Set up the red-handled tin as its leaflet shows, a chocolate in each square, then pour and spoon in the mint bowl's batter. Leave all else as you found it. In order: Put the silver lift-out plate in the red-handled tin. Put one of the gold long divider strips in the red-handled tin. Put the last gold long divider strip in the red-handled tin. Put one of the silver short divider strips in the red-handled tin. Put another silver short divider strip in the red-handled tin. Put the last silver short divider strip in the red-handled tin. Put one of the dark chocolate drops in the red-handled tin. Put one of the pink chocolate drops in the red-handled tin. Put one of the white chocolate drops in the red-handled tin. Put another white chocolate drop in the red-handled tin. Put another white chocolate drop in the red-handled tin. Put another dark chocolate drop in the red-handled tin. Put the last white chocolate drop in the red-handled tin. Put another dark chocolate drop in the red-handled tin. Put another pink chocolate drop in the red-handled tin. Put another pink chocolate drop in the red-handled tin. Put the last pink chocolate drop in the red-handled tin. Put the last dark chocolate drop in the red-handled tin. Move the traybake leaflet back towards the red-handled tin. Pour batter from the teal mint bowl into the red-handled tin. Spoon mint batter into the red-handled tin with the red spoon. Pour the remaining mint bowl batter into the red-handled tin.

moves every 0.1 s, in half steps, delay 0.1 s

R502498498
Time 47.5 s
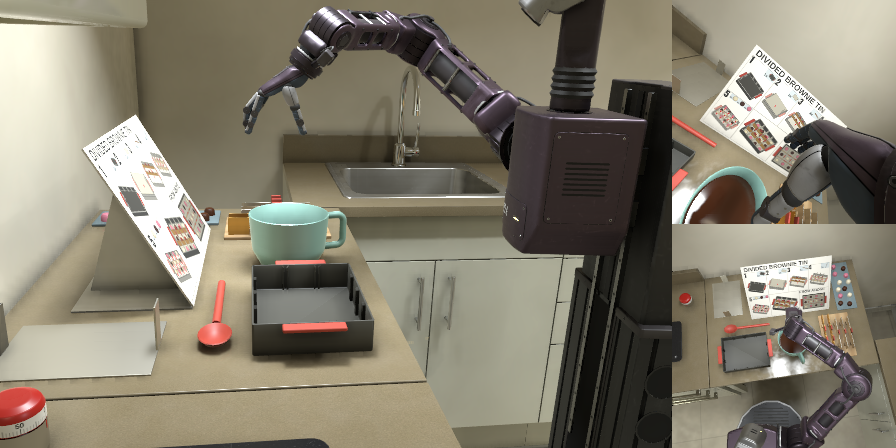C518 R472543522500600500400500499080t513490603i518589604m503590605r489590602l476588586e541501572

R502494498
R502482498e500484500
R502466496e500466500
R502450496e500454500
R502446496e500454500
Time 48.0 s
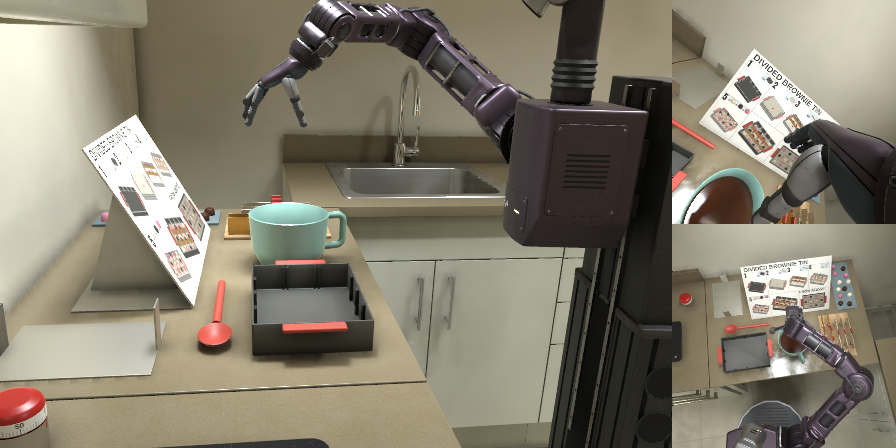C518 R472538521500600500400500499080t513490603i518589604m503590605r489590602l476588586e541498572

R502448498e502454500
R502454500e502456502
R502458498e500458502
R502456498e500458502
R500456498e500456500
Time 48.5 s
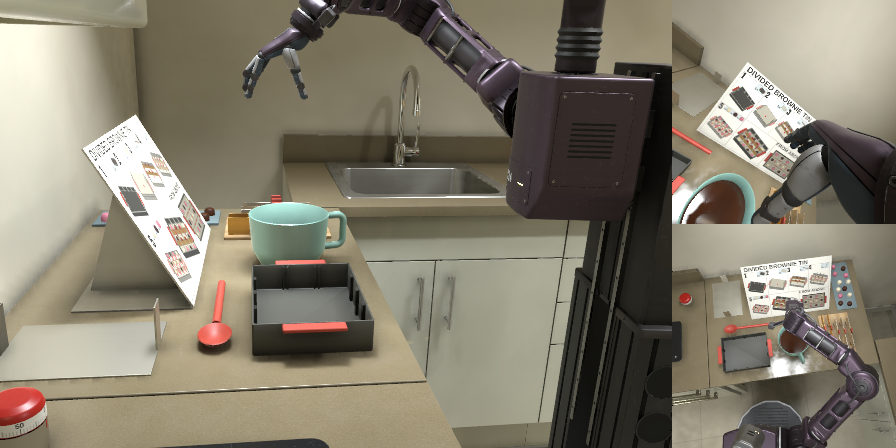C518 R472527522500600500400500499080t513490603i518589604m503590605r489590602l476588586e541486572

R502464498e500460502
R502476496e498468502
hold
hold
R502500498
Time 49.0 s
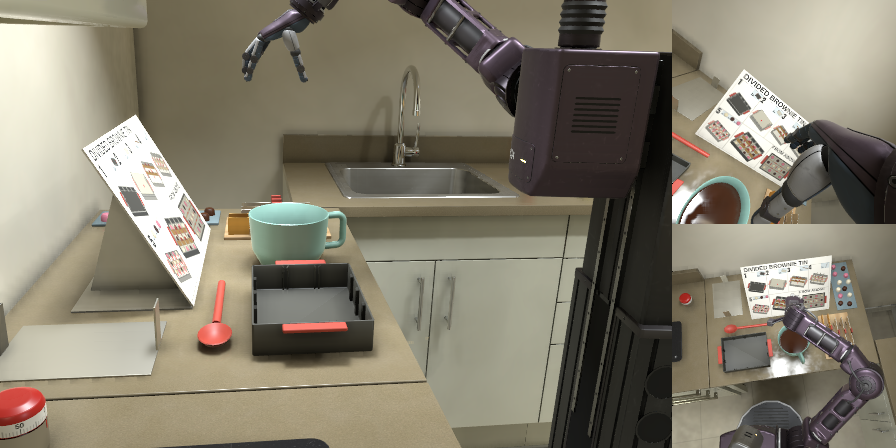C518 R472519521500600500400500499080t513490603i518589604m503590605r489590602l476588586e541478572

hold
hold
B500500501
B501502511
B503505529
B505509547
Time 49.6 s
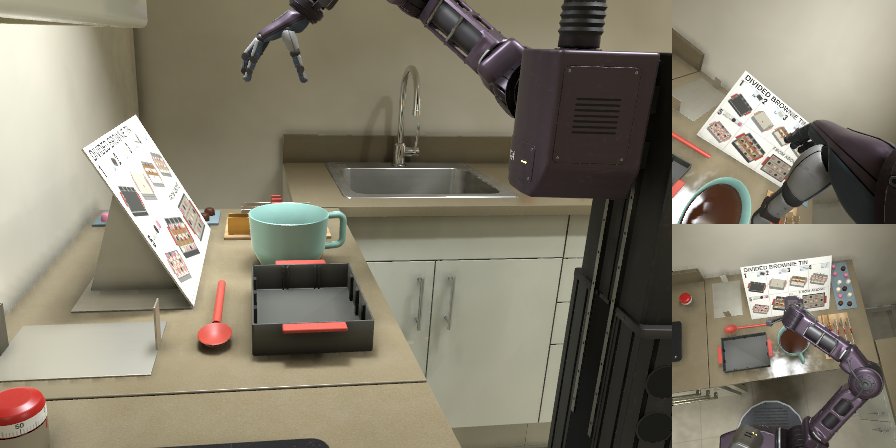C518 R472519519500600500400500498080t513490603i518589604m503590605r489590602l476588586e540478572

B506510555
B505510552
B504508541
B502504521
hold
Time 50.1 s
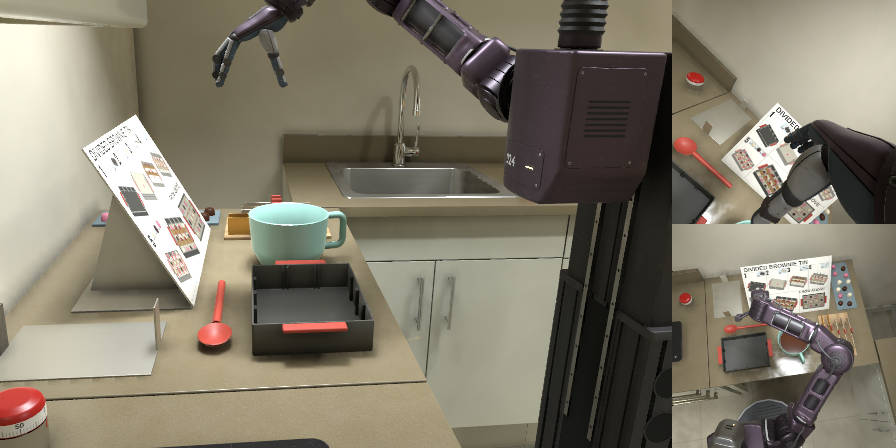C518 R465519490500600500402500481080t513490603i518589604m503590605r489590602l476588586e525478555

hold
hold
hold
hold
hold
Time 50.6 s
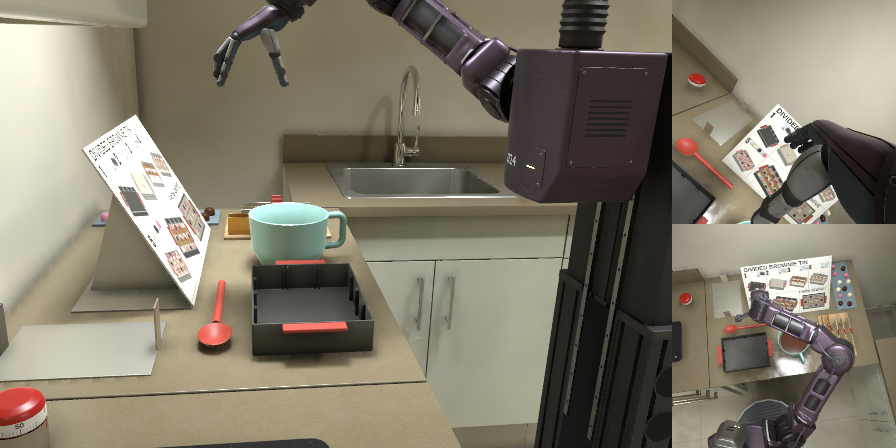C518 R466519491500600500402500481080t513490603i518589604m503590605r489590602l476588586e524478554

hold
hold
hold
R498500490502498502500
R488502478504496506500e486508486
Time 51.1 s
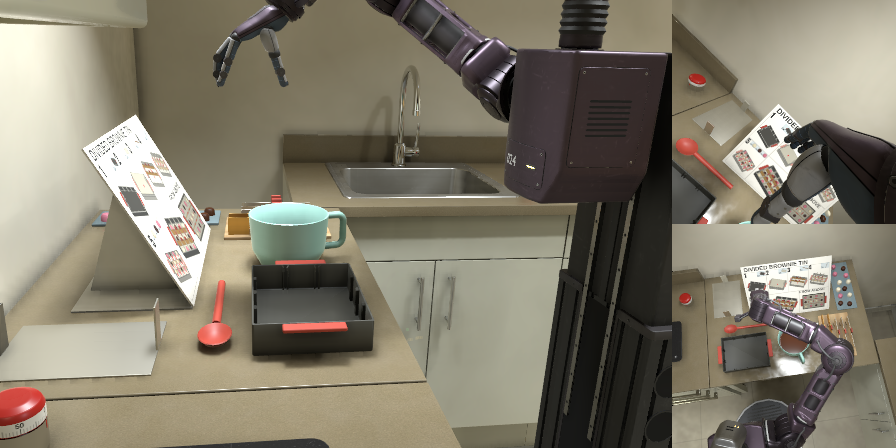C518 R466519491500600500402500481080t513490603i518589604m503590605r489590602l476588586e524478554

R476506464506492512500e472518476
R464512450508490518500e462528464
R458518432508488522500e452538452
R451522416508486524500e446550440
R451528402504484526500e442566434
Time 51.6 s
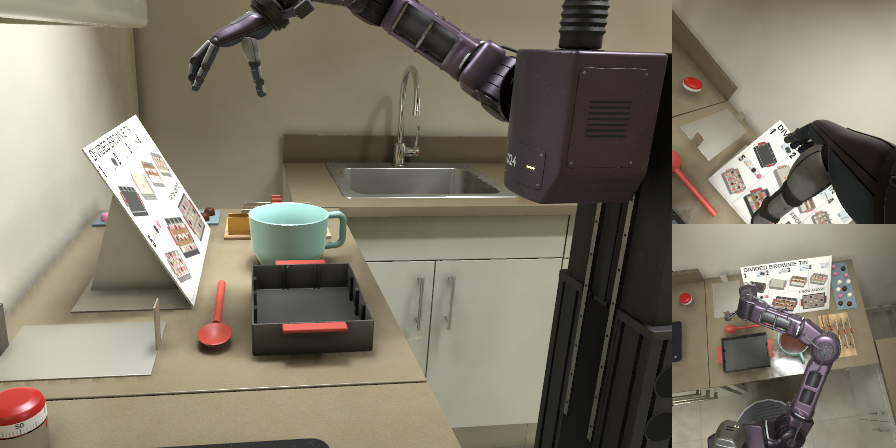C518 R457522479487599506405489472080t513490603i518589604m503590605r489590602l476588586e516483546

R453536392500484526500e444582428
R459542390496488526500e448598424
R463550392490492524500e456612422
R469556400486496520500e468622422
R473566414484502516500e482626426
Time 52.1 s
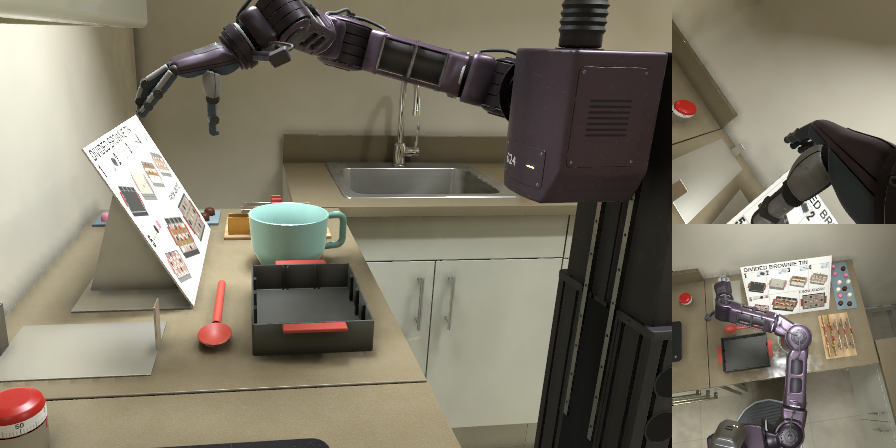C518 R445531455468595502412471463080t513490603i518589604m503590605r489590602l476588586e502504527

R478572430484508512500
R484578448484514508500
R490582466488518502500e518624440
R494584480490518498500e528640442
R496584494494518494500e532610456
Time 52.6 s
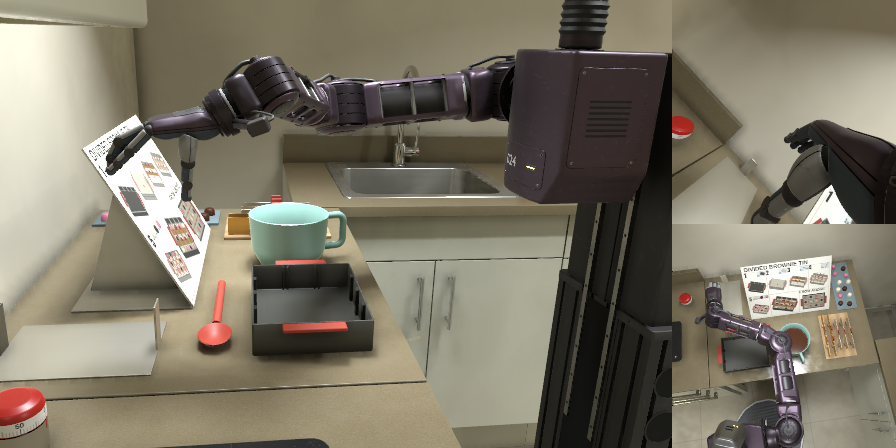C518 R439552438461592494411461477080t513490603i518589604m503590605r489590602l476588586e501531510

R500566498496516496500e526566470
R504550502498512498500e522550478
R504530502498508498500
R502514500500504500500
hold
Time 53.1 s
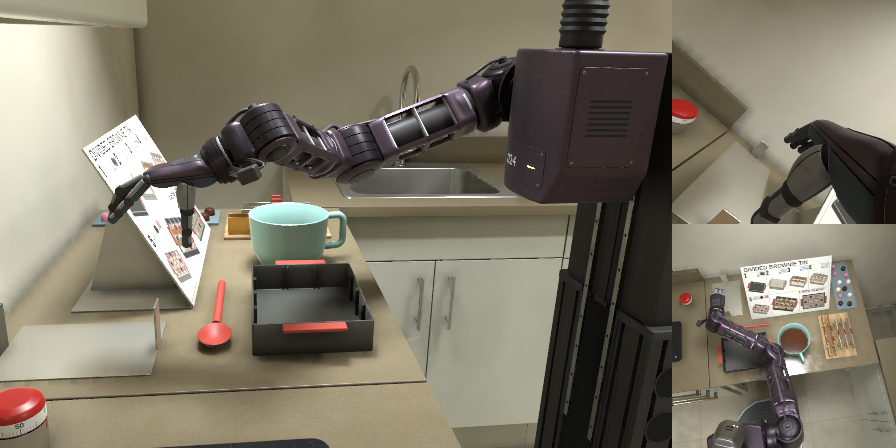C518 R438565438463593495408463488080t513490603i518589604m503590605r489590602l476588586e507550503

hold
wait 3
R506496498
hold
hold
hold
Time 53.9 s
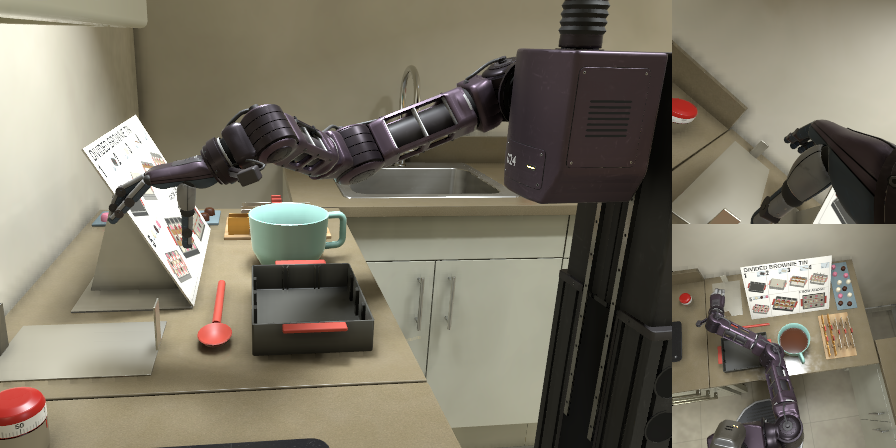C518 R439565438463593495408462488080t513490603i518589604m503590605r489590602l476588586e507550502

R502530500t500510501i500490501m500489500r500489500l500492504
R502560500t500512501i500488501m500488500r500488500l500491504
R504582500t500513501i500487501m500488500r500489500l500492504
R504582498t500511500i500489500m500488500r500489500l501493503
R502574498t500512500i500489500m500488500r500488500l501482502
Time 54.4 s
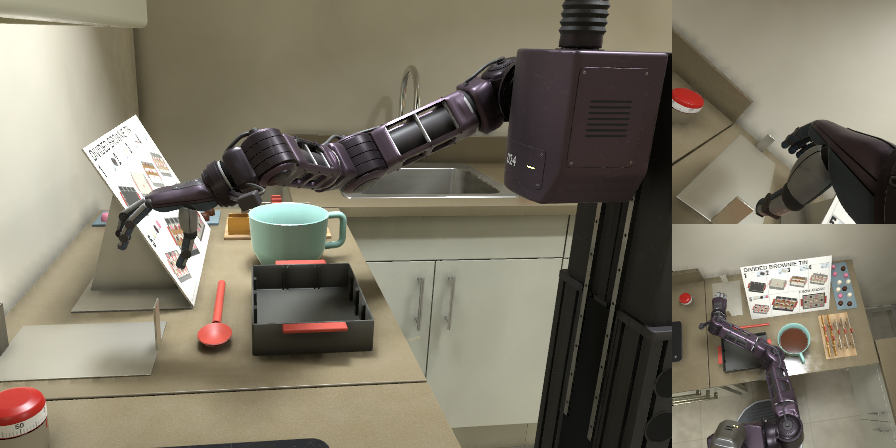C518 R439575438463593495408463488064t513501605i518577606m503578605r490578602l476580590e509555503

R502558498500500500500t500512500i500490500m500488500r500488500l500490501
R504532498t500511500i500489500m500488500r500488500l500490499
R504510500t500510500i500495500m500492500r500490500
Rt500503500i500494500m500495500r500495500l500495500
Rt500504500i500496500m500497500r500497500l500495500
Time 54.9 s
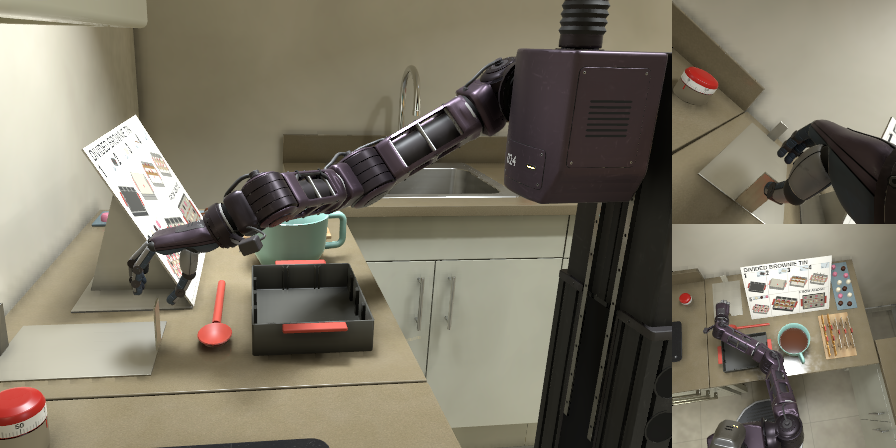C518 R439588438463593495408463488032t513516605i518562606m503561605r490562602l477564592e512560502

Rt500504499i500496499
R502504498t500503500l500498500
R500516498i500499500m500499500
R500526498
R500530500
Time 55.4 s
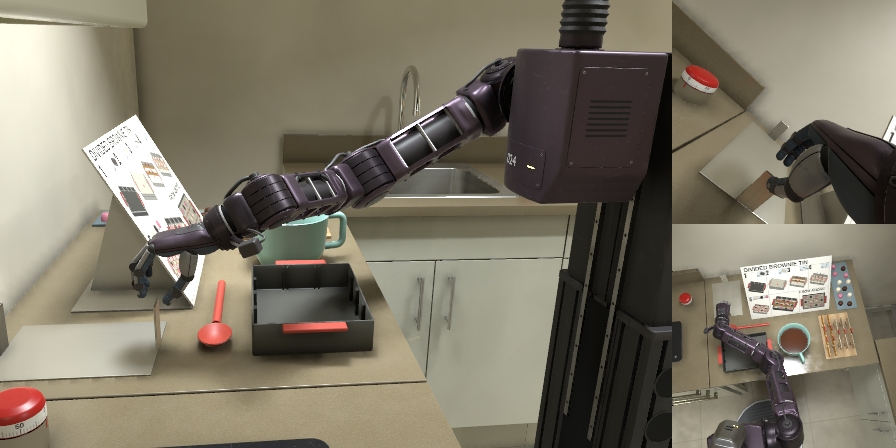C518 R438589438463593495408463488022t513522605i518557605m503557605r490557602l477559592e513560501

R502530500
R502528500
R504522498
hold
hold
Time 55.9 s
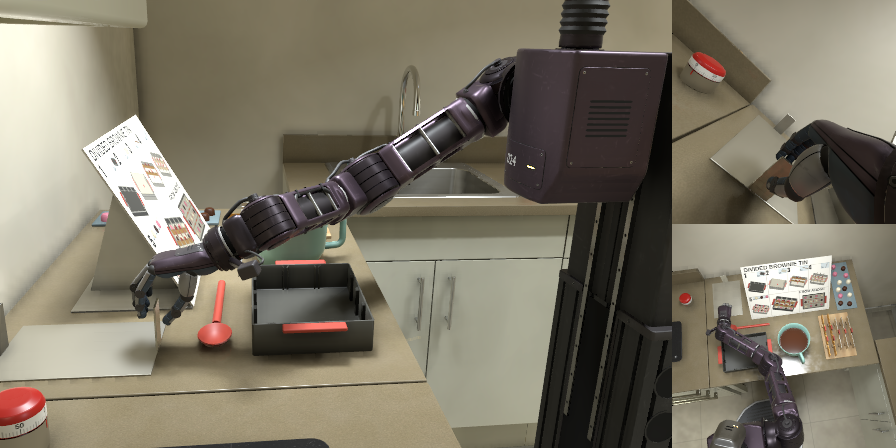C518 R438597438463593495408463488022t513522605i518556606m503557605r490557602l477559592e514563500

R502498500
Rt500506500i500494500m500495500r500495500l500495500
hold
Rt500506500i500494500m500494500r500494500l500495500
Rt500506500i500494500m500494500r500494500l500495500
Rt500505500i500494500m500494500r500494500l500495500
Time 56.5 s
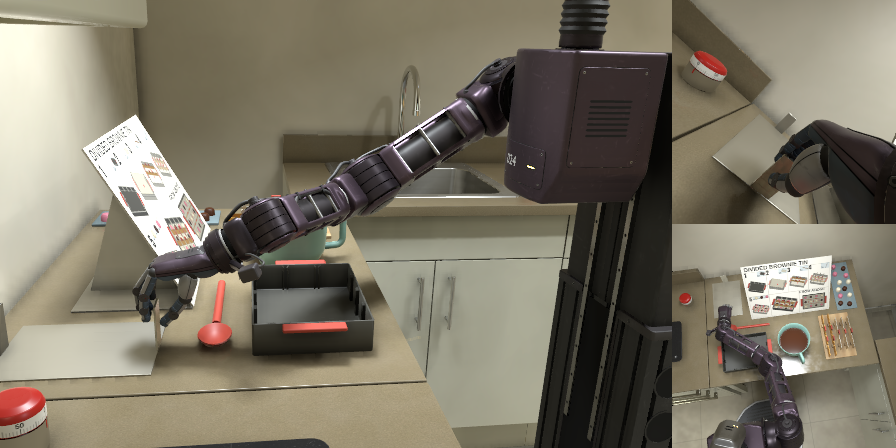C518 R438597438463593495408463488012t513527605i518551606m503552605r490553602l477555592e514563500

Rt500506500i500493500m500494500r500494500l500495500
Rt500506500i500494500m500494500r500494500l500495500
Rt501509497i500494498m500498499r500493500l500492500
Rt503524488i499486493m500496496r500496498
Rt505537477i498481489m501493494r501493497l501496500
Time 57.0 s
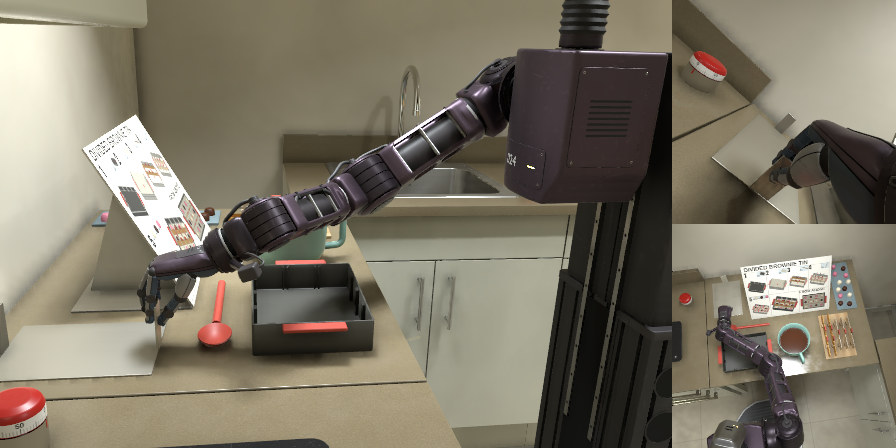C518 R438597438463593495408463488001t513531606i518546606m503544606r489545603l476547592e514563500

R502486498500500502500t506538475i497480489m501491495r502492496
R502460498500500506500i497479489m501490495r502492497l501499500e490488512
R502438500498500508500t505535477i497478488r502492496l500499500e484482516
R504430500498500508500
R504430500498500508500
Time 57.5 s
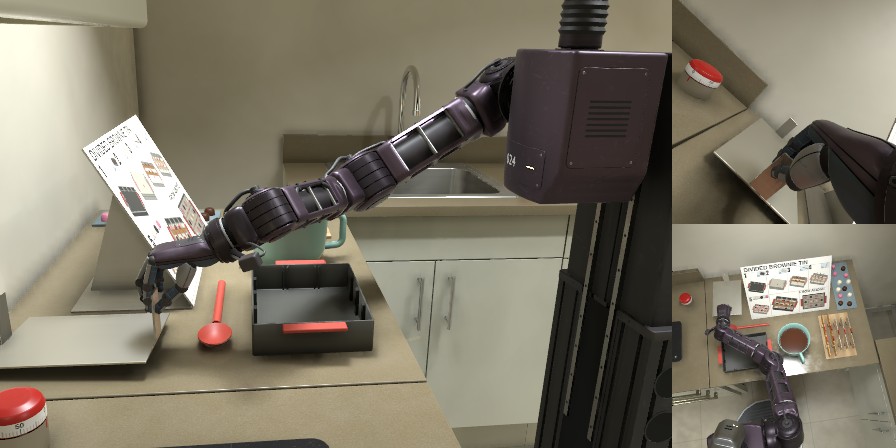C518 R438591438461592495409461488000t514535604i518545605m506544605r490543603l477541592e513561502

R504436498500500510500r500495498
R502452500
R502476500
hold
Rt503535477r502495497
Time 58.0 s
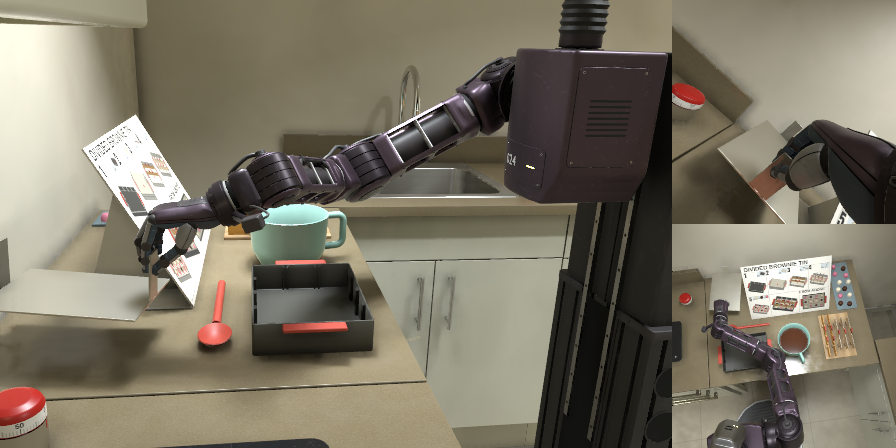C518 R438578438457590494411457488000t515535604i518545605m506544605r489542602l477541592e511558504

R504498498500500504500
hold
hold
R504488504500490502500
R508482510502480500500
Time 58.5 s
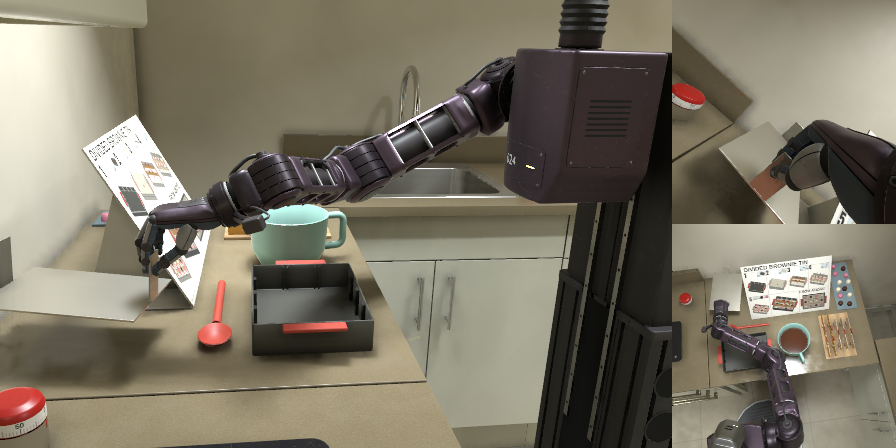C518 R438579438456590494411456488000t515535604i518545605m506544604r490542602l477541592e511558504

R510482518502470500500t502535477r500496498
R514488520502466500500
R518490522502462498500
R522490522502462498500
R524490524504460498500e490482568
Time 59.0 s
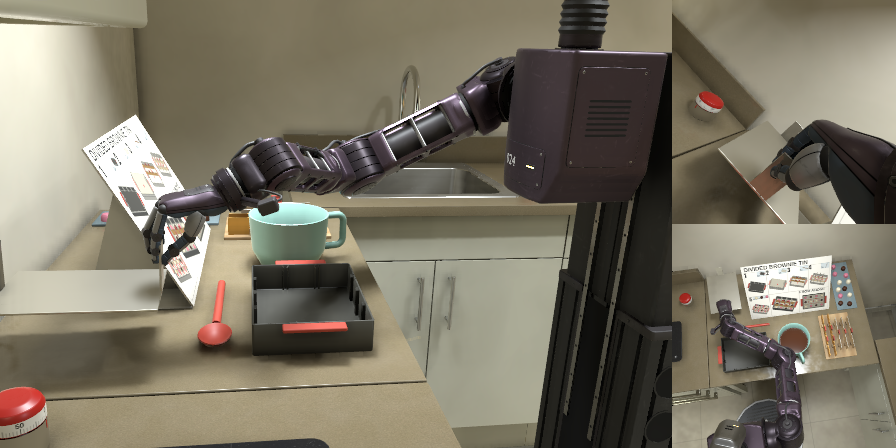C518 R441576442461591485416458465000t515535604i518545605m506544604r489542602l477541592e509558516

R526492526504460498500r501495497
R528490528502462498500
R532488528502462498500
R536488528502462498500
R538490530502462496500
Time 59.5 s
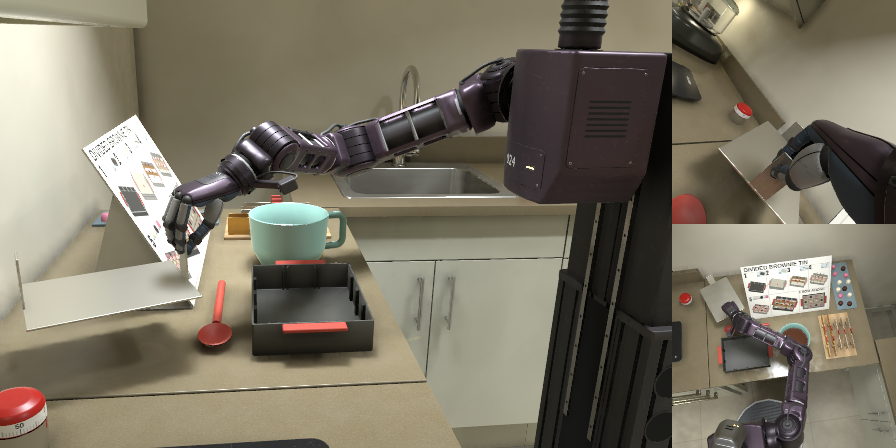C518 R447574448469592477429462440000t515535604i518545605m506544604r489542602l477541592e508553533

R542490534502460496500
R546490538502460496500
R550488542502462496500
R552490544502462496500
R556490546502462496500
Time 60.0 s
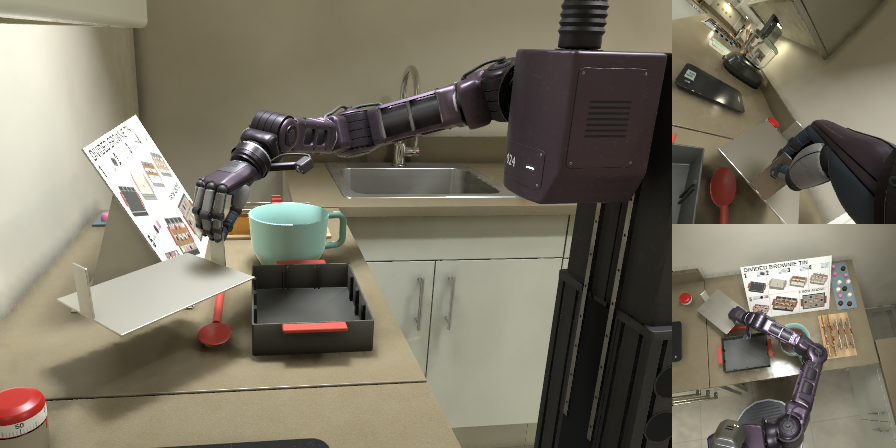C518 R459572458483594471455466417000t515535604i518545605m506544604r489542602l477541592e509546547

R560490550502462494500
R560492554500462492500
R560494558500460492500
R556496562500460490500
R552496562500462490500t501535477i497477487
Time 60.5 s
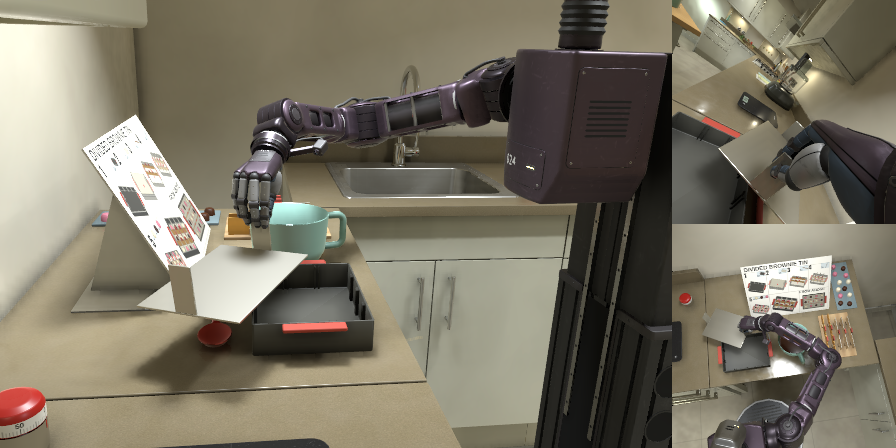C518 R474571471499595469483470406000t515535604i518545605m506544604r489542602l477541592e515544559

R544498560498462488500
R536500558498462488500
R524502556500462488500
R516504550500464490500e496490500
R508510536500472492500e494486498
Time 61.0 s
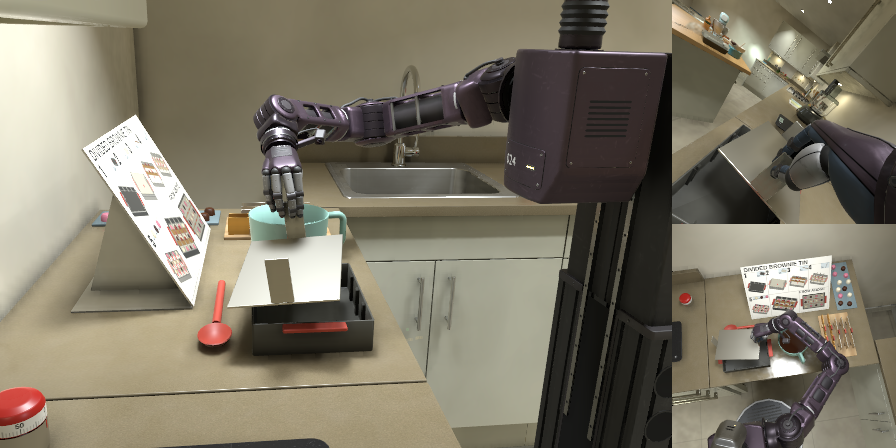C518 R484571486517595472512470405000t514535604i518545605m506544604r489542602l477541592e519545565

R504516520498484494500e496492498
R504512506
R504504500
hold
hold
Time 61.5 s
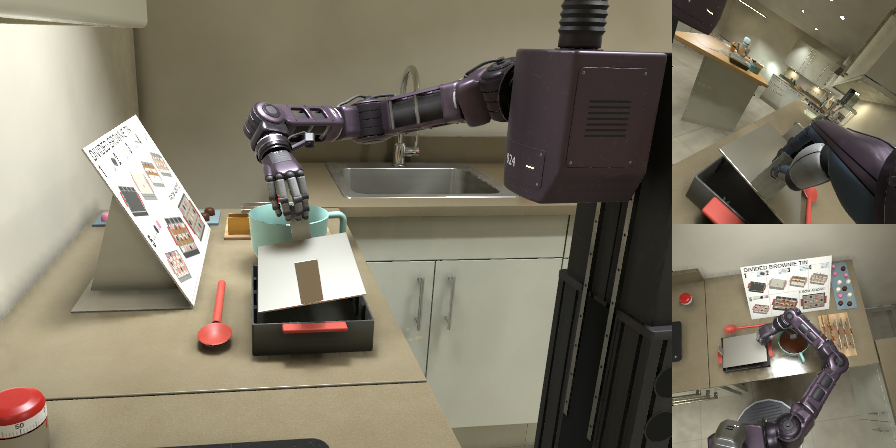C518 R485574492524594475523469408000t514535604i518545605m506544604r490542601l477541592e518543564

hold
R500508498498498500500
R498518498498496500500e494502492
R498526498e494498494
R500528498
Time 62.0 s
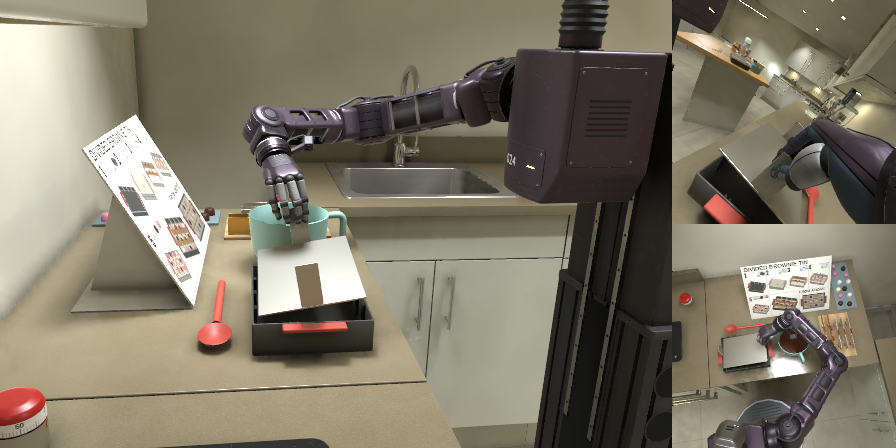C518 R485576492525594475524469408000t514535604i518545605m506544604r490541601l477541592e518544564

R502526496t500534478i497476487r501494497
R500520494
R498514492
R498512492
R498514494
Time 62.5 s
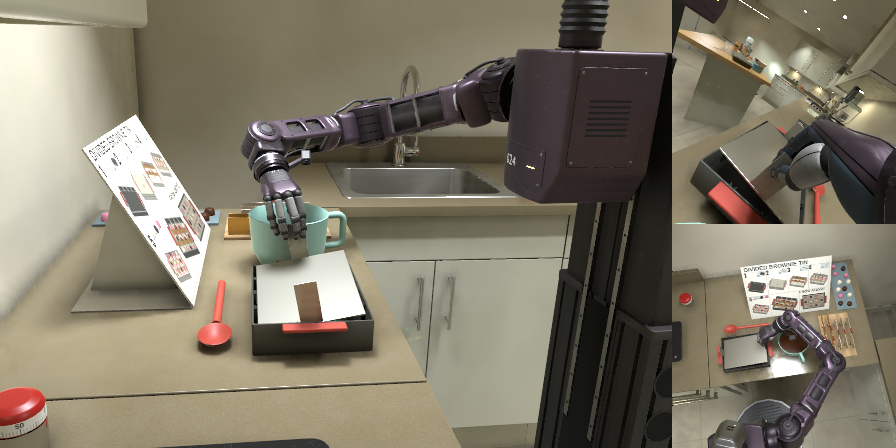C518 R485582491525594475525469408000t514535604i518545605m506544604r489541601l477541592e517545562

R502518498498500504500
R506520502496500508500
R512520504492500512500
R514518506490500516500
R516520508490500518500
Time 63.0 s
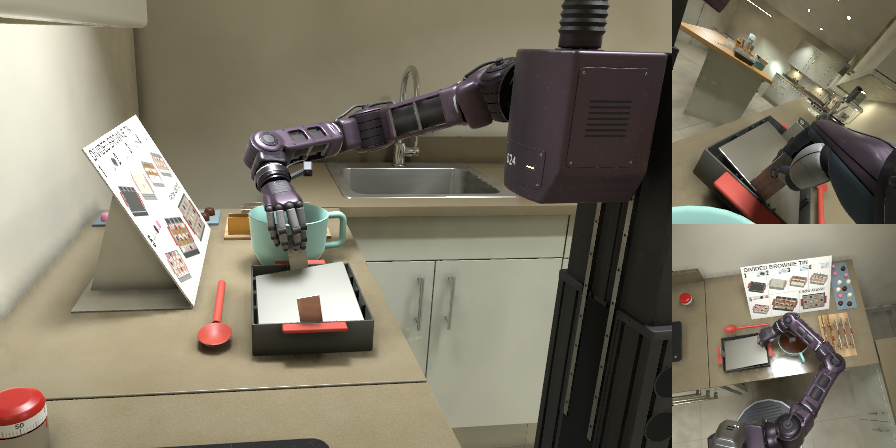C518 R485587491522594474526469409000t514535604i518545605m506544604r489541601l477541592e519548563

R516518506490500516500m498491495r502493497
R516516506490500516500
R510510504m499492496
R506502502m501496498
hold
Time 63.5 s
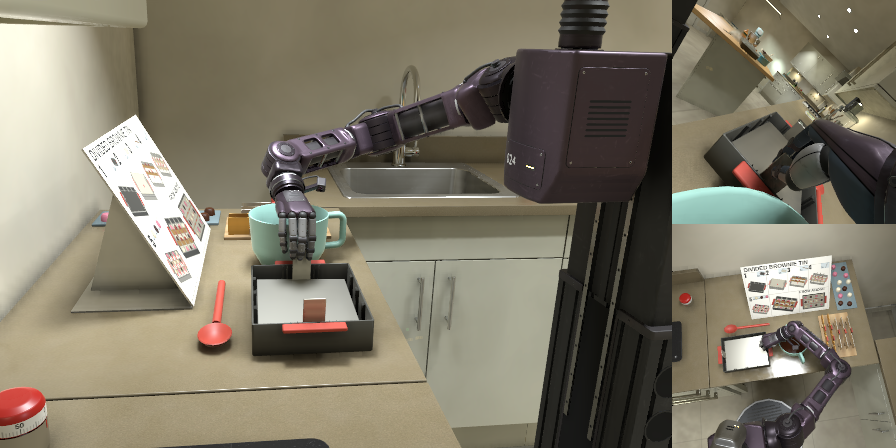C518 R488592493508594467531466411000t514535604i518545606m502543604r490542602l477541592e524550568

hold
R502504498
R502512498500500500500t500527486i498481491r501495497
R504510498t499510496i499493497m500498499r500498499
Rt500499500i500501500m500501500r500501500l500501500
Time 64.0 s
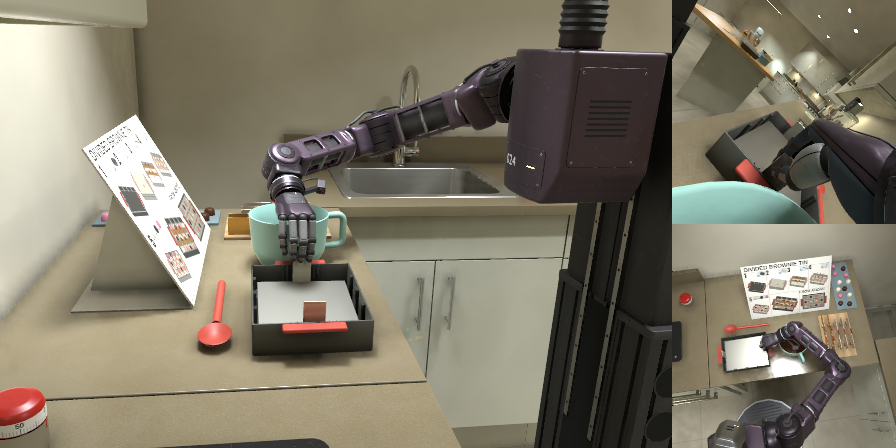C518 R488594492508594467531467411000t514535604i518546606m503544605r490542602l477541592e524551568

Rt500497500i500503500m500504500r500503500l500503500
Rt500496500i500505500m500505500r500504500l500505500
Rt499492499i500508499m500508500r500508499l500513500
Rt499491500i500506500r500508500l500512500
Rt499492500i500503500r500508500l500508500
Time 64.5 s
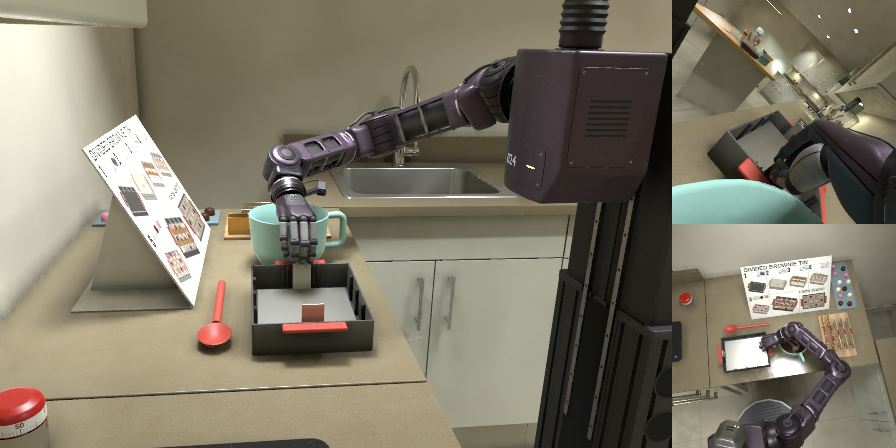C518 R488594493508594467531466411005t514531604i518550606m503548605r490545602l477545592e525551568

R500498498t499494501l500504500
R500480500t499494501
R500460500e496474510
R502440498t500500501e494470510
R502434496t500503500e496470510
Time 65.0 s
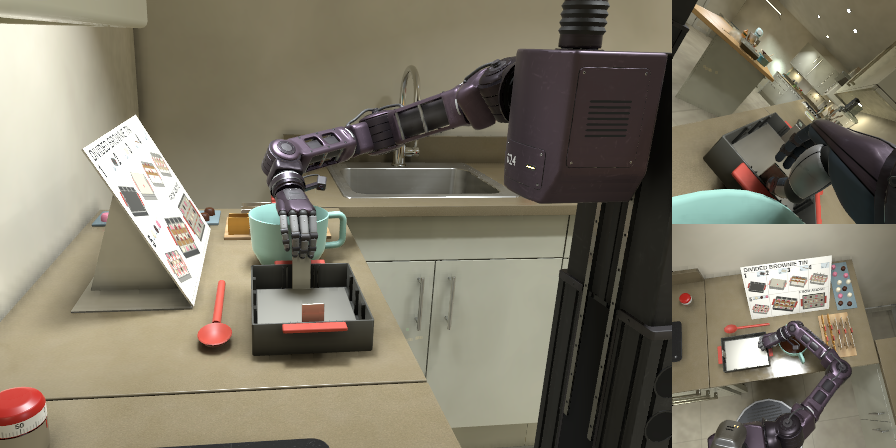C518 R488590493508594467531466411020t512521604i518554605m503553605r490554602l477556592e524549569

R502440498t500504500
R502454498
R502474498
hold
hold
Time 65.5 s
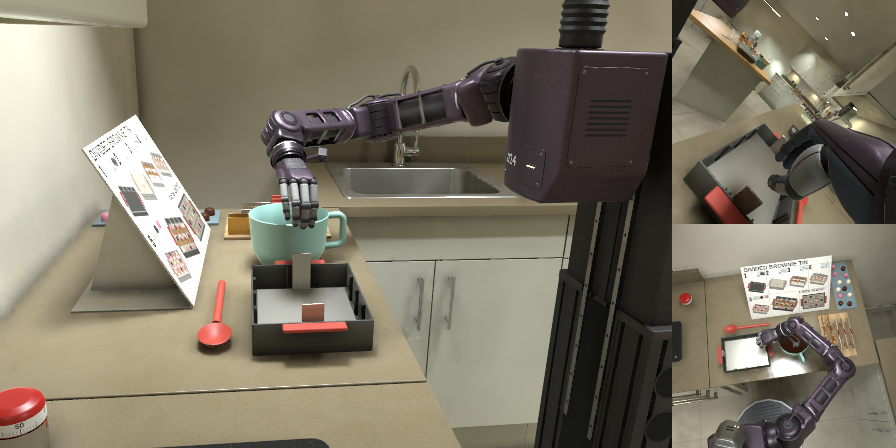C518 R488578493508594467531466411016t512525605i518554605m503553605r490554602l477556592e523543570

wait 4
R502500498
hold
hold
Rt500499500i500501500
Rt500492502i499510502m500495497r500496498l501499500
Rt500479502i498523502m501485481r501485487l503489495
Rt500470500i496530499m502483467r502478469l505480483
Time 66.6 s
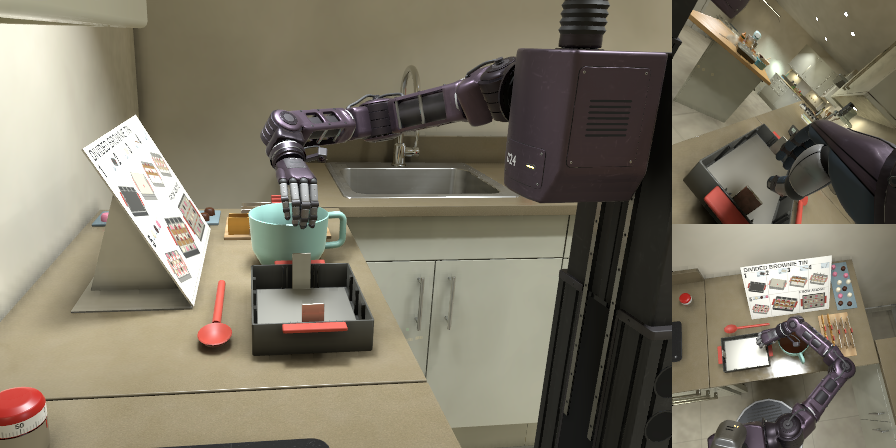C518 R488578493508594467531466411019t512523605i518557606m503552604r490554601l477556592e523543570

Rt500473497i496524496m501490465r502484460l505479467
Rm501497480r501494471l502489467
Rm501499492l500498478
Rm500500496r500502495l500500490
Rm500501497r500501497l500500496
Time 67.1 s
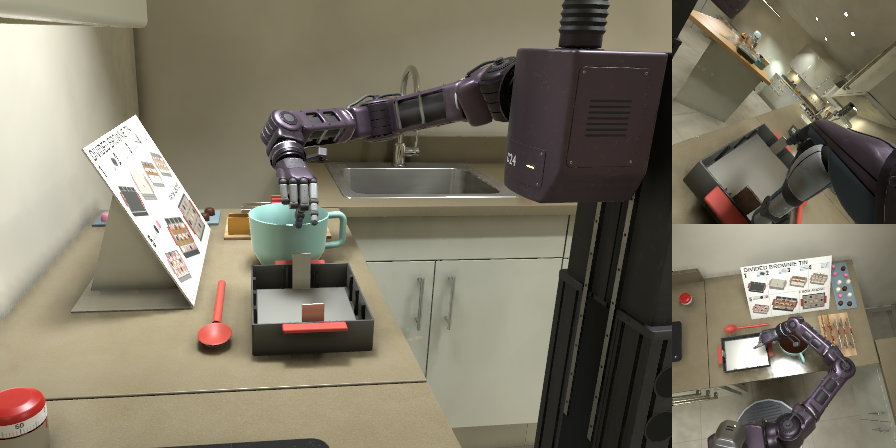C518 R488578493508594467531466411059t512490604i513589604m505535565r492533558l482533553e523543570

R502490498t500508500i499490499
R502474498502498500500t500511496i499484491r500500499
R500464498t500513492i500485488
R500464498500500500500t501513487i501489489
R502474498t501512490i501490495
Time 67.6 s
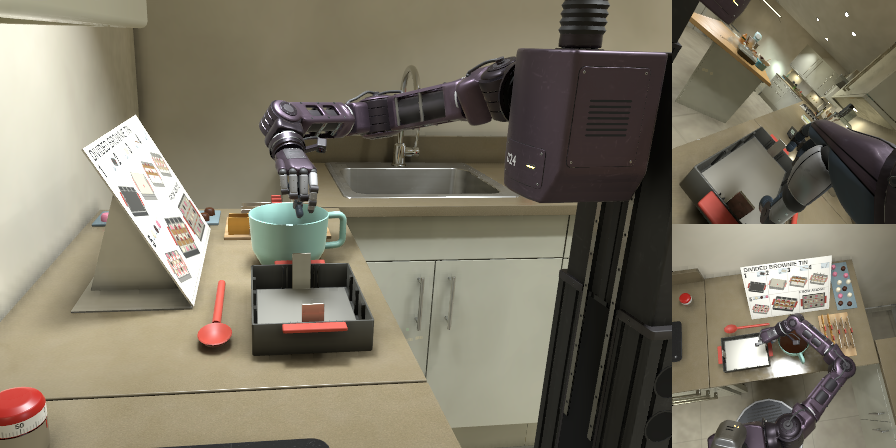C518 R488573493508594468531467411038t513503599i513571595m505536563r492534556l482533550e523542570

Rt500511494i500496498
Rt500503498i501496499
Rt500502499i500498499
Rt500506499i501492498m500500498r500500498l501500499
Rt500501500i500498500m500500499r500500499 B500499500
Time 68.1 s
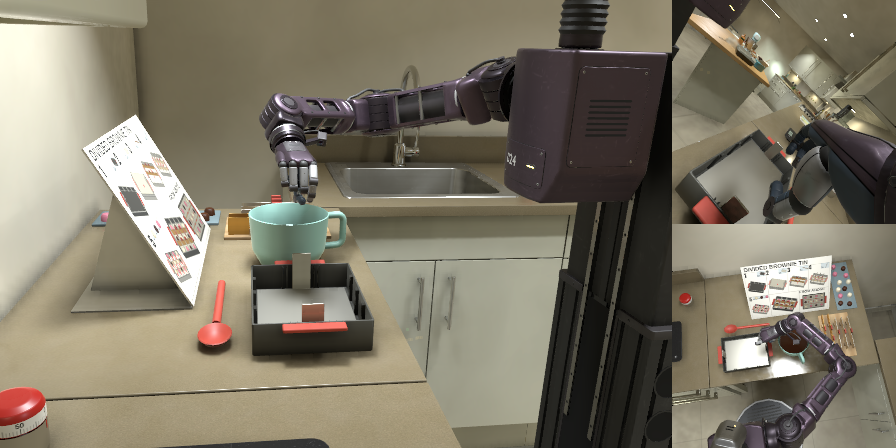C518 R488570493508594467531466411023t513514590i514563591m505536563r492534556l482533550e523541571

R502498498t501507498i501493498m500500498r500500498l500500498 B499493498
Rt500499500i499503501m500500501r500500501l500500501 B497482495
Rl500500501 B496469492
Rt500497501 B494457490
B493450488
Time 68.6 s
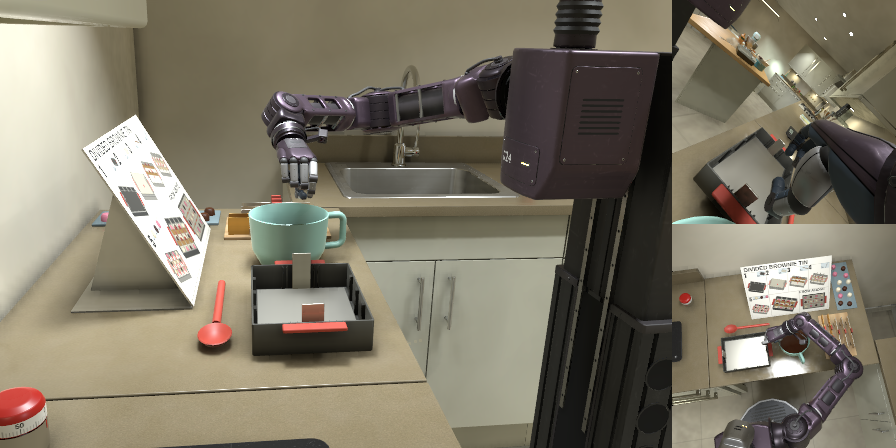C518 R487570502508594468530467410019t513517590i514561591m505536562r492533555l482533550e523541578

Ri500501500 B492447487
B493448487
B494454489
B495462491
B496473493
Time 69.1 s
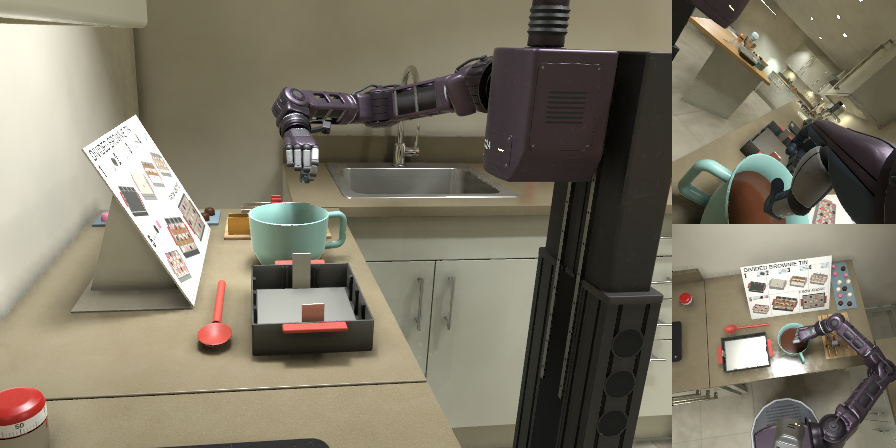C518 R487570532506594467526466410020t514516590i514563591m505536562r492533556l482533550e526541608

B498486496
hold
hold
hold
hold
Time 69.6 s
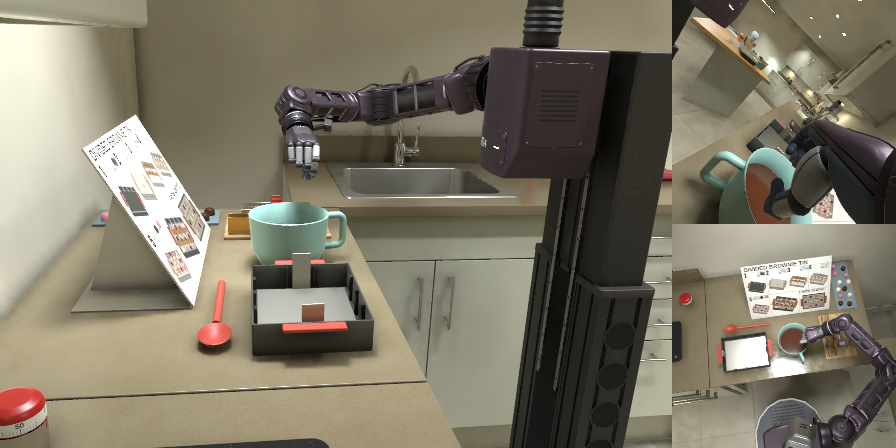C518 R487570540506594467525467409020t514516590i514563591m505536562r492533556l482533550e527541616

hold
hold
hold
hold
R496504510502510500500
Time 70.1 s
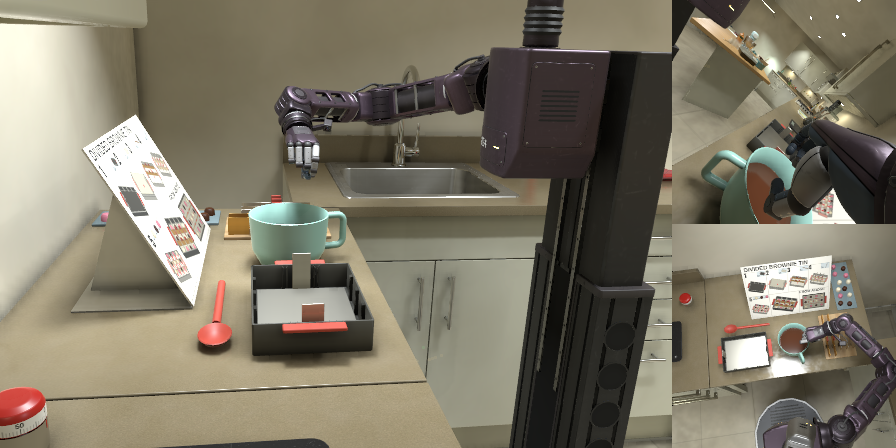C518 R487570541506594467525466409020t514516590i514563591m505536562r492533556l482533550e528541616

R492510524504520498500
R492510528506530496500
R492508524508534494500
R494508518508536494500
R494510516508538496500
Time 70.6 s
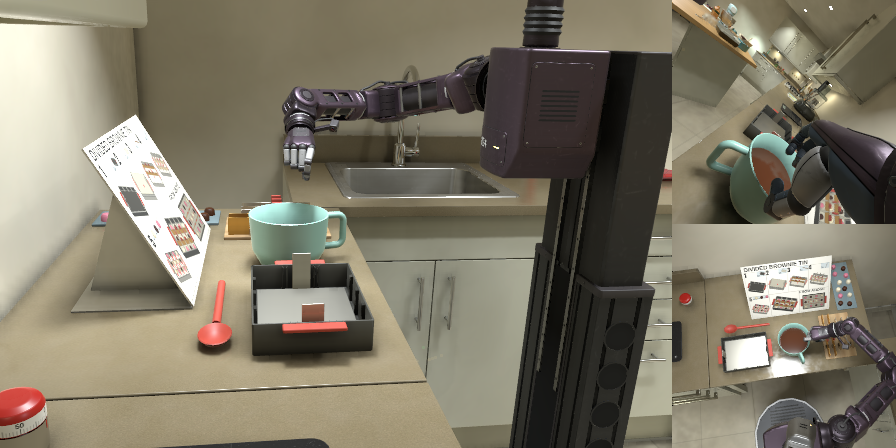C518 R485572546502595470504470405020t514516590i514563591m505537562r492533556l482533550e532539620

R494510516508538496500
R492510518508538494500
R492512520508536494500
R492512520508536494500
R490514522510538494500
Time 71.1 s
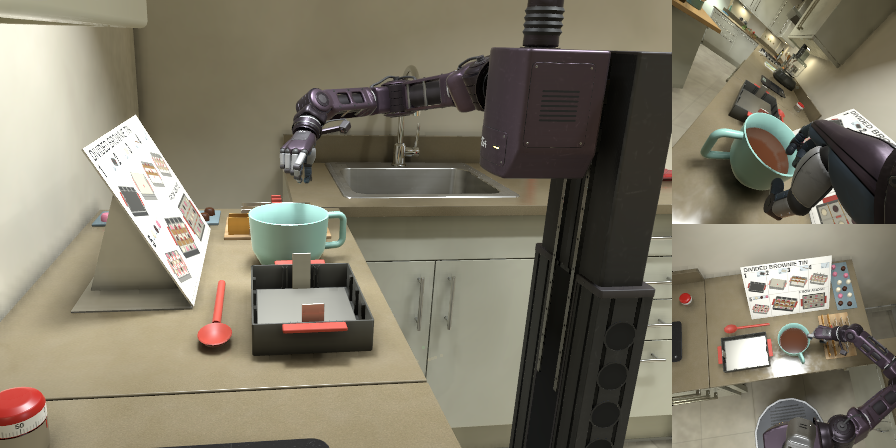C518 R483576552498597477471478407020t514516590i514563591m505537562r492533556l482533550e538536625

R490514522510538494500
R490514522508538496500
R492514522508536496500
R492514522508538496500
R492514522508538494500
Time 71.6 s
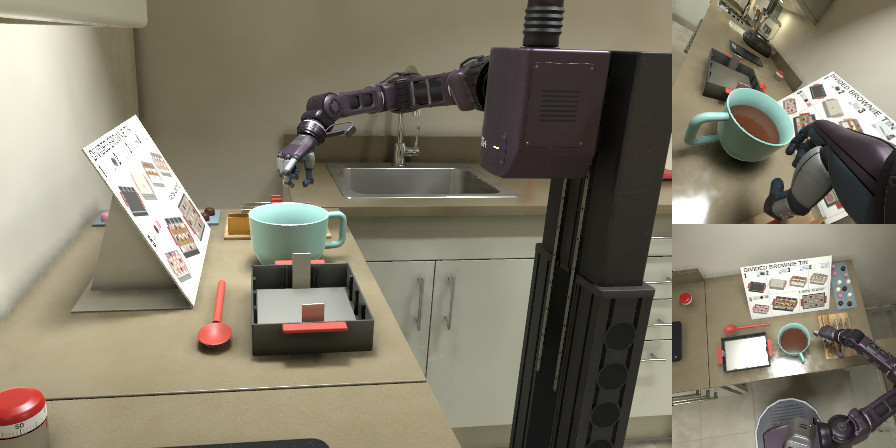C518 R480579558497599485441486421020t514516590i514563591m505537562r492533556l482533550e542534628

R492514520508538494500
R492514520508538496500
R494512518508538496500e502494502
R494512518506538496500
R494510516506538496500
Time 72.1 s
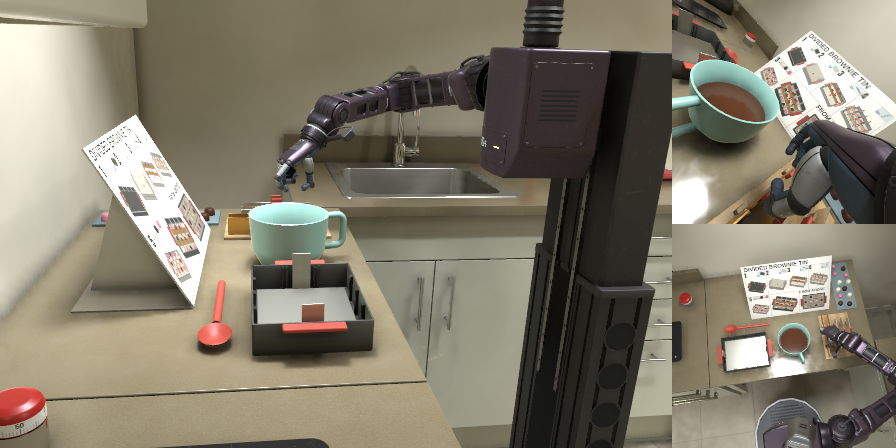C518 R478583564498600493417494444020t514516590i514563591m505537562r492533556l482533550e544533629

R494512516506538496500
R494512514508538498500
R496512514506538498500
R496516510506538498500
R496522508504534498500
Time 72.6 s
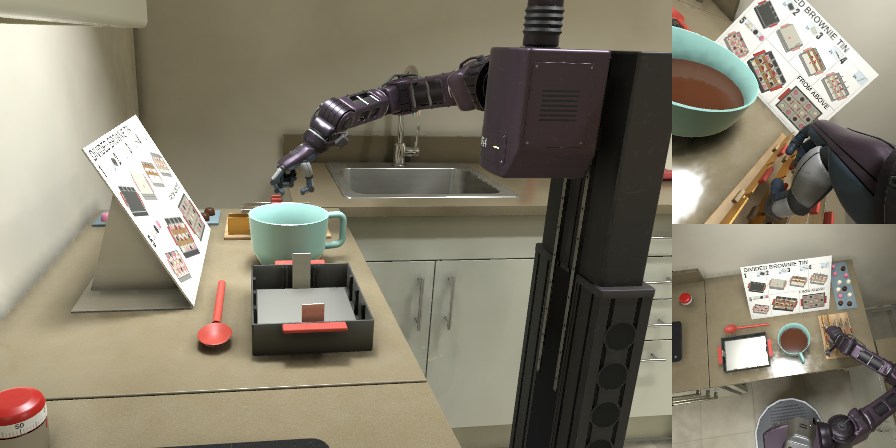C518 R476586569499600498403498475020t514516590i514563591m505537562r492533556l482533550e542535628

R498530504504522498500
R500532500
R502522498
hold
R502500498
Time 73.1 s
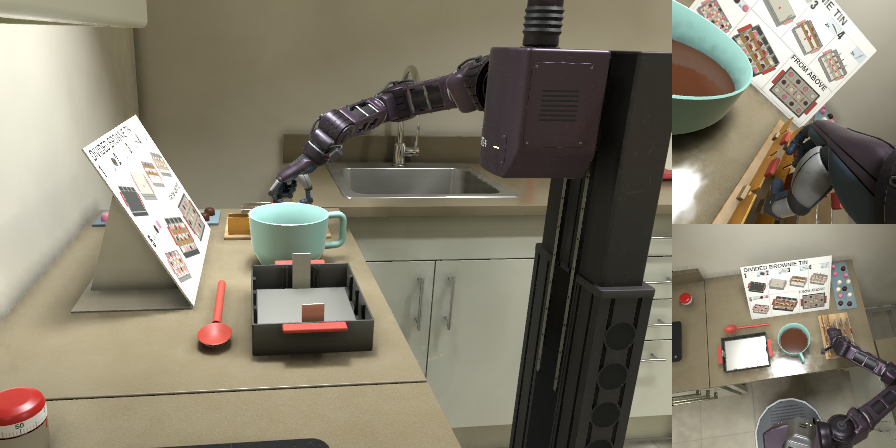C518 R476593570500600500401500488020t514516590i514563591m505537562r492533556l482533550e540539626

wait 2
R498510494500498500500
R496522492
R498528492
R500528496
R502516498
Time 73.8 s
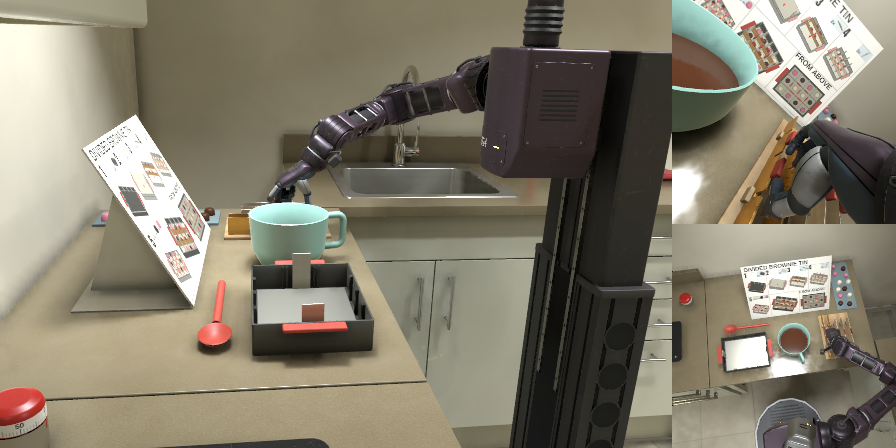C518 R475597569500600500401500487020t514516590i514563591m505537562r492533556l482533550e540540625

R502506498
hold
Rt501505500i501495500
hold
Ri500495500
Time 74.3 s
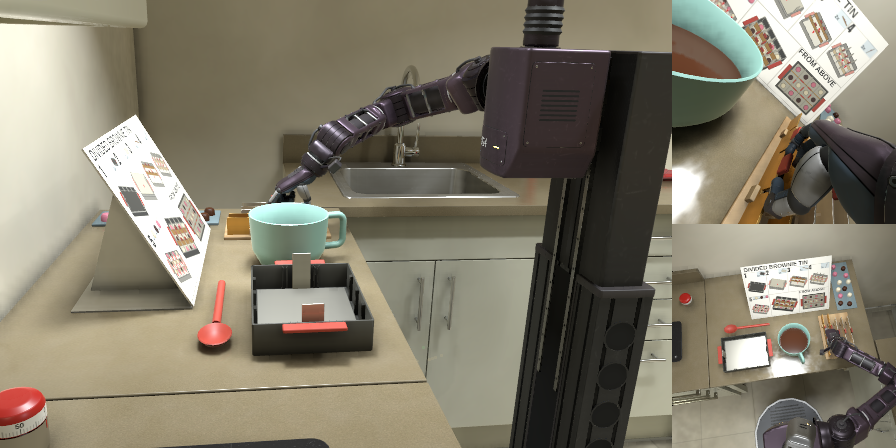C518 R475599569500600500401500487017t514518590i514560591m505537562r492533556l482533550e540541625

Rt500502500i500495500
Ri500495500
Rt500502500i501495500
Rt500499499i500499499
Rt500502498i501497498m500500498r500500498l500500498
Rt500504498m500500497
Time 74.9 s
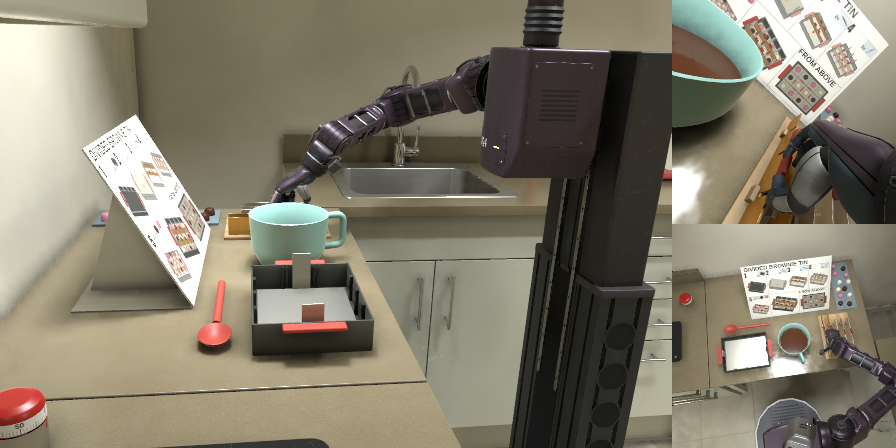C518 R475599569500600500401500487012t514521591i515555592m505536562r492533556l482533550e540541625

Rt500505499i500495499r500500497l501500498
Ri500495499m500500497l501500498
Rr500500498
Rt500504499i501494498m500500497r500500498l500500498
R500492498r500500498l500500498
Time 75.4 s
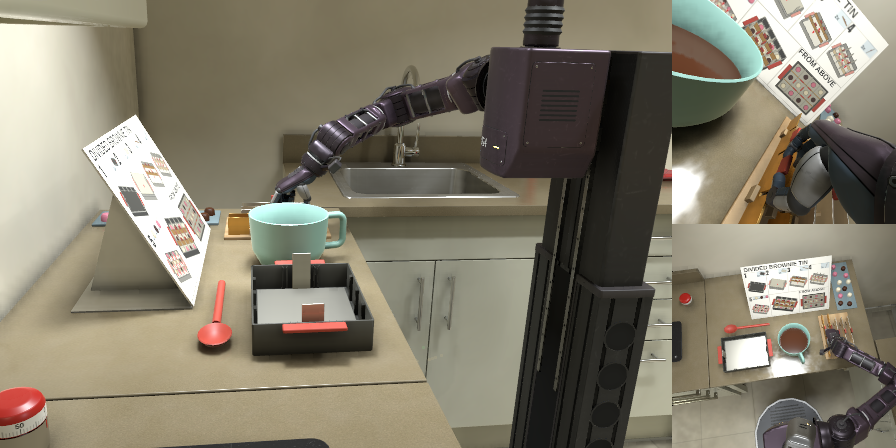C518 R475599569500600500401500487010t514522590i514555592m505537558r492533552l483533547e540541625

R500484498
R502470498m500500498r500500498l500500498
R502460498
R500444498
R500432498m500501498r500501499l500501499
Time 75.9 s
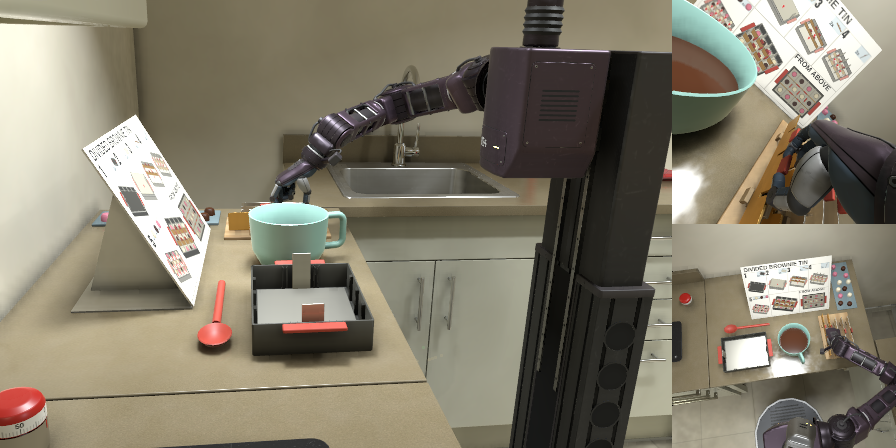C518 R475594569500600500401500487010t514522591i514555592m505537555r492533549l482533544e540539625

R502434498
R502448498
R502472498r499501499l500501499
hold
hold
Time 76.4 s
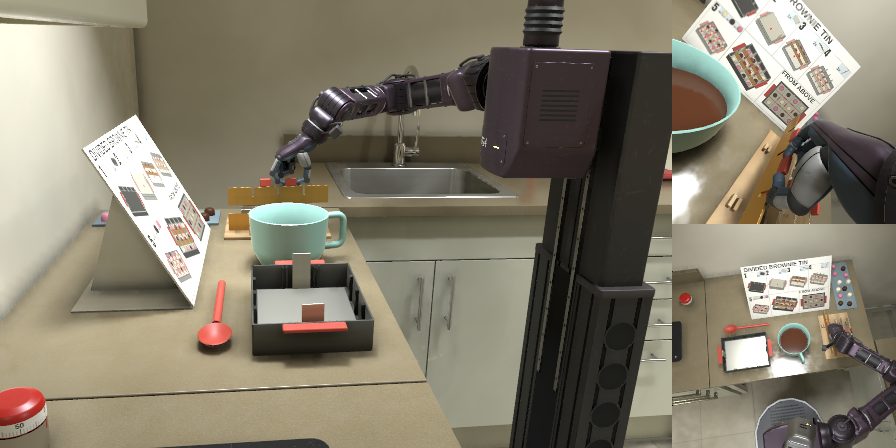C518 R475580569500600500401500487011t514522591i514555592m505538553r492534548l482534543e540535626

hold
R504484486500490500500r500501499e496486500
R506468472500480500500
R508462454500472500500
R510468440500466500500
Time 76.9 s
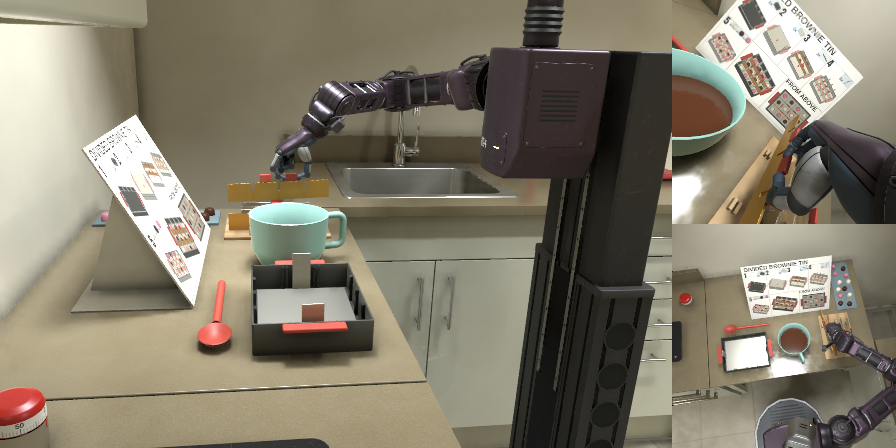C518 R476576566500600500402500478011t514522591i514555592m505538553r491536547l482535543e539533626

R512474428500462500500
R512478422502462500500
R511480416502460500500
R509484412500462500500
R509488404500462500500
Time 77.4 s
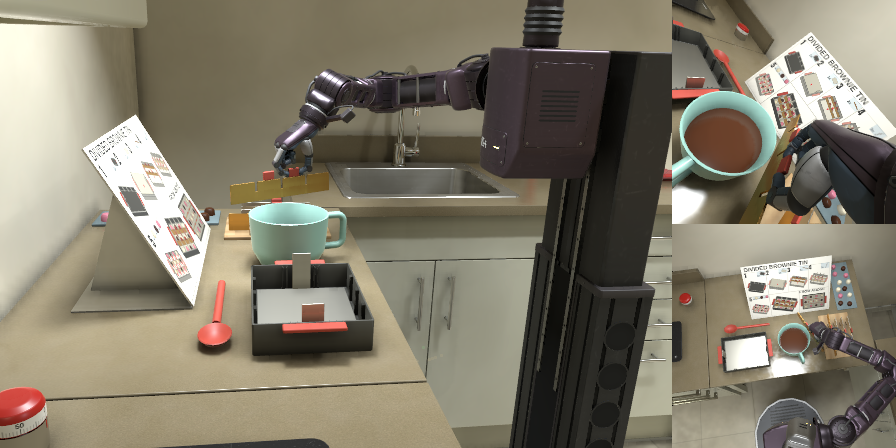C518 R478570547500600502415501447011t514522591i514555592m505538553r491536547l482535543e529534620

R509490400500462500500
R509492398500462500500
R509496394500462500500e448500428
R509498392500462500500
R507502392500462500500
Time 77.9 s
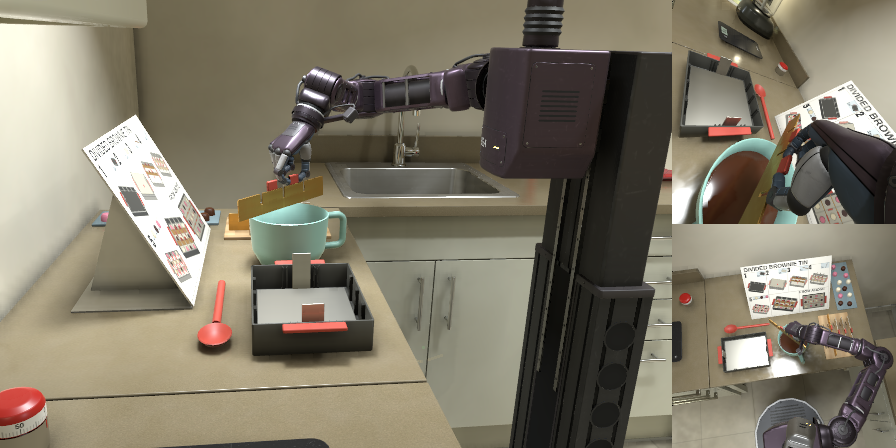C518 R480569521500600502438502422011t514522591i514555592m505538553r491536547l482535543e516535604

R507504396500462500500
R507508398500460500500
R507510402500462500500
R505512406500462500500
R505514410500462500500
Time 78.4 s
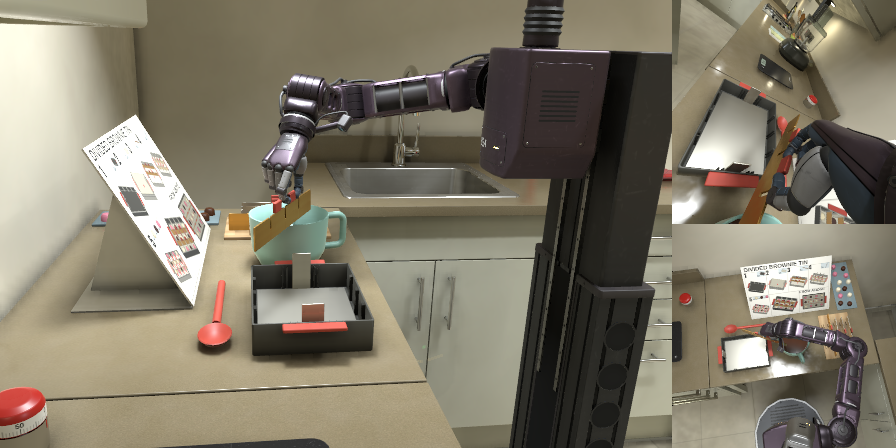C518 R481571495500600503468503405011t514522591i514555592m505538553r491536547l482535543e506537582

R505516416500462500500
R506518424500462500500
R506522430500462502500
R506528440500464502500
R506536450500468500500
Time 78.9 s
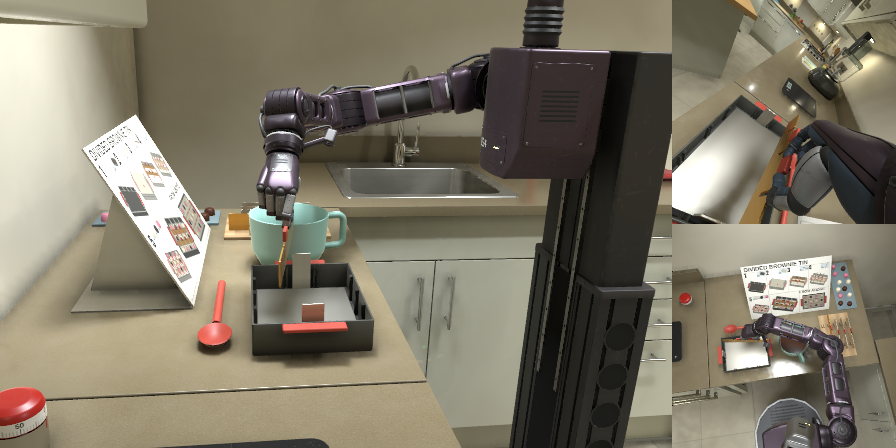C518 R481576475499600503501503400011t514522591i514555592m505538553r491536547l482535543e503539560

R504538470500480500500
R502534488
R502522500
hold
hold
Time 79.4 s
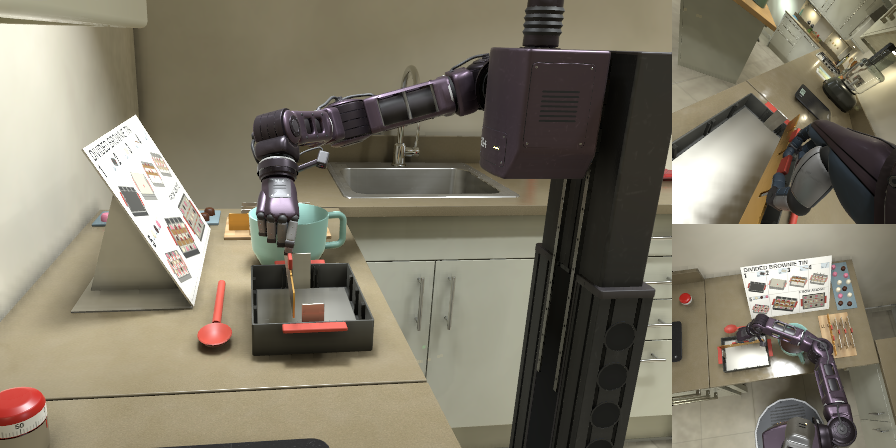C518 R481584470499600503513503401011t514522591i514555592m505538553r491536547l482535543e505543551

hold
R502496504
R502494508
R502496508500498502500
R502502502
R502508500500500500500
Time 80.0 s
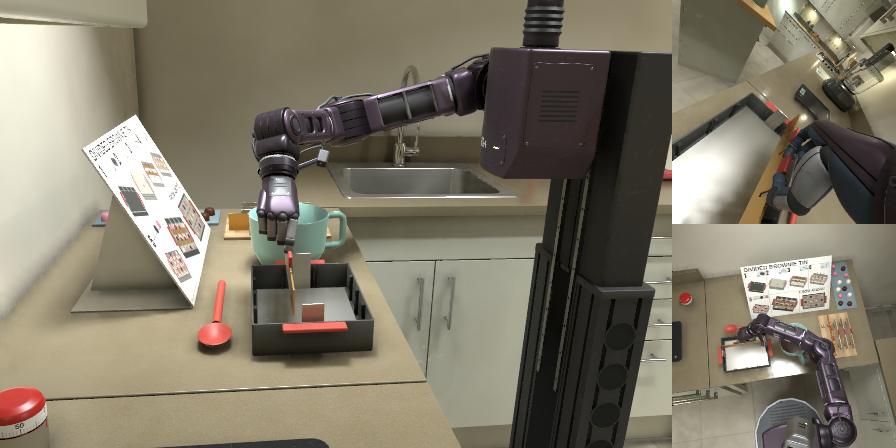C518 R481584471499600503513503401011t514522591i514555592m505538553r491536547l482535543e504543552

R504510498
R504512498
R504510496
R502508496
R502508494
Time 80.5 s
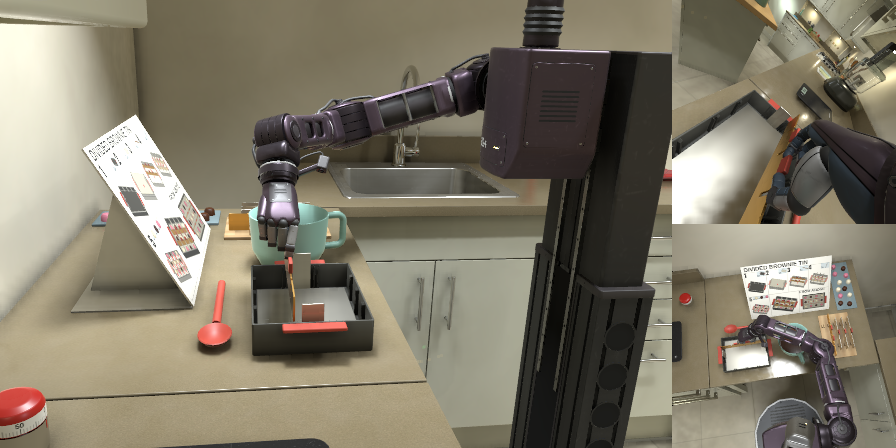C518 R481586471499600503514503401011t514522591i514555592m505538553r491536547l482535543e505544552

R504508496
R504508496
R502508498
R502510498e500500502
R502512498498500500500e500502504
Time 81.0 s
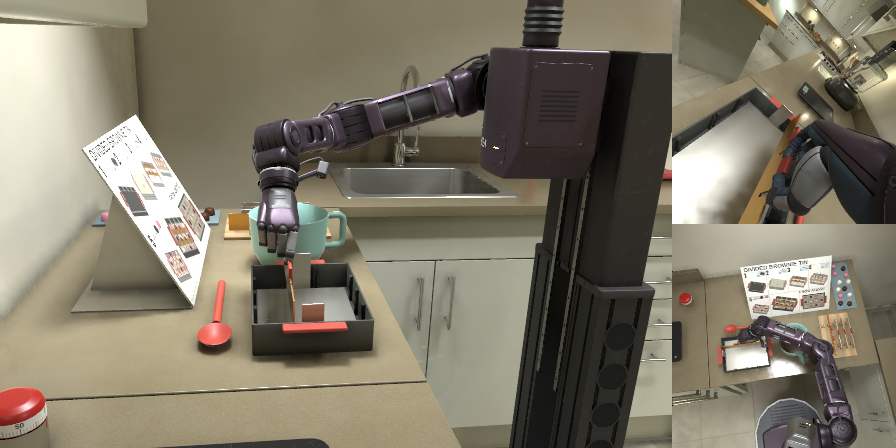C518 R481589471499600503514503401011t514522591i515554592m505538553r491536547l482535543e505546551

R502510500496500500500
R504508500
R504506500496500500500
R502504500t501504498r500501500
hold
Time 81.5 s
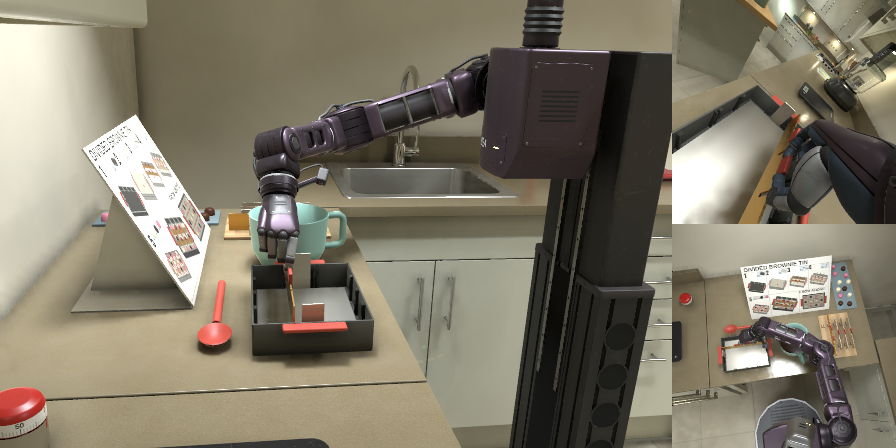C518 R481591471499600501514501401011t514522591i515554592m505538553r491536547l482535543e506547553

hold
hold
R502508500498500500500
R502518502494498502500
R504524502
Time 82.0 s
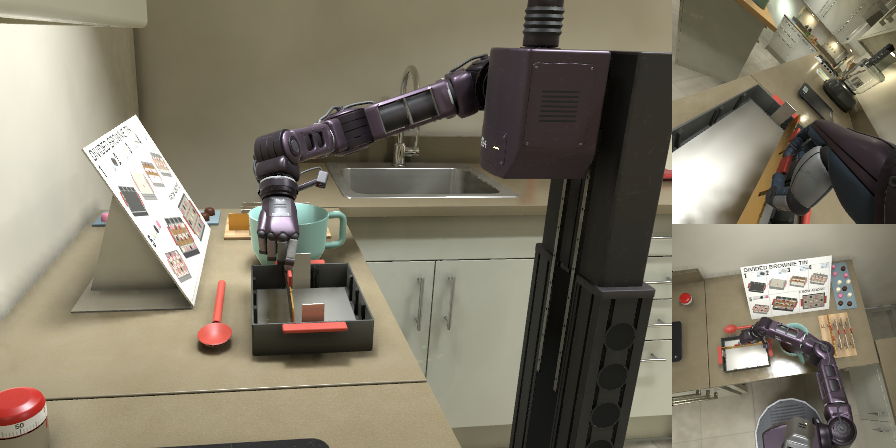C518 R481593472499600499514499401011t515522591i515554592m505538553r492536547l482535543e506548553

R504524502496500502500
R502522500498500500500
R502520498t500503499i501496498
R504512498t500501499i500499499
Rt500499500i500501500
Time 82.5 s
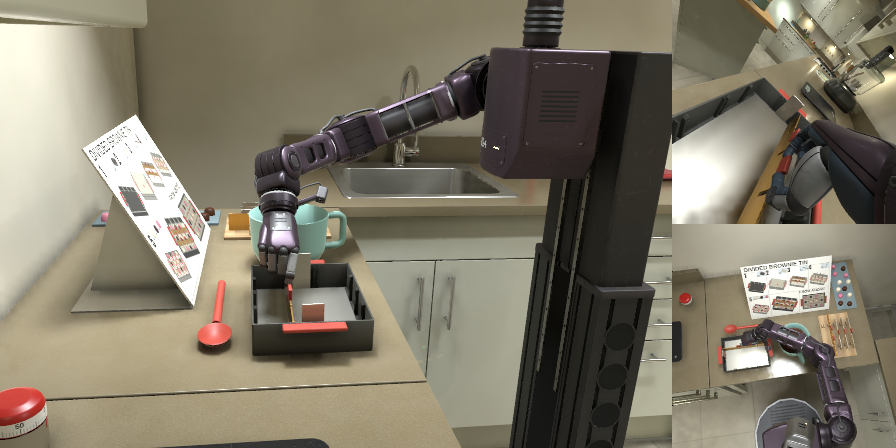C518 R481599472498600496515497401011t515522591i515555592m505538553r492536547l482535543e507552554

R502500500t500496501i500503500
Rt499494501i499504500
Rt499494500i499506499m500499504r500498502l500500502
Rt499498499i499504499m500500505r500499503l500499502
Rm500500505r500498506l500498505
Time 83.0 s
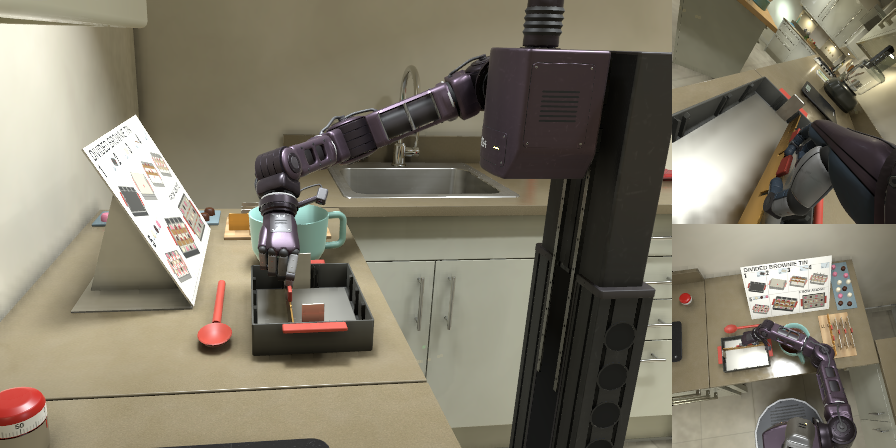C518 R481599472498600496515497401020t514516591i514561592m505537555r492535548l482535544e508552554

R502494500t500500499i500502500m500500505r500500504l500499503
R502472502500502500500i500501500m500499504r500500502
R500446510500506500500r500500502l501500501
R496434538498518498500l501500501
R490438570498532498500t499500500m500500501l500500501
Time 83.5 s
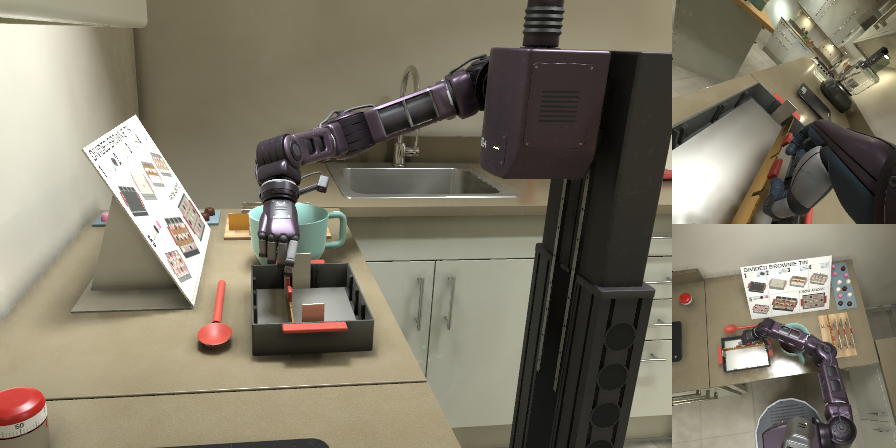C518 R481592473498600496512496401021t514516590i514563591m505536562r492534553l482533548e507550556

R491450592498540498500r500500501l500500501e499476608
R491458598498540496500r500500501l500500501e507476608
R493468600498540496500l500500501
R495474600500540498500l500500501
R495480602500540498500
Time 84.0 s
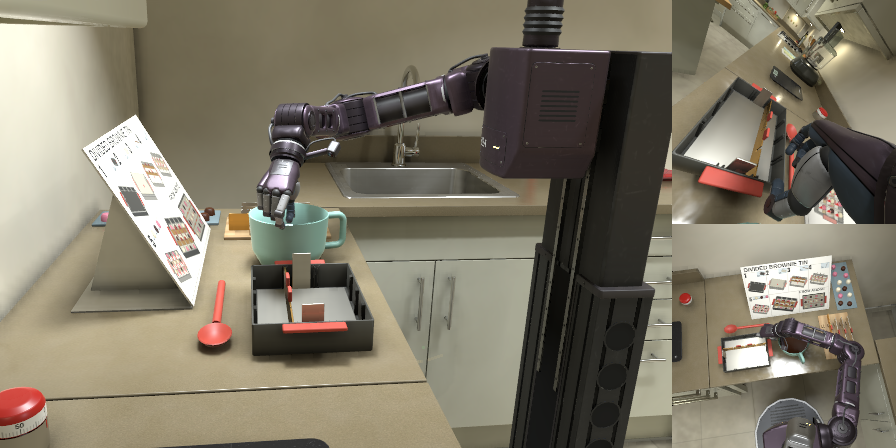C518 R478581498499600494477494403021t513516590i514563591m505536562r492534555l482533549e507544581

R495484602500540498500
R497488604500540498500
R497492602502540498500
R497496600502540498500
R497498598502540498500
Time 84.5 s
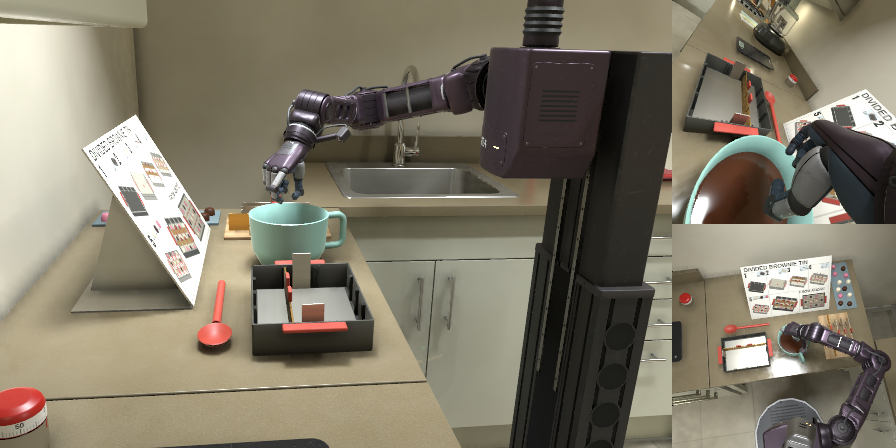C518 R477577524498600495444495417021t513516590i514563591m505536562r492534555l482533550e518542604

R497502598502540498500
R497504596502540498500
R497508594502540498500
R497512590502540498500
R497516586504540498500e546480540
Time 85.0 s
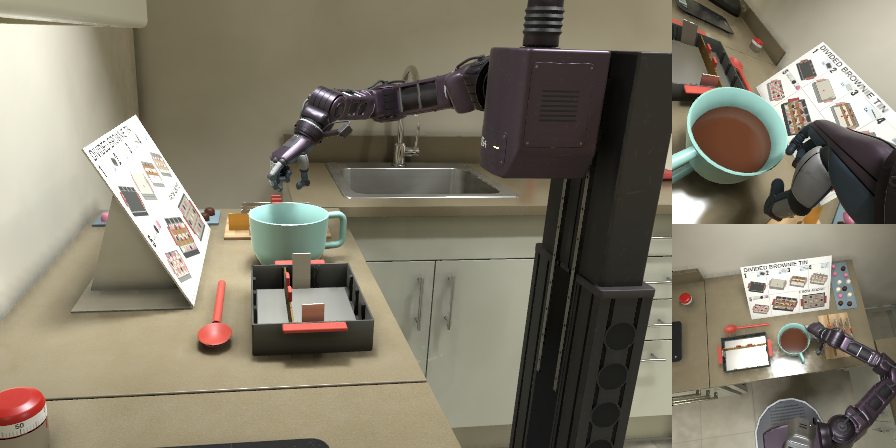C518 R476578547498600496421496439021t513516590i514563591m505536562r492534555l482533550e531539620

R496518582504540498500
R494520578504540500500
R494526576504540498500
R494532568504540498500
R494538556502536498500
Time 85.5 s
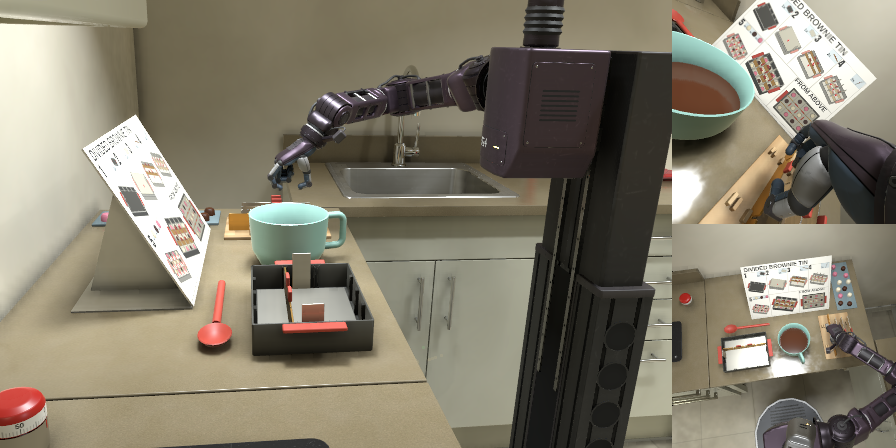C518 R475583569499600499405499470021t513516590i514563591m505536562r492534555l482533550e542536628

R498542532502522498500
R500538512
R502524498
hold
hold
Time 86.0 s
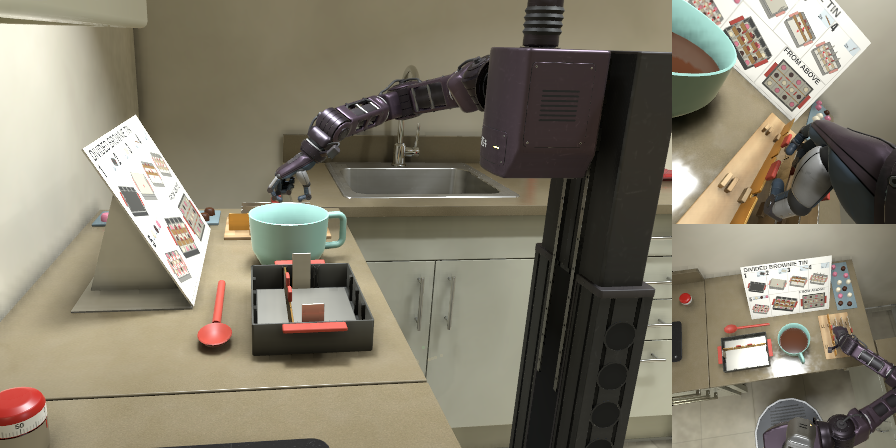C518 R475593577500600500401501487021t513516590i514563591m505536562r492534555l482533550e544538628

R500498498
hold
R500504498
R498516498500500502500
R498526500
R500528500
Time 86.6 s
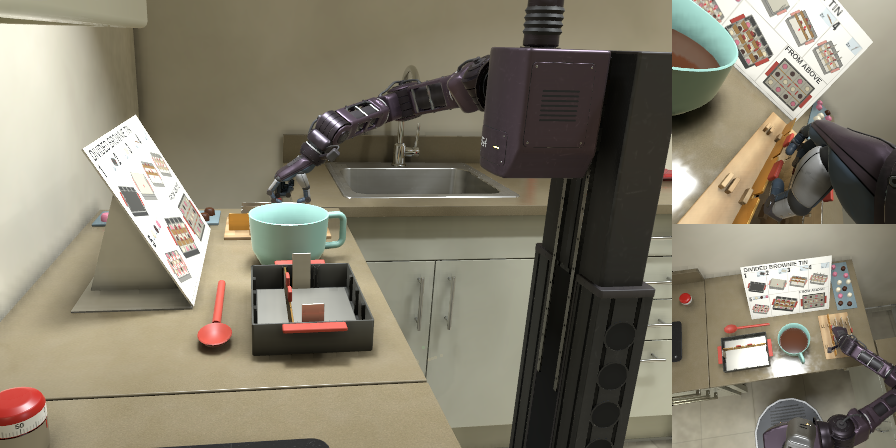C518 R474594577500600500401500487021t513516590i514563591m505536562r492534555l482533550e544538628

R500520498
R500510498
hold
R502500498
Rt501505500i501495500
hold
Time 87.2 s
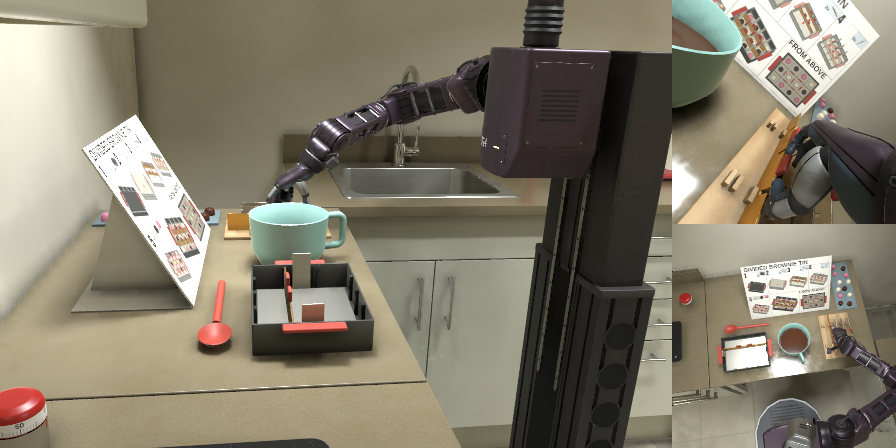C518 R474598577500600500401500487021t513516590i514562591m505536562r492534555l482533550e544540627

hold
Ri500495500
Rt500502500
Ri500495500
Rt500499500i500499500
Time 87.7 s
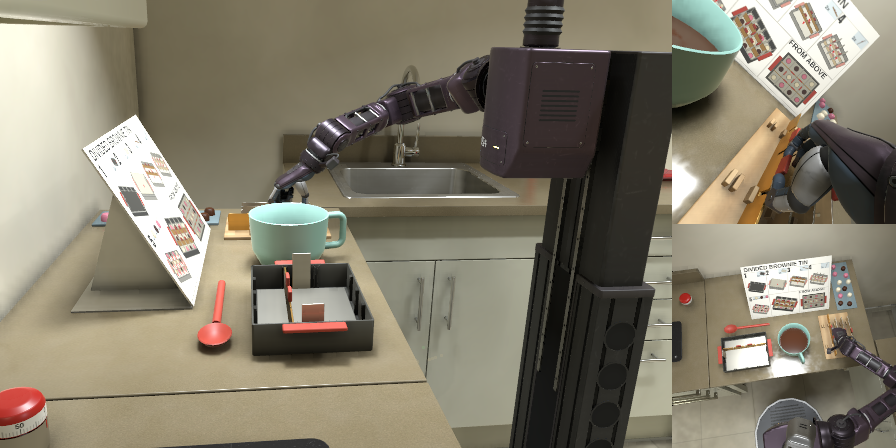C518 R474599577500600500401500487012t514521590i514556592m505536562r492534555l482533550e544540628

Rt500502499i500497498m500500499r500500499l501500499
Rt501504499i501496498m500500497r500500498l501500498
Rt500504499
Rt500505499i501495499m500500497r500500498l501500498
Ri501494498m500500497r500500498l500500498
Rr500500498
Rm500500497r500500498l500500498
R500496498
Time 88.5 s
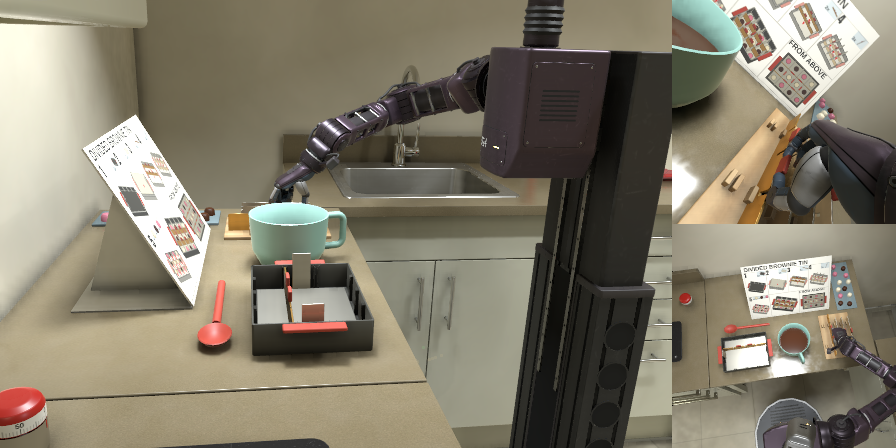C518 R474598577500600500401500487010t514522591i515555592m505536558r492534552l482533546e544540628

R500488498m500500497r500500498l500501498
R500478498
R502466498m500501498r500500498
R502452498
R502436498
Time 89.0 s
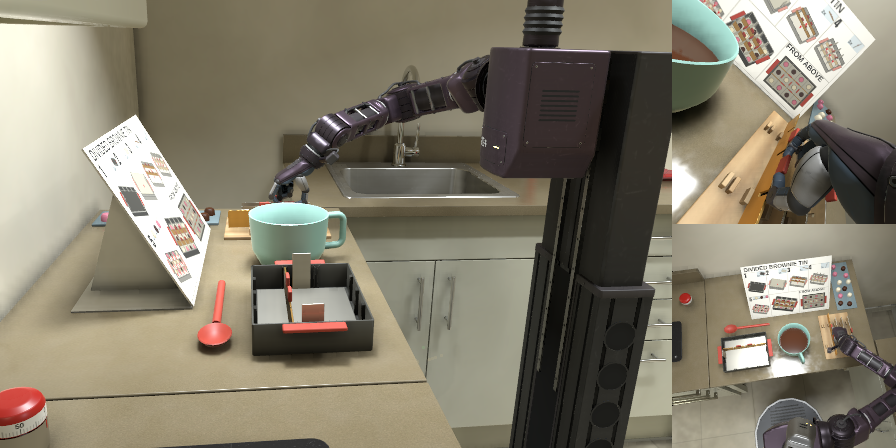C518 R474595577500600500401500487010t514522591i515555592m505537554r492534549l482534544e544539628

R502434498m500501499r500501499l500501499
R500442498
R500460498
hold
R502494498r499501499
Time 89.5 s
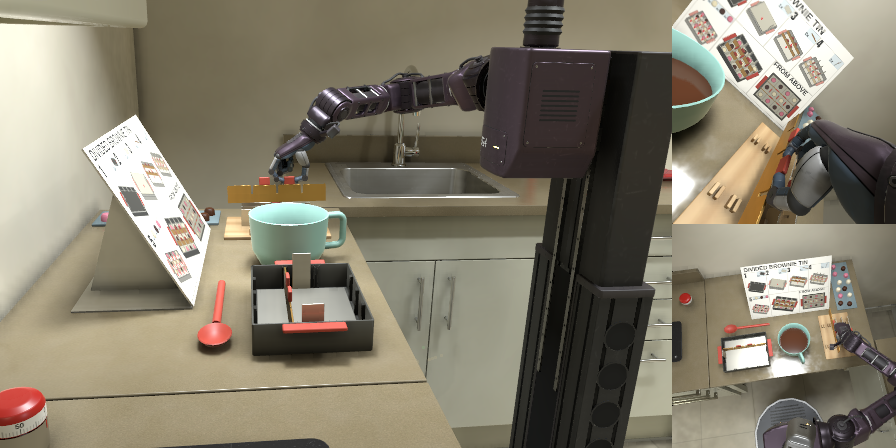C518 R474581577499600500401499487011t514522591i515555592m505538552r492535548l482535543e544534629

hold
hold
R504484486500492500500
R508468472500482500500
R514464454500472500500
R518470442500466500500
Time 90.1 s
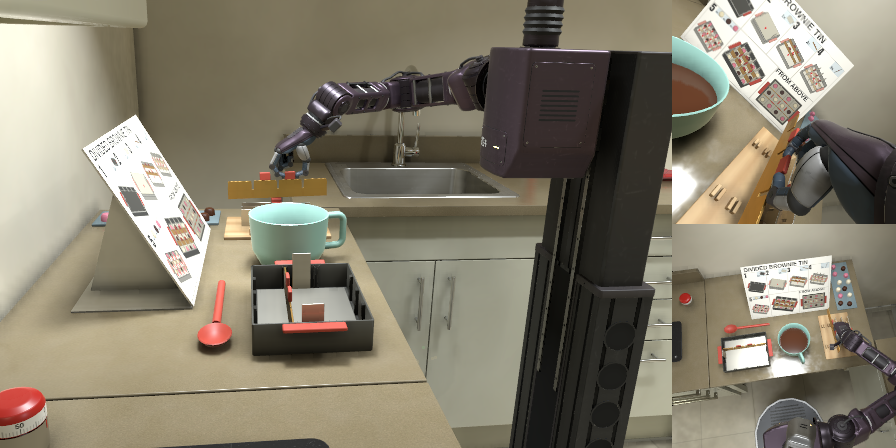C518 R475577575500600500402500481011t514522591i515555592m505538552r491536547l482535543e544533629

R520476432500462500500e476498486
R520480424500460500500e470500482
R520482418500460500500e462502474
R521484412500462500500
R523486408500462500500
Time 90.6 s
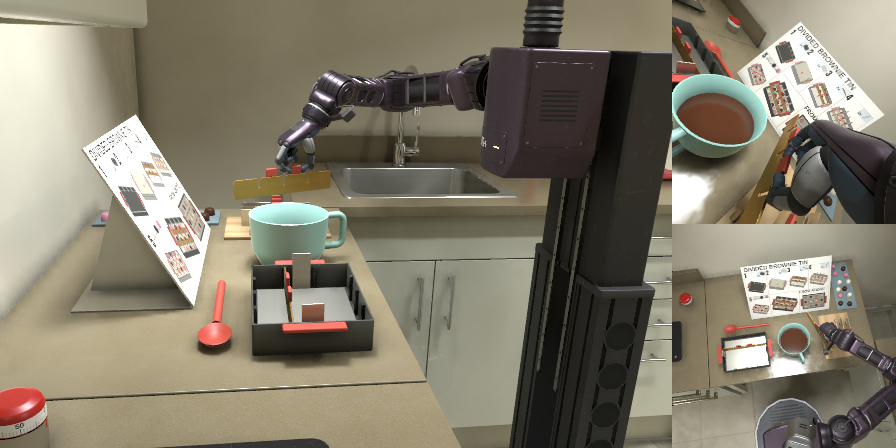C518 R479571558500600500413500450011t514522591i515555592m505538552r491536547l482535543e537533625

R523488402500462500500
R525490398500462500500
R523494396500462500500
R525498392500462500500
R523500390500462500500
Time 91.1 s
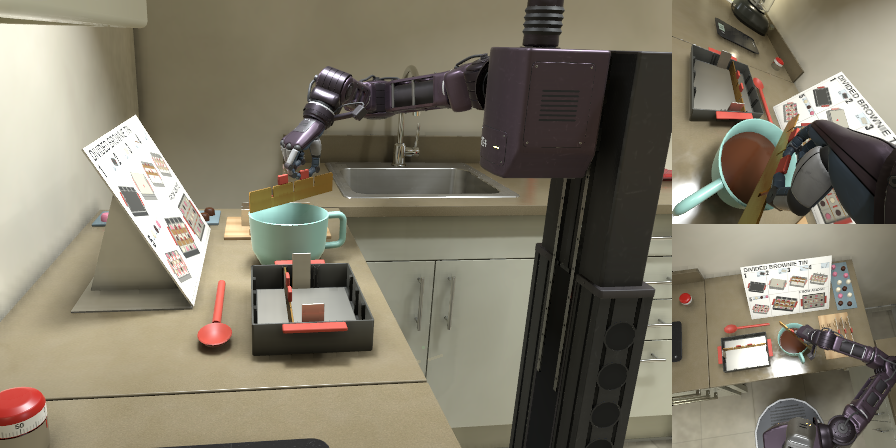C518 R484569536499600501432500427011t514522591i515555592m505538552r491536547l482535543e523537612

R523502390502462500500e448506420
R523506390502462500500e451504414
R523508392500462500500
R523512396500462500500
R521514400500462500500
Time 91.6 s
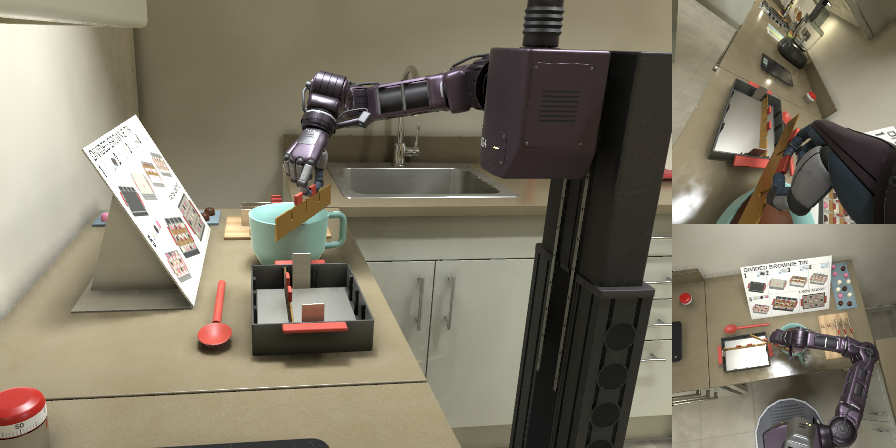C518 R489570508499600502461502408011t514522591i515555592m505538552r491536547l482535543e509539590

R519516404502462500500
R519520410502462500500
R517524416502462500500
R516530428500464500500
R512534440500468500500
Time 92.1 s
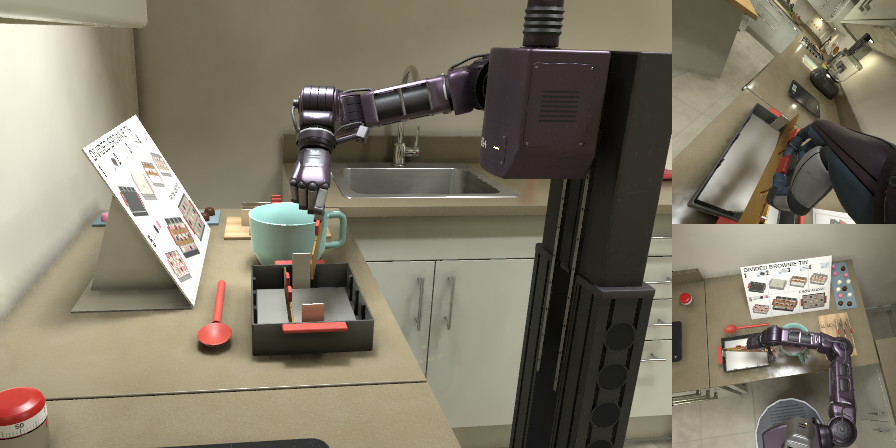C518 R494575481499600504497504400011t514522591i515555592m505538552r491536547l482535543e504542567

R508538466500480500500
R504536486
R502522500500498500500t501505498
hold
hold
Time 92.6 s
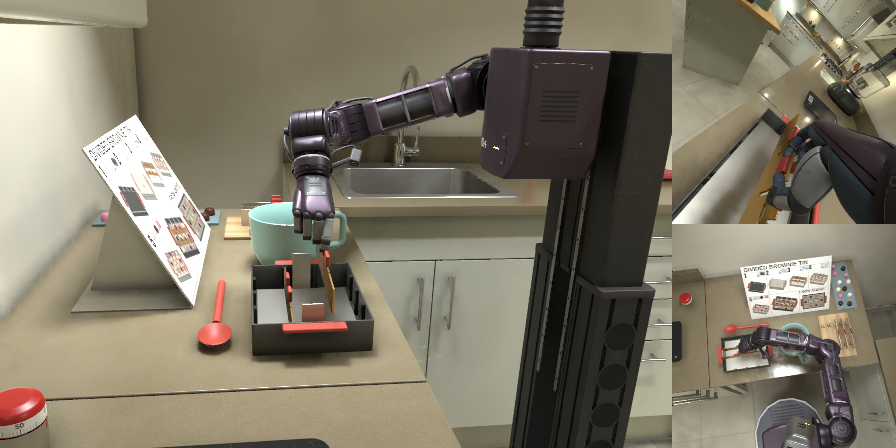C518 R495583473499600504513504401011t514522591i515555592m505538552r491536547l482535543e505546558

hold
R504496498498498502500
R504494500496498502500
R504498500
R502504500
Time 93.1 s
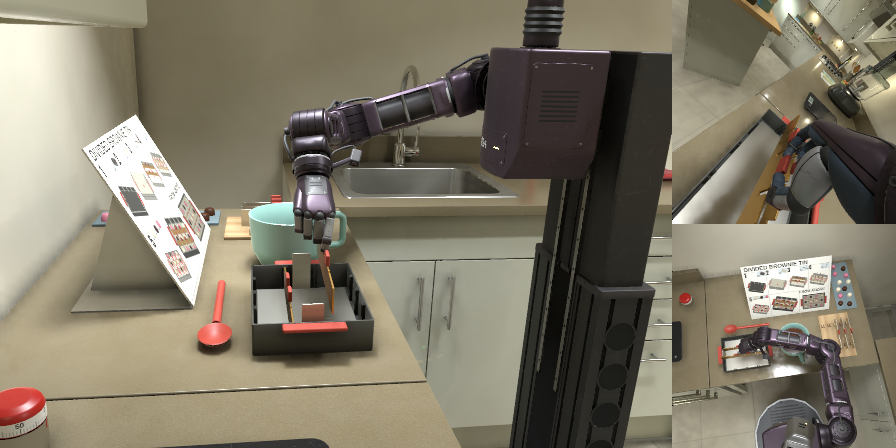C518 R495583474498600503514503401011t515523591i515555592m505538552r491536547l482535543e505546559

R502510500
R502512498
R502512498
R504510496
R504508494
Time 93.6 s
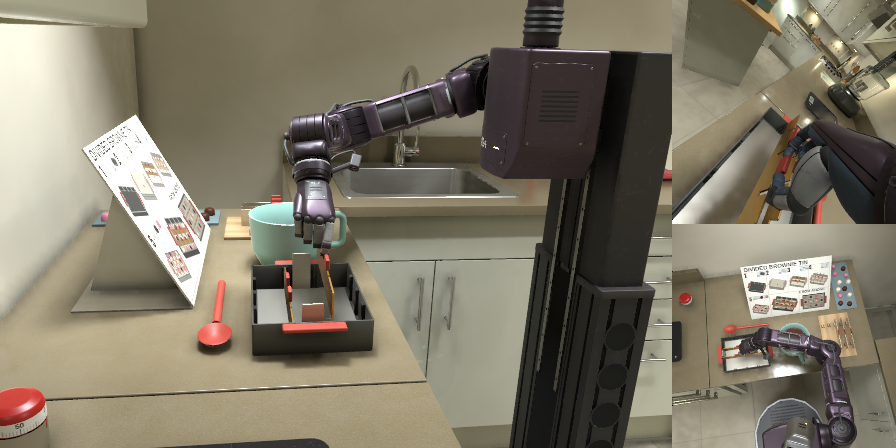C518 R495585474498600502514503401011t515523591i515555592m505538552r491536547l482535543e505547559

R504508494
R502508496
R504510496
R504510496
R504512496498498502500
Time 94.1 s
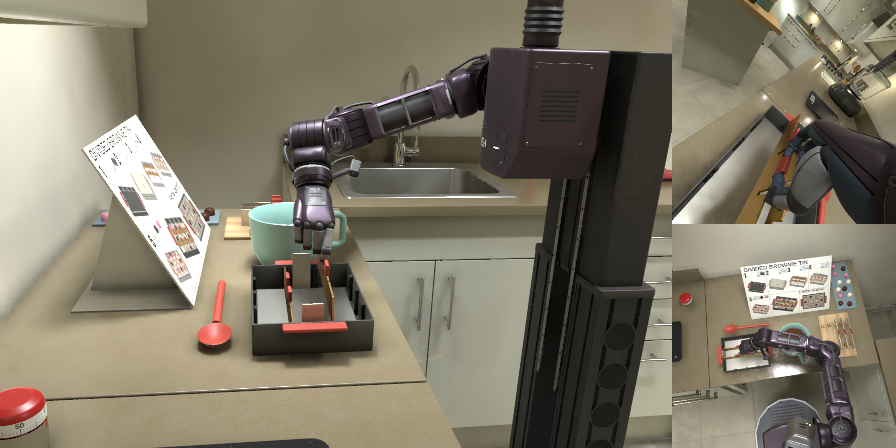C518 R495588473498600502514503401011t515522591i515554592m505538552r491536547l482535543e506549559

R502512496
R502510498498500500500
R502510498496500498500i500496498
R502508500
R502504498498500500500
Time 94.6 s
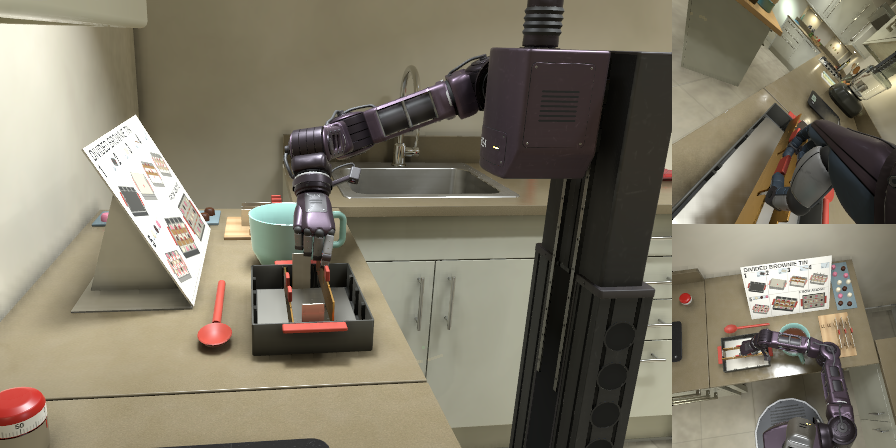C518 R495590473498600501515501401011t515522591i515554592m505538552r491536547l482535543e507551560

hold
R504500498
hold
hold
R502508498
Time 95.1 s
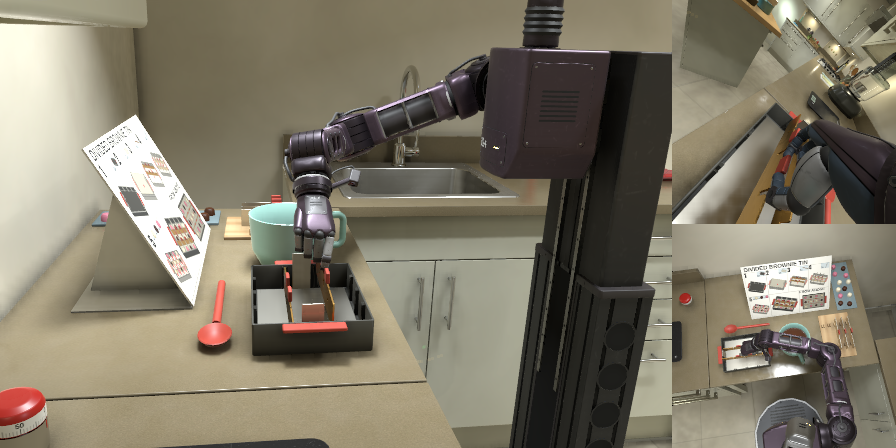C518 R495591474498600499515499401011t515522591i515554592m505538552r491536547l482535543e507551560

R502518500498500502500
R502524500e504508506
R500524500498500500500
R500524500
R502524498t500503498i501496499
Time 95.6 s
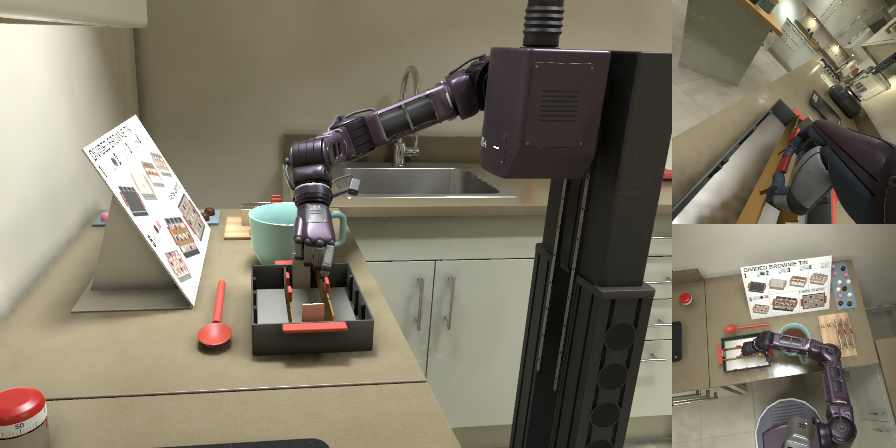C518 R495595474498600498515499401011t515523591i514555592m505538552r491536547l482535543e508553561

R504514498t500501500i500498500
Rt500499500i500501500
Rt500496501i500503500
Rt499495500i499505499
Rt499494500i499506499m500499504r500500503l501498502
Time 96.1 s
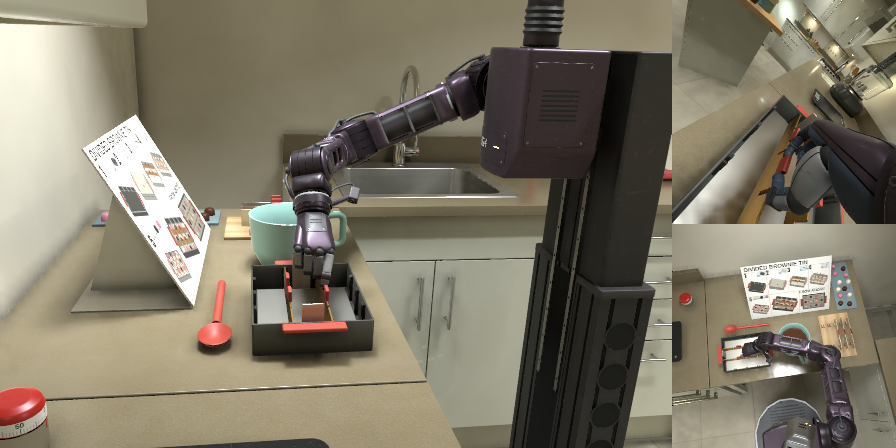C518 R495599474498600498515498401013t515521591i514557592m505538552r491536547l482535543e509555561

Rt499498500i499503500m500500505r500499503l501498503
Ri500501500m500500505r500498506l500499504
R500496500t500500499i500502500m500500505r500500503l500499503
R500474504500502502500t500499500m500499504r500500503
R496450514500508500500t500499500m500499504l500500501
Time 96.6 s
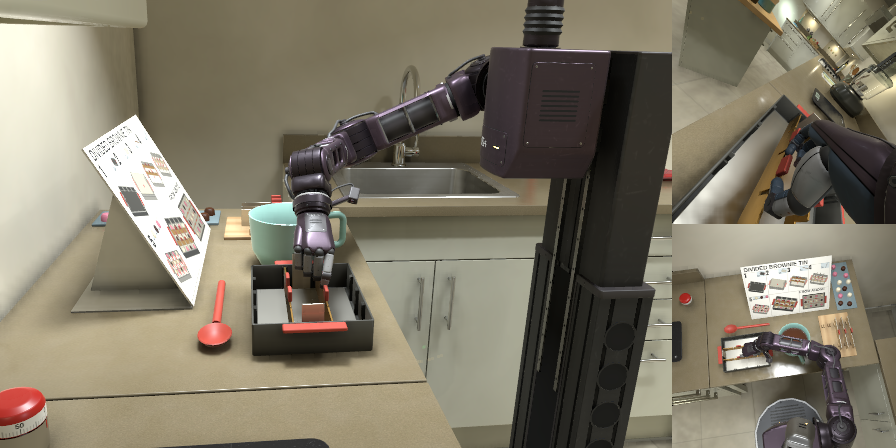C518 R495599474498600498515498401020t514517591i514561592m505538558r491534552l482533546e509555561

R488436542500520500500r500500502l501500501
R478438568500532500500l501500501
R471444588500538500500l501500501
R469452596500540500500l500500501
R467462600500540500500r500499501l500500501
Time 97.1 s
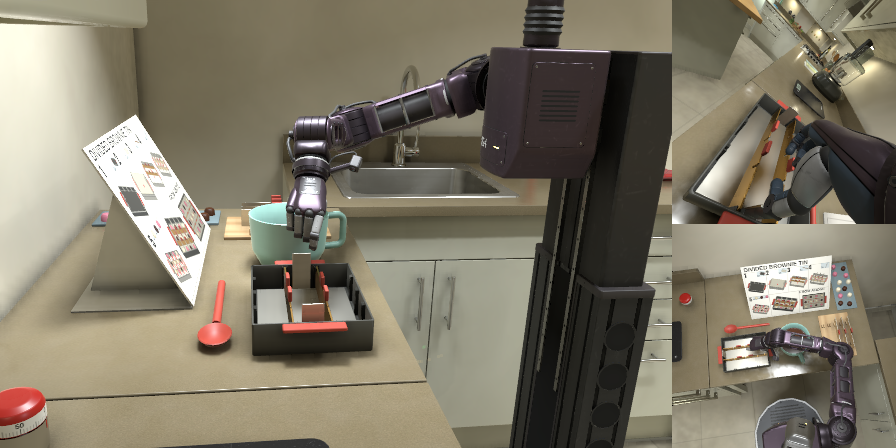C518 R491585486497600498495498400021t514516591i514563591m505537562r491535554l482533549e507549574

R467468600500540500500l500500501
R467474600500540500500e527474586
R469480602500540500500
R467486604500540500500
R469494604502540498500
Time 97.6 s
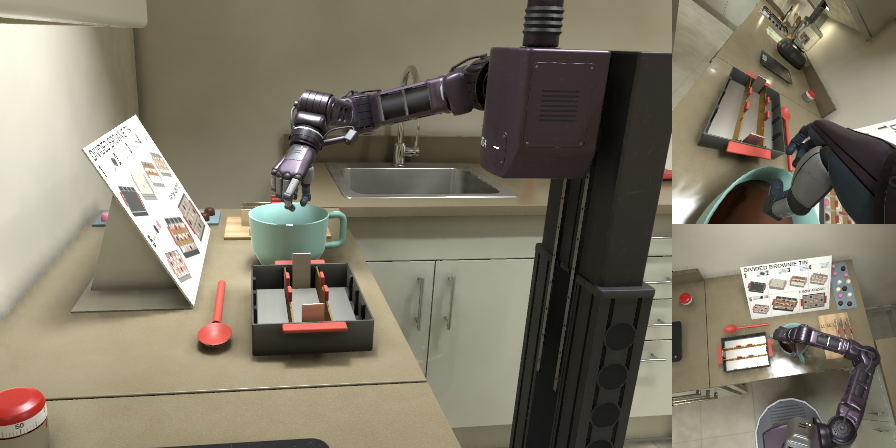C518 R482577513496600498460497408021t514516591i514563591m505537562r491534555l482533550e514543598

R469500604502540498500
R469502602502538500500
R471506602500540500500
R473510600500540500500
R477516598500540498500
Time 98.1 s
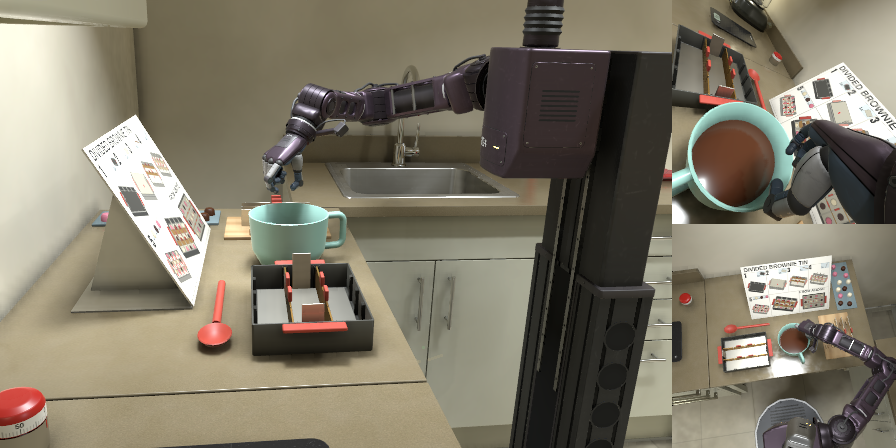C518 R474577540497600499431498428021t514516591i514563591m505537562r491534555l482533550e526540614

R477518596502540498500
R481520592502538498500
R483524590502540498500
R487524586500540500500
R488526582500540500500
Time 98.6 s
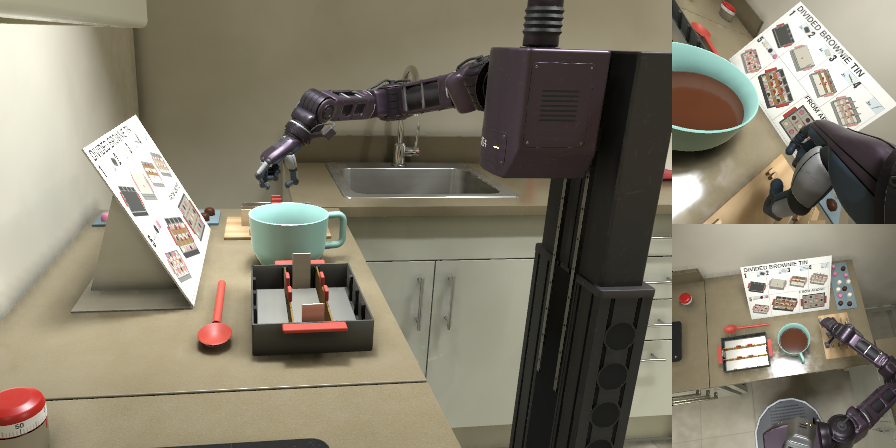C518 R468582566499600500410499457021t514516591i514563591m505537562r491534555l482533550e536538624

R492528576500538498500
R496530566500536498500
R498534542500524500500e512496508
R500534516
R500520500
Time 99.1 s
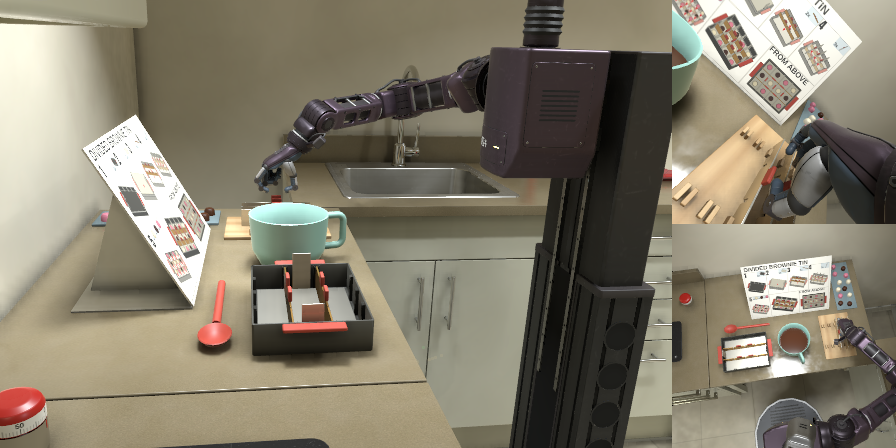C518 R466590583500600500401500486021t514516591i514563591m505537562r491534555l482533550e543538628

R502508496
hold
hold
hold
R502512498
R500524498500502500500
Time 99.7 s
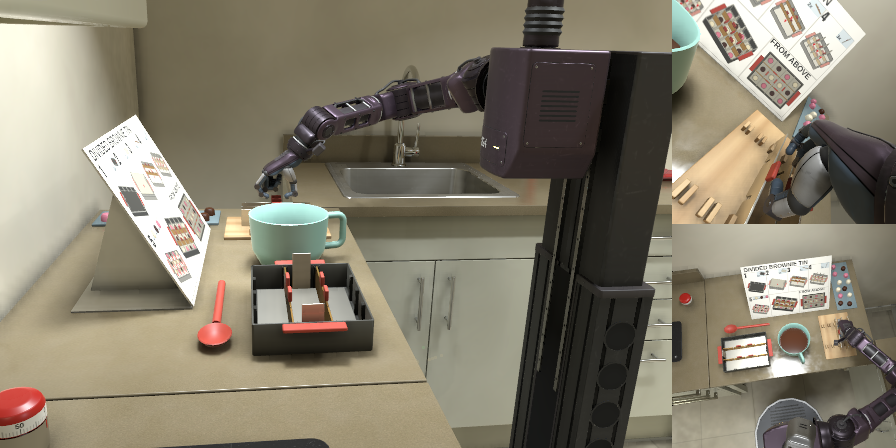C518 R466593584500600500401500487021t514516591i514563591m505537562r491534555l482533550e543538628

R500530498
R500526498
R502516498
hold
hold
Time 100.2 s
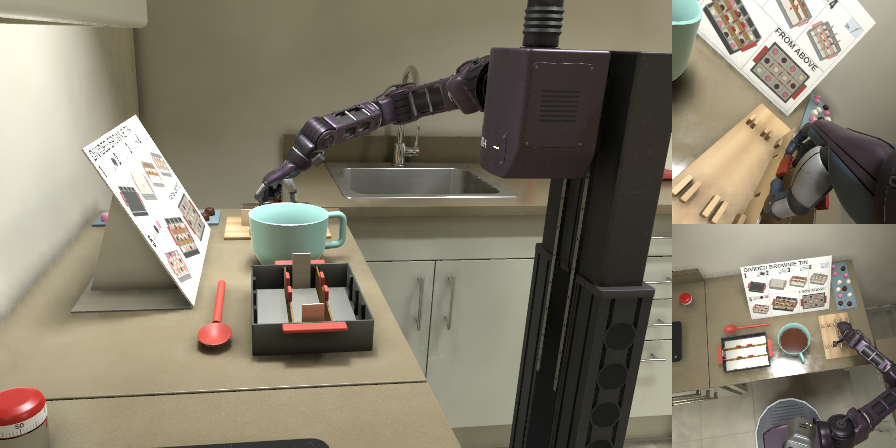C518 R466599584500600500401500488021t514516591i514563591m505537562r491534555l482533550e542540627

Rt500505500i500495500
hold
Ri500495500
Ri500495500
Rt500502499i500495500
Rt501502500i501495500
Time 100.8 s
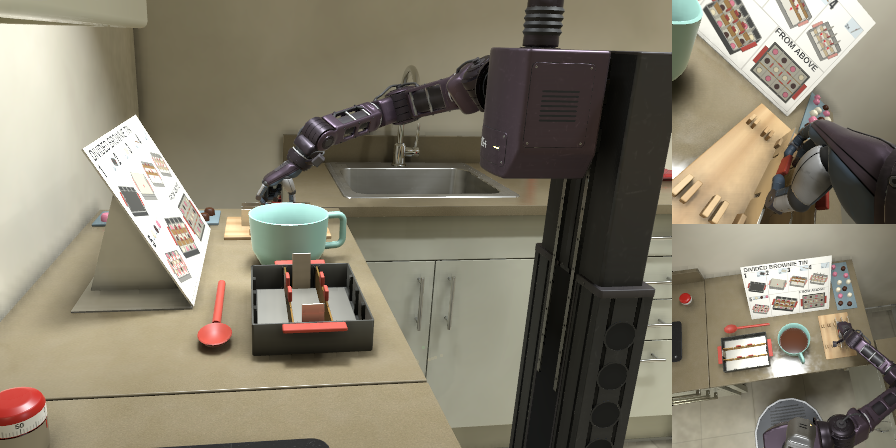C518 R466599584500600500401500487014t514520591i514558591m505537562r491534555l482533550e542540627

Rt500499500i500499500
Rt500502499i500498498m500500499r500500499l500500499
Rt500504498i501496498m500500497r500500497l501500498
hold
Rt500505498i501494498m500500497l501501498
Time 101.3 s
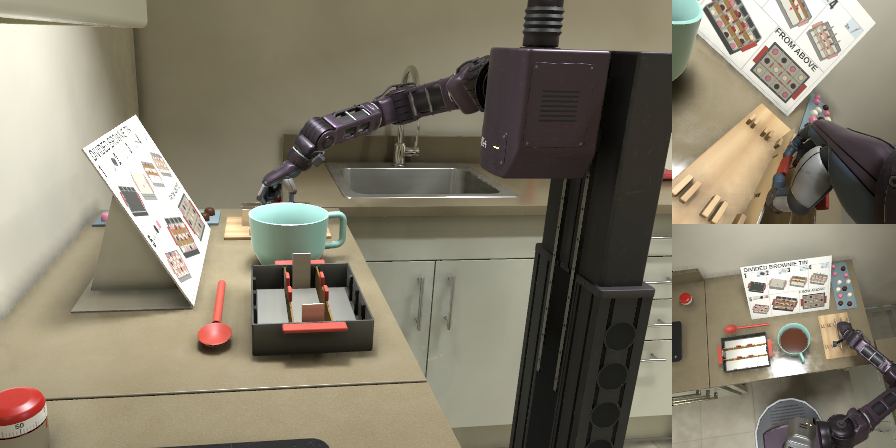C518 R466599584500600500401500488011t514522590i515555591m505537560r491534554l482533548e542540627

Rt500504499m500500497r500500498l501500498
Rr500500498l500500498
R500492498m500500497r500500498l500500498
R500484500
R500470500m500500498r500500498l500501498
R502460498m500500498r500501498
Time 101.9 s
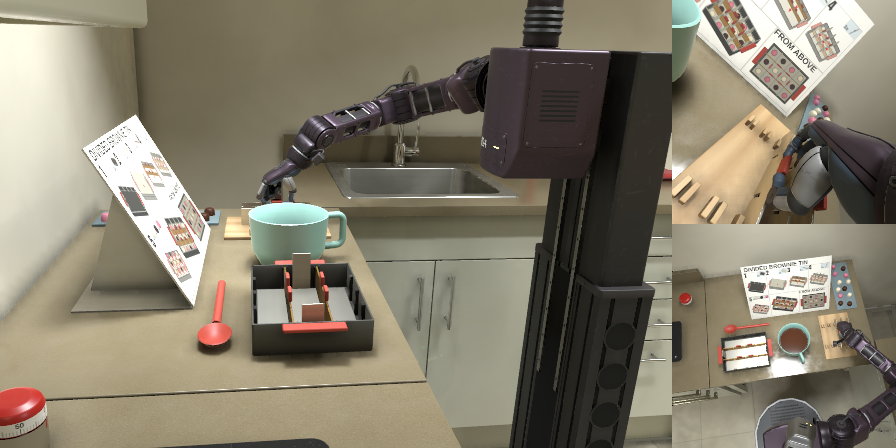C518 R466597584500600500401500488011t514522591i515555592m505537556r492534551l482533545e542540627

R502444498
R502434498
R502436498m500501499r500501498l500501499
R502448496
R500470498
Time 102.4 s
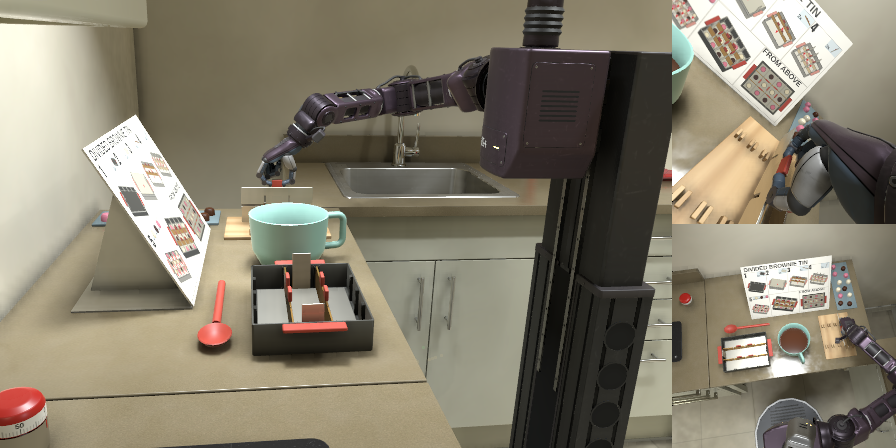C518 R466584584500600500401500488011t514522591i515555592m505537554r492535548l482534544e543535628

R500488498
hold
hold
R504484480500494500500
R506468458500490500500
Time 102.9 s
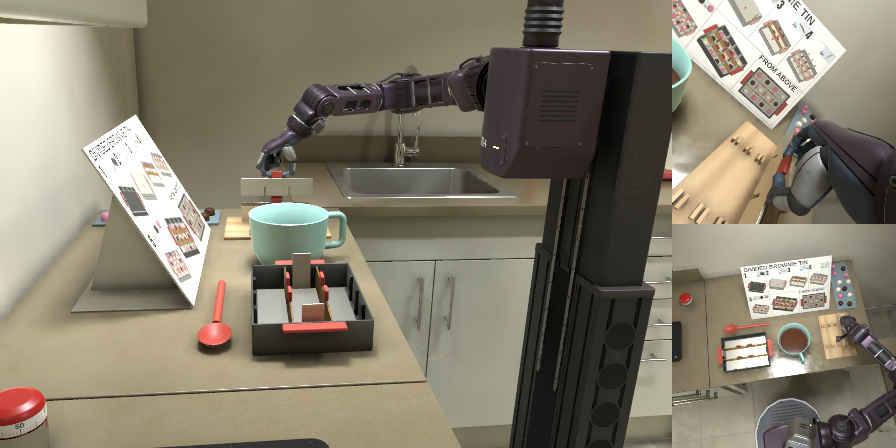C518 R466580584500600500401500487011t514522591i515555592m505538553r492535547l482535543e543534628

R510462426498488500500
R515466402498488500500
R519472388498492500500
R523476386498496500500e442504454
R527478388498500498500e440484454
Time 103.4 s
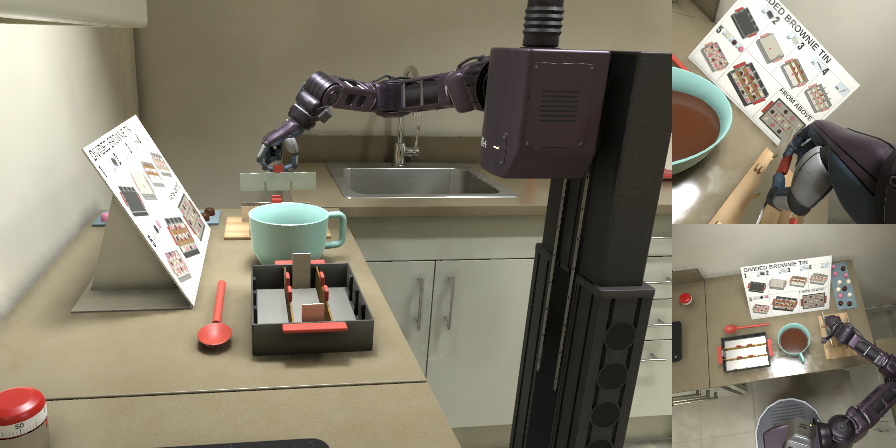C518 R469572562500600498402500479011t514522591i515555592m505538553r492535547l482535543e534536623

R529482388e436466448
R531486386500504498500e430462432
R531488386500506498500e432456426
R531492386500508496500e433444416
R531496386500508496500
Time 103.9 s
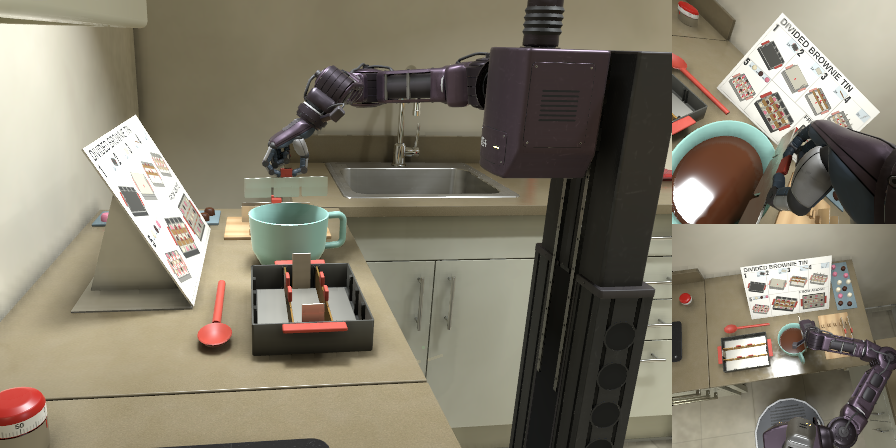C518 R475568537501600498402501481011t514522591i515555592m505538553r492535547l482535543e517529607

R529502388500508498500
R529506388500508498500e455434380
R529512386502506496500e467432372
R529516388502504496500e479444372
R527524388502502496500e491456368
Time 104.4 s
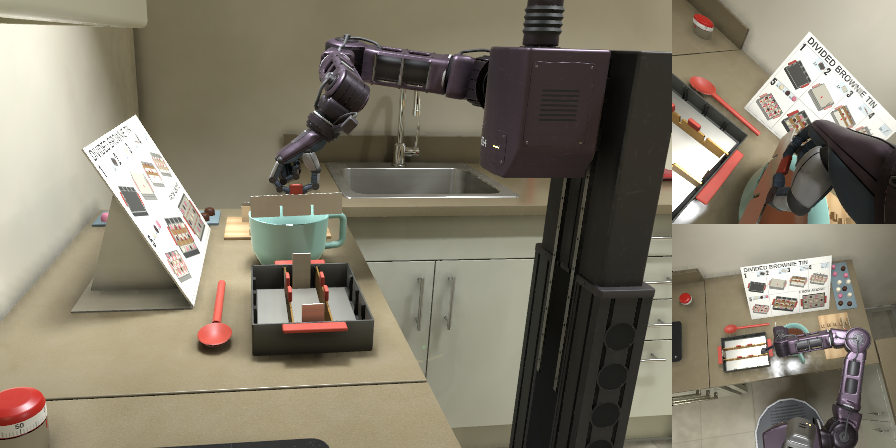C518 R483570505504600499401504488011t514522591i515555592m505538553r492535547l482535543e504513579

R521532392502502496500e503460370
R515542402502498496500e511474380
R512544420502494496500e511500406
R508542452e506518446
R504538482
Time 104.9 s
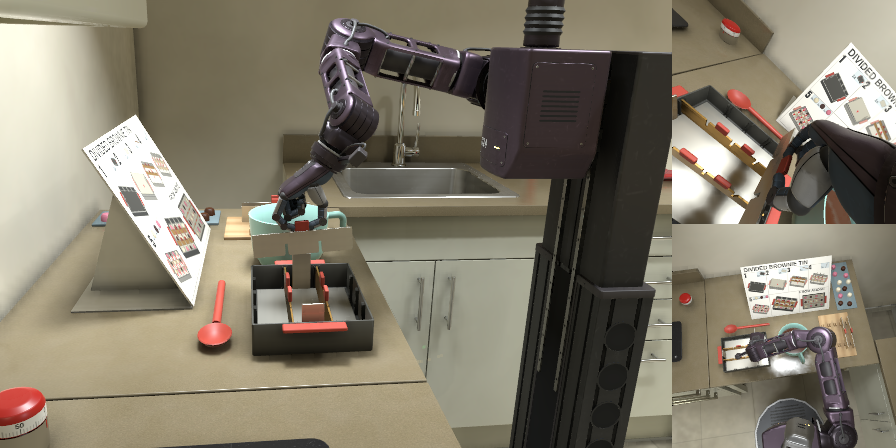C518 R486579482508600501401508487011t514522591i515555592m505538553r492535547l482535543e504506548

R502522500
R502508502
hold
hold
hold
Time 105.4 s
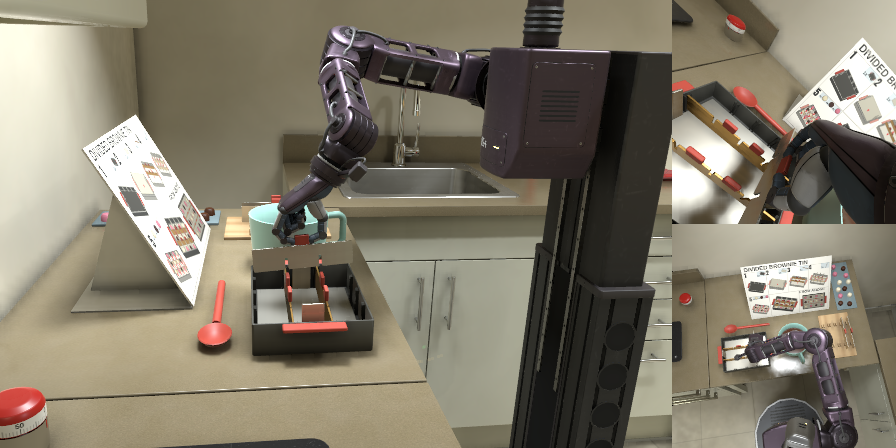C518 R487584480508600501401508486011t514522591i515555592m505538553r492535547l482535543e504509545

R504500498
hold
R504506498502500500500
R504510498
R502512500
R500510500
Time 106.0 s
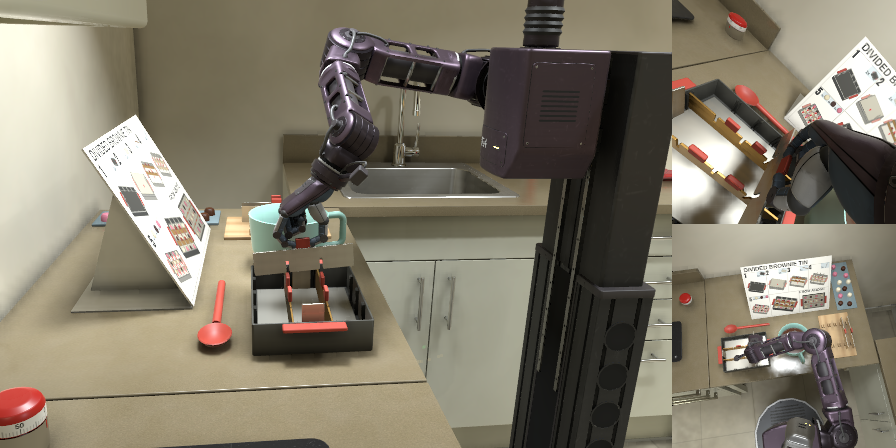C518 R487586480508600502401509487011t514522591i515555592m505538553r492535547l482535543e504510544

R498510500
R498508498
R498508498
R500508498
R502508500
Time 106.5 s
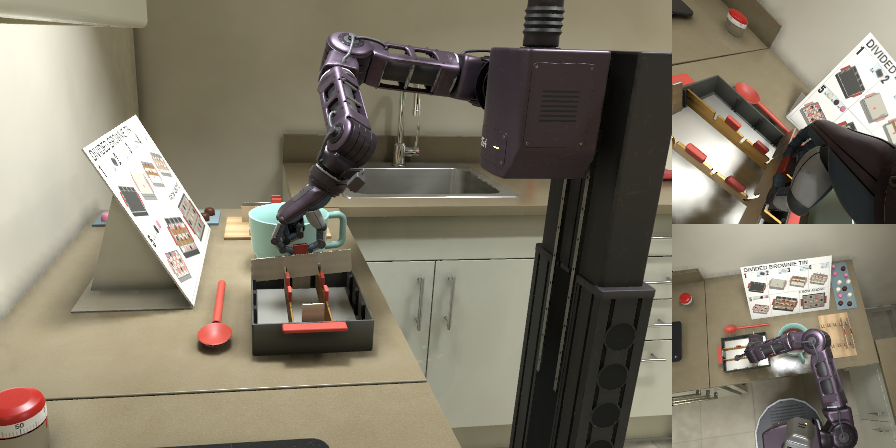C518 R486588480508600502401509487011t514522591i515555592m505538553r492535547l482535543e504512544

R504510500500500502500
R504510500498500504500
R504510500498500504500
R504508500500500504500
R506506500500500506500
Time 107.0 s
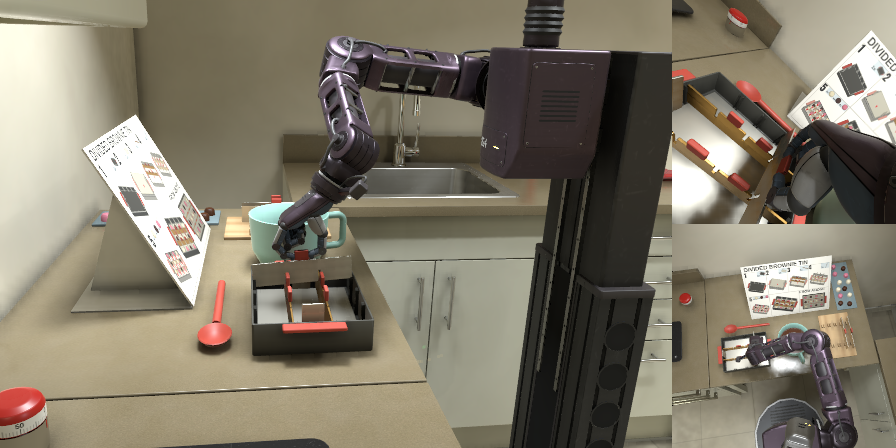C518 R487591480506600501401506487011t514522591i515555592m505538553r492535547l482535543e503514543

hold
hold
hold
R504510500500500502500
R506518500498500506500
R506522500498500506500e498528502
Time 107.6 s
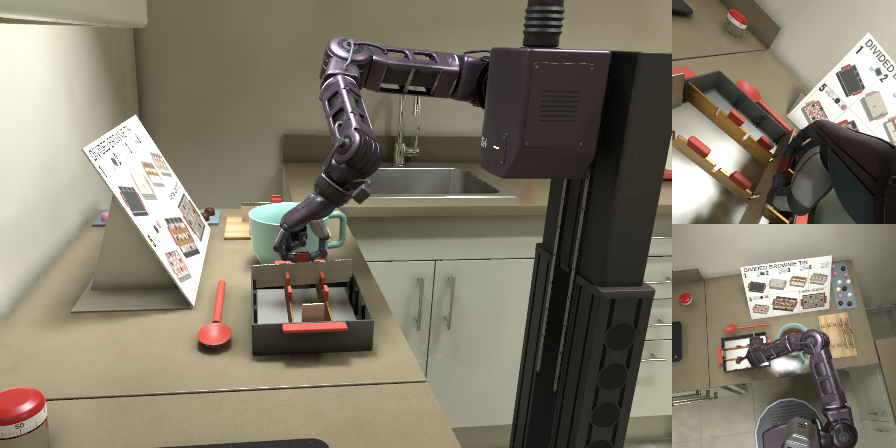C518 R487592480504600501401504487011t514522591i515555592m505538553r492535547l482535543e503515543

R504522500498500506500e496536508
R502522500e498528504
R502522500i501495498r500501500
Rt500501500i500498500
Rt500499500i500501500r500499500
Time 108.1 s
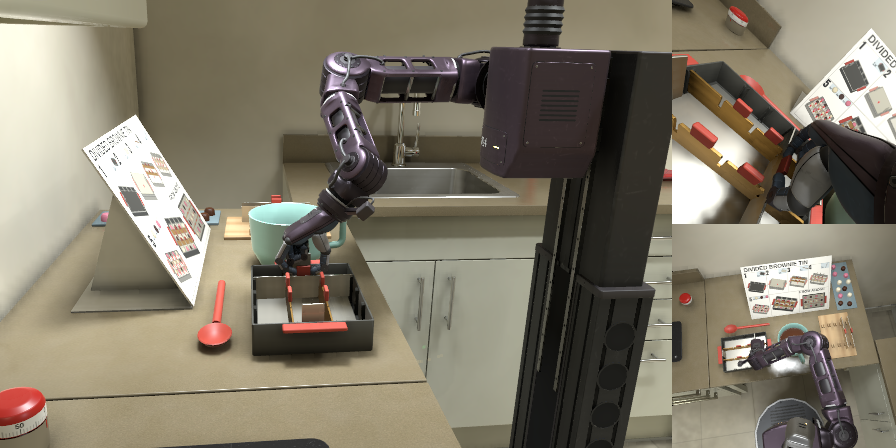C518 R487598480500600500401500487011t514522591i515555592m505538553r492535547l482535543e503522543

Rt500496501i500503500r500499500
Rt499495500i499505500
Rt499495500i499504500
R502500498t500498499i500503499m500499503r500500502l500499502
Rm500500505r500499505l500499503
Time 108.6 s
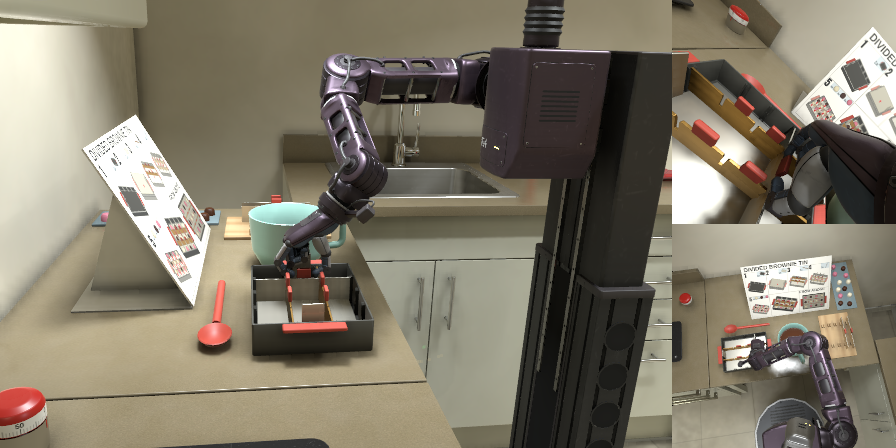C518 R487599480500600500401500487018t513517591i514559592m505538553r492535547l482535543e503522543

R502496500t500499500i500503500m500500505
R502472502t500499500m500500505l501499504
R500444510m500499504r500500502
R496428538500502496500m500499503l500499503
R492428572500502494500m500500502r500500502e492440582
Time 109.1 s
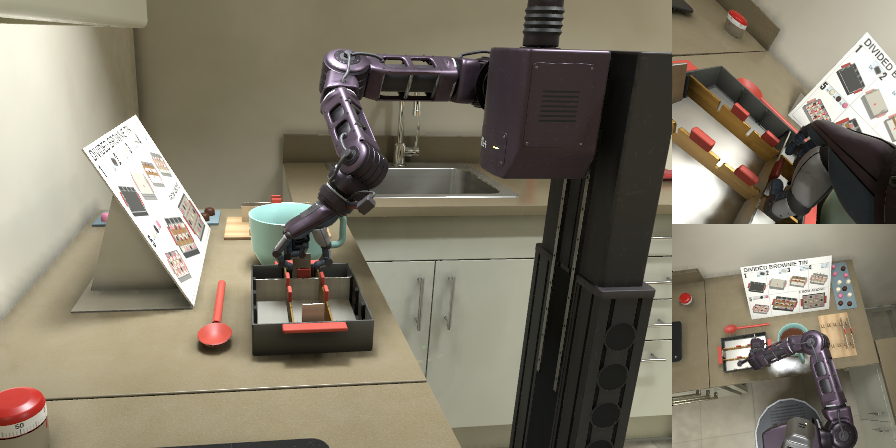C518 R487594481500600500401500487021t514516591i514563592m505537560r492534553l482533548e503518545

R485440596500502492500e497442602
R479454606500502492500r500500502e505454608
R475468610500502494500l501500501e511470616
R475476610500502496500e519480616
R473484612500504496500e527484614
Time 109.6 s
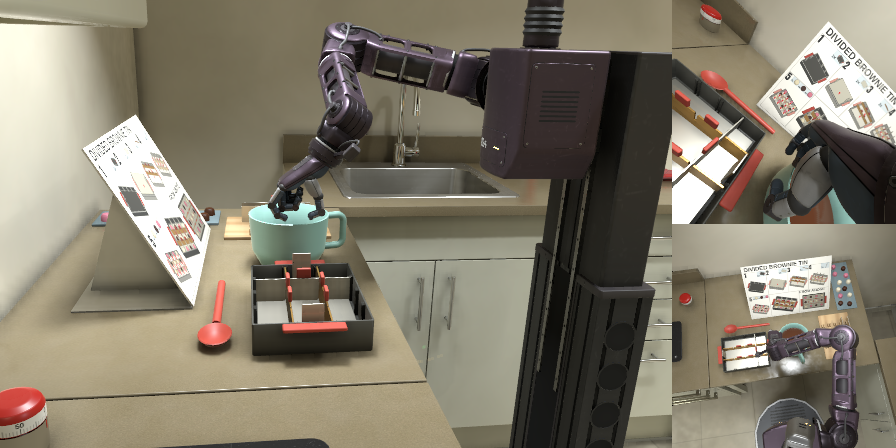C518 R484580501505600499401505488021t514516591i514563592m505537562r492534555l482532549e503506570

R471490612e533492608
R469494614e539498604
R469498612e545502598
R471502610
R471504610e553526590
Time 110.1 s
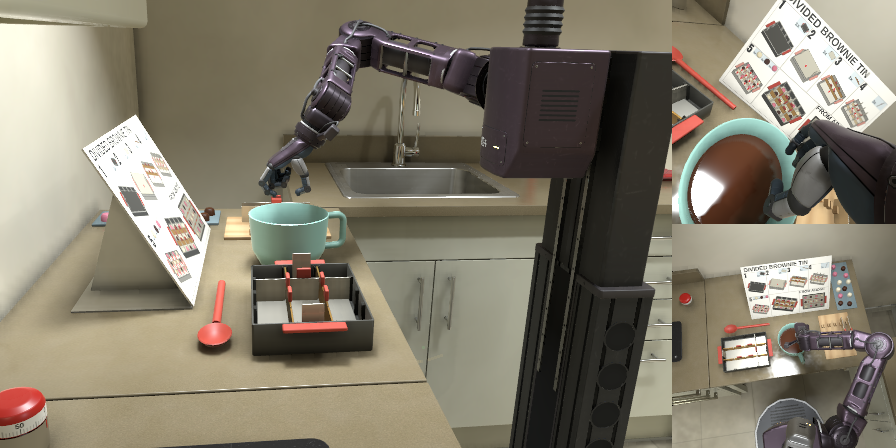C518 R476577531507600498401507490021t514516591i514563592m505537562r492534556l482532550e512505597

R473506612e557532586
R475510614502502502500e560536580
R475512614502500504500e562538572
R477516612e560530560
R483518612502498506500e558522550
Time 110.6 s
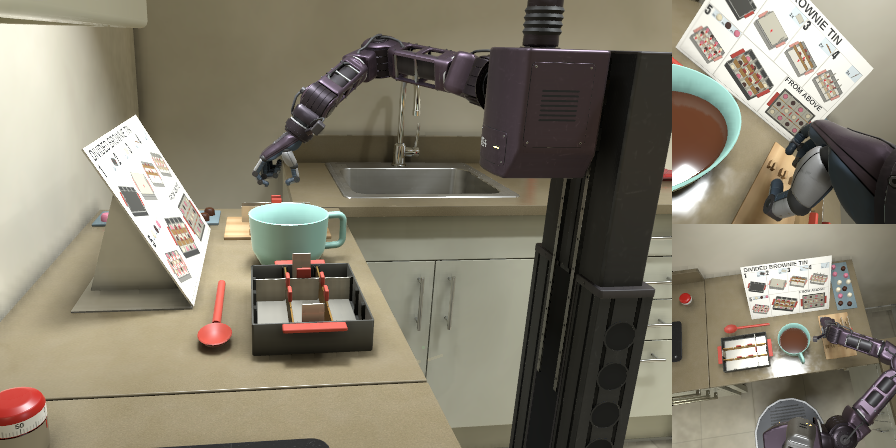C518 R468580563506600499401506490021t514516591i514563592m505537562r492534556l482532550e527512618

R487522608502498508500e558528546
R493532598502496508500e554534540
R498542580502496506500
R502544544
R502540514
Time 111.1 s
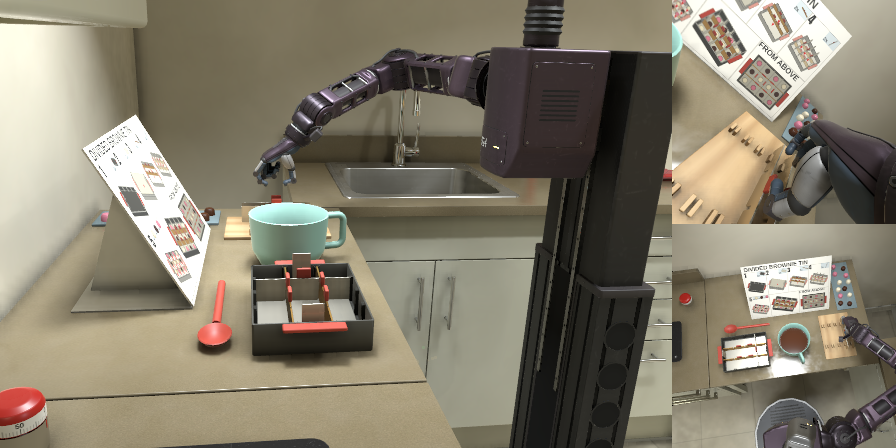C518 R465586588501600500401501488021t514516591i514563592m505537562r492534556l482532550e540520628

R500524498
R500508496
hold
hold
R502510498
R502524498500500502500
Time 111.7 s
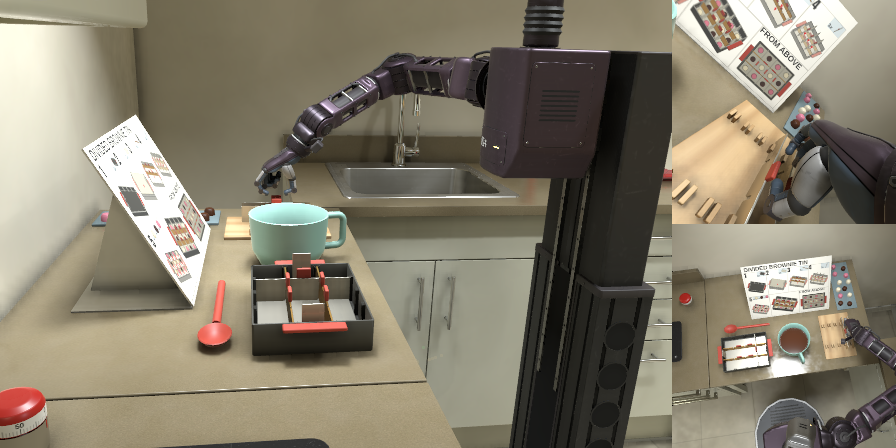C518 R465593592500600500401500487021t514516591i514563592m505537562r492534556l482532550e540521628

R500530498
R500526498
R500514498
hold
hold
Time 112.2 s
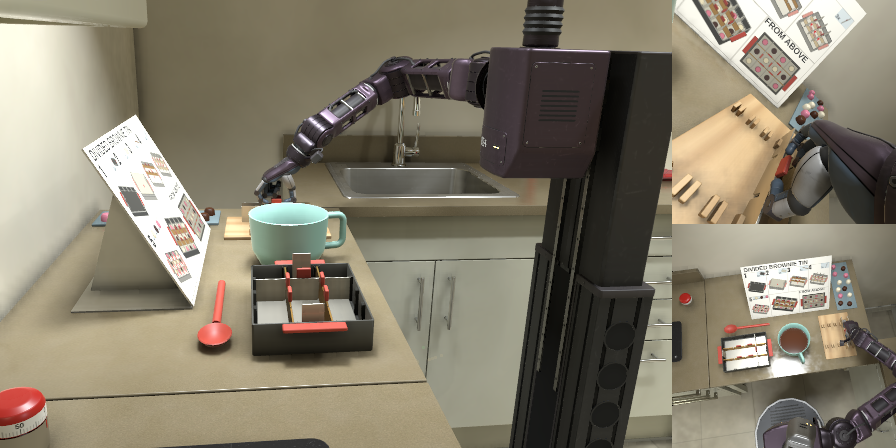C518 R465599592500600500401500487021t514516591i514563592m505537562r492534556l482532550e539524627

Rt500505500i500495500
hold
Ri500495500
Rt501502500i501495500
Rt501502500i501495500
Ri501495500
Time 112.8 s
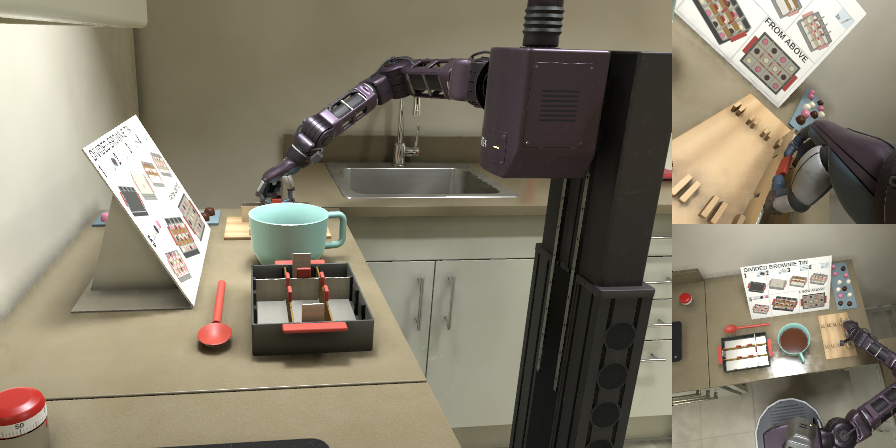C518 R465599592500600500401500487014t514520591i514557592m505537562r492534556l482532550e539524627

Rt500499499i500499499
Rt499502498i500497498m500500499r500500499l500500499
Rt500505498i501496497m500500497r500500497l500500498
hold
Ri501495499m500500497l501500498
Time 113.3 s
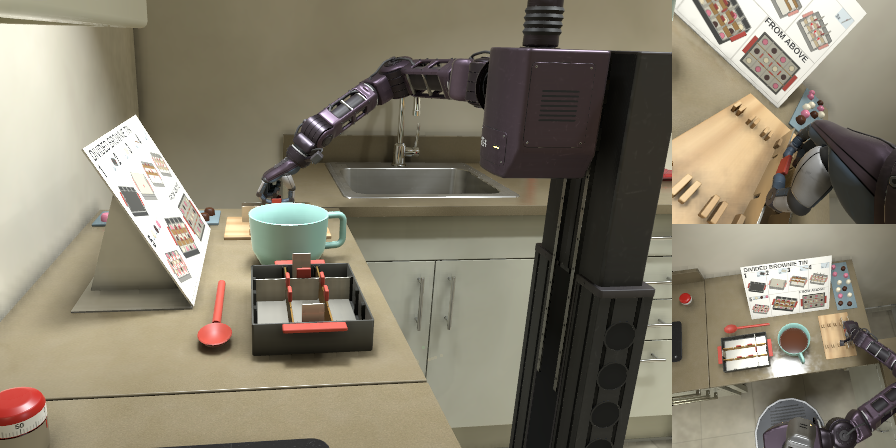C518 R465599592500600500401500487011t514522590i515554591m505537560r492534554l482533549e539524627

Rt500504499m500500497r500500498l501500498
R502498498r500500498
R502492498m500500497r500500498l500500498
R502484500
R502472498i501494497m500500498r500500498l500500498
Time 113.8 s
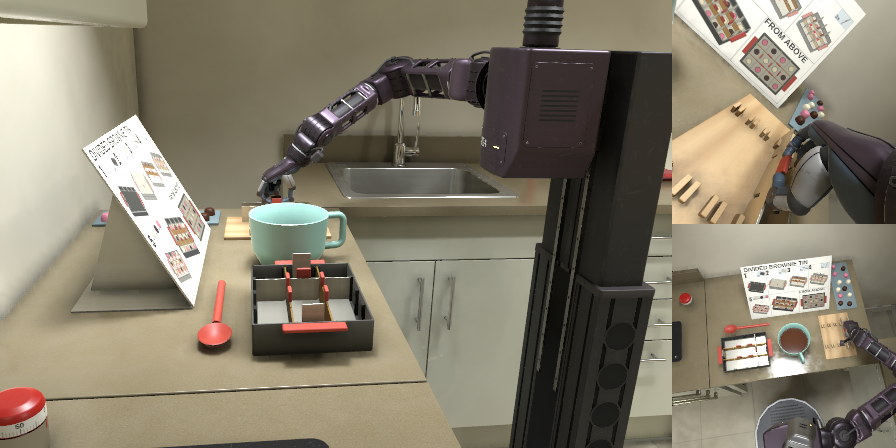C518 R465598592500600500401500487011t514522591i515555592m505537556r492534551l483533546e539523627

R502460498m500500498r500500498
R500442498
R500432498
R502436498m500501499r499501499l500501499e514480506
R502450498e512484506
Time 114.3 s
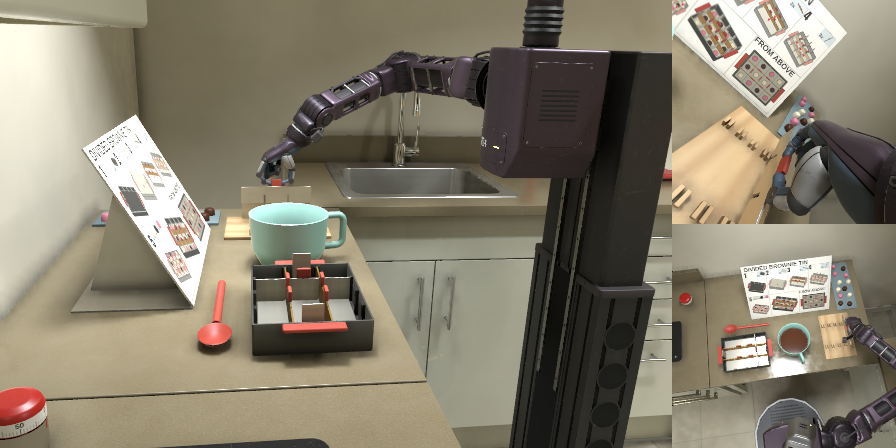C518 R465585592499600500401499487011t514522591i515555592m505537554r492534549l483533544e542520629

R502470498e506488502
Re504494502
Rr500501499l500501499
hold
hold
R504486478498498500500
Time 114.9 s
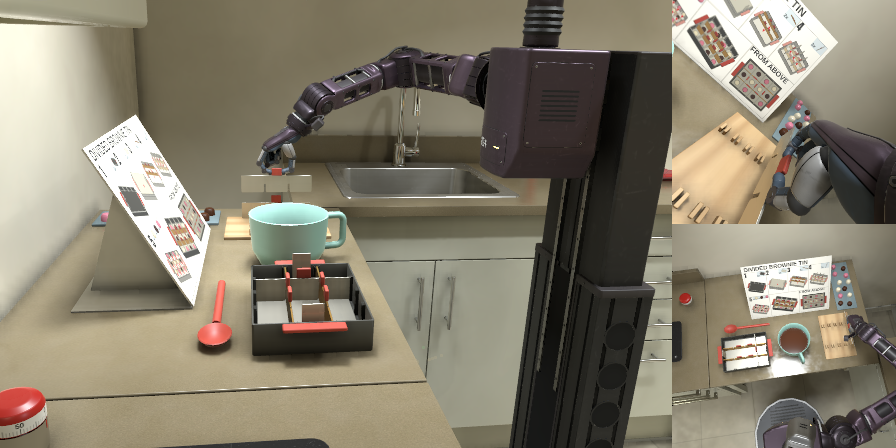C518 R465580592500600500401500487011t514522591i515555592m505538553r491535548l482534543e544518630

R508474456498498498500
R514468426498496498500
R517472404498496496500
R519476390498494496500
R521480388
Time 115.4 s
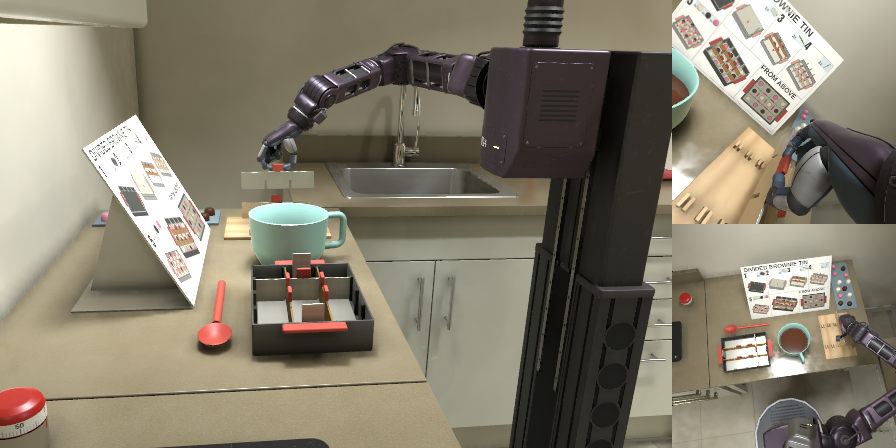C518 R467575579501600498401501485011t514522591i515555592m505538553r491535547l482535543e539516627

R521482388498496496500e444476454
R523484388498496496500
R523486390
R523488388500498498500
R523492388500498496500e442480426
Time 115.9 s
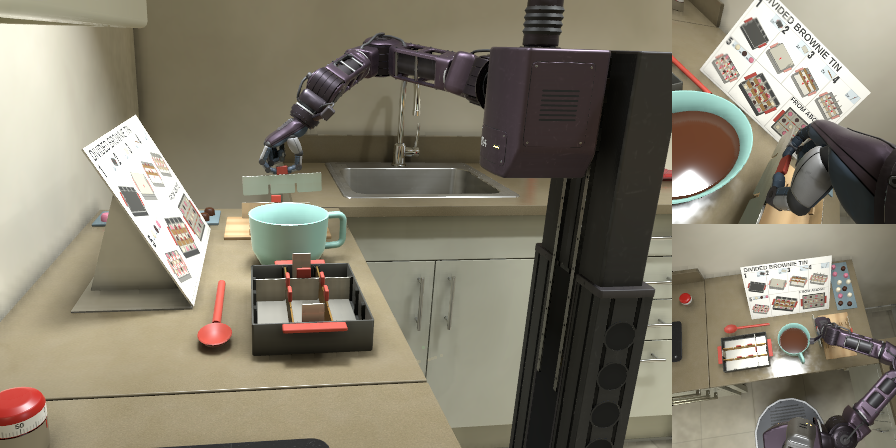C518 R472570551504600497402503481011t514522591i515555592m505538553r491535547l482535543e524511615

R523494388e443480416
R523494388500498498500e447486410
R525498386e451492404
R525502388500500498500e457496398
R525504386e465486390
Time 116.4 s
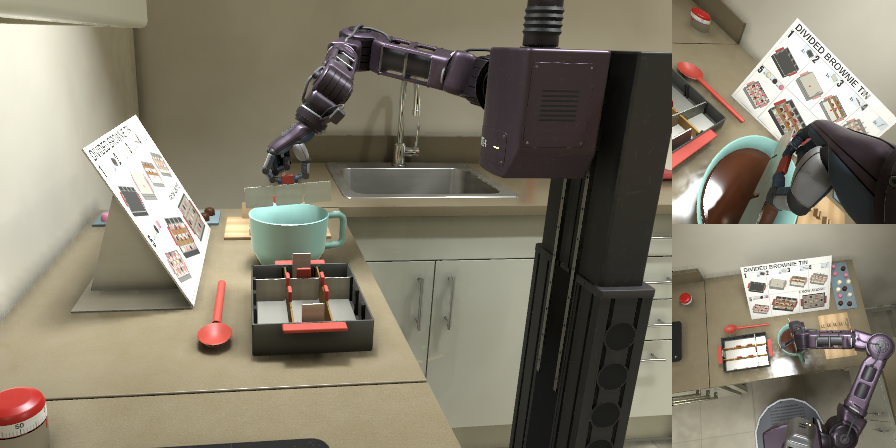C518 R478569522506600498402506480011t514522591i515555592m505538553r491535547l482535543e510507593

R525506388500502498500e475480384
R525508388e485474378
R525512390502502500500e495480374
R525518390504504500500e499500380
R525524392e505518384
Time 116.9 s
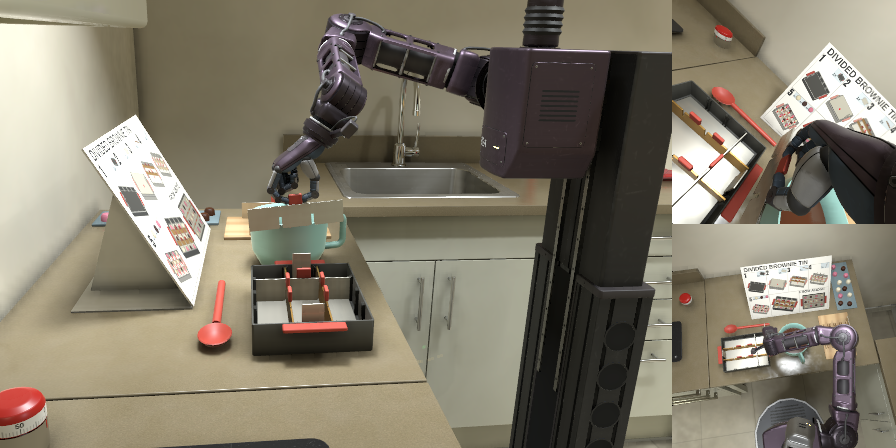C518 R483572494508600499402507482011t514522591i515555592m505538553r491535547l482535543e504502563

R525528394502506500500e507542392
R521532404502506500500e509562408
R520534420502506500500e510576428
R512536454e506572458
R506534484e500558488
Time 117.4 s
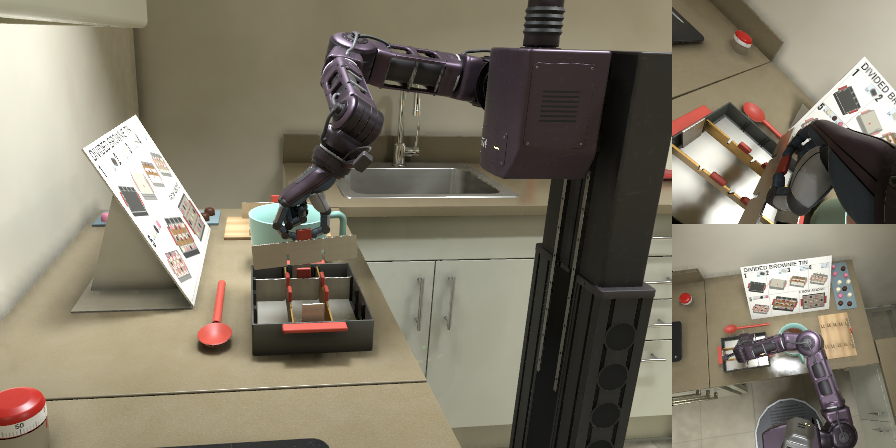C518 R488578470509600501401509486011t514522591i515555592m505538553r491535547l482535543e505514537

R502522500
hold
hold
hold
hold
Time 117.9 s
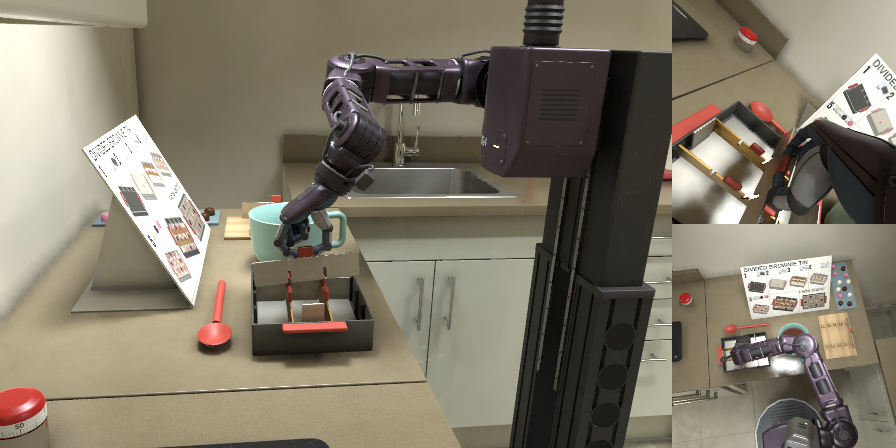C518 R489584466509600501401509487011t514522591i515555592m505538553r491535547l482535543e505521535

hold
hold
R502498502
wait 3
R502502500502502500500
R502504500
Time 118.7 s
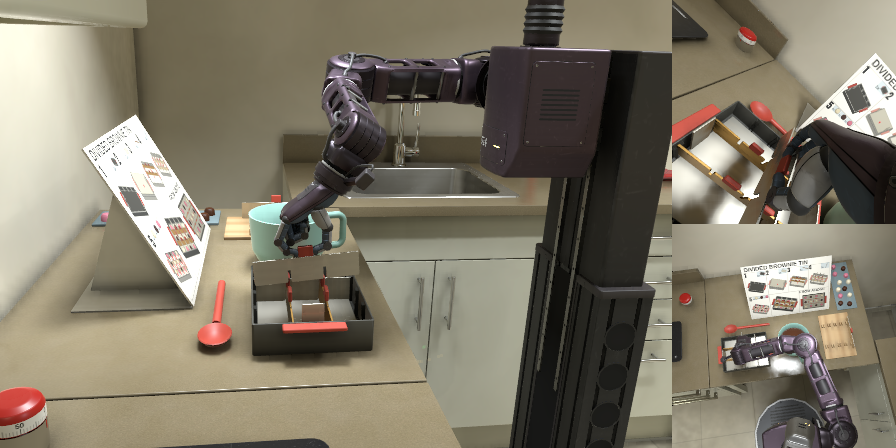C518 R489584467508600501401509487011t514522591i515555592m505538553r491535547l482535543e505521536

R502508498500502502500
R502510498e500518502
R502512500e500526500
R500510500e500524502
R498508500e500516502
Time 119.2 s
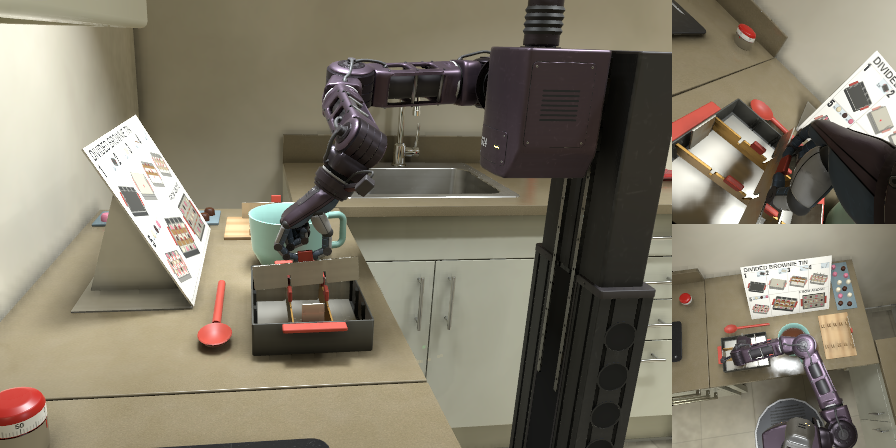C518 R489586467508600501401508488011t514522591i515555592m505538553r491535547l482535543e505524535

R498508500
R498508498
R500508498
R502510500
R502512500500500502500
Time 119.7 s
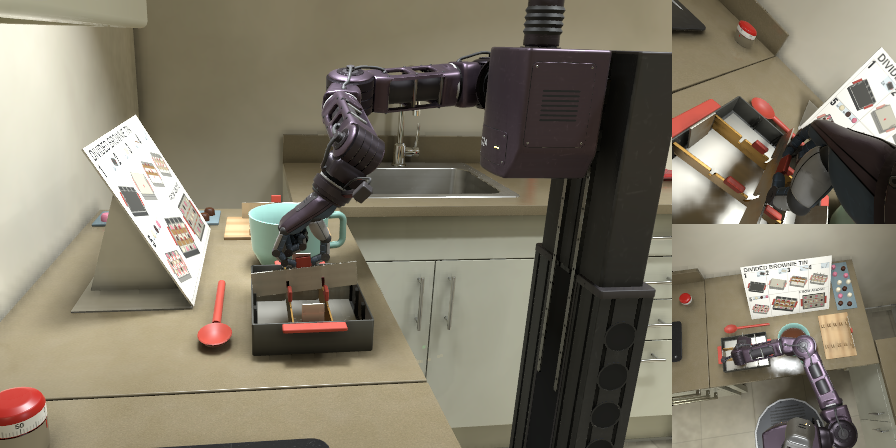C518 R488588466508600501401508488011t514522591i515554592m505538553r491535547l482535543e506527535

R502512500
R502510500500500504500t501504498r500501499l500501500
R504508500500500506500
R504508500
hold
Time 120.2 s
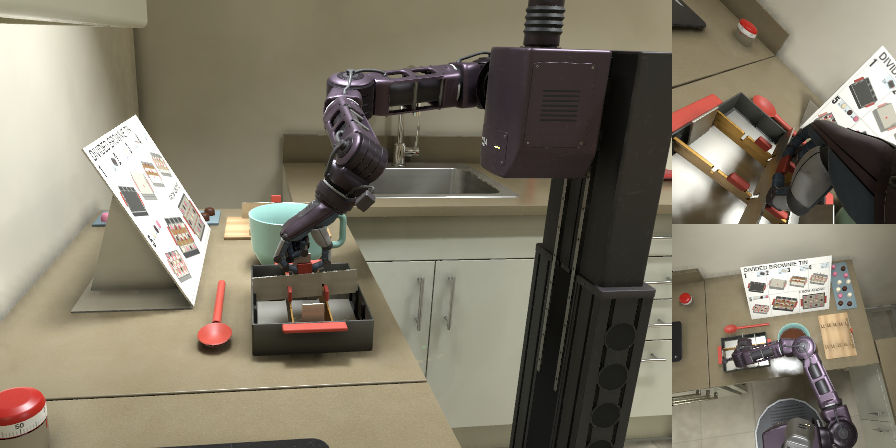C518 R489591467505600501401505488011t515522591i515554592m505538553r492536547l482535543e506529535

R502500498498500502500
hold
R502500500500500500500
hold
hold
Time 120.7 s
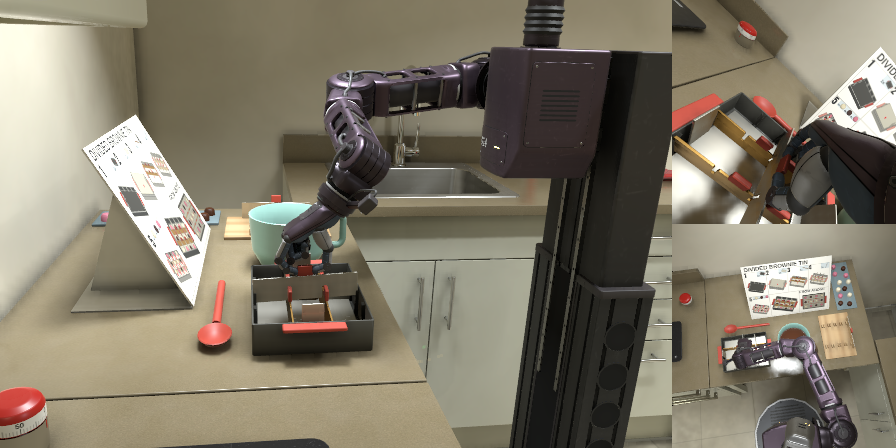C518 R489592467504600501401504488011t515522591i515554592m505538553r492536547l482535543e506529535

R504508500498500504500e500514504
R506516500496500508500e500520508
R506522502496500508500e502526504
R504522502496500506500
R502522500
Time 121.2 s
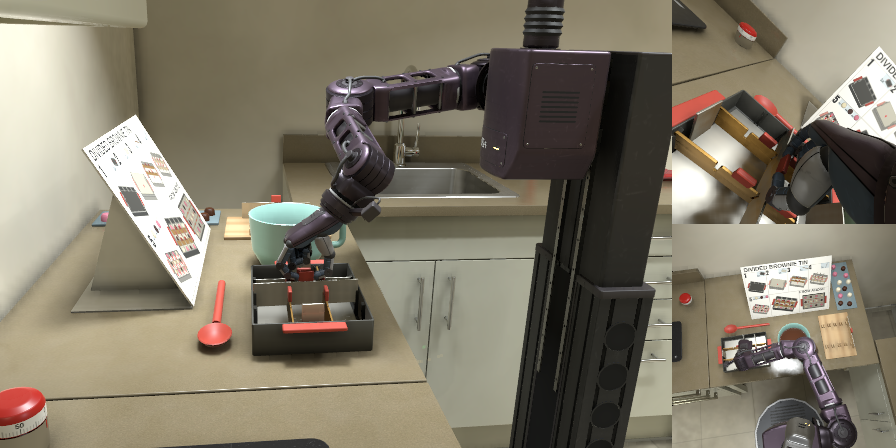C518 R489595467500600499401500488011t515522591i515554592m505538553r492536547l482535543e506533536

R502520500500500502500t500503499i500496499
R502514500t500501500i500498500e504520498
Rt500499500i500501500e502512502
R502500500t500496500i500503500
Rt500494501i500505499
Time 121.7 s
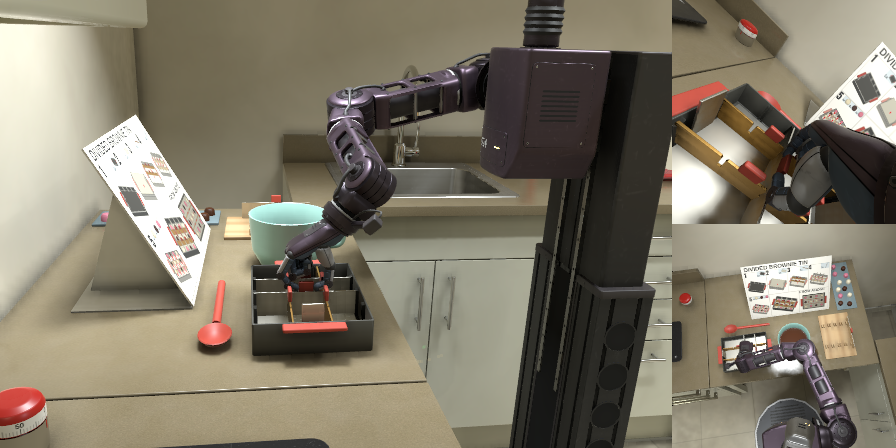C518 R489599467499600498401498488011t515522591i515555592m505538553r492536547l482535543e507537536

Rt499494501i499506499m500499504r500499503l500498502
Rt499498500i499504500m500500505l500499502
Rt499501499r500498506l500499504
R502496500t499500499i499501500m500500505r500500504
R500474504m500500505r500500503l501498503e494476504
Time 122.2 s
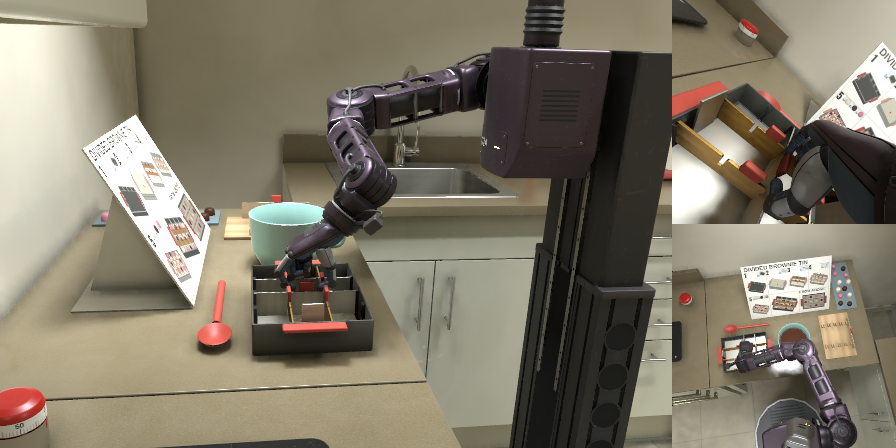C518 R489599467498600498401498488020t514516591i514562592m505537557r492535550l481534545e507537536

R498452514500496498500i500501500m500499506r500500502l501499503e486452516
R494438546498490496500m500500502e474430554
R490440578498488492500r500500502e473436588
R485446600498488490500m500500499l500500501e477450612
R481454606498490490500r500500501
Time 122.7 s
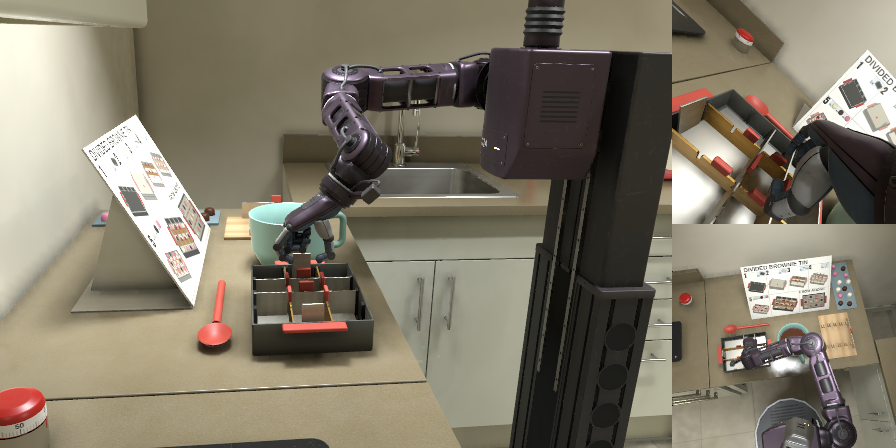C518 R488590473500600498401500484021t513516591i514563592m505537563r492534554l482533549e503525546

R479464606500492492500
R477466608500496494500e507468620
R479476608500498494500e517474614
R477480608e525480610
R477484608502500496500e533486610
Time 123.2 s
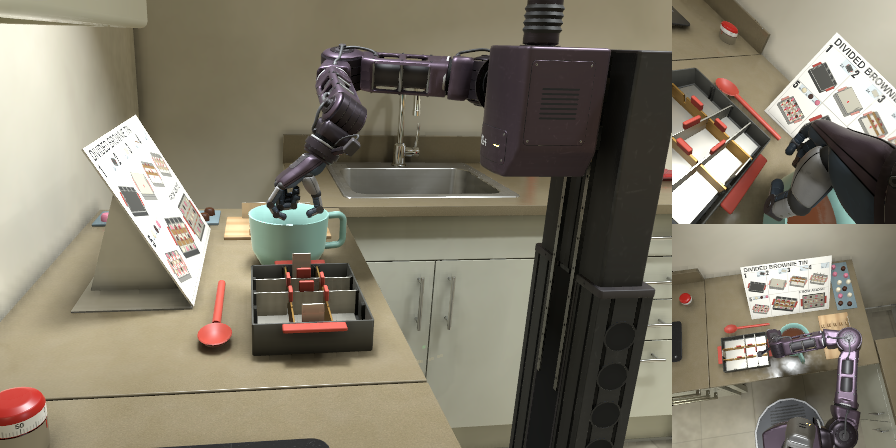C518 R483579503508600496403506477021t513516591i514563592m505537562r492534555l482533550e503517577

R475486608502502496500e539488602
R475492610500504498500e547494600
R477496608500504500500e551496592
R477498608502504500500
R475500610502506500500
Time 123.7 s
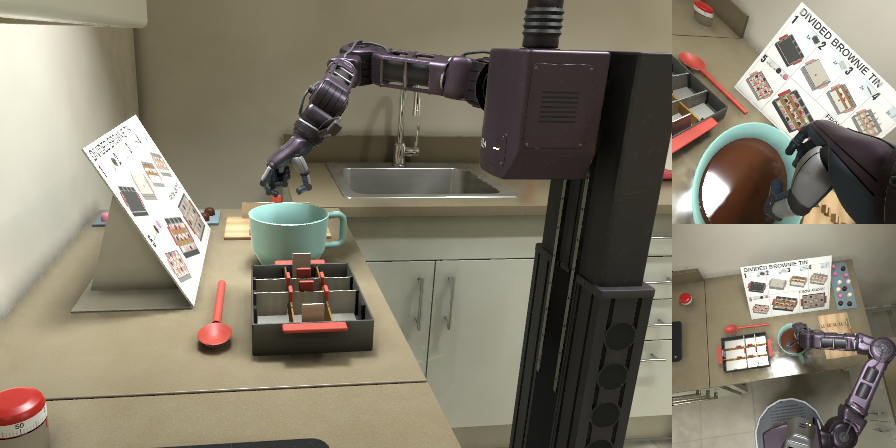C518 R476576531510599496403508479021t513516591i514563592m505537562r492534555l482533550e514515602

R475506610502506502500
R479510608502506502500
R479512608502506502500
R479514608502506504500e556508550
R479520608502506504500e552508542
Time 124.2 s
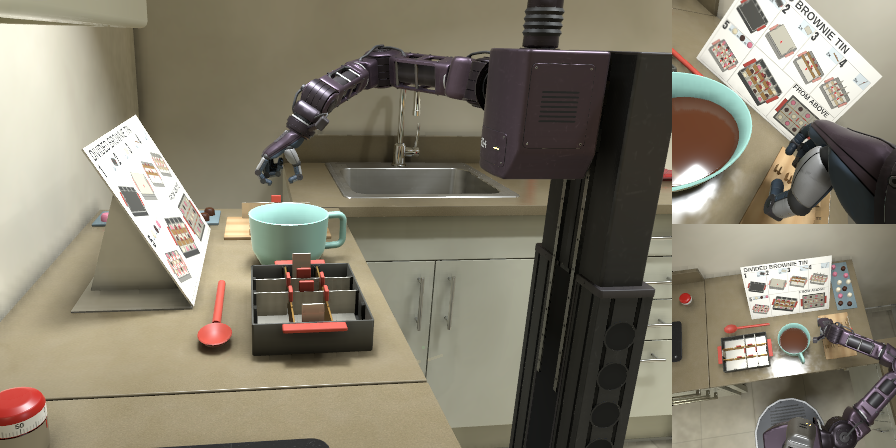C518 R470578560508600496402508484021t513516591i514563592m505537562r492534555l482533550e528518620

R481524608504506506500e550508536
R485528606504504506500
R485528606504502508500
R489530596504500508500
R492534582504500508500
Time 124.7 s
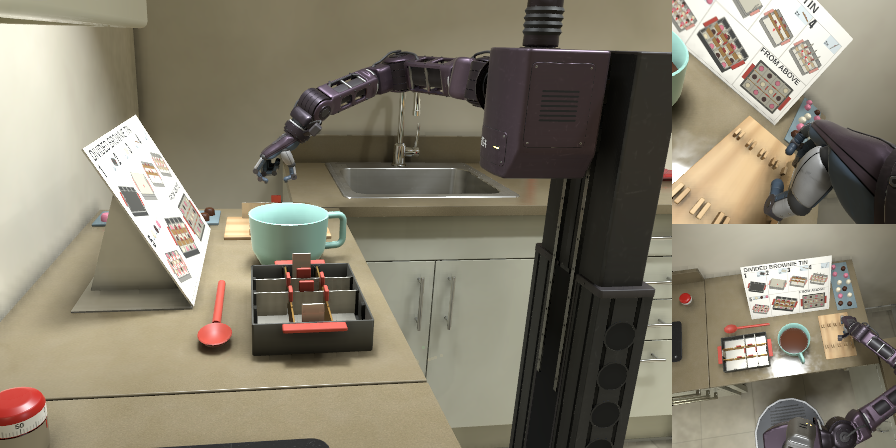C518 R466583586504600498401504487021t513516591i514563592m505537562r492534555l482533550e541521628

R496534550
R500534518502500502500
R502522498
hold
hold
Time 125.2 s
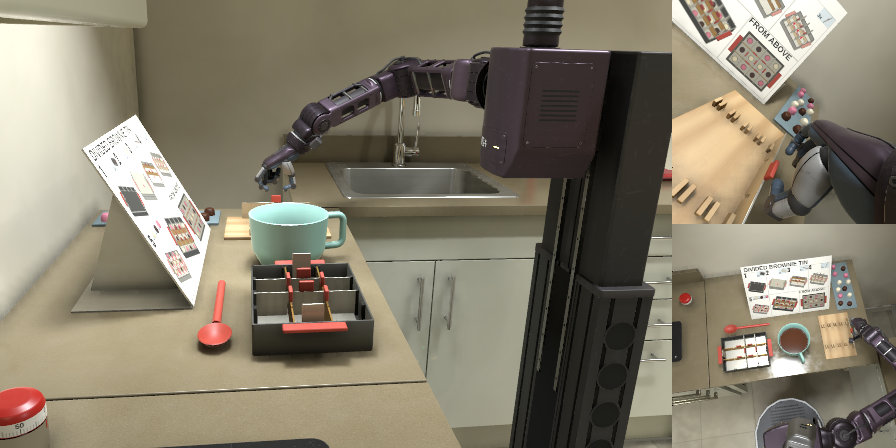C518 R464592600500600500401500487021t513516591i514563592m505537562r492534555l482533550e544524630

hold
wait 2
R500500496
hold
R500498496
hold
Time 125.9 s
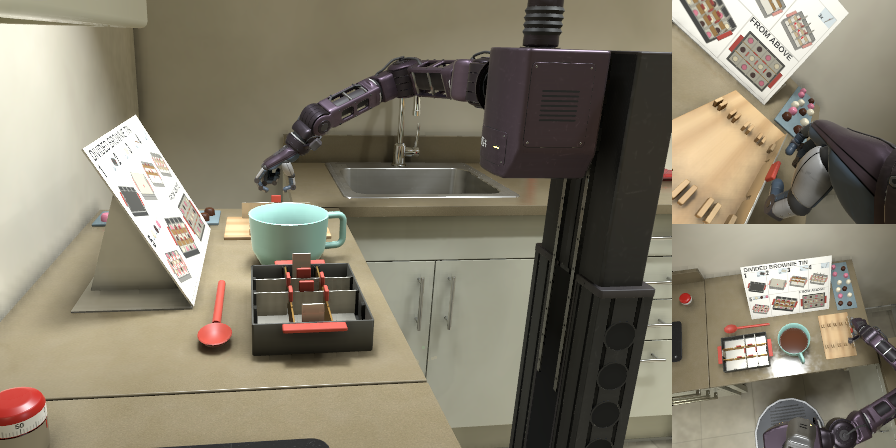C518 R464593600500600500401500487021t513516591i514563592m505537562r492534555l482533550e543524630

hold
hold
R502512498
R502524500
R502530500
R500526498498500500500
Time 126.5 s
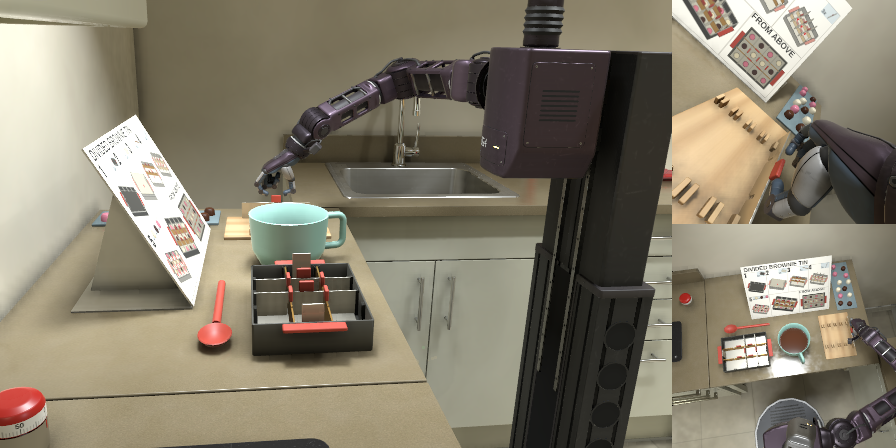C518 R464596600500600500401500487021t513516591i514563592m505537562r492534555l482533550e543524630

R502516498
hold
R502500498
Rt501505500i501495500
hold
Ri501495500
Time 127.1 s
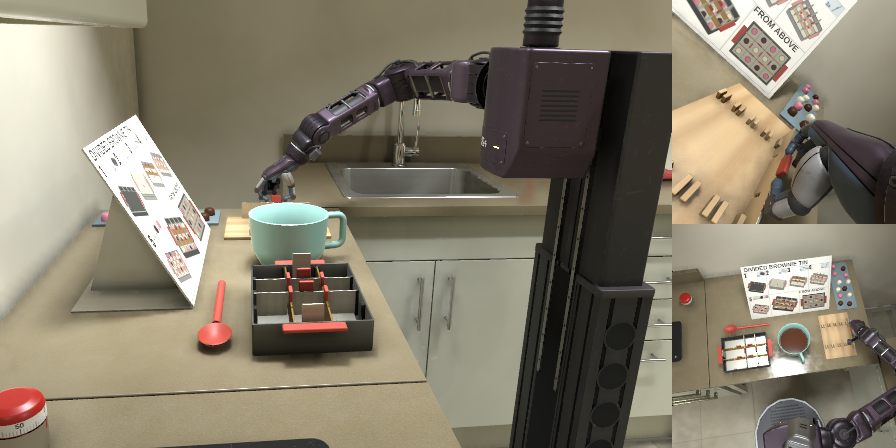C518 R464599600500600499401500487020t513517591i514562592m505537562r492534555l482533550e542525629

Rt500502500i500495500
Rt500502500i500495500
Rt500502500i500495500
Rt500499499i500499499
Rt500502498i501497498m500500499r500500499l500500499
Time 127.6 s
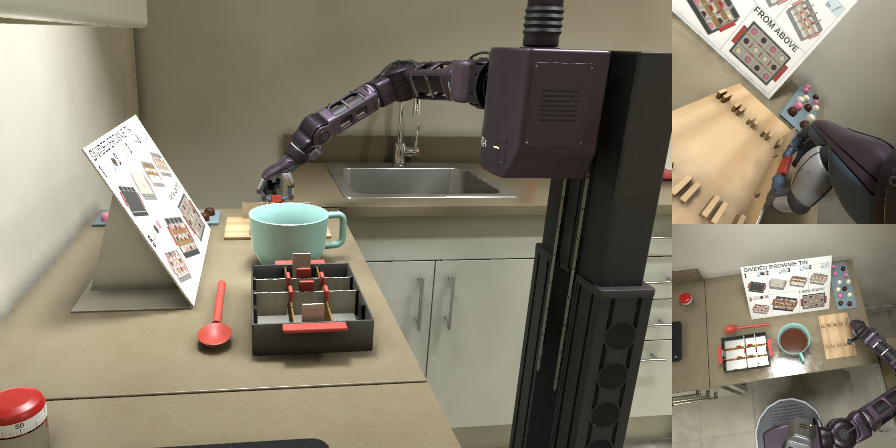C518 R464599600500600499401500487012t514521591i514554592m505537562r492534555l482533550e542525629

Rt500504498i501496497m500500497r500500497l501500498
hold
Rt501504499i501495498m500500497l501500498
Rm500500497r500500498l500500498
Rt500504499i501494498r500500498
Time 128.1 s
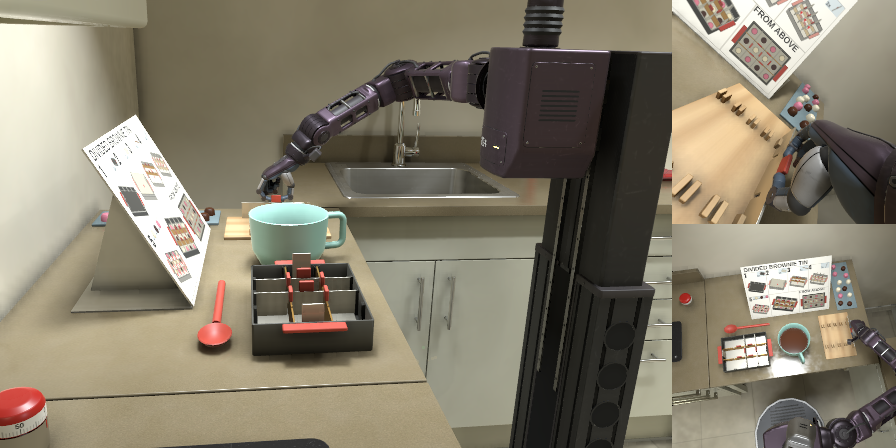C518 R464599600500600499401500487011t515522590i515555591m505537559r492534552l483533547e542525629

R502490498m500500497r500500498l500500498
R502482498
R502470498m500500498r500500498l500501498
R500460498m500500498r500500498
R500444498
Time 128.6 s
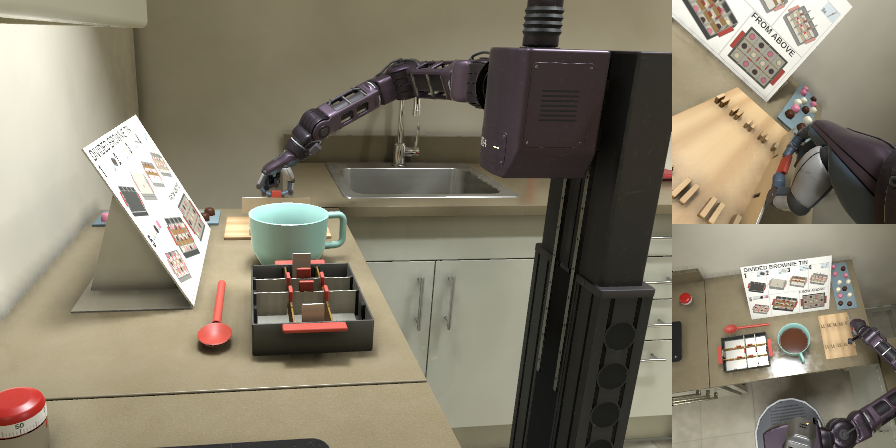C518 R464595600500600499401500487010t514522591i515555592m505537555r492534550l482533545e543525630

R502434498
R502436498m500501499r500501499l500501499
R502448498
R500470496
hold
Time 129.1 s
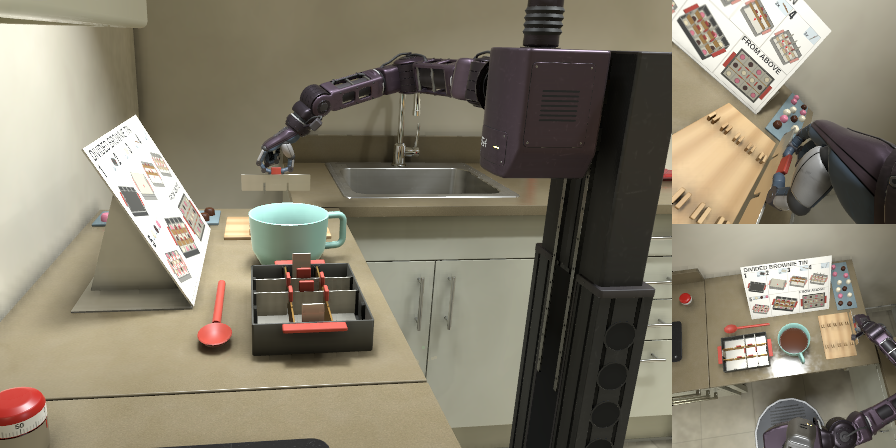C518 R464581600500600499401500487011t514522591i515555592m505538553r492535548l482535543e546522631

R500498498r499501499
hold
R502498498
R504490488500498500500
R506476472498496500500
R510466446496494500500
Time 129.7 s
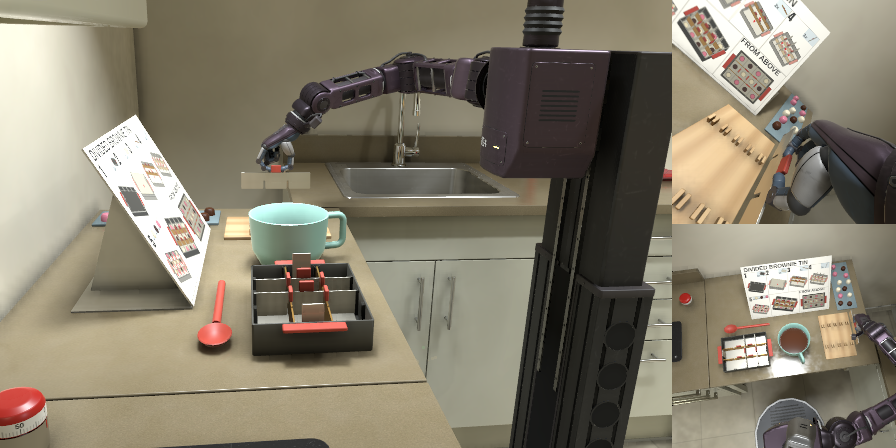C518 R464580600500600499401500487011t514522591i515555592m505538553r491536547l482535543e546521631

R514466418494492500500e484484490
R517472398492492498500e472480484
R517478390492490498500
R517484388494490498500
R515486388496490498500
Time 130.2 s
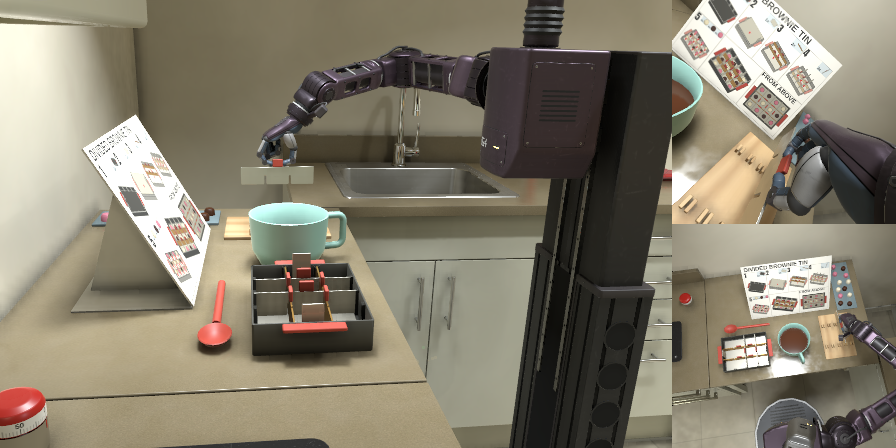C518 R467573582501600494402500481011t514522591i515555592m505538553r491536547l482535543e541518628

R515488390496490498500
R515488388496490498500e446486458
R517492388496492498500e442484448
R517494388498492498500e440486440
R517496388498492498500e442492436
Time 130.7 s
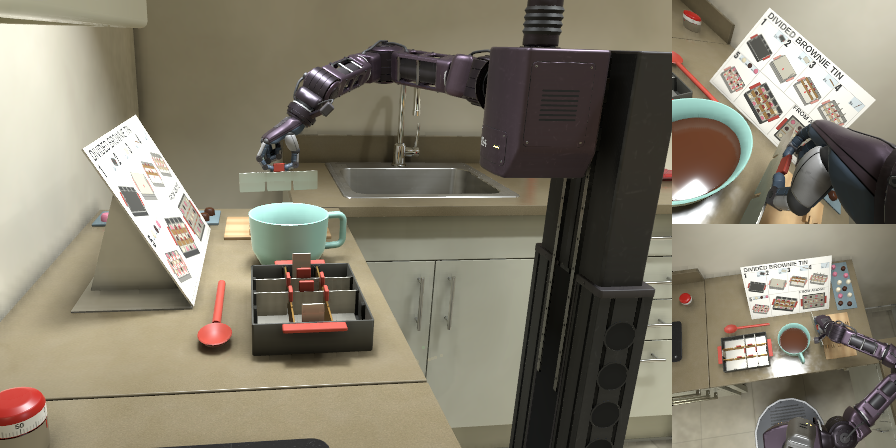C518 R471570550503600491404501472011t514522591i515555592m505538553r491536547l482535543e527515618

R517496386498494498500e442492428
R519500386498496498500e444494420
R519500388500496498500
R521502388
R521504388502498500500
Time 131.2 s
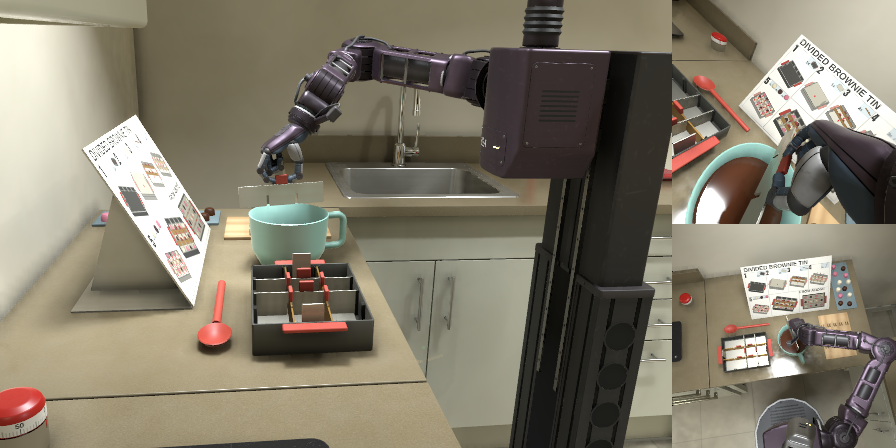C518 R474569522506599490406502467011t514522591i515555592m505538553r491536547l482535543e512513599

R521506388502500500500e463498396
R521508390502500498500
R523510390502502498500
R527512388504504500500
R527514390504506500500e495506380
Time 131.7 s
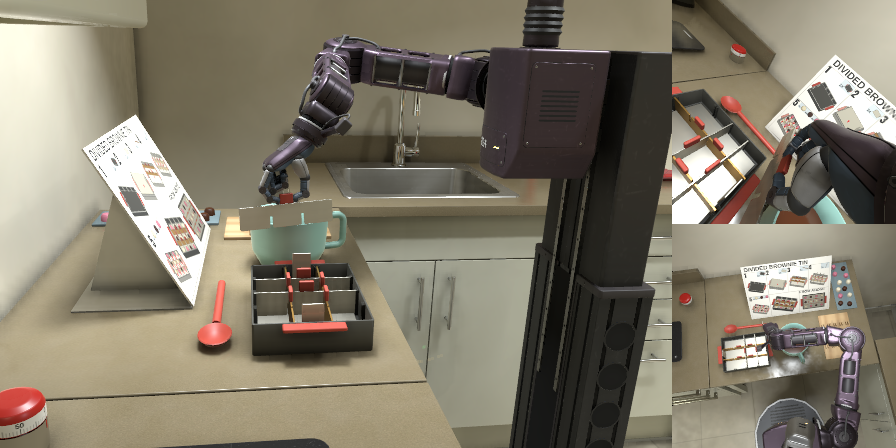C518 R479572494508599492406505467011t514522591i515555592m505538553r491536547l482535543e502514572

R529516390506508500500e505506378
R531518392506512500500e515508376
R533520392506514500500e525530374
R533524400506518498500
R533526412508520498500
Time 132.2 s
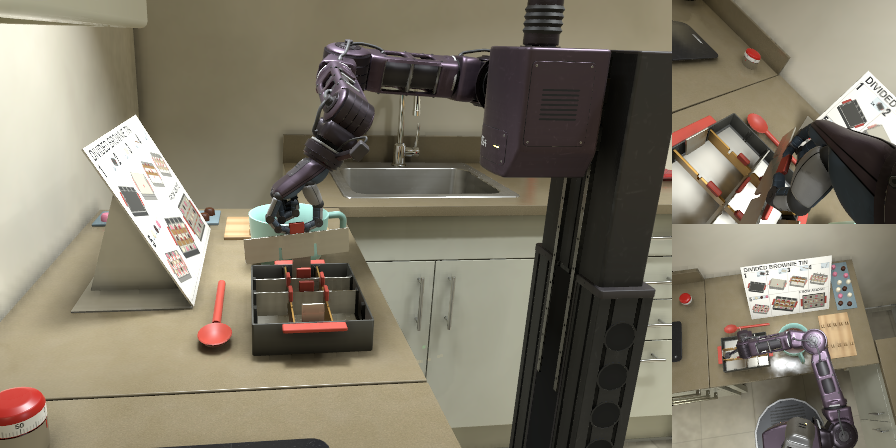C518 R485575468508600496404507475011t514522591i515555592m505538553r491536547l482535543e504517540

R526526436506516500500
R516532468
R504526494e506526488
R500514502
hold
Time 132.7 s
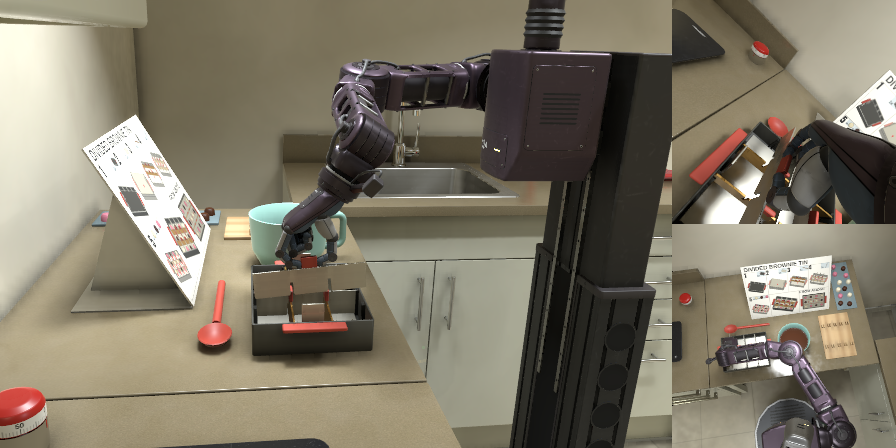C518 R491583452509600500401509487011t514522591i515555592m505538553r491536547l482535543e511525523

hold
hold
hold
R502498502
R502498504500502500500
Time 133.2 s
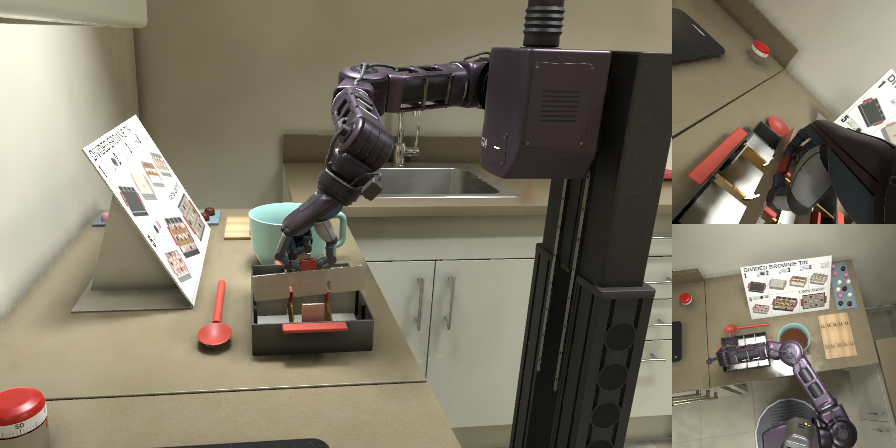C518 R491584452509600500401509486011t514522591i515555592m505538553r491536547l482535543e511526523

R504500506
R504502504
R504504502502500500500
R502506500
R502510500
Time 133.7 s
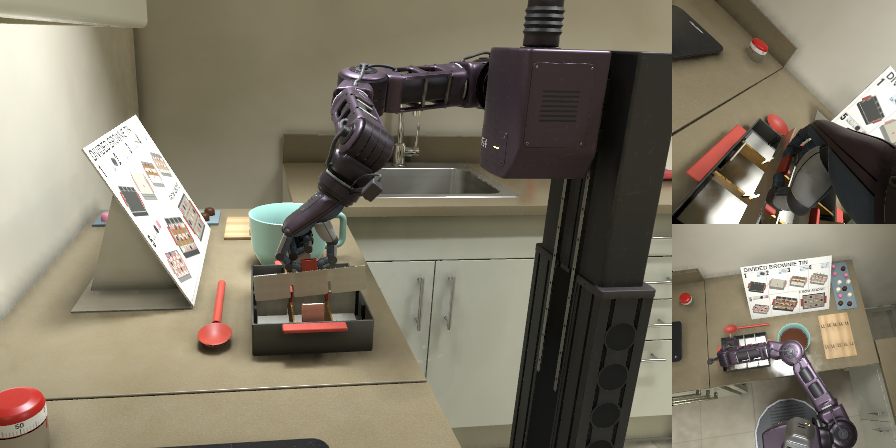C518 R491585453509600500401509487011t514522591i515555592m505538553r491536547l482535543e511526524

R502510500
R500510500
R498510500
R498510500
R498508500
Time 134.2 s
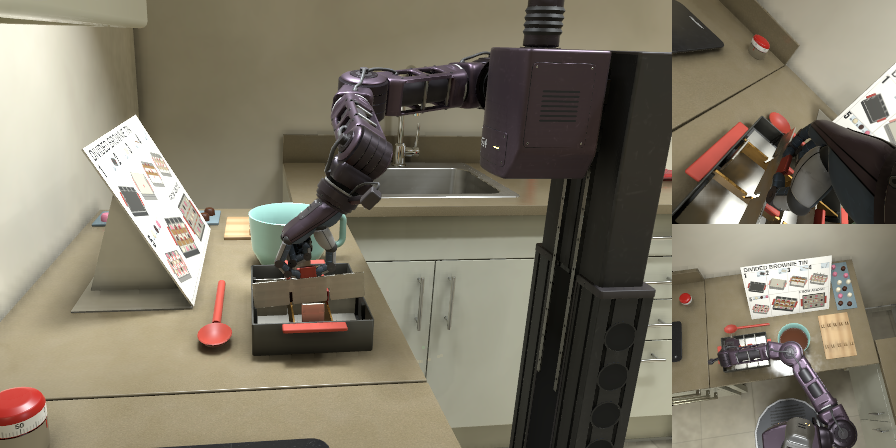C518 R491587453509600501401509487011t514522591i515555592m505538553r491536547l482535543e511527523

R500508500
R500508500e500518504
R502510500e502522502
R502510500500500502500e502520504
R504510500498500504500e500510504
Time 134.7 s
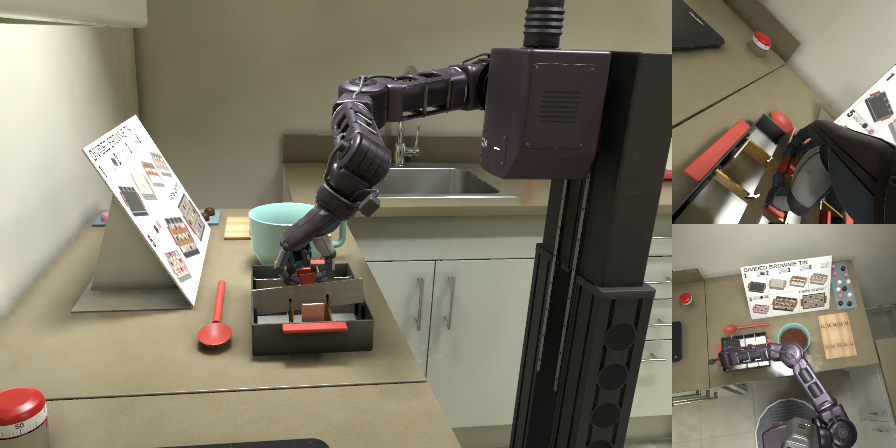C518 R490590453509600501401509487011t514522591i515554592m505538553r491536547l482535543e511531523

R504510500498500506500
R504506500
R504504500500500504500
hold
hold
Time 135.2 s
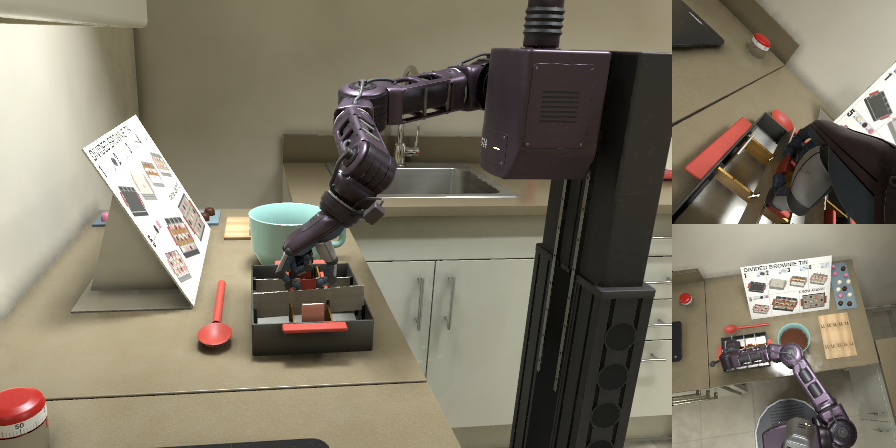C518 R491592453505600500401505487011t514522591i515554592m505538553r491536547l482535543e512533523

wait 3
R504500502
hold
hold
R502498502
hold
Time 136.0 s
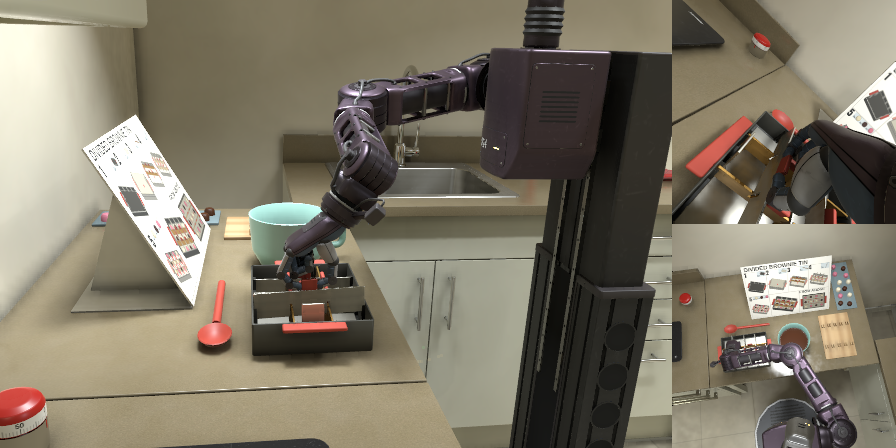C518 R491592453505600500401505487011t514522591i515554592m505538553r491536547l482535543e511533524

hold
R502508498502500504500
R504516498504500508500
R504522498504500510500e510522490
R504522498e508524496
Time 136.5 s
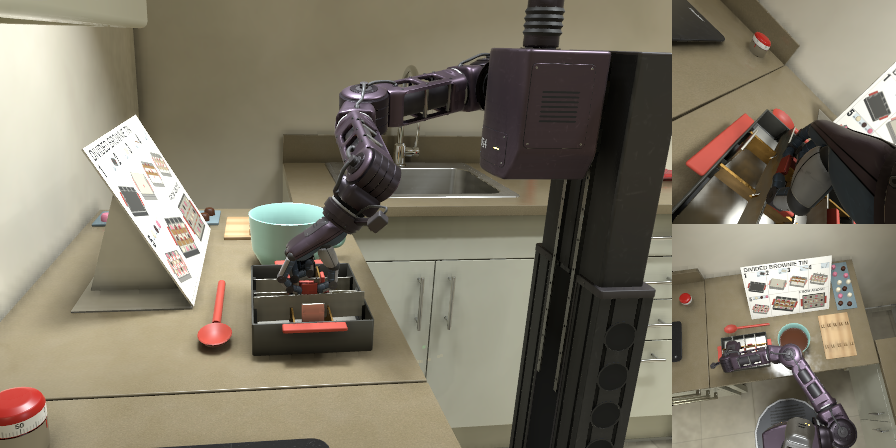C518 R491594453503600501401503487011t514522591i515554592m505538553r491536547l482535543e512534523

R502522500e508526494
R502520500t500503498i500496499e506520498
R502512500500500502500t500501500i500499500e504514498
Rt500499500i500501500
R502500500t500496501i500503500
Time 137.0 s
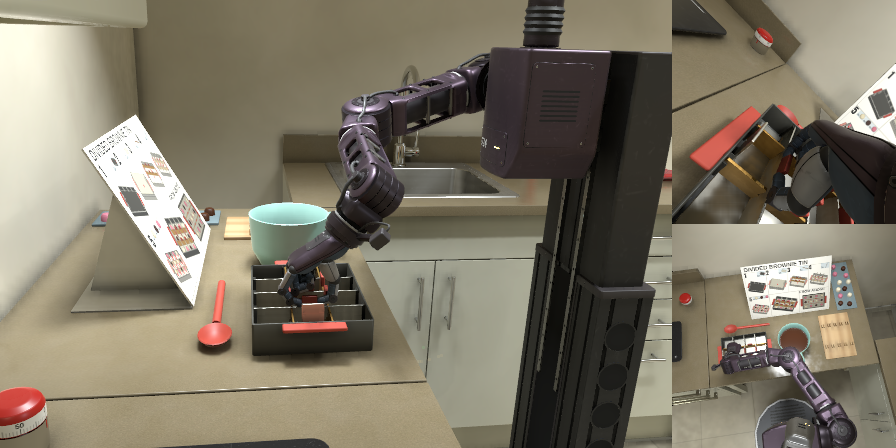C518 R491599453500600502401500487011t514522591i515555592m505538553r491536547l482535543e514539522

Rt500494500i500505499
Rt499494500i499506499m500499504r500500501l500500501
Rt499498500i499504500m500499506r500498505l500498504
Rt500501499m500499506r500499504l500499504
R502496500m500498504l500499502
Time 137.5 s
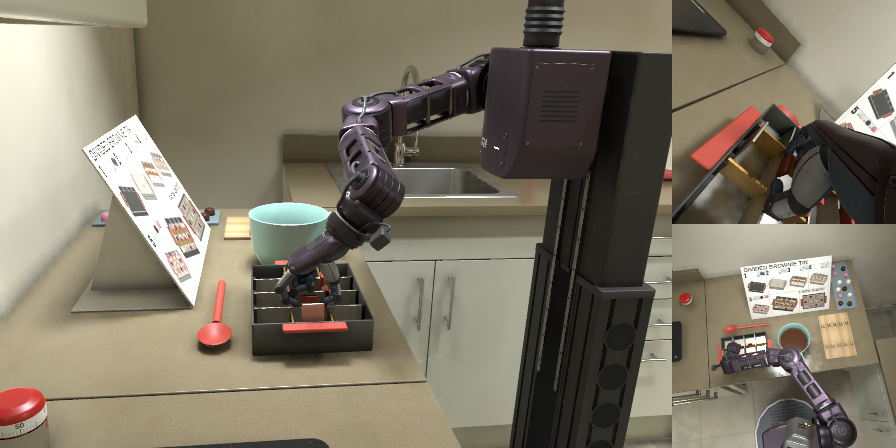C518 R491599453499600502401500487020t514516591i514561591m505537556r491535549l482534544e514539522

R500480502m500499504r500500502l501500501e494478500
R500458502i500499500m500501504l501500501e490454498
R502440502m500502502e488436500
R502432502r500500502l500500501e490432502
R502440502l500500501e494442500
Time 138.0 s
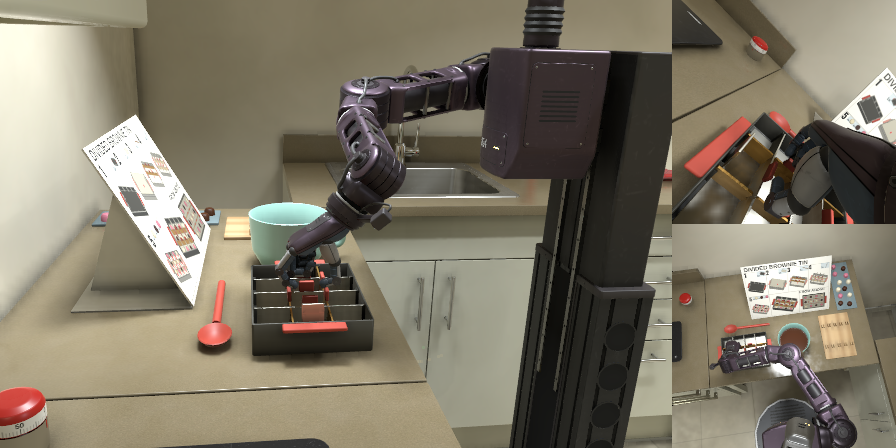C518 R491592453499600502401500487018t514518590i514561592m505536563r491534553l482533548e512531522

R500452500r500500502l500500501e498456498
R500474500l500500501
hold
Rl501500501
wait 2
Rt500499501i500501501
Rt500495507i499507508
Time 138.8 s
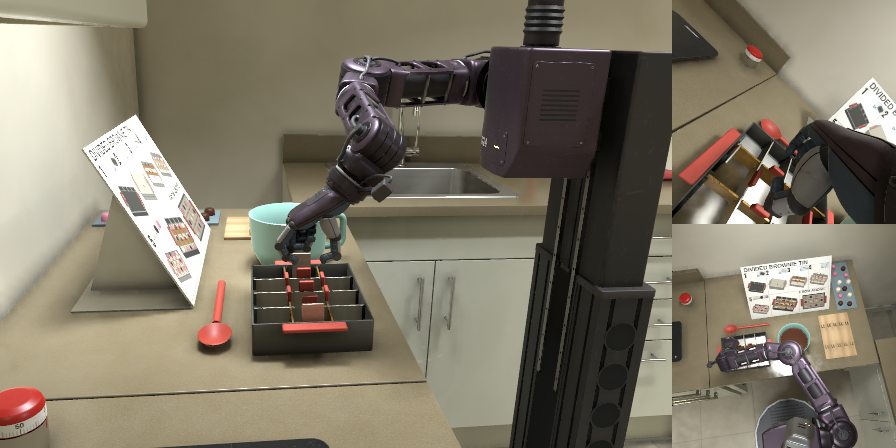C518 R491582453499600502401500487018t514518590i514561592m505537562r491534555l482533550e511522522

Rt500486513i498517513
Rt501477512i499522510
Rt501477506i501517504
Rt498485501i501511500
hold
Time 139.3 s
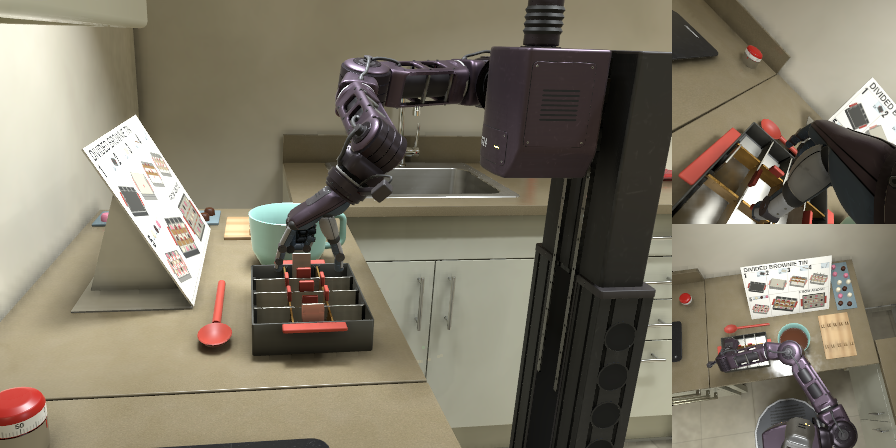C518 R491582453499600502401500487056t515493604i513586605m505537562r491534555l482533550e511522522

hold
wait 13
R502496500
R502486500e500486498
R502468500e500470498
R502456500e500458500
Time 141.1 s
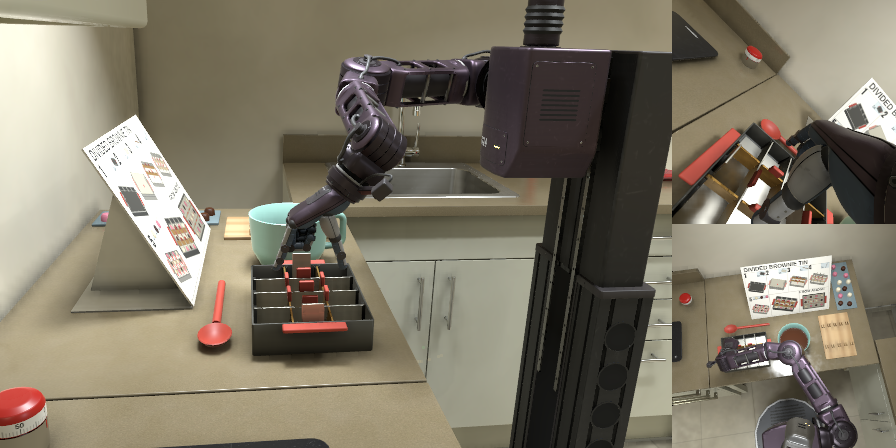C518 R491581453499600502401500487060t512490603i513587604m505537562r491534555l482533550e511521522

R504454500e500456500
R502464500e500460498
R502480500
hold
hold
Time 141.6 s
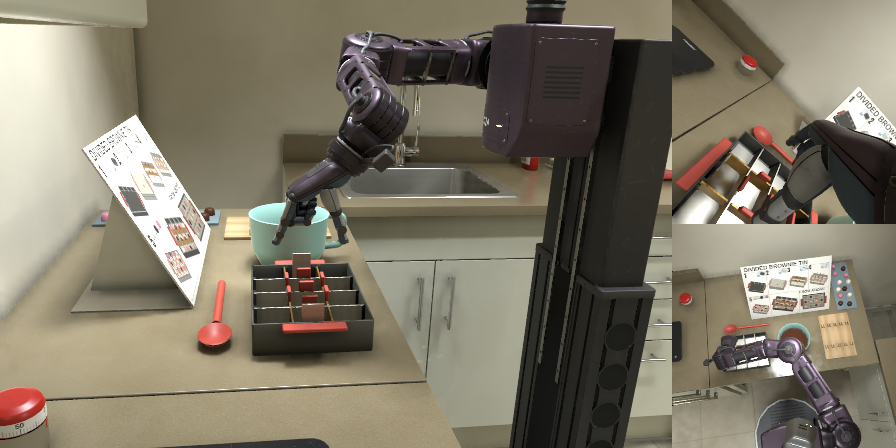C518 R491572453499600502401500487060t512490603i513587604m505537562r491534555l482533550e511512522

hold
hold
hold
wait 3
B503497505
B510490518
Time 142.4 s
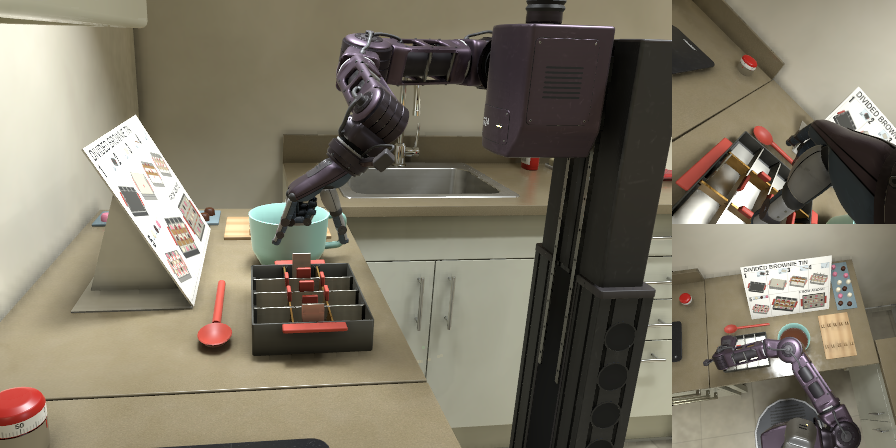C518 R491572453499600502401500487060t512490603i513587604m505537562r491534555l482533550e511512522

B520481535
B530473550
B537467561
B542463569
B544462573
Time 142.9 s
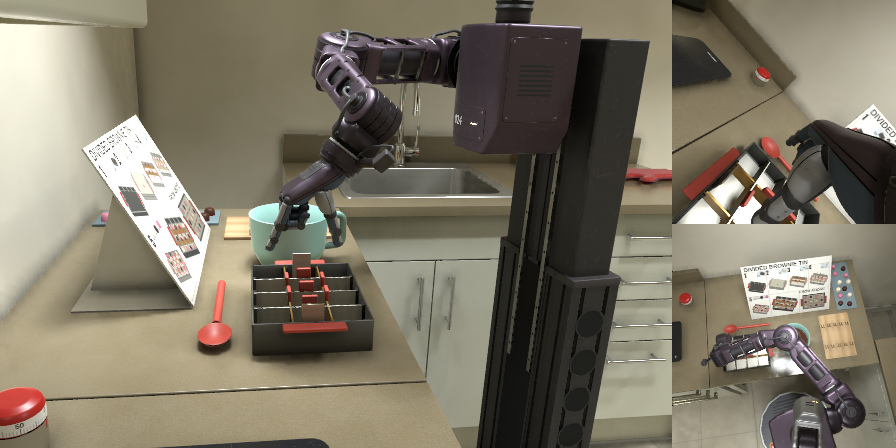C518 R488572447499600502404500472060t512490603i513587604m505537562r491534555l482533550e500512519

B544462573
B541464568
B535469559
B527476546
B518484531
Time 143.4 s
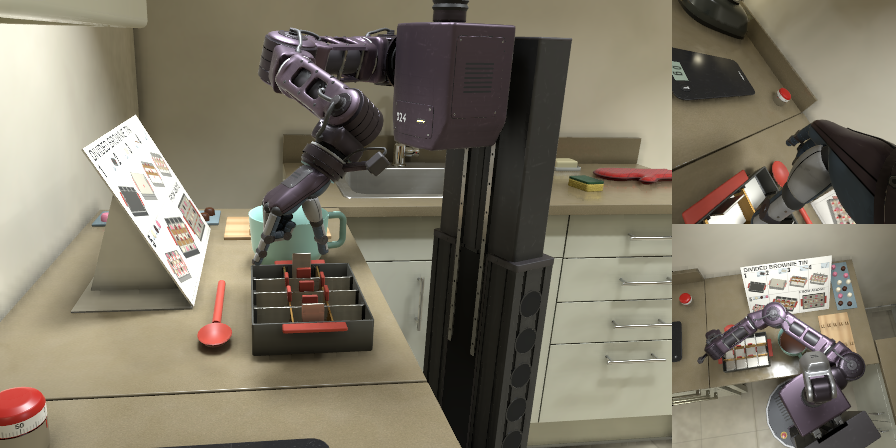C518 R485572436499600502414500450060t512490603i513587604m505537562r491534555l482533550e479512508

B508492514
hold
hold
hold
hold
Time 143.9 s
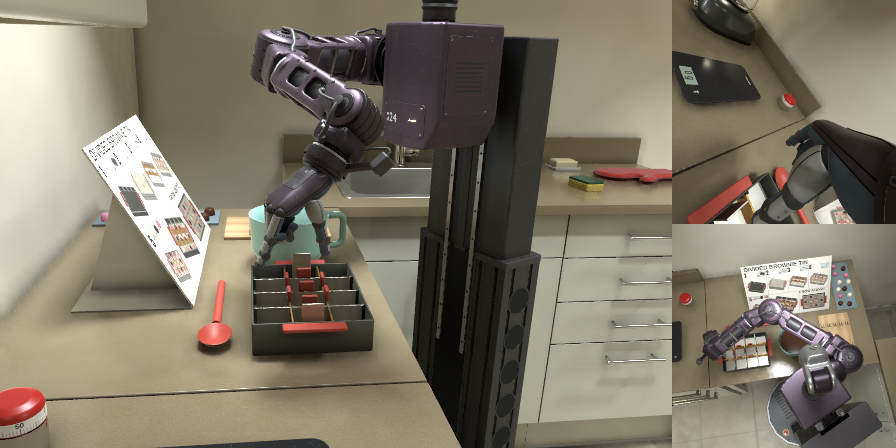C518 R486572434498600502416500446060t512490603i513587604m505537562r491534555l482533550e475512505

hold
hold
hold
hold
hold
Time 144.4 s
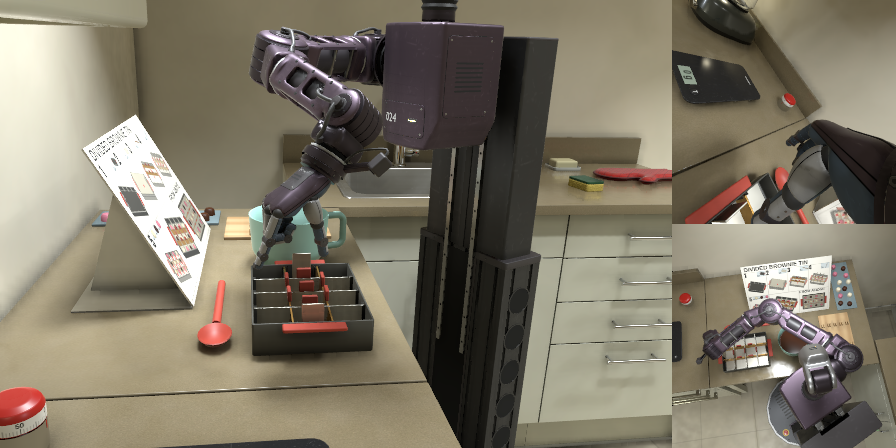C518 R486572434499600502416500447060t512490603i513587604m505537562r491534555l482533550e475512505

hold
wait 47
R498474502t500509501i500495501
R488452506500496498500t500517501i500488501e484466512
R454458522502484494500i500488500e450466540
R422480542504472490500t500512500e418492570
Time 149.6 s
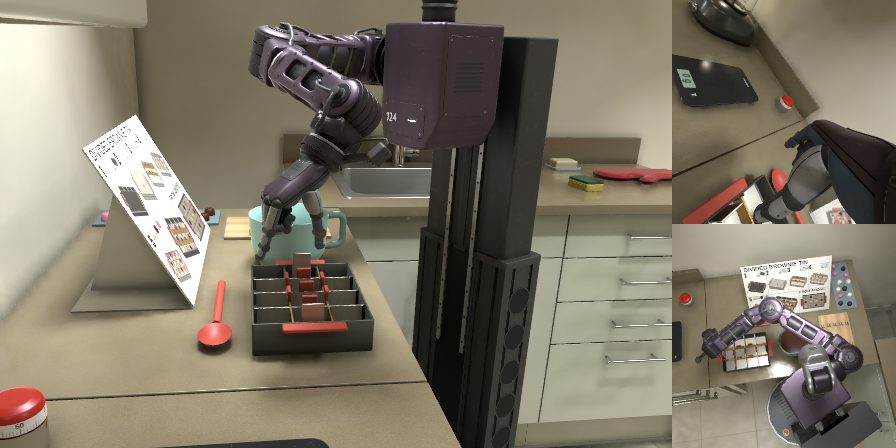C518 R485569434499600502416500446053t512494604i513583606m505537562r491534555l482533550e474509506

R406498561504464488500t500507500i500492499e405514593
R410506573506462488500t500507500i500493500
R422506580506462490500t500505500
R433506586506464492500i500495500
R441506592506464494500t500499500i500499500
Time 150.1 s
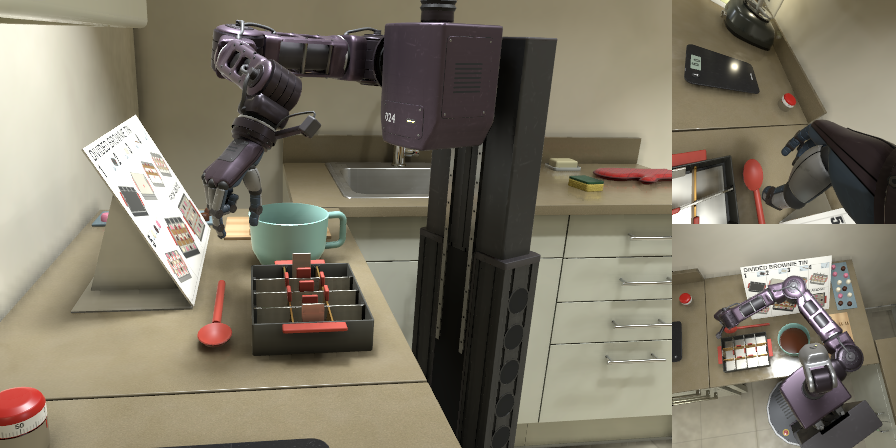C518 R466566448506600506433509426028t513511604i513568605m505537562r491534555l482533550e453509529

R447504596506464494500t500503500i500495500m500500499e457500610
R453504600504464494500t500502500i500498500m500499500e467496608
R457504602504466496500t500504500i500496500
R463502604504466496500t500501500i500501500
R467500606506466498500i500501500
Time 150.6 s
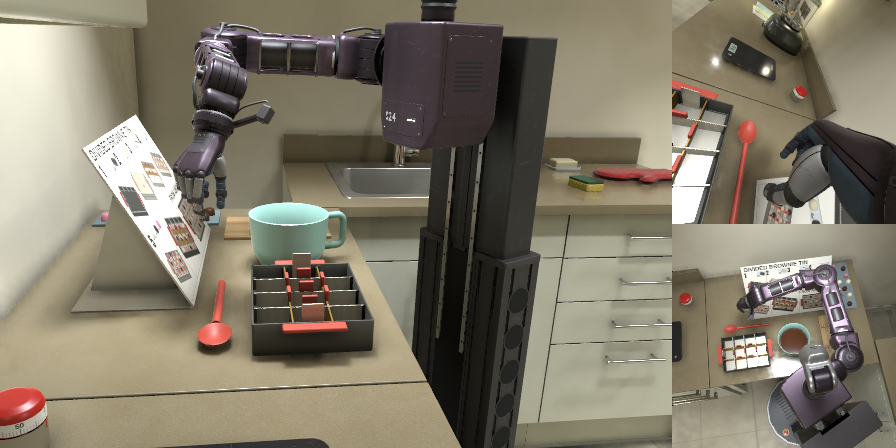C518 R451567473509599512461515409022t513515604i513563605m505536562r491534555l482533550e443510557

R473500606504468498500
R475500608504470498500
R477500608502470500500m500501500
R477502610502470500500
R479502612502472500500
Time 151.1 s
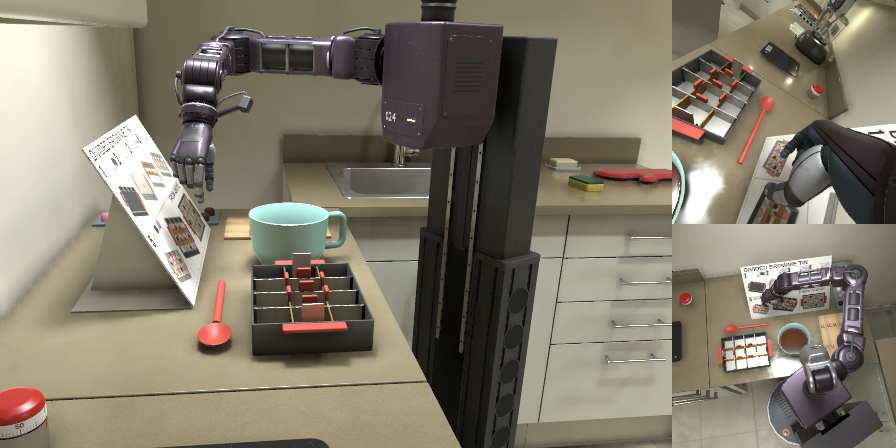C518 R442568504506598517490517402022t513515604i513564605m505536562r491534555l482533550e444511585

R481502612500472500500e533500596
R483500610498474500500e539500590
R483502610498474500500e543502586
R483504610498476500500
R481504610498476500500
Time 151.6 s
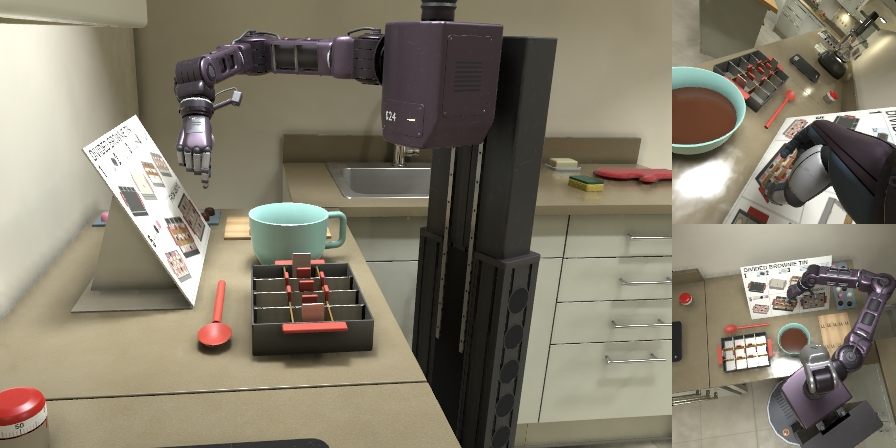C518 R437568532502599517513516402022t513515604i513564605m505537562r491534555l482533550e453512609

R481508610496478500500
R479510610496478500500
R477514610494480500500
R473518608494480500500
R471526604492482500500
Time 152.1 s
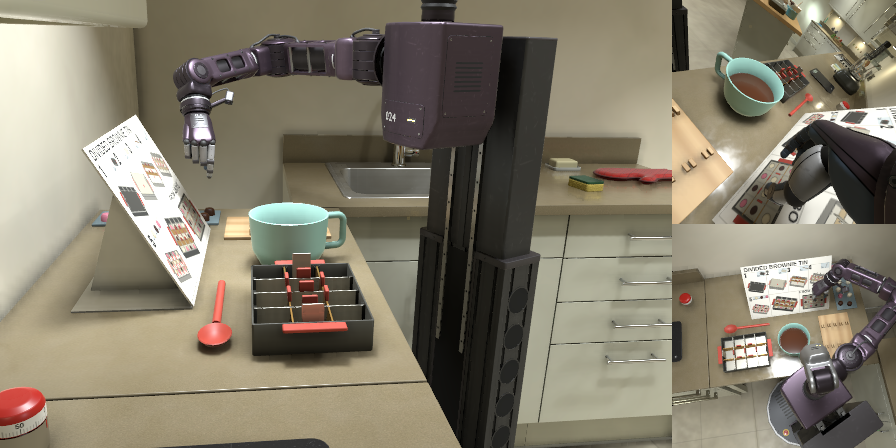C518 R432571561499599512532511406022t513515604i513564605m505537562r491534555l482533550e466514625

R467534602490484498500
R463548594490486498500
R460560582490488498500
R464574558492492500500
R472580538496496500500
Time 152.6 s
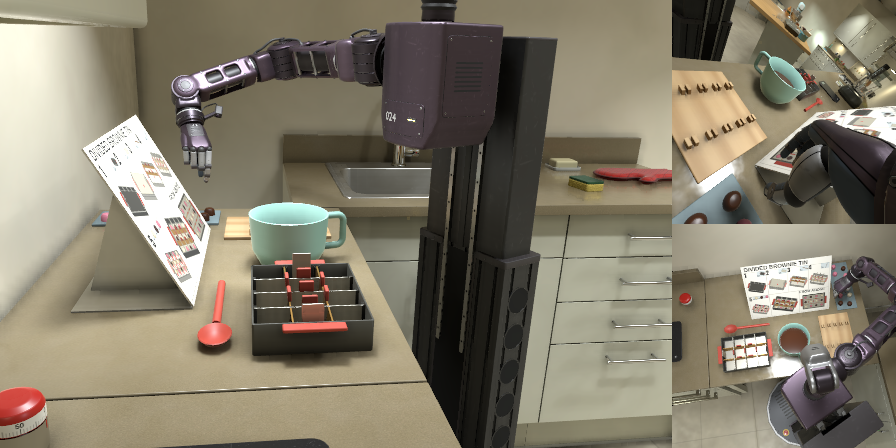C518 R423581586500600502544502410022t513515604i513564605m505537562r491534555l482533550e468515627

R486570516498498500500
R496550504e480514476
R500526498
R502506498
hold
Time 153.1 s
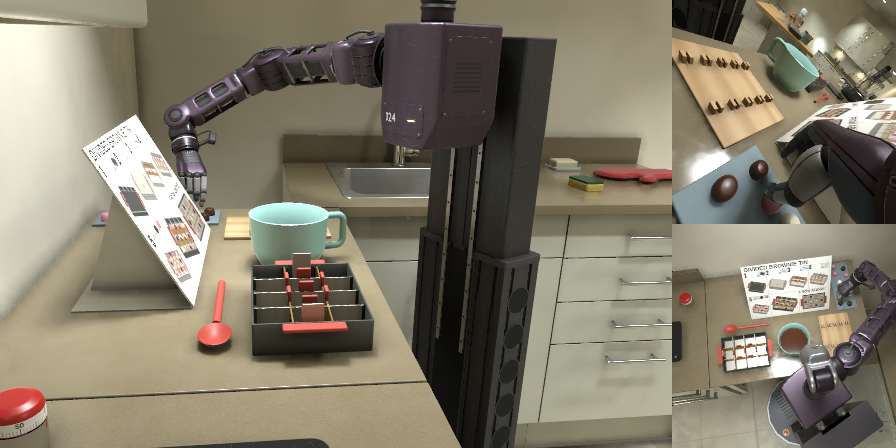C518 R419596591501600499546499411022t513515604i513564605m505537562r491534555l482533550e462520620

R502498500
hold
hold
R510510496
R516522496
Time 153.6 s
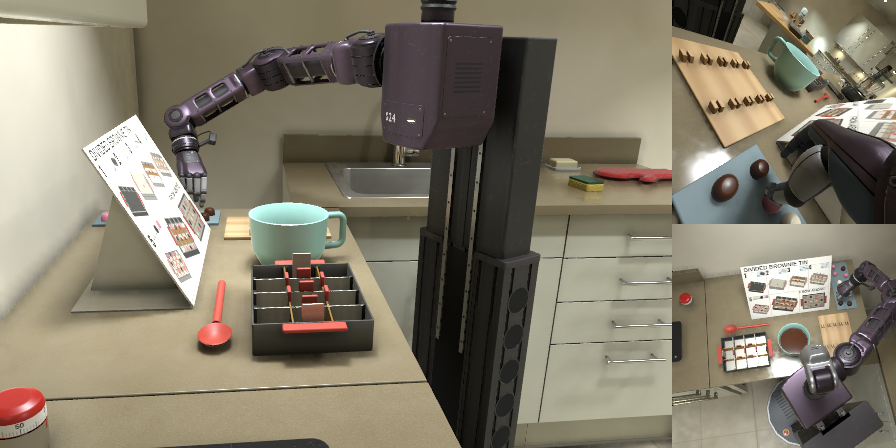C518 R419596592500600499546499411022t513515604i513564605m505537562r491534555l482533550e462520620

R516530496
R512530498
R508528498
R504524498
R502514498
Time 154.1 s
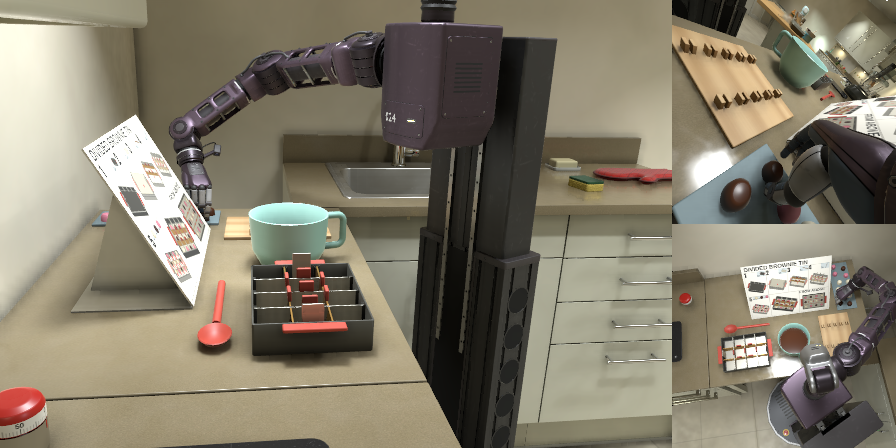C518 R422603591500600499545499411022t513515604i513564605m505537562r491534555l482533550e462522620

hold
hold
Rt500505500i500495500
hold
Ri500495500
Rt500504500i500495500
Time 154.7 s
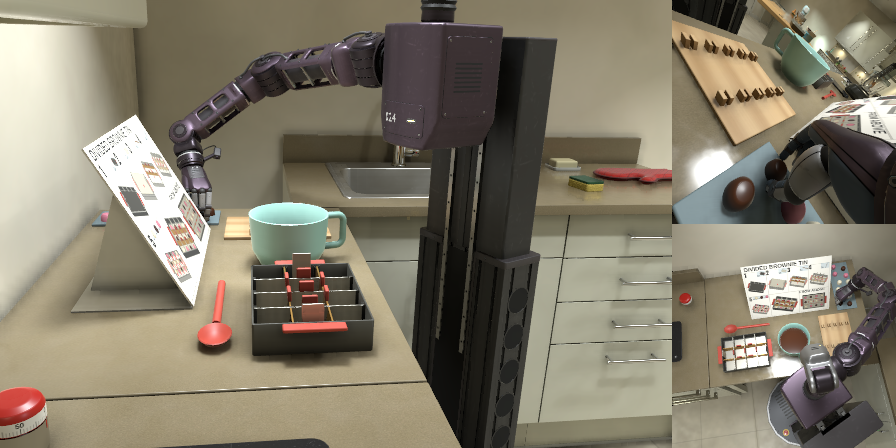C518 R422605591500600499546499411016t513519604i513560605m505537562r491534555l482533550e461523619

Rt500504500i500495500
Rt500504500i500495500
Rt500503499i500497499
Rt501507498i501493498m500500497r500500498l500500498
R502500498
Rt501508498i501492498r500500498
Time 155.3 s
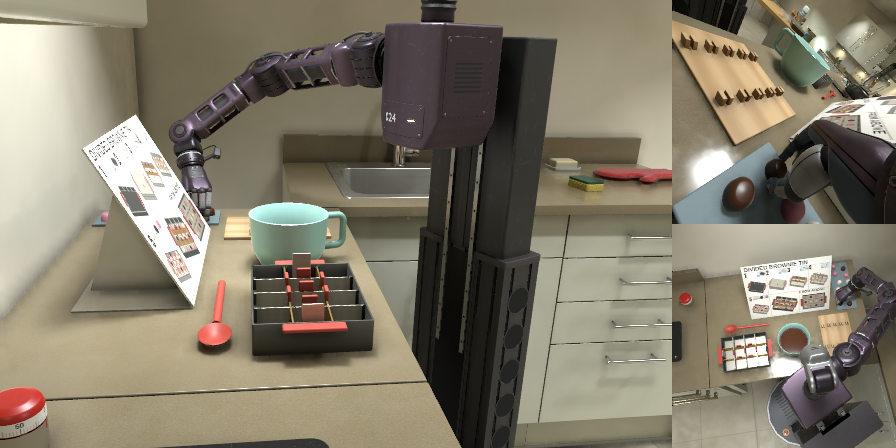C518 R422605591500600499546499411012t513521604i513556605m505537562r491534555l482533549e461523619

R502494498m500500497r500500498l500500498
R502472498r500500498
R508450498500498500500m500500497r500500498l501500498
R538444496496492498500
R570450494492486496500m500500498r500500498l500501498
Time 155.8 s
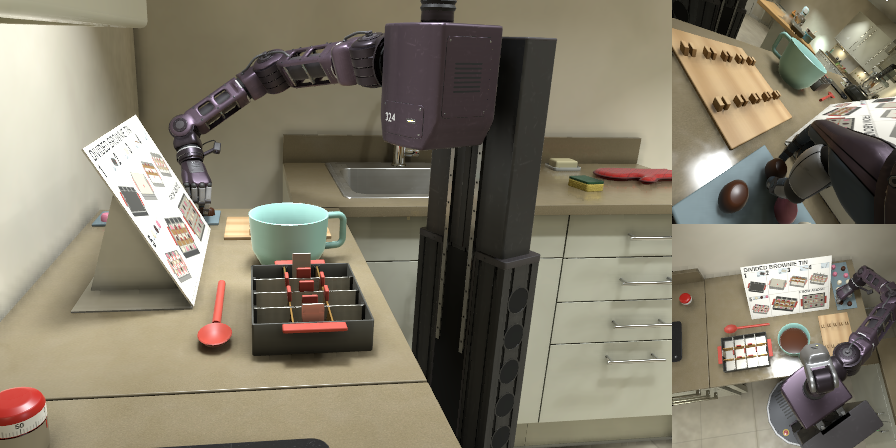C518 R422600591500600500546499411012t513522604i513556605m506537557r491534552l482533546e463521621

R592456481490480494500
R598458465488476492500
R594460449488476492500t500507498m500500499r500501499
R586462435488478492500
R576464424490480492500
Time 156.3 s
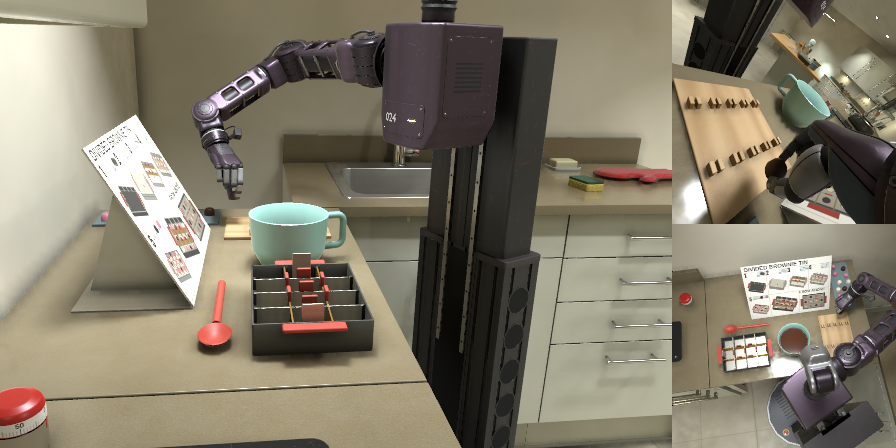C518 R443589584505600492560490421012t513522604i513556605m506537555r492534549l482534544e474515632

R569468414492480490500
R559470406492482492500
R551474402494482494500
R545478398494484496500
R541480394496486496500e446512450
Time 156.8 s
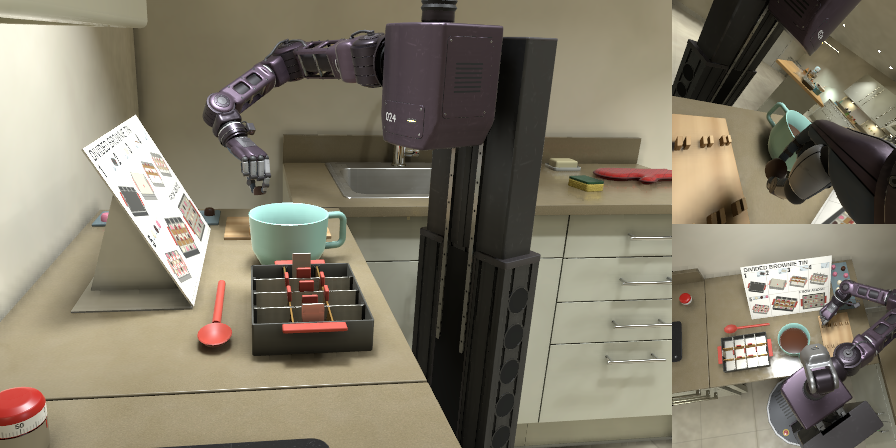C518 R459581563513598487572482433012t513522604i513556605m506537555r492535549l482534544e471516630

R535484392496488498500e440506438
R531486390498488498500
R529490390498488500500
R529492390498488500500
R529496390500488502500
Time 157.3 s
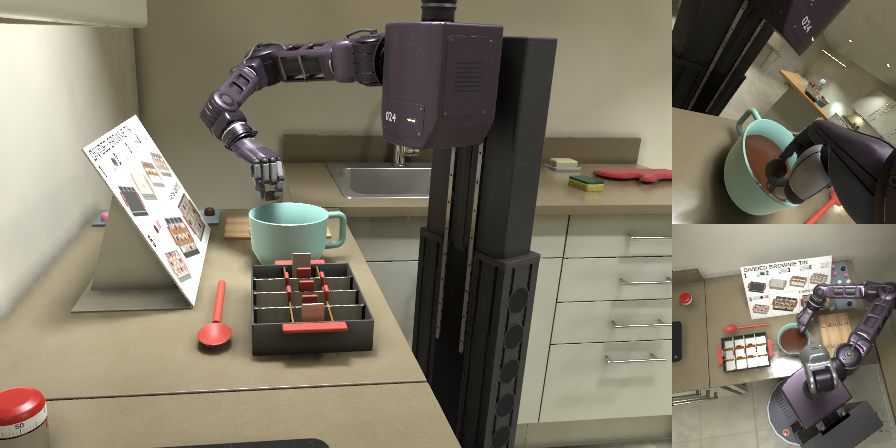C518 R468577535516598486579479442012t513522604i513556605m506537555r492535549l482534544e456518612

R531498388500490504500
R533502390500490506500e461504386
R535506392502488508500e469502380
R539512394504488510500e479502374
R547520398504488512500e489502372
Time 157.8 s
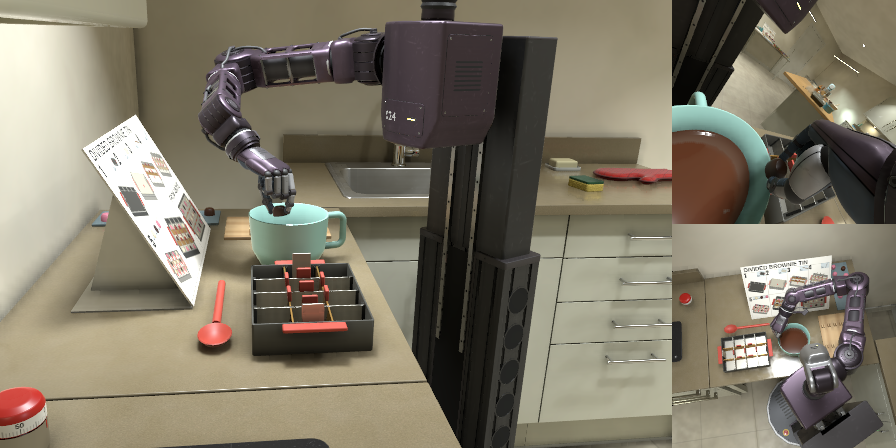C518 R475577507514598489585483451012t513522604i513556605m506537555r492535549l482534544e444521584

R553528412502488512500e499502384
R556536432502488512500
R540538460502492508500
R520534486
R506522500500500502500
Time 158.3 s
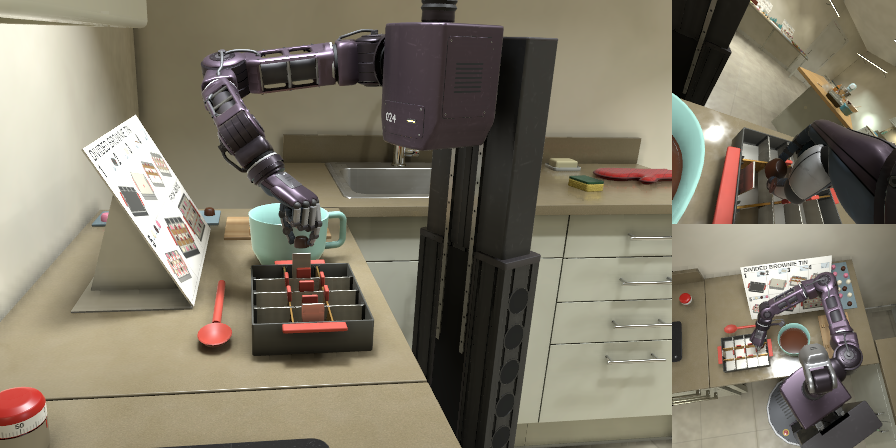C518 R487585487506600494591492459012t513522604i513556605m506537555r492535549l482534544e444523557

hold
hold
hold
hold
hold
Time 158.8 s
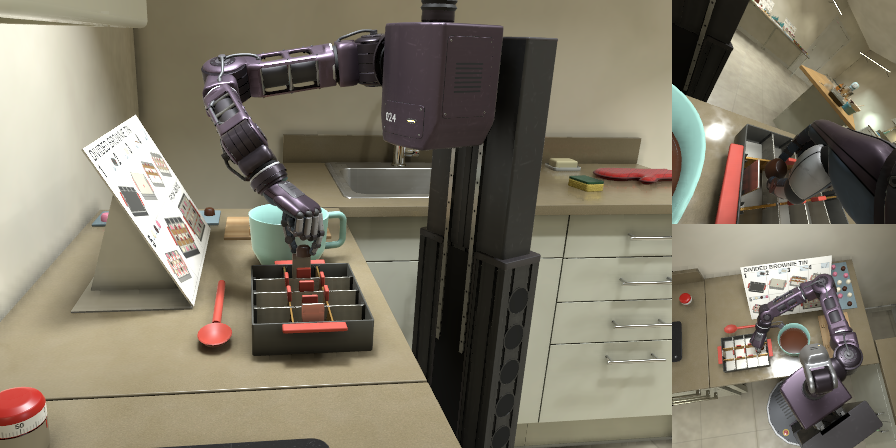C518 R487588487505600494591493459012t513522604i513556605m506537555r492535549l482534544e444524556

R502514498
R502530496
R502538496
R502534498
R502532500
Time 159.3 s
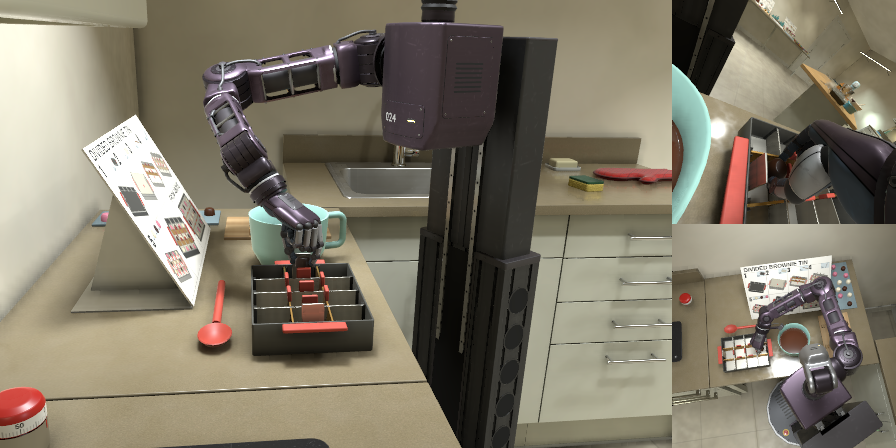C518 R487593487505600494591493459012t513522604i513556605m506537555r492535549l482534544e445528555

R502528500t500505499i501494498r500501499e504512496
R504518500t500502500i500498500r500500499
Rt500499500i500501500r500499500
Rt500498500i500503500r500499501
Ri500502500
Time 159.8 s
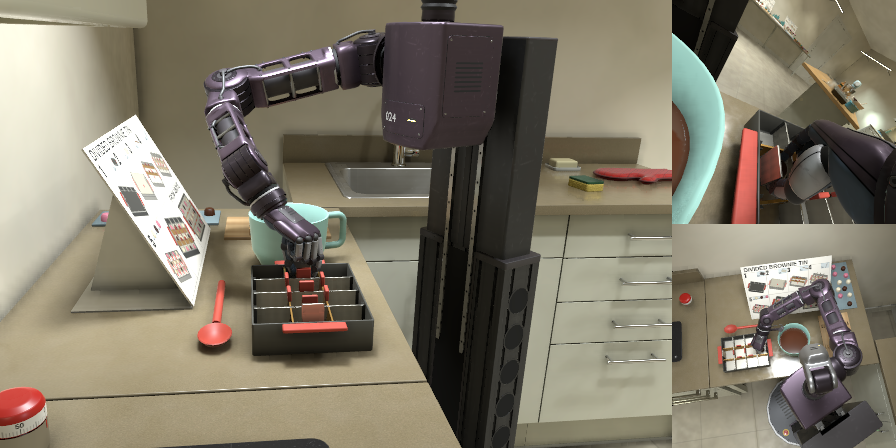C518 R487598487505600494591493460014t513521604i513557605m506537555r492535549l482534544e446531554

hold
Ri500501500m500500503r500500502l500500501
Rm500500505l500499503
Rt500499500i500501500m500500505
Rm500500504r500500502l500500503
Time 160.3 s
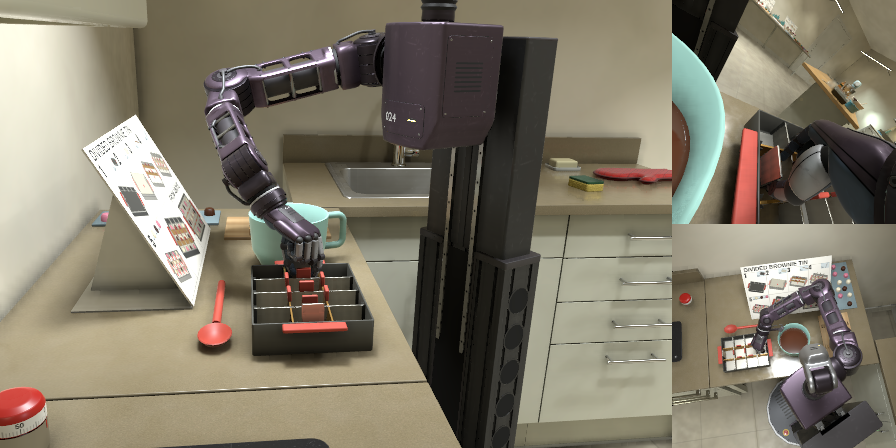C518 R487598487505600494591493459016t513519604i513559605m506537557r492534551l482534545e446530554

Rm500500503
Rr500500502
Rr500500502l500500501
R502500498
R502500496r500500502
Rl501499501
hold
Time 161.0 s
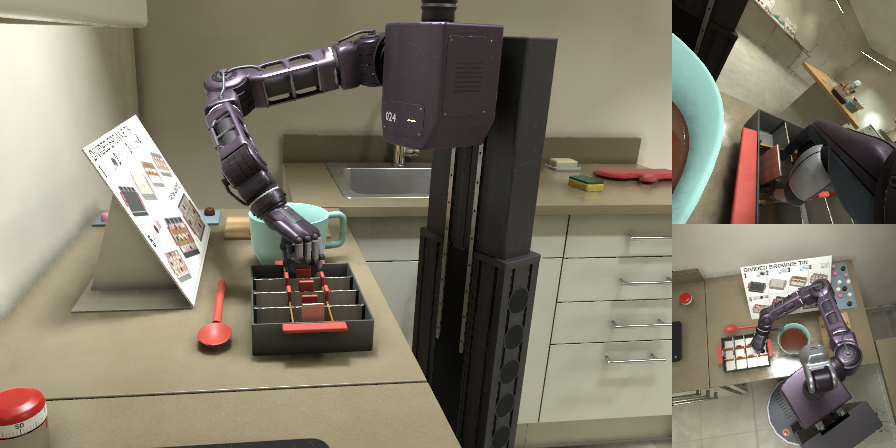C518 R487598486505600494591493459017t513519604i513560605m506537562r492534555l481534549e446531554

hold
R504472500
R502442500498500500500t500496500i500504500
R492418506498502498500
R480414520498506494500i500503500e486454540
R462428548498512488500e486466580
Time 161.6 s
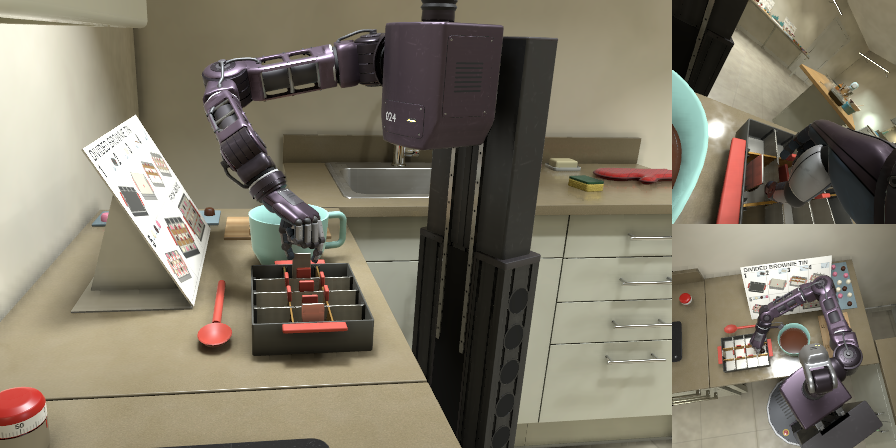C518 R486588487506600493591492459021t512516604i513563605m506537562r492534555l482533550e444525557

R448448576496518484500e493484618
R445468596496520482500e505500636
R449478604496522484500e517498636
R455486606496522488500
R459490606498522492500
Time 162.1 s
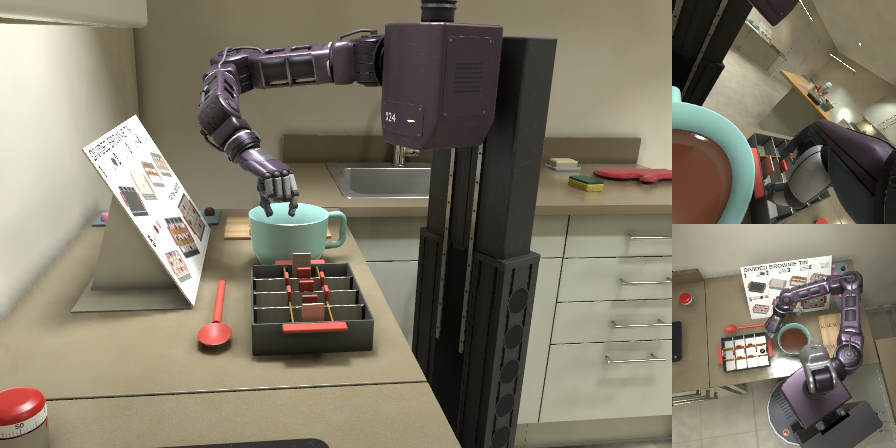C518 R474576506517598488582479446023t512515604i513564605m506537562r492534555l482533550e444521585

R461492608498524494500
R461494608500524494500
R459496608500524496500
R459496608502522496500
R457496606502522498500
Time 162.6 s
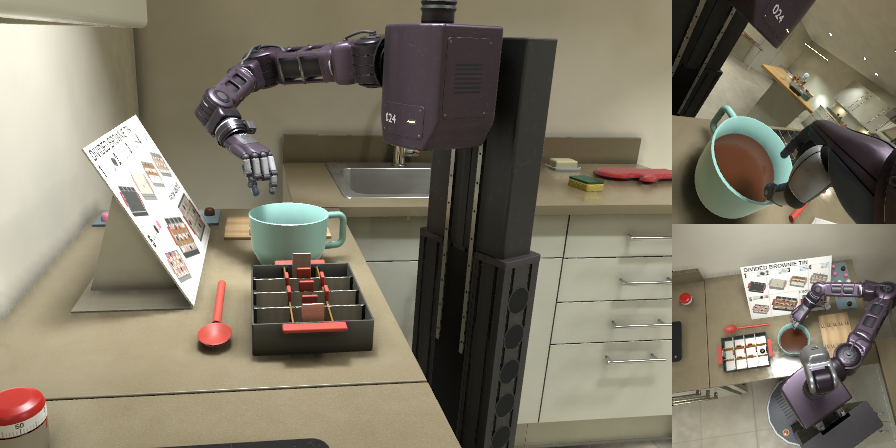C518 R464574534519596481568473431023t512515604i513564605m506537562r492534555l482533550e458519616

R455498606502524500500
R451500602504524502500
R447502600506524502500
R439502596508524504500
R435504592510524506500
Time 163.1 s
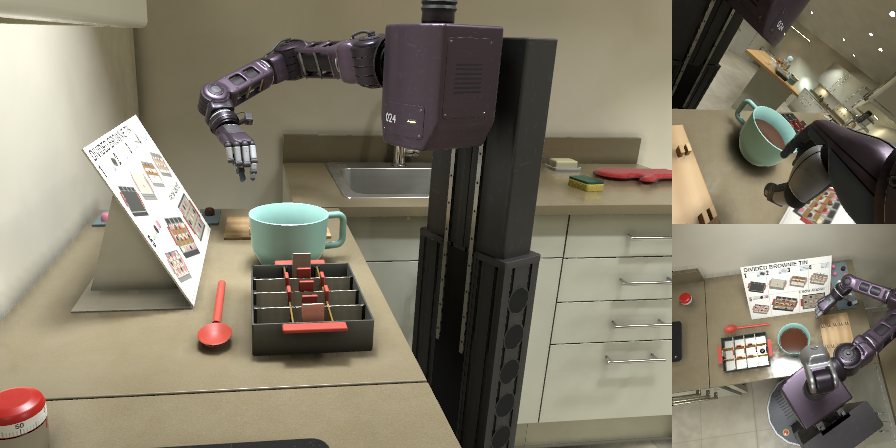C518 R452573561515597479552475418023t512515604i513564605m506537562r492534555l482533550e474515632

R427508586512524506500
R420512578512524506500
R412516567514522506500
R406522555516522508500
R400534539518520508500
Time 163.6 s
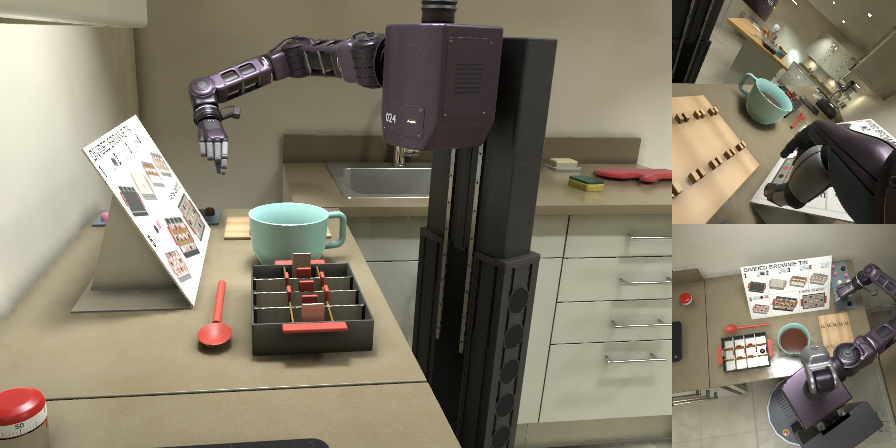C518 R432576584507599486534484407023t512515604i513564605m506537562r492534555l482533550e476514633

R402548525518516508500e434518446
R416566509516512506500
R436574498514508506500
R466572494
R488552494
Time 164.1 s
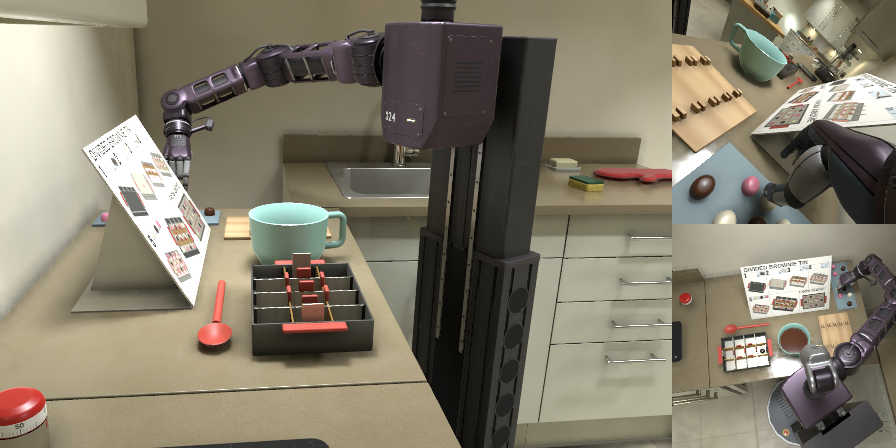C518 R410589591501600498522498402023t512515604i513564605m506537562r492534555l482533550e462519620

R500528496
hold
hold
hold
hold
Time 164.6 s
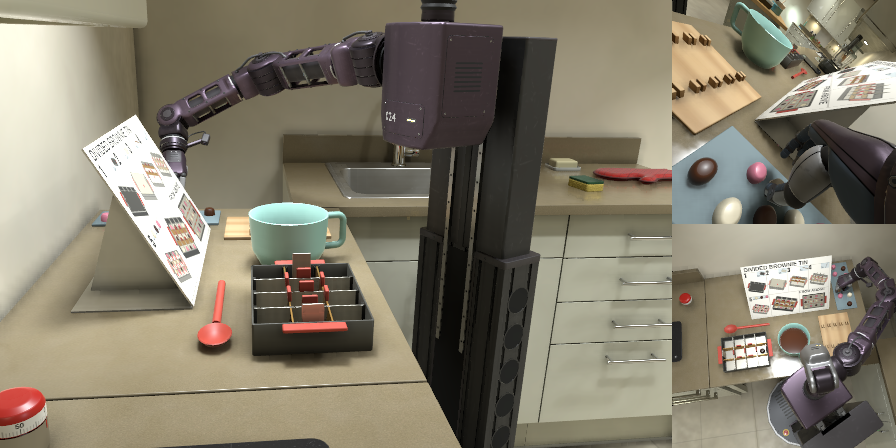C518 R408596591500600500521500402023t512515604i513564605m506537562r492534555l482533550e459523616

R512516500
R520534502
R518544502
R508538500
R504524498
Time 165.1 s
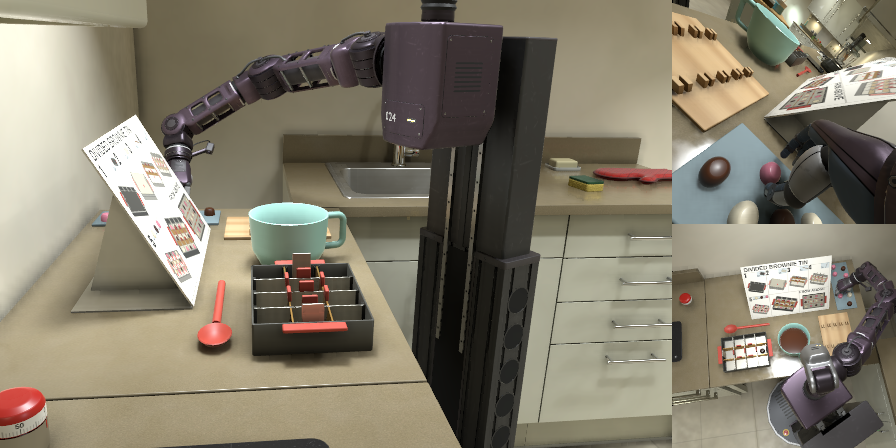C518 R411603592500600500521500402023t512515604i513564605m506537562r492534555l482533550e460525616

hold
hold
Rt500505501i500495500
hold
Ri500495500
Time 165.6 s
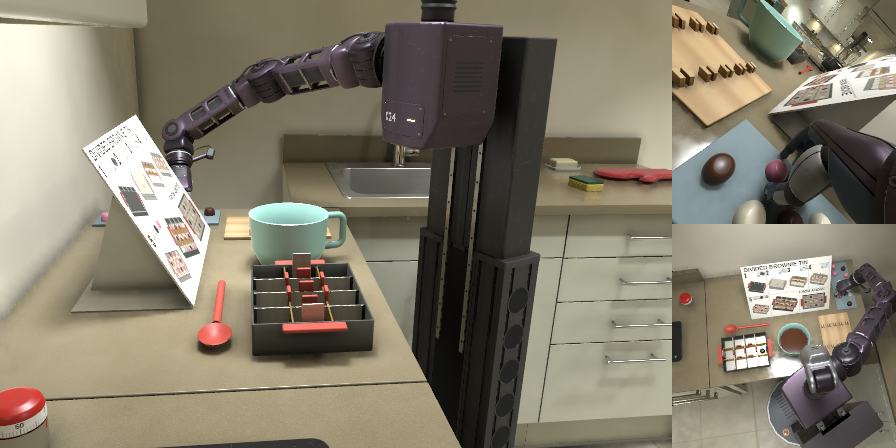C518 R411605591500600500521500402021t512516604i513563605m506537562r492534555l482533550e459527615

Rt500505500i500495500
Rt500506500i500495500
Rt500506500i500495500
Rt500504499i500496499
Rt501508497i501492497m500500498r500500498l500500498
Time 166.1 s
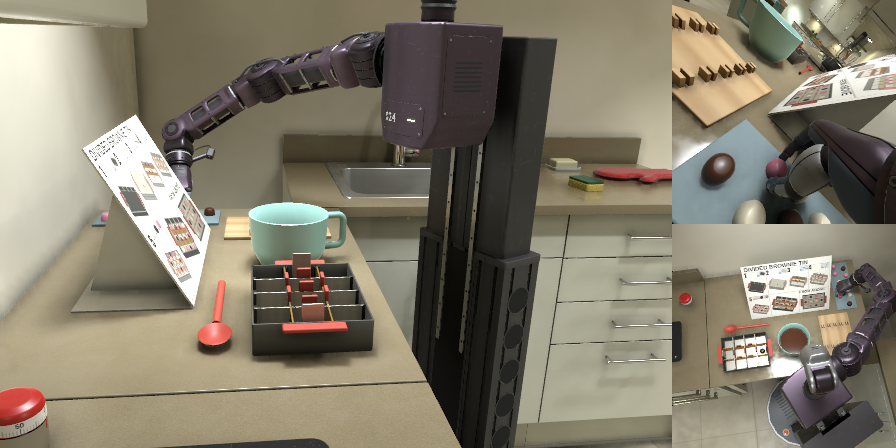C518 R411605592500600500521500402012t512522605i513557606m506537562r492534555l482533550e459527615

Rm500500497
Rt500510498i501490498r500500498
R502494498m500500497r500500498l501500498
R502470498r500500498
R506442498
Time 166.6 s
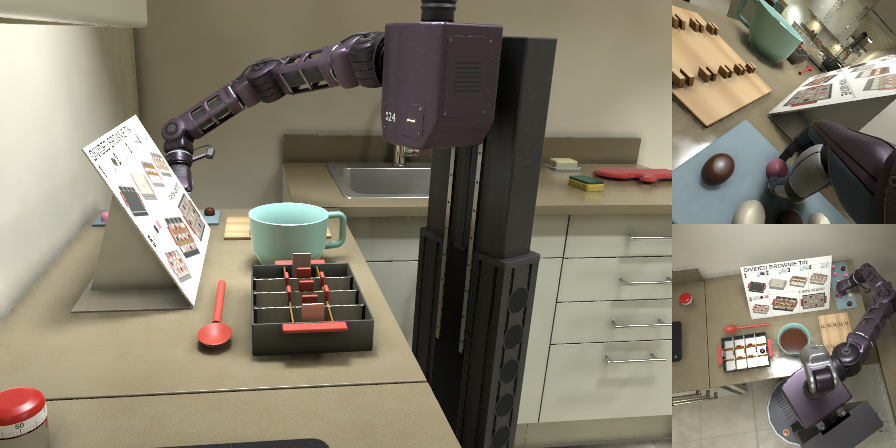C518 R411605591500600500521500402012t512522605i512556606m506537558r492534553l482533547e459527615

R522418496500500500500m500500497r500500498l500500498
R544410492500496498500
R570418484500492496500
R588432469500486494500t501510498r500501498l500501499
R594448453500482494500
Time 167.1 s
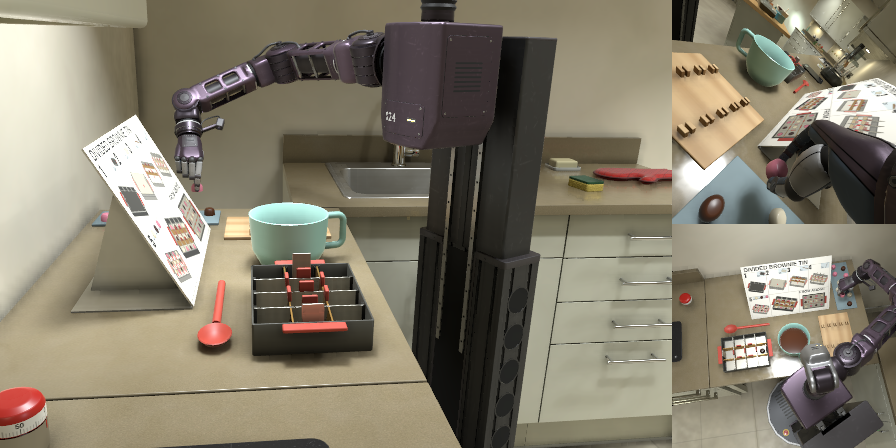C518 R421585589501600500525500403012t512522605i512556606m506537555r492534550l482533545e468517627

R592458439500480494500
R586468425502478492500
R579474414502474492500
R571480402500472494500
R563486398500474496500
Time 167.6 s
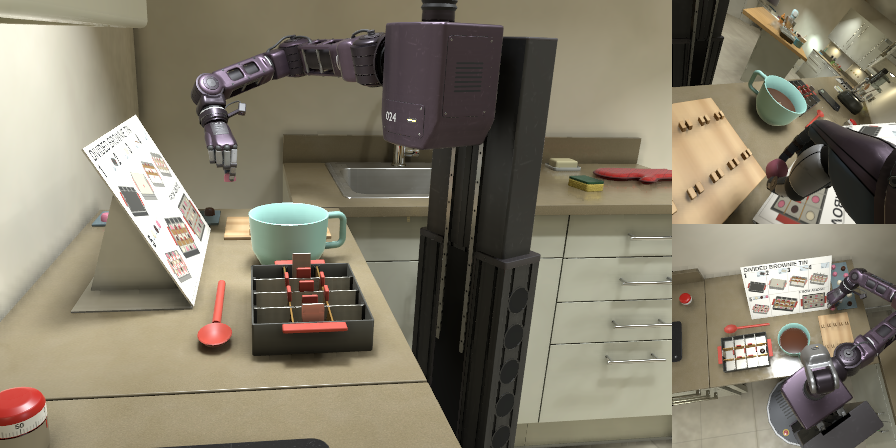C518 R443576572506600502544500410011t512522605i512556606m506537555r492535549l482534544e475513632

R555490392500474496500
R547494390500474496500e436512442
R541496388500474498500e432508428
R535498386500476500500e431508416
R533502384500478500500e433512404
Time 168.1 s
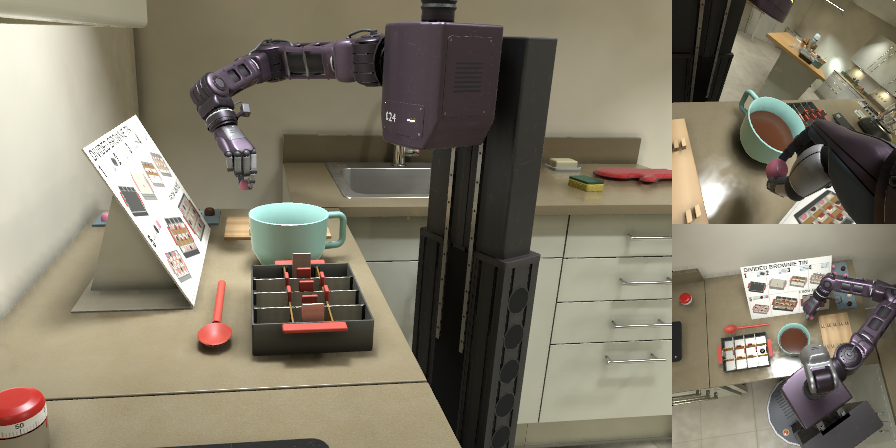C518 R455574544507600505563499422011t512522605i512556606m506537555r492535549l482534544e461516620

R531502384498478500500e439512394
R527504384498480500500e447512388
R527506384498482500500
R525508384496484502500
R525508386496484502500
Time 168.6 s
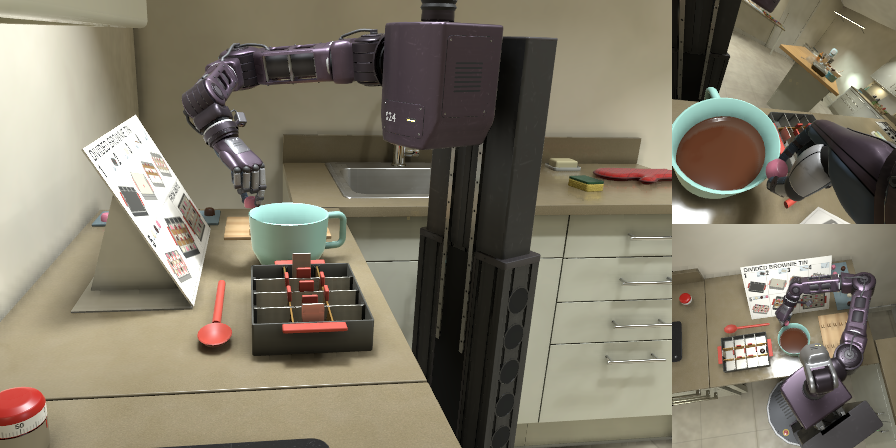C518 R461575518506600506575499434011t512522605i512556606m506537555r492535549l482534544e446519592

R525510386496486504500e487514384
R529512386496490504500e495506384
R533516388496494504500
R537520392494498504500
R541526402494504506500
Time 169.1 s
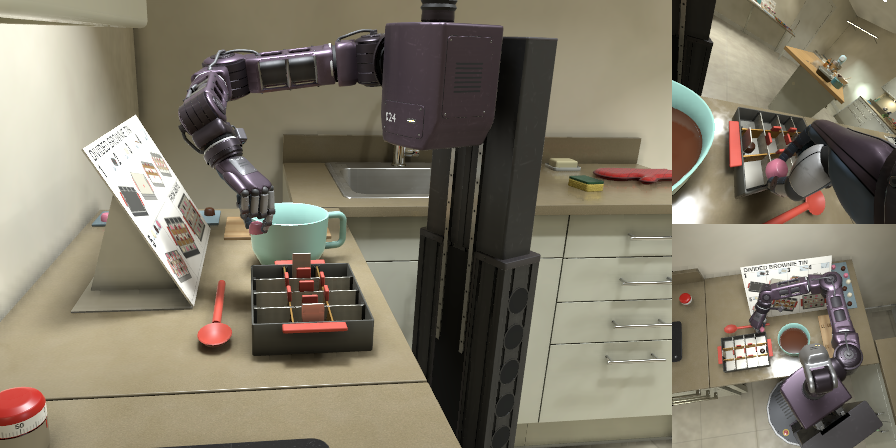C518 R468579485504600504582499443011t512522605i512556606m506537555r492535549l482534544e443522562

R544534418494506506500
R532538452496506504500
R516538482e508514486
R504524498
hold
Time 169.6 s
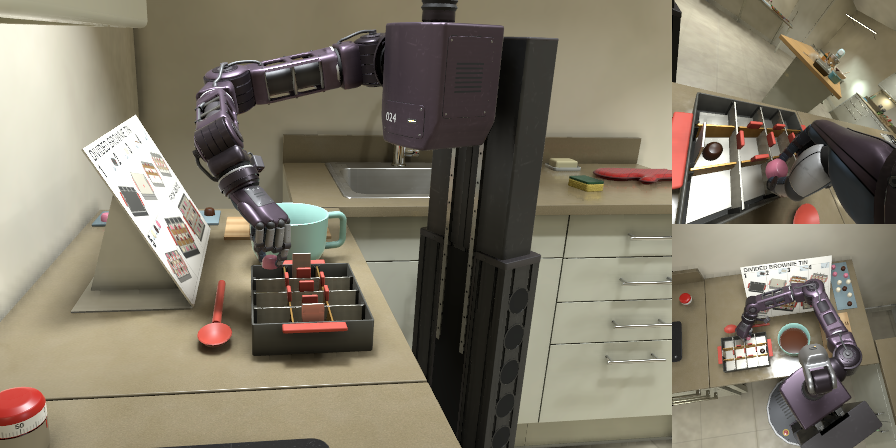C518 R475587471501600501580500440011t512522605i512556606m506537555r492535549l482534544e447528546

R502500500
hold
hold
R502520500498502502500
R502538500
R502546500
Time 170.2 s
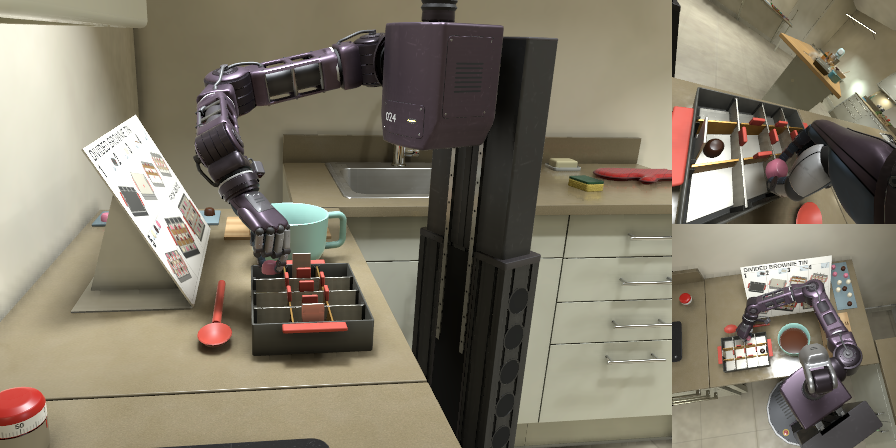C518 R475590471500600500580500439011t512522605i512556606m506537555r492535549l482534544e447529546

R502542500
R504540500
R504534500t500507498i501493498
R502522500t500502500i500498500
R502508500t500499500i500501500
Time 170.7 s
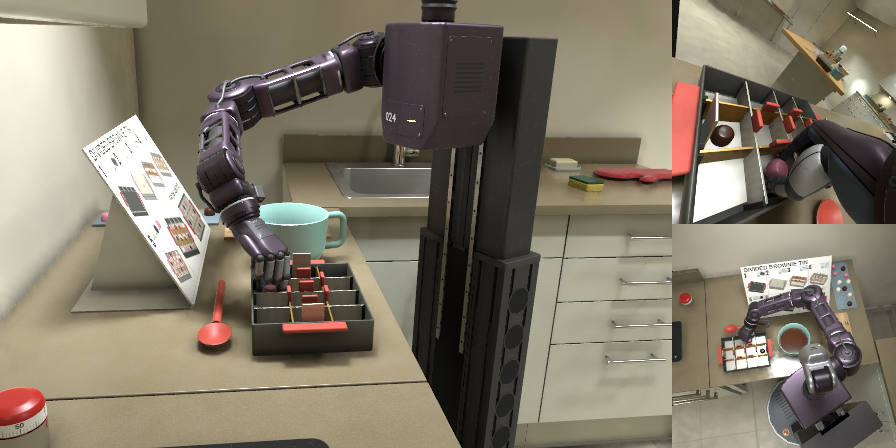C518 R475600471500600500580500439012t512522605i512556606m506537555r492535549l482534544e449536546

Rt500497500i500503500
Rt500495500i500505500
hold
Ri500502500
Rt500495500
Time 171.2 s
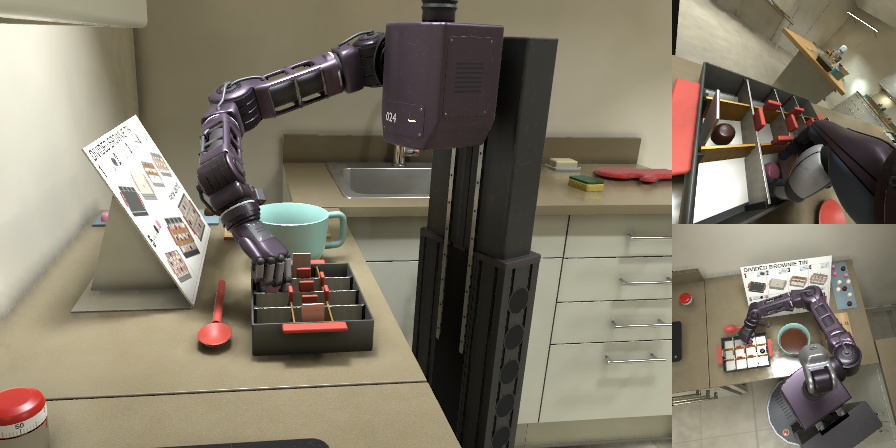C518 R475601471500600499580500439016t512520605i512561606m506537555r492535549l482534544e450536546

Rt500494500
hold
Rt500493500
Rt500492500
Ri500502500
Rt500491500
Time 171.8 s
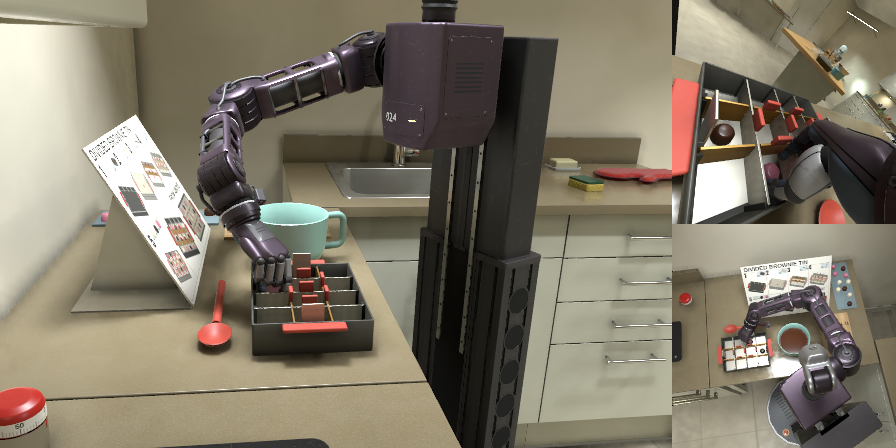C518 R475601471500600499580500439016t513520604i512560606m506537555r492535549l482534544e450536545

Rt500491500
Rt500490500
Rt500489501i500503500
Ri500504500
R500484502t500488501
R500458502i500505500
R498432506t500487499i500508499m500500503r500500502l500500501e484456508
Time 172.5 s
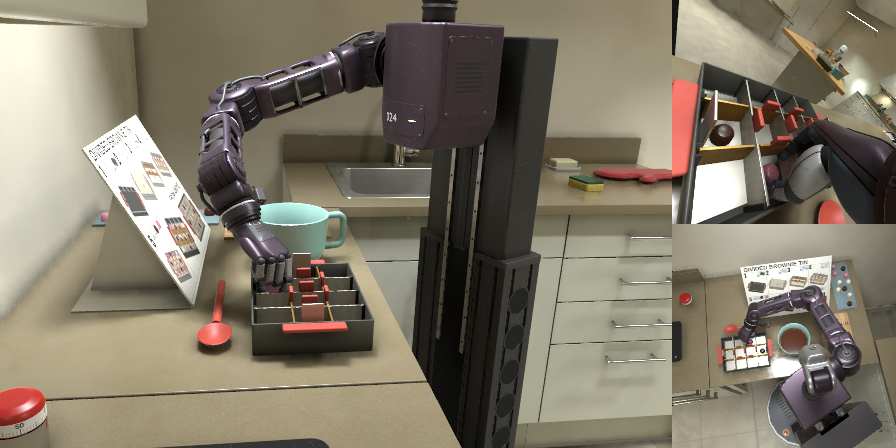C518 R475600471500600500580500439019t512517605i512560605m506537555r492535549l482534544e450536546

R496416512504500496500t500492499i500502500m500500505l500500503e482448512
R492420536508504492500t500502499i500499500m500500505r500498503l500499502e480456532
R484436568512508484500t500508500m499500504r500498503l500500501e476466568
R479454596514512480500t500508500m499500503l500500501
R477466610514516480500t500505500r500500502
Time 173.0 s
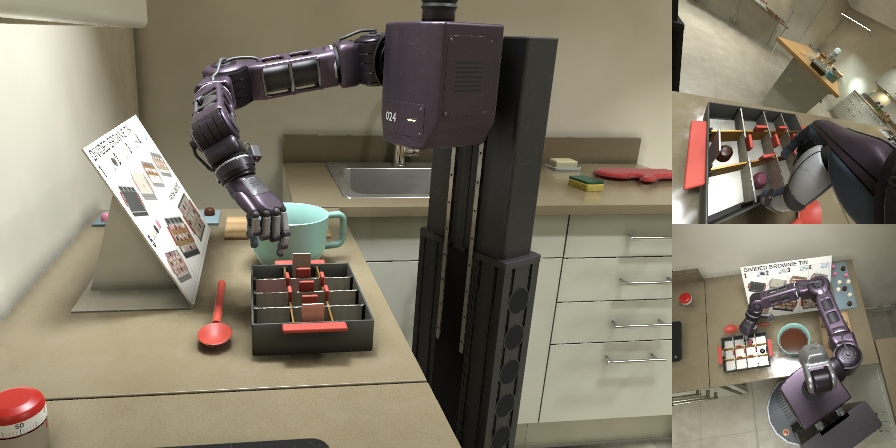C518 R473582478505600504578498437028t513509604i512564605m506537560r492533552l482533547e445525554

R477474614512518482500t500503500m500500501r500501502l500499503
R477480614510520482500
R475484612510522484500e511486618
R473484612508524486500e521482618
R471488612506524488500r500500501e531486616
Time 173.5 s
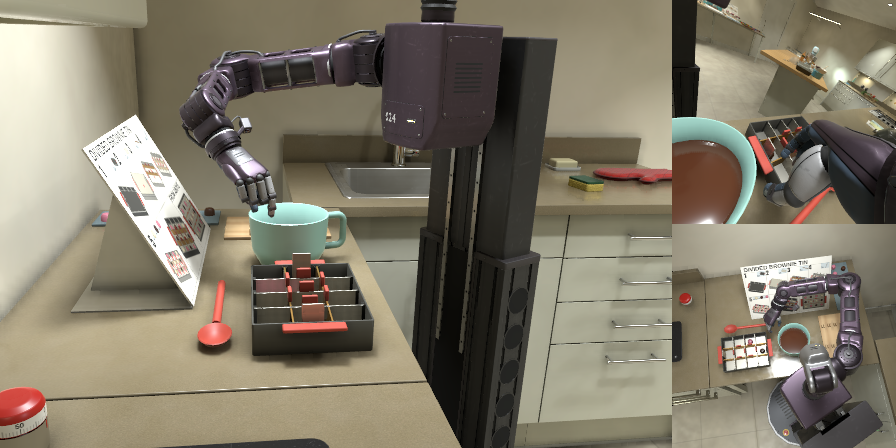C518 R467575507522597510566493425023t513515604i512564605m505537562r492534555l482533550e444522583

R469492612504526490500e543488620
R465494610504528494500
R463494610504528494500
R459498608502528496500
R455500606502530498500
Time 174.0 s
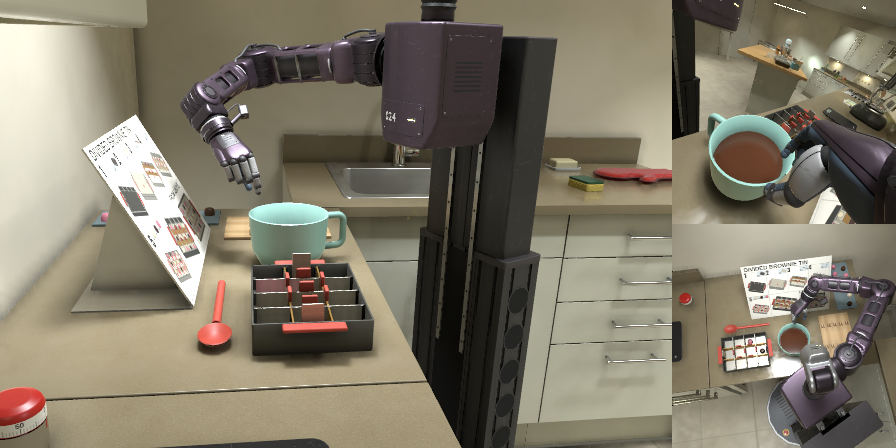C518 R459573533531595507547491412023t513515604i512564605m505537562r492534556l482533550e455519612

R449502604502532500500
R445504602502532502500
R439508598500532504500
R433510594500534506500
R427514588502536508500
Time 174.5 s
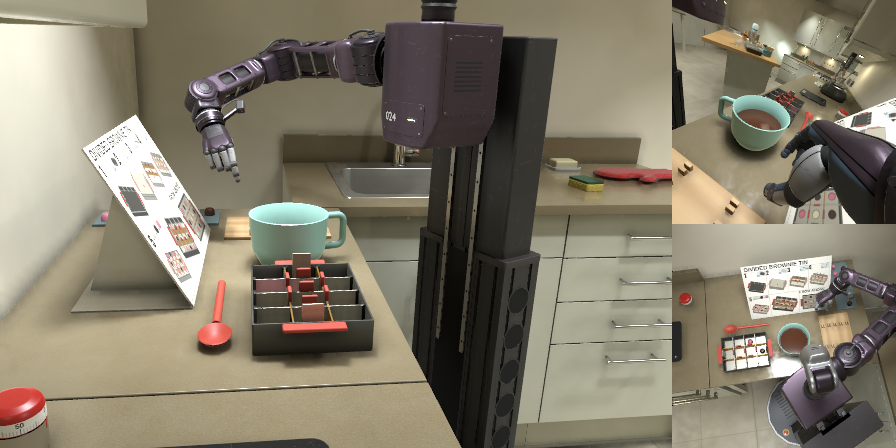C518 R445574563532595497519491402023t513515604i512564605m505537562r492534556l482533550e470515628

R422516580504534510500
R416518575506534512500
R410522567506534514500
R406526557508534516500
R402528545508532518500
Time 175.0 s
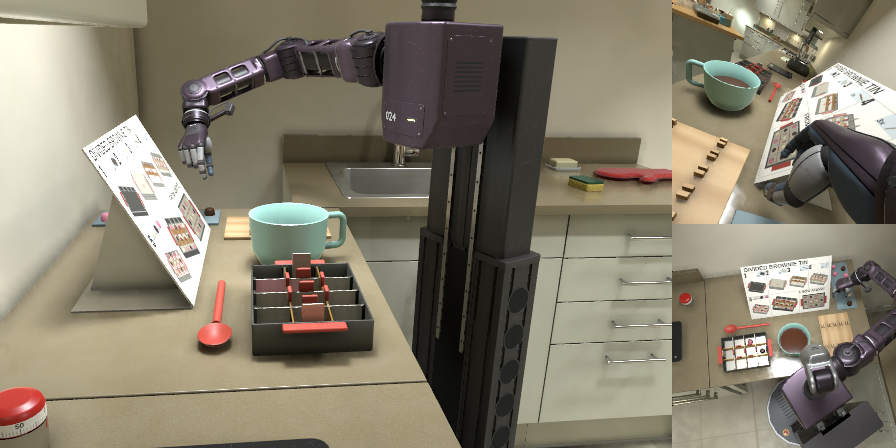C518 R427578582524597491492493401023t513515604i512564605m505537562r492534556l482533550e473514631

R396530535510532520500
R394534523512530518500
R398540511512524518500e444526438
R404546499512520518500
R426544492510516514500
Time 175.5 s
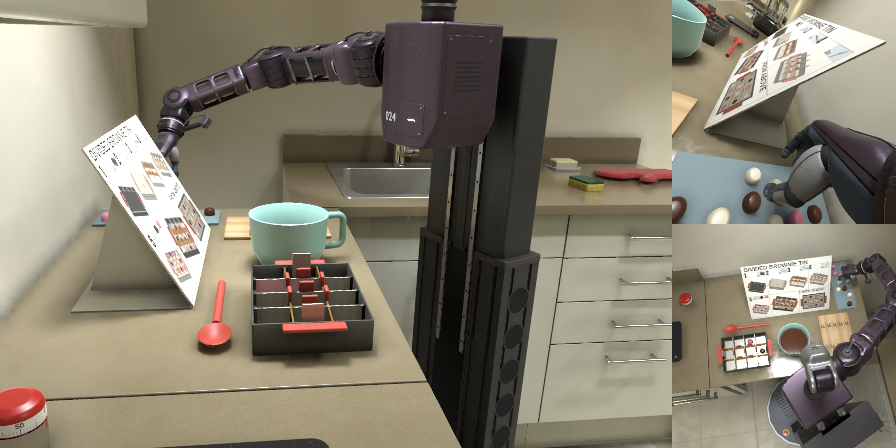C518 R398587594506600495464498407023t513515604i512564605m505537562r492534556l482533550e463520621

R460546492
R488532494504502504500
R502516496502500502500e500520492
hold
hold
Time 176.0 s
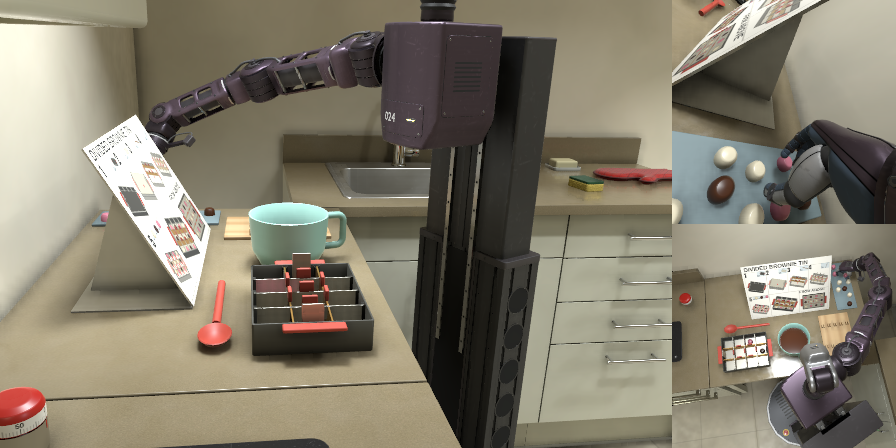C518 R387596594500600500457500410023t513515604i512564605m505537562r492534556l482533550e456527610

R502498496
R502502496
R510510492
R516522488
R516528490
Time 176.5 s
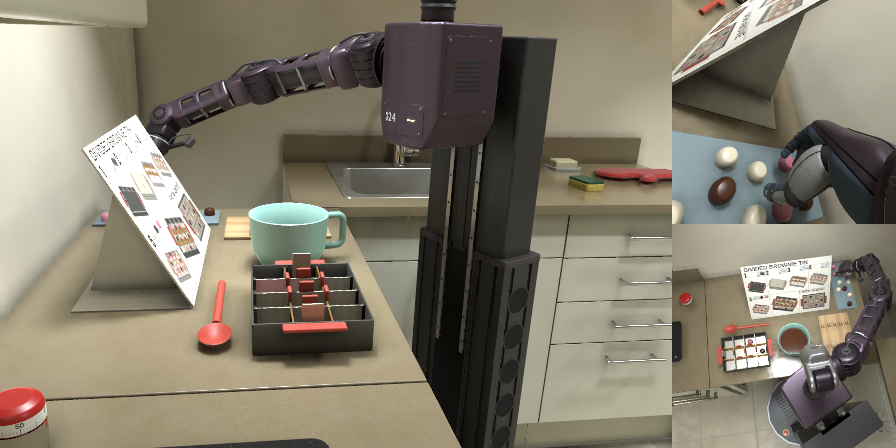C518 R388597593500600500457500410023t513515604i512564605m505537562r492534556l482533550e456528611

R512528492
R506526494e502526490
R504522496
R504516500
hold
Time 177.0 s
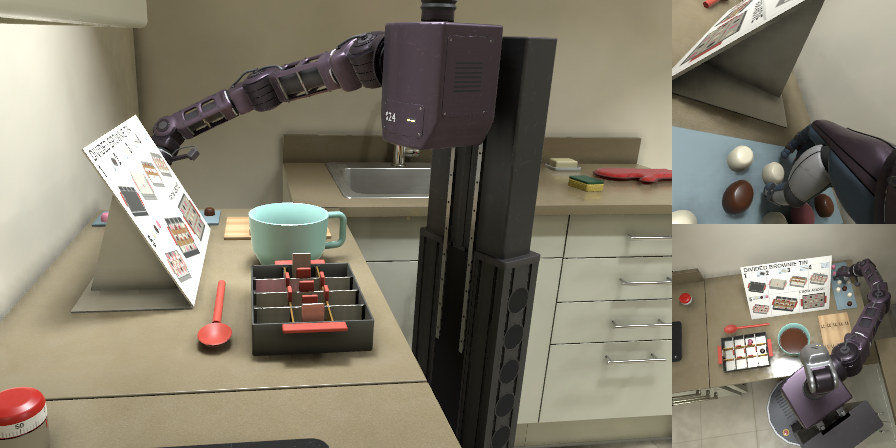C518 R390604591500600500457500410023t513515604i512564605m505537562r492534556l482533550e457532610

hold
Rt500505500i500495500
hold
Ri500495500
Rt500504500i500495500
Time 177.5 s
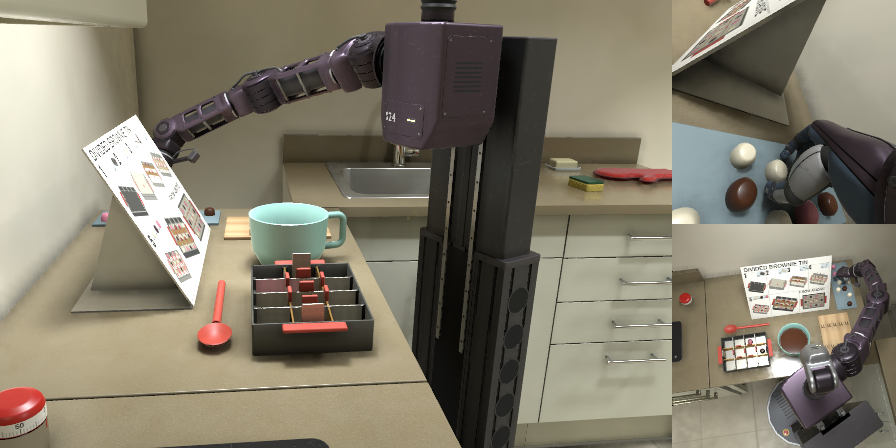C518 R390605592500600500457500410019t513517604i512562605m505537562r492534556l482533550e457533610

Rt500504500i500495500
Rt500504500i500495500
Rt500501500i500498500
Rt500505498i501494498m500500499r500500499l501500499
Rt500507498i501492498m500500497r500500497l501500498
Rt501509498i501492498
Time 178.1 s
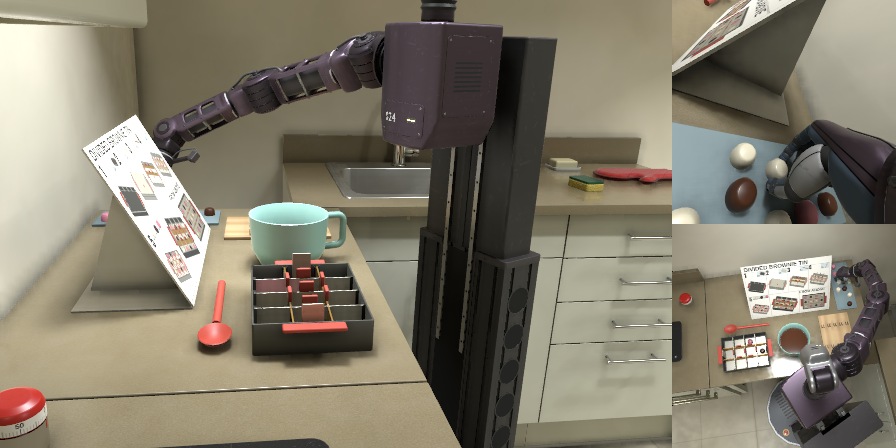C518 R390605592500600500457500410013t513521605i513557605m505537562r492534556l482533550e457533610

R502494498m500500497l501500498
R502472498m500500497r500500498l500500498
R508446498500498500500r500500498
R532430502498492500500
R560428506496484502500m500500498r499500498l500501498
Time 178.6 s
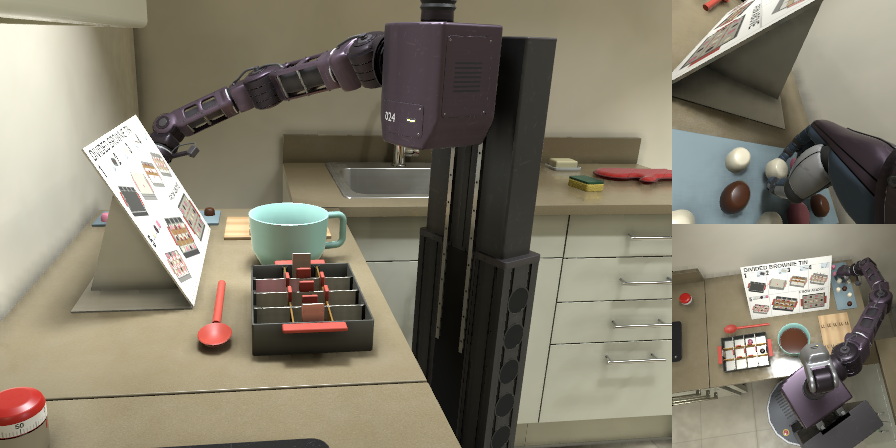C518 R390600592500600500458500409012t513522604i513556605m505537557r492534552l482533546e458530613

R584432503496478502500
R596436497494474500500
R600442485494470500500m500501499r500501499l500501499
R600448475494470500500
R598452461494468498500
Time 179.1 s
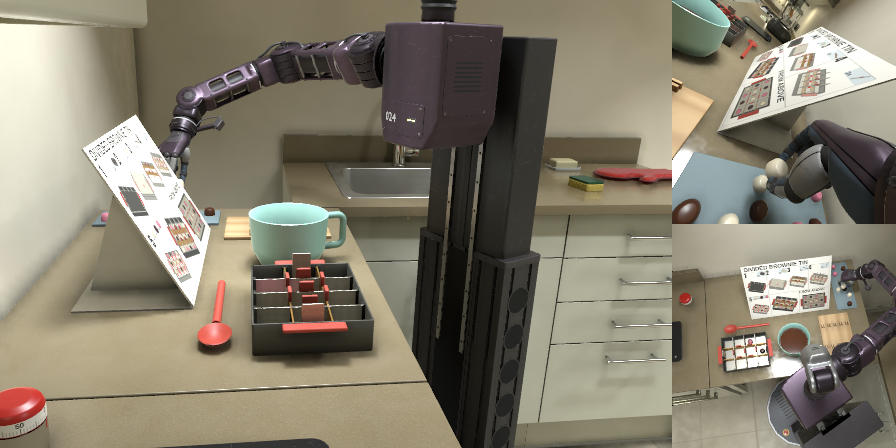C518 R409584591499600496475496403012t513522604i513556605m505537555r491534550l482534544e472515630

R596456451494468498500
R590462439494466498500i501492498r500501499
R584468431494468498500
R578472422494468498500
R571476416496468498500
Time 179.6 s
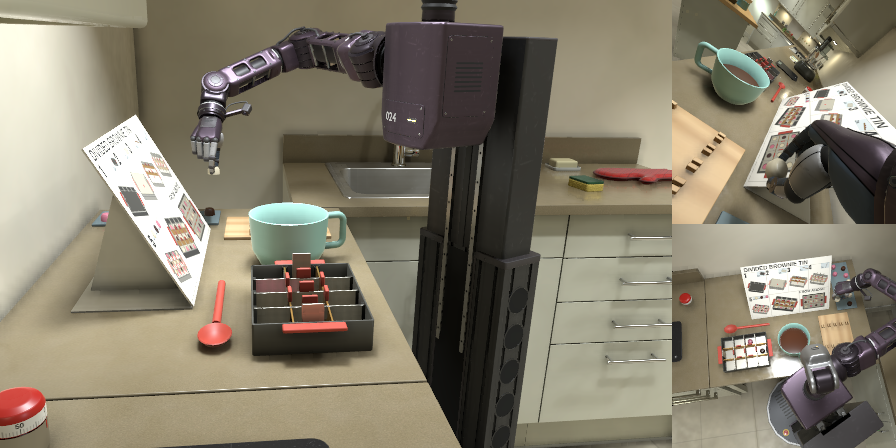C518 R433573578500600492503492400012t513522604i513556605m505538554r492535549l482534544e482508636

R567482408498470498500
R559488404498472498500
R553492398498472498500
R549496394498472498500
R545500394500474500500
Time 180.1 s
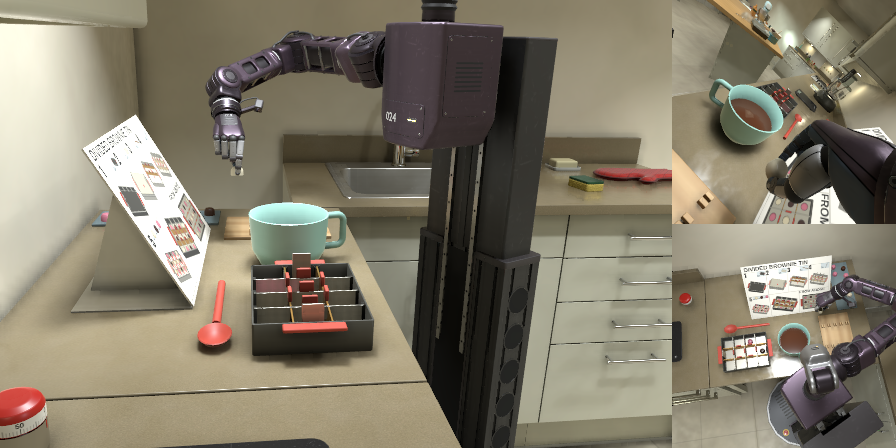C518 R449569555504599491529490405012t513522604i513556605m505538554r492535548l482534544e475512632

R543504392500474500500e432546432
R539508392500474500500e429544416
R535510392502476502500
R533514392502476502500
R533518392502476502500
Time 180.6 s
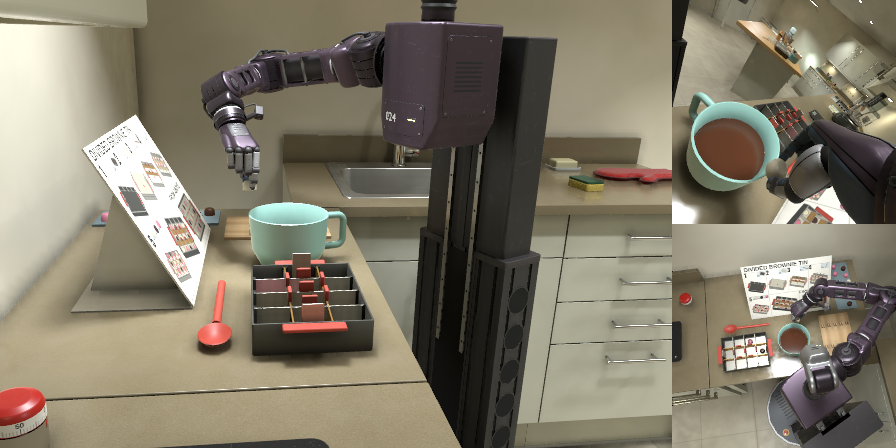C518 R458570531506600492548490413012t513522604i513556605m505538554r492535548l482534544e457524614

R533522392502476504500
R533524394502474504500e463526380
R535526394504474506500e473524376
R535530398504472506500e485524374
R537538408504472506500e499528384
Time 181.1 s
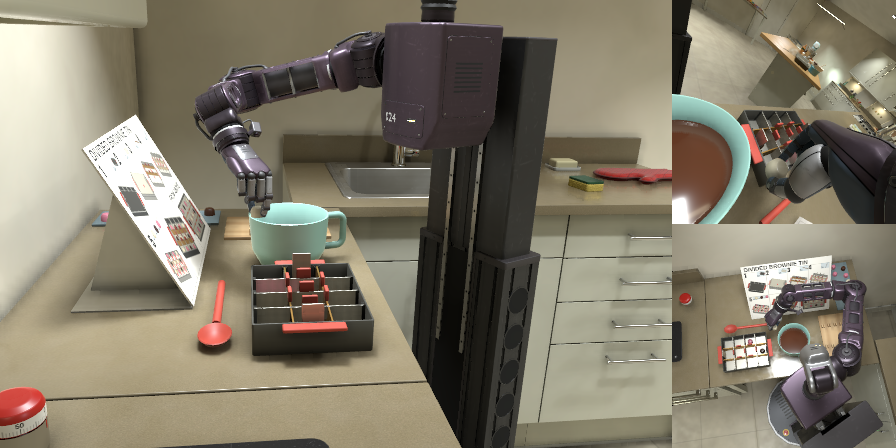C518 R466577501504600497568495427012t513522604i513556605m505538554r492535548l482534544e446532583

R536542422504474506500e507524400
R526542454502484506500e510520438
R514536480
R504522498
hold
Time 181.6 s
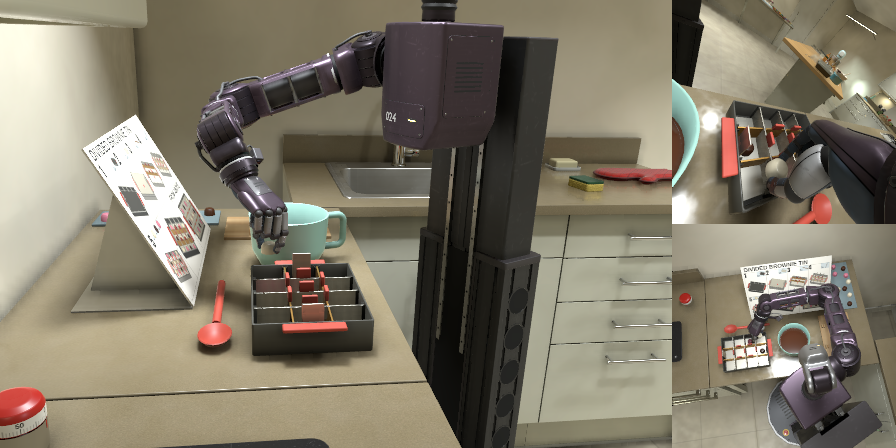C518 R473587485501600501580500440012t513522604i513556605m505538554r492535548l482534544e447538562

hold
hold
R504518498
R504538498
R502546498
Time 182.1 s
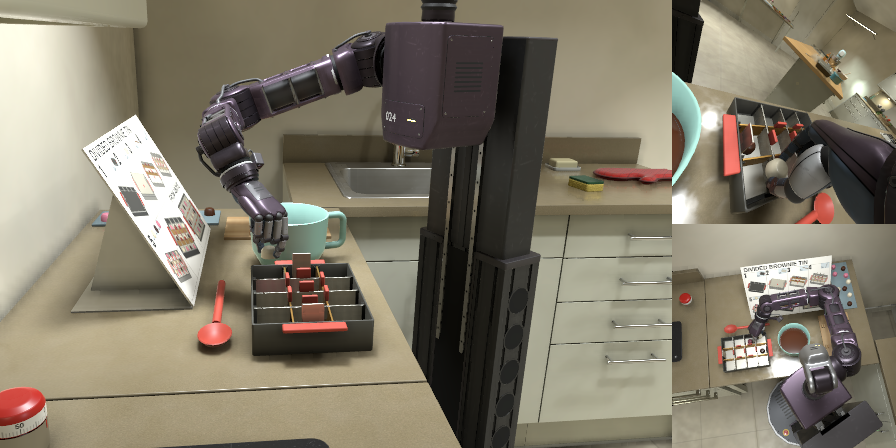C518 R473588485500600500580500440012t513522604i513556605m505538554r492535548l482534544e447540562

R502542498
R502538500
R504534500t500506499i501494499
R502520500t500502500i500498500
Rt500499500i500501500
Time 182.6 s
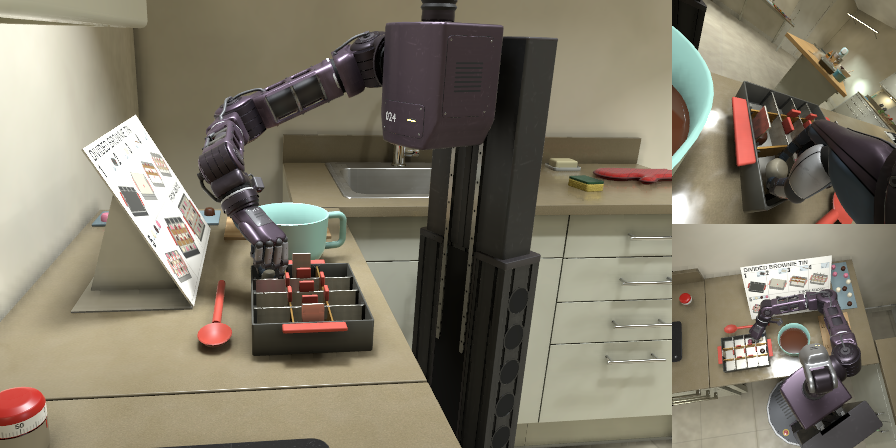C518 R473599485501600500580500440012t513522604i513556605m505538554r492535548l482534544e450545561

Rt500497500i500503500
hold
R502500498
Rm500499503r500500502l500500501
Ri500501500m500499504r500500503l500500503
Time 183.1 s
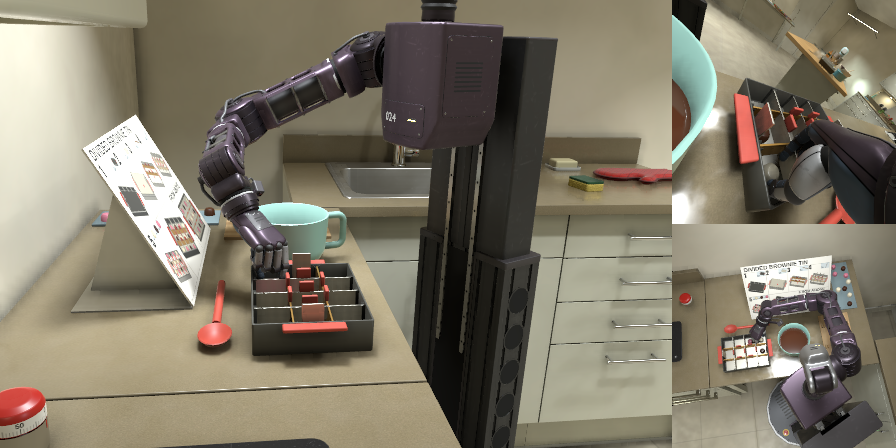C518 R473601485500600500580500440017t513519604i513559606m505538554r492535548l482534544e450546561

Rm500499506r500499503l500499503
Rm500500502r500500503
Rm500500502l500500501
Rm500500502r500500502l500500501
Rl500500501
Rm500500502l500500501
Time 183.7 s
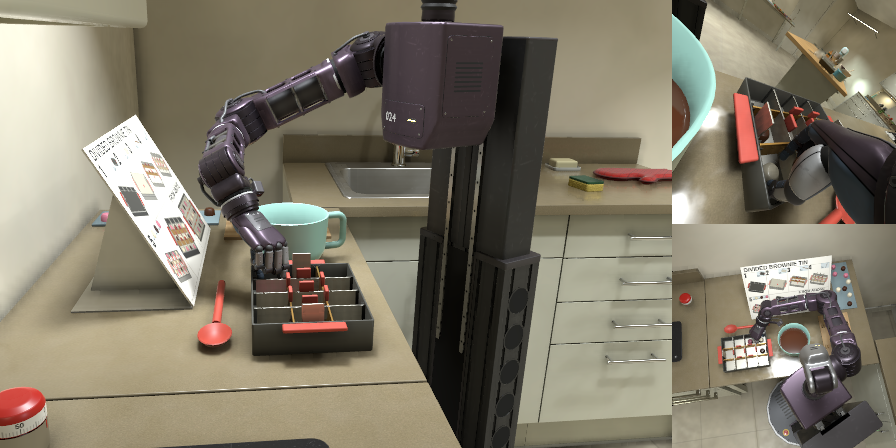C518 R473601485500600500580500440017t513519604i513560606m505536560r492535553l482534547e450546561

R502484500r500500501l500500501
R502458500
R500434502t500496500i500503500
R496418506500502500500r500499501l501500501e480454510
R482424526504510494500t500497500l501499501
R462446558508520488500
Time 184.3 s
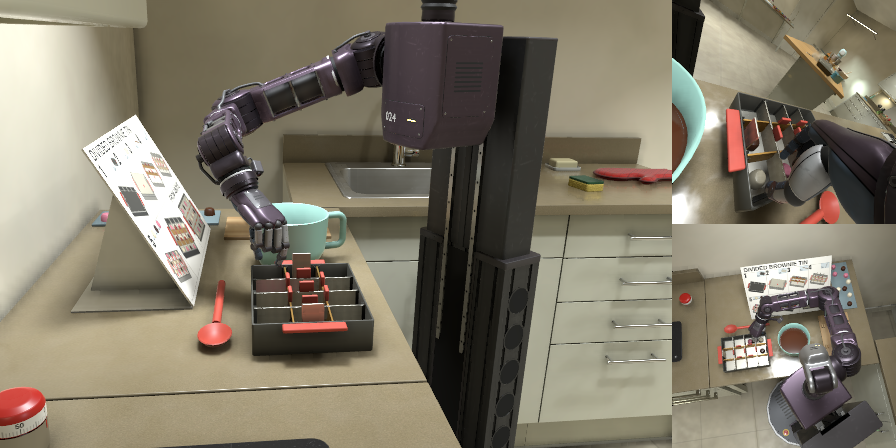C518 R472589485500600500579500439020t513516604i513562606m505536562r492535555l482534549e447540563

R449470586512526486500
R449480598510526486500
R453486602508524488500
R459488602506522488500
R461490604506520490500e523472602
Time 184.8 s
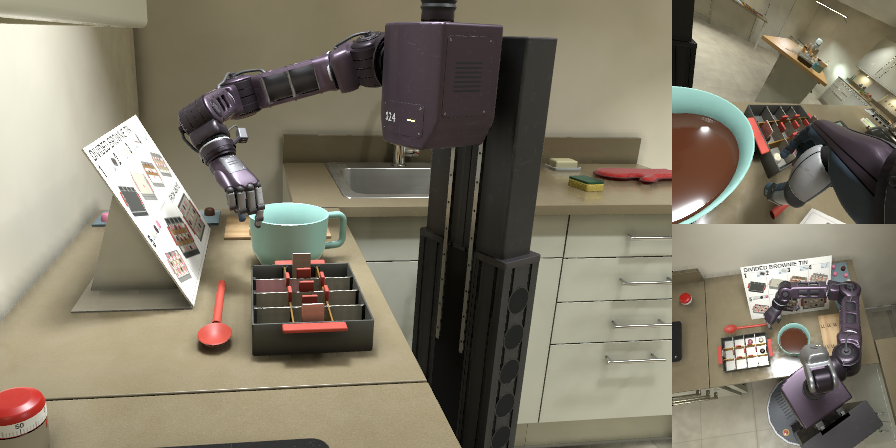C518 R462580504511599505567497426022t512515604i513563606m505536562r492534555l482533550e447534585

R463492606504518492500
R463494606504518494500
R463496606502518496500
R463496606502518498500
R463498606502518498500
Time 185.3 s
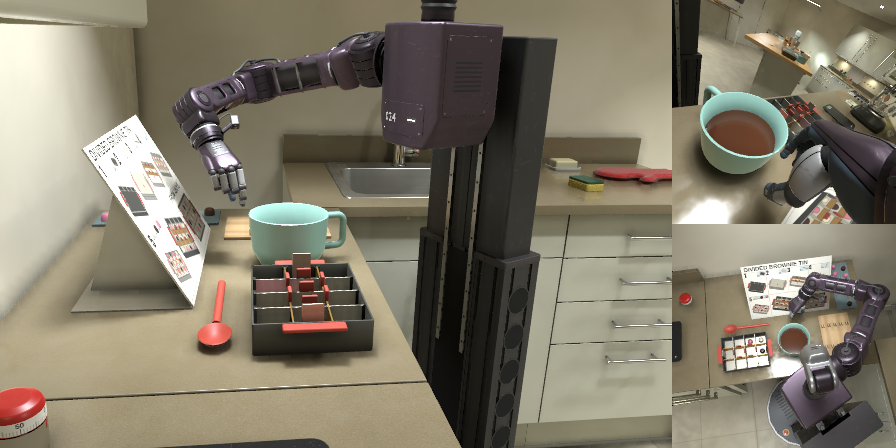C518 R451578534520598505551495414022t512515604i513563606m505536562r492534555l482533550e455527609

R463500604502518500500
R459502606502518500500
R457504604500518502500
R455508602500518504500
R451510602500520506500
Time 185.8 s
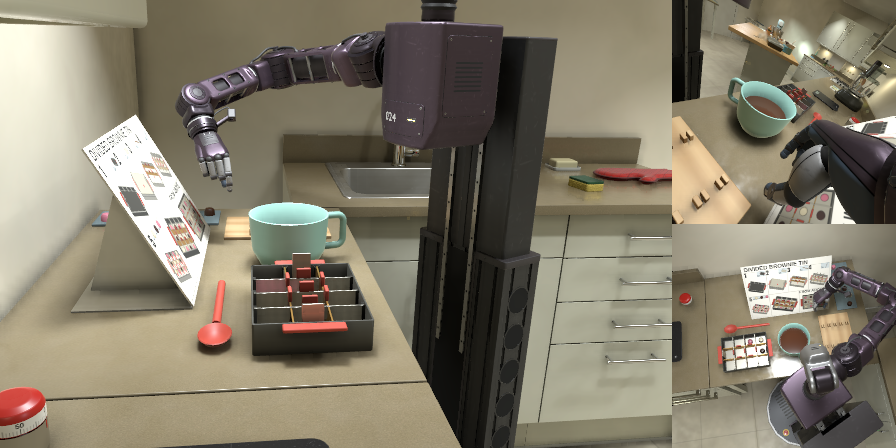C518 R441579561521598502536494407022t512515604i513563606m505536562r492534555l482533550e466520625

R449512600500520508500
R445516596502522510500
R441522592502522510500
R437526586502524512500
R430532578502526514500
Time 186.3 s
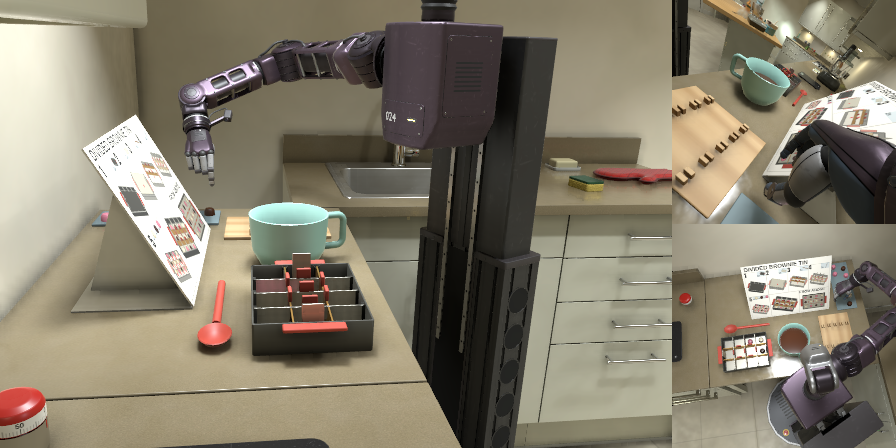C518 R428582585515599499520496402022t512515604i513563606m505536562r492534555l482533550e471516629

R426538568504526516500
R426544554504526516500
R440544534504522514500
R468540514504512508500
R488530502e488516480
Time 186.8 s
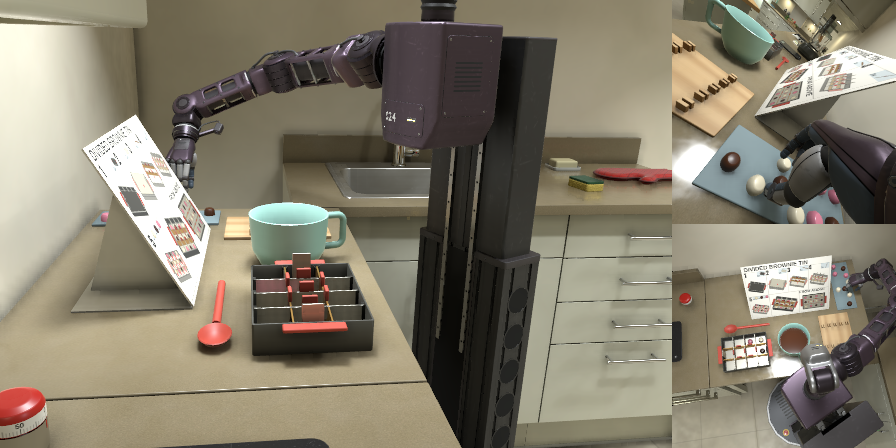C518 R409592604502600499497499400022t512515604i513563606m505536562r492534555l482533550e467523624

hold
hold
hold
hold
R510512496
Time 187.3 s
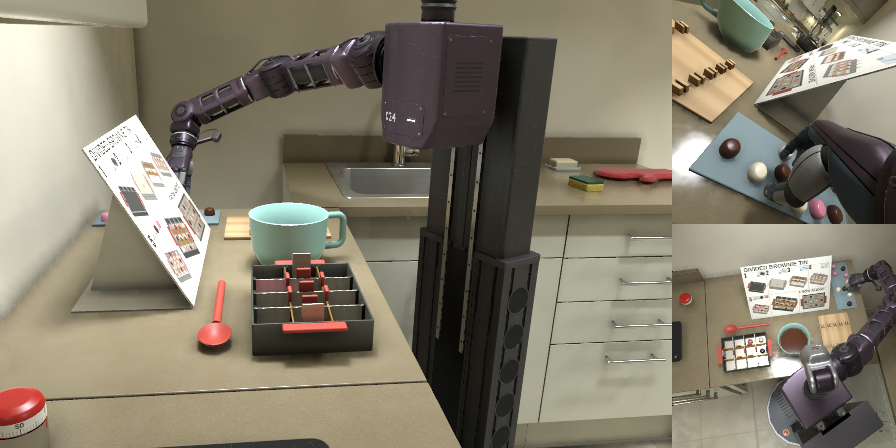C518 R407596605500600500495500400022t512515604i513563606m505536562r492534555l482533550e465525622

R516524494
R516530496
R512528498
R506528498
R504524498
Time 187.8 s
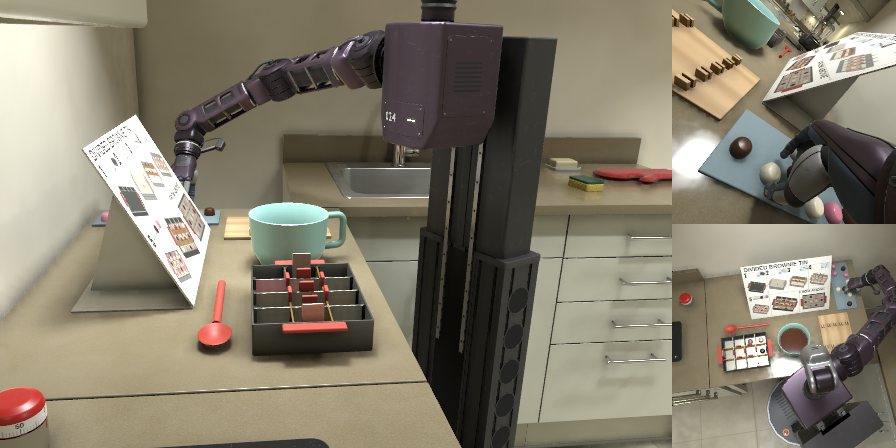C518 R410602604500600500496500400022t512515604i513563606m505536562r492534555l482533550e465527622

R502514496
R502504498
hold
Rt500506500i500494500
hold
Ri500494500
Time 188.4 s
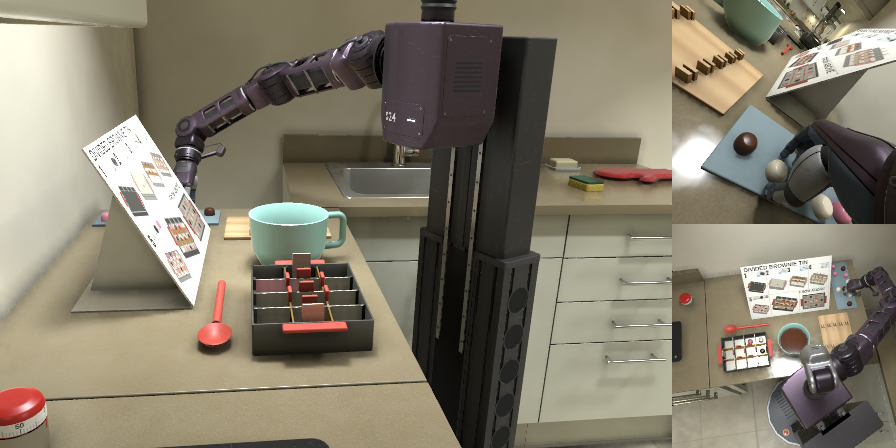C518 R410605604500600500495500400022t512515604i513563606m505536562r492534555l482533550e465529621

Rt500504500i500494500
Rt500504500i500494500
Rt500502500i500497499
Rt501506498i501493497m500500499r500500499l500500499
Rt501508498i501492497m500500497r500500497l500500498
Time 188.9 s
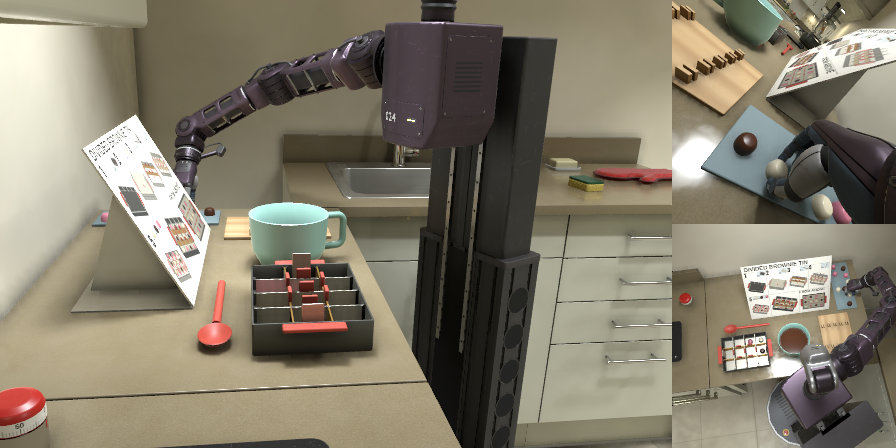C518 R410605604500600500495500400013t512521605i513556606m505536562r492534555l482533550e465529621

Rt501509498i501491498l501500498
Ri501492499m500500497l501500498
R502494498m500500497r500500498l501500498
R502472498i501492498r500500498
R506448496
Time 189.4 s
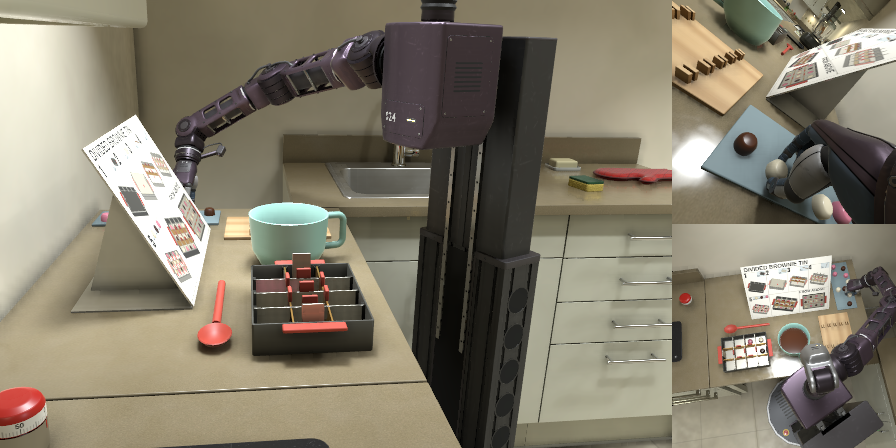C518 R410605604500600500495500400012t513521604i513555606m505537559r492534552l483533547e465529621

R530438480498488500500m500500497r500500498l500501498
R556440464494476500500
R572448444492468498500
R578458430492466496500
R576466420492466496500t500508498m500501499r500501499l500501499
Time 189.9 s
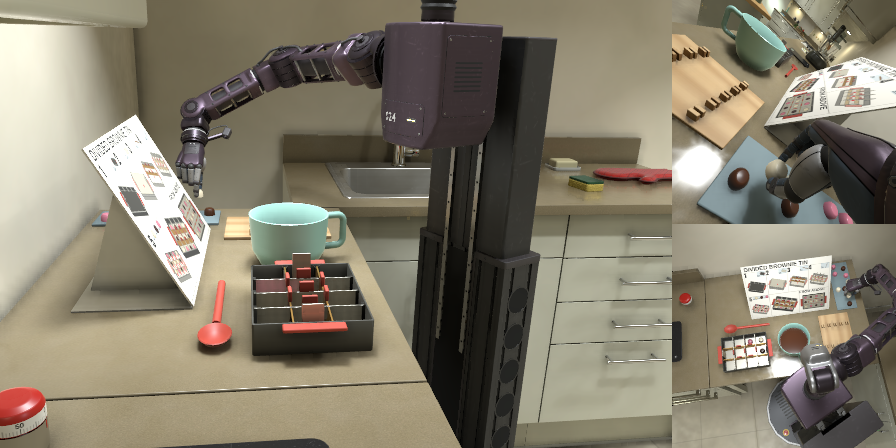C518 R417593600500600498506498400012t513521604i513555605m506537555r492534550l482534545e471518629

R571468414494466496500
R565470410494468496500
R563474408494470496500
R559476404494472498500r499501499
R557476402494474498500
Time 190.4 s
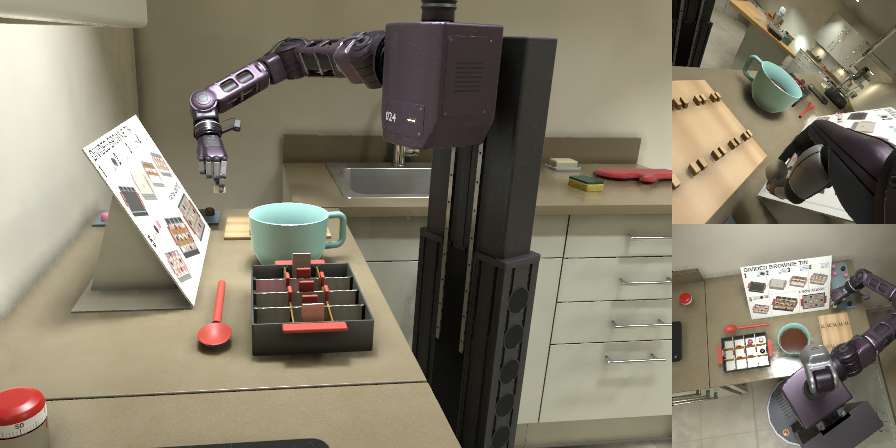C518 R436584576505600493537492407012t512521604i513555605m506538554r492535549l482535544e473514631

R555478400494476496500
R553480400494476496500
R551484400496478498500e462528462
R551486398496480498500
R549486398496482500500
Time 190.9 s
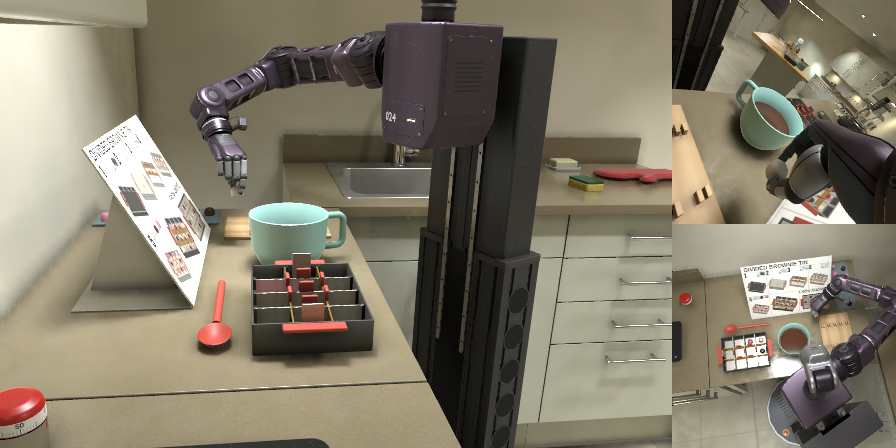C518 R450579551508599490556487418012t512521604i513555605m506538554r491535548l482535544e467520625

R549488398496482498500
R547490398496484500500
R549494396496484500500
R549496396496486500500e459530414
R549500396496486500500e463528406
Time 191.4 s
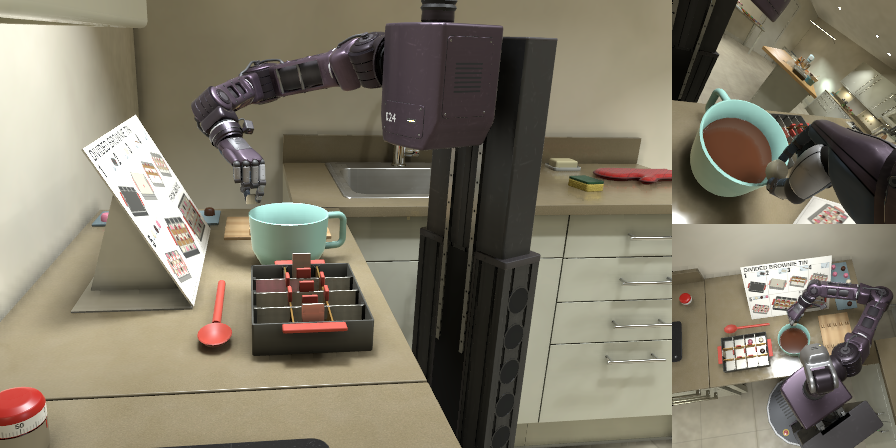C518 R462576525510599489568485428012t512521604i513555605m506538554r491535548l482535544e455530608

R547502398496488500500e469524404
R549504398496488500500
R551508398496490502500
R553512400496492504500
R555518402496494504500
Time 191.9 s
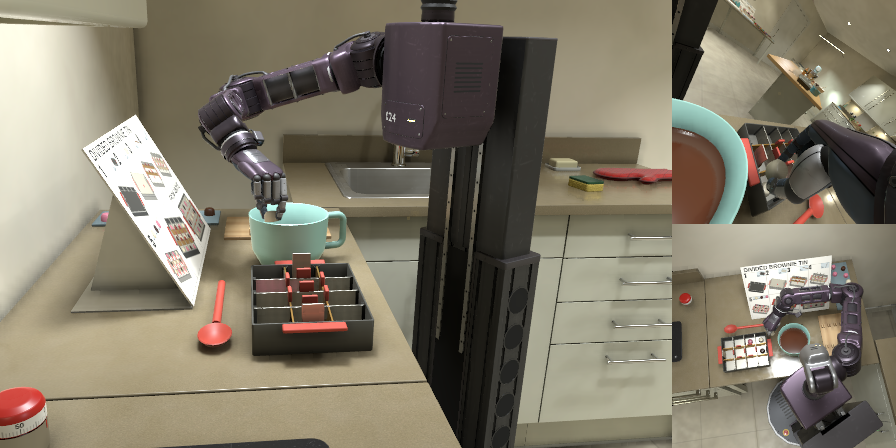C518 R472577501512599488575483436012t512521604i513555605m506538554r491535548l482535544e447536582

R557522404496494504500e505518400
R557528414496496504500
R554532426496498504500
R538534454
R520532480
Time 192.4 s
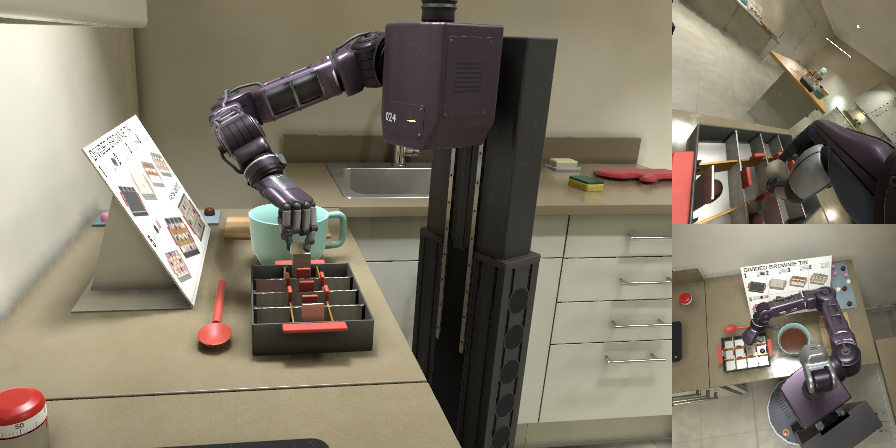C518 R486583477509599486579484440012t512521604i513555605m506538554r491535548l482535544e449542557

R506520496
hold
hold
hold
R502518500500498502500
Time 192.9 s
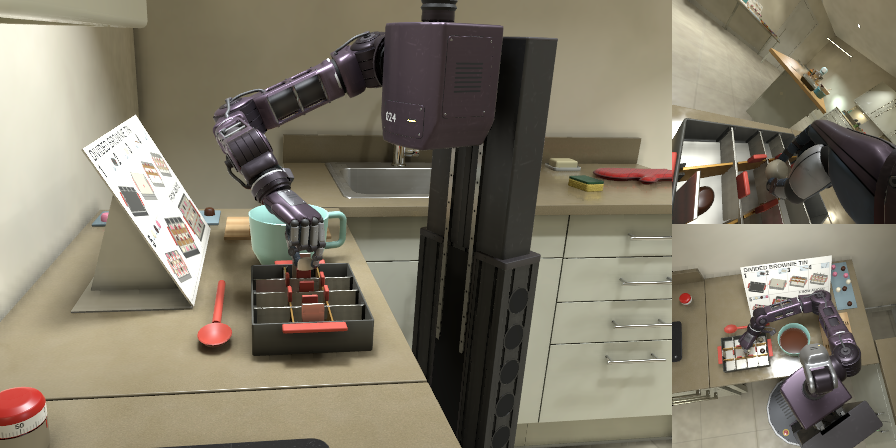C518 R489588472509598485579484440012t512521604i513555605m506538554r491535548l482535544e451545555

R502536500
R502542500
R502538500
R502534500
R502530500t500506499i501494499
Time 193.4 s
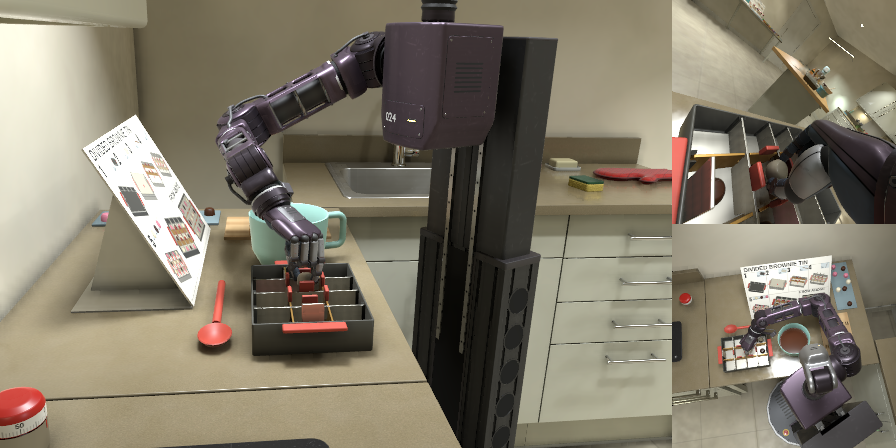C518 R489595473508599485579484441012t512521604i513555605m506538554r491535548l482535544e453549555

R502520500t500502500i500498500
Rt500499500i500501500
Rt500497500i500503500
Rt500497500i500503500
hold
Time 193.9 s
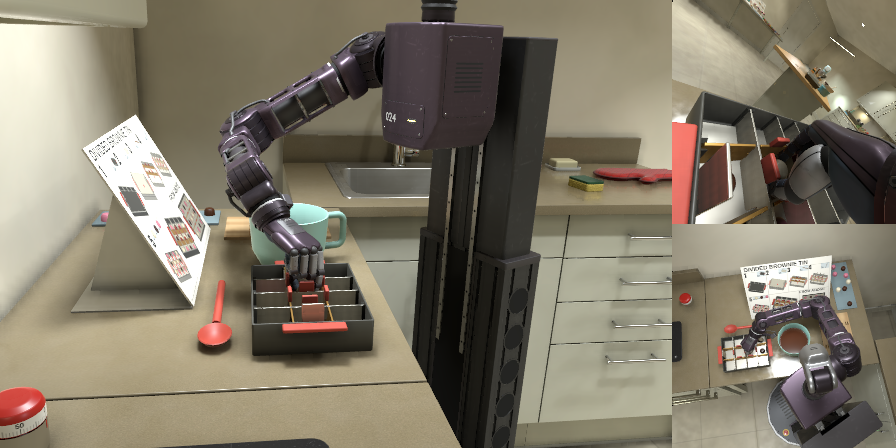C518 R489600473508599485579484441015t512519605i512557606m506538554r491535548l482535544e454551555

Rt501500500i500502500m500499503r500499502l500500501
Rm500499506r500499504l500499503
Rt500501500m500499506r500499503
Rm500500505l501498503
Rm500500502r500500502l501499503
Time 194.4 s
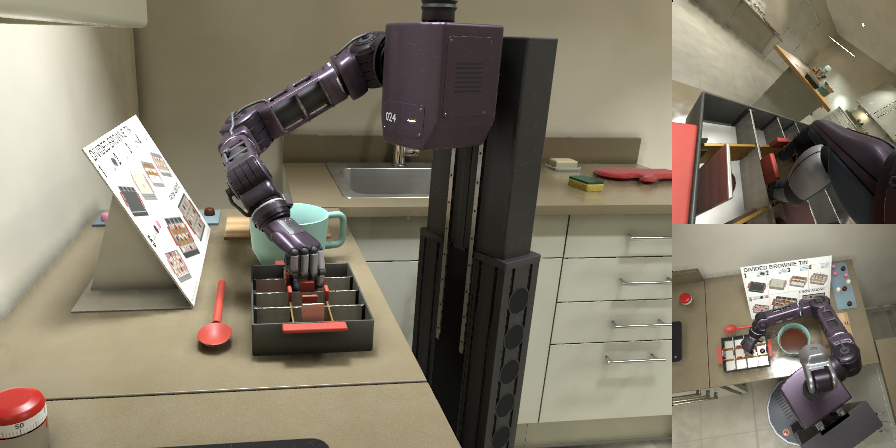C518 R489600473508599485579484441017t513518605i512560606m506536559r491534551l482534546e454551555

Rm500500502
Rm499501502r500500502
Rr500500502l500500501
hold
Rl500500501
R504486498r500500501
R504460498
R500434502t500496500i500503500e480462502
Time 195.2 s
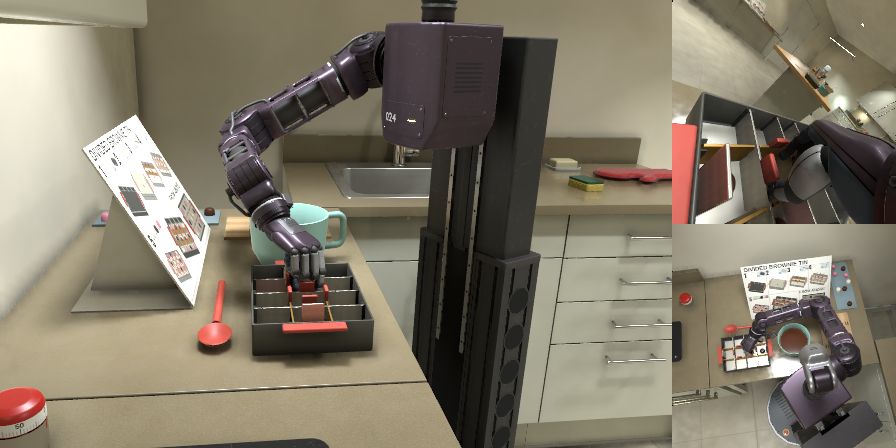C518 R489599473508599485579484441017t512519605i513560606m505537562r491534555l482533550e454550555

R492420508502502498500e476454508
R480420526502508494500t500497500e474458532
R462436554504514488500e476468566
R452452582506520484500
R451464596508522484500
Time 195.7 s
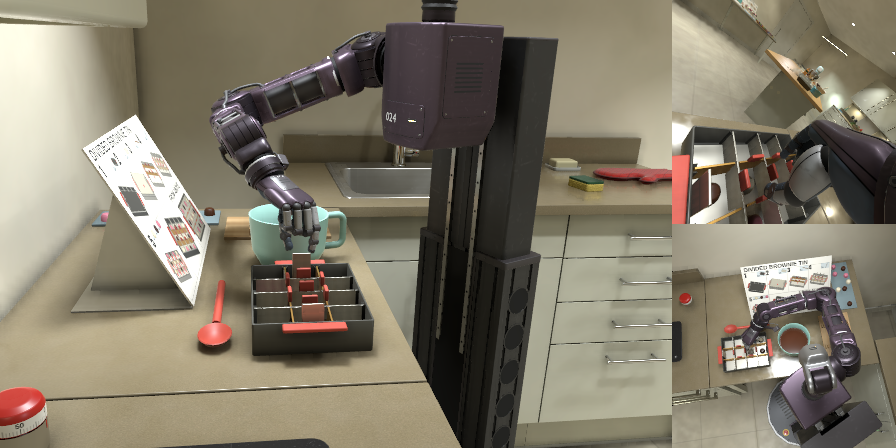C518 R485581478511598486576482437022t512515605i513563606m505537563r491534555l482533550e448541562

R455474600506524486500
R457480598506526488500
R459484600506528488500
R461488602506530488500
R461492604504530490500e541460618
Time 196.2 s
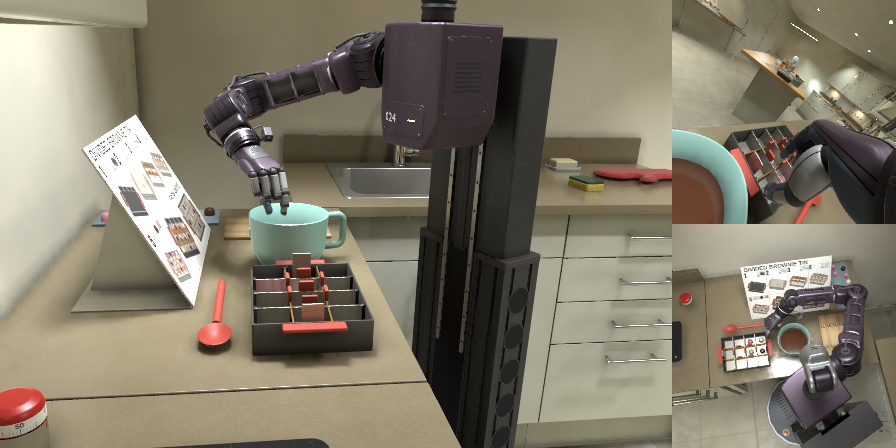C518 R473574504520597487557477421022t512515605i513563606m505537563r491534555l482533550e449535592

R459494604504530492500e547450610
R457494602504530492500
R457496600504532492500
R455500602504534494500
R453502602504534496500
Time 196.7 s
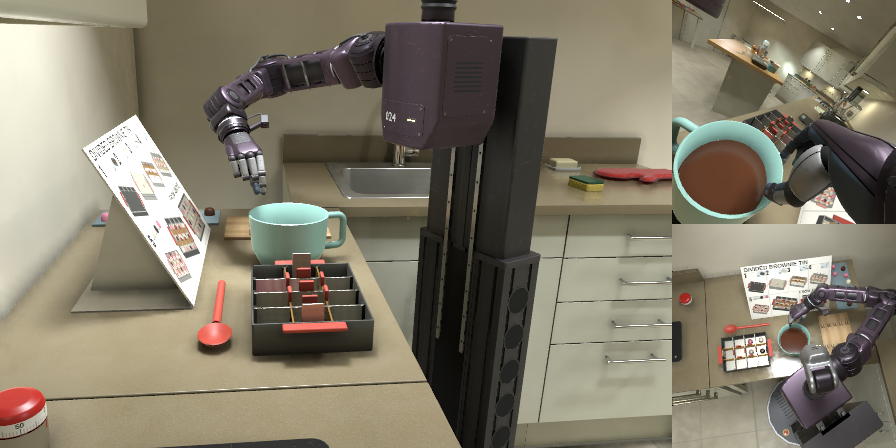C518 R463573528524596484534476409022t512515605i513563606m505537563r491534555l482533550e462524620

R451504600504534496500
R447504596504534496500
R443506594504536496500
R441508592504536496500
R437512590506538496500
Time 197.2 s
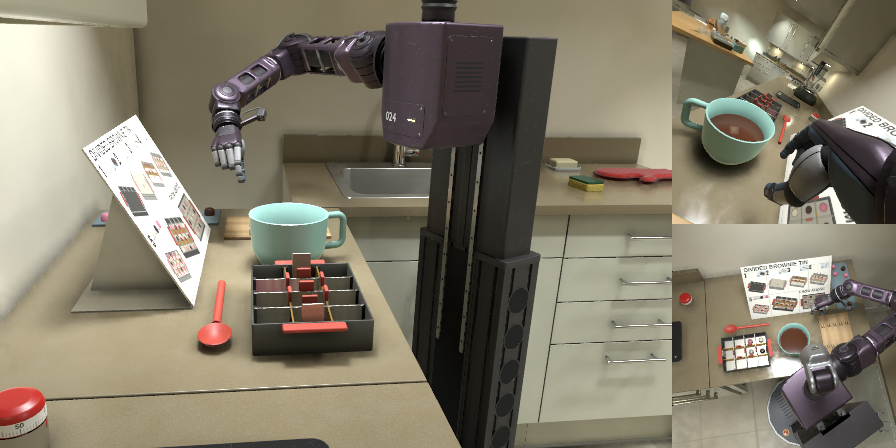C518 R449573557522595478500478403022t512515605i513563606m505537563r491534555l482533550e477511633

R431514586506538498500
R426516578506538498500
R420518574508538498500
R416520565508536498500
R412524557510536498500
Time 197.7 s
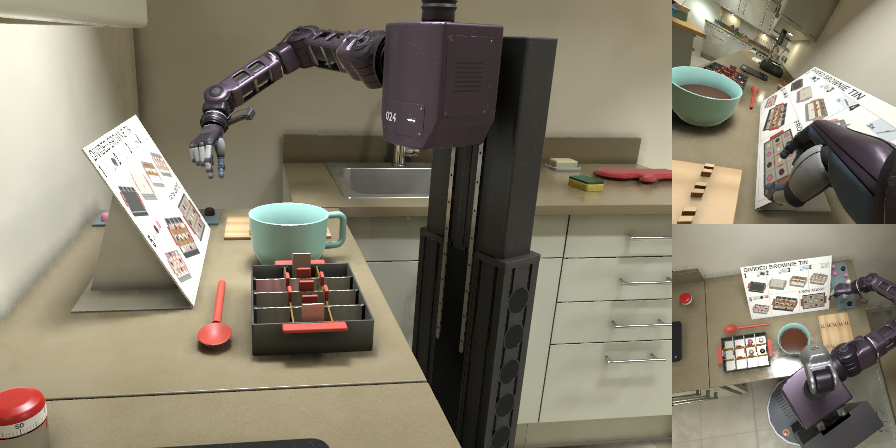C518 R430577579517596476467482407022t512515605i513563606m505537563r491534555l482533550e481507636

R408530547510536498500
R404536535510534498500
R408546521510528498500
R416556509510522500500
R442558500508516500500
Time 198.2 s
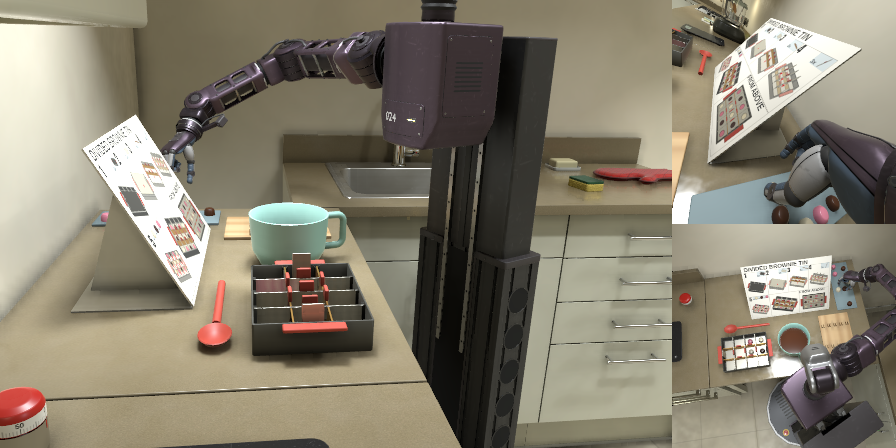C518 R407585591513597479441490420022t512515605i513563606m505537563r491534555l482533550e472517630

R472550494
R494536494
hold
hold
hold
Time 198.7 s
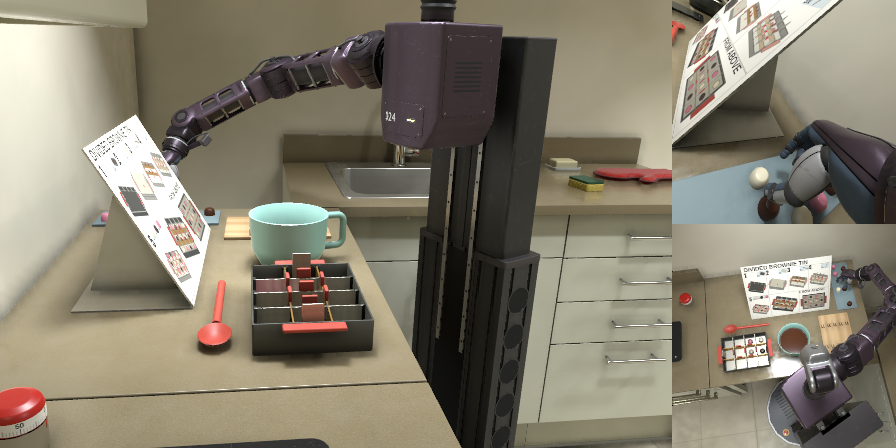C518 R399596592512598481435493424022t512515605i513563606m505537563r491534555l482533550e466525623

hold
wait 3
R506510492
R512522486
R512530486
R510530490
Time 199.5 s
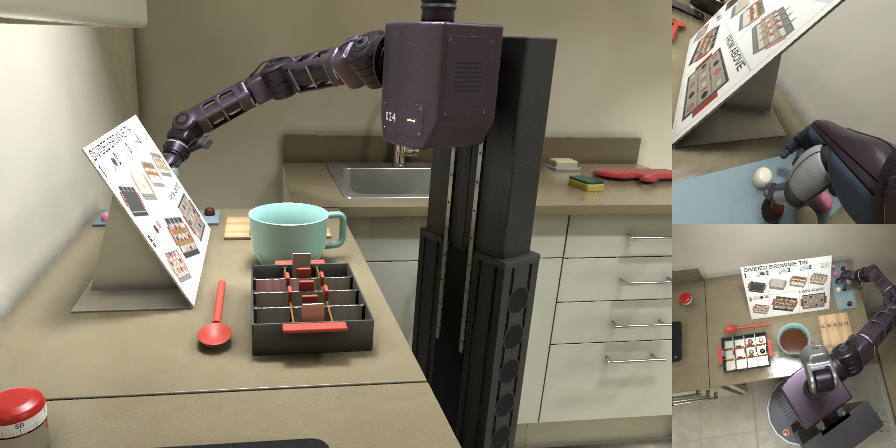C518 R400598591512598481435493424022t512515605i513563606m505537563r491534555l482533550e466526623

R506528496
R504524498
R502514498
hold
hold
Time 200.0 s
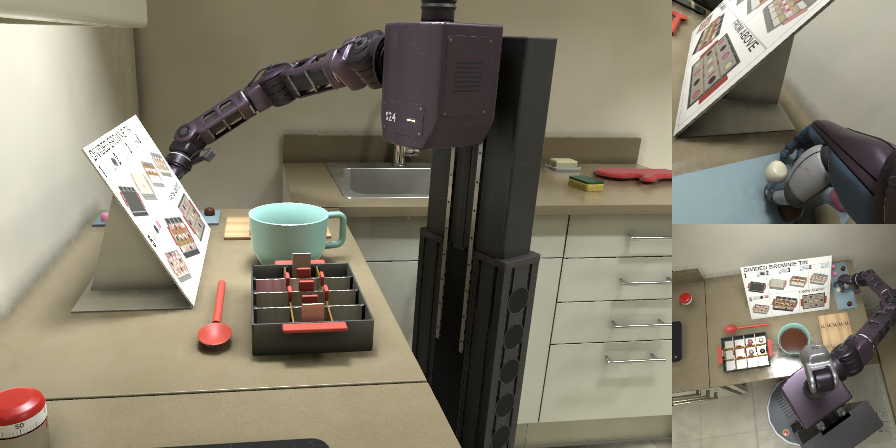C518 R401605590512598481436493424022t512515605i513563606m505537563r491534555l482533550e465530621

Rt500506500i500493499
hold
Rt500506500i500493500
Rt500505500i500495500
Rt500502500i500497500
Rt500504499i500496499m501500499
Rt501508498i501493498m501500497r500500497l500500498
Rl501500498
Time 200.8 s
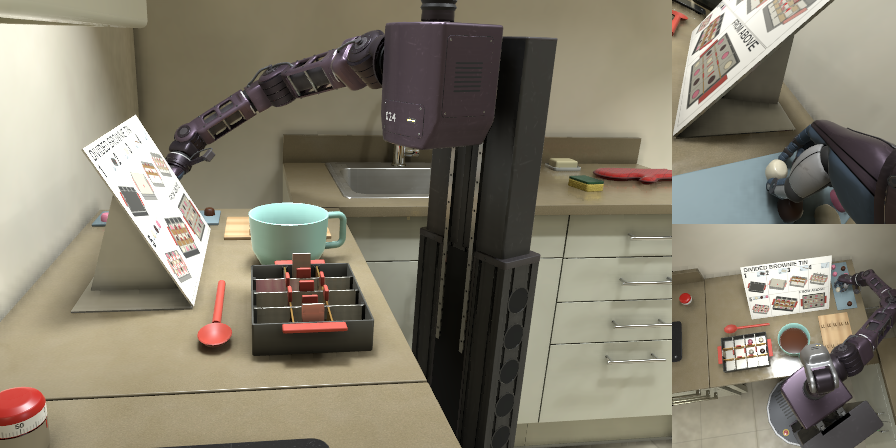C518 R401605590512598481436493424013t512521605i513557606m505537563r491534555l482533550e465530621

R502494498t501509498i501491498m500500497
R502472498m500500497r500500498l501500498
R506444498r500500498
R530426498498496500500m500500497r500500498l500500498
R558424498498492498500
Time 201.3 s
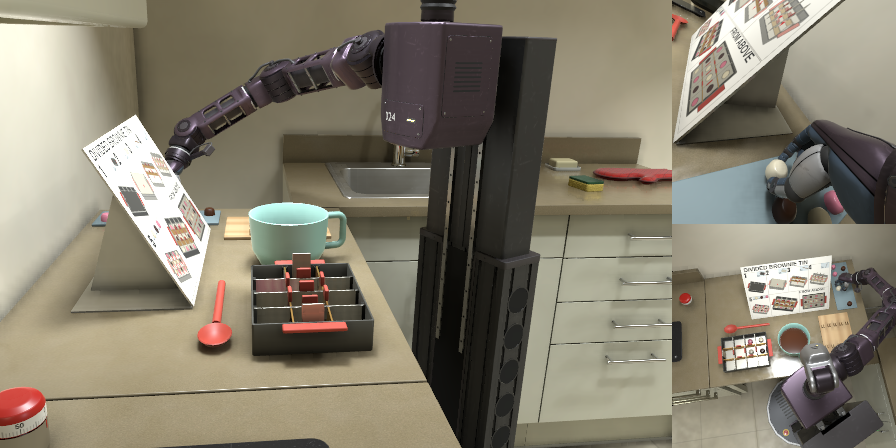C518 R401600590512598481435493424012t512522605i513556605m506537558r492534552l483533547e467526624

R586434489496488498500m500500498r500501498l500501498
R602448477496484496500
R606460463496480496500
R604464453496476496500
R600468441496474494500m500500499r500501499l500501499
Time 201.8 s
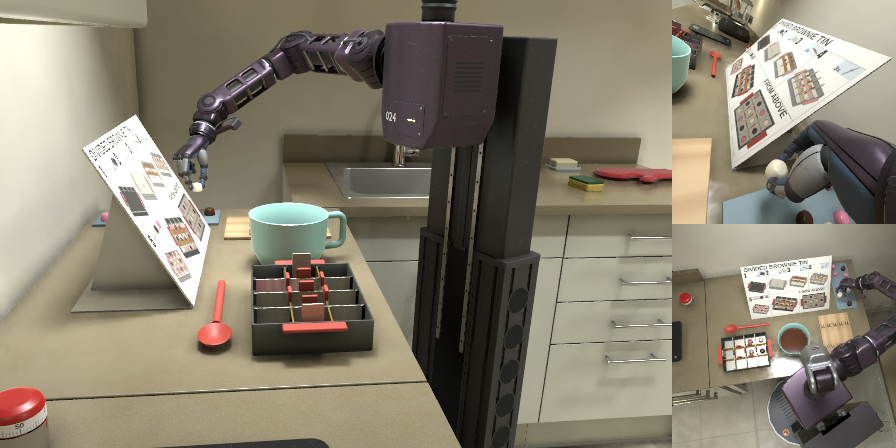C518 R421585586515597481444492417012t512522605i513556605m506537555r492535549l482534545e478509634

R592472431498472494500
R586474421498470496500
R581476414498470496500
R575478408498470498500
R569480404498468498500
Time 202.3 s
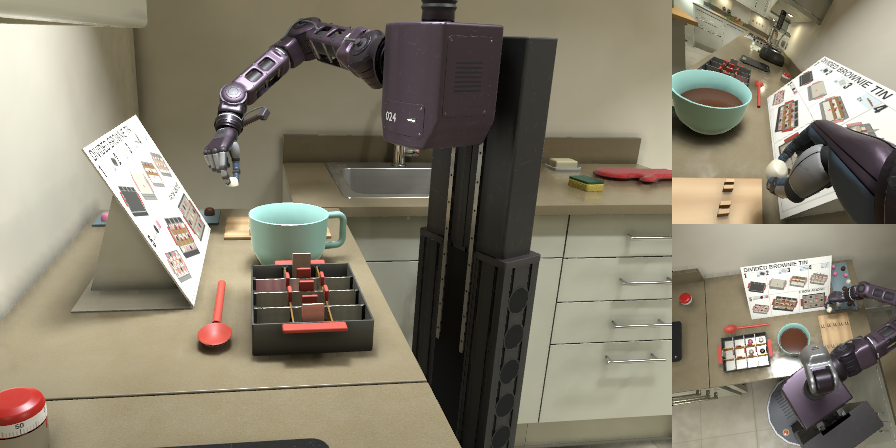C518 R445577568522596483465492407012t512522605i513556605m506537554r492536548l482535544e482502636

R561480398498468500500
R557484396498468502500
R553486394498468504500
R549488390498468504500
R545490388498468504500e436594424
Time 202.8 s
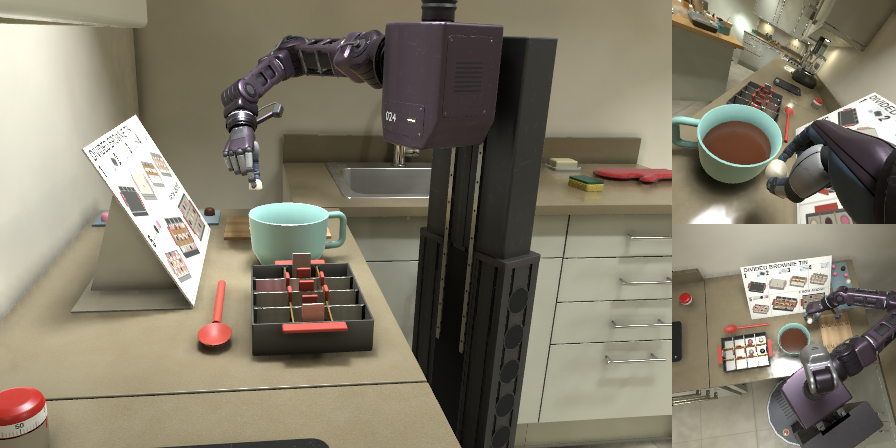C518 R460573543525596489493491401012t512522605i513556605m506537554r492536548l482535544e472516630

R543492386498468506500
R541494386496468508500
R541498386496468508500
R541500388494466508500
R539502388494466508500
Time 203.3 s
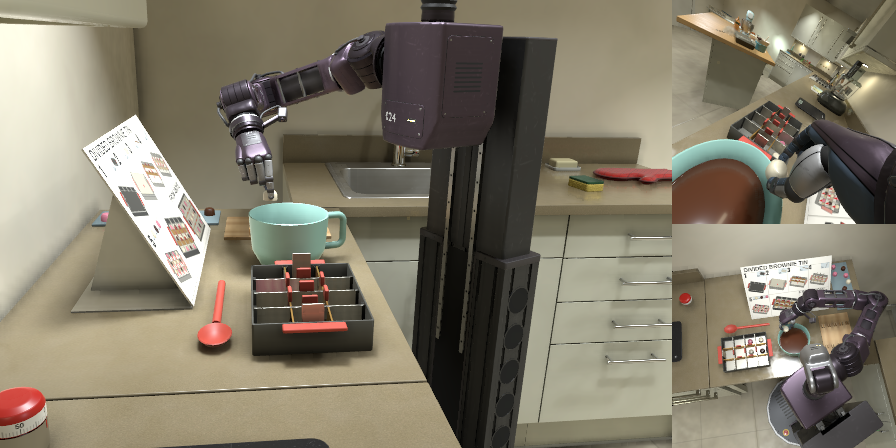C518 R470571514522597494522489403012t512522605i513556605m506537554r492536548l482535544e456538605

R537506388494466508500
R537510386492464510500
R537516390490464512500
R541520390488464512500
R541526394488466510500
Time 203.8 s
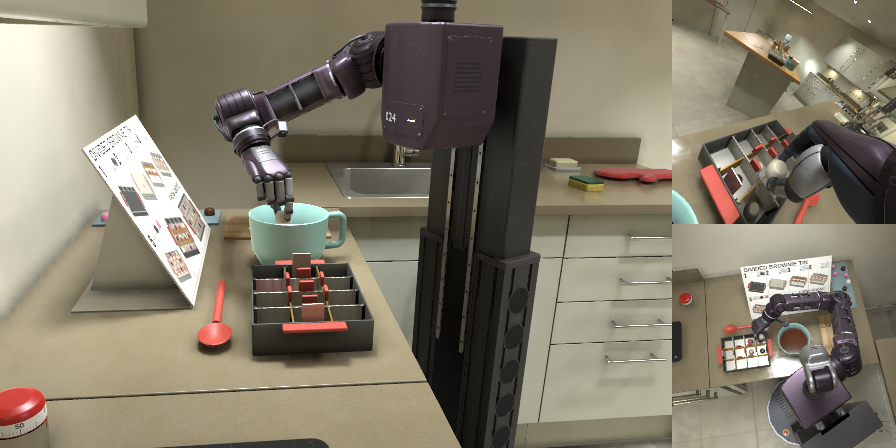C518 R479574486516599495552487416012t512522605i513556605m506537554r492536548l482535544e451547570

R543532400486466510500
R545538410484466510500
R544544426484470510500t499508498
R532544454488480508500
R518540480494490504500
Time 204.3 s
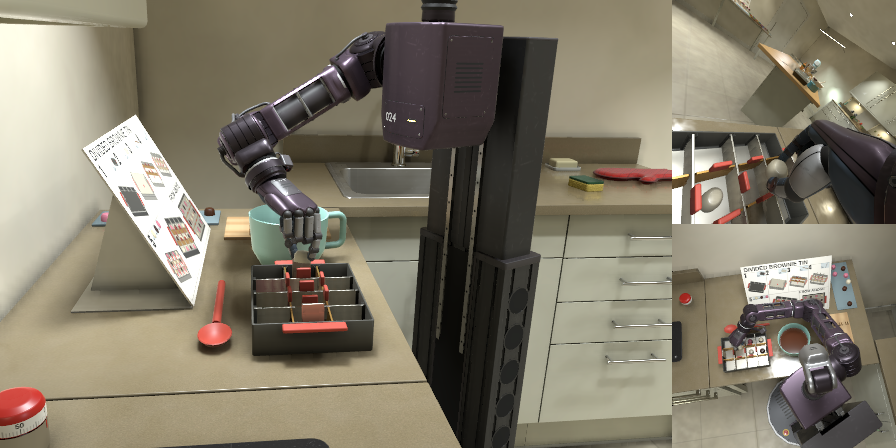C518 R489582461510599487576484437012t512522604i513556605m506537554r492536548l482535544e458552544

R506524496
Rt502508499
hold
hold
hold
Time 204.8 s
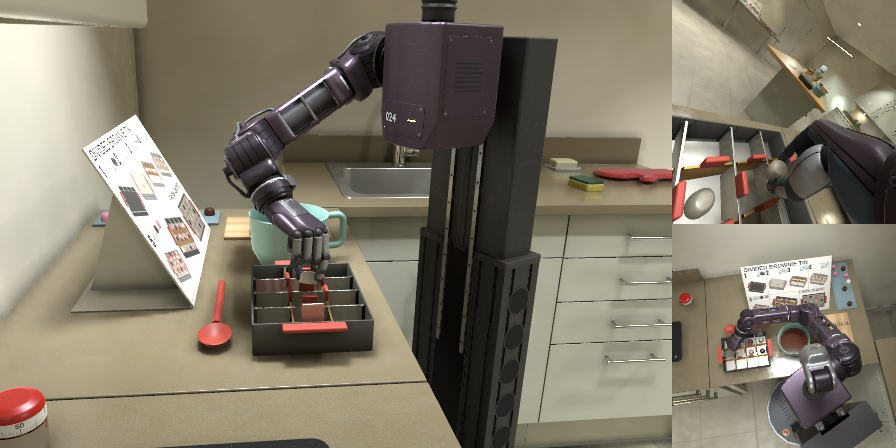C518 R491588459509599485579484441012t512522605i513555605m506537554r492536548l482535544e460554542

hold
hold
R502500502
hold
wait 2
R502518498e500500502
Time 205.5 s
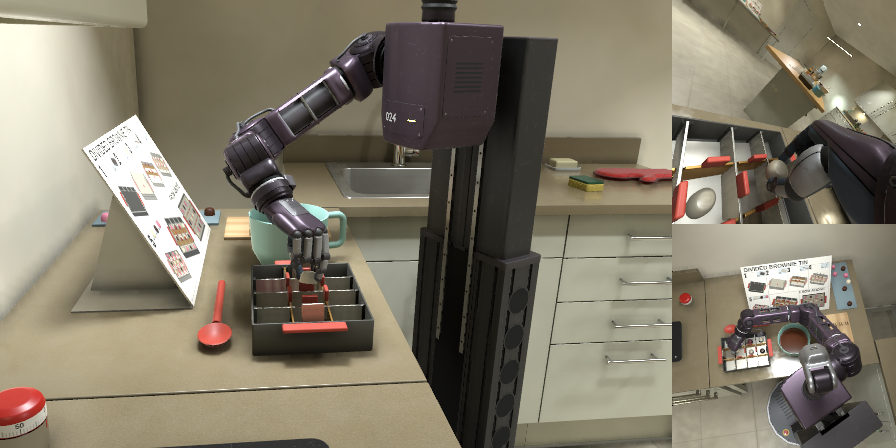C518 R491588459509599485579484441012t512522605i513555605m506537554r492536548l482535544e460554542

R502534498
R502542500
R504538500
R504536500500500502500
R502532500t501507498i501494498
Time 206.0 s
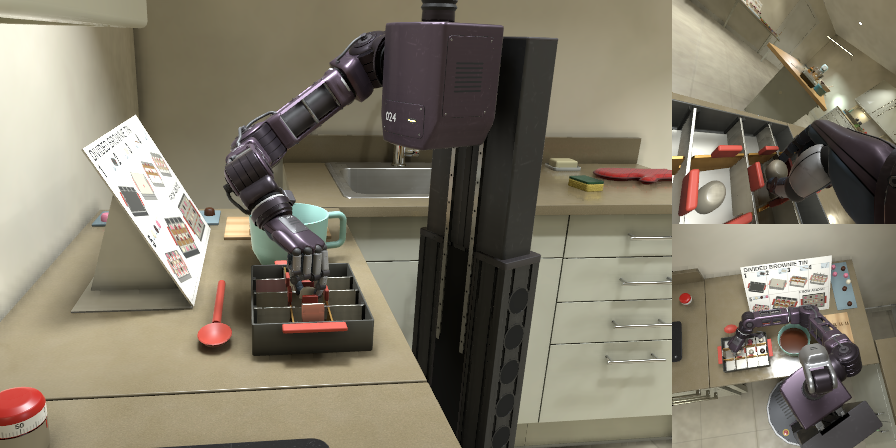C518 R491595459509599485579484441012t512522605i513555605m506537554r492536548l482535544e462556542

R502520500t500502500i500498500
Rt500499500i500501500
Rt500497500i500503500
Rt500496500i500504500
hold
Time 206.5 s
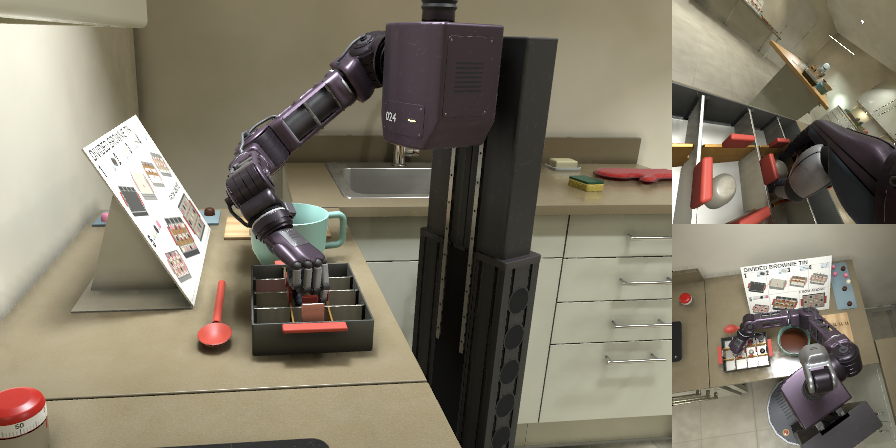C518 R491600459508599485579485441015t512520605i513557606m506537554r492536548l482535544e463558543

Rm500499503r500499502l500500501
Rt501500500m500500505r500498503l500500503
Rm500500505r500498503l500499503
Rm500500502r500499503l500500502
Rm499500503l500500501
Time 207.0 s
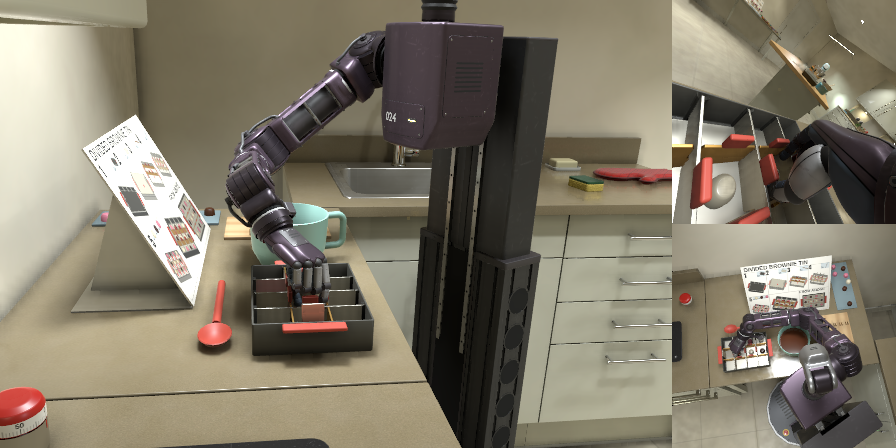C518 R491600459508599485579485441018t512517605i512560606m506537558r492534551l482535546e463558543

Rl500500501
Rm499500503r500501501l501499502
Rm500500502l500500501
R502486498t500501500m500500501r500500501l500500501
R502460498r500500502l500500501
R500434506t500497500i500503500l501499502
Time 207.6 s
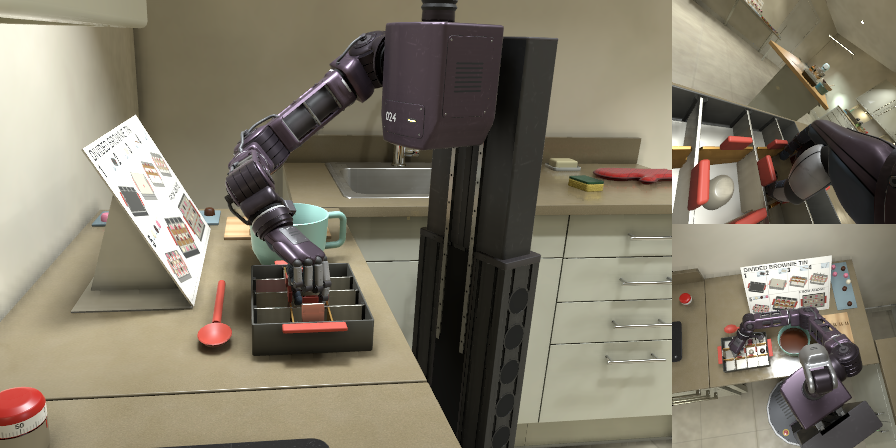C518 R491598459508599485579485441018t513518605i513561606m505536562r492534554l482534548e463558543

R494422518504502496500
R482428540510504492500
R470444570514508490500
R465462594518512488500
R463472604516514488500
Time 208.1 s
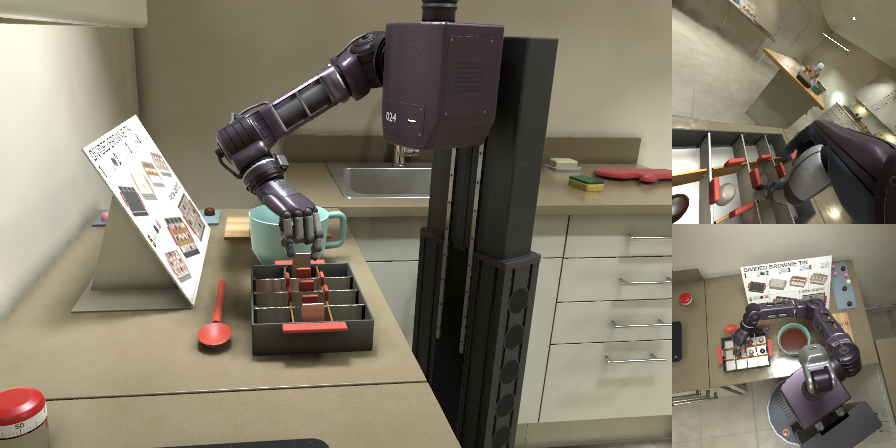C518 R487581469513599491576485436022t513515605i513564606m505536562r492534555l483533550e456551549

R463476606514514488500
R465480608512516490500e483480608
R465484606512518490500e489476614
R463486608510518490500
R463488608508518492500
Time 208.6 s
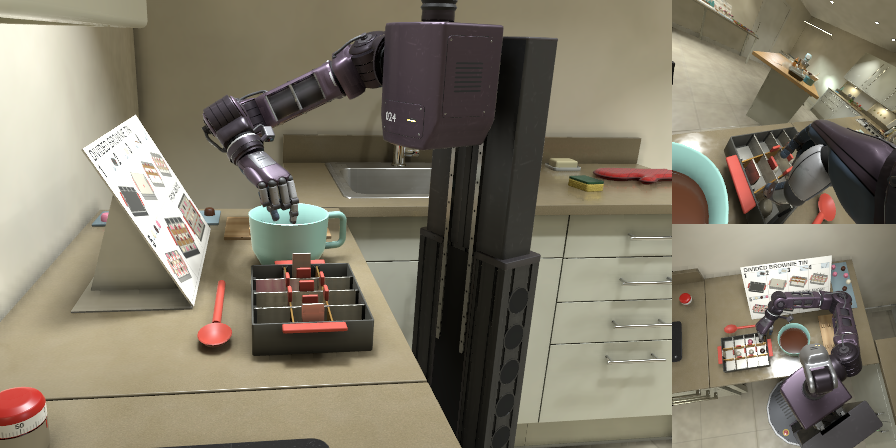C518 R477576497521598499564485424022t513515605i513564606m505536562r492534555l483533550e451547575

R463490608508520494500
R461494608506522494500
R459496608504522494500
R457498606504520496500
R455498604504522498500
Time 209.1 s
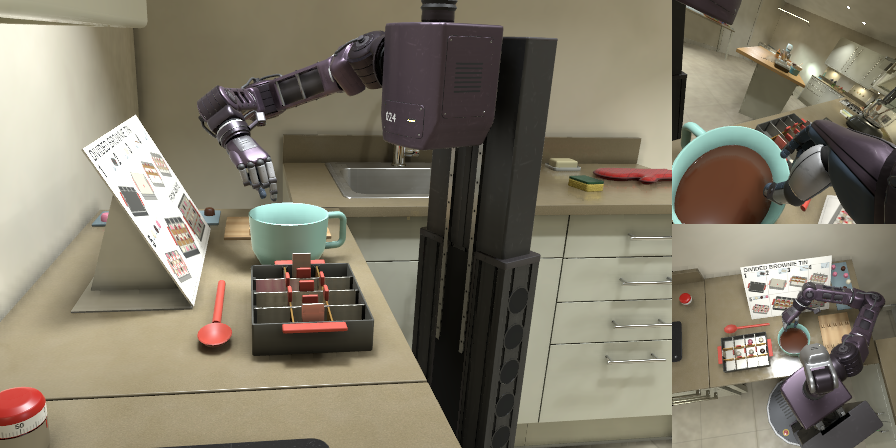C518 R468574523526596499549486414022t513515605i513564606m505536562r492534555l483533550e457538606

R453500602502524500500
R451502602500524500500
R447506600500524500500
R445508598502524502500
R441510596504526504500
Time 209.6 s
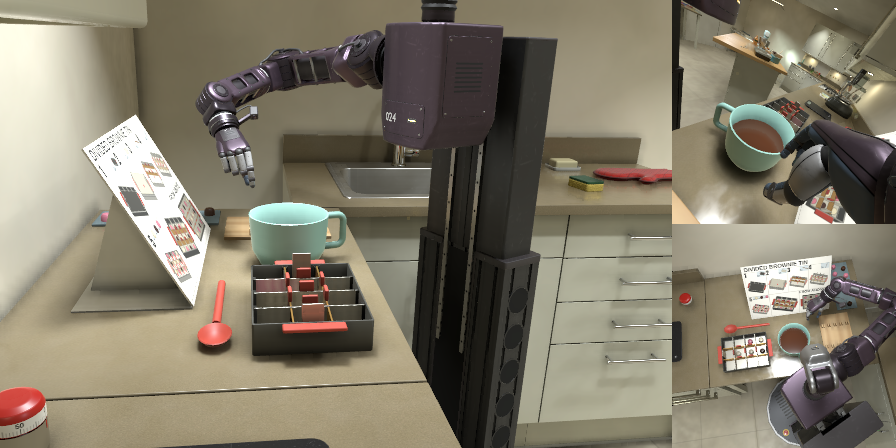C518 R454574552527596493529486405022t513515605i513564606m505536562r492534555l483533550e469521627

R439512594504526506500
R435514590504526506500
R431516586504526508500
R426520582506526508500
R420522578506528510500
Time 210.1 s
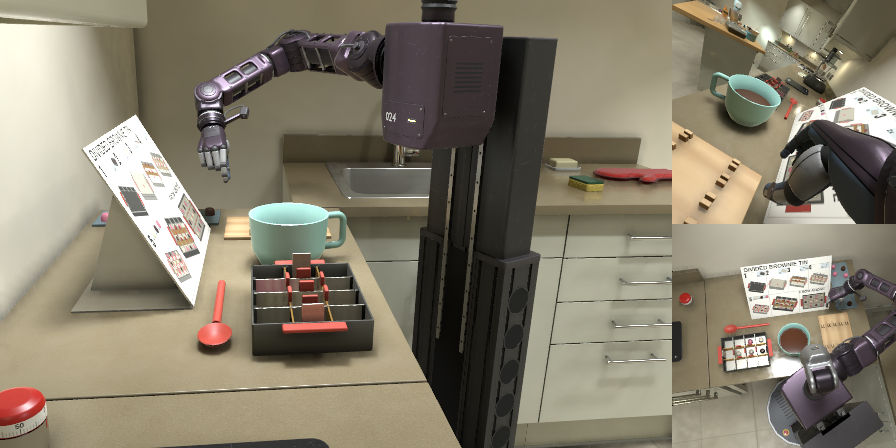C518 R439577574521597491509489401022t513515605i513564606m505536562r492534555l483533550e475510632

R418526570508528510500
R414528565508526512500
R410530555510526512500
R406534547510526514500
R406538537510524514500
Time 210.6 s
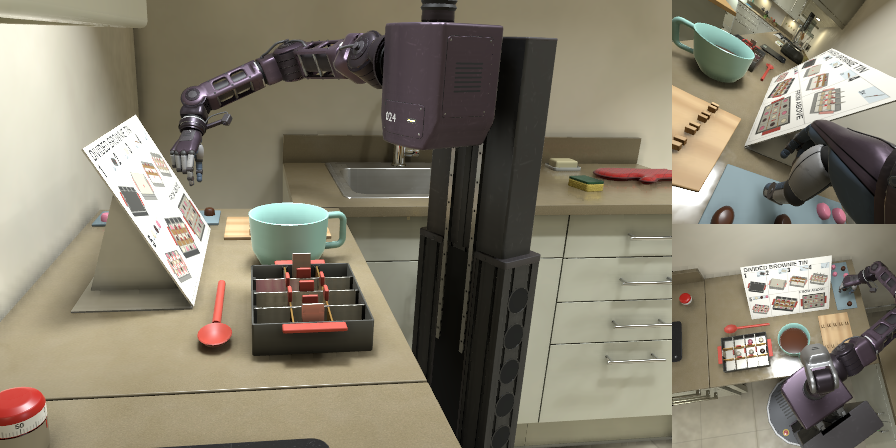C518 R415585594509599494483495402022t513515605i513564606m505536562r492534555l483533550e473515631

R408542525510522512500e458562448
R428542512510518510500e458552448
R458538500
R486530496
R500514496502500502500
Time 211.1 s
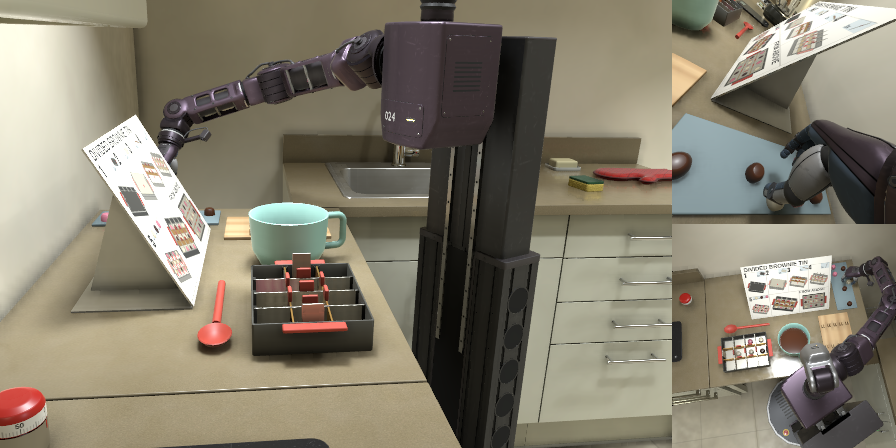C518 R397595600501600499470499405022t513515605i513564606m505536562r492534555l483533550e464529620

hold
hold
R502500496
hold
R502500496
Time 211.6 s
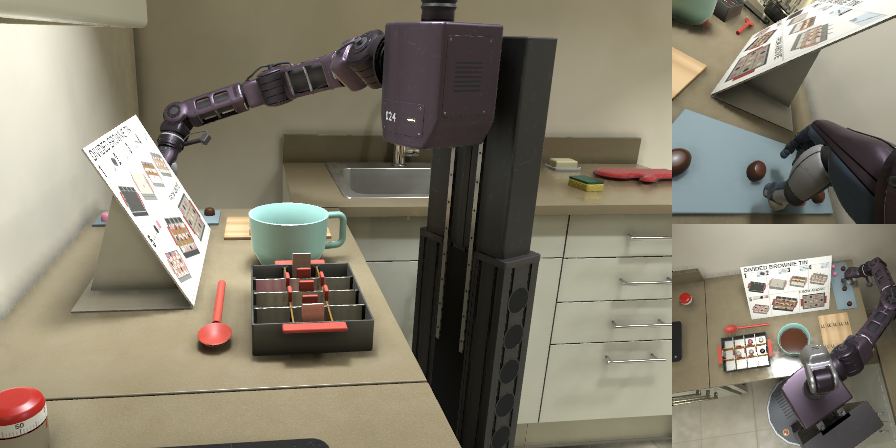C518 R397596600500600500470500405022t513515605i513564606m505536562r492534555l483533550e464530619

R510510494
R516522490
R516528490
R512530492
R506528494
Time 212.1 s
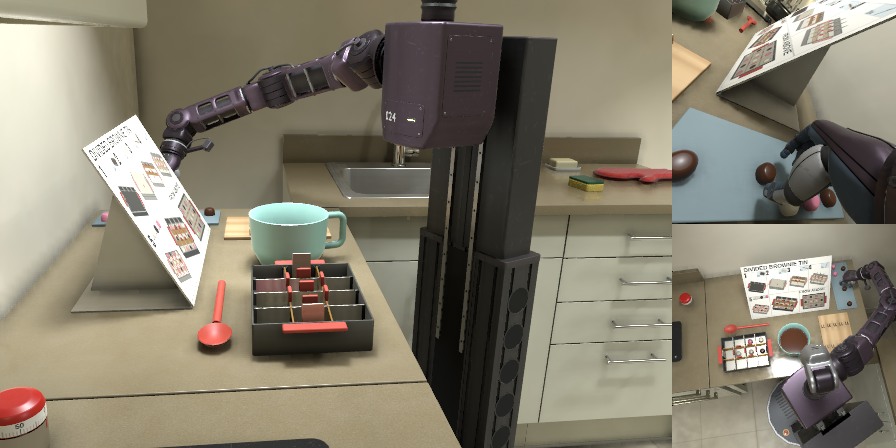C518 R399600599500600500470500405022t513515605i513564606m505536562r492534555l483533550e464531620

R504524496
R502514498
hold
hold
Rt500508500i500494500
hold
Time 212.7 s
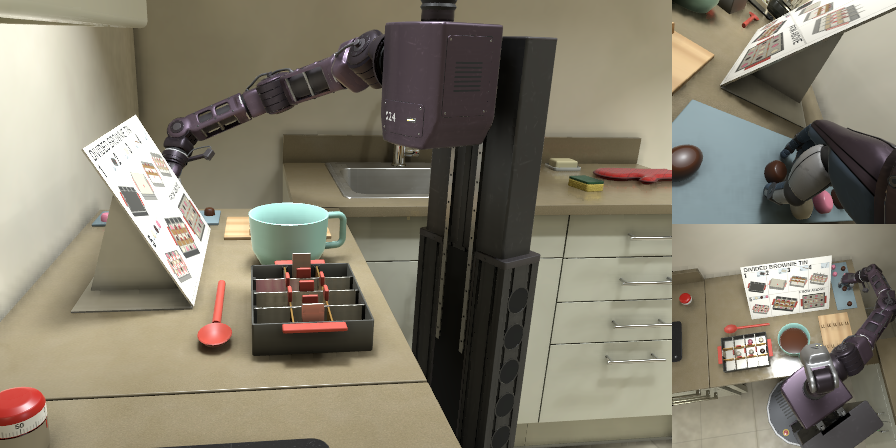C518 R399605598500600500470500405022t513515605i513564606m505536562r492534555l483533550e464535618

Ri500493499
Rt500506499i500493499
Rt500501499i500498499
Rt501506498i501494499m500500499r500500499l500500499
Rt501509498i501492498m500500497r500500497l500500498
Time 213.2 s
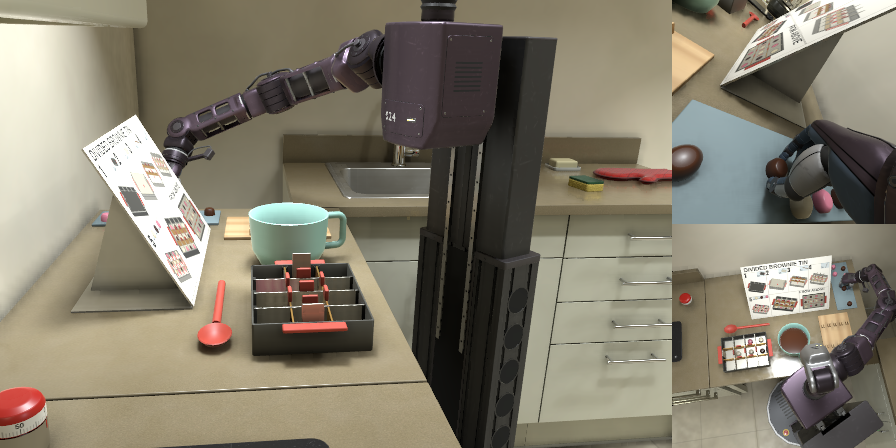C518 R399605598500600500470500405012t513522605i513558605m505536562r492534555l483533550e464534618

hold
R502494500m500500497l500500498
R502470500m500500497r500500498l500500498
R506442498t500507498r500500498
R522420494500494500500m500500497r500500498l500500498
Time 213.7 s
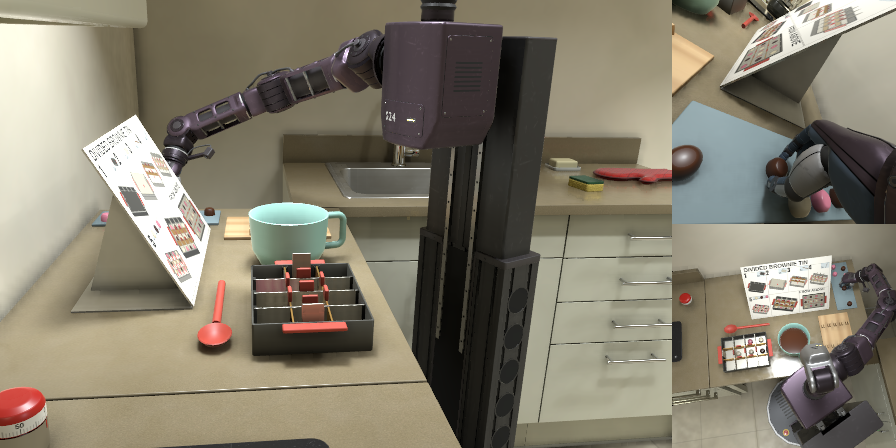C518 R399603598500600500469500405011t513523605i513557605m505536558r492534552l482533547e464533619

R542410488498488498500
R566414478498478498500m500501498r500501498l500501498
R584428465498472496500
R594444451496466496500
R594456441496466494500
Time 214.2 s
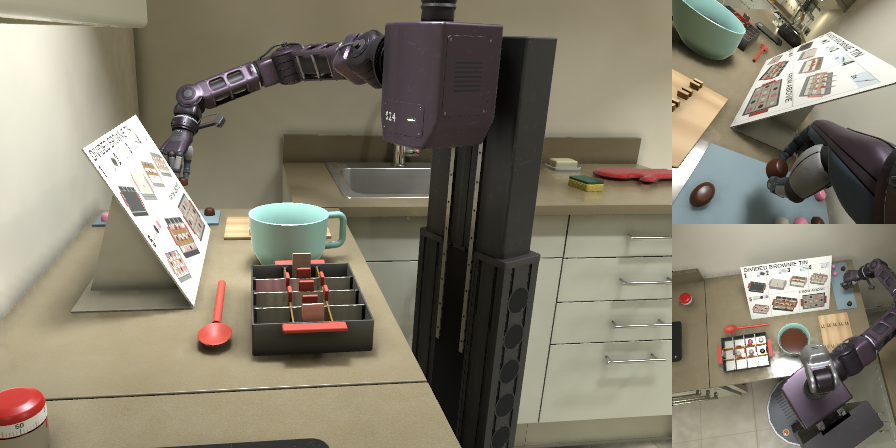C518 R411583594501600500483500402011t512523604i513557605m505537555r492535549l482534545e472515630

R592466431498466494500r499501499
R590472423498464496500
R583478415498464496500
R577482410498466496500
R573488404498468496500
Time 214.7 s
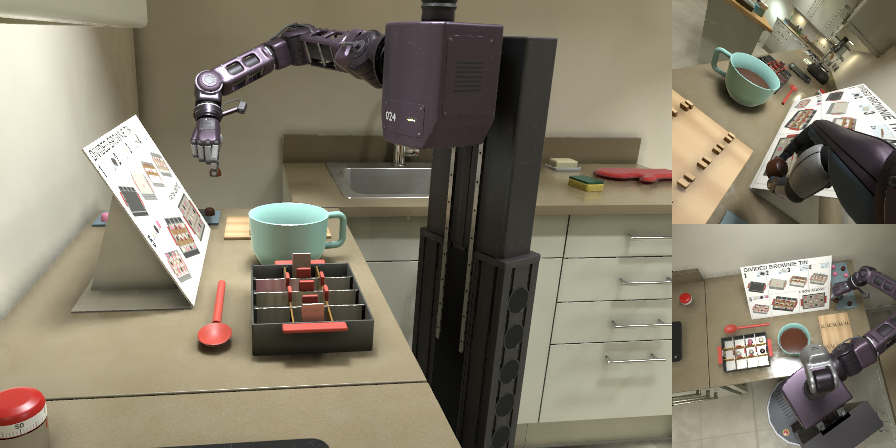C518 R432575579504600499510499400012t512523604i513557605m505537554r491535548l482534544e477506633

R567492402498470496500
R563496398498472498500
R559498396500472498500
R553500394500474498500e450582442
R549502392500476498500e446578426
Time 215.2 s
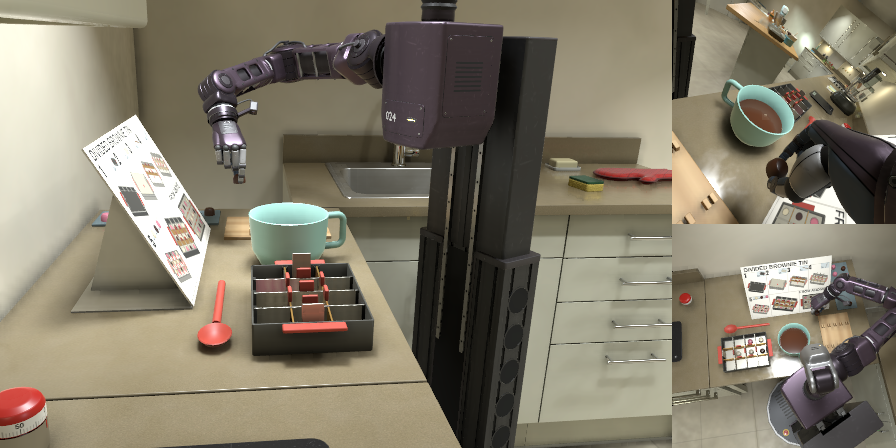C518 R451573552507600500538498408012t512523604i513557605m505537554r491536548l482534544e470519628

R547504388498476500500
R545506388498476500500
R541508388500478500500e451552394
R539510386500480502500e451526390
R535510386498482502500e457512388
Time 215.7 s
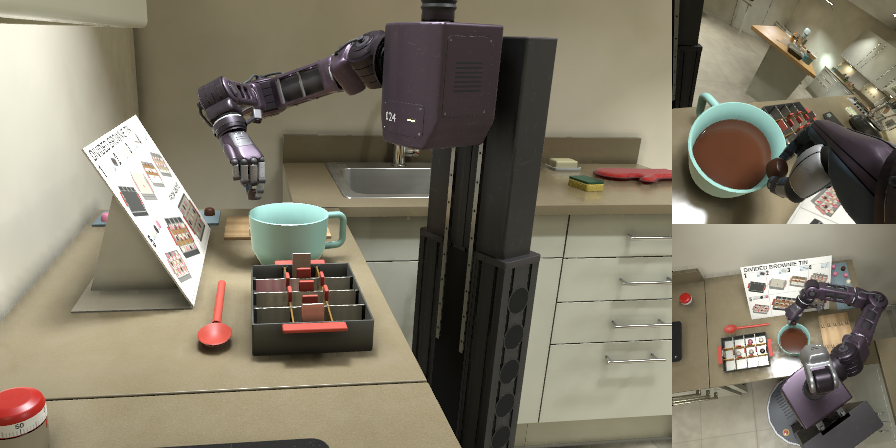C518 R461574527507600501556497417012t512523604i513557605m505537554r491536548l482534544e456538605

R533510388498482502500e465504386
R531512388498482502500e475506382
R531514386498482502500e487510380
R529516388498484502500e499510380
R527516388498486504500e503494384
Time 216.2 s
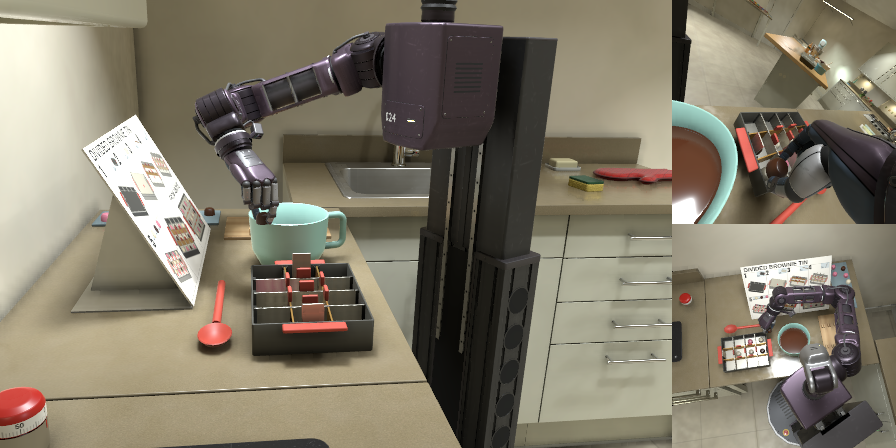C518 R469577495506600502570498429012t512523604i513557605m505537554r491536548l482534544e447540574

R525516388496486504500e511490384
R523518386496488506500
R523520392496490506500
R523524404496490504500
R516528436
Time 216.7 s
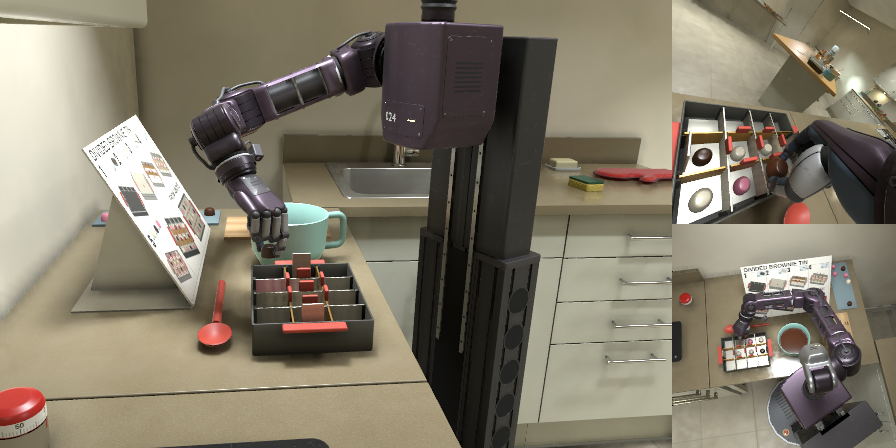C518 R475582466502600502578500437012t512523604i513557605m505537554r491536548l482534544e452540543

R508532470498498502500
R502522494
hold
hold
hold
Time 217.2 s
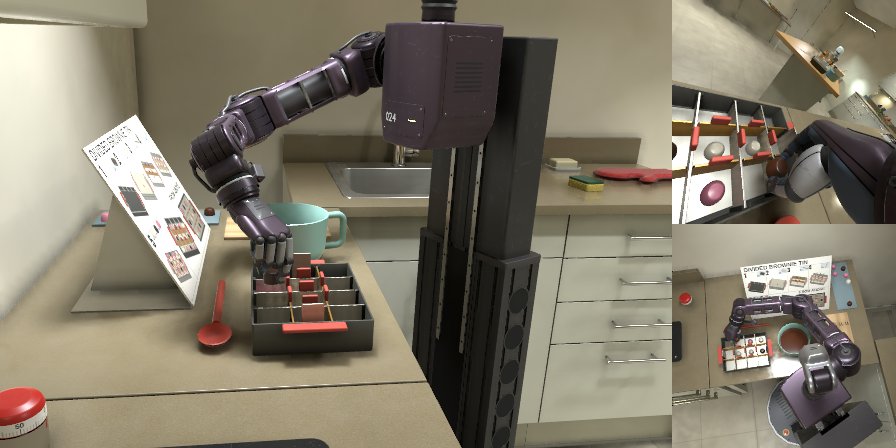C518 R477588457501600501580500440012t512523604i513557605m505537554r491536548l482534544e457542535

hold
R502520498498500502500
R502538498
R504546500
R504542500
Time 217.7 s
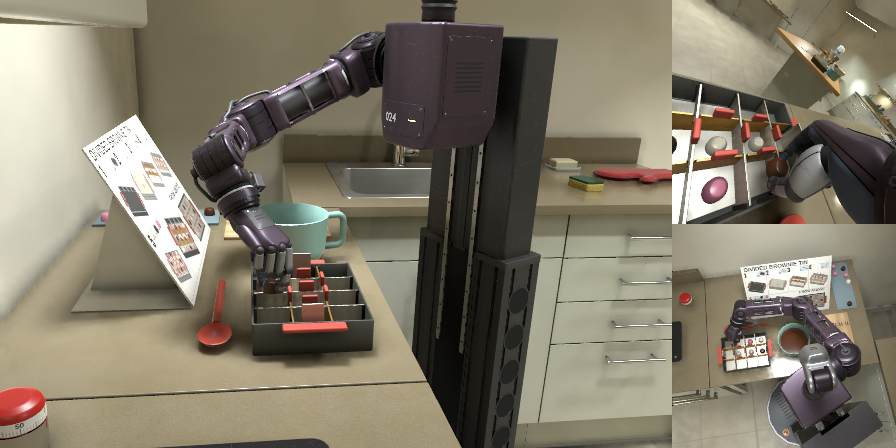C518 R476593457500600500580500440012t512523604i513557605m505537554r491536548l482534544e458544535

R502538500
R502534500t501505499i500494499
R502520500t500502500i500498500
Rt500499500i500501500
R502500500t500497500i501503500
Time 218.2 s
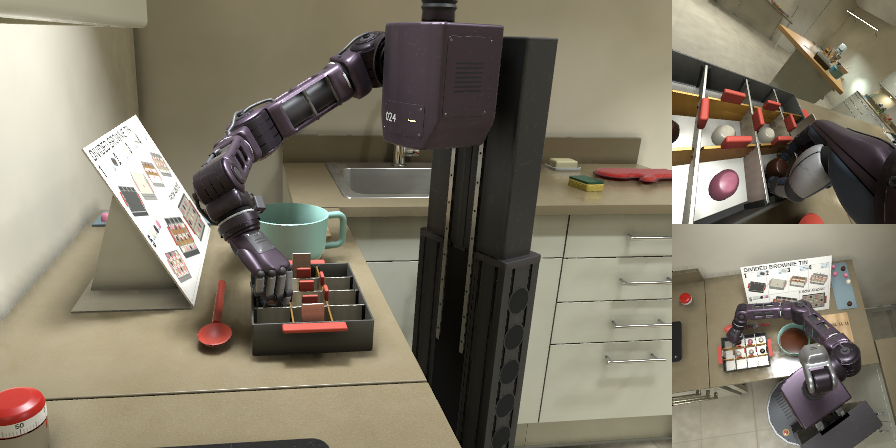C518 R477601457500600500580500440012t512522604i512558605m505537554r491536548l482534544e460548534

Ri500502500
Rt500498500
hold
Rt500498500i500499500
Rt500497500
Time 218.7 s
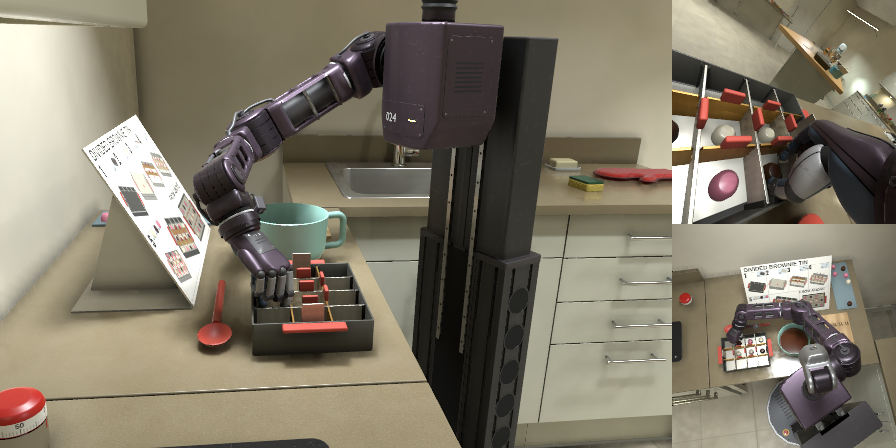C518 R477601457500600500580500440014t512521604i512560605m505537554r491536548l482534544e460548534

hold
hold
hold
Rt500496501
hold
hold
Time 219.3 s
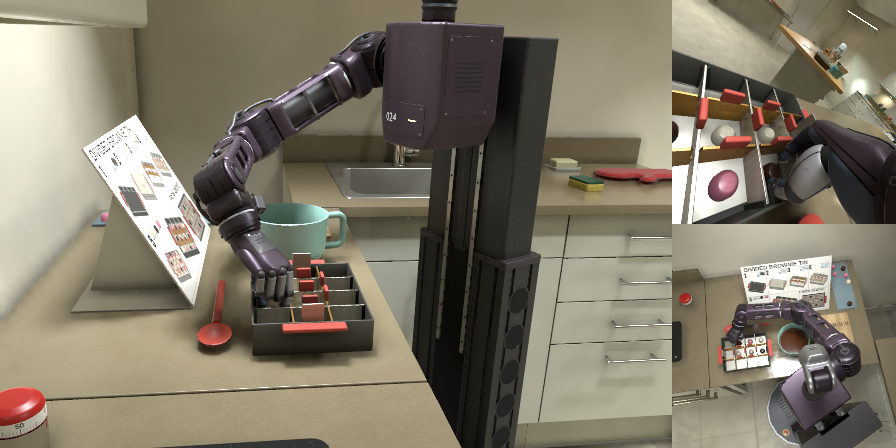C518 R477601457500600500580500440014t512521604i512559605m505537554r491536548l482534544e460548534

R502474500t500496500
R500446502t500492500i500504500e480470504
R498422506t500494500m500499504r500500502l500499502
R494420516502500498500t500498500m500500505r500500503l501498503
R484438546504504494500m500500505r500500503
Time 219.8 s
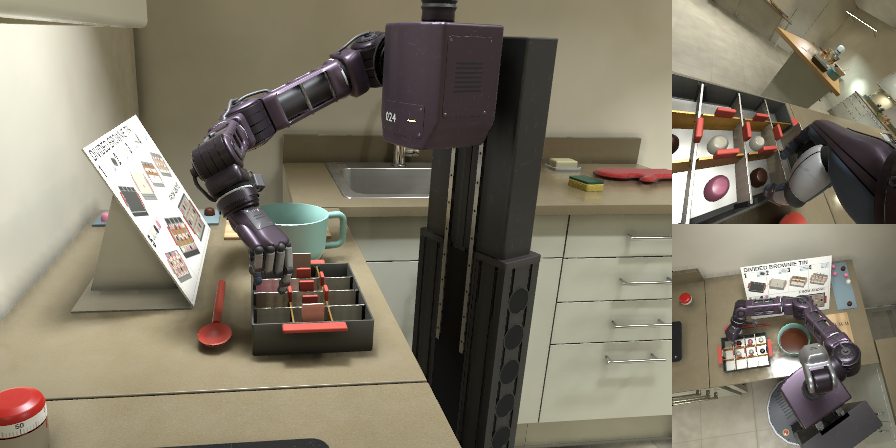C518 R476589458500600500580500440023t512514605i512562605m505537556r491535549l482534545e457543535

R468462580508508490500m500500504r500499505l501499502
R463480602508510488500m500500503r500498503e463494596
R463486608508512490500r500499503l500500501e463478604
R467488608506514492500l500500501e469474610
R469486606506516492500m500500501
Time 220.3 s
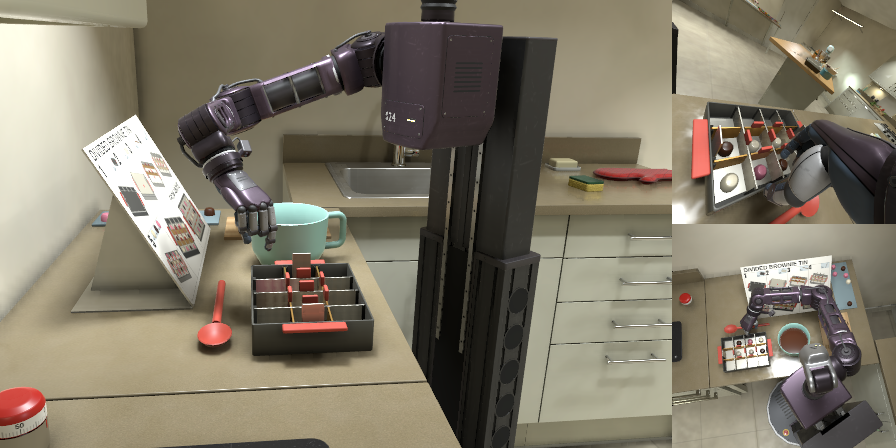C518 R468581480507600505575498433023t512515605i513563605m505537562r491534555l482532548e448539554

R471488606506516492500l500500501
R469488608504518494500
R469488608504518496500l500501501
R467488608504520496500
R467488606502520496500e525472612
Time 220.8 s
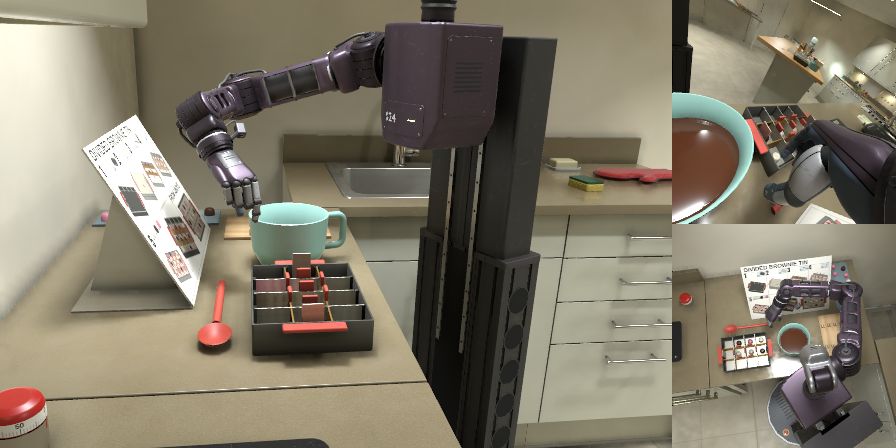C518 R460578508513599506563496422022t512515605i513563605m505536562r491534555l482532550e447535584

R467490604502522496500e531466606
R465490604502524496500
R463492604502524498500
R461492604502524500500
R459492604502526500500
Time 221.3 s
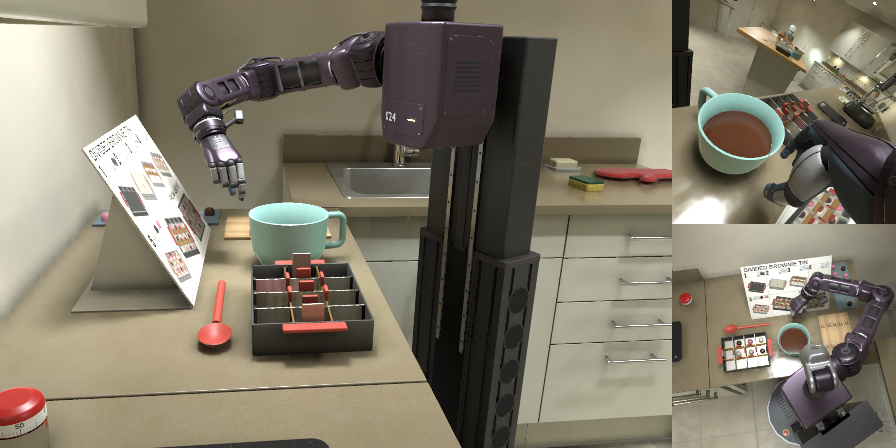C518 R452576532517598504547495412022t512515605i513563605m505536562r491534555l482533550e456527610

R455492600500528500500
R453496598500528500500
R449498598502530502500
R447500598502530504500
R445502594502532504500
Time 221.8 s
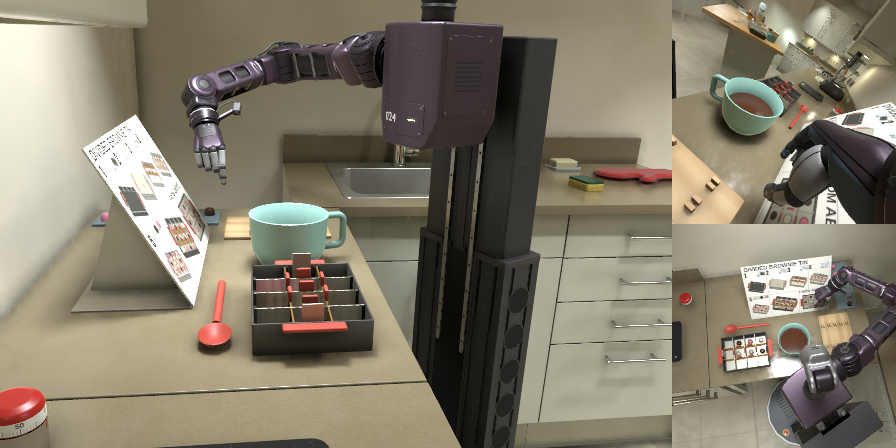C518 R438574561517599499522495402022t512515605i513563605m505536562r491534555l482533550e468517627

R441506594502532504500
R435508590502534504500
R431512586502536506500
R426516578502536508500
R422520574504536508500
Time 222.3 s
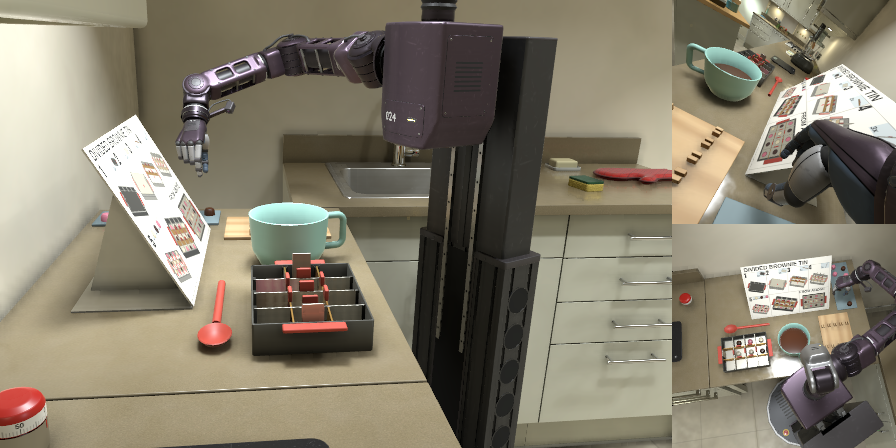C518 R422577585512599495492496400022t512515605i513563605m505536562r491534555l482533550e474513632

R418524568504536508500
R414528561506538508500
R412536551506536508500
R410542543508536508500
R414548529508532508500
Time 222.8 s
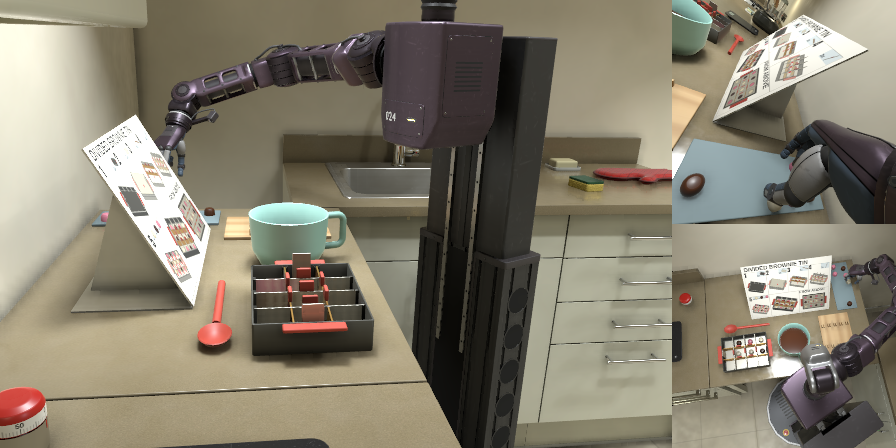C518 R400584602505600496461498408022t512515605i513563605m505536562r491534555l482533550e469519627

R424552516506528508500
R452550506504518506500
R480540498
R498522496
hold
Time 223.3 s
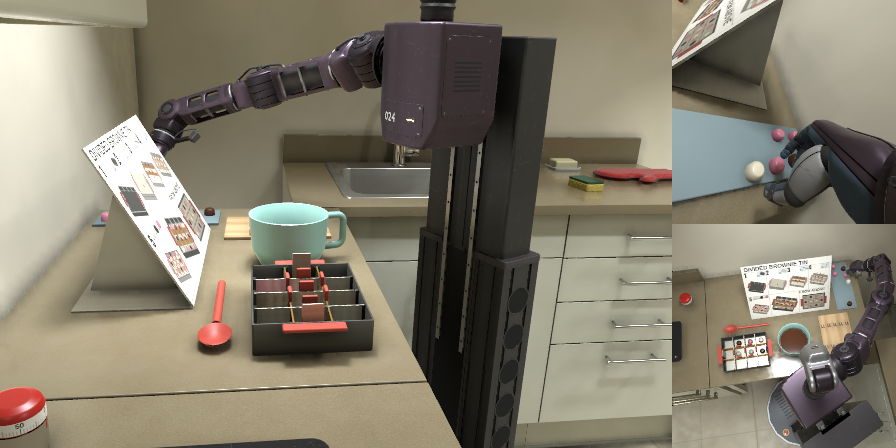C518 R386596607500600499446499416022t512515605i513563605m505536562r491534555l482533550e458531612

hold
hold
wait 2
R504498494
hold
hold
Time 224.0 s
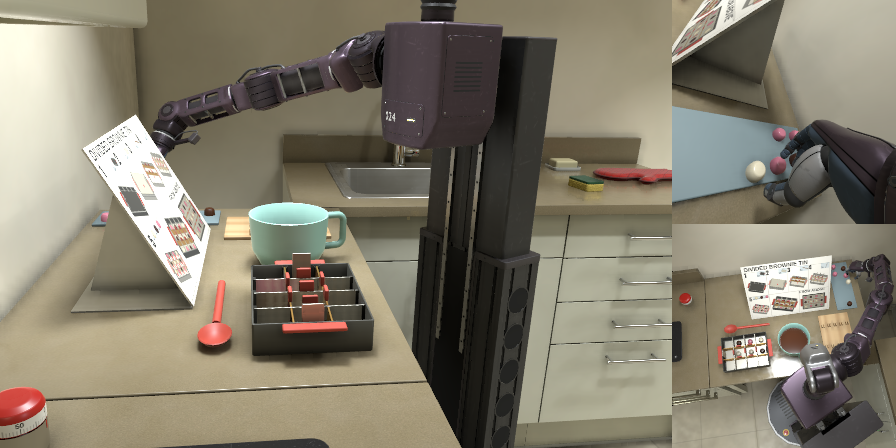C518 R386596606500600499446500416022t512515605i513563605m505536562r491534555l482533550e458532611

hold
R510508494
R516520490
R516528490
R512528492
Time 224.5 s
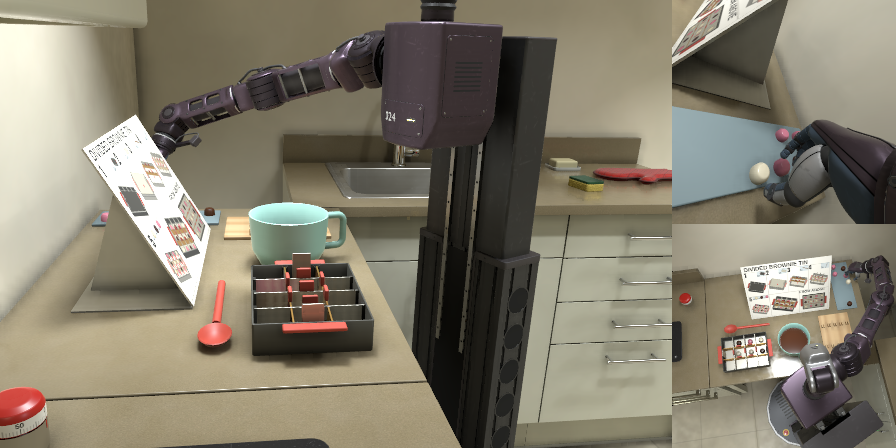C518 R388598605500600500446500416022t512515605i513563605m505536562r491534555l482533550e459532613

R506528494
R506524496
R504514496
hold
hold
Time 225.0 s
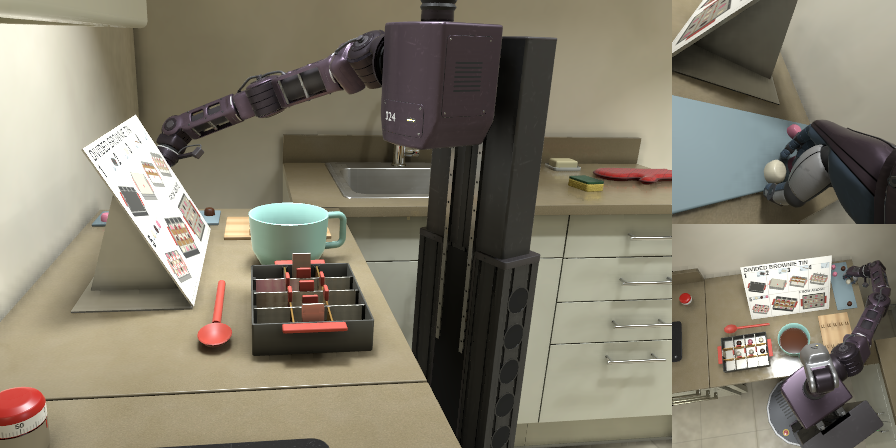C518 R389605604500600499446499416022t512515605i513563605m505536562r491534555l482533550e459536610

Rt500506500i500494500
hold
Ri500494500
Rt500505500i500494500
Rt500505500i500494500
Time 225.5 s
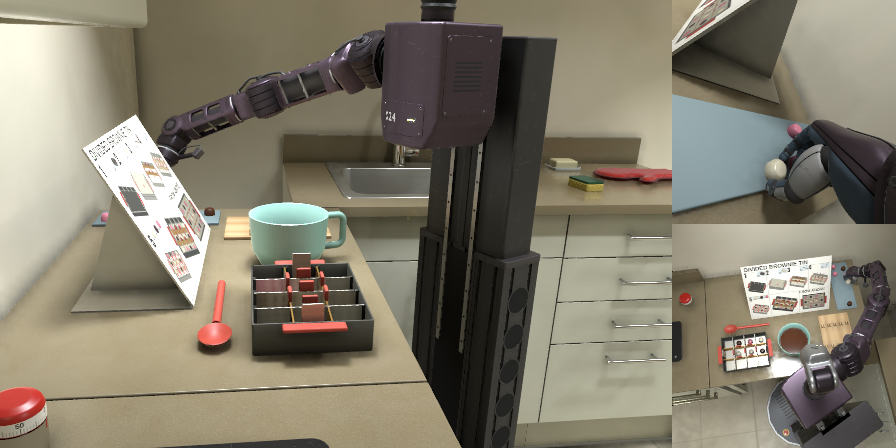C518 R389605604500600499446500416015t512520605i513558606m505536562r491534555l482533550e459536610

Rt500501500i500498500
Rt501505498i501494498m500500499r500500499l500500499
Rt501508498i501491497m500500497r500500497l501500498
Ri501492498
Rt501509498i501492498m500500497l501500498
R504494498m500500497r500500498l500500498
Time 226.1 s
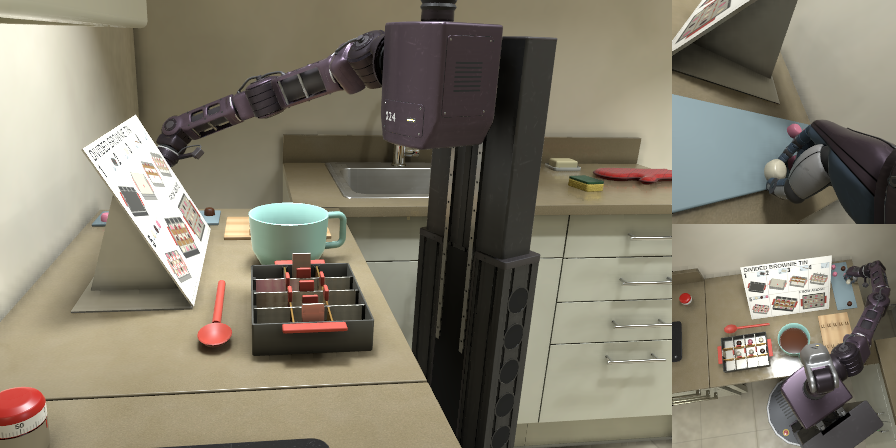C518 R389605604500600499446500416012t512521604i513555605m505537560r491534553l482533548e459536610

R504472498r500500498
R508444498e516454546
R526424496500492500500m500500497r500500498l500501498e530434564
R552420492498484500500
R578432480494474500500
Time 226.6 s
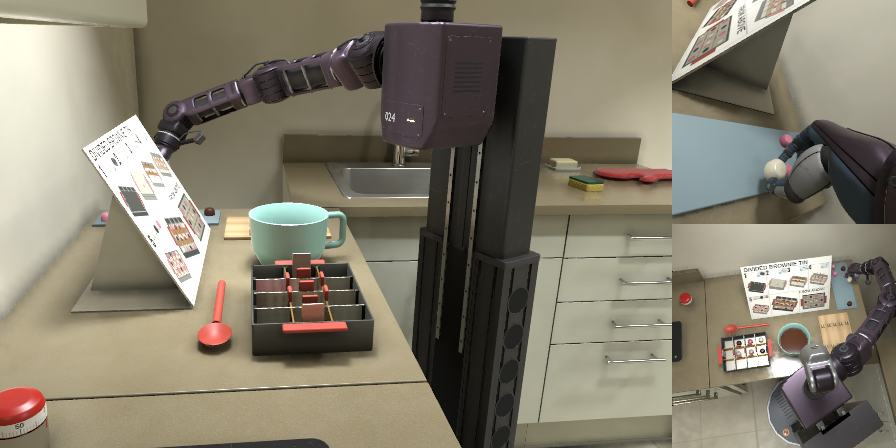C518 R392594604500600500449500414012t513521604i513555605m505537556r492534550l482534545e462528618

R596448467492466500500
R602464455492462500500t500508498m500501499r500501499l500501499
R600470445494460500500
R596478437494460498500
R592482429494460498500
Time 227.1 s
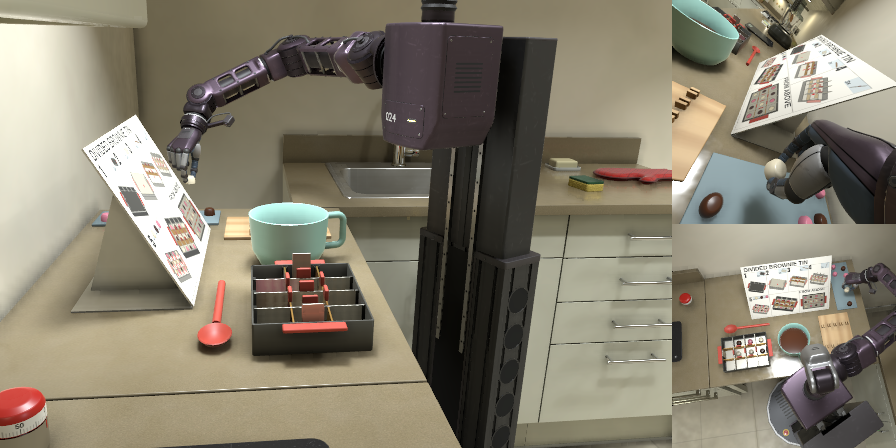C518 R413583595500600495473495404012t512521604i513555605m505538554r492535549l482535544e475513632

R588484423494462498500
R584486419494462498500
R579488416494464498500
R575490412496466498500
R573492410496468498500
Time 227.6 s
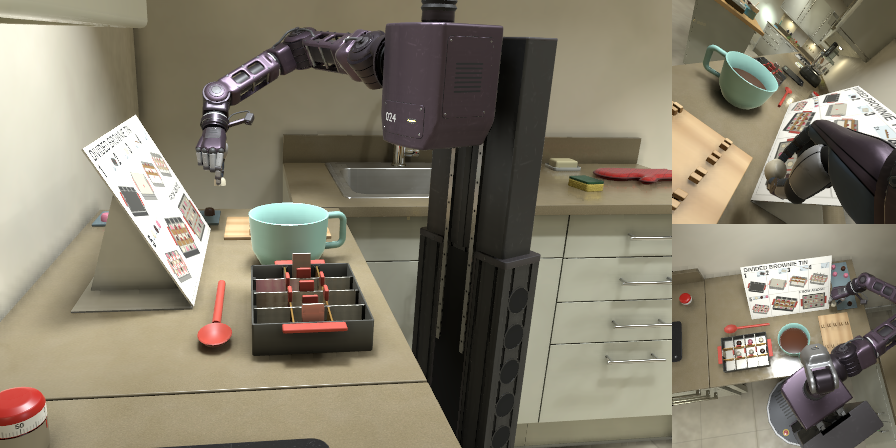C518 R437579574503600491508491401012t512521604i513555605m505538554r492535549l482535544e479508635

R569492406496468498500
R567492404496468498500
R563494402498470498500
R561496400498472498500
R559496400498474498500
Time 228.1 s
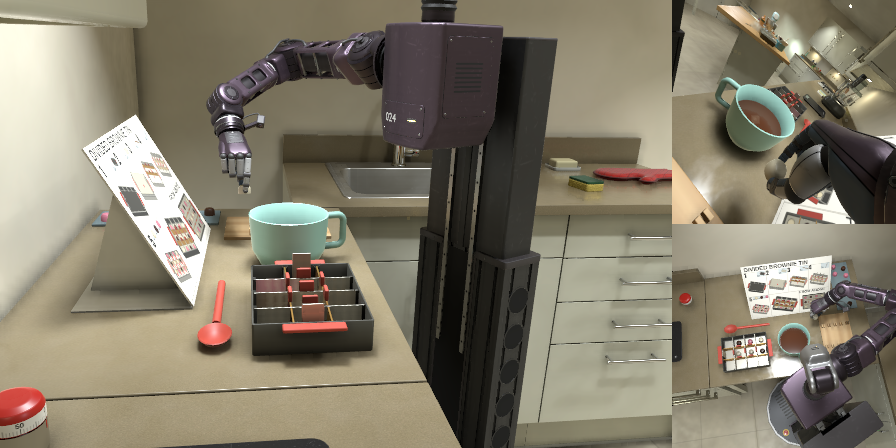C518 R452578553507599490533489406012t512521604i513555605m505538554r492535549l482535544e472515630

R557496400498476500500e450554440
R557496398498476500500e446550428
R555496398498476500500
R553498398498478500500
R553500396498480500500
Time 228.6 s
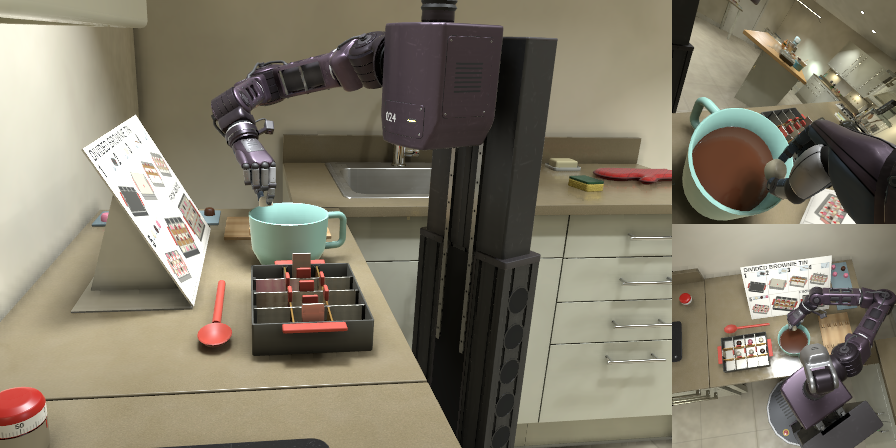C518 R466577527509599491553487416012t512521604i513555605m505538554r492535549l482535544e459530613

R551500396498482500500
R551500396498482502500
R551502396500482502500
R551502396500482502500
R551504396498484502500e495514380
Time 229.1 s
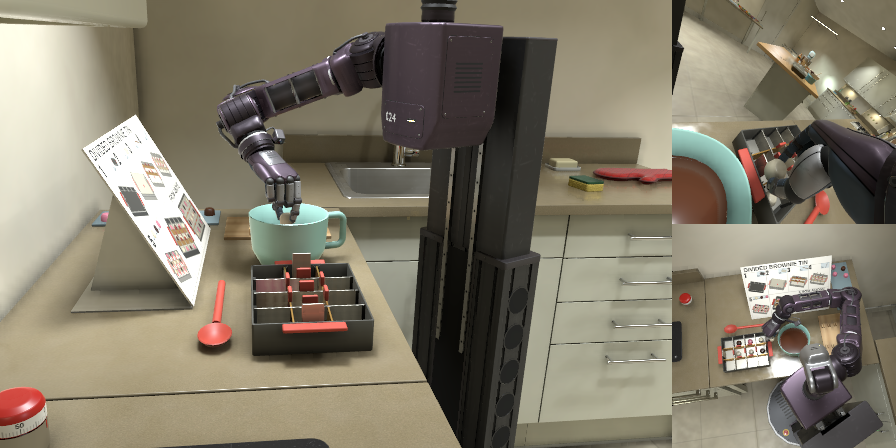C518 R480577498510599493568487427012t512521604i513555605m505538554r492535549l482535544e449541584

R551506396498486504500
R551506396498488504500
R553506398498488504500
R553508398498490504500
R555512400498492506500
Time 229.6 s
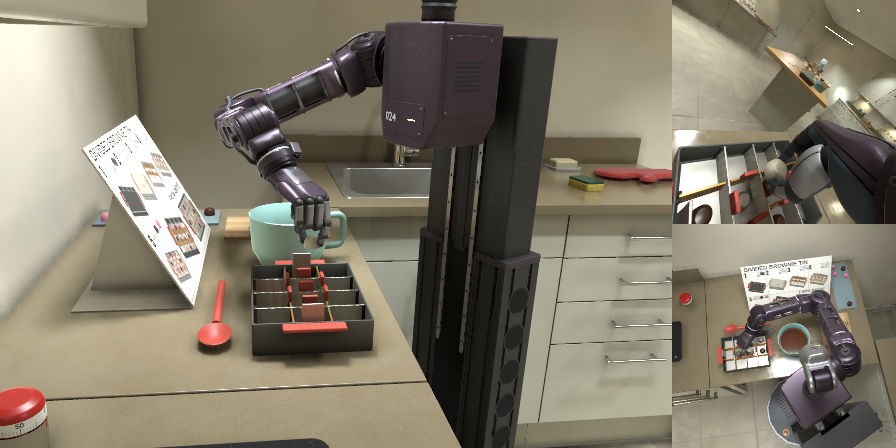C518 R493579471509599493576489436012t512521604i513555605m505538554r492535549l482535544e451544553

R555514402498494506500
R557518410498496506500
R554524422498498506500
R538530450
R518532478
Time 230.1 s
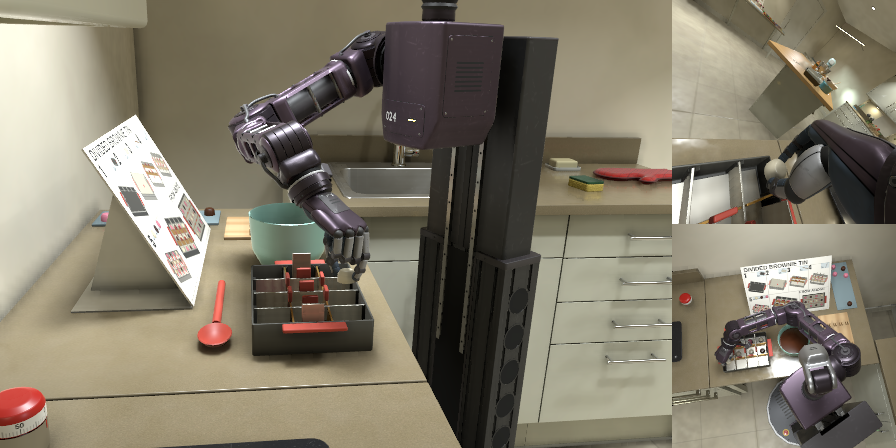C518 R506584448504600493580493440012t512521604i513555605m505538554r492535549l482535544e463545527

R504522496
R500510502
hold
hold
hold
hold
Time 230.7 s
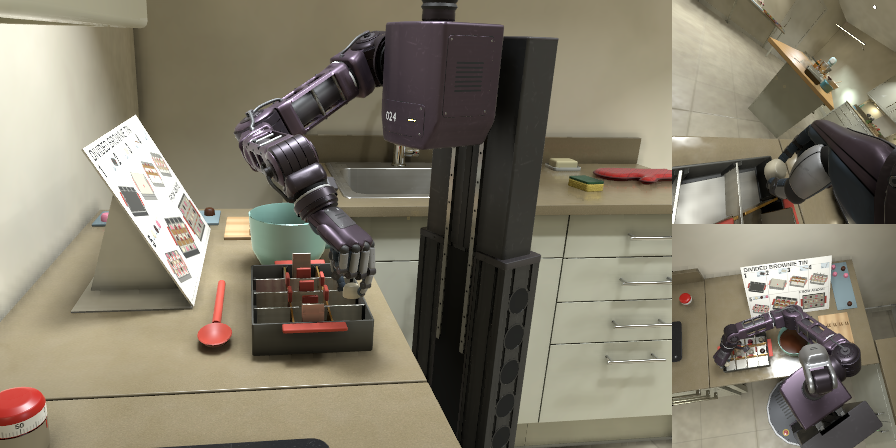C518 R507588447504600493579492440012t512521604i513555605m505538554r492535549l482535544e466547525

hold
R500500504
hold
hold
R502500500
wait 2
R502520500502498502500e502500498
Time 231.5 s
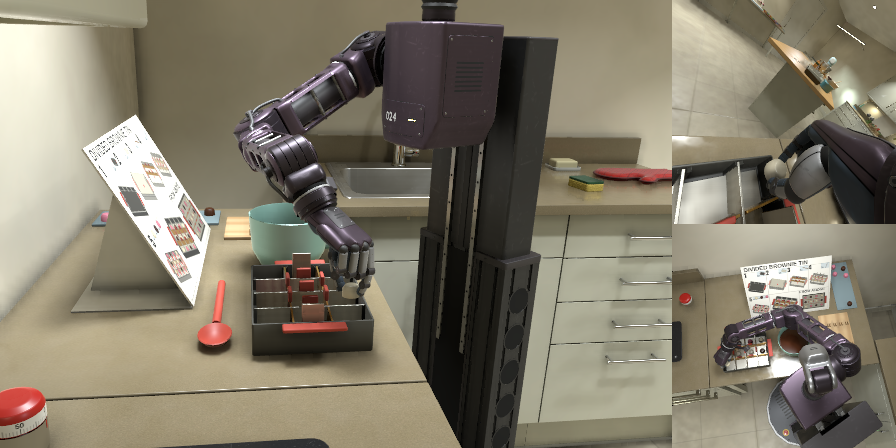C518 R507588447504600493579492440012t512521604i513555605m505538554r492535549l482535544e466547526

R502538500
R502544500
R502540500
R502538500
R502532500t501506499i501493499r500501499
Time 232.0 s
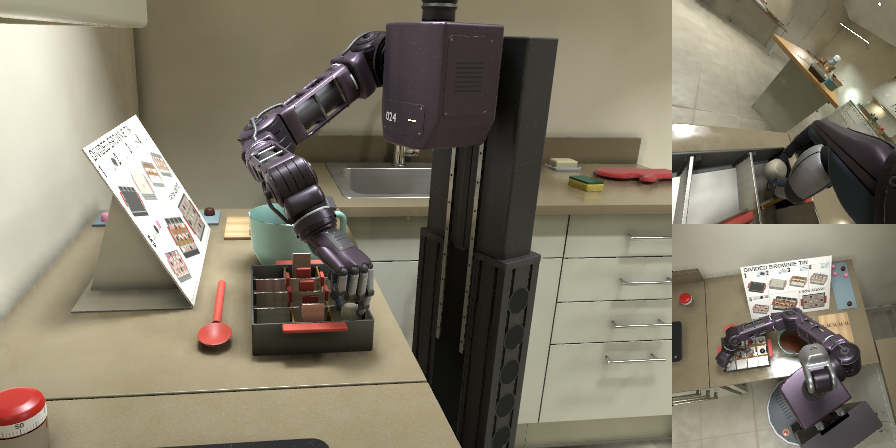C518 R507597447504600494580493440012t512521604i513555605m505538554r492535549l482535544e468550525

R502520500t500502500i500498500r500501500
R502508500t500499500i500501500r500499500
Rt500497500i500503500r500499500
Rt500497500
Ri500502500
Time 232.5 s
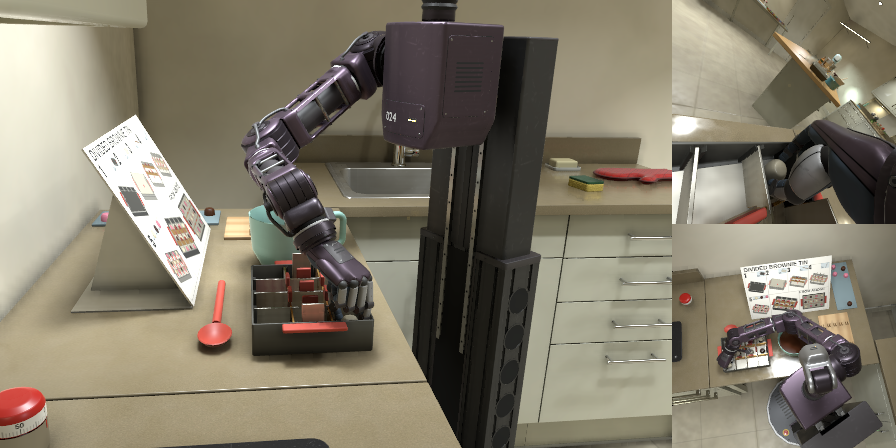C518 R507600447503600494580493440016t512519604i513558606m505538554r492534548l482535544e469552525

Rt501500500i500502500m500499503r500500502l500500501
Rm500499506r500500503l501498503
Rm500499506
Rm500500502l500499502
Rm500500502r500500502l500500501
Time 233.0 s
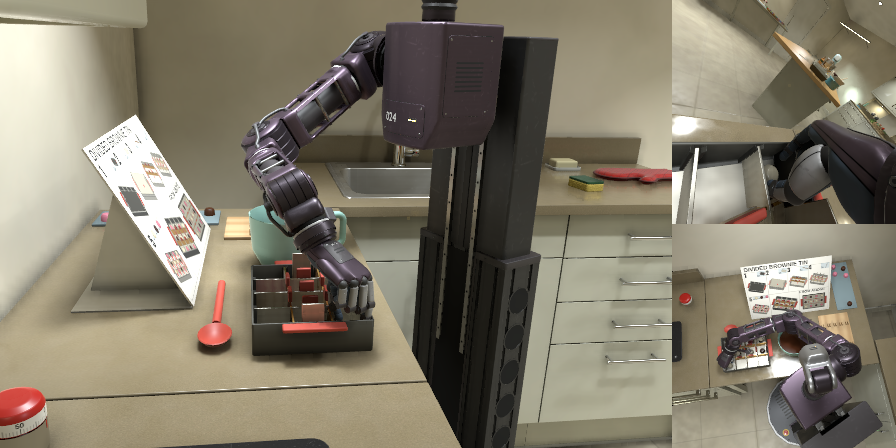C518 R507600447503600494580493440017t513519604i513560606m505536559r492534552l482533547e469552525

Rm500500502l500500501
Rl500500501
Rm500500502r500500502l500500501
R502484500l500500501
R502458500r500500502l500500501
R500436506t500496500i500503499l500500501
R494426518l501500501
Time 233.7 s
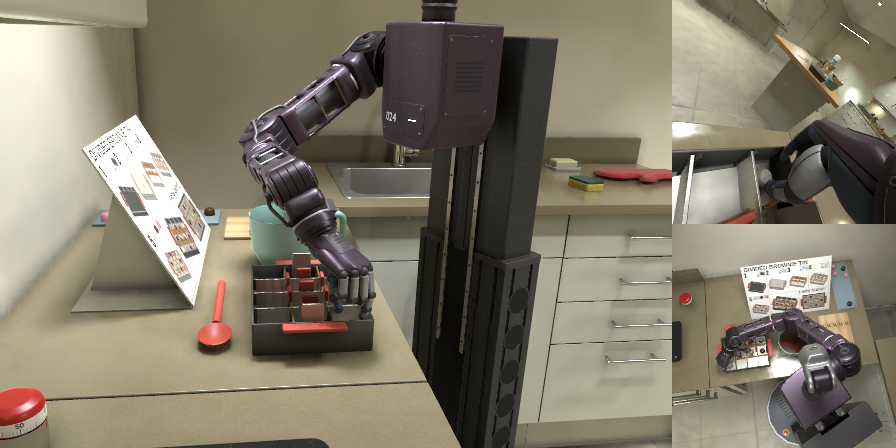C518 R507597447503600494580493440017t513519604i513560606m505536562r492534554l482533548e468550525

R482436542502502498500t500497500i500503500
R468454572504504496500e444482564
R457472596504506494500l500500501e441488588
R453478604504506494500
R451482602504506496500
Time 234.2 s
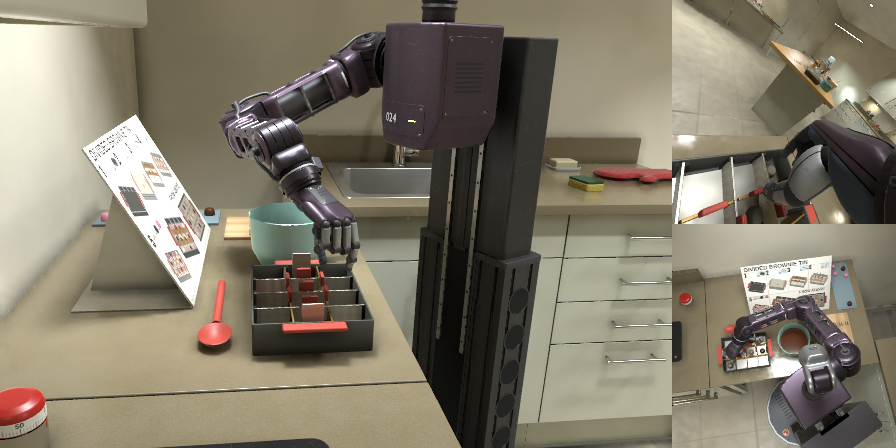C518 R499582463506600495578492438022t513515604i513564606m505536562r492534555l482533550e457545537

R451484602506504496500
R449486602506504496500
R449488600504504498500
R447492602504506498500
R445492602504506498500
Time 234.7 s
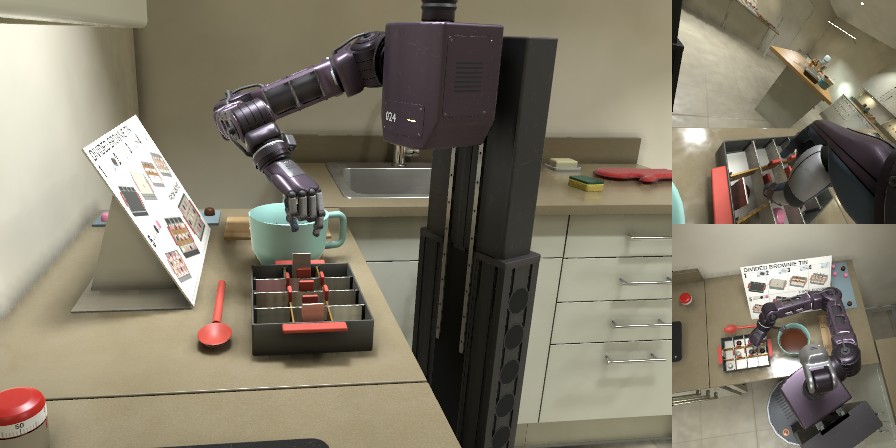C518 R486578490508600497575492434022t513515604i513564606m505536562r492534555l482533550e448542565

R447494600504506498500
R447494598502506498500
R445496598502508498500
R443498598502508500500e525460604
R443500598504508500500
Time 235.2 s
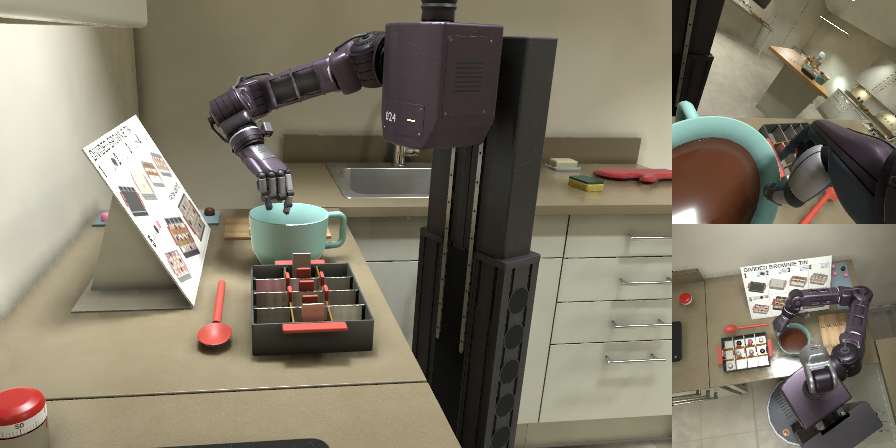C518 R472577516510599498570492429022t513515604i513564606m505536562r492534555l482533550e451537594

R443502598504510500500
R443502598502510500500
R443504598502510502500
R445506596502512502500
R443508596502512502500
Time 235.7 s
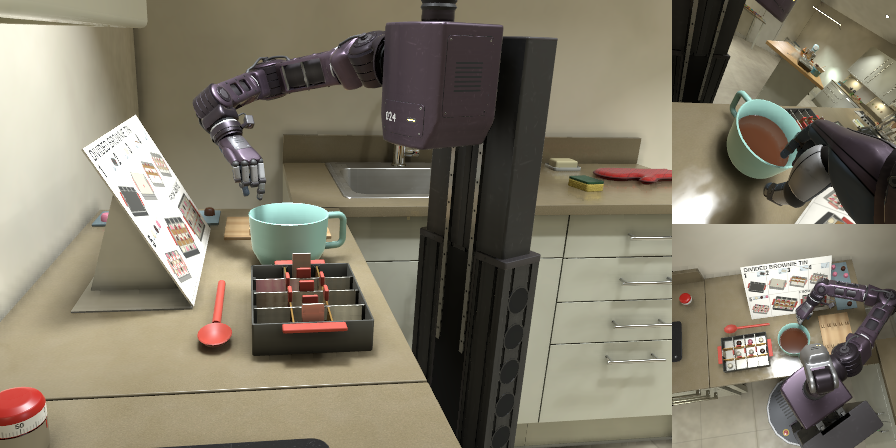C518 R457578542509600499563493423022t513515604i513564606m505536562r492534555l482533550e460527616

R441510596502514502500
R443512596502514502500
R443514594502516504500
R443518594502518504500
R443520594502520504500
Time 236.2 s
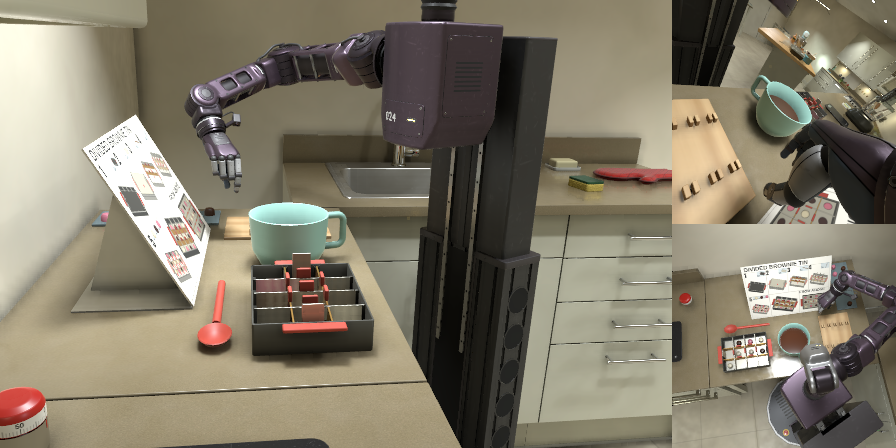C518 R442581567507600498553495415022t513515604i513564606m505536562r492534555l482533550e469518627

R441524596504520504500
R443526594504522506500
R443530592502524506500
R447534588502528506500
R448536582504528506500
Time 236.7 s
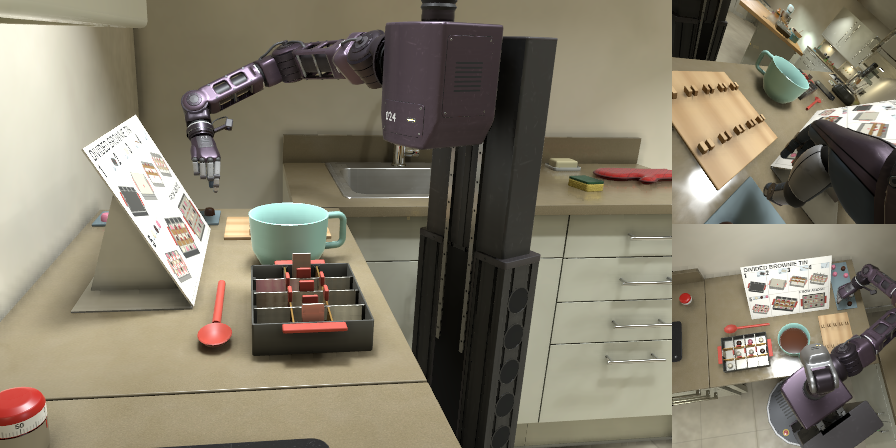C518 R427587592503600498535497406022t513515604i513564606m505536562r492534555l482533550e472516630

R460538562504524506500
R478536532502514504500
R494528510502506502500
R500514500
hold
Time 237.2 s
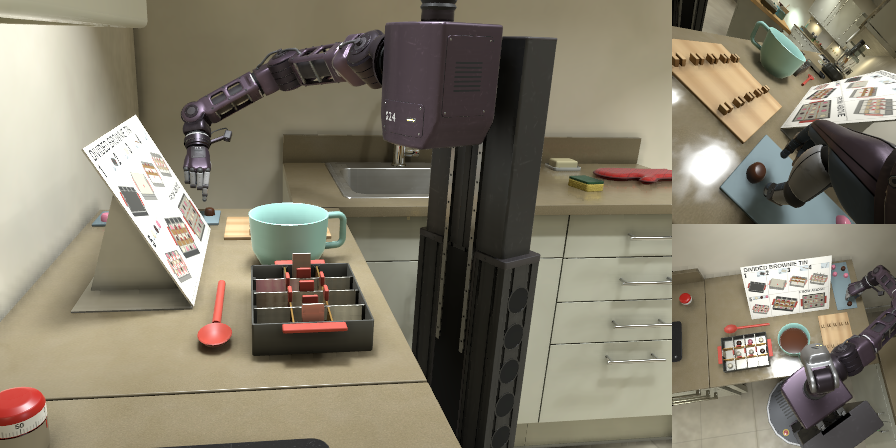C518 R420596603500600500521500402022t513515604i513564606m505536562r492534555l482533550e470521628

hold
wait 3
R502498494
hold
hold
hold
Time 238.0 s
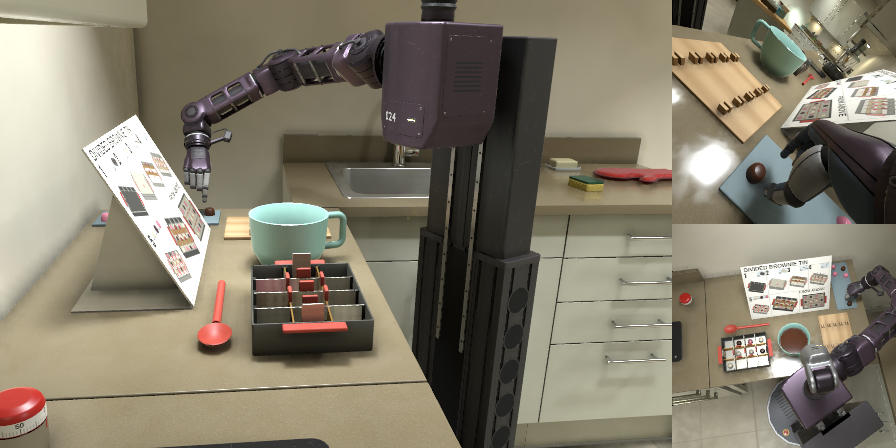C518 R420596603500600500521500402022t513515604i513564606m505536562r492534555l482533550e470521628

R510512500
R516524502
R516530502
R512530500
R508528498
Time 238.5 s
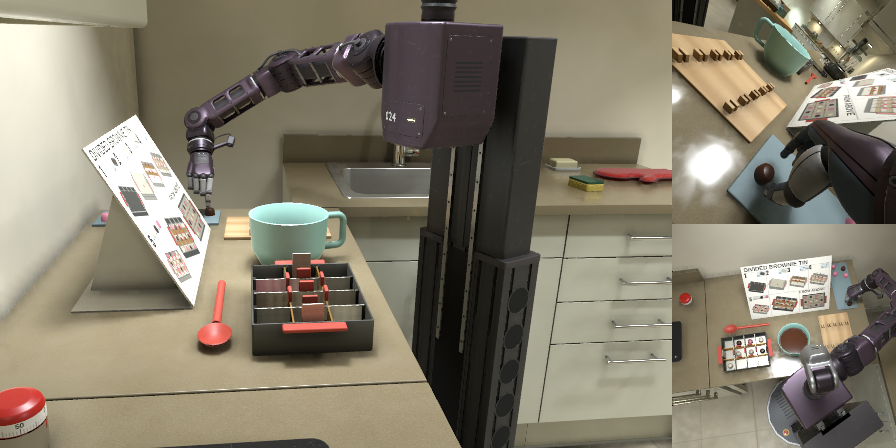C518 R422600603500600500521500402022t513515604i513564606m505536562r492534555l482533550e470522628

R504524498
R502516500
hold
hold
Rt500505500i500494500
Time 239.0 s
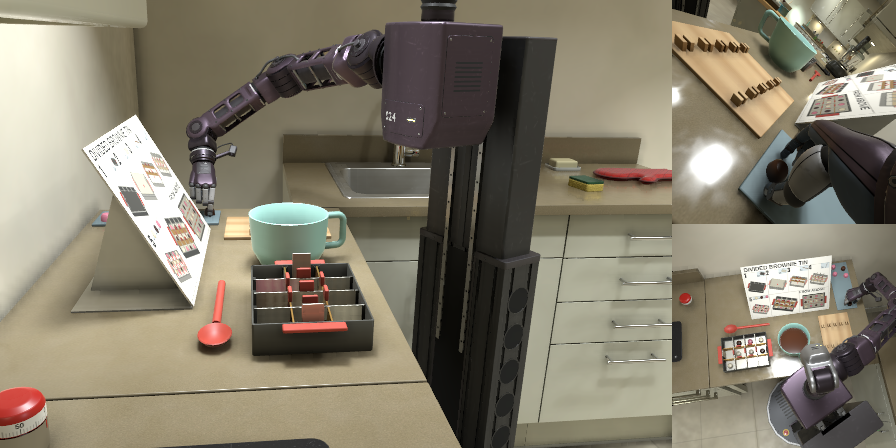C518 R423605603500600500521500402022t513515604i513564606m505536562r492534555l482533550e470525627

hold
Rt500505500i500494500
Rt500504500i500494500
Rt500504500i500494500
Rt499500500i500498500
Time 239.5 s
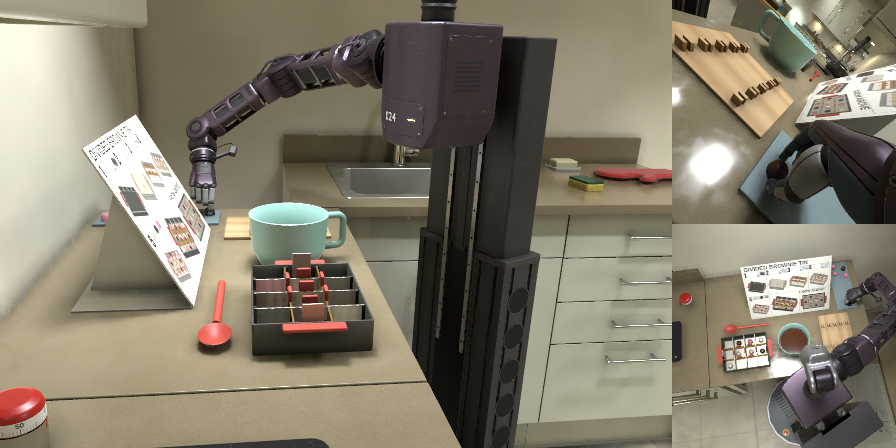C518 R423605603500600500521500402014t513520604i513557606m505536562r492534555l482533550e470524627

Rt500504499i501494498m500500499l500500499
Rt500508498i501491497m500500497r500500497l500500498
Rt501508498i501492498
Rt501510498m500500497l501500498
R502494496t501509498m500500497r500500498l501500498
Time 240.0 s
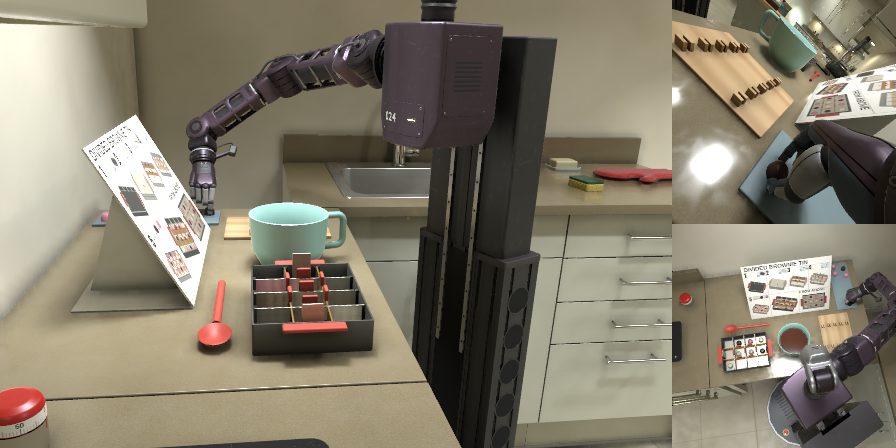C518 R423605603500600500521500402012t513520604i513555605m505536560r492534554l482533549e470524627

R502470496i501492498r500500498
R502446492m500500497r500500498l500500498
R516436464498490498500
R530442432498482494500m500500498r500500498l500500498
R541450410498476492500
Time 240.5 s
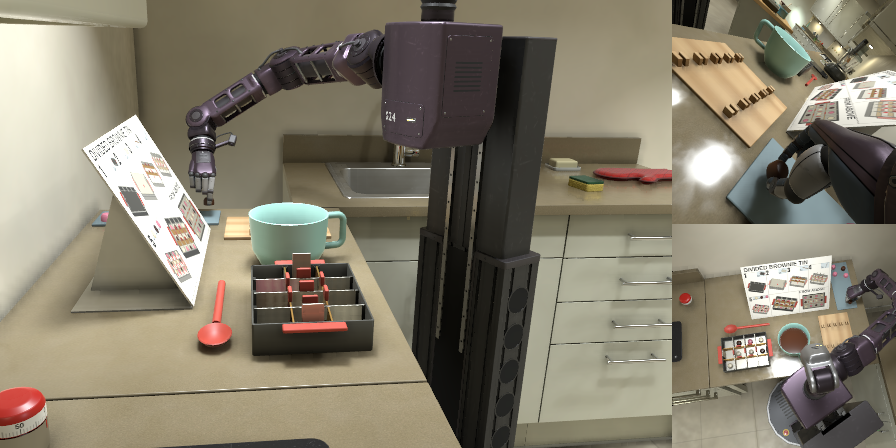C518 R424597601500600500523499403012t513521604i513555606m506536556r492534550l482533546e472519629

R547456402498476494500
R551462400498478494500
R555464400498478494500m500501499r499501499l500501499
R557468400498480496500
R559472400498480496500
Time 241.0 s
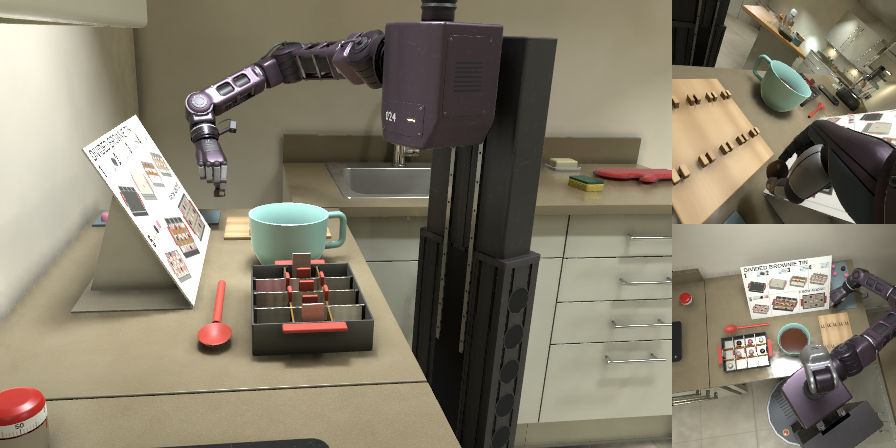C518 R436586577506600499542497409012t513521604i513555606m506537555r492534549l482533544e471517629

R559474400500482496500e474518476
R561476402500482496500
R561478400498482498500
R563482402498482498500
R565484402500484498500
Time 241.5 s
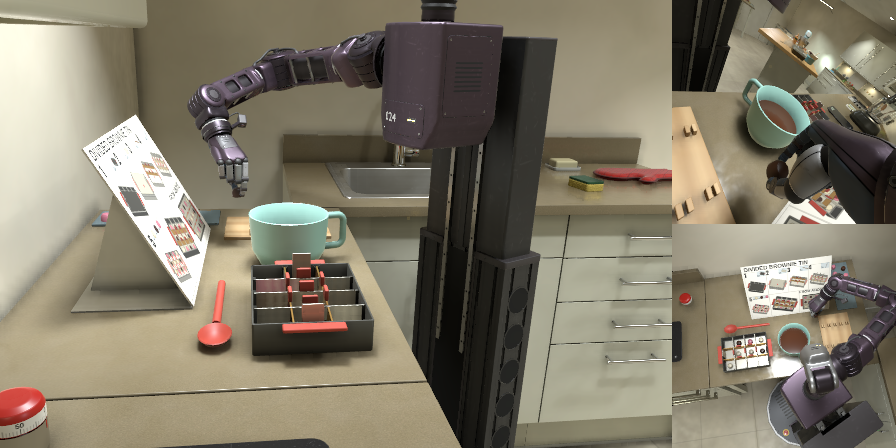C518 R449580554508600500556496417012t513521604i513555606m506537554r491535548l482534544e465522623

R567488402500484500500
R567490402500486500500e458532428
R567492402498486500500
R567494402498488500500
R569498402498488502500
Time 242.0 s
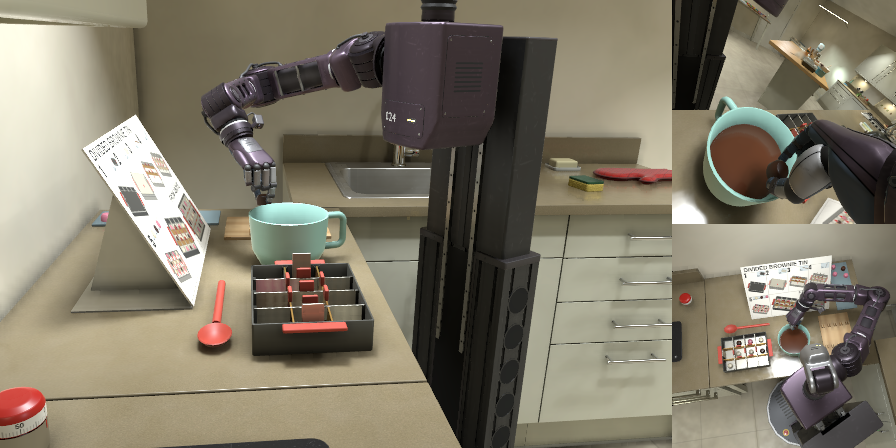C518 R467576526508600502568496427012t513521604i513555606m506537554r491535548l482534544e454531606

R569502404498488502500
R569504404498488502500
R571508404498490504500
R569512406498490504500e497520384
R571518406498492504500
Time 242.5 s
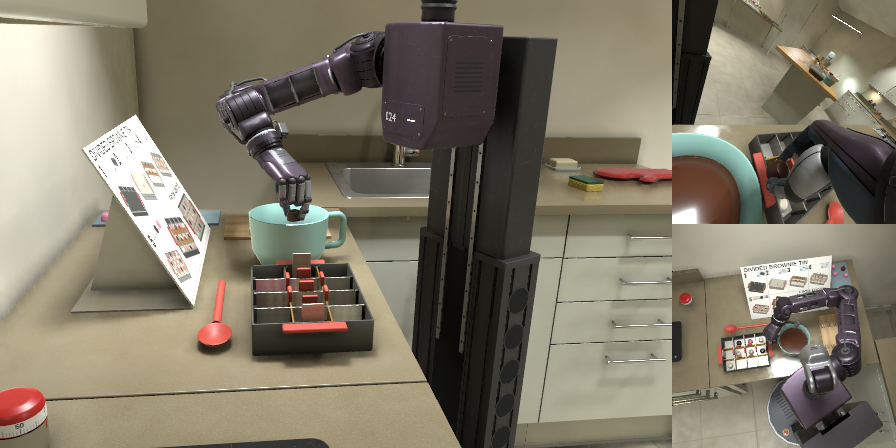C518 R484577501506600502575496434012t513521604i513555606m506537554r491535548l482534544e448540578

R569520408498492506500
R565526412498494506500
R558530422496494506500
R540534450
R520532478
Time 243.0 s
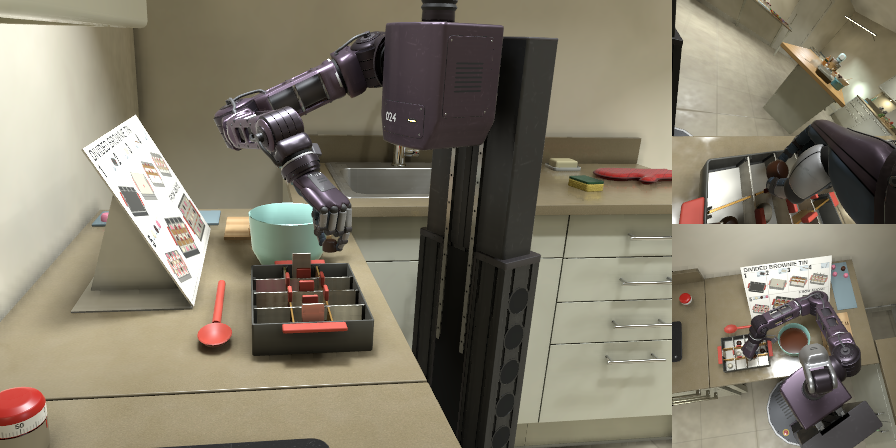C518 R499582480502600501579499439012t513521604i513555606m506537554r491535548l482534544e452545549

R506520494
R500508500498500502500
R500502500
hold
hold
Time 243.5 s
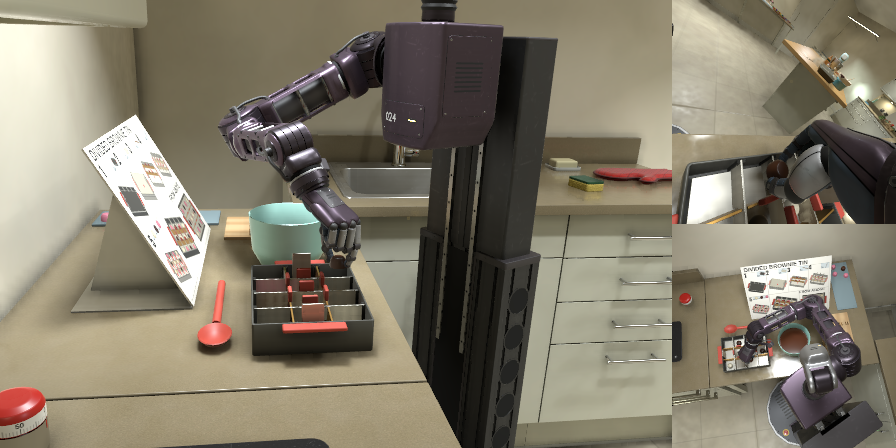C518 R502588475500600500580500440012t513521604i513555606m506537554r491535548l482534544e454548547

hold
hold
R502500502
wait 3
R502518498
R502536498502502500500
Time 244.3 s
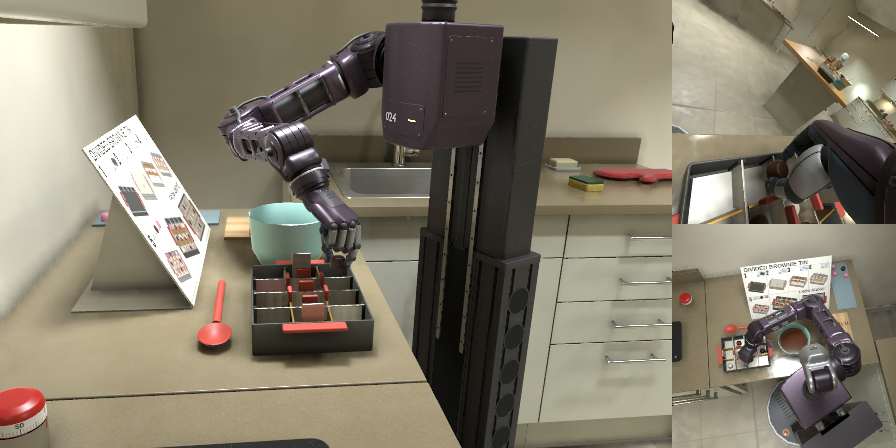C518 R502588475500600500580500440012t513521604i513555606m506537554r491535548l482534544e454548547

R502544500
R504540500
R502536498
R502534498t500506499i501493498
R502522500t500502500i500498500
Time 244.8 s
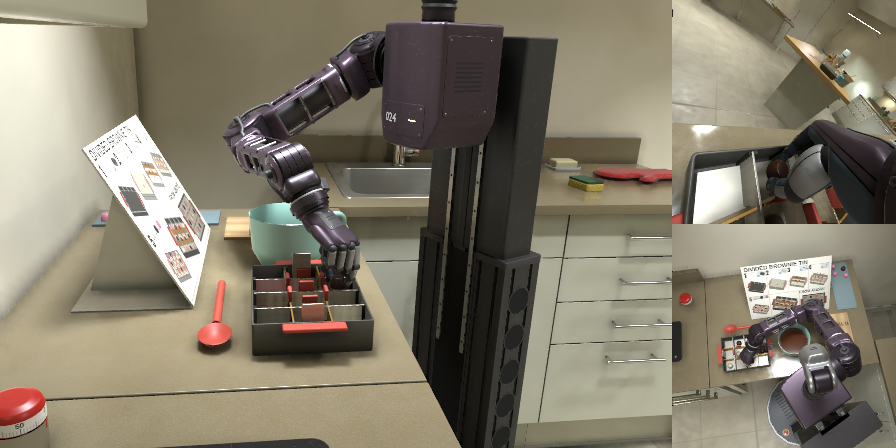C518 R502597475501600501580500439012t513521604i513555606m506537554r491535548l482534544e457553548

Rt500499500i500501500
Rt500497500i500503500
Rt500497500i500503500
hold
Rt500501500i500503500m500499503r500500502l500500501
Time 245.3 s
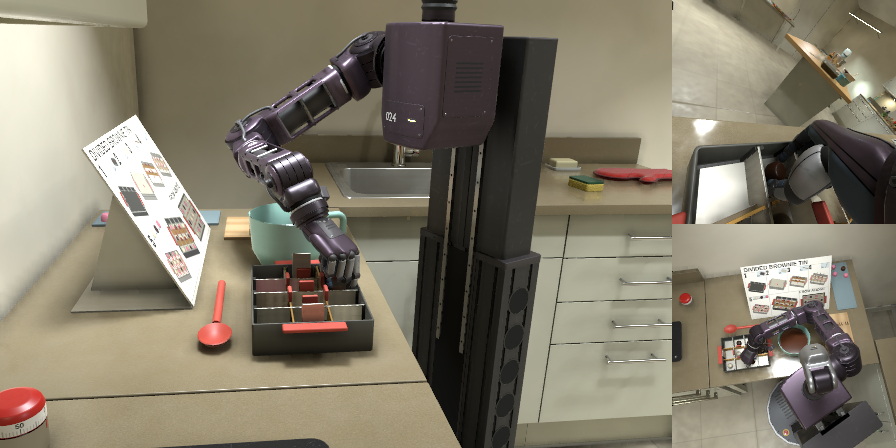C518 R502600475500600500580500439016t513518605i512558606m506537554r491535548l482534544e458554548

Rt500501500
hold
Ri500503500r500500501l500500501
Rl500500501
Ri500503500r500499501
hold
Ri500504500
R504484498
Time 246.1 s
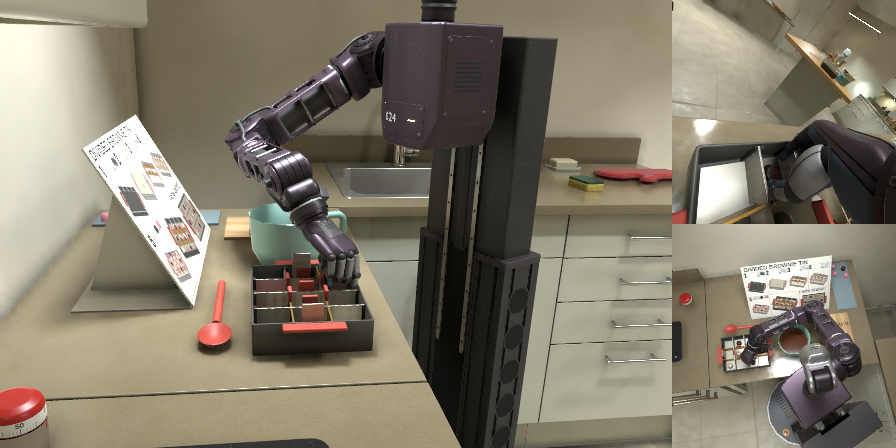C518 R502600475500600500580500439016t513519605i513559605m506536557r491534551l481534546e458554548

R504458498
R498434502502500500500t500496500i500507500m500500503r500500502l501499502
R488424512504504498500i500502500m500500504r500500503
R470430534506510496500m500500504r500500503l501499503
R452450562510518492500i500498500e464464568
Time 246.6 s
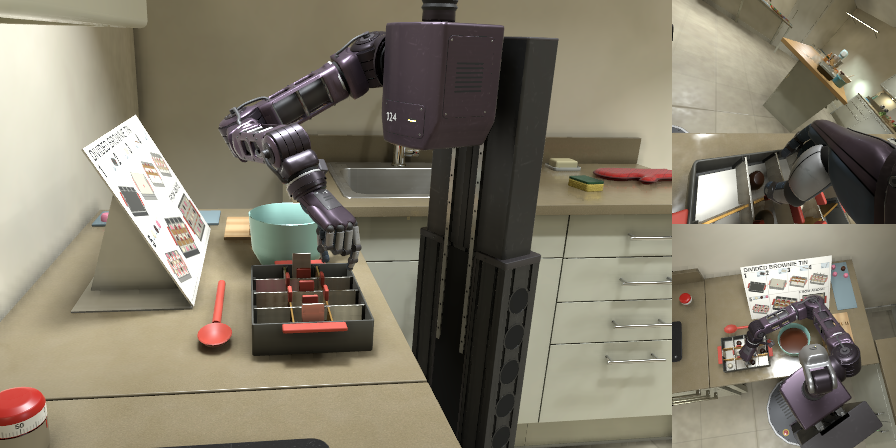C518 R501587477501600502578500438022t513516605i513565605m506536560r491534553l482533547e454549548

R441466584512524490500m500500502r500500502
R439470594512528490500l500500501
R443474598510528490500l500500501
R447476598510530490500
R447478598508530492500
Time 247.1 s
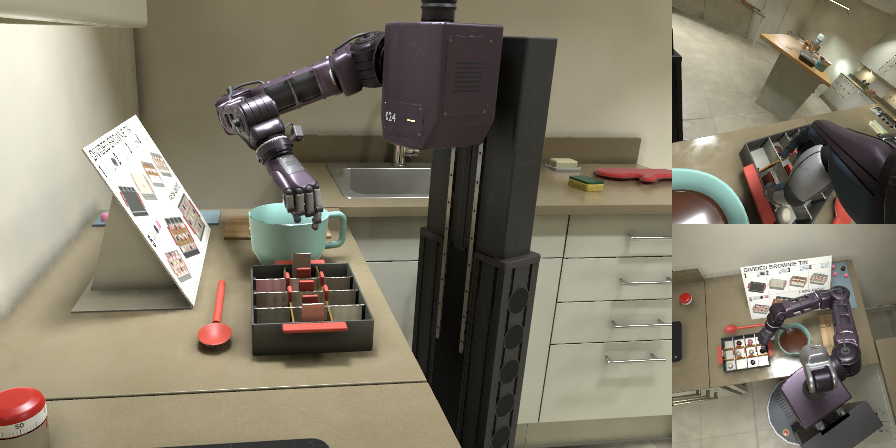C518 R486578500511599509563500422022t513515605i513564605m506536562r491534555l482533550e448541573

R447478598506530494500
R447480598506530494500
R445482600504532494500
R445484598504532496500
R443484598502532496500
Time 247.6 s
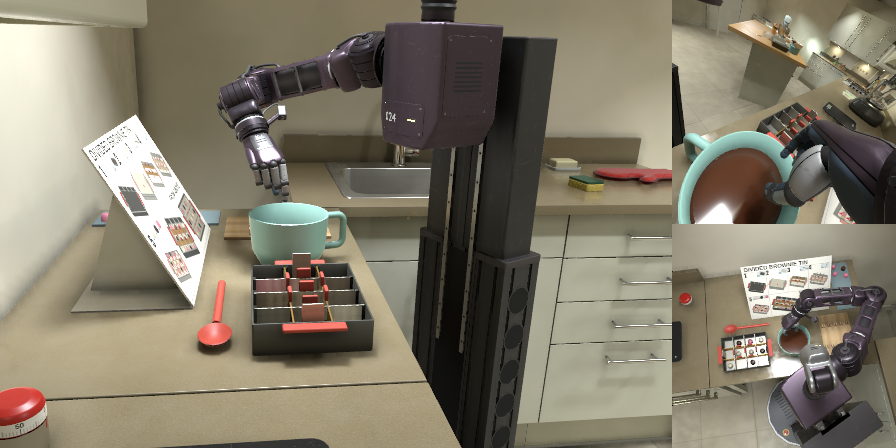C518 R472573526520598508539500408022t513515605i513564605m506536562r491534556l482533550e454531605

R439484596502534496500
R437486596502534498500
R437488594502534500500
R433490592502534500500
R431492590502534500500
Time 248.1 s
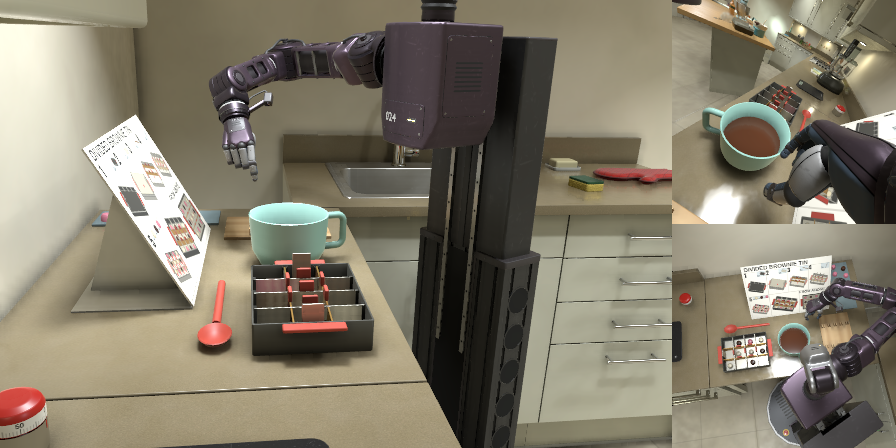C518 R456569551523597502509500400022t513515605i513564605m506536562r491534556l482533550e470516628

R427494588500536502500
R423498584500536504500
R418500580502536504500e522488514
R414502575502536504500
R410506571502538506500
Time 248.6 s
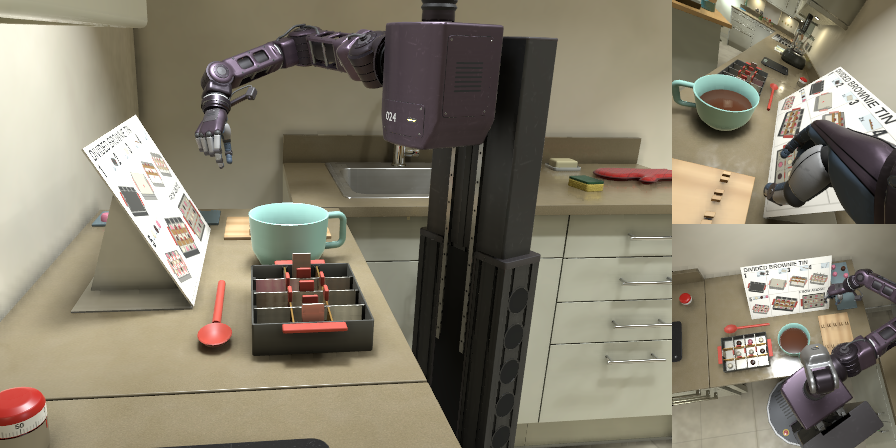C518 R437568573521598495478500403022t513515605i513564605m506536562r491534556l482533550e480507636

R406512561504536508500
R402514553506534510500
R398520543506534510500
R396524535506534510500
R394530525506532510500
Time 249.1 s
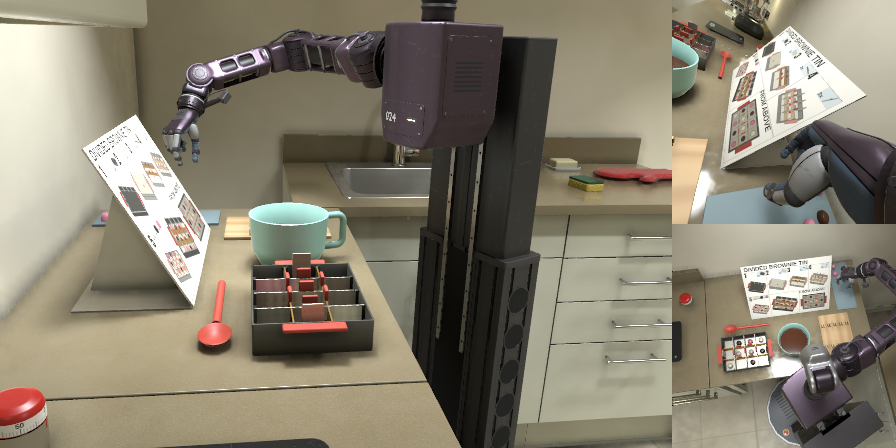C518 R412572589513599493448500414022t513515605i513564605m506536562r491534556l482533550e477510634

R394536513508528510500
R394544501508526512500
R396550491510524512500
R406558483508520510500
R420568476508514508500
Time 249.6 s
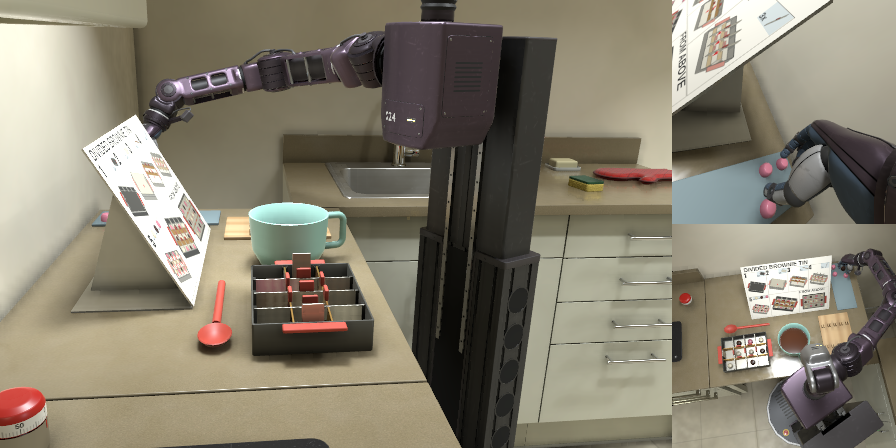C518 R384582592504600497430500429022t513515605i513564605m506536562r491534556l482533550e463522621

R446568478506510506500
R476556484
R496536492
R504516496
R504504498502500502500
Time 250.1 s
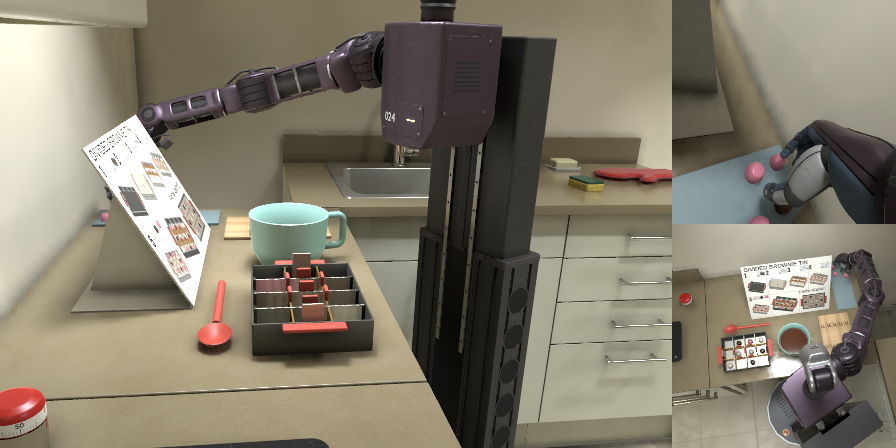C518 R374596589501600499426500433022t513515605i513564605m506536562r491534556l482533550e454533604

hold
hold
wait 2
R504496496
hold
hold
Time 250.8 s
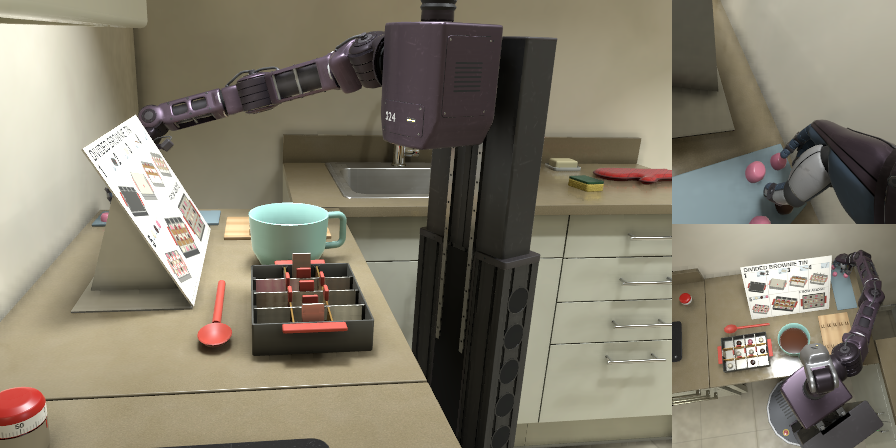C518 R374596589500600500426500433022t513515605i513564605m506536562r491534556l482533550e454533604

hold
R510508492
R514520486
R514528488
R510528490
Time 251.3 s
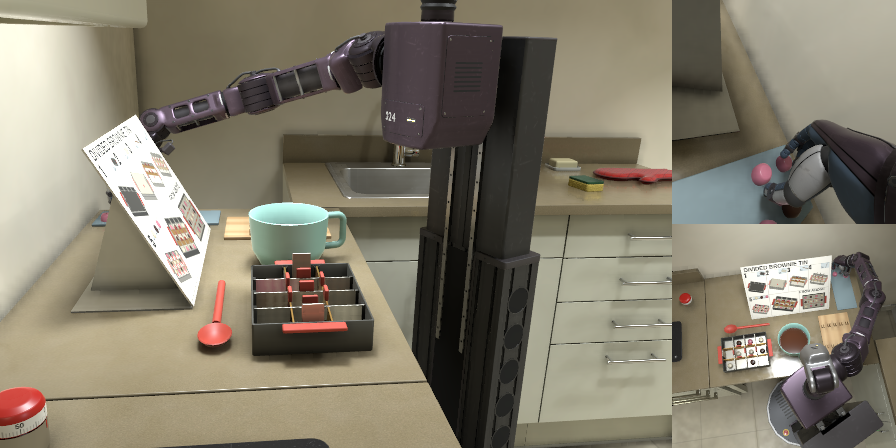C518 R376599587500600500426500433022t513515605i513564605m506536562r491534556l482533550e455534605

R506526494
R504524496
R504514498
R504504498
hold
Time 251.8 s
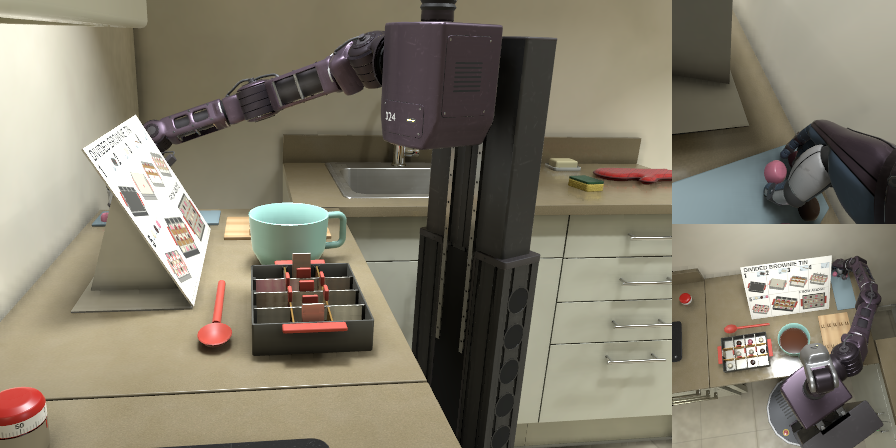C518 R376605586500600500426500433022t513515605i513564605m506536562r491534556l482533550e454538602

Rt500505500i500495500
hold
Rt500505500i500495500
Rt500504500i500495500
Rt500504500i500495500
Rt500505500i500495500
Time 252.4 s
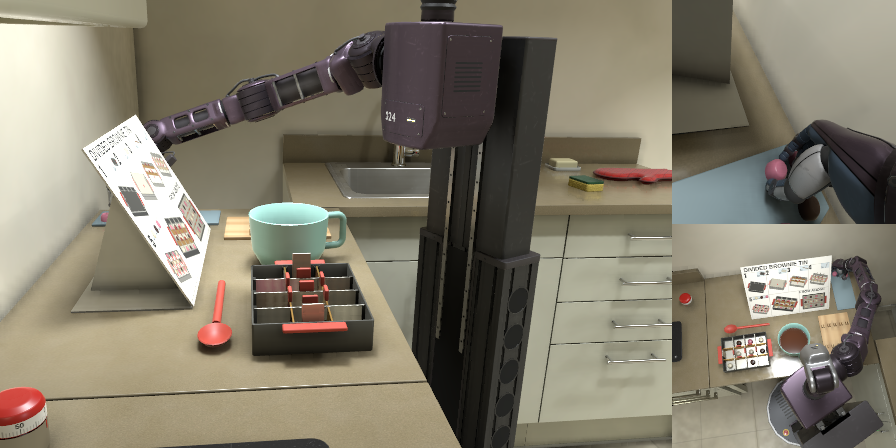C518 R376605586500600500426500433014t513520605i513558605m506536562r491534556l482533550e454538602

Rt500503499i500496499
Rt500507498i501492498m500500498r500500498l500500498
Rm500500497l501500498
Rt500509498i501492498r500500497
R504494498t501509498m500500497l501501498
R504470498m500500497r500500498
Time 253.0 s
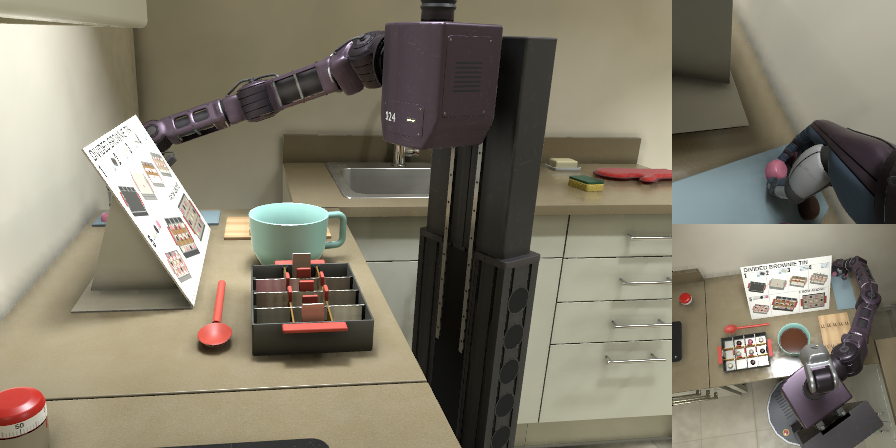C518 R376605586500600500426500433012t512522604i513556605m506536560r491534553l482533548e454538602

R508446502498498500500r500500498l500500498e506462538
R538440514494492498500m500500497r500500498l500500498
R574446524490486496500
R600452523488480494500r500501498
R608454515488476492500m500501499l500501499
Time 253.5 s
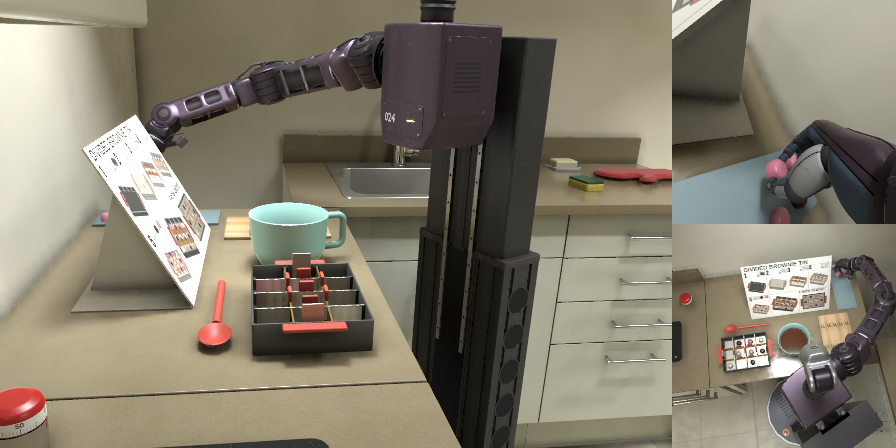C518 R386593589502600496430498428011t513522604i513556605m506536555r492534550l482533545e460529616

R612456501488472490500
R610458489488470490500
R610460477488468490500r500501499
R606464469490466490500
R604466457492464490500
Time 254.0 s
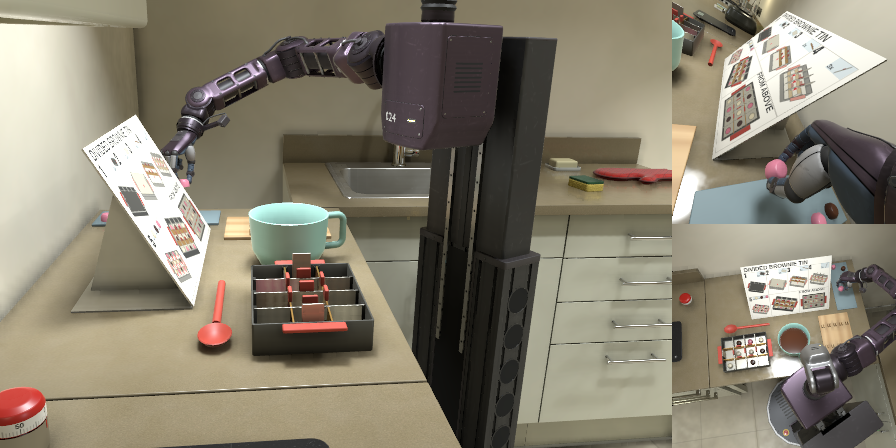C518 R414583588511599488450495414012t513522604i513556605m506537555r492535549l482534544e474513632

R602470447492462490500
R598472437494462492500
R594474429496462494500
R590478423496462494500
R584480419498462494500
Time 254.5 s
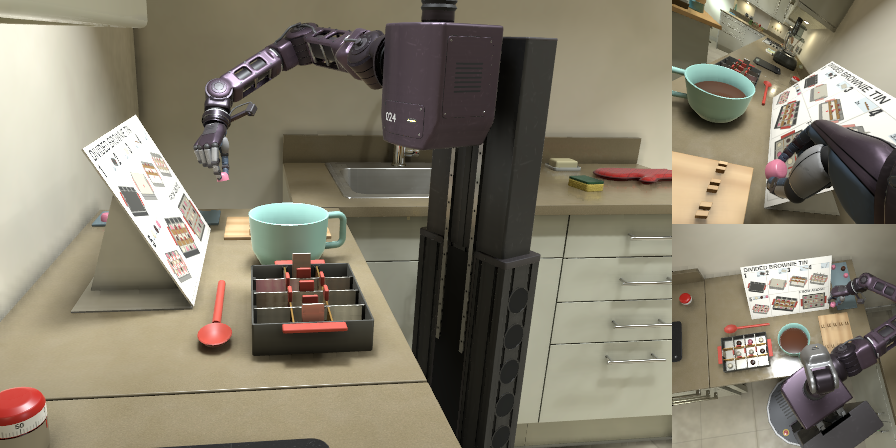C518 R436576575520597488476493403012t513522604i513556605m506537555r492536549l482534544e480505635

R579484414498462496500
R577488408498462498500
R573490406500464500500
R571492404500464500500
R569494402500464502500
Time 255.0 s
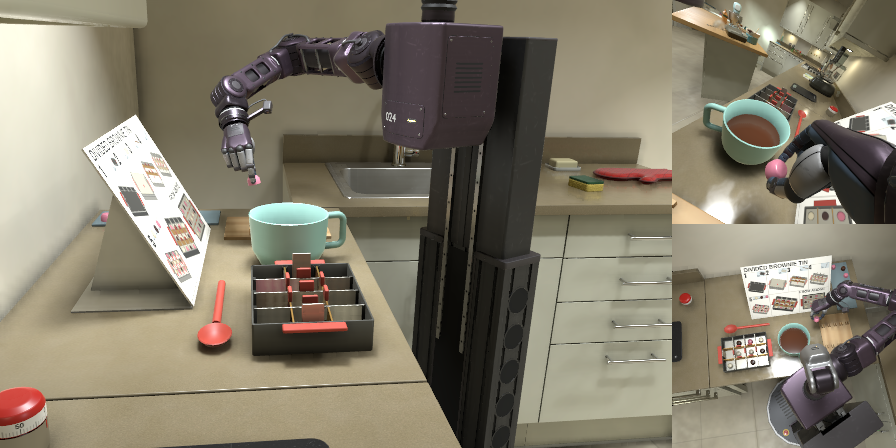C518 R457573553525597495509492401012t513522604i513556605m506537555r492536549l482534544e474512632

R567498402498466504500e444574434
R565502400498466506500e440570418
R565504398500464506500
R565506398498464508500
R565508400498466508500
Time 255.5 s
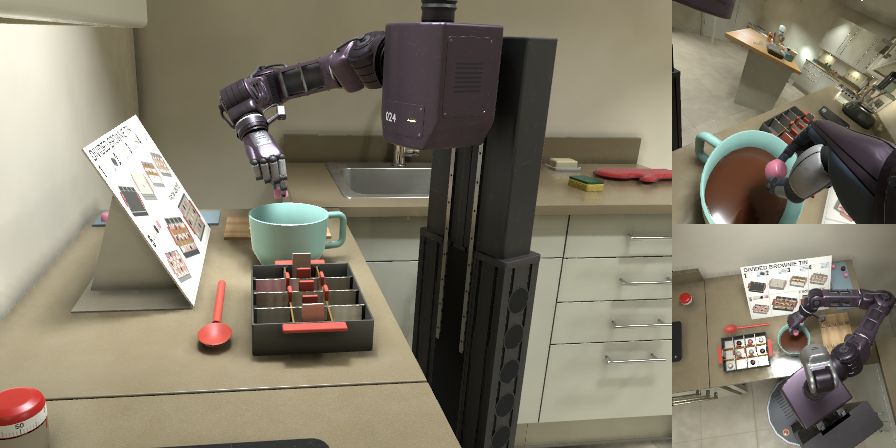C518 R473573528522597503540493408012t513522604i513556605m506537555r492536549l482534544e459531613

R565512400496466510500
R565516402496466512500
R567522404494466514500
R567526410492466514500
R568534420490468516500
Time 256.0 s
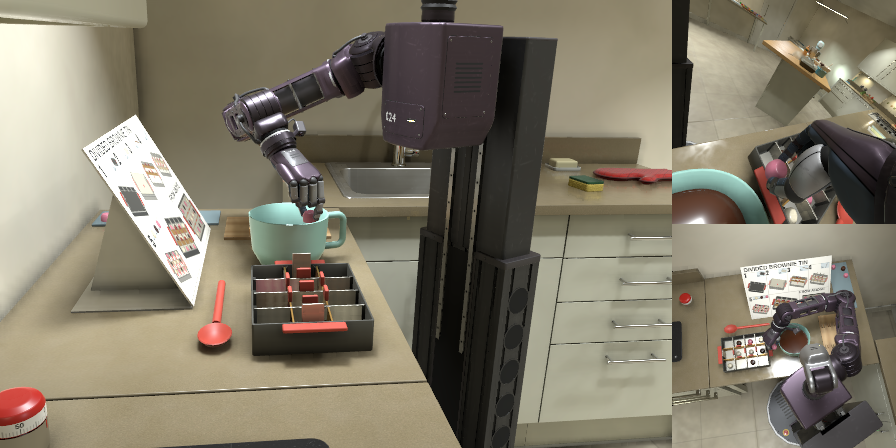C518 R491577501510599505568497427012t513522604i513556605m506537555r492536549l482534544e450546579

R564540432488472516500
R544542458492482510500
R520538484496492504500
R506524498498498502500
hold
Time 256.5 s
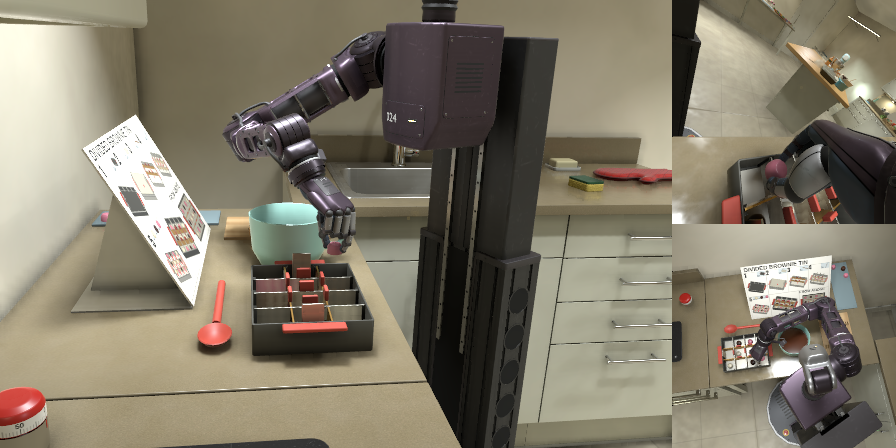C518 R501587489501600501580500440012t513522604i513556605m506537555r492536549l482534544e454553560

hold
hold
hold
R502500500
R502502500
hold
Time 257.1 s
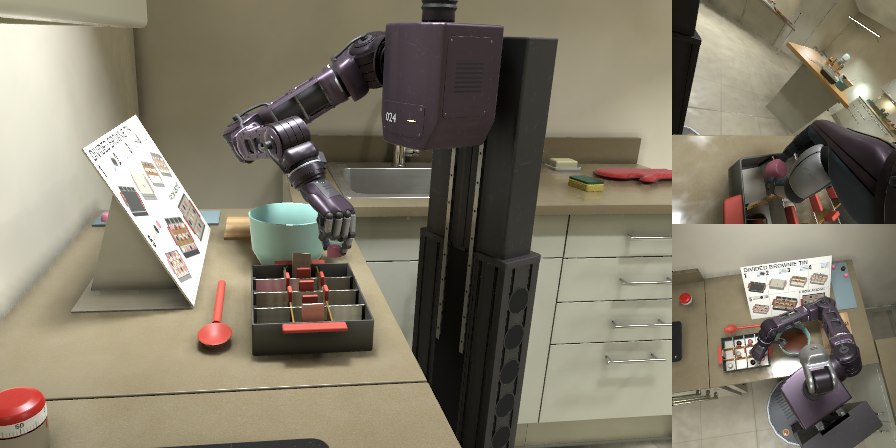C518 R501587489500600500580500440012t513522604i513556605m506537555r492536549l482534544e454553561

hold
hold
R500518498
R500536498t500508499i502491498
R500544498
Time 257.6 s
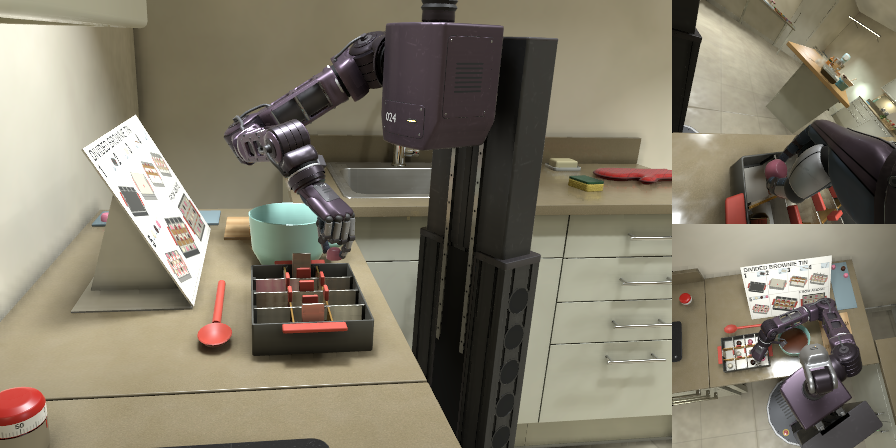C518 R500589489500600500580500440012t513522604i513556605m506537555r492536549l482534544e455554561

R502540498
R502538500
R502532500t500506498i500494498
R502520498t500502500i500498500
Rt500499500i500501500
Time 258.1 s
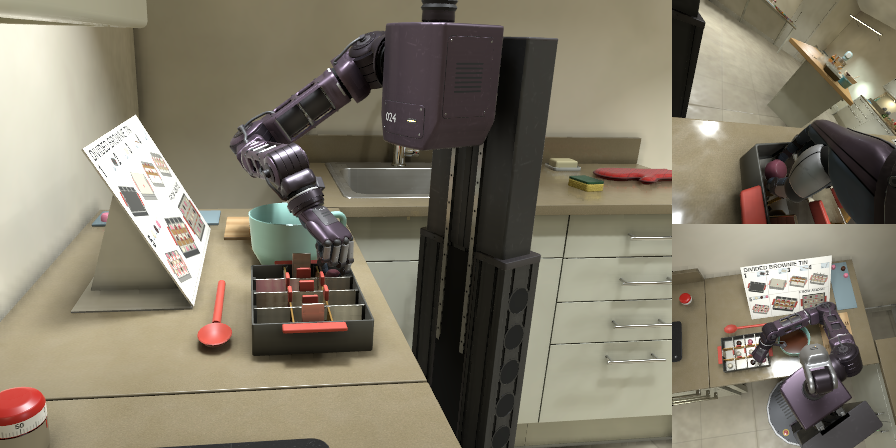C518 R500600489500600500580500440012t512521605i513555605m506537555r492536549l482534544e457558563

Rt500497500i500503500
R502500500t500496500i500504500
hold
Rm500500501r500500501l500500501
Rt501498500
Ri500503500
Rt501497500
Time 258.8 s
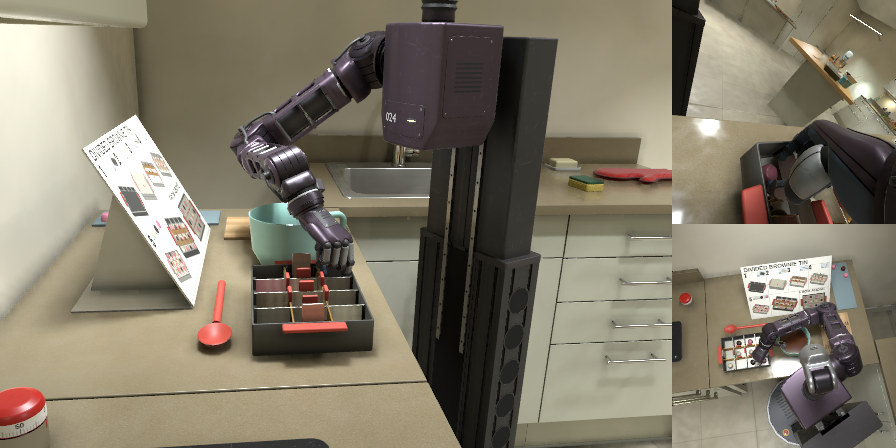C518 R500600489500600500580500440016t512519604i513558605m506537556r492535550l482534545e458558563

hold
Rt501496500i500504500
hold
Rt501495500
Ri500505500
hold
R504486500t501494501i500506501
R504460500
R498434500t502492500i500510500m500499503r500499502l500500501
R490420504500504498500t500498500i499502500m500500504r500498503
R472422522504512494500t499501500i499499500m499500505l501498503e470456526
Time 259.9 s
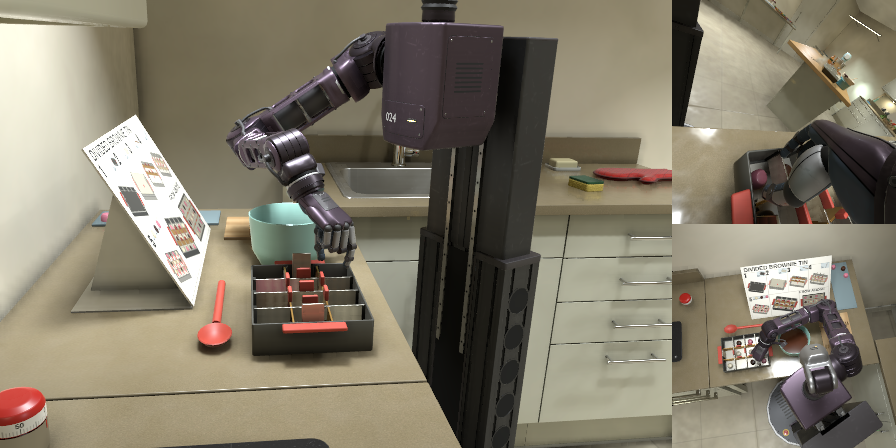C518 R500593489500600500580500440025t513513605i514565606m506537556r492535550l482534545e456556562

R448436548506520488500t499503500m499500504r500499503e472456566
R432454568506528486500l500499503e479460600
R428466580506530486500r500500502
R431474586506532488500t500501500l500500501
R433480588504534488500r500500501l500500501
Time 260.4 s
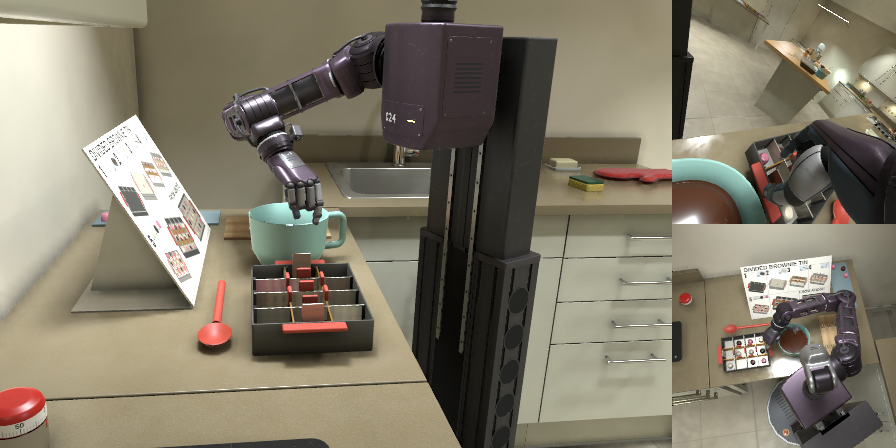C518 R485577504511599503565495424024t512514605i513564606m505537562r492533554l482533549e450545580

R435486590502534490500
R435490590502532492500
R435492592502534494500
R435496592502534494500
R435498592502534494500
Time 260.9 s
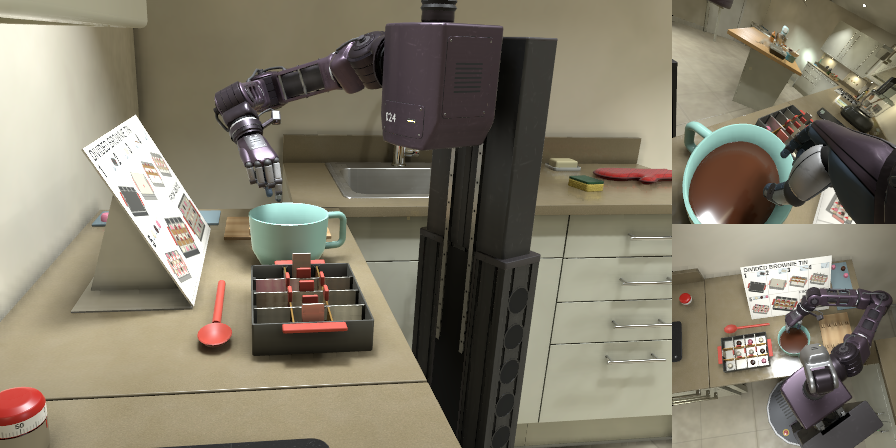C518 R469574528519598499539492408023t513515605i513564606m505537562r492533555l482533550e458533611

R435502590500534496500
R433504590500536498500
R433506590500536498500
R433506590502536498500
R433508588502536500500
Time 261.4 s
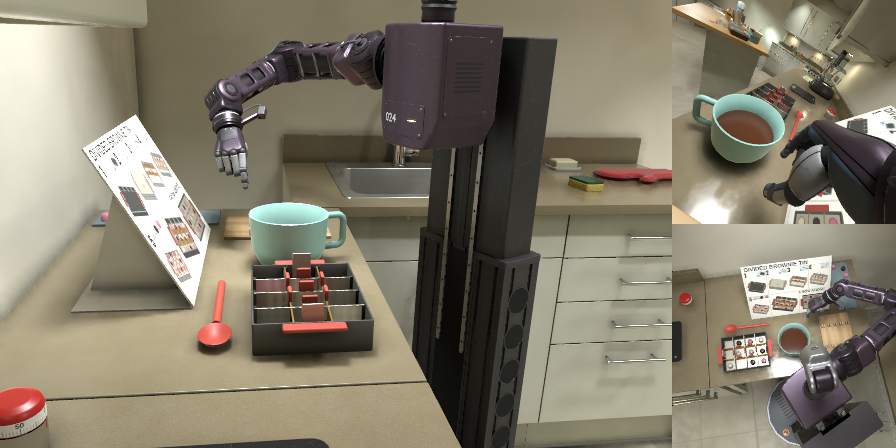C518 R453574550521597493512490401023t513515605i513564606m505537562r492533555l482533550e471516629

R429510586502536502500
R429514584502536502500
R426516582502536502500
R424516580502536504500
R422516576504536504500
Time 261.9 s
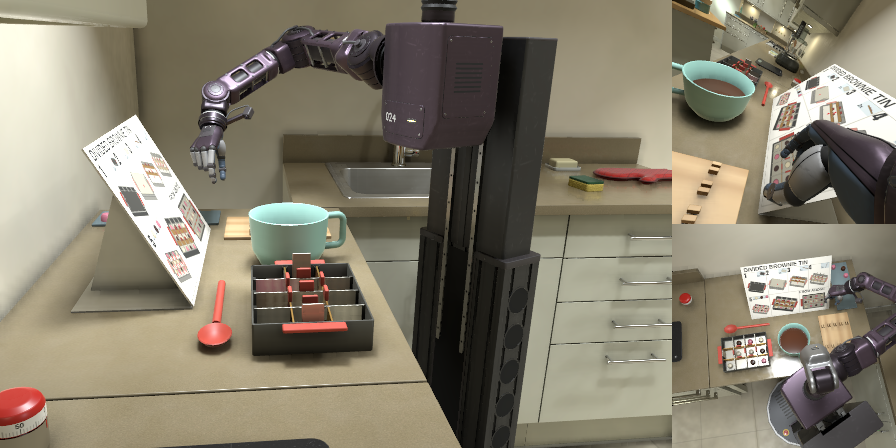C518 R433578575517598487477491403023t513515605i513564606m505537562r492533555l482533550e478507634

R418518572506538506500
R414520569506538506500
R414522563508538506500
R410522557508538506500
R406524551510538506500
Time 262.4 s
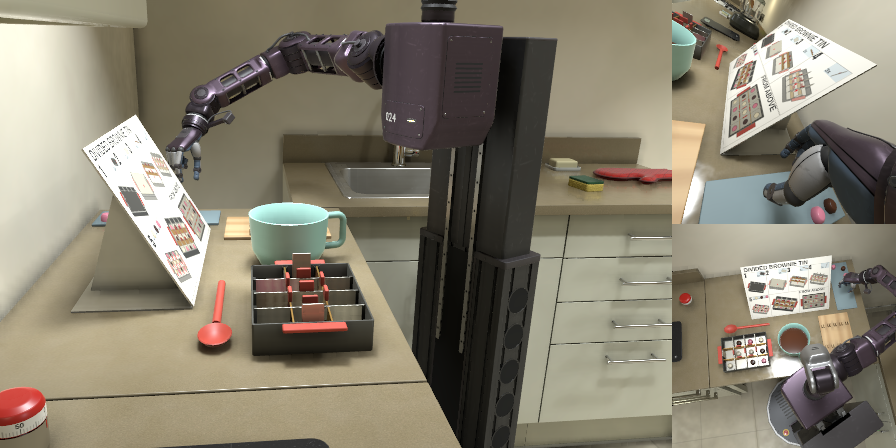C518 R411583594509599487446494416023t513515605i513564606m505537562r492533555l482533550e476511633

R402526543512538506500
R400526535514538506500
R398528523514536506500e446558438
R400530511514532506500
R424532498512522504500
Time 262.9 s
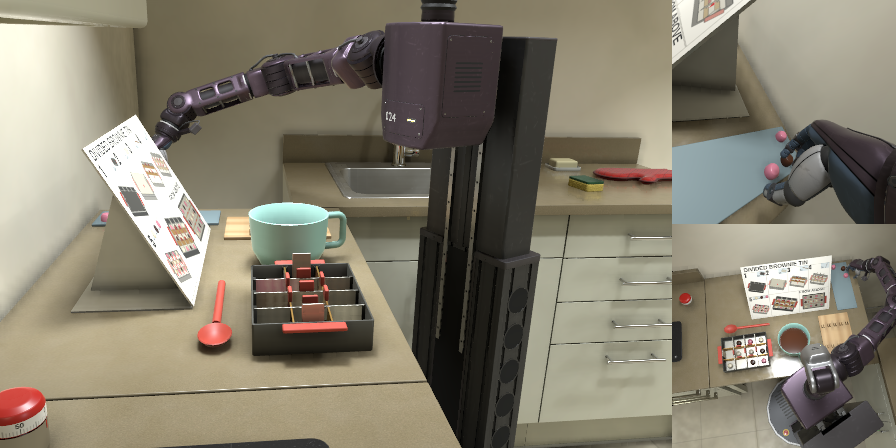C518 R386590605502600495423498437023t512515605i513564606m505537562r492533555l482533550e466524624

R458536494508512502500
R486526494
R500514496
R504502496502500502500
R504498496
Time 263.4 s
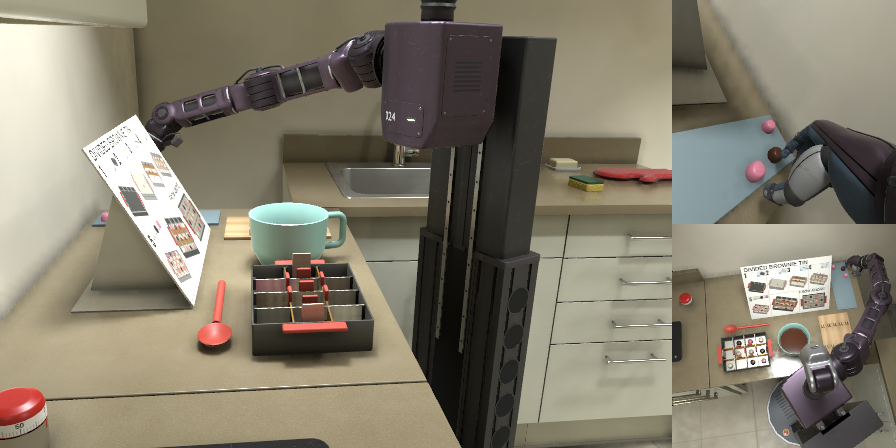C518 R377596605500600500418500443023t512515605i513564606m505537562r492533555l482533550e457532610

hold
R504500496
R508510490
R510522486
R510526486
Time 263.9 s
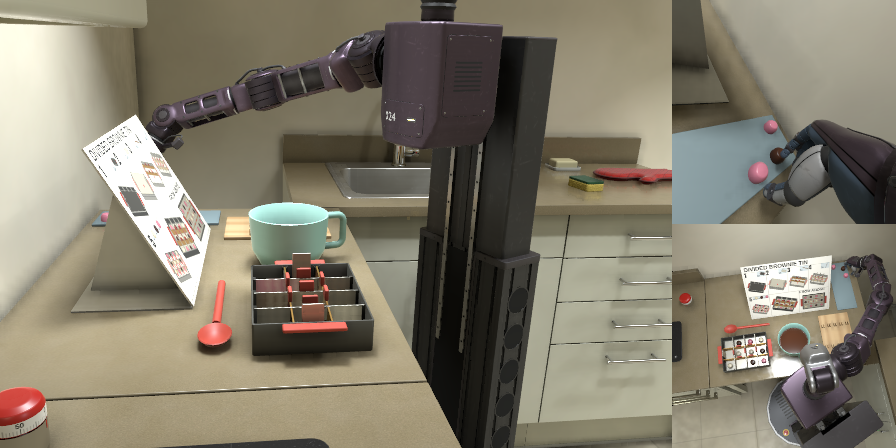C518 R378598604500600500418500443023t512515605i513564606m505537562r492533555l482533550e458532611

R508528488
R506526492
R504524496
R504514498
hold
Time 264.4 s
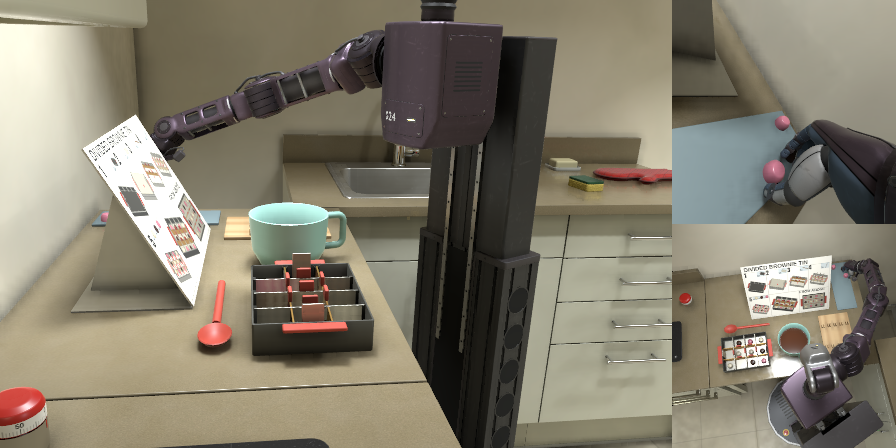C518 R379605602500600500418500443023t512515605i513564606m505537562r492533555l482533550e458536609

hold
Rt500506500i500493500
hold
Rt500506500i500493500
Rt500506500i500493500
Rt500505500i500493500
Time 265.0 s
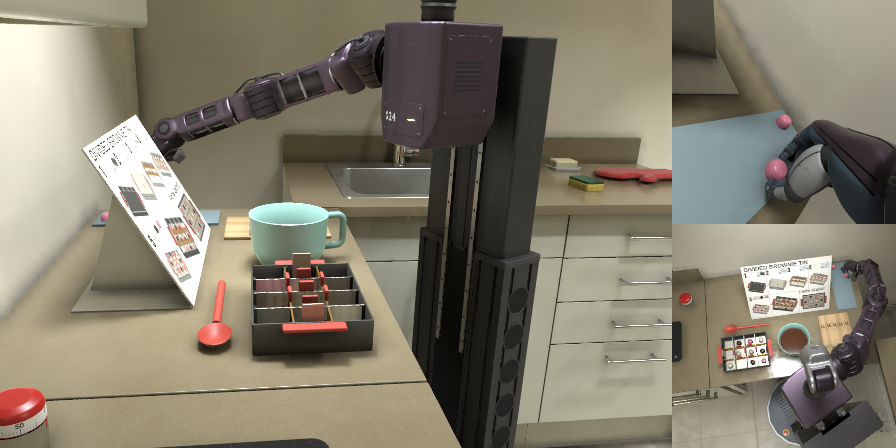C518 R379605602500600500418500443015t513520605i513558606m505537562r492533555l482533550e458537608

Rt500503499i500495499
Rt500507498i501492497m500500499r500501499l501500499
Rt501509497i502491497m500500497r500500497l501500498
Rt501511497i501490497
Rt501510498i501491498m500500497r500500498l501500498
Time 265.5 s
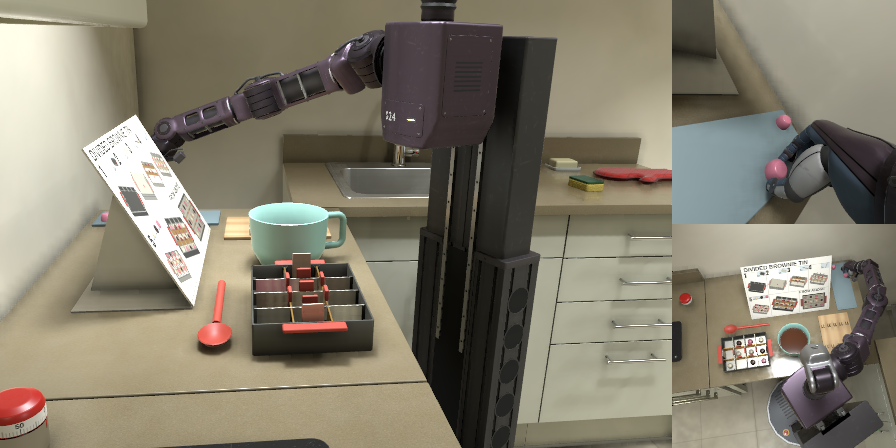C518 R379605602500600500418500443012t512521605i513555605m505537561r492534554l482533549e458537608

R504494496m500500497r500500498l500500498
R504472498
R506444498m500500497r500500498l500500498
R528424498498496500500
R556420496494488500500
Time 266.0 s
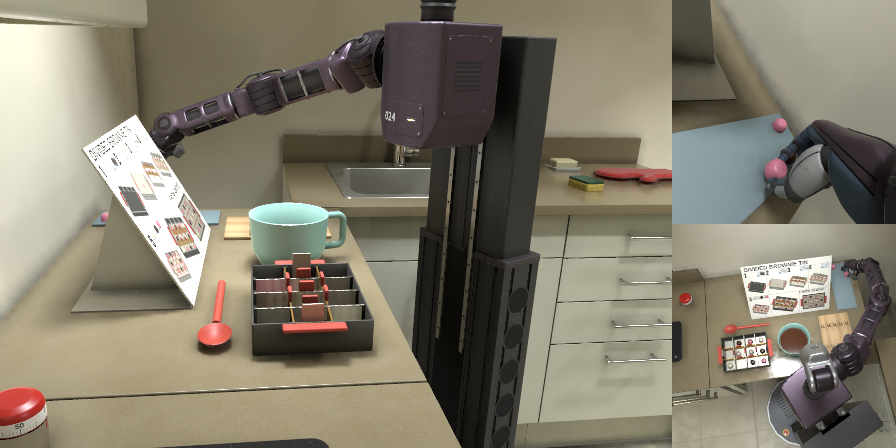C518 R379602602500600500418500443012t512521605i513555606m505537557r492533551l482533546e459533612

R584428489492482500500m500501499r500501498l500501499
R596438477492478500500
R602446467492474498500
R600452459490470498500
R598458449490468496500e544448532
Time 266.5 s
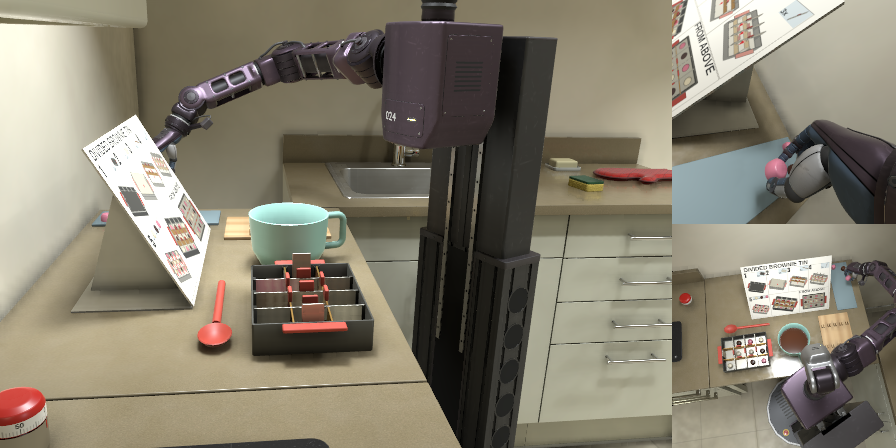C518 R395584599500600496426497433012t512521605i513555606m505538554r492534549l482534545e473514631

R594464441492466496500r499501499l500501499
R590468433492466496500
R588472429494464496500
R584474421494464496500
R579476416494462496500
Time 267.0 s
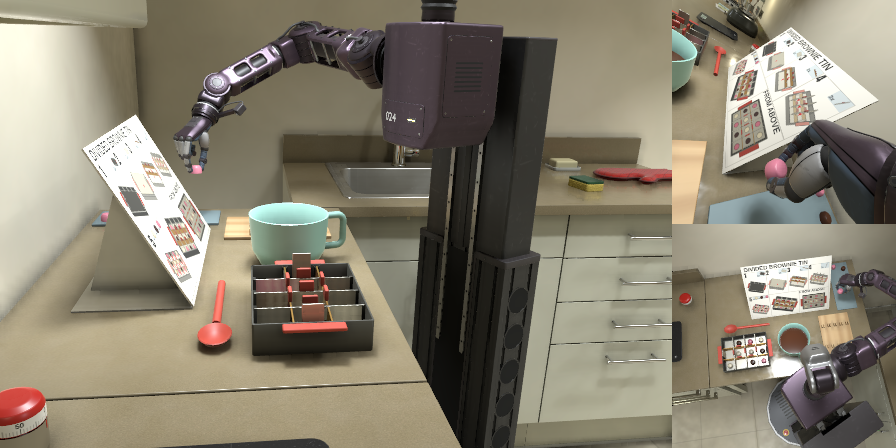C518 R419575585504599490447493415012t512521605i513555606m505538554r491535548l482535544e482504636

R573482410494462496500
R567486406496462496500
R565488402498464496500
R561490400498464498500
R557494396498464498500
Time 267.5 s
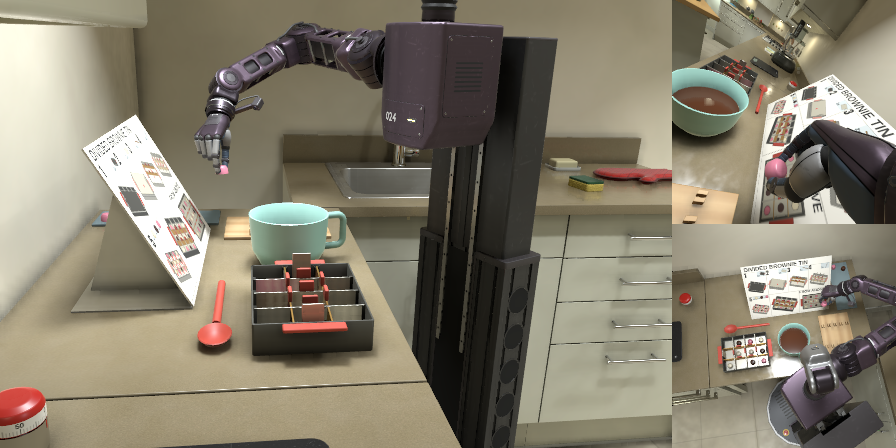C518 R440570561511599489480491402012t512521605i513555606m505538554r491535548l482535544e479506635

R553496396498464498500
R549498394498466498500
R547500392498466500500
R543502390500466500500
R541502390500468502500
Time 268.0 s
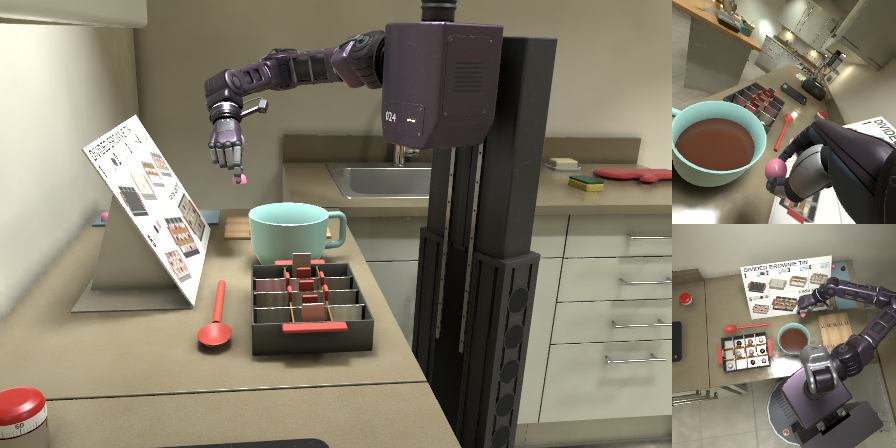C518 R453569534515599492511490401012t512521605i513555606m505538554r491535548l482535544e465524622

R539506388500468502500
R539508390500468502500e451544380
R535508390500470502500
R535510388500470504500
R533512388500470504500
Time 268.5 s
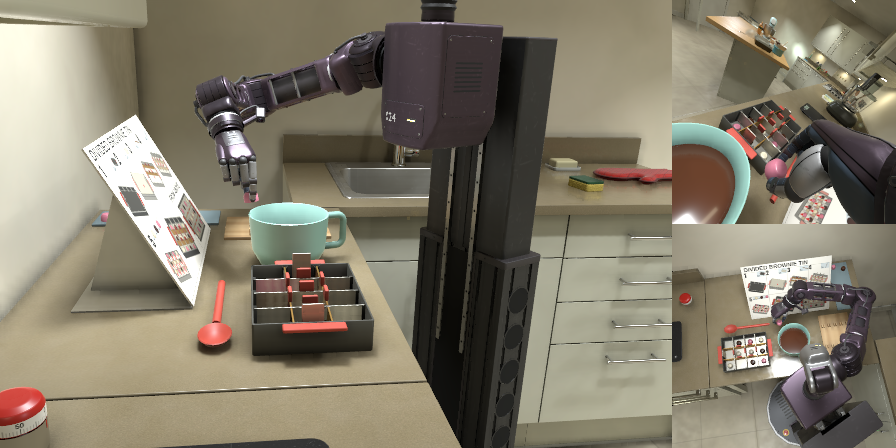C518 R461570509516599496536491407012t512521605i513555606m505538554r491535548l482535544e451538593

R533514388500470506500
R531514390498472506500
R533516390498472506500e505494376
R531518390498474508500e511480378
R529520392498476510500e523482380
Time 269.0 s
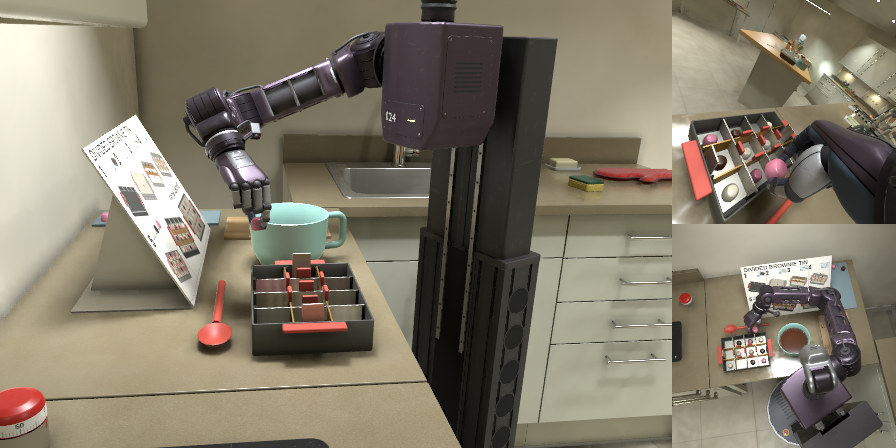C518 R470575478512599501561493421012t512521605i513555606m505538554r491535548l482535544e449542560

R531522392498476510500e535482380
R531526394496476510500e543476382
R531530400496480510500
R529534414496484510500e559488404
R522536446496490508500e542490438
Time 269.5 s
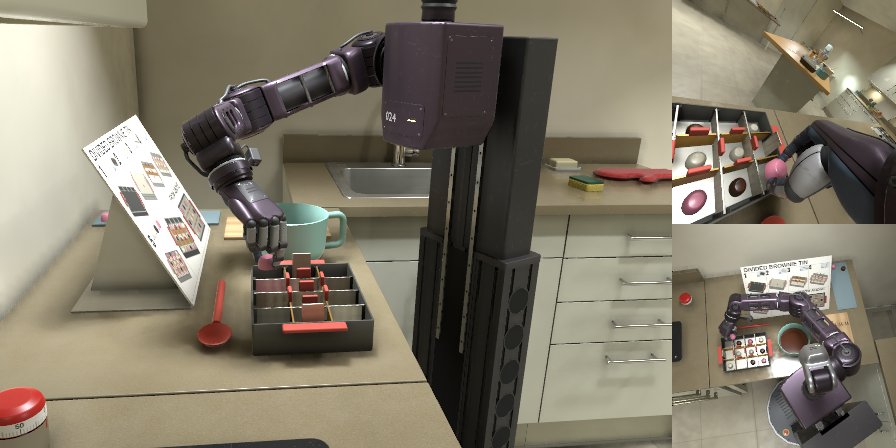C518 R476581451504600501577498436012t512521605i513555606m505538554r491535548l482535544e458537529

R510534476e520494472
R502522496
hold
hold
hold
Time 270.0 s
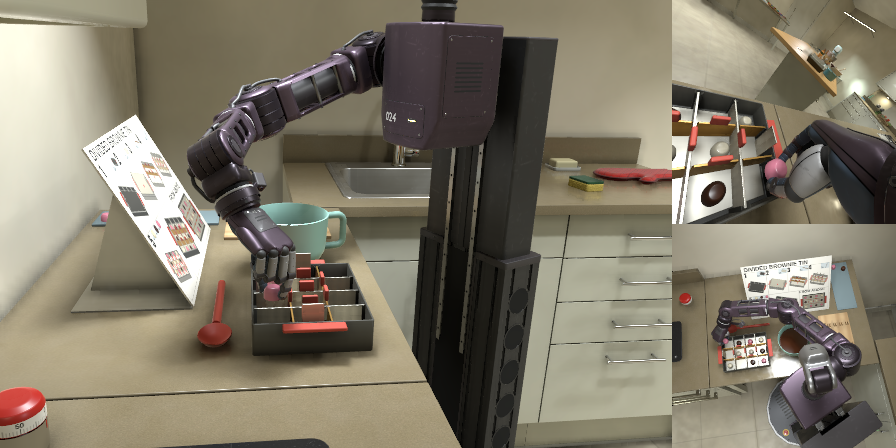C518 R479588443501600500580499440012t512521605i513555606m505538554r491535548l482535544e464536520

R502518500
R500536500500500502500
R500544500
R502540500
R502536500
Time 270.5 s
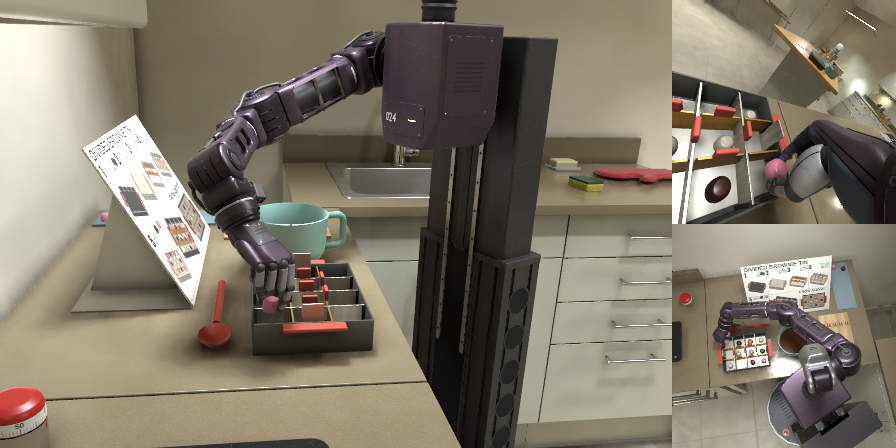C518 R478593443500600500580500440012t512521605i513555606m505538554r491535548l482535544e466539520

R502534500t500507498i501493498
R502520500t500502500i500497500
Rt500499500i500501500
Rt500497500i500503500
Rt500496500i500504500
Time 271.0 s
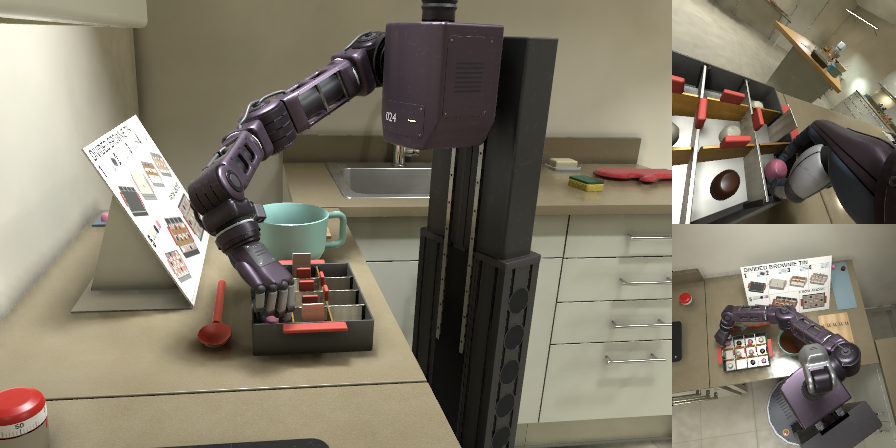C518 R478600443500600500580500440014t512520605i512556606m505538554r491535548l482535544e469542518

R502500502
Rt500496500i500503500
Rt501495500
Ri500504500
Rt501494500i500504500
Rt501493500i500505500
Rt501492500
Rt501491501i500506500
Rt502490501i500507500
hold
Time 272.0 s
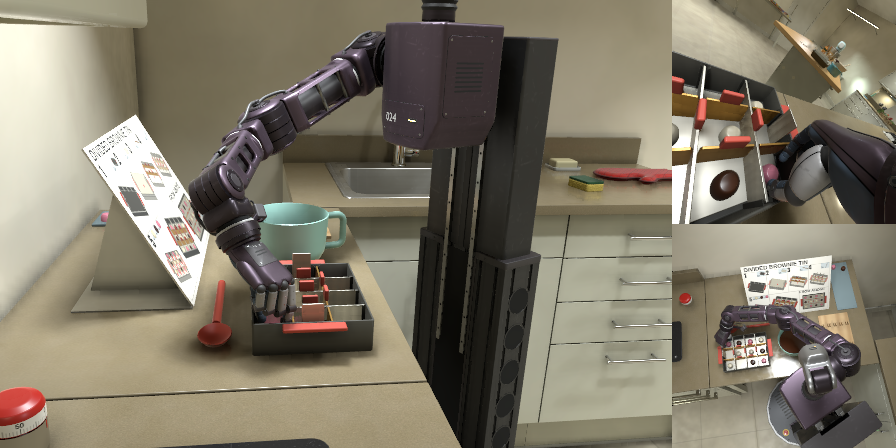C518 R478600443500600500580500440016t512519604i513557605m505538554r491535548l482535544e469542518

Rt502490501i500508501
Ri499509501
Rt502490500i499509501
R502488502i499509501
R502462502t503489500i499510501
R500434504t503486500i499513500m500499503r500500502l500499502
R498418512500502498500i500504499m500499505r500499503l501498503e462458520
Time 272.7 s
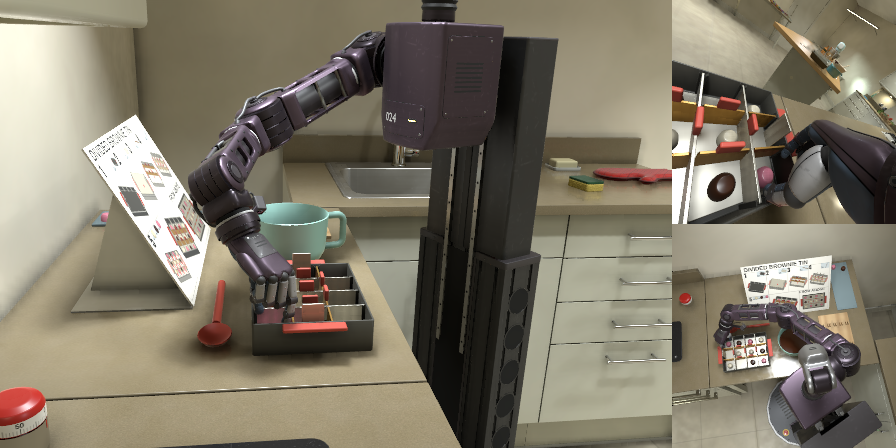C518 R478595443499600500580500440028t514511604i512566606m505538554r491535548l482535544e467541519

R492420534500504496500t499503500i500497499m500499506
R482436566498510492500t498509500i500494500m500500505r501498503l501498503
R479450594498514490500i500495500r501498503l500500501
R477460608498518490500t499505500l500500501
R479466610498520490500r500500502l500500501e447490628
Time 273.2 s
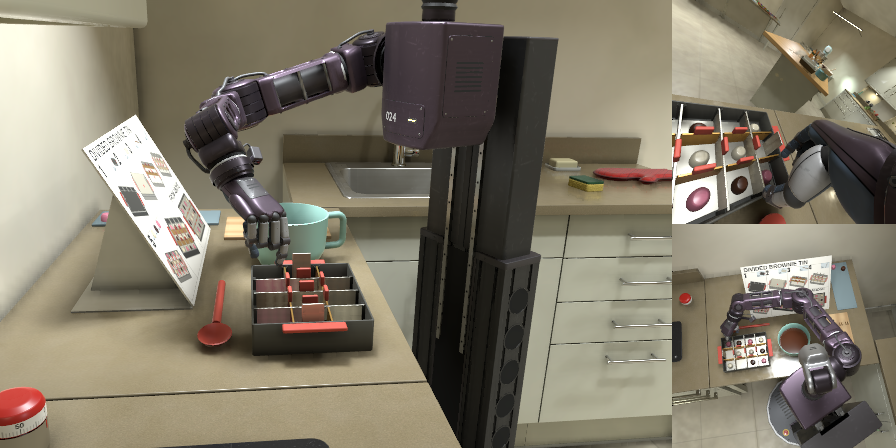C518 R475578458504600498575496434024t513513604i512564605m505537562r492533553l482532548e454534535

R481470608496522492500
R481472608496524492500t500501500l500500501
R479472610496526494500l500500501
R479476610498528494500r500501501
R477478610498530496500
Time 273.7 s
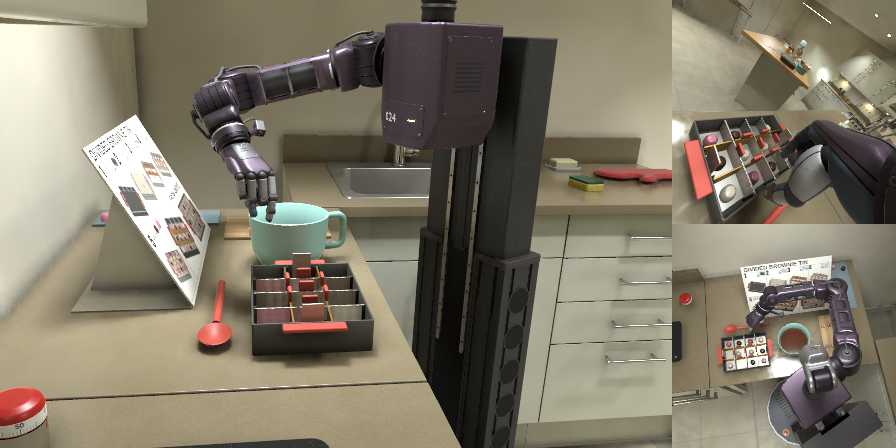C518 R470572483509599493561489422023t513515605i512564605m505537562r492533554l482532549e444531568

R477478608498530498500l500501501
R475478608498530498500e531466634
R473480608496530498500
R471482608496532500500
R469484606498534500500
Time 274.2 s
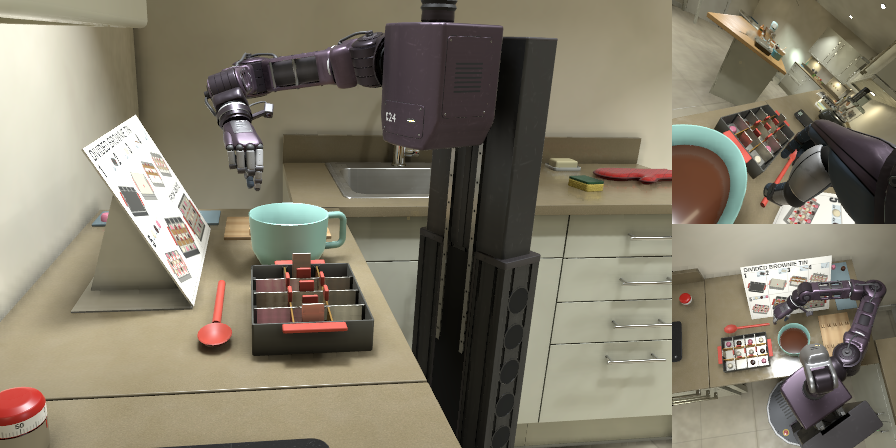C518 R462565514508599487535485408023t513515605i512564605m505537562r492534555l482533550e451525603

R465486604498534500500
R461486602498534502500
R457488600500536502500
R453490598500536500500
R449492596502538500500
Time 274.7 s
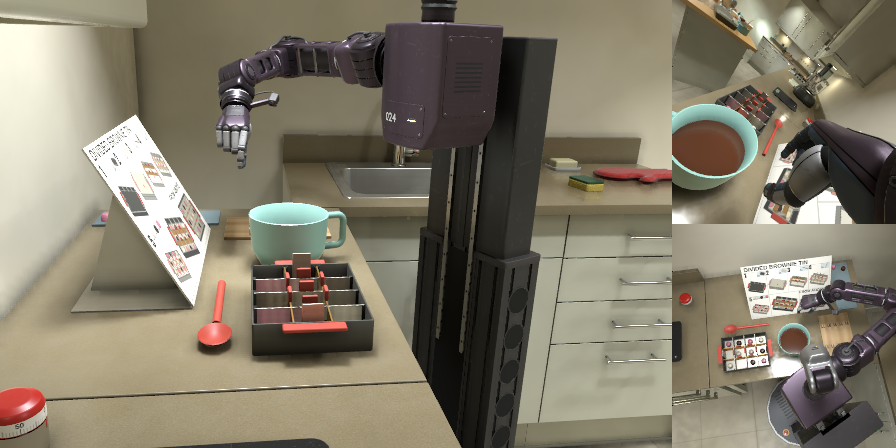C518 R452562541502599483505483402023t513515605i512564605m505537562r492534555l482533550e471514629

R443494596502538502500
R437496592502538502500
R433500586504538504500e542484520
R428502580504538504500e528494512
R420504574504540504500
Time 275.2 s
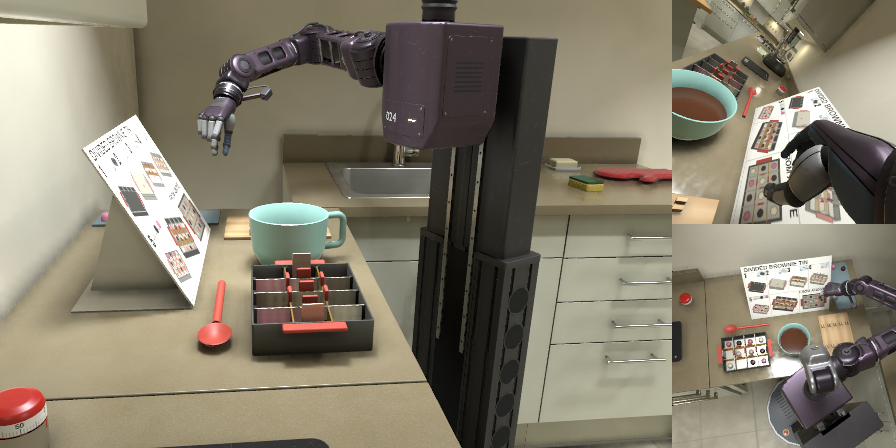C518 R436561566495599485472484405023t513515605i512564605m505537562r492534555l482533550e487506639

R416508569506538504500
R410512561508536506500
R404516553508536506500
R402520545508534506500
R398524535508532506500
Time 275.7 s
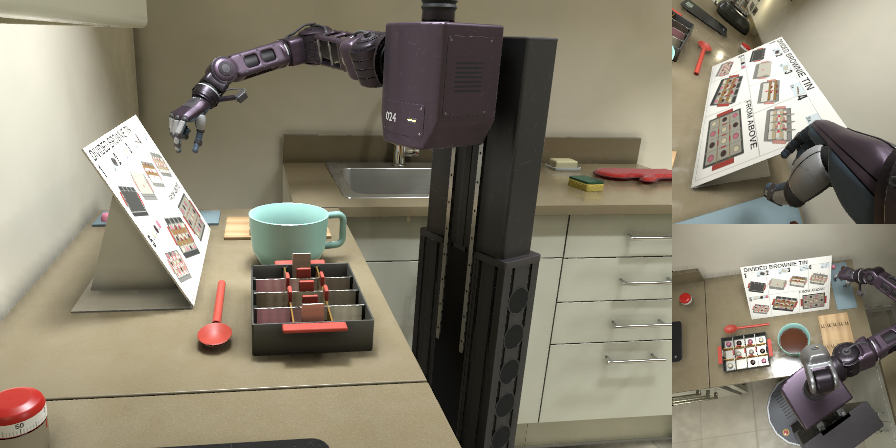C518 R413564583488599492443487419023t513515605i512564605m505537562r492534555l482533550e487506639

R396530527510530506500
R394534517510528506500
R394538507510526506500
R396544499510524504500
R400552493510520504500
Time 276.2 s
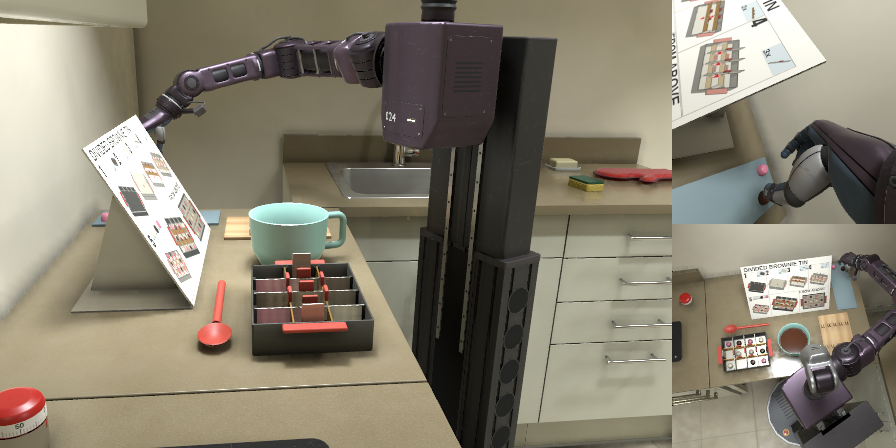C518 R387572590484599503425490434023t513515605i512564605m505537562r492534555l482533550e472514630

R404560487510516504500
R416570483510512504500
R432578480508508504500
R458574484506506504500
R484560488
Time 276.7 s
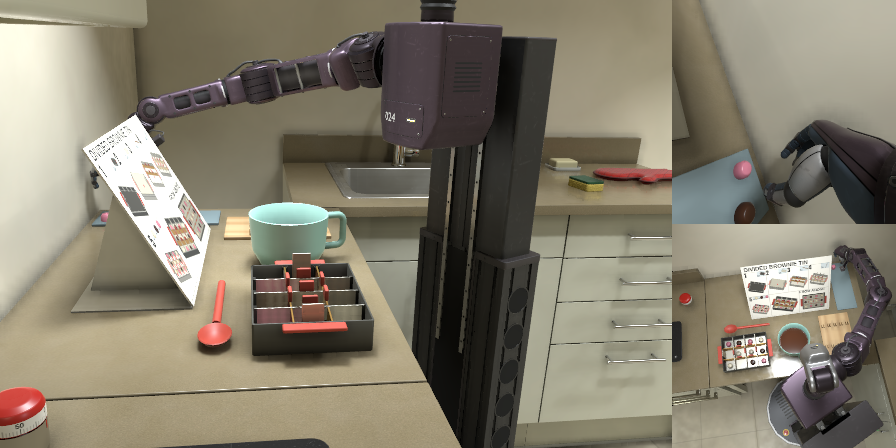C518 R365589588483598512418493443023t513515605i512564605m505537562r492534555l482533550e455528609

R498538494
R504516496
hold
hold
hold
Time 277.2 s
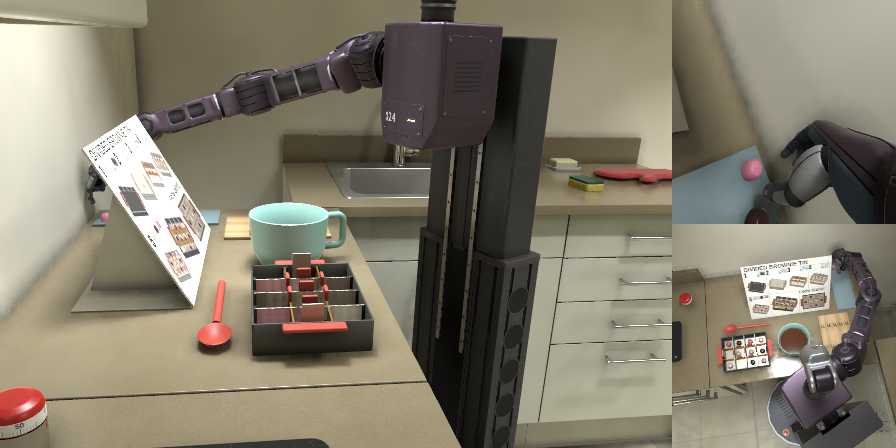C518 R364596588482598513418493444023t513515605i512564605m505537562r492534555l482533550e453534601

hold
hold
R504494498
hold
R504496498
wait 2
R508510490
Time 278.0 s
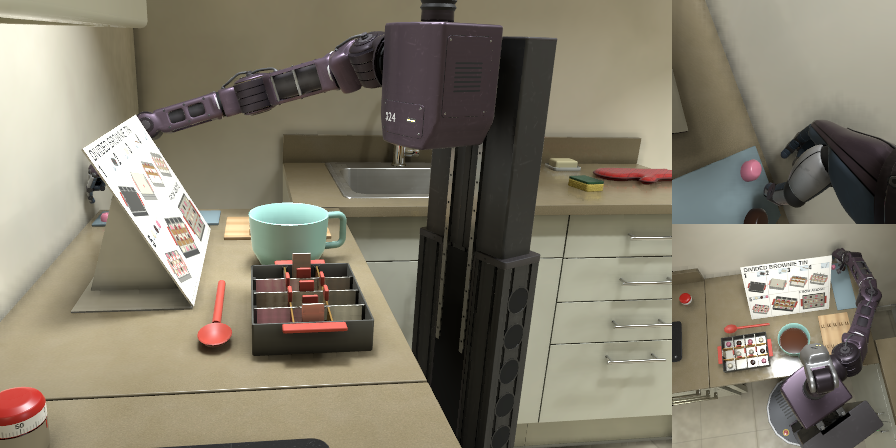C518 R364596588482598513418493443023t513515605i512564605m505537562r492534555l482533550e453534601

R512522484
R512530484
R510530490
R506528494
R504522498
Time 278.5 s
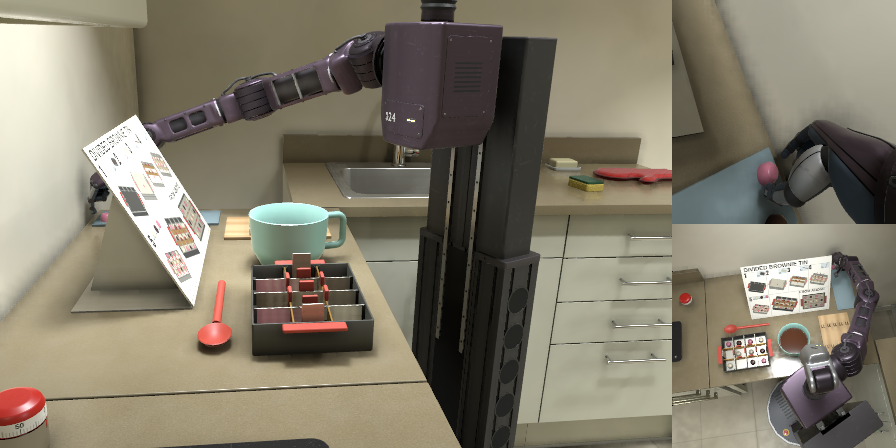C518 R365602585482598513418493443023t513515605i512564605m505537562r492534555l482533550e453537600

R504514498
hold
hold
Rt500505500i500495500
hold
Rt500505500i500495500
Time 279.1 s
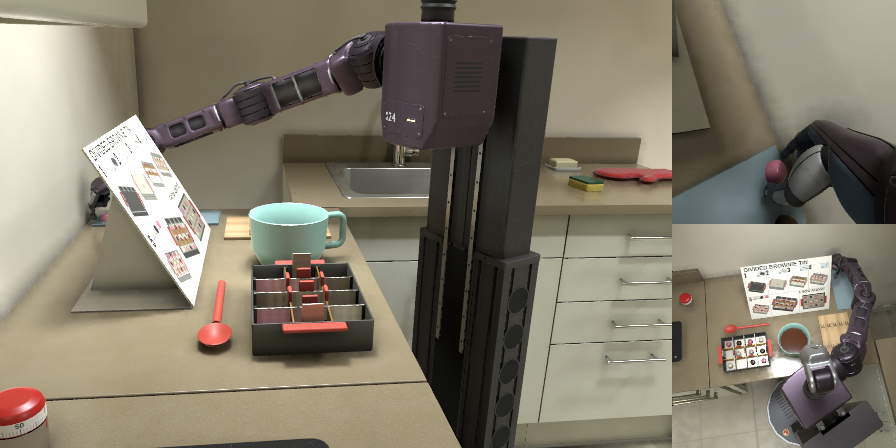C518 R365605585482598513418493443021t512516605i512563605m505537562r492534555l482533550e453539598

Rt500504500i500495500
Rt500504500i500495500
Rt500504500i500495500
Rt500502499i500497499
Rt500506498i501493498m500500499r499500499l500500499
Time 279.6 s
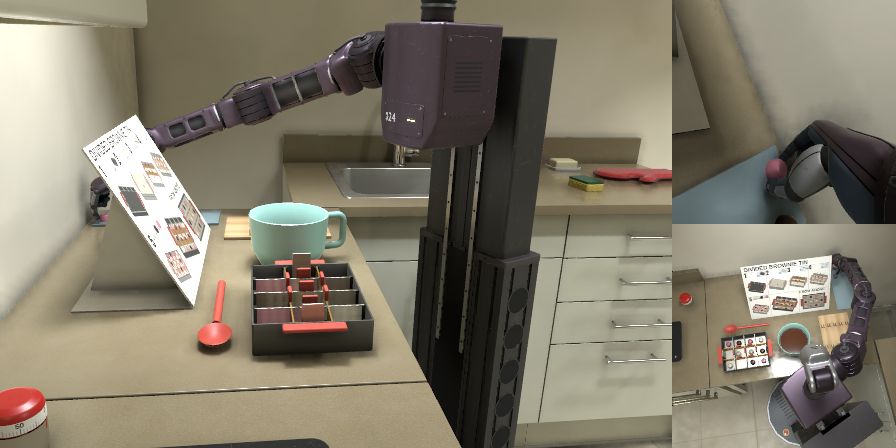C518 R365605585482598513418493443013t513521605i512557606m505537562r492534555l482533550e453539598

Rt501508498i502492498m500500497r500500497l501500498
Ri501493498
R504494498m500500497l501500498
R504470498m500500497r500500498l500500498e500474520
R508444502500498500500r500500498l500500498
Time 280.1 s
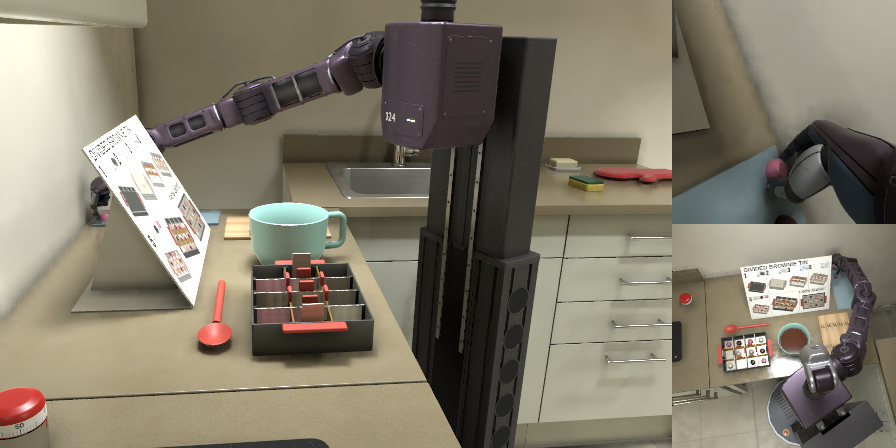C518 R365605585482598513418493443012t513522604i513556605m505537559r492534553l483533548e453539598

R536434516498496496500
R570440526496492494500m500500498r500500498l500500498
R598450531496488492500
R612460527496484490500
R616468519494480488500
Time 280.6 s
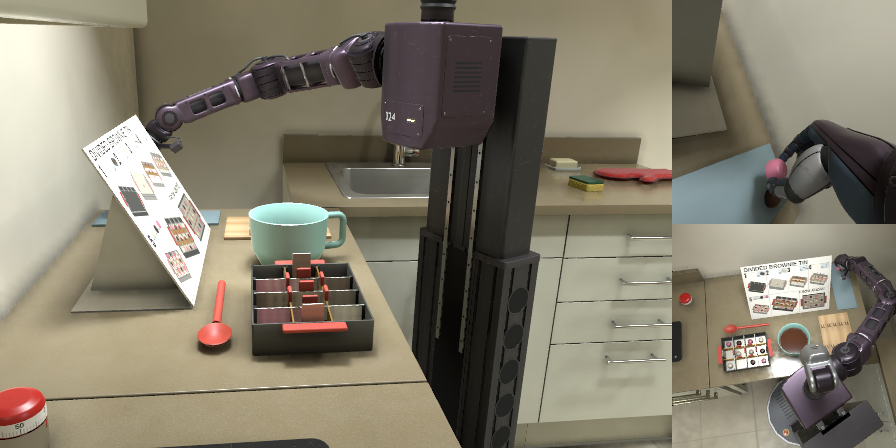C518 R379591590485598510421495438012t513522604i513556605m505537555r492534550l482533545e460526617

R616470509494478488500m500501499r499501499l500501499
R616472499496474488500
R618472491496472488500
R616474479496468488500
R614476469496466488500i501493499r500501499
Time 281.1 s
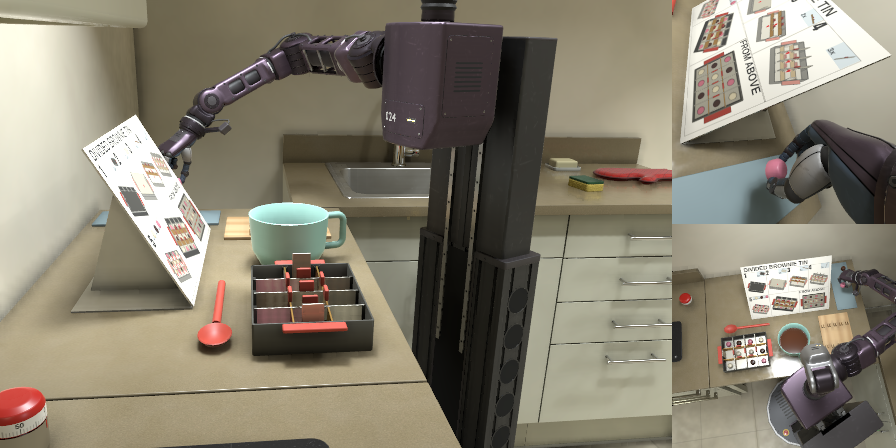C518 R409583591493600504436498424012t513522604i513556605m505538554r491534549l482534544e477511633

R610480459498464488500e540476522
R608480449498462488500
R602482439498462488500
R598484431500460490500
R592486423500458490500
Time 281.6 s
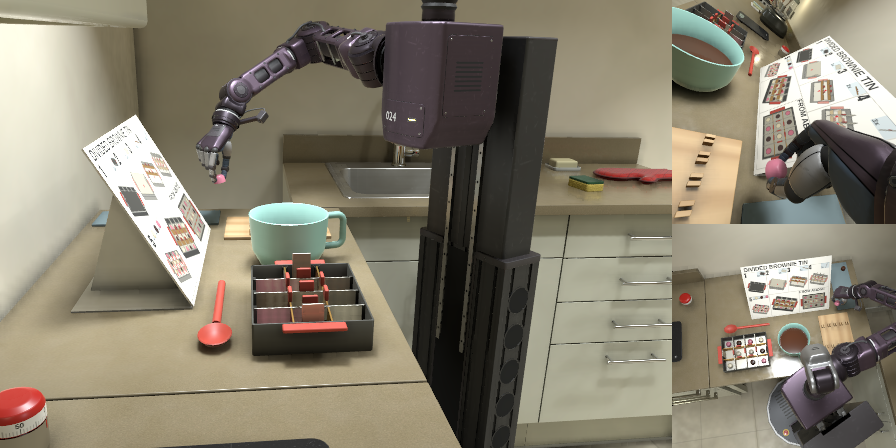C518 R436579579501600501462502407012t513522604i513556605m505538554r492535548l482534544e486504638

R588488417502458492500
R581490412502460492500
R577490408502460494500
R573492404500460494500
R569494402500462494500
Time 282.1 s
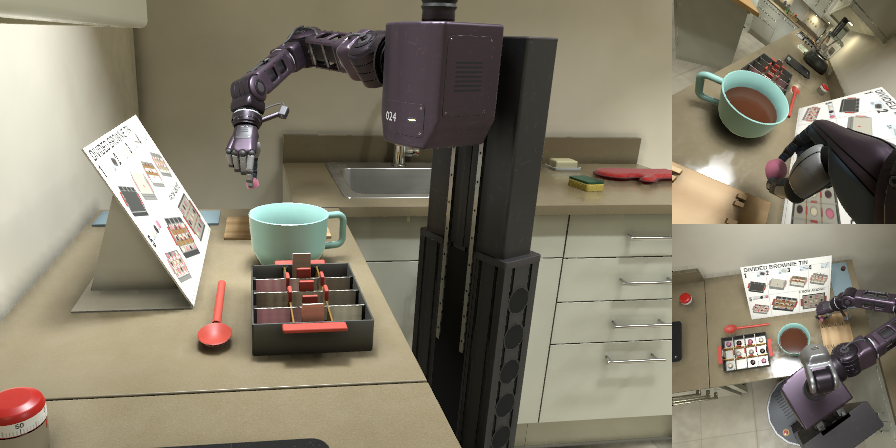C518 R455576560506600504494504400012t513522604i513556605m505538554r492535548l482534544e481507636

R565496400500464496500
R563496396500462498500
R559498392500462498500
R557500392500464498500e423566388
R553502392500466500500
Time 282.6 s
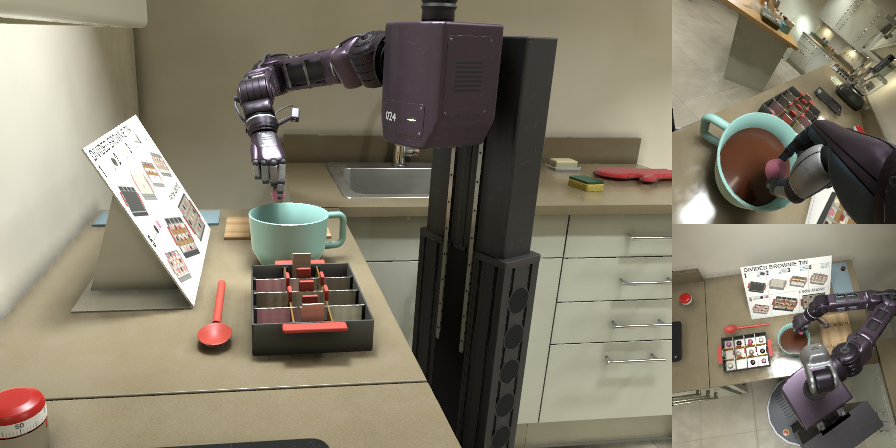C518 R473575532507599507531505405012t513522604i513556605m505538554r492535548l482534544e461525618

R553502392500468500500
R553504392498468500500
R551504392498468500500
R549506392496470500500
R547508390496470502500
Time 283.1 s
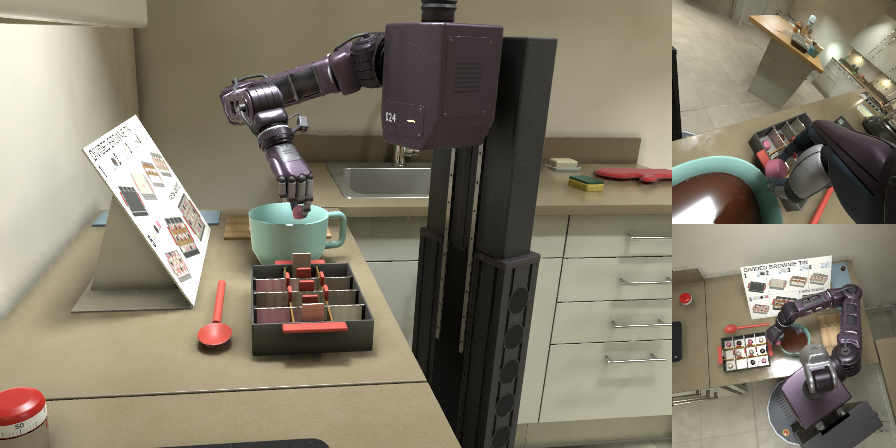C518 R485576504505599509556505418012t513522604i513556605m505538554r492535548l482534544e448538584

R549512390494472502500
R549512392494474502500
R549514394494476502500
R549518396492478502500
R549524402490482502500e539508406
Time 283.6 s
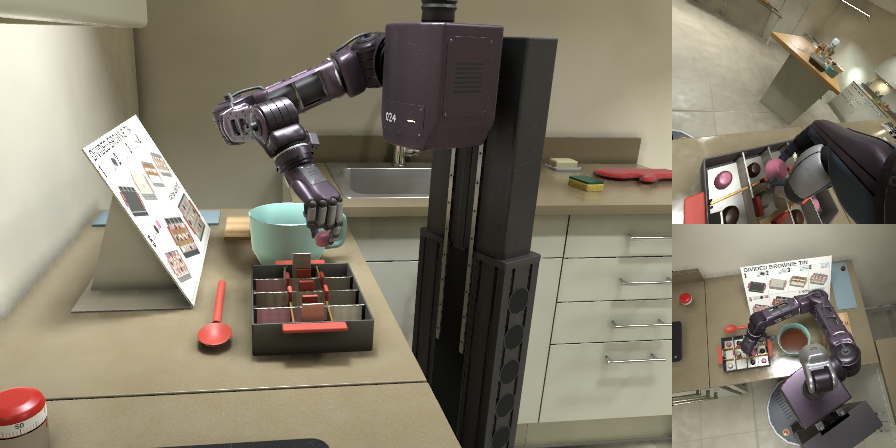C518 R497579476502600506574503433012t513522604i513556605m505538554r492535548l482534544e451543551

R547528414490486502500
R534532444492492502500
R518534476
R506522494496500500500
R502508500
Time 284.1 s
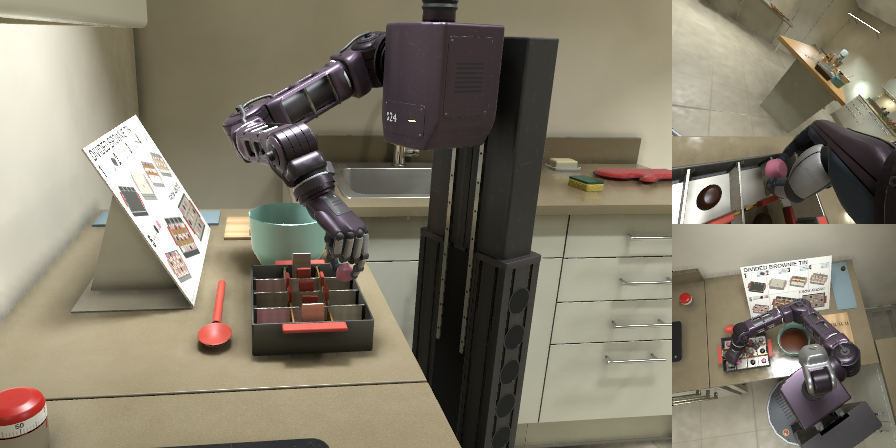C518 R505587461500600501580500440012t513522604i513556605m505538554r492535548l482534544e459546534

hold
hold
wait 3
R500500502
R500502502
hold
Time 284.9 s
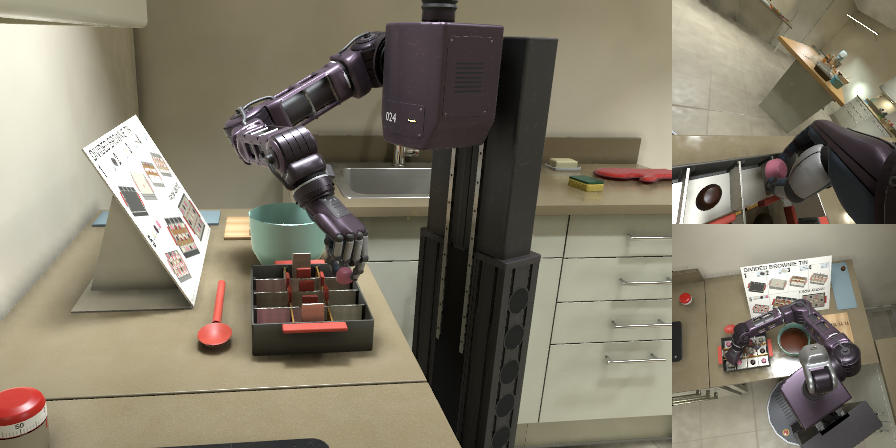C518 R504587461500600500580500440012t513522604i513556605m505538554r492535548l482534544e459547534

hold
hold
R502518500
R502536500
R502544500
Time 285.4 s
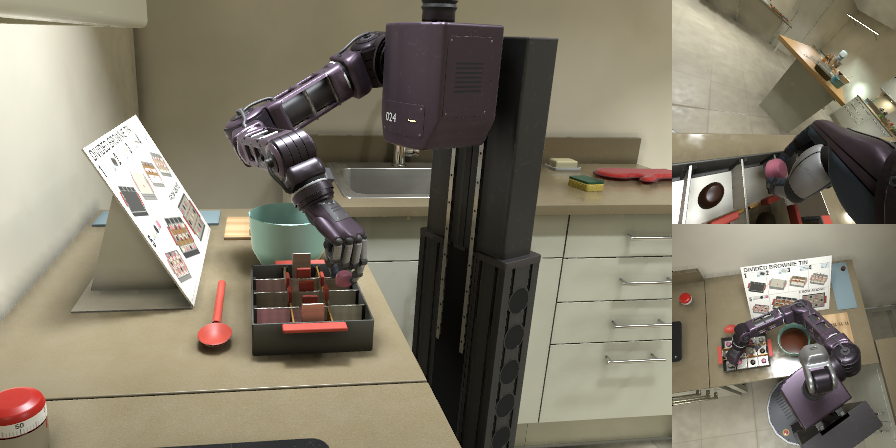C518 R504590461500600500580500440012t513522604i513556605m505538554r491535548l482534544e460548535

R502540498500500502500
R502536498
R504532500t500506499i501494499
R502520500500500500500t500502500i500498500
Rt500499500i500501500
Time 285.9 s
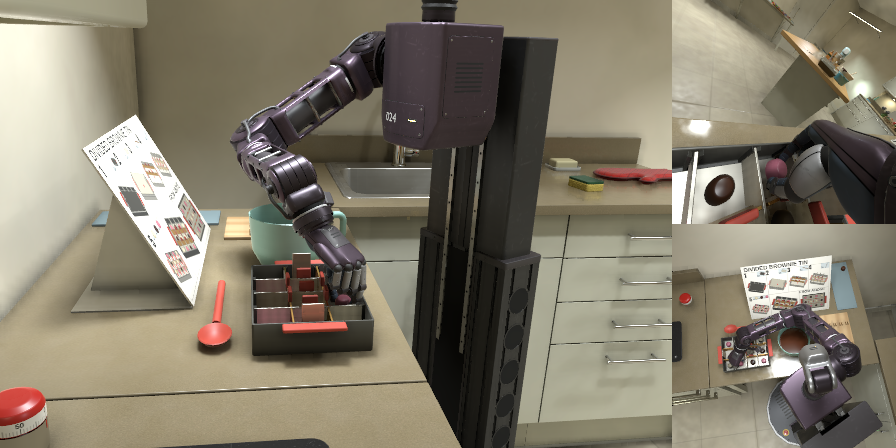C518 R504600461500600500580500440013t513522604i513556606m505538554r492535548l482534544e462552535

R502500500t500497500i500503500
Rt500497500
hold
Ri500502500
hold
Ri500502500
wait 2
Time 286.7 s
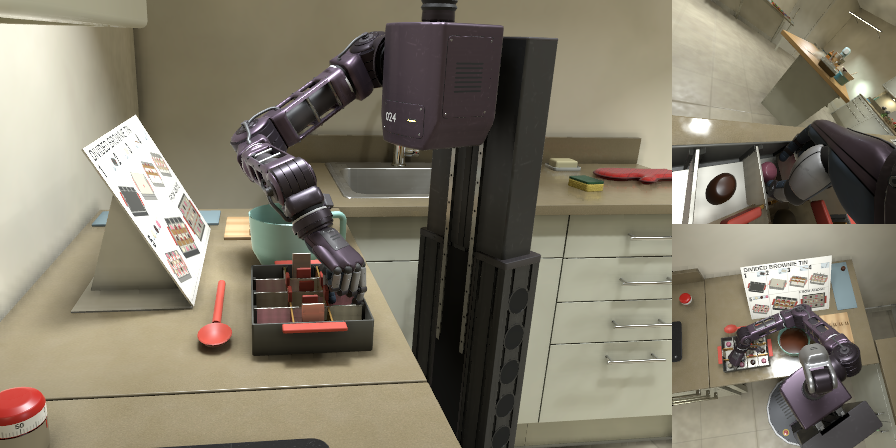C518 R504600461500600500580500440017t512519605i513559605m505538554r492535548l482534544e463553535

Rt500501500i500503500
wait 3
R506476498
R506450498i499504500
R504428498i500503500m500500501r500500501l500500501
R500418500i500499500m500499504r500498502l500500502
R500410500m500499506r500499505l500499503
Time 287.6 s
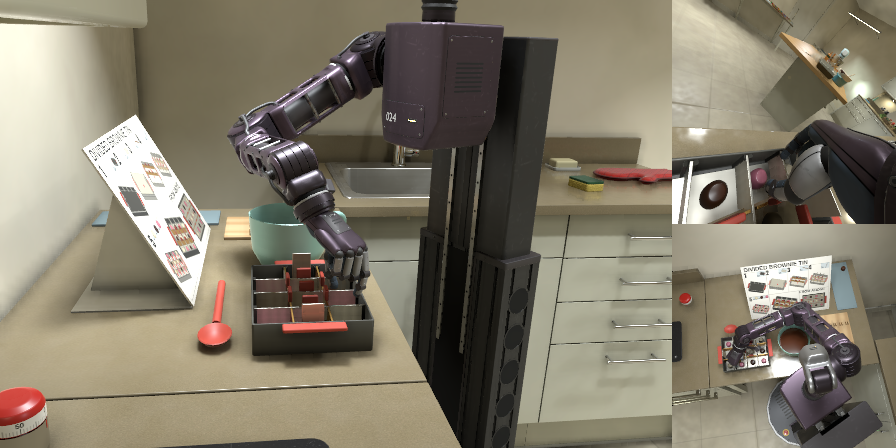C518 R505592461500600500580500440018t512519605i512562605m505538554r492535548l482534544e461549534

R502404500t500499500m500499506
R502400500m500500504r500500503e476426484
R502404500r500500502l500500501e474416488
R502420500m500500501r500500502l500500501e484432488
R504444500m500500501l500500501e490452494
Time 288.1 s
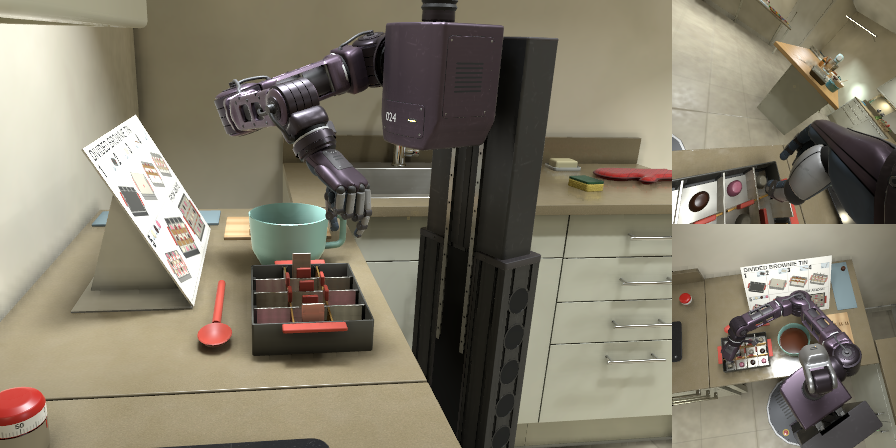C518 R504567461500600500580500440018t512518605i513561605m505537561r492534553l482533547e455533531

R502468500r500500502l501500501
Rr500500501l501500501
Rl500500501
Rl500500501
hold
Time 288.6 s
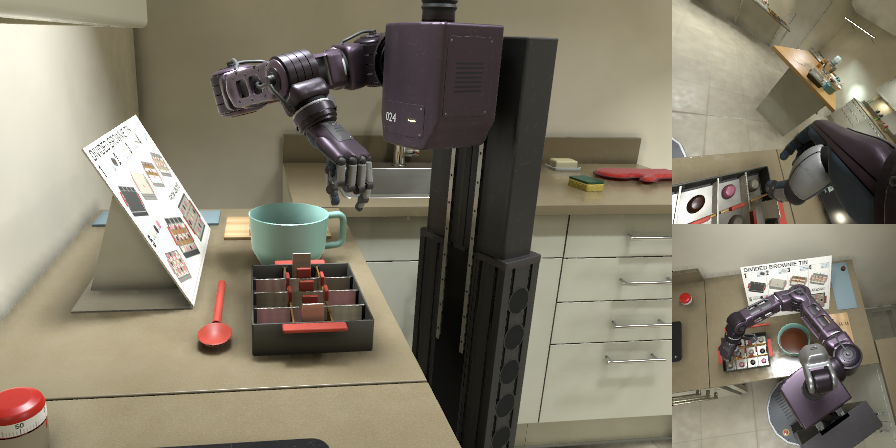C518 R504560461500600500580500440018t512518605i513561605m505536562r492534555l482533549e454527531

R498500498
R474500492498508500500
R428498484496520498500
R368496481494534498500
R306496491492546500500
R248498518490558502500
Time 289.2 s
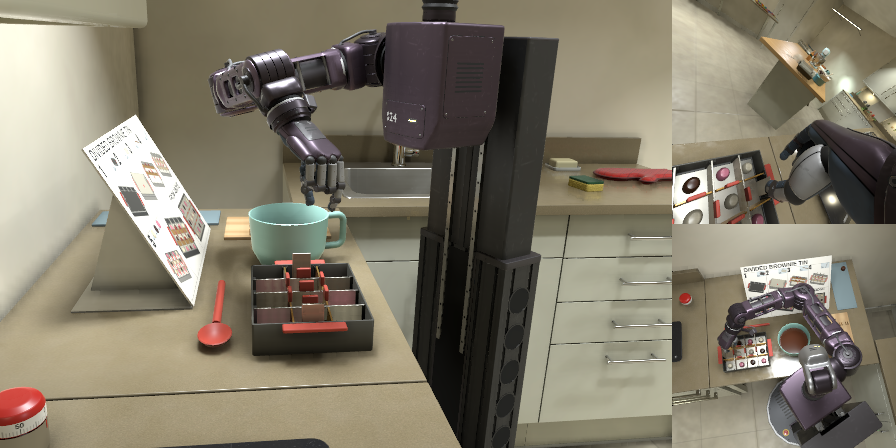C518 R495559459501600498574498433018t512518605i513561605m505536562r492534555l482533549e451527536

R204502564490570504500
R177506624490578506500
R169508694492584508500
R190508760496584510500
R232506814500584512500l500500501
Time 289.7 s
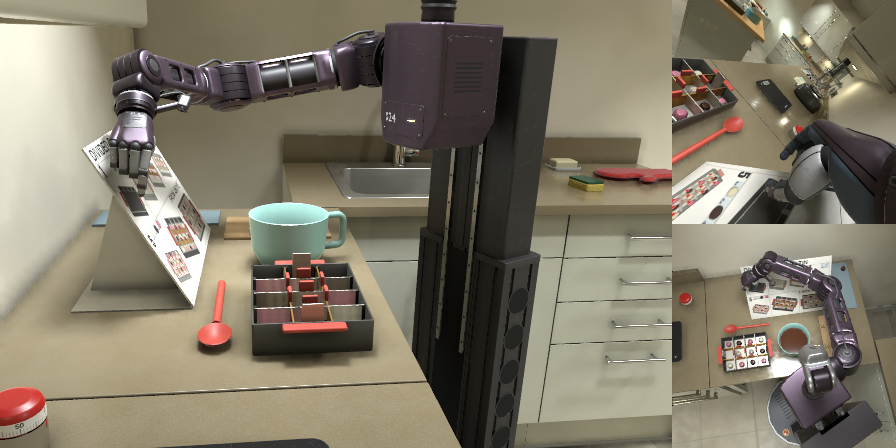C518 R416560481495599491519492402018t512518605i513561605m505536562r492534555l482533549e444528565

R290504845504580514500
R346502857508576514500
R394504845510570512500i497500500
R424522802510560508500
R449524738510548504500i495506502
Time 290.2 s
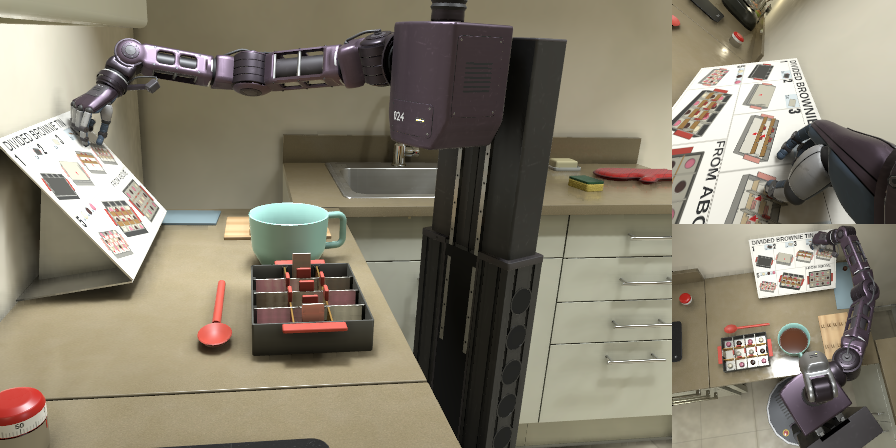C518 R372556564481598498456490411015t513518605i517555604m505537562r492534555l482533550e449523597

R475516664510534504500i495514504
R495502584506518502500
R510488526i500501500
Ri501499500
hold
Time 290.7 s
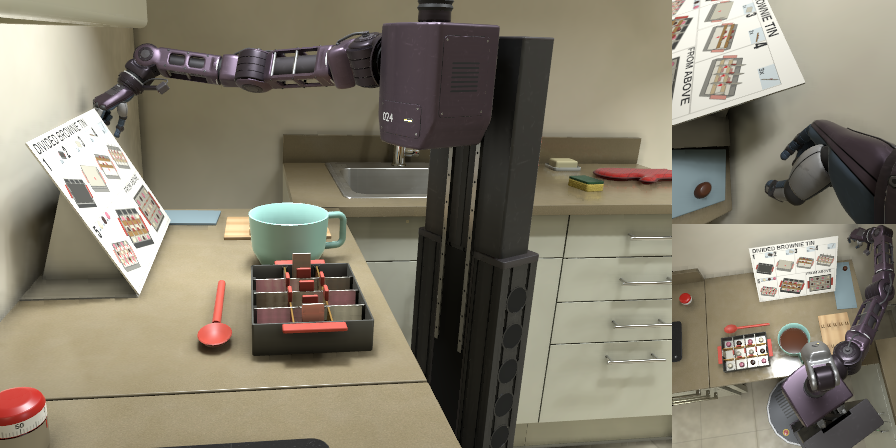C518 R365559601480598508436493424018t513518605i512562606m505537562r492534555l482533550e453521608

hold
R500502500
hold
R506506498t500497500i500503500
R506528496
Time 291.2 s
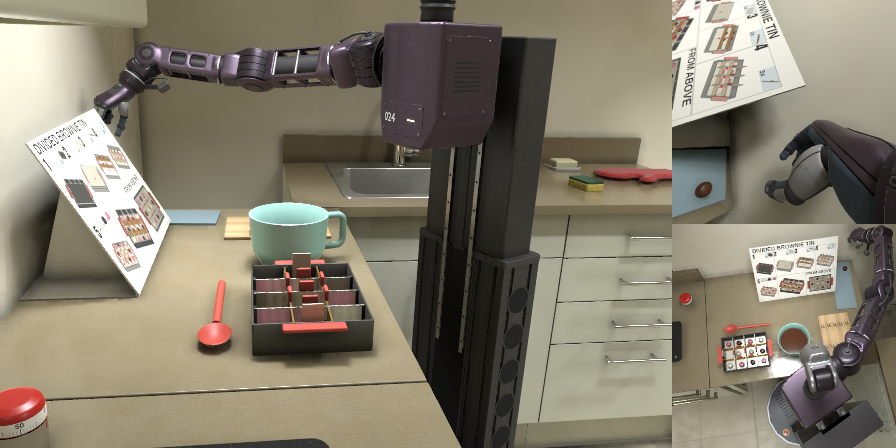C518 R365559601480598508436493424018t513518605i513561606m505537562r492534555l482533550e453521608

R504554498
R502578498
R504590498
R504592496
R504584498500502502500
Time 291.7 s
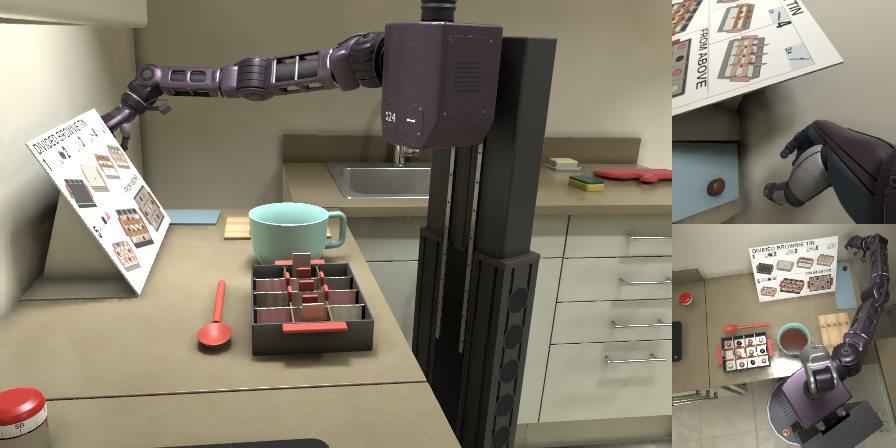C518 R366574601480598508436493424022t512515605i513564606m505537562r492534555l482533550e452527605

R508562496e476510440
R508530496e486500464
Re494496486
hold
hold
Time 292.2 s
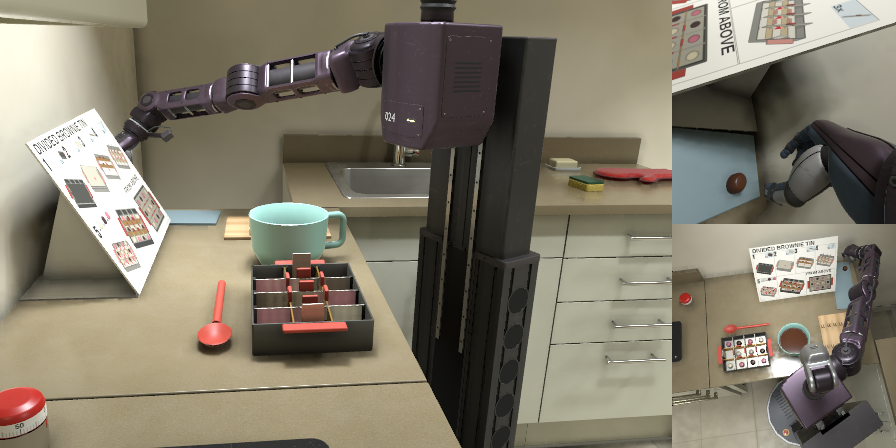C518 R366587601479597508435492424022t512515605i513564606m505537562r492534555l482533550e448529594

R506498498
hold
hold
R508498504498504498500e510512520
R514498514496510496500e522524550
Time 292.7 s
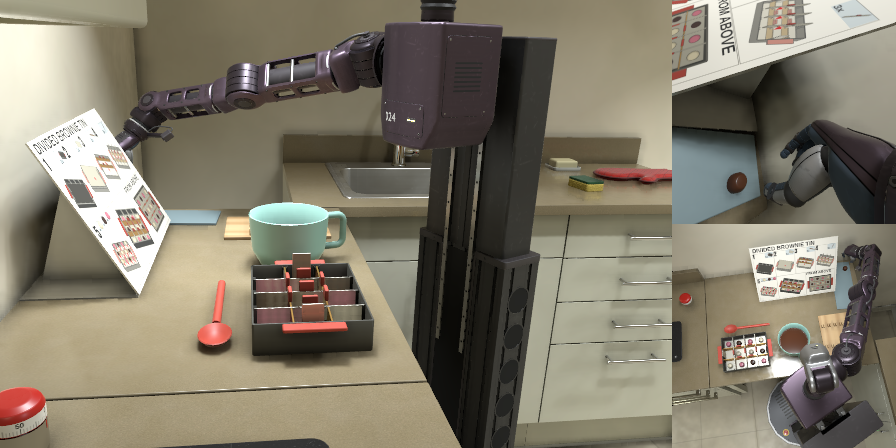C518 R366587601479598508435493424022t512515605i513564606m505537562r492534555l482533550e448529594

R516508516496516496500e534532558
R514524510496524498500
R504530502500528500500
R494522500506528502500
R492518498506520504500
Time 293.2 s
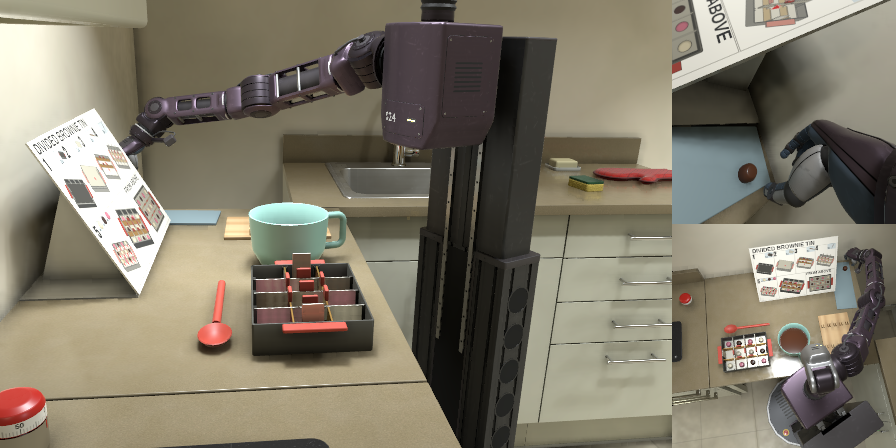C518 R368591604483598508425492434022t512515605i513564606m505537562r492534555l482533550e455536605

R498522498504510504500
R502520498
hold
hold
hold
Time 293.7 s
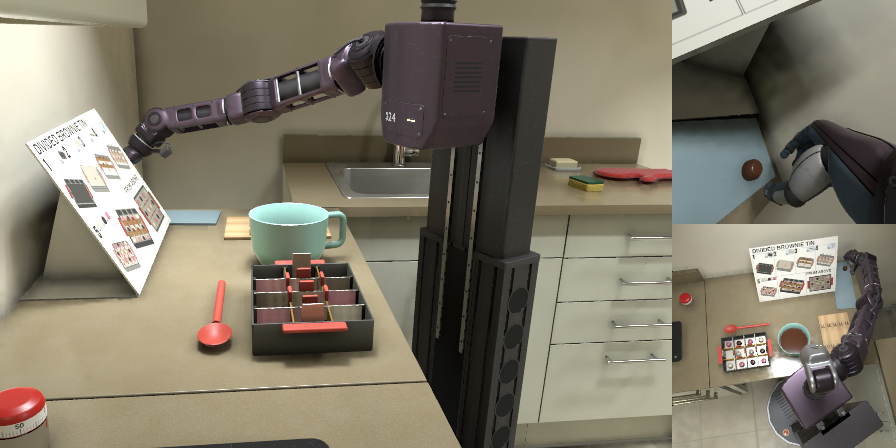C518 R366596604483598513418493443022t512515605i513564606m505537562r492534555l482533550e455539603

hold
hold
R506496498
hold
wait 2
R508510492
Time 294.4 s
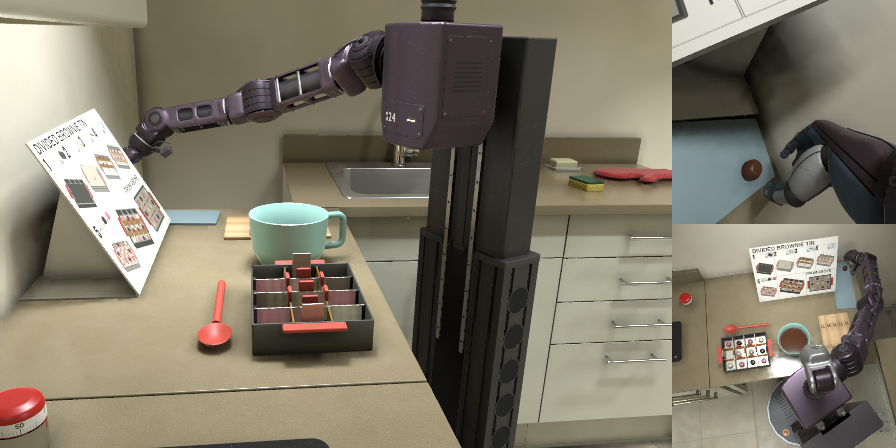C518 R366596604482598513418493443022t512515605i513564606m505537562r492534555l482533550e456538604

R510522486
R510530486
R508528490
R506528494
R504524496
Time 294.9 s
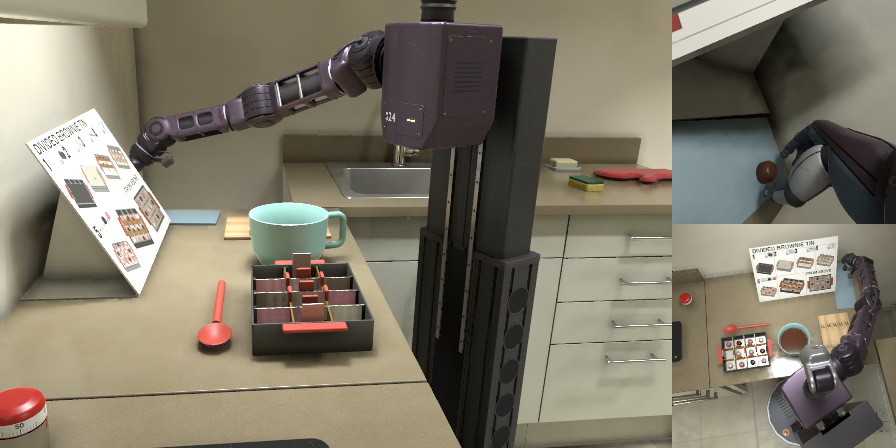C518 R367602602482598513418493443022t512515605i513564606m505537562r492534555l482533550e456541603

R504514496
hold
hold
Rt500506500i500494500
hold
Rt500506500i500494500
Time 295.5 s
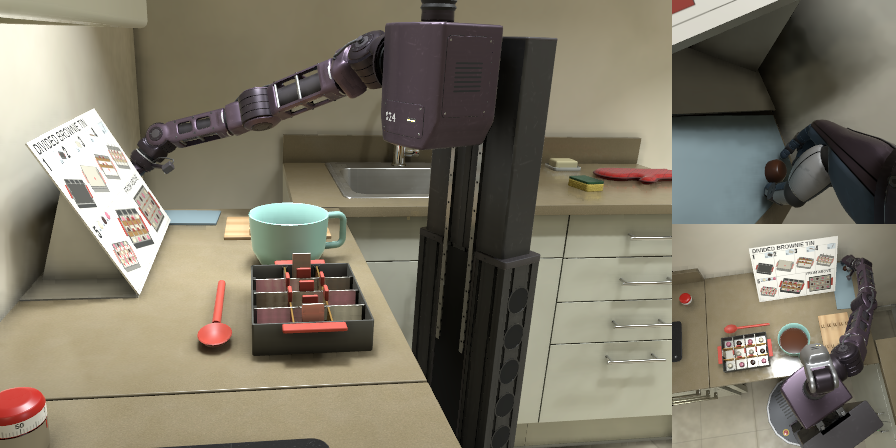C518 R368605602483598513418493443021t512516605i513562606m505537562r492534555l482533550e455542599

Rt500505500i500494500
Rt500505500i500494500
Rt500502499i500497499
Rt501506498i501493497m500500498r500500499l500500498
Rt501508498i501492497m500500497r500500497
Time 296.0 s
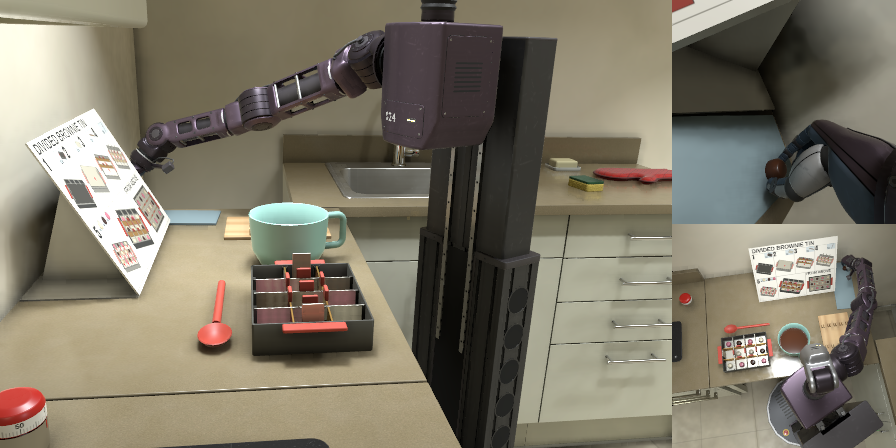C518 R368605602483598513418493443012t512521605i512557606m505537562r492534555l482533550e455542599

Rt501509498i501492498l501500498
Rm500500497l501500498
R504492498r500500498
R504468500m500500497r500500498l500500498
R506440500
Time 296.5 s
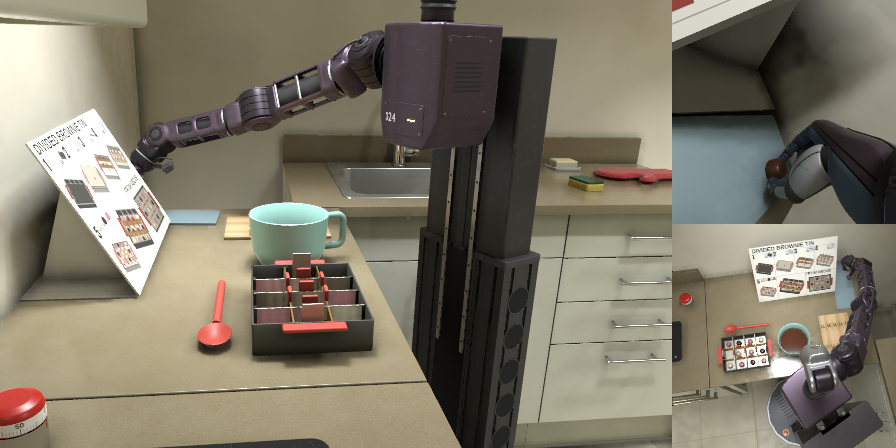C518 R368605602483598513418493443012t512522604i513556605m506537558r492534552l482533547e455542599

R518412500500498500500m500500497r500500498l500500498
R536400496498496500500
R564406490496490500500
R588422479496484500500
R602442465496476500500
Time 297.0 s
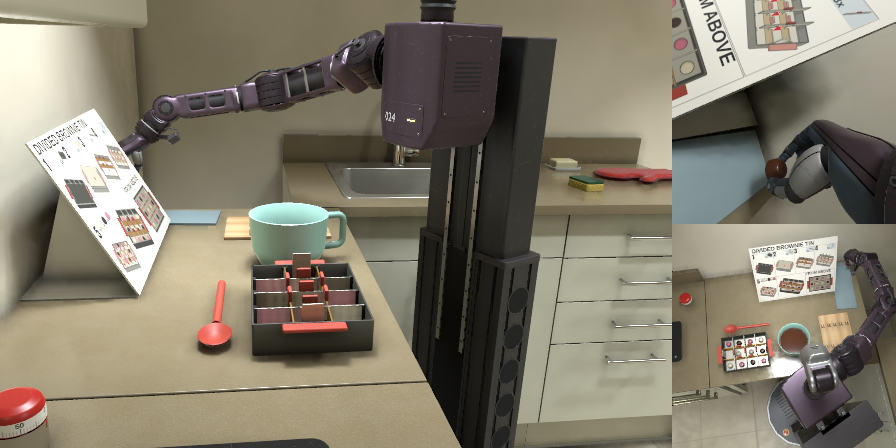C518 R374585601482598512420493441012t512522604i513556605m506537555r492534550l482533545e464532619

R606456453494472500500m500501500r500501499l500501499
R604472443494470498500
R602480435494470498500e528418518
R598488427494468498500
R592492423494466498500r500501499
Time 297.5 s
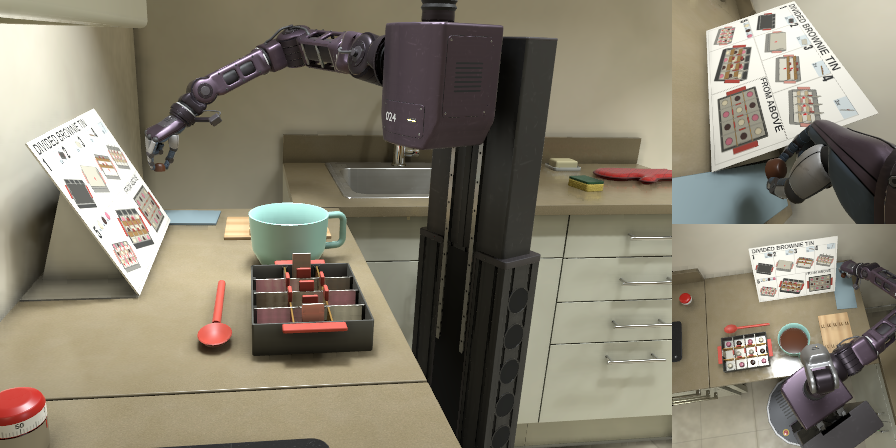C518 R397576591480598506434491426012t512522604i513556605m506537554r492534549l482534544e475505632

R588496417496464498500
R583498411496462498500
R579500408496462498500
R575502404496462498500
R571504400496464498500
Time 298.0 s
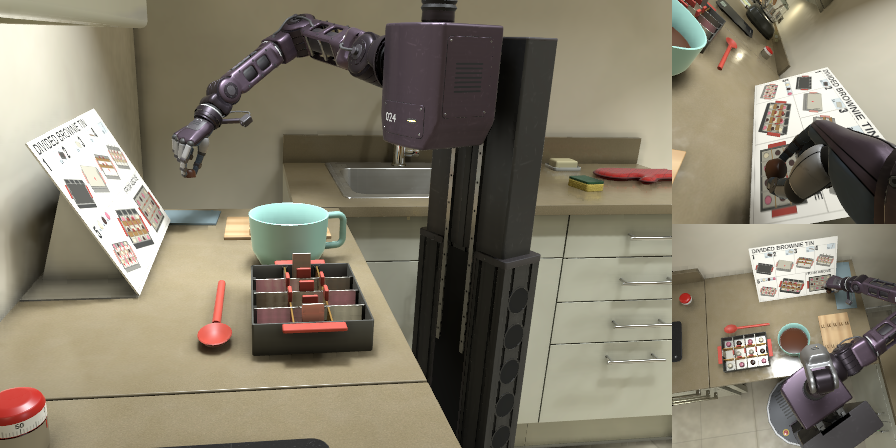C518 R421574568481598495462488408012t512522604i513556605m506538554r492535548l482534544e477501633

R569506398496464498500
R567506398496462498500
R563506398496462498500
R561506398498462498500
R561508394498462498500
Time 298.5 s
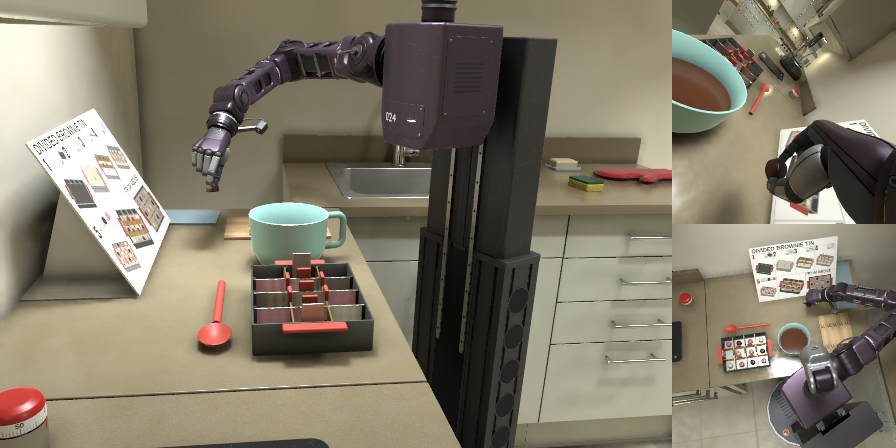C518 R438576543486598487493486401012t512522604i513556605m506538554r492535548l482534544e472519629

R559508394498462498500
R557508394498462498500
R557508394498462498500
R555508394498464498500
R555508394500464498500
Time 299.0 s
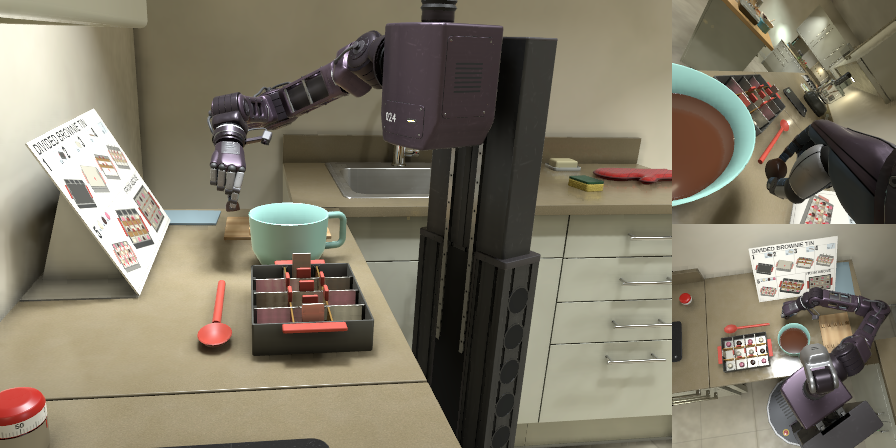C518 R453578516493598482526484405012t512522604i513556605m506538554r492535548l482534544e462546609

R555506394500464498500
R555506394498462498500
R555508394498462500500
R555508394500462500500
R555506394500464500500
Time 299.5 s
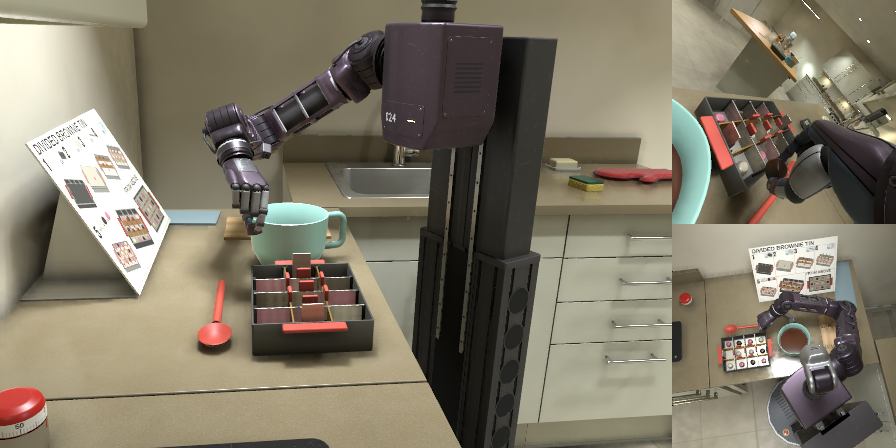C518 R467580489501598480556483419012t512522604i513556605m506538554r492535548l482534544e457557578

R557504396498464498500e503488380
R559506398498464500500e507476380
R561506398500464500500e517472378
R565506402500464500500e523462378
R567506406498466500500e529454384
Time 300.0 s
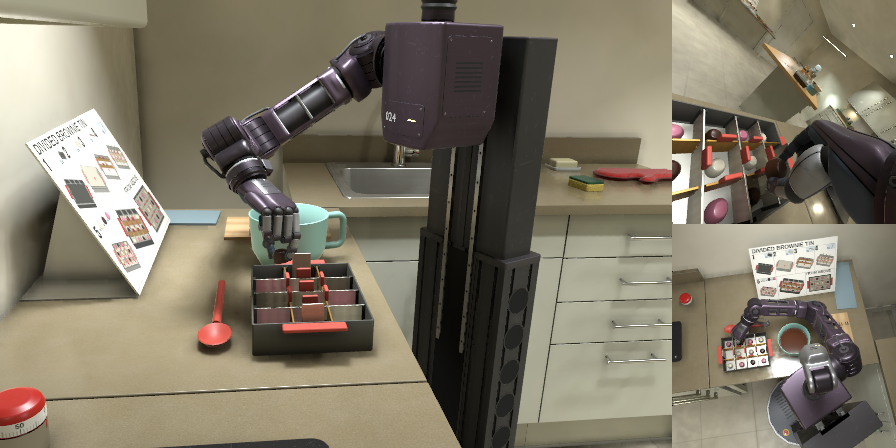C518 R479582464507598481577483439012t512522604i513556605m506538554r492535548l482534544e458554546

R564510420498470502500e539460398
R546520450500482502500
R524526478500492500500t499508498
R506520496
hold
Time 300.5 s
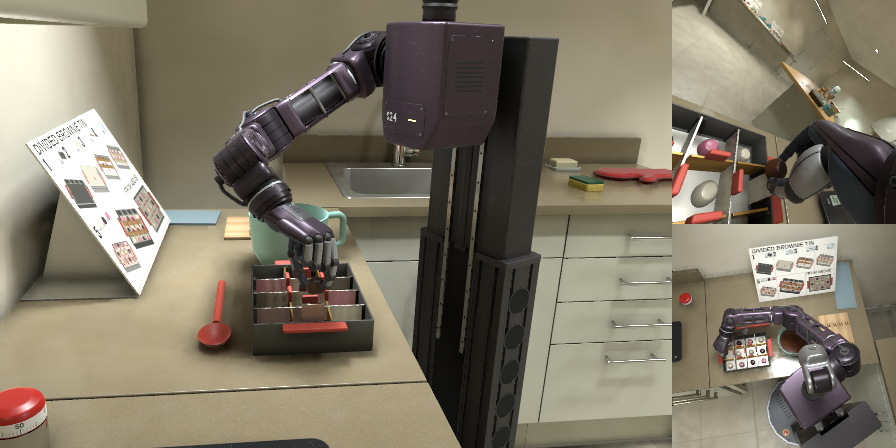C518 R494585445511598484590483459012t512522604i513556605m506538554r492535548l482534544e466547525

hold
hold
R504500500
Rt502508498
R502500502
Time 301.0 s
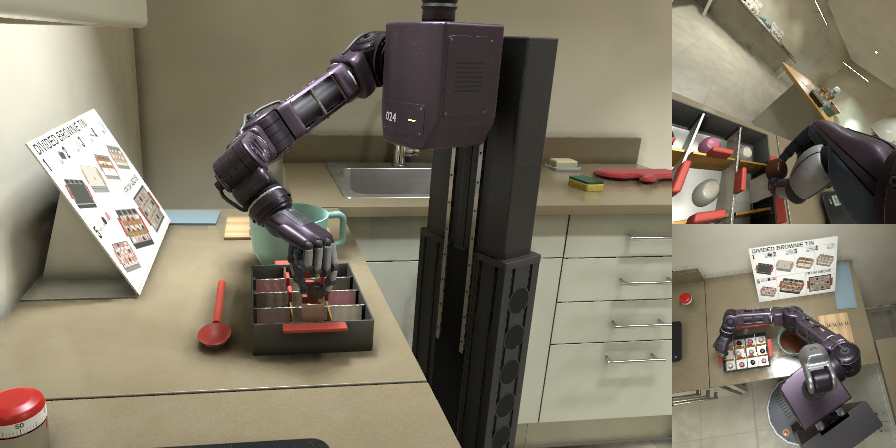C518 R494587445512598484590483460012t511522604i513556605m506538554r492535548l482534544e467548525

R500502502
hold
hold
hold
R500514502
R500528502
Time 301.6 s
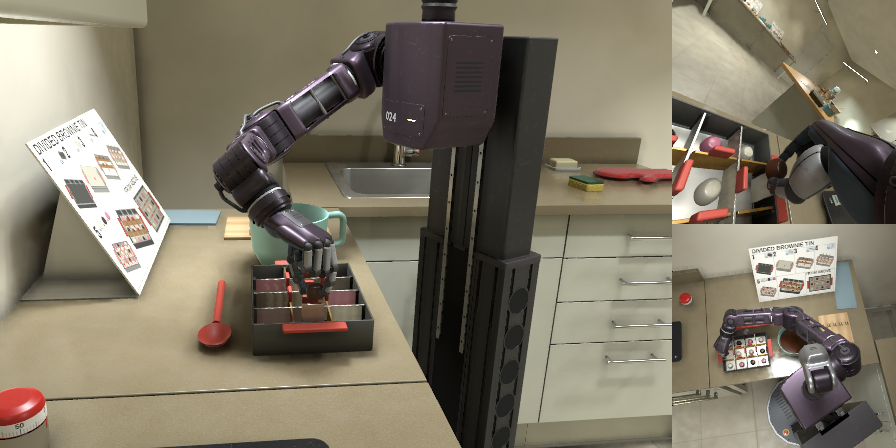C518 R493588445512598484590483460012t512522604i513556605m506538554r492535548l482534544e467548525

R500534502e504506500
R502532502
R502530500498500502500e498498498
R504528500t500506499i501494499e500498498
R502516500t500502500i500498500
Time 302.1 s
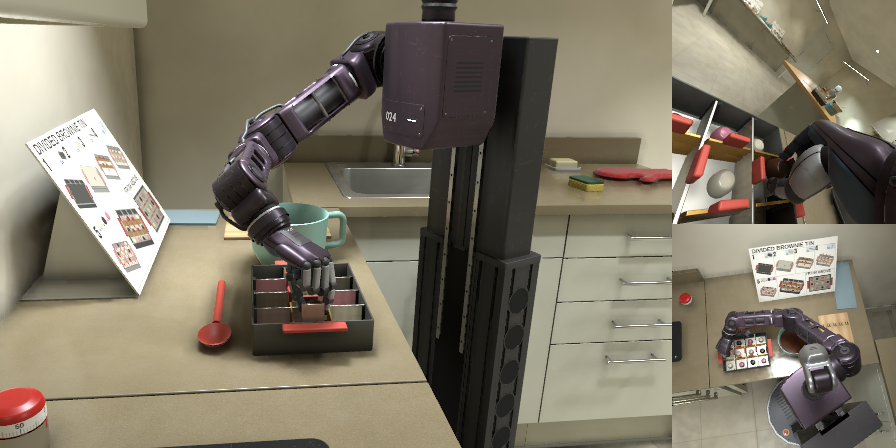C518 R493595445511598483590483460012t512522604i513556605m506538554r492535548l482534544e468550525

Rt500499500i500501500
Rt500497500i500503500
hold
hold
hold
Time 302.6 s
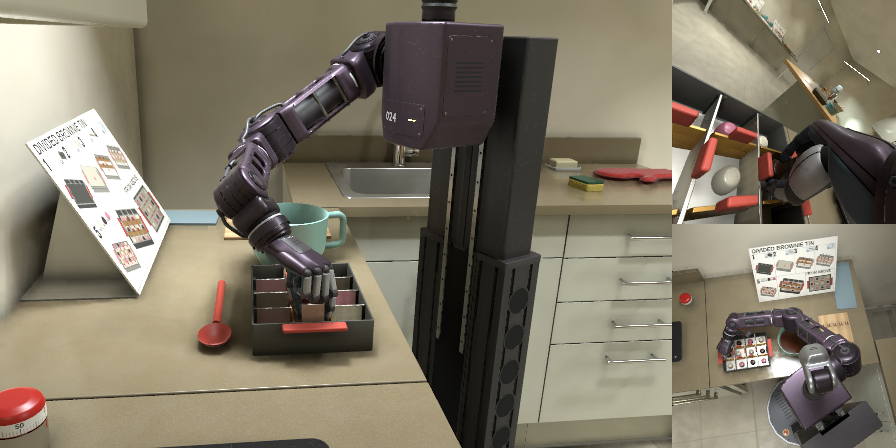C518 R493598445511598483590483460016t512519604i513559605m506538554r492535548l482534544e468549525

hold
R502480500
R502458500
R500440500m500499502r500500501l500500501
R500436500m500499504l500500502
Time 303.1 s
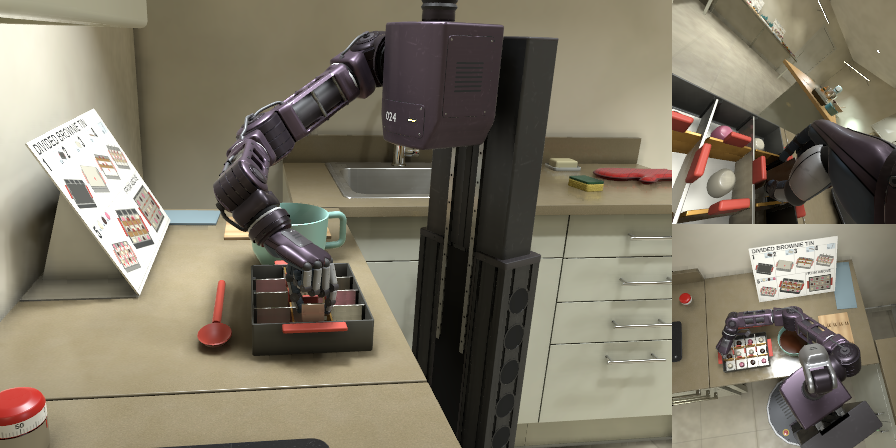C518 R493595445511598483590483460017t512519604i513559606m506538555r492535548l482534544e467548525

R502444500t501500500i500501500m500499506r500499505l500499503
R504456500
R502476500m500500504r500499503l501498503
Rr500500502
hold
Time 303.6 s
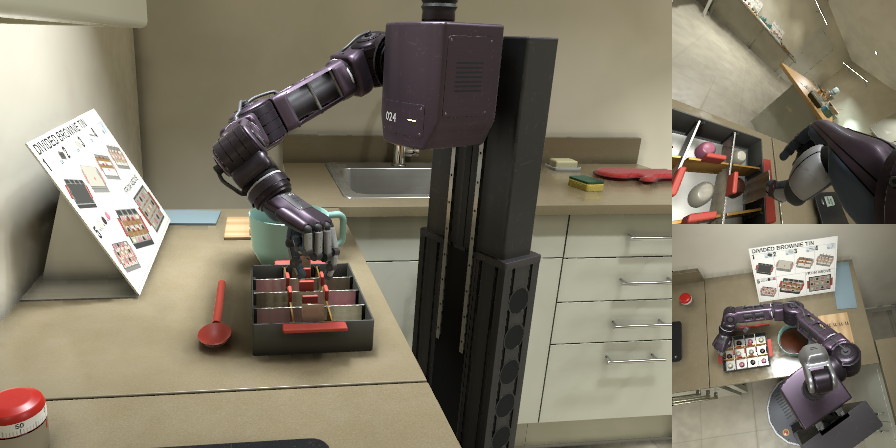C518 R493582445511598483590483460017t512519604i513560606m506536560r492534553l482533547e463543525

Rr500500502l500500501
hold
Rt500499500i500501500
Rt500493501i501508501m499501507r499500503l500500501
Rt500483502i501517501m498511529r499501523l501497510
Rt500476500i503524499m497537541r497522543l499508533
R504498500t500478498i504520498m498549533r497545543l494536540
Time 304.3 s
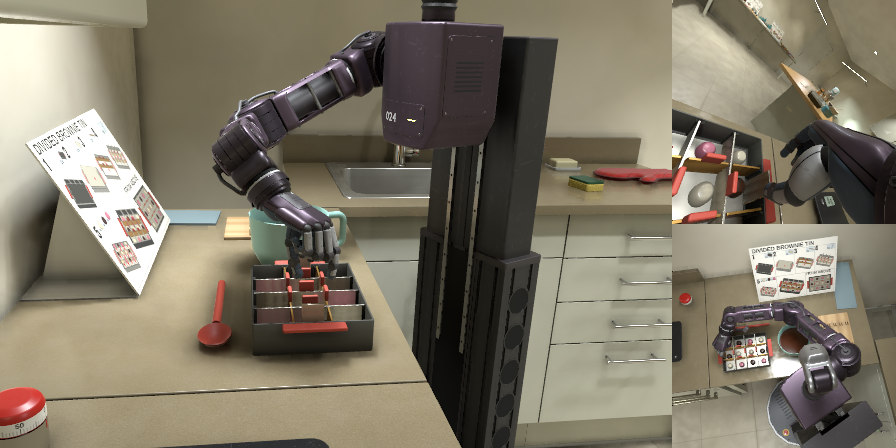C518 R493582445511598483590483460029t512511606i513569607m505537573r492532561l482531552e463543525

Rm500537514r499553523l493554526
Rm501520501l495542506
Rm501510499r501516498l499521495
Rr500506499l500510495
Rm500503500
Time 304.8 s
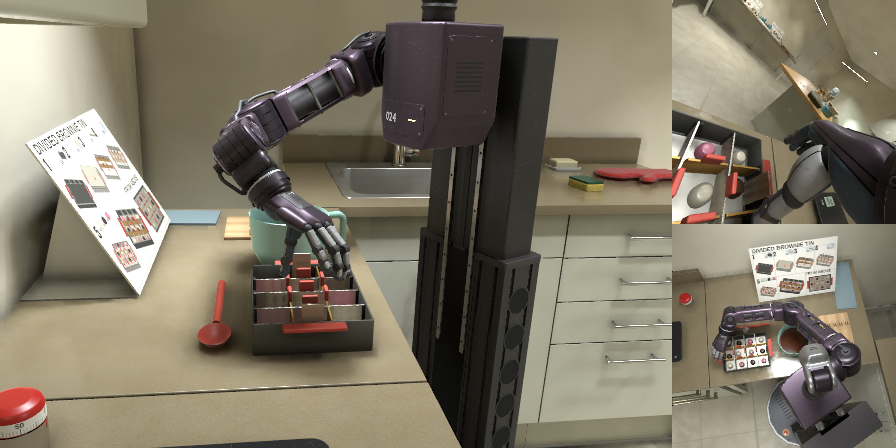C518 R493581445511598483590483460080t512490603i517587605m504587605r490587603l477580590e463543525

hold
hold
R502496500
R502486500e498482498
R502472500e498466498
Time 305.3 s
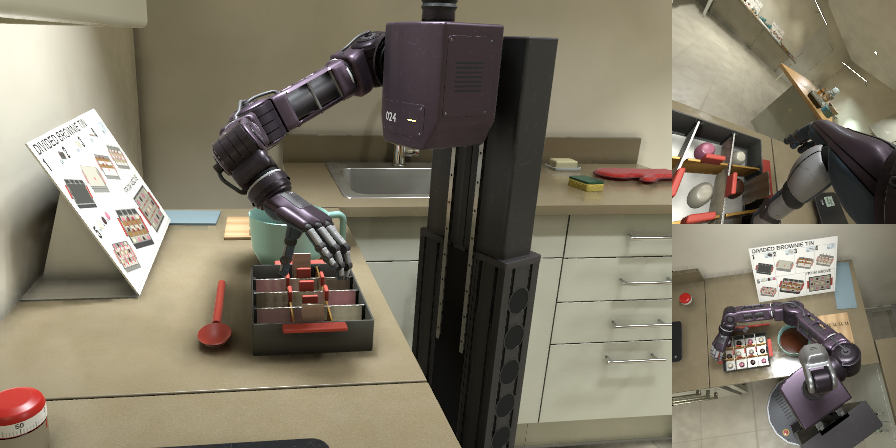C518 R493581445511598483590483460080t512490603i517587605m504590605r490590602l476588586e463542525

R502458500e500454500
R502446500e498450500
R502442502e498450500
R502446502e500452500
R502450500e500452498
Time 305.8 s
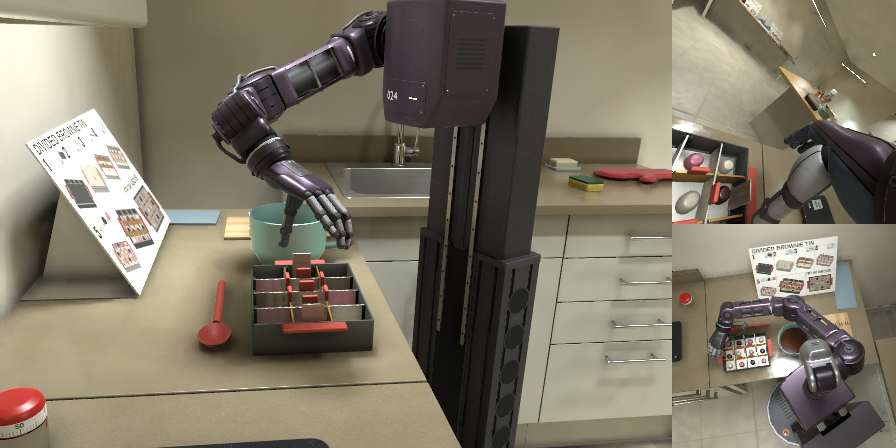C518 R493569445511598483590483460080t512490603i517587605m504590605r490590602l476588586e463532525

R502452500e500452498
R504454500e500454498
R504456500e500456500
R502456500e500456498
R502456500e500456498
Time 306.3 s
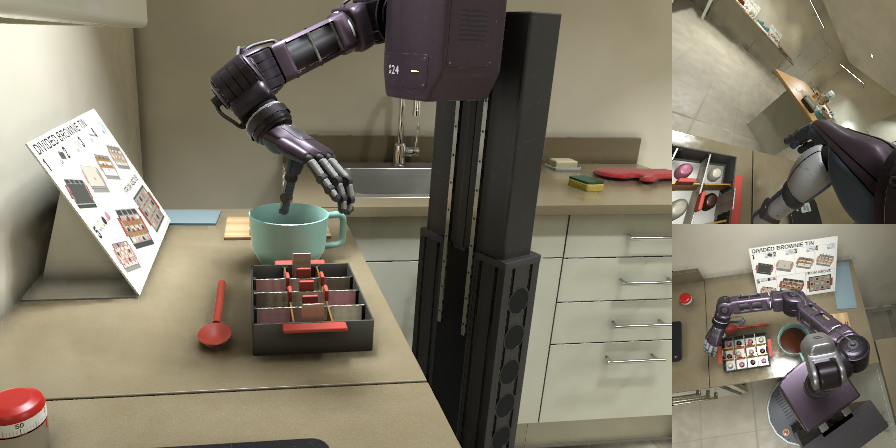C518 R493557445511598483590483460080t512490603i517587605m504590605r490590602l476588586e462519525

R502462500e502460500
R504476500e504468500
hold
R502498500
hold
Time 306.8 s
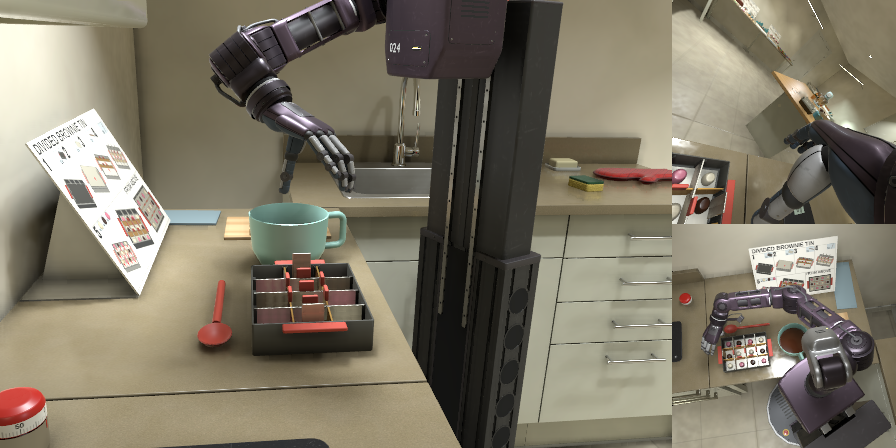C518 R493551445511598483590483460080t512490603i517587605m504590605r490590602l476588586e463511525

hold
hold
R486494514502508498500t500503501i501498501m500498500r500498500l500498501
R470490528504518496500t500516501i501488500m500488500r500488500l501491505
R458488536504528492500m500488500
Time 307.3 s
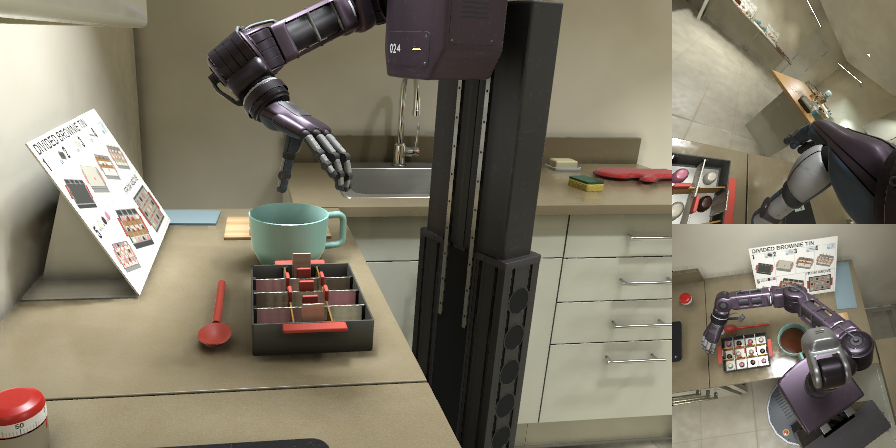C518 R492550446511598483589483458080t512490603i517587605m504589605r490589602l476588586e462511526

R458490538504534490500t500512500i500490499m500488500r500489500
R460490536506536490500t500510500i500489500m500488500r500489500l500492502
R460490534506536490500t500506500i500494500m500488500r500489500l500491502
R458490534504538488500t500506500i500495500m500495500r500496500l500492501
R456490536504538488500t500500499i500499500r500496500l500494500
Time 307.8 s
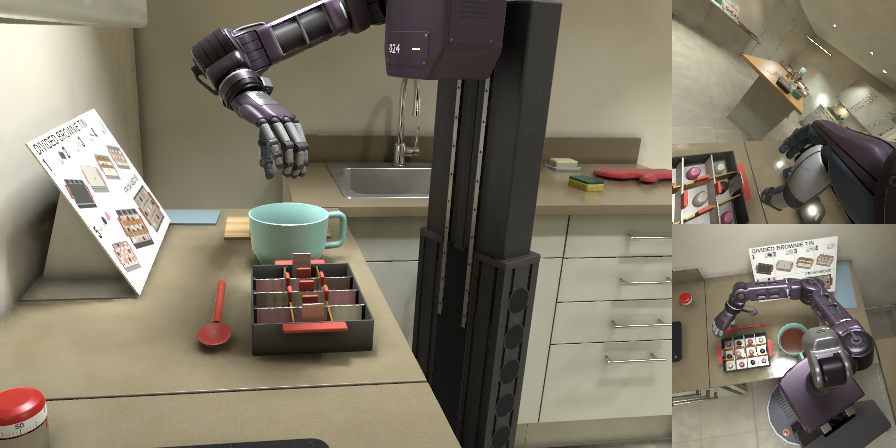C518 R481548455514598484572479434046t512510605i518568605m504569605r490570602l477574591e454512542

R452488540504536488500t500505500i500497500m499500500e476492566
R450488542504536488500t500501500i500498500m500498500
R446488542504536488500t500504500i500498500
R444490544504536488500t500499500m500499500
R440488546504536488500t500499500m500499500
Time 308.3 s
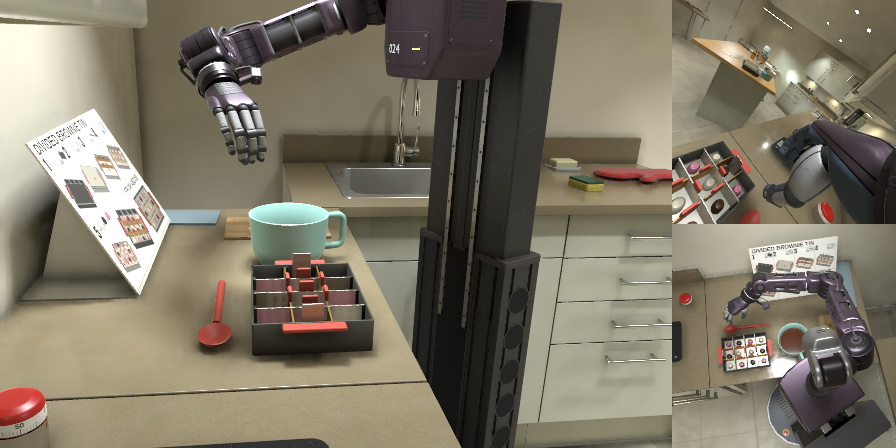C518 R467544467520596481541474412039t513514604i518565605m504567605r490567603l477567591e449511559

R436486548504536488500t500499500
R430486550504536488500
R428486550504536488500
R426486552504536490500e498480562
R422486556504538490500e500478562
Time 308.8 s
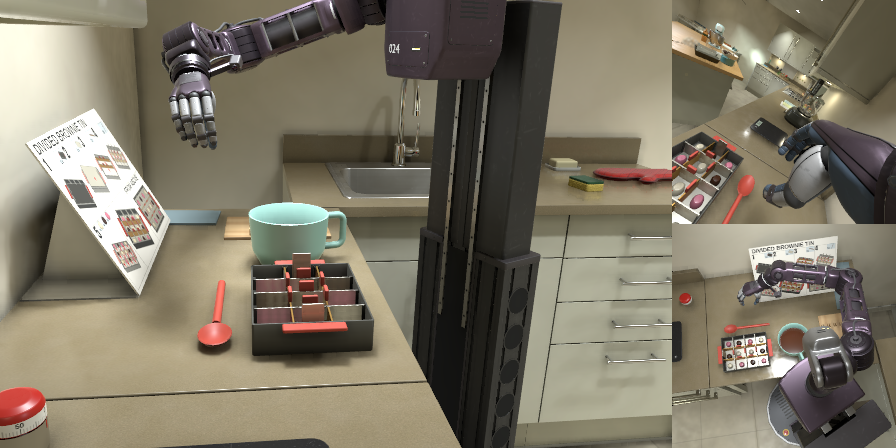C518 R449541480524594477508474404039t513513604i518565605m503566605r490567603l477567591e448509576

R420486556504538488500e502478556
R420486556504538488500e504480550
R418484556504536490500e504480544
R418484556504536490500e504480540
R418486554506538490500
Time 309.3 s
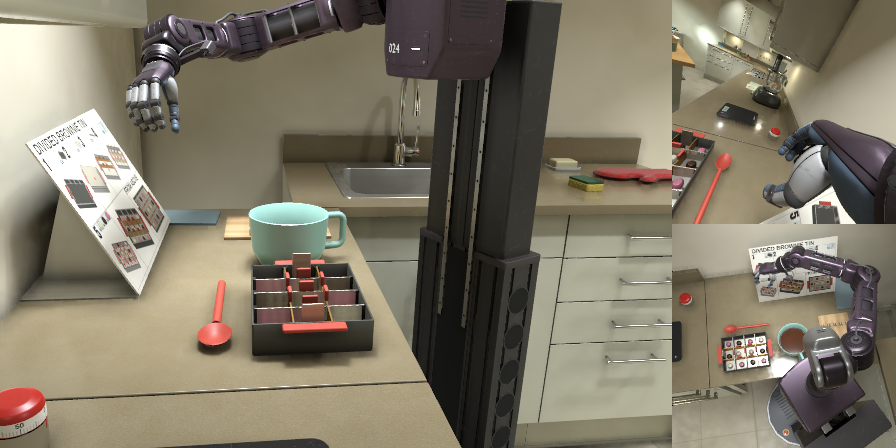C518 R428538495524593472473478406039t513513604i518565605m503566605r490567603l477567591e448504589

R420486554506538490500
R424488552506538490500
R428488548506536490500
R430488546506536492500
R432488544506538492500
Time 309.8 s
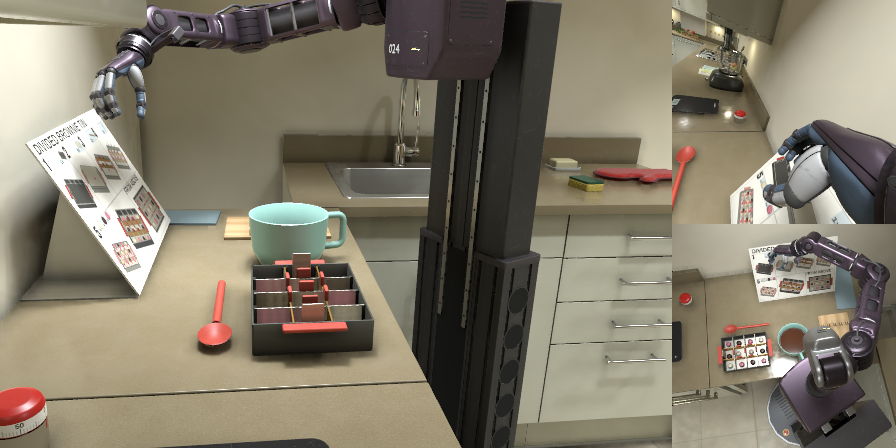C518 R407535509524592468443487419039t513513604i518565605m503566605r490567603l477567591e449499595

R436490542506538492500
R440490540506538492500
R444490538506538490500
R448492536504538490500
R452492532504536492500e496484496
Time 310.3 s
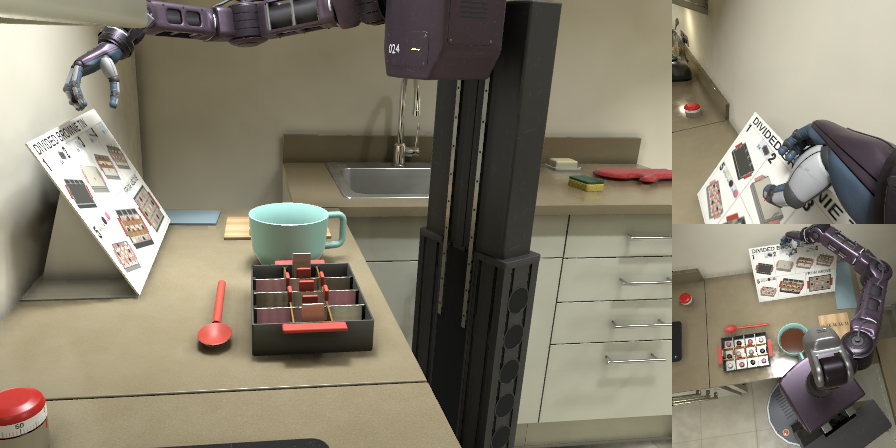C518 R391532520520591465418496443039t513513604i518565605m503566605r490567603l477567591e449496596

R456494530504538492500e494484494
R460492528504538492500e494486492
R464494526504538490500e494488490
R466496524504536490500
R472500520504534492500
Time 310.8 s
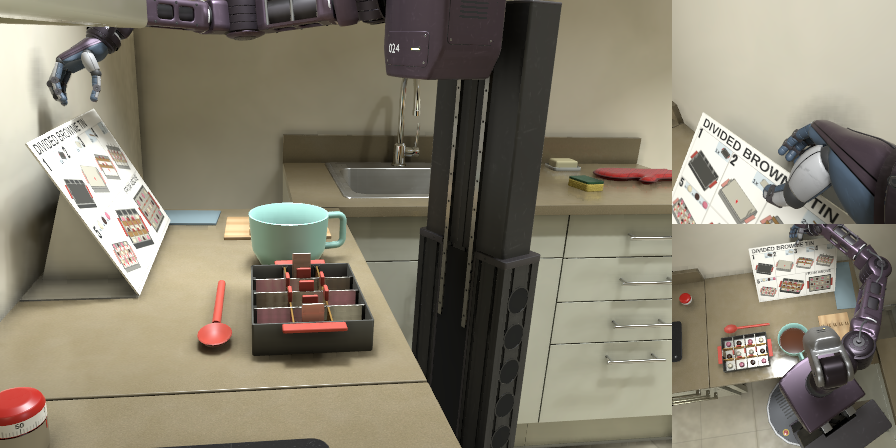C518 R379531527516591461404505472039t513513604i518565605m503566605r490567603l477567591e447492594

R484512510502522496500
R496522504500510498500
R504520500
hold
hold
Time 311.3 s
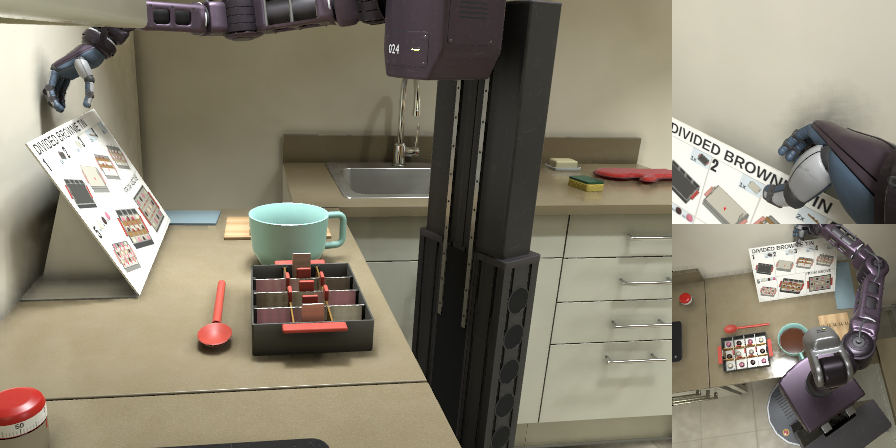C518 R376534530514591460401509486039t513513604i518565605m503566605r490567603l477567591e447493592

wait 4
R504496498
hold
hold
hold
R502516498502500502500
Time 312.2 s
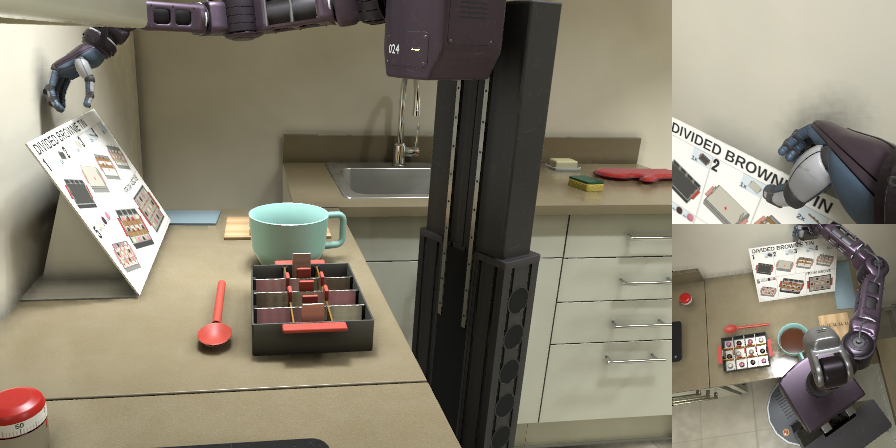C518 R376534529514591460401509486039t513513604i518565605m503566605r490567603l477567591e447493592

R502532496
R502542494
R502542494
R502540496
R502534496
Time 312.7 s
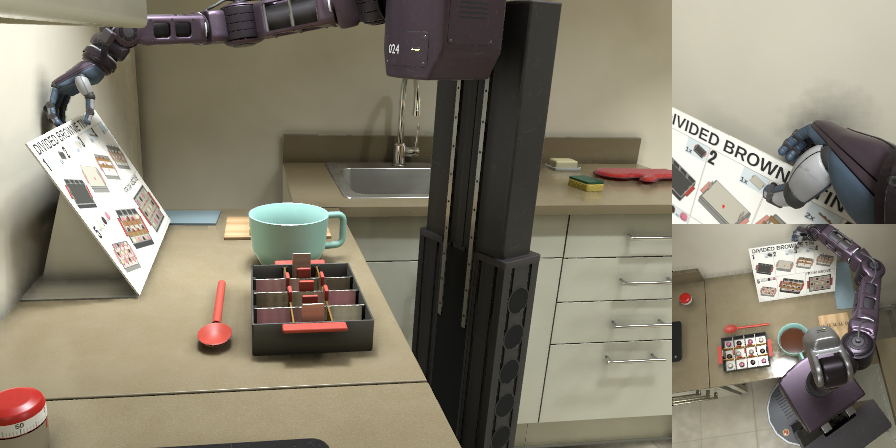C518 R376543529513591461401508486039t513513604i518565605m503566605r490567603l477567591e447496591

R504520498
R504508498
R504500500502500500500
Rt500505500i500495500m500495500r500495500l500494500
hold
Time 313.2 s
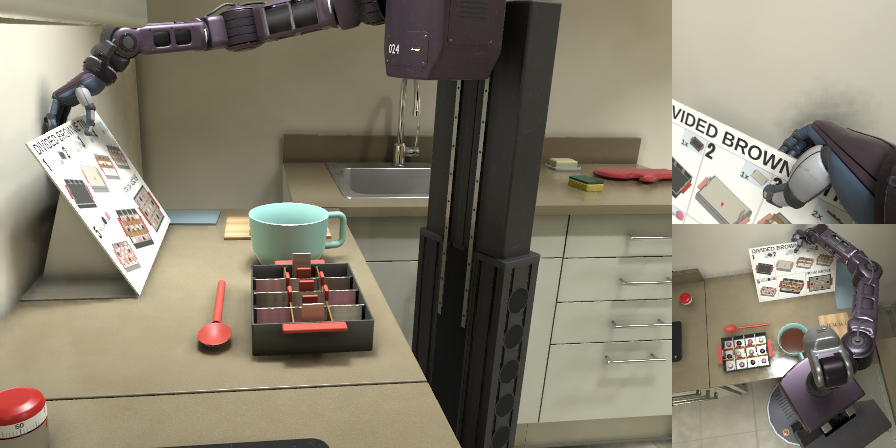C518 R376547528514591462401509486039t513513604i518565605m503566605r490566603l477567591e447498589

Ri500495500m500495500r500494500l500494500
Rt500504500i500495500m500495500r500494500l500494500
Rt500504500i500495500m500495500r500494500l500495500
Rt500504500i500495500m500495500r500494500l500495500
Rt500504500i500495500m500495500r500494500l500495500
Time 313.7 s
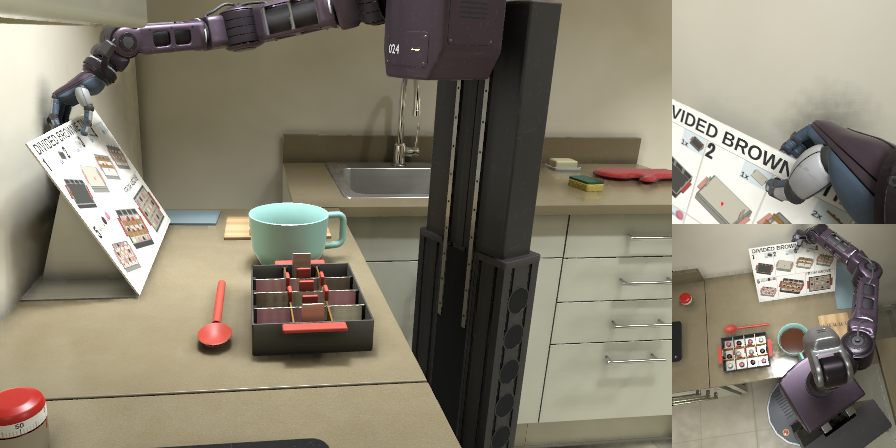C518 R376547528514591462401509486024t513520604i518556605m504557605r490557603l477557592e447498589

Rt500504500i500495500m500495500r500494500l500495500
Rt500504500i500495500m500495500r500494500l500495500
Rt500504500i500495500m500495500r500494499l500495500
Rt500505500i500495500m500495500r500494499l500495500
Rt500505500i500494500m500495500r500494500l501495500
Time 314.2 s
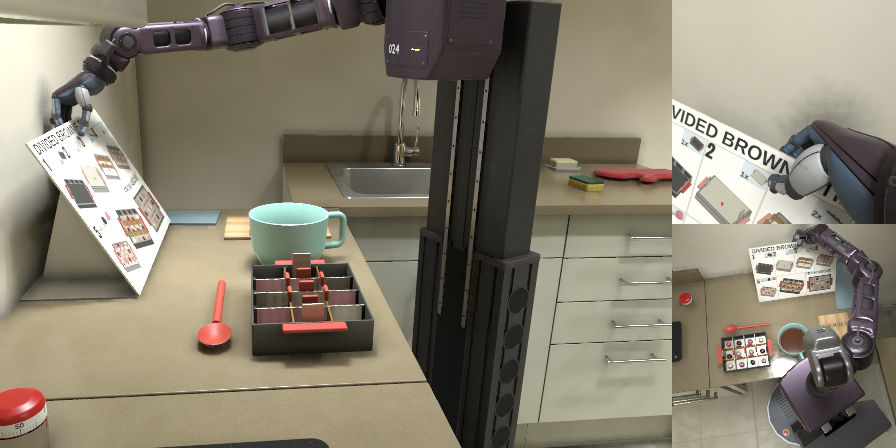C518 R376547528514591462401509486012t513525605i518550605m504550605r490548602l476550592e447498589

Rt500505500i500494500m500495500l501495500
Rt500505500i500497500m500494500
Rt500503500m500498500r500497500l500497500
Rt501511496i499492497m500498498r500496500l500496500
R506496500500500502500t502520491i498486494m500497497
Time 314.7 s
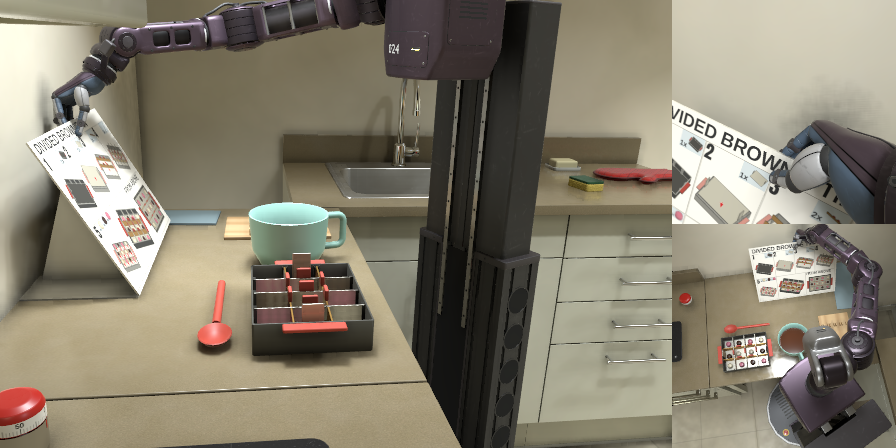C518 R376547528514591462401509486002t513530605i518546606m504543606r490542603l477544592e447498589

R520490502500500506500t503526487i498483492m500495496
R536482504498500508500i499485493r501495497
R546478506498500510500i500485494m501495498l502498499
R550476506498500510500l501498499
R552476506498500510500i498485493
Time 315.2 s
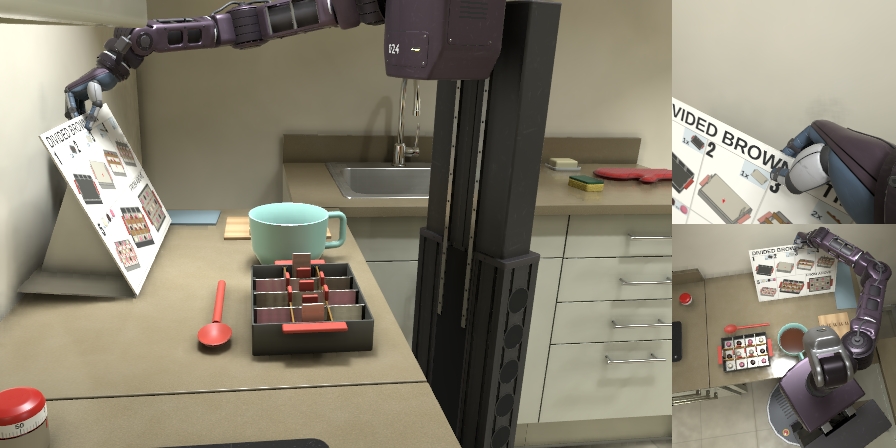C518 R382544529509592461401504486000t514532604i517544606m504542604r489540602l477541592e449497596

R552474506498500510500t502524488
R554474506498500510500
R554472502498500510500
R556472494e514484530
R556474484e508486518
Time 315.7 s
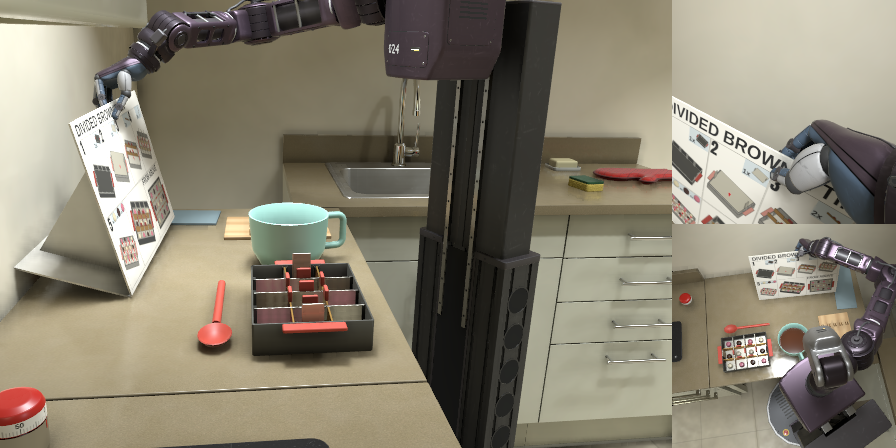C518 R394539530502592460401496485000t514532604i519543605m504542604r489539602l477540591e454495608

R556482478e504494508
R558490474500500500500e502500504
R560496476
R560498476500502500500
R552498480
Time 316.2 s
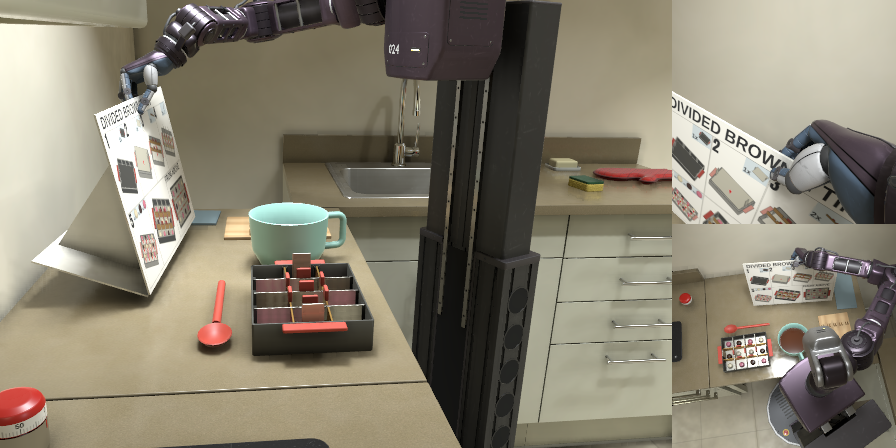C518 R409536525500592460401494486000t514532604i519543606m504542604r490539602l477540591e455494610

R542498482
R526496490
hold
hold
R502498500
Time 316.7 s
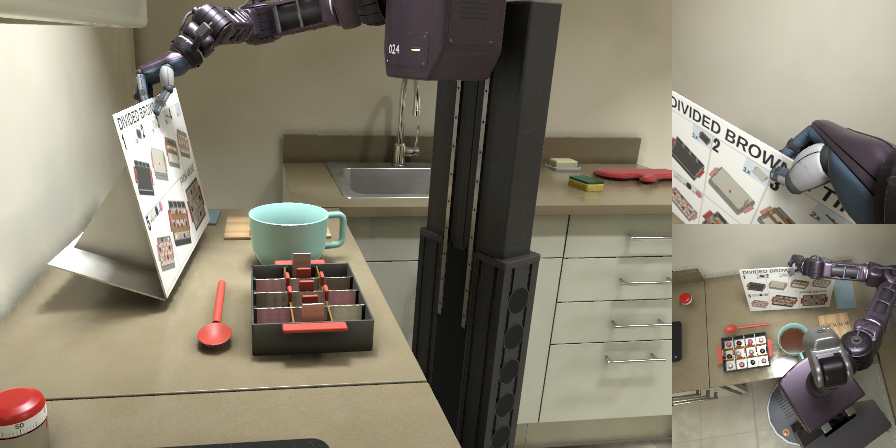C518 R416536522500592460401494487000t514532604i519543606m504542604r490539602l477540591e455495609

hold
Rt500524488m499496498
hold
R504498496
hold
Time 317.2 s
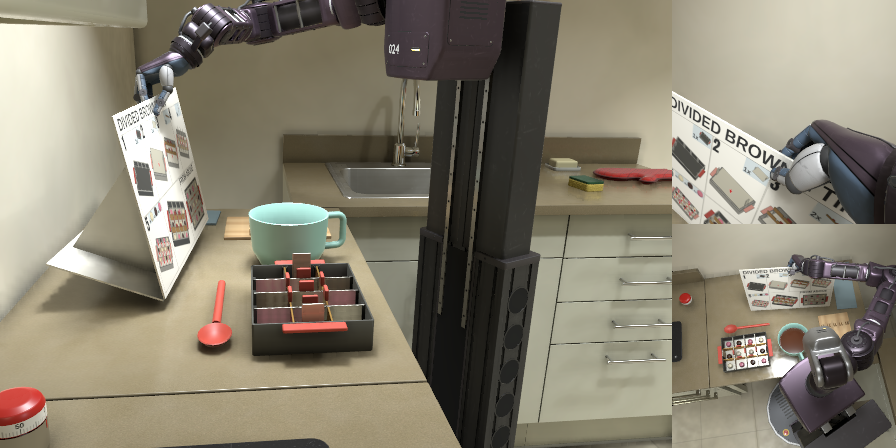C518 R416536522500592460401495487000t514532604i519543606m503542604r490539602l477540591e455495609

hold
R502498500
hold
hold
R514506504498492500500
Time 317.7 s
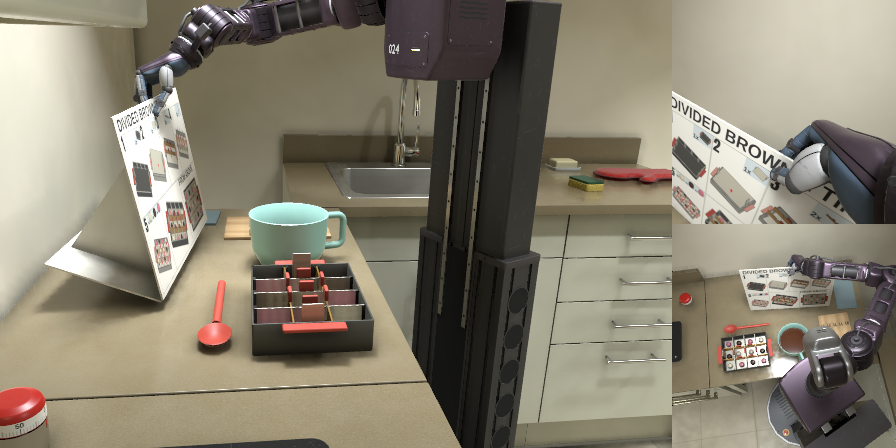C518 R416536522500592460401495487000t514532604i519543606m503542604r490539602l477540591e455495609

R522514506496484500500
R520518508494484500500
R512518504496490500500t499524488i497485493
R498516500498496498500
R484514494500498496500
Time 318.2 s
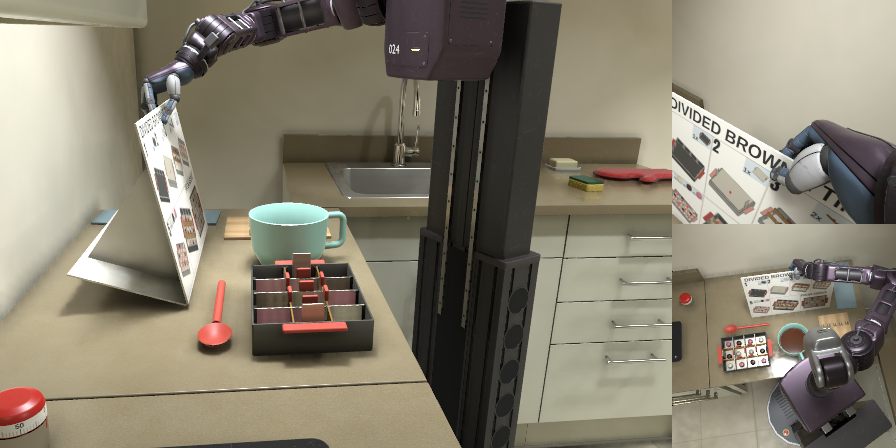C518 R419540523505590457403494477000t514533604i519543606m503542604r490539602l477540591e457495612

R470510492502500494500
R462510492502500494500
R460510494502500492500
R462512494502500492500
R464512494502500494500
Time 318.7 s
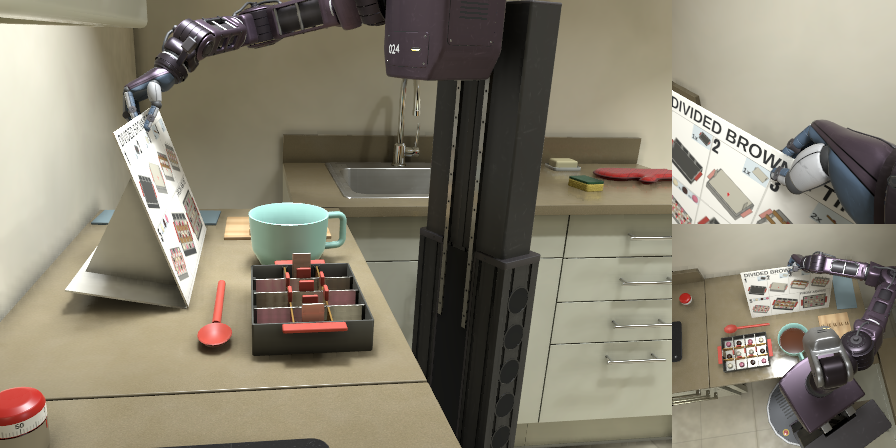C518 R410543522511590458403501477000t514533604i518544606m503542604r490539602l477540591e455497609

R464514494502500494500
R470514494500500494500t498523489i498483492
R474512494500500496500
R480512494502502496500e492498482
R480512496
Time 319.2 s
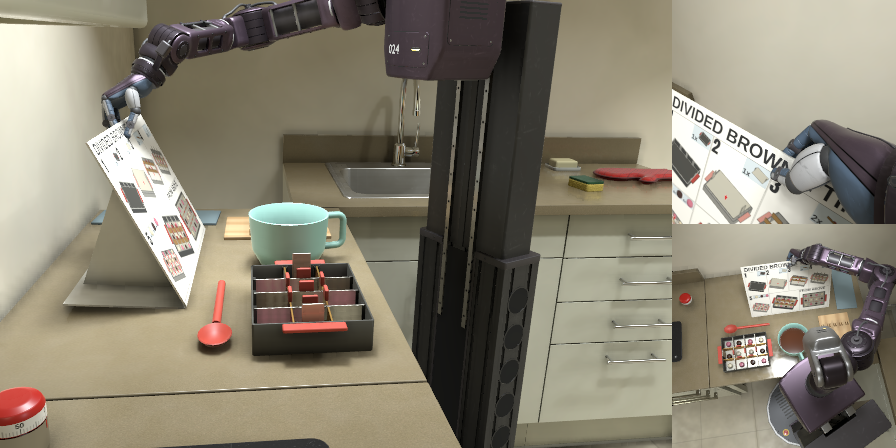C518 R401547520516590458403507477000t513533604i517544606m503541604r490539602l477540591e452498603

R480512496500500498500
R482514496500500498500t498518492i500487494m501497498r501498499
R490510496t499506498i500495499m500499500r500499500
Rt500499500i499502500m500502500r500502500l500501500
Rt499498500i499503500m499504501r499504500l499503500
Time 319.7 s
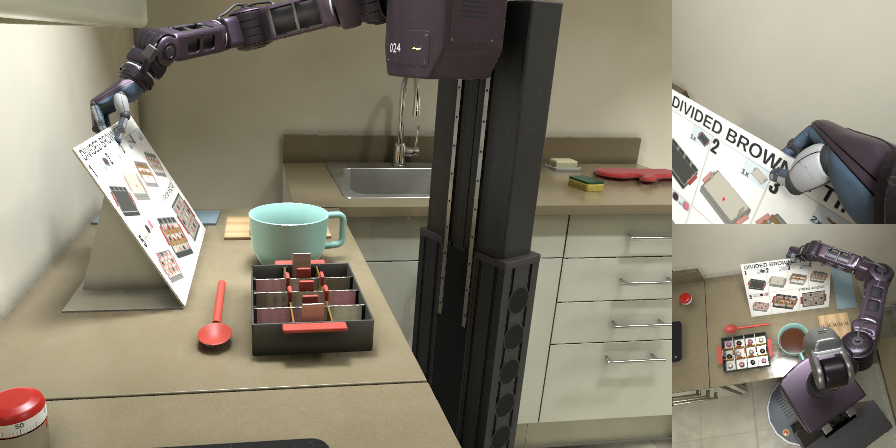C518 R397549520519589459403510477000t514531604i518545606m503541604r490538602l477540591e450498599

Rt499496499i500505499m499506500r500506500l499504500
R500502498500500500500t499484500i500518500m499517501r499524502l499521501
Rt498472499i500523500m500526501r500527501l500528502
Ri500521500m501522501l500523501
Rt499490500l501514499
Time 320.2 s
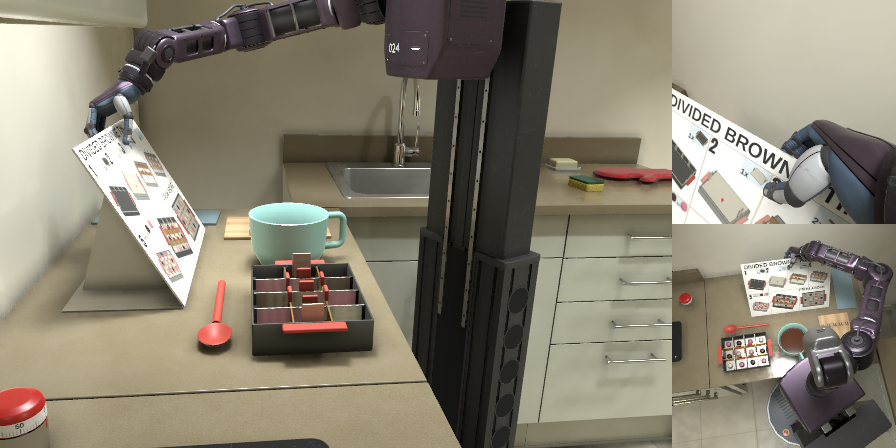C518 R397550520519589459403510477041t513510605i517564606m502563606r489563603l476564594e450498598

Rt500501500r500506499l501507498
Ri500501500m501502500l501504499
Rr500503500
R502494500t500501500
R498480500
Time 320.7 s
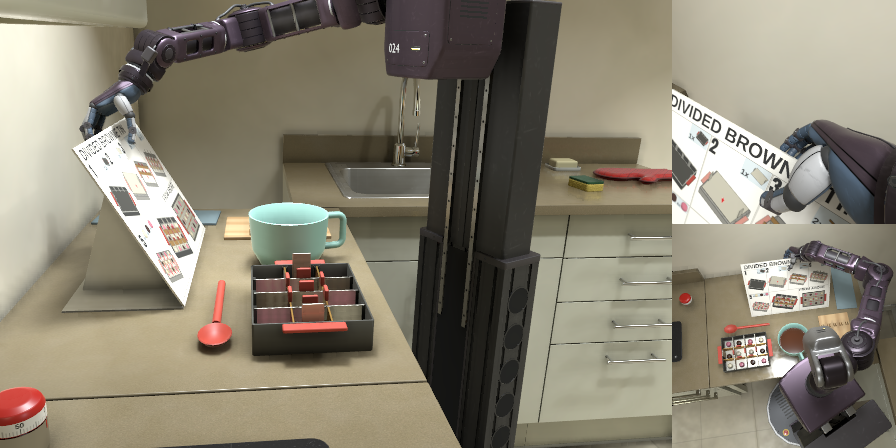C518 R397550520519589459403510477052t512506604i517572606m503571606r489572602l477574592e450498598

R496464498
R498450498
R502446498
R506448500
R510454500
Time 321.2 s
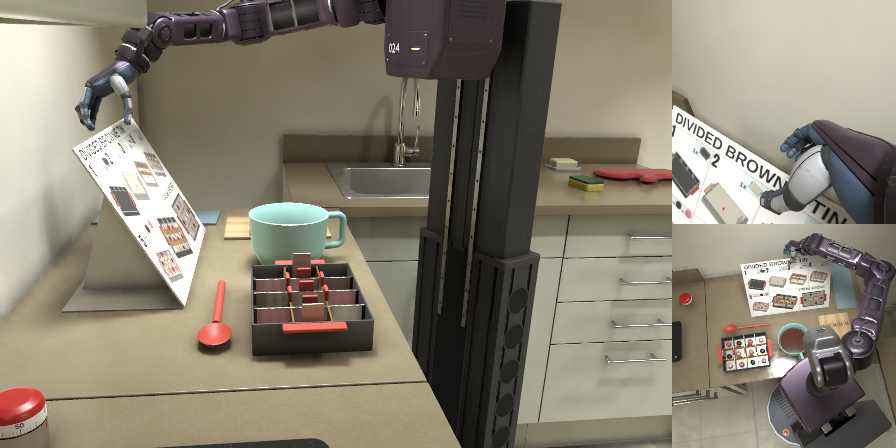C518 R396540520518589459403509477052t512507604i517572606m503572606r489572602l477574592e450495599

R508470500
hold
hold
hold
hold
R506470498
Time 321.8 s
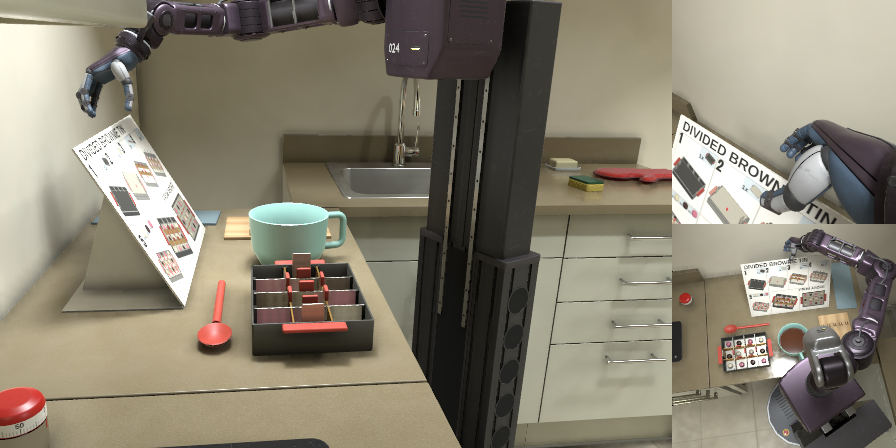C518 R397535520519589459403510477052t512507604i517572606m503572606r489572602l477574592e450493600

R512444500t500494500i501506500m500506500r500506500l500505498
R538436504t500483499i500515500m500518500r500518500l499514494
R570446508
R596464511i500510498
R608478513e524478548
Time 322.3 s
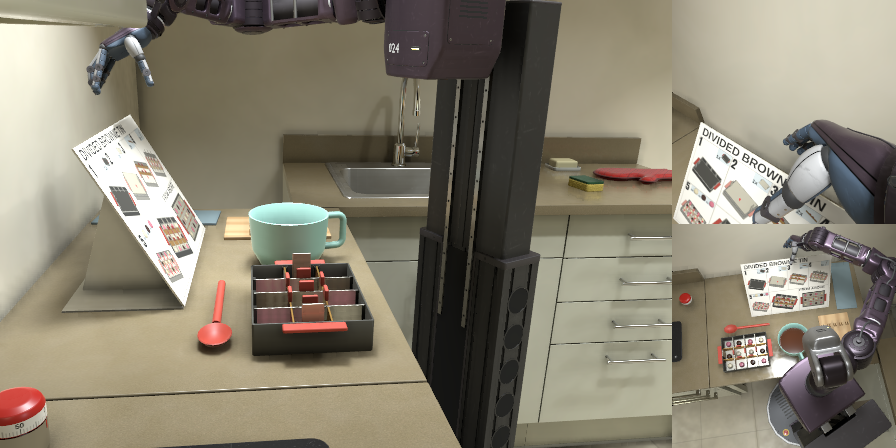C518 R406523521518589459403509477080t512491604i517586605m503588606r489589603l476587587e451489604

R614486513e526480548
R608488513e524488538
R592492509
R570496508
R540498504
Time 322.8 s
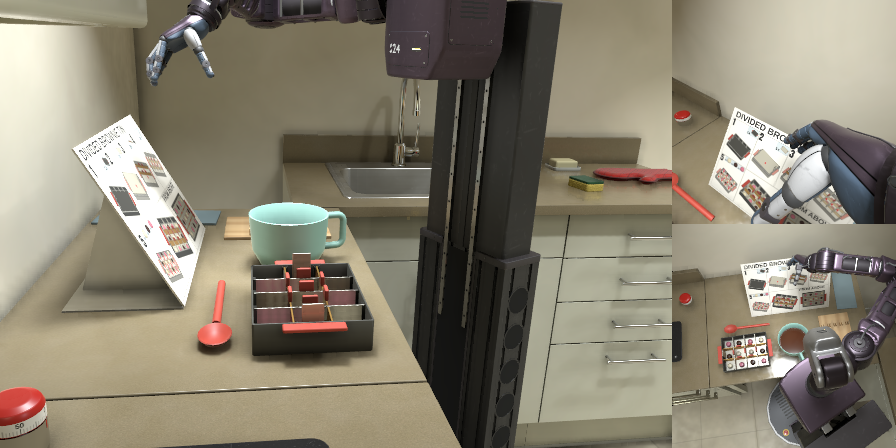C518 R429520524518589459403509477080t512490603i517588605m503589606r489590602l476588586e457486614

hold
hold
hold
hold
hold
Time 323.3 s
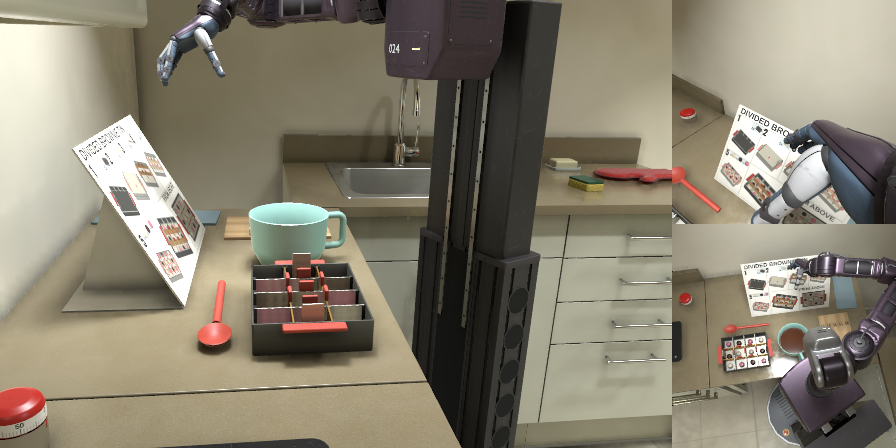C518 R434520525519589459403510477080t512490603i517588605m503589606r489590602l476588586e458485615

B499504500
B496512499
B493521499
R510496492 B491530498
B489538498
B487545497
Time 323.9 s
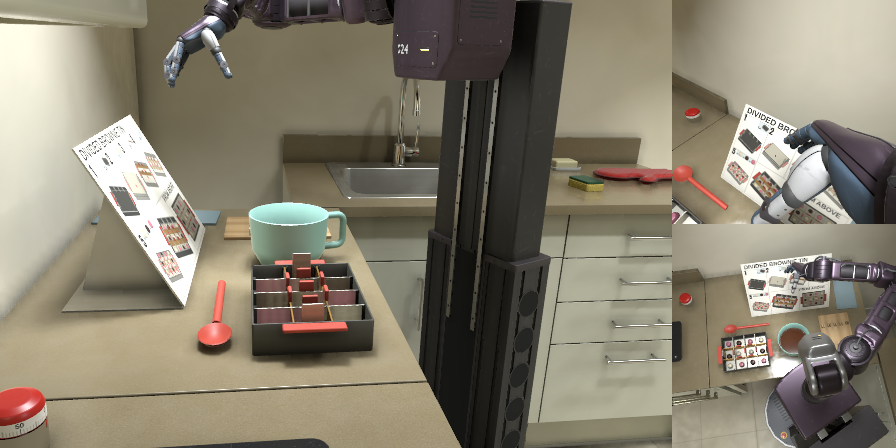C518 R438520522519589459403510477080t512490603i517588605m503589606r489590602l476588586e464486610

B484551497
B483558496
B481563496
B480566496
B479569496
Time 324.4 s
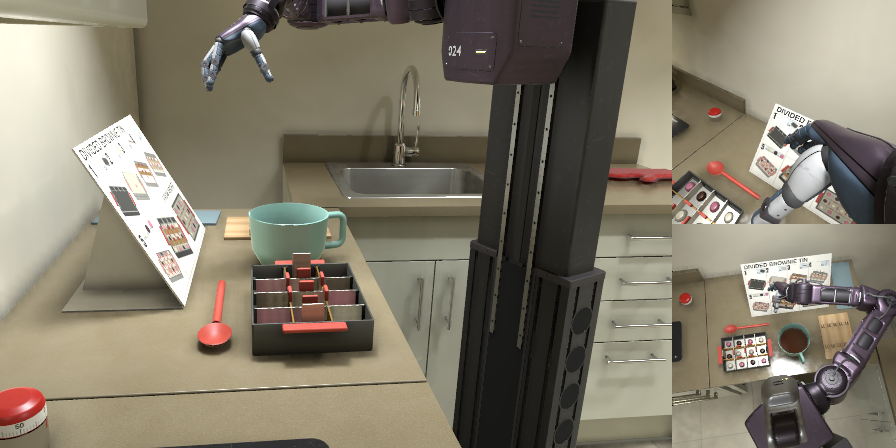C518 R458520505518589458403510478080t512490603i517588605m503589606r489590602l476588586e486486593

B479571496
B479571496
B479569496
B479568496
B480565496
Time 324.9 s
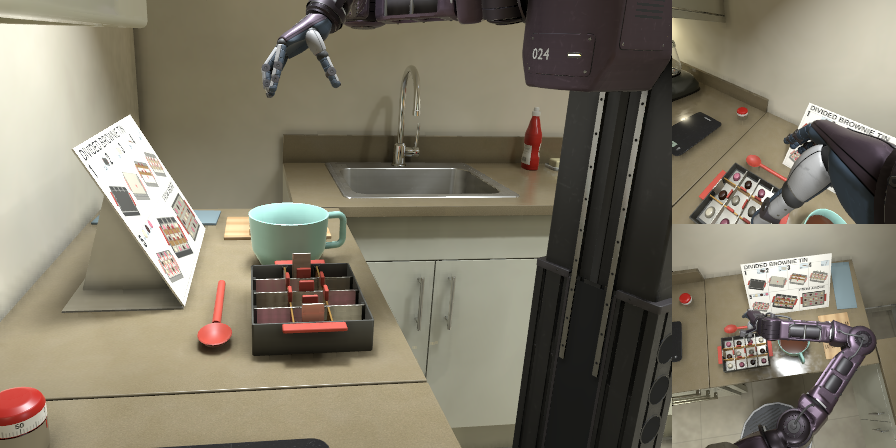C518 R486519481517589458403509480080t512490603i517588605m503589606r489590602l476588586e515485569

B482562497
B484557497
B485550497
B487543497
B489536498
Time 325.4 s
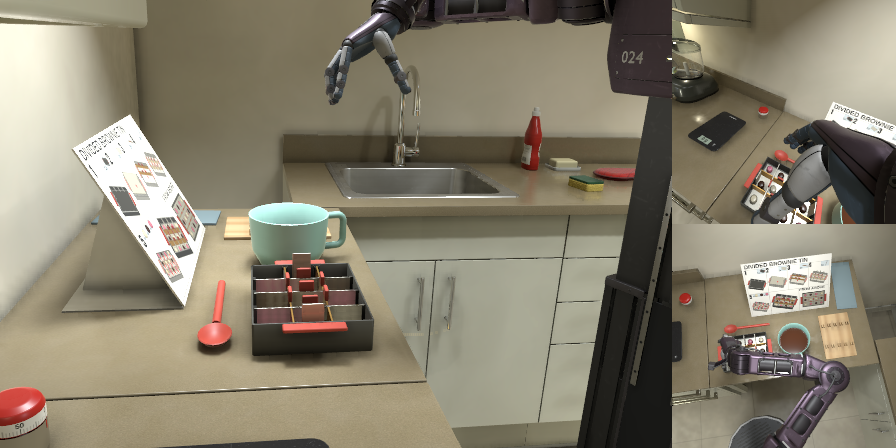C518 R511519460517589458402509481080t512490603i517588605m503589606r489590602l476588586e540485549

B492528498
B494519499
B497510499
hold
hold
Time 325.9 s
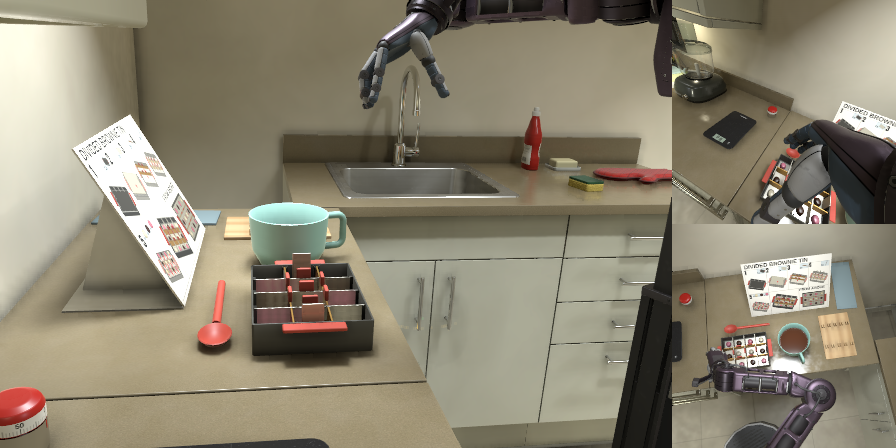C518 R523519450516589458402509482080t512490603i517588605m503589606r489590602l476588586e550485540

hold
hold
hold
R482508502494504502500
R452522512488510502500
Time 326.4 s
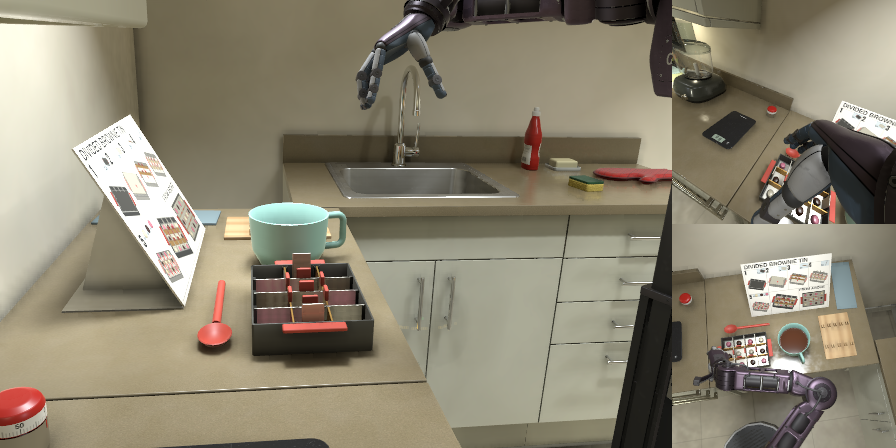C518 R522520450517589458402510482080t512490603i517588605m503589606r489590602l476588586e550485540

R422538518480516504500
R406544519474520506500
R398548519470524508500
R398548519470524510500
R402546521470526512500
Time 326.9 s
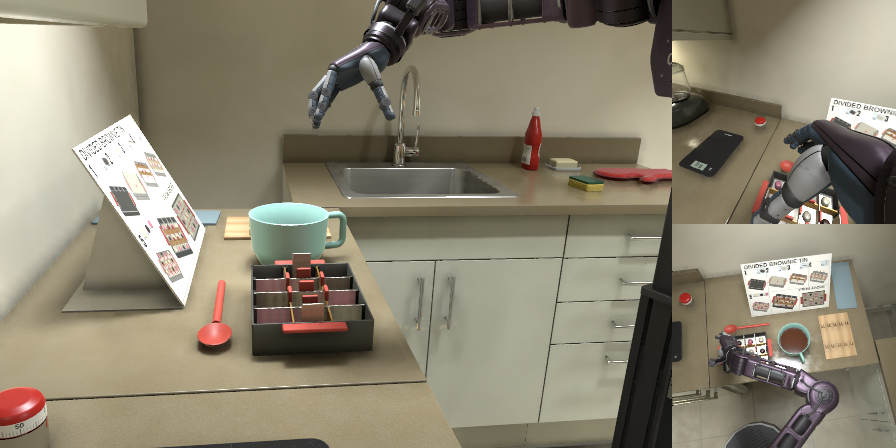C518 R505527454508582443400504492080t512490603i518588605m503589606r489590602l476588586e553489542

R406546525470526512500
R410542531470528514500
R416538533470528514500
R422534534470528514500
R430530536472528514500
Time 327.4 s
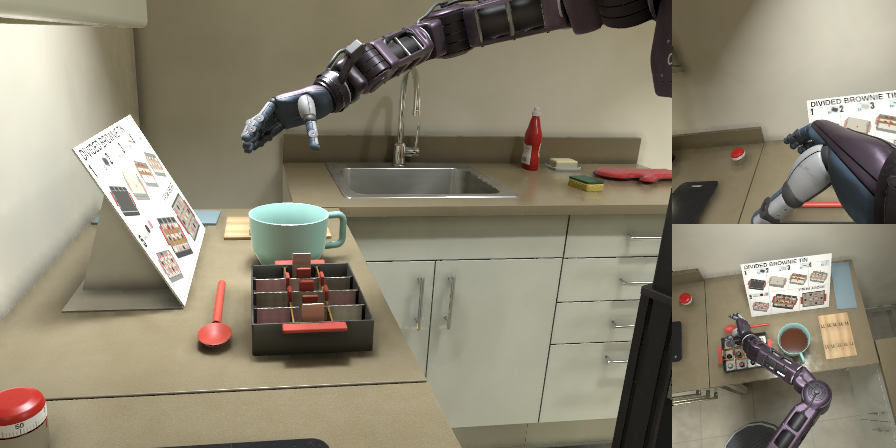C518 R477539461483562423402494517080t512490603i518588605m503589606r489590602l476588586e552499539

R436526540474530516500
R442524544474530516500
R450520548476532516500
R460516552476534516500
R470510556478534516500
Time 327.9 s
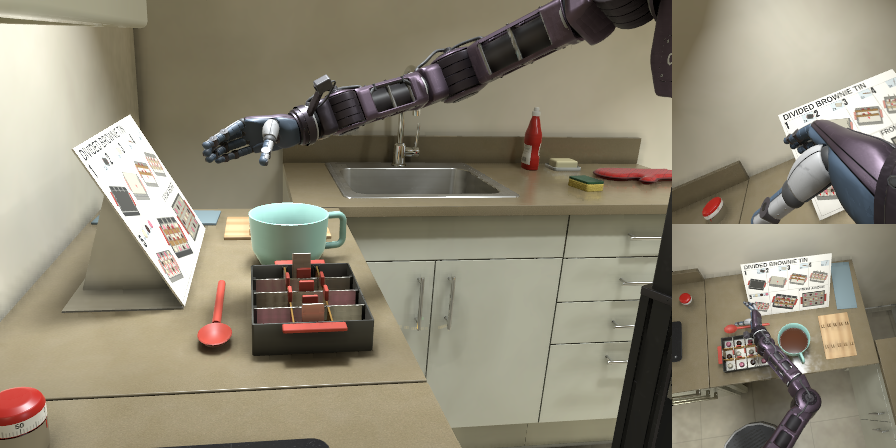C518 R461545472457540419410488542080t512490603i518588605m503589606r489590602l476588586e556519532

R478506560480534516500
R488500562482536516500e538570446
R496498564484538514500e540564444
R508490564484538514500e540556446
R518486566486540512500
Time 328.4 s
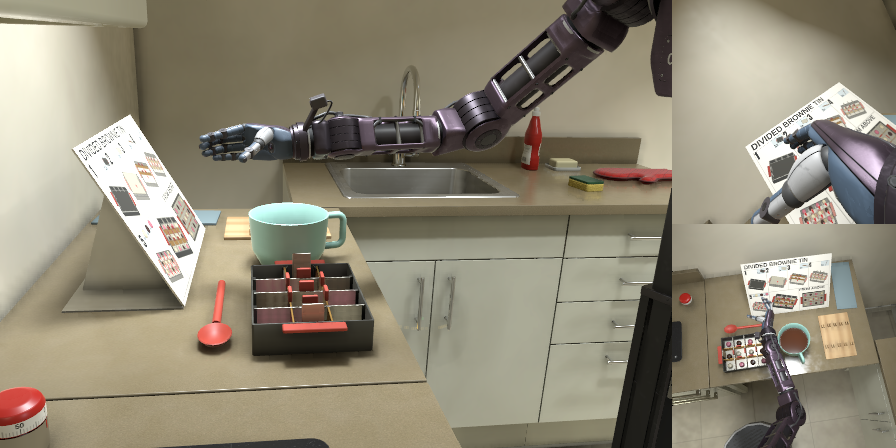C518 R455546488431520431428486568080t512490603i518588605m503589606r489590602l476588586e566538519

R528478568488540512500
R534474570490542510500
R544472570490542508500
R550468568490542508500e540528474
R556464566490540506500
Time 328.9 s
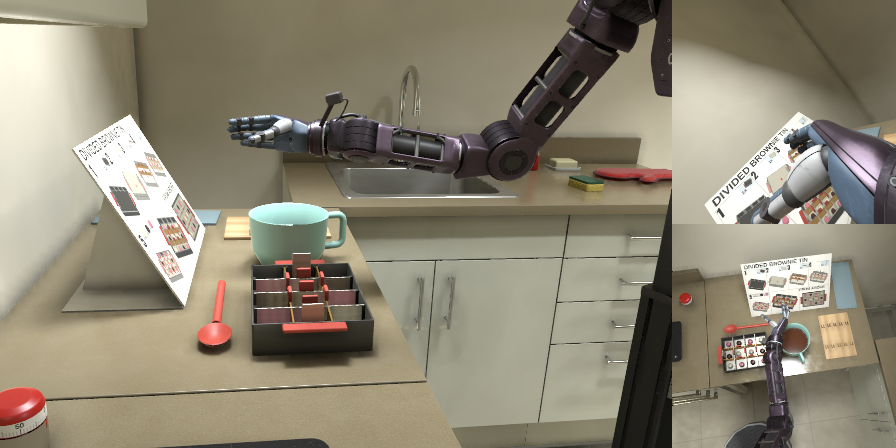C518 R461541506410508457456488589080t512490603i518588605m503589606r489590602l476588586e577548509

R562460566492542504500
R566458562492542502500
R570460560492542502500
R572458556492542502500e522512478
R572458554490542500500e516508480
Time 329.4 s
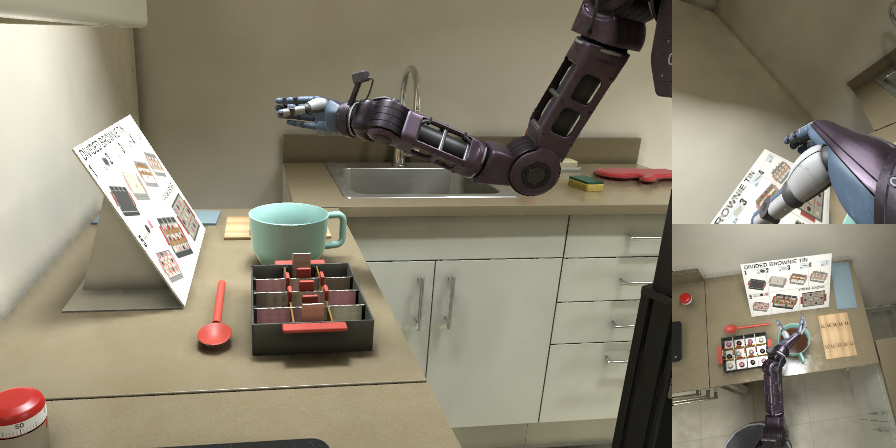C518 R476532524401504491491494599080t512490603i518588605m503589606r489590602l476588586e586553504

R574458554490540498500e512506482
R574458550490540498500e508502500
R576460546490540498500e502500502
R574460542490540498500e494500488
R560474532490532498500e490502468
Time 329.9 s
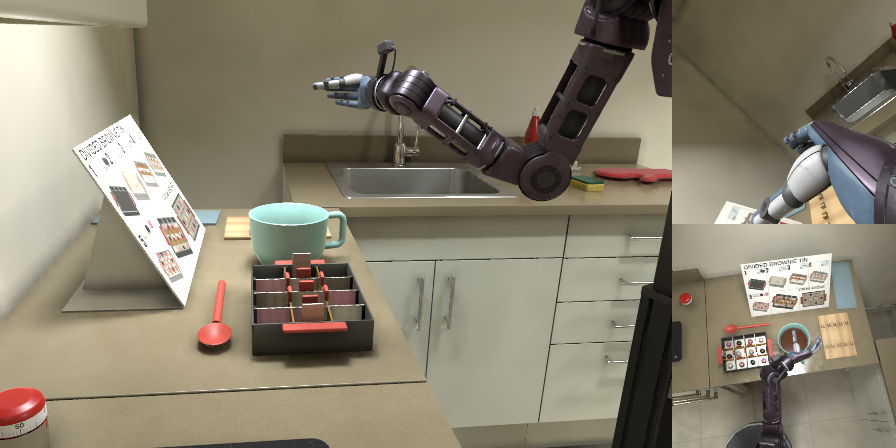C518 R495522538403506525525502597080t512490603i518588605m503589606r489590602l476588586e589555502

R542484520492524500500
R522494508
hold
R502498498500502500500
hold
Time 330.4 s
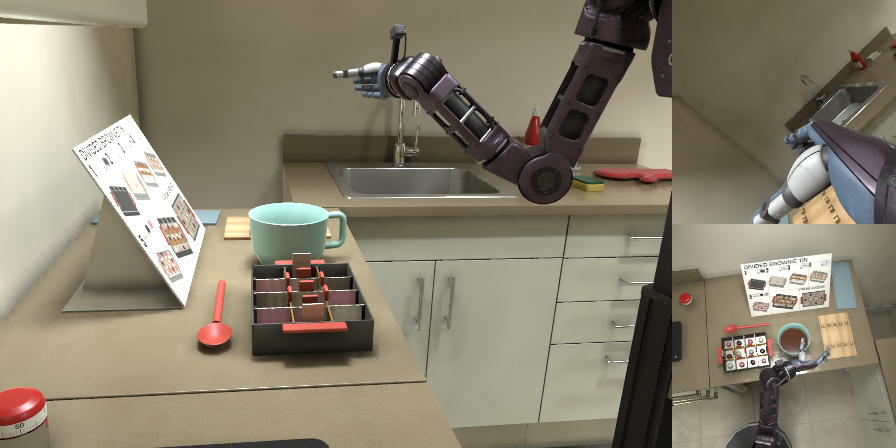C518 R505519544409509541541507591080t512490603i518588605m503589606r489590602l476588586e588555497

hold
Rt505502501i500504499m500501500
Rt527518502i501510496m500507499r500503499
Rt547544492i503523487m500516496r499510496l498504498
Rt545567475i504526482m500527489r497522488l495508494
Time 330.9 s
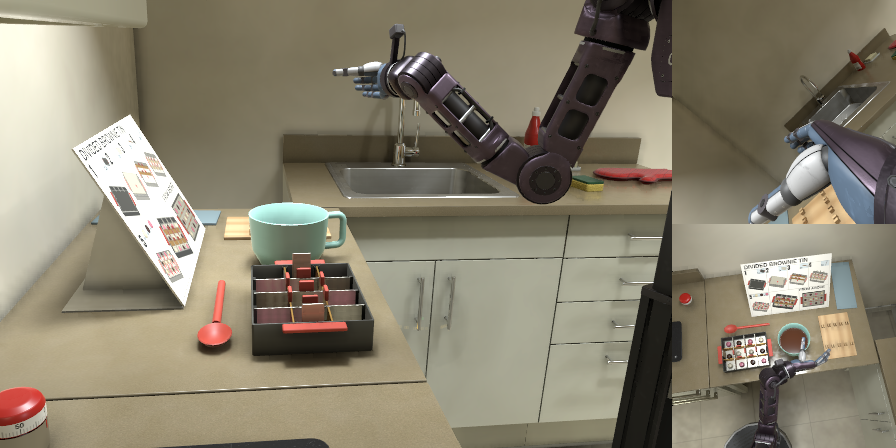C518 R505519544409509542542507590080t516491604i518590604m503590606r489590602l476588586e588555497

Rt516575461i504522482m500530483r497526484l492514488
Rt488559466i503513486m500519488r498516489l492512488
Ri501505494m500509492r499508493
Rt489510495i500500499m500502498l497504494
Rt496502500i499486509m500493505r499499501l499502497
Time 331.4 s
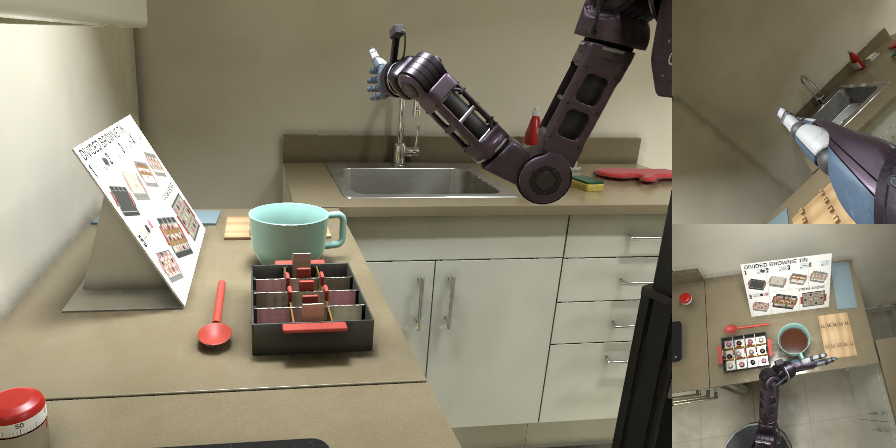C518 R505519544409509542542507590026t554583564i522619583m503625589r486617587l468601575e588555497

Rt502498502i498466511m501473512r501483509l501494504
Rt502497503i498456504m501455508r502463510l504477509
Ri498466496m501457499r503455501l505464504
Rm500474495r502466494l505465495
Rt502499500i500494497
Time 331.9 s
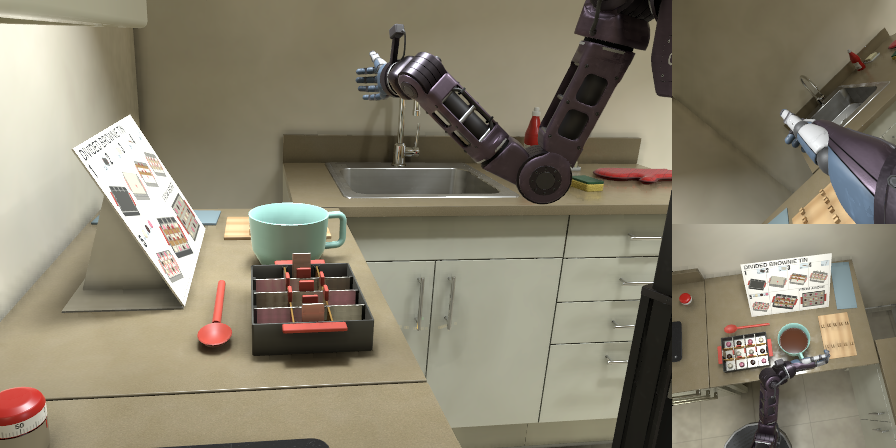C518 R505519544409509542542507590000t552583566i520574592m504582598r488583596l471577585e588555497

Rt502498500i500497498m500496498
hold
R502502498
R502508498e500508500
R502516498e500518500
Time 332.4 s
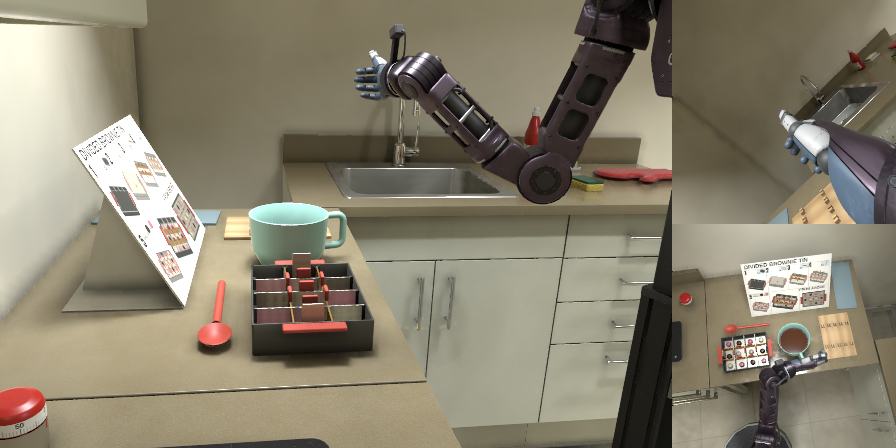C518 R505519544409509542542507590000t553581567i519567588m504571594r489566589l474558577e588555497

R502526498e498528502
R500534498e498536502
R500542498e500542500
R500550498e504544498
R502554498e506546498
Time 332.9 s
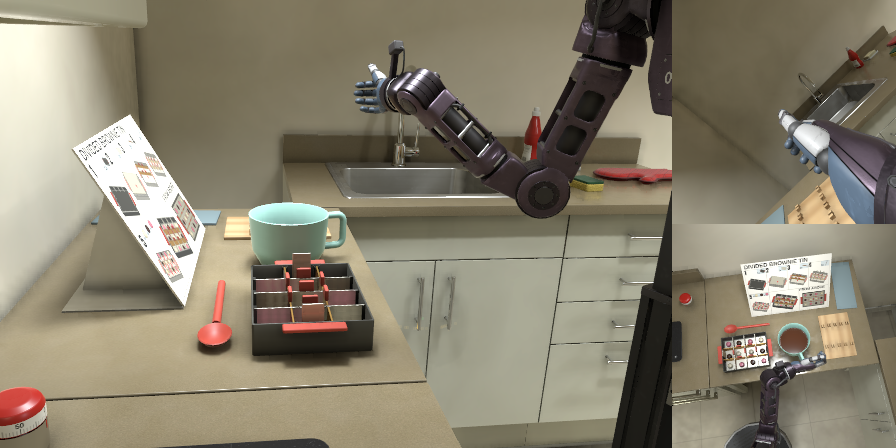C518 R505527544409509542542507590000t554580567i519567588m504571594r489566589l474558577e588562497

R502550498e504546500
R502544498e500546502
R502542498e498544502
R502542498e500544500
R502544498e500544500
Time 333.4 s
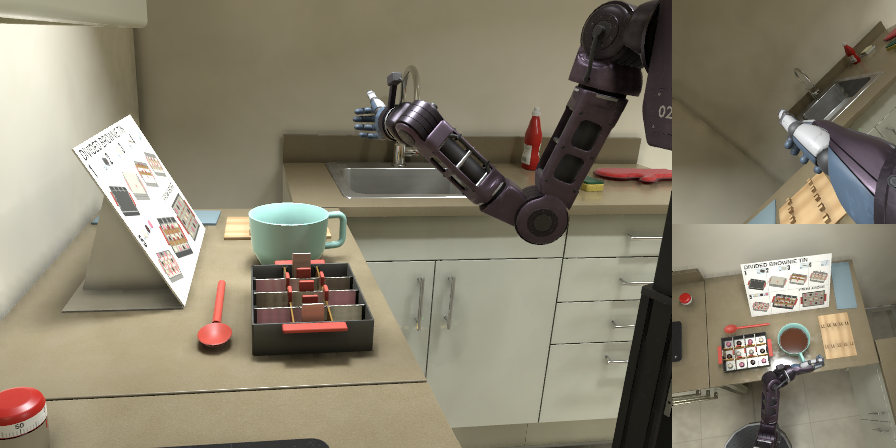C518 R505539544409509542542507590000t554580567i519567588m504571594r489566589l474558577e589574497

R500540498e498544502
R500542498e498544502
R500542498e498544500
R502544498e500544500
R502542498e500544500
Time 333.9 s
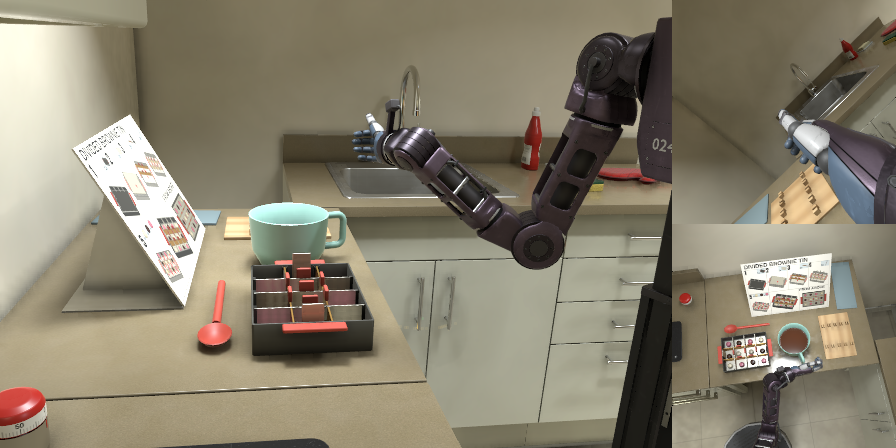C518 R505551544409509542542507590000t554580567i519567588m504571594r489566589l474558577e589585497

R502542498e500544500
R502542498e498544502
R502542498e500544502
R500544498e500544500
R500544498e500544500
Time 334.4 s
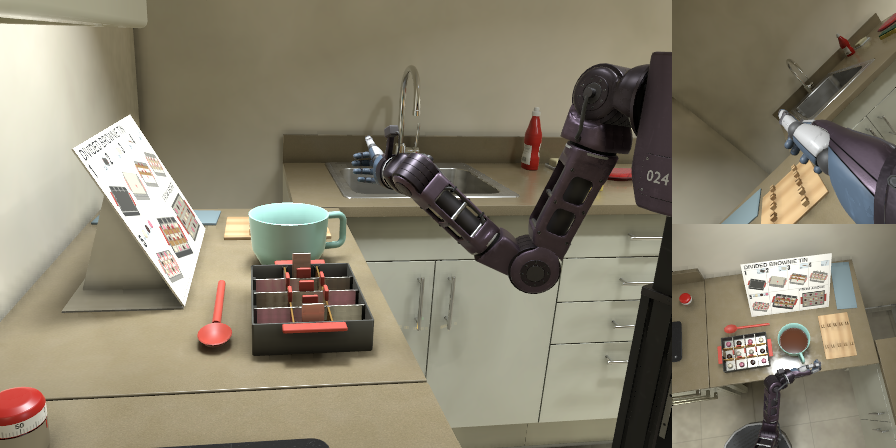C518 R505562544409509542542507590000t554580567i519567588m504571594r489566589l474558577e589597497

R502544498e500544500
R502540498e500544502
R502542498e500544502
R500540498e498544502
R500544498e500544500
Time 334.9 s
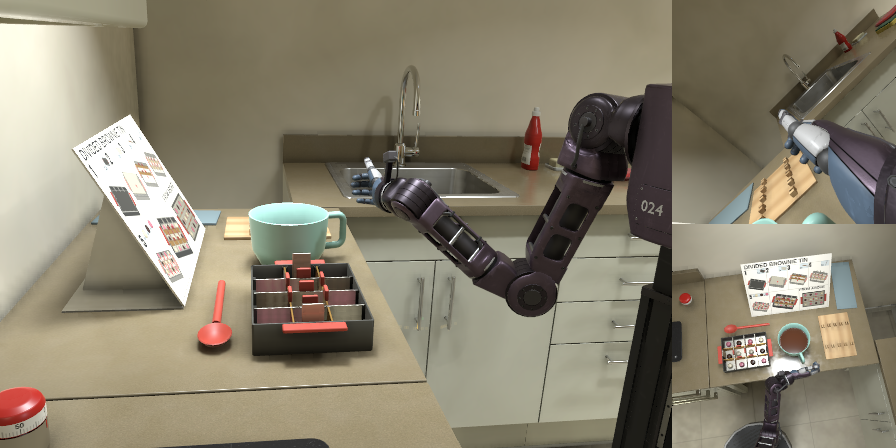C518 R505573544409509542542507590000t554580567i519567588m504571594r489566589l474558577e589608497

R500542498e500544500
R502540498e500542500
R502534498e496542502
R502528498e492538502
R500518498e494526502
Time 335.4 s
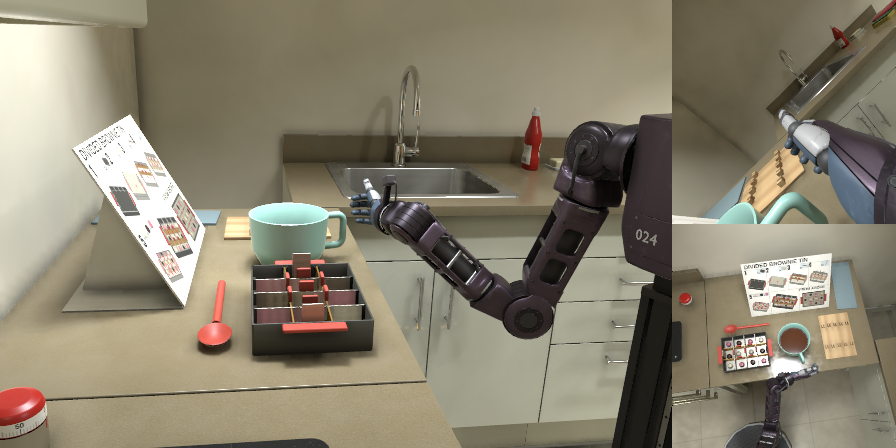C518 R505583544409509542542507590000t554580567i519567588m504571594r489566589l474558577e588619497

R500508498e498512502
hold
hold
R488516496500498500500
R474532492498496500500
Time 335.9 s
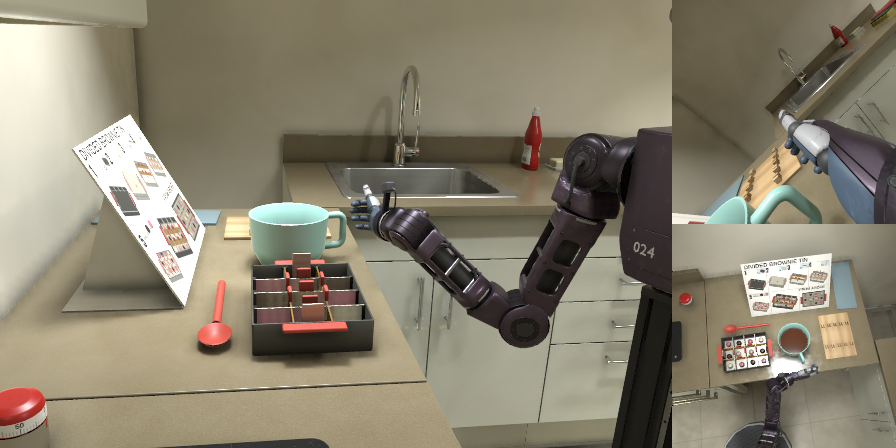C518 R505586544409509542542507590000t554580567i519567588m504571594r489566589l474558577e588622497

R466536488
R468528486498498500500
R470516486
R472508486
R476502486
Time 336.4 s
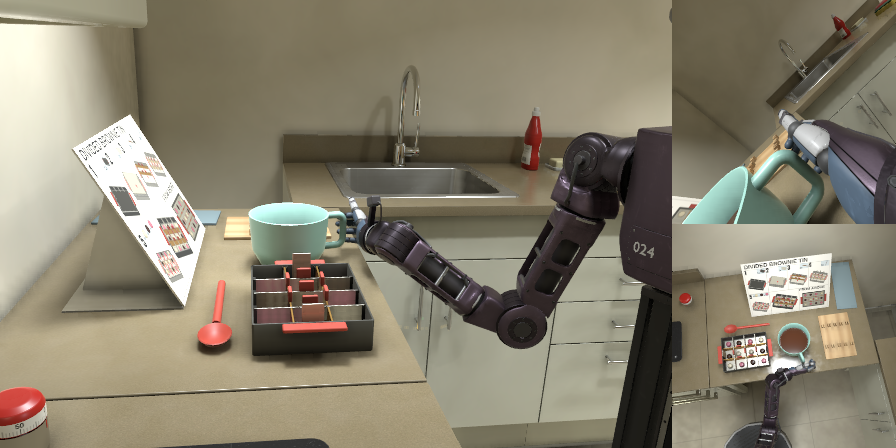C518 R498593542409509540540508591000t554580567i519567588m504571594r489566589l474558577e585622495

R480500484
R488498490
hold
R500500498
Ri500489494m500488493r501488493l501491494
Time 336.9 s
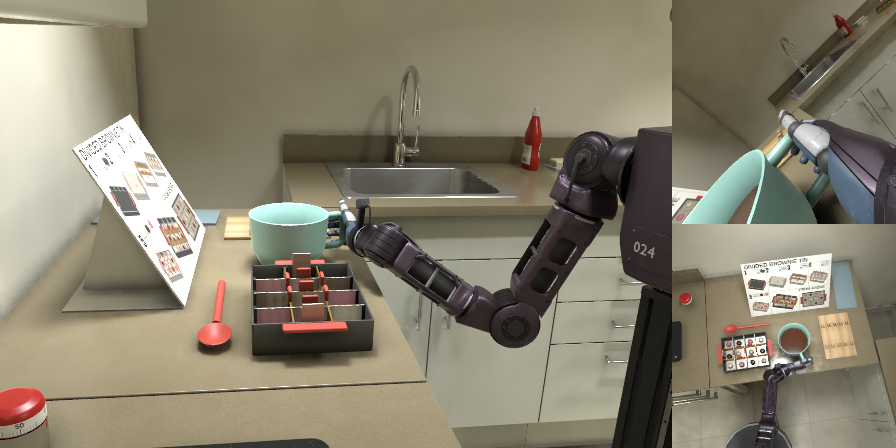C518 R493593539409509539540508591000t554580567i519567588m504571594r489566589l474558577e581621493

hold
Ri499490493m500489493r500490493l501494496
Ri499492492m500490492r500491492l499503502
Ri500493492m500491491r500492491
Ri500493492m500492491r500493491
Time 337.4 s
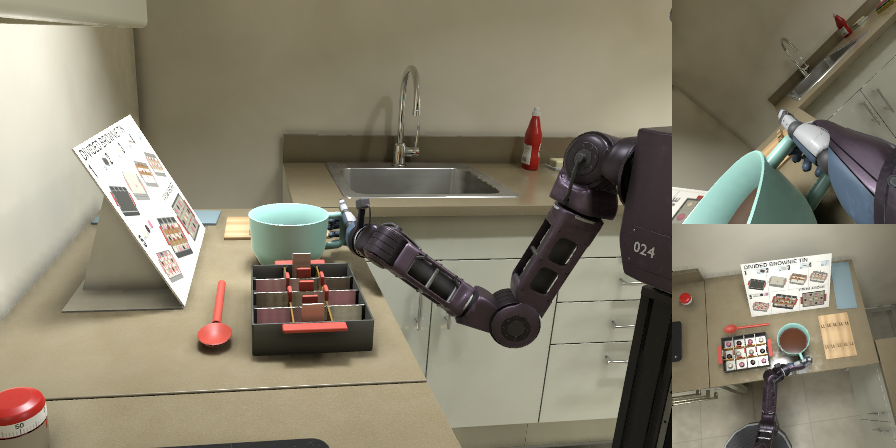C518 R493593539409509539540508591000t554580567i519553578m504554583r490550578l474553574e582621493

Ri500494492m500494491r500495491
Ri500495491m500494490r500495491
Ri500495491m500494490r500495490
Ri500495491m500495490r500495490
Ri500496491m500495490r500496490
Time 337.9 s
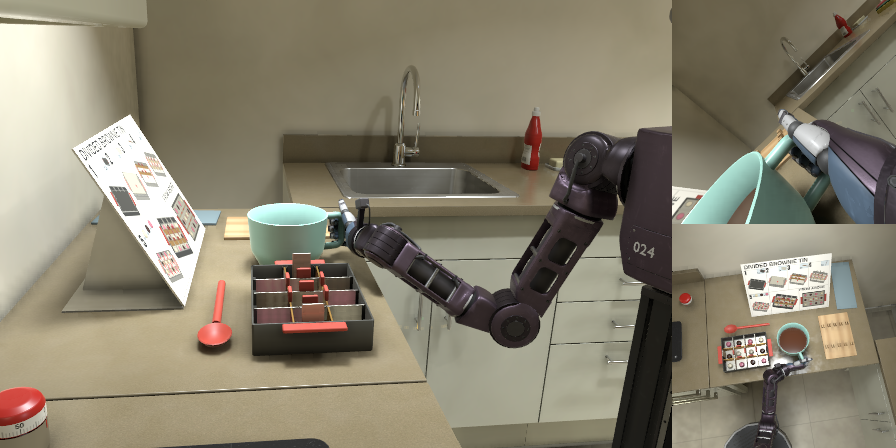C518 R493594539409509539540508591000t554580567i519545566m504545569r490542565l473555575e581621493

Ri500500499m500500499r501500500l501497498
Ri500500499m500500499r500500499
Ri500500499m500500499r500500499l501497498
Ri500500498m500500498r500500498l500497498
Ri500500498m500500497r500500498l500496498
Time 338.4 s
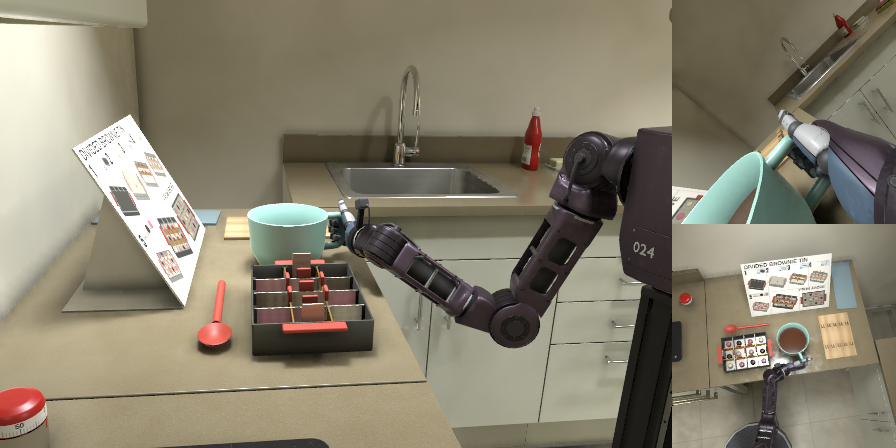C518 R492594539409509540540508591000t554580567i519541560m504541562r490539557l474552573e581621493

Ri500500498r500500498l500497498
Ri500500497m500500497r500500497l500497498
Rm500500497
Ri500500497m500500497r500500497
Ri500500497m500500497
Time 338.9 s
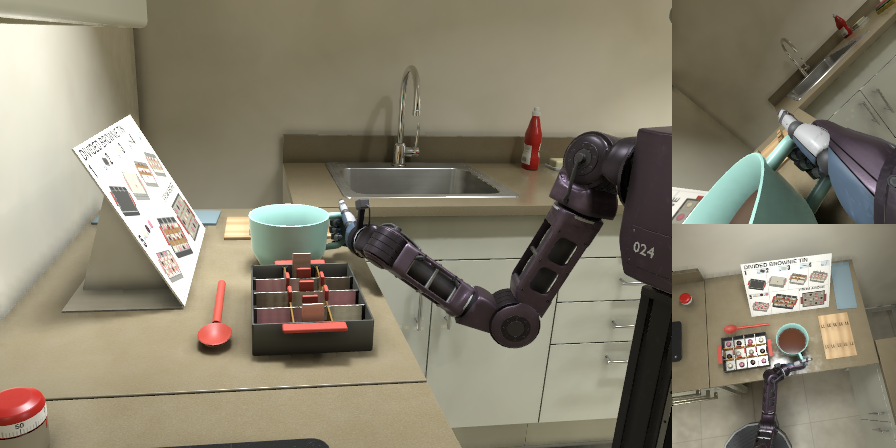C518 R493594539409509540540507591000t554580566i519540558m504541559r490540555l474550572e582621493

Rm500500497
Ri501500497m500500497r500500498
Rm500500497
Ri500500497m500500497r500500498
Ri500500497m500500497r500500498
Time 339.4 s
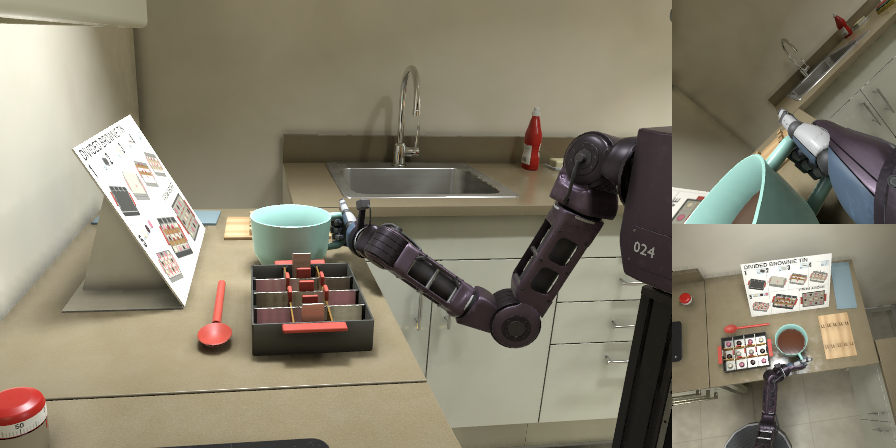C518 R493593539409508540540507591000t554580566i519539556m504539556r490540553l474550572e582621493

Rm500500497
Ri500500497m500501497r500500498
Rm500501497
Ri500500497m500501497l501498499
Rm500501497r500500498
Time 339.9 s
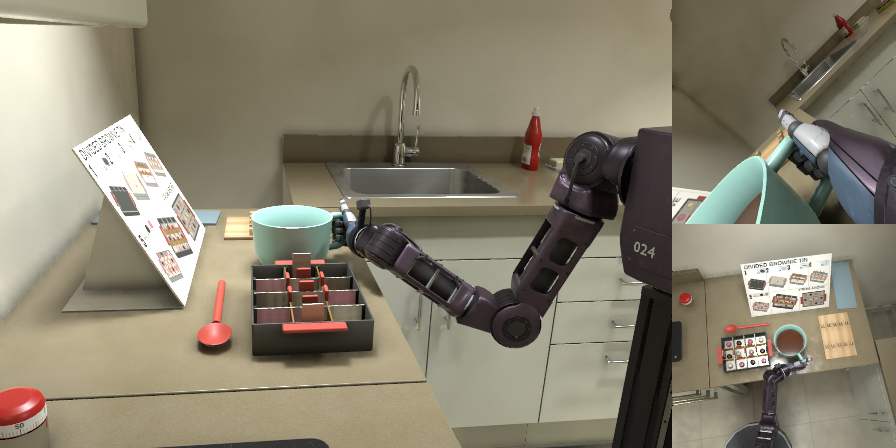C518 R493593539408508539540507591000t555580566i519538553m504539552r490540552l474549571e582621493

Ri500501497m500501497
Rm500501497
Ri500501497r499500498l500498499
R498496502m500501497
R498488508
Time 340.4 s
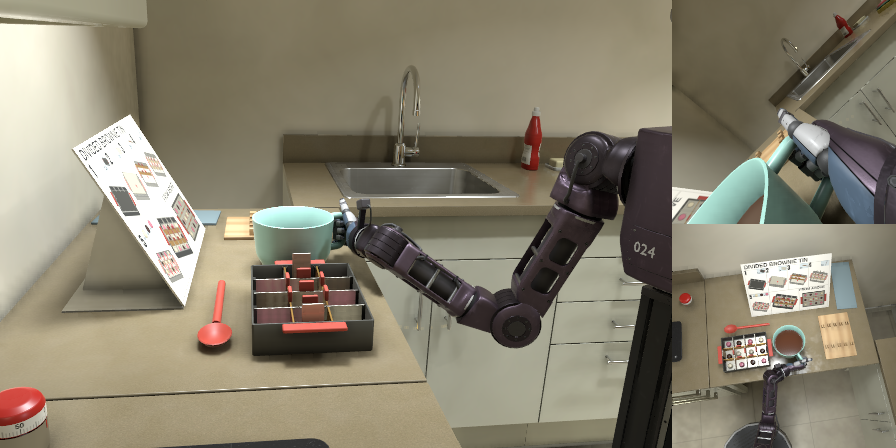C518 R493593539408508539540507591000t555580566i519537550m504539549r490539551l475547571e582621493

R496480514i500501497r500501498l500498499e486494516
R498474520m500501497
R500470522r500501498l500499499
R502468524l500499499
R502466522m500501497l500499499
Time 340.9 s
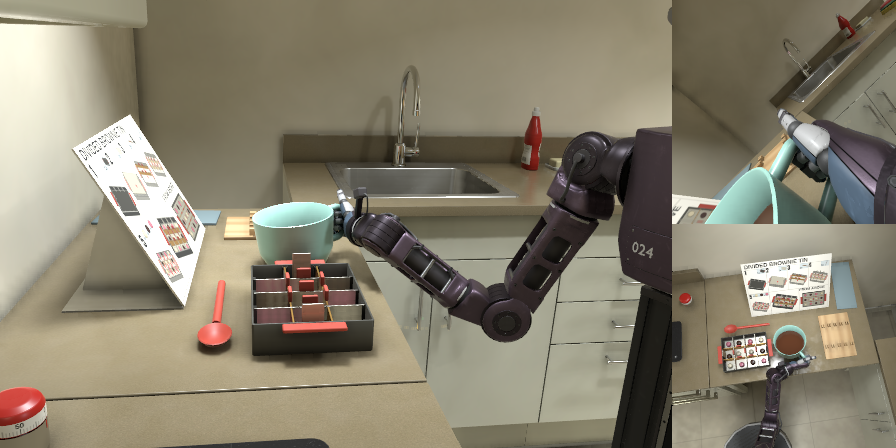C518 R492589543409509540540507591000t555580566i518536548m504538547r489539550l475545570e579620496

R502466522l500499499
R502464522496500504500t498501500i501503499l500499499
R502460518494500508500t496502500l500499499
R504456512494502514500t494503499l500499499
R504452506492504518500l500499499
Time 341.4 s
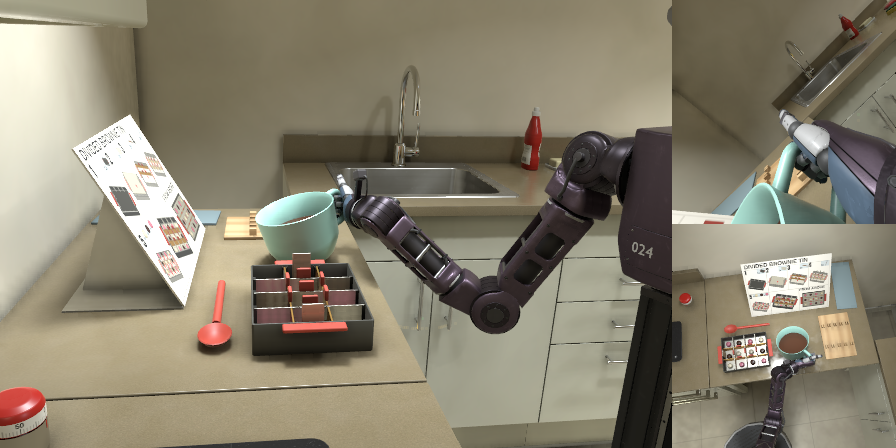C518 R491581549408507540540508591000t552581567i517533548m504537545r489539551l475543568e575617500

R506454504490504518500t496502499l501499499e478488498
R506454502490504520500l501499499e478486500
R506456502490502520500t498501500l500499499
R506456502490502520500l500499499
R506458502490504520500l500499499
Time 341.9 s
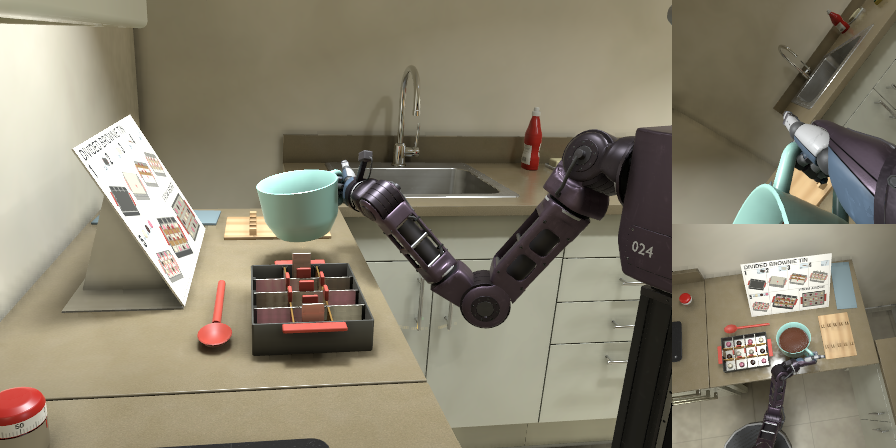C518 R492570551409494542541517590000t547584566i517533548m504537545r489539551l476542566e571615500

R506458500490504520500l500499499
R504466500490502516500l500499499
Rl500499499
Rl500499499
Rl500499499
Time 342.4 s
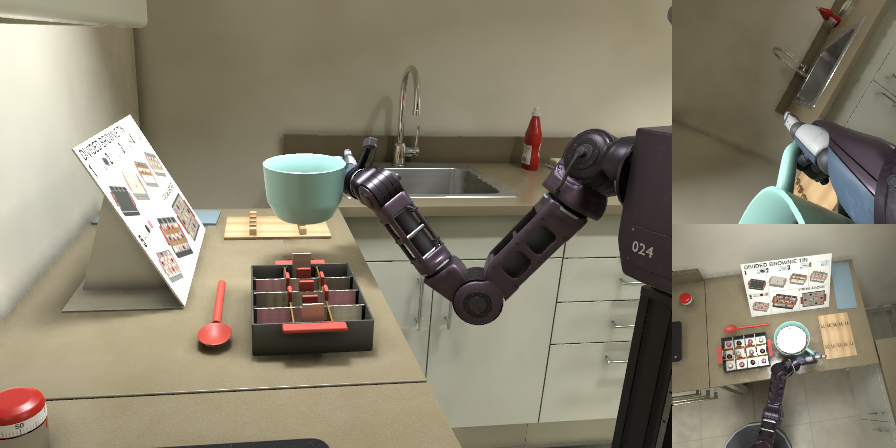C518 R492563551411485544540523589000t546584566i517533547m504537544r489539551l475541565e567612499

R504494498490500502500l500499499
R504494498l500499499
R504494498490500502500
Rl500499499
hold
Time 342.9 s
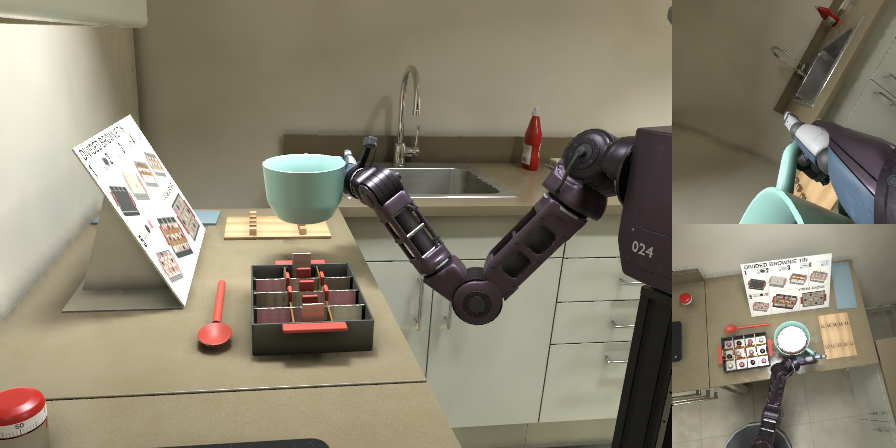C518 R492564551411486544540525588000t546584566i517533547m504537544r489539551l476541564e567612498

R504494498492500502500l500499499
hold
R504494498490500504500l500499499
hold
R504494500492500502500l500499499
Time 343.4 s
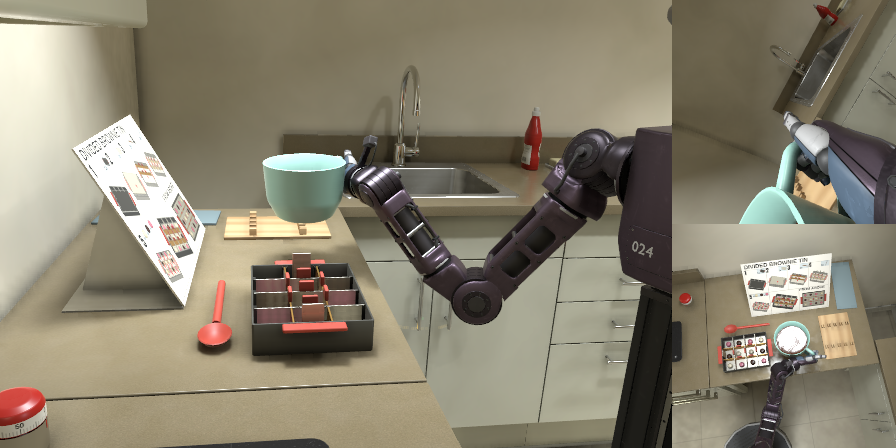C518 R492564551411486544540526588000t546584566i517533547m504537544r489539550l476540563e566612498

hold
Rl500499499
hold
Rl500499498
hold
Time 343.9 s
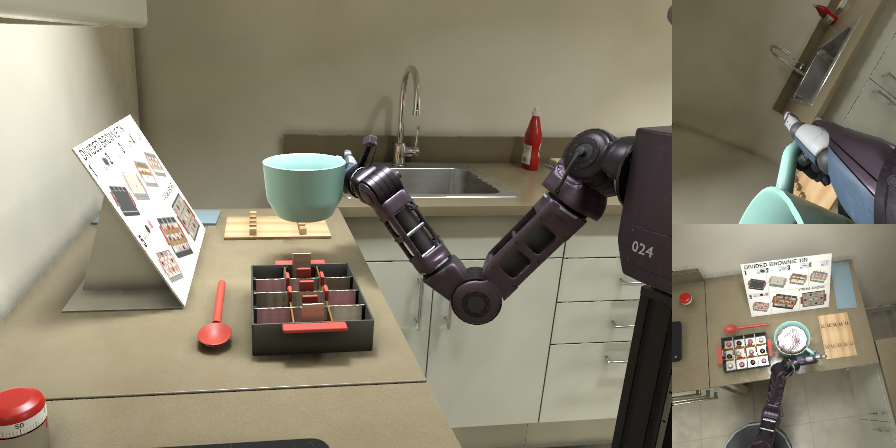C518 R492564551411487544540526588000t546584566i517533547m504537544r489539550l476540563e566612498

hold
Rl500499499
hold
Rl500499499
hold
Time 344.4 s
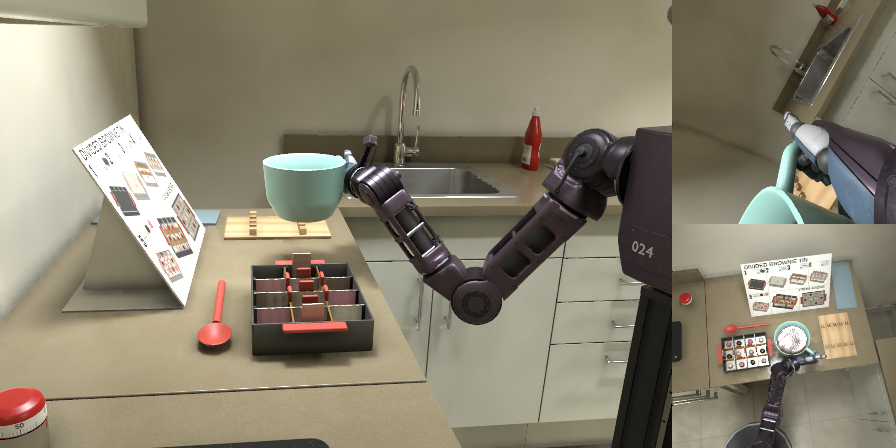C518 R492564551411487544540526588000t546584566i517533547m504537544r489539550l476540561e566612498

R504494498l500499499
R514492482496500500500e504506478
R528490460500500500500l500499499e512512458
R538488442502500498500e520518452
R542486436504500496500e524520458
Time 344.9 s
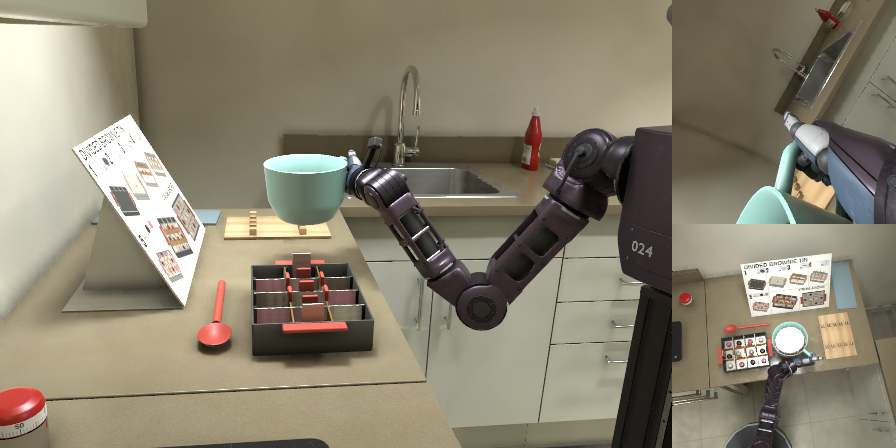C518 R495563546411486544540523589000t546584566i517533547m504537544r489539550l475540561e568613494

R542486434504498496500l500499499e526518464
R540486436504498496500e526516464
R534482434506500494500e522512466
R528480432508500492500l500499499e516510466
R522476432510500492500e510506466
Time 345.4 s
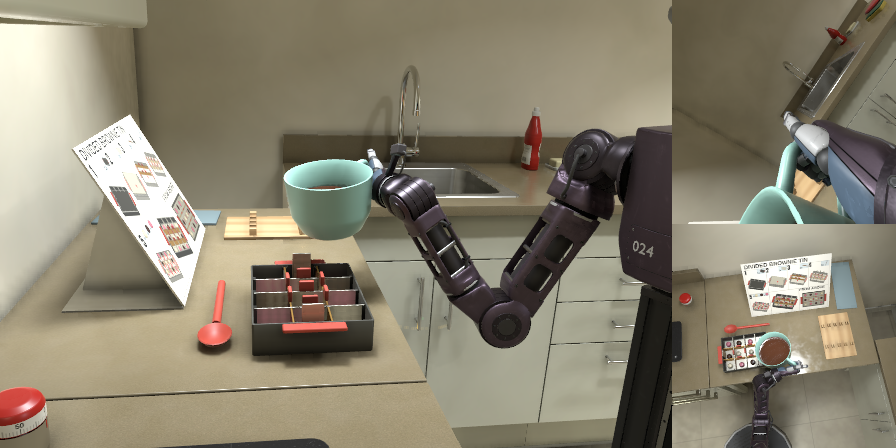C518 R504560529410488541540511591000t546584566i517533547m504537544r489539550l475540560e575617486

R516474436510500492500e504504468
R512472438512500490500l500499499e498500468
R508472440512500488500e494498470
R504472444510500490500e492496472
R502472450508500490500l500499499e492494474
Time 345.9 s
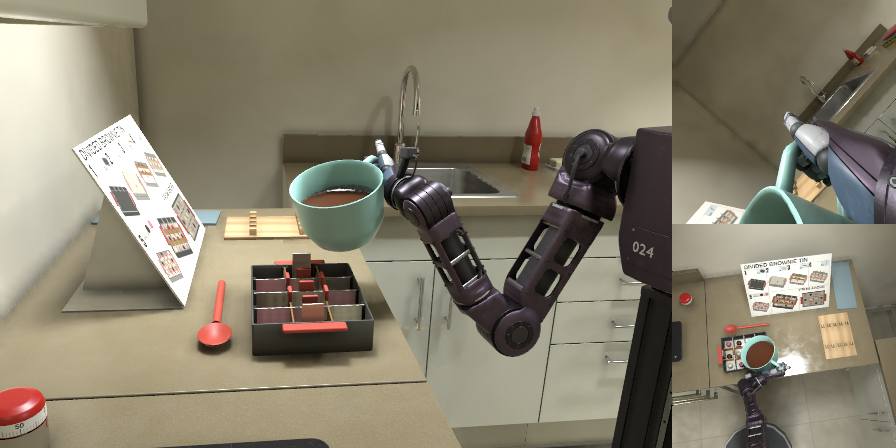C518 R507555513409491540540492591000t546584566i517533547m504537544r489539550l475539560e576617479

R504480468504500494500e494498480
R504488486e498502488
Rr500501498l500499499e502502494
hold
hold
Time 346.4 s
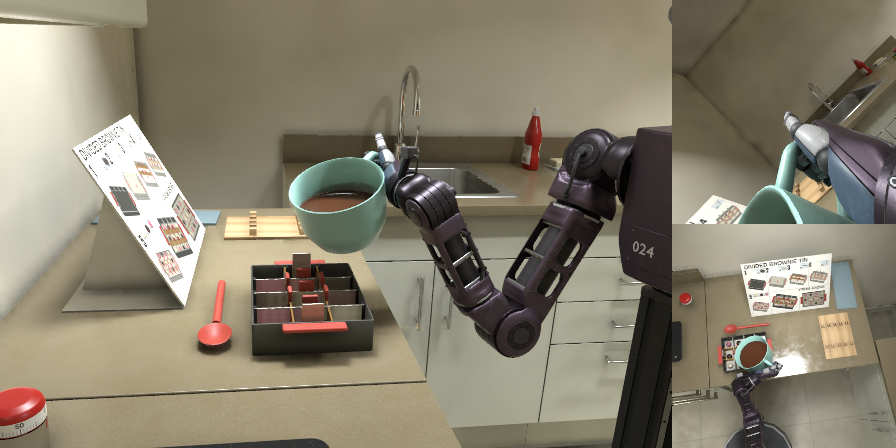C518 R506553508408492539540485591000t546584566i518533547m504537544r489539550l475539559e575616476

Rl500499499
hold
hold
Rl500499499
hold
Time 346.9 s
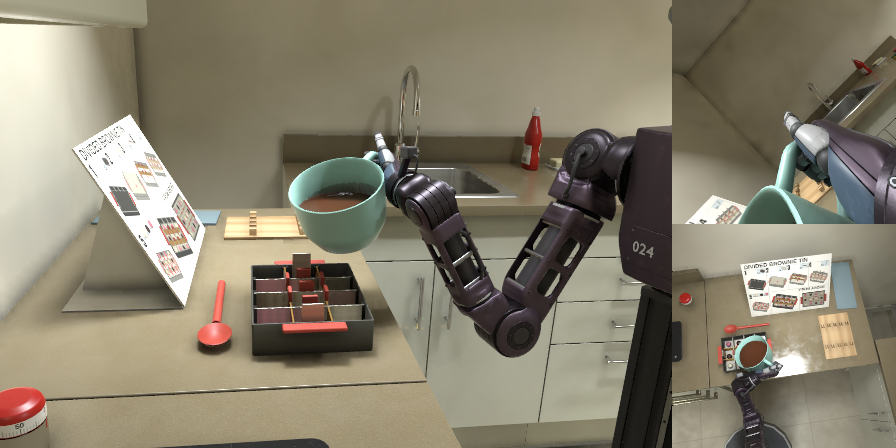C518 R506553508408492539540485591000t546584566i518533547m504537544r489539550l475539559e575616476

hold
hold
hold
Rl500500499
hold
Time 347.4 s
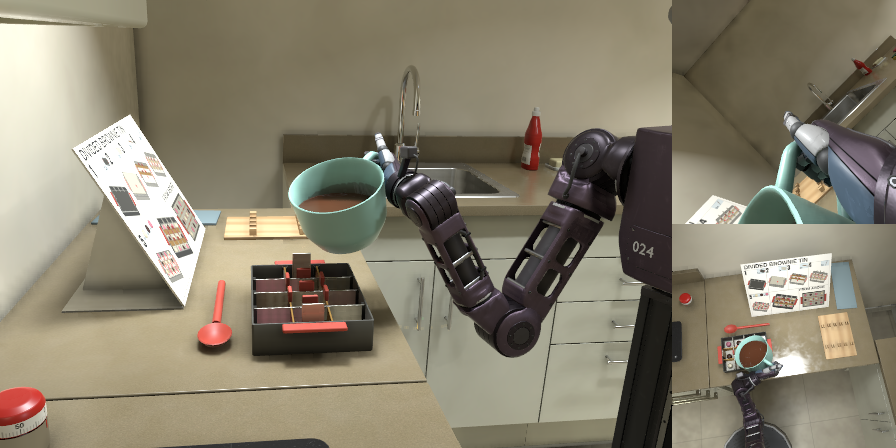C518 R506553508408492539540485591000t546584566i518533547m504537544r489539550l475539559e575616476

hold
Rl500499498
R500492496498500498500
R492486492504500492500
R484480488510500488500
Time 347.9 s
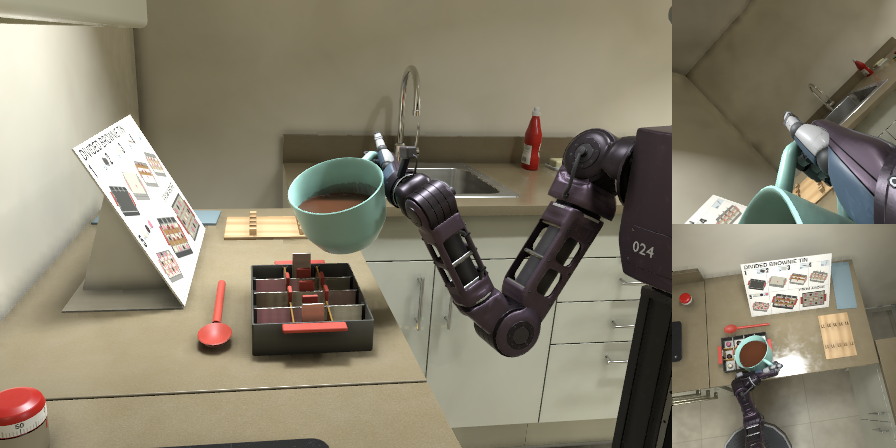C518 R506553508408493539540484590000t546584566i518533547m504537544r489539550l475539558e575616477

R482478486512500486500
R480476484514500488500r500501498
R480476482516500488500
R482476482516500488500
R486476480516498488500
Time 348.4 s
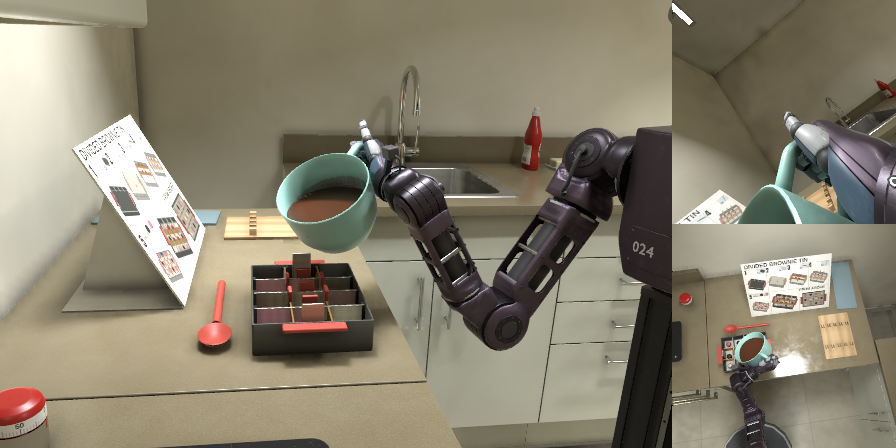C518 R499548504408498539537463586000t546584566i518533547m504537544r489539550l475539557e570614478

R488478480516498490500r500501498
R488482482514498490500
R492484486510498492500
hold
R504492496498500498500r500501498
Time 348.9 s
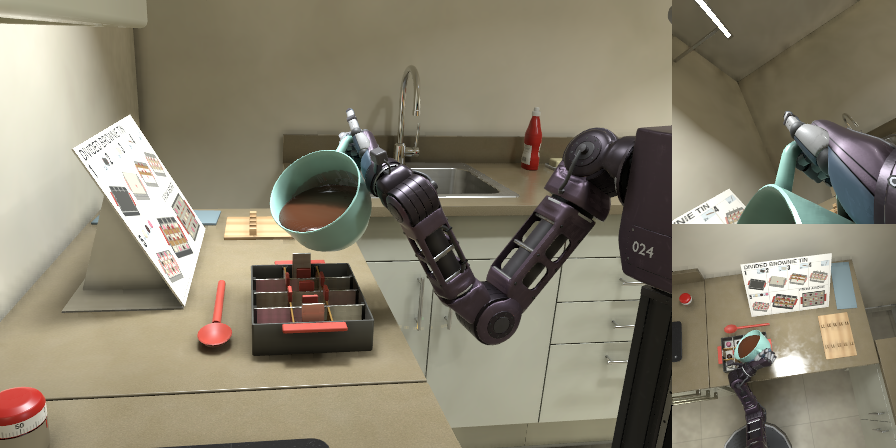C518 R495545500407500538532447579000t546584566i518533547m504537544r489539549l475539557e567612480

hold
hold
hold
hold
hold
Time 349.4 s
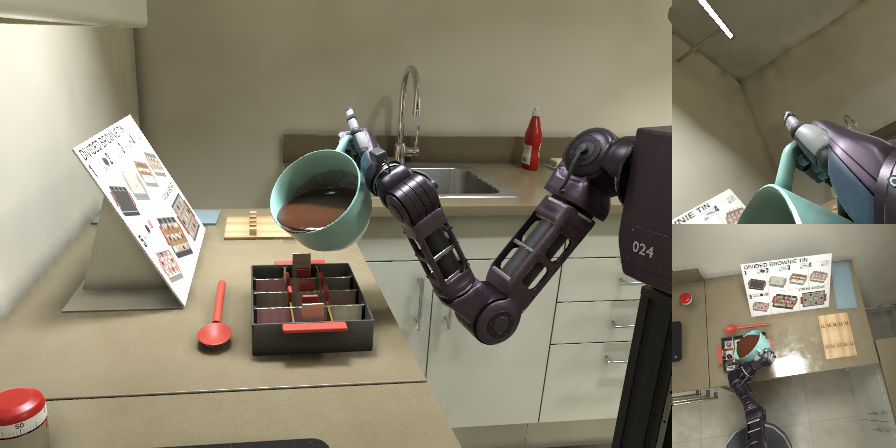C518 R495545500407501538532447579000t546584566i518533547m504537544r489538549l475539557e567612480

R506494502
hold
hold
hold
hold
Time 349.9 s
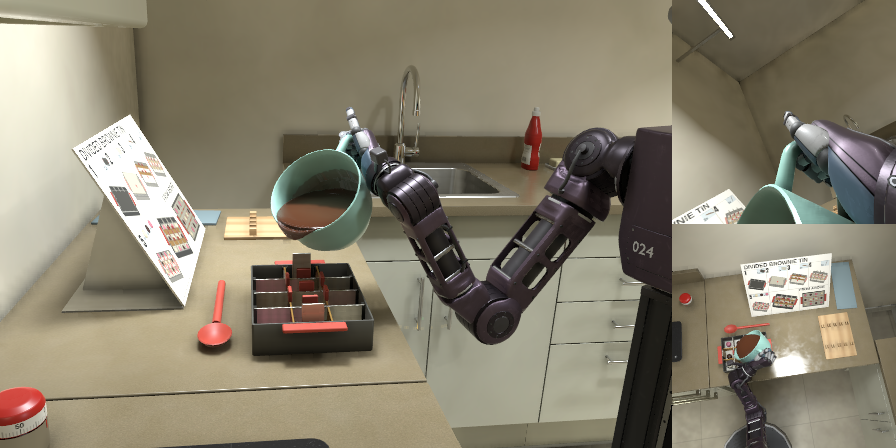C518 R496545500407501538532447579000t546584566i518533547m504537544r489538549l475539557e567612480

hold
hold
hold
hold
hold
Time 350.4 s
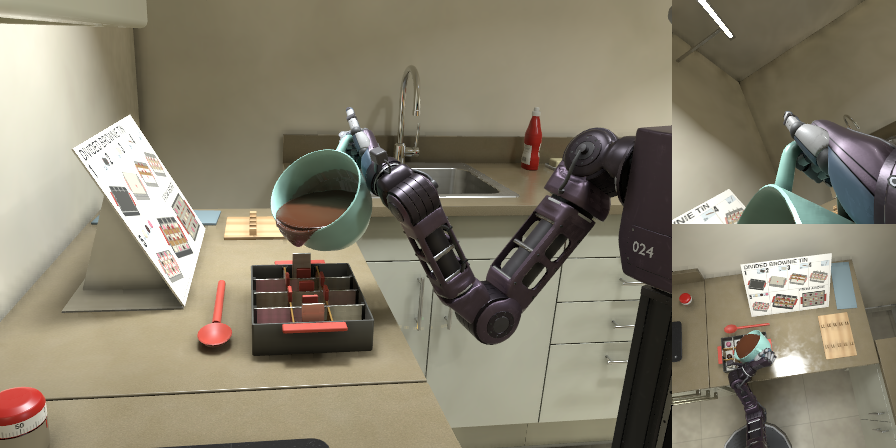C518 R496545500407501538532447579000t546584566i518533547m504537544r489538549l475539557e567612480

hold
hold
hold
R494494506496500500500
R486494516498500498500
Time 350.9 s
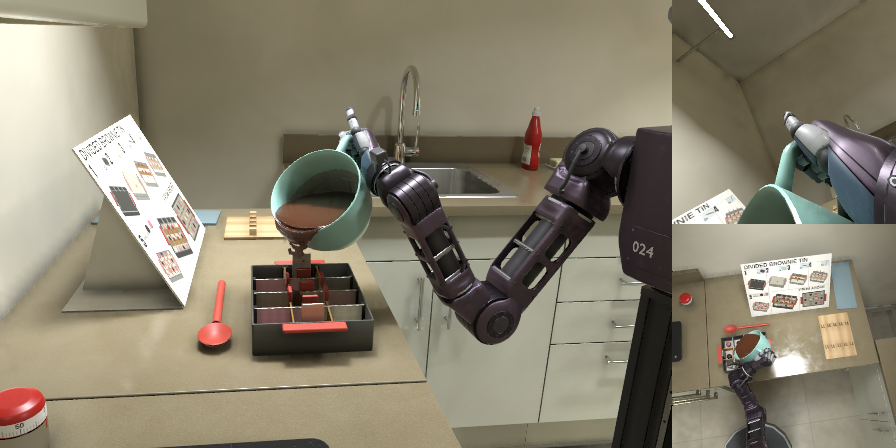C518 R496545500407501538532447579000t546584566i518533547m504537544r489538549l475539557e567612480

R482494522
R484494524498500498500
R488494524498498500500
R492494526498498498500
R494494528498500498500
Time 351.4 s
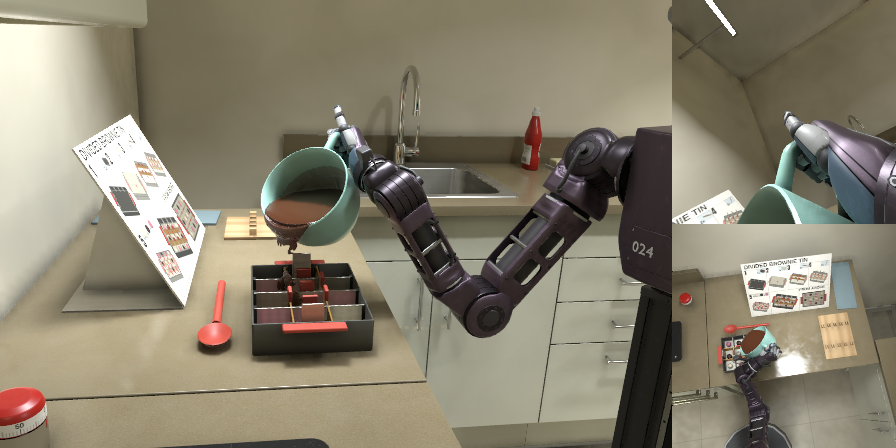C518 R491545505407501537531445578000t546584566i518533547m504537544r489538549l475538557e564611484

R496492530498500498500
R496494530
R498492528498500500500
R502494516
hold
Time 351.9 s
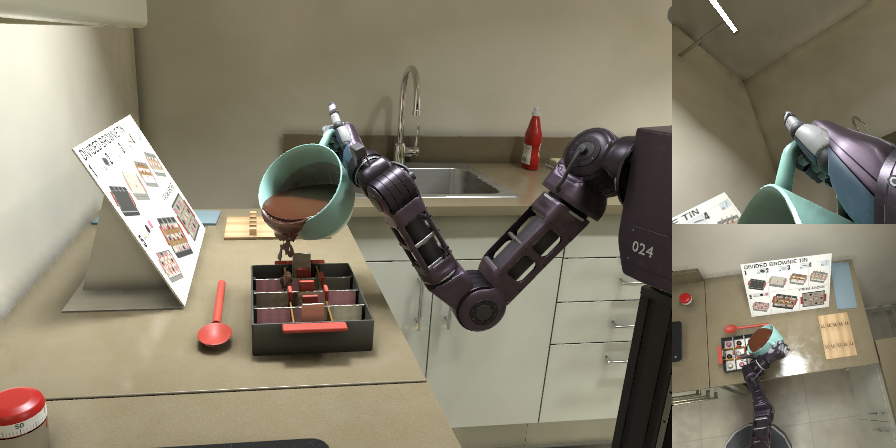C518 R488544513407501537530443577000t546584566i518533547m504537544r489538549l475538557e564611489

R504494498496500498500
hold
hold
hold
hold
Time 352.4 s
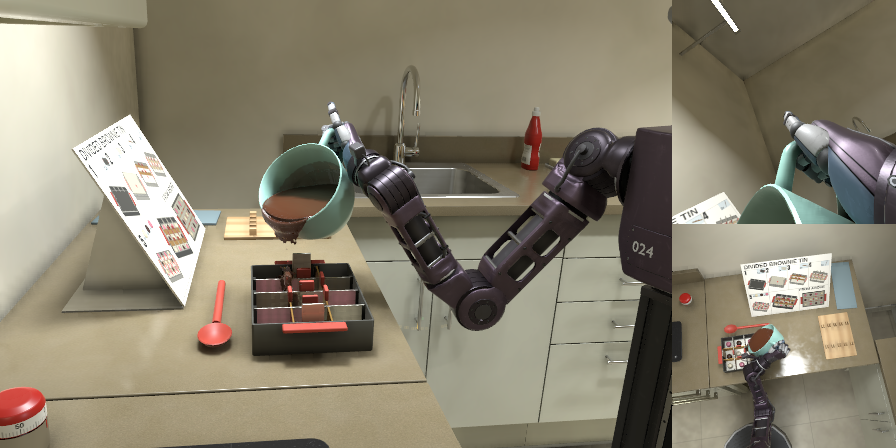C518 R488544514407502537529442576000t546584566i518533547m504537544r489538549l475538557e563611490

hold
hold
hold
hold
hold
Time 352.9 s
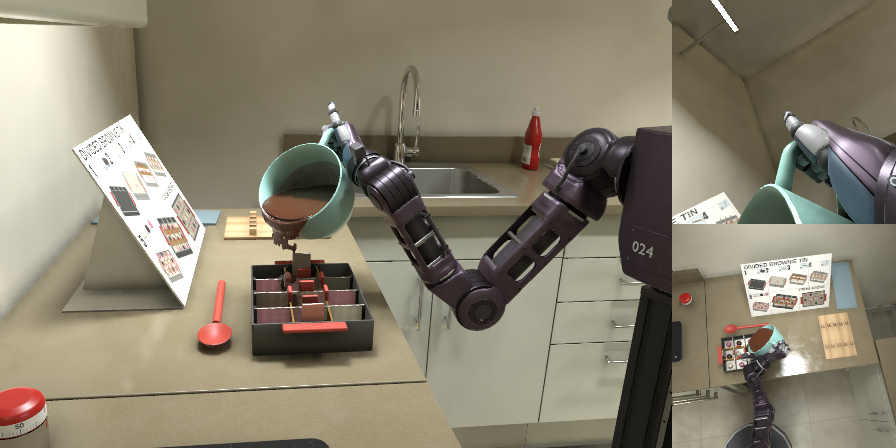C518 R488544514407502537529442576000t546584566i518533547m504537544r489538549l475538557e563611490

R506494498498500500500
hold
R506496500496500500500
R510496500
R520496500496500500500r500501498
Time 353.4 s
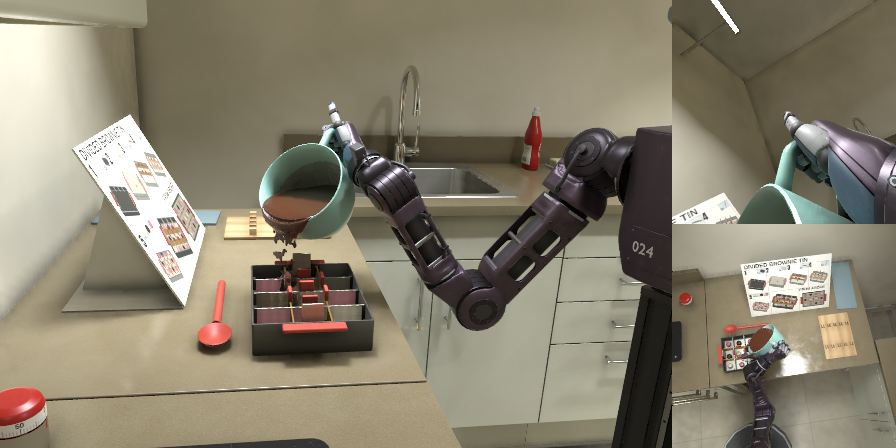C518 R488544514407502537529442576000t546584566i518533547m504537544r489538549l475538557e564611490

R530494500498500498500
R534494502
R534492502498500500500
R532494502498500500500
R532496502
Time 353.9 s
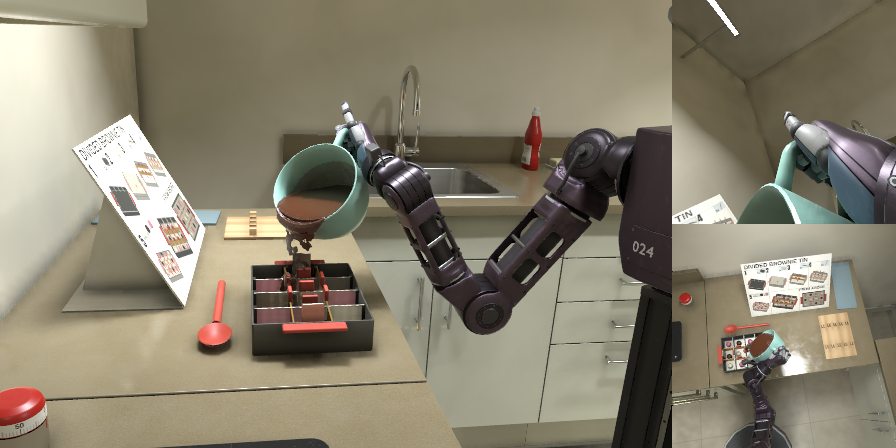C518 R495544514407502537528441575000t546584566i518533547m504537544r489538549l475538557e567613490

R532496502e512512512
R532494500498500498500e510510512
R532492500e510510508
R532494502e512510500
R532494502498502500500e512510500
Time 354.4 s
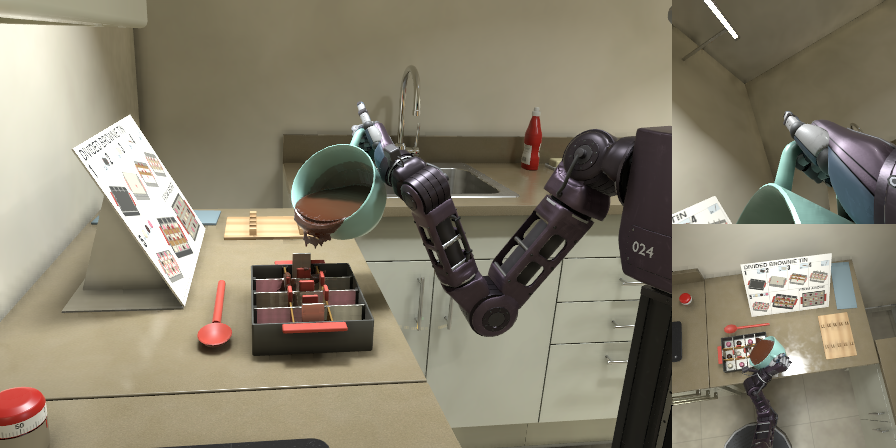C518 R502544515407503536527439575000t546584566i518533547m504537544r489538549l475538557e570615493

R526494500e510510500
Re506504498
R504494498498500498500
hold
R502494496
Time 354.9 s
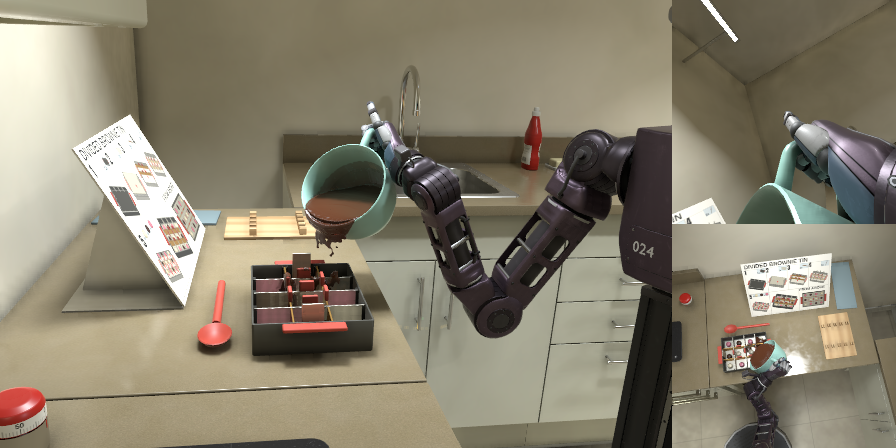C518 R506544515407503537528438574000t546584566i518533547m504537544r489538549l475538557e573616494

R504496496498500500500
R504496496
hold
hold
hold
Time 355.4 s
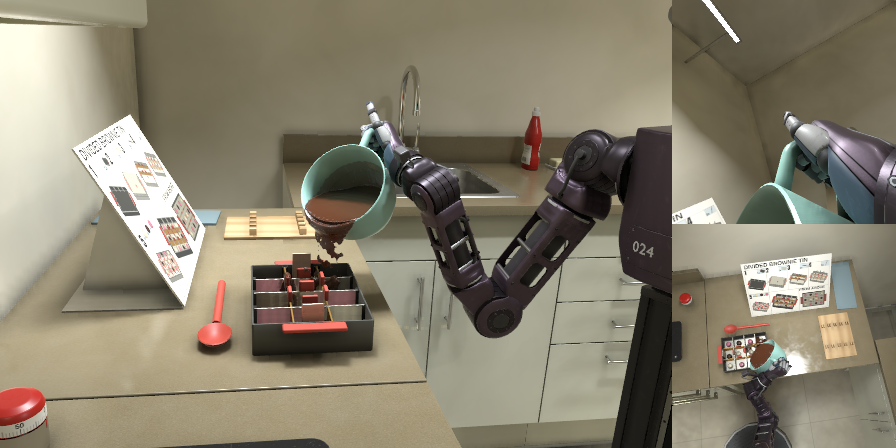C518 R505544514407503537527437573000t546584566i518533547m504537544r489538549l475538557e573616494

hold
hold
hold
hold
hold
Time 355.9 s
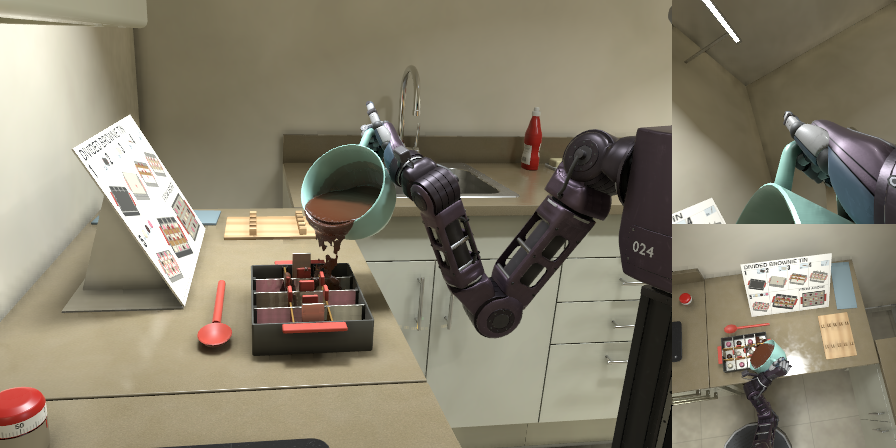C518 R505544514407502537527437573000t546584566i518533547m504537544r489538549l475538557e573616494

hold
hold
R502494482
R500494466498500498500
R502494460
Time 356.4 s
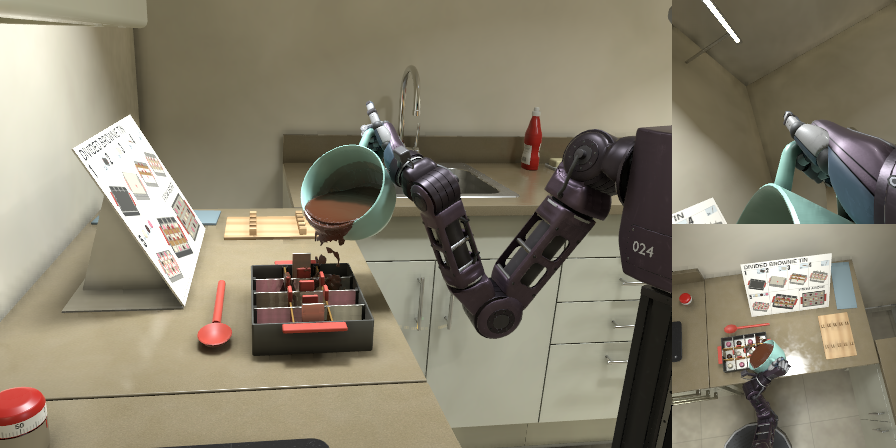C518 R505544513407503537527437573000t546584566i518533547m504537544r489538549l475538557e572616493

R504496464r500501498
R504496472498500500500
R506496476
R506496478500500498500l500500498
R506496480
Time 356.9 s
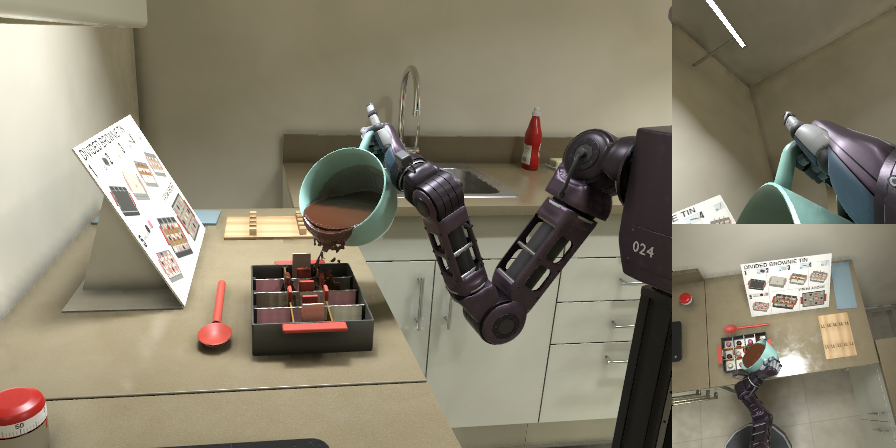C518 R505544505407503537527436572000t546584566i518533547m504537544r489538549l475538557e572616487

R506496480
R506494480498498500500
R506494482
R506494484
R504496484498500498500
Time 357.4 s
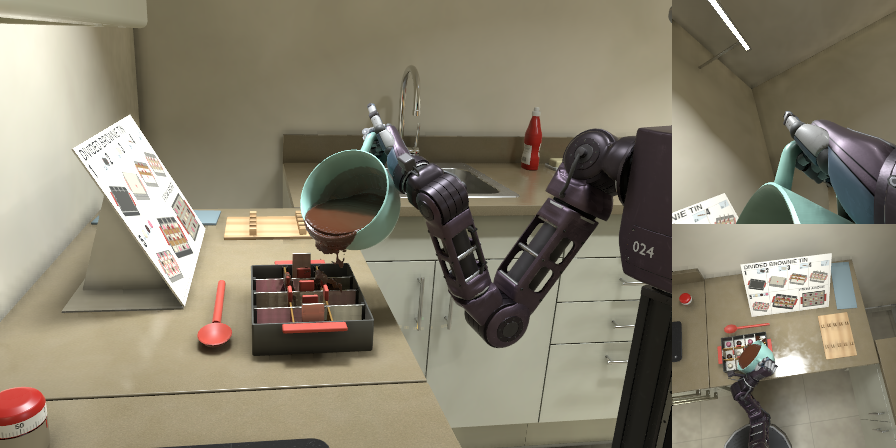C518 R506543500407503537526435571000t546584566i518533547m504537544r489538549l476538556e572616485

R504496482
R504496482500500498500r500501498
R506496482
R506494484
R506494484498500500500
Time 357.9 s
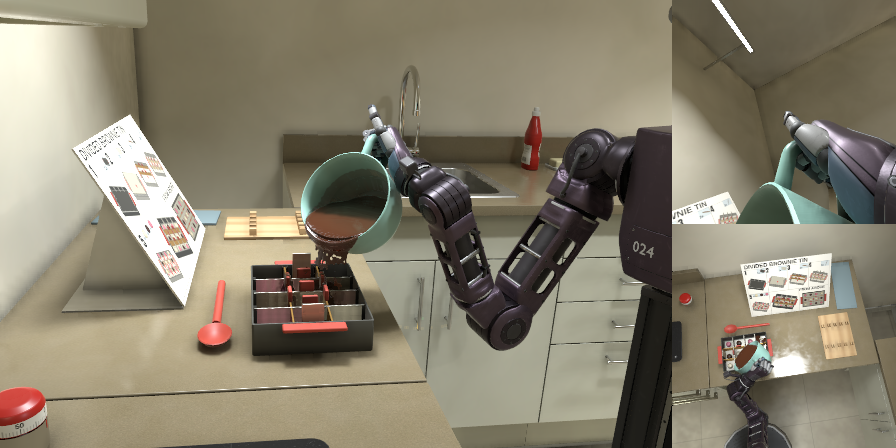C518 R506544496407503537525433570000t546584566i518533547m504537544r489538549l476538556e572616482

R504496484
R504496484498500498500
R506496484498500498500
R506496484
R506496482500500500500
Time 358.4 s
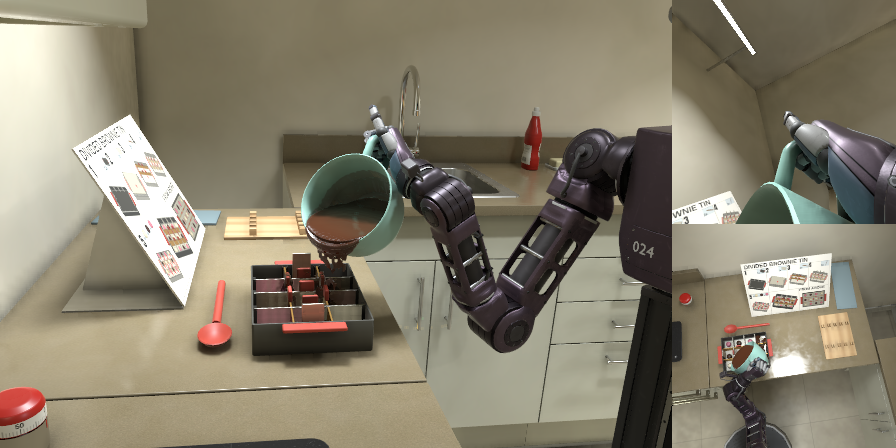C518 R506543492407504537525432569000t546584566i518533547m504537544r489538549l476538556e573615479

R506494482r500501498
R506494482498500498500
R504496480498498498500
R506496478
R506496480
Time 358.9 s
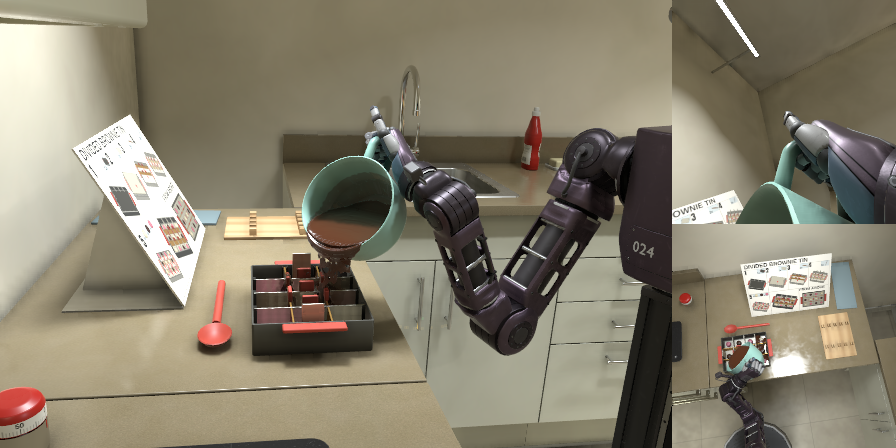C518 R506543487407504536524431568000t546584566i518534547m504537544r489538548l476538556e573615477

R506494478498500498500
R506494474500500498500
R508496472
R508496472
R508496474498500498500
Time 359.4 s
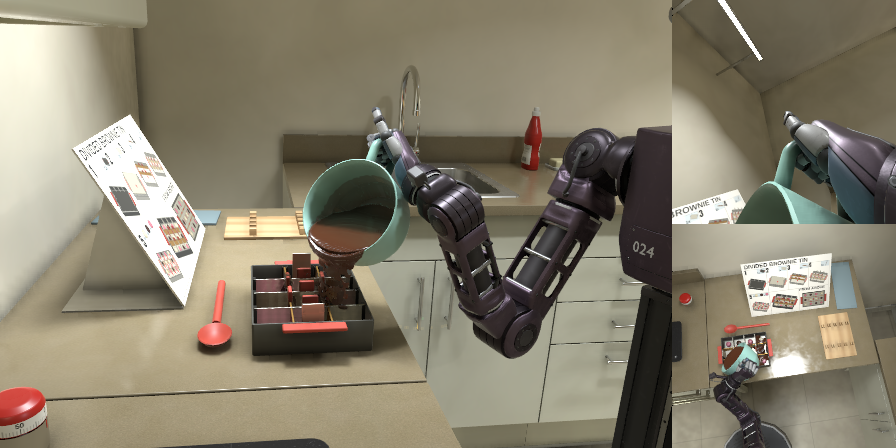C518 R507543481407504536523430567000t546584566i518534547m504537544r489538548l476538556e573615473

R506496476500500498500r500501498
hold
R504496494
hold
hold
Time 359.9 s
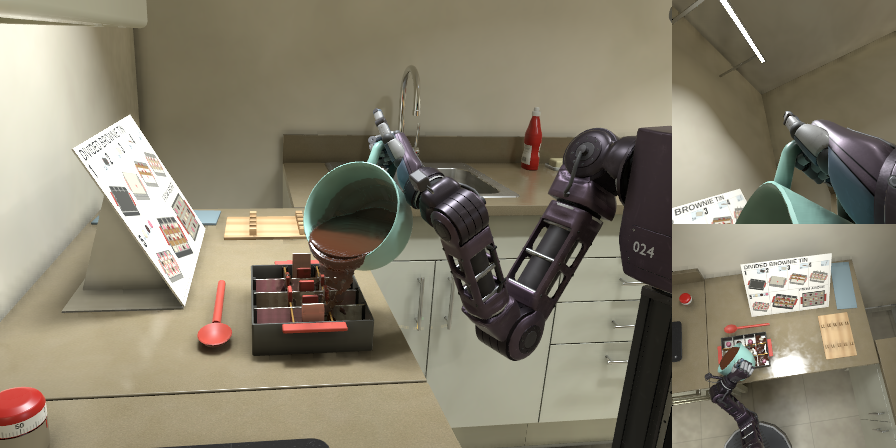C518 R507543478407504537523429567000t546584566i518534547m504537544r490538548l476538556e574614471

hold
hold
hold
hold
hold
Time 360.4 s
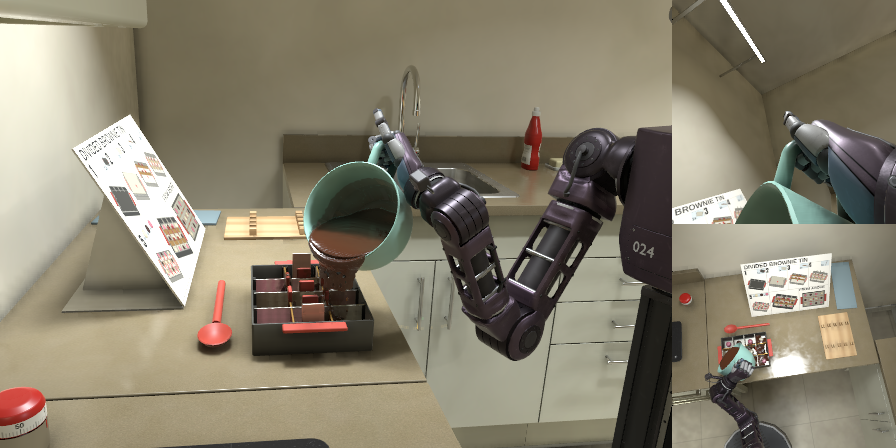C518 R507543478407504536523429567000t546584566i518534547m504537544r490538548l476538556e574614471

hold
hold
hold
hold
R504494500
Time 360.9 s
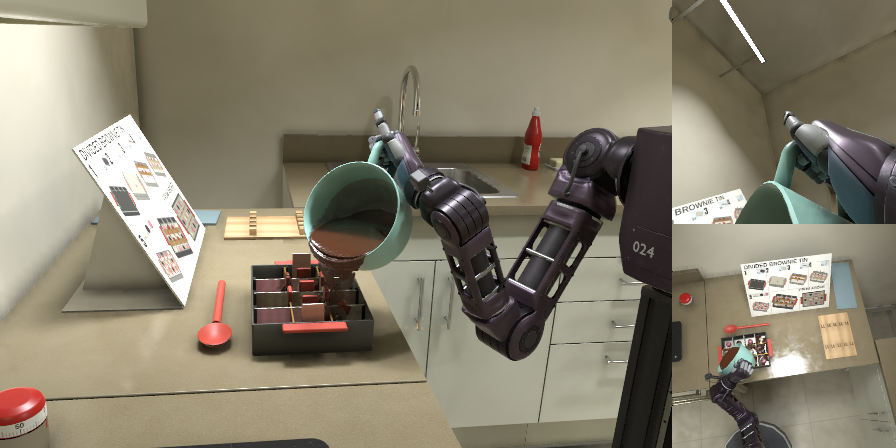C518 R507543478407504536523429567000t546584566i518534547m504537544r490538548l476538556e574614471

R502494500
R502496498500500498500
R500496498
R492496496500500498500
R480496494r500501498
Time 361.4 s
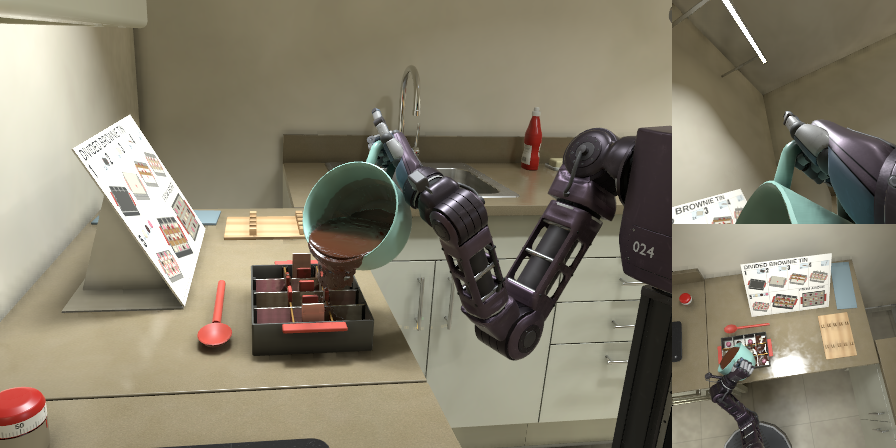C518 R506543478407505537522428566000t546584566i518534547m504537544r490538548l476538556e574614471

R474496492500500498500
R472496492
R476494492
R478496492500498498500
R480496492r500501498
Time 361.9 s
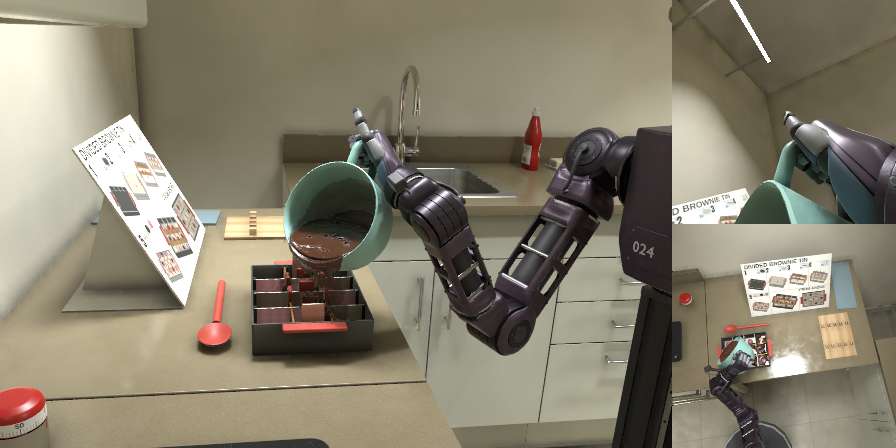C518 R499543476407505537522427565000t546584566i518534547m504537544r490538548l476538556e570612471

R480496494
R482494494500500498500
R484496494
R484494494
R486496494500500498500
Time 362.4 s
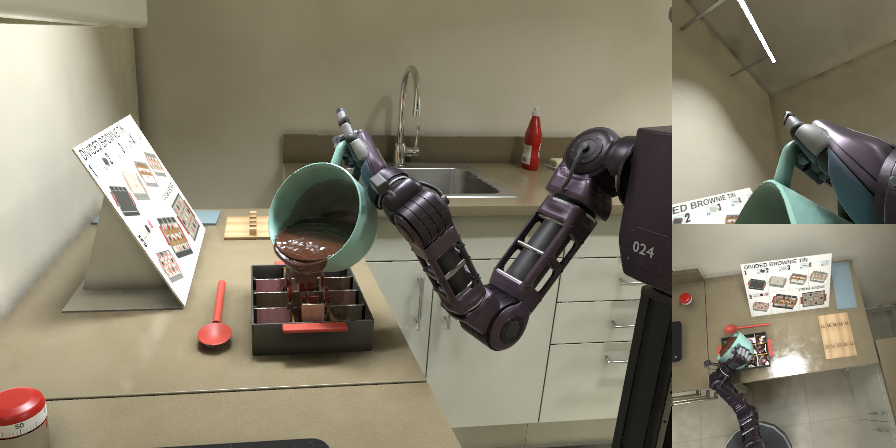C518 R493543475407505536521425563000t546584566i518534547m504537544r490538548l476538556e567610471

R486496494
R486496494500498498500r500501498
R486494494
R486496494500500498500
hold
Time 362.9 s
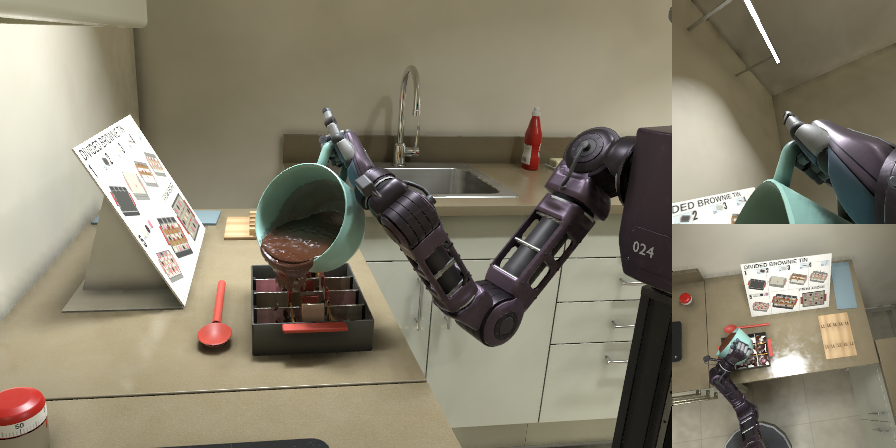C518 R488543473407505536520424562000t546584566i518534547m504537544r490538547l476538556e564608471

R500496498
Rr500501498
hold
hold
hold
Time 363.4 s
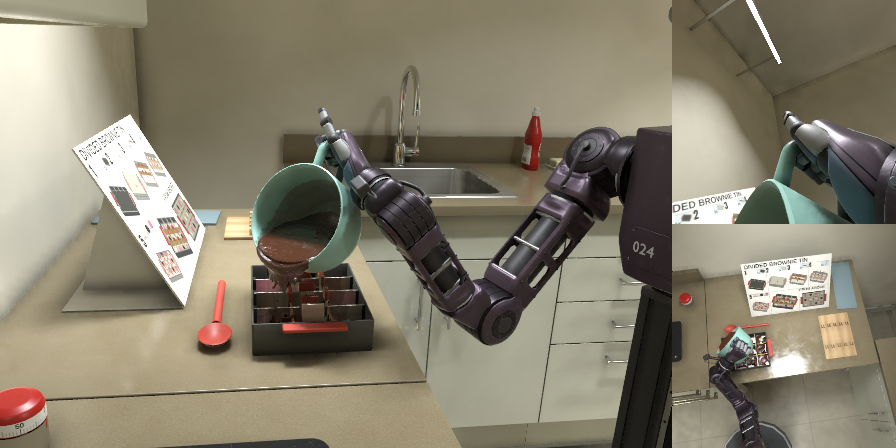C518 R487543473407505536520423561000t546584566i518534547m504537544r490538547l476538556e563607470

hold
hold
hold
hold
hold
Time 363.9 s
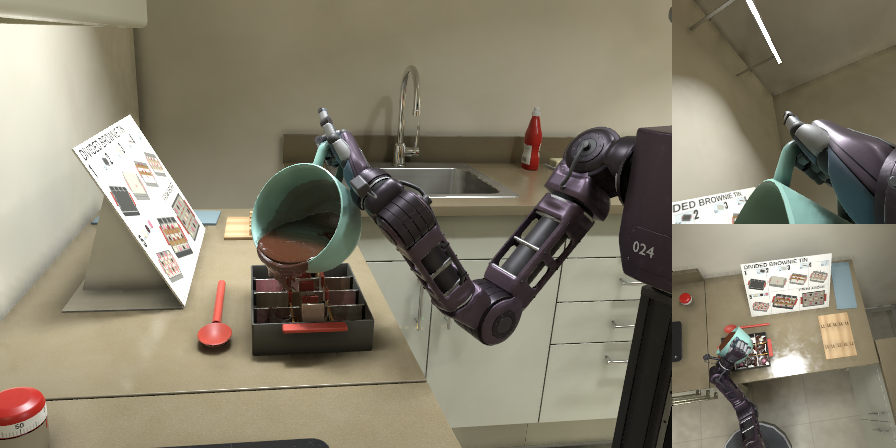C518 R487543473407505536519424561000t546584566i518534547m504537544r490538547l476538556e563607470

hold
hold
R504494504
R504494508500500498500
R502496510
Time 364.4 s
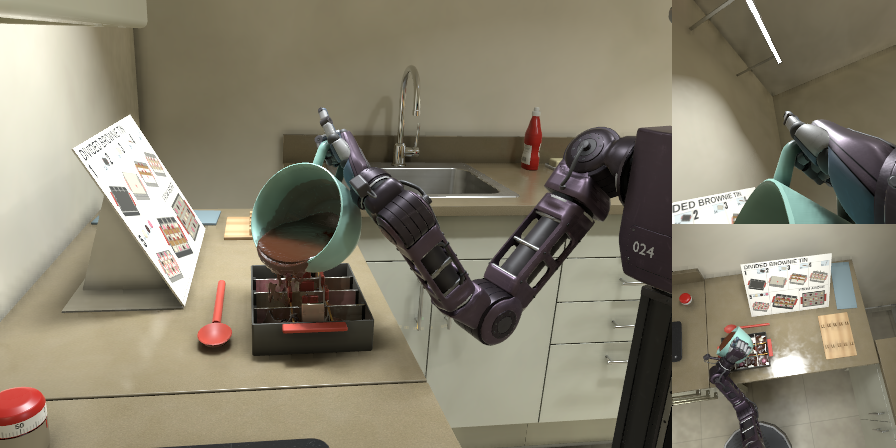C518 R487543473407505536519424561000t546584566i518534547m504537544r490538547l476538556e563607471

R502496510
R502496510
R502496510500500498500
R500496510e494502518
R500496512e494502518
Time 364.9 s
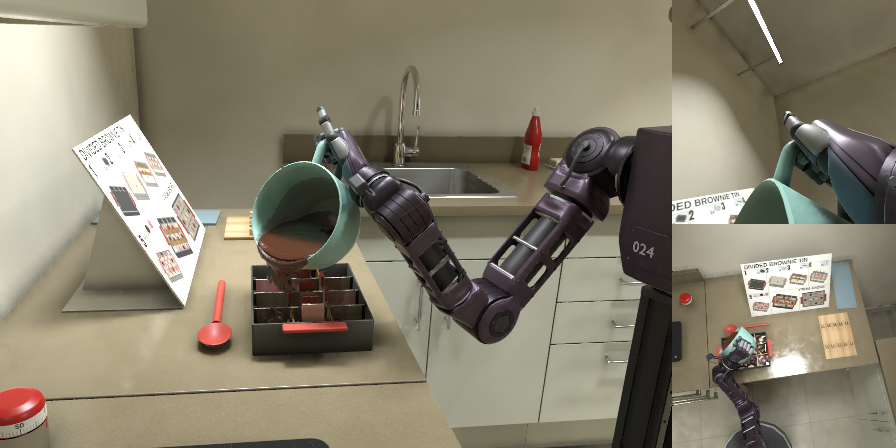C518 R486543476407506536518422560000t546584566i518534547m504537544r490537547l476538556e563608472

R500496514500500500500e494502518
R502496512500500498500e496502520
R502494512e496500518
R502494514r500501498e498500512
R500496514500500498500e498502510
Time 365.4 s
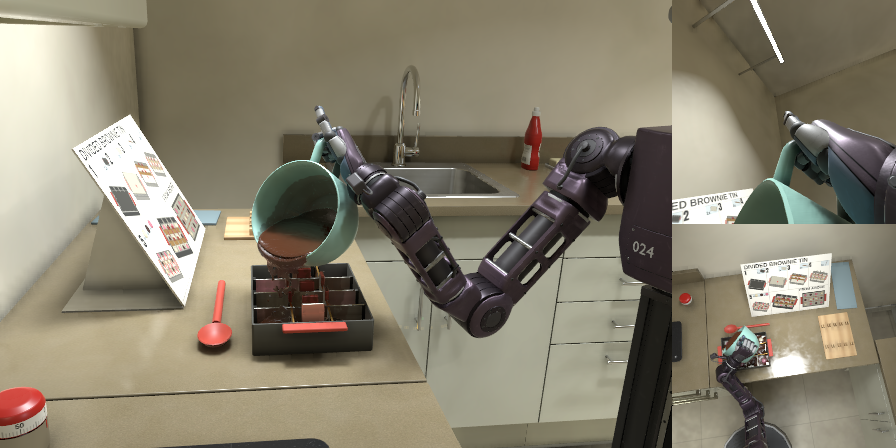C518 R486543480407506536518421559000t546584566i518534547m504537544r490537547l476538556e562608478

R500496516e500504510
R500496518e500502510
R500496518e500502512
R500496522500500500500e500502516
R498494526500500498500e498504518
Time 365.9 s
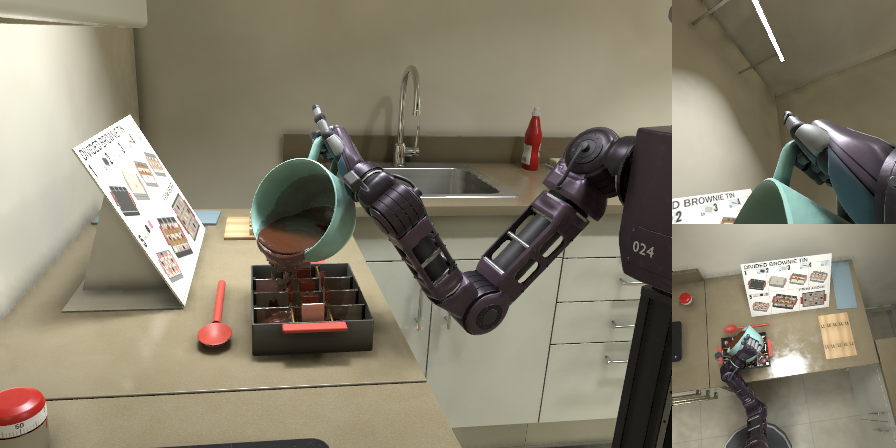C518 R485543484407506536517421558000t546584566i518534547m504537544r490537547l476538556e561608481

R498494530e498502520
R498496532e498502522
R498496534500500498500e500502524
R496496534e500502524
R498496528e500502518
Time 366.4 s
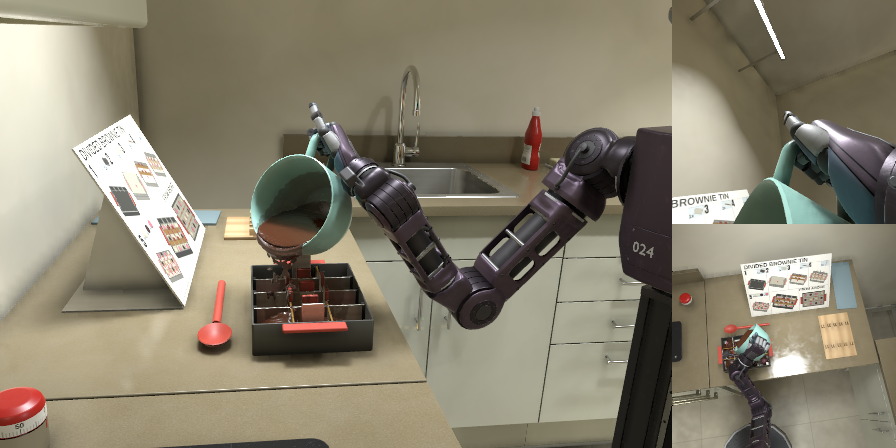C518 R483543493407507536516420557000t546584566i518534547m504537544r490537547l476538556e561609487

R500496518e500502510
R502494506500500500500e500502504
R504494500500500498500
R504496498
R504496498500500498500
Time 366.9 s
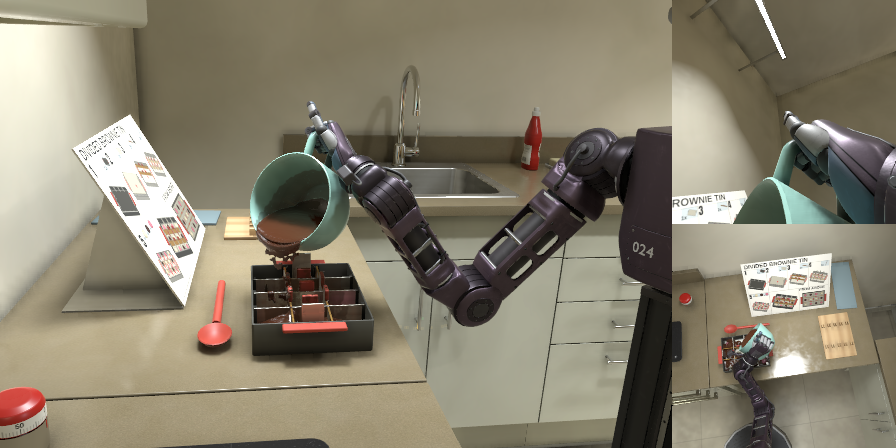C518 R482543496407507536516419556000t546584566i518534547m504537544r490537547l476538556e561609490

R502496496
R504496498
R508496502496500502500
R514496508492500504500r500501498
R522496512488500506500
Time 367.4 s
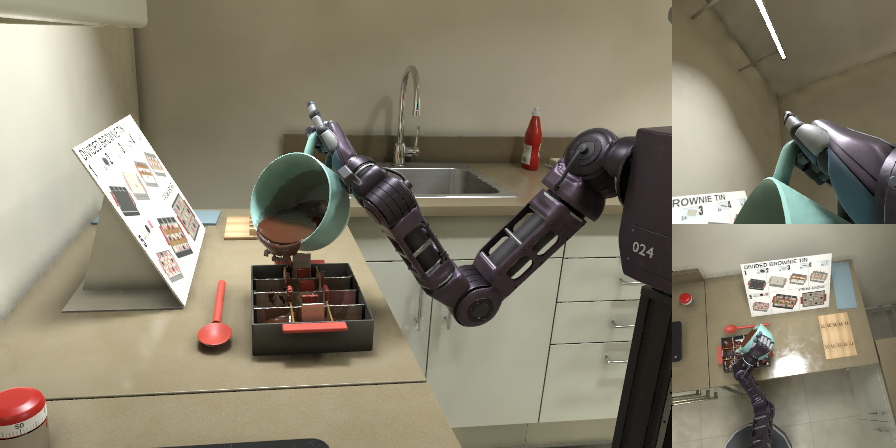C518 R483543496407506536516419557000t546584566i518534547m504537544r490537547l476538556e561609490

R528496514486500508500
R532498512484500510500
R536498510482500512500l500500499
R538498506482500512500
R536500504482502512500
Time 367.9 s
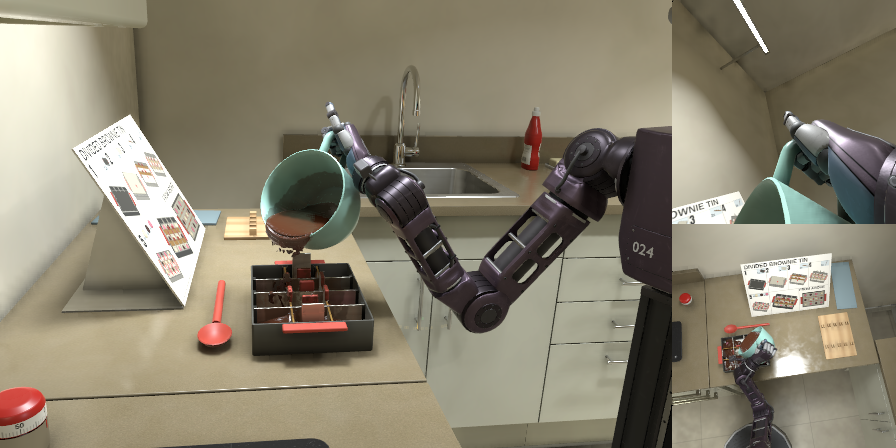C518 R489543499406502535523428566000t546584566i518534547m504537544r490537547l476538556e564611489

R534502502482502510500l500500499
R534502500482500512500
R532504498482500512500
R530504496482502512500
R524506494482500512500l499500499
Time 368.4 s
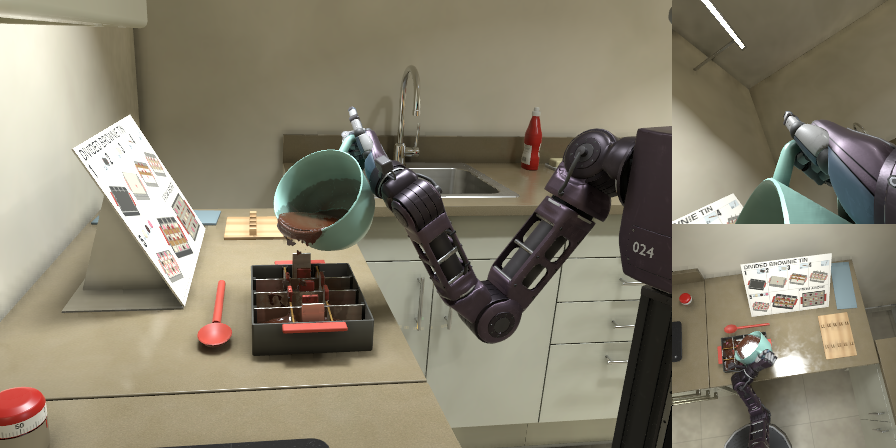C518 R497545500406498535529439574000t546584566i518534547m504537544r490537547l476538555e569614485

R522506494482500512500
R520508496482500512500
R518510496482500512500
R514510496482500512500
R510512498480502512500
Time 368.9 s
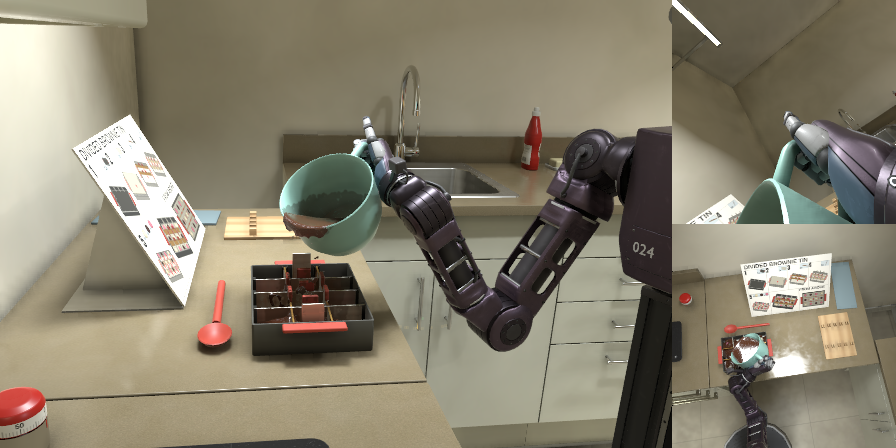C518 R501547499407493536535453581000t546584566i518534547m504537544r490537547l476538555e572616481

R508512500480502512500
R508512500482500512500
R508512502484500510500
R506510502484500508500
R504506502486500508500l500500499
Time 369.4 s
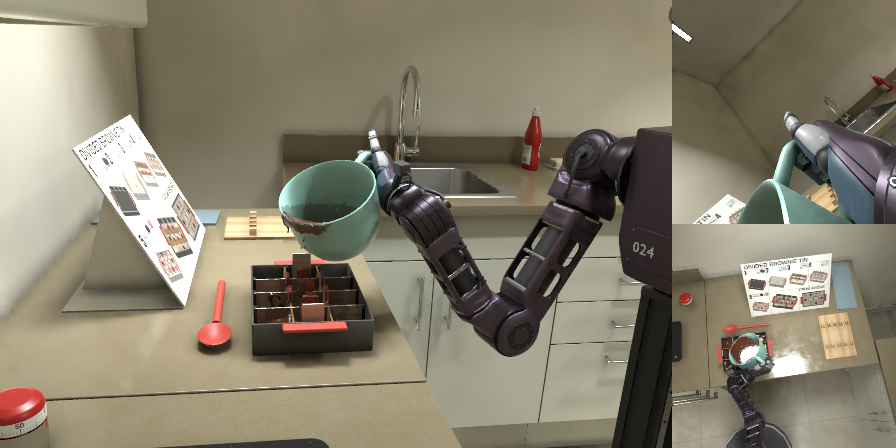C518 R503551499408488537539469587000t546584566i518534547m504537544r490537547l476538555e574616478

R504502502490500506500
hold
R504498500494500502500
hold
R504496498
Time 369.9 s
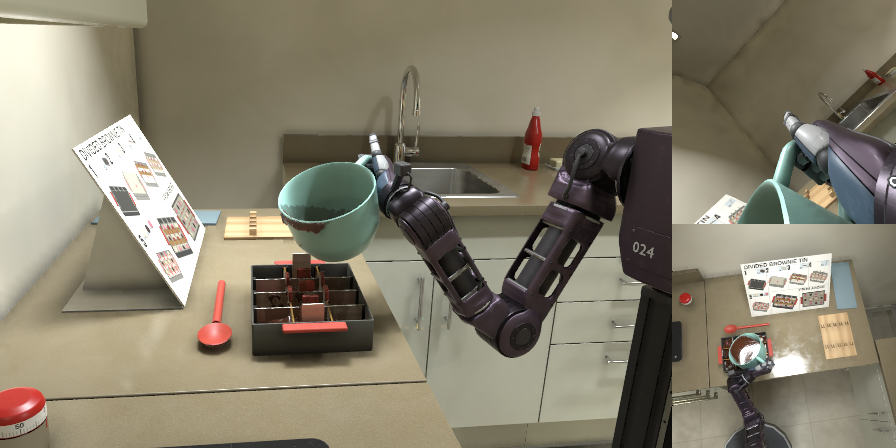C518 R503553500408487538540474588000t546584566i518534547m504537544r490537547l476538555e575617477

hold
hold
hold
hold
hold
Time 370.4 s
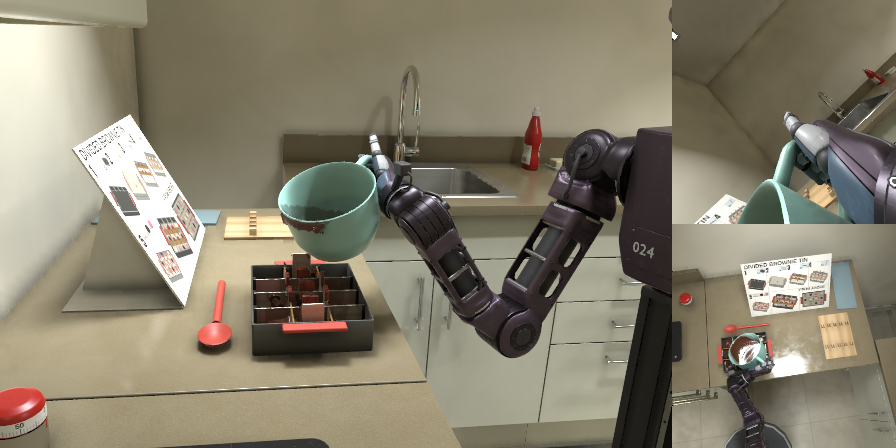C518 R503553499408487538540474588000t546584566i518534547m504537544r490537547l476538555e575617477

hold
hold
hold
hold
hold
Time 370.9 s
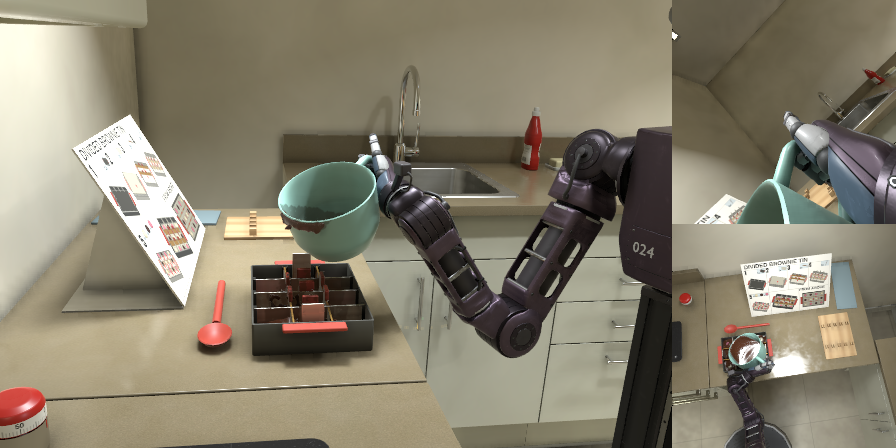C518 R503553499408487538540474588000t546584566i518534547m504537544r490537547l476538555e575617477

hold
hold
hold
hold
hold
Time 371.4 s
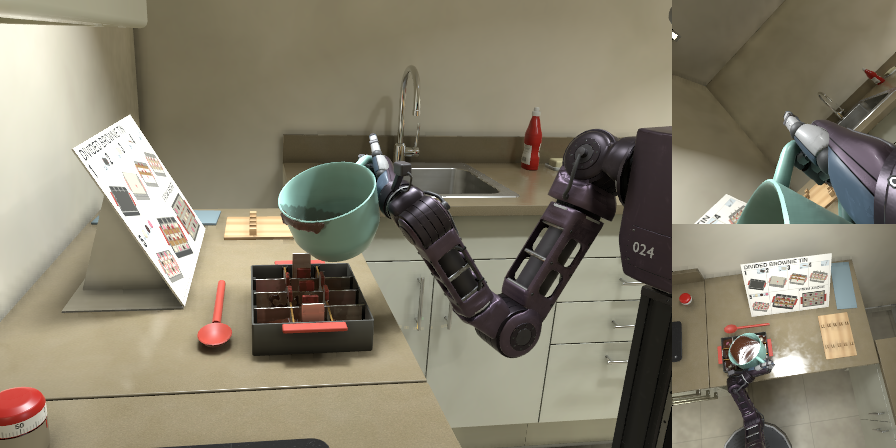C518 R503553499408487538540474588000t546584566i518534547m504537544r490537547l476538555e575617477

hold
hold
hold
hold
hold
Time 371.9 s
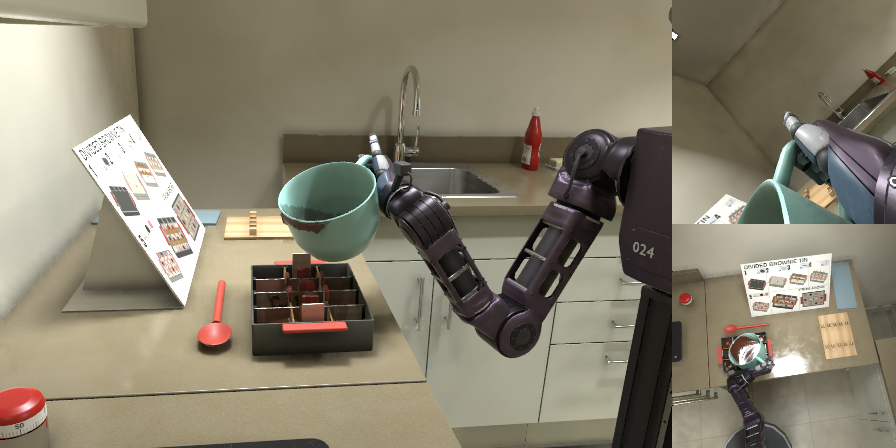C518 R503553499408487538540474588000t546584566i518534547m504537544r490537547l476538555e575617477

R504508512488500506500e502504508
R504518524480500512500
R502524532476500514500
R502524532476500514500l500500499
R504524532476498514500
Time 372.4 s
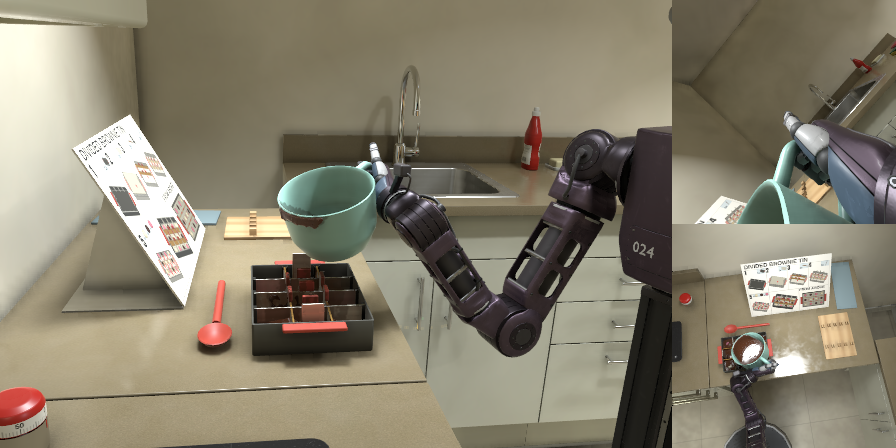C518 R503557504409485539541486590000t546584566i518534547m504537544r490537547l476538555e576617479

R502524534474498516500e512506496
R498524542476500514500e508504498
R494522550478500512500e502502508
R484516564482500510500e492500524
R476510578484500508500e482498536
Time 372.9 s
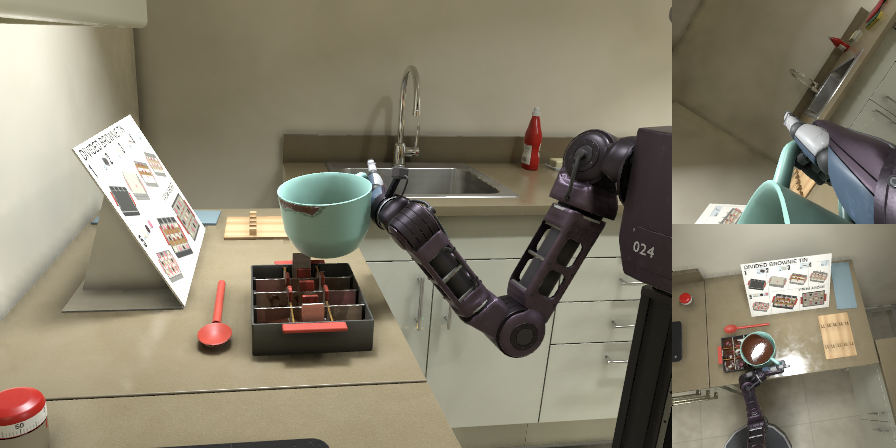C518 R502564515411481541541506591000t546584566i518534547m504537544r490537547l476538555e578619481

R471506586488500506500e478494544
R471504588490500504500e476492546
R471502586e476488542
R469502586492500502500e474486534
R466506582492500500500e474484532
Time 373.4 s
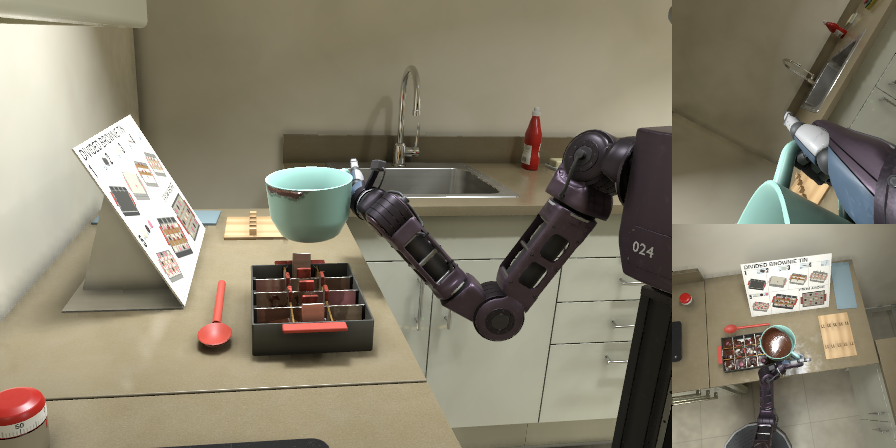C518 R494566538412480542540512591000t546584566i518534547m504537544r490537547l476538555e574617492

R466516576490500494500e476484534
R470530558490498486500e482488528
R474540536490498478500
R476548516490500472500
R478548506490500472500
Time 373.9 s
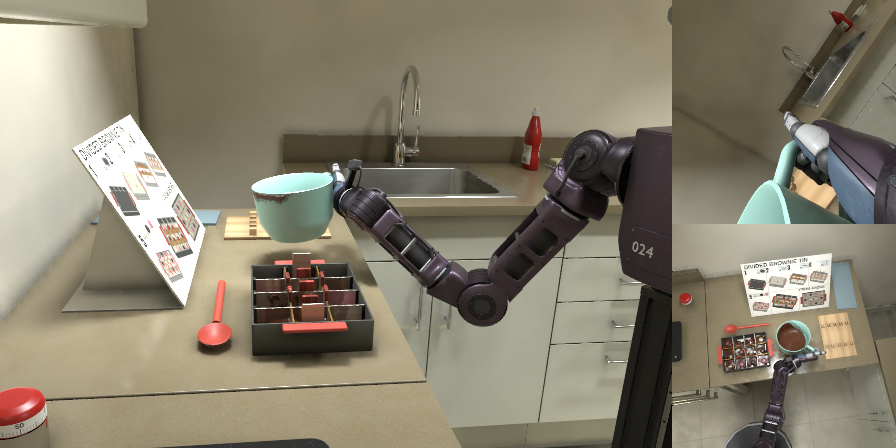C518 R486574553410492542541512590000t546584566i518534547m504537544r490537547l476538555e569614500

R482546502490500474500
R486540502492500480500
R494530500494500488500
R502522498
R512520496
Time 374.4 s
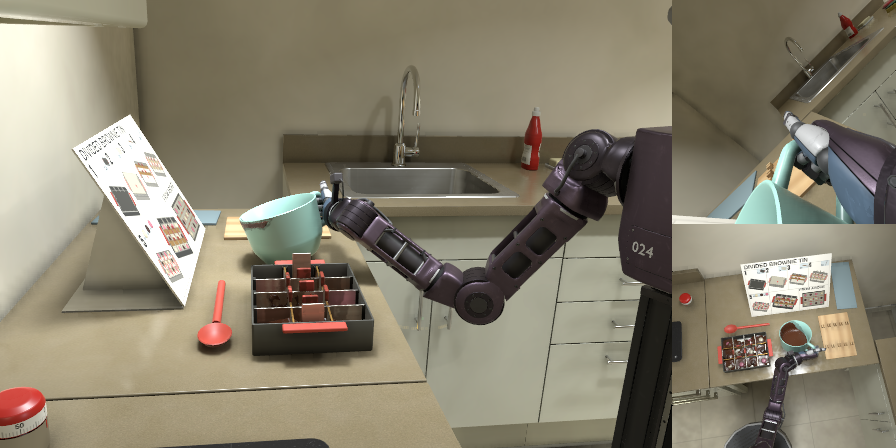C518 R482586554410509543543508590000t546584566i518534547m504537544r490537547l476538555e568613500

R518524496l499500498
R520524494
R520524494r500501498
R520524494t503498500e524512506
R518524496t505497501e524512506
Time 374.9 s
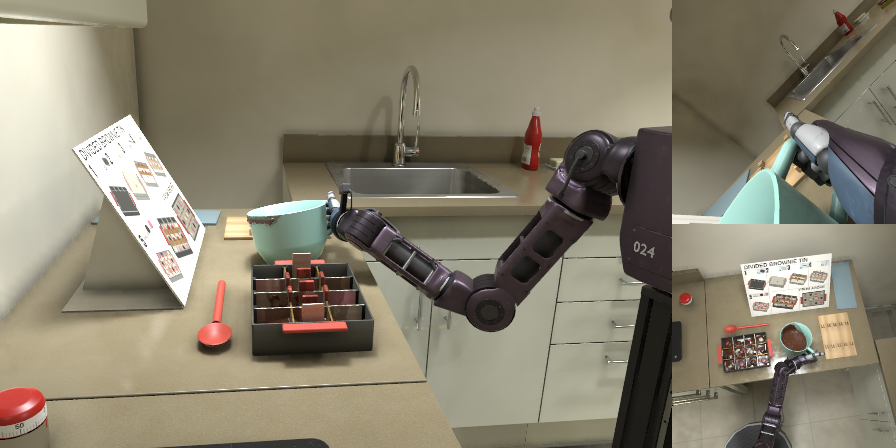C518 R485590554410508542543510590000t546584565i519536547m504537544r490537546l477538556e572616499

R512518496t507496502r500501498
Rt507497502
R502508498
Rr499501498
hold
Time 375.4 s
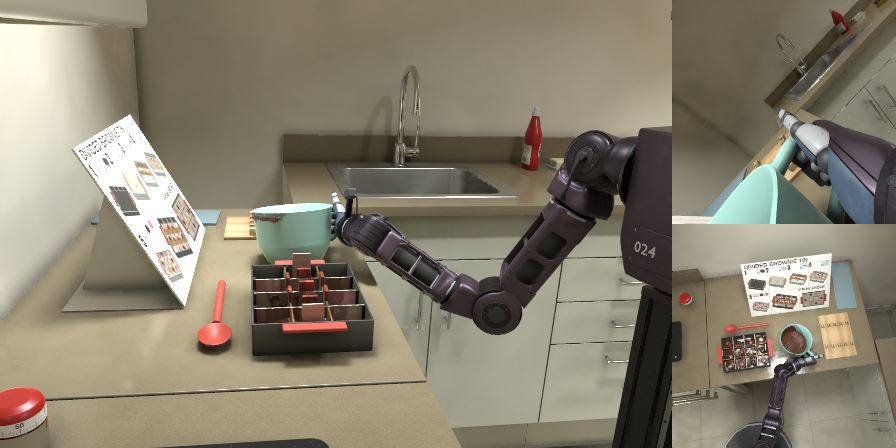C518 R488593553410508543543511589000t556580567i519536547m504537544r490536545l478538557e575617499

hold
Rr500501498
hold
hold
Rr500501498
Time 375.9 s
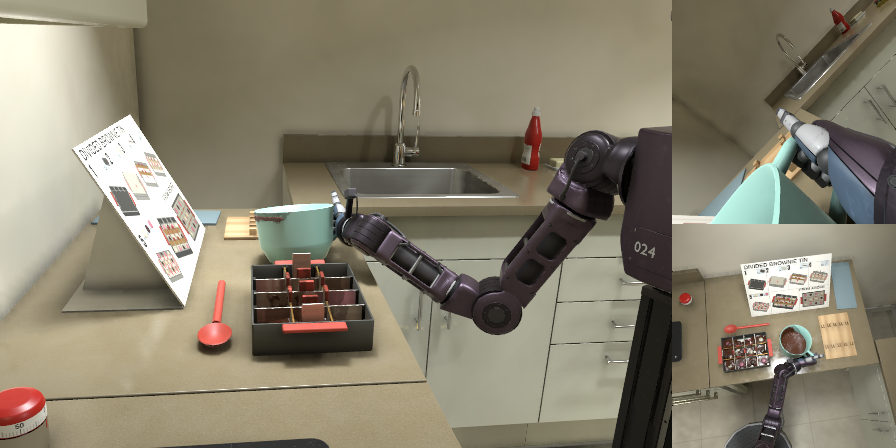C518 R488593553410508542543511590000t556580567i519536547m504537544r489536544l478537556e575617499

hold
Rl498500497
Rr500501498
hold
hold
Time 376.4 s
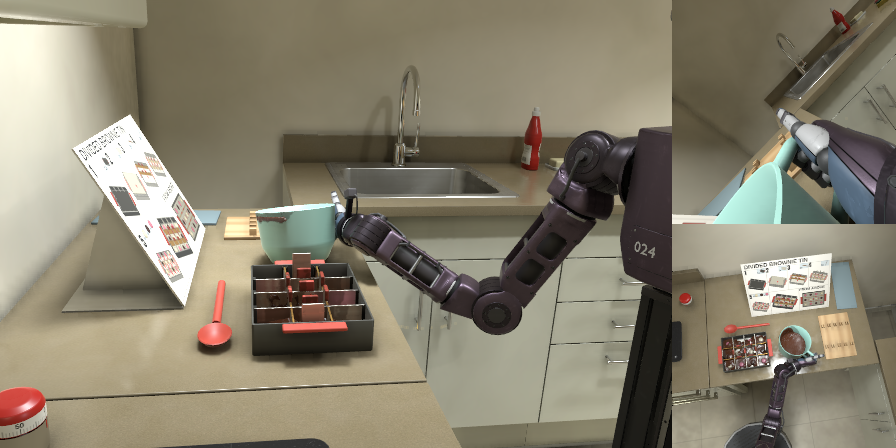C518 R488593553410508542543511590000t556580567i519536547m504537544r490536543l477537556e575617499

R498500498l498500497
R498500498506500496500t496501500i500499500m500500501r500500502l499501500
Ri500501517m500500520r501500519l499503507
Rt498500500i500516535m500514540r500514539l498513518
Rt501499500i500533538m500532545r499531542l495520519
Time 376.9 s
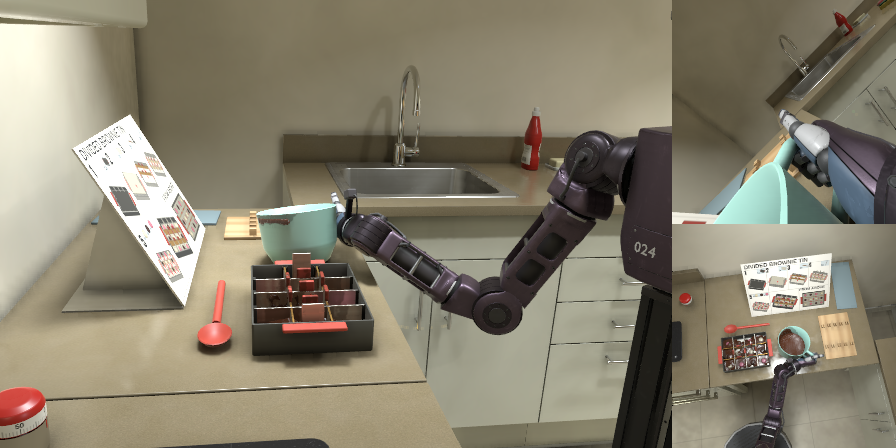C518 R488593553410509542543509590000t553581567i519534556m504534554r490533553l477538560e576618499

Ri501535525m500533530r498532527l496519513
Ri501518508m500521512r499520509l498510504
Ri501506501m500511503r500507501l500504501
hold
hold
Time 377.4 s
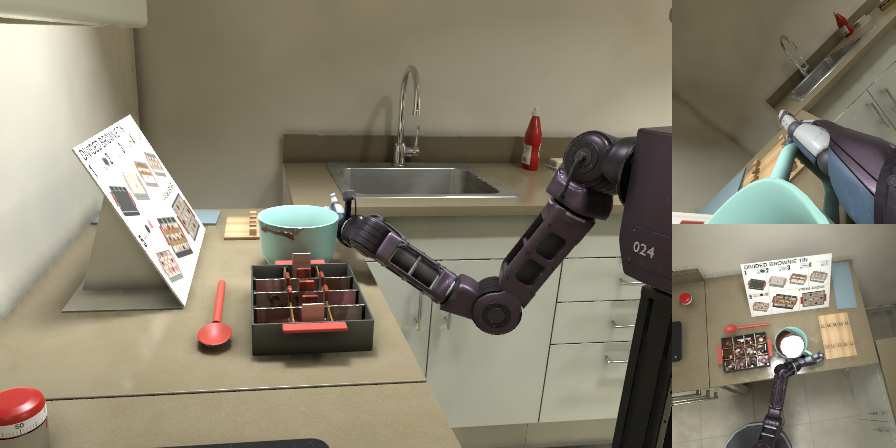C518 R488593553410509542543508590000t554580567i519567588m504567593r489565588l473557576e576618499

hold
hold
hold
hold
hold
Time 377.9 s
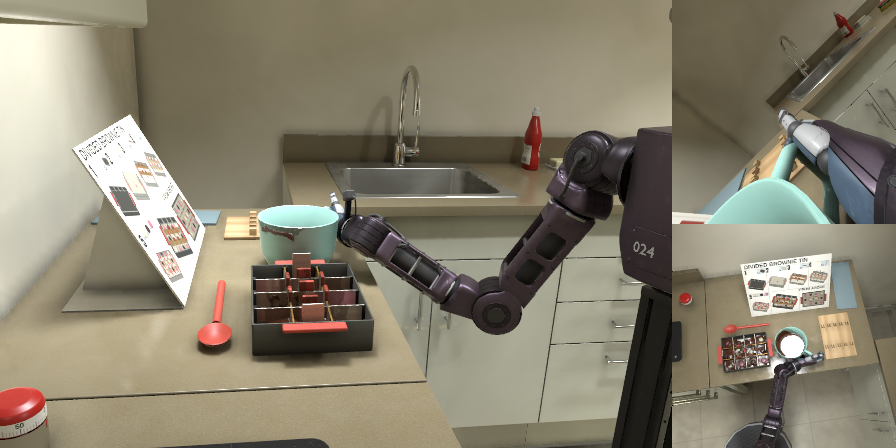C518 R488593553410509542543508590000t554580567i520567588m504571593r489566588l474558577e576618499

R506498504
R514498514
R520496522
R522496526
R520490526
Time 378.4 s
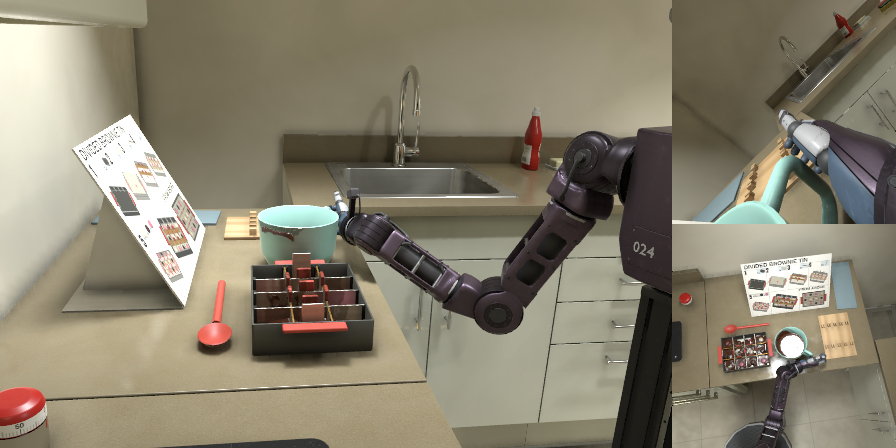C518 R490593556410509542543508590000t554580567i520568588m504571593r489566588l474558577e577618501

R518478524
R516458518
R514432514e480486524
R512412504e466480518
R510404490e450476484
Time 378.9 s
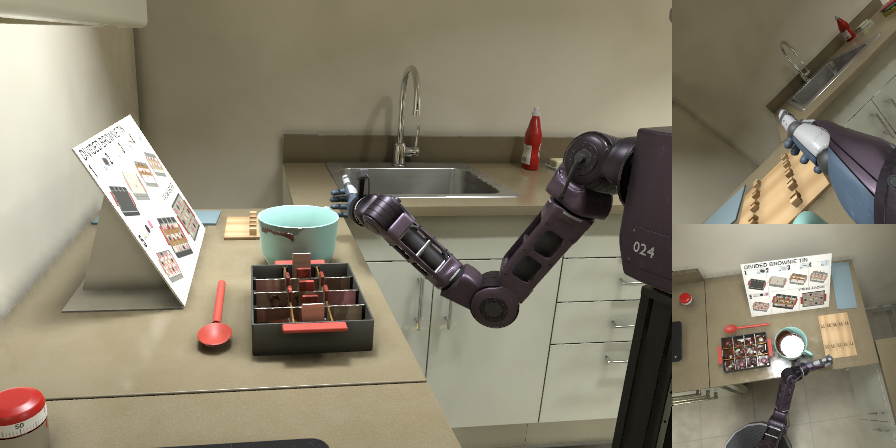C518 R494583562410509543543508590000t554580567i520568588m504571593r489566588l474558577e577617505

R506406468e434472438
R504408446e427464406
R502418438e433458402
R502434448e452462426
R502458466
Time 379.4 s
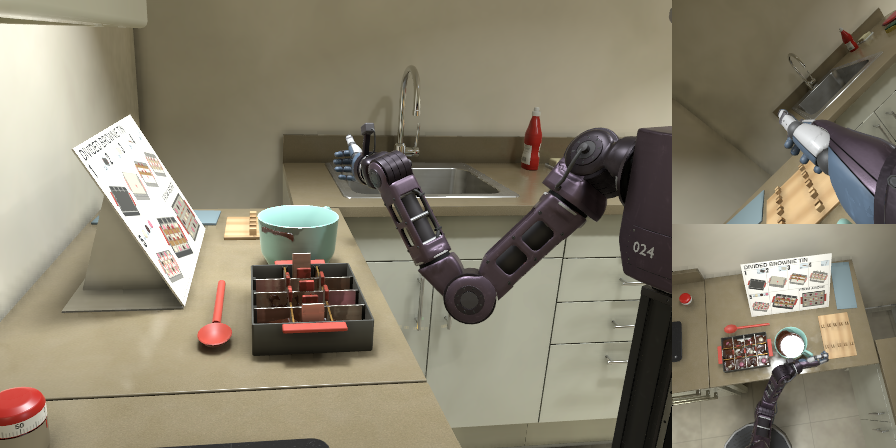C518 R495562553410510542543508590000t554580567i520568588m504571593r489566588l474558577e561609491

R502480486
R502494496
hold
hold
hold
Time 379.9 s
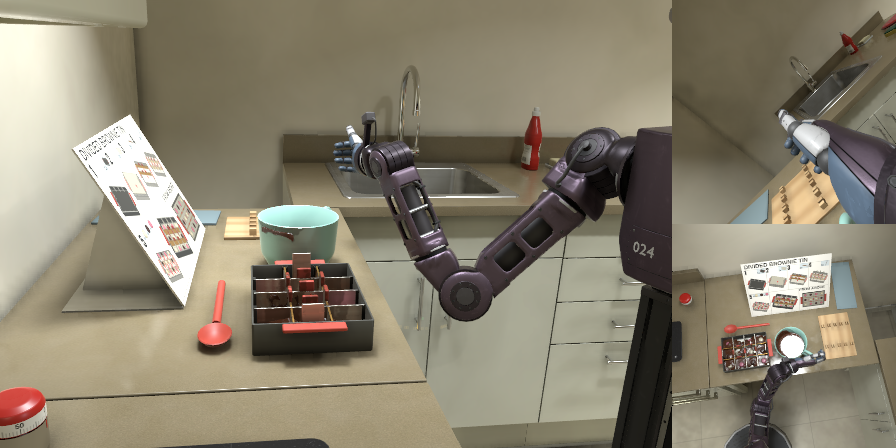C518 R495556549410509543543508590000t554580567i520568588m504571593r489566588l474558577e558606486

hold
R500500498
hold
R500500498
hold
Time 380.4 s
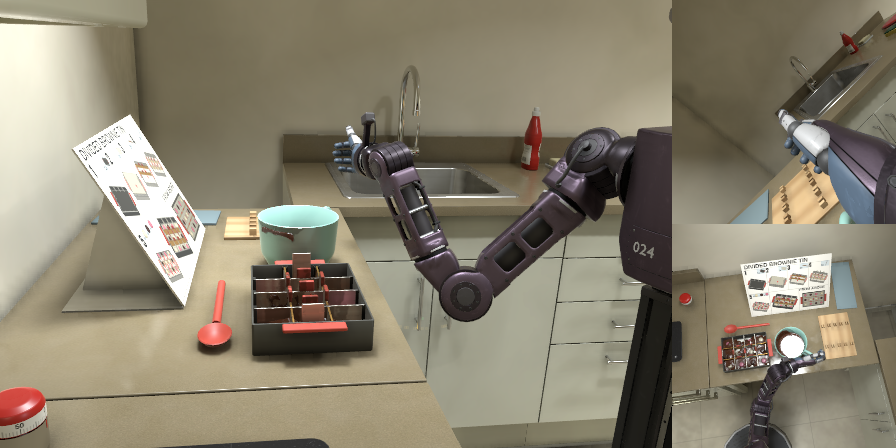C518 R495557548410509543543508590000t554580567i520568588m504571593r489566588l474558577e558606486

hold
B500500501
B499501508
R502498498 B498503522
B496506539
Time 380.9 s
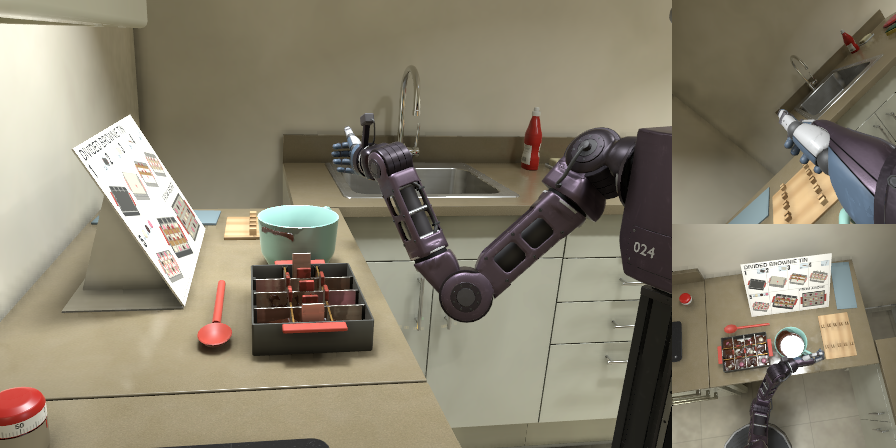C518 R494557548410509542543508590000t554580567i520568588m504571593r489566588l474558577e558606485

B494509554
B492510565
B492511572
B492511574
B492511572
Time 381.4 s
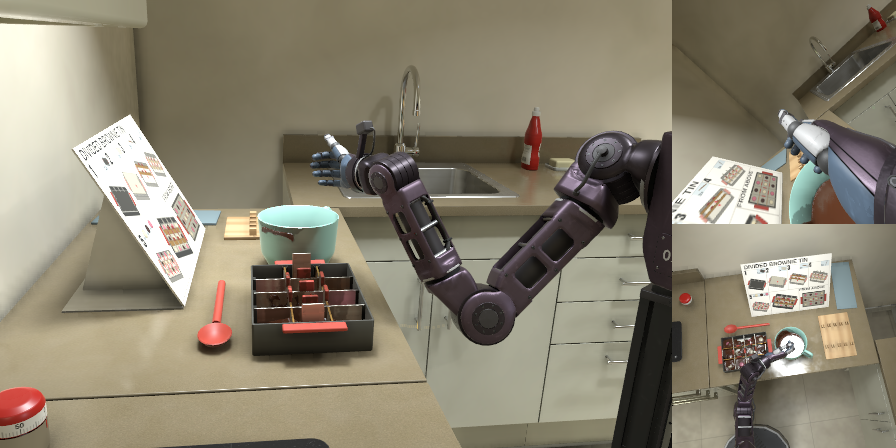C518 R486557514403509524524508597000t554580567i520568588m504571593r489566588l474558577e560606466

B492510566
B494509557
B495507544
B497504527
B499501511
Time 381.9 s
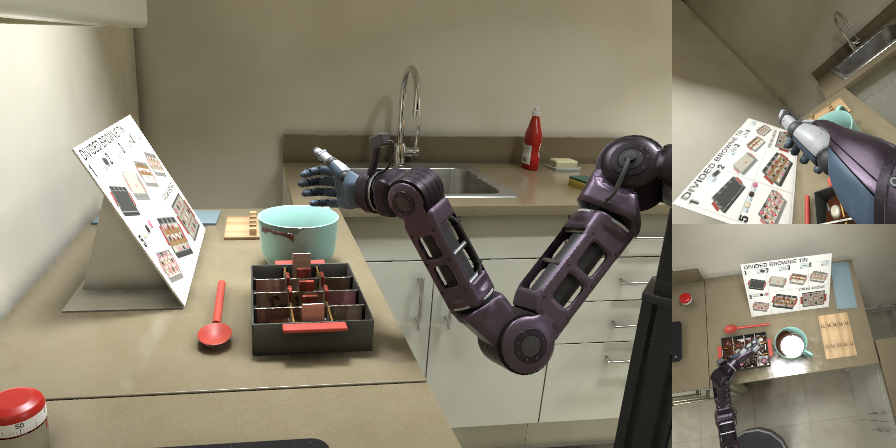C518 R485557474400509501502508600000t554580567i520568588m504571593r489566588l474558577e567606445

hold
hold
hold
hold
hold
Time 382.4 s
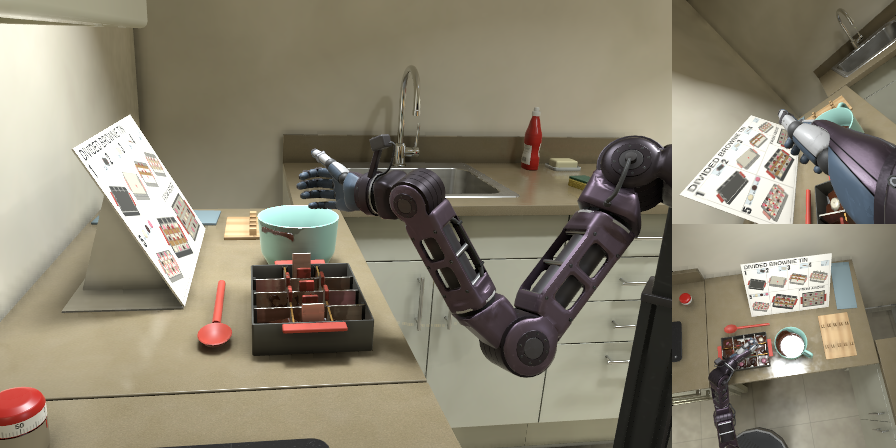C518 R484557473400509500501508600000t554580567i520568588m504571593r489566588l474558577e568606443

hold
hold
Rt503497502i499501502
Rt510480513i499506510m500503503r500502502
Rt504454529i498514516m500508508r500508508l501505506
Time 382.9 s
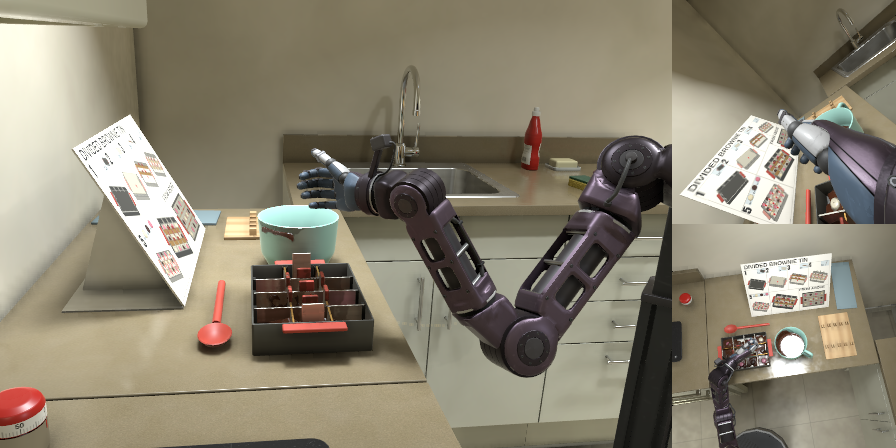C518 R484557473400509500501508600000t554580567i520568589m504571593r489566588l474558577e568606443

Rt480432535i499517513m499514510r500516512l502516511
Rt455431524i499513505m499513507r500519510l502526508
Rt458452510r500515505l502521503
Rt475473499m500505502
Rt491488498i500501500m500503501
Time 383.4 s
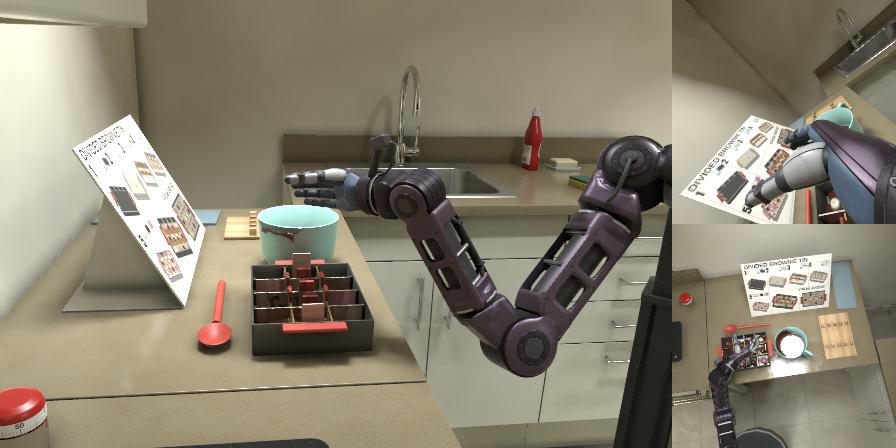C518 R484557473400509500501508600078t522497605i518588605m503587604r489588602l476585587e568606443

Rt493495498l501502499
Rt495500500i500499500m500499500r500499500l501502499
R496506496504496496500t496513501i500487501m500488500r500487500l501493504
R484516492508492490500t499517501i500486501
R478522490514486484500i500488500m500488500r500488500
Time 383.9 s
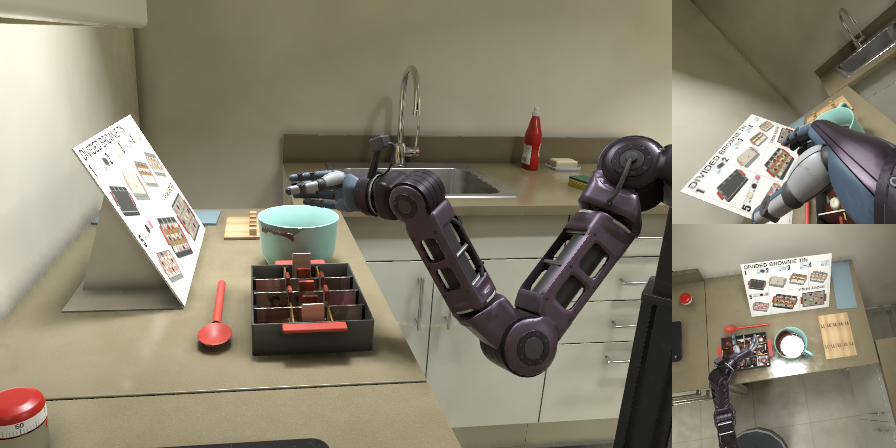C518 R484557472401510499500507600080t513493604i518584605m503586605r489586602l477586587e568606443

R480520490518480480500t500510500i500490500m500488500r500487500l500489502e494498508
R484514492520476478500t500513500i500489500m500488500r500487500l500488501e492494504
R486512492520476476500t500513500i500489500m500488500r500488500l500488501e488488494
R486512494520474476500t500504500i500496500m500494500r500495500l500495500e484488498
R484512494520474476500t501511498i500494499m500497499r500495500l500494500e484484496
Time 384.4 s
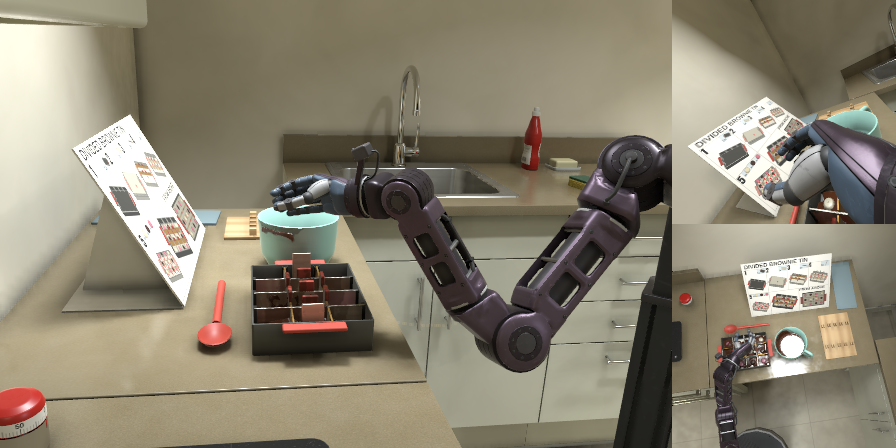C518 R478563470406531484481493598034t513517605i518563606m503565605r489563602l477566592e566605445

R484510494520474478500t500503500i500496500m500495500e482480490
R484510494520474478500t500501500i500498500m500499500l500496500e482474484
R484512492520474478500t501514496i500491498m500494499e480472482
R484512494520474478500t500499500i500499500m500499500e478470484
R482514494520472478500t500509498i500494499m500497500e478468484
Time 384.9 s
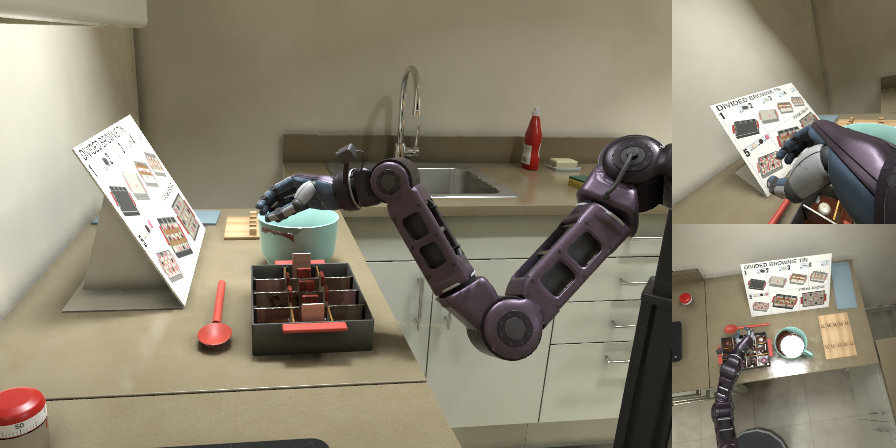C518 R474567468420553471456483588018t513527603i518555604m503559605r489560602l477561592e562600442

R482514494520472480500t499493502i500504501m500500501e476464484
R482514494520472480500e476462486
R482516494520472480500e476460488
R482516494518470482500e476456490
R482518494518470482500e476456492
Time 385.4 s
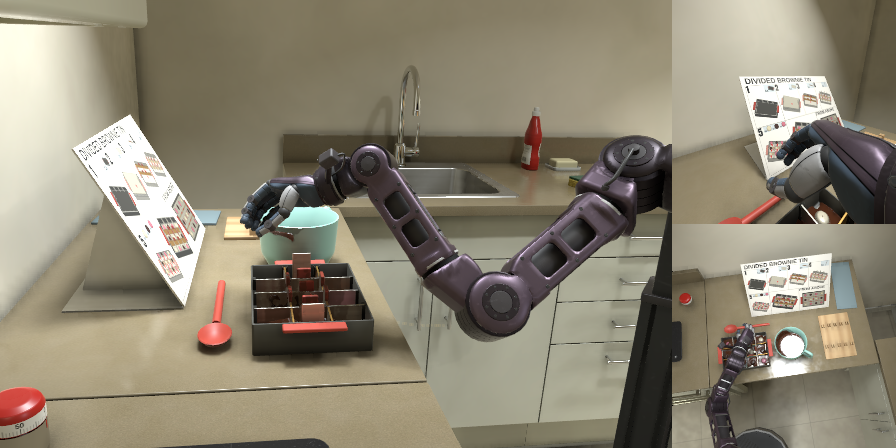C518 R469572466438570464435480573024t513522604i518558605m503559606r489560602l477561592e556590438

R480518494520472482500t500499500e474456494
R480518492522472482500e474454496
R480518494520470484500e476454500
R482518494520470484500e476450502
R482520494520472484500e476452506
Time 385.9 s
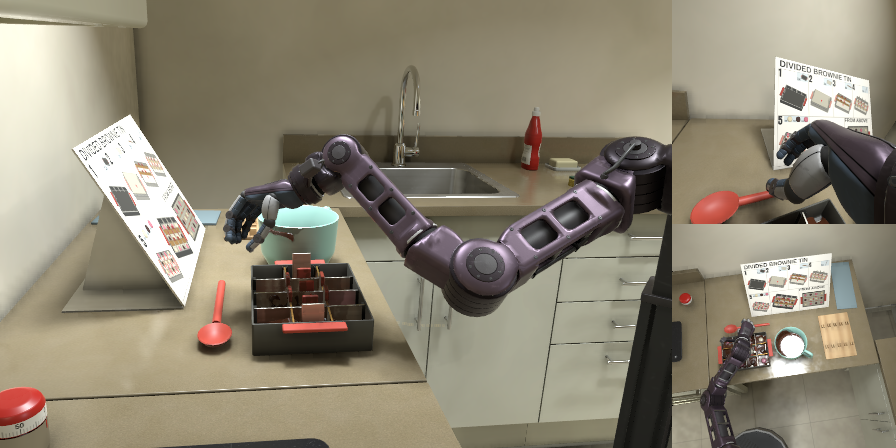C518 R464578464462585464414482547025t512520604i518559605m503559606r489560602l477561592e550579437

R482522494522470484500e478454508
R480522492522470486500e478454512
R480522494522470486500e480456516
R482524494522470486500e480454518
R484526494522470488500e482460520
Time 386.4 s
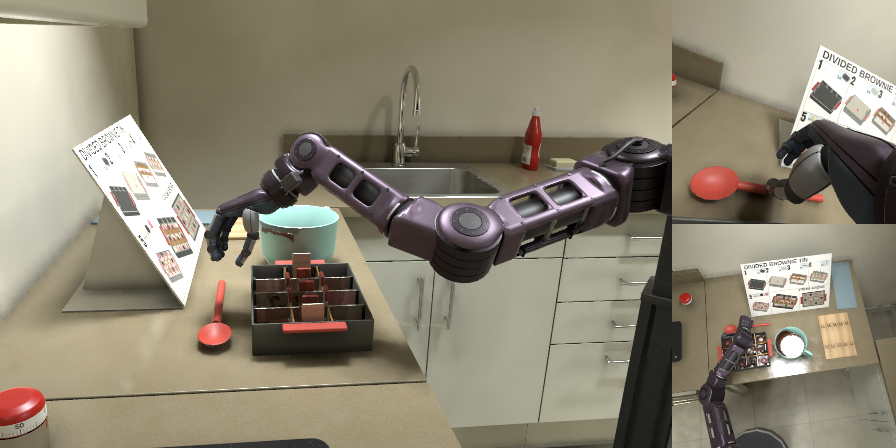C518 R459584463482594473403488522025t512520604i518559605m503559606r489560602l477561592e544567439

R482526494522470490500e482464526
R482528492522470488500e482470534
R486532494520472490500e484484536
R488536496518476492500
R494538498512484496500
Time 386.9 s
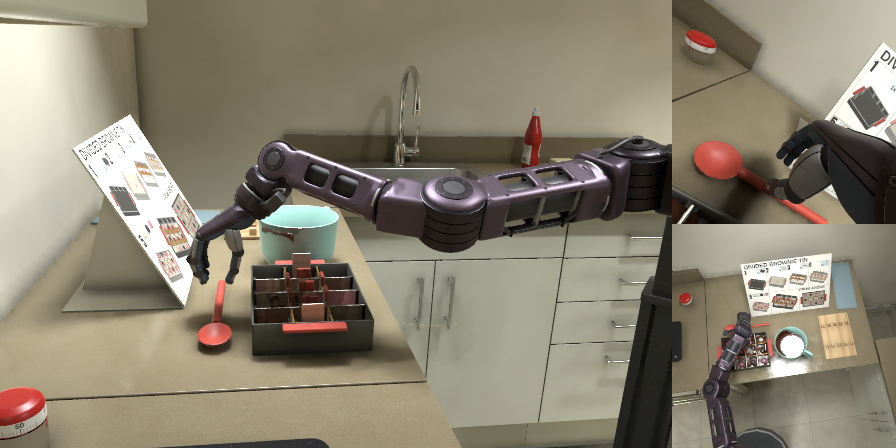C518 R455593462499599490400498492025t512520604i518559605m503559606r489560602l477561592e540559446

R498538498506492498500
R502528500
R504512500
hold
hold
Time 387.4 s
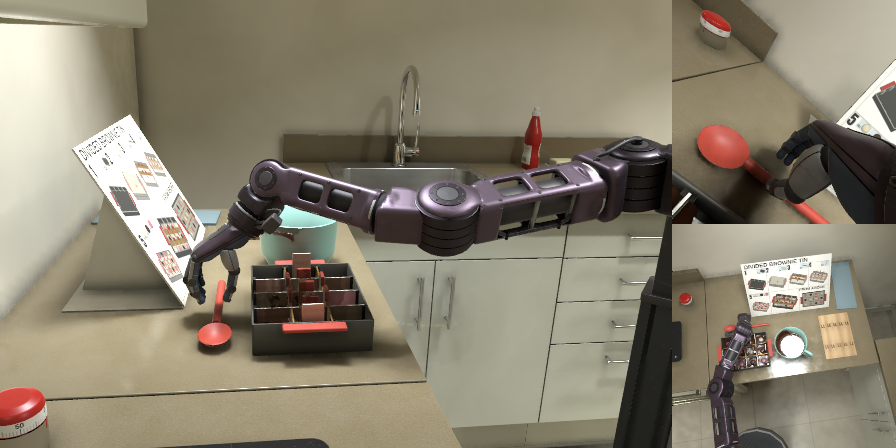C518 R454600462501600494401500486025t512520604i518559605m503559606r489560602l477561592e539562449

hold
hold
hold
hold
R504496500
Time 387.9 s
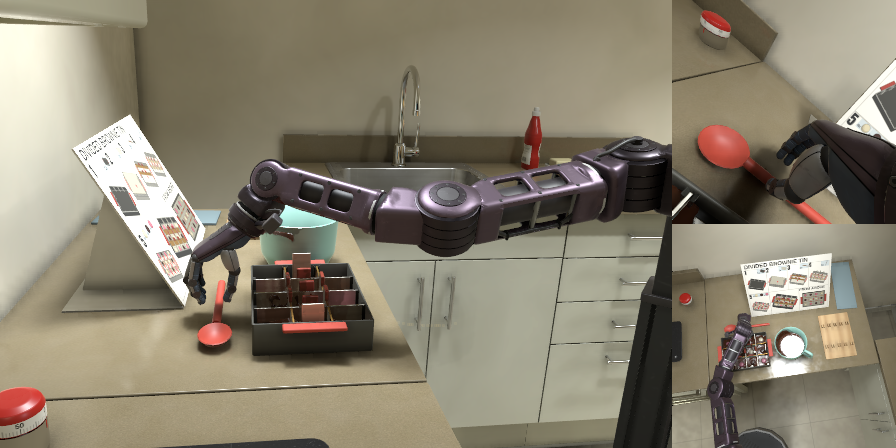C518 R454600462501600494401500487025t512520604i518559605m503559606r489560602l477561592e539562449

hold
hold
R502500500
R504514500
R506530498
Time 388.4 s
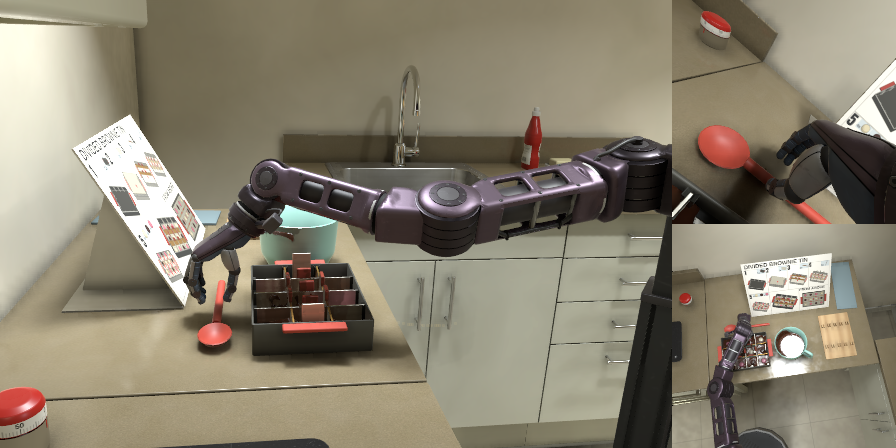C518 R454600462501600494401500487025t512520604i518559605m503559606r489560602l477561592e539562449

R506534498
R504530498
R502518500
hold
hold
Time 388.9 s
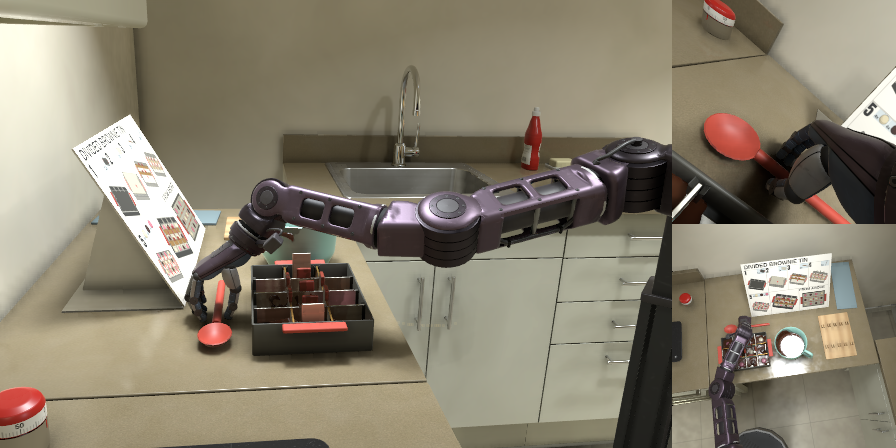C518 R454607462501600494401500487025t512520604i518559605m503559606r489560602l477561592e540566449

R504498500t500505500i500495500m500494500r500495500l500495500
hold
Rt500505500i500495500m500494500r500495500l500495500
Rt500504500i500495500m500494500r500495500l500495500
Rt500504500i500495500m500494500r500495500l500495500
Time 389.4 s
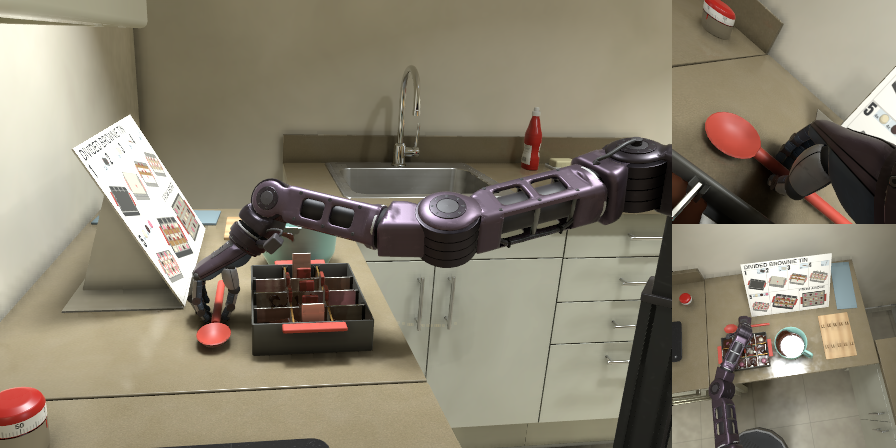C518 R454607462501600494401500487016t513525605i518554605m503553606r489555602l477556592e540566450

Rt500504500i500494500m500494500r500495500l500495500
Rt500500499i500494500m500499499r500495500l500495500
Rt500505499i500498499m500497499r500493500l500493500
Rt501513496i499496498m500496498
Rt502521493i499493497m500494498r501497499
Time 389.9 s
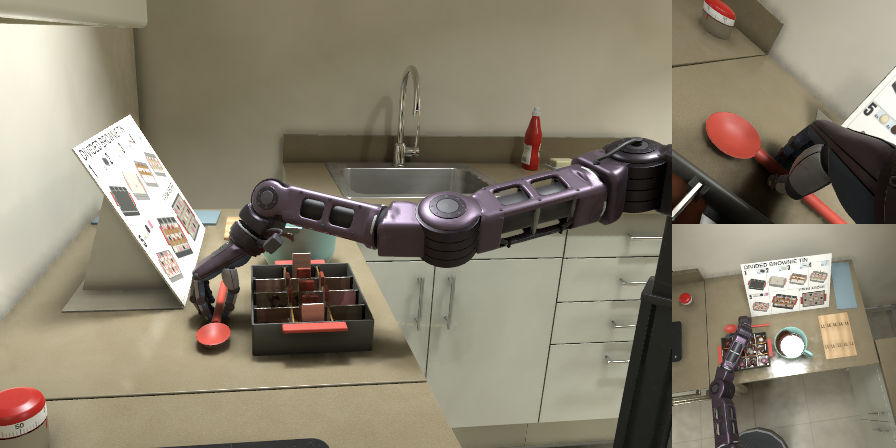C518 R454607462501600494401500487010t513525605i518548606m503548606r489547603l476546592e540566450

Rt502522492i499490496m500495497r501497499
Ri500489495m501494497r501497499
Rt500519493i500488495
hold
R504496500
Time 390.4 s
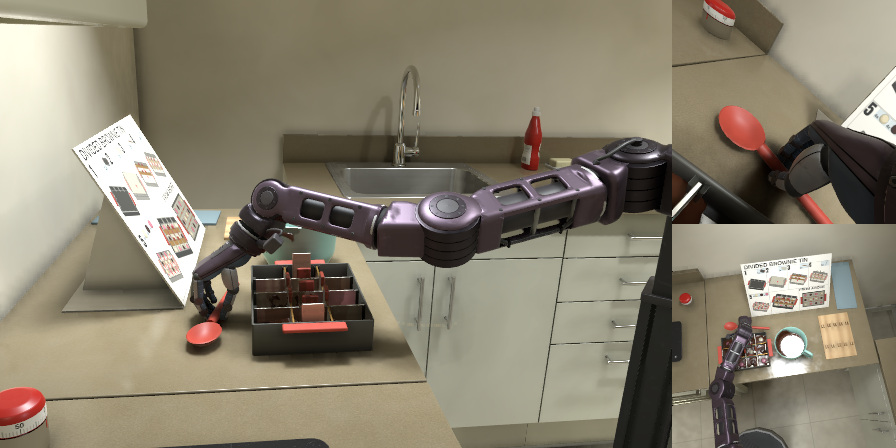C518 R454607462501600494401500487007t514528604i518549605m504547605r489545603l477544592e540566450

R504488500
R504478500
R502464500
R502450500
R504436502
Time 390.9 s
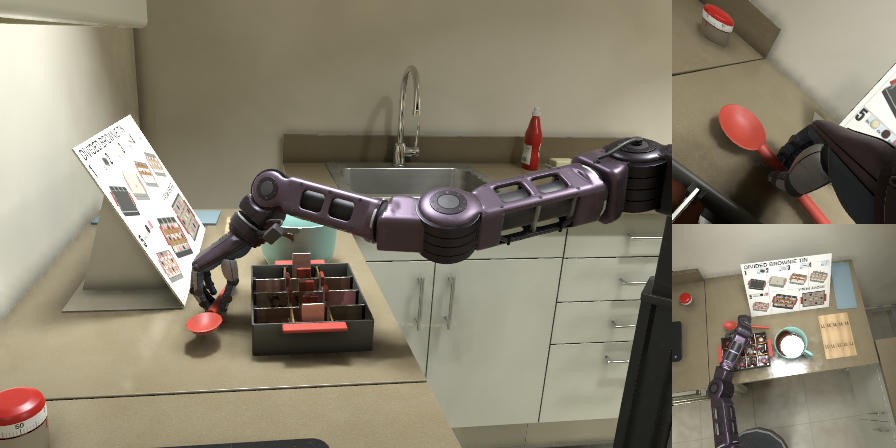C518 R454602461501600494401500487007t514528604i518549605m504547605r489545603l477544592e540564449

R504428502
R504434500t498519492i499489496
R504450500
R502472500
hold
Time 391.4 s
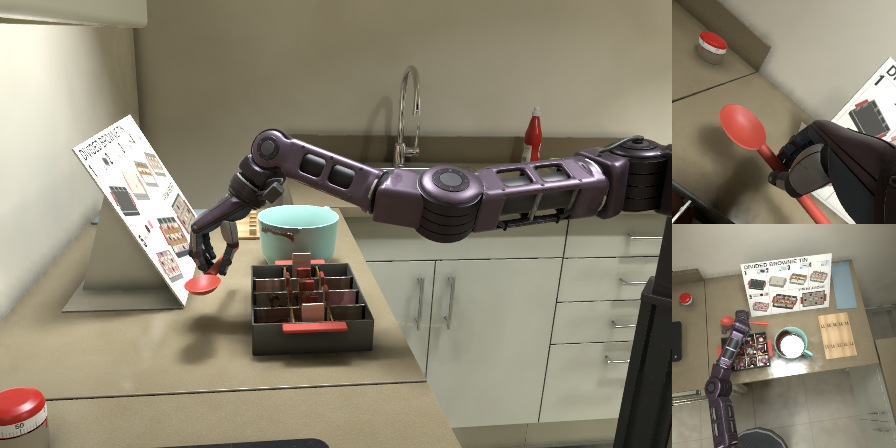C518 R454587462501600494401500487007t514528604i517549605m504547605r489545603l477544592e539556448

hold
hold
R508486522504500502500t498519493r500496498e500482498
R510474546512502504500e498466496
R512460570522502506500e496464502
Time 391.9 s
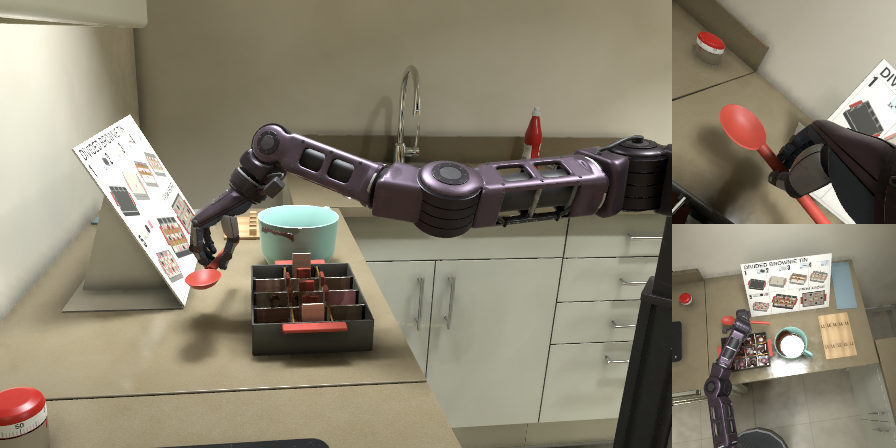C518 R454586465500600496401500487007t514528604i517549605m504547605r489545602l477544592e539554448

R513452586532500506500e498476510
R517446594538500506500
R521448594538500506500
R527448592538502504500
R531450594538502502500
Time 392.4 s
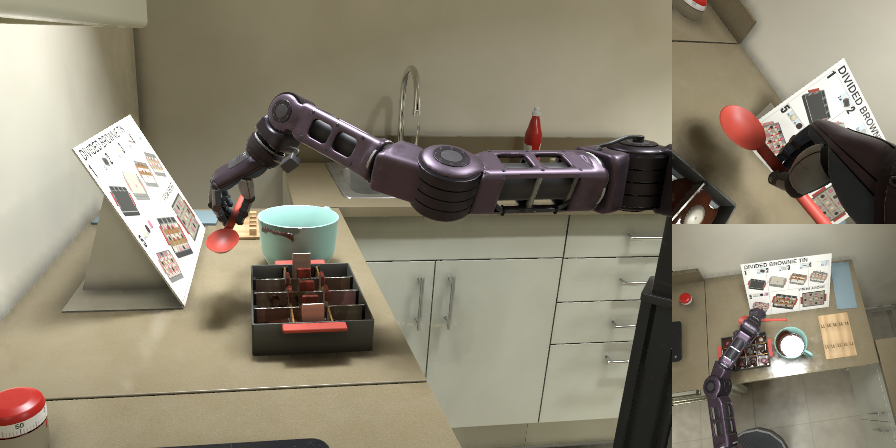C518 R458574487496597524401499487007t514528604i517549605m504547605r489545602l477544592e538549449

R537452594536502500500
R541456592534502498500
R547458592534502498500
R551462590534500496500t497519493
R555466590534500494500
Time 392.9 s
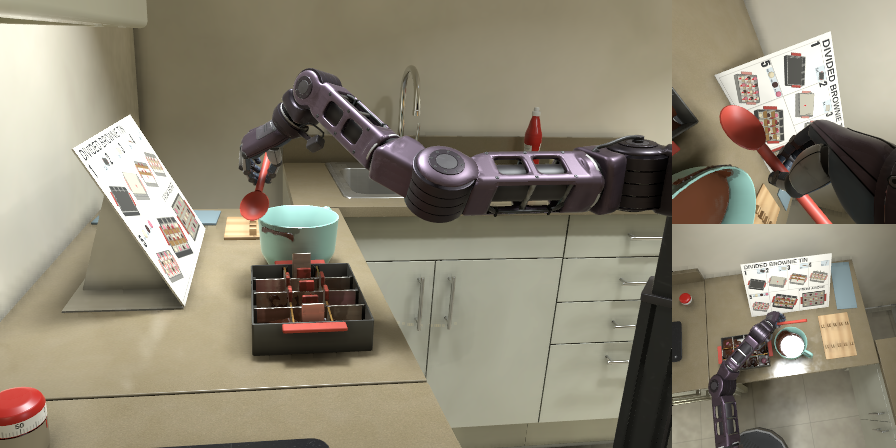C518 R468562512497585553401504489007t514528604i517549605m504547605r489545602l477544592e537551454

R559472588534502492500
R563480584532502492500e500470490
R562490578530502490500e502470486
R548506550520500492500
R526518528512500496500
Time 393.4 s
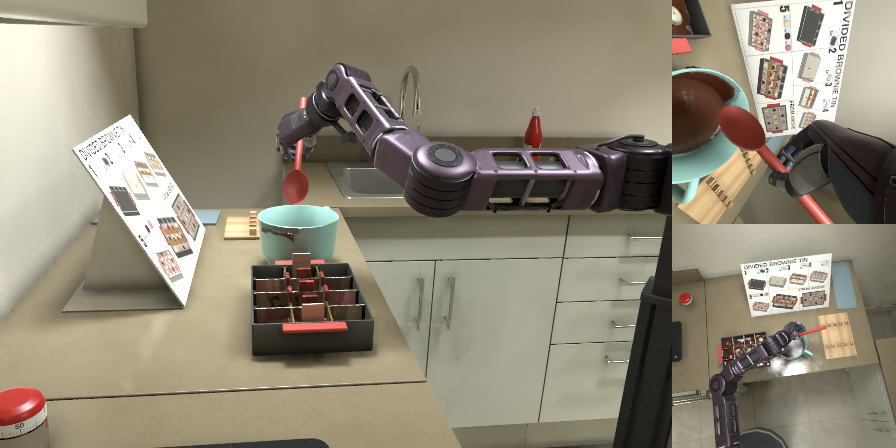C518 R483557534503567574401514492007t513528604i517549605m504547605r489545602l477544592e537549455

R510518510504500498500
hold
hold
hold
hold
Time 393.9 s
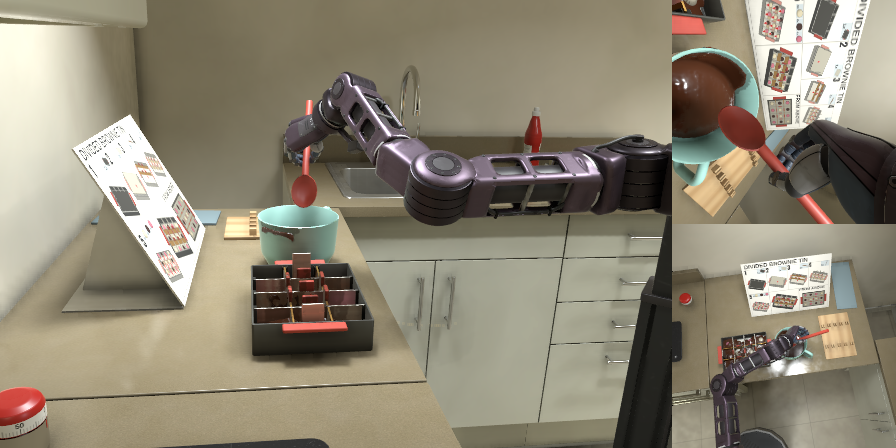C518 R485559536504565576401515492007t513528604i517549605m504547605r489545602l477544592e537552455

hold
hold
R502498498
hold
hold
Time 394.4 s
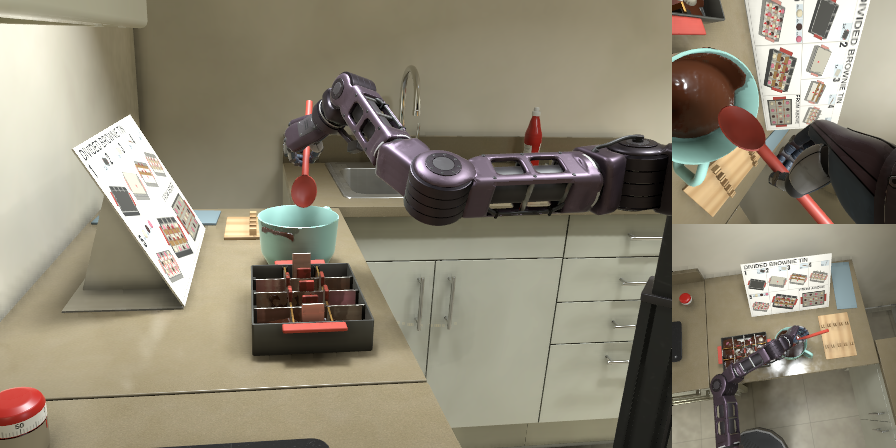C518 R485559536504565576401515492007t513528604i517549605m504547605r489545602l477544592e537552455

R500528496502500500500t496519493m500495498r501495498
R496556492504502500500
R494578488506502500500
R496580488504502500500
R498568490
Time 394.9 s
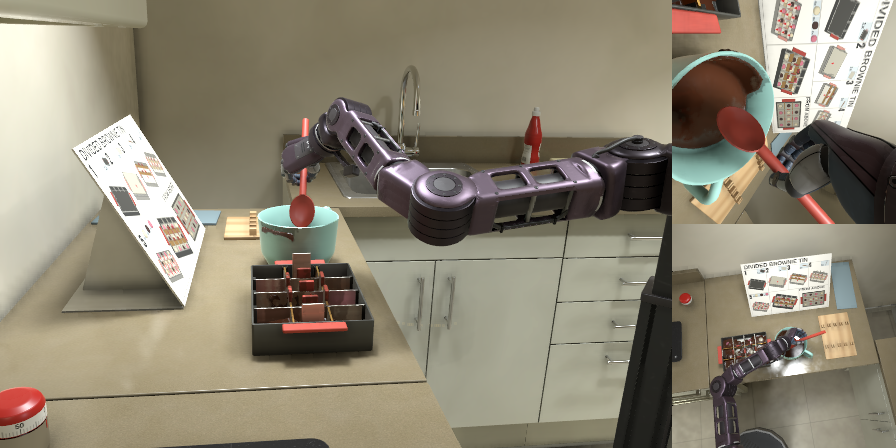C518 R484571535505563578401516494008t512527605i517549605m504547605r489545602l477544592e538559453

R500550490498502500500
R502536490496502502500
R502528490492500502500
R502524490492500500500
R502524490492500500500i500491497
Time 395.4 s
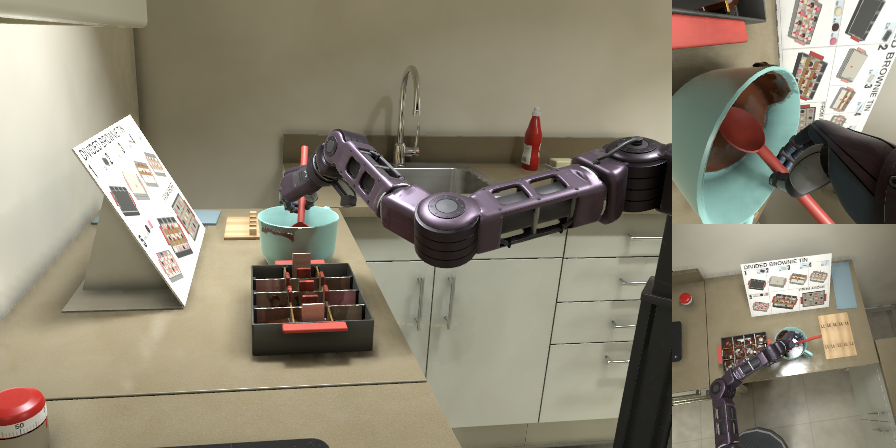C518 R483583532505565575401515494008t512527605i517549605m504547605r489545602l477544592e540566450

R502522490492500500500
R502518492490500500500
R502510494490500500500
R502504496488500502500
R502496496488500502500
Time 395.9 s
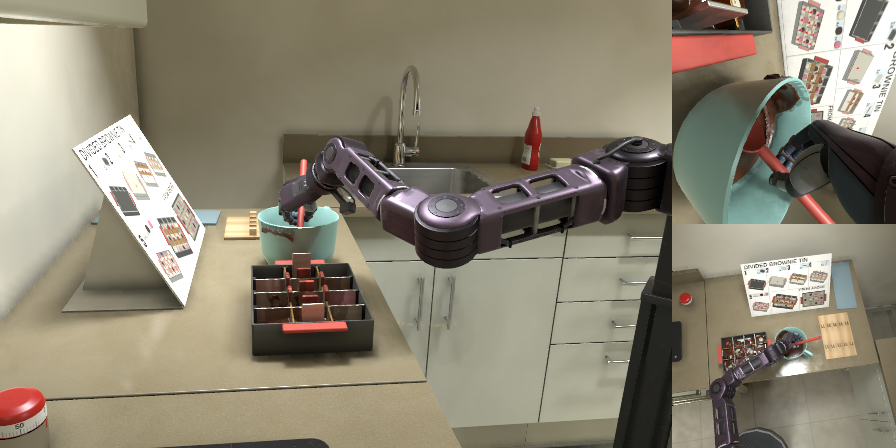C518 R483588530505571570401514493008t512527605i518549605m504547605r489545602l477544592e540566450

R502492498488500500500
R502490498488500500500
R504492500486500500500
R504492502484500502500
R502490502484500502500
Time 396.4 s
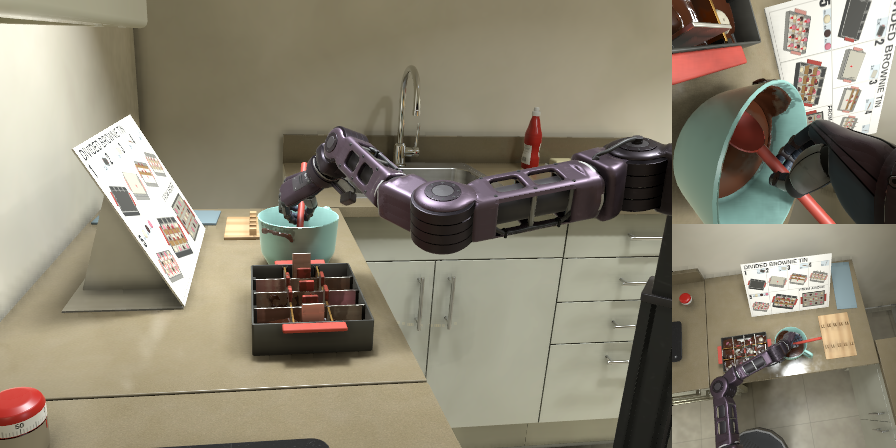C518 R483587530505579561401513492008t512527605i518549605m504547605r489545602l477544592e539562452

R502490502486500500500e492470516
R502490502486500500500e492470518
R504490502482500502500
R504486506480500502500e492462528
R502484508476500502500
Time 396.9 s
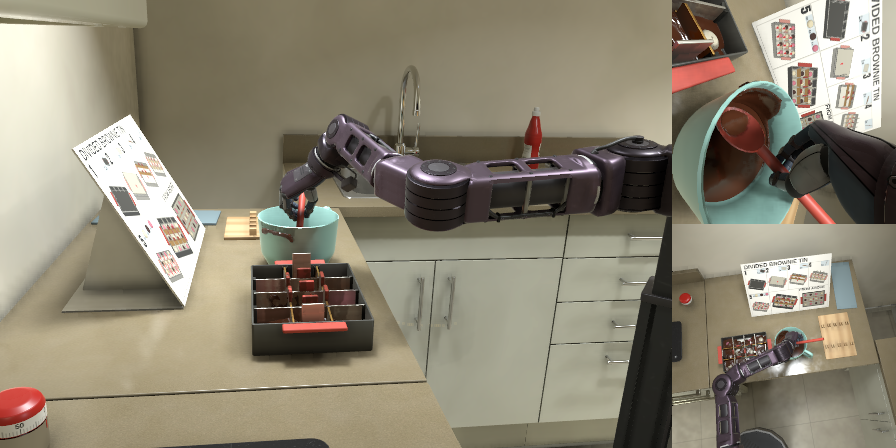C518 R483585530504587549401510490008t512527605i518549605m504547605r489545602l477544592e537555456

R502484510472500502500t498520493r502494497
R504484510470500502500e498430544
R504484510472500502500e500422548
R504484508472500502500t498519492r501495498e504434552
R504486510472500500500e506454558
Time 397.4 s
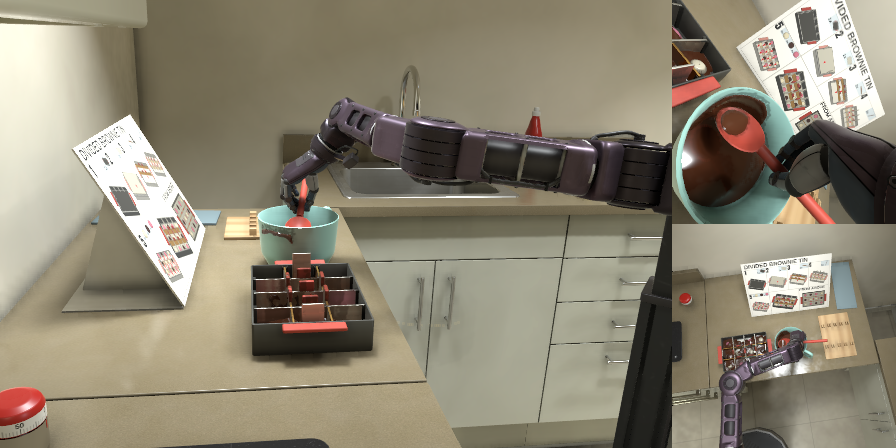C518 R483582532502596529401506488008t513528605i518549605m504547605r490545602l477544592e536540466

R502482510472500500500e508458562
R502478512472500502500e512462564
R502478516470500502500e518468568
R504484518472500502500e516480572
R504492512482500502500e510492548
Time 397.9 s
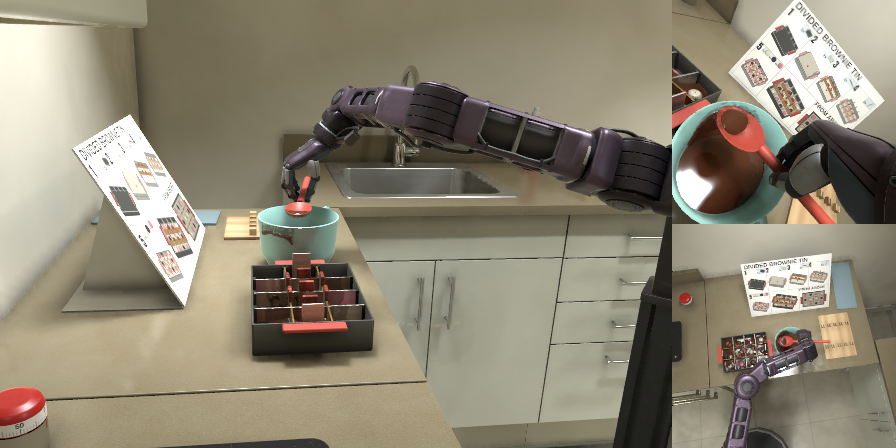C518 R483578534501600504401502487008t513528604i518549605m504547605r490545602l477544592e539529481

Re504500520
hold
hold
hold
hold
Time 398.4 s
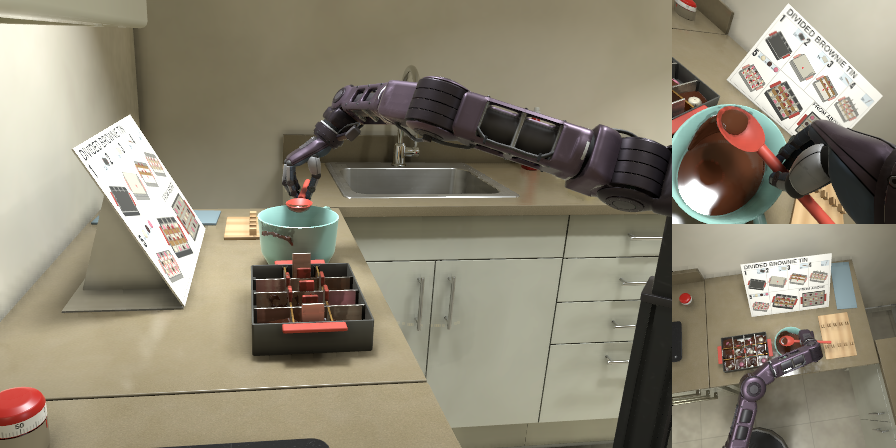C518 R483577535500600496401500487008t513528604i518549605m504547605r490545602l477544592e540528486

hold
hold
hold
hold
hold
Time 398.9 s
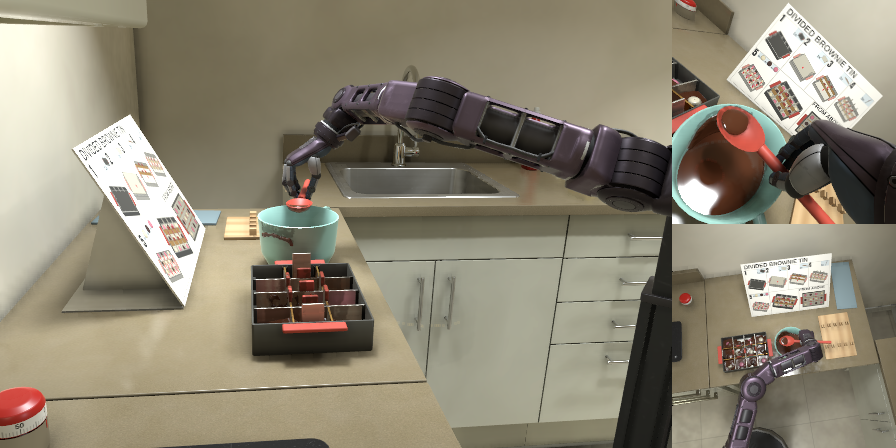C518 R483577536500600496401500487008t513528604i518549605m504547605r490545602l477544592e540528486

hold
hold
R502498498
hold
R500496482e500492492
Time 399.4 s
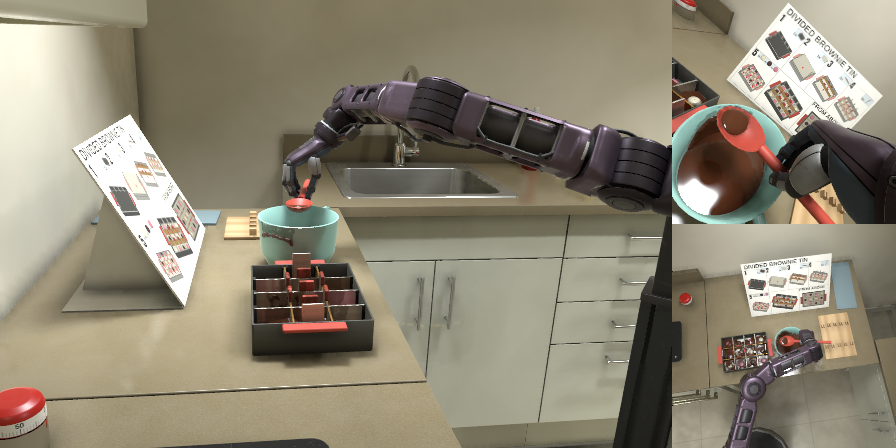C518 R483577536500600496401500487008t513528604i518549605m504547605r490545602l477544592e540528486

R498496454e498482466
R496494426e498478438
R493494408e498482422
R493498400e500486418
R493504398500500498500e504490418
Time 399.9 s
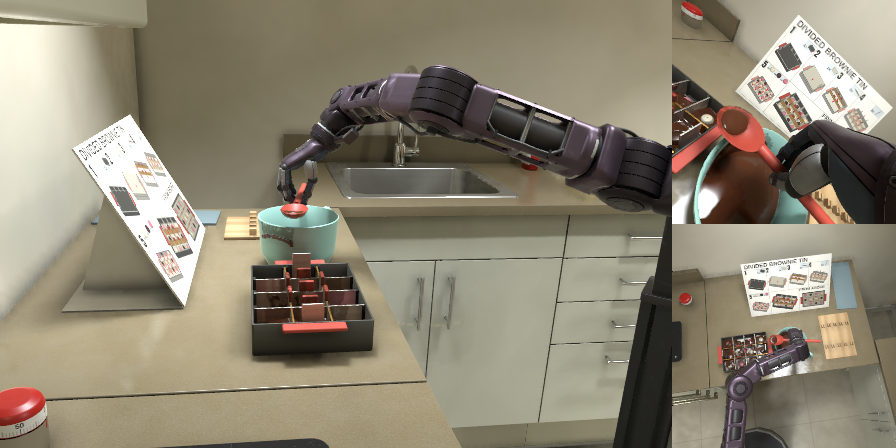C518 R482576523500600496401500487008t513528604i518549605m504547605r490545602l477544592e540523475

R493510398e508496420
R491514396500502498500e510502420
R491518396500502498500
R491520396
R493518400506500498500
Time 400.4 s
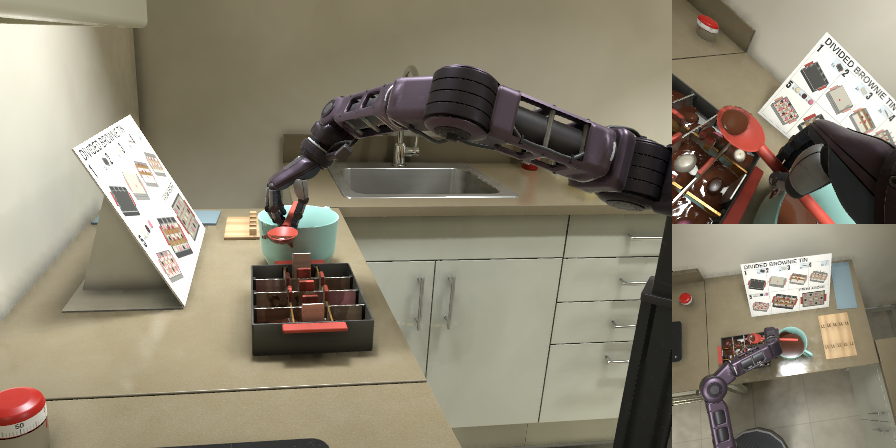C518 R479580497501600496401501488008t513528604i518549605m504547605r490545602l477544592e542522453

R495510412514502496500
R498498434526502496500t499518493r500495497
R500486462534500498500
R500480482538500500500e520522452
R502478492540500498500e518522460
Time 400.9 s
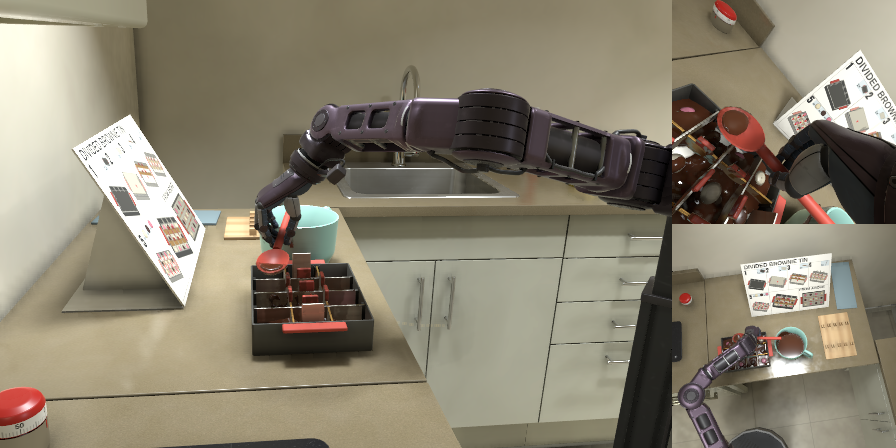C518 R477581478504599516401506490008t513528604i518549605m504547605r489545602l477544592e547528433

R502478494540500498500
R502478492540500498500
R502480490540500500500
R502480486542500498500
R502480482542500498500
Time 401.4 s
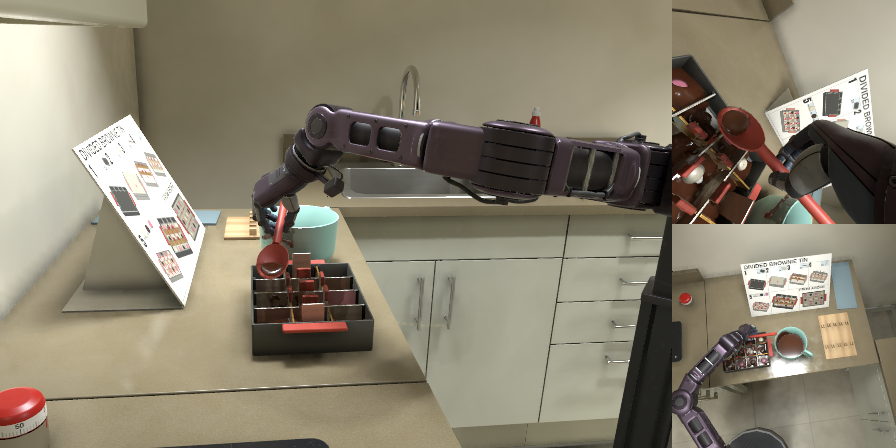C518 R477576477506587549401511493007t513528604i518549605m504547605r489545601l477544592e552536423

R502480476540500498500
R502482472540498498500
R502482472540500498500
R502484472542500500500
R502484472542500500500
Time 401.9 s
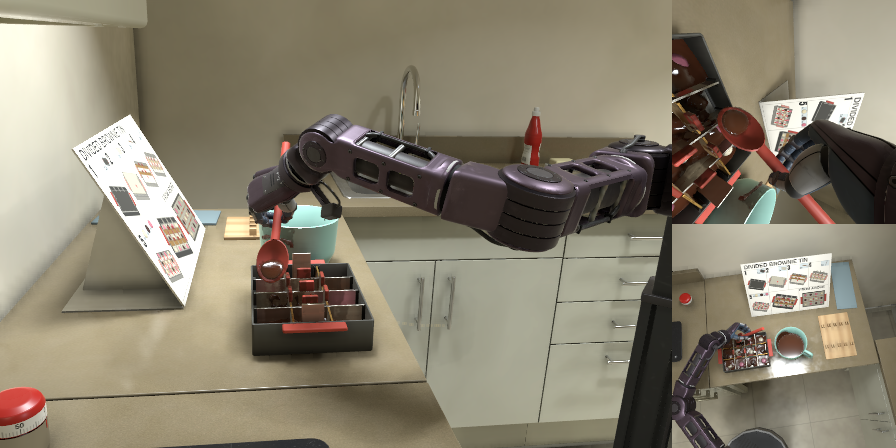C518 R477570471508564577401515498007t513528604i518549605m504547605r489545601l477544592e557548416

R502486472540500498500t497519493r501497498
R502488470540500498500
R502492468540500498500
R502496466542500498500
R500498466542500498500
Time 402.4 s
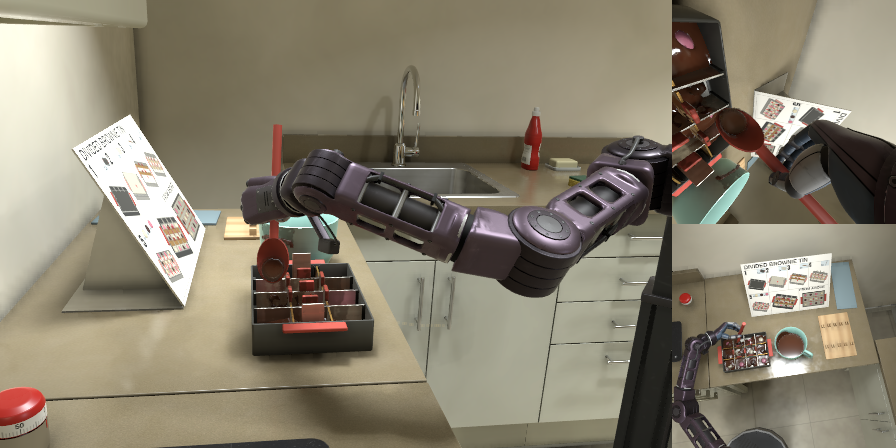C518 R477567464509532594402517503007t513528604i518549605m504547605r489546601l477544592e559561415

R500500464540500498500
R502502464540500498500
R502502466540500498500r501497499
R502502468538500500500
R502500470534500500500
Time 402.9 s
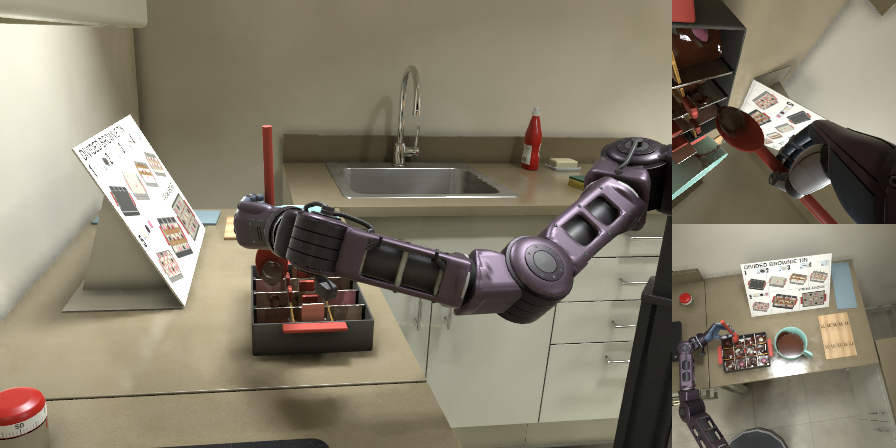C518 R476566455509496600402517510007t513528604i518549605m504547605r490546601l477544592e560572418

R502500478526500498500
hold
R504498500504500500500
hold
R504498500
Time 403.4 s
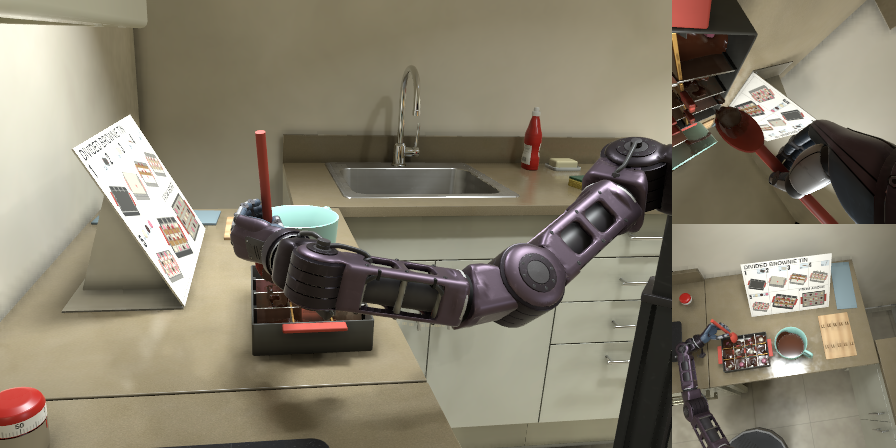C518 R476566451509481598402516512007t513528604i518549605m504547605r490546602l477544592e558575421

hold
hold
hold
hold
hold
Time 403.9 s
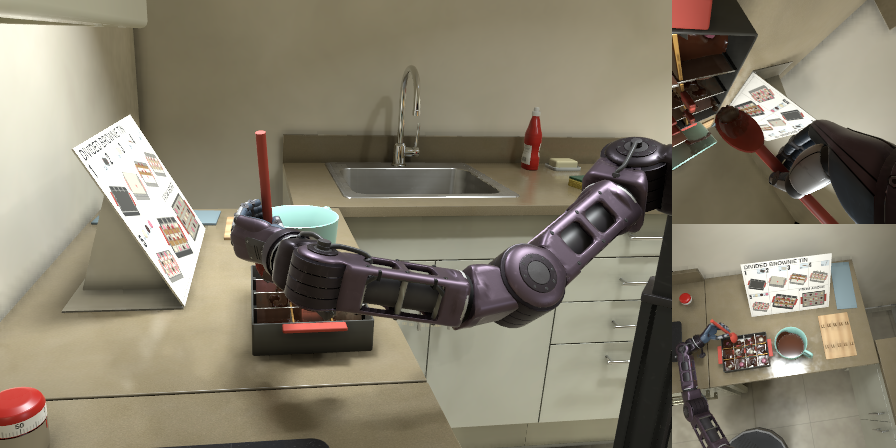C518 R476566451509481598402516512007t513528604i518549605m504547605r490546602l477544592e559575421

hold
hold
hold
hold
Rt499518494r500497499
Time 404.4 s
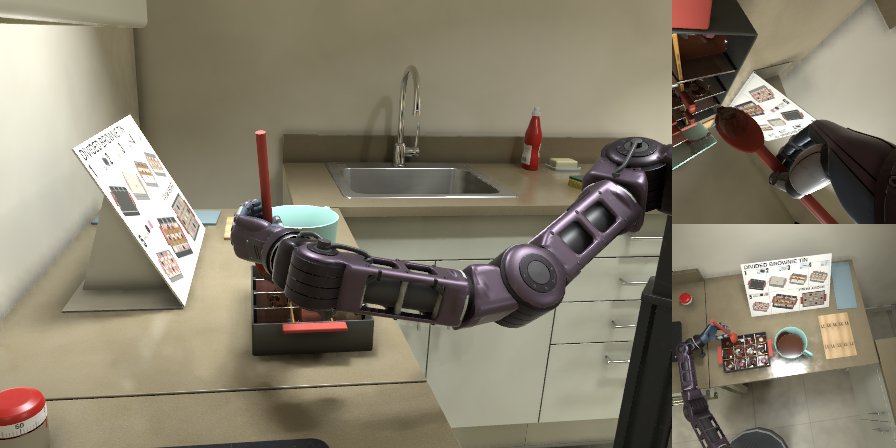C518 R476566451509481598402516512007t513528604i518549605m504547605r490546602l477544592e559575421

hold
R504498502
hold
hold
hold
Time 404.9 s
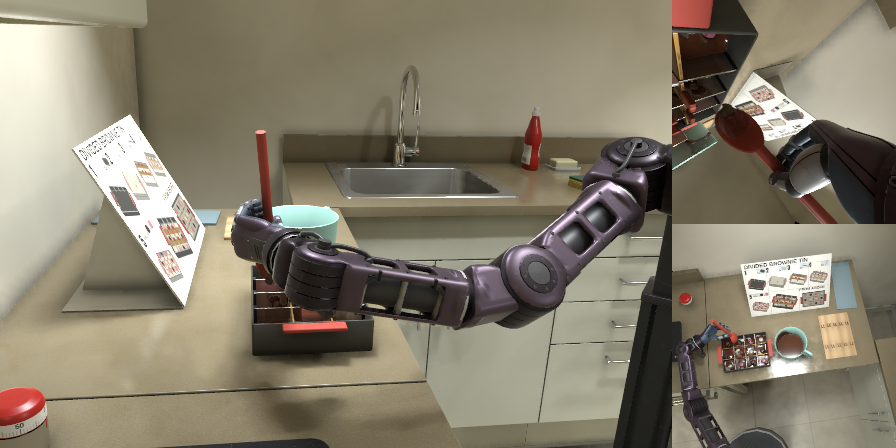C518 R476566451509481598402516512008t513528605i518549605m504547605r490546602l477544592e559575421

hold
hold
hold
hold
hold
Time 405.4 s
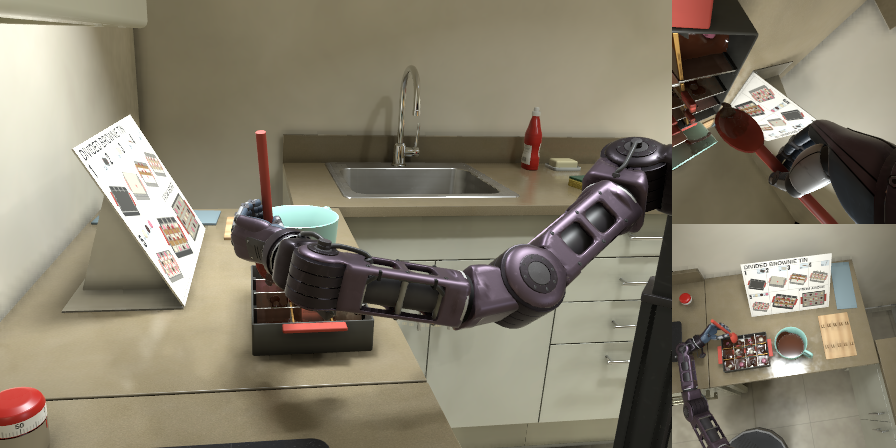C518 R476566451509481598402516512008t513528605i518549605m504547605r490546602l477544592e559575421

hold
hold
hold
hold
hold
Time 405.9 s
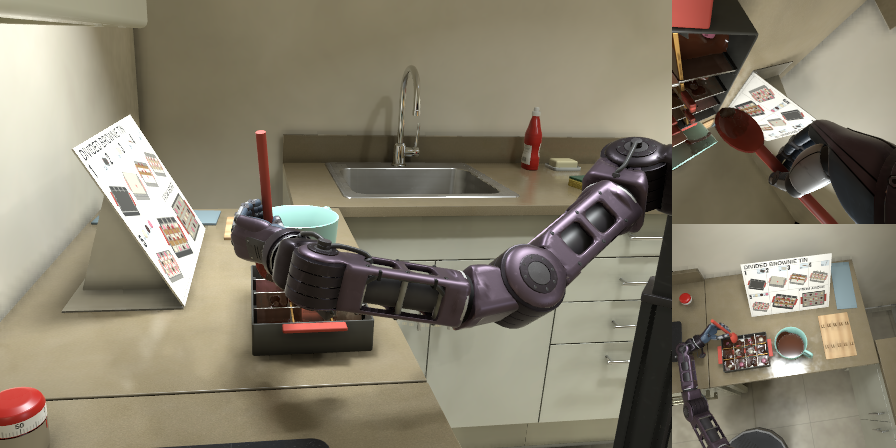C518 R476566451509481598402516512008t513528605i518549605m504547605r490546602l477544592e559575421

hold
hold
hold
hold
hold
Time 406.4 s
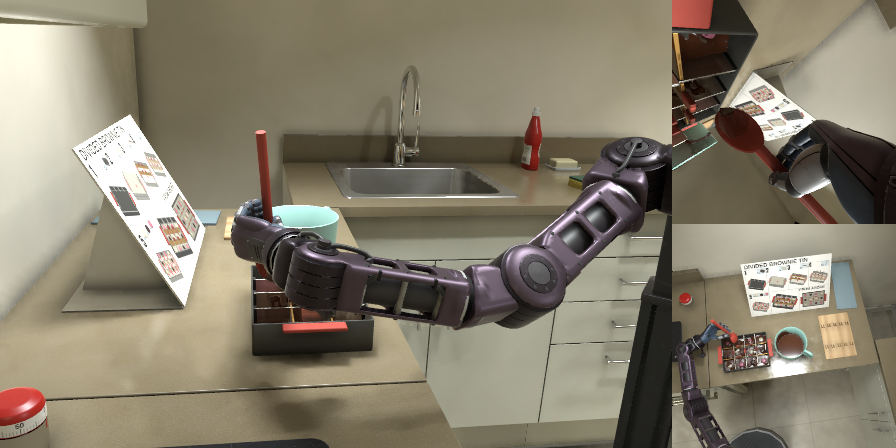C518 R476566451509481598402516512008t513528605i518549605m504547605r490546602l477544592e559575421

hold
hold
hold
hold
hold
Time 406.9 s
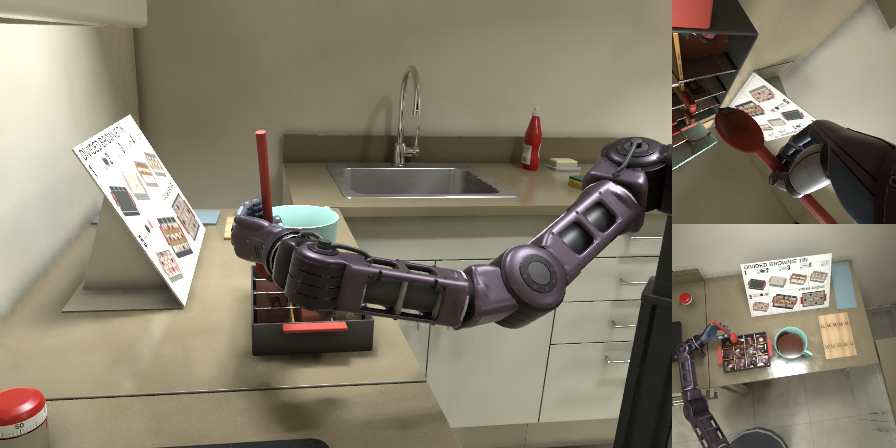C518 R476566451509481598402516512008t513528605i518549605m504547605r490546602l477544592e559575421

hold
hold
hold
hold
hold
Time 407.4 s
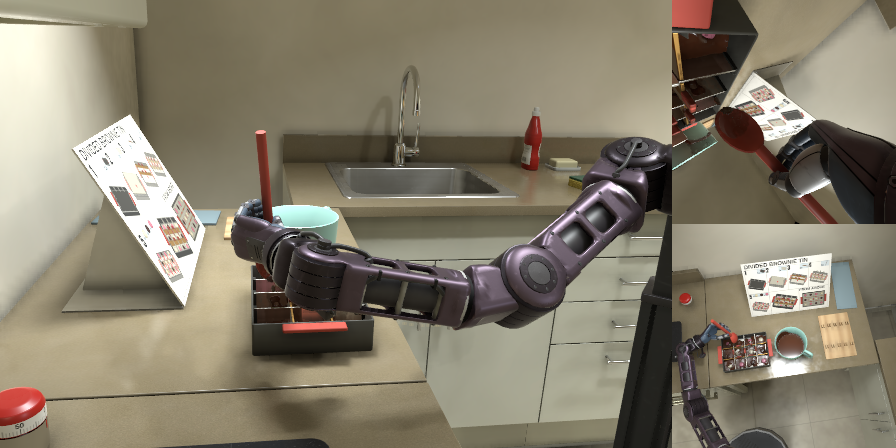C518 R476566451509481598402516512008t513528605i518549605m504547605r490546602l477544592e559575421

hold
hold
hold
hold
hold
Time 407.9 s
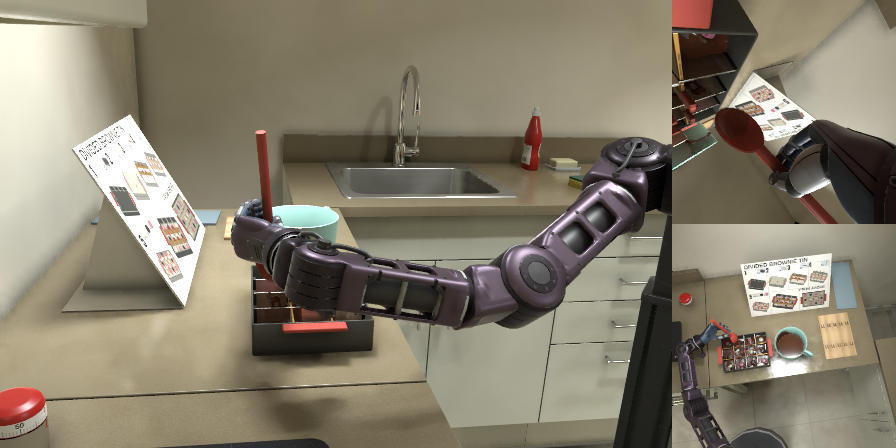C518 R476566451509481598402516512008t513528605i518549605m504547605r490546602l477544592e559575421

hold
hold
hold
hold
hold
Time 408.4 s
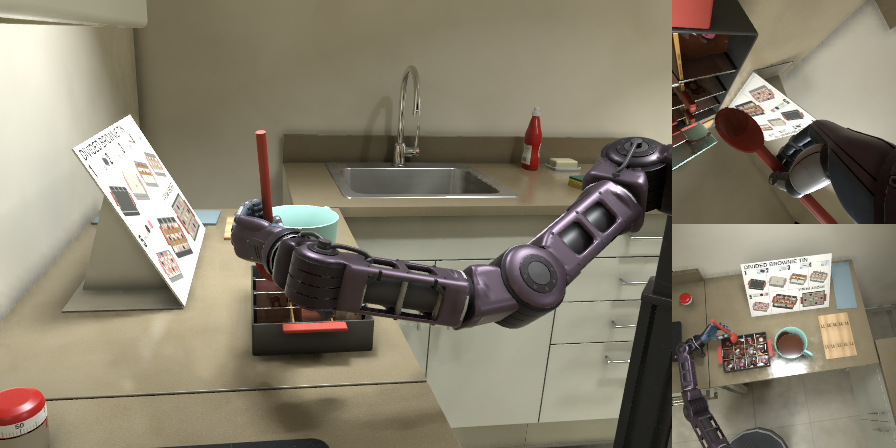C518 R476566451509481598402516512008t513528605i518549605m504547605r490546602l477544592e559575421

hold
hold
hold
hold
hold
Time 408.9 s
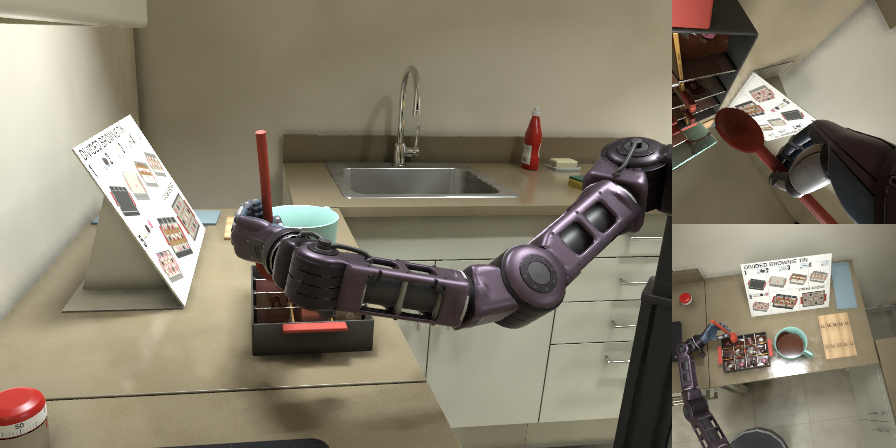C518 R476566451509481598402516512008t513528605i518549605m504547605r490546602l477544592e559575421

Rt500519493i500490496r500498499
hold
hold
hold
Ri499491497
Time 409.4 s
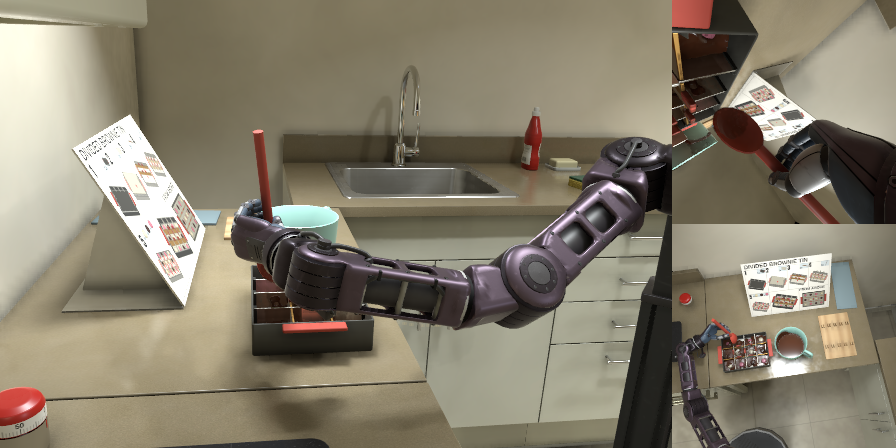C518 R476566451509481598402516512007t513528605i519549605m504547605r489547602l477544592e559575421

hold
hold
hold
hold
hold
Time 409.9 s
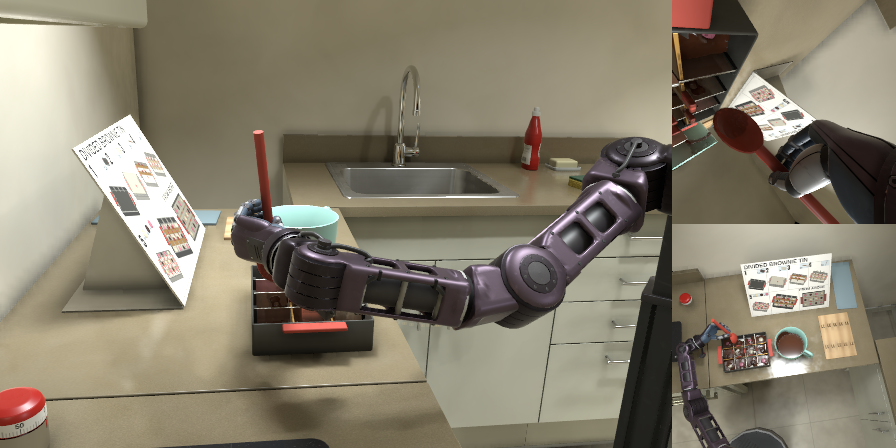C518 R476566451509481598402516512007t513528605i519549605m504547606r489547602l477544592e559575421

hold
hold
hold
hold
hold
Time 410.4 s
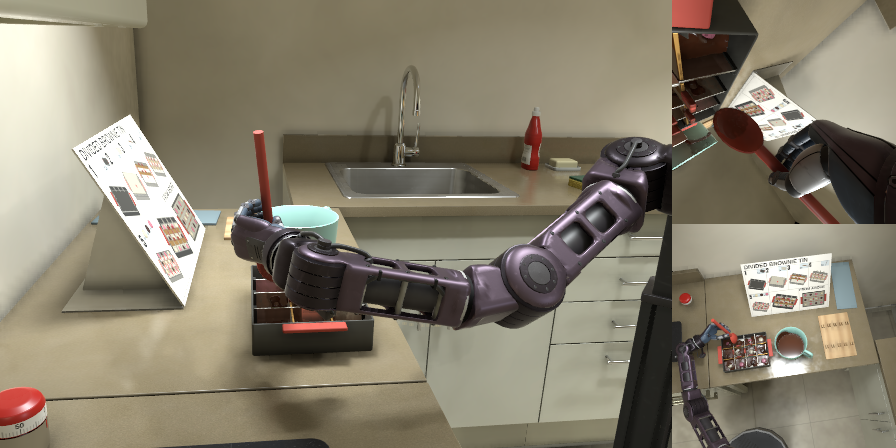C518 R476566451509481598402516512007t513528605i519549605m504547606r489547602l477544592e559575421

hold
hold
hold
R506486516486500502500e506488488
R508476534472500506500e510476478
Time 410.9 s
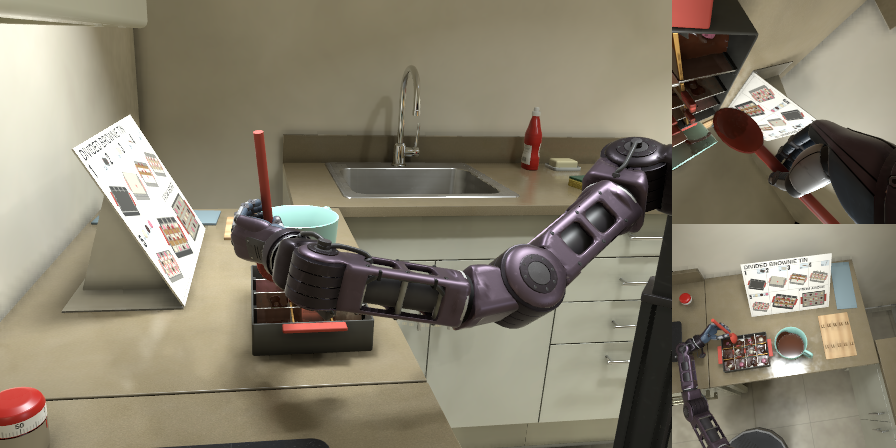C518 R476566451509482598402517512007t513528605i519549605m504547606r489547602l477544592e559575421

R512470548462502508500
R512472552462500508500
R510474562462500506500
R510476576464500506500
R511478594468500504500
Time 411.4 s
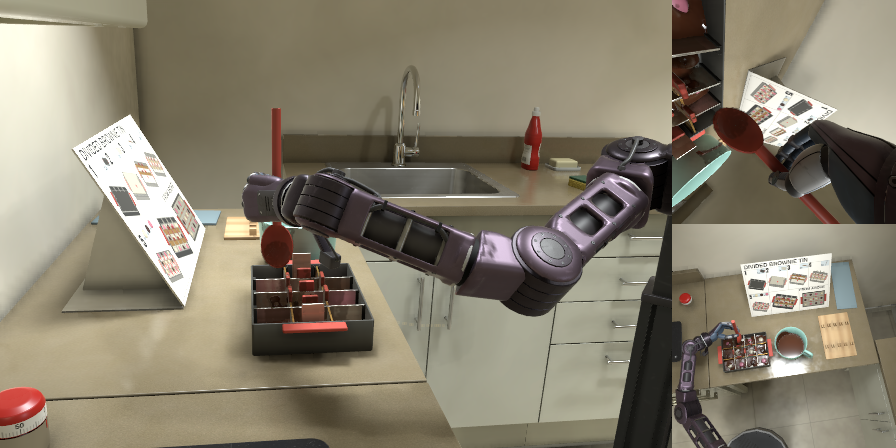C518 R478561463510511599401514508007t513528605i519549605m504547606r489547602l477544592e561568416

R511480608470500502500
R511484616472500502500e472432514
R511486616472500502500
R513486618472500502500
R511484618474500502500
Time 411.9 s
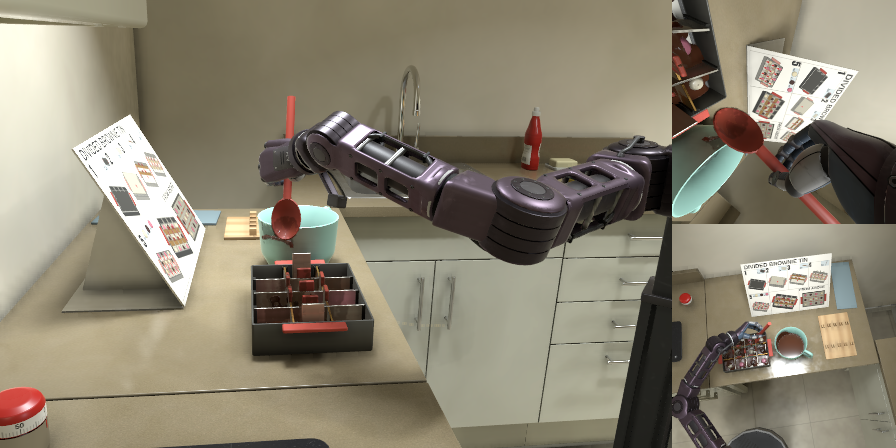C518 R480558492509540591401513504008t513528605i519549605m504547606r489547602l477544592e555553418

R511488616476500502500
R511492612478500500500
R511494610480500500500e466426582
R511500606482500502500
R511514602486500502500
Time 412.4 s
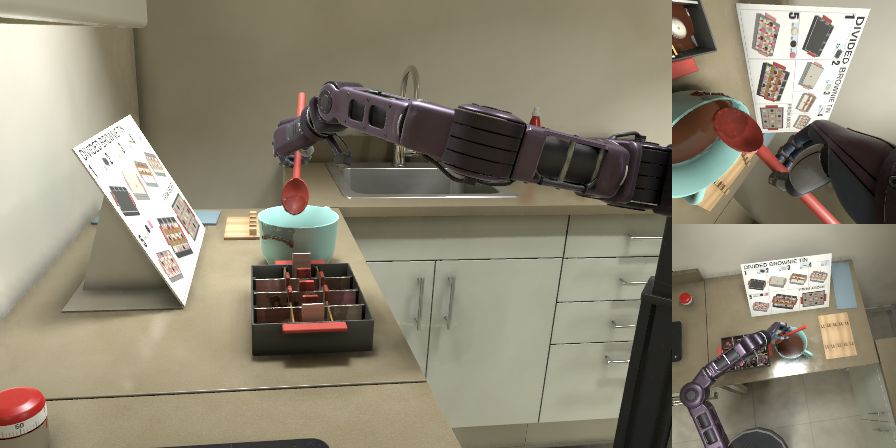C518 R482556521509557581401513502008t513528605i519549605m504547606r489547602l477544592e546532434

R509530588492500500500
R506554552500500500500
R504574516504500500500
R502580496508500500500e492536496
R502576494e492538498
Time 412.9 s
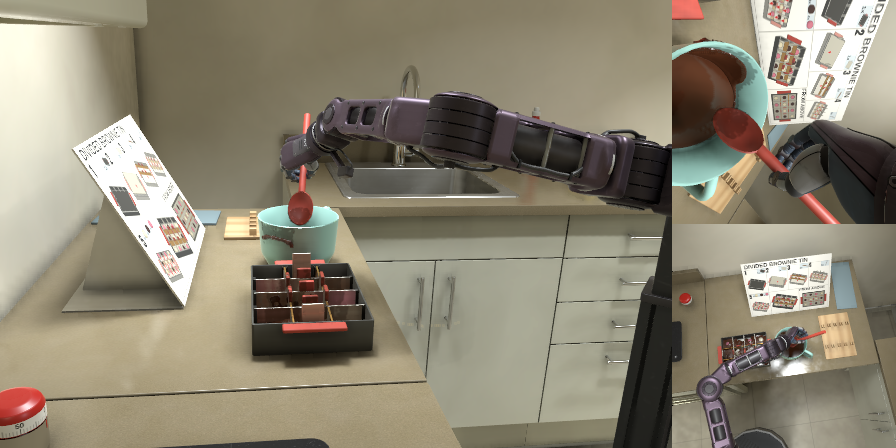C518 R484570536509560579401512502008t513528605i519549605m504547606r489547602l477544592e541530448

R502556494e494528500
R504538494
R504528492496500502500
R502526490494498502500
R502522490492498500500
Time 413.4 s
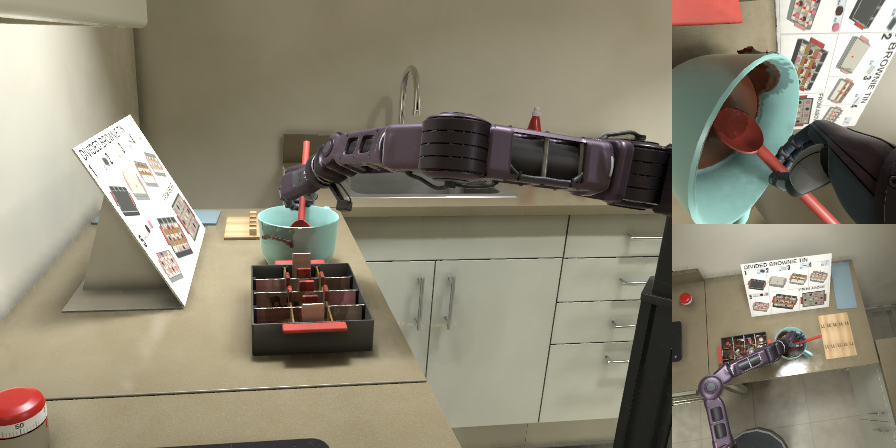C518 R483582534509560580401512502008t513528605i519549605m504547606r489547602l477544592e540537447

R502520492492500500500
R502516492492500500500
R502512492494500500500
R502506492492500500500
R502504492490500502500
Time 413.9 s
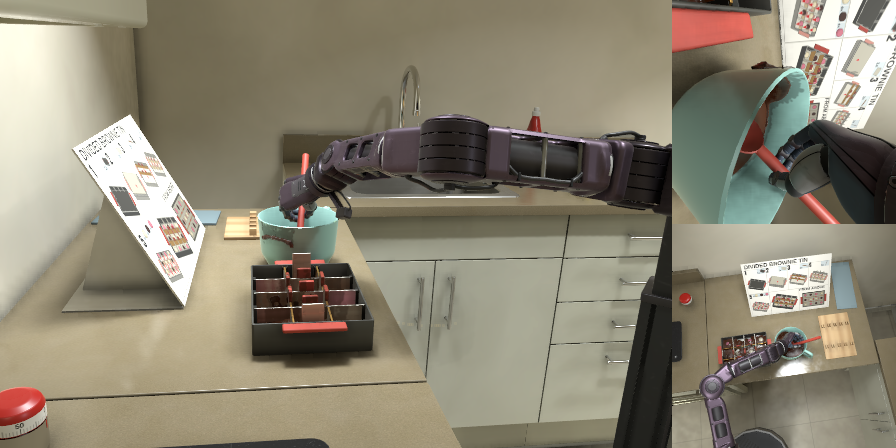C518 R483587532508565576401512501008t513528605i519549605m504547606r489547602l477544592e539537447

R504504492490500502500
R504504494490500500500
R502500494490500500500
R502498494488500500500
R504496496488500500500
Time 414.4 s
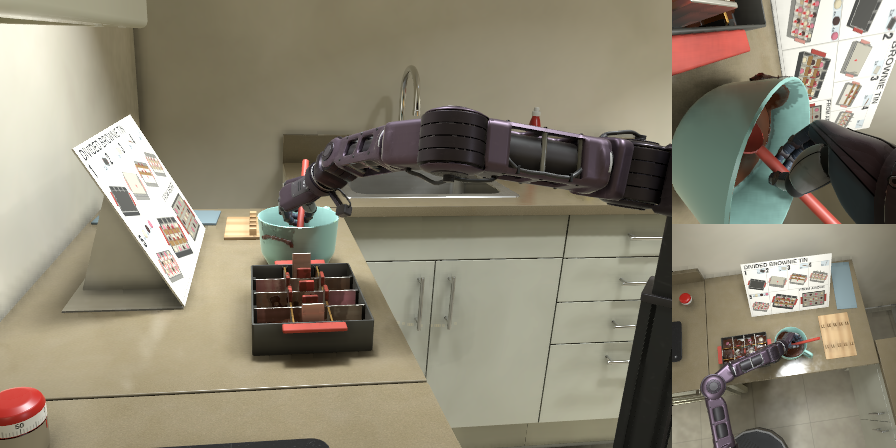C518 R483588530508571570401511500008t513528605i519549605m504547606r489547602l477544592e539535449

R504494498486500502500
R502492500484500502500
R502490500484500502500
R502490502486500500500e500478524
R504492500486500500500t501519493i498490496m500494497
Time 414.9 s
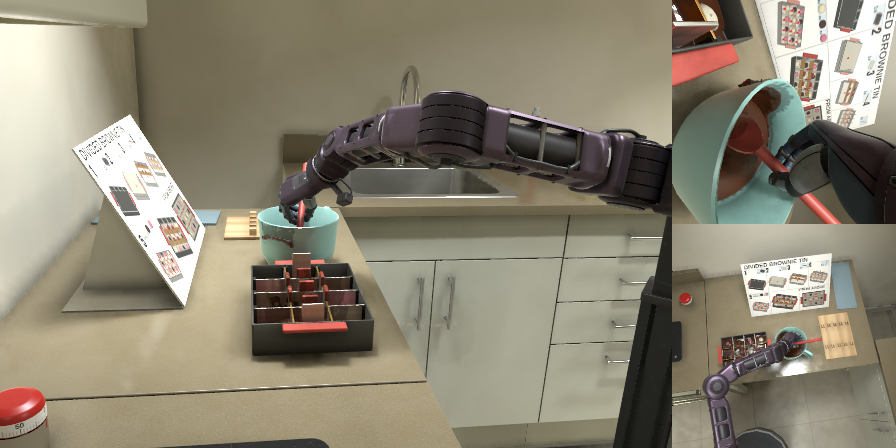C518 R483587530507579561401510498008t513528605i519549606m504547606r489547602l477544592e539530453

R504492502486500500500
R504492502484500502500
R502488504482500502500
R502486504480500502500
R502486508476500500500
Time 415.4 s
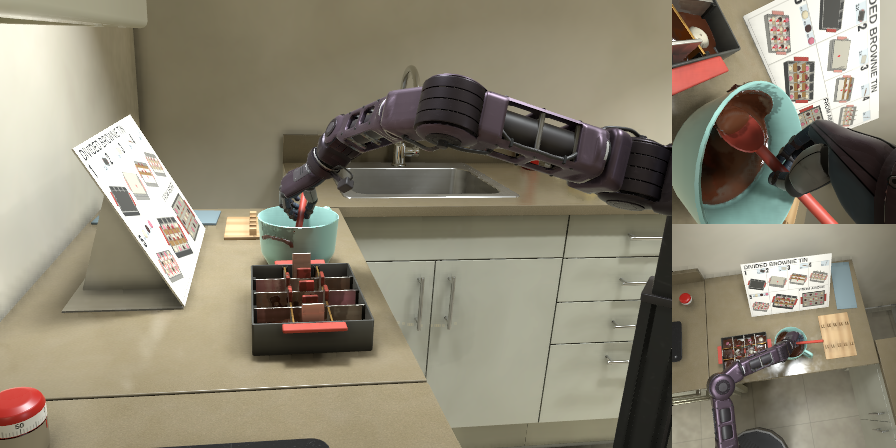C518 R483585530506588548400509497007t513528605i517549605m504547605r489546602l477544592e540526459

R502484510472500502500
R504484510470500502500
R504484510472500502500
R504484508472500502500
R502484508472500502500
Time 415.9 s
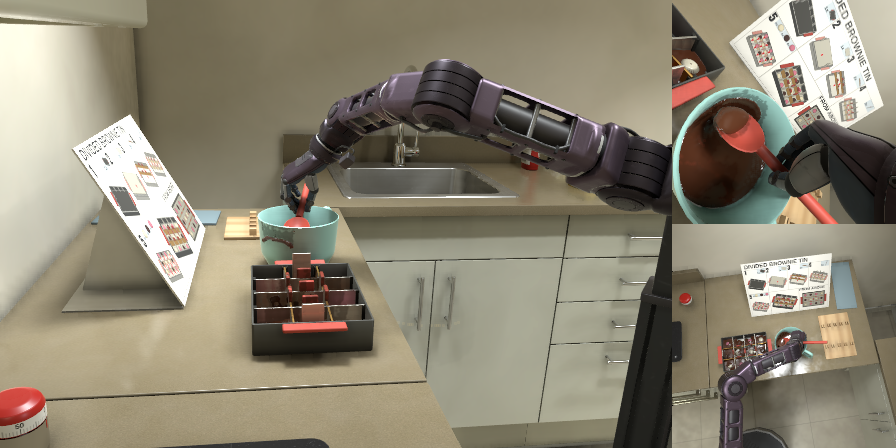C518 R483582532505596528400507495007t513528605i517549605m504547605r489546602l477544592e540521470

R502482510472500502500
R502480514472500502500
R504480516470500502500
R504484518472500500500
R504490512482500500500
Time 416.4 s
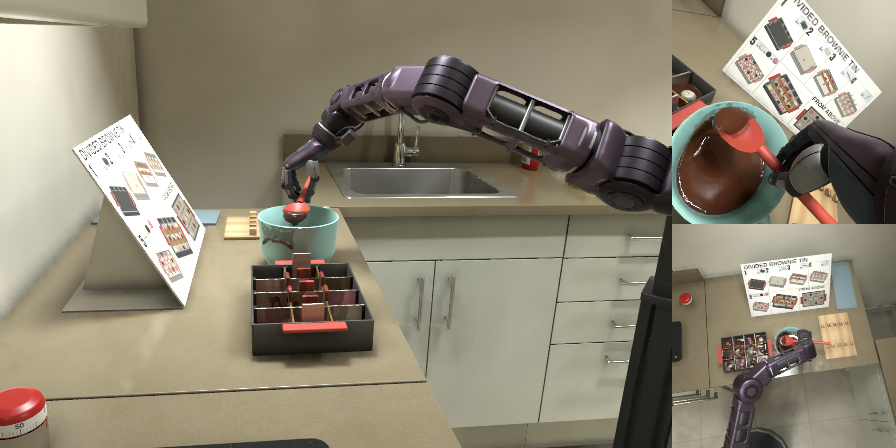C518 R483578534503600500400503494007t513528605i517549605m504547605r489546602l477544592e542521483

Rt499519493i500489496r500499500
hold
hold
hold
R502500498
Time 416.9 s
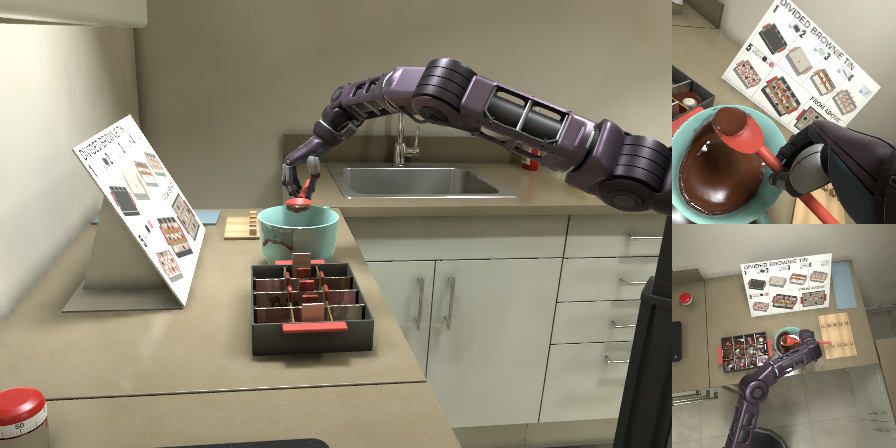C518 R484577535503600494400503494007t513528605i518549605m503547605r489547602l477544592e543521488

R500500496
hold
hold
hold
hold
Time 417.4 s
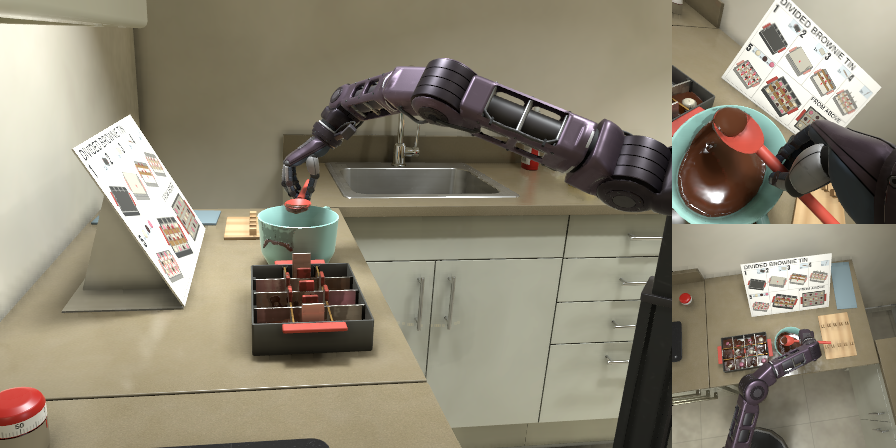C518 R483577535503600495400503494007t513528605i518549605m503547605r489547602l477544592e543522488

hold
hold
hold
hold
hold
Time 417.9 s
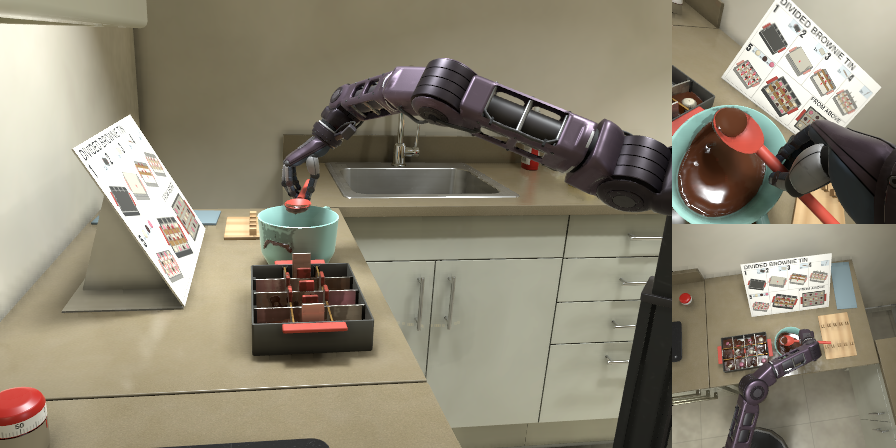C518 R483577535503600495400503494007t513528605i518549605m503547605r489547602l477544592e543522488

hold
hold
hold
hold
hold
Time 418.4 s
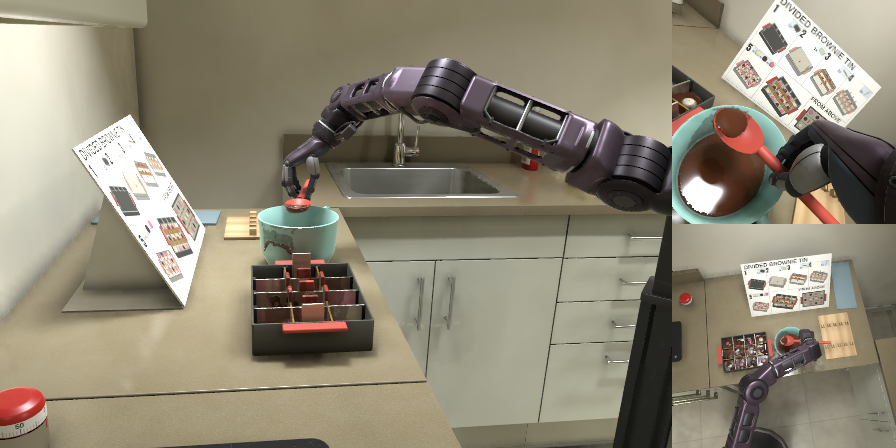C518 R483577535503600495400503494007t513528605i518549605m503547605r489547602l477544592e543522488

hold
hold
R508498470
R512496438e502470448
R515494412e506460428
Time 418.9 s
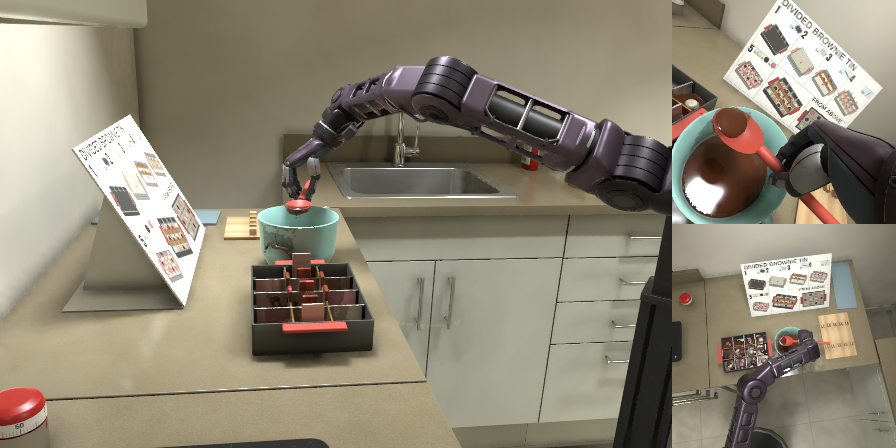C518 R484577532503600494400503494007t513528605i518549605m503547605r489547602l477544592e543521486

R517494406
R517500402
R517506402498500498500
R517514400
R517518398i499490496r501497499
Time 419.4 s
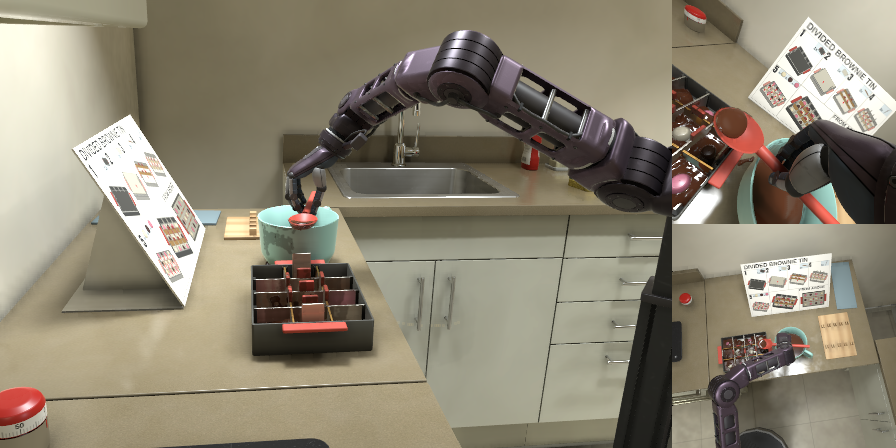C518 R487577510503600495400503494007t513528605i518549605m503547605r489547602l477544592e545512465

R517520396500498498500e520492426
R517518400
R515512412510500496500
R514502430524500496500
R508490454534500498500
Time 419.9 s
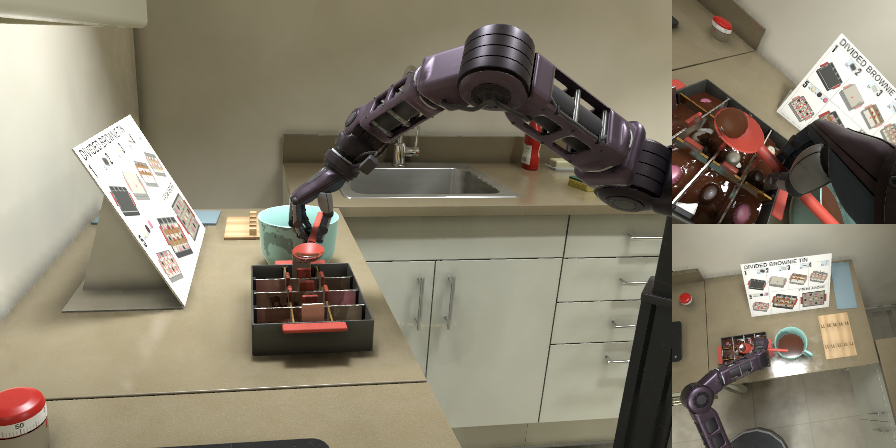C518 R491582484506600499400505494007t513528605i518549605m504547605r490546602l477544592e550510444

R504482476538500498500
R502478490538500498500
R500478494540498498500
R502478492540498498500
R502478490540500498500
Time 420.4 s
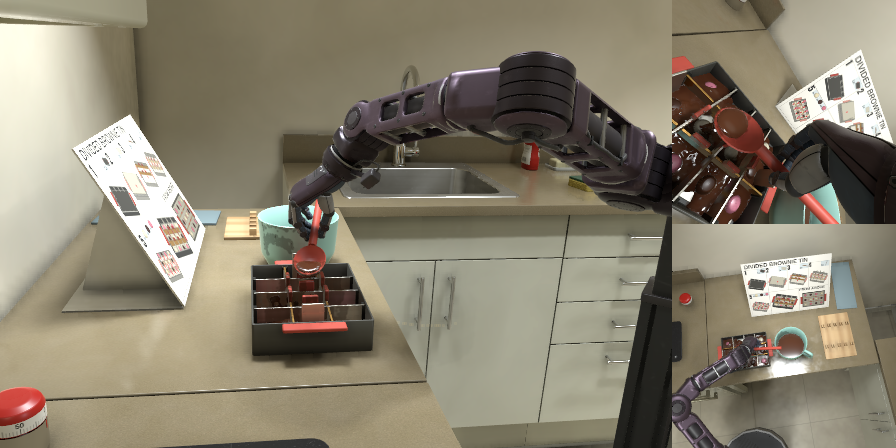C518 R491579480508595529401509495007t513528605i518549605m504547605r490546602l477544592e557517425

R502480486540500498500e522546454
R502482484540500498500e524552454
R502482478540500500500e524560456
R502482474540500500500e522568460
R500482472540500498500e522570466
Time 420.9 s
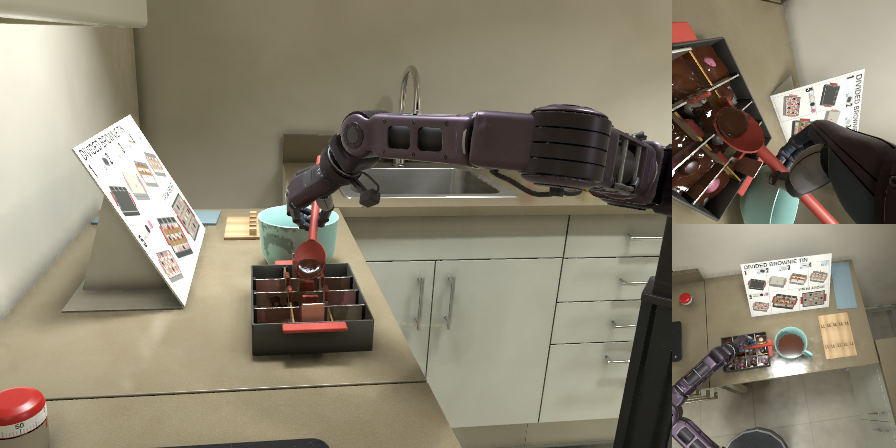C518 R491573476509577563401512500007t513528605i518549605m504547605r490546602l477544592e563530413

R500484472540500498500e520584472
R502484472540500498500
R502484472540500498500e514606490
R502486472540500498500e508610502
R502492470540500498500e506606512
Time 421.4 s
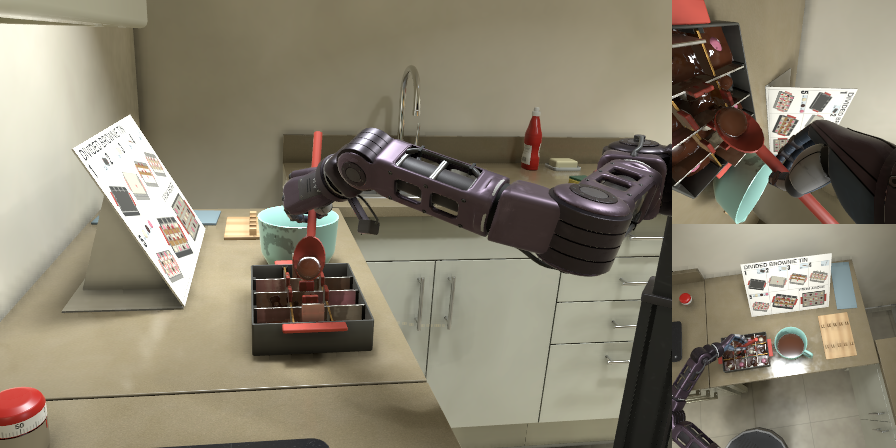C518 R491568470511550586401514504007t513528605i518549605m504547605r490546602l477544592e568551406

R500496468540500498500e506598520
R502498466540500498500e502588526
R502500464540500498500e500584534
R502502464540500500500
R500504466540500500500
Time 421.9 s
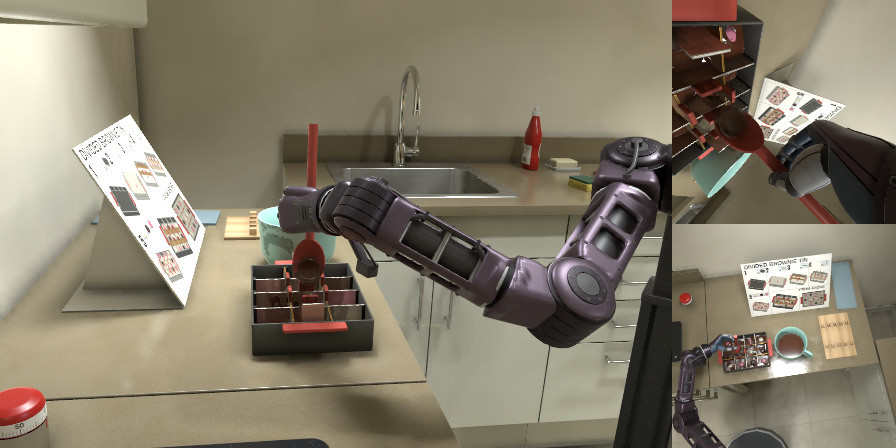C518 R490566462512520597401514509007t513528605i518549605m504547605r490546602l477544592e570576411

R502502466540500498500
R502500468538500498500
R502500474532500498500
R502500486518500500500
hold
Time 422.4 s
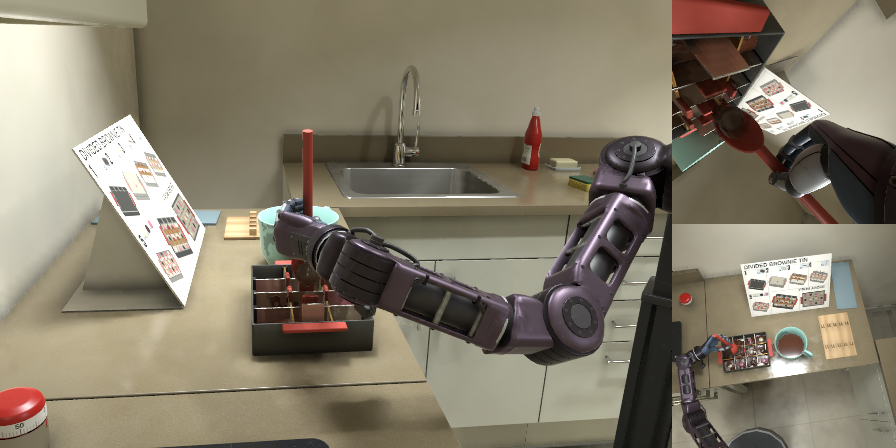C518 R490566453511486598402512513007t513528605i518549605m504547605r490546602l477544592e570586417

hold
R502496500500500500500
R502498500
hold
hold
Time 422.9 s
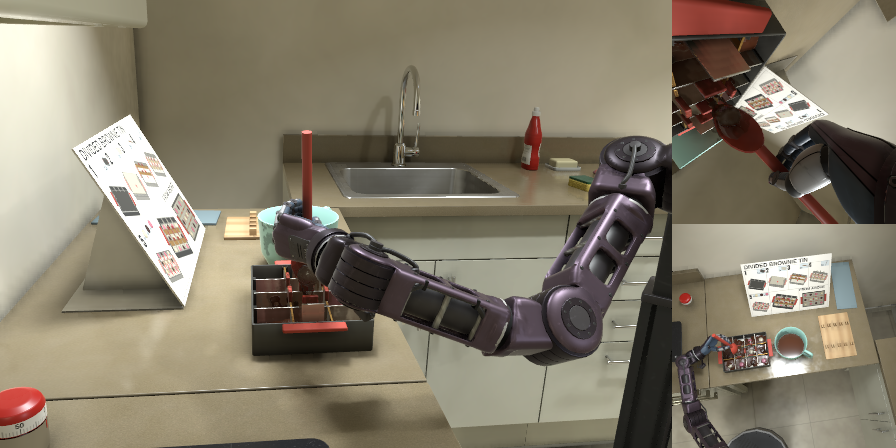C518 R490566453511483598402512514007t513528605i518549605m504547605r490546602l477544592e570587417

hold
hold
hold
hold
hold
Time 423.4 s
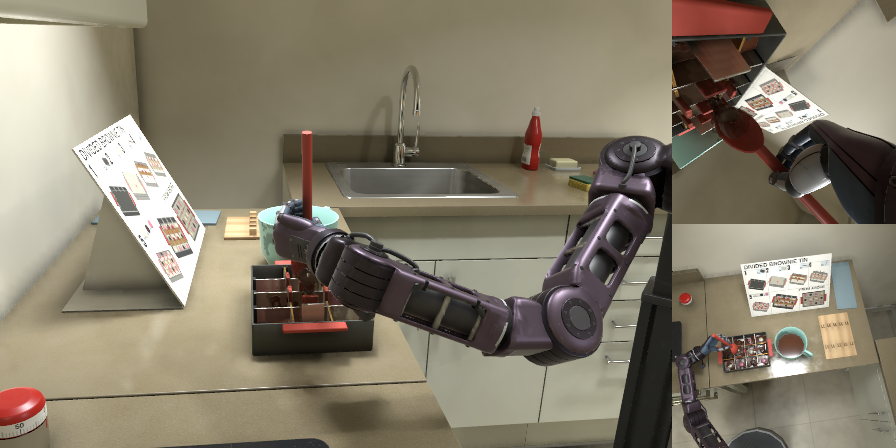C518 R490566453511483598402512513007t513528605i518549605m504547605r490546602l477544592e570587417

hold
hold
hold
hold
hold
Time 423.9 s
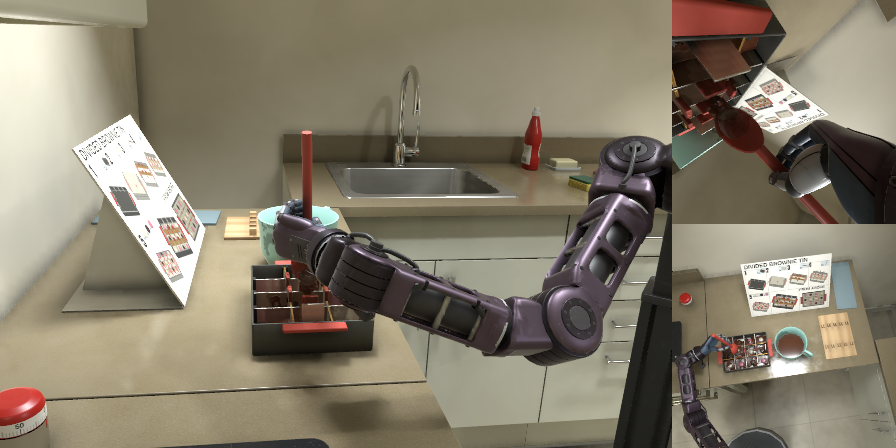C518 R490566453511483598402512513007t513528605i518549605m504547605r490546602l477544592e570587417

hold
hold
hold
hold
hold
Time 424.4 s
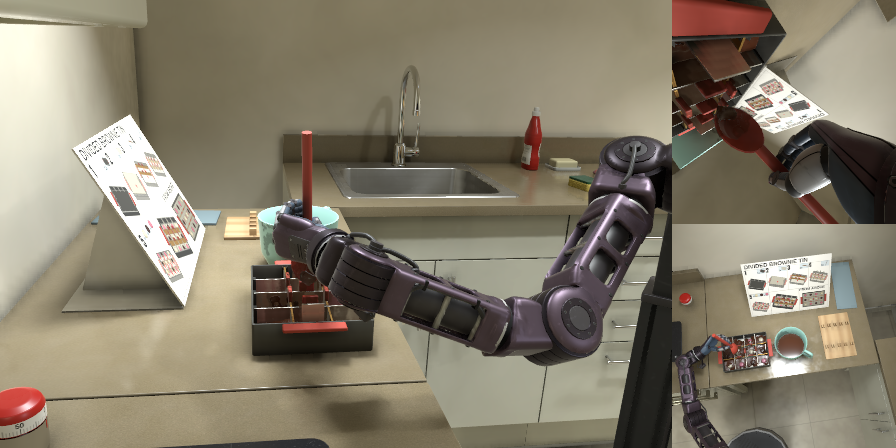C518 R490566453511483598402512513007t513528605i518549605m504547605r490546602l477544592e570587417

hold
hold
hold
hold
hold
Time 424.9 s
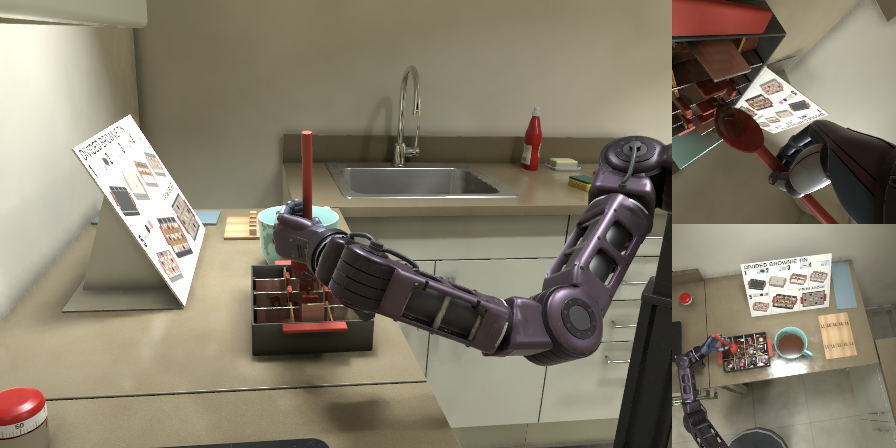C518 R490566453511483598402512513007t513528605i518549605m504547605r490546602l477544592e570587417

R504496502
hold
hold
hold
hold
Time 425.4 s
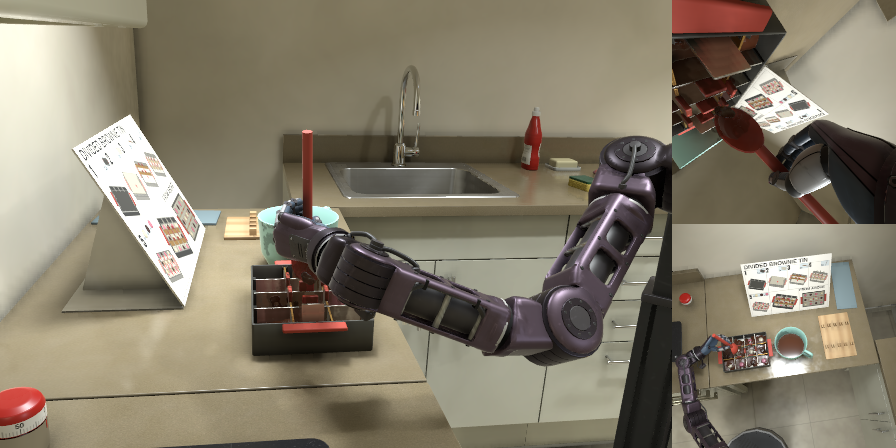C518 R490566453511484598402512513007t513528605i518549605m504547605r490546602l477544592e570587417

hold
hold
hold
hold
hold
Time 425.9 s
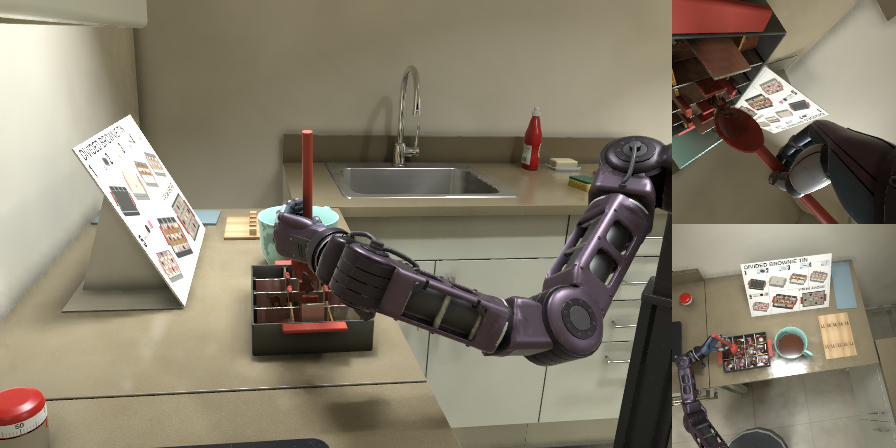C518 R490566453511483598402512513007t513528605i518549605m504547605r490546602l477544592e570587417

hold
hold
hold
hold
hold
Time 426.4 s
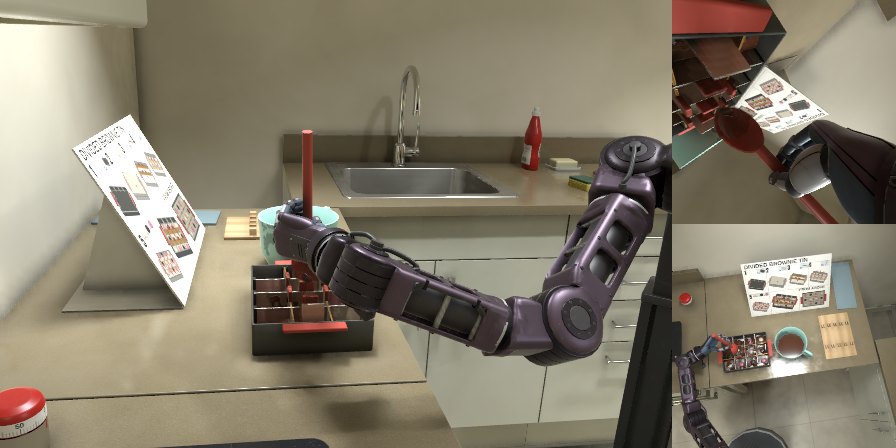C518 R490566453511483598402512513007t513528605i518549605m504547605r490546602l477544592e570587417

hold
hold
hold
hold
R504488518486500500500
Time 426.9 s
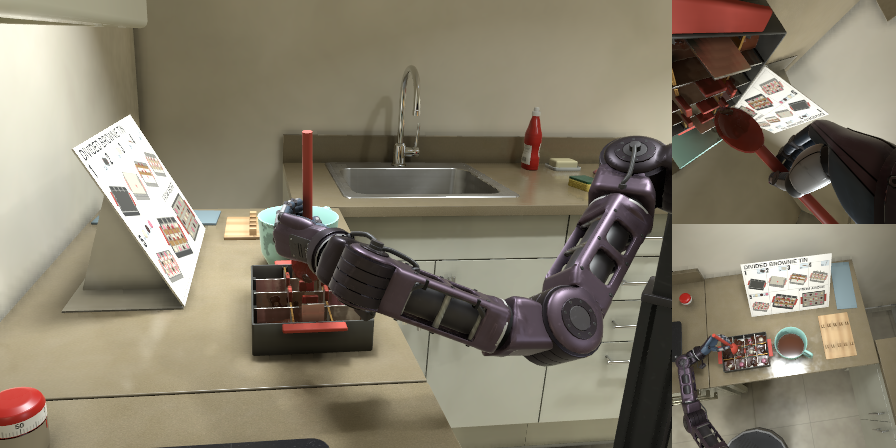C518 R490566453511483598402512513007t513528605i518549605m504547605r490546602l477544592e570587417

R502476536472500500500
R502468550462500502500
R502470556462500502500
R500472568462500502500
R496476582464500500500
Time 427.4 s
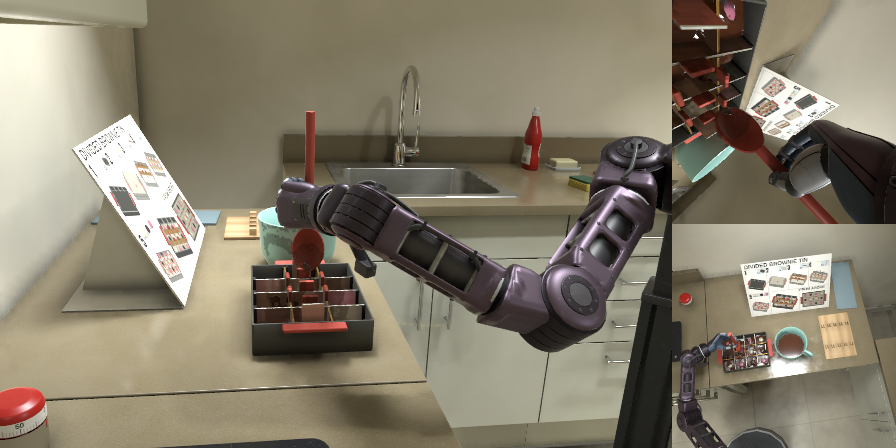C518 R490562462512506599402514511007t513528605i518549605m504547605r490546602l477544592e569579414

R495478600468500502500
R495482612470500502500
R495484616472500502500e450432524
R493486616472500502500
R493486614472500502500
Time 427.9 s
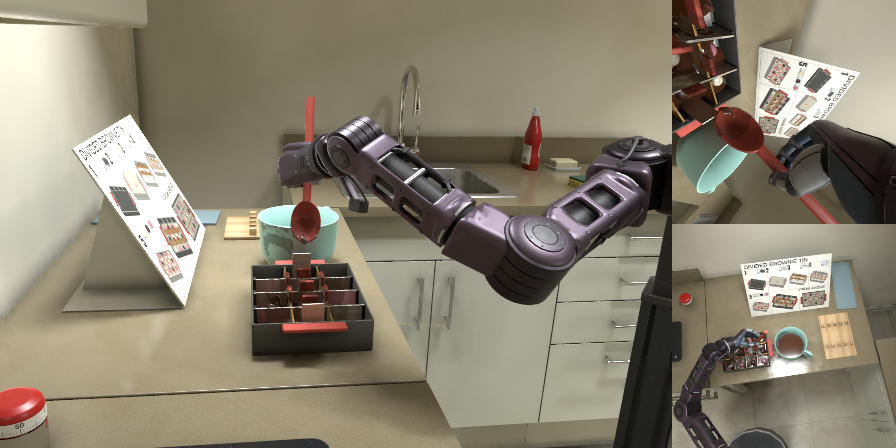C518 R488558487512534593401515507007t513528605i518549605m504547605r490546602l477544592e559564416

R493486614474498502500
R495488610476498502500
R495492602480500502500
R493496598484500500500
R491502600488500500500
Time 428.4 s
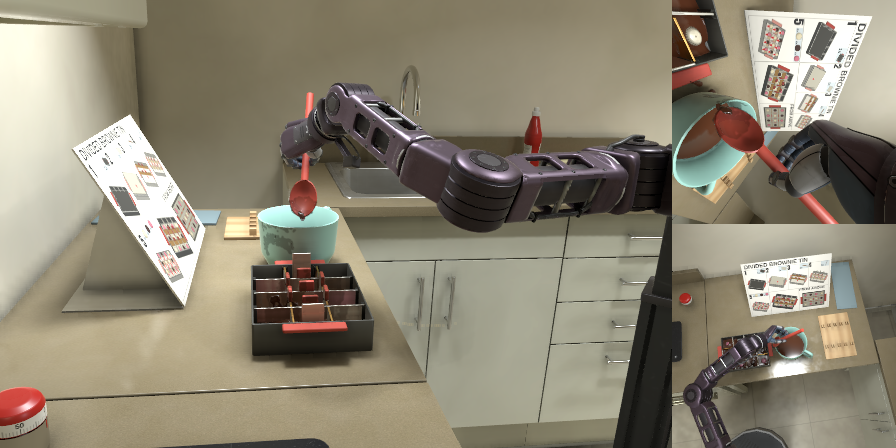C518 R485557518511555583401515503007t513528605i518549605m504547605r490546602l477544592e545547432

R491520592492500502500
R494538576494500502500e478496562
R498560542500498500500t499519493m500495498r500498499
R500576512506498500500
R502578496508500500500
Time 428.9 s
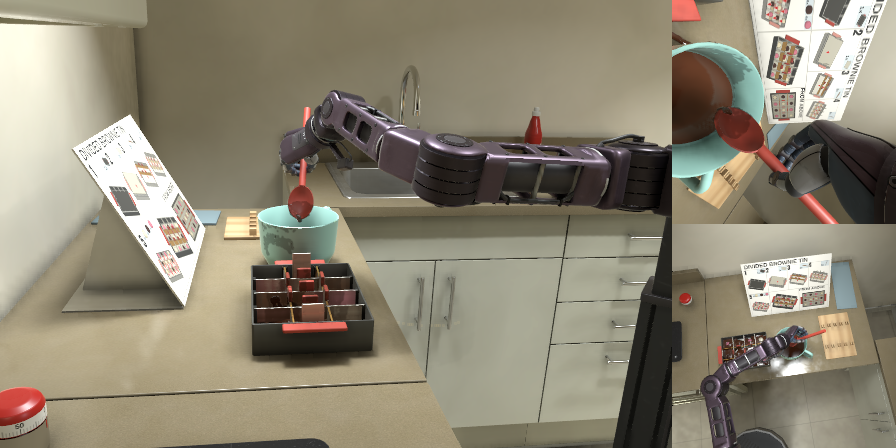C518 R484564536511560579401515502007t513528605i518549605m503547605r490547602l477544592e539544448

R502570494506500500500
R502552494502500500500
R502536494498500500500
R504526492494500502500
R502524492494500502500
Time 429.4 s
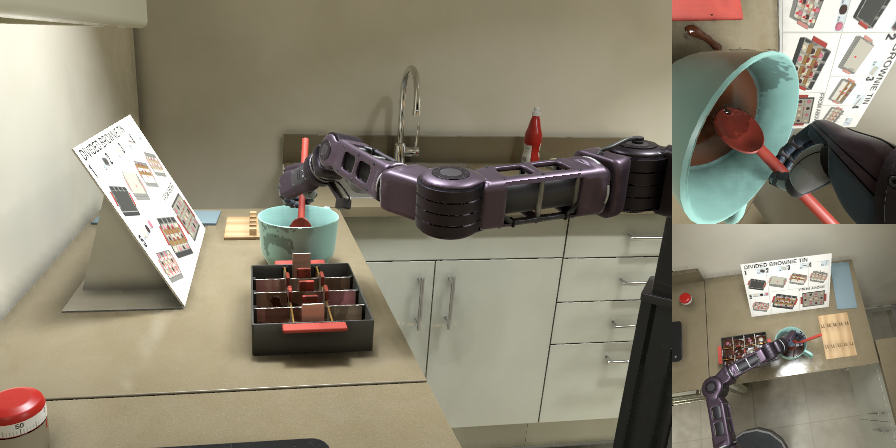C518 R483581535511558581401515503007t513528605i518549605m503547606r489547602l477544592e539555446

R502522492492500500500
R502520492492500500500
R502514492492500500500
R502510492494500500500
R502506492492500500500
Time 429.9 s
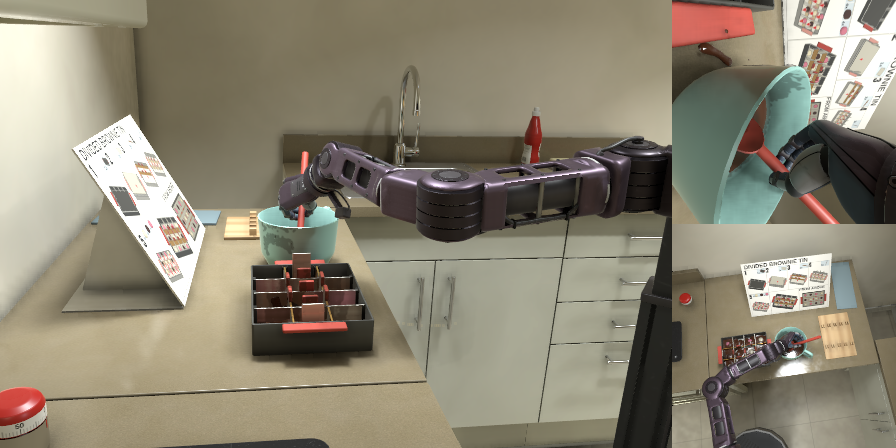C518 R483586533510563577401514502007t513528605i518549605m503547606r489547602l477544592e540556446

R502504492490500500500
R502502494488500502500
R502502494490500502500e496484508
R504502494490500500500
R504500494488500500500
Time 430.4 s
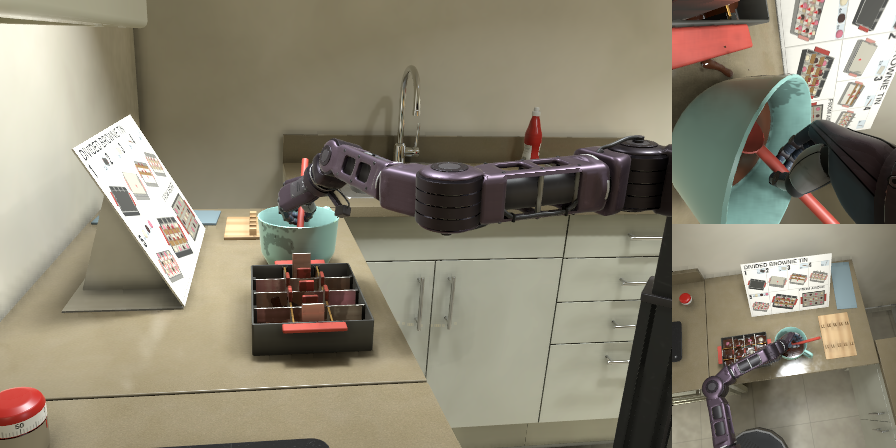C518 R483588531510569572401514500007t513528605i518549605m503547606r489547602l477544592e539553446

R502498496486500500500
R502494498486500502500
R502492500484500502500
R504492500484500502500
R504492500486500500500
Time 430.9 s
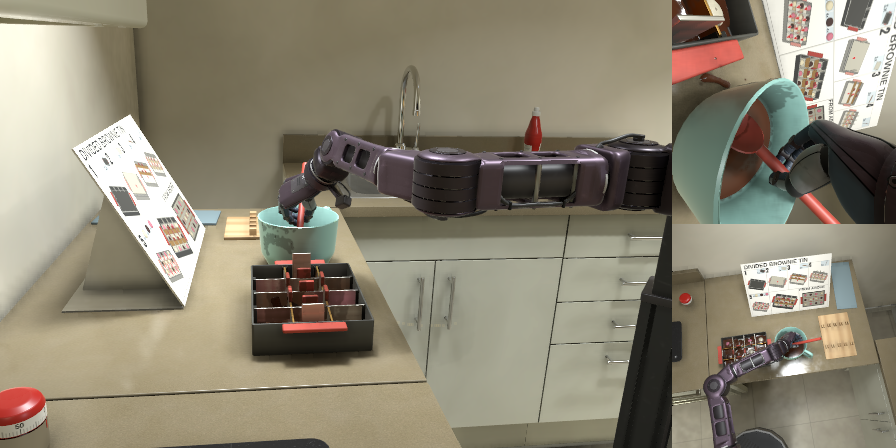C518 R483588530509578562401513499007t513528605i518549605m503547606r489547602l477544592e538549449

R504490500486500500500
R502490500488500500500
R502490500488500502500
R502488502484500502500
R502486506480500502500
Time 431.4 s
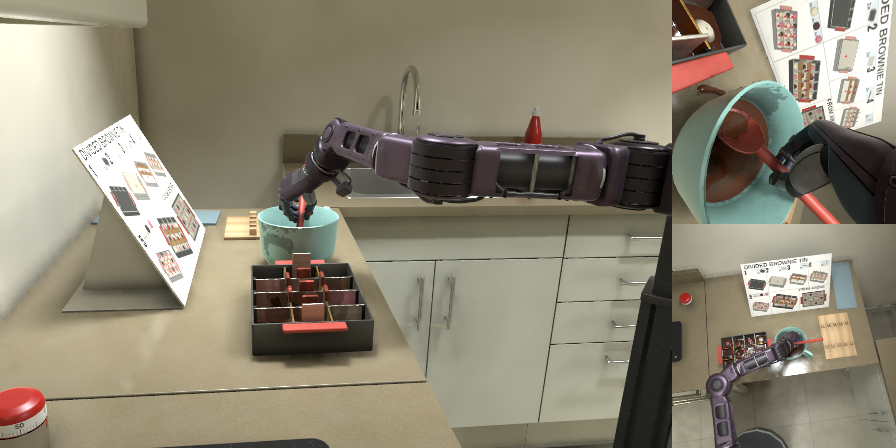C518 R483586530509584554401512497007t513528605i518549605m503547606r489547602l477544592e537544453

R504484508476500500500
R504484510474500500500
R504484510472500502500
R502484510472500502500
R502486510470500502500
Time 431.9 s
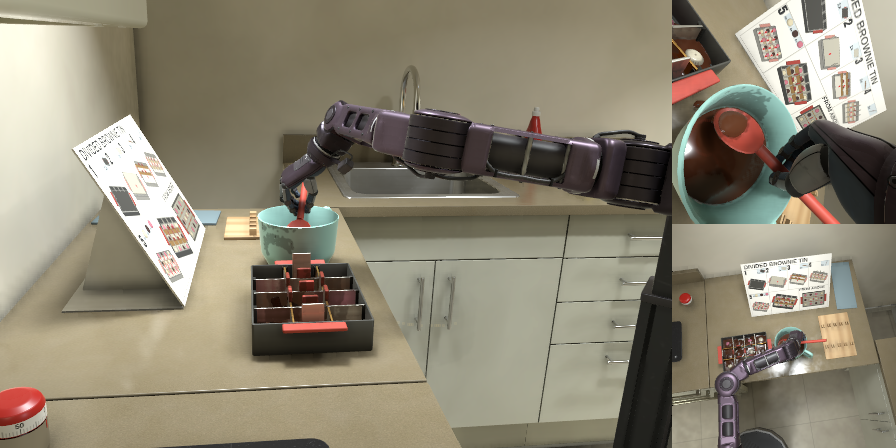C518 R483583531508593535401510495007t513528605i518549605m503547606r489547602l477544592e537537463

R502486510470500502500e504474560
R504484512470500502500e508468564
R504482514472500502500e510470568
R504482526474500502500e516476574
R504484536476500502500e519486586
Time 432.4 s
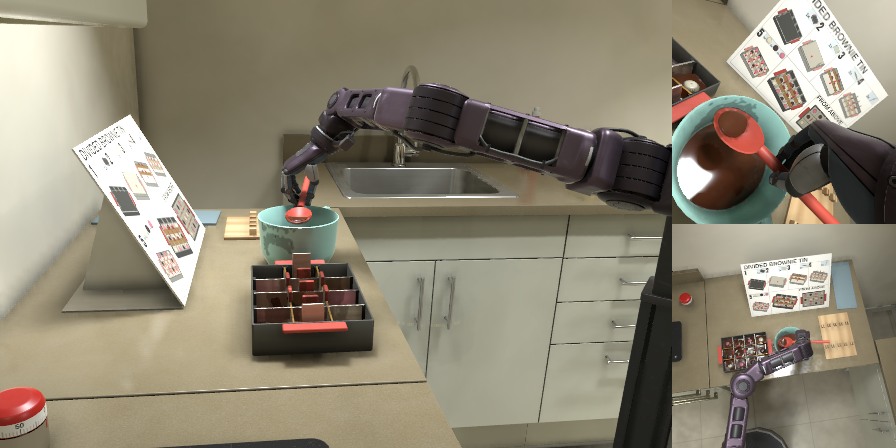C518 R483579534506600507400507492007t513528605i518549605m503547606r489547602l477544592e538530477

R504486544480500502500e523494588
R504490542484500502500e521506584
R504496526490500500500e516508558
R504500508496500500500
R502498498
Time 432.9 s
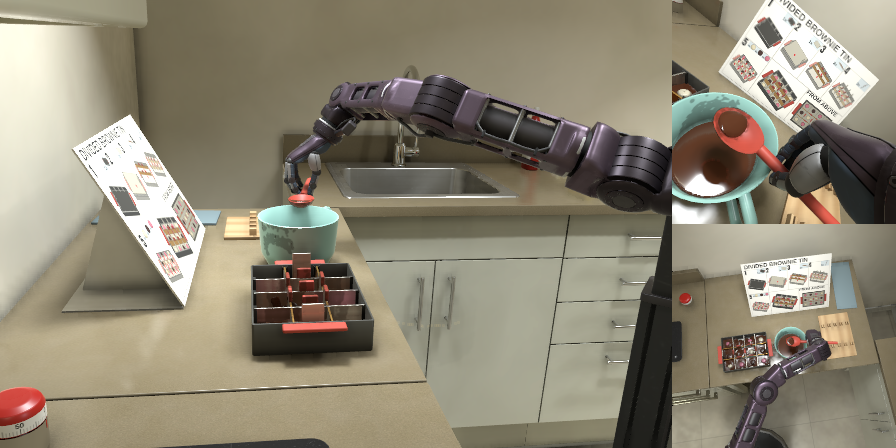C518 R484577543505600493400505492007t513528605i518549605m503547606r489547602l477544592e543528496

hold
hold
hold
hold
hold
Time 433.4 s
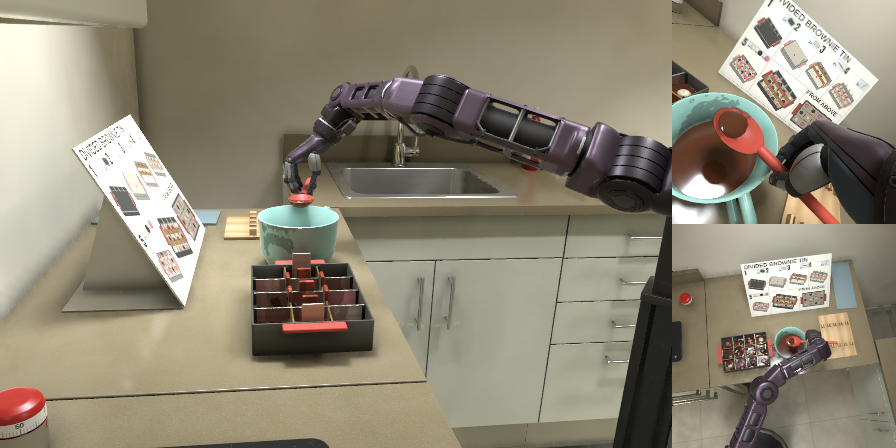C518 R484577543505600493400504492007t513528605i518549605m503547606r489547602l477544592e544528497

R502498494
hold
hold
R502500498
Rt500519493i500491497r500498499
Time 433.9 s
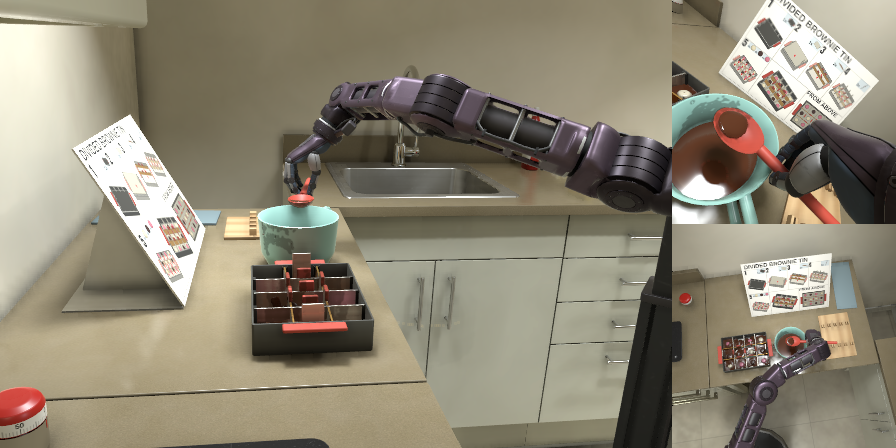C518 R484577542505600493400504492007t513528605i518549605m503547606r489547602l477544592e543528496

hold
hold
hold
hold
hold
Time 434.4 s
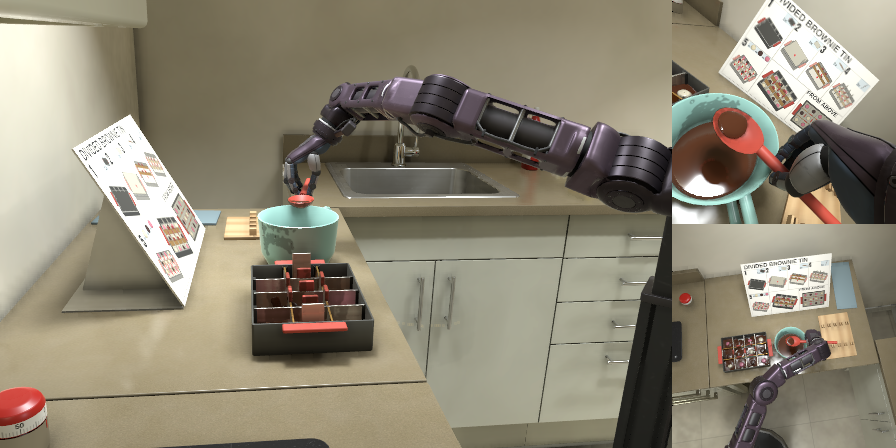C518 R484577542505600493400504492007t513528605i519549606m503548606r489547602l477544592e543528496

R506498474500502500500
R508498448e496464450
R512496422e498452428
R513498410502502500500e500454418
R515500402
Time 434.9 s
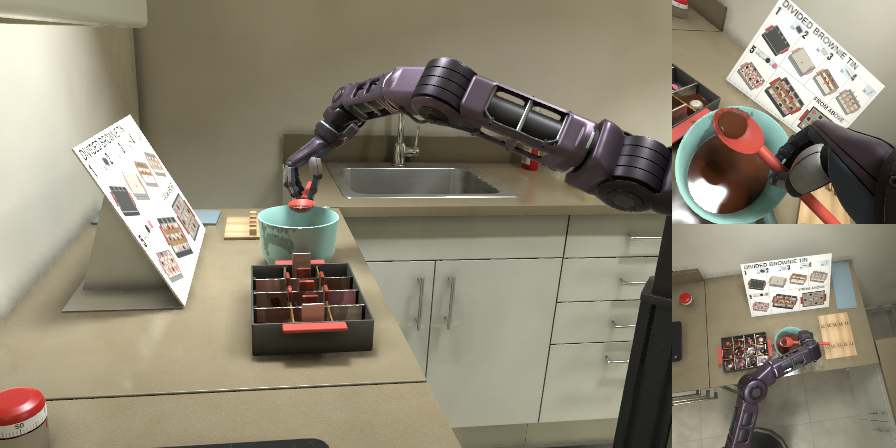C518 R485577532505600493400504493007t513528605i519549606m503548606r489547602l477544592e543521487

R515500400502502498500
R515496402506502498500
R513494402510502498500e511492392
R513492402514500498500
R513492408518500498500
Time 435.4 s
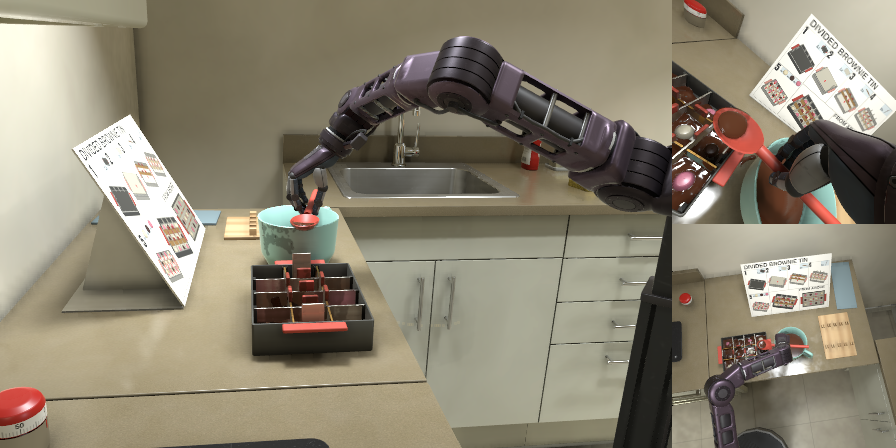C518 R488577507505600499400505495007t513528605i519549606m503548606r489547602l477544592e544514461

R510490430528500500500
R508486454536500498500
R504484474540498498500
R502484486540498498500
R500486490540500498500
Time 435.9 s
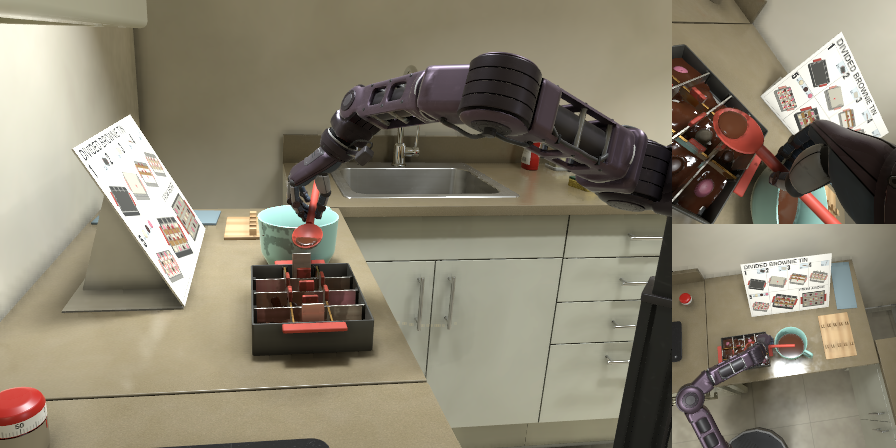C518 R490574494507596526400508496007t513528605i519549606m503548606r489547602l477544592e550518436

R502486488542500498500
R502486484542500498500
R502486480542500498500
R500488476540500498500e522556454
R500490472540500498500e526558456
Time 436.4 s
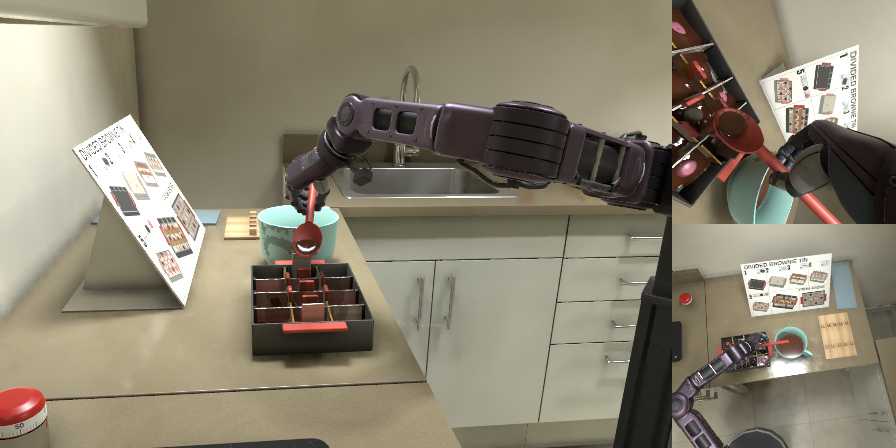C518 R489570491509580559401511500007t513528605i519549606m503548606r489547602l477544592e555530422

R502492472540500498500
R502492472542500498500
R502492470542500498500
R502492470542500498500
R502494470540500500500
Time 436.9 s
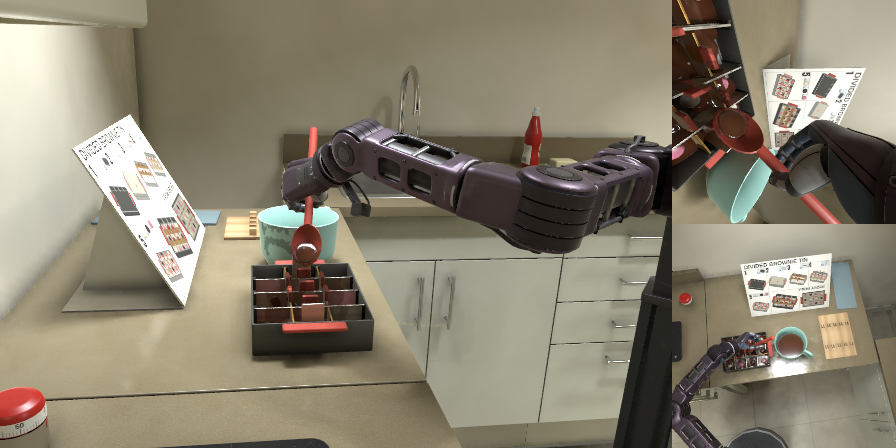C518 R489568485511554584401513505007t513528605i519549606m503548606r489547602l477544592e561547412

R500496470540500498500
R500500466540500498500m501494497
R502502464542500498500
R502502464542500498500
R502502464540500498500
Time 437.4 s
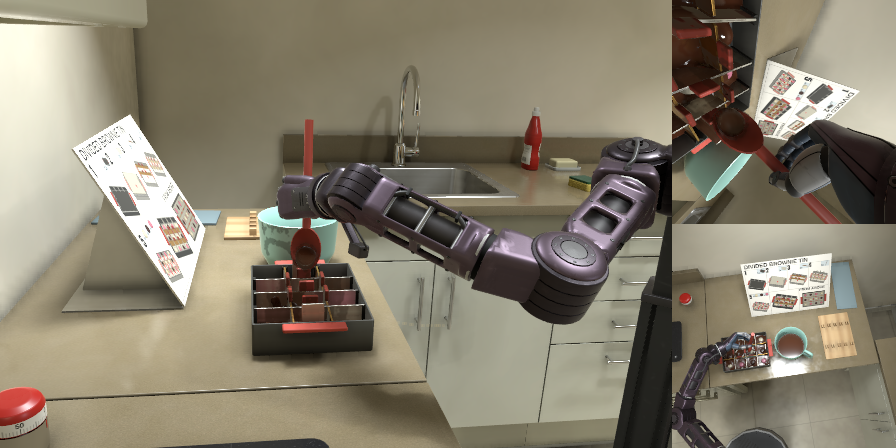C518 R488567476512520597401512509007t513528605i519549605m504548605r489547602l477544592e566568410

R502502464540500498500
R502502466540500500500
R502500472536500500500
R502500478528500500500
R502500488516500498500
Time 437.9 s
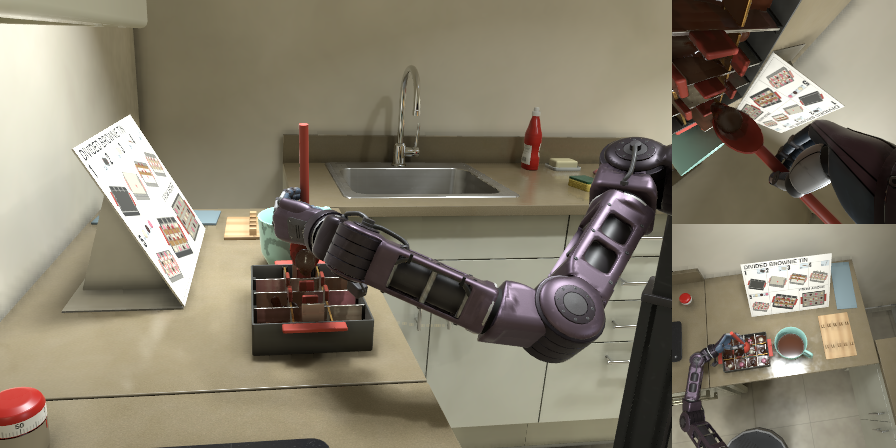C518 R488566468511487598401510513007t513528605i519549605m504548605r489547602l477544592e570583415

hold
R502496500500500500500
Rt501519493
hold
R504498502
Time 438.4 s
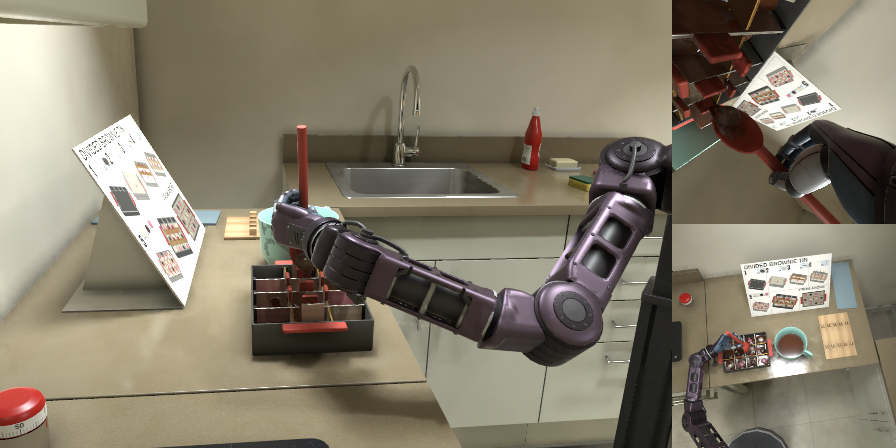C518 R488566467511482598401510513007t513528605i519549605m504548605r489547602l477544592e570586417

hold
hold
hold
hold
hold
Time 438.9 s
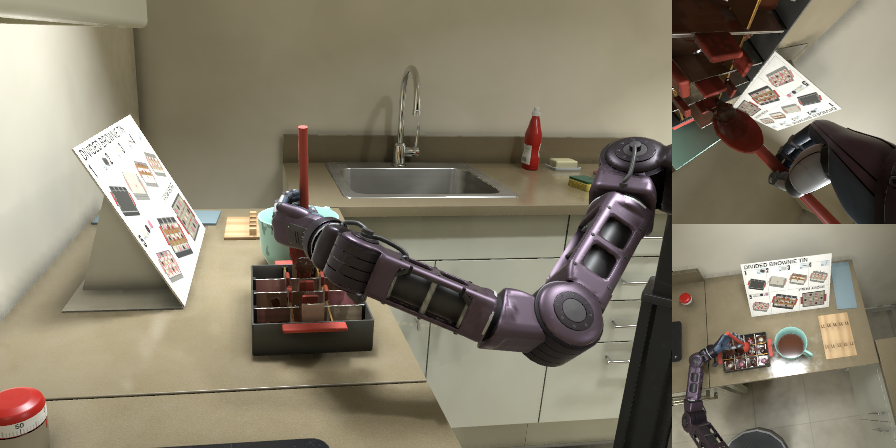C518 R488566467511482598401510513007t513528605i519549605m504548605r489547602l477544592e570586416

hold
hold
hold
hold
hold
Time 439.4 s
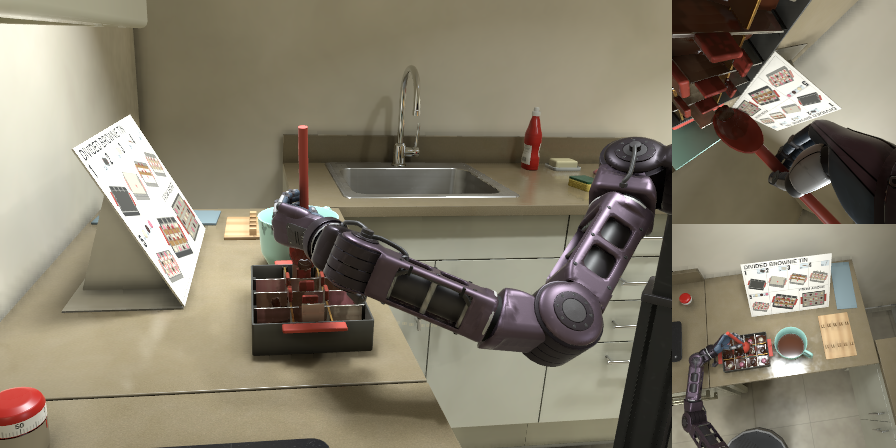C518 R488566467511482598401511513007t513528605i519549605m504548605r489547602l477544592e570586416

hold
hold
hold
hold
hold
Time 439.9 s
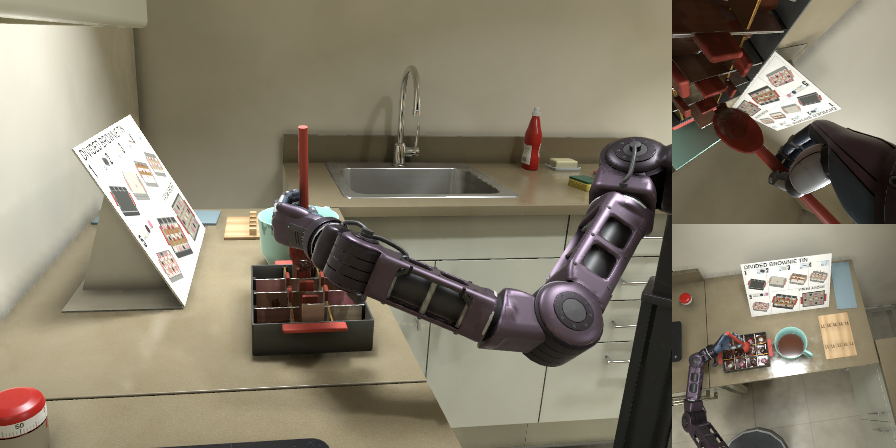C518 R488566467511482598401511513007t513528605i519549605m504548605r489547602l477544592e570586416

hold
hold
hold
hold
hold
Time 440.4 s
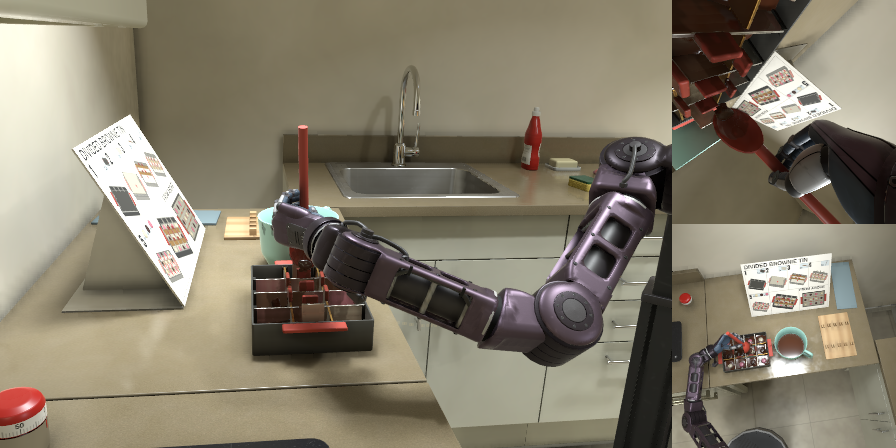C518 R488566467511482598401511513007t513528605i519549605m504548605r489547602l477544592e570586416

hold
hold
Ri498490496
R504496502
R504496504
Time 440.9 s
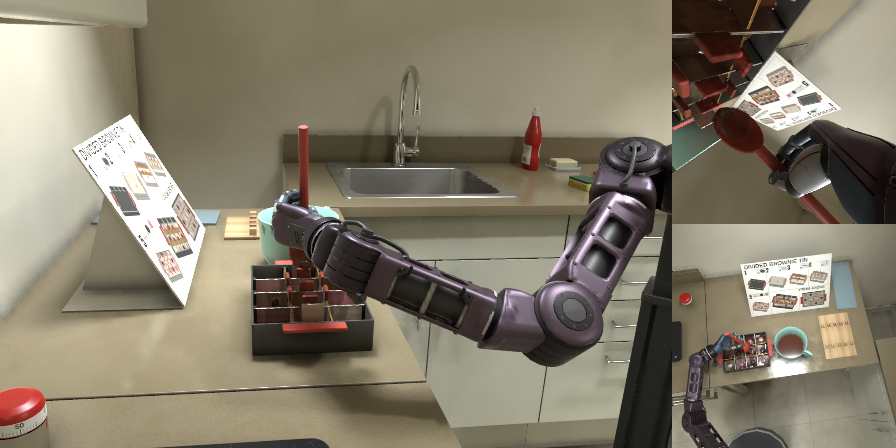C518 R488566467511482598401511513007t513528605i518549605m504547605r489547602l477544592e570586416

hold
hold
hold
hold
hold
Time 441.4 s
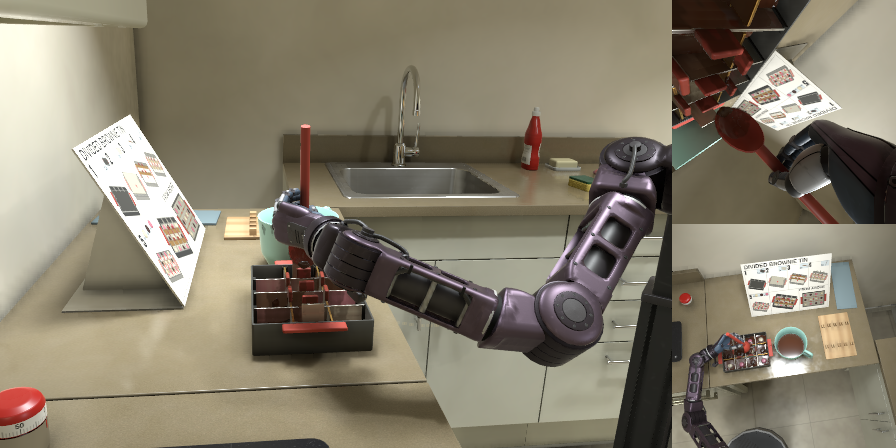C518 R488566467511482598401510513007t513528605i517549605m504547605r489547602l477544592e570586416

hold
hold
hold
hold
hold
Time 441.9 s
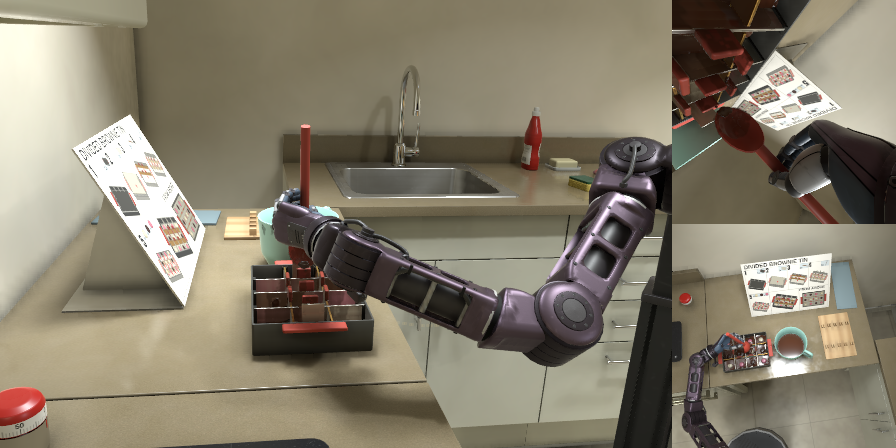C518 R488566467511482598401511513007t513528605i517549605m504547605r489547602l477544592e570586416

hold
hold
hold
hold
hold
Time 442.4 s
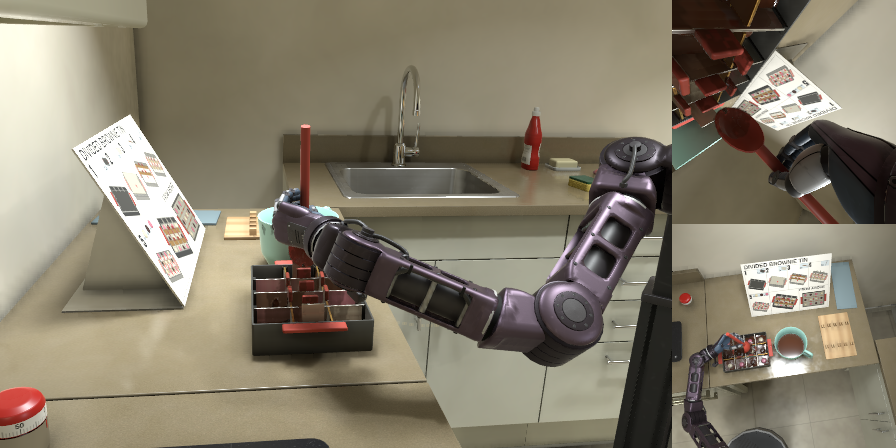C518 R488566467511482598401511513007t513528605i517549605m504547605r489547602l477544592e570586416

hold
R502498502498500500500
R502498512486500502500
R504496524472500502500
R504494534462500500500
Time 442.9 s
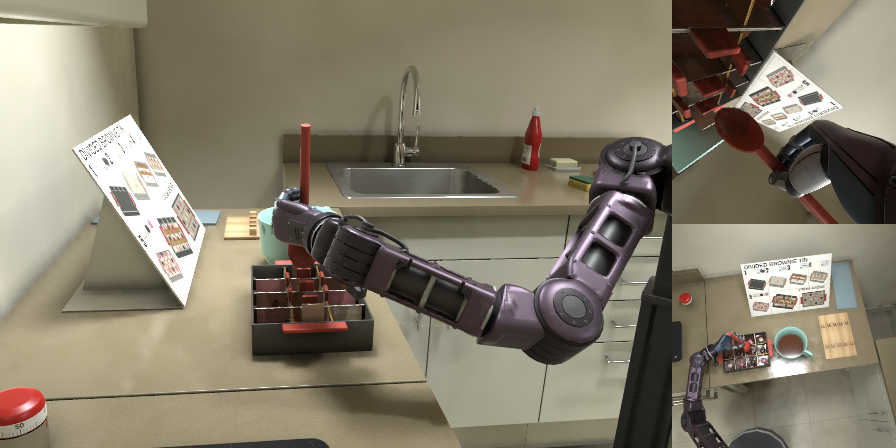C518 R488566469512489599401511513007t513528605i517549605m504547605r489547602l477544592e570584416

R504492536460500500500
R504492536460500500500
R504492536458500500500
R502492538458498500500
R504494538458500502500
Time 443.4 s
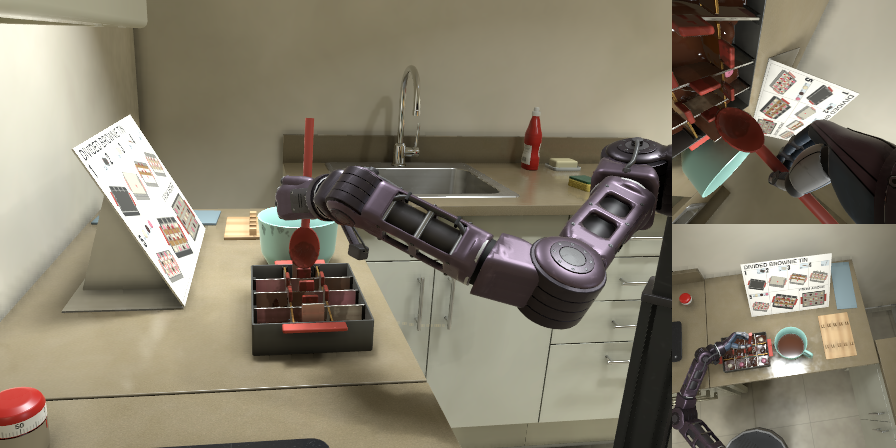C518 R488566477512520597401514509007t513528605i517549605m504547605r489547602l477544592e566569411

R504494538460500502500
R504494536460500500500e476414510
R504496536460500500500
R504498534458500502500t499519493i500490496
R504502530458500502500
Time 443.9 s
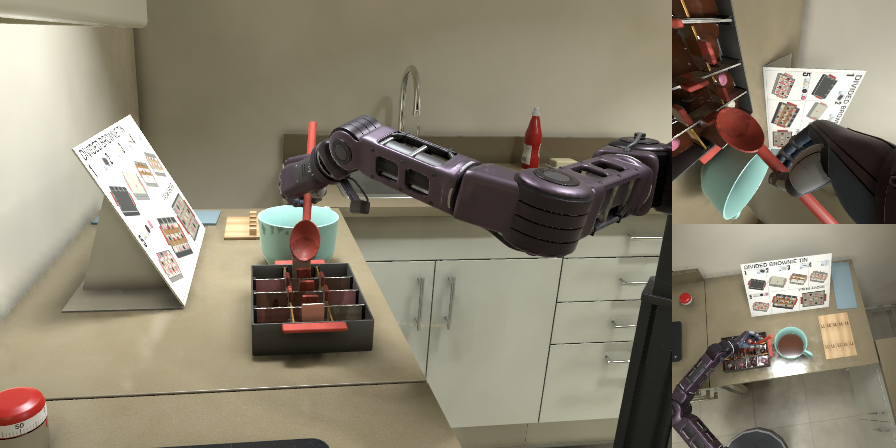C518 R488567486511557582401515503007t513528605i517549605m504547605r489547602l477544592e560548412

R502504526460500502500
R504506526460500502500
R504506526460500502500e478430548
R504506526458500502500
R504508526458500502500
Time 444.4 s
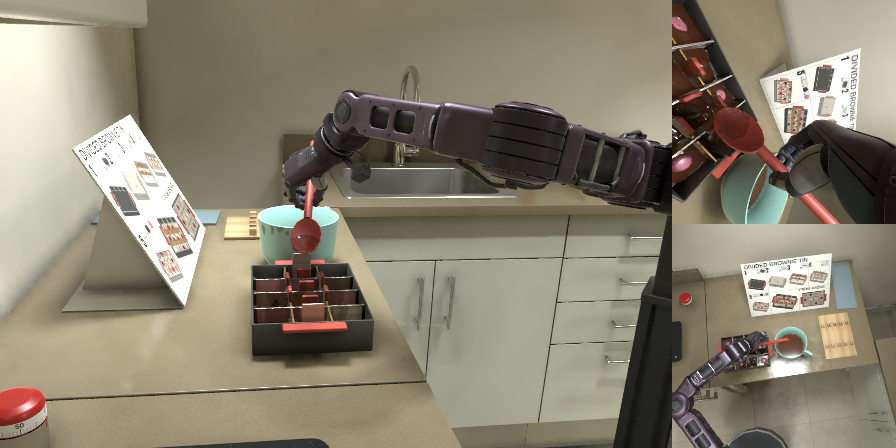C518 R489569492510582556401513498007t513528605i518549605m504547605r489547602l477544592e555530422

R504508526458500502500
R504508526460500502500
R504508528466500502500
R504506530472500502500
R502504524482500502500
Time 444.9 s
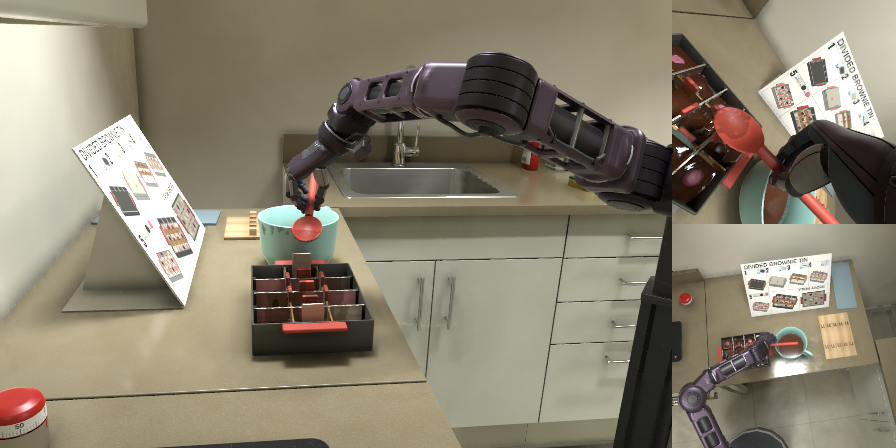C518 R489572498508596526401510494007t513528605i518549605m504547605r489547602l477544592e549518438

R502500514490500502500
R502498508
R502498512498500500500
R500498520498500500500
R498498530496500500500
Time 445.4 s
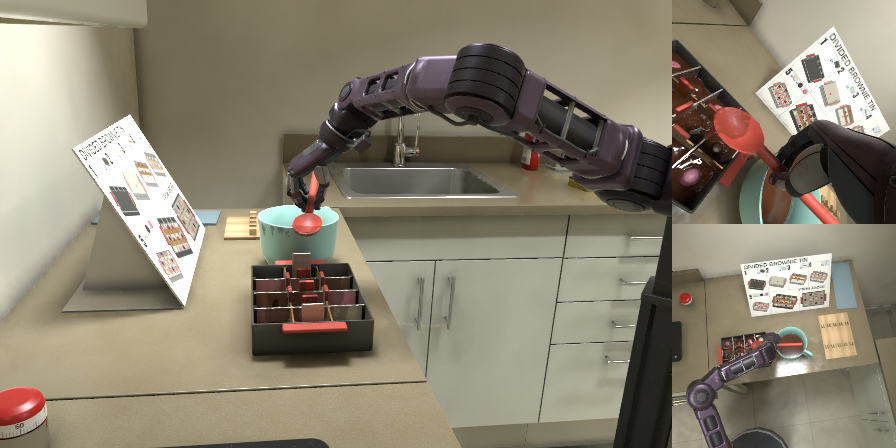C518 R489573502507598518401508493007t513528605i518549605m504547605r489547602l477544592e547515445

R496498556
R494496582498500500500
R493496598496500502500
R493496596
R494494572500500500500e490508574
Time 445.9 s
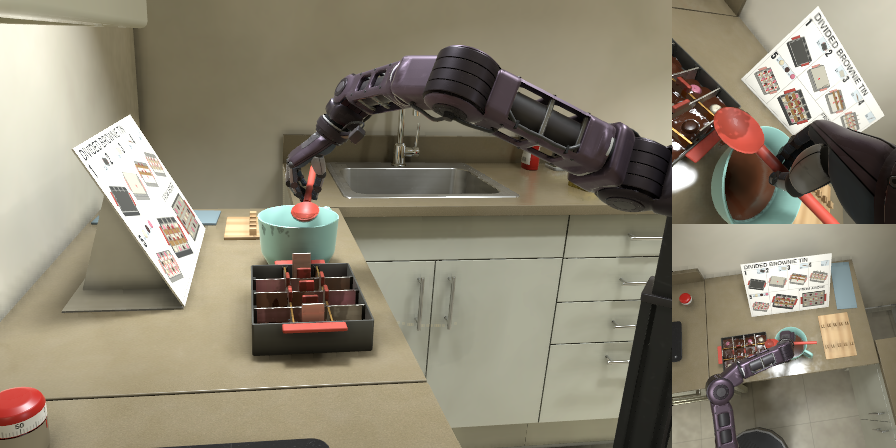C518 R487572520507599515401508493007t513528605i518549605m504547605r489547602l477544592e543516461

R498494546
R500494522504500502500
R500494512506500502500
R500494510506500500500
R500492512510500500500
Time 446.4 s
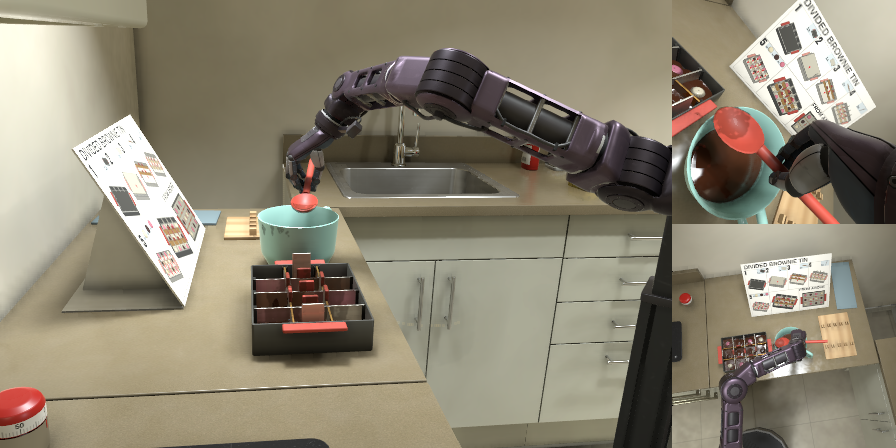C518 R486571530507598517401508493007t513528605i518549605m504547605r489547602l477544592e542517471

R498484516520500500500
R496476514532500498500
R496472512540500498500
R498472508542500498500
R498470506542500500500
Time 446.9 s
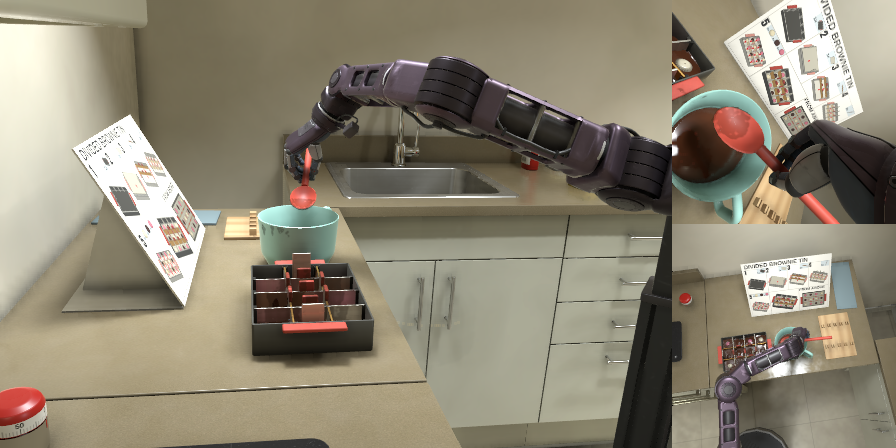C518 R485567534508593536401511494007t513528605i518549605m504547605r489547602l477544592e541520467

R498472508542500498500
R496474508540500498500
R498476508538500498500
R500484504524500500500
R502492500510500500500
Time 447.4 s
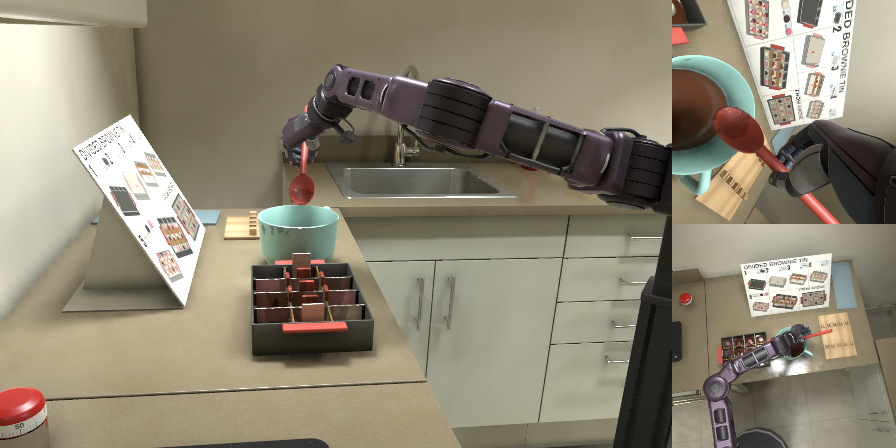C518 R484559538510572569401514499007t513528605i518549605m504547605r489547602l477544592e540526456

hold
hold
hold
hold
hold
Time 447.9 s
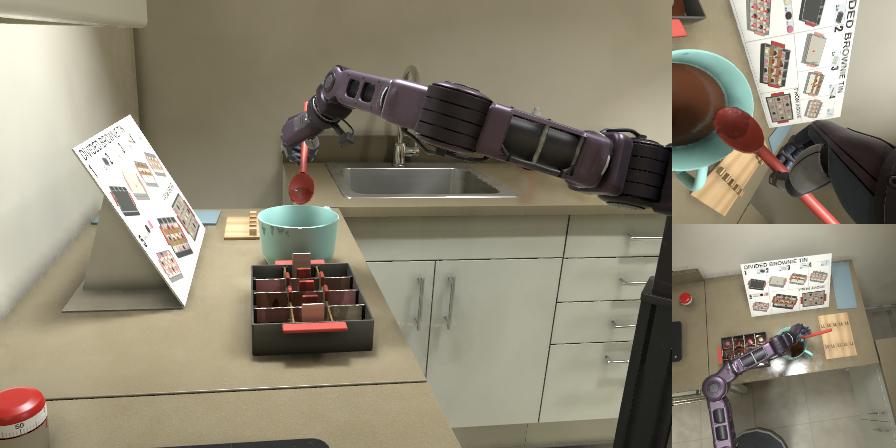C518 R484559538510571570401514499007t513528605i518549605m504547605r489547602l477544592e540527455

R502510500512500500500e500512490
R500524498524500500500
R500548492528500498500
R500568486526500498500
R502576486524500500500
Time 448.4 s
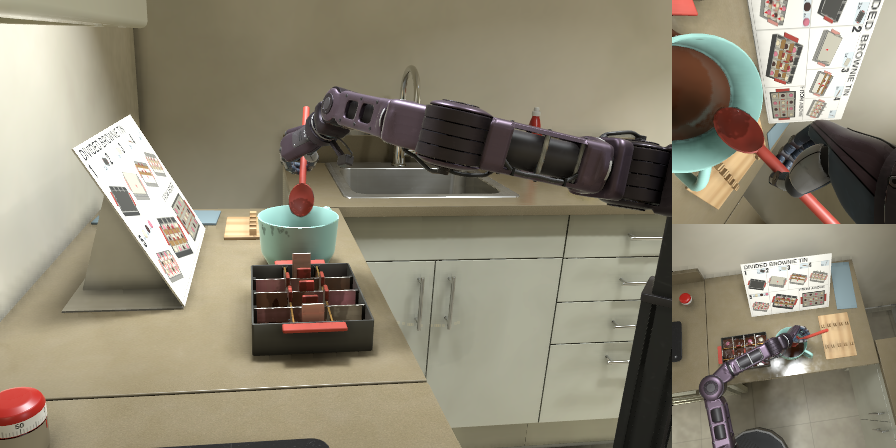C518 R484564538510562578401515501007t513528605i518549605m504547605r489547602l477544592e540533450

R504570490520500500500
R504556492
R502538494500500500500
R502528494494500500500e500502502
R504526494492500500500
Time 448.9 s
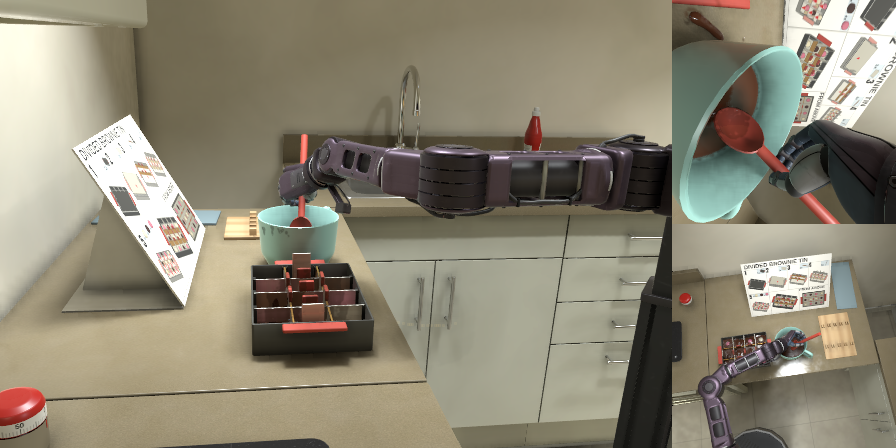C518 R483580535511551585401515503007t513528605i518549605m504547605r489547602l477544592e540546444

R502522494492500500500
R502518494492500500500
R502512494490500502500
R502510492488500502500
R502506490486500500500
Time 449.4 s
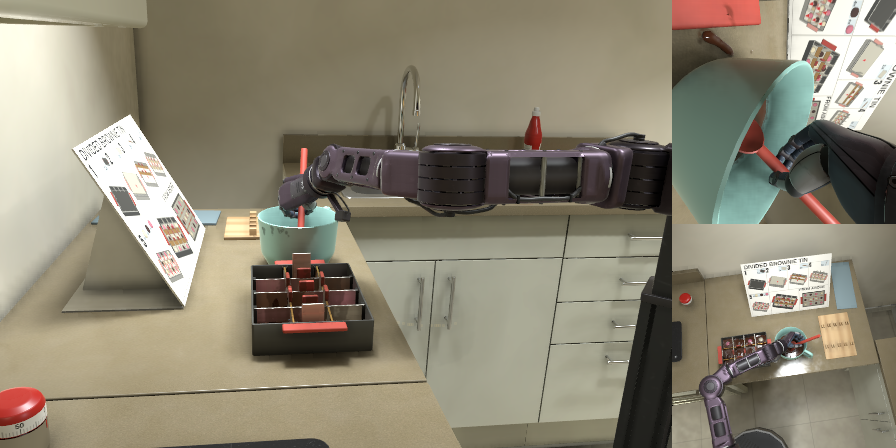C518 R483586534510558581401515502007t513528605i518549605m504547605r489547602l477544592e539546445

R502506490486500500500
R502504490486500502500
R502504490484500502500
R504504490484500500500
R504502492484500500500t501519493i500491497m499494498
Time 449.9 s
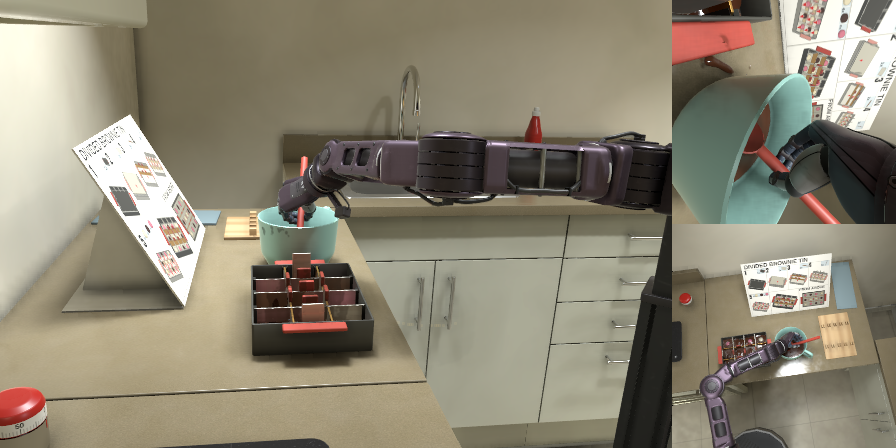C518 R483588531510568573401514500007t513528605i518549605m504547605r489547602l477544592e539542447

R502500494484500502500
R502494498482500502500
R502492500480500500500
R504490500480500500500
R504490502480500502500
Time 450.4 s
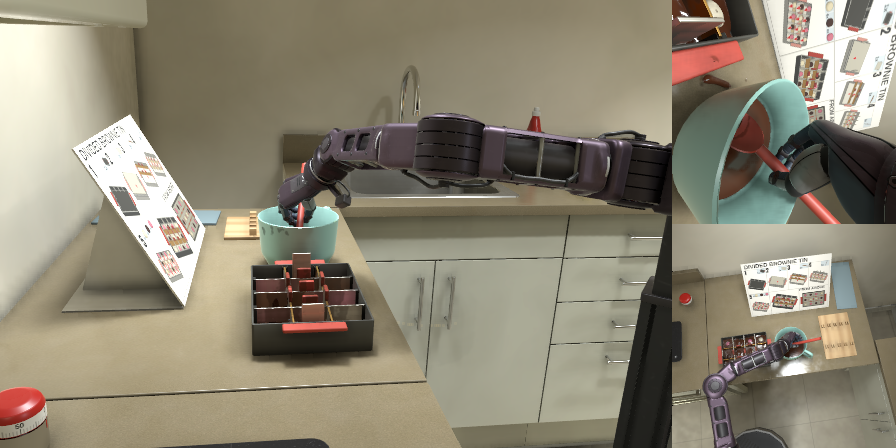C518 R483588530510579561401514498007t513528605i519549605m502547606r489547602l477544592e539537451

R504488500482500502500
R502486502482500500500
R502486504480500500500
R502484506476500502500
R504482508472500502500
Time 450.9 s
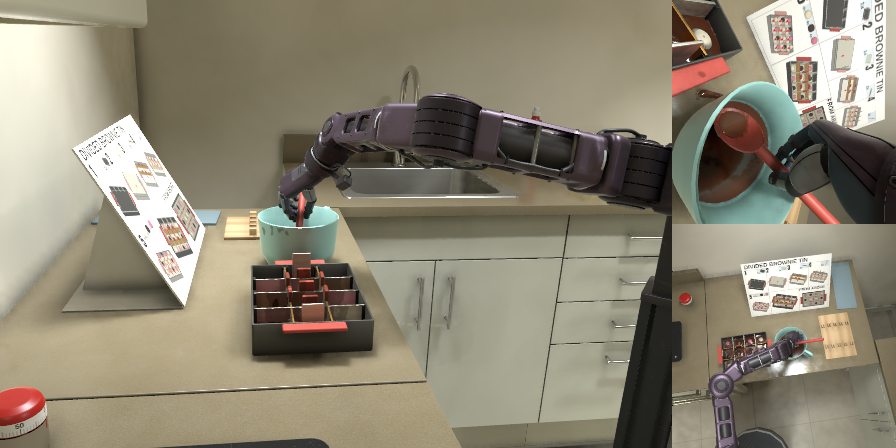C518 R483585530509588547401512496007t513528605i519549605m502547606r489547602l477544592e538532457

R504482510472500502500
R504484510470500502500e504476556
R502486510470500502500e504480562
R502484510468500502500
R502484514470500502500
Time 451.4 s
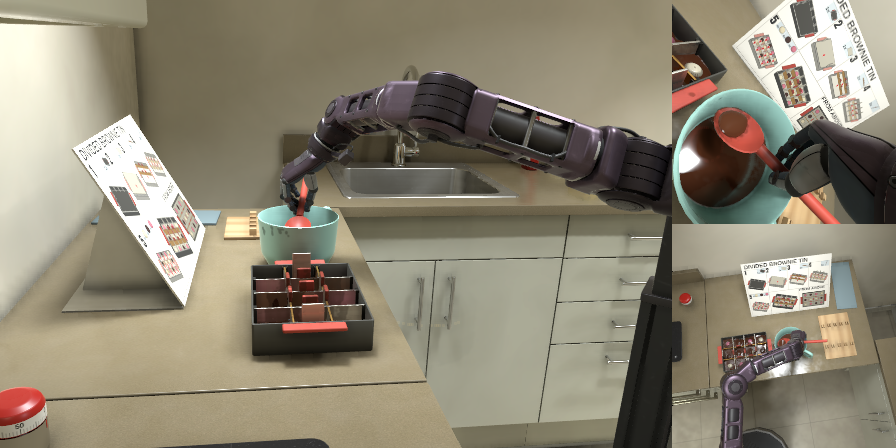C518 R483582532507597522401509493007t513528605i519549605m502547606r489547602l477544592e539525470

R504482516472500502500
R504482526474500502500
R504482534476500502500t499519493m501494497
R504488544478500502500e517516588
R504492544482502500500e521516588
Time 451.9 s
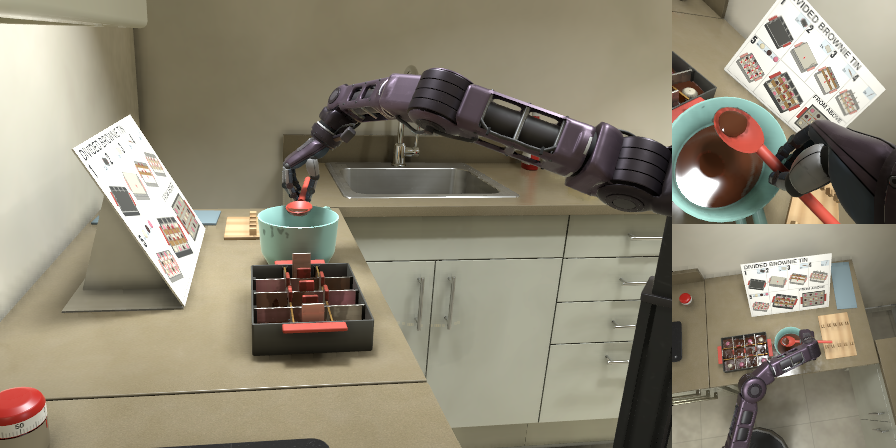C518 R483578538505600499401505491007t513528605i519549605m503547606r489547602l477544592e541525487

R504496528488500500500
hold
R502498498
hold
hold
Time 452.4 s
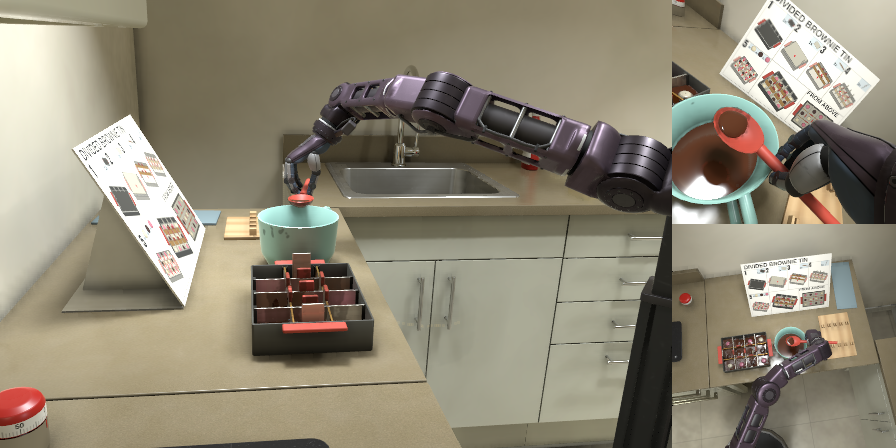C518 R484577543505599491401505491007t513528605i519549605m503547606r489547602l477544592e544527498

hold
hold
hold
hold
hold
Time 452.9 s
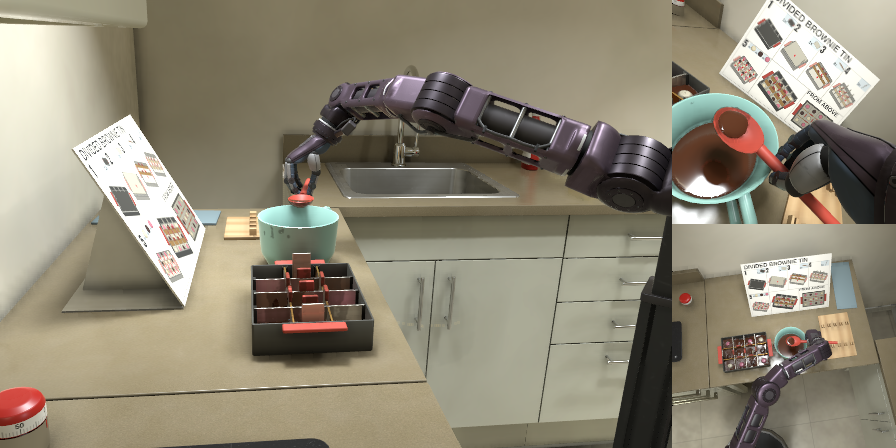C518 R484577543505599491401504491007t513528605i519549605m503547606r489547602l477544592e544527498

hold
hold
R502498496
R502498494
hold
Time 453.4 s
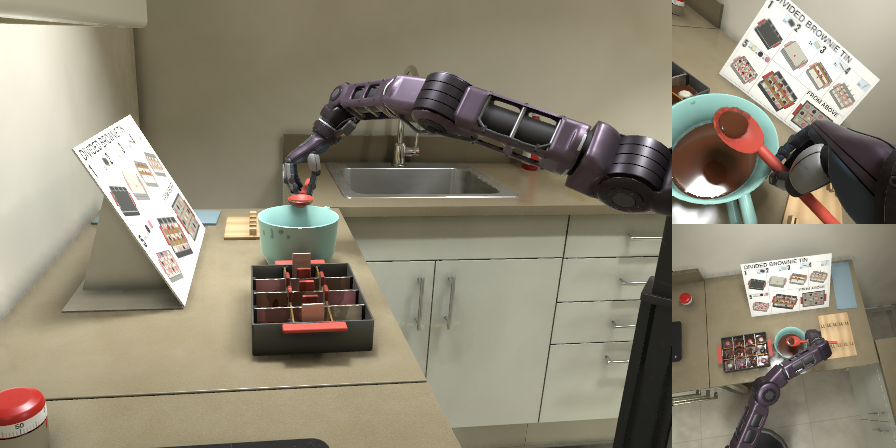C518 R484577543505599491401504491007t513528605i519549605m503547606r489547602l477544592e544527498

hold
Ri498490496m501493496
hold
hold
hold
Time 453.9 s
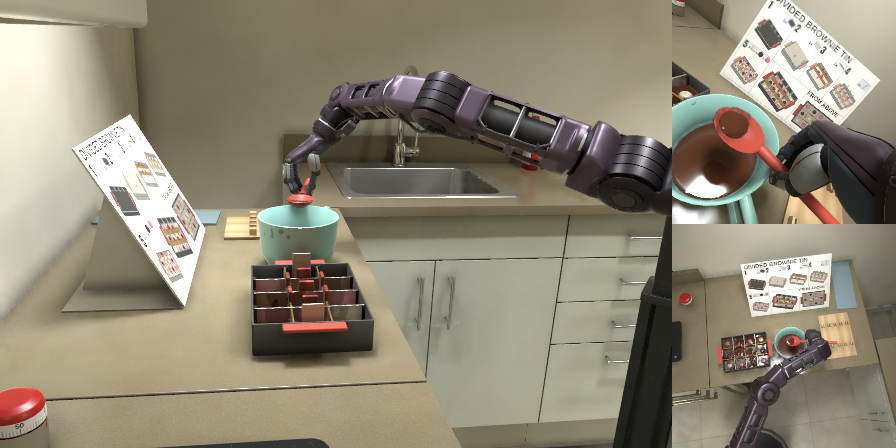C518 R484577542505599491401504491007t513528605i518549605m503547605r489547602l477544592e544527498

hold
hold
hold
hold
R502498494
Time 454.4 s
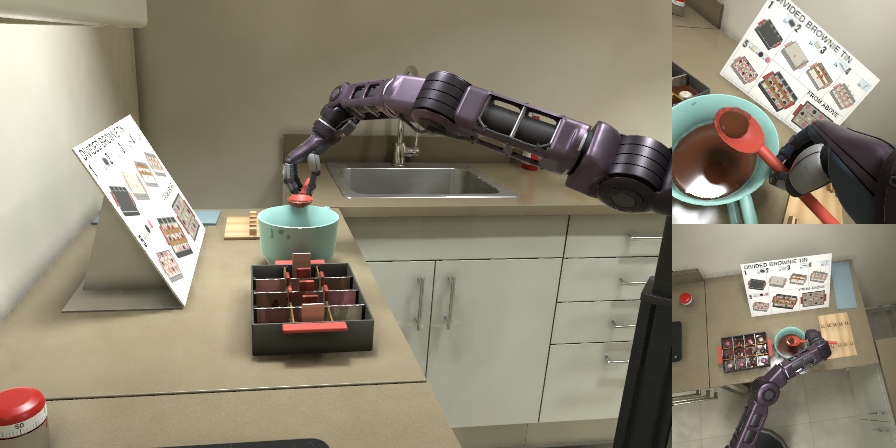C518 R484577542505599491401504491007t513528605i518549605m503547605r489547602l477544592e544527498

R500498476
R496498452500502500500
R492500428502502498500
R489500414
R487500408502500498500
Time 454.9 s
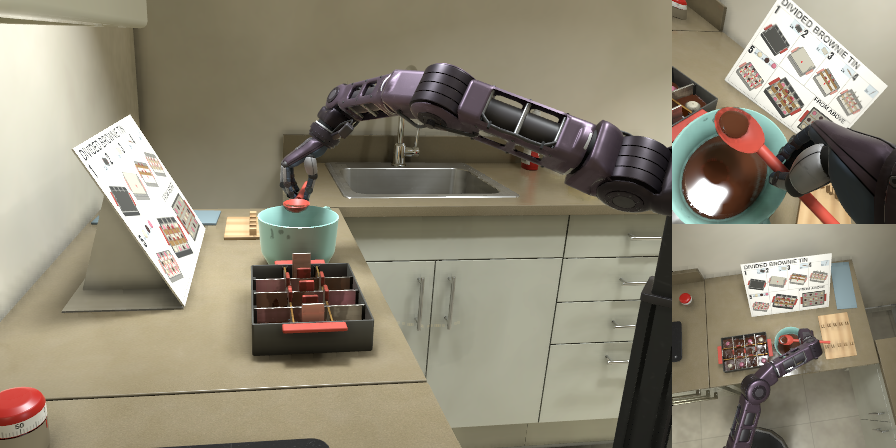C518 R482578532506600492400505492007t513528605i518549605m503547605r489547602l477544592e542523489

R487500406502500498500e498480426
R487498406504500498500e502482424
R487494404506500498500e504488420
R489494404510500498500e505496414
R487494406514500498500e509502412
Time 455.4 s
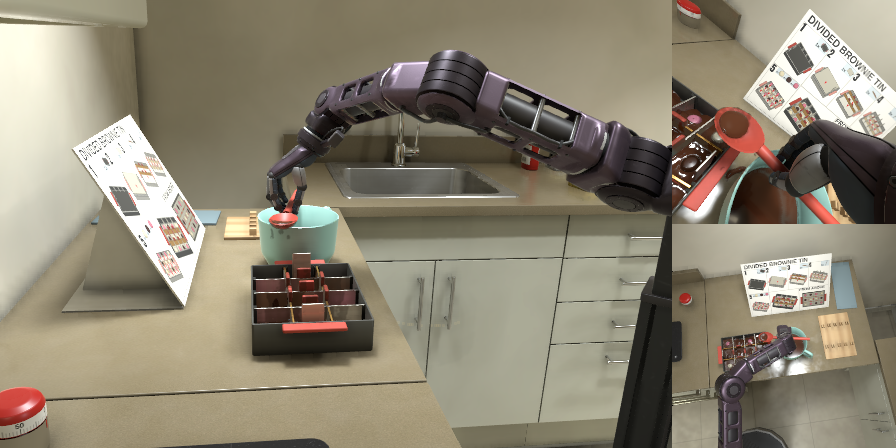C518 R478577508507600496401507492007t513528605i518549605m503547605r489547602l477544592e542518469

R490490418522500500500e509508414
R492488434528500500500e514514418
R498488456532500498500
R500486476536500498500
R502484488538500498500
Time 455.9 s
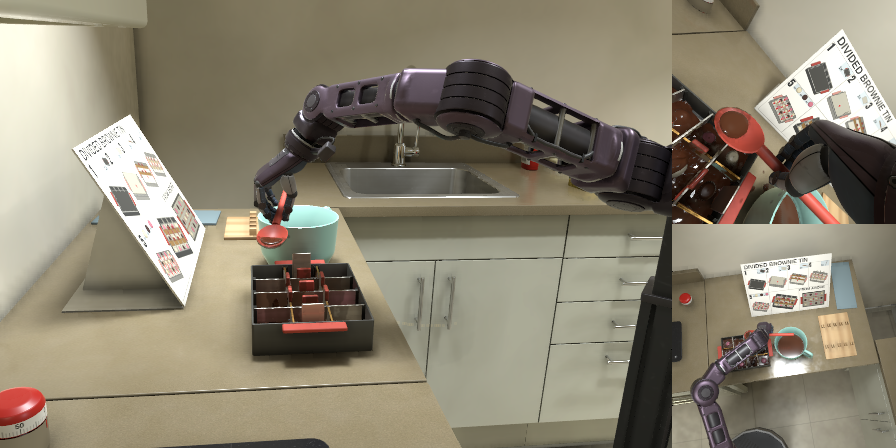C518 R476575492509598519401510495007t513528605i518549605m503547605r489547602l477544592e545520447

R502484490538500498500
R502486488538500498500
R502486486540500498500
R502488482540500498500
R502490478540500498500
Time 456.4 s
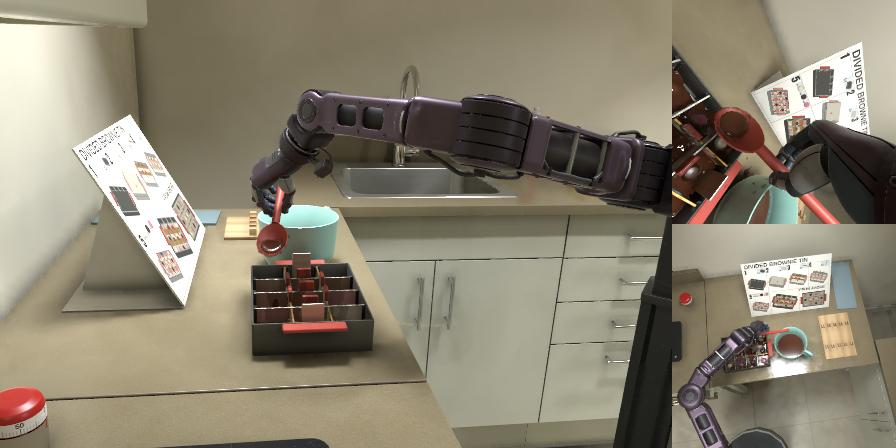C518 R476572490511586550401514499007t513528605i518549605m503547605r489547602l477544592e547529433

R502490476540500500500
R502490474540500500500
R502492472540500498500
R502492472538500498500
R502492474538500498500e514550482
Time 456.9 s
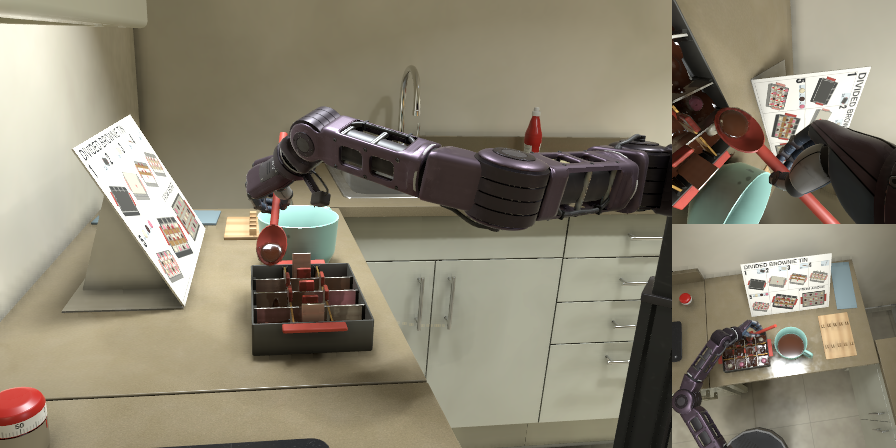C518 R475569485513563577401515504007t513528605i518549605m503547605r489547602l477544592e551544423

R502492474538500498500
R502494472540500498500
R502498470540500498500
R502500466540500498500
R500500464538500498500
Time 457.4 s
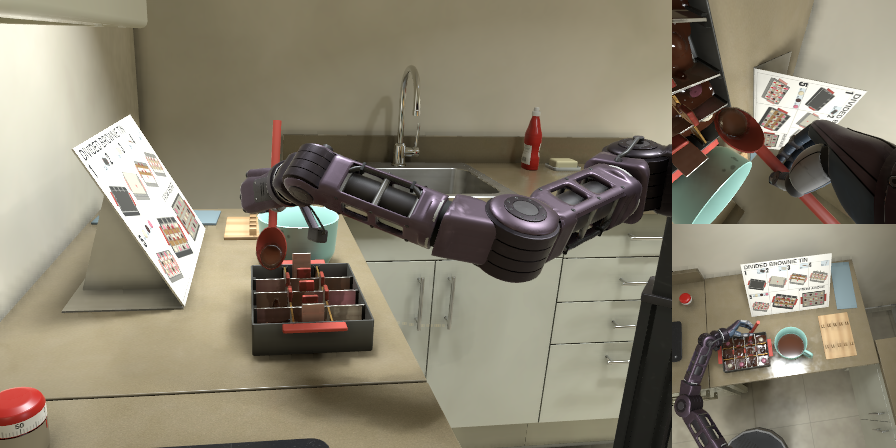C518 R475567479514536592402515509007t513528605i518549605m503547605r489547602l477544592e555559419

R502502464538500500500
R502502466540500500500
R502502466540500498500
R502500468538500498500
R502500474532500498500
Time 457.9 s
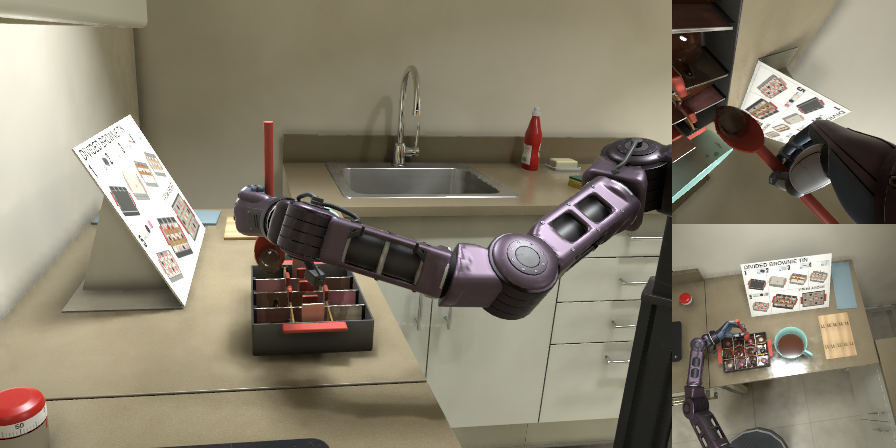C518 R474567468514498599402513514007t513528605i518549605m503547605r489547602l477544592e557572422

R502500480526500498500
Rt498519493r500499500e496516516
hold
R504498500
R504498500500500502500
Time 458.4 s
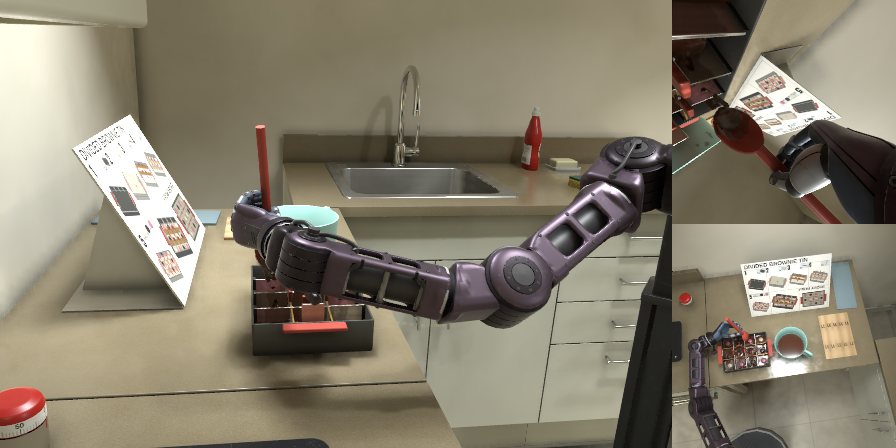C518 R474567465514483598402512516007t512528604i518549605m503547605r489547602l477544592e556577425

hold
hold
R502496502
hold
hold
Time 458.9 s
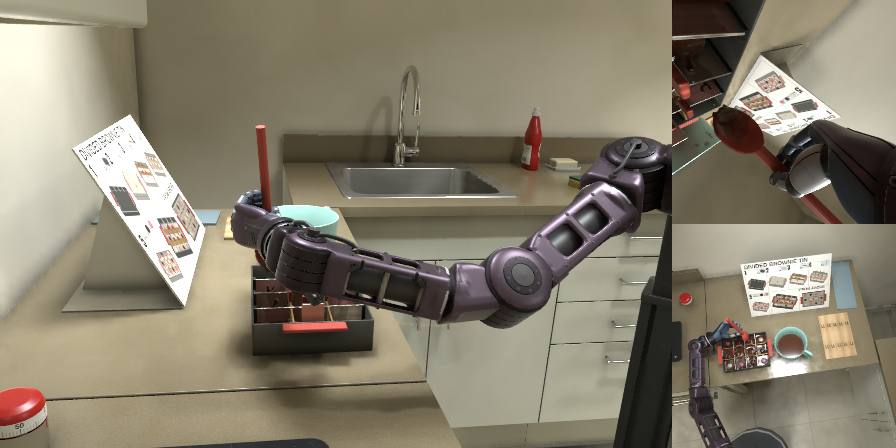C518 R474566465514483598402511516007t512528604i518549605m503547605r489547602l477544592e556578425

hold
hold
hold
hold
hold
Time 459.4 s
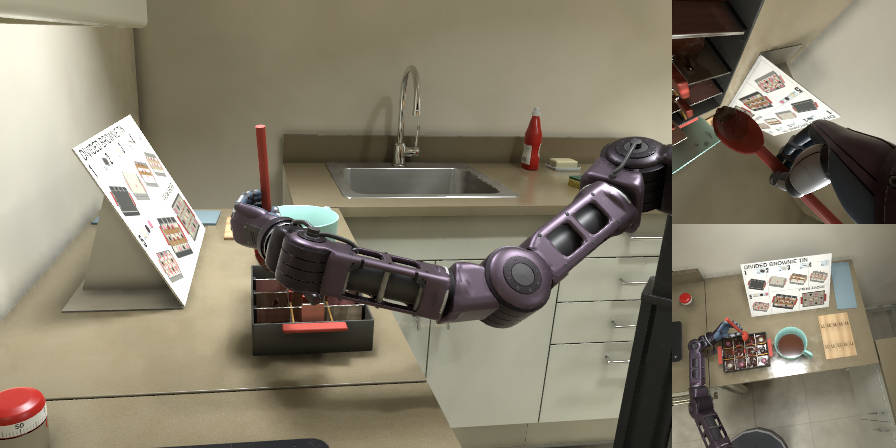C518 R474566465514483598402511516007t512528604i518549605m503547605r489547602l477544592e556577425

hold
hold
hold
Rt500518493r500497499
hold
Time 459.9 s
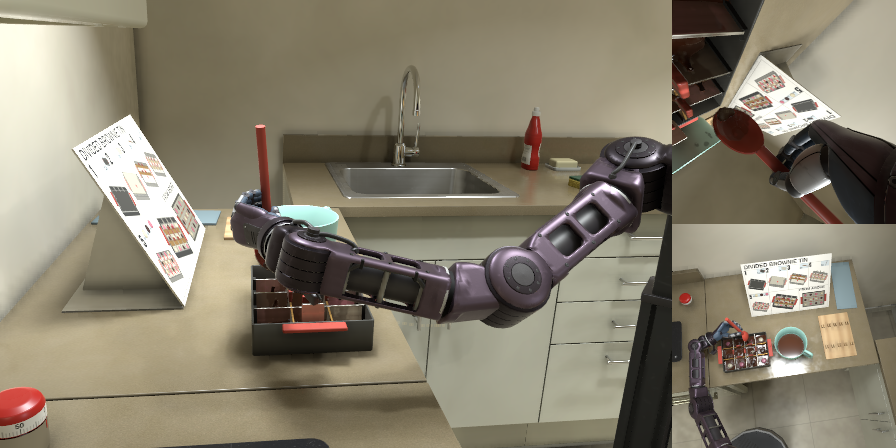C518 R474566465514483598402511516007t512528604i518549605m503547605r489547602l477544592e556577425

hold
hold
hold
hold
hold
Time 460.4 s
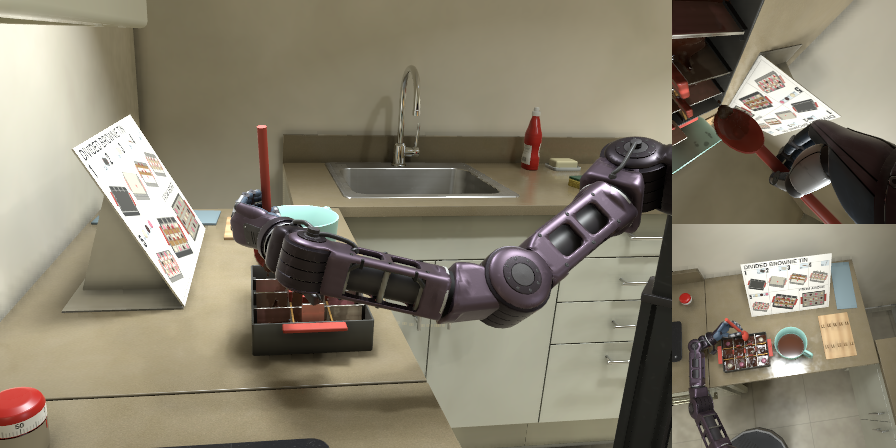C518 R474566465514483598402511516007t512528604i517549605m503547605r489547602l477544592e556577425

hold
hold
hold
R504498502
R504496504
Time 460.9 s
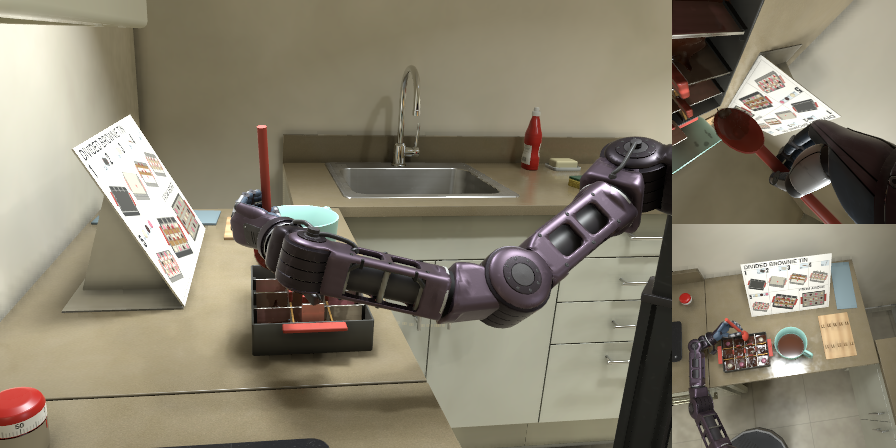C518 R474566465514483598402511516007t512528604i517549605m503547605r489547602l477544592e556577425

hold
hold
hold
hold
hold
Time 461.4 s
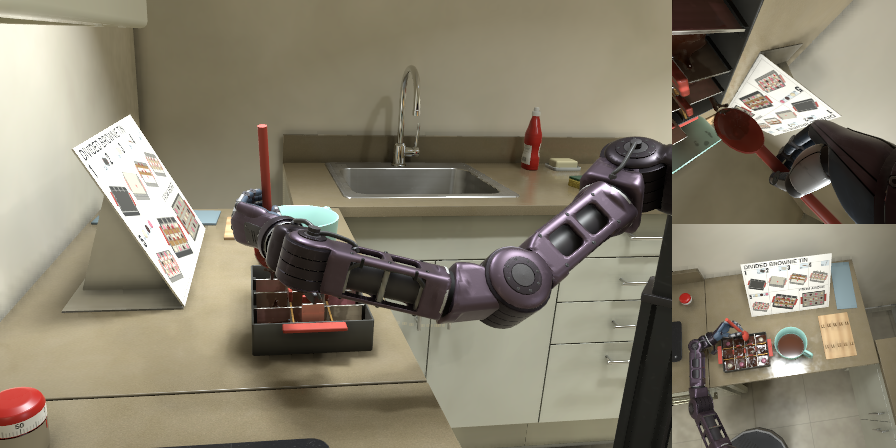C518 R474566465514483598402511516007t512528604i517549605m503547605r489547602l477544592e556578425

hold
hold
hold
hold
hold
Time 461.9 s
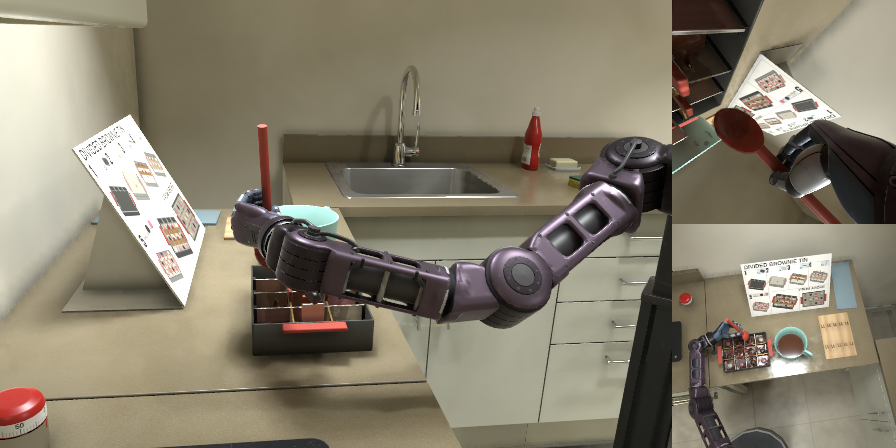C518 R474566465514483598402511516007t512528604i517549605m503547605r489547602l477544592e556578425

hold
hold
hold
hold
hold
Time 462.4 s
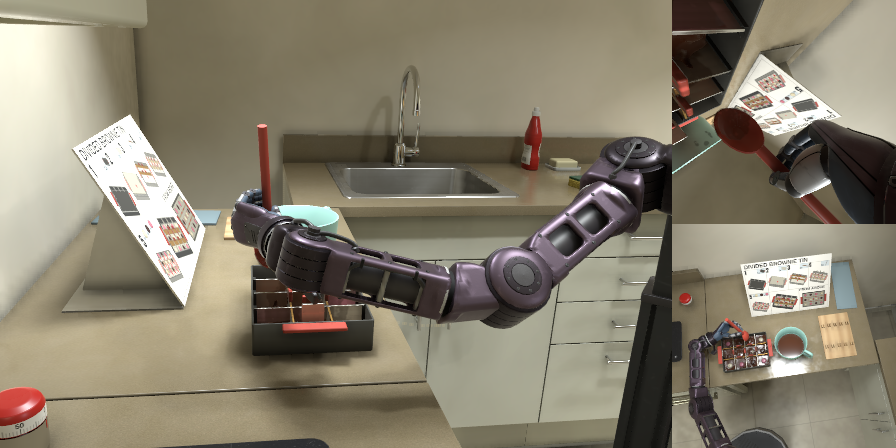C518 R474566465514483598402511516007t512528604i517549605m503547605r489547602l477544592e556578425

hold
hold
hold
hold
hold
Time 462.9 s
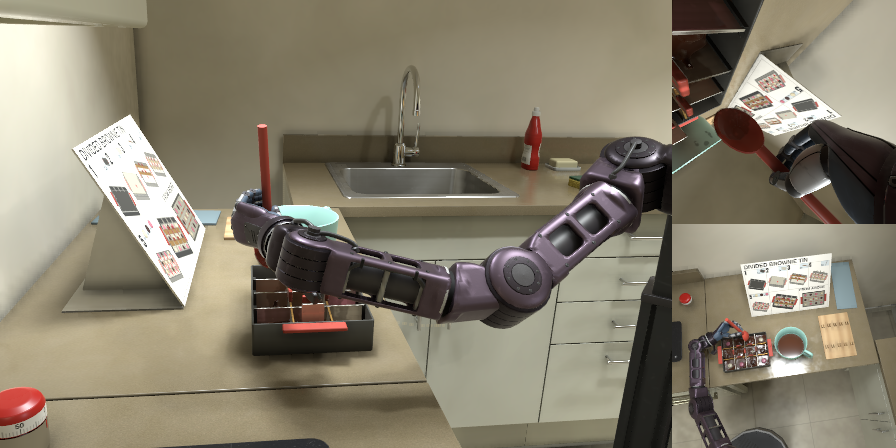C518 R474566465514483598402511516007t512528604i517549605m503547605r489547602l477544592e556578425

hold
hold
hold
hold
R504498510486498500500
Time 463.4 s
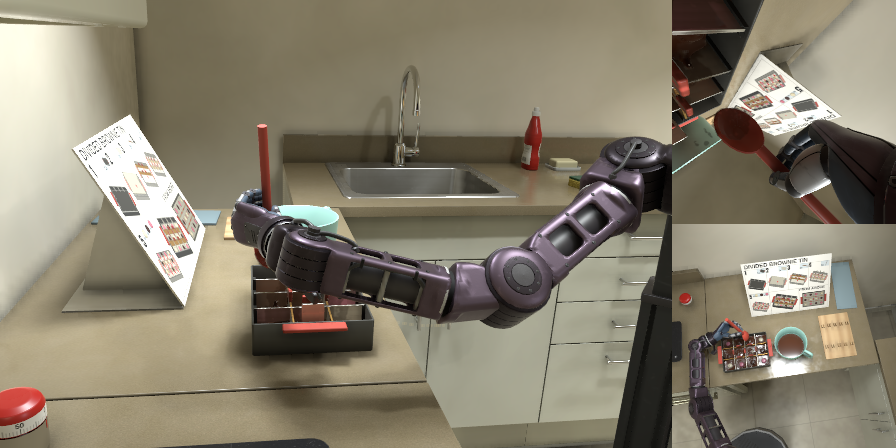C518 R474566465514483598402511516007t512528604i517549605m503547605r489547602l477544592e556578425

R504496520472498500500
R506494526462498502500
R506494528460498502500
R506494530460498502500
R506494530460498502500
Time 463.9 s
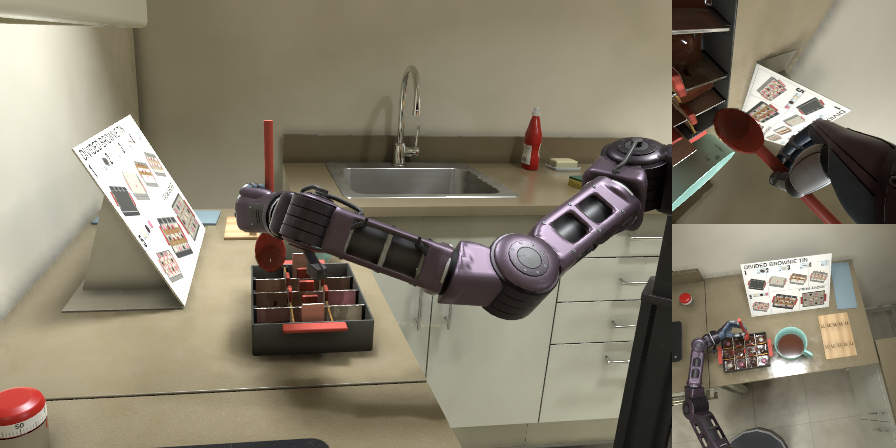C518 R474566471512510599402514511007t512528604i517549605m503547605r489547602l477544592e557572422

R506494530460498502500
R506494530460498502500
R506494530460498502500e492436494
R504494528458498502500
R504498524460498500500
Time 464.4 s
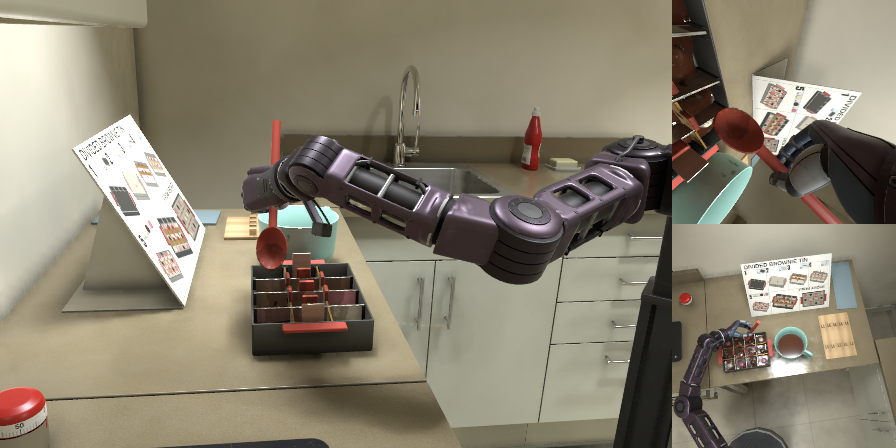C518 R475567478510544589401515504007t512528604i517549605m503547605r489547602l477544592e555559419

R504500520460498500500i500491497m501494497r501497499
R504504516460498500500
R502508510460496502500
R502510506460496500500
R502512504460498500500
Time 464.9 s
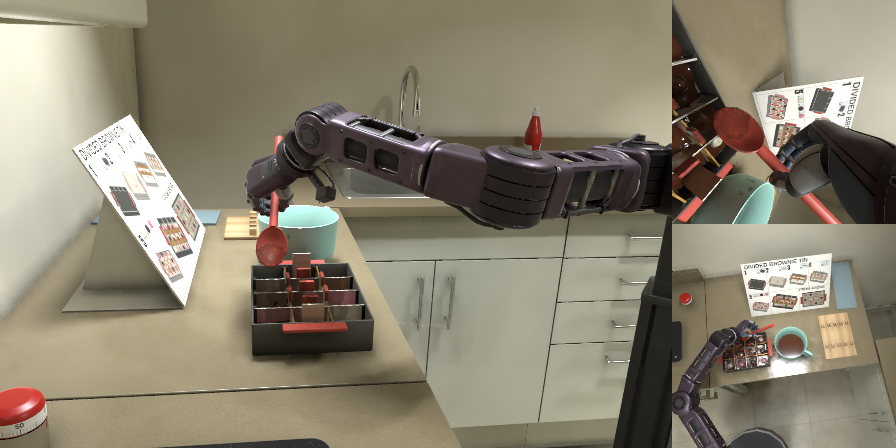C518 R475569481508570571401514497007t513528604i518549605m504547605r489547602l477544592e552543421

R502512504460498500500
R500512504460498500500
R500512502458496500500e484450542
R498514500458496500500e482456546
R488520492460496498500e480470550
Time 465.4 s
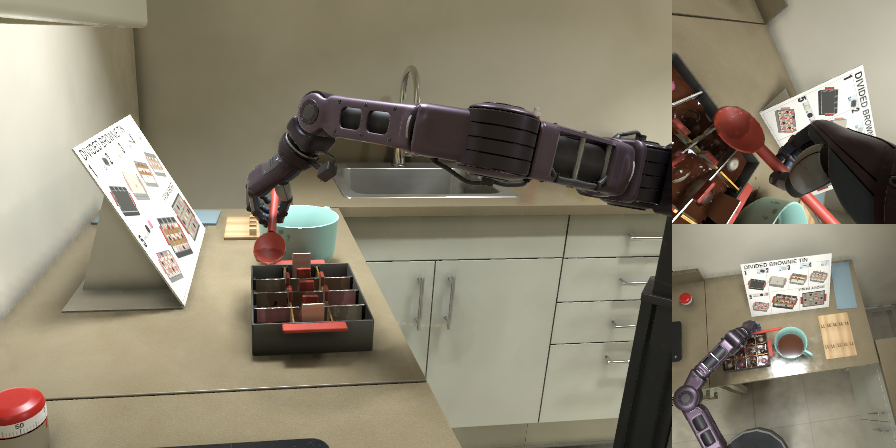C518 R474574481506592538401511489007t513528604i518549605m504547605r489547602l477544592e549531429

R476526478462494498500
R458534460464492498500
R446538446466492498500
R438542438470490498500
R440546438474490498500r501496498
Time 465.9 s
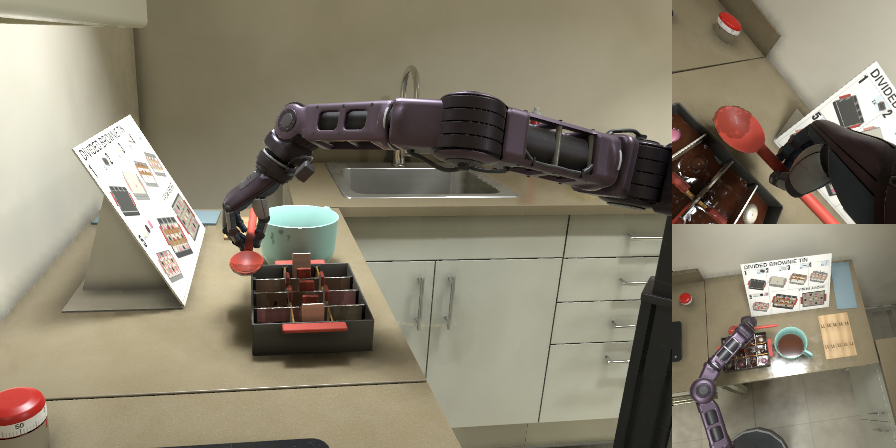C518 R464582471507599508402508480007t513528604i518549605m504547605r489547602l477544592e543530442

R452554450480492500500
R468560466486494500500
R484566480492498500500
R496566492496500502500
R502556498498500502500
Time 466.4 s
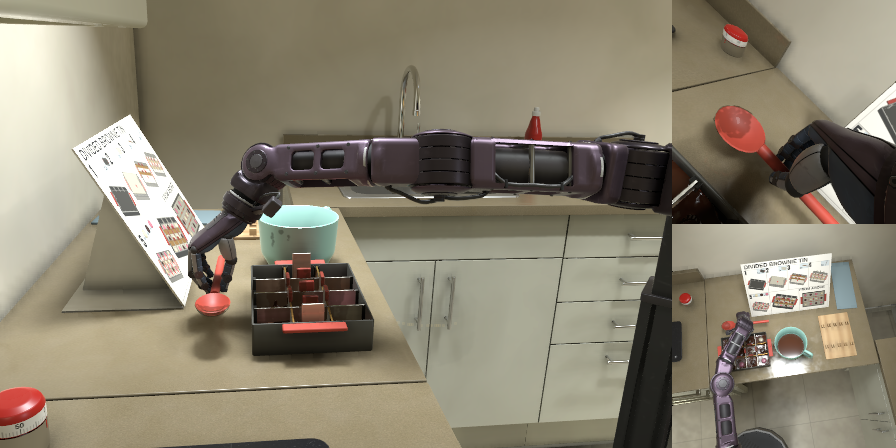C518 R454598461508600495404506474007t513528604i518549605m504547605r489546602l477544592e537543455

R504540502
R504530502
R504524500t500513495i499493497m500495498r500498499
R504512500t500505499i500498499m500498499r500499500
Rt500499500i500501500m500501500r500501500l500501500
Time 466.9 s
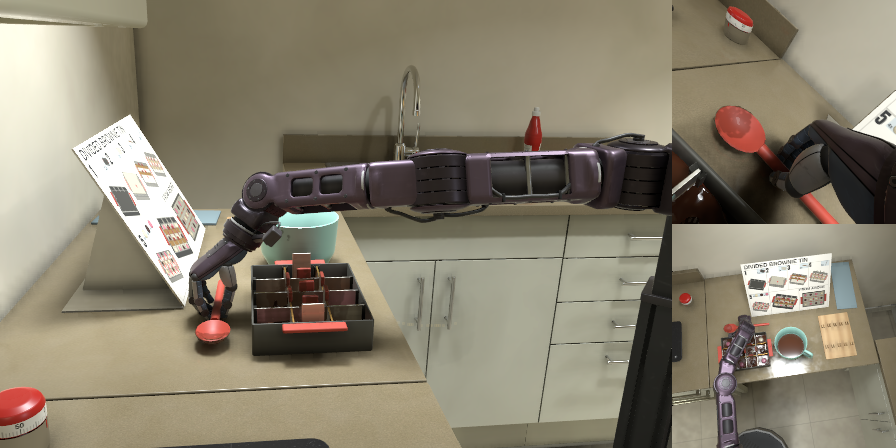C518 R454607461507600494404506474007t513528604i518549605m504547605r489547602l477544592e537550456

Rt500497500i500503500m500504500r500503500l500504500
Rt499496500i500505500m500505500r500504500l500505500
Rt499492500i500510500m500510500r500509500l500515500
Rt500494500i500507500r500509500
Rt500497500r500508500
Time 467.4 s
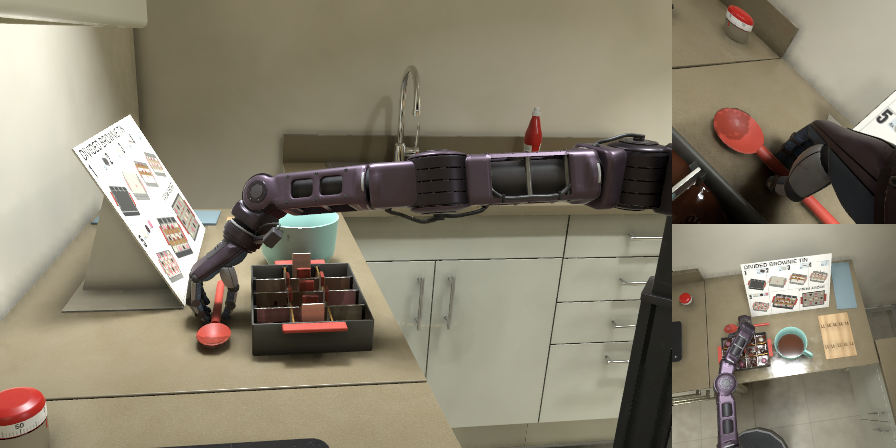C518 R454607461507600494404506474022t512521605i518557605m504555605r489553602l476554592e537551456

hold
hold
hold
Rm499501500
R504496500
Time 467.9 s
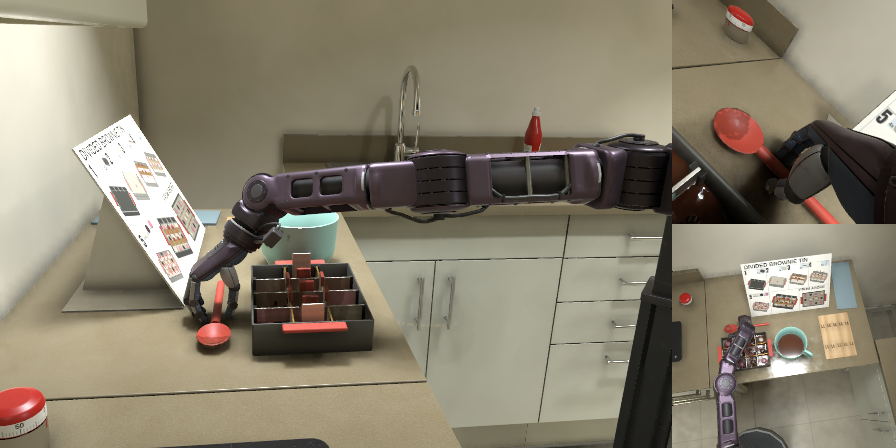C518 R454607461507600494404506474026t513520605i518559605m504558605r489559602l477560592e537551456

R504474500
R504448500
R504436498e498460502
R504442498m500499500
R504464502
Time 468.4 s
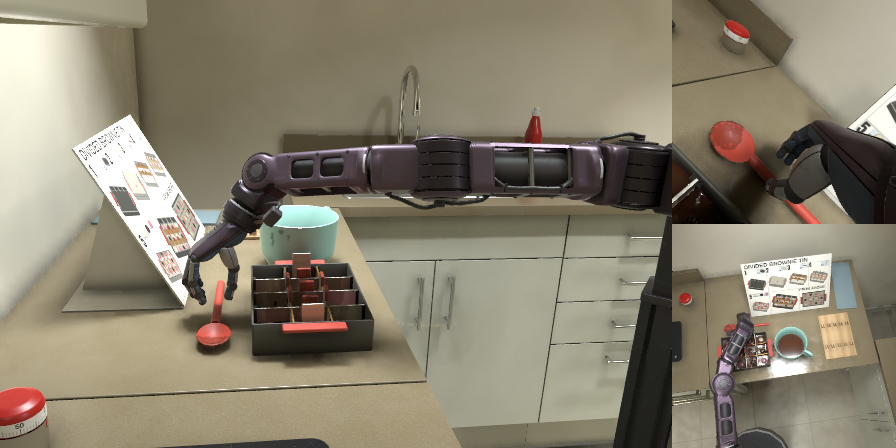C518 R454598461507600494404505474026t513520605i518559605m503559605r489559602l477560592e537545455

hold
R502498500
hold
hold
R508484520494506502500
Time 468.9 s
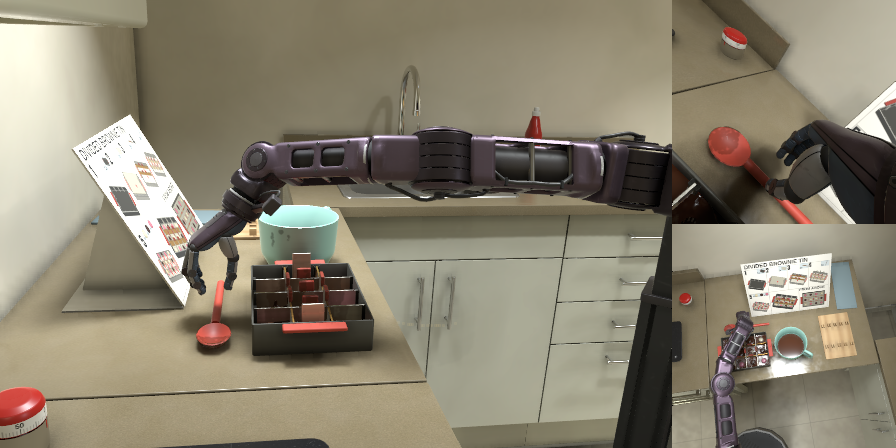C518 R454595461507600494404506474026t513520605i518559605m503558605r489559602l477560592e537543455

R512472540488514506500
R514462550482520510500
R512462550478526512500
R512462548476528512500
R514466548476528512500e506458514
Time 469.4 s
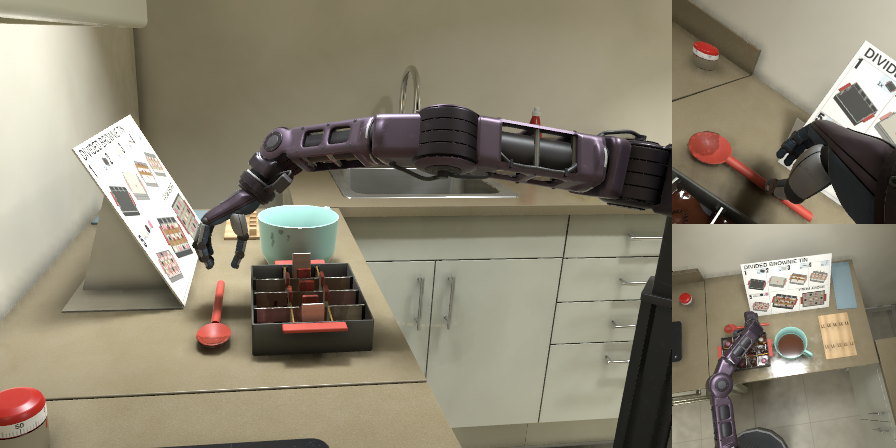C518 R456588471498598480401496489026t513520605i518559605m503558605r489559602l477560592e538535455

R516468548476528512500e506458518
R516470548476528514500
R518472548476526514500
R520474550478526514500
R520476552478528514500
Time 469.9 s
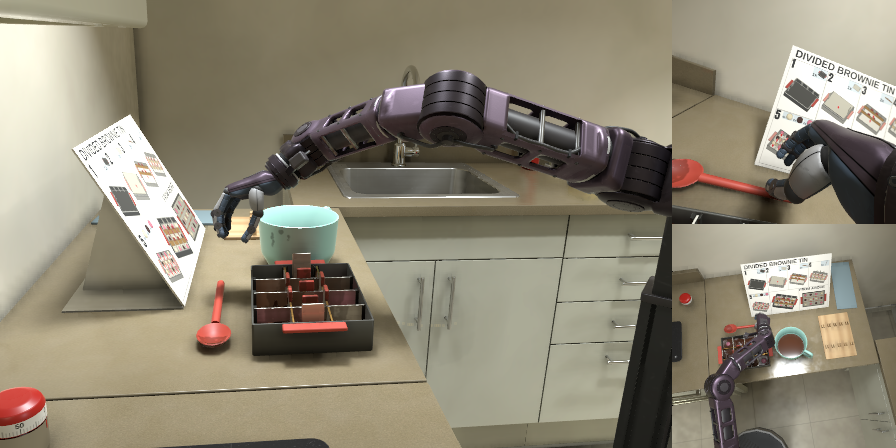C518 R459580483480590462402485516026t513520605i518559605m503558605r489559602l477560592e540525458

R522478552476528516500
R524480554476528516500
R526480554478526516500e506476528
R528482556478526516500
R528484556478528516500
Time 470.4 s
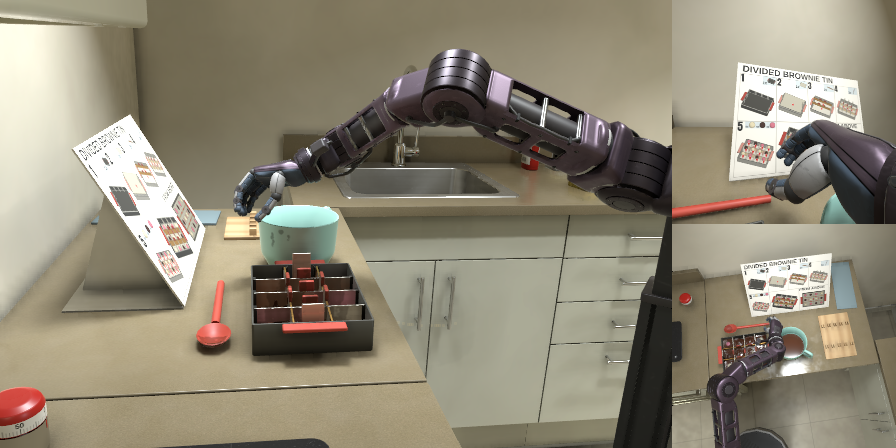C518 R464574496457577453412477542026t513520605i518559605m503558605r489559602l477560592e542518463

R530486556478528516500
R530486558478528516500
R532488560478526518500
R534490562478526518500e504492538
R536492564478528518500
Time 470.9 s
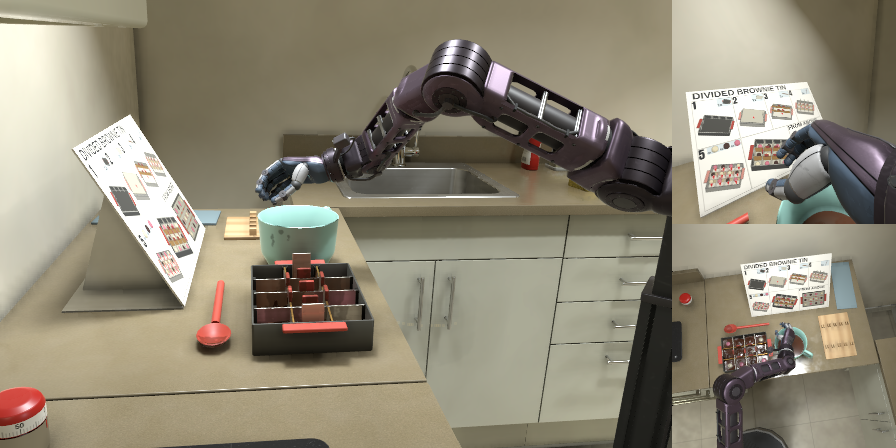C518 R471570511435560453429476566026t513520605i518559605m503558605r489559602l477560592e543515469

R536492562476528518500
R536494562478526518500
R536494564478526518500
R536496564478528518500e504502540
R536496564478528518500e506500542
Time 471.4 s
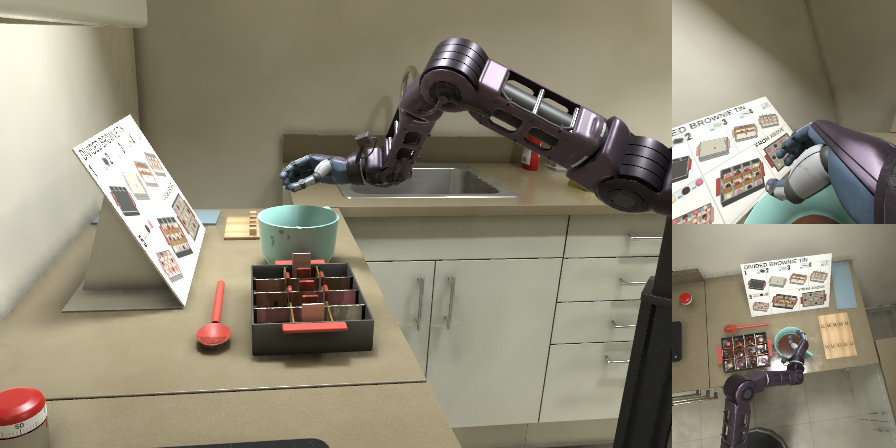C518 R479568528417539461451481585026t513520605i518559605m503558605r489559602l477560592e544514478

R536496562478526518500
R536496562478526518500
R534498560478528518500
R532498560478528518500
R528496556478528518500
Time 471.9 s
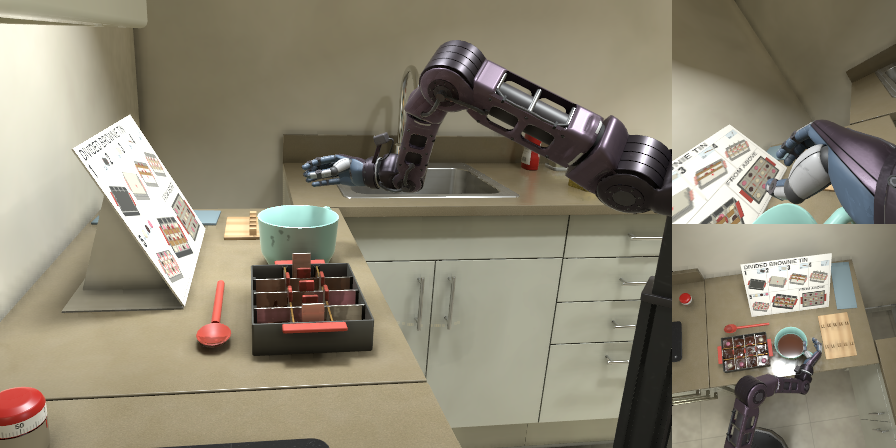C518 R488567545404518477476493597026t513520605i518559605m503558605r489559602l477560592e545515487

R524498552480526516500
R516510534486518512500
R508522516492510506500e502512524
R504518504e500510516
hold
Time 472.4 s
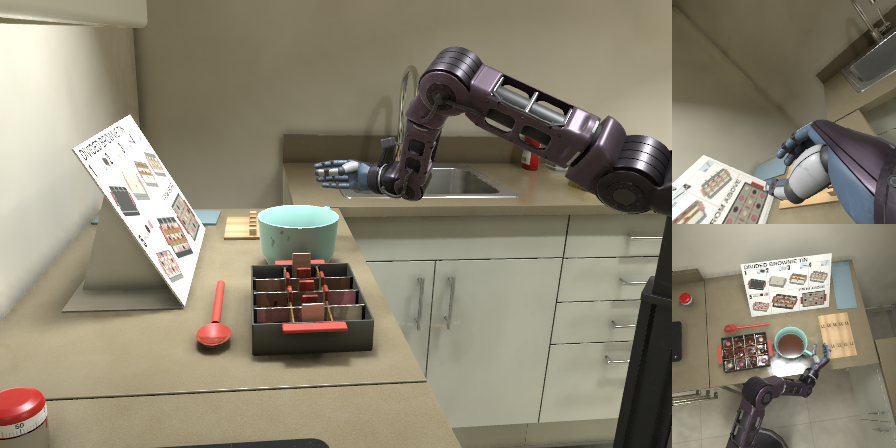C518 R492569555401506491492504600026t513520605i518559605m503558605r489559602l477560592e546517493

hold
hold
hold
R500500496
R498500494
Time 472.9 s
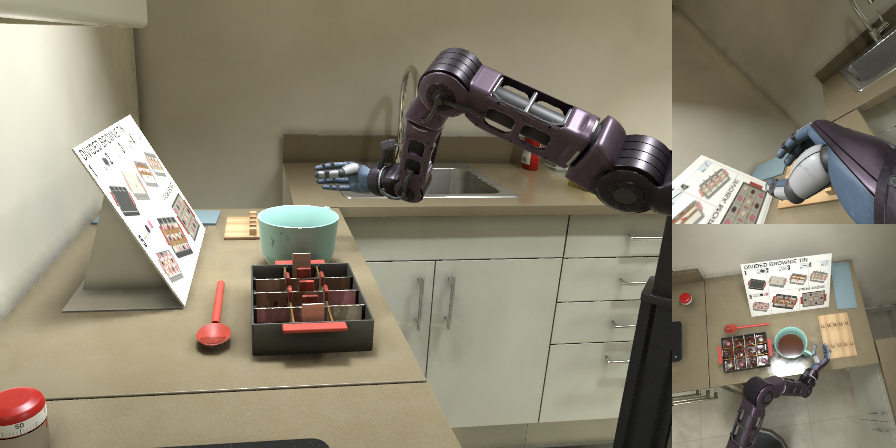C518 R492570555401506491492504600026t513520605i518559605m503558605r489559602l477560592e546518494

hold
hold
R502498498
hold
hold
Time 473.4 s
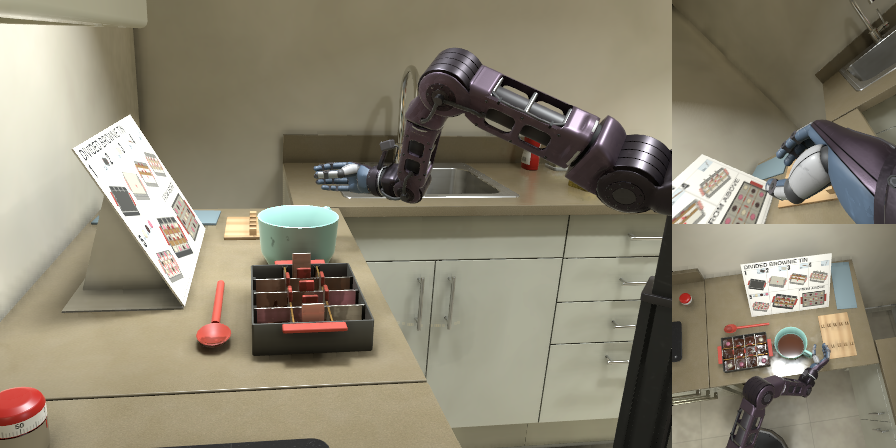C518 R492570555401506491492504600026t513520605i518559605m503558605r489559602l477560592e546518493

Rt504502500i500503500m500501500
Rt523512498i500516500m500511503r500504501l500501500
Rt539529488i502539493m500535502r499519502l498508500
Rt539544474i503548484m500551494r497544494l494523495
Rt518551464i503541479m501555479r496553482l491535486
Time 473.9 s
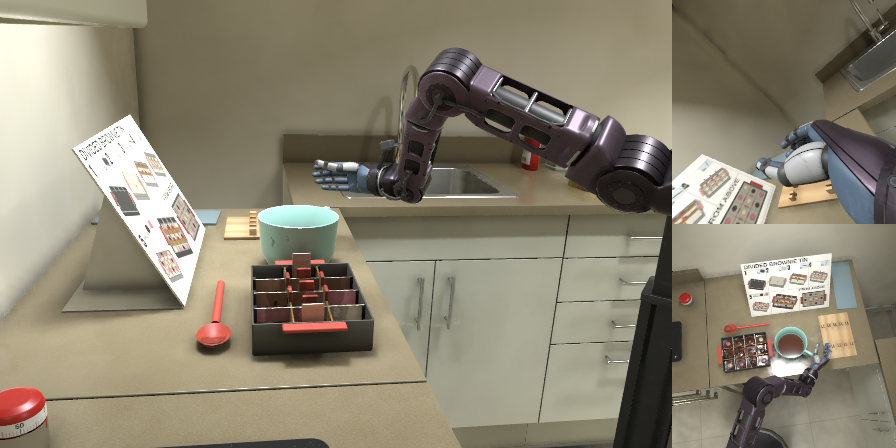C518 R492570555401506491492504600034t544537600i519586603m503581609r489572604l475565592e546518493

Rt497542467i502521486l493530484
Rt491523481i501508493m501517486l496520485
Rt495508493i500499500r500504496
Rt499500500i499486508m500493505r501498502l499503497
Rt501498502i498467509m500472513r502483509l501493505
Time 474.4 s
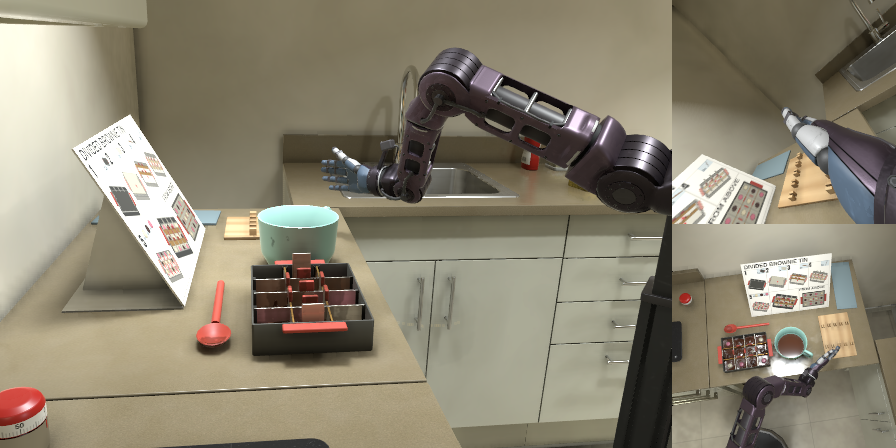C518 R492570555401506491492504600023t552584563i522615587m504627588r485618586l467602573e546518493

Rt502497503i498459502m500456509r503463509l504476510
Rt502497502i499468495m500458500r503455501l506463505
Rt501498502i500485494m500474495r502467493l505467497
Ri500495497m500489497l502480494
Ri500498498m500494497r500495497
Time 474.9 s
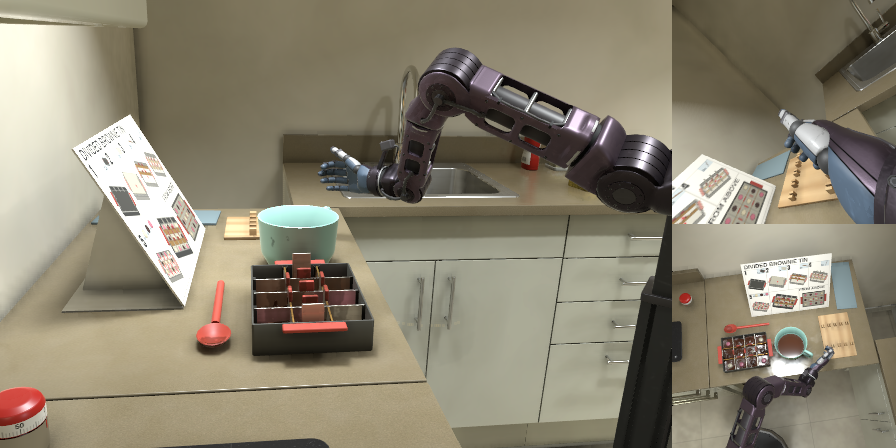C518 R492570555401506491492504600000t553581567i520569589m504575596r489568590l473563579e546518493

hold
R502514498l501499499
R504540496500502502500
R504562494
R502572494
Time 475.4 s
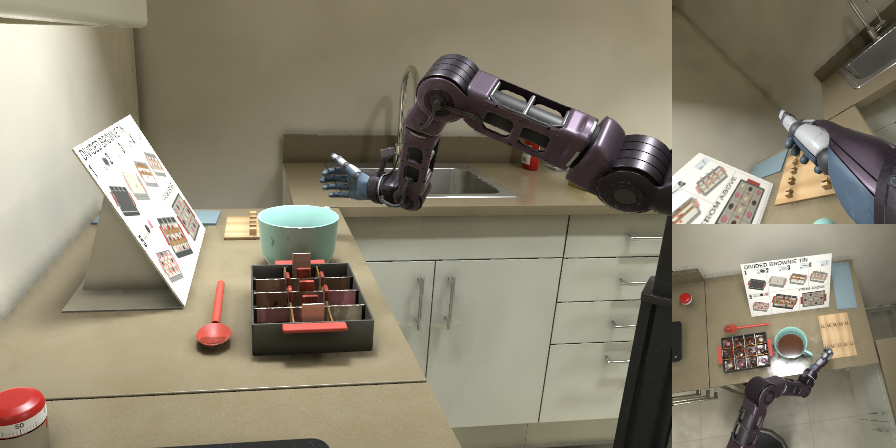C518 R492573555400505492492504600000t554581567i520568588m504570593r489566589l474558576e545520495

R502570492
R502558492
R502540494
R500518496
hold
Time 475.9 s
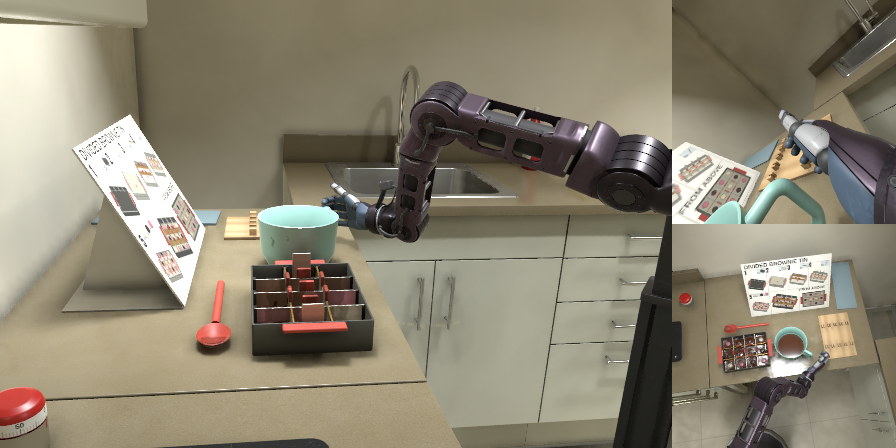C518 R492589553400505492493504600000t554581567i520568588m504570593r489566589l474558576e544531501

hold
hold
R496506486500502500500
R490514474500504500500
R486514470
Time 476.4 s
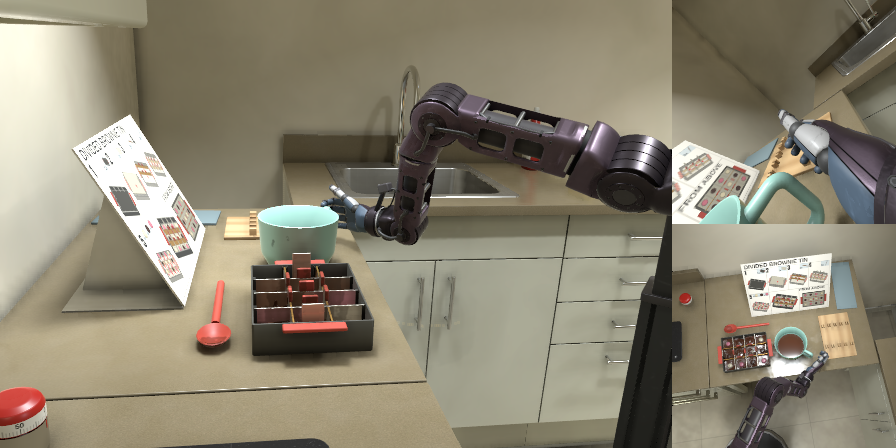C518 R491591552400505493493504600000t554581567i520568588m504570593r489566589l474558576e544532501

R486510472500502498500
R488506474e502500504
R490504476
R492500478
R492498480
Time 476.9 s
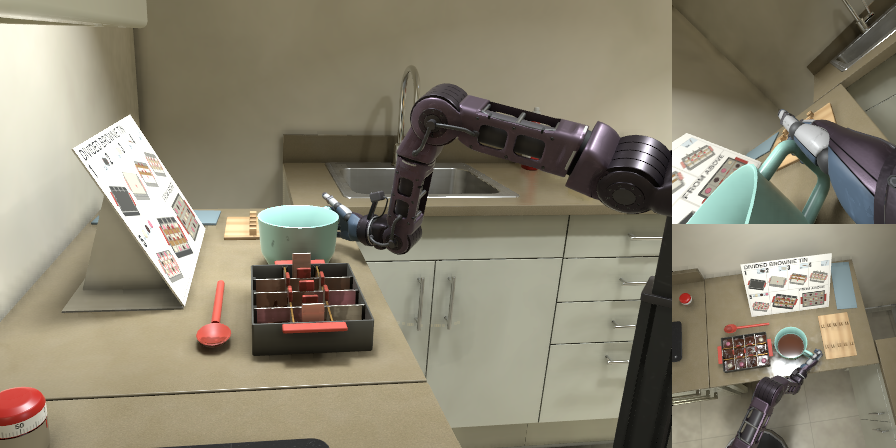C518 R488593546400506495495505600000t554581567i520568588m504570593r489566589l474558576e544531501

R496498486
hold
hold
Ri499489494m500488494r501489494l501491495
hold
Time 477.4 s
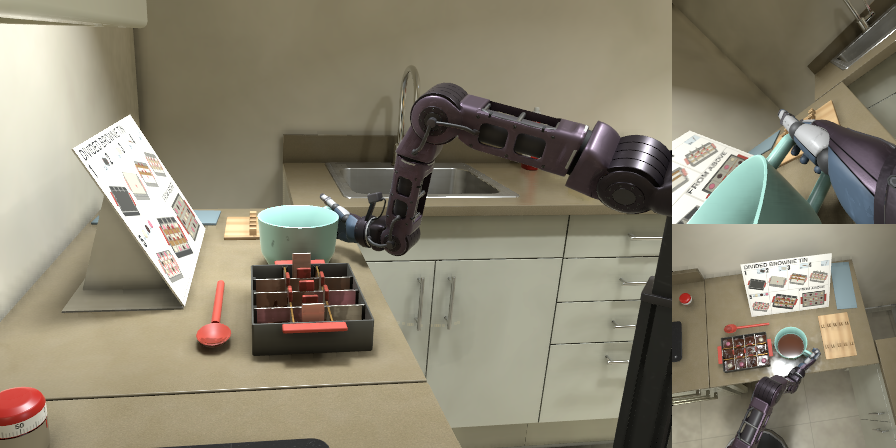C518 R487593544400506495495505600000t554581567i520567588m504570593r489565589l474557576e544531501

Ri500489494m500489493r500489493l501491494
Ri500491493m500491492r500491492l500502501
Ri500492492m500492491r500492491
Ri500494492m500492491r500493491
R500500498i500495491m500494491r500495491
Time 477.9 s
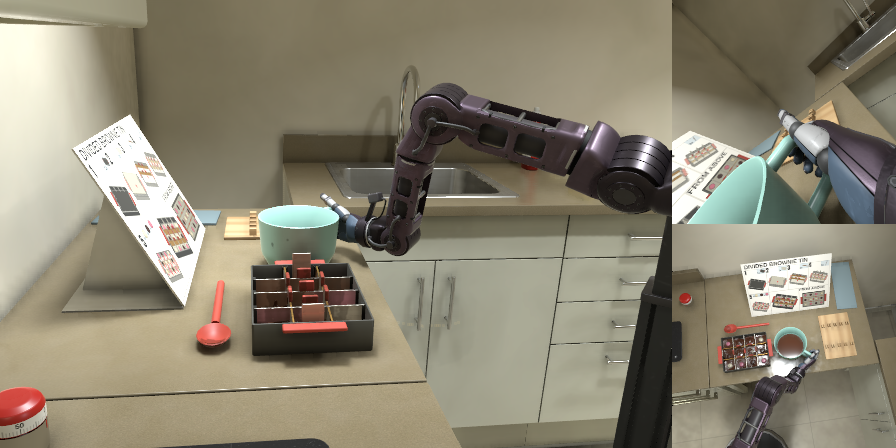C518 R487593544400506495495504600000t554581567i519551577m504553581r490549577l474552573e544531501

Ri500495491m500494490r500495491
Ri500495491m500494490r500495490
Ri500495491m500494490r500495490
Ri500498496m500495490r500496490
R502498498i500501500m501500500r501500500l500498499
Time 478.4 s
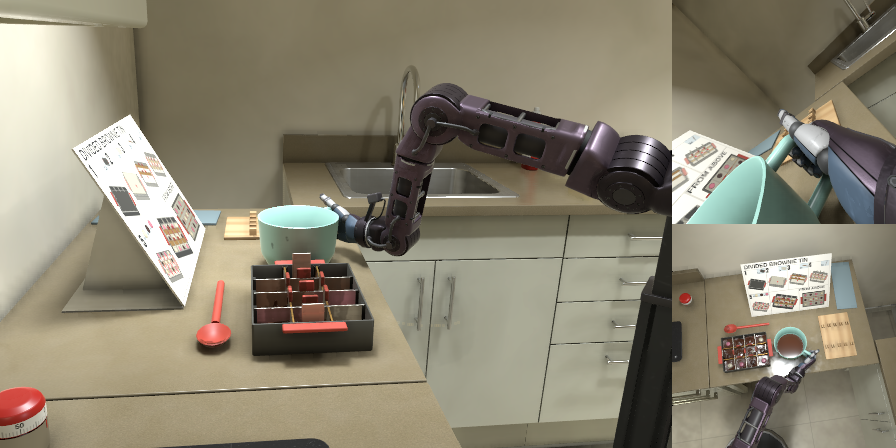C518 R487593544400506495495504600000t554581567i519542562m504542564r490540560l474553574e544531501

Ri500500499m500500499r501500500l500497498
Rm500500499r500500499
Ri500500498m500500498r499500499l500497498
Ri500500497m500500497r499500498l500497498
Rr500500498l500497498
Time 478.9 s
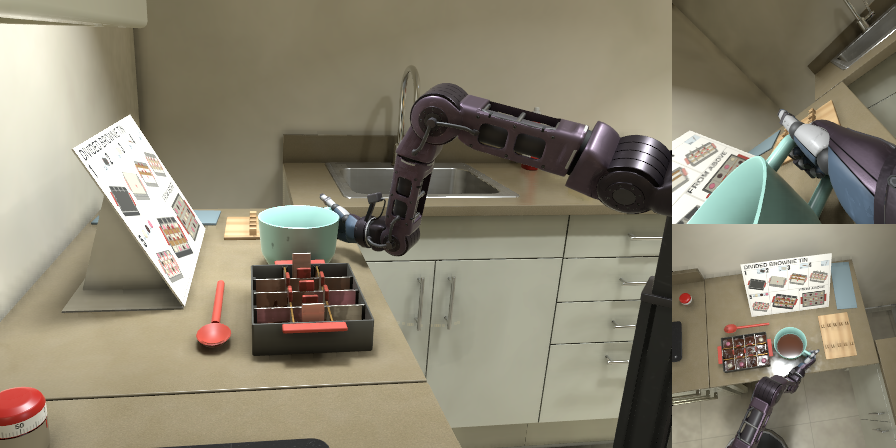C518 R487593544400506495495504600000t554581567i519542561m504541561r490539558l474550571e544531501

Ri500500497m500500497r500500497l500497498
Ri500500497m500500497
R502498498500500500500i500500497m500500497r500500497
Ri500500497m500500497
Ri500500497m500500497
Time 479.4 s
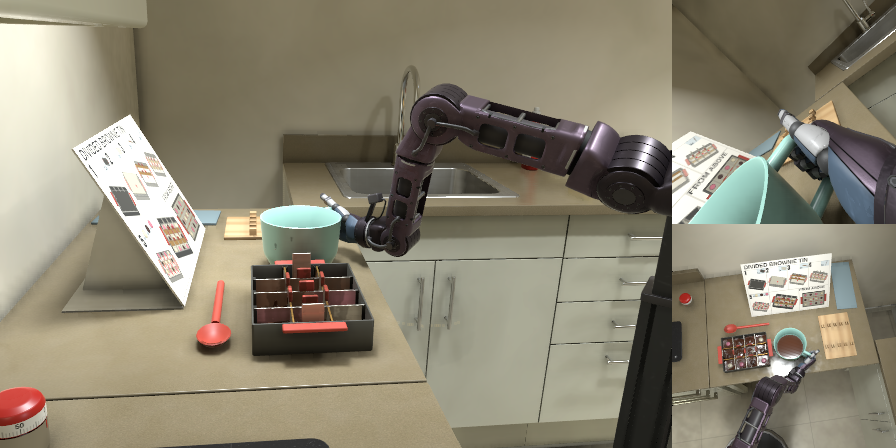C518 R487593544400505495495504600000t554581567i519541558m504540558r490540554l474548570e544531501

Rm500500497r500500498
R500500498i500500497m500500497r500500498
Rm500500497r500500498
Ri500500497m500500497r500500498l501499499
Rm500501497r500500498
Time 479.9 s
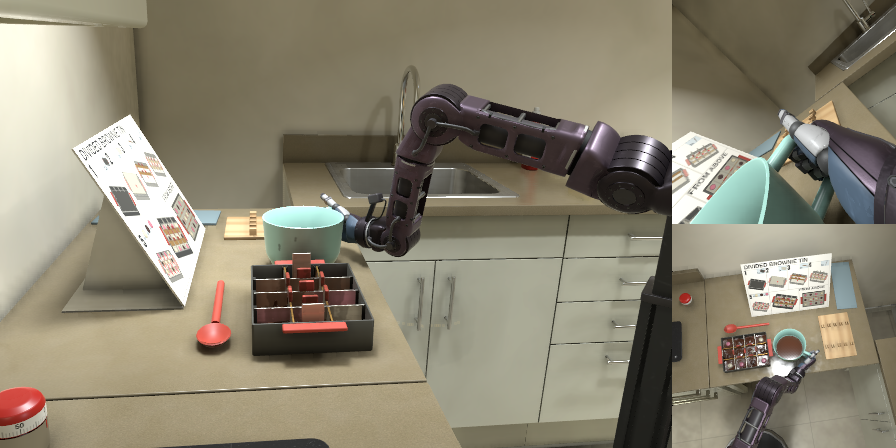C518 R487593544400505495495504600000t554581567i519540556m504539555r490540553l474547570e544531501

Ri501500497m500501497r500500498l500499499
Rm500501497r500500498
Ri500500497m500501497l500499499
Rm500501497r500500498l500499499
Ri500500497m500501497l500499499
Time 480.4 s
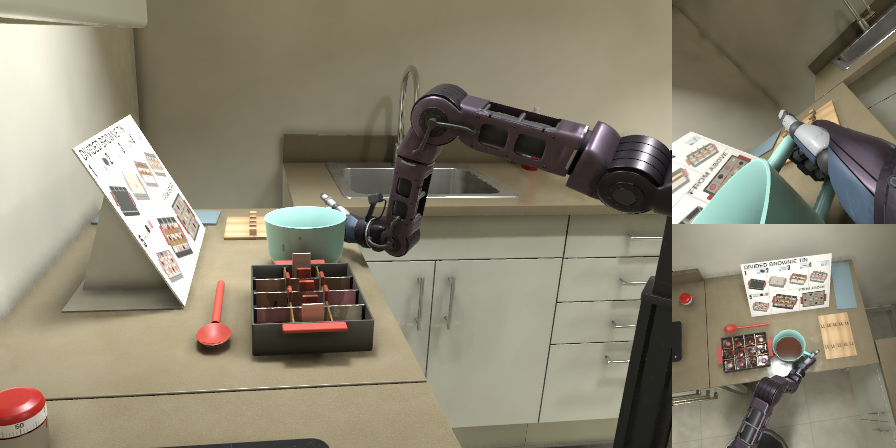C518 R487593544400505495495504600000t554581567i519539553m504539551r490539551l475546569e544531501

Rr500501498l500499499
Rm500501497r500501498l500499499
Ri500501497l500499499
Rm500501497r500501498l500499499
Rl500499499
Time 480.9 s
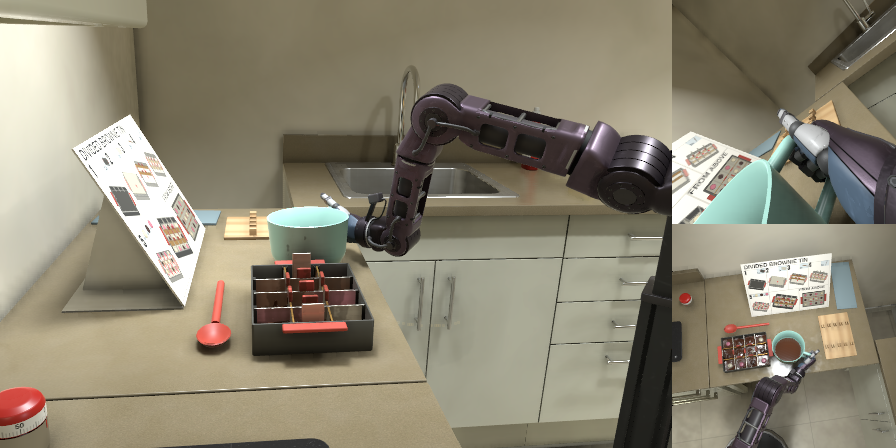C518 R487593544400505495495504600000t555580567i519538551m505538548r490539550l475545568e544531501

Ri500501497m500501497r500501498l500499499
Rl500499499
Rr500501498l500499499
Rm500501497l500499499
Ri500501497r499501498l500499499
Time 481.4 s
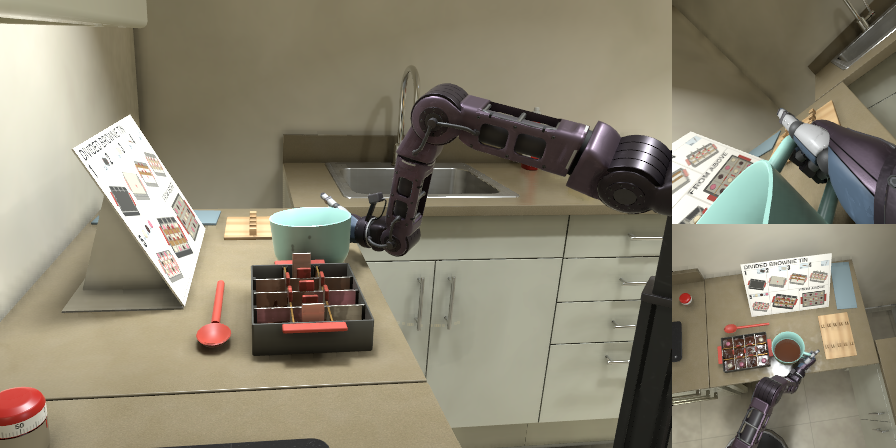C518 R487593544400505495495504600000t555580567i519538550m505538547r490538548l475543566e544531501

Rl500499499
Rr500501498l500499499
Rr500501498l500499499
Rl500499499
Rr500501498l501499499
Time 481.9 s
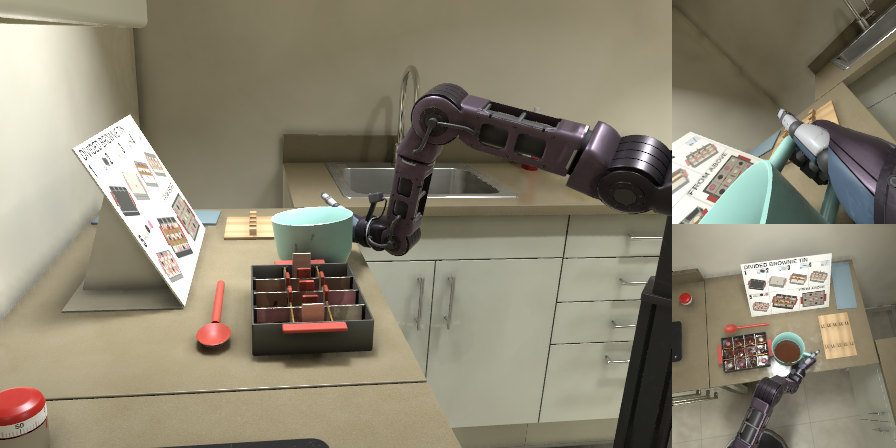C518 R487593544400505494495505600000t555580566i519537549m505538546r490537547l475542565e544531501

Rl501499499
Rr500501498l500499499
Rl500499499
Rl500499499
Rr500501498l500499498
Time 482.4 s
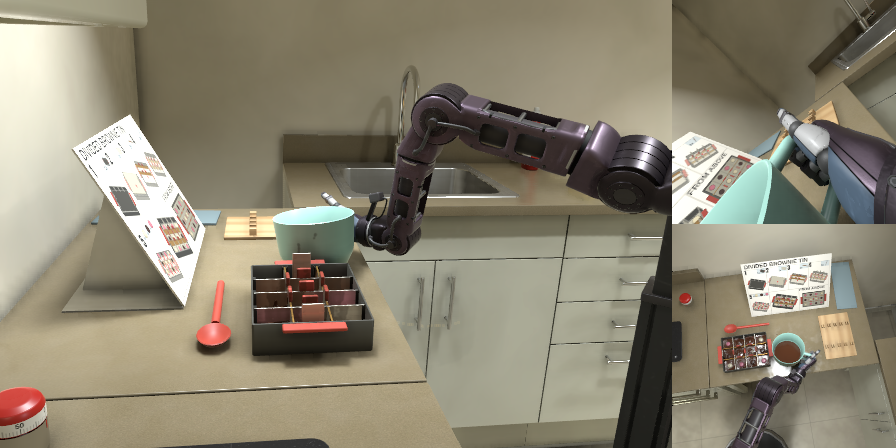C518 R487593544400505494494504600000t555580566i519537549m505537545r490537545l476540563e544531501

hold
hold
Rl500499498
Rr499501498
hold
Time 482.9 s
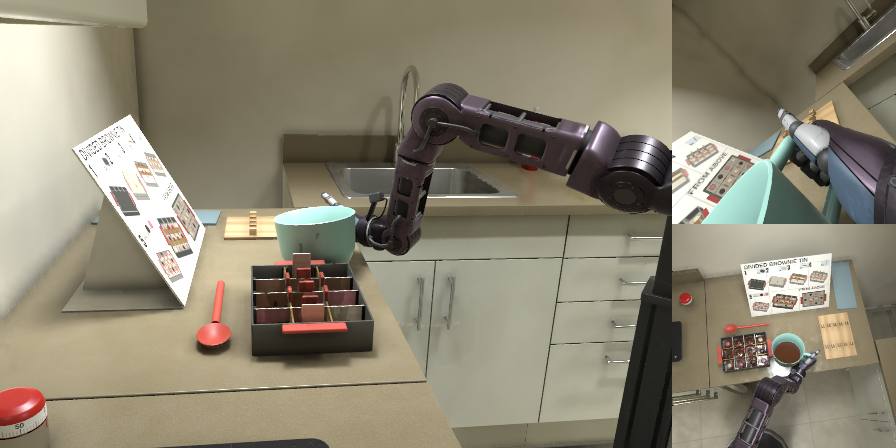C518 R487593544400505494494504600000t556580566i519537549m505537545r490536545l476539561e544531501

hold
Rr500501498l500499498
hold
Rr500501498
hold
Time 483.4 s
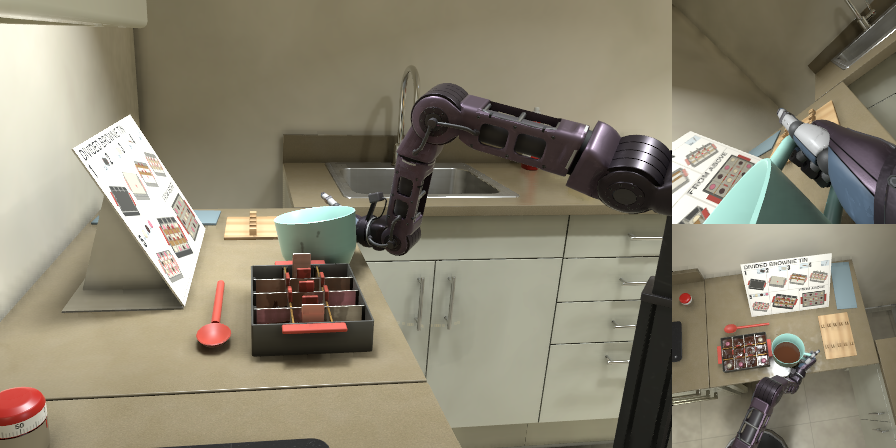C518 R487593544400505494494505600000t555580566i519537549m505537544r490536543l476538560e544531501

Rr500501498
Rl500499498
hold
Rr500501498
hold
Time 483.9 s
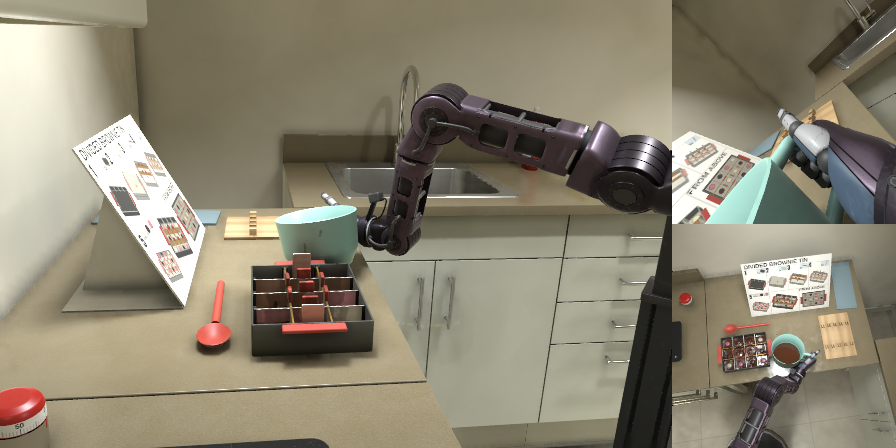C518 R487593544400506494494505600000t555580566i519537549m505537544r490536542l476537559e544531501

hold
Rl500499498
hold
Rr499501498
hold
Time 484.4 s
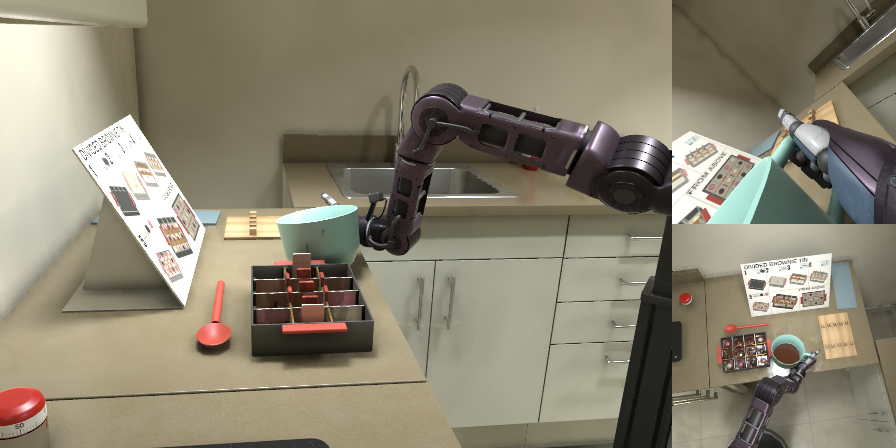C518 R487593544400506494494505600000t555580566i519537548m505537544r490535542l476536558e544531501

hold
hold
Rr500501498l500500498
hold
hold
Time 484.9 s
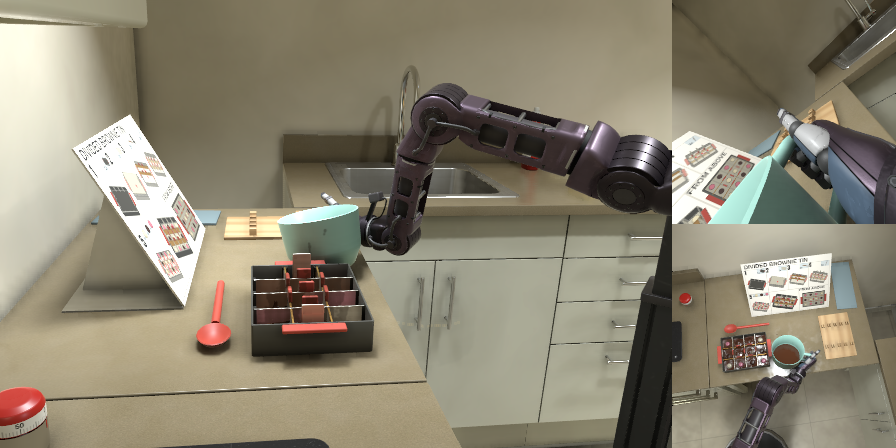C518 R487593544400506494494505600000t555580566i519537548m505537544r489535541l476536557e544531501

hold
hold
hold
hold
hold
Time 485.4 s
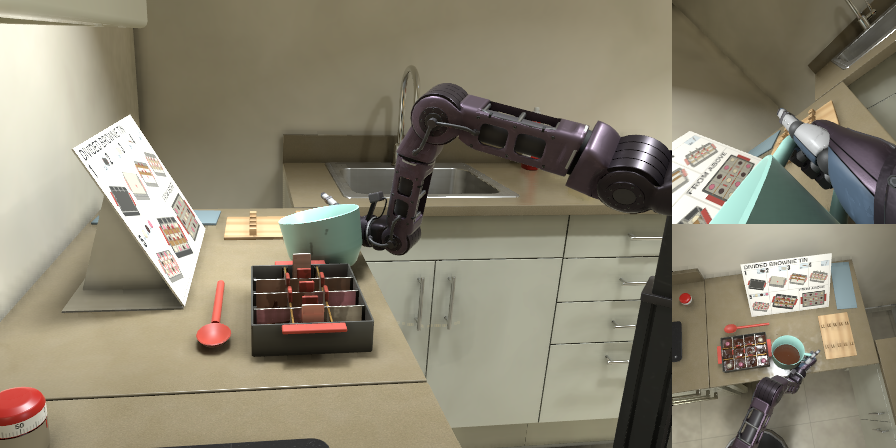C518 R487593544400506494494505600000t555580566i519537548m505537544r490535541l476536557e544531501

hold
hold
hold
Rl500500498
hold
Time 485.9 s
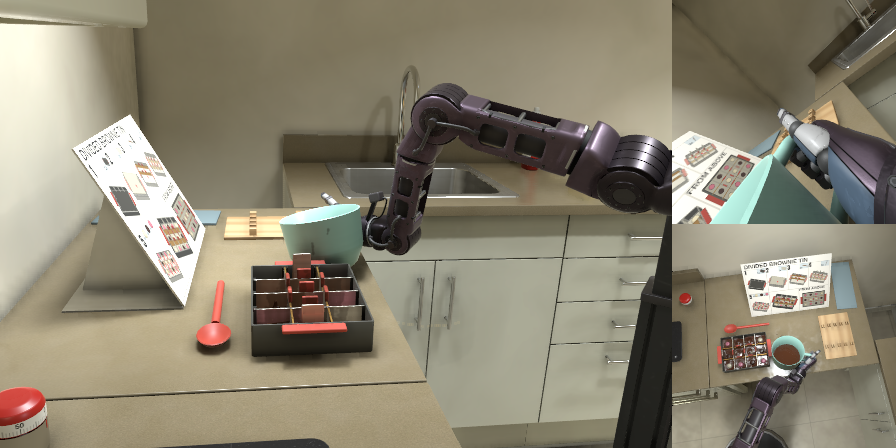C518 R487593545400506494494505600000t555580566i519537548m505537544r490535541l476536556e544531501

R498498492
R496492498r500501498
R496484504
R496476510500506502500
R498470516498508504500l500500498
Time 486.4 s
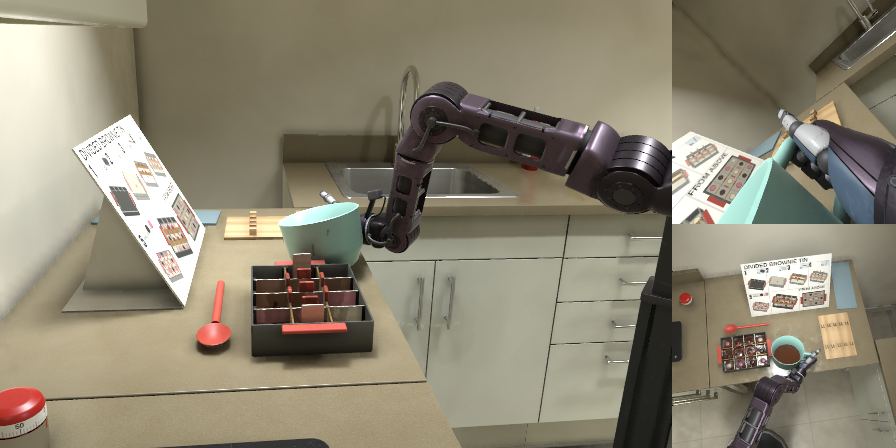C518 R486592545400506494494505600000t555580567i519536548m505536543r490535540l476536555e544531500

R500466516496510508500
R500460516496514508500
R500458512494516510500t497501499l500500499e496482478
R500456510492516510500
R500458506492514510500t496502499
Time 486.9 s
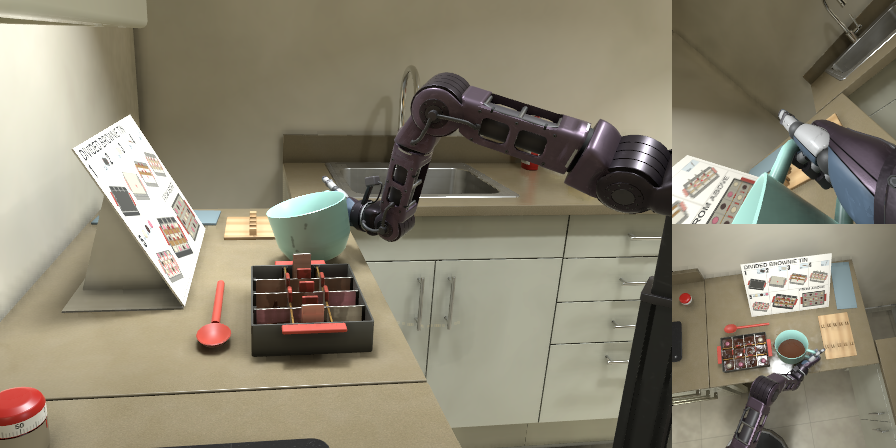C518 R486583550400498505504506600000t552581567i518535548m504536543r490535541l476536554e544527498

R502456506490516510500t495502499l500500499
R504456504490516512500
R502456500492516512500l500500499
R502458500492516512500t498501500
R502456500490518512500
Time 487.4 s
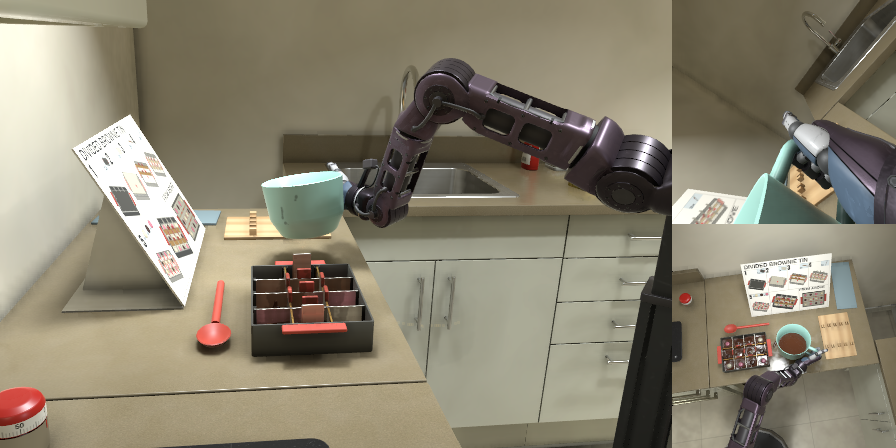C518 R486572552402489518517511598000t547583565i518535548m504536543r490535541l476537553e544521493

R504456500490518512500l499500499
R504456500492516512500e502482474
R502458500492516512500
R502462500492514512500
R502472498492510508500l500500499
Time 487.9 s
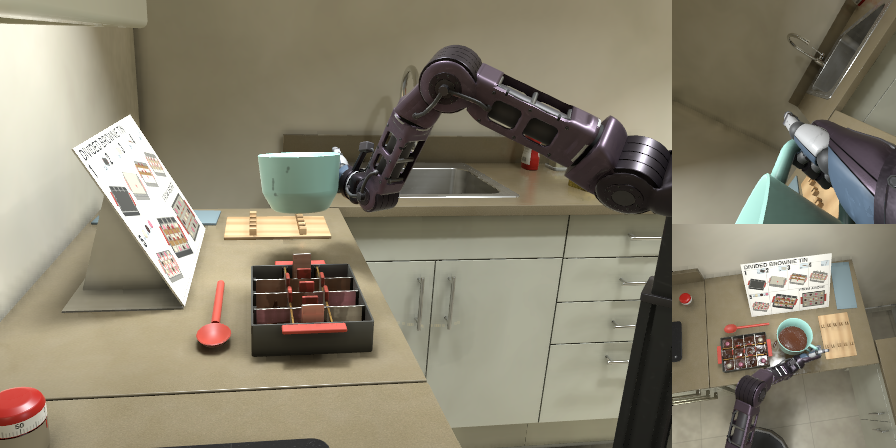C518 R486562553408480533529518594000t546584566i518535548m504536543r490535541l476536552e545516487

hold
hold
hold
R502496498494500502500l500500499
hold
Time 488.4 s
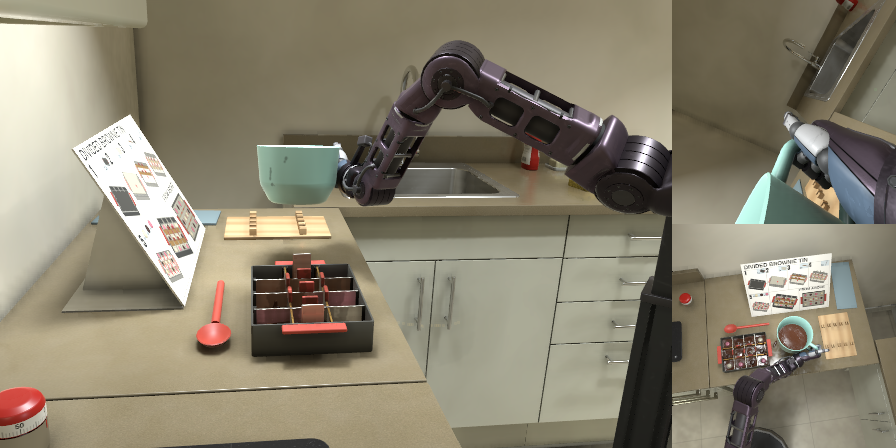C518 R486560553409479536532520593000t546584566i518535548m504536543r490535541l476536552e546514486

hold
hold
hold
Rl499500499
hold
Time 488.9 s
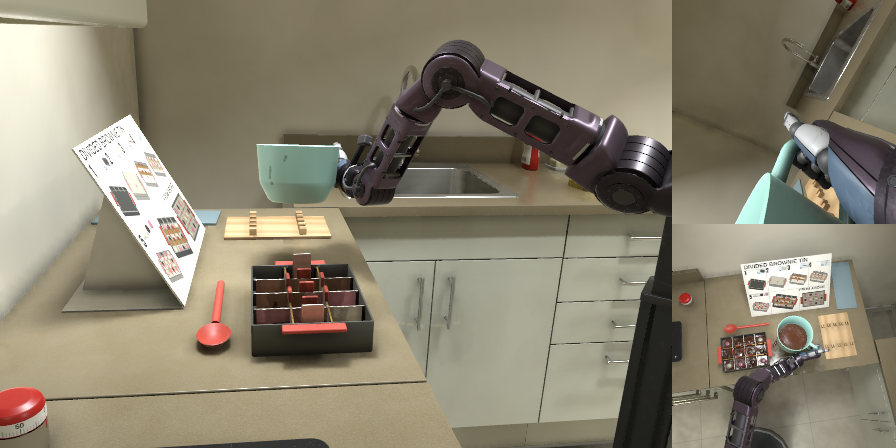C518 R486560553409478536532521592000t546584566i518535548m504536543r490535541l476536552e546514486

hold
hold
hold
hold
hold
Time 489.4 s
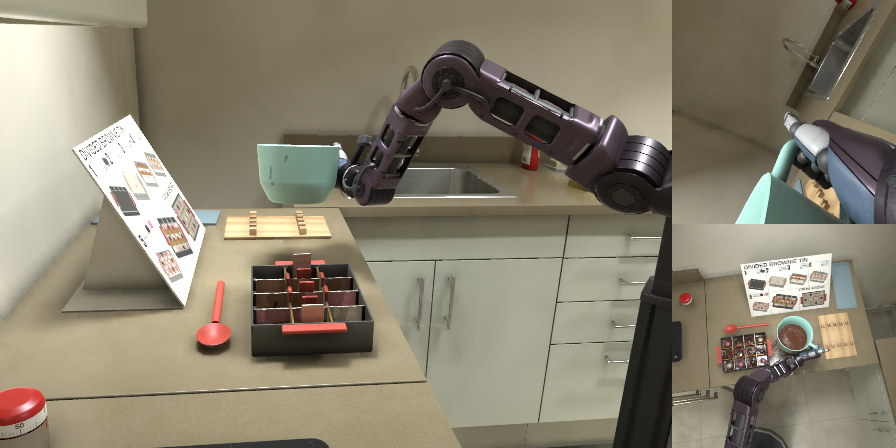C518 R486560553409478536532521592000t546584566i518535548m504536543r490535541l476536552e546514486

hold
hold
hold
hold
hold
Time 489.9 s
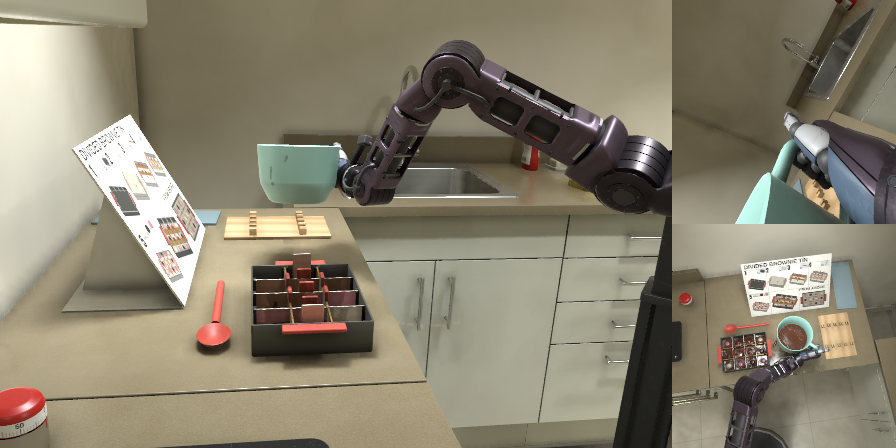C518 R486560553409478536532521592000t546584566i518535548m504536543r490535541l476536552e546514486

R512492472504500496500
R522488442514502492500
R530484418520504490500e488502424
R531484412524504490500e485514392
R531484410524504490500e487530370
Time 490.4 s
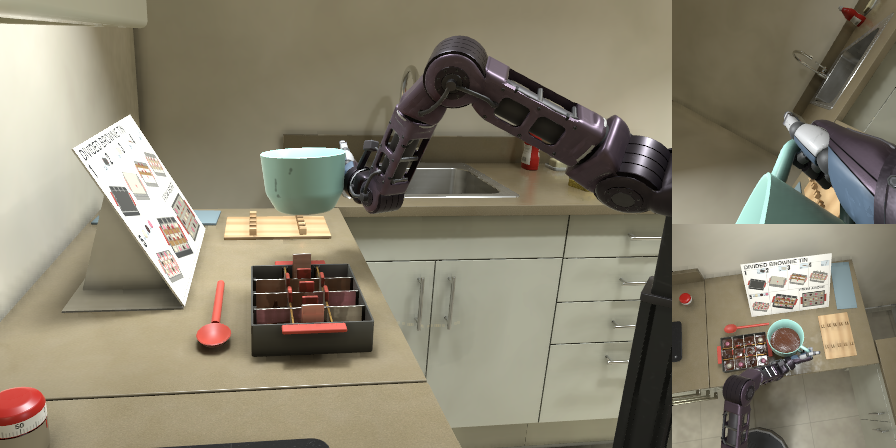C518 R490558542409480535534508594000t546584566i518535548m504536543r490535541l476536552e545513477

R531484410524506488500e497542362
R527482414524506488500e509544368
R522482418524504488500
R514480426524502486500e521532416
R506478432522502486500e526532422
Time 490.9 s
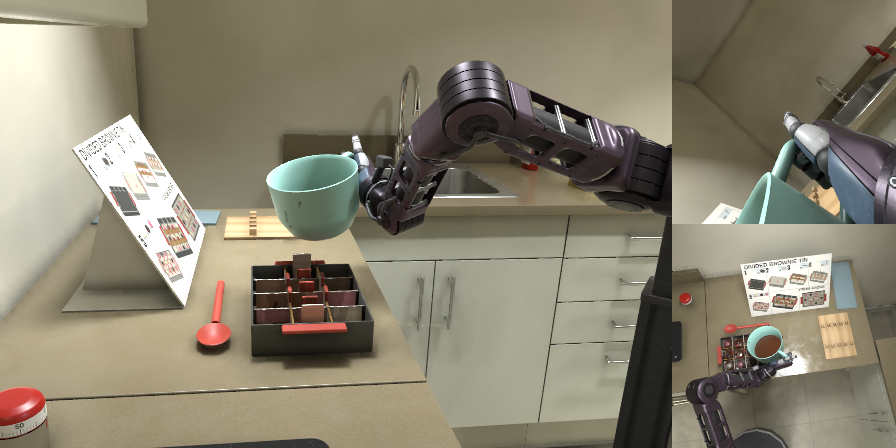C518 R496555520407482533536481591000t546584566i518535548m504536543r490535541l476536552e545521444

R500476436522502484500e528528432
R496476438522502484500e528514446
R496476442522500482500e526508460
R494476442522500482500e526498468
R492474444522500484500e524488476
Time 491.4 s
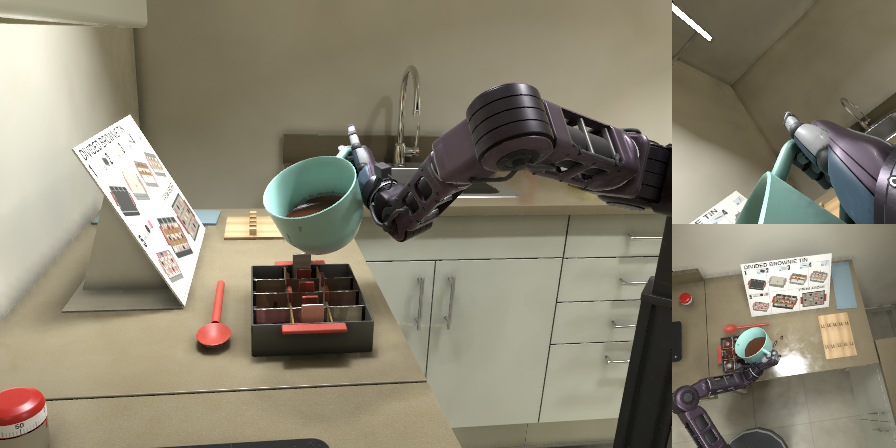C518 R495550504405490531532455584000t546584566i518535548m504536543r490535540l476536552e552527427

R490474444522500484500e524486478
R492476448520500484500e526488476
R494478452518500484500e524494478
R498484470e514494490
Re502500498
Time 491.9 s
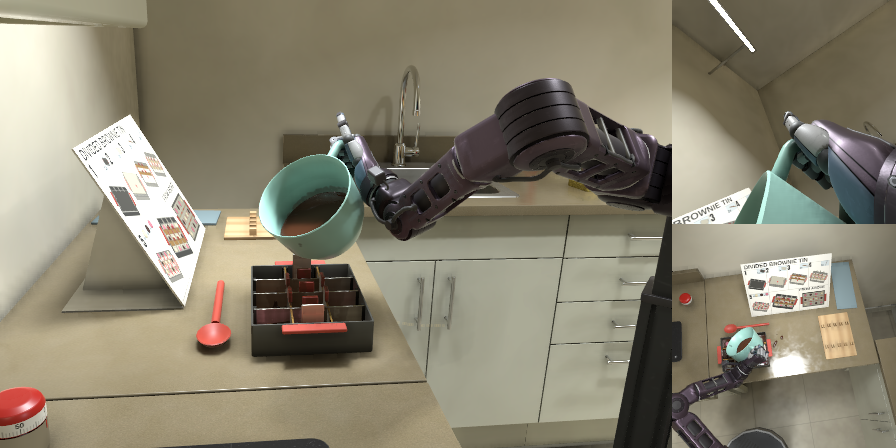C518 R492546491405497530525437573000t546584566i518535548m504536543r490535540l476536552e559525419

R502496500498498500500
hold
hold
hold
hold
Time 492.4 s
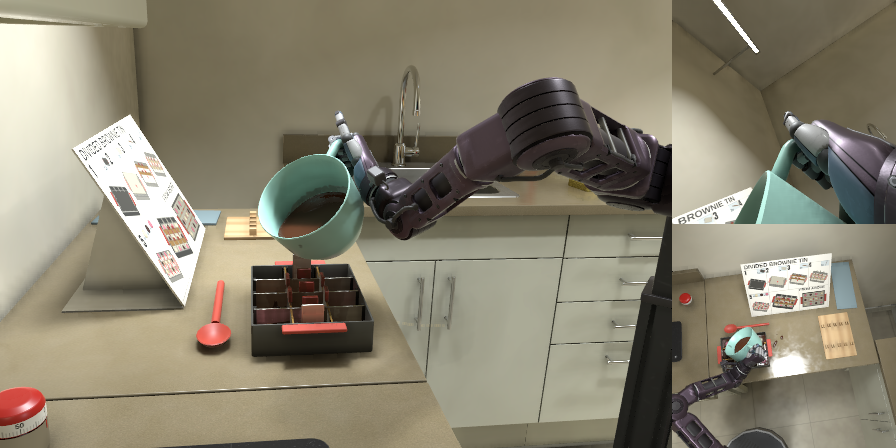C518 R491545490404498529524435572000t546584566i518535548m504536543r490535540l476536552e559524419

R506496502
R506496504500500498500
R506496504
hold
hold
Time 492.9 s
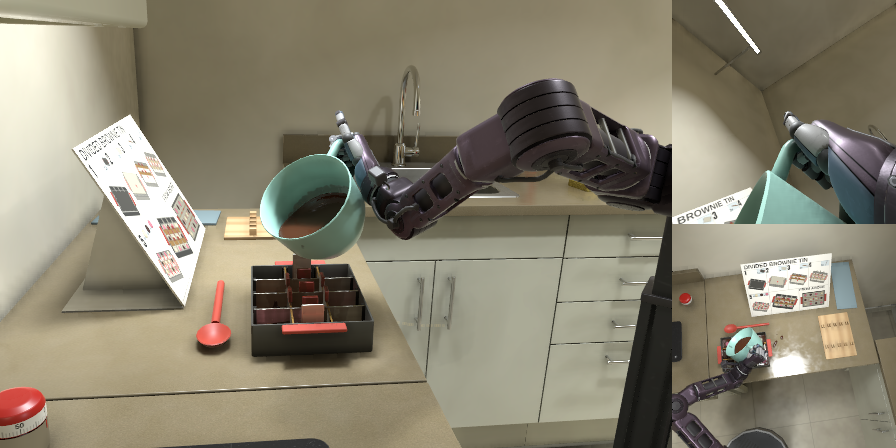C518 R491545490404498529523434572000t546584566i518535548m504536543r490535540l476536552e559525419

hold
hold
hold
hold
hold
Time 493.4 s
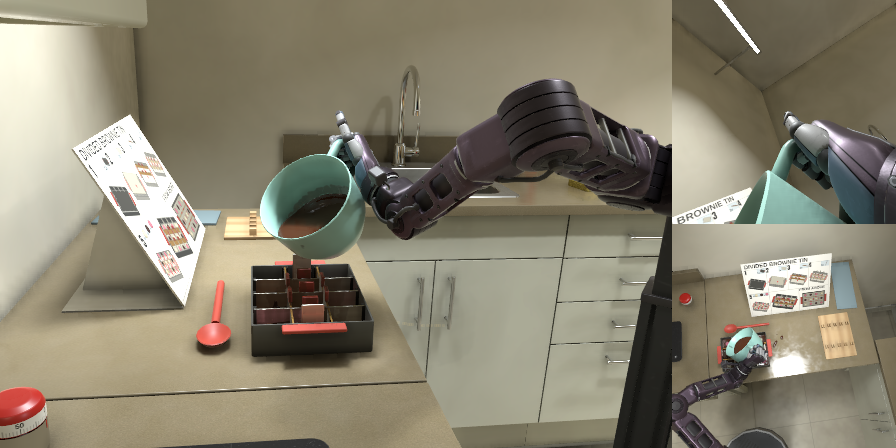C518 R492545490404498529523434572000t546584566i518535548m504536543r490535540l476536552e559525419

hold
hold
R500494492506502496500
R494492482514502494500
R492492476518502490500e502516494
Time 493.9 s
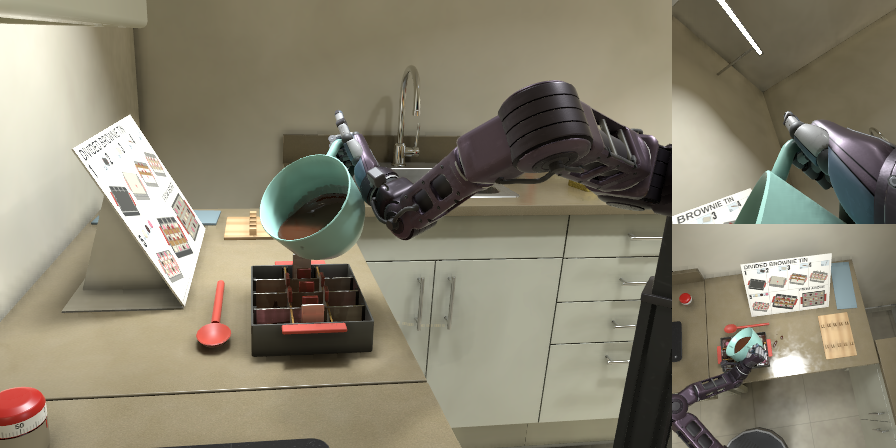C518 R491545489405499530523431569000t546584566i518535548m504536543r490535540l476536552e559525418

R490494476520500488500e502514494
R490492478520500488500e502512494
R488492478518500488500e502510496
R488492478518500486500e504504496
R488494476518500484500e504508496
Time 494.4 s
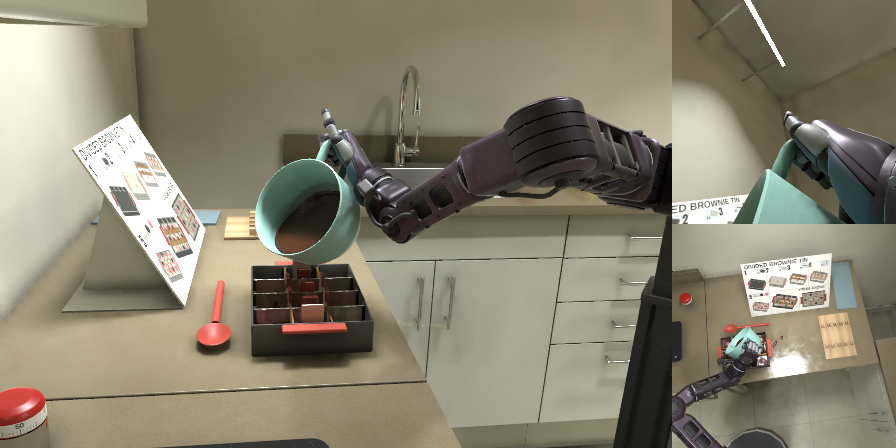C518 R487544484405503530515418555000t546584566i519535548m505536543r490535540l476536552e561529416

R488496476518500486500l500500498e504508494
R490498478516500488500e504508494
R494496486510500490500e502504498
hold
hold
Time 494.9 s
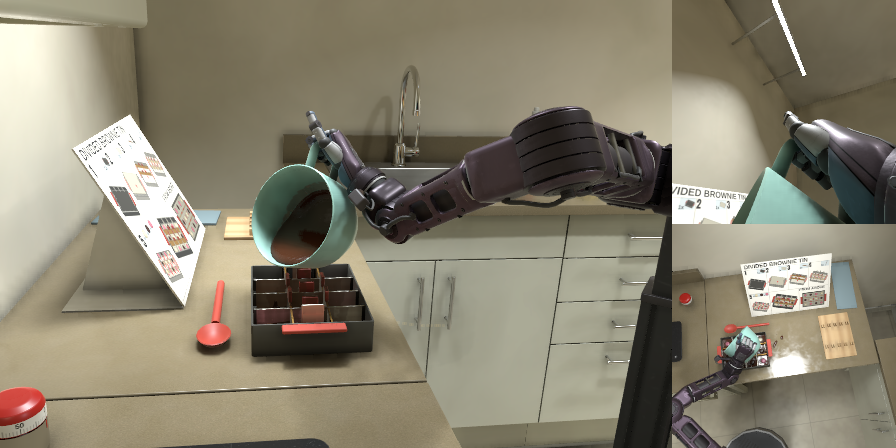C518 R484545479405508531507410543000t546584566i519536548m505536543r490535540l476536552e562531414

R504496500500500498500
hold
R502498498
R504498498500500498500
R504496498
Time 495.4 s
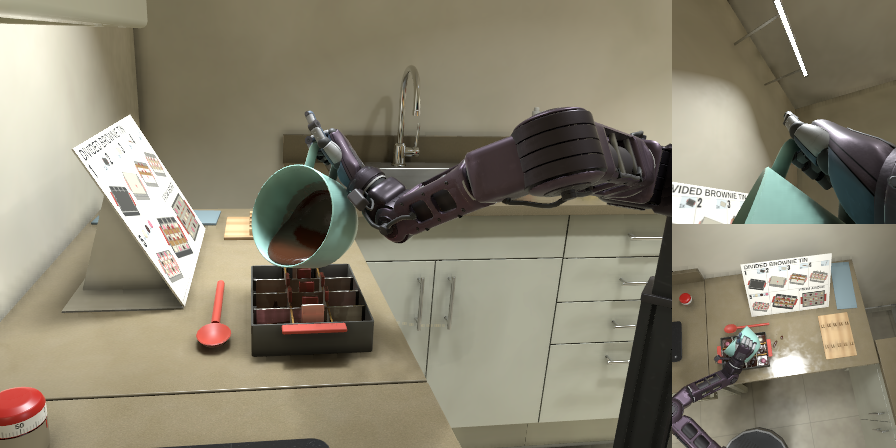C518 R483545478405509531506410543000t546584566i519536548m505536543r490535540l476536552e562531413

hold
hold
hold
hold
hold
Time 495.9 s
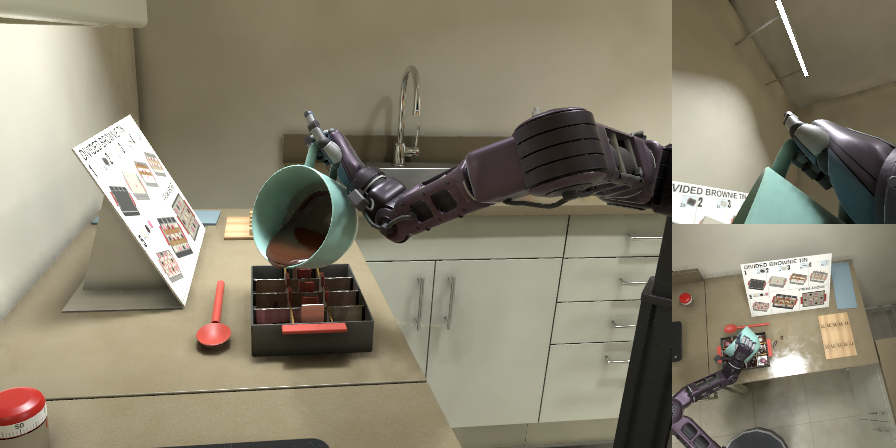C518 R483545478405509531505409542000t546584566i519536548m505536543r490535540l476536552e562531413

hold
hold
hold
hold
hold
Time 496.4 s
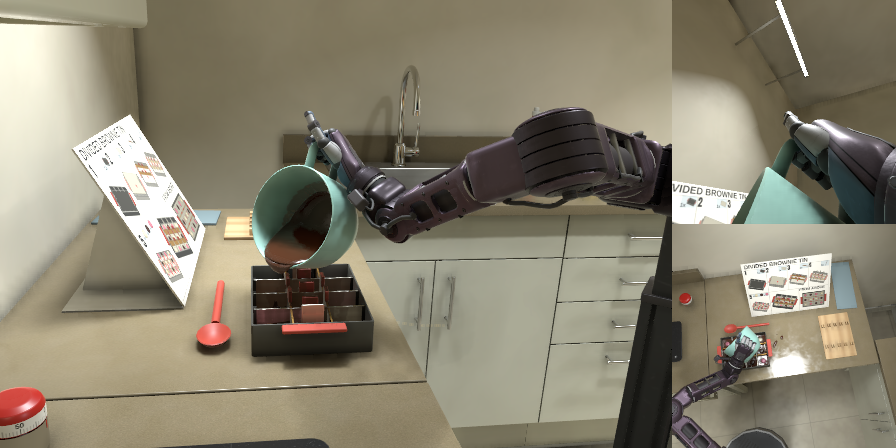C518 R483545478405509531505409542000t546584566i519536548m505536543r490535540l476536552e562531413

R504496500500498500500
R504498500502496498500
R502498502502494498500
R502498504502496498500
R500496508
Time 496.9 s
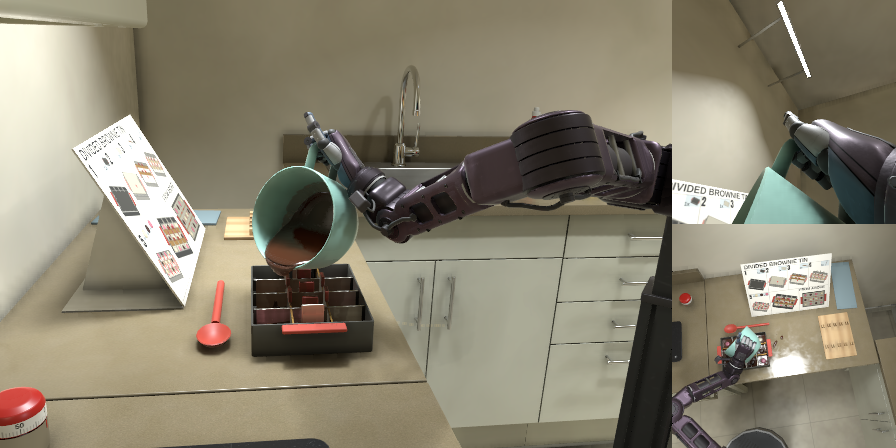C518 R483545478405509529504409541000t546584566i519536548m505536543r490535540l476536552e562532413

R500496512502500498500e488498512
R500496514e488498512
R500496516e488500512
R500496514500500498500e490500510
R500496514502500498500e488502512
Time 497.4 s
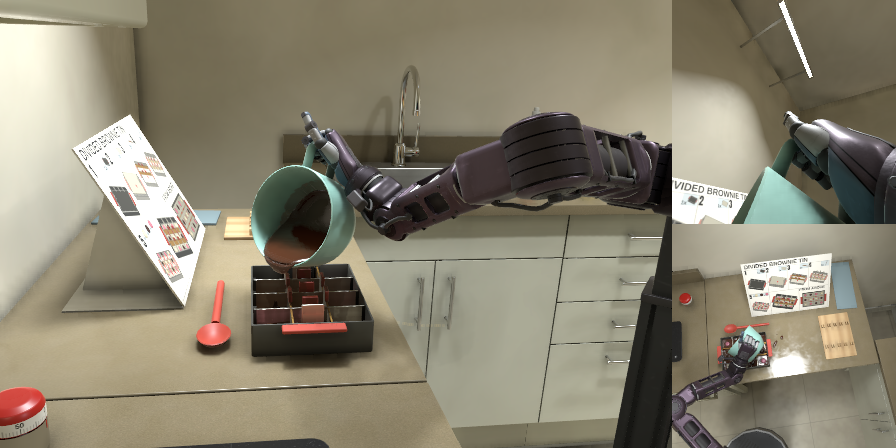C518 R482545481405509529503408539000t546584566i519536548m505536543r490535540l476536552e560533415

R500496514e488502512
R498496514500500498500e486500516
R498496514500500496500e488500514
Re492498510
R502496504502500498500
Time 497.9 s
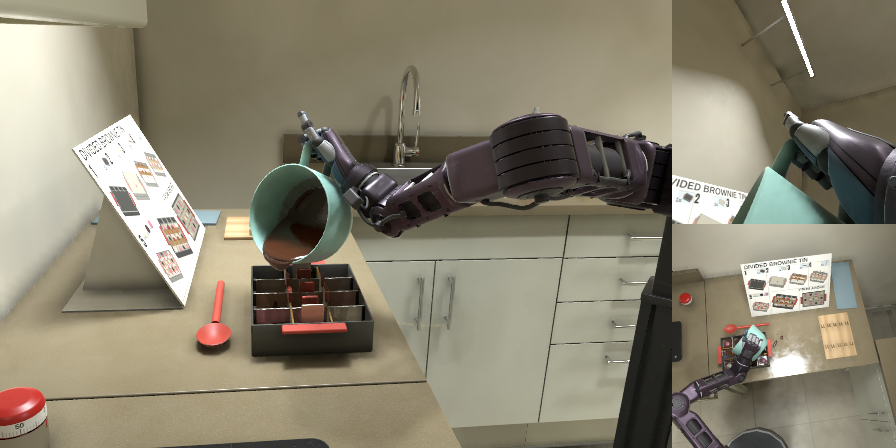C518 R480545485405510529502407538000t546584566i519536548m505536543r490535540l476536552e557534418

R504496500502500498500
R502496498
R502496498500500498500
R502496498502500498500
R502498504502500496500
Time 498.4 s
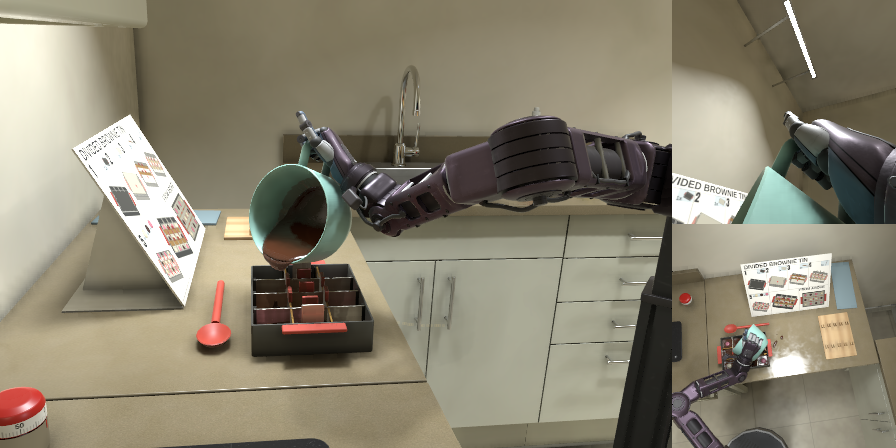C518 R480545485405510529501407536000t546584566i519536548m505536543r490535540l477536552e557534418

R500498510e492496510
R498498524500500498500e484498518
R496496534502500498500e476500528
R496496542502500496500e472504534
R496496546502500496500e472502536
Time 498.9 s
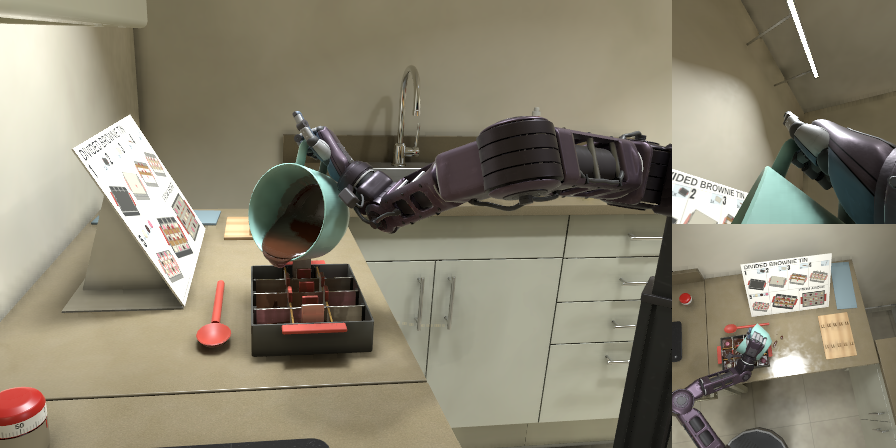C518 R479546490405511529499406534000t546584566i519536548m505536543r490535540l477536552e554535421

R496498548e470506540
R494496546502500498500e474504536
R498496530
R502496512
hold
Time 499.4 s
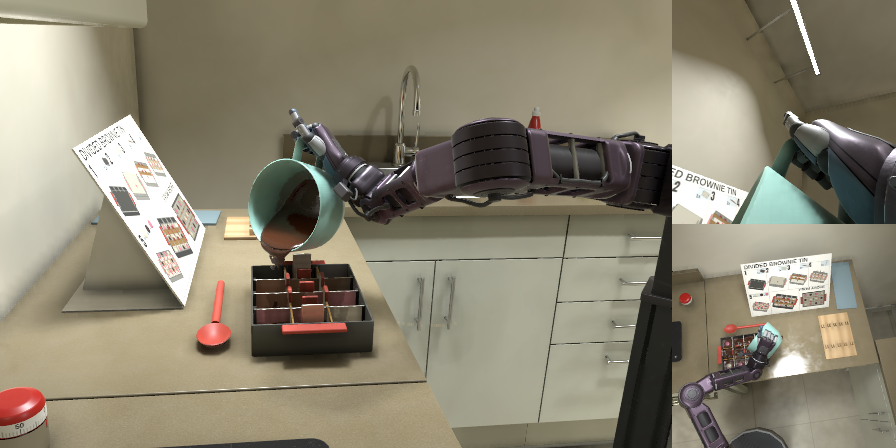C518 R477546500405512529498405532000t546584566i519536548m505536543r490535540l477536552e548536429

hold
hold
hold
hold
hold
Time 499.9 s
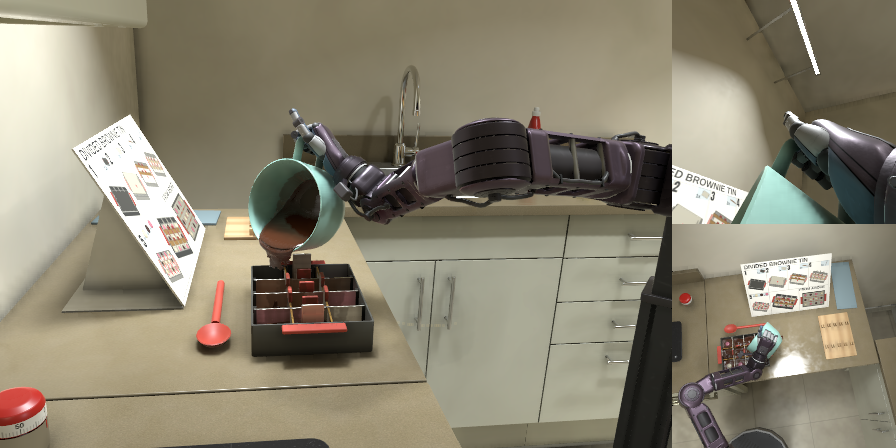C518 R477546500405512529498405532000t546584566i519536548m505536543r490535540l477536552e548536429

hold
hold
hold
hold
hold
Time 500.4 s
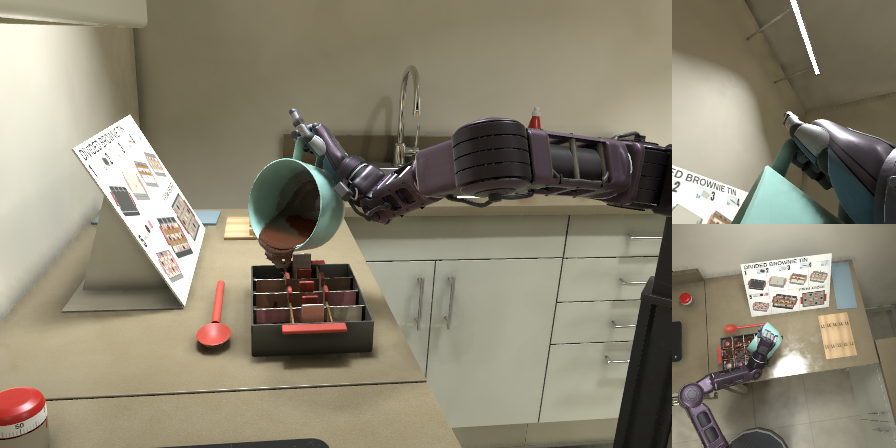C518 R477546500405512529498405532000t546584566i519536548m505536543r490535540l477536552e548536429

hold
R504496498500500498500
R502496498
R502496498502500498500
hold
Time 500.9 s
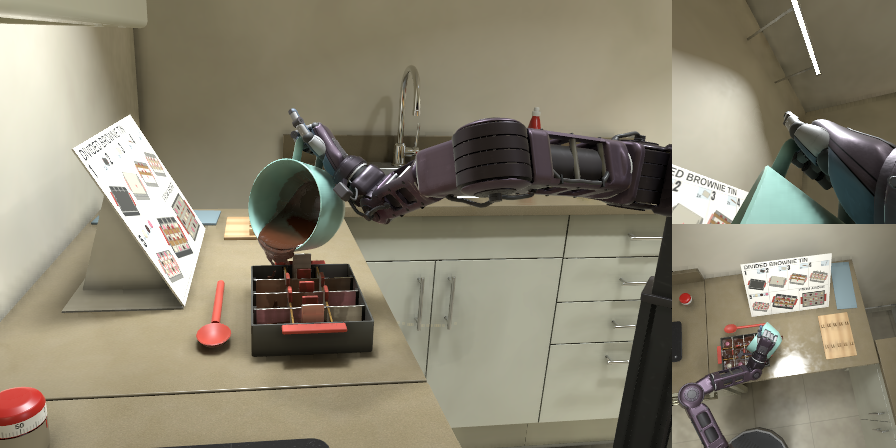C518 R476546500405512529498405532000t546584566i519536548m505536543r490535540l477536552e548536429

R504496500500500498500
hold
hold
hold
hold
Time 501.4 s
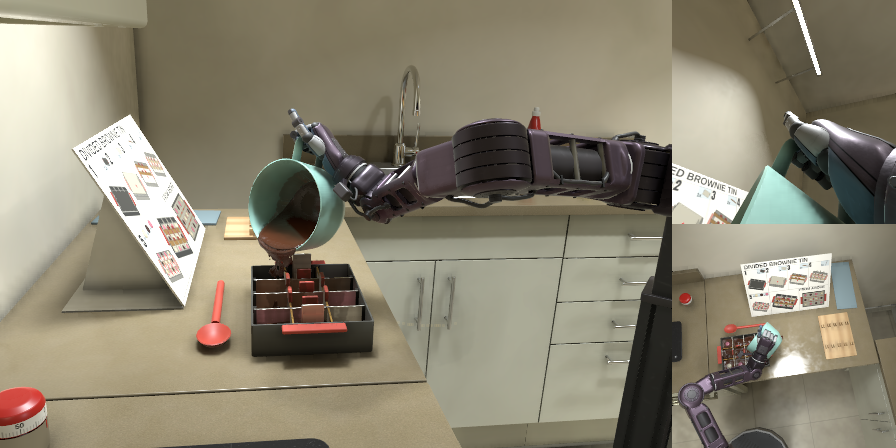C518 R476546500405512529497405531000t546584566i519536548m505536543r490535540l477536552e548536429

hold
hold
hold
hold
hold
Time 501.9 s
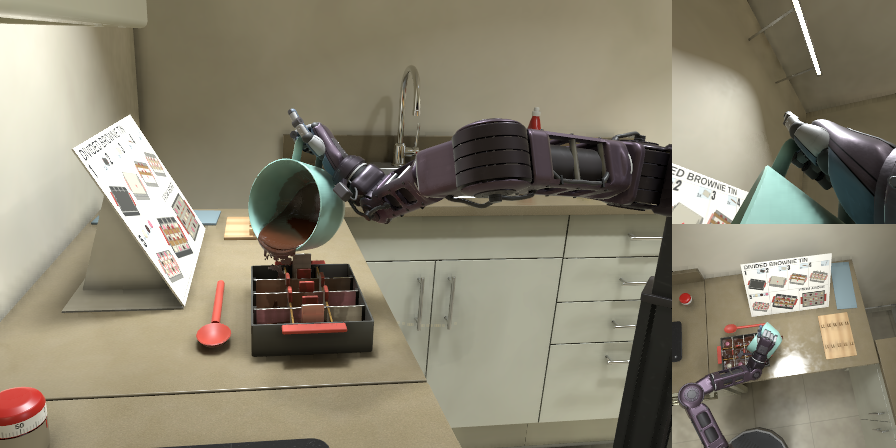C518 R476546500405512529497405531000t546584566i519536548m505536543r490535540l477536552e548536429

hold
hold
R522498500500500498500
R540498502502500498500e506514488
R550498504502500496500e510526480
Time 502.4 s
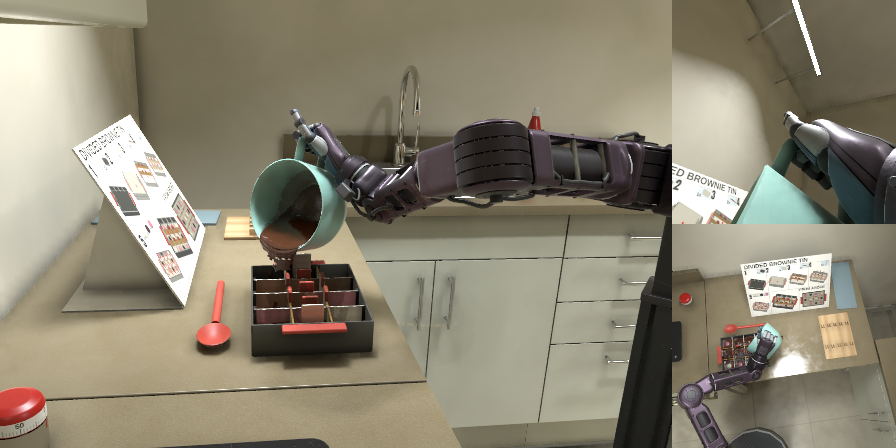C518 R479546500405513529497405531000t546584566i519536548m505536543r490535540l477536552e548536428

R546496504502500496500e510536480
R542498504e510538480
R540498504502500498500e506530490
R542498504e506528492
R544498504502502498500e508530490
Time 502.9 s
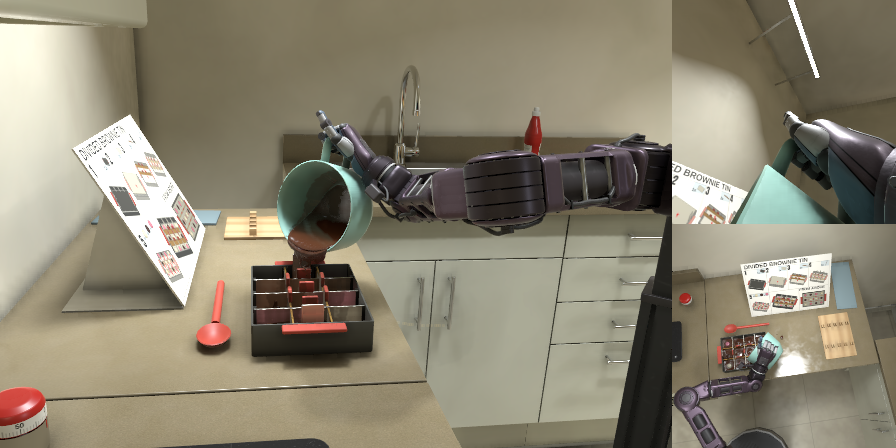C518 R489546500405514529495404529000t546584566i519536548m505536543r490535540l477536552e551544423

R538498502e506524492
R532498502502500498500e502512498
R520498500e500504502
R510496500e498496504
Re500498500
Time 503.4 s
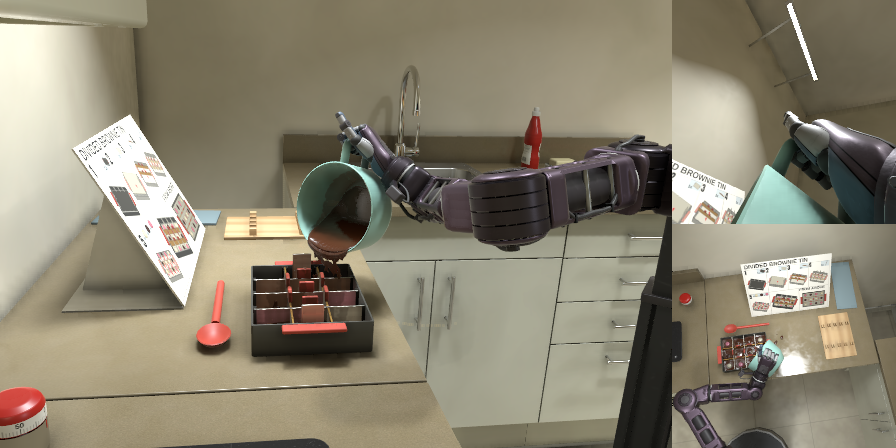C518 R496547501406515530494404528000t546584566i519536548m505536543r490535540l477536552e553549421

hold
hold
hold
hold
hold
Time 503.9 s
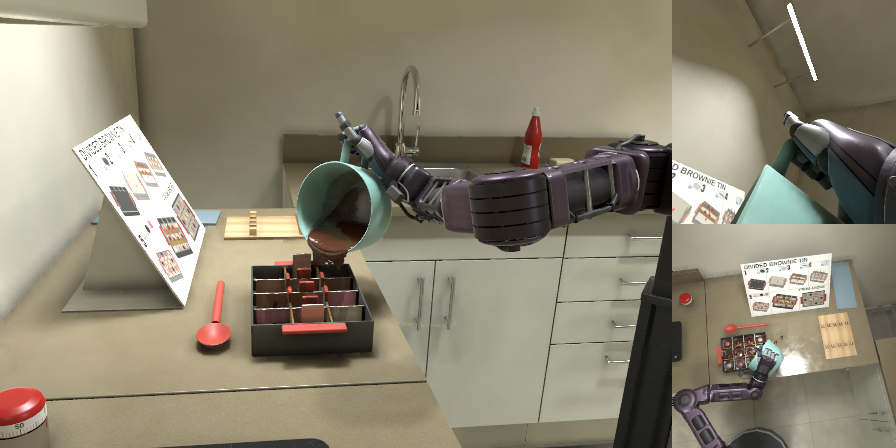C518 R496546501406514530494404528000t546584566i519536548m505536543r490535540l477536552e553549421

hold
hold
hold
hold
hold
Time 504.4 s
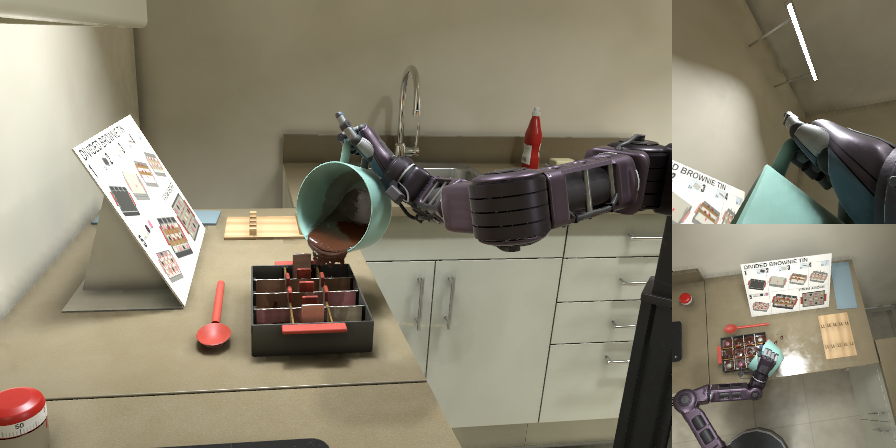C518 R496546501406514530494404528000t546584566i519536548m505536543r490535540l477536552e553549421

R502498480504500496500e510498490
R502498462508500494500e524498472
R502496466e520498478
R504496484e508500494
Re500498500
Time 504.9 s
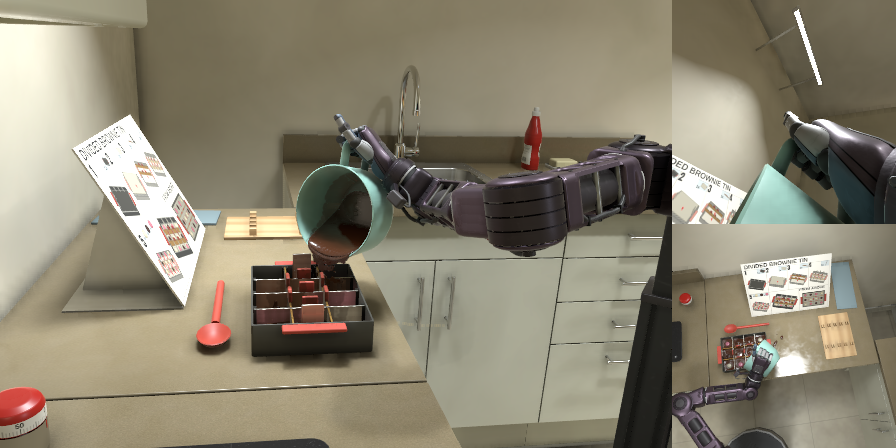C518 R496547495406515530492403524000t546584566i519536548m505536543r490535540l477536552e556549417

hold
hold
hold
hold
hold
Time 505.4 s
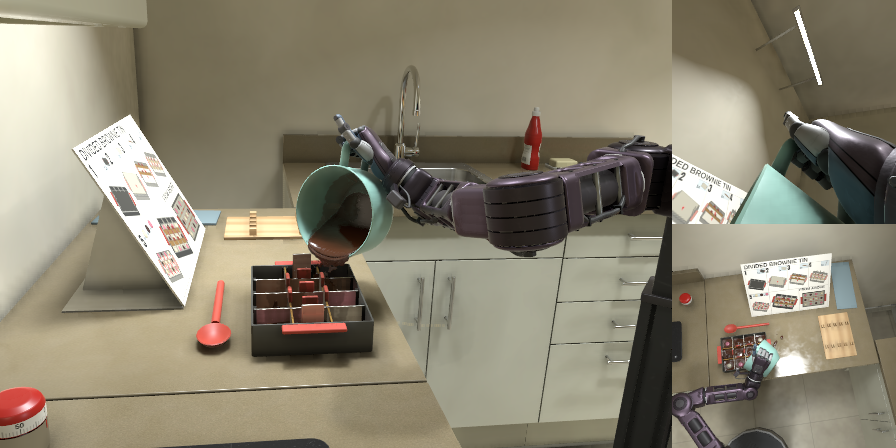C518 R496547495406515530492403524000t546584566i519536548m505536543r490535540l477536552e556549417

hold
hold
hold
hold
hold
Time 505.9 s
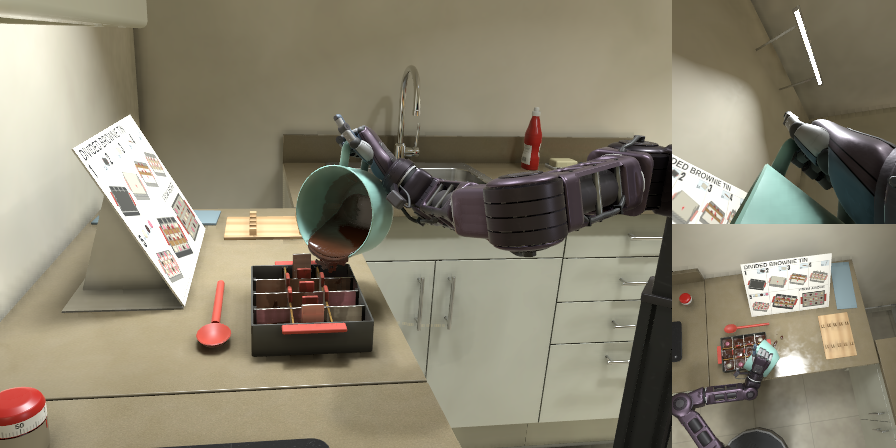C518 R496547495406515530492403524000t546584566i519536548m505536543r490535540l477536552e556549417

hold
hold
hold
hold
R502494468506500496500e520494480
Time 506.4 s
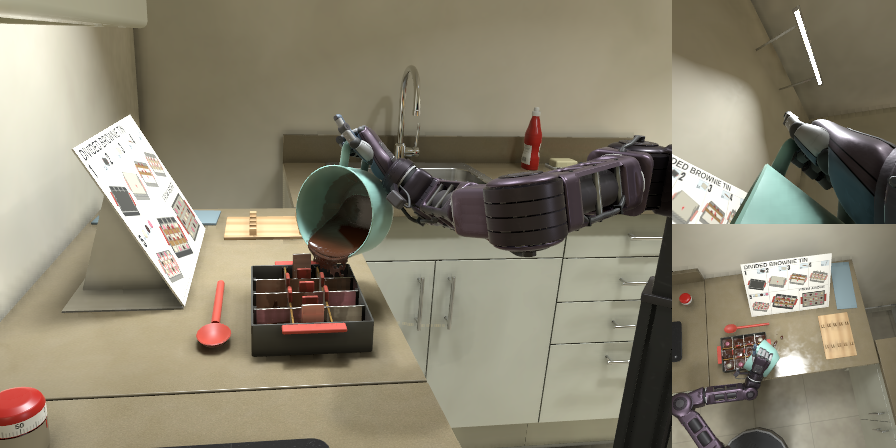C518 R496547495406515530492403524000t546584566i519536548m505536543r490535540l477536552e556549417

R500492436510500492500e544494458
R504492422510500492500e554486454
R508494432e546462464
R508496442502500496500e540452474
R506498448502500496500e536452480
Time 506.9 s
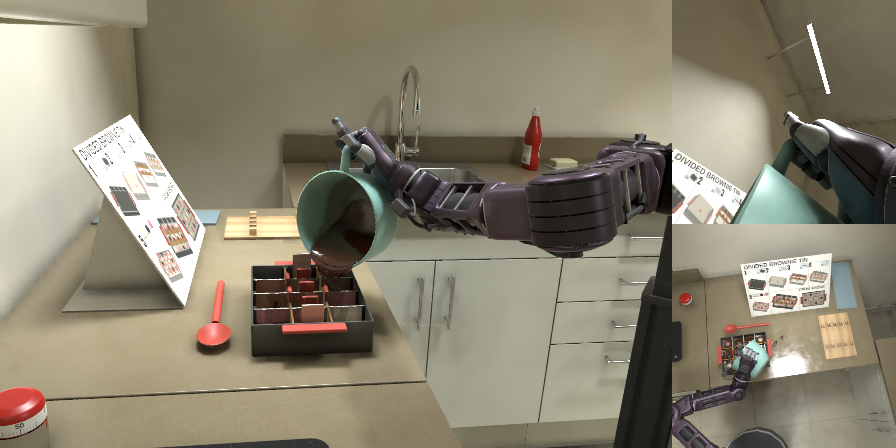C518 R496546481407517531488402518000t546584566i519536548m505536543r490535540l477536552e566546408

R506496454504500496500e530454486
R504494458504500496500e524456492
R504496466504500496500e518464496
R504496474504498496500e512472500
R504496480504498496500e508476502
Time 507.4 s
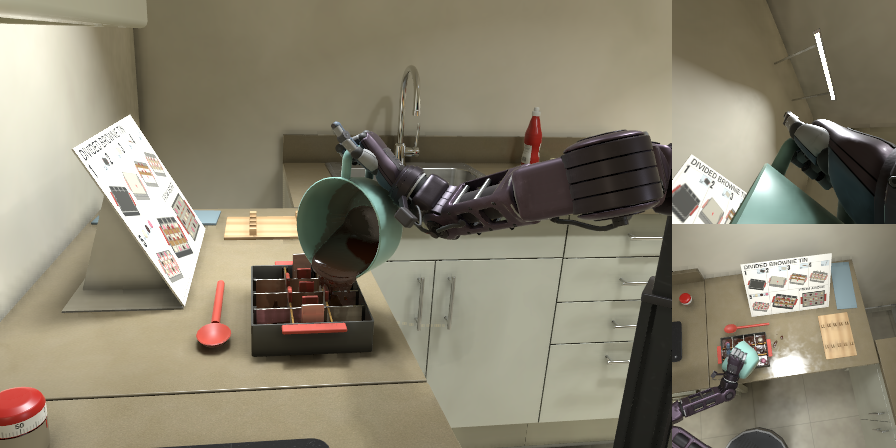C518 R496546471407519532486402516000t546584566i519536548m505536543r490535540l477536552e573536404

R502496480e508478502
R502496478502500496500e510476502
R502496480504500496500e510480500
R502496480504500496500e508480502
R502496480504500496500e508480502
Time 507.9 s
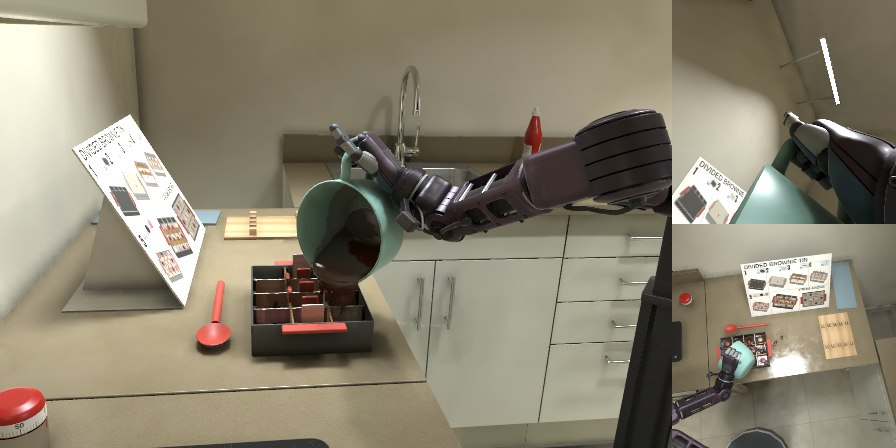C518 R496546465407520532483402512000t546584566i519536548m505536543r490535540l477536552e576530404

R502496478504500496500e510478502
R500494476506500494500e510478504
R500494478506500494500e508482504
R498494482506500494500e506482504
R496496486506500494500e500482508
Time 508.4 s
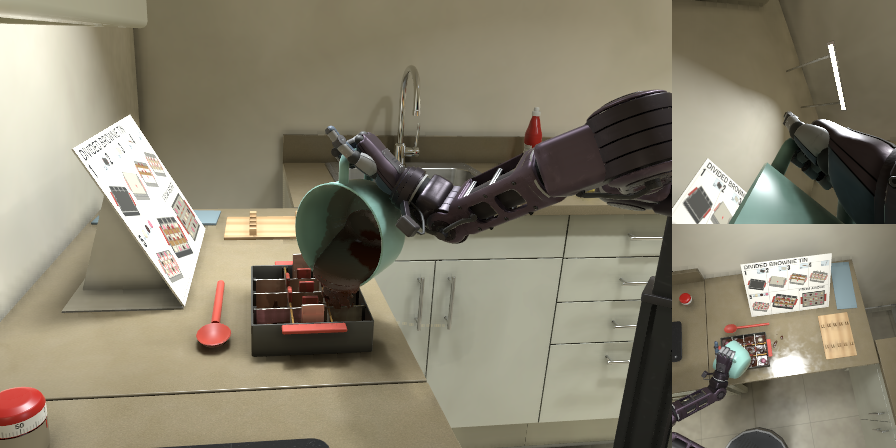C518 R495545460408521533480402508000t546584566i519536548m505536543r490535540l477536552e579526404

R490498490508498494500e492480512
R480496490506498494500e484476518
R470496488506500494500e478472524
R460496486506500494500e472470530
R454496484506500494500e468474534
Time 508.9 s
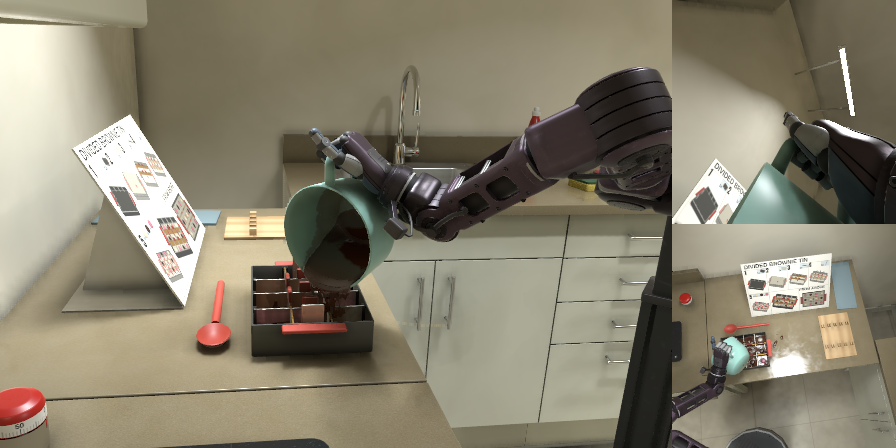C518 R490545456409523534477403503000t546584566i519536548m505536543r490535540l477536552e576521407

R450496484506500494500e466480534
R450496484506500494500e470496524
R454496486506498494500e478514510
R456496488506498494500e484528498
R466498492506500494500e486528496
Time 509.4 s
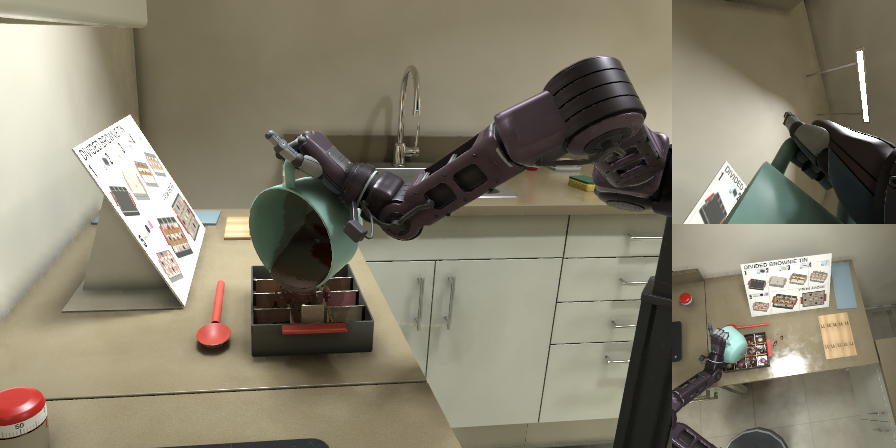C518 R475545453410525535472404497000t546584566i519536548m505536543r490535539l477536552e569518413

R478498498506500496500e488522498
R488496504506500496500e492518498
R494496506506500494500e494518498
R496496506506500494500
R496498506506500494500e496514498
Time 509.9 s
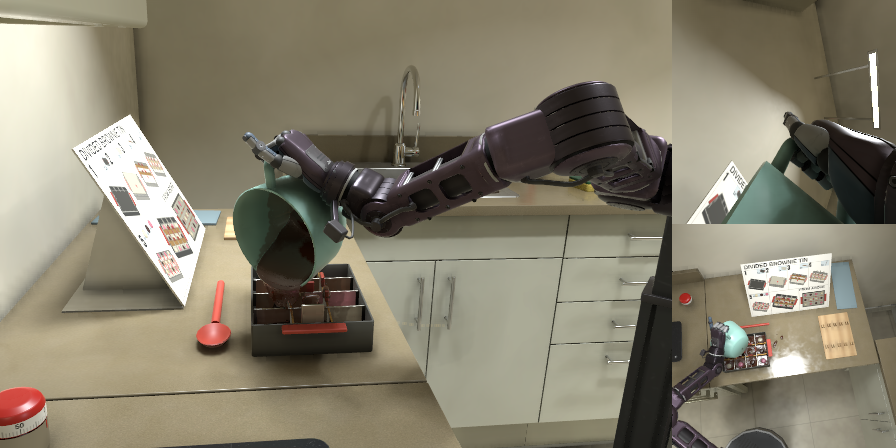C518 R470545453411526537469405493000t546584566i519537548m505536543r490535539l477536552e567525411

R494498508506500494500
R494498508e492516500
R498496508502500498500e492512502
R502496504502500498500e496504502
Re498498502
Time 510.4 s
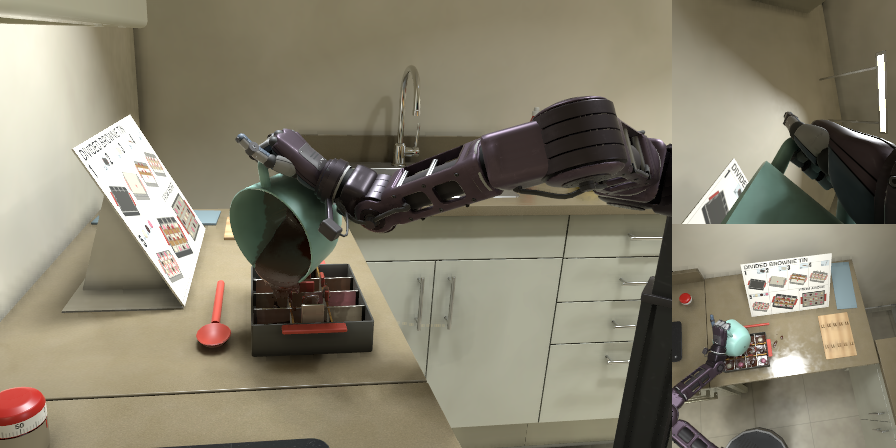C518 R467546455411527538467406489000t546584566i519537548m505536543r490535539l477536552e566528411

hold
R506498500
hold
hold
hold
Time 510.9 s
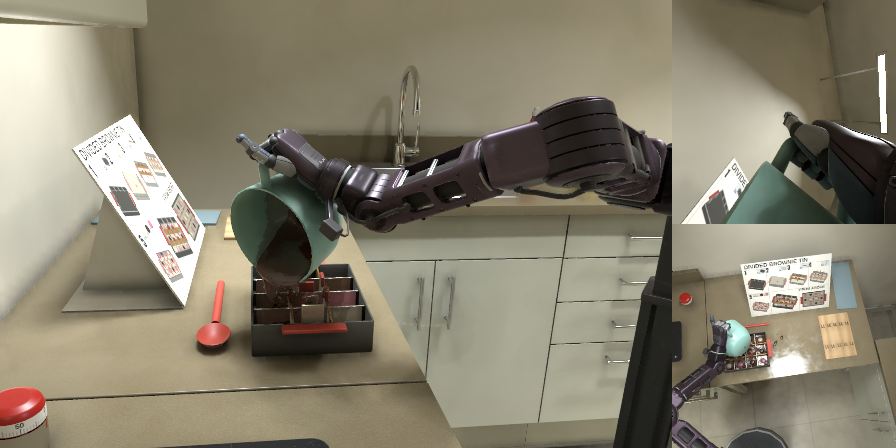C518 R468546455412527538466407489000t546584566i519537548m505536543r490535539l477536552e566528411

hold
hold
hold
hold
hold
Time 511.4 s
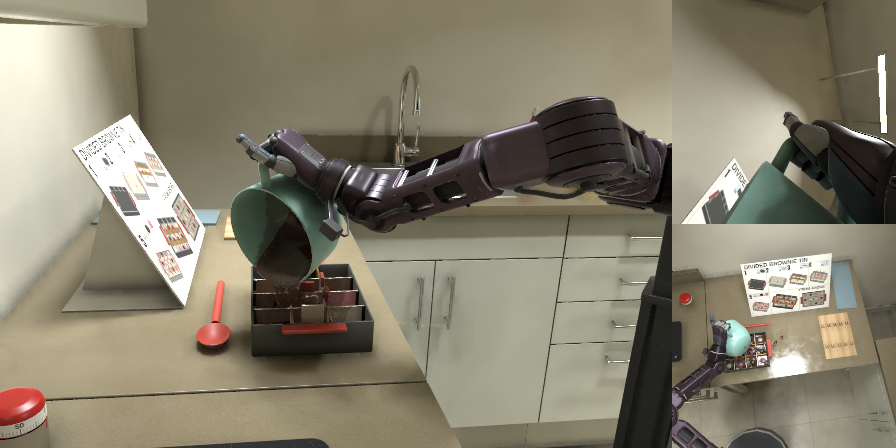C518 R468546454412527538466407489000t546584566i519537548m505536543r490535539l477536552e566528411

hold
R502496508
R502496516e492508504
R500498522e490514504
R500498520502500498500e490514504
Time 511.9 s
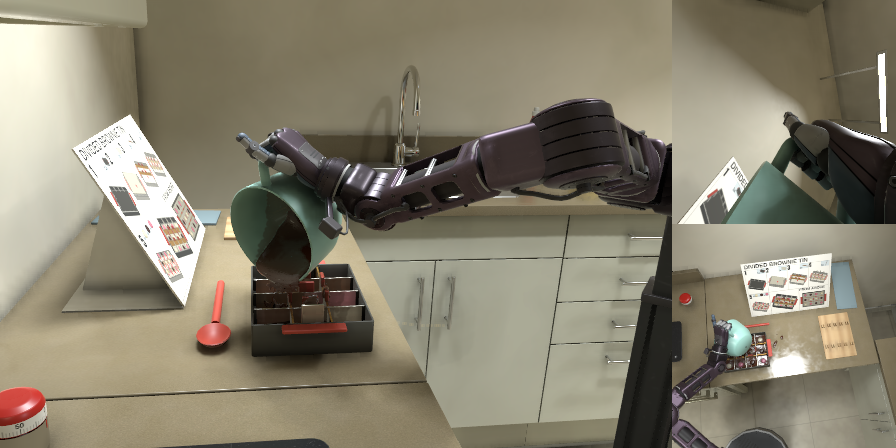C518 R467546456412527538466407489000t546584566i519537548m505536543r490535539l477536552e566529411

R500496518
R500496518502500498500
R500496524
R498496530502500498500
R498498536
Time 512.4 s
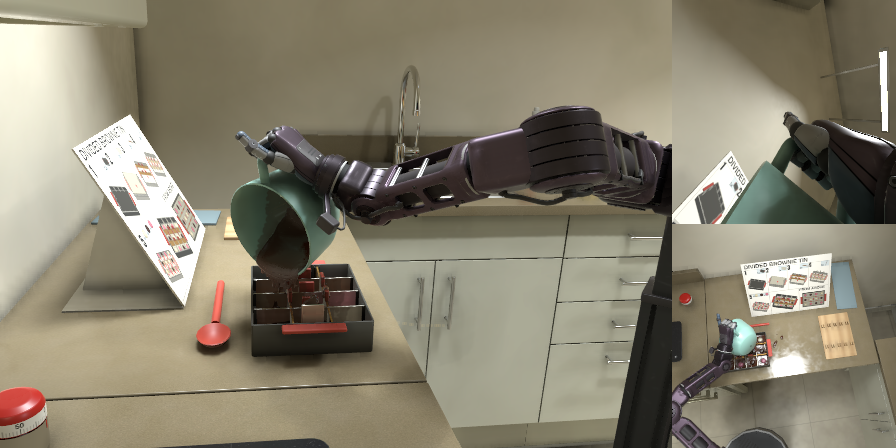C518 R466546462412528538466407488000t546584566i519537548m505536543r490535539l477536552e563531413

R496498538502500498500e476496524
R498496538e476492526
R498496532
R500496526502500498500
R500498522
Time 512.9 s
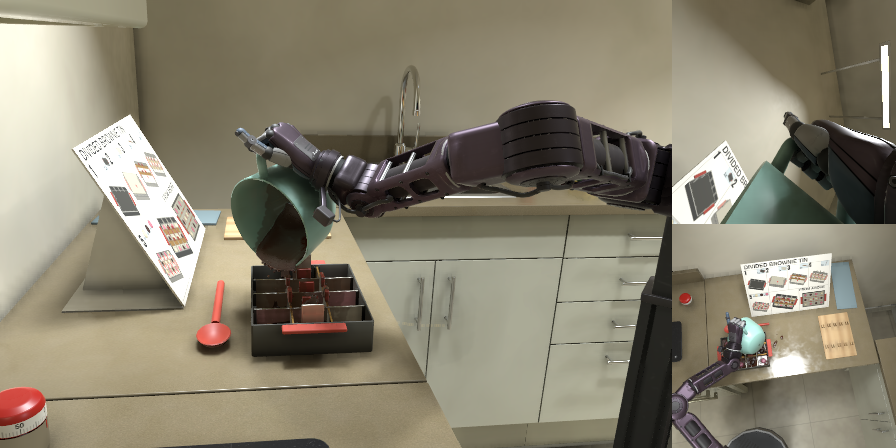C518 R465546471412528538465407487000t546584566i519537548m505536543r490535539l477536552e558530418

R500496522
R498496524
R498498528502500498500
R498498530
R498498528
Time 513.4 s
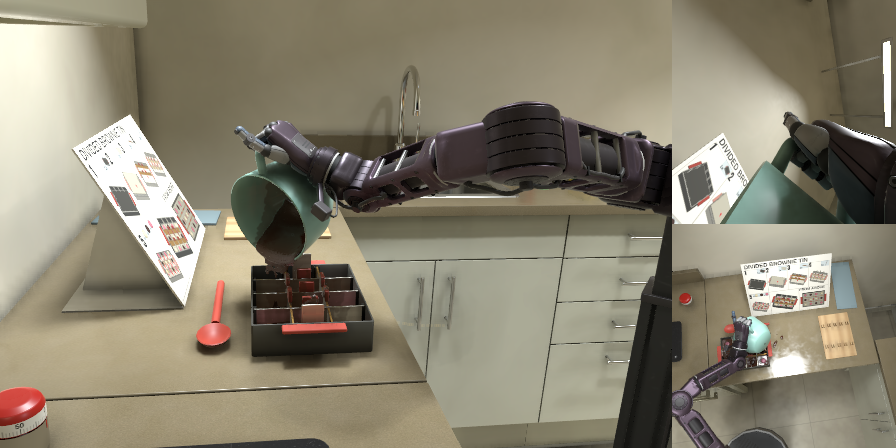C518 R463546477412528538464408486000t546584566i519537548m505536543r490535539l477536552e555531422

R500496520
R502496512502500498500
hold
hold
hold
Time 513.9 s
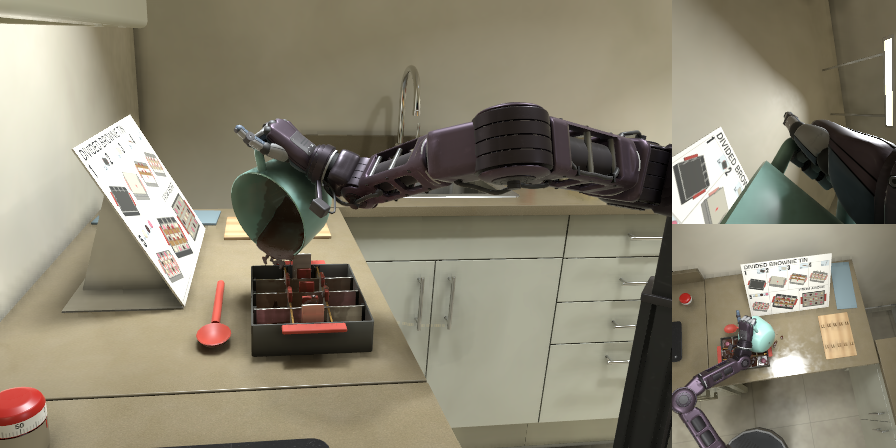C518 R463546481412528539464408485000t546584566i519537548m505536543r490535539l477536552e552531424

hold
hold
hold
hold
hold
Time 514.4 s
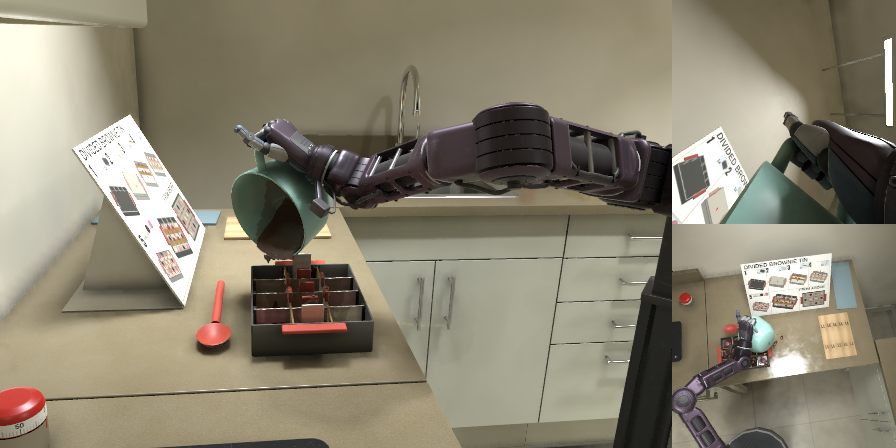C518 R463546481412528539464408485000t546584566i519537548m505536543r490535539l477536552e552531424

hold
hold
hold
R516498488502500498500
R530498478504500496500
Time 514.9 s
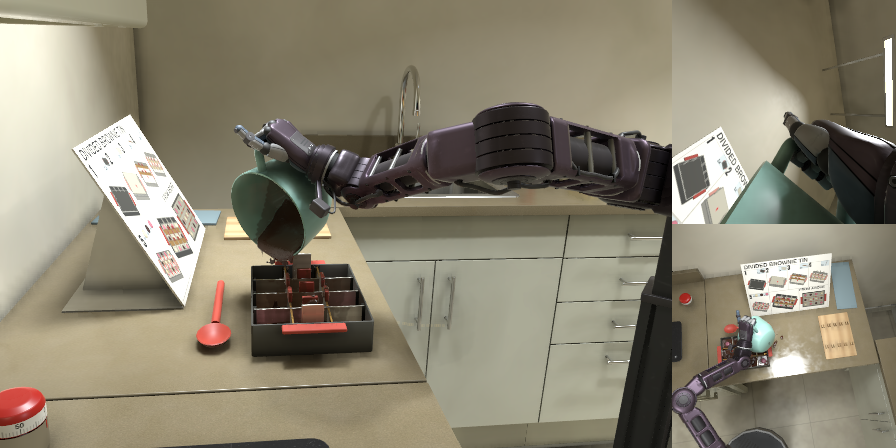C518 R463546481412528539464408485000t546584566i519537548m505536543r490535539l477536552e552531424

R542498466506500494500
R544498462506500494500e534496464
R538500460506500494500e534498466
R526500464508500494500e528498474
R514500474508500494500e518500484
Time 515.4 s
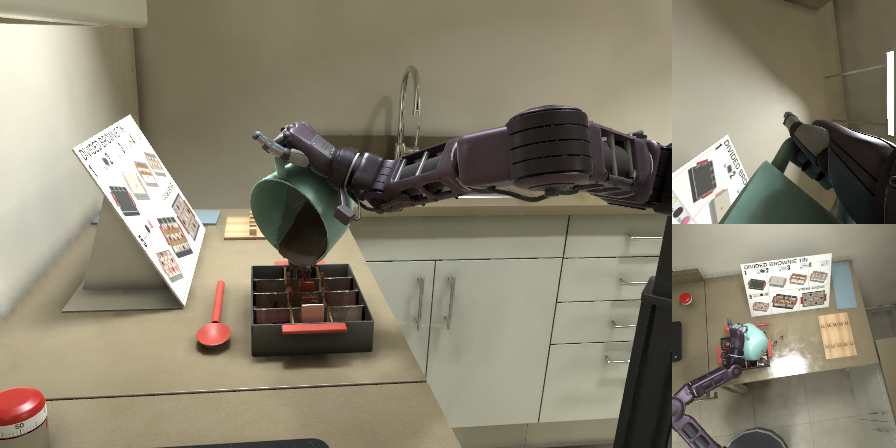C518 R472547472413530540460410481000t546584566i519537548m505536543r490535539l477536552e560531416

R504500484506500496500e508500494
R500500492504500496500e502502498
R498500494506500496500
R498498494506500494500
R498500492506500494500
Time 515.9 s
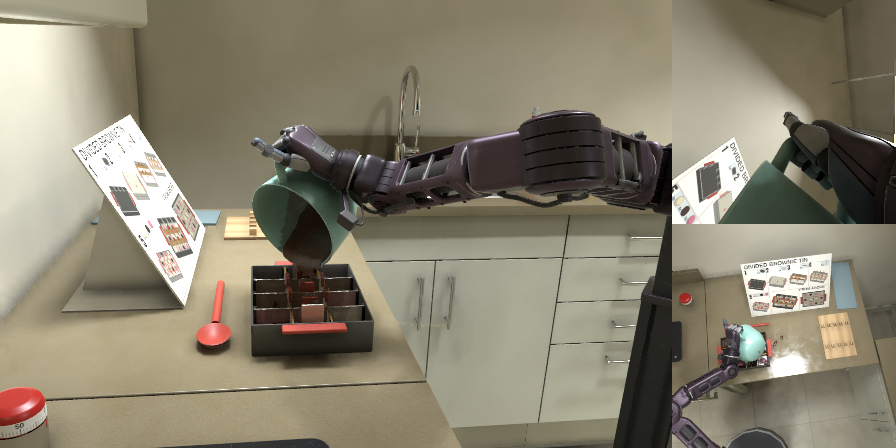C518 R472547468414530541458412477000t546584566i519537548m505536543r490535539l477536552e563532413

R500498492506500496500
R500500490506500496500
R500498474504500496500
R502500456504500496500e522496484
R506500440504500496500e528480484
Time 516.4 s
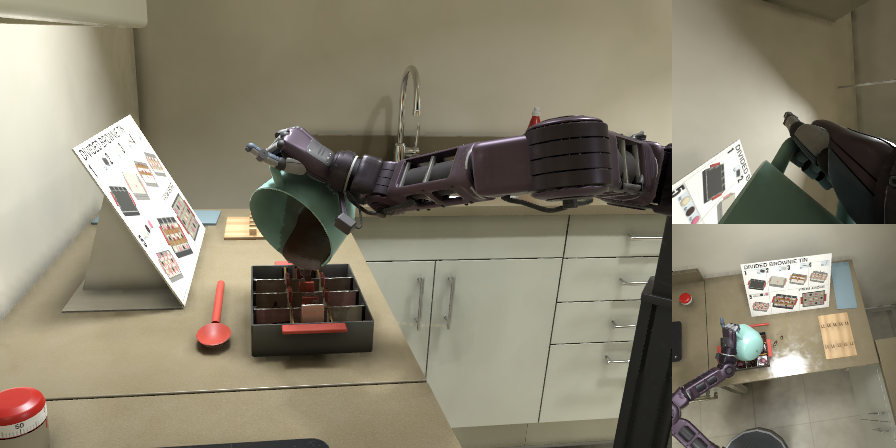C518 R470548464415532543455415473000t546584566i519537548m505536543r490535539l477536552e564533411

R508498438504500496500e526468490
R506498450506500496500e520472494
R504500466506498494500e512482498
R502502482506500494500e504484504
R500500490504500496500e498482508
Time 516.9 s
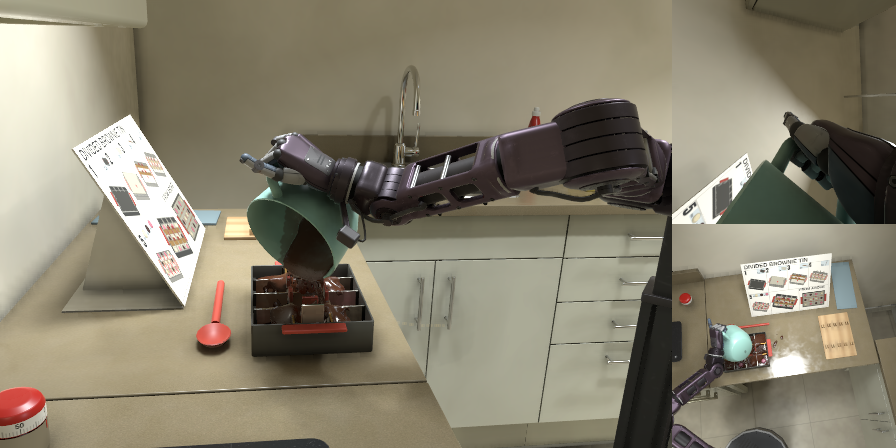C518 R471549452416533544452418470000t546584566i519537548m505536543r490535539l477536552e570528408

hold
R504498500502500498500
hold
R504496500
hold
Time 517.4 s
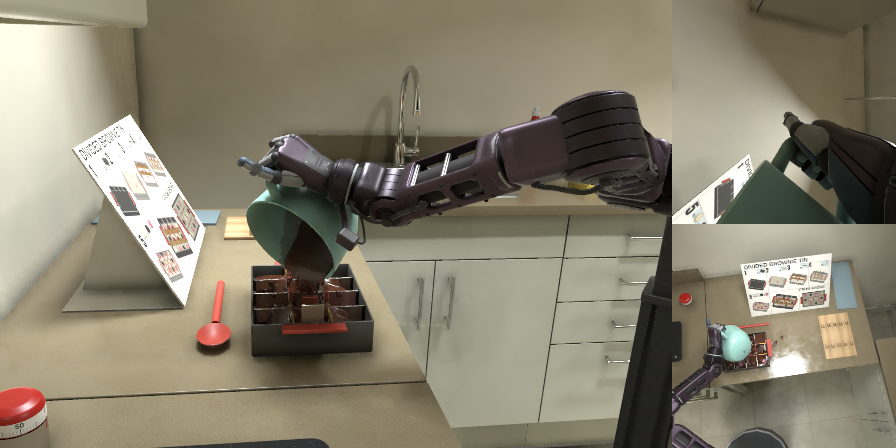C518 R470549451417533545451419468000t546584566i519537548m505536543r490535539l477536552e570526409

hold
hold
hold
hold
hold
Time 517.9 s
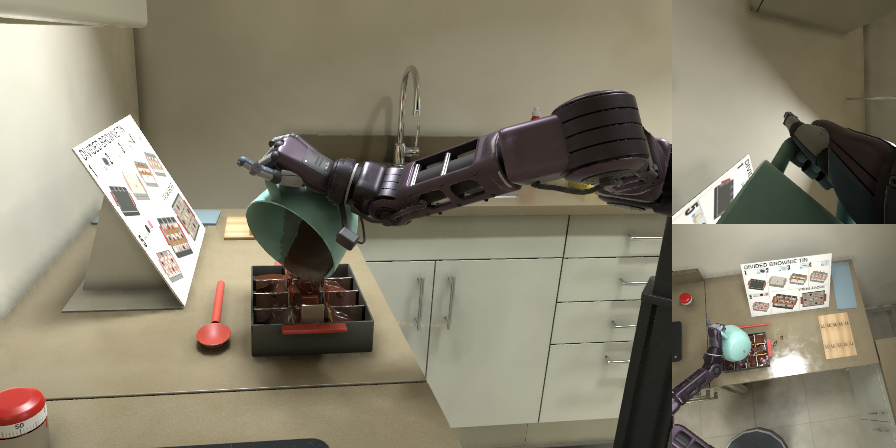C518 R470549451417533545451419468000t546584566i519537548m505536543r490535539l477536552e570526409

hold
hold
hold
hold
hold
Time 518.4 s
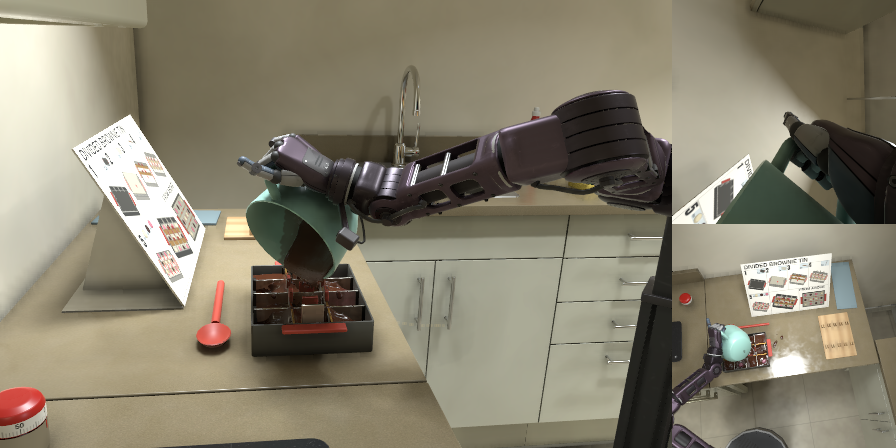C518 R470549451417533545451419468000t546584566i519537548m505536543r490535539l477536552e570526409

hold
hold
hold
hold
hold
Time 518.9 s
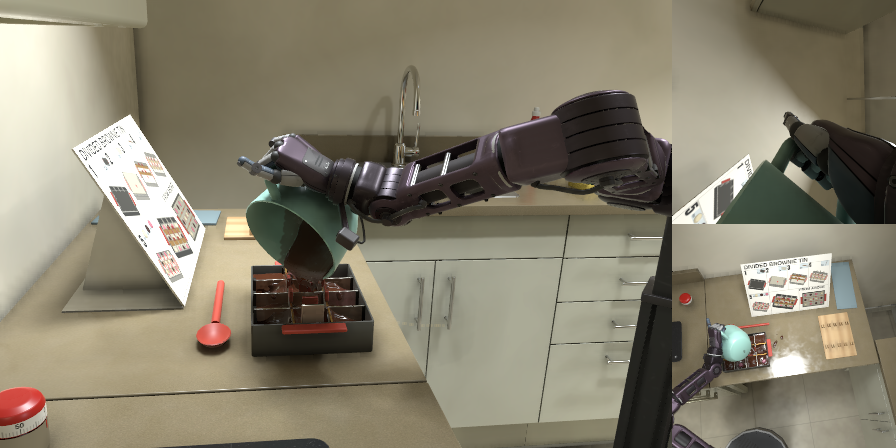C518 R470549451417533545451419468000t546584566i519537548m505536543r490535539l477536552e570526409

hold
hold
hold
hold
hold
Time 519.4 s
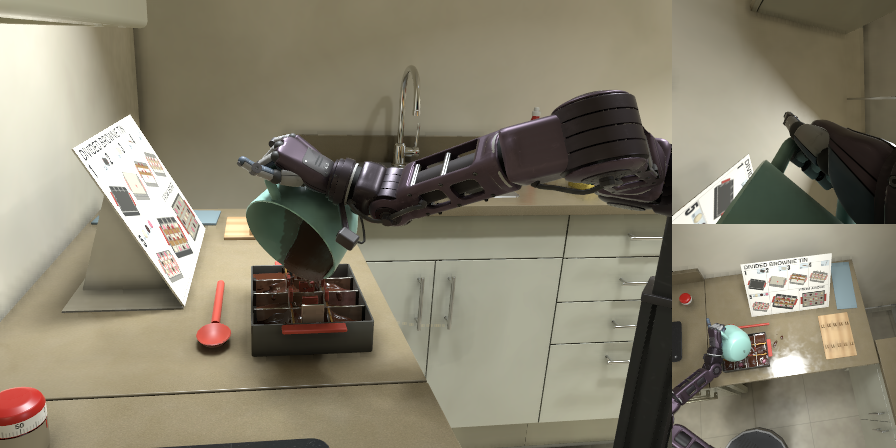C518 R470549451417533545451419468000t546584566i519537548m505536543r490535539l477536552e570526409

hold
hold
hold
hold
hold
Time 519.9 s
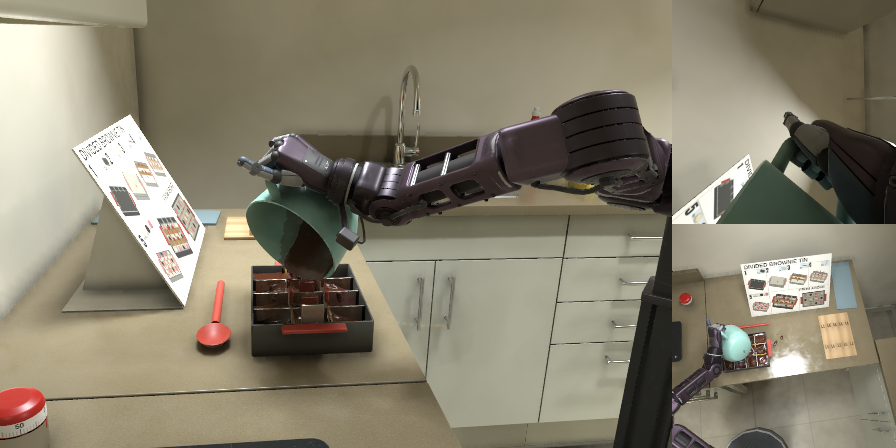C518 R470549451417533545451419468000t546584566i519537548m505536543r490535539l477536552e570526409

hold
hold
hold
hold
hold
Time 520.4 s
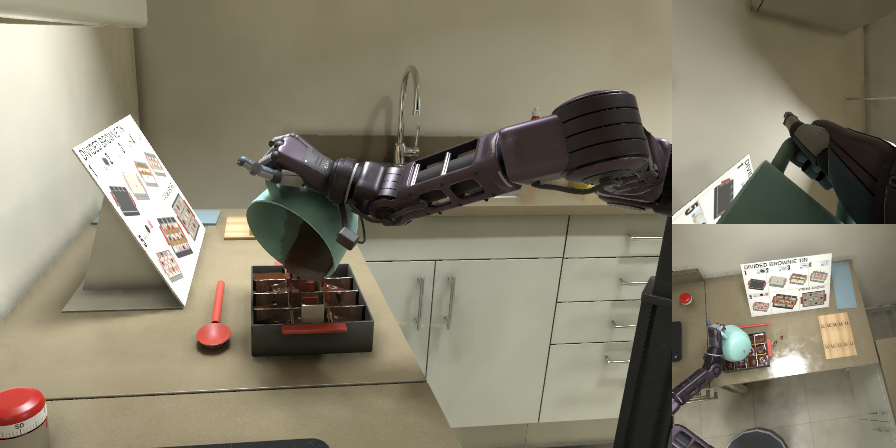C518 R470549451417533545451419468000t546584566i519537548m505536543r490535539l477536552e570526409

hold
hold
hold
hold
hold
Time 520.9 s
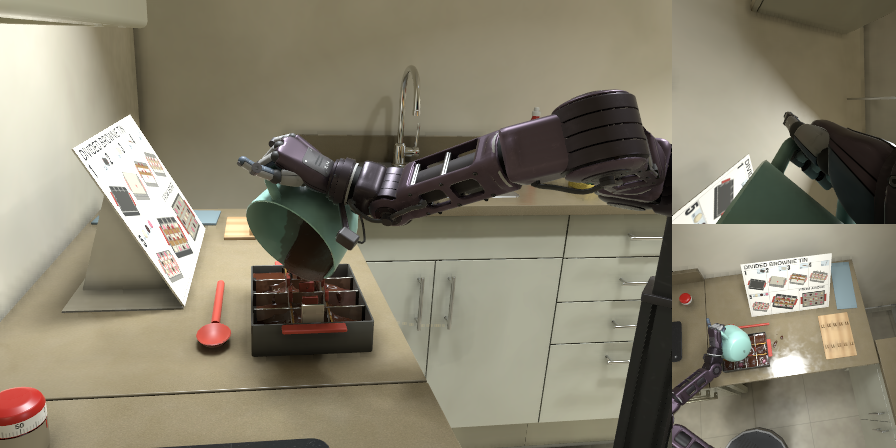C518 R470549451417533545451419468000t546584566i519537548m505536543r490535539l477536552e570526409

hold
hold
hold
hold
hold
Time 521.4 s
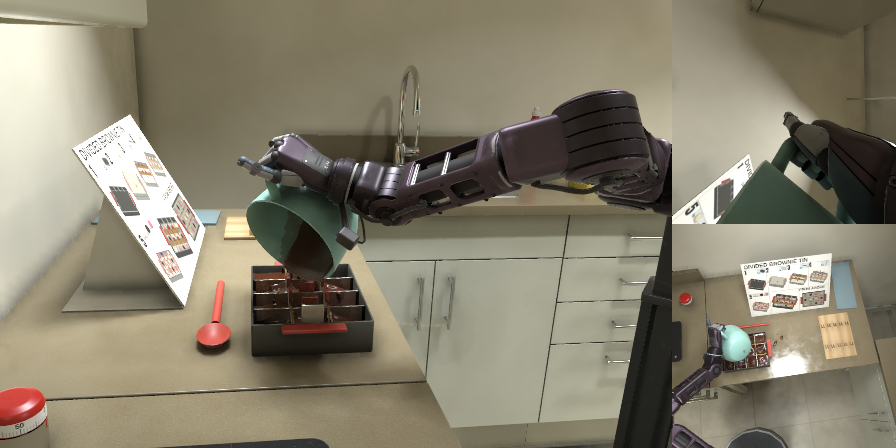C518 R470549451417533545451419468000t546584566i519537548m505536543r490535539l477536552e570526409

hold
hold
hold
hold
hold
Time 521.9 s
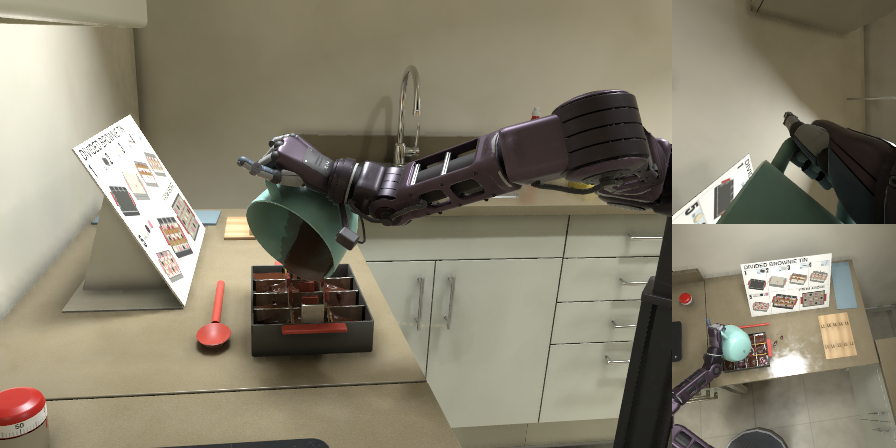C518 R470549451417533545451419468000t546584566i519537548m505536543r490535539l477536552e570526409

hold
hold
hold
hold
hold
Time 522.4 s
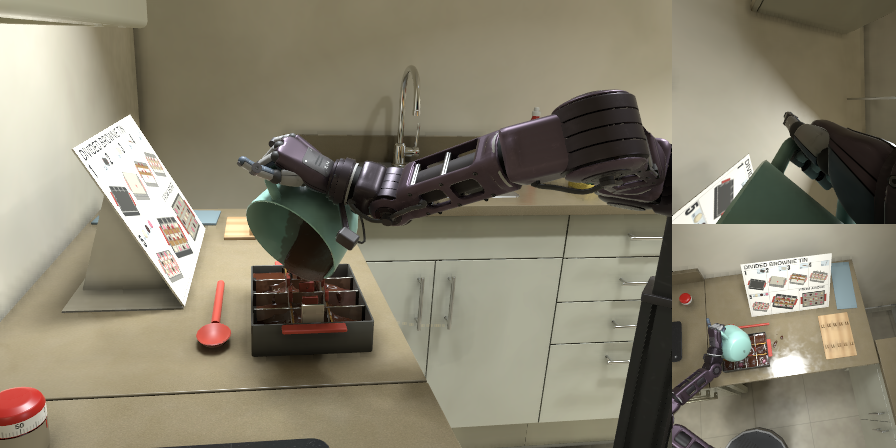C518 R470549451417533545451419468000t546584566i519537548m505536543r490535539l477536552e570526409

hold
hold
hold
hold
R518496504500500500500e504490502
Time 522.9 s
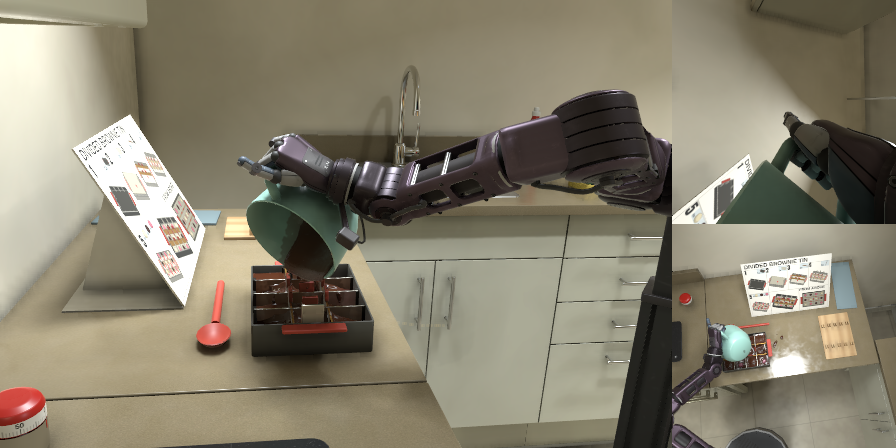C518 R470549451417533545451419468000t546584566i519537548m505536543r490535539l477536552e570526409

R534496508498500500500e512478500
R548496510e518470500
R554496510498500500500e520470500
R546496508e516476502
R536496506500500500500e512482502
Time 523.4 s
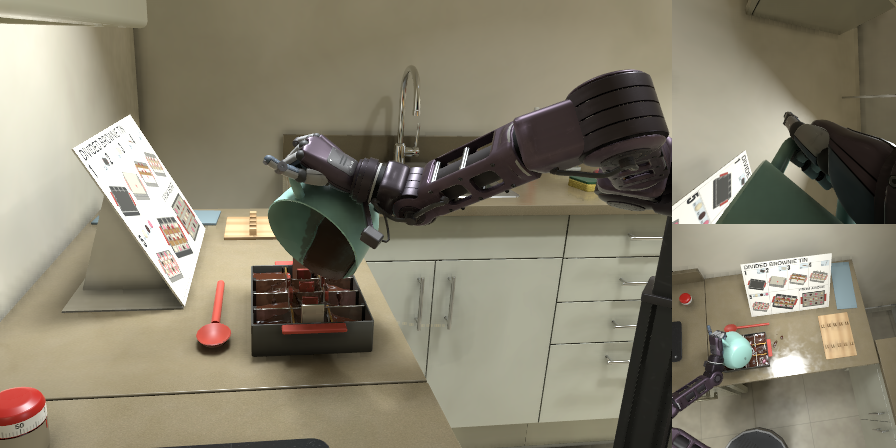C518 R478549452416533544452418469000t546584566i519537548m505536543r490535539l477536552e574521408

R520498502e506490502
R510498502e500494504
hold
hold
hold
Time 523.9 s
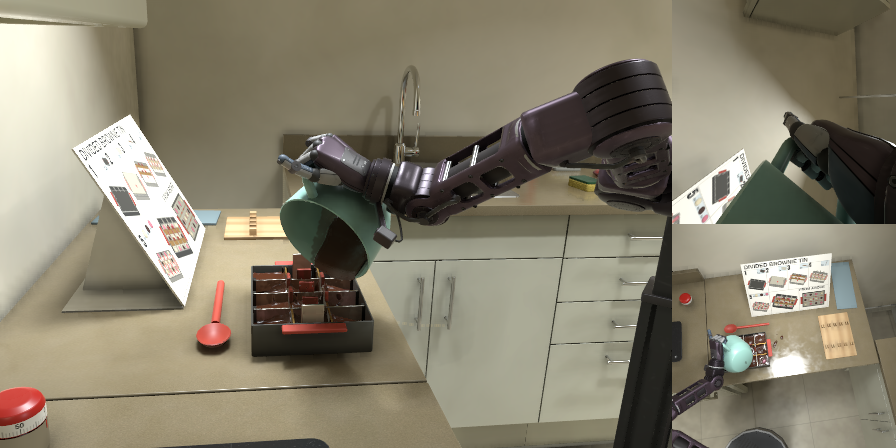C518 R483549453416532544452418470000t546584566i519537548m505536543r490535539l477536552e576519408

hold
hold
hold
hold
hold
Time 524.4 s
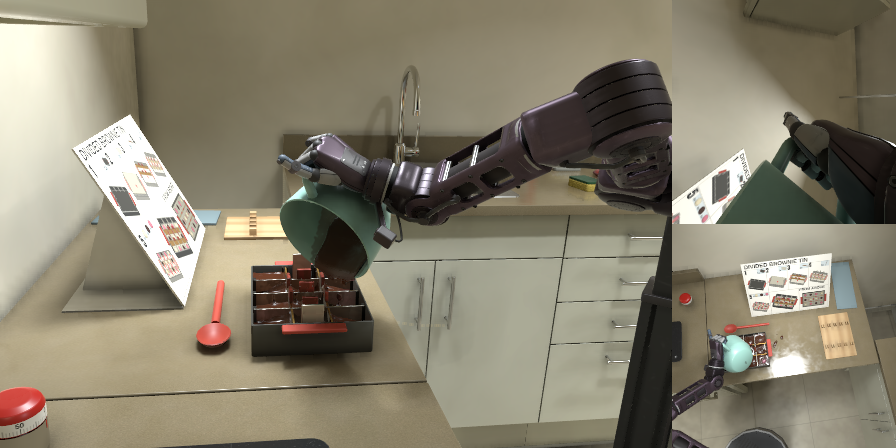C518 R483549453416532544452418470000t546584566i519537548m505536543r490535539l477536552e576519408

hold
hold
hold
hold
hold
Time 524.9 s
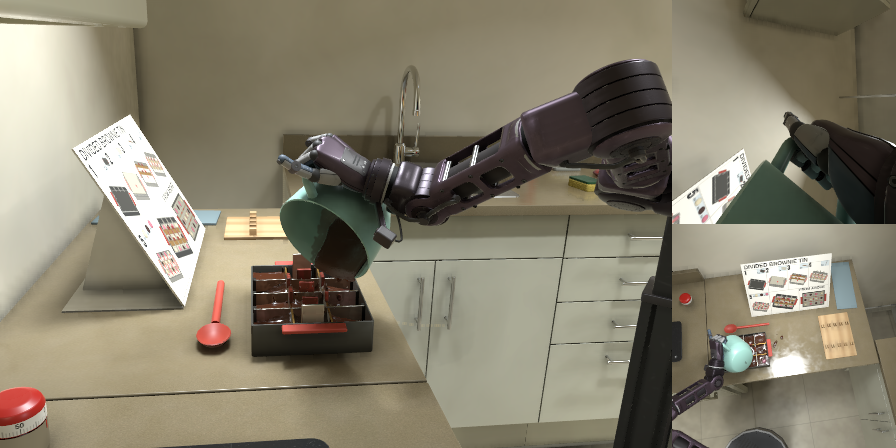C518 R483549453416532544452418470000t546584566i519537548m505536543r490535539l477536552e576519408

hold
hold
hold
hold
hold
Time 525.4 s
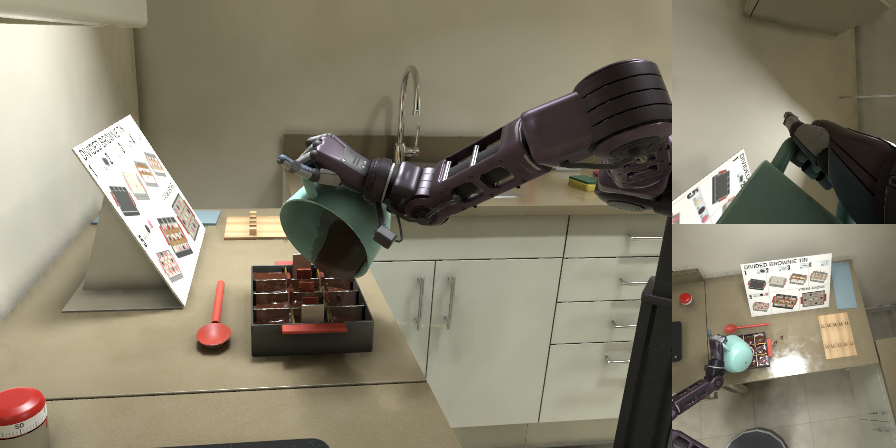C518 R483549453416532544452418470000t546584566i519537548m505536543r490535539l477536552e576519408

hold
hold
hold
hold
hold
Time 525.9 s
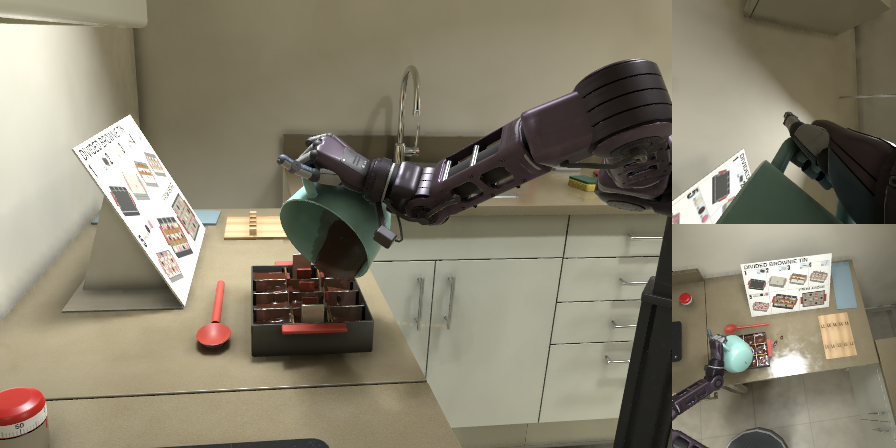C518 R483549453416532544452418470000t546584566i519537548m505536543r490535539l477536551e576519408

hold
hold
R512490514490500506500e492488512
R520484528480500514500e484470526
R524482540472500520500e472458542
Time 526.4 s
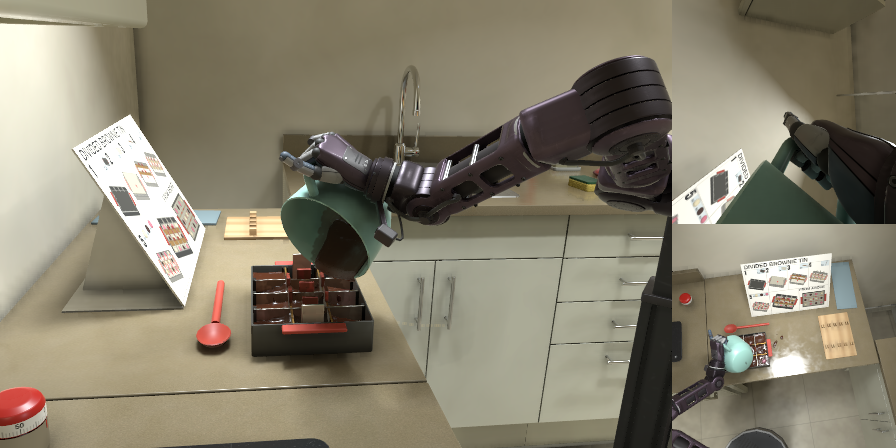C518 R484548455415532543455415473000t546584566i519537548m505536543r490535539l477536551e575518409

R524484546470500522500e470476536
R524488548468500524500e474510514
R522492548468500524500e480536494
R518496546466500524500e480548490
R516500544466500524500e478552492
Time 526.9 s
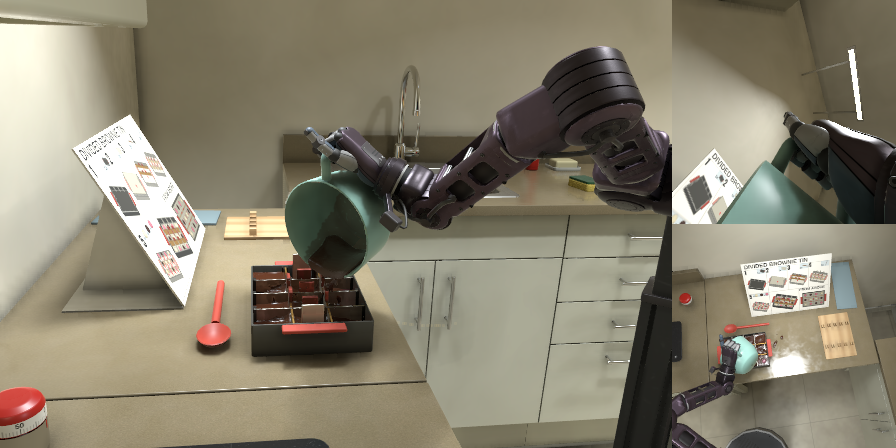C518 R489545466409524535474403498000t546584566i519537548m505536543r490535539l477536551e569516414

R516504546468500524500e478554492
R516506546468502524500e480556492
R516500544466502524500e486550494
R518490542466500524500e490540496
R520488542466500524500e490530500
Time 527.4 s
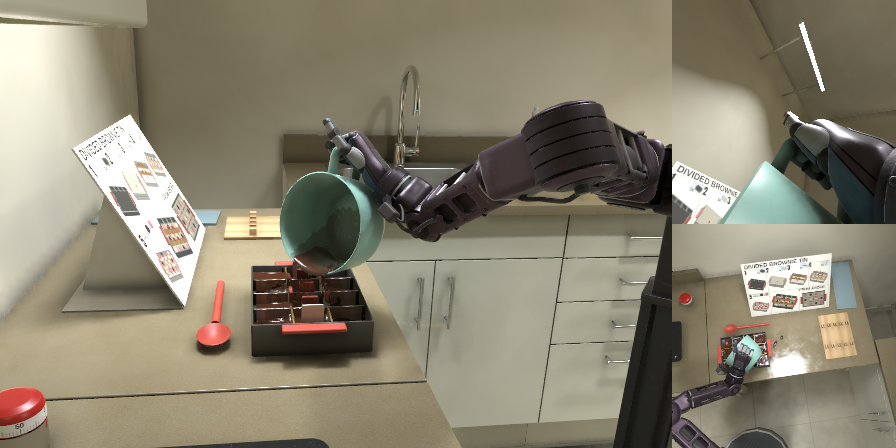C518 R492546477405512529496404528000t546584566i519537548m505536543r490535539l477536551e565530412

R520490542466500524500e486510508
R522496540466502524500e484494516
R524500540466502524500e482486520
R526506536468500524500e484494516
R528508534466500524500e492512504
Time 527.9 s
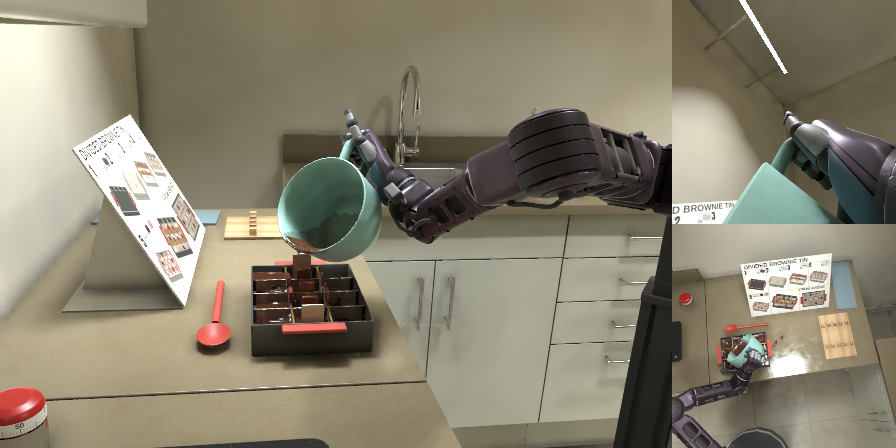C518 R497544488404499528516417554000t546584566i519537548m505536543r490535539l476536551e561532414

R526516532466500524500e490514506
R524518528466500524500
R522524528466502524500
R520528524466500524500
R518532520466500524500e486494516
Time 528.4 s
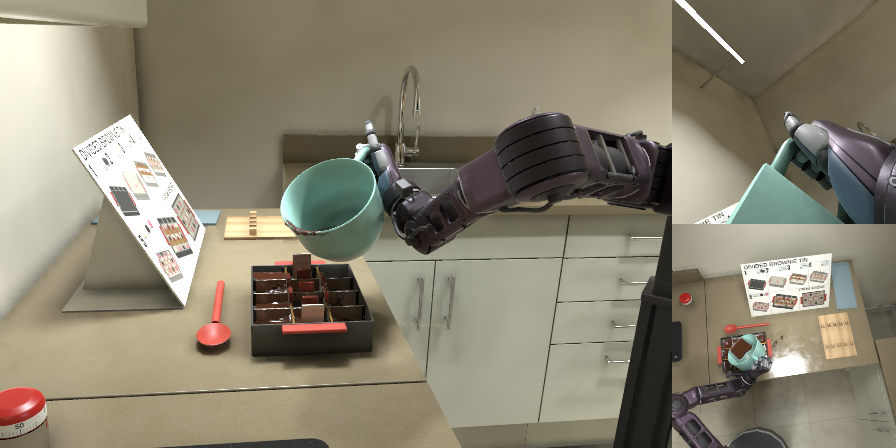C518 R502548495405487529531439573000t546584566i519536548m505536543r490535539l476536551e559534416

R514534516466500524500e484492520
R510532510470500520500
R508526506476500516500
R506514502486500510500
R504504502494500504500
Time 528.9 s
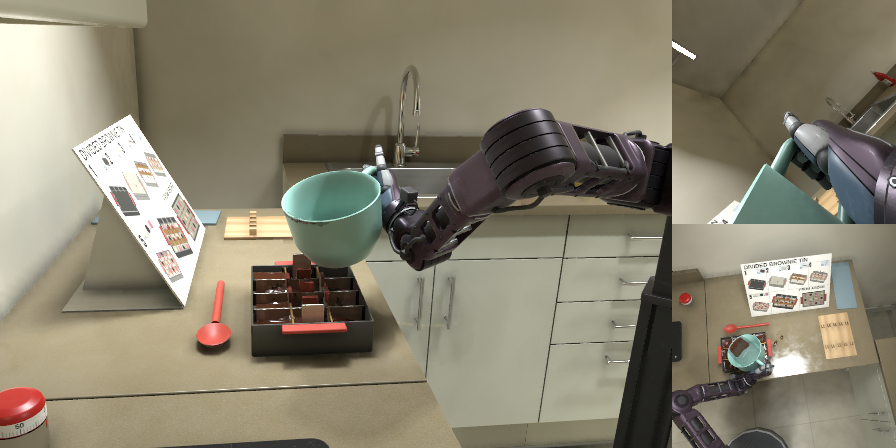C518 R505557498409477534540466585000t546584566i519536548m505536543r490535539l476536551e556533419

hold
hold
R502496500498500500500
hold
hold
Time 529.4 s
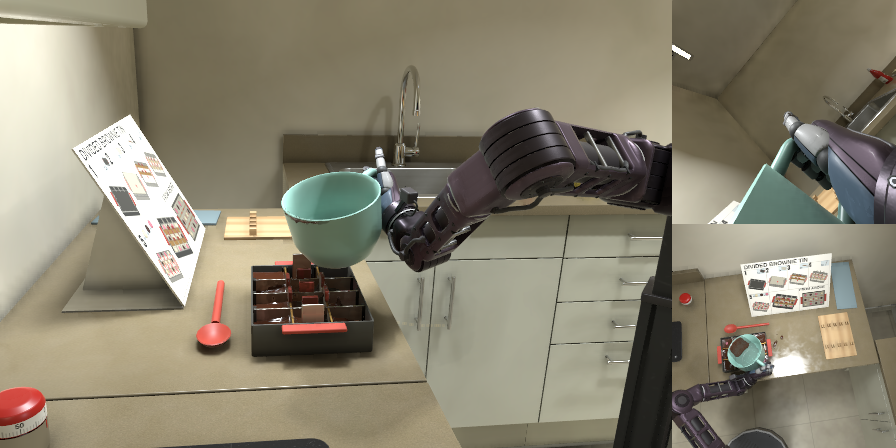C518 R505557499409477534541469586000t546584566i519536548m505536543r490535539l476536551e555533420

R504498500
R504498500498500502500
hold
hold
hold
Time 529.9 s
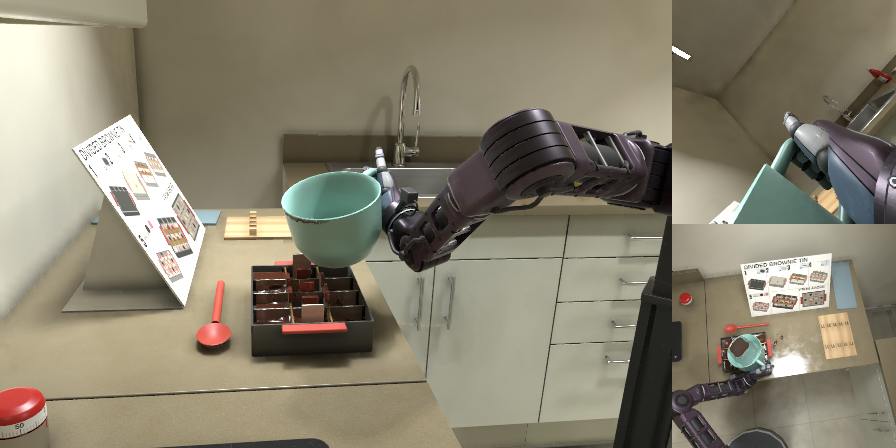C518 R505557499409476534541469586000t546584566i519536548m505536543r490535539l476536551e555533420

hold
hold
hold
hold
hold
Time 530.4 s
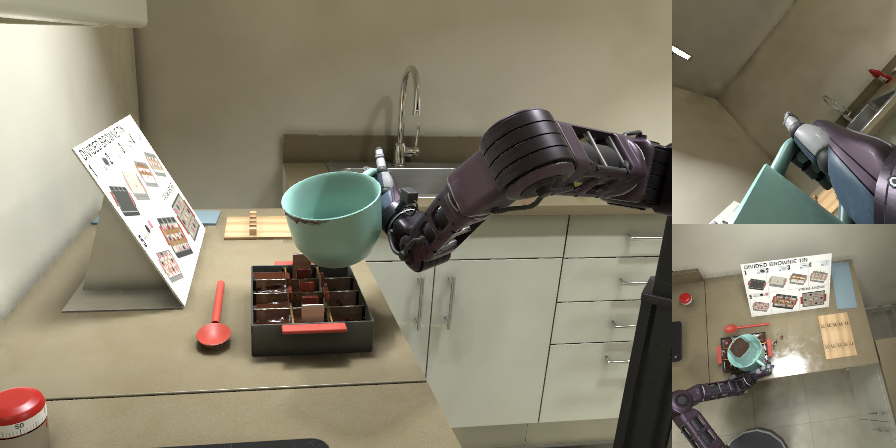C518 R505557499409476534541469586000t546584566i519536548m505536543r490535539l476536551e555533420

R496500528492504500500
R488504558486508498500
R482508580482510498500e460488558
R481508588482510498500e458486566
R481506590480512498500e462486568
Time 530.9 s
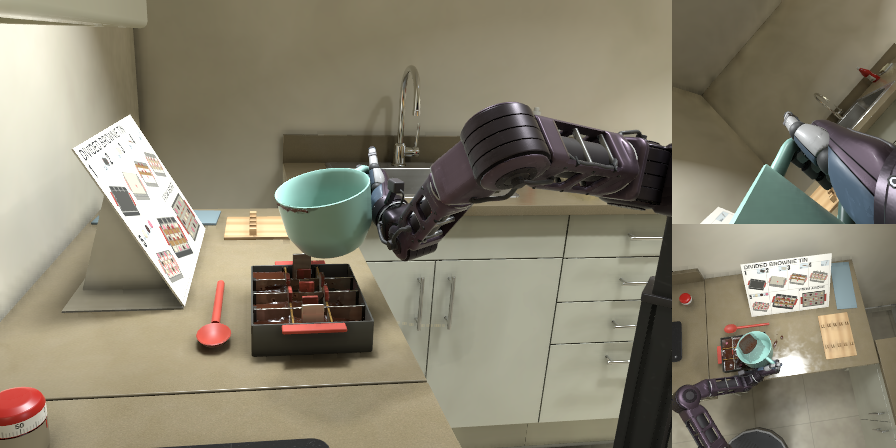C518 R502559511411480541545476586000t546584566i519536548m505536543r490535539l476536551e551532426

R481506590480512498500e464490572
R481508588480512498500e468488574
R481508590480510496500e472488574
R481508592480512496500e474490578
R481508590480512496500e478494578
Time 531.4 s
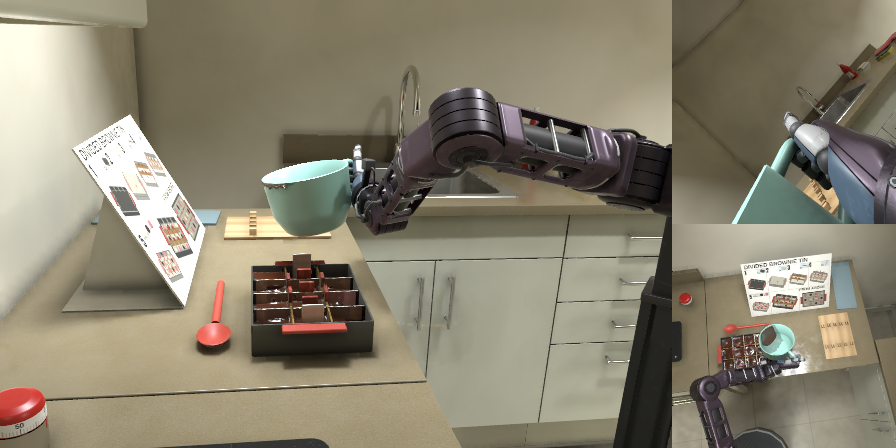C518 R497562532415488552553488584000t546584566i519536548m505536543r490535539l476536551e542530444

R479506588480512498500e482494580
R479508588482510498500e484502582
R482520582482510498500e486510580
R484534570484508498500e488520576
R490550546488506500500e490530560
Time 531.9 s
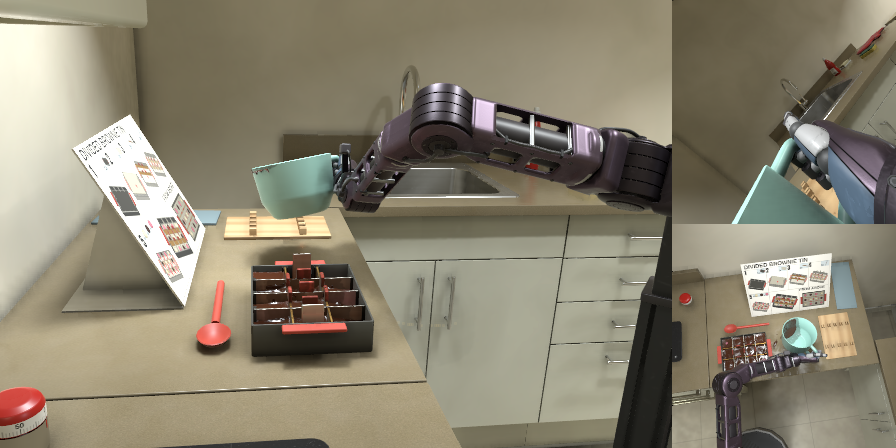C518 R492567558421500562562500579000t546584566i519536548m505536543r490535539l476536551e538530464

R496560524e492536546
R500566508496500500500
R502566500
R502556498498500500500
R502544498
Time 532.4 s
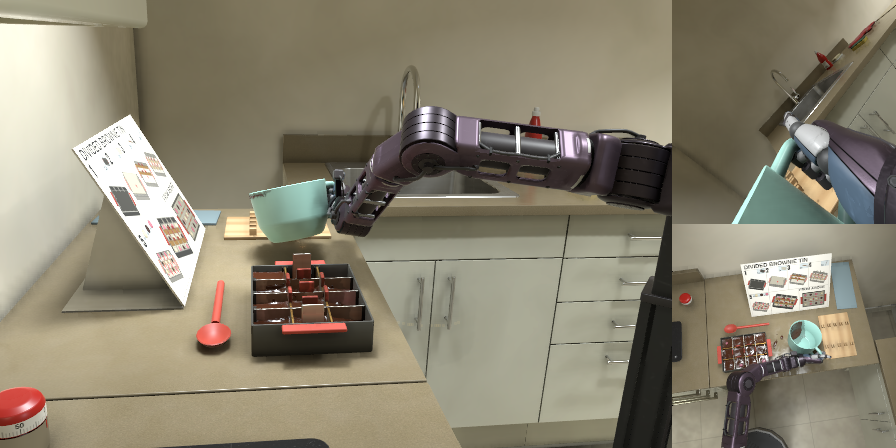C518 R490583563423502563563502577000t546584566i519536548m505536543r490535539l476536551e536539474

R504532496
R508524494
R514518486
R518516482
R518516478
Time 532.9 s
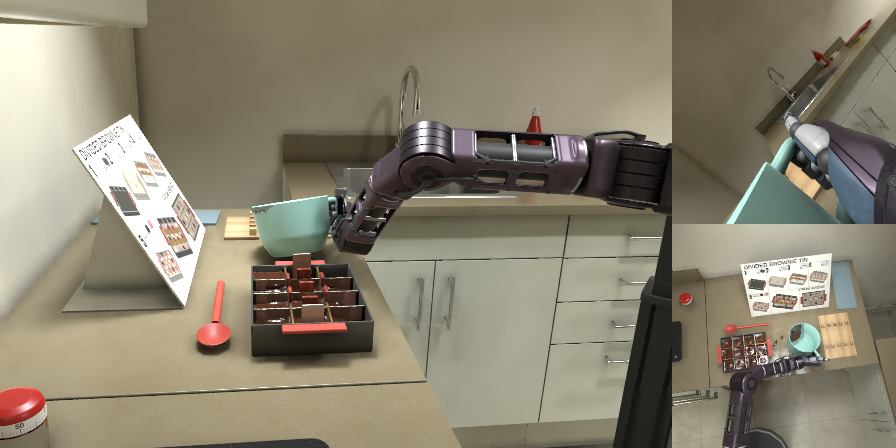C518 R492590561423502563563502577000t546584566i519537548m505536543r490535539l477536552e536545476

R516514480
R512508486t502499500
Rt504498501
Rt506497501
Rt507497501
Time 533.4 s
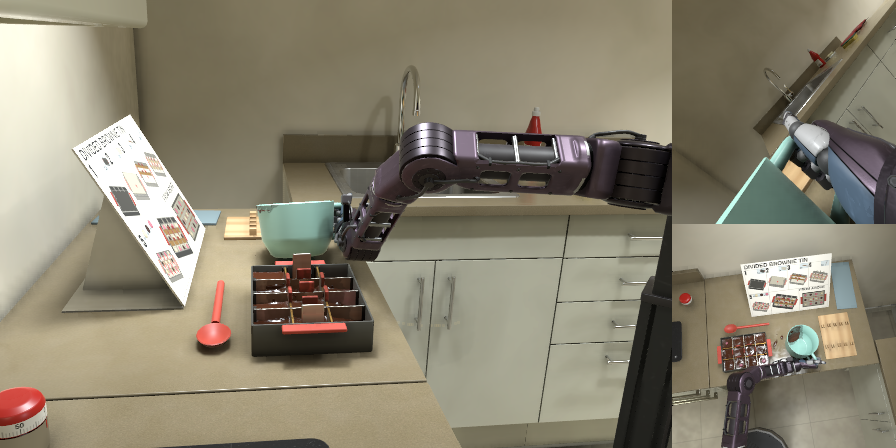C518 R494592558423501564564504577000t548583566i519537548m505536543r490535539l477535554e536545473

hold
hold
hold
hold
hold
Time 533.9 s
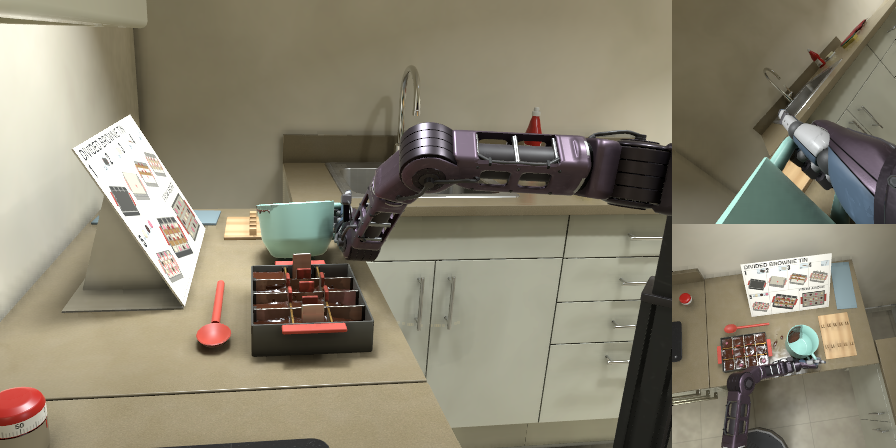C518 R494592558423501564564504577000t554581566i519537548m505536543r490535539l477536554e536545473

hold
hold
hold
hold
hold
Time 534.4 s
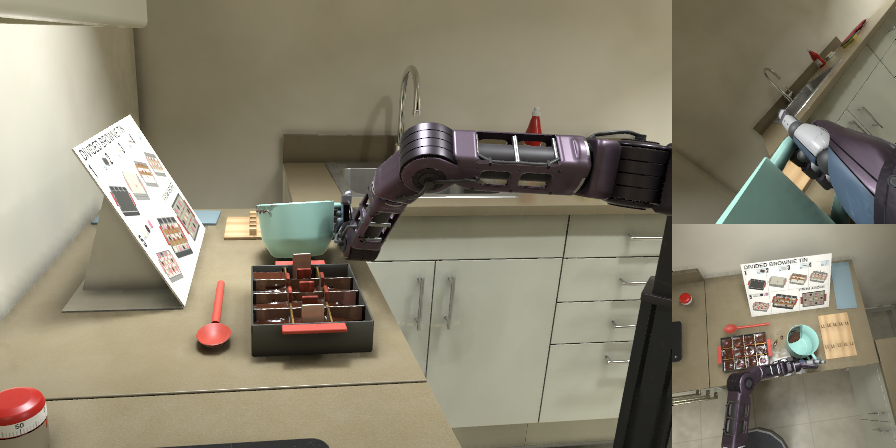C518 R494592558423501564564504577000t554581566i519537548m505536543r490535539l477536554e536545473

hold
hold
R502500498i500500497m500502498r500501499l499500497
Ri500499507m500499509r500498509l499501503
Ri499507527m499505531r501502529l498509513
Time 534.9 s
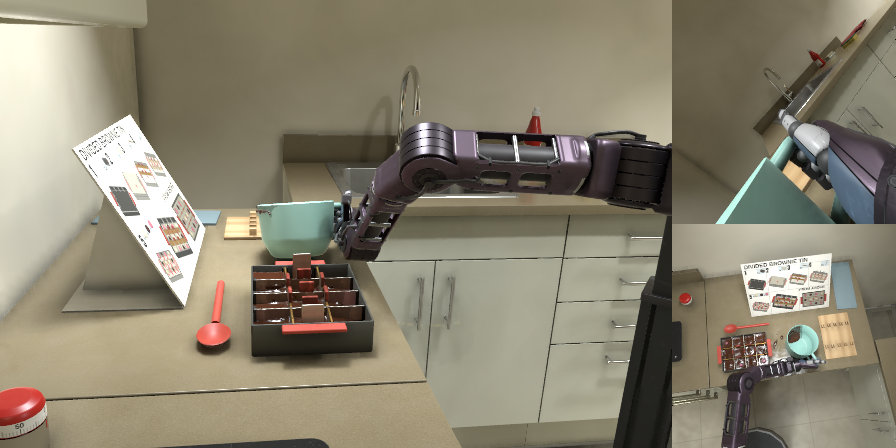C518 R494592558423501564564504577000t554581566i519536547m505536542r490534539l477535554e536545473

Ri500525538m499527547r500523545l496521522
R500498498i498532531m500536540r499531539l497520518
Ri500525514m500530520l497515509
R502496498502500500500i502512504m500514505r499513506l499506502
Ri501504501m500506501r499507501
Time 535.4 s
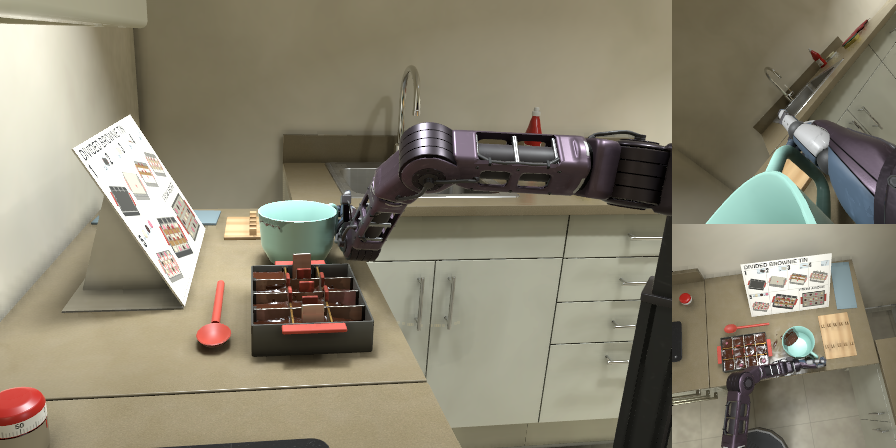C518 R494592558423502563563503577000t554581567i518565588m504567593r489561588l473557576e536545473

hold
Rm500502500r500503500
hold
hold
hold
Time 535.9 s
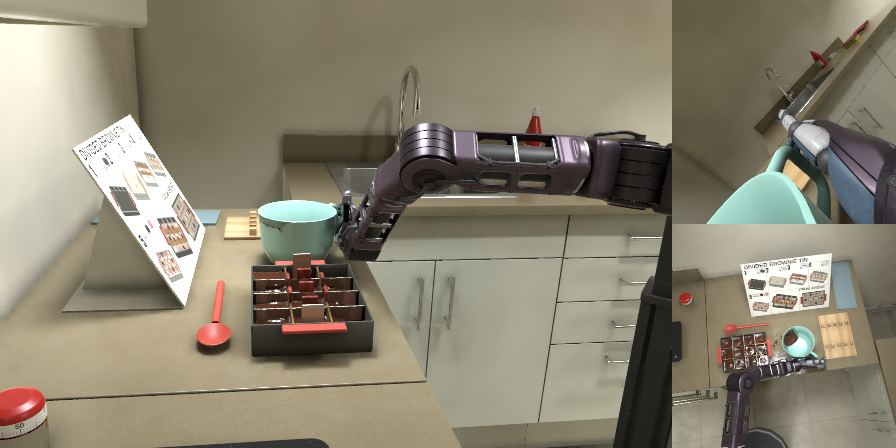C518 R494592558423502563563502577000t554581567i519567588m504571593r489566589l474558577e536545472

hold
R504500500
R512498508
R522496514e500498512
R530494518
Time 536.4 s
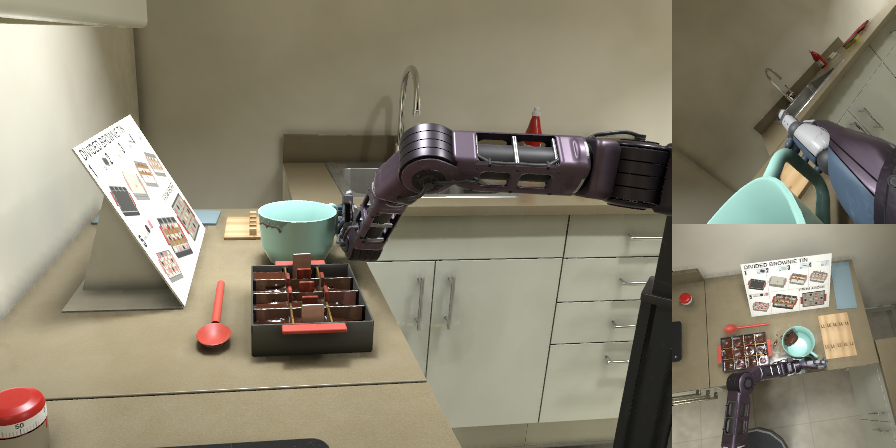C518 R496592559423502563563502577000t554581567i519567588m504571593r489566589l474558577e536545473

R530492518
R528484516
R526470516
R526444514
R528422514e504456484
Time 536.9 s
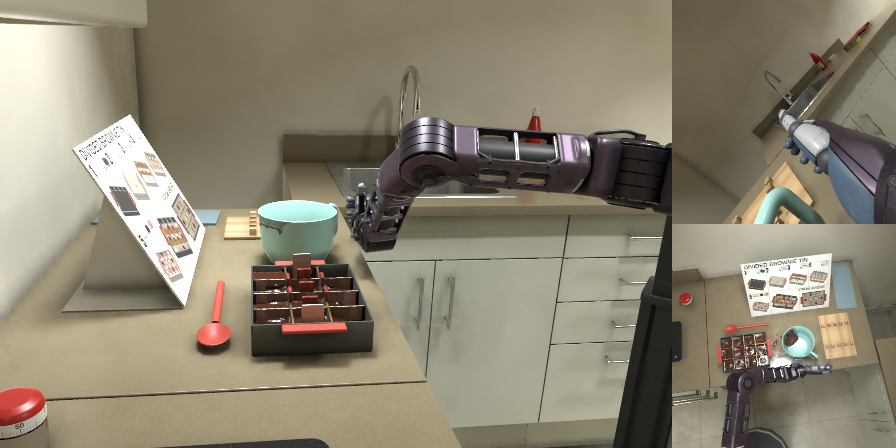C518 R502588564422502563563502578000t554581567i519567588m504571593r489566589l474558577e536543473

R540412514e508444482
R556412514e510444484
R570414514e514442488
R576420512e516440496
R568434510
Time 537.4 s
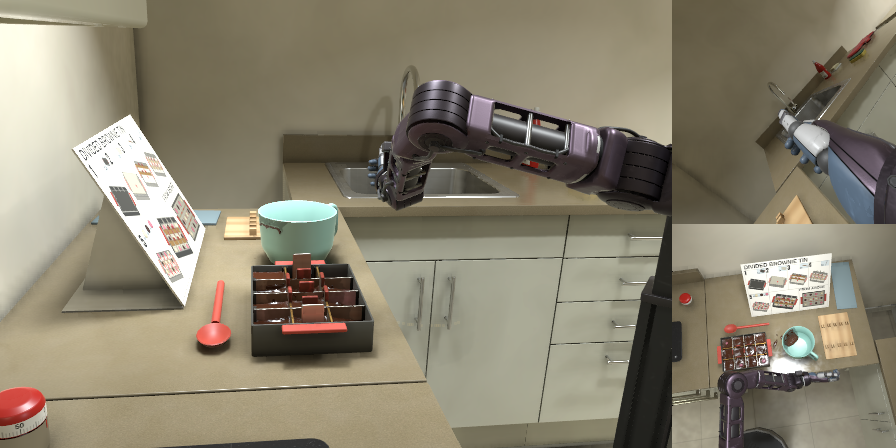C518 R515566567422502563563502578000t554581567i519567588m504571593r489566589l474558577e538529468

R552450508
R530472504
hold
hold
hold
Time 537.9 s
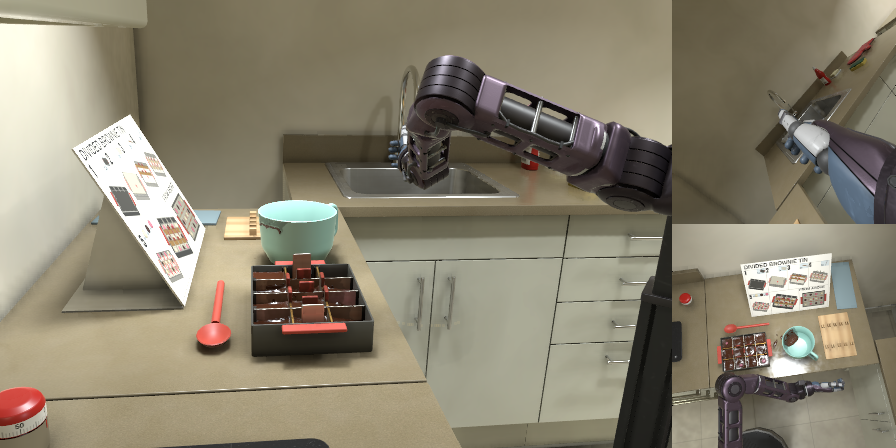C518 R524558569422502563563502577000t554581567i519567588m504571593r489566589l474558577e541520469

hold
hold
hold
R500498496
hold
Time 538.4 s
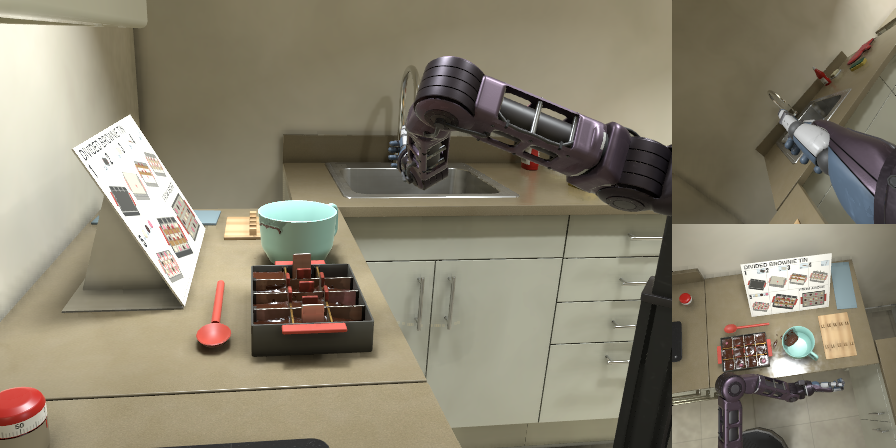C518 R524558569423502563563502577000t554581567i519567588m504571593r489566589l474558577e541521468

hold
hold
hold
hold
hold
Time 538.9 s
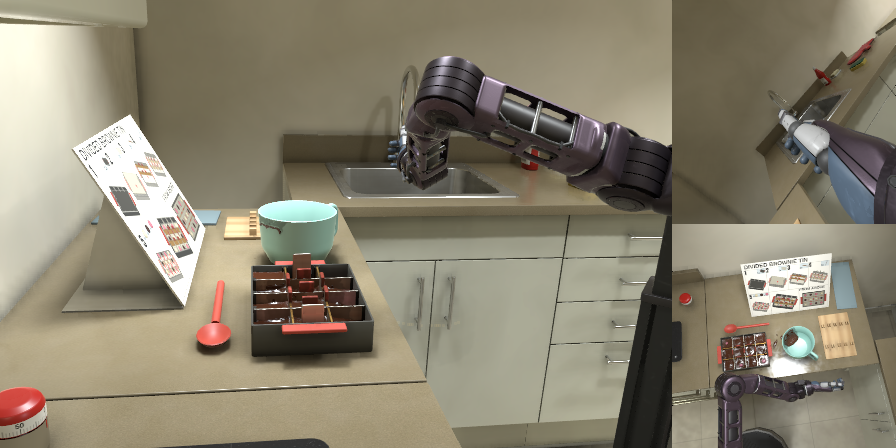C518 R524558568423502563563502577000t554581567i519567588m504571593r489566589l474558577e541521468

hold
hold
hold
hold
hold
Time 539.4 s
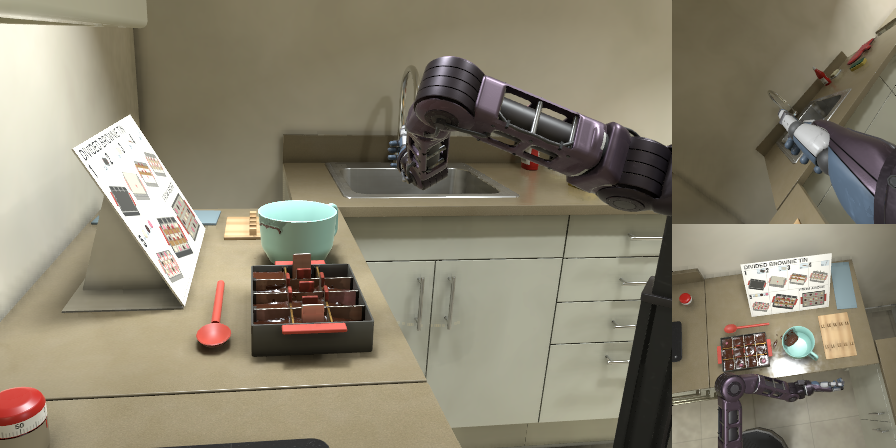C518 R524558568423502563563502577000t554581567i519567588m504571593r489566589l474558577e541521468

hold
hold
hold
hold
hold
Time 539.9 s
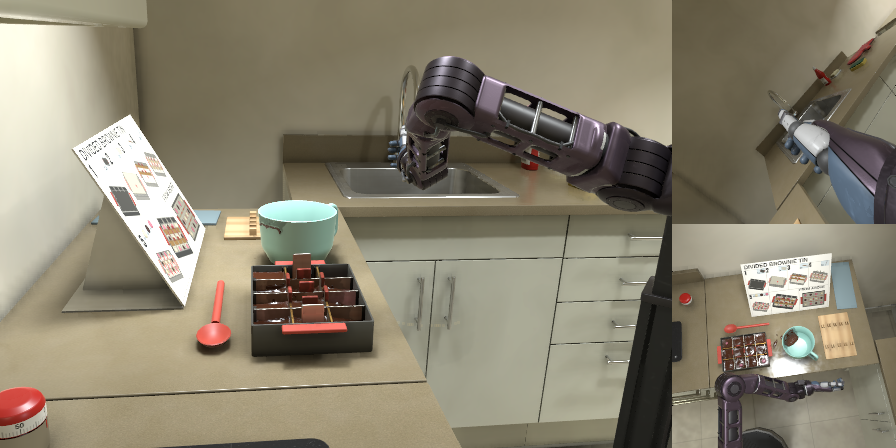C518 R524558568423502563563502577000t554581567i519567588m504571593r489566589l474558577e541521468

done
